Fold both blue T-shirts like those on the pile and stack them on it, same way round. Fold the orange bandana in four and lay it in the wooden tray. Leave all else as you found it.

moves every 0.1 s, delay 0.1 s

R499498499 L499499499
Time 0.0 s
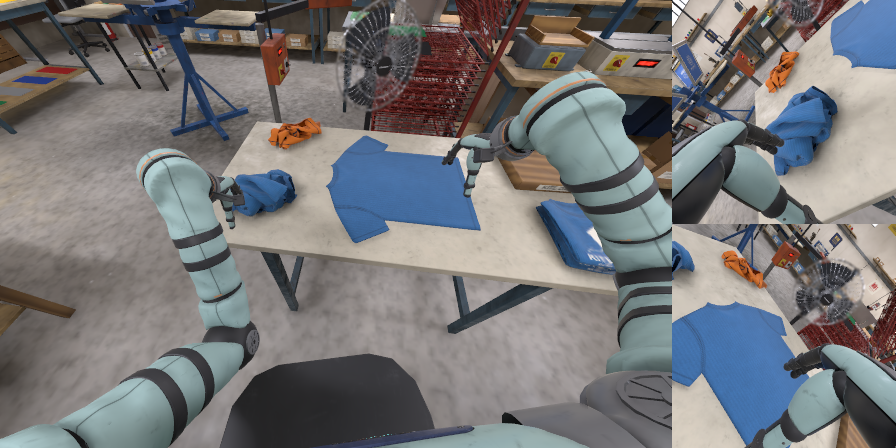C553 R564579340500600500488500599081t513490603i518589604m503590605e617574279 L441602336500600500511500401081t513510603i518411604m503410605e455611265 E494546

E490499
E465497
E432495
E403493
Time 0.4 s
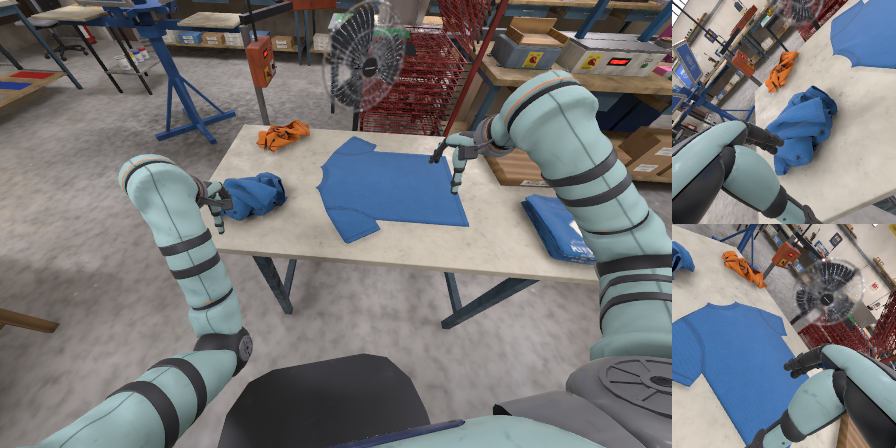C553 R550579347500600500476500597081t513490603i518589604m503590605e610574293 L428603328500600500524500403081t513510603i518411604m503410605e451612259 E486545

E387492
E390492
E411493
E445496
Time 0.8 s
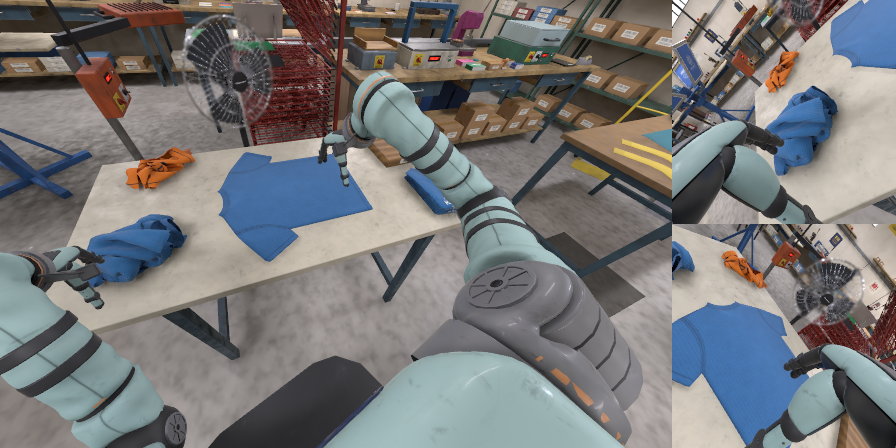C549 R491580356500600500435500576081t513490603i518589604m503590605e569576335 L392604284500600500565500424081t513510603i518411604m503410605e443613233 E459543

hold
hold
hold
hold
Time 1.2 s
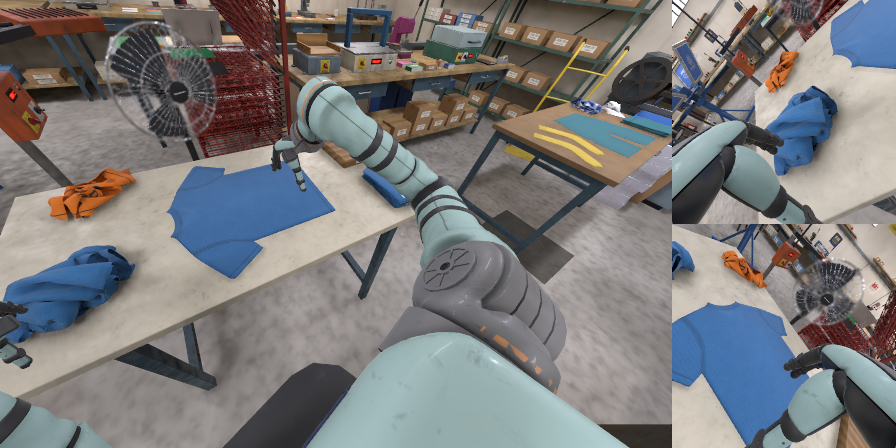C548 R480581355500600500428500570081t513490603i518589604m503590605e559576341 L387604274500600500572500430081t513510603i518411604m503410605e443613228 E454543

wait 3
Le493502495
Le486503489
Le487503490
hold
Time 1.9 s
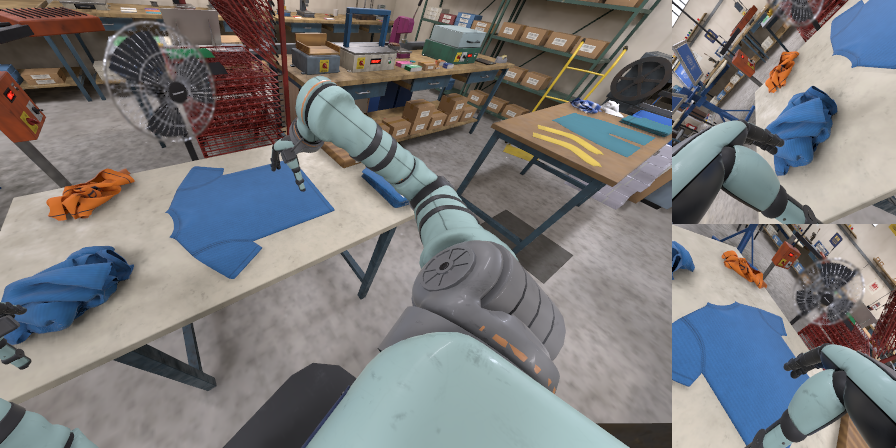C548 R480581355500600500428500570081t513490603i518589604m503590605e559576341 L387604274500600499572500430081t513510603i518411604m503410605e439614225 E454543

hold
hold
B501499499
B507495496
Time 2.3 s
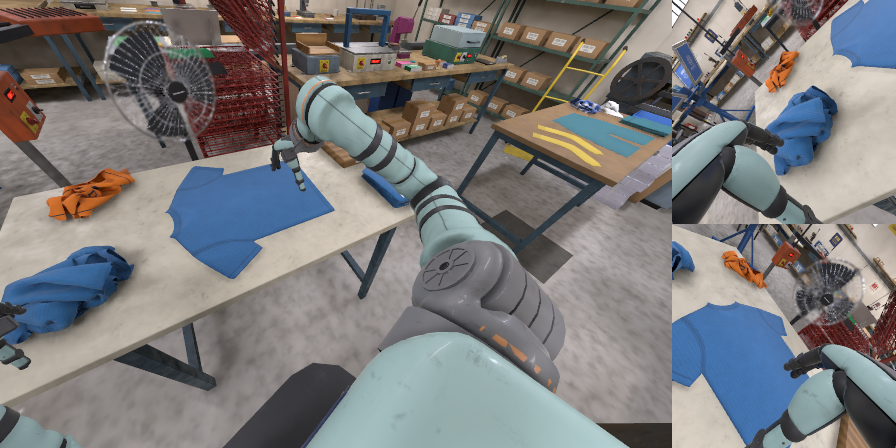C548 R480580355500600500428500570081t513490603i518589604m503590605e559576341 L387604274500600500572500430081t513510603i518411604m503410605e439614225 E454543

B516489491
B526482486
B534476482
B540471478
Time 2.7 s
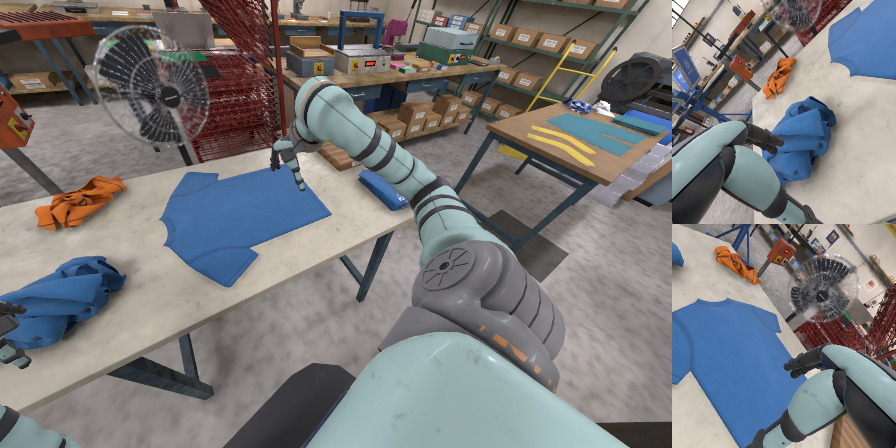C548 R479580356500600500428500570081t513490603i518589604m503590605e559576346 L387604275500600500572500430081t513510603i518411604m503410605e438614230 E454543

B545467475
B550464473
B552463472
L501498499 B551463471
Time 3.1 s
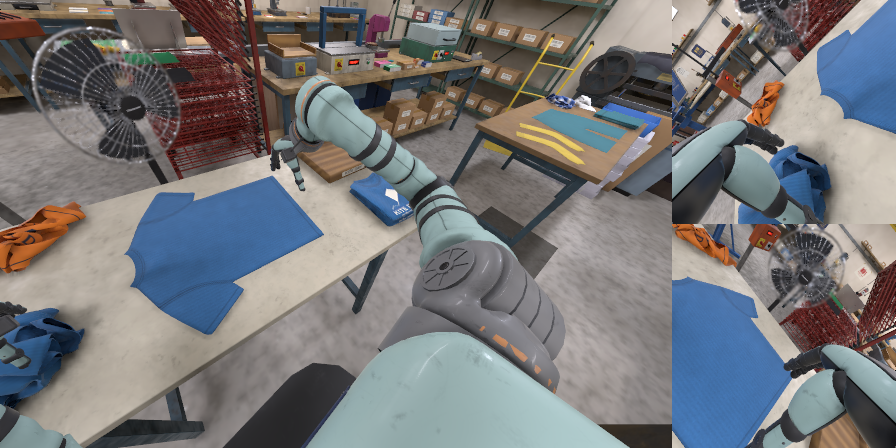C548 R479580355500600500428500570081t513490603i518589604m503590605e560576344 L387604274500600500572500430081t513510603i518411604m503410605e438614229 E454543

B549464472
B547466474
B542470477
B535475481
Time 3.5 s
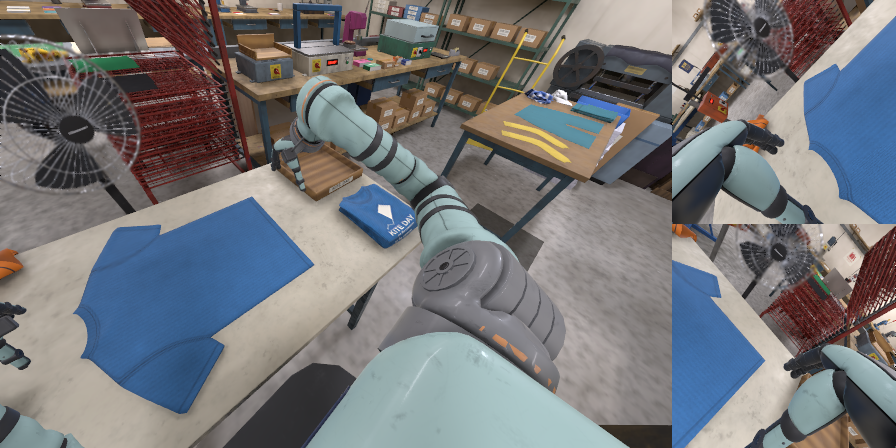C548 R480581354500600500428500570081t513490603i518589604m503590605e560576342 L387604273500600499572500430081t513510603i518411604m503410605e439614227 E454543

B527481486
B518487490
B508494495
hold
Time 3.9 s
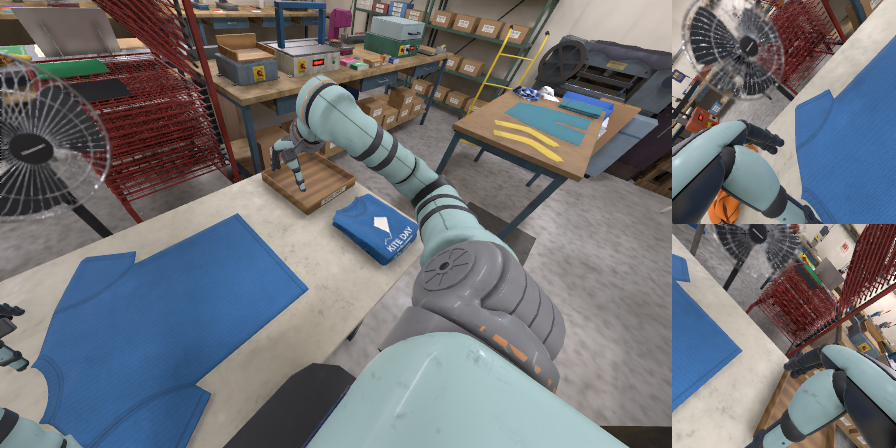C548 R480581354500600500428500570081t513490603i518589604m503590605e560575339 L387604273500600499572500430081t513510603i518411604m503410605e439614223 E454543

hold
hold
hold
hold
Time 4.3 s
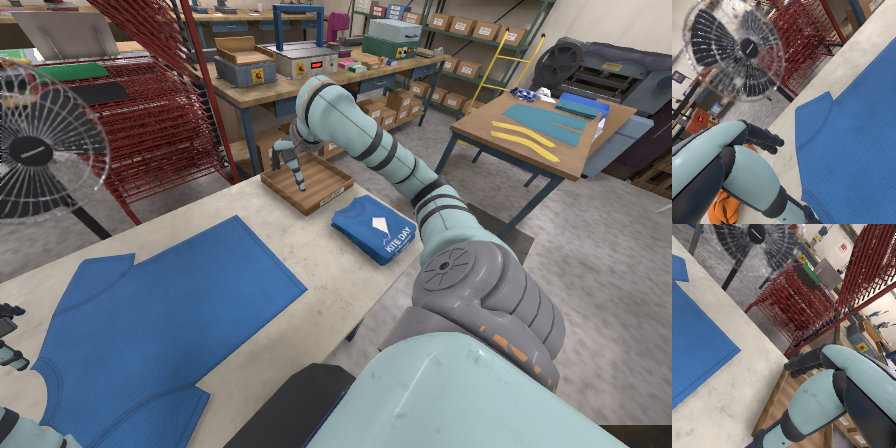C548 R480580355500600500428500570081t513490603i518589604m503590605e559576342 L387604274500600500572500430081t513510603i518411604m503410605e439614225 E454543

hold
hold
hold
hold
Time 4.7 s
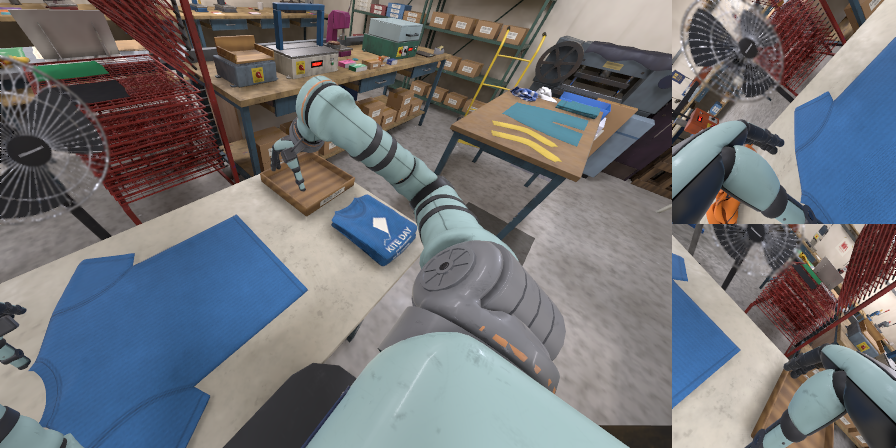C548 R480580355500600500428500570081t513490603i518589604m503590605e559576341 L387604274500600500572500430081t513510603i518411604m503410605e439614224 E454543

hold
E512504
E538512
E571522
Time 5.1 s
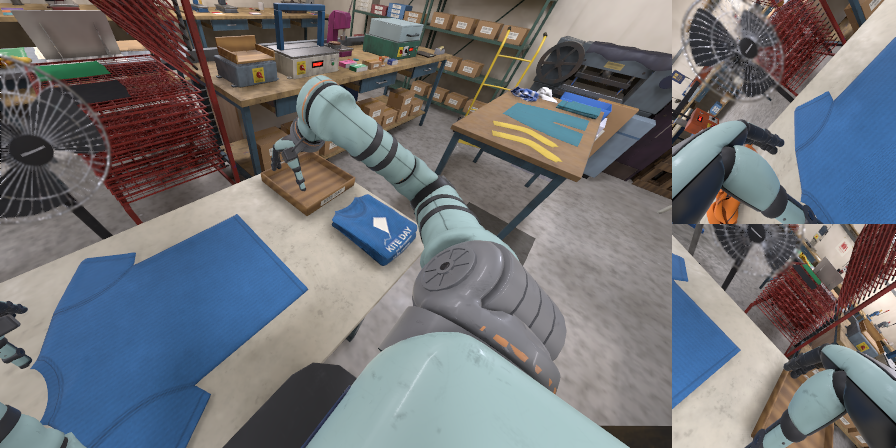C549 R483580355500600500430500572081t513490603i518589604m503590605e562576339 L388604277500600500570500428081t513510603i518411604m503410605e439614226 E456544

E601531
E620537
E622538
E607534
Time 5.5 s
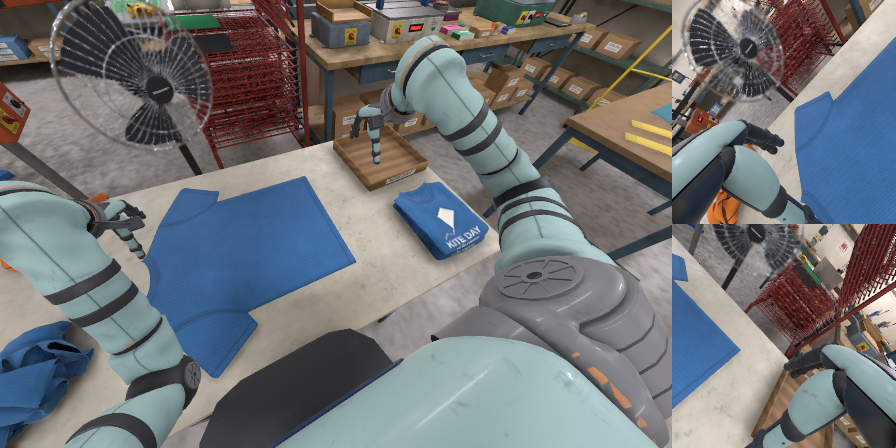C558 R538577353500600500467500594081t513490603i518589604m503590605e603572305 L419600321500600500533500406081t513510603i518411604m503410605e443611255 E481551

E577524
hold
hold
hold
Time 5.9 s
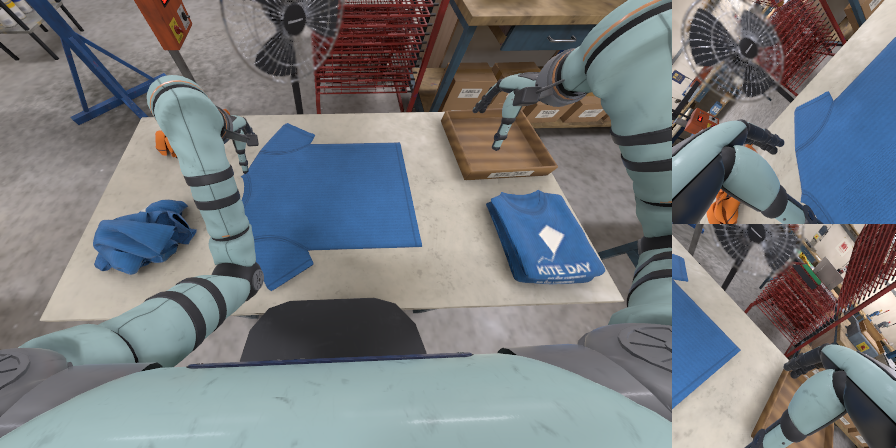C564 R574575337500600500497500600081t513490603i518589604m503590605e621571271 L451599344500600500502500400081t513510603i518411604m503410605e454609273 E499557

hold
hold
hold
hold
B497499500
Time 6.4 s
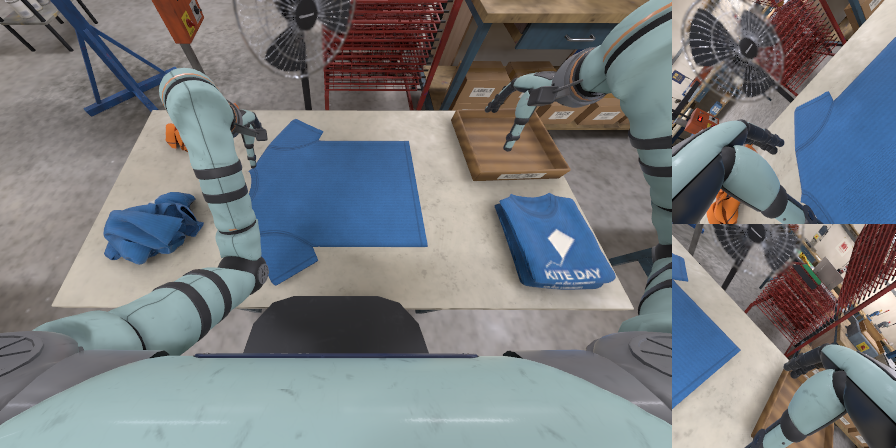C565 R576575335500600500500500600081t513490603i518589604m503590605e622571269 L454599345500600500500500400081t513510603i518411604m503410605e454609274 E500557

B487497500
B472494501
B459492501
B451490501
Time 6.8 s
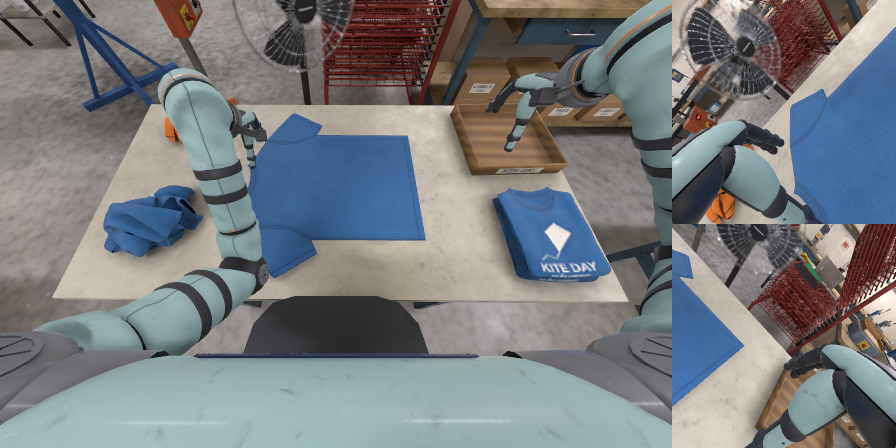C565 R576575334500600499499501600081t513490603i518589604m503590605e622570268 L454599343500600499500499400081t513510603i518411604m503410605e455609273 E500557

B447489501
B449489501
B458491501
B470494501
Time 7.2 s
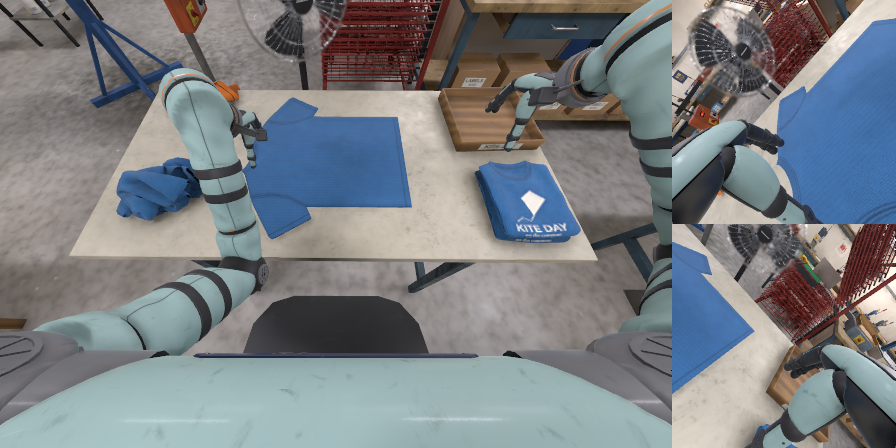C564 R576575336500600500500500600081t513490603i518589604m503590605e621571271 L453598346499600500500500400081t513510603i518411604m503410605e454609276 E500557

B485497500
hold
hold
hold
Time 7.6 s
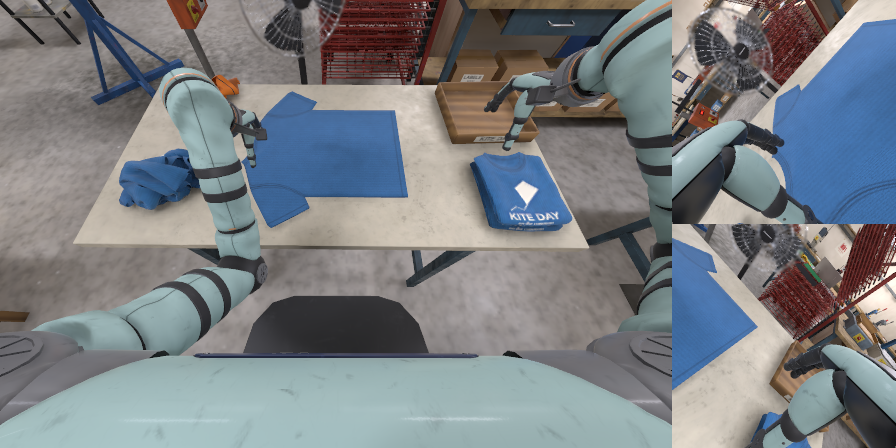C565 R576575336500600500499500600081t513490603i518589604m503590605e622571269 L453599345500600500500500400081t513510603i518411604m503410605e454609274 E500557

hold
hold
hold
hold
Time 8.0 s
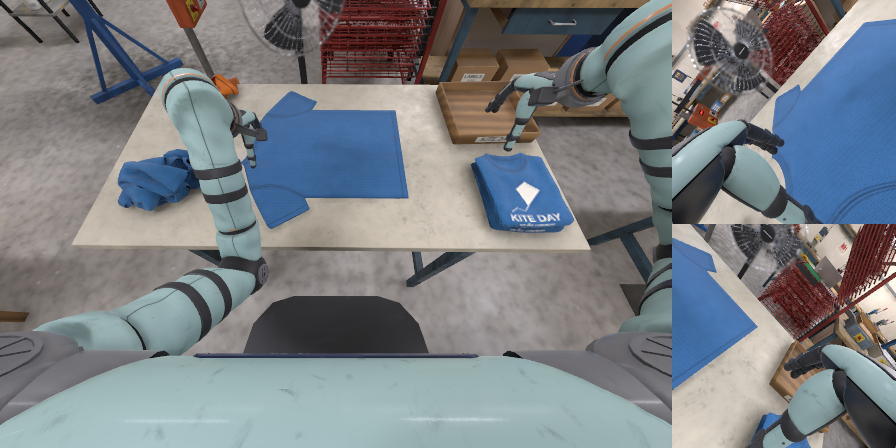C565 R576575335500600500500500600081t513490603i518589604m503590605e622571269 L454598345500600500500500400081t513510603i518411604m503410605e454609274 E500557

hold
hold
R485517501t500501500i500499500m500499500 L502509487t500499500i500501500m500501500e489510488
R472535503t500505501i500495501m500495500 L505520476t500495501i500505501m500505500e476519475
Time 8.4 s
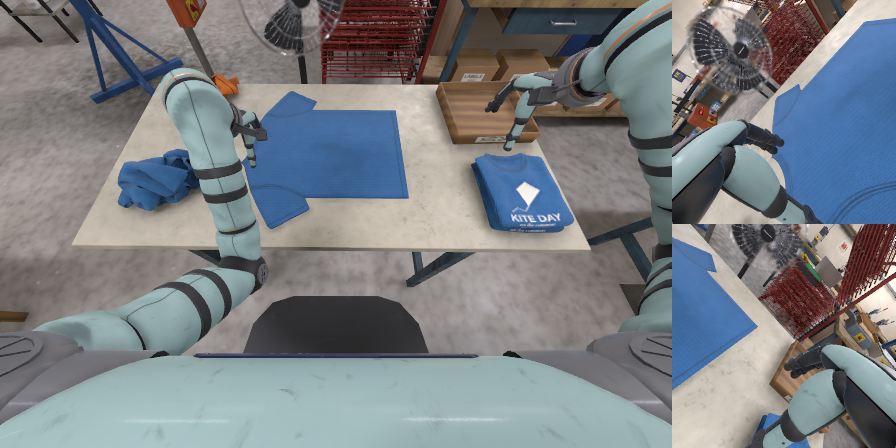C565 R574579336500600500500500600081t513490603i518589604m503589605e620573270 L454600343499600500500500400081t513510603i518411604m503411605e452611271 E500557

R468538504t500504501i500495501 L504524474t500496501i500505501e470519472
R469537505t500508501i500493501m500495500 L504523475t500492501i500507501m500505500e467515473
R471536505i500494500m500495500 L505522477i500506500m500505500e465511475
R474534504t500505500m500495500 L505521478t500495500m500505500e465508478
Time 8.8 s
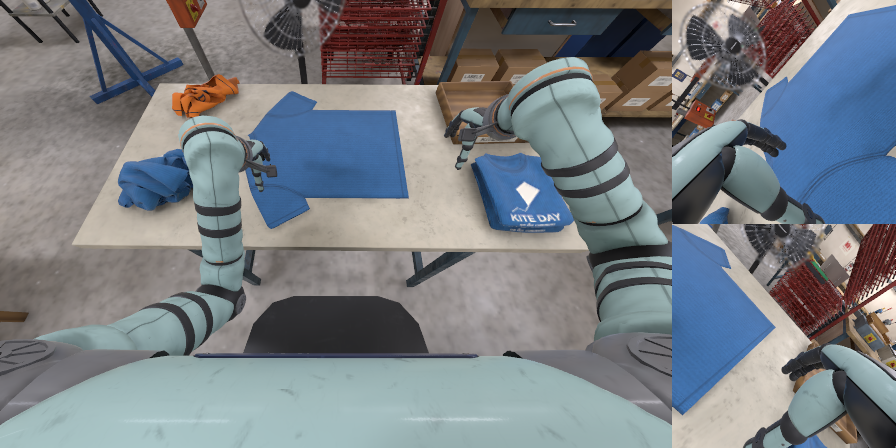C565 R561596339500600499500501600072t513498605i518580606m503583605e611587273 L457611332499600500501500400072t513502605i518419606m503417605e439618259 E500557

R476532503t500504500i500496500m500495500 L504520479t500496500i500504500m500505500e467505480
R478531503t500504500i500495500m500493500 L504519481t500496500i500505500m500507500e472503482
R481528503t500505500i500495500m500495500 L503517484t500495500i500505500m500505500e480502483
R484526502t500507500i500495500m500493500 L503515486t500493500i500505500m500507500e488502484
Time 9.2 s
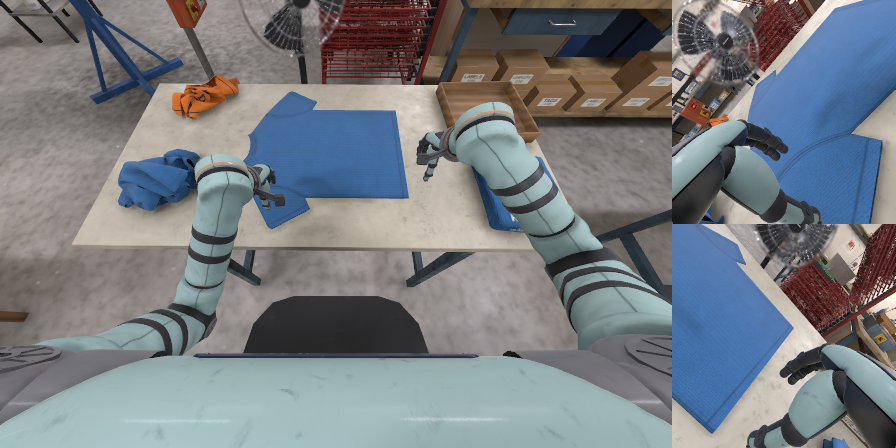C565 R552609340500600499500501600062t513502605i518576605m503577605e604594272 L459619325499600500501500400062t513498605i518424605m504423605e429619252 E500557

R486523501t500504500i500495500 L502513488500500499500t500496500i500505500
R489521501t500506500i500493500m500493500 L502512490t500494500i500507500m500507500
R493520501t500509500i500495500 L502511493t500491500i500505500
R496518500t500504500i500495500m500495500 L500510496t500496500i500505500m500505500
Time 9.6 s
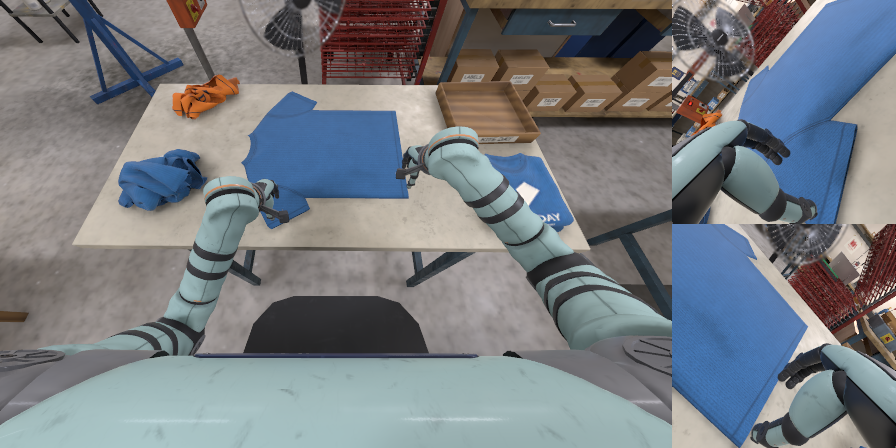C565 R546621342500600500500500600046t513510605i518568605m504569605e599600271 L460626321500600500501500400046t513490605i518432605m504431605e424620245 E500557

R498515499t500504500i500495500m500495500 L500509498t500496500i500505500m500505500
R499513499t500503500i500495500m500495500 L500507499t500497500i500505500m500505500
R500512499m500496500 L500506499m500504500
R500511499t500504500i500497500m500498500 L500505499t500496500i500503500m500501500
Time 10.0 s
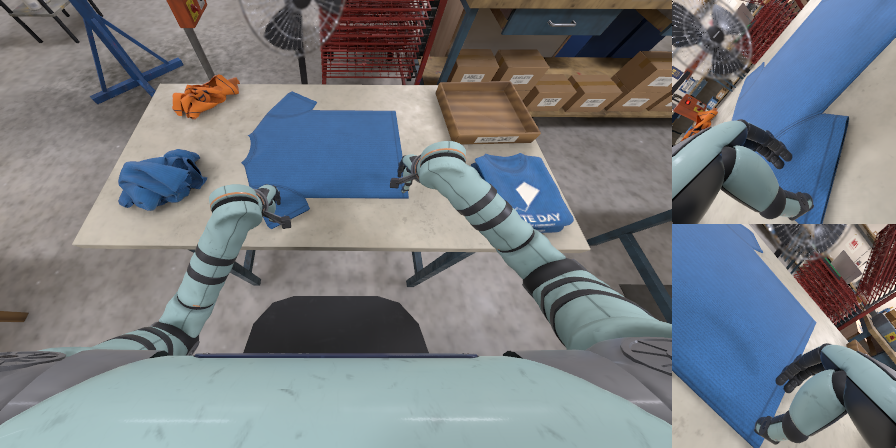C565 R546628342500600500499500600036t513514605i518563605m504564605e598602268 L460630320500600500501500400037t513486605i518437605m504437605e422620243 E500557

R500509499t501517497i500488498m500494499 L499504499t501483497i500511498m500506499
R500507499t500502500i500498500m500499500 L499503499t500498500i500502500m500501500
R500503499i500502500 L500501499i500498500
hold
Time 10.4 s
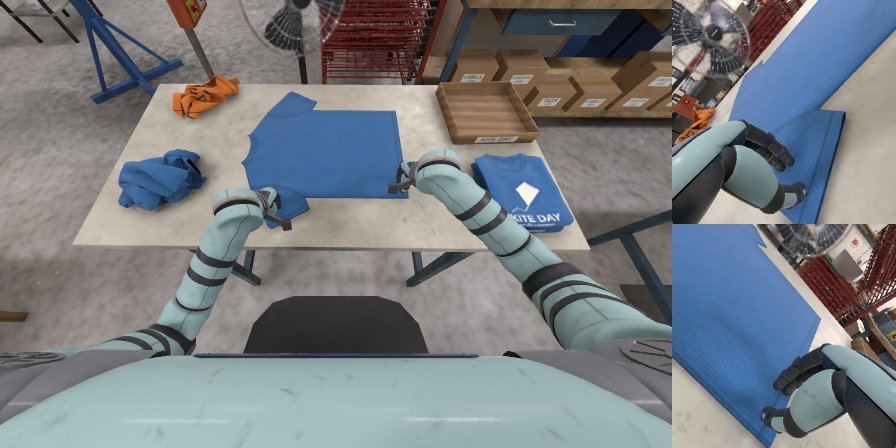C565 R546632342500600500500500600024t513522604i518557605m504560605e598603267 L460632320500600500500500400024t513478604i518443605m504439605e421620242 E500557

hold
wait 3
R500498498 L500498499
R500497498 L499497498
hold
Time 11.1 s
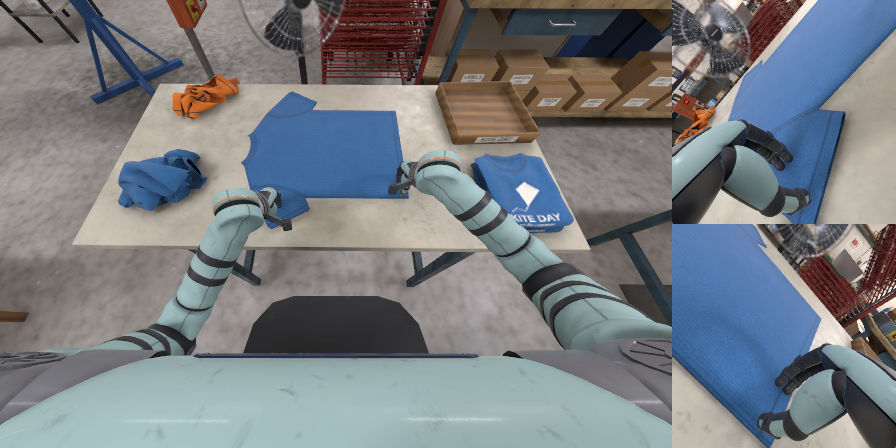C565 R546632341500600500499500600032t513517605i518561605m504562605e598603267 L460632320500600500500500400032t513483605i518439605m504438605e421620242 E500557

hold
hold
L500499499
R499500499 L500501499
L500502499
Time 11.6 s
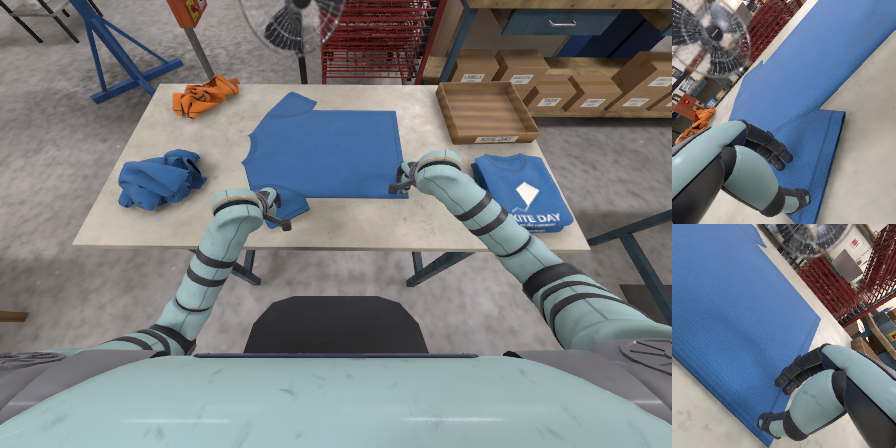C565 R546632341500600500499500600032t513517605i518561605m504562605e598603267 L460632320500600500500500400032t513483605i518439605m504438605e421620242 E500557

R500500499 L500502499
L500502499
R500500499 L500502500
R500501499 L500501500
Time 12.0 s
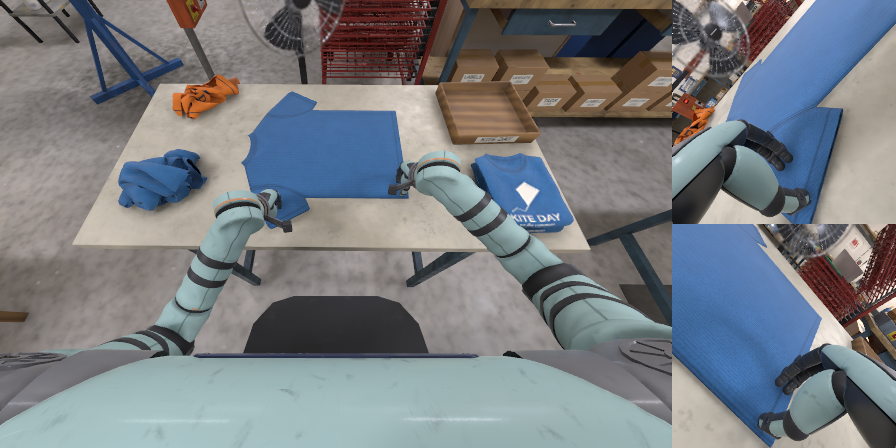C565 R546632341500600500500500600032t513517605i518561605m504562605e598603267 L460634320500600500501500400032t513483605i518439605m504438605e420620241 E500557

L500501499
L500502499
R499500499
hold
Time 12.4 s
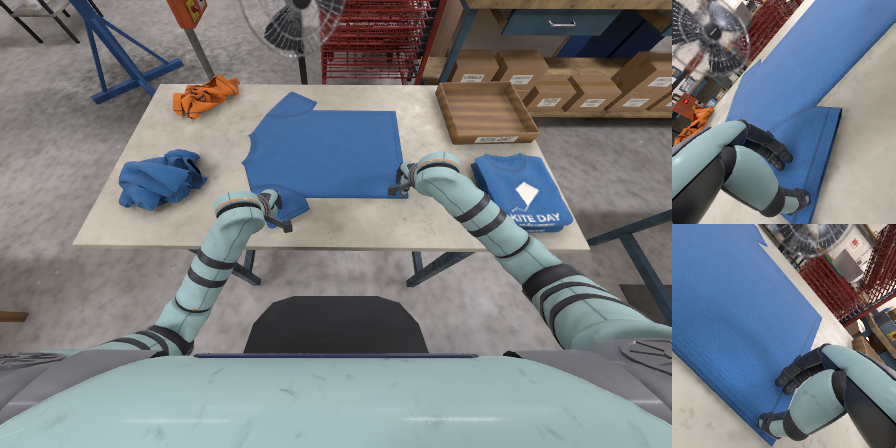C565 R546633341500600500499500600032t513517605i518561605m504562605e598603267 L460634320500600500501500400032t513483605i518439605m504438605e420620242 E500557

R500499500
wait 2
Li500499501
L500501499
R500500499
hold
Rt500502500i500498500m500498500 Lt500498500i500502500m500502501
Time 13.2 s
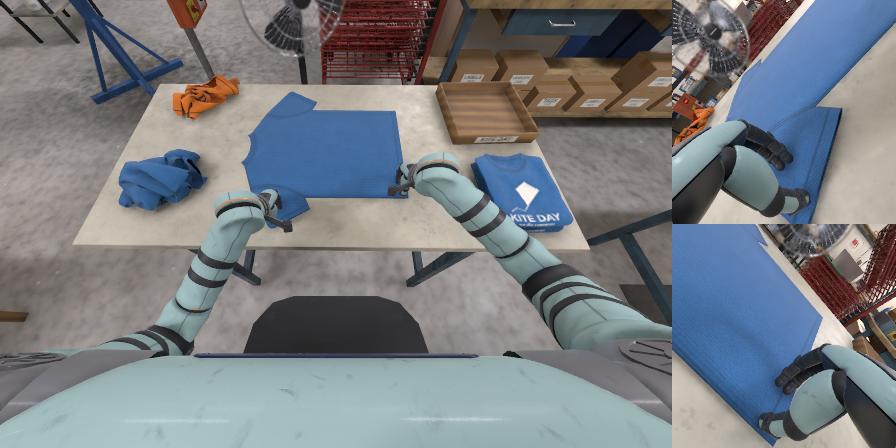C565 R546634341500600500499500600032t513517605i518561605m504562605e598603267 L460634320500600500501500400032t513483605i517439606m504438605e420620242 E500557

R499500500t501510498i500495499m500497499 Lt500491499i500507499m500502500
Rt501519495i500489497m500494498 Lt501483496i500512497m500505499
R500500499t502523493i500486496m500493498 Lt502479494i500515496m500507498
R500500499t501513496i500491498 Lt501488497i500509498m500505499
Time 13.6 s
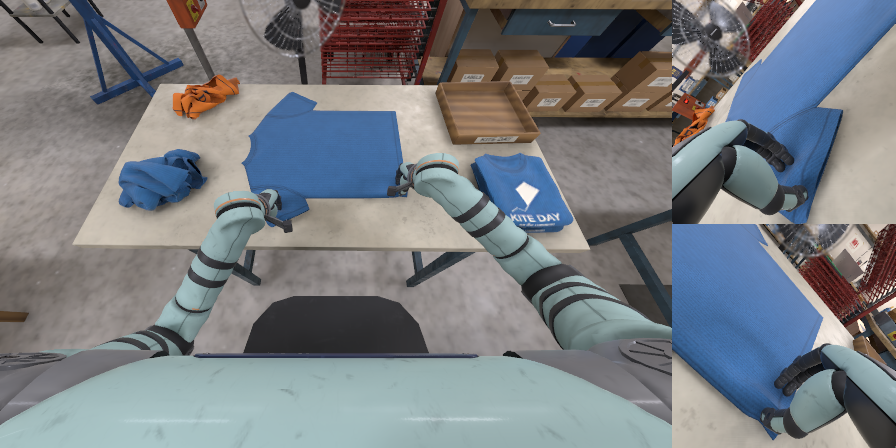C565 R546634342500600500499500600014t514529602i518554603m504558604e598603266 L460634320500600500501500400016t513472603i517446604m504442604e420620241 E500557

Rt500501500i500498500m500498500 Lt500499500i500502500m500502500
R500500499t499496502i500501501m500499501 Lt499505502i500498501
Rt499494502i500502501m500500501 L499500499t499506502i500498501m500500501
R500501499t499495502m500500501 L499501499i500498501
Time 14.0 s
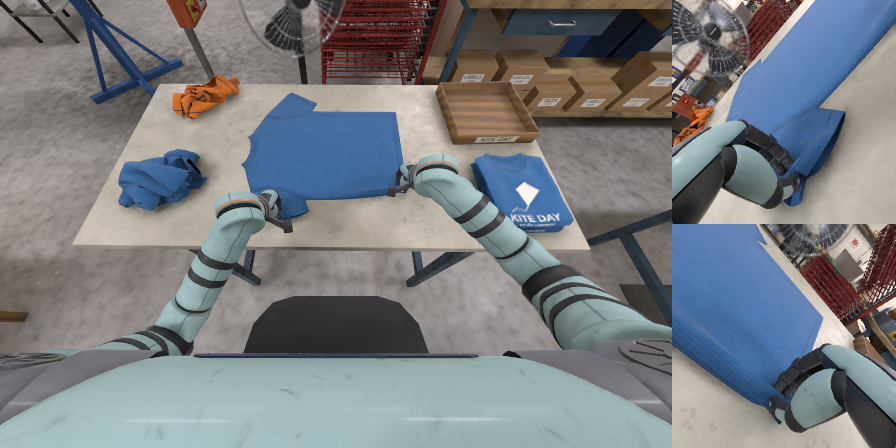C565 R546634341500600500499500600005t514534601i518550603m504554603e598603266 L460634320500600500500500400006t514467602i518451603m504445604e420620241 E500557

Rt499496502i500503502 Lt500504502i500498501
Rt500496501 L500502499t500504501i500498501
Rt500497501 Lt500504501
Ri500503501m500500501 Li500498501m500500501
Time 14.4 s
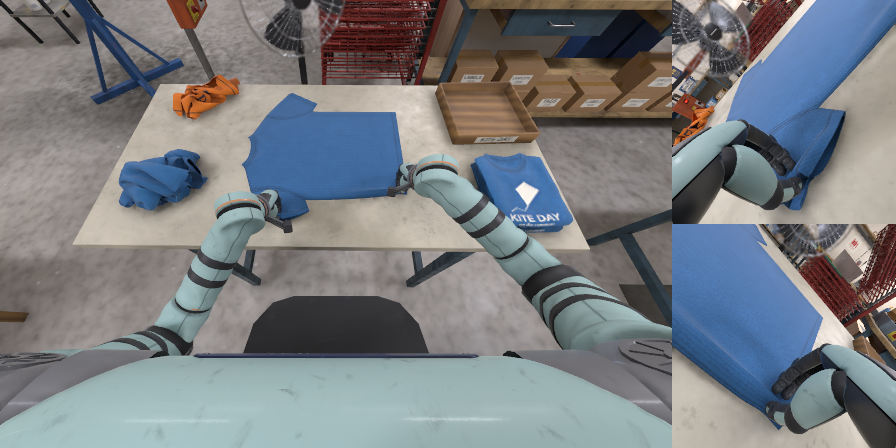C565 R546634342500600500499500600011t513529603i518550604m504554604e598603267 L460634320500600501500501400010t513470603i517450604m504445604e420620242 E500557

Rt500497501i500504501m500501501 Lt500504501i500497501m500499501
Rt500495501i500506501m500502501 L500501500t500506501i500494501m500498501
Rt500494501i500506501m500503501 Lt500507501i500493501
Rt500494501i500506501 Li500493501m500497501
Rt500494501i500506501m500503501 Lt500506501i500494501
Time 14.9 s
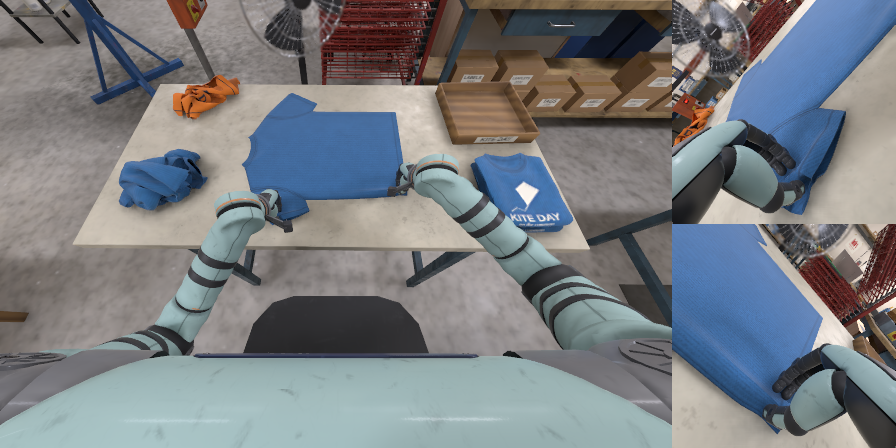C565 R546634342500600500499500600016t513525604i517553604m504555604e598603267 L460634321500600500500500400016t513475603i517447604m504445604e420620242 E500557

Rt500498501i500504501m500502501 Lt500503501i500497501m500498501
R500501500t500506499i500498500m500499500 Lt500493499i500503499m500502500
Rt501514496i500493498m500496499 Lt501483495i500510497m500505498
Rt502521493i500488496m500494498 Lt503474490i500516494m500508497
Rt502519492i500488496m500493498 Lt503475489i500516494m500508497
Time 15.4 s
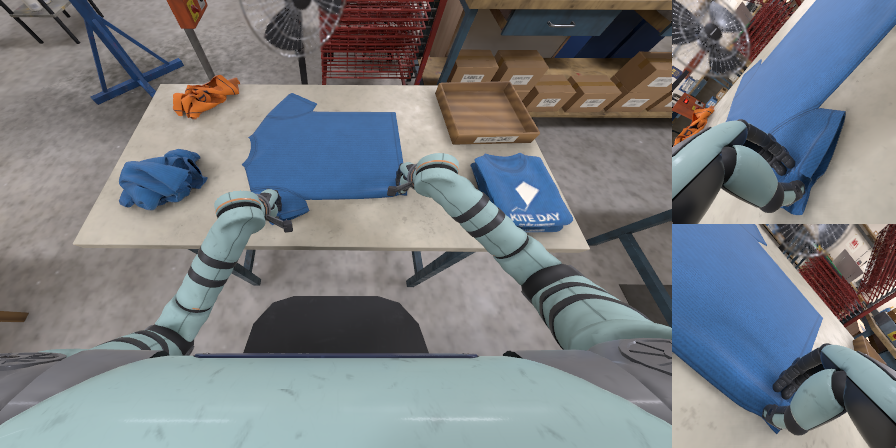C565 R546634342500600500499500600008t513532602i517551604m504553604e598603267 L460634320500600500501500400005t513467601i517451603m504447603e420620242 E500557

R500501498t503520490i499486495m500492498 Lt504477487i499516493m500509498
Rt502518491i499487495 Lt503479488m500506498
Rt502516492i499488495 L500501499t502483492i497514495m500504500
R500501499t502512495i500490497m500496499 Lt501490496i496510497m500502500
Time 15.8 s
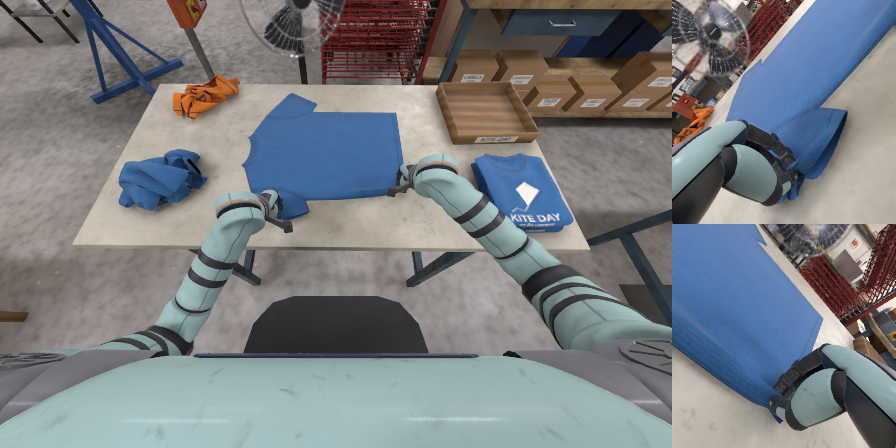C565 R546634342500600500499500600000t513536601i517548603m503550603e598603266 L460634320500600500501500400000t514461600i521453603m503453602e420620242 E500557

Rt501507498i501494499m500498500 Lt501495499i497507498m500500501
Ri501493498 L499502499t502497500i499506499
R500502499t501509497m500497499 Lt501500501i499504499m500499501
Rt501512496i500491497m500496499 Lt501508503i500496501m500499502
Rt502522489i499484493m501492497 Lt501499500i499503499m500500501
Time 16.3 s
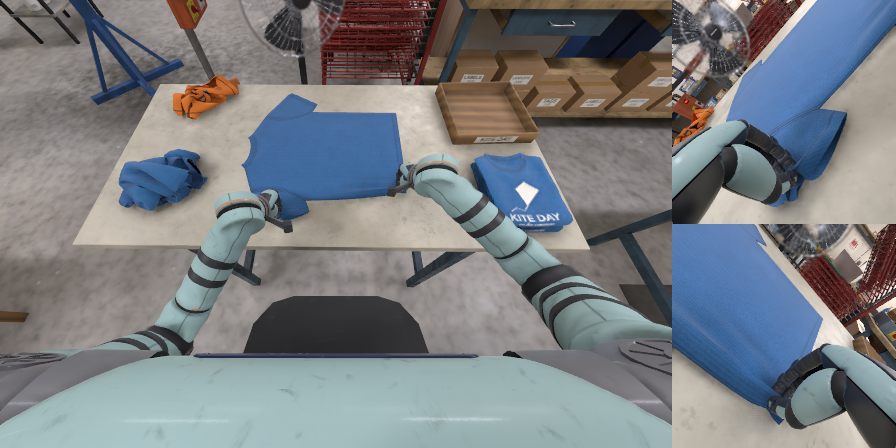C565 R546634342500600500499500600001t514535602i518548604m503550604e598604267 L460634320501600501500501400000t512463602i518452604m503452604e420620242 E500557

R499501499t503527484i499480490m501490495 Lt502489496i499508497m501503499
Rt503526485i499480491m501490496 Lt503481492i499512495m501505498
Rt504529482i500478489m500489495 Lt504478489i499515493m500506497
Rt505531479i499476487m500488494 Lt506469479i499522488m500510494
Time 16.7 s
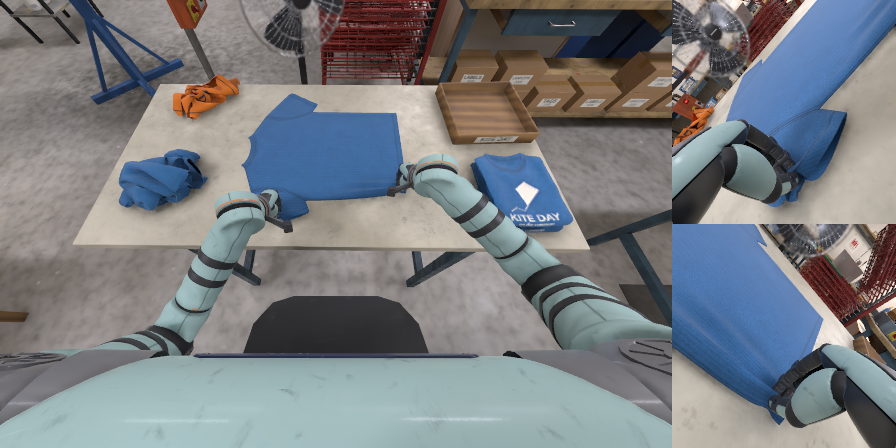C565 R546634342500600500499500600000t514536602i517548604m504549604e598604267 L460634320500600501500501400000t512464603i517453604m504453604e420620242 E500557

Rt505533478i499475486m500487494 L499502500t507467478i500524487m500511494
hold
R500501500 Lt507468478
Rt505533477i498474485 Lt506467477i498525486
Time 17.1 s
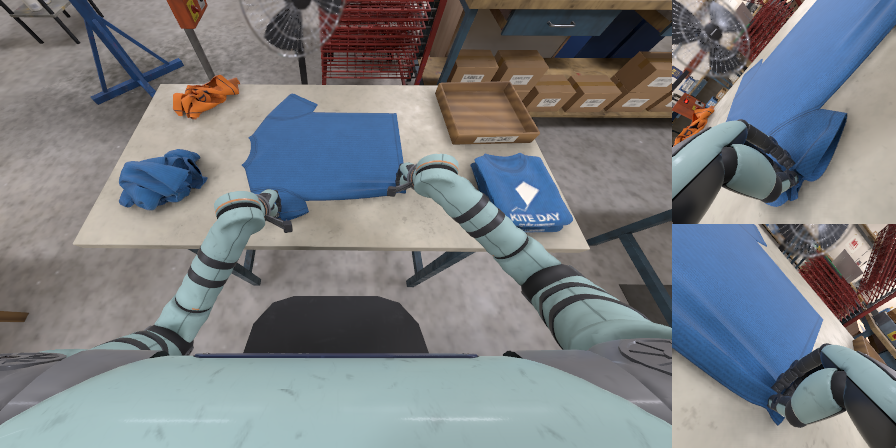C565 R546634342500600500499500600000t514536602i518548605m503548604e598603267 L460634321500600501501501400000t512463602i518453604m501457602e420620242 E500557

Rm502487493 Lm503508496
Lt506467477i498525486
L500501499m502509496
R500501499 Lm500510495
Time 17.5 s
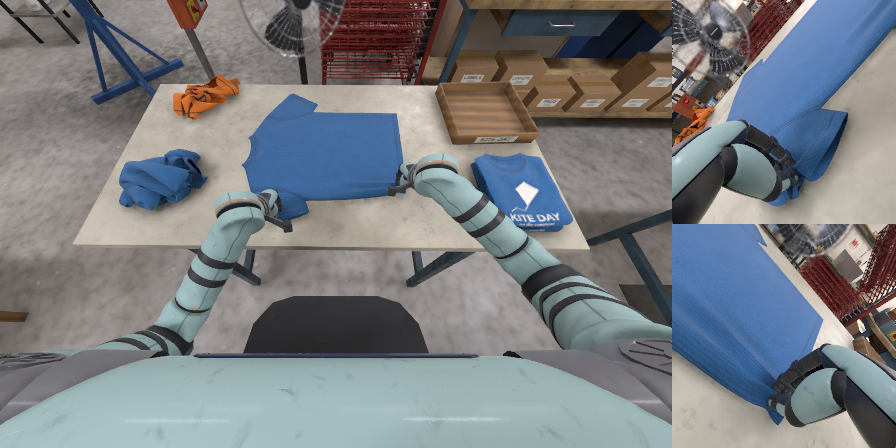C565 R546634342500600500499500600000t515536602i518548605m508547604e598603267 L460634321500600501501501400000t513462602i518453604m504456603e420620242 E500557

Ri498474486
Lt506466477
Li498526486
R500500499t504534477i498474485
R500497499 L500498499t506466476i498526485
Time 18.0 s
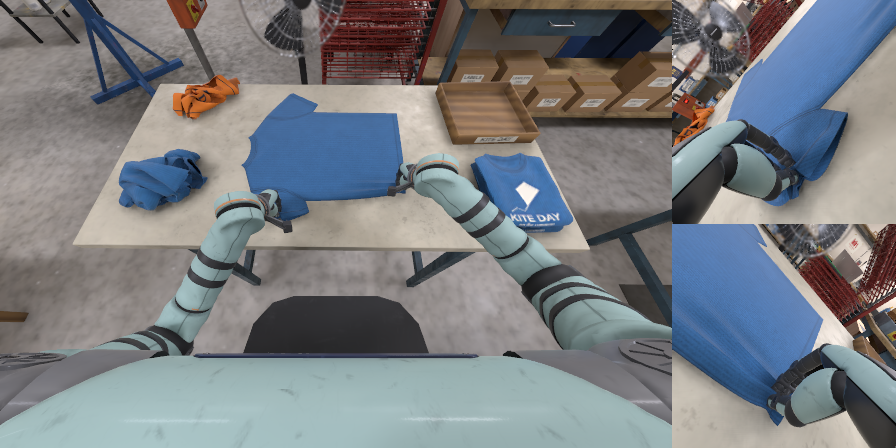C565 R546634342500600500499500600000t515536603i518548605m508547604e598603267 L460634320500600500501500400000t513462603i518453605m501457603e420620242 E500557

R500494499 L500494499i498527485m503509495
R499492498 L500492498
R499492496 L500492497
R500493495 L500493495t506465476
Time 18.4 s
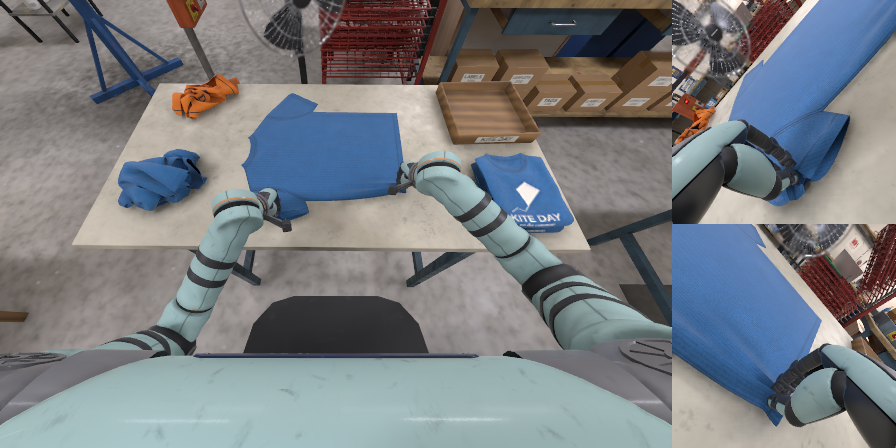C565 R546632341500600500499500600000t515536603i518548605m508547604e598603266 L460632319500600500500500400000t513462603i518453605m501458603e421620241 E500557

R500494494 L500494494i498527484
R500495492 L500495492m503510495
R500495490 L499496490
R500495488 L500496488
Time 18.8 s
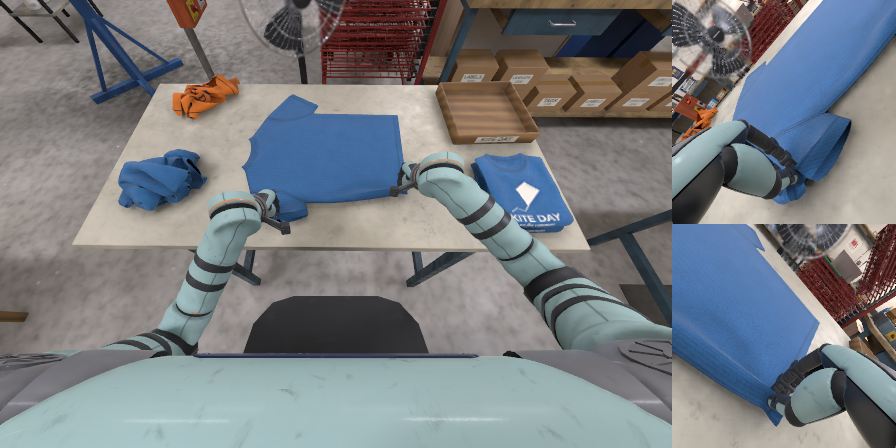C565 R546629338500600500499500600000t515536603i518548605m508547604e599603265 L460630316500600500501500400000t513462603i518453605m502458603e422621239 E500557

R499496486 L500496486i498528484
R500497484 L500497484
R500497483 L500497483
R500498481 L500498481t507464475m503510494
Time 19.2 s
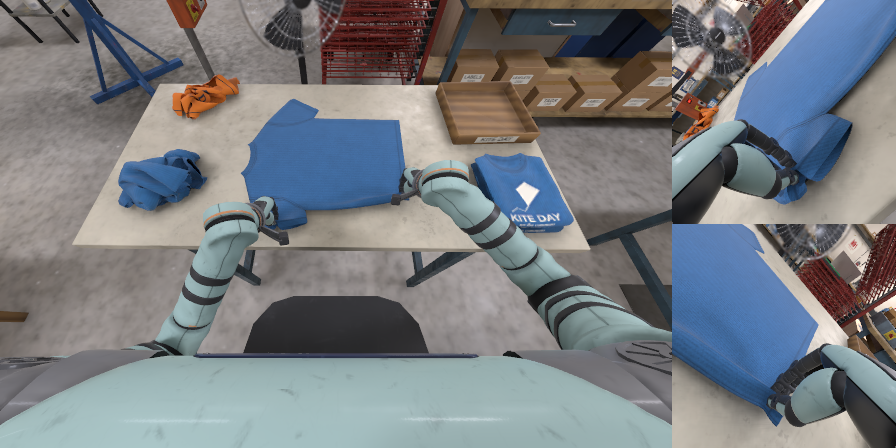C565 R546628332500600500499500600000t515536603i518548605m508547604e600604262 L460629311500600500500500400000t513462603i518453605m502458603e422621235 E500557

R499498482 L500499481
R499498488 L499499488
L499499496
hold
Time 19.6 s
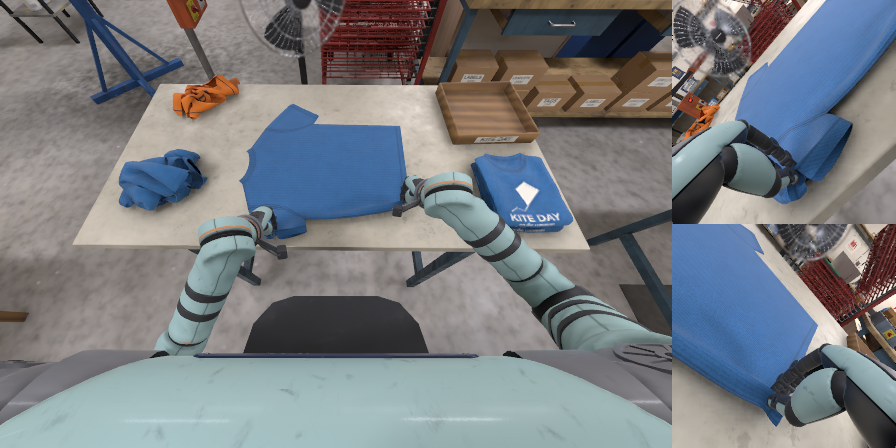C565 R546628326500600500500500600000t515536603i518548605m508547604e601606258 L460628305500600500500500400000t513462603i518453606m502458604e422621229 E500557

hold
R500499499
hold
hold
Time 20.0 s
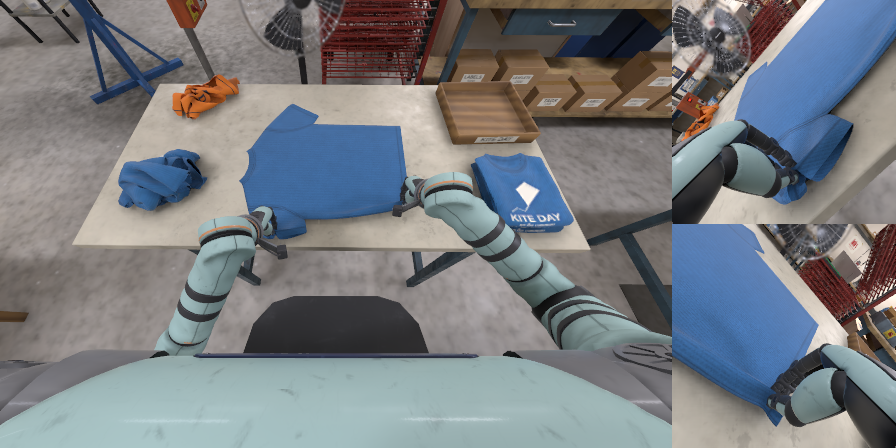C565 R546628326500600500499500600000t515536603i518548605m508547604e601606258 L460628305500600500500500400000t513462603i518453606m502458604e422621229 E500557

hold
hold
R500497501499500500500 L500491502499500500500e505502509
R500495502498500500500 L500483505e513503516
R500494503497500500500 L500481508498500500500e513502520
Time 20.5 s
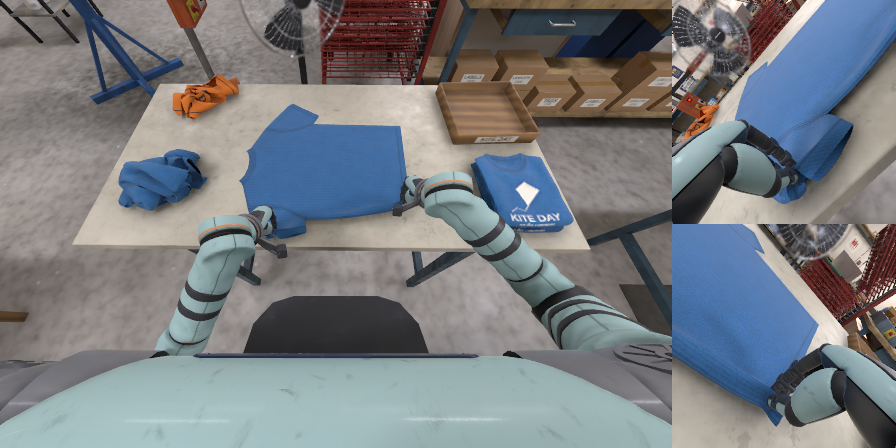C565 R546628327500600499499501600000t515536603i518548605m508547604e601605259 L460626306500600499501499400000t513462603i518453606m502458604e425622233 E500557

R500494503497500500500 L500481509e508500525
R500494503497500500500 L500482510498500500500e505498527
R499494504497500500500 L499483512e505497527
R499494505498500500500 L499484514499500500500e505496527
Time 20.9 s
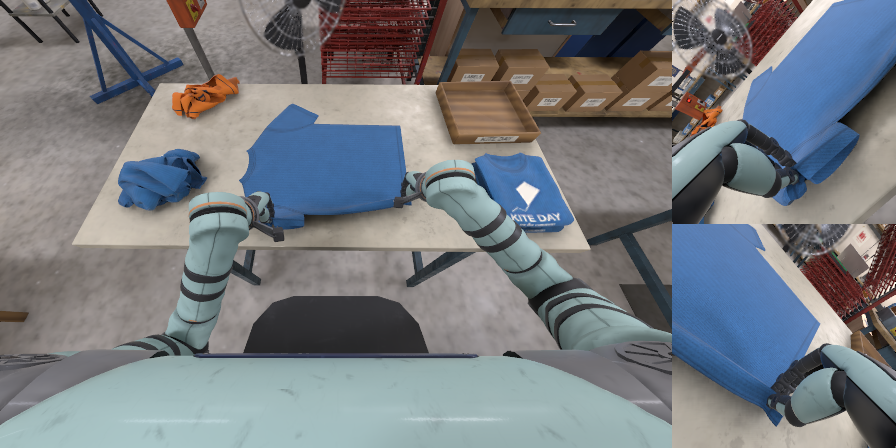C565 R546626328500600494499506600000t515536603i518548605m508547604e600604263 L460618310500600496500496400000t513462603i518453606m502458604e428621244 E500557

R500495504498500499500 L500485514498500500500e504495528
R500495505497500500500 L500485516497500501500e506493530
R500495506496500500500 L500485519497500500500e507491531
R501495507496500500500 L500485522497500500500e503488533
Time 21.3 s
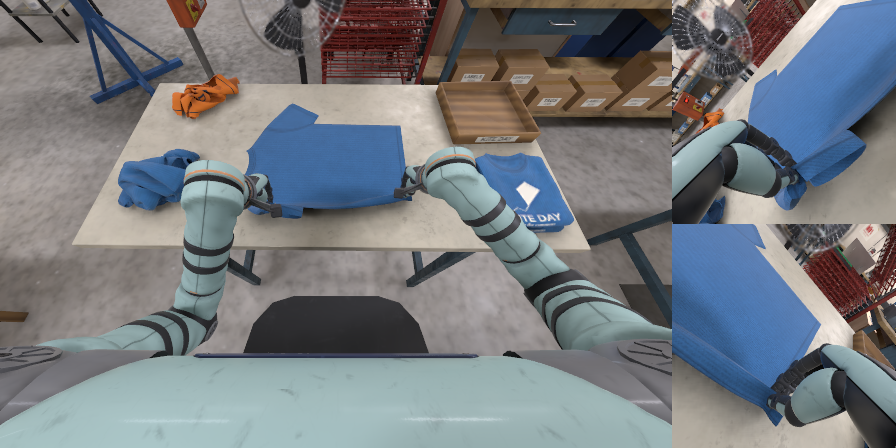C565 R546624331500599489499511599000t515536603i518548605m508547604e599603267 L460612317500600493500493400000t513462603i518453606m502458604e431618257 E500557

R501495507496500500500 L500485525497500500500e495484536
R500495508496500500500 L500486526496500500500e486479537
R500495508497500500500 L500487526496500500500e480476536
R500496508497500500500 L500489526497500500500e482476531
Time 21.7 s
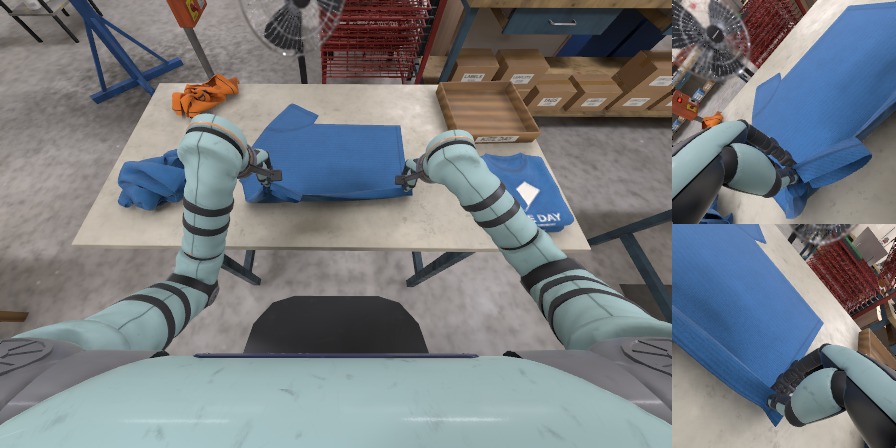C565 R546622334500599483499517599000t515536603i518548605m508547604e597601271 L460606329500599486500486401000t513462603i518453606m502458604e426610272 E500557

R500498507496500500500 L500493525497500500500e487478525
R500498507496500500500 L500497524497500499500e490481520
R500499507496500500500 L500501524497500499500e493483517
R500500508496500500500 L500504524498500500500i497529483m502511494e499488514
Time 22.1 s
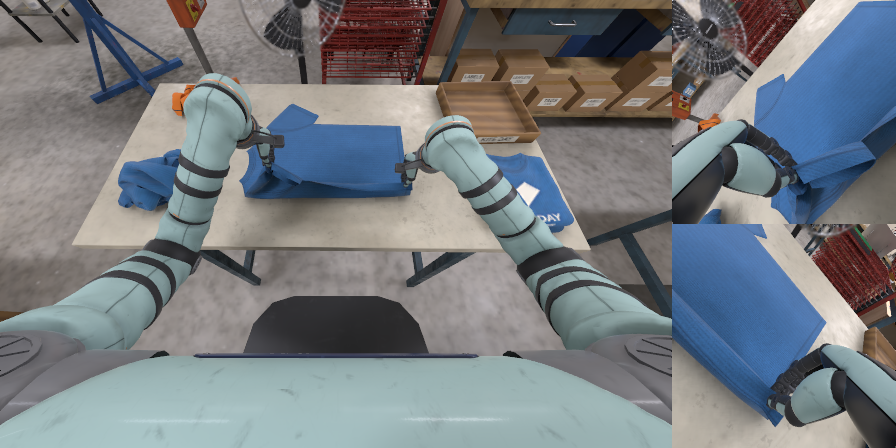C565 R546622337500598478499522598000t515536603i518548605m508547604e596599274 L460605339500598481501481402000t513461603i518452606m502458604e422602280 E500557

R500501508496500500500 L499507524498500500500e505491511
R500501508496500500500 L500510523498500500500
R501502507496500500500 L500510521498500500500
R500502506496500500500 L500512520498500499500m500512493
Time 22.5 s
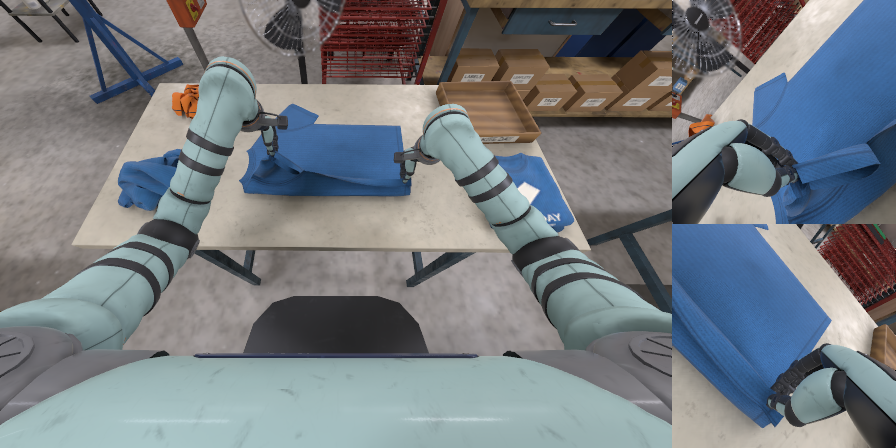C565 R546623341500596470499530596000t515536603i518548605m508547604e593597279 L460609351500597475501475403000t514460603i519452606m504457604e424596287 E500557

R500502506496500499500 L500513518498500499500
R500503506496500499500 L500514517498500500500
R500503505496500500500 L500516515498500500500
R500503504497500500500 L500518514498501500500
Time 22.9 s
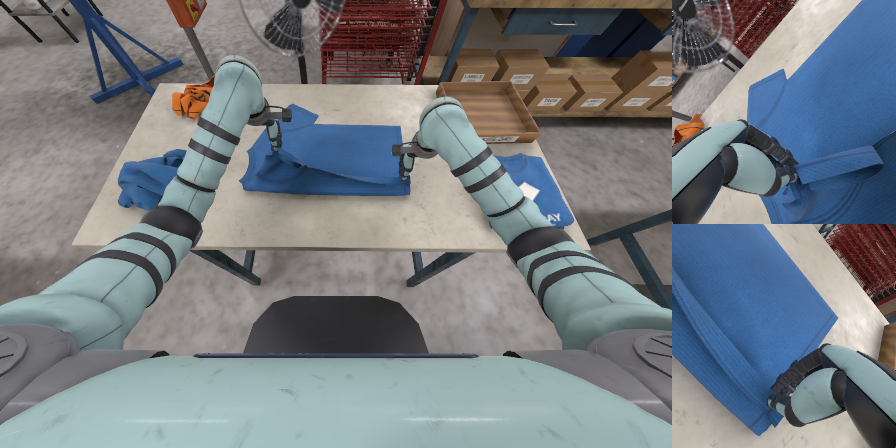C565 R547625344501594465500535594000t515536603i518548605m508547604e591596281 L460614359500596471501471404000t513460603i519452606m504458604e425594290 E500557

R500504504497500500500 L500519513498501500500
R500505503497500500500 L500521511499500500500
R499505502497500500500 L500522509499500500500
R499502501 L500513505
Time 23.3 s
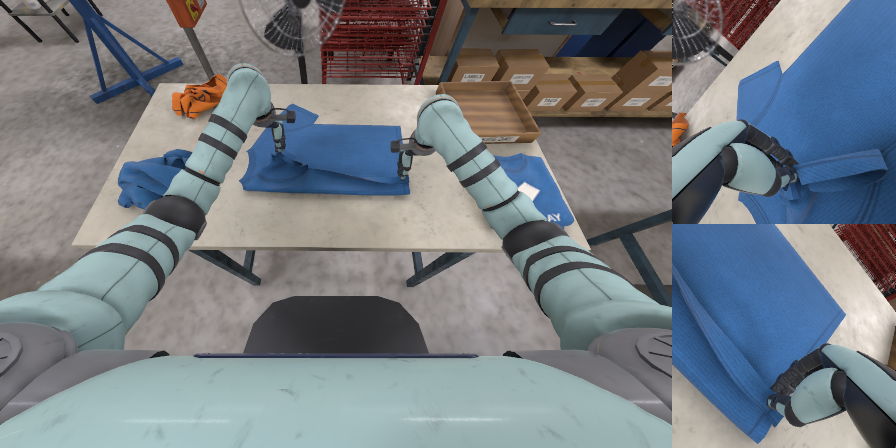C565 R547628346501591459500541591000t515536603i518548605m508547604e588595284 L460624366500594466501466406000t513460603i519452606m503458604e429591293 E500557

R500499500
R500498499500500500500
hold
hold
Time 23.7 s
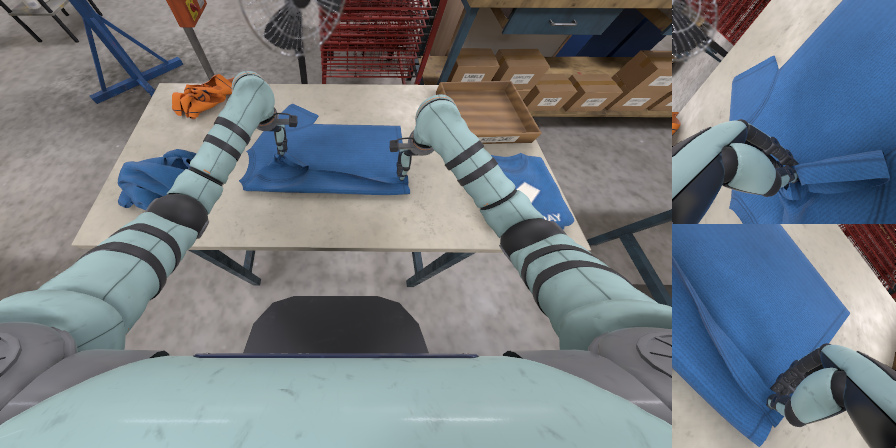C565 R546629346501591458500542591000t515536603i518548605m508547604e588595284 L460627367500594466501466406000t513460603i519452606m503458604e429591293 E500557

hold
hold
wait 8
R500500499t504534478 L500501499m501511493
R500502499t502526485i498480490m497491495 L500504500t504474484i497523488m501507495
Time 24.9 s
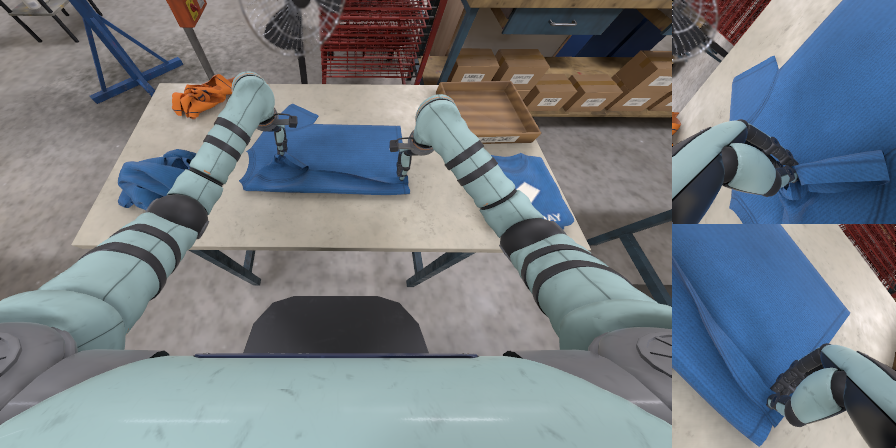C565 R546629346501591458500542591000t515536603i518548605m508547604e588595284 L460627367500594466501466406000t513460603i519452606m503458604e429591293 E500557

Rt499508497i499492497m496498499 L500504500t501495496i498509496m500498499
R500500499t498494501i499501500m497502501 L500502500t499506501i499502499m500496501
R500499499502500500500t498489502i499506501m498507501 L500501501t499514502i499495500m499489502
R499499500503500500500t498491502i500503501m499504501 L500499501502500500500t500511502i499498500m499492502
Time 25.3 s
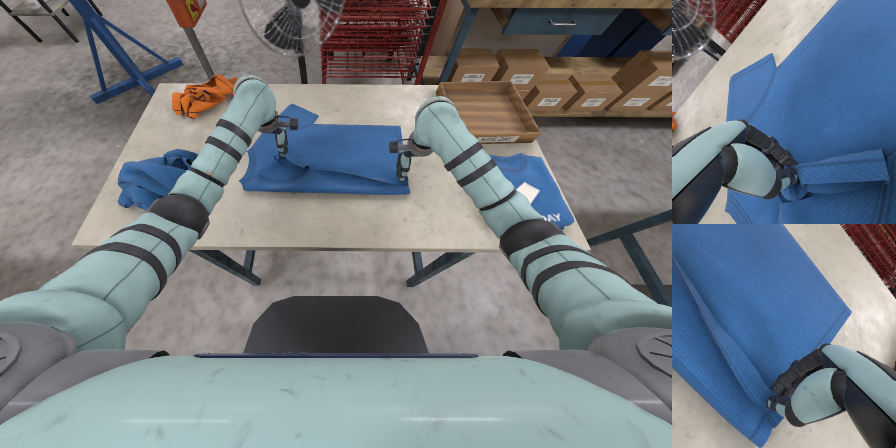C565 R547630346501591458499542591001t514535603i518548605m504548605e588595284 L460629367500594466501466406000t513462603i518452606m504456604e429591293 E500557

R500498500504500500500t499489501i500508500m499507500 L500498500503500500500t500513501i499493500m500490501
R500498500504500500500t500497500i500501500m500501500 L499499500503500500500t500503500i500499500m500498500
R500498500504500500500t500494500i500506500m500506500 L499499501503500500500t500506500i500494500m500495500
R500498501504500500500t500499500i500501500m500501500 L500499502503500500500t500501500i500498500m500499500
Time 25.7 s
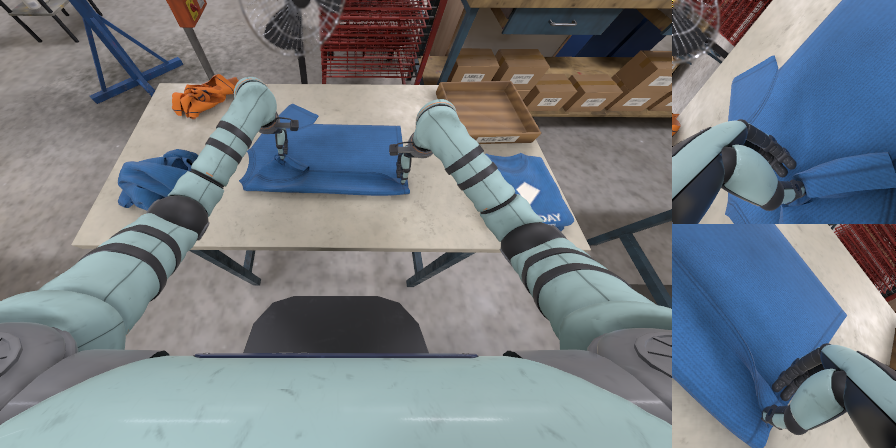C565 R547630347501593463499537593018t512524605i518555606m503554605e589596282 L460629368500595469501469405016t513475605i517447605m503446606e429591293 E500557

R500498502504500500500t500494500i500506500m500506500 L500498502503500500500t500507500i500493500m500494500
R500499503504500500500t500499500i500501500m500501500 L500498502503500500500t500502500i500498500m500499500
R500499503504500500500t500494500i500506500m500506500 L500498502503500500500t500506500i500493500m500494500
R500498503505500500500t500493500i500507500m500507500 L500498503503500500500t500507500i500492500m500492500
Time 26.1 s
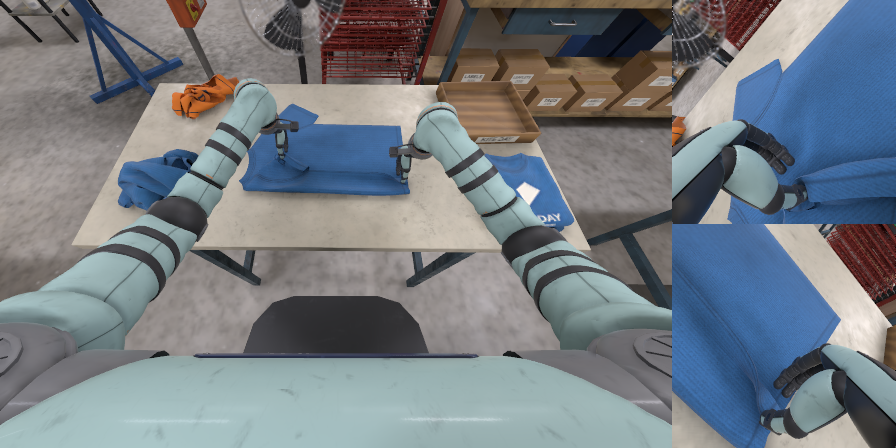C565 R547630349501595469499531595026t512520605i518559606m503559605e590597281 L460629370500597474501474403025t513480604i518442606m503442606e428592292 E500557

R500497505506500500500 L500498506504500500500t500507500
R499497509507500500500 L500497508505500500500
R499496512507500500500 L500496511506500500500
R499495514507500501500 L500495514506500500500
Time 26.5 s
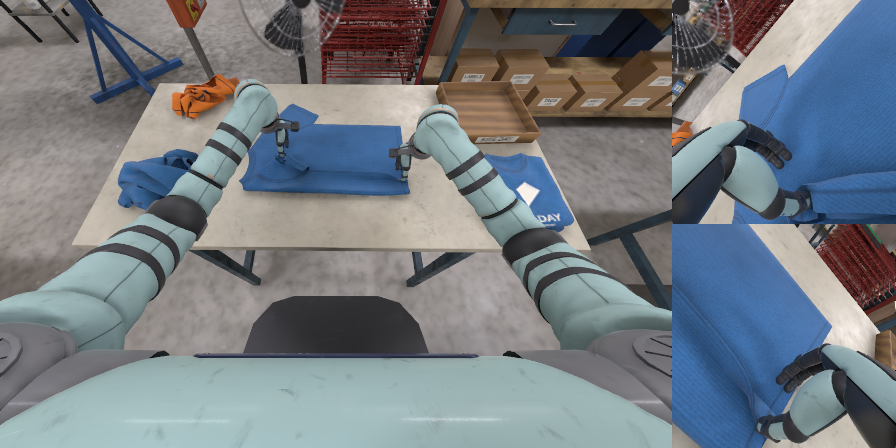C565 R546629353500598478499522598039t512513605i518565606m503565605e589597281 L460629374500598480501480402039t512486604i518434606m503434606e428591293 E500557

R500494515508500501500 L500493513506500500500
R500492513508500500500 L500492510507500500500
R500490510507500500500 L500490508506500500500
R500488509506500500500 L500489505505500500500
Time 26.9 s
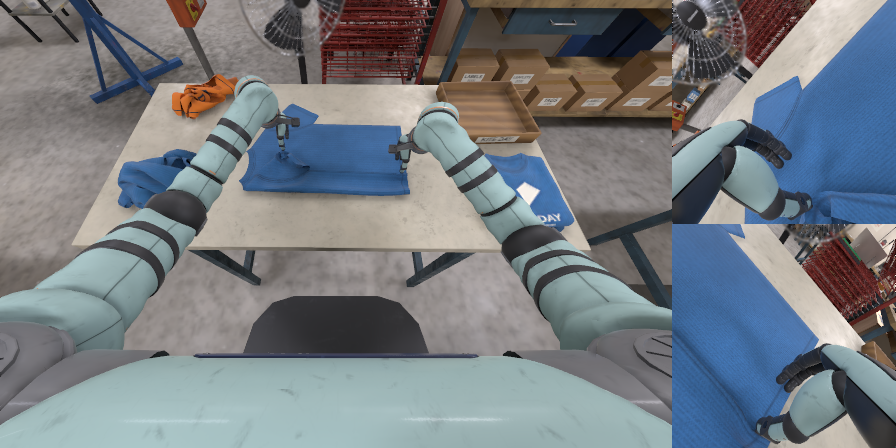C565 R546627360500599489499511599040t512513605i518566606m503566605e589596282 L460627380500599489501489401040t512487604i518434606m503434606e428589294 E500557

R500485508505500500500 L499486504505500500500
R500482507504500500500 L499483503505500500500
R500479506505500500500 L500480502505500500500
R499479504505500500500 L500480501504500500500
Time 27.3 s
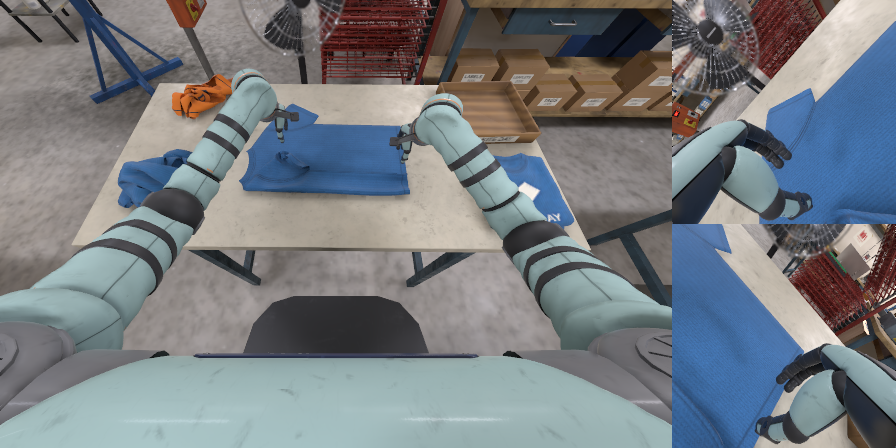C565 R547621364500600496499504600040t512513605i518566606m503566605e590594284 L460621382500600497501497400040t512487604i518434606m503434606e427588294 E500557

R499486502 L500487500
L500495499501500500500
hold
hold
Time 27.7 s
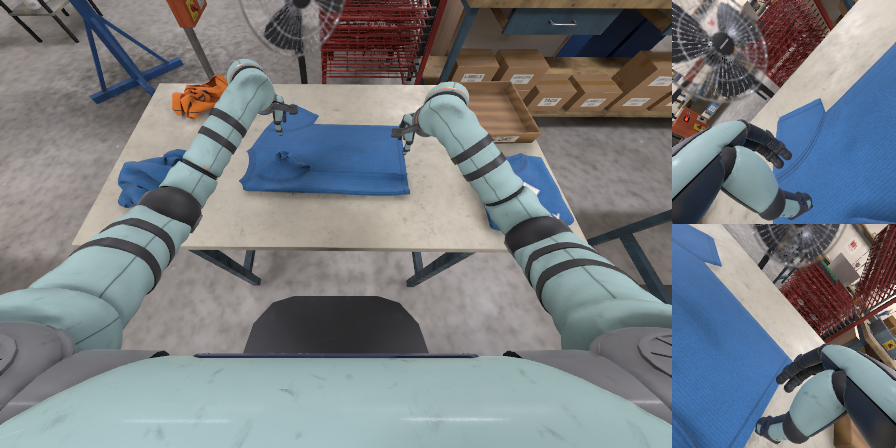C565 R546616365500600500499500600040t512513605i518566606m503566605e590593285 L460616383499600500501500400040t512487604i518434606m503434606e427588295 E500557

L498500482t500499500i500501500m500501500
L497501466t500498500
L497502462i500502500m500502500
R500498498 L497504465t500498500i500503500m500503500
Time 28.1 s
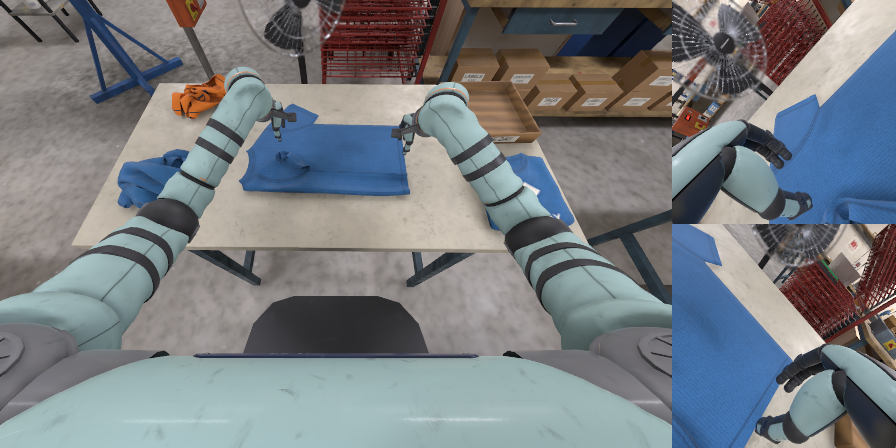C565 R546616365500600500499500600040t512513605i518566606m503566605e590593285 L459617374500600501501501400038t512486604i518435606m503435606e422596287 E500557

L497505470t501494499i500504499m500503499
L498506474t500498500i500502500m500502500
L498507478t500494499i500504499m500503499e491509486
L497507482t500501500i500500501m500501500
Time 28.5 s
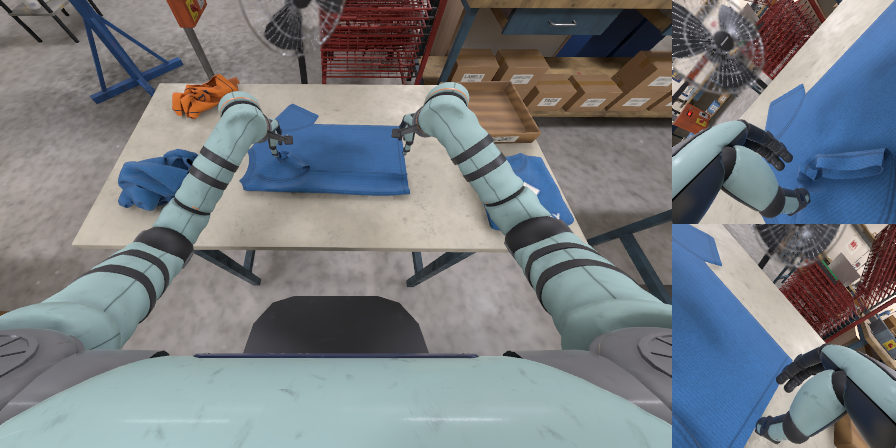C565 R546616365500600500499500600040t512513605i518566606m503566605e590593285 L459620361500600501501501400031t513482604i518438605m503438605e418602279 E500557

L497509486i500499500
L498512489i500499500
L498514490
L498514492
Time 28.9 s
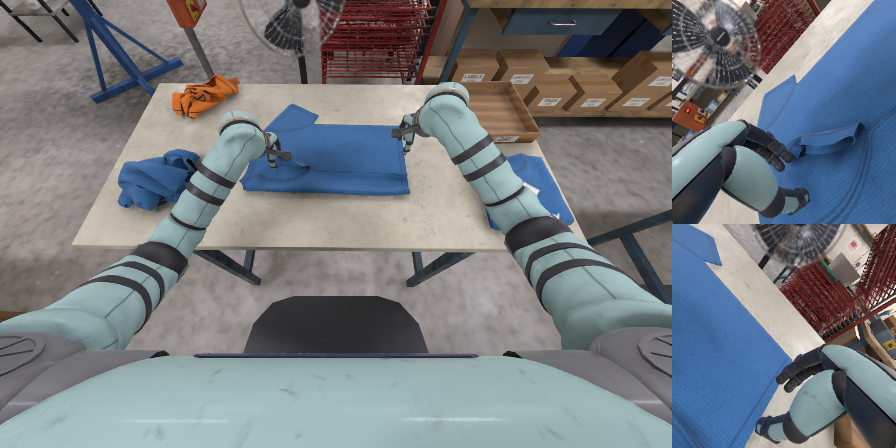C565 R546616365500600500499500600040t512513605i518566606m503566605e590593285 L458625356499600500500500400031t513482604i518439605m503439605e416605274 E500557

L498512494
L499509496
L500505501
L502501506
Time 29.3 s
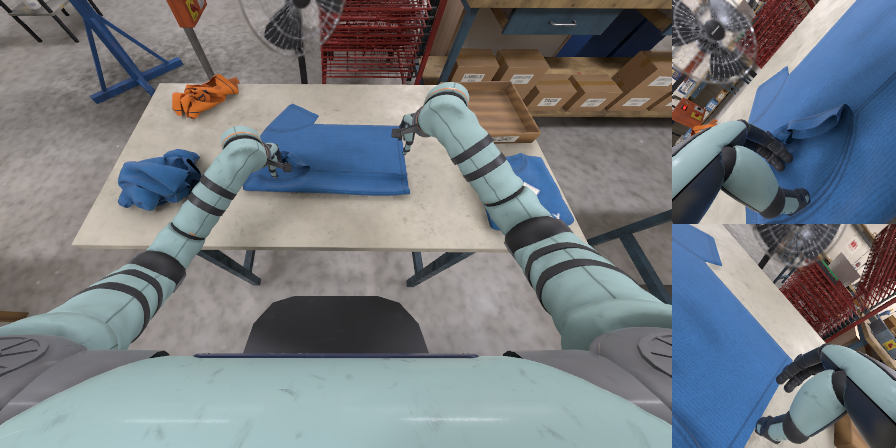C565 R546616365500600500499500600040t512513605i518566606m503566605e590593285 L457631354499600500501500400031t513483604i518439605m503439605e415606272 E500557

L504499512
L505499517
L506498521
L506498523
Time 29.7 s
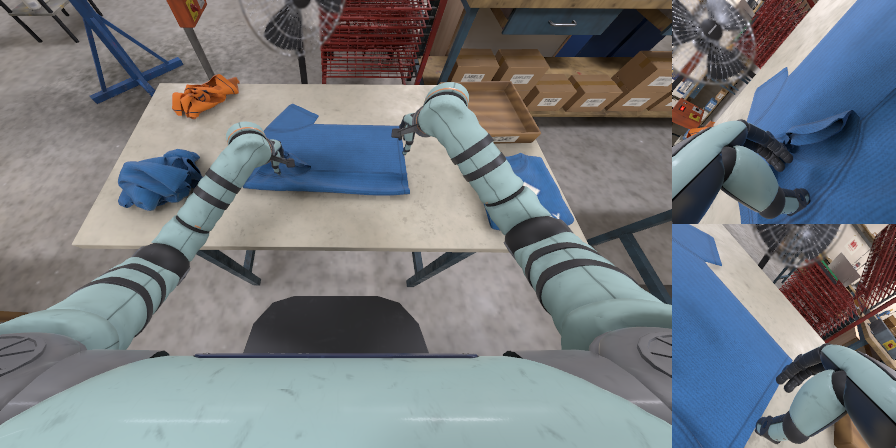C565 R546616365500600500499500600040t512513605i518566606m503566605e590593285 L459631361499600499500499400031t513483604i518439605m503439605e419603278 E500557

L506498522
L506498521
L506498521
L506498520
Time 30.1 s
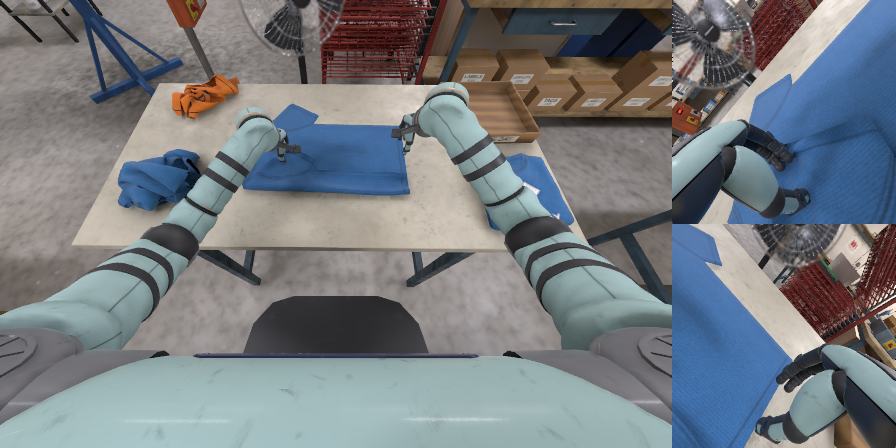C565 R546616365500600500499500600040t512513605i518566606m503566605e590593285 L461631371499600499501499400031t513483604i518439605m503439605e424598286 E500557

L507498521
L507498521
L507498520
L506498519
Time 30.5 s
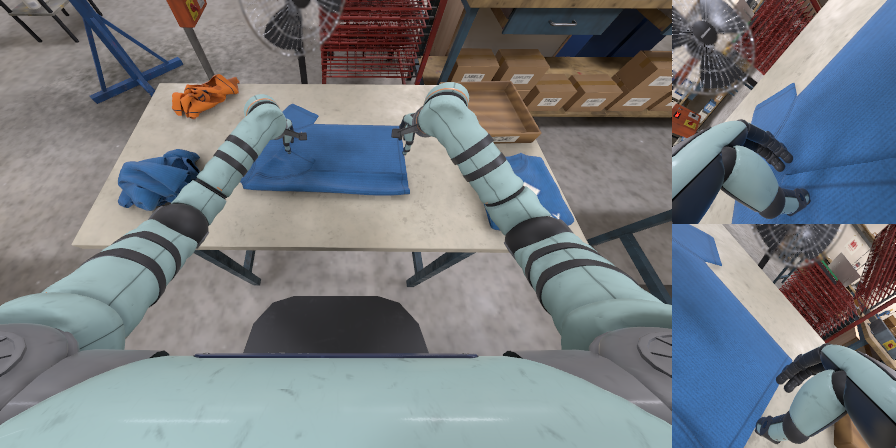C565 R546616365500600500499500600040t512513605i518566606m503566605e590593285 L464631381499600499500499400031t513483604i518439605m503439605e431592293 E500557

L504497516
L503497513
L501495509
L499492506
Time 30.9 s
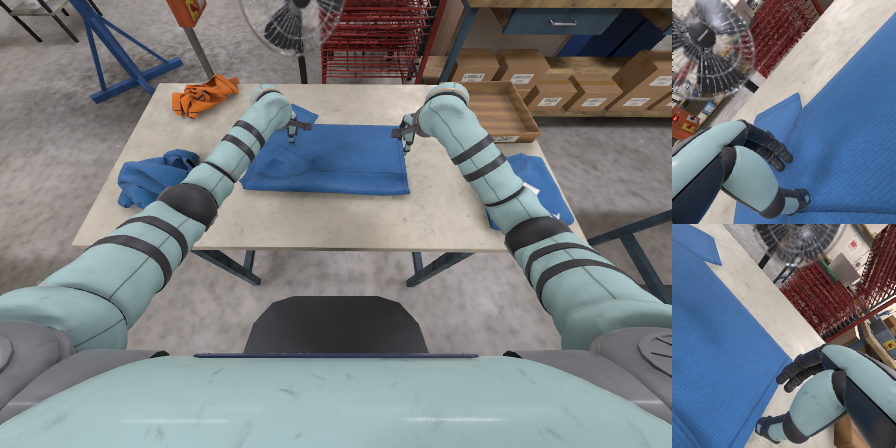C565 R546616365500600500499500600040t512513605i518566606m503566605e590593284 L466631388500600499501499400031t513483604i518439605m503439605e435586297 E500557

L498489505
L497485504
L496482502
L495481501
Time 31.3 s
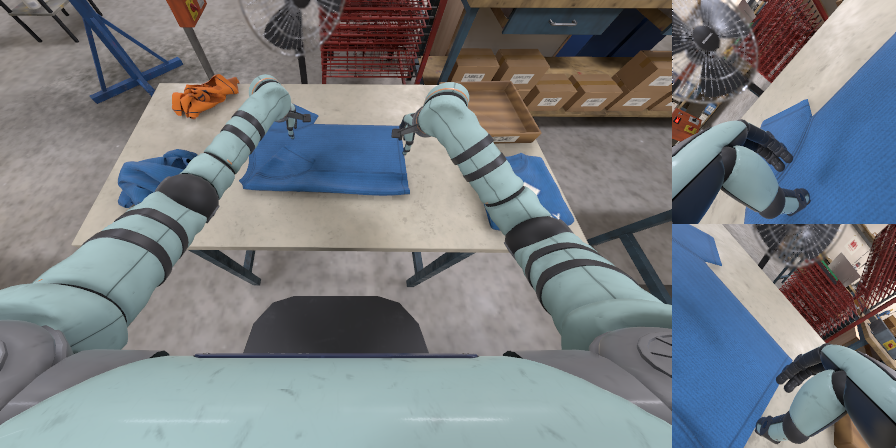C565 R546616365500600500499500600040t512513605i518566606m503566605e590593284 L465626391499600500501500400031t513483604i518439605m503439605e435583299 E500557

L496487499
hold
hold
hold
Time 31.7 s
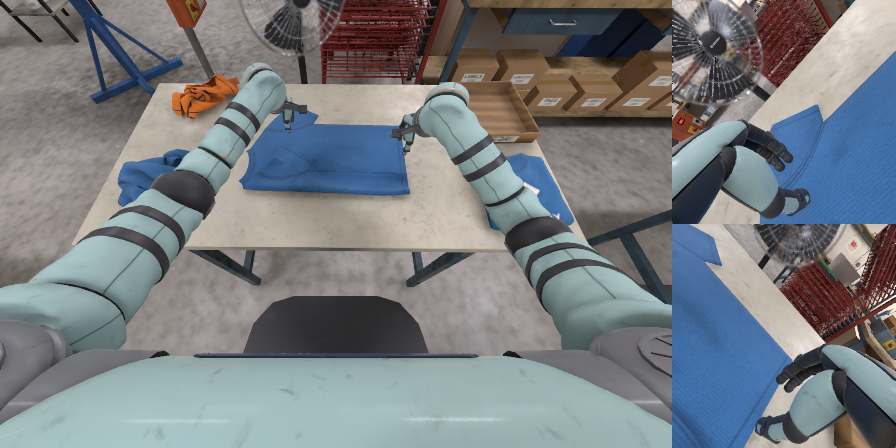C565 R546616365500600500499500600040t512513605i518566606m503566605e590593285 L464623391499600500501500400031t513483604i518439605m503439605e435582299 E500557

B504500500
B514500500
B528500500
B539500501
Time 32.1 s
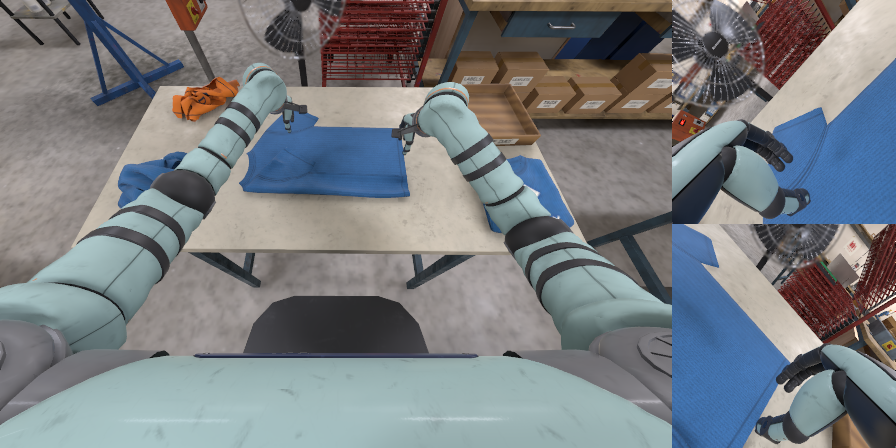C564 R546616367500600500499500600040t512513605i518566606m503566605e589594288 L464622393499600501501501400031t513483604i518439605m503439605e435582303 E500557

B545500501
B544500500
B537500500
B524500500
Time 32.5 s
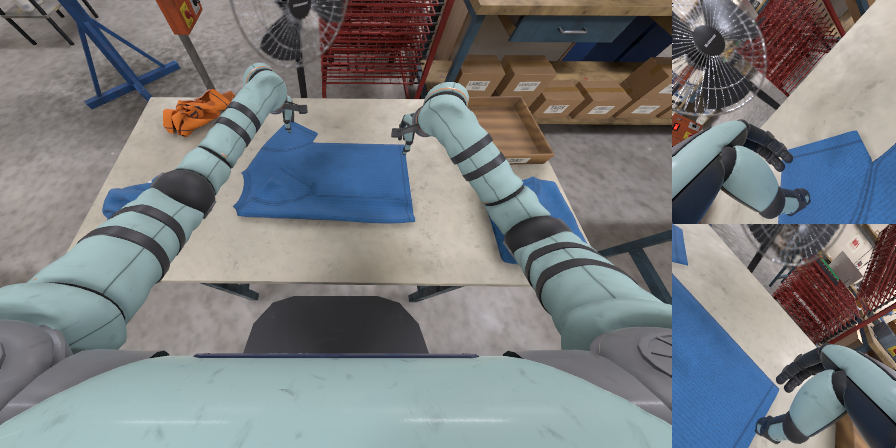C565 R546617364500600499499501600040t512513605i518566606m503566605e590593282 L464624390499600499501499400031t513483604i518439605m503439605e435582297 E500557

B510500500
hold
hold
hold
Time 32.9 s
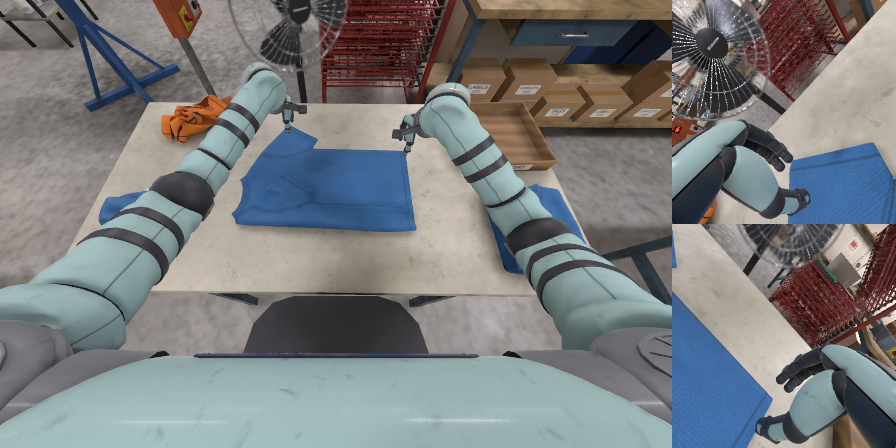C565 R546616365500600500499500600040t512513605i518566606m503566605e590594285 L464622391499600500501500400031t513483604i518439605m503439605e434583300 E500557

L500502503
hold
hold
hold
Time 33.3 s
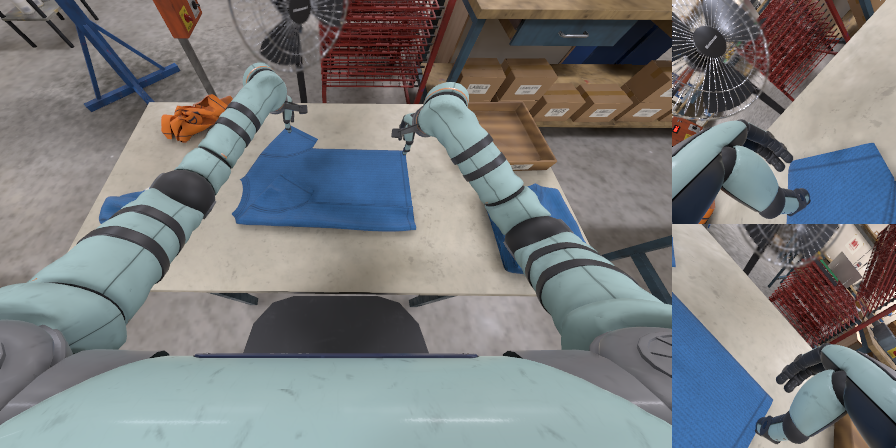C565 R546617365500600499499501600040t512513605i518566606m503566605e590593284 L464623391499600500501500400031t513483604i518439605m503439605e435582299 E500557

hold
hold
R501506503t500501500i500499500m500499500 L497503502
R503513507t500503500i500497500m500497500 L495508505
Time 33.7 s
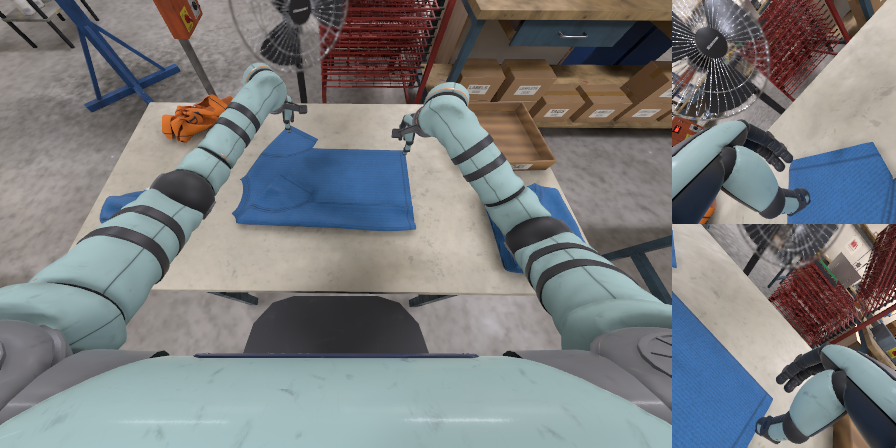C565 R547618366500600500499500600040t512513605i518566606m503566605e590594285 L464623392499600500501500400031t513483604i518439605m503439605e435582300 E500557

R503515507t501507499i500496499m500498499 L495510505
R503514506t500503500m500498500 L496509503
R502513505t500506499i500495499m500498499 L496507502
R501512503501501500500t501511498i500492499m500495499 L497506501
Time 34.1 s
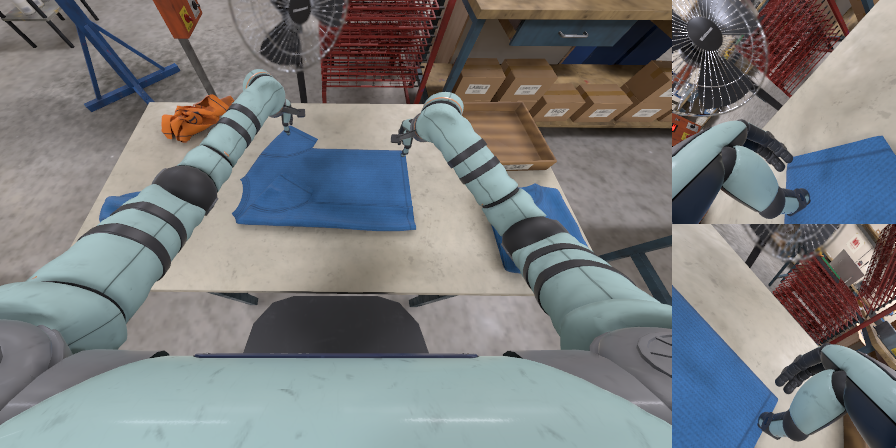C565 R548624369500600499499501600032t513518604i518562605m503563605e589594284 L462628394500600500501500400031t513483604i518439605m503439605e436581300 E500557

R501512502t500499500i500501500m500499500 L498506500
R501512502i500503501 L498506500
R500511501 L498506500
R500510501 L499505499
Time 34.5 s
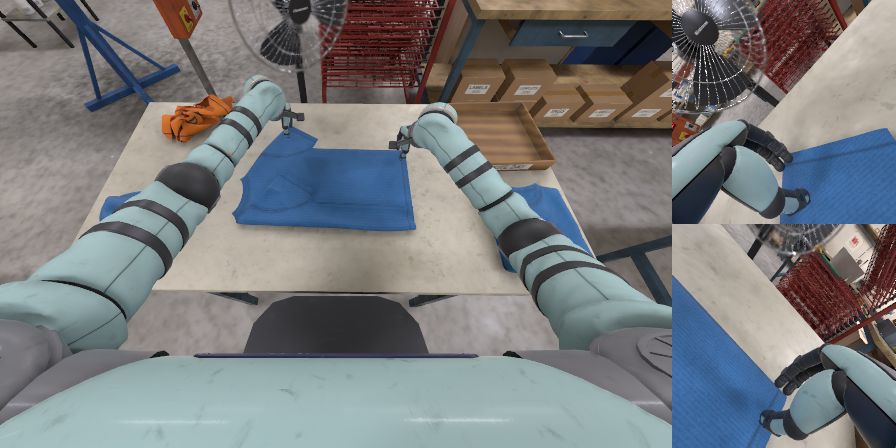C565 R548631370500600500500500600030t513518604i518561605m503561605e587596284 L461632395499600500501500400031t513483604i518439605m503439605e438579301 E500557

R500505500
hold
hold
hold
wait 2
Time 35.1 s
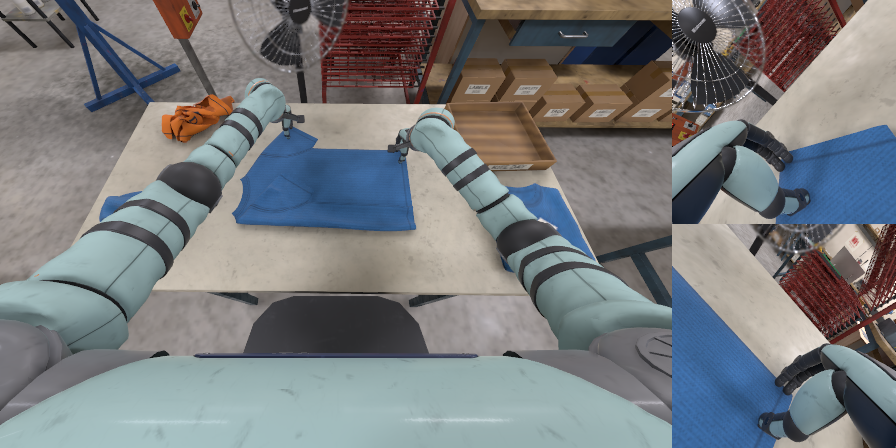C565 R548633371500600500500500600031t513517604i518562606m503562605e587596283 L461633395499600500501500400031t513483604i518439605m503439605e439579301 E500557

L499498497
hold
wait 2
R500499499
R500500499 L500500498
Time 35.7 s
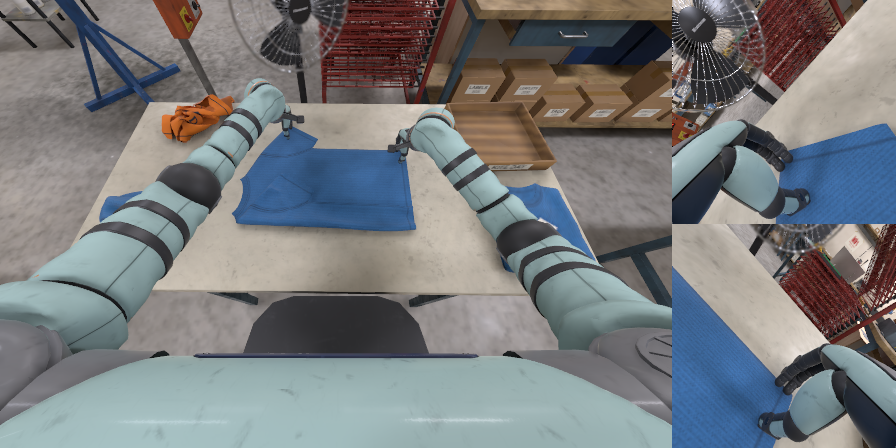C565 R549633371500600500500500600031t513517604i518562606m503562605e587596283 L461633395499600500501500400031t513483604i518439605m503439605e438580301 E500557

L500501498
R499500499 L500501498
R499500499 L499501498
R500501499 L499501498m500499500
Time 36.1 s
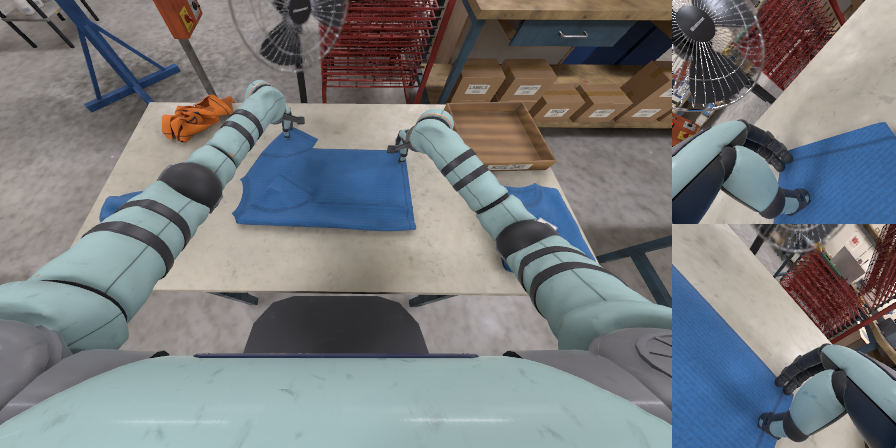C565 R548633371500600500500500600031t513517604i518562606m503562605e587596284 L461634395499600500500500400031t513483604i518439605m503439605e439579301 E500557

R500501499
Lt500500501i500499501
Lm500499501
Rt500499500
Lt500501500m500499501
Rt500503500i500497499m500499500 Lt500497499i500503499m500501500
R500501498t501512498i500491498m500496499 L500502497t500491498i500507498m500503499
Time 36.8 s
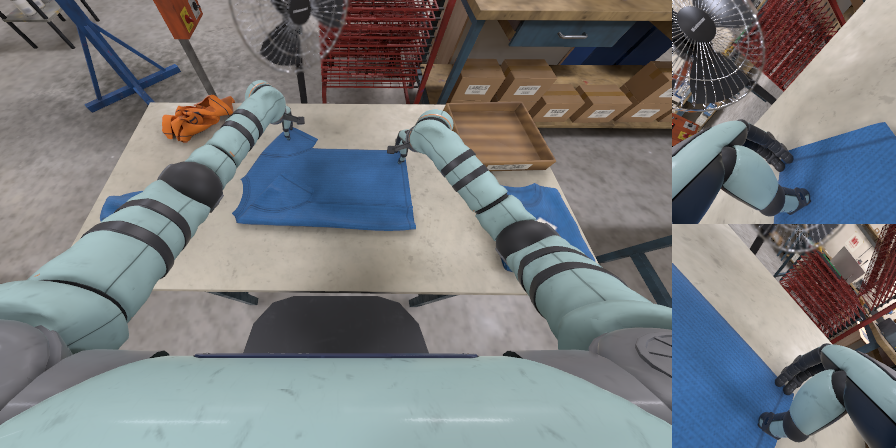C565 R548634371500600500500500600031t513518604i518561605m503562605e587596284 L461634396500600500500500400031t513482605i518439606m503439605e439579302 E500557

R500501497t502525493i499483496m500492498 L500501496t501482495i500512497m500506498
Rt504536484i499476491m500487496 L499501496t503472490i500518494m500509497
R500500498t504533482i499477490m500487496 L499501496t505466483i499522491m501512496
R500499497t503521489i500484493 Lt504475486i499518492m501510497
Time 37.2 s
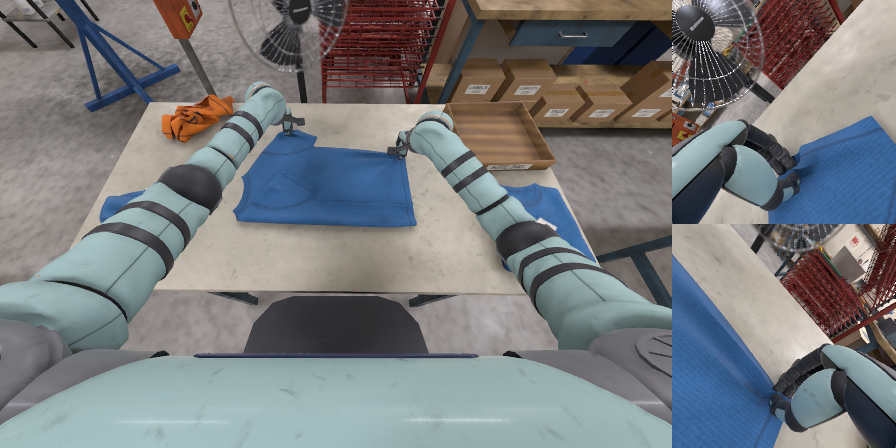C565 R548634370500600500500500600001t514536600i517549603m503551602e587597283 L461634394500600500501500400000t514462599i518452602m504448602e438581301 E500557

R500499496t503520489 L499499496t503479488i499517492m500508498
R499500496t502518491i499485494m501494498 L499500495t503482490i499517493m500505499
R499501497t502520489i498482493m501492498 Lt503480489i499518492m500506499
R499501497t501518490i498483493m500493498 L500501497t502483491i498517493m500504499
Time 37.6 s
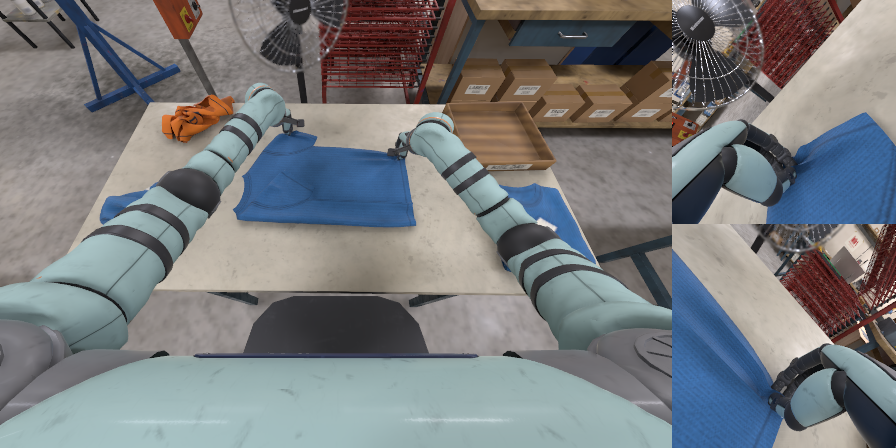C565 R549634369500600500500500600000t516537601i520549604m504551603e588597283 L461634394499600500501500400000t514459599i519453603m504453602e437582300 E500557

Rt502524486i496480491m500490497 L500502496t503482490i497518492m500505498
R500501498t501523487i495482491 Lt503485492i498517493m500505499
R499502497t502528483i493480490m500488495 L500502497t504479487i497520490m500507497
R500502497t503529482i496477488m500488494 L499503496
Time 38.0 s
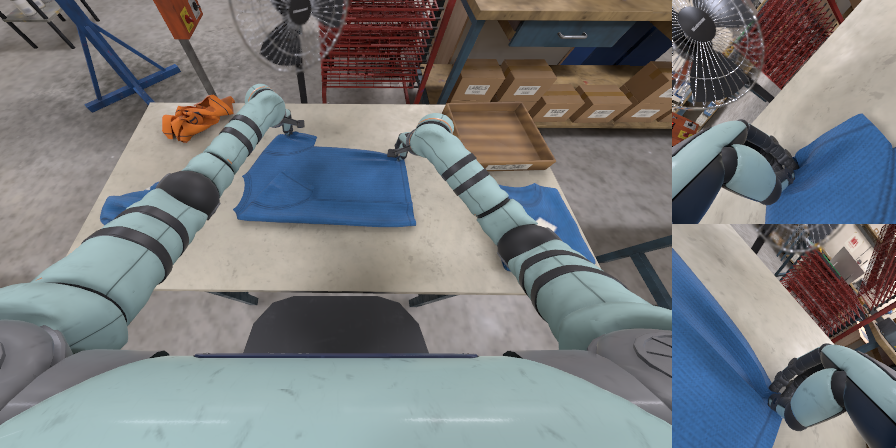C565 R548634369500600501500499600000t514536601i519548604m503549604e588598282 L461634393500600500500500400000t511459599i516453604m503453603e437583300 E500557

R500502497t504530481i497476487m501488494 L499503496500500500500t507475484i500524487m501509496
R500502497i497475486m502487494 Lm501510496
Rt505530480 L500503497t507475483i499524486
Ri498474486 Lt507474482m501511495
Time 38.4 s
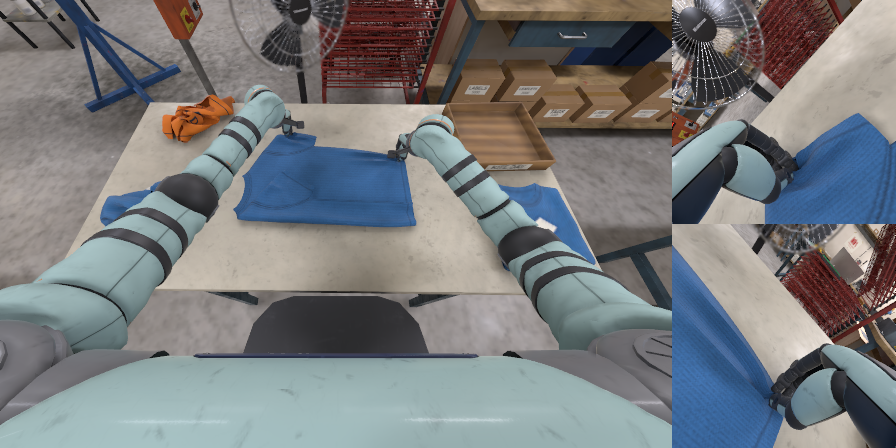C565 R549634368500600501500499600000t514537601i518548604m504549604e588598282 L461634392500600501500501400000t511458599i517455604m502454603e436584299 E500557

Rt505531480 L500502498i498524486
hold
R500501499 Lt508474482i498524486m503511494
Rt504532479i498474485m499486493 Lm503512494
R500502499i498473485 L500503498
Lt508473482
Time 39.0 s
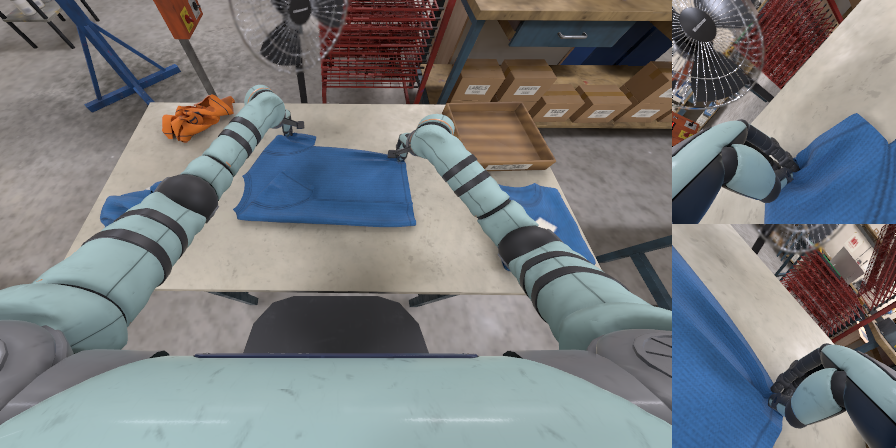C565 R549634368500600500500500600000t514537602i518548605m501549604e588598282 L461634392500600501500501400000t511458600i518456604m500454604e436584299 E500557

L499503498t508473481i498524485
Rt505532478i498472484m503492496
Lt508472480m504513493
Li498525485
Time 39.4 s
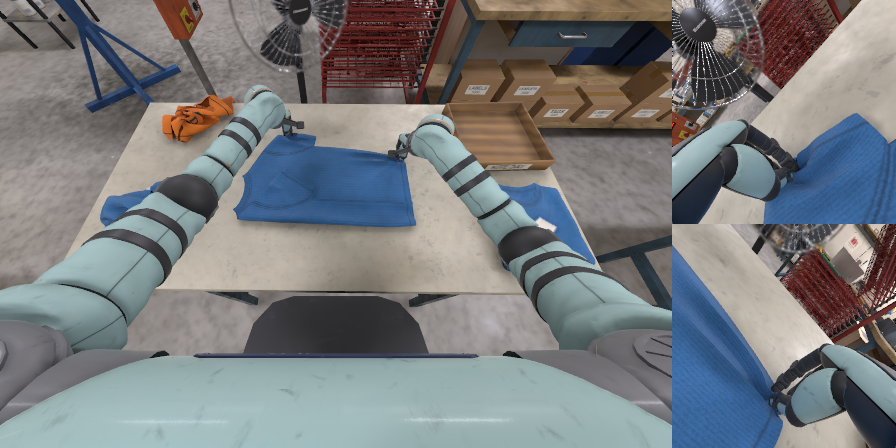C565 R549634368500600501500499600000t514538602i518548605m503544603e588598282 L461634392500600501500501400000t510458600i518456604m500454604e435584299 E500557

Rm500491495 Lt508472481
hold
Lt508472480
hold
Lt508471479i498525484
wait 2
R499499498501500500500 L499496496500500500500
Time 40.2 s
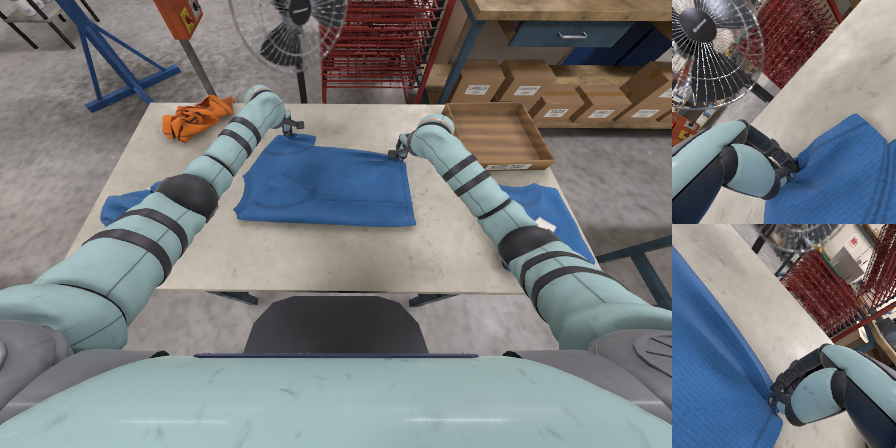C565 R549634368500600501500499600000t515538602i519549605m505544603e588598282 L461634392500600501500501400000t510457600i518457605m500453605e435584299 E500557

R499495497502499499500 L499488492501500500500
R499492496502499499500 L499482491502500500500m504515492
R499490494502500500500 L500480490502500500500
R500490494503500500500 L500480490502500500500
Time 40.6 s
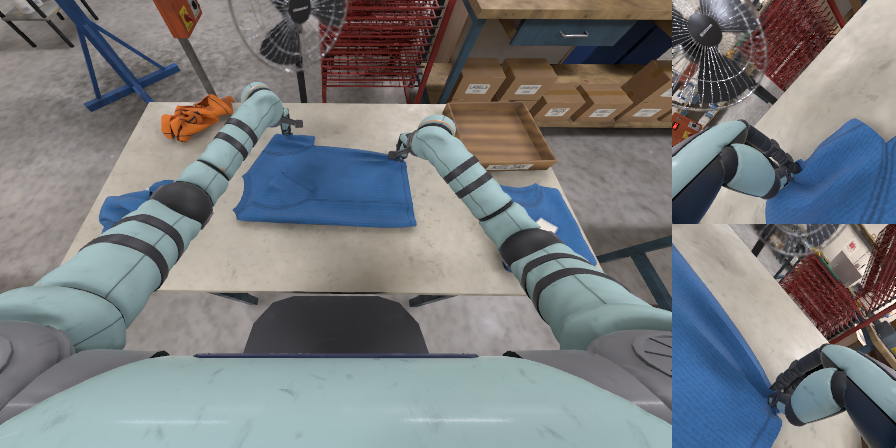C565 R548632366500600503499497600000t515538602i519549605m505544603e590598279 L461629389500600503500503400000t511457601i518458604m502453605e431588295 E500557

R501491495503500500500 L500481491502500500500
R500491496503500500500 L500482491502500499500
R499492497502500500500 L500483492
R499495497501500500500 L500489495
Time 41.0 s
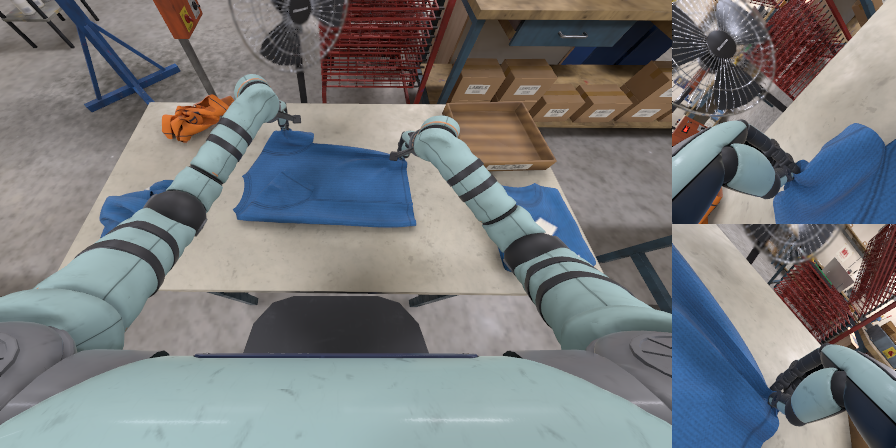C565 R549629365500600507499493600000t515538602i519549605m505544603e591599278 L461622386500600506500506400000t511457601i518458604m504453606e428590294 E500557

R500497498
hold
hold
hold
hold
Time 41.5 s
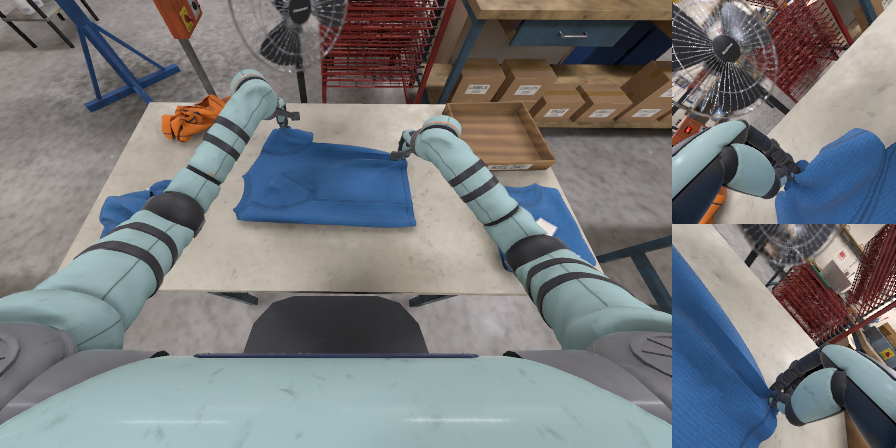C565 R549628365500600508499492600000t515538602i519549605m505544603e591599278 L461620385500600506500506400000t511457601i518458604m504453606e428590293 E500557

hold
L500499499
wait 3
R499496498502500500500 L499490494502500500500
R499493496503500500500 L499481488503500501500
R499492495503500500500 L499479485503500501500
R499493495503500500500 L500481484503500500500
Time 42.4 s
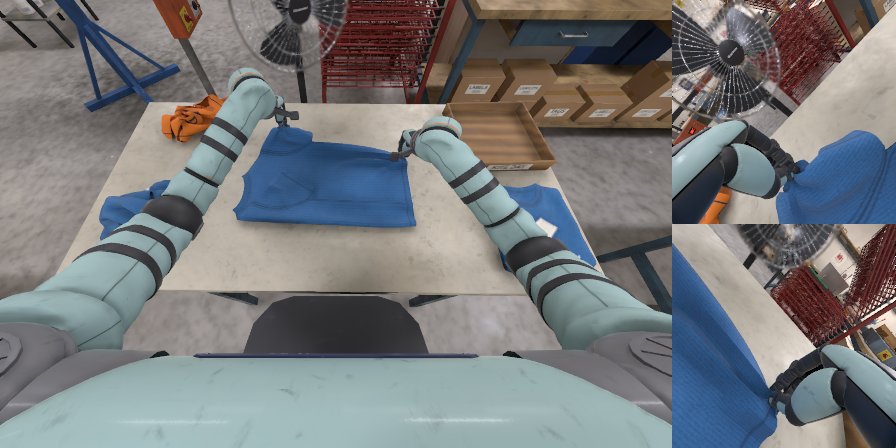C565 R548626364500599510499490599000t515538602i519549605m505544603e592599277 L461616383500600508500508400000t511457601i518458604m504453606e426591292 E500557

R500494495503500500500 L500484483502500500500
R500494495504500500500 L500486483502500500500
R500494494504500500500 L500488481503500500500
R500495494504500500500 L500489479503500500500
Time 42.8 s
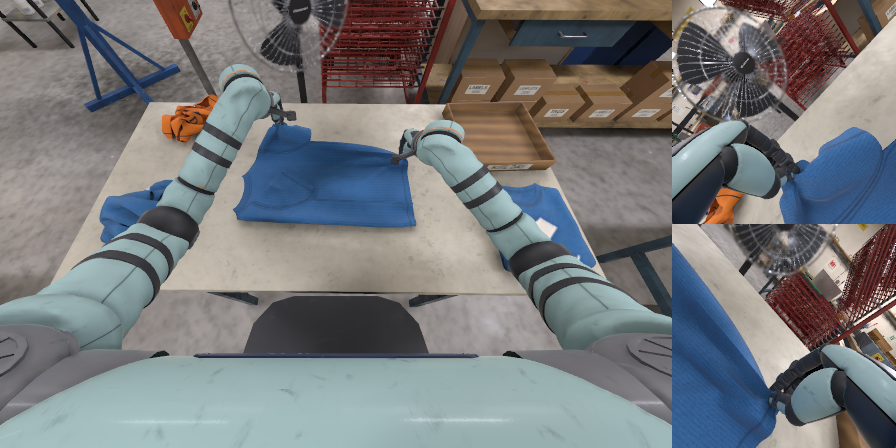C565 R548624362500599516499484599000t515538602i519549605m505544603e594601274 L461608375500599513500513401000t511457601i518458604m504453606e423596287 E500557

R500495494504500500500 L500490477503500500500e493508490
R499495493503500500500 L500491476502500500500e492508489
R500496492503500500500 L499494475502500500500
R500497492504500500500 L500496476503500500500
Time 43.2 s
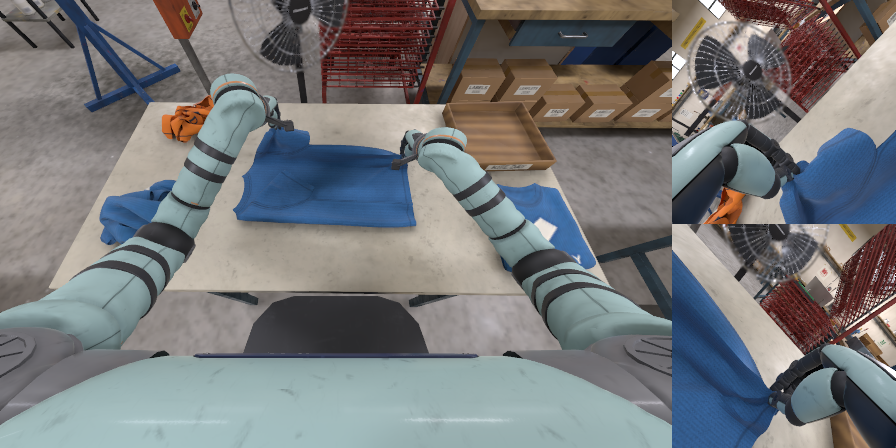C565 R548622360500598521499479598000t515538602i519549605m505544603e595602271 L461604365500598518500518402000t511457601i518458604m504453606e420600282 E500557

R500498492504500500500 L500498476503500500500
R499500492504500500500i497471484 L500502476502500500500
R499501491504500500500 L500505477502500500500
R500501491504500500500m500490495 L500508477503500500500
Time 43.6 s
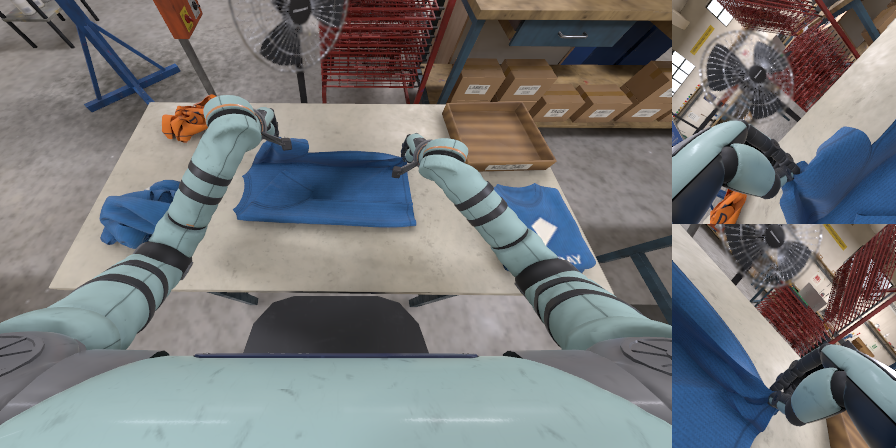C565 R548622357500596528499472596000t515538602i519549605m505544603e596604267 L461605355500598522500522402000t511457601i518458604m504453606e418606274 E500557

R500502491504500500500 L500510477503500500500
R499503491504500500500 L500511478502500500500
R499502492504500500500 L500512479502500500500
R500502492504500500500t503533477 L500513481503500501500e490506481
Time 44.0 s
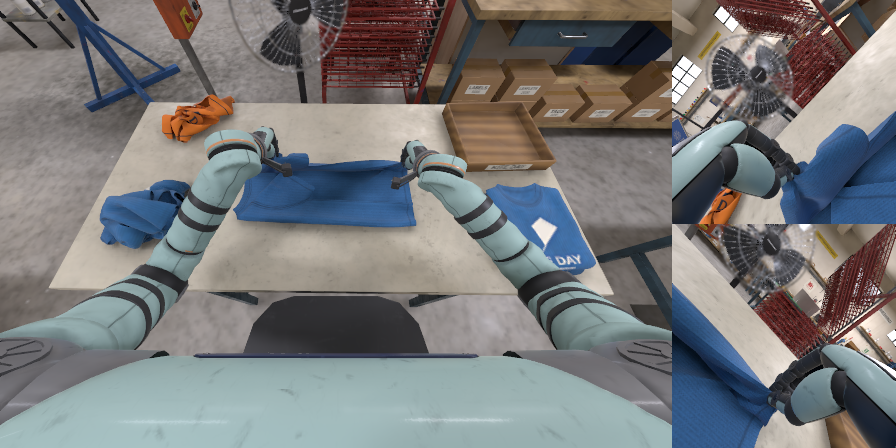C565 R548624354500594533499467594000t516538602i519548606m507543603e597606262 L461610346500597526500526403000t511457601i518458604m504452606e415611264 E500557

R500503493504500500500 L500514483503500500500e489504482
R499504494503500500500 L499515484503500500500
R499504494503500500500 L499517484503500500500
R500505494503500500500 L500519485502500500500
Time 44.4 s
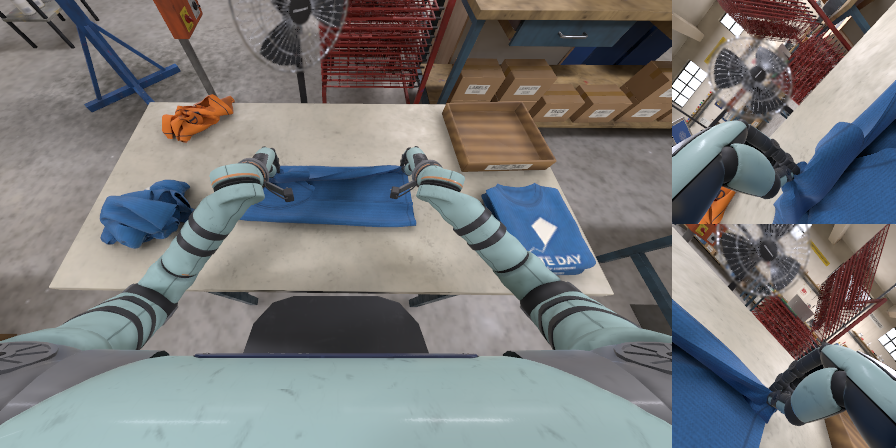C565 R548626351500592538499462592000t516538602i519548606m507544603e598608258 L461617338499595531500531405000t511457601i518458604m504452606e410613255 E500557

R499505495503500500500 L500520487503500500500
R499505496503500500500 L500520489503500500500
R500502497 L500512493
L500503497
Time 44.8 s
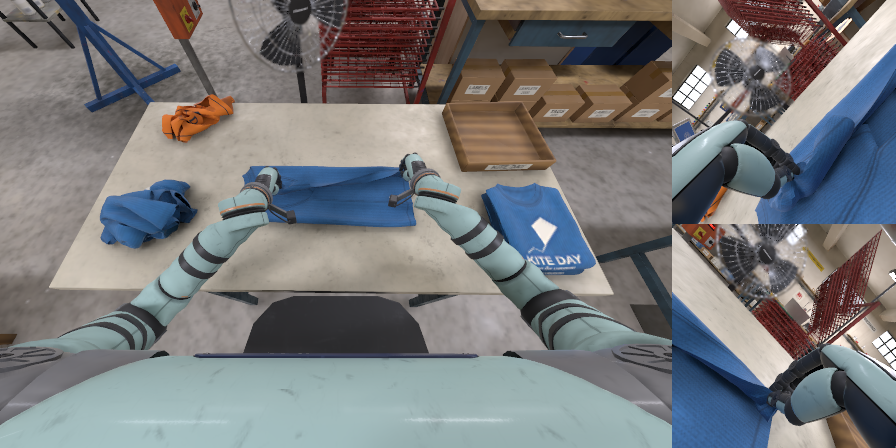C565 R548628350500591542499458591000t516538602i519548606m507544603e598609255 L461626334499594534500534406000t511457601i518458604m504452606e408614248 E500557

hold
hold
hold
hold
R500500499t502530481i497473485m498491495 L500500499t507474482i498522487m501515492
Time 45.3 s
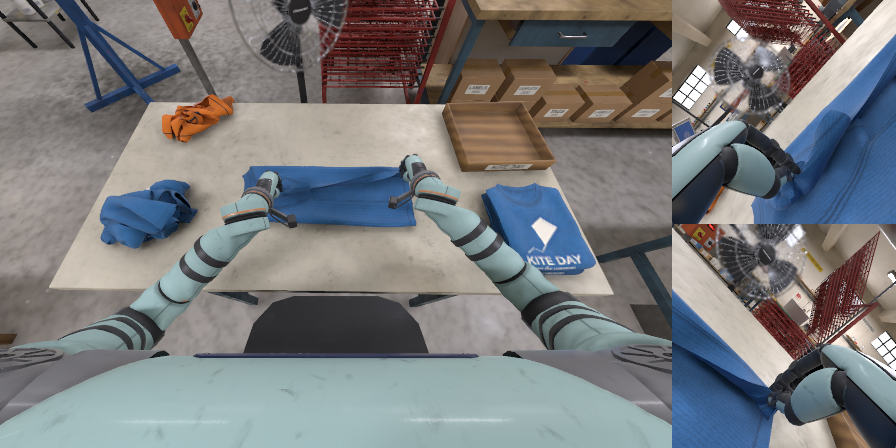C565 R548628350500591542499458591000t516538602i519548606m507544603e598609255 L461626333499594534500534406000t511457601i518458604m504452606e408614248 E500557

R500502499t499516492i498483493m498495498e502498502 L500502499t504488493i499512494m500509495
R500502499t497498500i499496498m498502500 L500503498t503507502i500498500m501501498
R500501499t496492502i498501499m498505501 L500502498t504512504i501494501m503501498
R500500499498500500500t496488502i495506500m498510502 L499501498499500500500t507520506i503488501m502498498
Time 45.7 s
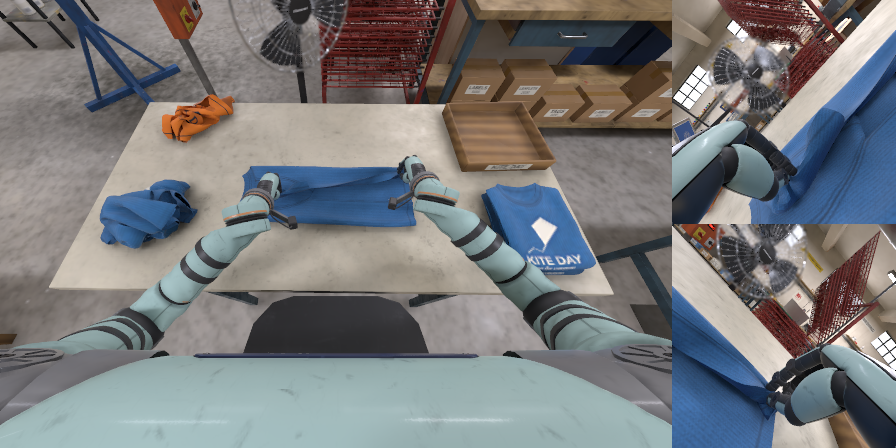C565 R548629350500591542499458591000t515535603i520547605m505545604e599608255 L461628333499594534500534406000t508457599i517458604m503449606e408614247 E500557

R500500498497500500500t497490502i497504500m498508502 L499501498497500500500t507520506i502489502m502501498
R500500498496500500500t499491501i498507500m499508501 L500501498496500500500t508524504i502485501m501495499
R500499498496500500500t500497500i499503500m500502500 L500500498497500500500t501506500i500497500m500498500
R500499498496500500500t500495500i500505500m500504500 L500500498497500500500t499503500i499496500m499494501e499498504
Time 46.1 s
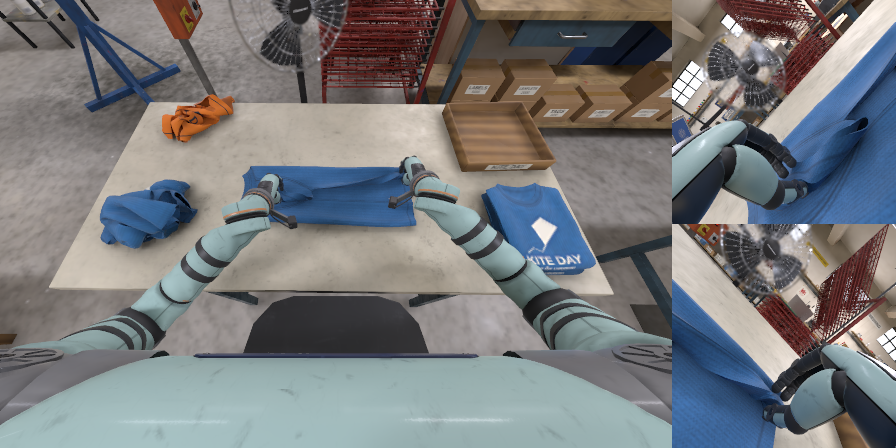C565 R548630349500593537499463593018t512524605i517554605m503555605e598608256 L461629332499595530500530405022t515480605i519444605m504447605e409614248 E500557

R500499498496500500500t500498500i500502500m500501500 L500500498496500500500t498498499i499500500
R500499497496500500500t500495500i500505500m500505500 L500499498496500499500t499502499i500496500m500494500
R500499497496500500500t500498500i500502500m500502500 L500499497497500499500t499501500i500498500m500497500
R500499497496500500500t500494500i500506500m500506500 L500499497497500500500t499505500i500494500m500494500
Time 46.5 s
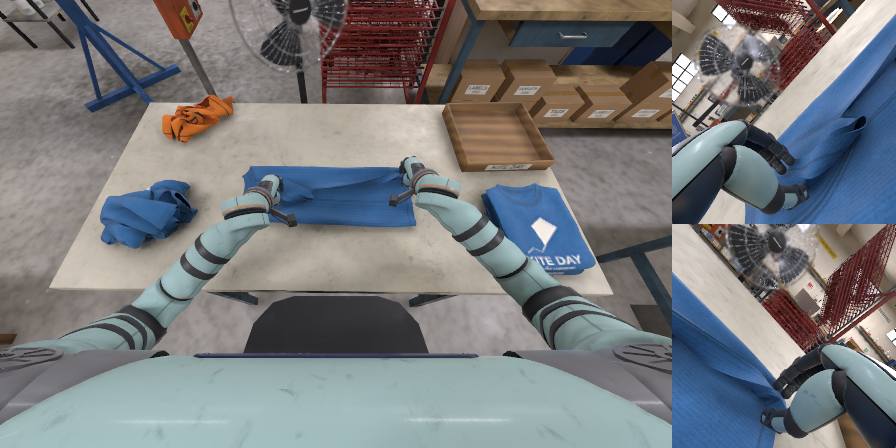C565 R548631348500595531499469595025t512520604i517558605m503558605e598608258 L461630331500597524501524403026t513480604i518442605m503442605e409614249 E500557

R499498496496500500500 L500500497496500500500i500496500
R500498495496500500500 L500500495496500500500
R500499494495500500500 L500499493496500500500
R500499491495500500500 L501499491496500500500
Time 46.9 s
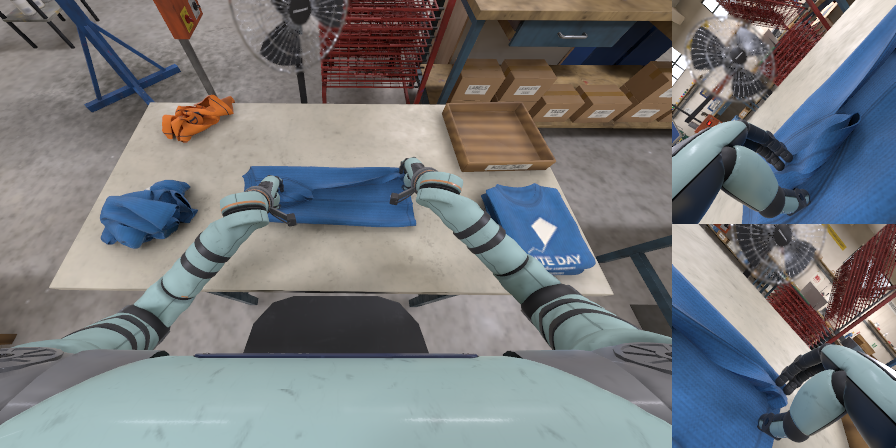C565 R548631346500597524499476597034t512516604i517562605m503562606e598607258 L461630329500598518501518402034t513483604i518438605m503437605e410615249 E500557

R499498490495500500500 L503499490497500500500
R500498489495500500500 L503499488497500500500
R500499488495500500500 L502499487496500500500
R500499488495500500500 L502499487496500500500
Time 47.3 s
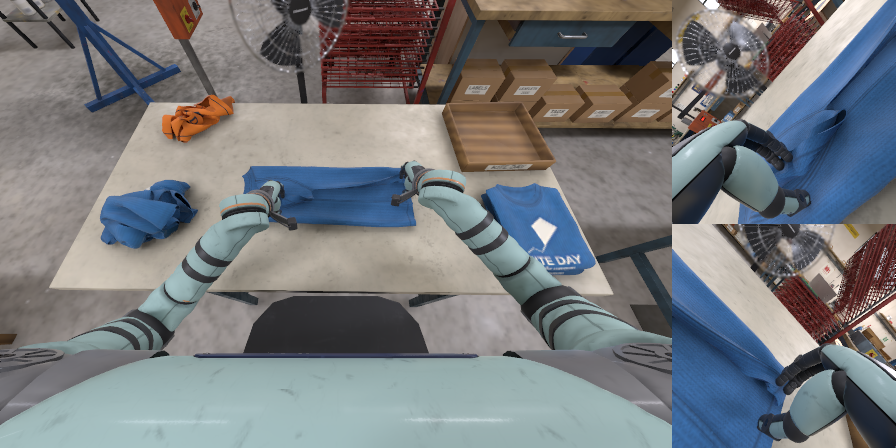C565 R548631341500599517499483599034t512516604i517563605m503563606e598608257 L462630324500599513500513401034t513484604i518438605m503437605e412616247 E500557

R500499488495500500500 L503499487496500500500
R500498488495500500500 L503499486496500500500
R500498488494500500500 L503499485496500500500
R499498488494500500500 L503499484496500500500e505503494
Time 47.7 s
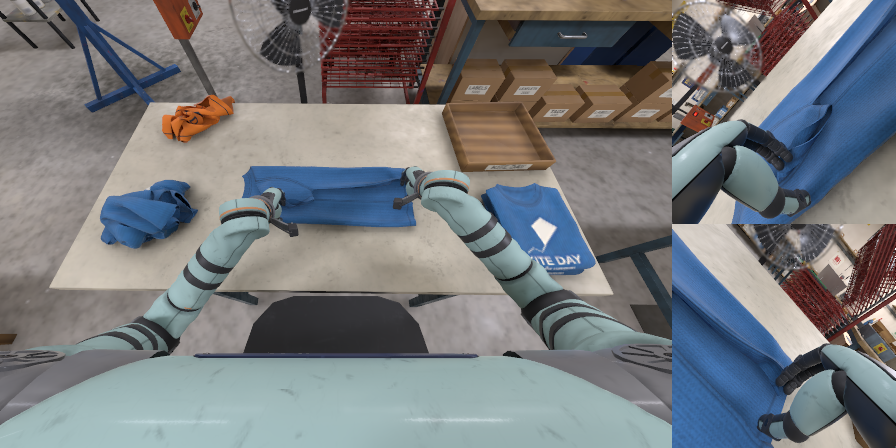C565 R548631336499600509499491600034t512516604i517563605m503563606e598608256 L464630318501600507501507400034t513484604i518438605m503437605e415618244 E500557

R499497488495500499500 L503498484496500500500e505503495
R500497489495500499500 L503499486496500500500
R500496491495500500500 L503498489496500500500
R500494493 L502495493
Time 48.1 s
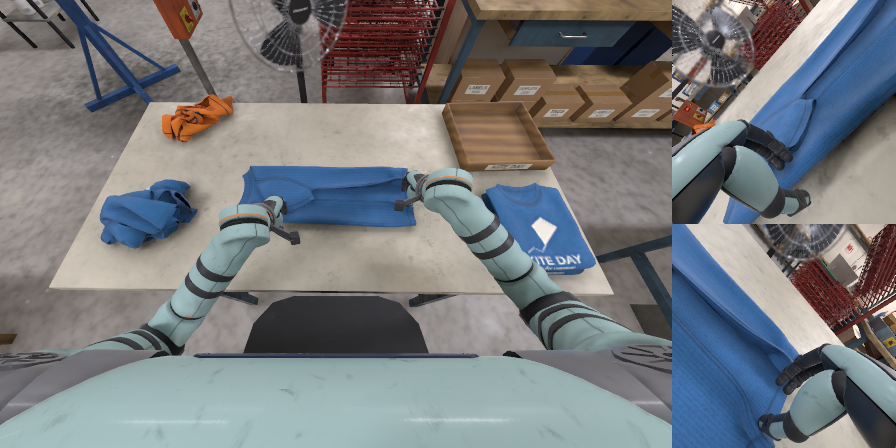C565 R548630331500600502499498600034t512516604i517563605m503563606e598609256 L465630313501600502501502400034t513484604i518438605m503437605e417619241 E500557

R500491494499500500500 L501492495
R500486494 L501487496
R500482495 L501482496
R499478496 L501477497
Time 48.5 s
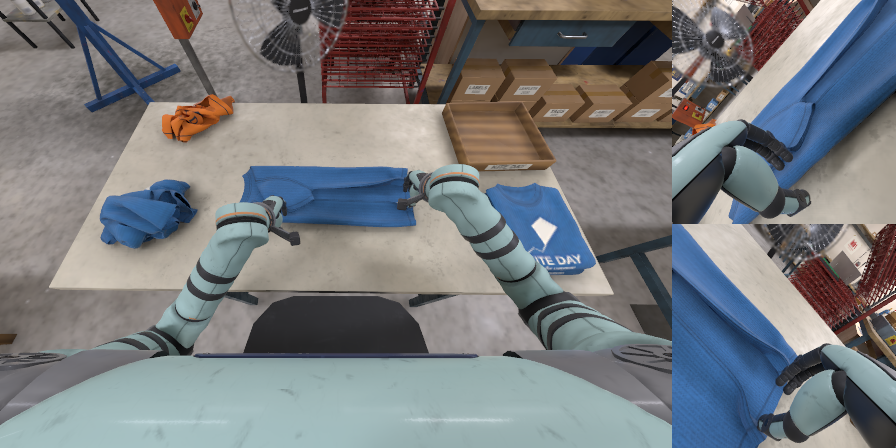C565 R548626329500600500499500600034t512516604i517563605m503563606e597609256 L466626311501600501500501400034t513484604i518438605m503437605e420620241 E500557

R499478497e499496510 L501477498
R500486498 L500485499
R500494499
hold
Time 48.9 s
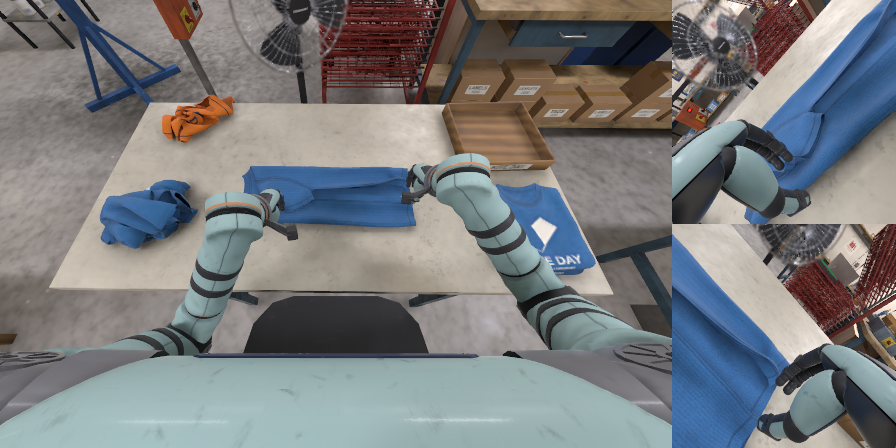C565 R548619328500600500499500600034t512516604i517563605m503563606e597608259 L466619310501600501500501400034t513484604i518438605m503437605e428621243 E500557

hold
hold
hold
R492494499500502500500 L496494503500506500500
R483489499500503500500 L492489507500511501500
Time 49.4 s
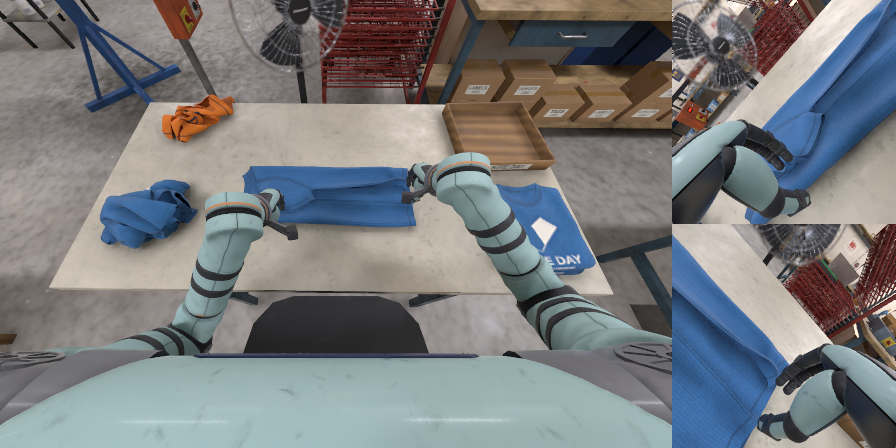C565 R546618328500600500501500600034t512516604i517563605m503563606e595608260 L465618311500600500497500400034t513484604i518438605m503437605e427621244 E500557

R479487500500503500500 L490487508500512500500e486494515
R479487500500504500500 L490488509500512500500
R479489499500504500500 L491488509500513500500
R479491499500503500500 L491489509500513500500
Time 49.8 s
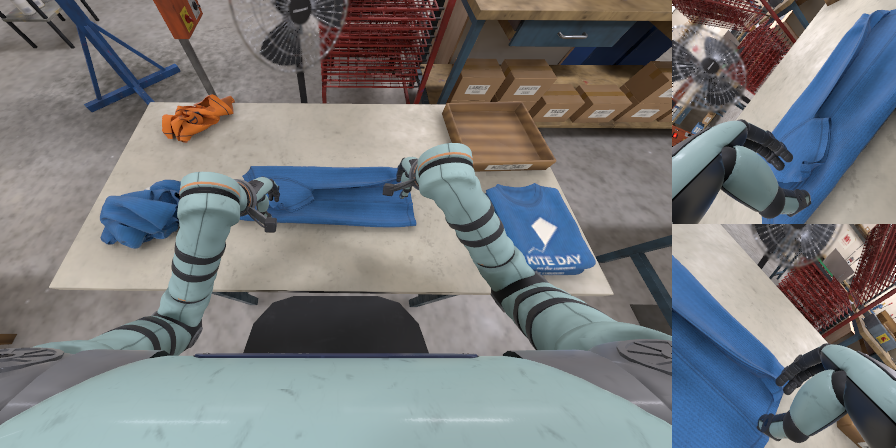C565 R538613328500600500506500600034t512516604i517563605m503563606e585611266 L461613315500600500478500403034t513484604i518438605m503437605e421618250 E500557

R479493499500503500500 L492491510500513500500
R478495499500504500500 L493493511500512500500
R477496499500504500500 L495494511500512500500
R477497499500504500500i500501500m500501500e475501506 L496495512500513500500t500501500i500499500
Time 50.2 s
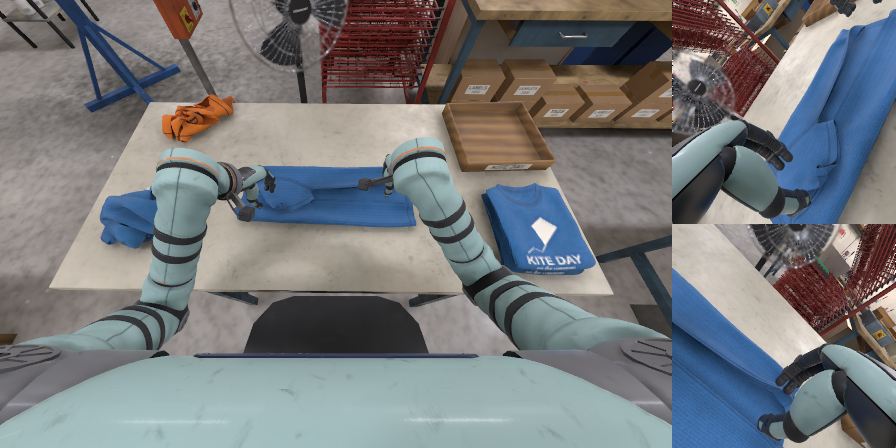C565 R529611328500600500511500599034t512516604i517563605m503563606e575612269 L458611320500600500461500408034t513484604i518438605m503437605e416615254 E500557

R477499499500505500500e476500506 L496497513500513500500
R476499499500505500500t501499500 L497498513500513500500m500499500
R476499500500504500500 L497499513500514500500
R476498500500504500500t500499500i500501500m500501500 L497499514501514500500t500501500i500499500
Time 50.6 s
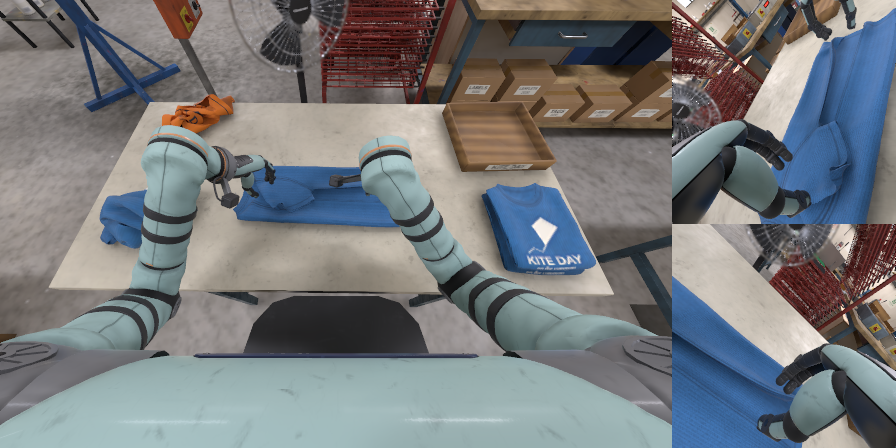C565 R518611328500600499518501598035t513516604i517563605m503563606e563613270 L457610326500600499443499418035t512484604i518437605m503437605e413612259 E500557

R475498500501505500500t500499500 L498499514501513500500
R475499500501505500500t500499500 L499498515500513500500t500501500e503494513
R475499500500504500500 L499498516500514500500
R474499501500504500500t500499500i500501500m500501500e483492509 L499499516500514500500t500501500i500499500m500499500
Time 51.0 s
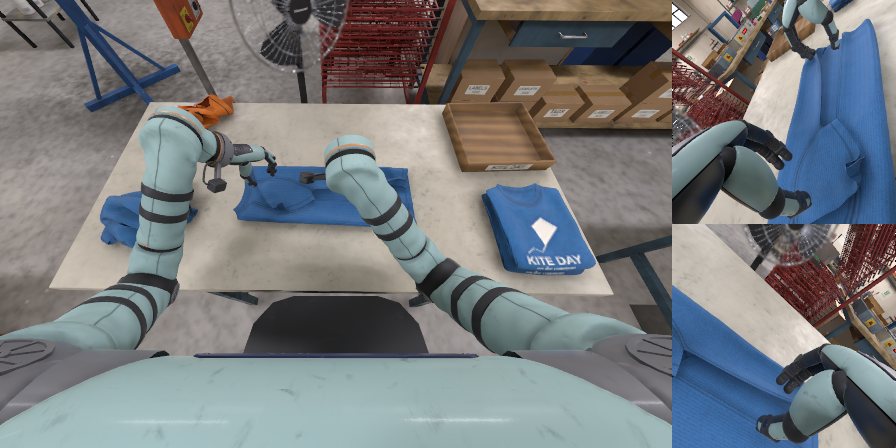C565 R506612329500600499526500597037t513515604i517564605m503564606e549611271 L456610334500600500425499434037t512485604i518436605m503436605e412608267 E500557

R474500501500505501500e486490513 L498500516501514500500
R474499501500505501500t500499500e486489512 L498500517501514500500t500501500m500499500
R473499501501504500500t500499500e486487513 L499500518500513500500
R473500501501504500500t500499500i500501500m500501500e488485516 L500500519500513500500t500501500i500499500m500499500
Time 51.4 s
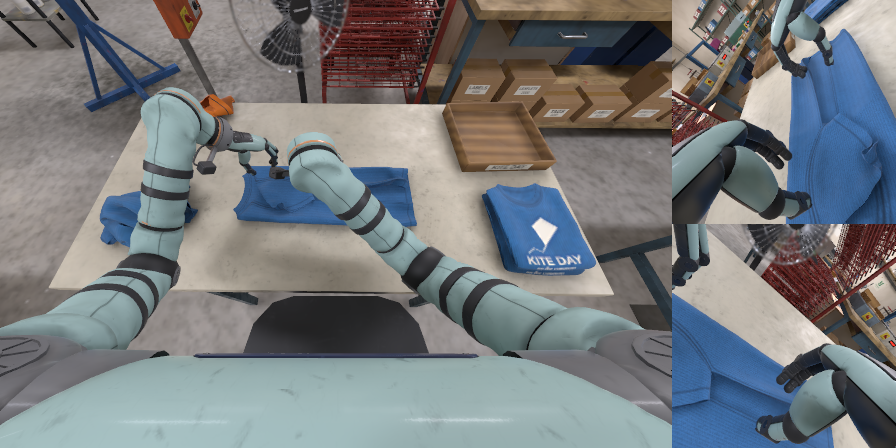C565 R493612330501600500533500594039t513514604i517565605m503565606e542606276 L455611342500600499412500452038t512486604i518435605m503435605e414604274 E500557

R472500501500505501500t500499500e487482517 L500500519501514500500
R472499502500505501500t500499500e487480517 L500501520501514500500t500502500i500499500
R471500502500504501500e487477518 L500501520500513500500
R471500502500504501500t500499500i500501500m500501500e486475519 L500502520500513501500i500499500m500499500
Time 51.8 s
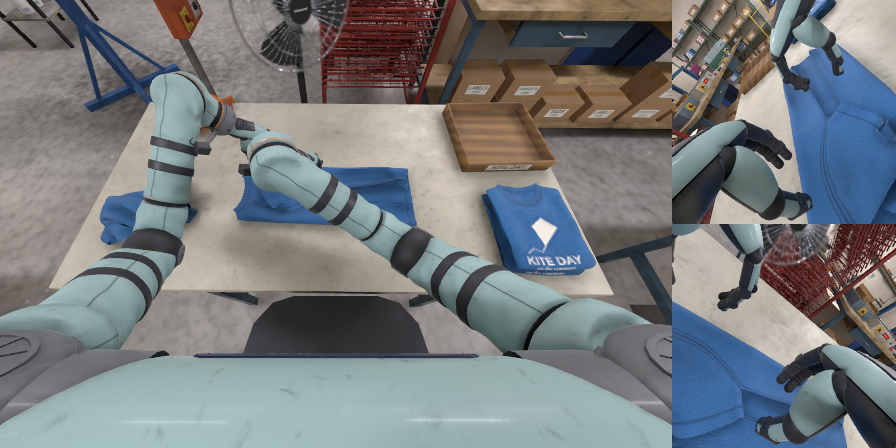C565 R480613331501600499540500592040t513513604i517566605m503566606e535598283 L454612351500600499404500472040t512487604i518434605m503434605e417598283 E500557

R471500501500504501500e485471520 L500502521501513501500
R473501501500504501500e485470518 L501502520501513500500
R484499501e491480511 L501500512501508500500
Re498492505
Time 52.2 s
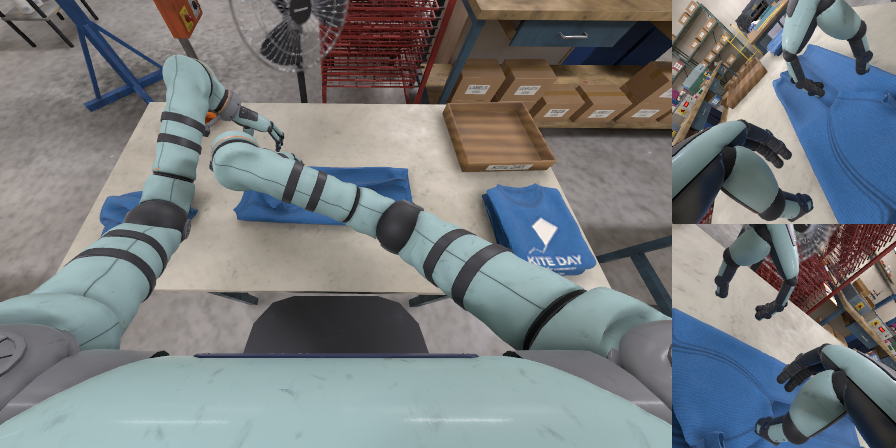C565 R469614332501600499545500589041t512512604i518566605m503567606e528587289 L454614359500600499401500489042t512488604i518434605m503434605e422590291 E500557

hold
hold
hold
hold
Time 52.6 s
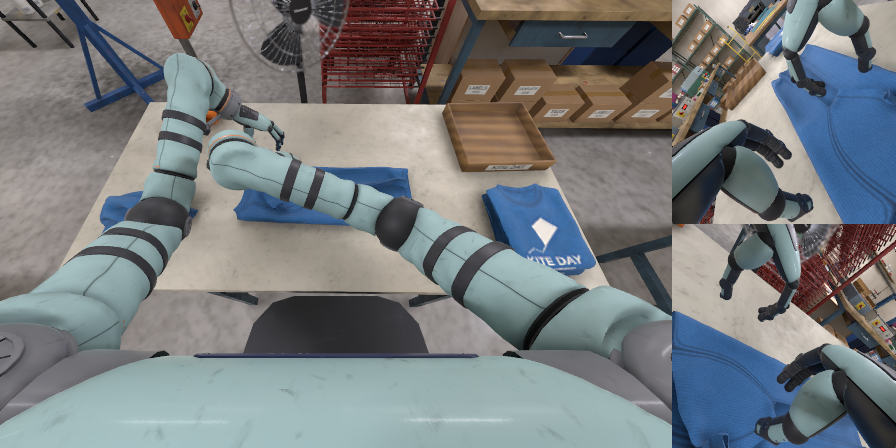C565 R469614332500600499545500589041t512512604i518566605m503567606e528587290 L454614360500600500401500489042t512488604i518434605m503434605e422591291 E500557

R501499499
L502498499
hold
hold
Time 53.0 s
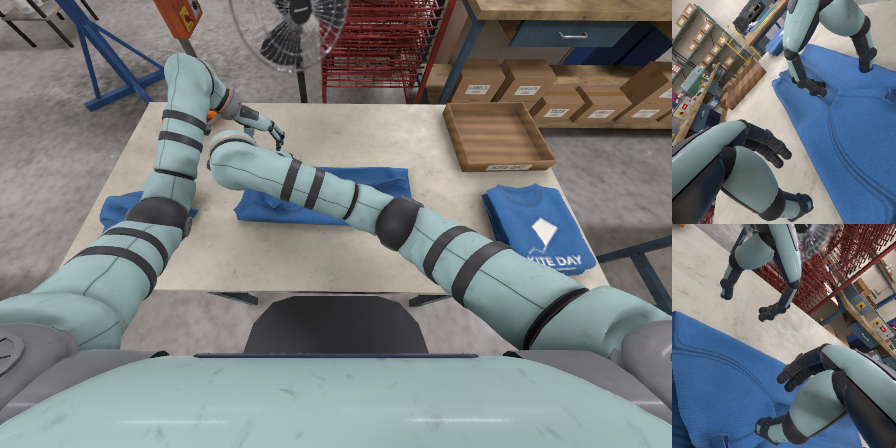C565 R469614332500600499545501589041t512512604i518566605m503567606e528587289 L454614360500600500401500489042t512488604i518434605m503434605e422591291 E500557

hold
B499502498
B497509492
B493519483
B489529474
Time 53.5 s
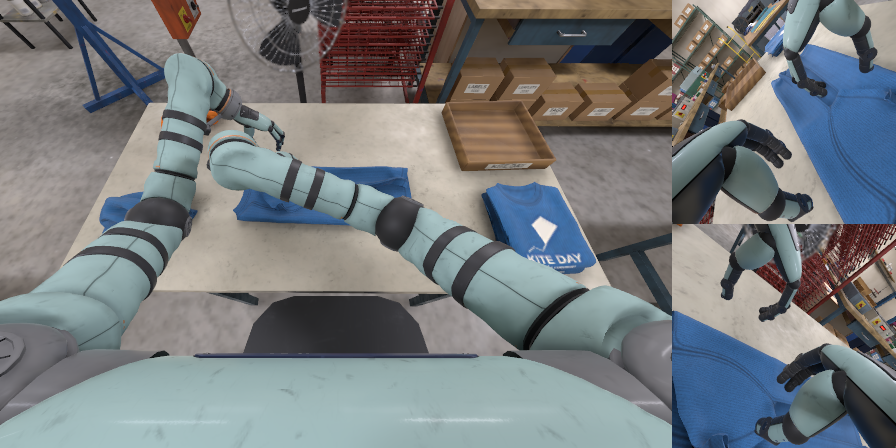C565 R468614332499600499545501589041t512512604i518566605m503567606e526587288 L453614359499600500401499489042t512488604i518434605m503434605e419591291 E500557

B486538467
B484546460
B482552454
R500499500 B480557450
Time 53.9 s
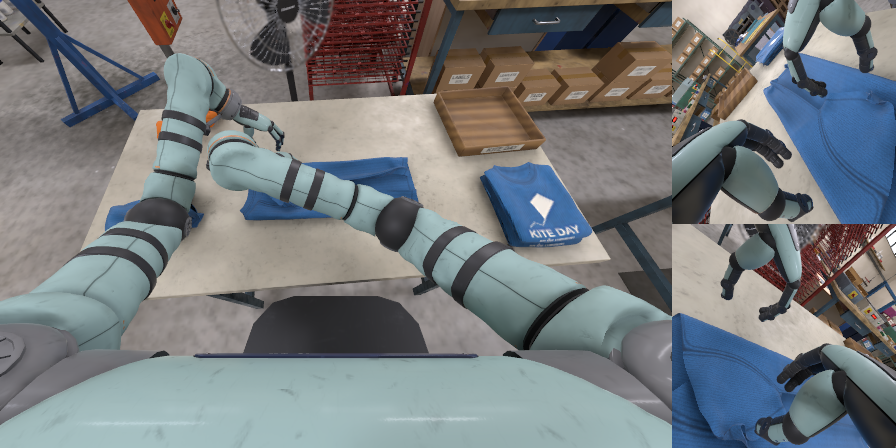C565 R469614332500600499545501589041t512512604i518566605m503567606e526587288 L454614360500600500401500489042t512488604i518434605m503434605e420591292 E500557

B480560448
B480562446
B479561446
B479559448
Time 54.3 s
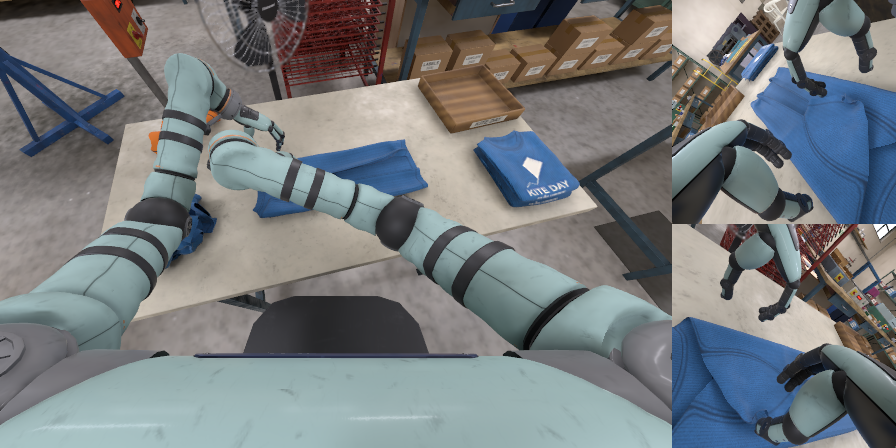C565 R469614332500600499545501589041t512512604i518566605m503567606e527587288 L454614360500600500401500489042t512488604i518434605m503434605e420591292 E500557

B481555452
B483550457
B485542463
B488534470
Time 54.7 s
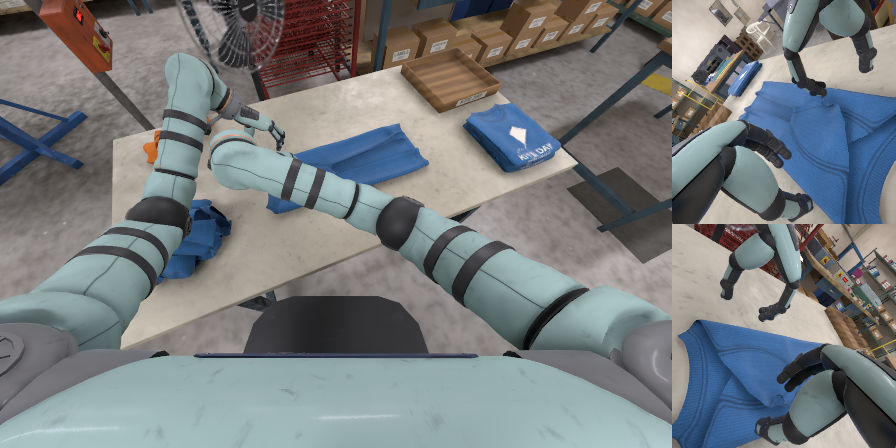C565 R470614332500600499545500589041t512512604i518566605m503567606e529587289 L455614360500600500401500489042t512488604i518434605m503434605e422591292 E500557

B491525478
B494516486
hold
hold
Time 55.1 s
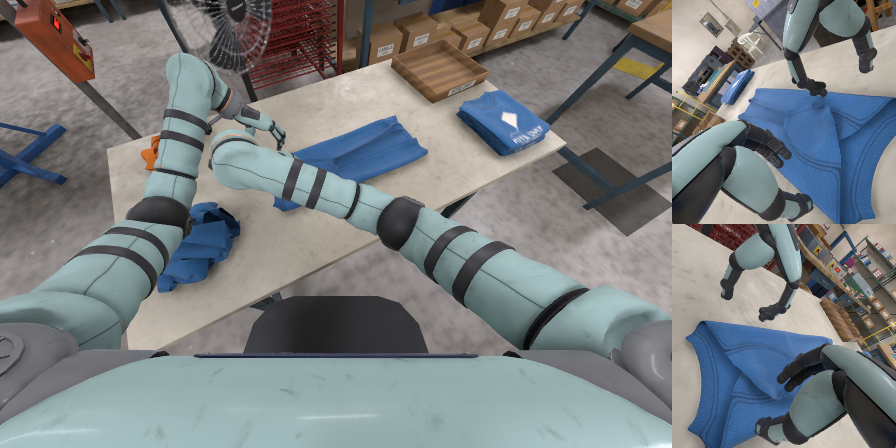C565 R470614332500600499545500589041t512512604i518566605m503567606e530587290 L455614360500600500401500489042t512488604i518434605m503434605e423591292 E500557

hold
hold
hold
hold
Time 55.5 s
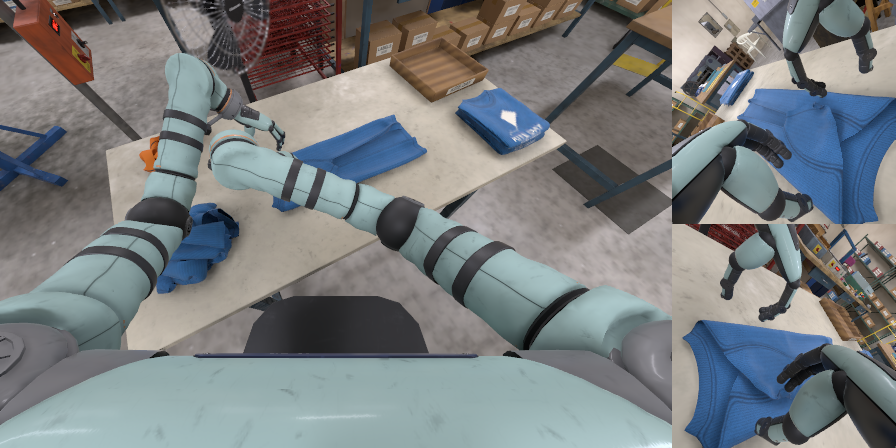C565 R469614332500600499545501589041t512512604i518566605m503567606e528587289 L454614360500600500401500489042t512488604i518434605m503434605e421591291 E500557

hold
hold
R501500499 L501500499
R499507498e502494505 L500507498
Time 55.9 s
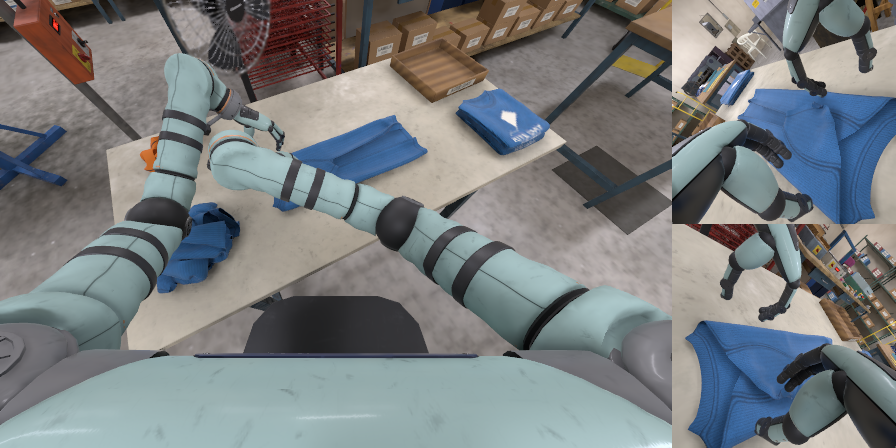C565 R469614332500600499545501589041t512512604i518566605m503567606e529587289 L454614360500600500401500489042t512488604i518434605m503434605e422591291 E500557

R496514497e503490508 L498515497
R496517498e502489508 L498518497
R496516498e500490507 L498517498
R497514498e500491507 L499514498
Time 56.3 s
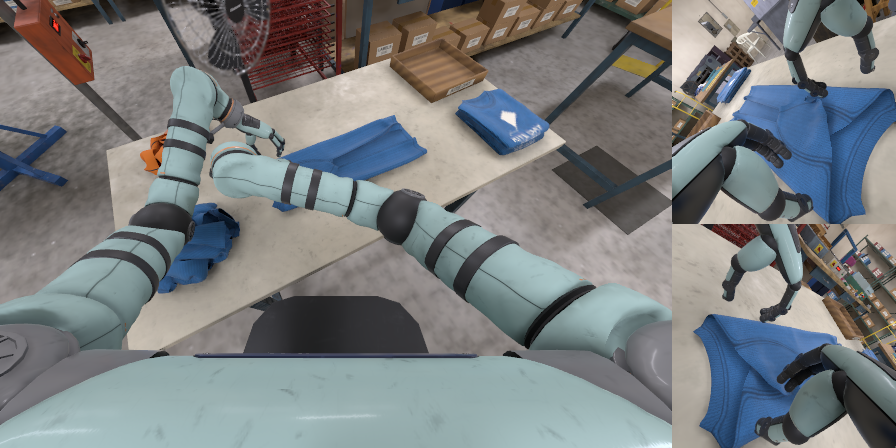C565 R467620332500600500545500589041t512512604i518566605m503567606e529584292 L453620359500600500401500489042t512488604i518434605m503434605e423593290 E500557

R499512498e500491506 L500513498
R500510499e500493504 L500511498
R501509499e500495502 L500509498
R501509498e499497502 L501508498
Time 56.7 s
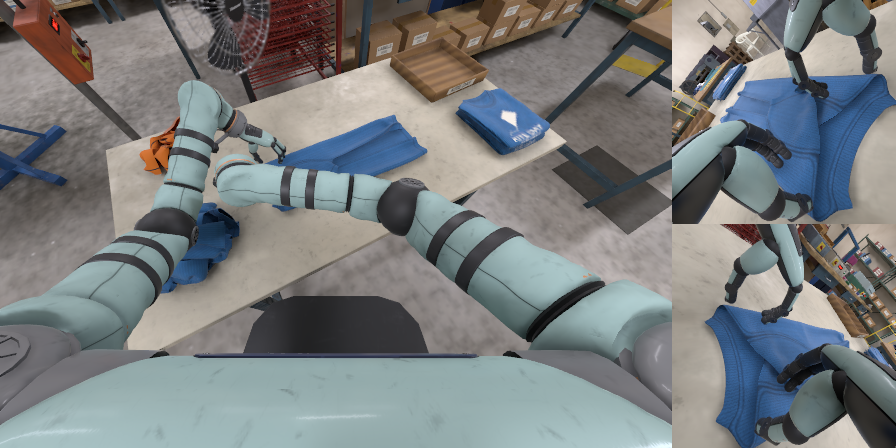C565 R466627331500600500545500589041t512512604i518566605m503567606e529580294 L452627359500600500401500489042t512488604i518434605m503434605e424595288 E500557

R501507498e499496501 L501507498
R501506499e499496501 L501506498
R501504499e499496502 L501504498
Re499498501 L501502498
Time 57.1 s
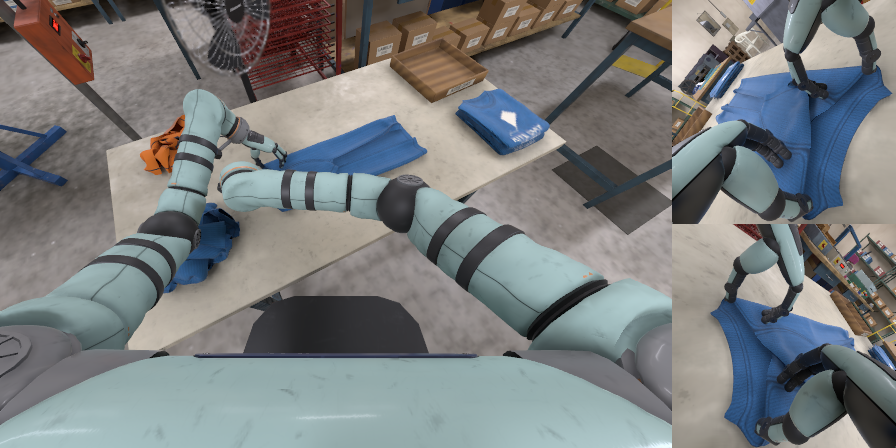C565 R466631331500600499545500589041t512512604i518566605m503567606e528578295 L452631359500600500401500489042t512488604i518434605m503434605e424597287 E500557

R501499499
L501498499
hold
hold
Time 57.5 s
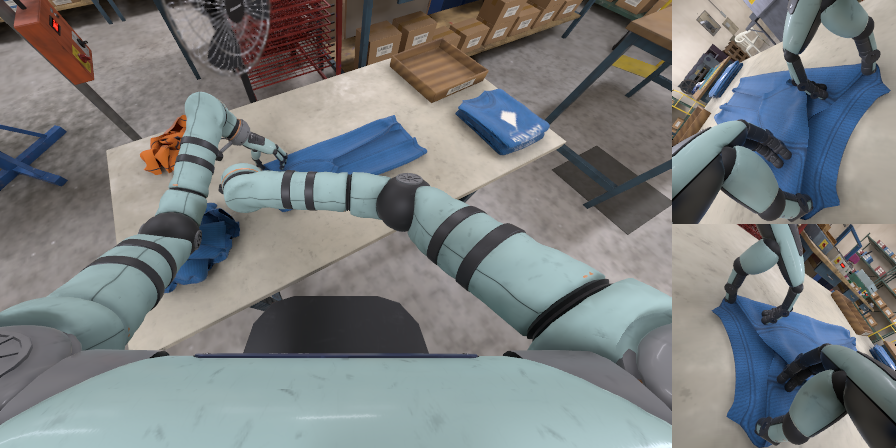C565 R466632331500600499545501589041t512512604i518566605m503567606e528578295 L452632359500600500401500489042t512488604i518434605m503434605e424597287 E500557

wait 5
R501499499 L501500498
R501500499 L501501498
R501500498 L501501499
L501501499
R501499499 L501501499
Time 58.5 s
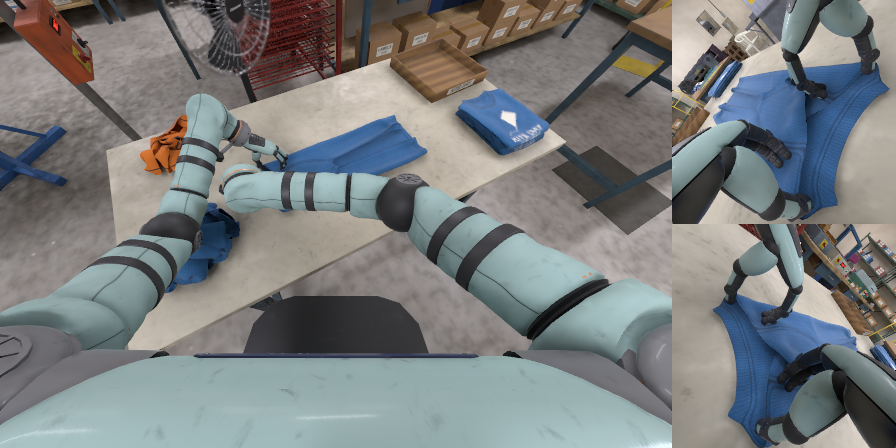C565 R466633331500600499545501589042t512512604i518566605m503567606e528579295 L453633358500600500401500489042t512488604i518434605m503434605e425597287 E500557

R501500499 L500502499
R501500499
Lm501499500
hold
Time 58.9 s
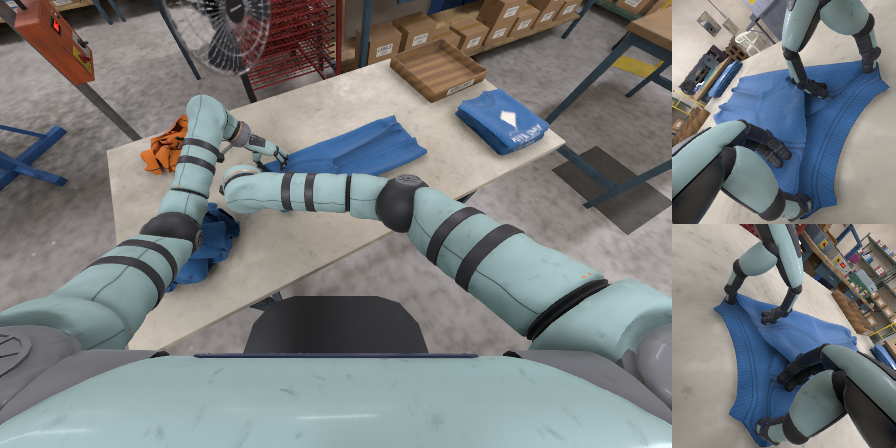C565 R466633331500600499545501589042t512512604i518567605m503567606e528579295 L452633359501600500401501489042t512488604i518434605m504434605e425597287 E500557

Li499499500
R501499499m501499499
hold
R501500500t500504500i500498500m500498500 L501501498t501496500i500502500m500500501
Rt501514498i500492499m500496499 Lt501485498i500509499m500504500
R502500500t502526493i500484497m500491498 L502502499t502472493i500518497m500509499
Rt504537485i499475493m500486497 Lt504462484i499527492m500514496
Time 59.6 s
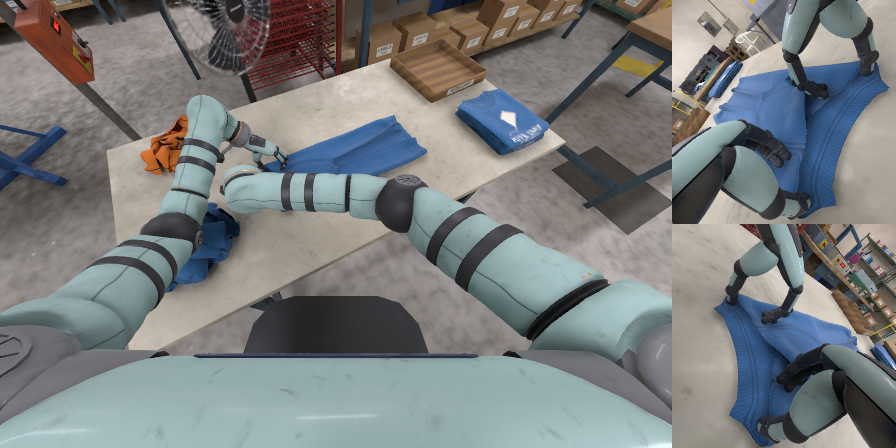C565 R466633332500600500545500589031t513520604i518563605m504564604e528579295 L453634359501600500401501489031t513480604i518437605m504436605e425597287 E500557

R501500500t504531485i499477492m500486497 Lt504469485i499524492m500514496
R501500500t502515494i500487496m500490498 L500501499t502486494i500513495m500510498
R501500500t501505499i501492498m500496500 L501500499t501494499i501509498m500503501
Rt500499502i501495500m500498501 L502501499t500500501i501506499m500499502
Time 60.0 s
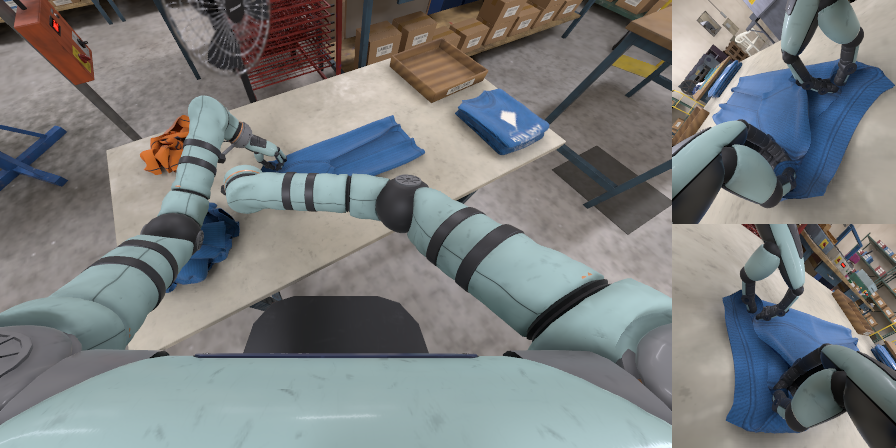C565 R466634332500600499545500589000t514540598i516550602m504553602e528579295 L453634359500600500401500489000t514460598i517449603m504449601e425597287 E500557

R502501500t499498502i500496500 Lt500502502i500505500
Rt499492504i500500501m500501501 L502502499t499507503i500500501m500497502
R501501500t498489504i500503501 Lt499511504i500497502
R501501501t499488504i500505502m500503502 L501502499t499511504i500494502m500497503
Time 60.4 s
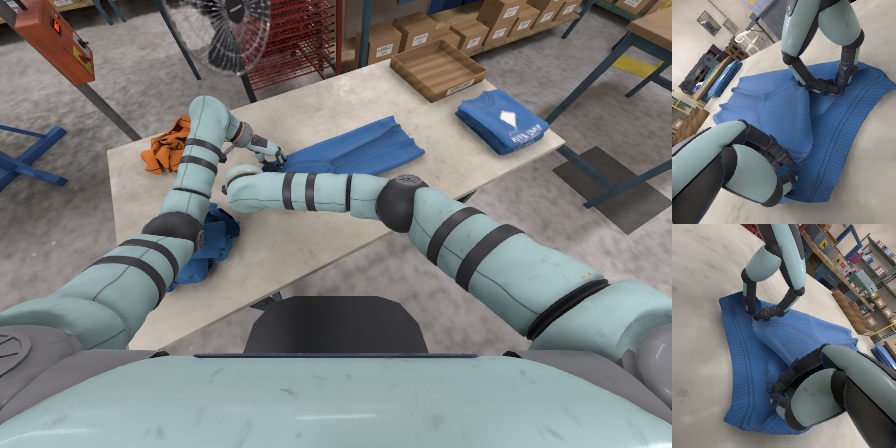C565 R466634333500600500545500589003t514535601i518549604m504552603e528579295 L454634359500600500401500489003t514465602i517452603m504449603e425597288 E500557

Rt499495502 L501502499t499505502i500495502m500496502
R502501501t500505499i500500501m500501501 L502502499t500495499i500499500m500498501
Rt502519493i500492497m500497499 L502503499t502483494i500506498m500502499
R502502501t504530485i499484493m500492497 Lt503473488i500514495m500506498
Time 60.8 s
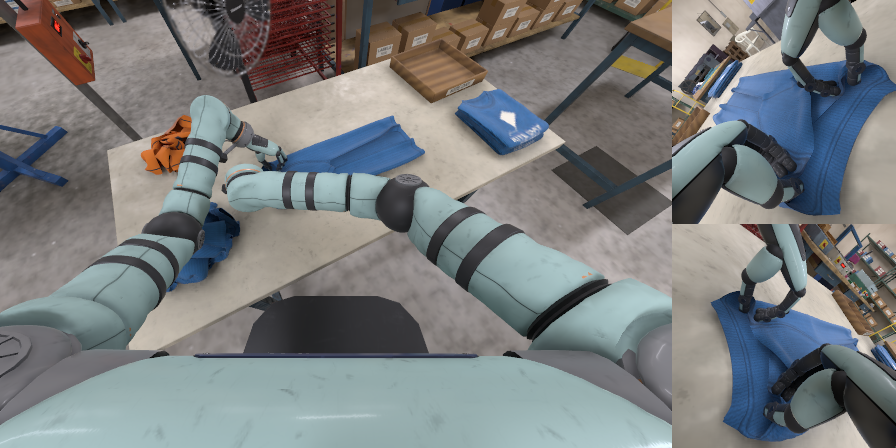C565 R466634333500600500545500589006t513531603i517548604m504551604e528579295 L454634359500600500401500489007t513469604i517452603m504449603e426597288 E500557

R502501501t505532480i499480489m500490496 L502502499t505468480i499519490m500509496
Rt505530480 Lt505469479i499520489m500509496
R502501500t506531480i501480489m501491496 L502501498t506469479i498521489m500507497
R502501501i500479489m501491496 L502501499
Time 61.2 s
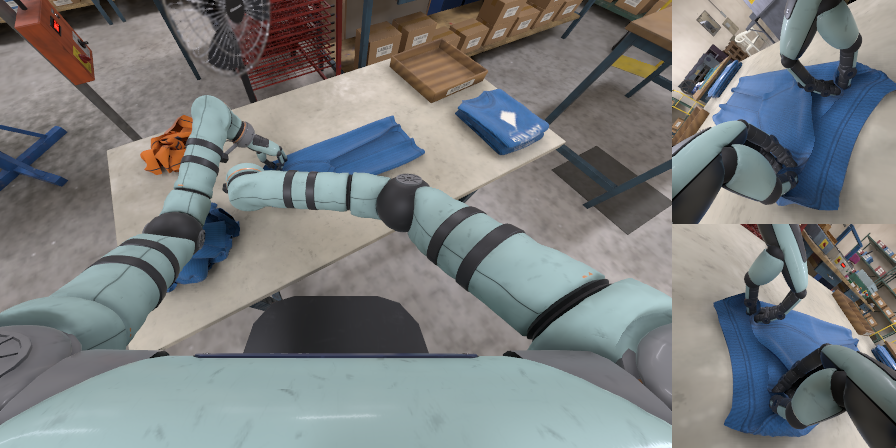C565 R467634333500600500545500589000t513537601i517547603m503548603e529579295 L455634359500600500401500489000t512463601i518453603m503454601e426597288 E500557

Rt505531480i499479489m501490496 Li499522489
Rt505531479i499478488 L502502499t507469479m501507497
Li499522488
Ri499477488m500489495 Lt507468479i499522488m501507497
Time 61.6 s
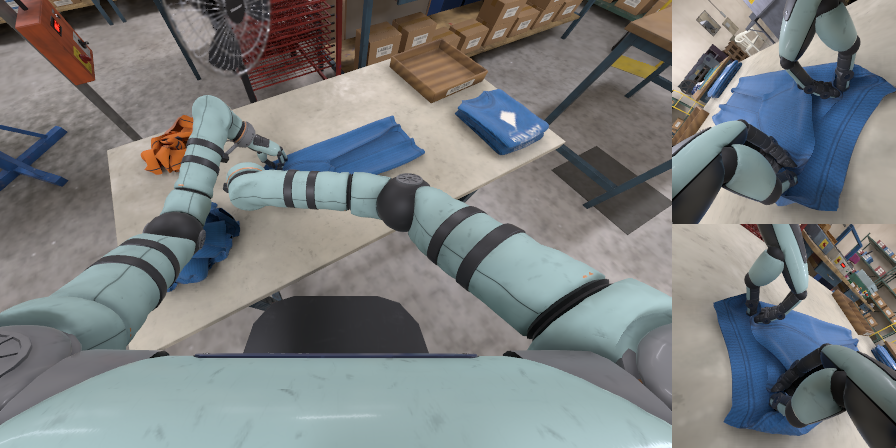C565 R467634334500600500545500589000t514538602i518547603m504548603e528579296 L455634359500600500401500489000t512463602i517454603m504455602e426597288 E500557

hold
Rt505531479 Lt507468478m500508497
Rt505532478
Ri499477487 Li499523488
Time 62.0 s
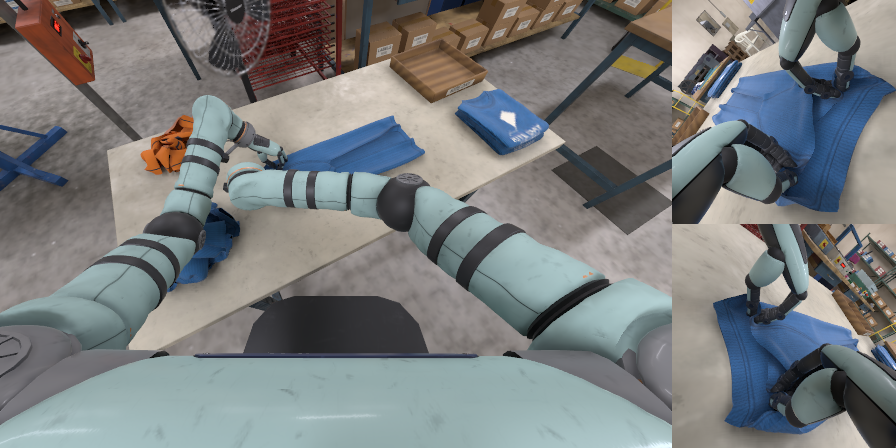C565 R467634334500600500545500589000t514538602i517547604m502546603e529579296 L455634359500600500401500489000t512463602i518454604m504455602e426597288 E500557

Lt507467478
Li499523487
Rm502491496 Lm501508496
R502497500 L501499500t507466477i499524487
R503490501e503490507 L502492501
R504484501t505532478e504483511 L504485501m500509496
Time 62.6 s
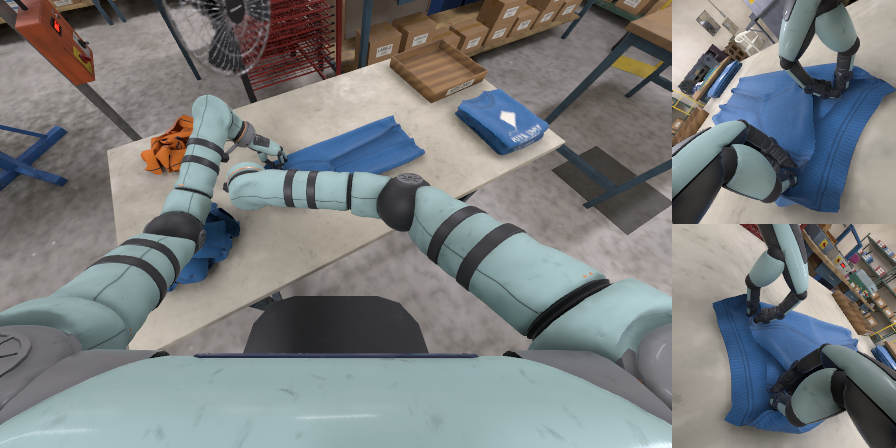C565 R467633334500600499545501589000t514538602i518547604m504546603e529577297 L455633359500600500401500489000t512463602i518454604m504455603e426596288 E500557

R505481500i498476487e504481511 L504481500i498524486
R505481499m500490495e504480510 L504480500
R504481500t505532478e503479509 L504481500t507466476
R504482501i498475486e503482508 L504482500i498524486
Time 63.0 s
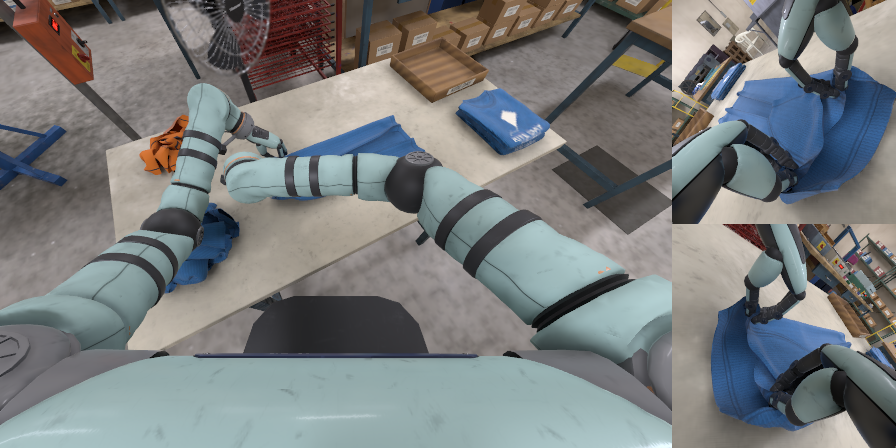C565 R469626334500600500545500589000t514539602i518547604m503545603e531568301 L457626360500600500401500489000t511462602i518454604m503455603e425594289 E500557

R504482501t505532478m502491495e503487506 L504483501
R504482501 L504482501
R504482500 L504481500
R504486499 L503486500
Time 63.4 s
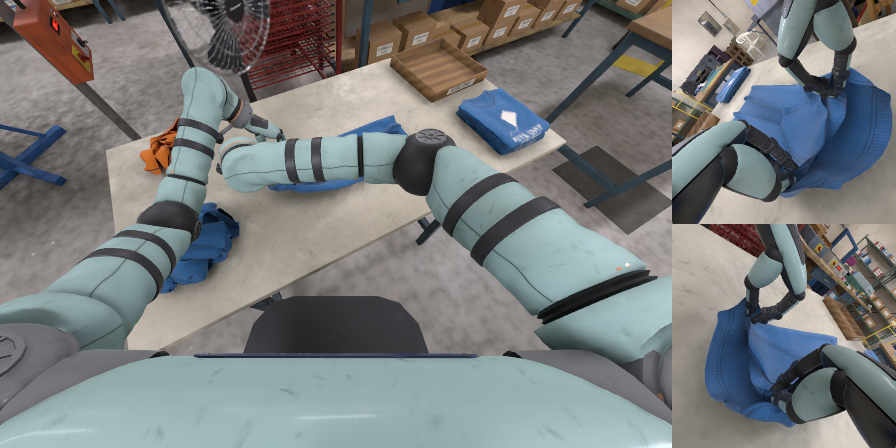C565 R470619335500600499545501589000t514540602i518548605m503545603e533564303 L458619360500600500401500489000t511462602i518454604m503455603e425592291 E500557

Ri498473485m501490494 L502493499
R501497499 L501497499
Rm500489494
hold
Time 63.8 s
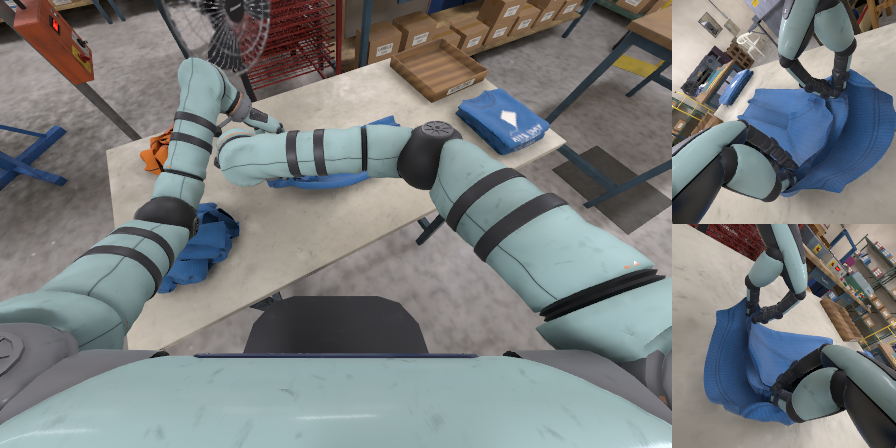C565 R471616335500600499545501589000t514540602i518548605m505545604e534562304 L458616361500600500401500489000t511462602i518454604m503455603e425591292 E500557

hold
Rt505531478
hold
hold
Rt505532477
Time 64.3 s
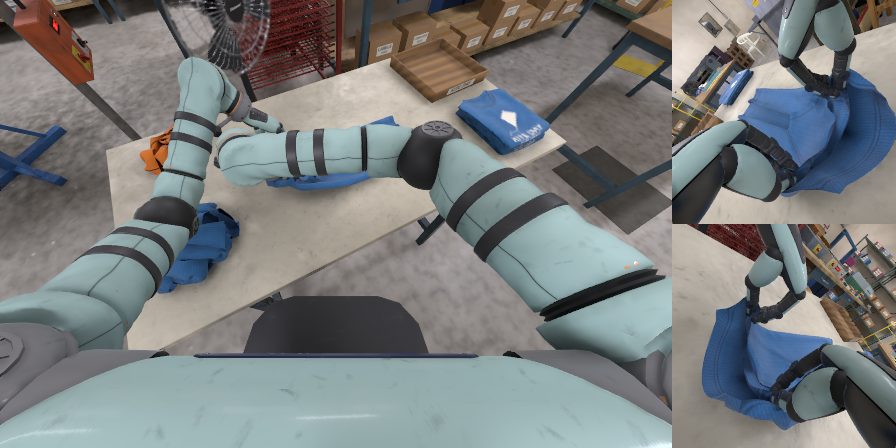C565 R471616335500600499545501589000t514541602i518548605m501543603e534562304 L458616361500600500401500489000t511462602i518454604m503455603e425591292 E500557

Ri498472484
R501500499 L501499498
R499507498 L499507498
R497515497 L498515497
R497518497 L497517496
R497518496e493506495 L497517496
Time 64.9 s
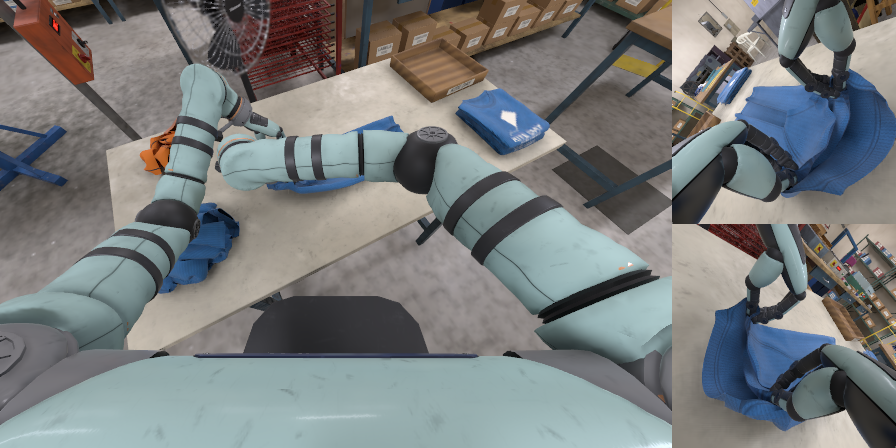C565 R470620335500600499545501589000t514541602i518548605m501543603e532564303 L458620360500600500401500489000t511462602i518454604m503455603e425593291 E500557

R497517496e492500496 L498516497
R497515497e492502496 L498515497
R498512498 L498512496
R498509497 L497509497
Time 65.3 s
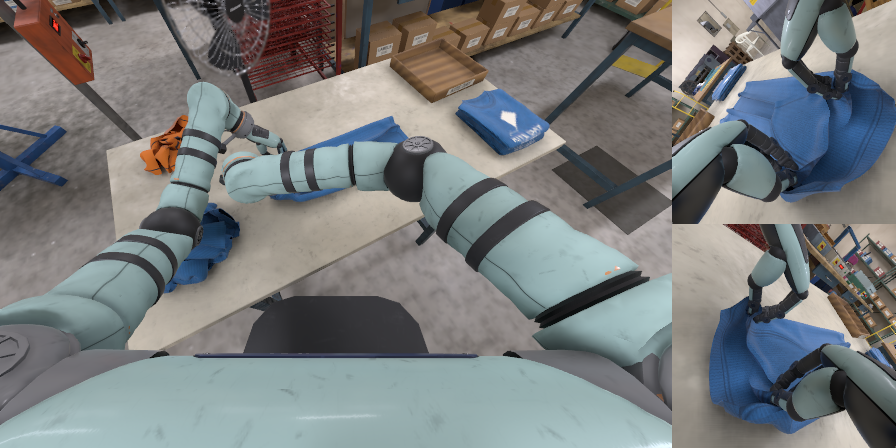C565 R468629334500600499545501589000t514541602i518548605m501543603e529567300 L456629359500600500401500489000t511462602i518454604m503455603e425596288 E500557

R498506497 L497506497
R498504497 L498503497t507466477
R498501497t504524484i498477488m503495497 L498501497t506473484i499519490m501506497
R498499496t501507496i499489496m502500500 L497499497t503490496i499508497m501501500
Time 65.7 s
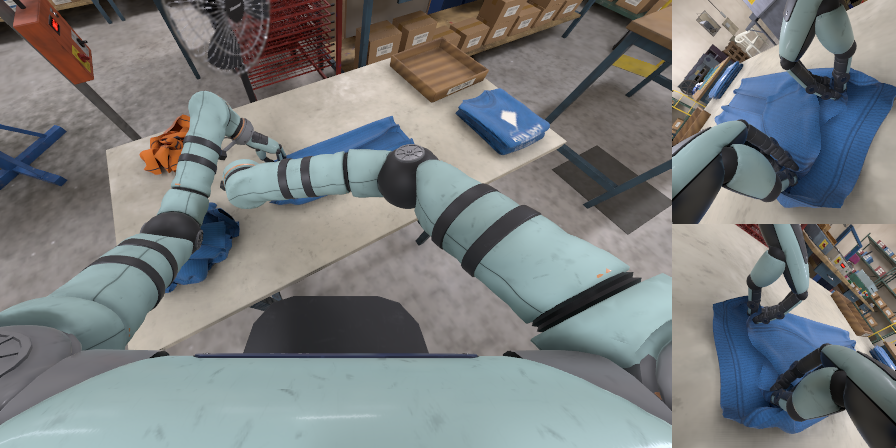C565 R466632333500600499545501589000t514541602i518548605m502543603e527568299 L455632358500600500401500489000t511462602i518454604m503455603e425597287 E500557

R499498496t499487502i500503500m501509502 L496498498t502510501i500494500m501492502
R499498496t498489502i499500500m500505502 L496498498t502508502i501497501m501496503
R499498495t498483503i499505500m500511502 L497498498t502514502i501491501m501490502
R500498495t499492502i500503500m500504501 L497498499t501507502i500496501m500497501
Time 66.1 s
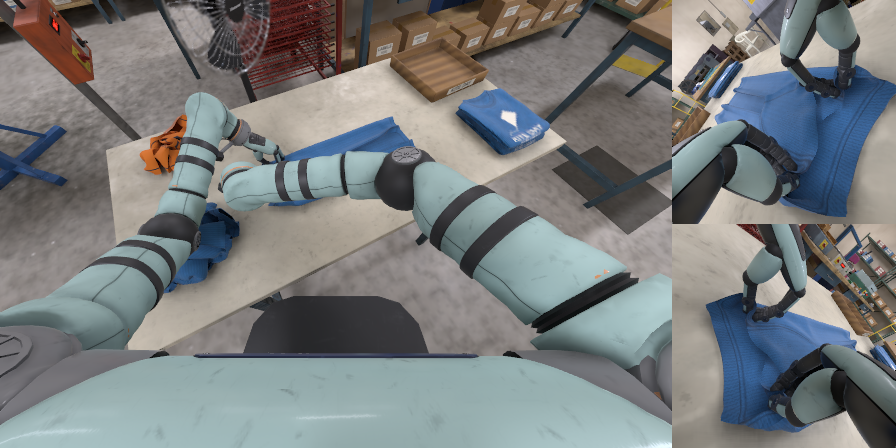C565 R465632332500600499545501589002t513534603i518549605m503549604e526568298 L453632358500600500401500489004t512468603i518451605m503450605e424597286 E500557

R501498495t500492500i500507500m500507500 L497498499t500509500i500493500m500493500
R501498496t501499500i500502500m500501500 L497497499t500501500i500499500m500499500
Rt501495500i500506500m500505500 Lt500505500i500494500m500495500
R500498498t500490500i500510500m500509500 L499498499t500509500i500490500m500491500
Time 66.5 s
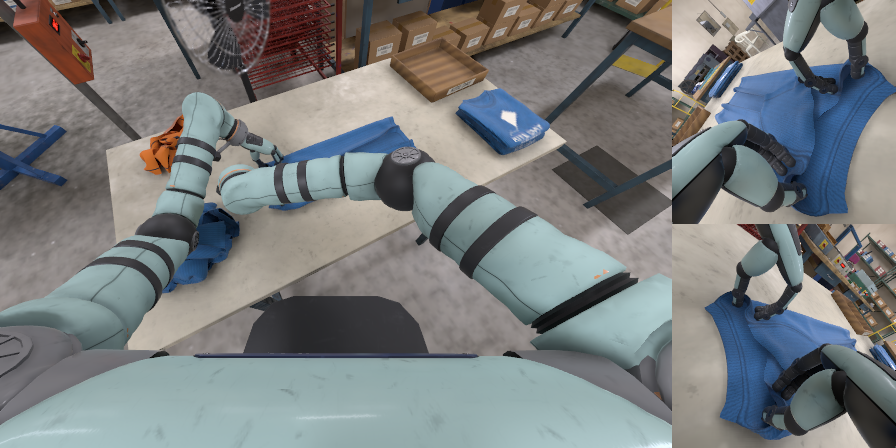C565 R465632330500600499545501589018t513524605i518554605m503555605e526568298 L451632358500600500401500489020t513477605i518445605m504444606e423597286 E500557

R501496498t500489500i500511500m500511500 L500496499t500510500i500490500m500490500
R501494498 L501494499
R501492499 L501491499
R501490499 L501490499
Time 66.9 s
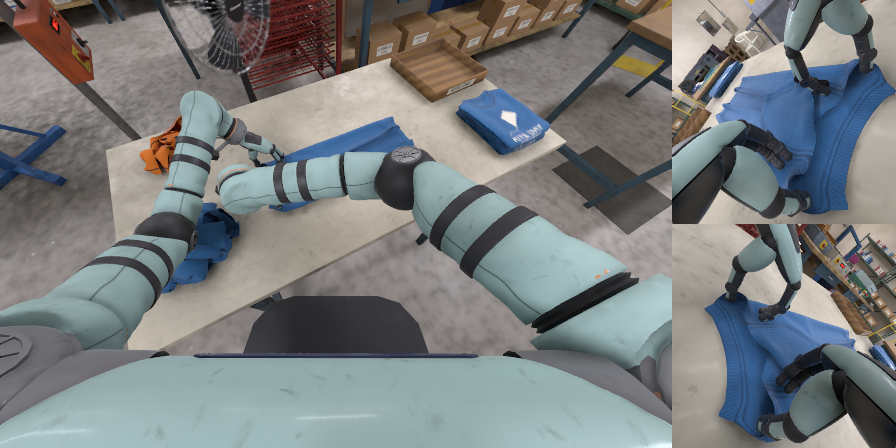C565 R465630330500600499545501589039t513514605i518565605m503566605e527567299 L451630358500600500401500489039t513486605i518435606m504435606e422596287 E500557

R501492499 L501493499
L501496498
hold
hold
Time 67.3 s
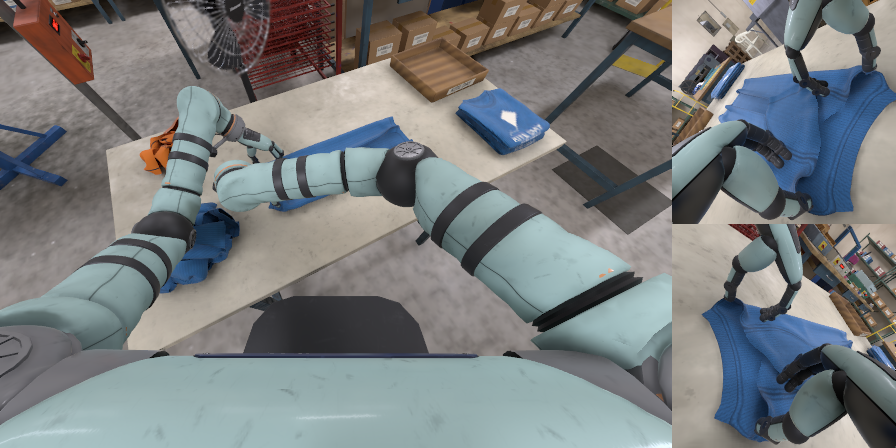C565 R465628330500600499545501589041t513513605i518566605m503566605e527567299 L451628358500600500401500489040t513487605i518434606m504434606e422596287 E500557

R500501499501500500500 L500501498500500499500
R499503499502500499500 L500503497500500498500t500501500i500499500m500499500
R498504500503500499500 L500504497500500498500
R498504500503500499500 L500504497501500498500
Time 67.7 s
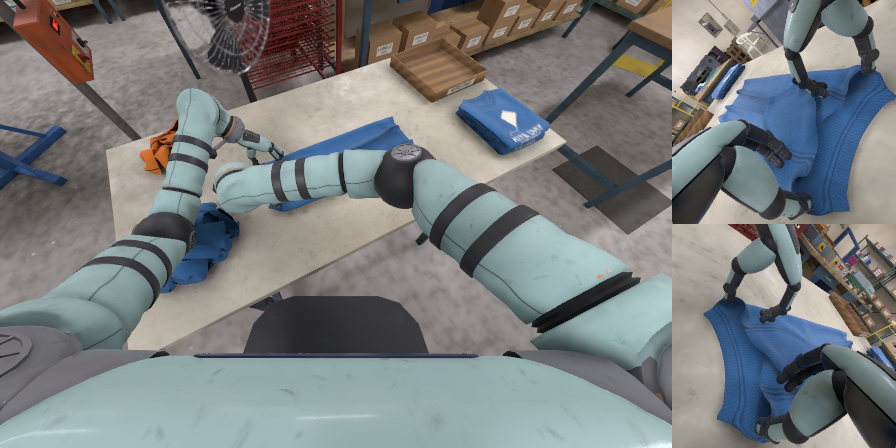C565 R464630330501600501545499589041t513513605i518566605m503566605e525567298 L450630357502600500401502489041t513487605i518434606m504434606e422597286 E500557

R499504500502500499500 L501504496501500498500
R499504499502500499500 L501504496500499498500
R500502499
hold
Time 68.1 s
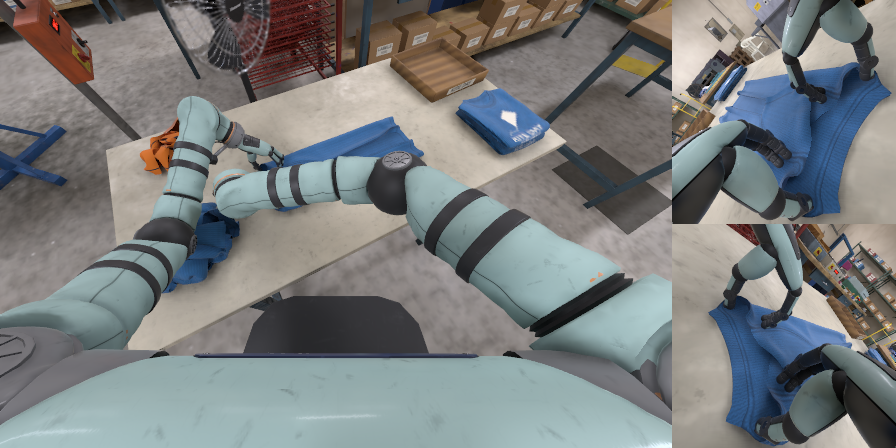C565 R463632331503600504545495589041t513513605i518566605m503566605e523568296 L451632356505600500401505488042t513488605i518434606m504433606e422598285 E500557

hold
hold
R501499499 L501500499
R501500499 L501501499
R501501499 L501502499
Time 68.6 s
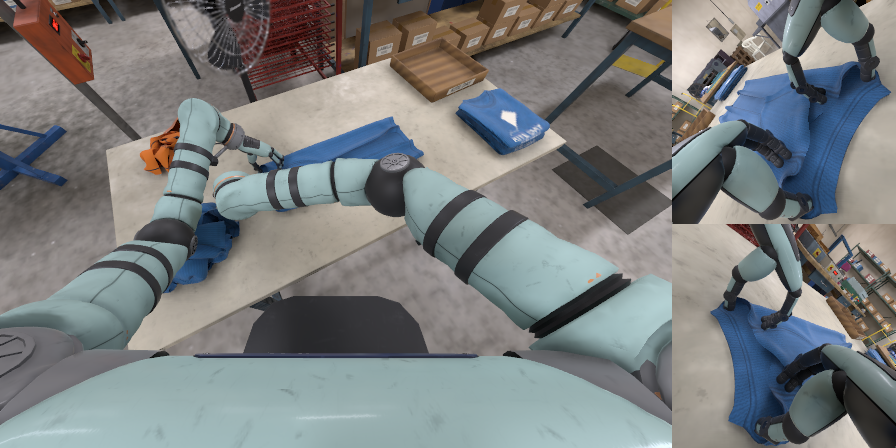C565 R463633331503600505545495589041t513513605i518566605m503566605e523569296 L451633356505600500401505488042t513488605i518434606m504433606e422598285 E500557

R501501499 L501502499
R501501499 L501502499
R501501500 L500502499
R501502500t500499500
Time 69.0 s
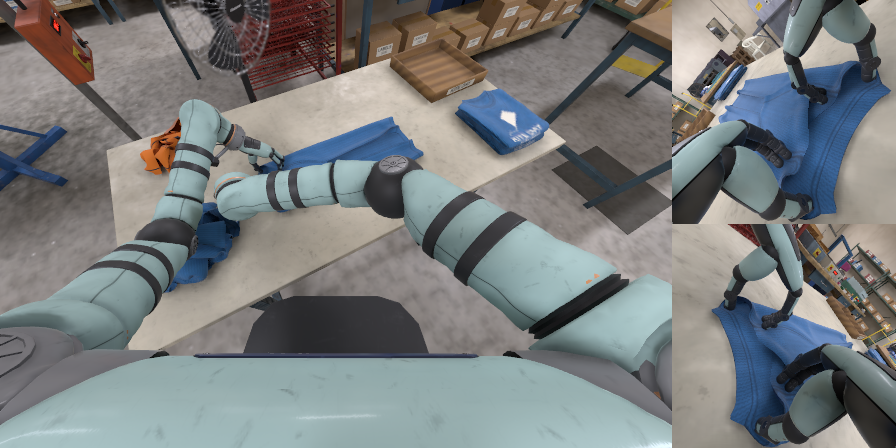C565 R463633331503600505545495589041t513513605i518566605m503566605e522569296 L451633357505600501401505488042t513488605i518434605m504433605e422598285 E500557

Ri500501500
Rm501500500 Lm500500499
L500503499i499500500
Rt500499500
L501502499
hold
Lm500500501
Rm500501500 L500502499
Rt500498500
Rt500499500 Lt500498500i501501500m500502500
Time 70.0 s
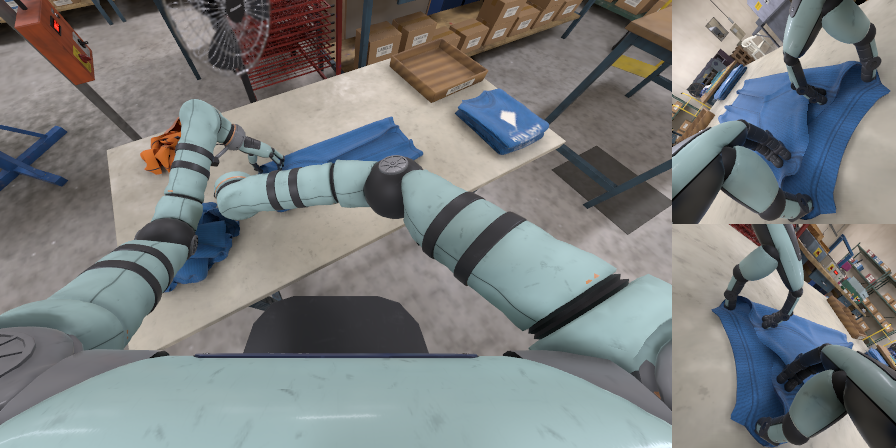C565 R463633331502600504545495589041t513512604i518566605m504567605e522569296 L450633357505600501401505488042t512488604i517434605m504434605e422598285 E500557

R501501500t500509500i500494500m500497500 Lt501490499i500506499m500503499
Rt501518497i500488498m500494499 L501502499t501481497i500512498m500506499
Rt502526494i500483497m500491498 Lt502475494i500516497m500508498
Rm500491499 L501502499t502482495m500507499
R501501499t501507499i500493499 Lt500494499i500507499m500505500
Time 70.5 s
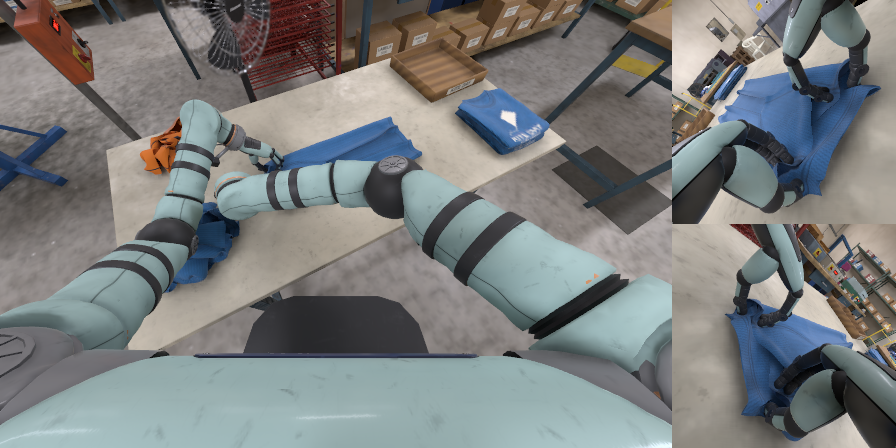C565 R463634331503600505545495589014t514531601i518555604m504560603e522569296 L451634357505600500401505488014t514469601i518444604m504440603e422598285 E500557

Rt499497502 Lt499503502i500503500
Rt499493503i500500501m500499501 L499502498t499506503i500501501
Rt499494502m500499501 Lt499505502m500502501
R501502499t499495502i500501501 Lt499504501i500500501
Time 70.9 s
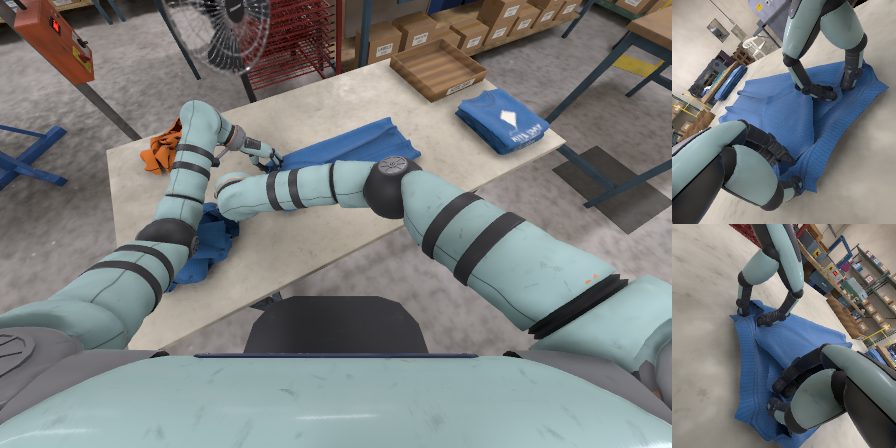C565 R463634332503600505545494589011t513530602i518553604m504556604e522570296 L451634357506600501401506488014t513472603i518446604m504443604e422599285 E500557

R501502499t500496502
Rt500495502i500503501m500501501 L500503499t500504501i500498501m500500501
R501501499t500491501i500506501m500503501 Lt500507501i500495500m500497500
Rt499489501i500508501m500505501 Lt500508501i500493500m500496500
Rt499489501i500508501 Lt500508501i500493501m500496501
Rt499489501i500508501m499505501 L500502499t500508501i500493501m500496501
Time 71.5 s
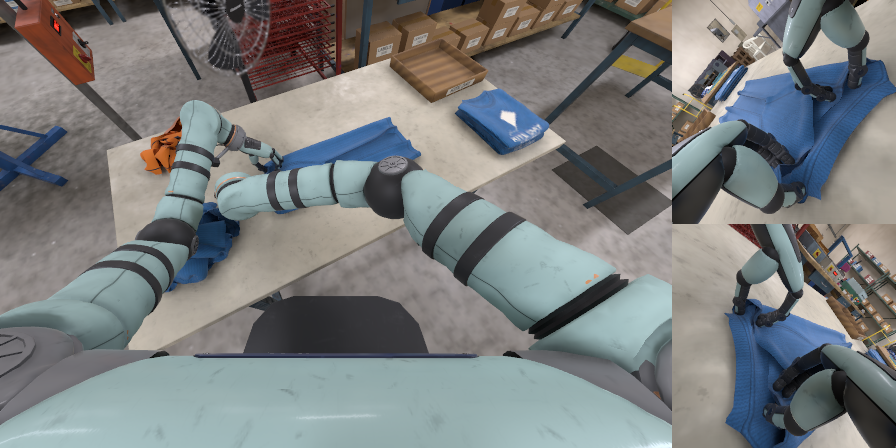C565 R463634332503600505545494589020t513525603i518556605m504558605e522570296 L451634357505600501401506488022t513477604i518443604m504442604e422598285 E500557

R501501500t499490501i500507501 Lt500508501i500494501m500496501
Rt499489501i500506501m499504501 L501503499500501500500t500508501
Rt500495501i500503500m500502500 Lt500503501i500499501m500500501
Rt501505500i500496500m500499500 L500503499t500494500i500504500m500502500
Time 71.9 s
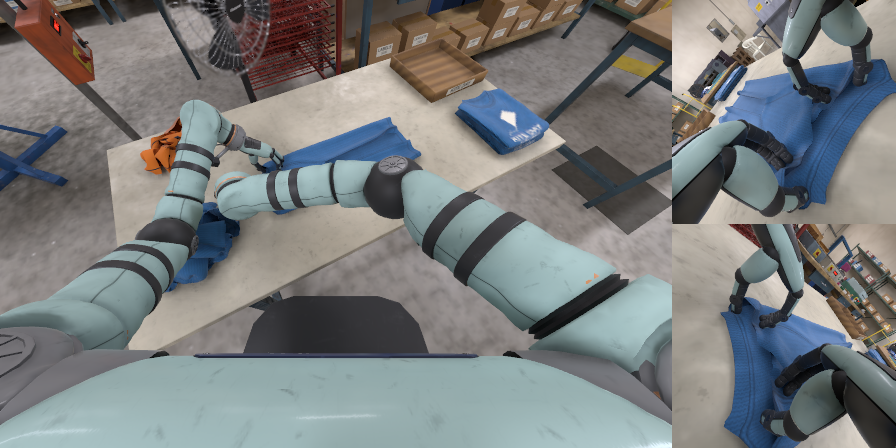C565 R463634332503600505545494589029t512520604i518561605m503561605e522570296 L451633357506600501401506489030t513481604i518439605m504438605e422598285 E500557

Rt501514497i500490498m500495499 Lt501484497i500510498m500505499
R501501500t502523493i500484496m500492498 L500503499t502475492i499516495m500509497
Rt503527489i499481493m500490497 L500502499t502478492i499515496
Rt502518492i499486495 L500501499t501489496i500509498m500506499
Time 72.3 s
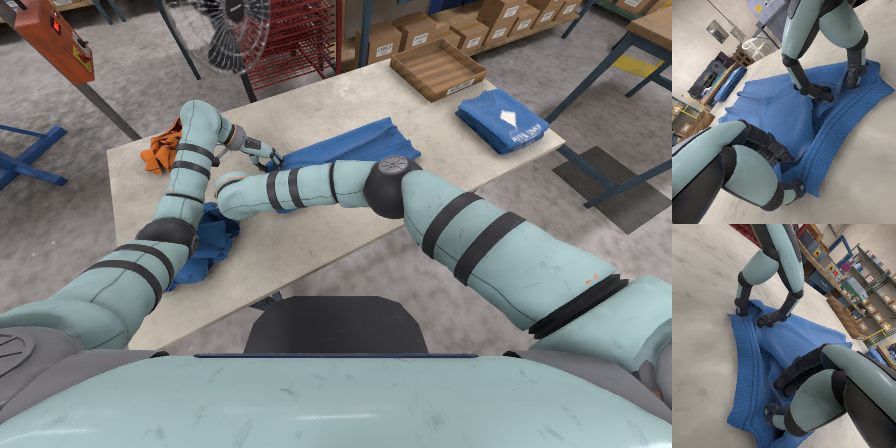C565 R463634332503600505545495589004t514536600i518550603m503555603e522570296 L451634357506600501401506489006t514465601i517448603m504445603e422598285 E500557

R501500499t501507498i500493498m500496500 L500501499t500498500i500504500m500502501
Rt500501501i500496500m500500502 L500502499t499501501i500503500
Rt500497502i500498500 Lt499502501i500501500
R501501500t500496502i500498500 Lt499503501
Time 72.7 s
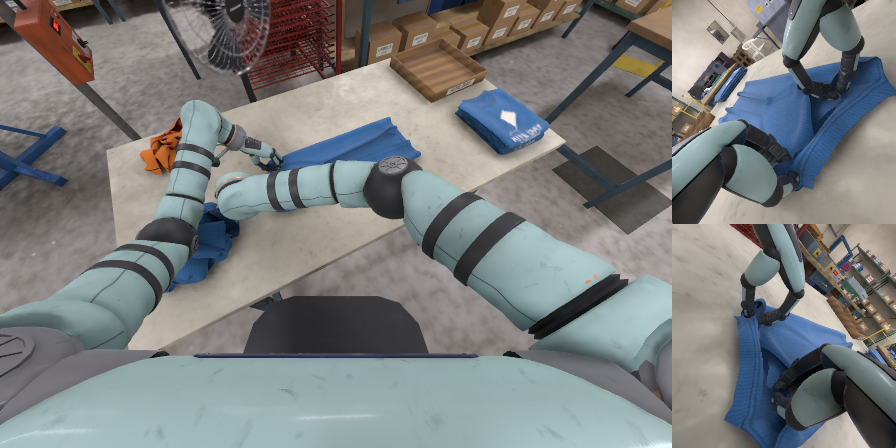C565 R463634332503600505545494589000t514539600i518550603m503550603e522570296 L451634357506600501401506489005t514465601i517449604m504446604e422598285 E500557

R501502500t500496502i500499500 L500503499t499503501
Rt500495502i500501501m500502501 Lt499504502i500499501m500500501
Rt499492503i500504502m500504502 Lt499506502i500497501m500499501
Rt499490502i500506502m500505502 Lt499508501i500496501m500498501
Rt499490502i500506502m500505502 Lt500507501i500496501m500498501
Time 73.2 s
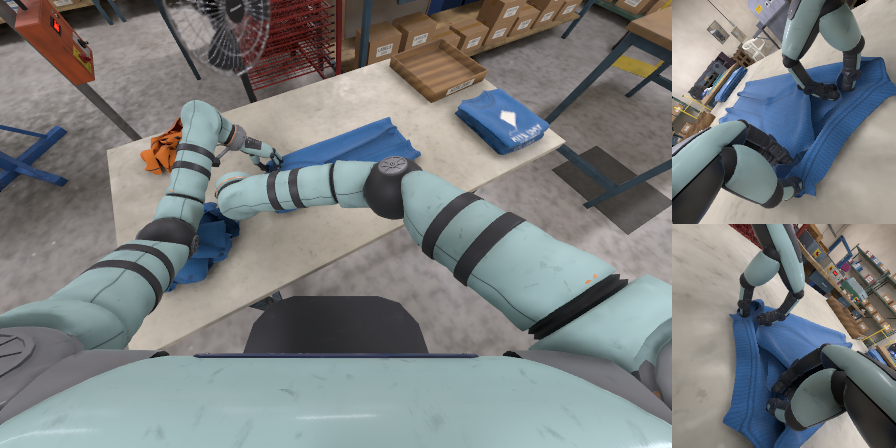C565 R463634332503600505545494589007t513531603i517550604m503551604e522570296 L451634357506600501401506489012t513471604i517448604m504446604e422598286 E500557

Rt500490502i501507502m500505502 Lt500507501i500496501
R502502500t500490502i501507502m500505502 Lt500506501i500496501
Rt500489501i501508501m500506502 Lt500506501i501495501m500498501
R501502500t499492501i500506501m500503502 Lt500502501i500498501m500501501
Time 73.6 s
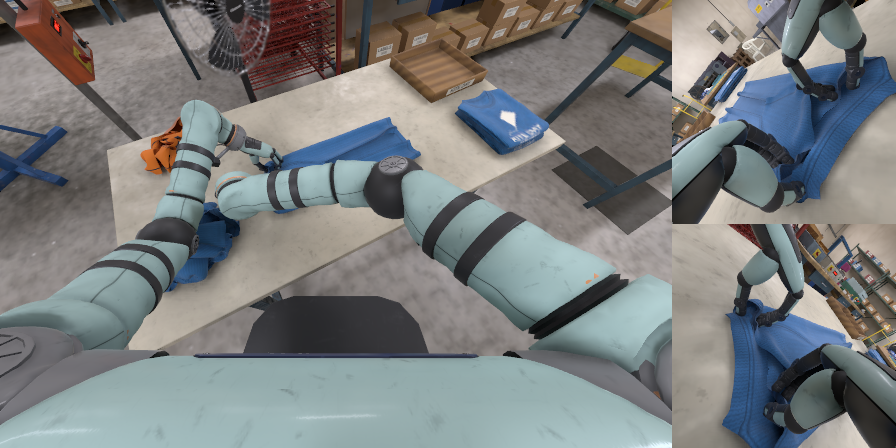C565 R463634332503600505545494589014t513527604i518552605m504554605e522570297 L451634357506600501401506489017t513475604i518446604m504445605e422598286 E500557

R501502500t499492501 Lt501492498i500504499m500502499
Rt500503500i500499500m500501500 Lt502479493i499512496m500506498
Rt501514496i500491498m500497499 L501503499t503470486i499518492m500510496
Rt502524491i499485495m500494497 Lt502478489i499515494m500508497
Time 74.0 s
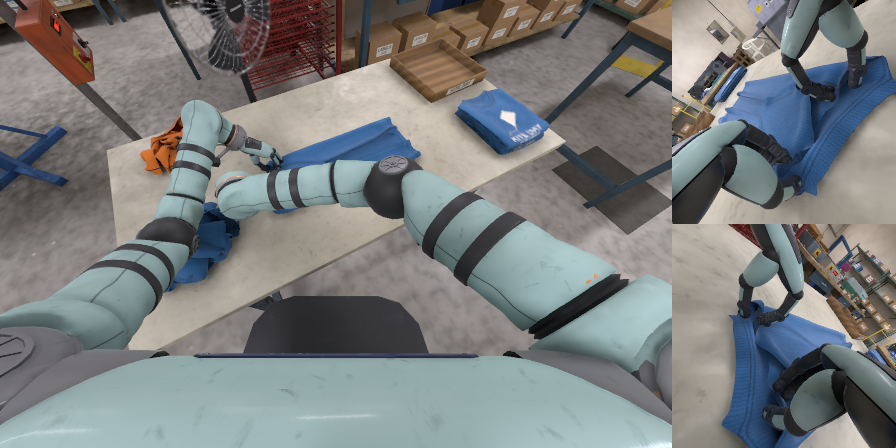C565 R463634332503600505545494589012t513528603i518552605m504553604e522570296 L451634357506600501401506489003t514465601i517450603m504449603e422598286 E500557

Rt502522491i499486495m500494498 Lt502485493i500512496m500505499
R501501499t502516492i499487494m500494498 L499503499t502483491i500514495m500506498
Lt502481490i500515494m501507498
Rt503518490i499484493m500494498 L500503499t503477488i500518493m501509497
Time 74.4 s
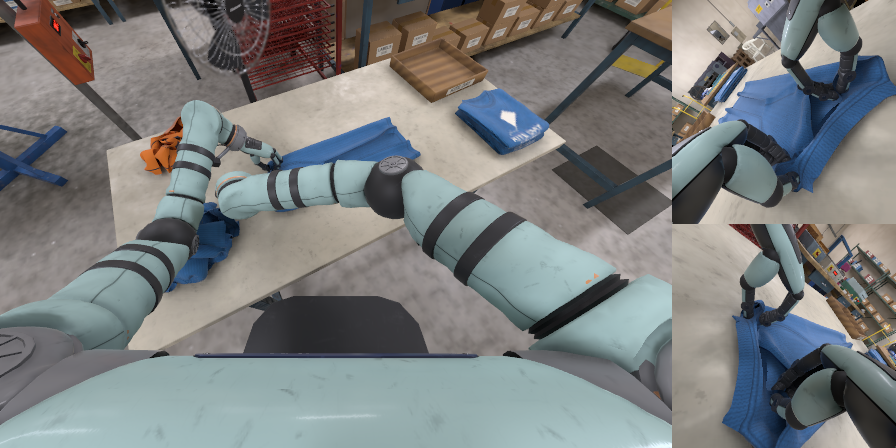C565 R463634332503600505545494589000t513538601i517549604m503548602e522570296 L451634357506600501401506489002t513465601i516450604m503450603e422598285 E500557

R501502500t504522488i500481492m500493498 Lt504473484i501521490m501510496
Rt504521489 L500503499m500510496
Rt504519490i503483493m501495498 Lt504475486i501519491
Rt505522488i503481491m501493497 Lt504473484i501521490m500510496
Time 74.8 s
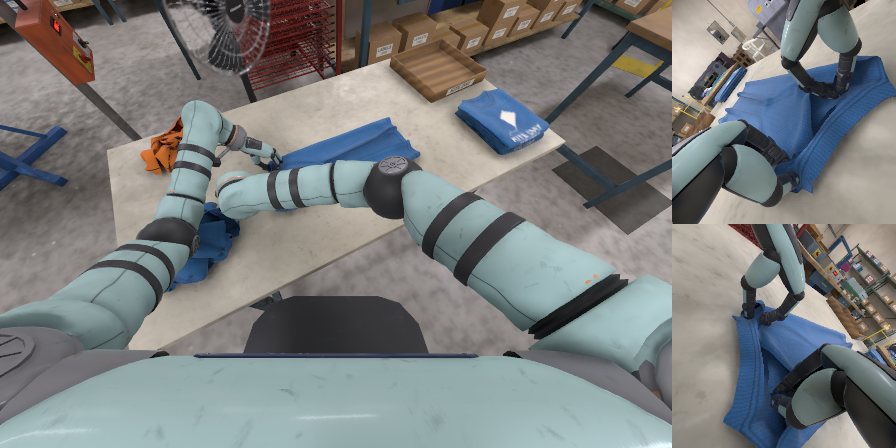C565 R463634332503600505545494589000t512538601i514548604m503547603e522570297 L452634357506600501401506489001t513465602i516451604m503451604e423598286 E500557

Lt505470481i500524488m501511495
R501503500t504525485i500478490m501492497 L500504499t504469480m501512495
Rt505529481i500476487m501491496 Lt504468479i499525487
R502502500t505530480i500475486m501490495 L501503499m500512494
Ri499475486m500490495 Lm500512494
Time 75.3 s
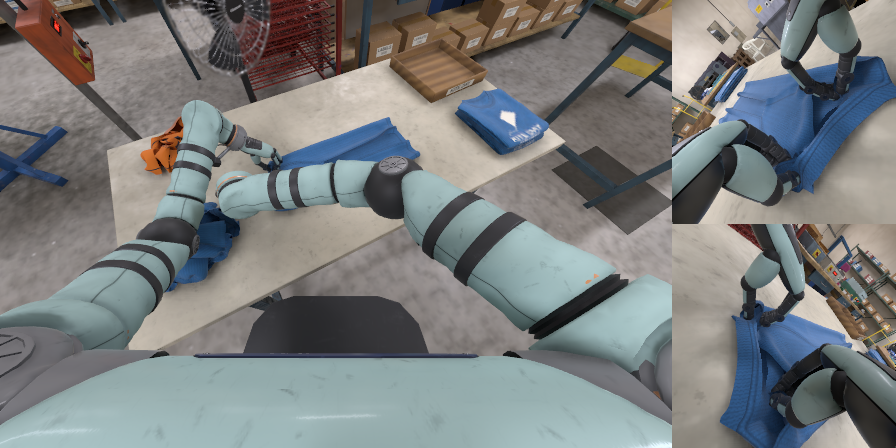C565 R464634333503600505545494589000t514538601i517547604m504545603e522570297 L452634358506600501401506489001t514465602i517451604m504452604e423598286 E500557

L500504499t505467479i499525487m501512494
Lt505467478
Rt504530479 Li499526486m501512494
Ri498475486m500490495
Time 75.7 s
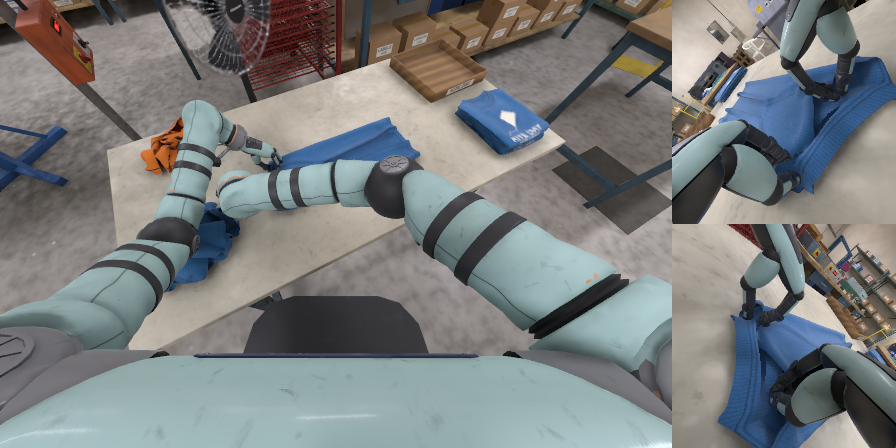C565 R464634333503600505545494589000t514538601i518547604m504545603e522570297 L452634357506600501401506489000t514465602i517451604m504452604e423598286 E500557

hold
Rt504531479 Lt505466478m502512494
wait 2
R500500499
R500497499
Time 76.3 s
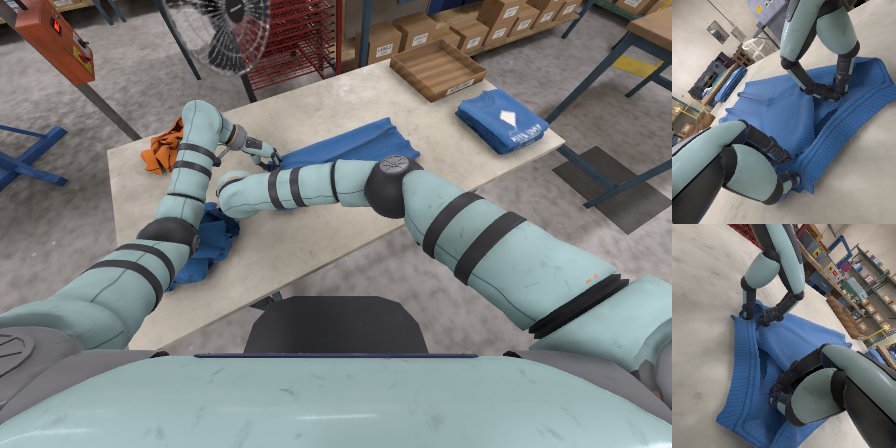C565 R464634333503600505545494589000t514538602i518547604m506545604e522570297 L452634357506600501401506489000t514465603i517451605m502454604e423598286 E500557

R500497499t502523487i498481491m498493496
R499498498501499500500t500505498i499493497m498499499
R498498496t498487502i499507500m499509501 Lt505466477
R498498495t498490503i499503501m499506502
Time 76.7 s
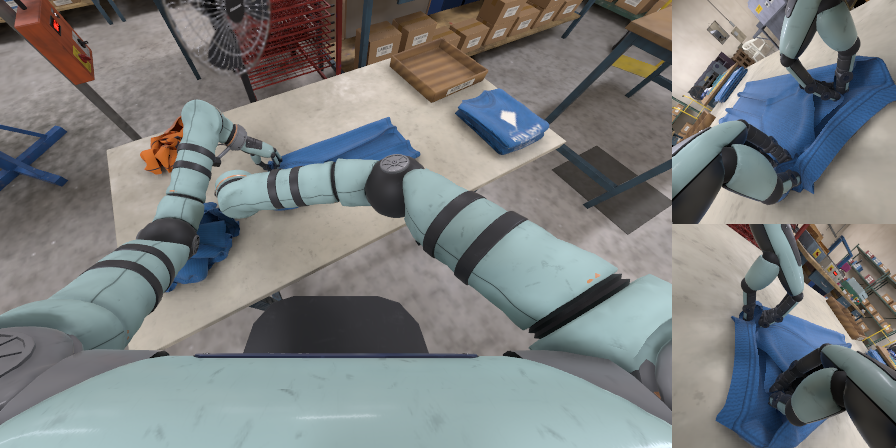C565 R463633332503600506544494590000t514538602i518548605m504545604e522569297 L452634357506600501401506489000t514465603i517451605m502454604e423598285 E500557

R498499495501500500500t499483503i500509501m499511502 Li498527485
R499499494t500492502i500504501m500504501
R499498494t500491500i500507500m500507500
R498498495t500500499i500500499m501500500
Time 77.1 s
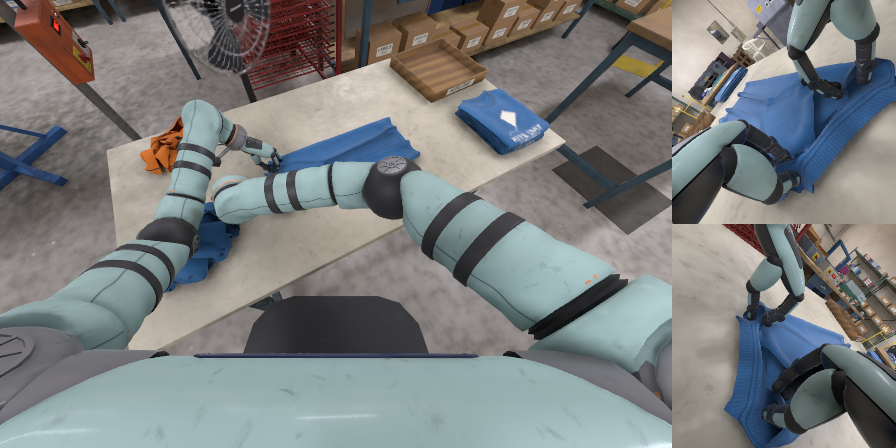C565 R462633329503600507544493590019t513523605i518555606m503555606e522569296 L452634357506600501401506489000t514465603i518451605m502454604e423598285 E500557

R498498496501500499500t500495500i500505500m500505500
R499498496t500491500i500509500m500509500
Rt500487500i500513500m500513500
hold
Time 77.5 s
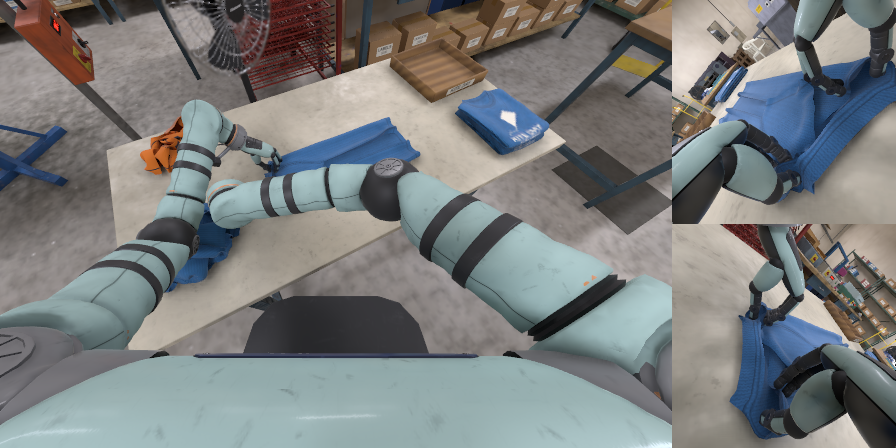C565 R461632328504600508544491589033t513517605i518562606m504562606e521570295 L452634357506600501401506489000t514465603i518451605m502454604e423598285 E500557

hold
Rt500498500
hold
hold
R501498501501498500500t500501500
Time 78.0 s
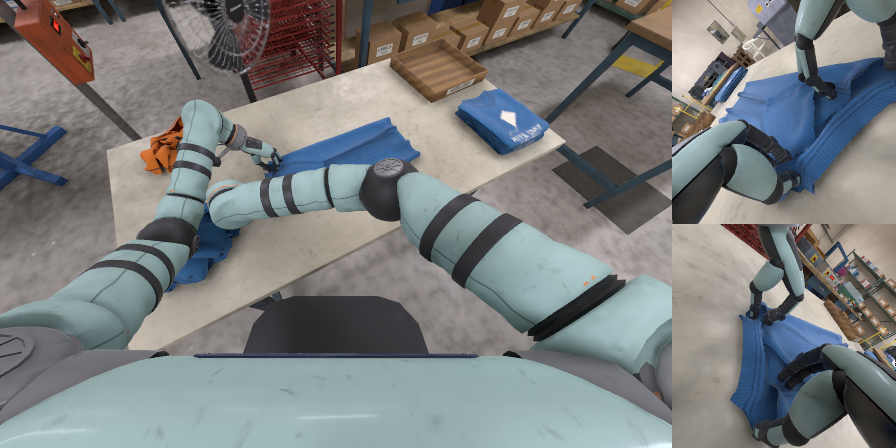C565 R461632328504600508544492589048t512509605i518570605m504570606e521570295 L452634357506600501401506489000t514465603i518451605m502454604e423598285 E500557

R501497503501496500500t500503500i500497500m500497500
R501497504501495500500t501513499i500492500m500496499
R500498504501494499500t500502500i500498500m500498500
R500499504501495499500t500505500i500496500m500497500
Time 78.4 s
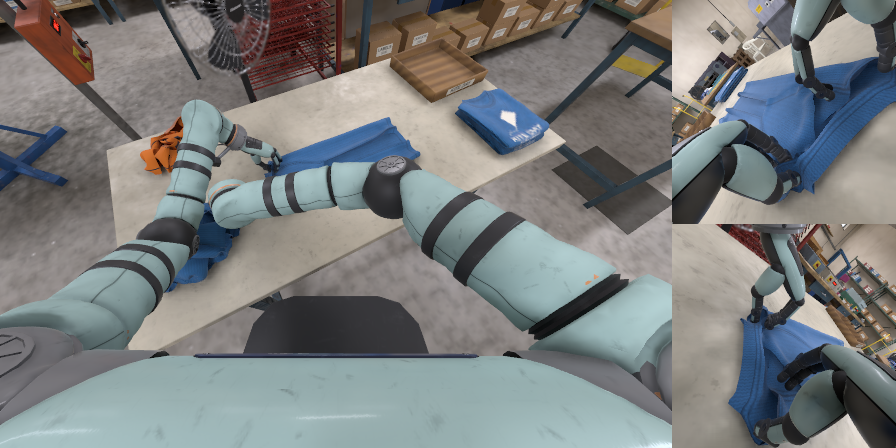C565 R461632329503600509539490591042t513513604i518567605m504568605e522569296 L452634357506600501401506489000t514465603i518451605m502454604e423598285 E500557

R499499504501497500500t500497500i500501500m500499500
R498500504501497500500t500498500
R498501504502497500500
R500500502501498500500
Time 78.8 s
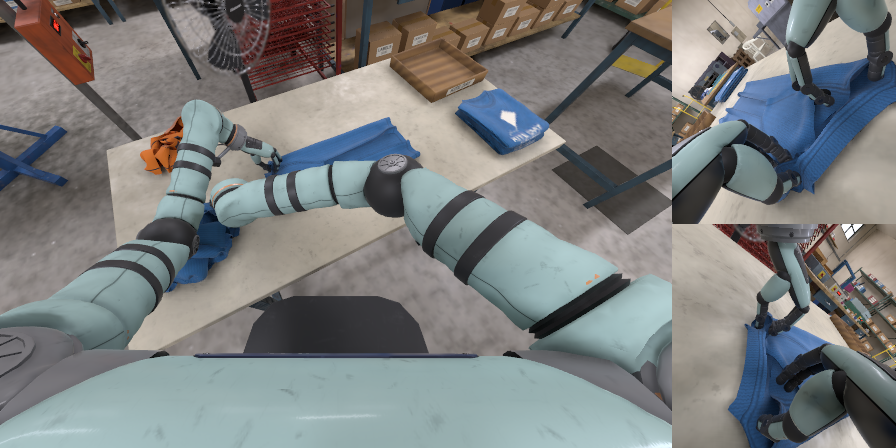C565 R460632331504599511533488594039t513514604i518565605m504566605e522569296 L452634357506600501401506489000t514465603i518451605m502454604e423598285 E500557

R501499500
hold
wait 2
R501500500
R501501500
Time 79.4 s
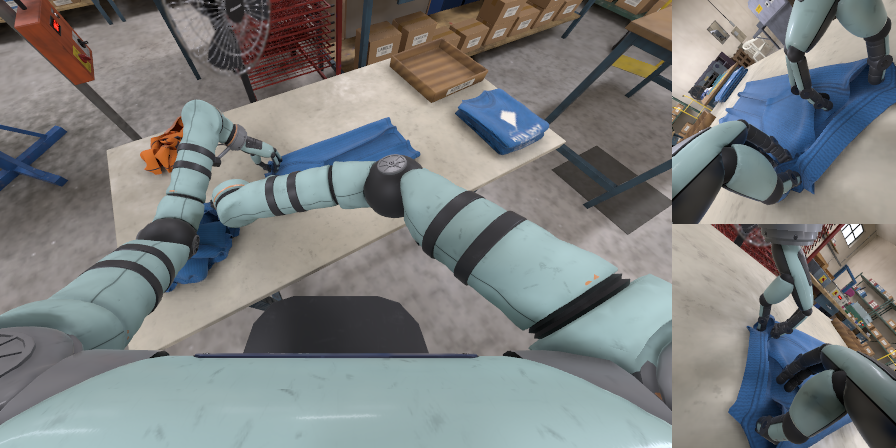C565 R460633332504599512532488594039t513514604i518565605m504566605e522569296 L452634357506600501401506489000t514465603i518451605m502454604e423598285 E500557

R501502500
R501502500
R501502500
Rt500499500
R501502500
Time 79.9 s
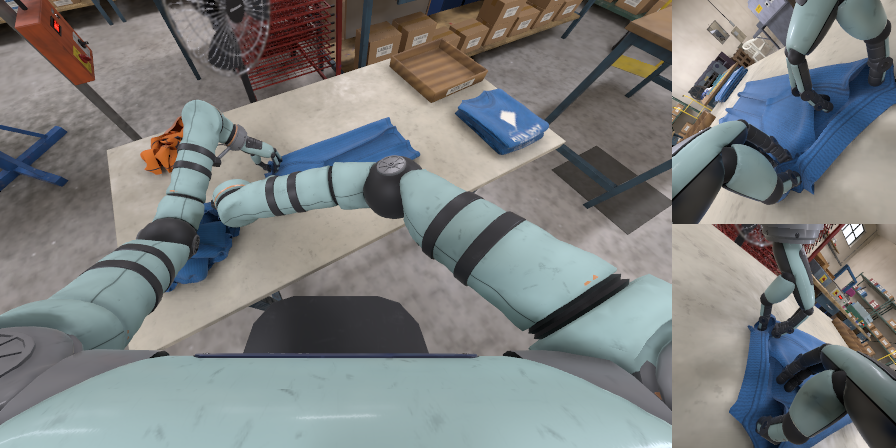C565 R460633332503599511531488594039t512513604i518565605m504566605e522569296 L452634357506600501401506489000t514465603i518451605m502454604e423598286 E500557

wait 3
R501503500t501499501
Li498527485
hold
Rt501498501
L500504499
Lt505465477
R501503500t501500500i500498500m500498500
Rt501507499i500495500 Lm503512494
Rt502516497i500490499m500495499
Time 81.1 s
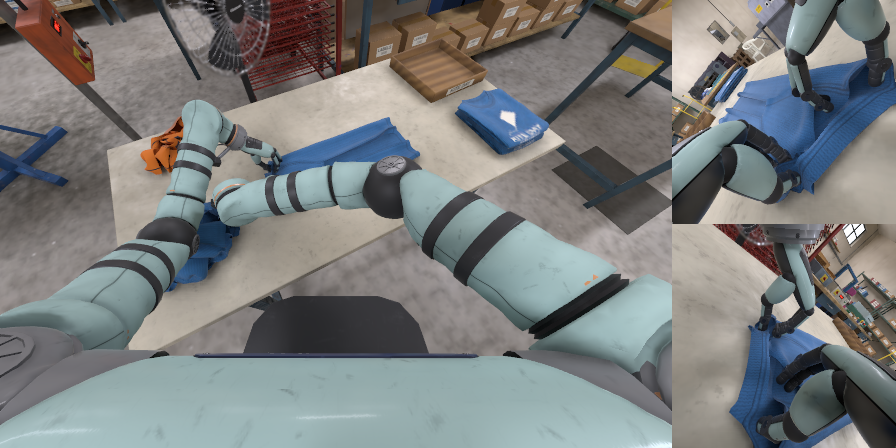C565 R460633332503599511531489594037t512515605i518563605m504564605e522569297 L452634358506600501401506489000t514465603i518451605m503453604e423598286 E500557

Rt502521495i500488497m500494498
Ri500490498m500494499
R502501500t500506499i500496499m500495500
Rt500497502i500500501m500497501
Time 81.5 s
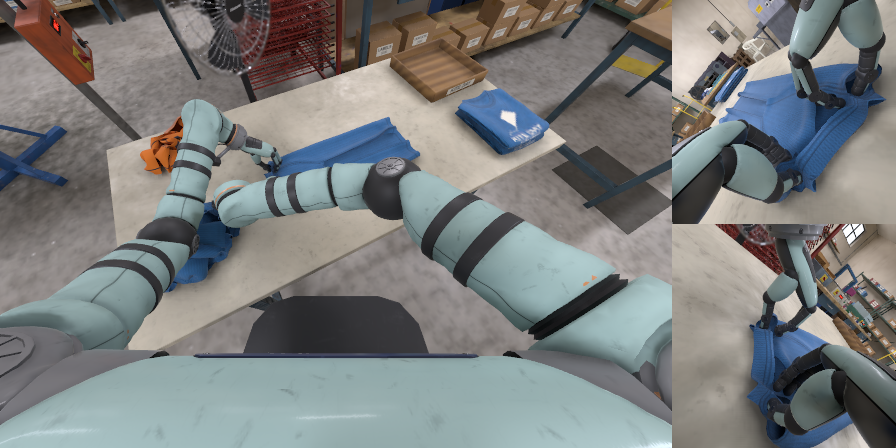C565 R460634332504599511532488594010t514533600i518552603m504559604e522570296 L452633357506600501401506489000t516465603i518451605m508453604e423598286 E500557

R501501499t499494503i500502501
R501502500
Rt499495502
R501503499t499494502
Ri500502501
hold
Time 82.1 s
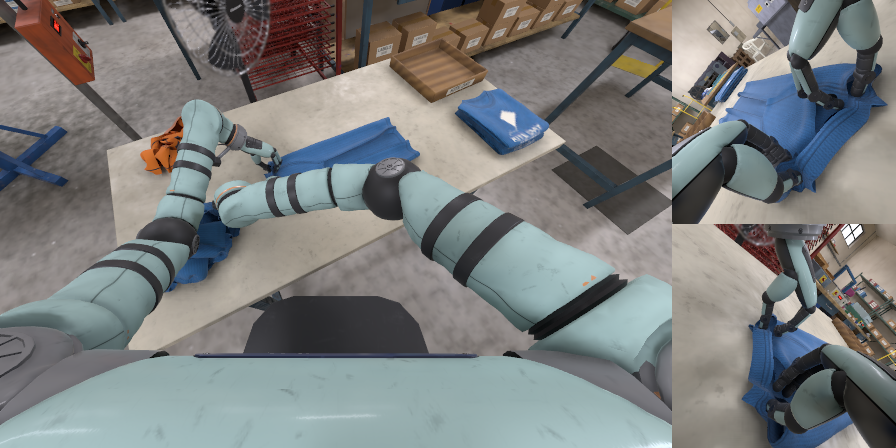C565 R460634332504599512532487594013t513531602i518555605m504558605e522570296 L452634357506600501401506489000t516465603i518451605m507453604e423598286 E500557

Rt499492502i500502501
Rt499490502i500504500m500501500
Rt499488503i500505501m500502501
Rt499487503i500505501
Rt499485503i500504501m499502501
Rt499484502i500503500
Rt499482503i500503500
Ri501500500m500499501
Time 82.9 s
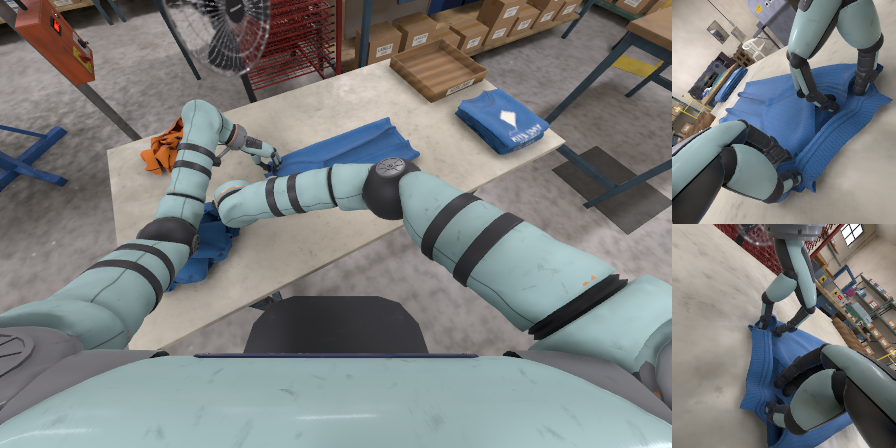C565 R460634332504599512532487594019t513527603i518560605m503559605e522570296 L452634358506600501401506489000t516465603i518451605m507453604e423598286 E500557

Rt499488503m500501500
Rt500499501i500495499m500498499
Rt500507498i499491498m500496498
R501503499t501511497i499489497m500494498
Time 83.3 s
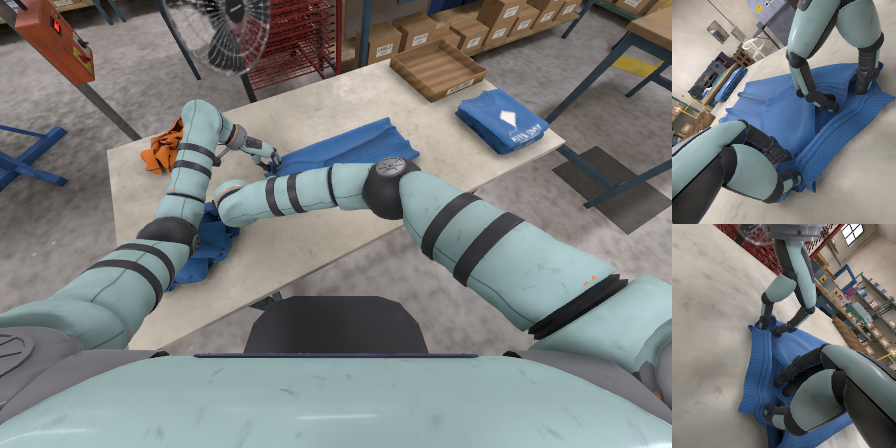C565 R460634332504599512532488594018t513528603i518558605m503559605e522570296 L452634358506600501401506489000t516465603i518451605m507453604e423598286 E500557

Rt502519492i499486495m501492497
R501502500t503524488i499483493m501489497
R500502499t503523487i499484493m500489497
Rt503519490
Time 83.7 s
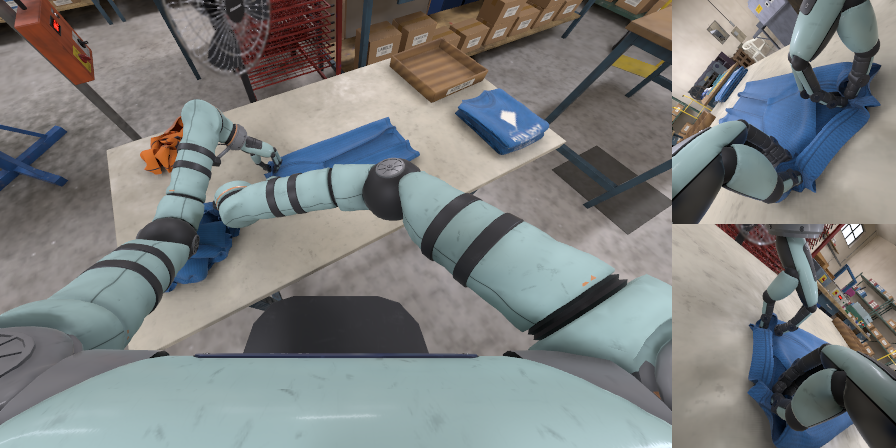C565 R460634332504599512532487594000t513539600i517549603m504551602e522570296 L452633357506600501401506489000t516465603i518451605m507453604e423598286 E500557

R501502498t503516492i501485495m500494499
Rt504512494i503488496m501496499
R501503499t504511496i503489497m501496500
Rt503512495i502488496m500495499
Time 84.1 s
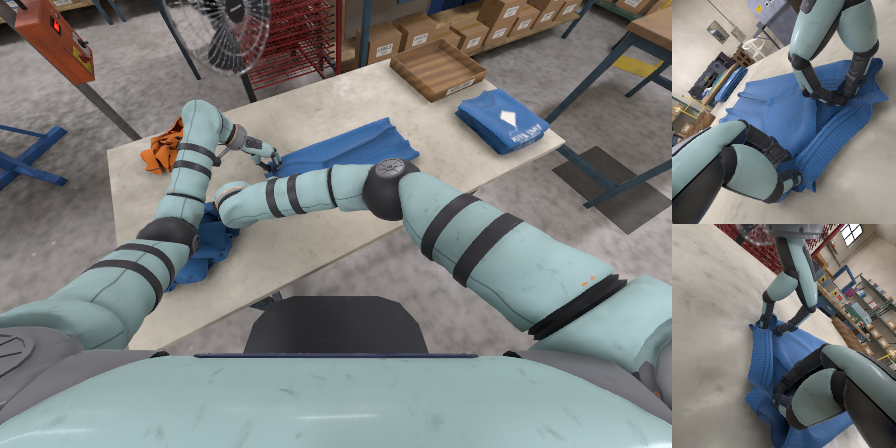C565 R460634332504599512532487594000t513540600i516548603m504549603e521570296 L452634357506600501401506489000t516465603i518452605m507453604e422598286 E500557

Rt503516492i501486494m500494498
Rt503516491i500485494m500493498
Rt504521486i499481490m500490496
Rt504522485i499480489
Rt505523484i499478488m501489495
R500504498
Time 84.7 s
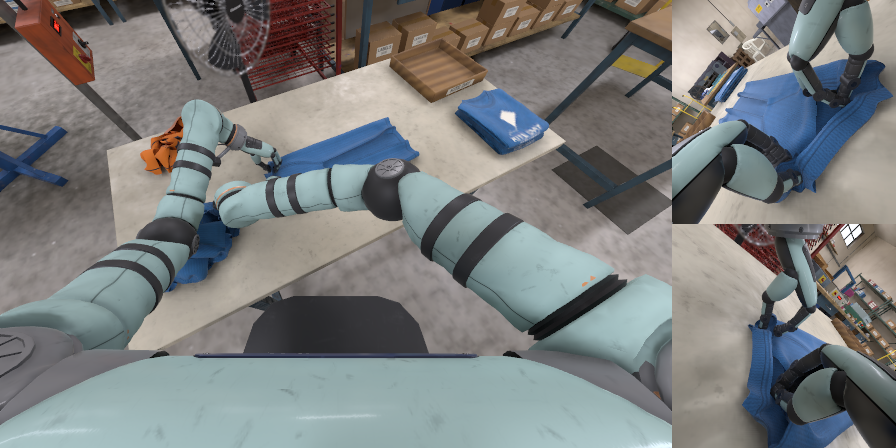C565 R460634333504599512532487594000t513545599i518546603m503547603e521570296 L452634357506600501401506489000t516465603i518452605m507453604e423598286 E500557

hold
Rm500488495
R500503498t504523483
Ri498478488
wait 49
R500501498
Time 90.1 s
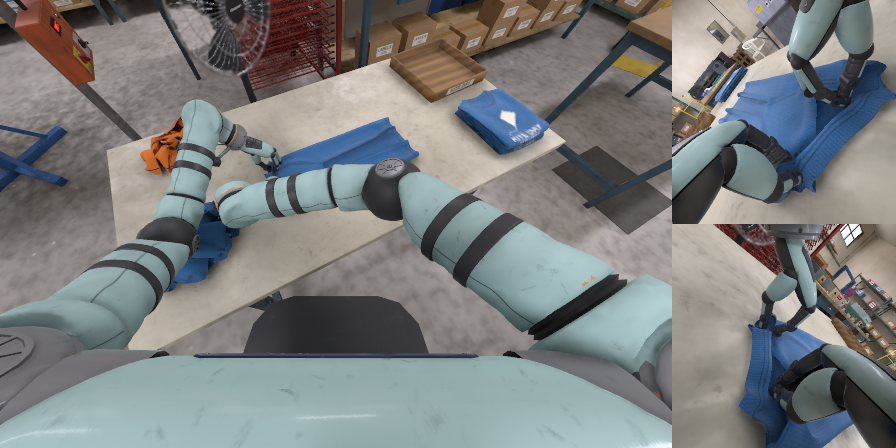C565 R460634332504599512532487594000t514544599i518546604m505548603e521570296 L452634357506600501401506489000t516465603i518452605m507454604e422598286 E500557

R500498498t504523484
R501497499498498501500t503515491i498484492m499491497
R502496499497495501500t500498501i499496499m499499500
R502495498497494501500t499481505i500509501m498508501
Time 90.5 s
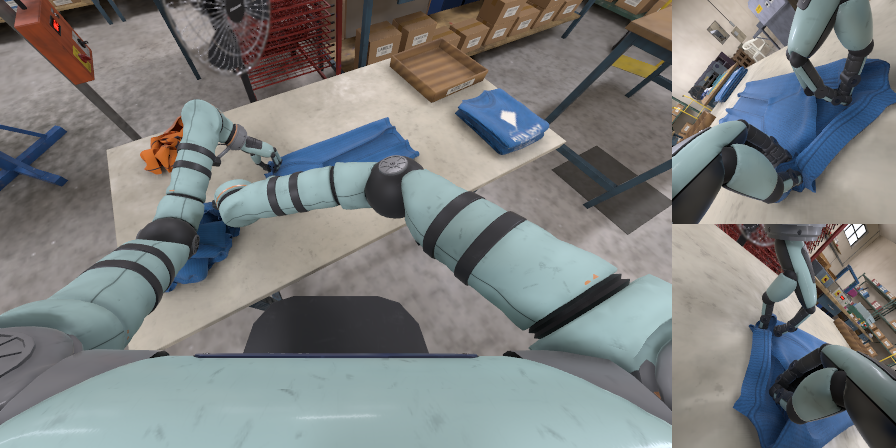C565 R460633332503599511529489595000t514544599i519545604m505547604e523570297 L452633357506600501401506489000t516465603i518452605m507454604e423598286 E500557

R503496497497495501500t499483505i499505501m499504501
R503496497497495501500t499477505i500509501m499509501
R503496497497495501500t500491502i499503501m500502501
R504496497497495500500t500492500i499507500m500507500
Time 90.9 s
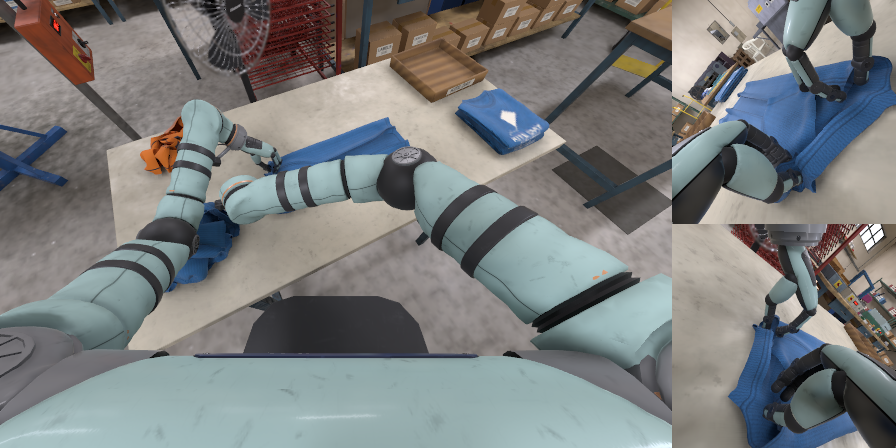C565 R461632331501600506521494597017t513524605i518553605m503554605e527568299 L452633357506600501401506489000t516465603i518452605m507454604e423598285 E500557

R504496497497494500500t500500499i500501500m500501500
R504496496497491500500t500495500i500506500m500506500
R504495496498488500500t500499500i500502500m500501500
R505494496499486500500t500494500i500507500m500507500
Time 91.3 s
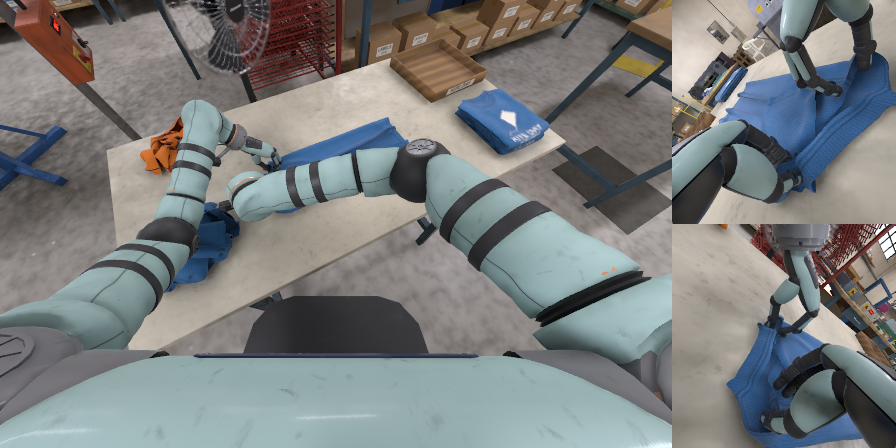C565 R463630329500600502507498600027t513519605i518559605m503559605e533567303 L452633357506600501401506489000t516465603i518452605m507454604e423598285 E500557

R505494496499485500500t500499500i500501500m500501500
R505494496498485500500t500494500i500506500m500506500
R506494496498485500500t500498500i500501500m500501500
R507493496498486501500t500493500i500507500m500507500e518492507
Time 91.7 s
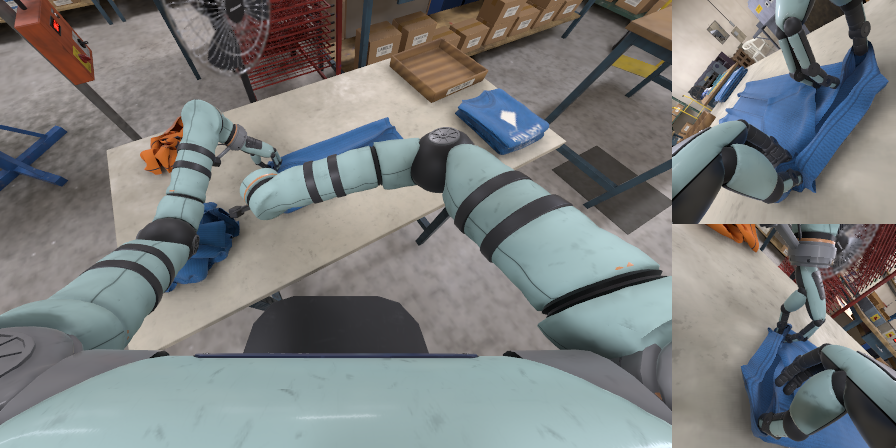C565 R465628327500600501484499599036t513515605i518564605m503564605e541565306 L452634357506600501401506489000t516465603i518452605m507454604e423598285 E500557

R506493496499487501500m500505500
R504496497499492500500t500495500
Rt500496500
hold
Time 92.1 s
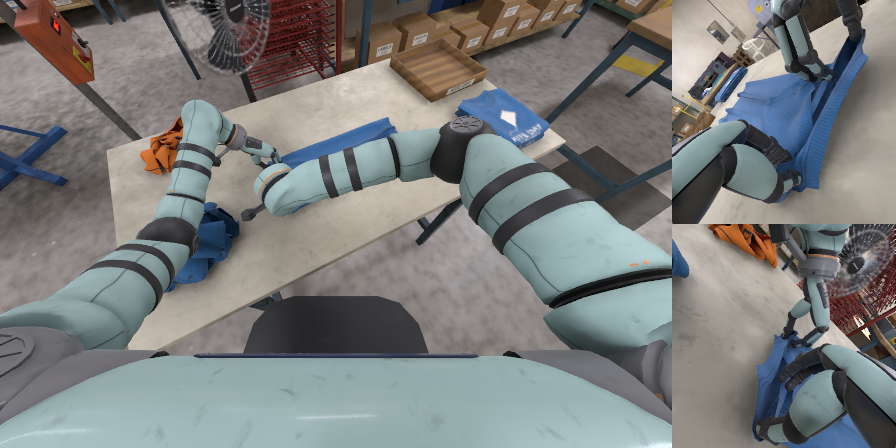C565 R466626326500600499471501596045t513511605i518568605m503569605e546563308 L452633357506600501401506489000t516465603i518452605m507454604e422598285 E500557

R500499500500500500500t500496500
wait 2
R496502500
R492505501
R492505501
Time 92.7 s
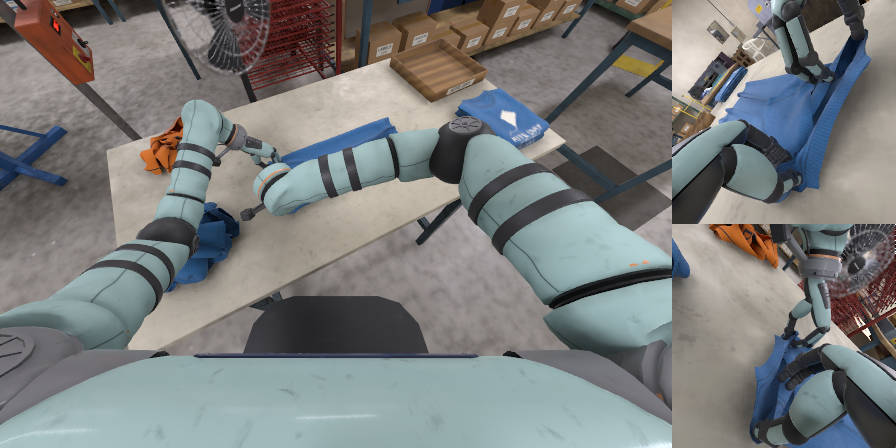C565 R465627326500600499471501596047t513509605i518569605m503569605e544564307 L452633357506600501401506489000t516465603i518452605m507454604e422598285 E500557

R492504501t500500499
R493502501t500501500
R494501501
R495499502t500501500
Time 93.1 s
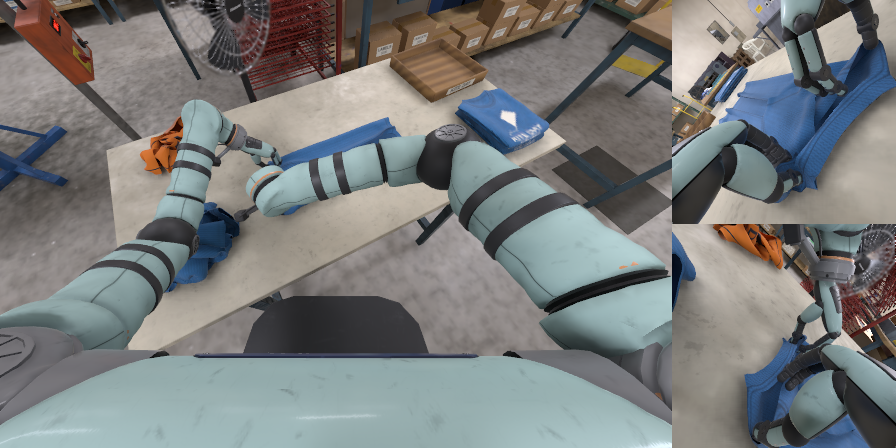C565 R461629327500600499471501596047t513509604i518569605m503569605e540565306 L452633357506600501401506489000t516465603i518452605m507454604e423598285 E500557

R496497502
R496496501
R497494502
R498493501
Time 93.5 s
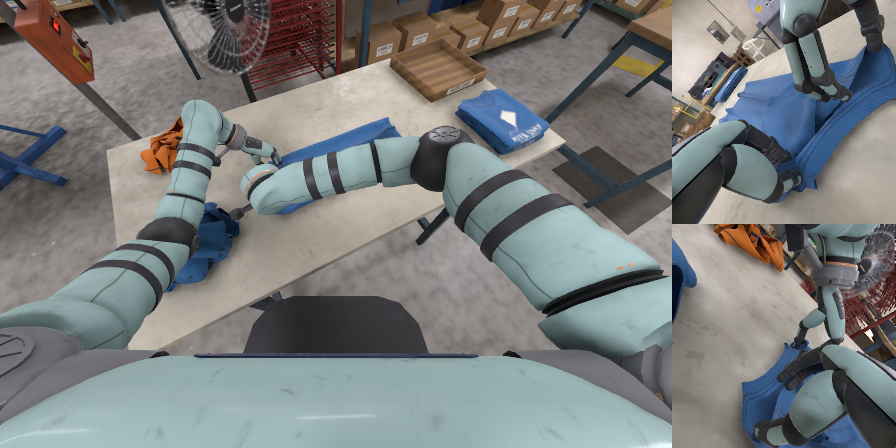C565 R459628328500600499471501596046t513510604i518569605m503569605e538564305 L452633357506600501401506489000t516465603i518452605m507454604e423598285 E500557

R499492500
R500491500
R501490500
R503488499
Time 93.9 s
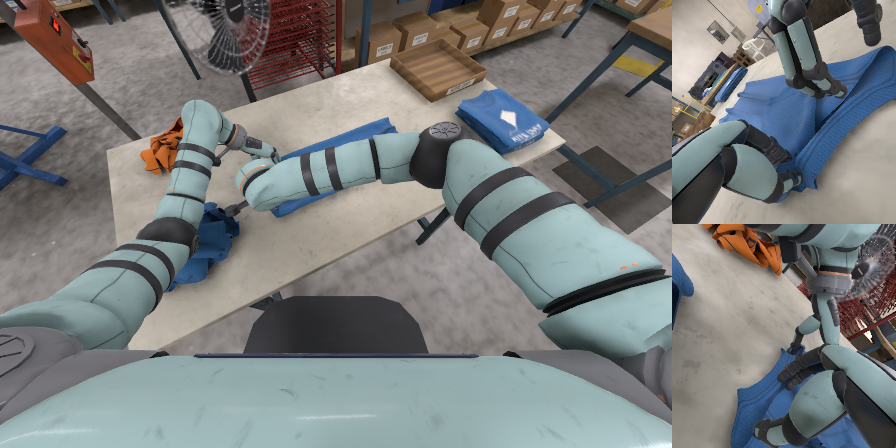C565 R459625328500600499471501596046t513510604i518569605m503569605e539562306 L452633357506600501401506489000t516465603i518452605m507454604e423598285 E500557

R504486499
R505485499
R505485499
R503490499
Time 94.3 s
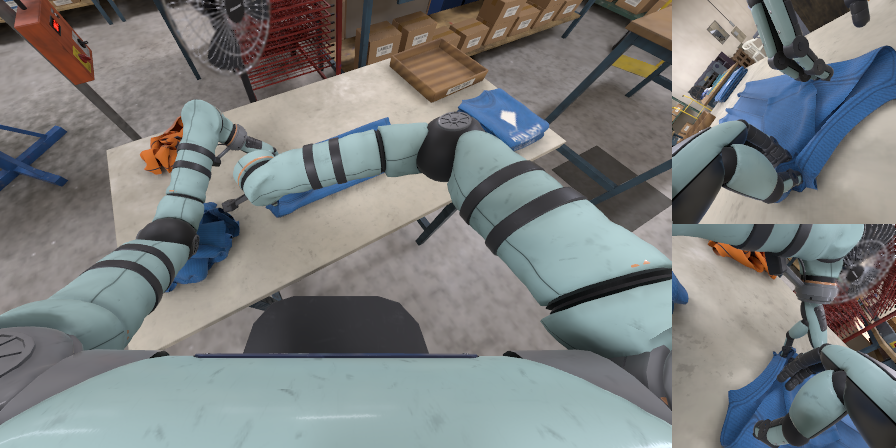C565 R460619328499600499471500596046t513510604i518569605m503569605e541559307 L452633357506600501401506489000t516465603i518452605m507454604e423598285 E500557

hold
hold
hold
hold
R505503497501499500500t500501500
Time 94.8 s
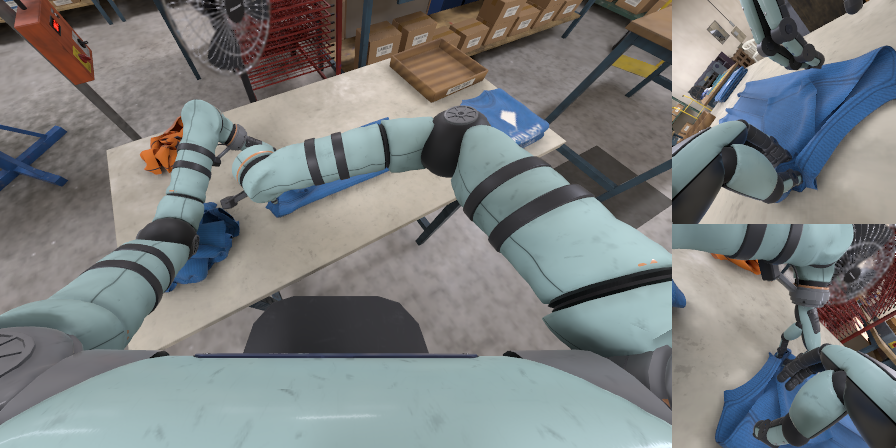C565 R461618327500600499471501596046t513510604i518569605m503569605e541559307 L452633357506600501401506489000t516465603i518452605m507454604e423598285 E500557

R509508494t500502500i500499500m500499500e508502501
R510510494501499500500t500501500
R509510495502498501500t500501500
R507511495
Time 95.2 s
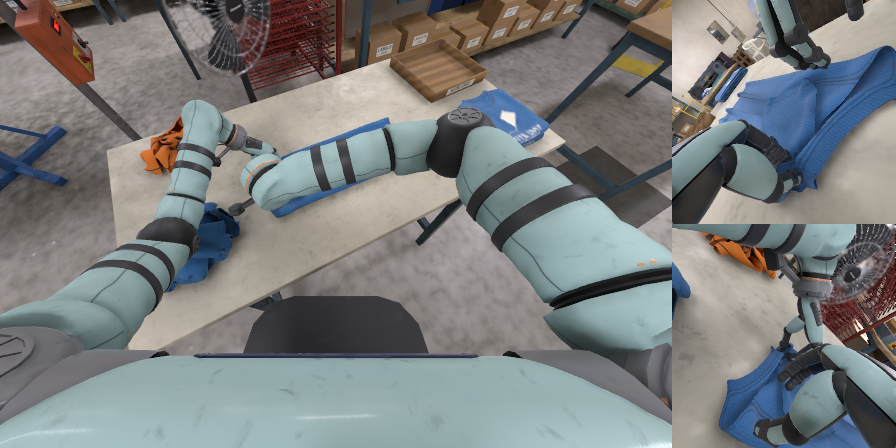C565 R464622326499600501470499595045t513511604i518568605m503568605e545561308 L452634357506600501401506489000t516465603i518452605m507454604e423598286 E500557

R505510497501499500500
R503510498
R502510498
R501510499
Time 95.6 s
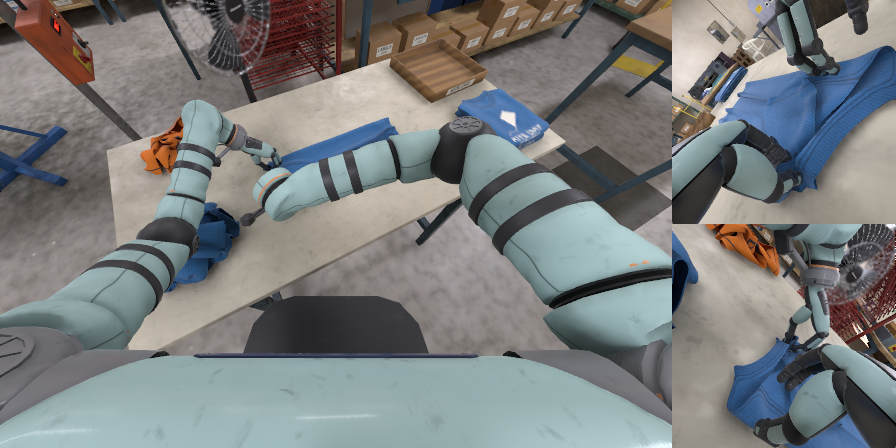C565 R465626325499600503468497595044t513511604i518568605m503568606e546563307 L452634357506600501401506489000t516465603i518452605m507454604e423598286 E500557

R501510499
R501509499501500500500
R501509500
R501505500
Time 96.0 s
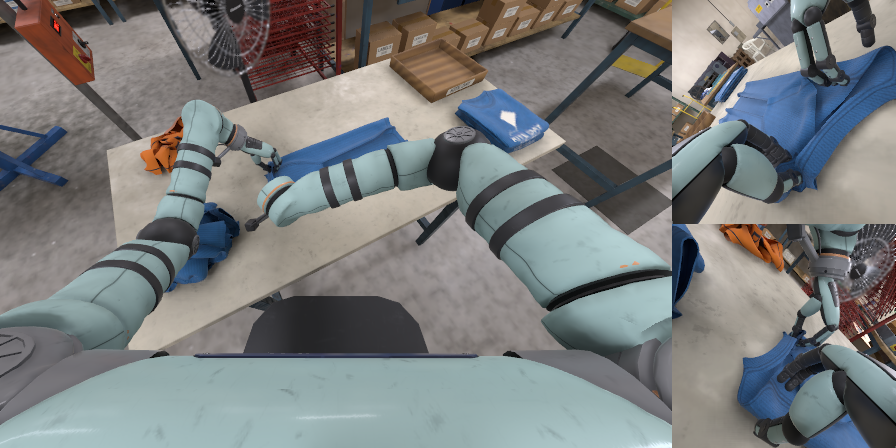C565 R466631324499600503468496595044t513511604i518568605m503568606e545567306 L452634357506600501401506489000t516465603i518452605m507454604e423598286 E500557

hold
hold
hold
R500500500
hold
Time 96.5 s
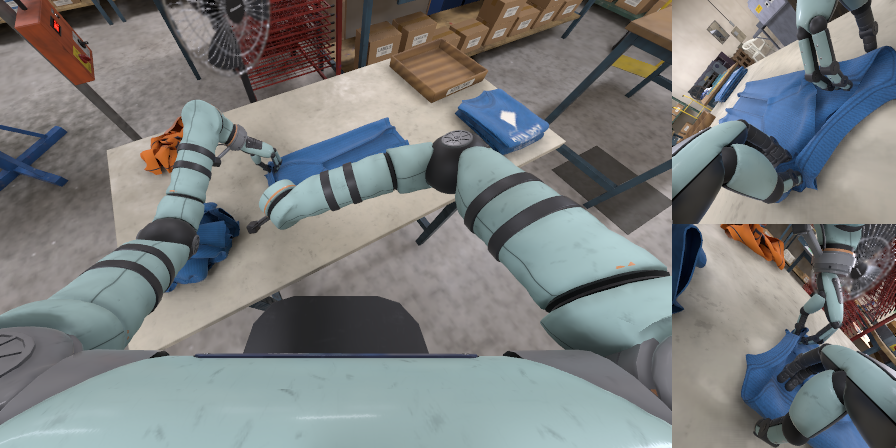C565 R466633324499600503468496595044t513511604i518568605m503568606e545567306 L452634357506600501401506489000t516465603i518452605m507454604e423598286 E500557

R501500500
R501500500
hold
R500500499
R500501500
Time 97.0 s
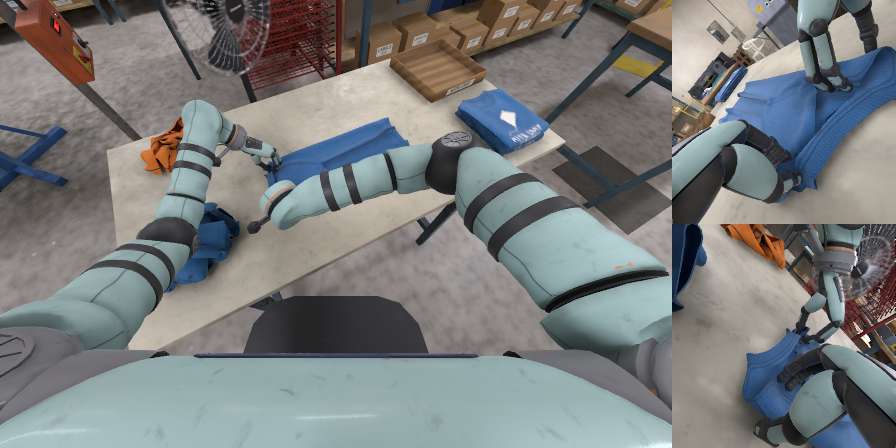C565 R466633324499600503468496595044t513511604i518568605m503568605e545568306 L452634357506600501401506489000t516465603i518452605m507454604e423598286 E500557

R501501500
hold
hold
R500501500
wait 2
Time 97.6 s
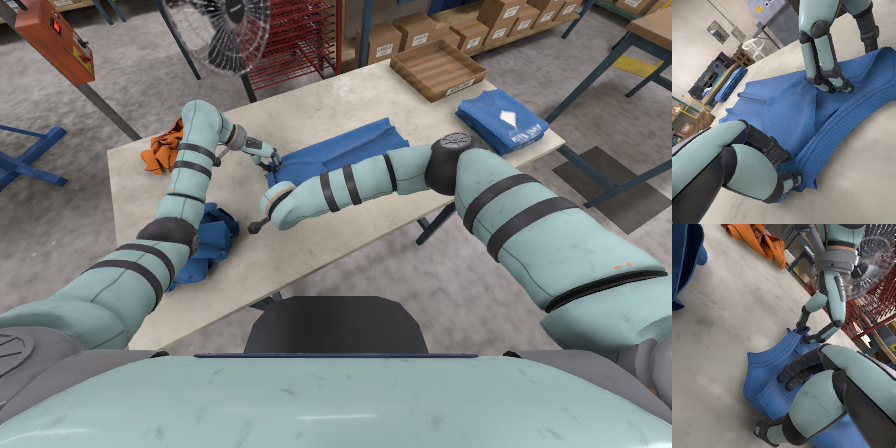C565 R466634325499600504468496595044t513511604i518567605m503568605e545568306 L452634357506600501401506489000t516465603i518452605m507454604e422598286 E500557

Rm501500500
Rt500502500i500499500
R501501500t500509499i500494499m500497499
R500502500t500504500i500496500m500496500
R500502500t500510499i500492499m500496500
R501501500t502521495i499485497m500492499
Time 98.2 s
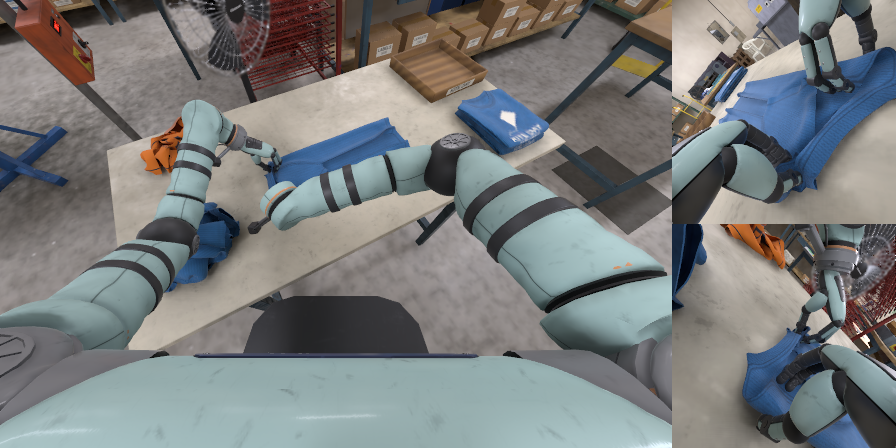C565 R466634325499600504468496595036t513516604i518565605m503565604e545568306 L452634357506600501401506489000t516465603i518452605m507454604e422598286 E500557

Rt502525492i499482495m500490498
Rt502520493i499484496m500490498
R500501499t500507498i500493499m500493499
Rt499498502i500498501m500497501
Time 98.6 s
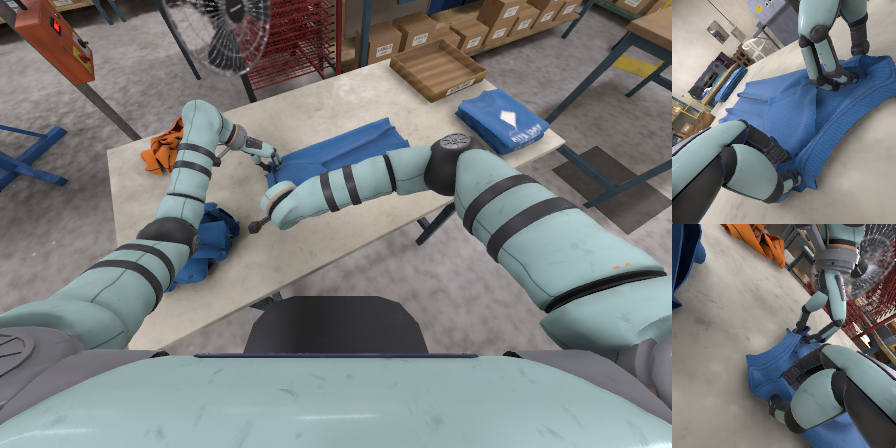C565 R466634325499600504468496595005t514536599i517551602m503557603e545568306 L452634357506600501401506489000t516465603i518452605m507454604e423598286 E500557

R500501499t499495503i501499501
Rt499494503i501501501
Rm500499501
Rt500497501i500501501
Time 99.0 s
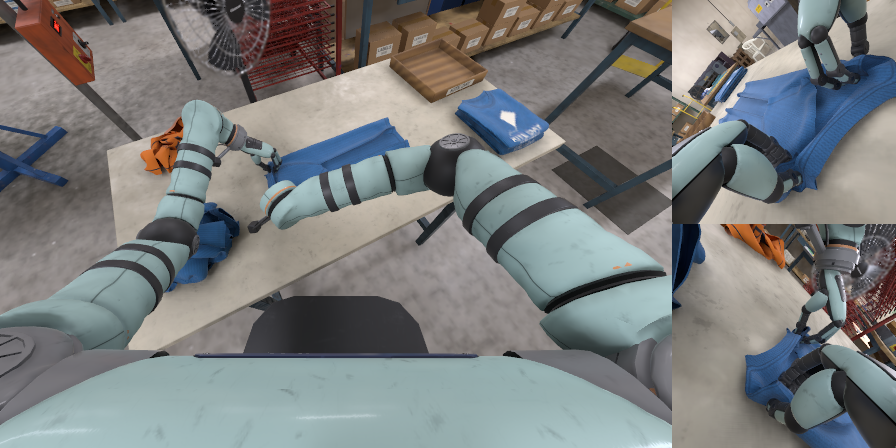C565 R466634325499600504468496595010t513530603i518550603m503554604e545568306 L452634357506600501401506489000t516465603i518452605m507454604e422598286 E500557

Rt500495501i500504501m500501501
R500502500t500491502i500507502m500504502
Rt500490501i500509501m500505501
Ri500509502m500506502
R500501499t500496500i501510501m500506501
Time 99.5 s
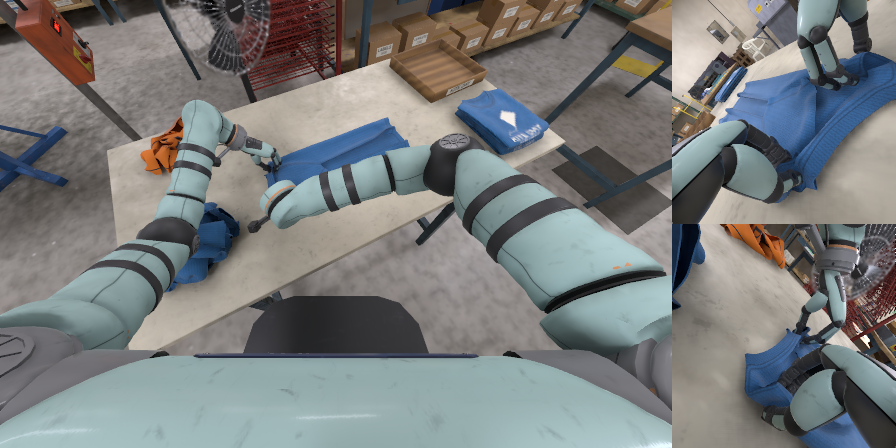C565 R465634326499600504468496595021t513522604i517554604m503556604e545568306 L452634358506600501401506489000t516465603i518452605m507454604e422598286 E500557

Ri501509502m500505502
R501502500i501508501
Rt500502500i500502501m500502501
R500502501t501511498i500495499m500498499
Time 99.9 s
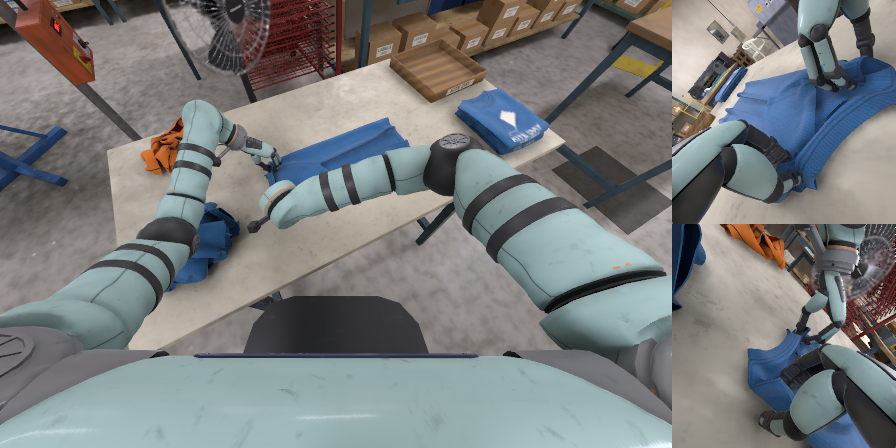C565 R465634325499600504468496595028t513519604i518560605m504560605e545568306 L452634358506600501401506489000t516465603i518452605m507454604e423598286 E500557

R500501501t500502500i500497500m500498500
Rt500509498i500494499m500497500
Rt499497501i500501500m500501501
Rt499500500i500499500m500501501
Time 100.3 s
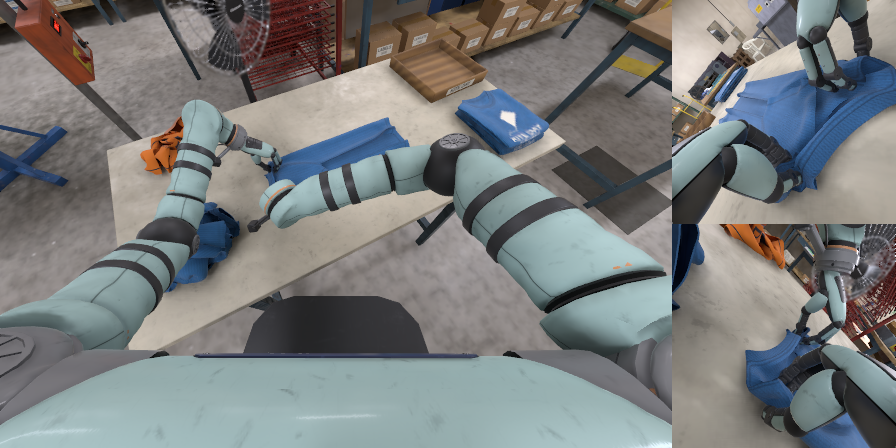C565 R465634326499600504468496595018t513526603i518556605m504557604e545568306 L452634357506600501401506489000t516465603i518452605m507454604e423598286 E500557

R501501500t501511497i499492498m500497499
Rt503524491i499484495m500492498
Rt503526489i499483494m500491497
R500501499t502515493i500489496
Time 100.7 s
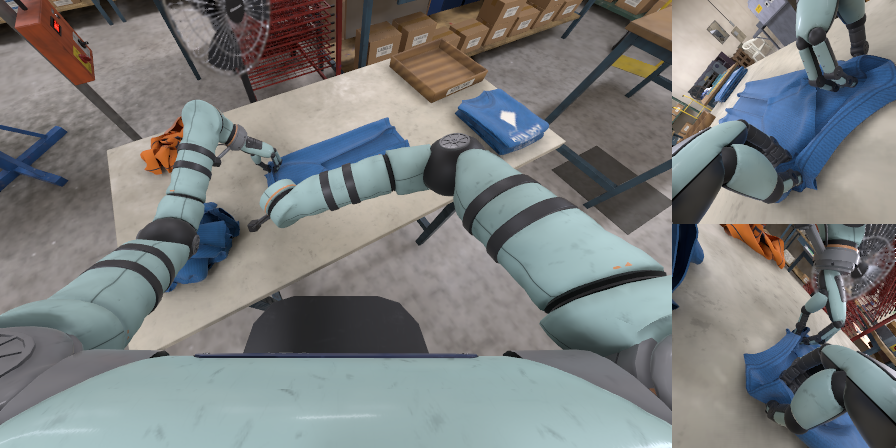C565 R465634326499600504468496595003t514536601i517550603m504553603e545568306 L452634357506600501401506489000t516465603i518452605m507454604e423598286 E500557

Rt501507497i500493498m500497500
Rt500502500i500496500m500499501
R500502499t500499501i500498500
Rt500498501i500499500
Rm500500501
R500501499t500497501i500501501
R500502500t499494502i500504502m500502502
Rt500501500i500500501m500501501
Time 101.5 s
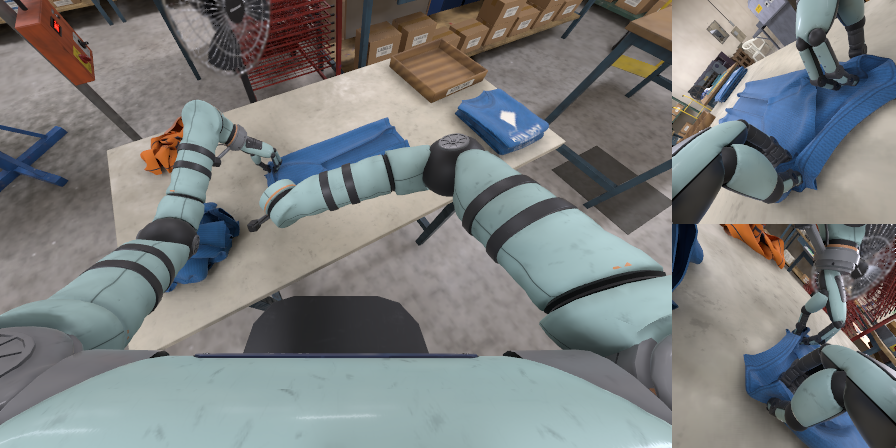C565 R465634326499600504468496595007t513531603i517549604m503552604e545568306 L452634357506600501401506489000t516465603i518452605m507454604e422598286 E500557

Rt501511497i500496499m500498500
R500502500t502515494i500493497m500497499
Rt502519492i500489495m500494498
Rt503521490i499487495m500493498
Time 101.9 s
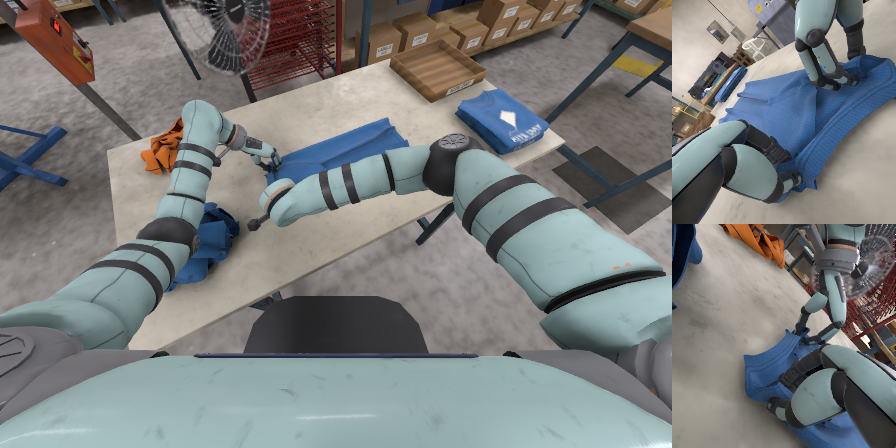C565 R465634326499600504468496595002t513535603i518548604m503550604e545568306 L452634357506600501401506489000t516465603i518452605m507454604e422598286 E500557

R500502500t504528484i499482492m501491497
Rt505533478i499478488m501489495
Rt506534478i500477488m501488495
R500502501
R500501501t506534477
Ri499476487m500488495
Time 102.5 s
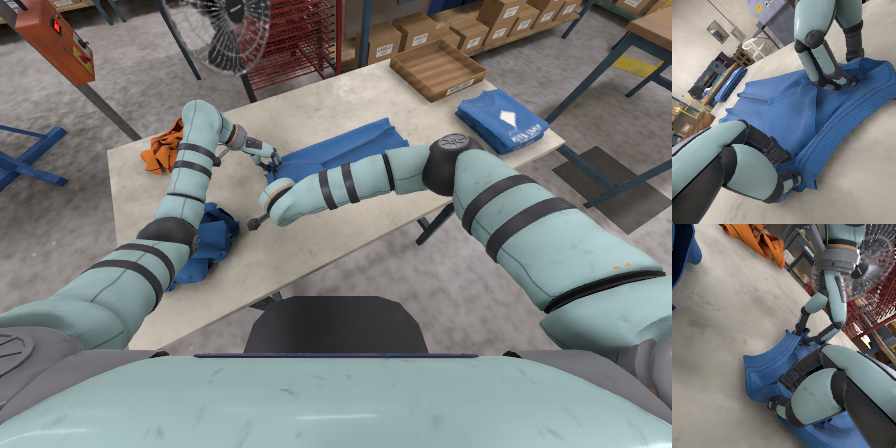C565 R465634327499600504468496595001t513535603i517549604m504549604e544568306 L452634357506600501401506489000t516465603i518452605m507454604e422598286 E500557

Rt506535477
hold
Rt505535476i498475487m501488494
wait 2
Rt505536476i498475486m500487494
hold
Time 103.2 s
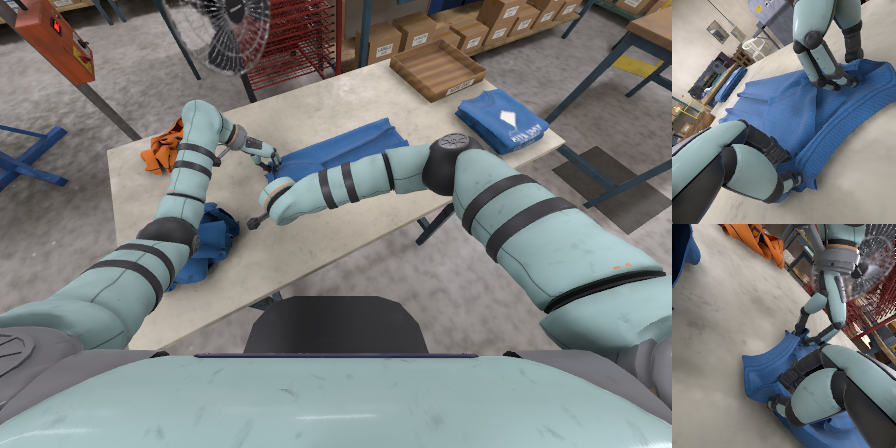C565 R465634327499600504468496595001t514535603i518548605m504549604e544568306 L452634357506600501401506489000t516465603i518452605m507454604e422598286 E500557

hold
Ri498474486
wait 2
Rt506537475
R501500499 L501502499
R504494500 L503496500
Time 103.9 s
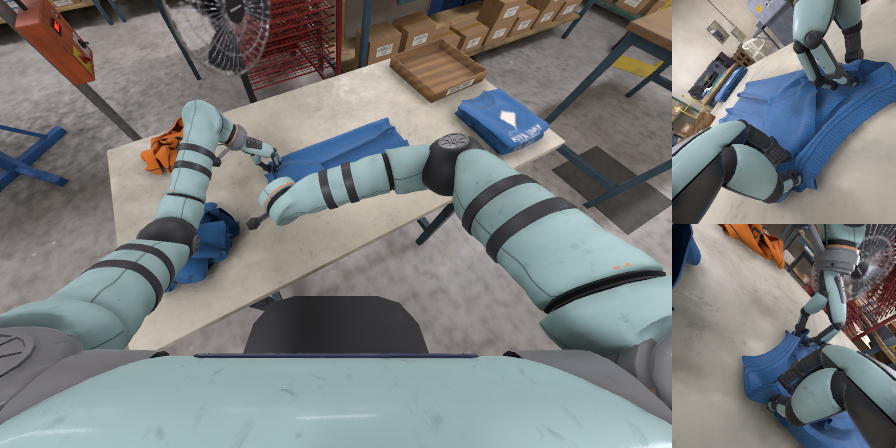C565 R465633327499600504468496595000t513535603i518548605m501548604e545568306 L452634357506600501401506489000t516465603i518452605m507454604e423598286 E500557

R506487501i498474485 L505489501
R506482501m503488494 L506484502
R507480499 L507481502
R506480499 L507481501
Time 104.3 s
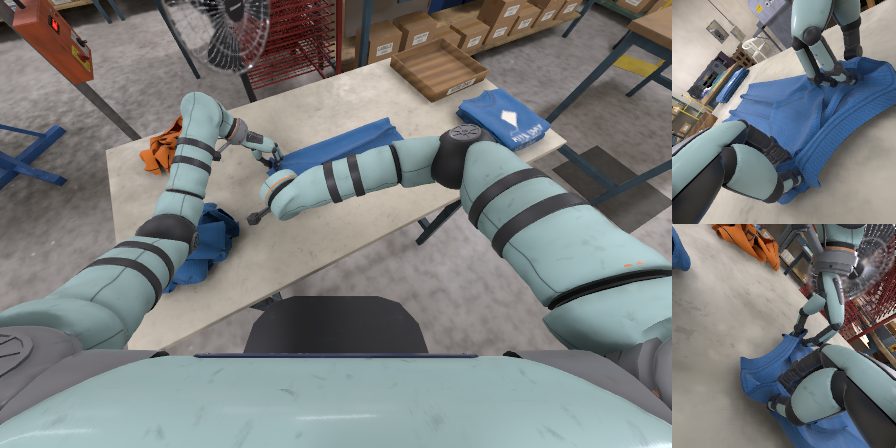C565 R467627327499600504468496595000t514535603i518548605m503548604e548564307 L454628358505600500401505489000t516465603i518452605m507454604e423596286 E500557

R506481500 L506482502
R506482501m501487493 L506482503
R506482501 L506482502
R506482500e506486504 L506483502
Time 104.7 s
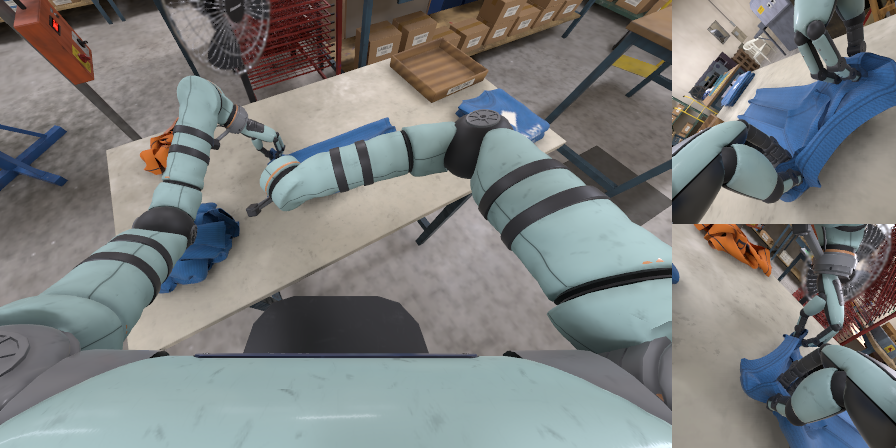C565 R470619328499600504468496595000t514535604i518548605m501547604e551560308 L457620359505600501401505489000t516465603i518452605m507454604e423594289 E500557

R507482500 L507482502
R506481500 L507481502
R506481501i498473485 L506482502
R506481500 L506482502
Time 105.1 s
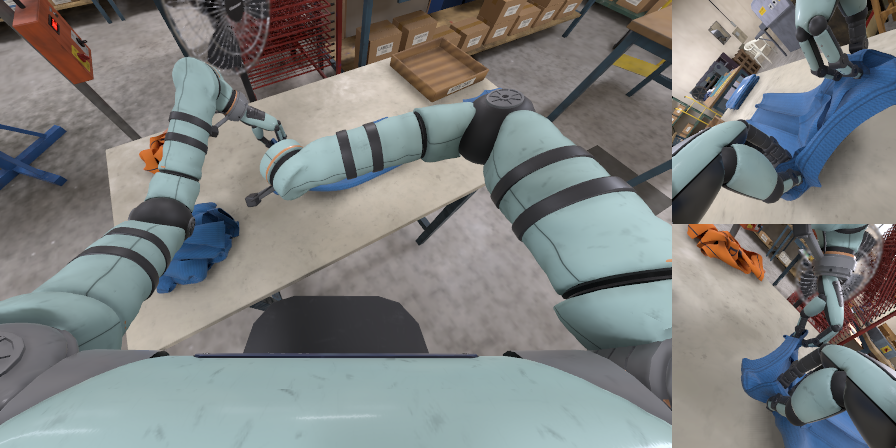C565 R472612328499600504468496595000t514535604i518548605m500546604e553555309 L459614361505600501401505489000t516465603i518452605m507454604e423591291 E500557

R506483500 L505484502
R504490500 L503490501
hold
hold
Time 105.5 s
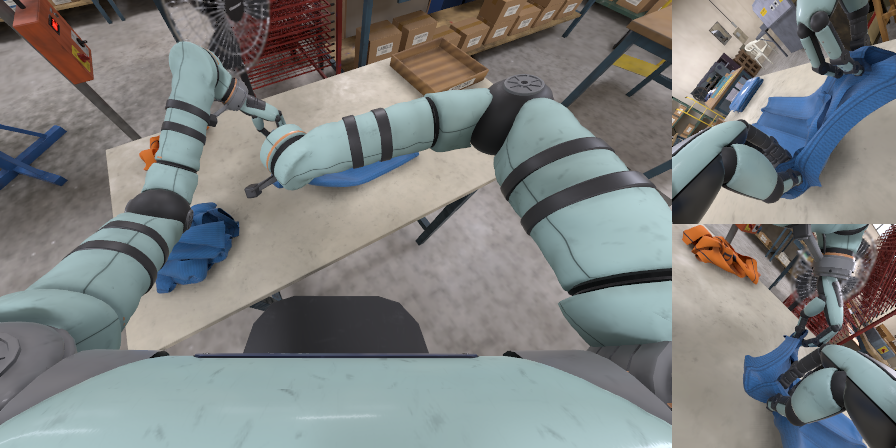C565 R473607329499600503468496595000t514535604i518548605m500546604e555551310 L460609362505600500401505489000t516465603i518452605m507454604e423588294 E500557

hold
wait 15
R504496499498500504500 L503496498499500502500
R507494499495500507500 L504495498498500505500
R508494499495500509500 L505494498498499505500
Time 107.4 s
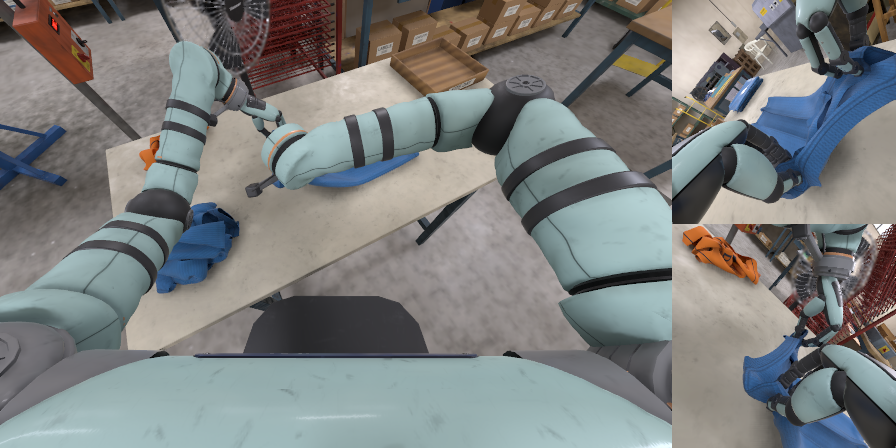C565 R474606329495600501468497595000t514535604i518548605m500546604e559552310 L461608361503600499401503489000t516465603i518452605m507454604e424587294 E500557

R508495499495500510500 L505494498497499505500
R508495499495500509500t506538474 L504495498497500505500
R508495499495500509500 L504495497498501505500
R507494499495500509500 L505494497498500505500
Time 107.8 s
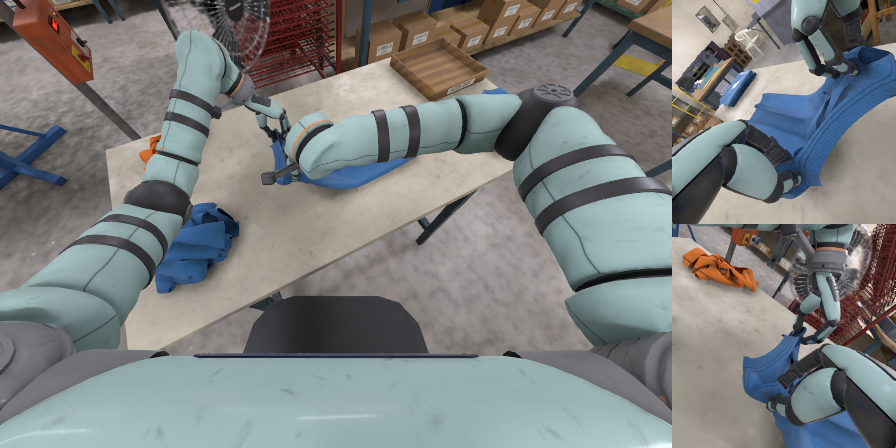C565 R477605329481598494468500595000t514535604i518548605m500546604e568554309 L462607361495600495401495488000t516465603i518452605m507454604e424584296 E500557

R507495499496500508500 L504495498497500505500
R504496499497500505500 L503496499
hold
R500499499
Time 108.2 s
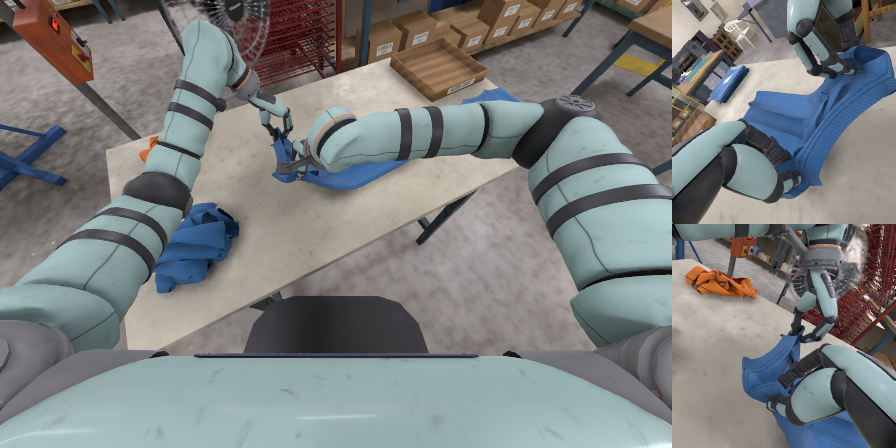C565 R478603328472595488468502595000t514535604i518548605m500546604e573556308 L463606361490599492401489489000t516465603i518452605m507454604e425582298 E500557

L499498498
hold
hold
hold
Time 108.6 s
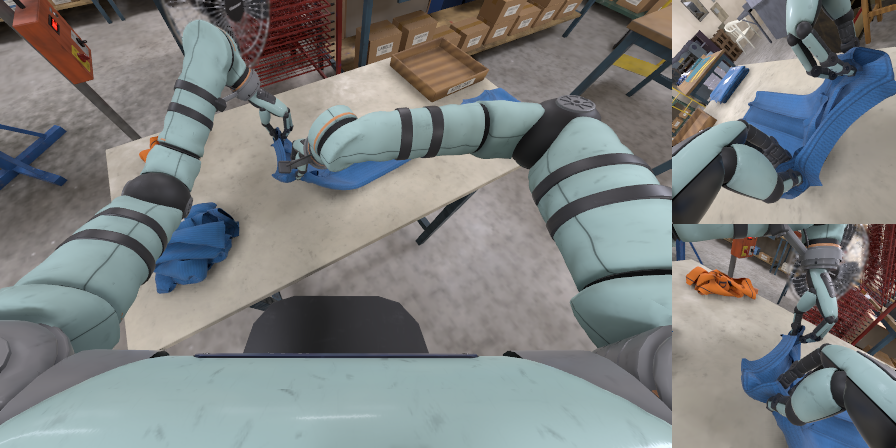C565 R479603329472595488468502595000t514535604i518548605m501546604e573556308 L463606360490599492401489489000t516465603i518452605m507454604e425582298 E500557

B501498500
B506491500
B512480500
L505499501500500501500 B518470500
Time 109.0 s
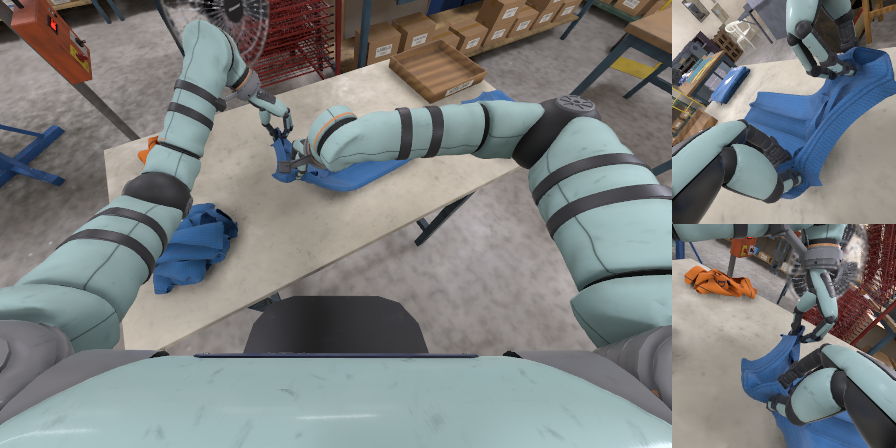C565 R480603329473596489468502595000t514535604i518548605m501546604e576556310 L464606361491599492401490489000t516465603i518452605m507454604e428582299 E500557

B523462500
L504499501 B527455500
B530450500
B532447500
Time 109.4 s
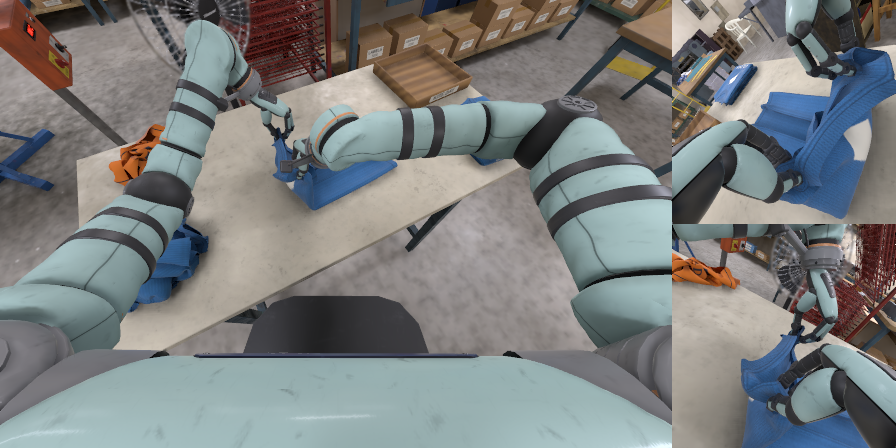C565 R479603329472595488468502595000t514535604i518548605m501546604e574556308 L463606361490599492401489489000t516466603i518452605m507454604e425582298 E500557

B532446499
B531447499
R501498498 B530450500
B527455500
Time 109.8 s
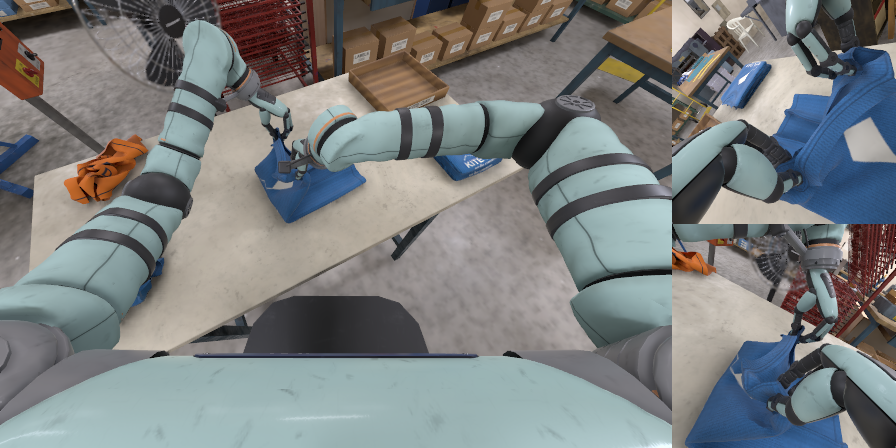C565 R478603328472595488468502595000t514535604i518548605m501546604e572556308 L463606360490599492401489489000t516466603i518452605m507454604e424582297 E500557

B522463500
B517471500
B512481499
B505491500
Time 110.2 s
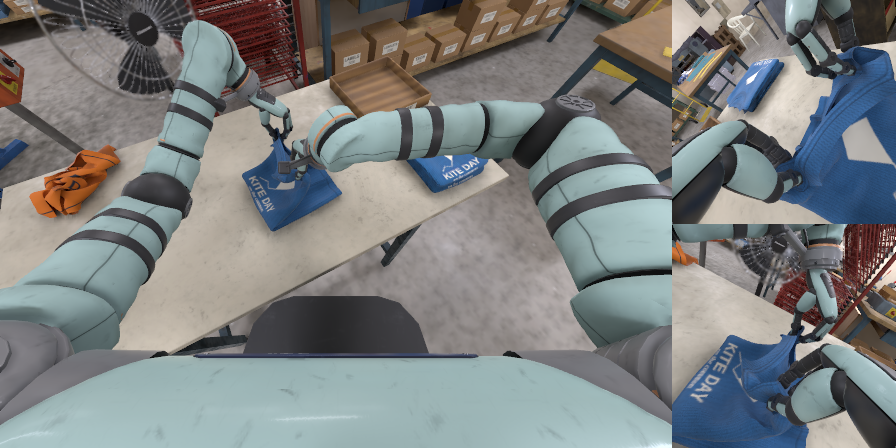C565 R478603328472595488468502595000t514535604i518548605m501546604e571556307 L462606360490599492401489489000t516466603i518452605m507454604e422582296 E500557

hold
hold
hold
hold
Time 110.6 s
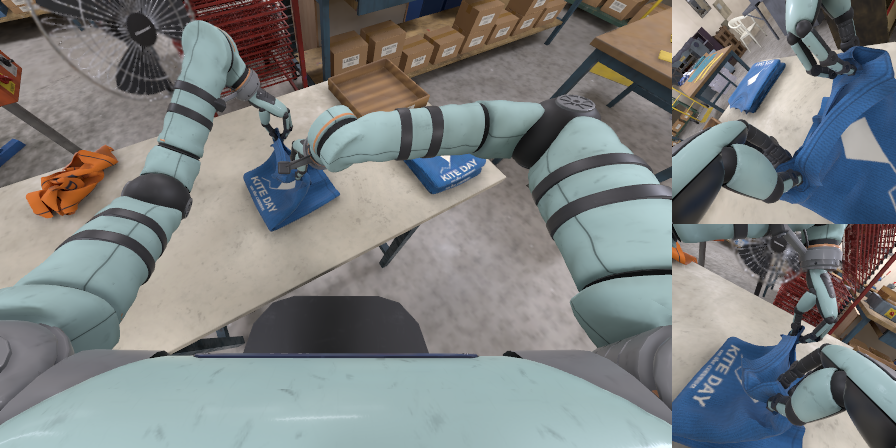C565 R479603328472595488468502595000t514535604i518548605m501546604e574556309 L463606360490599492401489489000t516466603i518452605m507454604e425582298 E500557

hold
hold
hold
hold
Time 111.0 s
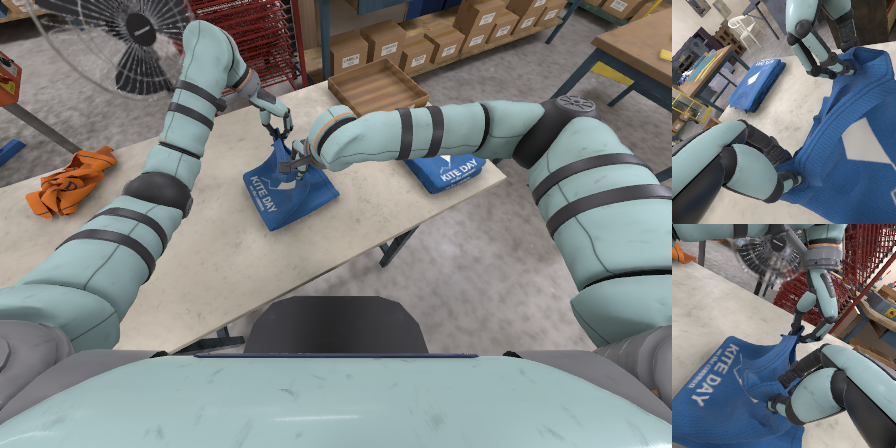C565 R478603328472595488468503595000t514535604i518548605m501546604e573556308 L463606360490599492401489489000t516466603i518452605m507454604e425582298 E500557

R506503501498500504500 L503502499499500502500
R512508504496500507500 L507506501498500504500
R514510505496500508500 L510507503497500505500
R514510505496500509500 L509507503497500506500
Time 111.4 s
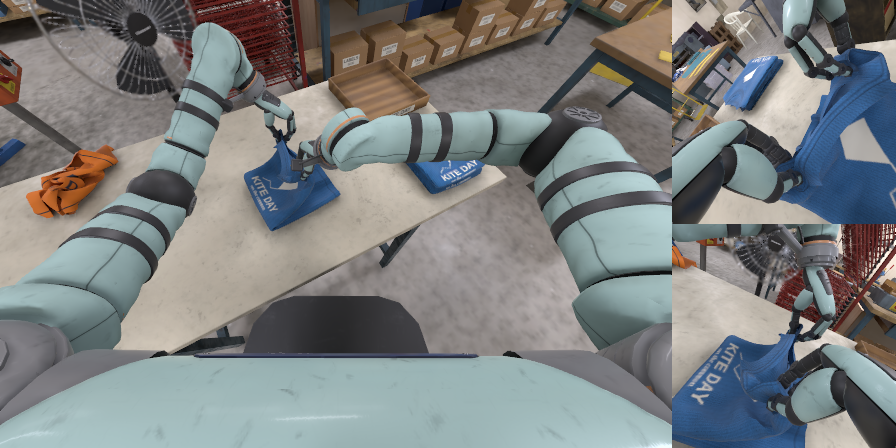C565 R482606330466593485468504595000t514535604i518548605m501546604e578559307 L465608361486599490402485489000t516466603i518452605m507454604e427581299 E500557

R513510504496500509500 L508507501498500505500
R511509503496500509500 L506507500498500505500
R510510502495500509500 L505508500498500505500
R510511503495500508500 L506508501498500505500
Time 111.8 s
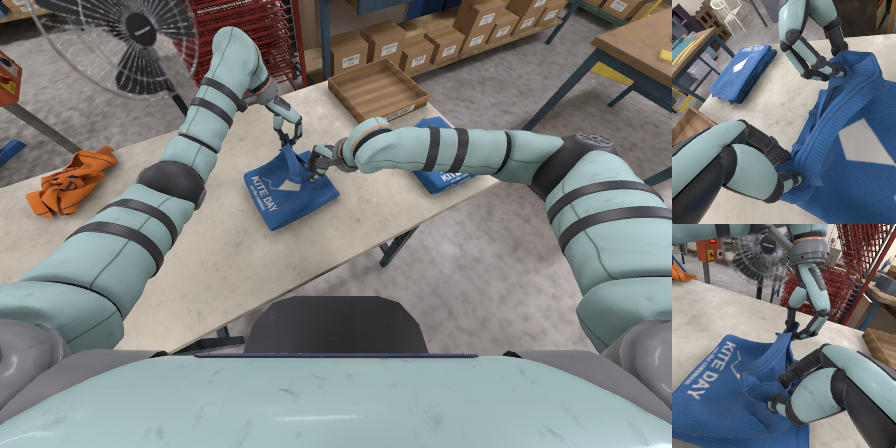C565 R487611332452585478467506594000t514535604i518548605m501546604e588567301 L468613362478596485403476490000t516466603i518452605m507454604e433578301 E500557

R509511503496500507500 L506508501498500505500
R509511502496501507500 L505508500498500504500
R508511502496500507500 L504509500498500504500
R508510502497500507500 L504509500499500504500
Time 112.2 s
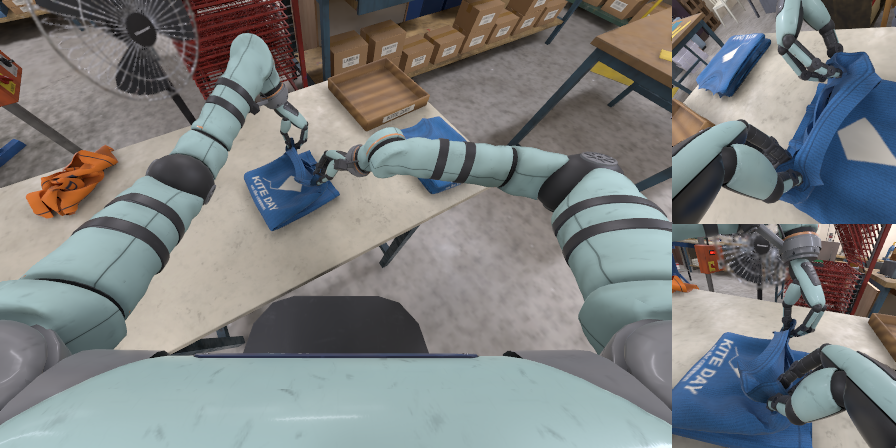C565 R490617333443577472466509594000t514535604i518548605m501546604e592571297 L470617363471594481405469491000t516466603i518452605m507454604e438576303 E500557

R507511502497500507500 L505509500499500504500
R507512501496500507500 L504509500498500504500
R506512500496500506500 L504509499498500504500
R506512500496500506500 L503509499498500504500
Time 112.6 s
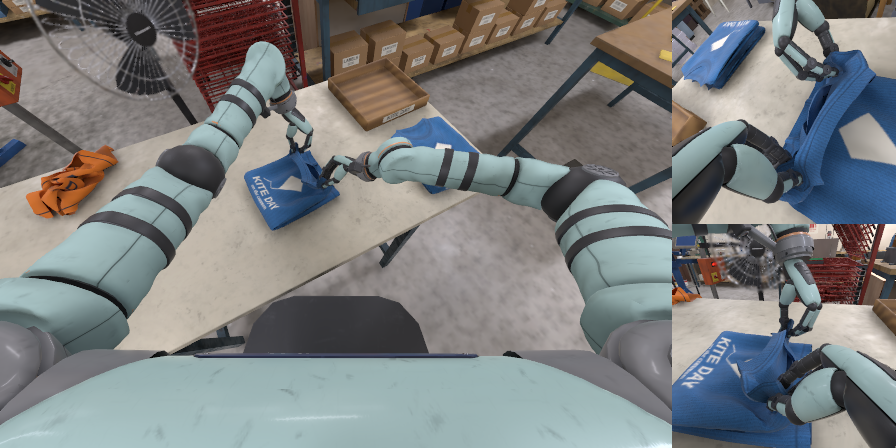C565 R493622334435569468465510593000t514535604i518548605m501546604e595574295 L472622364466591478407463492000t516466603i518453605m507454604e444572304 E500557

R505512501496500507500 L503510499498500504500
R505511501497500506500e500499501 L502509499499500504500
R503506500499501504500e499498502 L501504498
Re499499501
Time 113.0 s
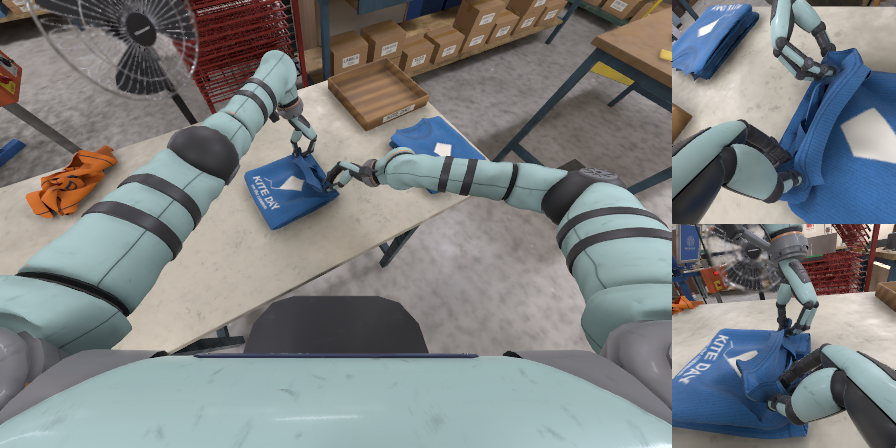C565 R495627335429562466465511593000t514535604i518548605m501546604e595574294 L473627364461589476409459493000t516466603i518453605m507454604e451565306 E500557

hold
L498498496
hold
hold
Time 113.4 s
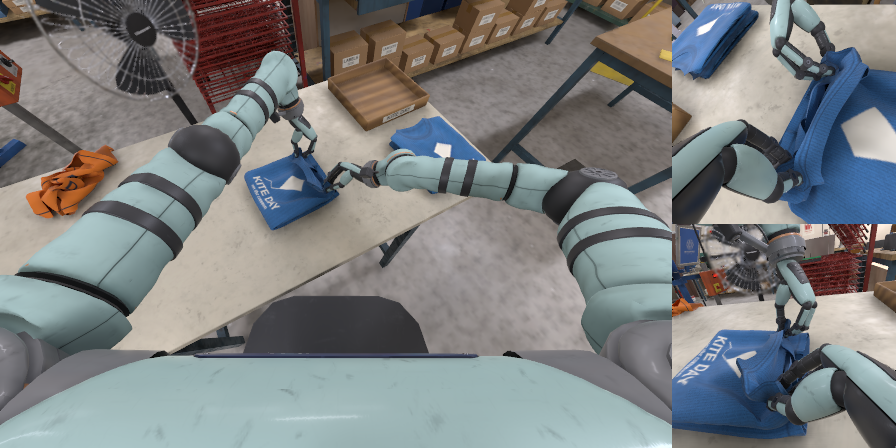C565 R495627335429562466465511593000t514535604i518548605m501546604e595574294 L473627364461589476409459493000t516466603i518453605m507454604e451566306 E500557

hold
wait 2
R498498497
hold
hold
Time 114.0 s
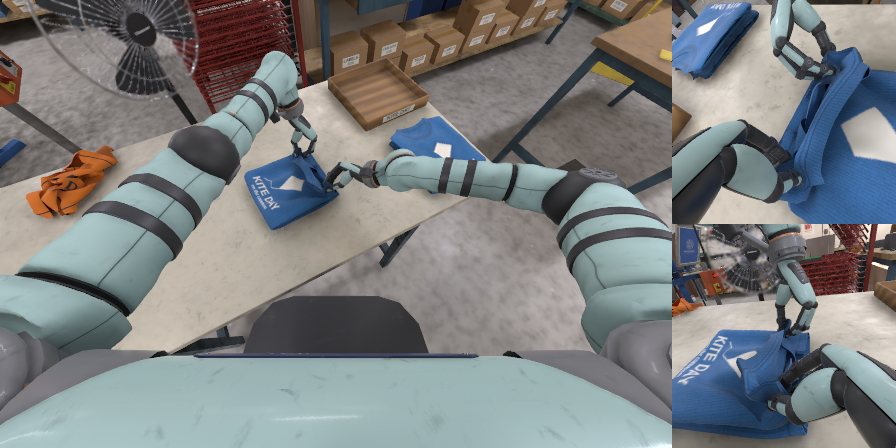C565 R495627335429562466465511593000t514535604i518548605m501546604e595575294 L473627364461589476409459493000t516466603i518453605m507454604e451566306 E500557

hold
Rt505537476m503489495
Rt503528485i499480490m503493497 Lt501473486i498519491m497509496
Rt500509496i500492497m503499500 Lt498491496i499507497m496502499
Rt499496500i500499500m503503501 Lt497503501i499500500m497498501
Rt499495501i501500500 Lt497504501i499499501m498497501
Rt498495501m501502501 Lt497504501m499497501
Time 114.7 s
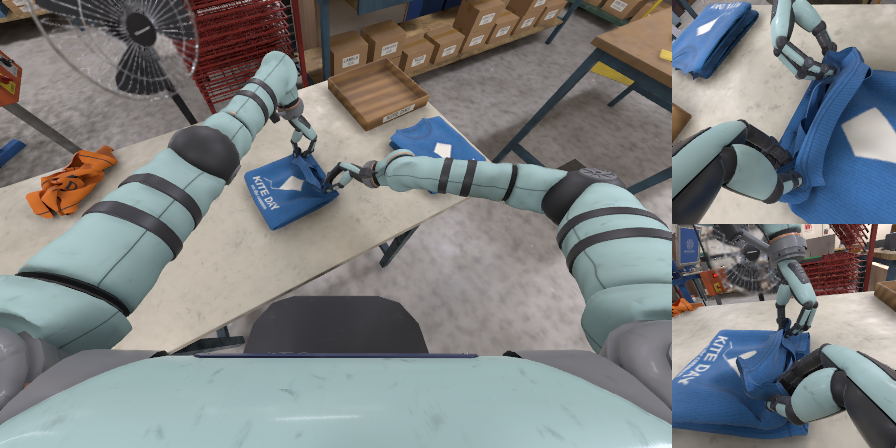C565 R495627335429562466465511593003t514533604i518548605m503548605e595575294 L473627364461589476409459493003t514468604i518452605m504453605e451566306 E500557

Rt499494501i500503500m500504501 Lt498505500i500497500m499495500
R499498498500499499500t499496500i500504500m500503500 L499498497501500499500t498505500i500496499m500497500
Rt500498500i500503500 L499498497501500497500i500498500
R499499499500500499500t500497500i500504500m500504500 L499498496501500496500t499506500i500496500m501497500
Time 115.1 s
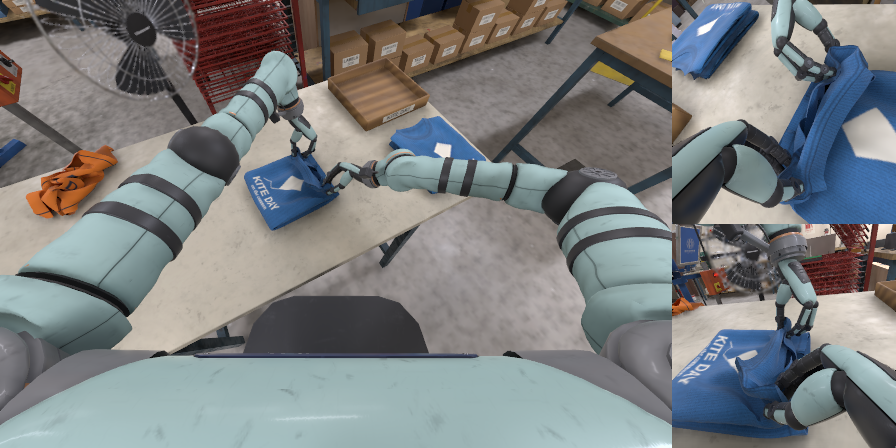C565 R494627335430562465464511593012t512527605i518552605m504551605e595574295 L473627364462590477409460493012t512474604i518449605m503449605e449567306 E500557

Rt500498500i500502500m500503500 L499498497502500497500t500503500
R500498499501500499500t500494500i500505500m500506500 L499499497502500497500t501504500i500495500m500494500
Rt500498500i500501500m500502500 L500499497502500497500t501501500i500497500m500497500
R500498499t500493500i500506500m500506500 L500498498502500497500t501505500i500494500m500494500
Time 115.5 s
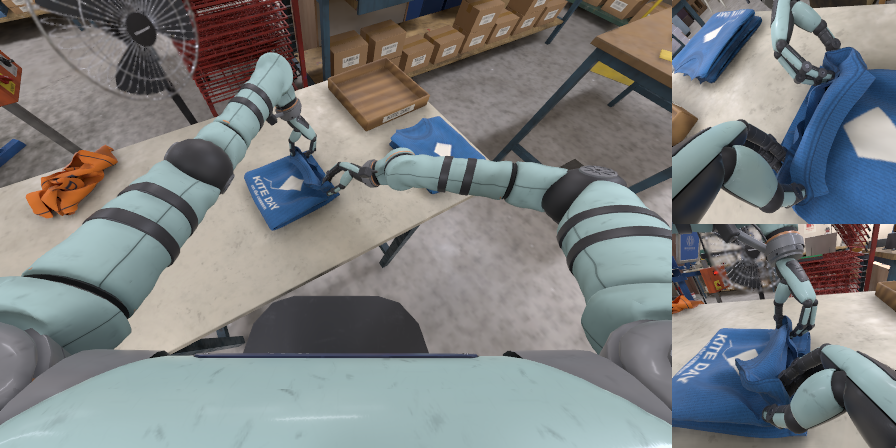C565 R495627335431564466465511593019t512523605i518555605m504556605e595574295 L473627364467592479407464492021t512478605i518444605m503444605e446572304 E500557

R501499500500500499500t500498500i500502500m500502500 L500498498502500496500t500502500i500498500m500498500
R501499500t500493500i500507500m500507500 L500498498502500496500t500507500i500494500m500493500
R501498500501500498500 L501498498502500496500t500505500i500495500m500495500
R503496502503500495500 L502498499502500495500
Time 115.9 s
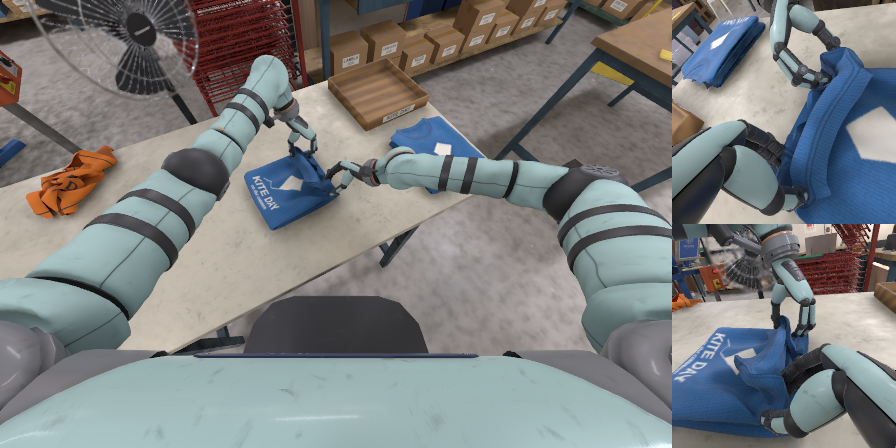C565 R495627336432564466465512593030t512518605i518561605m504561605e595573295 L474627365472594482405470491030t513482605i518439605m503439605e443575303 E500557

R506493503504500493500 L503496500503500493500
R509491505504500493500 L504494500504500492500
R510490506504500492500 L504492500505500492500
R508489505504500492500 L503491500505500492500
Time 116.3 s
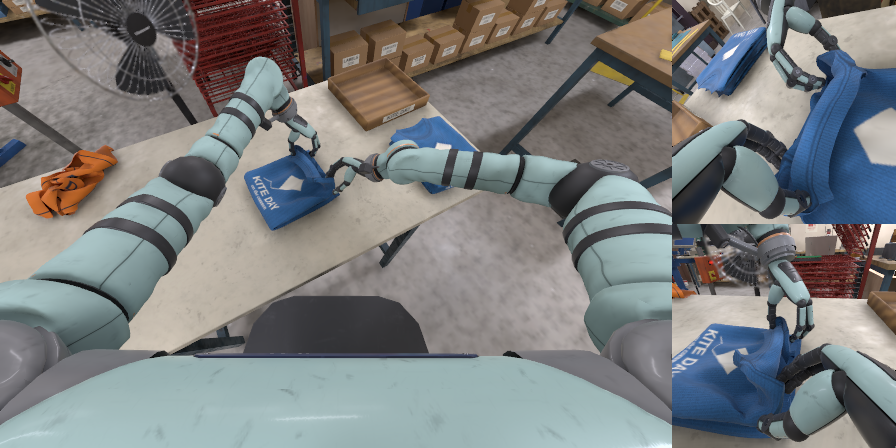C565 R499625339438573470466510593035t512516605i518563605m504564605e597569296 L476626366481597487402480490036t513485604i518436605m503436605e440579301 E500557

R504487504505500491500 L501491499504499492500
R501486502506500488500 L500490498504498494500
R498486500508499486500 L499488498504496495500
R496485500509499485500 L497487498503495495500
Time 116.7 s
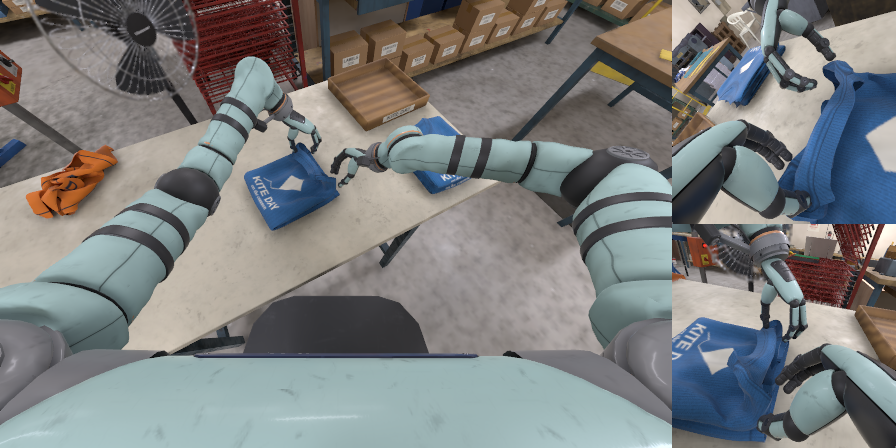C565 R501620341451584477467507594035t512516605i518563605m504564605e595564298 L477622366492599494401491487036t513485604i518436605m503436605e435583299 E500557

R496484501508500485500 L496486498503494496500
R496482501508500485500 L496484497504494496500
R496483500508500486500 L495485497503495496500
R498490499505500492500 L497490498
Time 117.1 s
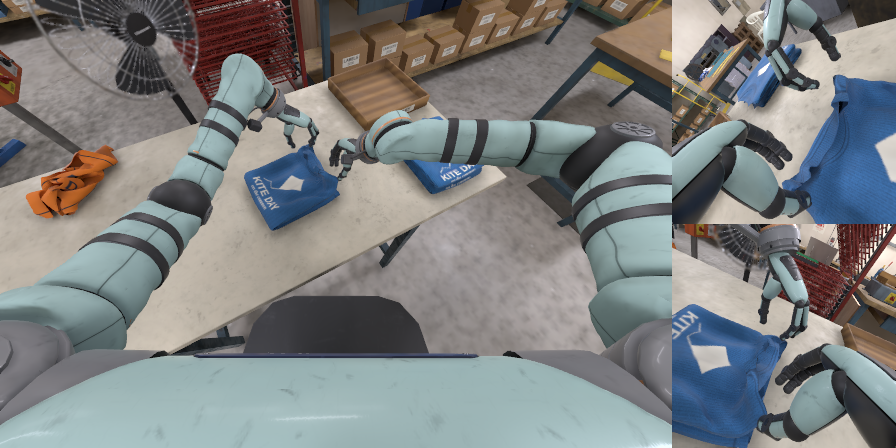C565 R500614342472595488468502595035t512516605i518563605m504564605e590557303 L475616366498600499403498478036t513485604i518436605m503436605e430587296 E500557

R500496499501500497500 L500496498501500499500
L501498499
R500499499 L500498499500500500500
L500498499
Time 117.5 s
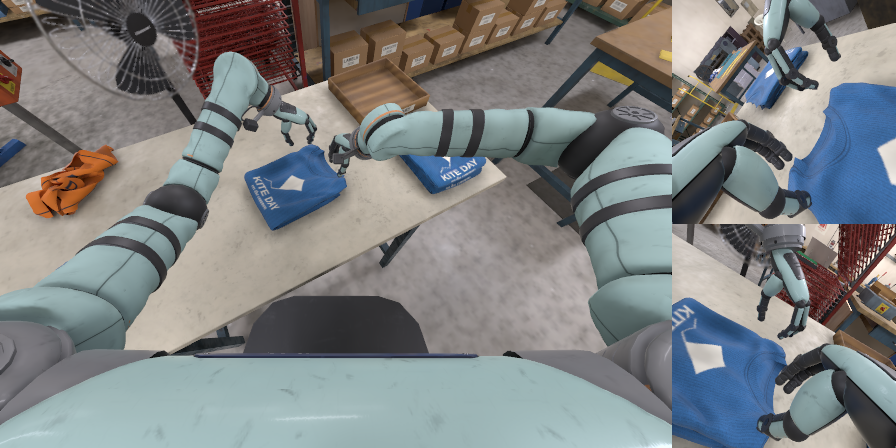C565 R500612342477597491468501595035t512516605i518563605m504564605e589556303 L475615366500600500403500477036t513485604i518436605m503436605e430587296 E500557

hold
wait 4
R499498499 L499499498
R496498498 L495499497 B501498498
R492499496500499500500 L491498495500499500500 B503496495
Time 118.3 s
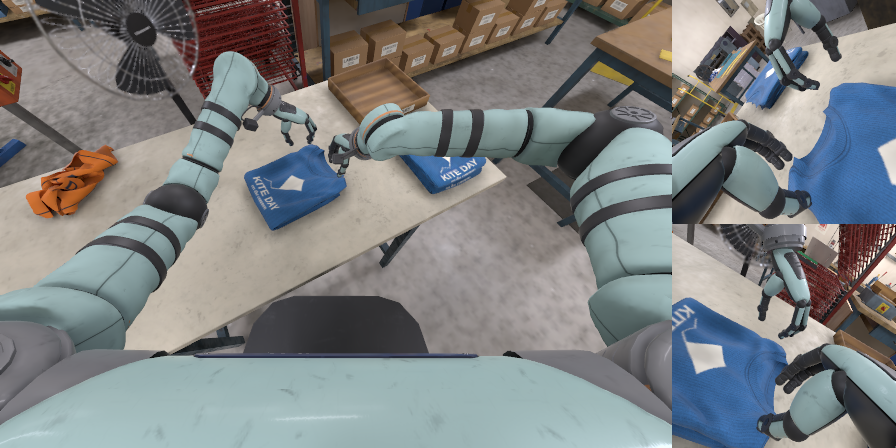C565 R500612342477597490468501595035t512516605i518563605m504564605e589556304 L475615366500600500403500477036t513485604i518436605m503436605e430588296 E500557

R490499495 L489498494500498500500 B504495493
R487499494500498500500 L486499493500498500500 B505493492
R483499493500498500500 L481499490500498500500 B506492490
R481498491500498500500 L479499489500498500500 B507491488
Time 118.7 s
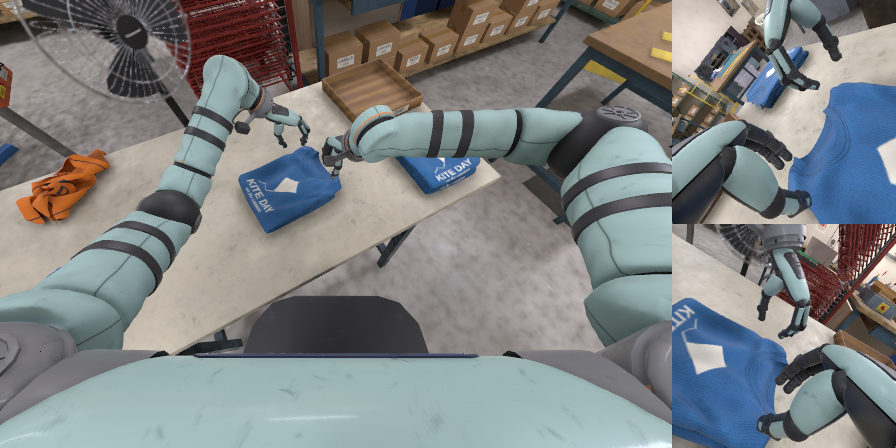C565 R494612340477597490465502594035t512516605i518563605m504564605e584557305 L469615363500600500403500474036t513485604i518436605m503436605e424590293 E500557

R479498490501497500500 L477498488500498500500 B508489486
R477498489501497501500 L475498486499497500500 B508488486
R477499489500497501500 L474499486499497501500 B509488485
R476498488500497500500 L474498485500497500500e484506486 B509488484
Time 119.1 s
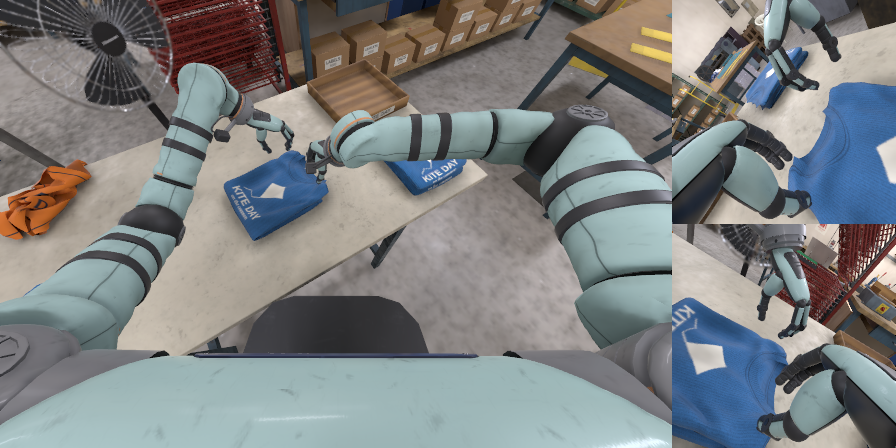C565 R484612336477597489462501592035t512516605i518563605m504564605e577559307 L458615358500600500405500470036t513485604i518436605m503436605e416593287 E500557

R476498488500497500500 L473499485500497500500e485506485 B509488485
R477499487500497500500 L474499485499497500500e483504486 B509488485
R478499487500497500500 L476499485499497500500e483503487 B509488485
R479498488500497501500 L478498486500498500500e485503487 B508489486
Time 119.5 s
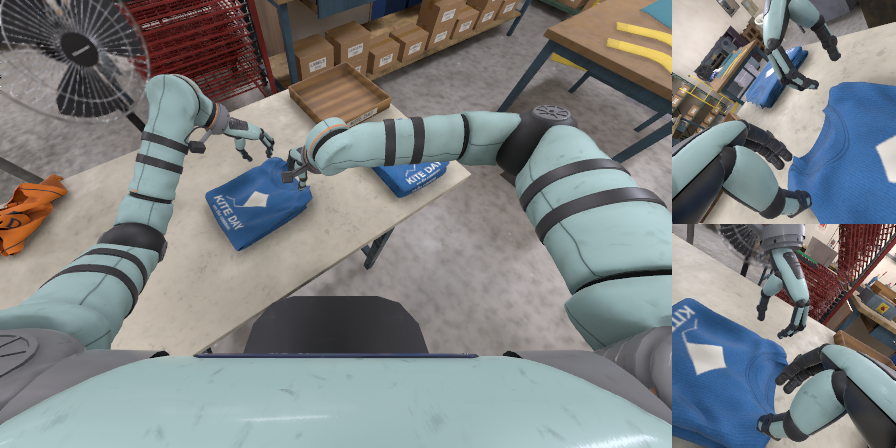C565 R474613331478597488457502590035t512516605i518563605m504564605e568560309 L446615351500600500406500465036t513485604i518436605m503436605e408596280 E500557

R482498489500497501500 L480498487500498500500 B507490488
R484498490 L482498488500498500500 B506491489
R487498491501499500500e487498501 L486498489500498500500 B505493491
R490498493501498500500 L489499491 B505494493
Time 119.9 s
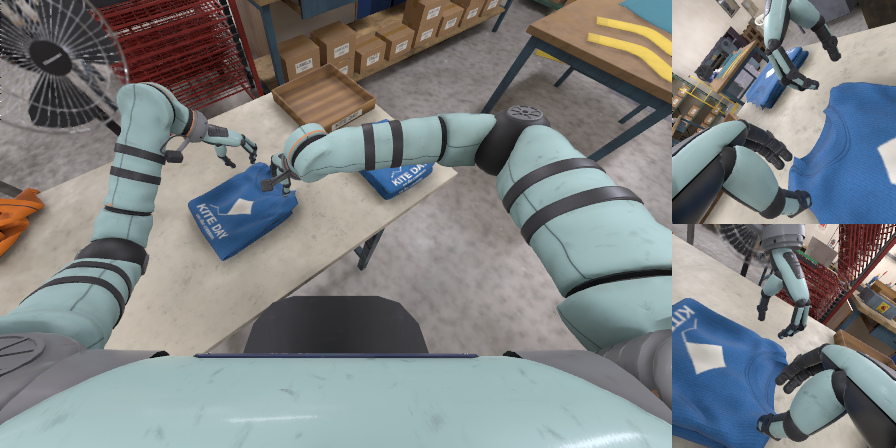C565 R466612326478597487454502589035t512516605i518563605m504564605e560560309 L437615346500600501407500462036t513485604i518436605m503436605e401597273 E500557

R492498495 L492499494 B503496495
R497499497 L496499497499499501500 B502498497
hold
L501498499500500500500
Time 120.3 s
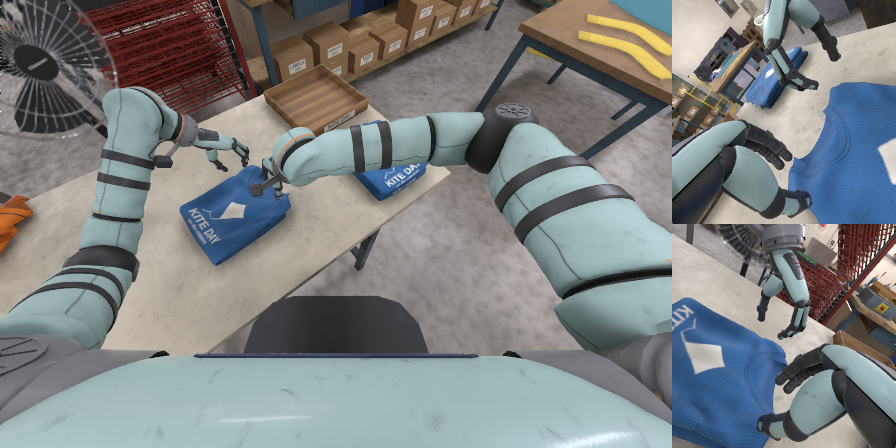C565 R463612325478597487453501588035t512516605i518563605m504564605e558559309 L434615344500600500408500461036t513485604i518436605m503436605e399597271 E500557

L501498499
R501498499
hold
hold
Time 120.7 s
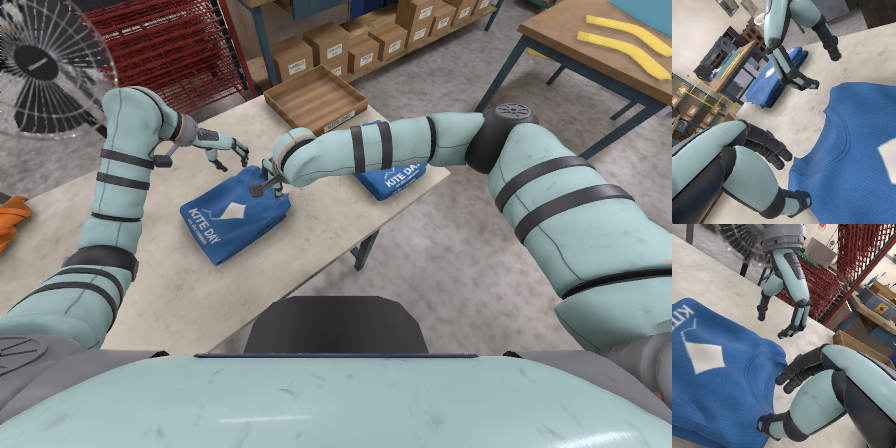C565 R463612325478597487453501588035t512516605i518563605m504564605e558559309 L434615344500600500408500461036t513485604i518436605m503436605e399597271 E500557

R500500497501500499500t501499500i500501500m500501500 L501499500500507500500t500501500i500499500m500499500
R499501495502500498500 L500500501500514499500t500502500i500498500m500498500
R498502494503500497500t500498500i500502500m500502500 L500500501500515499500
R498502494503500497500m500501500 L500500501500515499500t500502500i500498500m500498500
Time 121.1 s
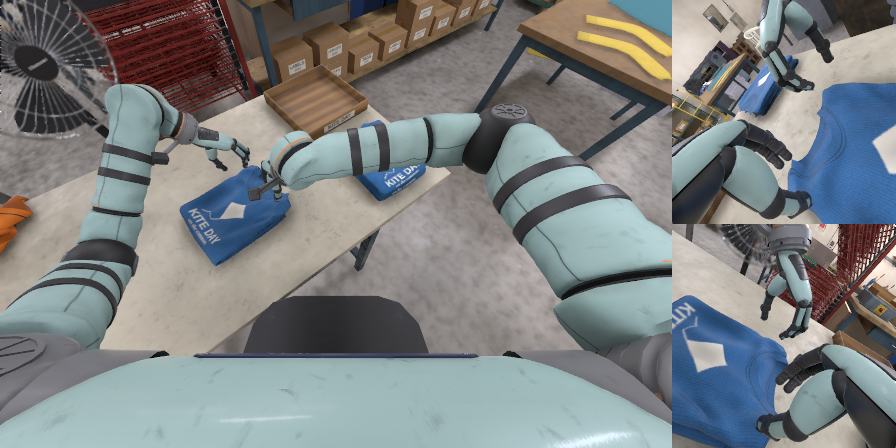C565 R462613324481598490453500588037t513515605i518564605m504565605e556560309 L434615345501600500403501477039t513486604i518435605m503435605e400594274 E500557

R499501494503500497500t500498500i500502500m500502500 L500501501500516499500
R499501494503500497500t500498500 L501500501500516500500t500502500i500498500
R498502494503500498500t500498500i500502500m500502500 L501499501500515500500i500499500m500499500
R498502494503500498500t500498500 L500500501500515499500t500502500i500498500m500498500
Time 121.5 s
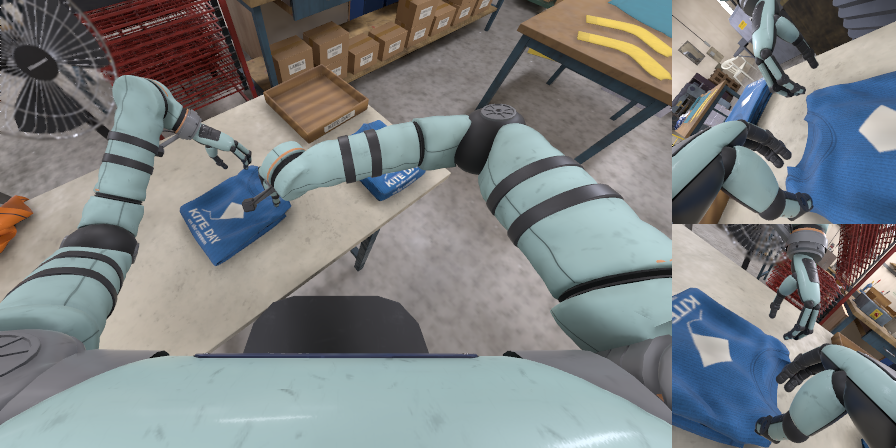C565 R461615322485599494453498588041t513513605i518566605m504567605e553560309 L434616346502600499400502501042t513488604i518433605m503433605e401590280 E500557

R499502494502500497500t500498500i500502500 L500501501500516499500i500499500
R499502494502500497500t500498500m500502500 L500500502500516499500t500502500i500498500m500498500
R499502495503500497500i499502500 L500500502500515500500
R498501494503500497500t500498500m500502500 L501500501500515500500t500502500i500498500m500498500
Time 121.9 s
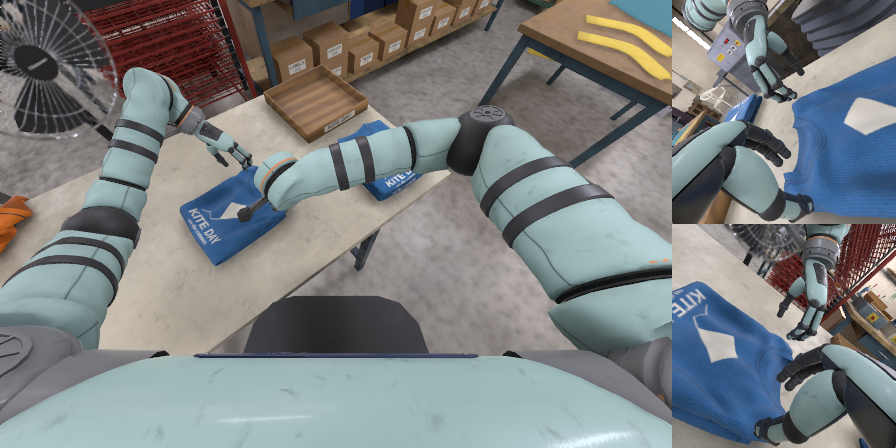C565 R461616320489599497453497588044t512511605i518568605m504568605e551560308 L434617347504600498403504522045t512489604i518432605m503432605e403587284 E500557

R498501494503500498500i500502500 L501500500500516499500
R499502494503501498500t500498500i500502500m500502500 L501500501500516499500t500502500i500498500m500498500
R499502494502500497500 L501500501500515500500
R498501495502500497500t500498500i500502500m500502500 L500500501501515500500t500502500i500498500m500498500
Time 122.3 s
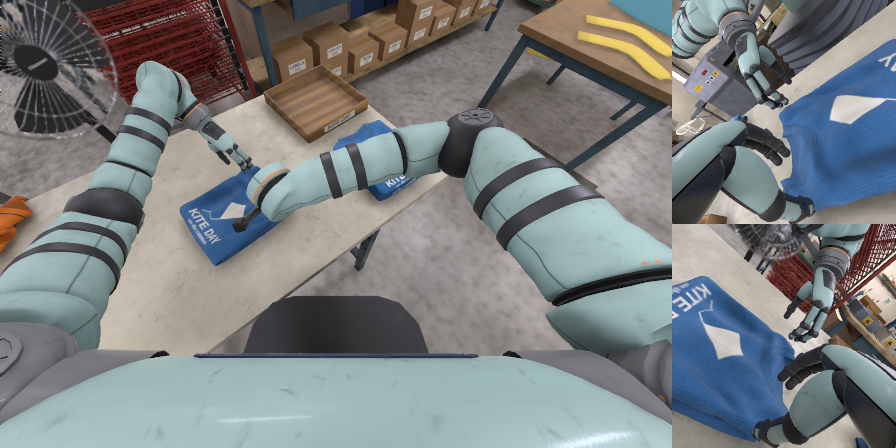C565 R460618317494600502453495588049t512509605i518570605m503570605e546560308 L434618348504600497412505548049t512491605i518429605m503429605e407581291 E500557

R498501495503500497500 L500500501501515499500i500499500m500499500
R499502494503500498500 L501499501500514500500e510484514
L501498500500509500500
R501499498
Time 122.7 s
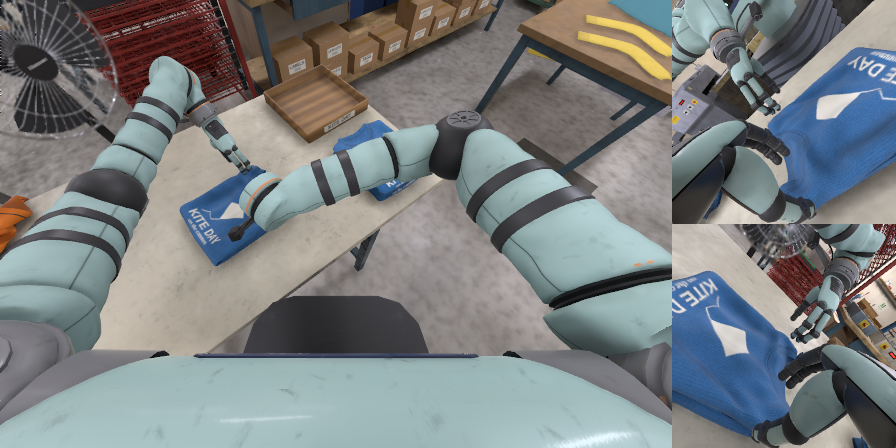C565 R459619316496600505453494588051t512508605i518571605m503571605e544561307 L433619349505600496423506564051t512492605i518429605m503429605e410576296 E500557

R501498498500500499500
hold
hold
hold
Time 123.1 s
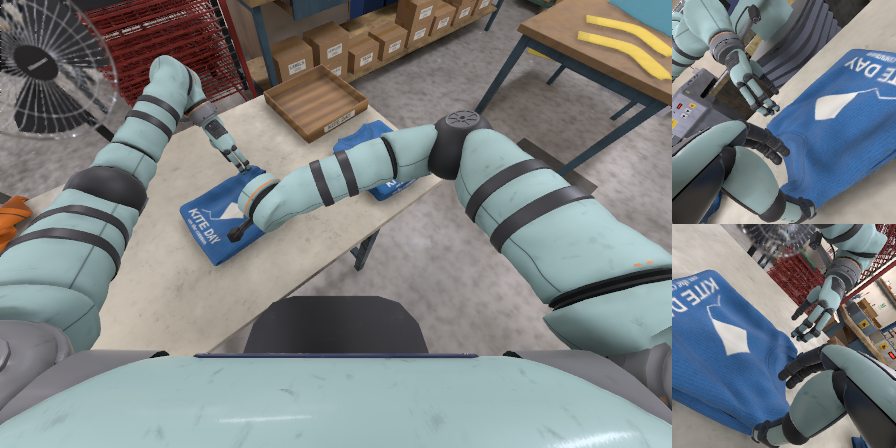C565 R459619316497600505453494588051t512508605i518571605m503571605e543560307 L433619349505600496423506564051t512493605i518429605m503429605e410576296 E500557

hold
R502499500 L502499498
hold
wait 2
R500504499 L500504497
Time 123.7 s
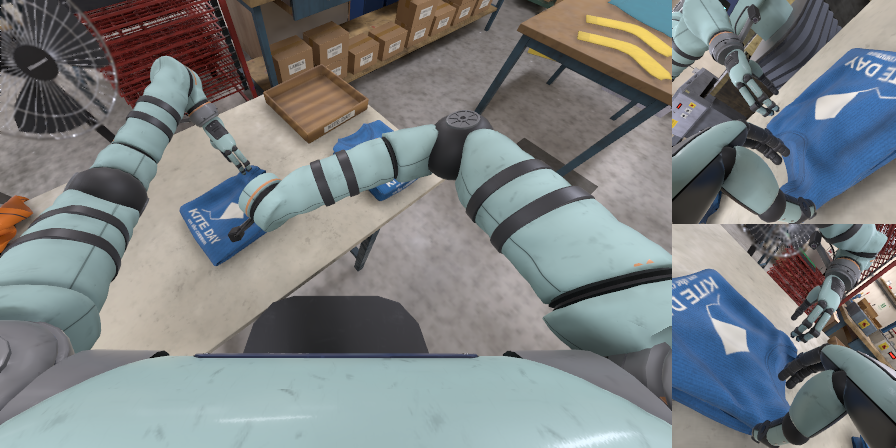C565 R459619316497600505453494588051t512508605i518571605m503571605e543560307 L434619348505600496423506564051t512493605i518429605m503429605e410576295 E500557

R499510498 L499509497
R499511498 L500510497e503502501
R499510498 L500510497e503500501
R500510498 L500510498e505501502
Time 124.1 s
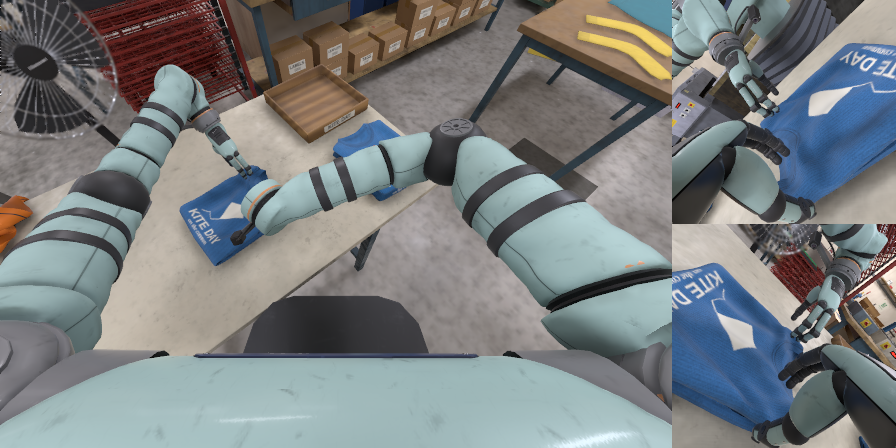C565 R458624316498600505453494588051t512508605i518572605m503571605e542564306 L433624348505600496423506564051t512493605i518429605m503429605e411578295 E500557

R500510499 L501509498e506503502
R500509499 L501508498
R501508499 L501507498
R501508500 L501507498
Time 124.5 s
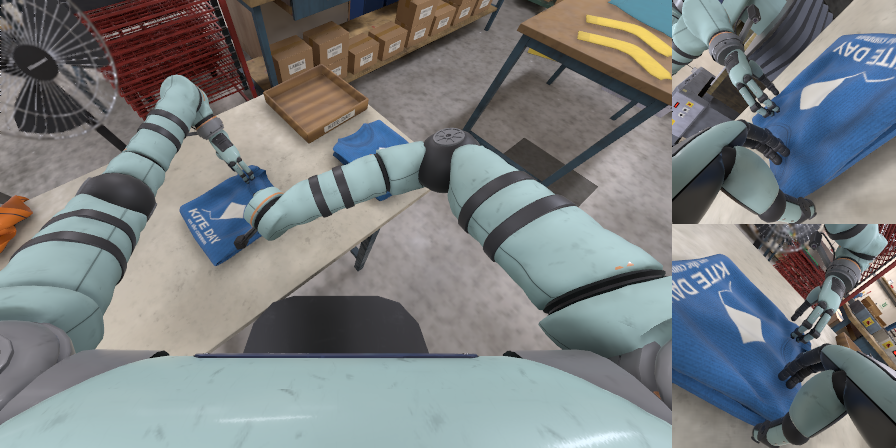C565 R458629316497600505453494588051t512508605i518572605m503571605e542567305 L433629348505600496423506564051t512493605i518429605m503429605e413579295 E500557

R501507500 L501506498
R501503499 L501503498
L501500498
hold
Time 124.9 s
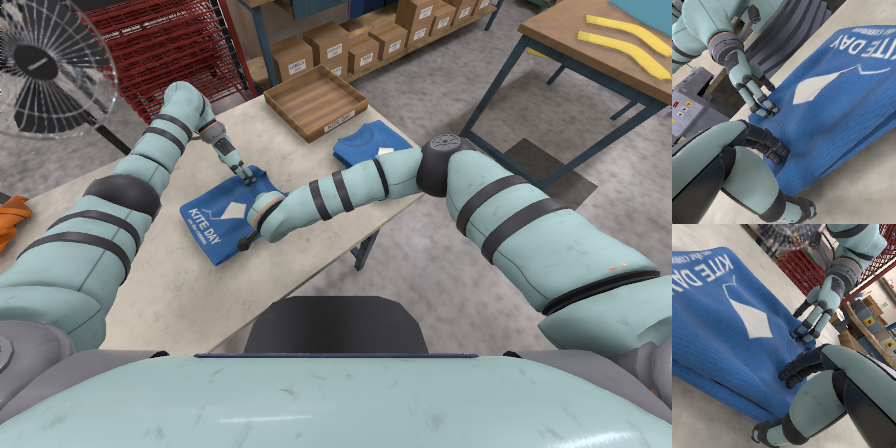C565 R458631316497600505453494588051t512508605i518572605m503571605e542568304 L433631348505600496423506564052t512493605i518429605m503428605e414580295 E500557

L501498498
hold
R501499499
R501500499 L501499498
L501500498
R501500499
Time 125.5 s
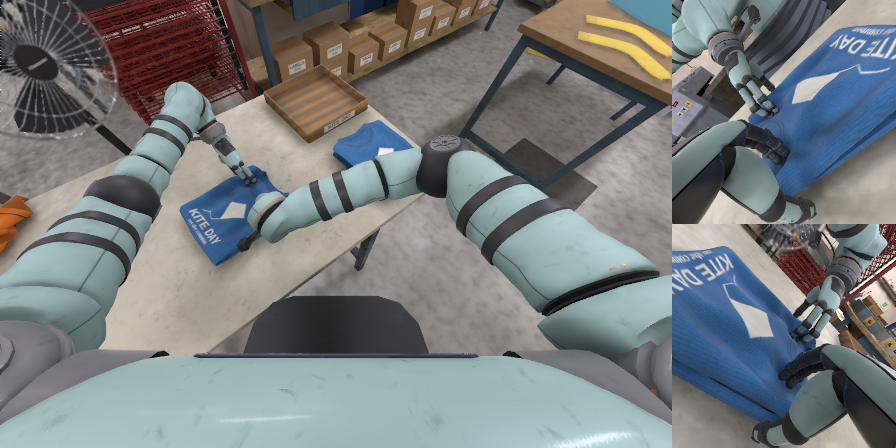C565 R458632316497600505453494588051t512508605i518572605m503572605e542568304 L433632347505600496423506564051t512493605i518429605m503429605e414580295 E500557

R501501499 L501500499
hold
L501499498m500499500
R500500500 L501500498
hold
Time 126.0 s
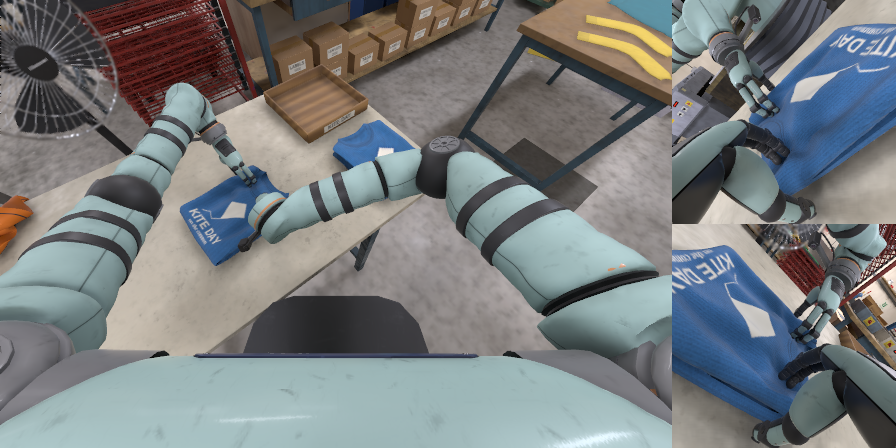C565 R458632316497600506453494588052t512508605i518572605m503572605e541569304 L433632348505600496423506564051t512493605i518429605m503429605e414580295 E500557

R501500499
R501501499 L501500499
hold
Ri500499500 L501500498
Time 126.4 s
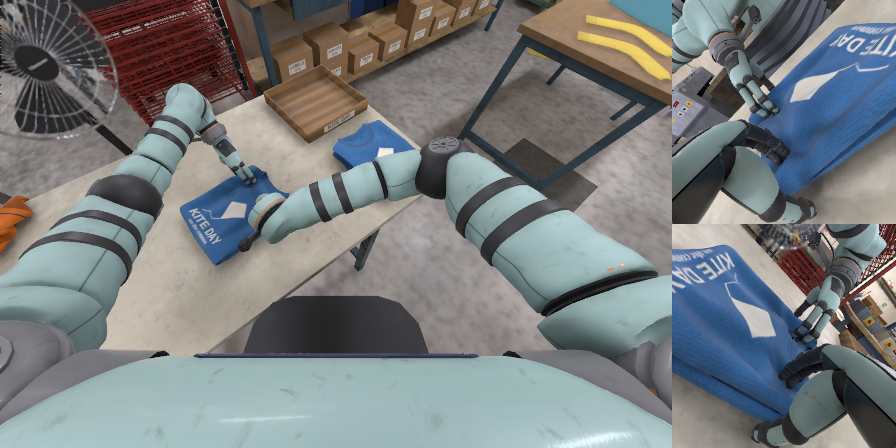C565 R458632316497600506453494588051t512508605i518572605m503572605e541569304 L433632348505600496423507564051t512493605i518429605m503429605e414580296 E500557

L501501498
Li500499500
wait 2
R501501500500500501500 Lt500497500i500502500m500500501
R500502500501500501500t501509499i500493500m500497500 L502501498499500500500t501489499i500507499m500503500
R500502500502500501500t500501499i500498500m500498500 L502501498498500499500t500496500i500504500m500504501
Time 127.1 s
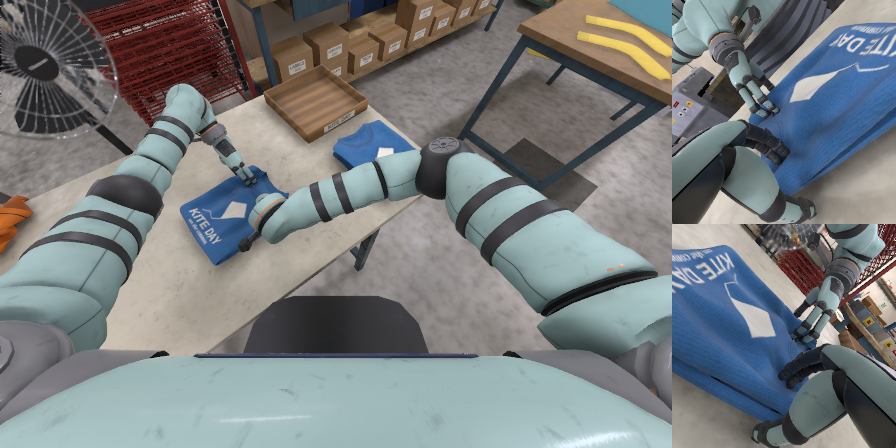C565 R458632316496600507453492588051t512508605i518571605m503571605e542569304 L433632348506600496423507564049t512491605i518430605m503429605e415580296 E500557

R500501501503500502500t500501500i500498500 L502501498497500498500t501488499i500509500m500505500
Rt501517497i499486498m500492499 Lt500501500i500502500m500501500
R500501501501500501500t503534491i499476495m500487498 L502501498t500496500i500504500m500501500
R500501501t504542483i499470491m501484496 L502500497500500500500t501482495i500514497m500507499
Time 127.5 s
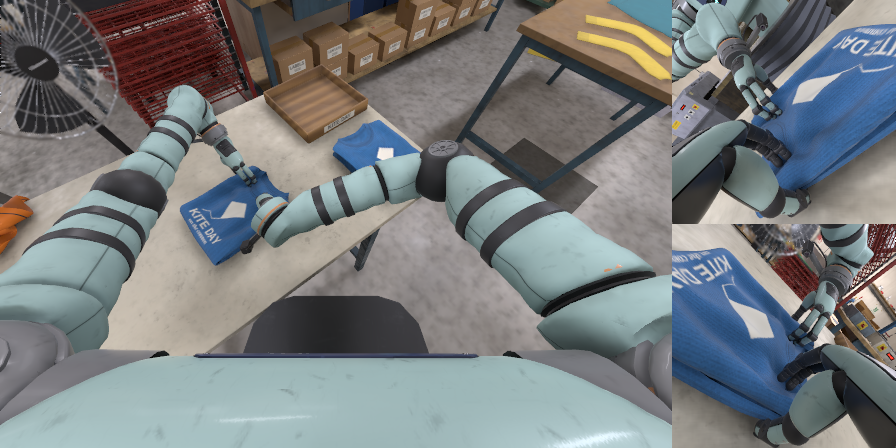C565 R457633317494599510453488588033t513519604i517564605m503566604e542570304 L434633347509599492424512564038t513483604i518434605m503433604e416579297 E500557

R500501500t503529486i500477492m501485496 L502500497t503467488i499524494m500512498
R500501500t501512496i500485496m500490499 L502501497t504463483i499528491m500515497
R500501500500500500500t500504500i500489498m500495501 L502500497500501500500t503477489i499519493m500513497
R500501500t500503500i500491498 L501500497t502488496i500514496m500509499
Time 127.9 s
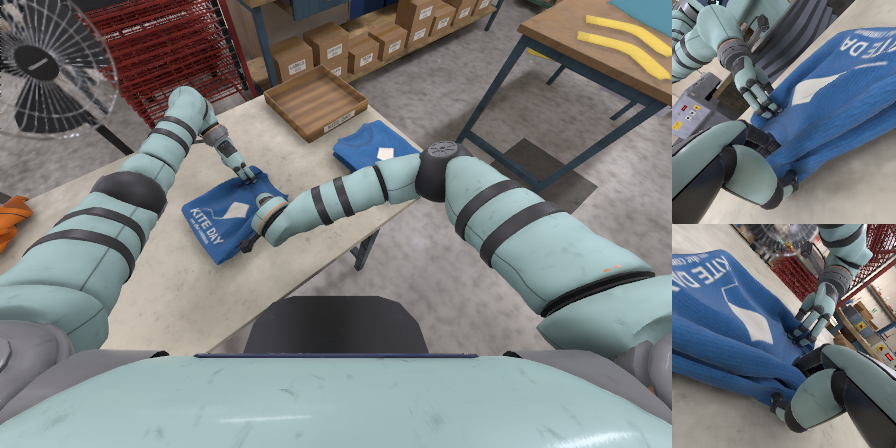C565 R457633318494599511454487588004t515537600i517553604m504554603e541570304 L434633347509599492424512564004t514462598i517447603m503444602e416580297 E500557

R500502501500500500500t499496502i500497500m500500501 L501501497500500500500t501493498i500511497m500504500
R500502501t498490503i500503501m500502501 L502501498t500497500i500509499m500502501
R500502501t498488504i500505502m500503502 L502501497t500499501i500507499
R500502501500500500500i500504502m500501502 L502501497t500499501
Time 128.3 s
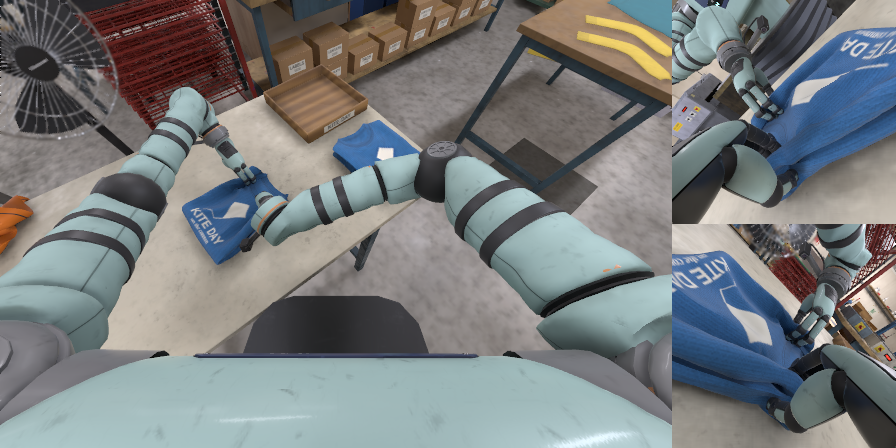C565 R456633319493599512454487588011t513529603i517552604m504554604e541571304 L435633346510599492424513564004t514464601i517448604m503447603e415580296 E500557

R499502501 L502501497499500500500t500500501i500504500m500501501
R499502502500500500500t500501500i500502501 L502501497t500493498i500507498m500502500
Rt501515496i500495498m500498500 L502501498t501490496i499508497m500503500
R500502501500500500500t503529489i500486495m500494498 L502502498t502480490i499514494m500506498
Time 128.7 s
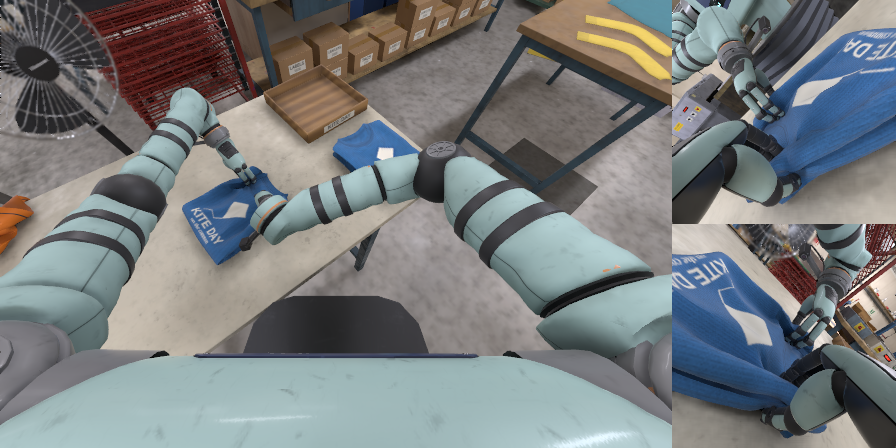C565 R456633320493599512454486588015t513524605i517551605m504552604e541571304 L435633346510599491424514563004t514466602i518450604m503449603e415580296 E500557

Rt505538479i499478489m500490495 L502501498500500499500t503475486i499518492m500508497
R501502499500500500500t506534478i499478488m500489495 Lt504470481i499522489m501510496
R501502499i498478488 Lt505469480i499524488
R501502499501499500500i498477488 L501502498t505469480m501510496
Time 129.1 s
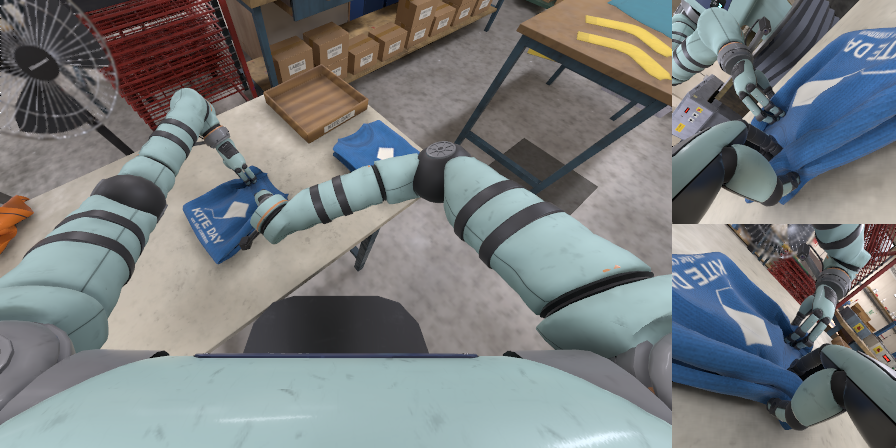C565 R456633320493599513454485587003t513534603i518549604m504550603e541571304 L436633345511599491424514563002t514465602i518450604m504451603e415581296 E500557

Rt505533478 Li498525487
R500501499500500500500t505534478i498476488m501489496 L501501498t504468479m500511495
Ri498476487m501488495
Ri498475487 Li498526487
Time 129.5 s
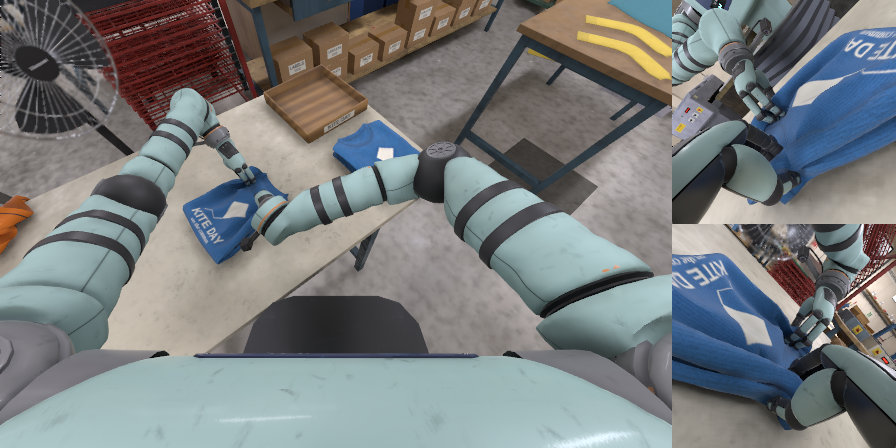C565 R456632320492599514453484587003t513534603i518549604m504550603e541571304 L436633346511599491424514563001t514465602i518450604m505451604e415580296 E500557

R501502499t506535477 Lm499511495
Rm499488495 Lt504467479
Lt504467478i498526486m499512495
Lt504466478
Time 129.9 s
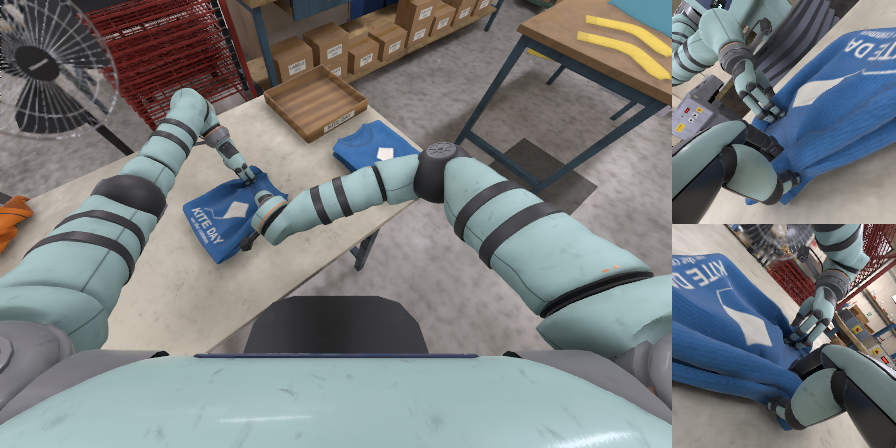C565 R456632320492599514453484587003t513534603i518549604m504550604e541571304 L436632346511599491424514563001t514465602i518451605m503452604e415580296 E500557

Ri498475486
Lt505466477i498527485
hold
L501501498
R500497499500500499500 L500497498500500499500
R499492498501500498500 L499492498501500498500
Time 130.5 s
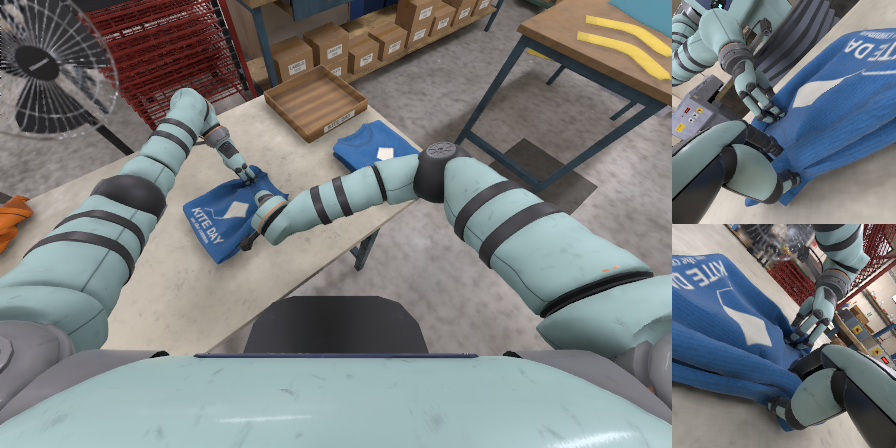C565 R456632320493599514453484587003t513534603i518548604m503549604e541570304 L436632345511599491424515563000t514465603i518451605m502453604e415581296 E500557

R499488497502500498500 L499487497502500498500m503511494
R499485497502500498500m501488494 L499484496502500498500t505465477
R499484497502500498500 L500484496502500497500
R499485497502500497500 L500485497502500497500
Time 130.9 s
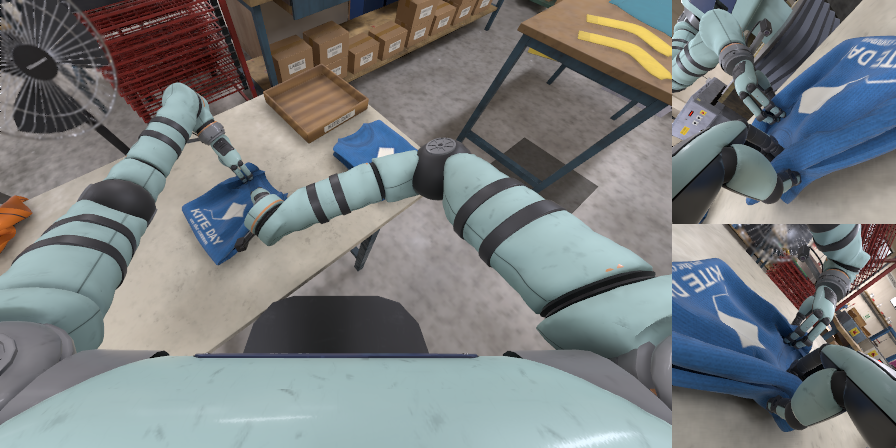C565 R455627319496599516453483587003t513534603i518548604m503549604e540568304 L435627344514599493425515564000t515464603i518450605m505453604e410581292 E500557

R499486497502500497500 L499485497501500498500m499512494
R499485498501500498500e495490502 L499485497501500498500i497528484
R499485498501500498500e495489502 L499486498502500497500
R500486498502500498500 L499486498502500497500
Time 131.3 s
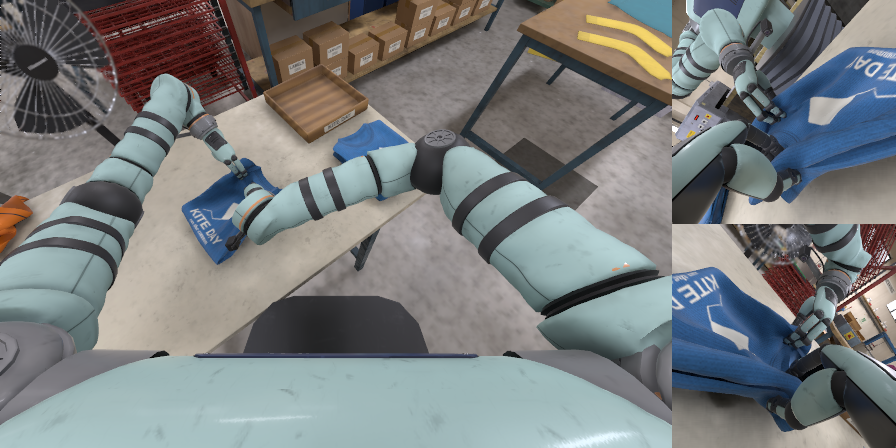C565 R455621318500598519452483586003t513534603i518548604m503549604e538564304 L435621344518598496425516564000t515464603i519450605m506452604e406579291 E500557

R500486497502500497500 L500485497502500497500
R499486497502500497500 L500485496
R499490498 L500490497501500499500
hold
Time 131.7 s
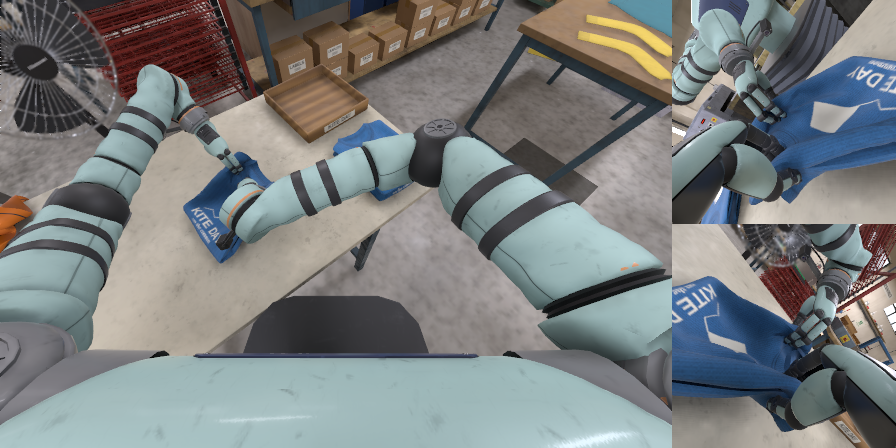C565 R454616318503598522451483586003t513534603i518549604m503549604e536561305 L434615343521598498426517565000t516464603i519450605m506452604e402578290 E500557

R501498499
hold
R501498499 L500498498
R501492498502499499500 L498492496501499499500
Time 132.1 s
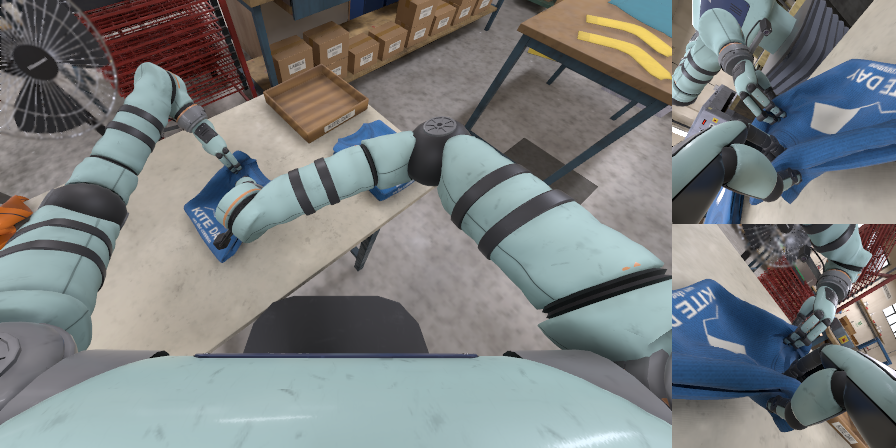C565 R454615318503598522451483586003t513534603i518549604m503549604e536561305 L434615343522598499426517565000t516464603i519450605m506452604e402578289 E500557

R500485497503498498500 L496485494502497497500
R500481497503497497500 L495481493503496496500
R501481497503496496500 L495481493503496496500
R501481497503496497500 L497481494503496497500
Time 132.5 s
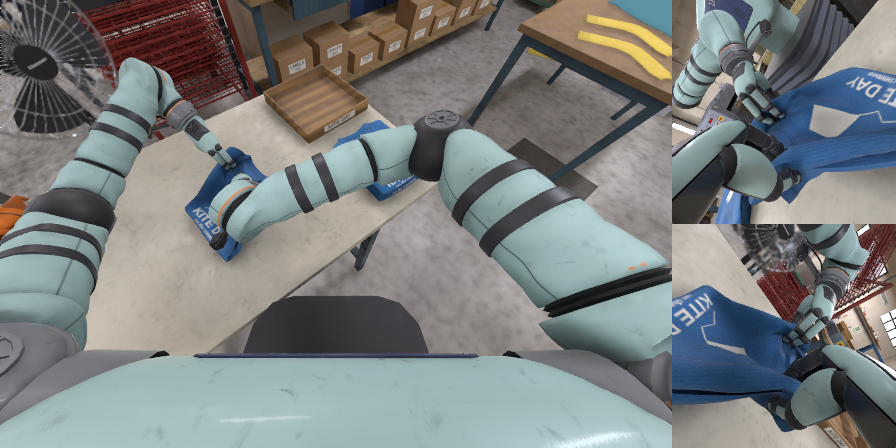C565 R454609317506596526447481583003t514534603i518549605m503549604e535557305 L432609341526597503424518562000t516464603i519450605m506452604e396578285 E500557

R502481496503497497500t505536477 L498481494503497497500
R503481497504497497500e497485501 L499481494503497496500
R502481496503496497500i498474486 L500482494502496496500
R502481496503496497500t505536476 L501482494502496496500
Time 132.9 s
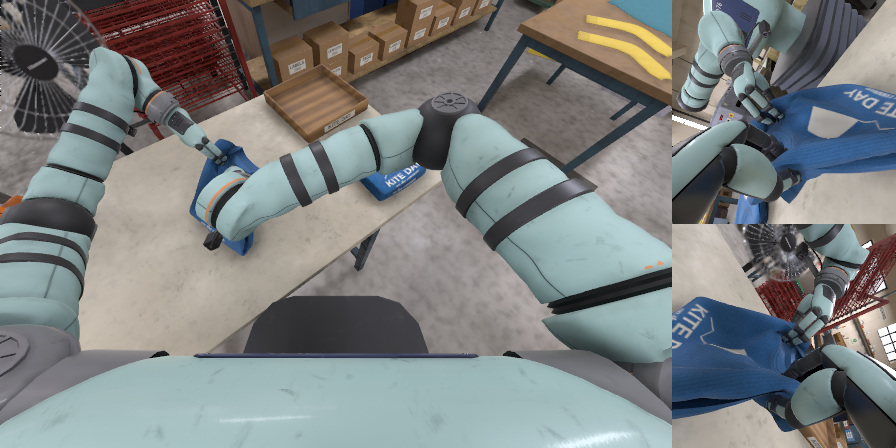C565 R454602317509595531442479579002t514534603i518549605m503549604e535551306 L431602339530595509421519559000t515464603i519450605m506452605e392577281 E500557

R503482496503497496500m501487494 L502482495503497496500e497503495
R505481496503496497500i498473485 L503481495503496497500
R506480497503494498500 L505480495503494498500
R509479498504493497500 L507479495503493498500
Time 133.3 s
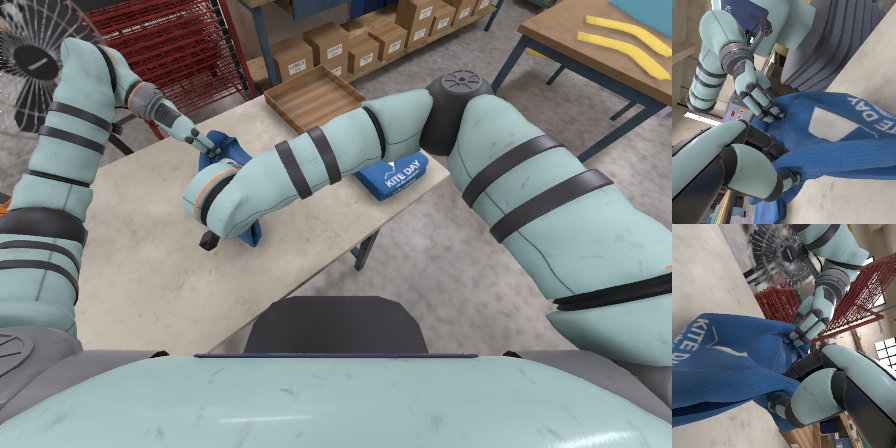C565 R456594315511593536436479574002t514534603i518549605m504549604e537545307 L432594338534593516418520554000t515464603i519450605m506452605e389578277 E500557

R513480498504493497500 L509479494503493497500t504465476
R516480500503493498500 L510480493503493497500
R517479501503493498500 L511479493503493497500
R519481501503493497500 L513481493503493497500
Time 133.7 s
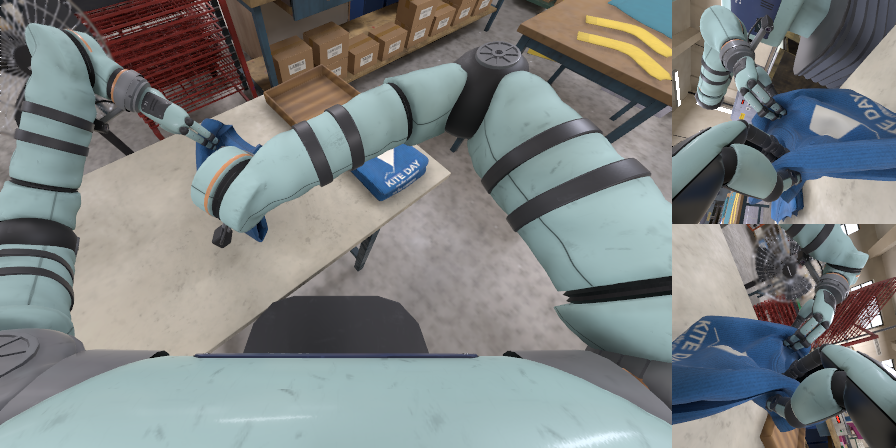C565 R460586316510590542428478566002t515534603i518549605m505549604e542541309 L435586336535591523414521547000t515464603i519450605m506452605e388579275 E500557

R520483501503493497500 L514482493503493497500
R520485501503493497500 L514485493503493497500
R520487502503493497500t504536476 L514488493503493497500e505512496
R521490502503493498500 L515489493503492498500
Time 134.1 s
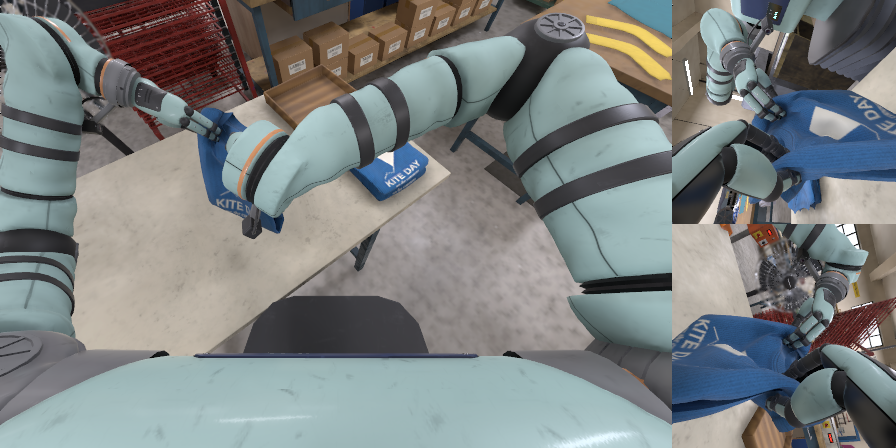C565 R470578317509587548420478555002t515534603i518549605m505549604e555536310 L441578333535588533410522537000t515464603i519450605m506452605e388583272 E500557

R521492502502493499500 L516491493502492499500
R521493502501493500500 L517493494502493500500
R522493502501492500500 L518493494501493500500
R523493502501492499500 L519493494501492499500
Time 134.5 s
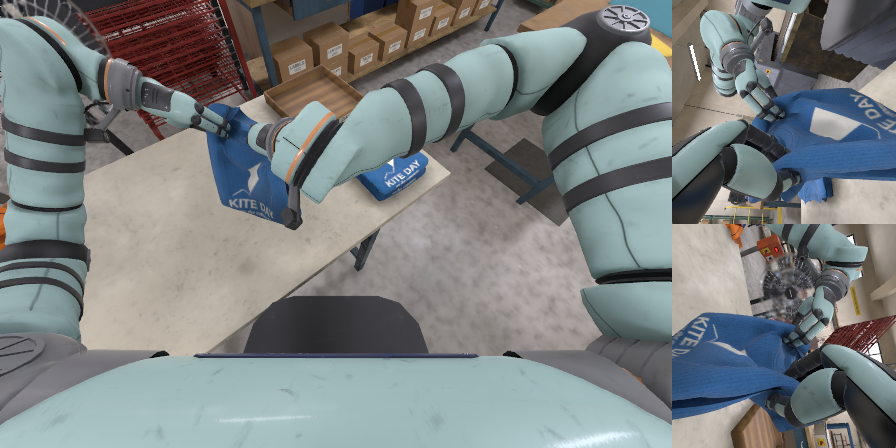C565 R478575319504586551413477545002t516535603i518549605m505549604e569536310 L448575331531586540406522527000t515464603i519451605m506452605e389586271 E500557

R524493503501493499500 L521493494502492499500m498513493
R525494504501492500500e537499490 L522493495502492499500
R526494504502492500500 L523494495501492499500
R527495504502492500500 L525494495501493500500i497528485e512506509
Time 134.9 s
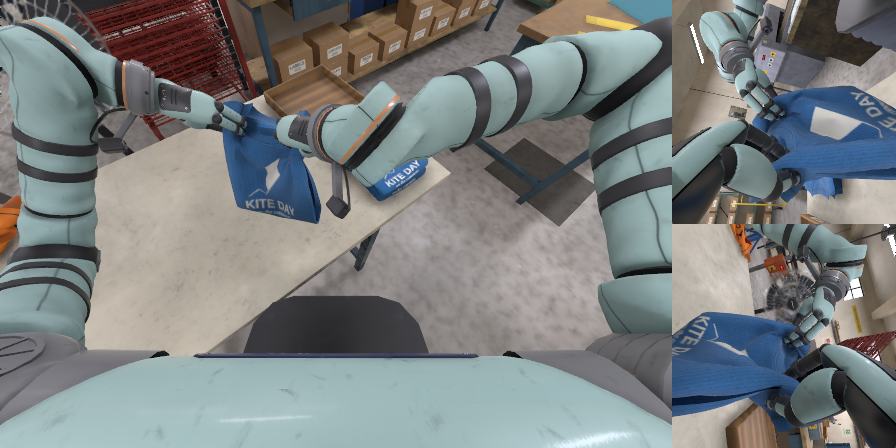C565 R489573321498585553408477533002t516535603i518550605m505549604e585535306 L457573330527585545404523515000t515464603i519451605m507452605e392588273 E500557

R527495504501492499500i498472484 L526494496502493500500
R528496505501493499500 L527495496501492499500
R529496505501493500500 L527496495501492499500i497528484
R530496505501492500500 L528496495502493500500
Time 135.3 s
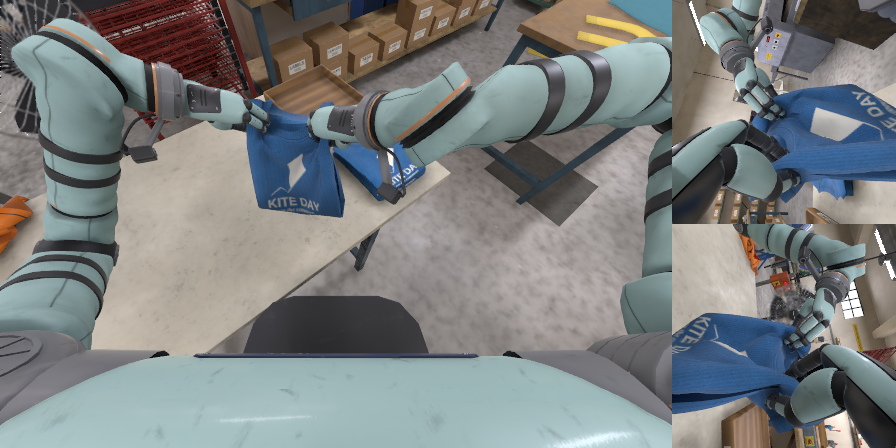C565 R500571323492583555405477521001t516535603i518550605m505548604e602535297 L468571328522584549403523504000t514465603i518451605m507452605e397589278 E500557

R530497506501492499500 L529496496502493500500e518502515
R531498506501493499500 L530497496502492499500e522503515
R531498506501493500500 L530498496501492499500e522502515
R520498504501495500500 L520498497501495499500
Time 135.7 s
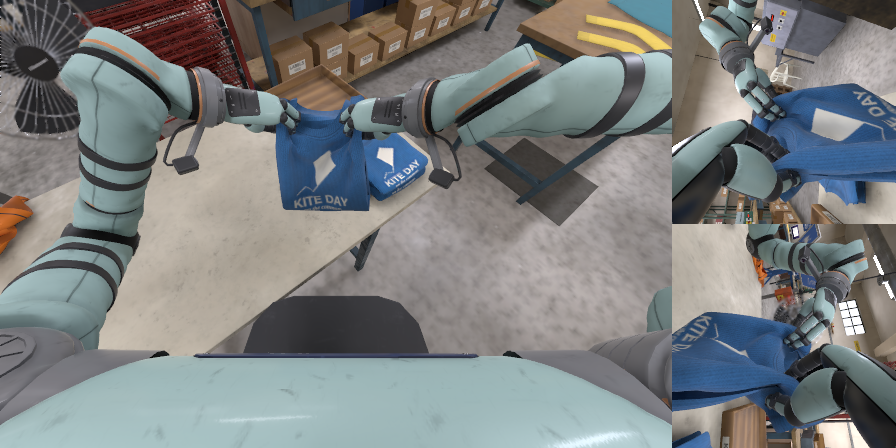C565 R514571326486582555403477509001t517535603i518550605m505548604e615531284 L481570327516583554403523493000t514465603i519452605m507452605e405589284 E500557

R507498501
hold
hold
hold
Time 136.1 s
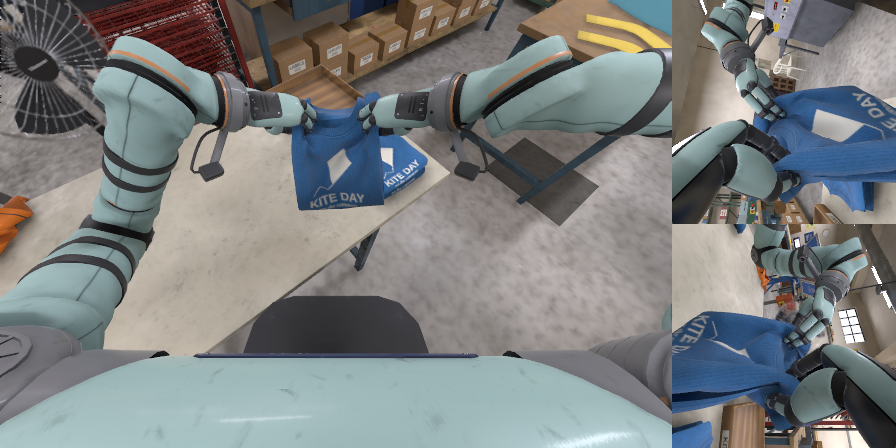C565 R517570327484582555403477506001t517535603i518550605m505548604e616531283 L484570327515583555403524490000t514465603i519452605m507452605e406589285 E500557

L500498498
R500499498
R499499498
hold
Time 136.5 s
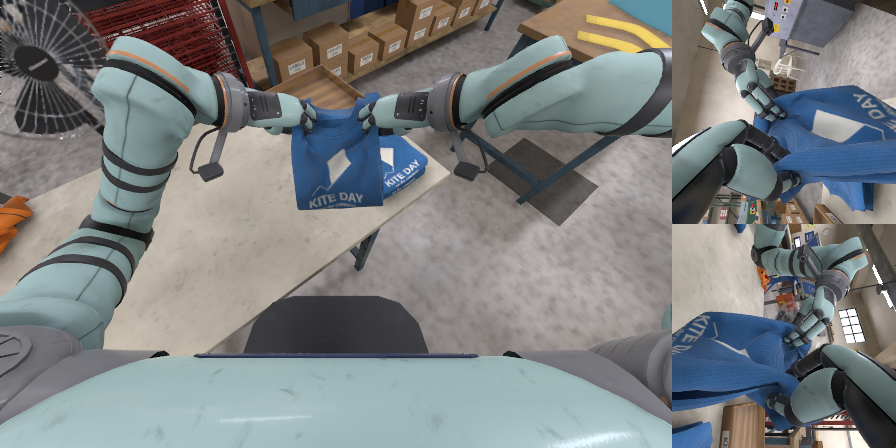C565 R517570327484582555403477506001t517535603i518550605m505548604e616531283 L484570327515582555403524490000t514465603i519452605m507452605e406589285 E500557

hold
hold
hold
hold
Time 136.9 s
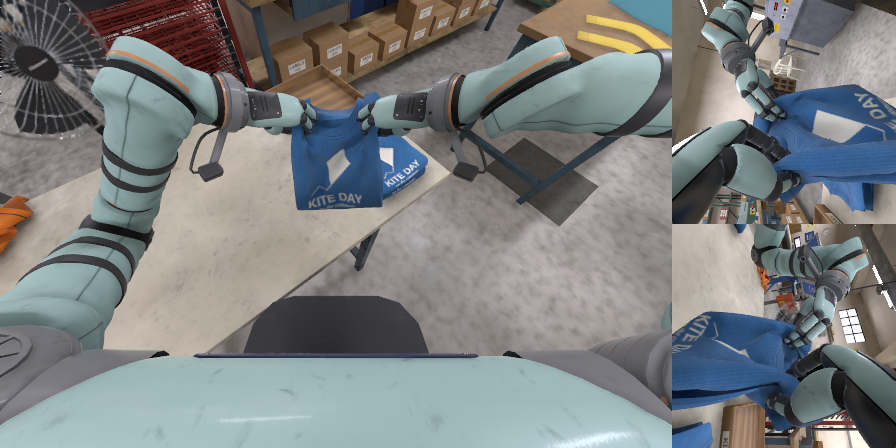C565 R517570327484582555403477506001t517535603i518550605m505548604e616531283 L484570327515582555403524490000t514465603i519452605m507452605e406589285 E500557

B500499501
B501494504
B502487510
B503478518
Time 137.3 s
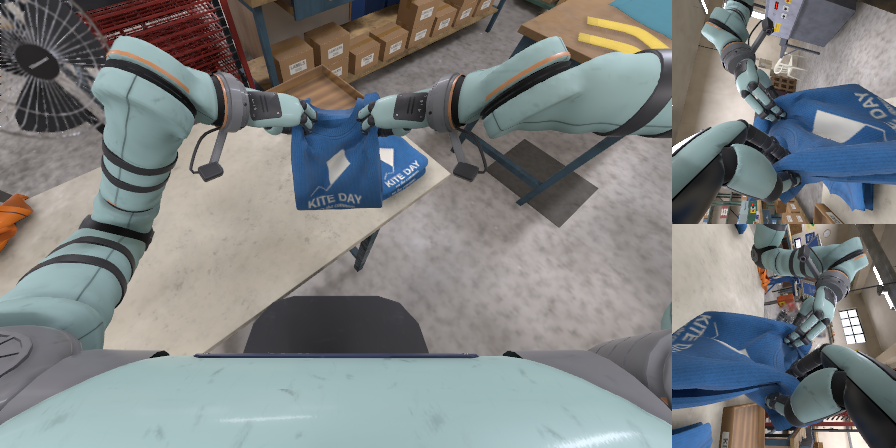C565 R517570327485582555403478506001t517535603i518550606m505548604e618531283 L484570327515582555404524490000t514465603i519452605m507452605e408589285 E500557

L504499500500500501500 B504470524
L505498499 B506462530
B507456535
B508450540
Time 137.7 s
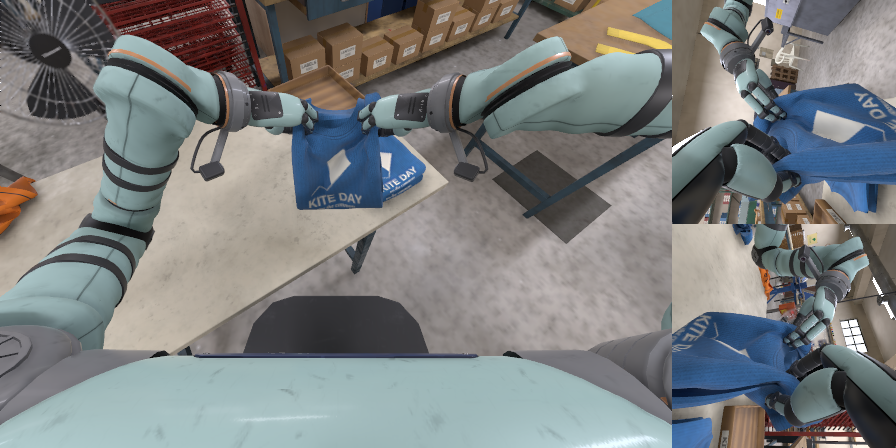C565 R517570327485582555403477506001t517536603i518550606m505548604e617531283 L484570327514583555403524490000t513465603i519452605m507452605e407589286 E500557

B509444544
B510440548
Rt502535476 B511437551
Rm499488494 B511434552
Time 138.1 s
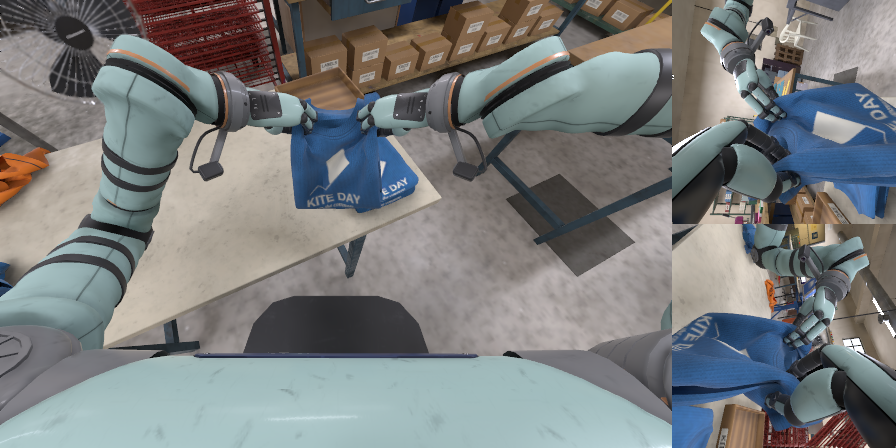C565 R517570327485582555403477506001t517536603i517550606m505548604e616531284 L484570327515582555403524490000t513465603i519452605m507452605e407589286 E500557

Lm497514493 B511432553
Ri498471484 Lt506463475 B512432554
B512433553
Rt502535476m503489494 B511436552
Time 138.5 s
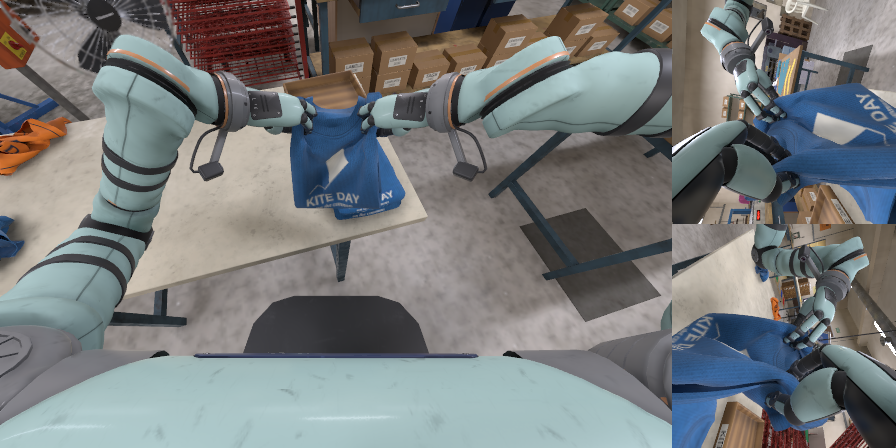C565 R517570327484582555403477506000t518536603i518551606m501546604e616531284 L484570327514583555403523490000t512465603i518452605m501453605e406589286 E500557

Ri498470483 Li497528484 B510439549
L497499499 B510442546
B509447542
Lt508462474 B508453538
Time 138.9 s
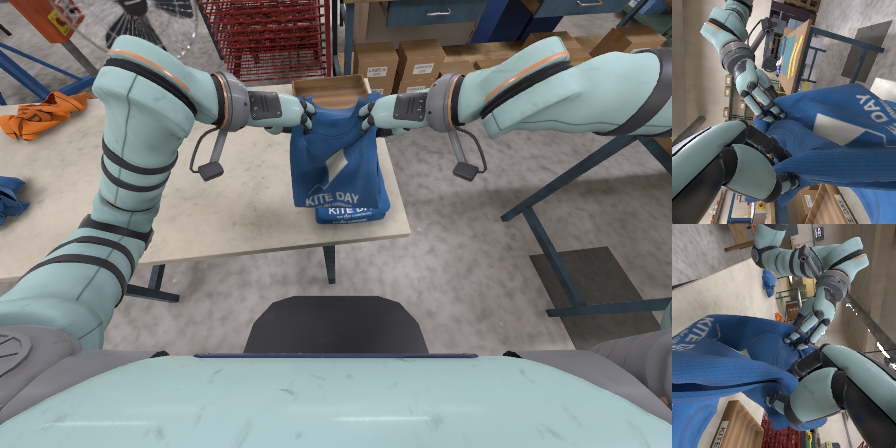C565 R517571327484582555403477506000t518536603i518551606m502546604e615531283 L484570327514583555403523490000t511466604i518453605m501453605e406589285 E500557

B506459533
Rm502489494 B505466527
B504474520
B503483514
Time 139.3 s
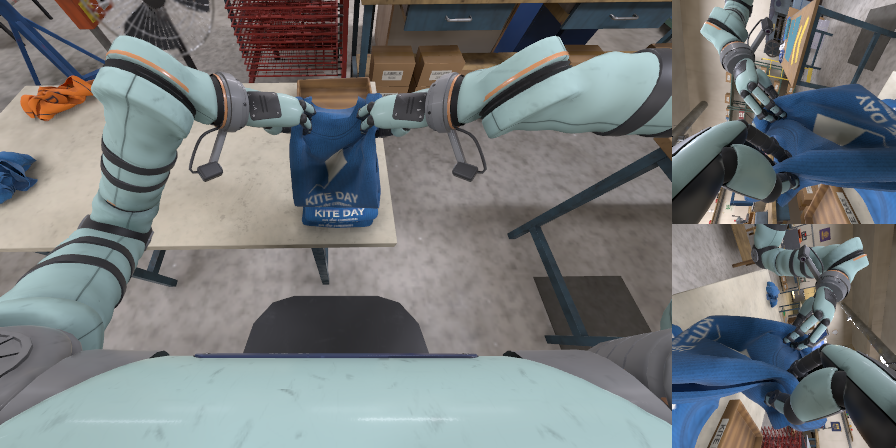C565 R516571327484582555403477506000t519537603i518551606m504546604e615531283 L484570327514583555403523490000t511466604i518453605m501453605e405589285 E500557

B501491507
hold
hold
hold
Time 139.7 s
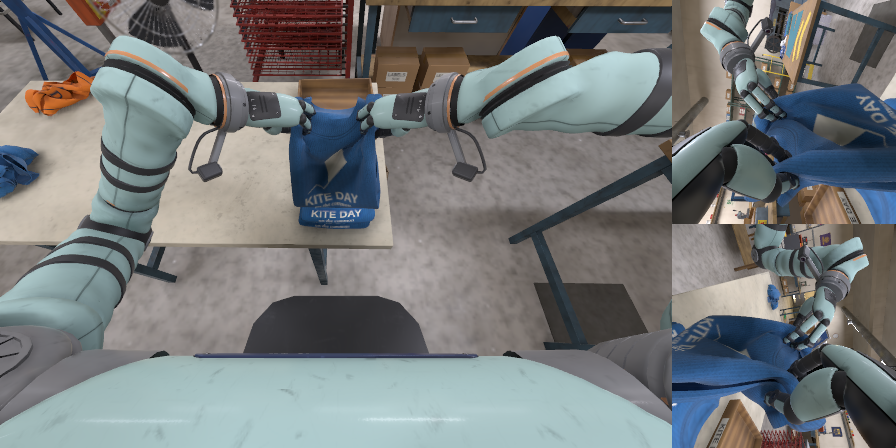C565 R516570327484582555403477506000t519537603i518551606m504546604e616531283 L484570327514583555403524490000t511466604i518453605m501453605e406589285 E500557

hold
hold
hold
hold
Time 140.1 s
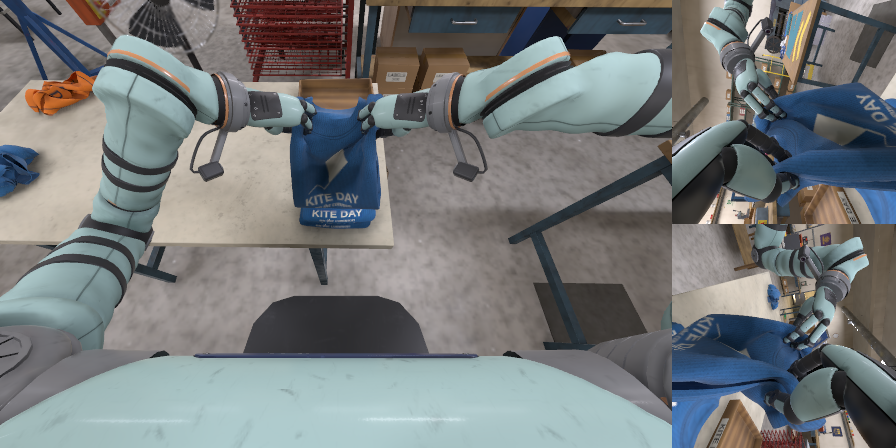C565 R517571327484582555403477506000t519537603i518551606m504546604e616531283 L484570327514583555403523490000t511466603i518453605m501453605e406589285 E500557

hold
hold
hold
hold
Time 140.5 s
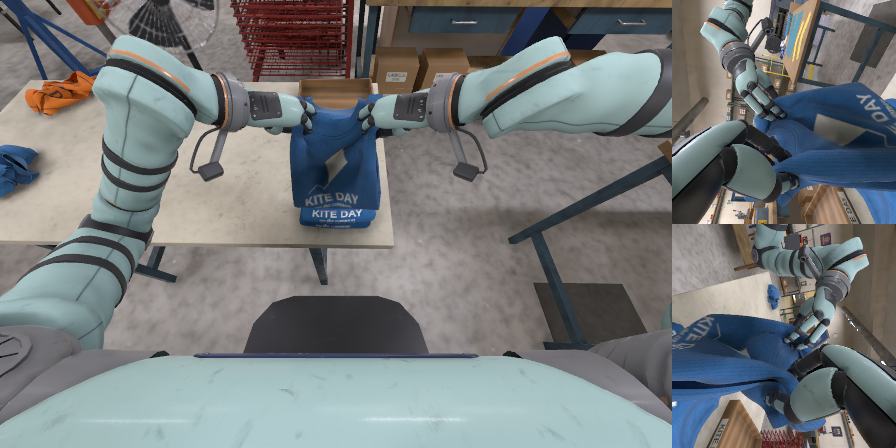C565 R517570327484582555403477506000t519537603i518551606m504546604e616531283 L484570327514583555403523490000t511466603i518453605m501453605e407589285 E500557

hold
hold
hold
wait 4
R499504499 L500504499
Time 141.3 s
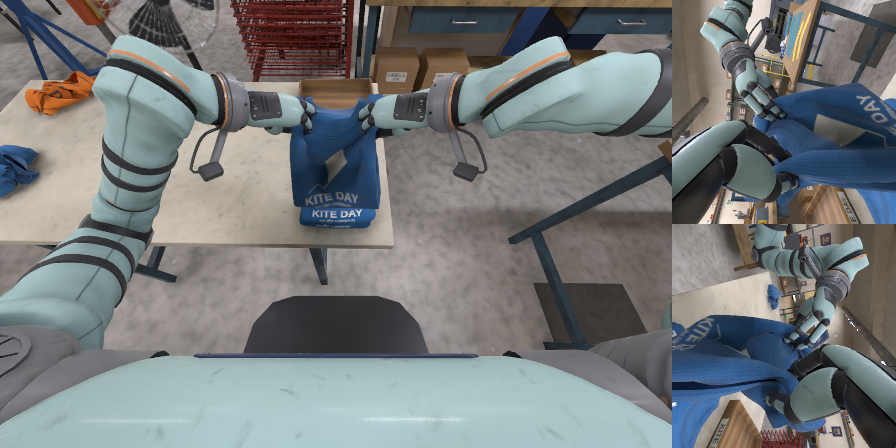C565 R517571327484582555403477506000t519537603i518551606m504546604e616531283 L484570327514583555403523490000t511466603i518453605m501453605e406589285 E500557

R499509499 L500510499
R500511499499499500500 L499511499500499500500
R500511499 L499511499
R499511500 L500511499
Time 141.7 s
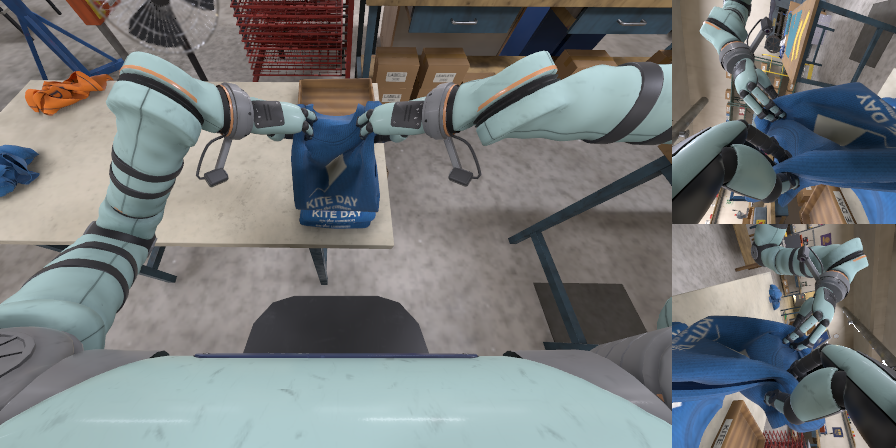C565 R517575327484583554403477506000t519537603i518551606m504546604e616534284 L484575327514583554403524489000t511466603i518453605m501453605e407593282 E500557

R499511500 L500510499499499500500
R499510500500499500500 L499510499
R500510501499499500500 L499511499e504510491
R500510501 L500510499e505510492
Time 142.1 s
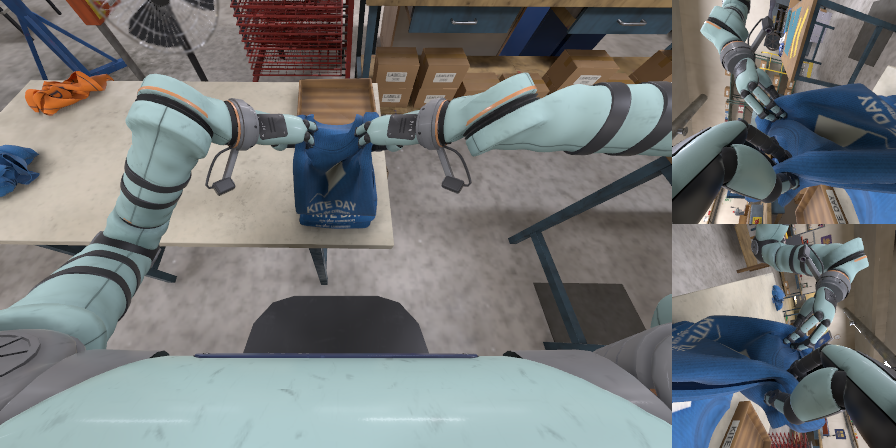C565 R516581328483583554403477505000t519537603i518551606m504546604e616538285 L484580327514583554403523488000t511466603i518453605m501453605e407597278 E500557

R499510501 L499510500500499501500e503508493
R499509503498499500500 L499510501498499501500
R499509504497499500500 L500509503497500500500
R499509506497500500500 L499508506497500500500
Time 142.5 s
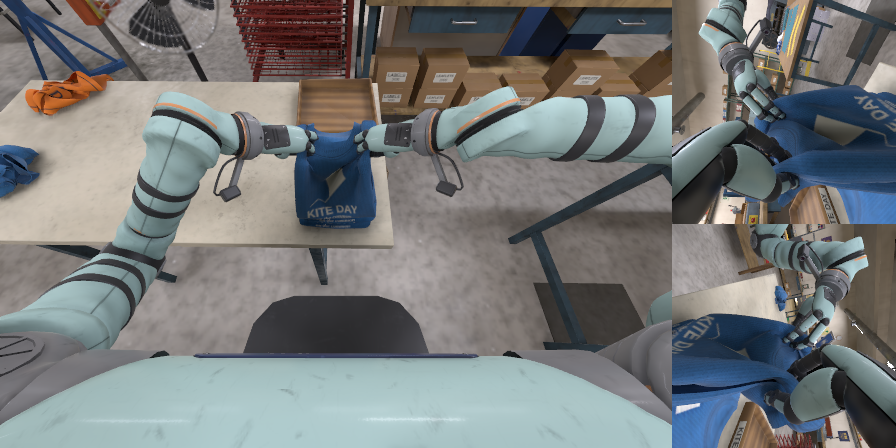C565 R516586329483584551403477504000t519537603i518551606m504546604e615541286 L484586328513584552403522487000t511466603i518453605m501453605e408600276 E500557

R500508509496500500500 L499508509496499500500
R500508511496500500500 L499508510496499500500
R500508512497500500500 L499508511497500500500
R500508512497500500500 L500509512497500500500
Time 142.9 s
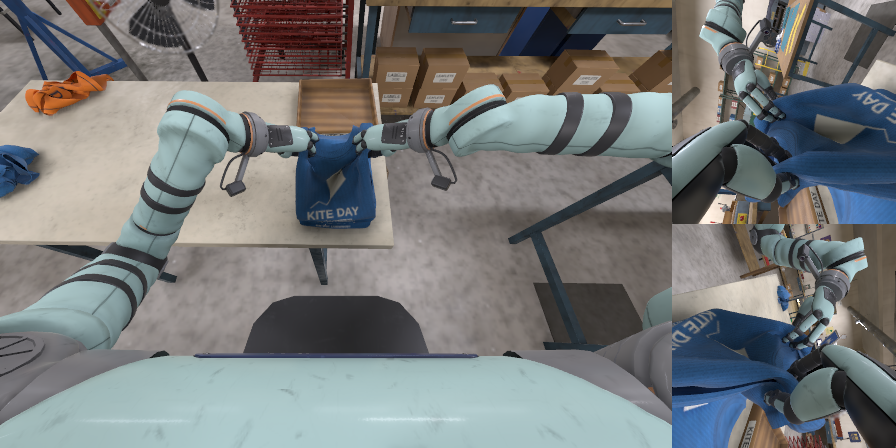C565 R516590334483587546403478506000t519537603i518551606m504546604e613541288 L484590332512587547403522485000t511466604i518453605m501453605e409600276 E500557

R499508512497500500500 L500509513497499500500
R499509511497500500500 L499509512497499499500
R500510510496500500500 L499510511496500500500e507503501
R500510510495500499500 L500510510495500500500e507502503
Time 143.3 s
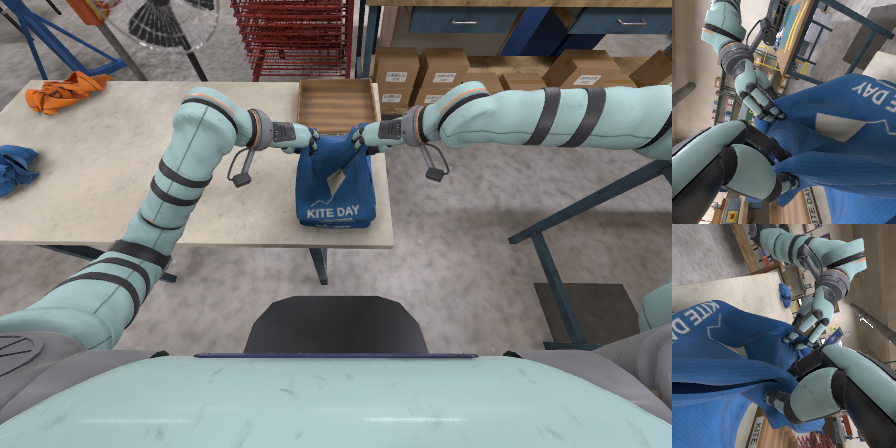C565 R516595339482589542403478507000t519537603i518551606m504546604e609540291 L483595338513590542404521484000t511466604i518453605m501453605e411600277 E500557

R500511510495500499500 L500511510495499500500
R499512510494500500500 L500512510495499500500
R500513510494500500500 L500512509494500500500
R500513509494499500500 L500513509494500500500
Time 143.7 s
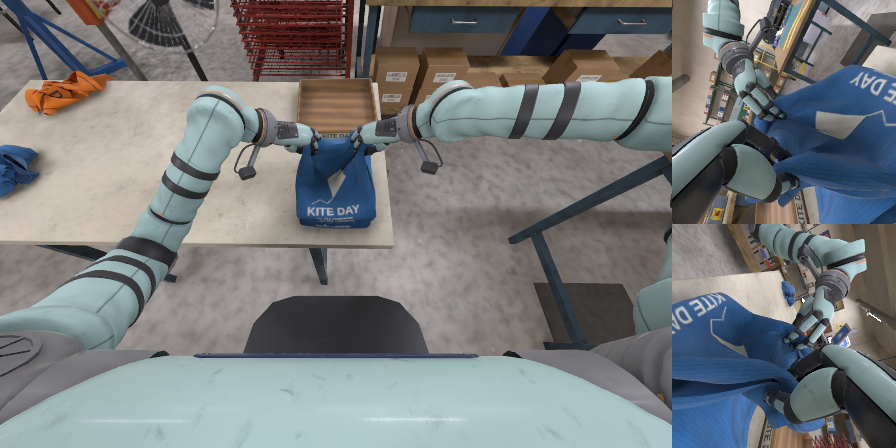C565 R516600343483592534403479508000t519537603i518551606m504546604e606540294 L484600342513593536404520482000t511466604i518453605m501453605e413600278 E500557

R500513509494499500500 L499514509494499500500
R500515509494500500500 L499514509494499499500
R499514508495500500500 L500513508495500500500
R499508505497500500500 L500508505497500500500
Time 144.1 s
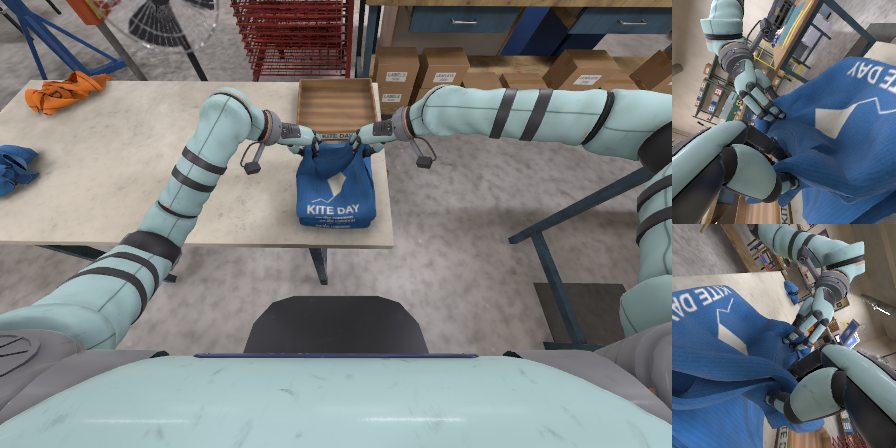C565 R516607348483595525402480509000t519537603i518551606m504546604e603548296 L483607347513596526404519479000t511466603i518453605m501453605e415599280 E500557

hold
hold
hold
hold
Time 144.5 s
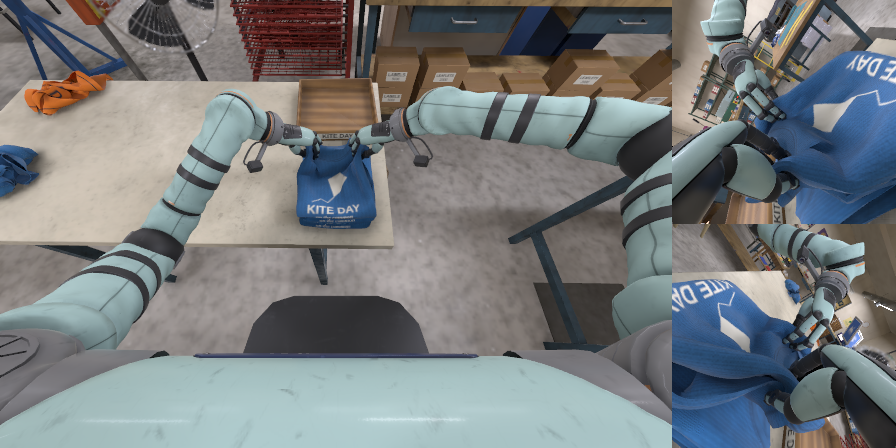C565 R516610349483596522402480509000t519537603i518551606m504546604e602550297 L484610348513596524404518479000t511466603i518453605m501453605e416599281 E500557

hold
R500499500 L499499500
hold
R500498499500500499500 L499498499
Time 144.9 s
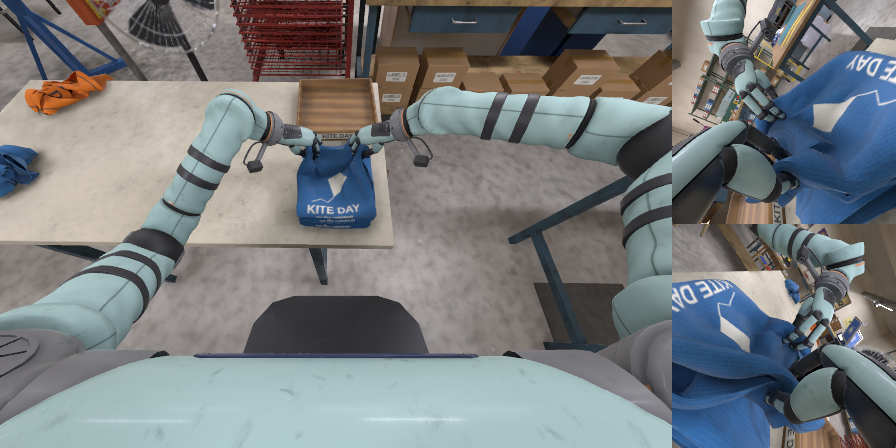C565 R516610349483596522402480509000t519537603i518551606m504546604e602550297 L483610348513596524404518479000t511466603i518453605m501453605e416599281 E500557

hold
hold
hold
hold
R500503503498501500500 L500503503498500500500
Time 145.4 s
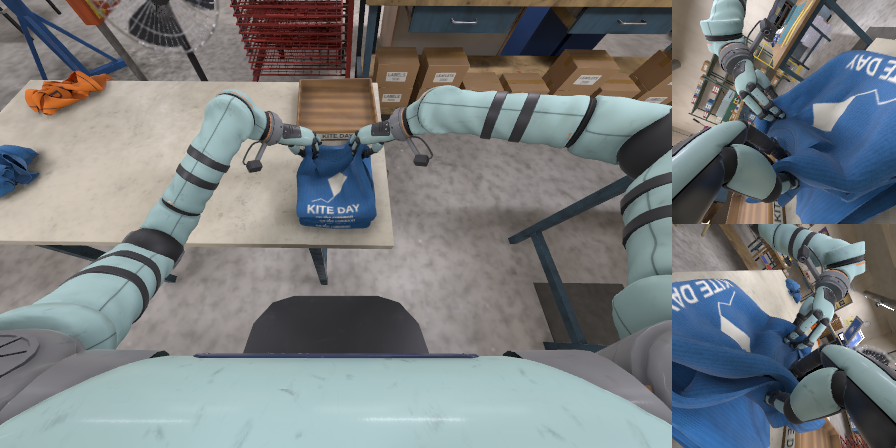C565 R516610350483596522402481509000t519537603i518551606m504546604e601550297 L483610348513596524404518479000t511466603i518453605m501453605e416599281 E500557

R499507507496501500500 L499507506496500500500
R499508508496500500500 L499508508496500500500
R500508507496500500500 L500507508496500500500
R500507506496500499500 L500507506496500500500
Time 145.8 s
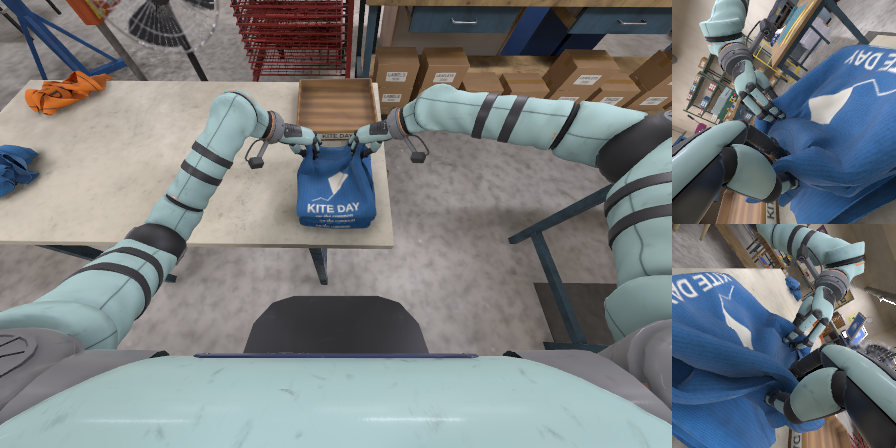C565 R516613353483597517402481511000t519537603i518551606m504546604e599554298 L483613351514597518404517478000t511466603i518453605m501453605e417598282 E500557

R500507505496500499500 L500507505496500500500
R500506505496500500500 L500506505496500500500
R499506505496501500500 L500506505496499500500
R499507504497501500500 L500507504497499500500
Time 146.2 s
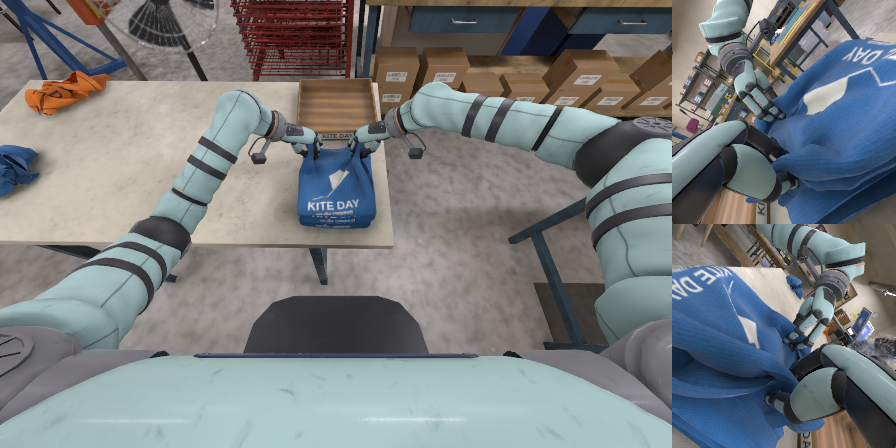C565 R516617355484598510402482512000t519537603i518551606m504546604e595557300 L483617354514598512404516477000t511466603i518453605m501453605e419597285 E500557

R500506503497500500500 L500506504497500500500
R500506503497500500500 L500505504497500500500
R500506504498500500500 L500506503498500500500
R500505503498500499500 L500506502498500500500
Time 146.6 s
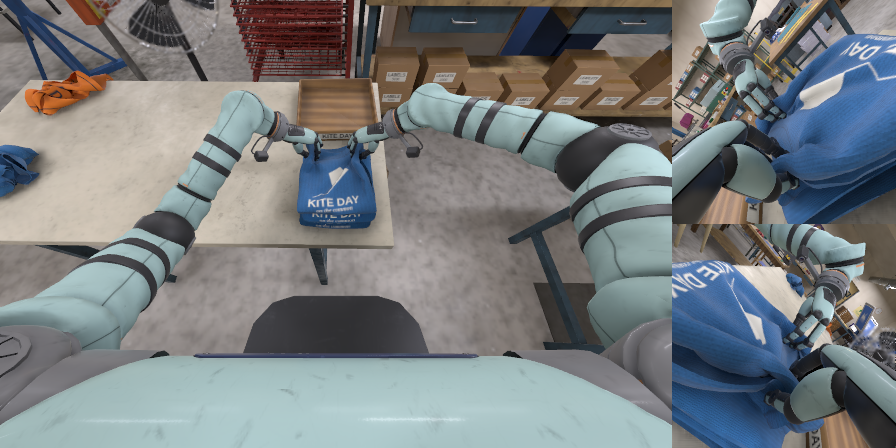C565 R516621358483598505402483513000t519537603i518551606m504546604e591562301 L483621356514599506404515476000t511466603i518453605m501453605e422596287 E500557

R500505502497500499500 L499504502497500500500
L499503502
hold
R500502500
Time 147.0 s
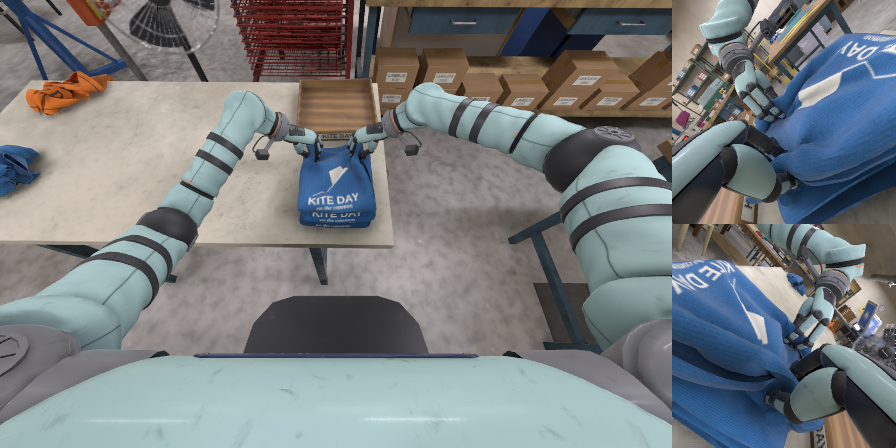C565 R516622359484599502402484513000t519537603i518551606m504546604e589563303 L483622358514599504404515476000t511466604i518453605m501453604e423595289 E500557

hold
R500502500t500534477i498470484 Lt508462475
R500504501t498526485i499476488m500492496e496499502 L500504500t506470483i498521489m503510495
R500505501t495508497i499489496m500499500 L500505501499499501500t503488495i499509496m503504498
R501505501t494492501i500500499m499506501 L499505501t502506501i500496500m502495501
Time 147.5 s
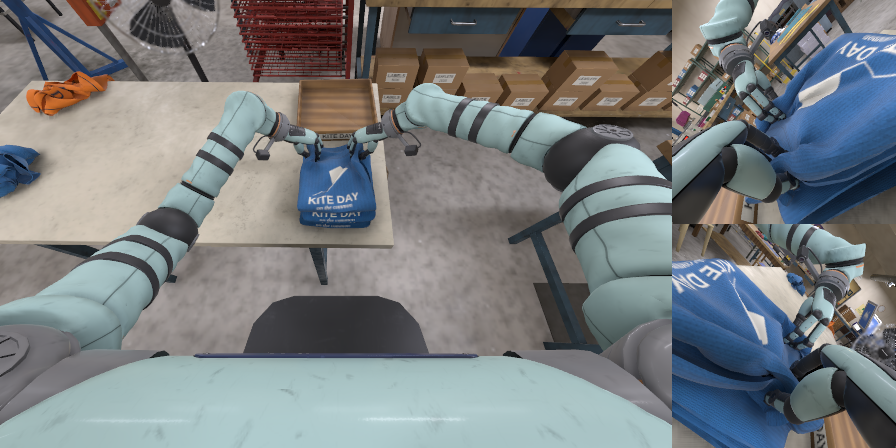C565 R516622359484599502402483513000t519536603i517551606m504546604e589562303 L483622358514599503404514475001t511466604i518453605m502453605e423595290 E500557

Rt493489501i501501499m499507501 L499505501t502508501i500494500m501494501
Rt493489501i501501499m499507501 Lt502508501i499494500m501494501
Rt494492501m500506502 Lt501507500i499495500m502494501
Rt496495501m500505502 Li499495501m502494502
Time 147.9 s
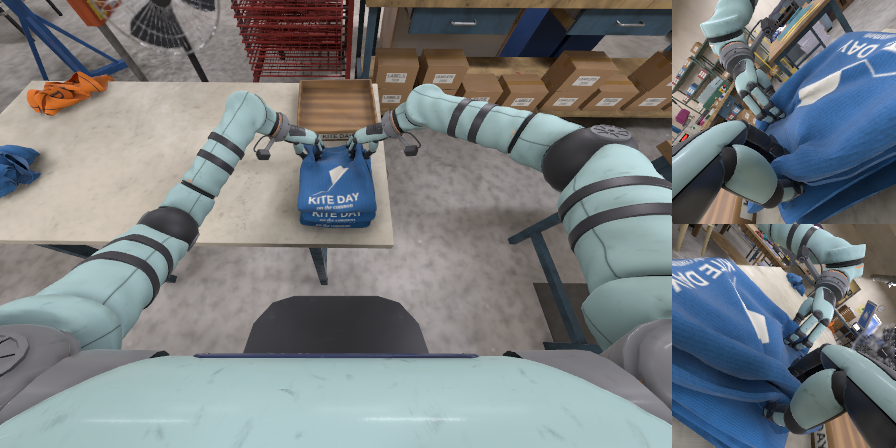C565 R516623359483599502402483513014t512525604i518553605m503551604e589562303 L483623358514599503404514475012t513474605i518450604m504450604e424595289 E500557

Rt498494500i500503500m500508502 Lt500503500i500492501m501491502
R501503501i500503501m500509503 Lt500501500m500491502
Rt500494500i500505501m500511503 L499503500t500502500i500490501m500488502
R502503500t500495500i500506501m500511502 L499502500t500502500i500490501m500489502
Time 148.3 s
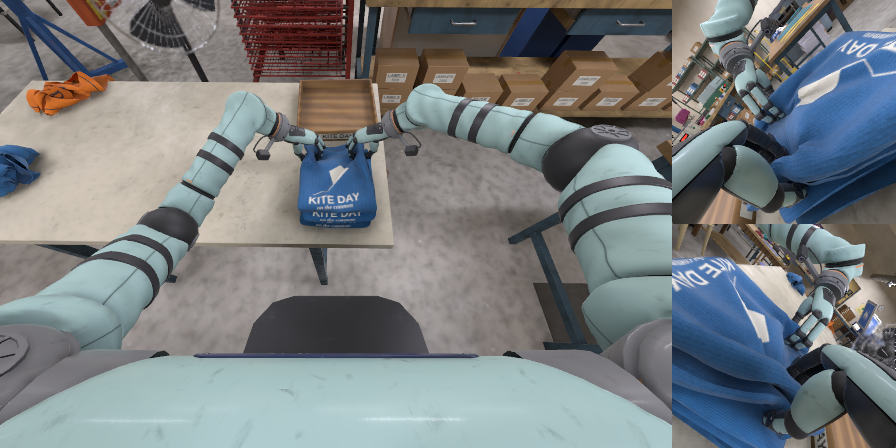C565 R516623360484599502402483514022t510520604i518554605m504555605e589562303 L483623358514599503404514475019t513477604i518445604m504445604e423595289 E500557

Rt501495500i500507501m500512502 L499502500t500503500i500489501m500489502
R502502500t501494500i500508500m500512501 L499502499t500504500i500490501m500489502
R502502499t502494500i499508500m500511501 L498501499t500504500i500490501m499490502
R502502499t502493500i499509500m500510501 L497501499t500505500i500491501m499490501
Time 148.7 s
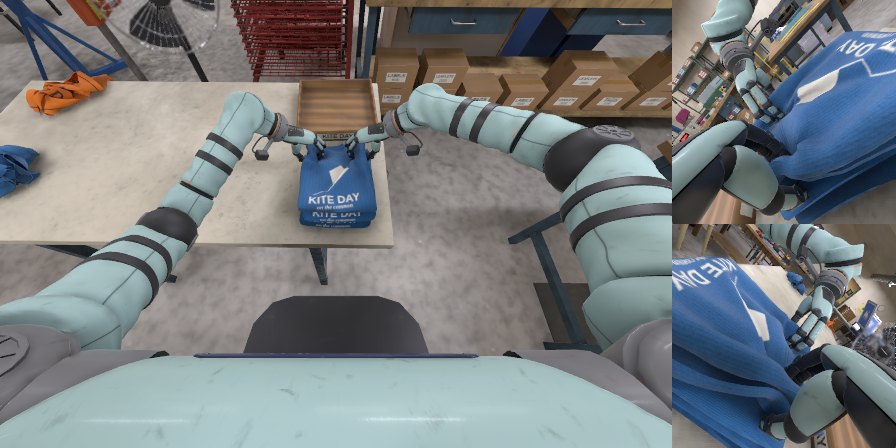C565 R517623359484599502402484514035t511516604i518562605m504565605e589562302 L482623358514599503404514475033t513481604i517435605m504436605e423595289 E500557

R503501499t502492500i499509500m500509500 L497501499t500505500i500492500m499491501
R503501499t501492500i500508500m500507500 L498500499t500505500i500494500m499492500
R503500499t501491500i500508500m500507500 L498500499t500505500i500494499m500492500
R503500499m500504500 L497500499t500505500i500496500m500494500
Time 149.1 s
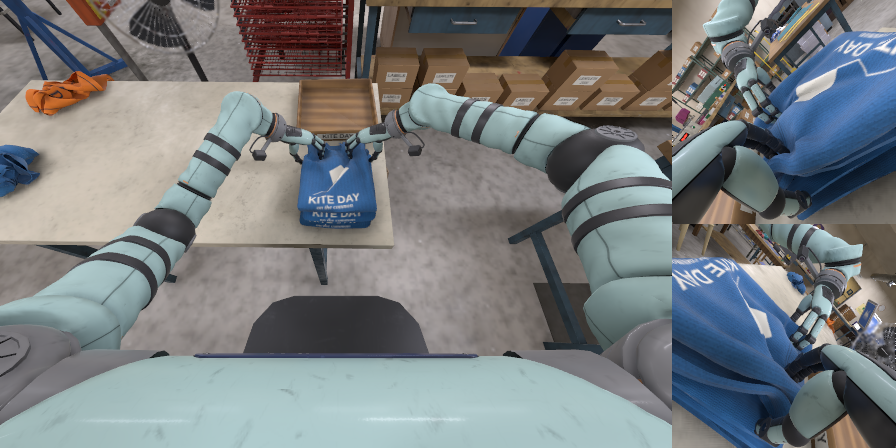C565 R518623359484599502402484514050t513510604i517571605m503573605e590562302 L481623357514599503404514475046t513486604i517428605m503428605e422595288 E500557

R504500499t500491500i500506500m500504500 L496499499t500506500i500495499m500494500
R504499499t500497500 L496498499i500497500
R504498499t500502501i500502500m500501500 L496498499i500499500m500498500
R505498499t500505501i500499500m500498500 L495498499i500502500m500500501e502501500
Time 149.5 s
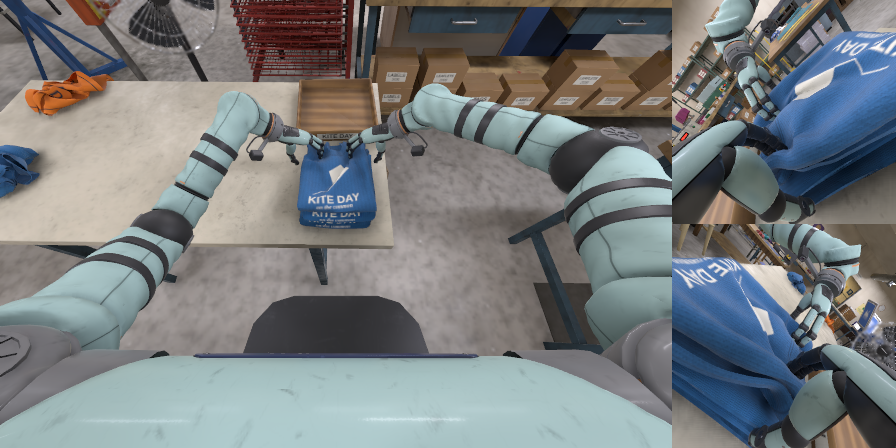C565 R520623359484599502402484513061t513503604i517576605m504578605e591562301 L479623357514599503404514475056t513491604i518423605m504423605e421595288 E500557

R507498499i500498500m500496500 L493498499i500503500m500502500
R509497499i500497500m500495500 L491497499i500504500m500504500
R510496499i500496500m500495500 L489496499i500504501m499505500
R512495499i500496500m500495500 L487495498i500504501m499505500
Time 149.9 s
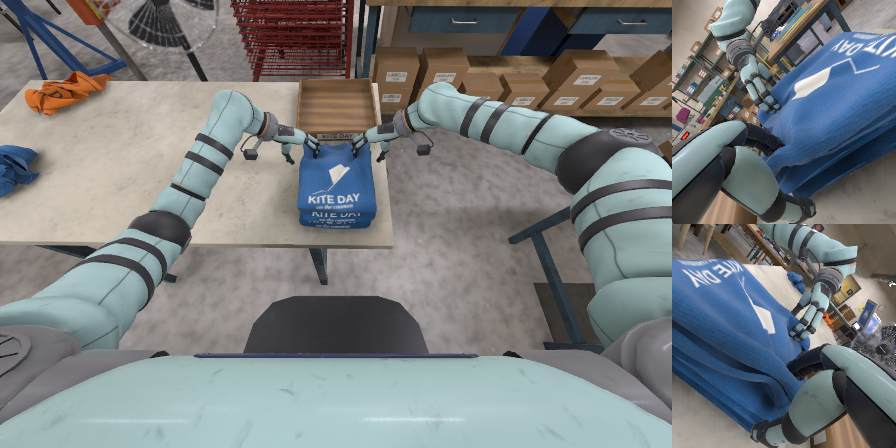C565 R524622359484599502402484513053t513508605i517574605m504573605e593562300 L475622357513599503404514475054t513492604i518427605m503425605e419595286 E500557

R513494499i500496500 L487495498m500504500
R512494499 L488495499i500502500
R511494499 L489494498
R510492499m500501500 L490492498
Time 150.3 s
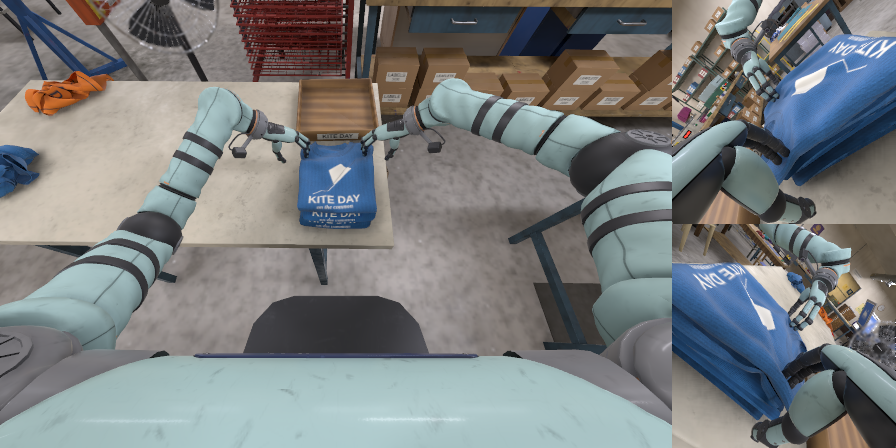C565 R529620359484599502402484514050t513508605i517571605m504570605e596561299 L470620357514599503404514475050t513492604i518429606m503429605e416594286 E500557

R509490498 L490490498
R509487498 L491487497
R508485498 L492484497
R508482497 L492482497
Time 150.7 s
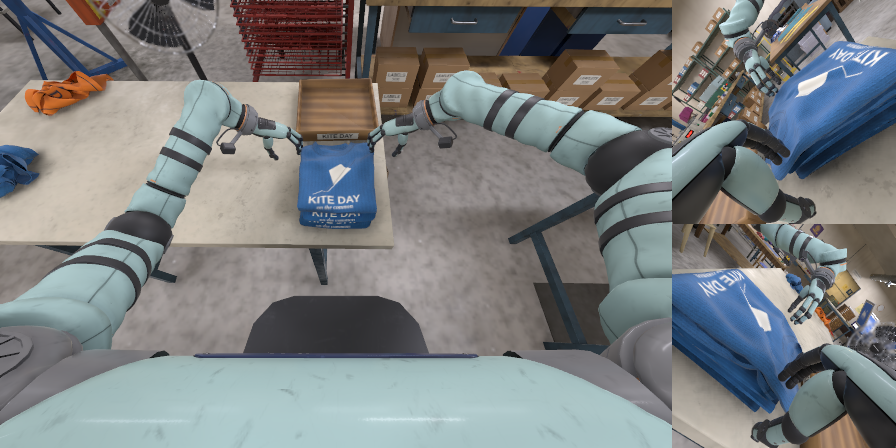C565 R533616359484599502402484514050t513508605i517570605m504571605e599559297 L466616356513599503404514475050t513492604i517430606m503429605e413593285 E500557

R508480496 L491481496
R508479497e505486499 L492479496
R507480497499500500500 L493479496
R504486497 L496487497
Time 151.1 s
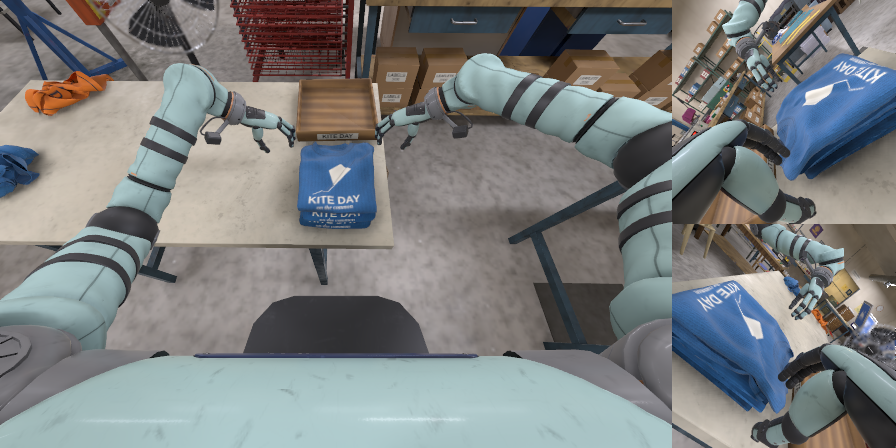C565 R536608358484599502402484514050t513508605i517570605m504571605e603554296 L463608355513599503404514475050t513492604i517430606m503429605e408590286 E500557

R501495498 L499495499
hold
hold
R493499487500500499500t500501499i500499500m500498500 L506499488500501501500t500499500
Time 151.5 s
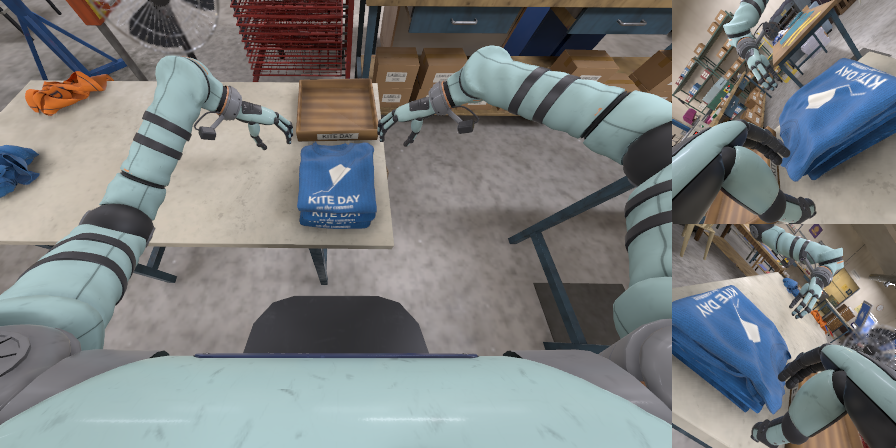C565 R537606358484599502402484514050t513508605i517570605m504571605e604552295 L462606355513599503404514475050t513492604i517430606m503429605e407588286 E500557

R486498474500500498500t500503500i500496500 L513499477500502501500t500492500i500504500m500503500
R485498471500500498500t501518498i500487499m500493499 L514499474500502501500t500498500i500502500m500502500
R485499473500500498500t499504500i500496500m500496500 L514499475500502502500t500492500i500505500m500503500e500508494
R486500475500500498500t500509499i500495500m500496500 L514499478t501480496i500513498m500508498
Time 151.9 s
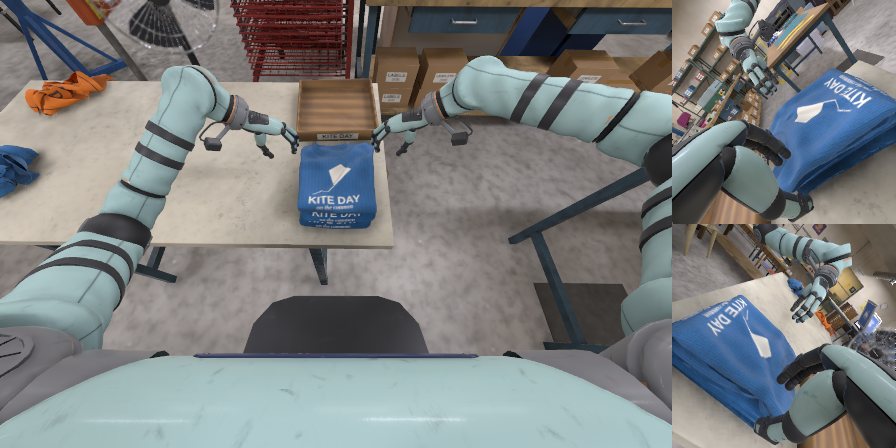C565 R532606348487599502402487514035t514517604i517563605m504567605e607549293 L467606346511599503403512477044t513488604i517432606m503431605e405590284 E500557

R486500477499500498500t499496500i500502500 L513500480499502501500t500498500i500504500m500505500
R487499479499499498500i500501500 L513500480499502502500t500495499i500505499m500504499
R488500479499499498500t500498500i500500501m500498500e498491502 L512501481499502502500t500507502i500497501m500501501
R488500480500500498500t500504500i500498500m500499500 L511501483499502501500t500504501
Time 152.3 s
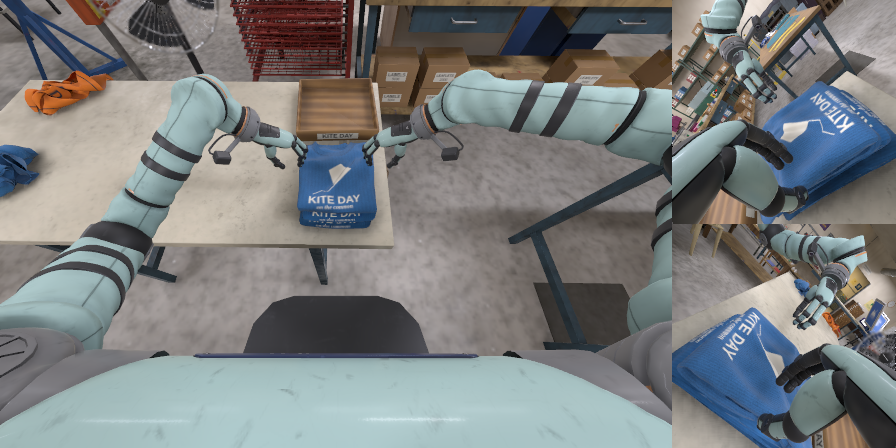C565 R525606337491600501401491514036t513515604i517563605m504564605e608544293 L474606336508600502402508480029t513480604i517440605m503437605e405593281 E500557

R488500482500500497500t500502500i500499500m500498500 L510500484500502501500t500502501i500500501m500502501
R489500484t500506499i500496499m500498499 L510500485500502502500t500497500i500503500m500501500
R490501486499500498500t501516497i500489498m500494499 L510502486t500499500i500501500m500502500
R491504487t500502500i500499500m500499500 L510504488499501501500
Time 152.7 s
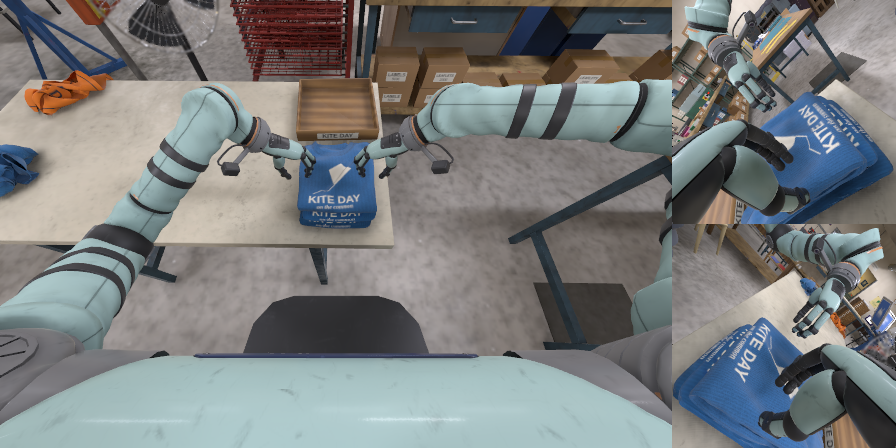C565 R521607331494600501401494514029t513520604i517560605m504562605e607541294 L478607331506600502402506482030t513481605i517440606m503438605e405593281 E500557

R491507488t501509498i500494499m500496500 L509507488
R491511488t499491502i500505501m500501501 L508511489e507512492
R491513490 L508513490
R493513492 L506513492
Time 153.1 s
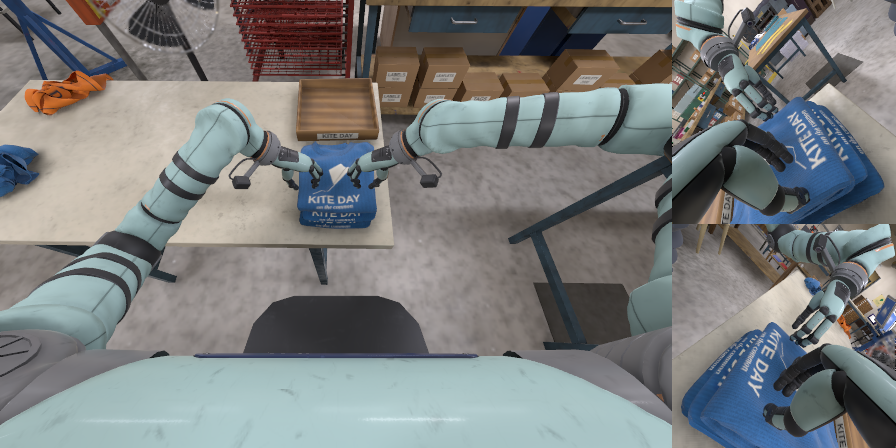C565 R517612326495600501401495514024t513522604i517558605m504560605e604543296 L482612326505600501402505483030t513481605i517439606m503439605e408598278 E500557

R496512494 L504513494
R497510495 L503510496
R499509497 L501508497
R500507498 L500506498
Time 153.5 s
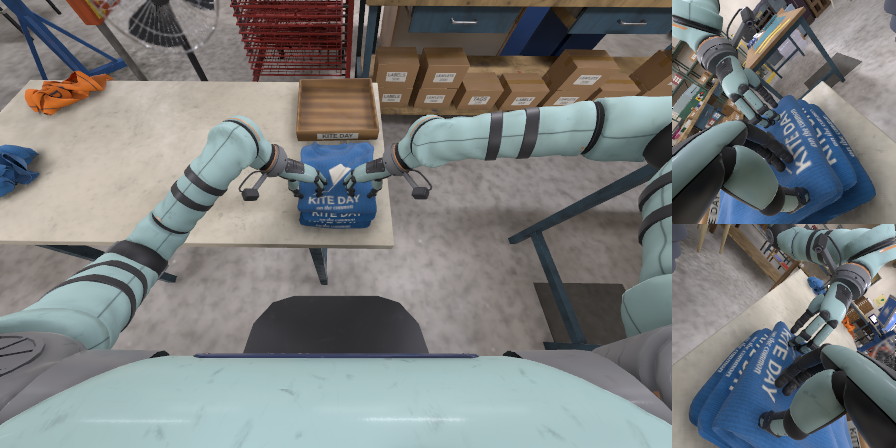C565 R515617324495600501401495514029t512518605i517560605m504560605e603545297 L484617324505600501402505483030t513481605i517439606m503439605e409600276 E500557

R499506498 L500506498
R499505498 L500505498
R500504499 L500504499
Lt500501500
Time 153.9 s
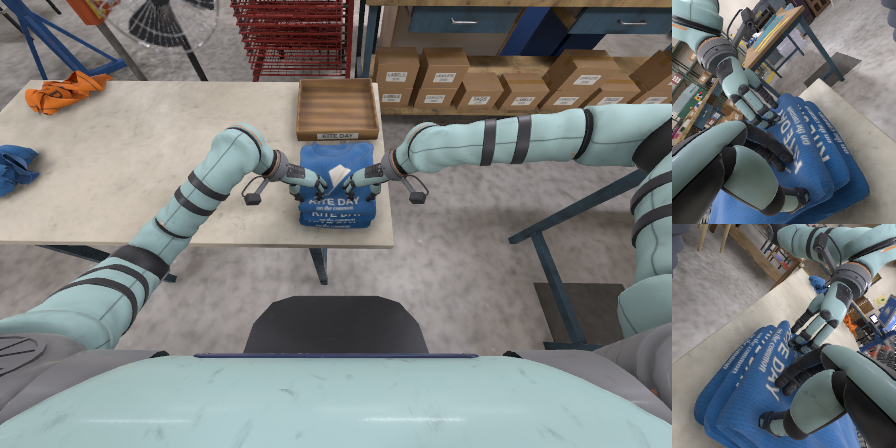C565 R515621324495600501401495514029t512518605i517560605m504560605e602548297 L484621324505600501402505483030t513481605i517439606m503439605e409602274 E500557

hold
L500499499
Rt501499500
Li500501499
hold
R500500498
L500500499
R499500499t500499499
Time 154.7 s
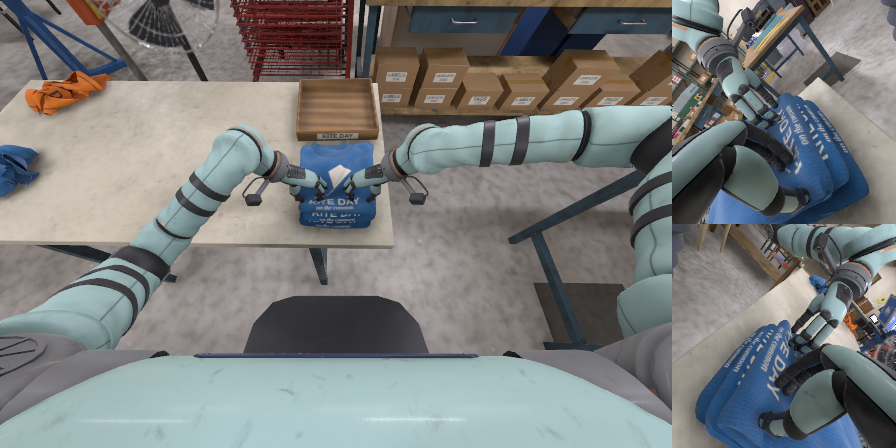C565 R515621324495600501401495514029t513518605i517560605m504560605e602548297 L484621324505600501402505483030t513482605i518440605m503440605e410602274 E500557

R499501499
R500500499m499501500 Li501500501
Rt501500500i500501500
Rt501499501
R500500499t501504500i500497500m500498500 L500500499
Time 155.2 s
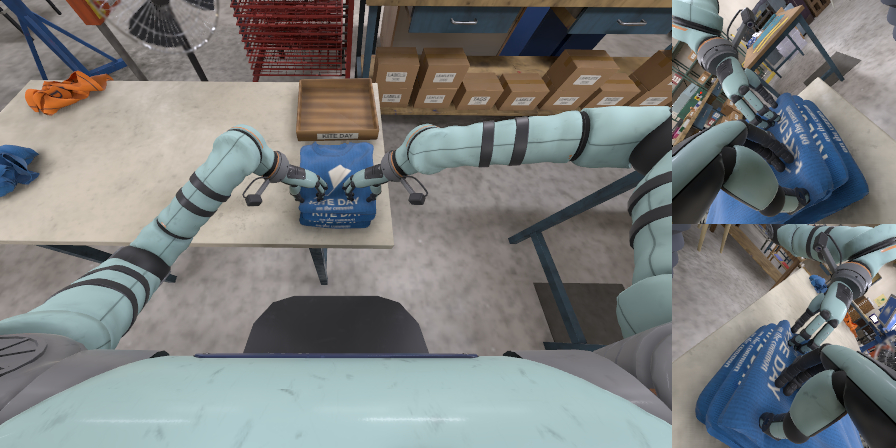C565 R515621324495600501401495514030t513518604i517560605m503561605e602548297 L484621324505600501402505483030t513482605i518440606m503440605e410602274 E500557

Rt501510499i500493499m501496499
Rt501513497i500491498m501494498 Li500499500m500499500
R499500499t501509498i500494499m500496499
R499500499t500502500i500498500
Rt500498501i500500501m500499501
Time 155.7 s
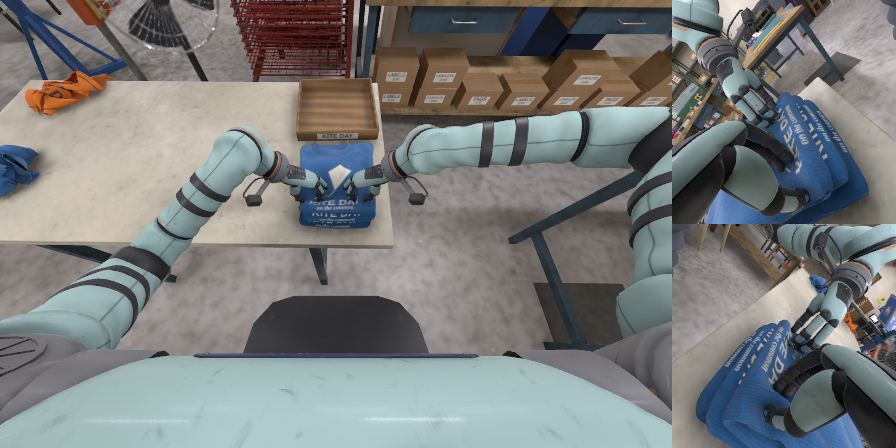C565 R515621324495600500401495514014t513528602i517553604m503556604e602548297 L484621324505600501402505483030t513482605i518439606m503439605e410602273 E500557

Rt500497502i500501501 Li499500500
hold
R500500499m500498500
Li500500499
Ri500499500
hold
R500500498 L500499498
R501500496 L500500497
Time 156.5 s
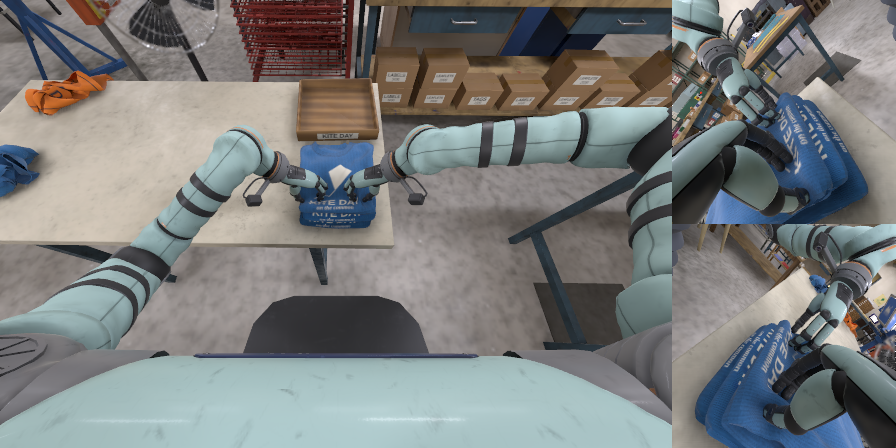C565 R515621324495600501401495514014t513526604i517553605m504554605e602548297 L484621324505600501402505483030t513482604i517439605m503439605e410602273 E500557

R501500495 L500500496t500501500
R500500494 L500499495t500501500i501500501
R500500494 L500499494m500501500
R500500494 L500500494
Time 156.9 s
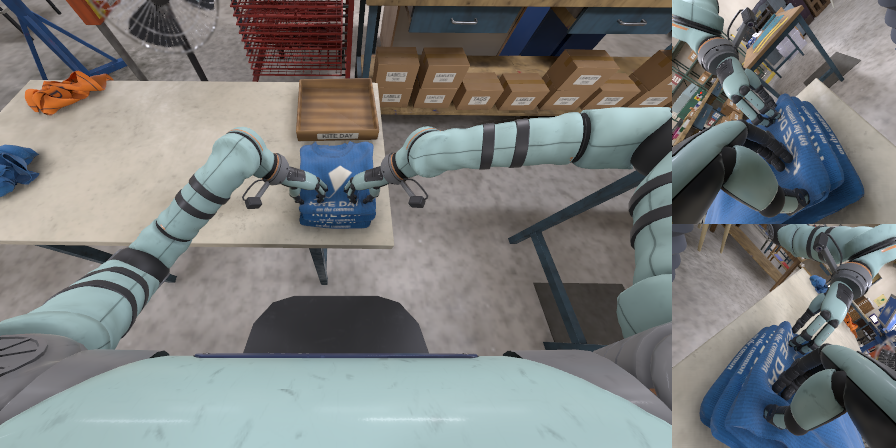C565 R515621322495600501401495514014t512526604i517553605m504554605e602548297 L484621322505600501402505483031t512483604i518439605m503439605e409603272 E500557

R500500494 L500500494i500501500
R500500494 L500500495
R500500494 L500500495t501500500
R500500494 L500500494
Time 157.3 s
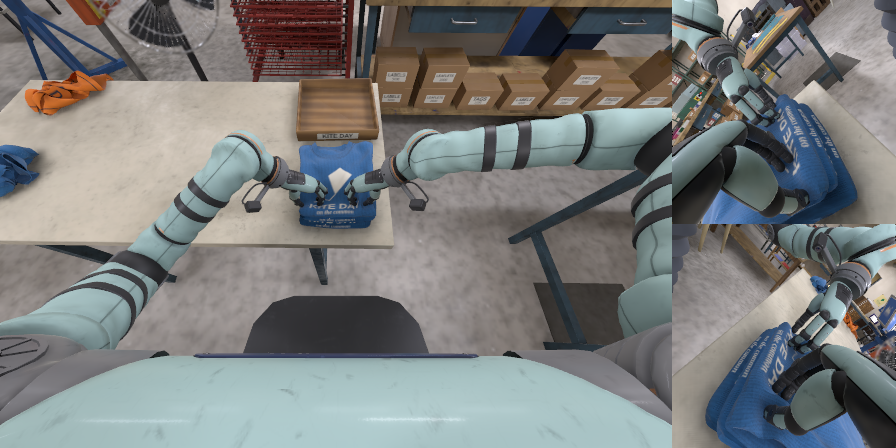C565 R515621321495600501401495514015t512526604i517553605m504554605e603548297 L484621320505600501402505483031t512483604i518439605m503440605e408603271 E500557

R500500493 L500500494
R500501493 L500500495t501499500
Rt501498500 L500500496
R500500497 Lt502499500m500499500
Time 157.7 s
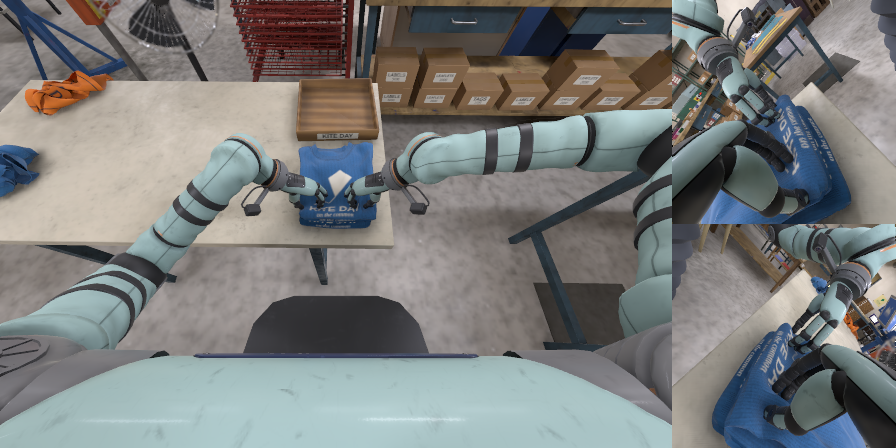C565 R515621319495600501401495514015t512526604i517553605m504554605e603548296 L484621319505600501402505483030t512482604i518439605m503440605e408603270 E500557

Lt502500500i500501500
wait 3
R500497498 L500496498
R500493498 L500492498m500500501
R500490498 L499490499
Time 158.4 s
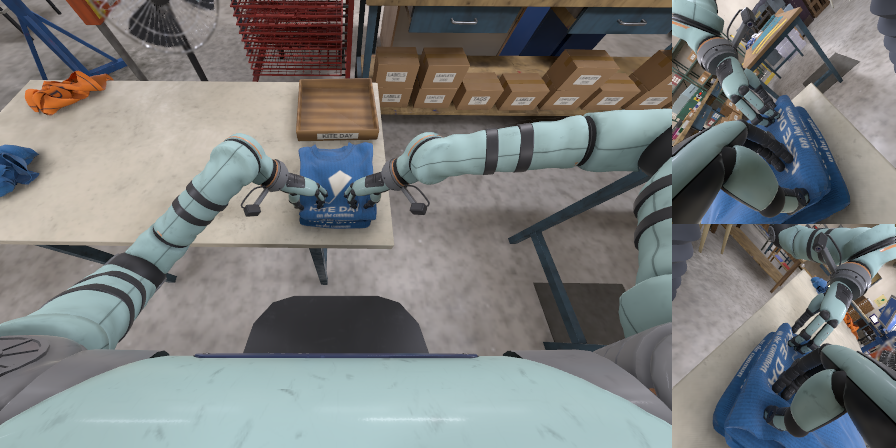C565 R515621319495600501401495514016t512525604i517553605m504554605e604547296 L484620318505600501402505483030t513482604i518439605m503439605e407603271 E500557

R501488498 L499488499
R501487499 L499487499t499500500
R501487499i500501500 L498487499t499501500i500498500m500499499
R503486499t500498501i500503501m500501501 L496486500
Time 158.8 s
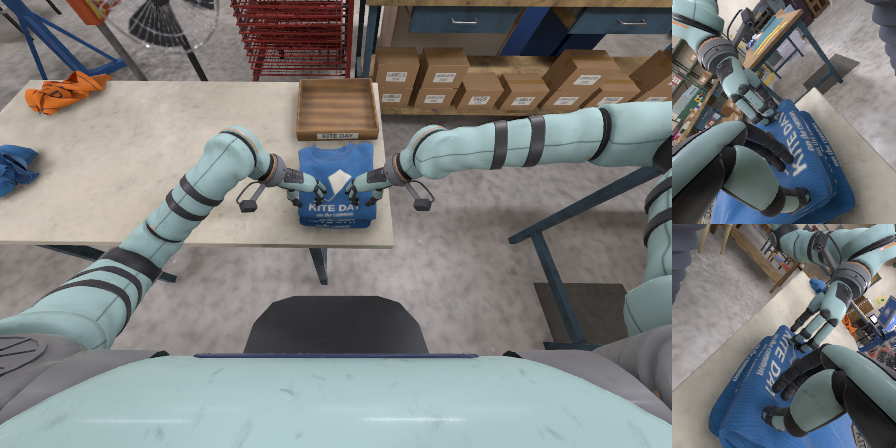C565 R516616319495600501401495514016t513524604i517553605m504554605e605544295 L483616318505600501402505483030t513482604i518440605m503439606e406600274 E500557

R506485500t500497501m500503501 L494484500t500502500i500497500m500498500
R511484500t500492500i500509500m500509500 L489483500t500502500m500498500
R516482501t500498500i500503500m500503500 L484483501t500503500i500498500m500497500e490491501
R519481501t500494500i500507500m500506500 L480482502m500498500
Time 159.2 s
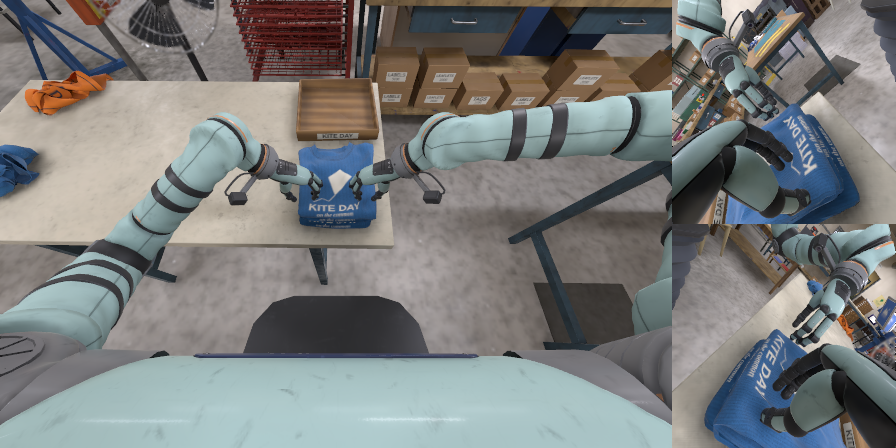C565 R520609319495600501401495514026t513520604i517558606m504559605e609539292 L479609319505600501402505483034t513484604i518437605m503437605e402596275 E500557

R522481502t500498500i500502500m500501500 L477481503t500503500i500498500m500498500
R525480503t500494500i500506500m500506500 L475480503i500498500
R525481503 L475480503m500499500
R516488501 L484487502500500500500
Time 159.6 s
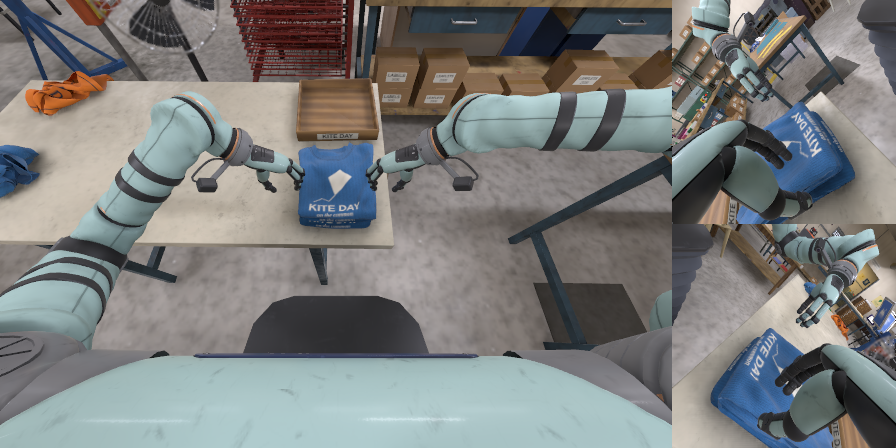C565 R529602321495600501401494514033t513517604i517562606m503562605e615536286 L470602320505600501402505483039t513486604i518435605m503435605e395590275 E500557

hold
hold
L500499499
R500498500500501500500 L500499499500499500500
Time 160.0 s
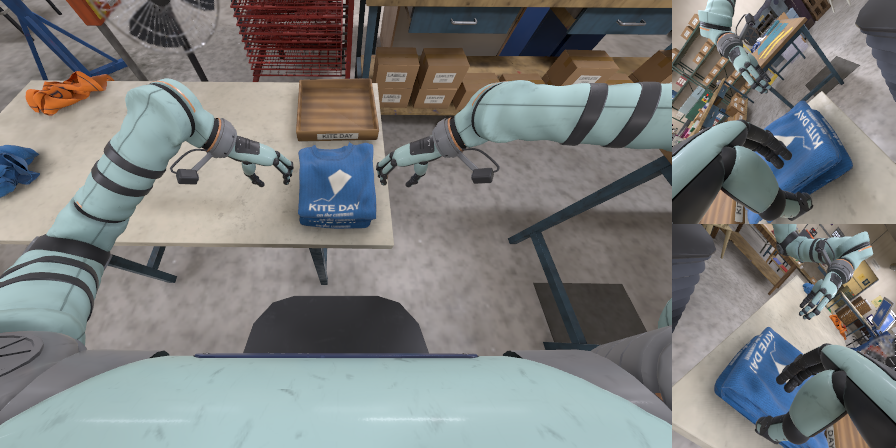C565 R533599321495600501401495514040t513513604i517566606m503566605e617535283 L466599321505600501402505483040t513487604i518435605m503435605e393588274 E500557

R502497500500506500500 L499497500500494500500
R503495501500512500500 L498495501500488500500e499502497
R503495502500515499500 L497495502500485500500e499502497
R504495502500516499500 L497496502500485500500e498500498
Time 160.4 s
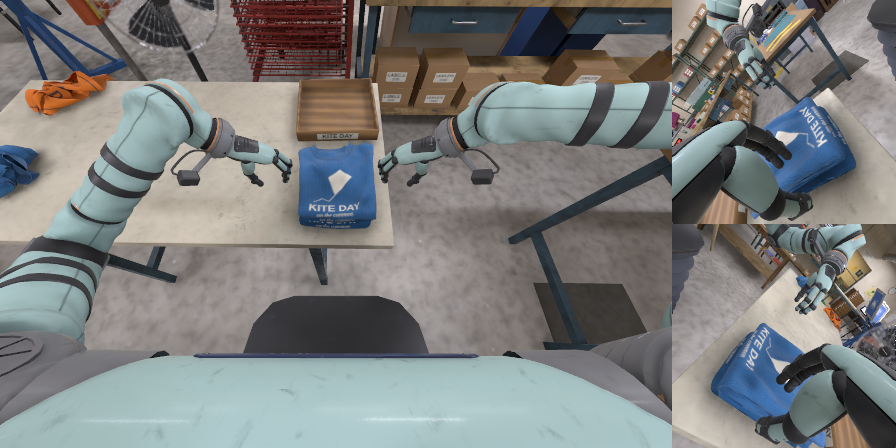C565 R533599322495600501403495523040t513513604i517566606m503566605e618533282 L466598322505600501404505473040t513487604i518435605m503435605e392588273 E500557

R504495502500516500500 L497496502499485501500e497498499
R504495502500515500500t500499500i500501500m500501500 L497495502499485501500t500501500i500499500m500499500
R504495502500515499500 L497495503500485500500
R504495502499515499500e500493498 L498495502500485500500
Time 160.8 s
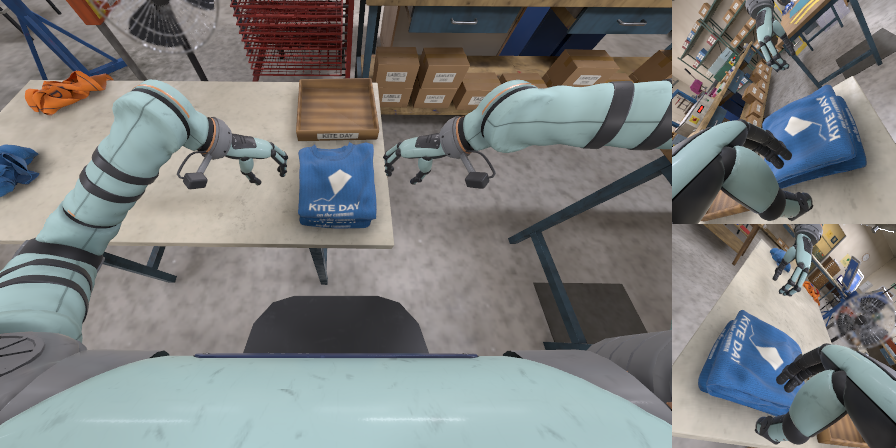C565 R536597324496600502413496548040t513513604i517566606m503566605e619529279 L464597323504600501414504449041t513487604i518434605m503434605e390587272 E500557

R504495502499515500500 L497495502500485501500
R504495502500516500500 L497495502500485501500
R504495503500516500500 L498495502500485500500
R504495502500515499500 L498495502500485500500
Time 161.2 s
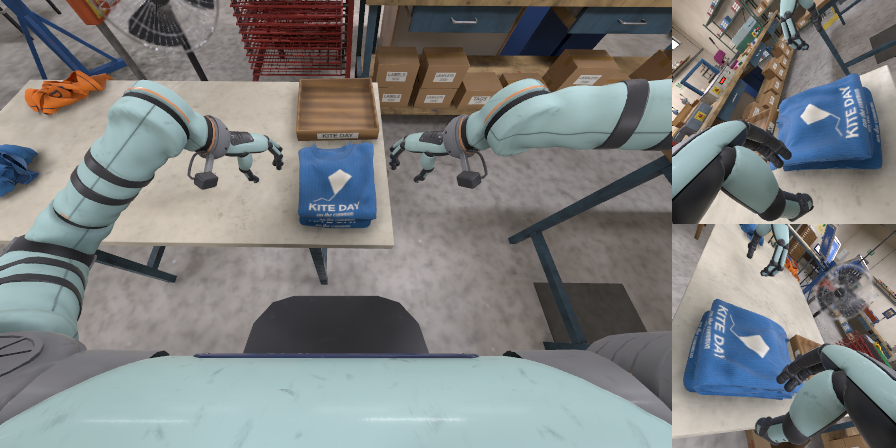C565 R537595325497600502425496566041t513512604i517566606m503567605e619527278 L463595324503600502426503432041t513488604i518434605m503434605e389585273 E500557

R504495502500515499500 L497495503499485500500e502497504
R503495502499515500500t500499500 L497495503499486500500t500501500m500499500
R503496502499516500500 L497495502500485501500
R504496502500516499500 L497495502500485501500
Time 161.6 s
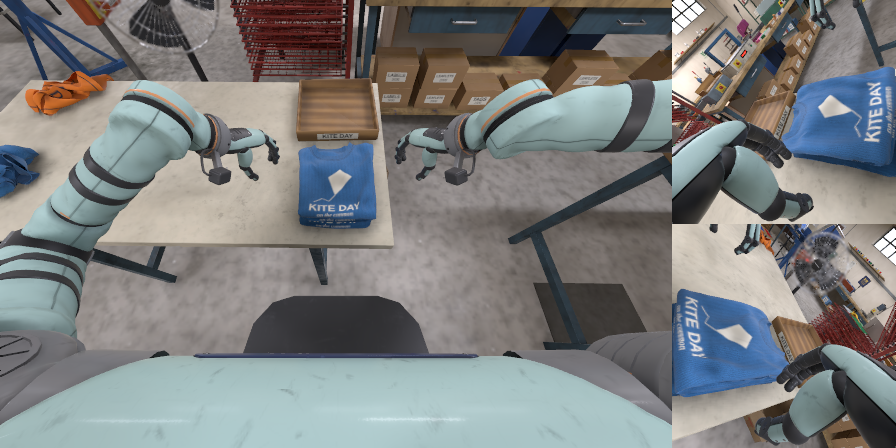C565 R539594327498600501445498583042t513512604i517566606m503567605e618527279 L462594326502600501446502416042t513488604i518434605m503433605e389582275 E500557

R504495502500515499500 L498495502500485500500
R503494502500515500500i500501500m500501500 L498495502500485500500i500499500
R504494502500515500500 L497495502499486501500
R504495503500515499500 L497495502499486501500
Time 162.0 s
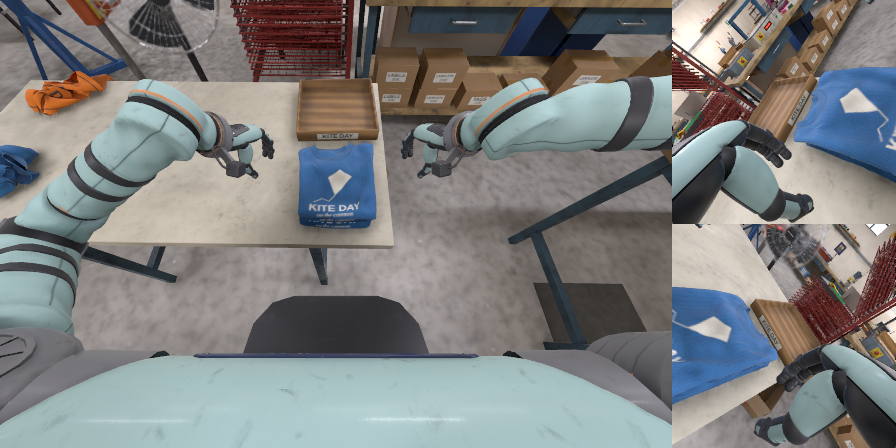C565 R541592328498600501463498593042t513512604i517566606m503567605e617527281 L461592327502600501465502406043t513488604i518434605m503433605e389579278 E500557

R504496502499515499500 L497495502500485501500
R504495502499515499500 L497495503500485500500e505493510
R504495502500515499500 L497495502500485500500e506492510
R503495502500514499500 L498495502500486501500e505489511
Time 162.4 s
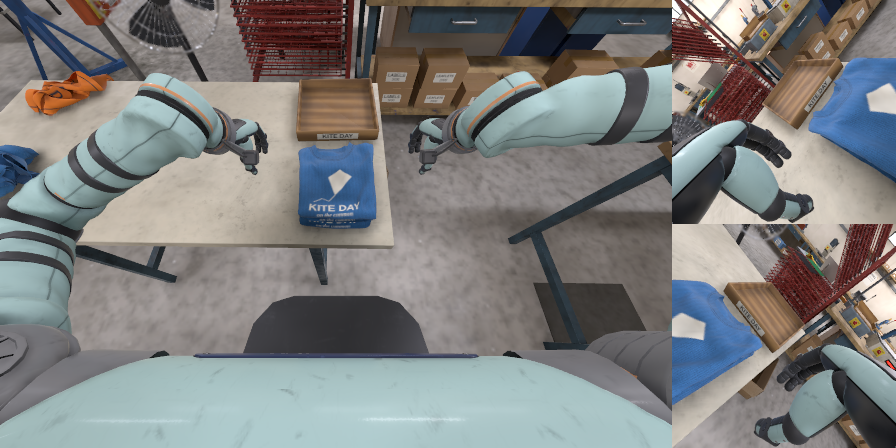C565 R543590329500600500489500599043t513512604i517567606m503567605e614525284 L459591329501600501490501401043t513488604i518433605m503433605e391573283 E500557

R502496501500509500500 L499496501500492501500
hold
hold
hold
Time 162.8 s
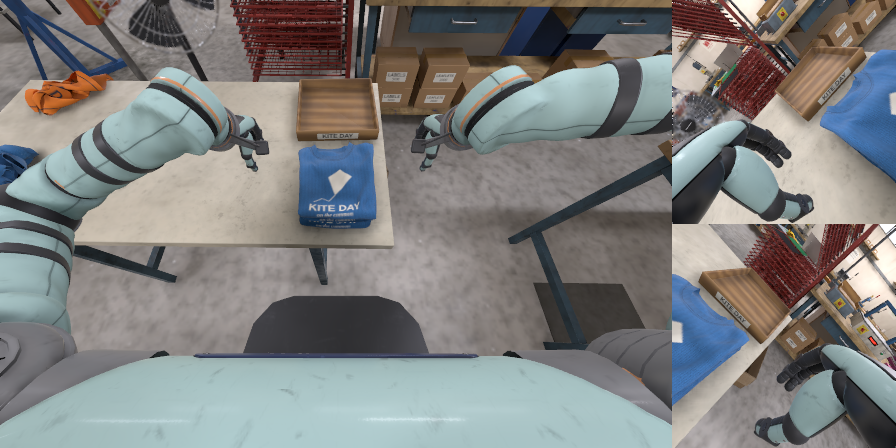C565 R544590330500600500500500600043t513512604i517567606m503567605e613524285 L459590330500600501500501400043t513488604i518433605m503433605e391571285 E500557

hold
hold
L500499498
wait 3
B500501500
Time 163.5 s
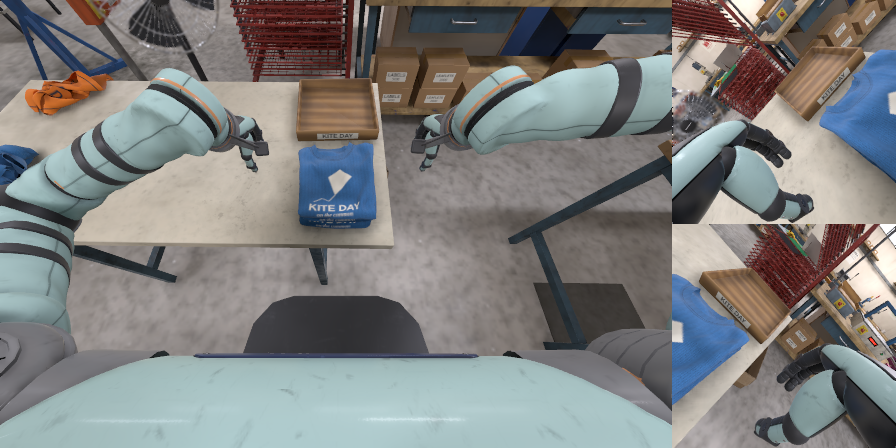C565 R544590330500600500500500600043t513512604i517567606m503567605e613524285 L459590330500600501500501400043t513488604i518433605m503433605e391571285 E500557

B500504500
L500498499 B500509500
B500514500
B500519500
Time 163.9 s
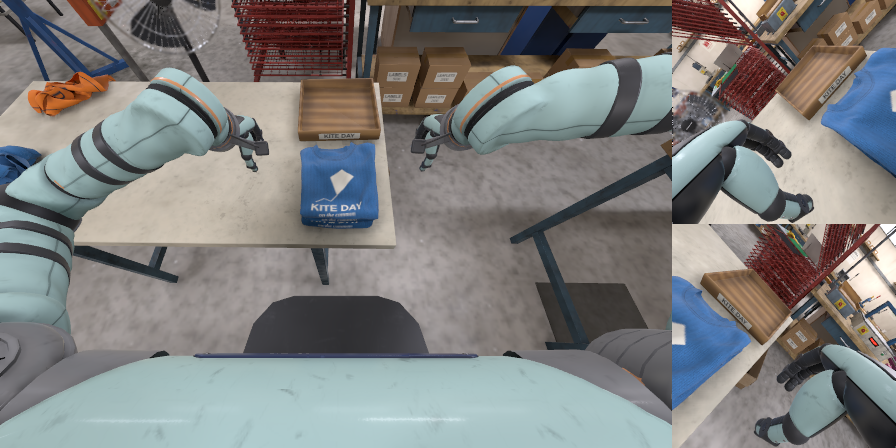C565 R543590330500600500500500600043t513512604i517567606m503567605e611524285 L459590330499600501500501400043t513488604i518433605m503433605e390571285 E500557

B501524500
B501529500
B500533500
B500537500
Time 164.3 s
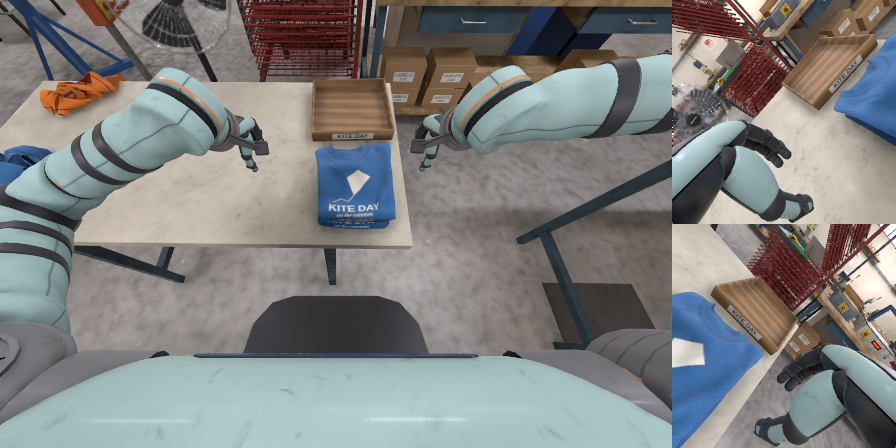C565 R544590330500600500500500600043t513512604i517567606m503567605e614524285 L459590330500600501500501400043t513488604i518433605m503433605e393571285 E500557

L499499498500500499500 B501541500
L499499498 B501545500
B501549501
B501553501
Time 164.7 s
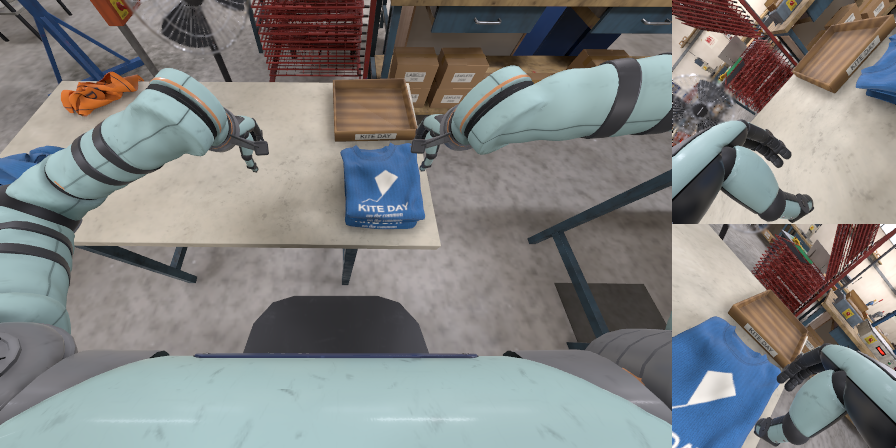C565 R544590330500600500500500600043t513512604i517567606m503567605e612524285 L459590329500600500500500400043t513488604i518433605m503433605e391571285 E500557

B501556500
B501559500
B501562500
B501564500
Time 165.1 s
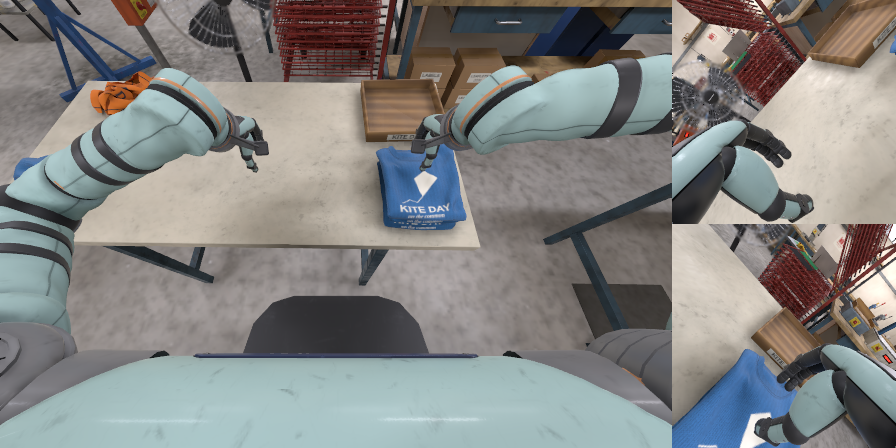C565 R544590330500600500500500600043t513512604i517567606m503567605e616524285 L459590329500600500500500400043t513488604i518433605m503433605e394571285 E500557

B501567500
B501568500
B501570500
B501571500
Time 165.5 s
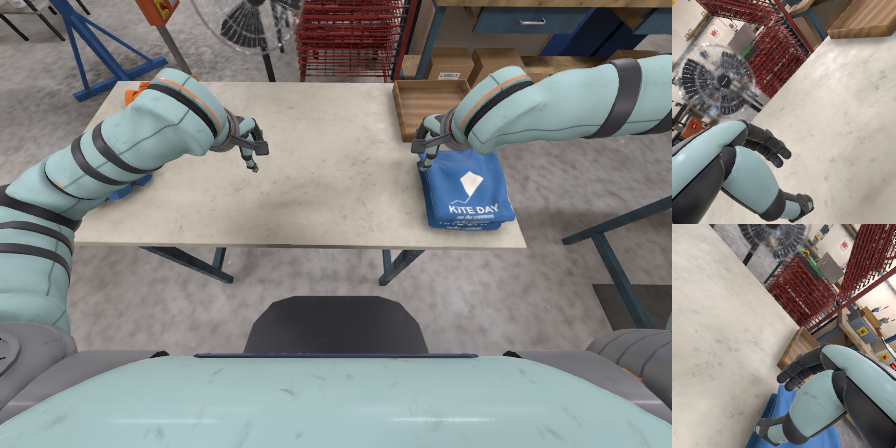C565 R544590330500600500500500600043t513512604i517567606m503567605e616524285 L459590329500600500500500400043t513488604i518433605m503433605e395571285 E500557

B501572500
B501573500
B501573500
B501573501
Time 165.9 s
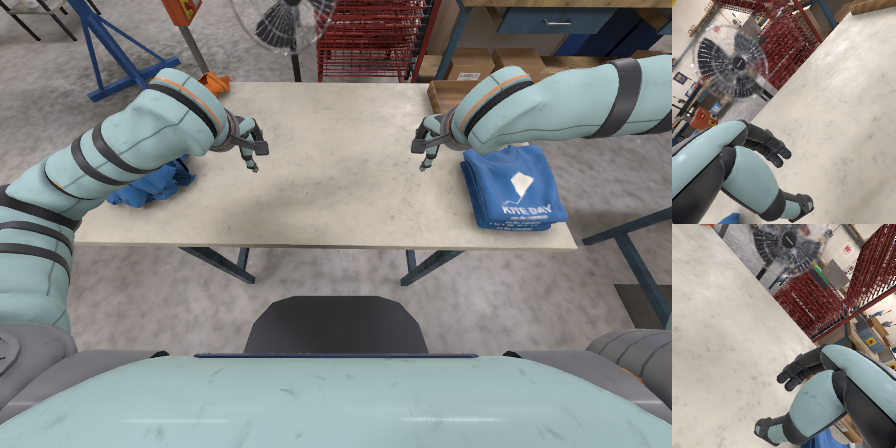C565 R544590330500600500500500600043t513512604i517567606m503567605e613524285 L459590329500600500500500400043t513488604i518433605m503433605e391571285 E500557

B501573501
B501572500
B501570500
B501570500
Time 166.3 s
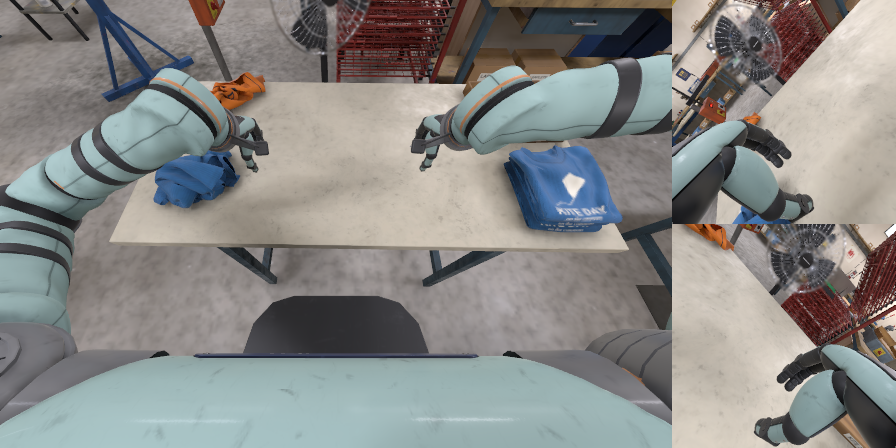C565 R544589330500600500500500600043t513512604i517567606m503567605e617524285 L459590329500600500500500400043t513488604i518433605m503433605e396571285 E500557

B501568500
B501566500
B501564500
B501561500
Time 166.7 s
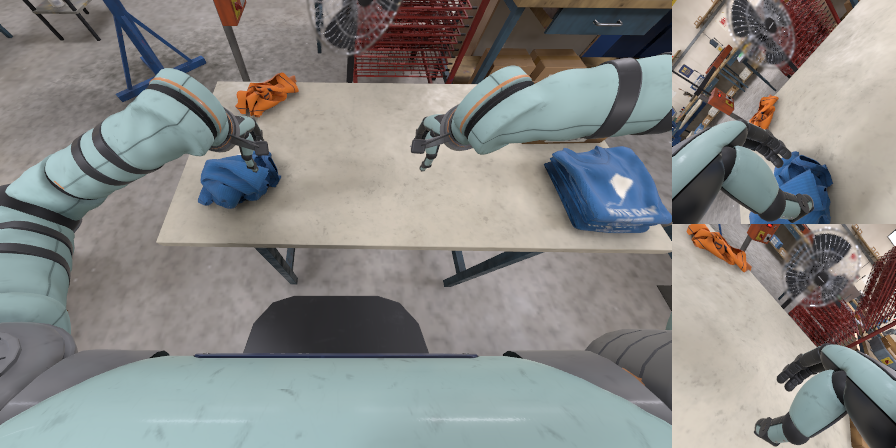C565 R544589330500600500500500600043t513512604i517567606m503567605e617524285 L459590329500600500500500400043t513488604i518433605m503433605e395571285 E500557

B501558500
B501555500
L501498499 B501552500
B501548500
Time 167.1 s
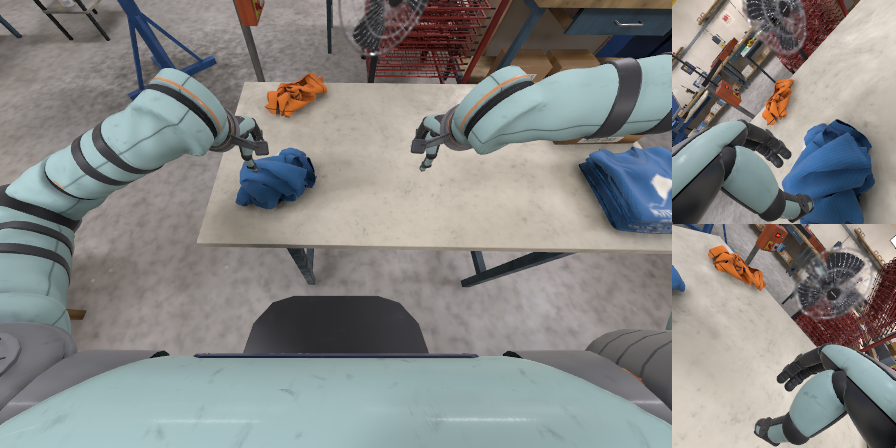C565 R544589330500600500500500600043t513512604i517567606m503567605e616524285 L459590329501600500500500400043t513488604i518433605m503433605e395571285 E500557

B500544500
B500540500
B501536500
B501532500
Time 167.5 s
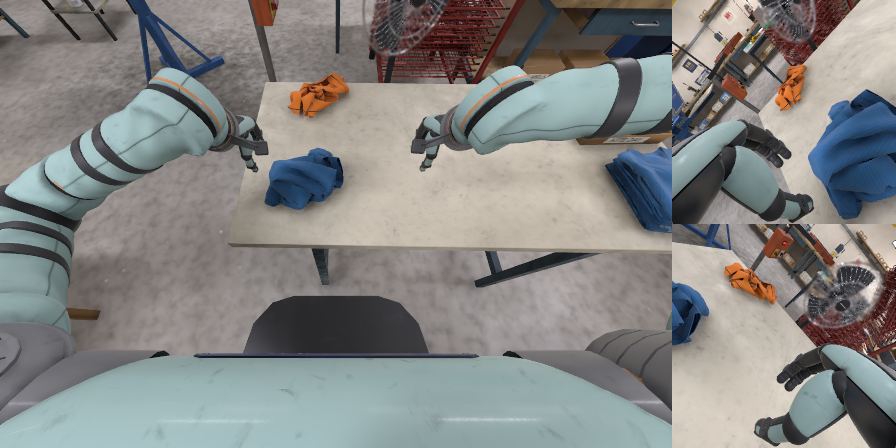C565 R544589330500600500500500600043t513512604i517567606m503567605e613524285 L459590330501600501500501400043t513488604i518433605m503433605e392571285 E500557

B500527500
B500523500
B500518501
B500513500
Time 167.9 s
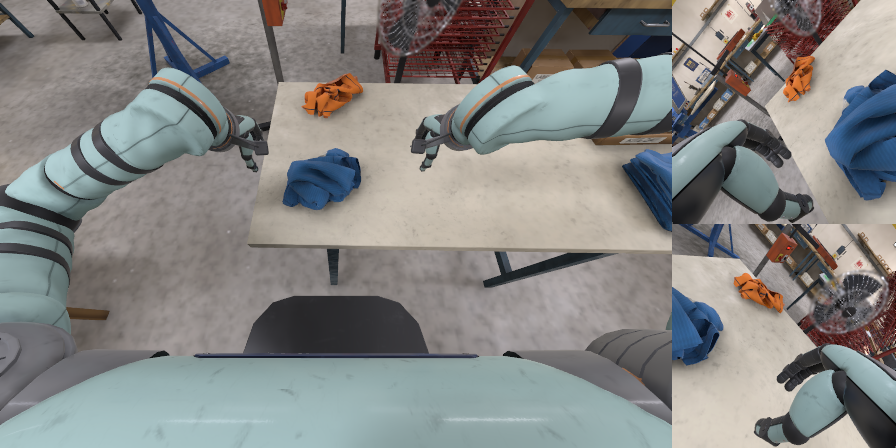C565 R544589330500600500500500600043t513512604i517567606m503567605e613524285 L459590329501600500500500400043t513488604i518433605m503433605e392571285 E500557

B500508500
hold
hold
hold
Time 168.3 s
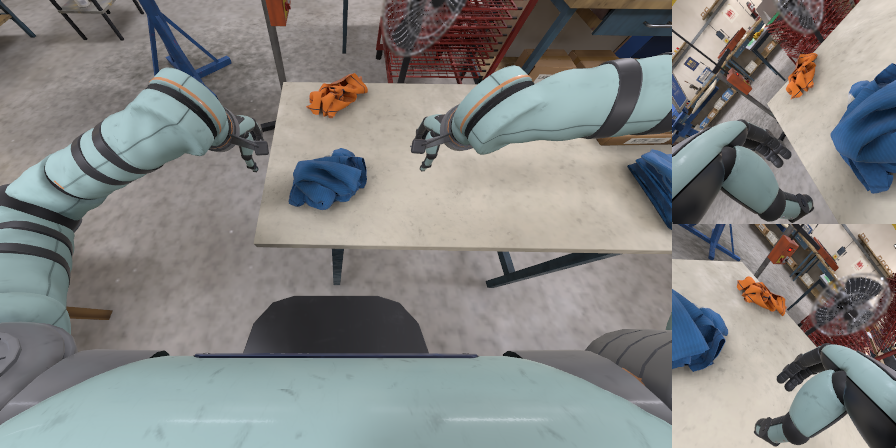C565 R544590330500600500500500600043t513512604i517567606m503567605e613524285 L459590330500600500500500400043t513488604i518433605m503433605e392571285 E500557

hold
hold
hold
R491499501501502500500t500497500i500503500m500502500
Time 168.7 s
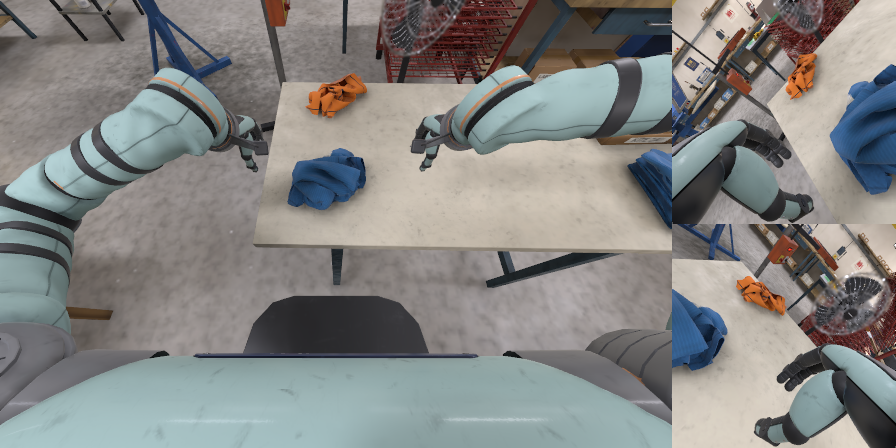C565 R544590330500600500500500600043t513512604i517567606m503567605e613524285 L459590329500600500500500400043t513488604i518433605m503433605e391571285 E500557

R484500503502503500500
R482501504502504500500t500495500i500504500m500504500
R481503504502504500500t500498500i500502500m500502500
R481504504503504500500t500496500i500504500m500505500
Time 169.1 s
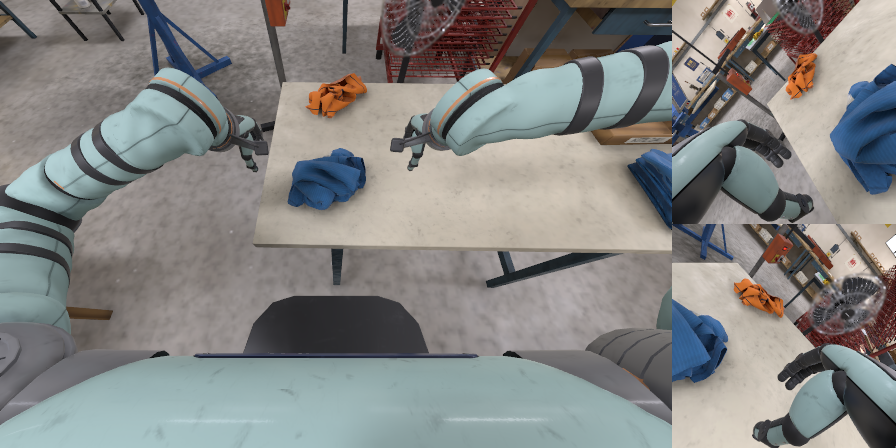C565 R536591332500600503505497600050t512508604i518571606m503571605e605524292 L459590330500600500500500400043t513488604i518433605m503433605e391571285 E500557

R482505503503504500500i500502500m500503500
R482505503502504499500t500495500i500505500m500505500
R482506504502503499500t500497500i500502500m500502500
R482507504503503500500t500495500i500505500m500505500
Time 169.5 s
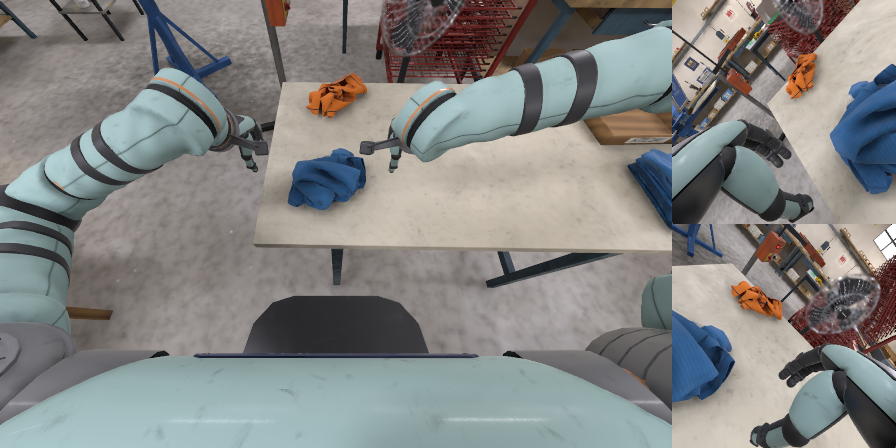C565 R528594335502600506511494599059t512504605i518575606m503575605e595526300 L459590329500600500500500400043t513488604i518433605m503433605e391571285 E500557

R483508504503504500500t500497500i500503500m500503500
R483508503503504500500t500495500i500505500m500505500
R482508503502504500500m500503500
R481510504503504500500t500496500i500504500m500504500
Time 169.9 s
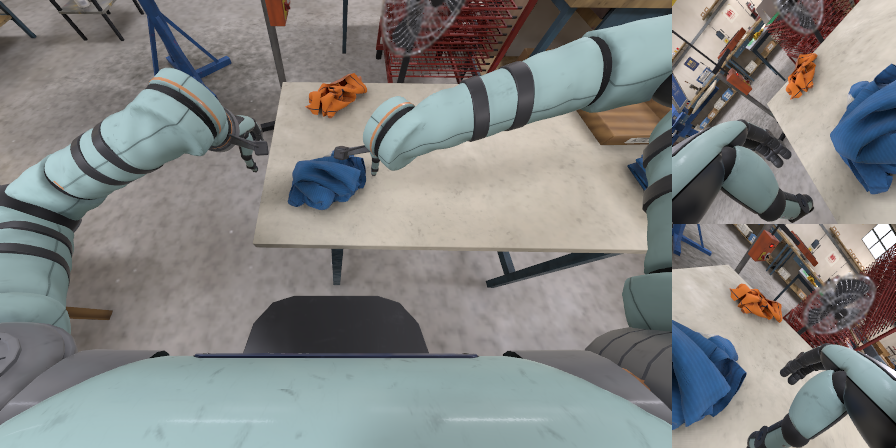C565 R520598337502600510517490598068t512499605i518580606m503580605e584529305 L459590329500600500500500400043t513488604i518433605m503433605e391571285 E500557

R480512504503505500500t500497500m500503500
R479514504503505500500t500497500i500503500m500503500
R480516504504505499500t500497500i500503500m500503500
R484517503504505499500t501497500m500503500
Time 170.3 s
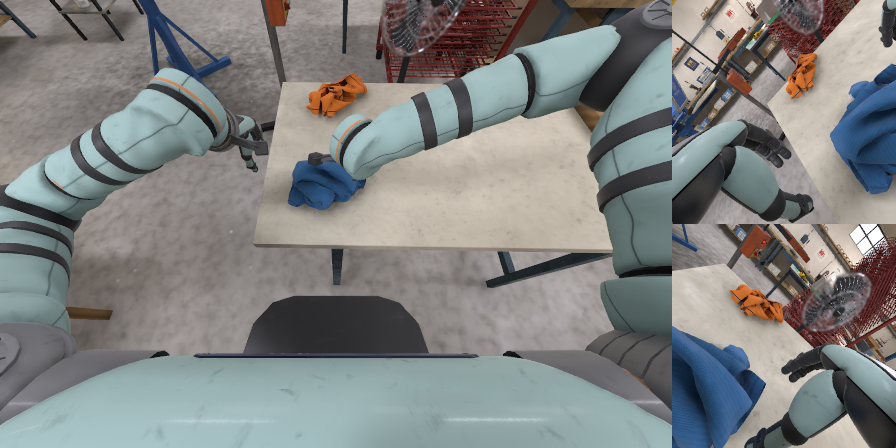C565 R511605339504599514525485596076t512495604i518584606m503583605e571534309 L459590329500600500500500400043t513488604i518433605m503433605e392571285 E500557

R489516502503505500500
R494515500
R498514500
R500513500
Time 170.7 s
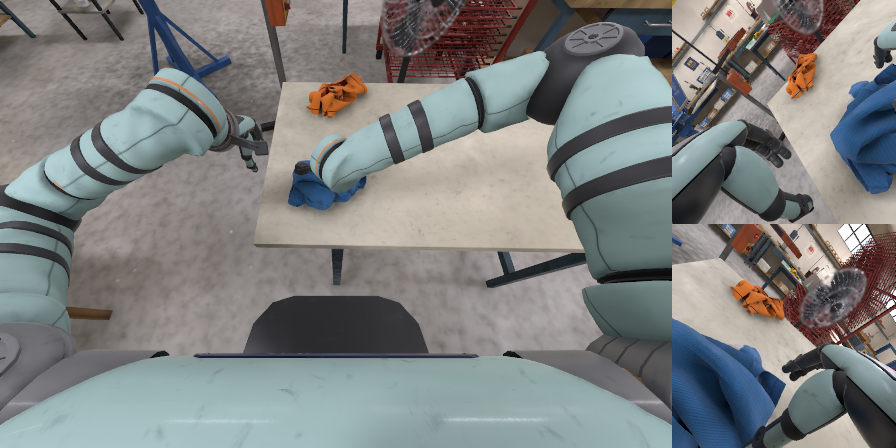C565 R507613340505599516529483594080t513493604i518585606m503585605e565540310 L459590329500600500500500400043t513488604i518433605m503433605e392571285 E500557

R500513499
R500513499
R500513499
R500511499
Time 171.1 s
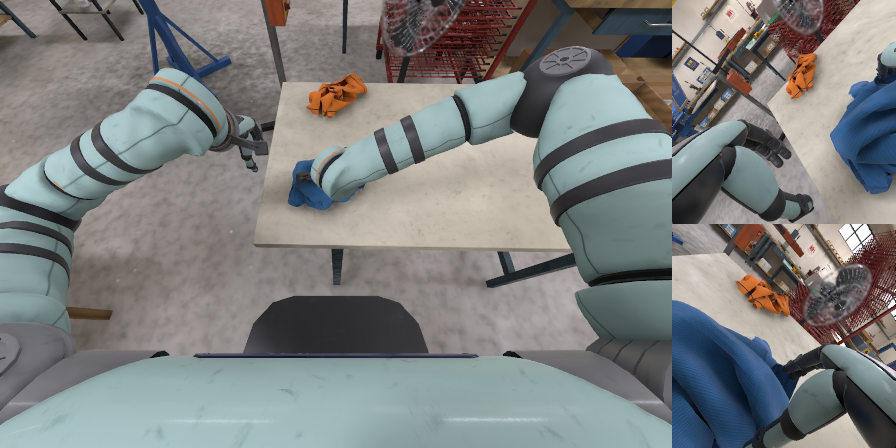C565 R507618340505599516529483594080t513493604i518585606m503585605e564544311 L459590329500600500500500400043t513488604i518433605m503433605e392571285 E500557

R501510499
R501506499
Re497499500
hold
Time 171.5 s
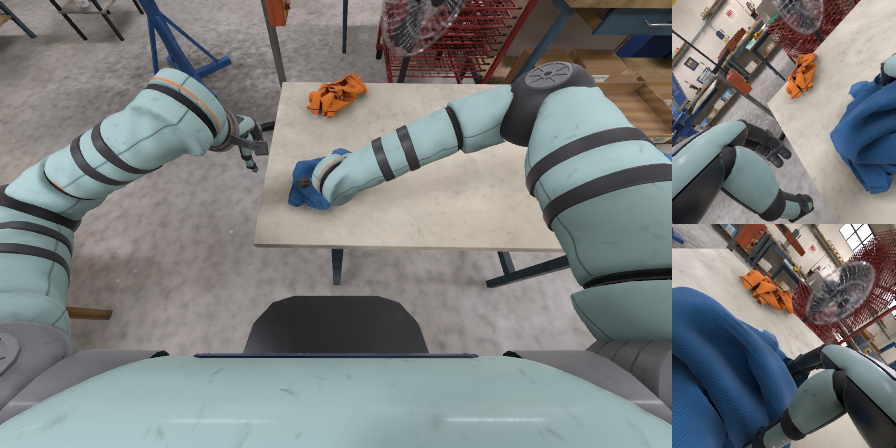C565 R507623340505599516529483594080t513493604i518585606m503585605e563547310 L459590329500600500500500400043t513488604i518433605m503433605e391571285 E500557

hold
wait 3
Rt500503500i500498500m500498500
Rt500510502i500496501m500497500
R501499500t500501500i500501500m500499500
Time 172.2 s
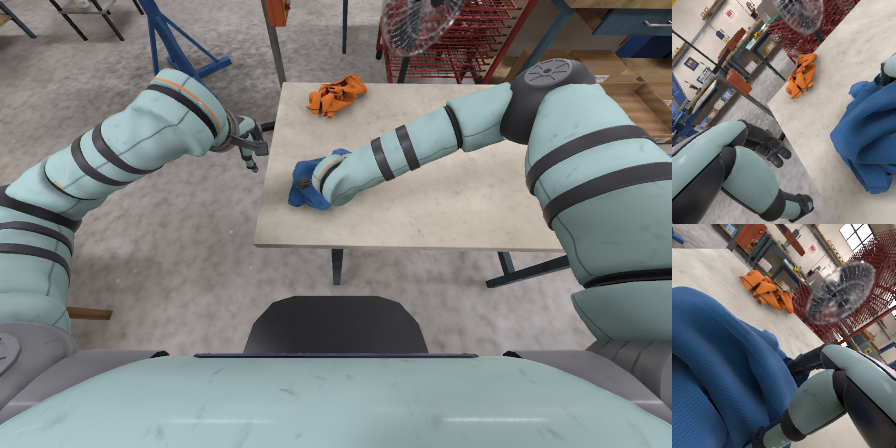C565 R507623341505599516529483594074t513496605i518583606m503584605e563546311 L459590329500600500500500400043t513488604i518433605m503433605e392571285 E500557

Rt500505501i500498500m500499500
Rt500515501i500490501m500495500
Rt500501499i500498499m500497500
Rt500501500i499500500
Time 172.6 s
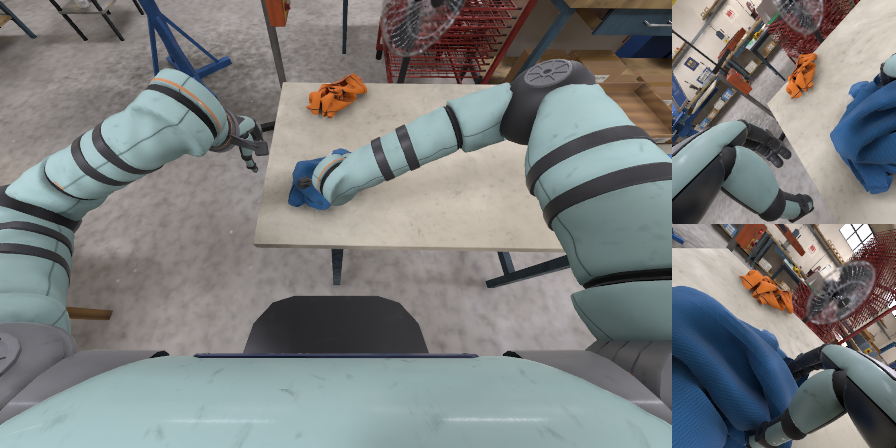C565 R507623341505599516529483594059t513506606i518577607m503580605e563547311 L459590329500600500500500400043t513488604i518433605m503433605e392571285 E500557

Rt500516498i500490500m500493499
Rt502537494i499475499m500486499
R501499499t503541489i500471496m500484498
Rt503534484i500472491m500479496
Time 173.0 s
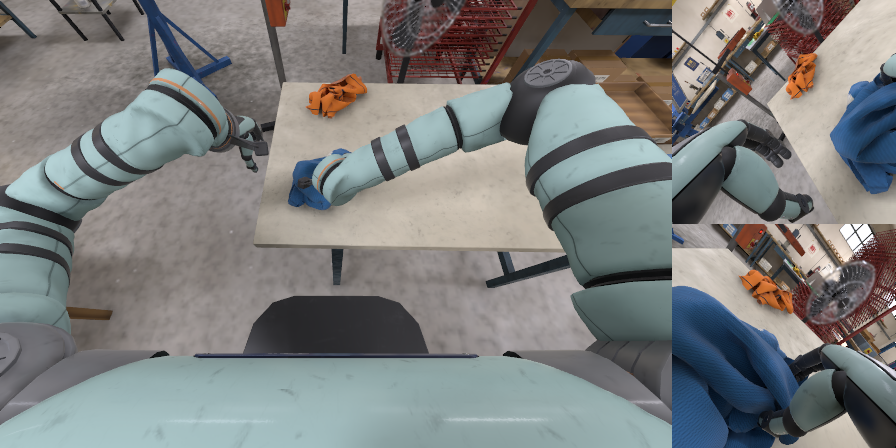C565 R507623341505599516529483594017t514533602i517557605m503568604e563547311 L459590329500600500500500400043t513488604i518433605m503433605e392571285 E500557

Rt502518491i500481493m500480497
R501499500t501509495i500487495m500487498
Rt499495502i500498499m500501501
Rt498478505i500511501m500513502
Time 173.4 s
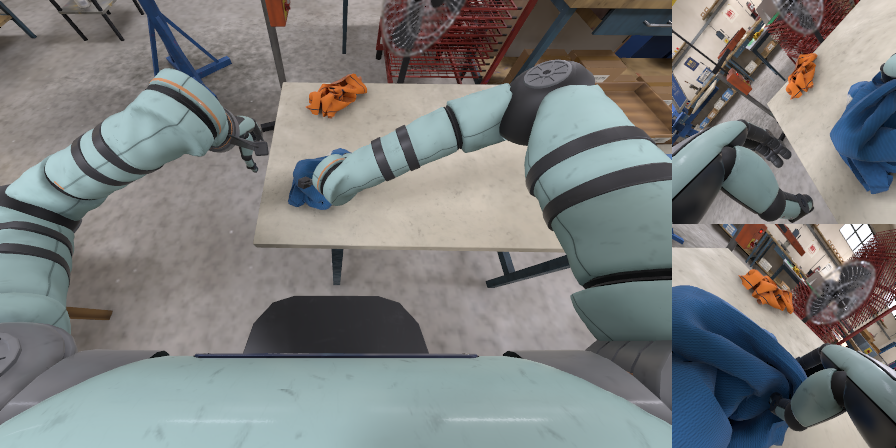C565 R507623341505599516529483594005t515536600i518554604m503554603e563547311 L459590329500600500500500400043t513488604i518433605m503433605e392571285 E500557

Rt498471504i500517501m500517502
Rt498472503i500517502
Rt499485501i500509501
Rt500495500i500503500
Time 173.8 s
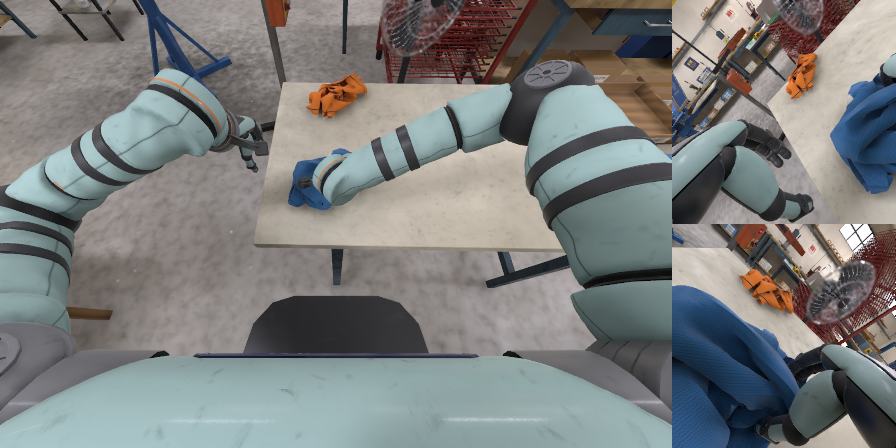C565 R507623341505599516529483594051t512507605i518571606m503571605e563547311 L459590329500600500500500400043t513488604i518433605m503433605e392571285 E500557

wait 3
R501499499t500502500
Rt500510500i500495500m501497500
Rt500502500i500498500m500499500
Rt500507500i500495500m500497500
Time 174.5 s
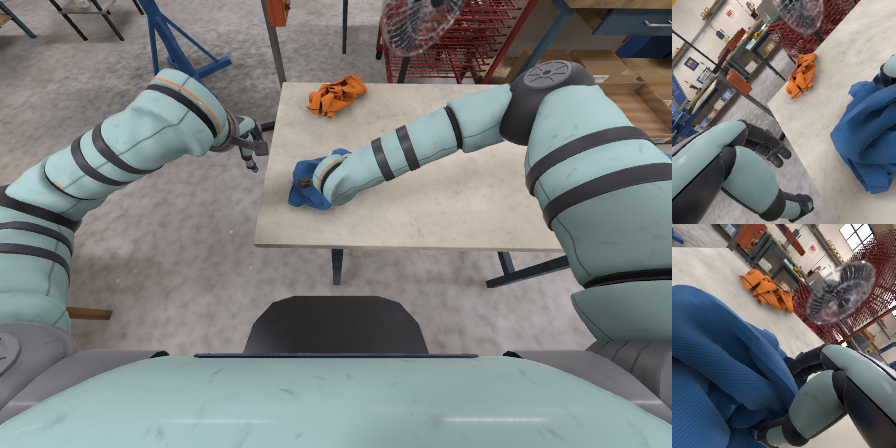C565 R507623341505599516529483594045t513512605i518569605m503570605e563547311 L459590329500600500500500400043t513488604i518433605m503433605e392571285 E500557

Rt501516497i500489499m500493499
Rt500501500i500497500m500496500
hold
R501499499
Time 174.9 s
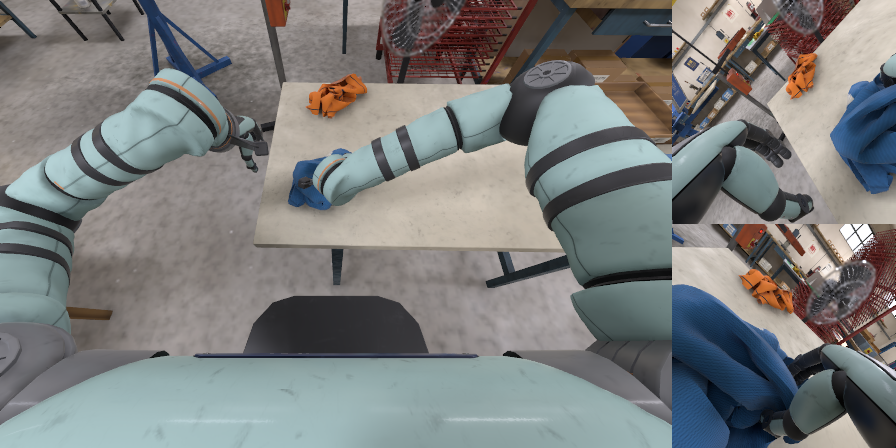C565 R507623341505599516529483594032t513519604i518563605m503565605e563547311 L459590329500600500500500400043t513488604i518433605m503433605e392571285 E500557

hold
Rt500498500
Rt500501500i500498500
Rt501513498i500492499m500496499
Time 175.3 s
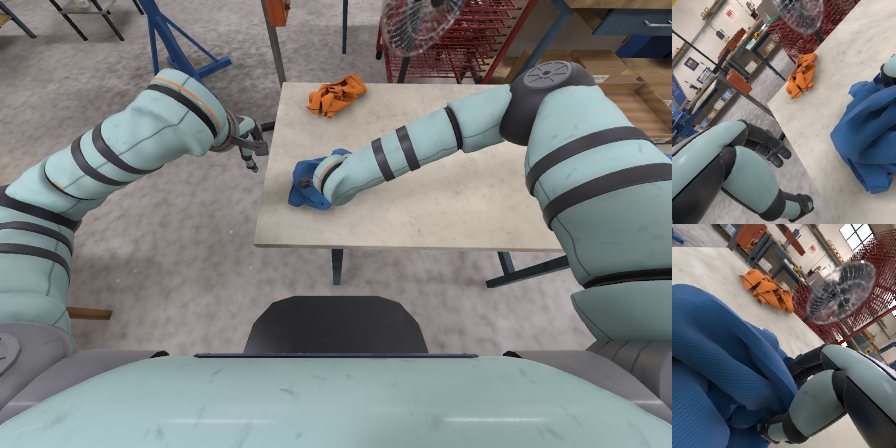C565 R507623341505599516529483594039t513514604i518565605m503565605e563547311 L459590329500600500500500400043t513488604i518433605m503433605e392571285 E500557

Rt500502500i500498500m500499500
Rt501514497i500491498m500494499
Rt499498501i500500501m500500501
Rt500501500i500499500
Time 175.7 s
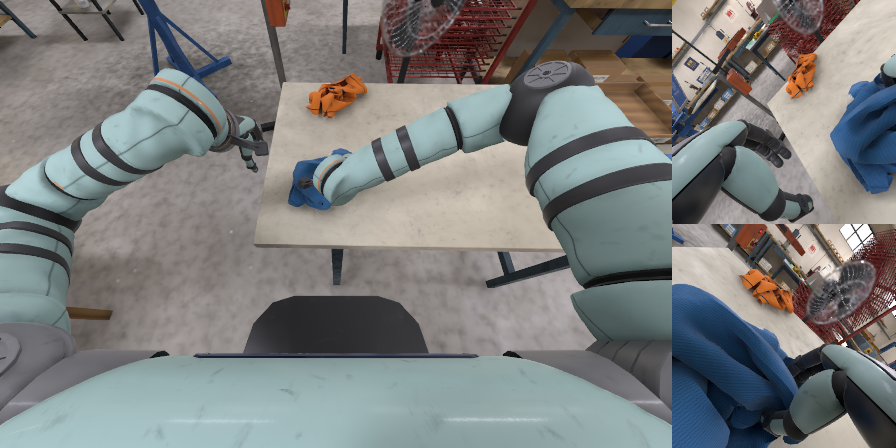C565 R507623341505599516529483594024t513523603i518558604m503562604e563547311 L459590329500600500500500400043t513488604i518433605m503433605e392571285 E500557

R501499500t500508498i500494499m500497500
Rt501516495i500489497m500494498
Rt500496501i500502501m500498500
Rt499493503i500504502m500499501
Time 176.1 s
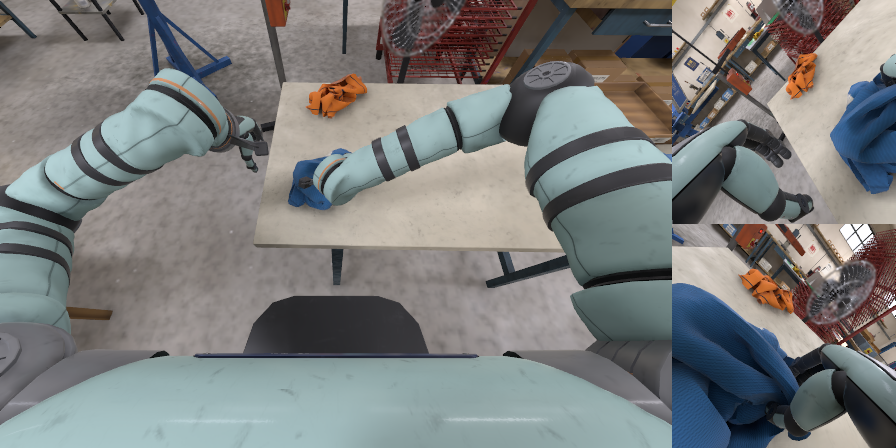C565 R507623341505599516529483594012t513530602i518553604m503558604e563547311 L459590329500600500500500400043t513488604i518433605m503433605e392571285 E500557

Rt499494502i500503501m500501501
Rt500507498i500494498m500497499
Rt501513496i500490497m500495498
Rt501512497
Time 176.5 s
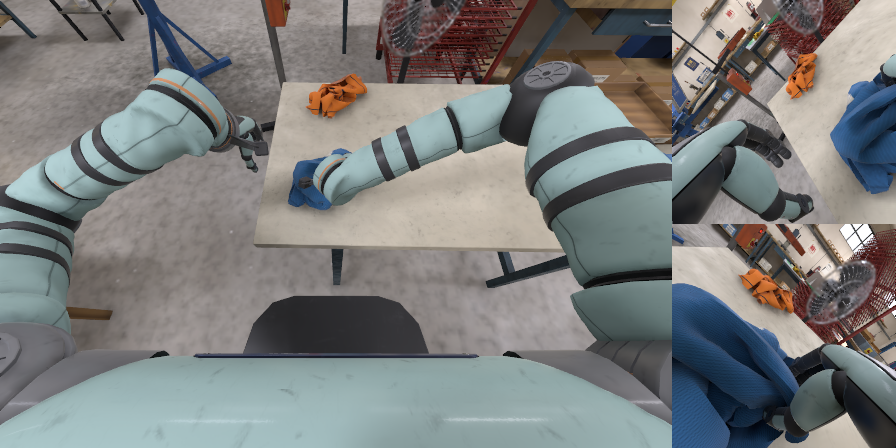C565 R507623341505599516529483594012t513529603i518552604m503557604e563547311 L459590329500600500500500400043t513488604i518433605m503433605e392571285 E500557

Rt502517494i499489497m500494499
Rt503525487i499484493m501492497
Rt504530482i499479490m501489496
Rt505531481i499477489m501489496
Rt505531480m500489496
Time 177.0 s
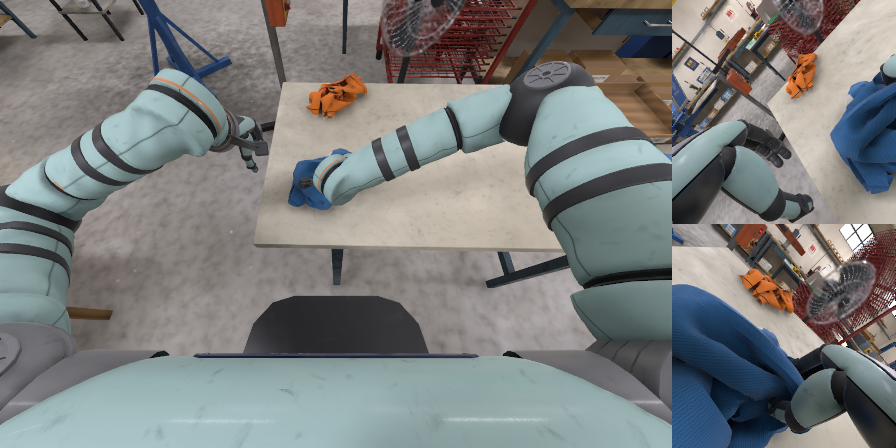C565 R507623341505599516529483594004t514534602i517550604m504551603e563547311 L459590329500600500500500400043t513488604i518433605m503433605e392571285 E500557

Rt505532480i499476488m500489496
Rt505533479i500475487m500489495
Rm500489495
Ri498474486m500488495
Rt505534478
hold
Ri498474486
Rm501488494
Ri498473486
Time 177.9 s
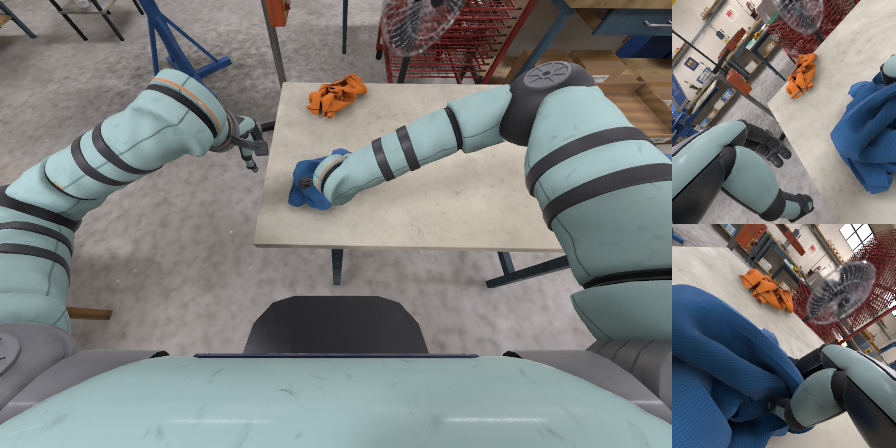C565 R507623341505599516529483594004t514533603i518549605m504550604e563547311 L459590329500600500500500400043t513488604i518433605m503433605e392571285 E500557

hold
hold
Rt505535477m499487494
Rt505536477
hold
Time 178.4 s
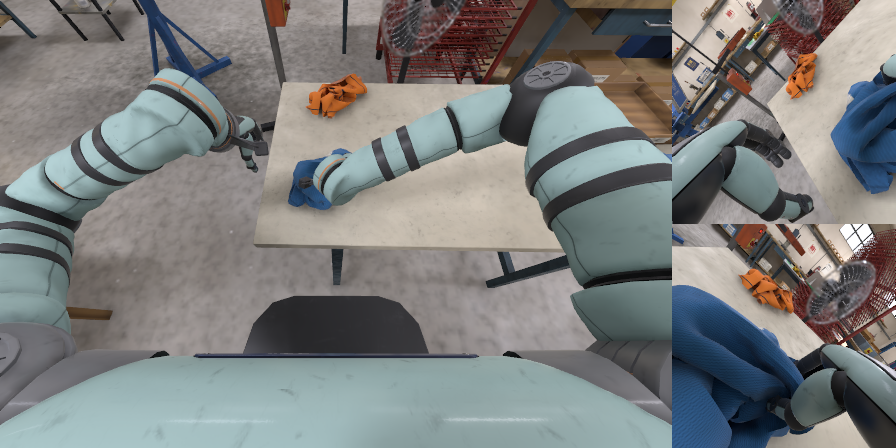C565 R507623341505599516529483594004t514533603i517549605m504549604e563547311 L459590329500600500500500400043t513488604i518433605m503433605e392571285 E500557

R502499498i499473485
hold
R501498499
Ri499472485
hold
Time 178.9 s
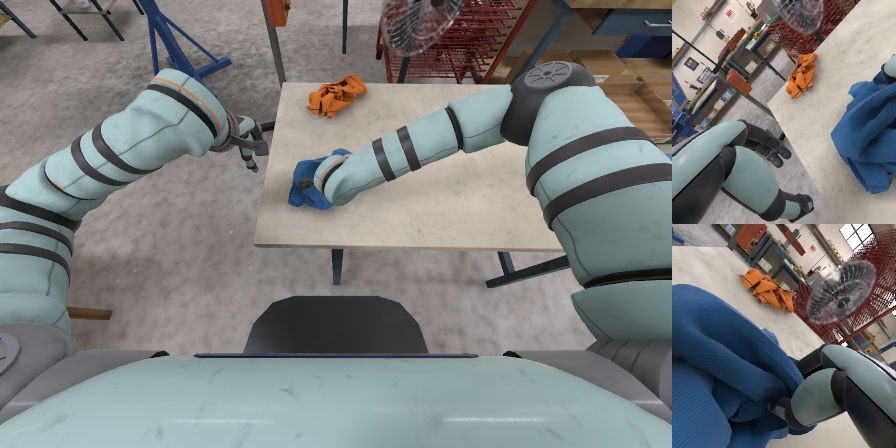C565 R508623341505599516529483594004t514533603i517549605m503549604e564547311 L459590329500600500500500400043t513488604i518433605m503433605e392571285 E500557

R500496499
R499488499501499500500t505537476m501487494
R498481499501498500500
R498478498501497500500
R498478498501497500500i499472484
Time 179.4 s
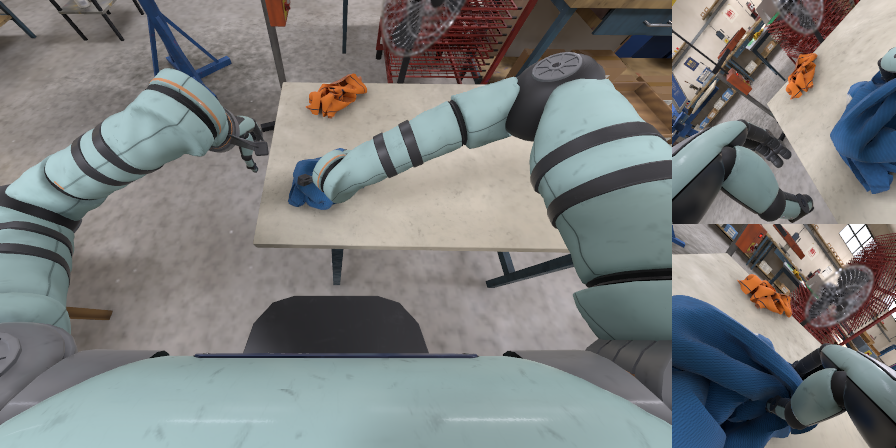C565 R507618341505598517527482595004t514533603i517549605m503549604e565543311 L459590329500600500500500400043t513488604i518433605m503433605e392571285 E500557

R497478498501498500500
R498478499500498499500
R498478499500497499500
R497478498501497500500
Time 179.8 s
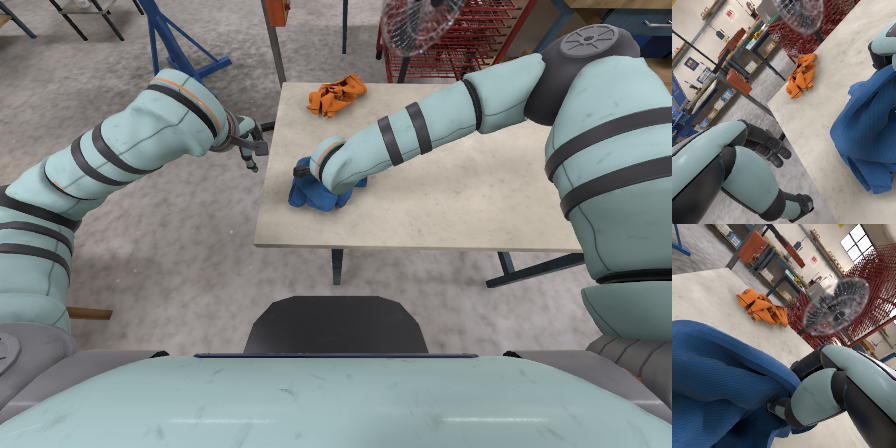C565 R506609341505598518523481595004t514533603i517549605m503549604e566537310 L459590329500600500500500400043t513488604i518433605m503433605e392571285 E500557

R498478498501498500500
R498478499501498500500
R498478499501497500500
R498481498
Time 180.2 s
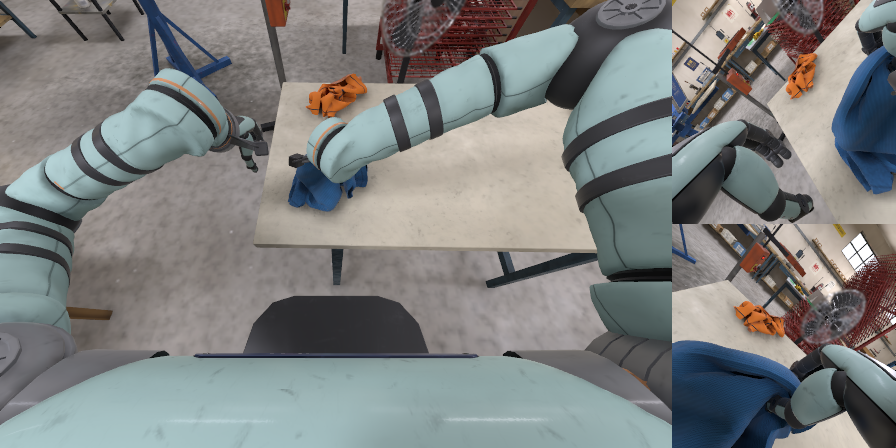C565 R504601341504598520520480596003t514533603i517549605m503549604e566532310 L459590329500600500500500400043t513488604i518433605m503433605e392571285 E500557

R499489498500499500500
hold
hold
hold
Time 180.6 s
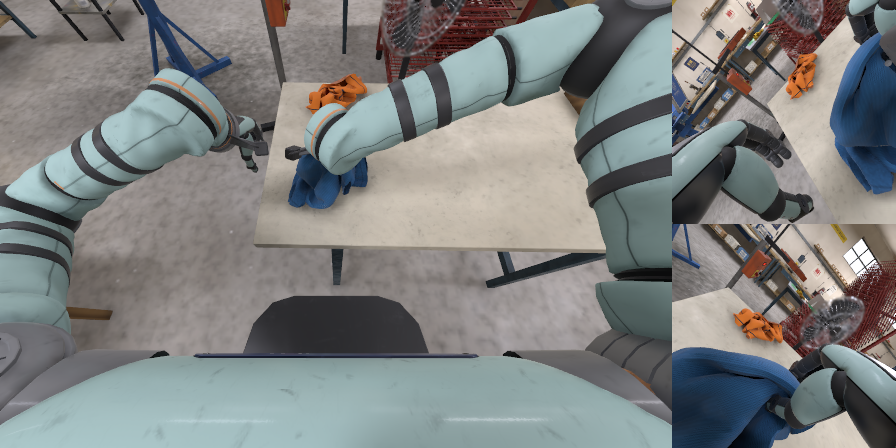C565 R503596341504598520517479596003t514533603i517549605m503549604e567529309 L459590329500600500500500400043t513488604i518433605m503433605e392571285 E500557

hold
hold
hold
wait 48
R500484499503495500500 L498495500503505499500t500502500i500498500m500498500
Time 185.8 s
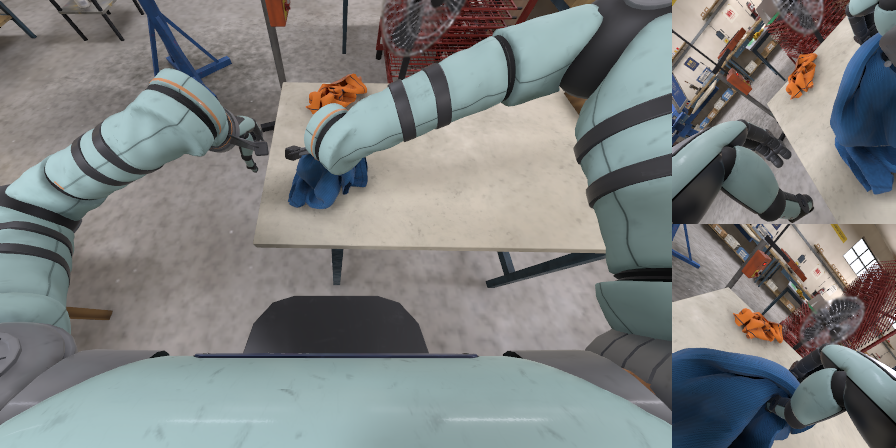C565 R503596341504598520517479596003t514533603i517549605m503549604e567529309 L459590329500600500500500400043t513488604i518433605m503433605e392571285 E500557

R498469499505490501500 L495492501506510499500t500503500i500497500m500497500
R498464499504489501500 L494490501507511498500
R499465499504489500500i499471484 L494490501506511498500t500502500i500498500m500498500
R499466500505489500500 L494491502506511498500t500502500
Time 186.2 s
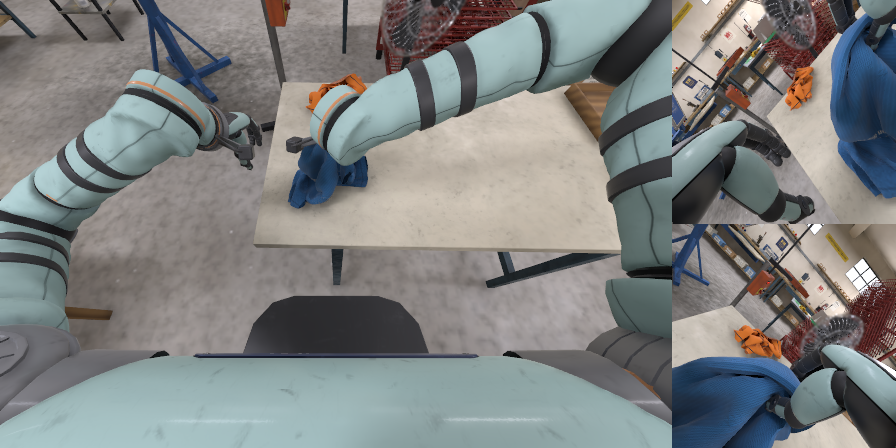C565 R502584341500597526504474596003t515533603i517549605m503548604e574523307 L457587331504600508486508401048t512491604i518430605m503430605e387575278 E500557

R500467500505489501500 L495491502506511498500t500502500i500498500m500498500
R500466500505489501500m501488494e518489492 L495490501506510498500t500502500
R500466500504489501500e516488491 L495490501507510498500t500502500i500498500m500498500
R500468500504489501500e517490491 L495490501507511499500t500502500i500498500m500498500e496510487
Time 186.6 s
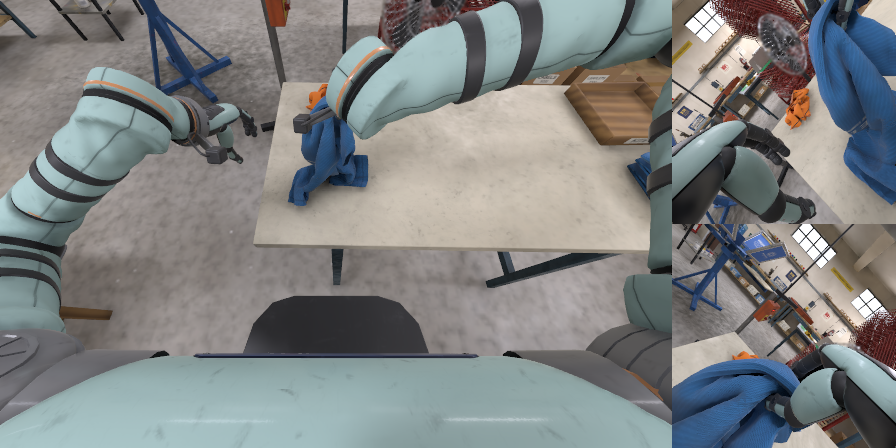C565 R502569342494594533488467594003t516534603i517550606m503548604e581517303 L454583332508598516470518406052t512493604i518429605m503428605e384578271 E500557

R500468500505489501500 L495489500506511499500t500502500i500498500m500498500
R501468500505488501500 L496490500506511498500t500502500i500498500m500498500
R501468500504488501500t503537476 L497489500506511498500t500503500i500498500m500498500
R501469501504489501500 L497489500506511498500i500498500m500498500
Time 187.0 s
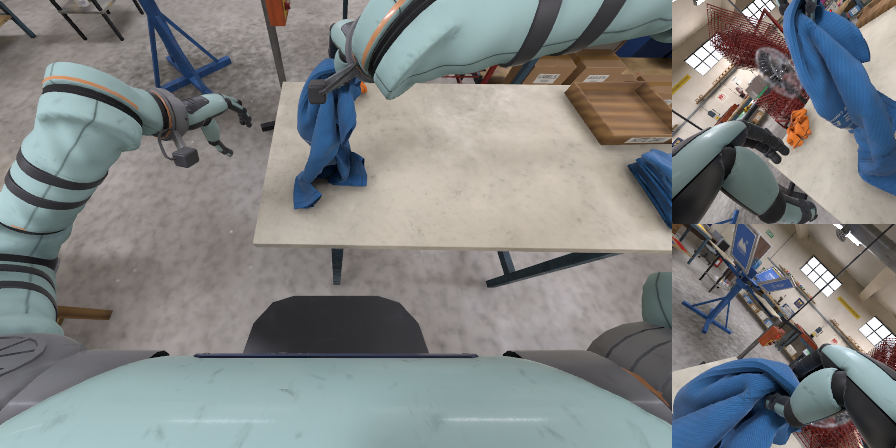C565 R501555342487592537472460587002t517534603i517550606m503547604e589514299 L452579333514596524455528415056t512495604i518426605m503426605e382580266 E500557

R502470501505489501500i499469483 L497489499506511498500t500502500i500498500m500498500
R502470501505489502500m501488494 L498489498506510495500
R502470501504490503500 L498489498506509493500t500502500i500498500m500498500
R503470501503490504500t502536475 L497489499506509493500
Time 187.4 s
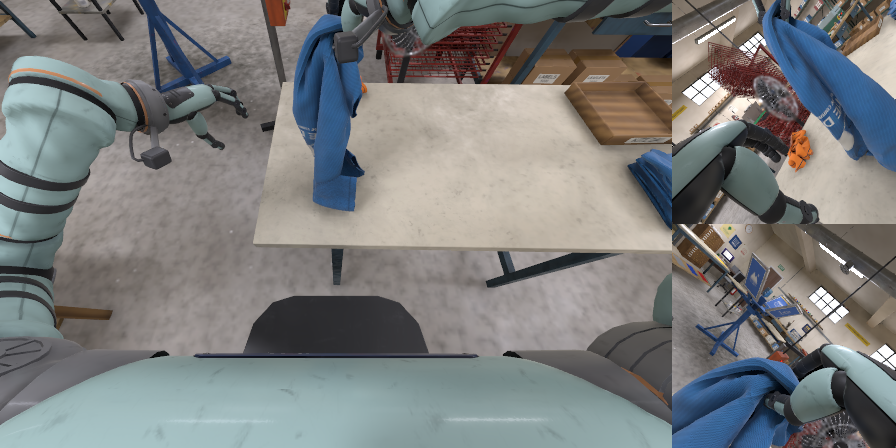C565 R501542343479589541459454579001t518535603i517551606m505547604e595512295 L451574333524592530444538426060t512497604i518424606m503424605e381583262 E500557

R503471501503490504500 L497488499507509492500
R503472502503490503500 L497487499507509492500e507515494
R504472502503489503500 L497487499506508492500t500502500i500499500m500499500
R504472502504489504500e509496491 L498488499506508492500
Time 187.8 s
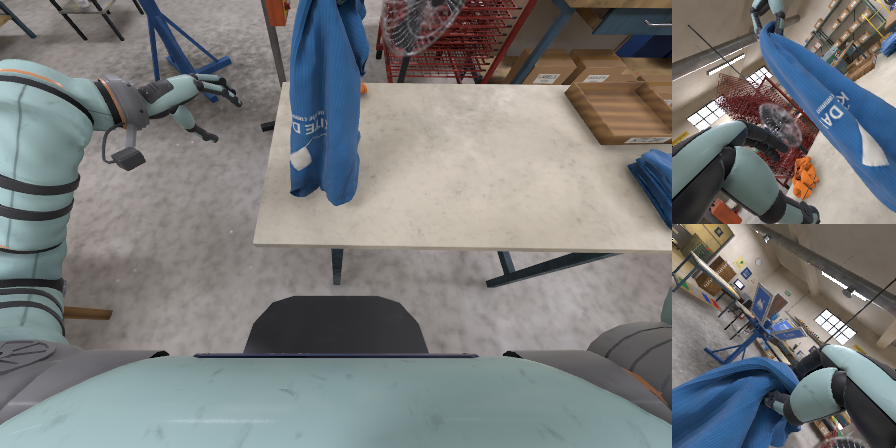C565 R502530345468586540449449569001t519535603i517551606m506546604e600512291 L450569333539585534440552439063t512498604i518423606m503423605e383589259 E500557

R505471502504490504500e507497493 L498488499506509492500i500498500m500498500
R505472502503490503500e505500496 L498487498506509492500
R505473503503490503500e503501498 L499487499506509492500t500501500
R505473503504490504500e503503499 L499487499506509492500
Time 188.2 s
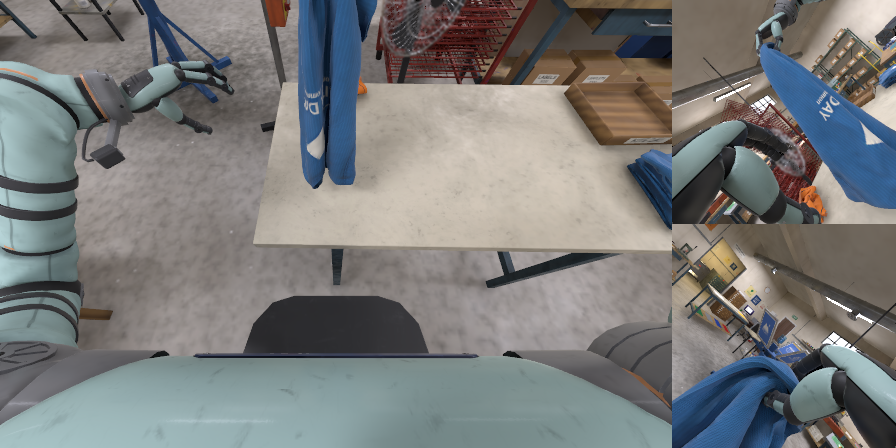C565 R503518346458582539441443558001t520535603i517551606m506546604e603511288 L449564333554576535440565453066t512500604i518421606m503421605e387593259 E500557

R505473503504490504500e502503500 L498486499506509493500t500501500i500499500m500499500
R506474503503490503500 L499486499506509493500
R506474503503489503500 L499486499507509492500t500501500i500499500m500498500
R506475503504489504500 L499486499507509492500
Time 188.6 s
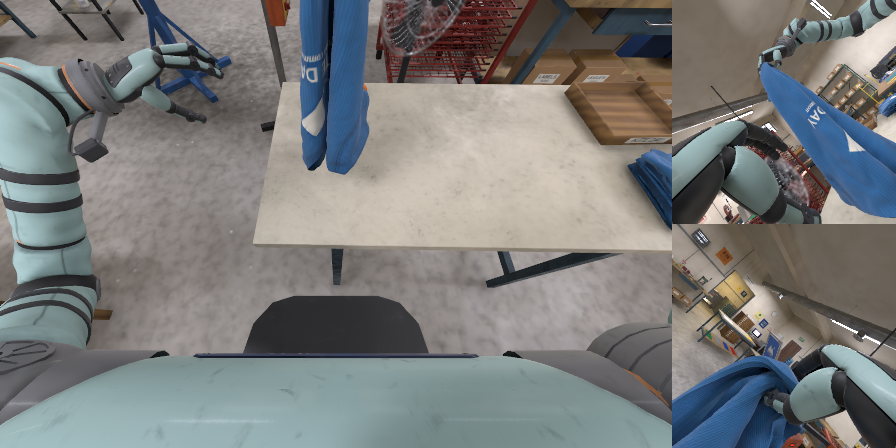C565 R505506348448578535436437545000t520535603i517550606m506545604e603513289 L448558333567566534443575468068t512501604i518420606m503421605e391595262 E500557

R506477503504491504500 L500487500505508493500
R504485502502494502500 L500491500503505495500
hold
hold
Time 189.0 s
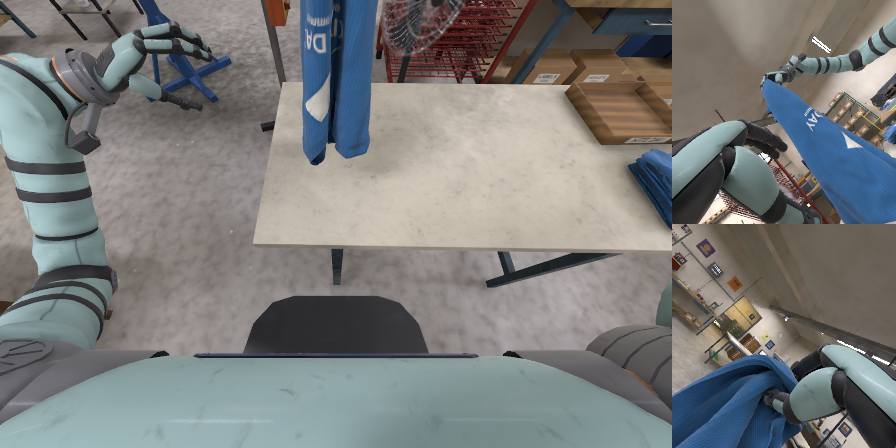C565 R507498349441574531434433535000t521536603i517550606m506545603e601516292 L448554333576557531447582479070t512502604i518420606m503419605e393596264 E500557

hold
hold
hold
E500499
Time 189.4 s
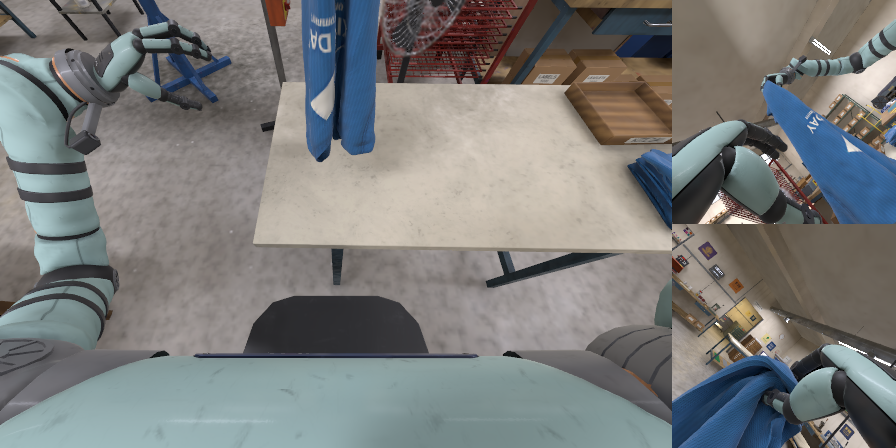C565 R506498349441574531434433535000t521536603i517550606m506545603e601516292 L448553333576557531447582479070t512502604i518420606m503419605e393596264 E500557

E500483
E500455
E500424
E500406
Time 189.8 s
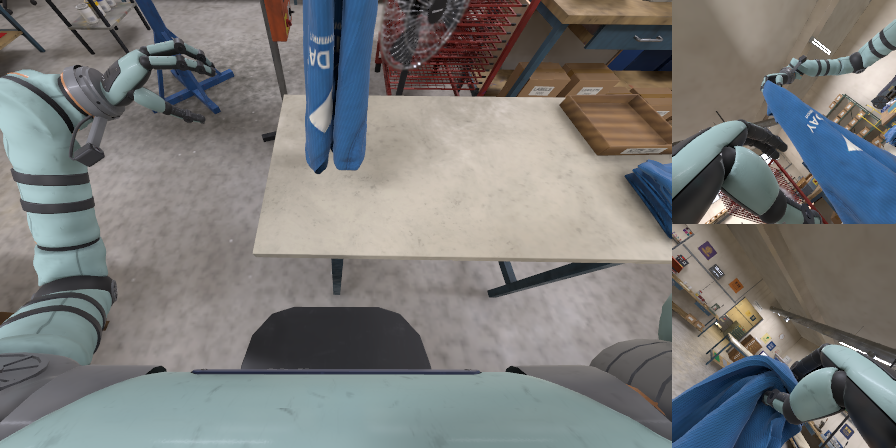C559 R506500347441574531434433535000t521536603i517550606m506545603e601518290 L448555331576557531447582479070t512502604i518420606m503419605e393598262 E500551

E500409
E500434
hold
hold
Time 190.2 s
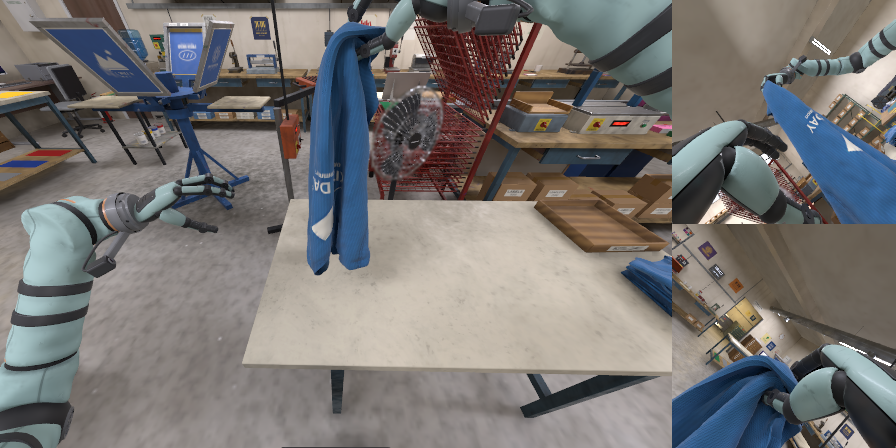C538 R506508343441574531434433535000t521536603i517550606m506545603e601525286 L448563327576557531447582479070t512502604i518420606m503419605e393605258 E500530

hold
hold
hold
hold
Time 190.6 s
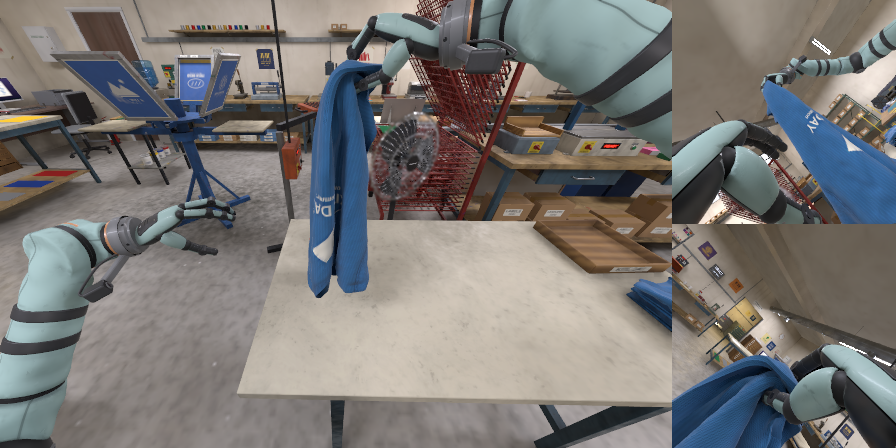C536 R506508343441574531434433535000t521536603i517550606m506545603e601526286 L448563327576557531447582479070t512502604i518420606m503419605e393606258 E500529

hold
hold
hold
hold
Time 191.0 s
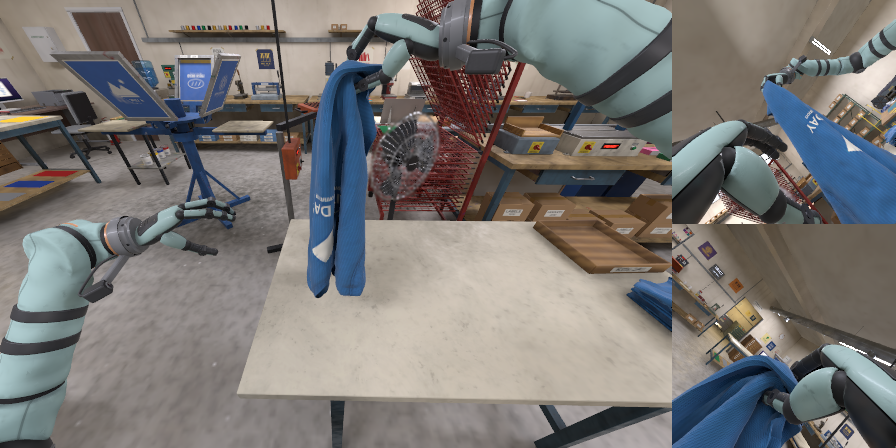C536 R506508343441574531434433535000t521536603i517550606m506545603e601526286 L448563327576557531447582479070t512502604i518420606m503419605e393606258 E500529

hold
hold
hold
hold
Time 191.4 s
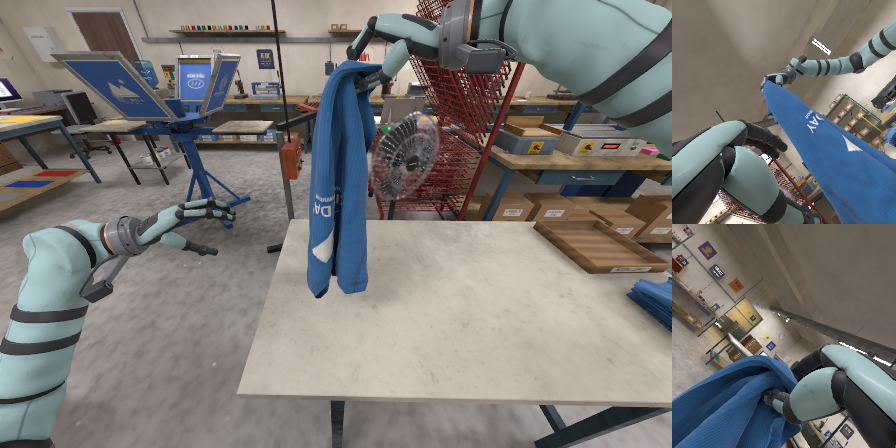C536 R506508343441574531434433535000t521536603i517550606m506545603e601526286 L448563327576557531447582479070t512502604i518420606m503419605e393606258 E500529

R501498496500496500500 L501496500500501500500
R501498495500491500500 L501493501
R501499495501489500500 L501492502501502499500
R501499495501489499500 L501492502501502498500
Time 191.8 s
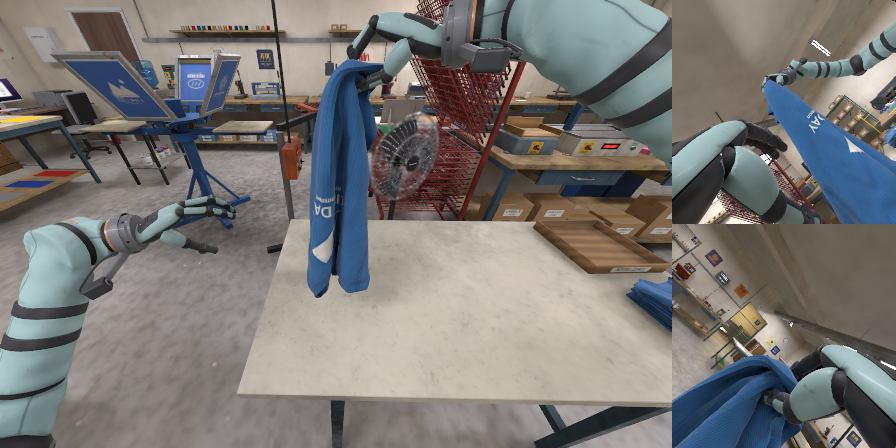C536 R507508342439575526431433529000t521536603i517550606m506545603e600529288 L448562328577557530447582479070t512502604i518420606m503419605e393605260 E500529

R501499495500489499500 L502492502500502499500
R500498495499489500500 L502492501500502499500
R500498495500489499500 L501492501501502499500
R500498495500489499500e486511511 L501492501501502499500
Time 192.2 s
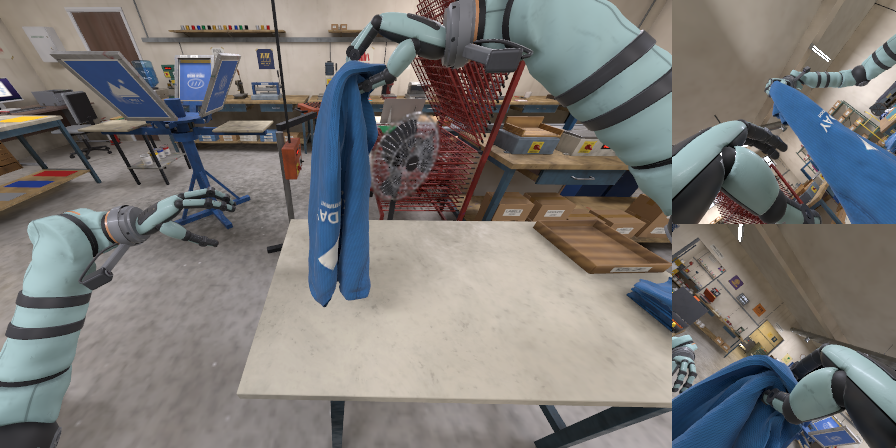C536 R507508340436575516427434517000t522536603i517550606m506544603e596532292 L449559329579555527448583482070t512502604i518420606m503419605e394603263 E500529

R501498495500489500500e483513513 L501492501
R501499495500489499500e482513512 L501492502500501498500
R500498494500490499500e483508510 L502492502501502498500
R500500495500490499500e482508510 L502494502501502499500
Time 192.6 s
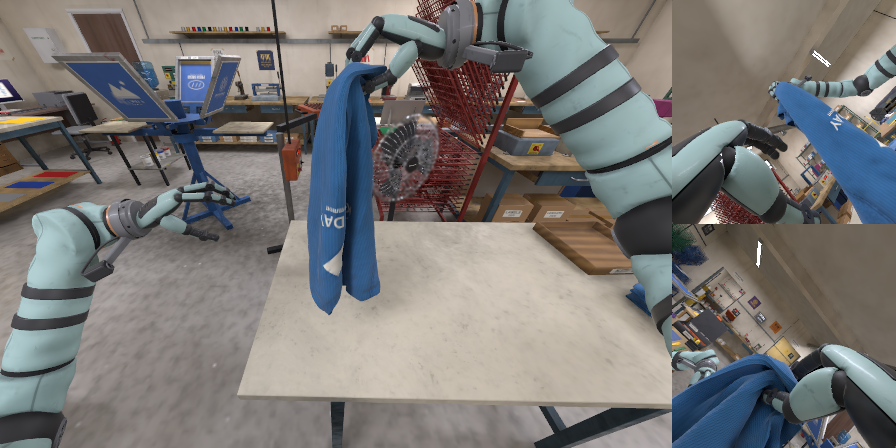C536 R507509338435576506424435505000t522536603i517550606m505544603e591537296 L449557330580553526449585483070t512502604i518420606m503419605e394602264 E500529

R500498495500489499500e479505510 L501492502500502499500
R500498495500489499500e481504507 L501492501500502499500
R500498494500489499500e480501507 L501492501501501499500
R500498494500489499500e479501506 L501491501501501498500
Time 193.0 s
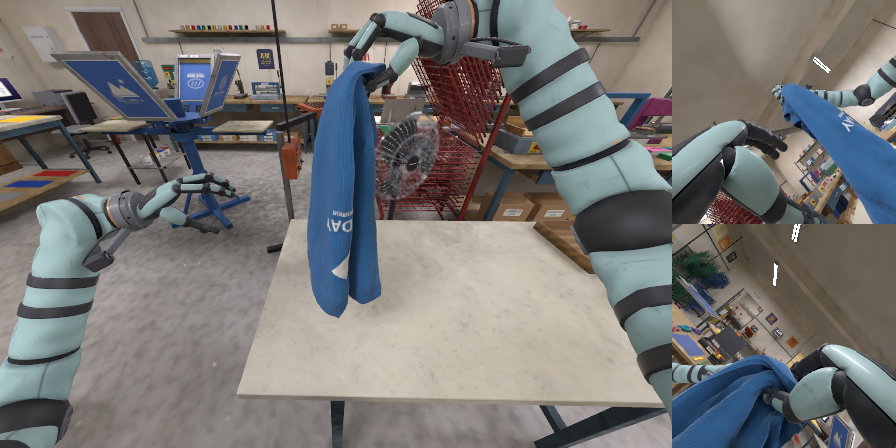C536 R506508335436577494424436491000t523536603i517549606m505543603e581539300 L450553331582552523450585485070t512502604i518420606m503419605e395600268 E500529

R501499495500489499500t497535476e479500505 L502492501501502498500
R501499495500490499500e479499505 L502492502500502499500
R500498495500490499500e478497504 L501492502500502499500
R500498494500489499500i499469483e474497504 L501493502501502499500
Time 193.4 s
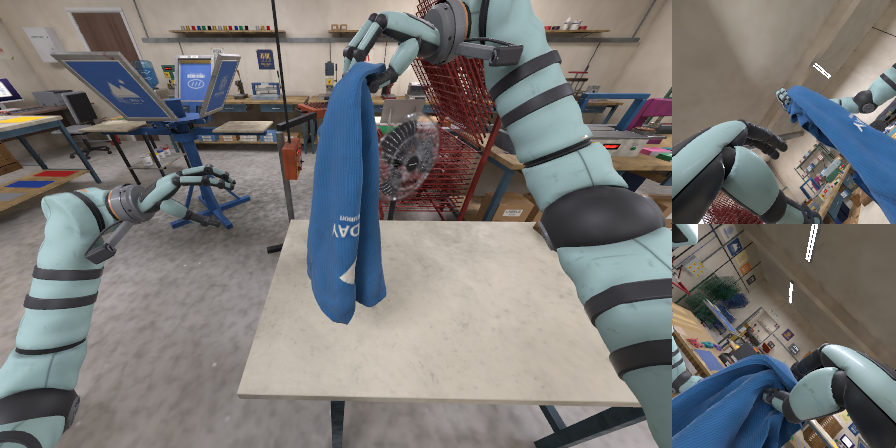C536 R507508334439578484425437478000t523536603i517549606m505543602e572539302 L450550332584550521452587487070t512502604i518420606m503419605e396598271 E500529

R500498494500489499500e470498503 L502492501501502499500
R500498494500489499500e464497502 L502491501
R500498493500489499500e461493501 L502492501500501499500
R499500495500492499500e465493499 L501493501500502498500
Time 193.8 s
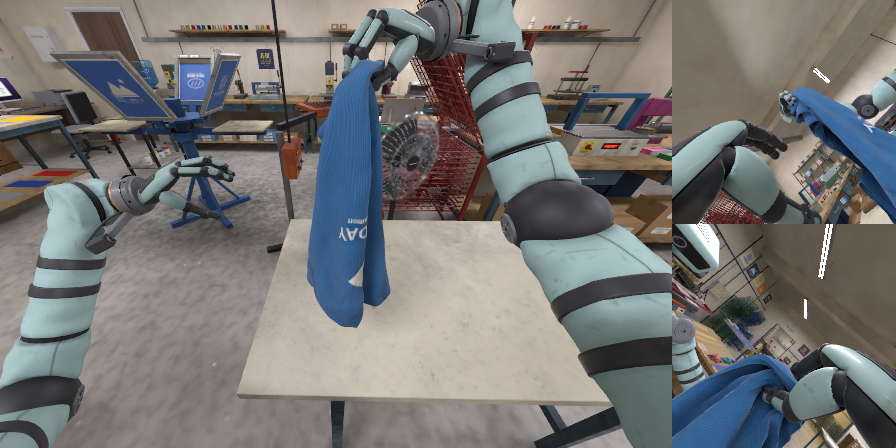C536 R507508331443578474430438466000t524536603i517549606m505542602e557538303 L451547333585548520453587489070t512502604i518420606m503419605e397596273 E500529

Re479494499 L501495501
Rt496536476i499470482
R502498498500500499500
hold
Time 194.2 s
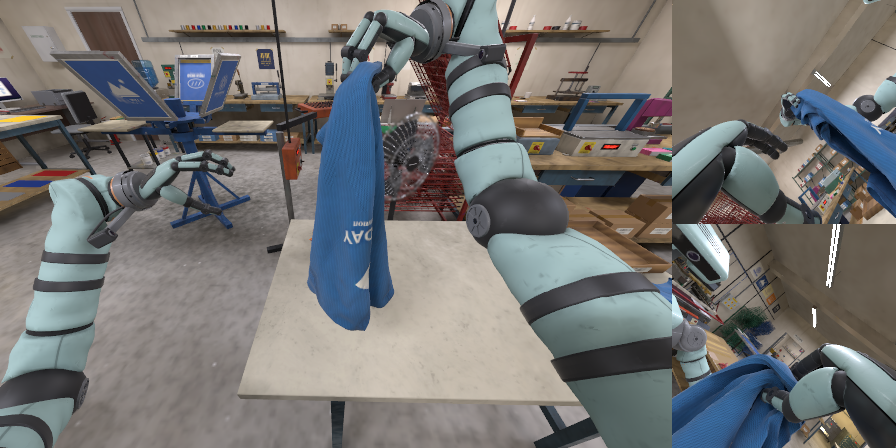C536 R506509331445579471431438462000t524536603i517549606m505542602e552537302 L451546334586547518454588490070t512502604i518420606m503419605e398596274 E500529

L501498498
Ri499469482
hold
R502499497
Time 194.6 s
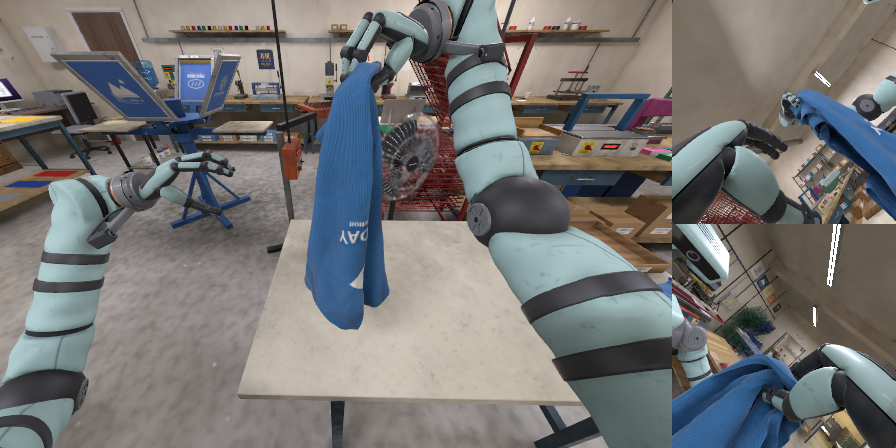C536 R506509331446579471431438462000t524536603i517549606m505542602e552537302 L451546334586547518454588490070t512502604i518420606m503419605e397596274 E500529

hold
hold
hold
hold
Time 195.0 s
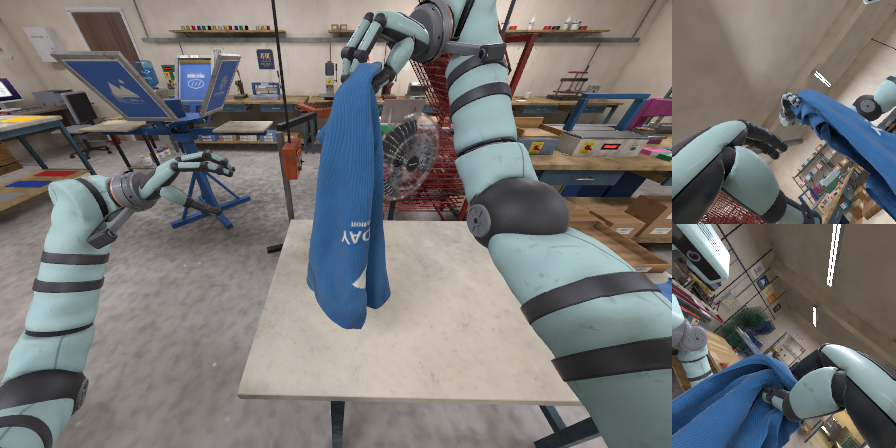C536 R506509331446579471431438462000t524536603i517549606m505542602e552538303 L451546334586547518454588490070t512502604i518420606m503419605e397596274 E500529

hold
hold
hold
hold
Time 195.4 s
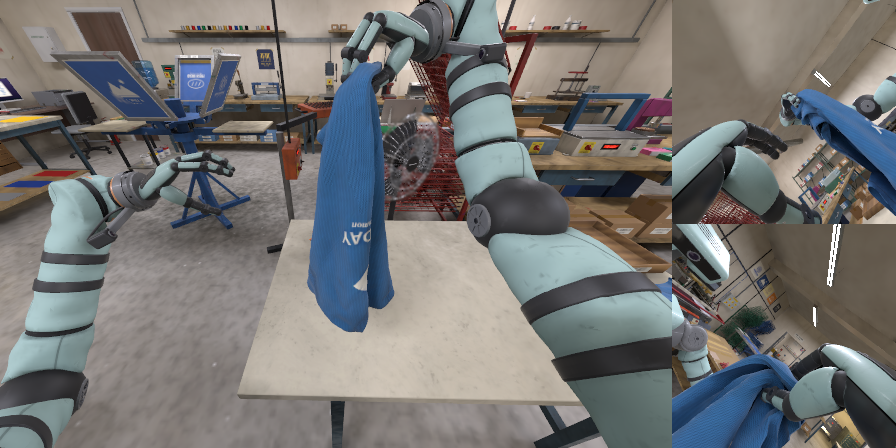C536 R506509331446579471431438462000t524536603i517549606m505542602e552537303 L451546334586547518454588490070t512502604i518420606m503419605e397596274 E500529

hold
hold
hold
hold
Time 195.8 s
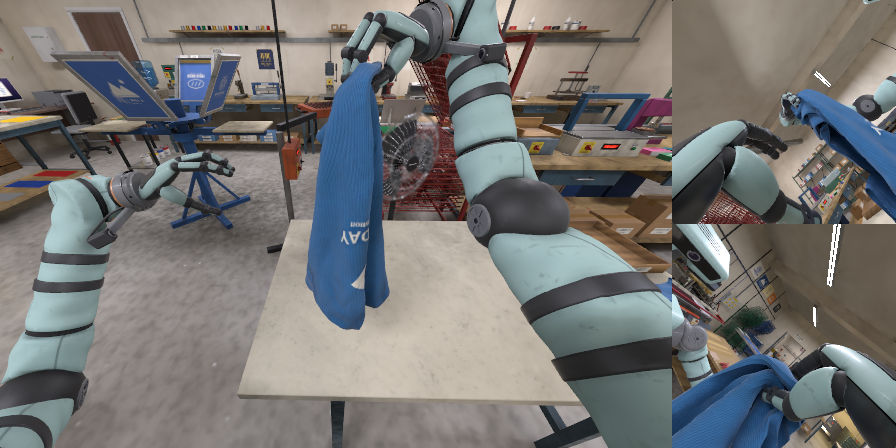C536 R506509331446579471431438462000t524536603i517549606m505542602e552537303 L451546334586547518454588490070t512502604i518420606m503419605e397596274 E500529

hold
L502507498496498501500
L502516497490496502500
L502518496488496502500
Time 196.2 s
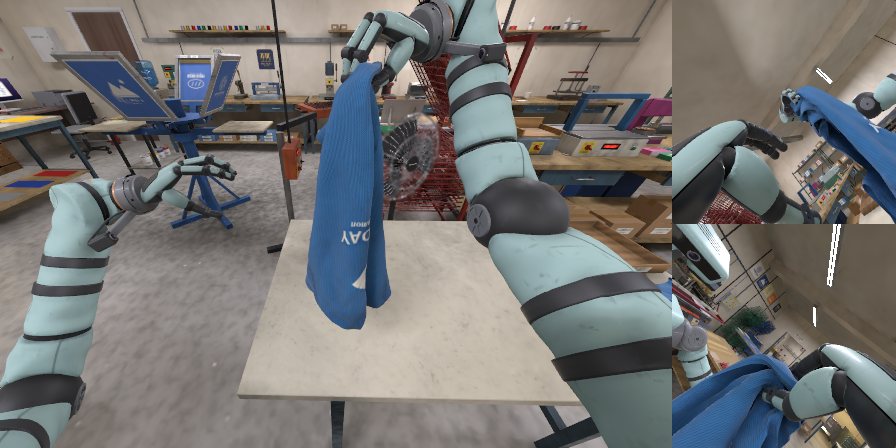C536 R506509331446579471431438462000t524536603i517549606m505542602e552537302 L451550334585550517453587482070t512502604i518420606m503419605e396597271 E500529

L502518496489496502500
L502518496489496502500
L502518496488496501500
L502518497488496501500
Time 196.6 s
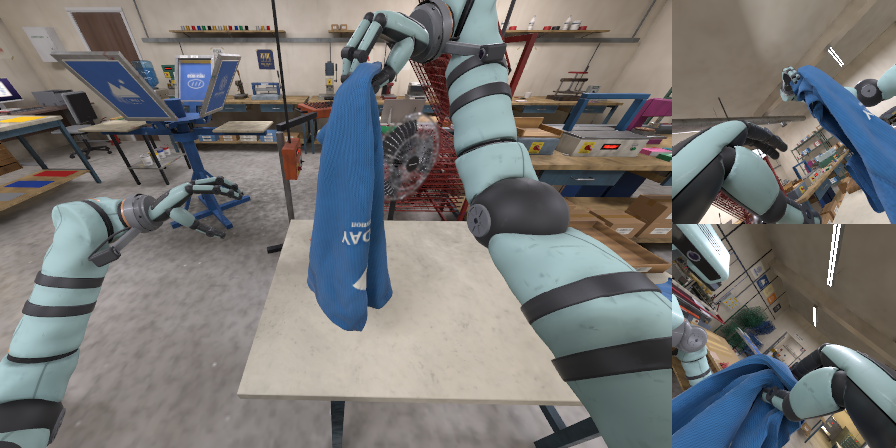C536 R506509331446579471431438462000t524536603i517549606m505542602e552537303 L451558333583554514453582466070t512502604i518420606m503419605e393599266 E500529

L502518497489496502500
L502518496489496502500
L502518496488496502500
L502518496488496502500
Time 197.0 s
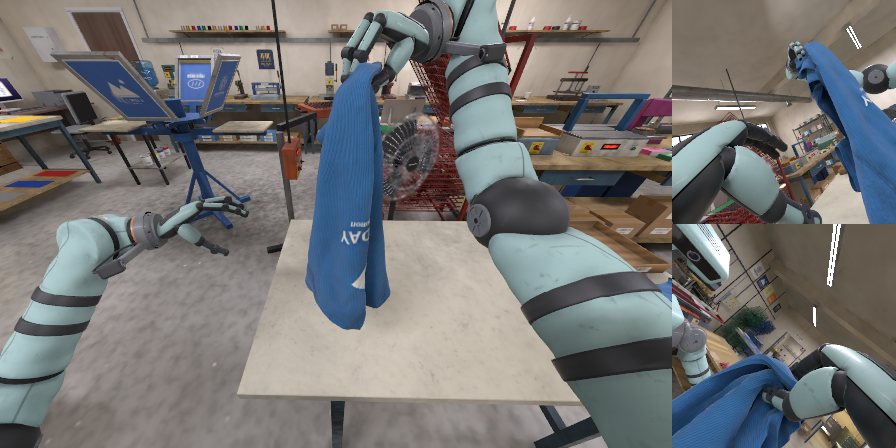C536 R506509331446579471431438462000t524536603i517549606m505542602e552537303 L452568331581558508454571447070t512502604i518420606m503419605e389601259 E500529

L501519497489496502500
L502519497489496502500
L502518497488496502500
L502518497488496502500e496501493
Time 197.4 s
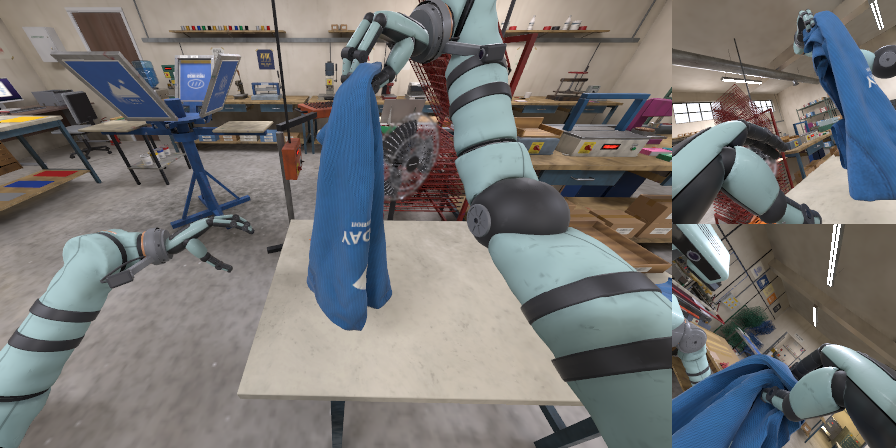C536 R506509331446579471431438462000t524536603i517549606m505542602e552537303 L452578330579561502457559432070t512502604i518420606m503419605e386601254 E500529

L502518496489496502500
L502518496489495502500
L502518497488495502500
L501518497488496502500
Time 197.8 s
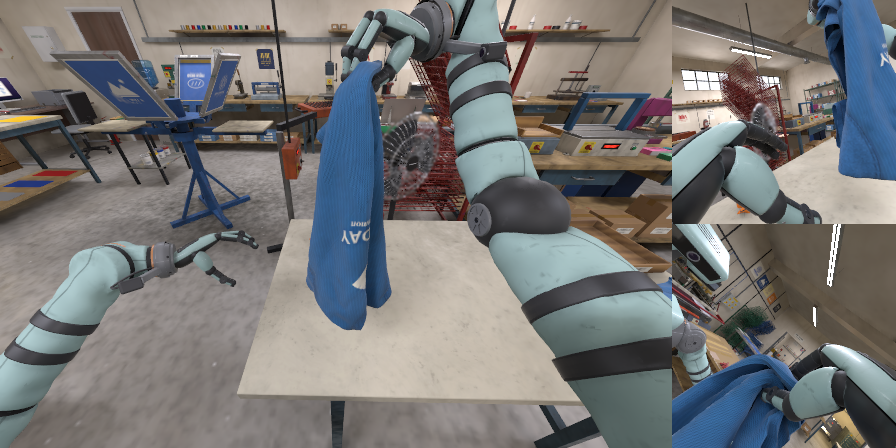C536 R506508331446579471431438462000t524536603i517549606m505542602e552537303 L452586329578563497461545420070t512502604i518420606m503419605e384600251 E500529

L501519496489496502500
L502518497489496502500
L502518497488496502500
L502519497488496502500
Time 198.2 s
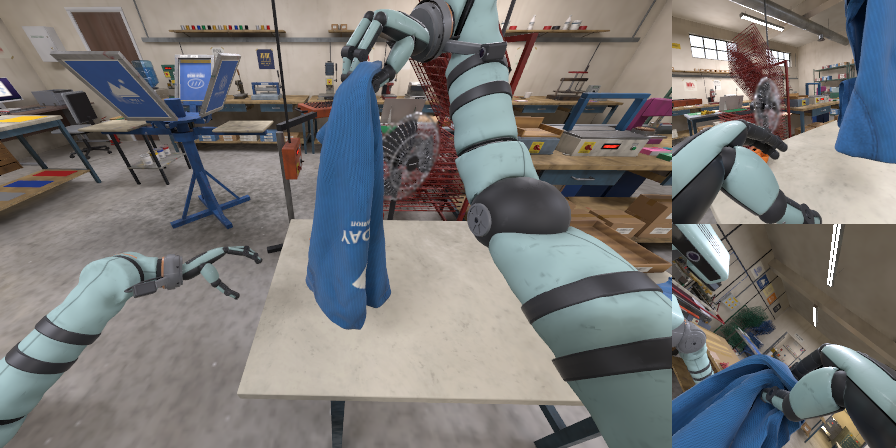C536 R506508331446579471431438462000t524536603i517549606m505542602e552537303 L453594328577563491464530412070t512502604i518420606m503419605e383599249 E500529

L502518496489496502500
L501518496489496502500
L502519497488496502500
L502518497488496502500
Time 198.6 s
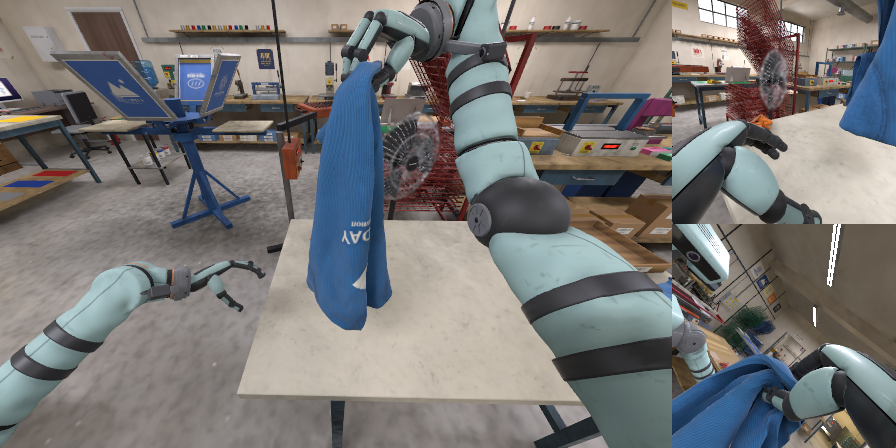C536 R506508331446579471431438462000t524536603i517549606m505542602e552537303 L453605327576563483470510405070t512502604i518420606m503419605e381597248 E500529

L501517497490496502500
L501510498494497501500
hold
hold
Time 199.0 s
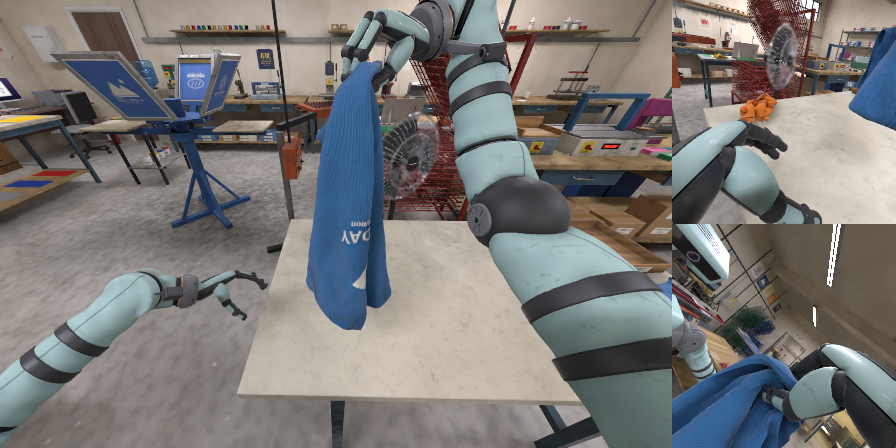C536 R506508331446579471431438462000t524536603i517549606m505542602e552537303 L453610326576562480474500403070t512502604i518420606m503419605e380596248 E500529

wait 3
L502498499
hold
L501498499
hold
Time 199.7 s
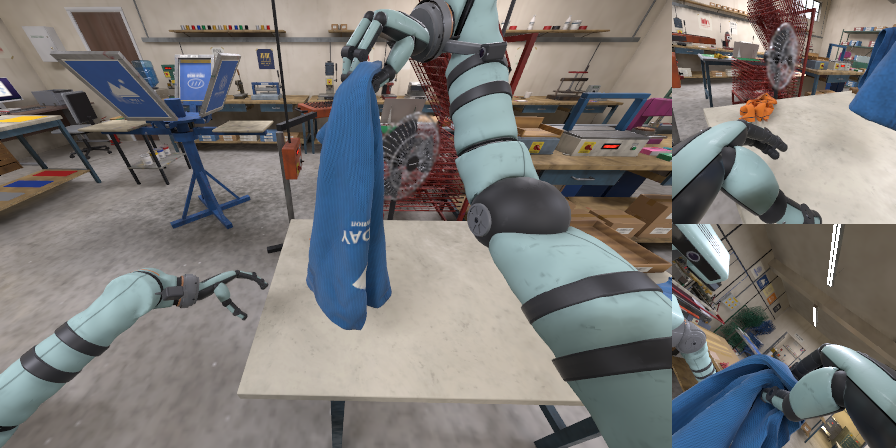C536 R506508331446579471431438462000t524536603i517549606m505542602e552537303 L453610326576562480474500403070t512502604i518420606m503419605e380596248 E500529

hold
L506493502499503498500
L511489506497506495500i500499500
L512488507497507494500
L512487507497507494500
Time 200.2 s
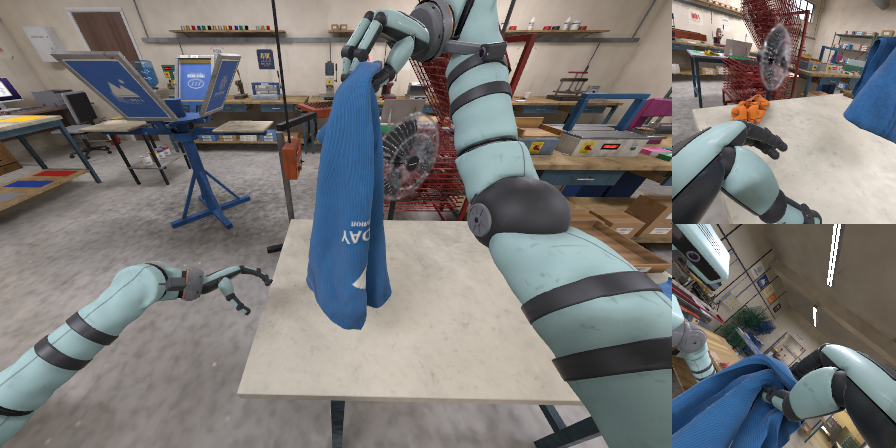C536 R506509331446579471431438462000t524536603i517549606m505542602e552537303 L457606328578556472467499406070t512502604i518419606m503419605e383596254 E500529

L512487506497507494500
L512487506497507495500t501501500
L513487506497507495500
L513488506497506494500
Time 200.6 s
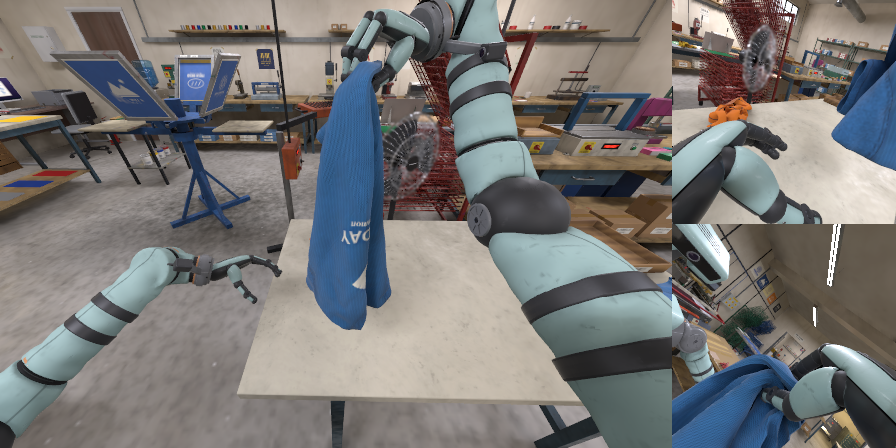C536 R506508331446579471431438462000t524536603i517549606m505542602e552537303 L462601331579548461456498410071t513502604i518419606m503419605e387596262 E500529

L512488506497506494500
L512488507498507494500
L513488507498507494500
L513488506497507495500
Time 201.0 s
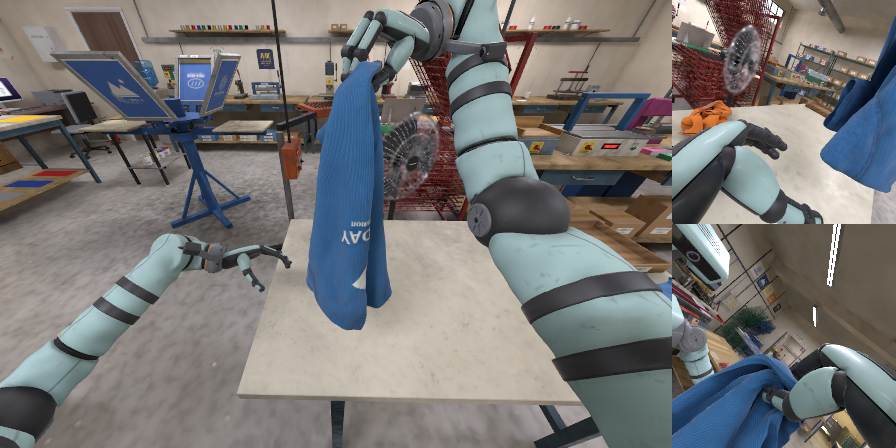C536 R506508331446579471431438462000t524536603i517549606m505542602e552537302 L467596334578538450447499415071t513503604i518419606m503419605e393596270 E500529

L512488506497507495500
L512488506497506494500m500499500
L513488506497506494500
L512489505497506495500
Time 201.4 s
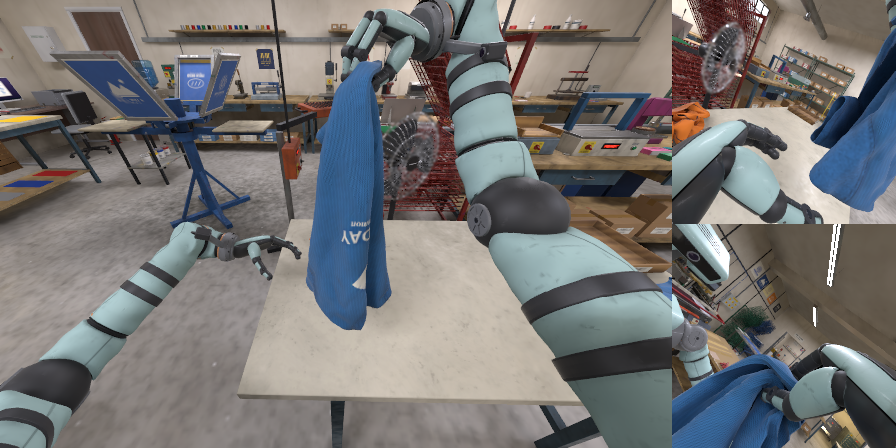C536 R506508331446579471431438462000t524536603i517549606m505542602e552537302 L472591337575529441438500421071t513503604i518419606m503419605e400594277 E500529

L507492502
L503496500500501499500
hold
hold
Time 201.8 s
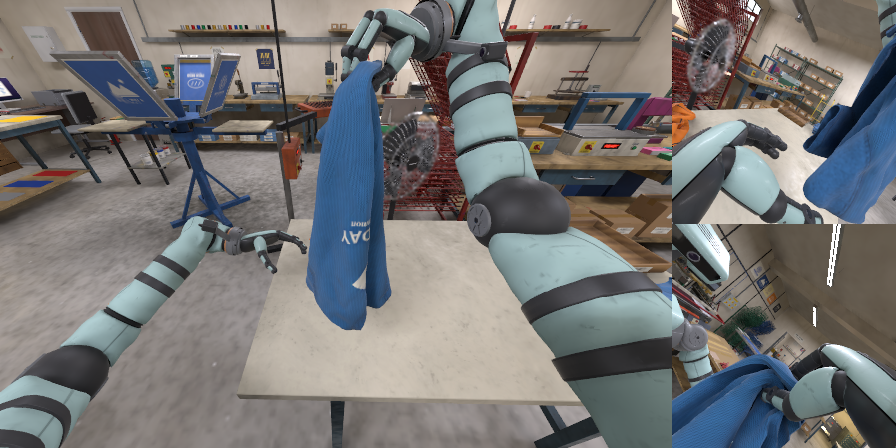C536 R506508331446579471431438462000t524536603i517549606m505542602e552537302 L474589338574526438435500424071t513503604i518419606m503418605e402594280 E500529

hold
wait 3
L505500495
L510502491
L511502490
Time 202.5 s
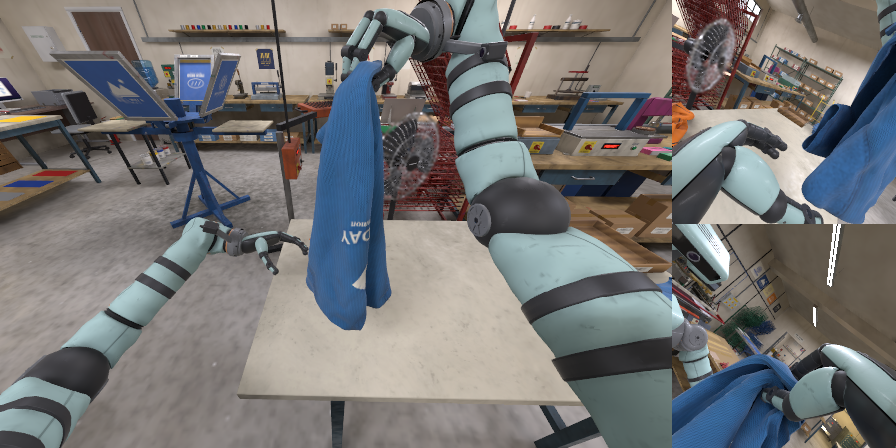C536 R506508331446579471431438462000t524536603i517549606m505542602e552537302 L476590337574526438436500424071t513503604i518419606m503418605e402595279 E500529

L511502491
L511502491
L511502491
L512502491
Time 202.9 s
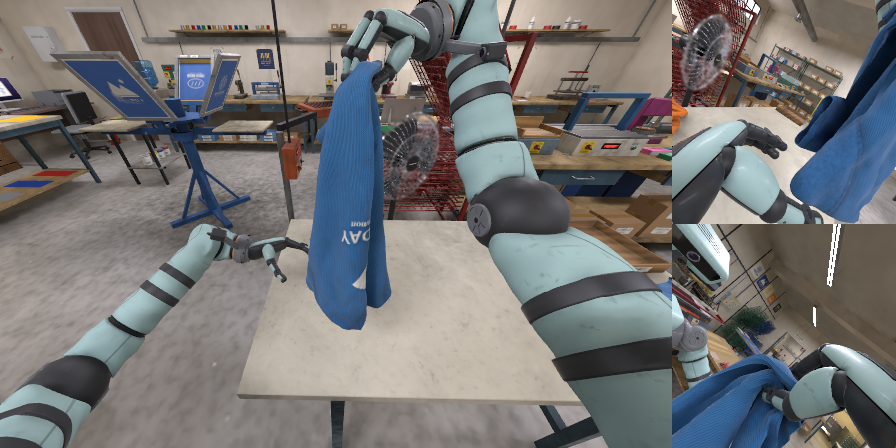C536 R506508331446579471431438462000t524536603i517549606m505542602e552537302 L480591333574526438436500424071t513503604i518419606m503418605e403597278 E500529

L512502491
L511502491
L511502491
L511502490
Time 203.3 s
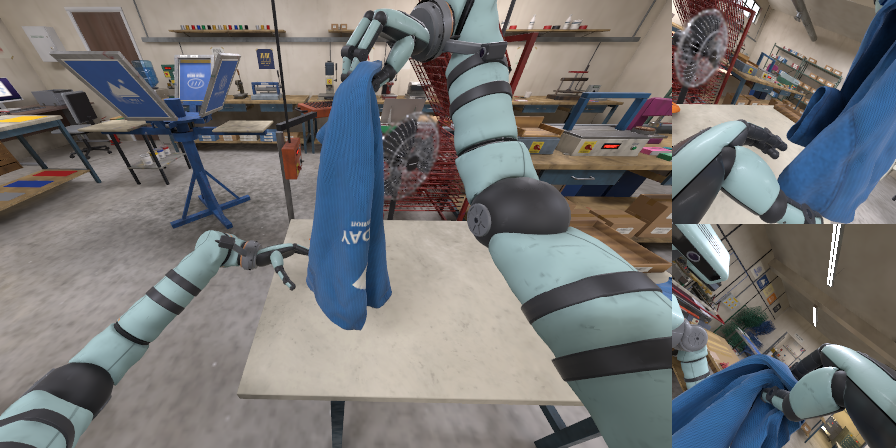C536 R506508331446579471431438462000t524536603i517549606m505542602e552537302 L485593330574526438436500423071t513503604i518419606m503418605e404600276 E500529

L510501491
L507500495
L503499497
hold
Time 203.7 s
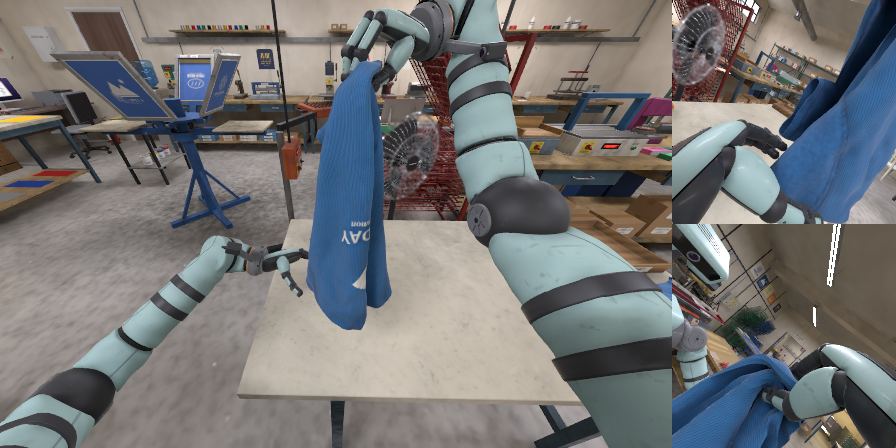C536 R506508331446579471431438462000t524536603i517549606m505542602e552537302 L488594328574526438436500423071t513503604i518419606m503418605e404601275 E500529

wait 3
L500499499
hold
hold
Lt500498500i500502500m500502500
Lt500493501i499503500
Lt500497500i500501500
Lt500497500i500501500
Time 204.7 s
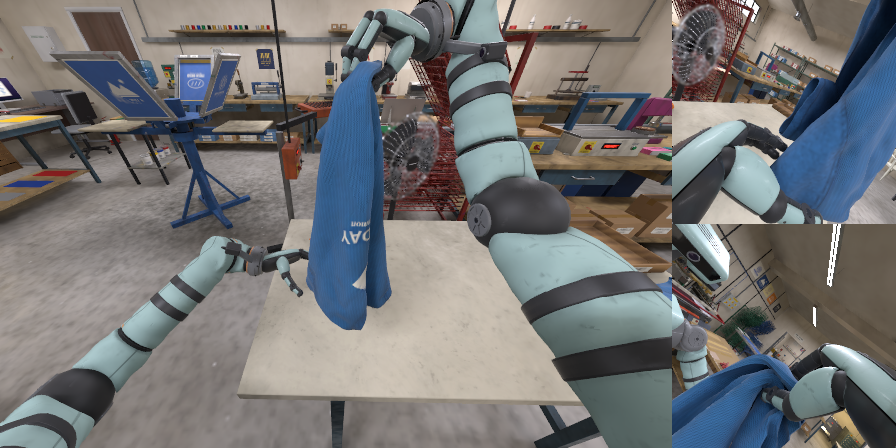C536 R506508331446579471431438462000t524536603i517549606m505542602e552537302 L488594327574526438436500424066t513499605i518421606m503420605e404601275 E500529

Lt500485500i500510501m500506500
Lt500499500i500501500m500502500
Lt500495500i500502500m500502500
Lt500486498i500509499m500507499
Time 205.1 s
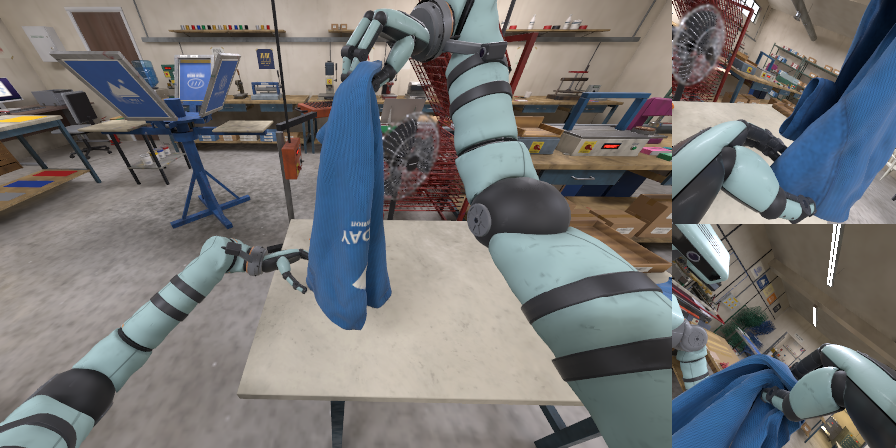C536 R506508331446579471431438462000t524536603i517549606m505542602e552537302 L488594327574526438436500424057t513493605i518425606m503423605e404601275 E500529

Lt500500499i500502499m500505500
Li500502499
Li500498500
Lt500504500
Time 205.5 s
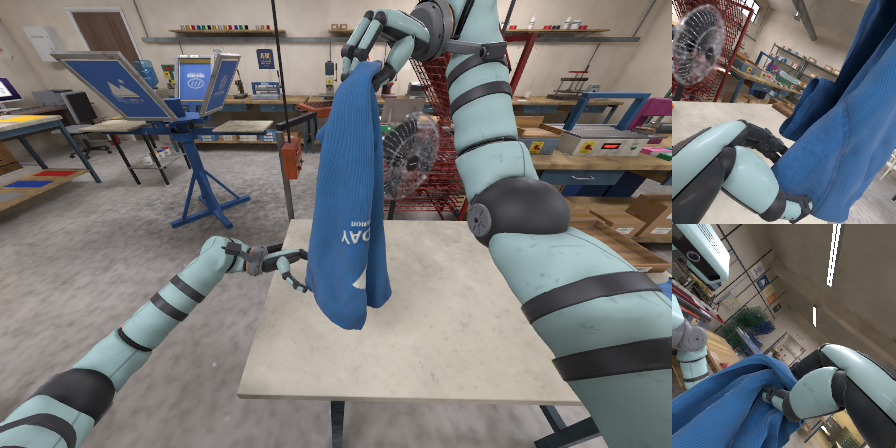C536 R506508331446579471431438462000t524536603i517549606m505542602e552537302 L488594327574526438436500424050t513491604i518429605m503428605e404601275 E500529

Lt500499500i500502500m500503500
Lt500495500i500503500m500501500
Lt500486499i500508499m500504499
Lt500497500i500504500m500504500
Lt501488499i500508500m500505500
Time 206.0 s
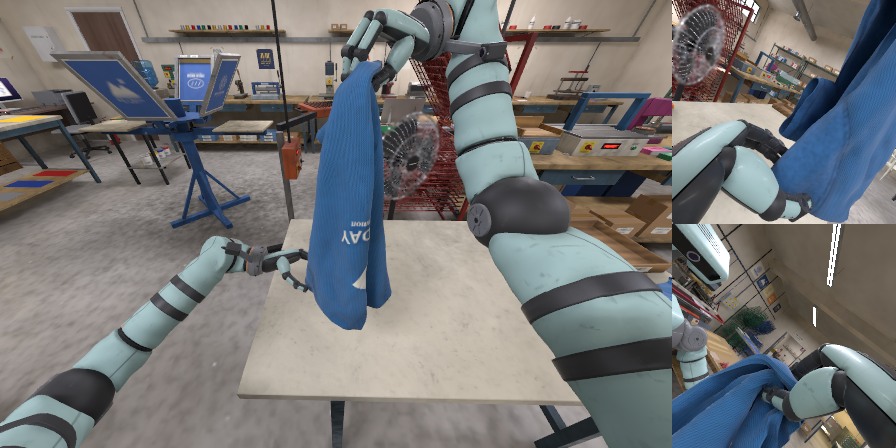C536 R506508331446579471431438462000t524536603i517549606m505542602e552537302 L488594327574526438436500424038t513484604i518435605m503432605e404601275 E500529

Lt500504501i500499501m500502501
Lt500501500i500501500m500502500
Lt500498500i500503500m500502500
Lt501484497i500512498m500506499
Lt502471491i499519495m500510497
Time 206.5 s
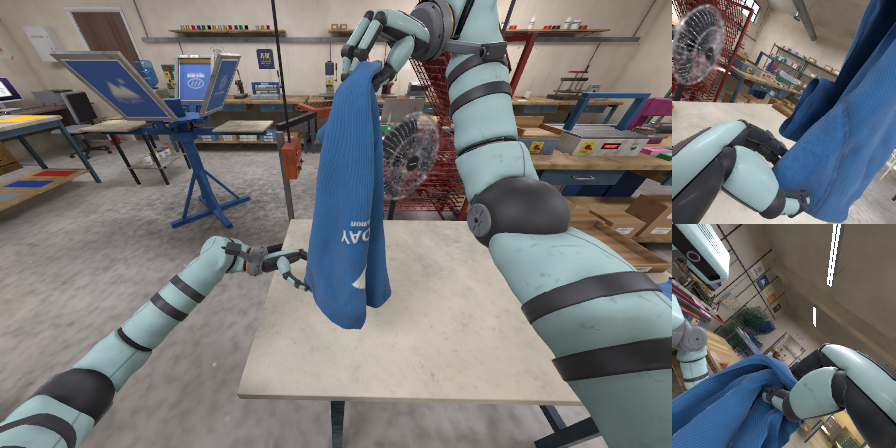C536 R506508331446579471431438462000t524536603i517549606m505542602e552537302 L488594327574526438436500424033t513482604i518438605m503435605e404601275 E500529

Lt504464483i499525490m501514495
Lt503475488i499518493m501512497
Lt502486494i500512496m500506499
Lt502488496i500511497m500503501
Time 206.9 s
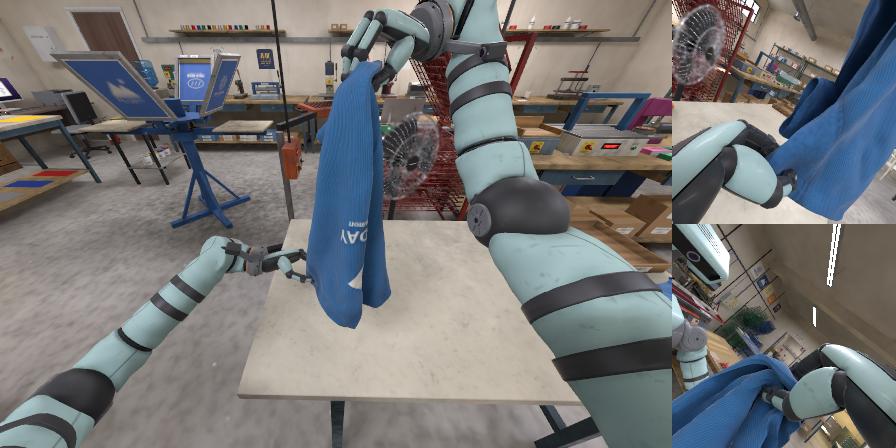C536 R506508331446579471431438462000t524536603i517549606m505542602e552537302 L488594327574526438436500424000t514462599i516450603m504448602e404601275 E500529

Lt502486494i501514495m500504500
Lt501487494i500514495
Lt502485493i500516495m500506499
Li499516494
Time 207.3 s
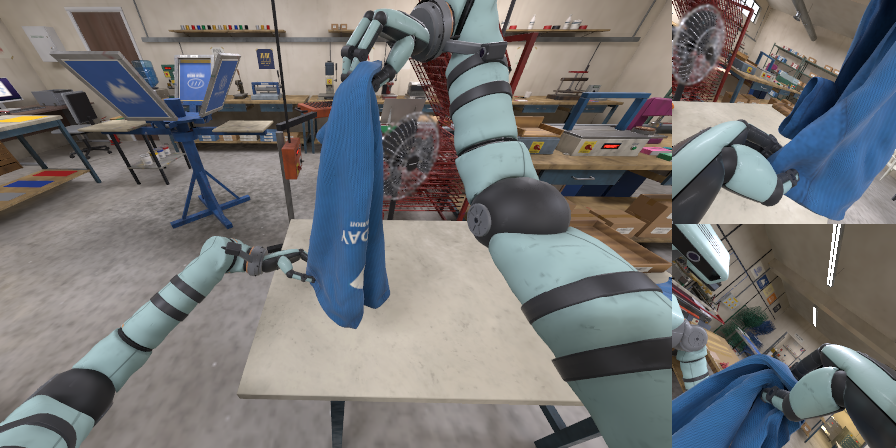C536 R506508331446579471431438462000t524536603i517549606m505542602e552537302 L488594327574526438436500424000t515463601i518451604m504450603e404601275 E500529

Lt502480490i498519492m500507498
Lt503473484i497523489m500510496
Lt502471482i496524488
Lt502469480i495525486m501511495
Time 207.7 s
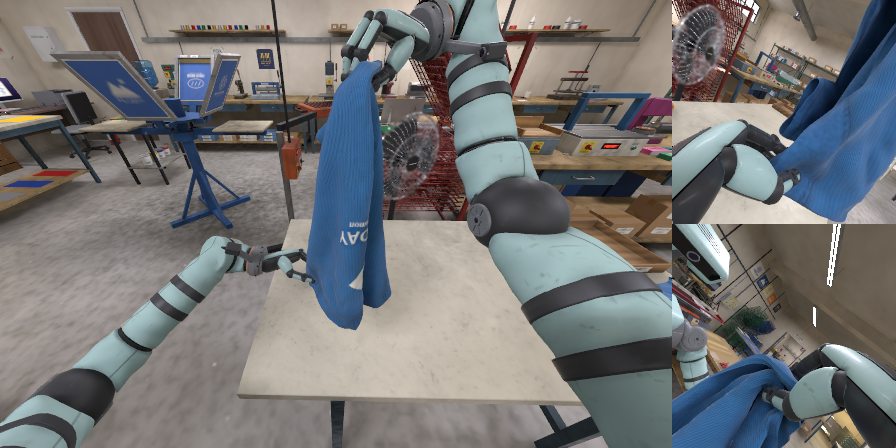C536 R506508331446579471431438462000t524536603i517549606m505542602e552537302 L488594327574526438436500424000t515463602i519451605m503452603e404601275 E500529

Lt504469479i497527485m501511495
Lt504468479
hold
Li498528484
Lt504468478m500511494
Li498529484
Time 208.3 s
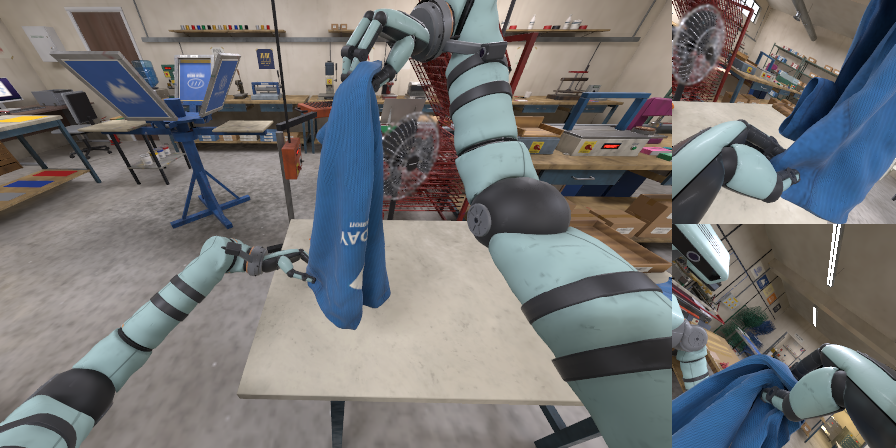C536 R506508331446579471431438462000t524536603i517549606m505542602e552537302 L488594327574526438436500424000t515463602i518451605m504453604e404601275 E500529

hold
hold
hold
R507499498500503501500 L496496501502498503500t504467478
R513499499499506501500 L491494503504497504500
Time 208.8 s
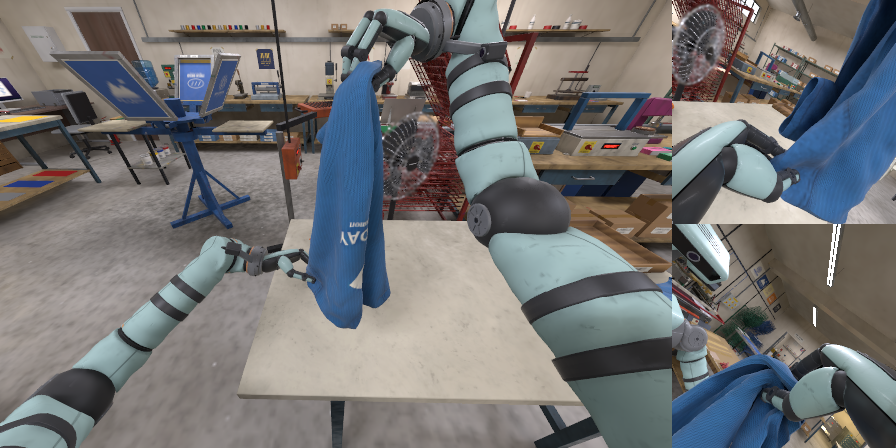C536 R507508331445579471431438463000t524536603i517549606m505542602e553539303 L488594328574526438436500423000t515463602i518451606m502454603e403600275 E500529

R516500499499507501500 L489492504505496505500
R516500499499507502500 L489491504504496505500t504467477i498530483m503511495
R515500500499507502500 L489490504504496505500
R514501500499506501500e514510501 L489490503505496504500
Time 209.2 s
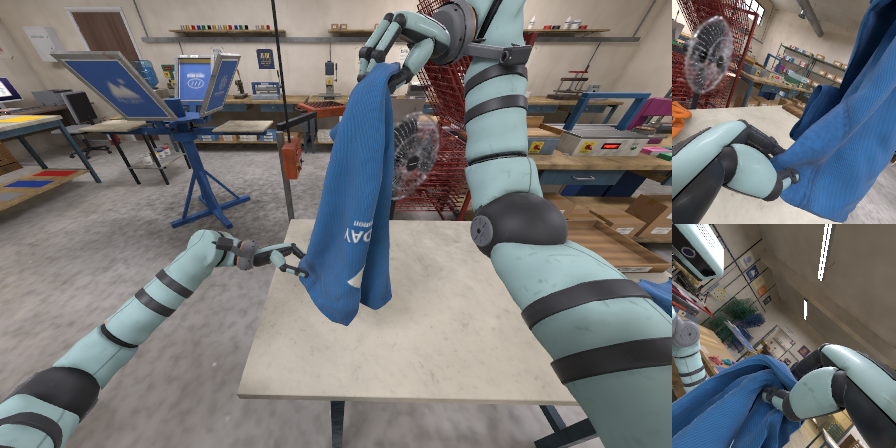C536 R512509331441577476429437470000t524536603i517549606m505542602e556544304 L483592330575535444440501420000t515462602i518450606m503454604e400597275 E500529

R514501500500506501500e516508501 L489489503505496504500
R514501501500507502500e513510500 L490489503505496505500
R514501501499507502500 L491488503505497505500t503467477
R514501500499506501500 L490488503504497505500e495493501
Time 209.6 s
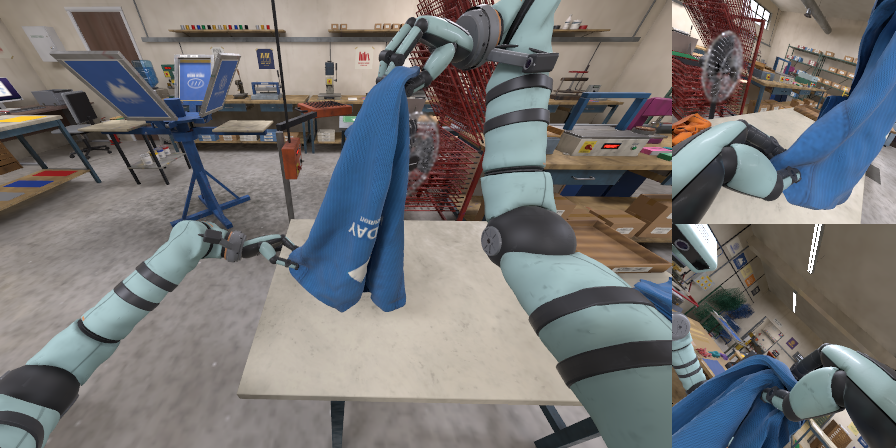C536 R519510333437576483427435479000t524536603i517549606m505542602e563550304 L477588332575545452445503416000t516462602i518451606m507454604e394592274 E500529

R514501501499506501500 L490488504504496505500e495493501
R514502501499507502500 L490487504505496505500
R514502501499506502500 L490486503505496505500
R514503502500505502500 L490485502505495506500
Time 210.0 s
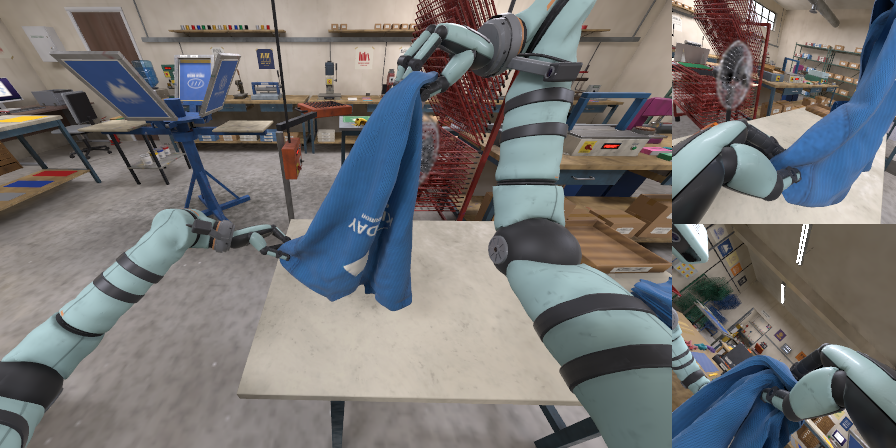C536 R525511334434574488427433487000t524536603i517549606m505542602e567554304 L473583335574554460450505413000t516462602i518451606m507454604e391587274 E500529

R515503502500504503500 L490484502505495507500
R515504502500504503500 L490483503505495507500
R515505503500505503500 L491482503506495507500
R515506503499505503500 L491481503506495506500
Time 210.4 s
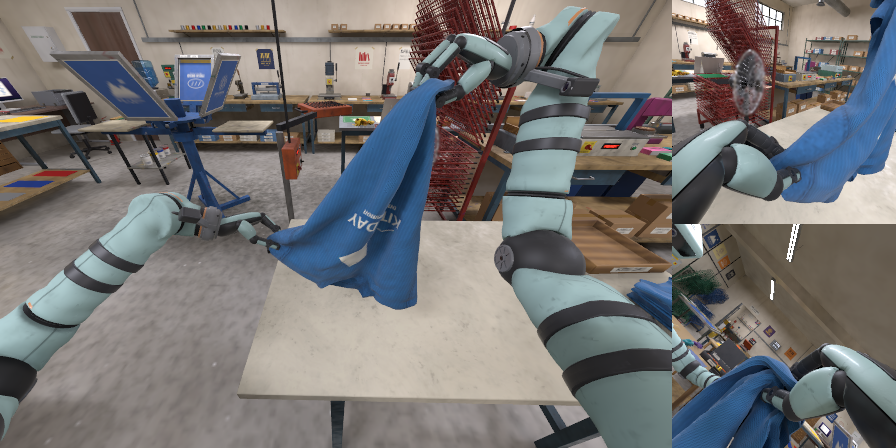C536 R531513336430571493429430492000t524536603i517549606m505542602e571559303 L468577337571564471457507410000t516462602i518450606m507454604e387580274 E500529

R514506503499504503500 L490480503505495506500
R514507503500504503500 L490480502505494507500
R513507503500505503500e500511499 L492480502505494507500
R512508503500505503500 L493479502505495507500
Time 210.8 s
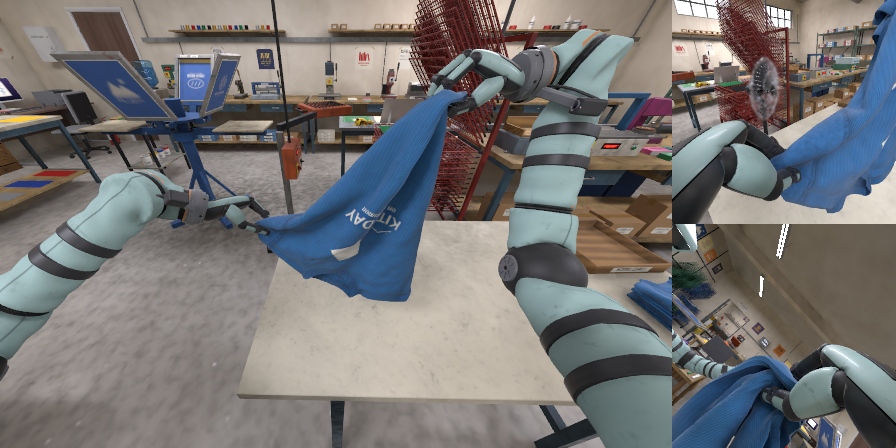C536 R537517338426568498432426498000t524537603i517549606m505542602e573564302 L463569339566573482463510407000t516462602i518450606m507454604e384572274 E500529

R511508503500504503500 L493480502505495507500
R510507502500504503500 L494480502505495507500
R509507502500504503500 L495480502505495507500
R508508502500503503500 L496480502504495507500
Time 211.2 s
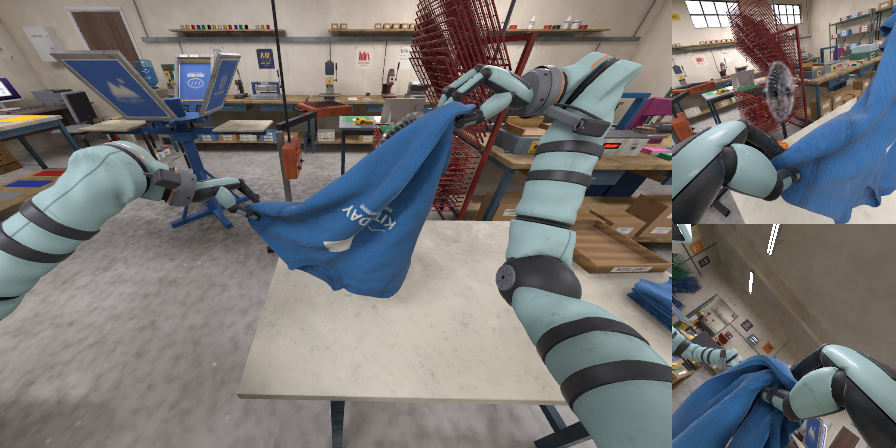C536 R541521340423564503436423502000t524537603i517549606m505542602e573569301 L460561341558581493469513406000t516462602i518450606m507454604e383563274 E500529

R508509502500503503500 L496480502503495507500
R508509502500503503500m499492496 L496480502503495507500
R507509502500503503500 L497479502504495507500
R507510502500503503500 L497479502504495507500
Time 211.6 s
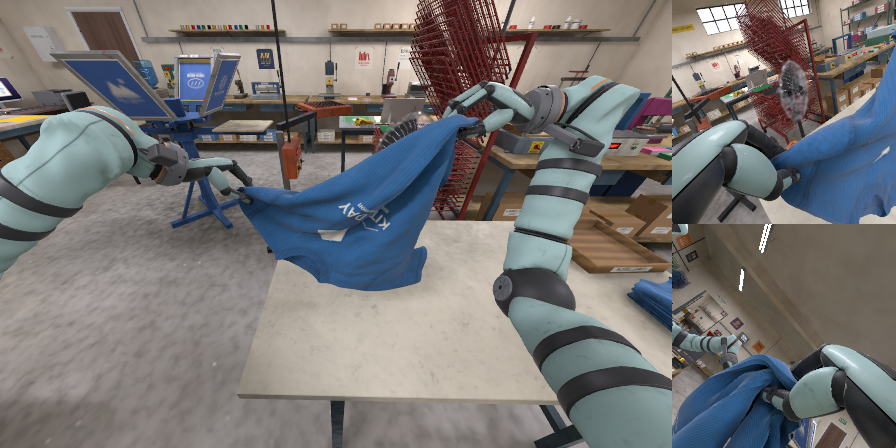C536 R544525342420560506440420505000t524537603i517549606m506542602e573574300 L458553342549587501475515404000t516462602i518450606m507454604e383555276 E500529

R506510502501503503500 L497479501504495507500
R505511502501503503500 L498479501503495507500
R505511501500503503500e493511497 L498478501503495507500
R505512501500503503500 L499478502504495508500
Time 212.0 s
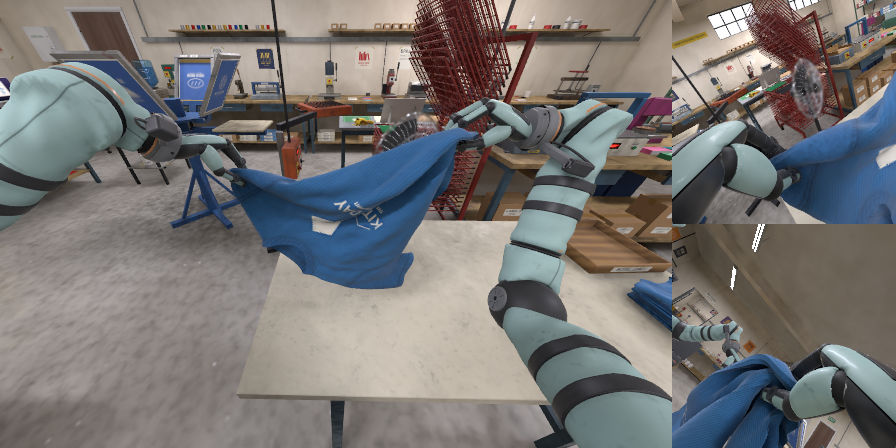C536 R546530343418557510444418507000t524537603i517549606m506542603e573578299 L456545344541591508480517403000t516462602i518450606m507454604e385548277 E500529

R503512501500503503500 L499479502504495508500
R503511502500503502500 L500480501503495507500
R502506501 L500486500502497504500
hold
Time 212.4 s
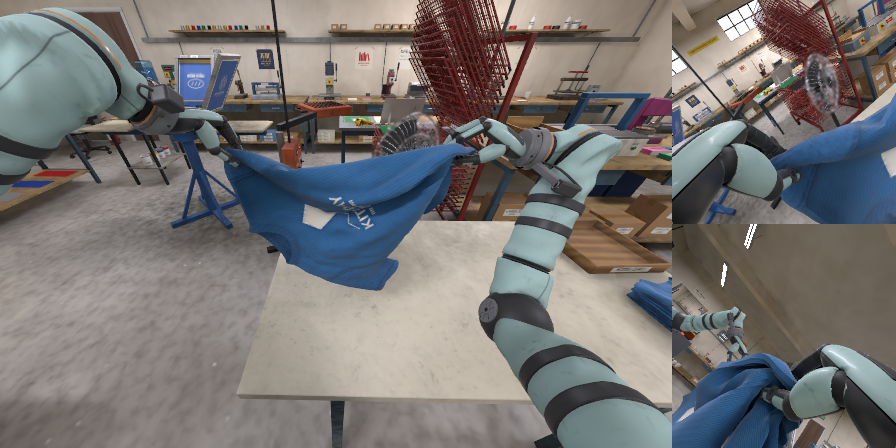C536 R548536345417553514447415509000t524537603i517549606m506542603e570584297 L455536346528595516486520403000t516462602i518450606m507454604e388540280 E500529

hold
R500498498500500501500 L500499498
R500498498
Lm497511494
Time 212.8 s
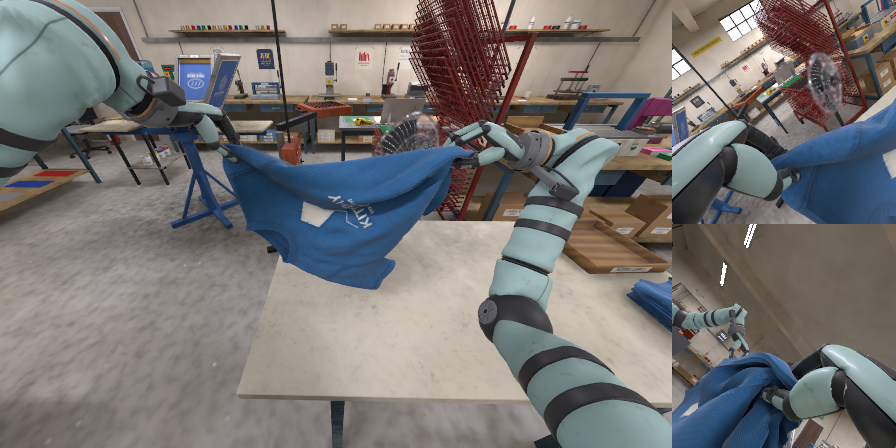C536 R548536345416553514448415509000t524537603i517549606m506542603e570584297 L455536346528595516486520403000t516462602i518450606m507454604e388540280 E500529

hold
Li497531483
Lt503467477
Re514503496
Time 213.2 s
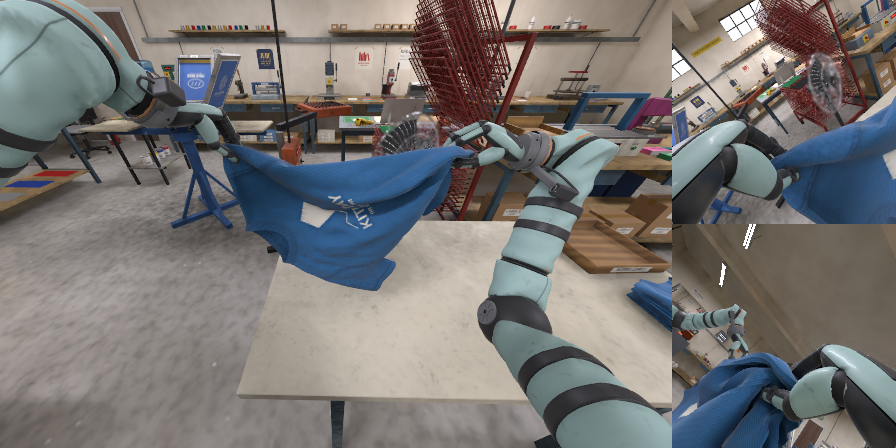C536 R548536345416553514448415509000t524537603i517549606m506542603e570584297 L455536346528595516486521403000t516462602i518450606m502457603e388540280 E500529

Re534506490 Lm502508495
R501498498e543504486 Li497532482
Re545499484 Lt503466476
Re545493483 Lm499509495
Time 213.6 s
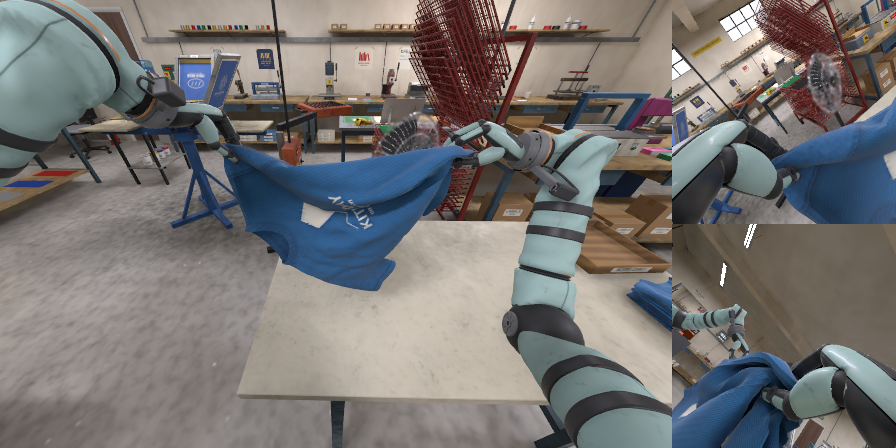C536 R548536345417553514447415509000t524537603i517549606m506542603e587586291 L455536346528595516486521403000t516462602i518450606m505457603e388540280 E500529

Re544487482
Re541481482
Re537476483
Re533472484
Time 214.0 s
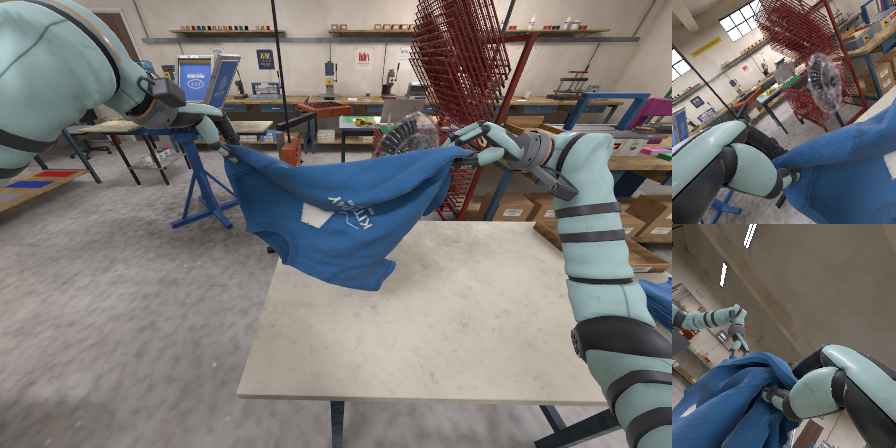C536 R548536345417553514448415509000t524537603i517549606m506542603e606578284 L455536346528595516486521403000t516462603i518450607m504458603e388540280 E500529

Re523477488
R501498499
hold
hold
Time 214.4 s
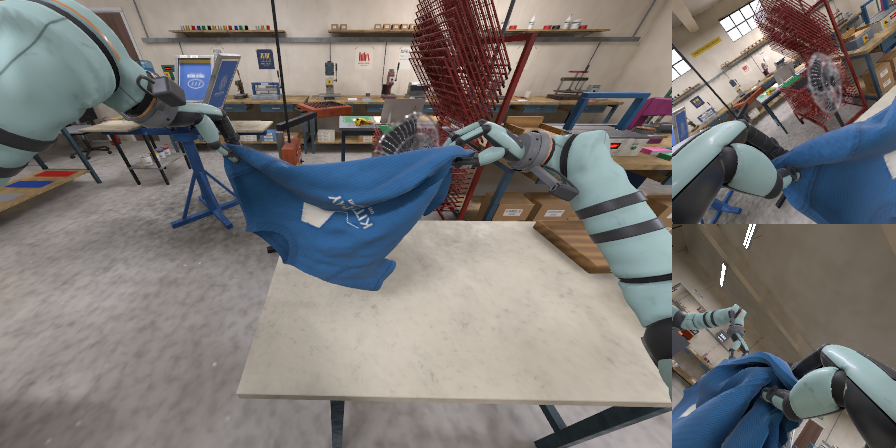C536 R548536345416553514448415509000t524537603i517549606m506542603e612572280 L455536346528595516486520403000t516462603i518450607m504458603e388540280 E500529

hold
hold
B500498500
B502493500
B504484500
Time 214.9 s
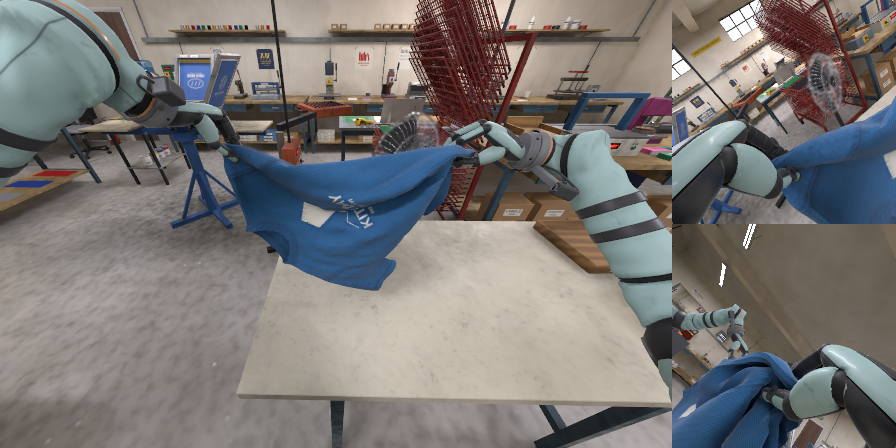C536 R548536345416553514448415509000t524537603i517549606m506542603e613572281 L455536346528595516486521403000t516462603i518450607m504458603e390540280 E500529

B505475500
B507466500
B509459500
B511452500
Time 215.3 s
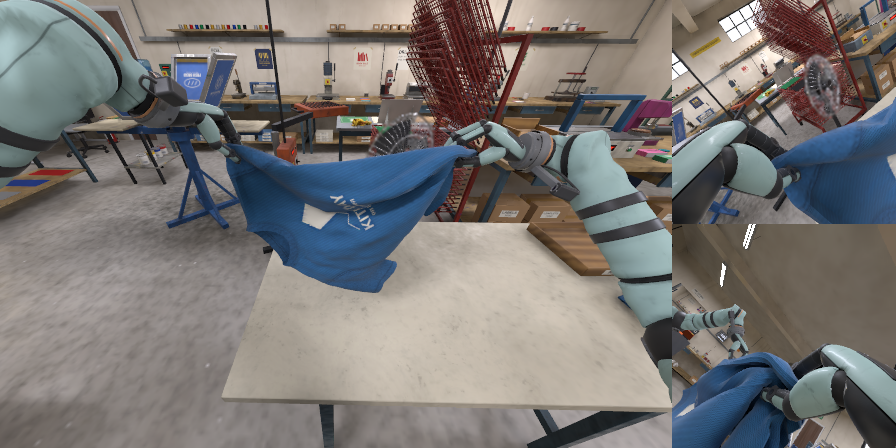C536 R548536345416553514448415509000t524537603i517549606m506542603e616572281 L456536346528595516486521403000t516462603i518450607m504458603e392540281 E500529

B512446500
B513441500
B514438500
B515436500
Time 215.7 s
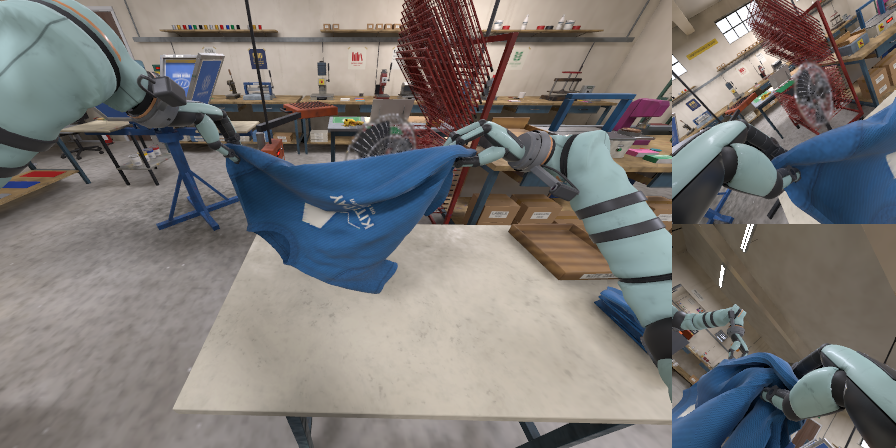C536 R548536345416553514448415509000t524537603i517549606m506542603e616572281 L455536346528595516486521403000t516462603i518450607m504458603e392540281 E500529

B515434500
B514434500
B514435500
B514438499
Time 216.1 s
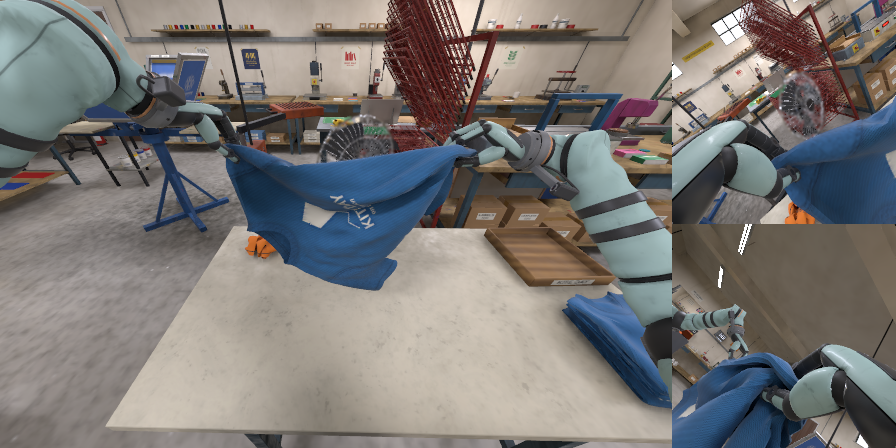C536 R548536345416553514448415509000t524537603i517549606m506542603e615572281 L455536346528595516486520403000t516462603i518450607m504458603e391540280 E500529

B513442499
B512447500
B511453500
B509459500
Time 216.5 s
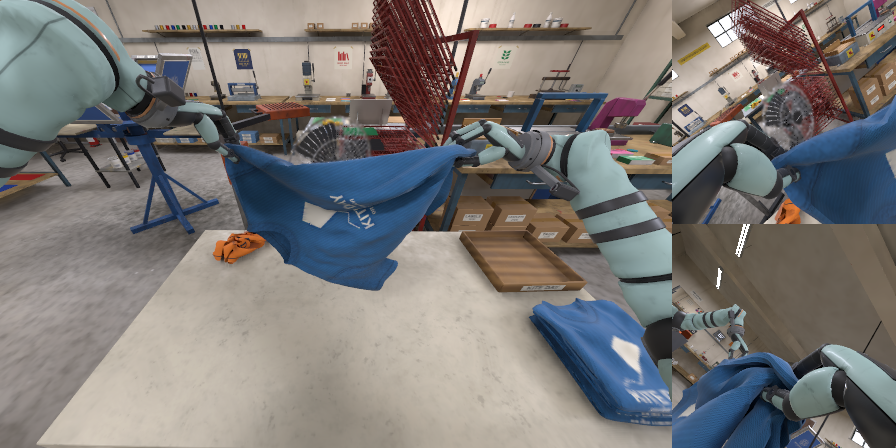C536 R548536345416553514448415509000t524537603i517549606m506542603e611572280 L455536346528595516486520403000t516462603i518450607m504458603e387540280 E500529

B507467500
B505476500
B503485500
B501494500
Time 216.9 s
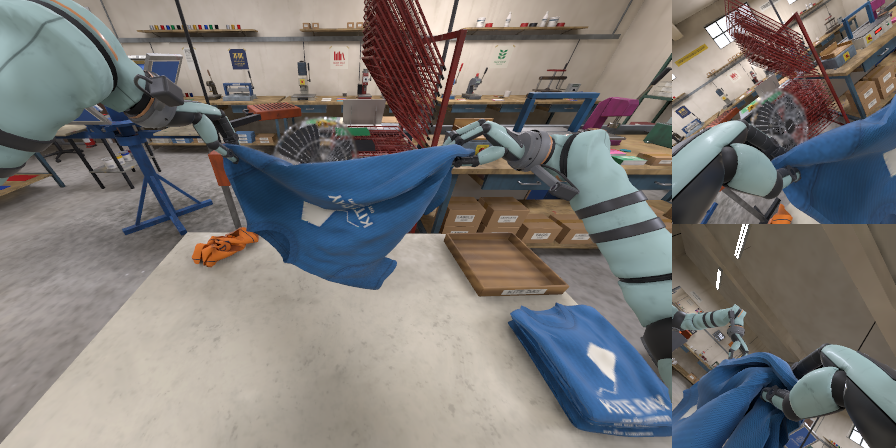C536 R547536345416552514448415509000t524537603i517549606m506542603e611572280 L454535345528595516486520403000t516462603i518450607m504458603e387540279 E500529

hold
hold
hold
hold
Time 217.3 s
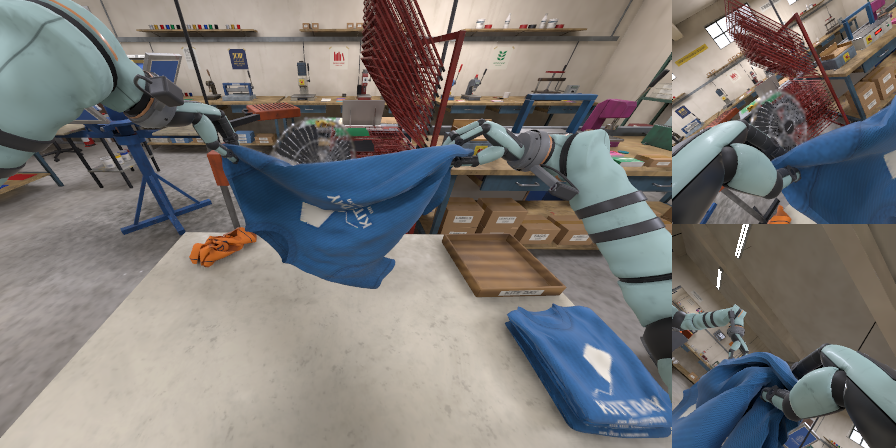C536 R548536345416553514448415509000t524537603i517549606m506542603e612572280 L455536346528595516486521403000t516462603i518450607m504458603e388540280 E500529

hold
hold
hold
hold
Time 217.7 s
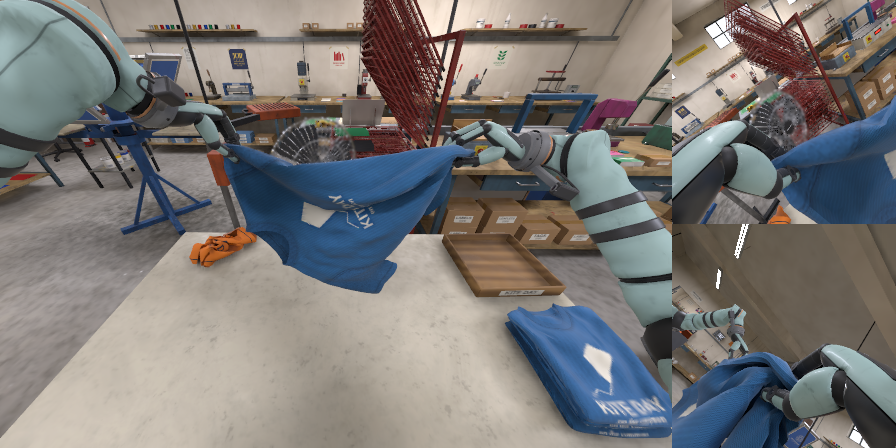C536 R548536345416553514448415509000t524537603i517549606m506542603e611572280 L455536346528595516486520403000t516462603i518450607m504458603e388540280 E500529

hold
E500506
E500528
E500557
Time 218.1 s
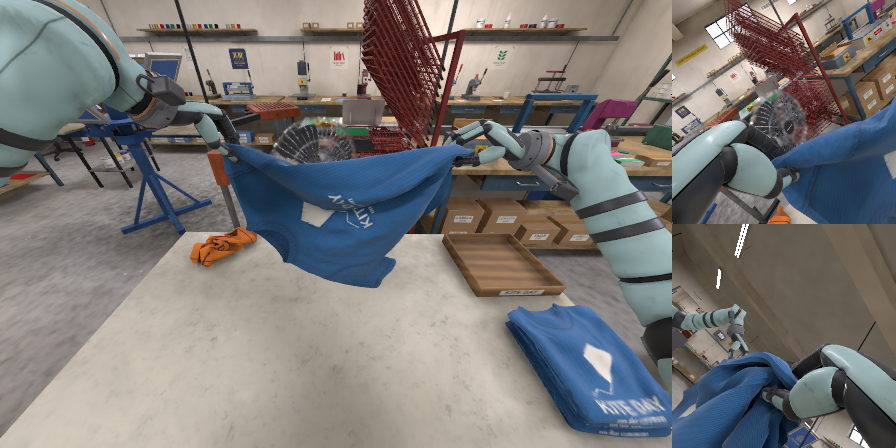C537 R548536345416553514448415509000t524537603i517549606m506542603e612571280 L455535346528595516486521403000t516462603i518450607m504458603e388539280 E500530

E500578
E500580
E500559
hold
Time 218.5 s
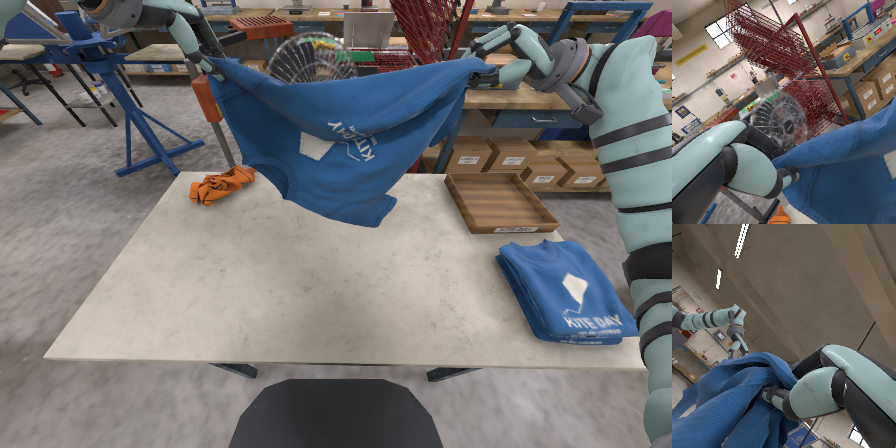C555 R548529349416553514448415509000t524537603i517549606m506542603e612565284 L455529349528595516486520403000t516462603i518450607m504458603e388533283 E500547

hold
hold
hold
hold
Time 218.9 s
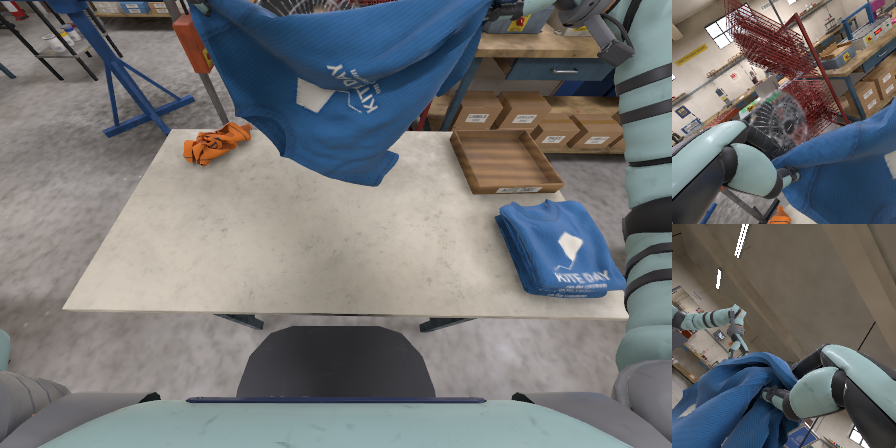C559 R548528350416553514448415509000t524537603i517549606m506542603e612563285 L455527350528595516486520403000t516462603i518450607m504458603e388532284 E500552

hold
hold
R504502518500504500500e486504512 L501502515
R508506537500509499500e473507523 L502506531501499501500
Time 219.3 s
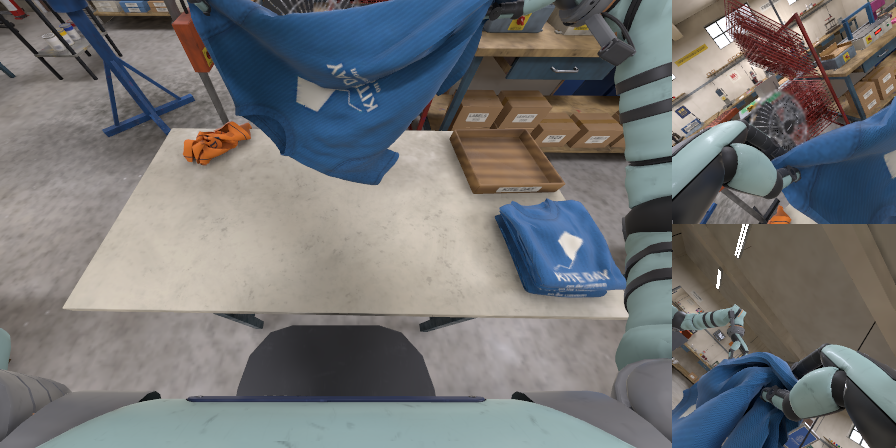C559 R549528353417553516448415510000t524537603i517549606m506542603e610564287 L455528353528595516486521403000t516462603i518450607m504458603e390532287 E500552

R509509544499510499500e470506523 L502510536501498502500
R509510541499510499500e471502520 L502511534501498502500
R508511536500511499500e478499515 L502510529502498501500
R507511532500511499500 L502510524502498501500
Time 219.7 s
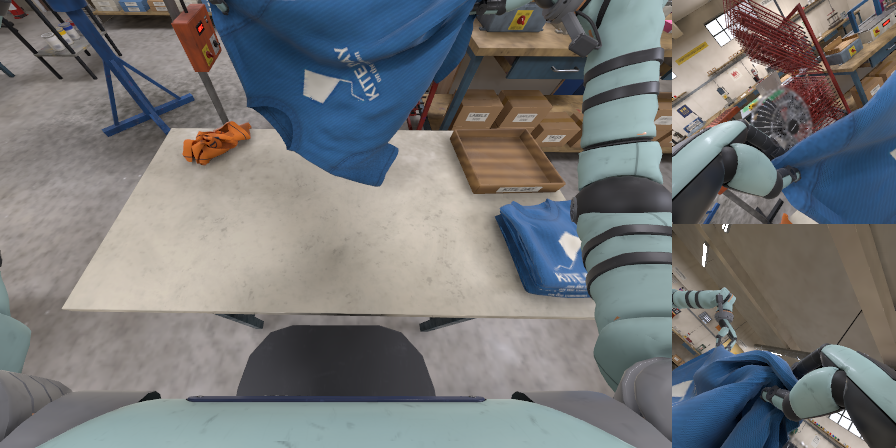C559 R553533372420554527449416518000t524537603i517549606m506542603e598565295 L456533368526595517488521403000t516461603i518450607m504458603e397536292 E500552

R507512528500511498500 L502513521502498502500
R507512526500511498500 L502513520502498502500
R506514524500511499500 L501515519
R505515521499511499500 L501515516502499501500
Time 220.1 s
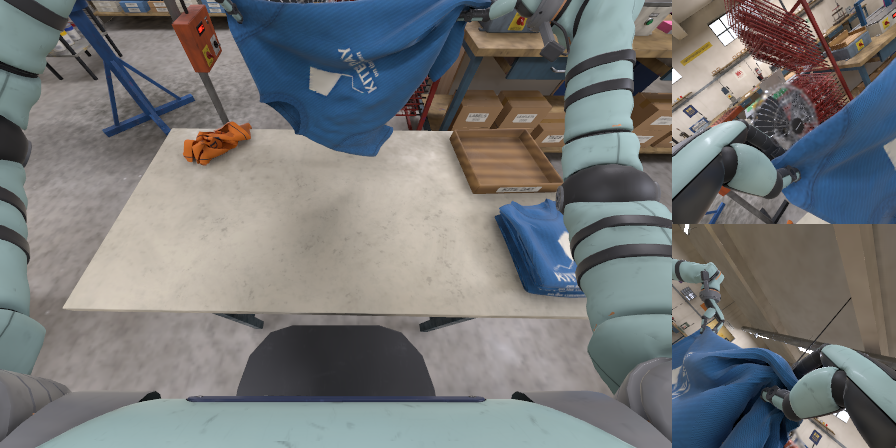C559 R556540385426555539451417526000t524537603i517549606m506542603e594564298 L457540378523595519489522403000t516461603i518450607m504458603e402539297 E500552

R505516516499511499500 L501515512502498502500
R504515511500511499500 L500516508502498502500
R503515506500511499500 L500516504
R503516502500510499500 L500516501501499501500
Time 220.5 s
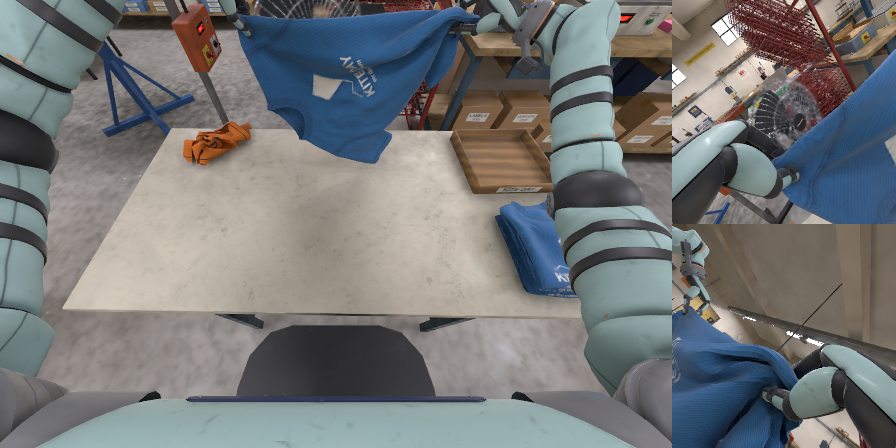C559 R558548391434557549455418535000t524537603i517549606m506542603e594569296 L457547383521596521490524403000t516461603i518450607m504458603e404543298 E500552

R502518499500506499500 L500518499
R502520498 L500520497
R502522496 L499521495
R501523495 L499523493
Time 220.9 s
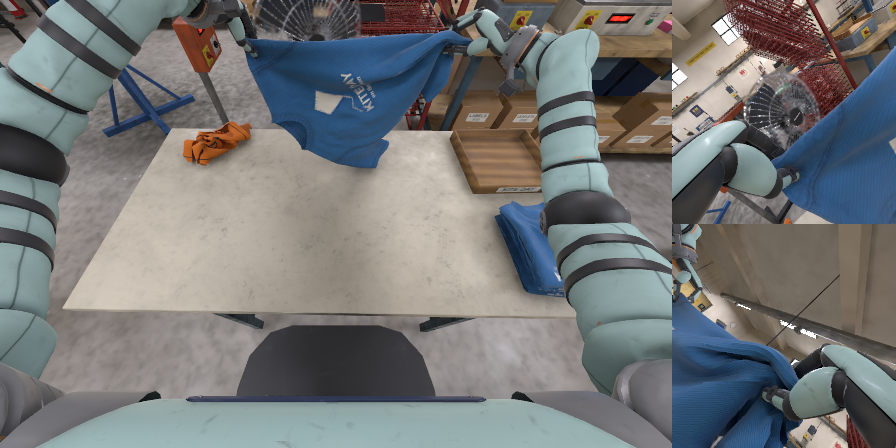C559 R559557391437558553456418537000t524537603i517549606m506542603e594576293 L457557382519596522491524403000t516461603i518450607m504458603e402549297 E500552

R501523494 L499524491
R501523493 L499523490500499500500
R500522491500499500500 L500523489499499501500
R500521490499497499500 L500523487498499501500
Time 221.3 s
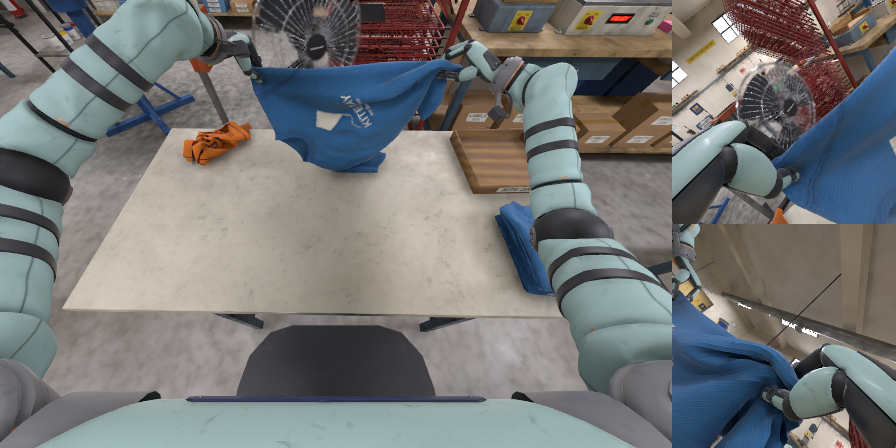C559 R559568389437557552456418537000t524537603i517549606m506542603e594583290 L457568379519596522492524403000t516461603i518450607m504458603e398555294 E500552

R500521489499497498500 L500523484498499501500
R499521487499497498500 L500523480498499502500
R499521485498497499500 L500523476498499502500
R499520483498497499500 L499523474497499502500
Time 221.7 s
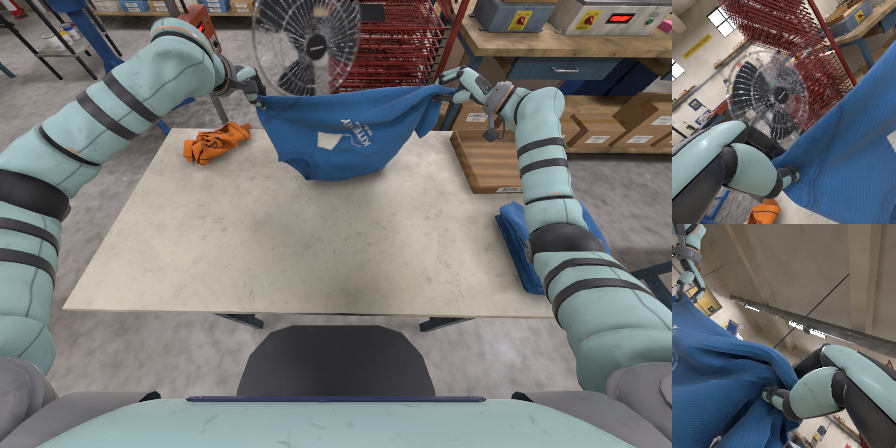C559 R559579384436560548452420536000t524537603i517549606m506542603e595588286 L457579370516597520493521402000t516461603i518450607m504458603e394560290 E500552

R499520481499497498500 L499523471
R499520479499497498500e506512486 L500523468497499501500
R498520478499497499500e507512485 L500523466497499502500
R498520476499496499500e505513484 L500524463497499502500
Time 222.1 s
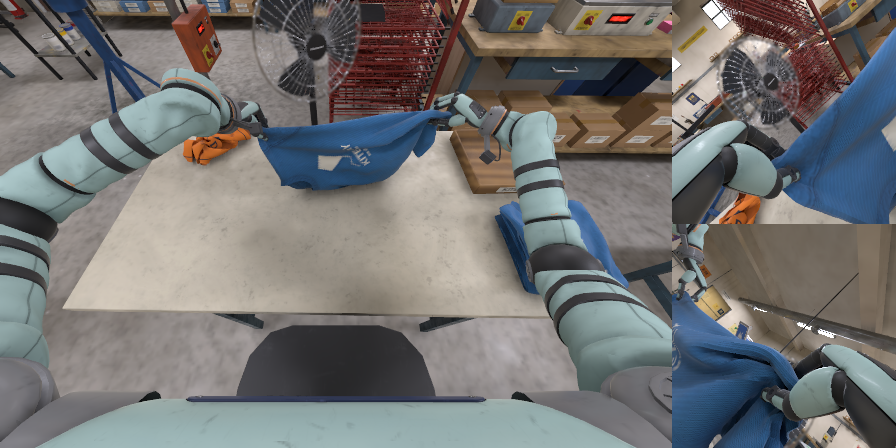C559 R558588375436562545448422535000t524537603i517549606m506542603e598594278 L457590357514598516494517402000t516461603i518450607m504458603e389564284 E500552

R498519475499496499500 L499524461497499502500
R497517476499497499500 L499522462
R498510484499498499500 L500513476498500501500
L500503492
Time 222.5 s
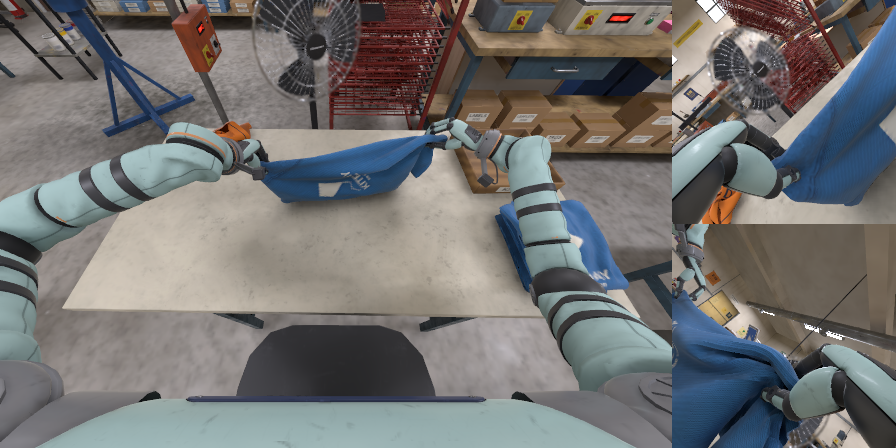C559 R557596366435564541446423534000t524537603i517549606m506542603e599599271 L457600343511598514495515401000t516461603i518450607m504458603e385568278 E500552

hold
hold
hold
R500498498 L499498498
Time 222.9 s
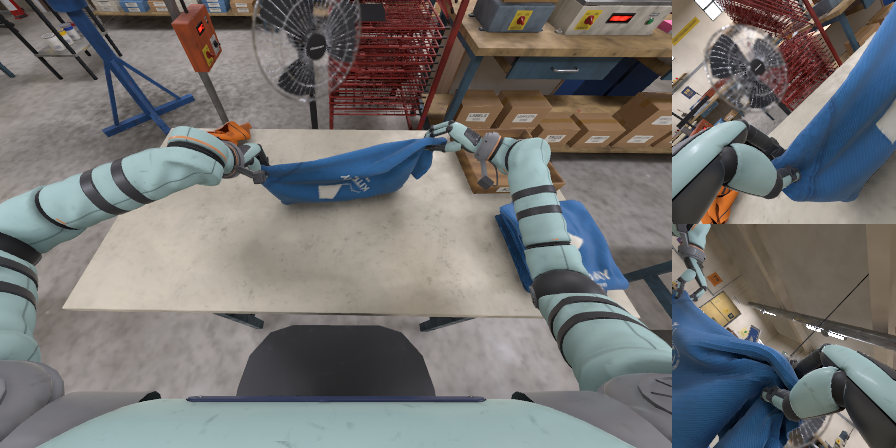C559 R557596366435564541445423534000t524537603i517549606m506542603e599599271 L457600342511599513494514401000t516461603i518450607m504458603e385568278 E500552

hold
hold
L500499499
hold
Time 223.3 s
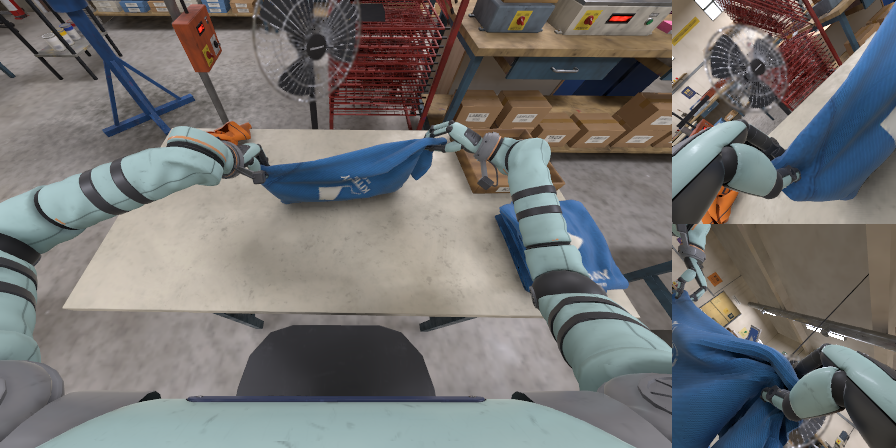C559 R557596366435564541445423534000t524537603i517549606m506542603e599599271 L457600342511599513494514401000t516461603i518450607m504458603e385568278 E500552

hold
hold
hold
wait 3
R499504491498501498500 L499506488499499501500
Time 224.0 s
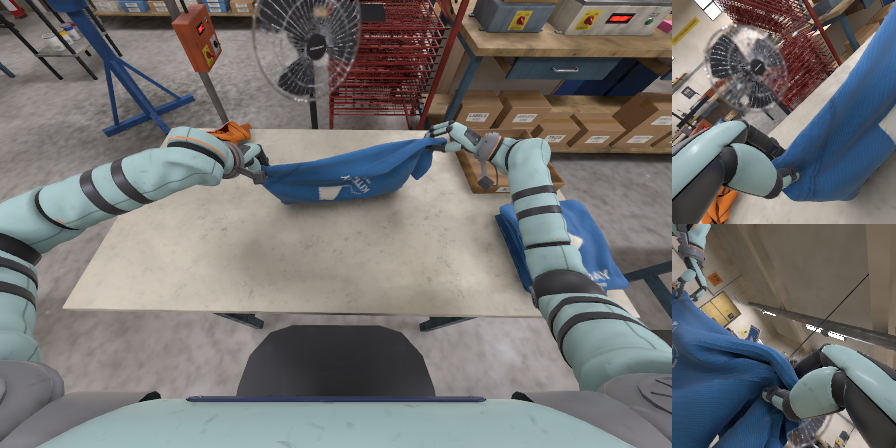C559 R557596366435564541445423534000t524537603i517549606m506542603e599599271 L457600342511599513494514401000t516461603i518450607m504458603e385568278 E500552

R498510483497502496500 L499513476
R498511481497502496500 L500514473498499502500
R498511481497501496500 L499513474498499502500
R498512482497501495500 L499514475497499502500
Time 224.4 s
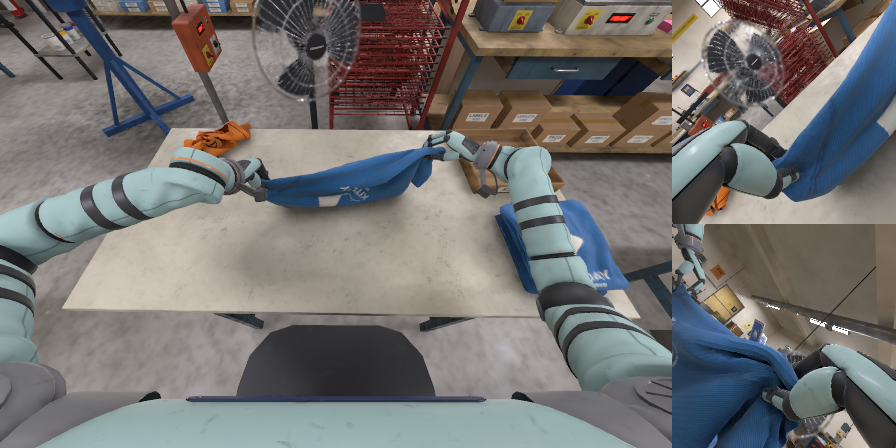C559 R557601360440569540443428538000t524537603i517549606m506542603e603602264 L457605333509599511496512401000t516461603i518450607m504458603e383571275 E500552

R498513483497501495500 L500514477497499502500
R498512484496501495500 L500514478498499502500
R497512484496502495500 L499514478498499502500
R497511484496502495500 L499513479497499502500
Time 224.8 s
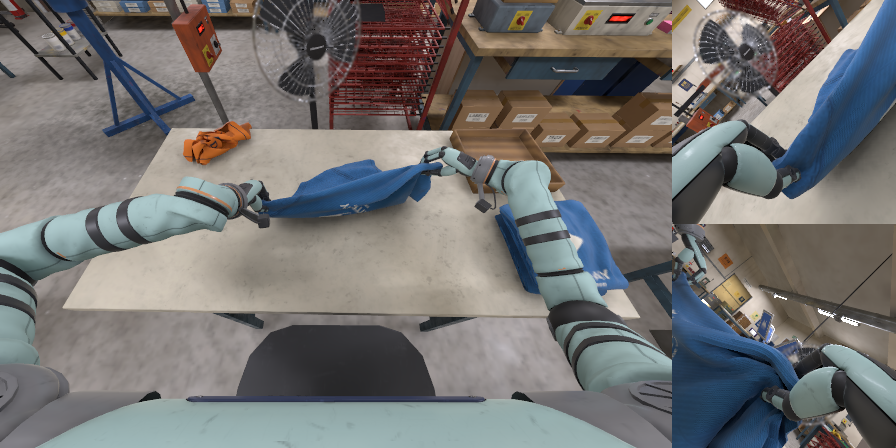C559 R556607353446576537438435543000t524537603i517549606m506542603e606603257 L457612323506599508497508400000t516461603i519450607m504458603e382574271 E500552

R498511484496501495500 L499512480497499502500
R498512485496501495500 L499512481498499502500
R497511486496502495500 L499512482498499502500
R497511486496502494500 L500512483497499502500
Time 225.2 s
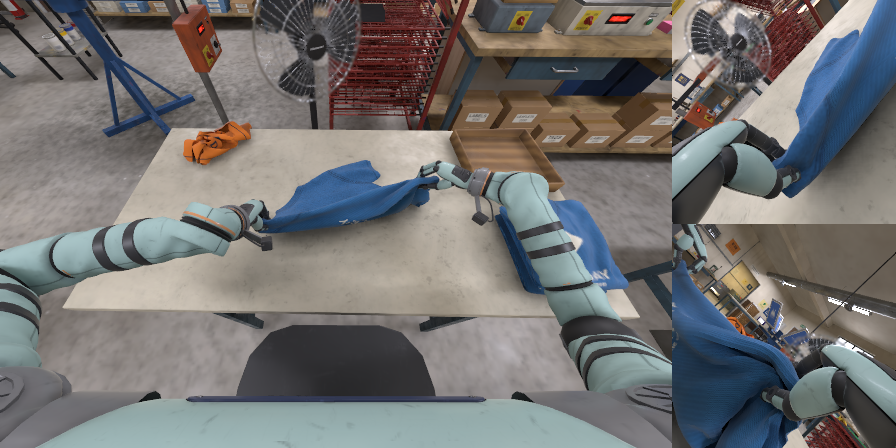C559 R555613347452581534435441548000t524537603i517549606m506542603e608603253 L457618316504600505498505400000t516461603i519450607m504458603e382577270 E500552

R497511486496501494500 L500512483497499502500
R497511486496501494500 L499511484498499502500e501505497
R497510487496501495500 L499510486498499502500
R499505492497501497500 L499505491498499501500
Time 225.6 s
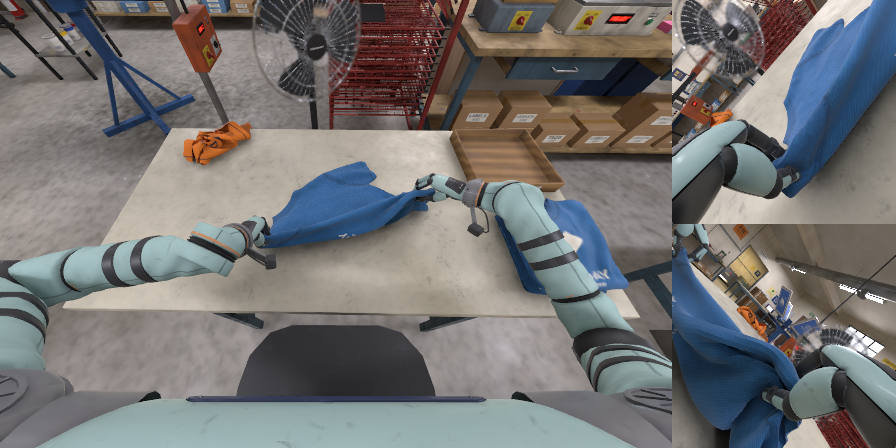C559 R554619340461587530431451553000t524537603i517549606m506542603e611602248 L456624308500600501500501400000t516461603i519450607m504458603e383582267 E500552

Rt496536475
hold
hold
hold
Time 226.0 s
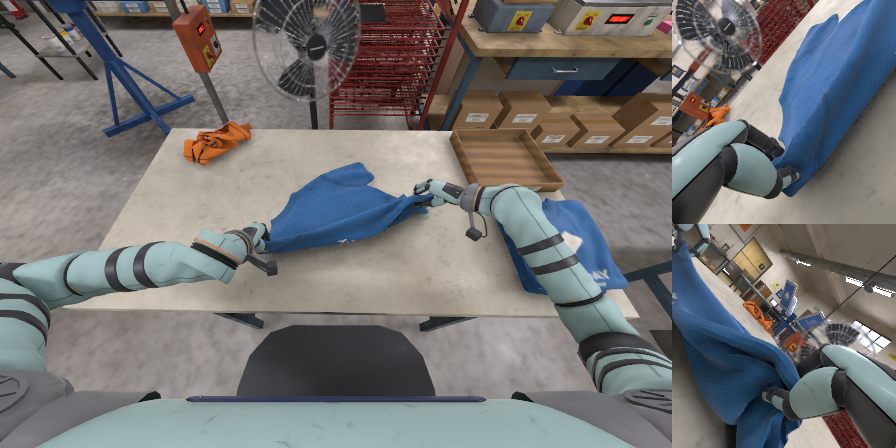C559 R554620339463588528431453554000t524537603i517549606m506542603e611602248 L456625306500600500500500400000t516461603i519450607m504458603e383582267 E500552

R502503497499501499500
R505508494499503498500t496535476i499470483
R507508493499503497500t494528484i499475487m498495497
R506507494498503497500t491510496i500488495m498501500
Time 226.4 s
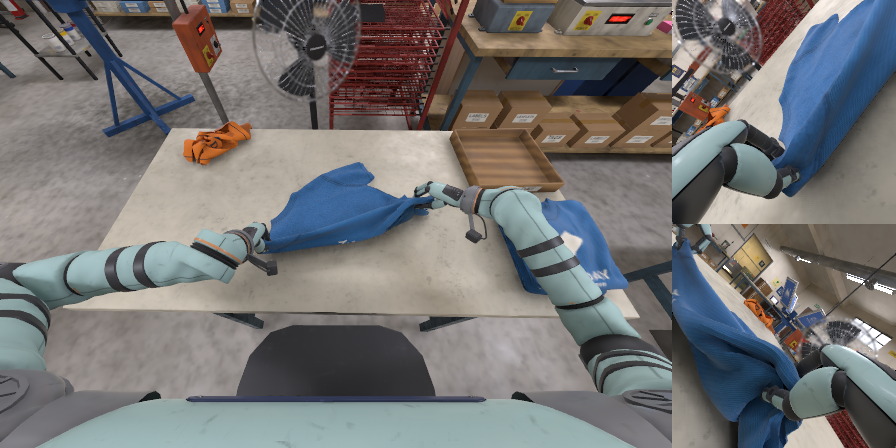C559 R555623338465589528431455557000t524537603i517549606m506542603e612602245 L456625306500600500500500400000t516461603i519450607m504458603e383582267 E500552

R505505496498503497500t489496501i501497499m499505502
R504503497499503498500t488494501i501499499m499506503
R503500498499502499500t486491501i501502499m499509502
R502499499t489495499i500499498m499506501
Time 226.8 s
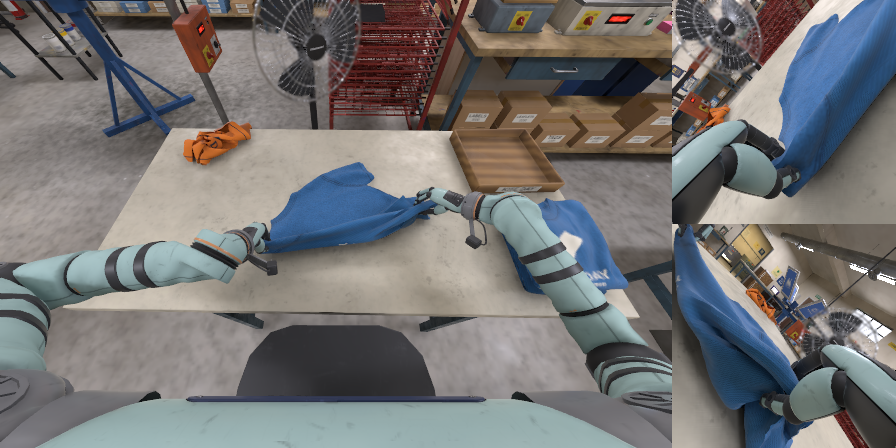C559 R557626336469591528432459561007t517530605i518550606m504548605e613602244 L456625306500600500500500400000t516461603i519451607m504458603e383582267 E500552

Rt493491499i500505499m500509500
R501498500t500495500m500504500 L500499499
Rt503497500
Rt504499501i500503501m500501500
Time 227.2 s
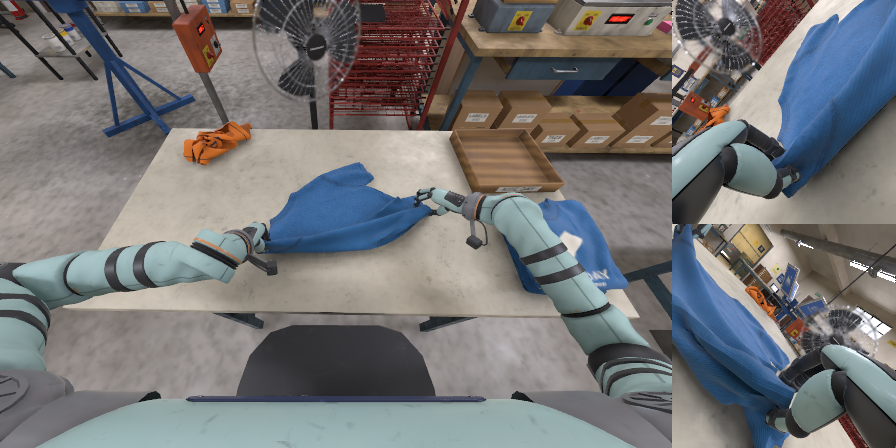C559 R558626337469591527432459561019t509523604i518554605m503556606e613602244 L456625306500600500500500400000t516462603i518451607m504458603e383582267 E500552

Rt503497500i500504500m500503499
hold
Rm500502500
Rt500498500i500502500m500502500
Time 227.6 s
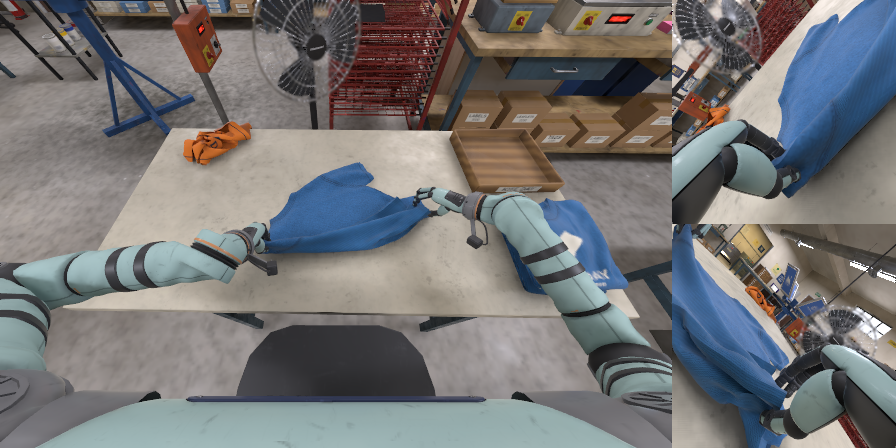C559 R558626337469591527432459561027t513519604i518559605m503559605e613602244 L456625306500600500500500400000t516462603i518451607m504458603e383582267 E500552

Rt500496500i500504500m500504500
R501499500
hold
R500498499t500497500i500502500m500503500
Rt500495500i500504500m500505500
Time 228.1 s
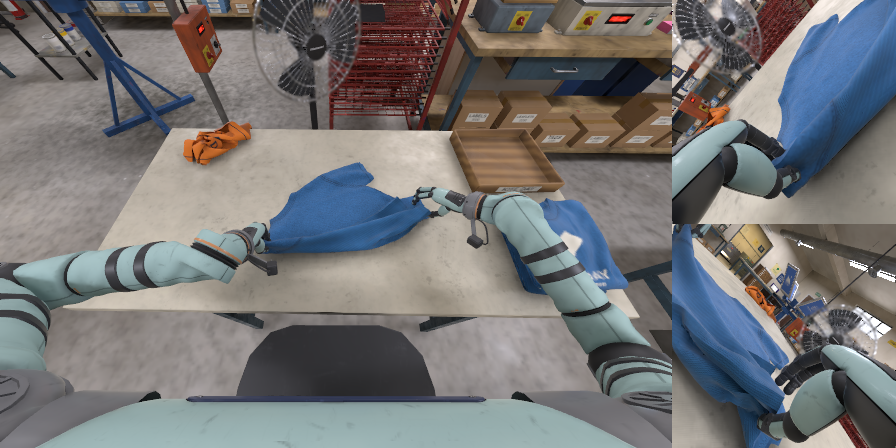C559 R558626337469591527432459561034t513516604i518563605m503563605e613602244 L456625306500600500500500400000t516462603i518451607m504458603e383582267 E500552

R500498499t500497500i500503500m500503500
R501499499t500493500i499507500m500506500
R502498499500501499500t500495500
R505495499498504498500
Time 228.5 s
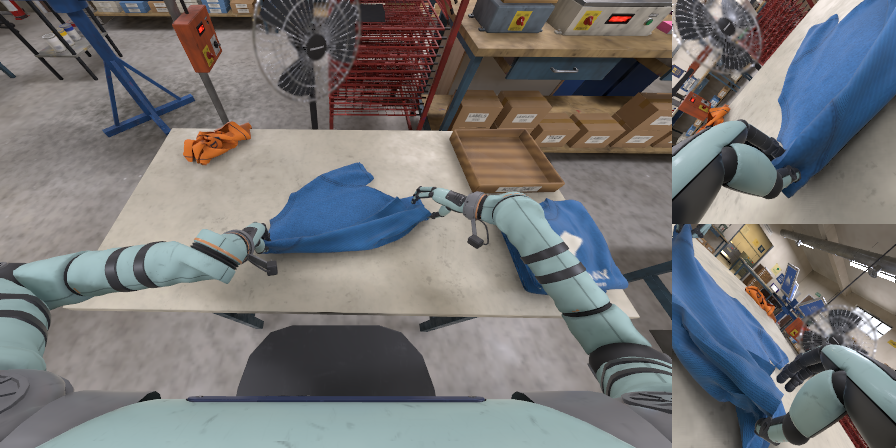C559 R559626337470591527432460561047t512510604i518569605m503569605e613601244 L456625306500600500500500400000t516462603i518451607m504458603e383582267 E500552

R508492498496508497500
R512489496496510497500
R516485495496510497500
R518481494496510496500
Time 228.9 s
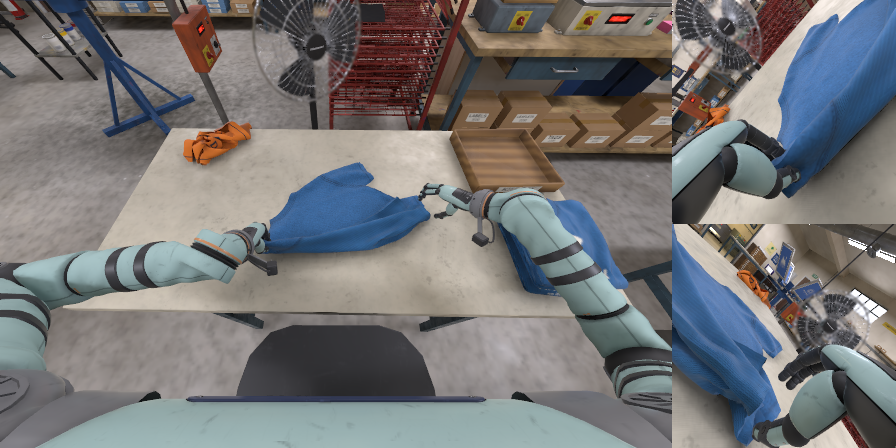C559 R565621336478594525440467573049t512508604i517571605m503570605e617597242 L456625306500600500500500400000t516462603i518451607m504458603e383582267 E500552

R518480493496510496500
R517480493496510497500
R515481493495510497500t500501500i500499500m500499500
R513481493495511497500e508488500
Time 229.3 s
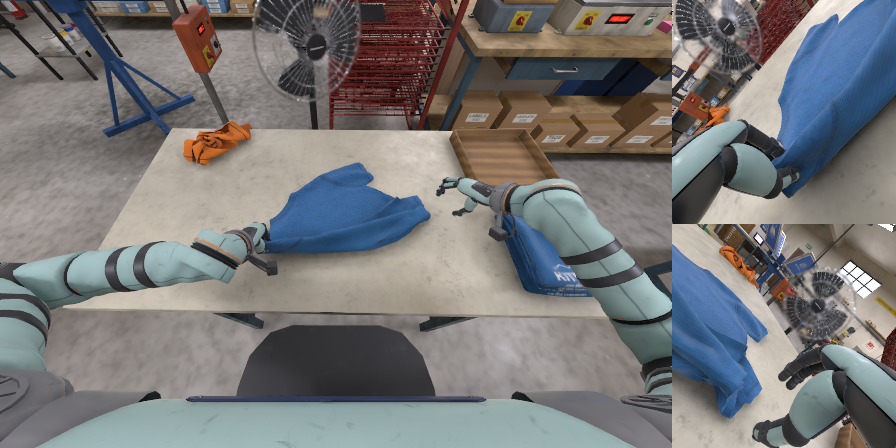C559 R573613333487597521451475583049t512508604i517570605m503570605e623590241 L456625307500600500500500400000t516462603i518451607m504458603e383582267 E500552

R510482492495511498500t500502500i500498500m500498500
R509483491495511498500t500506500i500497500
R509482491496511498500t500502500m500498500
R508481490496511498500t500506500i500496500
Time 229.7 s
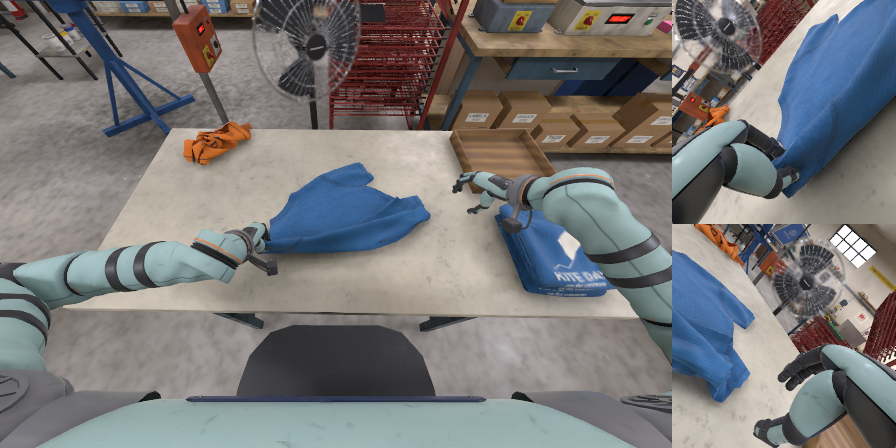C559 R577606329493598516465482592043t513512604i517568605m503568605e626584240 L456625306500600500500500400000t516462603i518451607m504458603e383582267 E500552

R507482489495511498500t501513498i500491499m501495499
R506481489495511498500t500502500i500499500m500499500
R504482489495510498500t500497500m500499500
R502489493497506499500
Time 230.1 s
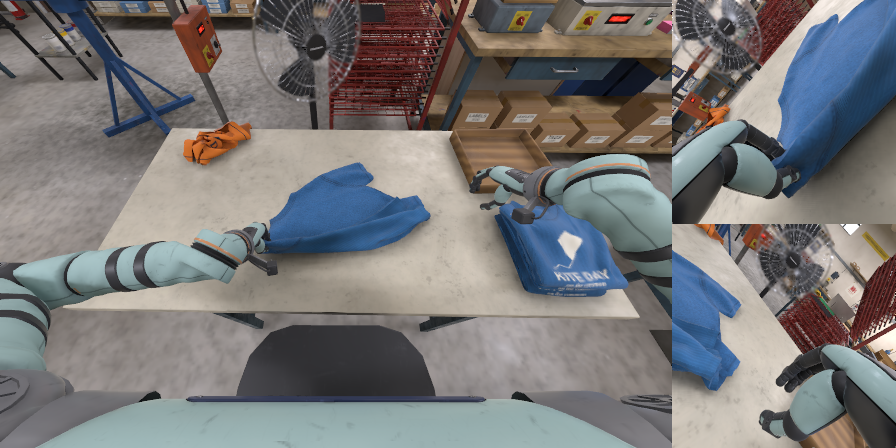C559 R580599325498599511479489597033t513519604i517563605m503565605e630577241 L456625307500600500500500400000t516462603i518451607m504458603e383582267 E500552

R501495497
hold
hold
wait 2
R498498499
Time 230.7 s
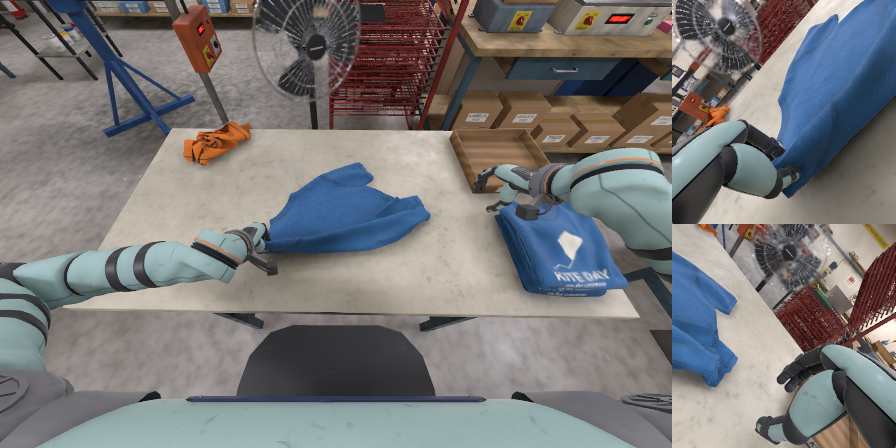C559 R581598324499600509483491598040t513514604i517566605m503566605e631574241 L456625307500600500500500400000t516462603i518451607m504458603e383582267 E500552

R498498500
hold
hold
hold
R490503504498499499500i500499500e496505514
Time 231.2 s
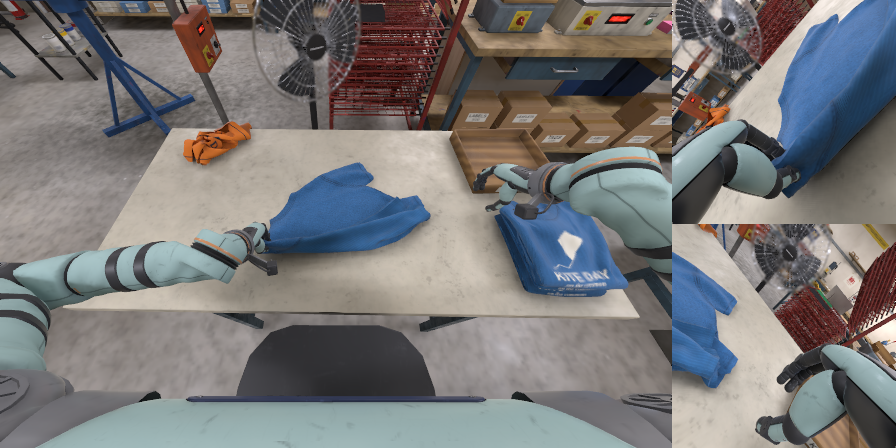C559 R580597324499600509482491598040t513514604i517566605m503566605e631574242 L456625306500600500500500400000t516462603i518451607m504458603e383582267 E500552

R480506509496497499500t500501500m500499500e492507527
R476507511495497499500t500504500i500498500e490506530
R477507510495497499500t500501500
R477507510496496499500t500505500i500496500m500499500
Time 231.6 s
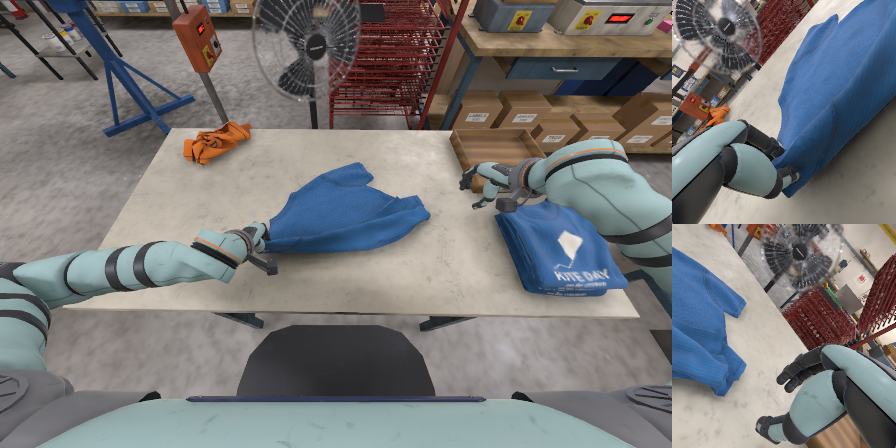C559 R572601328500600502479498598037t513515604i517564605m503565605e627576254 L456626307500600500500500400000t516462603i518451607m504458603e383582267 E500552

R477507510496496499500t500499500i500499500
R478507510496497499500t500499500
R478507510496497499500t500499500m500499500
R477507510496496499500
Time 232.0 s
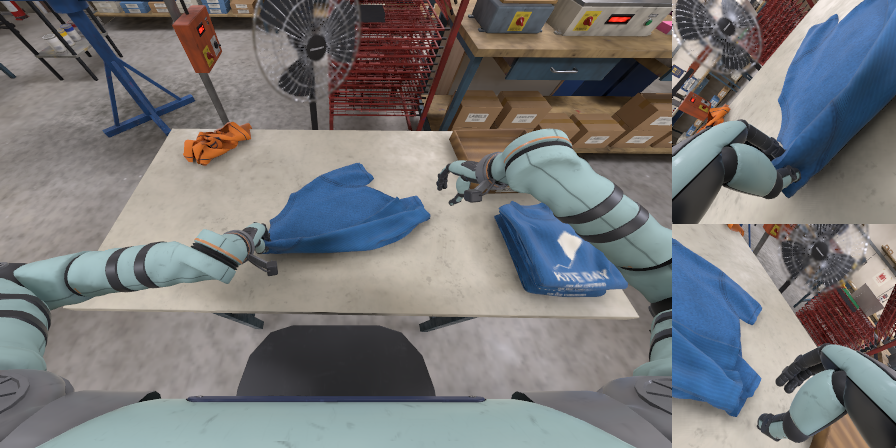C559 R563605333502600496474505596035t513515604i517563605m503564605e620579266 L456626307500600500500500400000t516462603i518451607m504458603e383582267 E500552

R477507510496496499500m500499500
R477507510496497499500t500504500i500498500
R478507510496497499500t500501500i500499500
R478507510496497499500t500504500i500498500m500499500
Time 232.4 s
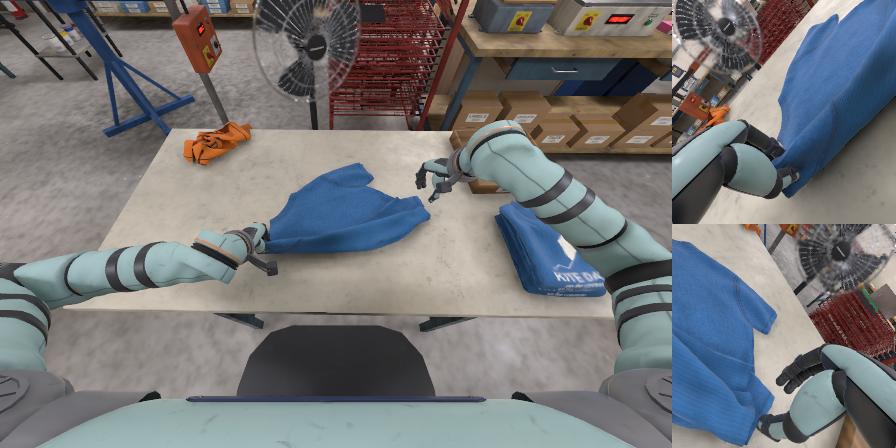C559 R552609338505599489469512594033t513517604i517562605m503563605e612581276 L456626306500600500500500400000t516462603i518451607m504458603e383582267 E500552

R477508510496497499500t501509498i500494499m500497500e477508520
R477508510496497499500t500501500i501500500m500500501e476507519
R479506509496497499500t500497501m500499501e478504517
R488503505
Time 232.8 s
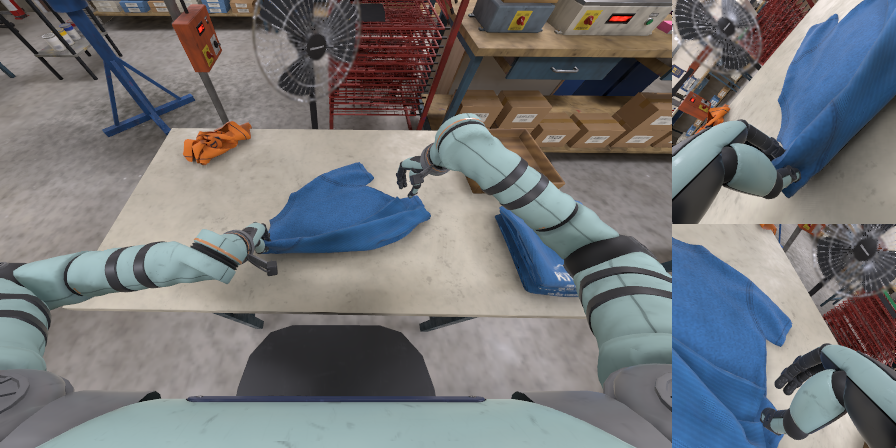C559 R543613342507598482465520591026t513522604i518559605m503562605e602583284 L456625306500600500500500400000t516462603i518451607m504458603e383582267 E500552

R497500501500499500500
R500498499t500499500
hold
hold
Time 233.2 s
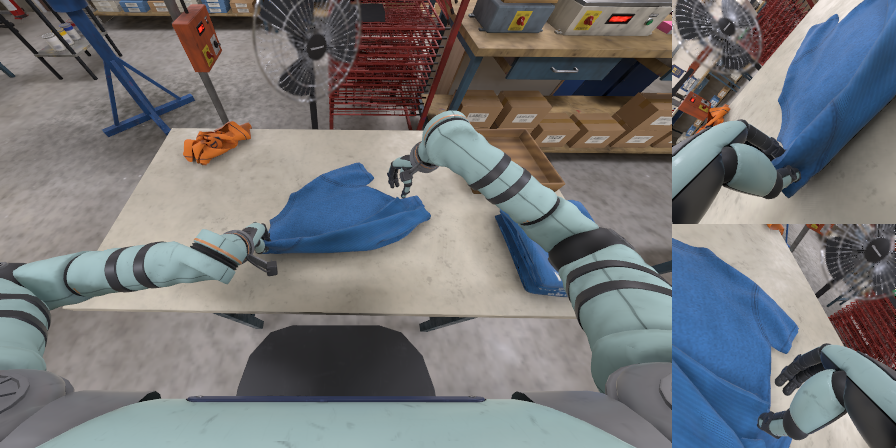C559 R541614343508598481463521591031t513517605i518561605m503561606e601584285 L456625306500600500500500400000t516462603i518451607m504458603e383582267 E500552

hold
R501499499
hold
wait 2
R500507500
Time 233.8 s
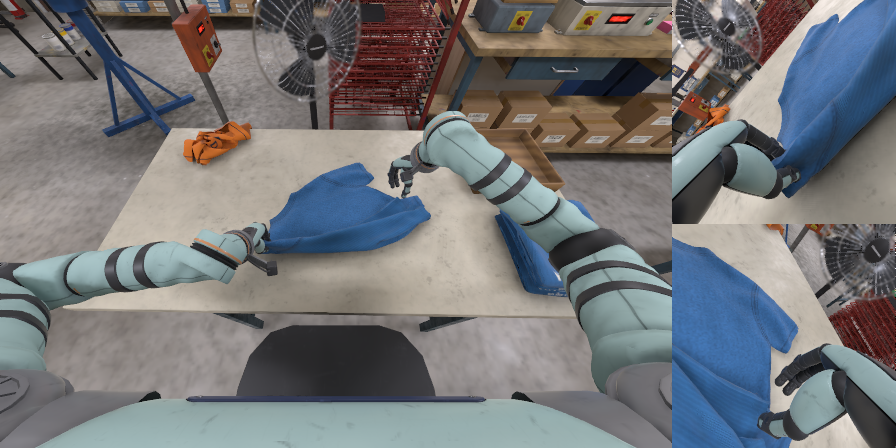C559 R541614343508598481463521591031t513517605i518562605m503561606e601584284 L456625306500600500500500400000t516462603i518451607m504458603e383582267 E500552

R500516500
R500518499
R500516499
R500514499
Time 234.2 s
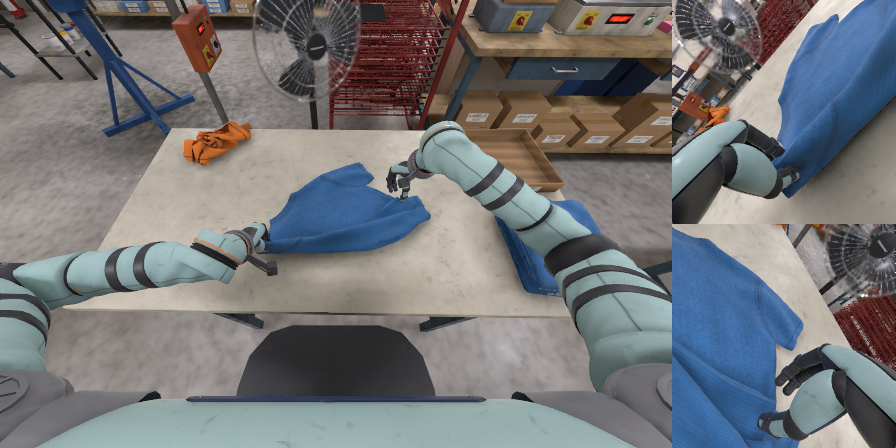C559 R541621344508598480463521591031t513517605i518562605m503561606e600588282 L456626306500600500500500400000t516462603i518451607m504458603e383582267 E500552

R500514499
R500512499
R500510499
R500508499
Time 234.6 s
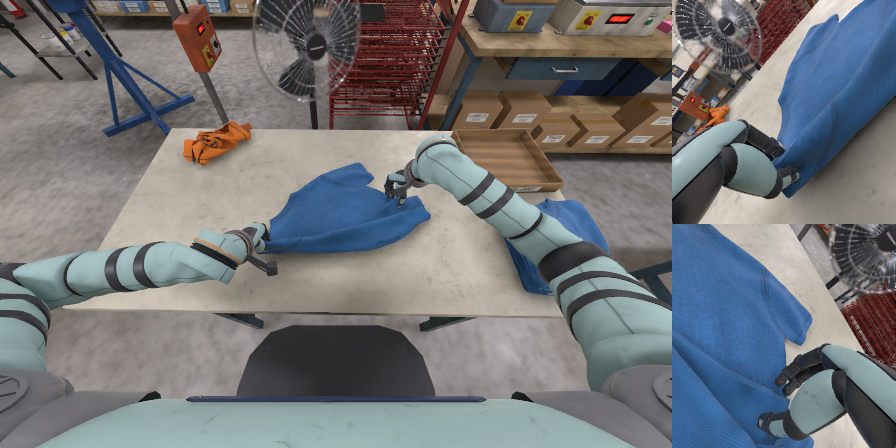C559 R541627344508598481463521591031t513517605i518562605m503561606e599590281 L456625306500600500500500400000t516462603i518451607m504458603e383582267 E500552

R500507499
R500506499
R500504498
R500503498
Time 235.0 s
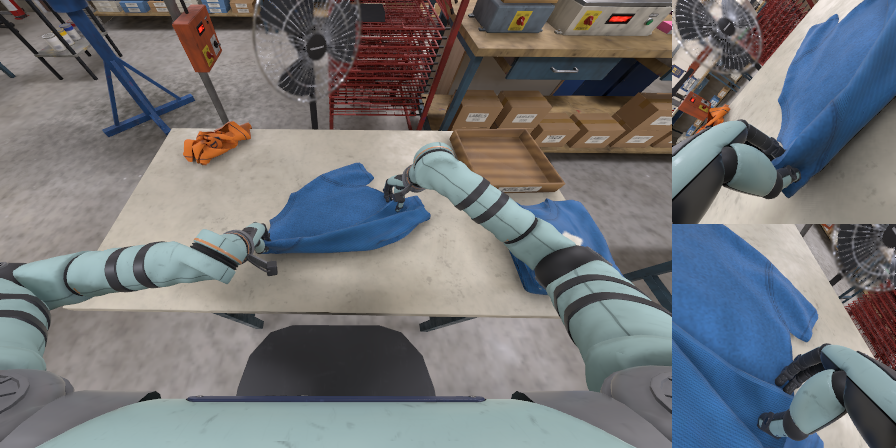C559 R541630344508598481463521591031t513517605i518562605m503561606e599592280 L456625306500600500500500400000t516462603i518451607m504458603e383582267 E500552

R500502498
hold
hold
Rt500502500i500498501m500498500
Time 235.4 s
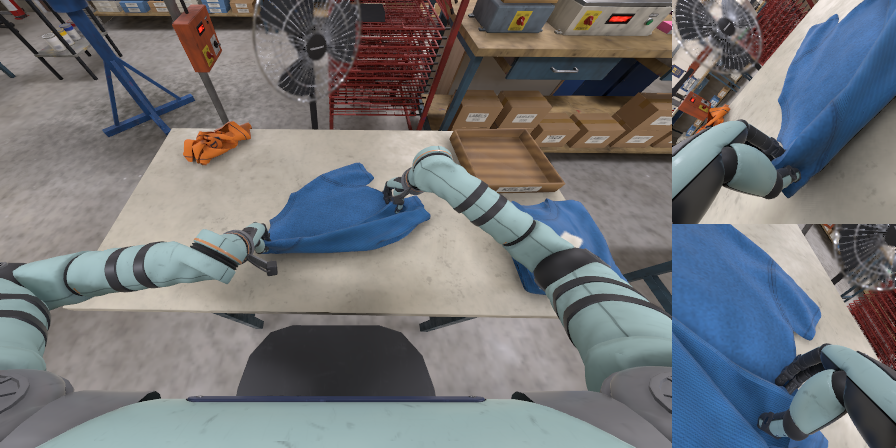C559 R541632343508598481463521591031t513518605i518561605m503561606e599592279 L456626306500600500500500400000t516462603i518451607m504458603e383582267 E500552

Rt500505499i499499500m500498499
R500499498t501513498i499493499m500495499
Rt500503500i500496500m500497500
Rt501513497i500490498m500495499
Rt502524490i500482494m500490497
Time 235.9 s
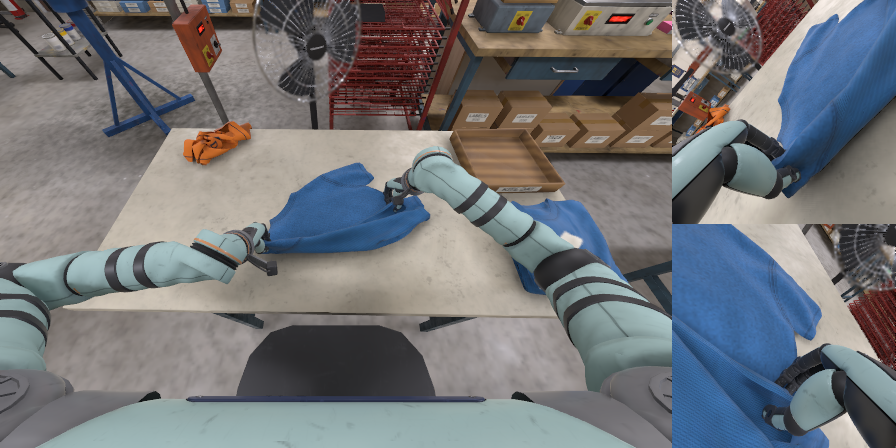C559 R541632343508598481463521591018t513526604i518555605m503557605e599592279 L456625306500600500500500400000t516462603i518451607m504458603e383582267 E500552

Rt503527488i499481493m500489496
Rt502517492i499488496
R500498498t502516493
Ri500488496m501495499
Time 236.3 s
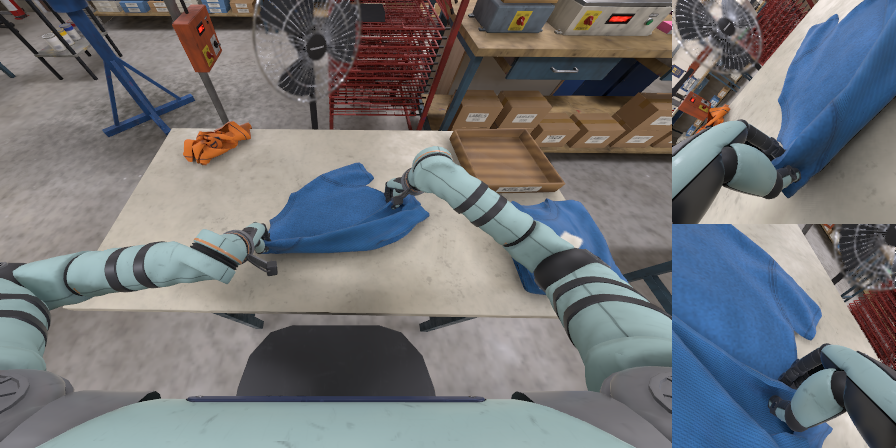C559 R541632343508598481463521591001t514535601i517548603m503549603e599592279 L456626306500600500500500400000t516462603i518451607m504458603e383582267 E500552

Rt501513495i500490497
Rt501514494i500489496
Rt501514494m500495499
Rt502517492i499487495m500494498
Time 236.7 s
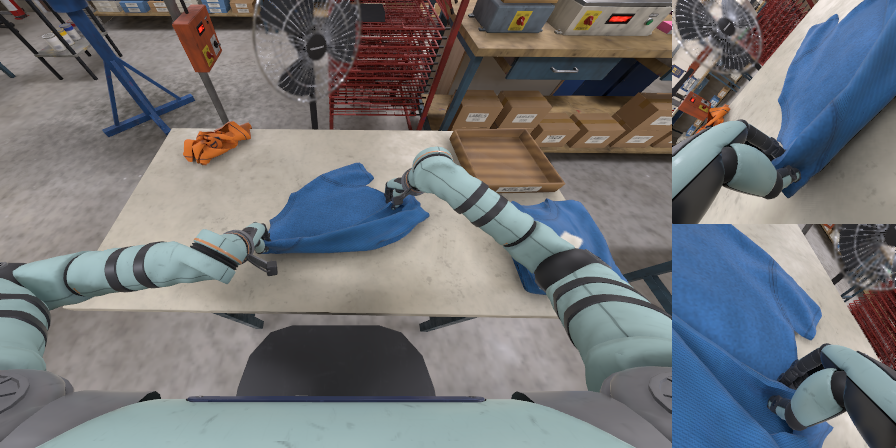C559 R541632343508598481463521591001t514535602i518548604m504549604e599592279 L456626306500600500500500400000t516462603i518451607m504458603e383582267 E500552

R501499498t503526485i499481491m500490496
Rt504529482i499478489m500489495
Rt505532479i499476487m500488494
R500498499
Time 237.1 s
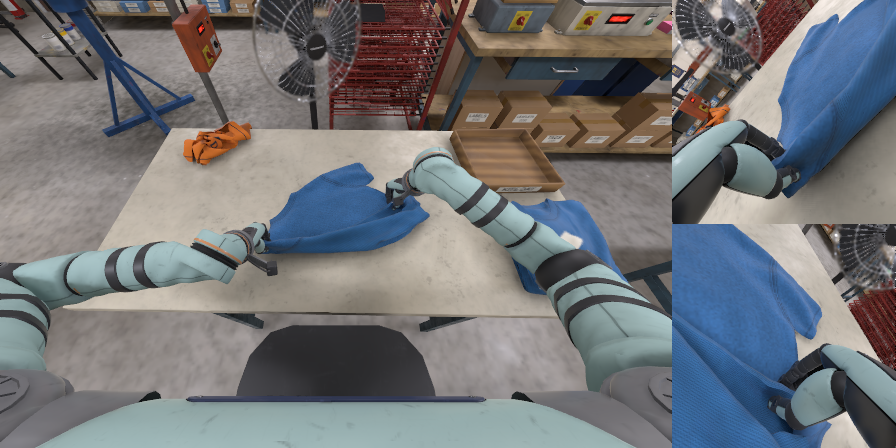C559 R541632343508598481463521591000t514535602i517548604m503547604e599592279 L456625306500600500500500400000t516462603i518451607m504458603e383582267 E500552

Rt505533478i499475486m502488494
hold
Ri498475486m502488495
Rm499488494
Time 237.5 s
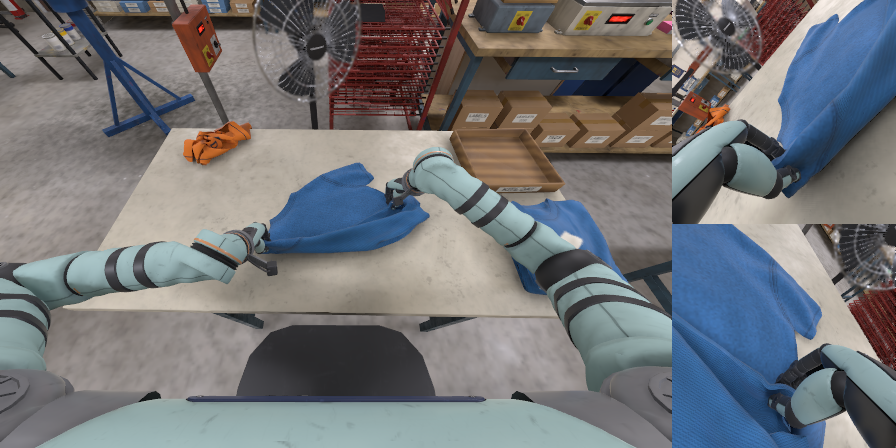C559 R541632342508598481463521591000t515536602i518547605m507546604e599592279 L456626306500600500500500400000t516462603i518451607m504458603e383582267 E500552

hold
Rt504533478
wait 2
R502492498501502501500i497474485m497488493
R504486497502503501500
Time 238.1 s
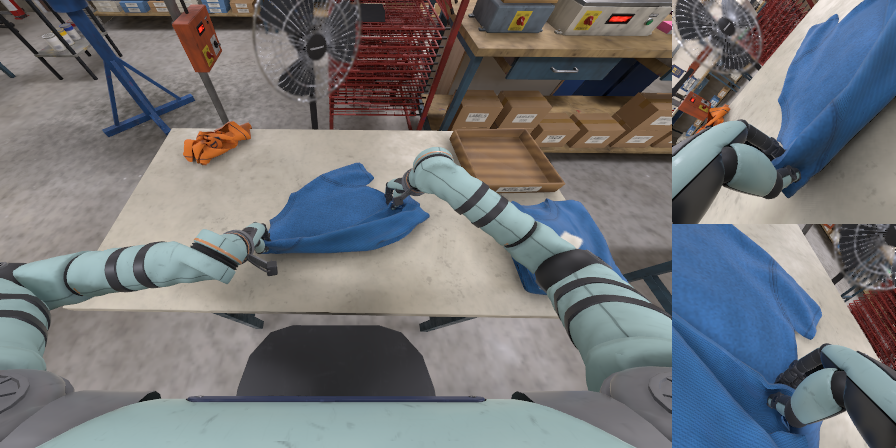C559 R541632342508598481464521591000t515537602i519548605m507546604e600592279 L456626306500600500500500400000t516462603i518451607m504458603e383582267 E500552

R505484497503504501500m499487493
R506483497503504501500
R505484497503504501500i498473485
R505484497503504500500
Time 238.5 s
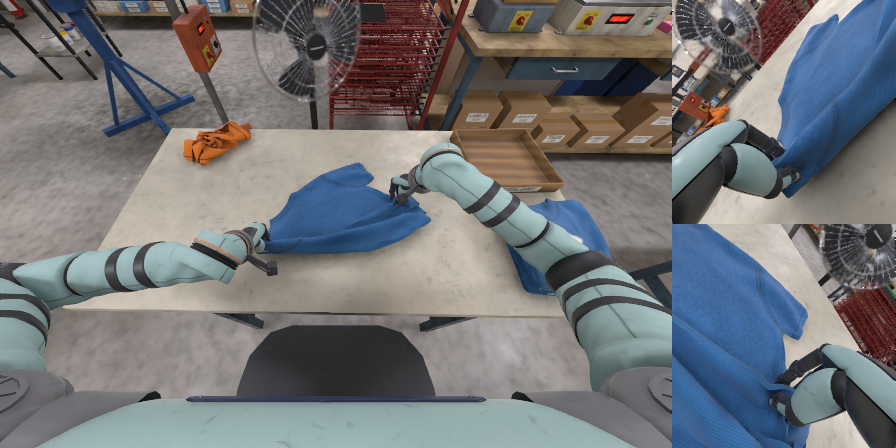C559 R543626342505599484468517593000t514537602i518548605m501544603e603591278 L456625306500600500500500400000t516462603i518451607m504458603e383582267 E500552

R505484497503504500500t505533478
R505484498503503501500
R505484497502503501500i498472484
R505484497502504501500t505533477m503489494
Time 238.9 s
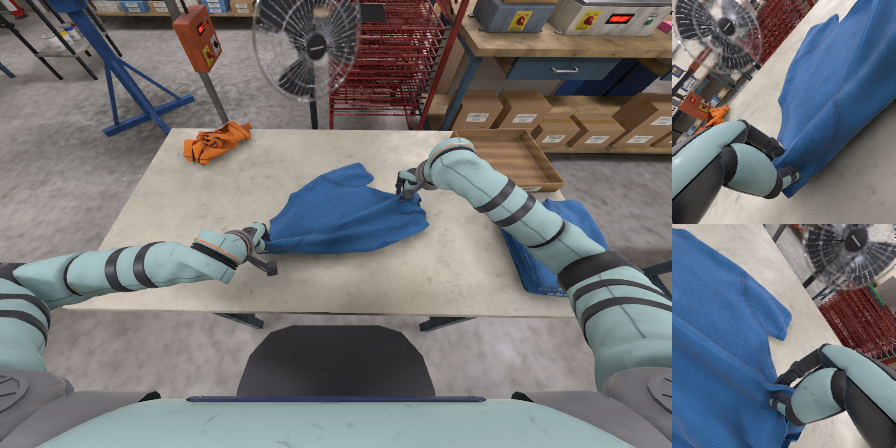C559 R545619341503599489473512596000t514537602i518548605m501544604e606588277 L456626306500600500500500400000t516462603i518451607m504458603e383582267 E500552

R505484497503504501500
R504485497503504501500m502488494
R503490498m499487493
R501496499
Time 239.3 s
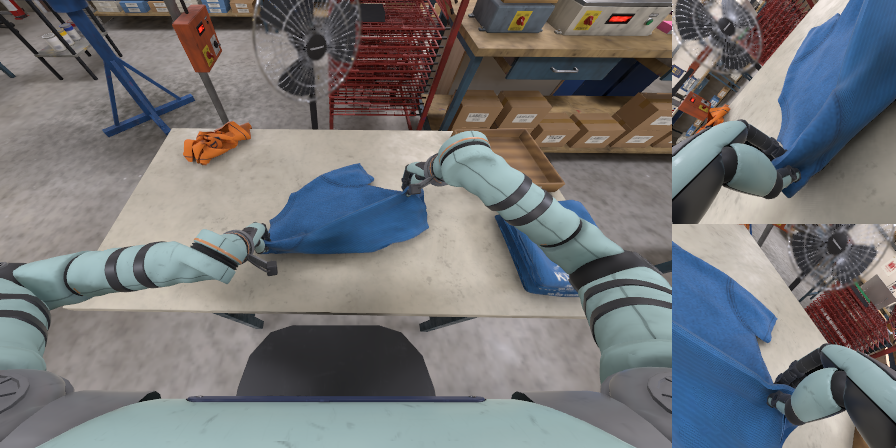C559 R547613340501600493479507598000t515537602i519548605m505545604e609586276 L456625306500600500500500400000t516462603i518451607m504458603e383582267 E500552

hold
Rt504534477
hold
hold
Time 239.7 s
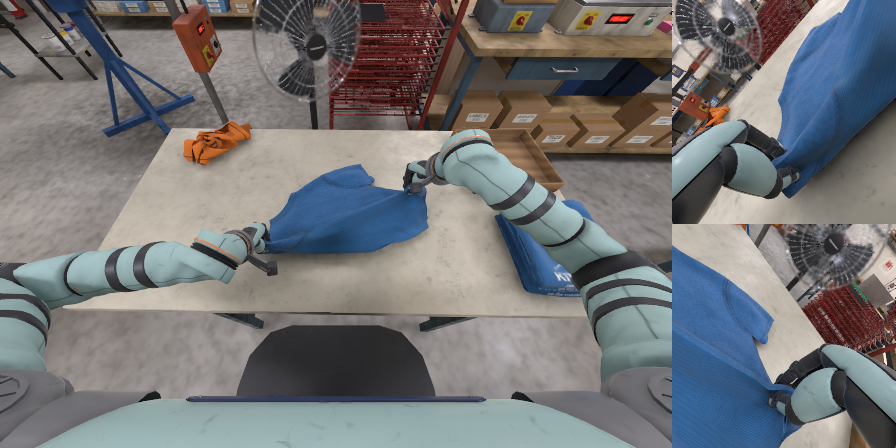C559 R547612340501600493479507598000t515537602i518548606m503544604e608586276 L456626306500600500500500400000t516462603i518451607m504458603e383582267 E500552

hold
Ri497471483
Rt504534476
hold
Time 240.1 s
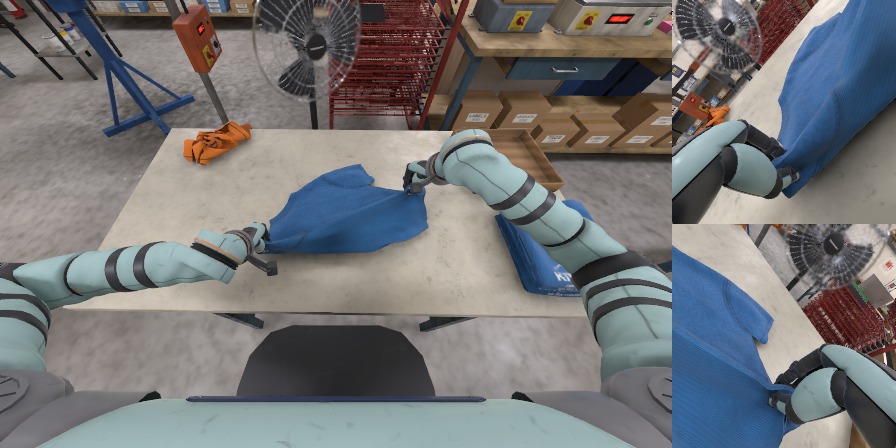C559 R547612340501600493479507598000t515538603i518548606m503545604e608586276 L456625306500600500500500400000t516462603i518451607m504458603e383582267 E500552

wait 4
R501496499501500500500 L500496501501500500500
R503487502505501500500e500501499 L500484509504500500500
R505477504508502501500 L500472517507500500500
R506473505509502501500 L500467520509500500500
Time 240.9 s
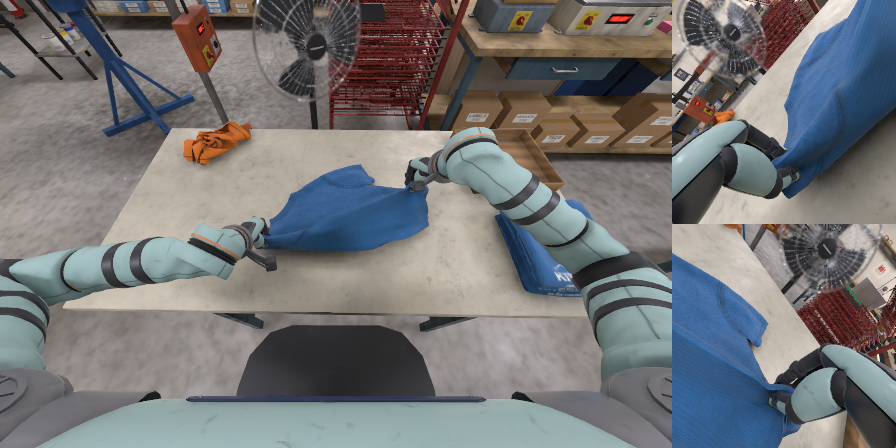C559 R548607342500600499481501598000t515538603i519548606m503545605e609585276 L457619311500600505500505400000t516461603i518451607m504458603e383579269 E500552

R506473506510502501500 L500466521509500500500
R505473507510502501500 L500466521509500500500
R505473508510502501500 L500467522509500500500
R505473509510502501500 L500468522509500500500
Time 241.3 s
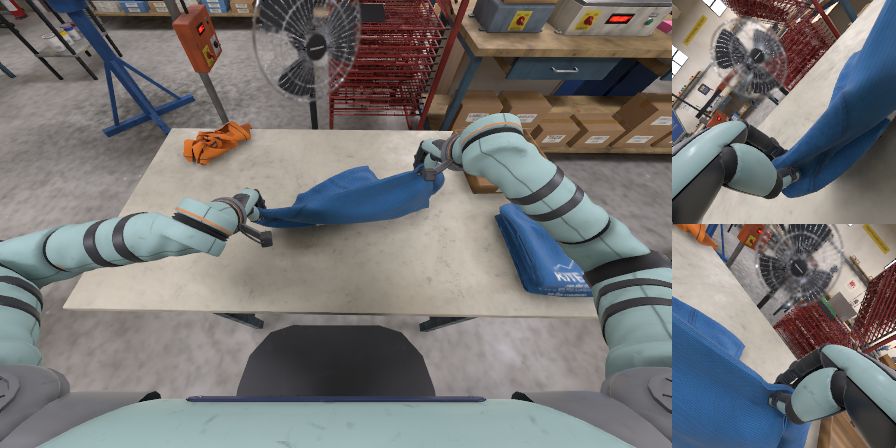C559 R551596346499599514484486598000t515538603i519548606m503545605e611582276 L456605321500598519500519402000t516461603i518450607m504458603e383573274 E500552

R505473510510503501500 L500468522509499500500
R505474510510503501500 L499468522510499500500
R505474510510502501500 L499468522510500500500e501486508
R504474510510502501500 L500469523509500500500e502486509
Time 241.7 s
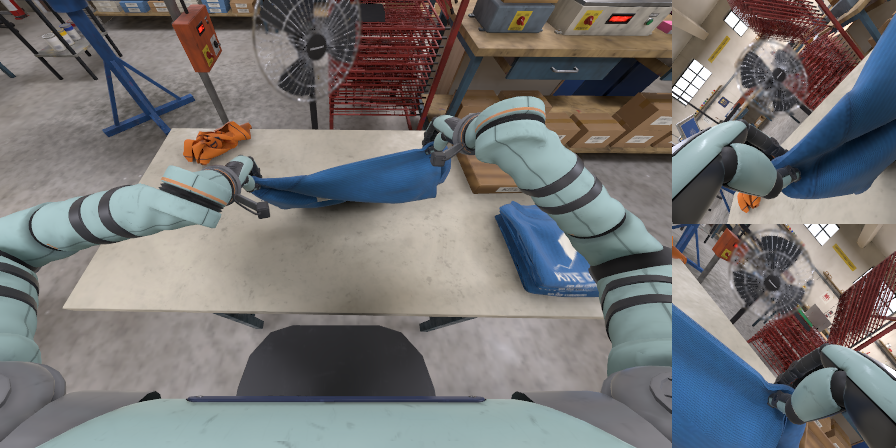C559 R552586350498596527487473595000t515538603i519548606m503545605e612580276 L456593331500595530501530405000t516461603i518450607m504458603e384570277 E500552

R504474511510502501500 L500470523509500500500
R504475512510502501500 L500470523509500500500
R504475512510502501500 L500470523510500500500
R503475512511502501500 L500471523510500500500
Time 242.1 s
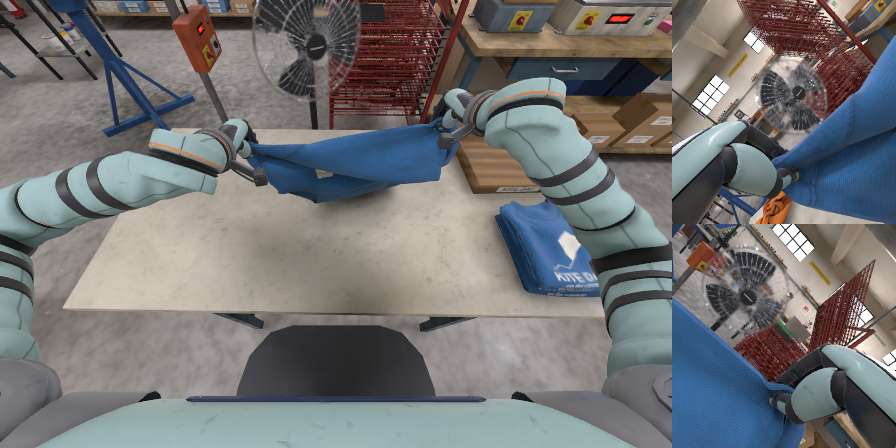C559 R554575356497591541491459591000t515538603i519548606m503545605e611579278 L456579342500590543500543410000t516461602i519450607m504458603e385564280 E500552

R502476513511502502500 L499472523509500500500
R502476513510502502500 L499472523509500500500
R502476513510502501500 L500472524510500500500
R502476514510502500500 L500473524510500500500
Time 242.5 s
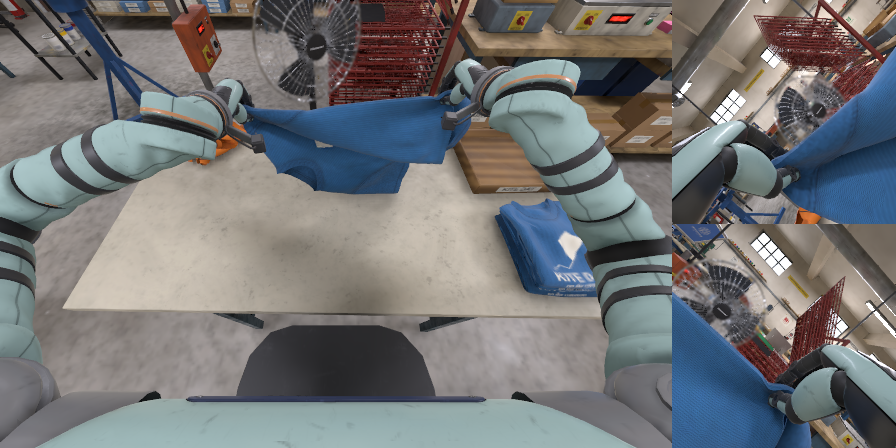C559 R555563364497583556495444583000t515538602i519548606m503545605e609577281 L456566355500583556500556417000t516461602i519450607m504458603e388561285 E500552

R502476515509501500500 L500473524509500500500e506491508
R501476516508501500500m501486492 L500474524508500500500
R501476517508501500500 L500474525509500500500
R501476518509501500500 L499474525509500499500
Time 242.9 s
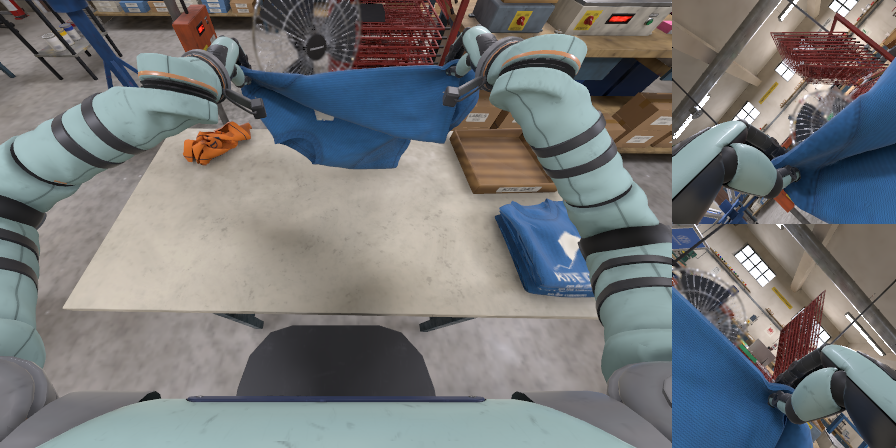C559 R556553372498575566496434575000t515538602i519548606m504545605e606575285 L456554367499575566500566425000t516461602i519450607m504458603e391557288 E500552

R501476518509501501500 L499475525509500499500
R502477519508501501500 L500475525509500500500
R502477520508500500500 L500475525509500500500
R501477520509500500500 L499476526508500500500e511492509
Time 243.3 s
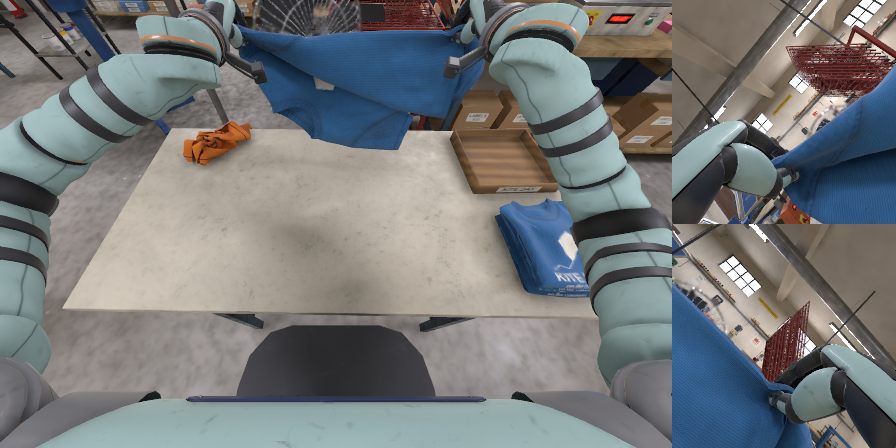C559 R556543382498567574497426567000t515538602i519548606m504545605e603571290 L456543379500566575501575434000t516461602i519450607m504458603e396555292 E500552

R501477521509501500500 L500477526508500500500e512491510
R501477522509501500500 L500477526509500500500e513493510
R501478523509501500500 L500477526509500500500i496533481
R501477524509501500500 L499477526509500500500
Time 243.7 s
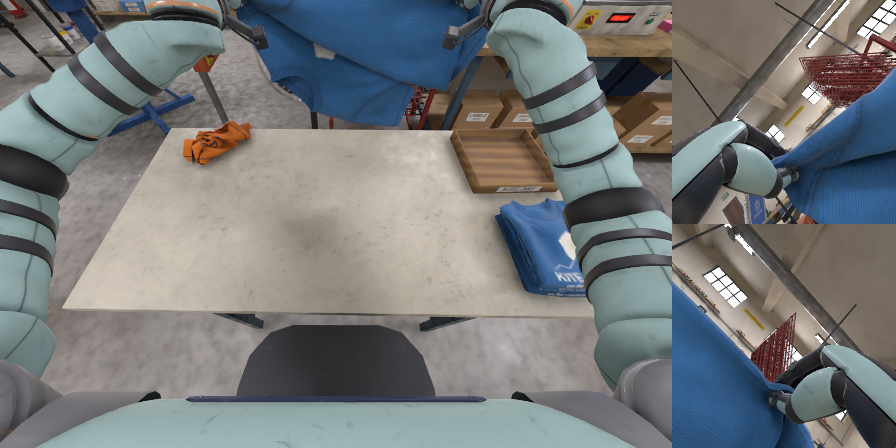C559 R557533393499557582498418557000t515538602i519548606m504545605e598567295 L456533392500557582500582443000t516461602i519450607m504457603e402550297 E500552

R501477525508501500500 L499478526509500500500
R500478525508501500500 L499478527509500500500i496533481
R500478525509500500500 L500478527509500500500
R501478526509500500500 L500479527508500500500
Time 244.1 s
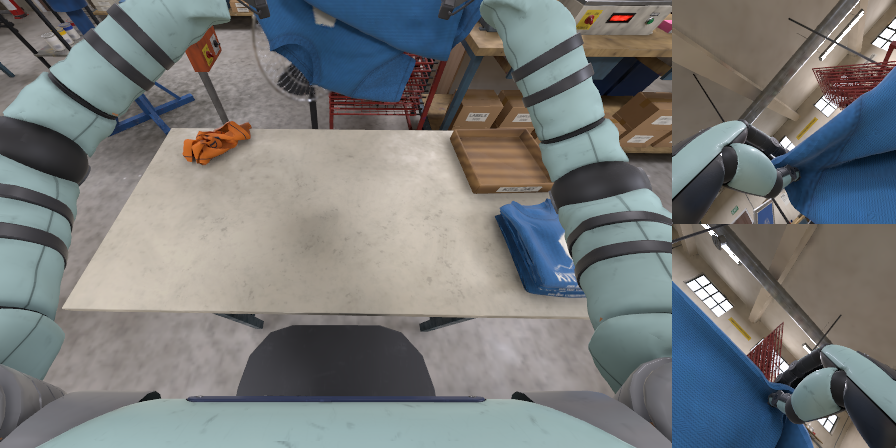C559 R557523405499547588499412547000t515538602i519548606m504545605e590561300 L456523405500546589500589454000t516461602i519450607m504457603e410547301 E500552

R501479527509501501500 L500479528508500500500
R501479527509501501500 L499480528509500500500e531488511
R501480525508501500500 L499482525508500500500
R500487514 L499489514505500500500
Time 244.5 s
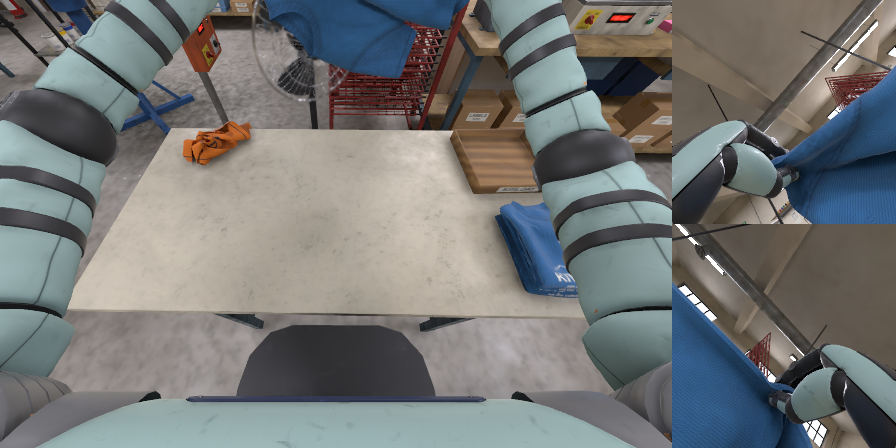C559 R557515418500535593500407535000t515538602i519548606m504545605e579553305 L456514418500536593500593464000t516461602i519450607m504457603e422542305 E500552

hold
L500497497
R501498497501500500500
hold
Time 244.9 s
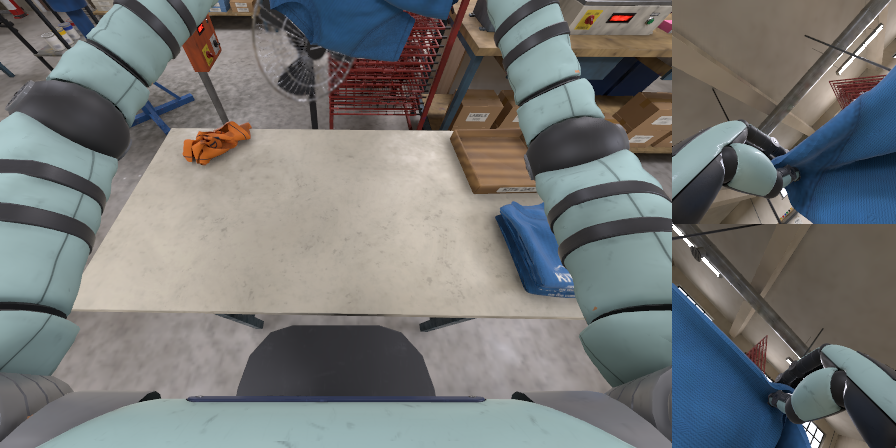C559 R557514419500534594500406534000t515538602i519548606m504545605e578552306 L456514419500534594500594466000t516461602i519450607m504457603e424542306 E500552

hold
hold
L499499498
hold
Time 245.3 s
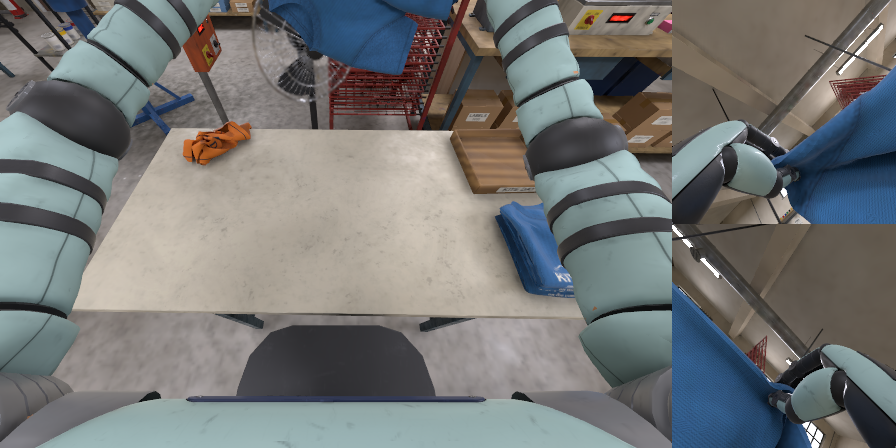C559 R557514419500534594500406534000t515538602i519548606m505545605e578552306 L456514419500534594500594466000t516461602i519450607m504457603e424542306 E500552

E500498
E500483
E500457
E500433
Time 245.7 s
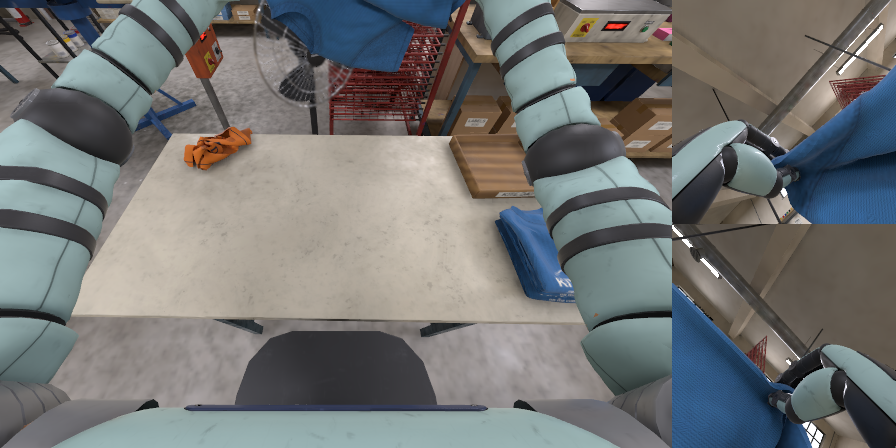C555 R557515418500534594500406534000t515538602i519548606m505545605e578554305 L456515418500534594500594466000t516461602i519450607m504457603e424543305 E500548

E500426
E500442
hold
hold
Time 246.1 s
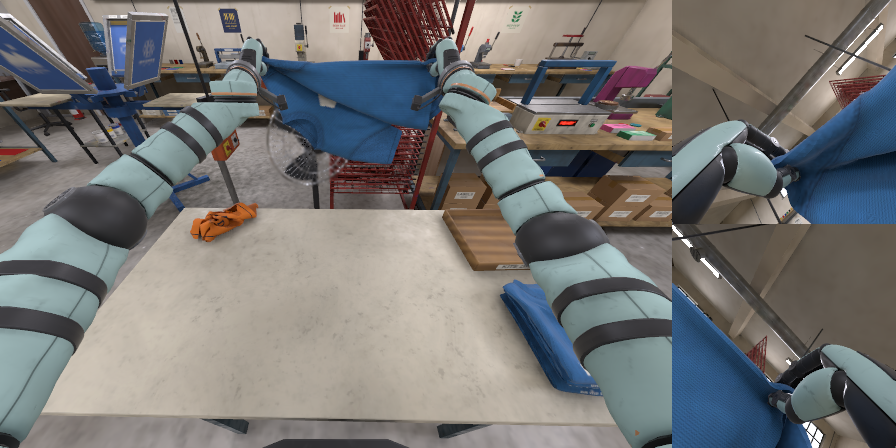C540 R557521415500534594500406534000t515538602i519548606m505545605e578559302 L456521415500534594500594466000t516461602i519450607m504457603e424549302 E500532

hold
hold
hold
hold
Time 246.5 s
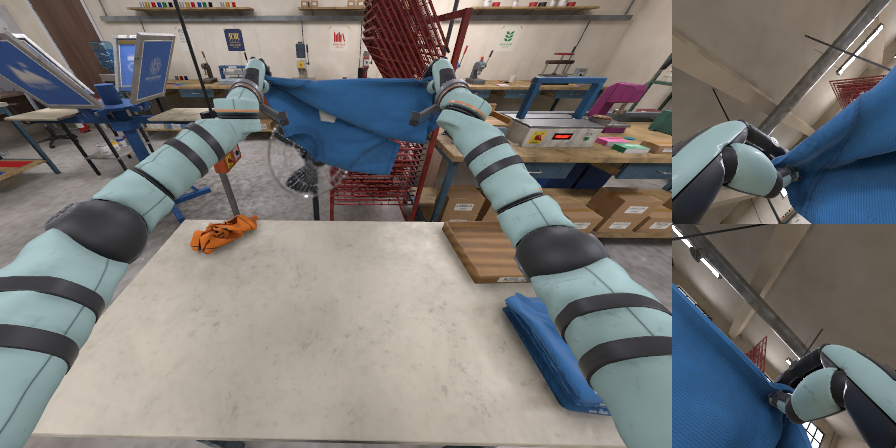C539 R557521415500534594500406534000t515538602i519548606m505545605e578559302 L456521415500534594500594466000t516461602i519450607m504457603e424549302 E500532

hold
hold
hold
hold
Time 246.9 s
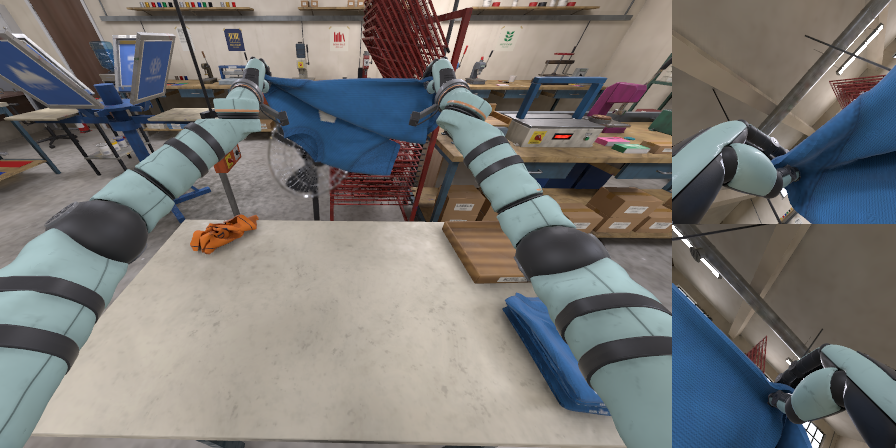C539 R557521415500534594500406534000t515538602i519548606m505545605e578559302 L456521415500534594500594466000t516461602i519450607m504457603e424549302 E500532

hold
hold
hold
hold
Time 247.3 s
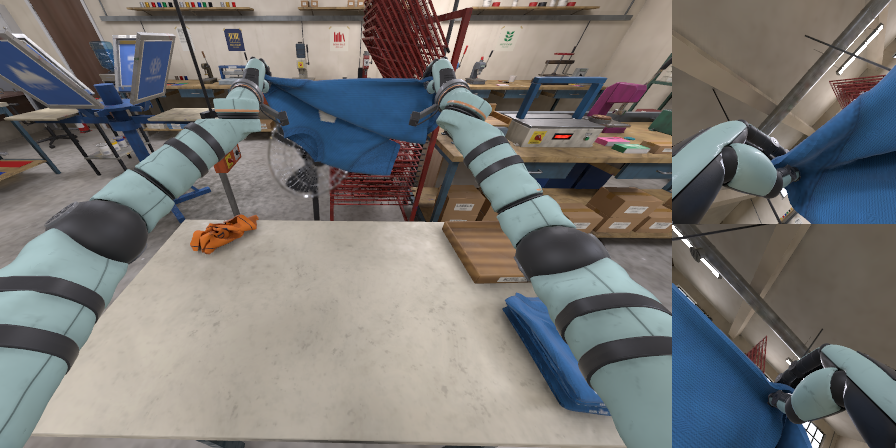C539 R557521415500534594500406534000t515538602i519548606m504545605e578559302 L456521415500534594500594466000t516461602i519450607m504457603e424549302 E500532

hold
hold
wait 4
R500500498 L500500498
R500511498497500500500 L500512497497500500500
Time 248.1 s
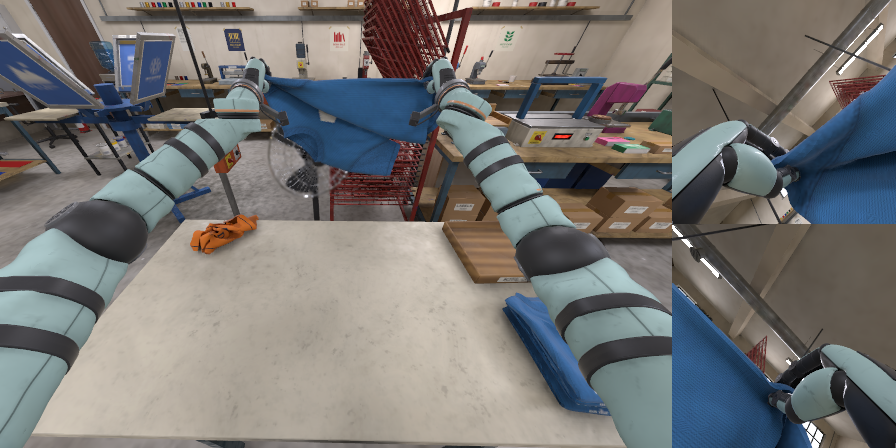C539 R557521415500534594500406534000t515538602i519548606m504545605e578560302 L456521415500534594500594466000t516461602i519450607m504457603e424549302 E500532

R501524497493500500500 L500525497493500500500
R501530496492500500500 L499530497492500500500
R500531496492500500500e507510497 L500531496492500500500
R500531495492500500500e507509496 L500531495492500500500
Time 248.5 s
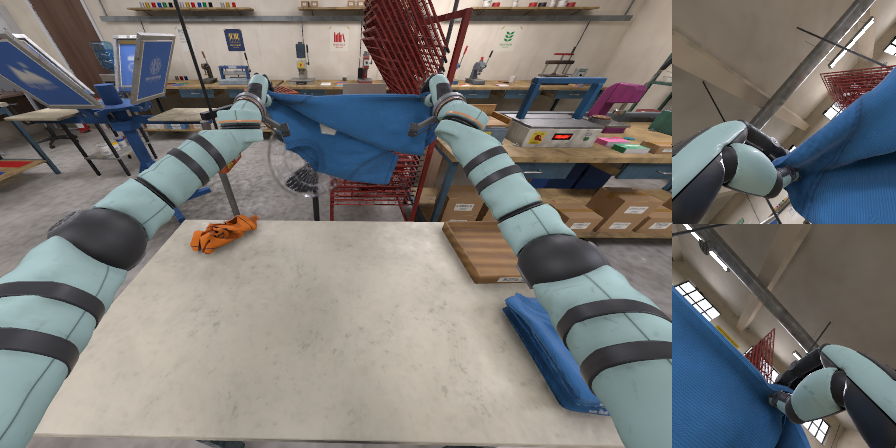C539 R557533414500543590500410543000t515538602i519548606m504545605e581564300 L456533414500543590500590457000t516461602i519450607m504457603e421554301 E500532

R500531493492500500500 L500531494492500500500
R500531492491500500500 L500531492492500500500
R500532492491500500500 L500531492492500500500e494508498
R500532492492500500500 L499531492492500499500e495507498
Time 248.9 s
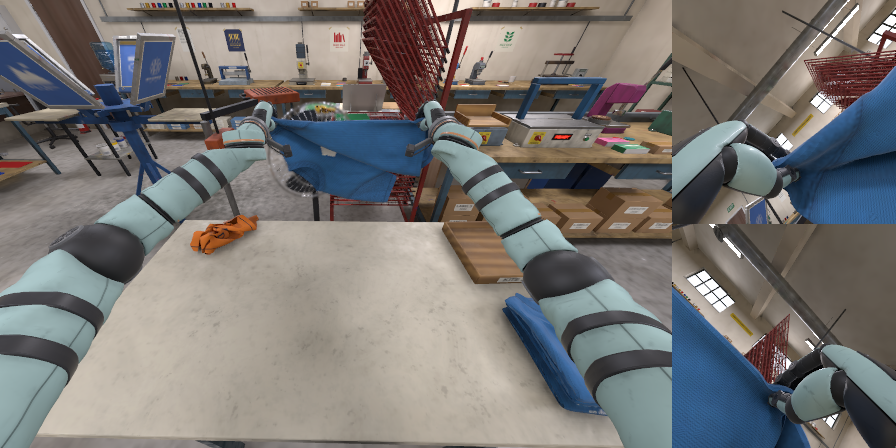C539 R557547412500554584500416554000t515538602i519548606m504545605e584570298 L456548412500554584500584446000t516461602i519450607m504457603e417559300 E500532

R500532492492500500500 L499531492492500500500
R500531491492500500500 L500530491492500500500
R500532490491500500500 L500531490491500500500
R500531490491500500500 L499531490491500500500
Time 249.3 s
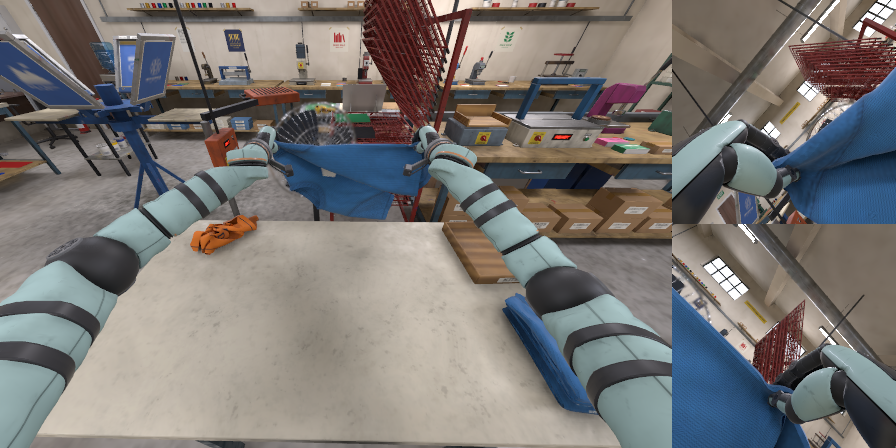C539 R557563409500564577500423564000t515538602i519548606m504545605e587577295 L457563409500564577500577436000t516461603i519450607m504457603e415564298 E500532

R500532489491500500500 L500531489492500500500
R500532486491500500500e506510494 L499531487492500500500e495508497
R500532484490500500500e508509493 L499531484491500500500e493507496
R500533479489500500500 L500533479490500500500t503466476e491510494
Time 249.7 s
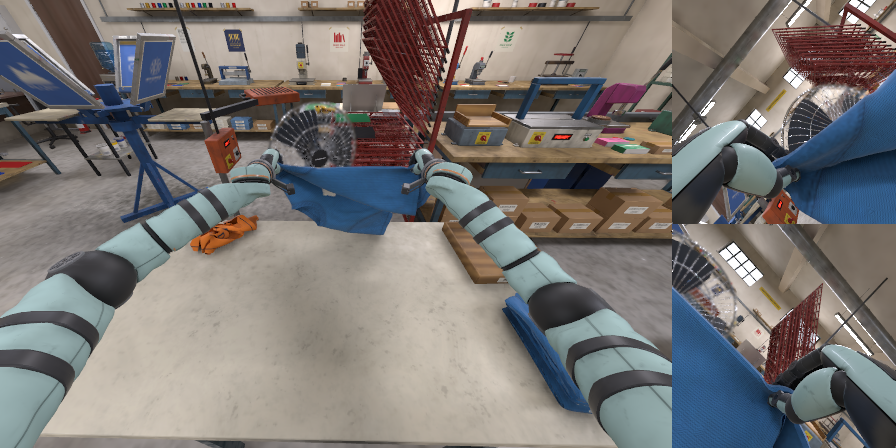C539 R557578403500574568500432574000t515538602i519548606m505545605e590582292 L456578403500573568500568427000t516461603i519450607m504457603e411568296 E500532

R500534475489500500500 L500533475491500500500
R500534471489500500500 L500532471491500500500
R500534469489500500500 L500533469490500500500
R500533468489500500500 L499532468490500500500m501510494
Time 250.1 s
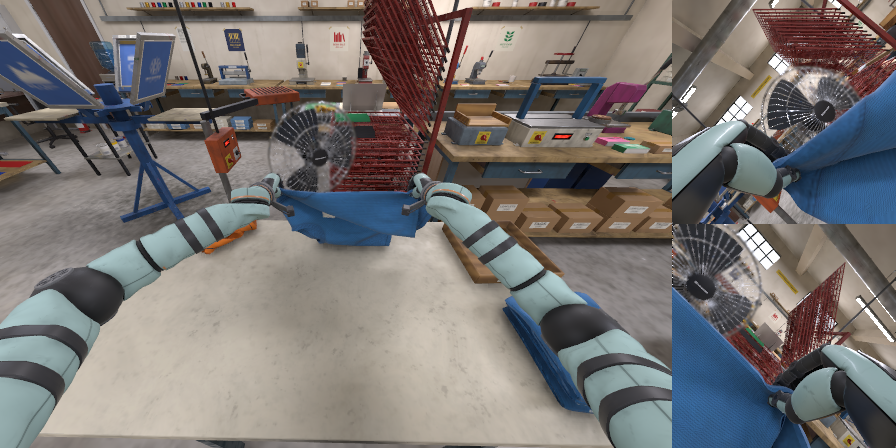C539 R557594392500584555501445584000t515538602i519548606m505545605e595589285 L457594392500582558500558418000t516461603i519450607m504457603e406575291 E500532

R500532467489500500500 L499531467491500500500e488510489
R500531468489500500500 L500529468491500500500
R500529469489500500500 L500528470490500500500i496534481m502507496
R500528471489500500500e508507488 L500526471491500500500t503465475m502507496
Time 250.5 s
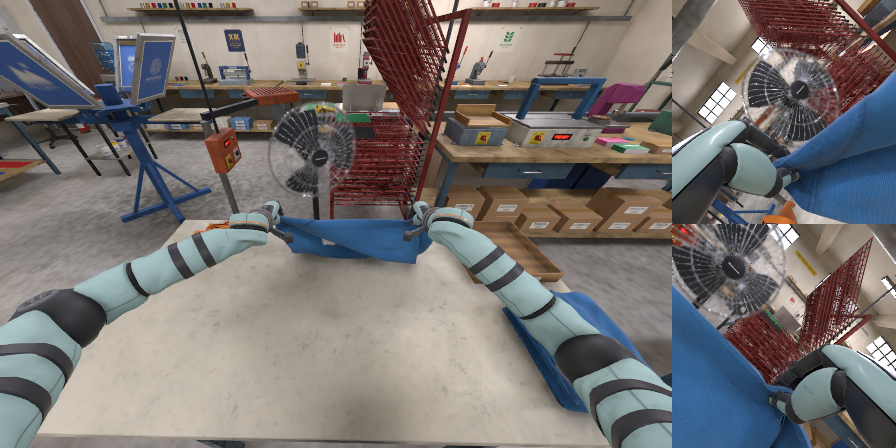C539 R557609378500591541501459591000t515538602i519548606m505545605e599596278 L457608378500589546500546411000t516461603i519450607m502460602e401580286 E500532

R500527472489500500500 L499524472492500500500
R500525472489500500500 L499523472492500500500
R499524472490500500500 L500523472492500500500m502508496
R499524473490500500500 L500522473492500500500m502508495e494505493
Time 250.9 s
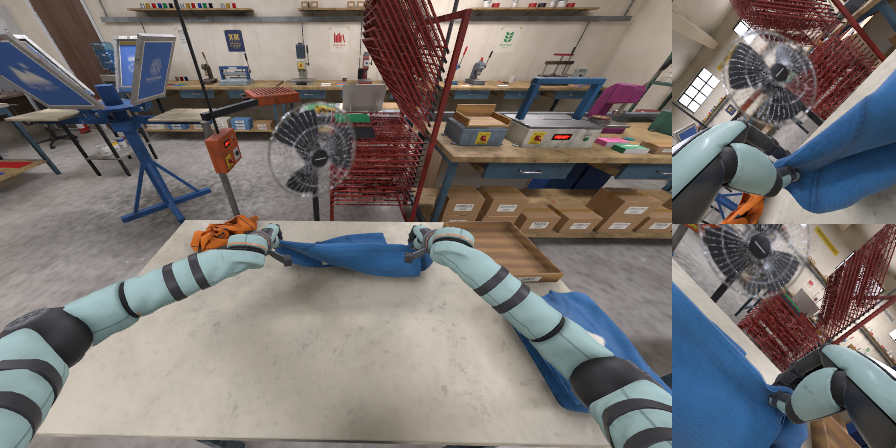C539 R557621365500596526501474596000t515538602i519548606m505545605e602600272 L457620365500594534500534406000t516461603i519450607m502460603e397584281 E500532

R500523473489499500500 L500521473492500500500i496534481
R500522472489500500500 L500520472492500500500
R500521472490500500500 L500519472492500500500m499509494
R500519473490500500500 L500517472492500500500
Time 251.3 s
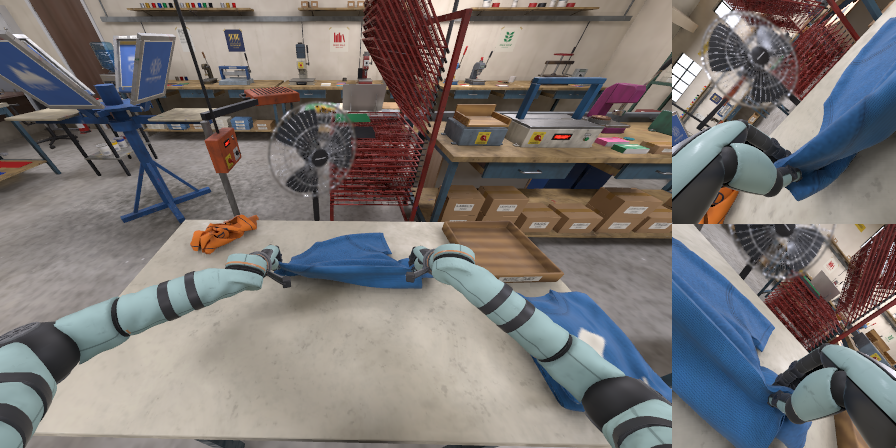C539 R557632353500599511501489599000t515538602i519548606m505545605e604603266 L457630353500597523500523403000t517462603i519451607m505459603e394587277 E500532

R500517474490500500500 L500515474492500500500
R500510484493500500500 L499509484495500500500
hold
R500499499
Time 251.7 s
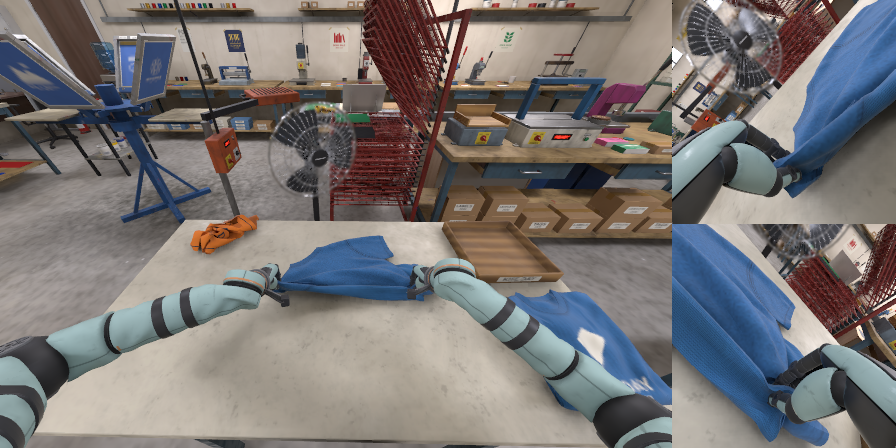C539 R557639344500600500501500600000t515538602i519548606m505545605e605604264 L457636345500599515500515401000t516462603i519451607m503459603e393589275 E500532

hold
hold
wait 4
Rt503531479i497472485m500487493
R500499498t501519490i497482492m499493496
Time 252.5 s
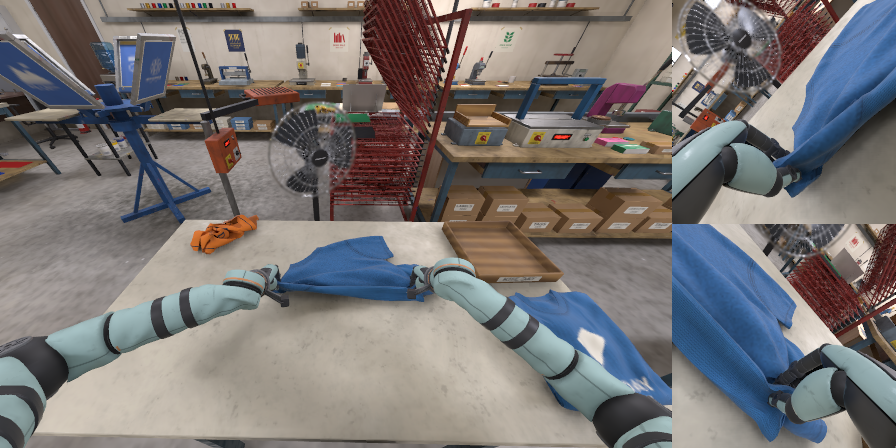C539 R557639344500600500501500600000t515538602i519548606m504545605e605604264 L457636345500599514500514401000t516462603i519451607m503459603e393589275 E500532

R500499497t499499500i499496498m500502499
R500499497t497493502i498500499m501503500
R500498497500499500500t496487502i495505499m501508500
R500498497t497490501i497502499m501504500
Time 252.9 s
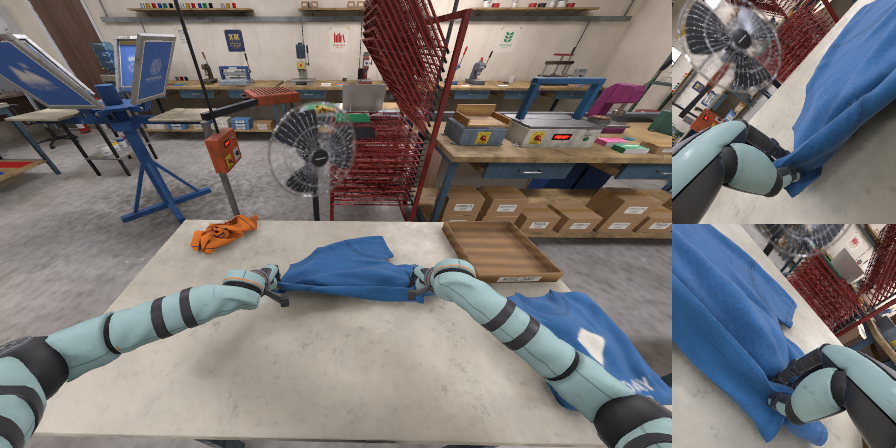C539 R557639344500600500500500600000t515535603i520549606m503547605e605604264 L457636345500599515500515401000t516462603i519451607m503459603e393589275 E500532

R500499497t497487500i497507499m501509500
Rt499495500i499505500m500504500
R499498498t500498500i500503500
R498498497t501502500i501500501
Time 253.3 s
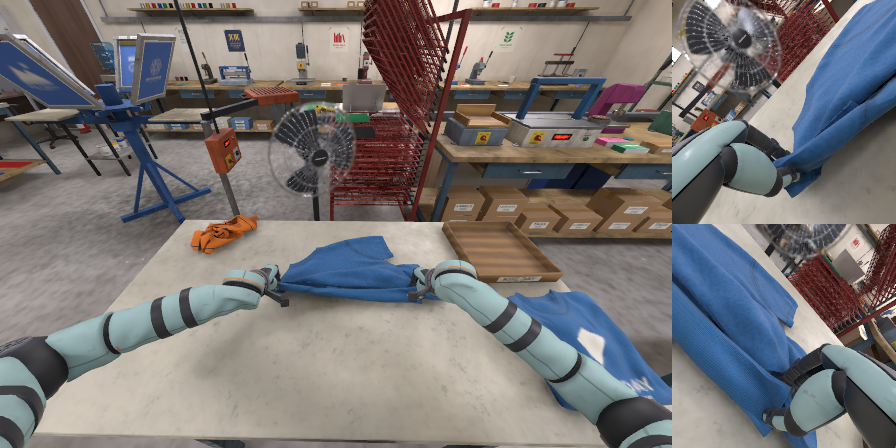C539 R557639343500600500500500600020t512522604i516554604m504555605e605604263 L457636345500599514500514401000t516462603i519451607m503459603e393589275 E500532

R496498497t501506499i501500500
R494498497t501511497i500496499m500497499
R493497497t502514496i500493498m500496499
R492497498t501510497i500495498
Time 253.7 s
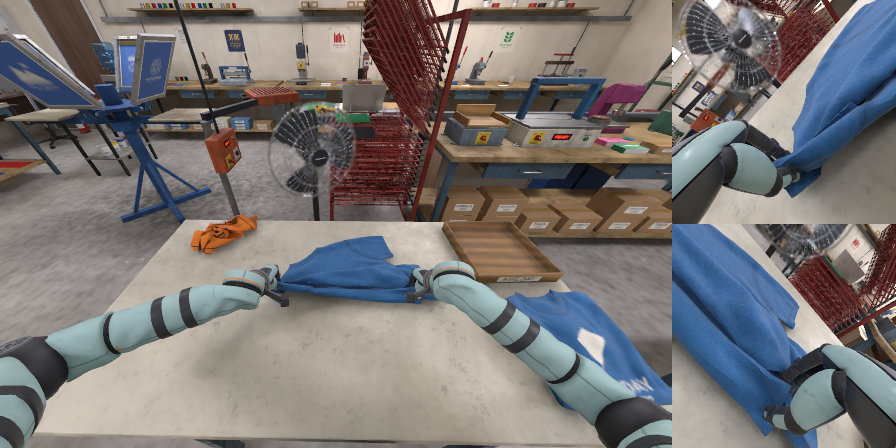C539 R555639342500600500500500600011t513530603i517553604m503554604e604605263 L457636345500599514500514401000t516462603i519451607m503459603e393589275 E500532

R492498498t500504499i500498499
R492497497t500499501i500501500
R495497498t500497501i500502501m500501500
R498498499t500496502m500501501
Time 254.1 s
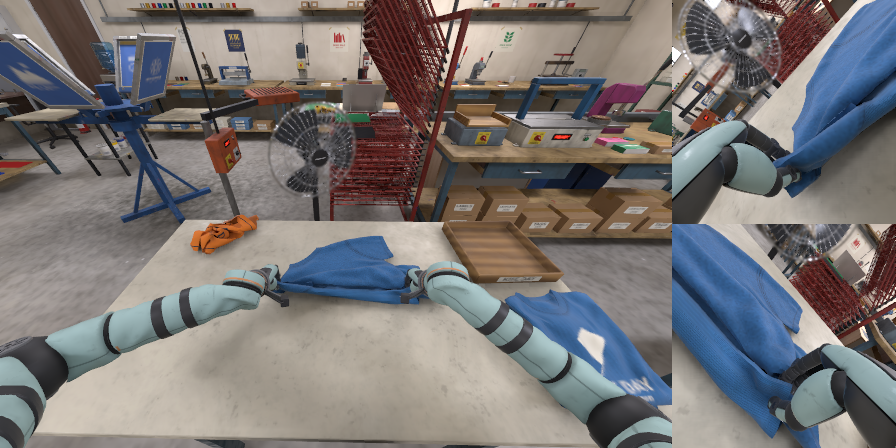C539 R552638341500600500500500600004t513534602i517551603m503552604e603606264 L457636345500599514500514401000t516462603i519451607m503459603e393589275 E500532

hold
Rt500497501i500501501
hold
hold
Rt500499500
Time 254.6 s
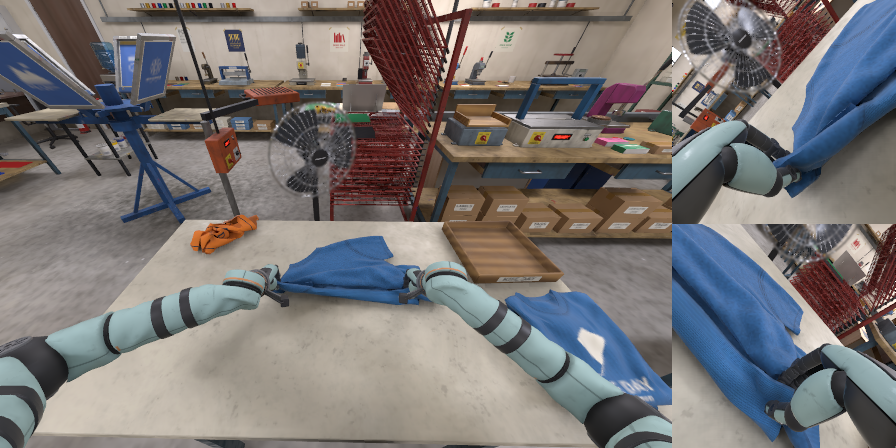C539 R551638341500600500500500600011t513529604i517553605m503553605e603606264 L457636345500599514500514401000t516462603i519451607m503459603e393589275 E500532

hold
Rt500502500i500499500m500499500
R500499499501500500500t500507498i500495498m500497499
Rt501517494i500489496m500494498
R499499498t503527486i499481492m500490496
Rt505531479i499479489m501488494
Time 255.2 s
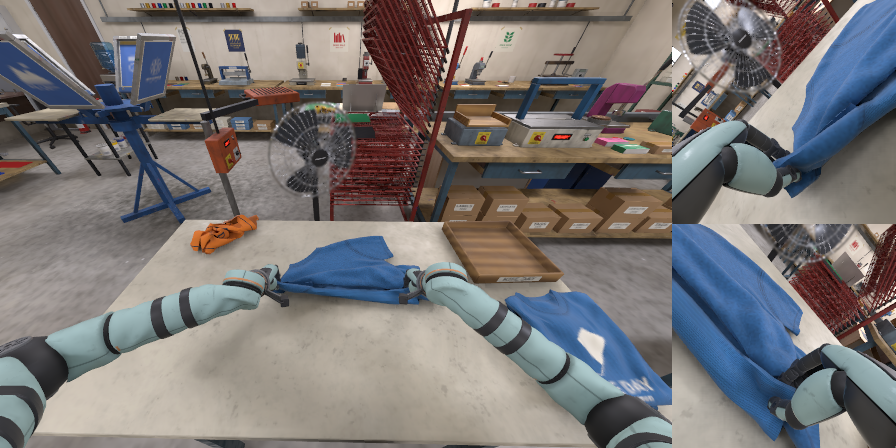C539 R551638341500600501500499600001t513535602i517549604m503550604e603606264 L457636345500599514500514401000t516462603i519451607m503459603e393589275 E500532

Rt506531479i500478488m501488494
Rt506532479
Ri500477488m500488494
Rm500487494
hold
Rt505532478i499476487
hold
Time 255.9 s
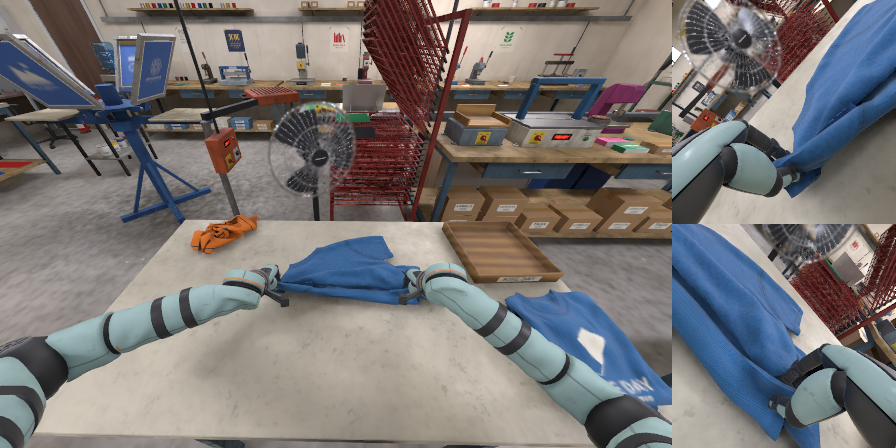C539 R551638341500600500500500600000t514536602i518548604m505549604e603606264 L457636345500599514500514401000t516462603i519451607m503459603e393589275 E500532

hold
R501487506503501500500t505533478 L500488505502500500500
R501476513506501500500m499486493 L500478511504500500500e500489507
R502472515508500500500 L500474512505500500500
R502473514508500500500 L500474512505500500500
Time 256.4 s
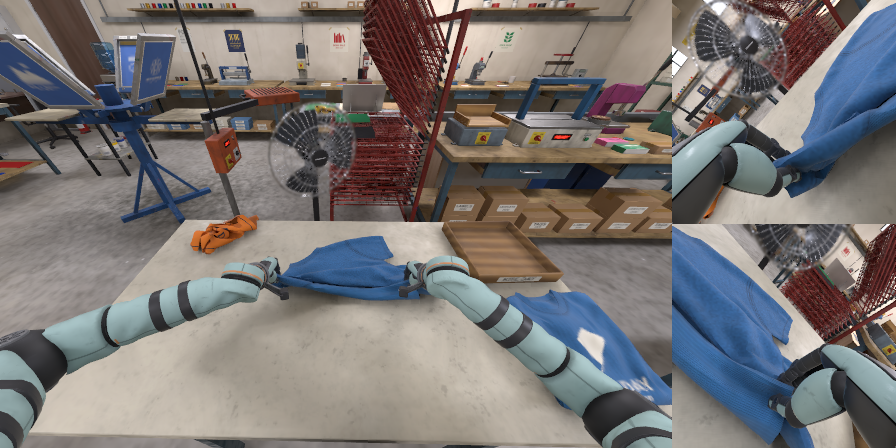C539 R552632345500600506500494600000t514536602i518549604m504549604e603605266 L457630348500598518500518402000t516462603i519451607m503459603e393586277 E500532

R502472514508500500500e502490510 L500474512506500500500
R502472514508500500500 L500475512506500500500
R502473515507500500500 L500474512505500500500
R502473515507500500500 L500474512505500500500
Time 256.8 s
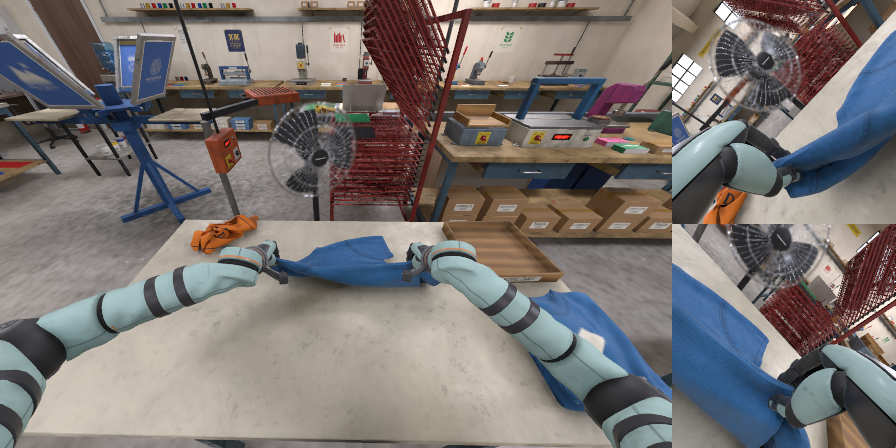C539 R553619353500598519500481598000t514536602i518549604m504549605e603600271 L457618355500596527500527404000t516462603i519451607m503459603e393582280 E500532

R501472514508500500500 L500474512505500500500
R502473514508500500500 L499474512505500500500
R502473514508500500500 L499474512506500500500e501489506
R502474513507500500500i498475487 L500477511506500500500
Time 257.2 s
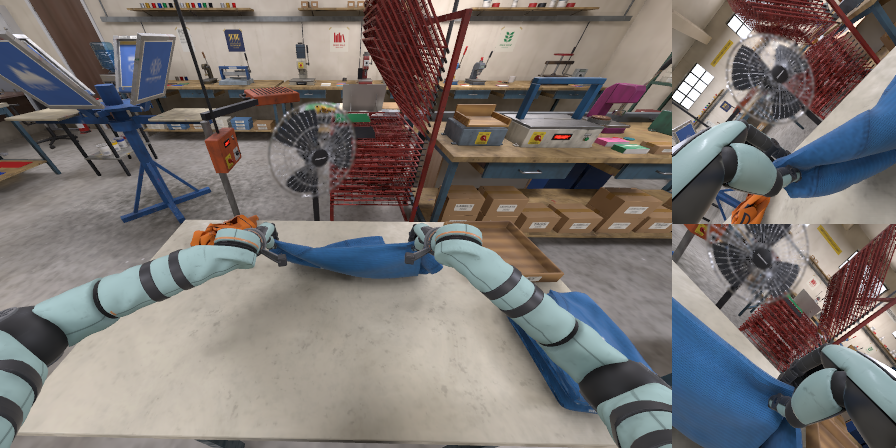C539 R553607361500595530500470595000t514536602i518549604m504549605e603596274 L456607361500594535500535406000t516462603i519450607m503459603e394577282 E500532

R501483508505500500500 L500485506
L500494501
Ri498475486
Rt505534477m500486493
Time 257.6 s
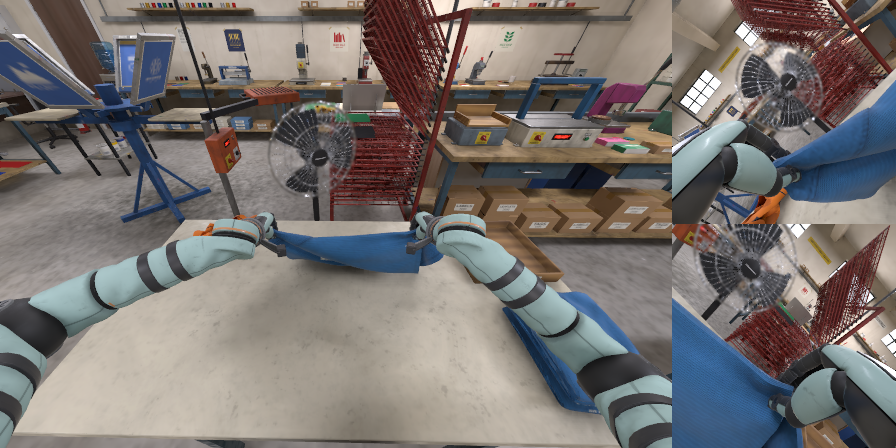C539 R554603363500594534500466594000t514536602i518548605m504549605e603595275 L456603363500593537500537407000t516462603i519450607m503459603e394576283 E500532

hold
hold
Ri498474486
hold
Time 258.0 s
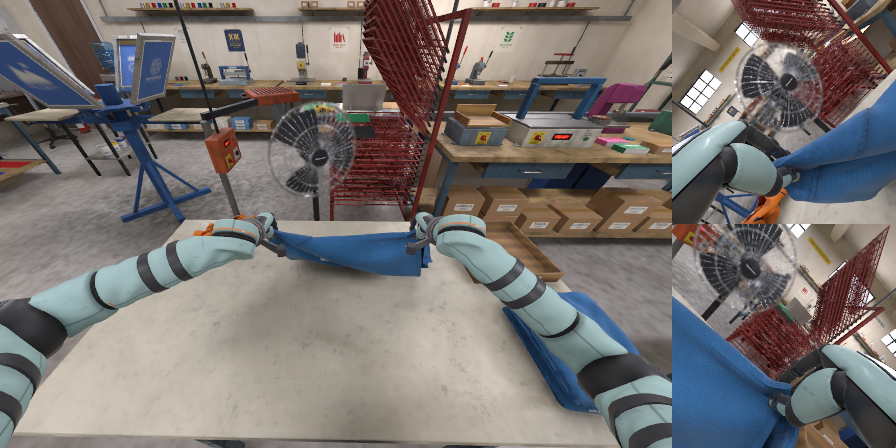C539 R554603363500594534500466594000t514537602i518549605m501545603e603595275 L456603363500593537500537407000t516462603i519450607m503459603e394576283 E500532

Rm503489494
Rt505534477
hold
Ri498473485
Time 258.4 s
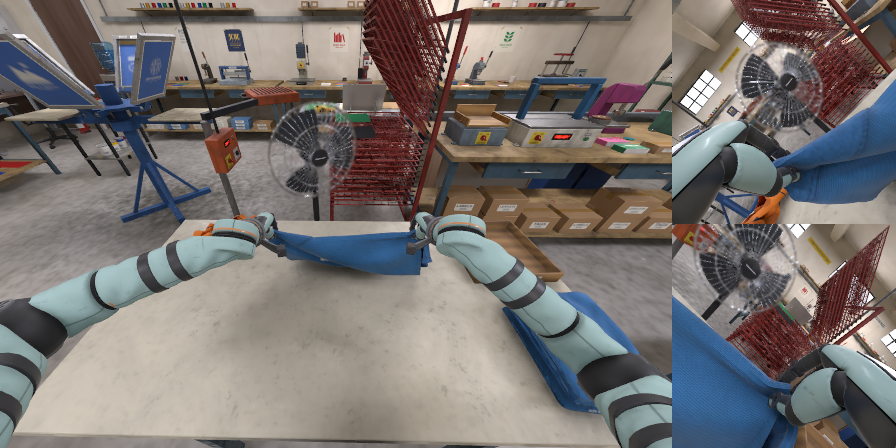C539 R554603363500594534500466594000t514537602i518549605m501545603e603595275 L456603363500593537500537407000t516462603i519450607m503459603e394576283 E500532

hold
hold
hold
hold
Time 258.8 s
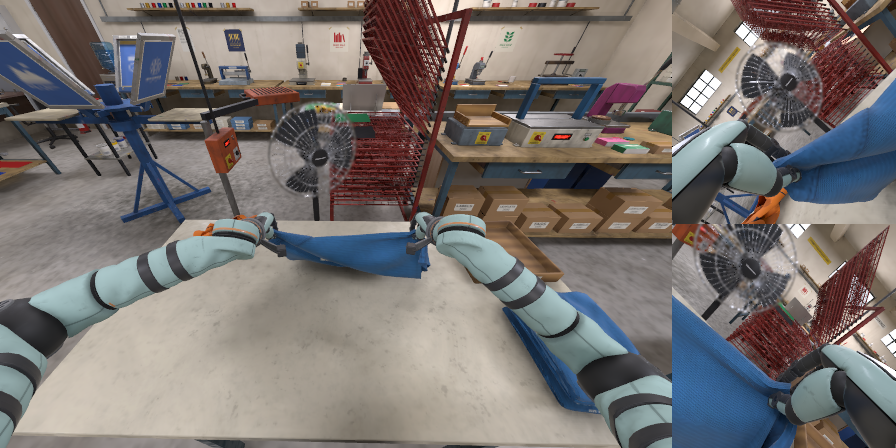C539 R554603363500594534500466594000t514537603i518549605m501545603e603595275 L456603363500593537500537407000t516462603i519450607m503459603e394576283 E500532

hold
hold
hold
hold
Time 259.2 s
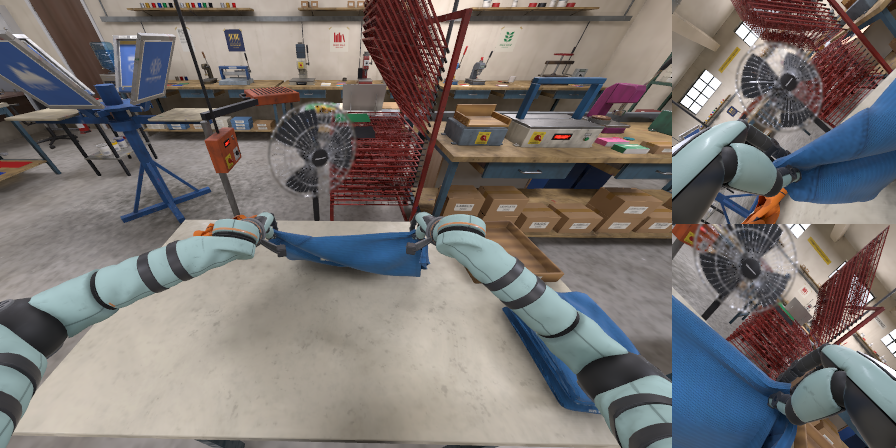C539 R554603363500594534500466594000t514537603i518549605m501545603e603595275 L456603363500593537500537407000t516462603i519450607m503459603e394576283 E500532

hold
hold
hold
hold
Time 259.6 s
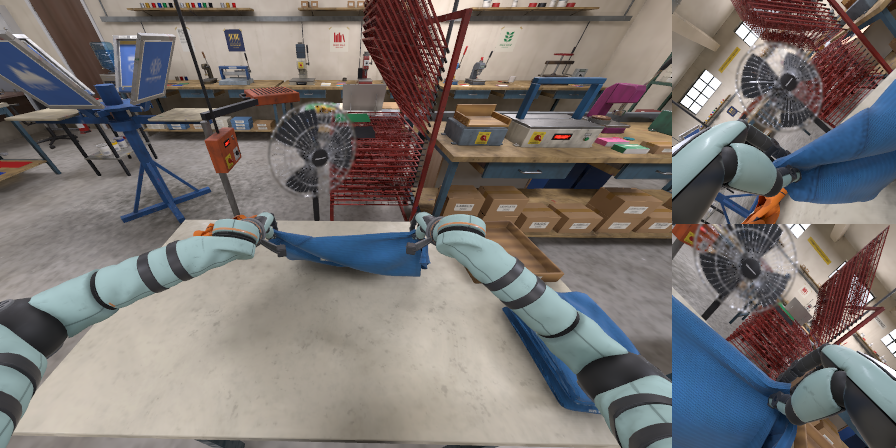C539 R554603363500594534500466594000t514537603i518549605m501545603e603595275 L456603363500593537500537407000t516462603i519450607m503459603e394576283 E500532

R501512489498500500500 L500511489498500500500
R501526479496500500500 L500524479497500500500
R501529476495500499500 L500528476497500500500
R501527476495500499500 L500526476496500500500
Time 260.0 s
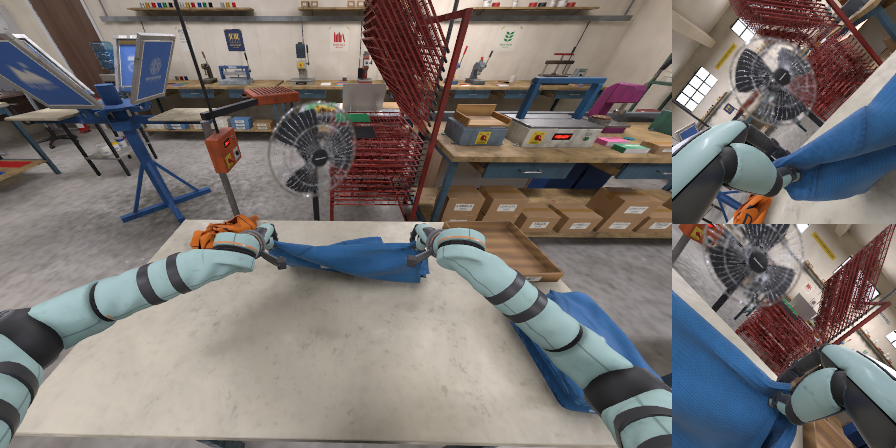C539 R554613356500595530500470595000t514537603i518549605m501545603e604600270 L456612356500594534500534406000t516462603i519450607m503459603e392581279 E500532

R501526476495501500500m503489494e506508483 L500524476496500500500
R501525476495500500500e506507484 L499523476496500500500
R501522476496500500500e505508484 L500521475495500500500
R501520475495500500500 L500518474495500500500
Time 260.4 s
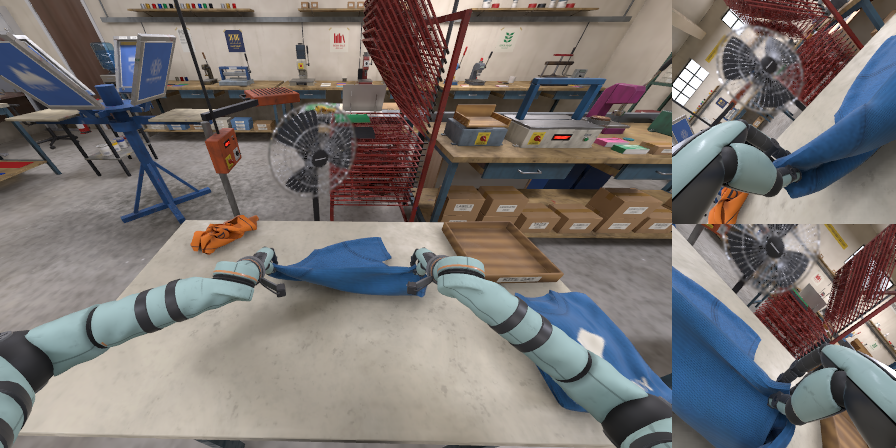C539 R554624345500597523500477597000t514537603i518549605m501544603e607604262 L457623345500596528500528404000t516462603i519450607m503459603e390586275 E500532

R501518473494500500500 L500515473495500500500e494504491
R501517470493500500500 L500514470495500500500e494503491
R500516468493500500500 L499514467494500500500
R500515467493500500500 L499513467494500500500
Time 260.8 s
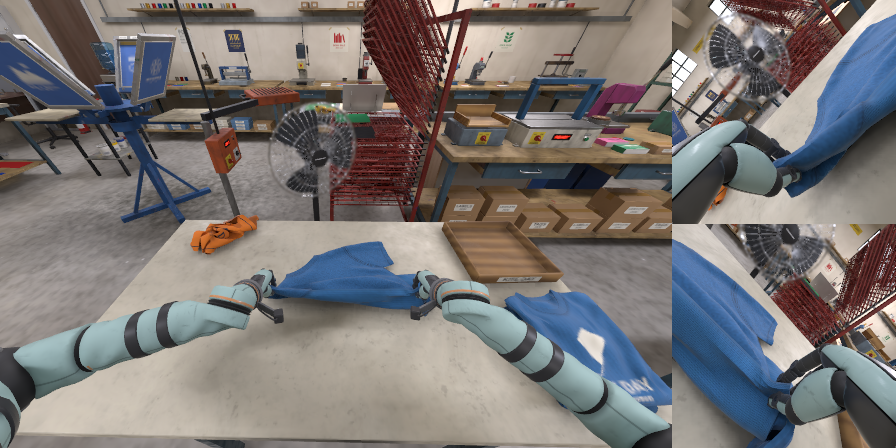C539 R555633332500599514500486599000t514537603i518549605m501544603e610606254 L456631332500598520500520402000t516462603i519451607m503459603e388588270 E500532

R501514469493500500500 L500512469494500500500
R501512472493500500500 L500510472494500500500
R500508479493500500500 L500507478494500500500
R500505485493500500500 L500505486494500500500
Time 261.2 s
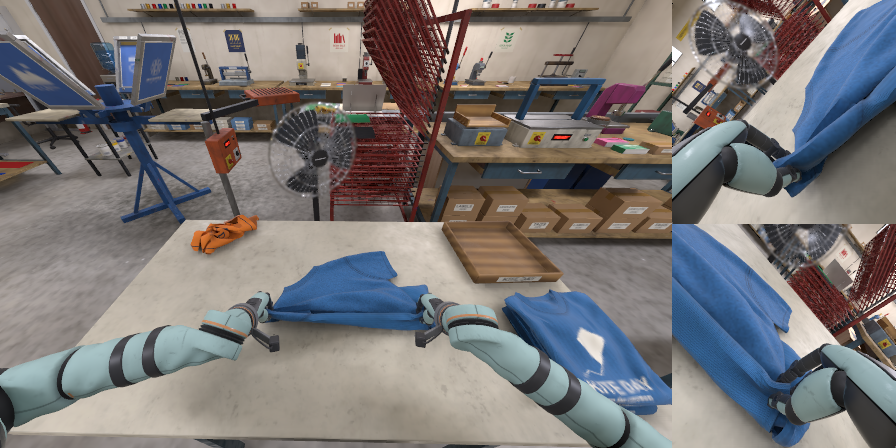C539 R555639321500600504500496600000t514537603i518549605m501544603e611608248 L457635320501599512500512401000t516462603i519451607m503459603e386591265 E500532

R500502490t503526485i498479490m503492496 L499503493
R500500494498500500500t500508497i499491497m502499500 L500501498
R500499496t498492501i499501500m501506501 L500500499
R500499497t497492501m501505501 L500500499
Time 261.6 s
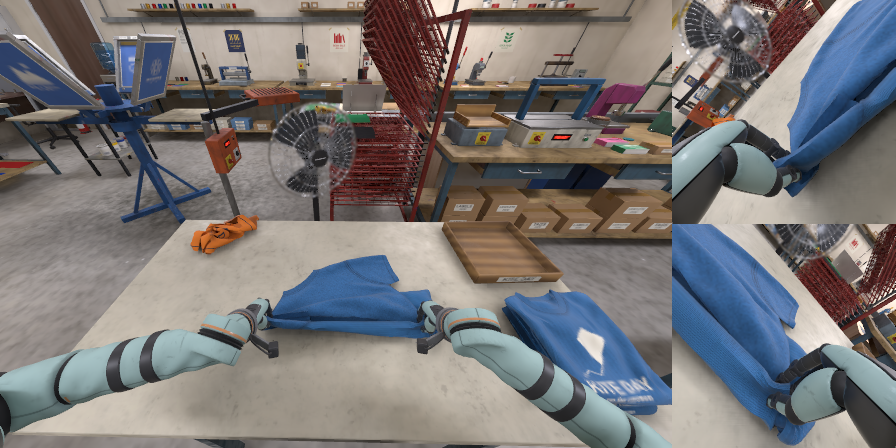C539 R555639318500600500500500600000t515536603i518549605m502545604e612608247 L457637318501600509500509400000t516462603i519451607m503459603e386591265 E500532

R500499497t497486501i499506500m502510501
R500499497t497491501i500504500m502506501 L500500499
R500499497t499491500i500509500m502511500
Rt500498500i500506500m501507500
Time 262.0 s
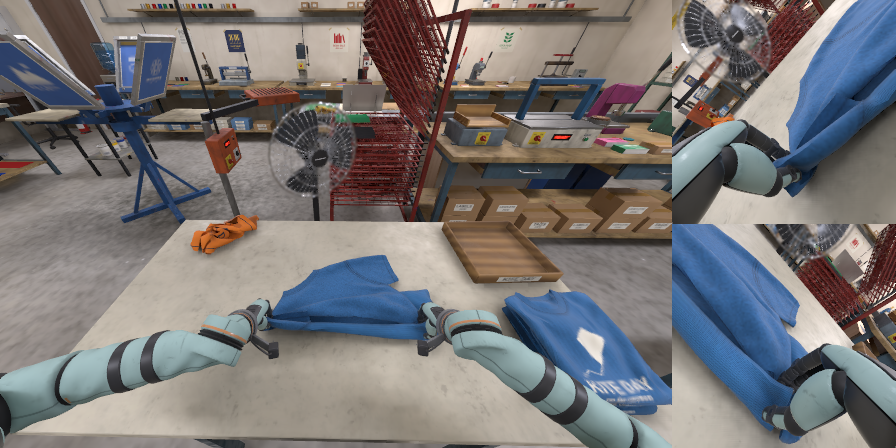C539 R555639316500600500500500600019t512523604i517554605m504555605e612608246 L456637318501600509500509400000t516462603i519451607m503459603e386592265 E500532

R500499498t501495500i500511500m500511500 L500499500
Rm500509500 L500500500
Ri500507500
R500498499t500496500i500505499m500505500
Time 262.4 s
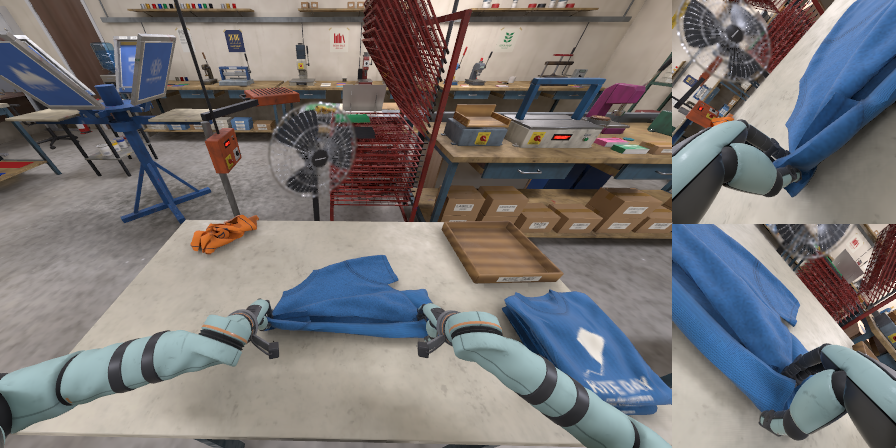C539 R555639316500600500500500600033t513519604i518564605m505565605e612608246 L457638319501600509500509400000t516462603i519451607m503459603e386592265 E500532

Rt500496500i500504499m499504500
Ri500501500m499503501 L500499499
R499497499i500498501m499501501
R498494499t500502500i500499501m499502500
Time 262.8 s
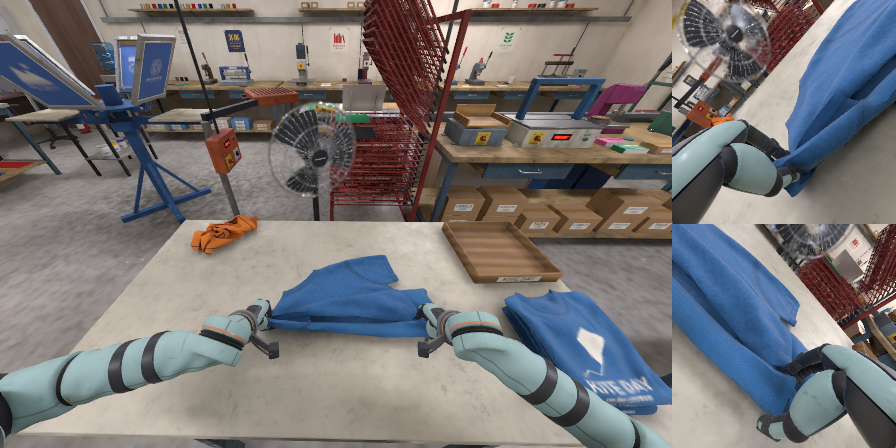C539 R555639316500600500500500600040t513515604i518567605m504569605e612608246 L457638318501600509500509400000t516462603i519451607m503459603e386592265 E500532

R496490499t500508499i500496500m500499500 L500499499
R494487499t500500501i500499500
R493484499t500496500m500496500
R492482499
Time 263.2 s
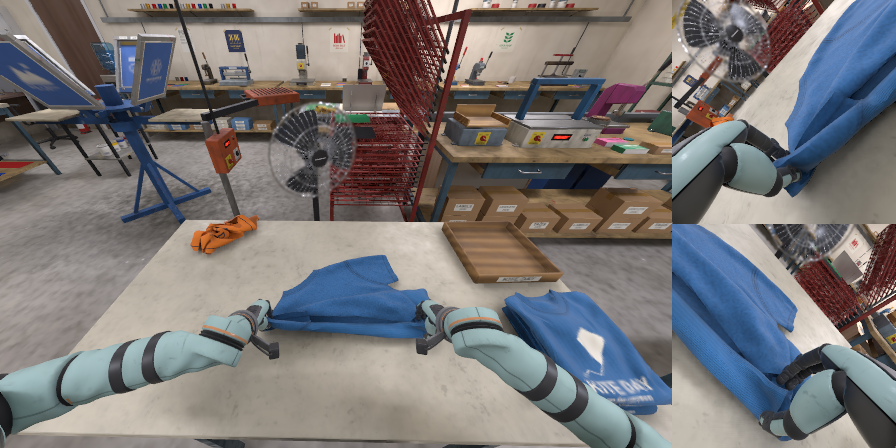C539 R553634316500600500500500600037t513517605i518565605m503568605e611608249 L457638318501600509500509400000t516462603i519451607m503459603e386592265 E500532

R491481499t500496500
R492482500
R495488499
hold
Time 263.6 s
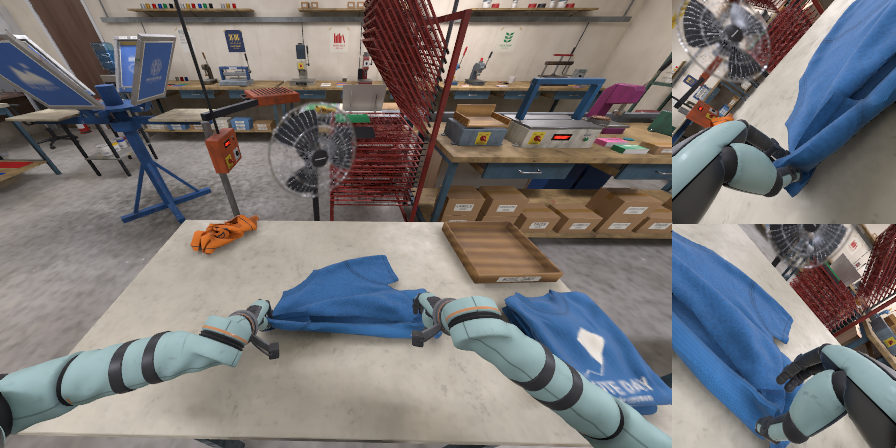C539 R550627316500600500500500600040t512513605i518565605m503566605e608608253 L457638318501600509500509400000t516462603i519451607m503459603e386592264 E500532

hold
hold
R496501500
R492503500
R490504499
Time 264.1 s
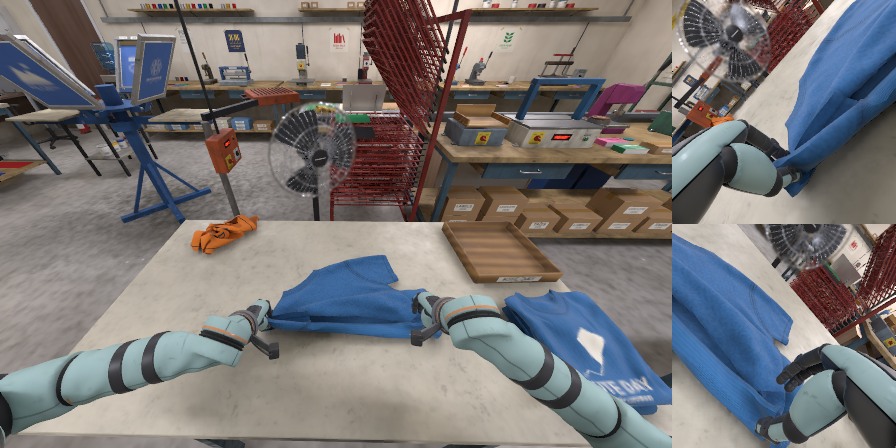C539 R548628316500600500500500600040t512513605i518565605m503566605e607609254 L457638318501600509500509400000t516462603i519451607m503459603e386592265 E500532

R490504499
R491504499
R491504499
R490504499
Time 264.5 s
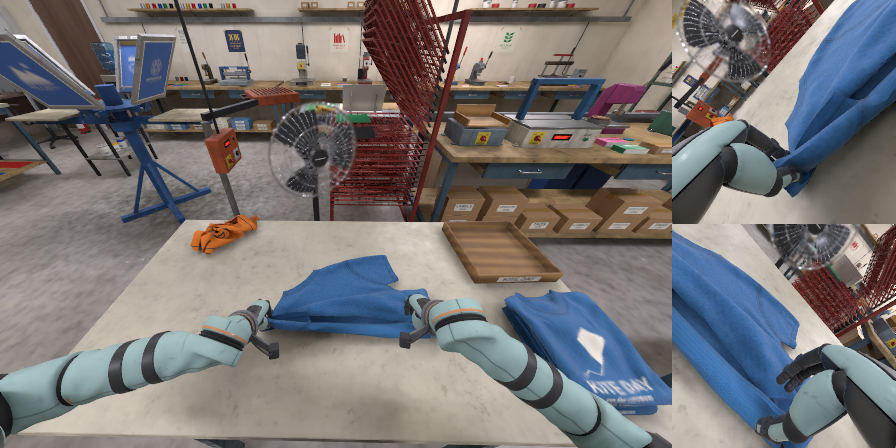C539 R544631316500600500500500600040t512513605i518565605m503566605e603611255 L457638318501600509500509400000t516462603i519451607m503459603e386592264 E500532

R491503499
R495501499
hold
R500499499
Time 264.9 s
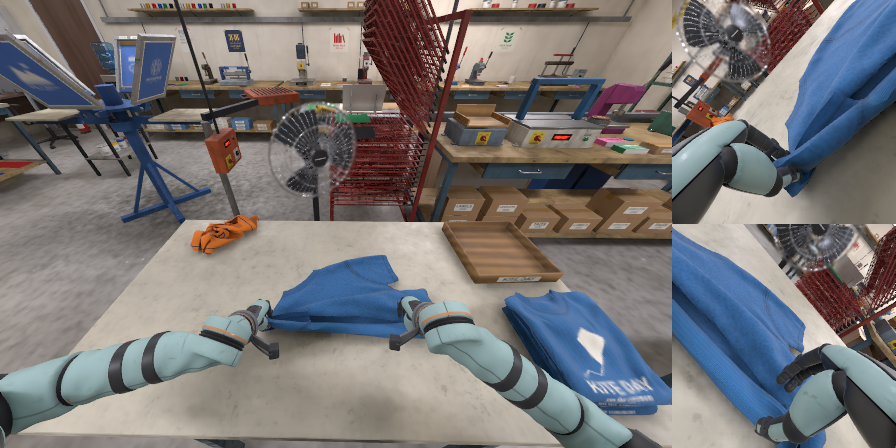C539 R541632316500600500500500600040t512513605i518565605m503566605e601612256 L457638318501600509500509400000t516462603i519451607m503459603e386592264 E500532

hold
R500499498501500500500t500502500i500498500m500498500
R501502497502500500500t501507499i500496500
R501506495502500500500t500503500i500498500
R501507495503500500500t500506499i500497500m500498500
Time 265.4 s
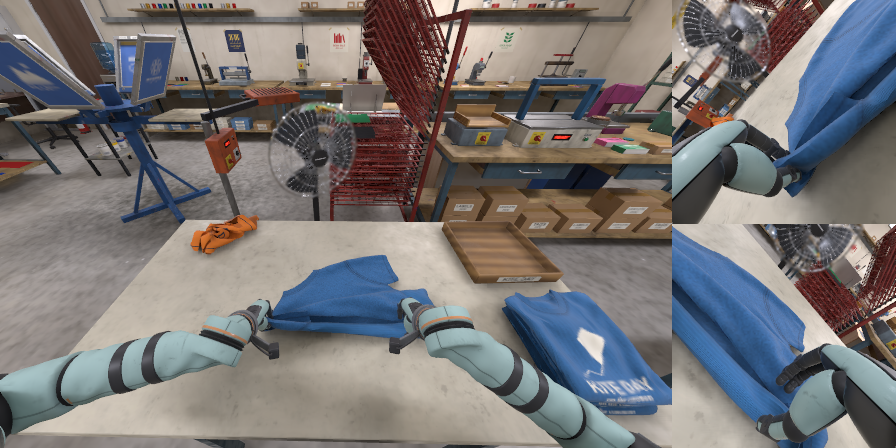C539 R541633315500600501500499600034t513516604i518563605m503564605e602613255 L457638318501600509500509400000t516462603i519451607m503459603e386592264 E500532

R501507496503500500500t501516497i500490498m500494499
R501507496503500500500t500502500i500497500m500496500
R500506497503500500500t501510498i500493499m500496499
R500505498t499494502i500503501m500499501
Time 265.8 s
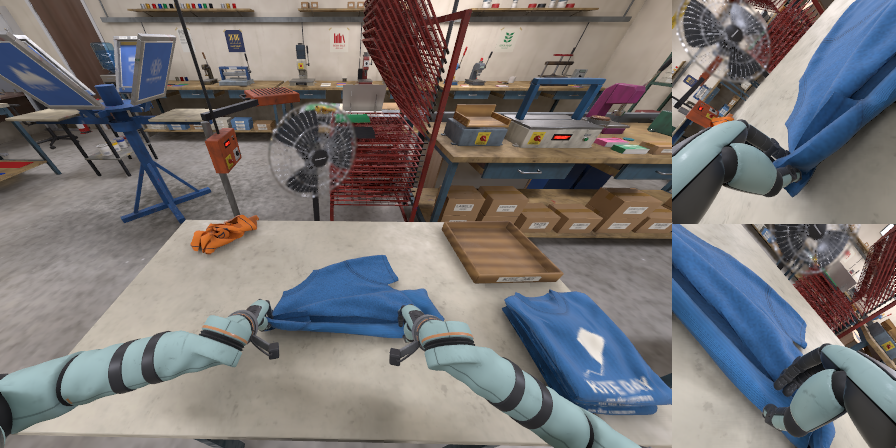C539 R541637314500600506500494600021t513525603i518557605m503559605e604613250 L457638318501600509500509400000t516462603i519451607m503459603e386592265 E500532

R500505499
R500505500
R500504499
R500502499t500498500
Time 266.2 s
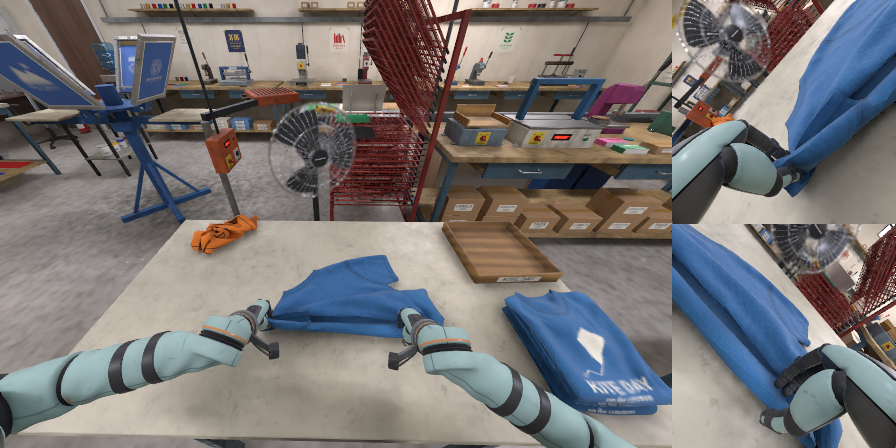C539 R541640314500600506500494600026t512521605i518559605m503559606e604614249 L457638318501600509500509400000t516462603i519451607m503459603e386592264 E500532

hold
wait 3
R501499499
R501500499
R500501499
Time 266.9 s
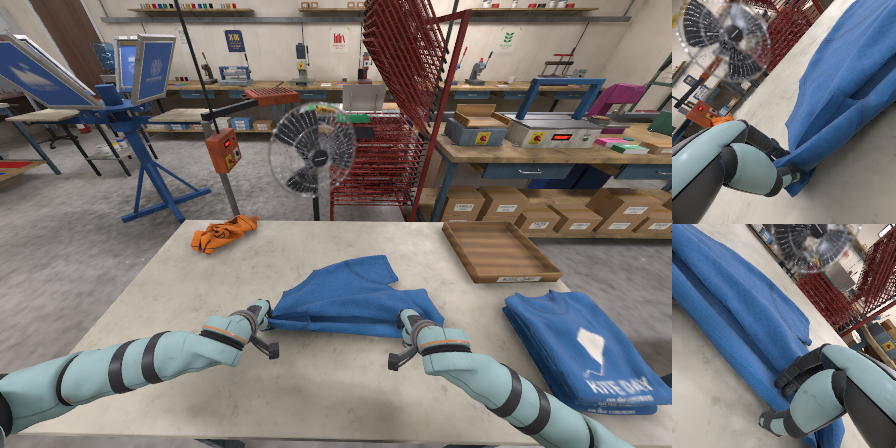C539 R542641314500600507500493600027t512519605i518559605m503559606e604614249 L457638318501600509500509400000t516462603i519451607m503459603e386592265 E500532

R500502499
R500502499
R500501500
hold
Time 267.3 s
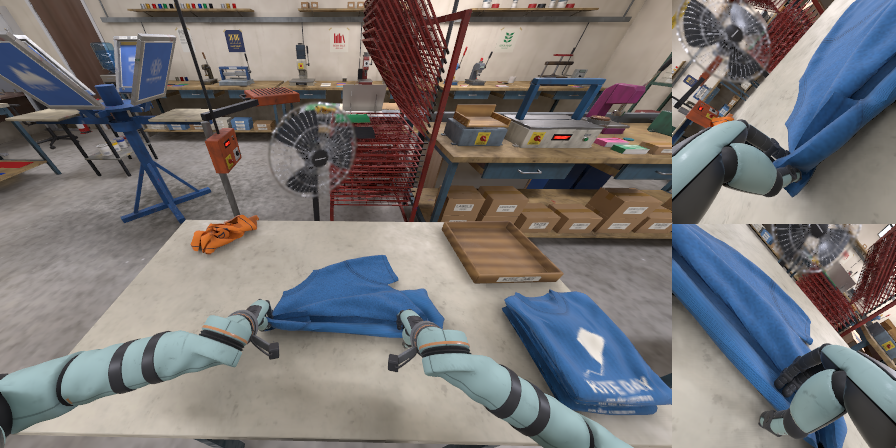C539 R542642314500600507500493600027t512519605i518559605m503559605e604614249 L457638318501600509500509400000t516462603i519451607m503459603e386592265 E500532

R500501499m500501500
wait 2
R500501499501500500500t501503499i500499500m500499500
R500501500502500501500t501510498i500495499m500497499
R500502500503500501500t502520494i500489497m500494498
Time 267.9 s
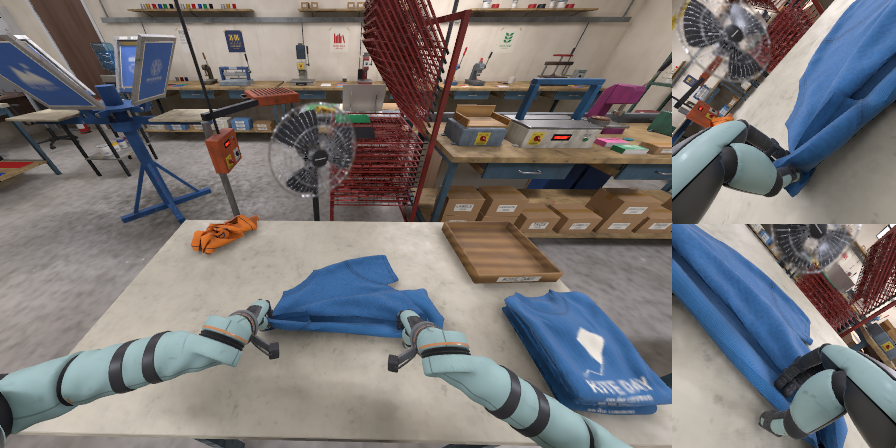C539 R542642314500600508500492600023t513522604i517558605m503558605e604614249 L457638319501600509500509400000t516462603i519451607m503459603e386592265 E500532

R500502499504500500500t503530487i499481493m500490496
R500501499503500500500t503528487i499481493m501490497
Rt504525485i499480491m501490497
R500500499501500500500i500480491
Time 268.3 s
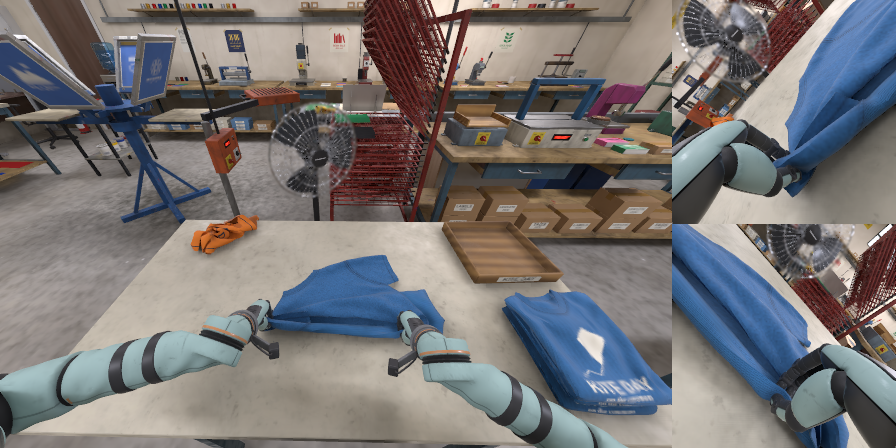C539 R541642315499599512500488599000t514538600i517550603m504551603e605614247 L457638319501600509500509400000t516462603i519451607m503459603e386592265 E500532

R500501500t504525484i500479490m500490496
R500501500501500500500t503526483i498477489m500489496
Rm500488496
Rt504527483
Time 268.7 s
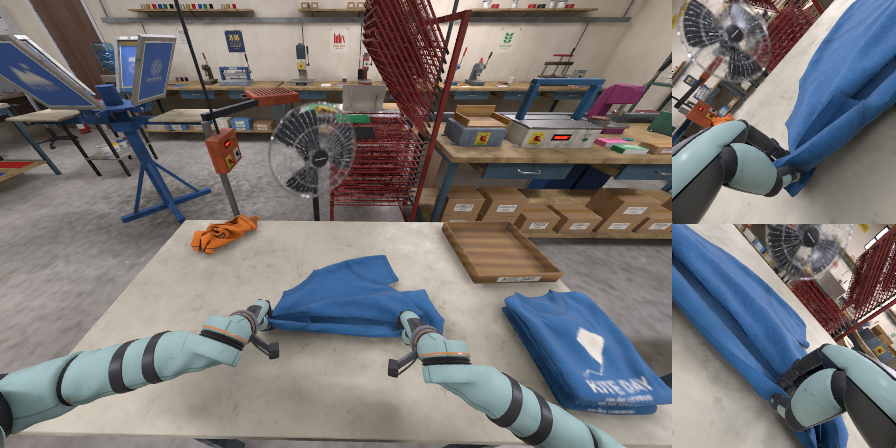C539 R541642315500599514500486599000t514538600i517550604m504550603e605614247 L457638319501600509500509400000t516462603i519451607m503459603e386592265 E500532

R500502499501500500500t504528482i499475488m500488495
R500502499
Ri499475487m500488494
R500501499500500500500t504529481m501488494
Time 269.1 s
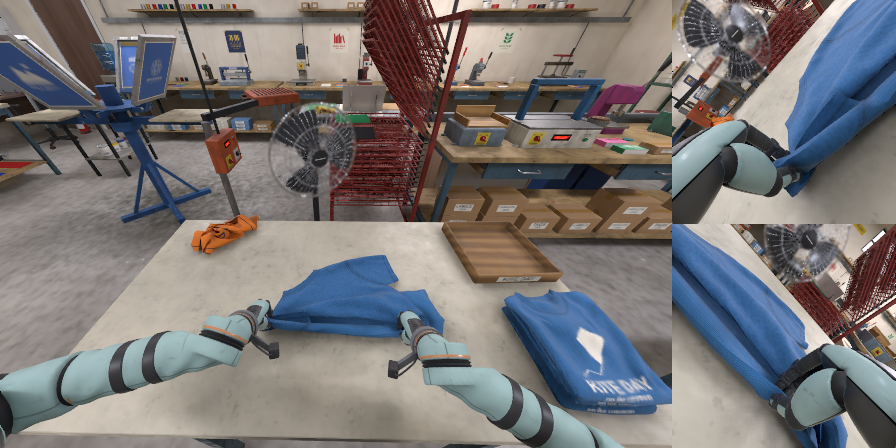C539 R541642315500599516500484599000t514537601i517550605m503549604e605614247 L457638319501600509500509400000t516462603i519451607m503459603e386592265 E500532

Ri499475487
R501502500
hold
R500502499
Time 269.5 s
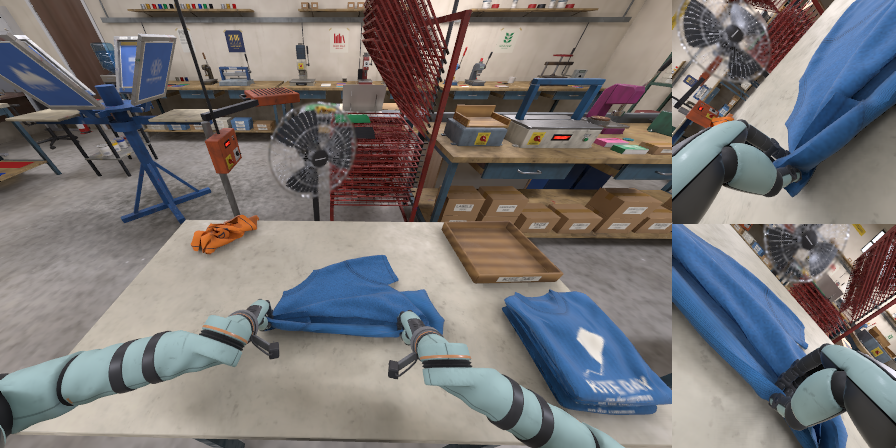C539 R542642315500599516500484599000t514537601i517550605m505549604e605614247 L457638319501600509500509400000t516462603i519451607m503459603e386592265 E500532

hold
hold
R500492502500500500500 L500491500501500501500
R501483505501500500500 L500483501503500501500e498493504
R500478507502500500500i499474486m499488494 L501480502504500500500e498491505
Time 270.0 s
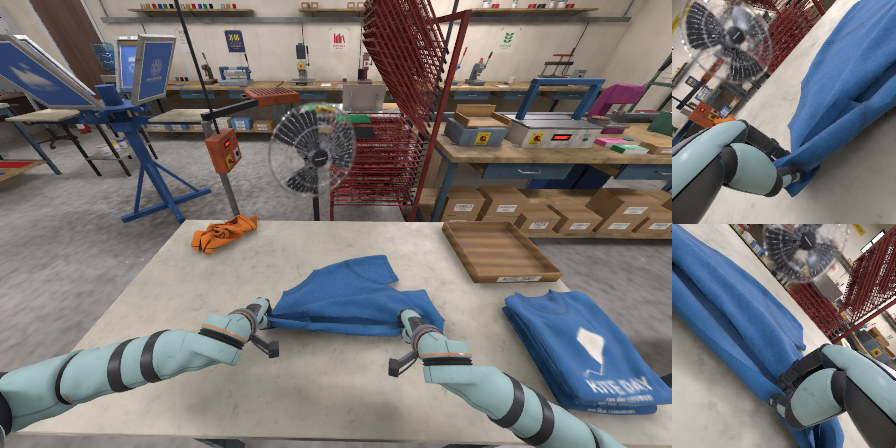C539 R542640316500599516500484599000t514537601i517550605m505549604e605614247 L456636319500599510500510401000t516462603i519451607m503459603e386592265 E500532

R500476508502500500500t504530480 L500479502504500500500
R500474509503500500500 L500478503503500500500
R501474510503500499500 L500477504504500500500
R501474512504500499500i499473486m502488495 L501476505505500500500
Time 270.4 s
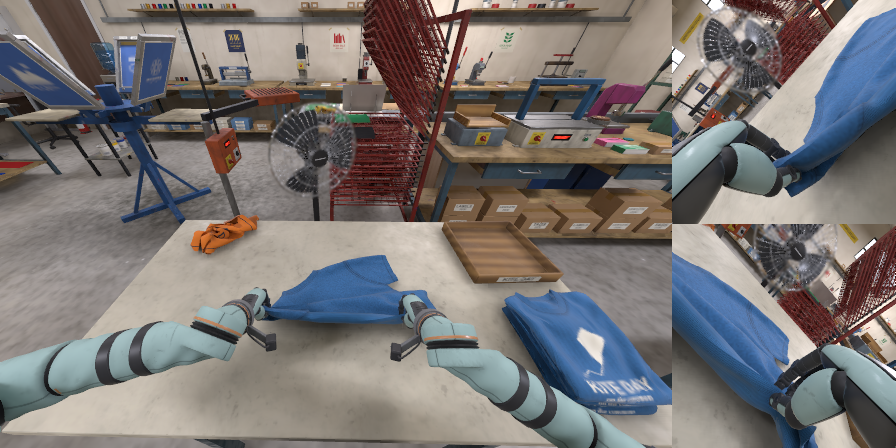C539 R542628321500598520500480598000t515538601i517550605m502547603e604612253 L457625321500599517500517401000t516462603i519450607m503459603e385587267 E500532

R500473513506500500500e500493515 L500475507506500500500
R501473514507500500500 L500475509507500500500
R501473516507500500500t504530480i499472485 L500474511508500500500
R501472518507500500500m503491496 L501473513507500500500
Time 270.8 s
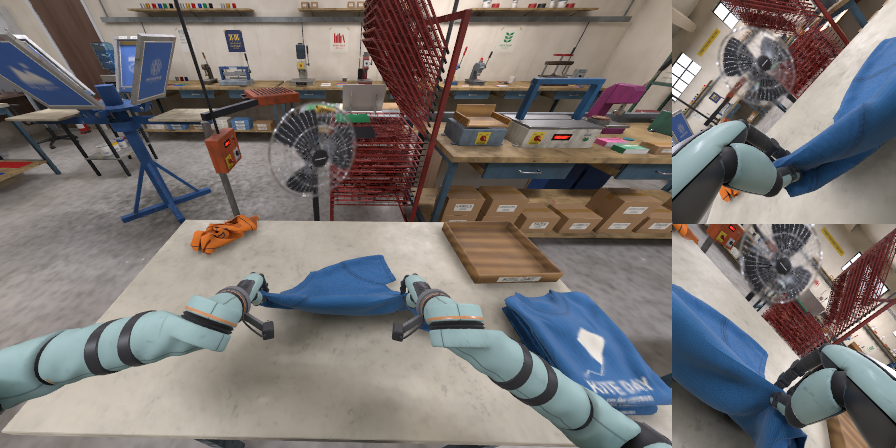C539 R542617328500596529500471596000t515539601i517551605m502544603e603609259 L457614326500596527500527404000t516462603i519450607m503459603e385584269 E500532

R500472519507500500500 L501473515507500500500e502488510
R500471521507500500500i499471485m502490495 L500471518507500500500
R501471522506500500500t503530479 L500471520507500500500
R501470524506500500500i498471484e499485520 L500470521508500500500
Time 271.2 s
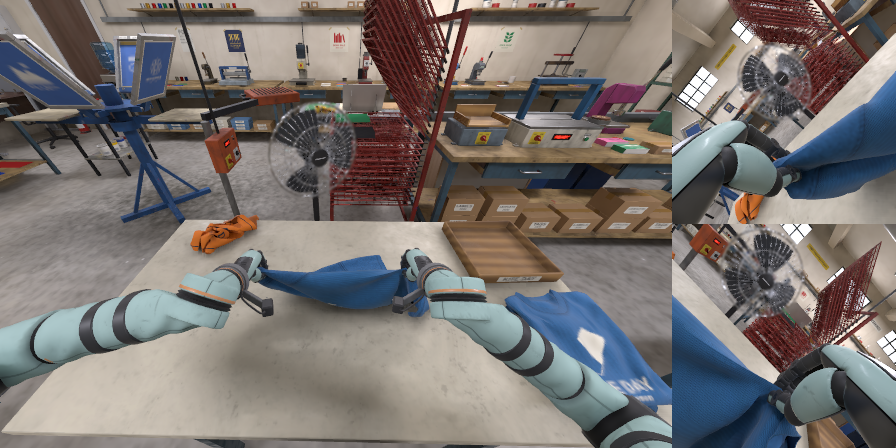C539 R542604338500592538500462592000t518538601i518551606m508545604e601605267 L457602334500593537500537407000t516462603i519450607m503459603e386579273 E500532

R501470525507500500500e499483520 L500469523508500500500
R501469527507500500500e497483519 L501468525508500500500
R501468528507500500500i497471484e496483519 L501467527508500500500
R500468529507500501500t502531479e495483520 L500467528507500500500
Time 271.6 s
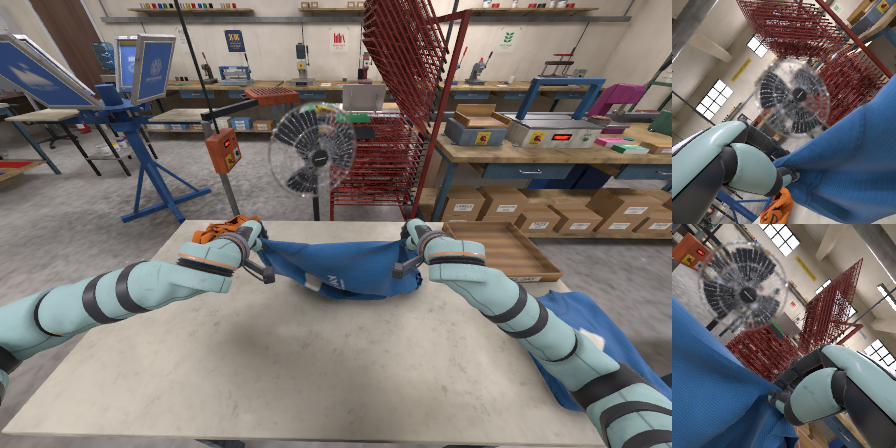C539 R542591351500588547500453588000t518539601i519551606m507544604e600598276 L457589346500588547500547412000t516461603i519450607m503459603e388573278 E500532

R500468531507500500500e494482520 L500466530507500500500
R501467533508500500500e493480519 L501464532508500500500
R501468531507500500500i497470484e493480517 L501466530508500500500
R501480518504500500500m497489494 L500479517
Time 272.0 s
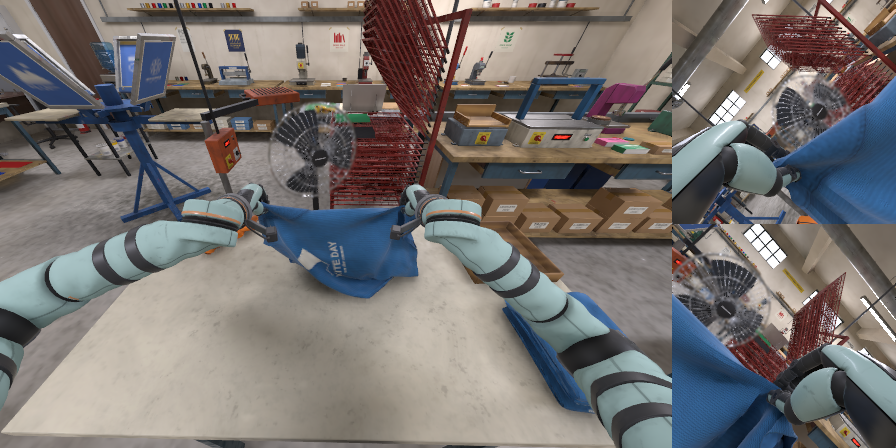C539 R543579364500584555500445584000t518539601i519551606m507545604e598591282 L457576359499584555500555416000t516461603i519450607m503459603e391569282 E500532

R500492505 L500492504
Ri497470483
Rt502531478
R500499498501500500500 Li496535480
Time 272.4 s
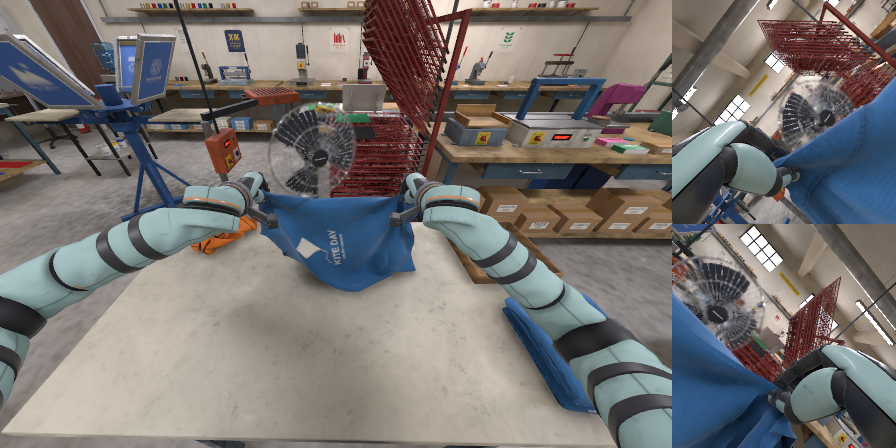C539 R543576367500582557500443582000t518539602i519551606m507544604e596588285 L457572362500582557500557418000t516461603i519450607m503459603e392567284 E500532

hold
hold
hold
hold
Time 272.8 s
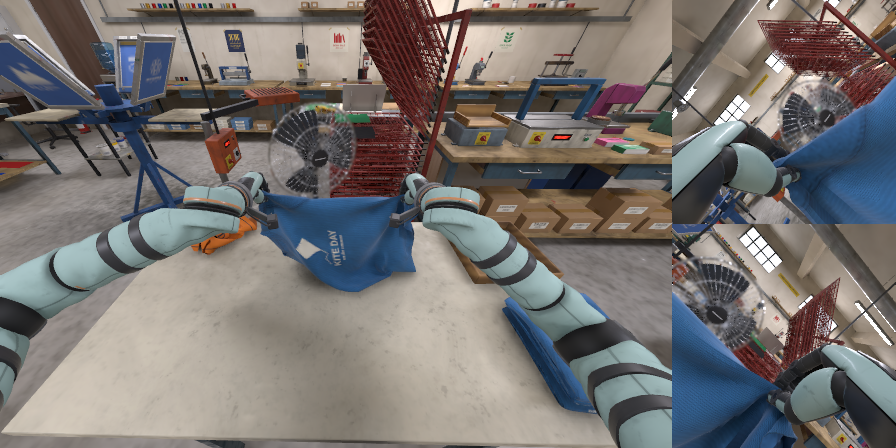C539 R542576367500582557500443582000t518539602i519551606m507544604e597588285 L457573362500582557500557418000t516461603i519450607m503459603e392567284 E500532

hold
hold
hold
hold
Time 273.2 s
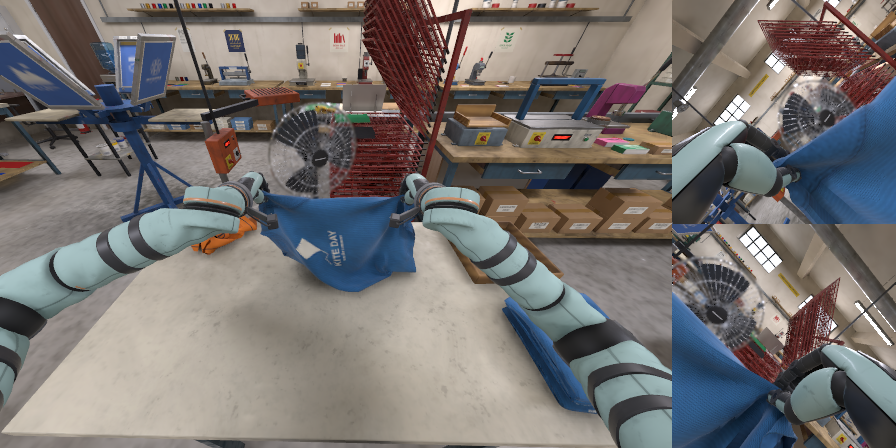C539 R542576367500582557500443582000t518539602i519551606m507544604e597588285 L457573362500582557500557418000t516461603i519450607m503459603e392567284 E500532

hold
hold
hold
hold
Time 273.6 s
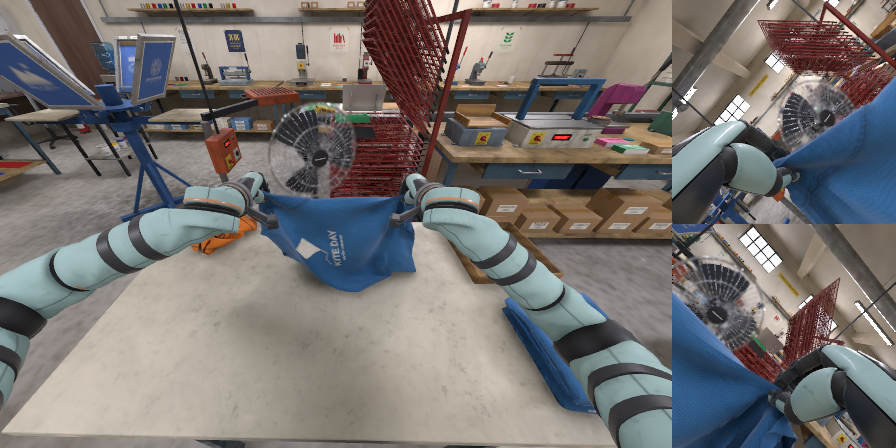C539 R542576367500582557500443582000t518539602i519551606m507544604e597588285 L457573362500582557500557418000t516461603i519450607m503459603e392567284 E500532

hold
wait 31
R500488509503500500500 L500487509504500500500
R501478518506500500500 L500476520507500500500
R501475521508500500500 L500474524508500500500
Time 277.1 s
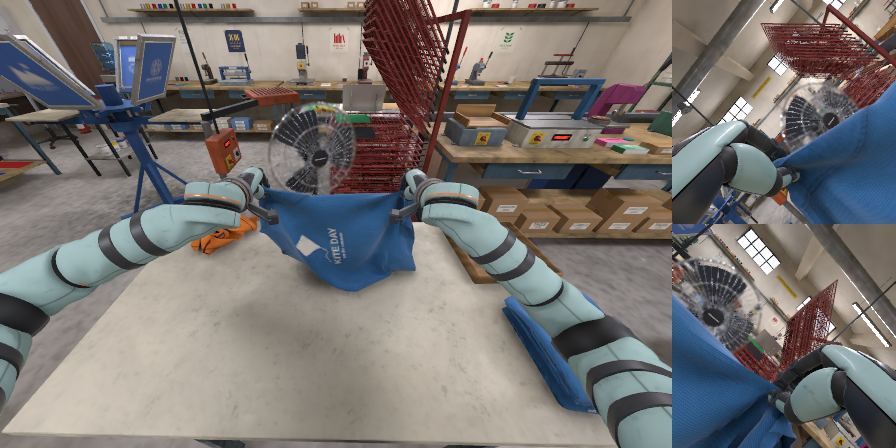C539 R543571372500580560500440580000t518539602i519551606m507544604e595586287 L457568367499579561500561421000t516461603i519450607m503459603e394566286 E500532

R500475521508500501500 L500474523509500500500
R500474521508500500500 L500473523509500499500
R501474521508500500500 L499472523508500499500
R501474520508500500500 L499473522508500500500
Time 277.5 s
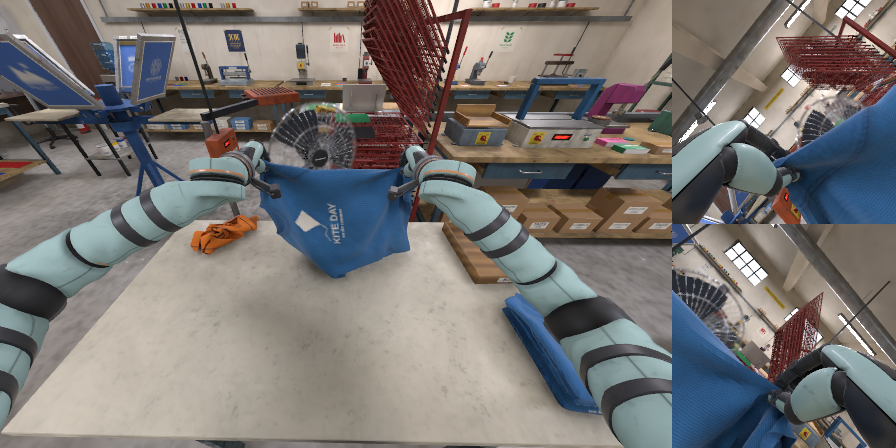C539 R543561382500572569500431572000t518539602i519551606m507544604e592580291 L457557378500572570500570428000t516461603i519450607m503459603e398563289 E500532

R501474520508500500500 L500473522509500500500e511490509
R500474521509500500500 L500472523509500500500
R500474521509500500500e492483509 L500473523509500500500
R501474521508500500500 L500473523509500500500
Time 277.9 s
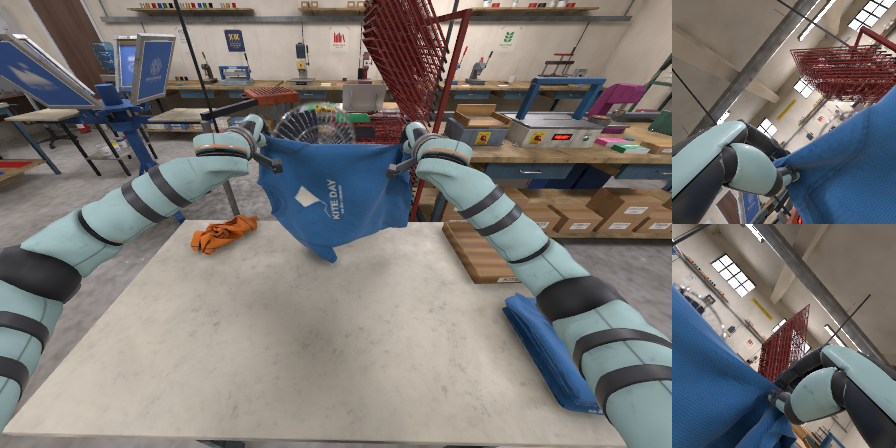C539 R543551391500565576500424565000t518539601i519551606m507544604e589576294 L457546388500564577500577436000t516461603i519450607m503459603e401559292 E500532

R501474520508500500500 L499473523509500500500
R501475520508500500500 L500473523509500500500
R501475521508500500500 L500473522509500499500
R501475521508500500500 L499473522509500499500
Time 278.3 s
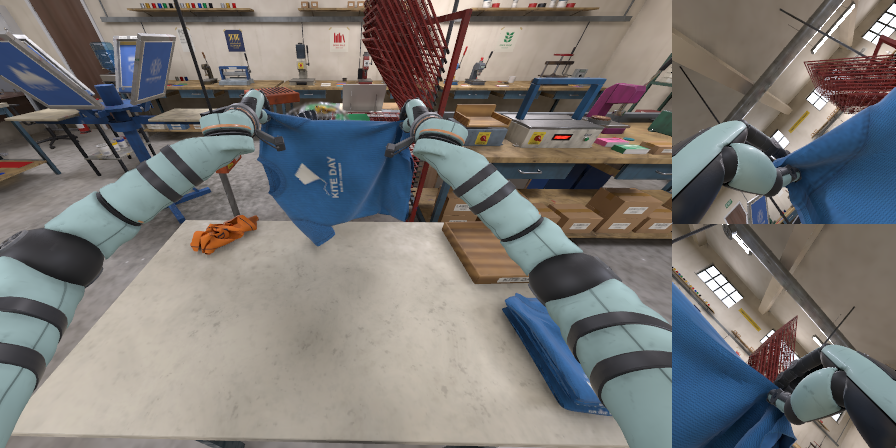C539 R543540401500556583500417556000t518539601i519551606m507544604e585568298 L457535399500554584500584446000t516461603i519450607m503459603e408556296 E500532

R500475520508500500500 L499474523509500500500
R500474520508500500500 L500473523509500500500
R501476519508500500500 L500475521508500500500
R501485510 L500484511505500500500
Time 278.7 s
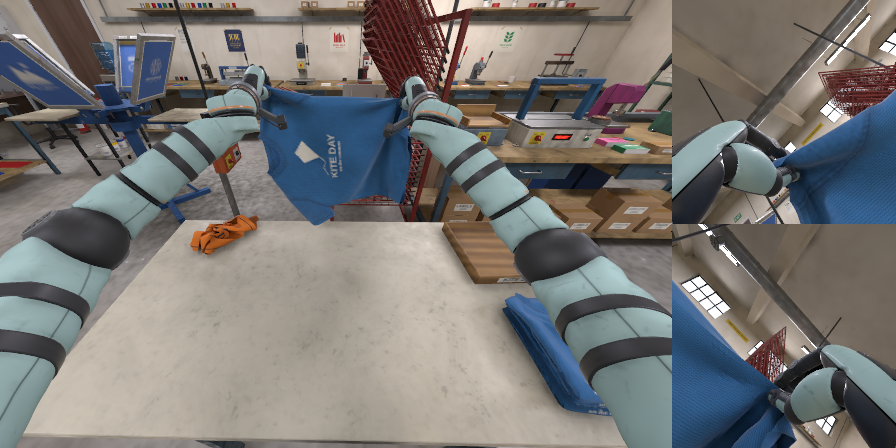C539 R543528413500545589500411545000t518539601i519551606m507544604e576558302 L456523412500542591500591458000t516461603i519450607m503459603e421549301 E500532

R500494501 L500493502
R500497498501500500500
hold
L500498497
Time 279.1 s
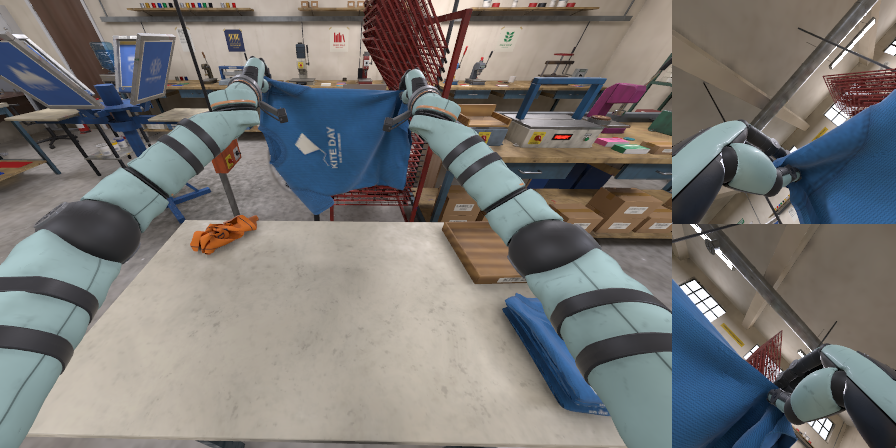C539 R543527414500544590500410544000t518539601i519551606m507544604e575557303 L456521413500541591500591459000t516461603i519450607m503459603e422549301 E500532

hold
hold
hold
R500498497
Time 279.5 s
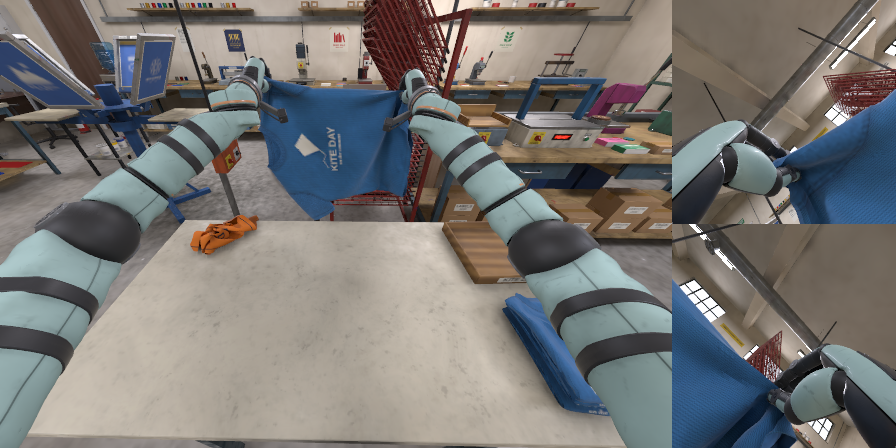C539 R543527414500544590500410544000t518539601i519551606m507544604e574557303 L456521412500541591500591459000t516461603i519450607m503459603e422549301 E500532

L499498497
R501498497
hold
L500498498
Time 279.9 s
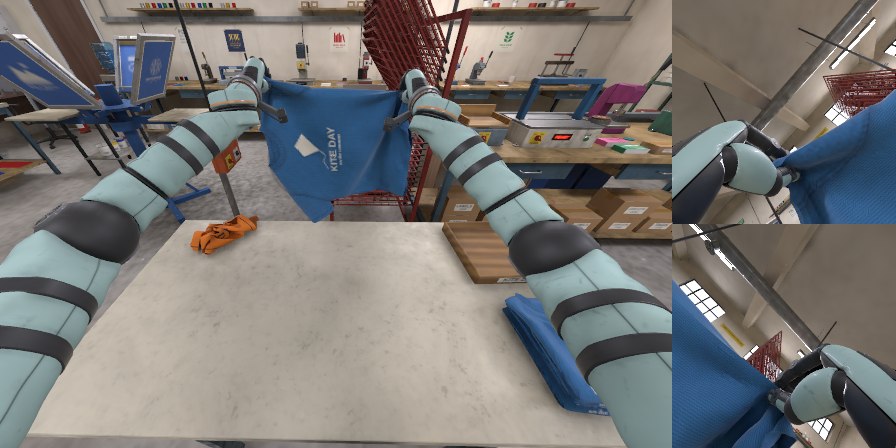C539 R543527413500544590500410544000t518539601i519551606m507544604e575557303 L456521412500541591500591459000t516461603i519450607m503459603e422549301 E500532

R500498498
hold
hold
hold
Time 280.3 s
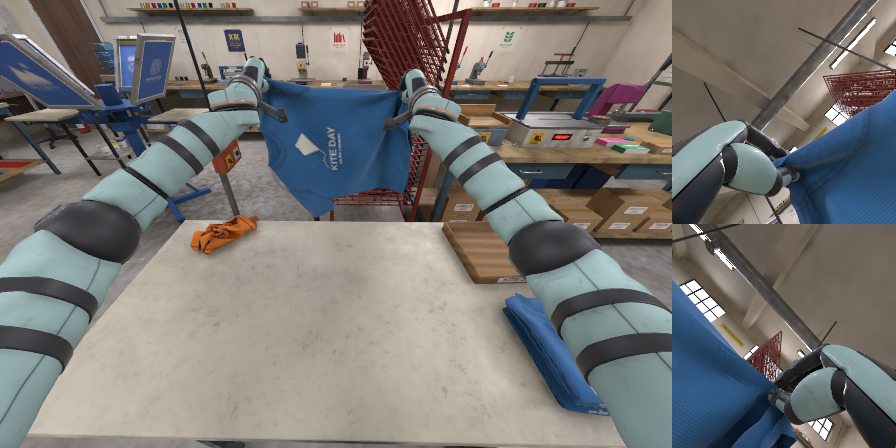C539 R543527413500544590500410544000t518539601i519551606m507544604e575557303 L456521412500541591500591459000t516461603i519450607m503459603e422549301 E500532

hold
hold
hold
hold
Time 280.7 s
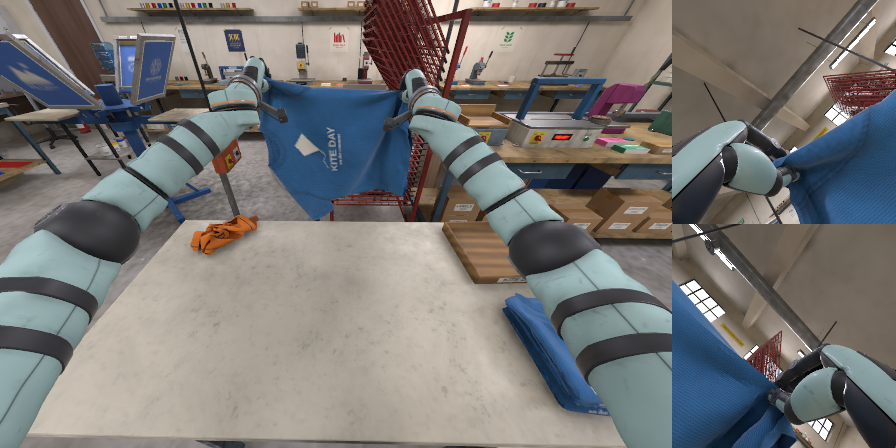C539 R543527413500544590500410544000t518539601i519551606m507544604e575557303 L456521412500541591500591459000t516461603i519450607m503459603e422549301 E500532

hold
hold
hold
hold
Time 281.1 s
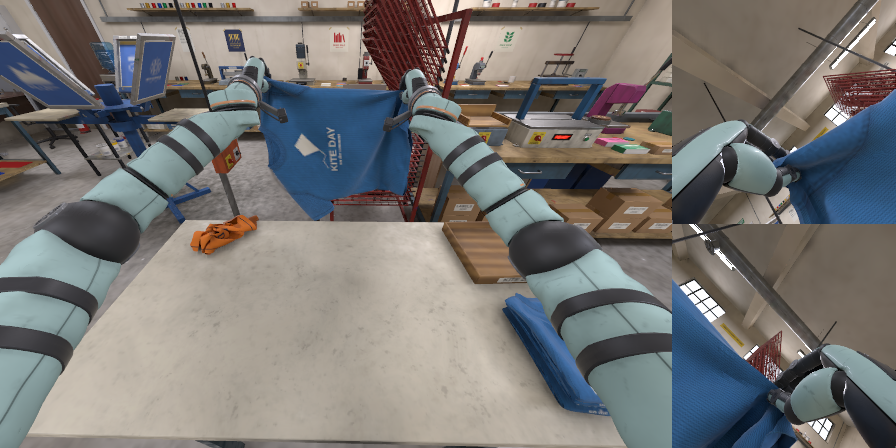C539 R543527413500544590500410544000t518539601i519551606m507544604e575557303 L456521412500541591500591459000t516461603i519450607m503459603e422549301 E500532

hold
hold
hold
hold
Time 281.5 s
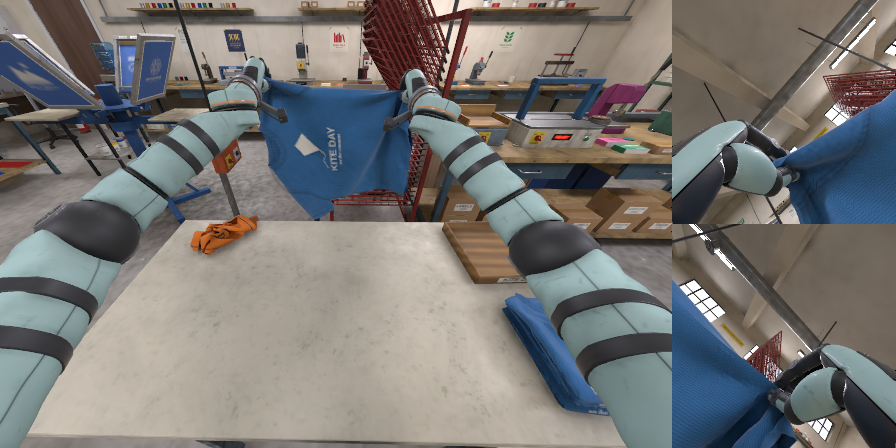C539 R543527413500544590500410544000t518539601i519551606m507544604e575557303 L456521412500541591500591459000t516461603i519450607m503459603e422549301 E500532

hold
hold
hold
hold
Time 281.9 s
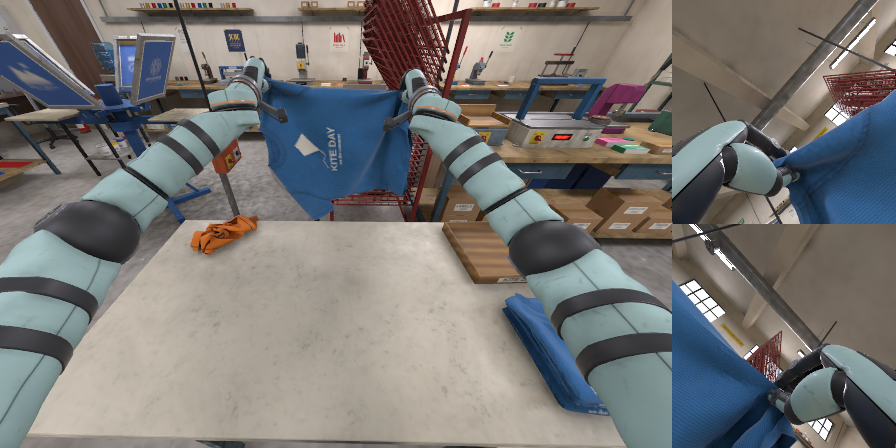C539 R543527413500544590500410544000t518539601i519551606m507544604e575557303 L456521412500541591500591459000t516461603i519450607m503459603e422549301 E500532

hold
hold
hold
hold
hold
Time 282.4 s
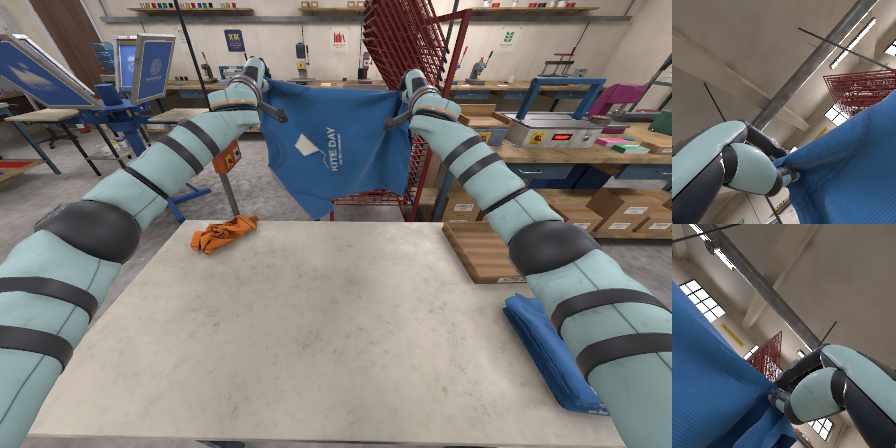C539 R543527413500544590500410544000t518539601i519551606m507544604e575557303 L456521412500541591500591459000t516461603i519450607m503459603e422549301 E500532

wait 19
R500507496498500500500 L500507495497500500500e497500499
R500516493495500500500 L500517492494500500500e492503498
R501520491493500500500 L500521490493500500500
R501520490493500500500 L500521489492500500500
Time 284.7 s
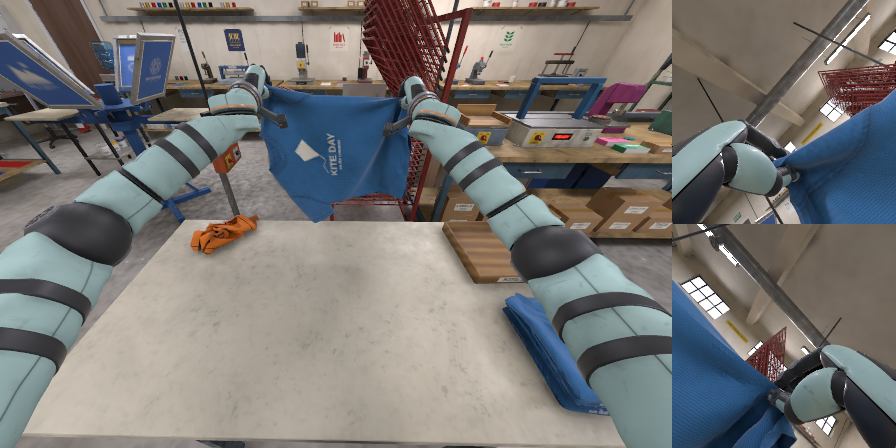C539 R543533411500550587500413550000t518539601i519551606m507544604e577561302 L456528410500547588500588453000t516461603i519450607m503459603e418550300 E500532

R500520488493500500500e508508497 L501521487492500500500
R500522487493500500500e509509496 L501522486492500500500
R500522486493500500500 L500522484492500500500
R500523484492500500500 L500523482492501500500
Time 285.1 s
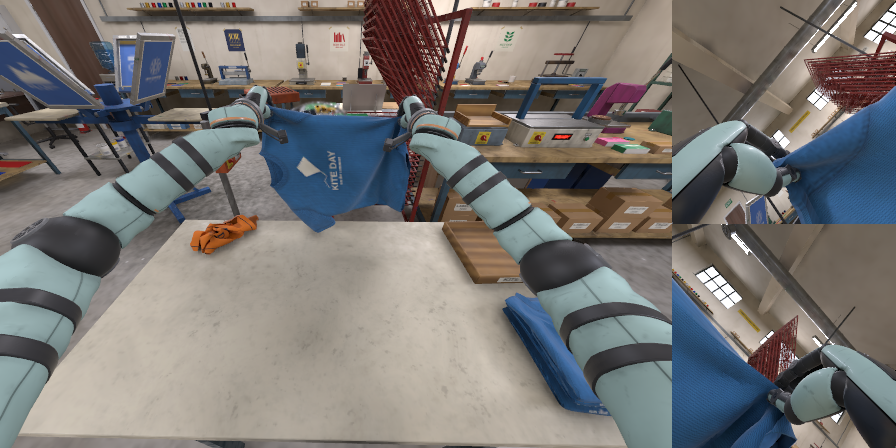C539 R543544406500559581500419559000t518539601i519551606m507544604e582566300 L457539404500557582500582443000t516461603i519450607m503459603e413554298 E500532

R500524480492500500500 L499524479492500500500
R500524477493500500500 L500524476492500500500e486508493
R500524475492500500500 L500524474492500500500
R500525473492500500500 L500525471492500500500
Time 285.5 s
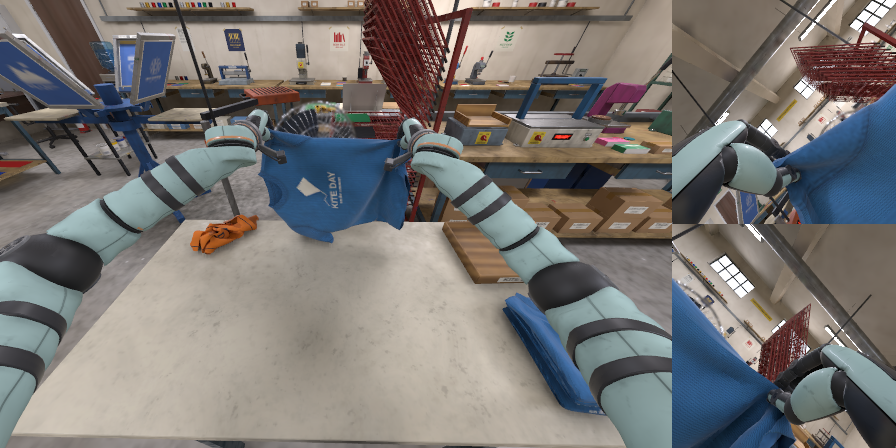C539 R543556396500568574500426568000t518539601i519551606m507544604e587573296 L456551394500567575500575433000t516461603i519450607m503459603e405559294 E500532

R500526471492500500500e512516489 L500526469492500500500
R501526470492500500500e512515489 L499526468492500500500
R500526469492500500500e511517488 L500527467491500500500
R500526467492500500500e509518487 L500527466491500500500
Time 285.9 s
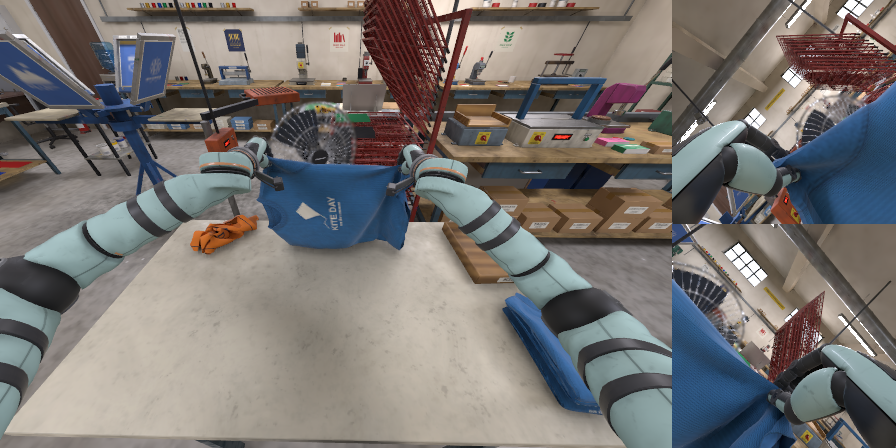C539 R543567385500575567500433575000t518539601i519551606m507544604e592579292 L456562382500574567500567426000t516462603i519450607m503459603e400563291 E500532

R500526467492501500500e509517486 L500527466492500500500
R500526467492501500500 L500527465492500500500
R500527467492500500500 L499527465491500500500
R500527467491500500500 L500527466491500500500e490506490
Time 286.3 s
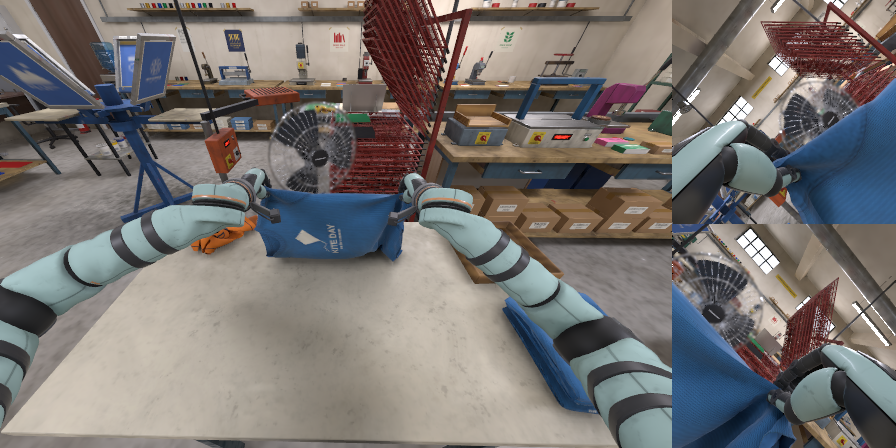C539 R543581369500582557500443582000t518539601i519551606m507544604e597590284 L456577365500582557500557418000t516462603i519450607m503459603e393569284 E500532

R500526468491500501500 L500527468491500500500
R500525469492500500500 L500527469491500500500
R500526470492500500500 L500527468491500500500
R499527470491500500500e505512485 L500527468491500500500
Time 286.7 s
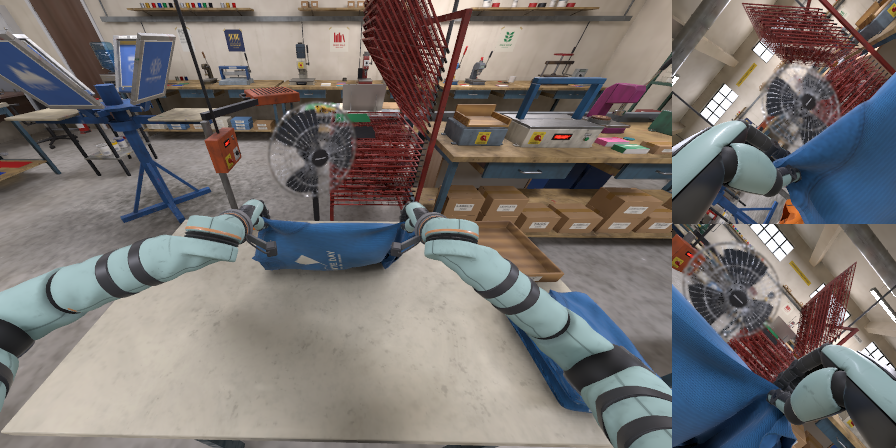C539 R543594355500589546500454589000t518539602i519551606m507544604e600597276 L456589350500589546500546411000t516462603i519450607m503459603e388573279 E500532

R499528470491500500500 L500528469490500500500
R500528469491500500500 L500529468490500500500
R500528468491500500500 L500529467491499500500
R500528469491500500500 L500528468491499500500e496509492
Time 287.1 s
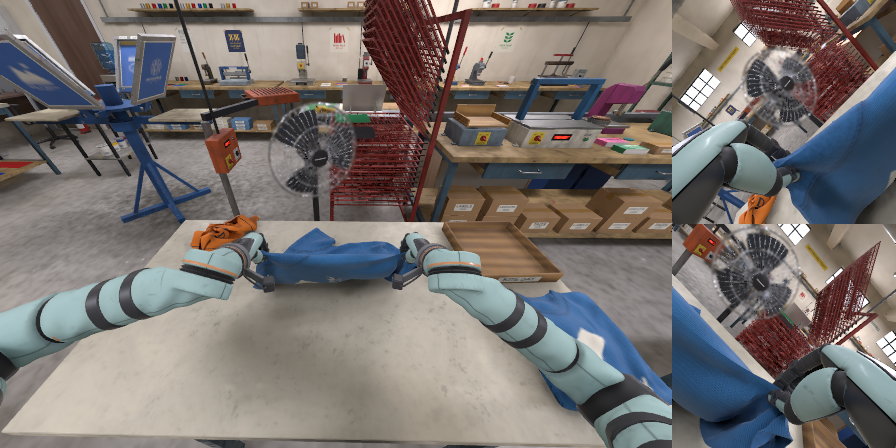C539 R543607341500594534500466594000t518539602i519551606m507544604e602603268 L456603336500594533500533406000t516462603i519450607m503459603e386578274 E500532

R500528469491500500500 L500528468490500501500e496507492
R500526470491500500500 L500527469490500501500
R500524471491500500500 L501526470490500500500
R499523471491500500500e502508485 L500524471491500500500
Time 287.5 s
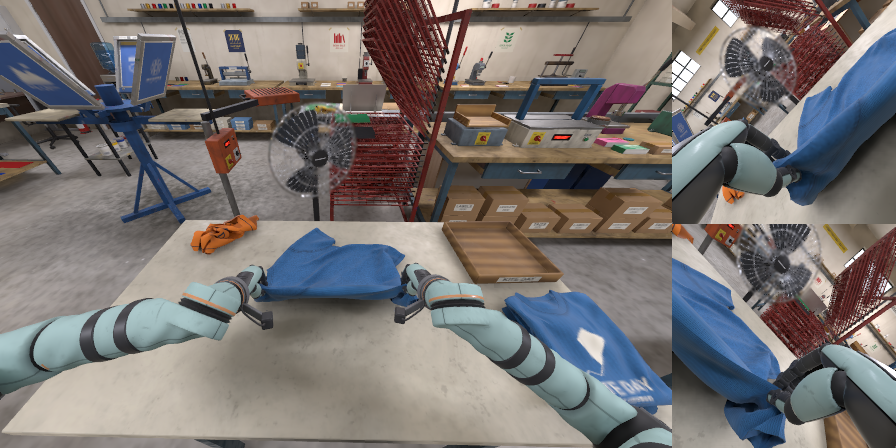C539 R543620327499598521500479598000t518539602i519551606m507544604e603609259 L457616322500598519500519402000t516462603i519450607m503459603e385582270 E500532

R500520473492500500500e502506487 L500521473491500500500
R500518476492501500500e501506488 L500519475490500500500
R500515477492500500500 L500517476491500500500
R500513478492500500500 L500514478492500500500
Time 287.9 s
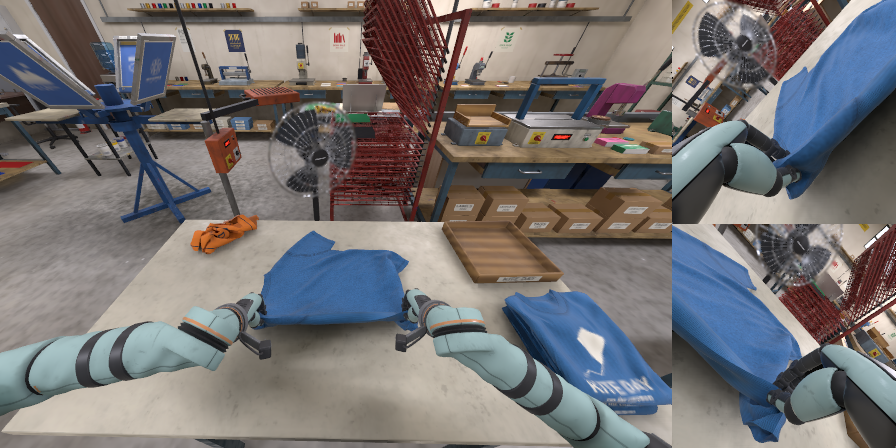C539 R543628316500600510500490600000t518539602i519551606m507544604e605611253 L457625310500600506500506400000t516462603i519451607m503459603e384585266 E500532

R500512479493500500500 L500513479492500500500
R500511480493500500500 L500513480492500500500
R500510481493500500500 L500512481491500500500
R500508482493500500500 L500510483492500500500
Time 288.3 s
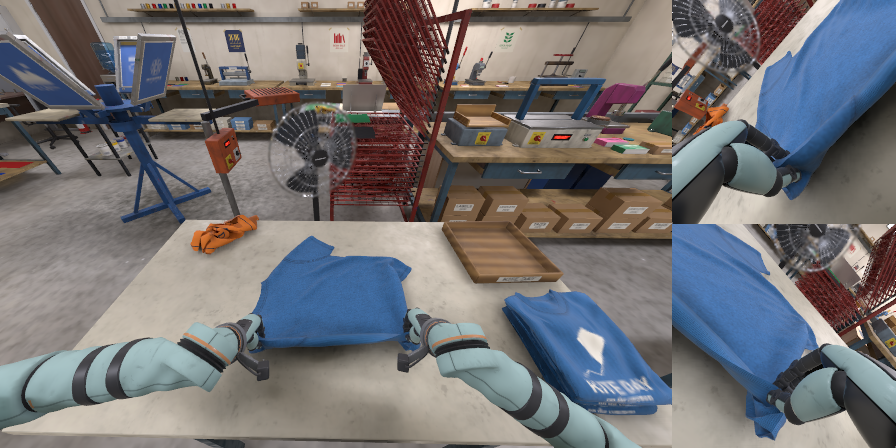C539 R543634307499600499500501600000t518539602i519551606m507544604e604614248 L457632301500600493500493400000t516462603i519451607m503459603e383588264 E500532

R500507483493500500500 L500508484492500500500
R500505485493500500500 L500507485492500500500
R500502491 L500503491
R500500497
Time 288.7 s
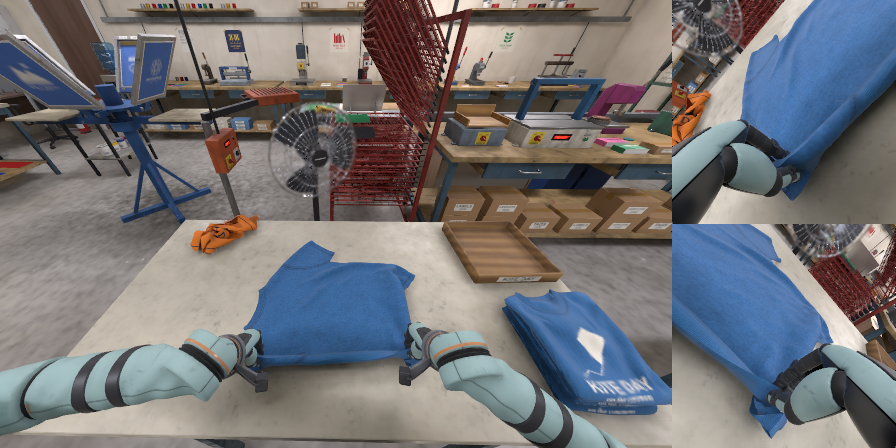C539 R543637301500600490500510600000t518539602i519551606m507544604e604615246 L457635296500599483500483401000t516462603i519451607m503459603e383589263 E500532

hold
hold
L500499499499500500500
hold
R500499500
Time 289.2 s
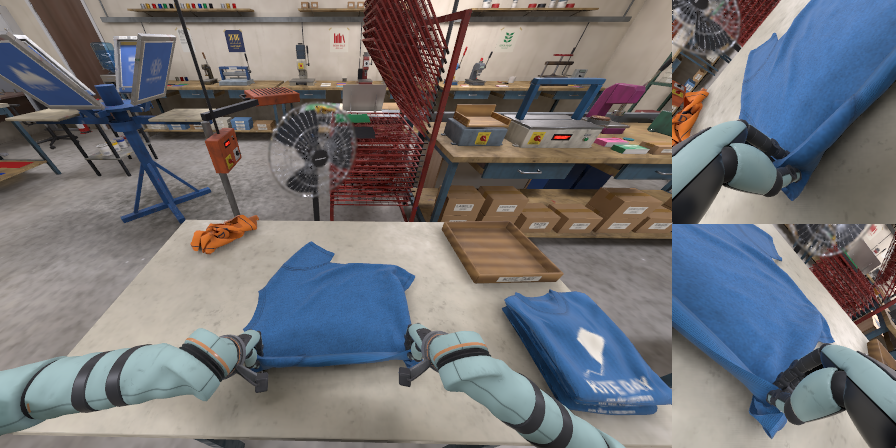C539 R543637301500600490500510600000t518539602i519551606m507544604e604615246 L457635295500598483500483402000t516462603i519451607m503459603e383588263 E500532

hold
hold
hold
R500501500t501529481i497472485m498490494
R500503500501500499500t498515493i498482492m498495497
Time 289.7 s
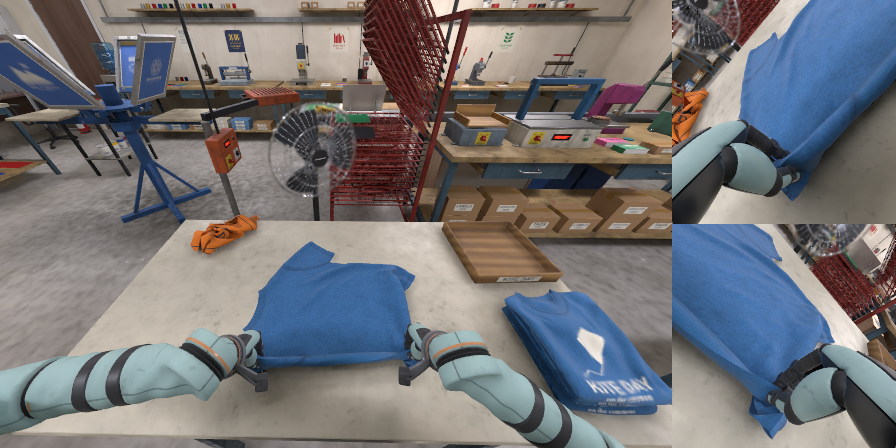C539 R543637301499600490500510600000t518539602i519551606m507544604e604615246 L457635295500598483500483402000t516462603i519451607m503459603e383588263 E500532

R500502499t495497501i499495498m497502500
Rt494491502i499499499m497505501
Rt494486502i498502499m498510501
Rt495489502i499501500m498508502
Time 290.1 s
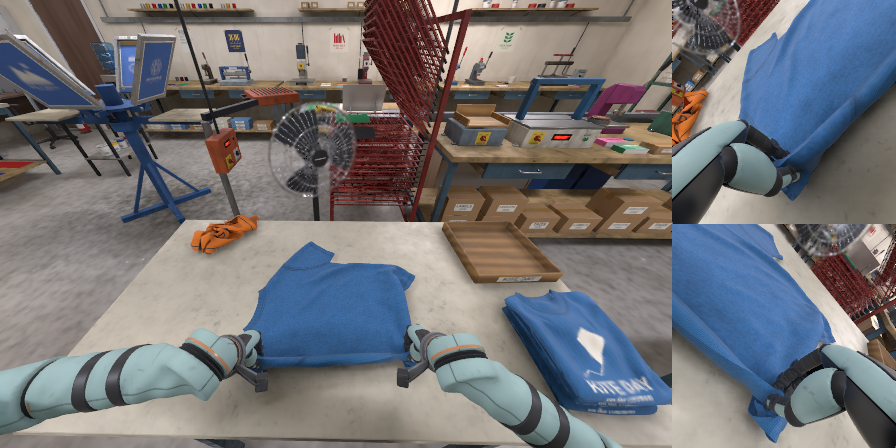C539 R543638301500600491500509600006t514531604i518550605m504549605e604615245 L457635295500598483500483402000t516462603i519451607m503459603e383588263 E500532

R500498499501500500500t498490501i499506500m499508501
Rt500497500i500503500m500503500
Rt501496500i500506500m500504500
Rt501499500i500502500m500501500
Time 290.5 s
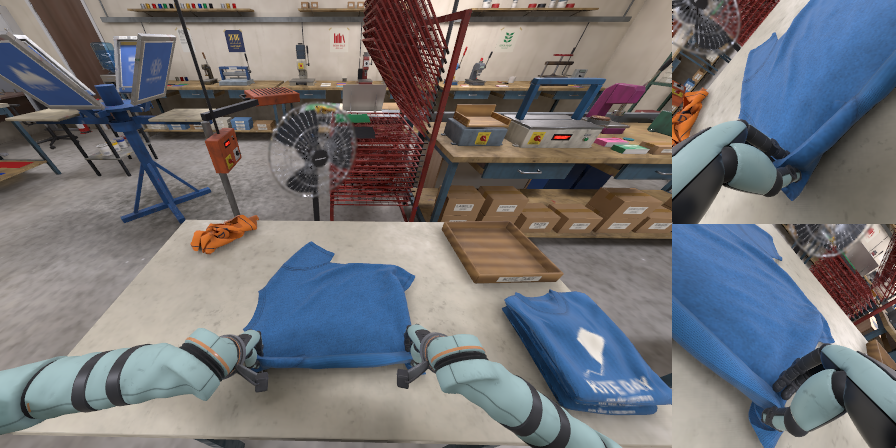C539 R543638301500600492500508600020t512523604i517555605m503556605e604615245 L457635295500598483500483402000t516462603i519451607m503459603e383588263 E500532

R501499499501500500500t500495500i500506500m500505500
R501498499501499500500t500498500i500502500m500502500
R501495499501495500500t500495500i500504500m500504500
R502492499501491500500t500498500m500502500
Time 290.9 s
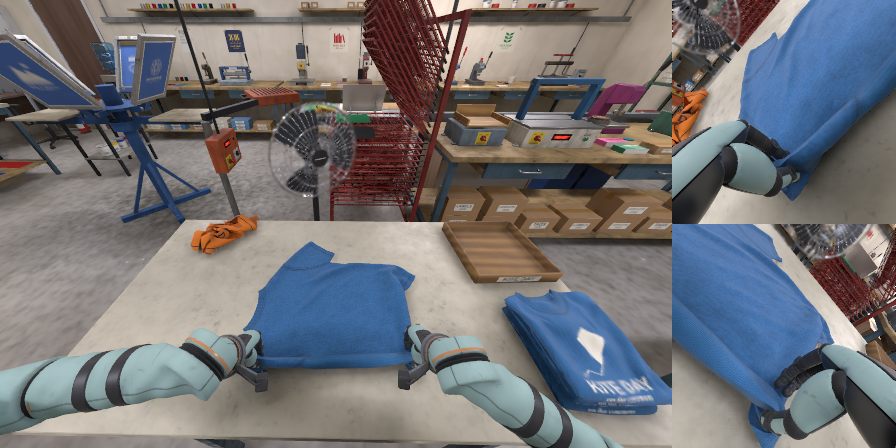C539 R543637301501600493497507600027t512520604i517559605m503559605e605614245 L457635295500598483500483402000t516462603i519451607m503459603e383588263 E500532

R503487499501490501500t500496500i500503500m500503500
R504484498502490501500t500498500
R505485498502489500500t500497500i500502500m500503500
R506487498501489500500i500502500
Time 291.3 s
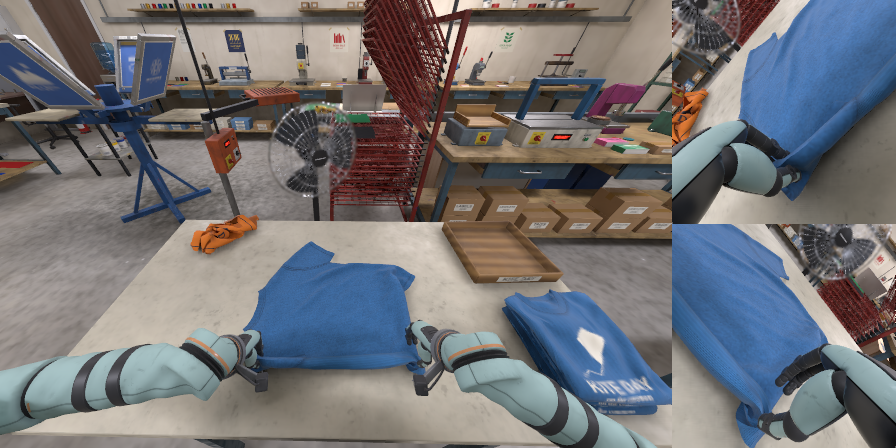C539 R545632301501600496481504598033t512516604i517562605m503562606e612608246 L457635295500598483500483402000t516462603i519451607m503459603e383588263 E500532

R506491498501488501500
R505494497501485501500
R505495497501484501500
R505495497501484501500
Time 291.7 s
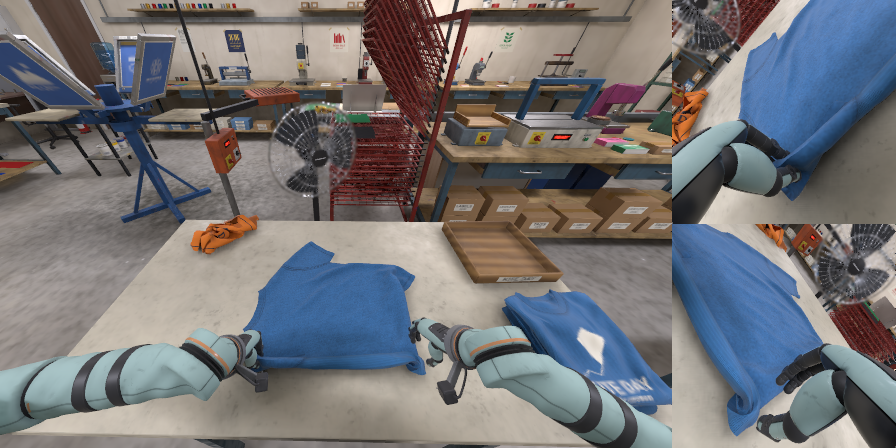C539 R547629300501600497460503592036t512515604i517564605m503564606e619601244 L457635295500598483500483402000t516462603i519451607m503459603e383588263 E500532

R506496497501484501500
R506497496500484500500
R507497496500484500500
R507497496501484501500
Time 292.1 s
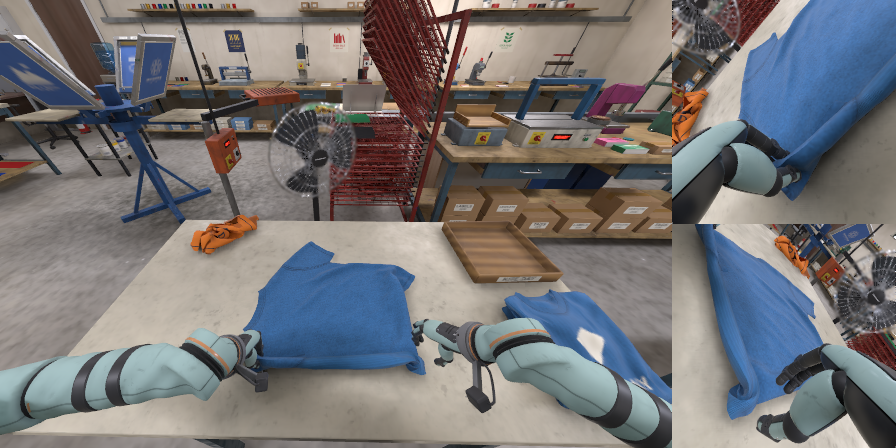C539 R550628299501600498438502579036t512515604i517564605m503564606e625593241 L457635295500598483500483402000t516462603i519451607m503459603e383588263 E500532

R507498495501484501500
R506498496501485500500
R503498497500491500500
hold
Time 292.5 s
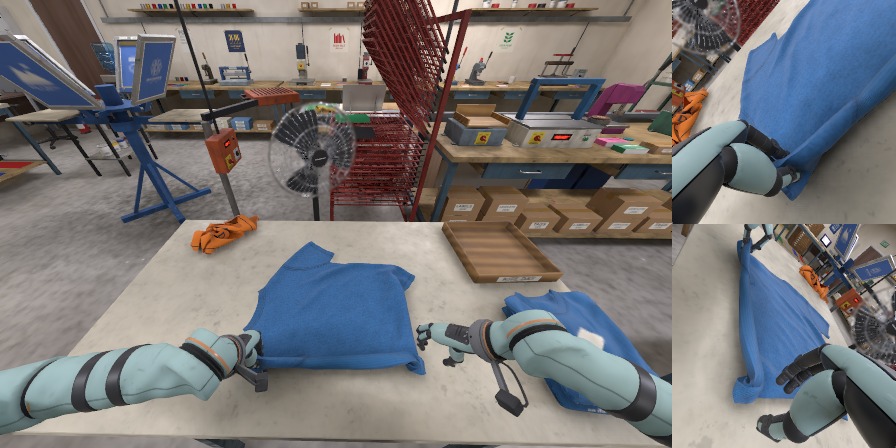C539 R552627298500600500423501564036t512515604i517564605m503564606e628587239 L456635296500598483500483402000t516462603i519451607m503459603e383588263 E500532

R500499499
R500499499500500500500
hold
R500499499500499500500t500501500m500499500
R498503498501493501500i500499500
R497507496501486502500t500502500i500497500m500497500
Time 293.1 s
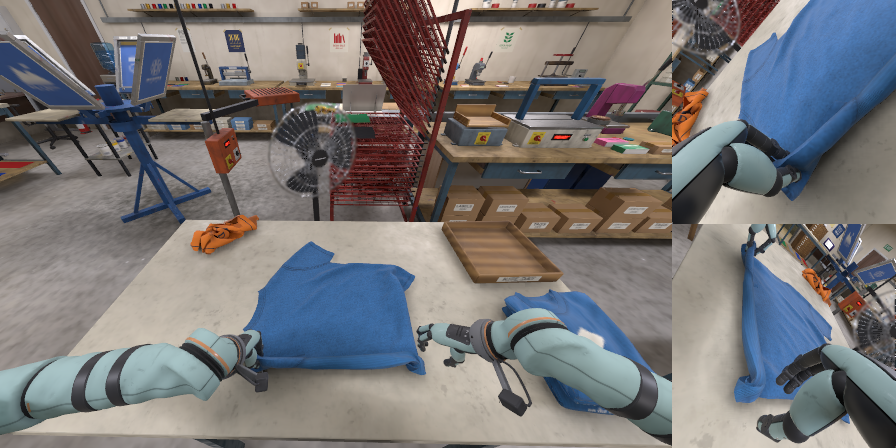C539 R552628298500600500422500562036t512515604i517564605m503564606e628587239 L456635296500598483500483402000t516462603i519451607m503459603e383588263 E500532

R496508495501483502500t501507499i500496499m500498499
R497508496501483502500t500502500i500498500m500498500
R497507497501484502500t500506499i500497499m500497499
R497507497501484502500t501513497i500491499m500495499
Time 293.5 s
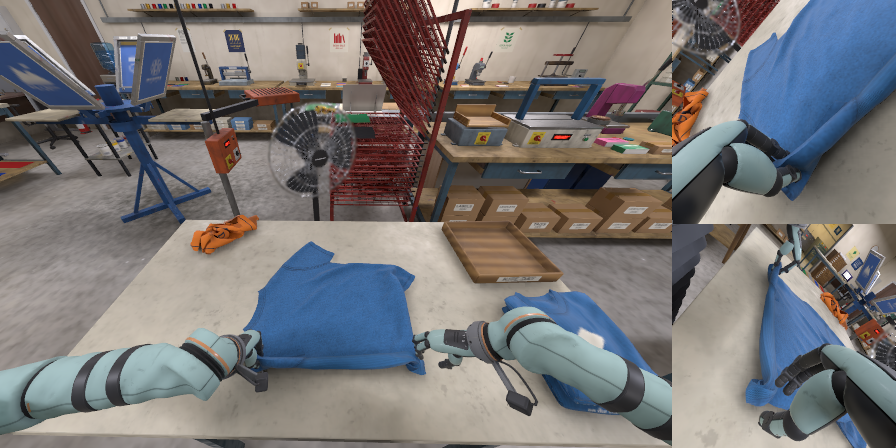C539 R551632296497600501409497541029t513519604i517561605m503561605e628588240 L456635295500598483500483402000t516462603i519451607m503459603e383588263 E500532

R498507497501483502500t500501500i501500500m500499500
R498506498501484502500t501509498i500494499m500496499
R499506499501489501500t499493502i500503501m500501501
R499506499501494500500t500496502i500502501
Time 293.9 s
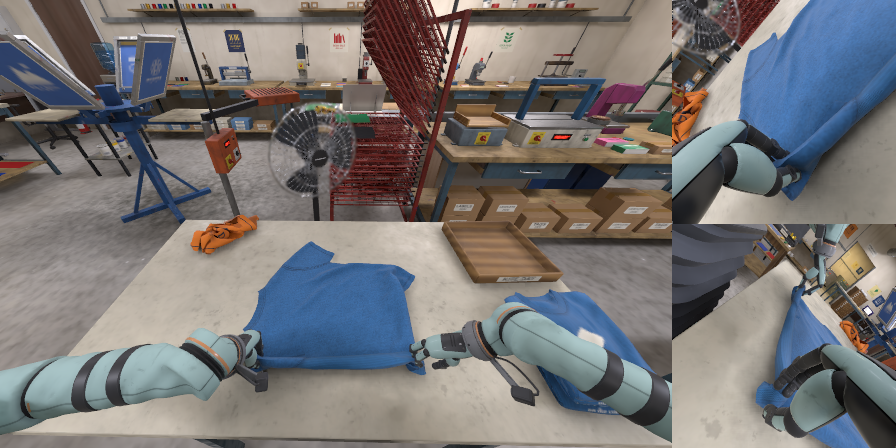C539 R550636296494600501402494518017t513527603i518555604m503557604e626589242 L456635295500598483500483402000t516462603i519451607m503459603e383588263 E500532

R499505499500496500500t499493502
R500505499500496500500
R500505499500496500500
R499505499500497500500
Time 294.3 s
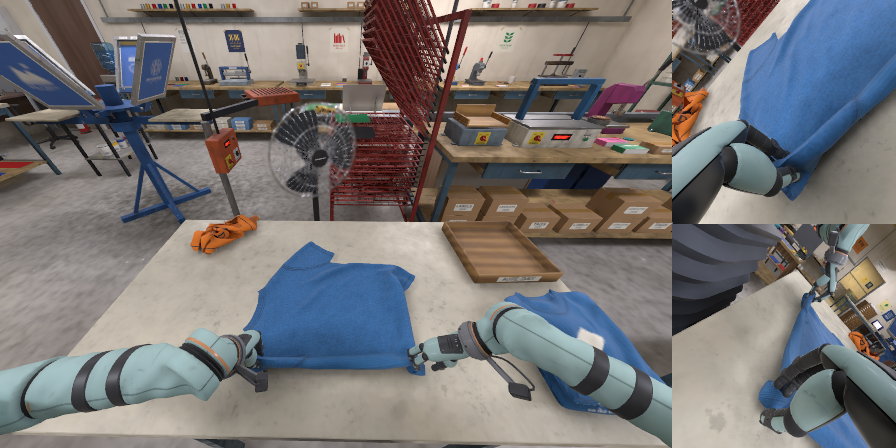C539 R550639296493600501401493511025t513521605i518558605m503559605e625591243 L457635295500598483500483402000t516462603i519451607m503459603e383588263 E500532

hold
hold
R500499499
Rm500499500
hold
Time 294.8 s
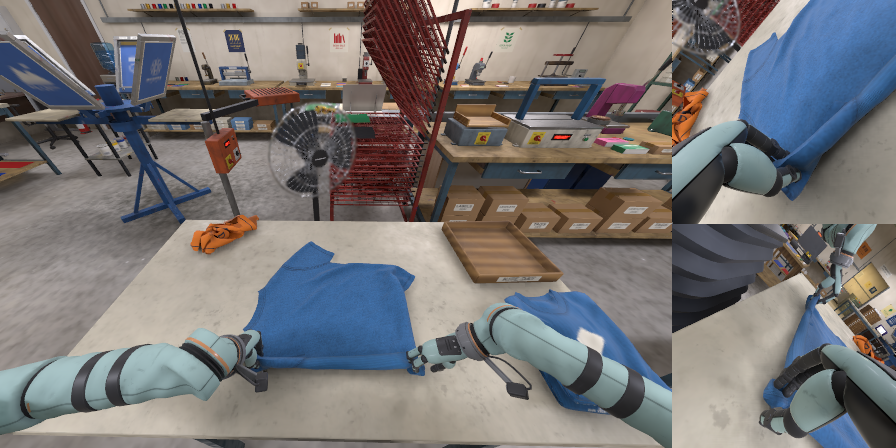C539 R549640296493600501401493509025t512520605i518558605m503558605e625591243 L457635295500598483500483402000t516462603i519451607m503459603e383588263 E500532

Rm501499500
R500500499
hold
R500500499
hold
R500500499
hold
Rm499500500
hold
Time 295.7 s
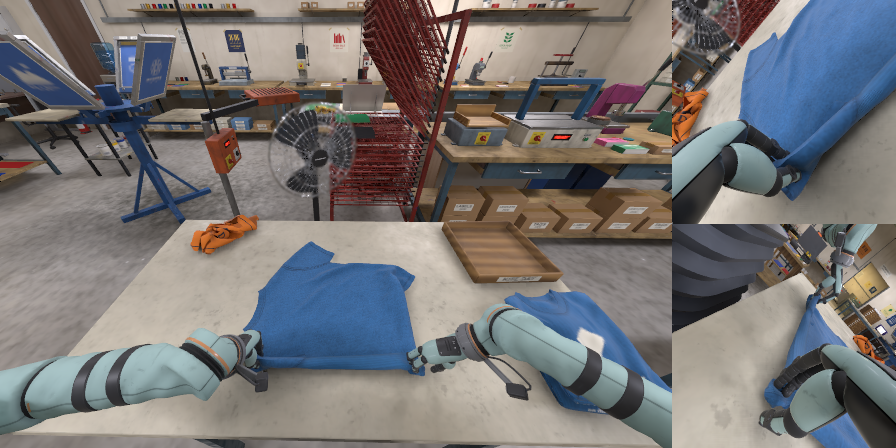C539 R549640296493600501401493509026t512520605i518558605m503558605e625592243 L457635296500598483500483402000t516462603i519451607m503459603e383588263 E500532

Rm499501500
hold
R500500500t500504499i500498500m500499500
R499500500500499500500t501509498i500495499m501497499
R499500499500499501500t500503500i500496500m500496500
R500501499500500503500t501510497i499493498m500497499
Rt500498501i500500501m500500501
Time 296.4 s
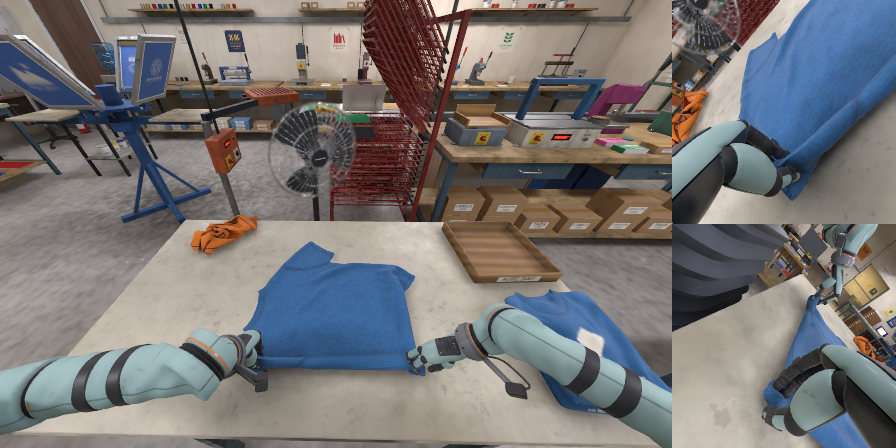C539 R549641296492600501401492508017t513525604i518555605m503556605e625592242 L457635296500598483500483402000t516462603i519451607m503459603e383588263 E500532

R500500499500500501500t500501500i500499500m501500500
Rt501511497i500492498m500496499
R499500500500500501500t503528487i499480492m500490496
Rt504529485i499480491m500489496
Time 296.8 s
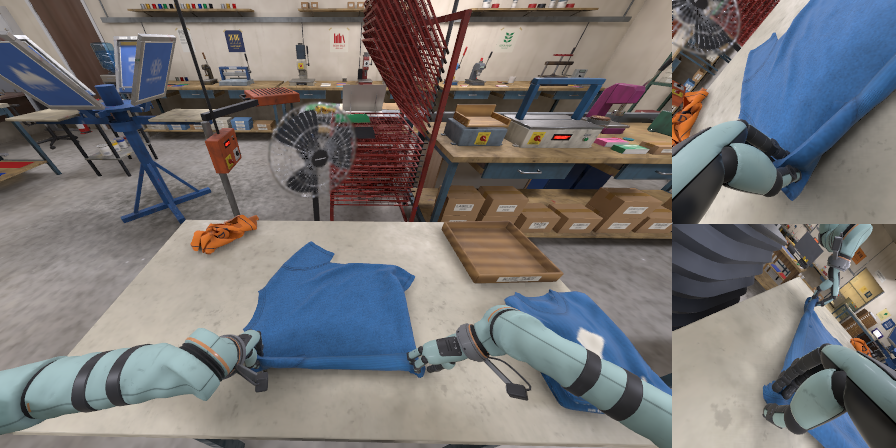C539 R549641296490599501401490508006t514533602i518549604m503553604e625593242 L456635296500598483500483402000t516462603i519451607m503459603e383588263 E500532

R500500499t504526483i499481490m501488496
Ri499480489
R499500499500500501500
Rt501488506i500506502m499504503
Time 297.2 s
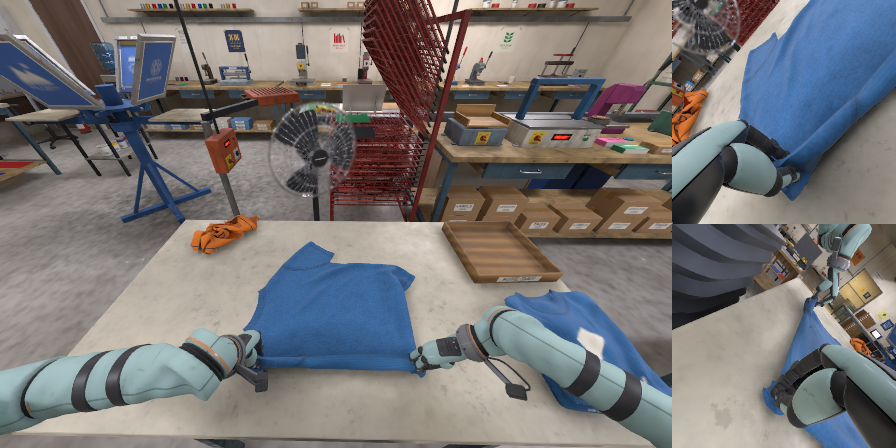C539 R549641296489599501401489508000t512543598i518544603m504546602e624593242 L457635295500598483500483402000t516462603i519451607m503459603e383588263 E500532

R500500499t501492506i500503503m499501503
hold
Rt500499503i500498501m500498502
Rt500503501i500496500m500497501
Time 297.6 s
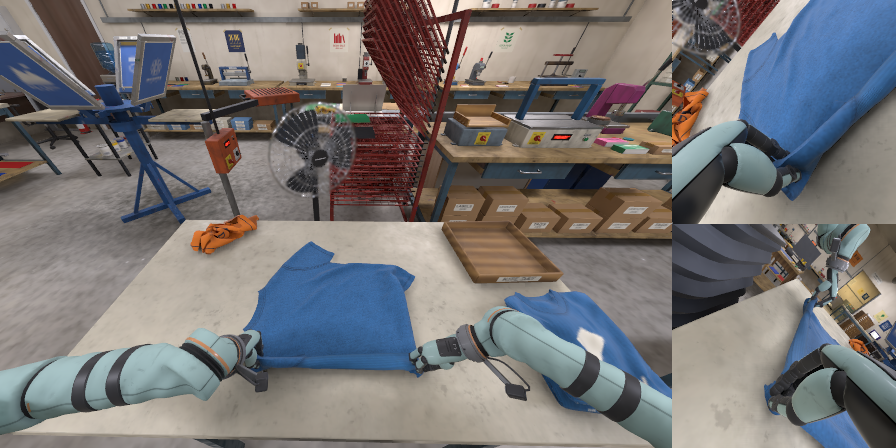C539 R549642296488599501401488508000t513535604i518546605m503546604e624593242 L456635296500598483500483402000t516462603i519451607m503459603e383588264 E500532

R500501499t500505500i500496500m500496501
Rt500506499i500495499m500496500
Ri500494499m500499500
R501502499500500500500m500501500
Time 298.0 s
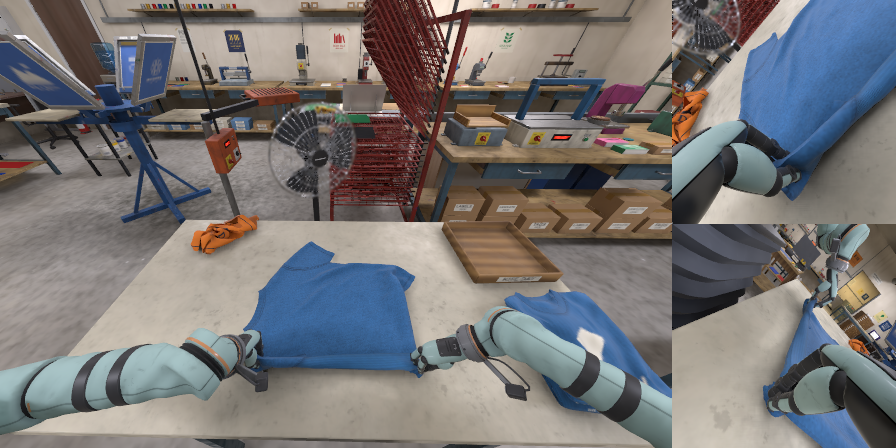C539 R549641296488599501401488508000t512536605i518544606m503543605e625593242 L457635296500598483500483402000t516462603i519451607m503459603e383588264 E500532

Rm500499500
Rt503522492i498488495m500494498
R502501500500499499500t506536480i497479488m501488494
R505501501500496499500t509544470i497472482m501485491
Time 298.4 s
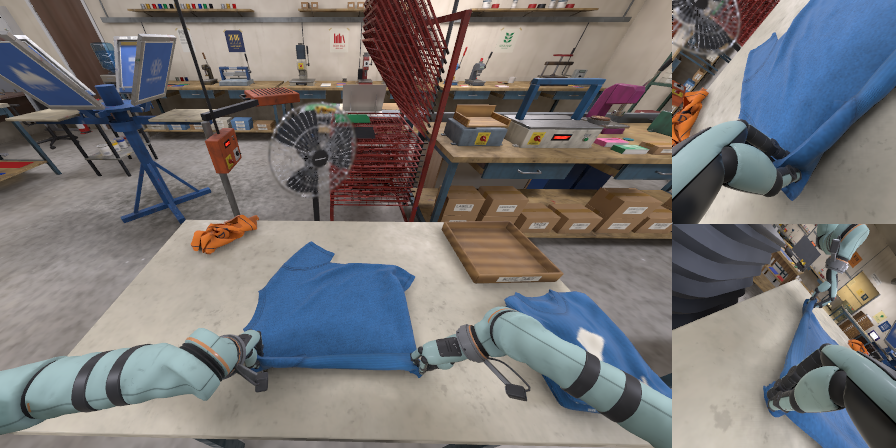C539 R549641296488599501401487508000t510540604i517542605m503542605e624593242 L457635296500598483500483402000t516462603i519451607m503459603e383588264 E500532

R507501501500493499500t510539472
R507501501500492499500t509536473i497476484
R507501501500492498500
R508501501501492498500
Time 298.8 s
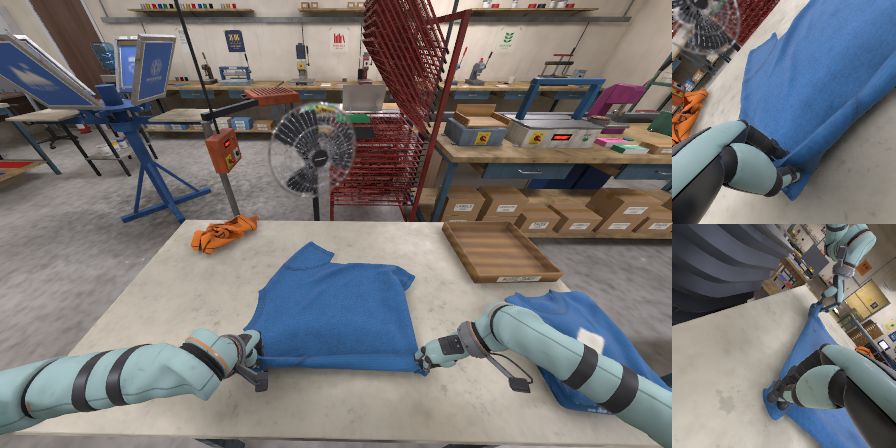C539 R551642296489599500401489498000t512548602i518538603m504542604e625592244 L457635296500598483500483402000t516462603i519451607m503459603e383588264 E500532

R508500501501493499500t509531476i497478486m501488493
R507500501500493499500t508530477
R507501501500492498500
R507501501500492498500m501493496
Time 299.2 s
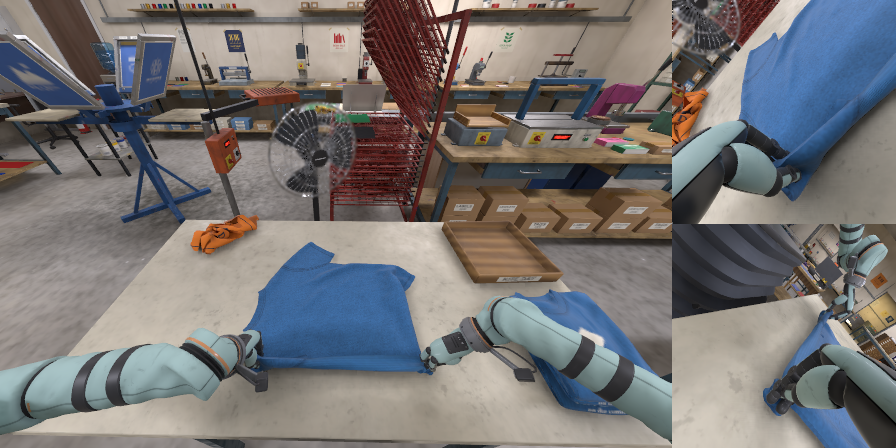C539 R554642297491600500401491486000t511551600i518538604m504536601e624591247 L457635295500598483500483402000t516462603i519451607m503459603e383588263 E500532

R507501501500493498500
R508501502500493498500
R509501501500492499500
R508501501500492499500t509526479
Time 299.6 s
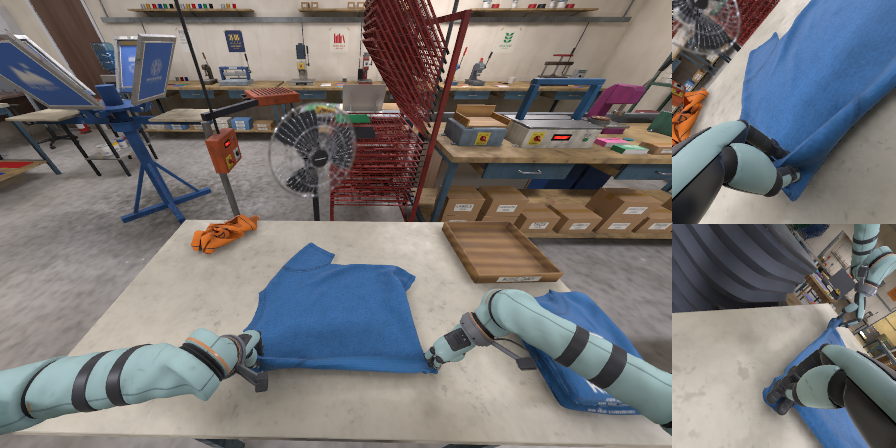C539 R558642298493600498403493475000t510553599i518538604m504535601e624590250 L457635296500598483500483402000t516462603i519451607m503459603e383588264 E500532

R508501501501492498500
R508501501501492498500t509525480
R507501501500494499500
R504501500500497499500
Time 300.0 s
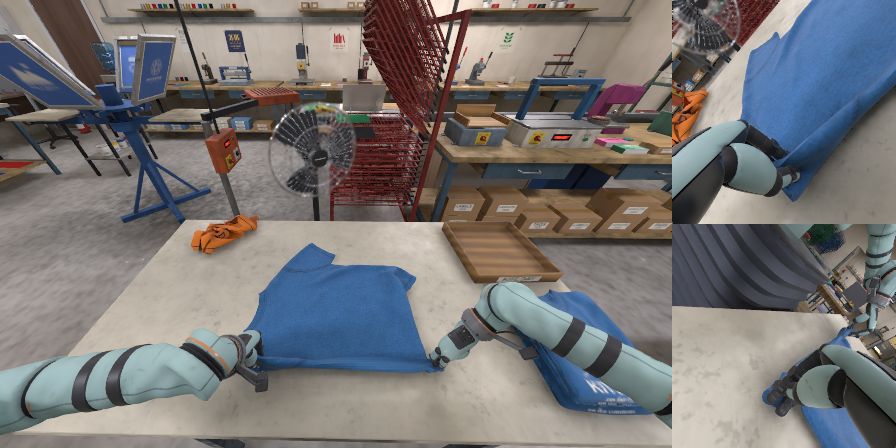C539 R560642299495600498407494464000t510555598i518538604m504534600e624589252 L457635296500598483500483402000t516462603i519451607m503459603e383588264 E500532

hold
hold
hold
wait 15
R502495499500504499500
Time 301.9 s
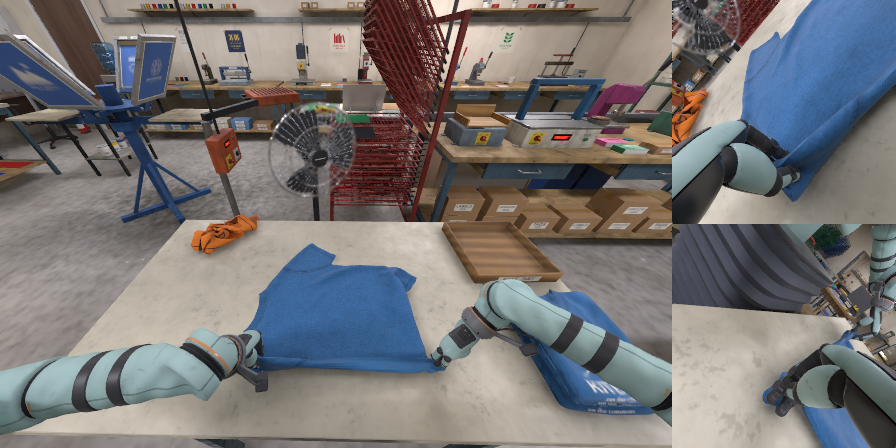C539 R561642299495600498407495462000t510555598i518538604m504533600e624588252 L457635296500598483500483402000t516462603i519451607m503459603e383588264 E500532

R501490499500507499500
R500488499501508499500
R500489499501509499500t509523482i497479486
R499491499500512499500t506514490i498485491m500500499
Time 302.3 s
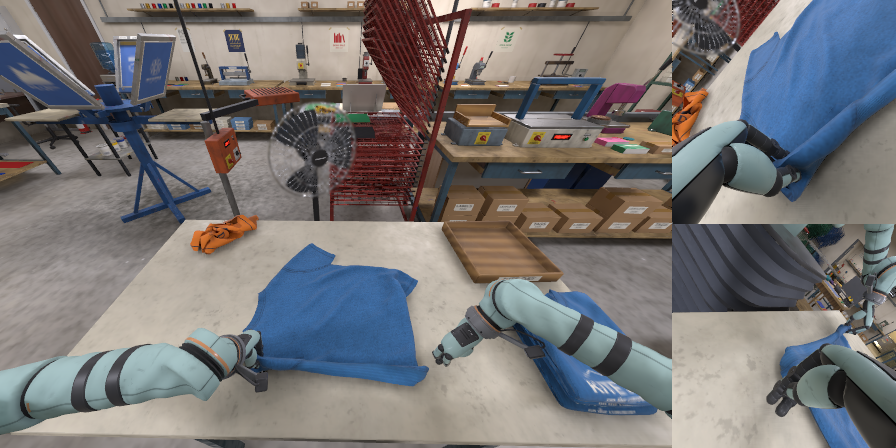C539 R561638299497600499404497472000t510555598i518537603m504533600e626585249 L456635295500598482500482402000t516462603i519451607m503459603e383588263 E500532

R499493500500516499500t504497501i499496498m500504503
R500494499500518500500t502477505i501511503m498513505
R500494499500518500500t501480506i501507503m498509505
R500495499500518500500t500476507i502511502m498514504
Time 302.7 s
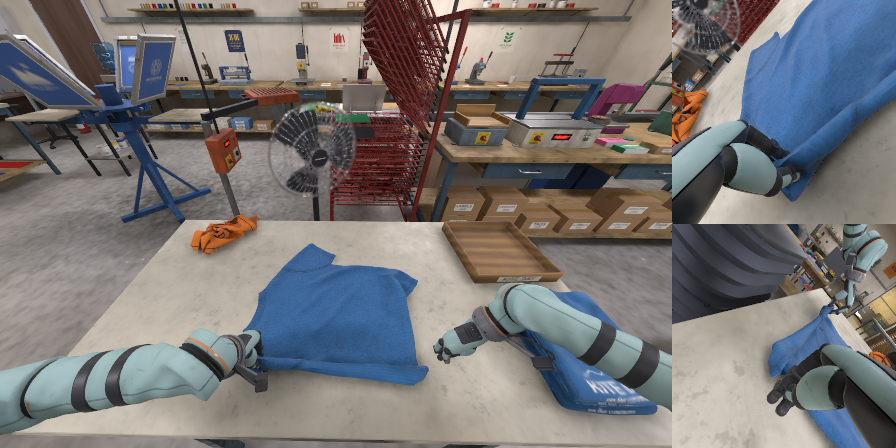C539 R561636299498600500400498497000t511552597i518539604m504535600e629582245 L456635295500598482500482402000t516462603i519451607m503459603e383588263 E500532

R499495499500518500500t500479508i502509501m498513505
R499495499500518500500t499476508i503512500m497516504
R499495500500518500500t499479508i502510501m498513505
R499495500500518500500t498476507i503513502m498515505
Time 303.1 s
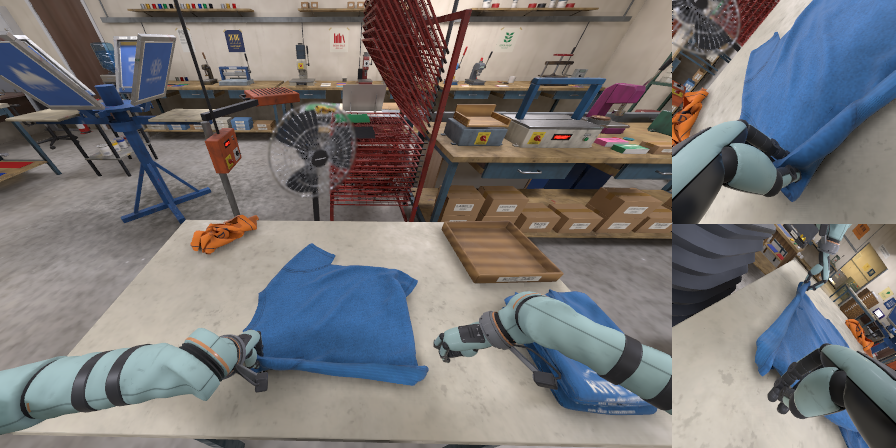C539 R561634299498600500403498525000t512549598i519541601m503539599e631580240 L456635295500598482500482402000t516462603i519451607m503459603e383588263 E500532

R499496499500518500500t497478507i503511504m498511505e502500490
R499496499500518500500t497475507i503513504m498514505
R499496500500518499500t497479505i502509503m499509503
R499496500500518499500t500489501i500505501m500506501
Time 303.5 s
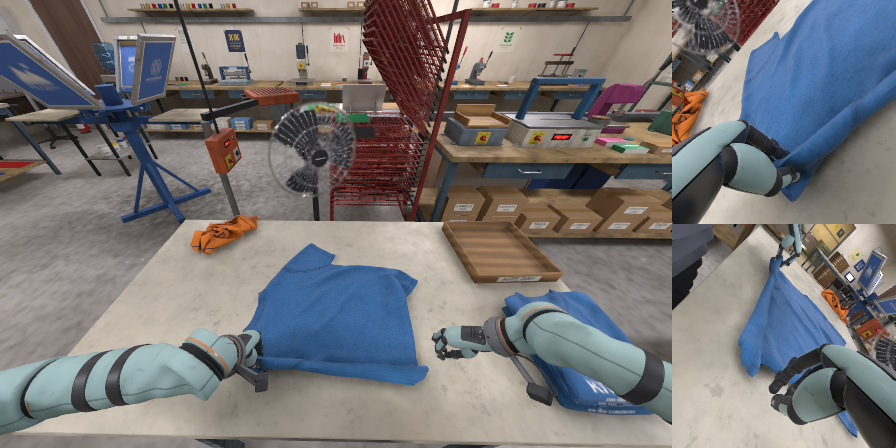C539 R561633299498600500414498551009t510530604i522552605m501551604e632579236 L456635295500598482500482402000t516462603i519451607m503459603e383588263 E500532

R498496499501518500500t501496500m501503501
R498497499501518500500t502497500i499502500m501503501
R498497500500518500500i499502500m501502501
R499497500500518500500i498502500
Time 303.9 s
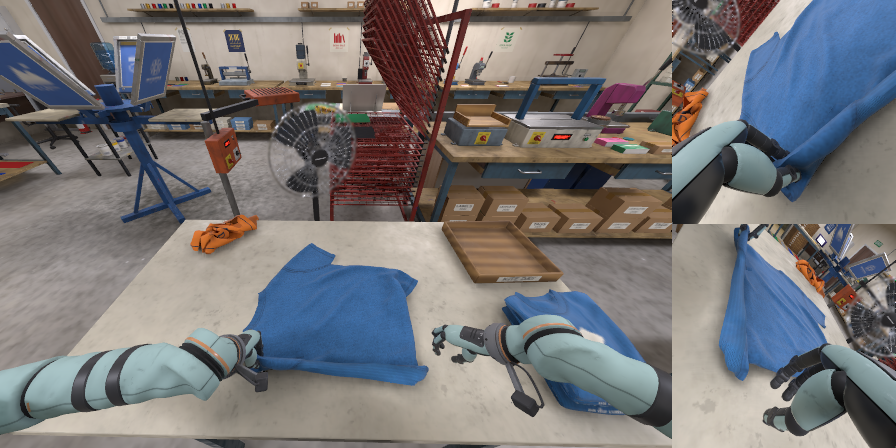C539 R560632300499600501431499572019t511523605i521555605m502555605e631582234 L456635295500598483500483402000t516462603i519451607m503459603e383588264 E500532

R499496500500518499500t501498500i498502500m501502500
R498497499500518499500e491520498
R498498499500518500500t501498500i499502500m500502500
R498498500500518500500t501499500i499501500m500502500
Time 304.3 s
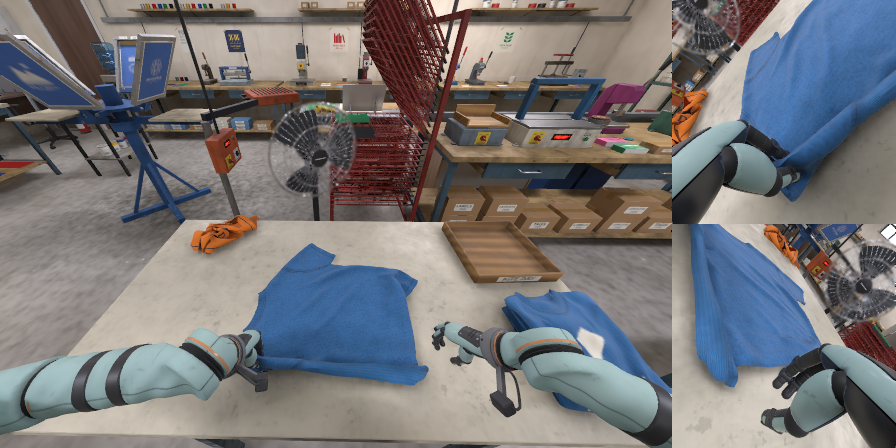C539 R560631300499600501451499587023t512521605i519557605m503557605e629588232 L456635296500598482500482402000t516462603i519451607m503459603e383588263 E500532

R498498500500518499500t501498500i499502500m500502500
R498498500500518499500
R497498500500518500500t500498500i500502500m500502500
R497498500500518500500e479529503
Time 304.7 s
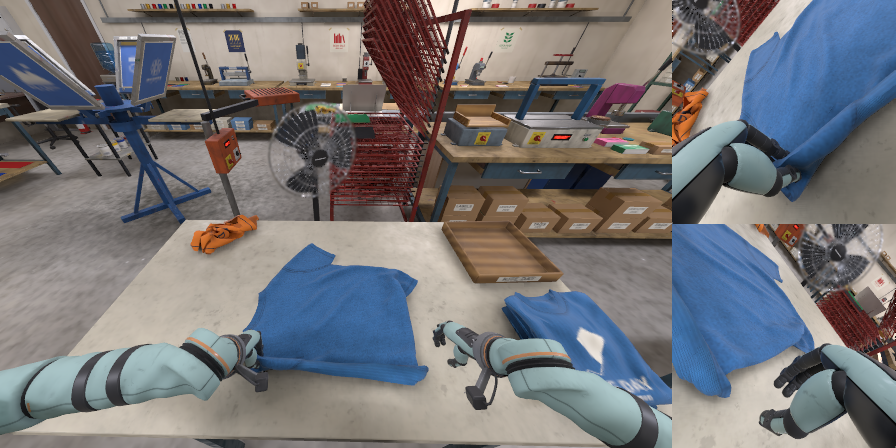C539 R559631300500600501480499598027t513519605i518559605m503559605e623598234 L456635296500598482500482402000t516462603i519451607m503459603e383588264 E500532

R498498500500517499500i500501500e464545494
R499498499500510499500t500499500e469536492
hold
hold
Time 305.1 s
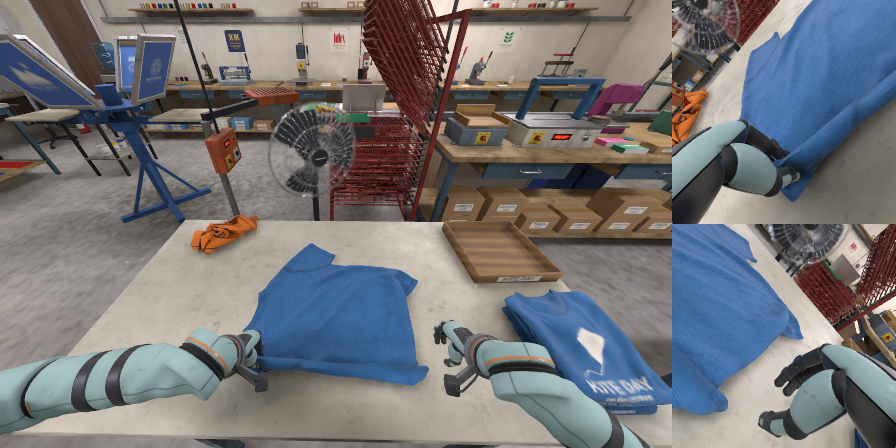C539 R558630300500600500500500600029t512518605i518560605m503560605e613611232 L457635295500598482500482402000t516462603i519451607m503459603e383588264 E500532

R500499499500500500500
R499500499500502500500
R496500498499507500500e479518499
R492501497498513501500e467526500
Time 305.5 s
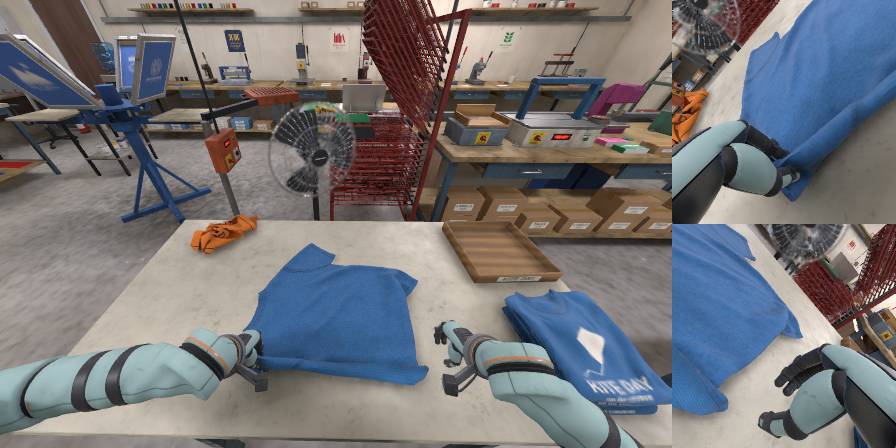C539 R558631300500600500503500600030t512518605i518561605m503560605e608614231 L456635295500598483500483402000t516462603i519451607m503459603e383588263 E500532

R491502497498515501500e467523502
R491502497498515500500e467520503
R492502497498516500500e465519502
R493502497499516500500
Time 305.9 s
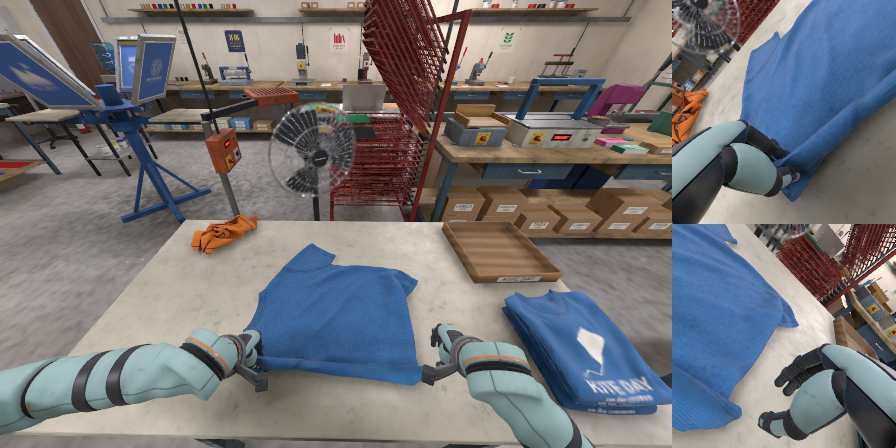C539 R554632299499600497525503597030t512518605i518561605m503560605e594624232 L457635296500598482500482402000t516462603i519451607m503459603e383588264 E500532

R494503497498516500500
R495503497498516500500
R495503498498515501500
R496504498498515501500
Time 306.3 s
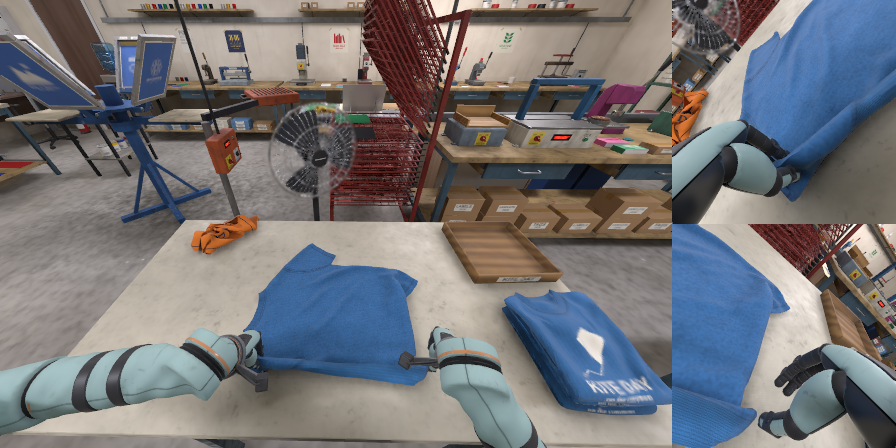C539 R552634298497600495548506587030t512518605i518561605m503560605e577630230 L457635296500598482500482402000t516462603i519451607m503459603e383588264 E500532

R498504498498516500500
R499504498499515500500
R499504498500509500500
R500504499
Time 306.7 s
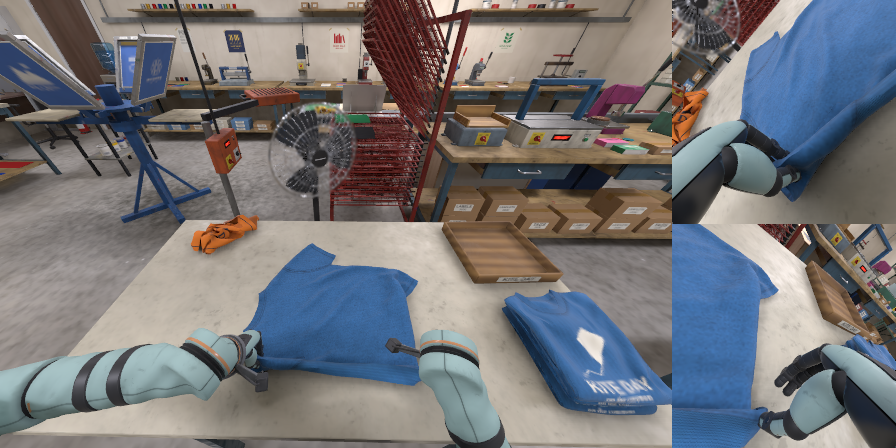C539 R551636298494600493566509574030t512518605i518561605m503560605e566632228 L457635296500598482500482402000t516462603i519451607m503459603e383588264 E500532

R500505499500500500500e510500501
R500506499
R501505499
R501505499
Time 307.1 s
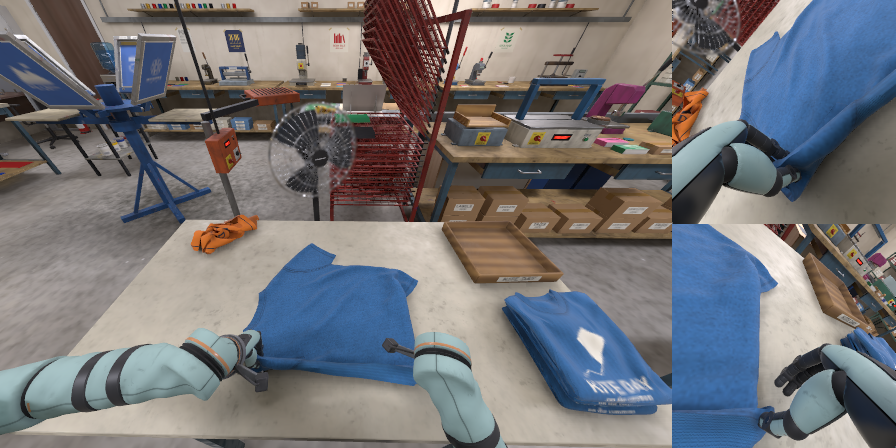C539 R550639298494600493567509574030t512518605i518561605m503560605e570631228 L457635296500598482500482402000t516462603i519451607m503459603e383588263 E500532

hold
hold
hold
hold
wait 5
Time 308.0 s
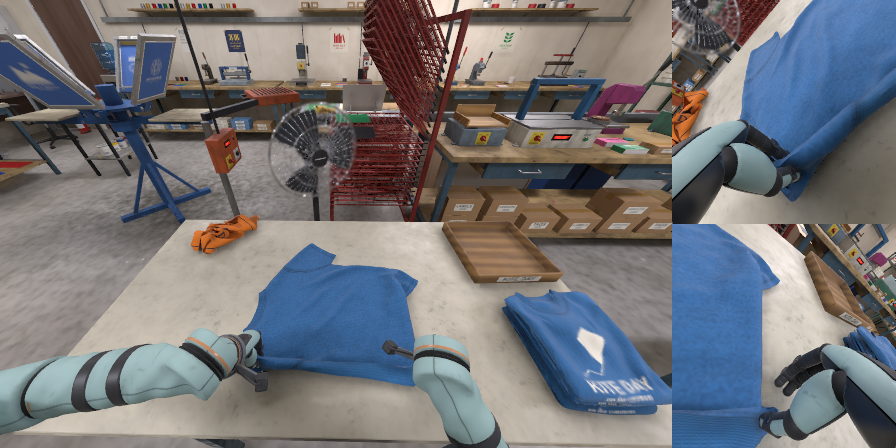C539 R550640298494600493567509574030t512518605i518561605m503560605e571631228 L457635296500598482500482402000t516461603i519451607m503459603e383588264 E500532

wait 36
R500499499
R500501499
R500502498
R499501498
hold
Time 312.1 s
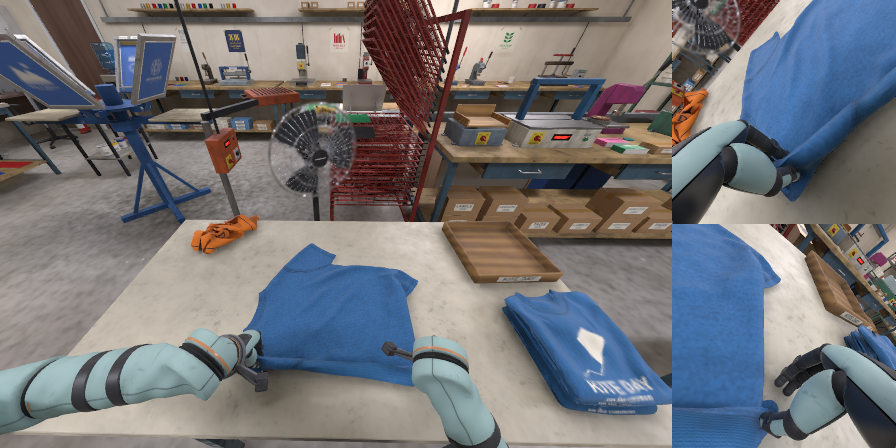C539 R550641297494600493567509574030t512518605i518561605m503560605e571631227 L457635296500598482500482402000t516461603i519451607m503459603e383588264 E500532

R500500498
R500501498
hold
hold
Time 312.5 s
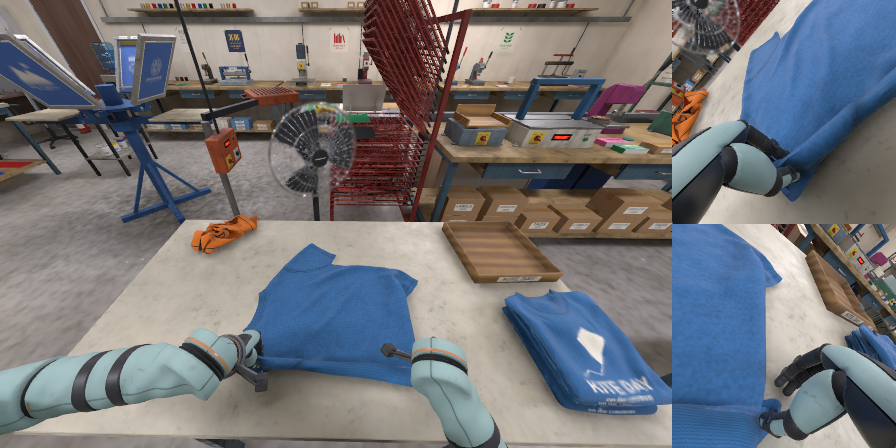C539 R550642297494600493567509574029t513519605i518560605m503560605e572631227 L457635296500598482500482402000t516461603i519451607m503459603e383588264 E500532

Rt500501500i500499500m500499500
R500500499t501504499i500498500
Rt501512497i500493498m500496499
Rt502523493i499486496m501493498
R500500499t504532486i499479493m501489496
R500500499i499483494m500490497
R501500499t501511496i500491498m500495499
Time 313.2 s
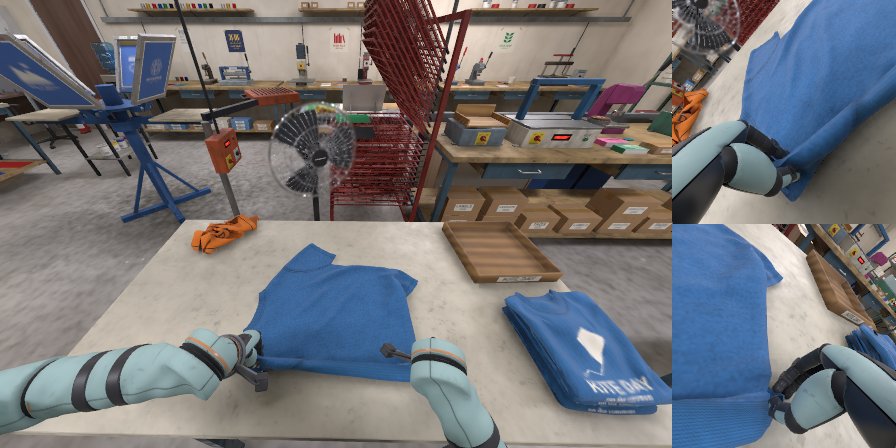C539 R550642297494600493567509574000t514538599i517549603m504551602e572631227 L457635296500598482500482402000t516461603i519451607m503459603e383588264 E500532

R501500499t501502500i500494499m500500501
R500500499t500496503i500498500m500502502
Rt500494503i500499500m500502502
R500501499t500493504i500500501
Rt500493503i500501501m500501501
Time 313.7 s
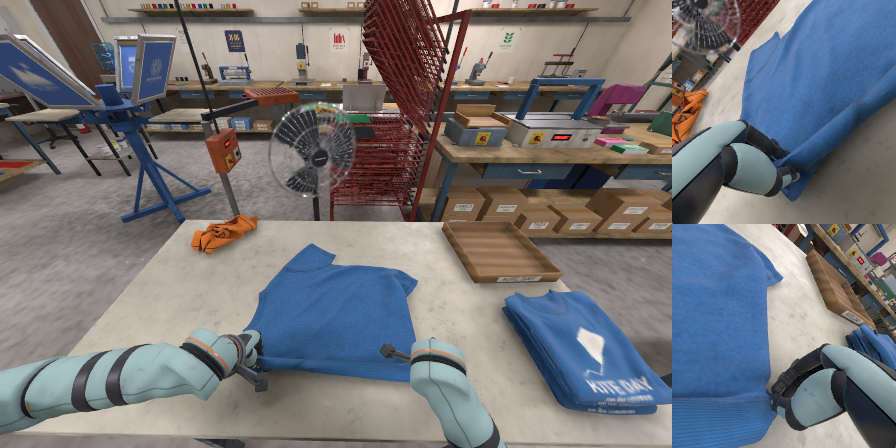C539 R550642297494600493567509574002t513536602i518549604m504551604e572631227 L457635296500598483500483402000t516461603i519451607m503459603e383588264 E500532

hold
Rt500494502m500501501
R500501498t500491502i500504500m500502500
Rt499489503i500505501m500504501
Rt499489502i500505501
R500501499t499489502i500504501
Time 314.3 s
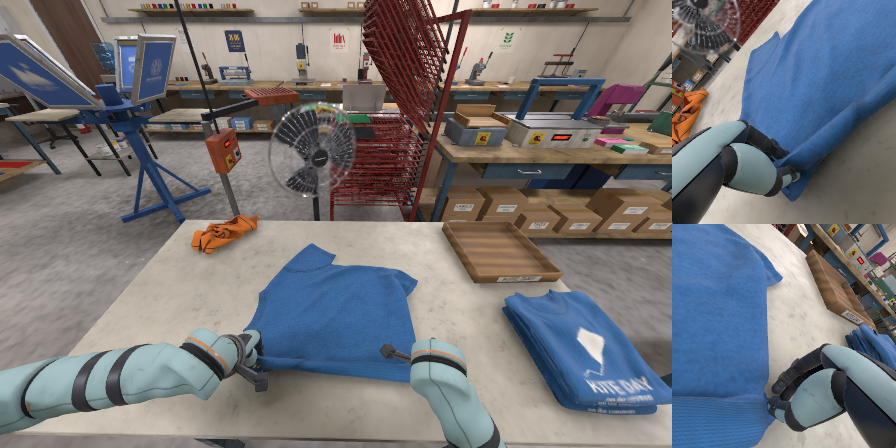C539 R550642297494600493567509574009t513531603i517552605m504553605e572631227 L457635296500598482500482402000t516461603i519451607m503459603e383588264 E500532

Rt500492502i500502501m500500501
Rt500494502
Rt500497501m500499500
Rt500502500i500499500m500499500
R499501498t501511497i500494498m500496498
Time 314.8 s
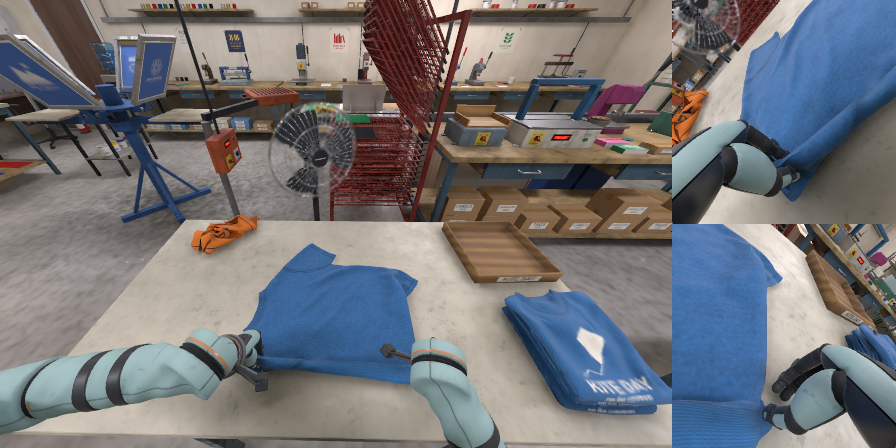C539 R550642297494600493567509574015t512525604i517553605m504553605e572631227 L457635296500598483500483402000t516461603i519451607m503459603e383588264 E500532

Rt503522492i500486495m500492497
Rt505533483i499479490m500488495
Rt505530482i499480490m500489495
Rt504522487i498483492m500493497
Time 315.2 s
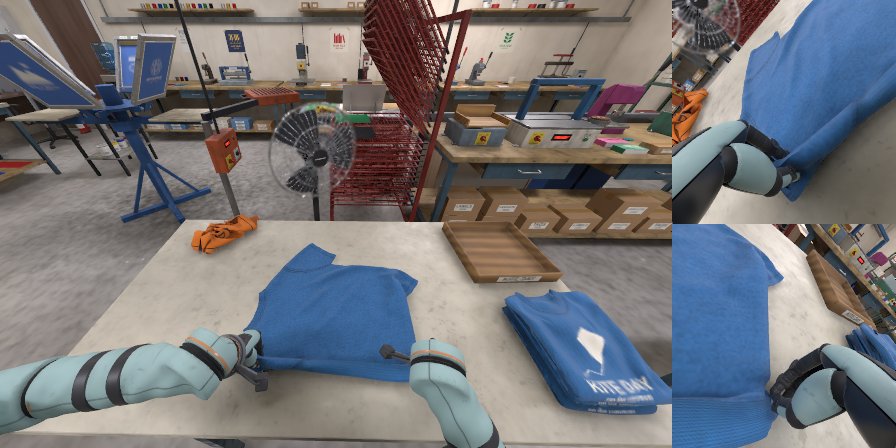C539 R549642297494600493567509574000t513543598i518542602m503545603e572631227 L457635296500598482500482402000t516461603i519451607m503459603e383588264 E500532

R501500499t503514492i499488494
R500501499t503509496i499492497m501495499
Rt503504499i499495499m501496499
Rt503500501i500498500m501498500
R500501499t502497502i500500501m501499500
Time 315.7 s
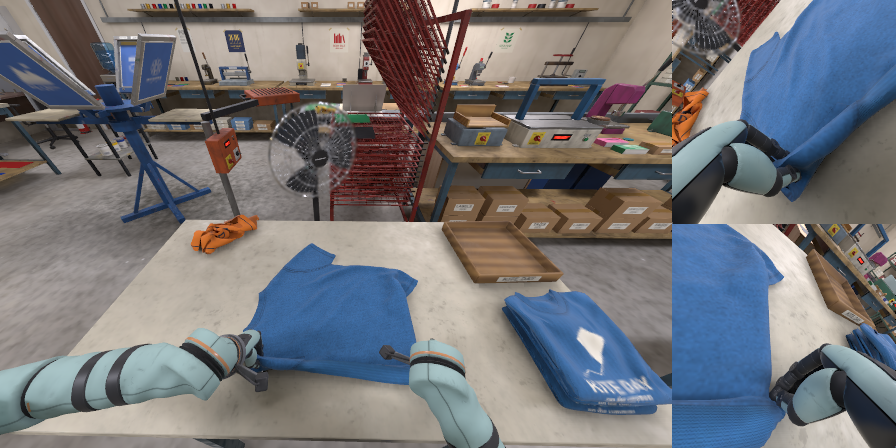C539 R549642297494600493567509574000t512543600i518542603m503545604e572631227 L457635296500598483500483402000t516461603i519451607m503459603e383588264 E500532

Rt502496502
Rt502495503i500501501
R500501499t501490505i500504502m500501501
Rt501493505i500500502m500497501
R500502499t501494504
Rt502499502i500498500m500496500
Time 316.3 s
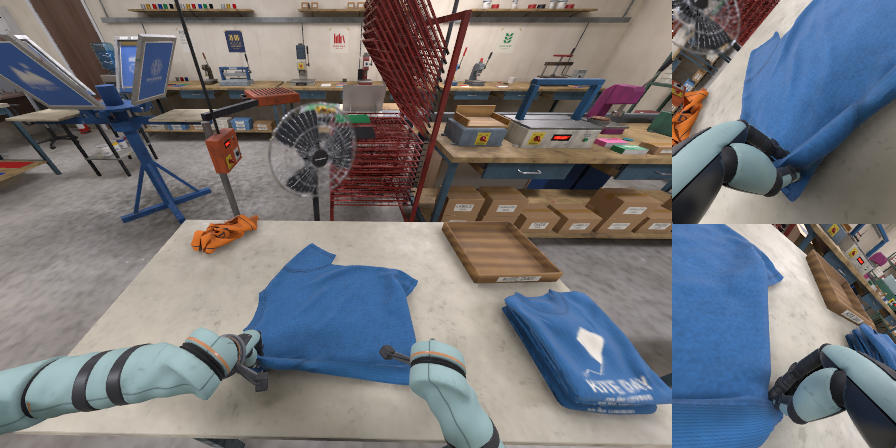C539 R549642297494600494567509574000t510539602i518542604m503545605e572631227 L457635296500598483500483402000t516461603i519451607m503459603e383588264 E500532

R500502499t503502501i500497499m500495500
R500501499m501495500
Rt503504499i499498499m501498499
Rt505520491i498487494m501493496
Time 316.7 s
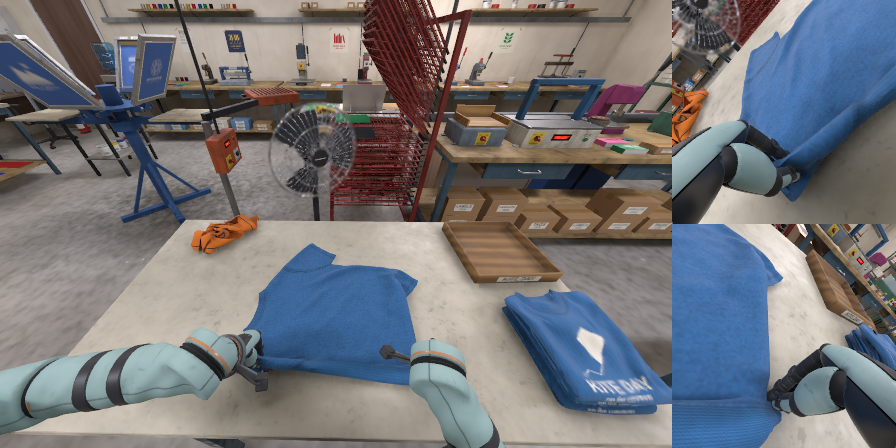C539 R549642297494600493567509574000t510539604i518541605m503541606e572631227 L457635296500598482500482402000t516462603i519451607m503459603e383588264 E500532

R499501499t507533479i497477487m501488492
Rt509537473i497473483m501485490
hold
Rt508534475
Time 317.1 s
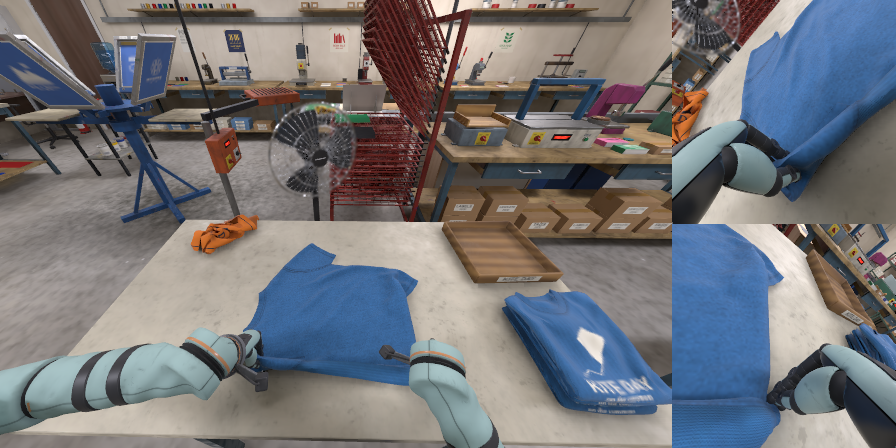C539 R549642296494600493567509574000t511545602i518537604m504541605e572631226 L457635296500598483500483402000t516462603i519451607m503459603e383588264 E500532

Ri497477484
R500500499m501486492
R500501499
Ri497480486
hold
Rt507531477
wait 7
R501495499500498500500
R502490499501496500500i497479486
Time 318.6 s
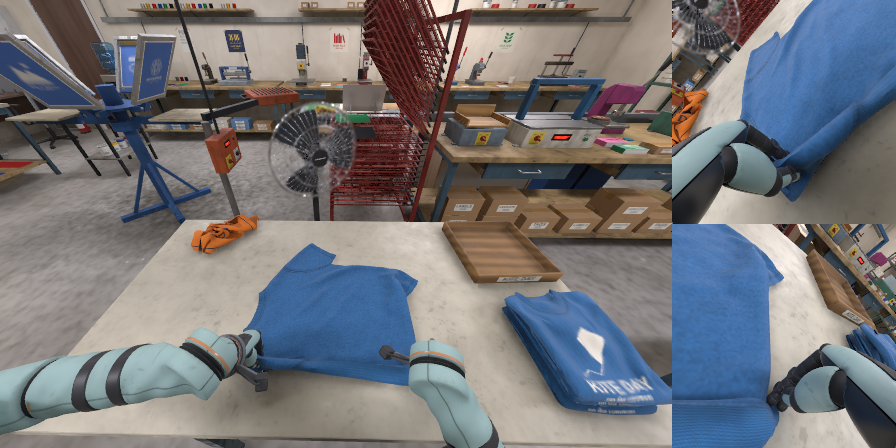C539 R549642296494600493567509574000t511547601i517536603m503540605e572631226 L457635296500598482500482402000t516462603i519451607m503459603e383588264 E500532

R502488500501495499500
R502489500501495499500t507529478
R501491500501492500500t505520487i498486491m501491494
R500492499502487500500t503503498i499497498m500498498e523495505
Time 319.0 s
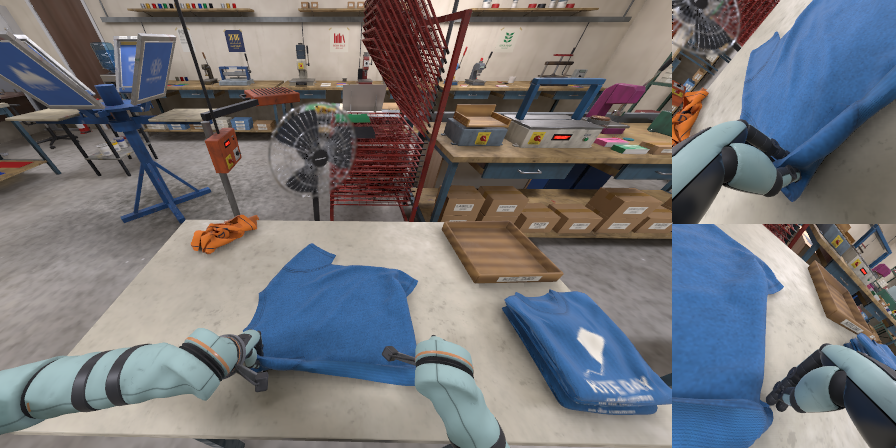C539 R550638297496600494562507578000t511548601i518536603m503541605e572631227 L457635296500598483500483402000t516462603i519451607m503459603e383588264 E500532

R500492499502486499500t501483503i501512501m500508500e528493506
R500492499501486500500t501487505i501508502m500503501e526492507
R499493499501486500500t500482505i502514502m500507501
R498494498502486500500t500483505i502511504m500504501
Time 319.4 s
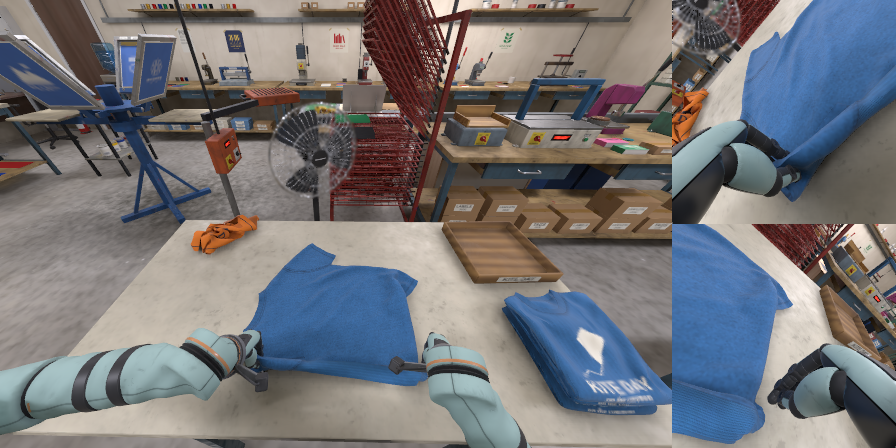C539 R549635297498600496542505591000t511547600i518538602m503544605e585628230 L457635296500598482500482402000t516462603i519451607m503459603e383588264 E500532

R498494498502486500500t499477504i503515503m500509500
R496493499501485500500t499483505i503509504m500503501e499501494
R493493501502487501500t498478505i503513504m499508502e444520469
R497497499501492500500t500485502i501510502m500507501e400522454
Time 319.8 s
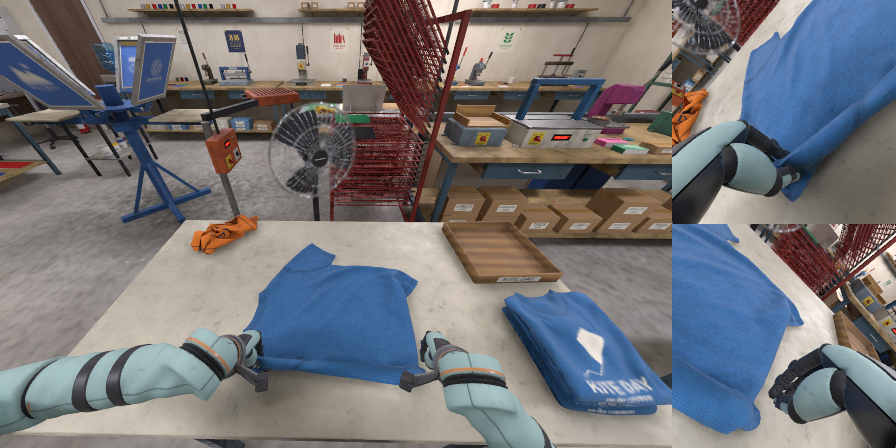C539 R547633297498600498521502598003t510533604i520548605m502550605e580630225 L456635296500598482500482402000t516462603i519451607m503459603e383588263 E500532

R502499497500496499500t501497500i499501500m501500500e397507462
R502500497500497498500t501496500i499504500m501503500e431496480
Rt501495500i499505500m501505500e472497492
Ri499506500
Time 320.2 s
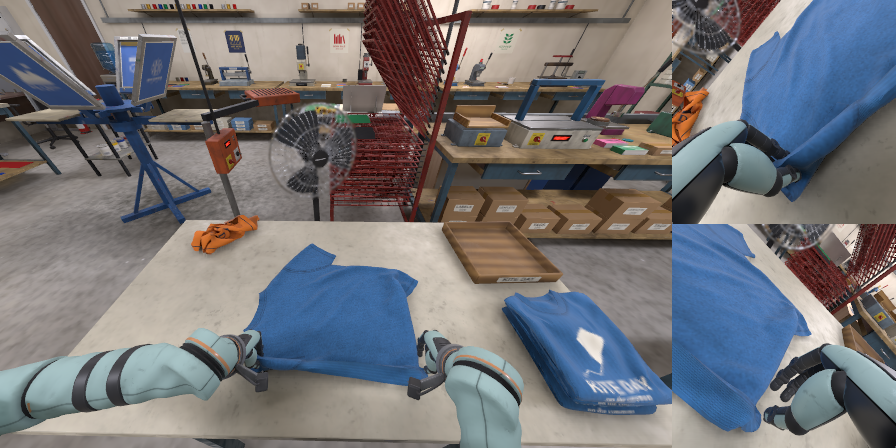C539 R548632297499600498514502599015t511525604i520553605m503553606e552631216 L457636296501598483500483402000t516462603i519451607m503459603e384588264 E500532

Rt501496500i498503500
hold
Rt502500500m500500499
Rt501500500
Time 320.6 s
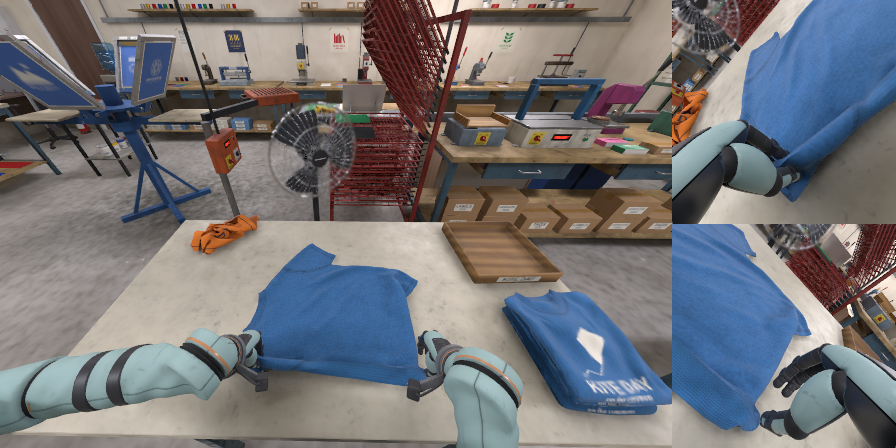C539 R548633296500600498514502599026t512520604i518559606m503559606e550631215 L457635296500598482500482402000t516462603i519451607m503459603e383588264 E500532

hold
R501499499
hold
hold
R503499503501497500500i500501500m500501500
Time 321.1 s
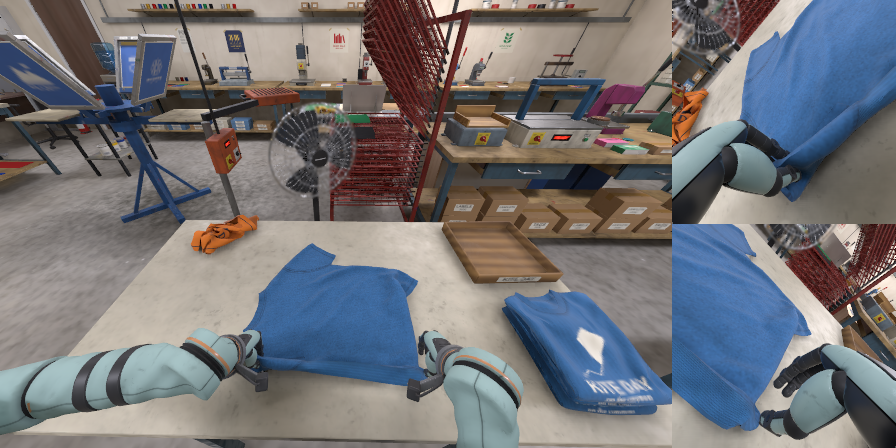C539 R548633296500600498514502599026t512520604i518559606m503558605e550631215 L457635296500598482500482402000t516462603i519451607m503459603e383588264 E500532

R506499507501494500500t500499500e516503508
R507498507501493500500e521503509
R507498506502493500500i500501500m500501500e523503508
R506498505502489501500t500499500e530502507
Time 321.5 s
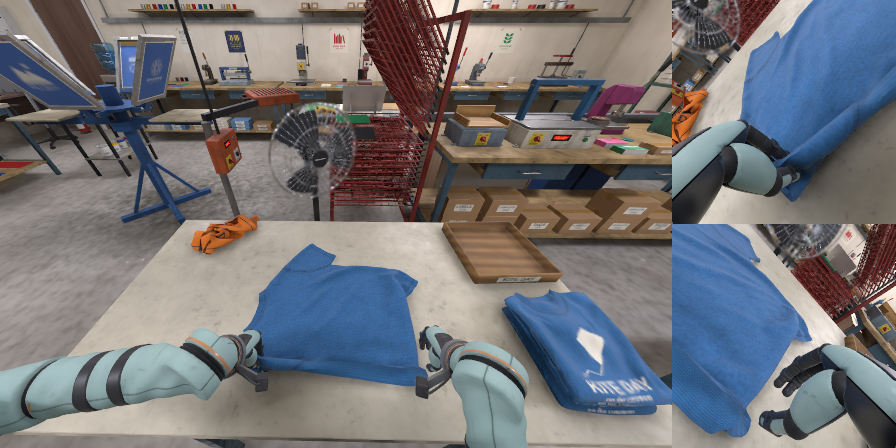C539 R550632300500600500504500600028t512519604i518560606m503559605e558632218 L457635296500598482500482402000t516462603i519451607m503459603e383588264 E500532

R505498504502484501500t500498500i500502500m500502500e539500507
R505498503501482500500e545496507
R505499502501482500500m500502500e545493507
R504498502501482501500e537493505
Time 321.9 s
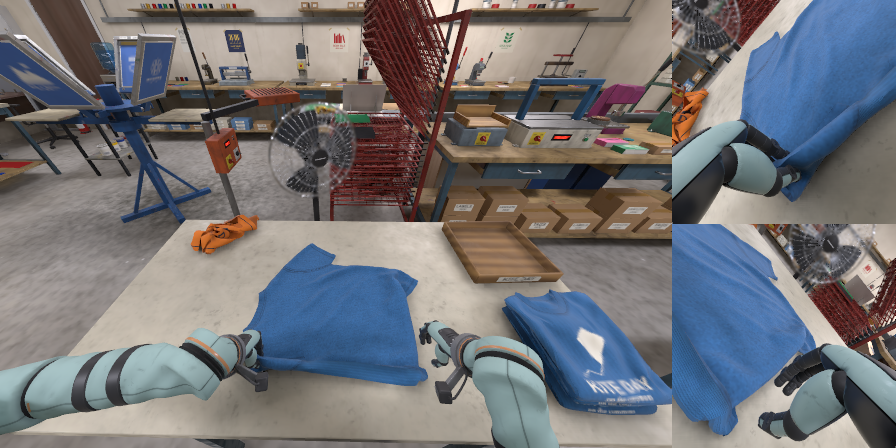C539 R552632302500600502478498597031t512518604i518561606m503561605e576630221 L457635296500598483500483402000t516462603i519451607m503459603e383588264 E500532

R503498501501482501500t500498500i500501500m500501500
R502499501501482501500
R502499500501482501500i500501500m500501500
R501499499501482501500
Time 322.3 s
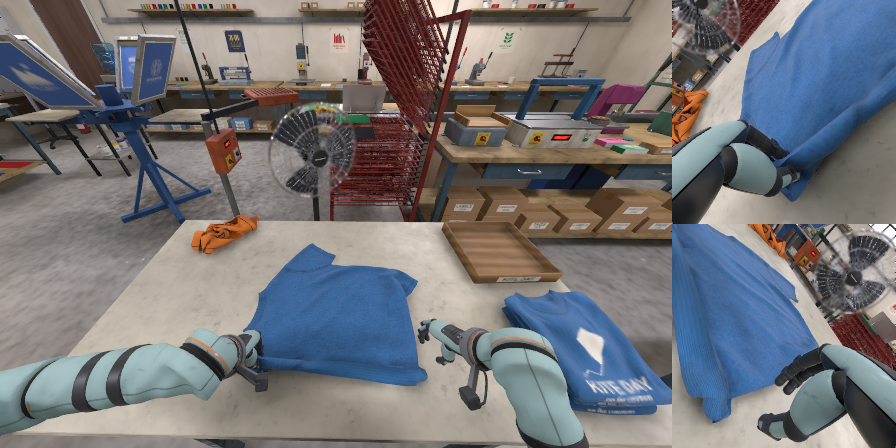C539 R553632302498600503452497587034t512516604i518562606m503562605e587627223 L457635296500598482500482402000t516462603i519451607m503459603e383588263 E500532

R500499498501483501500i500501500
R498499496501483501500
R498499494501483501500e511495504
R498499494500483501500e510496505
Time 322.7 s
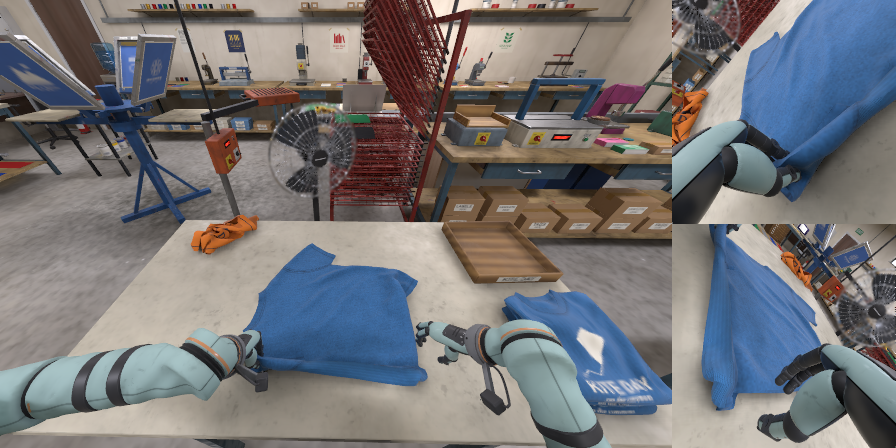C539 R552632301497600504432495574034t512516604i518563606m503563605e592625224 L457635296500598482500482402000t516462603i519451607m503459603e383588263 E500532

R497499493500483500500t501499500m500501500e510495506
R496499492500483500500
R496499492500483501500i500501500
R497499492501483501500t500499500
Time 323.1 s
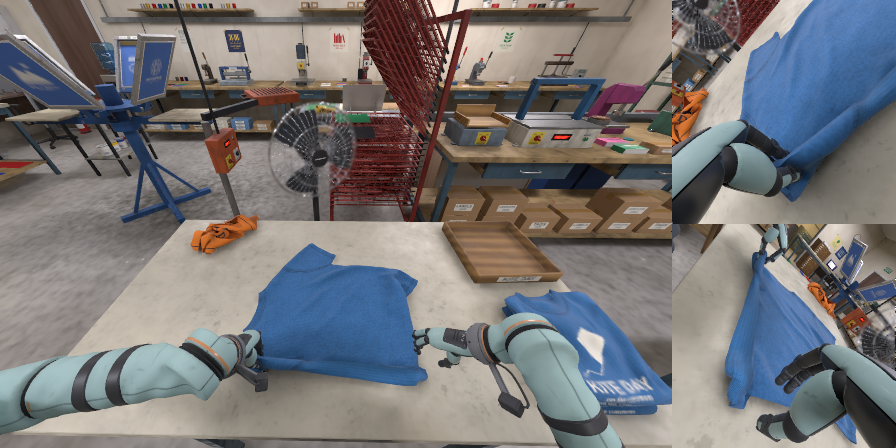C539 R551632298495600503415495553036t513515604i518563606m503564605e597623226 L457635296500598483500483402000t516462603i519451607m503459603e383588263 E500532

R497500492501483501500
R496500492500482501500e506496509
R497500493500482500500t500499500m500501500e505496511
R497500495500483500500
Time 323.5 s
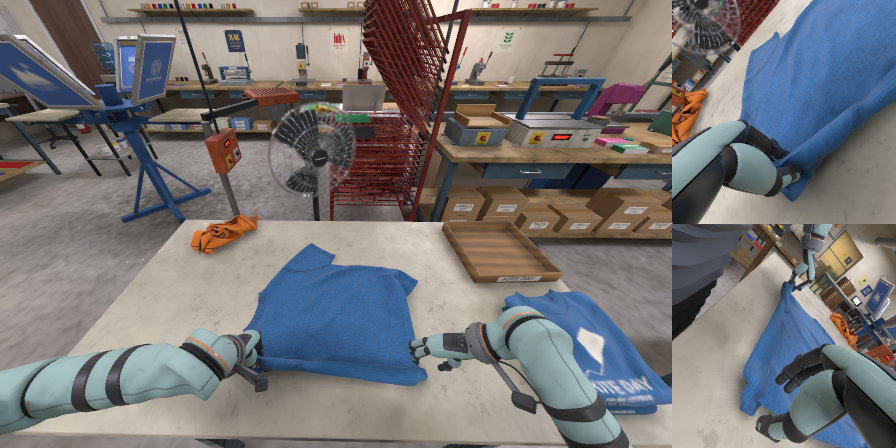C539 R549633295494600502403493525037t513515604i518564606m503564605e601620230 L457635295500598482500482402000t516462603i519451607m503459603e383588264 E500532

R498500496500484501500
R498501496500489501500
R498503497500493501500
R499506497500495501500
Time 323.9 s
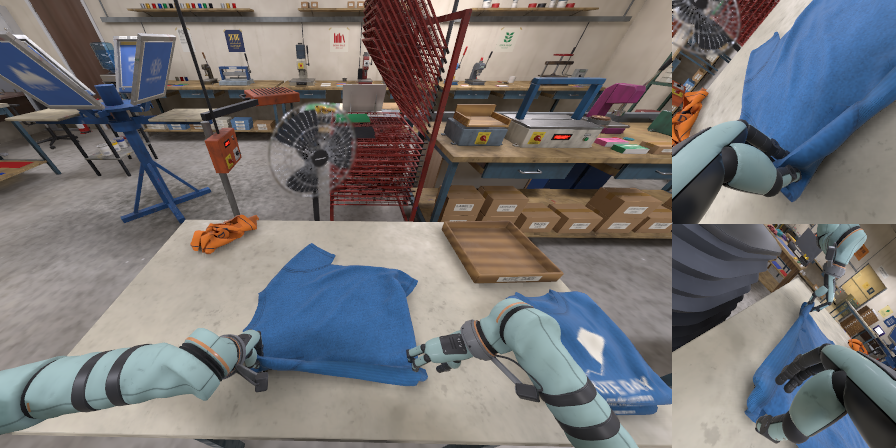C539 R548634293492600501401492507038t513514604i518564606m503565605e603618233 L457635295500598482500482402000t516462603i519451607m503459603e383588263 E500532

R499508497500496501500
R499509498500496500500
R499509499500496500500
R499505499
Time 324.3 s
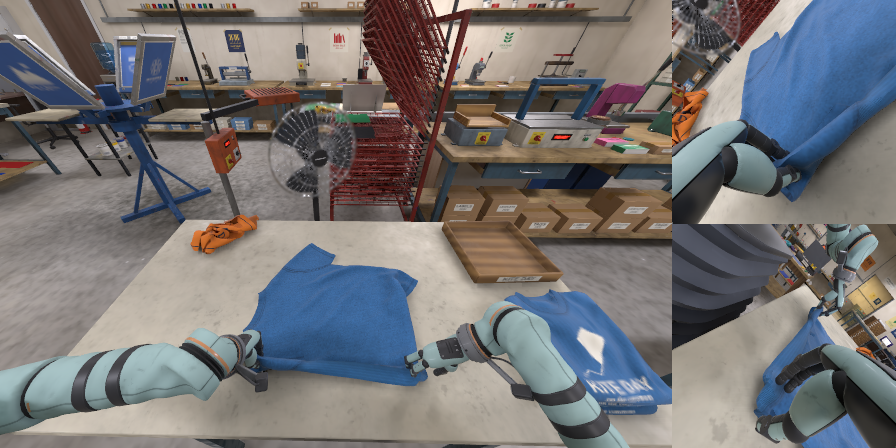C539 R548639293491600500400491500038t513514604i518564606m503565605e602619233 L457635295500598483500483402000t516462603i519451607m503459603e383588263 E500532

hold
R500499499
hold
R500499499
R500502498
R500504498
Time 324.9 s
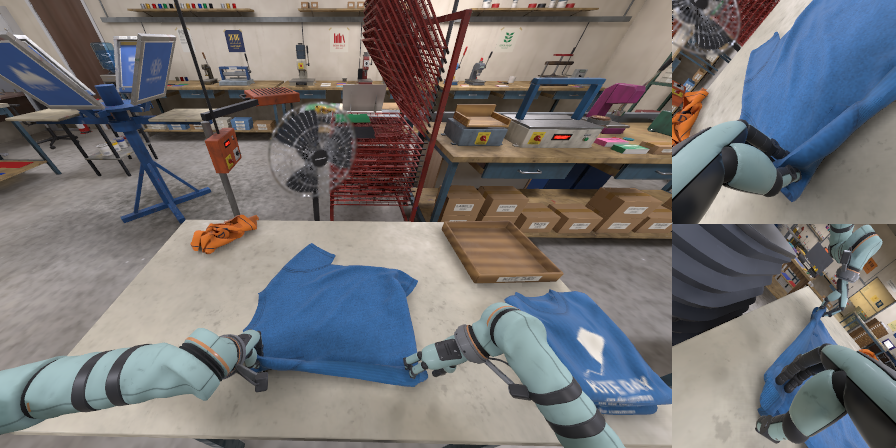C539 R548639293491600500400491500038t513514604i518564606m503565605e601620232 L457635295500598482500482402000t516462603i519451607m503459603e383588263 E500532

R500504499
hold
hold
hold
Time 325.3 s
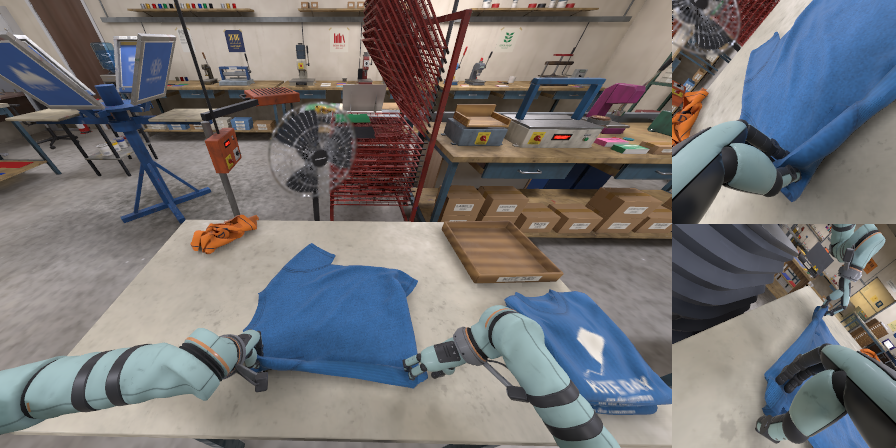C539 R548641293491600500400491500038t513514604i518564606m503565605e601620231 L457635296500598483500482402000t516462603i519451607m503459603e383588264 E500532

R500500499
R500501499
hold
Ri499501500
hold
Rm500500501
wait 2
R500500499500500500500t500503500i500498500
R500501499500499501500t500510499i500494499m500497500
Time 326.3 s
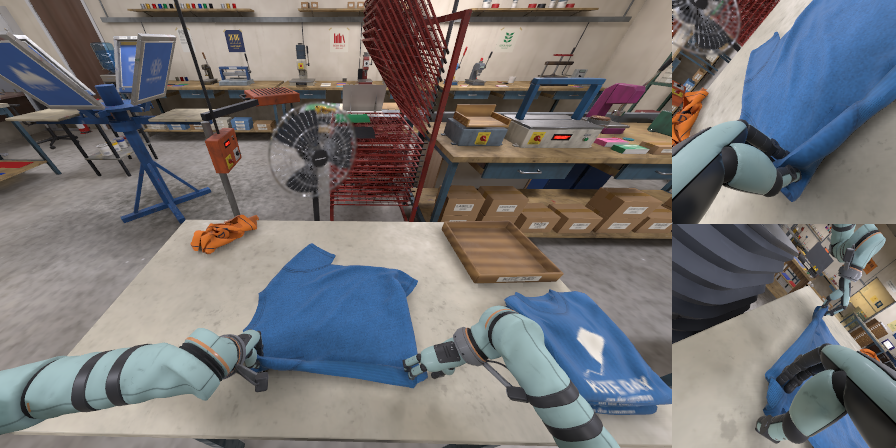C539 R548641293491600500400491500038t513514604i517564606m503564605e601620231 L457635296500598483500483402000t516462603i519451607m503459603e383588264 E500532

R500502499500499502500t500501500i500499500m500499500
R499501499500500502500t501512498i500491499m500495499
R499501499500500502500t500500501i500498500m500498500
Rt500506499i500496499m500498500
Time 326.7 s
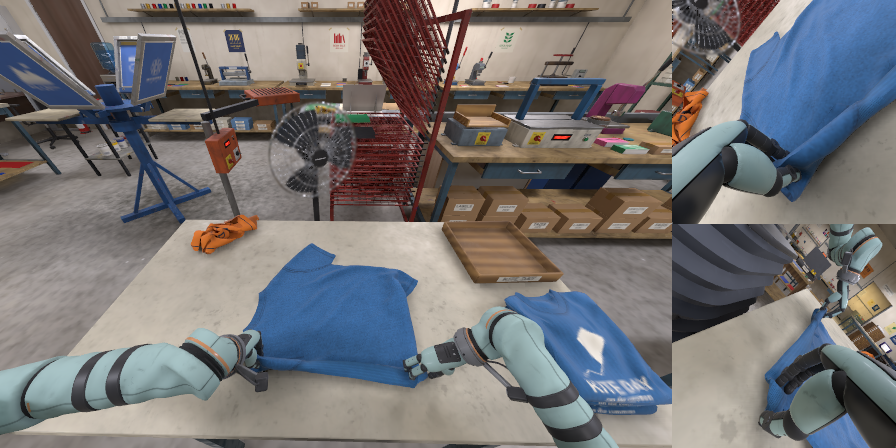C539 R547641293488599500401488499025t513522604i517559605m503561604e600621231 L457635296500598483500483402000t516462603i519451607m503459603e383588264 E500532

R500500499t501519494i500486496m500493499
Rt504533484i500477491m501487496
R499501499500500500500t505533482i499476490m501486496
Rt503523487i499482492m500489497
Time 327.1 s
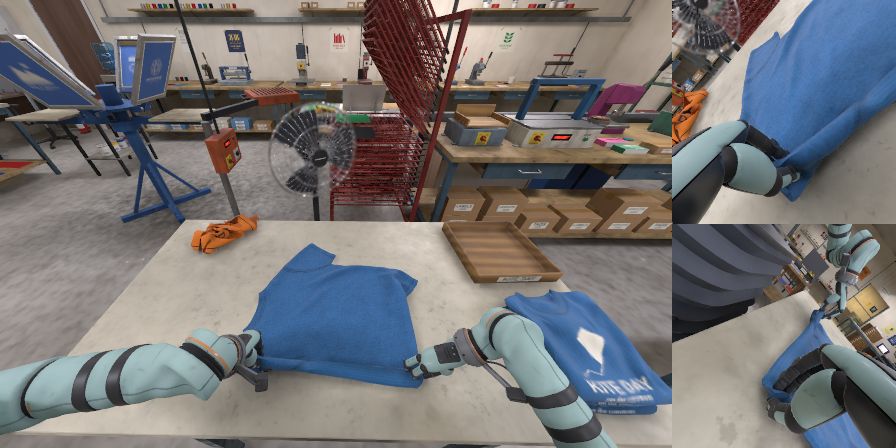C539 R547642293487599500401487499004t514536600i518550603m503555603e600621230 L457635296500598482500482402000t516462603i519451607m503459603e383588264 E500532

R499500499500500501500t503523486i497481492
Rt502522488i496482493m500492498
R499501499t504524486i499479491m501491498
Rt504522488i499481492
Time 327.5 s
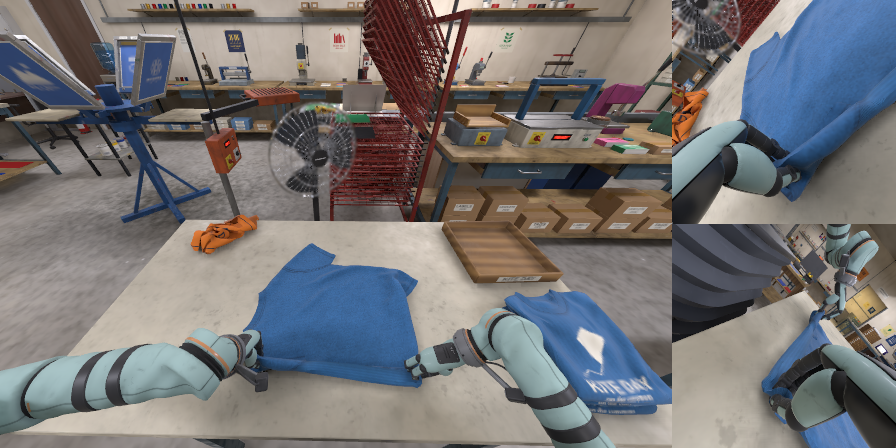C539 R546642293486599500401486499000t514537601i518549604m503551603e599621230 L457635296500598483500483402000t516462603i519451607m503459603e383588264 E500532

Rt503524487i497480491m500491497
R500501499500500500500t502522488i497482491
Rt504529482i496478488m500489495
hold
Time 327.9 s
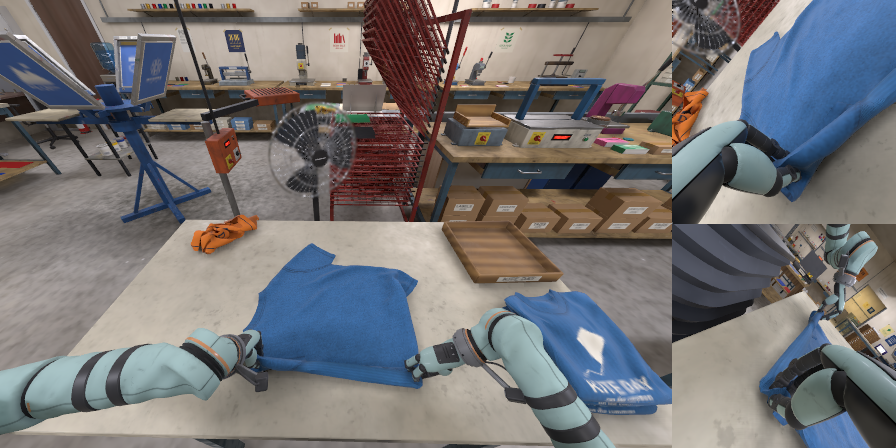C539 R546642293485599500401485500000t513537601i518548604m503549603e599621230 L457635296500598483500483402000t516462603i519451607m503459603e383588264 E500532

R500501500500500501500t505530481i498476487m501489495
Rt506530480i498475486m501488495
hold
Rt506531480i498474486
R500502499
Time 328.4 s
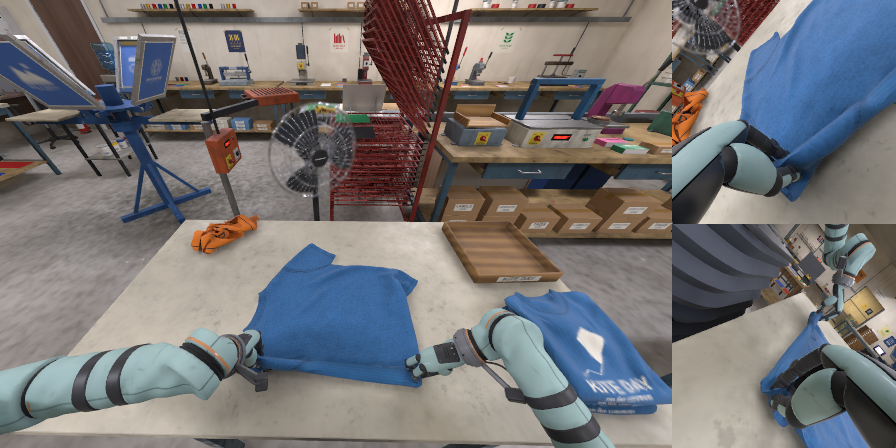C539 R546641293484599500401484499000t513537602i518548605m502549604e599621230 L457635296500598483500483402000t516462603i519451607m503459603e383588264 E500532

Rt506531479
Rt506532478i498474485m502487494
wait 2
R501493505500502499500 L500492503504500500500
R502485510500503498500 L500486507507500500500
R502480512500504497500i498473485 L500484509508500501500
R502478513500504497500 L501483510508500501500
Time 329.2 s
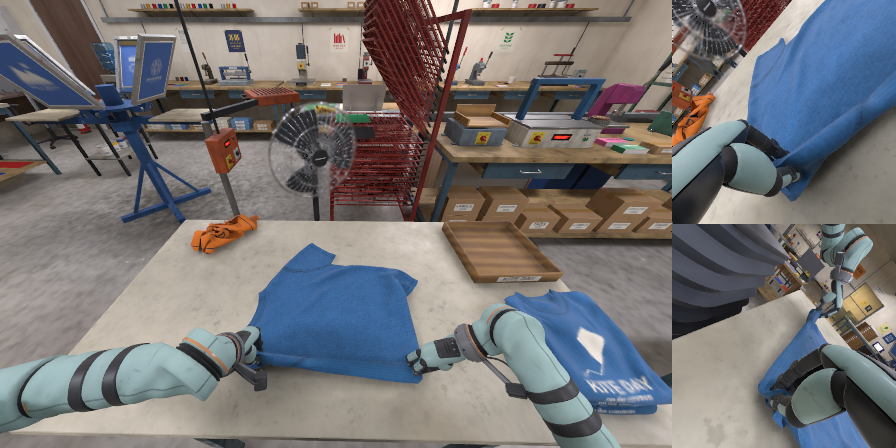C539 R547637296486599501401486503000t513537602i518548605m503548604e602619235 L456632298500599489500489401000t516461603i519450607m503459603e383587264 E500532

R502477514500504498500e506491521 L501482511508501500500e504510496
R502476515500504498500t506533478e505491522 L500480513508501500500e509531484
R501475517503504499500 L499479514508500500500e513532486
R501474519506504499500m501487494 L499479516508499500500e510517496
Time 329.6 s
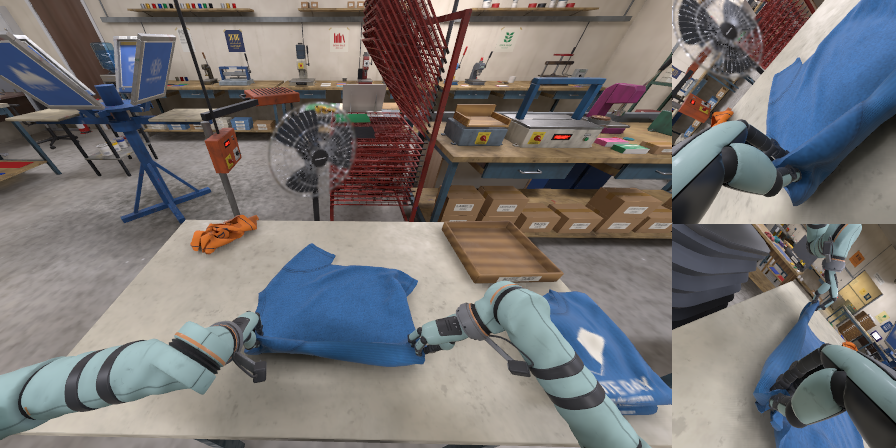C539 R547629301490599501401490508000t513537602i518548605m503548604e604616242 L457625303500600500499500400000t516461603i519450607m503459603e385593262 E500532

R501472521506504499500i498473484 L500477518509500500500
R501472522507504499500t506533477i498472484 L500474520509500500500
R501471524507504499500t506533477m502488494 L500472523509500500500
R501469526507504500500 L501471525509500500500
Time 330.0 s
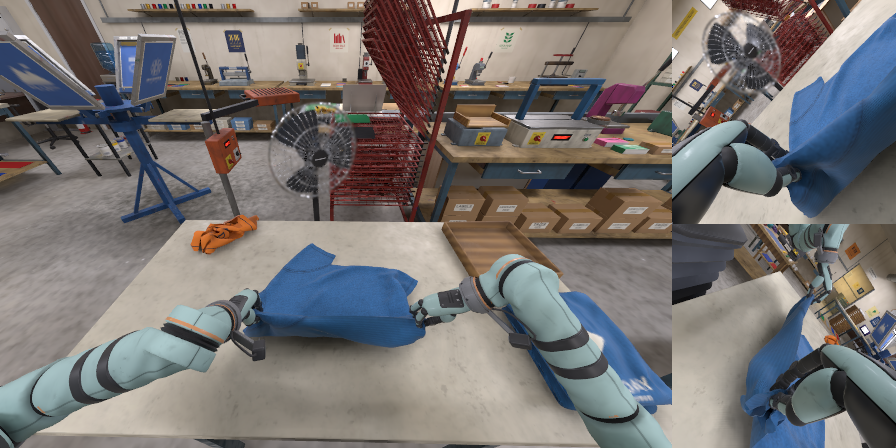C539 R548616313492599512401490514000t513538602i518548605m501545604e606609254 L456613314500599514500514401000t516461603i519450607m503459603e388594265 E500532

R501469527507504500500t506534477e496488526 L501471526509500500500
R500469528507504499500e494488527 L500470526509500500500
R500467529507504499500e494485528 L500469527509500500500
R501467529507504499500i498471483 L500468528509500500500
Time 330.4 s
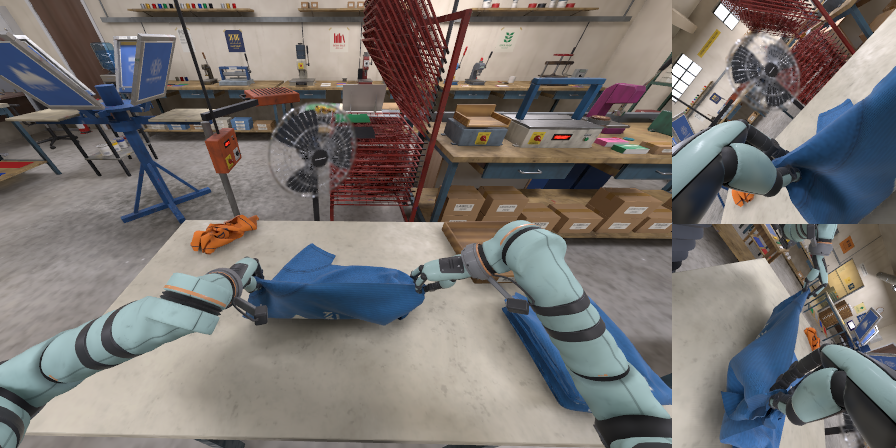C539 R548602326494597522402490518000t513538602i518548606m501544604e604603266 L457601326500596526500526404000t516461603i519450607m503459603e390589272 E500532

R501468530508504499500t506534476 L500468529509500500500
R500468530508505499500m503489494 L500468529509500500500
R500468530507505499500e488484525 L500468529509500499500
R500469529507504499500 L500469528509500499500
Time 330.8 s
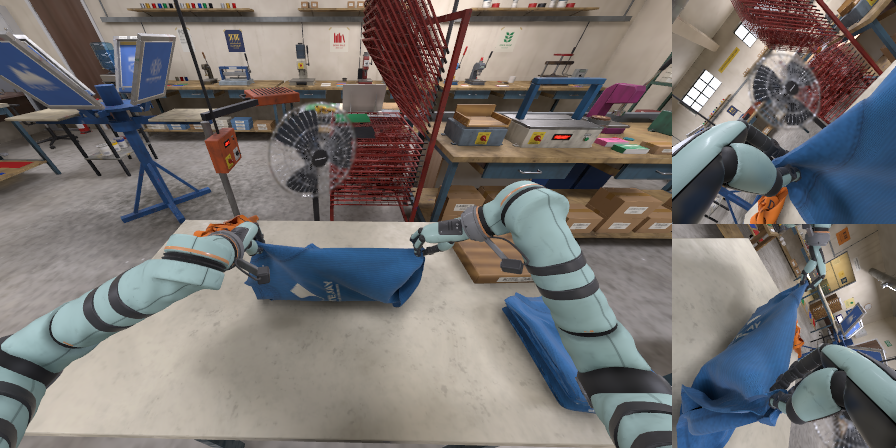C539 R549588340497595532404489524000t514538603i518548606m504545604e601594278 L457587340499592538500538408000t516461603i519450607m503459603e393584278 E500532

R500470529508504499500 L500470528510500500500
R500470528508504499500 L500471527510500500500
R501471527509503500500 L500472526510500500500
R501472527510503502500 L500472526510500500500
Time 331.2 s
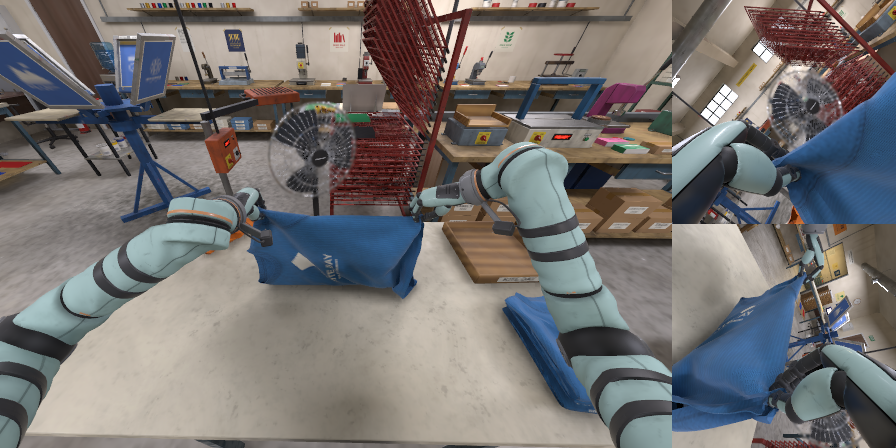C539 R549575354500591542405487528000t515538603i519548606m506545604e596586286 L457574353500586551500551414000t516461603i519450607m503459603e396579283 E500532

R500472527510503502500e482490516 L500472526510500500500
R500472527510503502500e481489516 L500472527510500500500
R500473527509502502500e482488514 L500473527510500500500
R500473527510502502500 L500473526510500500500
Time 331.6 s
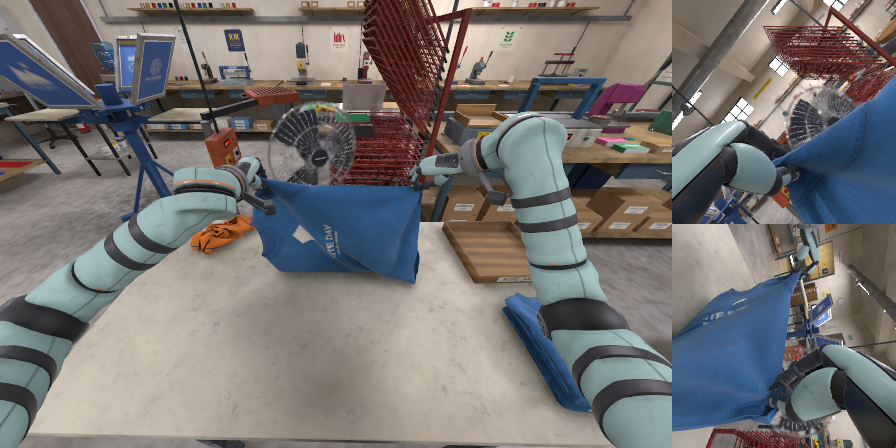C539 R549565365499585553406481529000t515538603i519548606m506545604e591582291 L457563365499580561500561420000t516461603i519450607m503459603e398575286 E500532

R500473527510503501500 L500473526510500499500
R501473526510503502500 L500473527510500499500e508487509
R501474527510503502500 L500473527510500500500
R500475527510503502500 L500473527510500500500
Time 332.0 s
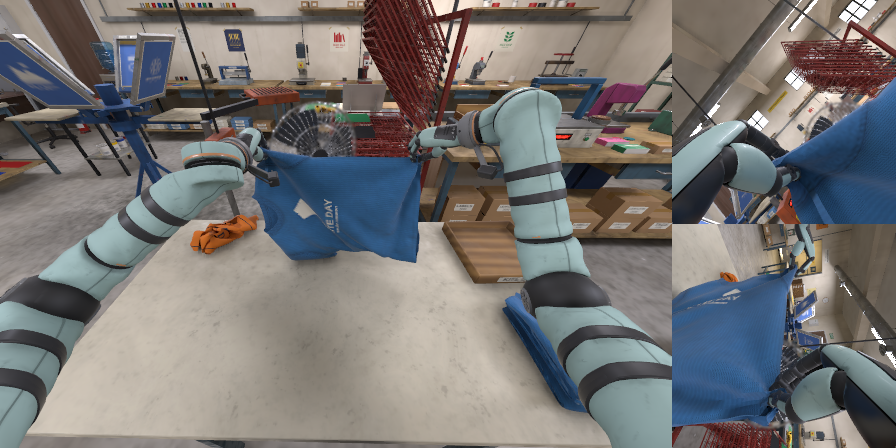C539 R549551380498576565408473529000t515538603i519548606m507545604e583573298 L457550379500569572500572431000t516461603i519450607m503459603e403568292 E500532

R500475527510503502500 L500474527510501500500
R500474528510503501500 L500474527510501500500
R500474527510502501500 L500474527510500500500
R500475527510502502500 L500474527510500500500
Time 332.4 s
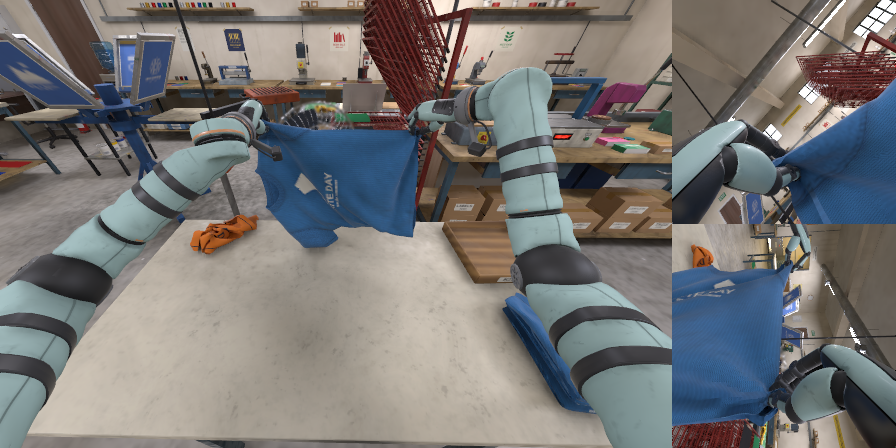C539 R549540393499567574410467528000t515538603i519548606m507545604e577562302 L457538392500558581499581442000t516460603i519449607m503459603e410563296 E500532

R500475527510503502500 L500474528510500500500
R501475527510503502500 L500475528510500500500
R500477526509503502500 L501477526509500499500
R501478524509503502500 L501478524509500499500
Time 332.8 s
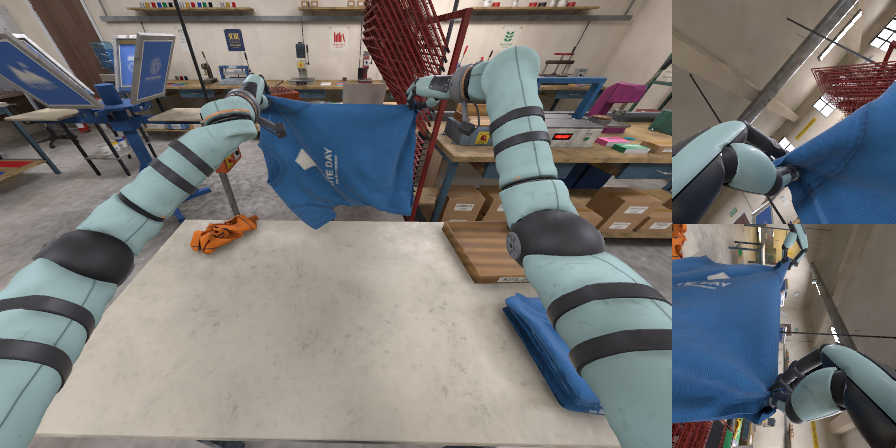C539 R549529407498556583412460526000t515538603i519548606m507545604e570546303 L457527406500547588499588453000t516460603i519449607m503459603e419556300 E500532

R500485515507502501500 L500484515507500500500
R498494503 L500493504
L499497499
L499498498
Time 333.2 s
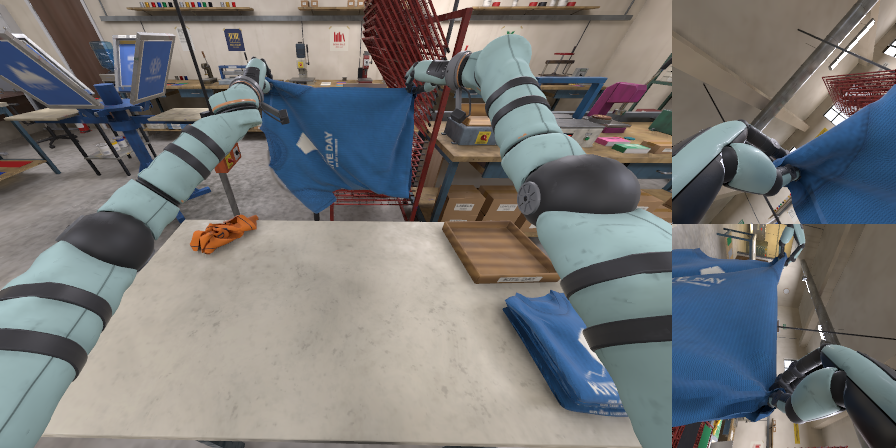C539 R549524413499550586413457524000t515538603i519548606m507545604e566534302 L457522412500540592500592460000t516460603i519450607m503459603e424553302 E500532

hold
R501500496500501500500
hold
hold
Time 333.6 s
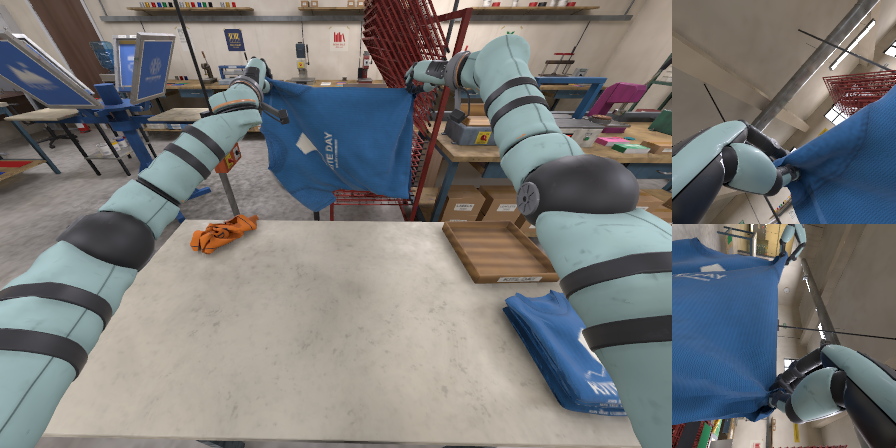C539 R549524413500550586413457525000t515538603i519548606m507545604e566535302 L457522412500540592500592460000t516460603i519450607m503459603e424554302 E500532

hold
hold
hold
hold
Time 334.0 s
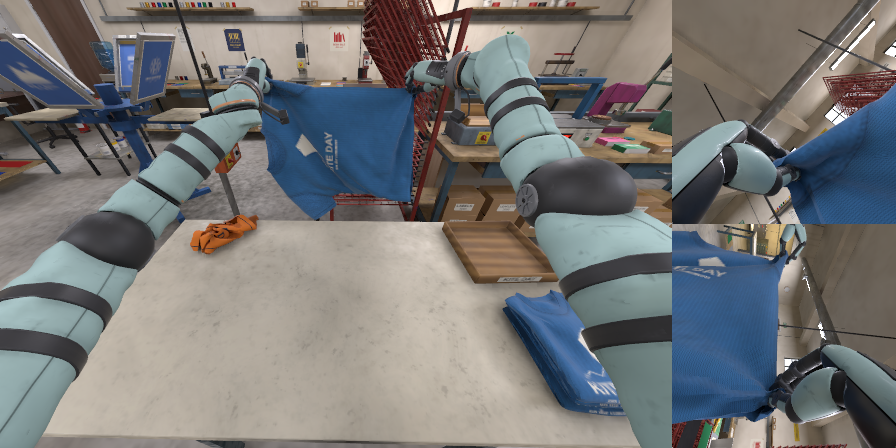C539 R549524413500550586413457525000t515538603i519548606m507545604e566535302 L457522412500540592500592460000t516460603i519450607m503459603e424554302 E500532

hold
hold
hold
hold
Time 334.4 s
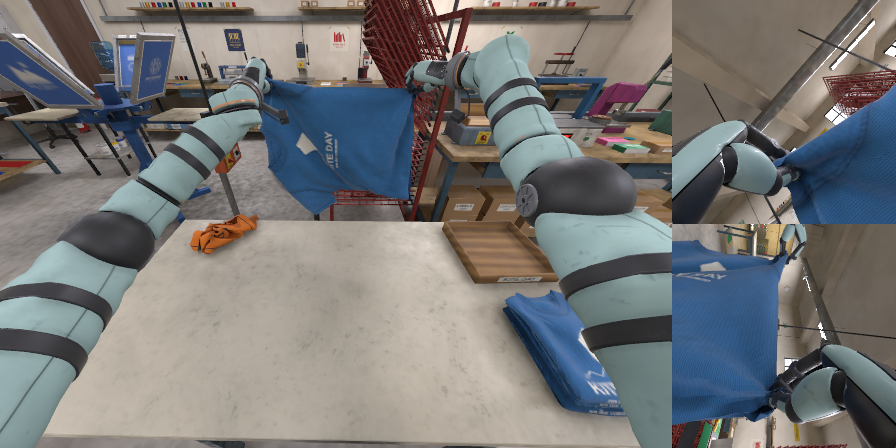C539 R549524413500550586413457525000t515538603i519548606m507545604e566535302 L457522412500540592500592460000t516460603i519450607m503459603e424554302 E500532

hold
hold
hold
hold
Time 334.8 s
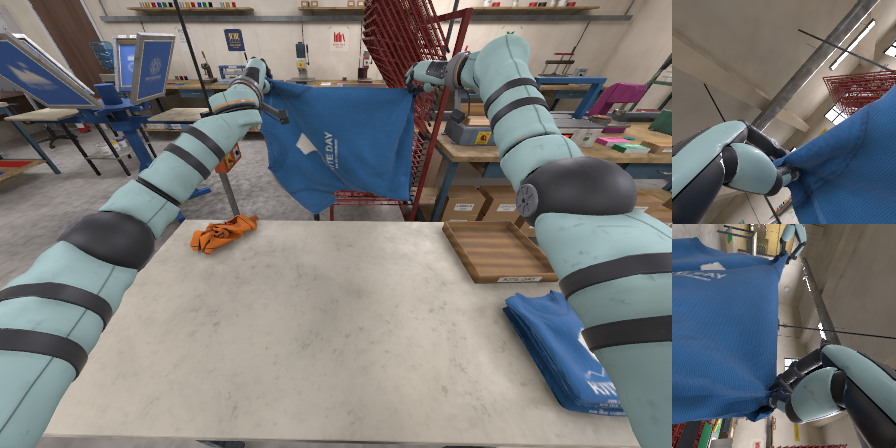C539 R549524413500550586413457525000t515538603i519548606m507545604e566535302 L457522412500540592500592460000t516460603i519450607m503459603e424554302 E500532

hold
hold
hold
hold
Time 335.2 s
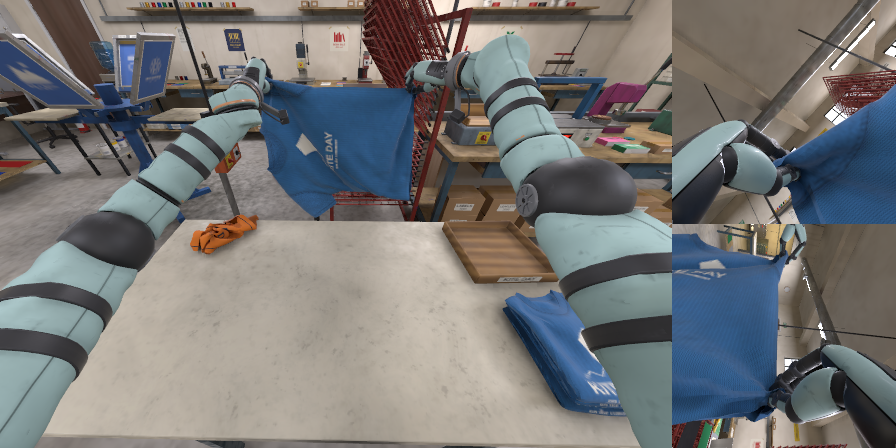C539 R549524413500550586413457525000t515538603i519548606m507545604e566535302 L457522412500540592500592460000t516460603i519450607m503459603e424554302 E500532

hold
hold
hold
hold
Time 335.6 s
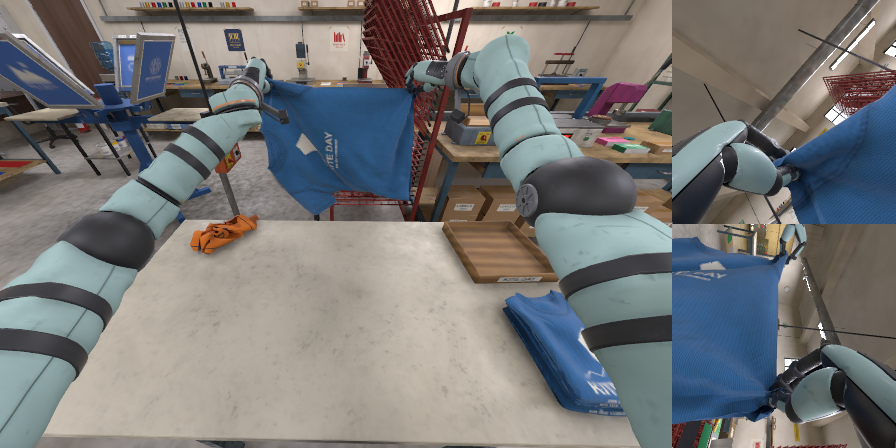C539 R549524413500550586413457525000t515538603i519548606m507545604e566535302 L457522412500540592500592460000t516460603i519450607m503459603e424554302 E500532

hold
hold
hold
hold
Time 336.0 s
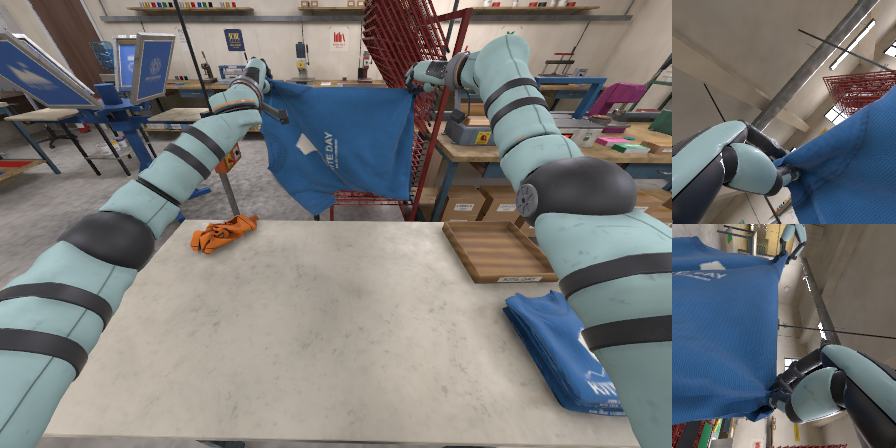C539 R549524413500550586413457525000t515538603i519548606m507545604e566535302 L457522412500540592500592460000t516460603i519450607m503459603e424554302 E500532

hold
hold
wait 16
R500511493498500499500 L499510495497500500500e496501499
R501522490495500499500 L499523493493500500500
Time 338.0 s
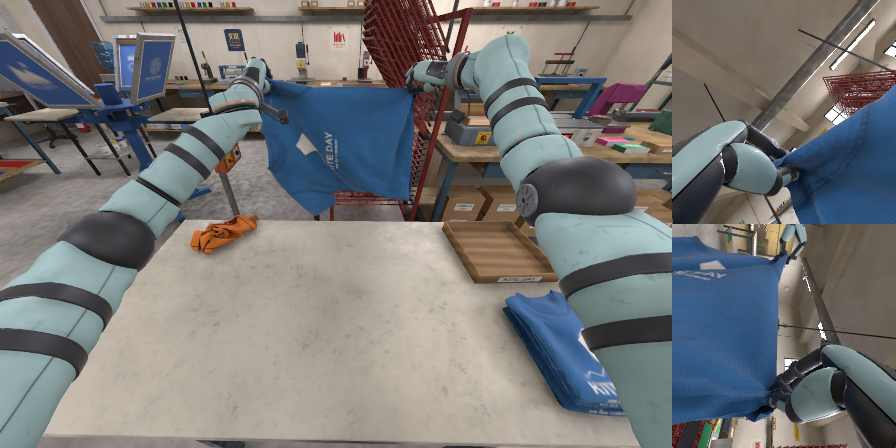C539 R549524413500550586413457525000t515538603i519548606m507545604e566535302 L457522412500540592500592460000t516460603i519450607m503459603e424554302 E500532

R502526489494499499500 L499527491492500500500
R502527488494499499500 L499526489492500500500
R502527486495499499500e504532500 L498526488492500500500
R501526484494499499500 L499526486492500500500
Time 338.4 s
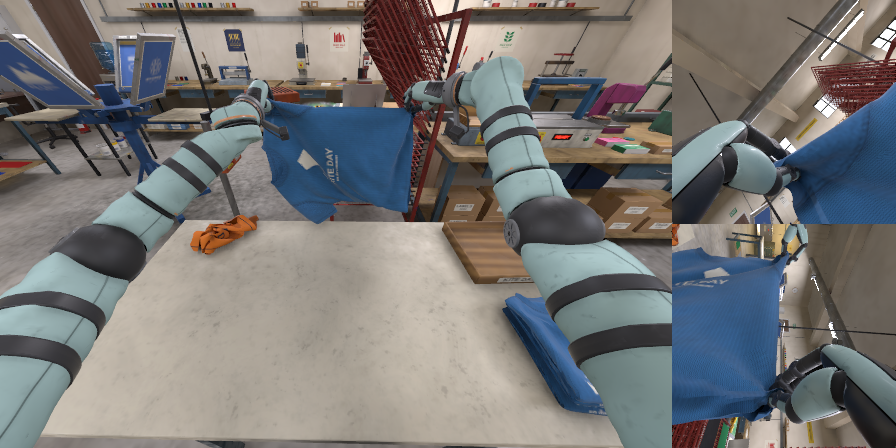C539 R550537409501558581412461528000t515538603i519548606m507545604e571554303 L457535408500551586500586449000t516460603i519450607m503459603e418560299 E500532

R500526483493499499500 L499526484492500500500
R500526481492499499500 L499526482492500500500
R500526478492498499500 L500526480492500500500e487511493
R500526476492498499500 L500525477492500500500
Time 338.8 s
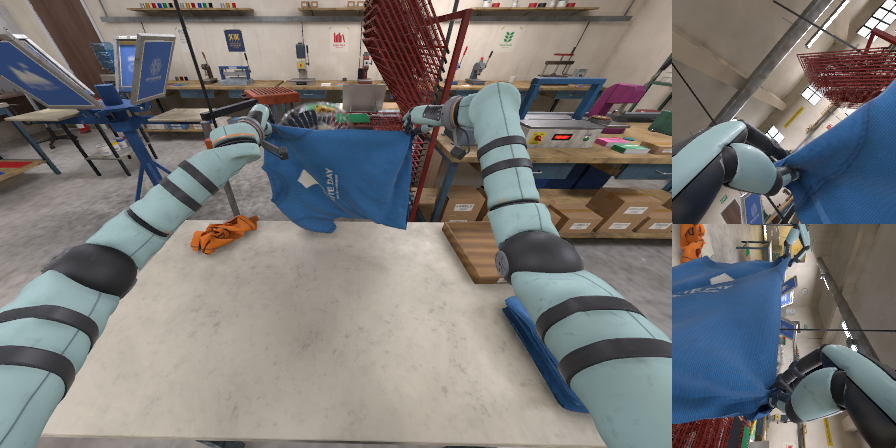C539 R550550402501566575411466531000t515538603i519548606m507545604e574567302 L457548401500561579500579439000t516460603i519450607m503459603e412566296 E500532

R500526474492498499500 L500526474492500500500
R501526471492498499500 L499526471492500500500
R501526469491498499500 L500525469491500500500
R500526468491497498500 L500525468491500500500
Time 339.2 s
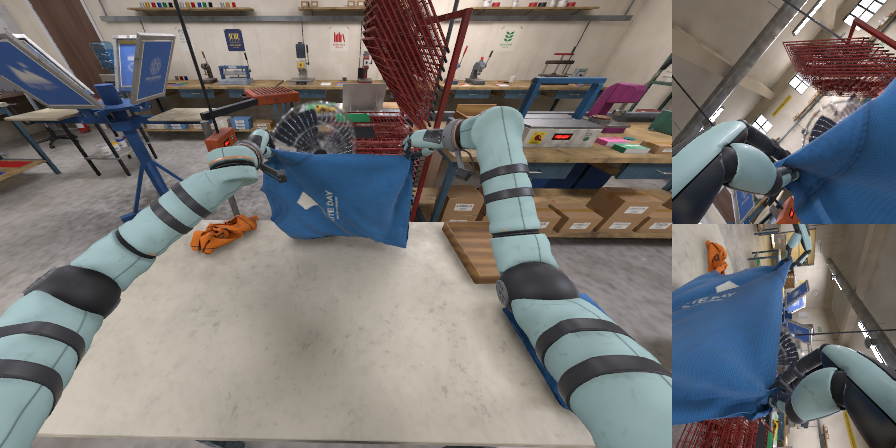C539 R550561392500573568410471532000t515538603i519548606m507545604e577577298 L456559391500569573500573431000t516460603i519450607m503459603e407572293 E500532

R500526467491497498500 L500526466492500500500e487513488
R500526466491498499500 L500526465492500500500e487512487
R500526466491498499500 L499525465491500500500e489513487
R500526466491498499500 L500525465491500500500e490513487
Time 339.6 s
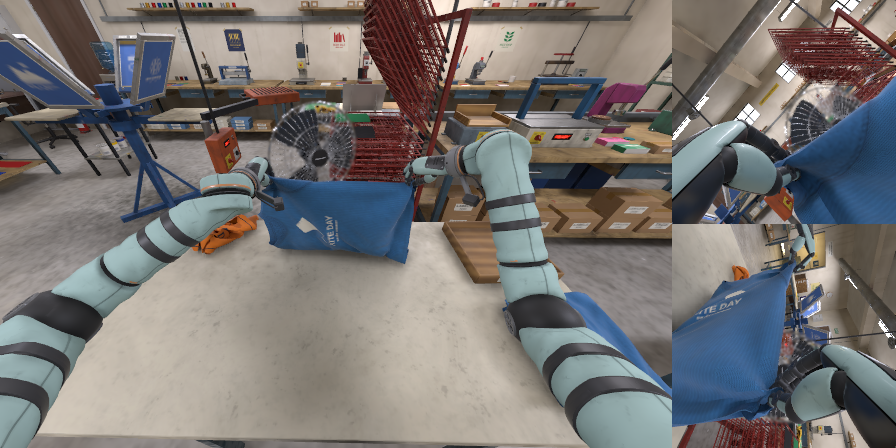C539 R550573377500581558408477533000t515538603i519548606m507545604e582588292 L456572376500577564500564423000t516461603i519450607m503459603e401578287 E500532

R500527466491498499500 L500526466491500500500e491513487
R500526466491498499500 L500526467491500500500e492513487
R500526467491497499500 L500525467492500500500e492512487
R500526468491497499500 L500525467492500500500
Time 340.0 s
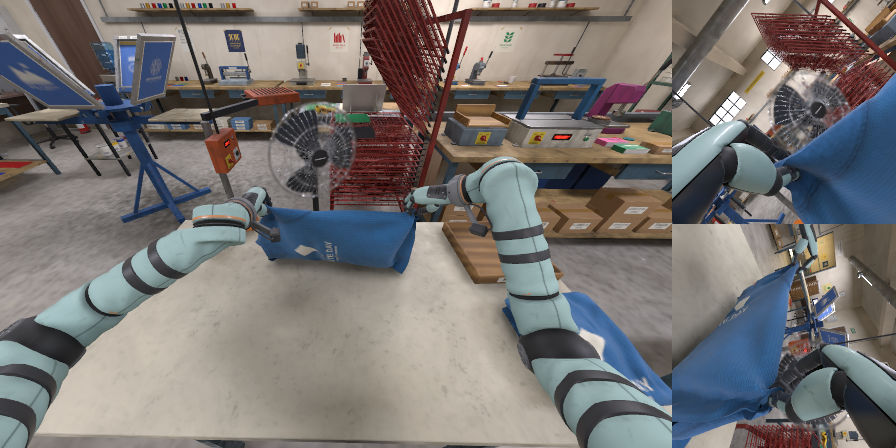C539 R550587360501589546407483533000t515538603i519548606m507545604e589599282 L456586359500585552499552415000t516461603i519450607m503459603e395586279 E500532

R500526469492498499500 L499525469491499500500
R500526469492498499500e507516480 L499526469490499500500
R500527468492497500500 L500527468490500500500
R500528468492497500500 L500527468491500500500
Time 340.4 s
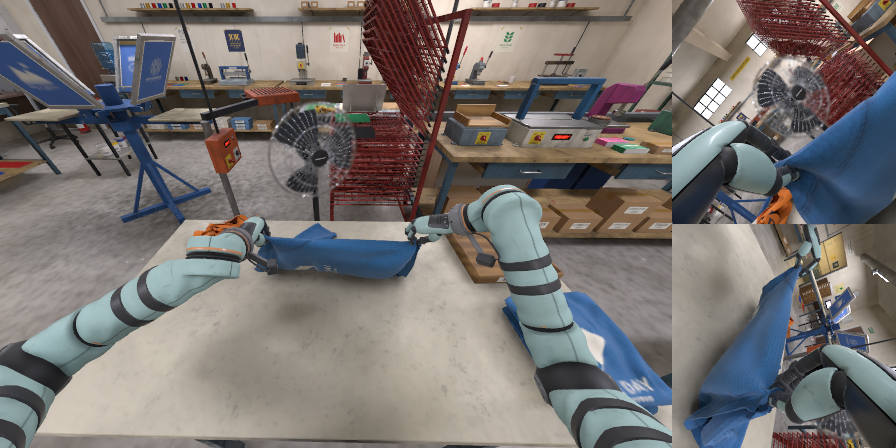C539 R550599347501593536406488531000t515538603i519548606m507545604e593607272 L456598345500591540500540409000t516461603i519450607m503459603e392591272 E500532

R500529468492498499500 L500527468491500500500
R500529467493498499500e505515475 L500527468490500500500e495509486
R500527468493497500500e504514475 L500527468490500500500e495508486
R500526469492497500500e504511476 L499526468490500500500e496509486
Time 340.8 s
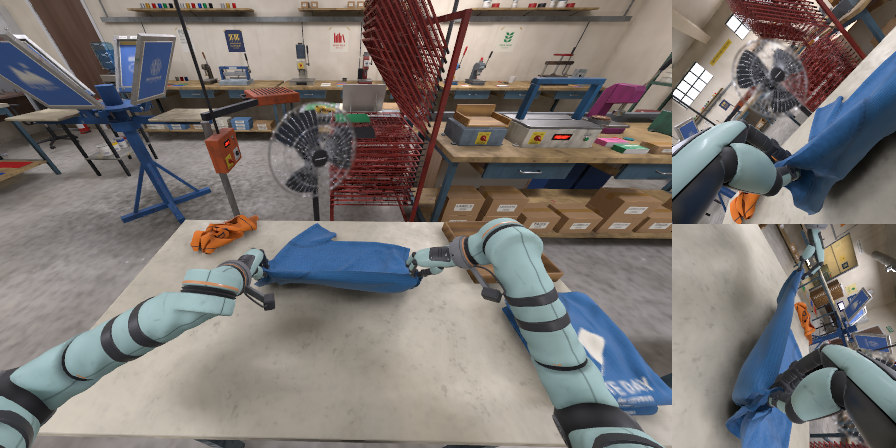C539 R550611334501596528405492529000t515538603i519548606m507545604e596612263 L456609332500596529500529404000t516461603i519450607m503459603e391595267 E500532

R500525470492498500500e504509477 L500524469490500500500e497509486
R500523471492498499500e504508479 L500522471491500500500e498508488
R500520473493497499500 L500519473491500500500
R500517475493497500500 L500517475490500500500
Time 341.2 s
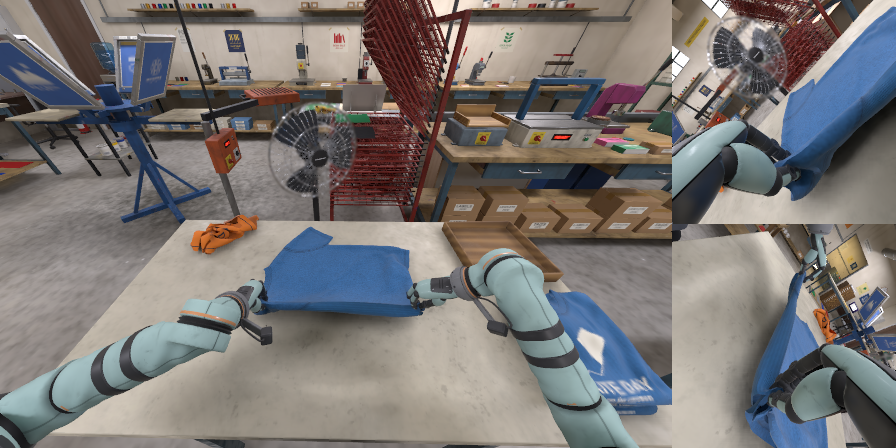C539 R550622321500599517404496527000t515538603i519548606m507545604e598616253 L456621319500599516500516401000t516461603i519450607m503459603e389599261 E500532

R500514476494498500500 L500515477491500500500
R500513477495498500500 L500514478492500500500
R500512478496497500500e500504484 L500512479492500501500
R500511480497497500500 L499511480492500500500
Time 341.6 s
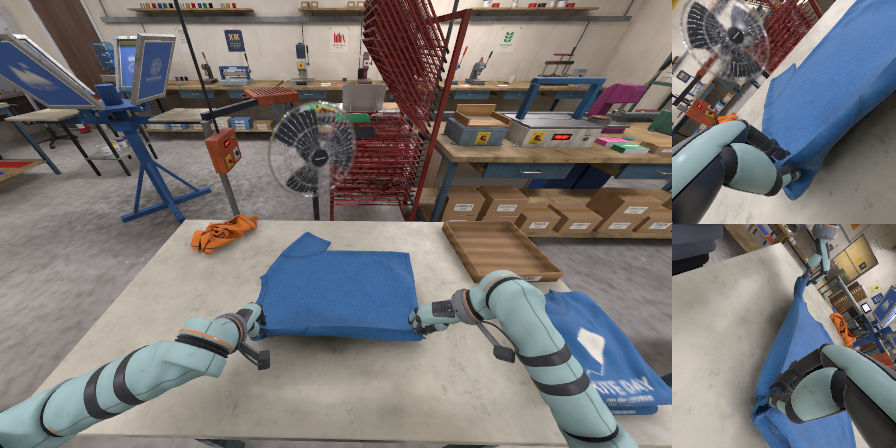C539 R550631309500600508403498523000t515538603i519548606m507545604e600619242 L456629307500600501500501400000t516461603i519450607m503459603e388602255 E500532

R500510481496498500500 L499510481492500500500
R499509481496498499500 L500509482491500500500
R500507483497498499500 L500507484491500500500
R501505485497498500500 L500505486493500500500
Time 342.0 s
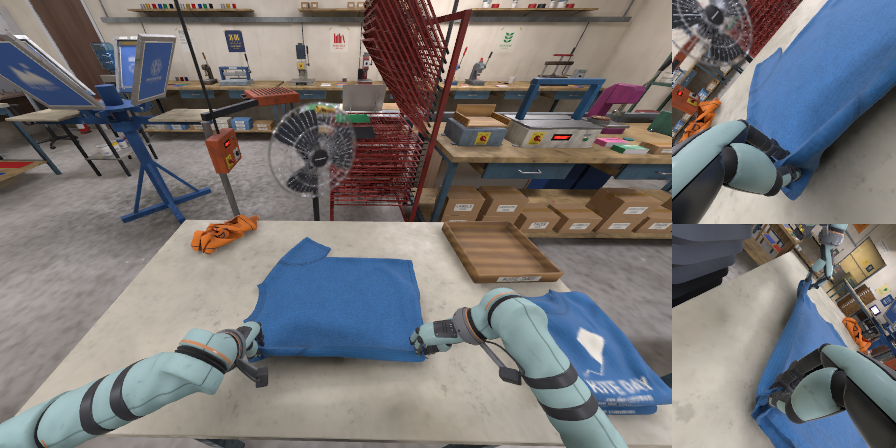C539 R550636300501600503402500520000t515538603i519548606m507545604e601619236 L456634298500599488500488401000t516461603i519450607m503459603e388603253 E500532

R500502491 L500502491496500500500
R500500496499499500500
R500499499
hold
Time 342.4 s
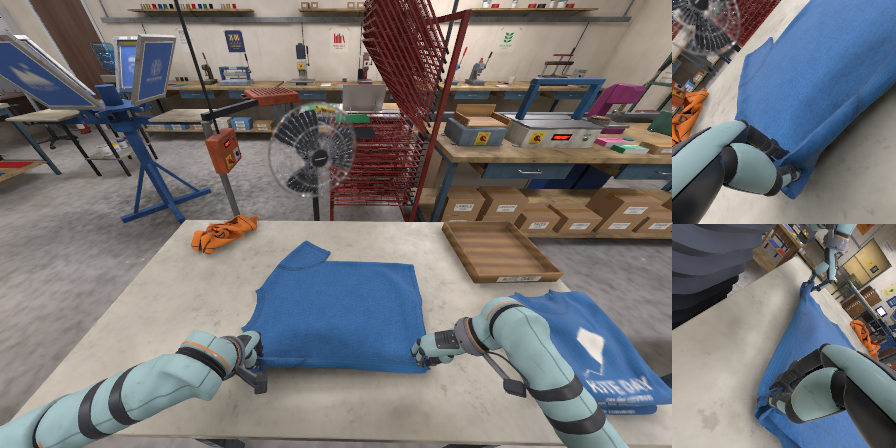C539 R550637297500600500402500518000t515538603i519548606m507545604e601619235 L456635295500599483500483401000t516461603i519450607m503459603e388603253 E500532

hold
hold
L500499499
L500499500
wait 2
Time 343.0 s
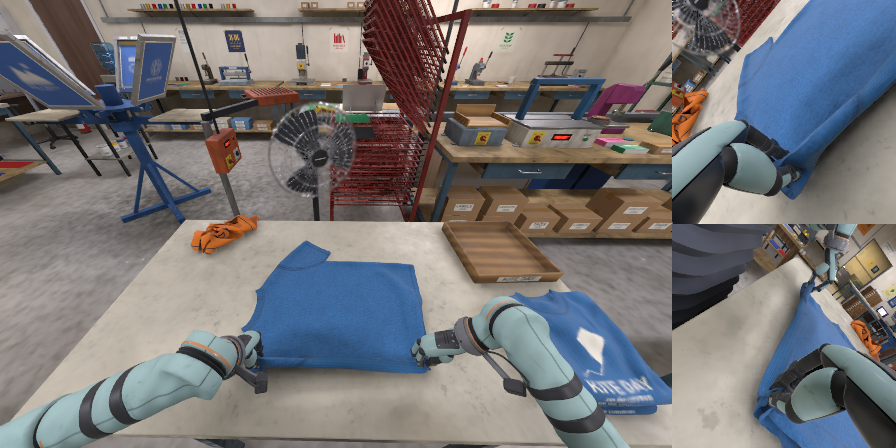C539 R550637297500600500402500518000t515538603i519548606m507545604e601619235 L456636296500599483500483401000t516461603i519450607m503459603e388603253 E500532

hold
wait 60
R500491501498500500500e502497508 L500490503
R501484504497500500500 L500482507499500501500
R501484506496500500500 L500481509
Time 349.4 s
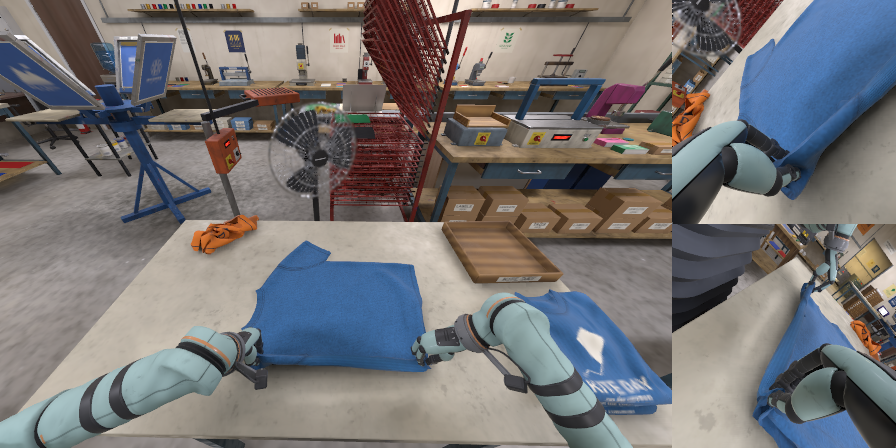C539 R550634299500600498402501518000t515538603i519548606m507545604e603618239 L456632297500598482500482402000t516461603i519450607m503459603e388602256 E500532

R501486506496500500500 L500484510
R501489507497500500500 L500488512499500500500
R501492508497500500500 L500490514498500500500
R501493510496500500500 L500491516497500500500
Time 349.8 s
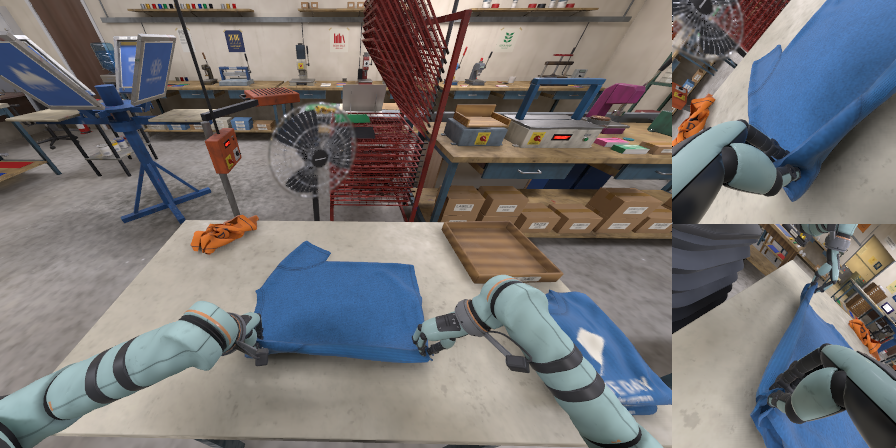C539 R550629302500600492402502518000t515538603i519548606m507545604e606613246 L456627303499598480500480402000t516461603i519450607m503459603e389598262 E500532

R501494511496500500500 L500493517497500500500
R501496512497500500500 L500495517497500500500
R501496512497500500500e496497515 L500496517497499500500
R500498511496500500500 L501498516497499499500
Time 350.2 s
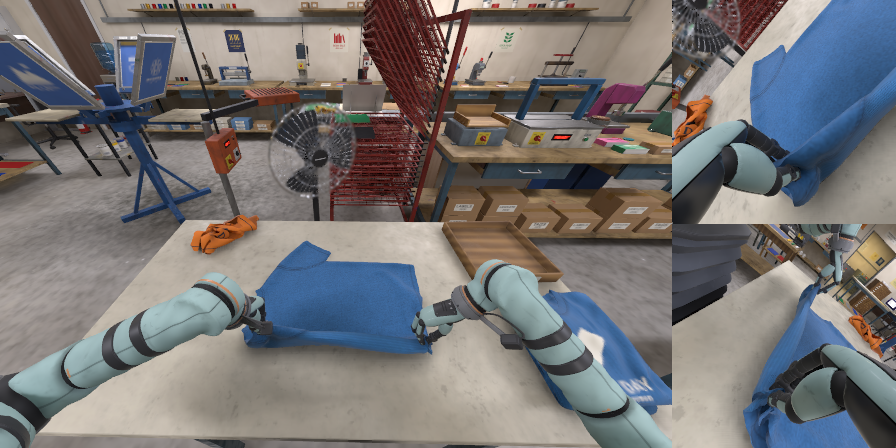C539 R550628307500599486402503518000t515538603i519548606m507545604e606610252 L457625311499597475500475403000t516461603i519450607m503459603e391595268 E500532

R500501511496500500500 L501501516497500499500
R501503512497500500500 L500504516497500500500
R501504512497500500500 L500506515497500500500
R501505511497500500500 L501507514497500500500
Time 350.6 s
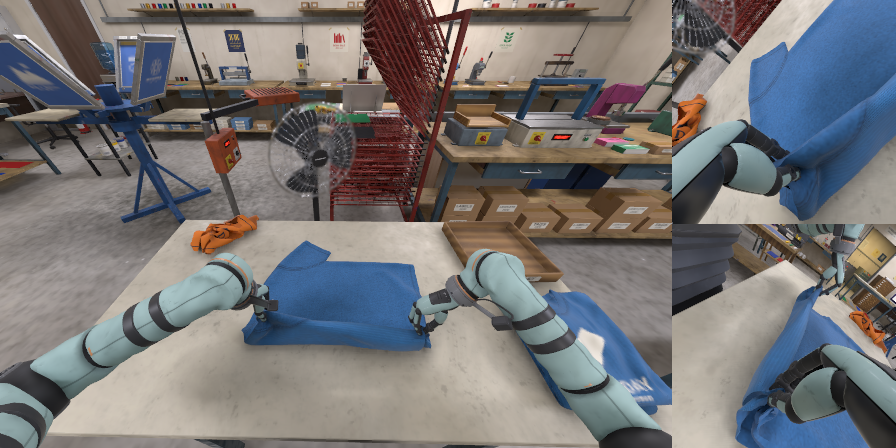C539 R551629312500598480402504517000t515538603i519548606m507545604e604609258 L457627318500595470500470405000t516461603i519450607m503459603e394596271 E500532

R501506510497500500500 L501508513497500500500
R501508509497500500500 L500509512497500500500
R500510508497500500500 L500511511497500500500e510508502
R500512506497500500500 L500514509497500500500e511510501
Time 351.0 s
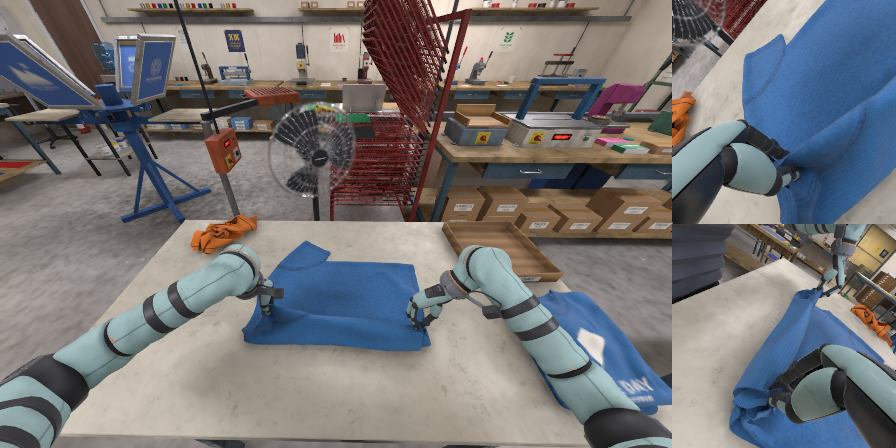C539 R551634317500597475402504517000t515538603i519548606m507545604e602609262 L457632324500593464500464407000t516461603i519450607m503459603e399598273 E500532

R501513505497500500500 L500515507498500500500
R500508503 L500509503499500500500
R500501500
hold
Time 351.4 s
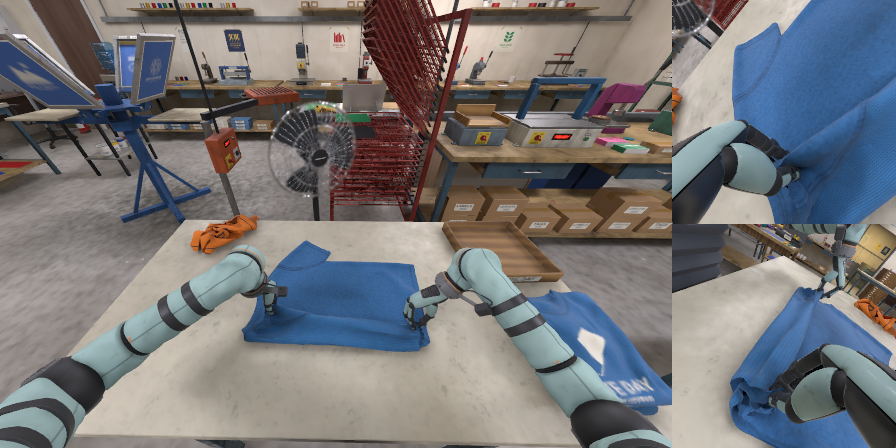C539 R551638318500596472402505517000t515538603i519548606m507545604e600609263 L457636326500592462500462408000t516461603i519450607m503459603e401600273 E500532

L500498499
Rt504534477i497472484 Li496534480
R500501500501500500500t502526485i497477489m497491495 L500500499t501474484i497528486m501505497
R501502500502500500500t499508496i498490496m497497498 L500502499t498492496i498515494m500499501
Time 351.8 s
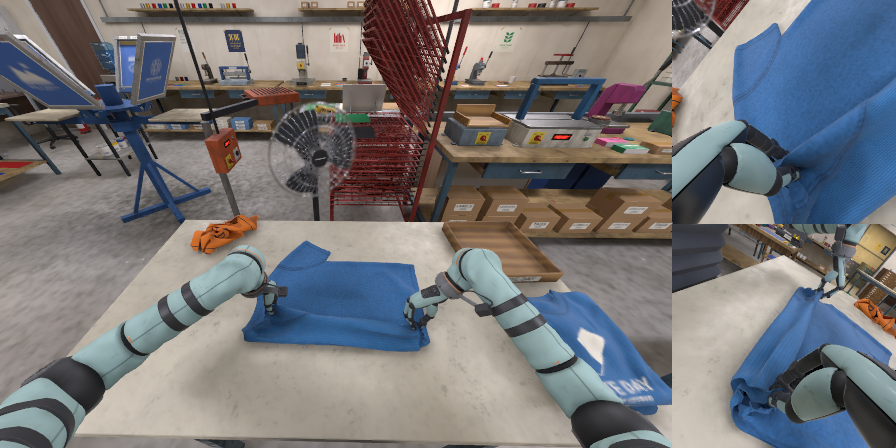C539 R551638318500596472402505517000t515538603i519548606m507545604e600609263 L457636326500593462500462407000t516461603i519450607m503459603e401600273 E500532

R501501500503500499500t498494501i499499499m498503500 L500502499t496508501i499503498m500493502
R501501500503500499500t498492501i499500499m500504501 L500502498501500500500t496508502i499504498m500494503
R501501500503500500500t498488501i500504499m500507501 L500501499503500500500t495513502i499499498m500490502
R501499500503500500500t498491501i500503500m500505501 L500500499504500500500t497508501i499499498m500494501
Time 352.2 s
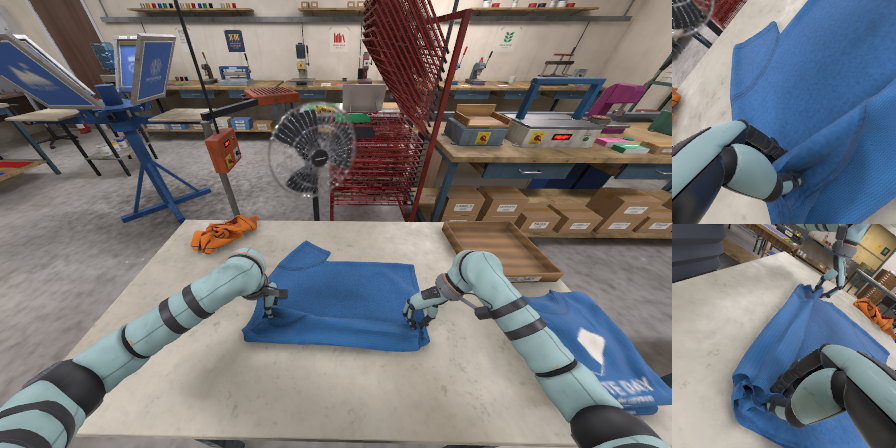C539 R552639319500597477402504517006t513530604i518549605m503549605e599611261 L458638326500593464500464407005t513469605i518452605m504452606e401601272 E500532

R502499500503500500500t499492501i500507500m500506501 L500499500504500500500t498510500i499493499m500493500
R502499500502500500500t500497500i500504500m500503500 L500499501505500500500t500501499i500497500m500499499
R502499500502500500500t500496500i500507500m500505500 L500499501505500500500t501504500i500493501m500495500
R503499500503500500500t500499500i500502500m500502500 L500499502505500500500t501501500i501497501m500498500
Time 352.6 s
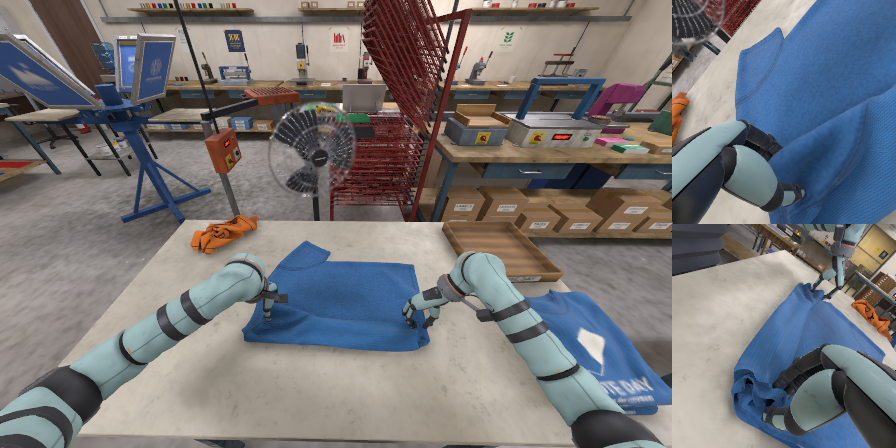C539 R553639320500598480402504517019t512523604i518556605m503555605e599611260 L458638327500596470500470404017t512476604i517447605m504446605e400602270 E500532

R504499500503500500500t500495500i500505500m500506500e497504497 L500499503505500500500t501506500i500493500m500493500
R504499500503500500500t500497500i500501500m500503500 L501499503504500500500t500502500i500498500m500498500
R504499500503500500500t501493500i500506500m500507500 L501499503504500500500t500506500i500494500m500494500
R504499500503500500500t501498500i500501500m500502500 L501498503505500500500t500502500i500498500m500498500
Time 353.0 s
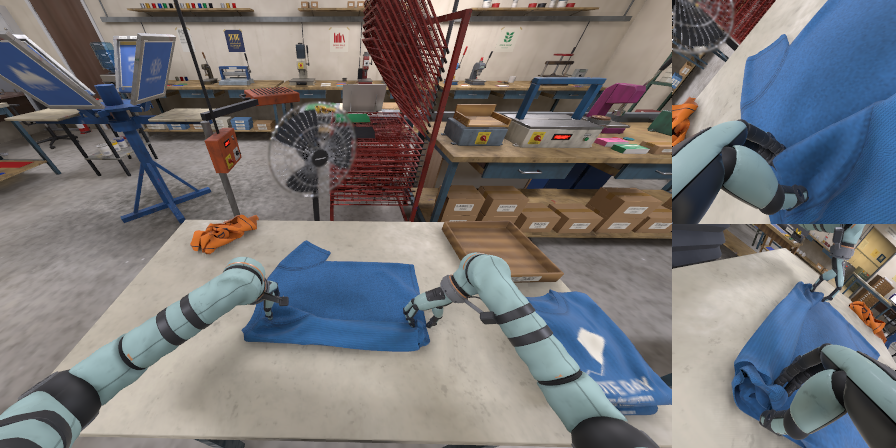C539 R554640320500599485402503517028t512519604i518560605m503560606e599613258 L458639328500597477500477403026t512480605i518441605m503441605e400603269 E500532

R505498500503501500500t500496500i500503500m500503500 L501498504505501500500t500505500i500495500m500495500
R506498500503502499500t500498500 L501499506505503500500t500502500i500499500m500499500
R508498501503502499500 L503499508505503499500t500503500i500498500m500498500
R509498501503502500500 L504499509504503499500t500501500
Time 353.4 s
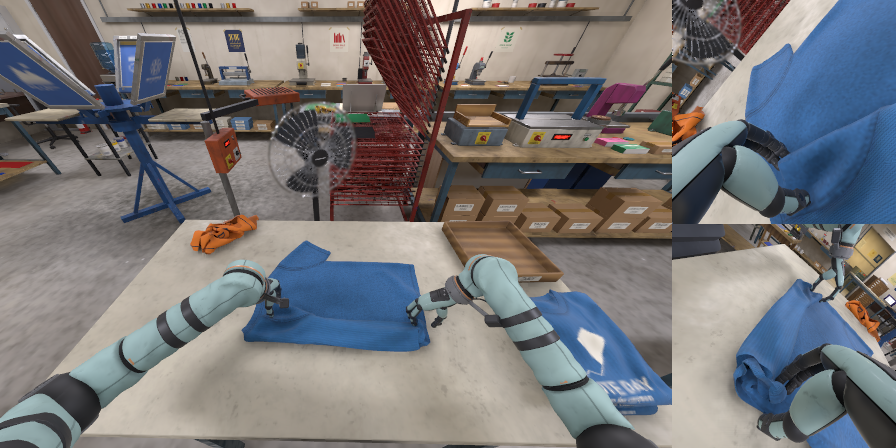C539 R557639321500599489402502519034t513516604i518563605m503563606e599613257 L458639331499599483497483401033t512483605i518438605m503438605e400604269 E500532

R509499501503502500500 L504498510504503500500
R508499501503502499500 L504498512505502500500
R507498501502502499500 L505498513505502500500
R505497502502503500500t500501500m500499500 L505498513505503499500i500501500m500501500
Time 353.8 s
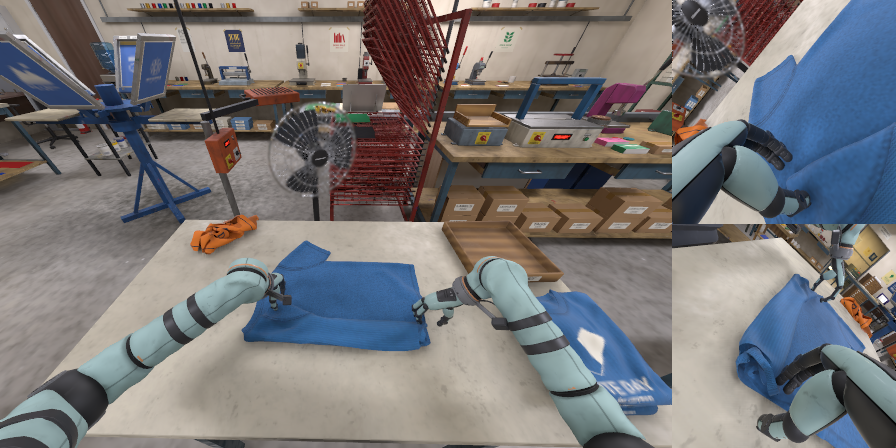C539 R561639322501600493403502523035t513516604i518563605m503563606e601613254 L461639338499600490493490401035t512484605i518437605m503437605e403604271 E500532

R503495505503507500500i500499500 L505495514504504499500
R501491507503512500500i499500500 L506492515504505500500t501499500i500499500
R501488509502514499500i500499500e495503500 L507488516504505499500i500501500
R501486511502513499500m500499500 L507487517503505499500i500500501
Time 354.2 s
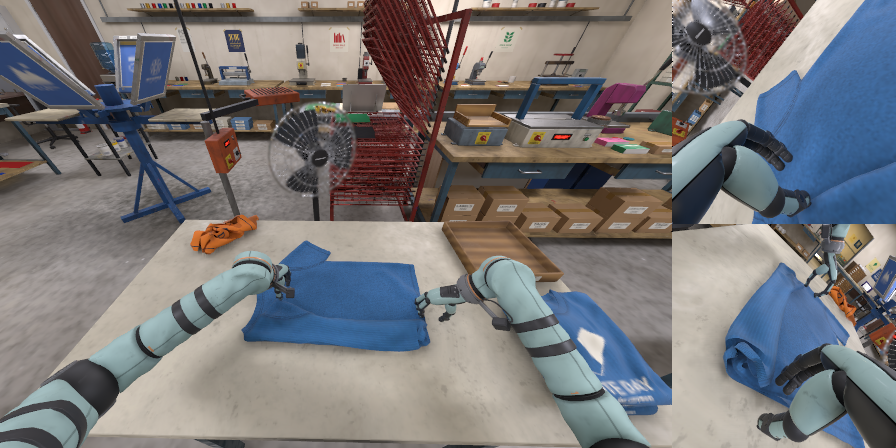C539 R562636326500600497408501538033t513516604i518563605m503562606e600614253 L463636345499600496486496401034t513484605i518437605m503438605e405602275 E500532

R500487513503513500500i500499500 L506488518503505499500t500499500i500501500
R499490514503514500500 L506490518503505499500
R499494513502514500500 L506494517503505500500
R500497513501515500500 L506497517502506500500
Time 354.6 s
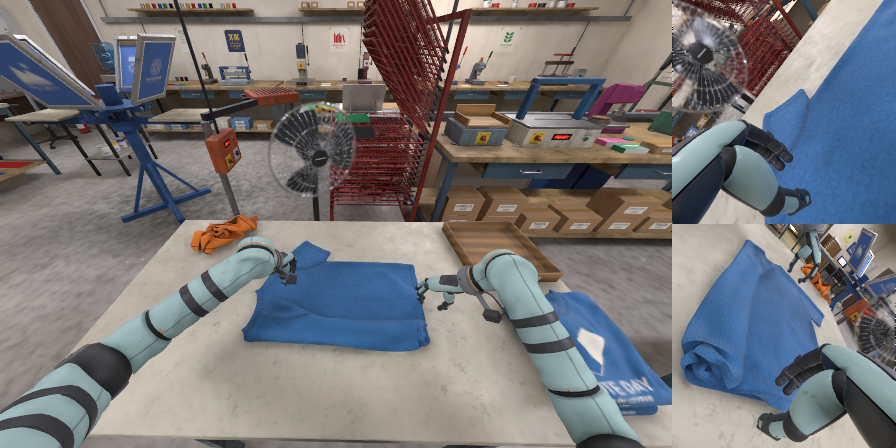C539 R562633331500600500416500554033t513517604i518562605m503561606e599615255 L466632353500600499479499402032t513483605i518438605m503438605e407600278 E500532

R499498513500515500500 L507498516500506500500
R499498513500515499500 L506498516500505500500
R499498514501515499500e488504506 L506498517501505500500
R499499514501515500500 L506499517501505500500
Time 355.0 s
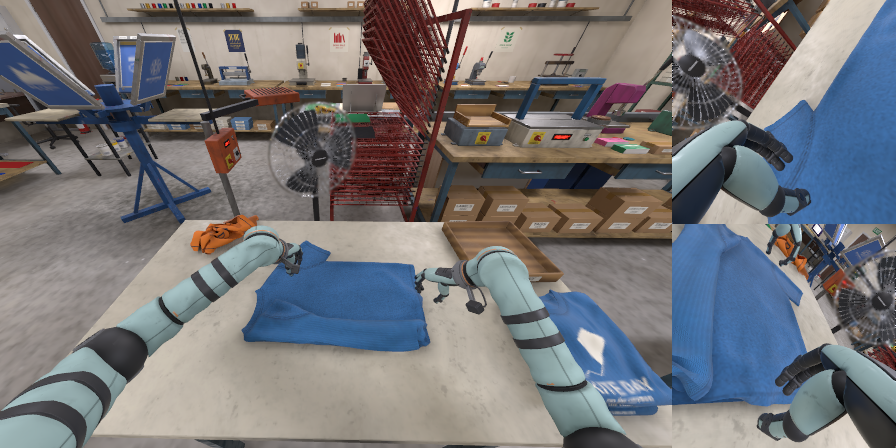C539 R562633338501600500431501572032t513517604i518562605m503561606e596615257 L469633360500600500471500404032t513483605i518438605m503438605e411597283 E500532

R498499514500515500500 L506499516500505500500
R498499514500515500500 L506498516500505499500
R498499515501515500500 L505499516501505500500
R497499516501515500500 L506499516501505500500
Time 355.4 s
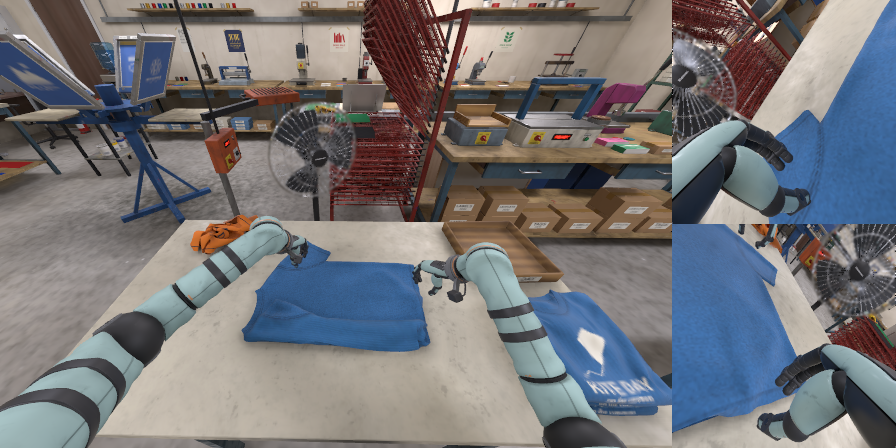C539 R561633346500600500452500588032t513517604i518562605m503561606e590616261 L472633369500600500462500407032t513483605i518438605m503438605e419593289 E500532

R497499515501515499500 L506499516501505500500
R498500515501516499500 L506500516501505500500
R497500517501515500500 L506500515500505500500
R497500517500515500500 L506500515500505500500
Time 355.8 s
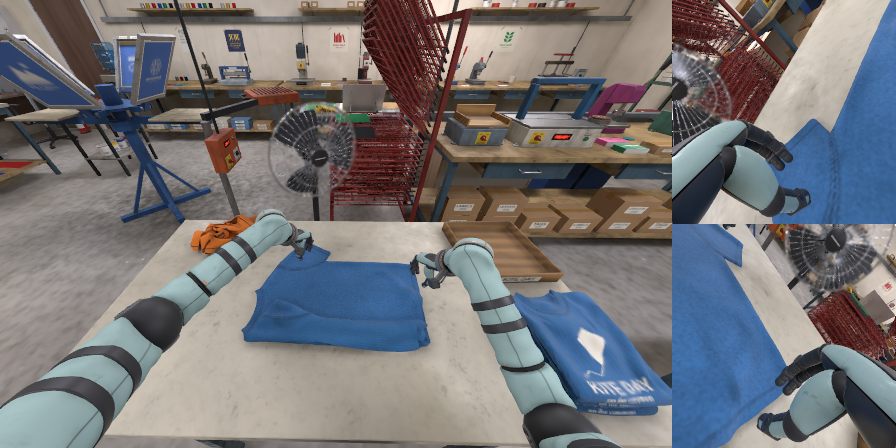C539 R560634353500600500474500597032t513517604i518562605m503561606e584616265 L475634377500600499455499411032t513483605i518438605m503438605e426589293 E500532

R496501517500515500500 L505500515501505500500
R496502517501515499500 L505501516501505500500
R496502518501515499500 L506501516501505500500
R496501517501514500500 L505501514501505500500
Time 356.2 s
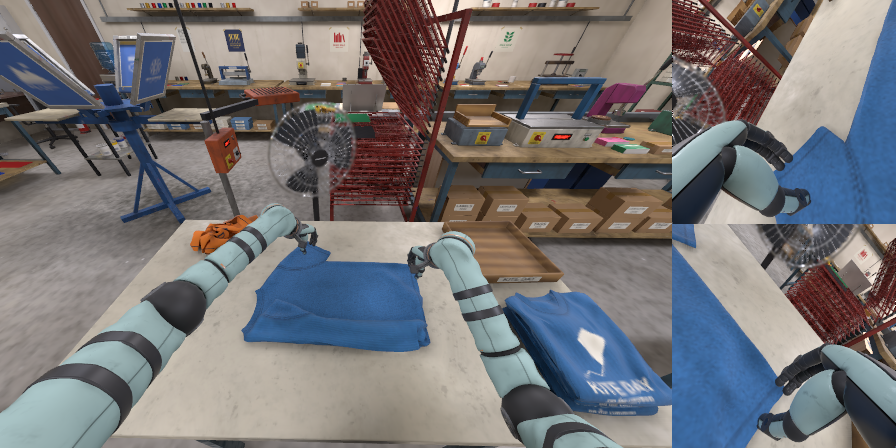C539 R559635362500600500497500600032t513517604i518562605m503561606e578615271 L477635385500600500448500415032t513483605i518438605m503438605e438583298 E500532

R498500509500509500500 L503500507
R499499502
hold
hold
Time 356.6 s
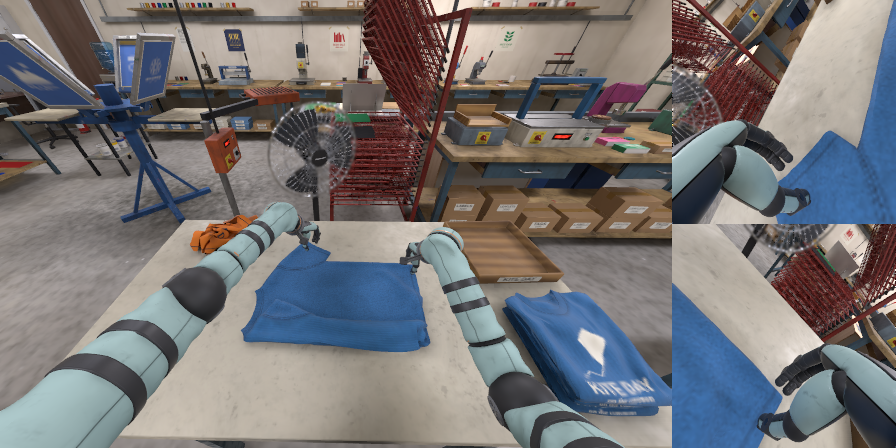C539 R558635364500600500505500600032t513517604i518562605m503561606e575614273 L478635387500600500446500416032t513483605i518438605m503438605e443579299 E500532

hold
hold
L499498496
hold
L499497496
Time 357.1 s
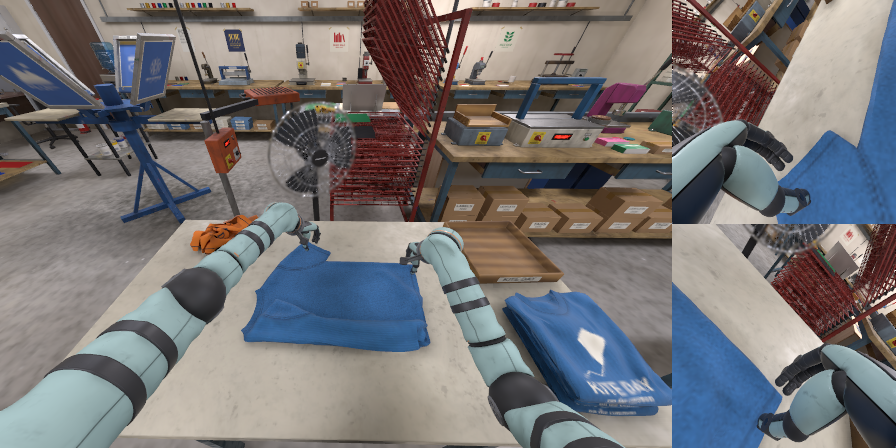C539 R558636364500600500505500600032t513517604i518562605m503561606e575614273 L478636387500600500446500416032t513483605i518438605m503438605e443580299 E500532

hold
hold
hold
R499500499 L496499499500493500500
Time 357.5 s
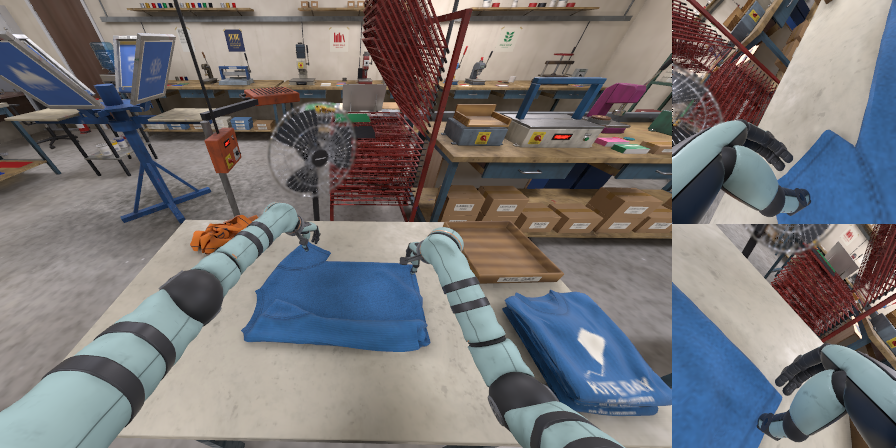C539 R558635364500600500505500600032t513517604i518562605m503561606e575614273 L478635387500600500446500416032t513483605i518438605m503438605e442580299 E500532

R499502500 L492501500500486500500
R499502500 L491502500500484500500
R499502500 L492502500500484500500
R499502500 L494502499500484500500
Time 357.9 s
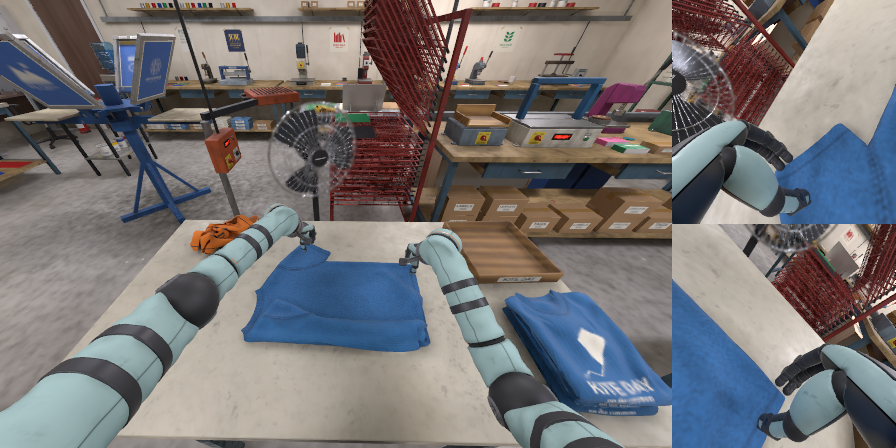C539 R558637365500600500505500600032t513517604i518562605m503561606e575614273 L475637388500600500466500406032t513483605i518438605m503438605e440582298 E500532

R499502500 L495502499500484500500
R499502499 L496502499500484500500
R499502499 L497502499500485500500
R500502499 L498502499501490500500
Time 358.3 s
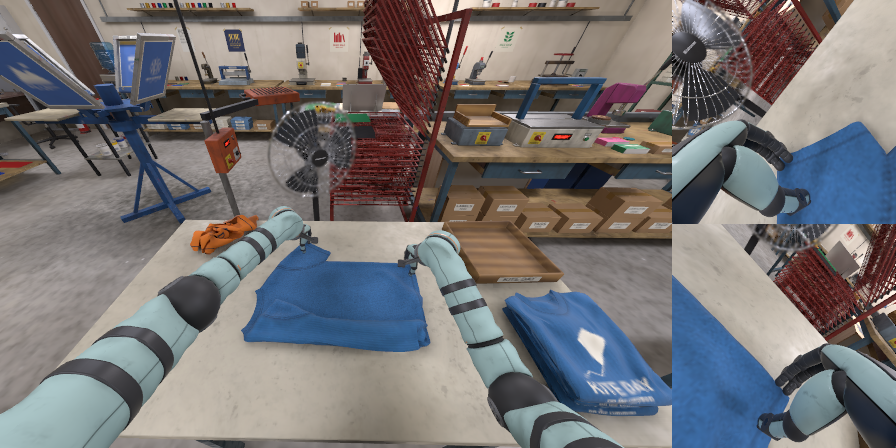C539 R557639365500600500505500600032t513517604i518562605m503561606e575614273 L473639388500600499490499400032t513483605i518438605m503438605e441583298 E500532

R500502499 L499502498501496500500
R499502499 L499502498500499500500
R499502499 L499502498500499500500
L499500498
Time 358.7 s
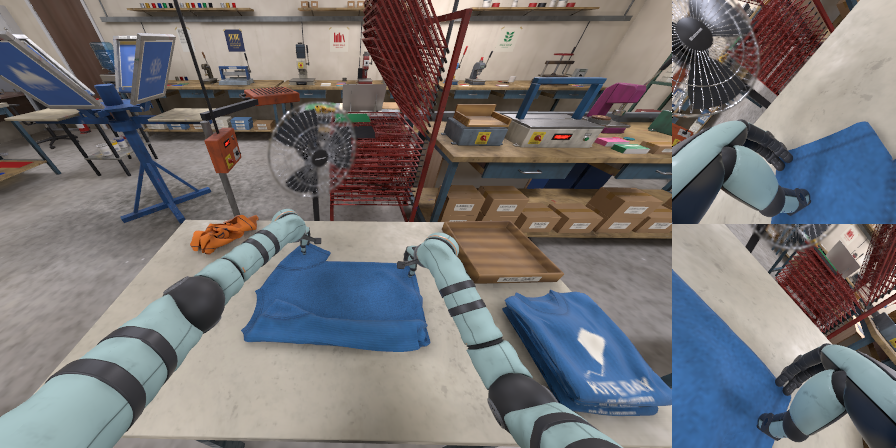C539 R557641365500600500505500600032t513517604i518562605m503561606e575614272 L473641389500600500495500400032t513483605i518438605m503438605e443583298 E500532

hold
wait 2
R500500499 L499499498
R500501499 L499500498
R500501499 L500501497
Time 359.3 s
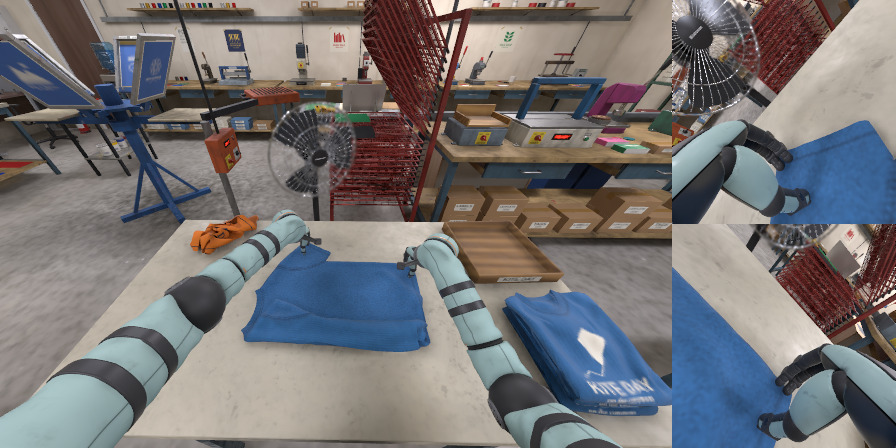C539 R557641365500600500505500600032t513517604i518562605m503561605e575614272 L472641389500600500495500400032t513483605i518438605m503438605e443583298 E500532

R499501499 L500501497
R499502499m500501500 L500502498
L500503498
R500501499500500500500
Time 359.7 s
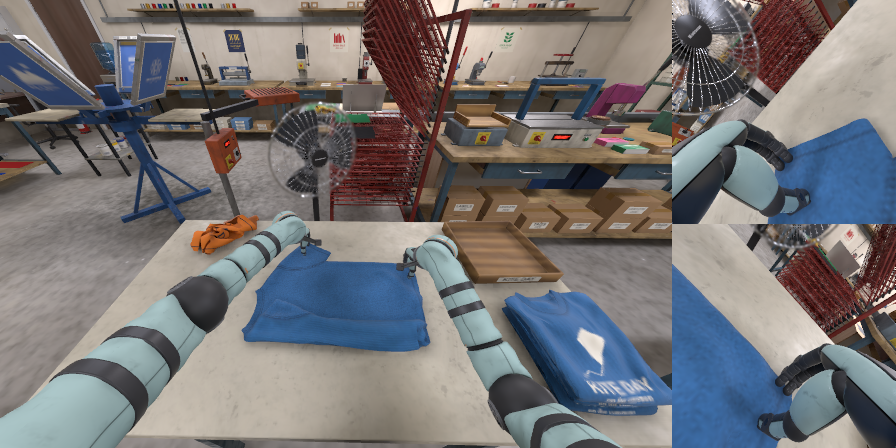C539 R557642366500600500505500600032t512517604i517562605m503561605e575614273 L473642389500600500495500400032t512483605i518438605m503438605e445583298 E500532

Lm500501500
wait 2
Rt501505500i500497500m500499500 Lt501496499i500502500m500501500
Rt502517496i500489498m500494499 L499502498t502485497i500509499m500505499
R500502499t503528491i500482495m500490497 Lt503475492i500515496m500508497
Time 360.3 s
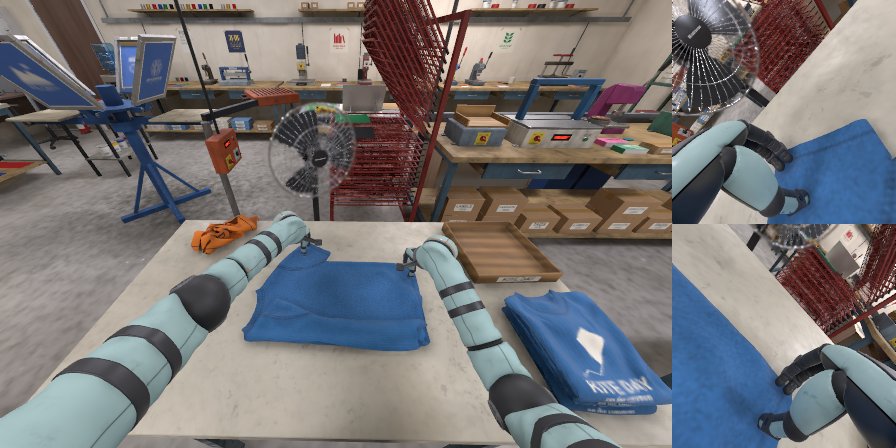C539 R557642366500600500505499600030t513519604i517561605m503561605e575614273 L473642389500600500495500400030t512482604i518439605m503439605e445583299 E500532

Rt502527490i500482494m500490497 Lt503475491i500516495m500509497
R500500499t501516494i500489496m500493498 Lt502481492i499514495m500508498
R500499499t500504500i499496500m500497501 Lt500494499i499505499m500504501
R500500499t499499501i499498500m500499501 L499500496t500499501i500503500m500501501
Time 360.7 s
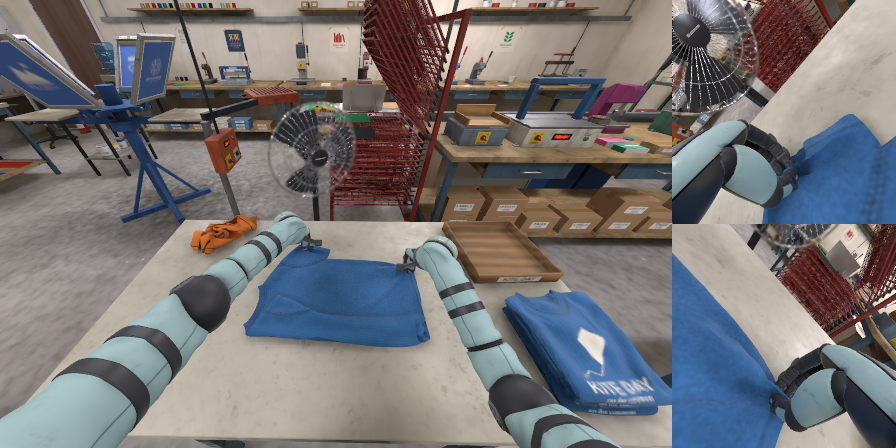C539 R557642365500600500505500600000t515538600i518549602m503552603e575614272 L473642389500600500495500400001t514463599i517451602m503449602e445583298 E500532

R500501499t499497502i500499501m500499501 L498501497t500502502i500502501m500500502
Rt499496502 L498502498t500504502i500501501
Rt499495502i500501501m500500501 Lt499504502i500500501
R500502499t499496502 L499503497t499504502
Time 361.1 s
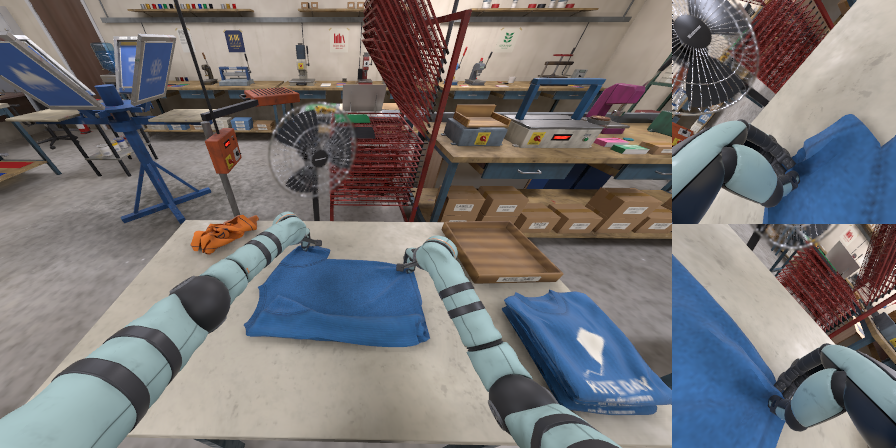C539 R557642366500600501505499600003t514534602i518549604m503551604e575614273 L473642390500600501495501400003t514466602i517451604m503450604e445583298 E500532

Rt499496501 Lt499504502i500498501
Rt499496501i500502501 Lm500498501
Rt499494501i500504501m500502501 Lt500506501i500496501m500497501
Rt500492501i500505501m500504501 Lt500509501i500494501m500496501
Rt500492501i500506501m500504501 L499503498t500509501m500495501
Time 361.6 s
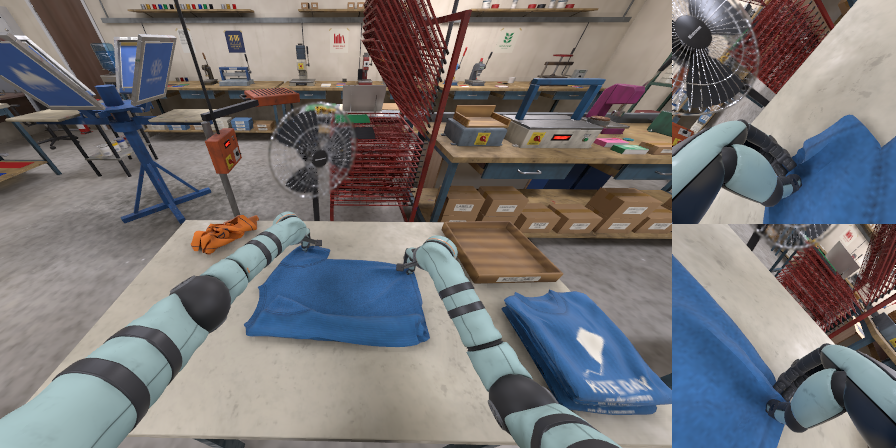C539 R557642366500600501505499600008t513530603i517550604m503552604e575614273 L473642390500600501495501400006t513468603i517450604m503449604e445583299 E500532

Rt500492502i501506502m500505502 Lt499509502i501493502
Rt500493502i501506502 Lt499508502m500495502
Rt500501501i500501501m500501501 L499503498t500500501i500498501m500499501
R500503500t501512497i500494498m500496499 L499503498t501491498i500504499m500503500
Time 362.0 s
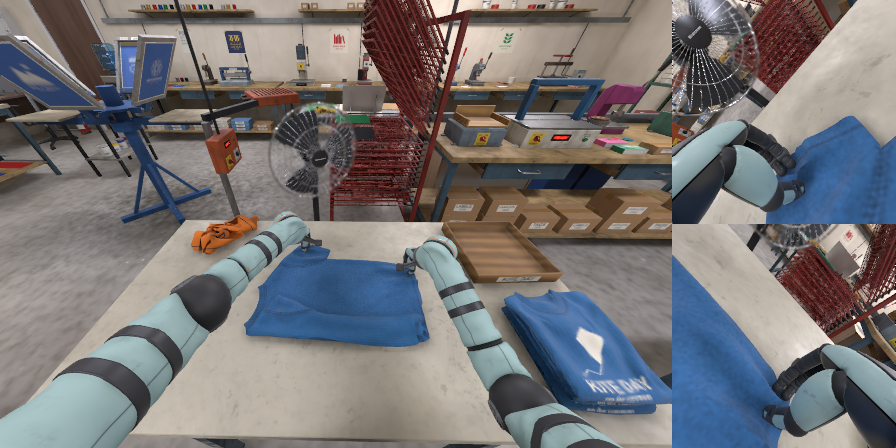C539 R557642366500600501505499600017t513524604i518554605m503554605e575614273 L473642390500600501495501400017t513475604i518447605m503445605e445583299 E500532

R500502500t502520493i499488496m500493498 Lt502484495i500509497m500506498
Rt501515495i500491497m500494498
Rt502515493i499490496m500494498 Lt502484493i499511496m500506498
Rt501514494 Lt501485493i499510496m500505499
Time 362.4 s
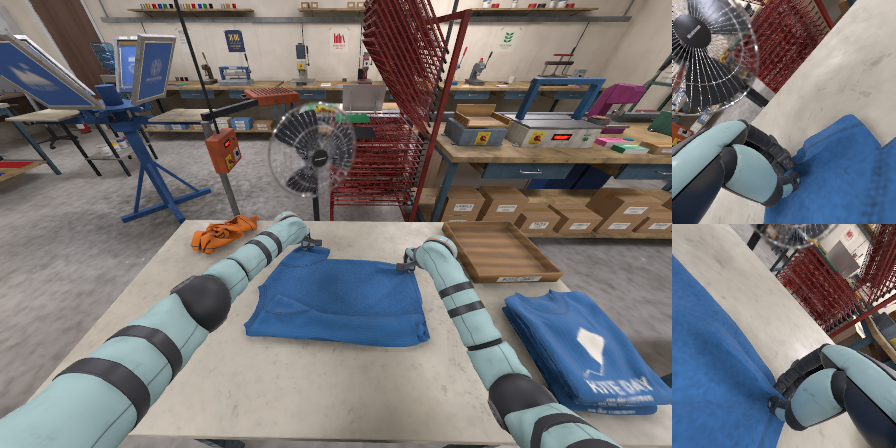C539 R557642366500600500505500600001t514535602i517547603m503549603e575614272 L473642389500600501495501400002t514465602i518452603m503450603e445583298 E500532

Rt503523487i499484492m501492497 Lt503476486i499517492m501508497
R500501499t504526485i500481491m501492497 L498502497t504472483i499520490m501509496
Rt503525486i499482492 Lt504473485i499520491
Rt502523488i497484493 Lt503476487i499518492m500507498
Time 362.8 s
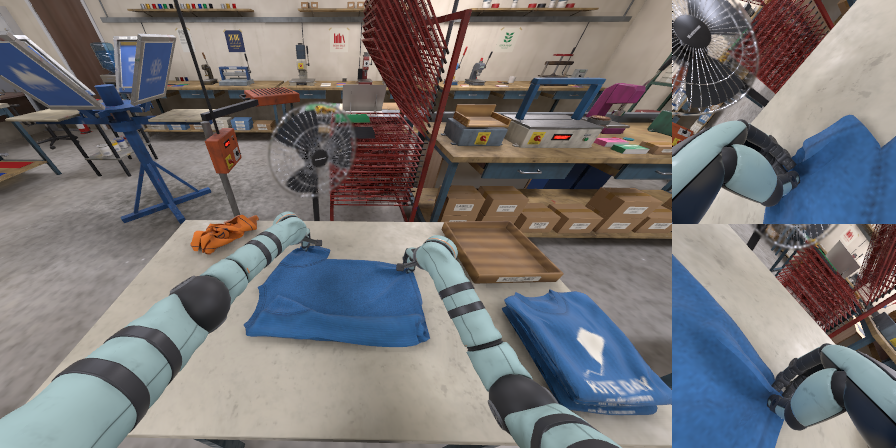C539 R557642366500600501505499600000t515536602i519548604m504548603e575614273 L473642389500600501495501400000t514464602i518452604m504453603e445583298 E500532

Rt504528483i499479490m500490496 L499503498t504471482i498522489m500509497
Lt503472482
Rt505531480i502476488m500489495 Lt504469479i498524487m500509495
Rt505532479i500475486 Lt504468479i498525487m500510495
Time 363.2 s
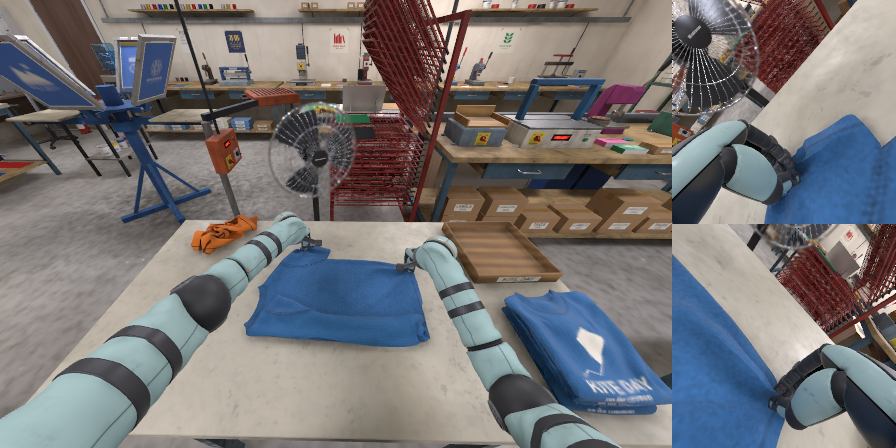C539 R557642366500600501505499600000t514536602i516548604m504546604e575614273 L473642390500600501495501400000t514464602i518452604m504455603e445583299 E500532

Rm501489494
Rt505533478i499474486m502489494 L499502497t504467478
Li498525486
L499503498i498526486
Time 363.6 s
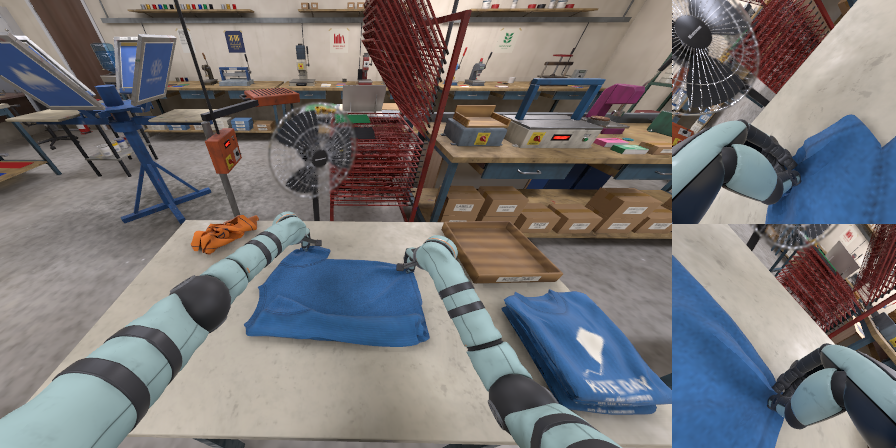C539 R557642366500600501505499600000t514535602i518548604m505546604e575614273 L473642390500600501495501400000t515464602i518452604m505456603e445583299 E500532

hold
Lm500510495
Lt504466477
Lm499510494
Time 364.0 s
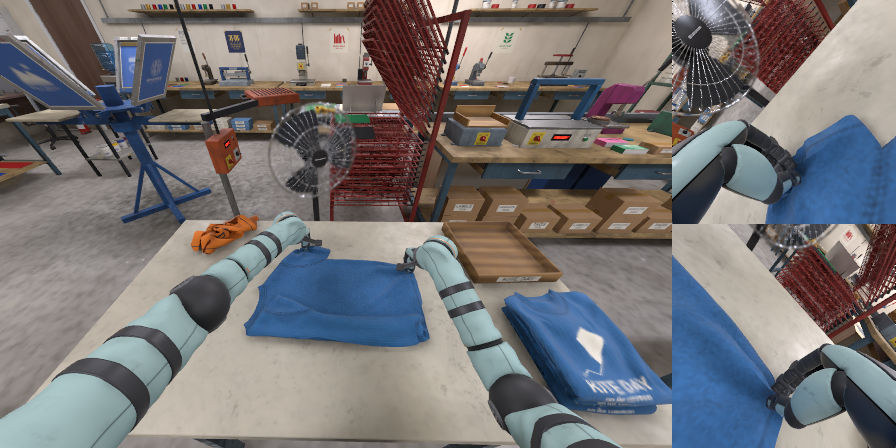C539 R557642366500600501505499600000t515535602i518547605m508546604e575614273 L473642390501600501495501400000t515465602i518452605m506456603e445583299 E500532

hold
Lt504465477
hold
R500500499500500500500 L499498497
R500497499501500500500 L499490495501500500500i498526485
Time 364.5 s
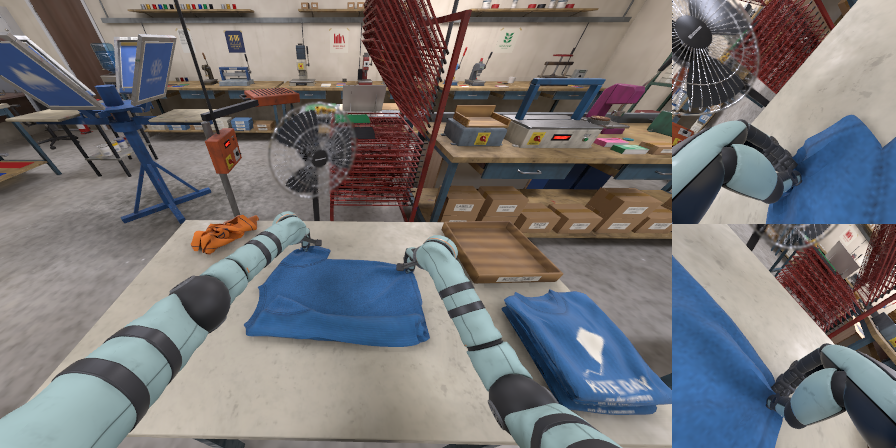C539 R557642366500600501505499600000t515535602i518547605m507546604e575614273 L473642389500600501495501400000t515465603i518452605m507455604e445583299 E500532

R499493498503500500500 L499482493502500500500m497511494
R499491496503500499500m497488494 L498478491503500500500
R499490495503500499500 L499478489503500500500
R500490496503500500500 L499480488502500500500i498527485
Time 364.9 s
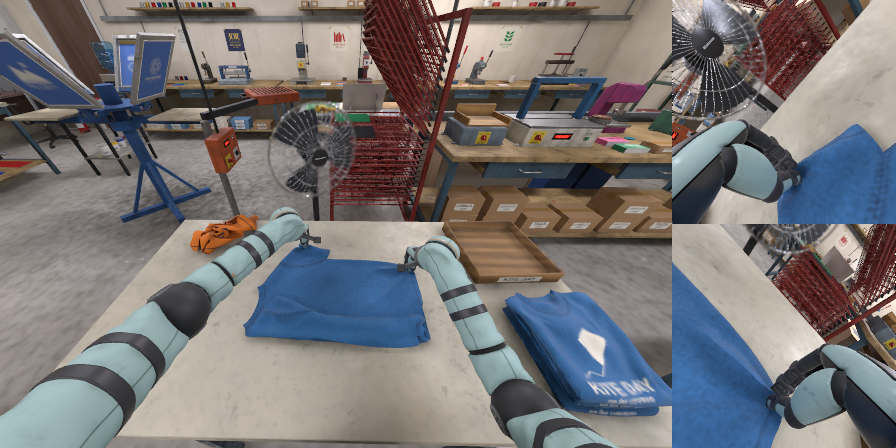C539 R557639364501600505505495600000t515535602i518547605m508546604e576616270 L473634386500600505495505400000t515464603i518452605m507455604e434586296 E500532

R500491496503500500500t504534477 L499481488502500500500
R500492496503500500500 L500481488503500500500
R500492494503500500500 L499482486503500500500t504465476
R499491493504500500500 L499482484503500500500
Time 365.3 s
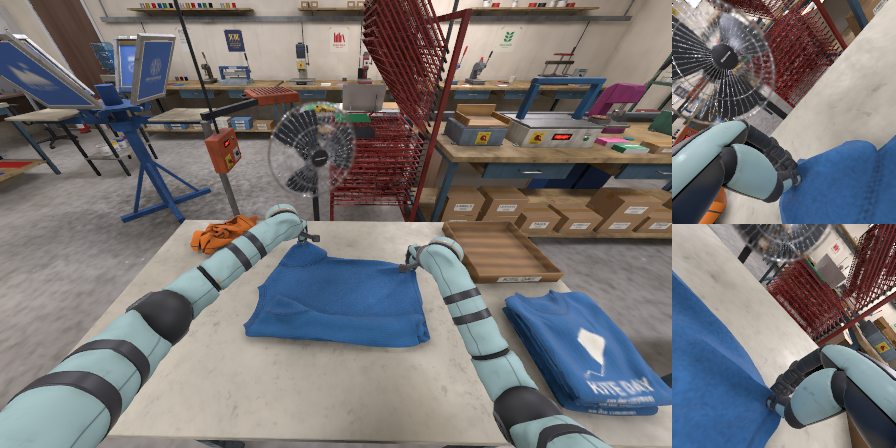C539 R557636363500600510505490599000t515535602i518547605m508546604e577617268 L472626381500600510495509401000t515465603i518453605m507456604e426589293 E500532

R499492492504500500500 L499483482503500500500i498527484
R500494492503500499500 L499485481504500499500
R500495492504500499500 L499489480504500499500
R500495491504500500500 L499491479503500500500e486505493
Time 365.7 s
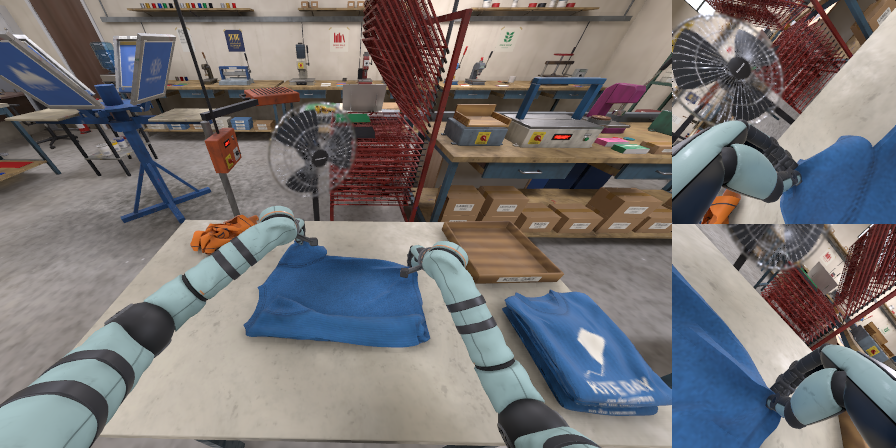C539 R557633360501599516505484599000t515535602i518547605m508546604e578619264 L472620373501599516495516401000t515465603i518453605m507456604e419592290 E500532

R500495491504500500500 L499492478503500500500
R499497491503500500500 L499494476503500500500
R499496491503500500500 L499494476503500500500
R499497490504500500500 L499496476503500500500
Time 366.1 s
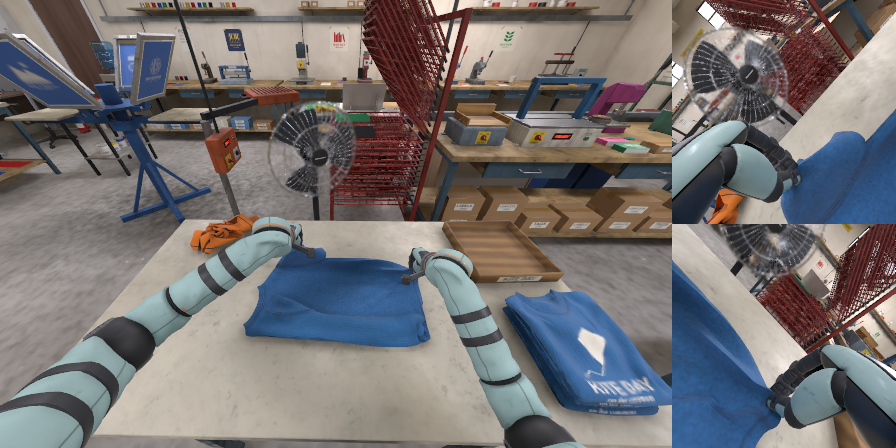C539 R557632357501598520505480598000t515535602i518547605m508546604e578621261 L472617364501598521495521402000t515464603i518453605m507456604e414594286 E500532

R499498490504500500500 L499499476503500500500
R500500490504500500500 L500501475503500500500
R500501490504500500500 L500504475503500500500
R499502490503500500500 L499507476503500500500
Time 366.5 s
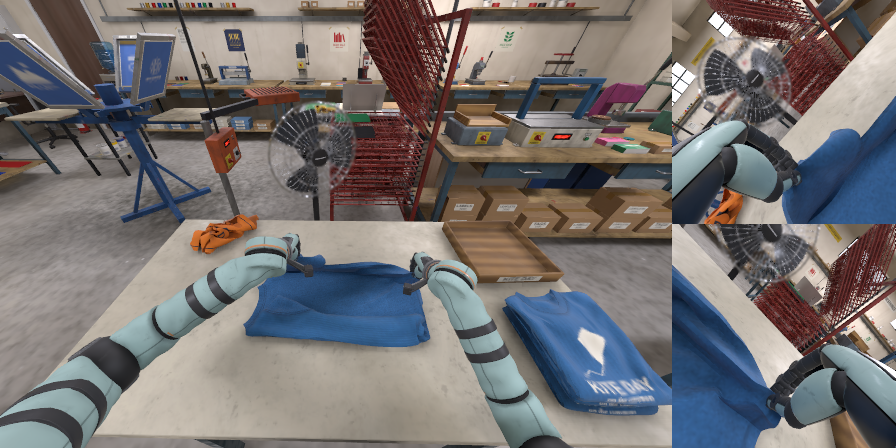C539 R557632353501596527505473596000t515535602i518547605m508546604e580624254 L472617353501596527495527404000t515464603i518453605m507456604e409601279 E500532

R499502491503500499500 L499509477504500500500e491509485
R499502492504500499500 L499510479504500499500
R500503492504500500500 L499512481503500500500
R500503493503500500500 L499514482503500500500
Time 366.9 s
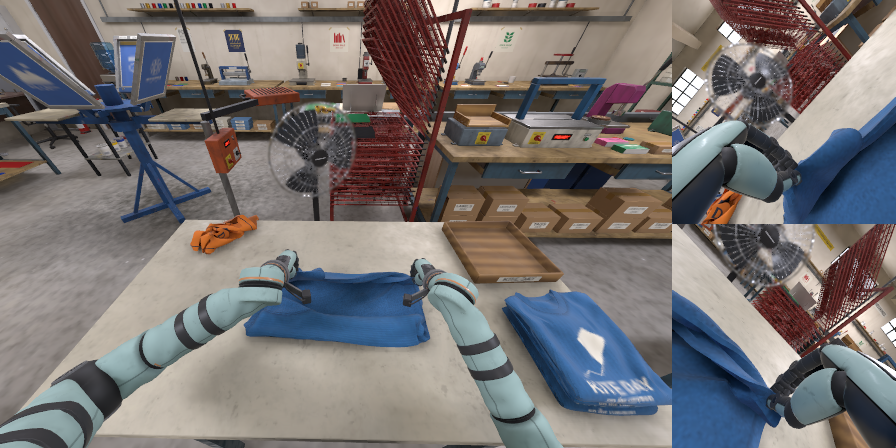C539 R557634350502595532505468594000t515535602i518547605m508546604e581625249 L471622344501595532495532405000t515464603i518453605m507456604e406605272 E500532

R500503494503500500500 L499515484503500500500
R499504494503499500500 L499518485503500500500
R500505494503500500500 L499520486503500500500
R500505495503500500500 L499522488502500500500
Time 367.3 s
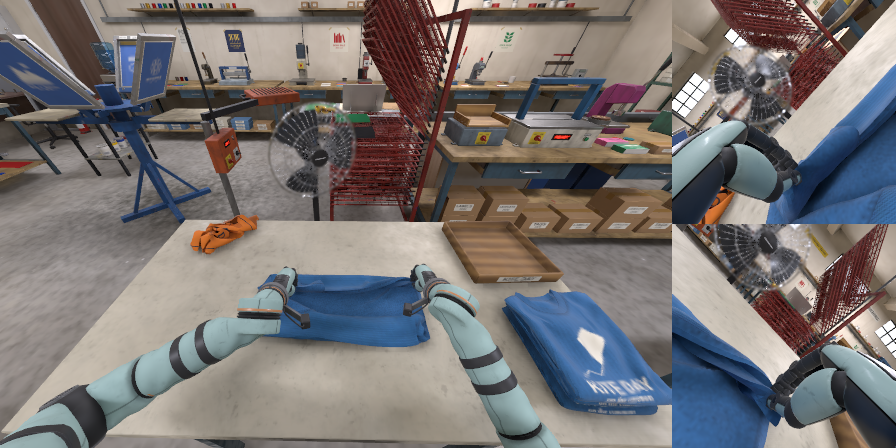C539 R557636347502593537505463593000t515535602i518547605m508546604e581626244 L471631338501593537495537407000t515464603i518453605m507456604e404610264 E500532

R499504496502500500500 L499518491502500500500e496503491
R500501498 L500508495
R500500499501500500500
hold
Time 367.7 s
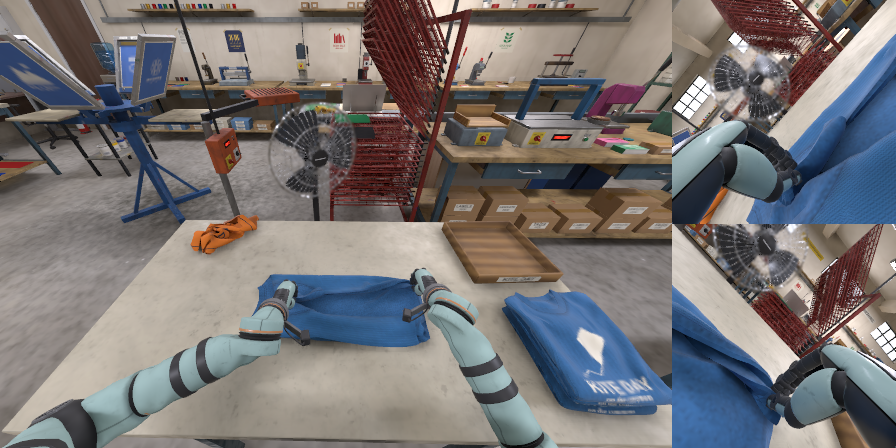C539 R557637347502592539505461592000t515535602i518547605m508546604e582627243 L471636336501592538495538408000t515464603i518453605m507456604e403611262 E500532

hold
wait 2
L500499501
L500499502
hold
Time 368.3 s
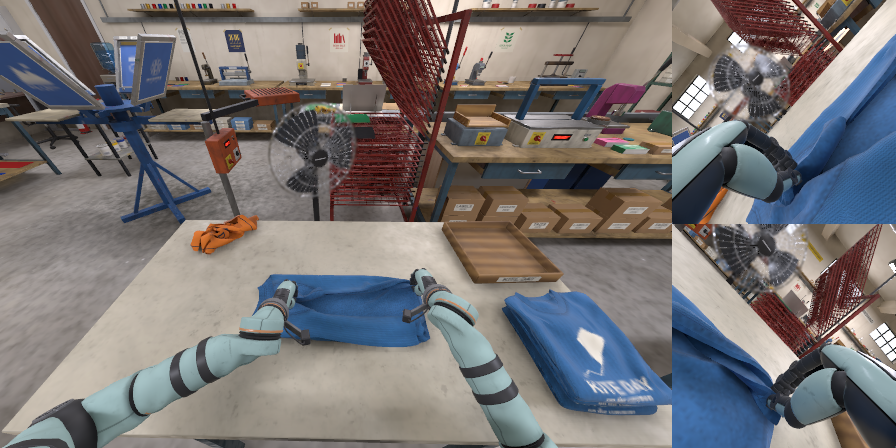C539 R557637347502592539505461592000t515535602i518547605m508546604e582627242 L471636336501592538495538408000t515464603i518453605m507456604e403611262 E500532

hold
hold
L500494496
R500498498499500500500 L500490493
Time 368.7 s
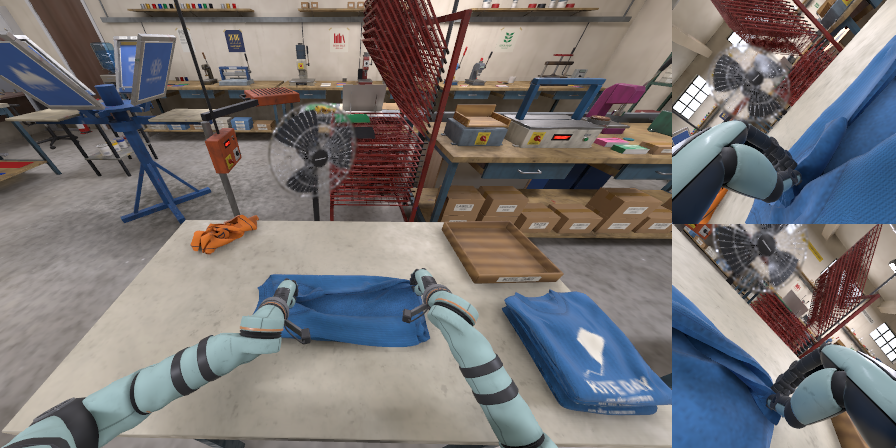C539 R557637347502592539505461592000t515535602i518547605m508546604e582627242 L471635336501592538495538408000t515464603i518453605m507456604e403611262 E500532

L500491492500500499500
L499494492499500499500
R500499499 L499496492
R500499498 L500498492499500500500
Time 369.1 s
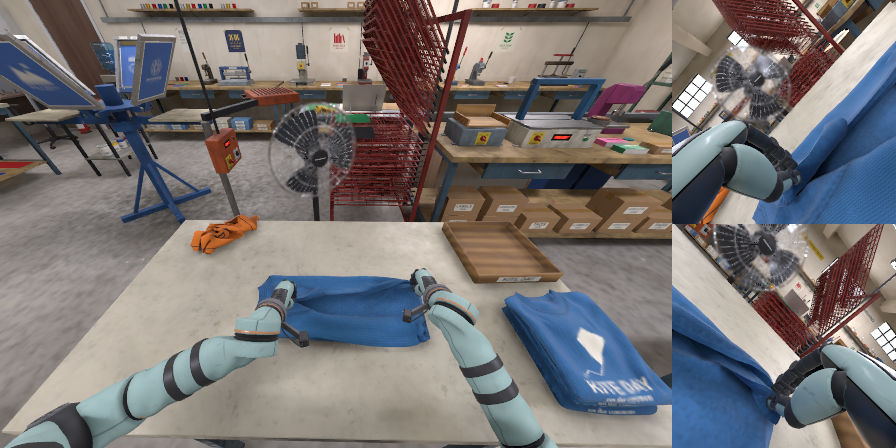C539 R557637346502592538505462592000t515535602i518547605m508546604e582627243 L470633333502593537495537407000t515464603i518453605m507456604e402611261 E500532

L500500492
R500498498499500500500 L500501492498500500500
L500502491
L499503492499500500500
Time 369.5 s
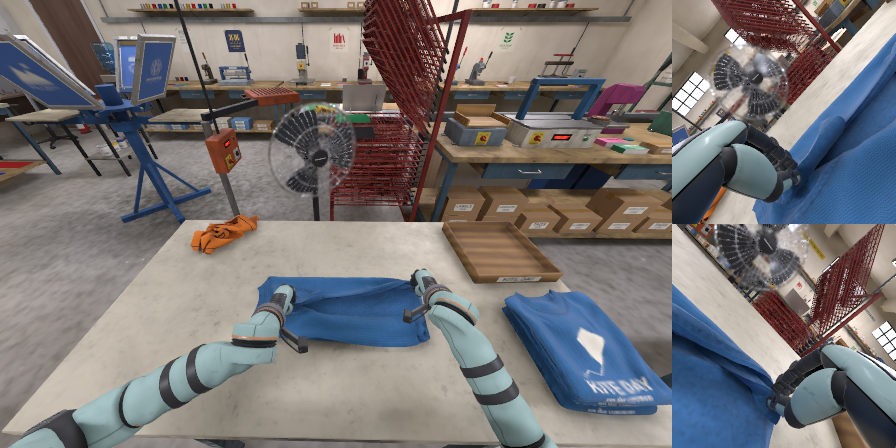C539 R557637346502593537505463593000t515535602i518547605m508546604e582627242 L470633330502594535495535407000t515464603i518453605m507456604e402612259 E500532

L499502495
L500500498
hold
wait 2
R501500498499500500500t503532480i498476486 L500501499499500501500t503467479i498526486
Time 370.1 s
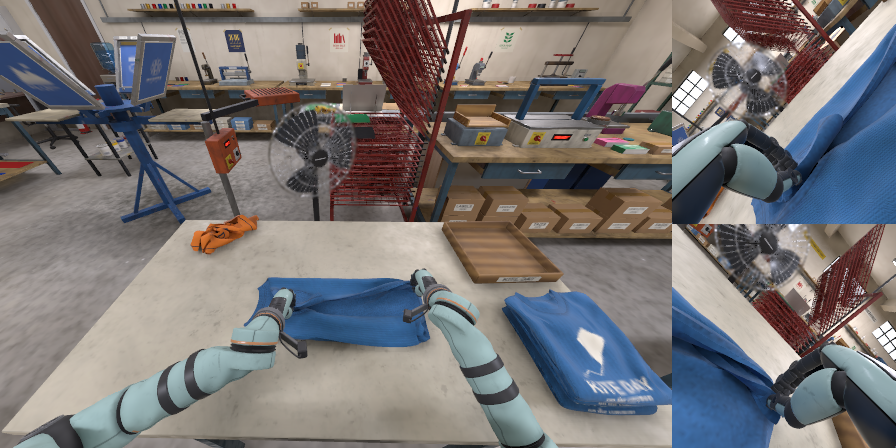C539 R557637346502593537505463593000t515535602i518547605m508546604e582627242 L470635328502594535495535406000t515464603i518453605m507456604e402613258 E500532

R501501498498500500500t501520491i498485493m497493497 L500503498t501479490i499517493m497506497
R500501499498500500500t498502500i499497499m496500500 L500502498499500500500t498497499i499504498m497500500
R500500499498500500500t498493502i501503500m497504501 L500502498498500500500t498506501i501498500m498496501
R500500498497500501500t499490502i502506501m499507501 L500501498497500501500t499509501i504495500m499491501
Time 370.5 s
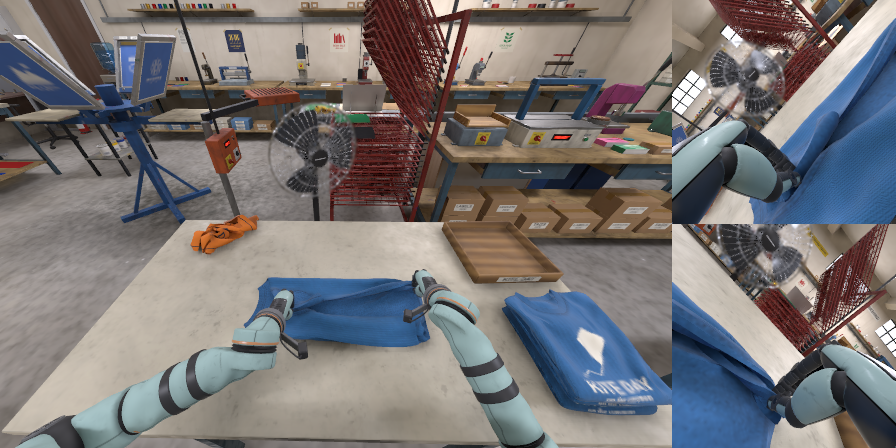C539 R557638346502594535505465594000t514534603i516548605m504546605e581627243 L470636328502594533495533406000t514465603i515452605m504455604e402613258 E500532

R500500498497500501500i502504501m499505501 L500499499497500501500i503497500m499493501e500498505
R500500498497500500500t499492500i501506500m499506500 L500499499497500500500t499509501i501494500m499492501e500497505
R499499498496500500500t500498500i500501500m500502500 L500500498497500500500t500503500i500497500m500497500
R499499498496500500500t500495500i500506500m500506500 L501499497497500500500t500505500i500494500m500495500
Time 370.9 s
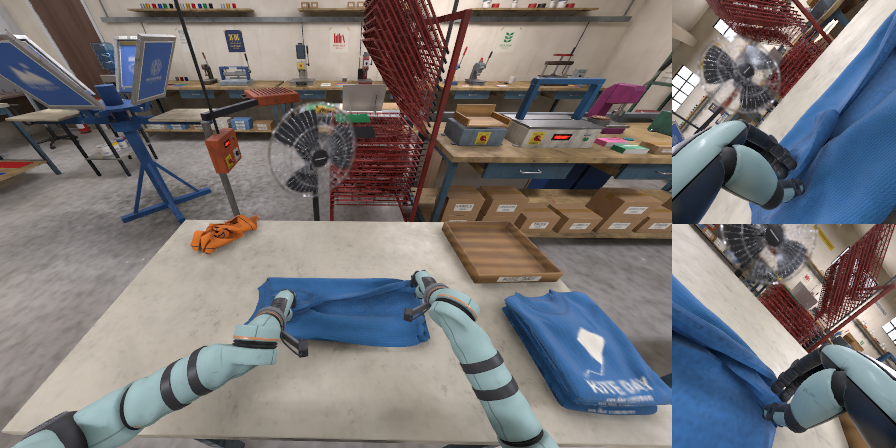C539 R557639345501595531505469595014t513525605i518552606m503552606e581627244 L470637327501596529495529404013t512474604i518448605m503447605e402612259 E500532

R499499498497500500500t500499500i500502500m500502500 L502499497497500500500t500502500i500498500m500498500
R499499497497500500500t500494500i500507500m500506500 L502499497497500500500t500506500i500494500m500494500
R499499497496500500500t500498500i500501500m500501500 L501499497497500500500t500503500i500497500m500498500
R499499497496500500500t500493500i500506500m500506500 L501498497497500500500t500507500i500493500m500493500
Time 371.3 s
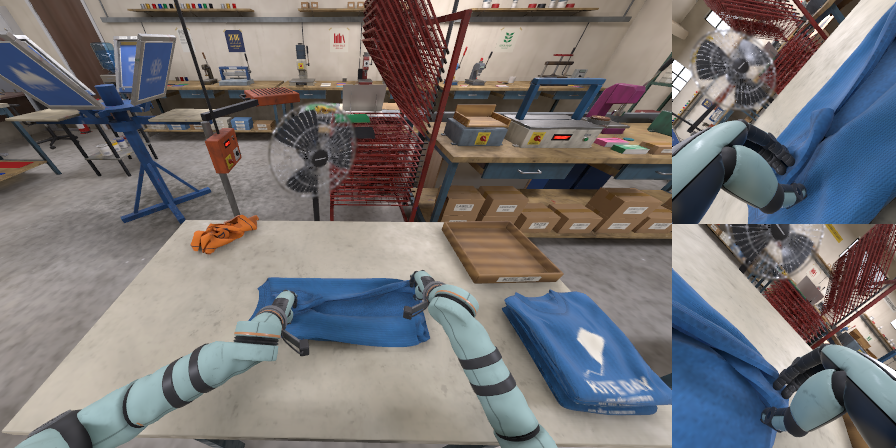C539 R556639344501597525505475597024t512521605i518558605m503558605e580627246 L471637326501597524495524403024t512479604i518442605m503442605e403613259 E500532

R499499496497500500500i500505500m500505500 L502498496497500501500m500495500
R499498493496500500500 L503498493497501501500
R499498491496500501500 L503499491496502500500
R499498488496500501500 L504499488495501500500
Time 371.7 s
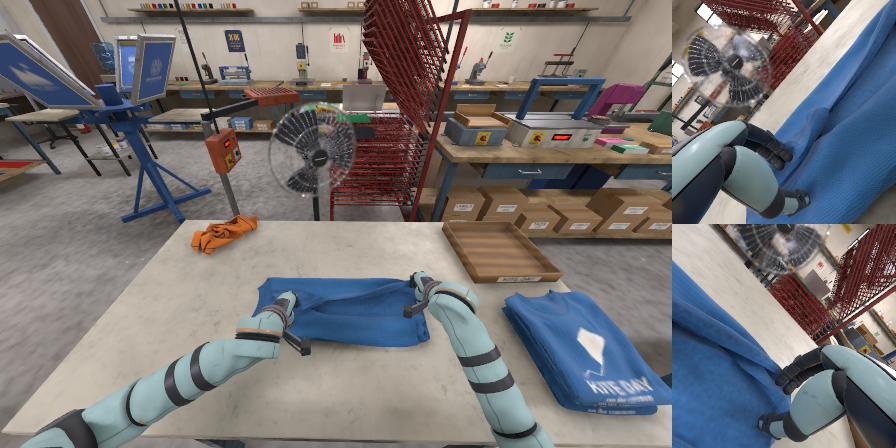C539 R556640342501598519505481598034t512516605i518563606m503563605e579627246 L472637324500598519494519402035t512484604i518437605m503437605e405613259 E500532

R498498485495500500500 L504498485495501500500
R499498483495500500500e499502495 L504498484496502500500
R499498482495500500500 L505499485496502501500
R499499484495500500500 L504499488495502501500
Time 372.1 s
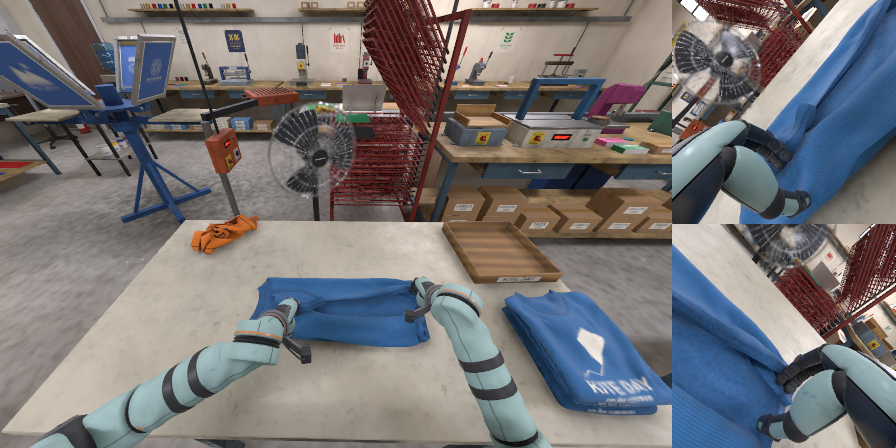C539 R555639335500599512505488599036t512515605i518564606m503564605e578628243 L474637318501599512491512401036t512485604i518437605m503436605e406616258 E500532

R500499486496500500500t500499500i500501500m500501500 L502498492495502501500t501501500i500499500m500499500
R500496488497499500500 L501496496496505500500e495494506
R500493489497499500500t500498500i500502500m500502500 L499493499498509500500t500502500i500498500m500498500
R500488490497499500500 L497489500498510501500t500502500
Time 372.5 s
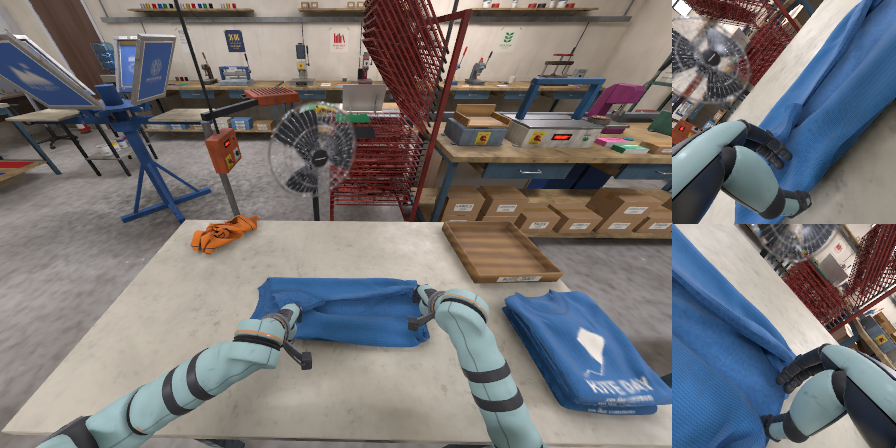C539 R555638329500600506504494600037t512515605i518564606m503564605e576629241 L475636315500600506485506401037t513485604i518436605m503435605e405614260 E500532

R502483491498498500500t500498500i500502500m500502500 L497485500498511501500t500503500i500498500m500498500
R503480492498498500500 L496480500498511500500
R503477492497498500500t501498500i500502500m500502500e501497512 L495478499497511500500t500502500i500498500m500498500
R503474493497498500500t501498500e502496515 L494476499497511501500
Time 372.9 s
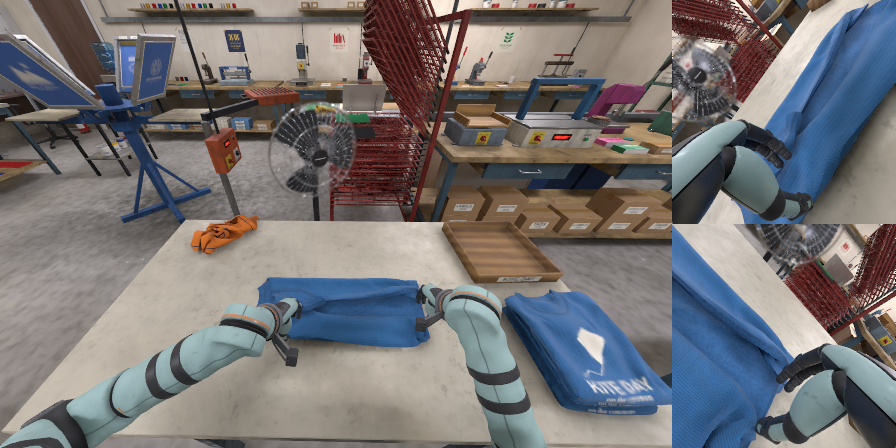C539 R556631325500600503502497600041t512513605i518566606m503566606e575628243 L473629315500600502468502405042t513488604i518434605m503433605e399607264 E500532

R504475495498499500500e502495516 L494476500498509501500
R503484496t500499500e502497511 L497484500499506500500
Re501499505 L499494499
hold
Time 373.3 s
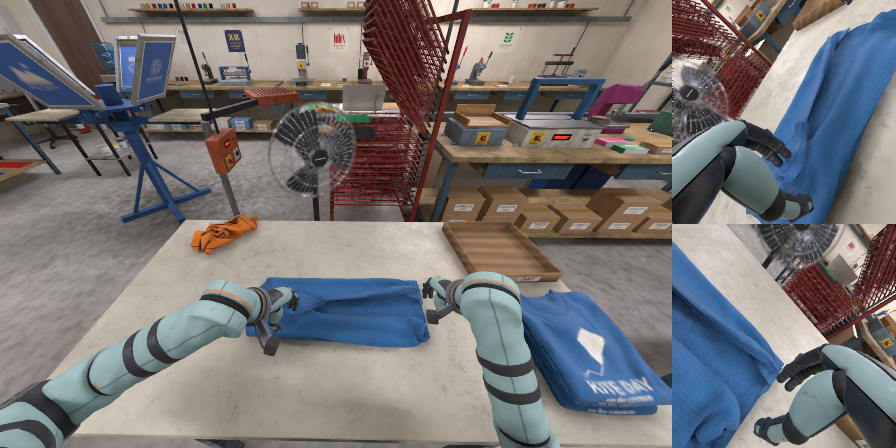C539 R557623323500600500500500600043t513512605i518567606m503568606e576627247 L471622315499600500458500409043t513488604i518433605m503432605e397602267 E500532

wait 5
L500499499
hold
hold
B500500499
B498504493
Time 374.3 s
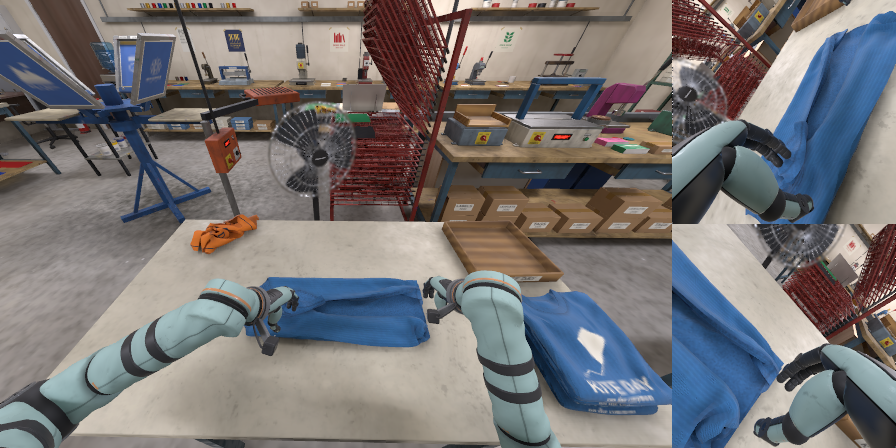C539 R557623323500600500500500600044t513511605i518567606m503568606e576627247 L471622315500600500458500409043t513488604i518433605m503432605e396602266 E500532

B496512482
B493520470
B490528459
L497499498 B488535448
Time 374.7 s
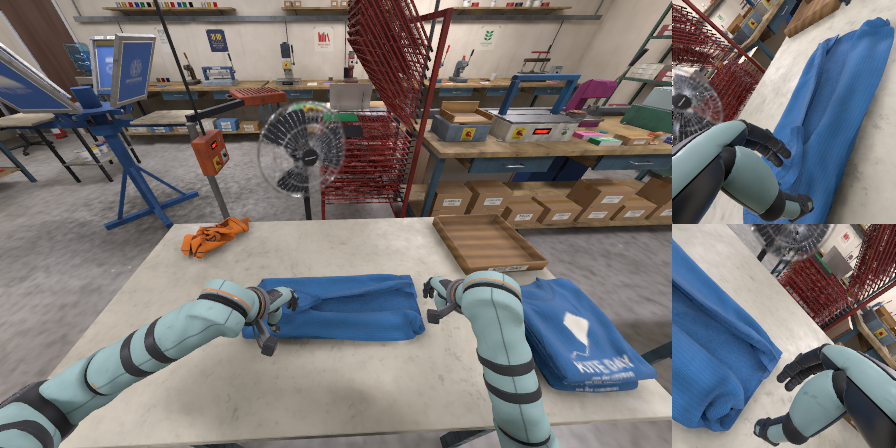C539 R557623323500600500500500600044t513511605i518567606m503568606e576627249 L470622314499600500458499409043t513488604i518433605m503432605e396602265 E500532

L498499499 B487541439
B485545433
B485548428
B485549426
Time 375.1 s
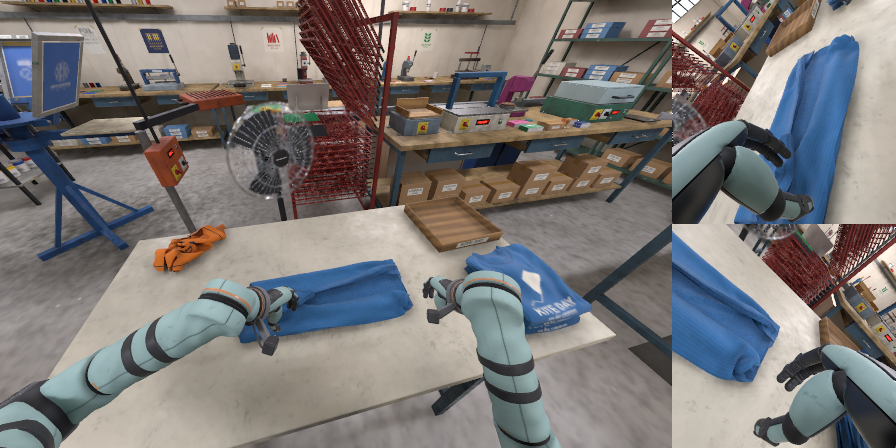C539 R557623323500600500500500600044t513511605i518567606m503568606e576627248 L471622315499600500458500409043t513488604i518433605m503432605e396602267 E500532

B484550426
B484548428
B486545432
B487541440
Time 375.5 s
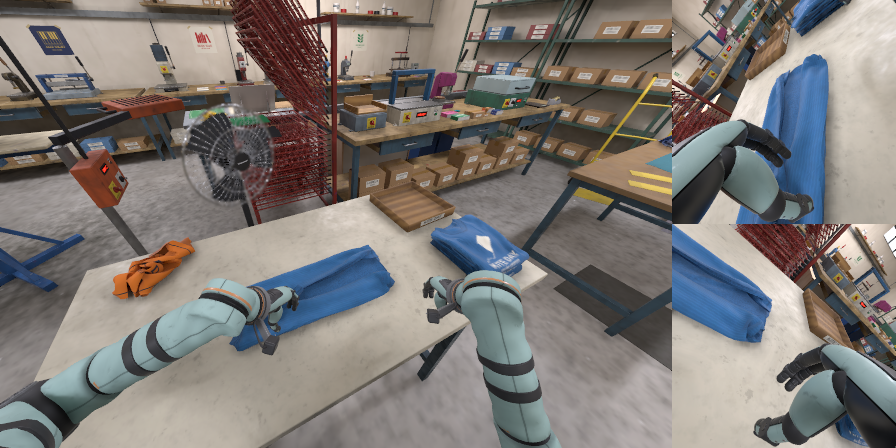C539 R558623324500600500500500600044t513511605i518567606m503568606e577627248 L471622315500600500458500409043t513488604i518433605m503432605e397602267 E500532

B488535448
B491527458
B493520470
B495512482
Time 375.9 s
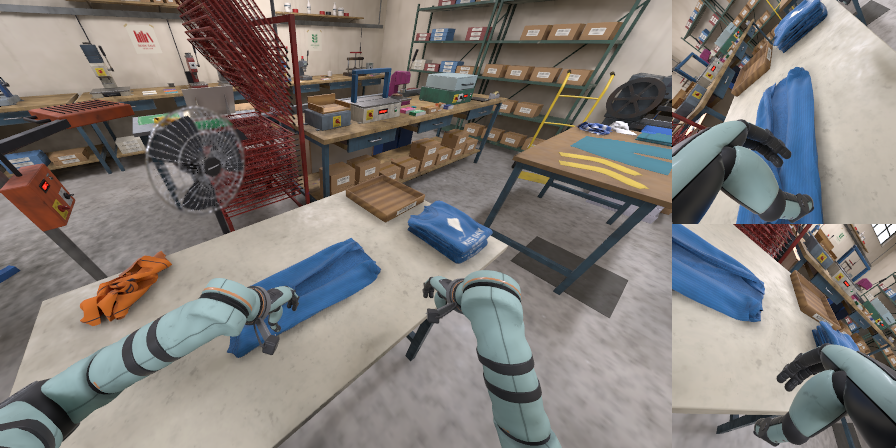C539 R558623324500600500500500600044t513511605i518567606m503568606e577627248 L472622315500600500458500409043t513488604i518433605m503432605e398602267 E500532

hold
hold
hold
hold
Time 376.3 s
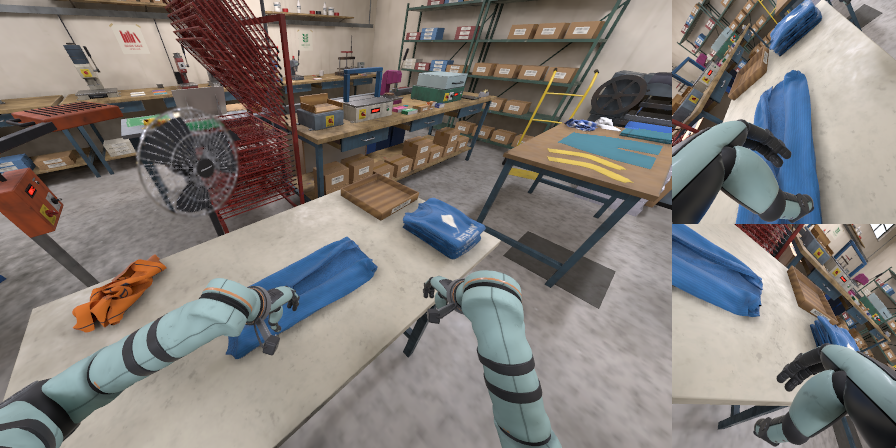C539 R557623323500600500500500600044t513511605i518567606m503568606e576627247 L471622315499600500458499409043t513488604i518433605m503432605e396602266 E500532

hold
R478496498500499500500e497499507 L487498503500504500500m500501500
R457495498500498500500i500499500m500499500e490498513 L475498507500508500500
R451494499500497500500e489496517 L471498509500510499500
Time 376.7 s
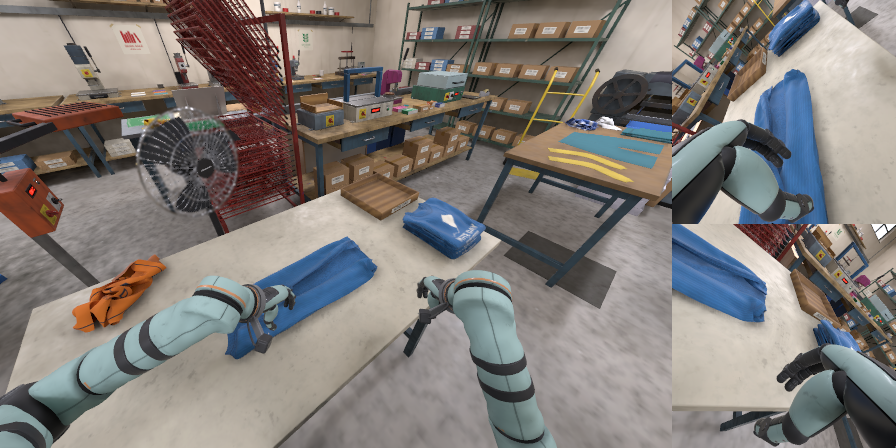C539 R548622323500600500499500600043t513511605i518567606m503567606e574627250 L466622316499600500452499412043t513488604i518433605m503433605e391600264 E500532

R452495498500497500500t500501500e491495518 L472499509500510500500t500499500
R454496497500497500500e492494520 L474499508500510500500i500501500
R455496497500497501500i500499500m500499500e493492522 L476499507500510500500i499500500
R457497497500497501500e494490523 L477498507501510500500i500501500m500501500
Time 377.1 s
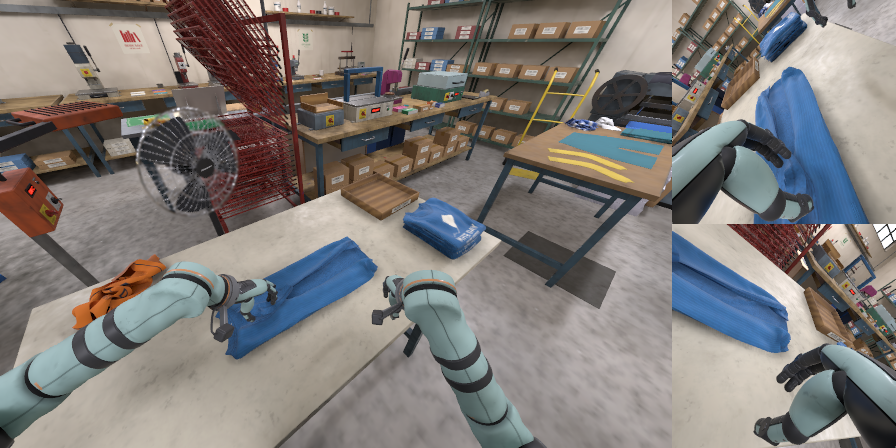C539 R530621322501600500495500600042t513512605i518567606m503567606e571625256 L455622320500600499440500420042t513488604i518433605m503433605e385595259 E500532

R458497496500497501500t500501500e493488523 L477498507501509500500
R458497496500496501500e491487524 L478498507500509500500t500495500i500503500m500502500
R459497495500496501500i500499500m500499500e491485525 L479498507500510500500t500499500i500500501m500501500
R461498495500497501500e491484525 L481498506500510500500i500501500
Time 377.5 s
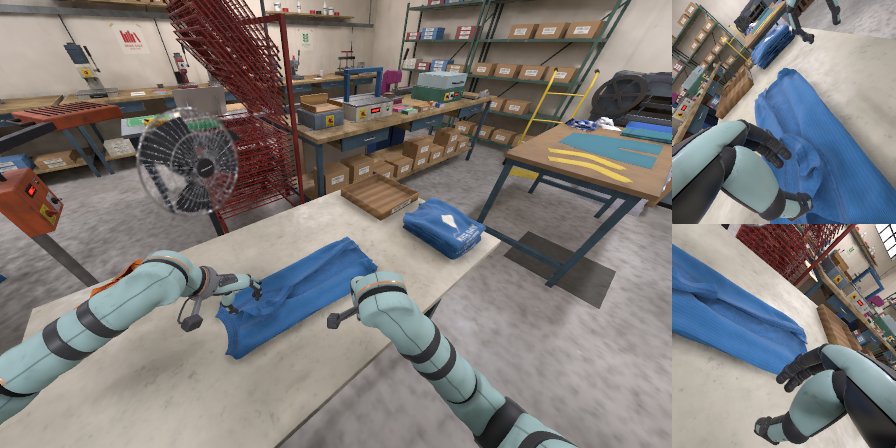C539 R508621321501600500490500599041t513513605i518566606m503566606e566618269 L444622324500600500428500431038t513485604i518435605m503435605e379590254 E500532

R463498495500497501500e490482525 L483498506500510500500t500501500
R464498494500497501500t500501500e489481525 L484499505500510500500
R465498493499497501500i500499500e487479524 L485498505501509501500
R466497492499497501500e486477524 L486498504500509501500m500501500
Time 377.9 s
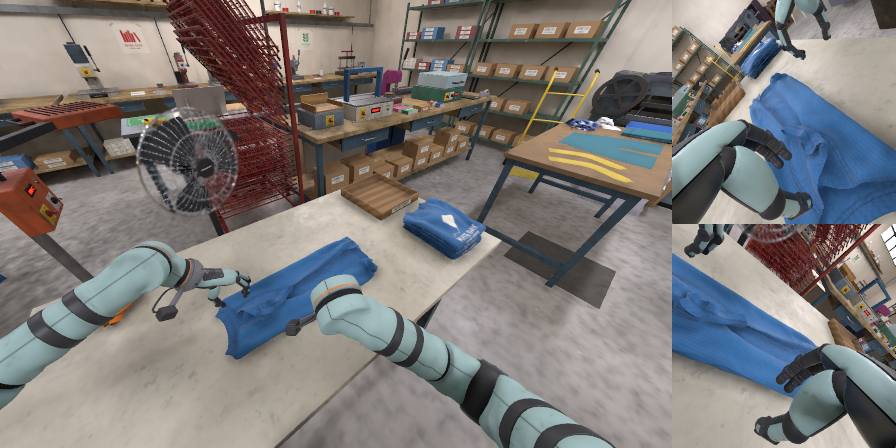C539 R494621319501600501486500599040t513513605i518565606m503565606e562612277 L437622326501600500419501441039t513486604i518435605m503435605e378588253 E500532

R467497491500497501500m500499500e486476523 L488498504500509500500
R468499491500497501500t500501500e485476521 L489499504501508500500
R469500491500497502500i500499500e482481514 L490500504501506499500t500499500
R470501491501497501500e479489505 L490502503500505499500i500501500
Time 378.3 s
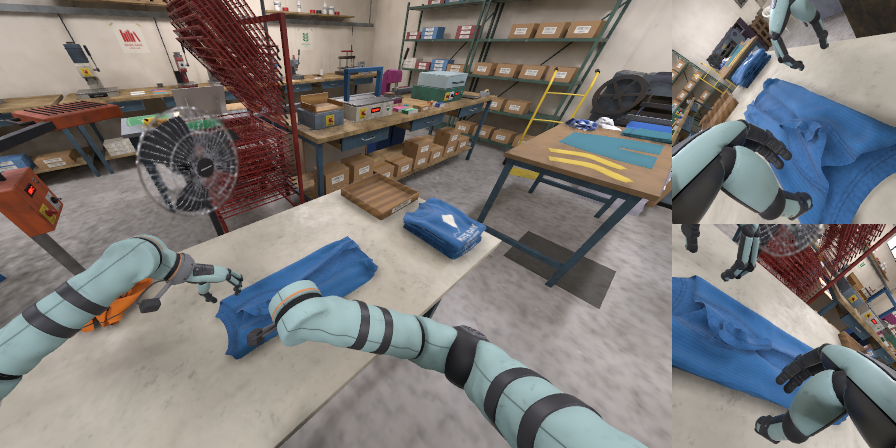C539 R477621315501600501481499598038t513514605i518564606m503564605e552601288 L431622329501600501412502453039t513486604i518435605m503436605e378587254 E500532

R471502491501498501500e477494500 L491503502500505500500
R471504490501498501500t500501500e477495498 L492504502501505499500
R472506490501497501500i500499500 L492506503501505499500
R474508490501497501500m500499500e481492500 L492507503500505500500
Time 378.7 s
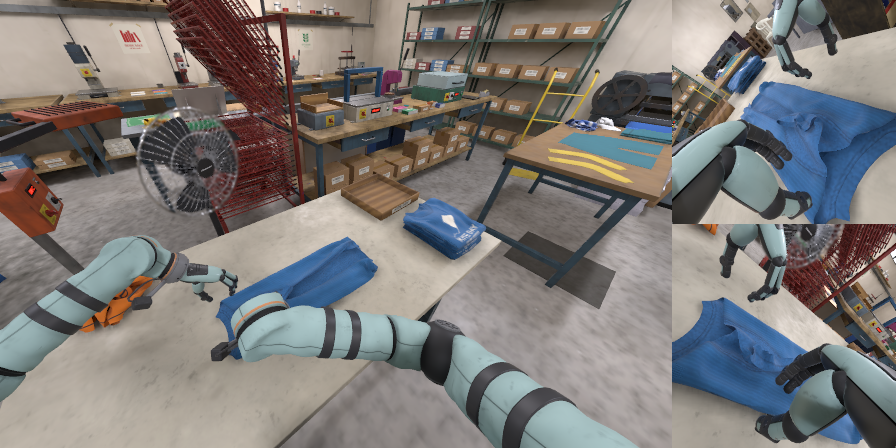C539 R464624311501600502478498598037t513514605i518564606m503564605e542599287 L426625331503600501408503461038t513486604i518436605m503436605e380589255 E500532

R475508490501498501500e482484506 L493507502500505500500
R475509490501498501500t499501500e482478509 L494508502501505499500
R476509489501497501500i500499500e481477507 L496508502501505499500
R478509489501497501500m500499500e481480503 L496508501501505500500m500501500
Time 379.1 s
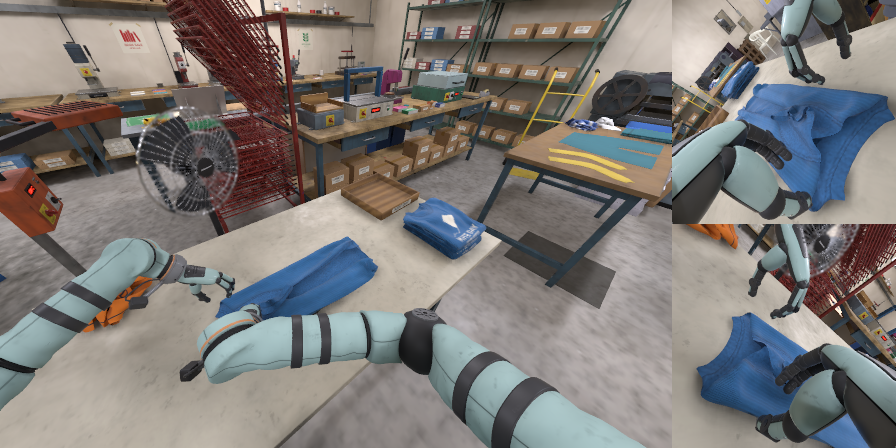C539 R452629307500600504475496597035t513515605i518563606m503563605e533590289 L424629332505600501405505468037t513486604i518436605m503436605e381591256 E500532

R480509489501498501500t500501500e482485500 L497508501500505500500
R489505492e489492499 L500504500500503500500
R498500497
R501498499 L501498499
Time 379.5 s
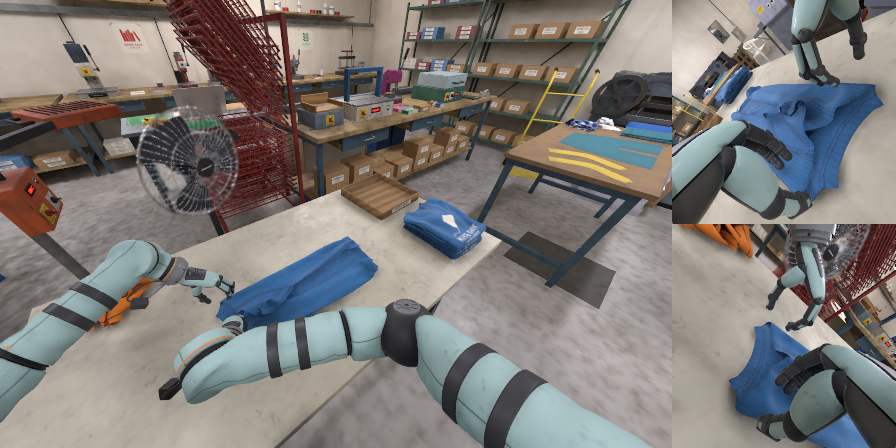C539 R447632304499600505473495596034t512516605i518562606m503562605e528586289 L423632332505600502404505473037t513486604i518436605m503436605e383592257 E500532

hold
hold
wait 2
L501497499
hold
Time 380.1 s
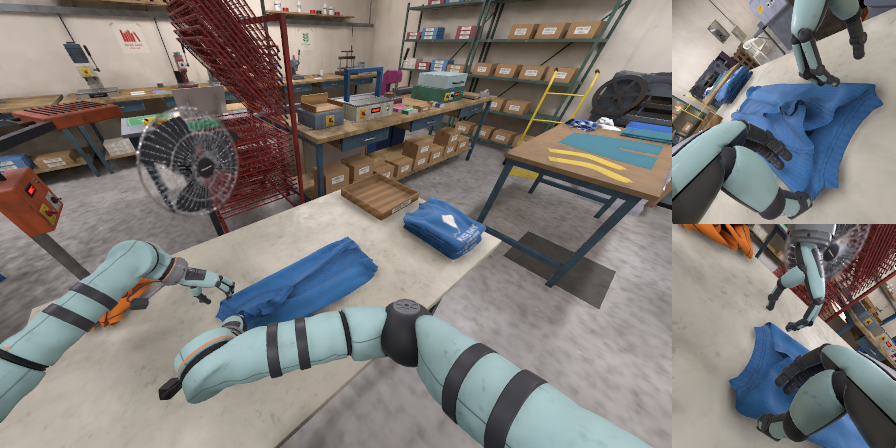C539 R446632304499600505473495596034t512516605i518562606m503562605e528586289 L423632332505600501404505473037t513486604i518436605m503436605e382592257 E500532

hold
hold
R501501499e500497501 L500501502500504500500
R501504500501499501500i500501500e499495502 L500504505500508499500m500499500
R501504501e499494503 L500505505500509500500
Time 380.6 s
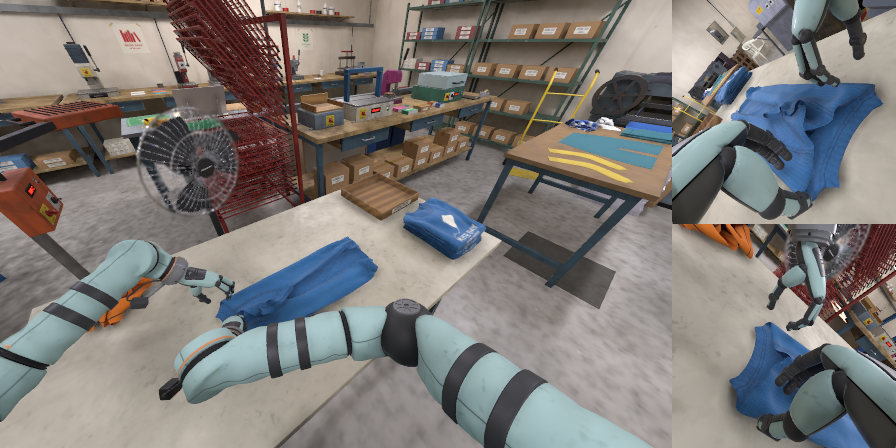C539 R446633304499600505473495596034t512516605i518562606m503562605e528585290 L422633333505600501403506477037t513486604i518436605m503436605e384592260 E500532

R501504500e498494502 L500505504500509500500
R501504500e497494502 L499504503500509500500
R501504499m500501500e497494502 L500504502501509500500i500499500
R501504499e497495501 L501504501501509500500
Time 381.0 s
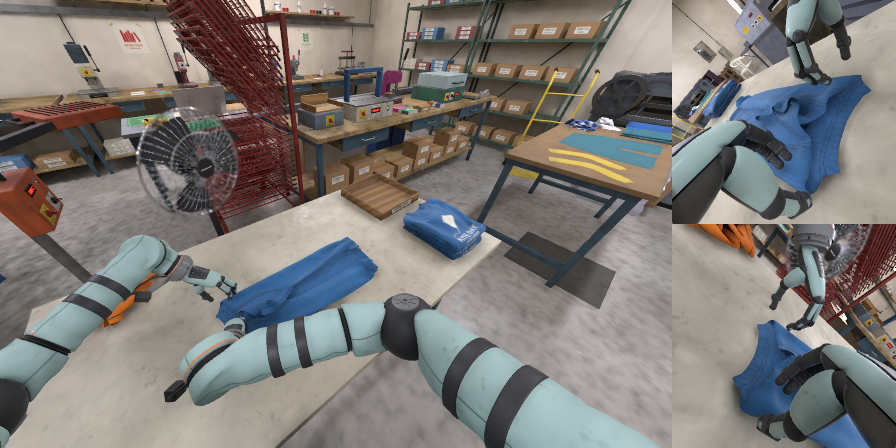C539 R446635305498600506472494596034t512516605i518563606m503562605e527583291 L422635335506600500401506491037t513486604i518436605m503436605e387593264 E500532

R501504499e497494501 L501504501500508500500
R500504499e497494501 L501504500500505500500
R501505499e497496501 L500505499
R501504499e498498500 L500504499500500501500
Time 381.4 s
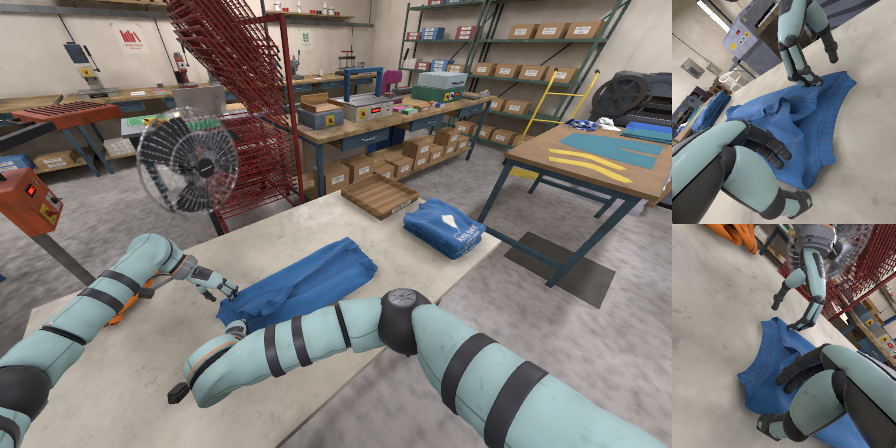C539 R446638305498600506472494596035t512516605i518563606m503563605e527581291 L422638336507600500400507500038t513486604i518435605m503436605e389593267 E500532

R501503499501500500500 L501503499
R501502499 L501501499
hold
hold
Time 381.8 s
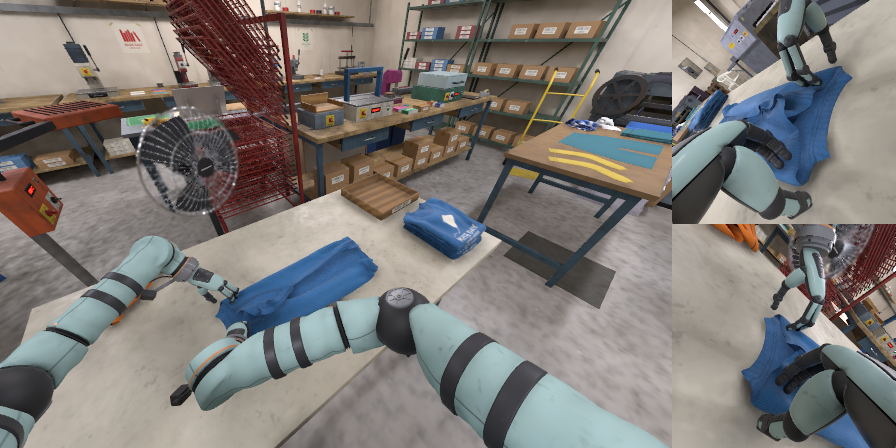C539 R446640305498600506472493596035t512516605i518563606m503563605e526581291 L422640336506600500400506500038t513486604i518435605m503436605e390593267 E500532

hold
hold
hold
L502498498
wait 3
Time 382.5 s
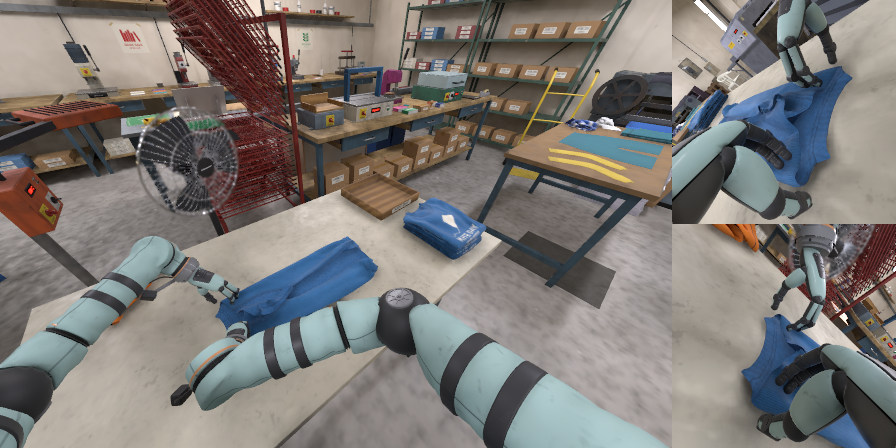C539 R446640305498600506472493596035t512516605i518563606m503563605e526581291 L422640336506600500400506500038t513486604i518435605m503436605e390594267 E500532

L501499499
R501500499 L501500499
R501501499 L501501499
R501501499 L501501499
R501501499 L501501499
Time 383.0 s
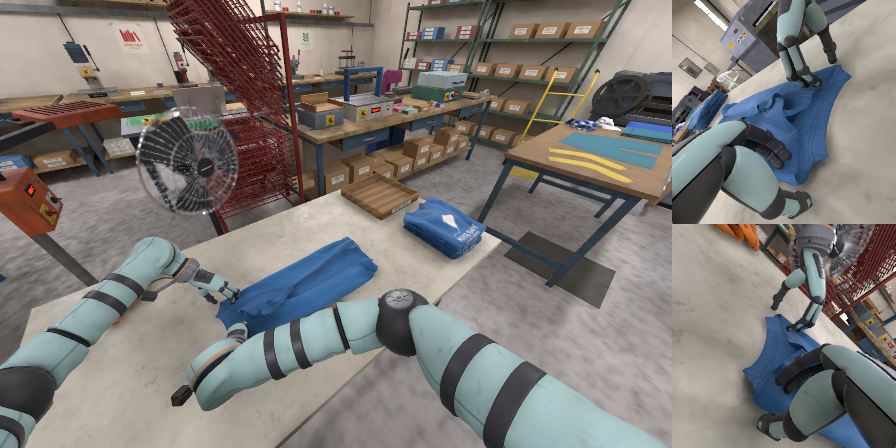C539 R446641305498600506472493596035t512516605i518563606m503563605e526581291 L422641336506600500400506500038t513486604i518435605m503436605e390594267 E500532

L501501499
R501500499 L501501499
L501502499
R501500500
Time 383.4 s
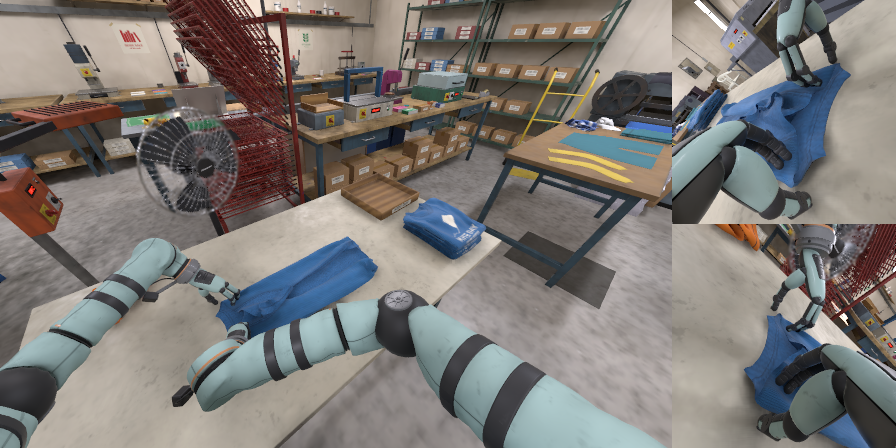C539 R446641305498600507472493596035t512516605i518563606m503563605e526581291 L422642336506600500400506500038t513486604i518435605m503436605e390594267 E500532

hold
Lt500500501m500499500
Rt500499500
hold
Rt500503500i500498500m500499500 L501502499t500497499i500501500m500500501
R501501500500501501500t501510499i500493499m500497500 L501502499500500499500t501490498i500506500m500503500
R501501501t502520495i499487497m500494498 L502502499500500498500t502479495i500512498m500507499
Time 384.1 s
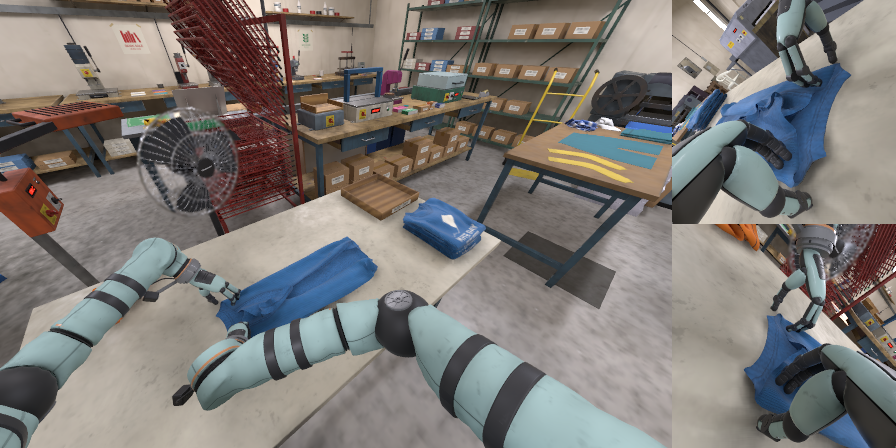C539 R446641305498600507472493596034t513516605i518563606m503563605e526581291 L422641336506600500400506500037t513486605i518436605m503436605e390594268 E500532

R501501501501500500500t503533488i499479493m500489496 Lt503467489i499521495m500511497
R500500500501500500500t503529487i499479493m500488497 L501501499500500499500t503471489i499520494m500511497
R500500500501500501500t502520490i500484494m500490498 L501500499500500499500t501486495i499513497
R500500500501500501500t502517491i500484494m500492498 L501500498500500499500t500495499i500508498m500505500
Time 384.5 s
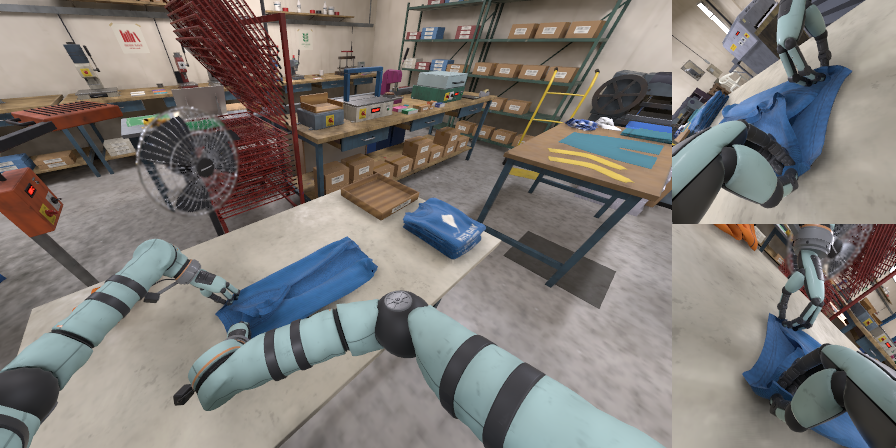C539 R446642306497600508473492596002t514537599i517550603m503553602e526582290 L423642336509600500400509500001t515461599i517449603m503446602e391595267 E500532

R500500500501500500500t502514494i500486496m500494499 L502501499t500499501i500506499m500502501
R500501500501500500500 Lt499500501i500504499
R501502501t501512495i499488496 L502502499500500499500t499502502i500503500m500501501
R501502501t501513495m501494499 Lt499502501i500502500
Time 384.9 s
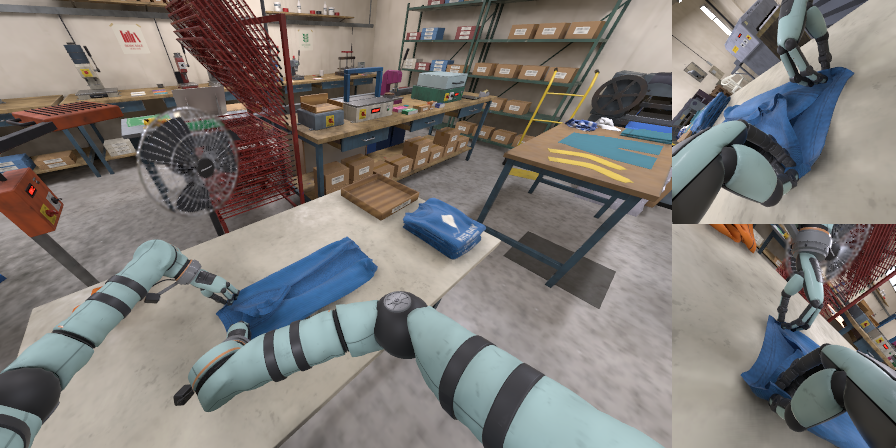C539 R445642307497599510473490596001t514536601i518549604m503551603e525582291 L423642336510600500400510500001t514463601i517450603m503449603e391595268 E500532

R500501501501500500500t501511496i499490496m501495499 L502502499t499503501i500500501
Rt502521490i499483493m501492497 L502502499500500500500t500497499i500503499m500501500
R501502501501501501500t503523488i499482492m500491497 L502503499500500499500t501492497i500505498m500502500
Rt504528482i499477488m500489495 Lt502483492i500511495m501505498
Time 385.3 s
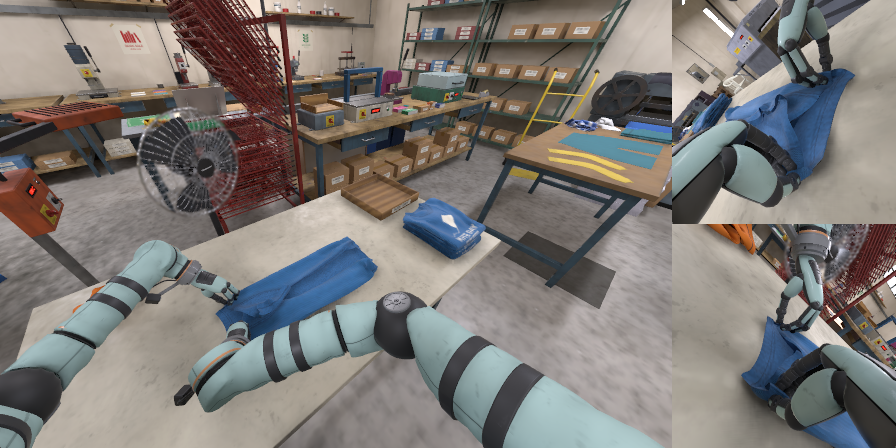C539 R445642307497599511473488596001t514536601i517549604m504550604e525582290 L424642336511599500401511500001t514465602i517453603m503451603e391596268 E500532

R501502500501500500500t504530480i498476487m500487494 L501502499t504473485i499517492m501508497
L500502499499500499500t504471481i499520490m501509496
Rt504530480i498475487 L500502499t504470480i498521489m500509496
R501502500500500500500 Lt504469480m500510496
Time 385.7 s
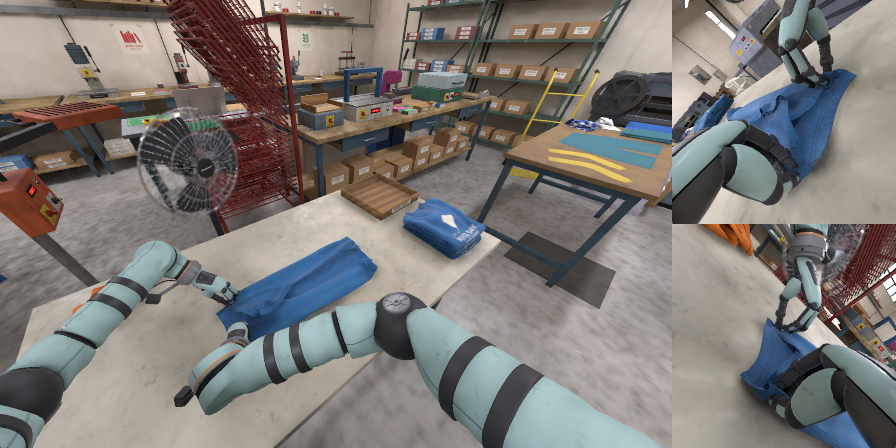C539 R445642307496599513473487595000t514537601i518549604m502549604e525582290 L424642336513599500401513500000t515464602i519453603m504453603e391596268 E500532

Rt504531479i498475486m502487494 L501502499500500500500i498522488
R502502500500500500500i499474486 Lt504469479i498523488m500510496
L501503499500500500500t504469479i498524487m500511495
hold
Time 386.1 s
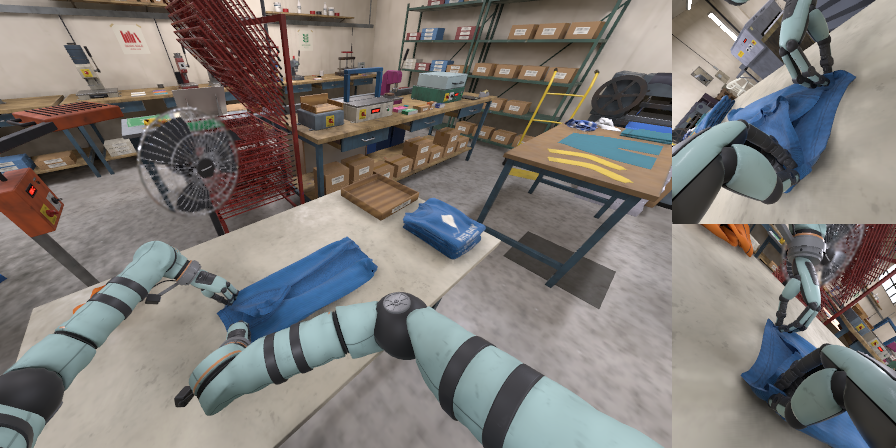C539 R445642307496599513473486595000t514536602i517548605m504549604e525582291 L424642336514599500401514500000t514463602i518453604m503455603e391596268 E500532

R501501500t504532479m501487494 L500502499t505468479i498524487
Li498525487
Rm500486493 Lt505468478
Lt505467478i498526486m501511495
hold
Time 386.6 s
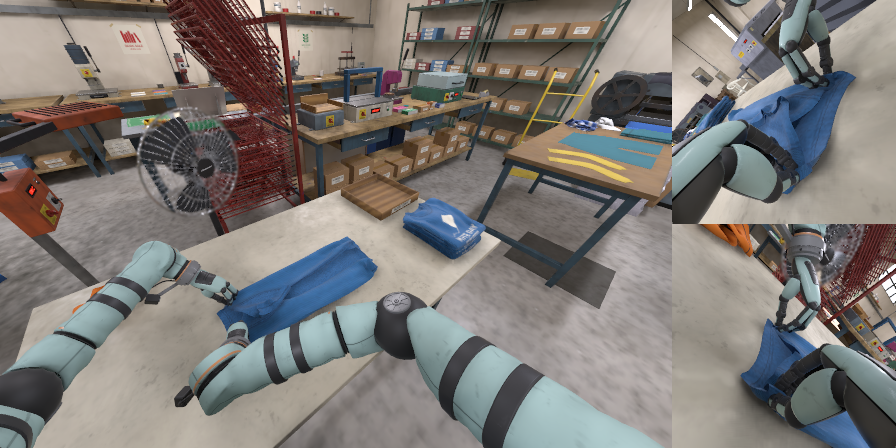C539 R445642307496599513473486595000t514536602i517548605m506549605e525582290 L424642336514599500401514500000t514463602i518453605m503455603e391596268 E500532

Lt505466477i498526485m501511494
Li498527485
hold
Lm499505497
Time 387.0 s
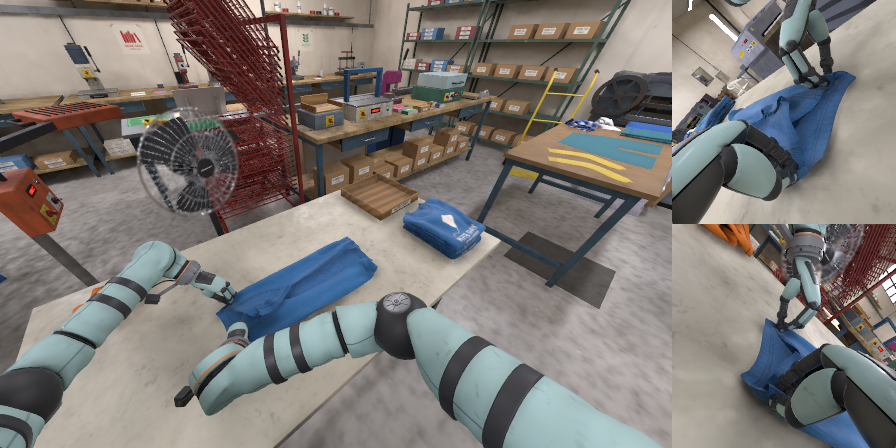C539 R445642307496599513473486595000t514536602i517548605m506549605e525582290 L424642336514599500401514500000t514461602i518453605m505462601e391596268 E500532

hold
L500503499i497527484m499505498
Lt505467477
hold
Lm499505497
R501499500 L501501499
R502494500499500502500 L501496499499500502500i497528484
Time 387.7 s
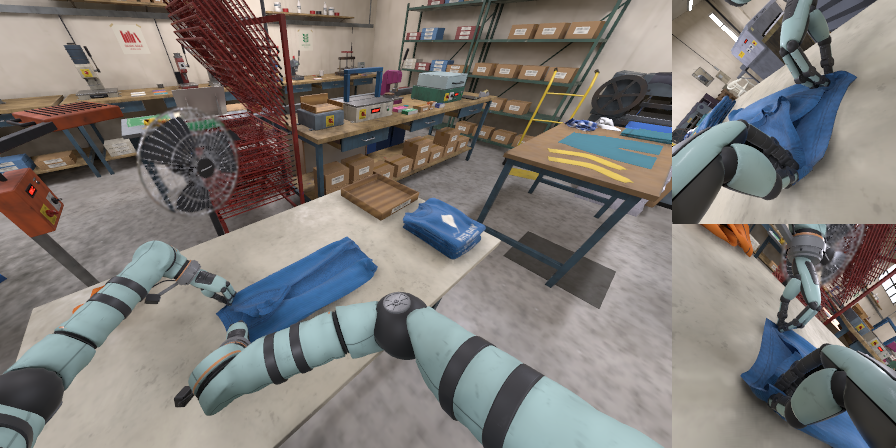C539 R445641307496599513473486595000t514536602i517548605m506549605e525582290 L424642336514599500401514500000t513461602i519453605m504463601e391596268 E500532

R503489501498500503500 L502490500t506467477
R504486501497500503500i499473485 L504486501499500502500
R505485501498500503500 L505484501499500503500i497529483
R505485501498500503500 L505484501t506467476m501505497
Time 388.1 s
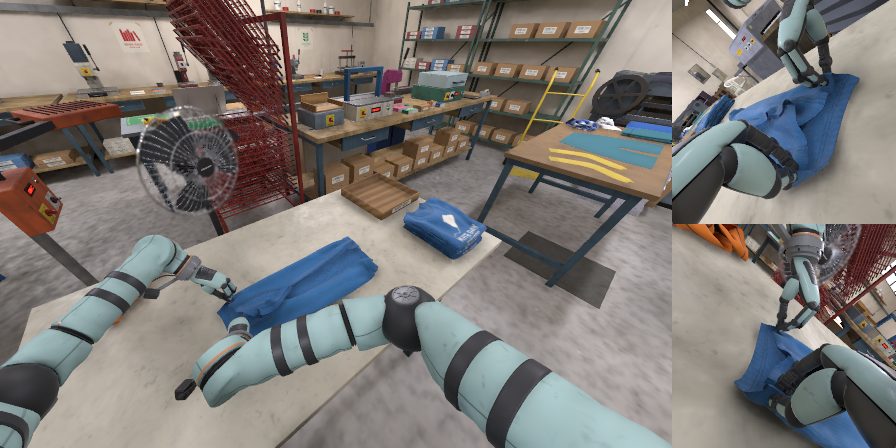C539 R447636307491599510474488596000t514536602i517548605m506548605e530580292 L425637336511599498401511500000t513460602i518452606m504464601e391593268 E500532

R505485502497500503500t504533478 L505484501499500503500
R505484503495500505500 L505484502498500505500
R507483504494500506500e515492509 L507483503497500506500t507468477
R508483505494500506500 L508482504497500506500m501505498
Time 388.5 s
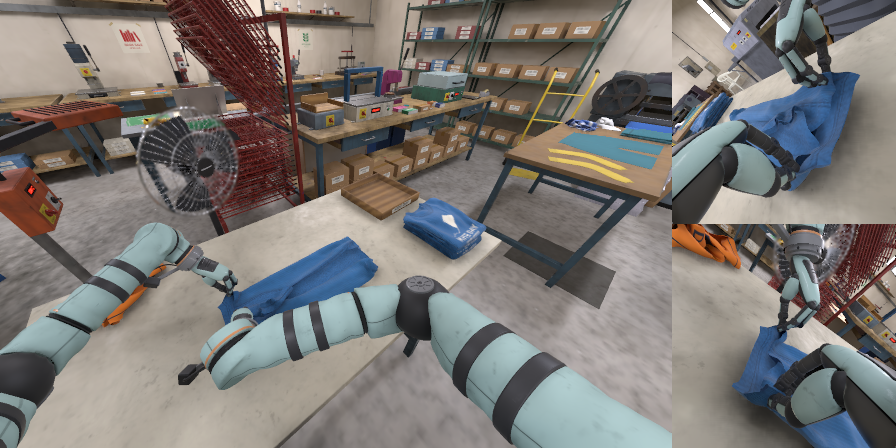C539 R449630309484599503474493596000t514536602i517548605m506548605e535578296 L427630338504600495400504500000t512457601i519454605m503464600e390589271 E500532

R509483505494500507500 L509482504498500506500
R510483505494499507500 L509482505498500506500
R511482505494499506500 L510482505497500506500
R511482506494500506500 L511481505497500507500
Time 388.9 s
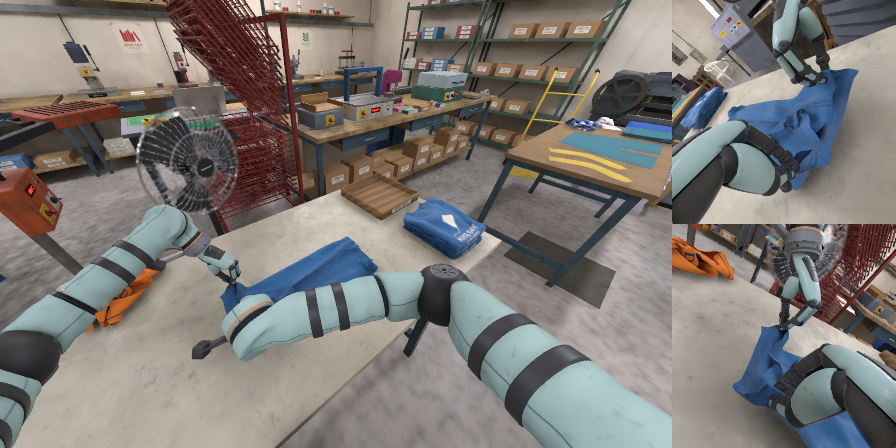C539 R452622311475597494474500597000t514536602i517548605m506548605e544575299 L430623340495599491400495500000t512456601i519454605m504467599e392583277 E500532

R509485505495500505500 L509484505498500505500
R505492502497500503500 L505491502
L502497499500500501500
hold
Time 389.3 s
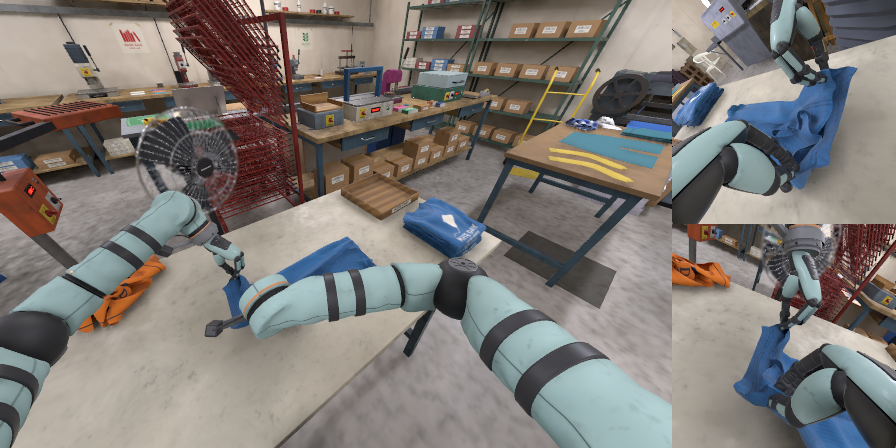C539 R454619313470595489474503597000t514536602i517548605m506548605e548575300 L432619342490599489401489500000t512456601i519454605m504467599e393580280 E500532

hold
L501498499
R502498499
hold
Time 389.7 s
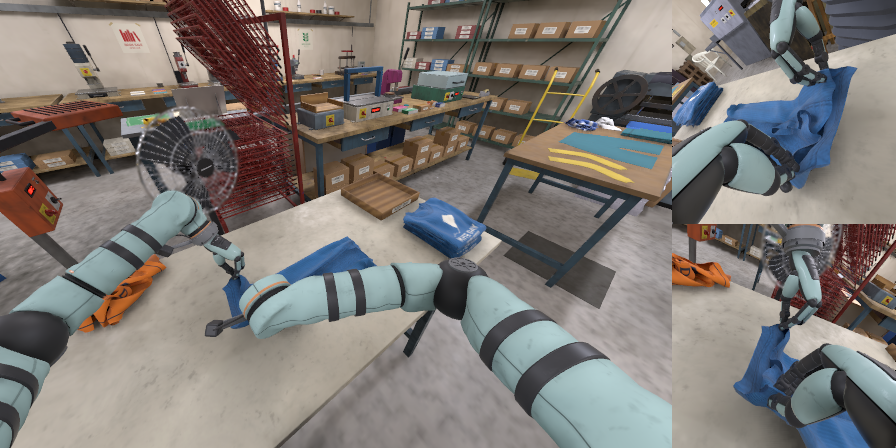C539 R454619313470595489474503597000t514536602i517548605m506548605e548575300 L432619342489599489401489500000t512456601i519454605m504467599e393580280 E500532

B503496500
B509488500
B516480500
B522472500
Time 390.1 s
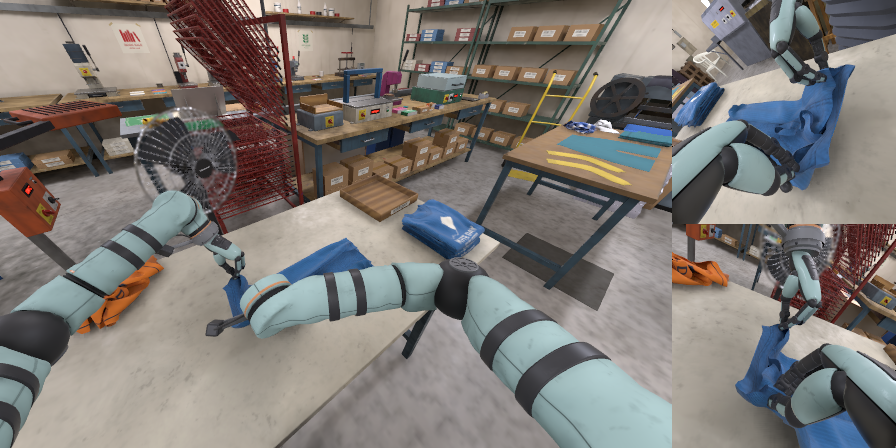C539 R455619314470595489474503597000t514536602i517548605m506548605e551575302 L433619343490599490401490500000t512456601i519454605m504467599e396580282 E500532

B527464501
B532457501
B536453500
B538450500
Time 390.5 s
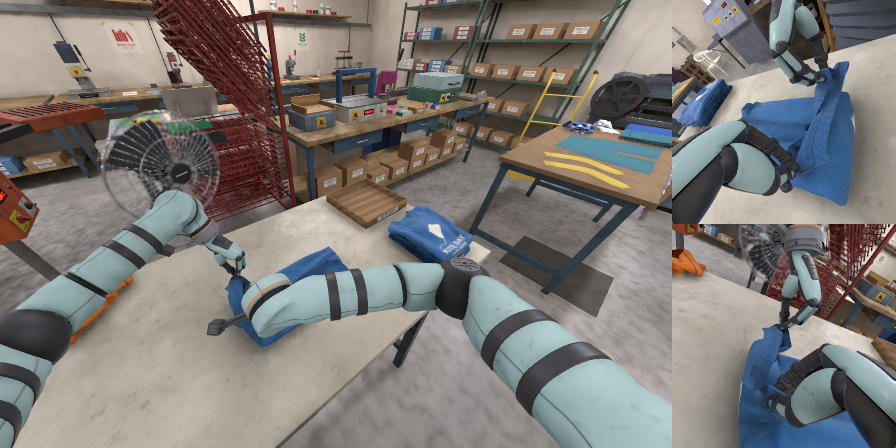C539 R455619313470595489474503597000t514536602i517548605m506548605e549575301 L433619342489599489401489500000t512456601i519454605m504467599e394580281 E500532

B539449501
B539449501
B537450501
B535453501
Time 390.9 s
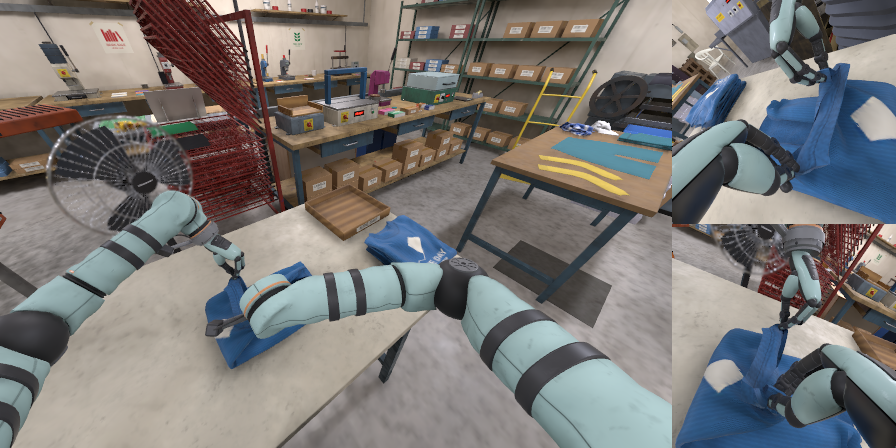C539 R454619312470595489474503597000t514536602i517548605m506548605e548575300 L432619342489599489401489500000t512456601i519454605m504467599e393580279 E500532

B532458500
B527465500
B521472500
B515480500
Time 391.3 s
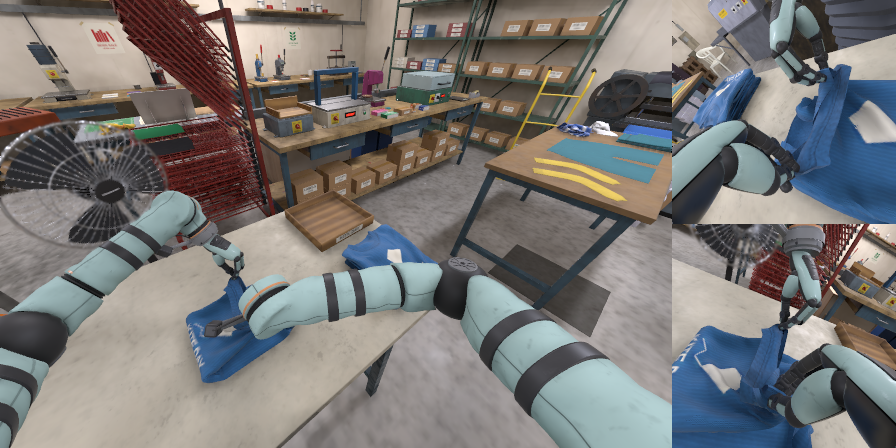C539 R453619312470595489474503597000t514536602i517548605m506548605e545575298 L431619341489599489401489500000t512456601i519454605m504467599e390580278 E500532

B508489500
hold
hold
hold
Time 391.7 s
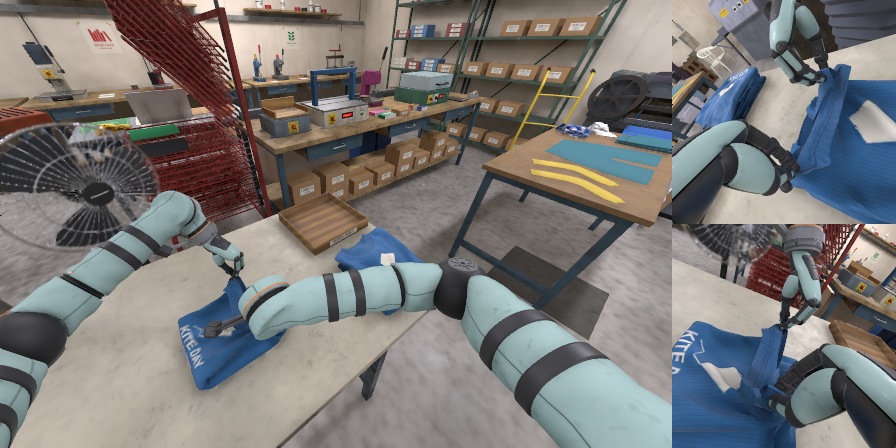C539 R454619312470595489474503597000t514536602i517548605m506548605e548575300 L432619341489599489401489500000t512456601i519454605m504467599e393580280 E500532

hold
hold
hold
hold
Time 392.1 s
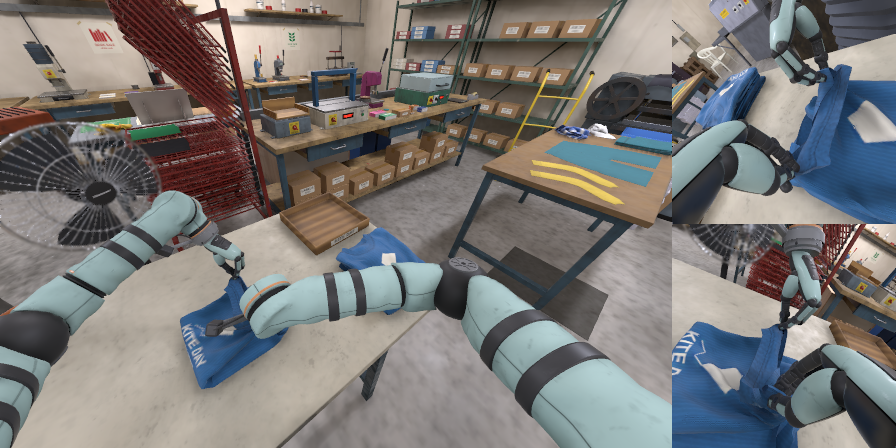C539 R454619313470595489474503597000t514536602i517548605m506548605e548575300 L432619342489599489401489500000t512456601i519454605m504467599e393580280 E500532

hold
hold
hold
hold
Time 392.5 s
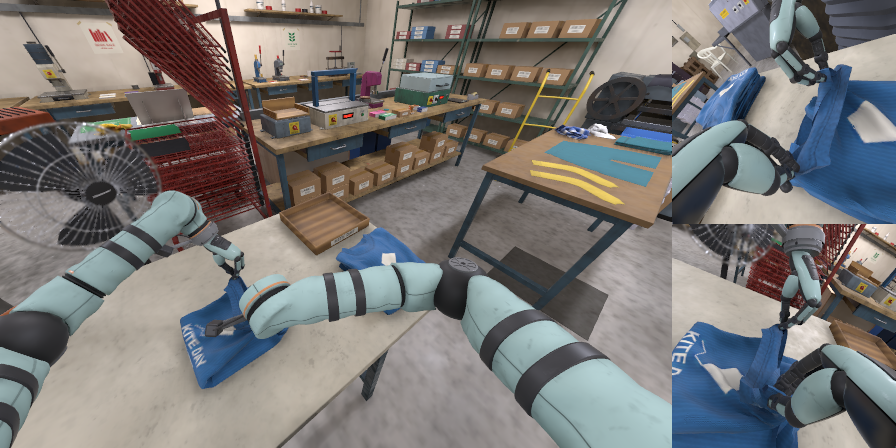C539 R454619313470595489474503597000t514536602i517548605m506548605e548575300 L432619342490599489401489500000t512456601i519454605m504467599e393580280 E500532

hold
hold
hold
hold
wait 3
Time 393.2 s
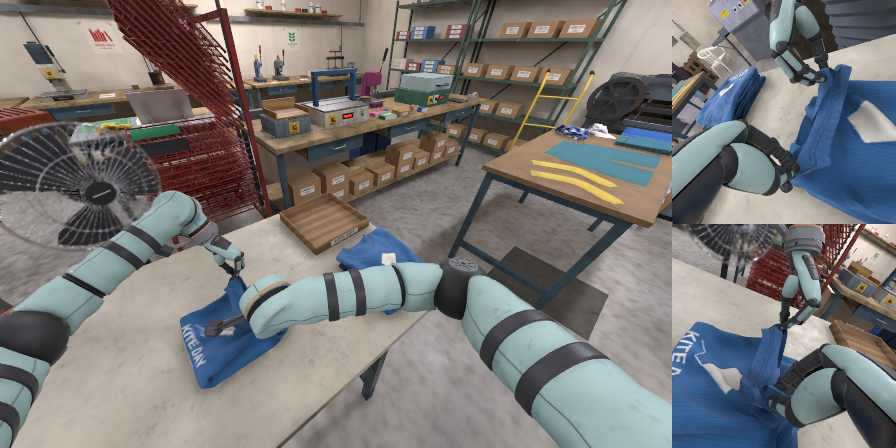C539 R454619313470595489474503597000t514536602i517548605m506548605e548575300 L432619342489599489401489500000t512456601i519454605m504467599e393580280 E500532

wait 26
R503501500498500503500 L503501500498500503500
R505504501495500506500 L505503500497500506500
R506505501494500507500 L506504500496501506500
R506505500494500508500 L506504501496501506500
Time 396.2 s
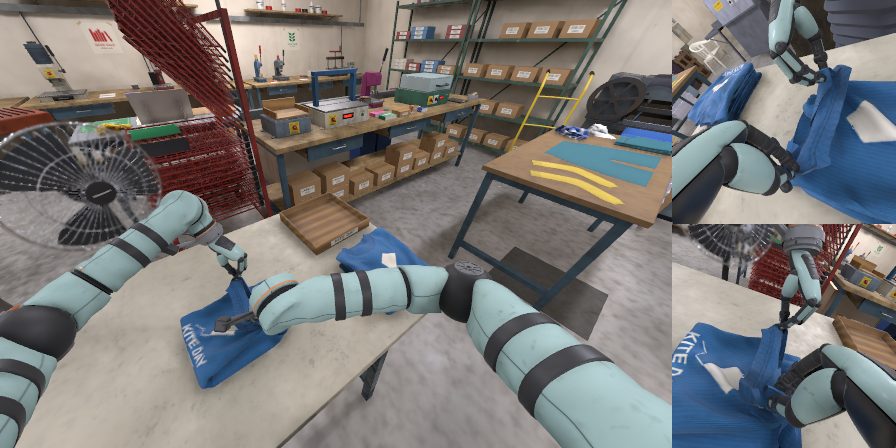C539 R455620313465592484474506596000t514536602i517548605m506548605e551577300 L433621342484598486401484501000t512456601i519454605m504467599e395579282 E500532

R505506501494500508500 L505505500496500507500
R504506501494500507500 L505505500496500507500
R505506500494500507500 L504504500496501507500
R505506500495499507500 L505504500497501506500
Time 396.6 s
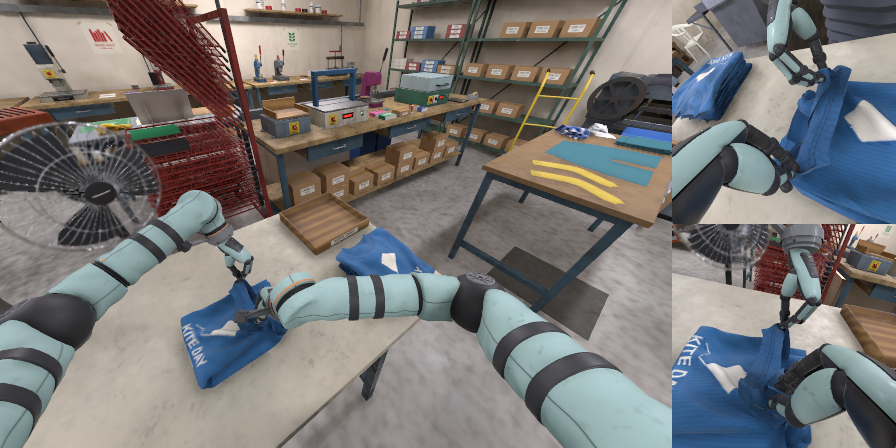C539 R457624313454585475473513595000t514536602i517548605m506548605e558583298 L435624343473594479404473504000t512456601i519454605m504467599e401578287 E500532

R505506500495500507500 L505505500497500506500
R504506500495500507500 L504505500496500506500
R504507500495500507500 L504506500496500505500
R505507500495500506500 L504506500497500505500
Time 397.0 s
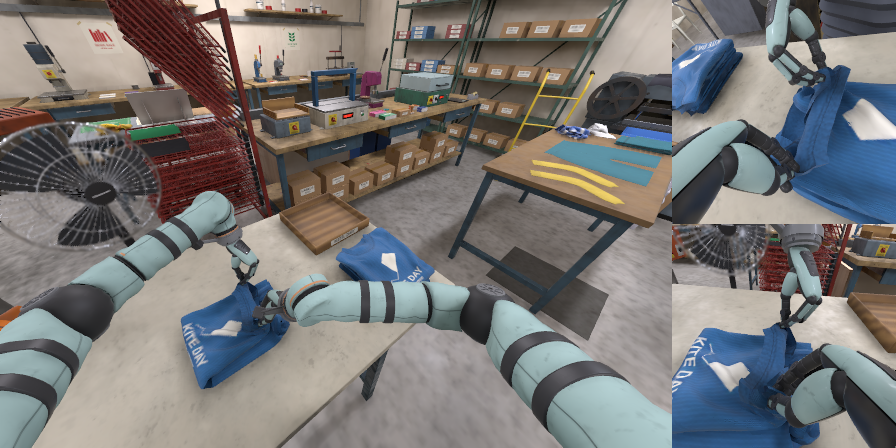C539 R457627314446579469471517594000t514536602i517548605m506548605e562587297 L436626343466590474406466505000t512456601i519454605m504467599e404578289 E500532

R504507500495500506500t505534477 L504506500497500505500
R503507500495500507500 L504507500496500505500
R504507500496500507500 L503507500497500505500
R504507500496500506500m498486493 L503506499497500505500
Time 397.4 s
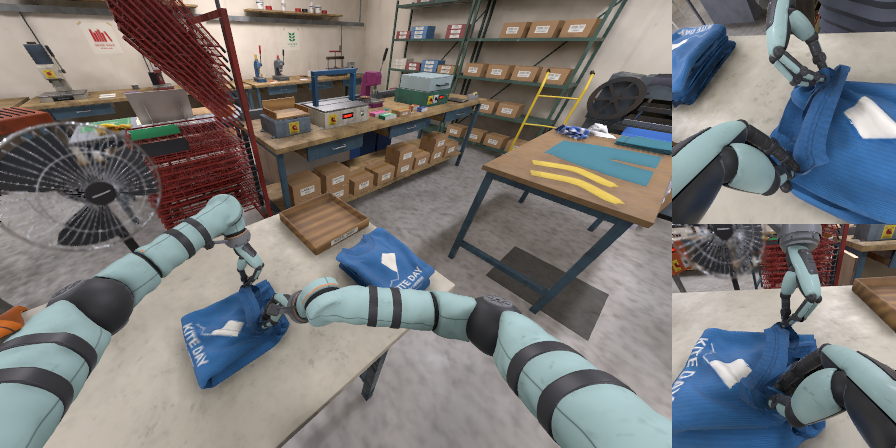C539 R459631314438569463469522592000t514536602i517548605m506548605e566592293 L437631343459586468409459508000t512456601i519454605m504467599e411578293 E500532

L502503499
hold
Rt505534477i498472484
hold
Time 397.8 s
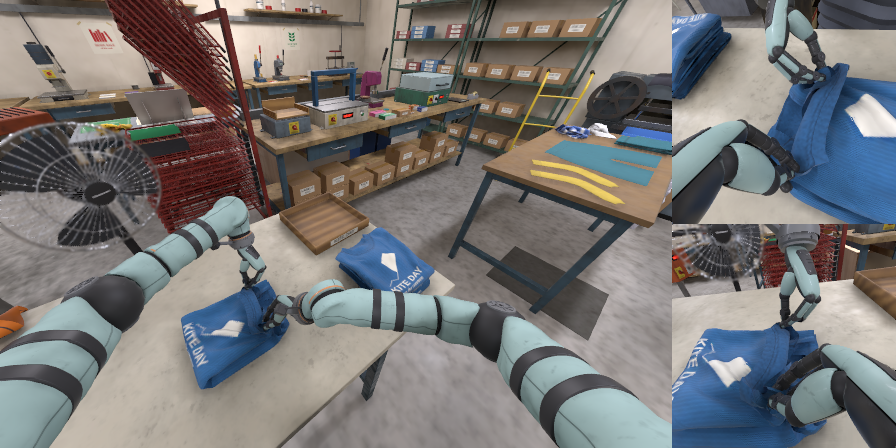C539 R459632314436567461468523592000t514537602i518548605m501543603e567593293 L437632343457584467410457508000t512456601i519454605m504467599e413578294 E500532

R501499499t505533478 L501498498t507471479i496527484
Rt503526485i498478489m502494497 Lt505479487i497521489m500498501
Rt500508496i499490496m502501500 Lt502498498i498508496m499491504
Rt498495501i499499499m501505502 Lt501512503i499499500m499486506
Rt498493502i499500500m501506503 Lt501514503i499498500m499486506
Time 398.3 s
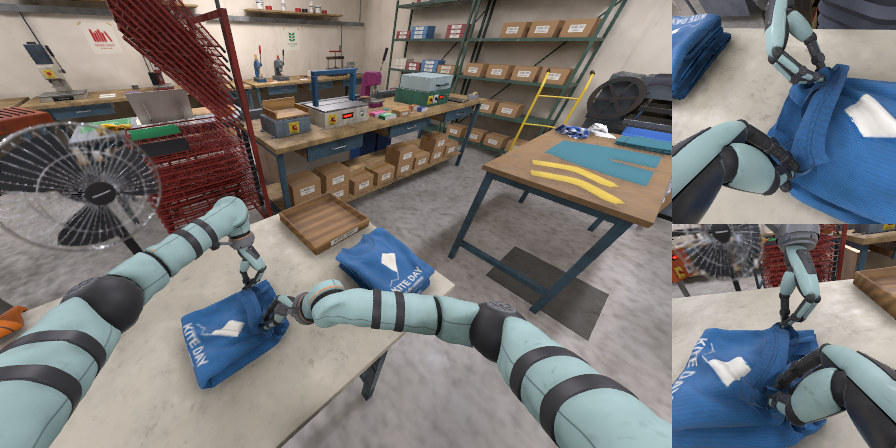C539 R459632314436567461468523592000t515536603i518548606m503543603e567593293 L437632343457584467410457508000t512457601i519454605m504466599e413578294 E500532

Rt498493502m501505502 Lt502516504i499498500m499486507
Rt498495502m501504502 Lt501518505
Rt499498501i500499500 Lt500510502
Rt500498500i500502500m501504500 Lt499503500i500498500m500496500
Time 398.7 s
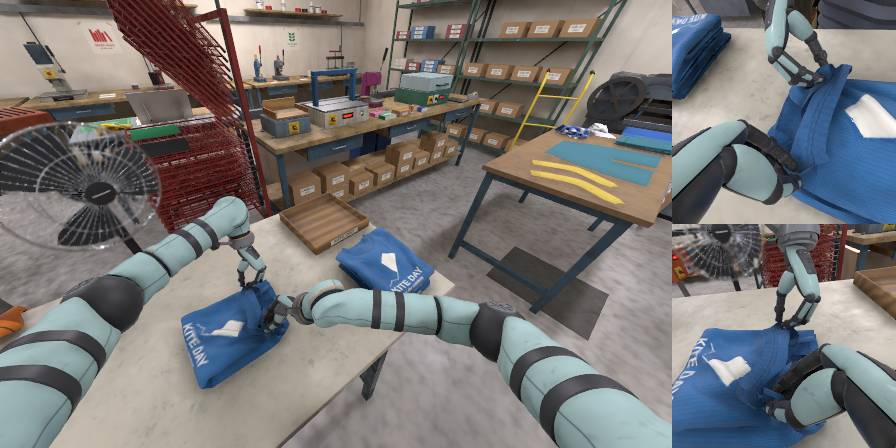C539 R459632314436567461468523592007t512529605i517549606m504549606e567593293 L437632343457584467410457508008t513472605i518451605m503453605e413578294 E500532

Rm500502499 L501498499t499499499m500497500
R501499499t500500499i500502500m500500499 L502498499t499499499i500498500m500497500
R502499499t500497500i500504500m499502500 Lt500501500i500497500m500496500
Rt500498500i500503500m500501500 L502498499t500502500
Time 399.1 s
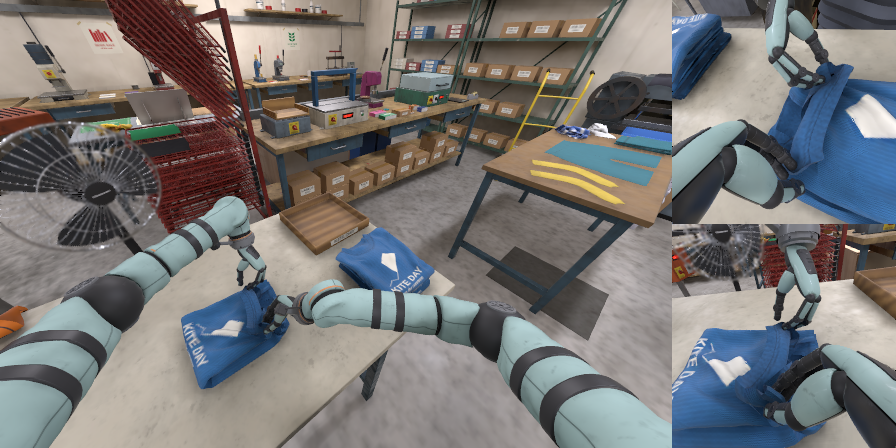C539 R459632314436567461468523592010t513528604i517550606m504551605e567593293 L437632343457584467410457508011t513473604i518449605m503449605e413578294 E500532

R502498500t500495500i500505500m500505500 L503498499t500504500i500496500m500495500
R502498500t500498500i500502500m500502500 Lt500503500m500497500
R502498500t500494500i500505500m500505500 L502498498t500505500i500495500m500495500
R502499500t500498500i500502500m500501500 L503498499t500503500i500498500m500498500
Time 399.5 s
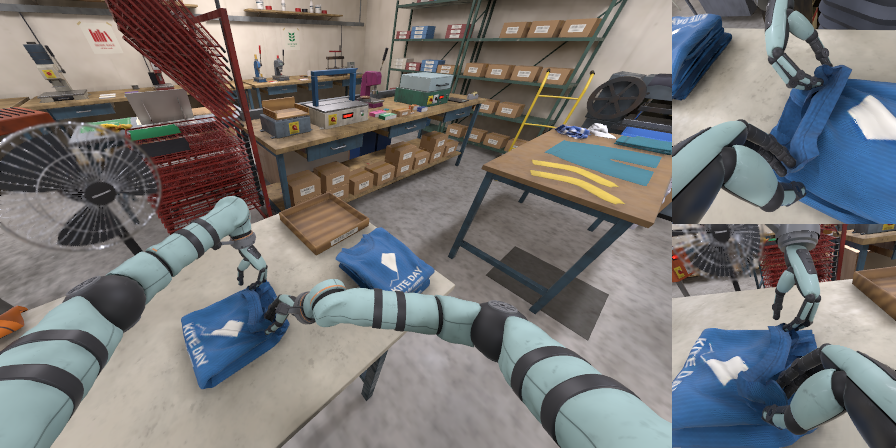C539 R460632315436567461468523592018t512524605i517555605m504555605e568593293 L438632344457584467410457508019t512476604i518445605m503445605e413578294 E500532

R504499501t500495500i500504500m500504500 L505498500t500504500i500496500m500496500
R506498503t500498500i500501500m500502500 L507497501i500498500
R509498506t500497500i500503500m500503500 L510497503501500499500t500503500i500497500m500497500
R512498508501500499500 L513498505m500498500
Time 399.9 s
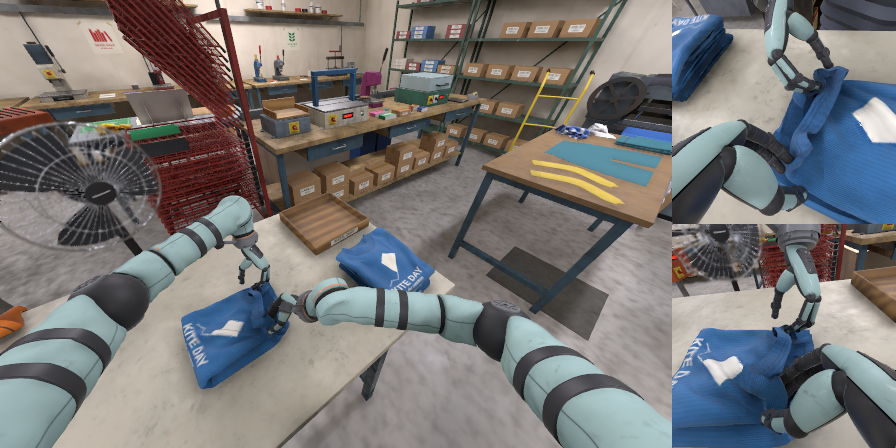C539 R461632316436567461468523592025t512520605i518558605m504558605e569593293 L440632344457584467410457508026t512480604i518441605m503441605e415578295 E500532

R513498509t501497500i500503500m500502500 L515498506501500499500t500502500i500498500
R514498509 L515498506t500502500i500498500m500498500
R513498509i500502500m500502500 L514498506501500499500
R511498508501500499500t500498500m500502500 L512497505502500499500t500502500i500498500m500498500
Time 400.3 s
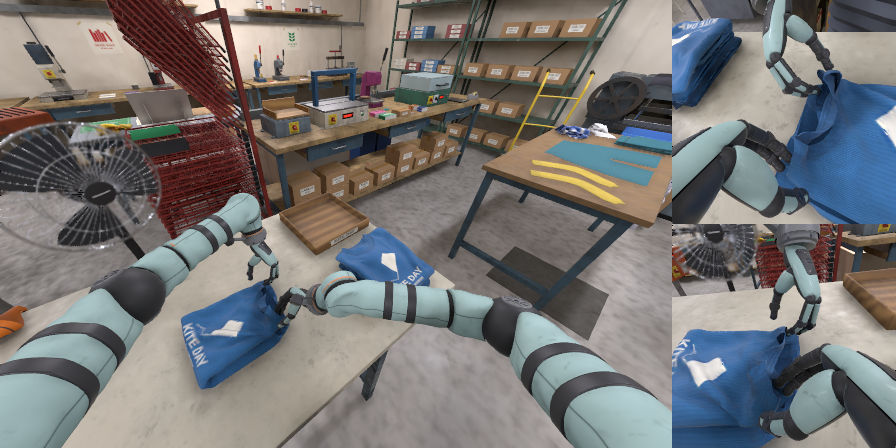C539 R467632321437568462468522592030t513518605i518561605m504560605e574590293 L446632348459585468409459508031t512482604i518439605m503439605e423577298 E500532

R509498506i500501500m500502500 L509497503502500499500
R506497503501500498500t500498500i500502500m500502500 L506497501501501498500t501502500i500498500m500498500
R503495500504499495500t500498500m500502500 L502495500503502495500
R500493498508497492500t500498500i500502500m500502500 L499493499504504492500t500503500i500498500m500498500
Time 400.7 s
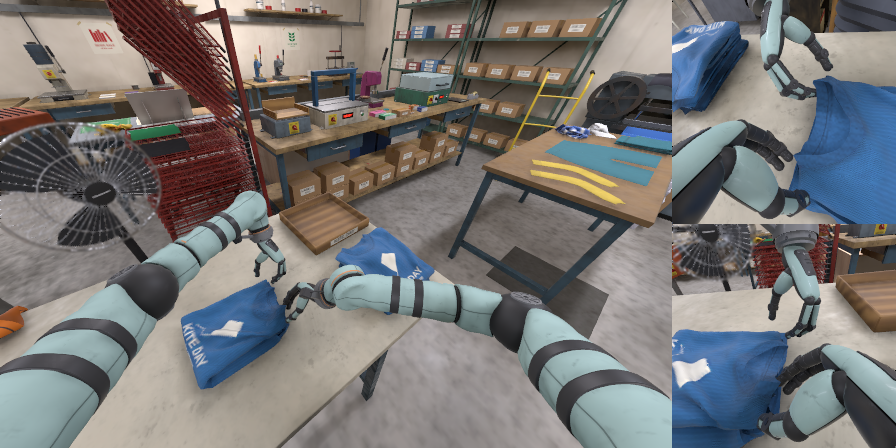C539 R470631323439570463469521593034t513516605i518563606m504563605e575587294 L450631350461587470408462508035t513484604i518437605m503437605e424576298 E500532

R499491497509496491500t500498500i500502500m500502500e493485509 L497491498504505491500
R499489496509497490500t500498500i500502500m500502500 L496489499505505491500t500503500i500498500m500498500
R500486495509497490500t500497500i500502500m500502500 L496487499505505491500
R500484494509496490500i500502500 L496485500504505491500t500502500i500498500m500497500
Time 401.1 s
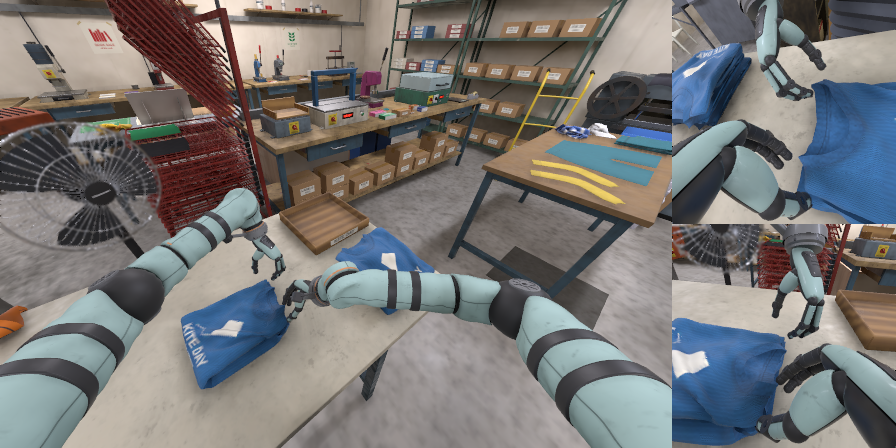C539 R471628323451582471467513593039t513514605i518565606m503565605e572581298 L449628350471594479404474512039t513487604i518435605m503435605e417577295 E500532

R499484494509496490500t500497500i500502500m500502500 L495484500504506491500t500502500i500498500
R499484494508497491500 L494485499504505491500
R499489495505498494500t500499500 L496490499503503494500
hold
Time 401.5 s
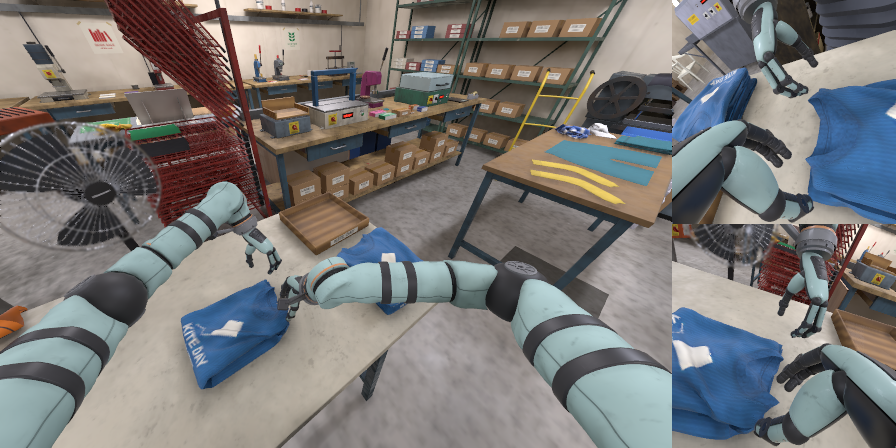C539 R471622321465591480463506593043t513511605i518567606m503567606e569575301 L447622351483598487403485519043t512489604i518433605m503432605e413577294 E500532

hold
hold
hold
hold
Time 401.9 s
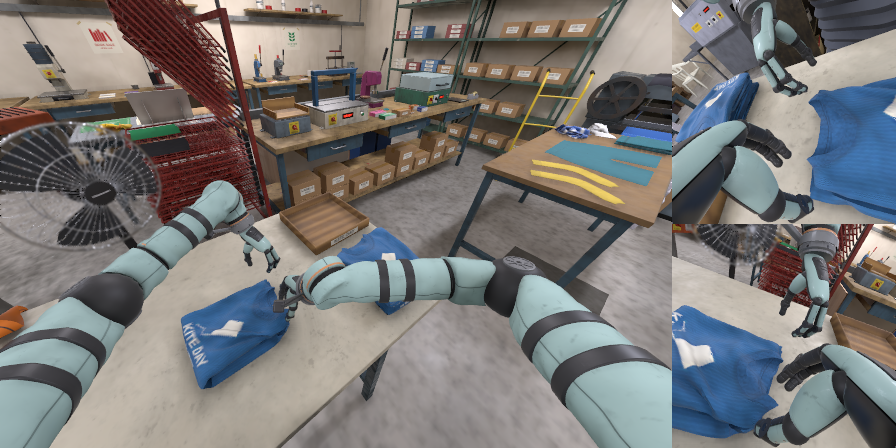C539 R471622321466592480463506593044t513511605i518567606m503567606e569574301 L447622351483598488403486519044t512489604i518433605m503432605e413577294 E500532

R496500495502499497500i500501500m500501500 L496499495500504498500t500501500i500499500
R492501491505498494500t500499500 L492501492501508496500m501499500
R491502490506498493500i500501500 L491503491501510495500
R491502491506498493500i500501500m500501500 L492503491501511494500t500501500i500499500m500499500
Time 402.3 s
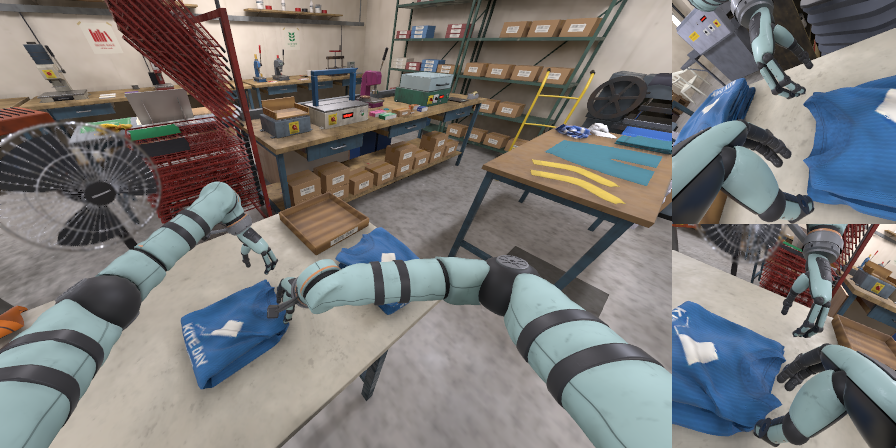C539 R468623318472595484461504592045t513511605i518568606m503568606e564574301 L445622349487599490404490527045t512489604i518432605m503432605e411578293 E500532

R492503492506498494500t500499500i500501500 L492503493501510495500
R493503492506498494500t500499500i500502500m500501500 L493503493501510495500t500501500i500499500m500499500
R494503492506498493500i500501500 L495503493501510495500
R494503493506498493500t500499500i500501500m500501500 L495504494501510495500t500502500i499498500m500499500
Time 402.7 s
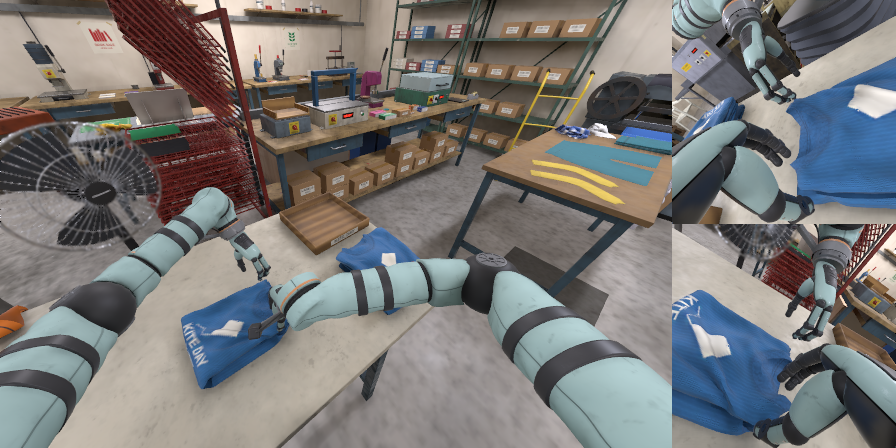C539 R465625316480598491459500591046t512510605i518569606m503569605e558573302 L442624347493599493408497540046t512490604i518431605m503431605e410580292 E500532

R495504494506498493500t500499500 L495504494502511495500
R496504494506498493500t500498500i500501500m500501500 L496504495502510495500m500499500
R497504495506498493500m500501500 L497504496501510495500
R498504496506498494500 L498504496501510495500
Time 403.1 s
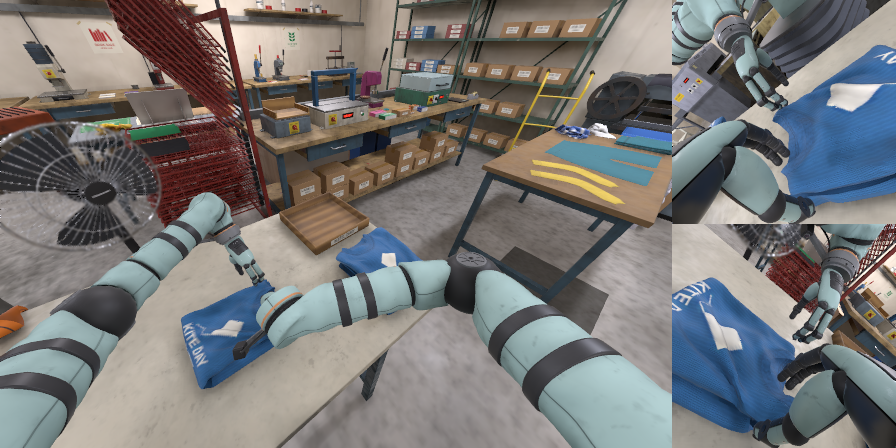C539 R463627314491600499456497590048t512509605i518570606m503570605e551573301 L440627345500600496416503554049t512491604i517430605m503430605e410581291 E500532

R499504497504498497500 L499504497501506497500
R499505497 L500505497500503500500
R500506498 L500505497500502501500
R500506498 L500505498
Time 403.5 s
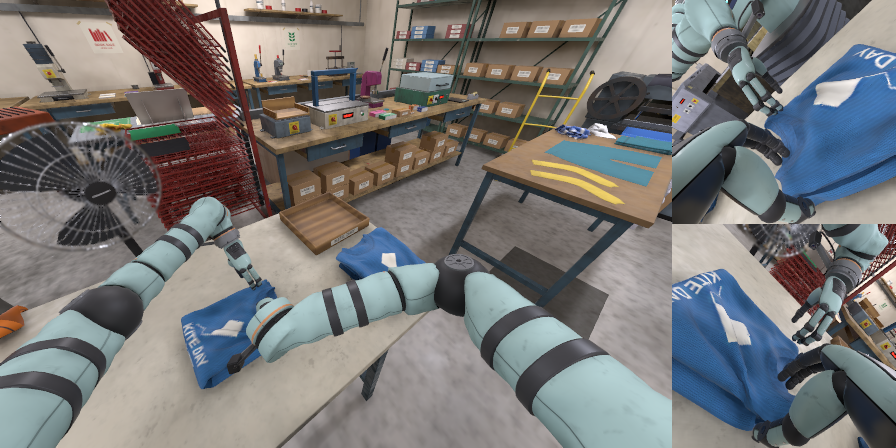C539 R462630313497600505454494588050t512508605i518570606m503570605e548574300 L439630344505600496422506563049t512492604i517430605m504430605e413582292 E500532

R500506498 L500506498500501500500
R500506499 L500505498500502500500
R501503499 L501502498
hold
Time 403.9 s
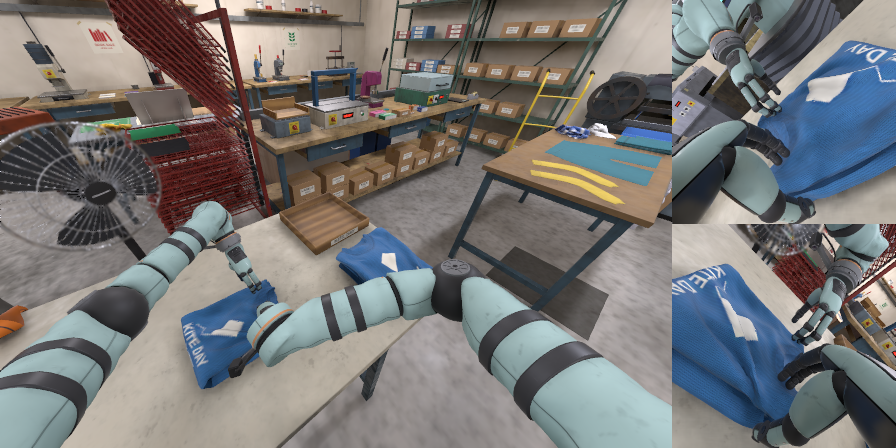C539 R462633313497600505454494588050t512508605i518570606m503570605e547576300 L438633344505600496424506564049t512492604i517430605m504430605e414583292 E500532

hold
hold
hold
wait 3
R501501499 L501501499
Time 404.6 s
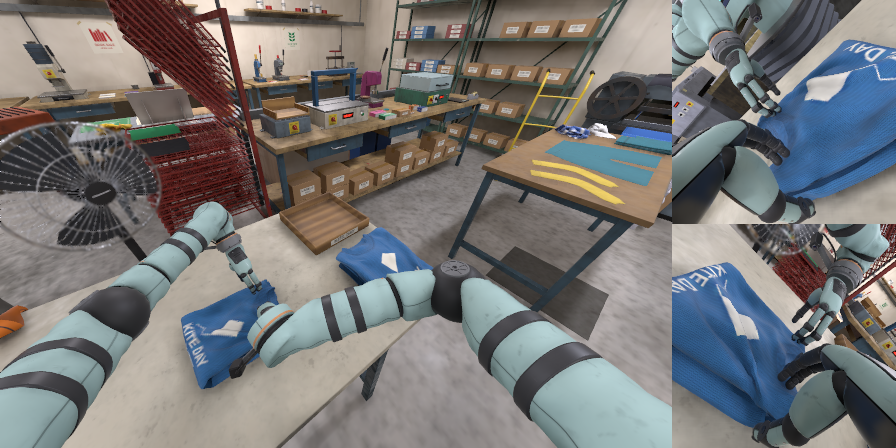C539 R462634313497600505454494588050t512508605i518570606m503570605e547576300 L438633344504600496424506564049t512492604i517430605m504430605e414583292 E500532

R501504499 L501504499
R501505499 L501504498
R501505499 L501504498
R501504499e498500499 L501505498
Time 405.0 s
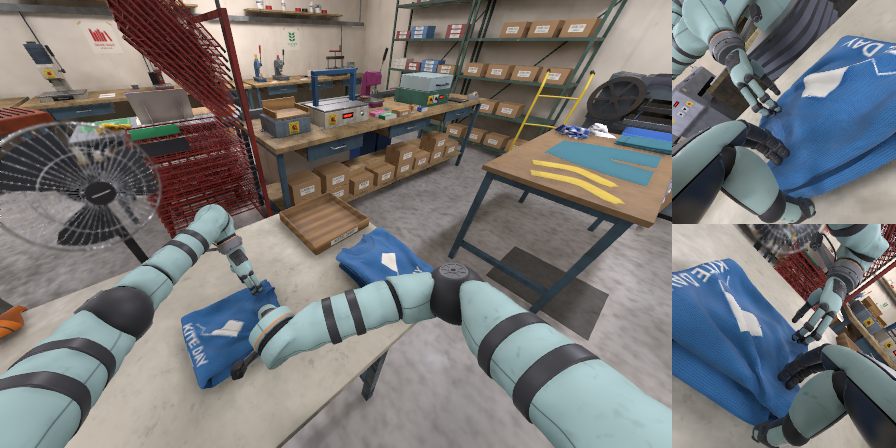C539 R462636313497600505454494588050t512508605i518570606m503570605e547577299 L438636344504600496424506564049t512492604i517430605m504430605e415583292 E500532

R501504499 L502504499
R501505499 L502504499
R501505498 L501504498
R501502499 L501502498
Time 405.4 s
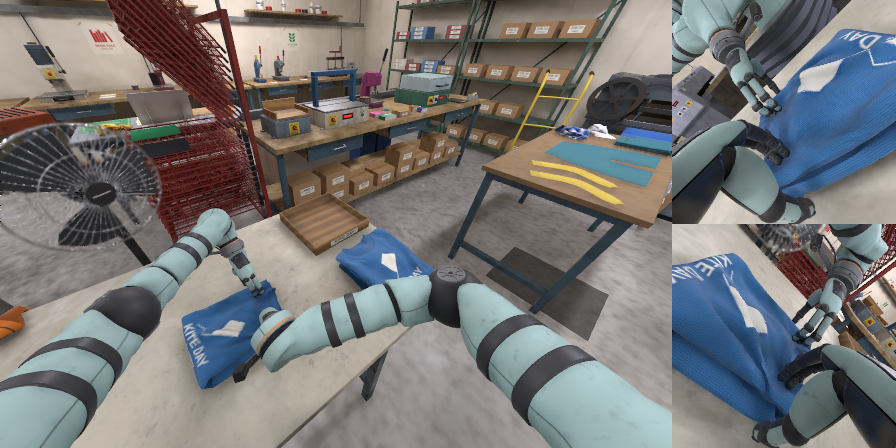C539 R462639313497600505454494588050t512508605i518570605m503570605e547578299 L438639345505600496424506564049t512492604i517430605m504430605e418584293 E500532

R501500499
Li501500500
R501499499
Lm500499501
R501500499 L501499498
L501500498
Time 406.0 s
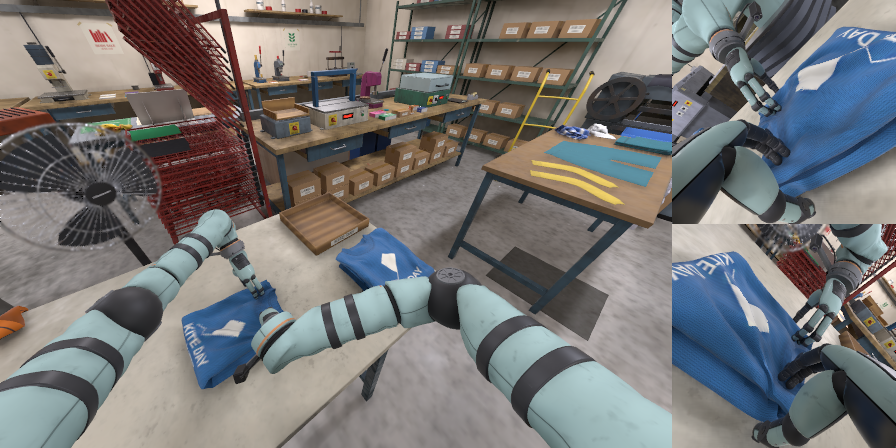C539 R462640313497600505454494588050t512508605i518570605m503571605e547579299 L438640345504600496424506564050t512492604i518430605m504429606e418584293 E500532

R501500499 L501500498
R501501499 L501500498i500499500
L501500498
L501500498
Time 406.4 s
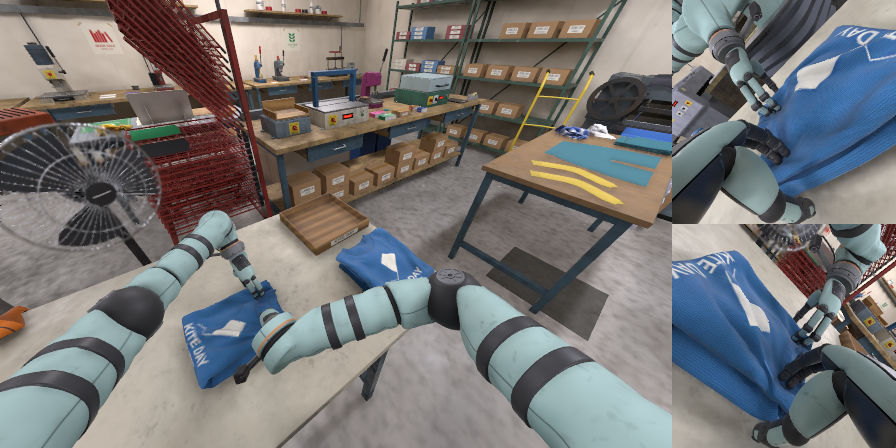C539 R462640313497600505454494588050t512508605i518571605m503571605e547579299 L438640345505600496424506564050t512492604i518430605m504429606e418584293 E500532

R500501500
L501500498m500499500
L500501498
R501501499m500501500
Li500499500
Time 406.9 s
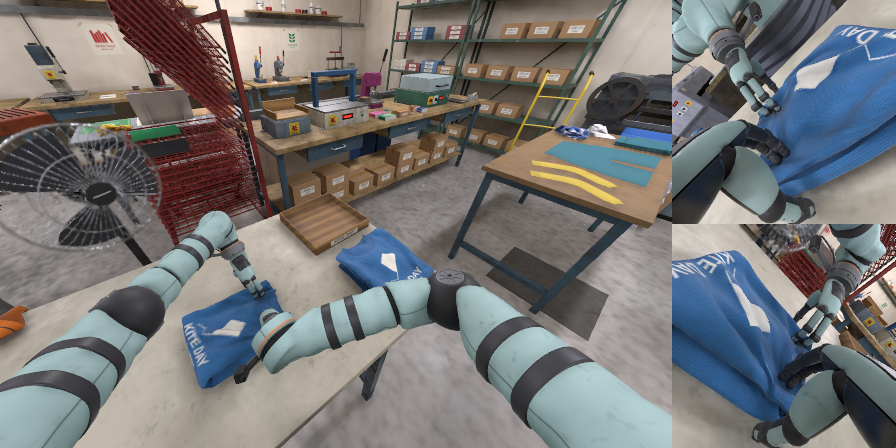C539 R462640313496600506454493588050t512508605i518570605m503571605e546579299 L438641345505600496424507564050t512492604i518430605m503429605e419584294 E500532

Ri500500499
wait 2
Rt500502500i500498500m500498500 Lt500498500i500501500m500502500
R500501499501500500500t501506500i500495501 L501501498499500500500t501494500i500503500
R500501500503500501500t500501500i500497501m500499501 L501501498498500498500t500498500i500502500
R501501500504500501500t500504500i500496501m500499501 L501501498498500497500t500495500i500503500
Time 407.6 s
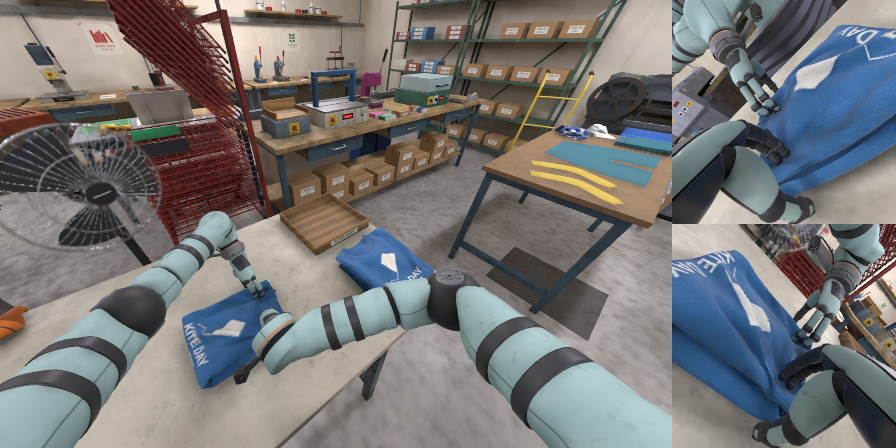C539 R462640313496600507454492588048t513510605i518570605m503570605e546579299 L439641345506600495424508564047t512490604i518430605m503430605e420584294 E500532

R501502500503501502500t501516498i500488499m500494500 L502502498497500497500t501485498i500511499m500506500
R500502500502500501500t500503500i500496500m500496500 L502500497t500498500i500504500m500504500
R500501500t500506499i500494499m500496500 Lt500493500i500505500m500503500
R499501500500500500500t501516496i500486498m500492499 L501500497t501482495i500514497m500508499
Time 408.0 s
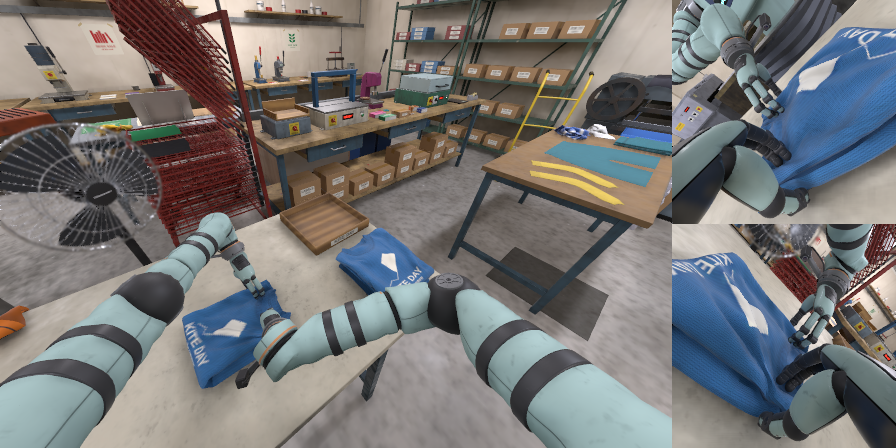C539 R461641314494599512454486588034t513519604i518565605m503566605e546581298 L439641345510599491424514564034t513482604i518436605m504434605e425581297 E500532

Rt503530489i499478494m500488497 L501500497500500500500t503467487i499524493m500513497
R500501500t504534484i499474491m501485496 L501500497t504465483i499527491m500516496
R500502501500500500500t502521490i499481493m501489497 L502500497t503478489i499520493m500512497
Rt501509497i500487496m500494499 L501500497500500500500t502488495i500516495m500508499
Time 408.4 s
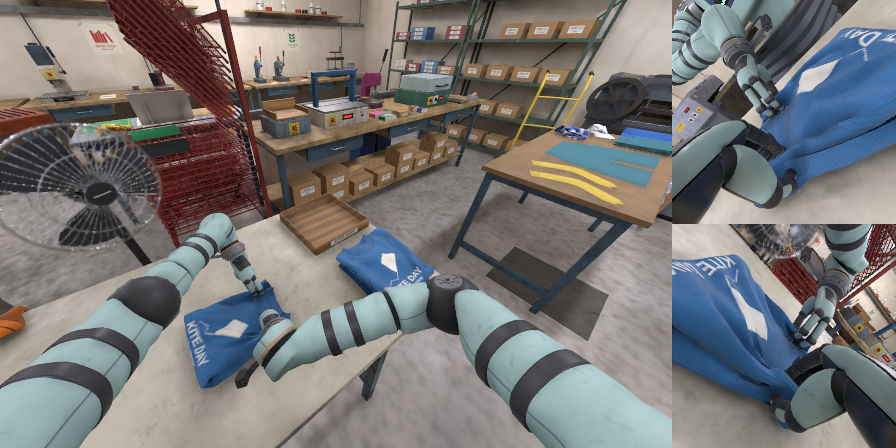C539 R461641315494599512454486588003t514538598i517552603m503555602e546581298 L440641344511599491425514564004t514461598i517446603m503443603e425582297 E500532

R500501500t500504499i500490498m500496500 L501500497t501493498i500512497m500505500
R500501501500500501500t500503500i501491498m500496500 L502500497t501495499i501511498
R500501501t500503500i500492498m500496500 L502501497t500497500i500509498m500504500
R500501501500500500500t500503500i500493498m500497500 L501501497499500500500t500498500i500508498
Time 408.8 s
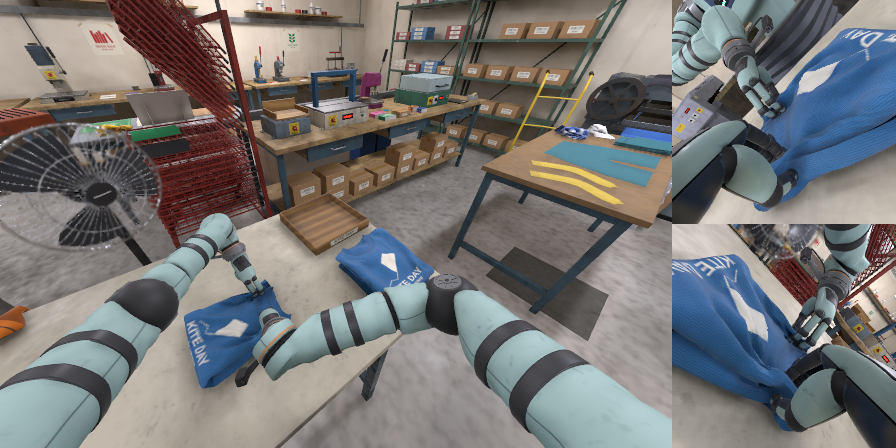C539 R461641315493599513454485588003t514536600i517551604m504553603e546581298 L440641344511599491425515564003t514463600i518448604m503446603e423583296 E500532

Rt500505499i500493498m500497500 L501501497t500496499
R500502501500500500500t501511495i500489496m500495499 L502501497t501491497i500510497m500505499
Rt501515493i500487495m500494498 L502501496500500500500t501487495i500512496m500505499
R500501500500500500500t503525485i499479490m500490496 Lt503476487i499520491m501510497
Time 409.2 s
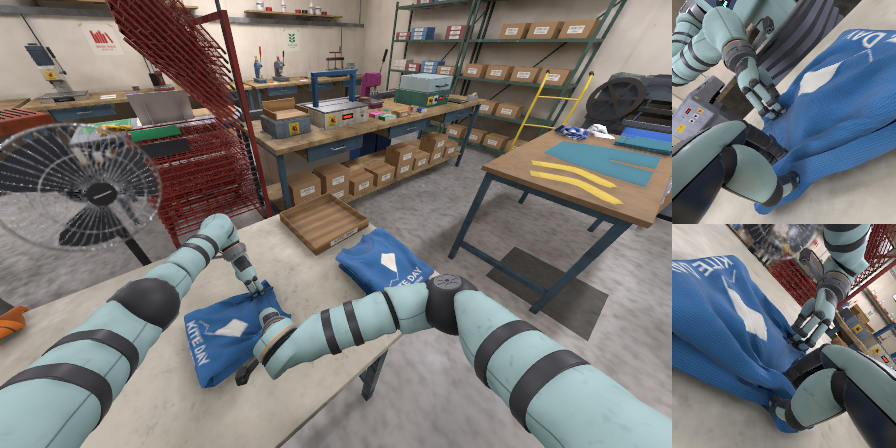C539 R460641316493599514454485588002t514536601i518550604m504551604e546581298 L441641344511599490425515564003t514464601i518450604m503448604e423583296 E500532

R500502500t504528483i498477489m500489496 Lt504471482i498524488m501512495
R500502500501500500500t504528482i498476488m500488495 Lt504471481i498525487
Rt504529481m501488495 L500501498500500499500t504470480m500512494
Rt504530481i498475487m501487495 Li498526486m500513494
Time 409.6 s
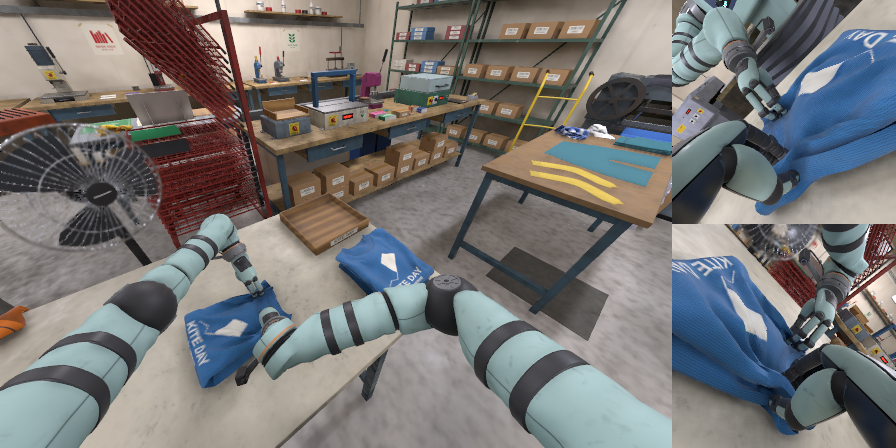C539 R460641316493599515454484587001t514536601i518549604m503550604e546581298 L441641343512599490425516564001t515463601i518449605m504449604e424583296 E500532

Rm501487494 L501501498499500500500
Rt504530480 Li498527486
Rt504531480i498474486m500486494 Lt504470480
hold
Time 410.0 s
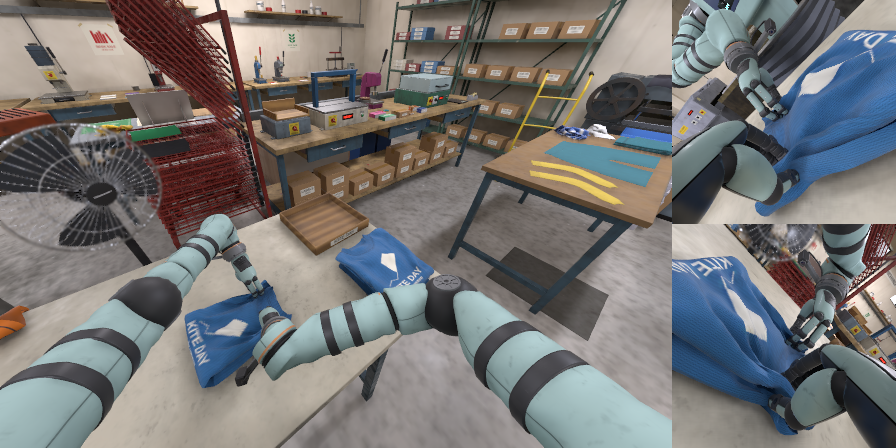C539 R460641316493599515454483587001t514536601i518549605m504550604e546581298 L441641343513599489425517564001t514463601i518449605m503449604e425582297 E500532

Lm501513494
hold
Rt505532479
Lm499513494
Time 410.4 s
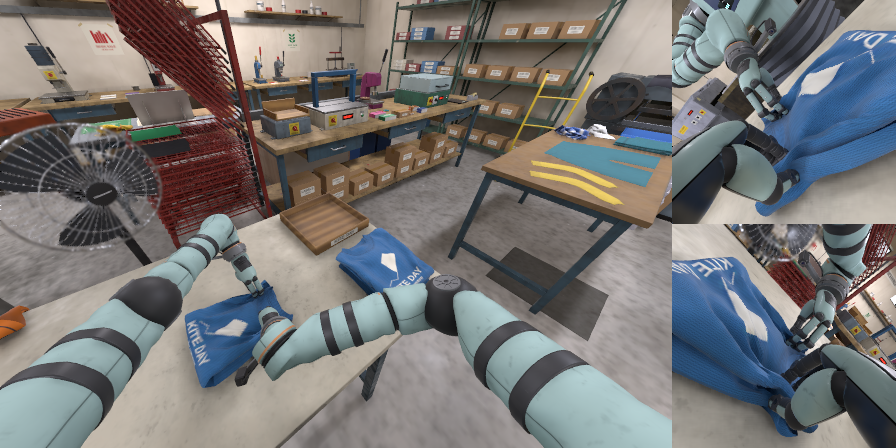C539 R460641316493599515454483587001t514536602i517549605m501549604e546581298 L441641343513599489425517564001t515463601i518449605m505450604e425582297 E500532

hold
Lt504469480
Li498528485m501513494
L501502498
Lt504469479m502514494
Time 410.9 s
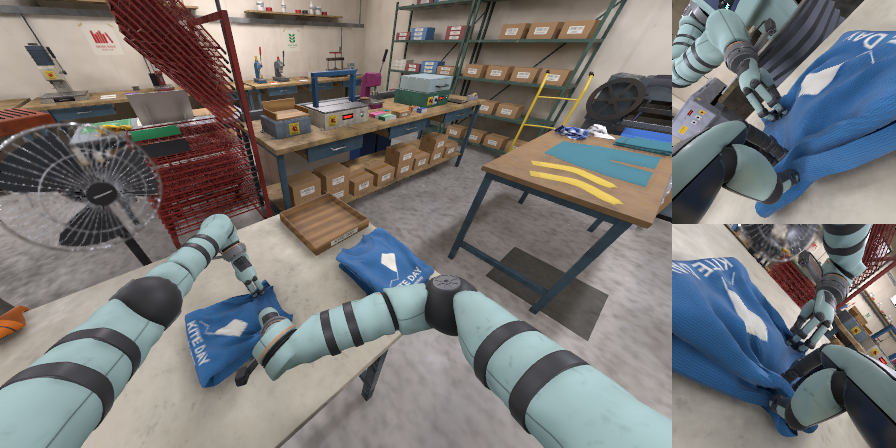C539 R460641316493599515454483587001t514536602i517549605m501549604e546581298 L441641344513599489425517564001t514463602i518449605m502450604e426582297 E500532

hold
Ri499474485
hold
Lm500514493
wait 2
R501497500 L500496497501500499500
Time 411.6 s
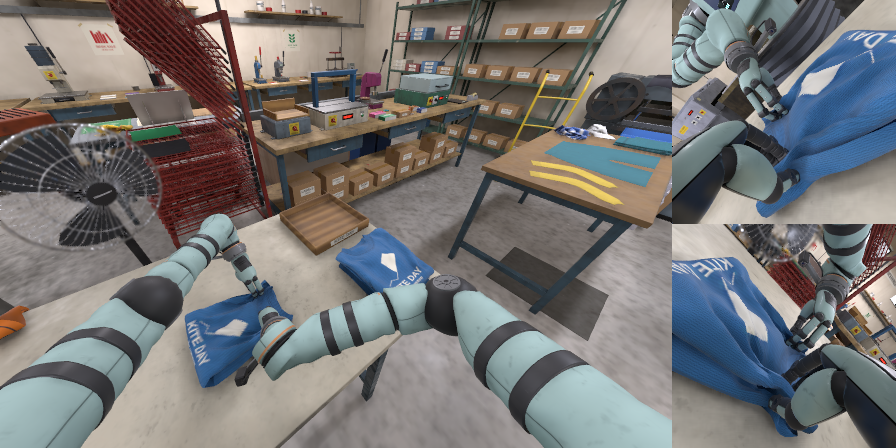C539 R460641316493599515454483587001t513536602i517549605m500549604e546581298 L441641344513599489425517564001t515463602i518449605m504450605e426581297 E500532

R500491499501500498500 L499490496502500498500
R498487498502500497500i499473485 L498486496502500498500
R498484497502500498500 L499483496502499498500
R500482497502500498500 L500482496502499497500
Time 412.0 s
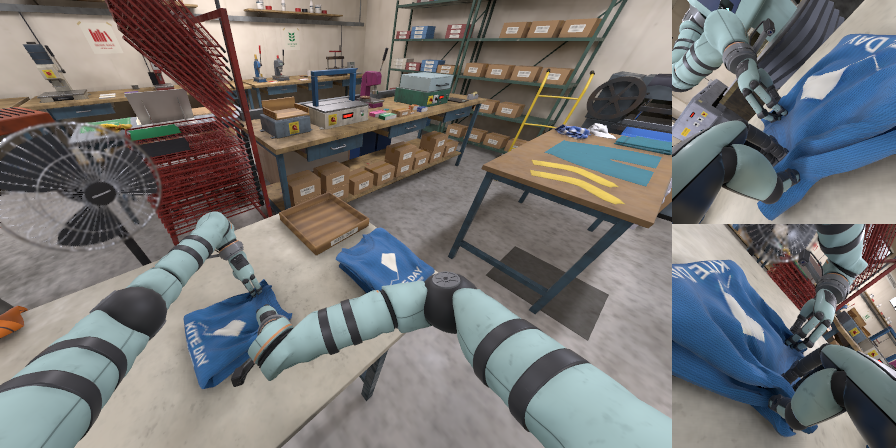C539 R460637315496599517454483587000t513536602i517549605m500548605e545579298 L441637342515598491426517565001t515463602i518449606m504450605e417585292 E500532

R501481498502500498500t505533479m504487493 L500481496502500497500
R501481498503499497500 L500481496502499496500
R502481498504498495500e496486504 L499480496503497496500
R502480498504497495500m500486493 L499479496504497495500
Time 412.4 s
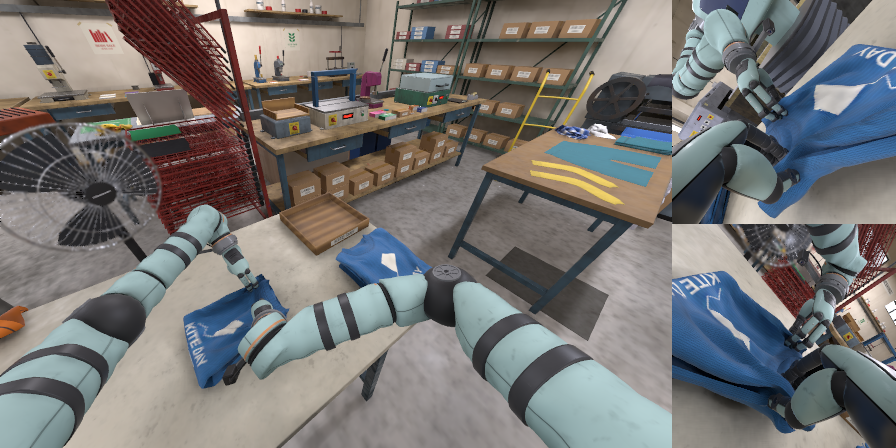C539 R460629315500598521452482586001t515536602i518550605m505549605e543574300 L440629342520598495425518564000t515463602i518449606m504451605e409585289 E500532

R503479498504497495500 L499478496504497495500
R504478498504497495500 L500477495503497495500
R504478498503498496500t504533478i498472484m501485492 L501478495503498495500
R503486498502499498500 L501487497502499497500
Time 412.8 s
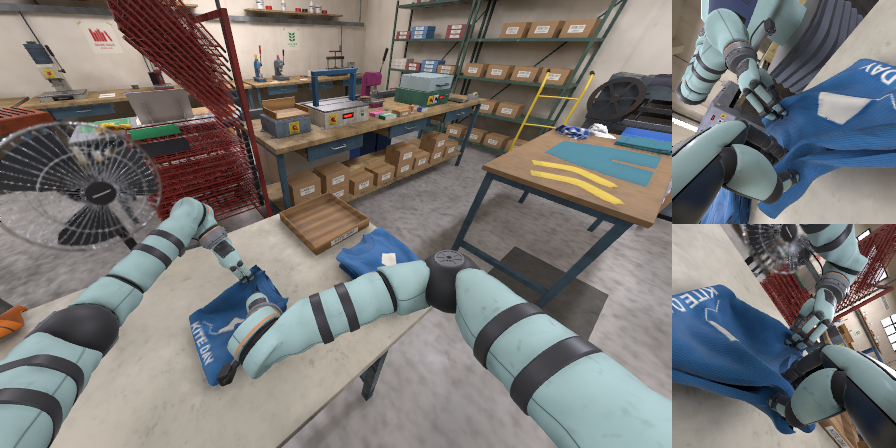C539 R461620315506596527446480582000t515536602i518550605m503549605e543568301 L440619340527596502424520562000t515463602i518449606m504451605e402585284 E500532

L501495498
hold
hold
hold
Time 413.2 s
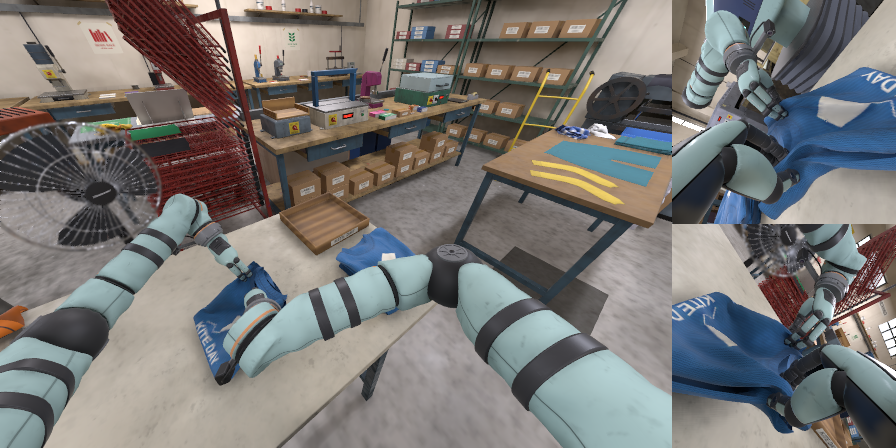C539 R461618315507596528446480582000t516536602i518550605m508549605e543568301 L440618340529596503424521561000t515463602i518449606m504451605e402585284 E500532

hold
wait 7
R506488498502496498500 L502488497502496499500
R510477498504493497500e511482506 L504477496504493497500
R512474498504492497500e513479506 L506474494504492496500
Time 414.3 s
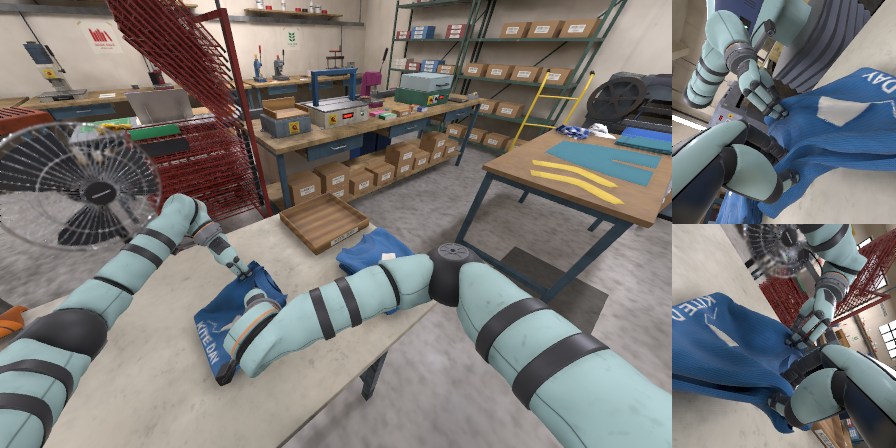C539 R463615314507595530442479579000t516536602i518550605m508549605e546564302 L440614340529595506422520559000t515463602i518449606m504451605e399585281 E500532

R514475499504492496500 L507475493504492496500
R515476500504492496500 L508476493504492496500
R516477500504492496500 L510477493504492496500
R517478499504492496500 L511477493504492496500
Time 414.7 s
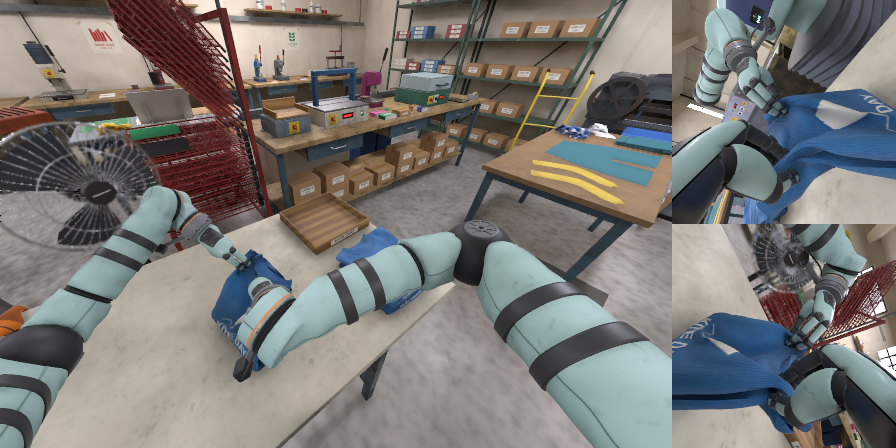C539 R468605315508593536433478571000t516536602i518550605m508549605e551558304 L443605338533593515417521551001t514463602i518449606m504450605e395586278 E500532

R518478499504492496500 L511478492504492496500
R519479500504492496500 L512479491504492496500
R520480500504492497500 L513480491503492496500
R521480500504491498500 L515480491503491497500t505468478
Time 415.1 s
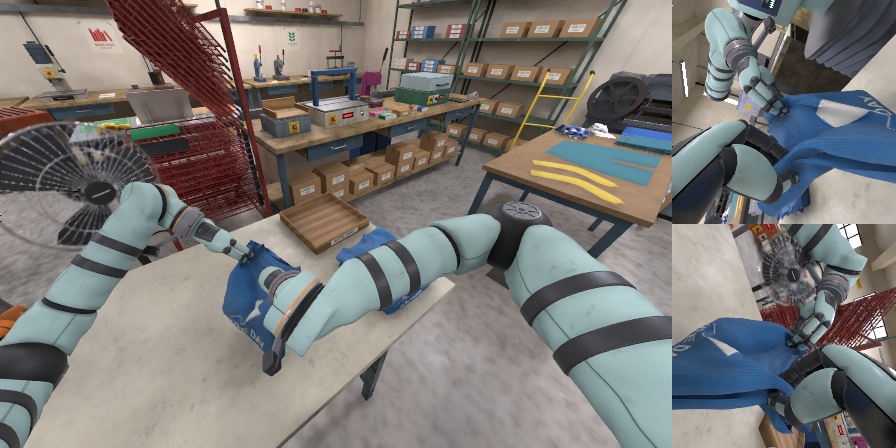C539 R477595315508589544422478559000t516537602i518550605m508549605e564549305 L448594335535590527411523540001t514463602i518449606m504450605e391589272 E500532

R523481501503489498500 L517480491503489498500
R525482501503488499500e539488492 L518482490503488499500e502507496
R526482501503488500500i498471484 L520482490503488499500
R528482502503488499500 L523482489503489499500
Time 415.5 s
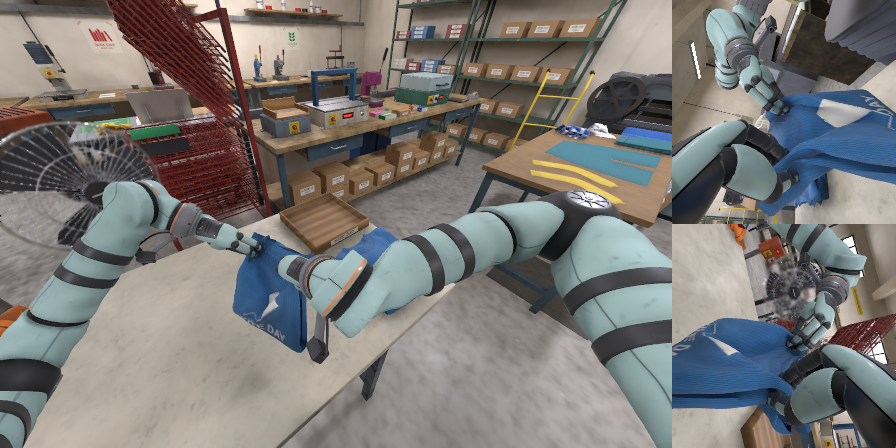C539 R486587316501587550413477543000t516537602i518550605m508549605e580544301 L456587332532587537406523525001t514463602i518450605m504450605e391591270 E500532

R530483502503488499500 L525483489503489499500
R531483502502488499500 L527483488503488499500
R533484503502488499500 L529483487503488499500
R534485503502489499500t502532478 L531484487503488499500e511498512
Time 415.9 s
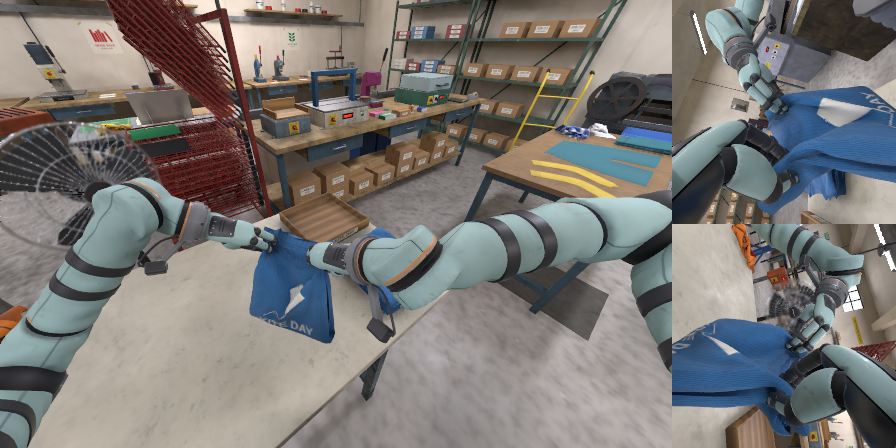C539 R497581318494585553407477527000t517537602i518550606m508549605e595541295 L465580328526586545403523511001t513463602i518450605m504450605e392591272 E500532

R535486503502489499500 L532485487503489499500e515498516
R536487504503488499500 L533486486503489499500m500514493
R535488504503489499500 L531487487503489499500
R521491503501493500500 L519491492502493499500i498528485
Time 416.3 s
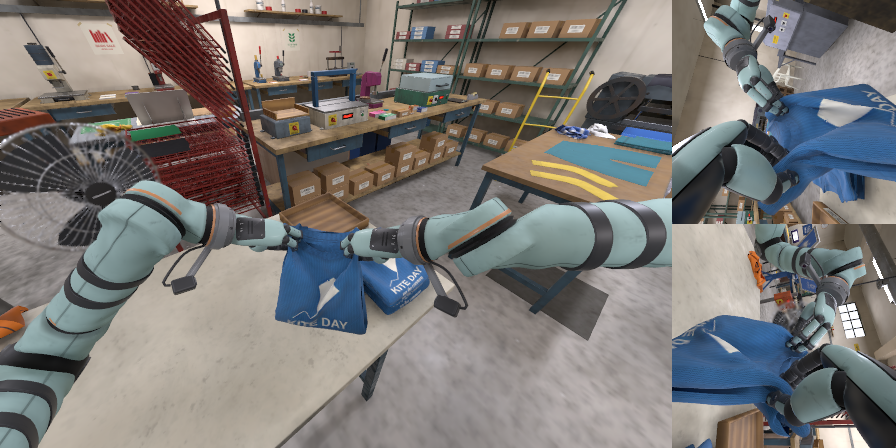C539 R514574320485582555403477507000t517537602i518550606m508548605e616534276 L480574322516583554403524492001t513463602i518450605m504450605e399587281 E500532

R506496501 L505496496
L498499499500500499500t506467478
Li498528484
L499498499m500515493
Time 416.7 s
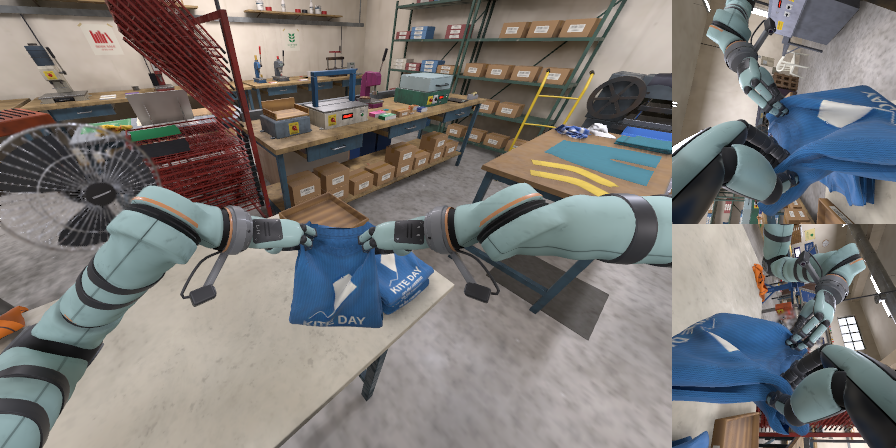C539 R518573321482582554403477503000t517537602i518550606m508548605e617533274 L483572321515582555404525489001t512464602i518450606m504450605e399587282 E500532

hold
hold
R500499498 Lt507466477i498529484
hold
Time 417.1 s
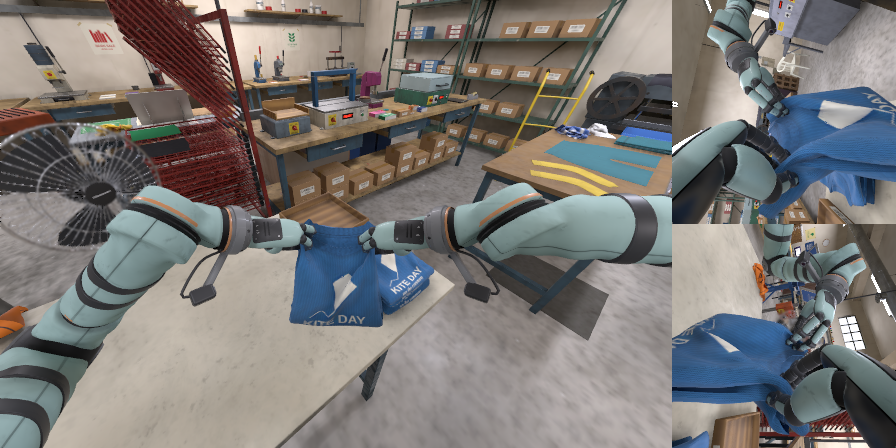C539 R518573321482582554403477503000t517537602i518550606m508548605e617533274 L483572321515582555404525489001t512464602i518451606m500451605e399587282 E500532

hold
Lt507465477
B500498501
B501493505
Lm504515492 B502486511
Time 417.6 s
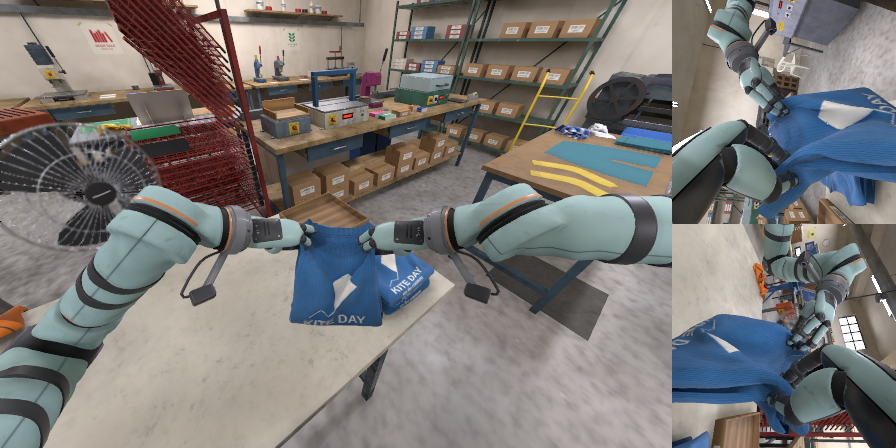C539 R518573321482582554403477503000t517537602i518550606m508548605e618533275 L483572321515582555404525489001t512464603i517451606m500451605e400587282 E500532

Lt507465476 B504477517
R504499499 B505469523
Li498529483 B506462528
B507456533
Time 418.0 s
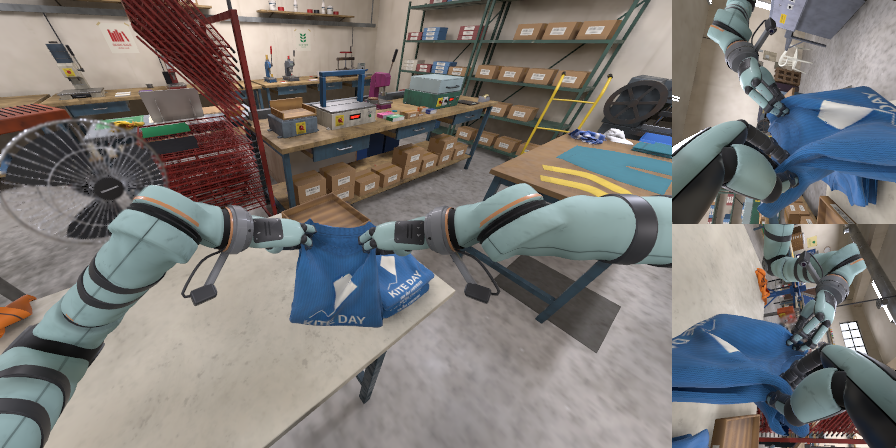C539 R518573321482582554403477503000t517537602i518551606m508548605e620533276 L484572322515582555404525489000t512464603i517451606m500451605e402587282 E500532

B509450538
B510445541
B511440545
B512436548
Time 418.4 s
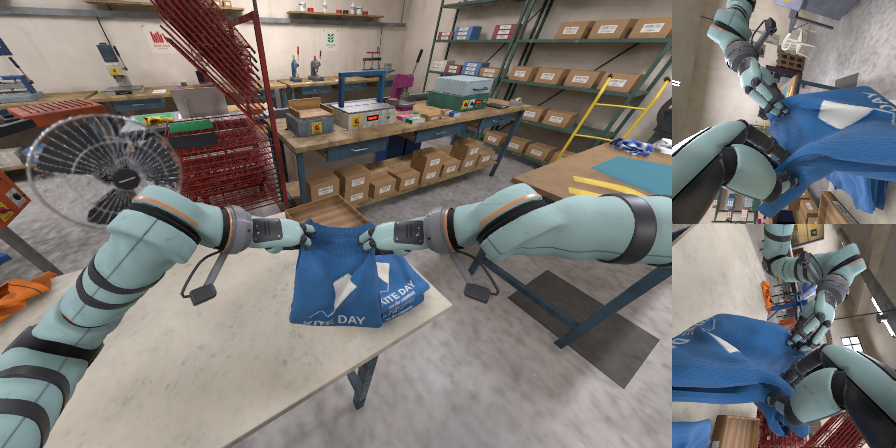C539 R518573321482582554403477503000t518537602i518551606m508548605e620533277 L483572322515582555404526489000t512464603i518451606m500451605e402587281 E500532

B512434549
B512433550
B512432551
L499499499 B512432551
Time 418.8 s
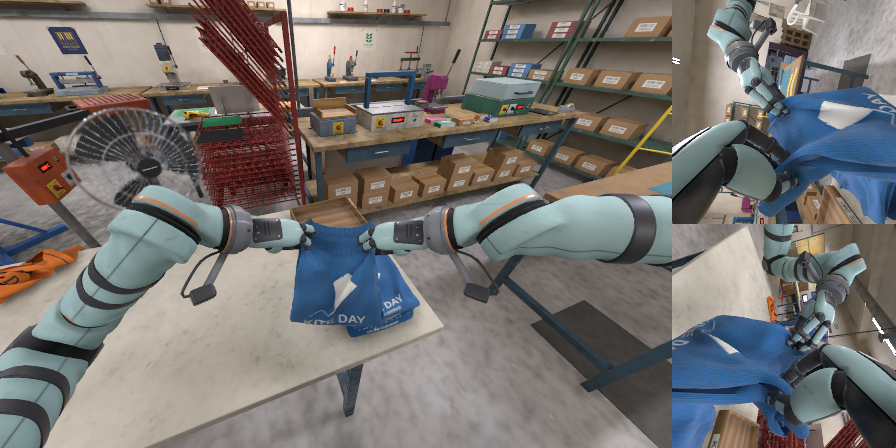C539 R517573321482582554403477503000t518537602i518551606m508548605e619533277 L483572322515582555404525489001t511464603i518451606m500451605e402587281 E500532

B512434549
B512437547
B511440545
B510445542
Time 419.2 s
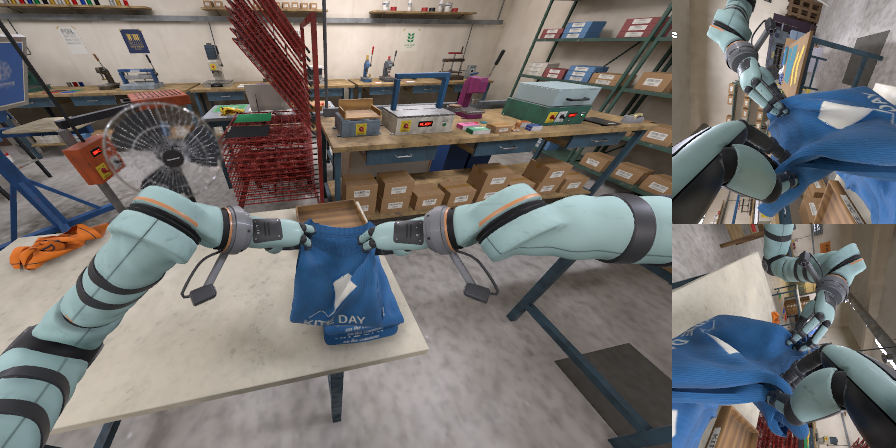C539 R517573321482582554403477503000t518538602i518551606m508548605e618533277 L483572322515582555404525489001t511464603i518452606m500451605e401587281 E500532

B509450538
B508455533
B506461529
B505469523
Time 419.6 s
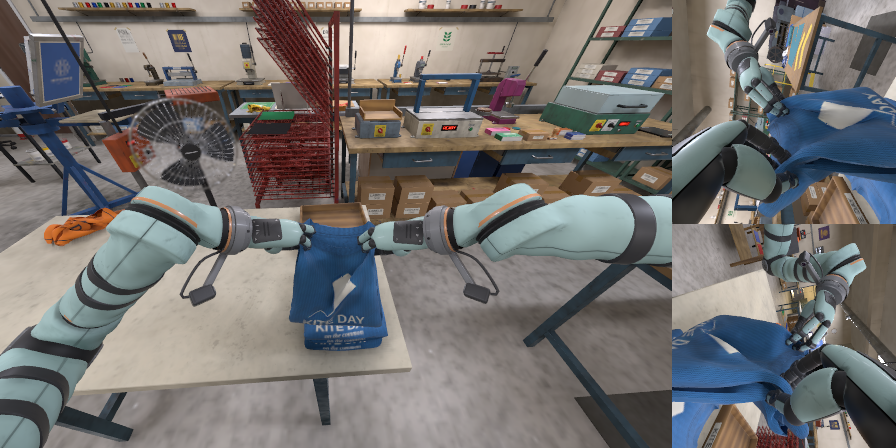C539 R517573320482582554403477503000t518538602i518551606m508548605e617533276 L483572321515582555404525489001t511465603i518452606m500451605e400587281 E500532

B504477517
B502485512
B501492506
hold
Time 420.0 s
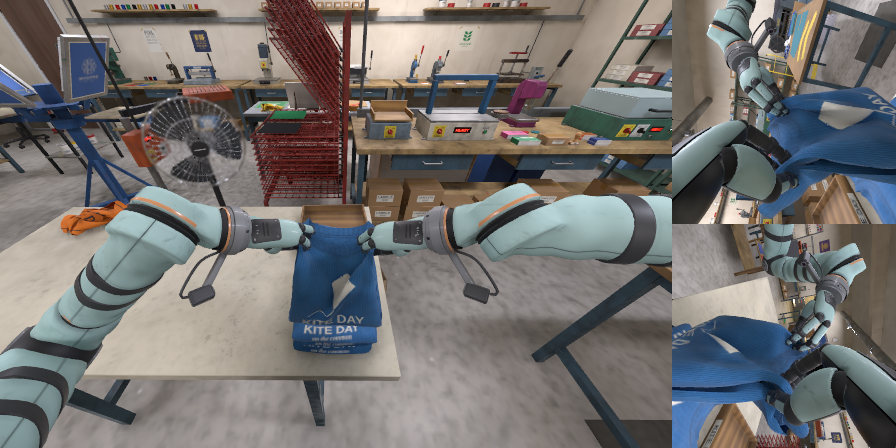C539 R517573320482582554403477503000t519538602i518551606m508548605e616533274 L483572321515582555404525489001t511465603i518452606m500451605e398587282 E500532

hold
hold
hold
R500506499 L500506499
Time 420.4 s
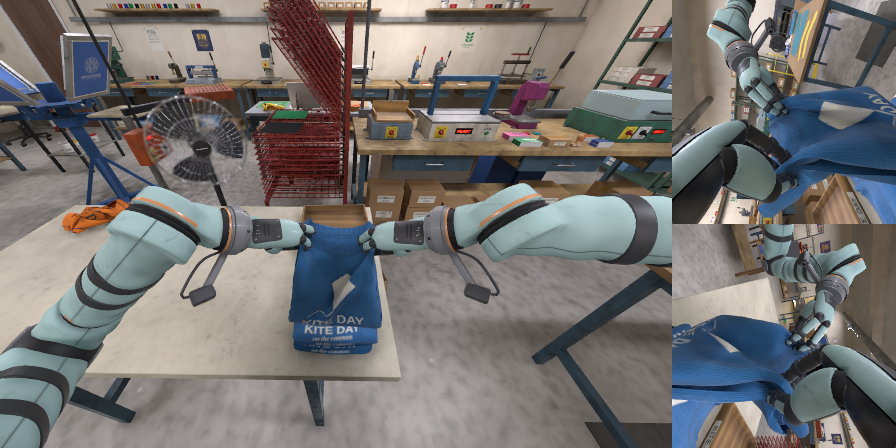C539 R518573320482582554403477503000t519538602i518551606m508548605e617533274 L483572321515582555404525489001t511465603i518452606m500451605e400587282 E500532

R499514499 L499514499
R499516500 L499516500499500500500
R499515500499500500500 L499515500
R499515500 L499514500
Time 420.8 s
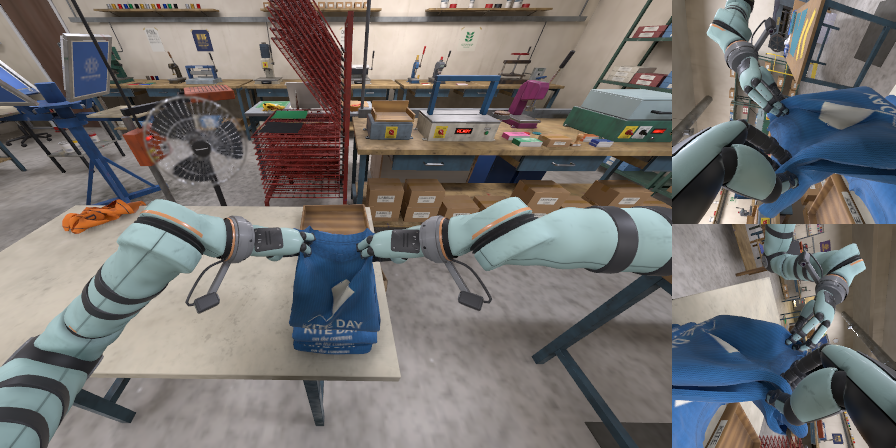C539 R517579321482582554403477503000t519538602i518551606m508548605e617538276 L483579322515582555404525489001t511465603i518452606m500451605e399592278 E500532

R499514500500501500500 L499514500500501500500
R499513500 L499514500e503514491
R499513501499500500500 L499512501499500500500e503512493
R500511504498500500500 L499511503497500500500e503507496
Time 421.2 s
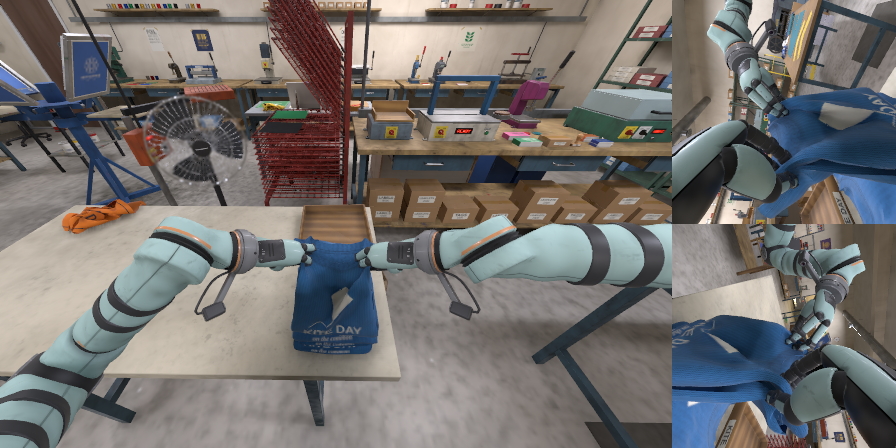C539 R517586321482583554403477504000t519538602i518551606m508548605e616542278 L483585322516583554404525489001t511465603i518452606m500451605e400598275 E500532

R500510506496501500500 L499511506496500500500
R499509508496500500500 L499510509496500500500
R499509511496500500500 L499509512496500500500
R499508514496501500500 L499508514496500500500
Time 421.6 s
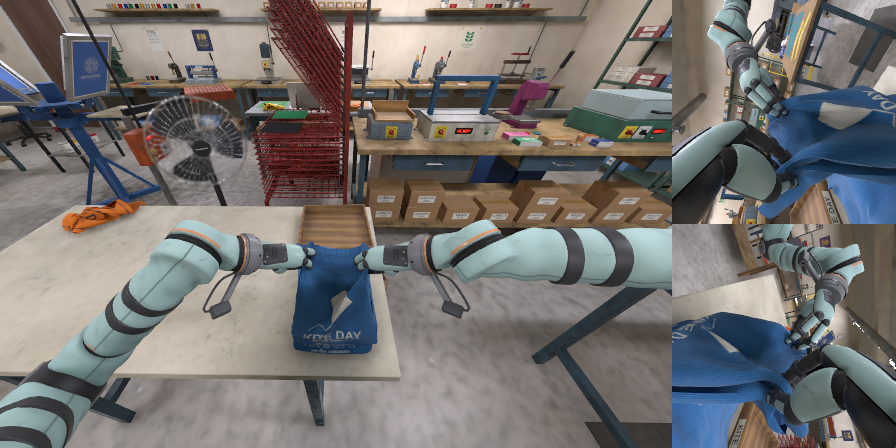C539 R517591325483585549403477505000t519538602i518551606m508548605e614544280 L482591326516586549404525488001t511465603i518452606m500451605e401599274 E500532

R500508514495500500500 L500508515496500500500
R500509513495500500500 L500509514496500500500
R499509512496501500500 L500510513495500500500
R500510511496501500500 L499510512495500500500
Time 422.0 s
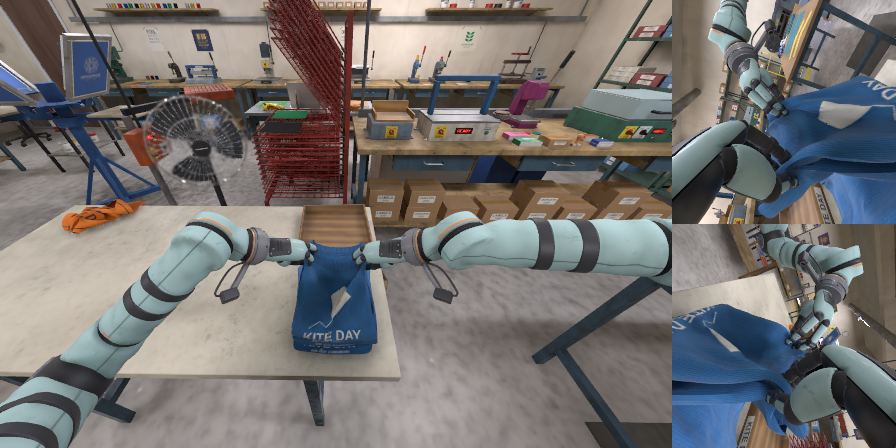C539 R516596331483589542403478507000t519538602i518551606m508548605e611543284 L482596332516589543404524487001t511465603i518452606m500451605e403599276 E500532

R500511511495500500500 L499511511495500500500
R500511511494500500500 L500512511494500500500
R500512510494500500500 L500512511494500500500e509502504
R500513509494500500500 L500513510494500500500e510503504
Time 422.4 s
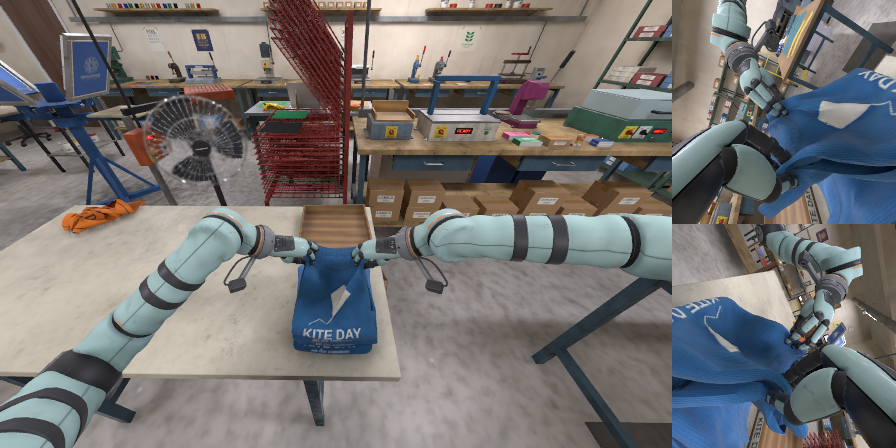C539 R517602337483592535403478510000t519538602i517551606m508548605e607545287 L482602338517593534404523485001t511465603i518452606m500451605e406599278 E500532

R499513508494501500500 L500513509494500500500
R500513508494501499500 L500513508494500500500
R500512508494500500500 L499513508495500500500
R500513506494500500500 L499513507495500500500
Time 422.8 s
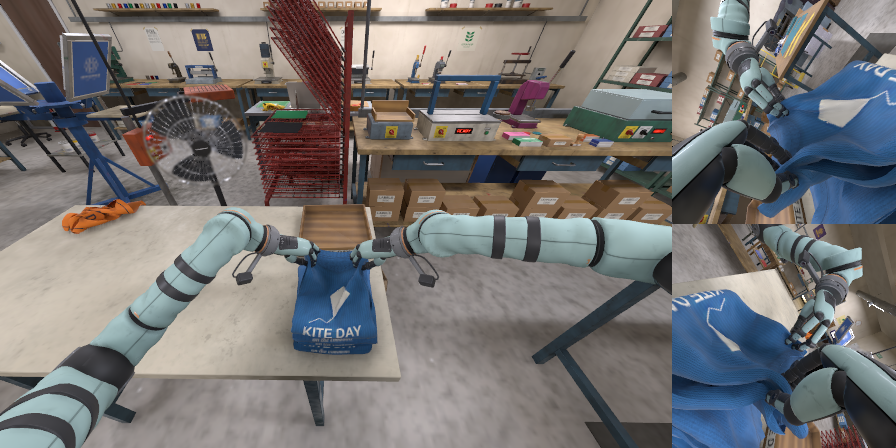C539 R516609341484595526403480512000t519538602i517551606m508548605e604551290 L482609342517595525404521483001t511465603i518452606m500451605e409599279 E500532

R500513505495500500500 L500513506495500500500
R499513505495500500500 L500513505495500500500
R500513505495500500500 L500513505495500501500
R500513505495500500500 L500513504494500501500
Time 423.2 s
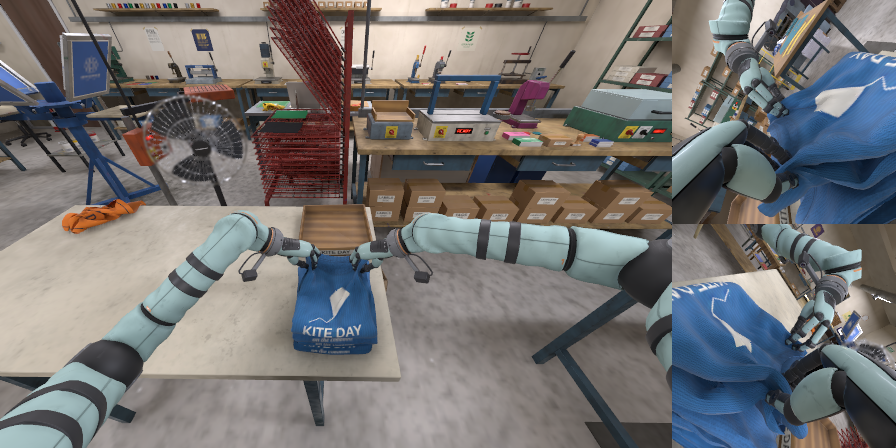C539 R516615343483597517403481514000t519538602i517551606m508548605e601558292 L482615345517597517404520482001t511465603i518452606m500451605e411600280 E500532

R500513504495501500500 L500513504494499500500
R500513503495501500500 L500513504495499500500t508464476
R500512502495500499500 L500512502496500500500
R500507501e493504504 L500507500497500500500
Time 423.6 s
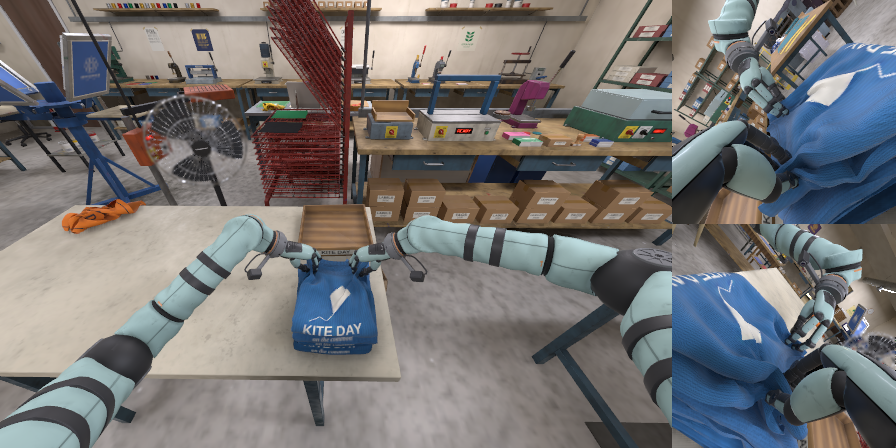C539 R516622345483598509403482516000t519538602i517551606m508548605e598563293 L482622347517598508404518480001t511465603i518452606m500451605e414600282 E500532

R500502499499500500500
hold
R500498499
hold
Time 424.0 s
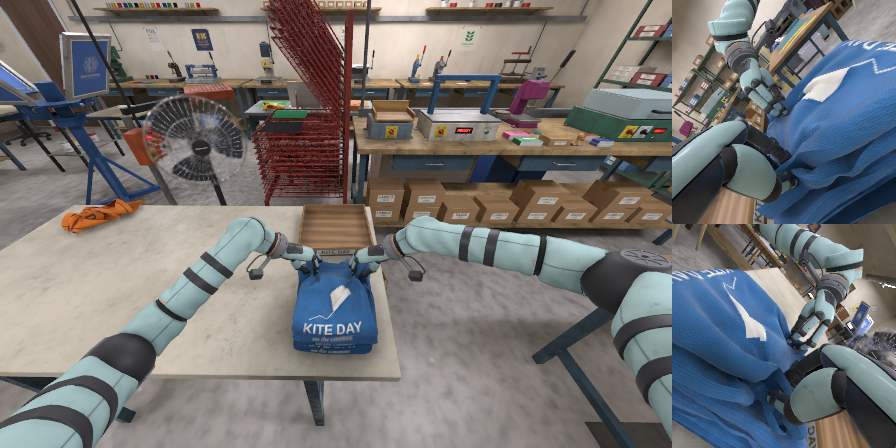C539 R516623345483598507403483516000t519538602i517551606m508548605e598563293 L482623347517598506404518480001t511465603i518452606m500451605e414600282 E500532

hold
L499499500
R499498500
L499499499
hold
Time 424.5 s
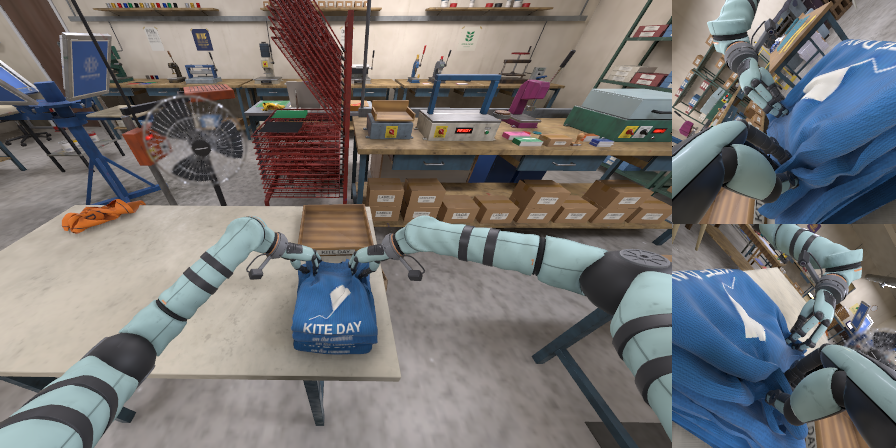C539 R516623346483598507403483516000t519538602i517551606m508548605e597563293 L482623347517598506404518480001t511465603i518452606m500451605e414600282 E500532

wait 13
Rt499526484i499474487m497489494 Lt507469482i498524488m504513494
Rt496510496i499486495m497495498 Lt504486494i499512495m503508497
R500499499t494493502i500498499m497502500 L499499499t502504500i500500499m502500499
Rt494489502i501501499m498504500 Lt502507501i500497499m501499499
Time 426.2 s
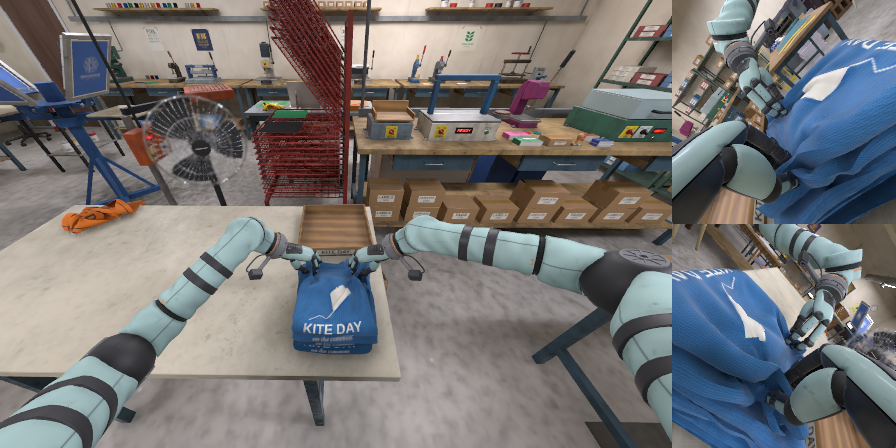C539 R516623346483598507403483516000t518537602i517551606m506548605e597563293 L482623347517598506404518480002t511466603i518452606m502451606e414600282 E500532

Rt494489502m499504500 Lt502507501
Rt496491501m499503500 Lt501506501i499497500m501498500
Rt499497501m499501500 Lt500503501i500499501
Rt501499500i500502500m499502500 Lt500503500i500498500m500497500
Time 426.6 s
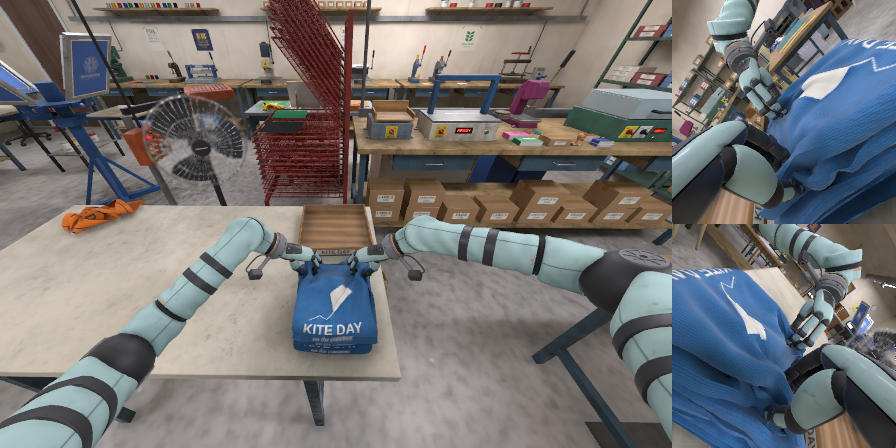C539 R516623346484598507403483516015t511525605i518552605m504552605e597563293 L482623347517598506404518480012t513473604i518448605m503449605e414600282 E500532

R501498498t501500500m500502500 L499498499i500498500
Lt500501500
R502499499t500497500i500504500m500504500 L498498499t500503500i500496500m500497500
R502499499t500498500i500502500m500502500 Lt500502500i500498500
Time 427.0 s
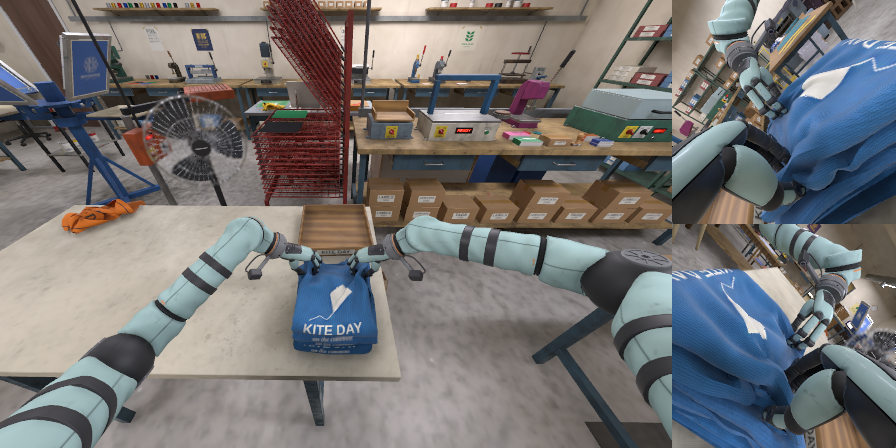C539 R517623346484598507403483516017t512524605i518554605m504554605e598563293 L481623347517598506404518480017t513475604i518446605m503446605e414600282 E500532

R502498499t500495500i500505500m500505500 L498499499t500505500i500495500m500495500
R503498499t500498500i500502500m500501500 L497499499t500502500i500498500m500498500
R503499498t500494500i500506500m500506500 L496498498t500506500i500494500m500495500
R503499498t500499500i500501500m500501500 L496498498t500502500i500498500m500499500
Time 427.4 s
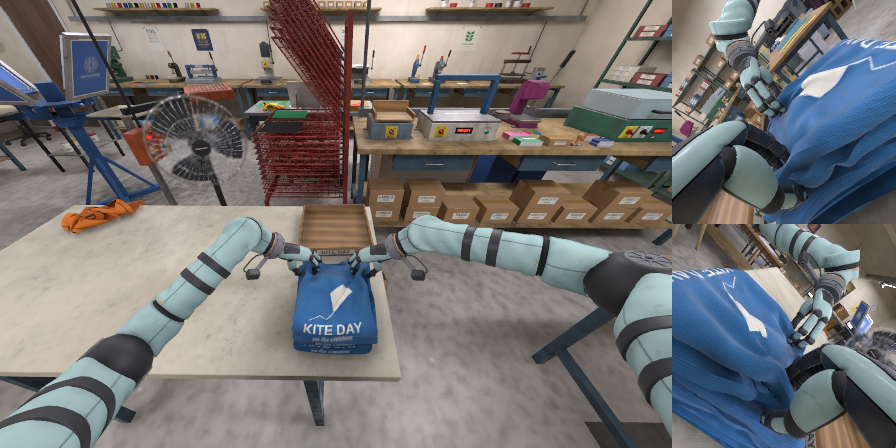C539 R518623346483598507403483516024t512521605i518558605m503558605e598563293 L480623347517598506404518480024t513479604i518443605m503442605e413600281 E500532

R503498499t501494500i500506500m500506500 L496498499t500506500i500494500m500494500
R504498499t501498500i500501500m500501500 L496498499t500502500i500499500m500498500
R504498499t500493500i500506500m500506500 L496498499t500507500i500494500m500493500
R504498499t500499500i500501500m500501500 L495498499t500502500i500499500m500499500
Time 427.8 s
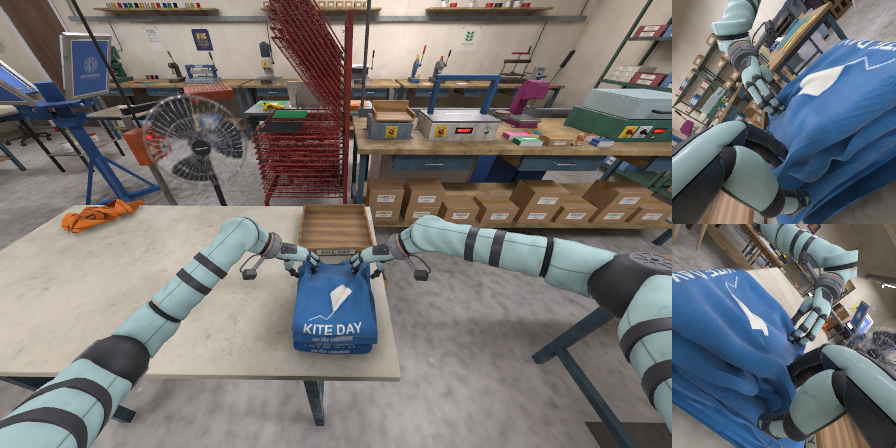C539 R520623346483598507403483516034t513516605i518563605m503563605e600563292 L478623347517598506404517480034t512484604i518437605m503437605e412599281 E500532

R505498499t500494500i500506500m500506500 L495498499t500506500i500494500m500494500
R505498499t500499500i500501500m500501500 L496497499t500501500i500499500m500499500
R505497499t500494500i500505500m500505500 L495497499t500505500i500495500m500495500
R506496499t500499500i500501500m500501500 L493497499t500501500i500499500m500499500
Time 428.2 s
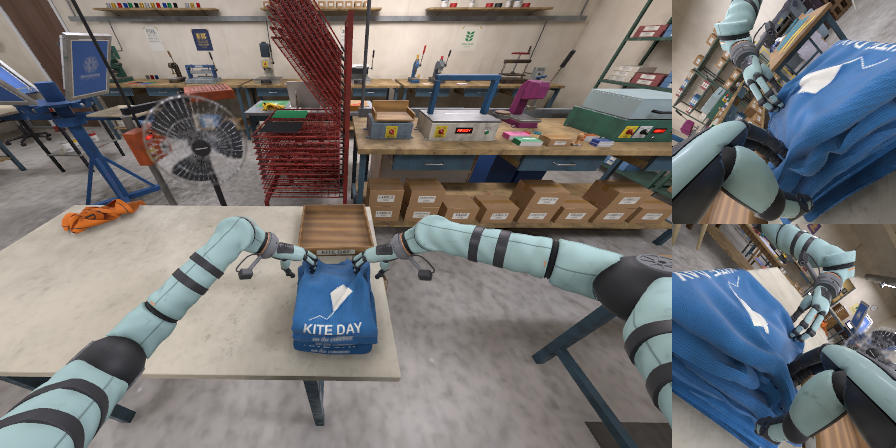C539 R522622346484598507403483516042t513512605i518567605m503567605e601563291 L476623347517598506404518480042t512488604i518433605m503433605e410599280 E500532

R507496498t500496500i500503500m500504500 L492496499t500504500i500497500m500497500
R508495498t500499500i500501500m500501500 L492495499t500501500i500499500m500499500
R508494499t500497500i500502500m500502500 L493494499t500503500i500498500m500498500
R507494499 L493493499
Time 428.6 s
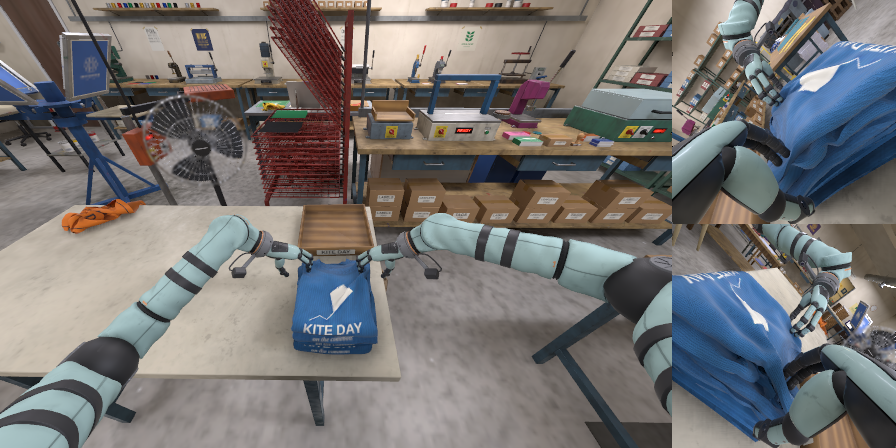C539 R525621346483598507403483516048t512509605i518570605m503569605e603562290 L473621347517598506404518480048t512491604i518431605m503431605e408598280 E500532

R507492499 L493492499
R506490498m500501500 L493490498
R505487497 L494487497
R505484497 L495484497
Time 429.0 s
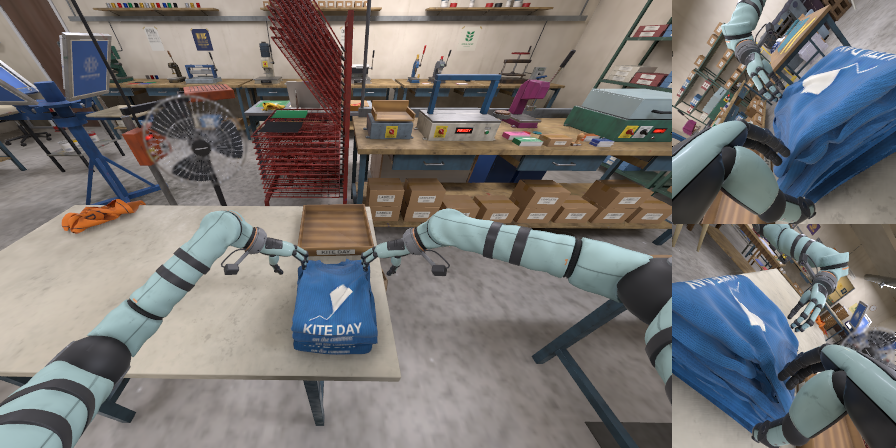C539 R528617345483598507403483516050t512508605i518571605m503570605e606560288 L470617346517598506404517480050t512492604i518430605m503430605e406596280 E500532

R506481496e504487498 L495481496
R505479495 L495479496
R504476495 L495476495e496492503
R503476495 L496476495
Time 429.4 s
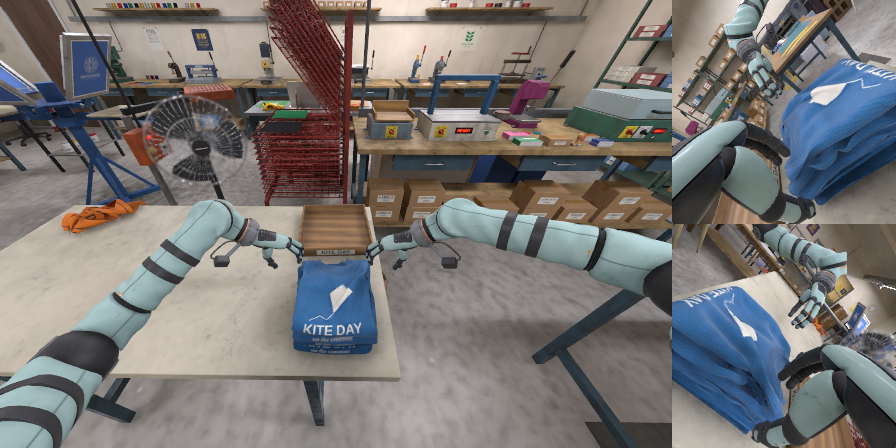C539 R531608344484598507403483516050t512508605i518571605m503571605e608554286 L467609345516598507404517480050t512492604i518430605m503430605e403592280 E500532

R503483496 L497483496
hold
L500498499
hold
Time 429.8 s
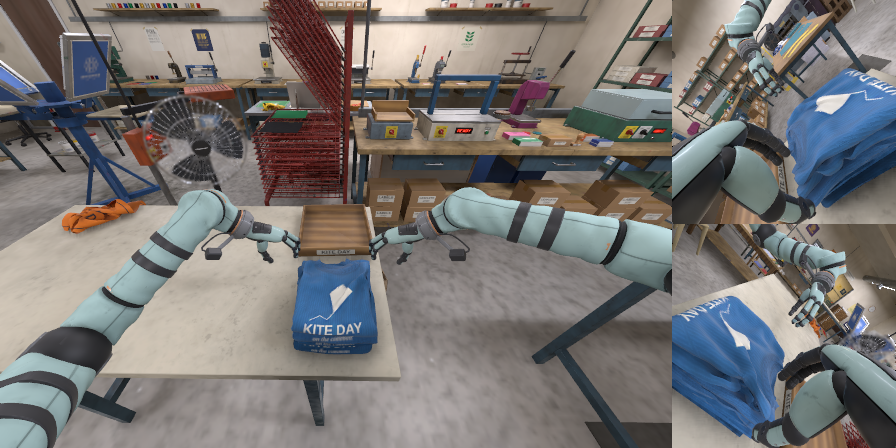C539 R531604343484598507403483516050t512508605i518571605m503571605e609552286 L467605344516598506404517480050t512492604i518430605m503430605e401591281 E500532

hold
B500502500
B501507500
B502513500
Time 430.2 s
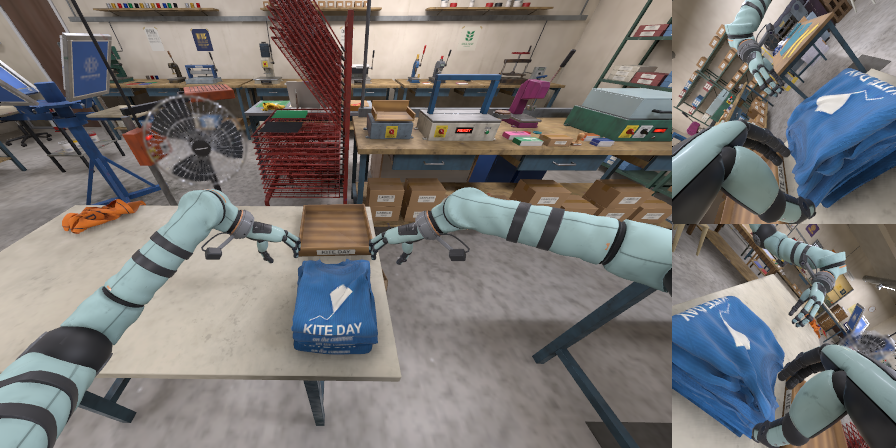C539 R531604343483598507403482516050t512508605i518571605m503571605e609552285 L467605344516598506404517480050t512492604i518430605m503430605e401591281 E500532

B503519500
B504525500
B505531500
R498498499 B506536500
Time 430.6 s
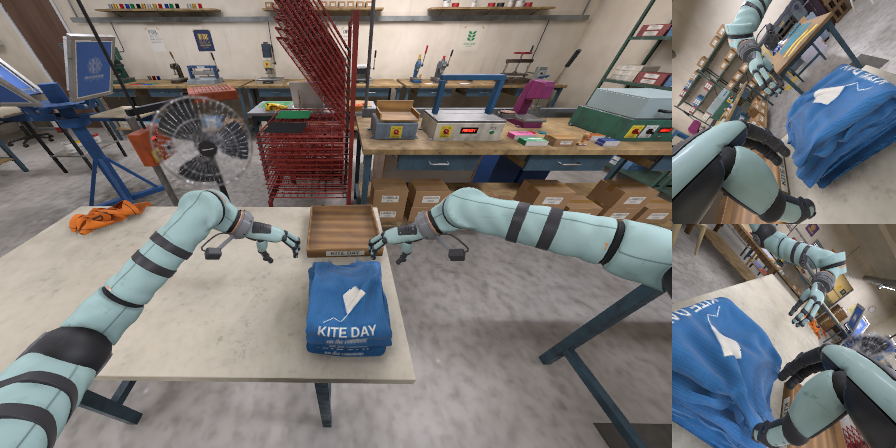C539 R531605343483598507403483516050t512508605i518571605m503571605e610552285 L466605345516598506404517480050t512492604i518430605m503430605e402591281 E500532

B507541500
B508546500
B508550500
B509554500
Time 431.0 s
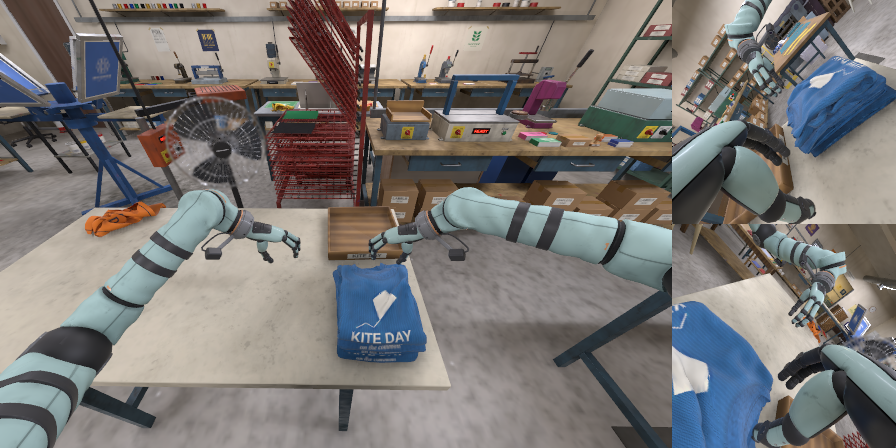C539 R531604343483598507403482516050t512508605i518571605m503571605e611552285 L466605345516598506404517480050t512492604i518430605m503430605e404591281 E500532

B510558499
B510562499
B510564500
B511566500
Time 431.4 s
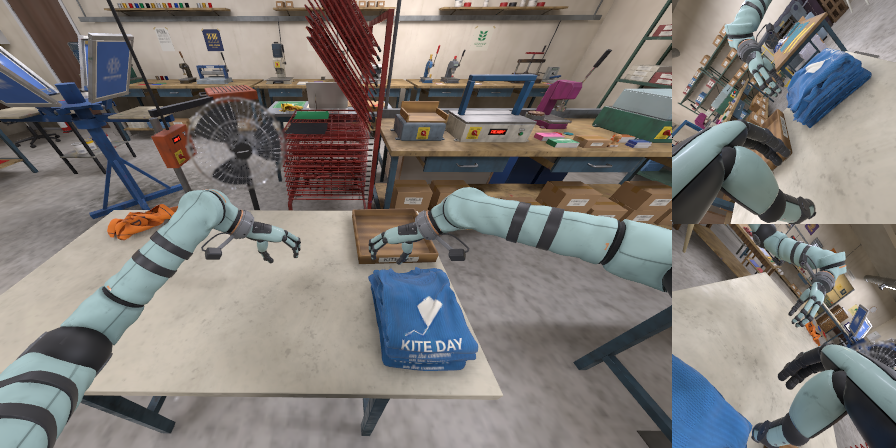C539 R531604343483598507403483516050t512508605i518571605m503571605e612552285 L467605344516598506404517480050t512492604i518430605m503430605e405591280 E500532

B511569500
B511570500
B512570500
B512571500
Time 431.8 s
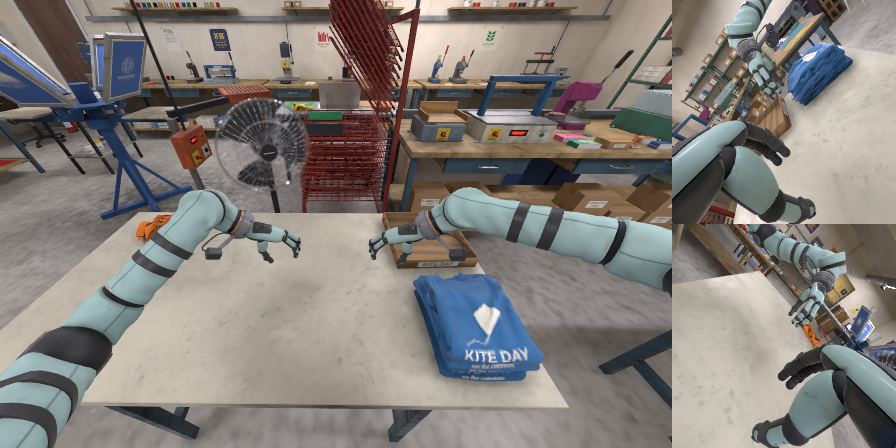C539 R531604343484598507403483516050t512508605i518571605m503571605e609552286 L467605344517598506404518480050t512492604i518430605m503430605e402591281 E500532

B511570500
B511569499
B512569499
B511567500
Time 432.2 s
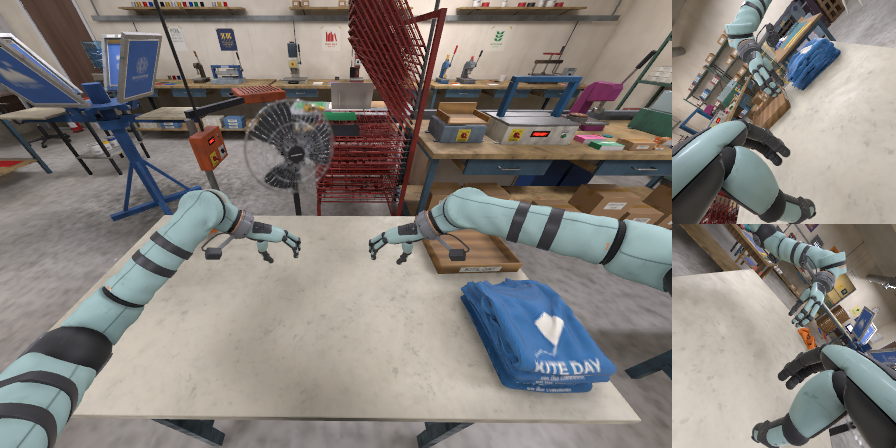C539 R531604343484598507403483516050t512508605i518571605m503571605e609552286 L467605344517598506404518480050t512492604i518430605m503430605e401591281 E500532

B510565500
B510562500
B510559500
B509555500
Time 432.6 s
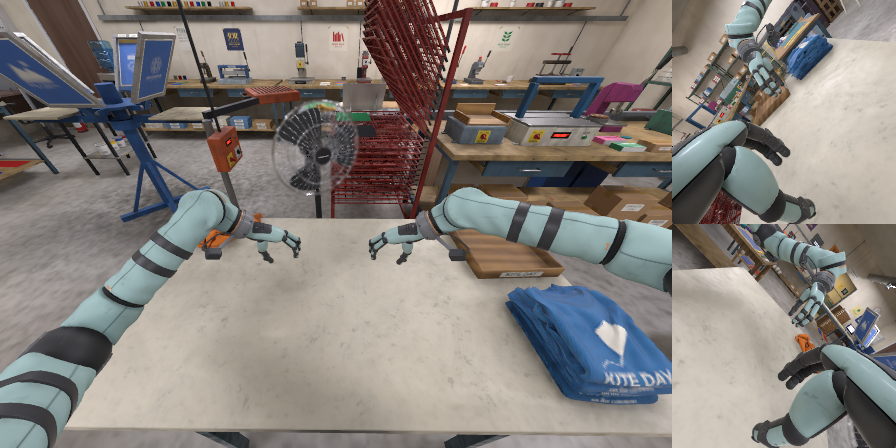C539 R531604343484598507403483516050t512508605i518571605m503571605e610552285 L467605344517598506404518480050t512492604i518430605m503430605e402591281 E500532

B508551500
B508547500
B507543499
B506537499
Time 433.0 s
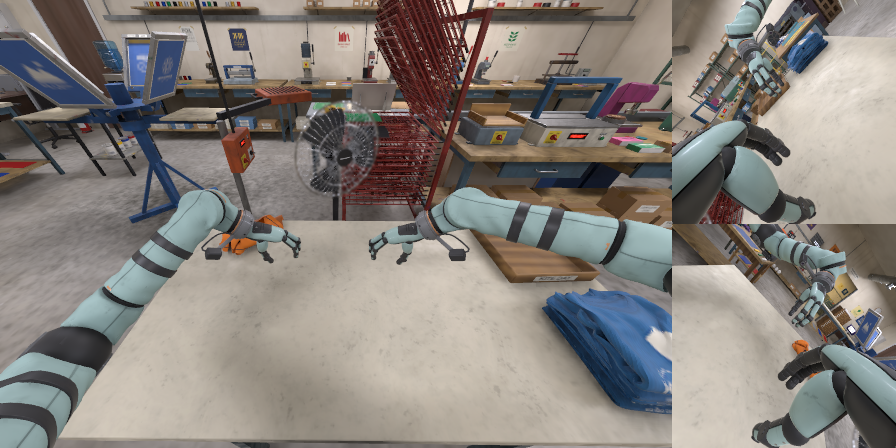C539 R531604343484598507403483516050t512508605i518571605m503571605e612552285 L467605344517598506404518480050t512492604i518430605m503430605e404591280 E500532

B505532500
B505526500
B504521500
B502515500
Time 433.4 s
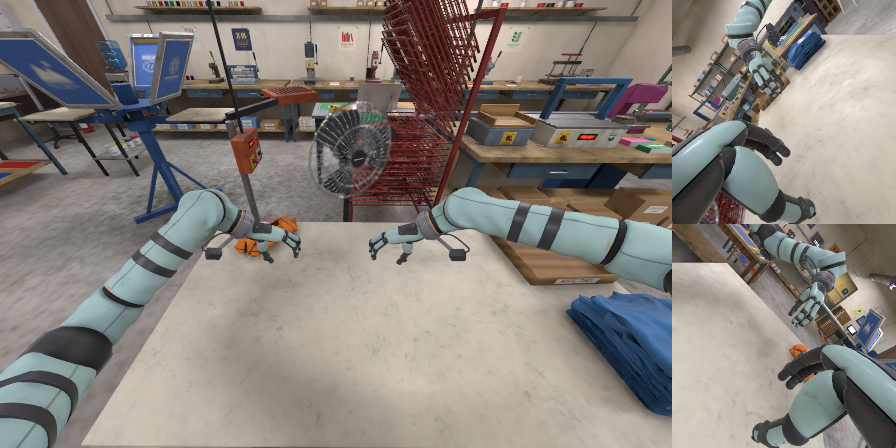C539 R532604343484598507403483516050t512508605i518571605m503571605e610552285 L467605344517598506404518480050t512492604i518430605m503430605e402591281 E500532

B501509500
hold
hold
hold
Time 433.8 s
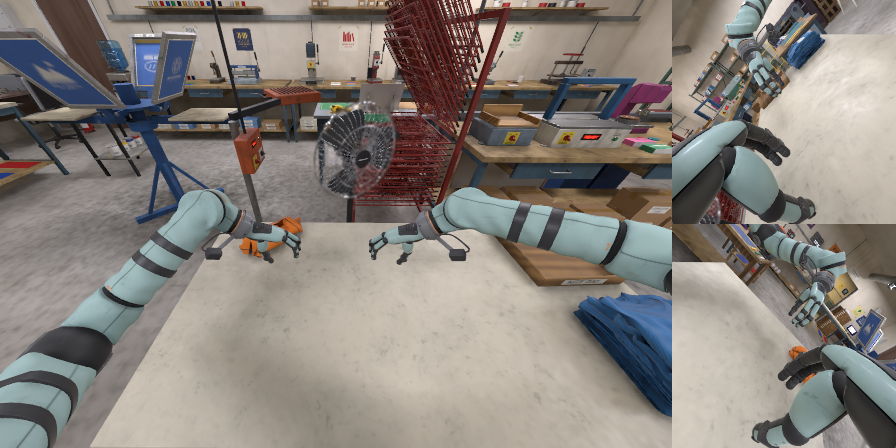C539 R532604343484598507403483516050t512508605i518571605m503571605e610552285 L467605344517598506404518480050t512492604i518430605m503430605e402591281 E500532

hold
hold
R498499499500501500500i500499500 L498499499500499500500t501499500
R497500499499505499500t500501500 L494501502499493500500
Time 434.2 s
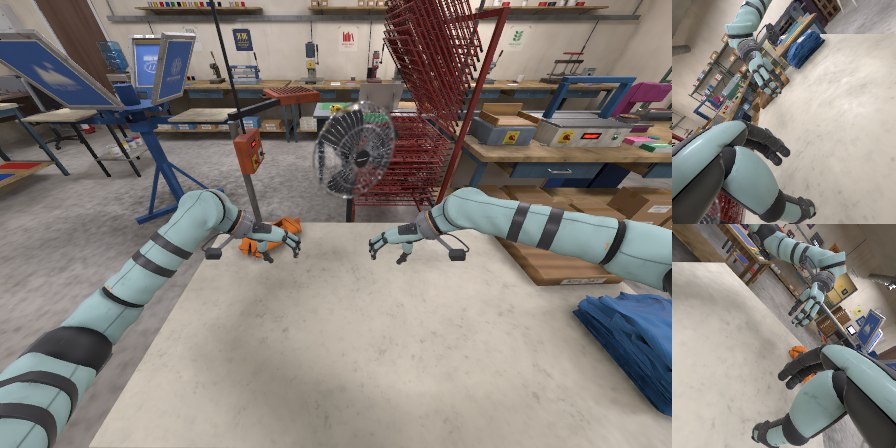C539 R531605343484598507403483517050t512508605i518571605m503571605e609552285 L467605344516598506404517479050t512492604i518430605m503430605e401591281 E500532

R496500500499510499500t501500500 L489503504499487501500
R495500501499512499500t500501500m500499500 L486503505499484501500
R495501501498511499500t501500500m501500500 L486503505498484501500t500499500i500501500
R494501501498511499500t500505500i500496500m500498500 L486504506498484501500m500501500
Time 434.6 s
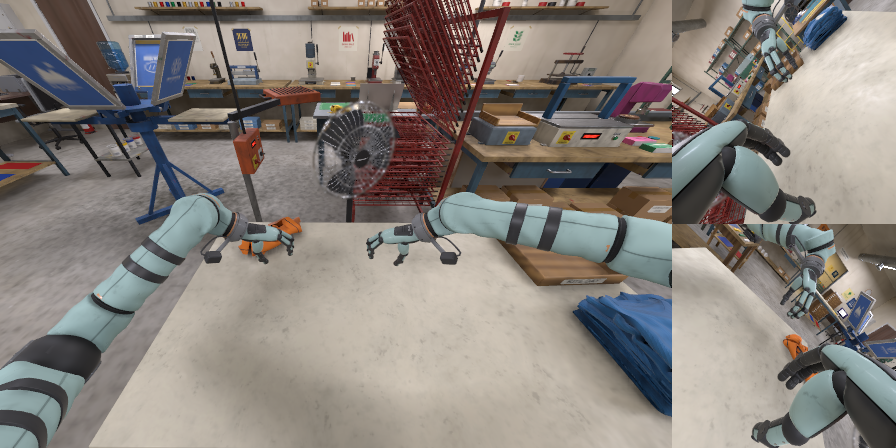C539 R529606344486599507407485532049t513508605i518570605m503570605e608548286 L461607347514599507411515458049t513491604i518430605m503430605e398591278 E500532

R494501501499512498500t500502500i500499500 L486504506498484501500m501500500
R495501500499512498500t500506500i500496500m500498500 L487504505498484501500t500495500i500503500m500502500
R495501500499512499500t499500500i499500500m500499500 L487504505498484502500t500499500i500501500m500500501
R495501501498512499500t500499500i500501500e489484506 L487504506498484502500t500495500i500503500m500502500
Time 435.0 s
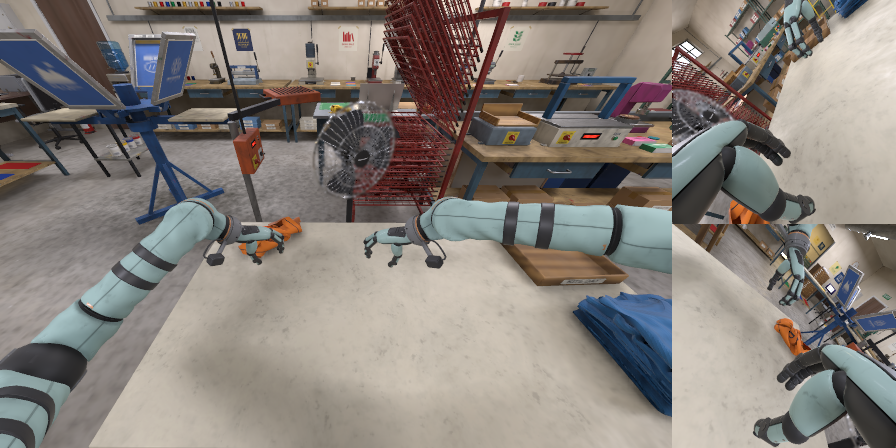C539 R527607345490599507414488549043t513512605i518567605m504568605e606542288 L455609350510599506424512436045t513489605i518432605m503431605e395591275 E500532

R495501501498512498500t500498500i500501500 L487504506499484501500t500501500i499500500
R495501501499512498500t500499500 L487503506499484501500i499500500
R494501500499512499500t500501500 L486503506498485502500t500501500i500499500
R495502500498512499500t500501500m500499500 L486504505498485502500i501500500
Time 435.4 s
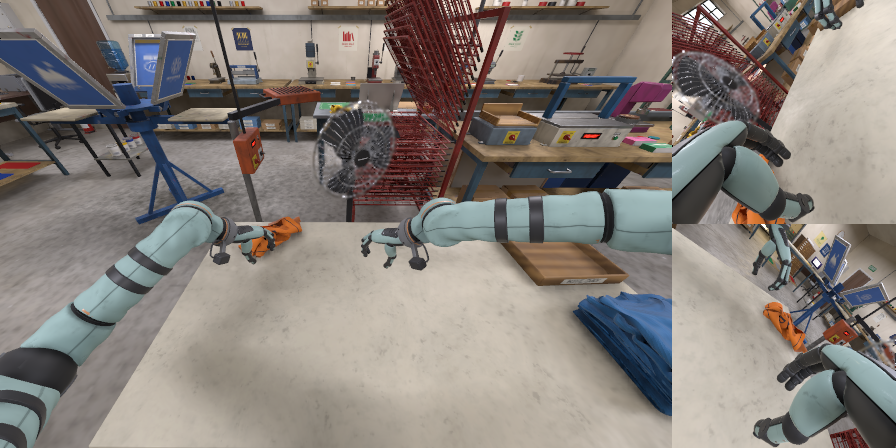C539 R525608346493600506424491565045t513511605i518568605m504568605e601535290 L449611353507600505441508420044t513489605i517432605m504432605e393591274 E500532

R495502501498512498500m500499500 L487504505499484501500e502503499
R495501501498512498500t500504500i500497500m500498500 L488504506499484501500i500501500m500501500e504504500
R495501501499512499500t500501500i500499500m499500500 L487504506498484501500m500500501
R495501501499512499500i500499500m500499500 L487503506498484502500t500495500i500503500m500501500
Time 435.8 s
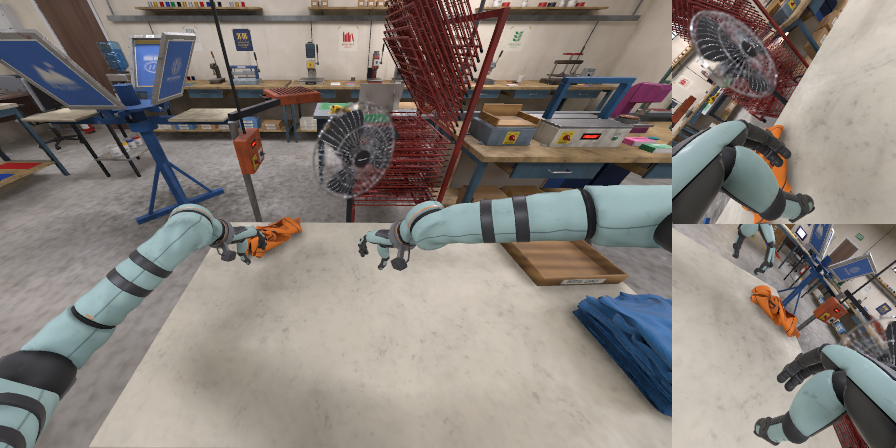C539 R523610347496600504437495578041t513513605i518566605m503567605e597536293 L442614356504600504463505407044t513489605i518433605m504433605e394592273 E500532

R495501501498512499500 L487503506498484502500t500499500i500501500m500501500
R495501501498512499500 L487504505498484501500t500495500i500503500m500503500
R495502500499511498500t500501500 L487504505499484501500t499500500i500501500m500501500
R495502500499511498500i500499500m500499500 L487503506499484502500t500501500i500499500
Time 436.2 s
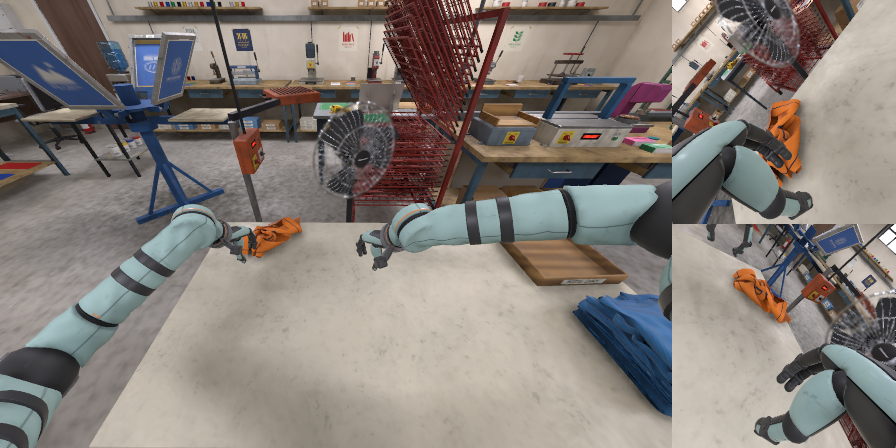C539 R520611348499600501452498588041t513513605i518566605m503567605e593536295 L436617359502600502487502401038t513485605i518435605m504434605e394592274 E500532

R495501501499511499500 L488503505498485502500i500499500
R498500500499507499500 L493501503499491501500
R500499499
hold
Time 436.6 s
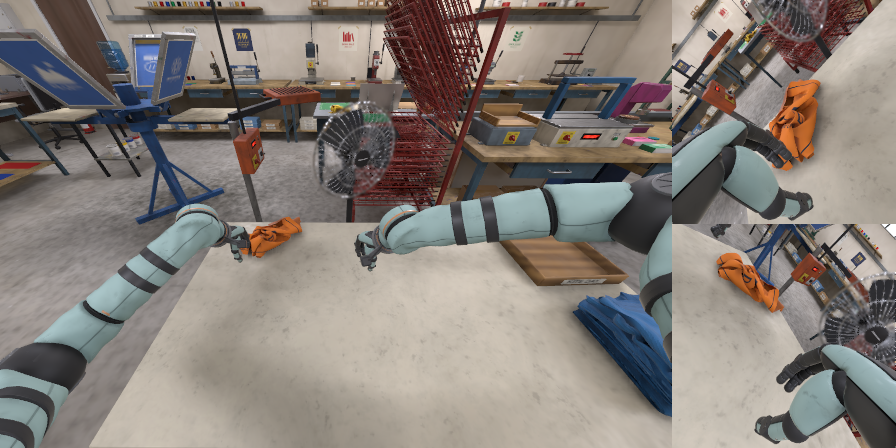C539 R519612348500600500462500592040t513513605i518566605m503566605e589536297 L433618361500600500501500400040t513487605i518434605m504434605e396591275 E500532

hold
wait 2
L497503505
L493508511501500500500m500501500
L492509513502500500500
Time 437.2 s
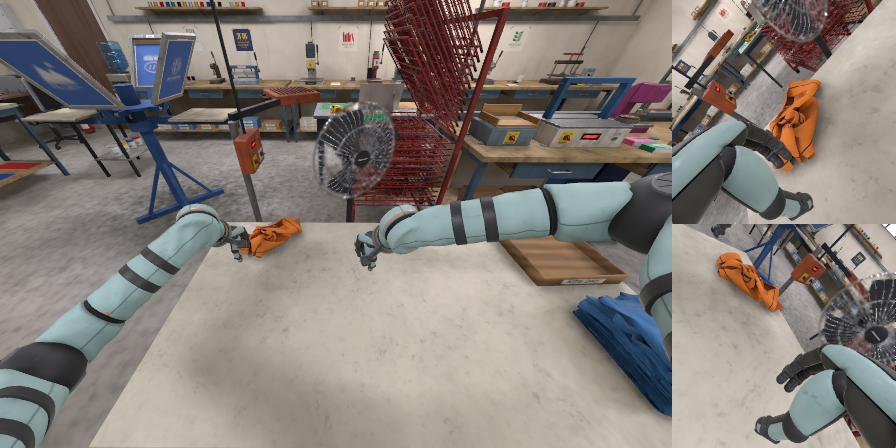C539 R519612348500600500462500592040t513513605i518566605m503566605e589536297 L432619363500600500501500400040t513487605i518434605m504434605e397592276 E500532

L491508513503500500500
L492508512503500500500
L492509512t500499500
L492509513502500501500i500501500
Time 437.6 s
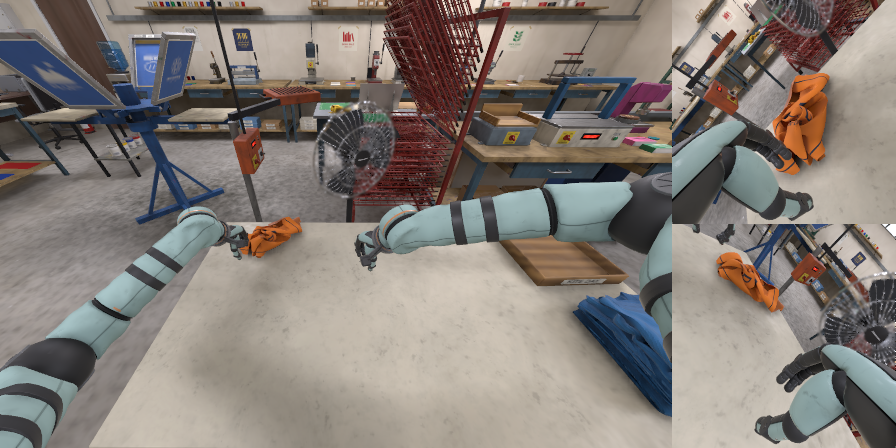C539 R519612348500600500462500592040t513513605i518566605m503566605e589536297 L428624369501600503501503400040t513487605i518434605m504435605e399592277 E500532

L492508513503500501500
L492507513503500500500
L492508512
L492508512502500500500
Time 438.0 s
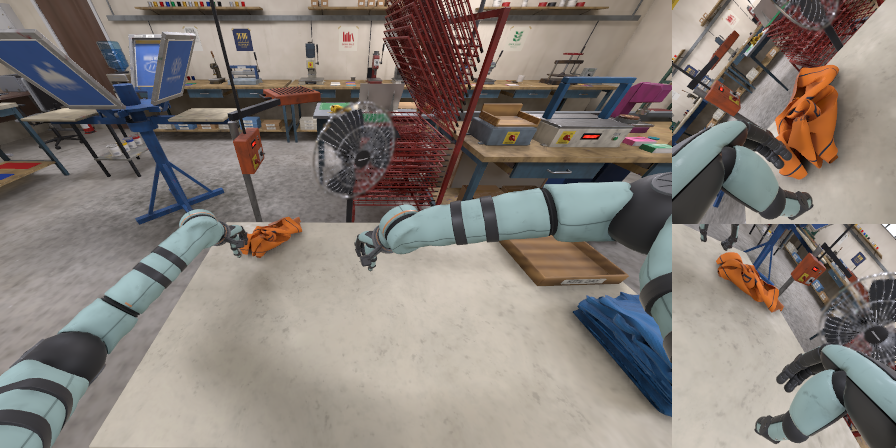C539 R519612348500600500462500592040t513513605i518566605m503566605e589536297 L424628375500600506501506400039t513486605i518435605m504435605e401592279 E500532

L493507512503500501500
L496504507
hold
L500498498
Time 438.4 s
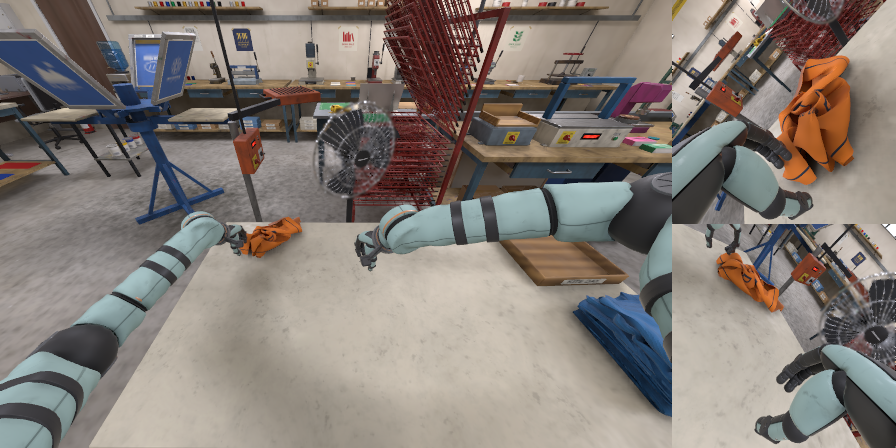C539 R519612348500600500462500592040t513513605i518566605m503566605e589536296 L421632380500600508501508400039t513486605i518435605m504435605e403592281 E500532

hold
hold
hold
L500502501t500499500i500501500m500501500
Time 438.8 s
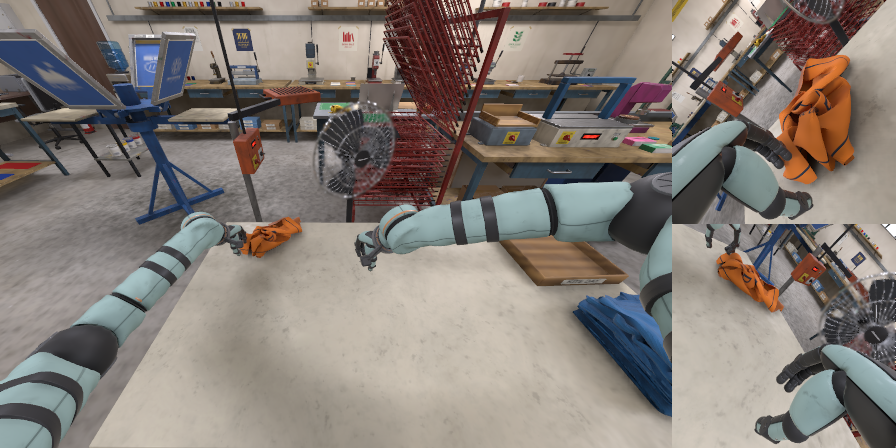C539 R519612348500600500462500592040t513513605i518566605m503566605e589536297 L421632380499600509501509400039t513486605i518435605m504435605e403592281 E500532

L501505503499500499500i500501500
L501506503t500495500i500503500m500502500
L501506502t500499500i500501500
L501505501t500495499i500503499m500502499
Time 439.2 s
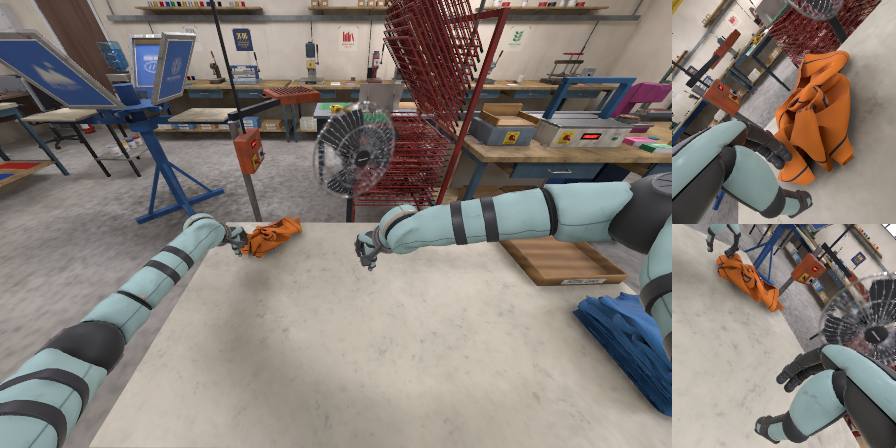C539 R519612348500600500462500592040t513513605i518566605m503566605e589536296 L421635382500600507501507400034t513484605i518437605m504437605e405592282 E500532

L501505500500499500500t500501500i500499500m500501500
L500506500i500499500m500499500
L500505500m500499500
L501505499
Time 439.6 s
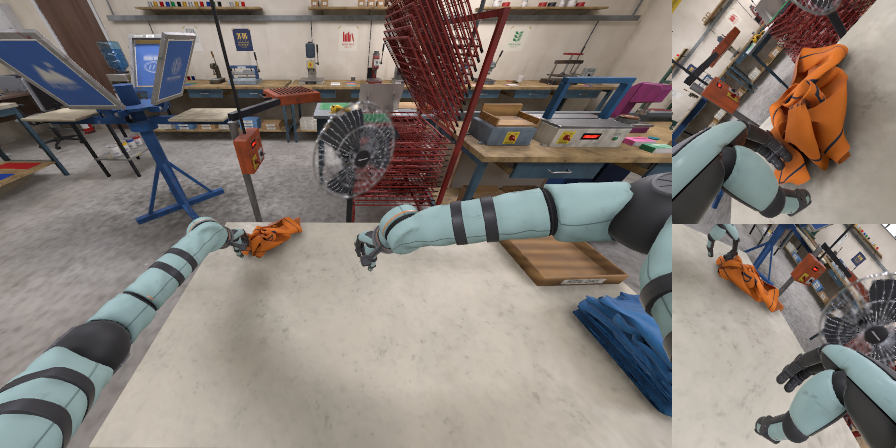C539 R519612348500600500462500592040t513513605i518566605m503566605e589536297 L421639382500600507502507400035t513484605i518437605m504437605e407593283 E500532

L501505499
hold
hold
hold
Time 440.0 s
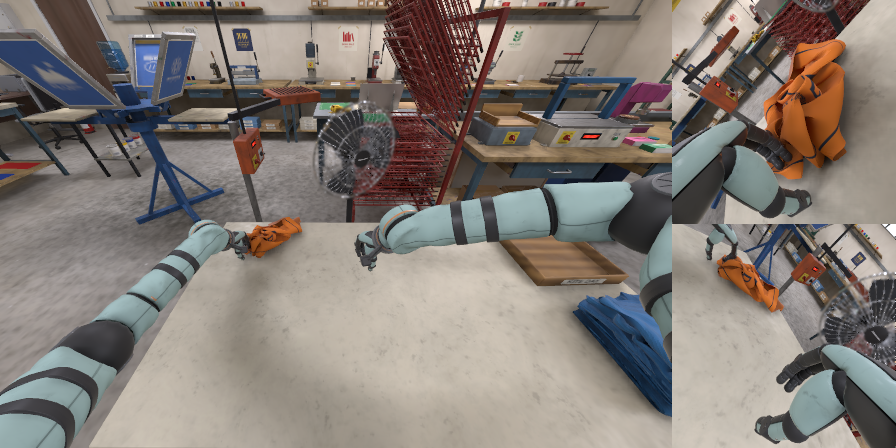C539 R519612348500600500462500592040t513513605i518566605m503566605e589536296 L421640382500600507502507400035t513484605i518437605m504437605e408593283 E500532

hold
hold
L500498498
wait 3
Lt500498500
L501498499t500491499i500505500m500502500
Lt500497500i500502500
L501498499t500496500i500504500m500504500
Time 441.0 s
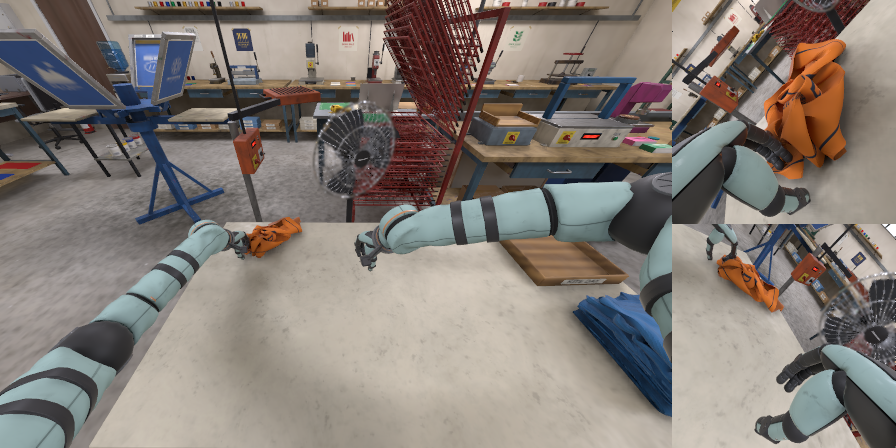C539 R519612348500600500462500592040t513513605i518566605m503566605e589536296 L421640382500600507502507400028t513479604i518440605m504438605e408593283 E500532

Li500504500m500504500
Lt500496500m500504500
Li500504500m500504500
Lt500496500i500504500m500504500
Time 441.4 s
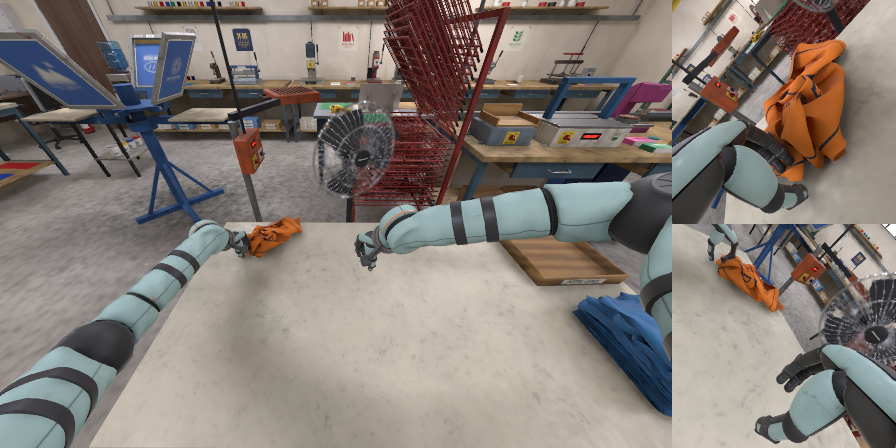C539 R519612348500600500462500592040t513513605i518566605m503566605e589536296 L421640382500600507502507400021t513477604i518444605m504442605e408593283 E500532

Lt500497500i500504500m500504500
L501499499501501501500t500496500i500504500m500504500
Li500504500m500504500
L500498499500500500500t499496500i500504500m500504500
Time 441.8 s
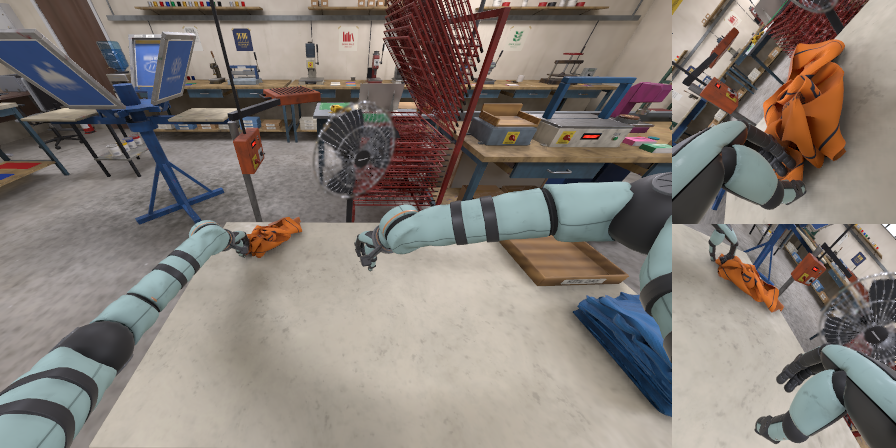C539 R519612348500600500462500592040t513513605i518566605m503566605e589536296 L421641382500600508501508400014t513473604i518448605m504447605e408593283 E500532

Lt499496500i500504500m500504500
Lt500494498i500504499m500502499
L501498499t502481492i499512495m500506497
Lt500497500i500504500m500504500
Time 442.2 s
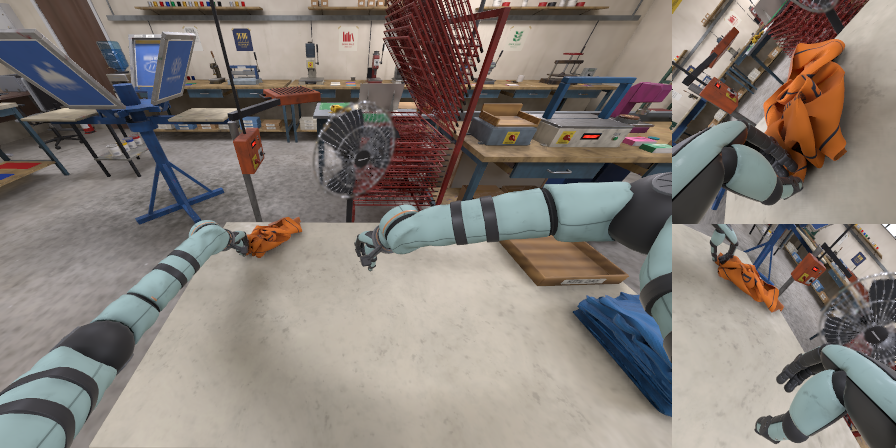C539 R519612348500600500462500592040t513513605i518566605m503566605e589536296 L421641383500600508501508400001t513466603i518454604m504451604e408593283 E500532

Lt500504502i500500501m500502501
Lt500505502i500497501m500503502
Lm500504500
Lm500505500
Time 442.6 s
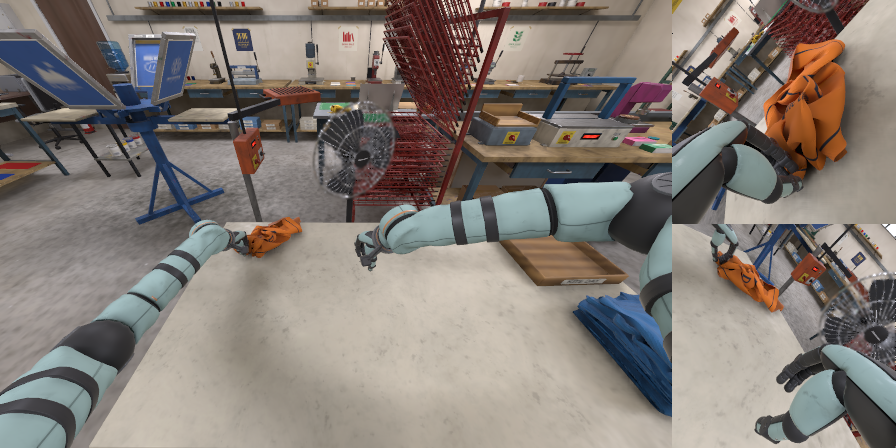C539 R519612348500600500462500592040t513513605i518566605m503566605e589536297 L421641383500600508501508400004t513469605i517453605m504454606e408593283 E500532

Lm500506500
Lm500505500
Lt500493498i500504499m500502499
Lt502476490i499515494m500506495
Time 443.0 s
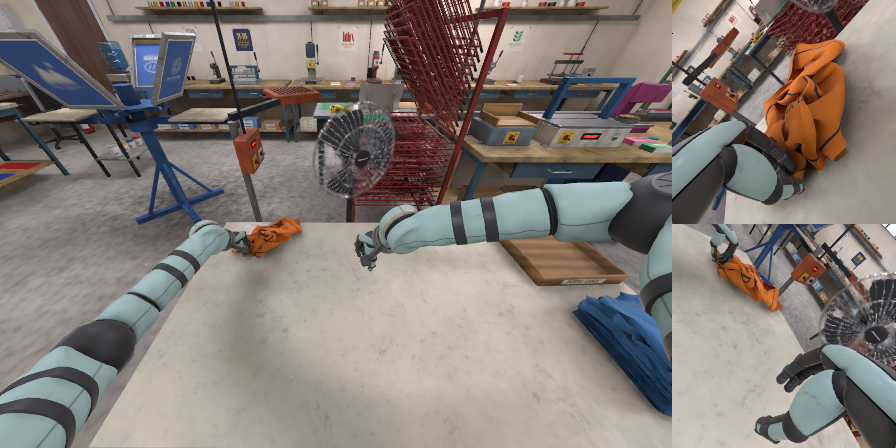C539 R519612348500600500462500592040t513513605i518566605m503566605e589536297 L421640383500600508501508400004t513471605i517451606m504459606e408593283 E500532

Lt505463479i499523488m501511492
Lt506461474i499525485m501514491
Lm502514491
hold
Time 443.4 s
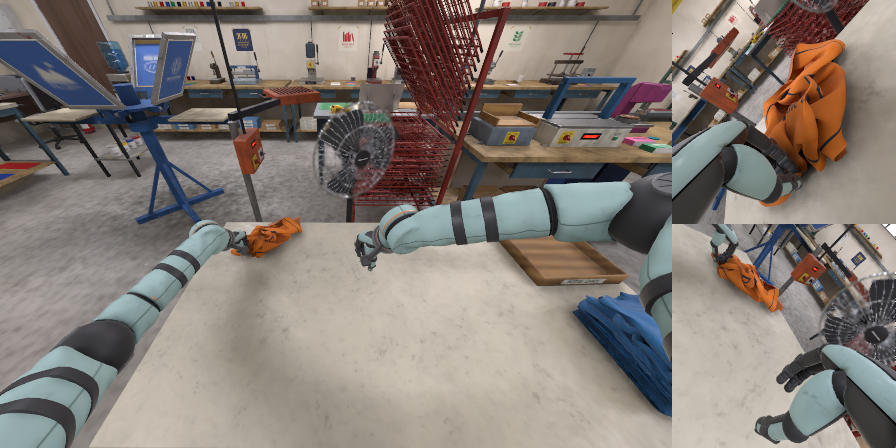C539 R519612348500600500462500592040t513513605i518566605m503566605e589536296 L421640383500600508501508400000t513467604i517455604m504458605e408593283 E500532

Lt506461474
Lm501515491
hold
Li498525485
hold
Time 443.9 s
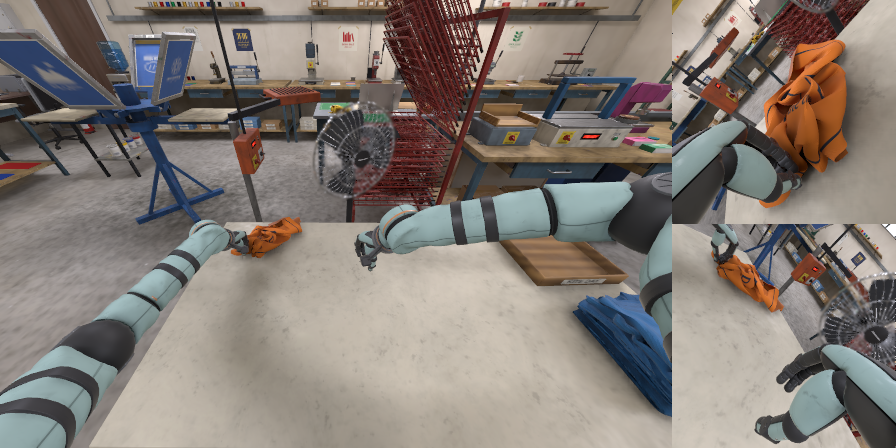C539 R519612348500600500462500592040t513513605i518566605m503566605e589536297 L421640383500600508501508400000t513467604i518454605m503458606e408593283 E500532

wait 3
L500498498501500500500
L501495496502500500500
L503491494503500500500
L505486492503500500500
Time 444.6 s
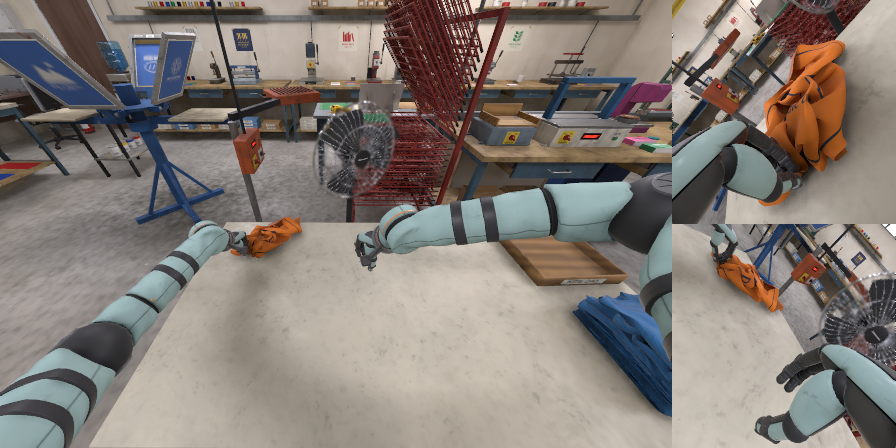C539 R519612348500600500462500592040t513513605i518566605m503566605e589536296 L422639382500600510501510400000t513467604i518454605m503458606e406594281 E500532

L505482490503500500500
L507478488503500500500
L508476486503501500500
L508475487503501500500
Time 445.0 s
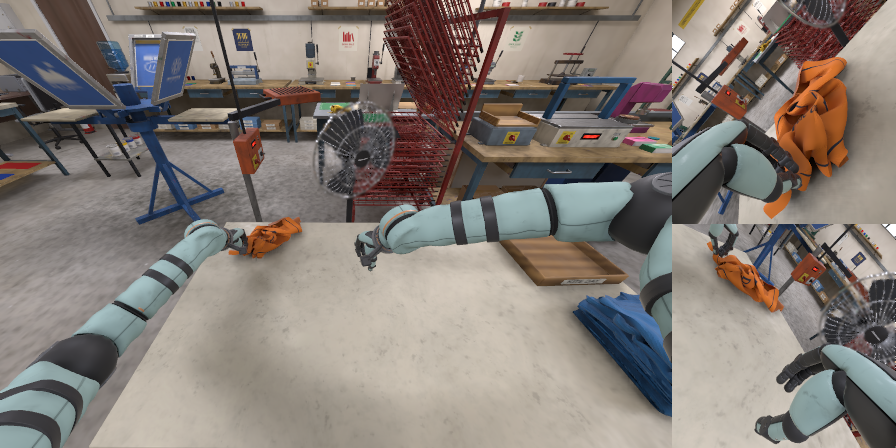C539 R519612348500600500462500592040t513513605i518566605m503566605e589536297 L424632378500599515501515401000t513467604i518454605m503458606e401595277 E500532

L509475488503500500500
L510474488504500500500
L511474488505500500500i498526485m501514491
L513472488506500499500
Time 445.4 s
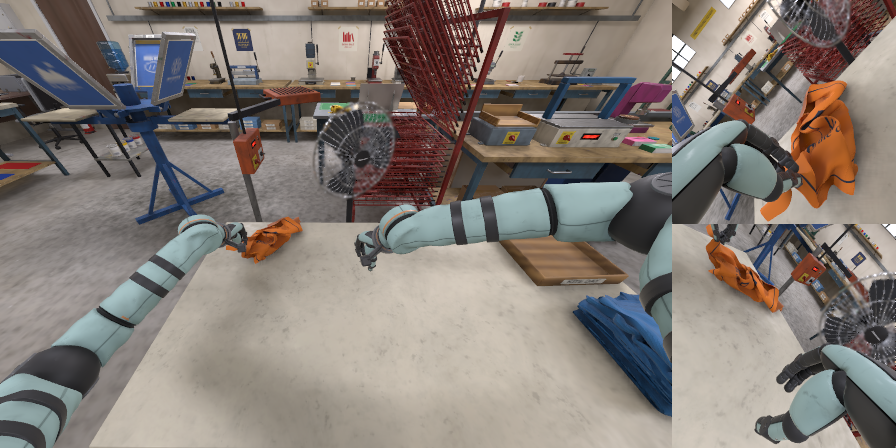C539 R519612348500600500462500592040t513513605i518566605m503566605e589536297 L428621373499598521501521402000t514466604i518454605m504460605e398595274 E500532

L515470487506500499500
L516469487506500500500t505461474i498526484
L518467487507500500500
L519466487507500500500
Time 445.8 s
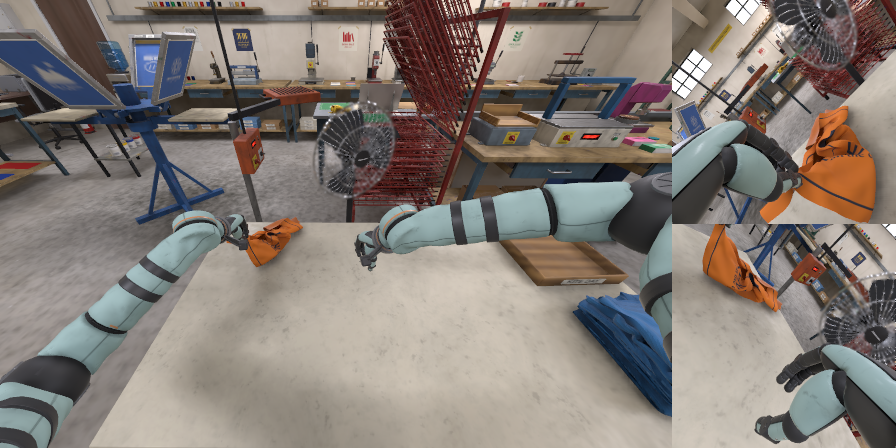C539 R519612348500600500462500592040t513513605i518566605m503566605e589536297 L435608368500595530501530405000t514466604i518454605m504460605e397596273 E500532

L519465487506500500500m501514491
L519465488506501500500
L519465489506501500500i498527484
L519464490506500500500e506492512
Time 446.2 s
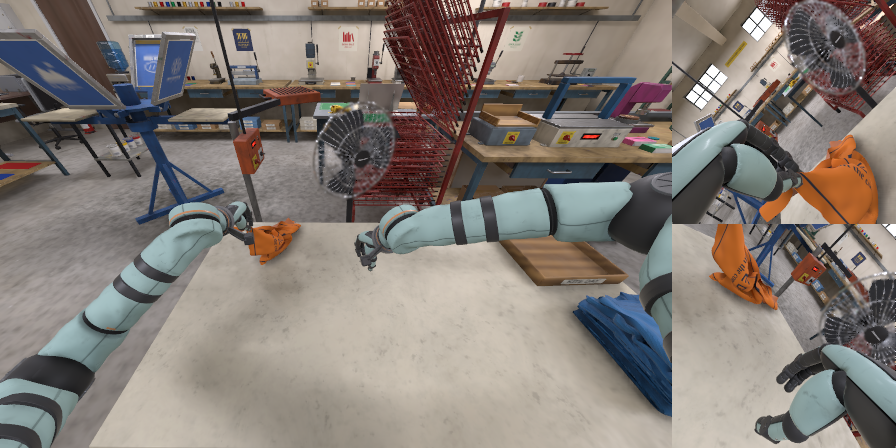C539 R519612348500600500462500592040t513513605i518566605m503566605e589536297 L442595364500592539501539408000t514466604i518454605m504460605e398595274 E500532

L518464492506500500500
L517465494506500500500
L516465495507500500500
L514466496508500500500
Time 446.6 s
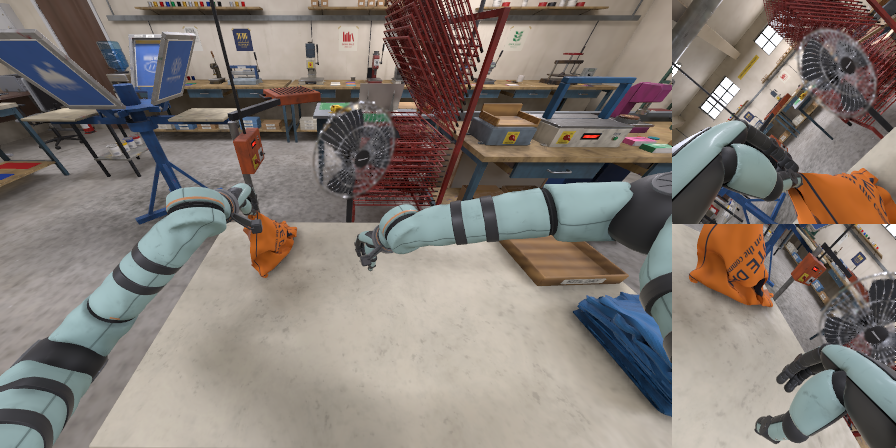C539 R519612348500600500462500592040t513513605i518566605m503566605e589536297 L451577361500587548501548413000t514466604i517454605m504461605e402591281 E500532

L514466497509500500500
L513466498509500500500
L513466498509500500500
L512466498509500500500
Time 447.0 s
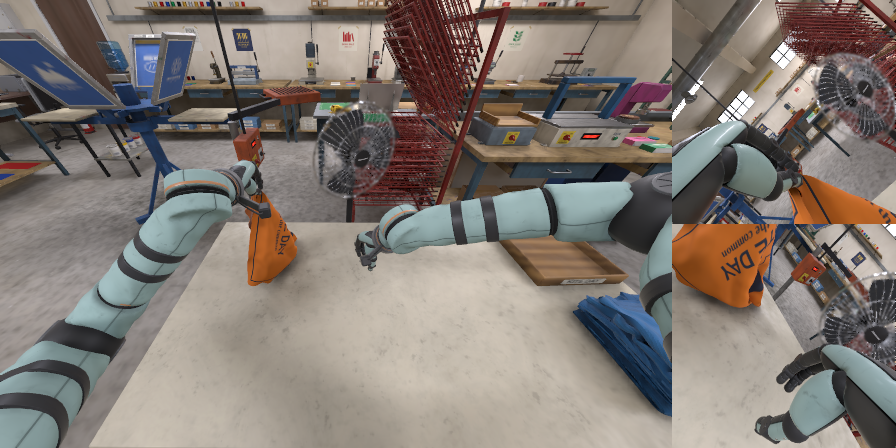C539 R519612348500600500462500592040t513513605i518566605m503566605e589536297 L456562360500580559501559420000t515466604i517454605m504461604e407587287 E500532

L512467499509500501500
L512467499509500501500e507485511
L512466499510500500500
L511465500510500500500
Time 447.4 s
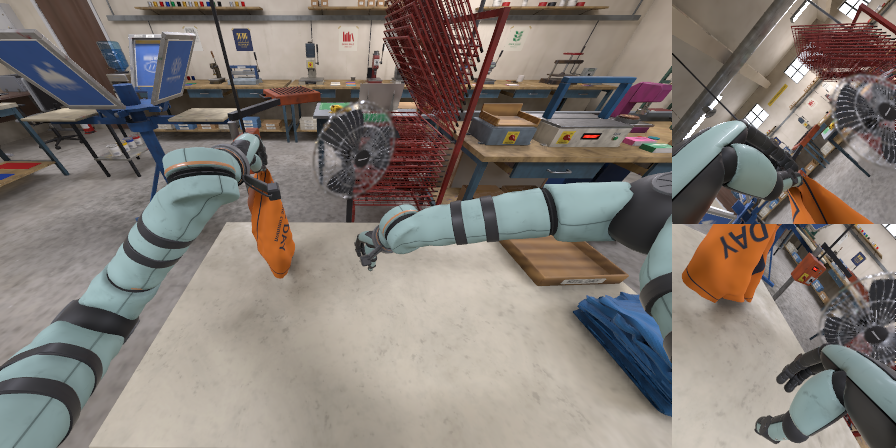C539 R519612348500600500462500592040t513513605i518566605m503566605e589536297 L462548361499572570500570428000t515466604i517453605m504461604e411581292 E500532

L510466500509501500500
L510466501509501500500
L510465502510500500500
L510466503510500500500e506481508
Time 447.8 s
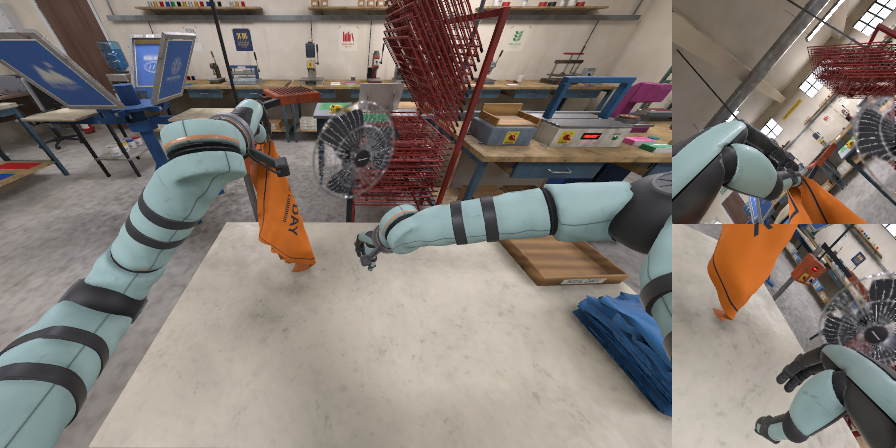C539 R519611348500600500462500592040t513513605i518566605m503566605e589536297 L466532362499561579500579439000t515466604i517453605m504462604e416574296 E500532

L509468503509500500500e504481506
L505479501
hold
L500499498501500500500
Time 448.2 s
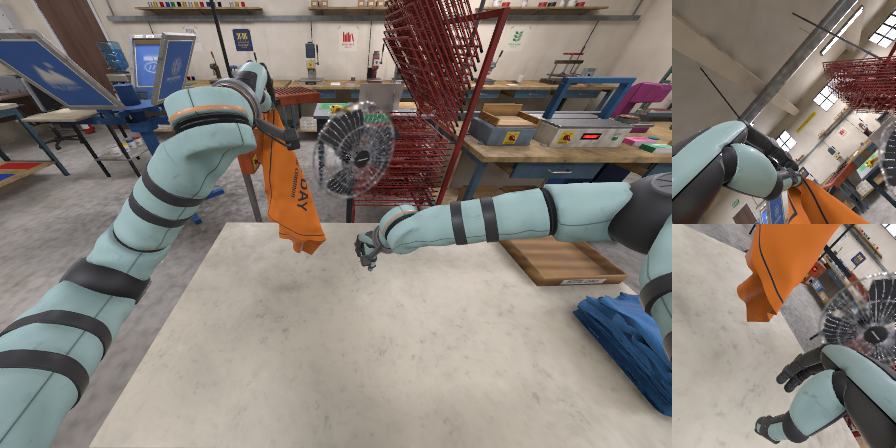C539 R519612348500600500462500592040t513513605i518566605m503566605e589536297 L469522364499553585500585447000t515465604i517453606m504462604e417569298 E500532

hold
hold
L500498499
hold
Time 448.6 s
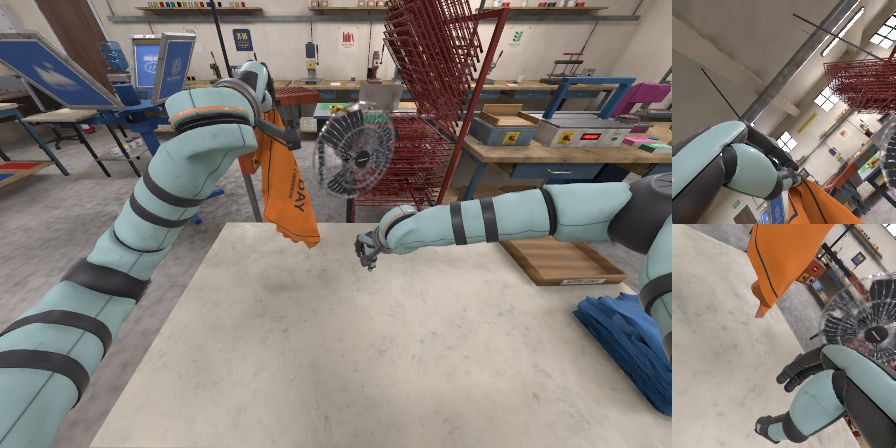C539 R519612348500600500462500592040t513513605i518566605m503566605e589537297 L469522364499553585500585447000t515465604i517453606m504462604e417569298 E500532

hold
hold
hold
hold
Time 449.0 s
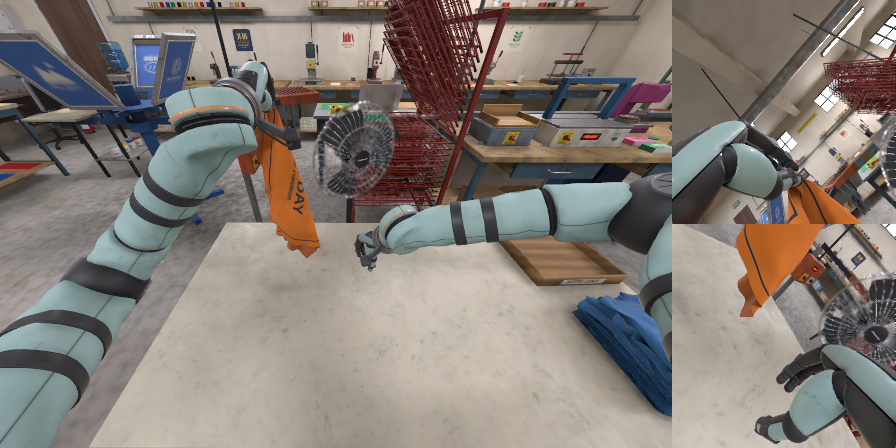C539 R519612348500600500462500592040t513513605i518566605m503566605e589537297 L469522364499553585500585447000t515465604i517453606m504462604e417569298 E500532

hold
hold
hold
hold
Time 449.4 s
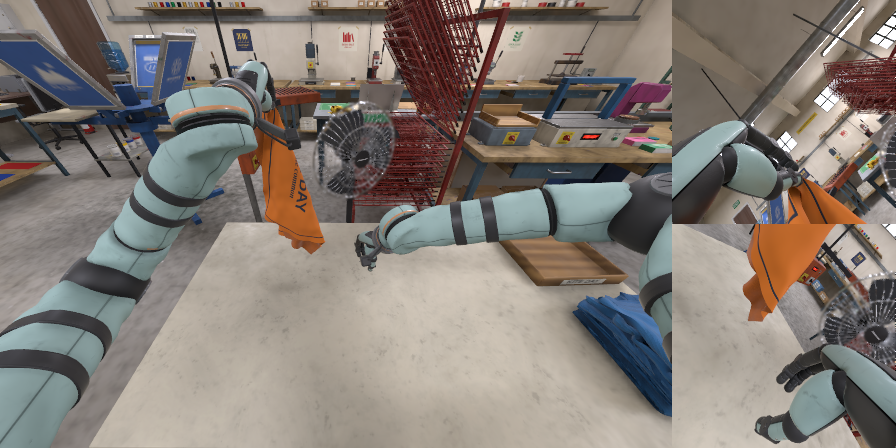C539 R519612348500600500462500592040t513513605i518566605m503566605e589537297 L469522364499553585500585447000t515465604i517453606m504462604e417569298 E500532

hold
hold
hold
hold
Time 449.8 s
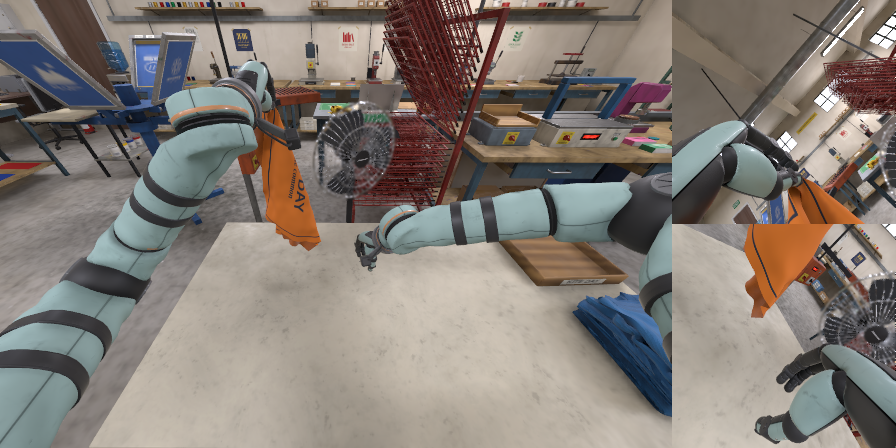C539 R519612348500600500462500592040t513513605i518566605m503566605e589537297 L469522364499553585500585447000t515465604i517453606m504462604e417569298 E500532

hold
hold
hold
hold
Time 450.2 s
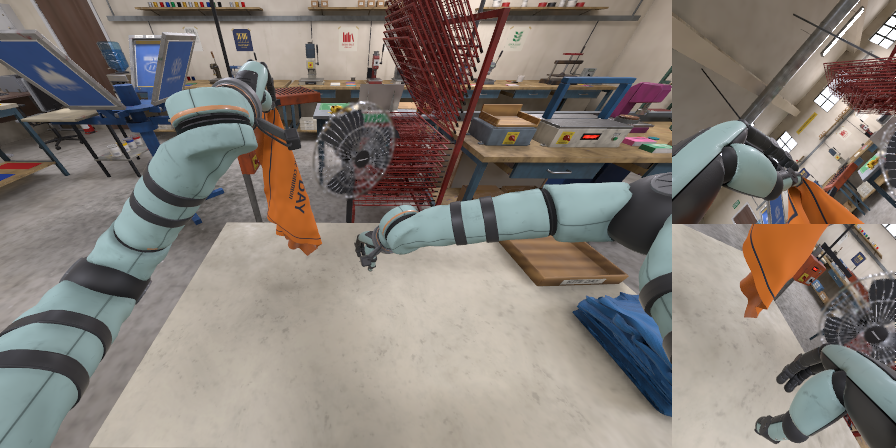C539 R519612348500600500462500592040t513513605i518566605m503566605e589537297 L469522364499553585500585447000t515465604i517453606m504462604e417569298 E500532

hold
hold
hold
hold
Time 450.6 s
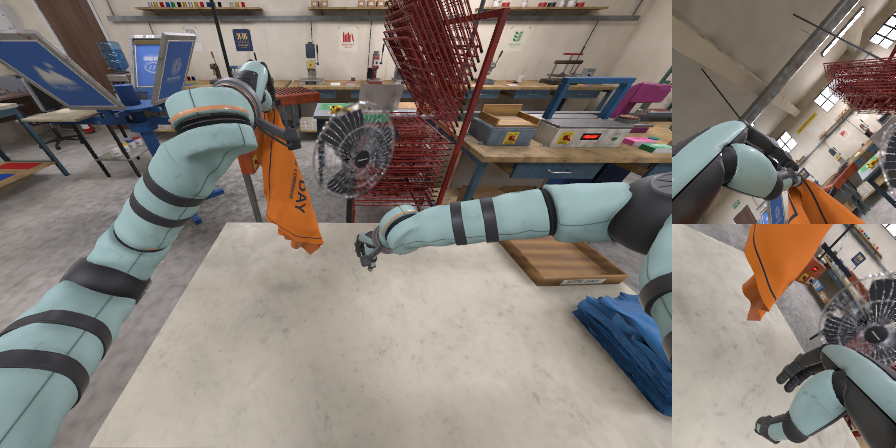C539 R519612348500600500462500592040t513513605i518566605m503566605e589537297 L469522364499553585500585447000t515465604i517453606m504462604e417569298 E500532

hold
hold
hold
hold
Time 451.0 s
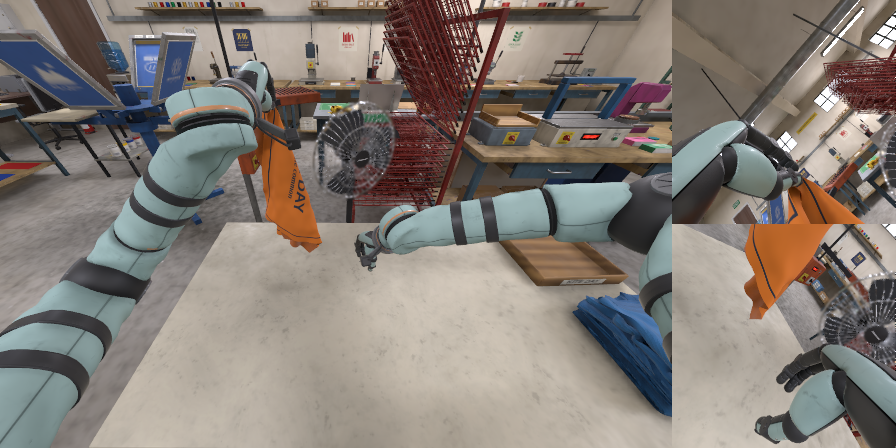C539 R519612348500600500462500592040t513513605i518566605m503566605e589537297 L469522364499553585500585447000t515465604i517453606m504462604e417569298 E500532

hold
hold
hold
hold
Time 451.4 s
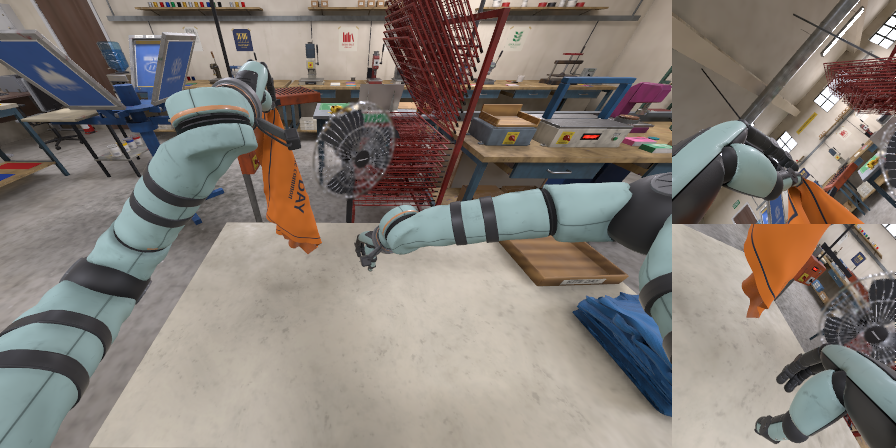C539 R519612348500600500462500592040t513513605i518566605m503566605e589537297 L469522364499553585500585447000t515465604i517453606m504462604e417569298 E500532

hold
hold
hold
hold
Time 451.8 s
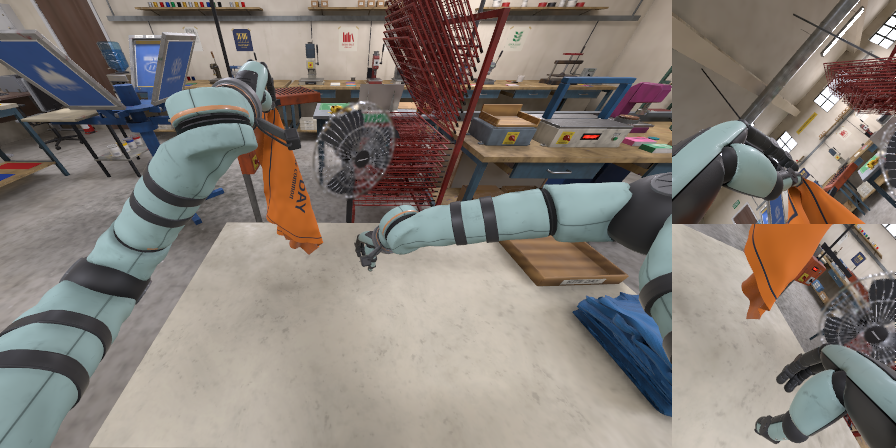C539 R519612348500600500462500592040t513513605i518566605m503566605e589537297 L469522364499553585500585447000t515465604i517453606m504462604e417569298 E500532

hold
hold
hold
hold
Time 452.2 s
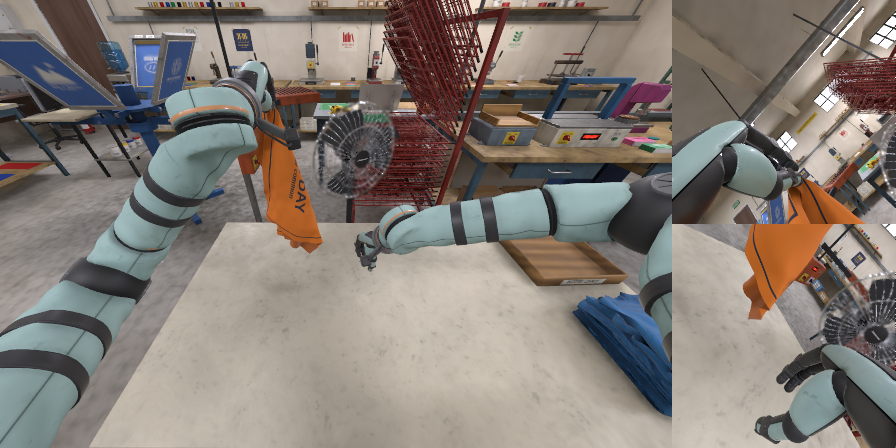C539 R519612348500600500462500592040t513513605i518566605m503566605e589537297 L469522364499553585500585447000t515465604i517453606m504462604e417569298 E500532

hold
R513498496500501500500 L482499493
R525497494500502500500t500501500 L465499487499500500500
R528497493500503500500i500499500m500499500 L462498484498500500500
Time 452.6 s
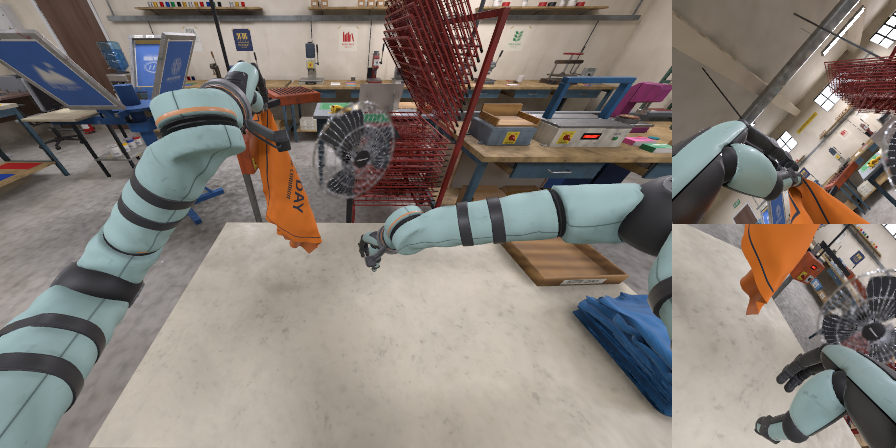C539 R525611347500600500463500593040t513513605i518566605m503566605e594536294 L462522361499553585500585447000t515465604i517453606m504462604e411570295 E500532

R528497493500503500500e519496488 L465499485498500500500e471502485
R529498494500503500500e519497487 L469500486498500500500
R528498494500503500500t500501500e518499487 L472500487498500500500
R527498494500502500500e518498486 L475501488498500500500
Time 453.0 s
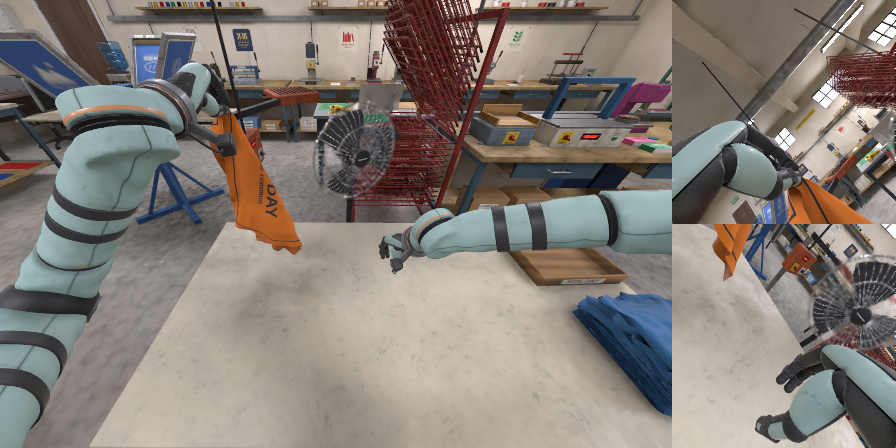C539 R537611345500600500467500595038t513514605i518565605m503565605e603535288 L448523355500556583500583444000t515465604i517453606m504462604e399571288 E500532

R527498494500502500500e515497487 L478501488498500500500
R526499494500503500500i500499500m500499500e514500488 L481501488497499500500
R525498495500503500500i500500501m499500500 L484502489
R524498495500503500500i500499500m500499500 L488503490498500500500
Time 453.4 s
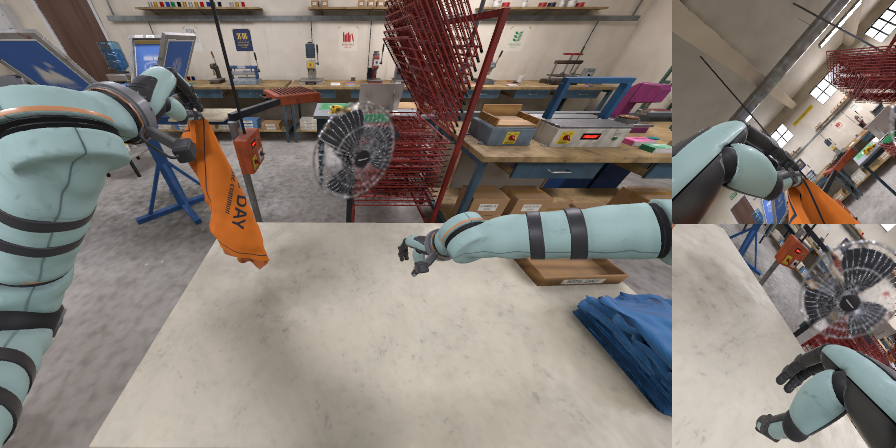C539 R549611343499600501471499596037t513515605i518565605m503564605e611534281 L439524351499558581500581442000t515465604i517453606m504462604e392572283 E500532

R524498495 L491502491498500500500
R523499495499502499500 L493502492498500500500
R521499495499503499500t500501500i500499500 L497503492497500500500
R520498495500503500500m500499500 L501506493495500500500
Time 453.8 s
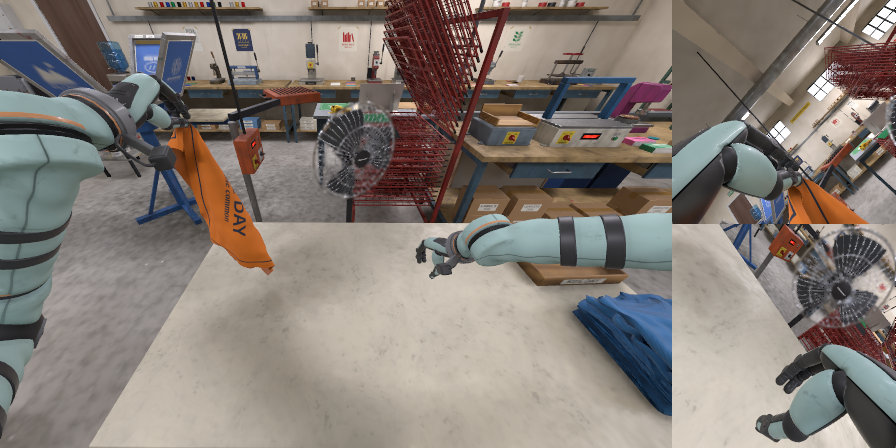C539 R559611341500600500475500597036t513515605i518564605m503564605e616534275 L436526347500561579500579439000t515465604i517453606m504462604e389572280 E500532

R519498496500503500500m500499500 L504509494494501500500
R518499496500503500500 L509513494493501500500
R517499496500503500500t500501500i500499500 L513518495492501500500
R515499496500503500500 L518523495492501501500
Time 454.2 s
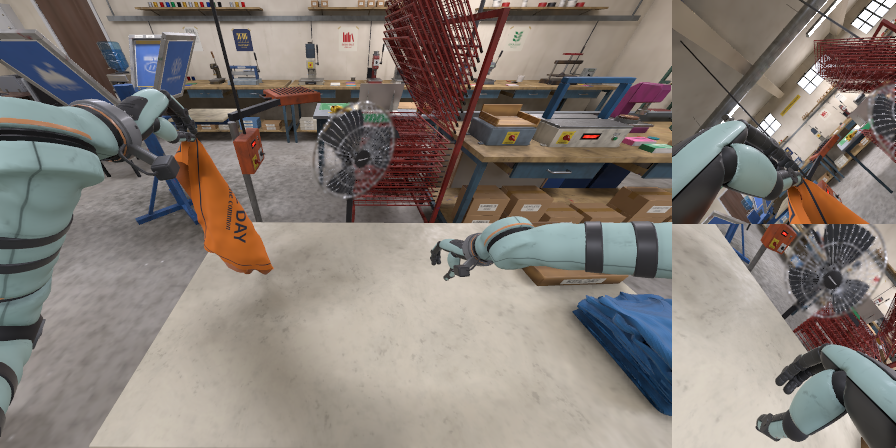C539 R566610340500600500479500598035t513515605i518563605m503563605e619534271 L439532345501568573500573432000t515465604i517453606m504462604e389572280 E500532

R513499497 L521527495492501501500
R512498497500502500500m500499500 L524530496493502500500
R510498497500503500500m500501500 L526533496493502500500t505471479m501506497
R508498498500503500500t500501500m500499500 L527534496492501500500t507476482i498521486
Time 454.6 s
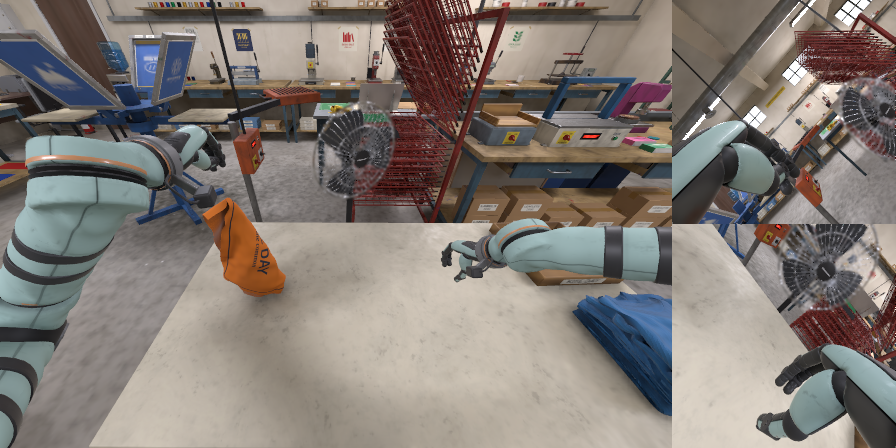C539 R573611339499600500483500599034t513516605i518562605m503563605e622534266 L450547344502577564498564423000t511451598i517462602m504469599e394578283 E500532

R507498498500503500500 L529535496492501500500t507478483i498518489
R506499498 L530535496492502500500m500502497
R504499498501501499500 L530535496492502500500t507478483
R504499498501502499500 L529533496493502500500
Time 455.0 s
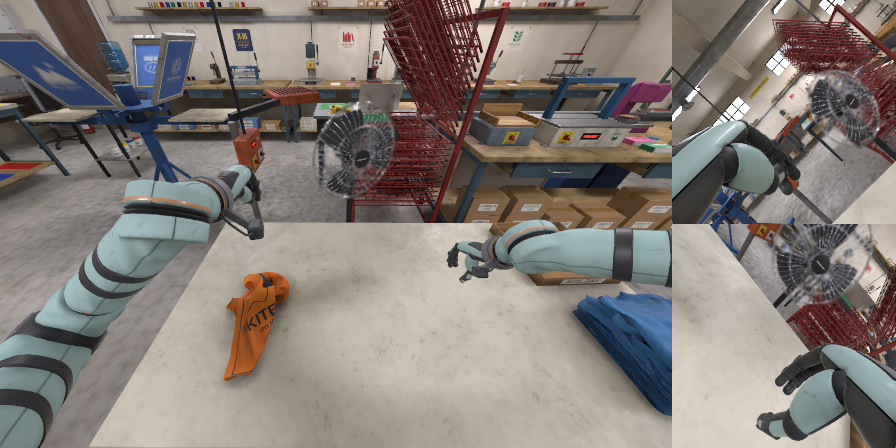C539 R575611338499600500486500599033t513517605i518562605m503562605e623534265 L462562342503583555496556417000t512451598i517463602m504469599e401583285 E500532

R504499498500502500500i500499500 L527531497493502500500
R504499498 L527531497492502500500t504484490i499513491m499500500
R503499498500501500500 L528531497493502501500t503491495i500509493m499497501
R503499498500502500500 L530531497493502501500t501497500i501504496m499495502
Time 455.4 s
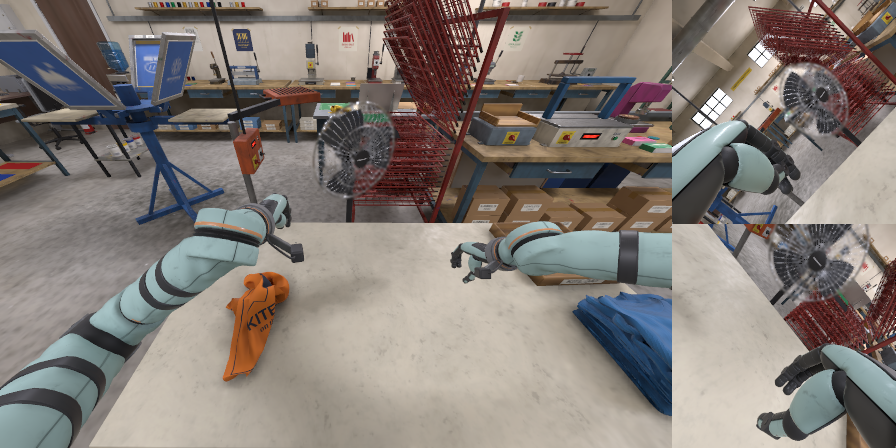C539 R577611338500600500488500599032t513517605i518561605m503562605e623534264 L476579341503589545493545411000t512451598i517463601m504469599e412592287 E500532

R503500498500502500500 L531531496493502500500t500504504i502498499m498492504
R503500499 L532532496493503500500t500512507i502494502m498490505
R503500499500501500500 L533532497493503501500t499514506
R502500498500502500500 L534531497493502501500t499512504i500495502m499495502e523505503
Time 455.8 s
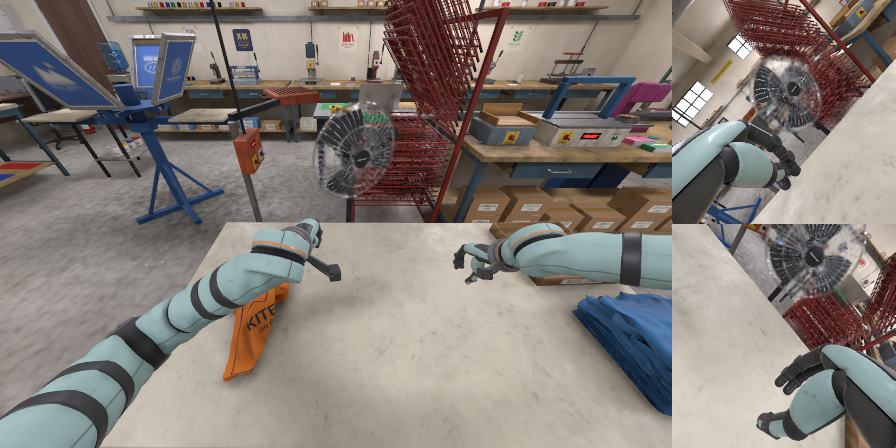C539 R579612338499600500491500600032t513517605i518561605m503562605e624534263 L491594340503594534489534407000t512452602i519458602m503462602e423597288 E500532

R502500498500502500500 L534531498493502500500t499511503i501498501
R502500499 L533530498493503500500t498511503
R502500499500501500500 L532529498493503500500
R502500498500502500500 L531528498493503500500i501498501
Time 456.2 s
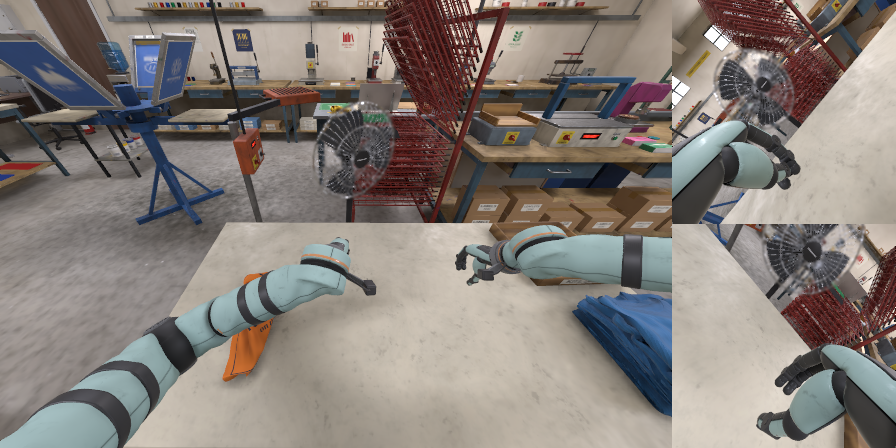C539 R580613338499600500493500600032t513517605i518561605m503562605e624534263 L506609339503597523486524404000t512453601i520458602m503462601e434599288 E500532

R501501498t500501500m500499500 L530527498494503500500m500495502
R501501499500502499500 L529525498495503500500e522497502
R501501499 L528524498495503500500e521496503
R500501499500501500500e498499503 L526522498496503500500t496511503i501497501e522497502
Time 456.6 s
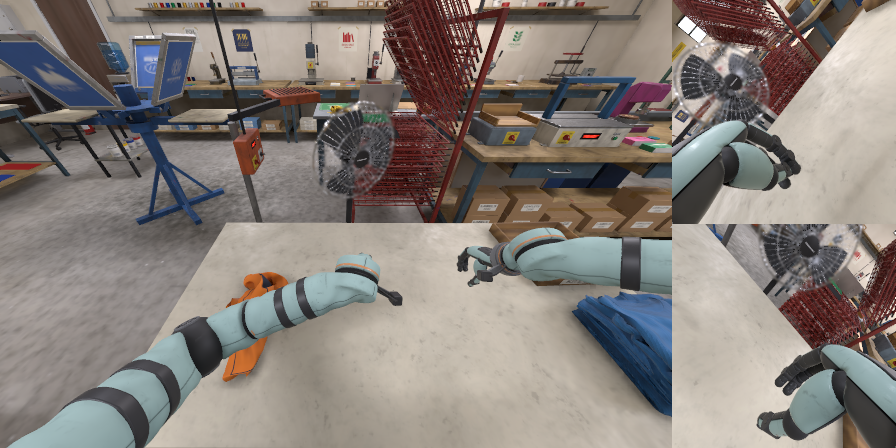C539 R581614338500600500496500600031t513517605i518561605m504561605e624535263 L520622339502599514482515403000t513453601i520458602m503462601e444599289 E500532

R500501498500502500500 L526522499496503500500e522497500
R500500498 L526521499496503500500i502497502e524495500
R500501499500501500500 L525520499496503501500
R499501499500501500500 L524519499496503500500
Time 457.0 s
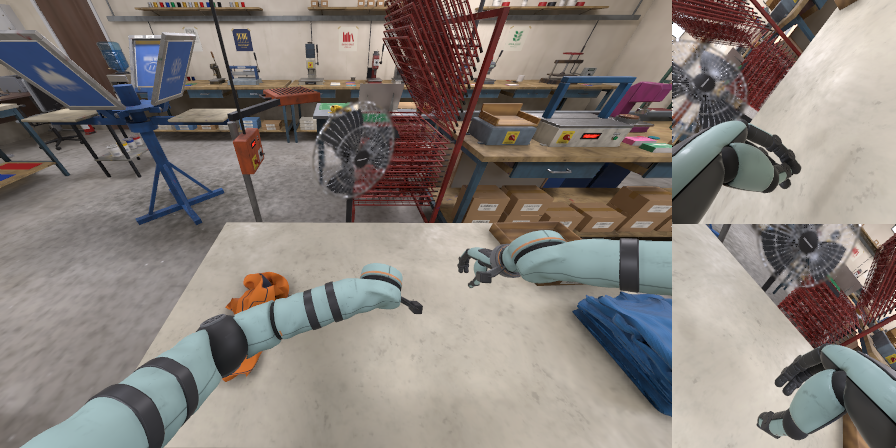C539 R582615337500600500498500600031t513518605i518561605m504561605e624535263 L532632338501600508477508403000t513453600i521458603m504462601e455597288 E500532

R499500499500502500500 L522516499496503500500t495511503m500496502
R499500499 L512509499
L503501500
L499498499500500499500
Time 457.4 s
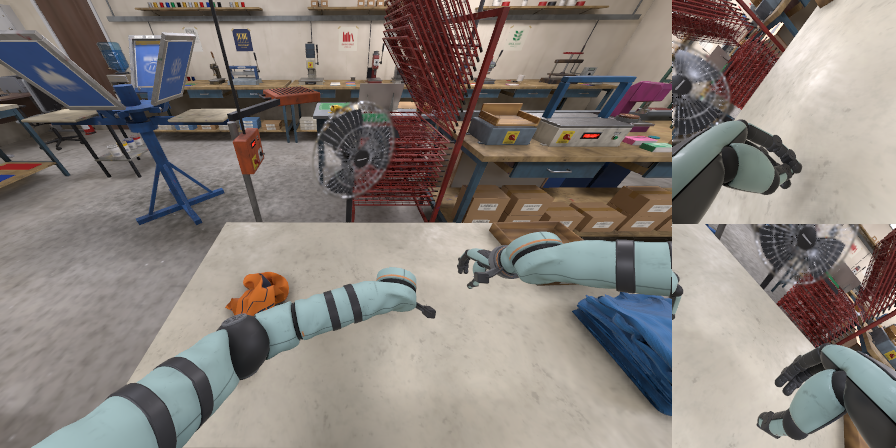C539 R582616337500600500499500600031t513518605i518561605m504561605e623535264 L538638338500600504475504403000t513454600i522457603m504462600e461596288 E500532

hold
hold
Li502497501
L499498500t494510503
hold
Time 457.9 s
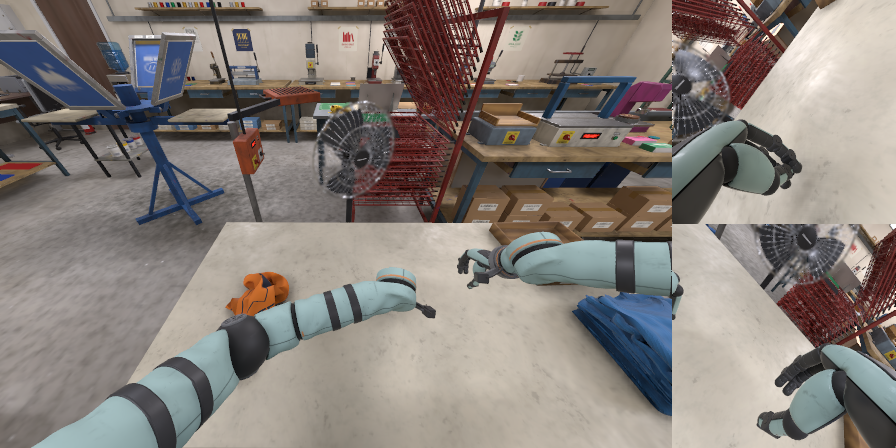C539 R582616337500600500499500600031t513518605i518561605m504561605e623535264 L538637338501600504475504403000t513454600i522457603m504462600e461596288 E500532

L498499500t494510503
hold
hold
hold
R491497498501499500500 L492489497499499500500t494510503m499494503
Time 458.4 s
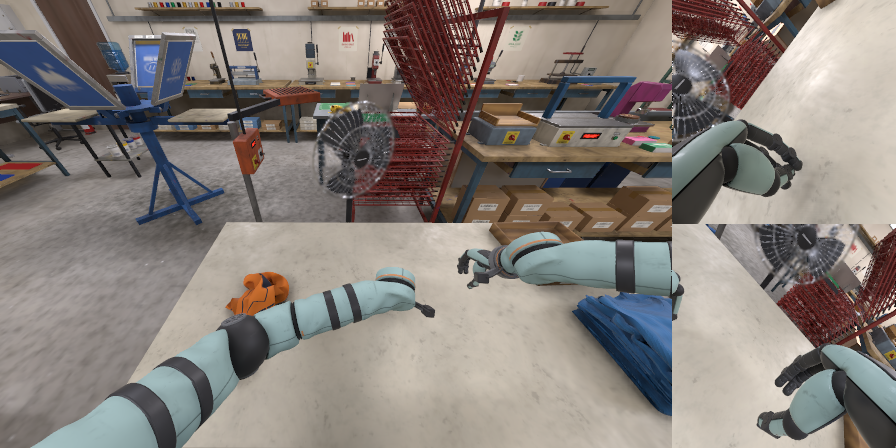C539 R582616337500600500499500600031t513518605i518561605m504561605e623535264 L538638338501600504475504403000t513455600i523455604m504463600e461596288 E500532

R482497498501497500500 L485480495499498500500t494513504i500497501m499491504
R479497497500497500500 L481478495499498500500t494518504i500494501m499487504
R479497497500498500500 L480480495498497501500t494518504m499486504e487499504
R480497498500497500500 L479483495498497501500t495515502i499494500m499488502
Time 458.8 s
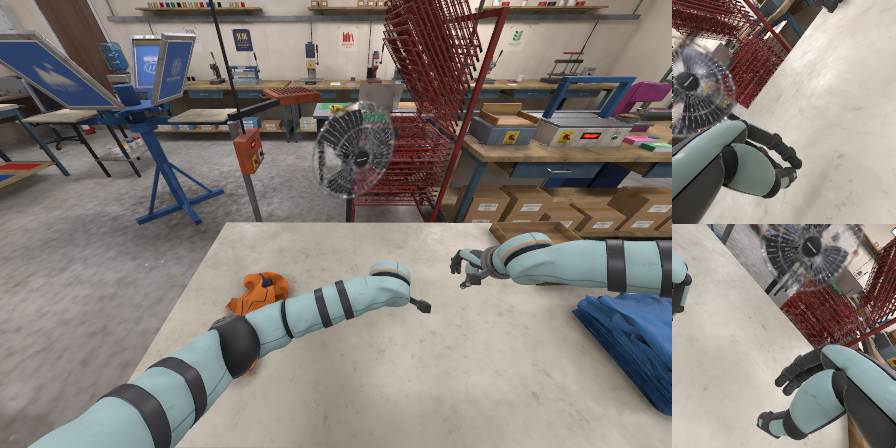C539 R575615337500600500496500600031t513518605i518561605m504561605e622535267 L532630337501600502477502403000t510466603i523451605m503455603e455597289 E500532

R480498498500497500500 L477485495498497501500t499507500i498497500m500494500
R481498497500497500500 L476487494t501504500i498497500m500496501
R480497497500497500500 L474489493499498500500t502503500i498498500m501497501
R480497498500498500500 L472491493500497500500t502501500e477501501
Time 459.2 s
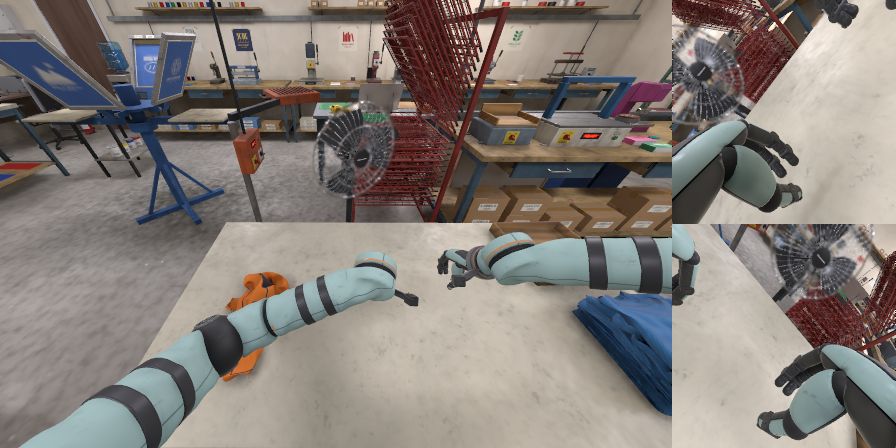C539 R566615336500600500492500600031t513518605i518561605m504561605e619536271 L522625334500600500481500402017t508476604i521447605m503447604e447600288 E500532

R480497498500498500500t499500500m500501500 L471491493500497500500t502502500i499498500m500498500e476500501
R480497498500497500500 L470491493499497501500t502501500i498498500m500499500e478503498
R480497497500497500500 L469492493499497501500t502502500i498498500m500498500
R481497497500497500500 L467492493500497500500m500499501
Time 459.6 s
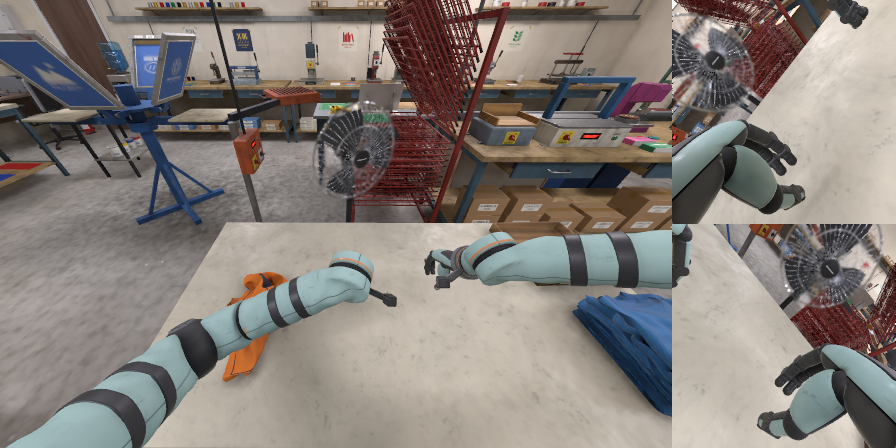C539 R558614336500600500488500599031t513518605i518561605m503562605e616536276 L509622332500600500485500401021t511478604i519444605m503444604e436601287 E500532

R480498498500497500500t500499500i500501500e490499513 L465492493500497500500t501502500i499498500m500498501
R480498498501498500500e489498513 L464493492500497501500
R480497497501498500500 L462493492500497501500t501501500i499498500m500498500
R480497497500497500500 L461494492499497500500t501501500
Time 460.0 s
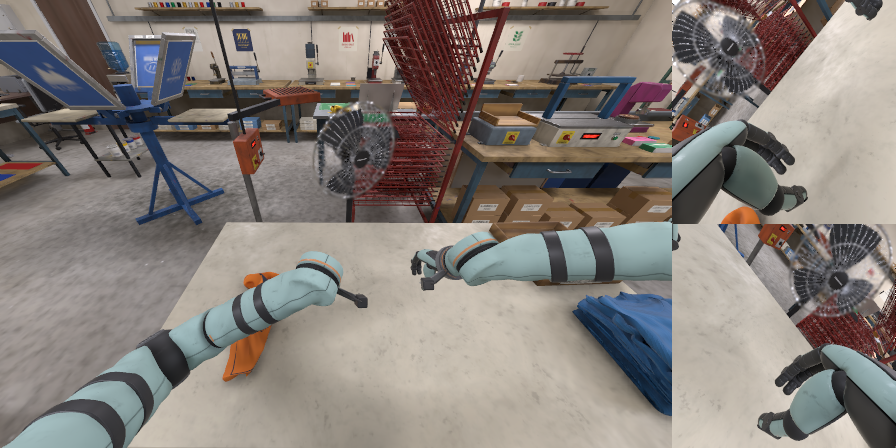C539 R550614335500600501484499599032t512517605i518562605m503562605e611535281 L494619328500600500489500401025t512479604i518442605m503443605e424603283 E500532

R480497497500497500500 L460494492499497500500t501502500i500498500m500498500
R481498498500497500500 L459494491500497501500
R481498498500497500500 L457495491500497501500t500503500i500498500m500497500
R480497497500498500500 L456495491499497500500t500502500m500498500
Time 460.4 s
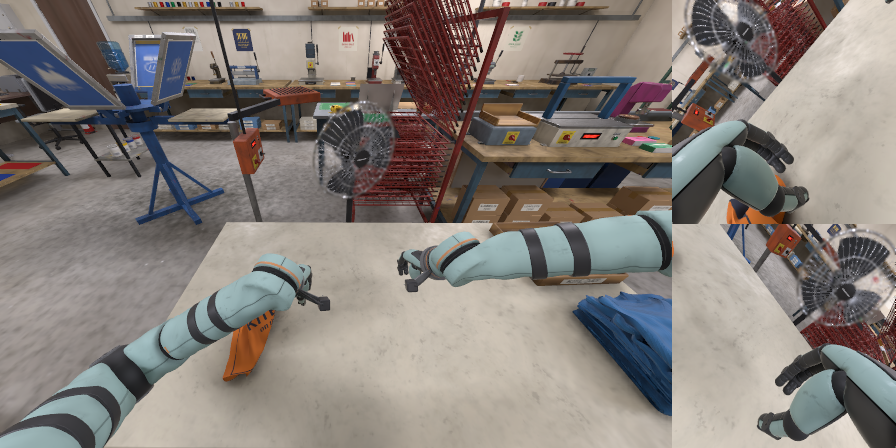C539 R542613334500600500480500598033t512517605i518562605m503562605e608536284 L479617325500600500493500400028t513481604i518441605m503441605e413604278 E500532

R480497497500498500500m500501500 L454496491499497500500t500502500i500497500m500497500
R481497498500497500500 L452496491500497501500
R481497498500497500500 L452497491500497501500t500502500i500497500m500498500
R481498498500497500500 L451498491500497500500t500502500
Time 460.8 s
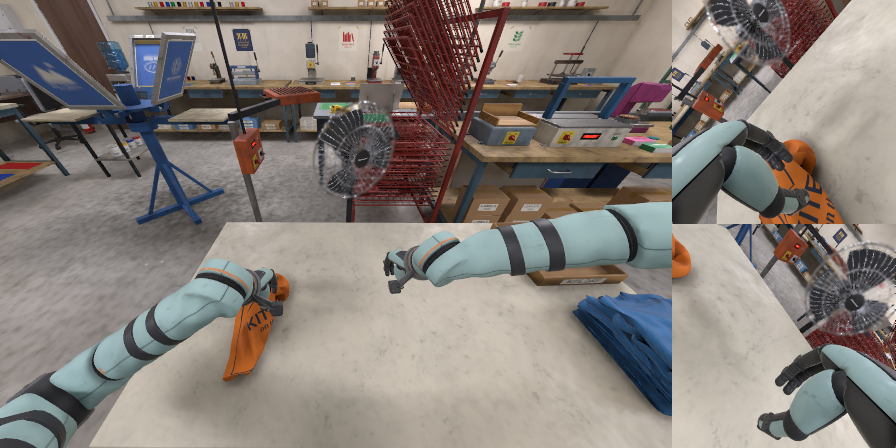C539 R534613334500600500476500597033t512517605i518562605m503562605e603536289 L459615322501600500497500400033t513483604i518438605m503438605e397601268 E500532

R483498498 L453498491500497500500
R490498498501499501500 L471498494
R497498498
R501499499
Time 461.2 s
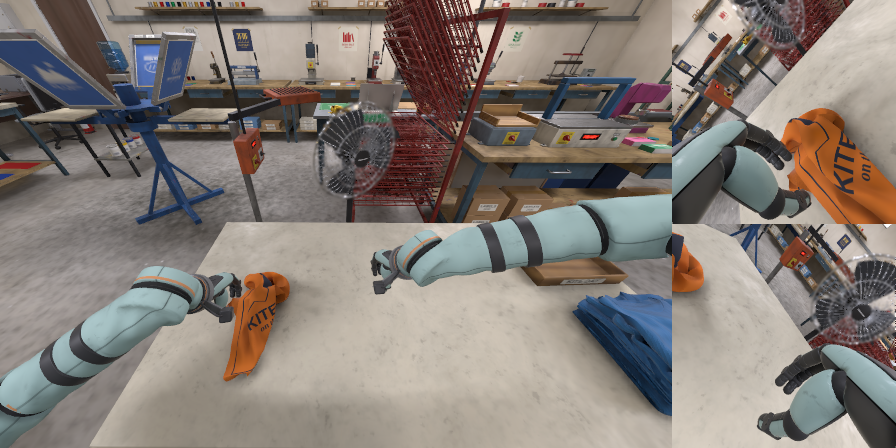C539 R527612333500600501473499596033t512517605i518562605m503563605e599537292 L441615319501600500501500400036t512485604i518436605m503437605e384596254 E500532

L502498499500500501500
hold
hold
R500498498
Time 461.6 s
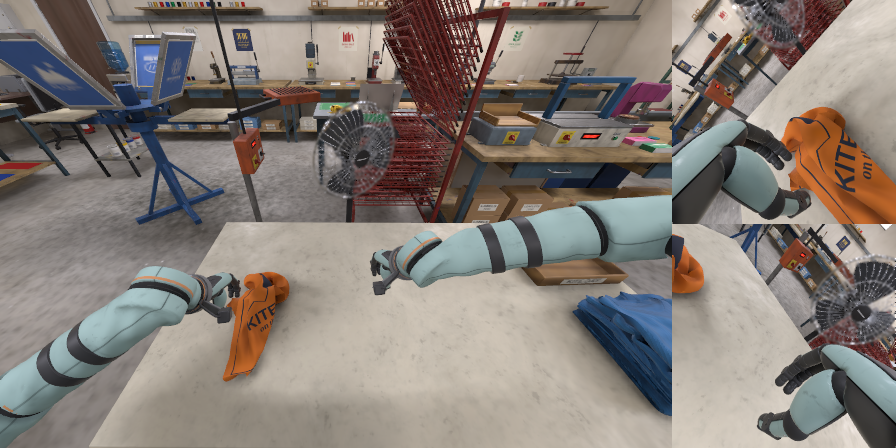C539 R527613333500600501473499596033t512517605i518562605m503563605e598537292 L441615318500600500501500400036t512485604i518436605m503437605e383596254 E500532

L500499499
L501499499
hold
hold
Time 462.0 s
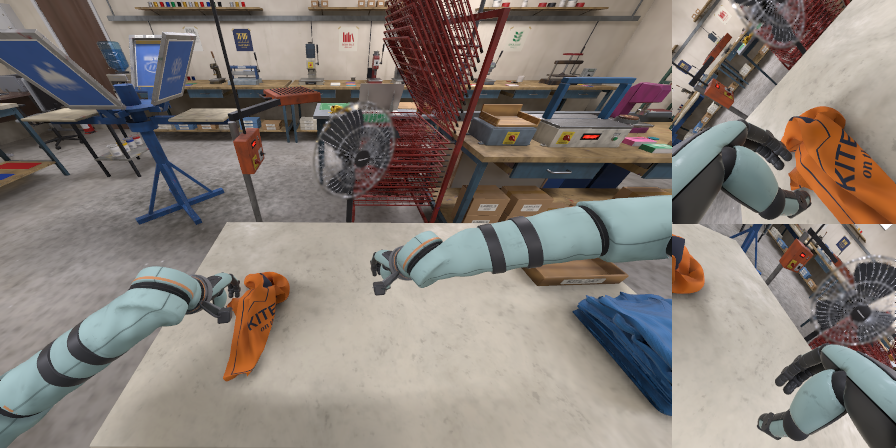C539 R527612333500600501473499596033t512517605i518562605m503563605e599537292 L441615318500600500501500400036t512485604i518436605m503437605e383596254 E500532

hold
L501501495500507500500
L501504491500515500500
L501504490500517500500
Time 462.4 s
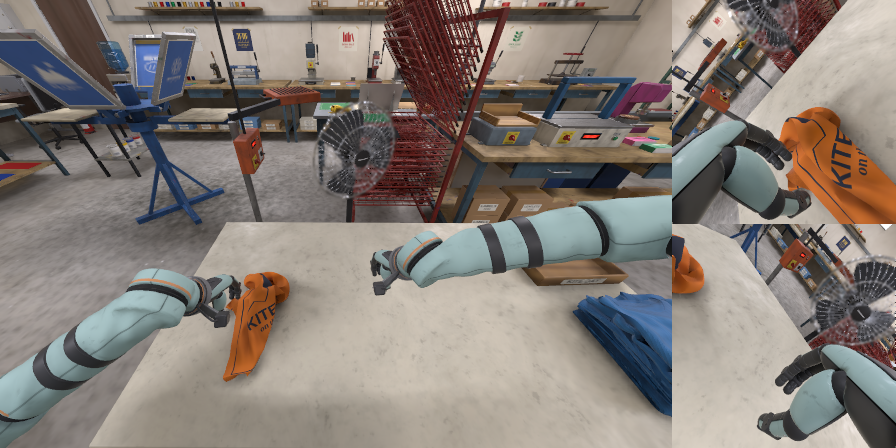C539 R527613333500600501473499596033t512517605i518562605m503563605e599537292 L441617317500600500490500401036t512485604i518436605m503437605e382596251 E500532

L501504490500517500500
L502505490500517500500
L502505491500517500500
L502505491500517500500
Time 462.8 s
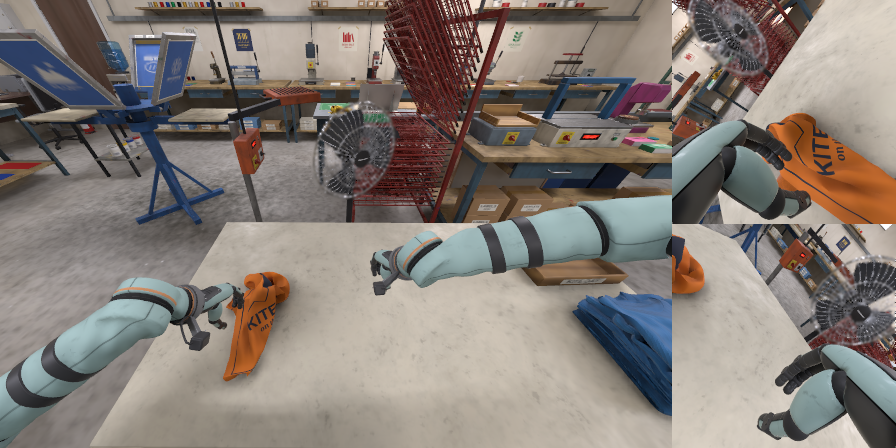C539 R527612333500600501473499596033t512517605i518562605m503563605e599537292 L442619313500600500464500407036t512485604i518436605m503437605e379596245 E500532

L501504490500517499500
L501504490500517499500e498501490
L502505490500517500500
L502505491500517500500
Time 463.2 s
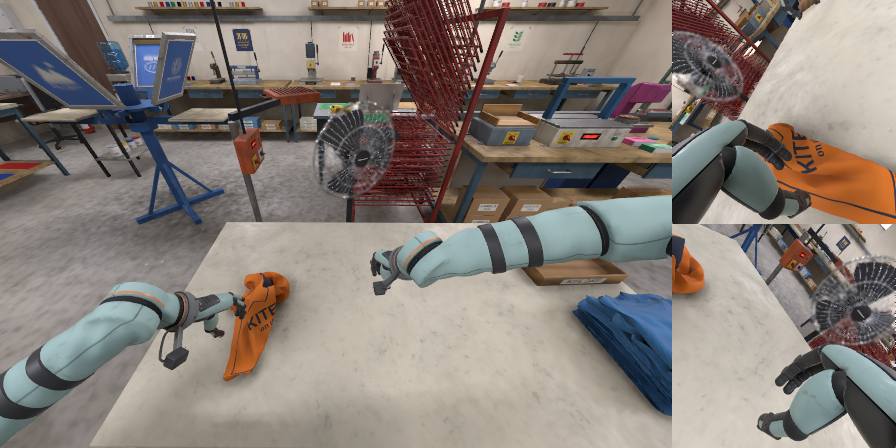C539 R527612333500600501473499596033t512517605i518562605m503563605e599537292 L442622309500600500441500419036t512485604i518436605m503437605e378595240 E500532

L502504491500517500500
L502504490500517500500
L501505490500517500500
L501505490500517500500
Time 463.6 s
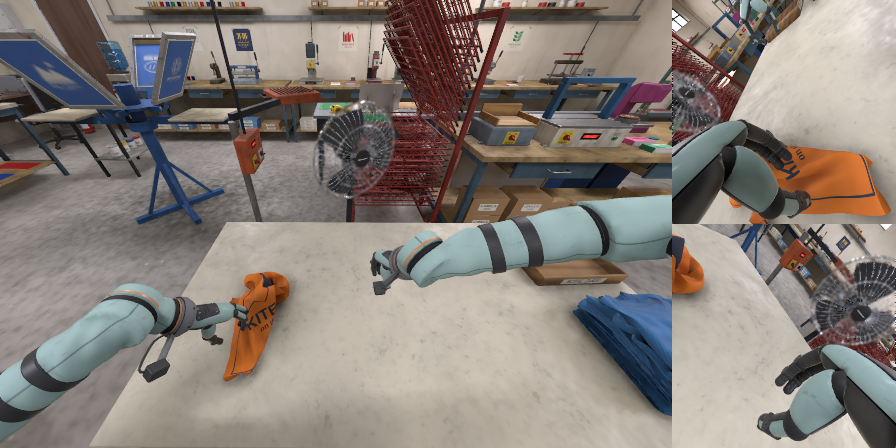C539 R527612333500600501473499596033t512517605i518562605m503563605e599537292 L443624305500600500422500438036t512485604i518436605m503437605e376594238 E500532

L502504491500517500500e501501501
L502504491500517500500e502502502
L502504490500517500500e501500503
L501505490500517500500e502500504
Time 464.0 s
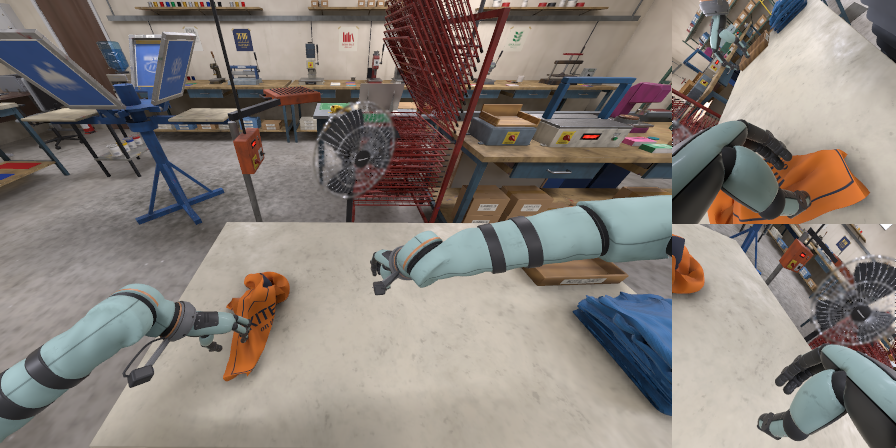C539 R527612333500600501473499596033t512517605i518562605m503563605e599537292 L443627301500600500408501461036t512485604i518436605m503437605e376594238 E500532

L502505490500517501500
L502504491500517501500
L501504491499516500500
L501502494499510500500
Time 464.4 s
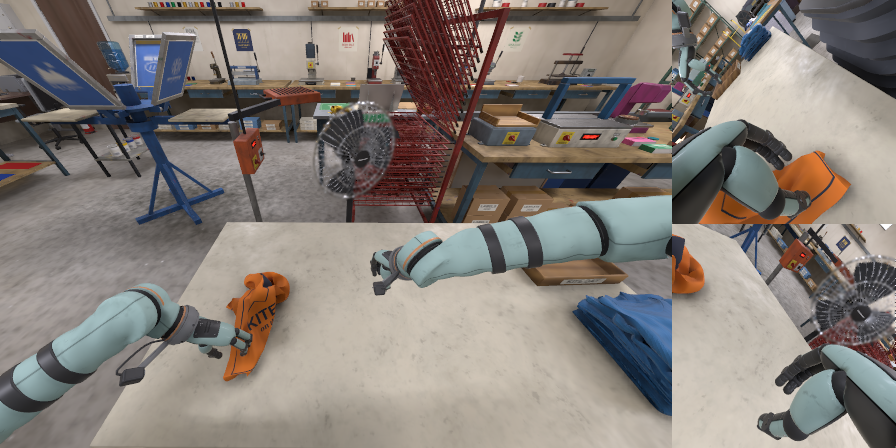C539 R527613333500600501473499596033t512517605i518562605m503563605e599537292 L444630298500600500401500483036t512485604i518436605m503437605e377594239 E500532

L501499498500503500500
hold
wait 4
L501499500
hold
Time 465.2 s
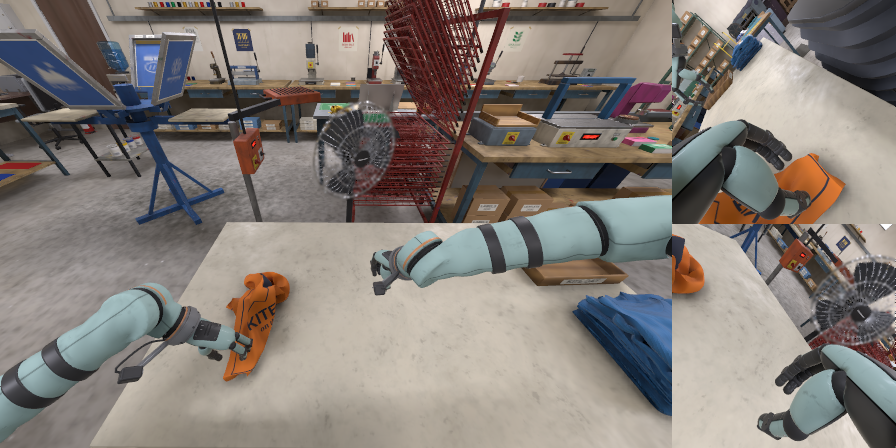C539 R527613333500600501473499596033t512517605i518562605m503563605e599537292 L444630297500600500401500488036t512485604i518436605m503437605e377594240 E500532

hold
hold
L501503497500497500500i500501500m500501500
L501507495500494500500t500499500i500502500
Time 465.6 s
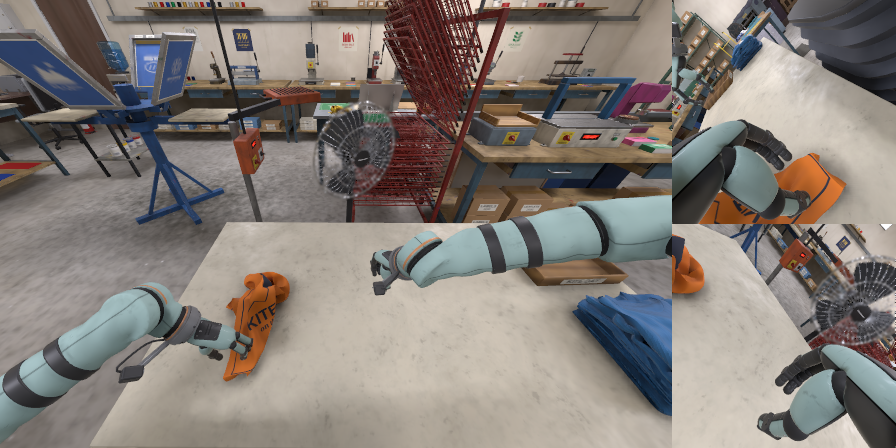C539 R527613333500600501473499596033t512517605i518562605m503563605e599537292 L444630297500600500401500488036t512485604i518436605m503437605e377594240 E500532

L501508495501493500500t501494500i500503500m500502500
L501508496501492501500t500498500i500501500
L501508497500492501500t500495500i500503500m500502500
L501507498500493500500t500501500i500501500m500501500
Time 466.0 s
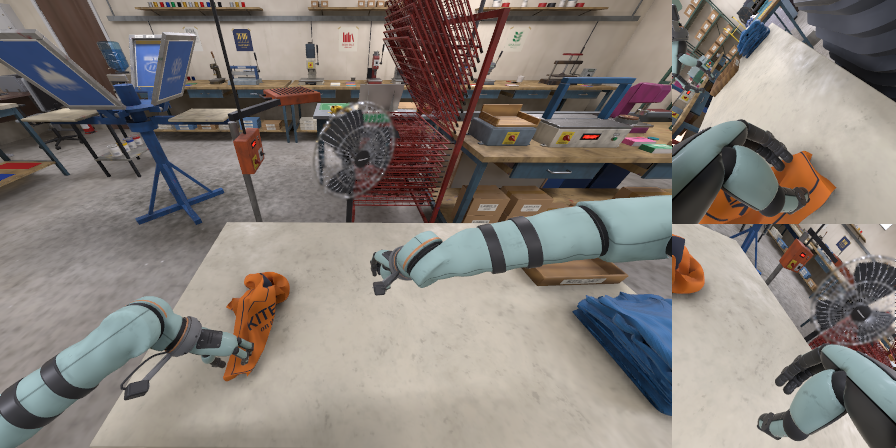C539 R527612333500600501473499596033t512517605i518562605m503563605e599537292 L445635296500600500403500475030t513481604i518439605m503439605e378597235 E500532

L500507498500495500500
L501507498500497500500i500499500e505509494
L501508498500498500500
L500506499500498500500
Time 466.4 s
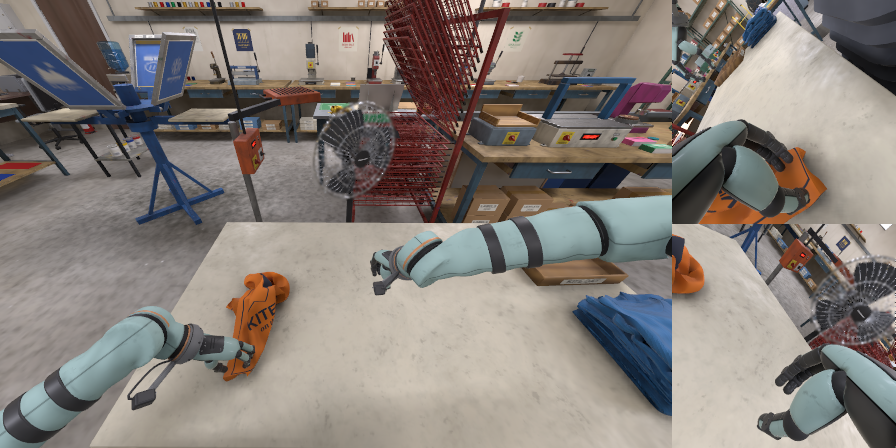C539 R527613333500600501473499596033t512517605i518562605m503563605e599537292 L445639295500600500405500469030t513482604i518439605m503439605e379600232 E500532

L500503499
hold
hold
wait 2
L501500499
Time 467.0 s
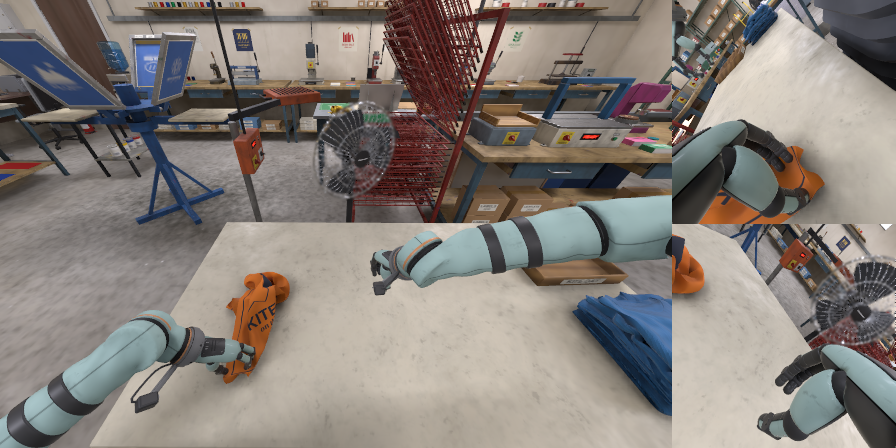C539 R527613333500600501473499596033t512517605i518562605m503563605e599537292 L445640295500600500405500468031t513482604i518439605m503439605e380601231 E500532

L501501499
L500502499
L500502499
L500502499
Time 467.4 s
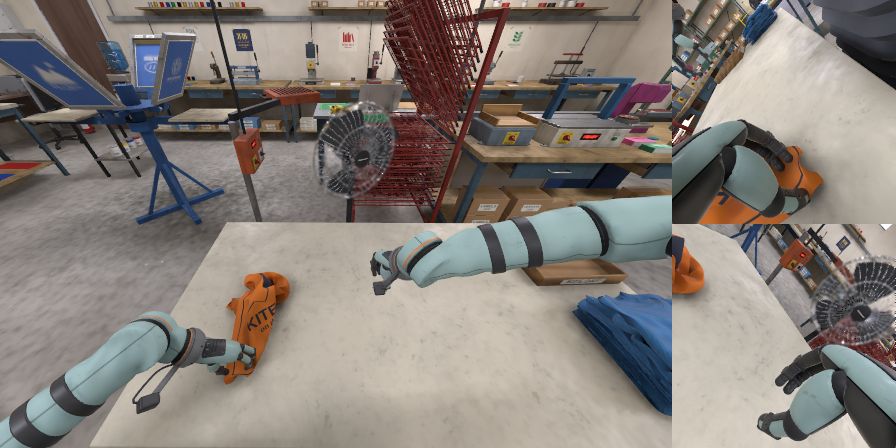C539 R527613333500600501473499596033t512517605i518562605m503563605e599537292 L445641295500600500405500468031t513482604i518439605m503439605e380601231 E500532

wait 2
R500499499 Lt500499500
L500502499t501491499i500504500m500502500
Lt501483496i500509498m500505499
Lt502479494i500513497m500507498
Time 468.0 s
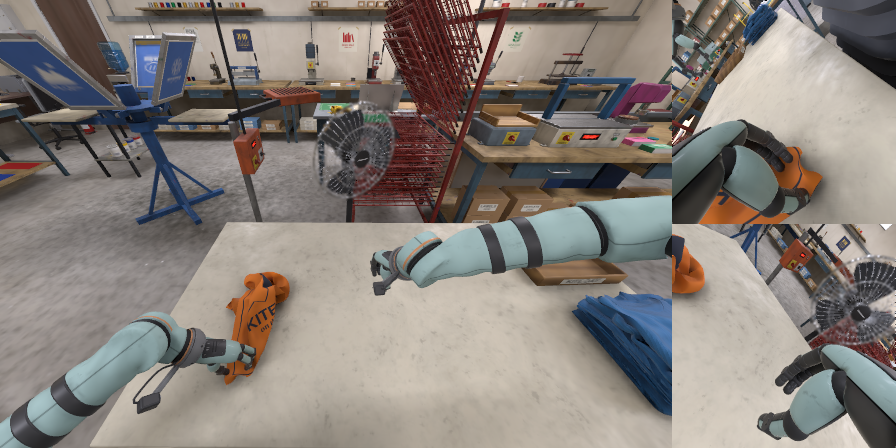C539 R527613333500600501473499596033t512517605i518562605m503563605e598537292 L445642295500600500405500468026t513479604i518440605m503440605e380602231 E500532

L499501499t501483494i500512497m500507498
Lt501491497m500505499
L500500499t500498500i500503500m500503500
L500501499t500503502i500500501m500500501
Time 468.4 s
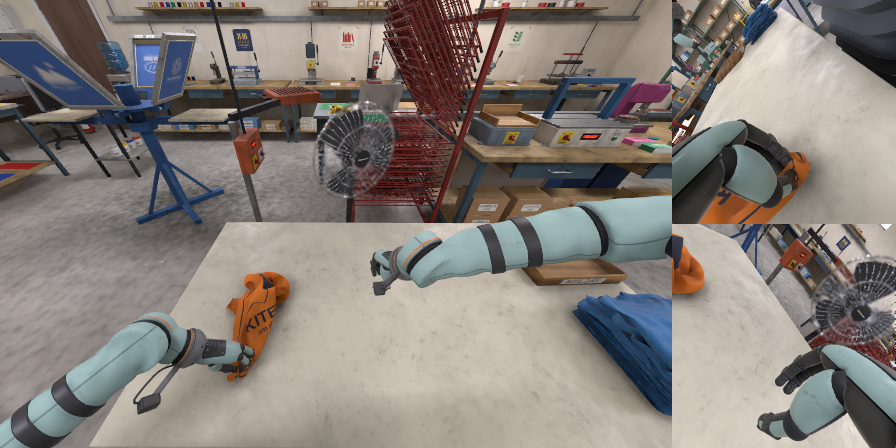C539 R527613333500600501473499596033t512517605i518562605m503563605e599537292 L445642295500600500405500468001t514463599i518450602m503448603e380602231 E500532

Lt500505502
L500502499t499505503i500498502m500499502
L500502499t499505502
Lt499504502i500497502
Lt500504501i500496501
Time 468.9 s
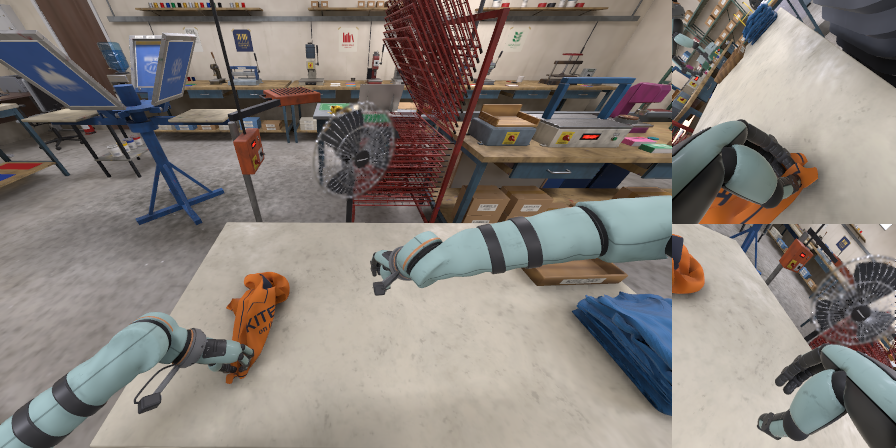C539 R527613333500600501473499596033t512517605i518562605m503563605e598537292 L445642295500600500405500468006t513469603i518451604m503449604e380602231 E500532

Lt500505501i500495501m500497501
L500502499t500507501i500494501m500496501
Lt500507502i500494502
Lt500505501i500496502m500498501
Lt500502501i500495502m500498501
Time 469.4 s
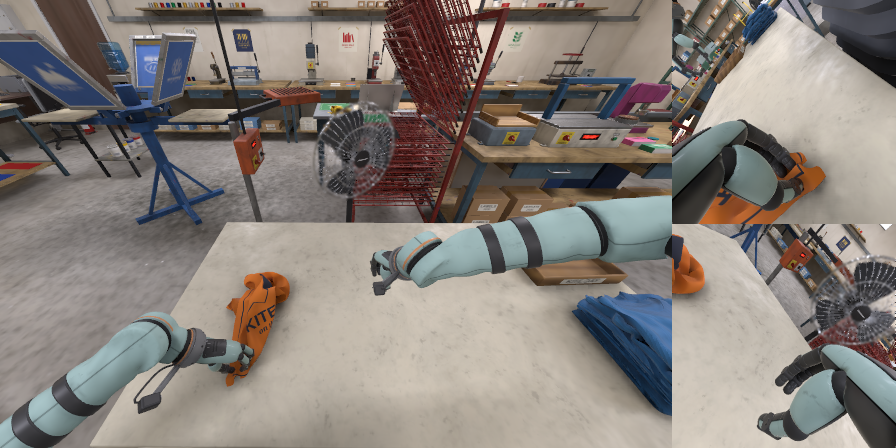C539 R527613333500600501473499596033t512517605i518562605m503563605e598537292 L445642295500600500405500468012t513473604i517449604m503447604e380602231 E500532

L500502499t500495499i500500501m500501500
Lt501489497i500503499m500503499
Lt502483494i500508497m500505498
L499501499t502484494i500509497m500506499
L499501499
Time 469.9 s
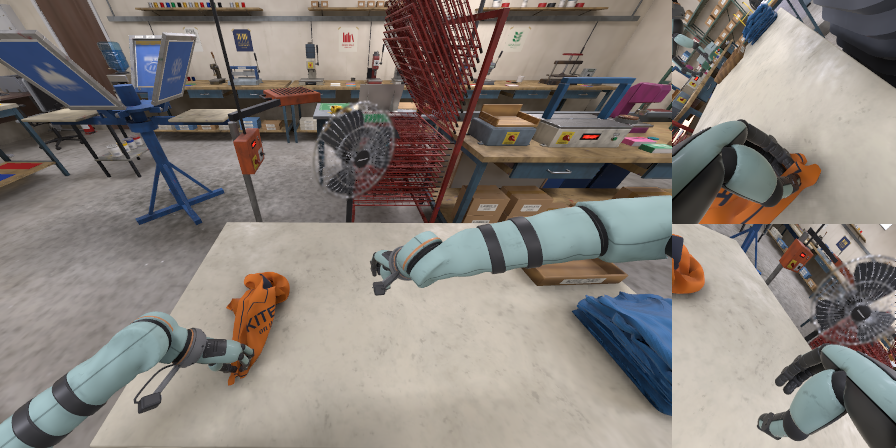C539 R527613333500600501473499596033t512517605i518562605m503563605e598537292 L445642295500600500405500468000t514464601i518452603m503450603e380602231 E500532

hold
L500502498t501488495i499509497m501504499
Lt501487495
hold
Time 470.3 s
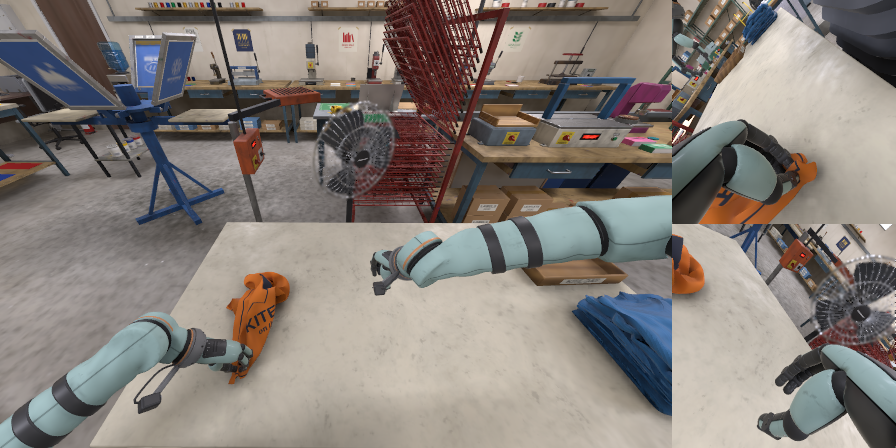C539 R527613333500600501473499596033t512517605i518562605m503563605e598537292 L445642295500600500405500468000t514464602i517452604m504452604e380602231 E500532

Lt501488495
Lt501487494i500510496m500504498
Lt501486494
L500502499
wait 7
L500495501
L500487504
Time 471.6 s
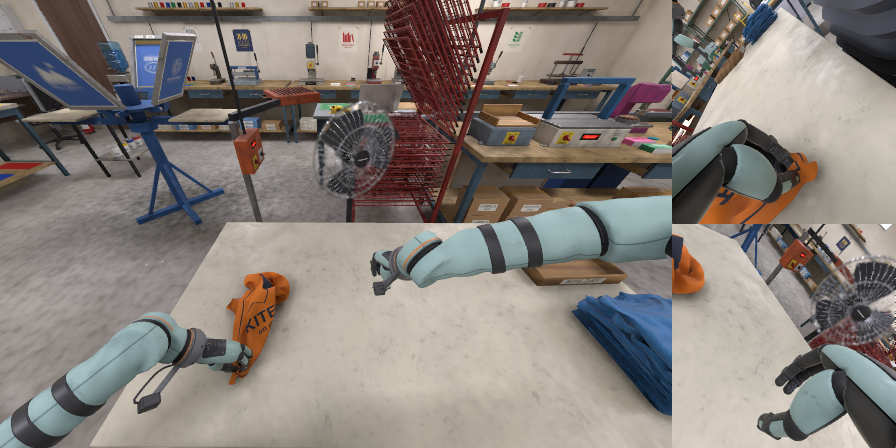C539 R527613333500600501473499596033t512517605i518562605m503563605e599537292 L445642295500600500405500468000t514463602i518452604m504453604e380601231 E500532

L501482506i499511496
L502480506m500505498
L502479507
L502478508501500500500
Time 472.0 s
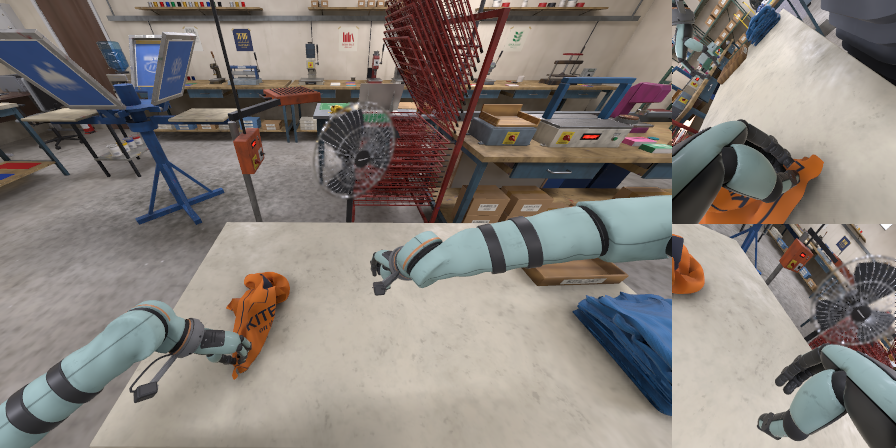C539 R527613333500600501473499596033t512517605i518562605m503563605e599537292 L445634298500600500405500468000t514463602i518452604m504453604e378597237 E500532

L502476509t501486493
L502475510e499491517
L502474511502500499500e500493515
L503473513504499499500
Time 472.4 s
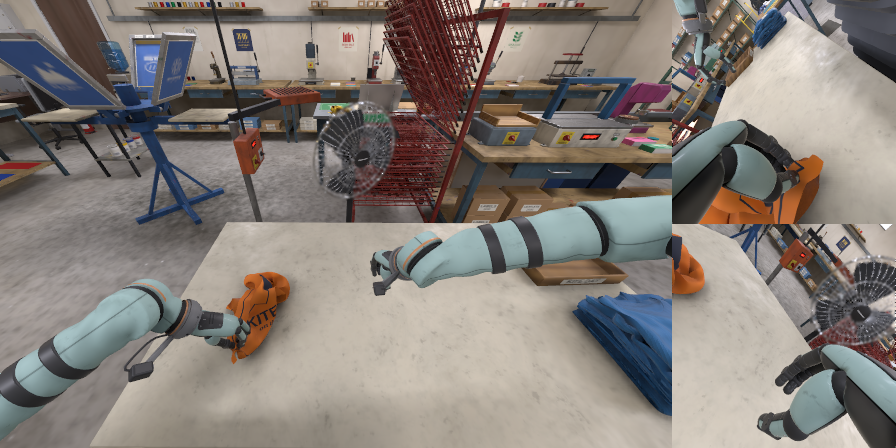C539 R527613333500600501473499596033t512517605i518562605m503563605e599537292 L446624303500600501405500468000t514463602i518452604m504453604e377592243 E500532

L505471514505499498500
L505468516506500498500
L506467518506500498500
L507466519505499498500
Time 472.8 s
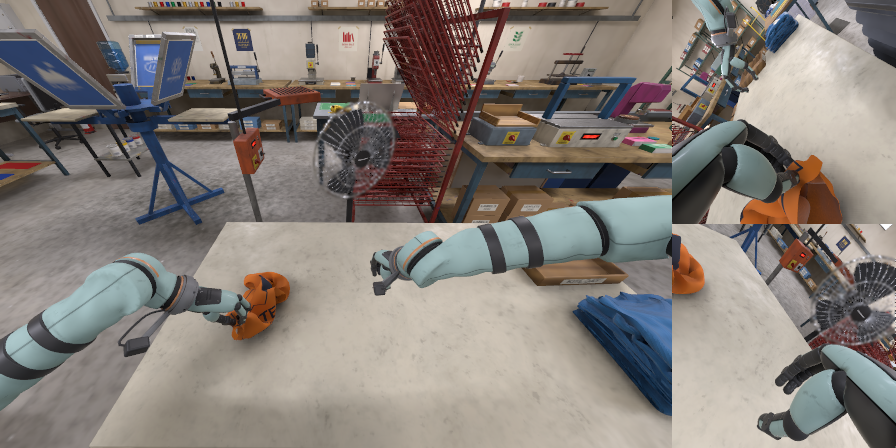C539 R527612333500600501473499596033t512517605i518562605m503563605e599537292 L447611310502600509405505468000t514463602i518452604m504453604e377587251 E500532

L507465520505499498500e506491523
L508464521506500498500
L509463520506500498500
L509463520505499498500
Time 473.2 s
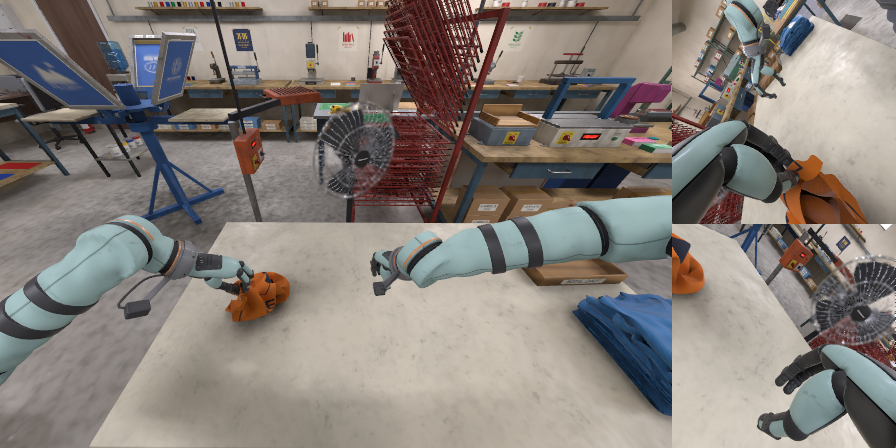C539 R527613333500600501473499596033t512517605i518562605m503563605e599537292 L451596320505599517406510468000t514463602i518452604m504453604e379581261 E500532

L509464519505500498500
L509465517506500498500
L509465516506499498500e510490520
L509466514506499497500e511491519
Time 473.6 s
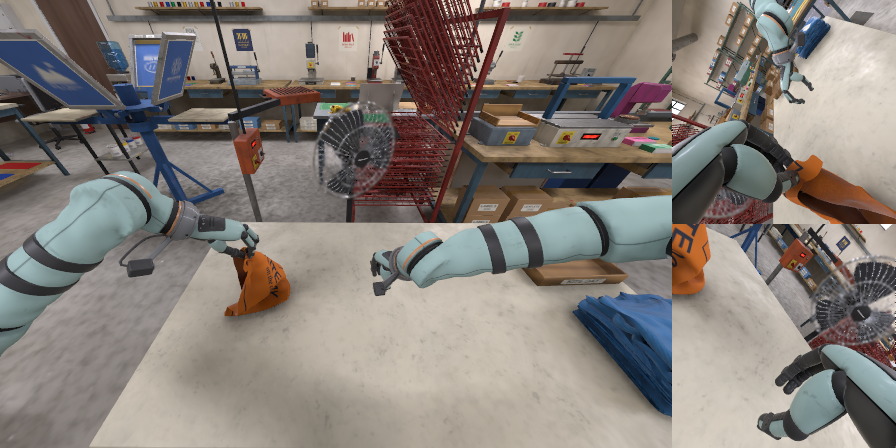C539 R527613333500600501473499596033t512517605i518562605m503563605e599537292 L454580329507597524406515468000t514463602i518452604m504453604e383575271 E500532

L508467512506500497500e510490516
L508468511506500498500e510489515
L509468510507500498500
L510469510507500497500
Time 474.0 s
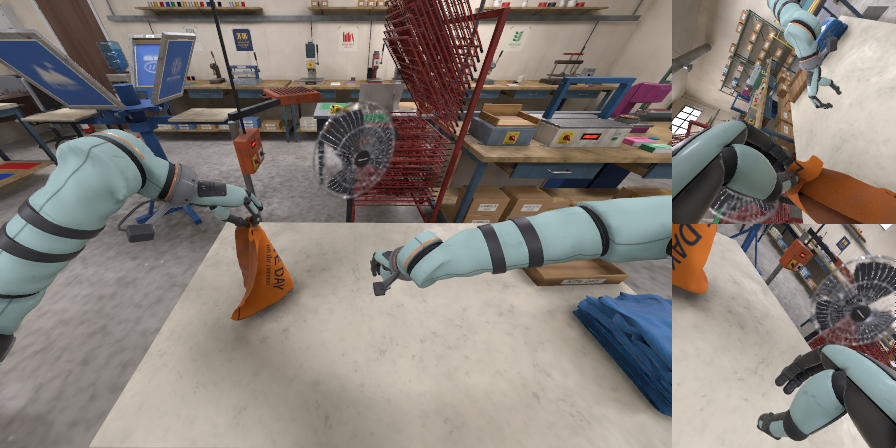C539 R527613333500600501473499596033t512517605i518562605m503563605e599537292 L458568335510595531407520469000t514463602i518452604m504453604e386571276 E500532

L510469510506499497500
L510469510506499498500
L510470509506500498500
L510470508507500497500
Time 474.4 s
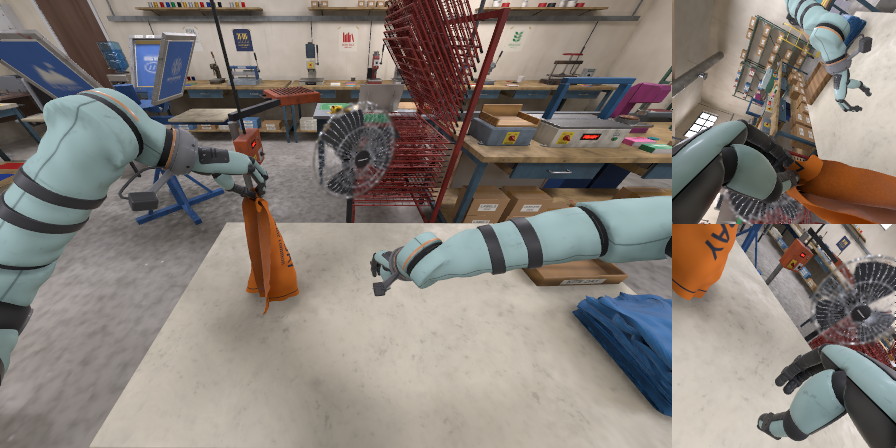C539 R527613333500600501473499596033t512517605i518562605m503563605e599537292 L462553341514590541408527471000t514463602i518452604m504453604e391563284 E500532

L511469508507500497500
L511469507506500498500e515491514
L511470507507499498500
L511471507507499497500
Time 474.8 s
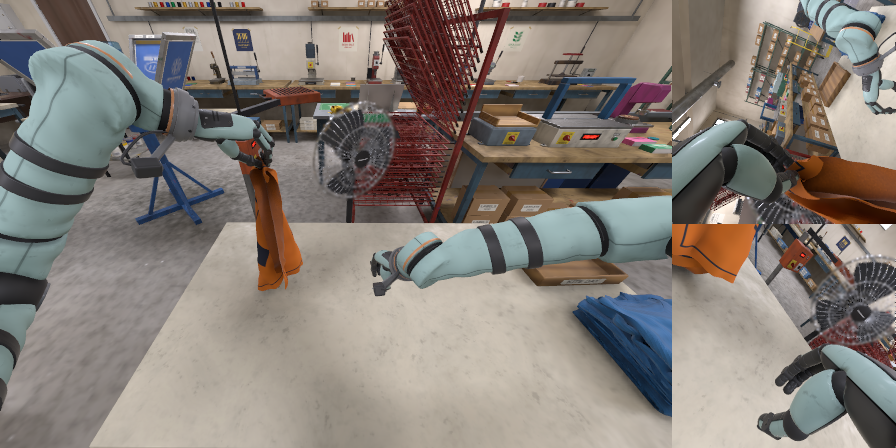C539 R527613333500600501473499596033t512517605i518562605m503563605e599537292 L467541344517586548409532474000t514463602i518452604m504453604e395559288 E500532

L512471505506500497500
L512471504506500498500
L512471504507500498500
L511473504506500497500
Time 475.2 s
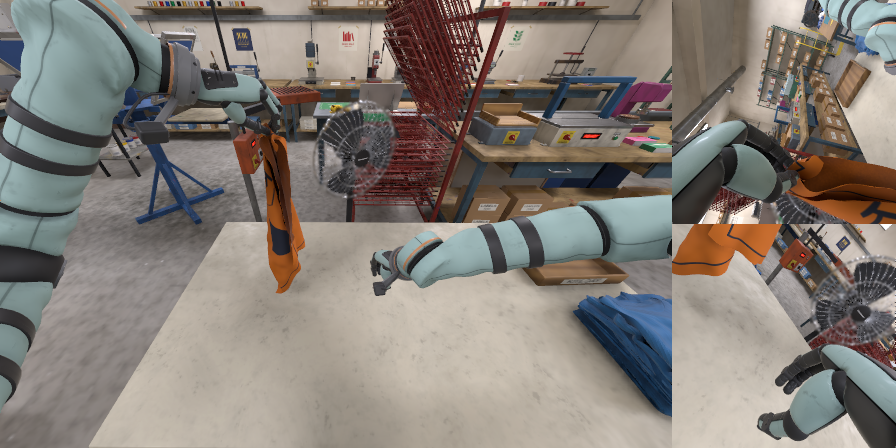C539 R527612333500600501473499596033t512517605i518562605m503563605e599536292 L472527348520580556410538477000t514463602i518452604m504453604e402552293 E500532

L507483501504500498500
hold
hold
hold
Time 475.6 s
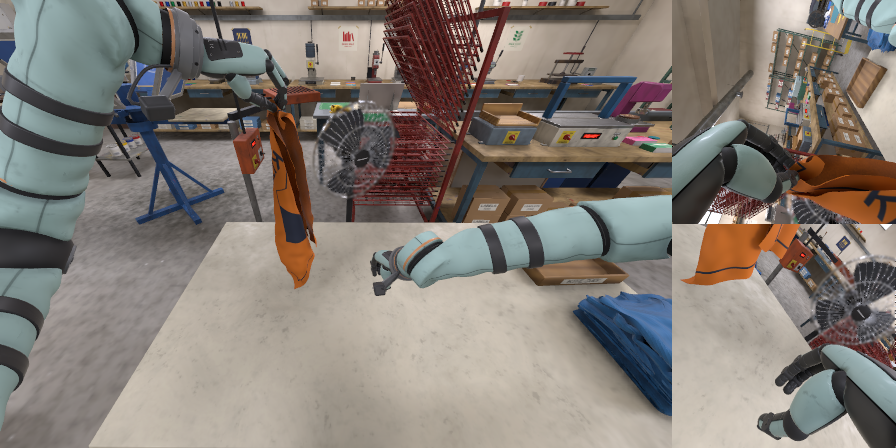C539 R527612333500600501473499596033t512517605i518562605m503563605e598537292 L475521349521577560411541479000t514463602i518452604m504453604e404550294 E500532

hold
hold
hold
hold
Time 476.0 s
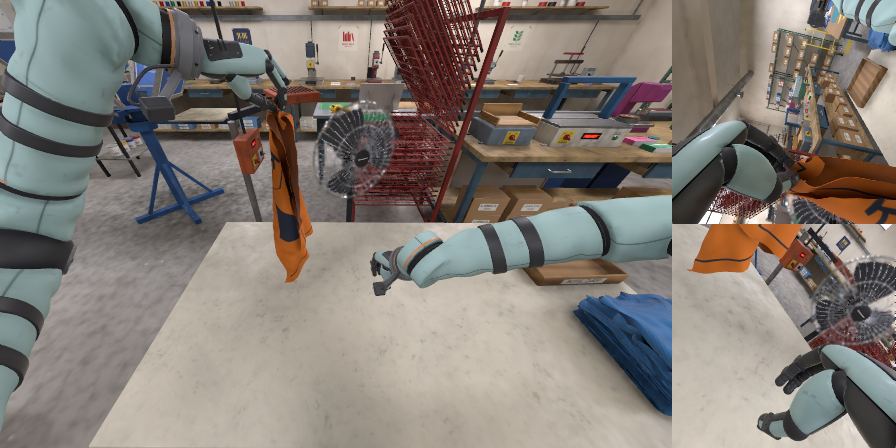C539 R527612333500600501473499596033t512517605i518562605m503563605e599536292 L475521349521577560411541479000t514463602i518452604m504453604e404550294 E500532

hold
hold
hold
hold
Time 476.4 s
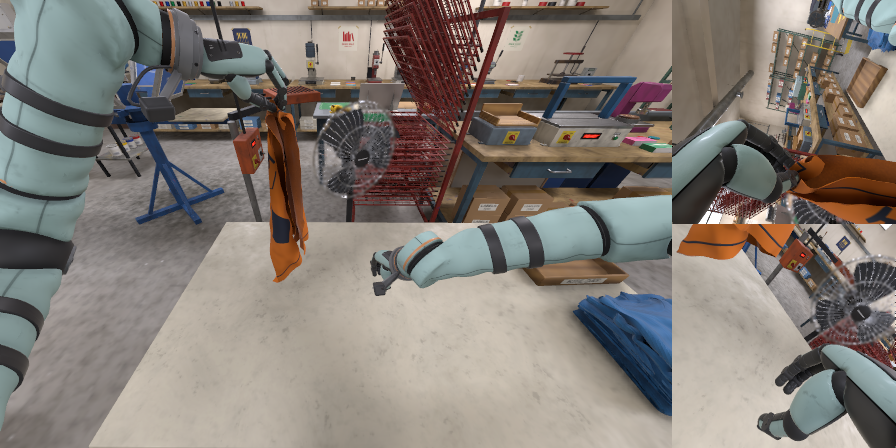C539 R527612333500600501473499596033t512517605i518562605m503563605e599536292 L475521349521577560411541479000t514463602i518452604m504453604e404550294 E500532

hold
hold
hold
hold
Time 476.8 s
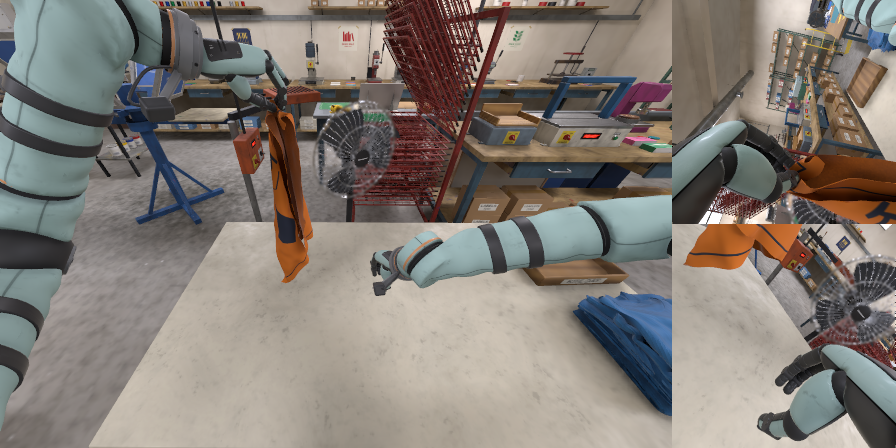C539 R527612333500600501473499596033t512517605i518562605m503563605e599536292 L475521349521577560411541479000t514463602i518452604m504453604e404550294 E500532

hold
hold
hold
hold
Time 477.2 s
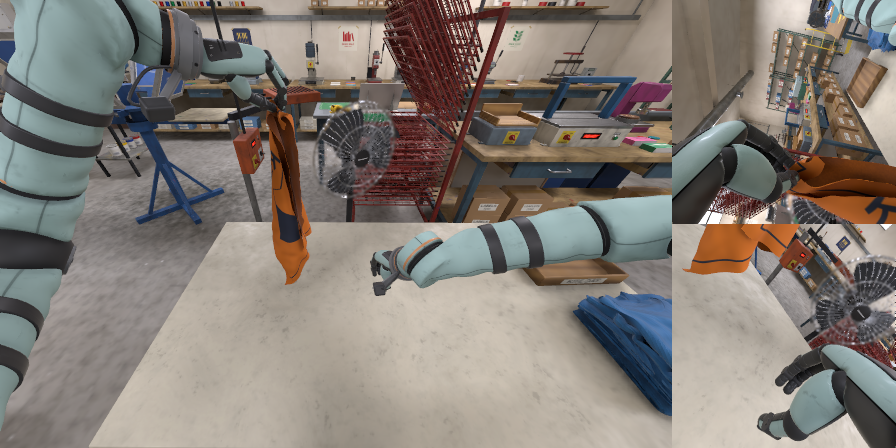C539 R527612333500600501473499596033t512517605i518562605m503563605e599536292 L475521349521577560411541479000t514463602i518452604m504453604e404550294 E500532

hold
hold
hold
hold
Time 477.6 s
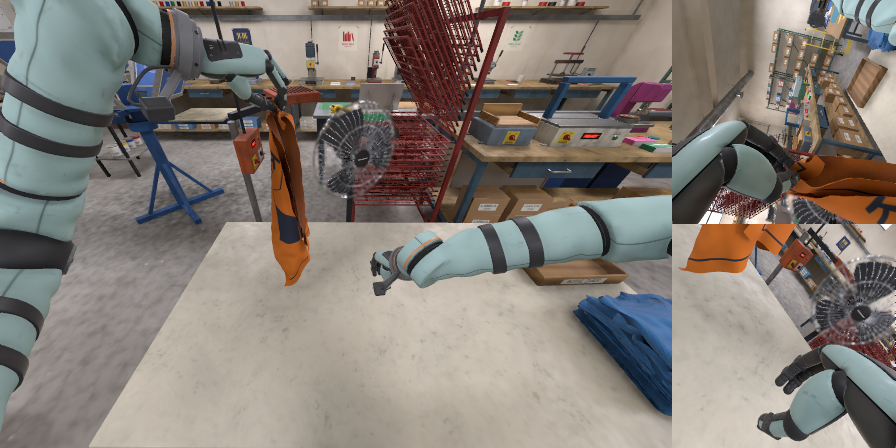C539 R527612333500600501473499596033t512517605i518562605m503563605e599536292 L475521349521577560411541479000t514463602i518452604m504453604e404550294 E500532

hold
hold
hold
hold
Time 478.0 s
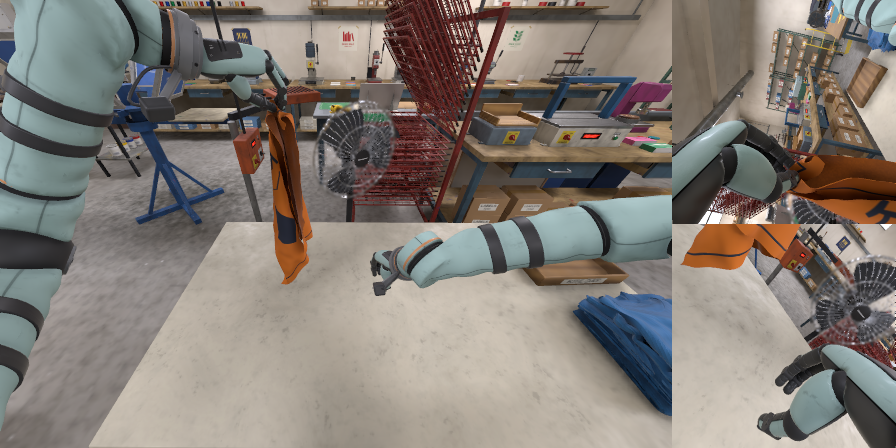C539 R527612333500600501473499596033t512517605i518562605m503563605e599536292 L475521349521577560411541479000t514463602i518452604m504453604e404550294 E500532

hold
hold
hold
hold
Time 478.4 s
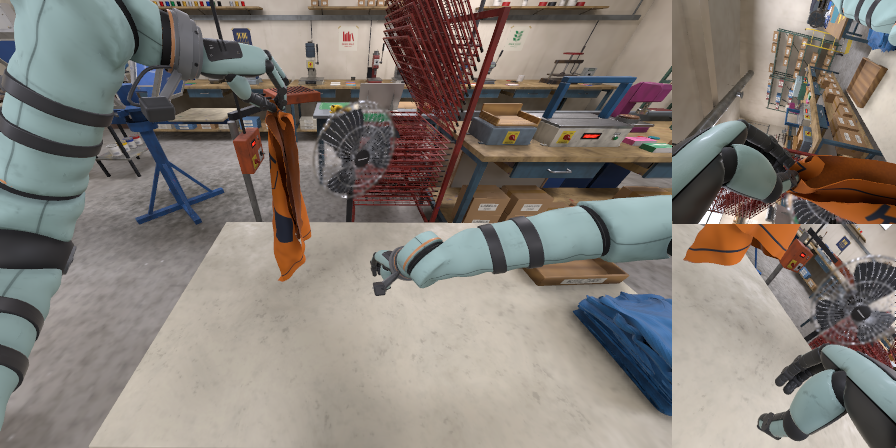C539 R527612333500600501473499596033t512517605i518562605m503563605e599536292 L475521349521577560411541479000t514463602i518452604m504453604e404550294 E500532

hold
hold
hold
hold
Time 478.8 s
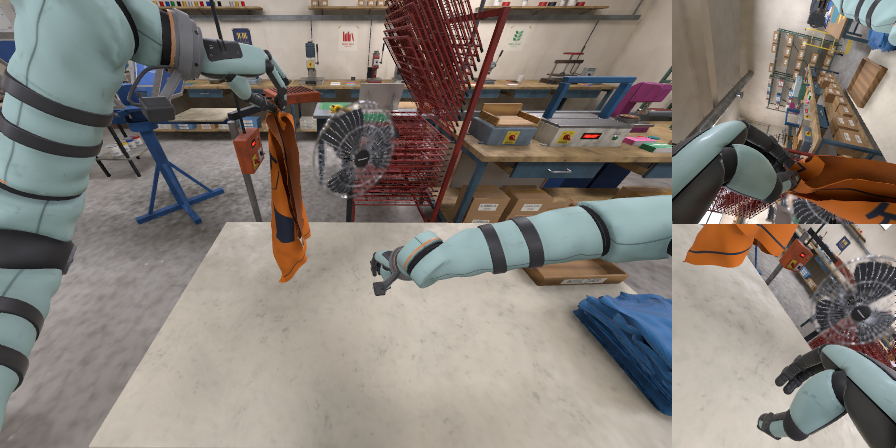C539 R527612333500600501473499596033t512517605i518562605m503563605e599536292 L475521349521577560411541479000t514463602i518452604m504453604e404550294 E500532

hold
hold
hold
hold
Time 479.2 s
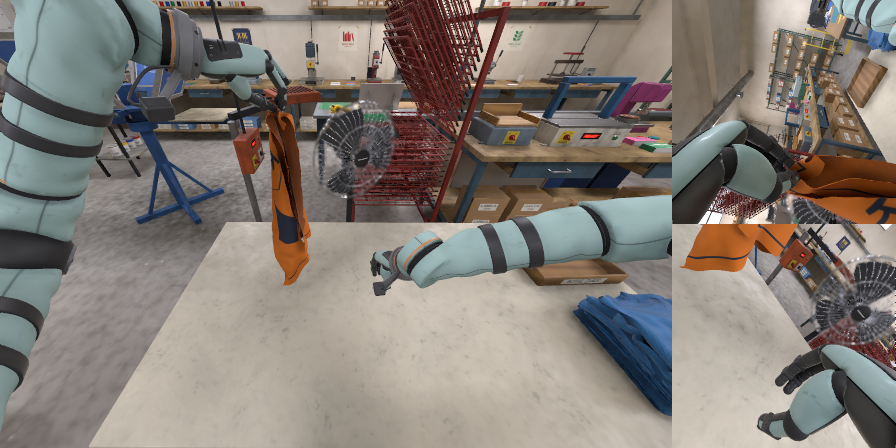C539 R527612333500600501473499596033t512517605i518562605m503563605e599536292 L475521349521577560411541479000t514463602i518452604m504453604e404550294 E500532

hold
hold
hold
hold
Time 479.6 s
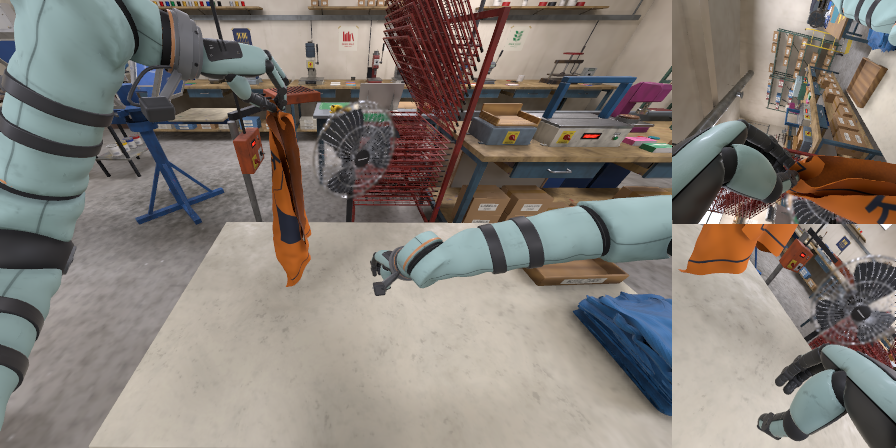C539 R527612333500600501473499596033t512517605i518562605m503563605e599536292 L475521349521577560411541479000t514463602i518452604m504453604e404550294 E500532

hold
hold
hold
hold
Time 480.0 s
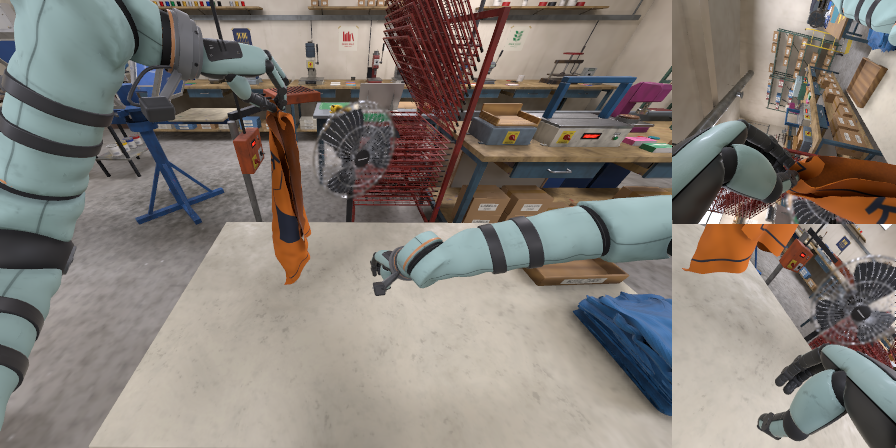C539 R527612333500600501473499596033t512517605i518562605m503563605e599536292 L475521349521577560411541479000t514463602i518452604m504453604e404550294 E500532

hold
hold
hold
hold
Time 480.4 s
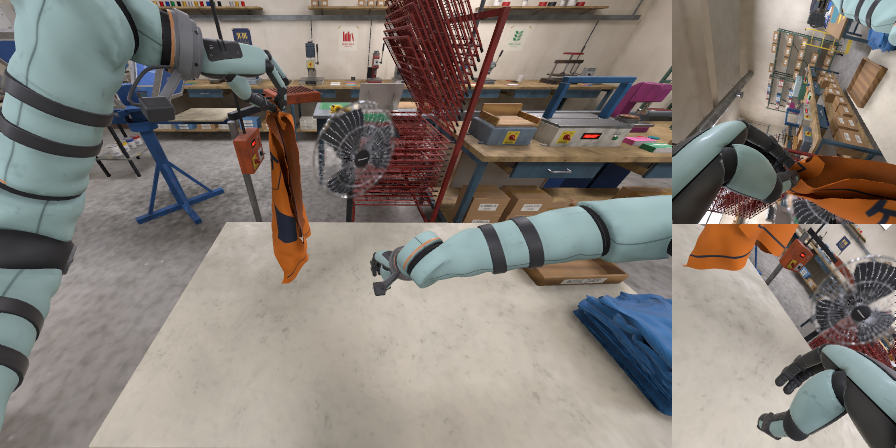C539 R527612333500600501473499596033t512517605i518562605m503563605e599536292 L475521349521577560411541479000t514463602i518452604m504453604e404550294 E500532

hold
hold
hold
hold
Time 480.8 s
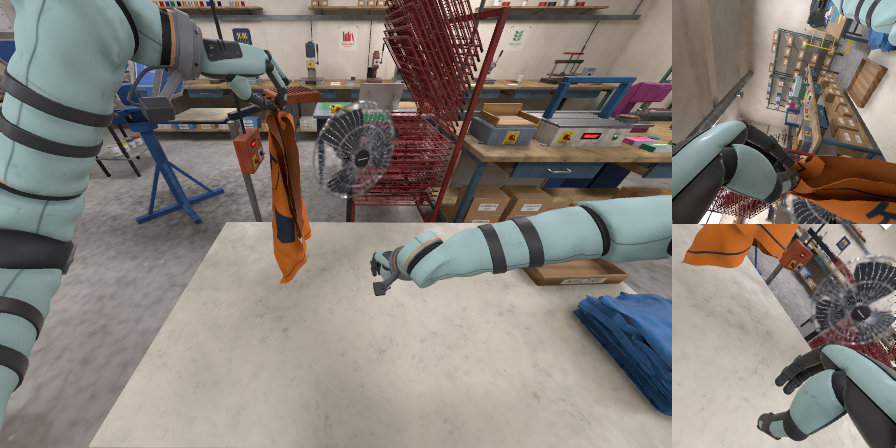C539 R527612333500600501473499596033t512517605i518562605m503563605e599536292 L475521349521577560411541479000t514463602i518452604m504453604e404550294 E500532

hold
hold
R498495500499501505500t500499500i500501500
R496492501499503510500m500501500e506500496
R496492501500504512500
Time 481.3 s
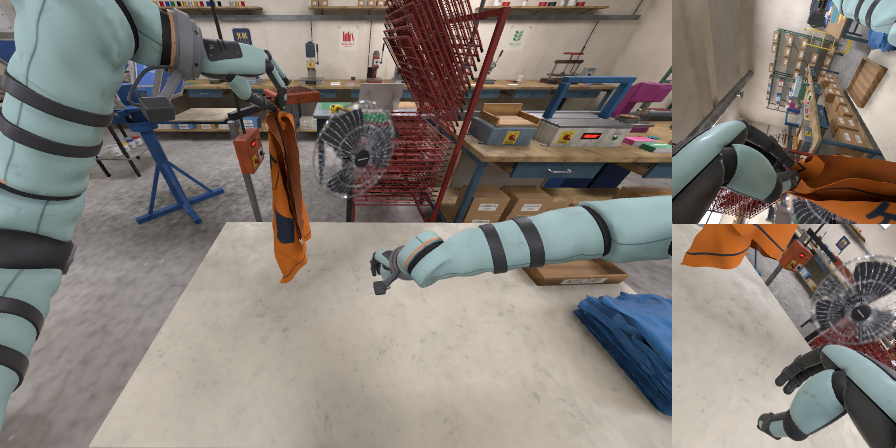C539 R526611333494600500475499597033t512516605i518563605m503563605e600536291 L475521349521577560411541479000t514463602i518452604m504453604e404550294 E500532

R496492502500504512500t500499500i500501500
R495492502500503512500
R495492502500503512500t500498500i500501500m500501500
R495492501500504513500
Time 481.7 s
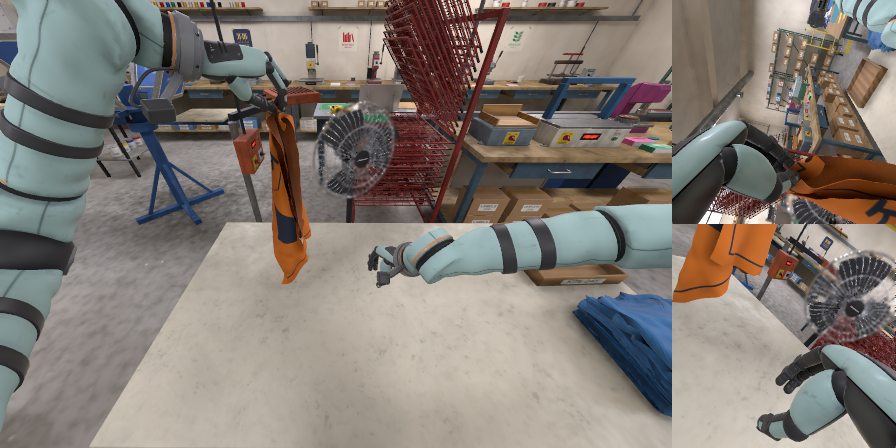C539 R523608334476597500481495598035t512516605i518564605m503564605e604539288 L475521349521577560411541479000t514463602i518452604m504453604e404550294 E500532

R495492501500504513500i500501500
R495492501500504512500
R495493501499504512500i500501500m500501500
R495493501499503512500
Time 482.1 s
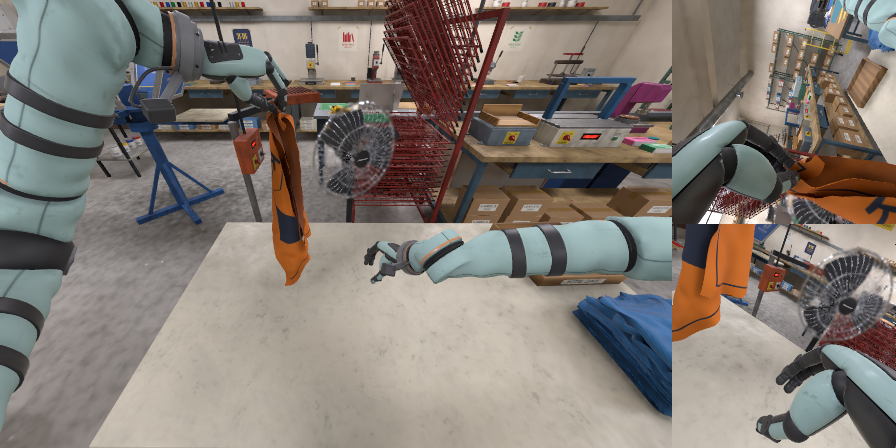C539 R520605335459591502488493599037t512514605i518564605m503564605e608543286 L475521349521577560411541479000t514463602i518452604m504453604e404550294 E500532

R495492502500503512500t500499500
R495492502500504513500
R495493501500504513500i500501500
R495493501500504512500
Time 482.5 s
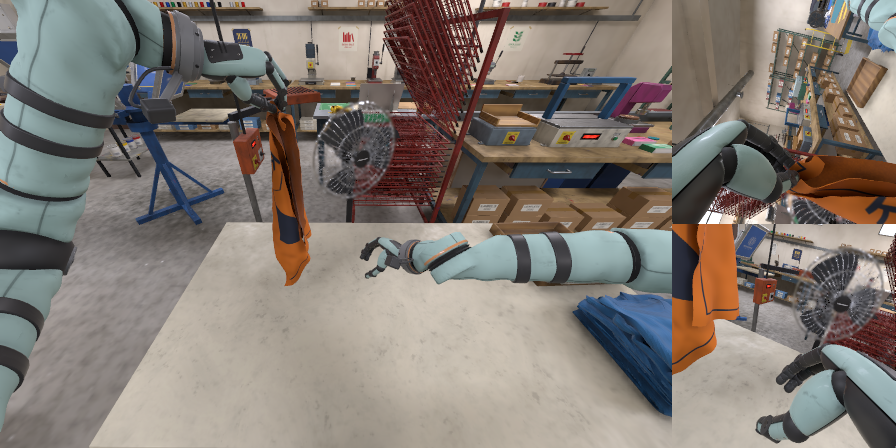C539 R517602337442582503495492600039t512514605i518565605m503565605e610549284 L475521349521577560411541479000t514463602i518452604m504453604e404550294 E500532

R494493501500504512500t501499500m500501500
R494493501500503512500
R494493501500503513500t500499500i500501500m500501500e502515498
R495493501500504513500t500499500
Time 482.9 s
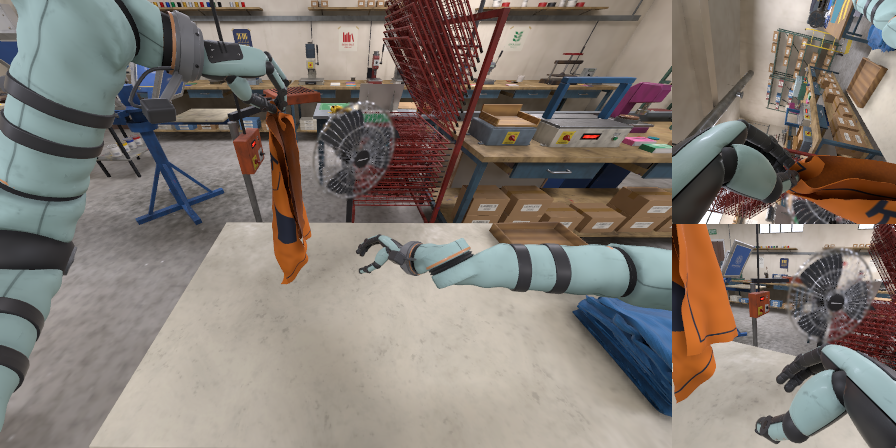C539 R514599338428570506502493600040t513513605i518566605m503566605e612555283 L475521349521577560411541479000t514463602i518452604m504453604e404550294 E500532

R495493501500504512500t500499500i500501500m500501500
R494493501500504512500
R494493501500504512500t500499500i500501500
R494493501500504513500
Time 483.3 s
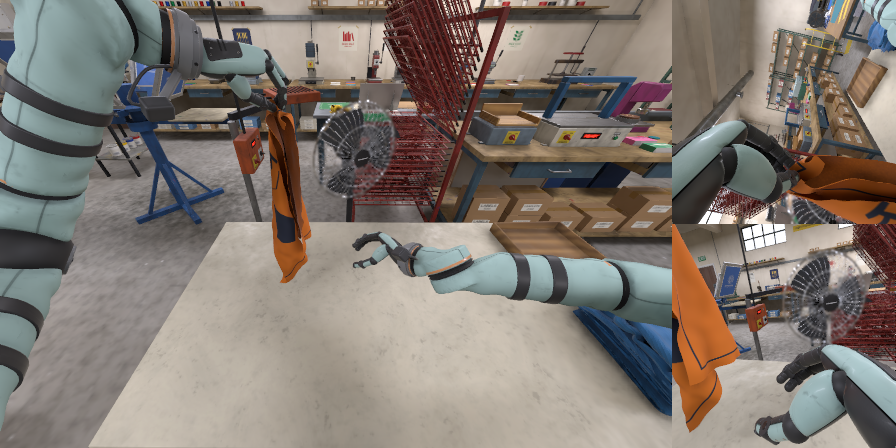C539 R512596338418557510508494600042t513512605i518566605m503567605e613561282 L475521349521577560411541479000t514463602i518452604m504453604e404550294 E500532

R494493501500504513500t500499500i500501500m500501500
R493493501500503512500
R493493501500503512500t500499500i500501500e494533494
R493493501500504513500e491539491
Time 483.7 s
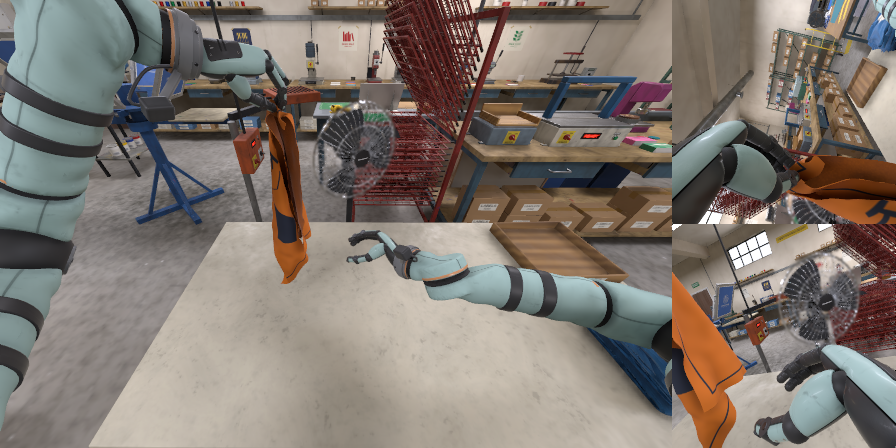C539 R509593340410541514514497599043t513512605i518567605m503568605e612572280 L475521349521577560411541479000t514463602i518452604m504453604e404550294 E500532

R495494501500504512500e490536491
R497496500500503507500e493523494
R499498499e496510498
hold
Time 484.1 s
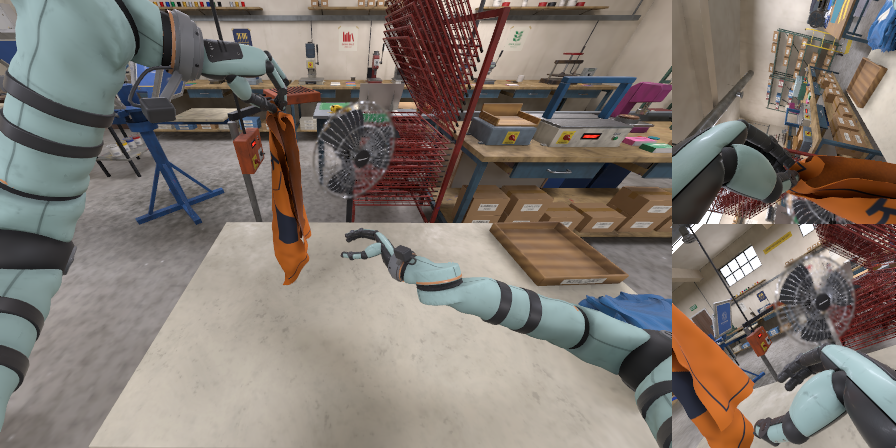C539 R507591341406527519520500598044t513511605i518568605m503568605e609585277 L475521349521577560411541479000t514463602i518452604m504453604e404550294 E500532

hold
hold
hold
R497499495501502500500i500499500
R495499491502505501500t500501500e490522494
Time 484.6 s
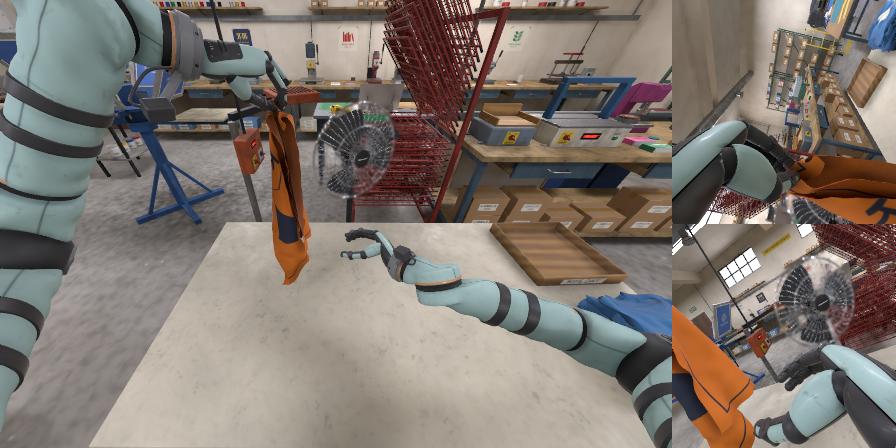C539 R507591341406527520520500598044t513511605i518568605m503568605e608587276 L475521349521577560411541479000t514463602i518452604m504453604e404550294 E500532

R493499489502507501500m500499500e486529492
R493500490502507500500m500499500e484528492
R492500491503507500500t500505500i500497500m500498500e482527492
R492500491503507501500t500502500i500498500m500498500e481526492
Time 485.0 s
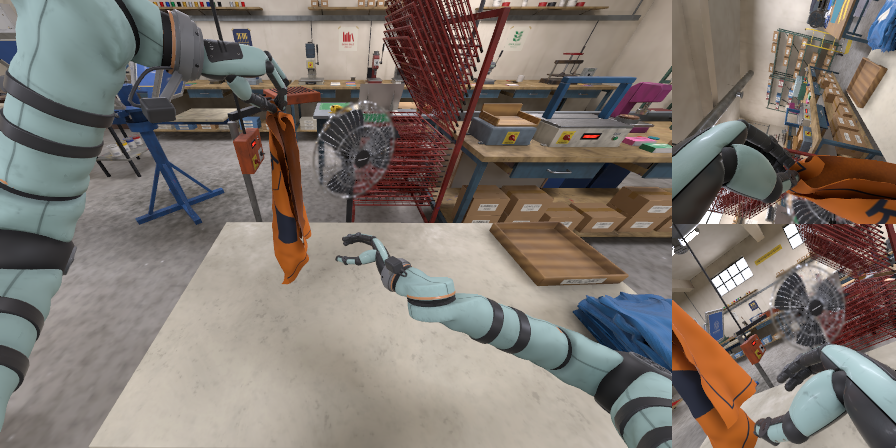C539 R504591337408525528529498596043t513512605i518567605m503567605e604597273 L475521349521577560411541479000t514463602i518452604m504453604e404550294 E500532

R492499492502507501500t500507499i500496500m500498500e479525492
R492499493502507501500t500500499i500499500m500499500e477524491
R491500494502507501500t500499500m500499500e476523490
R491500495502507500500t500498500m500499500e475522491
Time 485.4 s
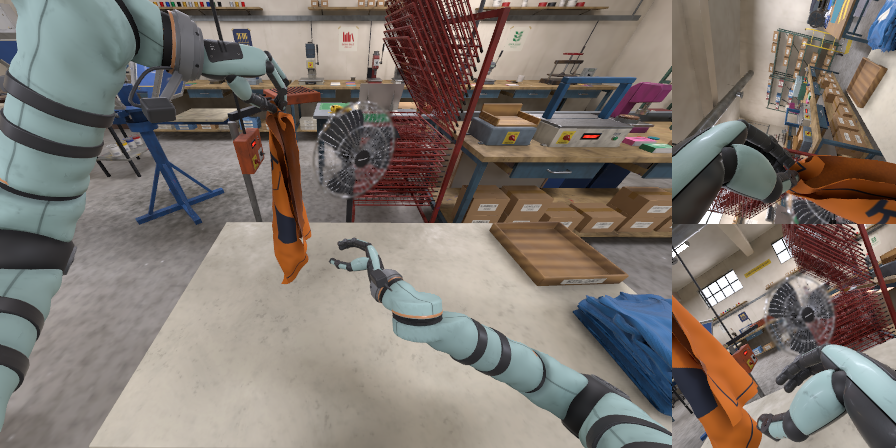C539 R501592335411523539539495592035t513517604i518564605m503565605e595608269 L475521349521577560411541479000t514463602i518452604m504453604e404550294 E500532

R491500496503507500500e474520491
R490500497503507500500e473518490
R489500497502507500500i500499500m500499500e473515492
R489500497502508500500m500500501e474512494
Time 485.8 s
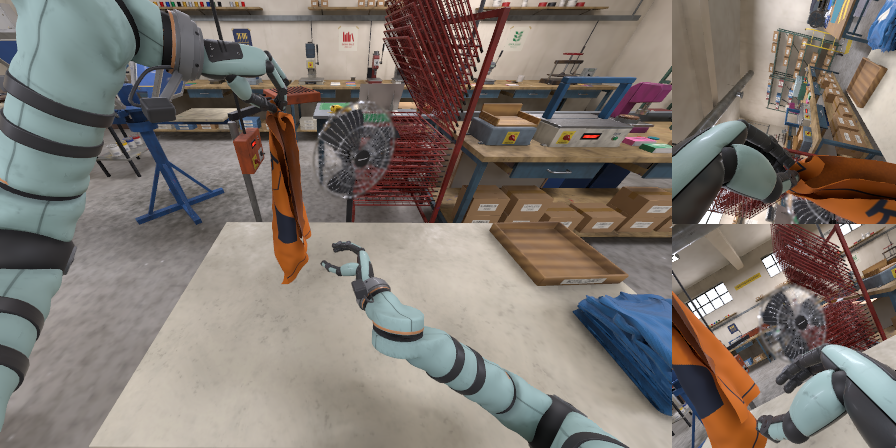C539 R497592334416522549549492587037t513515604i518564605m503564605e583617265 L475521349521577560411541479000t514463602i518452604m504453604e404550294 E500532

R489500497502508501500t500505500i500496500m500498500e473511493
R488500497502507501500t500502500i500498500e473511491
R487500497503507500500t500506499i500496499m500497499
R487500498503507500500t500499500i500499500m500499500
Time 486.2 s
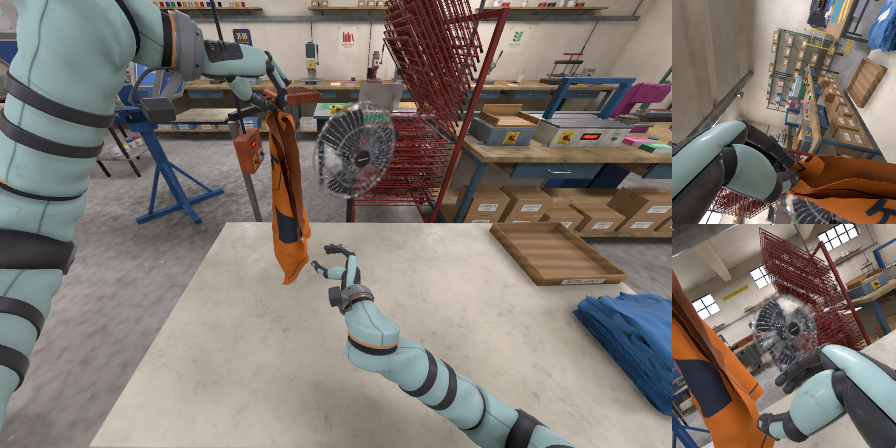C539 R492593333422520559558490581032t513517604i518562605m503563605e571622261 L475521349521577560411541479000t514463602i518452604m504453604e404550294 E500532

R487500498502507500500t500499500i500501500
R487500497502507500500
R492500498i500501500
R498499499
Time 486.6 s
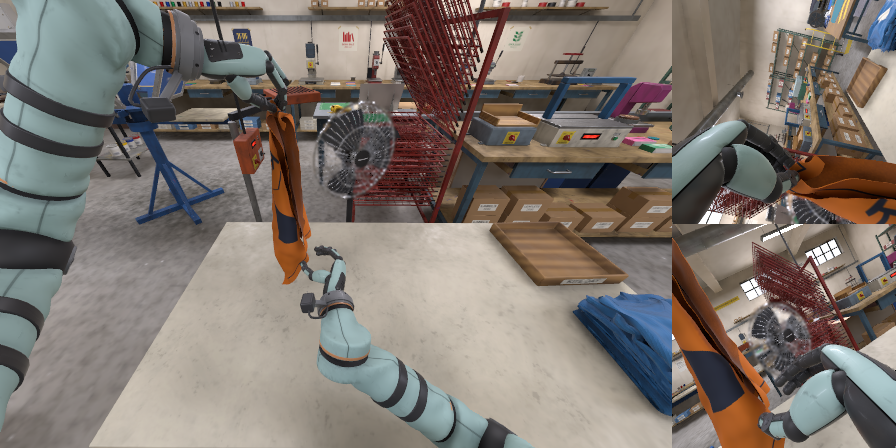C539 R486593333429517568567486573032t513517604i518561605m503562605e560624258 L475521349521577560411541479000t514463602i518452604m504453604e404550294 E500532

hold
hold
hold
hold
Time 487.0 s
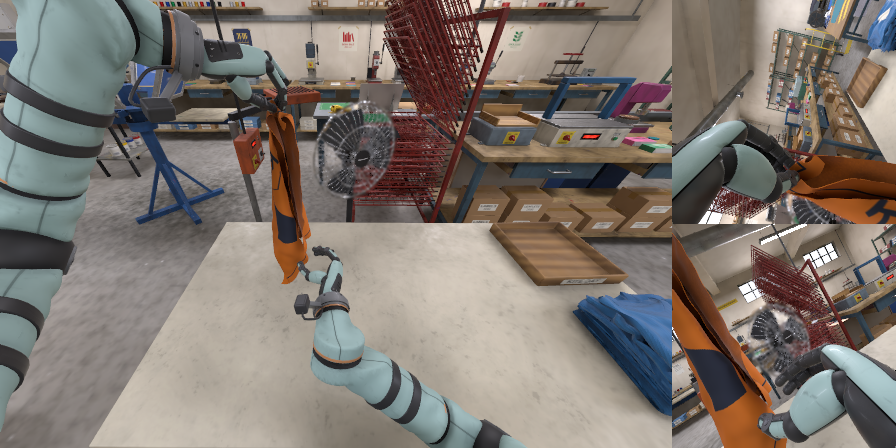C539 R485593333429517569567486573032t513517604i518562605m503562605e559624258 L475521349521577560411541479000t514463602i518452604m504453604e404550294 E500532

R500498504m500499500
R499498509
R498499510500501500500t500504500i500497500m500498500
R498498510t500501500i500499500m500499500
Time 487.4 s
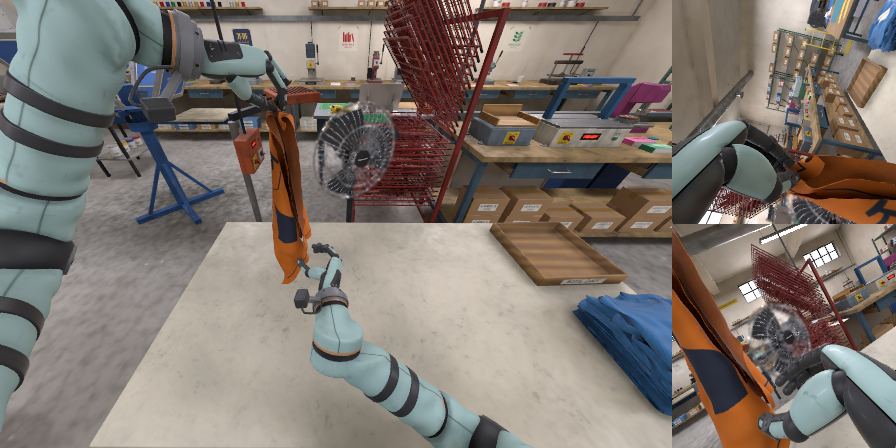C539 R485593336430517569568486572031t513518604i518561605m503561605e558623260 L475521349521577560411541479000t514463602i518452604m504453604e404550294 E500532

R498498510t500505499i500497499m500498499e499494511
R498498510t500499500i500501500m500499500
R499498511i500500501
R499498511i500502501m500501501
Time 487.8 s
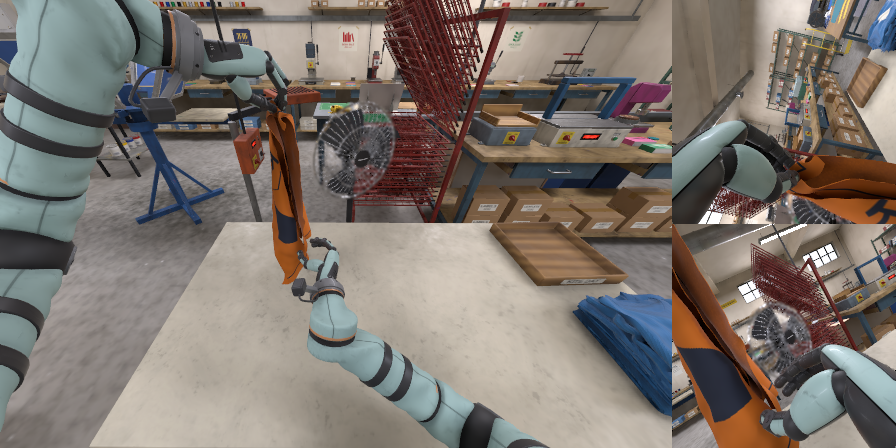C539 R483593341430517569568486572027t513520604i518560605m504559605e558622263 L475521349521577560411541479000t514463602i518452604m504453604e404550294 E500532

R498498510t500504500i500498500m500499500
R498498509t500500501i500499500m500500499
R499498505m500500499
hold
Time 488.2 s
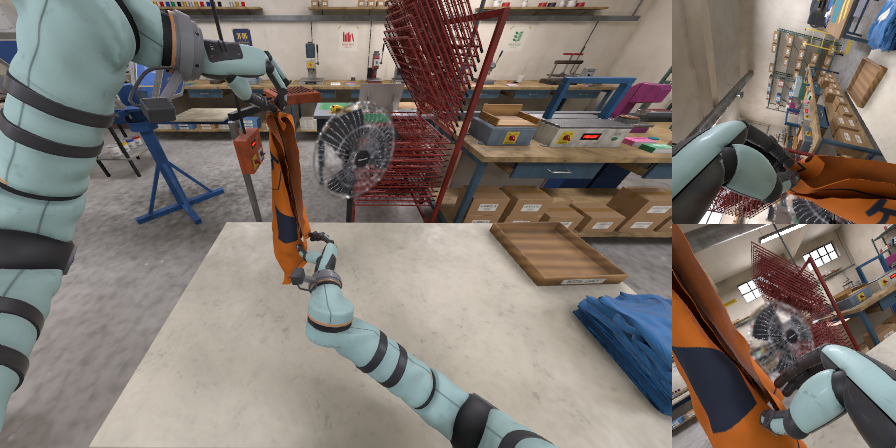C539 R482593346430517569568486572027t513519605i518559606m504559605e556620267 L475521349521577560411541479000t514463602i518452604m504453604e404550294 E500532

Rm500500501
hold
hold
hold
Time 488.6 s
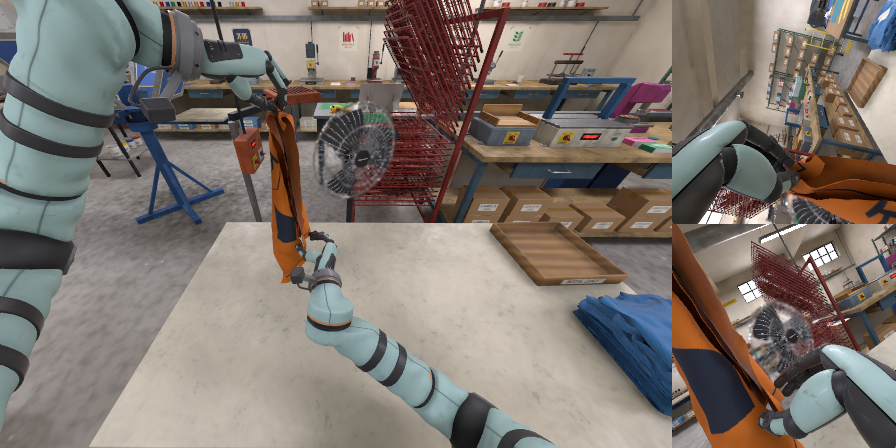C539 R482593346430517569568486572028t513519605i518560606m503560606e556620267 L475521349521577560411541479000t514463602i518452604m504453604e404550294 E500532

R502499499
hold
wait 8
Rt500504499i500497499m500498499
R501498500t501511498i500493499m500496499
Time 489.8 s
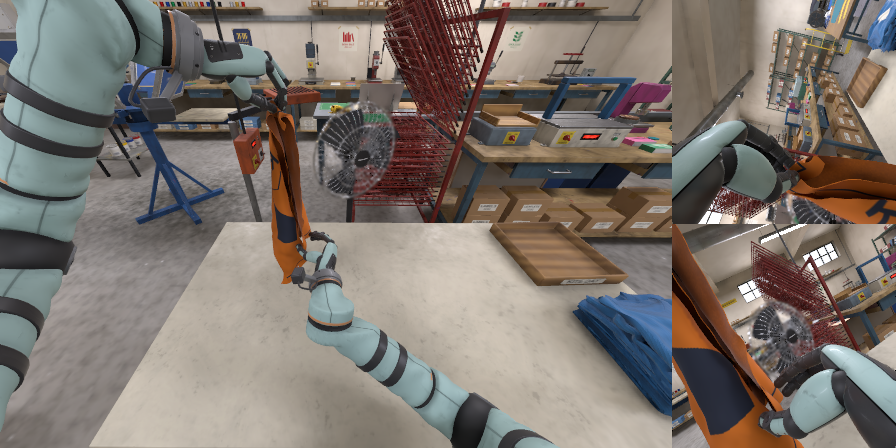C539 R483593346430517569568486572027t513519605i518559606m504559605e556620266 L475521349521577560411541479000t514463602i518452604m504453604e404550294 E500532

Rt500506500i500495500m500495500
R501499500t500505499i500497500m500498500
Rt500498500m500499500
Rt500503499i500497499m500499499
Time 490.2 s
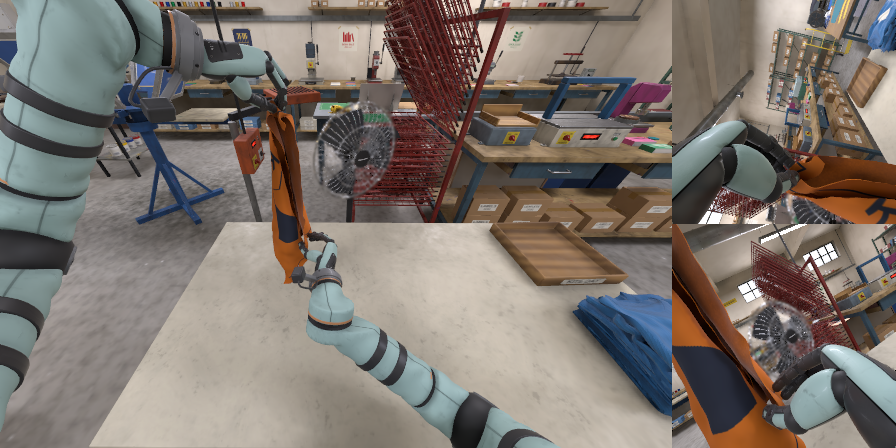C539 R483593346430517569568486572016t513526604i518554605m504555605e556620267 L475521349521577560411541479000t514463602i518452604m504453604e404550294 E500532

Rt501508498i500494498m500497499
R500498500t500502501i500498501m500496501
Rt500500501i500498501m500497501
R499499500t499499501i500498501m500496500
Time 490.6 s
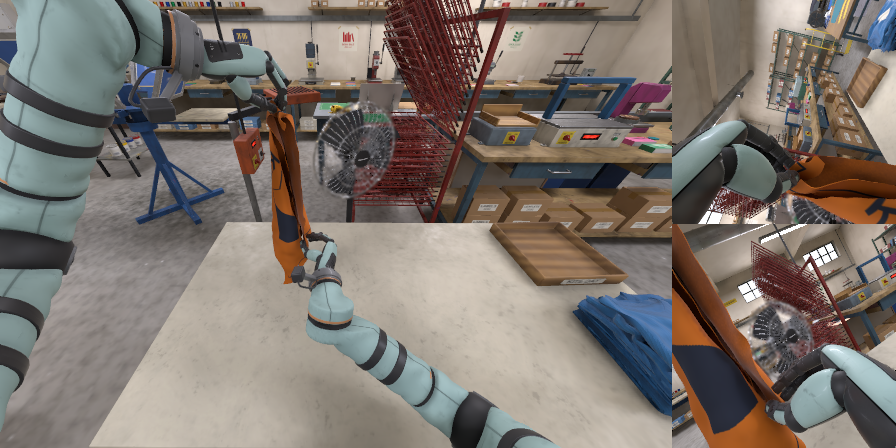C539 R482593347430517569568486572010t513529604i518551605m504552605e556620267 L475521349521577560411541479000t514463602i518452604m504453604e404550294 E500532

R499499500t500503501i500495500m500495500
R500499500i500495500m500495500
Rt500504500i500495500m500495500
Rt500506500i500494500m500495500
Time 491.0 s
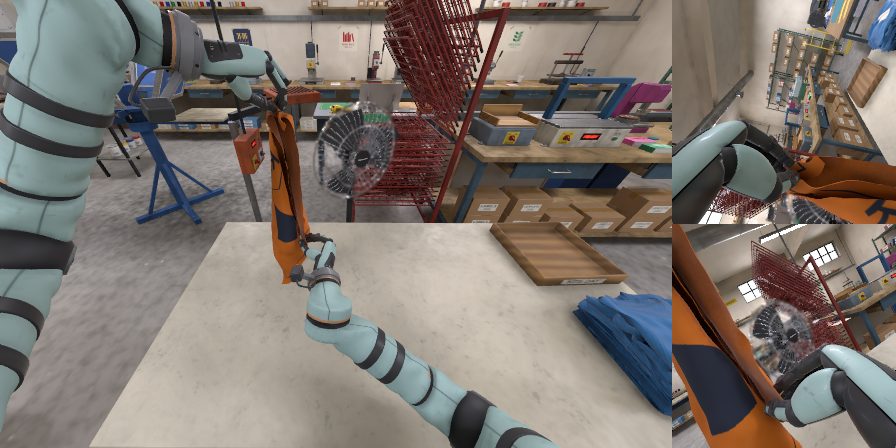C539 R482594347430517569568486572002t513532605i518545606m504546605e556619267 L475521349521577560411541479000t514463602i518452604m504453604e404550294 E500532

Rt500506500i500494499m500495500
Rt500506500i500494499m500495500
Rt500508499i500494498m500494499
Rt500511496i499493497m500497498
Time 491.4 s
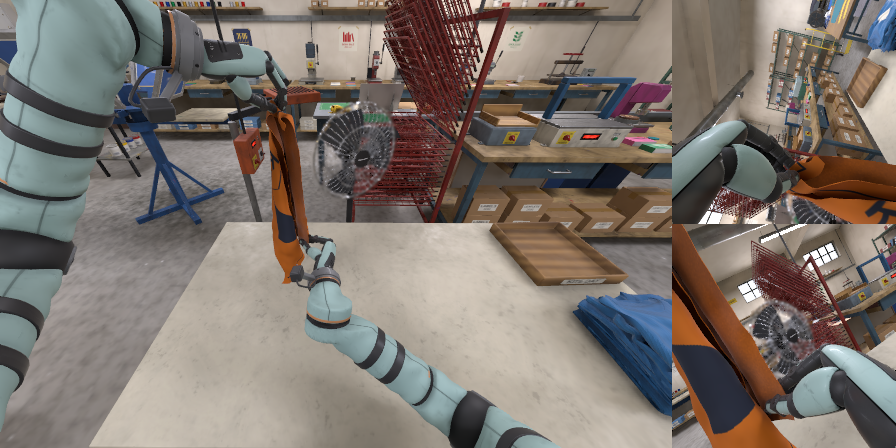C539 R482594347430517569568486572000t513533606i519543606m503542606e556619267 L475521349521577560411541479000t514463602i518452604m504453604e404550294 E500532

Rt501522492i498487494m501493496
Rt502529488i497482492m501491495
Ri497482492
Rm500490495
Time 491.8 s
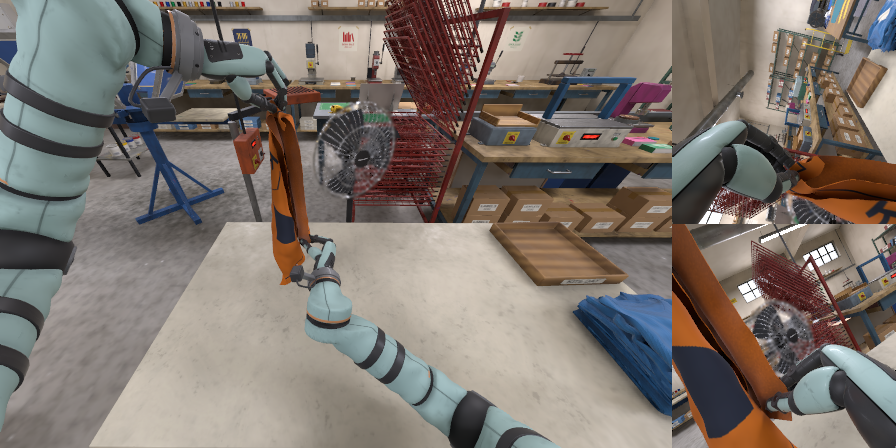C539 R482594347430517569568486572000t513535606i519543606m504543606e556619267 L475521349521577560411541479000t514463602i518452604m504453604e404550294 E500532

hold
hold
Rt503528488
hold
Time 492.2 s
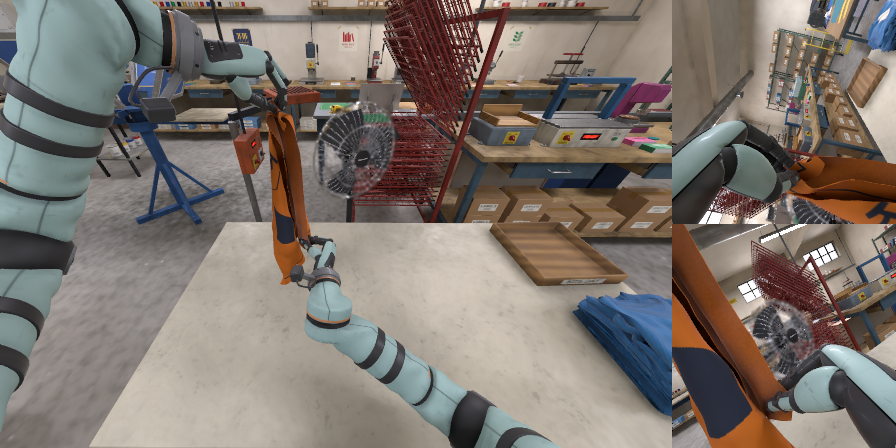C539 R482594347430517569568486572000t512535606i518543606m502541606e556619267 L475521349521577560411541479000t514463602i518452604m504453604e404550294 E500532

hold
R501498499
R505497499500499499500 L500498498
R509495498501499497500 L500498497500500501500
R511494497501500496500e511498504 L501499497500501502500
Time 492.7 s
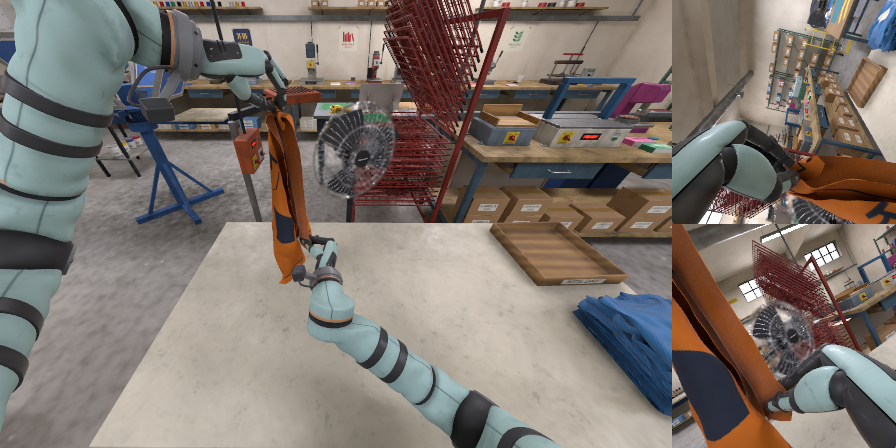C539 R484593347430519569567484573000t512535606i518543606m502541606e558619267 L474521349521577560411541479000t514463602i518452604m504453604e404550294 E500532

R512494497501500495500 L501499497500502502500
R513493498501499495500 L500499497500502502500
R514492498501499495500 L499498497500501503500
R515492497502500494500 L499499496499501503500
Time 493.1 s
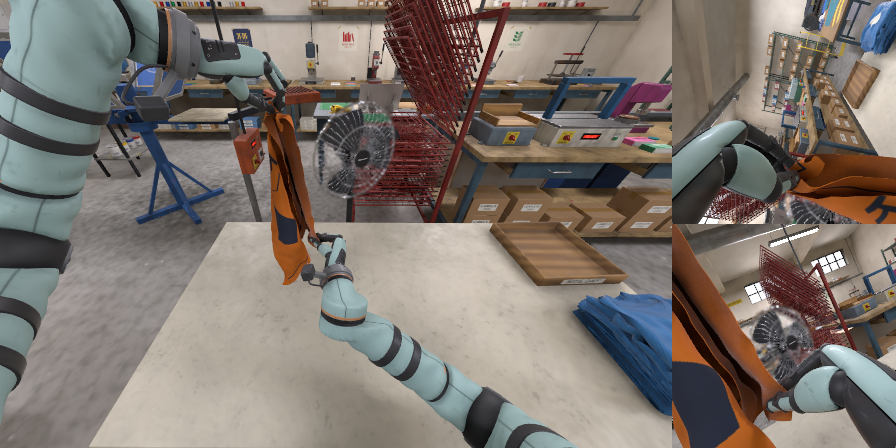C539 R489591346431523568565478573000t512535606i518543606m502541606e563619268 L474521348520578559409537481000t514463602i518452604m504453604e404549294 E500532

R516491497502500493500 L500499496499502503500
R516490497501499493500e517494506 L500499496500502503500
R517490497501499492500 L499500496500502503500
R517490497502499492500 L499501496499503503500
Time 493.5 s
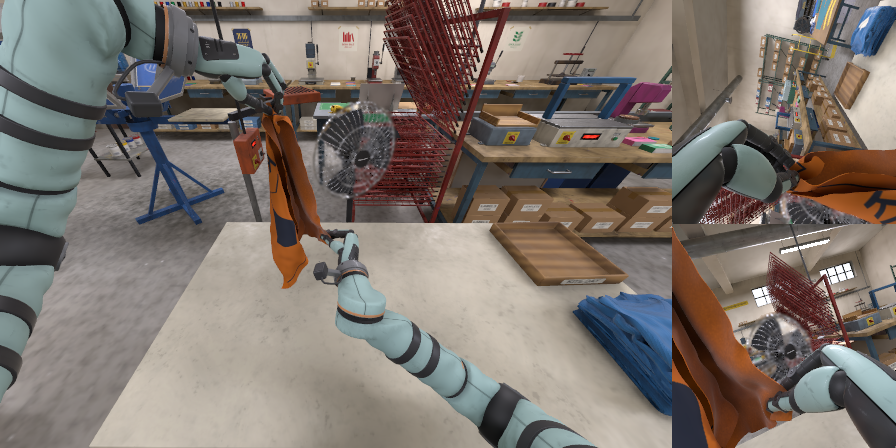C539 R496587345433530568561470573000t512535606i518543606m502541606e570617270 L473522347518579558407533484000t514463602i518452604m504453604e403548293 E500532

R517489497502499492500 L498501496499503503500
R517488496502499491500 L498501496500502503500
R517487496502499491500e518490506 L499501496500502503500
R517487496502500491500e518489507 L499502495499503504500
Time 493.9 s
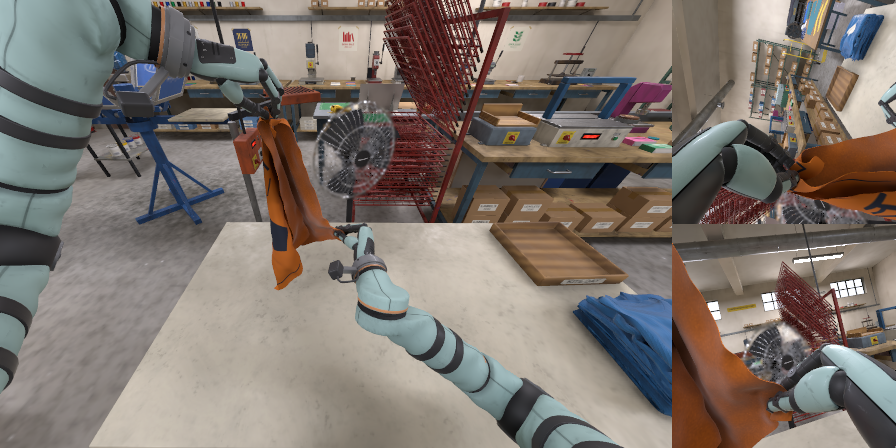C539 R504583344437536568555460573000t512535606i518542606m502541606e578614272 L472523346517581557405529487000t514463602i518452604m504453604e403547293 E500532

R517487497502500491500 L499502495499503504500
R516487497502499491500 L499503495500503504500
R516487496502499491500 L498503496500502504500
R516486496502499490500 L498504495499502504500
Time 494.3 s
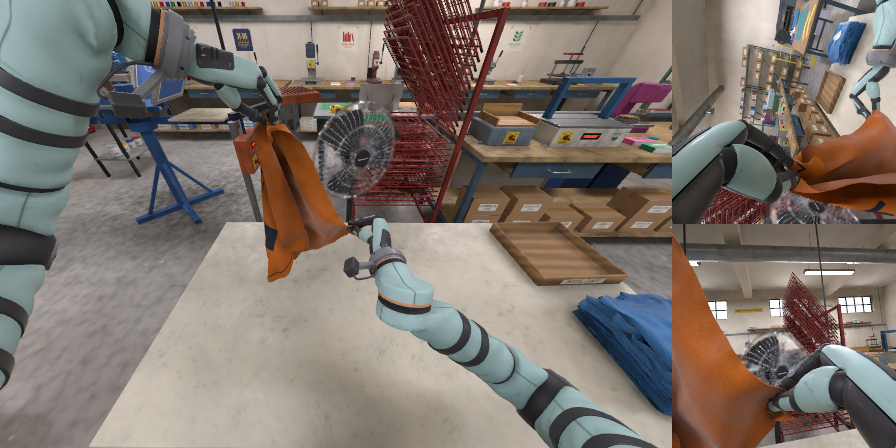C539 R510579343441542569549451572000t512535606i518542606m502541606e584611273 L471525345514582556403523491000t514463602i518452604m504453604e402547293 E500532

R515486496502499490500 L498504495499503504500
R515487496502499490500e518484506 L498505495500503504500
R514487496502499490500e519482505 L498505495500503504500
R514486496502499490500 L498506496499503504500
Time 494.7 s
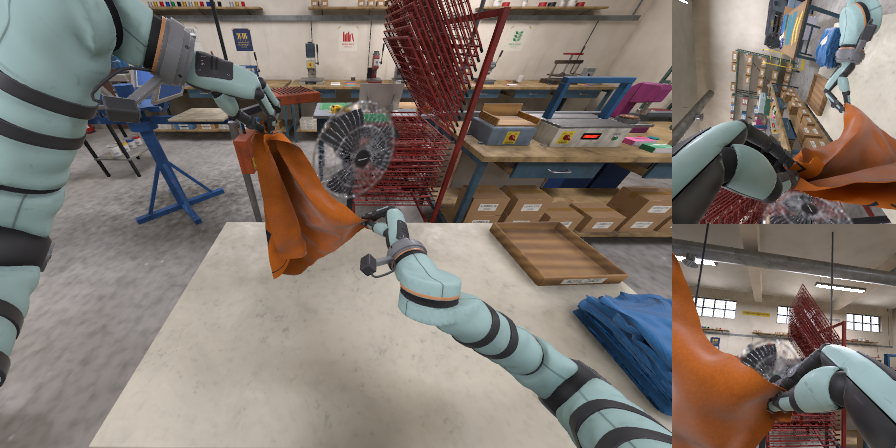C539 R518573342448549569538441571000t512535606i518542606m502541606e593603276 L470528343511583555402517495000t514463602i518452604m504453604e401547292 E500532

R514486496502499490500 L498506495499503504500
R513487496502499490500 L498507495499503503500
R512487497502499490500 L498507495499503503500
R511487497501499490500 L498508496500503504500
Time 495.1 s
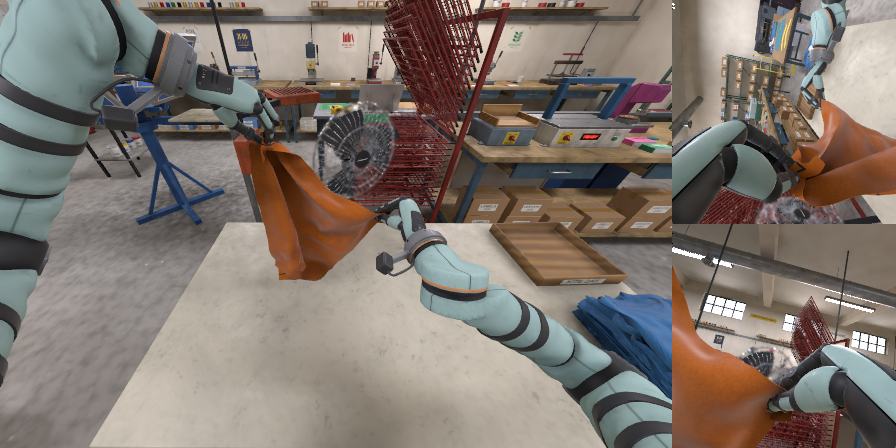C539 R524568341455555570528434569000t512535606i518542606m502541606e600596277 L469532341509584553401512499000t514463602i518452604m504453604e400548291 E500532

R510488496501499490500 L498508496500503504500
R510488496502499490500 L498508495499502504500
R510487496502499491500 L498508495499502504500
R509487496502499491500e512481502 L498508495500503504500e501507501
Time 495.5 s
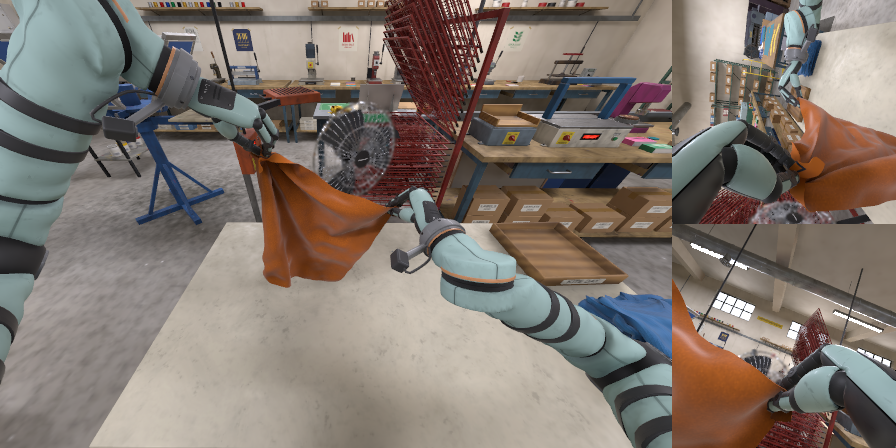C539 R528563340462559571516429568000t512535606i518542606m501541606e606589277 L468537340506585552400505503000t513463602i518452604m504453604e399549291 E500532

R508488496502499491500e512481502 L498508496500503503500
R507489497502499491500e510483501 L498509496499502503500
R506489497501499492500e508484500 L498509496499502504500
R505489496501500492500e507485501 L498508496499502503500
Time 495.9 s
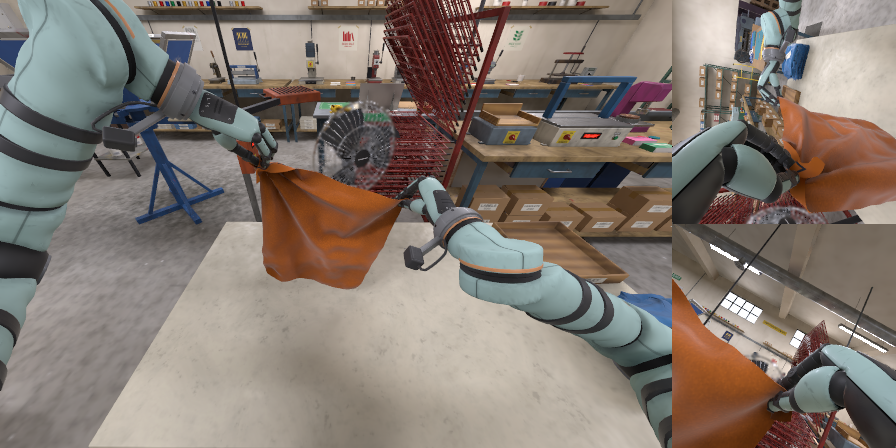C539 R532559339469562572507426566000t512535606i518542606m501541606e609583278 L467540338504586551400501507000t513463602i518452604m504453604e398550290 E500532

R505489496502500492500 L498508496500502503500
R505490497502499493500 L498508496500502503500
R504490497501499493500 L499508496499502503500
R503491497501499493500 L499507497499502502500
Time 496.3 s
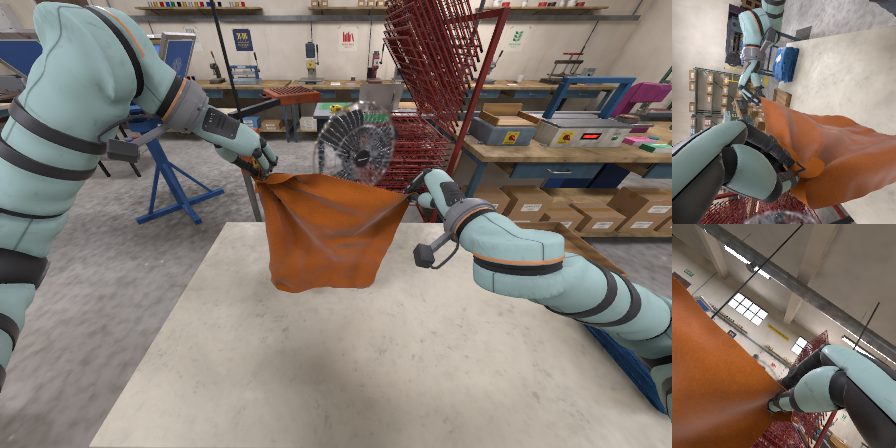C539 R534555338476563573496424565000t512535606i518542606m501541606e613575278 L466545337501586550401496510000t513463602i518452604m504453604e397552290 E500532

R502491497501499494500 L498507497500502502500
R501492497501500495500 L499506496500502502500
R501493497501500495500 L499505497500502502500
R501493498501499495500 L499505497500501502500
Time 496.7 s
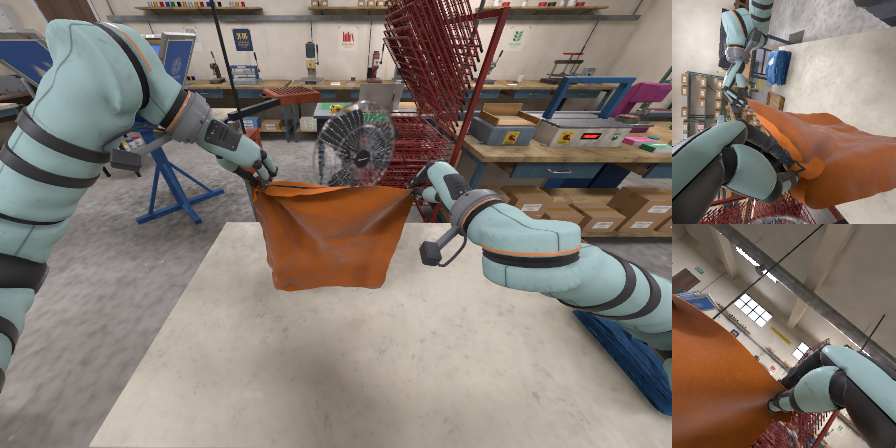C539 R535552337481564574489423563000t512536606i518542606m501541606e614571278 L466549336500586550401493513000t513463602i518452604m504453604e397554289 E500532

R501494498501499496500 L499504497
R500496498 L500502498500501501500
hold
L500498499500500500500
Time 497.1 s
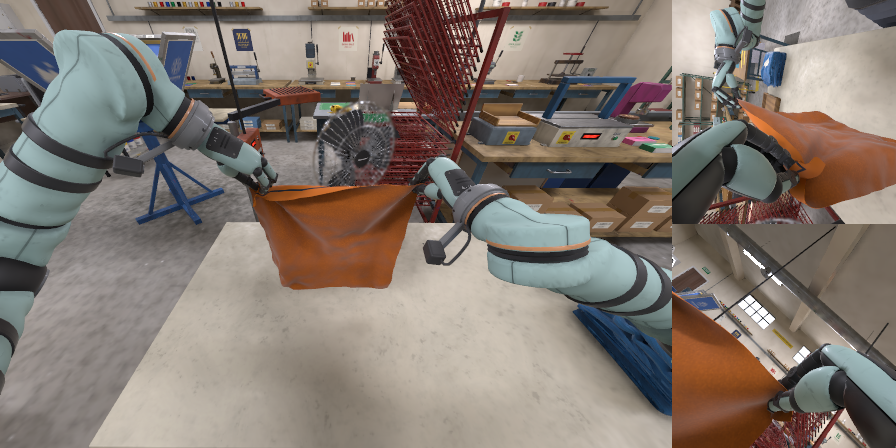C539 R535551337483564575486423563000t512536606i518542606m501541606e614569278 L465550336499587550401491514000t513463602i518452604m504453604e396554289 E500532

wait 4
R499498498
hold
hold
hold
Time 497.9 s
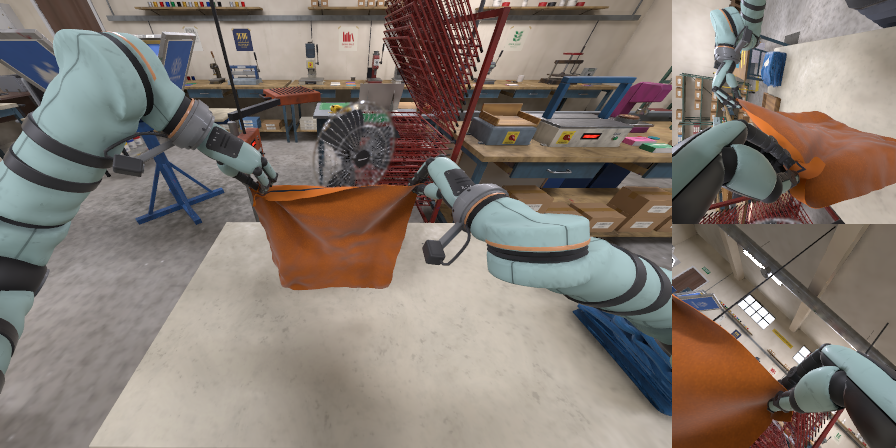C539 R535550337483564575486423563000t512536606i518542606m501541606e614569278 L465550336499587550401491514000t513463602i518452604m504453604e396554289 E500532

hold
hold
hold
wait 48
B495500500
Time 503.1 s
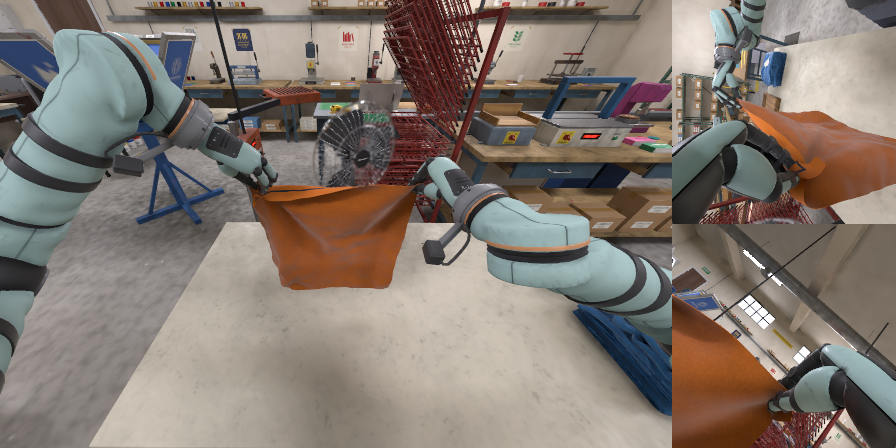C539 R535550337483564575486423563000t512536606i518542606m501541606e614569278 L465550336499587550401491514000t513463602i518452604m504453604e396554289 E500532

B484500500
B471500501
B458500501
B449500501
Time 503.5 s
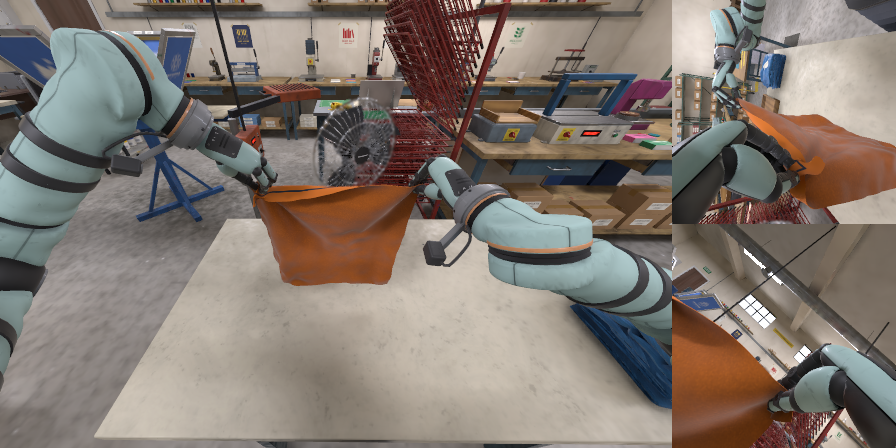C540 R535551335483565574486424563000t512536606i518542606m501541606e614569275 L465551335499587549401491514000t513463602i518452604m504453604e396554286 E500532

B443500501
B441500501
B444500501
L500501503 B449500501
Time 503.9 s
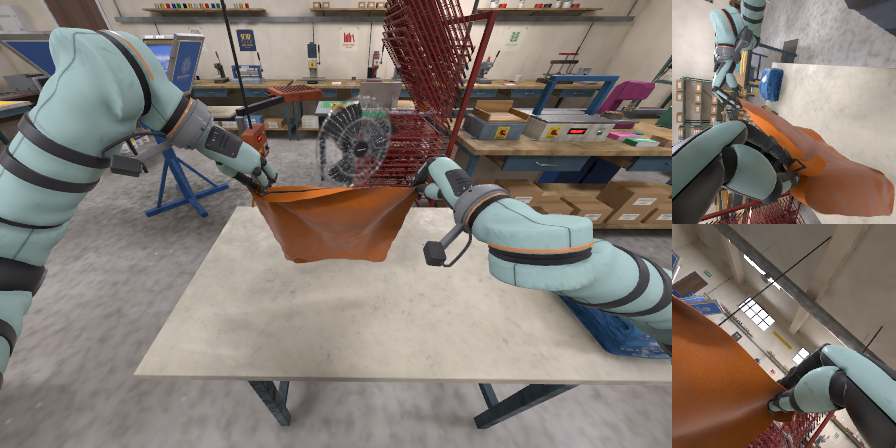C539 R535550336483564575486423562000t512536606i518542606m501541606e614569279 L465550336499586550401491514000t513463602i518452604m504453604e396554290 E500532

B458500500
B470499500
B484499501
hold
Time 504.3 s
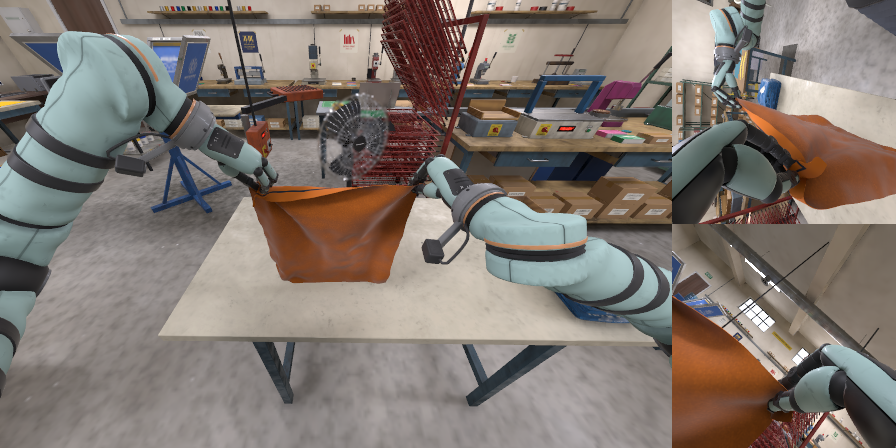C539 R535550338483564575486423562000t512536606i518542606m501541606e614570281 L465550337500586550401491514000t513463602i518452604m504453604e397555291 E500532

hold
hold
hold
hold
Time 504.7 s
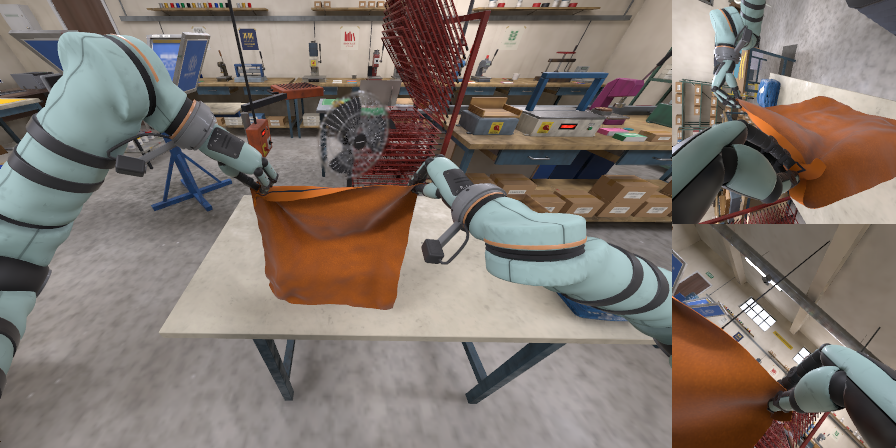C540 R535551337483565574486424563000t512536606i518542606m501541606e614569277 L465551336499587550401491514000t513463602i518452604m504453604e396554288 E500532

hold
hold
hold
hold
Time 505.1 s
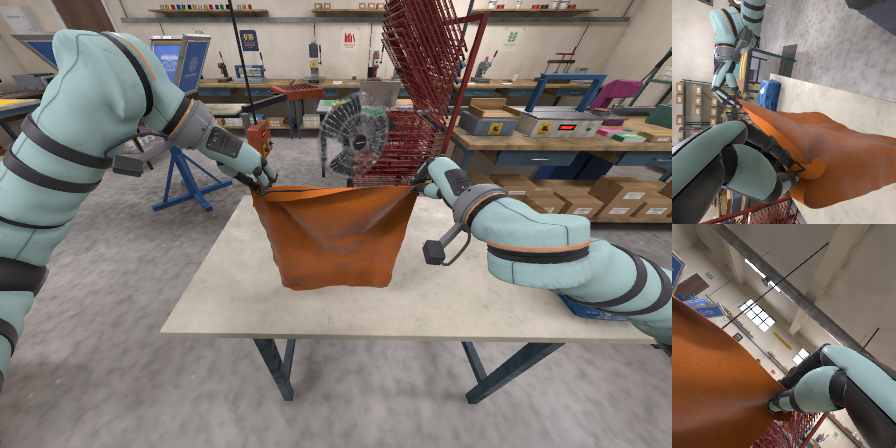C539 R535550337483564575486423563000t512536606i518542606m501541606e614569279 L465550336499586550401491514000t513463602i518452604m504453604e396554289 E500532

hold
hold
R500502498499500500500 L500502498498501500500
R500507498497501499500 L500507499496501500500
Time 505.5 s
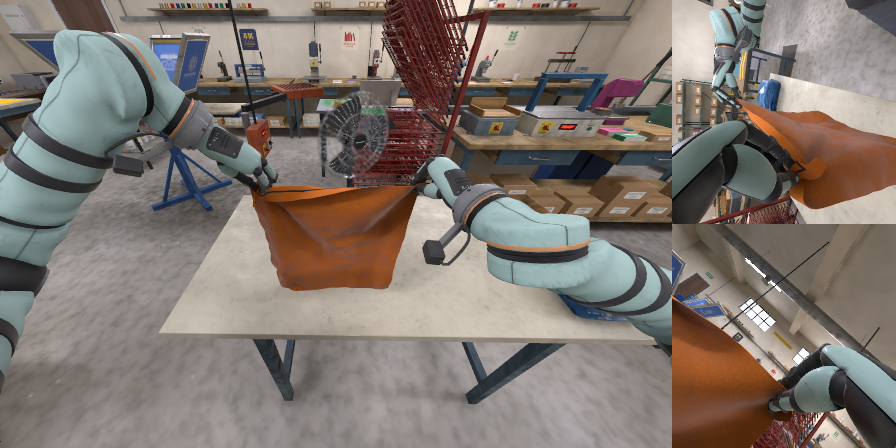C539 R535551337483564575486423563000t512536606i518542606m501541606e614570278 L465551336500587550401491514000t513463602i518452604m504453604e396555289 E500532

R500509499497501499500 L500509500496501501500
R499508500497501499500 L500508501496501501500
R500508500497501499500 L500508500495501500500
R500508499497501499500 L499508500495501500500
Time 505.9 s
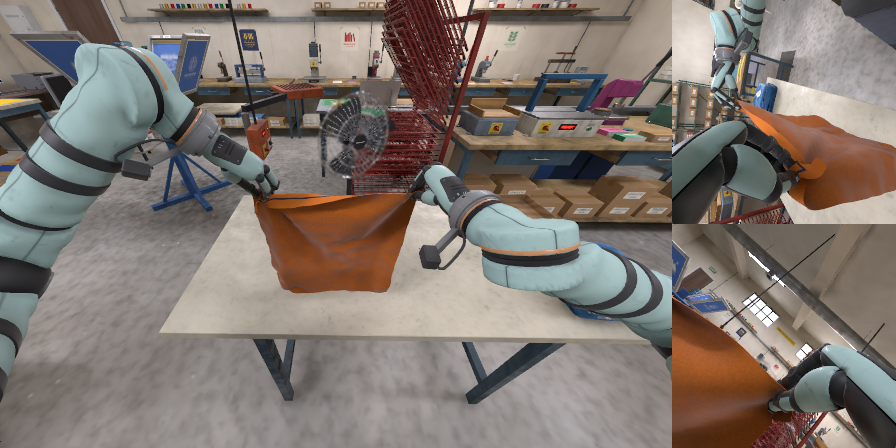C539 R535555337485568572486427567000t512536606i518542606m501541606e614571279 L465555336500590544402492516000t513463602i518452604m504453604e397556289 E500532

R500507499496501499500 L499508500496502501500
R500507499496501499500 L500507501496502501500
R500507500497501499500 L500507502496501501500
R500507501497501500500 L500508502497501500500
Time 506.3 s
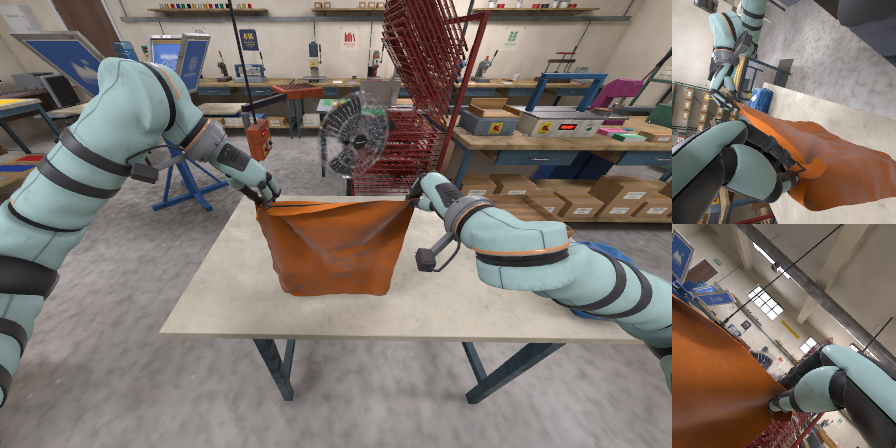C539 R535559337486572568486430570000t512536606i518542606m501541606e613572279 L465559337500593538402492519000t513463602i518452604m504453604e397557290 E500532

R500507502497500500500 L500507502497501500500
R499506503498500499500 L500506503497500501500
R500506504498501499500 L500506504498500501500
R500506505497501499500 L500507505497501500500
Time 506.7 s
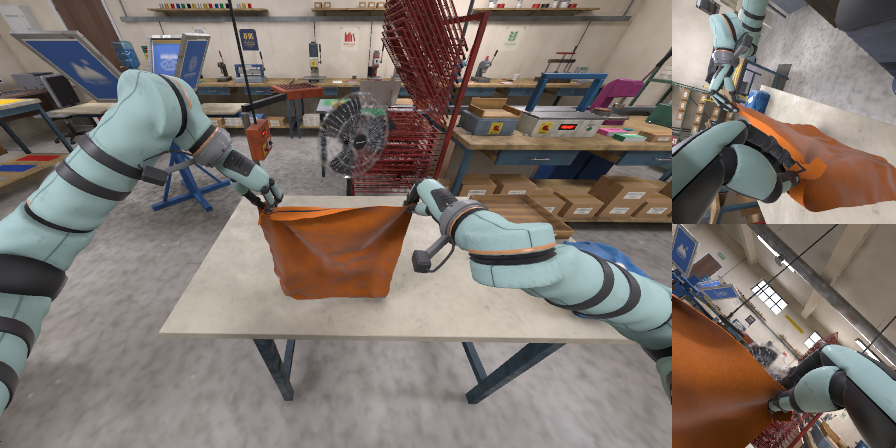C539 R535563338487574566486433573000t512536606i518542606m501541606e612573279 L465563338500594533402493521000t513463602i518452604m504453604e399558290 E500532

R500506506497500500500 L500507506497501500500
R500505506498500500500 L500506507497501500500
R500505507498500499500 L500506507497501500500
R500504507498501499500 L500506506498501501500
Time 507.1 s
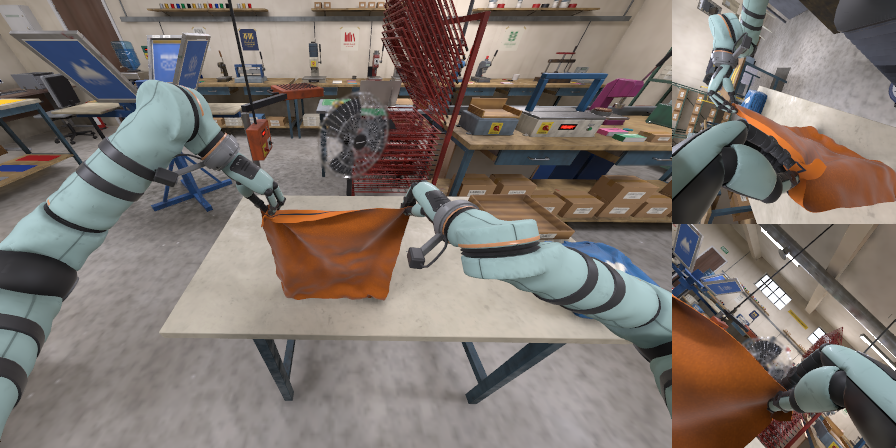C539 R535567342489577562486437576000t512536606i518542606m501541606e611574280 L465567342500596528403494523000t513463602i518452604m504453604e401559292 E500532

R499502503498501500500 L500503503
L500499500500500500500
hold
L500498498
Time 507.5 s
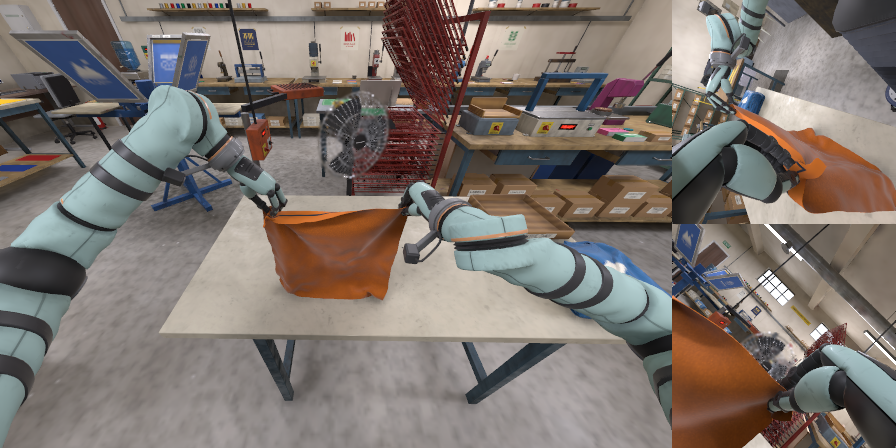C539 R535568343489579560487439578000t512536606i518542606m501541606e610574280 L465568343500597526403493523000t513463602i518452604m504453604e402560292 E500532

hold
B502500500
B513500500
B527500499
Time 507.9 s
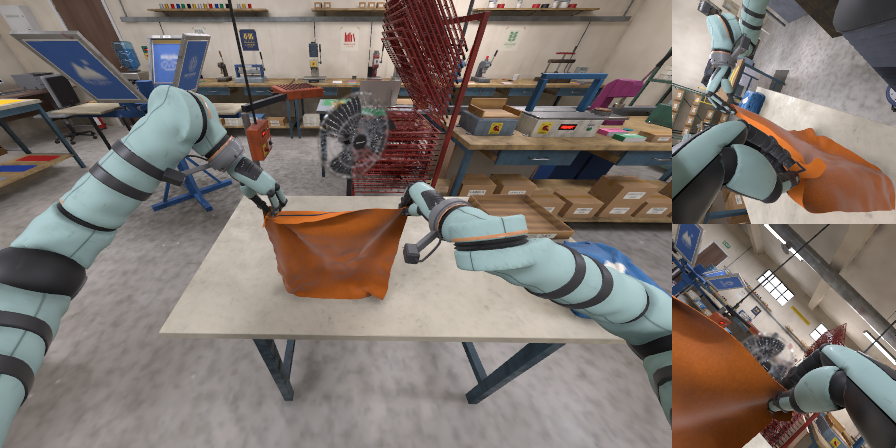C539 R535568344489579561486438578000t512536606i518542606m501541606e610574283 L465568344500596526403493523000t513463602i518452604m504453604e402560295 E500532

Lt502485493i499511496 B536499499
B537499499
R501500503 B530500499
B517500499
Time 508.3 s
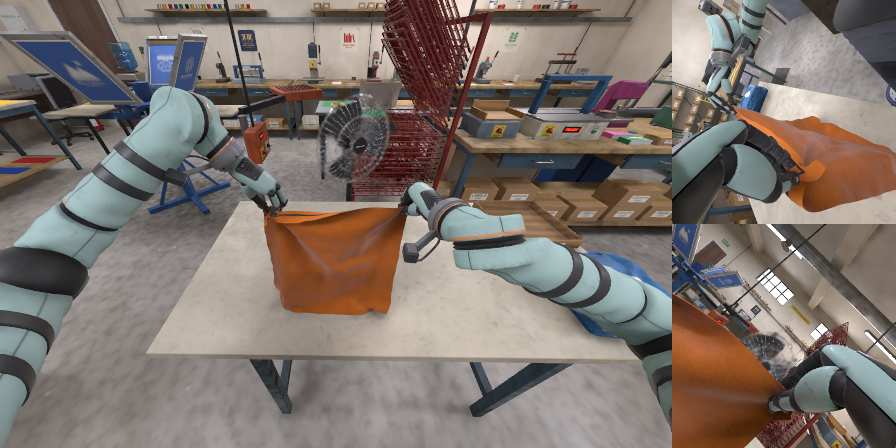C540 R535569343489579560487439578000t512536606i518542606m501541606e610574280 L465569343500597525403494523000t513464602i517452604m504453604e402559292 E500532

Li500511495
hold
hold
Lm500505498
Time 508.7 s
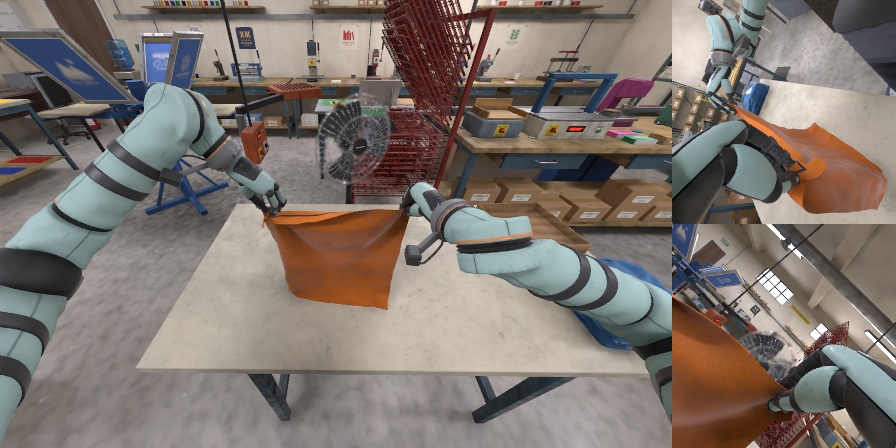C539 R535567343489578561486438577000t512536606i518542606m501541606e611574281 L465567343500596527403493523000t513464602i518452604m504453604e402560293 E500532

Li499511496
hold
hold
hold
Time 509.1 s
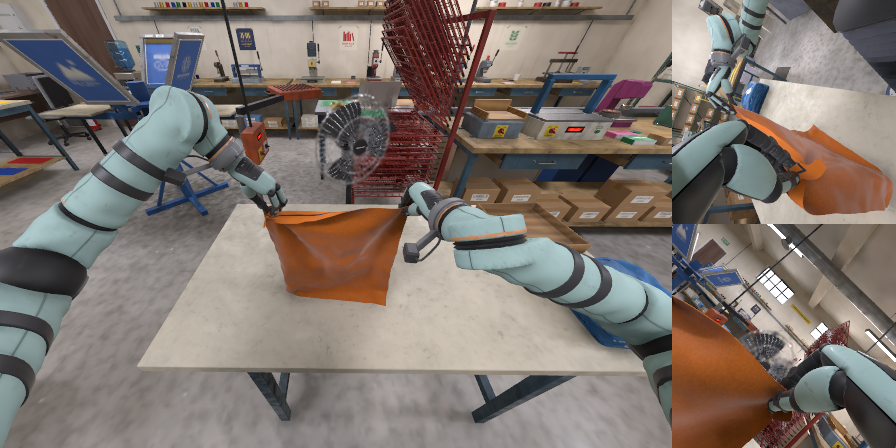C539 R535568343489579560487439578000t512536606i518542606m501541606e610574280 L465569343500597526403494523000t513464603i517452604m504454604e402560292 E500532

Lt502484493
Li500512495
hold
hold
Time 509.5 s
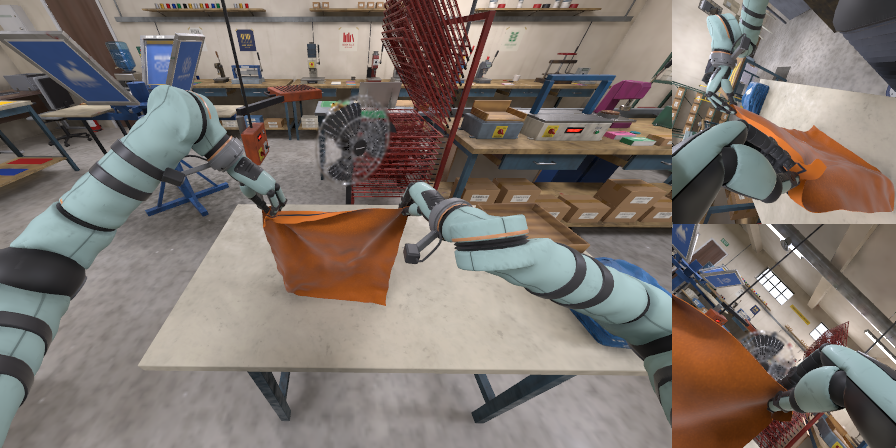C539 R535568343489579561487438578000t512536606i518542606m501541606e611574281 L465568343500597526403493523000t513464603i517452604m504454604e402560293 E500532

hold
hold
hold
hold
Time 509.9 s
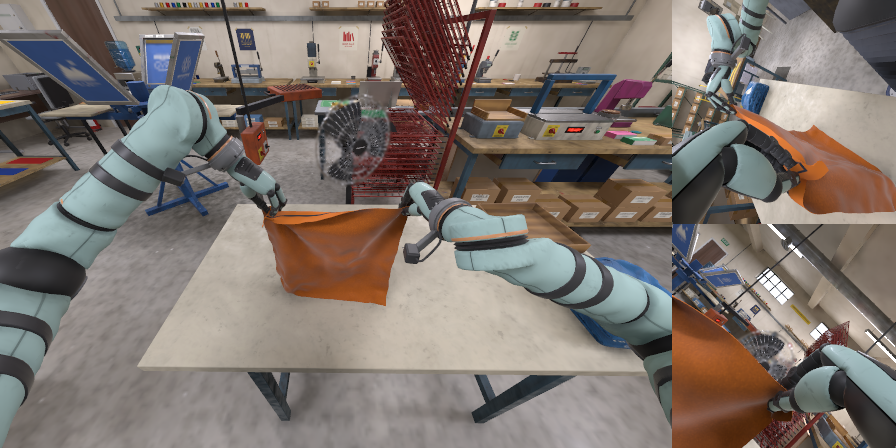C539 R535568343489579560487439578000t512536606i518542606m501541606e611574280 L465568343500597526403493523000t513464603i518453604m504454604e402560292 E500532

hold
hold
hold
hold
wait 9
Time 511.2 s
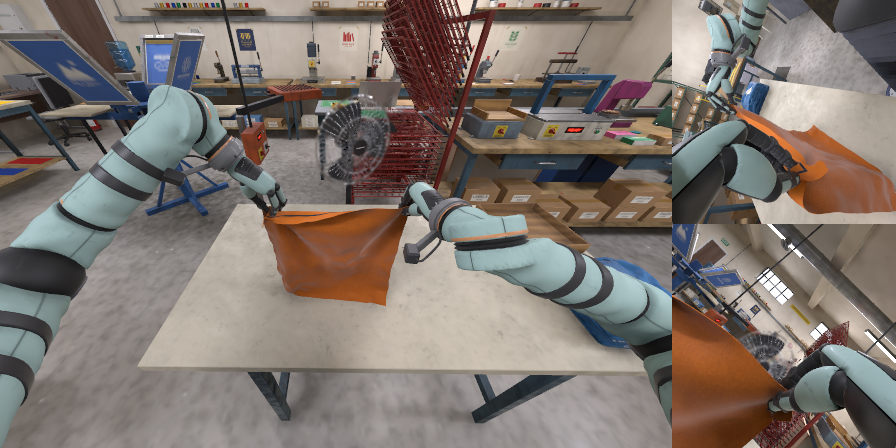C539 R535568343489579560487439578000t512536606i518542606m501541606e611574280 L465568343500597526403494523000t513464603i518453604m504454604e402560293 E500532

hold
hold
hold
hold
hold
hold
hold
hold
hold
Lm500505498
hold
hold
Lt502483492
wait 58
R501498499 L501500499
R503498500 L503502500
R504499500 L504503500500501500500
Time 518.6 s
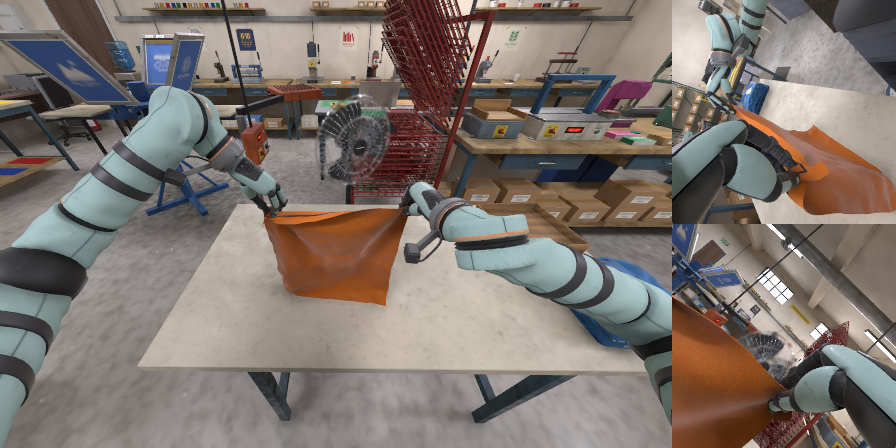C539 R536568344489579561486439578000t512536606i518542606m501541606e611574280 L466569344500597526403494523000t513464603i518453604m504454604e403560293 E500532

R504499500 L504503500
R504498500 L504502500
R504498500 L504502499
R503498499 L503503499500501500500
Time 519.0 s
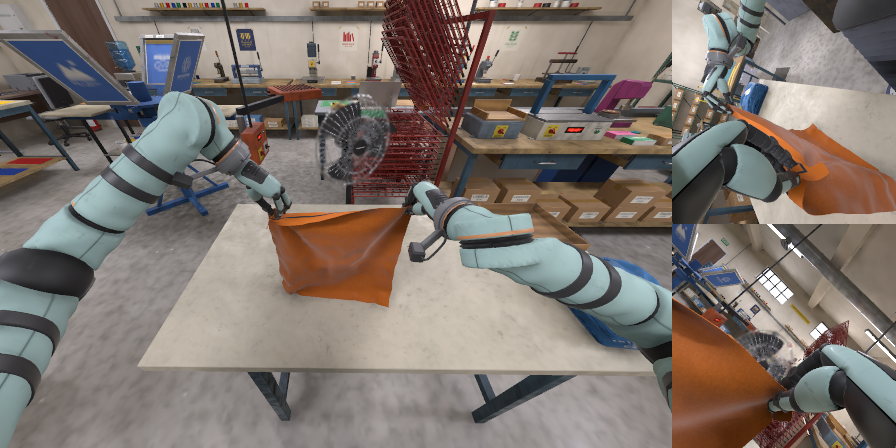C539 R538568344489579560486439578000t512536606i518542606m501541606e612574279 L468571344500597526403494524000t513464603i518453604m504454604e404561293 E500532

R503498499 L503503500
R504498500 L503502500
R504498500 L504502500
R503499500 L504503500500501501500
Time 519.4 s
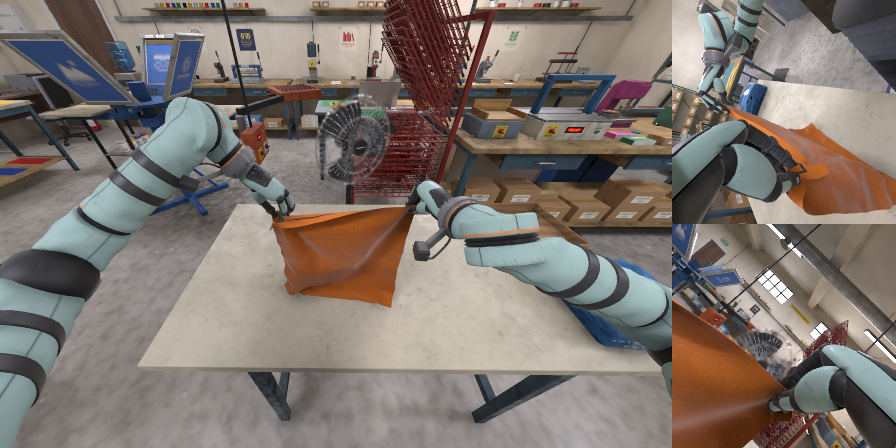C539 R539568344489579561486439578000t512536606i518542606m501541606e614573277 L469573345500597526403493525000t513464603i518453604m504454604e405562294 E500532

R503499500 L503502500
L502500499
hold
hold
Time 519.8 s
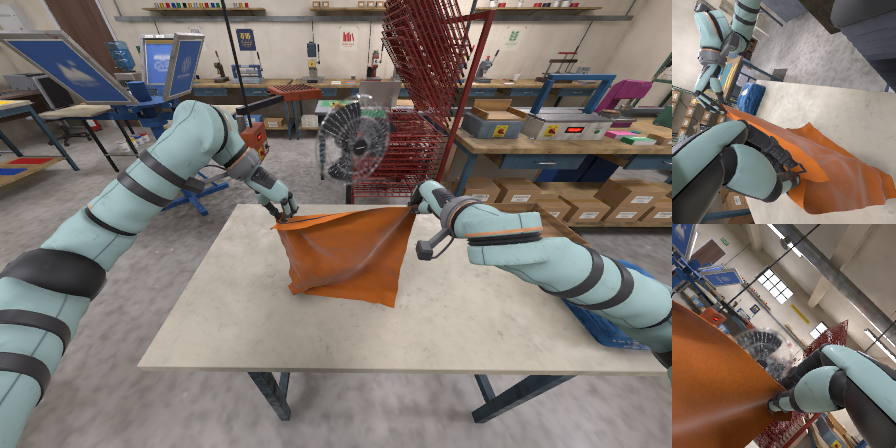C539 R540568345489579560487439578000t512536606i518542606m501541606e614573277 L470574345500597526404493526000t513464603i518453604m504454604e406562294 E500532

L499499499
hold
B502498500
B509489501
B518478502
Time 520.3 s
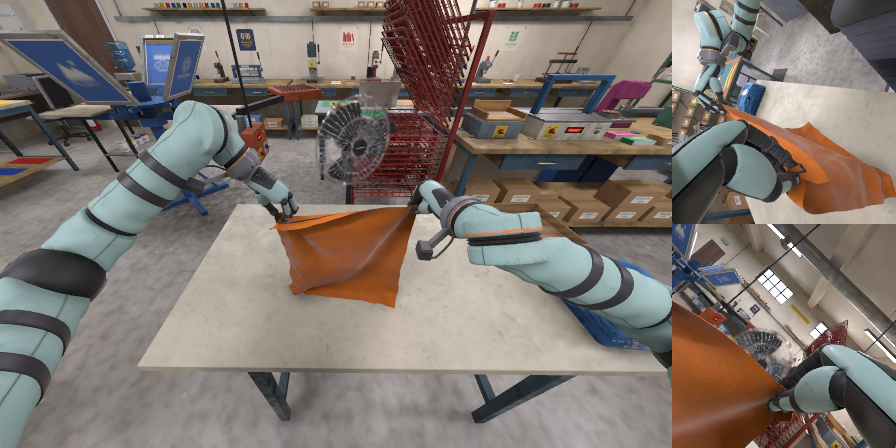C539 R540568345490579561486438578000t512536606i518542606m501541606e616573279 L470574345500597526404493526000t513464603i518453604m504454604e408563296 E500532

B523471503
B523471502
B517479501
hold
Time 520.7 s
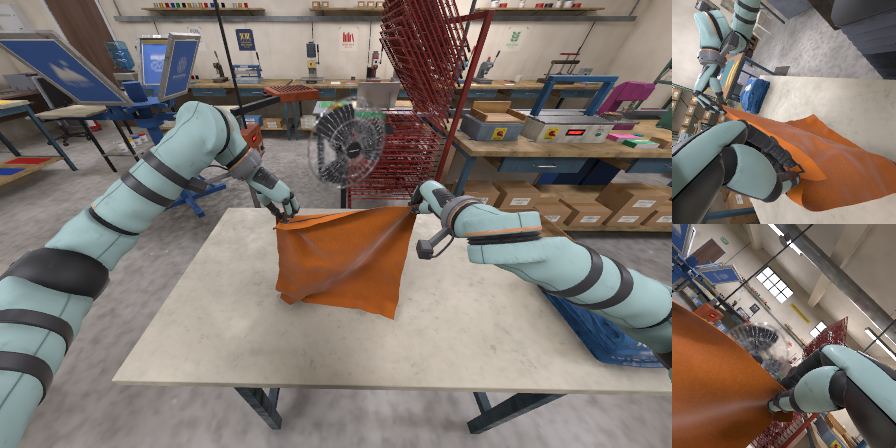C540 R540569345489579560487439578000t512536606i518542606m501541606e613573276 L470574345499597525404492526000t513464603i518453604m504454604e405562294 E500532

hold
hold
hold
R506502504
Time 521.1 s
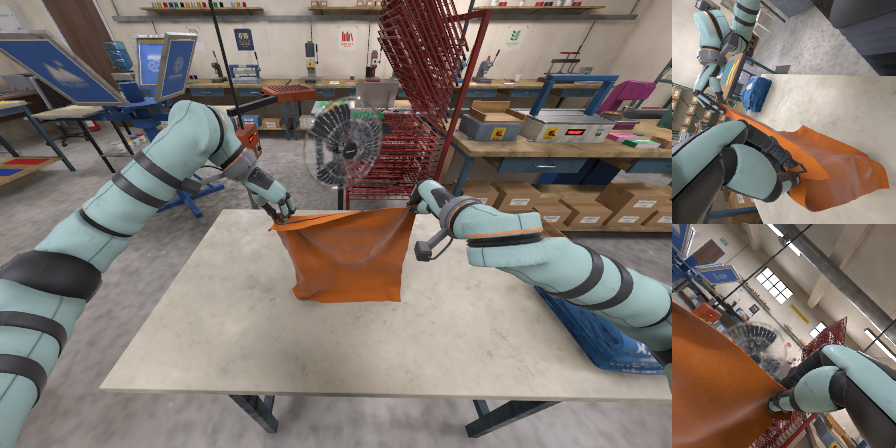C539 R540567345490579561486438577000t512536606i518542606m501541606e616573278 L470573345500596526404493526000t513464603i518453604m504454604e407563296 E500532

hold
hold
hold
hold
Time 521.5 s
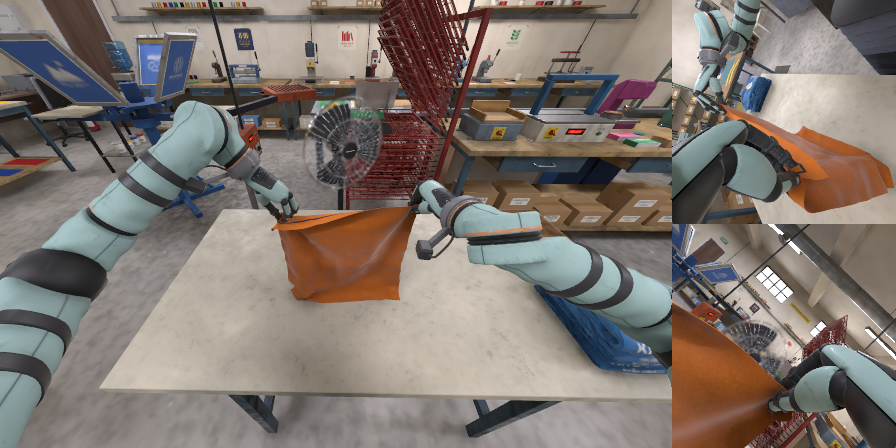C539 R540568345489579560487439578000t512536606i518542606m501541606e614573276 L470574345499597525404492526000t513464603i518453604m504454604e405562294 E500532

L498498497
hold
hold
hold
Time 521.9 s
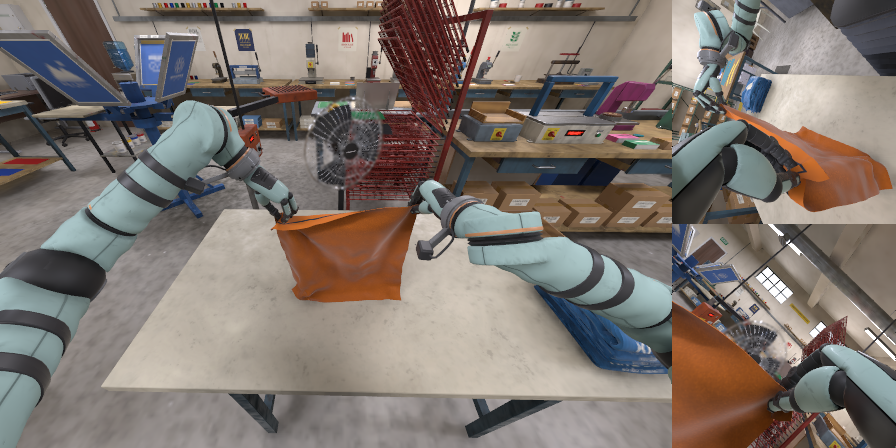C539 R540568345489579561486439578000t512536606i518542606m501541606e615573277 L470574345500597526404493526000t513464603i518453604m504454604e406563295 E500532

hold
hold
hold
hold
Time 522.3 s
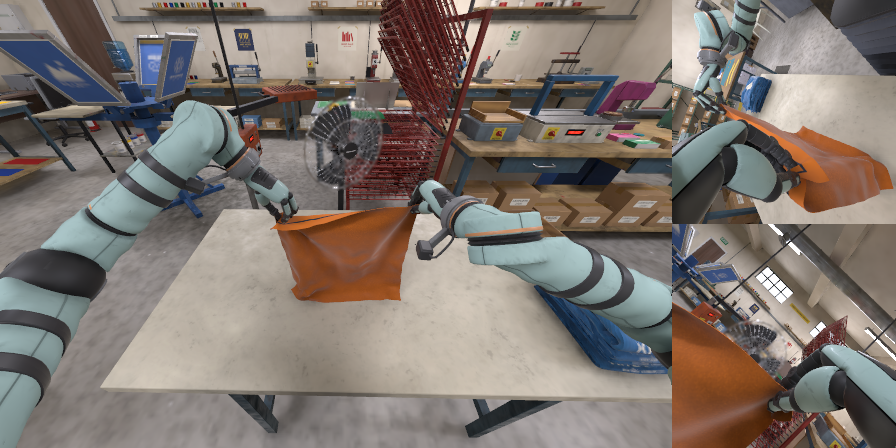C539 R540568345489579560487439578000t512536606i518542606m501541606e614573277 L470574345500597526404493526000t513464603i518453604m504454604e406563294 E500532

hold
hold
hold
hold
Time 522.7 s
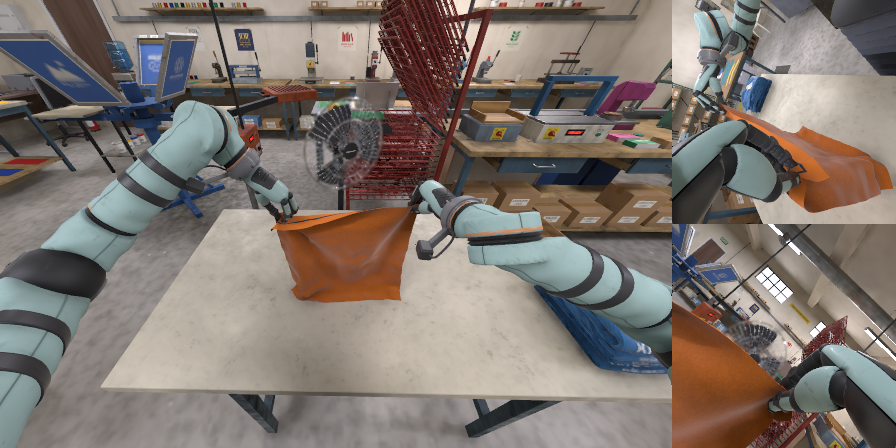C539 R540568345489579560487439578000t512536606i518542606m501541606e614573277 L470574345500597526404493526000t513464603i518453604m504454604e406563294 E500532

hold
hold
hold
hold
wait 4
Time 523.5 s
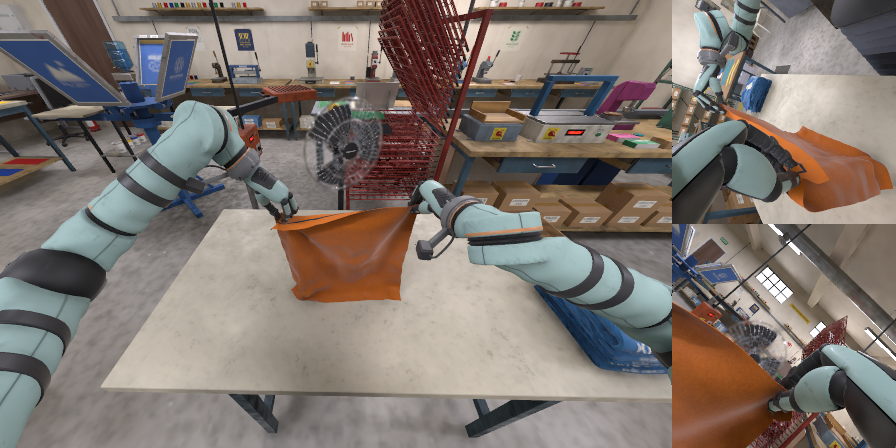C539 R540568345489579560487439578000t512536606i518542606m501541606e614573277 L470574345500597526404493526000t513464603i518453604m504454604e406563294 E500532

hold
hold
hold
hold
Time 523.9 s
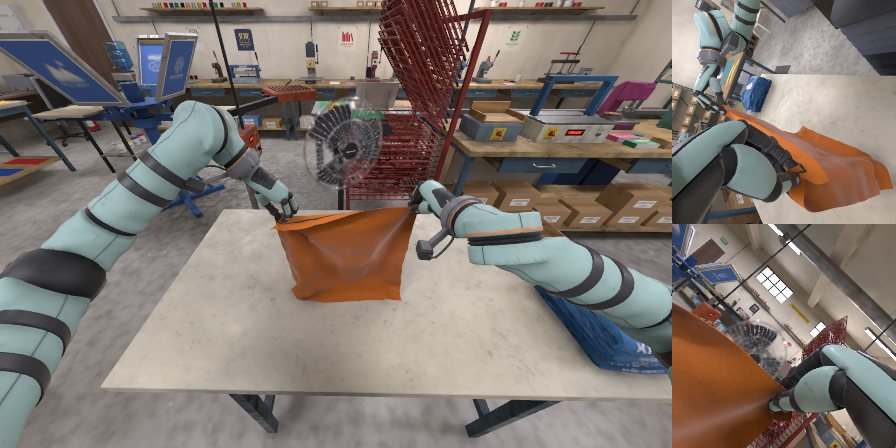C539 R540568345489579560487439578000t512536606i518542606m501541606e614573277 L470574345500597526404493526000t513464603i518453604m504454604e406563294 E500532

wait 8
R500501503 L500500504501500500500
R500504506 L500502509502500500500
R500505508 L499503511503500500500
R500506509 L500504511503501500500
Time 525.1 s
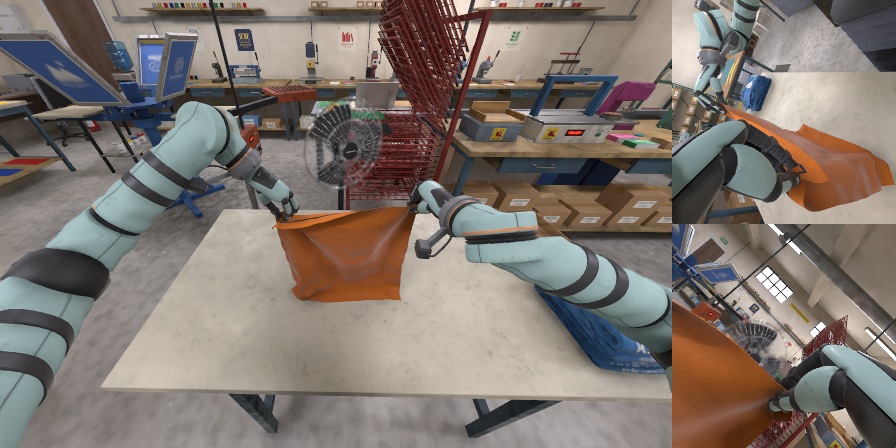C539 R540569347489579560487439578000t512536606i518542606m501541606e614574277 L470574347500596527404492526000t513464603i518453604m504454604e407563295 E500532

R500507510 L500505512
R500507510 L500505512503500500500
R500509512 L500507513504500500500
R500511514 L499509515504500500500
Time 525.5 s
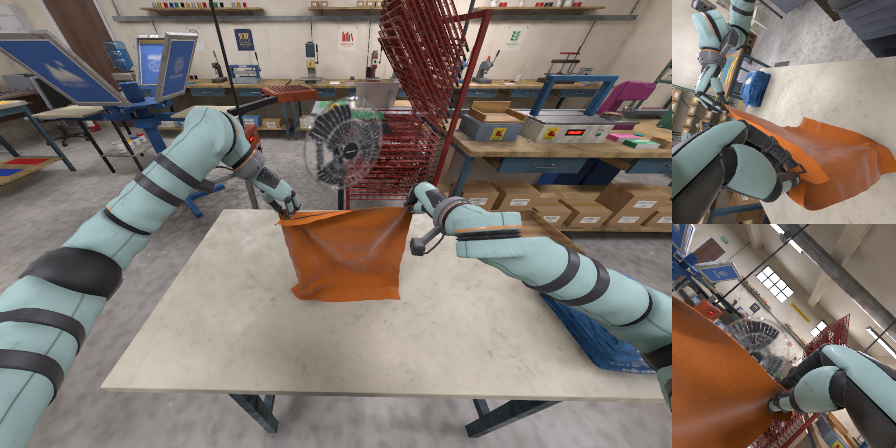C539 R540573352489579560487439578000t512536606i518542606m501541606e612577277 L470578354500595531404491526000t513464603i518453604m504454604e411565296 E500532

R499513517 L500512518504501500500
R499514519500501500500 L500514520504501500500
R500516521 L500516521504500500500
R500517523 L500517521504500500500
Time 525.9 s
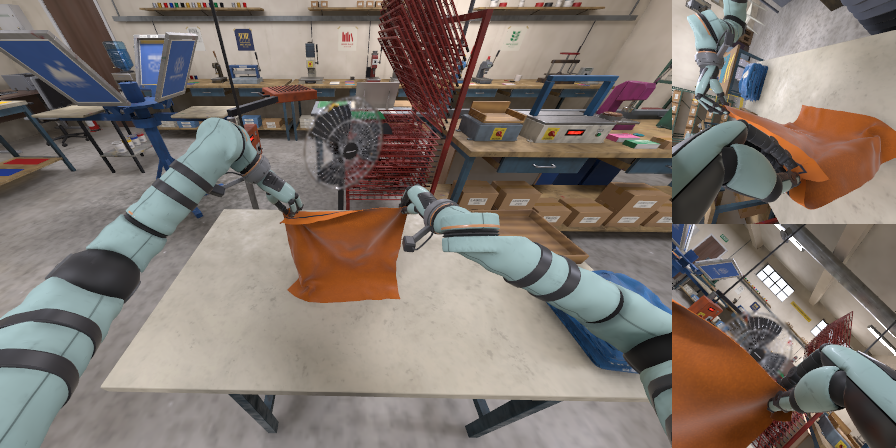C539 R540580361490579560487439578000t512536606i518542606m501541606e609580279 L470584363500593536404490527000t513464603i518453604m504454604e417568298 E500532

R500518523e490506506 L500518522504500500500
R500519523501501500500e489505507 L499519522504500501500
R500519522 L500520521504500501500
R500519522 L500520520505500500500
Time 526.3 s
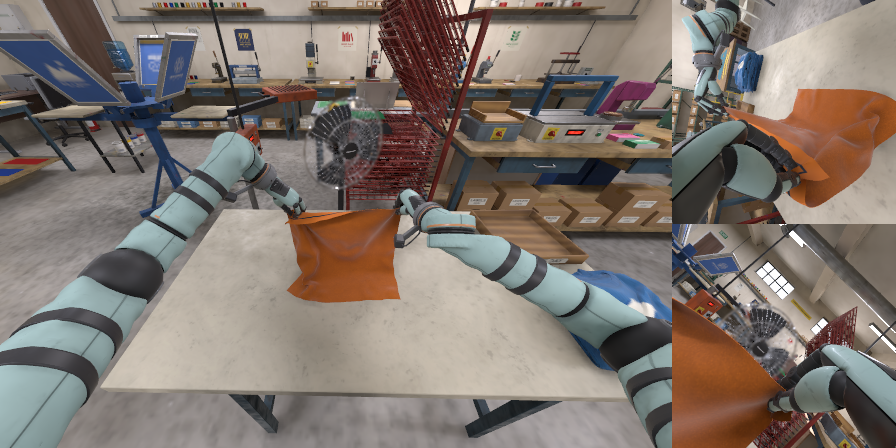C539 R540589372490579561488439578000t512536606i518542606m501541606e604583282 L470593373500592540404489527000t514464603i518453604m504454604e424569300 E500532

R500519520 L500520518505500500500
R500518518500501500500 L500519517504500501500
R500517515 L500518514504501501500
R500517512 L500517510504501500500
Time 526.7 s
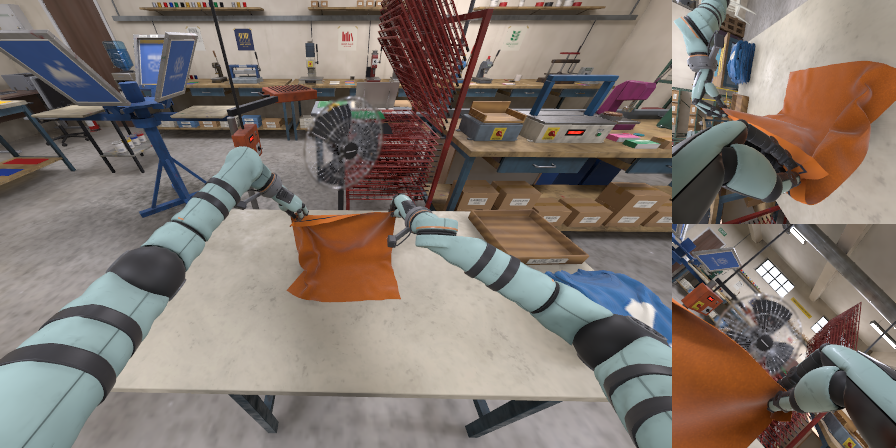C539 R540599381491579560488439578000t512536606i518542606m501541606e599587284 L470603382500589545405487527000t514464603i518453604m504454604e433568302 E500532

R499516508 L500515507505500500500
R499514505501501500500 L499514503504500501500
R499513501500501500500 L499512500501500501500
R500512498499501499500 L499510498499500500500
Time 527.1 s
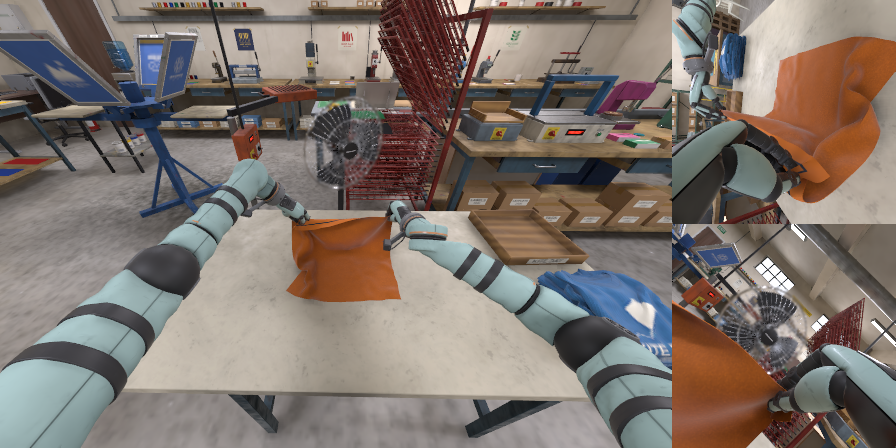C539 R540606385491579561489438578000t512536606i518542606m501541606e596590284 L470611386500587549405485527000t514464603i518453604m504454604e436569302 E500532

R500512496499501499500 L500510495497500500500
R500511494499501500500e498504499 L500510493497500501500
R500510493499501500500 L500508492497501501500
R500510492499501500500 L500508491497501500500
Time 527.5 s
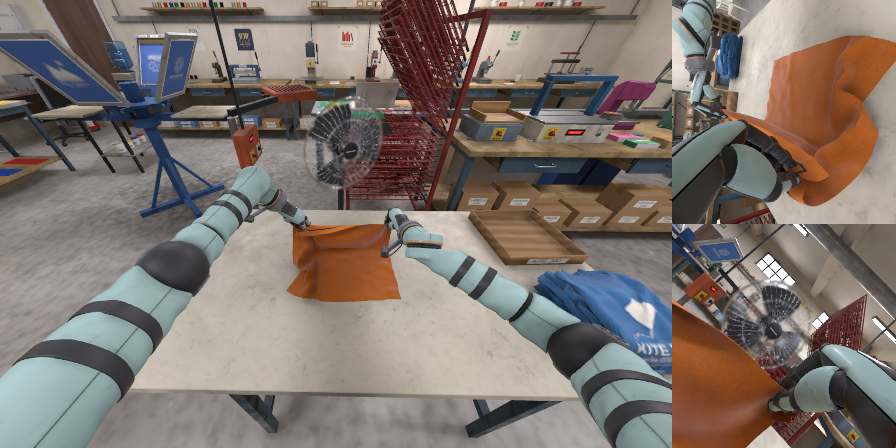C539 R540612384492580560490440579000t512536606i518542606m501541606e595592283 L470616385500589546405486528000t514464603i518453604m504454604e439568302 E500532

R500510489498501500500 L500508489497500500500
R499510488 L499508488497500501500
R499510486499501500500 L498508486497501501500
R500509484499502500500 L499508484497501500500
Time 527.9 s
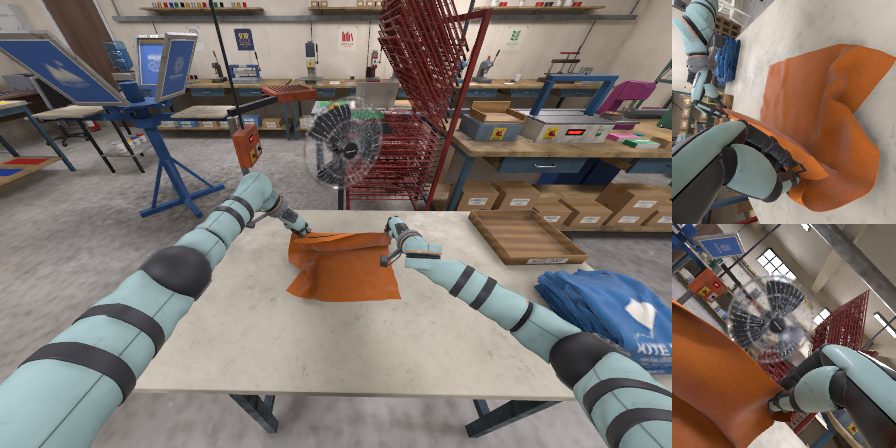C539 R540618379493581558491441581000t512536606i518542606m501541606e596597279 L470621382500591541406486530000t514464603i518453604m504454604e437572301 E500532

R500508482498501500500 L500507483497500500500
R500508480498501499500 L499506481496501500500
R500508478e505507490 L499505479496501500500
R499507478499501500500e506506489 L500505479497500500500
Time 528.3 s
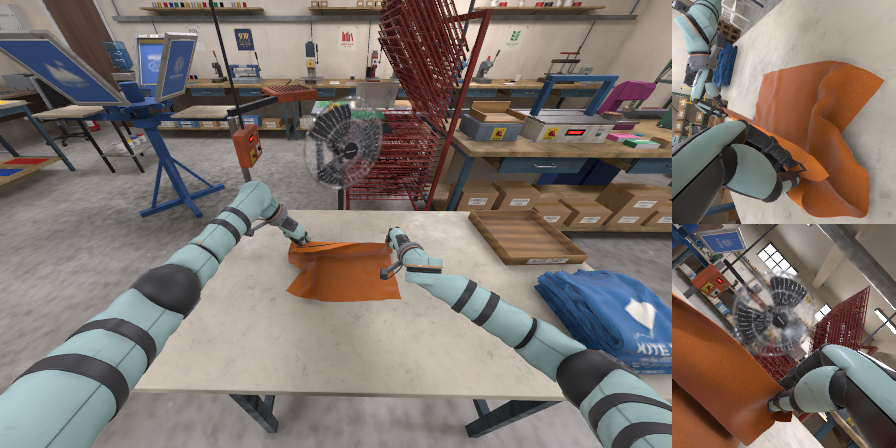C539 R540622371495582556492443582000t512536606i518542606m501541606e599600274 L470625375500593536406487532000t514464603i518453604m504454604e430581297 E500532

R499503486 L500503487
R500500495 L499499495
hold
hold
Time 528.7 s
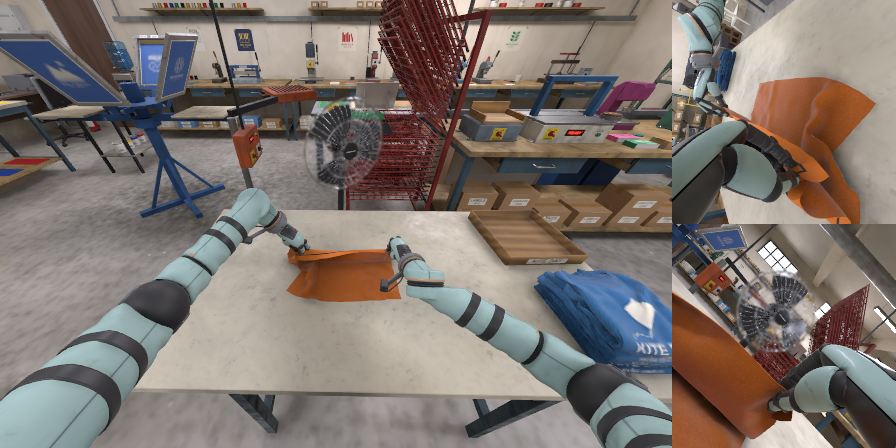C539 R541624366495583556493444583000t512536606i518542606m501541606e600602272 L470626370500594535406488532000t514464603i518453604m504454604e428584296 E500532

R499498499
hold
hold
hold
hold
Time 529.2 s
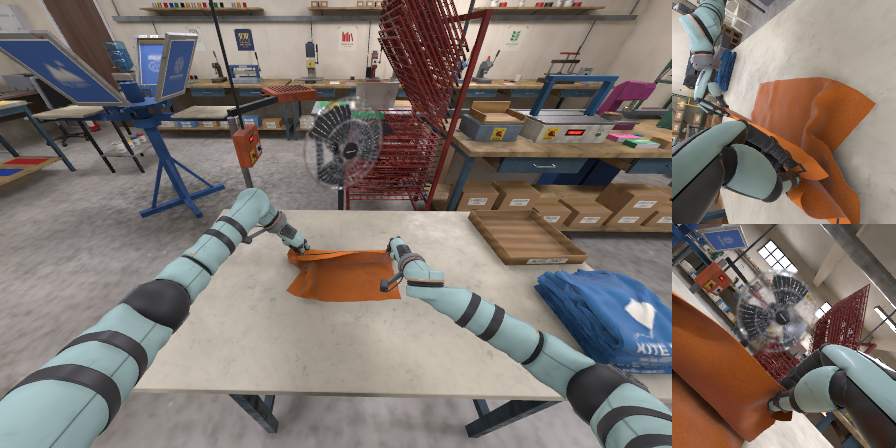C539 R540624366495583556493444583000t512536606i518542606m501541606e600602272 L470626370500594535406488532000t514464603i518453604m504454604e428584296 E500532

hold
R500504493 L500502492498501500500
R500509487500501500500 L501506487497501500500
R501509486 L500507485496501500500
R501509486500501500500 L500507485496501500500
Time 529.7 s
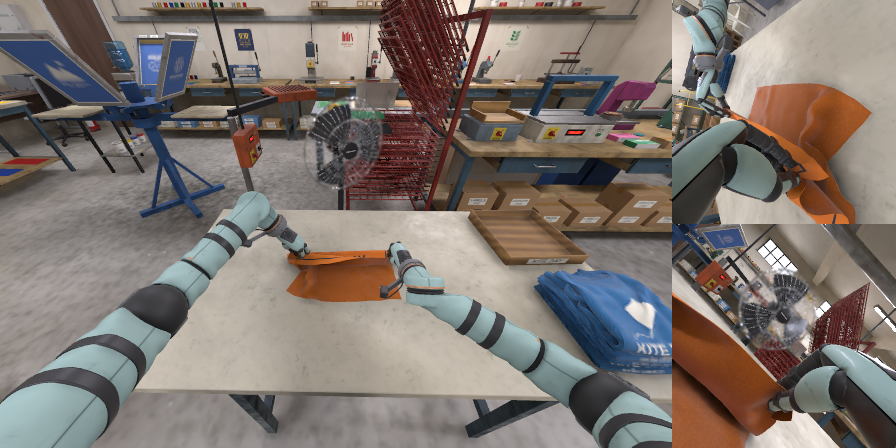C539 R541627362496583556494444583000t512536606i518542606m501541606e600604268 L470629366500595531406489533000t514464603i518453604m504454604e426586294 E500532

R501510487500502500500 L500507487496501500500
R500509488 L500507487496501500500
R500508488500501500500 L500507488496501500500
R500507489500501499500 L500506489496501500500
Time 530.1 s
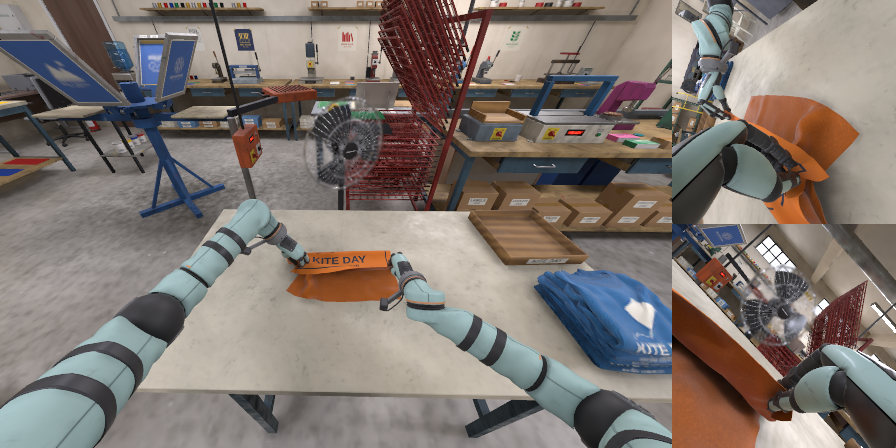C539 R541632357497583556496444583000t512536606i518542606m501541606e600608264 L470632361500597525407491535000t514464603i518453604m504454604e425589293 E500532

R500507490500502499500 L500506489496501500500
R501506490 L500505490496501500500
R500505490500501500500 L501505492497501500500
R501505491500501500500e501502496 L501505492498501500500
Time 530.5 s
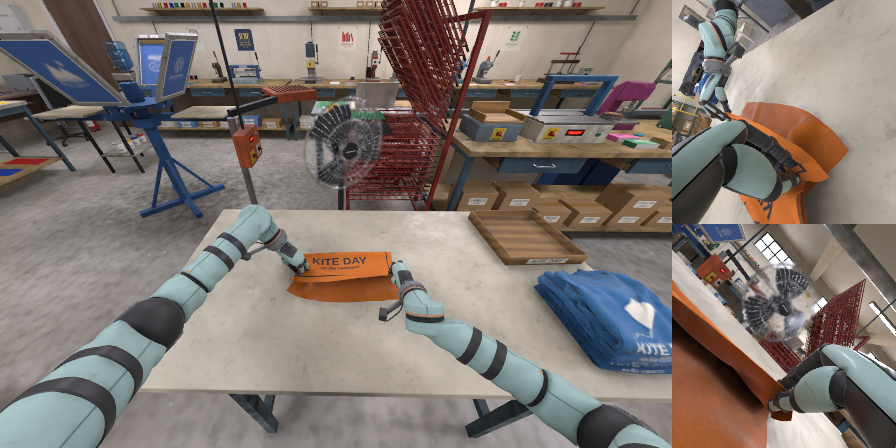C539 R541635354498583556497444583000t512536606i518542606m501541606e600610261 L471635357500598520407493537000t514464603i518453604m504454604e425591292 E500532

R501505492500501500500 L500504492498500500500
R500505492500501500500 L500504492498500500500
R500504492500501500500 L500504493498500500500
R500503492500501500500 L500504494497500500500
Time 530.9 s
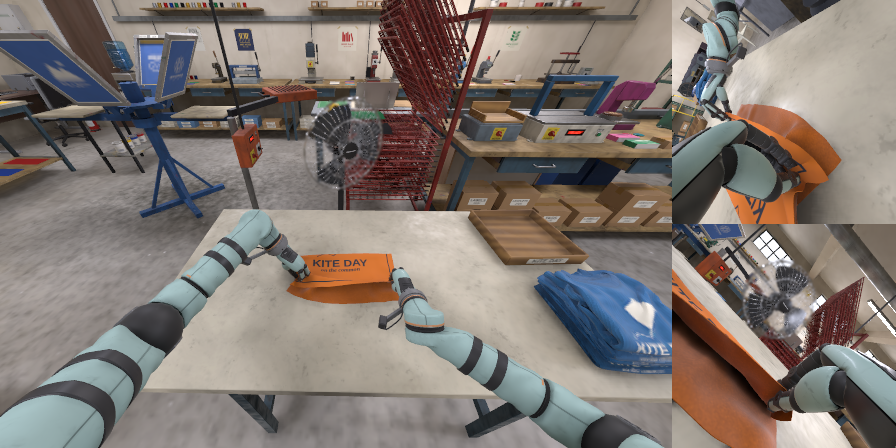C539 R542638350499583556498444583000t512536606i518542606m501541606e600612257 L471638354500599517407494537000t514464603i518453604m504454604e424593291 E500532

R500503493500501500500 L501503494
R500503494500501500500 L501502495498500500500
R500501496500501500500 L500501497
hold
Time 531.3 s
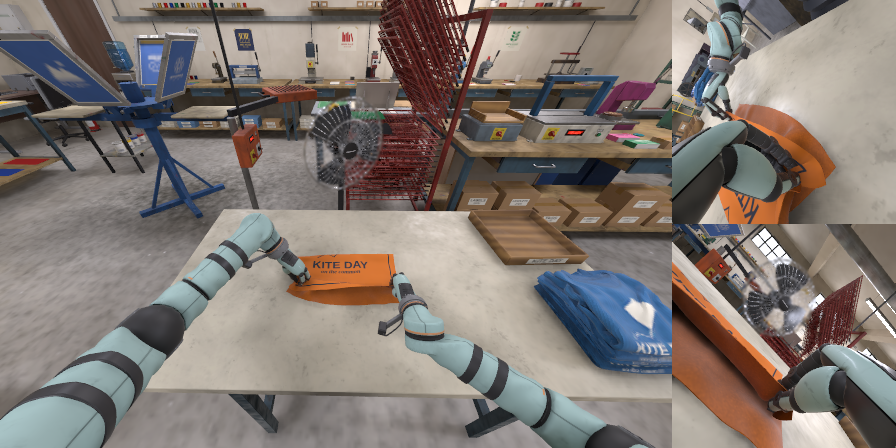C539 R542640348500583556499444583000t512536606i518542606m501541606e599613256 L471640352500599513407495538000t514464603i518453604m504455604e424593290 E500532

hold
hold
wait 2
R500499500
L499499499
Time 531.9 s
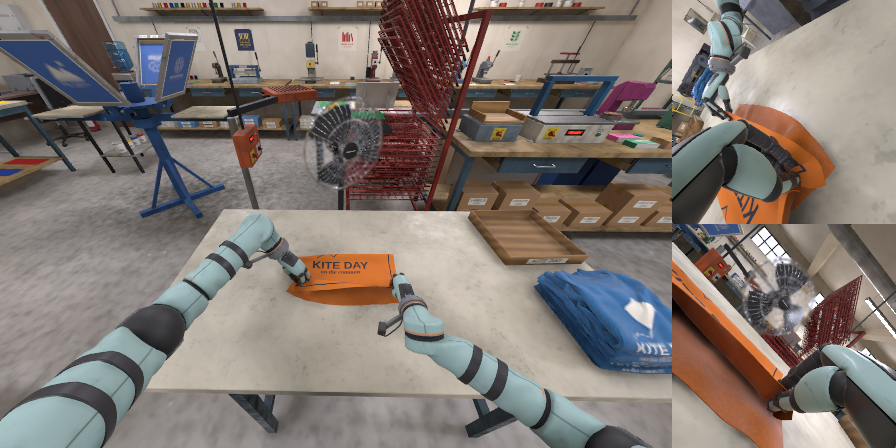C539 R542640348500583556500444583000t512536606i518542606m501541606e599614255 L471640352500599513407495538000t514464603i518453604m504455604e425593290 E500532

hold
hold
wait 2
R500492504 L500492502
R500485509 L500486505
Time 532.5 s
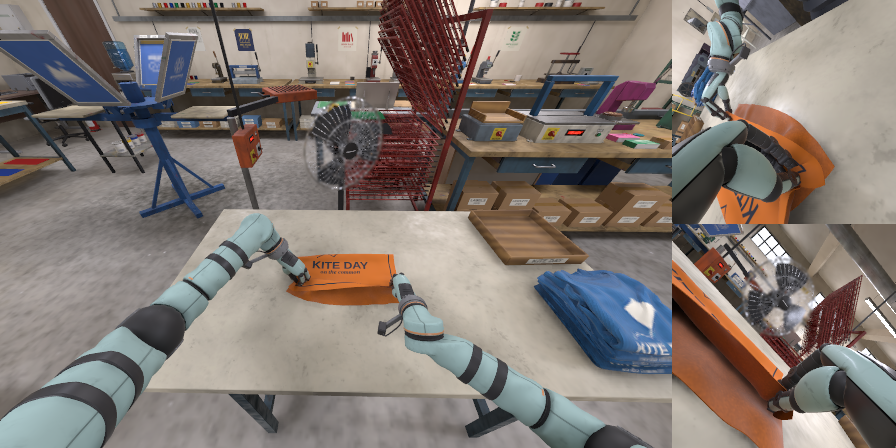C539 R542639349500583556500444583000t512536606i518542606m501541606e599613256 L471639353500599514407495538000t514464603i518453604m504455604e425592291 E500532

R500483511 L499485506
R500482511e500492514 L499485506
R499481511e500491515 L500484507
R499481512 L500484507
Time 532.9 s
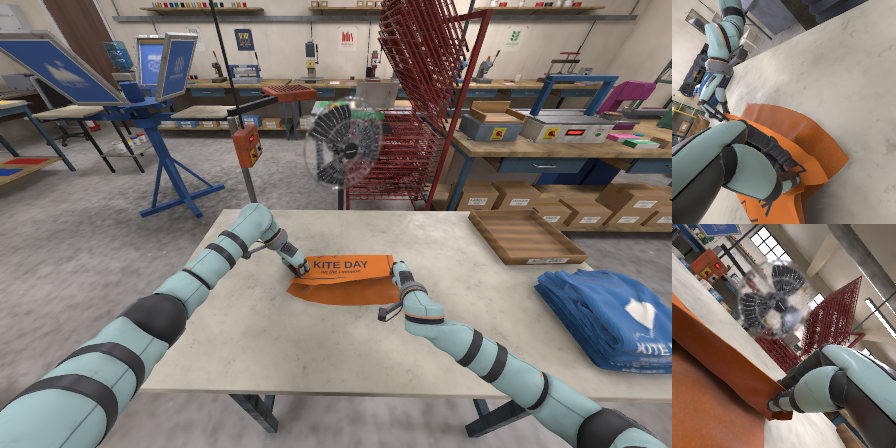C539 R542632354500583556500444583000t512536606i518542606m501541606e599610262 L471633356500599513407495538000t514464603i518453604m504455604e426588294 E500532

R500481513 L500483508
R500481514 L499483509501500500500
R500479516 L499482510502499500500
R499477518 L500481511504499500500
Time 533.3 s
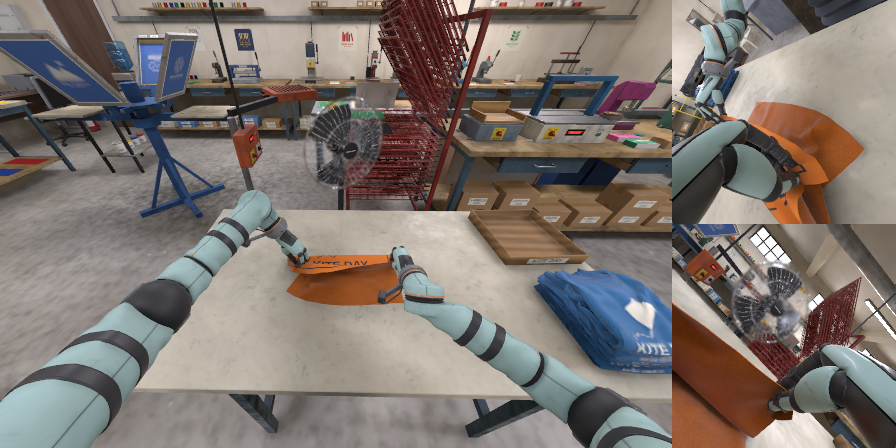C539 R542625360500583556500444583000t512536606i518542606m501541606e598608266 L471627360501599514407495537000t514464603i518453604m504455604e428584296 E500532

R499475520e496485521 L500479513505499500500
R500473522e496483522 L499478514504499500500
R500475521e495484520 L499479514504499500500
R500477519 L500482513505498500500
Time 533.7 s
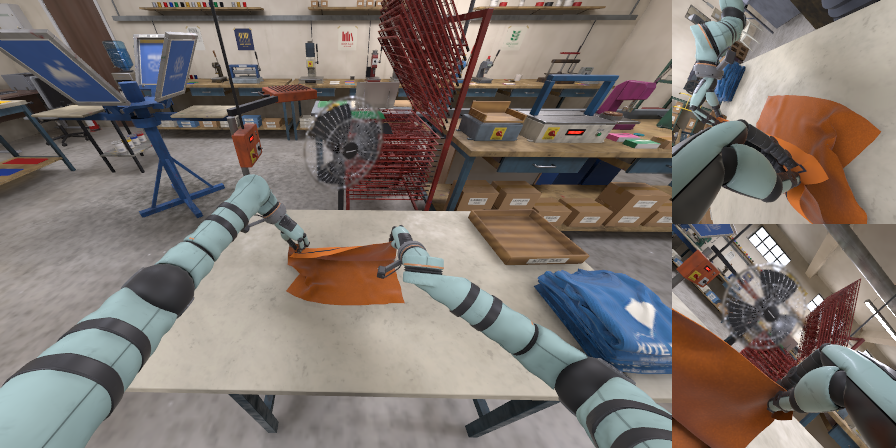C539 R541613371500583556500444583000t512536606i518542606m501541606e596600276 L471617368501598521407493535000t514464603i518453604m504455604e432575300 E500532

R500481514 L500486509505499500500
R499487508 L500490504504499500500
R500496501 L499496499
R500502495 L499502495
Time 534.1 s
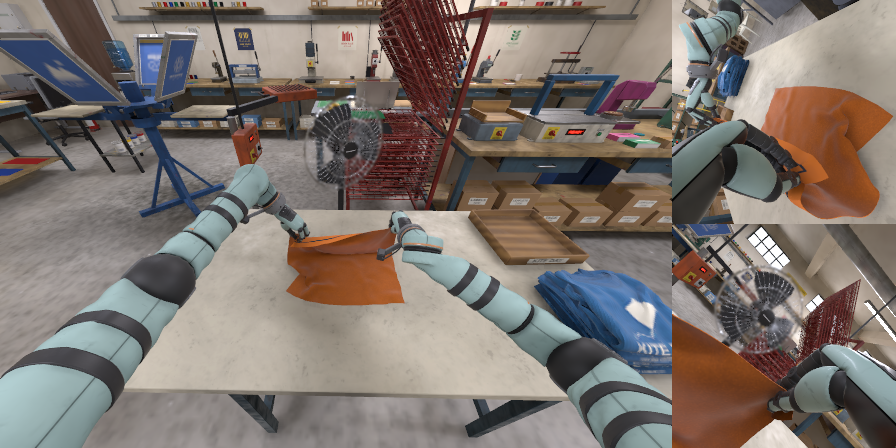C539 R542608375500583556500444583000t512536606i518542606m501541606e595597280 L471614371500597526406491533000t514464603i518453604m504455604e432573300 E500532

R500507490 L500506491
R500512486 L500509487
R500515483 L500512485
R499517481 L500514483
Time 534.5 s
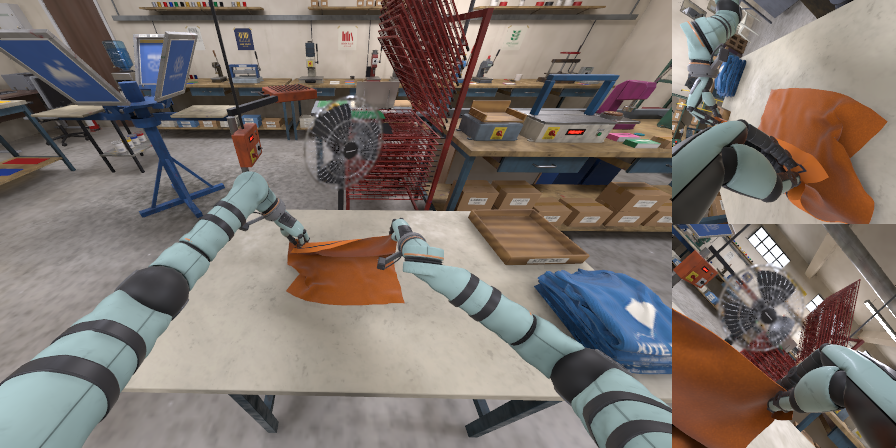C539 R542614370500583556500444583000t512536606i518542606m501541606e596601275 L471618367500597526406491533000t514464603i518453604m504455604e427580297 E500532

R499518480 L499515482
R500518480e504509486 L499515483
R500517482e504507487 L500514484
R500516483e503508487 L500513485
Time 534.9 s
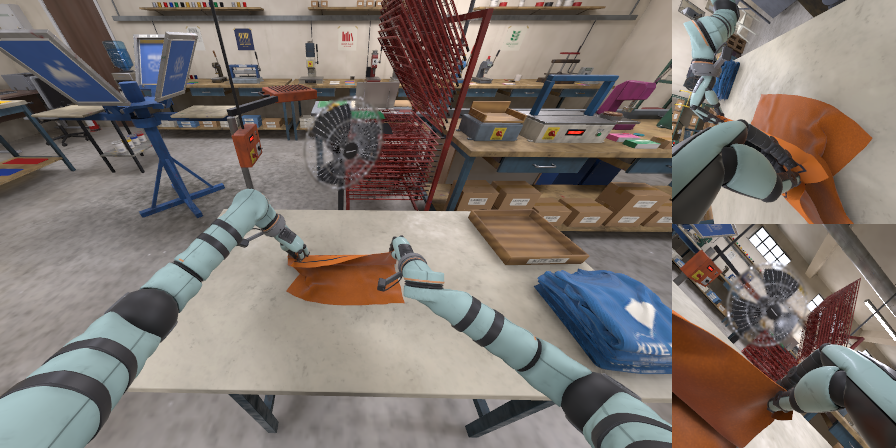C539 R542622362500583556500444583000t512536606i518542606m501541606e598606269 L471626360500597526406491533000t514464603i518453604m504455604e422588292 E500532

R500515483 L500512487499500500500
R500513485 L500511488497501500500
R500512486 L500510488496501500500
R500512486 L500510488497501500500
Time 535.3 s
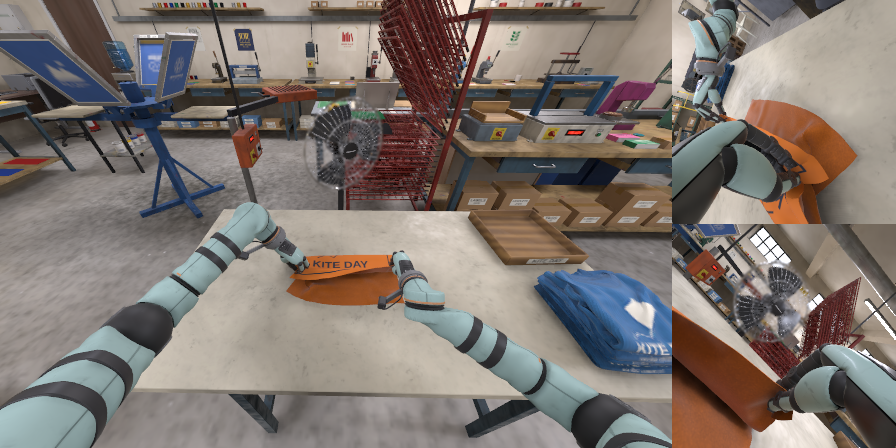C539 R542628356500583556500444583000t512536606i518542606m501541606e599609264 L471631355500597523406492534000t514464603i518453604m504455604e420591290 E500532

R500512485 L500510489497501500500
R500512485 L500509489497501500500
R500511486 L500509489497501500500
R500511486 L500509489496501500500
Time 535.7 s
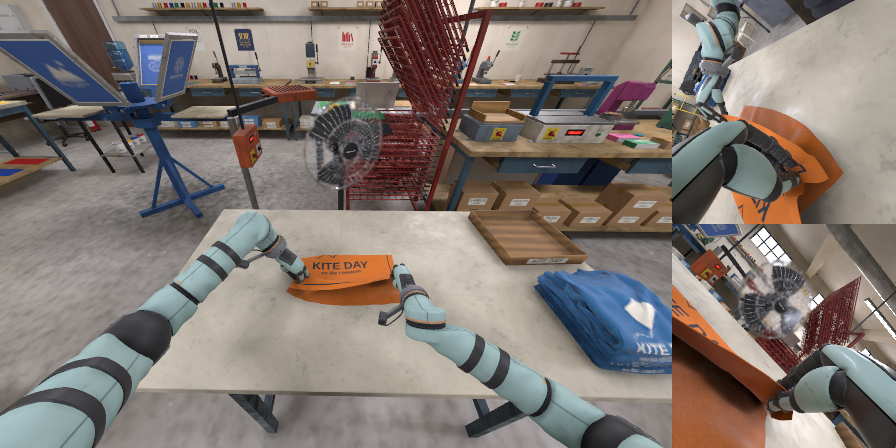C539 R542635349500583556500444583000t512536606i518542606m501541606e600613257 L471637350500598518407493536000t514464603i518453604m504455604e419595288 E500532

R500511487e502503492 L500509489496501500500
R500510488e502502493 L500508490497501500500
R500506492 L500504494
hold
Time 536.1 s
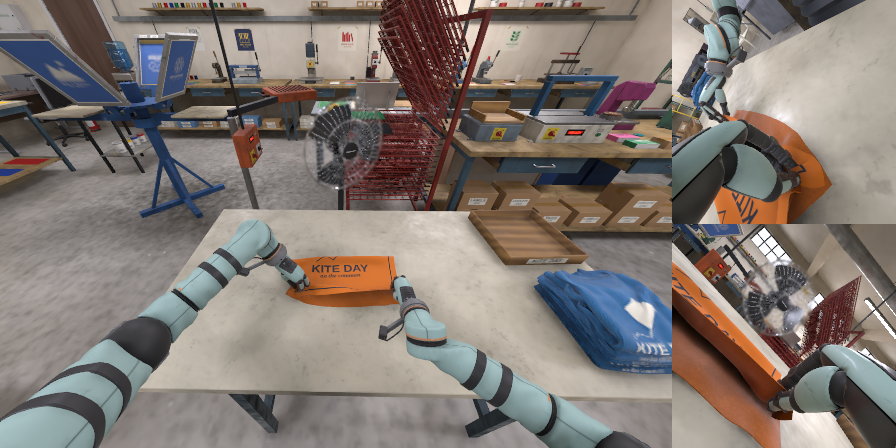C539 R542640344500583556500444583000t512536606i518542606m501541606e600614253 L471640347500599514407495537000t514464603i518453604m504455604e419597286 E500532

hold
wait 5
Rt503518493i498489495m502495497 Lt501489495i499508497m500502499
R499498499t501504497i499499498m502502498 Lt500499500i499502500m500499501
Rt501495499i500505499m501506499 Lt499505501i500499501m500497501
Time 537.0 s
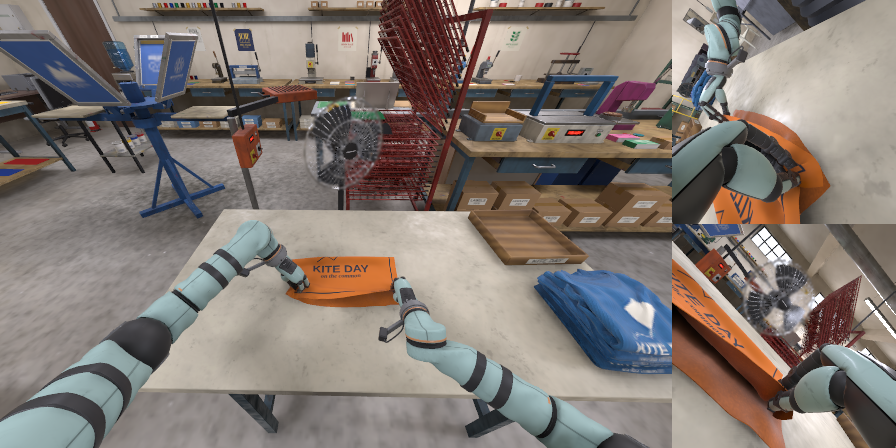C539 R542640344500583556500444583000t512536605i517543606m502542606e600614253 L471640347500599514407495537000t514465603i518453604m504454604e419597286 E500532

Rt501494499i501506500m501506499 Lt499506501i500498501m500497501
Rt502494499i501506500m501505500 Lt499506501m500497501
Ri500503501m501503501 Lt500503500m500499500
Rt500499500i500501500m501500500 Lt500501500
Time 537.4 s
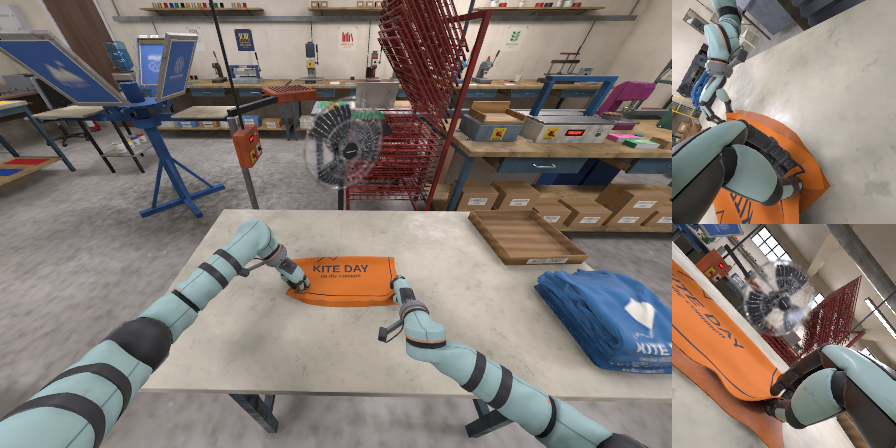C539 R542640344500583556500444583007t513530604i518549605m503549605e600614253 L471640347500599514407495537007t513471604i518451605m504451605e419597286 E500532

Rt500498501i500502500m500502500 Lt500502500i500497500m500497500
R500498498
R500497498t500496500i500503500m500504500 L499498499t500504500i500496500m500496500
R500496498i500503500m500504500 L499497499t500504500i500496500m500496500
L500497498
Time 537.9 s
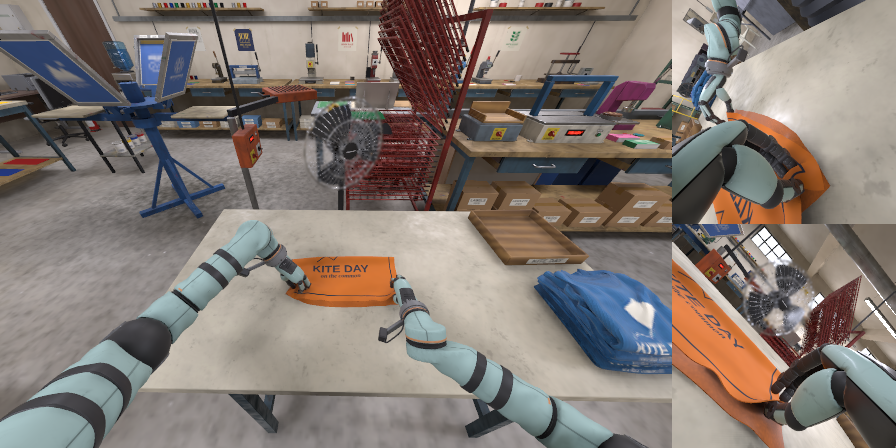C539 R542639344500583556500444583012t513527605i518552605m503552605e600614253 L471640347500599514407495537013t512473604i518448605m504448605e419597286 E500532

R500497498t500496500i500504500m500504500 L500497498t500505500i500495500m500495500
R500496497 L500496499i500497500m500497500
R500496494t500496500i500503500m500503500 L500494499t500504500i500496500m500496500
R500497490t500497500i500503500m500502500 L499492498t500503500
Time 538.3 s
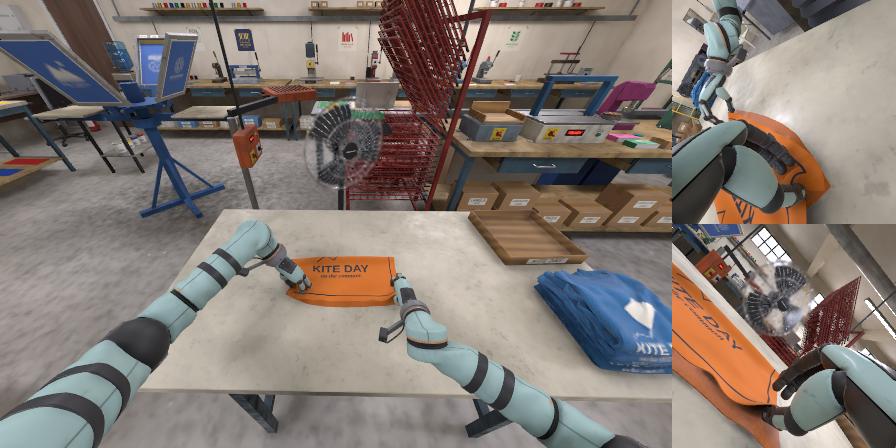C539 R542638343500583556500444583020t513523604i518556605m503556605e601614252 L471639346500599514407495537022t512478604i518443605m504443605e419596287 E500532

R500496486i500502500 L499489498i500498500m500498500
R501495483t500498500i500502500m500502500 L500487498500499500500t500502500i500498500m500498500
R501495484 L500487498500493500500
R501494487499499500500t500498500i500501500e506497495 L500486497499488499500t500502500
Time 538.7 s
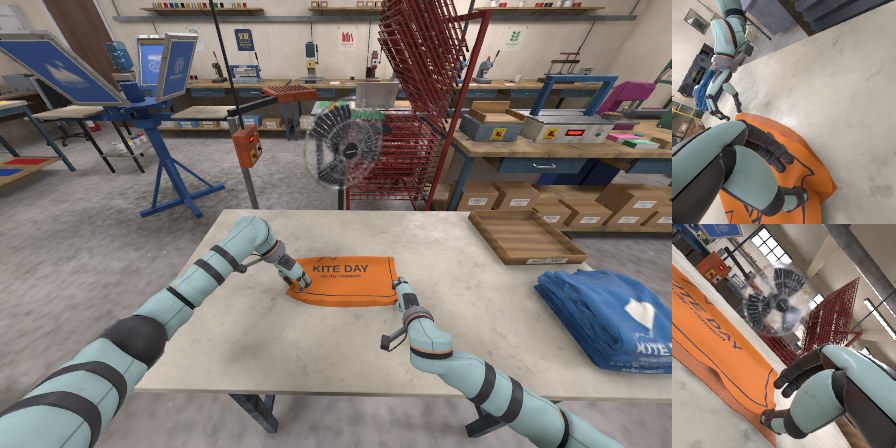C539 R542637337500583556500444583025t512521604i518558605m503558605e602615248 L471635346500599514407495535028t512480604i518440605m503440605e416595286 E500532

R502491490496496500500i500501500m500501500e512490502 L501485496499486498500
R503489492494493499500i500502500m500501500e517484506 L502485496499486498500i500499500
R506486494493492499500i500501500m500501500e520480509 L503484496499486498500
R508482495492492499500t500498500i500501500m500502500e521475510 L503483495499486498500m500499500e488497496
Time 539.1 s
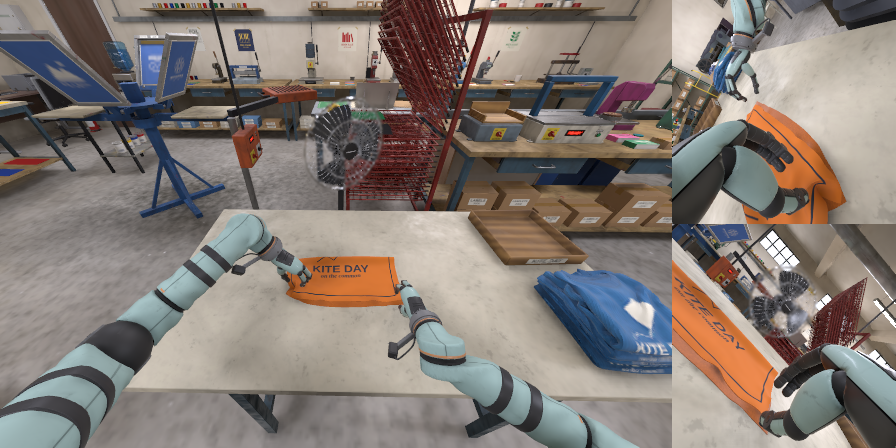C539 R543633333497586550493450586028t512519604i518560605m503559605e610609249 L472629345499599513401497515030t512482604i518439605m503440605e412595284 E500532

R509478495492492499500i500501500e522471511 L503483493499486498500
R509475496492491499500i500502500 L504482493499486498500t501501500i500499500m500499500
R510473497492491499500m500501500 L505481492499486498500
R510474498492493500500 L504481493499487498500
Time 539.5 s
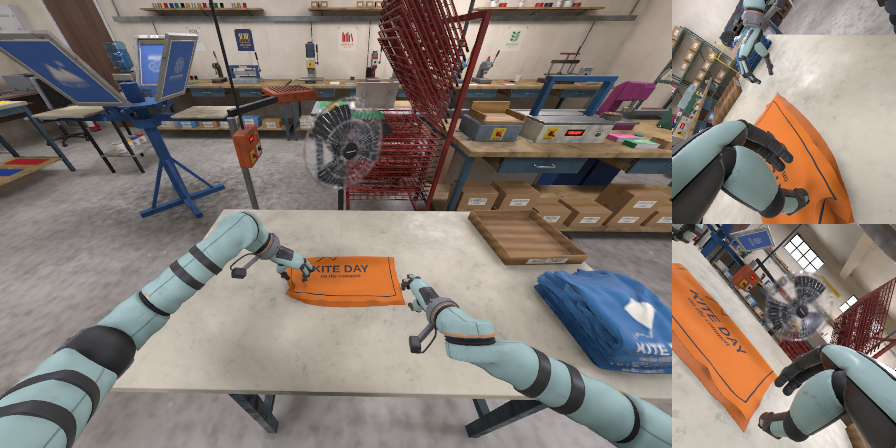C539 R547624331493592539481460590031t512518604i518561605m503561605e619594254 L473621342499599511400500492031t513482604i518439605m503439605e406594282 E500532

R506484499495496500500 L502489495500493498500
R502494499 L500496498500498499500
hold
hold
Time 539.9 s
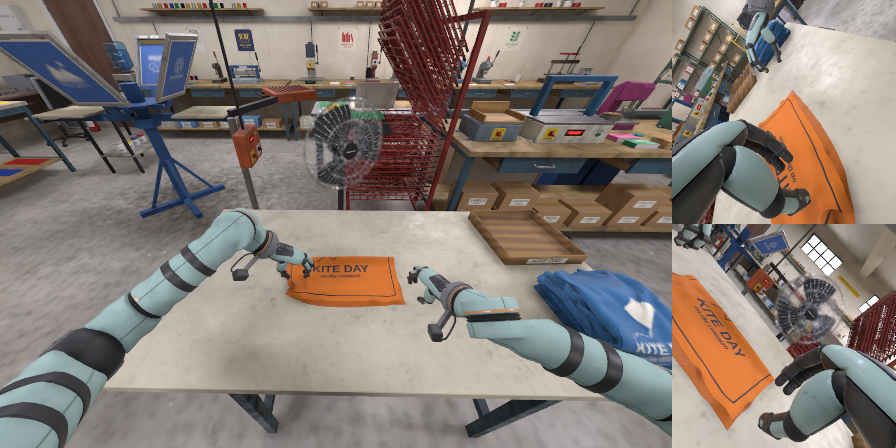C539 R549619331491594533476466591032t512518604i518562605m503562605e622589255 L474618341500599511402502483032t513483604i518438605m503439605e405593282 E500532

B500499501
B500494508
B501485522
B502476536
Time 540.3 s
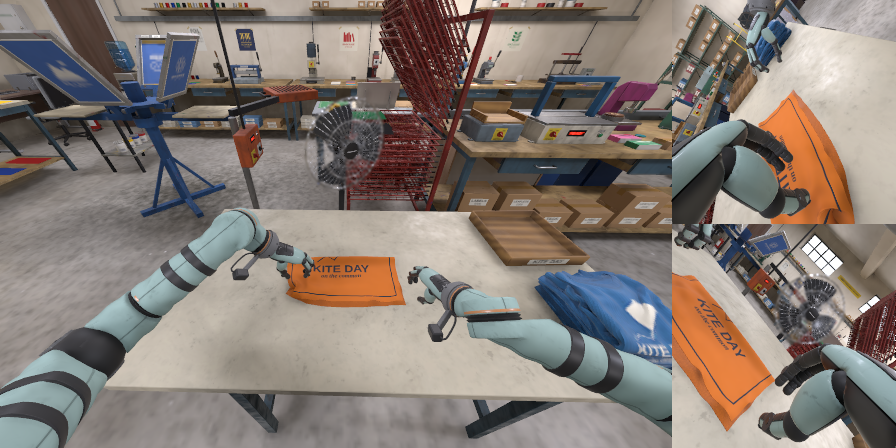C539 R550619331491594533476466591032t512518604i518562605m503562605e624589257 L475618341500599510402502483032t513483604i518438605m503439605e407593281 E500532

B503468547
B503461557
B504456566
B505454570
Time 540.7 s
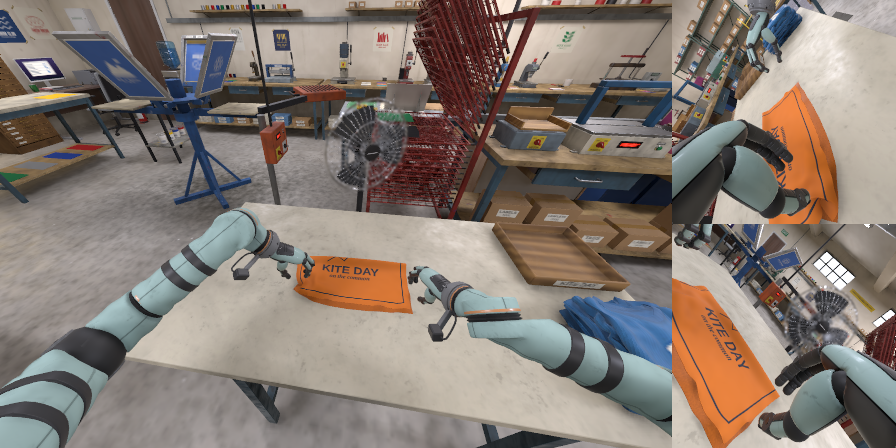C539 R550619331491594533476466591032t512518604i518562605m503562605e623589255 L475618341500599510402502483032t513483604i518438605m503439605e406593282 E500532

B505453571
B504453570
B504456565
B504462557
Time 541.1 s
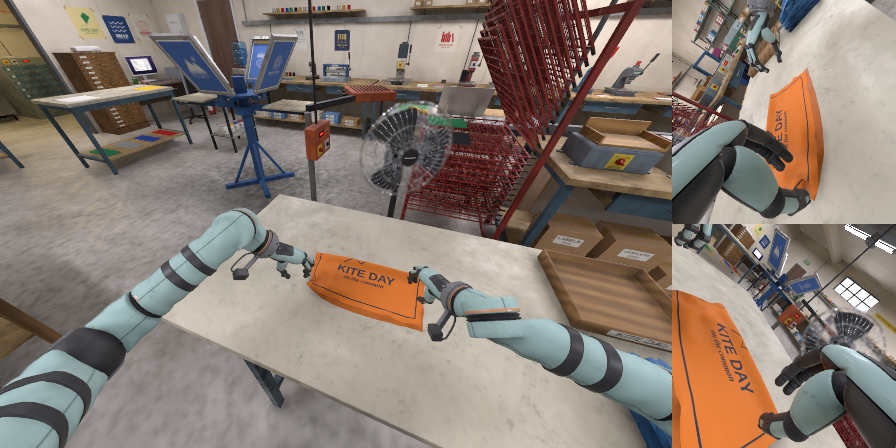C539 R549619331491594533476466591032t512518604i518562605m503562605e623589258 L474618341500599510402502483032t513483604i518438605m503439605e406593280 E500532

B503469547
B502477535
B501486521
hold
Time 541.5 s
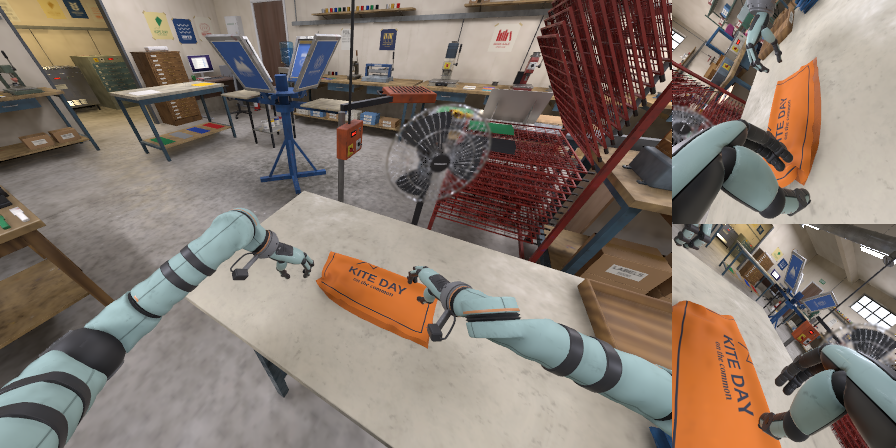C539 R549619331491594533476466591032t512518604i518562605m503562605e621589255 L473618341500599510401502483032t513483604i518438605m503439605e404593282 E500532

hold
hold
hold
hold
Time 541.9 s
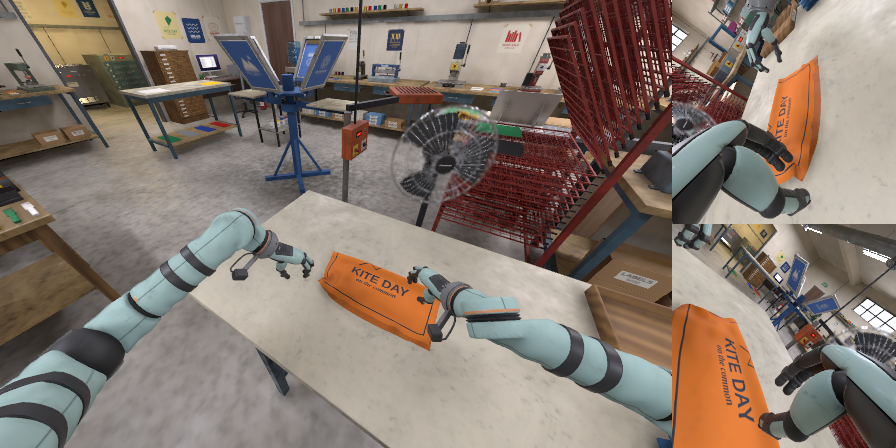C539 R549619331491594533476466591032t512518604i518562605m503562605e622589255 L474618341500599510402502483032t513483604i518438605m503439605e405593282 E500532

R506499501499493499500t500499500 L513499495499496500500
R511499503498485498500m500501500 L524499490499492500500t500501500m500499500
R513498504497483498500 L528498489499490499500
R512498504497483498500t501499500i500501500 L528498489499490499500
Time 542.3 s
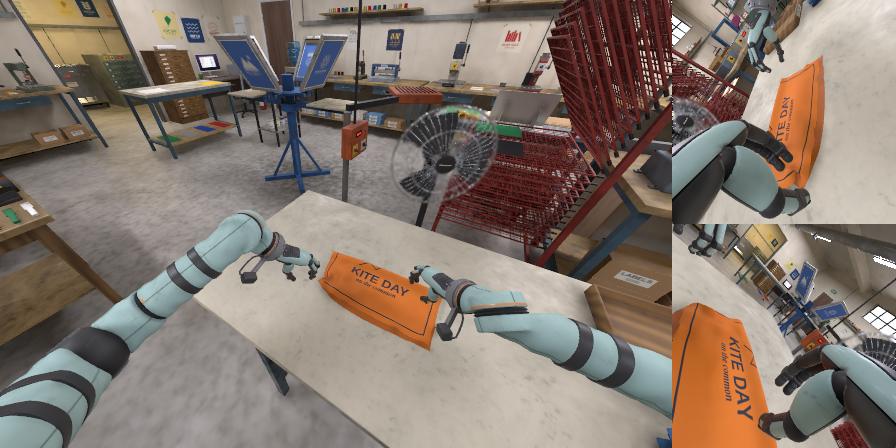C539 R552619332489595529462469587032t512517604i518562605m503562605e627579254 L481618338499600509403502475032t513483604i518438605m503438605e408595283 E500532

R511498504498483498500 L527499489498490499500
R511499505498483497500t500499500 L527500489498490499500i500499500
R511499504497483497500 L526500489499491499500
R511498504497483498500t500499500i500501500m500501500 L525500490499491500500e520507504
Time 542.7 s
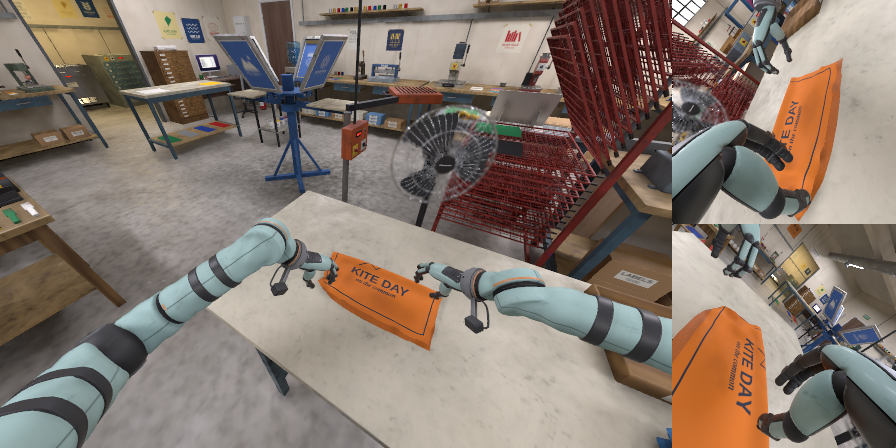C539 R557620334486596522440474575034t513516604i518563605m503563605e629564257 L493618334499600506408502460033t513484604i518438605m503438605e415596285 E500532

R511498505497484498500 L526499490498490499500
R510498505498484497500t500499500 L526499490499490499500t500501500m500499500
R507498504498483497500 L525500489499491499500
R506499503497483498500t500499500m500501500 L524501490498491499500
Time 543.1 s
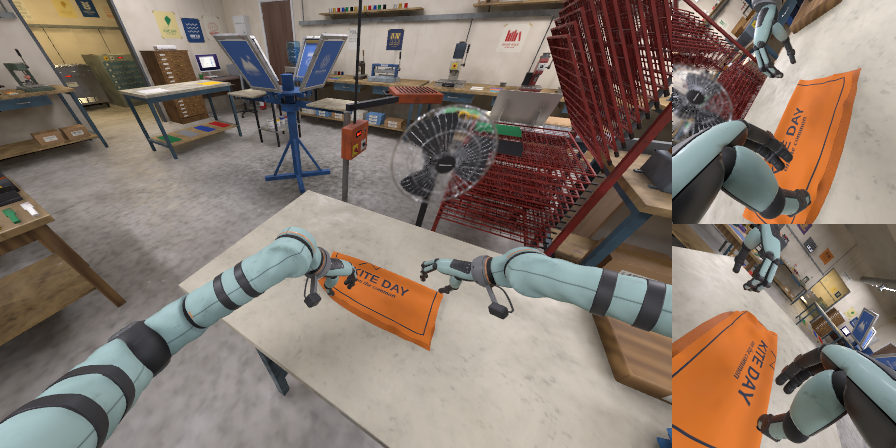C539 R562620336485598515422479559035t513515604i518564605m503564605e628560261 L505619330499600504415501447034t513484604i518437605m503437605e424598287 E500532

R505499503497483498500 L524501490498491499500
R505499503497483498500t500499500i500501500 L524500490499490500500i500499500
R505499504498483498500 L524500491499490500500
R504500504498483497500e489506517 L524501491499491499500
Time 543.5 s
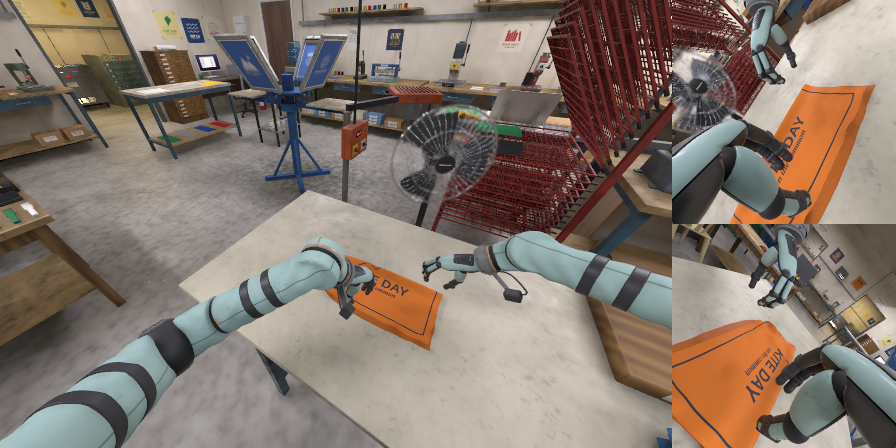C539 R565620338485599507409484537037t513515604i518564605m503564605e624565265 L516620326499600501424500435035t513484604i518437605m503437605e434599288 E500532

R503501503499483497500 L524502490500490499500
R503501503500483498500 L525503489501489499500e525499501
R503503503500484498500 L527503489501489499500e524494503
R503505504500484498500 L527505489501489499500e527497500
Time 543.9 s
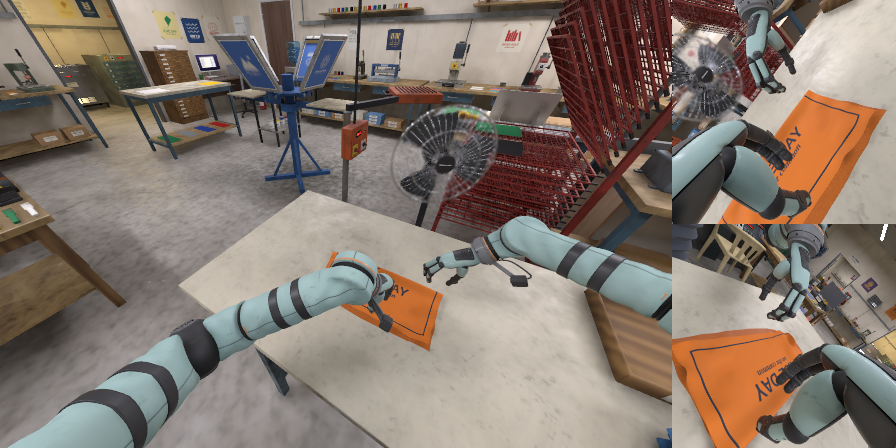C539 R567621340487599502402487512037t513514604i518565605m503564605e619567272 L528622322500600501436500423035t513484604i518436605m503437605e445599289 E500532

R503506504500484498500 L527507489501489499500
R503508503500483497500 L527507489501489500500
R502508503501483497500 L526507489501489500500e530498494
R502508503501484498500 L524508490501489499500e525491499
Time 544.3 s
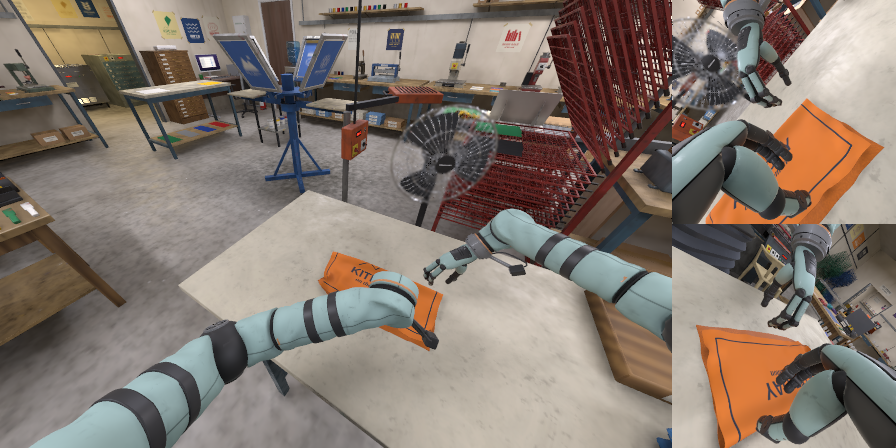C539 R569625341489599499402489486037t513514604i518565605m503564605e612571280 L541625318500600501450501413035t513484604i518436605m503437605e458599286 E500532

R501508502500484498500 L520508491501489499500e522487501
R501508501500483497500e477510517 L517508492501489499500e521487501
R500508501501483497500 L513508494501489499500e519489500
R500508501500485497500 L509507496501490499500e516490500
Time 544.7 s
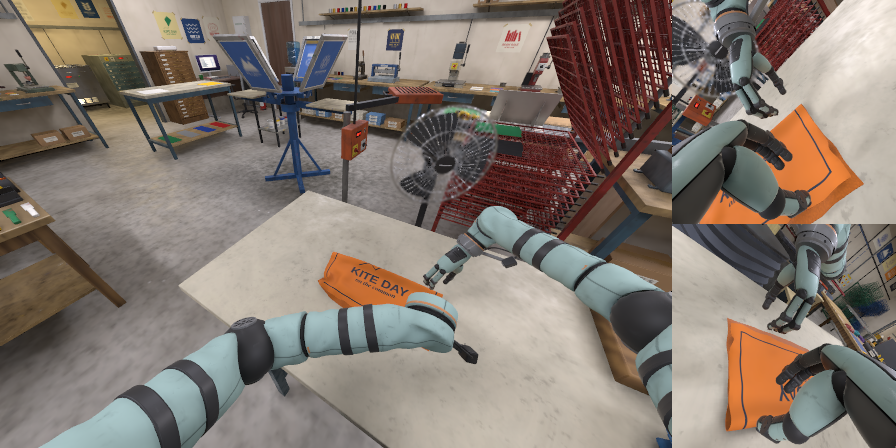C539 R570630343492600498408492461037t513514604i518565605m503564605e603574286 L550630315500600503466503406035t513484604i518436605m503437605e468594286 E500532

R500506501500491498500e482508510 L506506497500494499500e511491501
R499506500e489510504 L503505498500498500500e506493502
R499506499 L502505498e504494502
R500505499 L502506498e503494502
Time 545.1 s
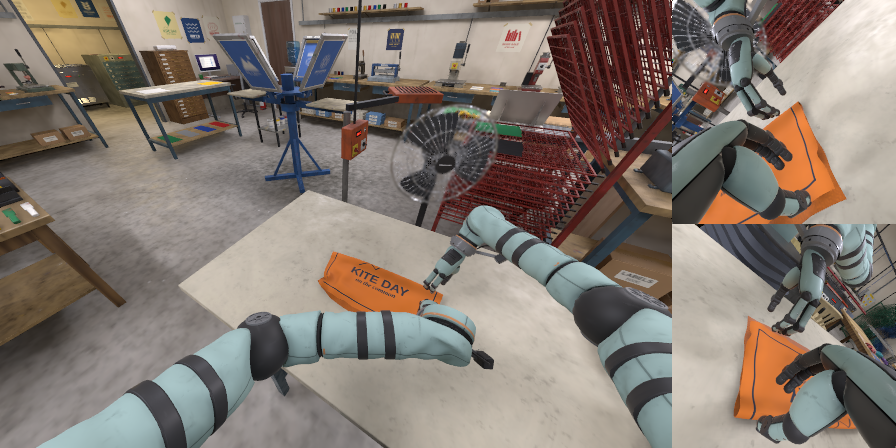C539 R570633343494600497413493451037t513514604i518565605m503564605e599577288 L552633314501600503474503404035t513484604i518436605m503437605e471592286 E500532

R499505499 L501506498e502495502
R499505499 L500505499e501495502
Le501497502
R499499498
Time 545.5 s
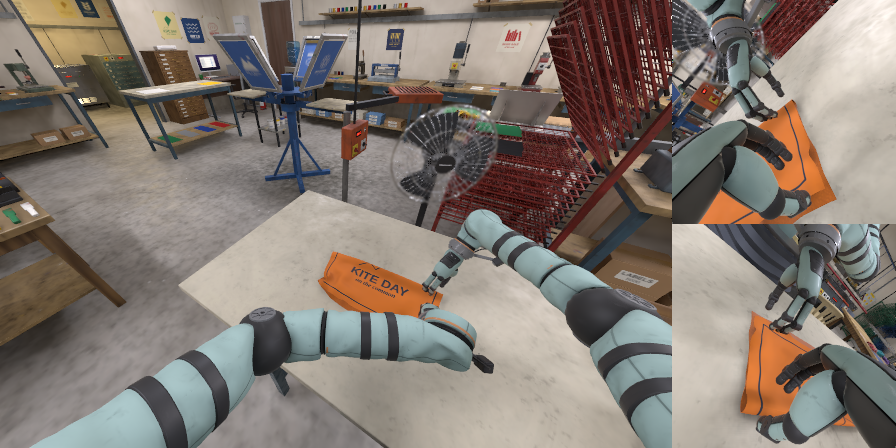C539 R571637344494600497413493451037t513514604i518565605m503564605e597578289 L553637314500600503473503404035t513484604i518436605m503437605e471589287 E500532

hold
hold
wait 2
R498498498 L498499499
hold
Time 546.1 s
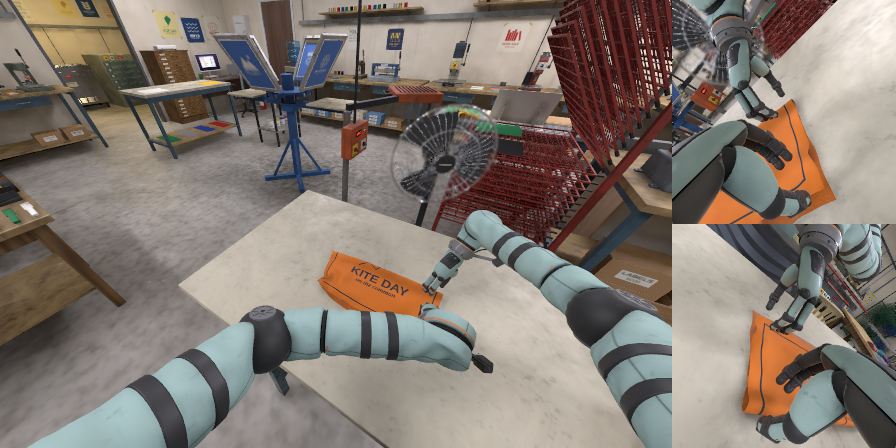C539 R571636343494600497413494451037t513514604i518565605m503564605e598578289 L553636314500600503473503404035t513484604i518436605m503437605e471589287 E500532

hold
hold
R499500499 L499500498e500497501
R499503498 L499503498501500499500e501495502
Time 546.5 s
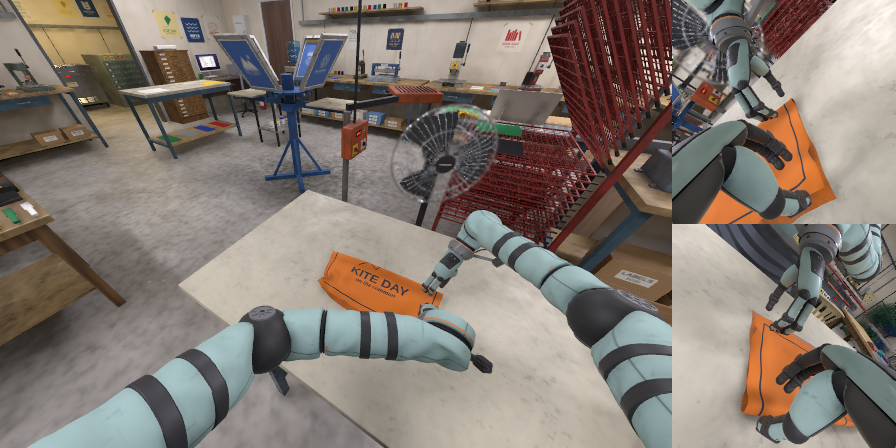C539 R570637343494600497413494451037t513514604i518565605m503564605e598578289 L553637313501600503473503404035t513484604i518436605m503437605e471589288 E500532

R498504498 L500504499e501494502
R498503498 L500503499e502494502
R499503498 L500504499501500500500e502495502
R500503499 L499503499e502495502
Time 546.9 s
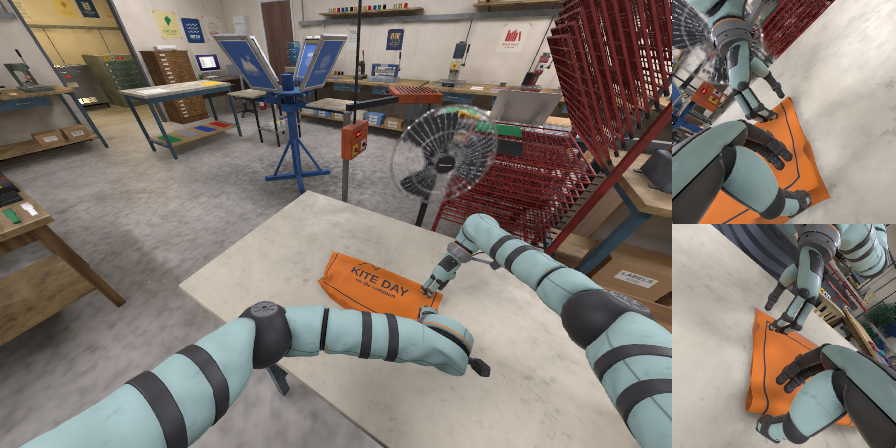C539 R570639343494600497413494451037t513514604i518565605m503564605e597580289 L553640314501600505473505404035t513484604i518436605m503437605e472587289 E500532

R499501499 L499501499
hold
hold
hold
hold
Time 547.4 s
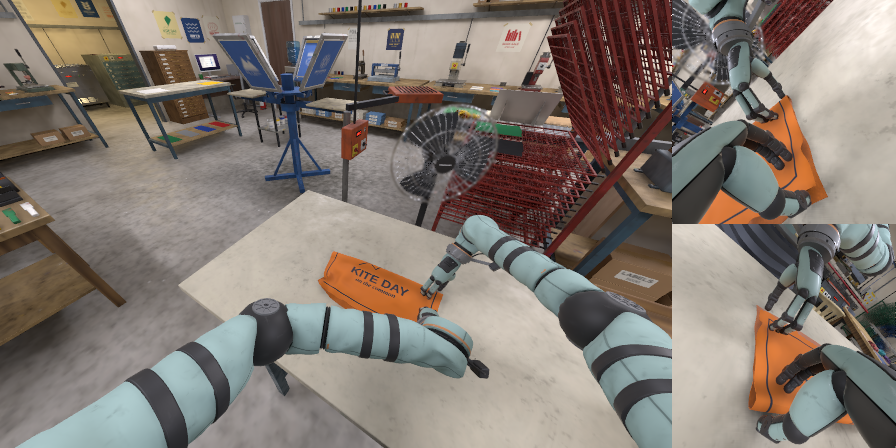C539 R570640343494600497413494451037t513514604i518565605m503564605e596580289 L553640314501600505473505404035t513484604i518436605m503437605e472586289 E500532

R499499498 L499500499
R499501498 L499501499
R499501499 L499502499
R499500499 L499502499
R499500498 L499502499
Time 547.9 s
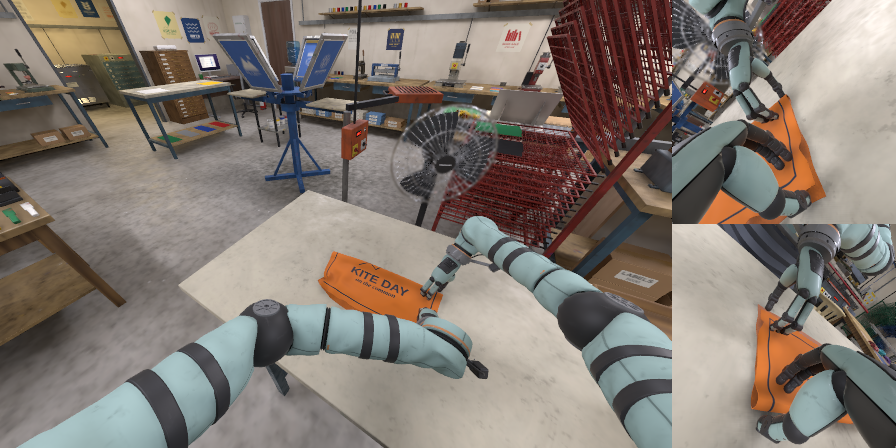C539 R570641343494600497413494451037t513514604i518565605m503564605e596580289 L553641314501600505473505404035t513484604i518436605m503437605e472586289 E500532

R499500498500499500500 Lt500501501
R499501499
R499501499500500500500 Lt500502501
L499503500
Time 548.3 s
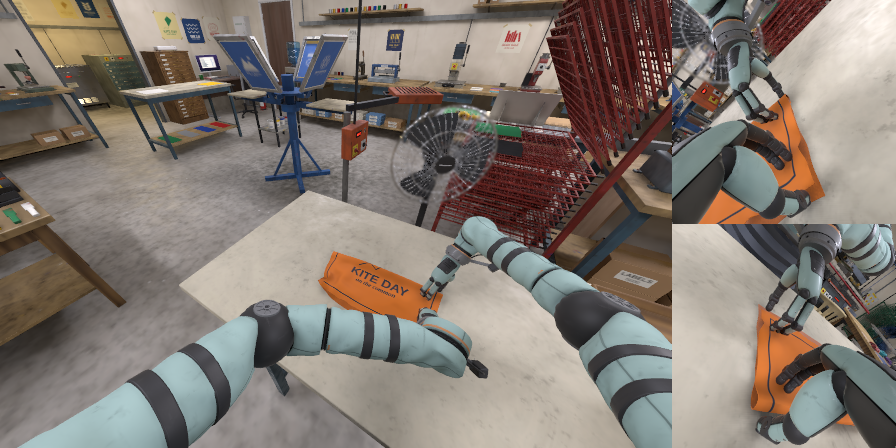C539 R570641344495600497413494450038t513514604i518565605m503564605e595581290 L554641314501600505473505404035t512484604i518436605m503437605e473587289 E500532

Rt500500501
hold
Lt501503500
hold
R500502499
hold
L499502499t501503501
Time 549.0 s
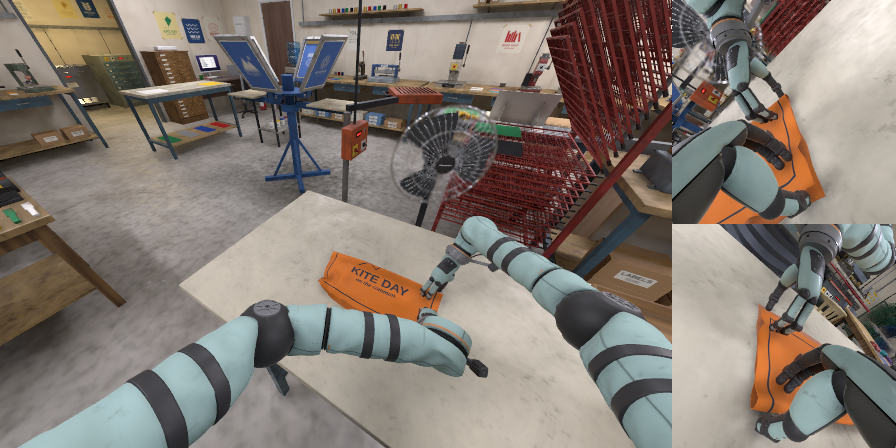C539 R571641344495600498413494451037t513514605i518565605m503564605e596580290 L554641314501600504473505404035t513484604i518436605m503437605e473587289 E500532

Rt500502500i500498500m500498500 L499502499501500499500t500500501i500502500m500502500
R499502498499500501500t500505499i500497500 L499502500502500499500t501494499i500506499m500503499
R498501498t500511498i500494499m500497499 L499503501503500499500t501487498i500509498m500505499
R497501498499500502500t501518496i500490498m500495498 L500503502t501500500i500501500m500500501
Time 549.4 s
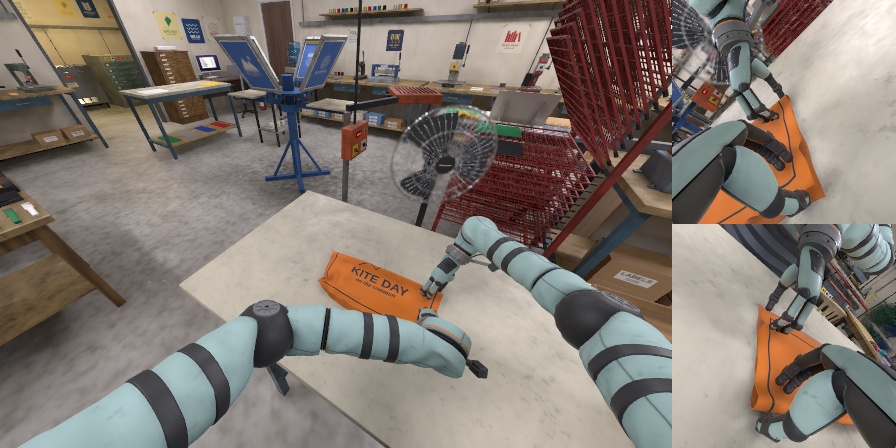C539 R570641344495600497413494451033t513516604i518561605m503562605e595580290 L554641314502600506473507404027t513481604i518442605m503440605e472587289 E500532

R497501497498500502500t501518496i499491498m500495499 L500502502502500500500t501496500i500502500m500501500
R497500497t501516496i499491498m500494499 L499501502502500500500t501491498i500506499m500504499
R497499498500500501500t501512496i500492498m500494499 L499502502502500499500t502482495i499513497m500508498
R498499498500500501500t501509497i500493498m500494499 L499502502502500499500t502483495m500507498
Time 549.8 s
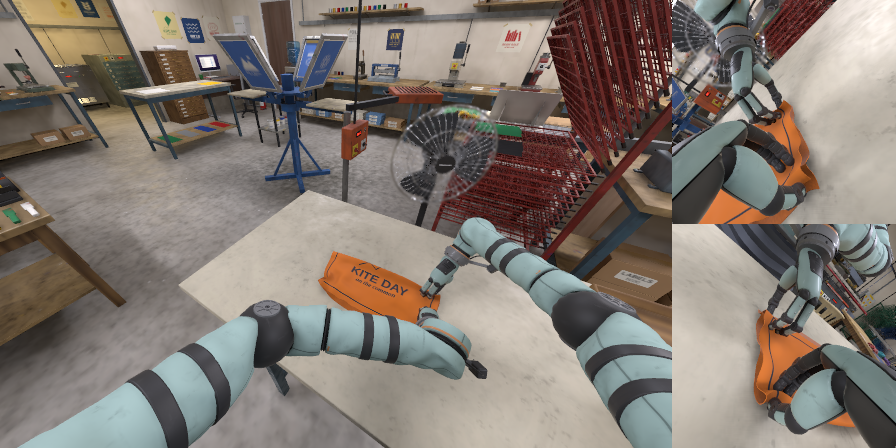C539 R569642343493600495413491451004t514536600i517550603m503556604e595581289 L554642315503600508473509404012t514471602i518448604m503443604e472587288 E500532

R498499497t501506498i500494499m500494499 L500500501t501488497i500509498m500506499
R497500497500500501500t501505499i500494499 L500500500501500500500i500507498m500505499
Rt501506499m500496500 L499501501t501493498i500508498m500505500
R498500498499500501500t501507498i500494498m500496500 L499501501501500499500t501491497i500509497m500505499
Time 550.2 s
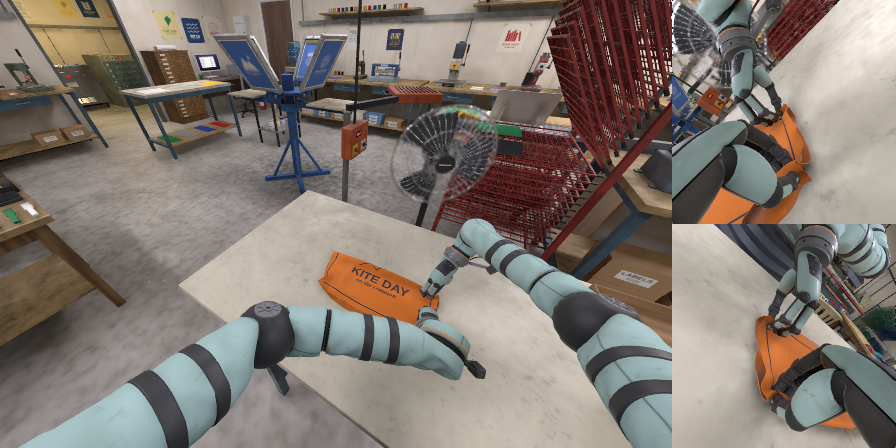C539 R569642343491600495414490451000t514538600i518548603m503551603e595582289 L554642316503599510473510404002t514465601i517452603m503449604e473587288 E500532

R497501498t501508497i499493498m500496499 L499502502m500505499
R497501498t501509497i499492498m500496499 L499502501501500500500t501489496i499510497m500505499
R498501498500500501500
Rt502510496i500491497m500496499 L499503500501500500500t501488495m501505498
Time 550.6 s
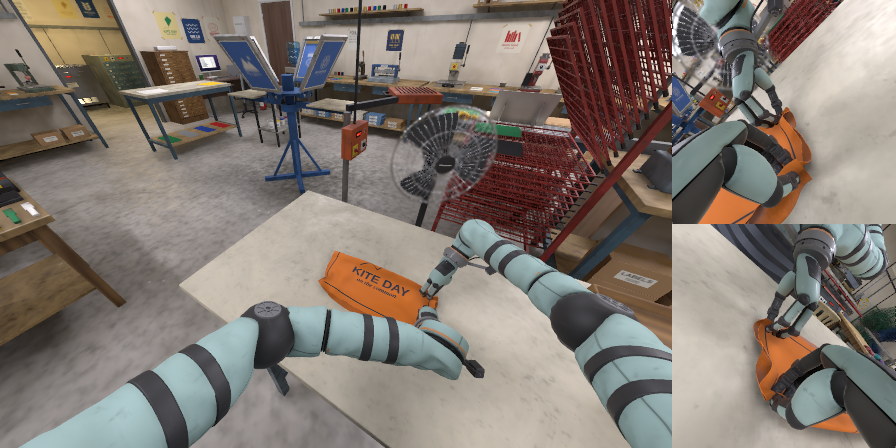C539 R568642342490599494414488451000t513538601i517548604m503549603e594582290 L555642317504599512473512404001t513465601i517452604m503451604e473587289 E500532

R498502499t502511495i500490496m501495499 Li500511496m501505498
R498502499499500500500 L498503500501500500500
R499502499t502512495
R500502499499500501500 Lt501487495m500505498
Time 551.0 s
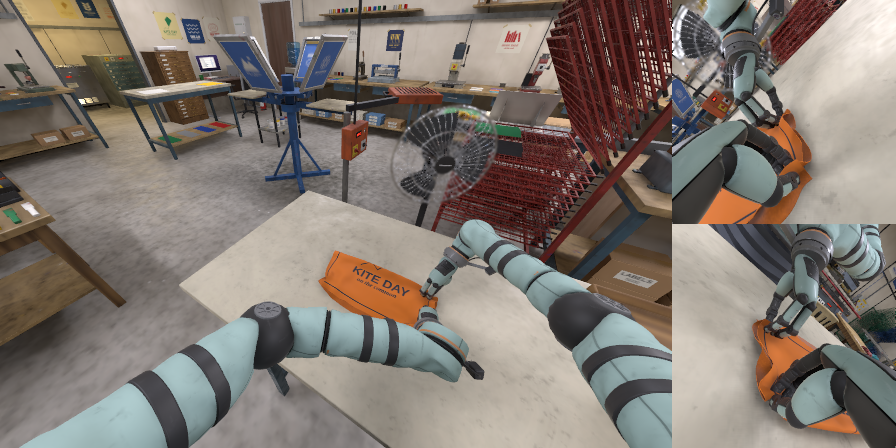C539 R568642342489599494414487451000t513537601i518548604m504548604e594582290 L555642317504599513473514405000t514465601i518452604m504451604e473587289 E500532

L499502500
Ri499490496m500495498
Li499512495m500506498
hold
R499501499
Lt501487495
L499503500
Lt501486494
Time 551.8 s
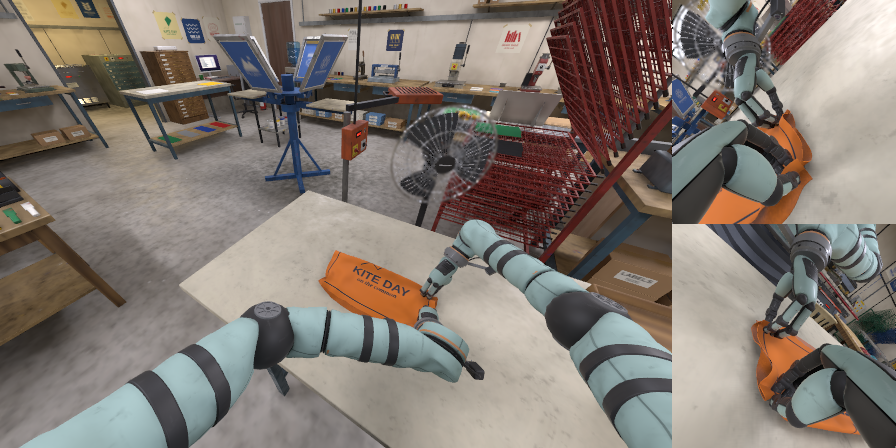C539 R568642342488599493414486451000t513538602i518548604m504548604e593582291 L555642317504599513473514405000t514464602i518452605m504452604e473587289 E500532

Ri500489496
hold
R499500499 L499502500
R500498499t502513494 L499499500e501496501
R500495499 L499497500e501492503
R499492499m500495498e501502498 L498494500i499513495e501490505
R498490498m500495498e501503498 L498490499e500489505
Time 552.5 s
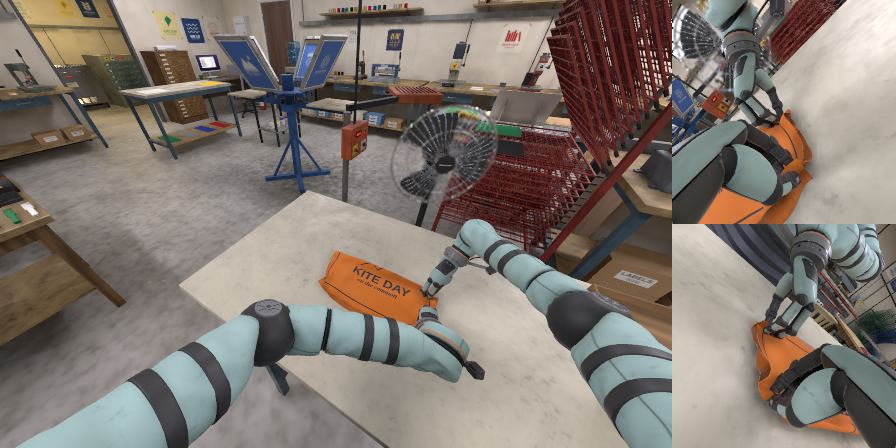C539 R568641342488599493414486451000t513538602i518547604m504548604e594582289 L554641317504599513473514405000t514465602i518452605m504452604e472584289 E500532

R497490498e500500499 L498489499e501489505
R497489498500501500500e500499500 L497489500m500506498e501488505
R498488499501502502500e502501498 L497488500501501501500e501487505
R498487499502502503500 L497487499502502502500e501488504
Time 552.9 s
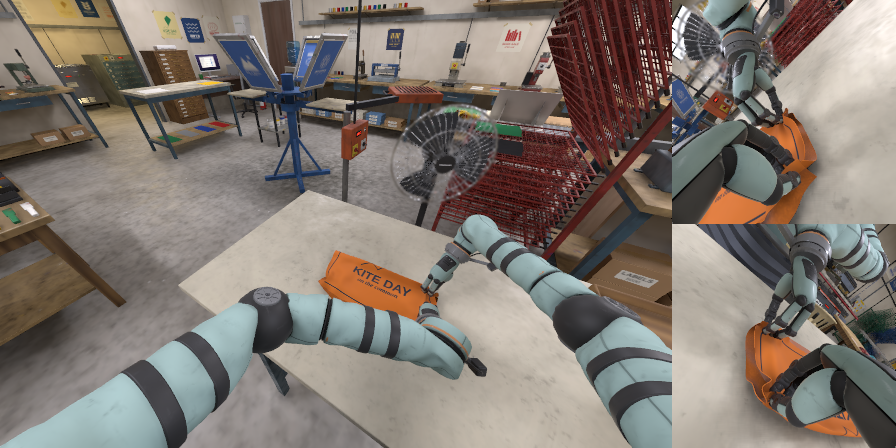C539 R567637342488599493413486452000t513538602i519547604m504546604e596582288 L554637317504599513473514405000t514465602i519452605m504453604e472579292 E500532

R498486499502502502500 L497487499502502503500t501485494e500490504
R497486499502502502500 L496485500501502503500i498513495
R496485500501502503500 L494484501501502503500
R496483500501502503500 L493483501502502502500t501485493i498514494m500506497e497481507
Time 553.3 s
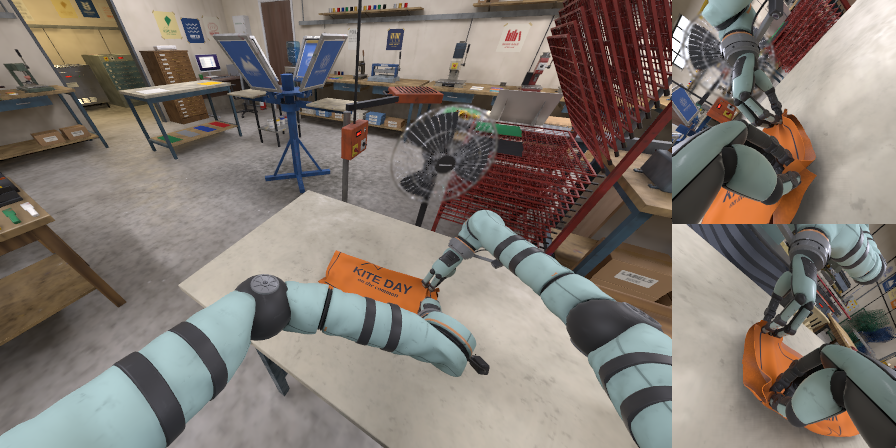C539 R566632342485599497413485454000t513538602i519547604m504547604e599582286 L553632317500599516470515406000t514465602i519452605m504453605e472576294 E500532

R496482500502502503500 L493482501502503502500t501484493e498476508
R496481500502503503500 L492481501502502503500e496482506
R495480500502503502500 L492480500501502503500e494487505
R495479501502502502500 L491479501501502503500
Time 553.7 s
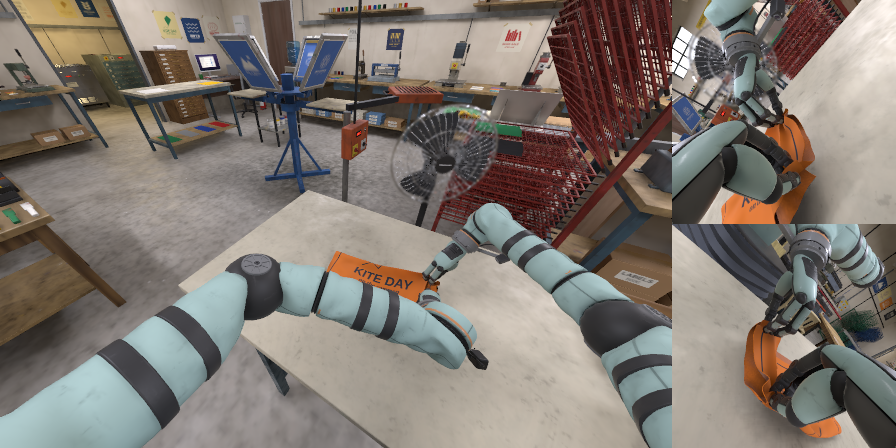C539 R565625343480598499412482457000t513538602i519547604m504547604e602580285 L550625318497598519466517408000t513465603i517452605m503453605e470568297 E500532

R494478501501502503500 L490479501502502503500i500515494
R495482500501502503500t502513494 L492482501501502502500
R498491499
R499497499 L498497499m501507497
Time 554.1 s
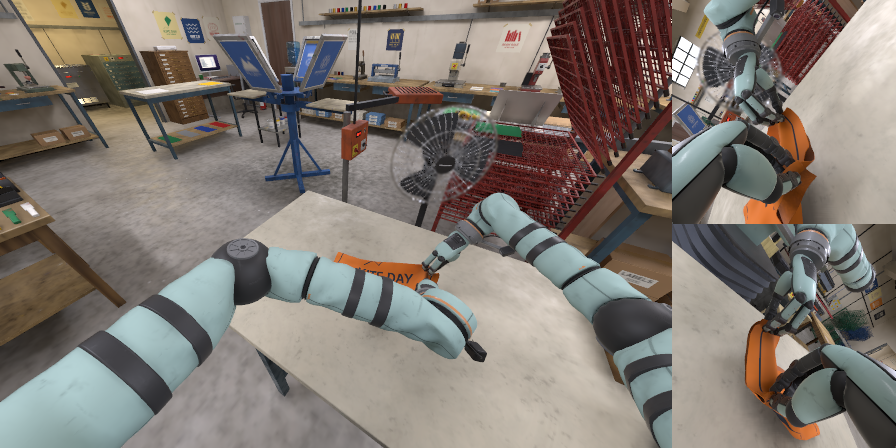C539 R563616344477597503411480459000t513538602i519547604m504547604e605577284 L546616320494598520462517409000t514465603i520453605m503453605e466562299 E500532

Ri498489495
hold
hold
hold
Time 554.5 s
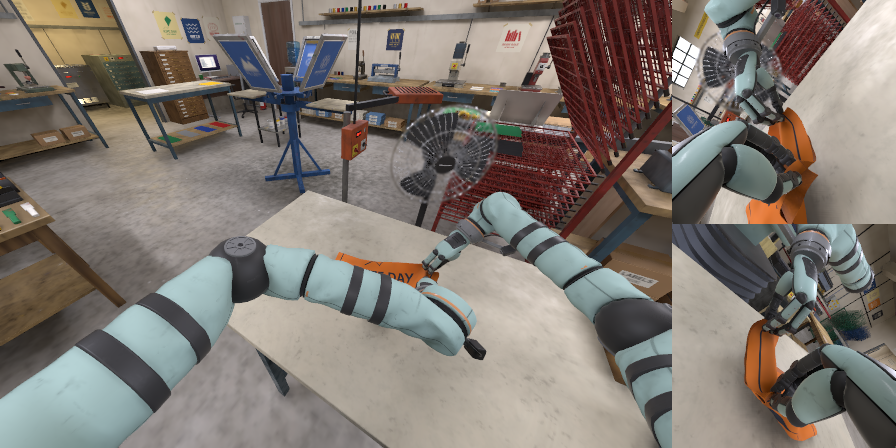C539 R563616344476597502411479459000t513538602i517547604m504547604e605577284 L546616319494598520462517409000t515465603i520453605m504453605e466562299 E500532

R496489499501503501500 L494489500502503501500
R494479499502506502500 L489480502503506502500
R492476499503507502500 L486477503502507502500
R492477499503507502500 L485477503502507502500
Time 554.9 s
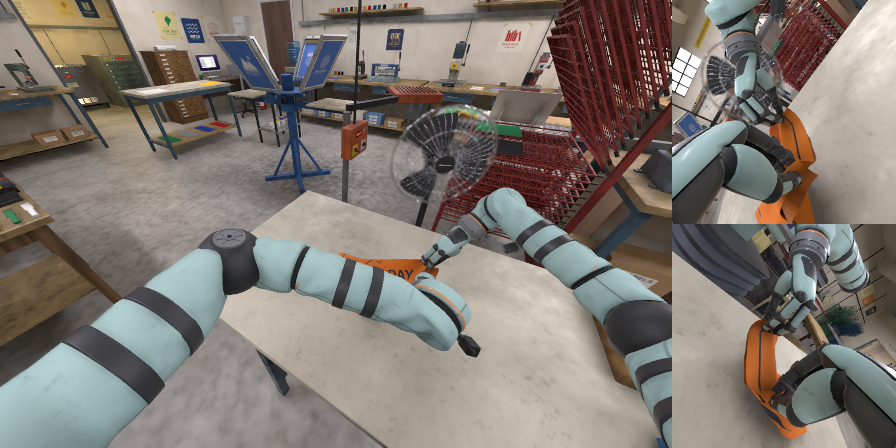C539 R560610344475596507409478465000t513538602i517547604m504547604e608576282 L542610321494597524455518413000t515465603i520453605m504453605e461558301 E500532

R492478499502507502500 L485477503503507502500
R491478499502507502500 L486477503503507503500
R491478498503507503500 L486478504502507503500e482484504
R491478498503507503500 L485479504502507502500e480484503
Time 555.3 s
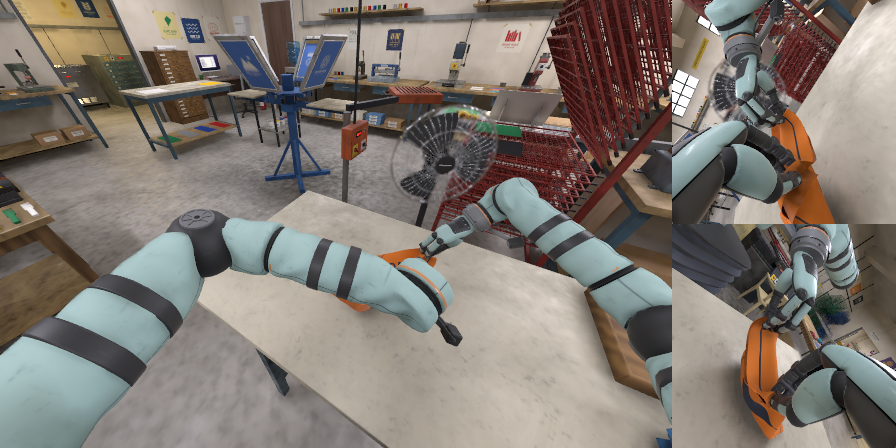C539 R557601345473596512406477473000t513538602i517547604m504547604e610574280 L537601322493596528446520418000t515465603i520453605m504453605e455553303 E500532

R490478498502507502500 L484478503502507502500
R489478498502507502500 L484478503502507502500
R489479498503506503500 L484479504502507502500
R489479498503506503500 L484479504503506503500
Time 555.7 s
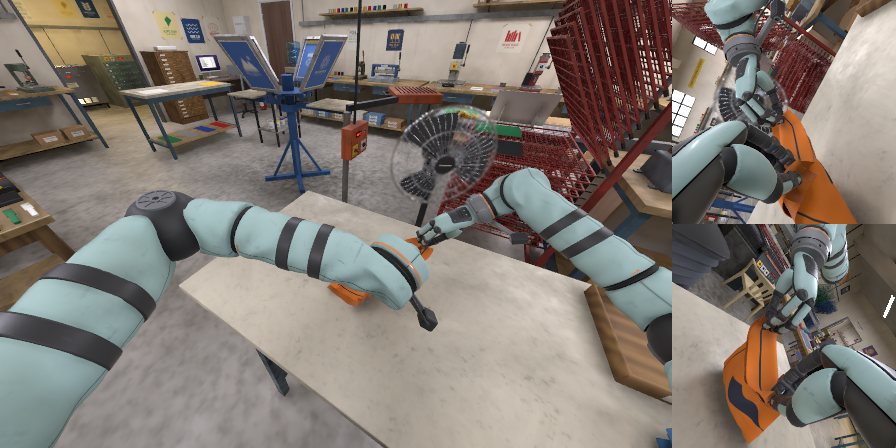C539 R553591344471594520405474483000t513538602i517547604m504547604e614572277 L530591325494594532435521427000t515465603i520453605m504453605e443546304 E500532

R489480498502507503500 L484479504503506503500
R489480498502507502500 L484480504502507502500
R488480498502508501500 L483480504502508501500
R487480498502509501500 L482480504502509501500
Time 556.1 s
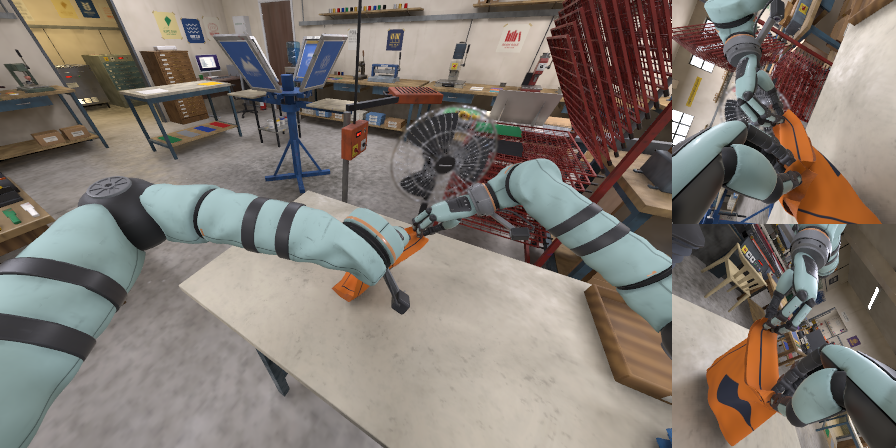C539 R548583344471592526404472494000t513538602i517547604m504547604e615570276 L523583327495593537427522435000t515465603i520453605m504453605e434541303 E500532

R487480497503509501500 L482480504502509501500
R487480497503509501500 L482480504502509500500
R486480497502509501500 L482481505502508500500
R485480496502509501500 L482481505502508501500
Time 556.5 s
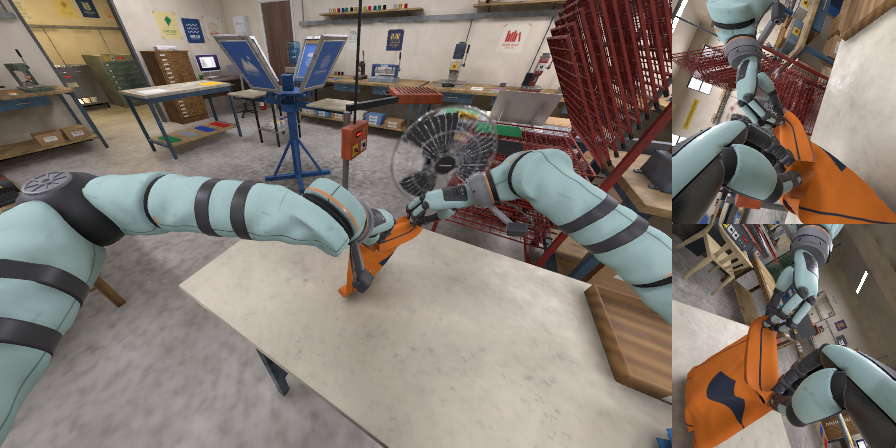C539 R543576344474591532404471505000t513538602i517547604m504547604e617567276 L517575330499592540419523445000t515465603i520453605m504453605e425539301 E500532

R485481496502508501500 L481481505501509501500
R485481496502508501500 L481481505501509500500
R483481496502509501500 L481481505502509500500
R483481495502509500500 L480481505502509501500
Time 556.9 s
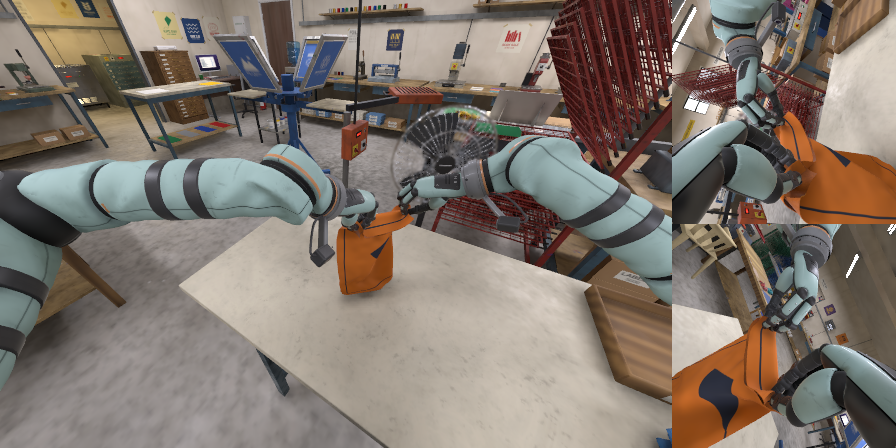C539 R536567343478590539407469518000t513538602i517547604m504547604e617561277 L508567333504591542412523459000t515465603i520453605m504454605e412536296 E500532

R483481495502509500500 L480481505502509501500
R483482495502509501500 L480482505502509500500
R482482495503509501500 L480482506502508500500
R482482495503509501500 L480482506502508501500
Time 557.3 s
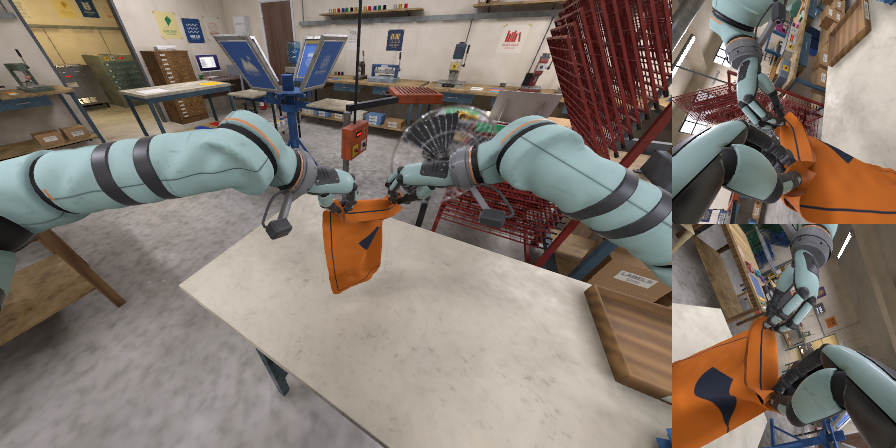C539 R529559341484588544410468530000t513538602i517547604m504547604e614554280 L499559336510589544407524472000t515465603i520453605m504454605e403535292 E500532

R482482495502509501500 L480483506502509501500
R483484495502508500500 L481484505502509500500
R489490497501505500500 L488490503
R496495498
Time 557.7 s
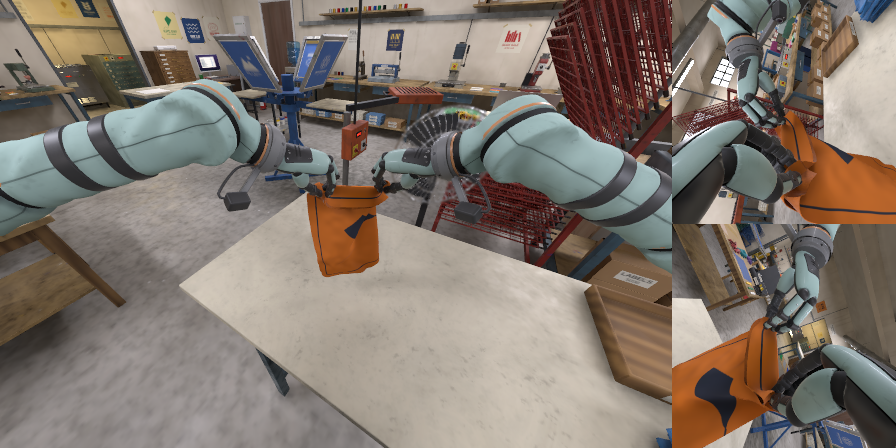C539 R522553340489587548414467540000t513538602i517547604m504547604e611549285 L493553338514588545404524484000t515465603i520453605m504454605e399535288 E500532

hold
hold
hold
hold
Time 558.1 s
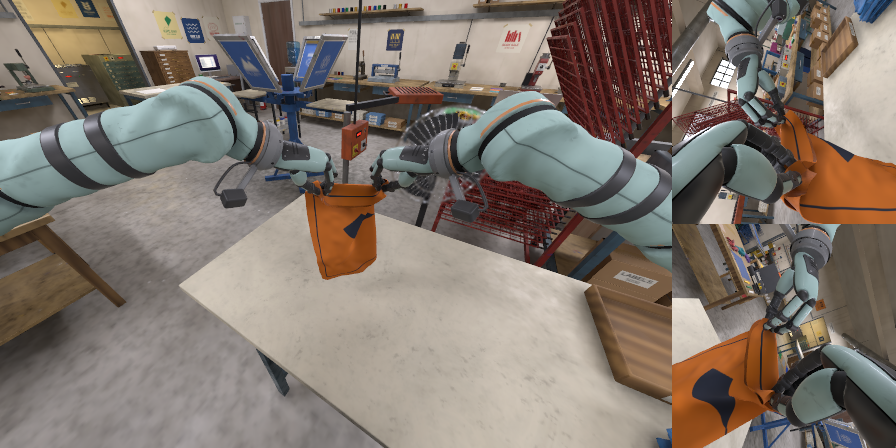C539 R522553340488587548414467540000t513538602i517547604m504547604e610549285 L492553338514588545404524483000t515465603i520453605m504454605e398535288 E500532

R500499498 L499499498
R500500498
hold
hold
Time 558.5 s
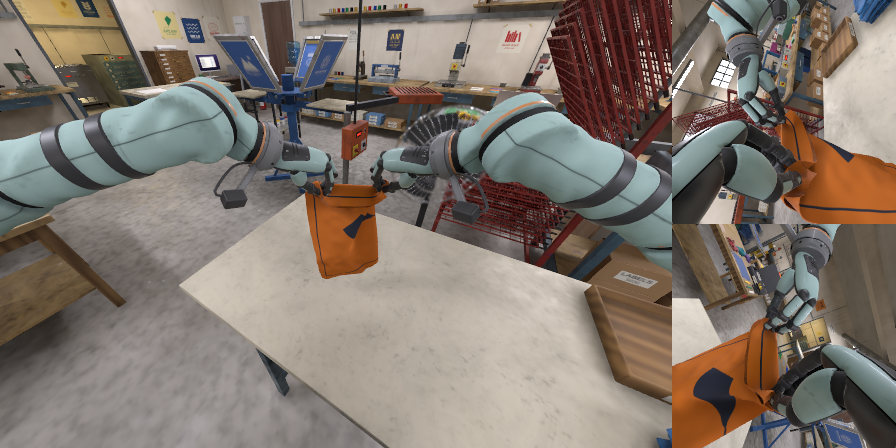C539 R522553340488587548414467540000t513538602i517547604m504547604e610549284 L492553338514588545404524483000t515465603i520453605m504454605e398535288 E500532

hold
hold
hold
hold
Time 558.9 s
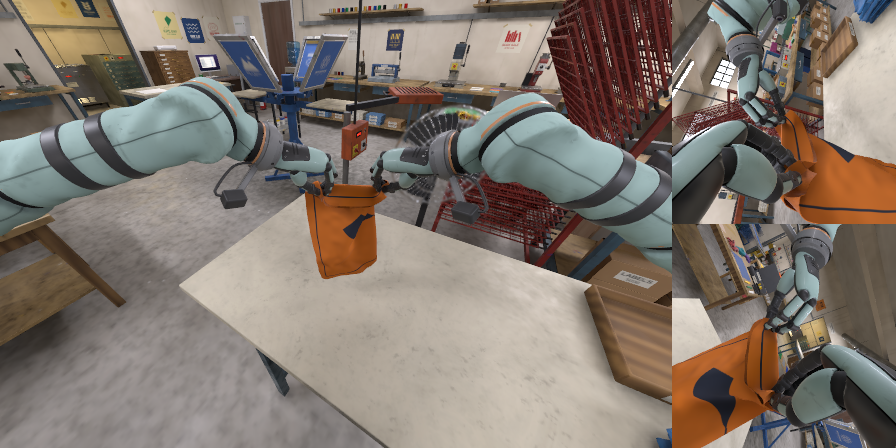C539 R522553340488587548414467540000t513538602i517547604m504547604e610549284 L492553338514588545404524483000t515465603i520453605m504454605e398535288 E500532

hold
hold
hold
hold
R499498500 L499498499
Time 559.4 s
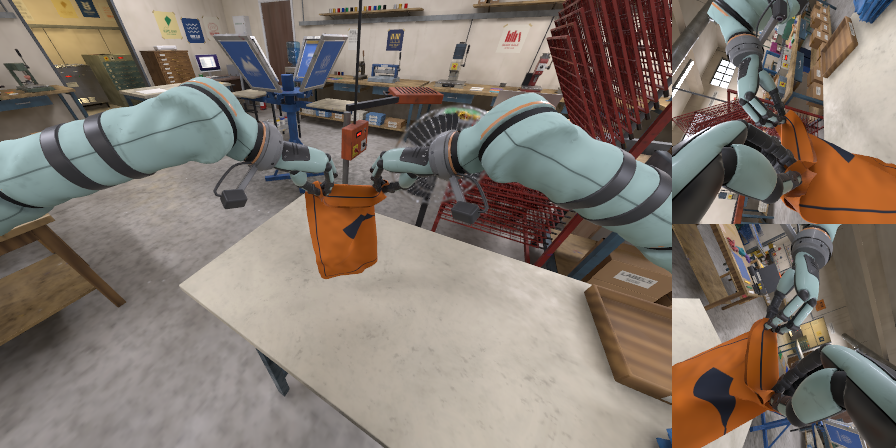C539 R522553340488587548414467539000t513538602i517547604m504547604e610549284 L492553338514588545404524483000t515465603i520453605m504454605e398535288 E500532

R497496504501500500500 L496495504501501500500
R494494508502500500500 L493492509502501500500
R492493510502501500500 L492491511503500500500
R491492510503501500500 L492491510
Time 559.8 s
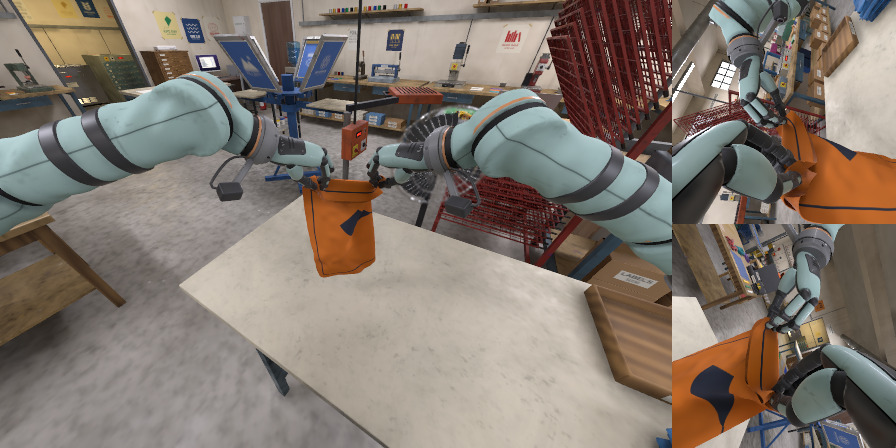C539 R520552343489586550415466539000t513538602i517547604m504547604e607549287 L490551342514587547404524485000t515465603i520453605m504454605e398536288 E500532

R492492509503500500500 L491491510502500500500
R492493509503500500500 L492490510503501500500
R492492510503501500500 L492490510503501500500
R492493509503501500500 L492490511502500500500
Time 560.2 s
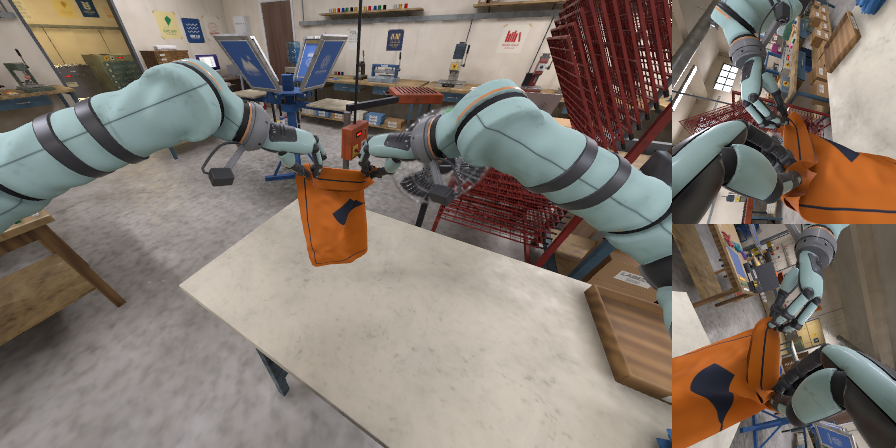C539 R516549348489584553415465538000t513538602i517547604m504547604e603549291 L487547347515585550404524487000t515465603i520453605m504454605e398536288 E500532

R492493509 L492491511502500501500
R492492510502500500500 L492491510503500500500
R493493510503500500500 L492490510503500500500
R493493509503501500500 L492490510503500500500
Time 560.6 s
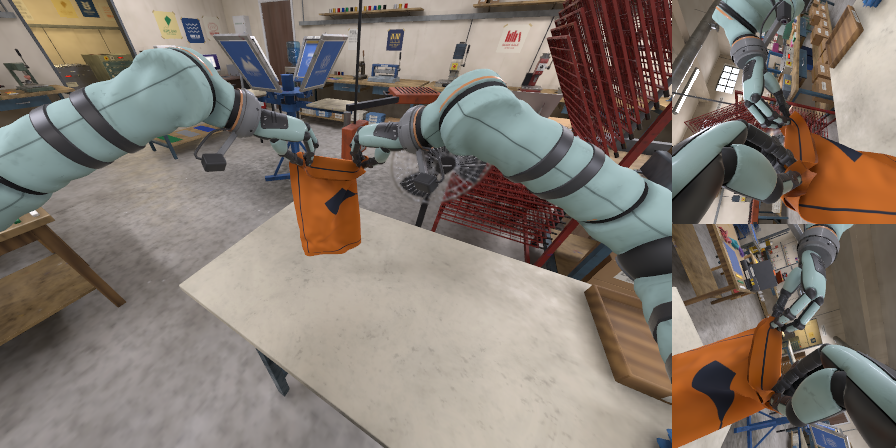C539 R513547353489583555415464538000t513538602i517547604m504547604e599548293 L483544352515584552404525488000t515465603i520453605m504454605e398536288 E500532

R492492509503501500500 L492490510
R493493509503500500500 L493491509502500500500
R496496505 L496494505
L498497501501500500500
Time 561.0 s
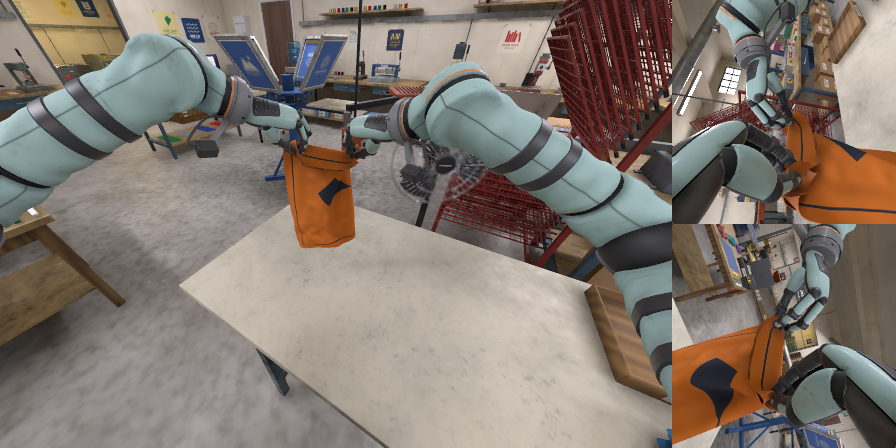C539 R510544358490581558415463537000t513538602i517547604m504547604e595548296 L480540357515583554404525489000t515465603i520453605m504454605e399536289 E500532

hold
hold
hold
hold
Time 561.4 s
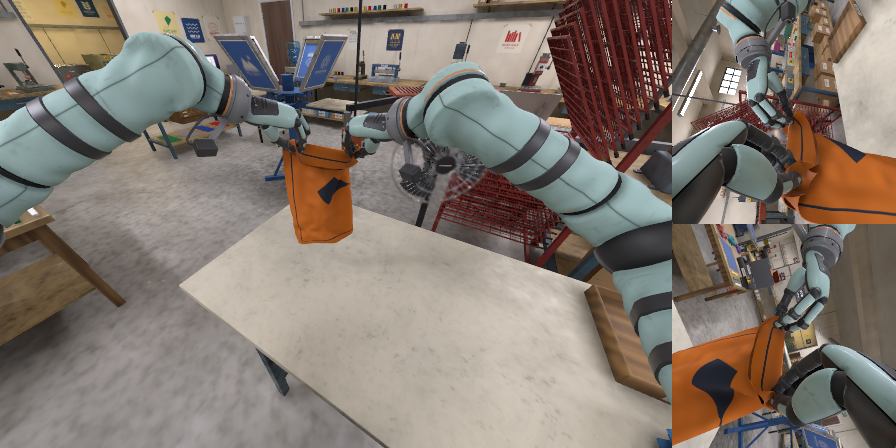C539 R510544358489580558415462536000t513538602i517547604m504547604e594548296 L480540357515582555404525489000t515465603i520453605m504454605e399536289 E500532

hold
R501498499
hold
hold
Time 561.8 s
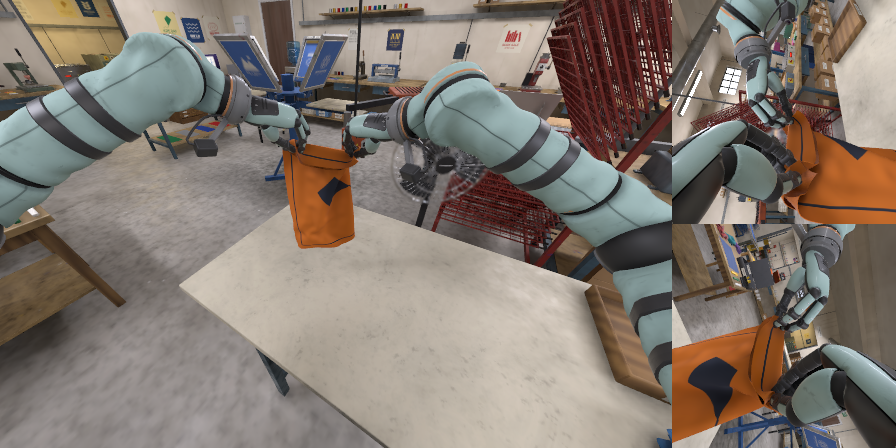C539 R510544358489580558415462537000t513538602i517547604m504547604e595548296 L480540357515582555404525489000t515465603i520453605m504454605e399536289 E500532

hold
hold
B498495495
B494486483
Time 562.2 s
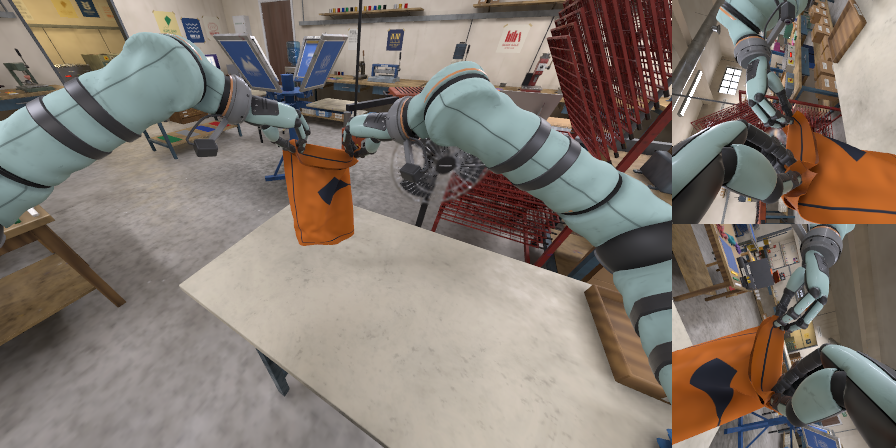C539 R510544358490581558415463537000t513538602i517547604m504547604e596548295 L480541357515582555404525489000t515465603i520453605m504454605e400536288 E500532

B489476469
B484467456
B480458445
B477452437
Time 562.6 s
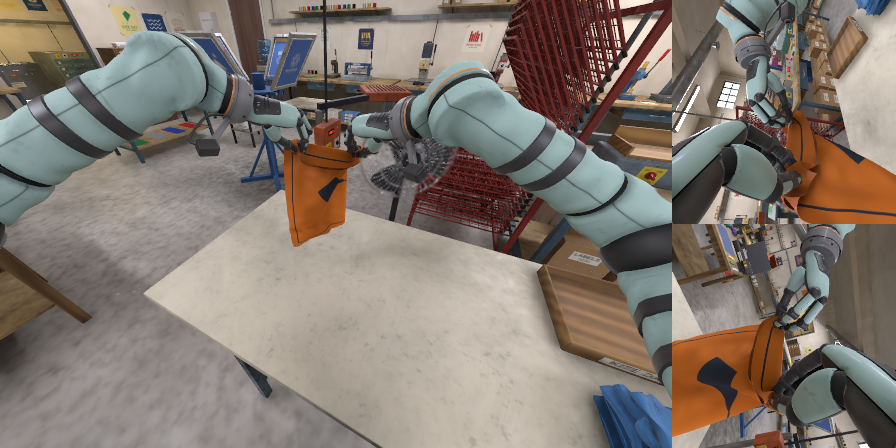C539 R511544357490580558415462537000t513538601i517547604m504547604e597548294 L481540356515582555404525489000t515465603i520453605m504454605e401536288 E500532

L501498498 B474448431
B473446428
B473447429
B475449432
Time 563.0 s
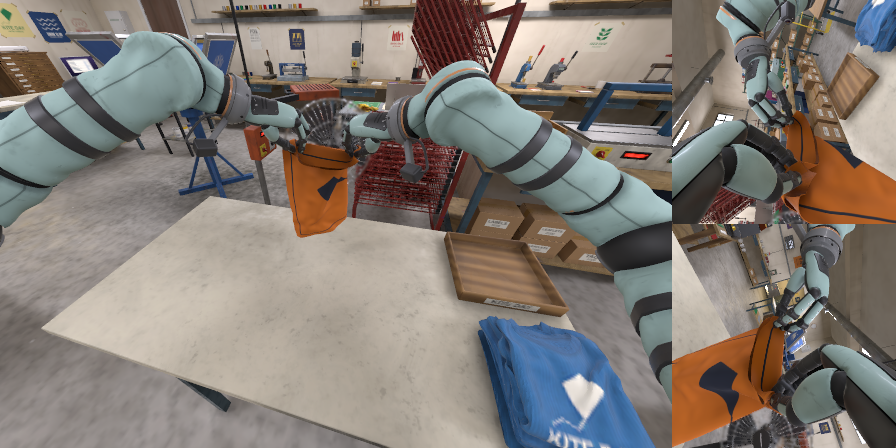C539 R510544357489580558415462537000t513538601i517547604m504547604e589548299 L480540356515582555404525489000t515465603i520453605m504454605e393536286 E500532

B477453438
B481460448
B485469459
B490479472
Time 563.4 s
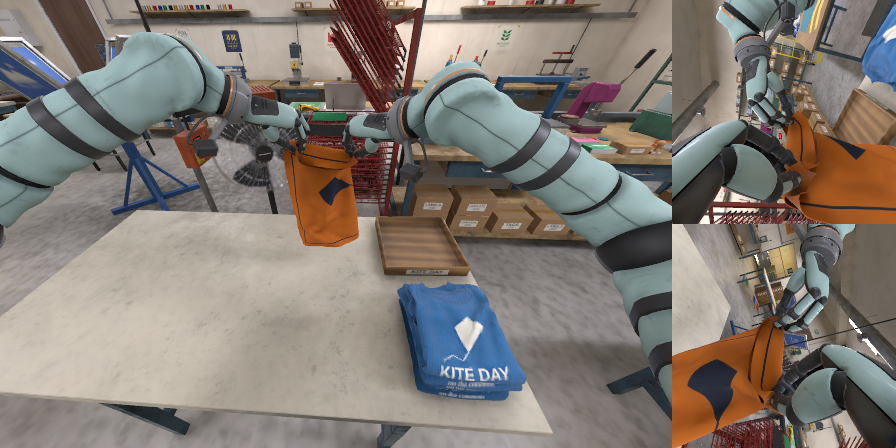C539 R509544358489580559415462536000t513539601i517547604m504547604e592548296 L479540357514582555404524489000t515465603i520453605m504454605e396536289 E500532

B496490487
hold
hold
hold
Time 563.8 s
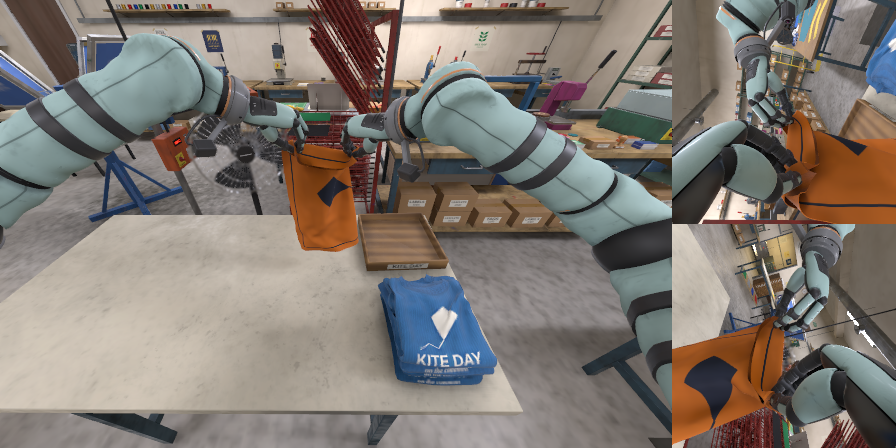C539 R509544358490581558415463536000t513539601i517547604m504547604e594548296 L479541357515582555404525489000t515465603i520453605m504454605e399536289 E500532

hold
hold
hold
hold
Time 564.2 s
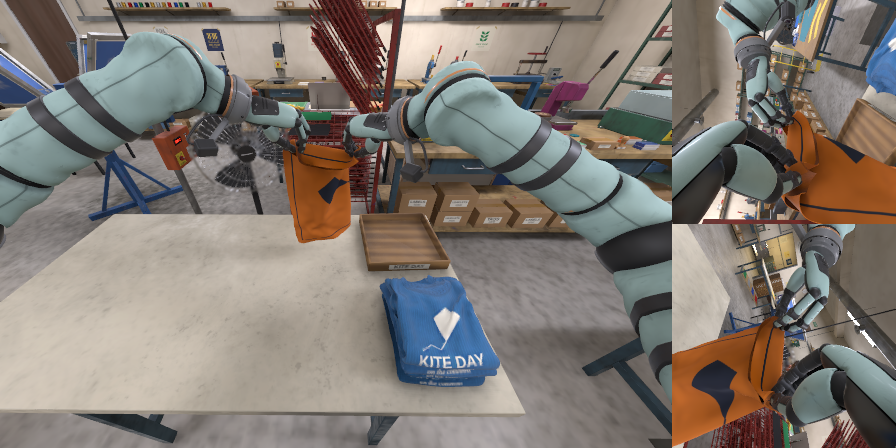C539 R510544357489580559415462536000t513539601i517547604m504547604e594548296 L480540357515582555404525489000t515465603i520453605m504454605e399536289 E500532

hold
hold
hold
hold
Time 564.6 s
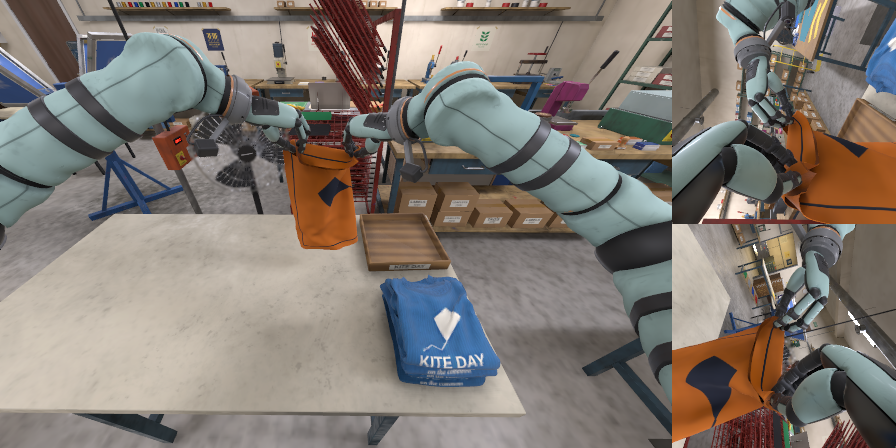C539 R510544358490580558415462537000t513539601i517547604m504547604e595548295 L480540357515582555404525489000t515465603i520453605m504454605e399536289 E500532

hold
hold
hold
hold
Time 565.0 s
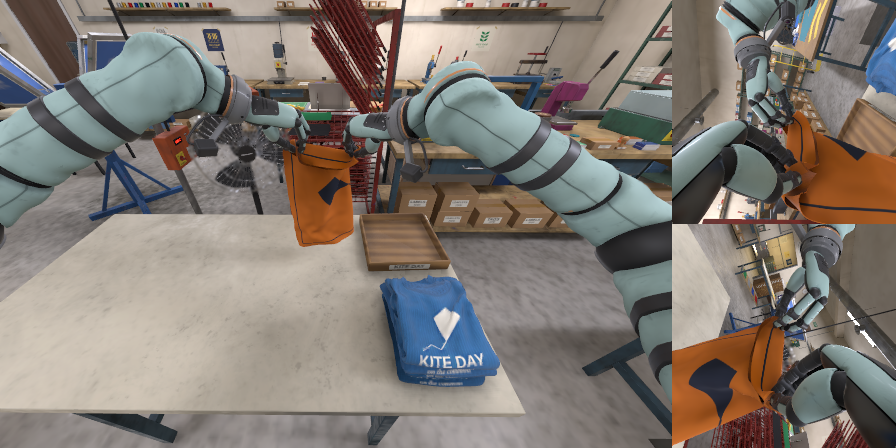C539 R510544358489580559415462537000t513539601i517547604m504547604e595548296 L480540357515582555404525489000t515465603i520453605m504454605e399536289 E500532

hold
hold
hold
hold
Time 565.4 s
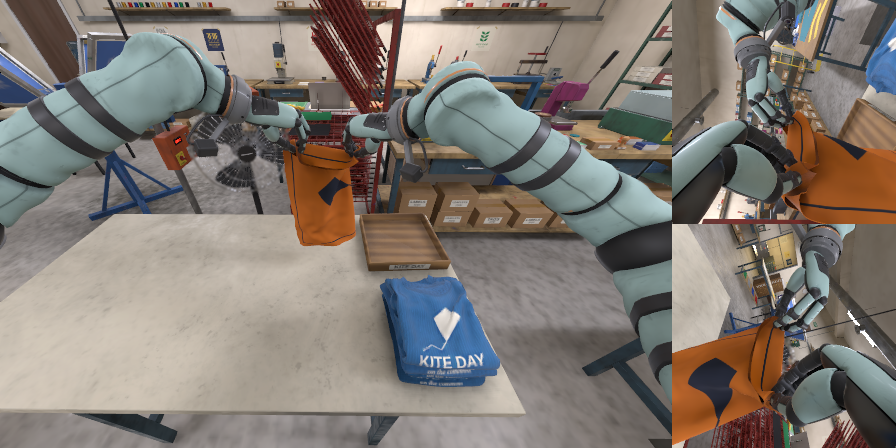C539 R510544358489580558415462537000t513539601i517547604m504547604e595548296 L480540357515582555404525489000t515465603i520453605m504454605e399536289 E500532

hold
hold
hold
hold
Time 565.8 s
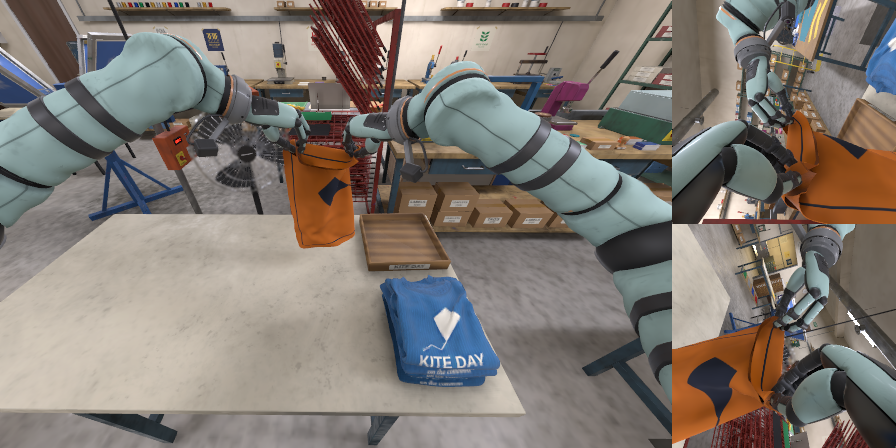C539 R510544358490580558415462537000t513539601i517547604m504547604e595548296 L480540357515582555404525489000t515465603i520453605m504454605e399536289 E500532

hold
hold
hold
hold
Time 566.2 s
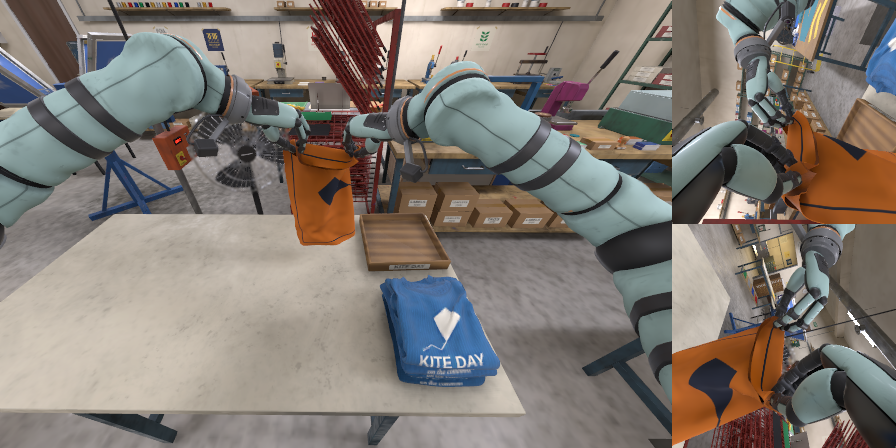C539 R510544358490580558415462537000t513539601i517547604m504547604e595548296 L480540357515582555404525489000t515465603i520453605m504454605e399536289 E500532

hold
hold
hold
hold
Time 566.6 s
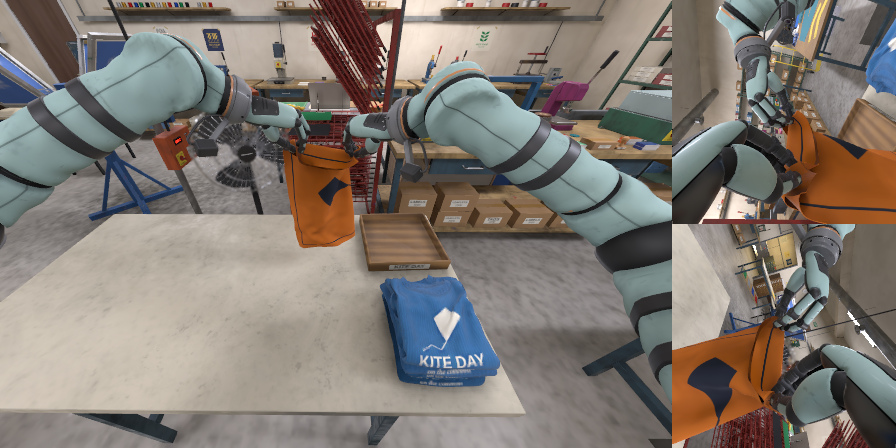C539 R510544358490580558415462537000t513539601i517547604m504547604e595548296 L480540357515582555404525489000t515465603i520453605m504454605e399536289 E500532

hold
hold
hold
hold
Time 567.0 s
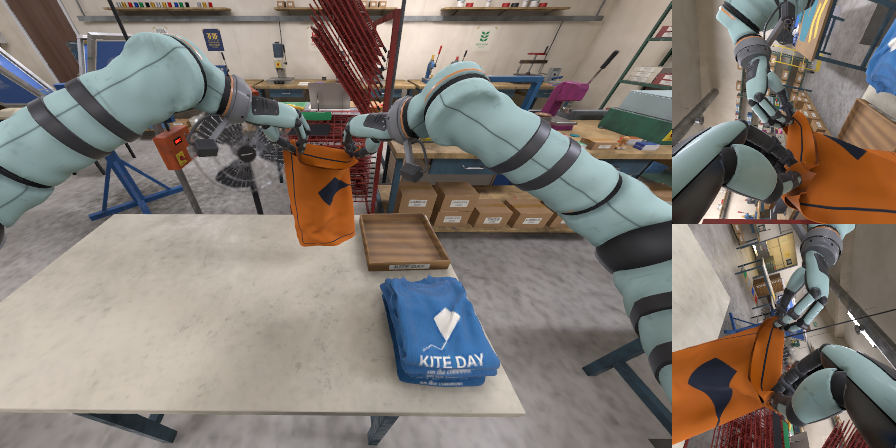C539 R510544358489580558415462537000t513539601i517547604m504547604e595548296 L480540357515582555404525489000t515465603i520453605m504454605e399536289 E500532

hold
hold
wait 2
B500498500
B500489500
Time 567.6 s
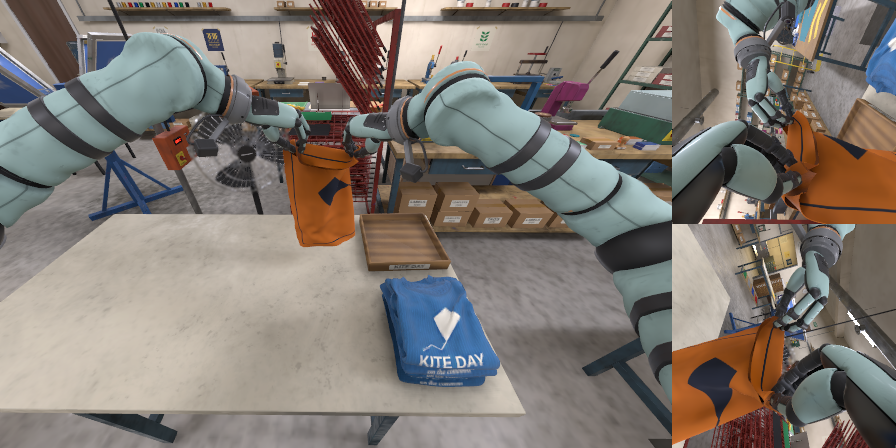C539 R510544358490580558415462537000t513539601i517547604m504547604e595548296 L480540357515582555404525489000t515465603i520453605m504454605e399536289 E500532

B500475500
B501462499
B501452499
L508498499 B501444499
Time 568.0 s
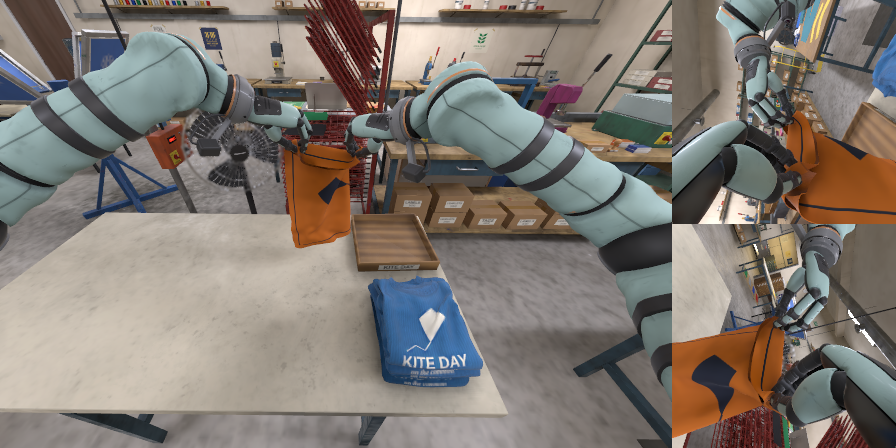C539 R511544358490580559415463537000t513539601i517547604m504547604e597548295 L481540357515582555404525489000t515465603i520453605m504454605e402536289 E500532

B501442500
B501443500
B501448499
B501456499
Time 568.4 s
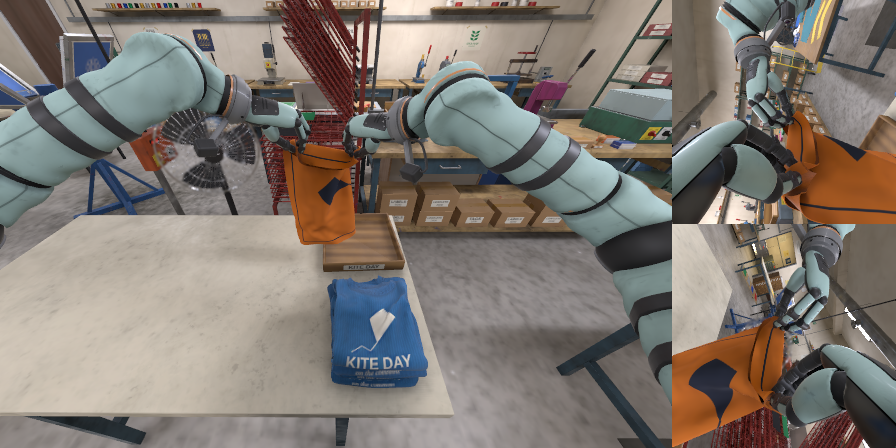C539 R510544358489580558415462537000t513539601i517547604m504547604e590548296 L480540357515582555404525489000t515465603i520453605m504454605e395536289 E500532

B501468500
B501482500
B502491500
B507487500
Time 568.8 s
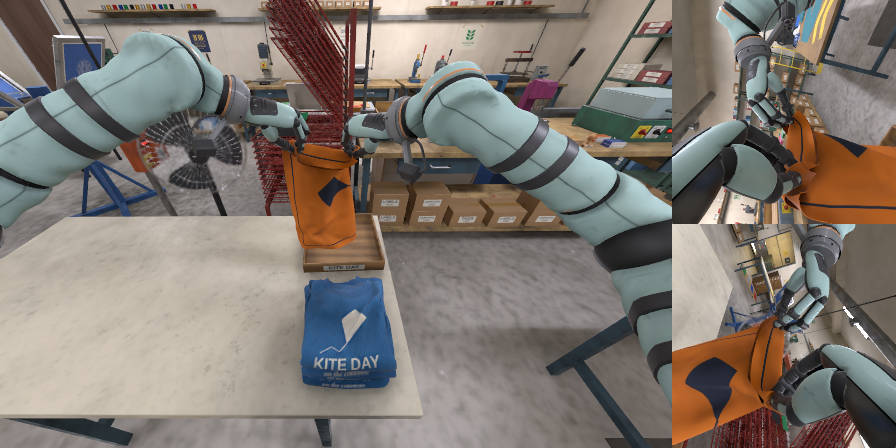C539 R509544358489580559415462536000t513539601i517547604m504547604e592548296 L479540357515582555404525489000t515465603i520453605m504454605e397536289 E500532

B513477500
B516472500
B513476500
hold
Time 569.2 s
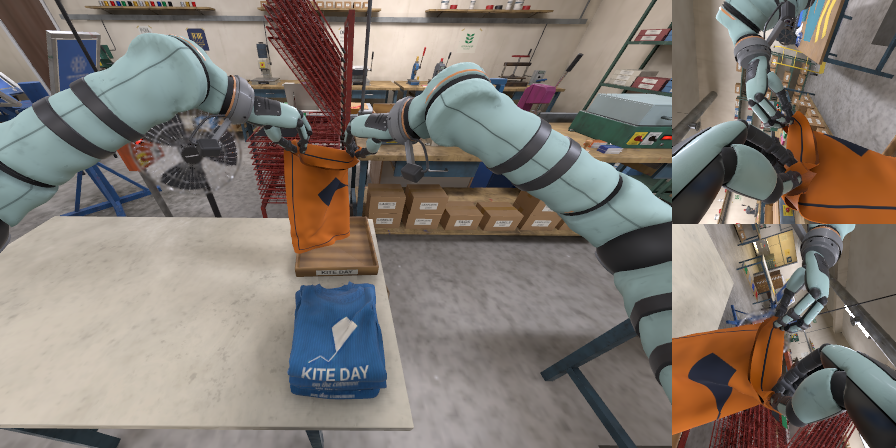C539 R511545358489581558415462537000t513539601i517547604m504547604e594548294 L481541357515583554404524489000t515465603i520453605m504454605e398536288 E500532

hold
hold
hold
hold
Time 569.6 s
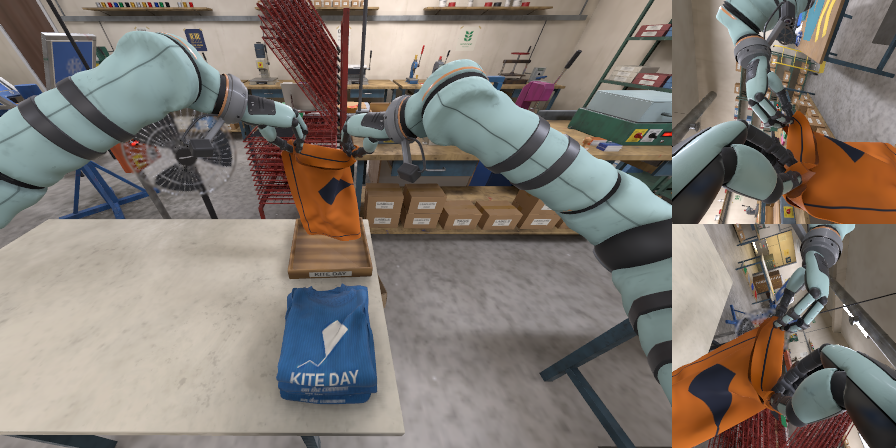C539 R510543357490580559415463536000t513539601i517547604m504547604e596548297 L480540357516582555404526489000t515465603i520453605m504454605e401536289 E500532

hold
hold
hold
hold
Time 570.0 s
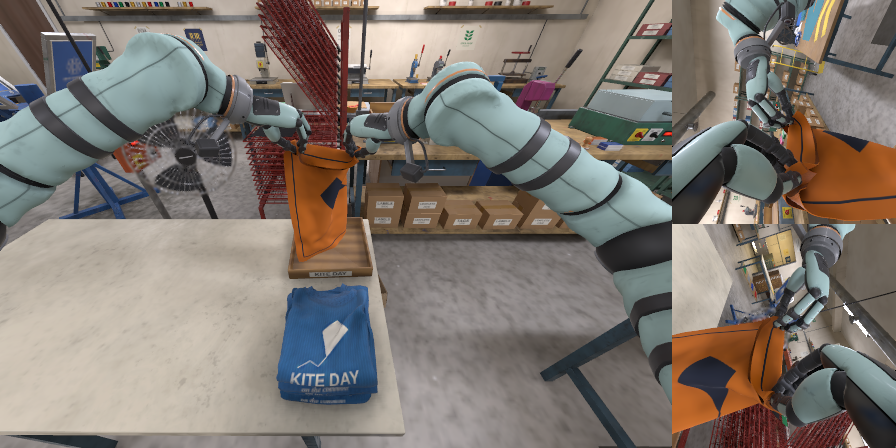C539 R510544358489581558415462537000t513539601i517547604m504547604e593548295 L480541357515583555404525489000t515465603i520453605m504454605e398536288 E500532

hold
hold
hold
hold
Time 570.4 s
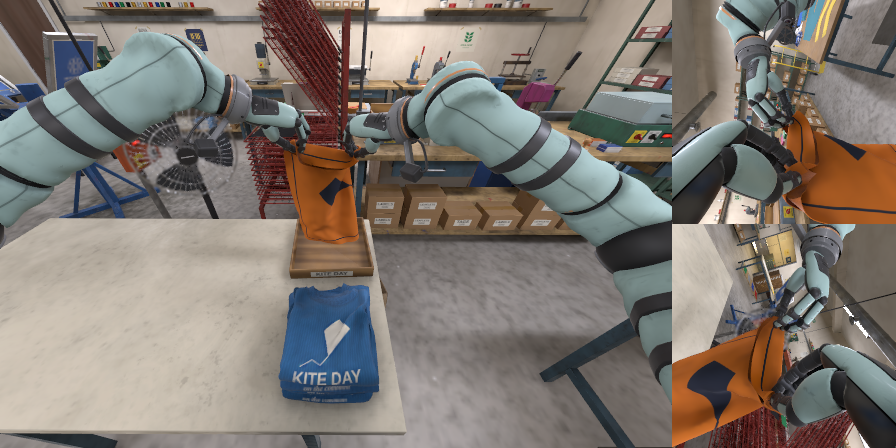C539 R510544358490580559415462537000t513539601i517547604m504547604e595548296 L480540357515582555404525489000t515465603i520453605m504454605e399536289 E500532

hold
hold
hold
hold
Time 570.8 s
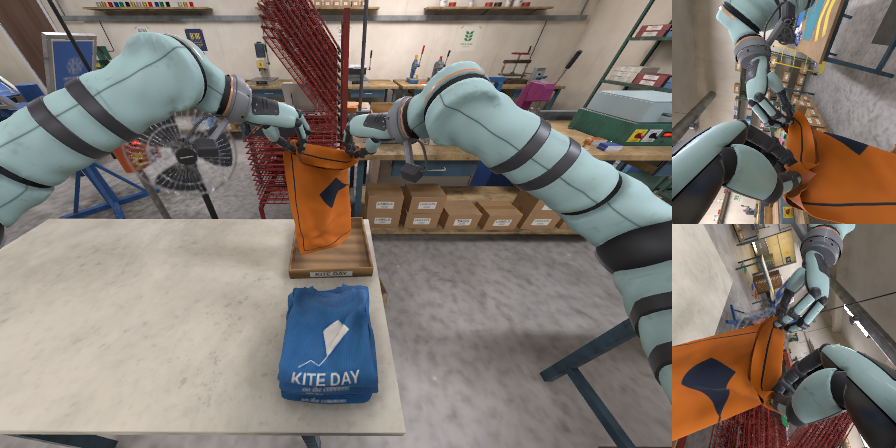C539 R510544358489580558415462537000t513539601i517547604m504547604e594548295 L480540357515582555404525489000t515465603i520453605m504454605e399536289 E500532

hold
hold
hold
hold
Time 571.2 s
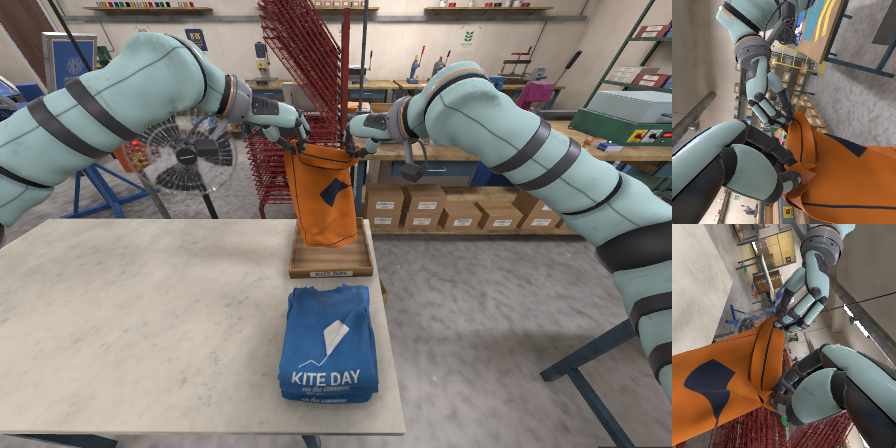C539 R510544358490580558415462537000t513539601i517547604m504547604e594548296 L480540357515582555404525489000t515465603i520453605m504454605e399536289 E500532

hold
hold
hold
hold
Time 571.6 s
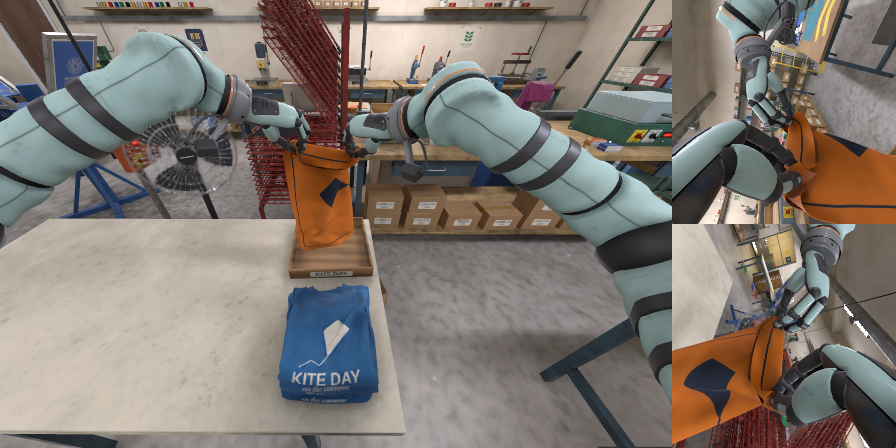C539 R510544358490580558415462537000t513539601i517547604m504547604e595548296 L480540357515582555404525489000t515465603i520453605m504454605e399536289 E500532

hold
hold
hold
hold
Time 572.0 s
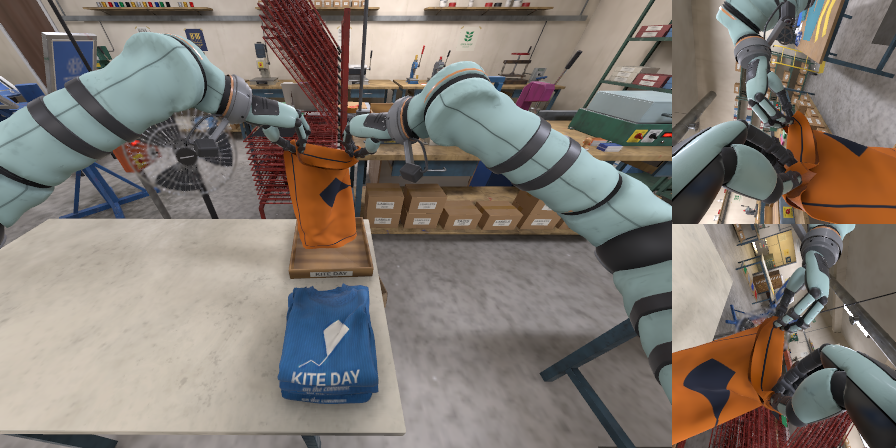C539 R510544358490580558415462537000t513539601i517547604m504547604e595548296 L480540357515582555404525489000t515465603i520453605m504454605e399536289 E500532

hold
hold
hold
hold
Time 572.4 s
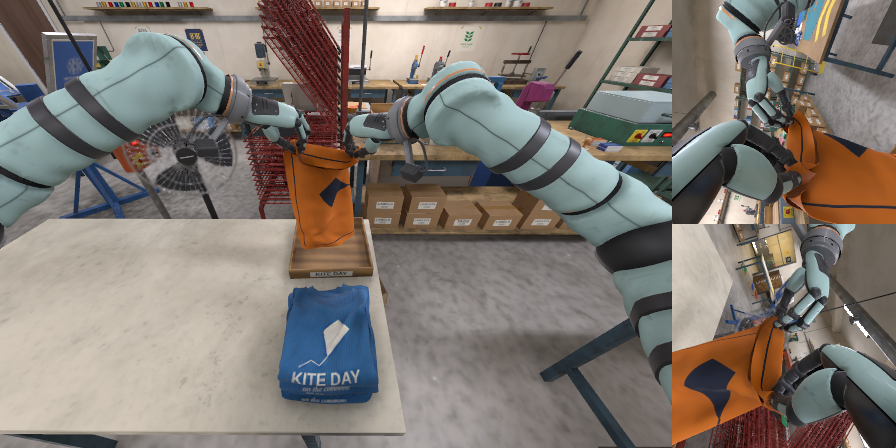C539 R510544358490580558415462537000t513539601i517547604m504547604e595548296 L480540357515582555404525489000t515465603i520453605m504454605e399536289 E500532

hold
hold
hold
hold
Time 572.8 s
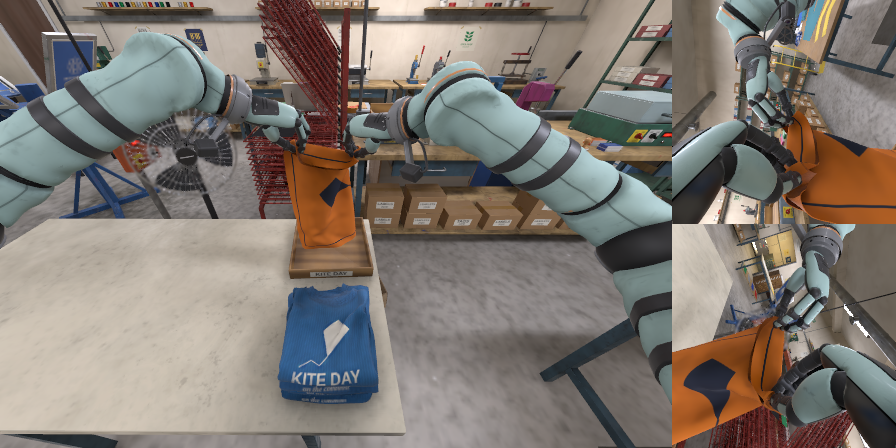C539 R510544358490580558415462537000t513539601i517547604m504547604e595548296 L480540357515582555404525489000t515465603i520453605m504454605e399536289 E500532

hold
hold
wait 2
R500499499 L500499499
R500504498499501500500 L500503499500501500500
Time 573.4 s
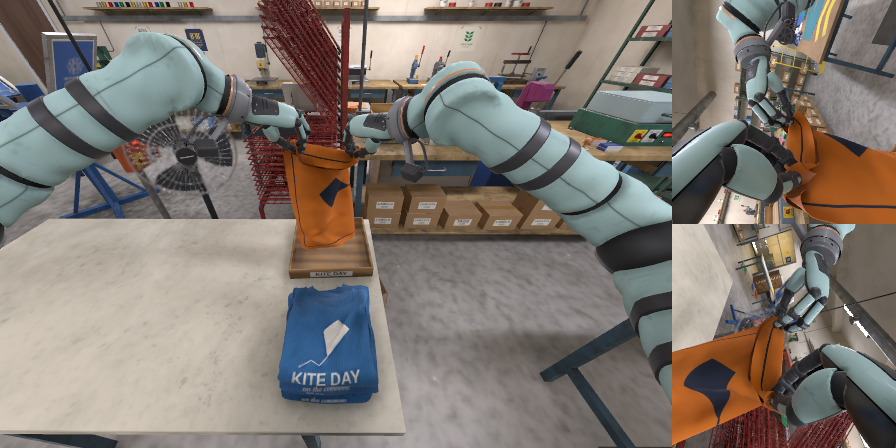C539 R510544358490580558415462537000t513539601i517547604m504547604e595548296 L480540357515582555404525489000t515465603i520453605m504454605e399536289 E500532

R500508497499502500500 L500507499499502500500
R499510497499502500500 L500509499
R499510497499502500500 L499509499498501500500
R500510497499502500500 L499509499498502500500
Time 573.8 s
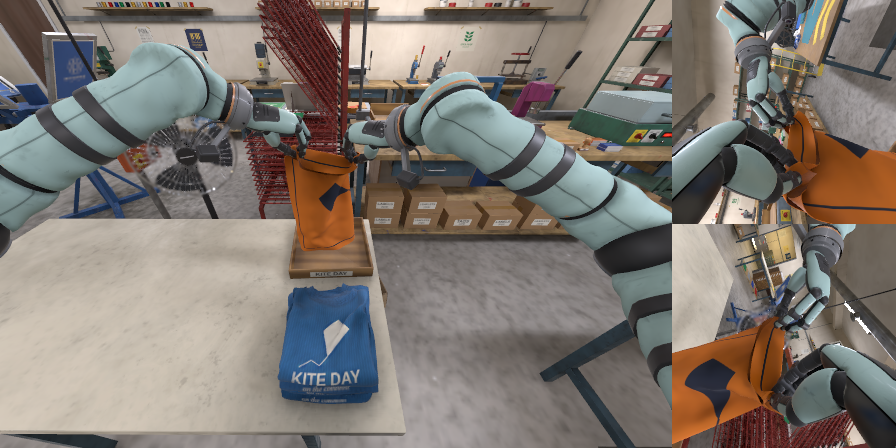C539 R510548357491581557416463539000t513539601i517547604m504547604e595550296 L480544357516583553404525491000t515465603i520453605m504454605e399539289 E500532

R500510497499502500500 L500509499499502500500
R499510497498502500500 L500509499499502500500
R499510497498502500500 L500508499499502501500
R499510497 L499508499499502501500
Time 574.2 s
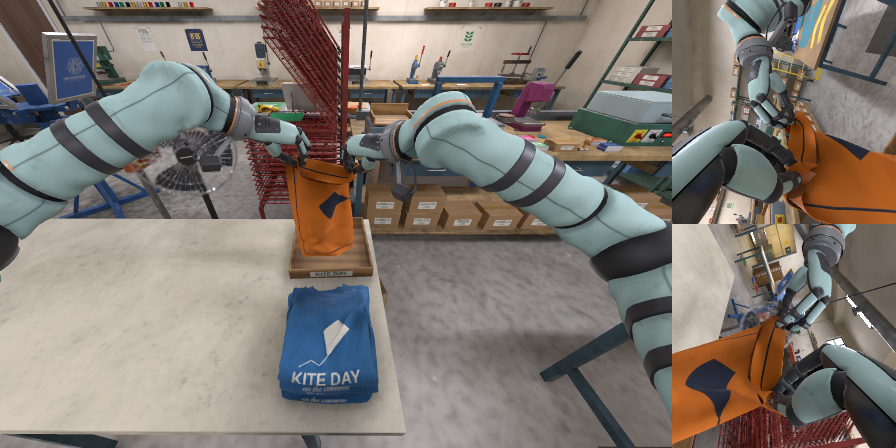C539 R509553356493582556417464542000t513539601i517547604m504547604e595551296 L480548357518584551403525493000t515465603i520453605m504454605e398541289 E500532

R499510497499502501500 L499509499498502500500
R500510497498502501500 L500509499498502500500
R500510497498502500500 L500508499
R500510497499502500500 L500508499499501500500
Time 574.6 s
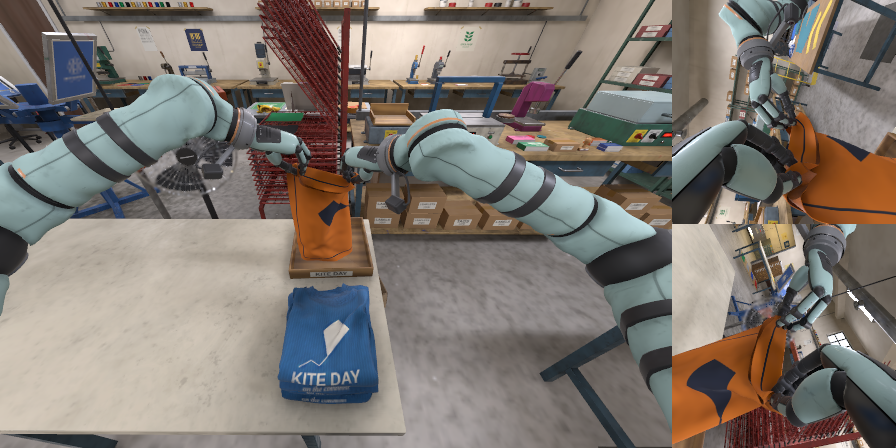C539 R509559355494584554419464546000t513539601i517547604m504547604e595555295 L480554357519586548403524495000t515465603i520453605m504454605e398544290 E500532

R499510497499502500500 L499509499499502500500
R499510497499502500500 L499509499499502500500
R500509497499502500500 L499508499498502500500
R500505498 L500504499
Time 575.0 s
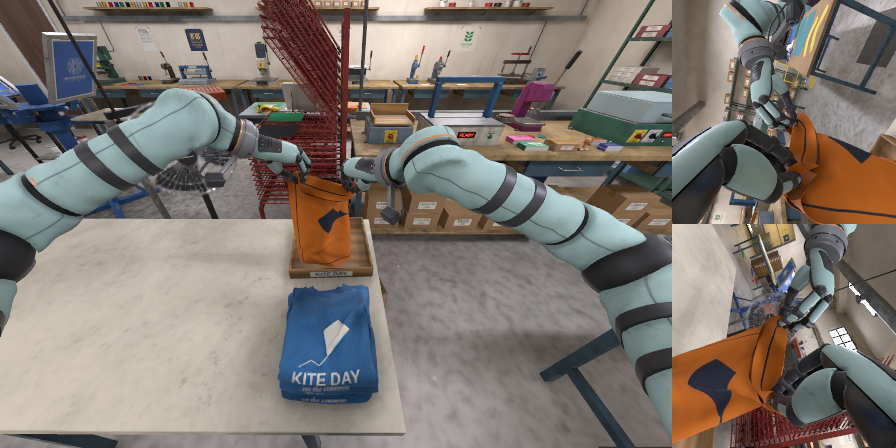C539 R509564355495585553420465549000t513539601i517547604m504547604e595557295 L479558357520586546403524497000t515465603i520453605m504454605e398547290 E500532

hold
hold
hold
hold
hold
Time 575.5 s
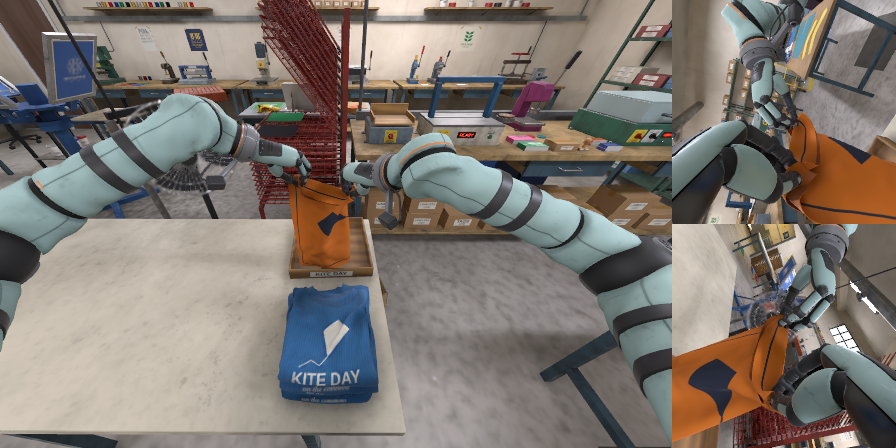C539 R509565355495585552420465549000t513539601i517547604m504547604e595558295 L479559357520587545403524498000t515465603i520453605m504454605e399547290 E500532

L501498499
hold
L501498498
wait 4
R502503498 L502502499
R504508499499500500500 L503506499
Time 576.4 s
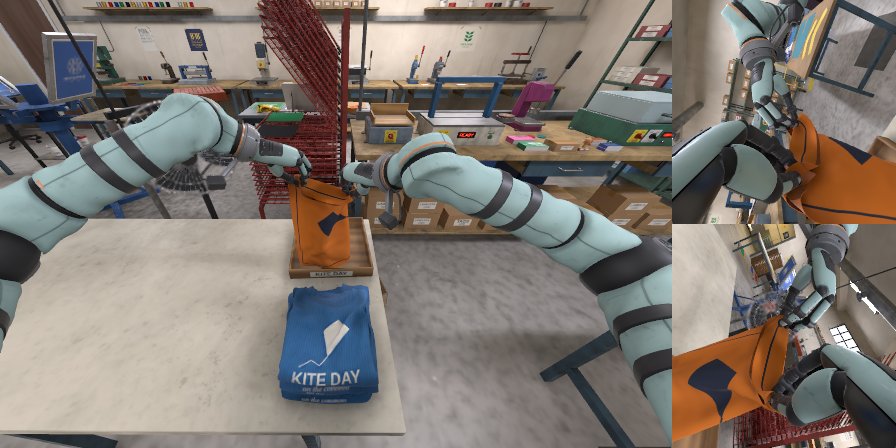C539 R509565355495585553420465549000t513539601i517547604m504547604e595558295 L480559357520587545403524498000t515465603i520453605m504454605e399547290 E500532

R504509500 L503508500
R504508500 L503508500
R503508500 L502507500
R502508500499500500500 L502506500499500500500
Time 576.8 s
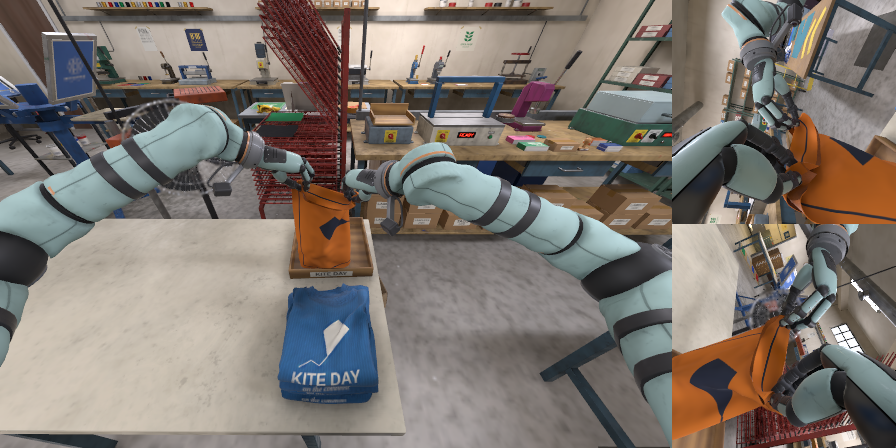C539 R510570355495585552420466550000t513539601i517547604m504547604e597561294 L481563358520587545403524498000t515465603i520453605m504454605e399550291 E500532

R502506500 L501505500
R502505500 L501505501
R501505501 L501505501
R500505502500499500500 L500504501500498500500
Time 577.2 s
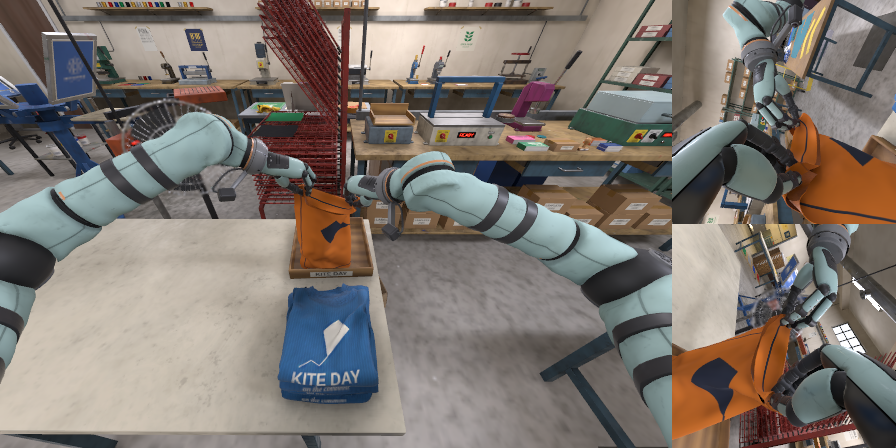C539 R511573355495586551420466550000t513539601i517547604m504547604e597562294 L482566358521587544403524498000t515465603i520453605m504454605e400551291 E500532

R500504503500498500500 L499504502
R501504504500498500500 L500504503500498501500
R500504505500498500500 L500503504500498501500
R500503505500498500500 L500503504500498500500
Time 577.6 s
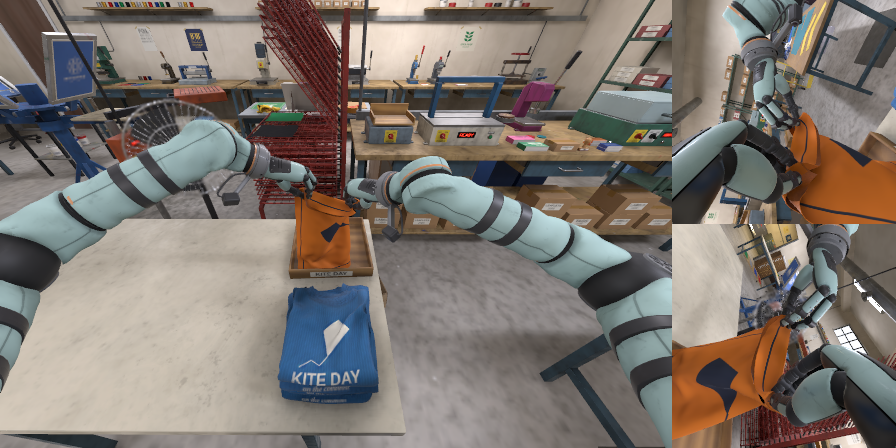C539 R511576358494586550419466548000t513539601i517547604m504547604e597564294 L482569360519588544403523495000t515465603i520453605m504454605e401552292 E500532

R500503506 L499503505501498500500
R500503507500498500500 L499502505501498500500
R500503509 L499502505500498500500
R500502509500498500500 L499502506500498500500
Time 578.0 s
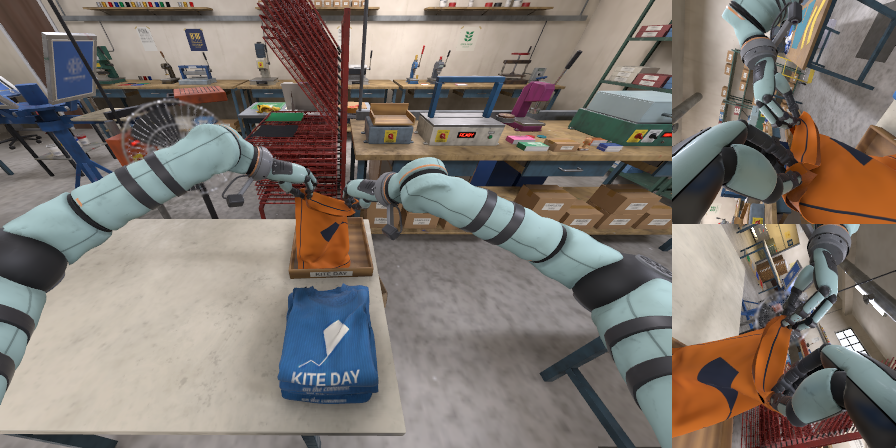C539 R511578361492586550418466546000t513539601i517547604m504547604e596565294 L481571363518587545403523492000t515465603i520453605m504454605e401553292 E500532

R499502510500498500500 L499501507500498500500
R499501511501498500500 L499501508500498500500
R499500511501498500500 L498501508501498500500
R499500510 L498500507501498500500
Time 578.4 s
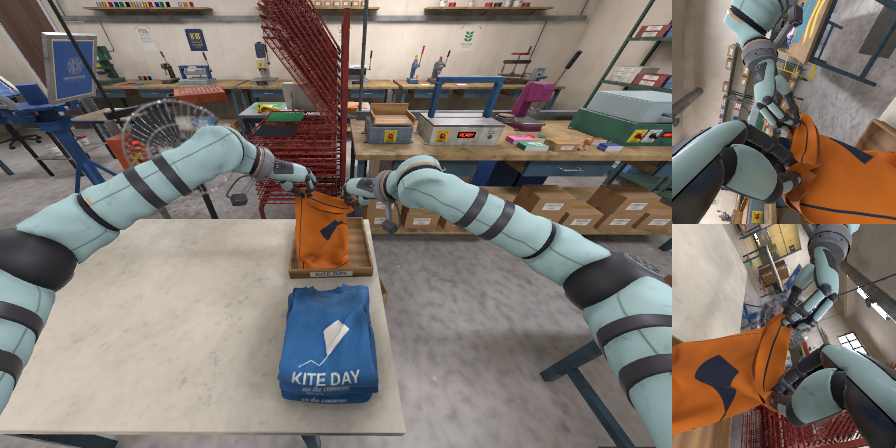C539 R510579367491586550416466543000t513539601i517547604m504547604e593565295 L481572367516588545403524489000t515465603i520453605m504454605e403554293 E500532

R499499505 L499499504
hold
hold
R501499499
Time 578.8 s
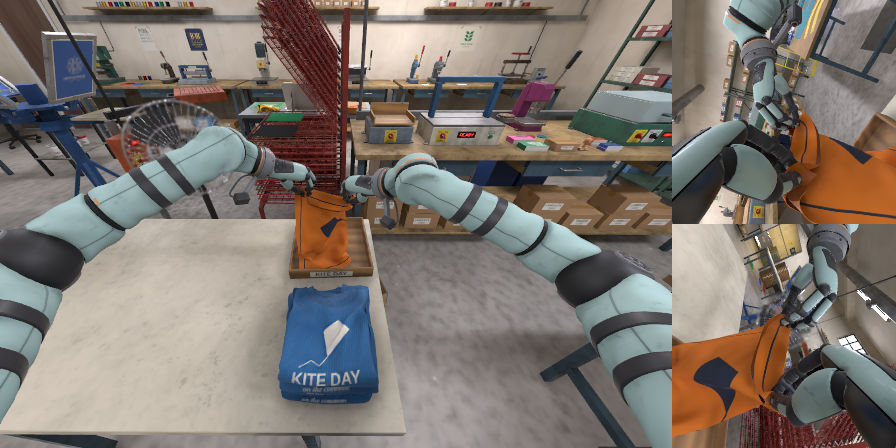C539 R510580369491586550416466542000t513539601i517547604m504547604e592565296 L480573369516587546404524488000t515465603i520453605m504454605e404554294 E500532

hold
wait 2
R500498498
hold
R500498499500499500500
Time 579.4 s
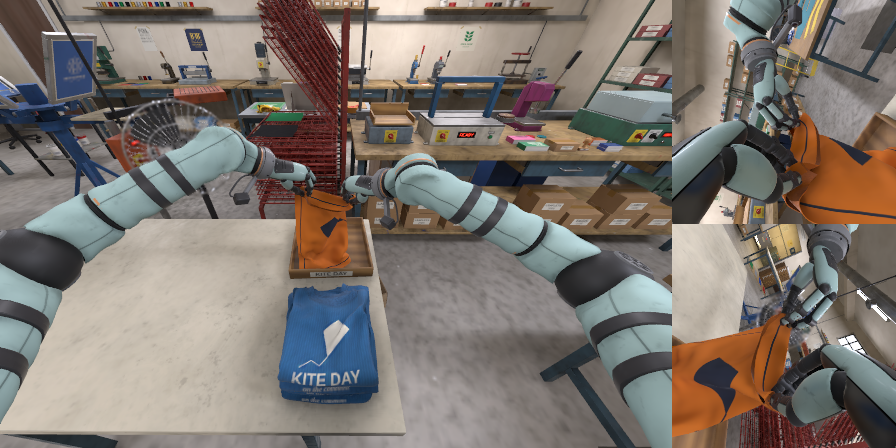C539 R510580369491586550416466542000t513539601i517547604m504547604e592565296 L480573369516587546404524488000t515465603i520453605m504454605e404554294 E500532

R500498502501499500500 L500498501501499500500
R500499504 L500498503
R500499505501499500500 L500499504501499500500
R500498505502499500500 L500499504502499500500
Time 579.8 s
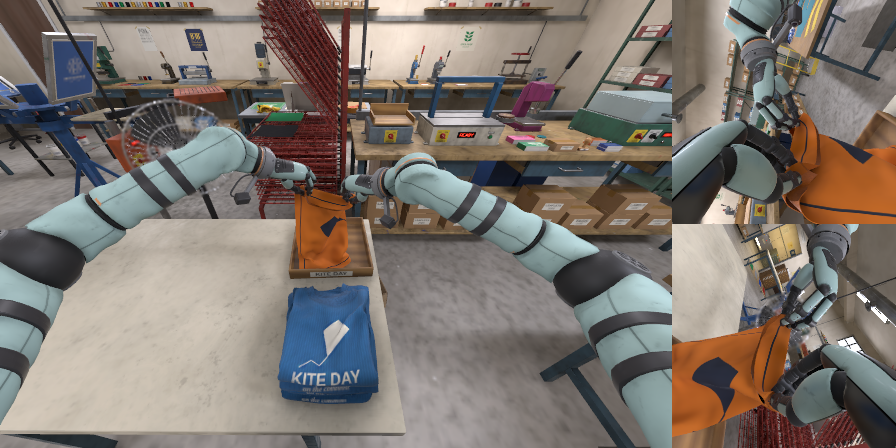C539 R509580371490586551416466541000t513539601i517547604m504547604e591565296 L480573370515587547404524487000t515465603i520453605m504454605e405554294 E500532

R500497505502499500500 L500498504502499500500
R500498505502499500500 L499498503502499500500e503498502
R500498505502499500500 L500498503502499500500
R500498505502499500500 L500498504502499500500
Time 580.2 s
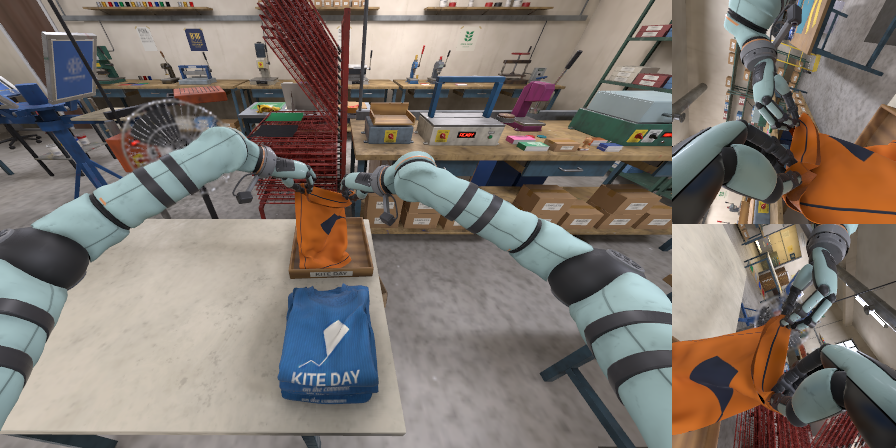C539 R509580374489584553415465539000t513539601i517547604m504547604e589565297 L480573373515586550404524487000t515465603i520453605m504454605e405554295 E500532

R500498504502499500500 L500499504502499500500
R500498505502499500500 L499499504
R500498505502499500500 L499498504502499500500
R500498505502499500500 L500498503
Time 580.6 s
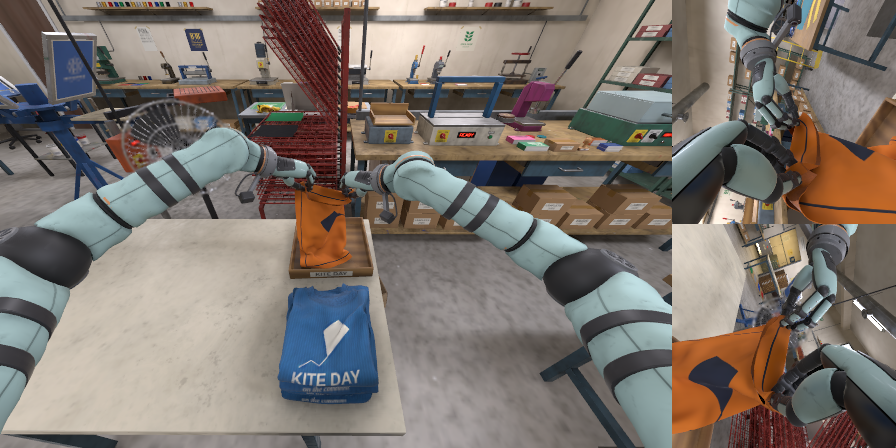C539 R509579376488583554414464537000t513539601i517547604m504547604e588565297 L480573375514585551404524486000t515465603i520453605m504454605e406554295 E500532

R500498505502500500500 L500499503502499500500
R500498504502499500500 L500498504502498500500
R500498504502499500500 L499498504
R500498504502499500500 L500498503502499500500
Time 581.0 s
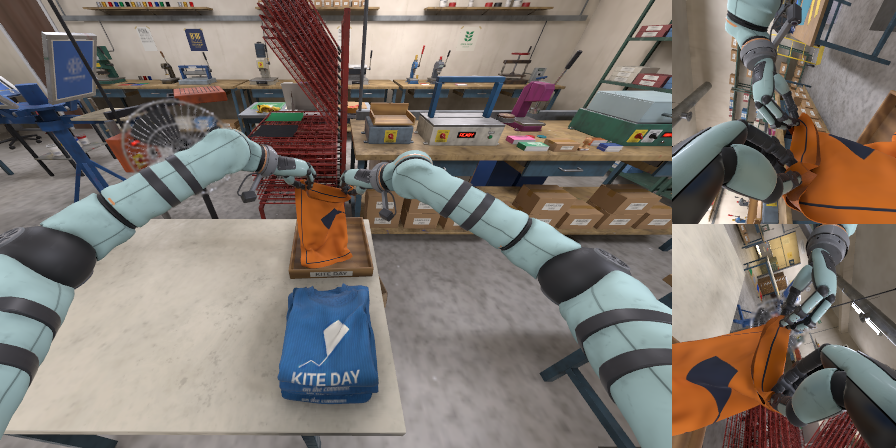C539 R509579379487581557414463534000t513539601i517547604m504547604e587566298 L479573378513583554404525485000t515465603i520453605m504454605e407555296 E500532

R500498502 L500498501
R500498500 L500499499
hold
hold
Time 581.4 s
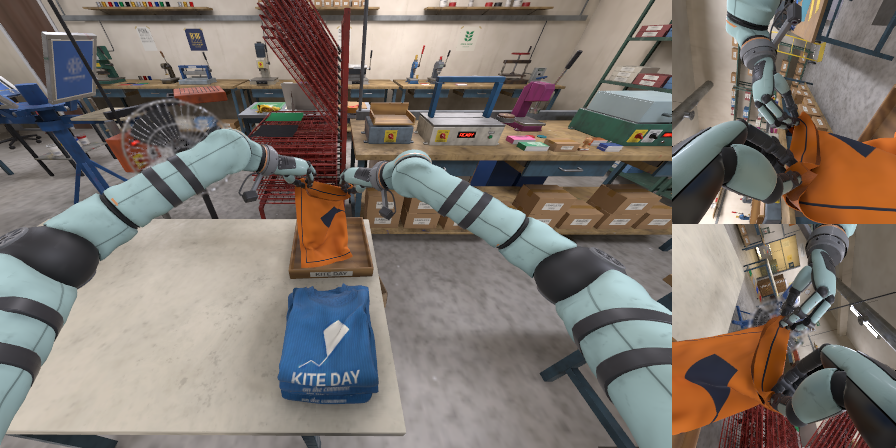C539 R509579381487581558413462533000t513539601i517547604m504547604e586566298 L479573379513582555405525484000t515465603i520453605m504454605e408555296 E500532

hold
R501501499501502500500 L500500501500502500500
R500504500501504500500 L500502504500504500500
R500505501501504500500 L500504506501504500500
R500505501501504500500 L501503506501504500500
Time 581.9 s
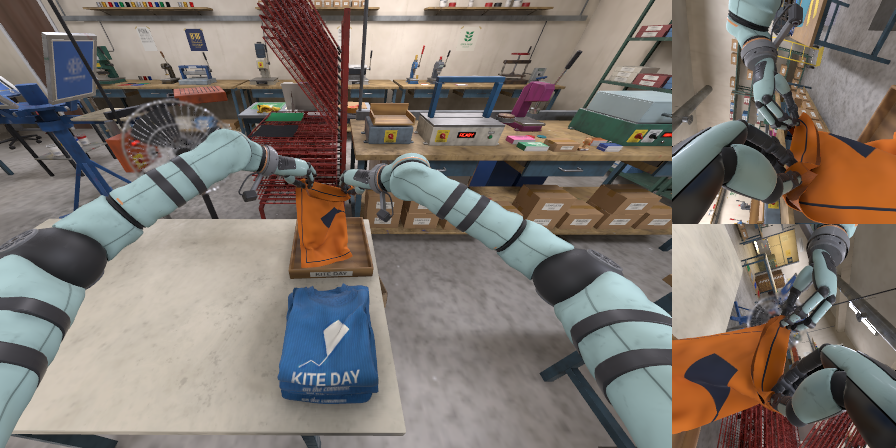C539 R509581381489580559415462536000t513539601i517547604m504547604e586567298 L479574381516582555404526489000t515465603i520453605m504454605e410557297 E500532

R500505501501505500500 L500503506501504501500
R501505501501505500500 L500503505501504500500
R501505500501504500500 L500503505501504500500
R500504500501504500500 L501503505501504500500
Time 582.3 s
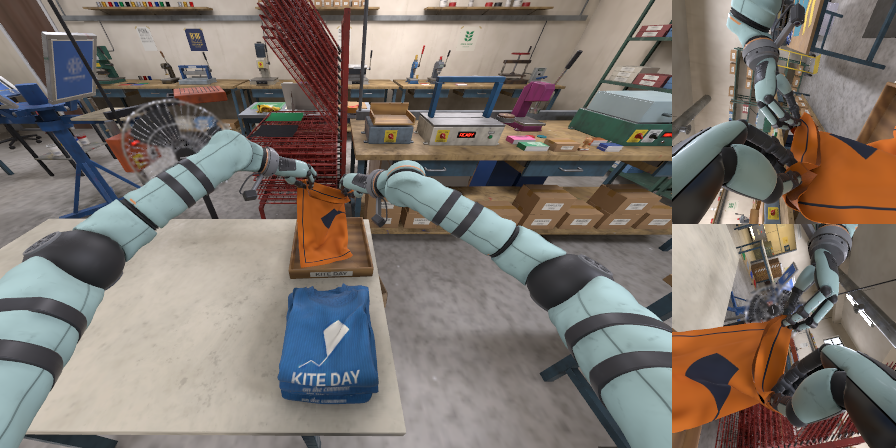C539 R509584382493579561418461541000t513539601i517547604m504547604e585570298 L480577384519582554403525496000t515465603i520453605m504454605e414559298 E500532

R500504501501505500500 L500503505501504500500
R500505501500505500500 L500503505501504500500
R500505501500504500500 L500503505501504500500
R501505501501504500500 L500503505501504500500
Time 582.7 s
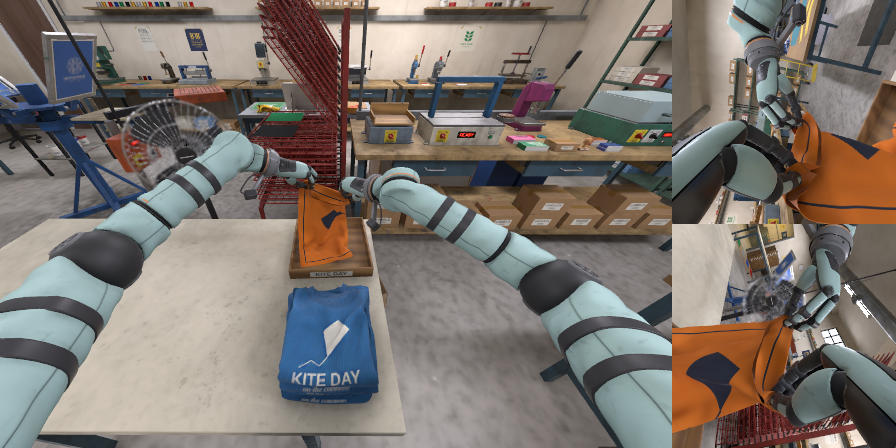C539 R509586383497579561420461546000t513539601i517547604m504547604e583572298 L480578386522581554403525502000t515465603i520453605m504454605e418560300 E500532

R501505500501505500500 L501503505501504500500
R500504500501504500500 L501503504501503500500
R500502500501502500500 L500501501
hold
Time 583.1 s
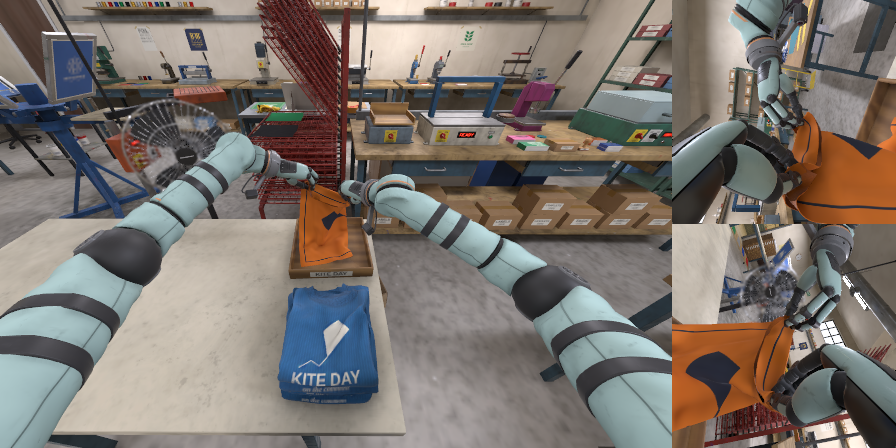C539 R509589384500578562423460550000t513539601i517547604m504547604e581575297 L480581389526581553404526507000t515465603i520453605m504454605e424561301 E500532

L500498498501500501500
L500498498
L500498498500500500500
hold
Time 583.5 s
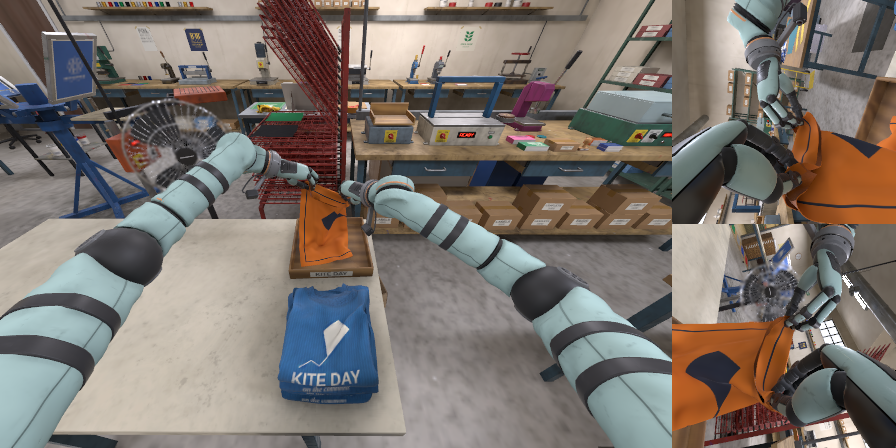C539 R509589384500578563423460550000t513539601i517547604m504547604e581576297 L480581389525580554404525508000t515465603i520453605m504454605e424560301 E500532

hold
R501492494499501500500 L500493494499501500500
R501486489498502500500 L500487490
R500483487499502500500 L500484488499502501500
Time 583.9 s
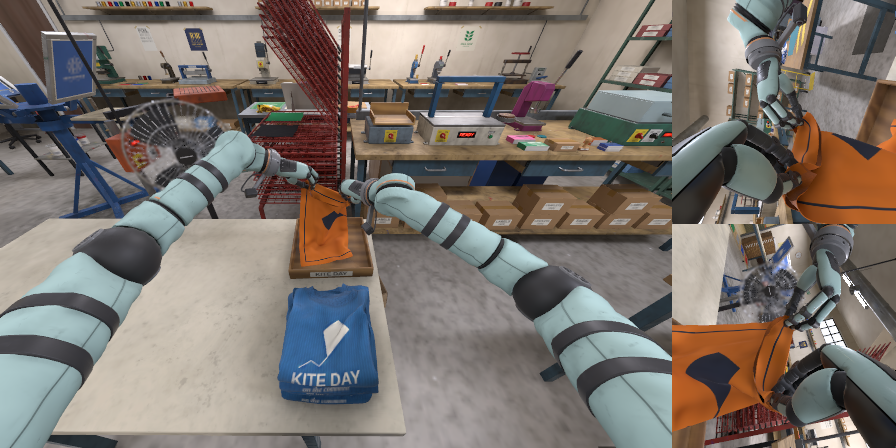C539 R509586382501579561424461552000t513539601i517547604m504547604e582575297 L480578387526581553404525508000t515465603i520453605m504454605e423560301 E500532

R500484487499502500500 L500485488498502501500
R500485487498502500500 L501486488498502500500
R500486487498502500500 L501487488498502500500
R500487487498502500500 L501487489498502500500
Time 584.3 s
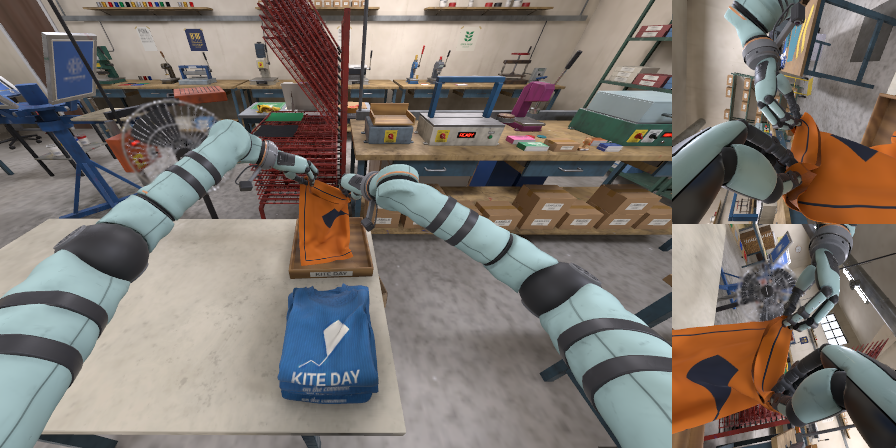C539 R509581378503580560426462555000t513539601i517547604m504547604e583573298 L481573383526583550404525510000t515465603i520453605m504454605e421558301 E500532

R500487487498502500500 L501488488499502501500
R501487487498502500500 L501489488499502501500
R501488486498502500500 L500490488498502500500
R500490486498501500500 L501491487498502500500
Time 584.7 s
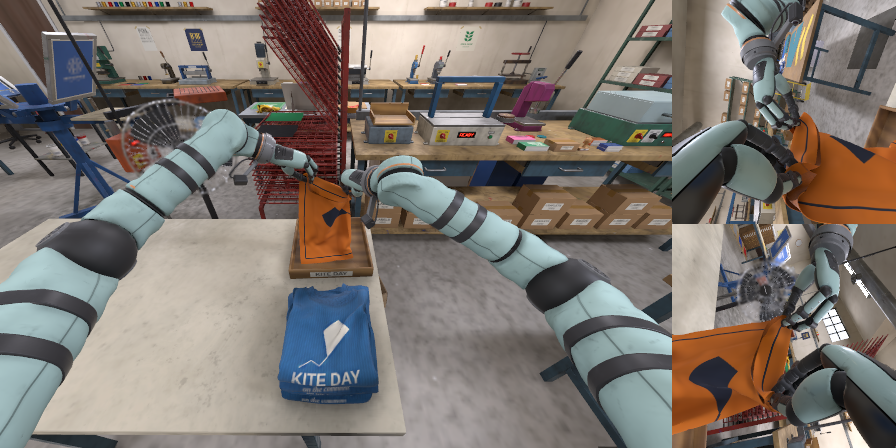C539 R510576372504582557427463558000t513539601i517547604m504547604e585571298 L481569379527584547404524513000t515465603i520453605m504454605e418556300 E500532

R500491487498501501500 L501492487498501500500e495494499
R501491487498501501500 L500492487498501500500
R501490486498501500500 L500492487498501501500
R500491485498501500500 L501492487498501501500
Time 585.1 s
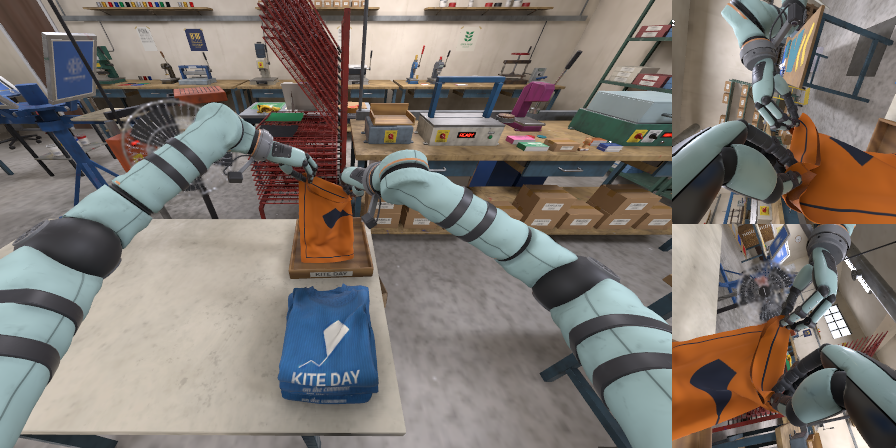C539 R510572366505584555429464561000t513539601i517547604m504547604e586569297 L481566373527586544404524513000t515465603i520453605m504454605e413553298 E500532

R500491486498501501500 L501492487498501501500
R501491486498501501500 L501493486498501501500
R501492486498501500500 L501493486498501500500
R500493486498501500500 L501493486498501500500
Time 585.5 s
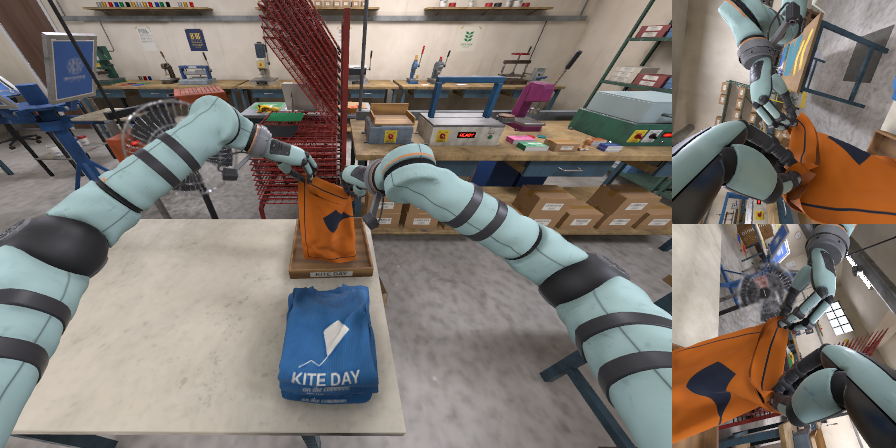C539 R510569360505585552430466563000t513539601i517547604m504547604e588567297 L482563368527587541404523514000t515465603i520453605m504454605e410552297 E500532

R500493485498501501500 L501494486498502501500
R501493485498501501500 L501494486498502501500
R501494485498501501500 L501494485498501500500
R501495485498501500500e504493500 L501495485498501500500
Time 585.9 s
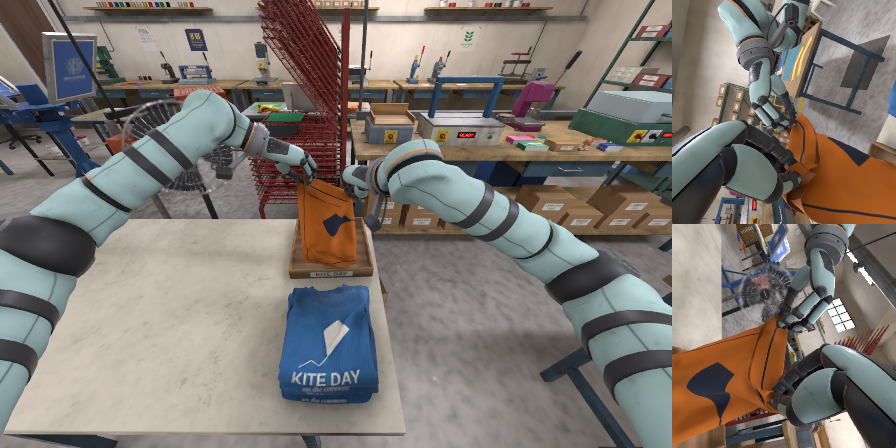C539 R510567354504587550432466565000t513539601i517547604m504546604e589565297 L482561362527588538404523515000t515465603i520453605m504454605e407551296 E500532

R501496485498501500500 L500497487
R500496491 L500498492499501501500
R500497497 L501498496
R501499499
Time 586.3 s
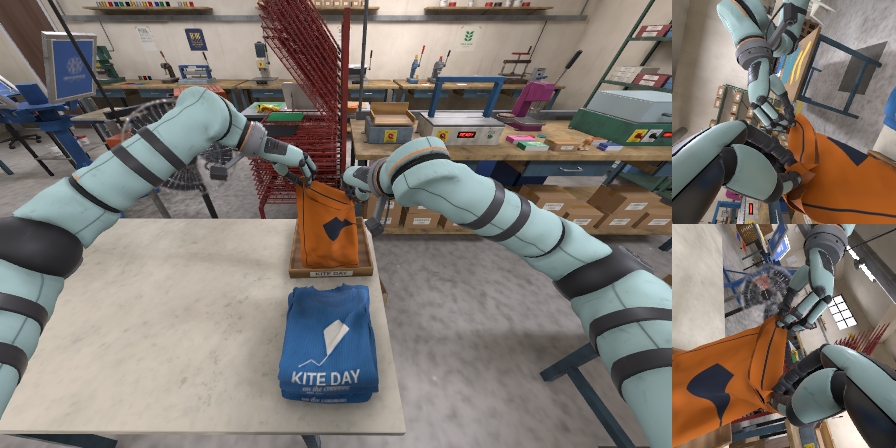C539 R510566350505588548432467566000t513539601i517547604m504546604e590563297 L482560358526589536404522516000t515465603i520453605m504454605e406550295 E500532

hold
hold
hold
hold
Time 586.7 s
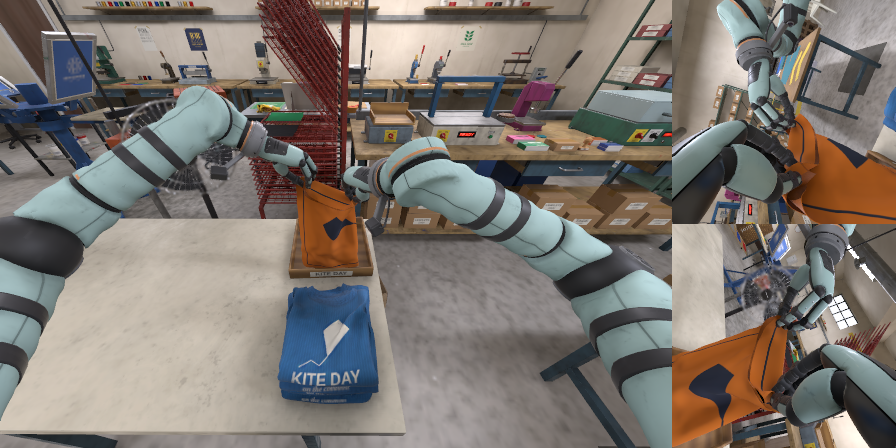C539 R510566350505588548432468566000t513539601i517547604m504546604e590563297 L482560358527589536404522516000t515465603i520453605m504454605e406550295 E500532

hold
hold
hold
hold
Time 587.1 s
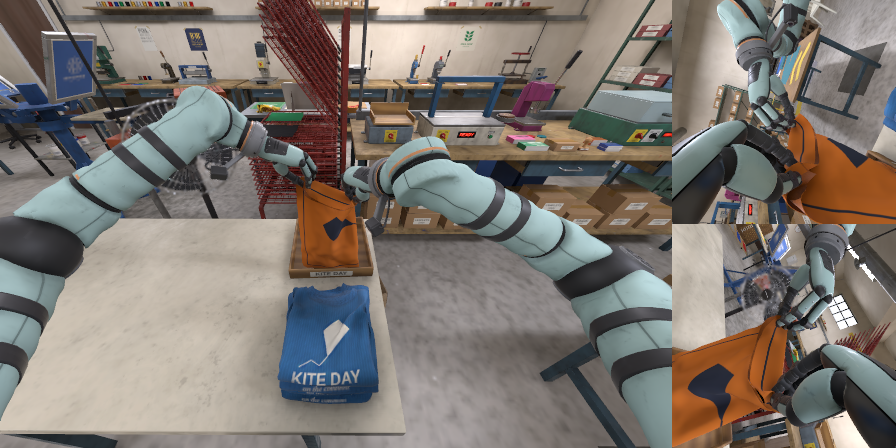C539 R510566350505588548432468566000t513539601i517547604m504546604e590563297 L482560358527589536404522516000t515465603i520453605m504454605e406550295 E500532

hold
hold
hold
hold
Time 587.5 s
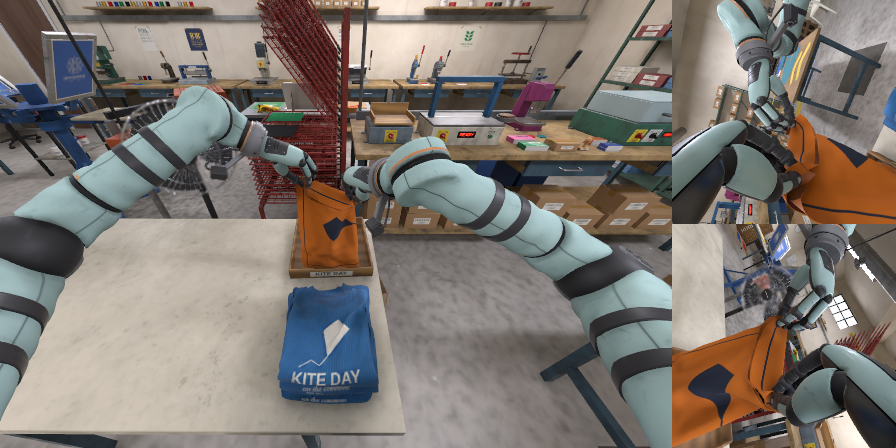C539 R510566350505588548432468566000t513539601i517547604m504546604e590563297 L482560358527589536404522516000t515465603i520453605m504454605e406550295 E500532

hold
hold
R500502499 L500501499
R500505499 L500503499500500499500
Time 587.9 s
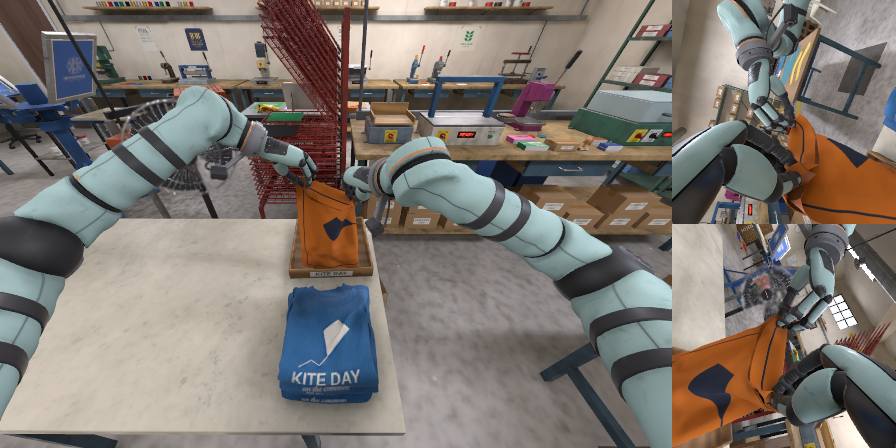C539 R510566350505588548432468566000t513539601i517547604m504546604e590563297 L482561358527589536404522516000t515465603i520453605m504454605e406550295 E500532

R500506500 L500504500
R500506501 L500505501
R501506501500500501500 L500505501
R501505501 L500504501500499500500
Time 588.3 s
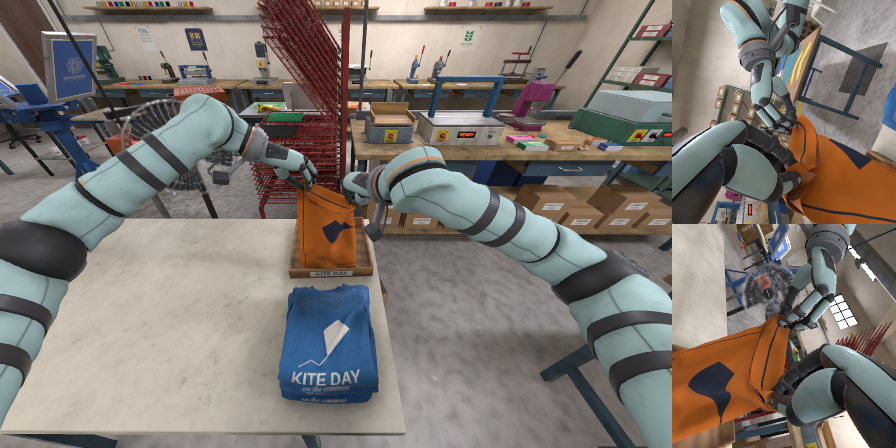C539 R510570351504588548432467566000t513539601i517547604m504547604e591566296 L482564359528589536404523516000t515465603i520453605m504454605e406552295 E500532

R500505501 L500503502
R500505502 L500503502
R500505503 L500504502
R500505503501499500500 L500504503501500500500
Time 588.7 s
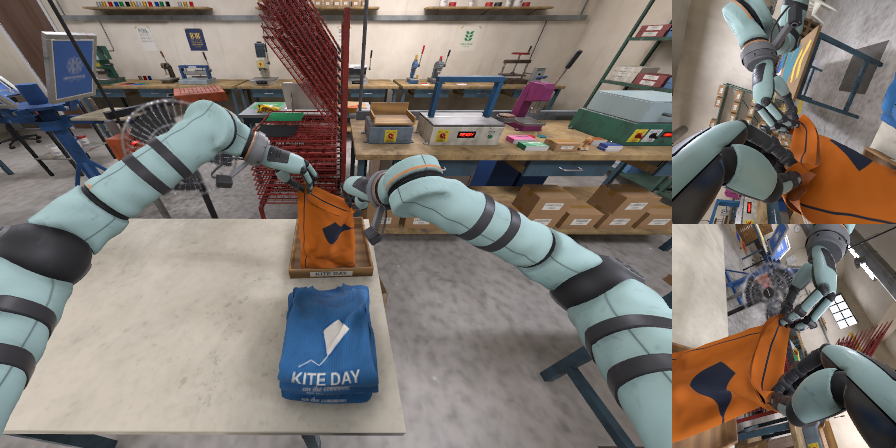C539 R510573353504588548432467566000t513539601i517547604m504547604e590568296 L482566360527589536404523515000t515465603i520453605m504454605e407554295 E500532

R500504504 L500504505
R500504506501500499500 L500504506501500499500
R500504507 L500504506
R500504507501500500500 L500504507502500500500
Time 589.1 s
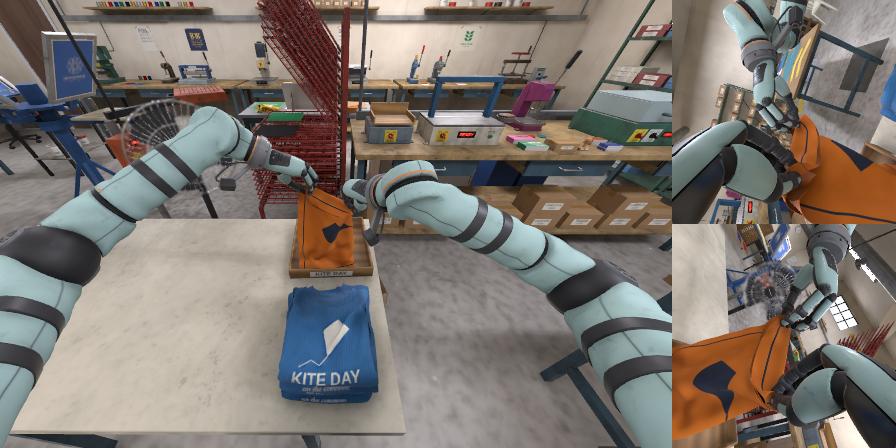C539 R510575356504587549432467565000t513539601i517547604m504546604e590569296 L482568364528588537404524516000t515465603i520453605m504454605e408555296 E500532

R500504507502500500500 L500503507502500500500
R500503507 L500503508
R500503508 L500502508501499500500
R500503508501500500500 L500502507502500500500
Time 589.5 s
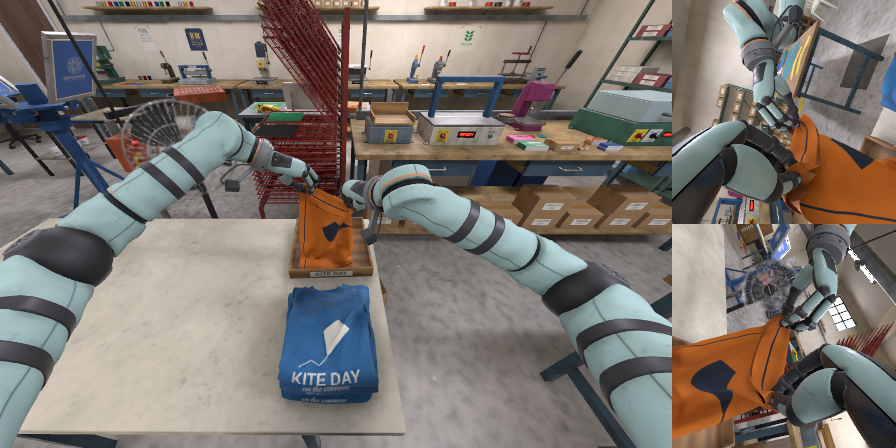C539 R510577360504586550432466564000t513539601i517547604m504546604e589571296 L482571368528588539404524516000t515465603i520453605m504454605e411557297 E500532

R500501508502500499500 L499501507502500499500
R500500507 L499501507
R500500507502500499500 L500500507502499500500
R500500507503500499500 L500500507503499500500
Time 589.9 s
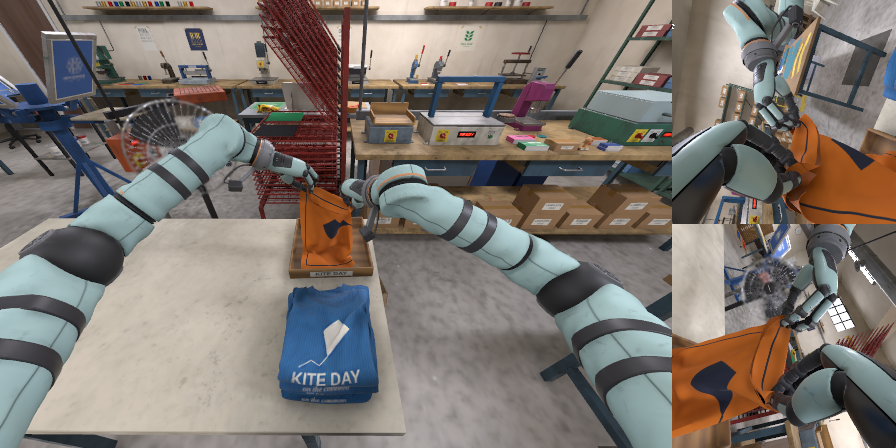C539 R510578364505585552431465564000t513539601i517547604m504546604e587571296 L482572372529587541404524516000t515465603i520453605m504454605e414557298 E500532

R500500506 L500500506
R500500506502500500500 L500500505502500499500
R500500507503499500500 L500499506503500499500
R500500507503499499500 L500499506503499499500
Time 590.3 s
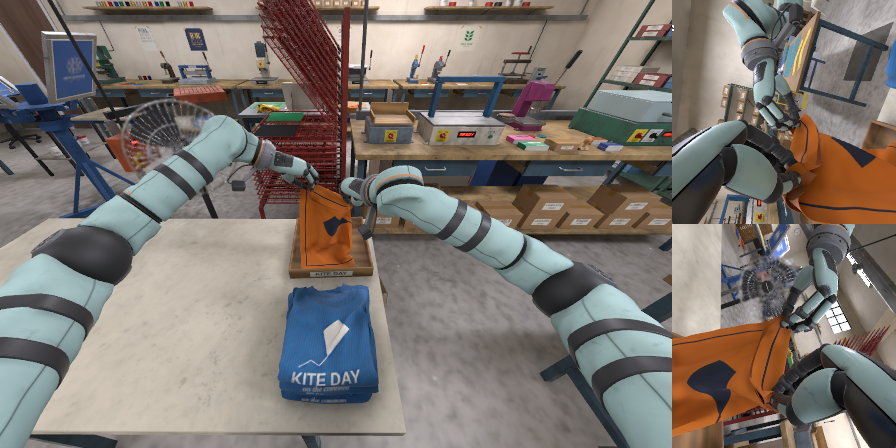C539 R510579367505583555430464562000t513539601i517547604m504546604e586572297 L482572375530585544405525517000t515465603i520453605m504454605e416558299 E500532

R500499506502500499500 L499499506
R500499506502500499500 L499499506502499499500
R500499507503500499500 L500499505503499499500
R500499506 L500499505
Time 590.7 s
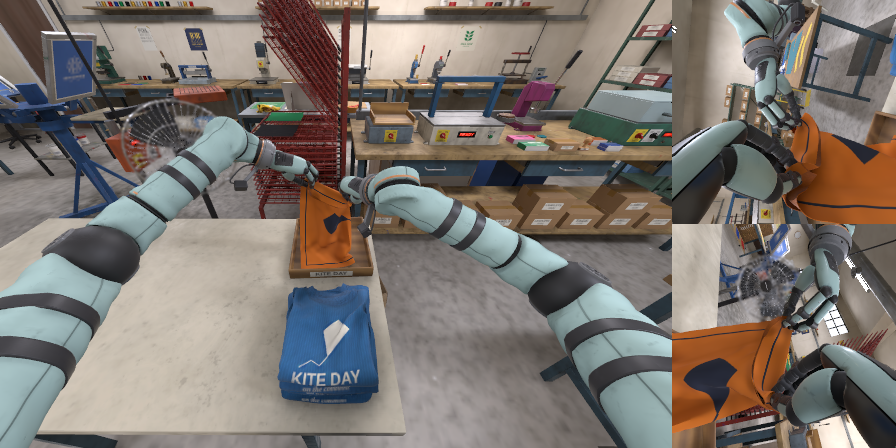C539 R510579371507581558430463560000t513539601i517547604m504546604e585572297 L482573379530583547405526516000t515465603i520453605m504454605e418559300 E500532

R500498503 L500499503502500500500
hold
L500498498
R500498498501500500500
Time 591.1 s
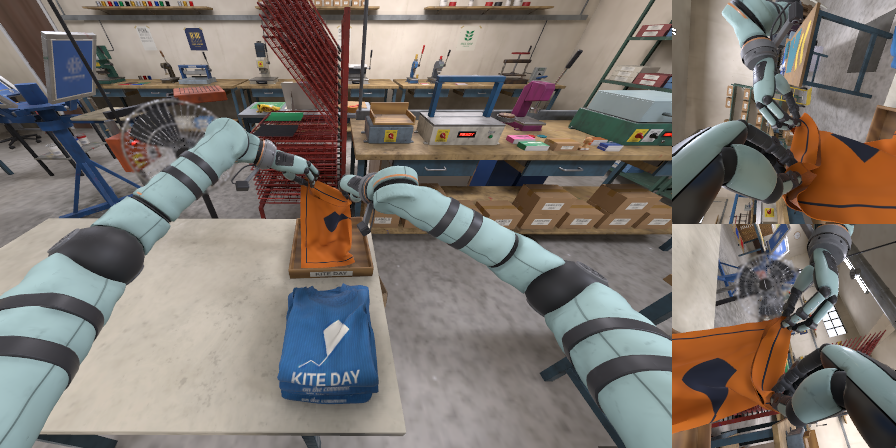C539 R509579372507581559430462560000t513539601i517547604m504546604e585572297 L482573380530582548405525517000t515465603i520453605m504454605e419559300 E500532

hold
hold
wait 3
R501505504501498500500 L499505503501499499500e504500501
R501511510502497500500 L499511508503498499500
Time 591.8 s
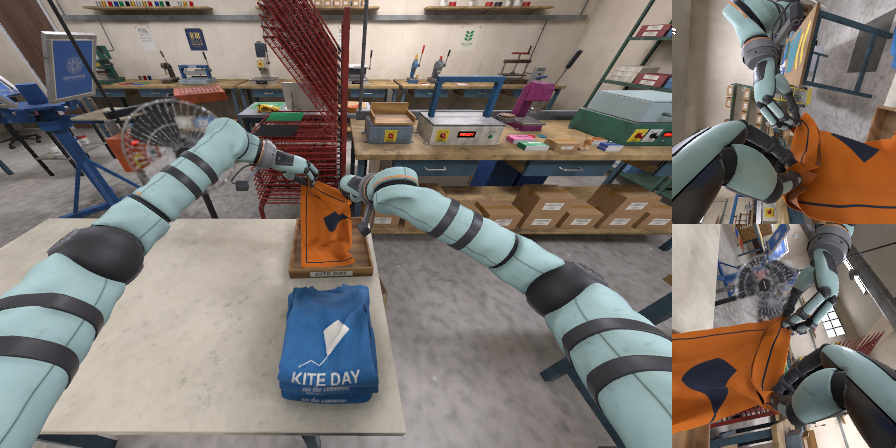C539 R509580372507580559429462559000t513539601i517547604m504546604e585573297 L482573380531582549405526517000t515465603i520453605m504454605e419559300 E500532

R500513512502498499500 L499514509505497499500
R500513511502498499500 L499514509505497499500
R500513510502497500500 L499513509504497499500
R501512510503497500500 L499513508504497499500
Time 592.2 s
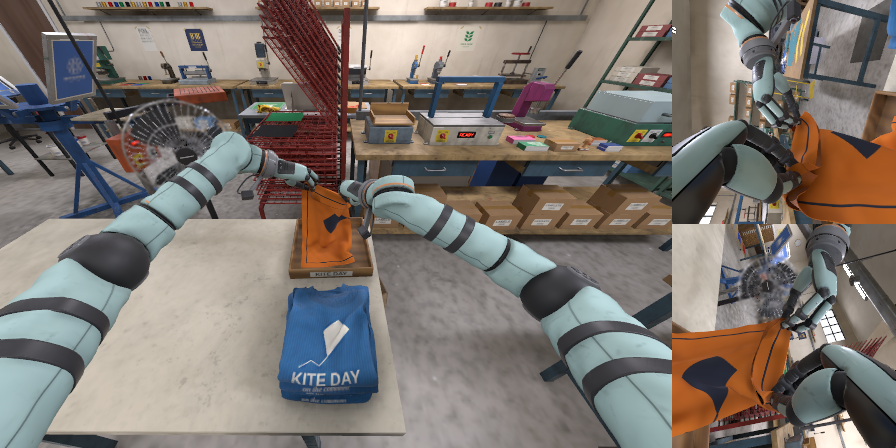C539 R509586378505579561427461556000t513539601i517547604m504547604e584575297 L481579385530579554405526515000t515465603i520453605m504454605e420562300 E500532

R501511510503497499500 L499512507505497499500
R500512510502497499500 L499512508505497499500
R500512509502497500500 L499512508505497499500
R501511509503497500500 L499512508505497499500
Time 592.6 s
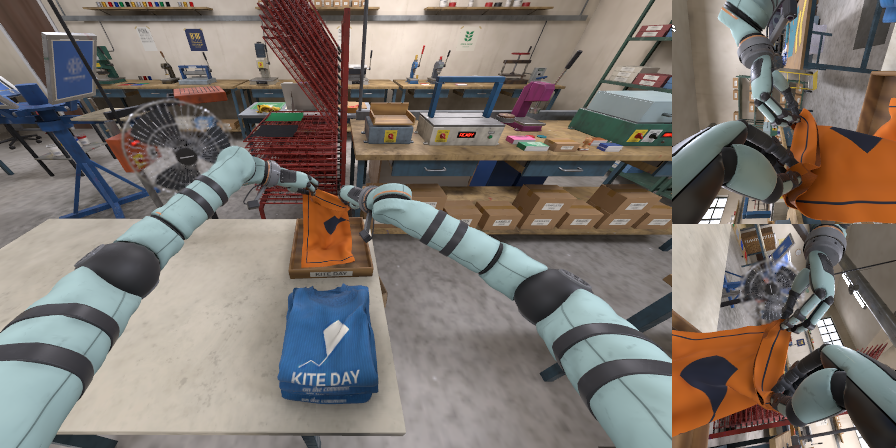C539 R509592384502576564424460551000t513539601i517547604m504547604e582577297 L481586390529574561404527512000t515465603i520453605m504454605e422568300 E500532

R501511509503498499500 L499512507504497499500
R501511509502498499500 L500511507504497499500
R500511508502497500500 L499511507504497500500t501483492
R500510508503497500500 L499511506504497500500
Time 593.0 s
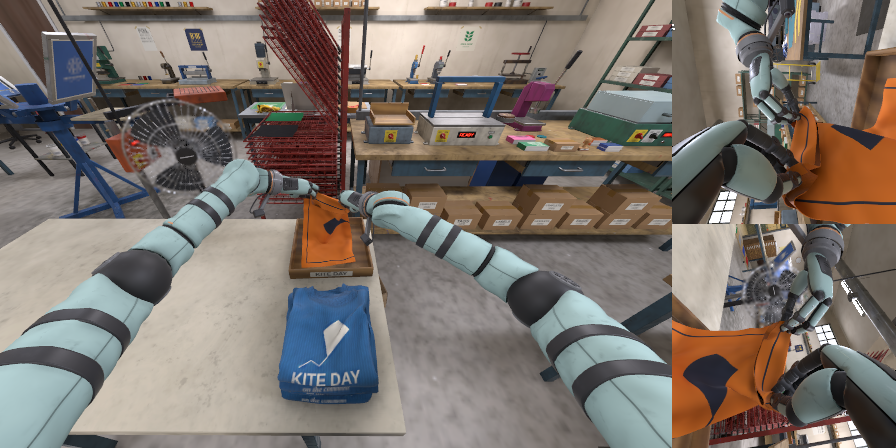C539 R509597388501574567422459547000t513539601i517547604m504547604e580578297 L480591394527570566404528510000t515465603i520453605m504454605e425570300 E500532

R501510508503498500500 L499511506504497500500
R500510508502498500500 L499510507504497500500
R500510508502497499500 L499510507504497499500
R500510507502497499500 L500510506504497499500
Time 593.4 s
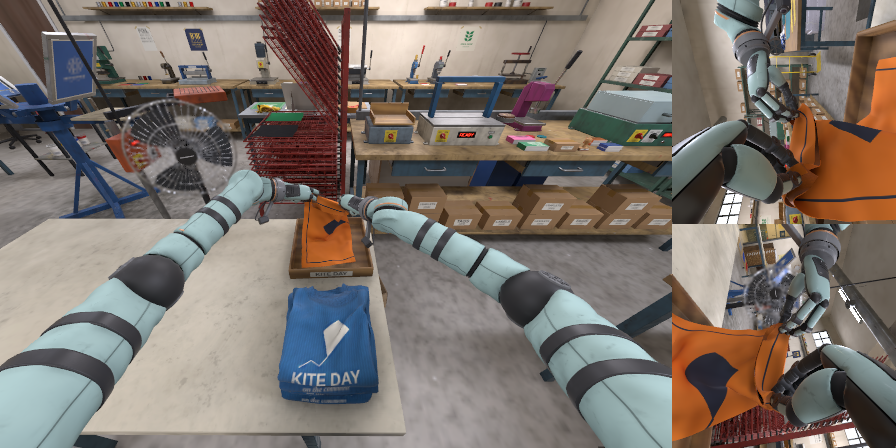C539 R509603393498572570420457541000t513539602i517547604m504547604e577578298 L480598398524566571404528508000t515465603i520453605m504454605e430574300 E500532

R500510507502498500500 L500509505504497500500
R500510506503498500500 L499509505504497500500
R499509506503497500500 L499508506504497499500
R500508506502497500500 L500508504504497499500
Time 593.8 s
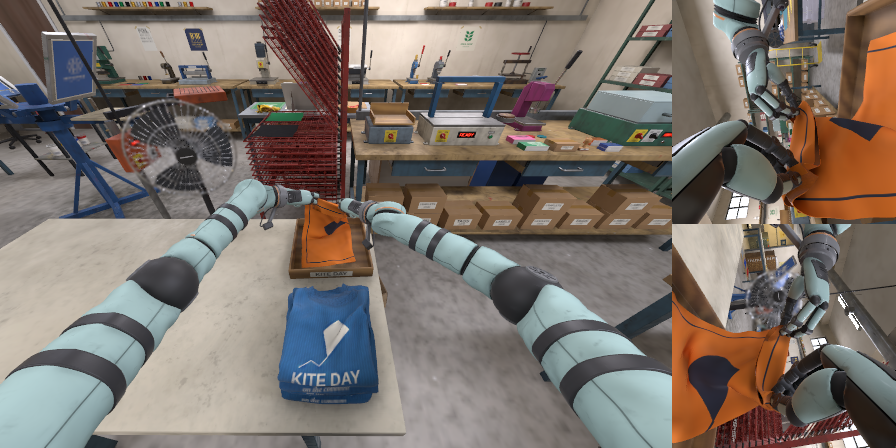C539 R509609397495569572418456536000t513539602i517547604m504547604e573577299 L479603402522561576404528505000t515465603i520453605m504454605e436574300 E500532

L500505500
hold
R500498497
hold
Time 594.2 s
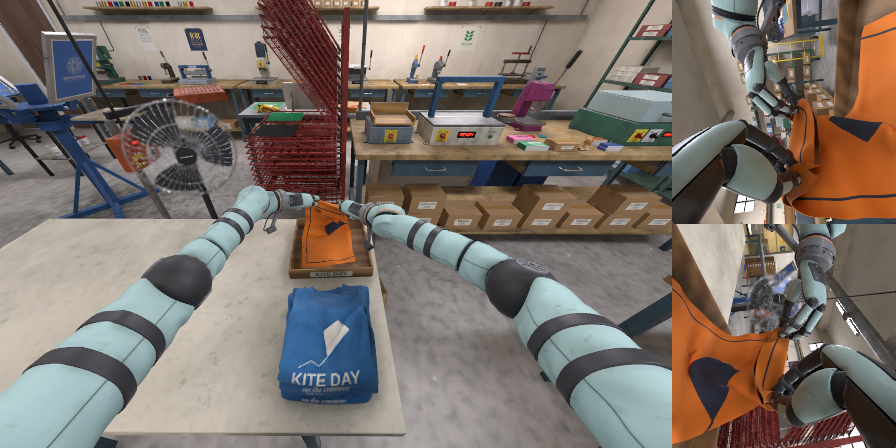C539 R509610399494568573417456534000t513539602i517547604m504547604e572575300 L479605404521559578404529504000t515465603i520453605m504454605e439574300 E500532

hold
hold
hold
R500498495499500500500 L499497494499499501500
R500498493498499500500 L499497491497498501500
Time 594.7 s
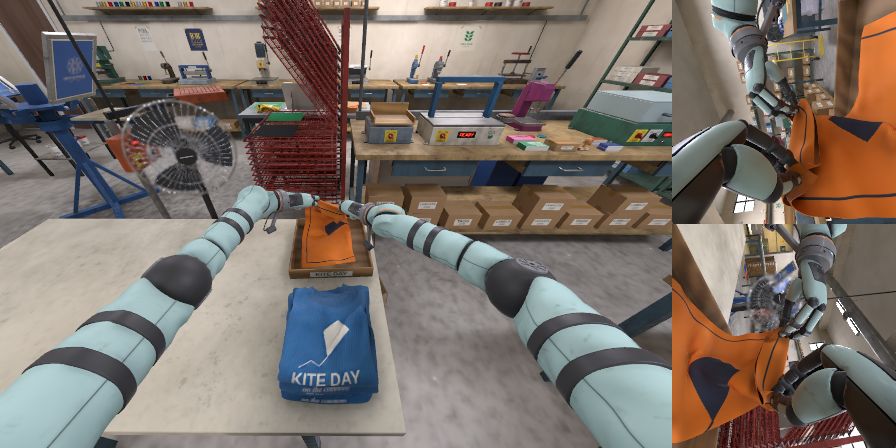C539 R508610398494569572417456534000t513539602i517547604m504547604e572575300 L479605404520560578404528503000t515465603i520453605m504454605e437575300 E500532

R500499492498498500500 L499498489496498500500
R500499492498498499500 L500498488496499500500
R500499492497499499500 L500499488497499500500
R501499492497499500500 L500499489497498500500
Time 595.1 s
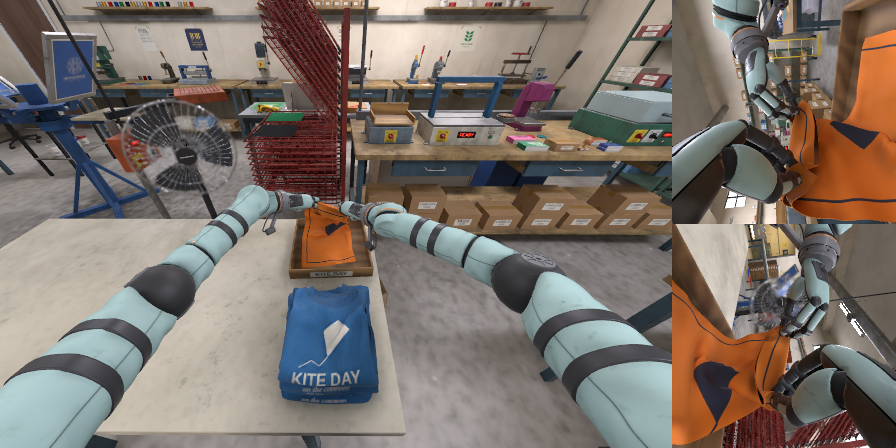C539 R509611396493571570416458534000t513539602i517547604m504547604e574571300 L479605400518564575404528499000t515465603i520453605m504454605e429578298 E500532

R500499492497498500500 L500499489496498500500
R500500492497498500500 L500500489496499501500e491497499
R500500492497498500500 L500502489495499500500e493496500
R500502492496498500500 L501503489494498500500
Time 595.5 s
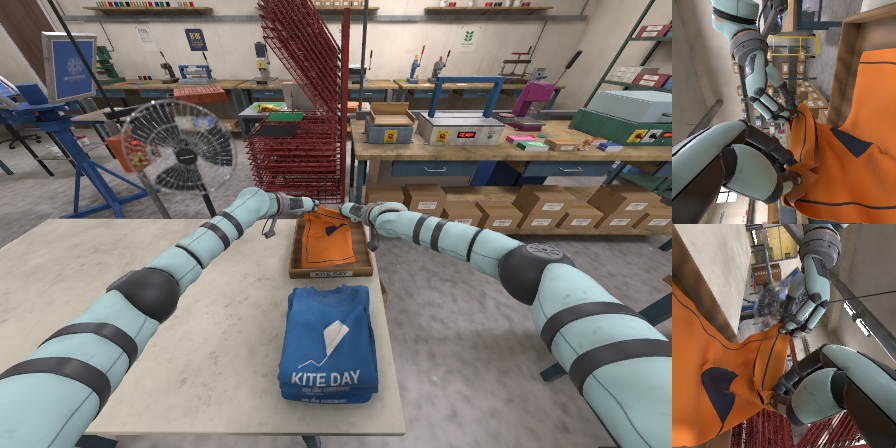C539 R509611394491574567415459534000t513539602i517547604m504546604e575568301 L479606396516568572404527496000t515465603i520453605m504454605e425578297 E500532

R500504491496498500500 L500505489494498500500
R500506491496499500500 L500508489493498500500
R500507491495499500500 L501510489493498500500
R500508491495498500500 L501511488494498500500
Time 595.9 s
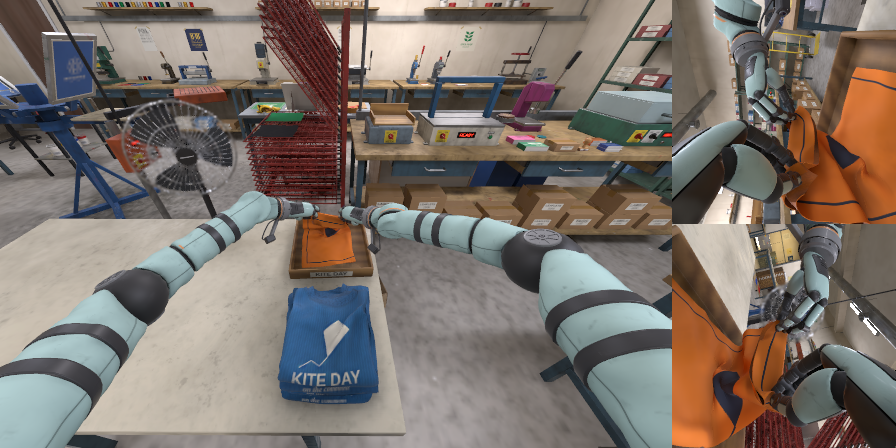C539 R509615392489578561414461534000t513538602i517547604m504546604e572559303 L479611392513576564404526489000t515465603i520453605m504454605e421578296 E500532

R500509491496498500500 L500511489494498500500
R500509491496498500500 L501511489494498500500
R500509491496498500500 L501511489494498500500
R500508492496498500500 L501510489493498500500
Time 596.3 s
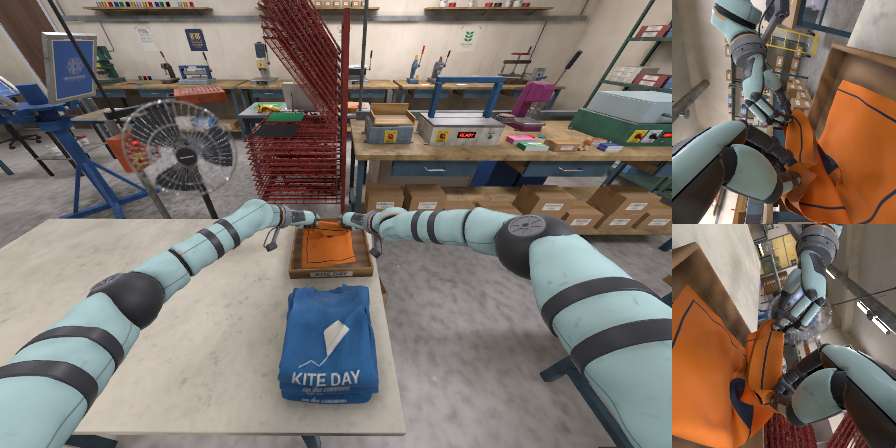C539 R509620389487582556413463534000t513538602i517547604m504546604e568555304 L479617387511581557405525483000t515465603i520453605m504454605e419579295 E500532

R500508492496499500500 L501509489493498500500
R501507492496499499500 L501509490494498500500
R501507492495499499500 L501509490494499500500
R500507492496499500500 L500508489493499500500
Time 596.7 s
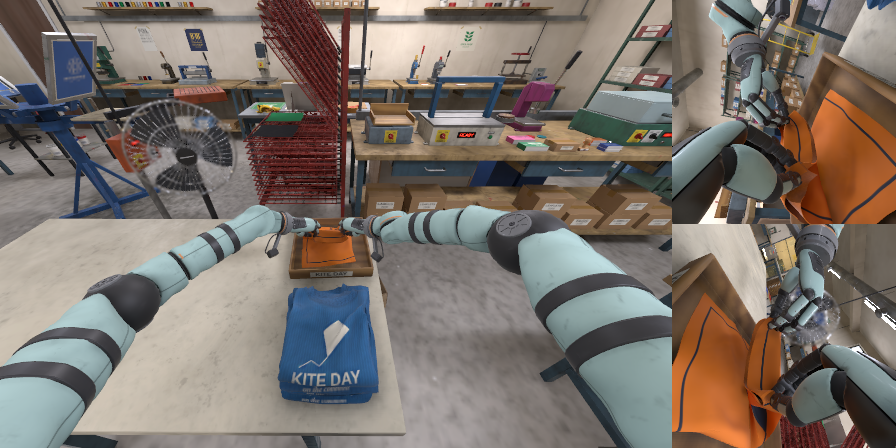C539 R509624387486585551413466534000t513539602i517547604m504546604e566554304 L480622384510586550405524479000t514465603i520453605m504454605e418579295 E500532

R500507492496498500500 L500508490493499499500
R501507492496498499500 L500508490494499499500
R501506492496499499500 L501508490494498500500
R501506493496499500500 L501507491494498500500
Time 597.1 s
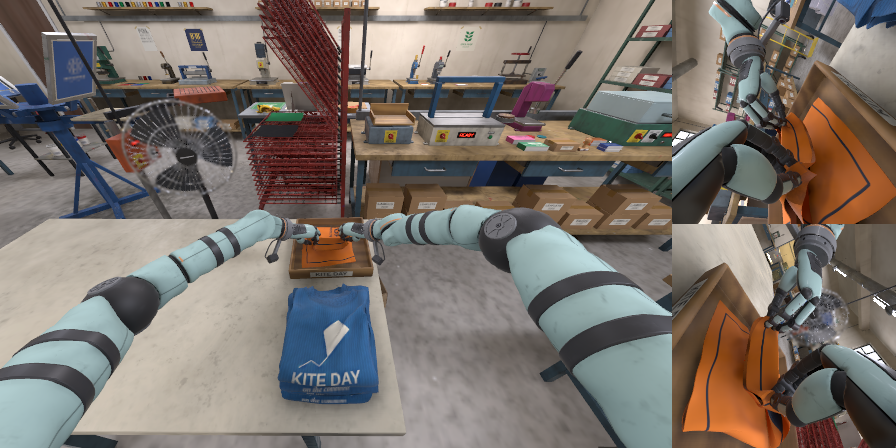C539 R509628384486589544412469534000t513539602i517547604m504546604e562553304 L480627379510591540406522474000t514465603i520453605m504454605e417580294 E500532

R500505494496499500500e494506500 L501506492494499500500
R500505494496499499500 L500506492494499500500
R501505494496499500500 L500505493494499499500
R500504494497499500500 L500505494495499499500
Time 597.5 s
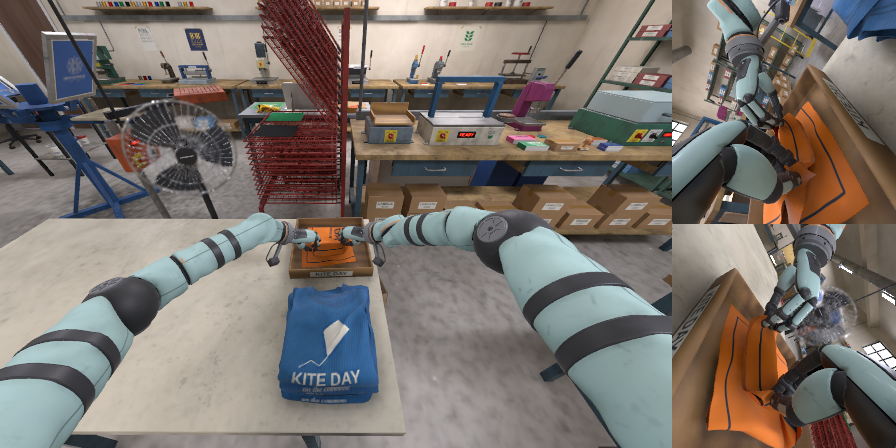C539 R509631382485591538411471535000t513539602i517547604m504546604e560554304 L480631376510594532407520470000t514465603i520453605m504454605e418580294 E500532

R500504494497499500500 L500504494496499500500
R501503495497499500500e497507499 L501503494496499500500
R501503495498500499500e499508500 L501503495496499500500
R501502496498500499500e497506500 L500502496496500500500
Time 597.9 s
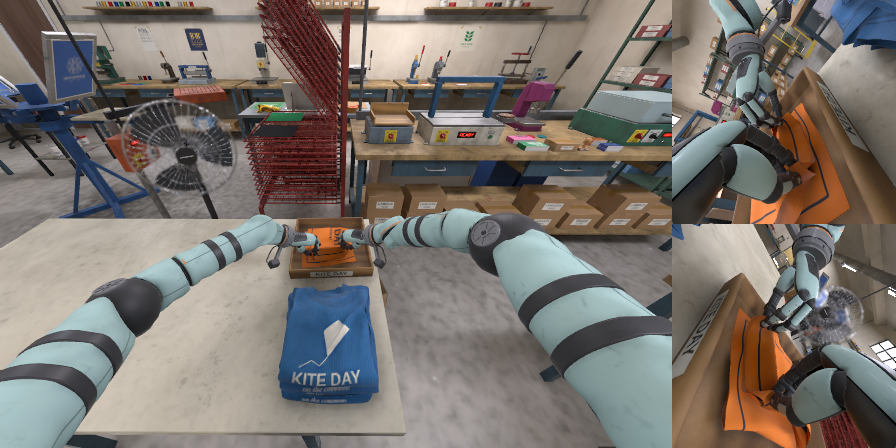C539 R509633381485593534410472535000t513539601i517547604m504546604e560555304 L480633374510596526407519468000t515465603i520453605m504454605e418581294 E500532

R501501496498499500500 L500500497497500500500
hold
L500498498
hold
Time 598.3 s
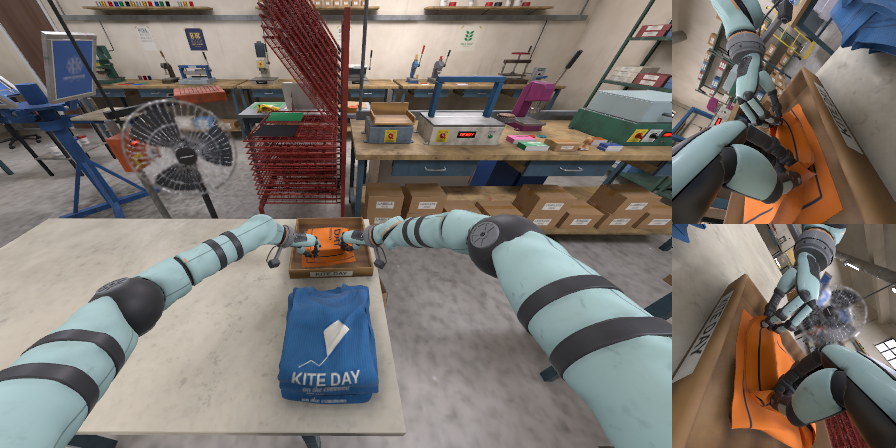C539 R509634380485593532410474535000t513539601i517547604m504546604e560556304 L480634373510597523407518467000t515465603i520453605m504454605e419581295 E500532

hold
hold
R501498498
hold
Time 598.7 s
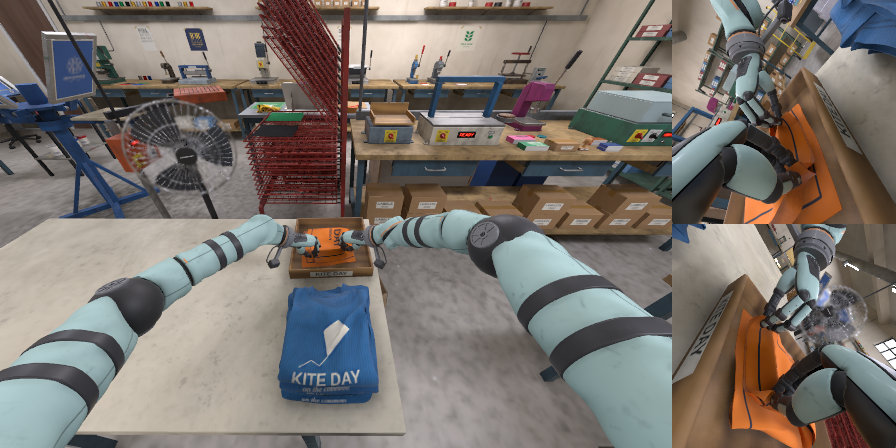C539 R509634380485593532410474535000t513539601i517547604m504546604e560556304 L480634373510597523407518467000t515465603i520453605m504454605e419581295 E500532

R501498498
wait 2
R501502498499501498500 L501502498
R500505498498501497500 L501505498499499502500
R500504498498501496500 L500506499498499503500
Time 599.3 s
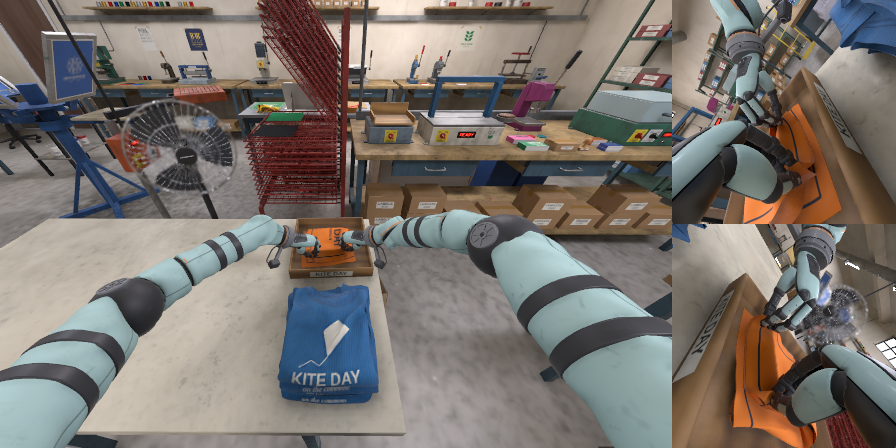C539 R509635380486594532410475535000t513539601i517547604m504546604e559556304 L480635373510597523407518467000t514465603i520453605m504454605e419581295 E500532

R500504498498501496500 L500505499498499502500
R500503499498502496500e492507499 L501504498498499502500
R500502498498502496500 L501503498498499502500
R500501498498501496500 L501501499498499503500
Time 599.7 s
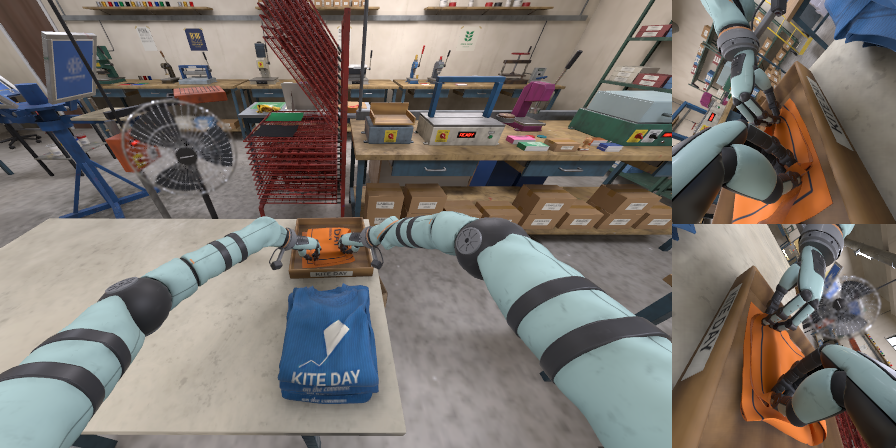C539 R509638380493596528409482538000t513539601i517547604m504546604e555558304 L480638373506598520407513465000t514465603i520454605m504454605e422581296 E500532

R500499499498501496500i500489496 L501500499
Rt501507497i500492497m500498499 L500499498499500501500t500488495i497510496m499504498
Rt500497501i501499500m500502501 Lt499498500i498502499m499499500
Rt500489503i501504501m500505502 Lt499506501i498496500m499495501
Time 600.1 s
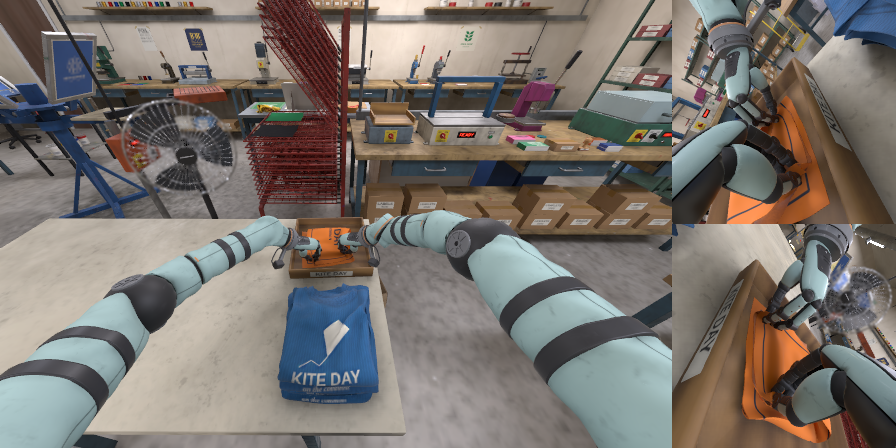C539 R509638380497597526409487540000t513538602i517547604m504547604e552557304 L480639373504598517407510464000t514466603i519453605m504454605e424581296 E500532

Rt500488503i501505501 Lt499507501i499496500
R501498497t500490502m500504501 Lt500507501i499495500m500496500
R501498497i500503500e503505500
R502498497t500495500i500502500m500502499 L499498498t500503500i500497500m500497500
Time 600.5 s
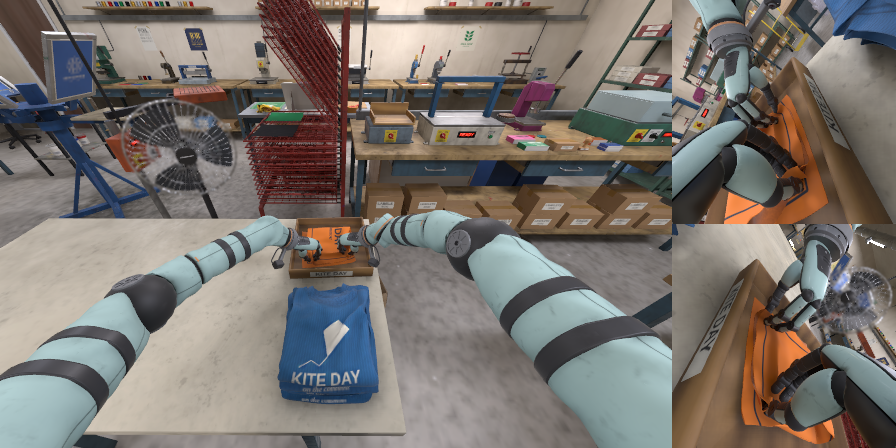C539 R509638380497597526409487540012t513527604i518552605m504552606e553557304 L480639373504598517407510464011t513472604i517449605m503449605e424581296 E500532

Rt500497500 L498498498t500502500
R502498497t500496500i500503500m500503500 L498497497t500503500i500497500m500497500
R502498497m500503500 L498497497
R503498497t500497500i500504500m500504500e504505500 L497498498t500504500i500496500m500496500
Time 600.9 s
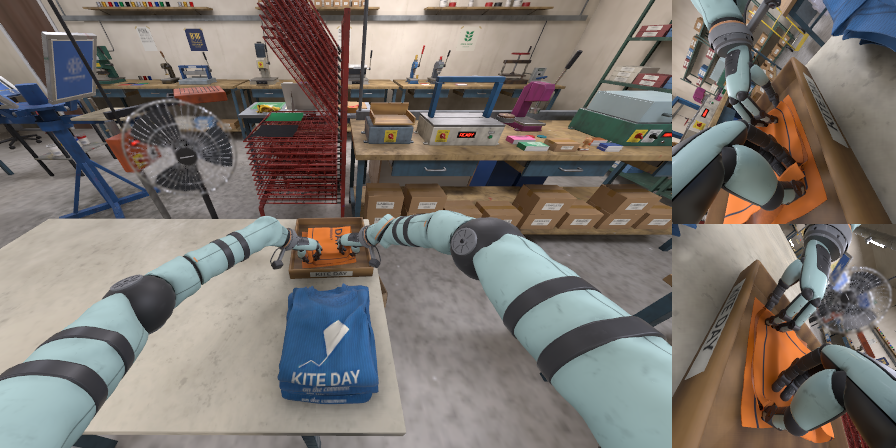C539 R510638379497597526409487540018t513523604i518554605m504554605e554557304 L479639373504598517407510464016t513475604i517446605m503446605e422581296 E500532

Rm500503500e505505500 L498498498i500498500m500497500
R503498498t500497500i500504500m500504500 L498498497t500505500i500496500m500496500
R502498497 Lt500503500i500498500
Rt500496500i500504500m500504500 L499497498t500504500i500495500m500496500
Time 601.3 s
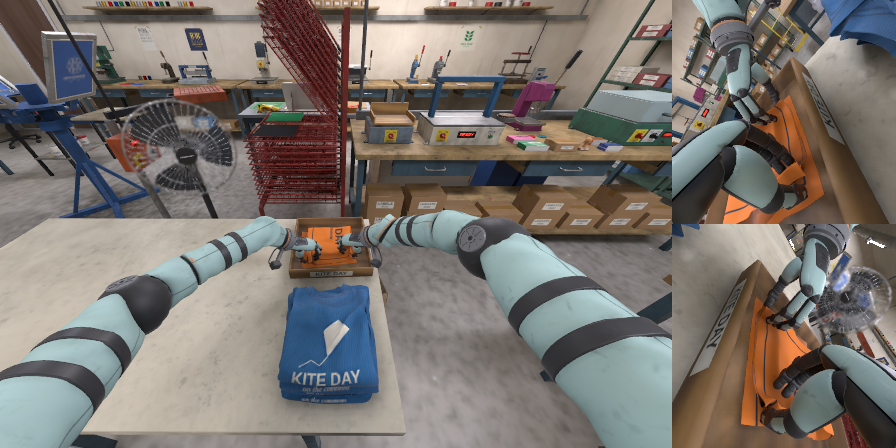C539 R511638379497597526409487540025t513521604i518558605m504558605e556557304 L478639372504598517407510464025t513479604i517442605m503442605e421581295 E500532

R502498498 Lt500503500e503497501
L500498498
hold
hold
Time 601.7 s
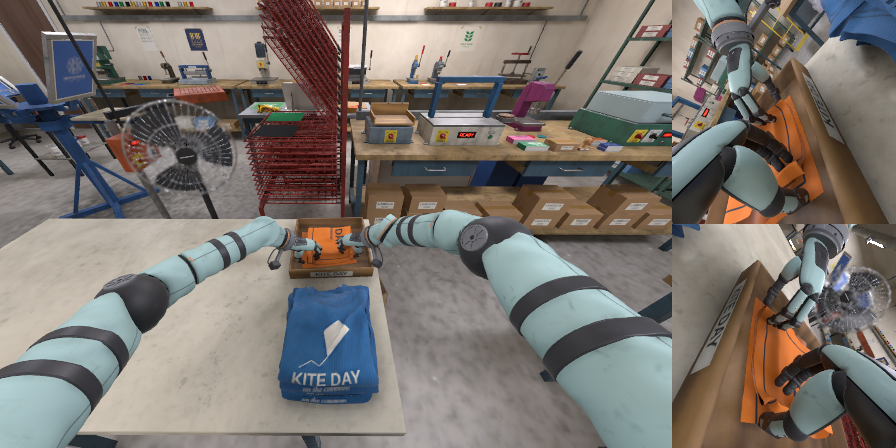C539 R511638379497597526409487540031t512518604i518562605m504562605e556557304 L478639373504598517407510464031t512482604i517438605m503439605e421580296 E500532

Rt500499500e501505500 Lt500501500m500499500
R500496498 L500496499
R501493498m500501500 L500493499
R501490497 L500490498
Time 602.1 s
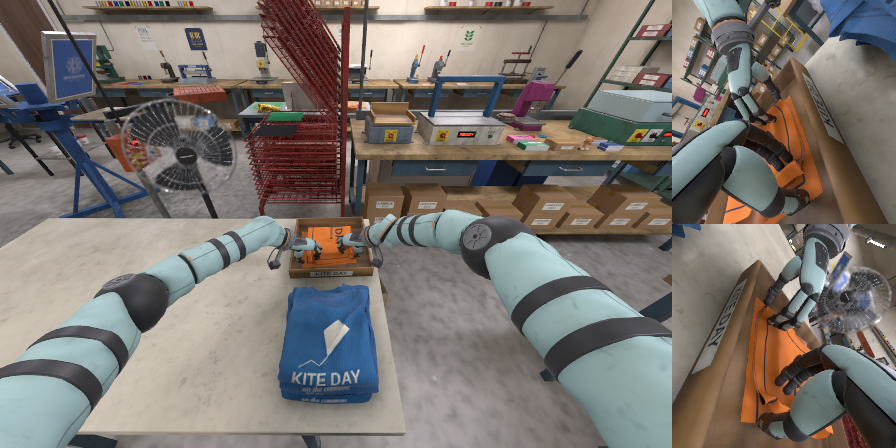C539 R511637379497597526409487540032t512517604i518562605m504562605e557556304 L478638372504598517407510464032t512483604i517438605m503438605e420579296 E500532

R500487496t500499500i500501500 L501488498t500501500i500499500
R500485497 L501485498
R501485497t500499500m500501500 L500485498i500499500m501499500
R501485496501500501500 L500484498501500499500
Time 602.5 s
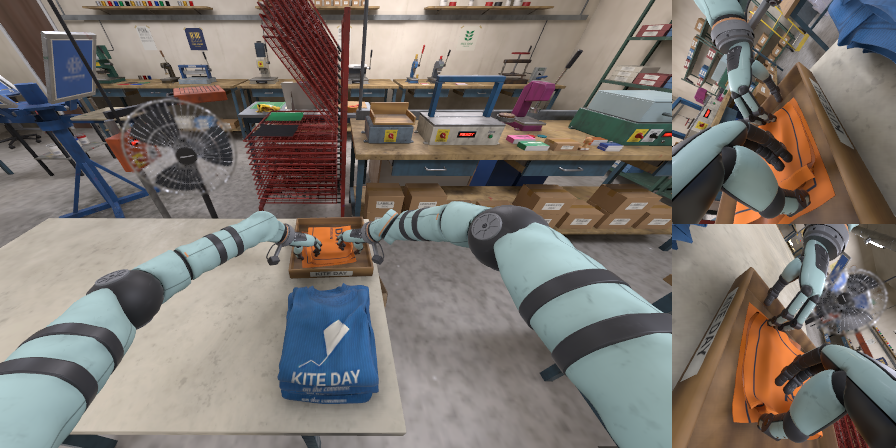C539 R511632378497596526409487540033t512516604i518562605m504563605e559550304 L478633372504598518407510464033t512484604i517437605m503438605e418577296 E500532

R503485496502501503500t500498500i500501500m500501500 L499484497502499499500t500502500i500499500m500498500
R505483495502502503500 L498483496502499498500m500499500
R506482493502502503500i500502500m500501500 L497482496502499498500i500499500m500499500
R507481493502501503500 L496481495502498498500i500499500
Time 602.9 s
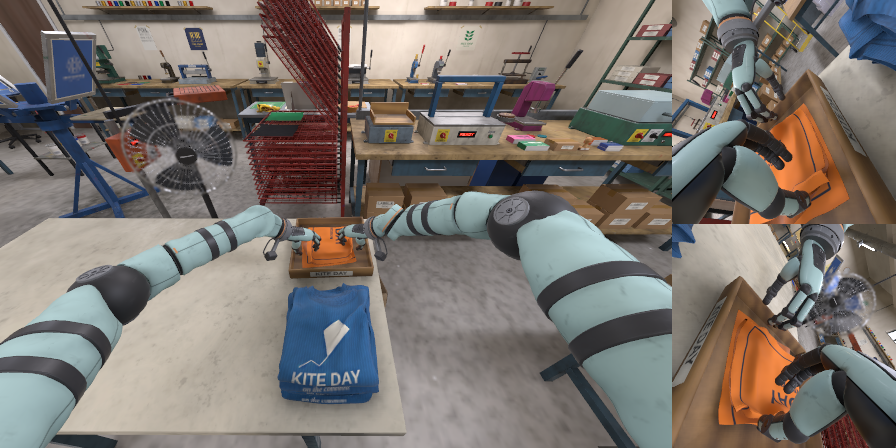C539 R512626377495596529411483541036t512515604i518563605m504564605e566544304 L477626372506598520408513463036t512485604i518437605m503436605e413574295 E500532

R508480492502501504500t501499500m500501500 L495479495502498498500t501501500i500499500m500499500
R509479491502501504500m500501500 L494478494502499498500i500499500e488488497
R510478490502501503500t500498500i500501500m500501500 L494477494502499498500t500502500i500498500m500498500
R511477489501501503500m500501500 L493476493502499498500t500501500i500499500m500499500
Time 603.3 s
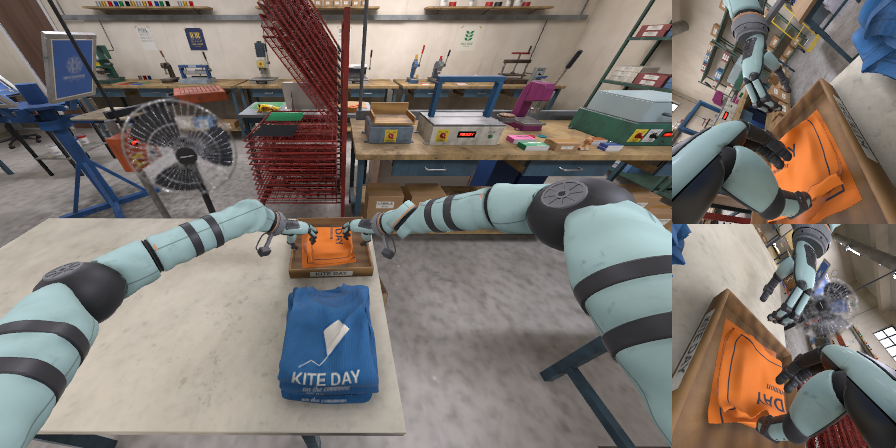C539 R515617374490594533412476542038t513514604i518565605m504565605e577539301 L475618370508597524409517461038t513486604i518436605m504435605e407568293 E500532

R511478490501501503500 L493477493502499498500
R507485494 L496485496
R502495497500500501500
R500499499 L499499499
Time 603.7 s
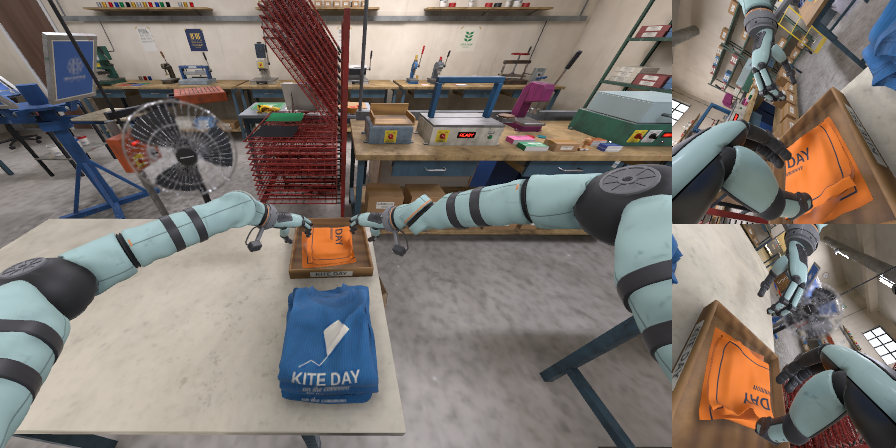C539 R519610372488593534414473543040t513513604i518565605m504565605e582536299 L473610369509596526410519461040t513487604i518435605m504434605e403566292 E500532

hold
hold
L501498498
hold
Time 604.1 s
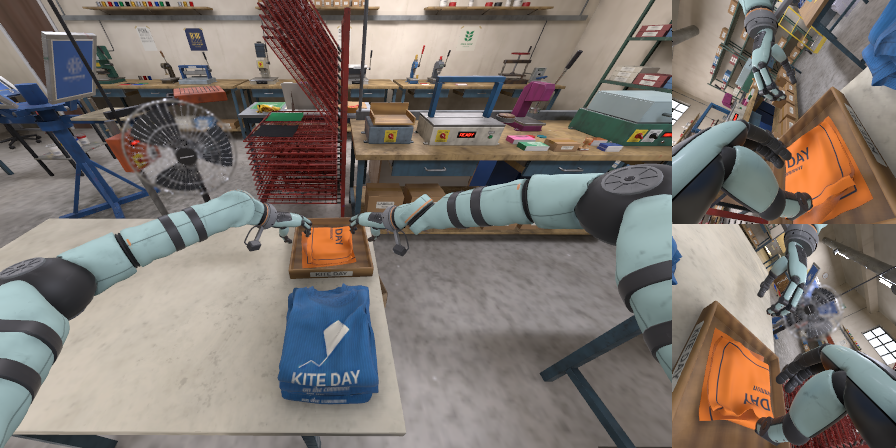C539 R519610371487593534414473543040t513513604i518565605m504565605e583535299 L472610368509596526410519461040t513487604i518435605m504434605e403566292 E500532

hold
L501498499
hold
hold
R496505502500499499500t500503500i499498500m500498500 L503505500499501501500t500498500i500502500m500502500
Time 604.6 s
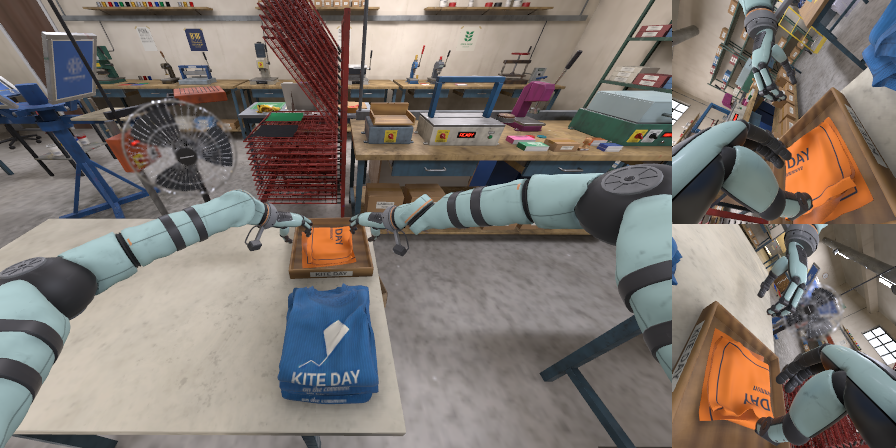C539 R519610371487593534414473543040t513513604i518565605m504565605e582535299 L473610369509596526410519461040t513487604i518435605m504434605e403566292 E500532

R492511506499499498500t500505500i499497500m500499500 L506512503499501502500t500495500i500503500
R491512507498499497500t500502500i500498500m500498500 L507515504498500503500t500498500i500502500m500502500
R491511507498499497500t500504500i500495500m500495500 L507514504498501503500t500495500i500505500m500505500
R492511506499499497500t500504500i500495500 L507512503498501503500t500496500m500505500
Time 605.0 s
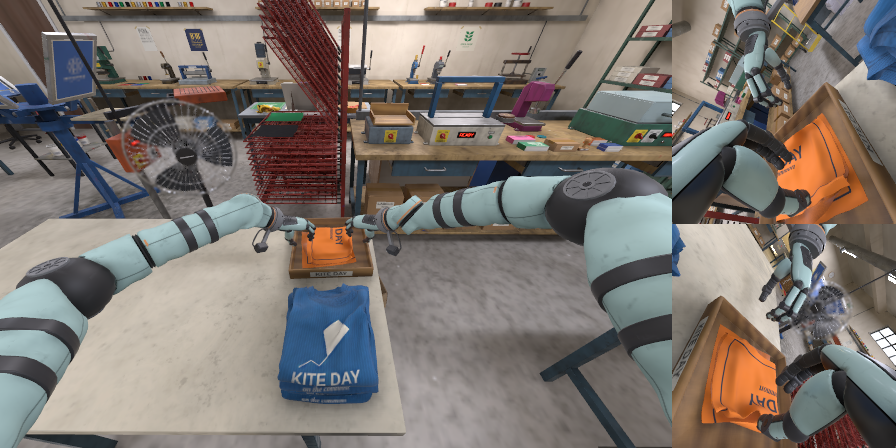C539 R516615374490594531412477542035t513516604i518563605m504564605e576538301 L475616370507597523409515461034t513484604i518437605m504437605e407568294 E500532

R492512505499499497500i500495500m500495500 L506512502498501503500t500496500i500504500m500505500
R493511504499499498500t500504500i500496500m500495500 L506512502499501503500t500496500i500504500m500505500
R494511504499499498500t500504500i500495500m500495500 L505512503498500503500t500496500i500504500m500505500
R495511504499499497500m500495500 L505511503498500503500t500496500i500504500m500505500
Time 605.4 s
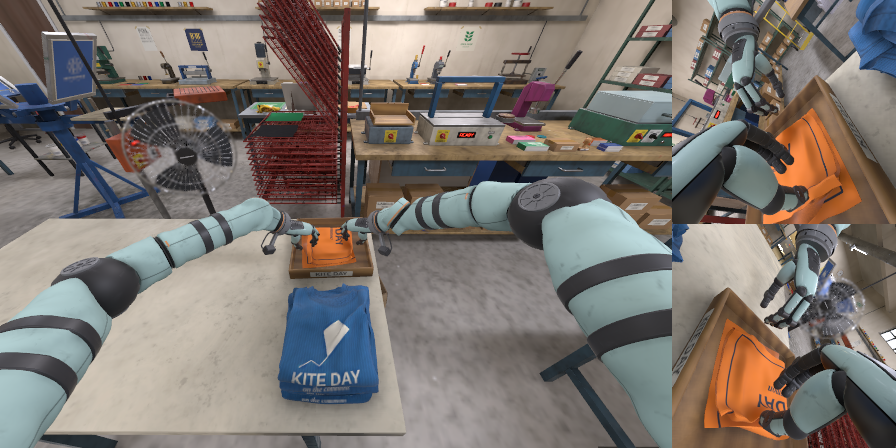C539 R512622377493596529410482541023t513521604i518556605m504556605e565543304 L478623372502598519408509462023t513479604i518443605m504444605e415571297 E500532

R495510504499499497500t500504500i500495500m500495500 L505510502498501503500t500496500i500504500m500505500
R496510502498499497500t500504500i500496500m500496500 L504510502498501503500t500496500i500504500m500504500
R497510501498499497500t500504500i500496500m500496500 L503510502t500496500i500505500m500503500
R498510501t500504500e492519501 L503509501500500501500t500499500i500501500
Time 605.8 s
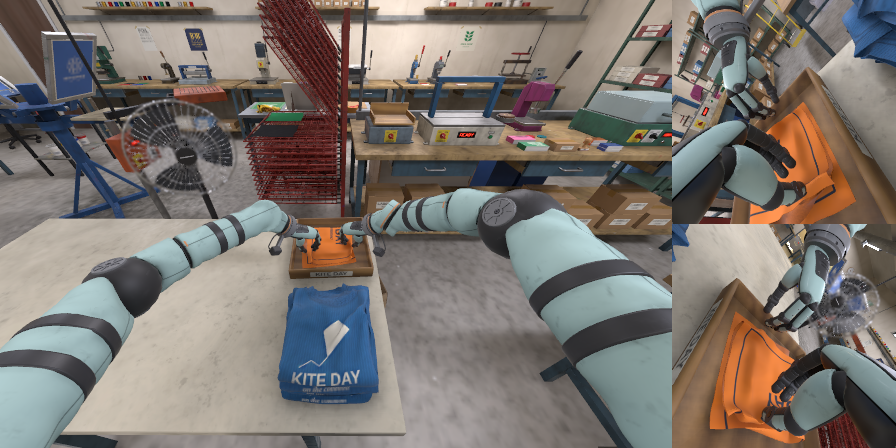C539 R510627379497597526409486539014t513525604i518551605m504552605e559546304 L479628374499599516407505463014t513475605i517447605m504449605e420573298 E500532

R499510501t500502500m500499500e497519500 L503509500500500501500t500493498i500504499m500503499
R500510501t501509498i500493498m500497499 L502509500t500498500i500501500m500501500
R500509500t500503500i500499500m500498500 L502509501t500494498i500504499m500502499
R500509500t500504499i500497499m500498499 L502508501t500501501i500500501m500501501
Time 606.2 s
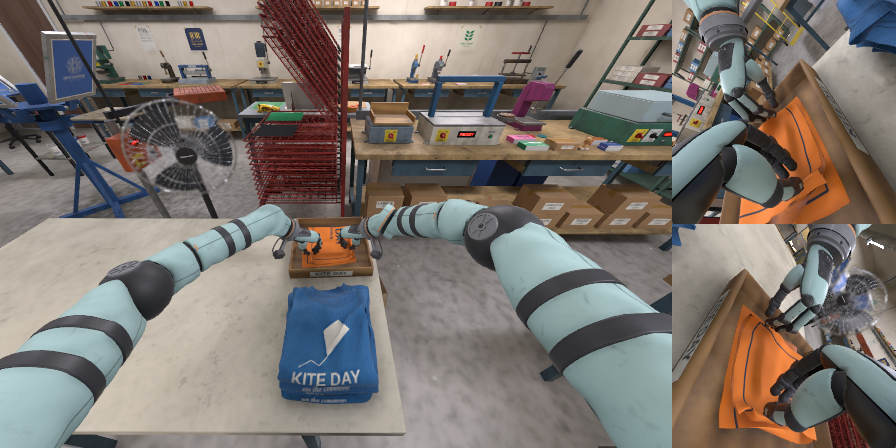C539 R510633380498597526409487539003t514531604i518546604m504548605e557554304 L480634375498599516407504463007t513470604i517451605m504451605e425576298 E500532

R499509500t499498501i500501501m500499501 L501508500t500499500i500501500m500501500
R500509499t500501500i500499500m500499500 L501507499t500494498i500504498m500503499
R500508498t500508497i500495498m500497499 L501506499t500500501i500501500m500501500
R500504498t500501500i500501500m499500500 L501503499t500495498i500504499m500503499
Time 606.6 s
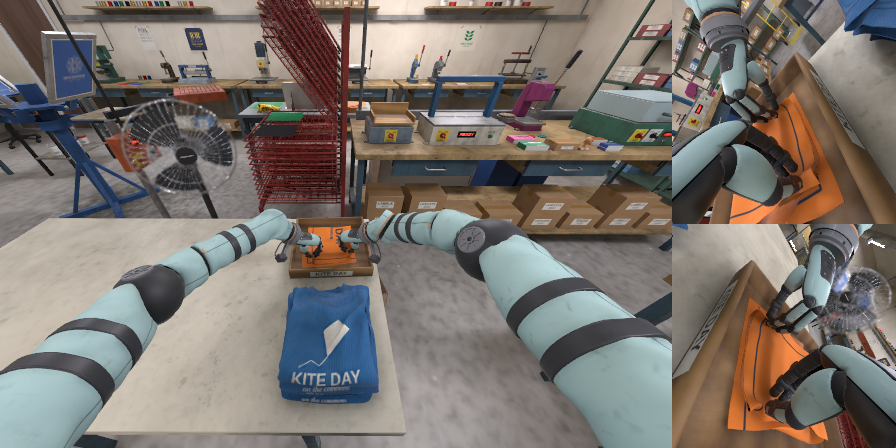C539 R509637381498597526409487539001t513533604i518545605m504547605e555559304 L481638375498599516407504463001t513467603i517454604m504453605e428578298 E500532

Rm500501500 Lt501489496i500508498m500504498
Rt500496502 Lt502483493i499512495m500507497
R501498498 Lt501488495i499508496m500504498
Lt502492497i499507497
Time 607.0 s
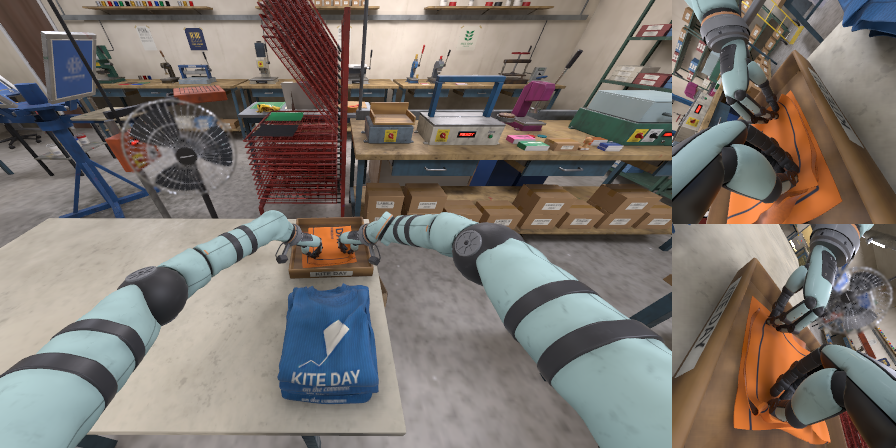C539 R509638381498597526409487539004t513531605i518548605m504548605e555560304 L481638376498599516407504463000t512462602i517456604m504457603e428578298 E500532

Lt502495498i500505498m500501500
L499498498t502498499i500503499m500500501
Lt501500500i500502499m500499501
Lt501501501i500501500
Lt501502501
Lt500502501i500500501m500499500
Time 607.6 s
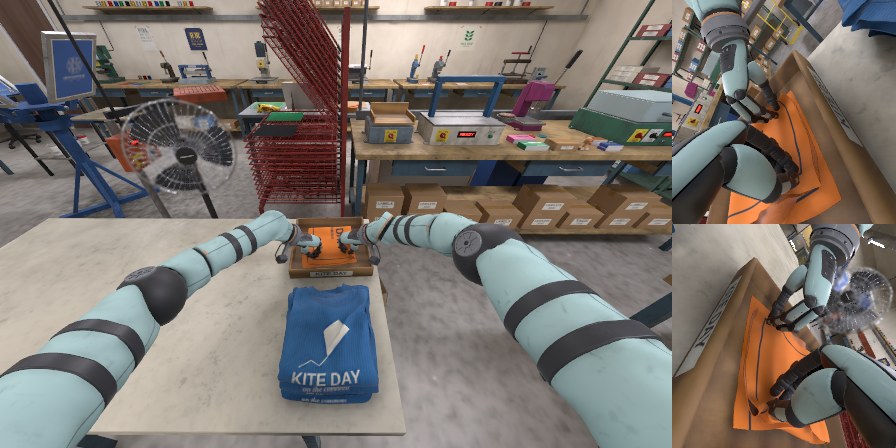C539 R509638381498597526409487539004t513531605i518548605m504548605e555560304 L480638376498599516407504463000t513465603i517455605m504456604e428578298 E500532

Lt500502501
Lt500502501m500499501
hold
R500499498 L500499499t500503501i500497500m500497501
hold
R501497497 L501497497
R501497497 Li500499500
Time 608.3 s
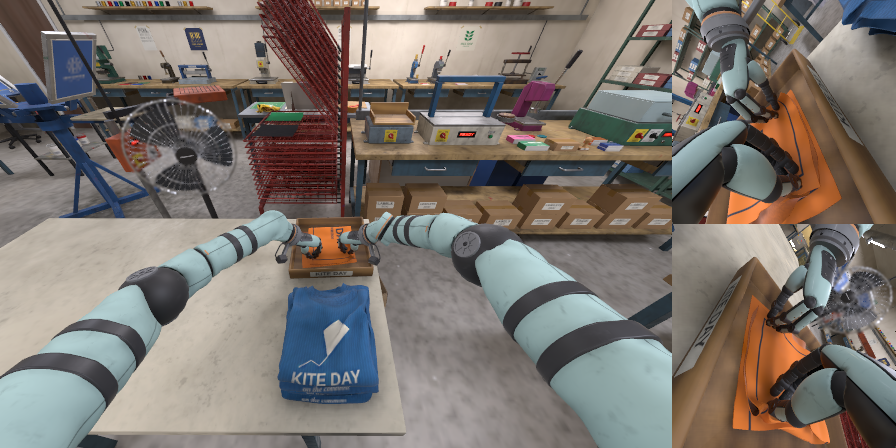C539 R509638381498597526409487539004t513531605i518548605m504548605e555560304 L480638376498599516407504463003t512468604i517453605m503453605e428578298 E500532

hold
hold
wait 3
R500499498 L500499498
L500500498
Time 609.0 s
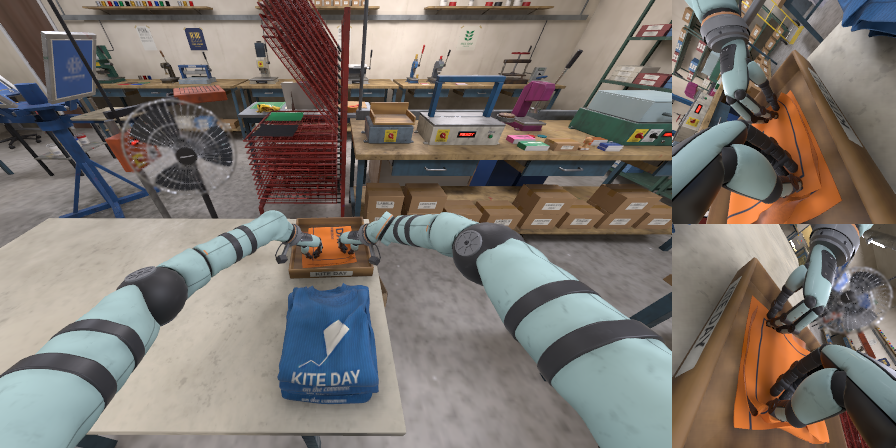C539 R509638381498597526409487539004t513531605i518548605m504548605e555560304 L480638375498599516407504463004t512469605i517452605m503453605e428578298 E500532

R501500498 L500500499
R501500498 L500500499
R500500498 L500500498
L500500498
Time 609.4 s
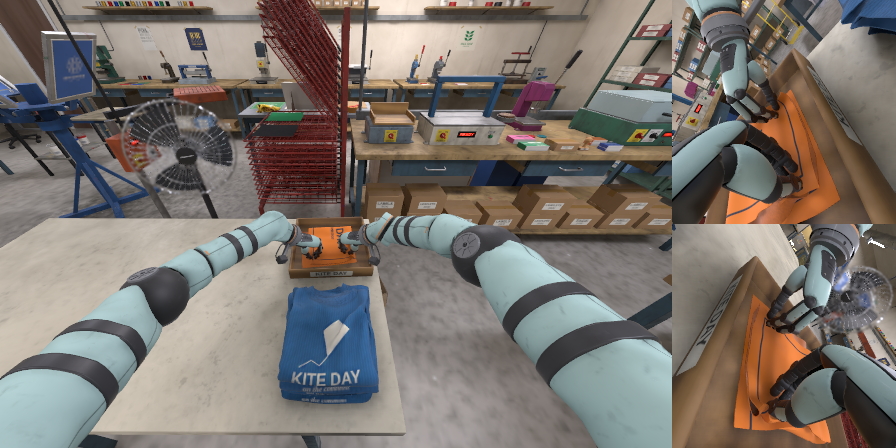C539 R509638381498597526409487539004t513531605i518548605m504548605e554561304 L480639376498599516407504463004t512469605i517452605m503453605e429579298 E500532

R500500499
L500501498t501501500
hold
L500500498
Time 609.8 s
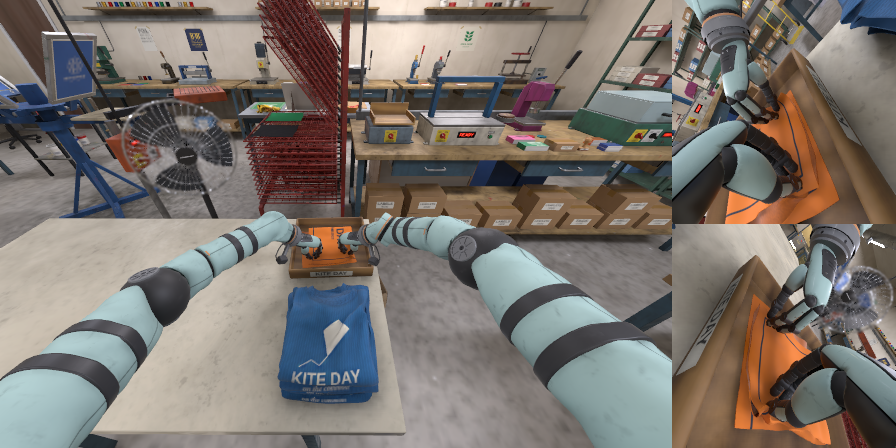C539 R509639381498597526409487539004t513531605i518548605m504548605e554562304 L480639376498599516407504463004t512469604i517452605m503453605e429579298 E500532

R501500499t500501499 Li501500500
hold
hold
hold
Rt500502500i500498500
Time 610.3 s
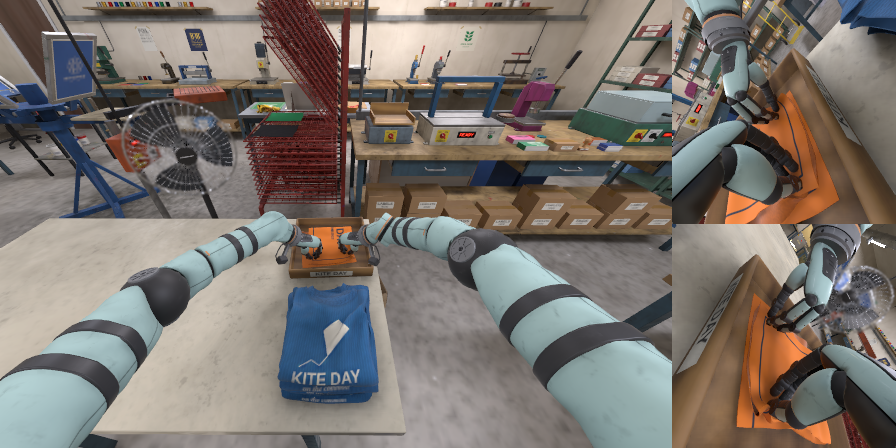C539 R509639381498597526409487539003t513532604i518548605m504548605e554562304 L480639376498599516407504463004t512469604i518453605m503453605e429579298 E500532

Rt501508498i500494498m500497499 Li500500501
R501499497t502514495i499491496m500495498 L499500498
R501499496i499492496 L498500497
R501499495t501506497i500495498m500498499 L498501497t501501501i499500500
R501499495t501502499i500497499m500500501 L497501497
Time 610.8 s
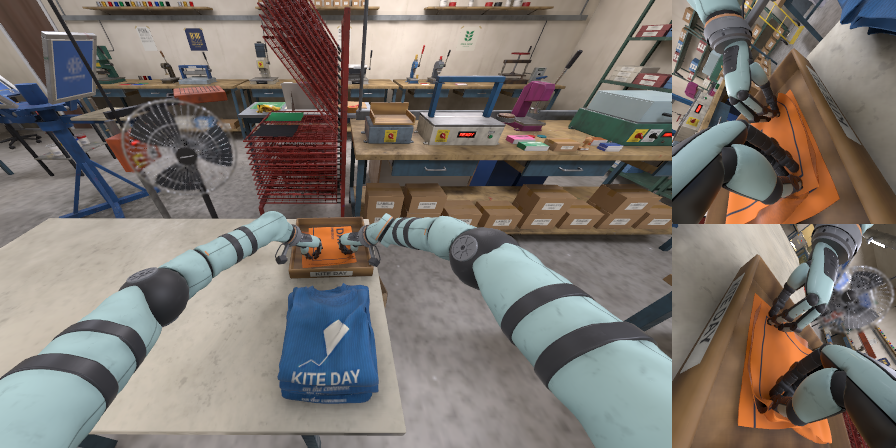C539 R509639381498597526409487539000t512538602i517545604m504544604e555561304 L480639376498599516407504463004t513469604i518452606m503453605e428579298 E500532

R502499496t501500500i500498500 L497501496
R502500496m500501501 L497500497
R501501496t501499501i500498500 L497501497t501503500
R501501496t501499501i500499500 L497501497i500501499
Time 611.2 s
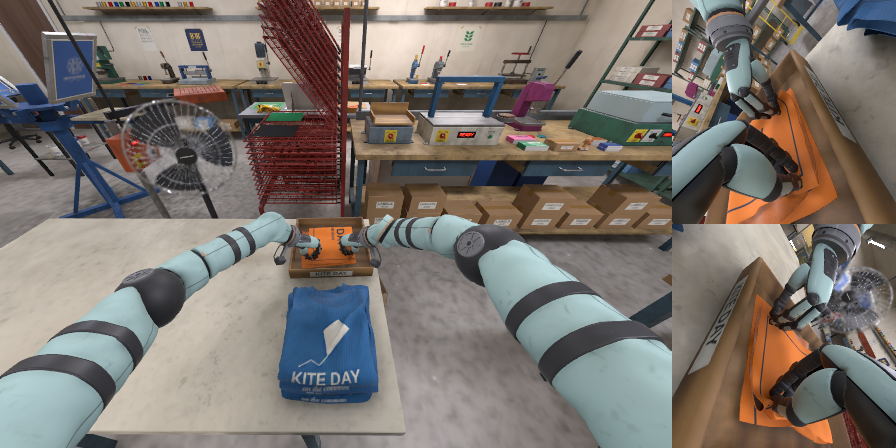C539 R510639380497597526409487539000t512537602i517545605m504545605e556560304 L479639375498599516407504463003t513467605i517452606m503453605e427579298 E500532

R502501495t501498501 L497501497
R502502495 L497501497t501504501
R502502495 L497501497
Rt500498501i500499500 L497501497i501502499
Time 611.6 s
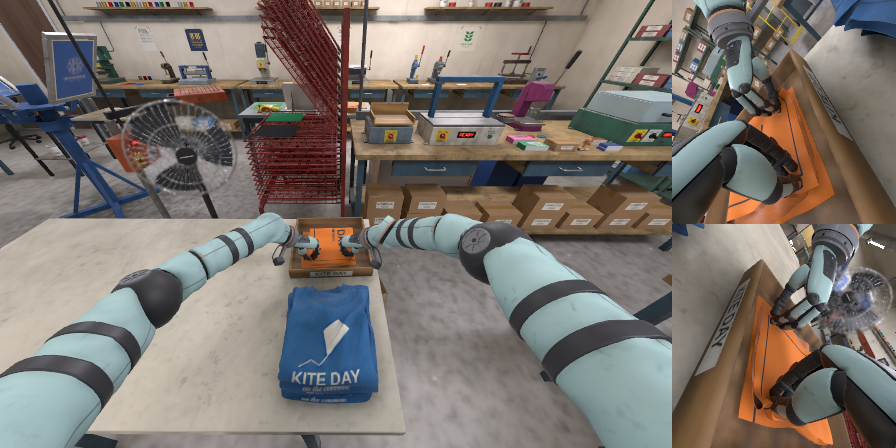C539 R510639379497596526409487539000t513536603i517547605m504545605e558559304 L478639375498599516407504463004t513468604i517451606m503453605e426579298 E500532

Lt500504501
R501502497
Li500502500
R501502498 Lt500505502
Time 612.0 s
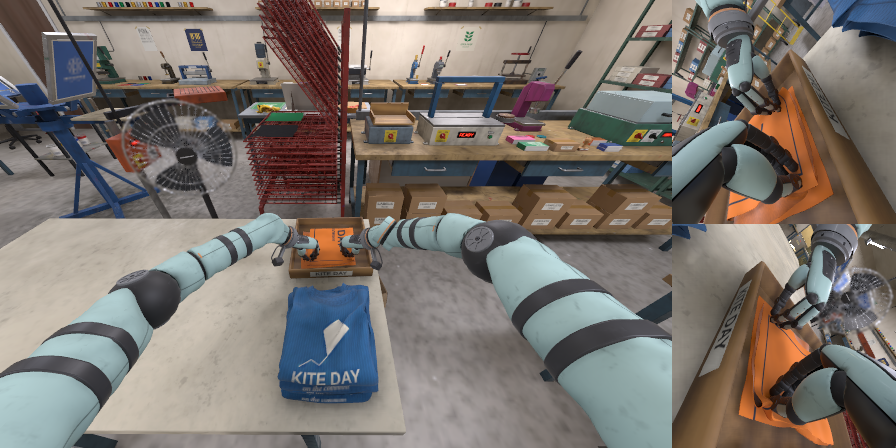C539 R510639378497596526409487539000t513536603i517547606m504545605e558559305 L478639375498599516407504463003t513468604i518452605m503453605e425579297 E500532

Lt500508502i499500500m500498500
R501501498t500496501i500499500m500501501 L498500499
R501500498t500495501i500501500m500503501 L498499499t500510501i500497499m500497500
R501499498t500492501i500504499m500506500 L498498499t500511501i500496500m500497500
R501497498t500494501i501502499m500503500 L499496498t500511501
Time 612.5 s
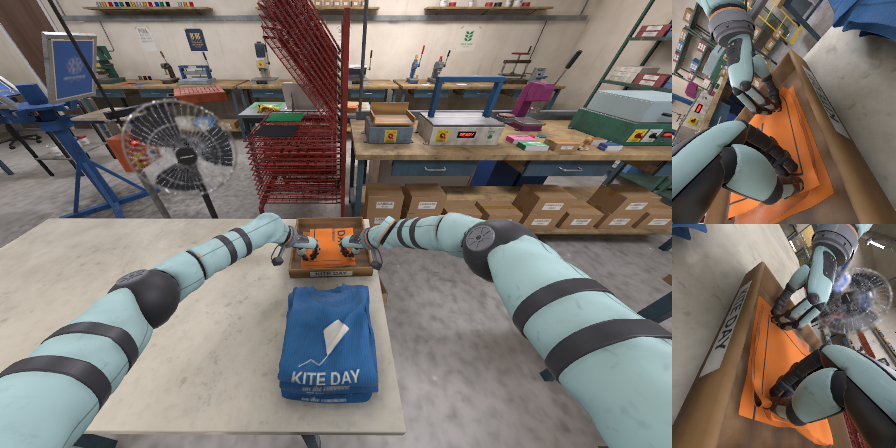C539 R510639378497597526409487539002t513534604i517548606m504548605e558558304 L478639375498599516407504463010t513473605i518450605m503450605e425579297 E500532

R501495498t500489501i501506500m500506500 L500494498t500510500i500496501m500497500
R501493498t500492501i500503500m500502500 L500492498t500505500i500496501m500497500
R501491498t500492500i500506500m500506500 L500491498t500500499i500496500m500496500
R501489498t500498500i500502500m500502500 L500490498t500498500i500496500m500496500
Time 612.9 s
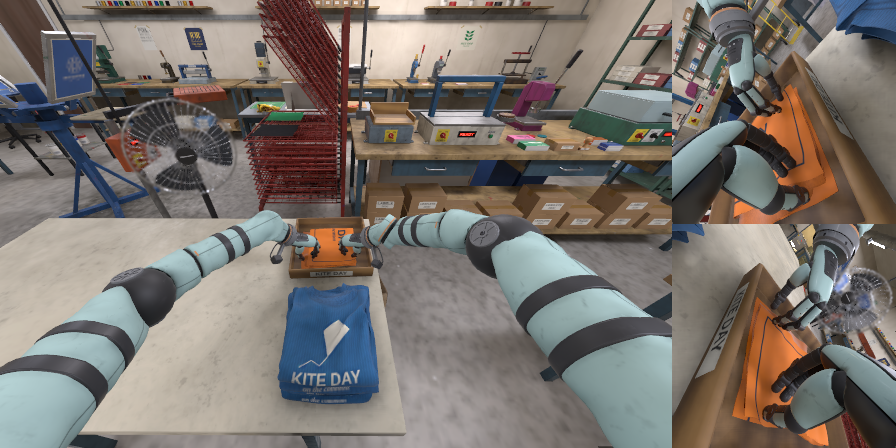C539 R511637378498597526409487539016t512524605i518553605m503553605e559555304 L477636374498599516407504463022t513481605i518446606m503446605e424578297 E500532

R501488498t500496500i500505500m500506500 L499488498t500499500i500496500m500496500
R501487498t500499500i500503500m500503500 L499487498m500497500
R502486498t500496500i500505500m500506500 L499486498t500503500i500496500m500496500
R503485499t500498500i500502500m500502500 L498485498t500501500i500498500m500498500
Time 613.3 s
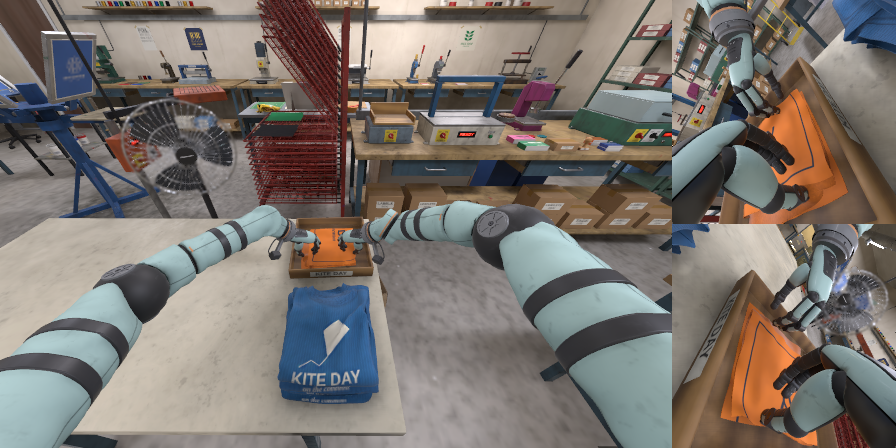C539 R511633378498597526409487539023t512521605i518557605m503557605e560552304 L477632374498599516407504463025t513480605i518442606m503442605e422576297 E500532

R503485498501500501500t500495500i500505500m500505500 L498484498501500499500t500504500i500496500m500496500
R503485496501501502500t500498500i500502500m500502500 L498484497502499498500t500502500i500498500m500498500
R505484496501501503500t500495500i500505500m500505500 L497484496502499497500t500505500i500495500m500495500
R507484495502501503500t500497500i500502500m500502500 L496484495502499497500t500502500i500499500m500498500
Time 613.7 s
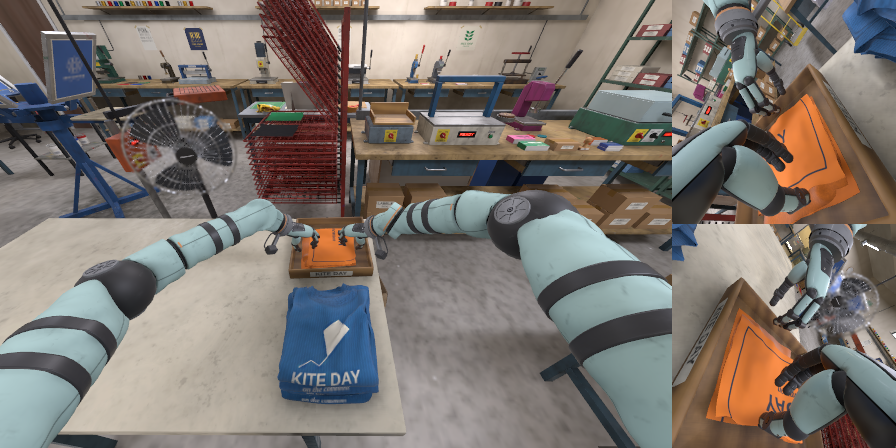C539 R512626377496596527410485540031t512518605i518561605m503562605e563547304 L476626374500598518407507463032t513483605i518438606m503439605e418573297 E500532

R507483493502501503500t500494500i500505500m500505500 L495484494502499497500t500505500i500495500m500495500
R508482492501501503500t501498500i500502500m500501500 L494483494502500497500t500502500i500499500m500499500
R509481491501501502500t501495500i500505500m500505500 L493482493502500498500t500505500i500495500m500495500
R510481491502501502500t500498500i500502500m500502500 L493481492502499498500t500502500i500498500m500499500
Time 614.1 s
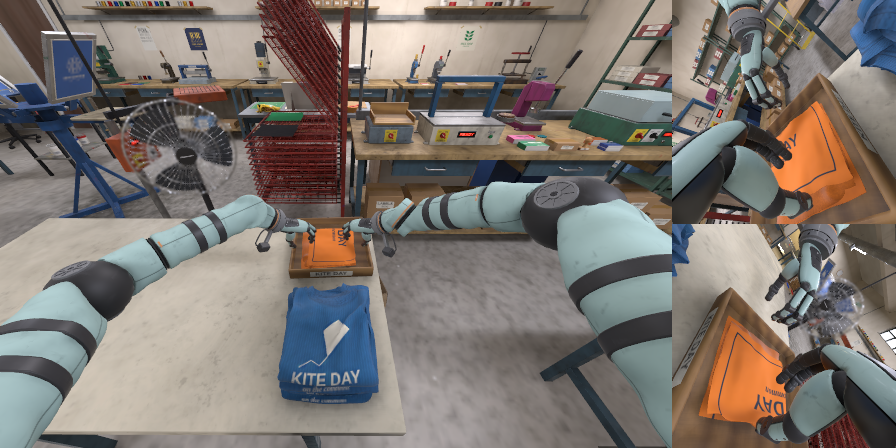C539 R516618374492595530411480541040t513513605i518566605m503566605e573539302 L473618372504598522408512462040t513487605i518434606m503434605e409570294 E500532

R512481490502501503500t500494500i500505500m500505500 L493480491502499497500t500505500i500495500m500495500e486491495
R512481489501501503500t500498500i500502500m500502500 L492480491502499497500t500502500i500498500m500498500
R513480489501501503500t500495500i500505500m500505500 L491480491502499497500t500506500i500495500m500494500
R512481489501501503500 L492481492m500496500
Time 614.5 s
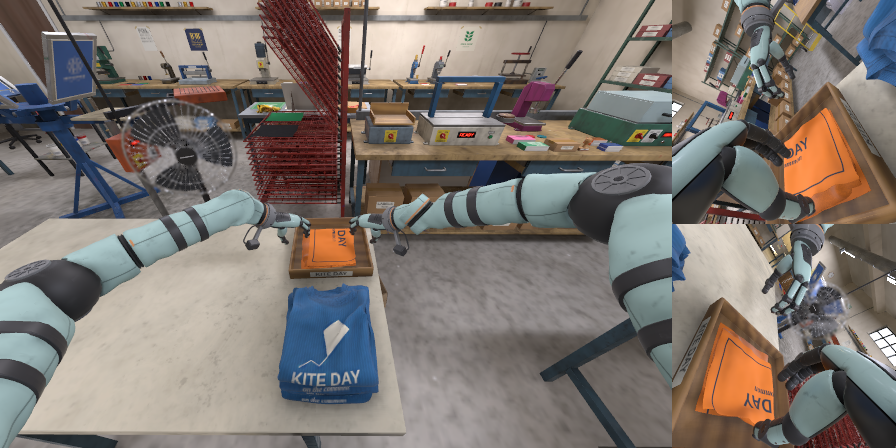C539 R521610371489594533413475542049t513509605i518570605m503570605e583534298 L469610368508596525410517461048t513491605i518430606m503430605e402566291 E500532

R507488493 L495488495500500499500
L499496497
hold
hold
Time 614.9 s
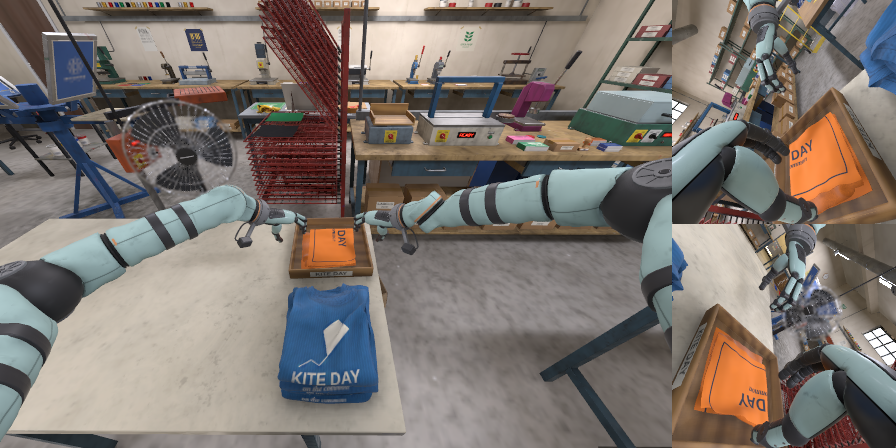C539 R523607369488593534414473543054t513506605i518573605m503573605e586533297 L468607367508596525410518461055t512495605i518427606m503427605e400565290 E500532

hold
R501497498t500499500 L500497498t500501500i500498500m500498500
R506492496500502499500t500498500i500502500m500502500 L497492496501498500500
R510486493499504499500t500497500i500503500 L493487493502496500500t500503500i500497500m500497500
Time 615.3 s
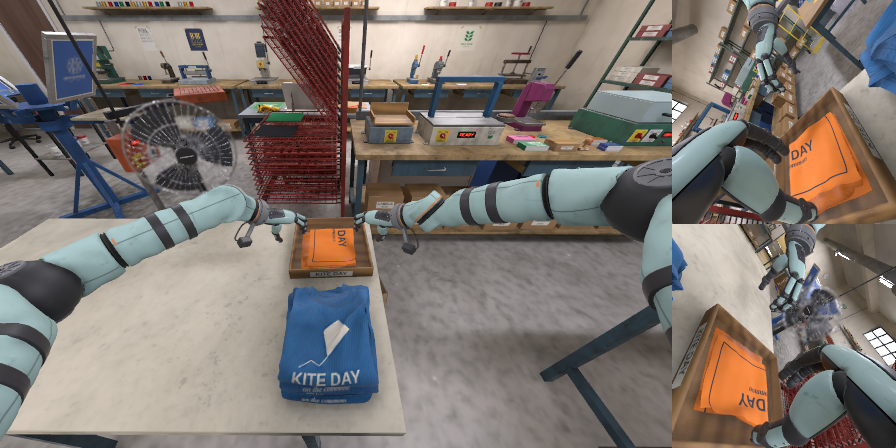C539 R524606369489594533414474544055t513505605i518573605m503573605e587531296 L468606367508596526410519460057t512495605i518426606m503426605e399564289 E500532

R511483491499504499500t500497500m500503500 L492484491501495500500
R511484491499504499500t500497500i500503500m500503500 L492484491501495499500t500503500i500497500m500497500
R511485491499504499500t500497500 L492485491501496499500
R511486491498504499500t500497500i500503500m500503500 L492486491501496500500t500503500i500497500m500497500
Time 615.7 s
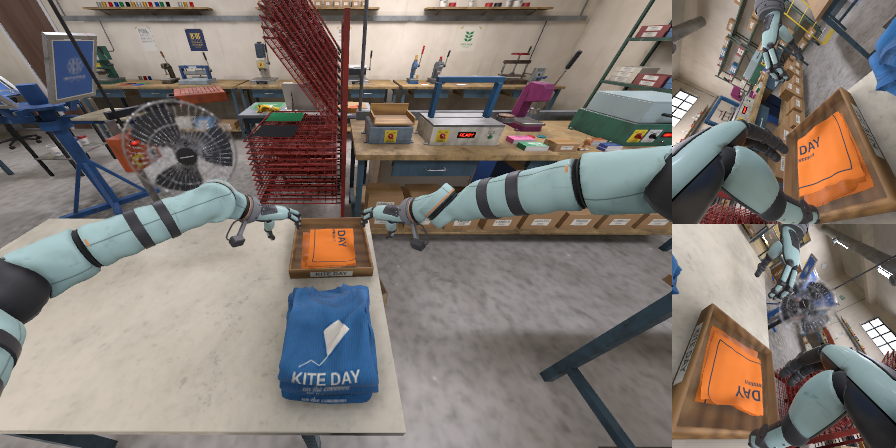C539 R529600365492594533417475549062t512502605i518577605m503577605e589523292 L464600364507596528414520454063t512498605i518423606m503423605e393560286 E500532

R511486491498504499500 L492487491501495500500
R511486491499504499500t500497500i500503500m500503500 L492487490501495500500t500503500i500497500m500497500
R511487490499504499500 L492487489501495500500
R511488489499504500500t500497500i500503500m500503500 L492487489501495499500t500503500i500497500m500497500
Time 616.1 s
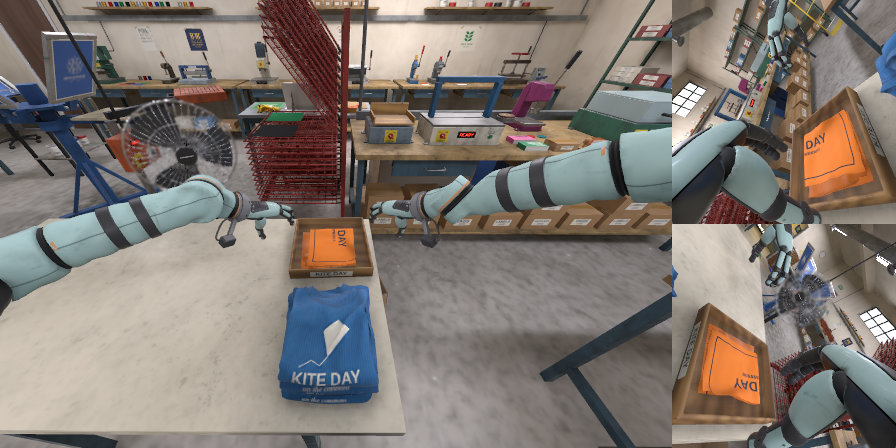C539 R534594362495595531420477555068t512499605i518580605m503580605e591516288 L460594360505595530418521447069t512501605i518420606m503420605e388555282 E500532

R511488489500505502500 L492487489501494497500
R511488489501507505500t500497500i500503500m500503500 L492488489501493495500t500503500i500498500m500498500
R512488488501508507500 L491489489502492494500
R512489487501507507500t500498500i499502500m500503500 L491489488502491493500t500502500i500498500m500498500
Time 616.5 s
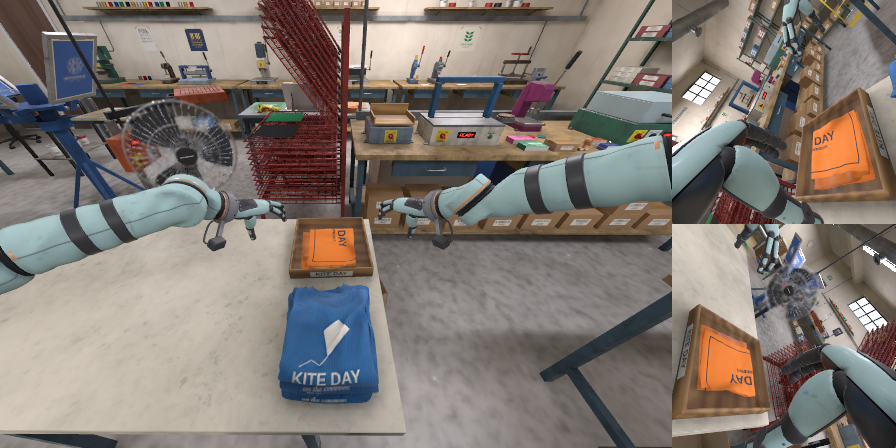C539 R538590358493594533426473562074t512496605i518583605m503582606e597514283 L457590356507594533424527440075t512505605i518417606m503418606e384553278 E500532

R511489487502507506500 L492489487502492493500
R511489487502507506500t500498500i500502500m500502500 L492490487501492493500t500502500i500498500m500497500
R511490487502508507500 L491490487501492493500
R511491487502508507500t500498500i500502500m500502500 L491490487502492493500t500502499i500498499m500497499
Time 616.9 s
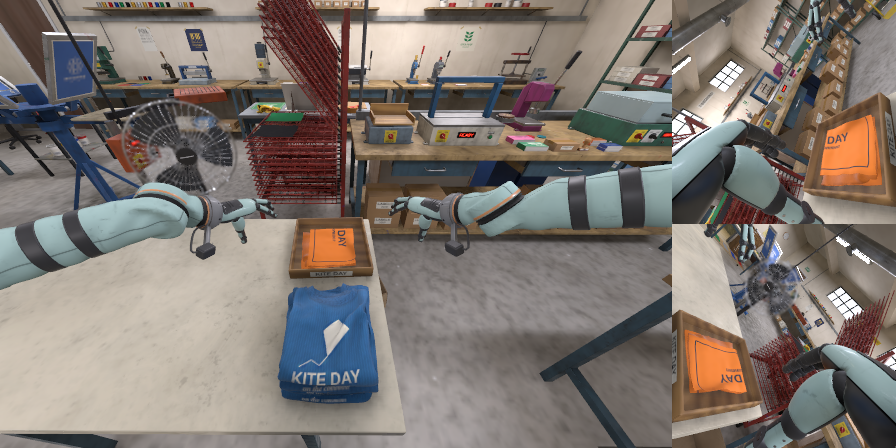C539 R543585352487592537438463570080t512493604i518586605m503585606e610519274 L452585350513592537438537431080t512507604i518414605m503415606e377552269 E500532

R511491486502507507500 L491491487502491493500m500498500
R511491486502507507500t501498499i500502499m500503499 L491492486502491493500t501503499i500498499m500497500
R511491486502507506500m500502500 L491492485502492493500
R511491485502507506500t500498500i500503499m500503500 L491491485501492493500
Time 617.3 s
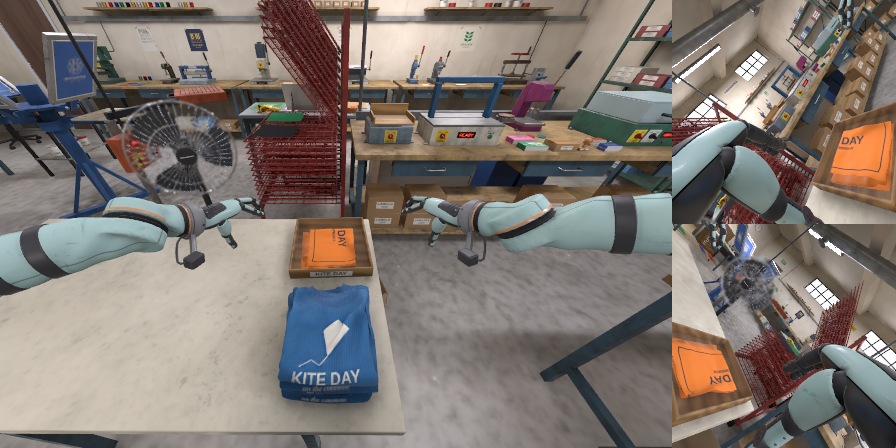C539 R548581346482589542451455575081t513491603i518585605m503588605e619524266 L448582345518589542452545425081t513509604i518416606m503412605e373551261 E500532

R510492484501508507500 L491492485501492493500t500502500i500495499m501499500
R509493485501507506500 L492493486502492494500i500495498e494494485
R506495491501504504500t500499500 L496495491m500499500e497495492
L499498497500499499500e500500499
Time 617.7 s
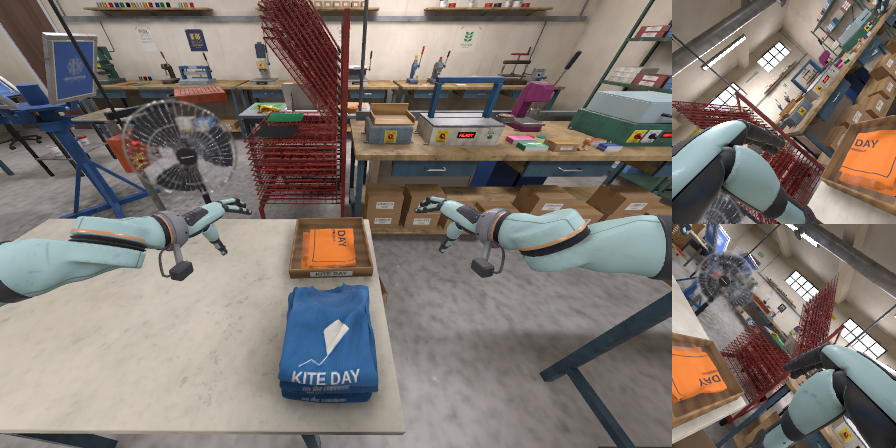C539 R552579341479587545462450578081t512490603i518588605m503589605e624526260 L445579340521586546464551422081t513511603i518412604m504411605e370549255 E500532

hold
hold
hold
hold
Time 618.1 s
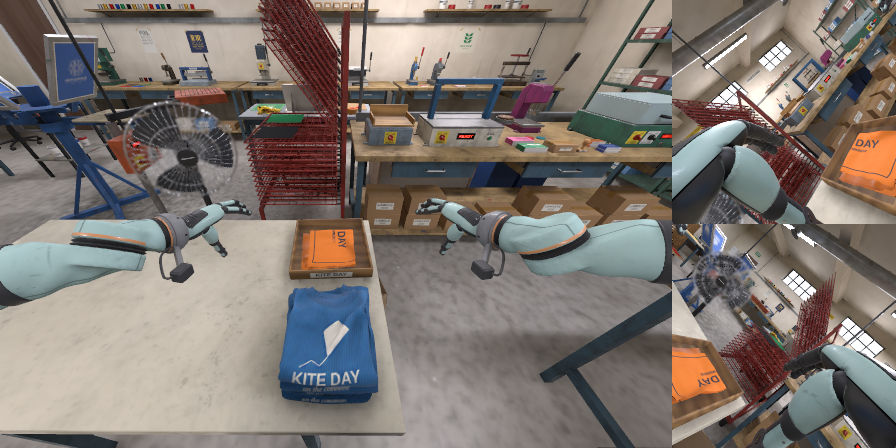C539 R552580342478587545462450578081t513490603i518588605m503589605e624527260 L445580340521586546464550421081t513511603i518411604m503411605e371550254 E500532

R500498498 L500498498
L499499498
R499499499
hold
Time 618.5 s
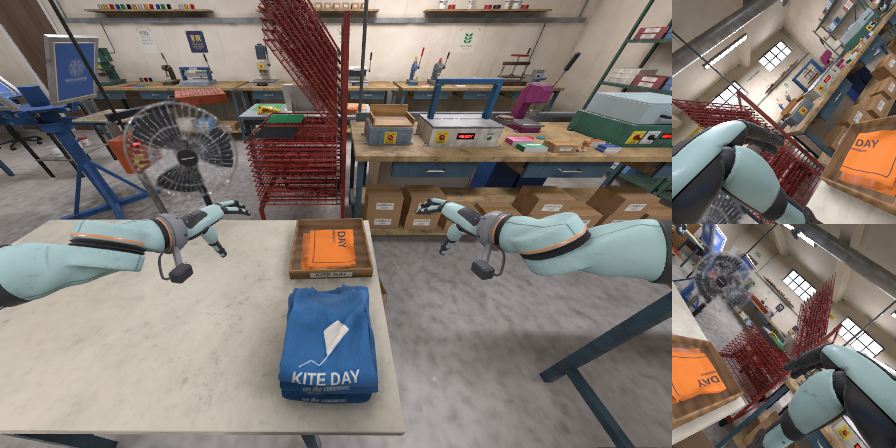C539 R551580342478587545462450578081t513490603i518588605m503589605e623527260 L445580340521586546464550422081t513511603i518411604m503411605e370550254 E500532

hold
hold
hold
hold
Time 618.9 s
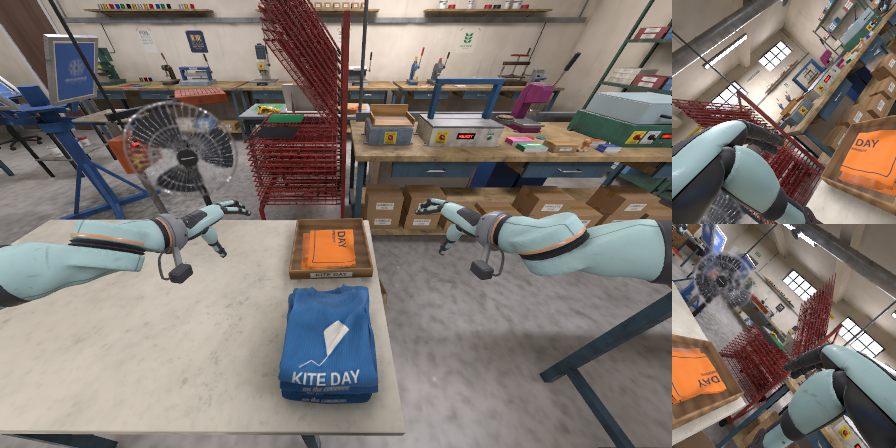C539 R551580342478587545462450578081t513490603i518588605m503589605e623527260 L445580340521586546464550422081t513511603i518411604m503411605e370550254 E500532

hold
hold
hold
hold
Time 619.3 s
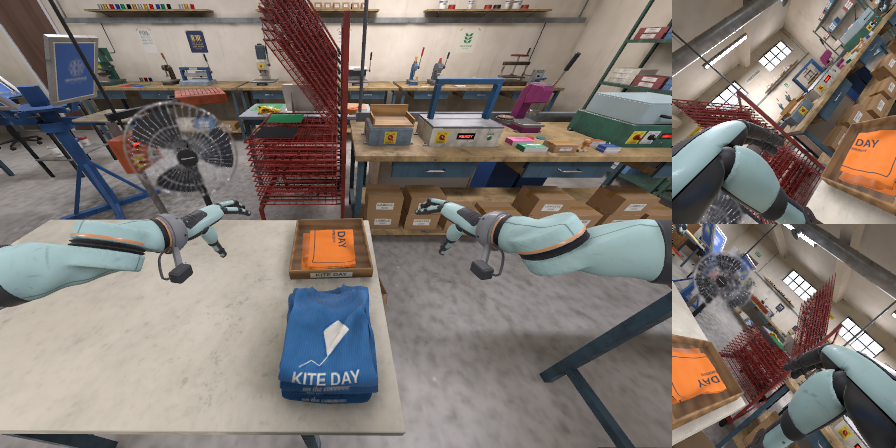C539 R551580342478587545462450578081t513490603i518588605m503589605e623527260 L445580340521586546464550422081t513511603i518411604m503411605e370550254 E500532

done
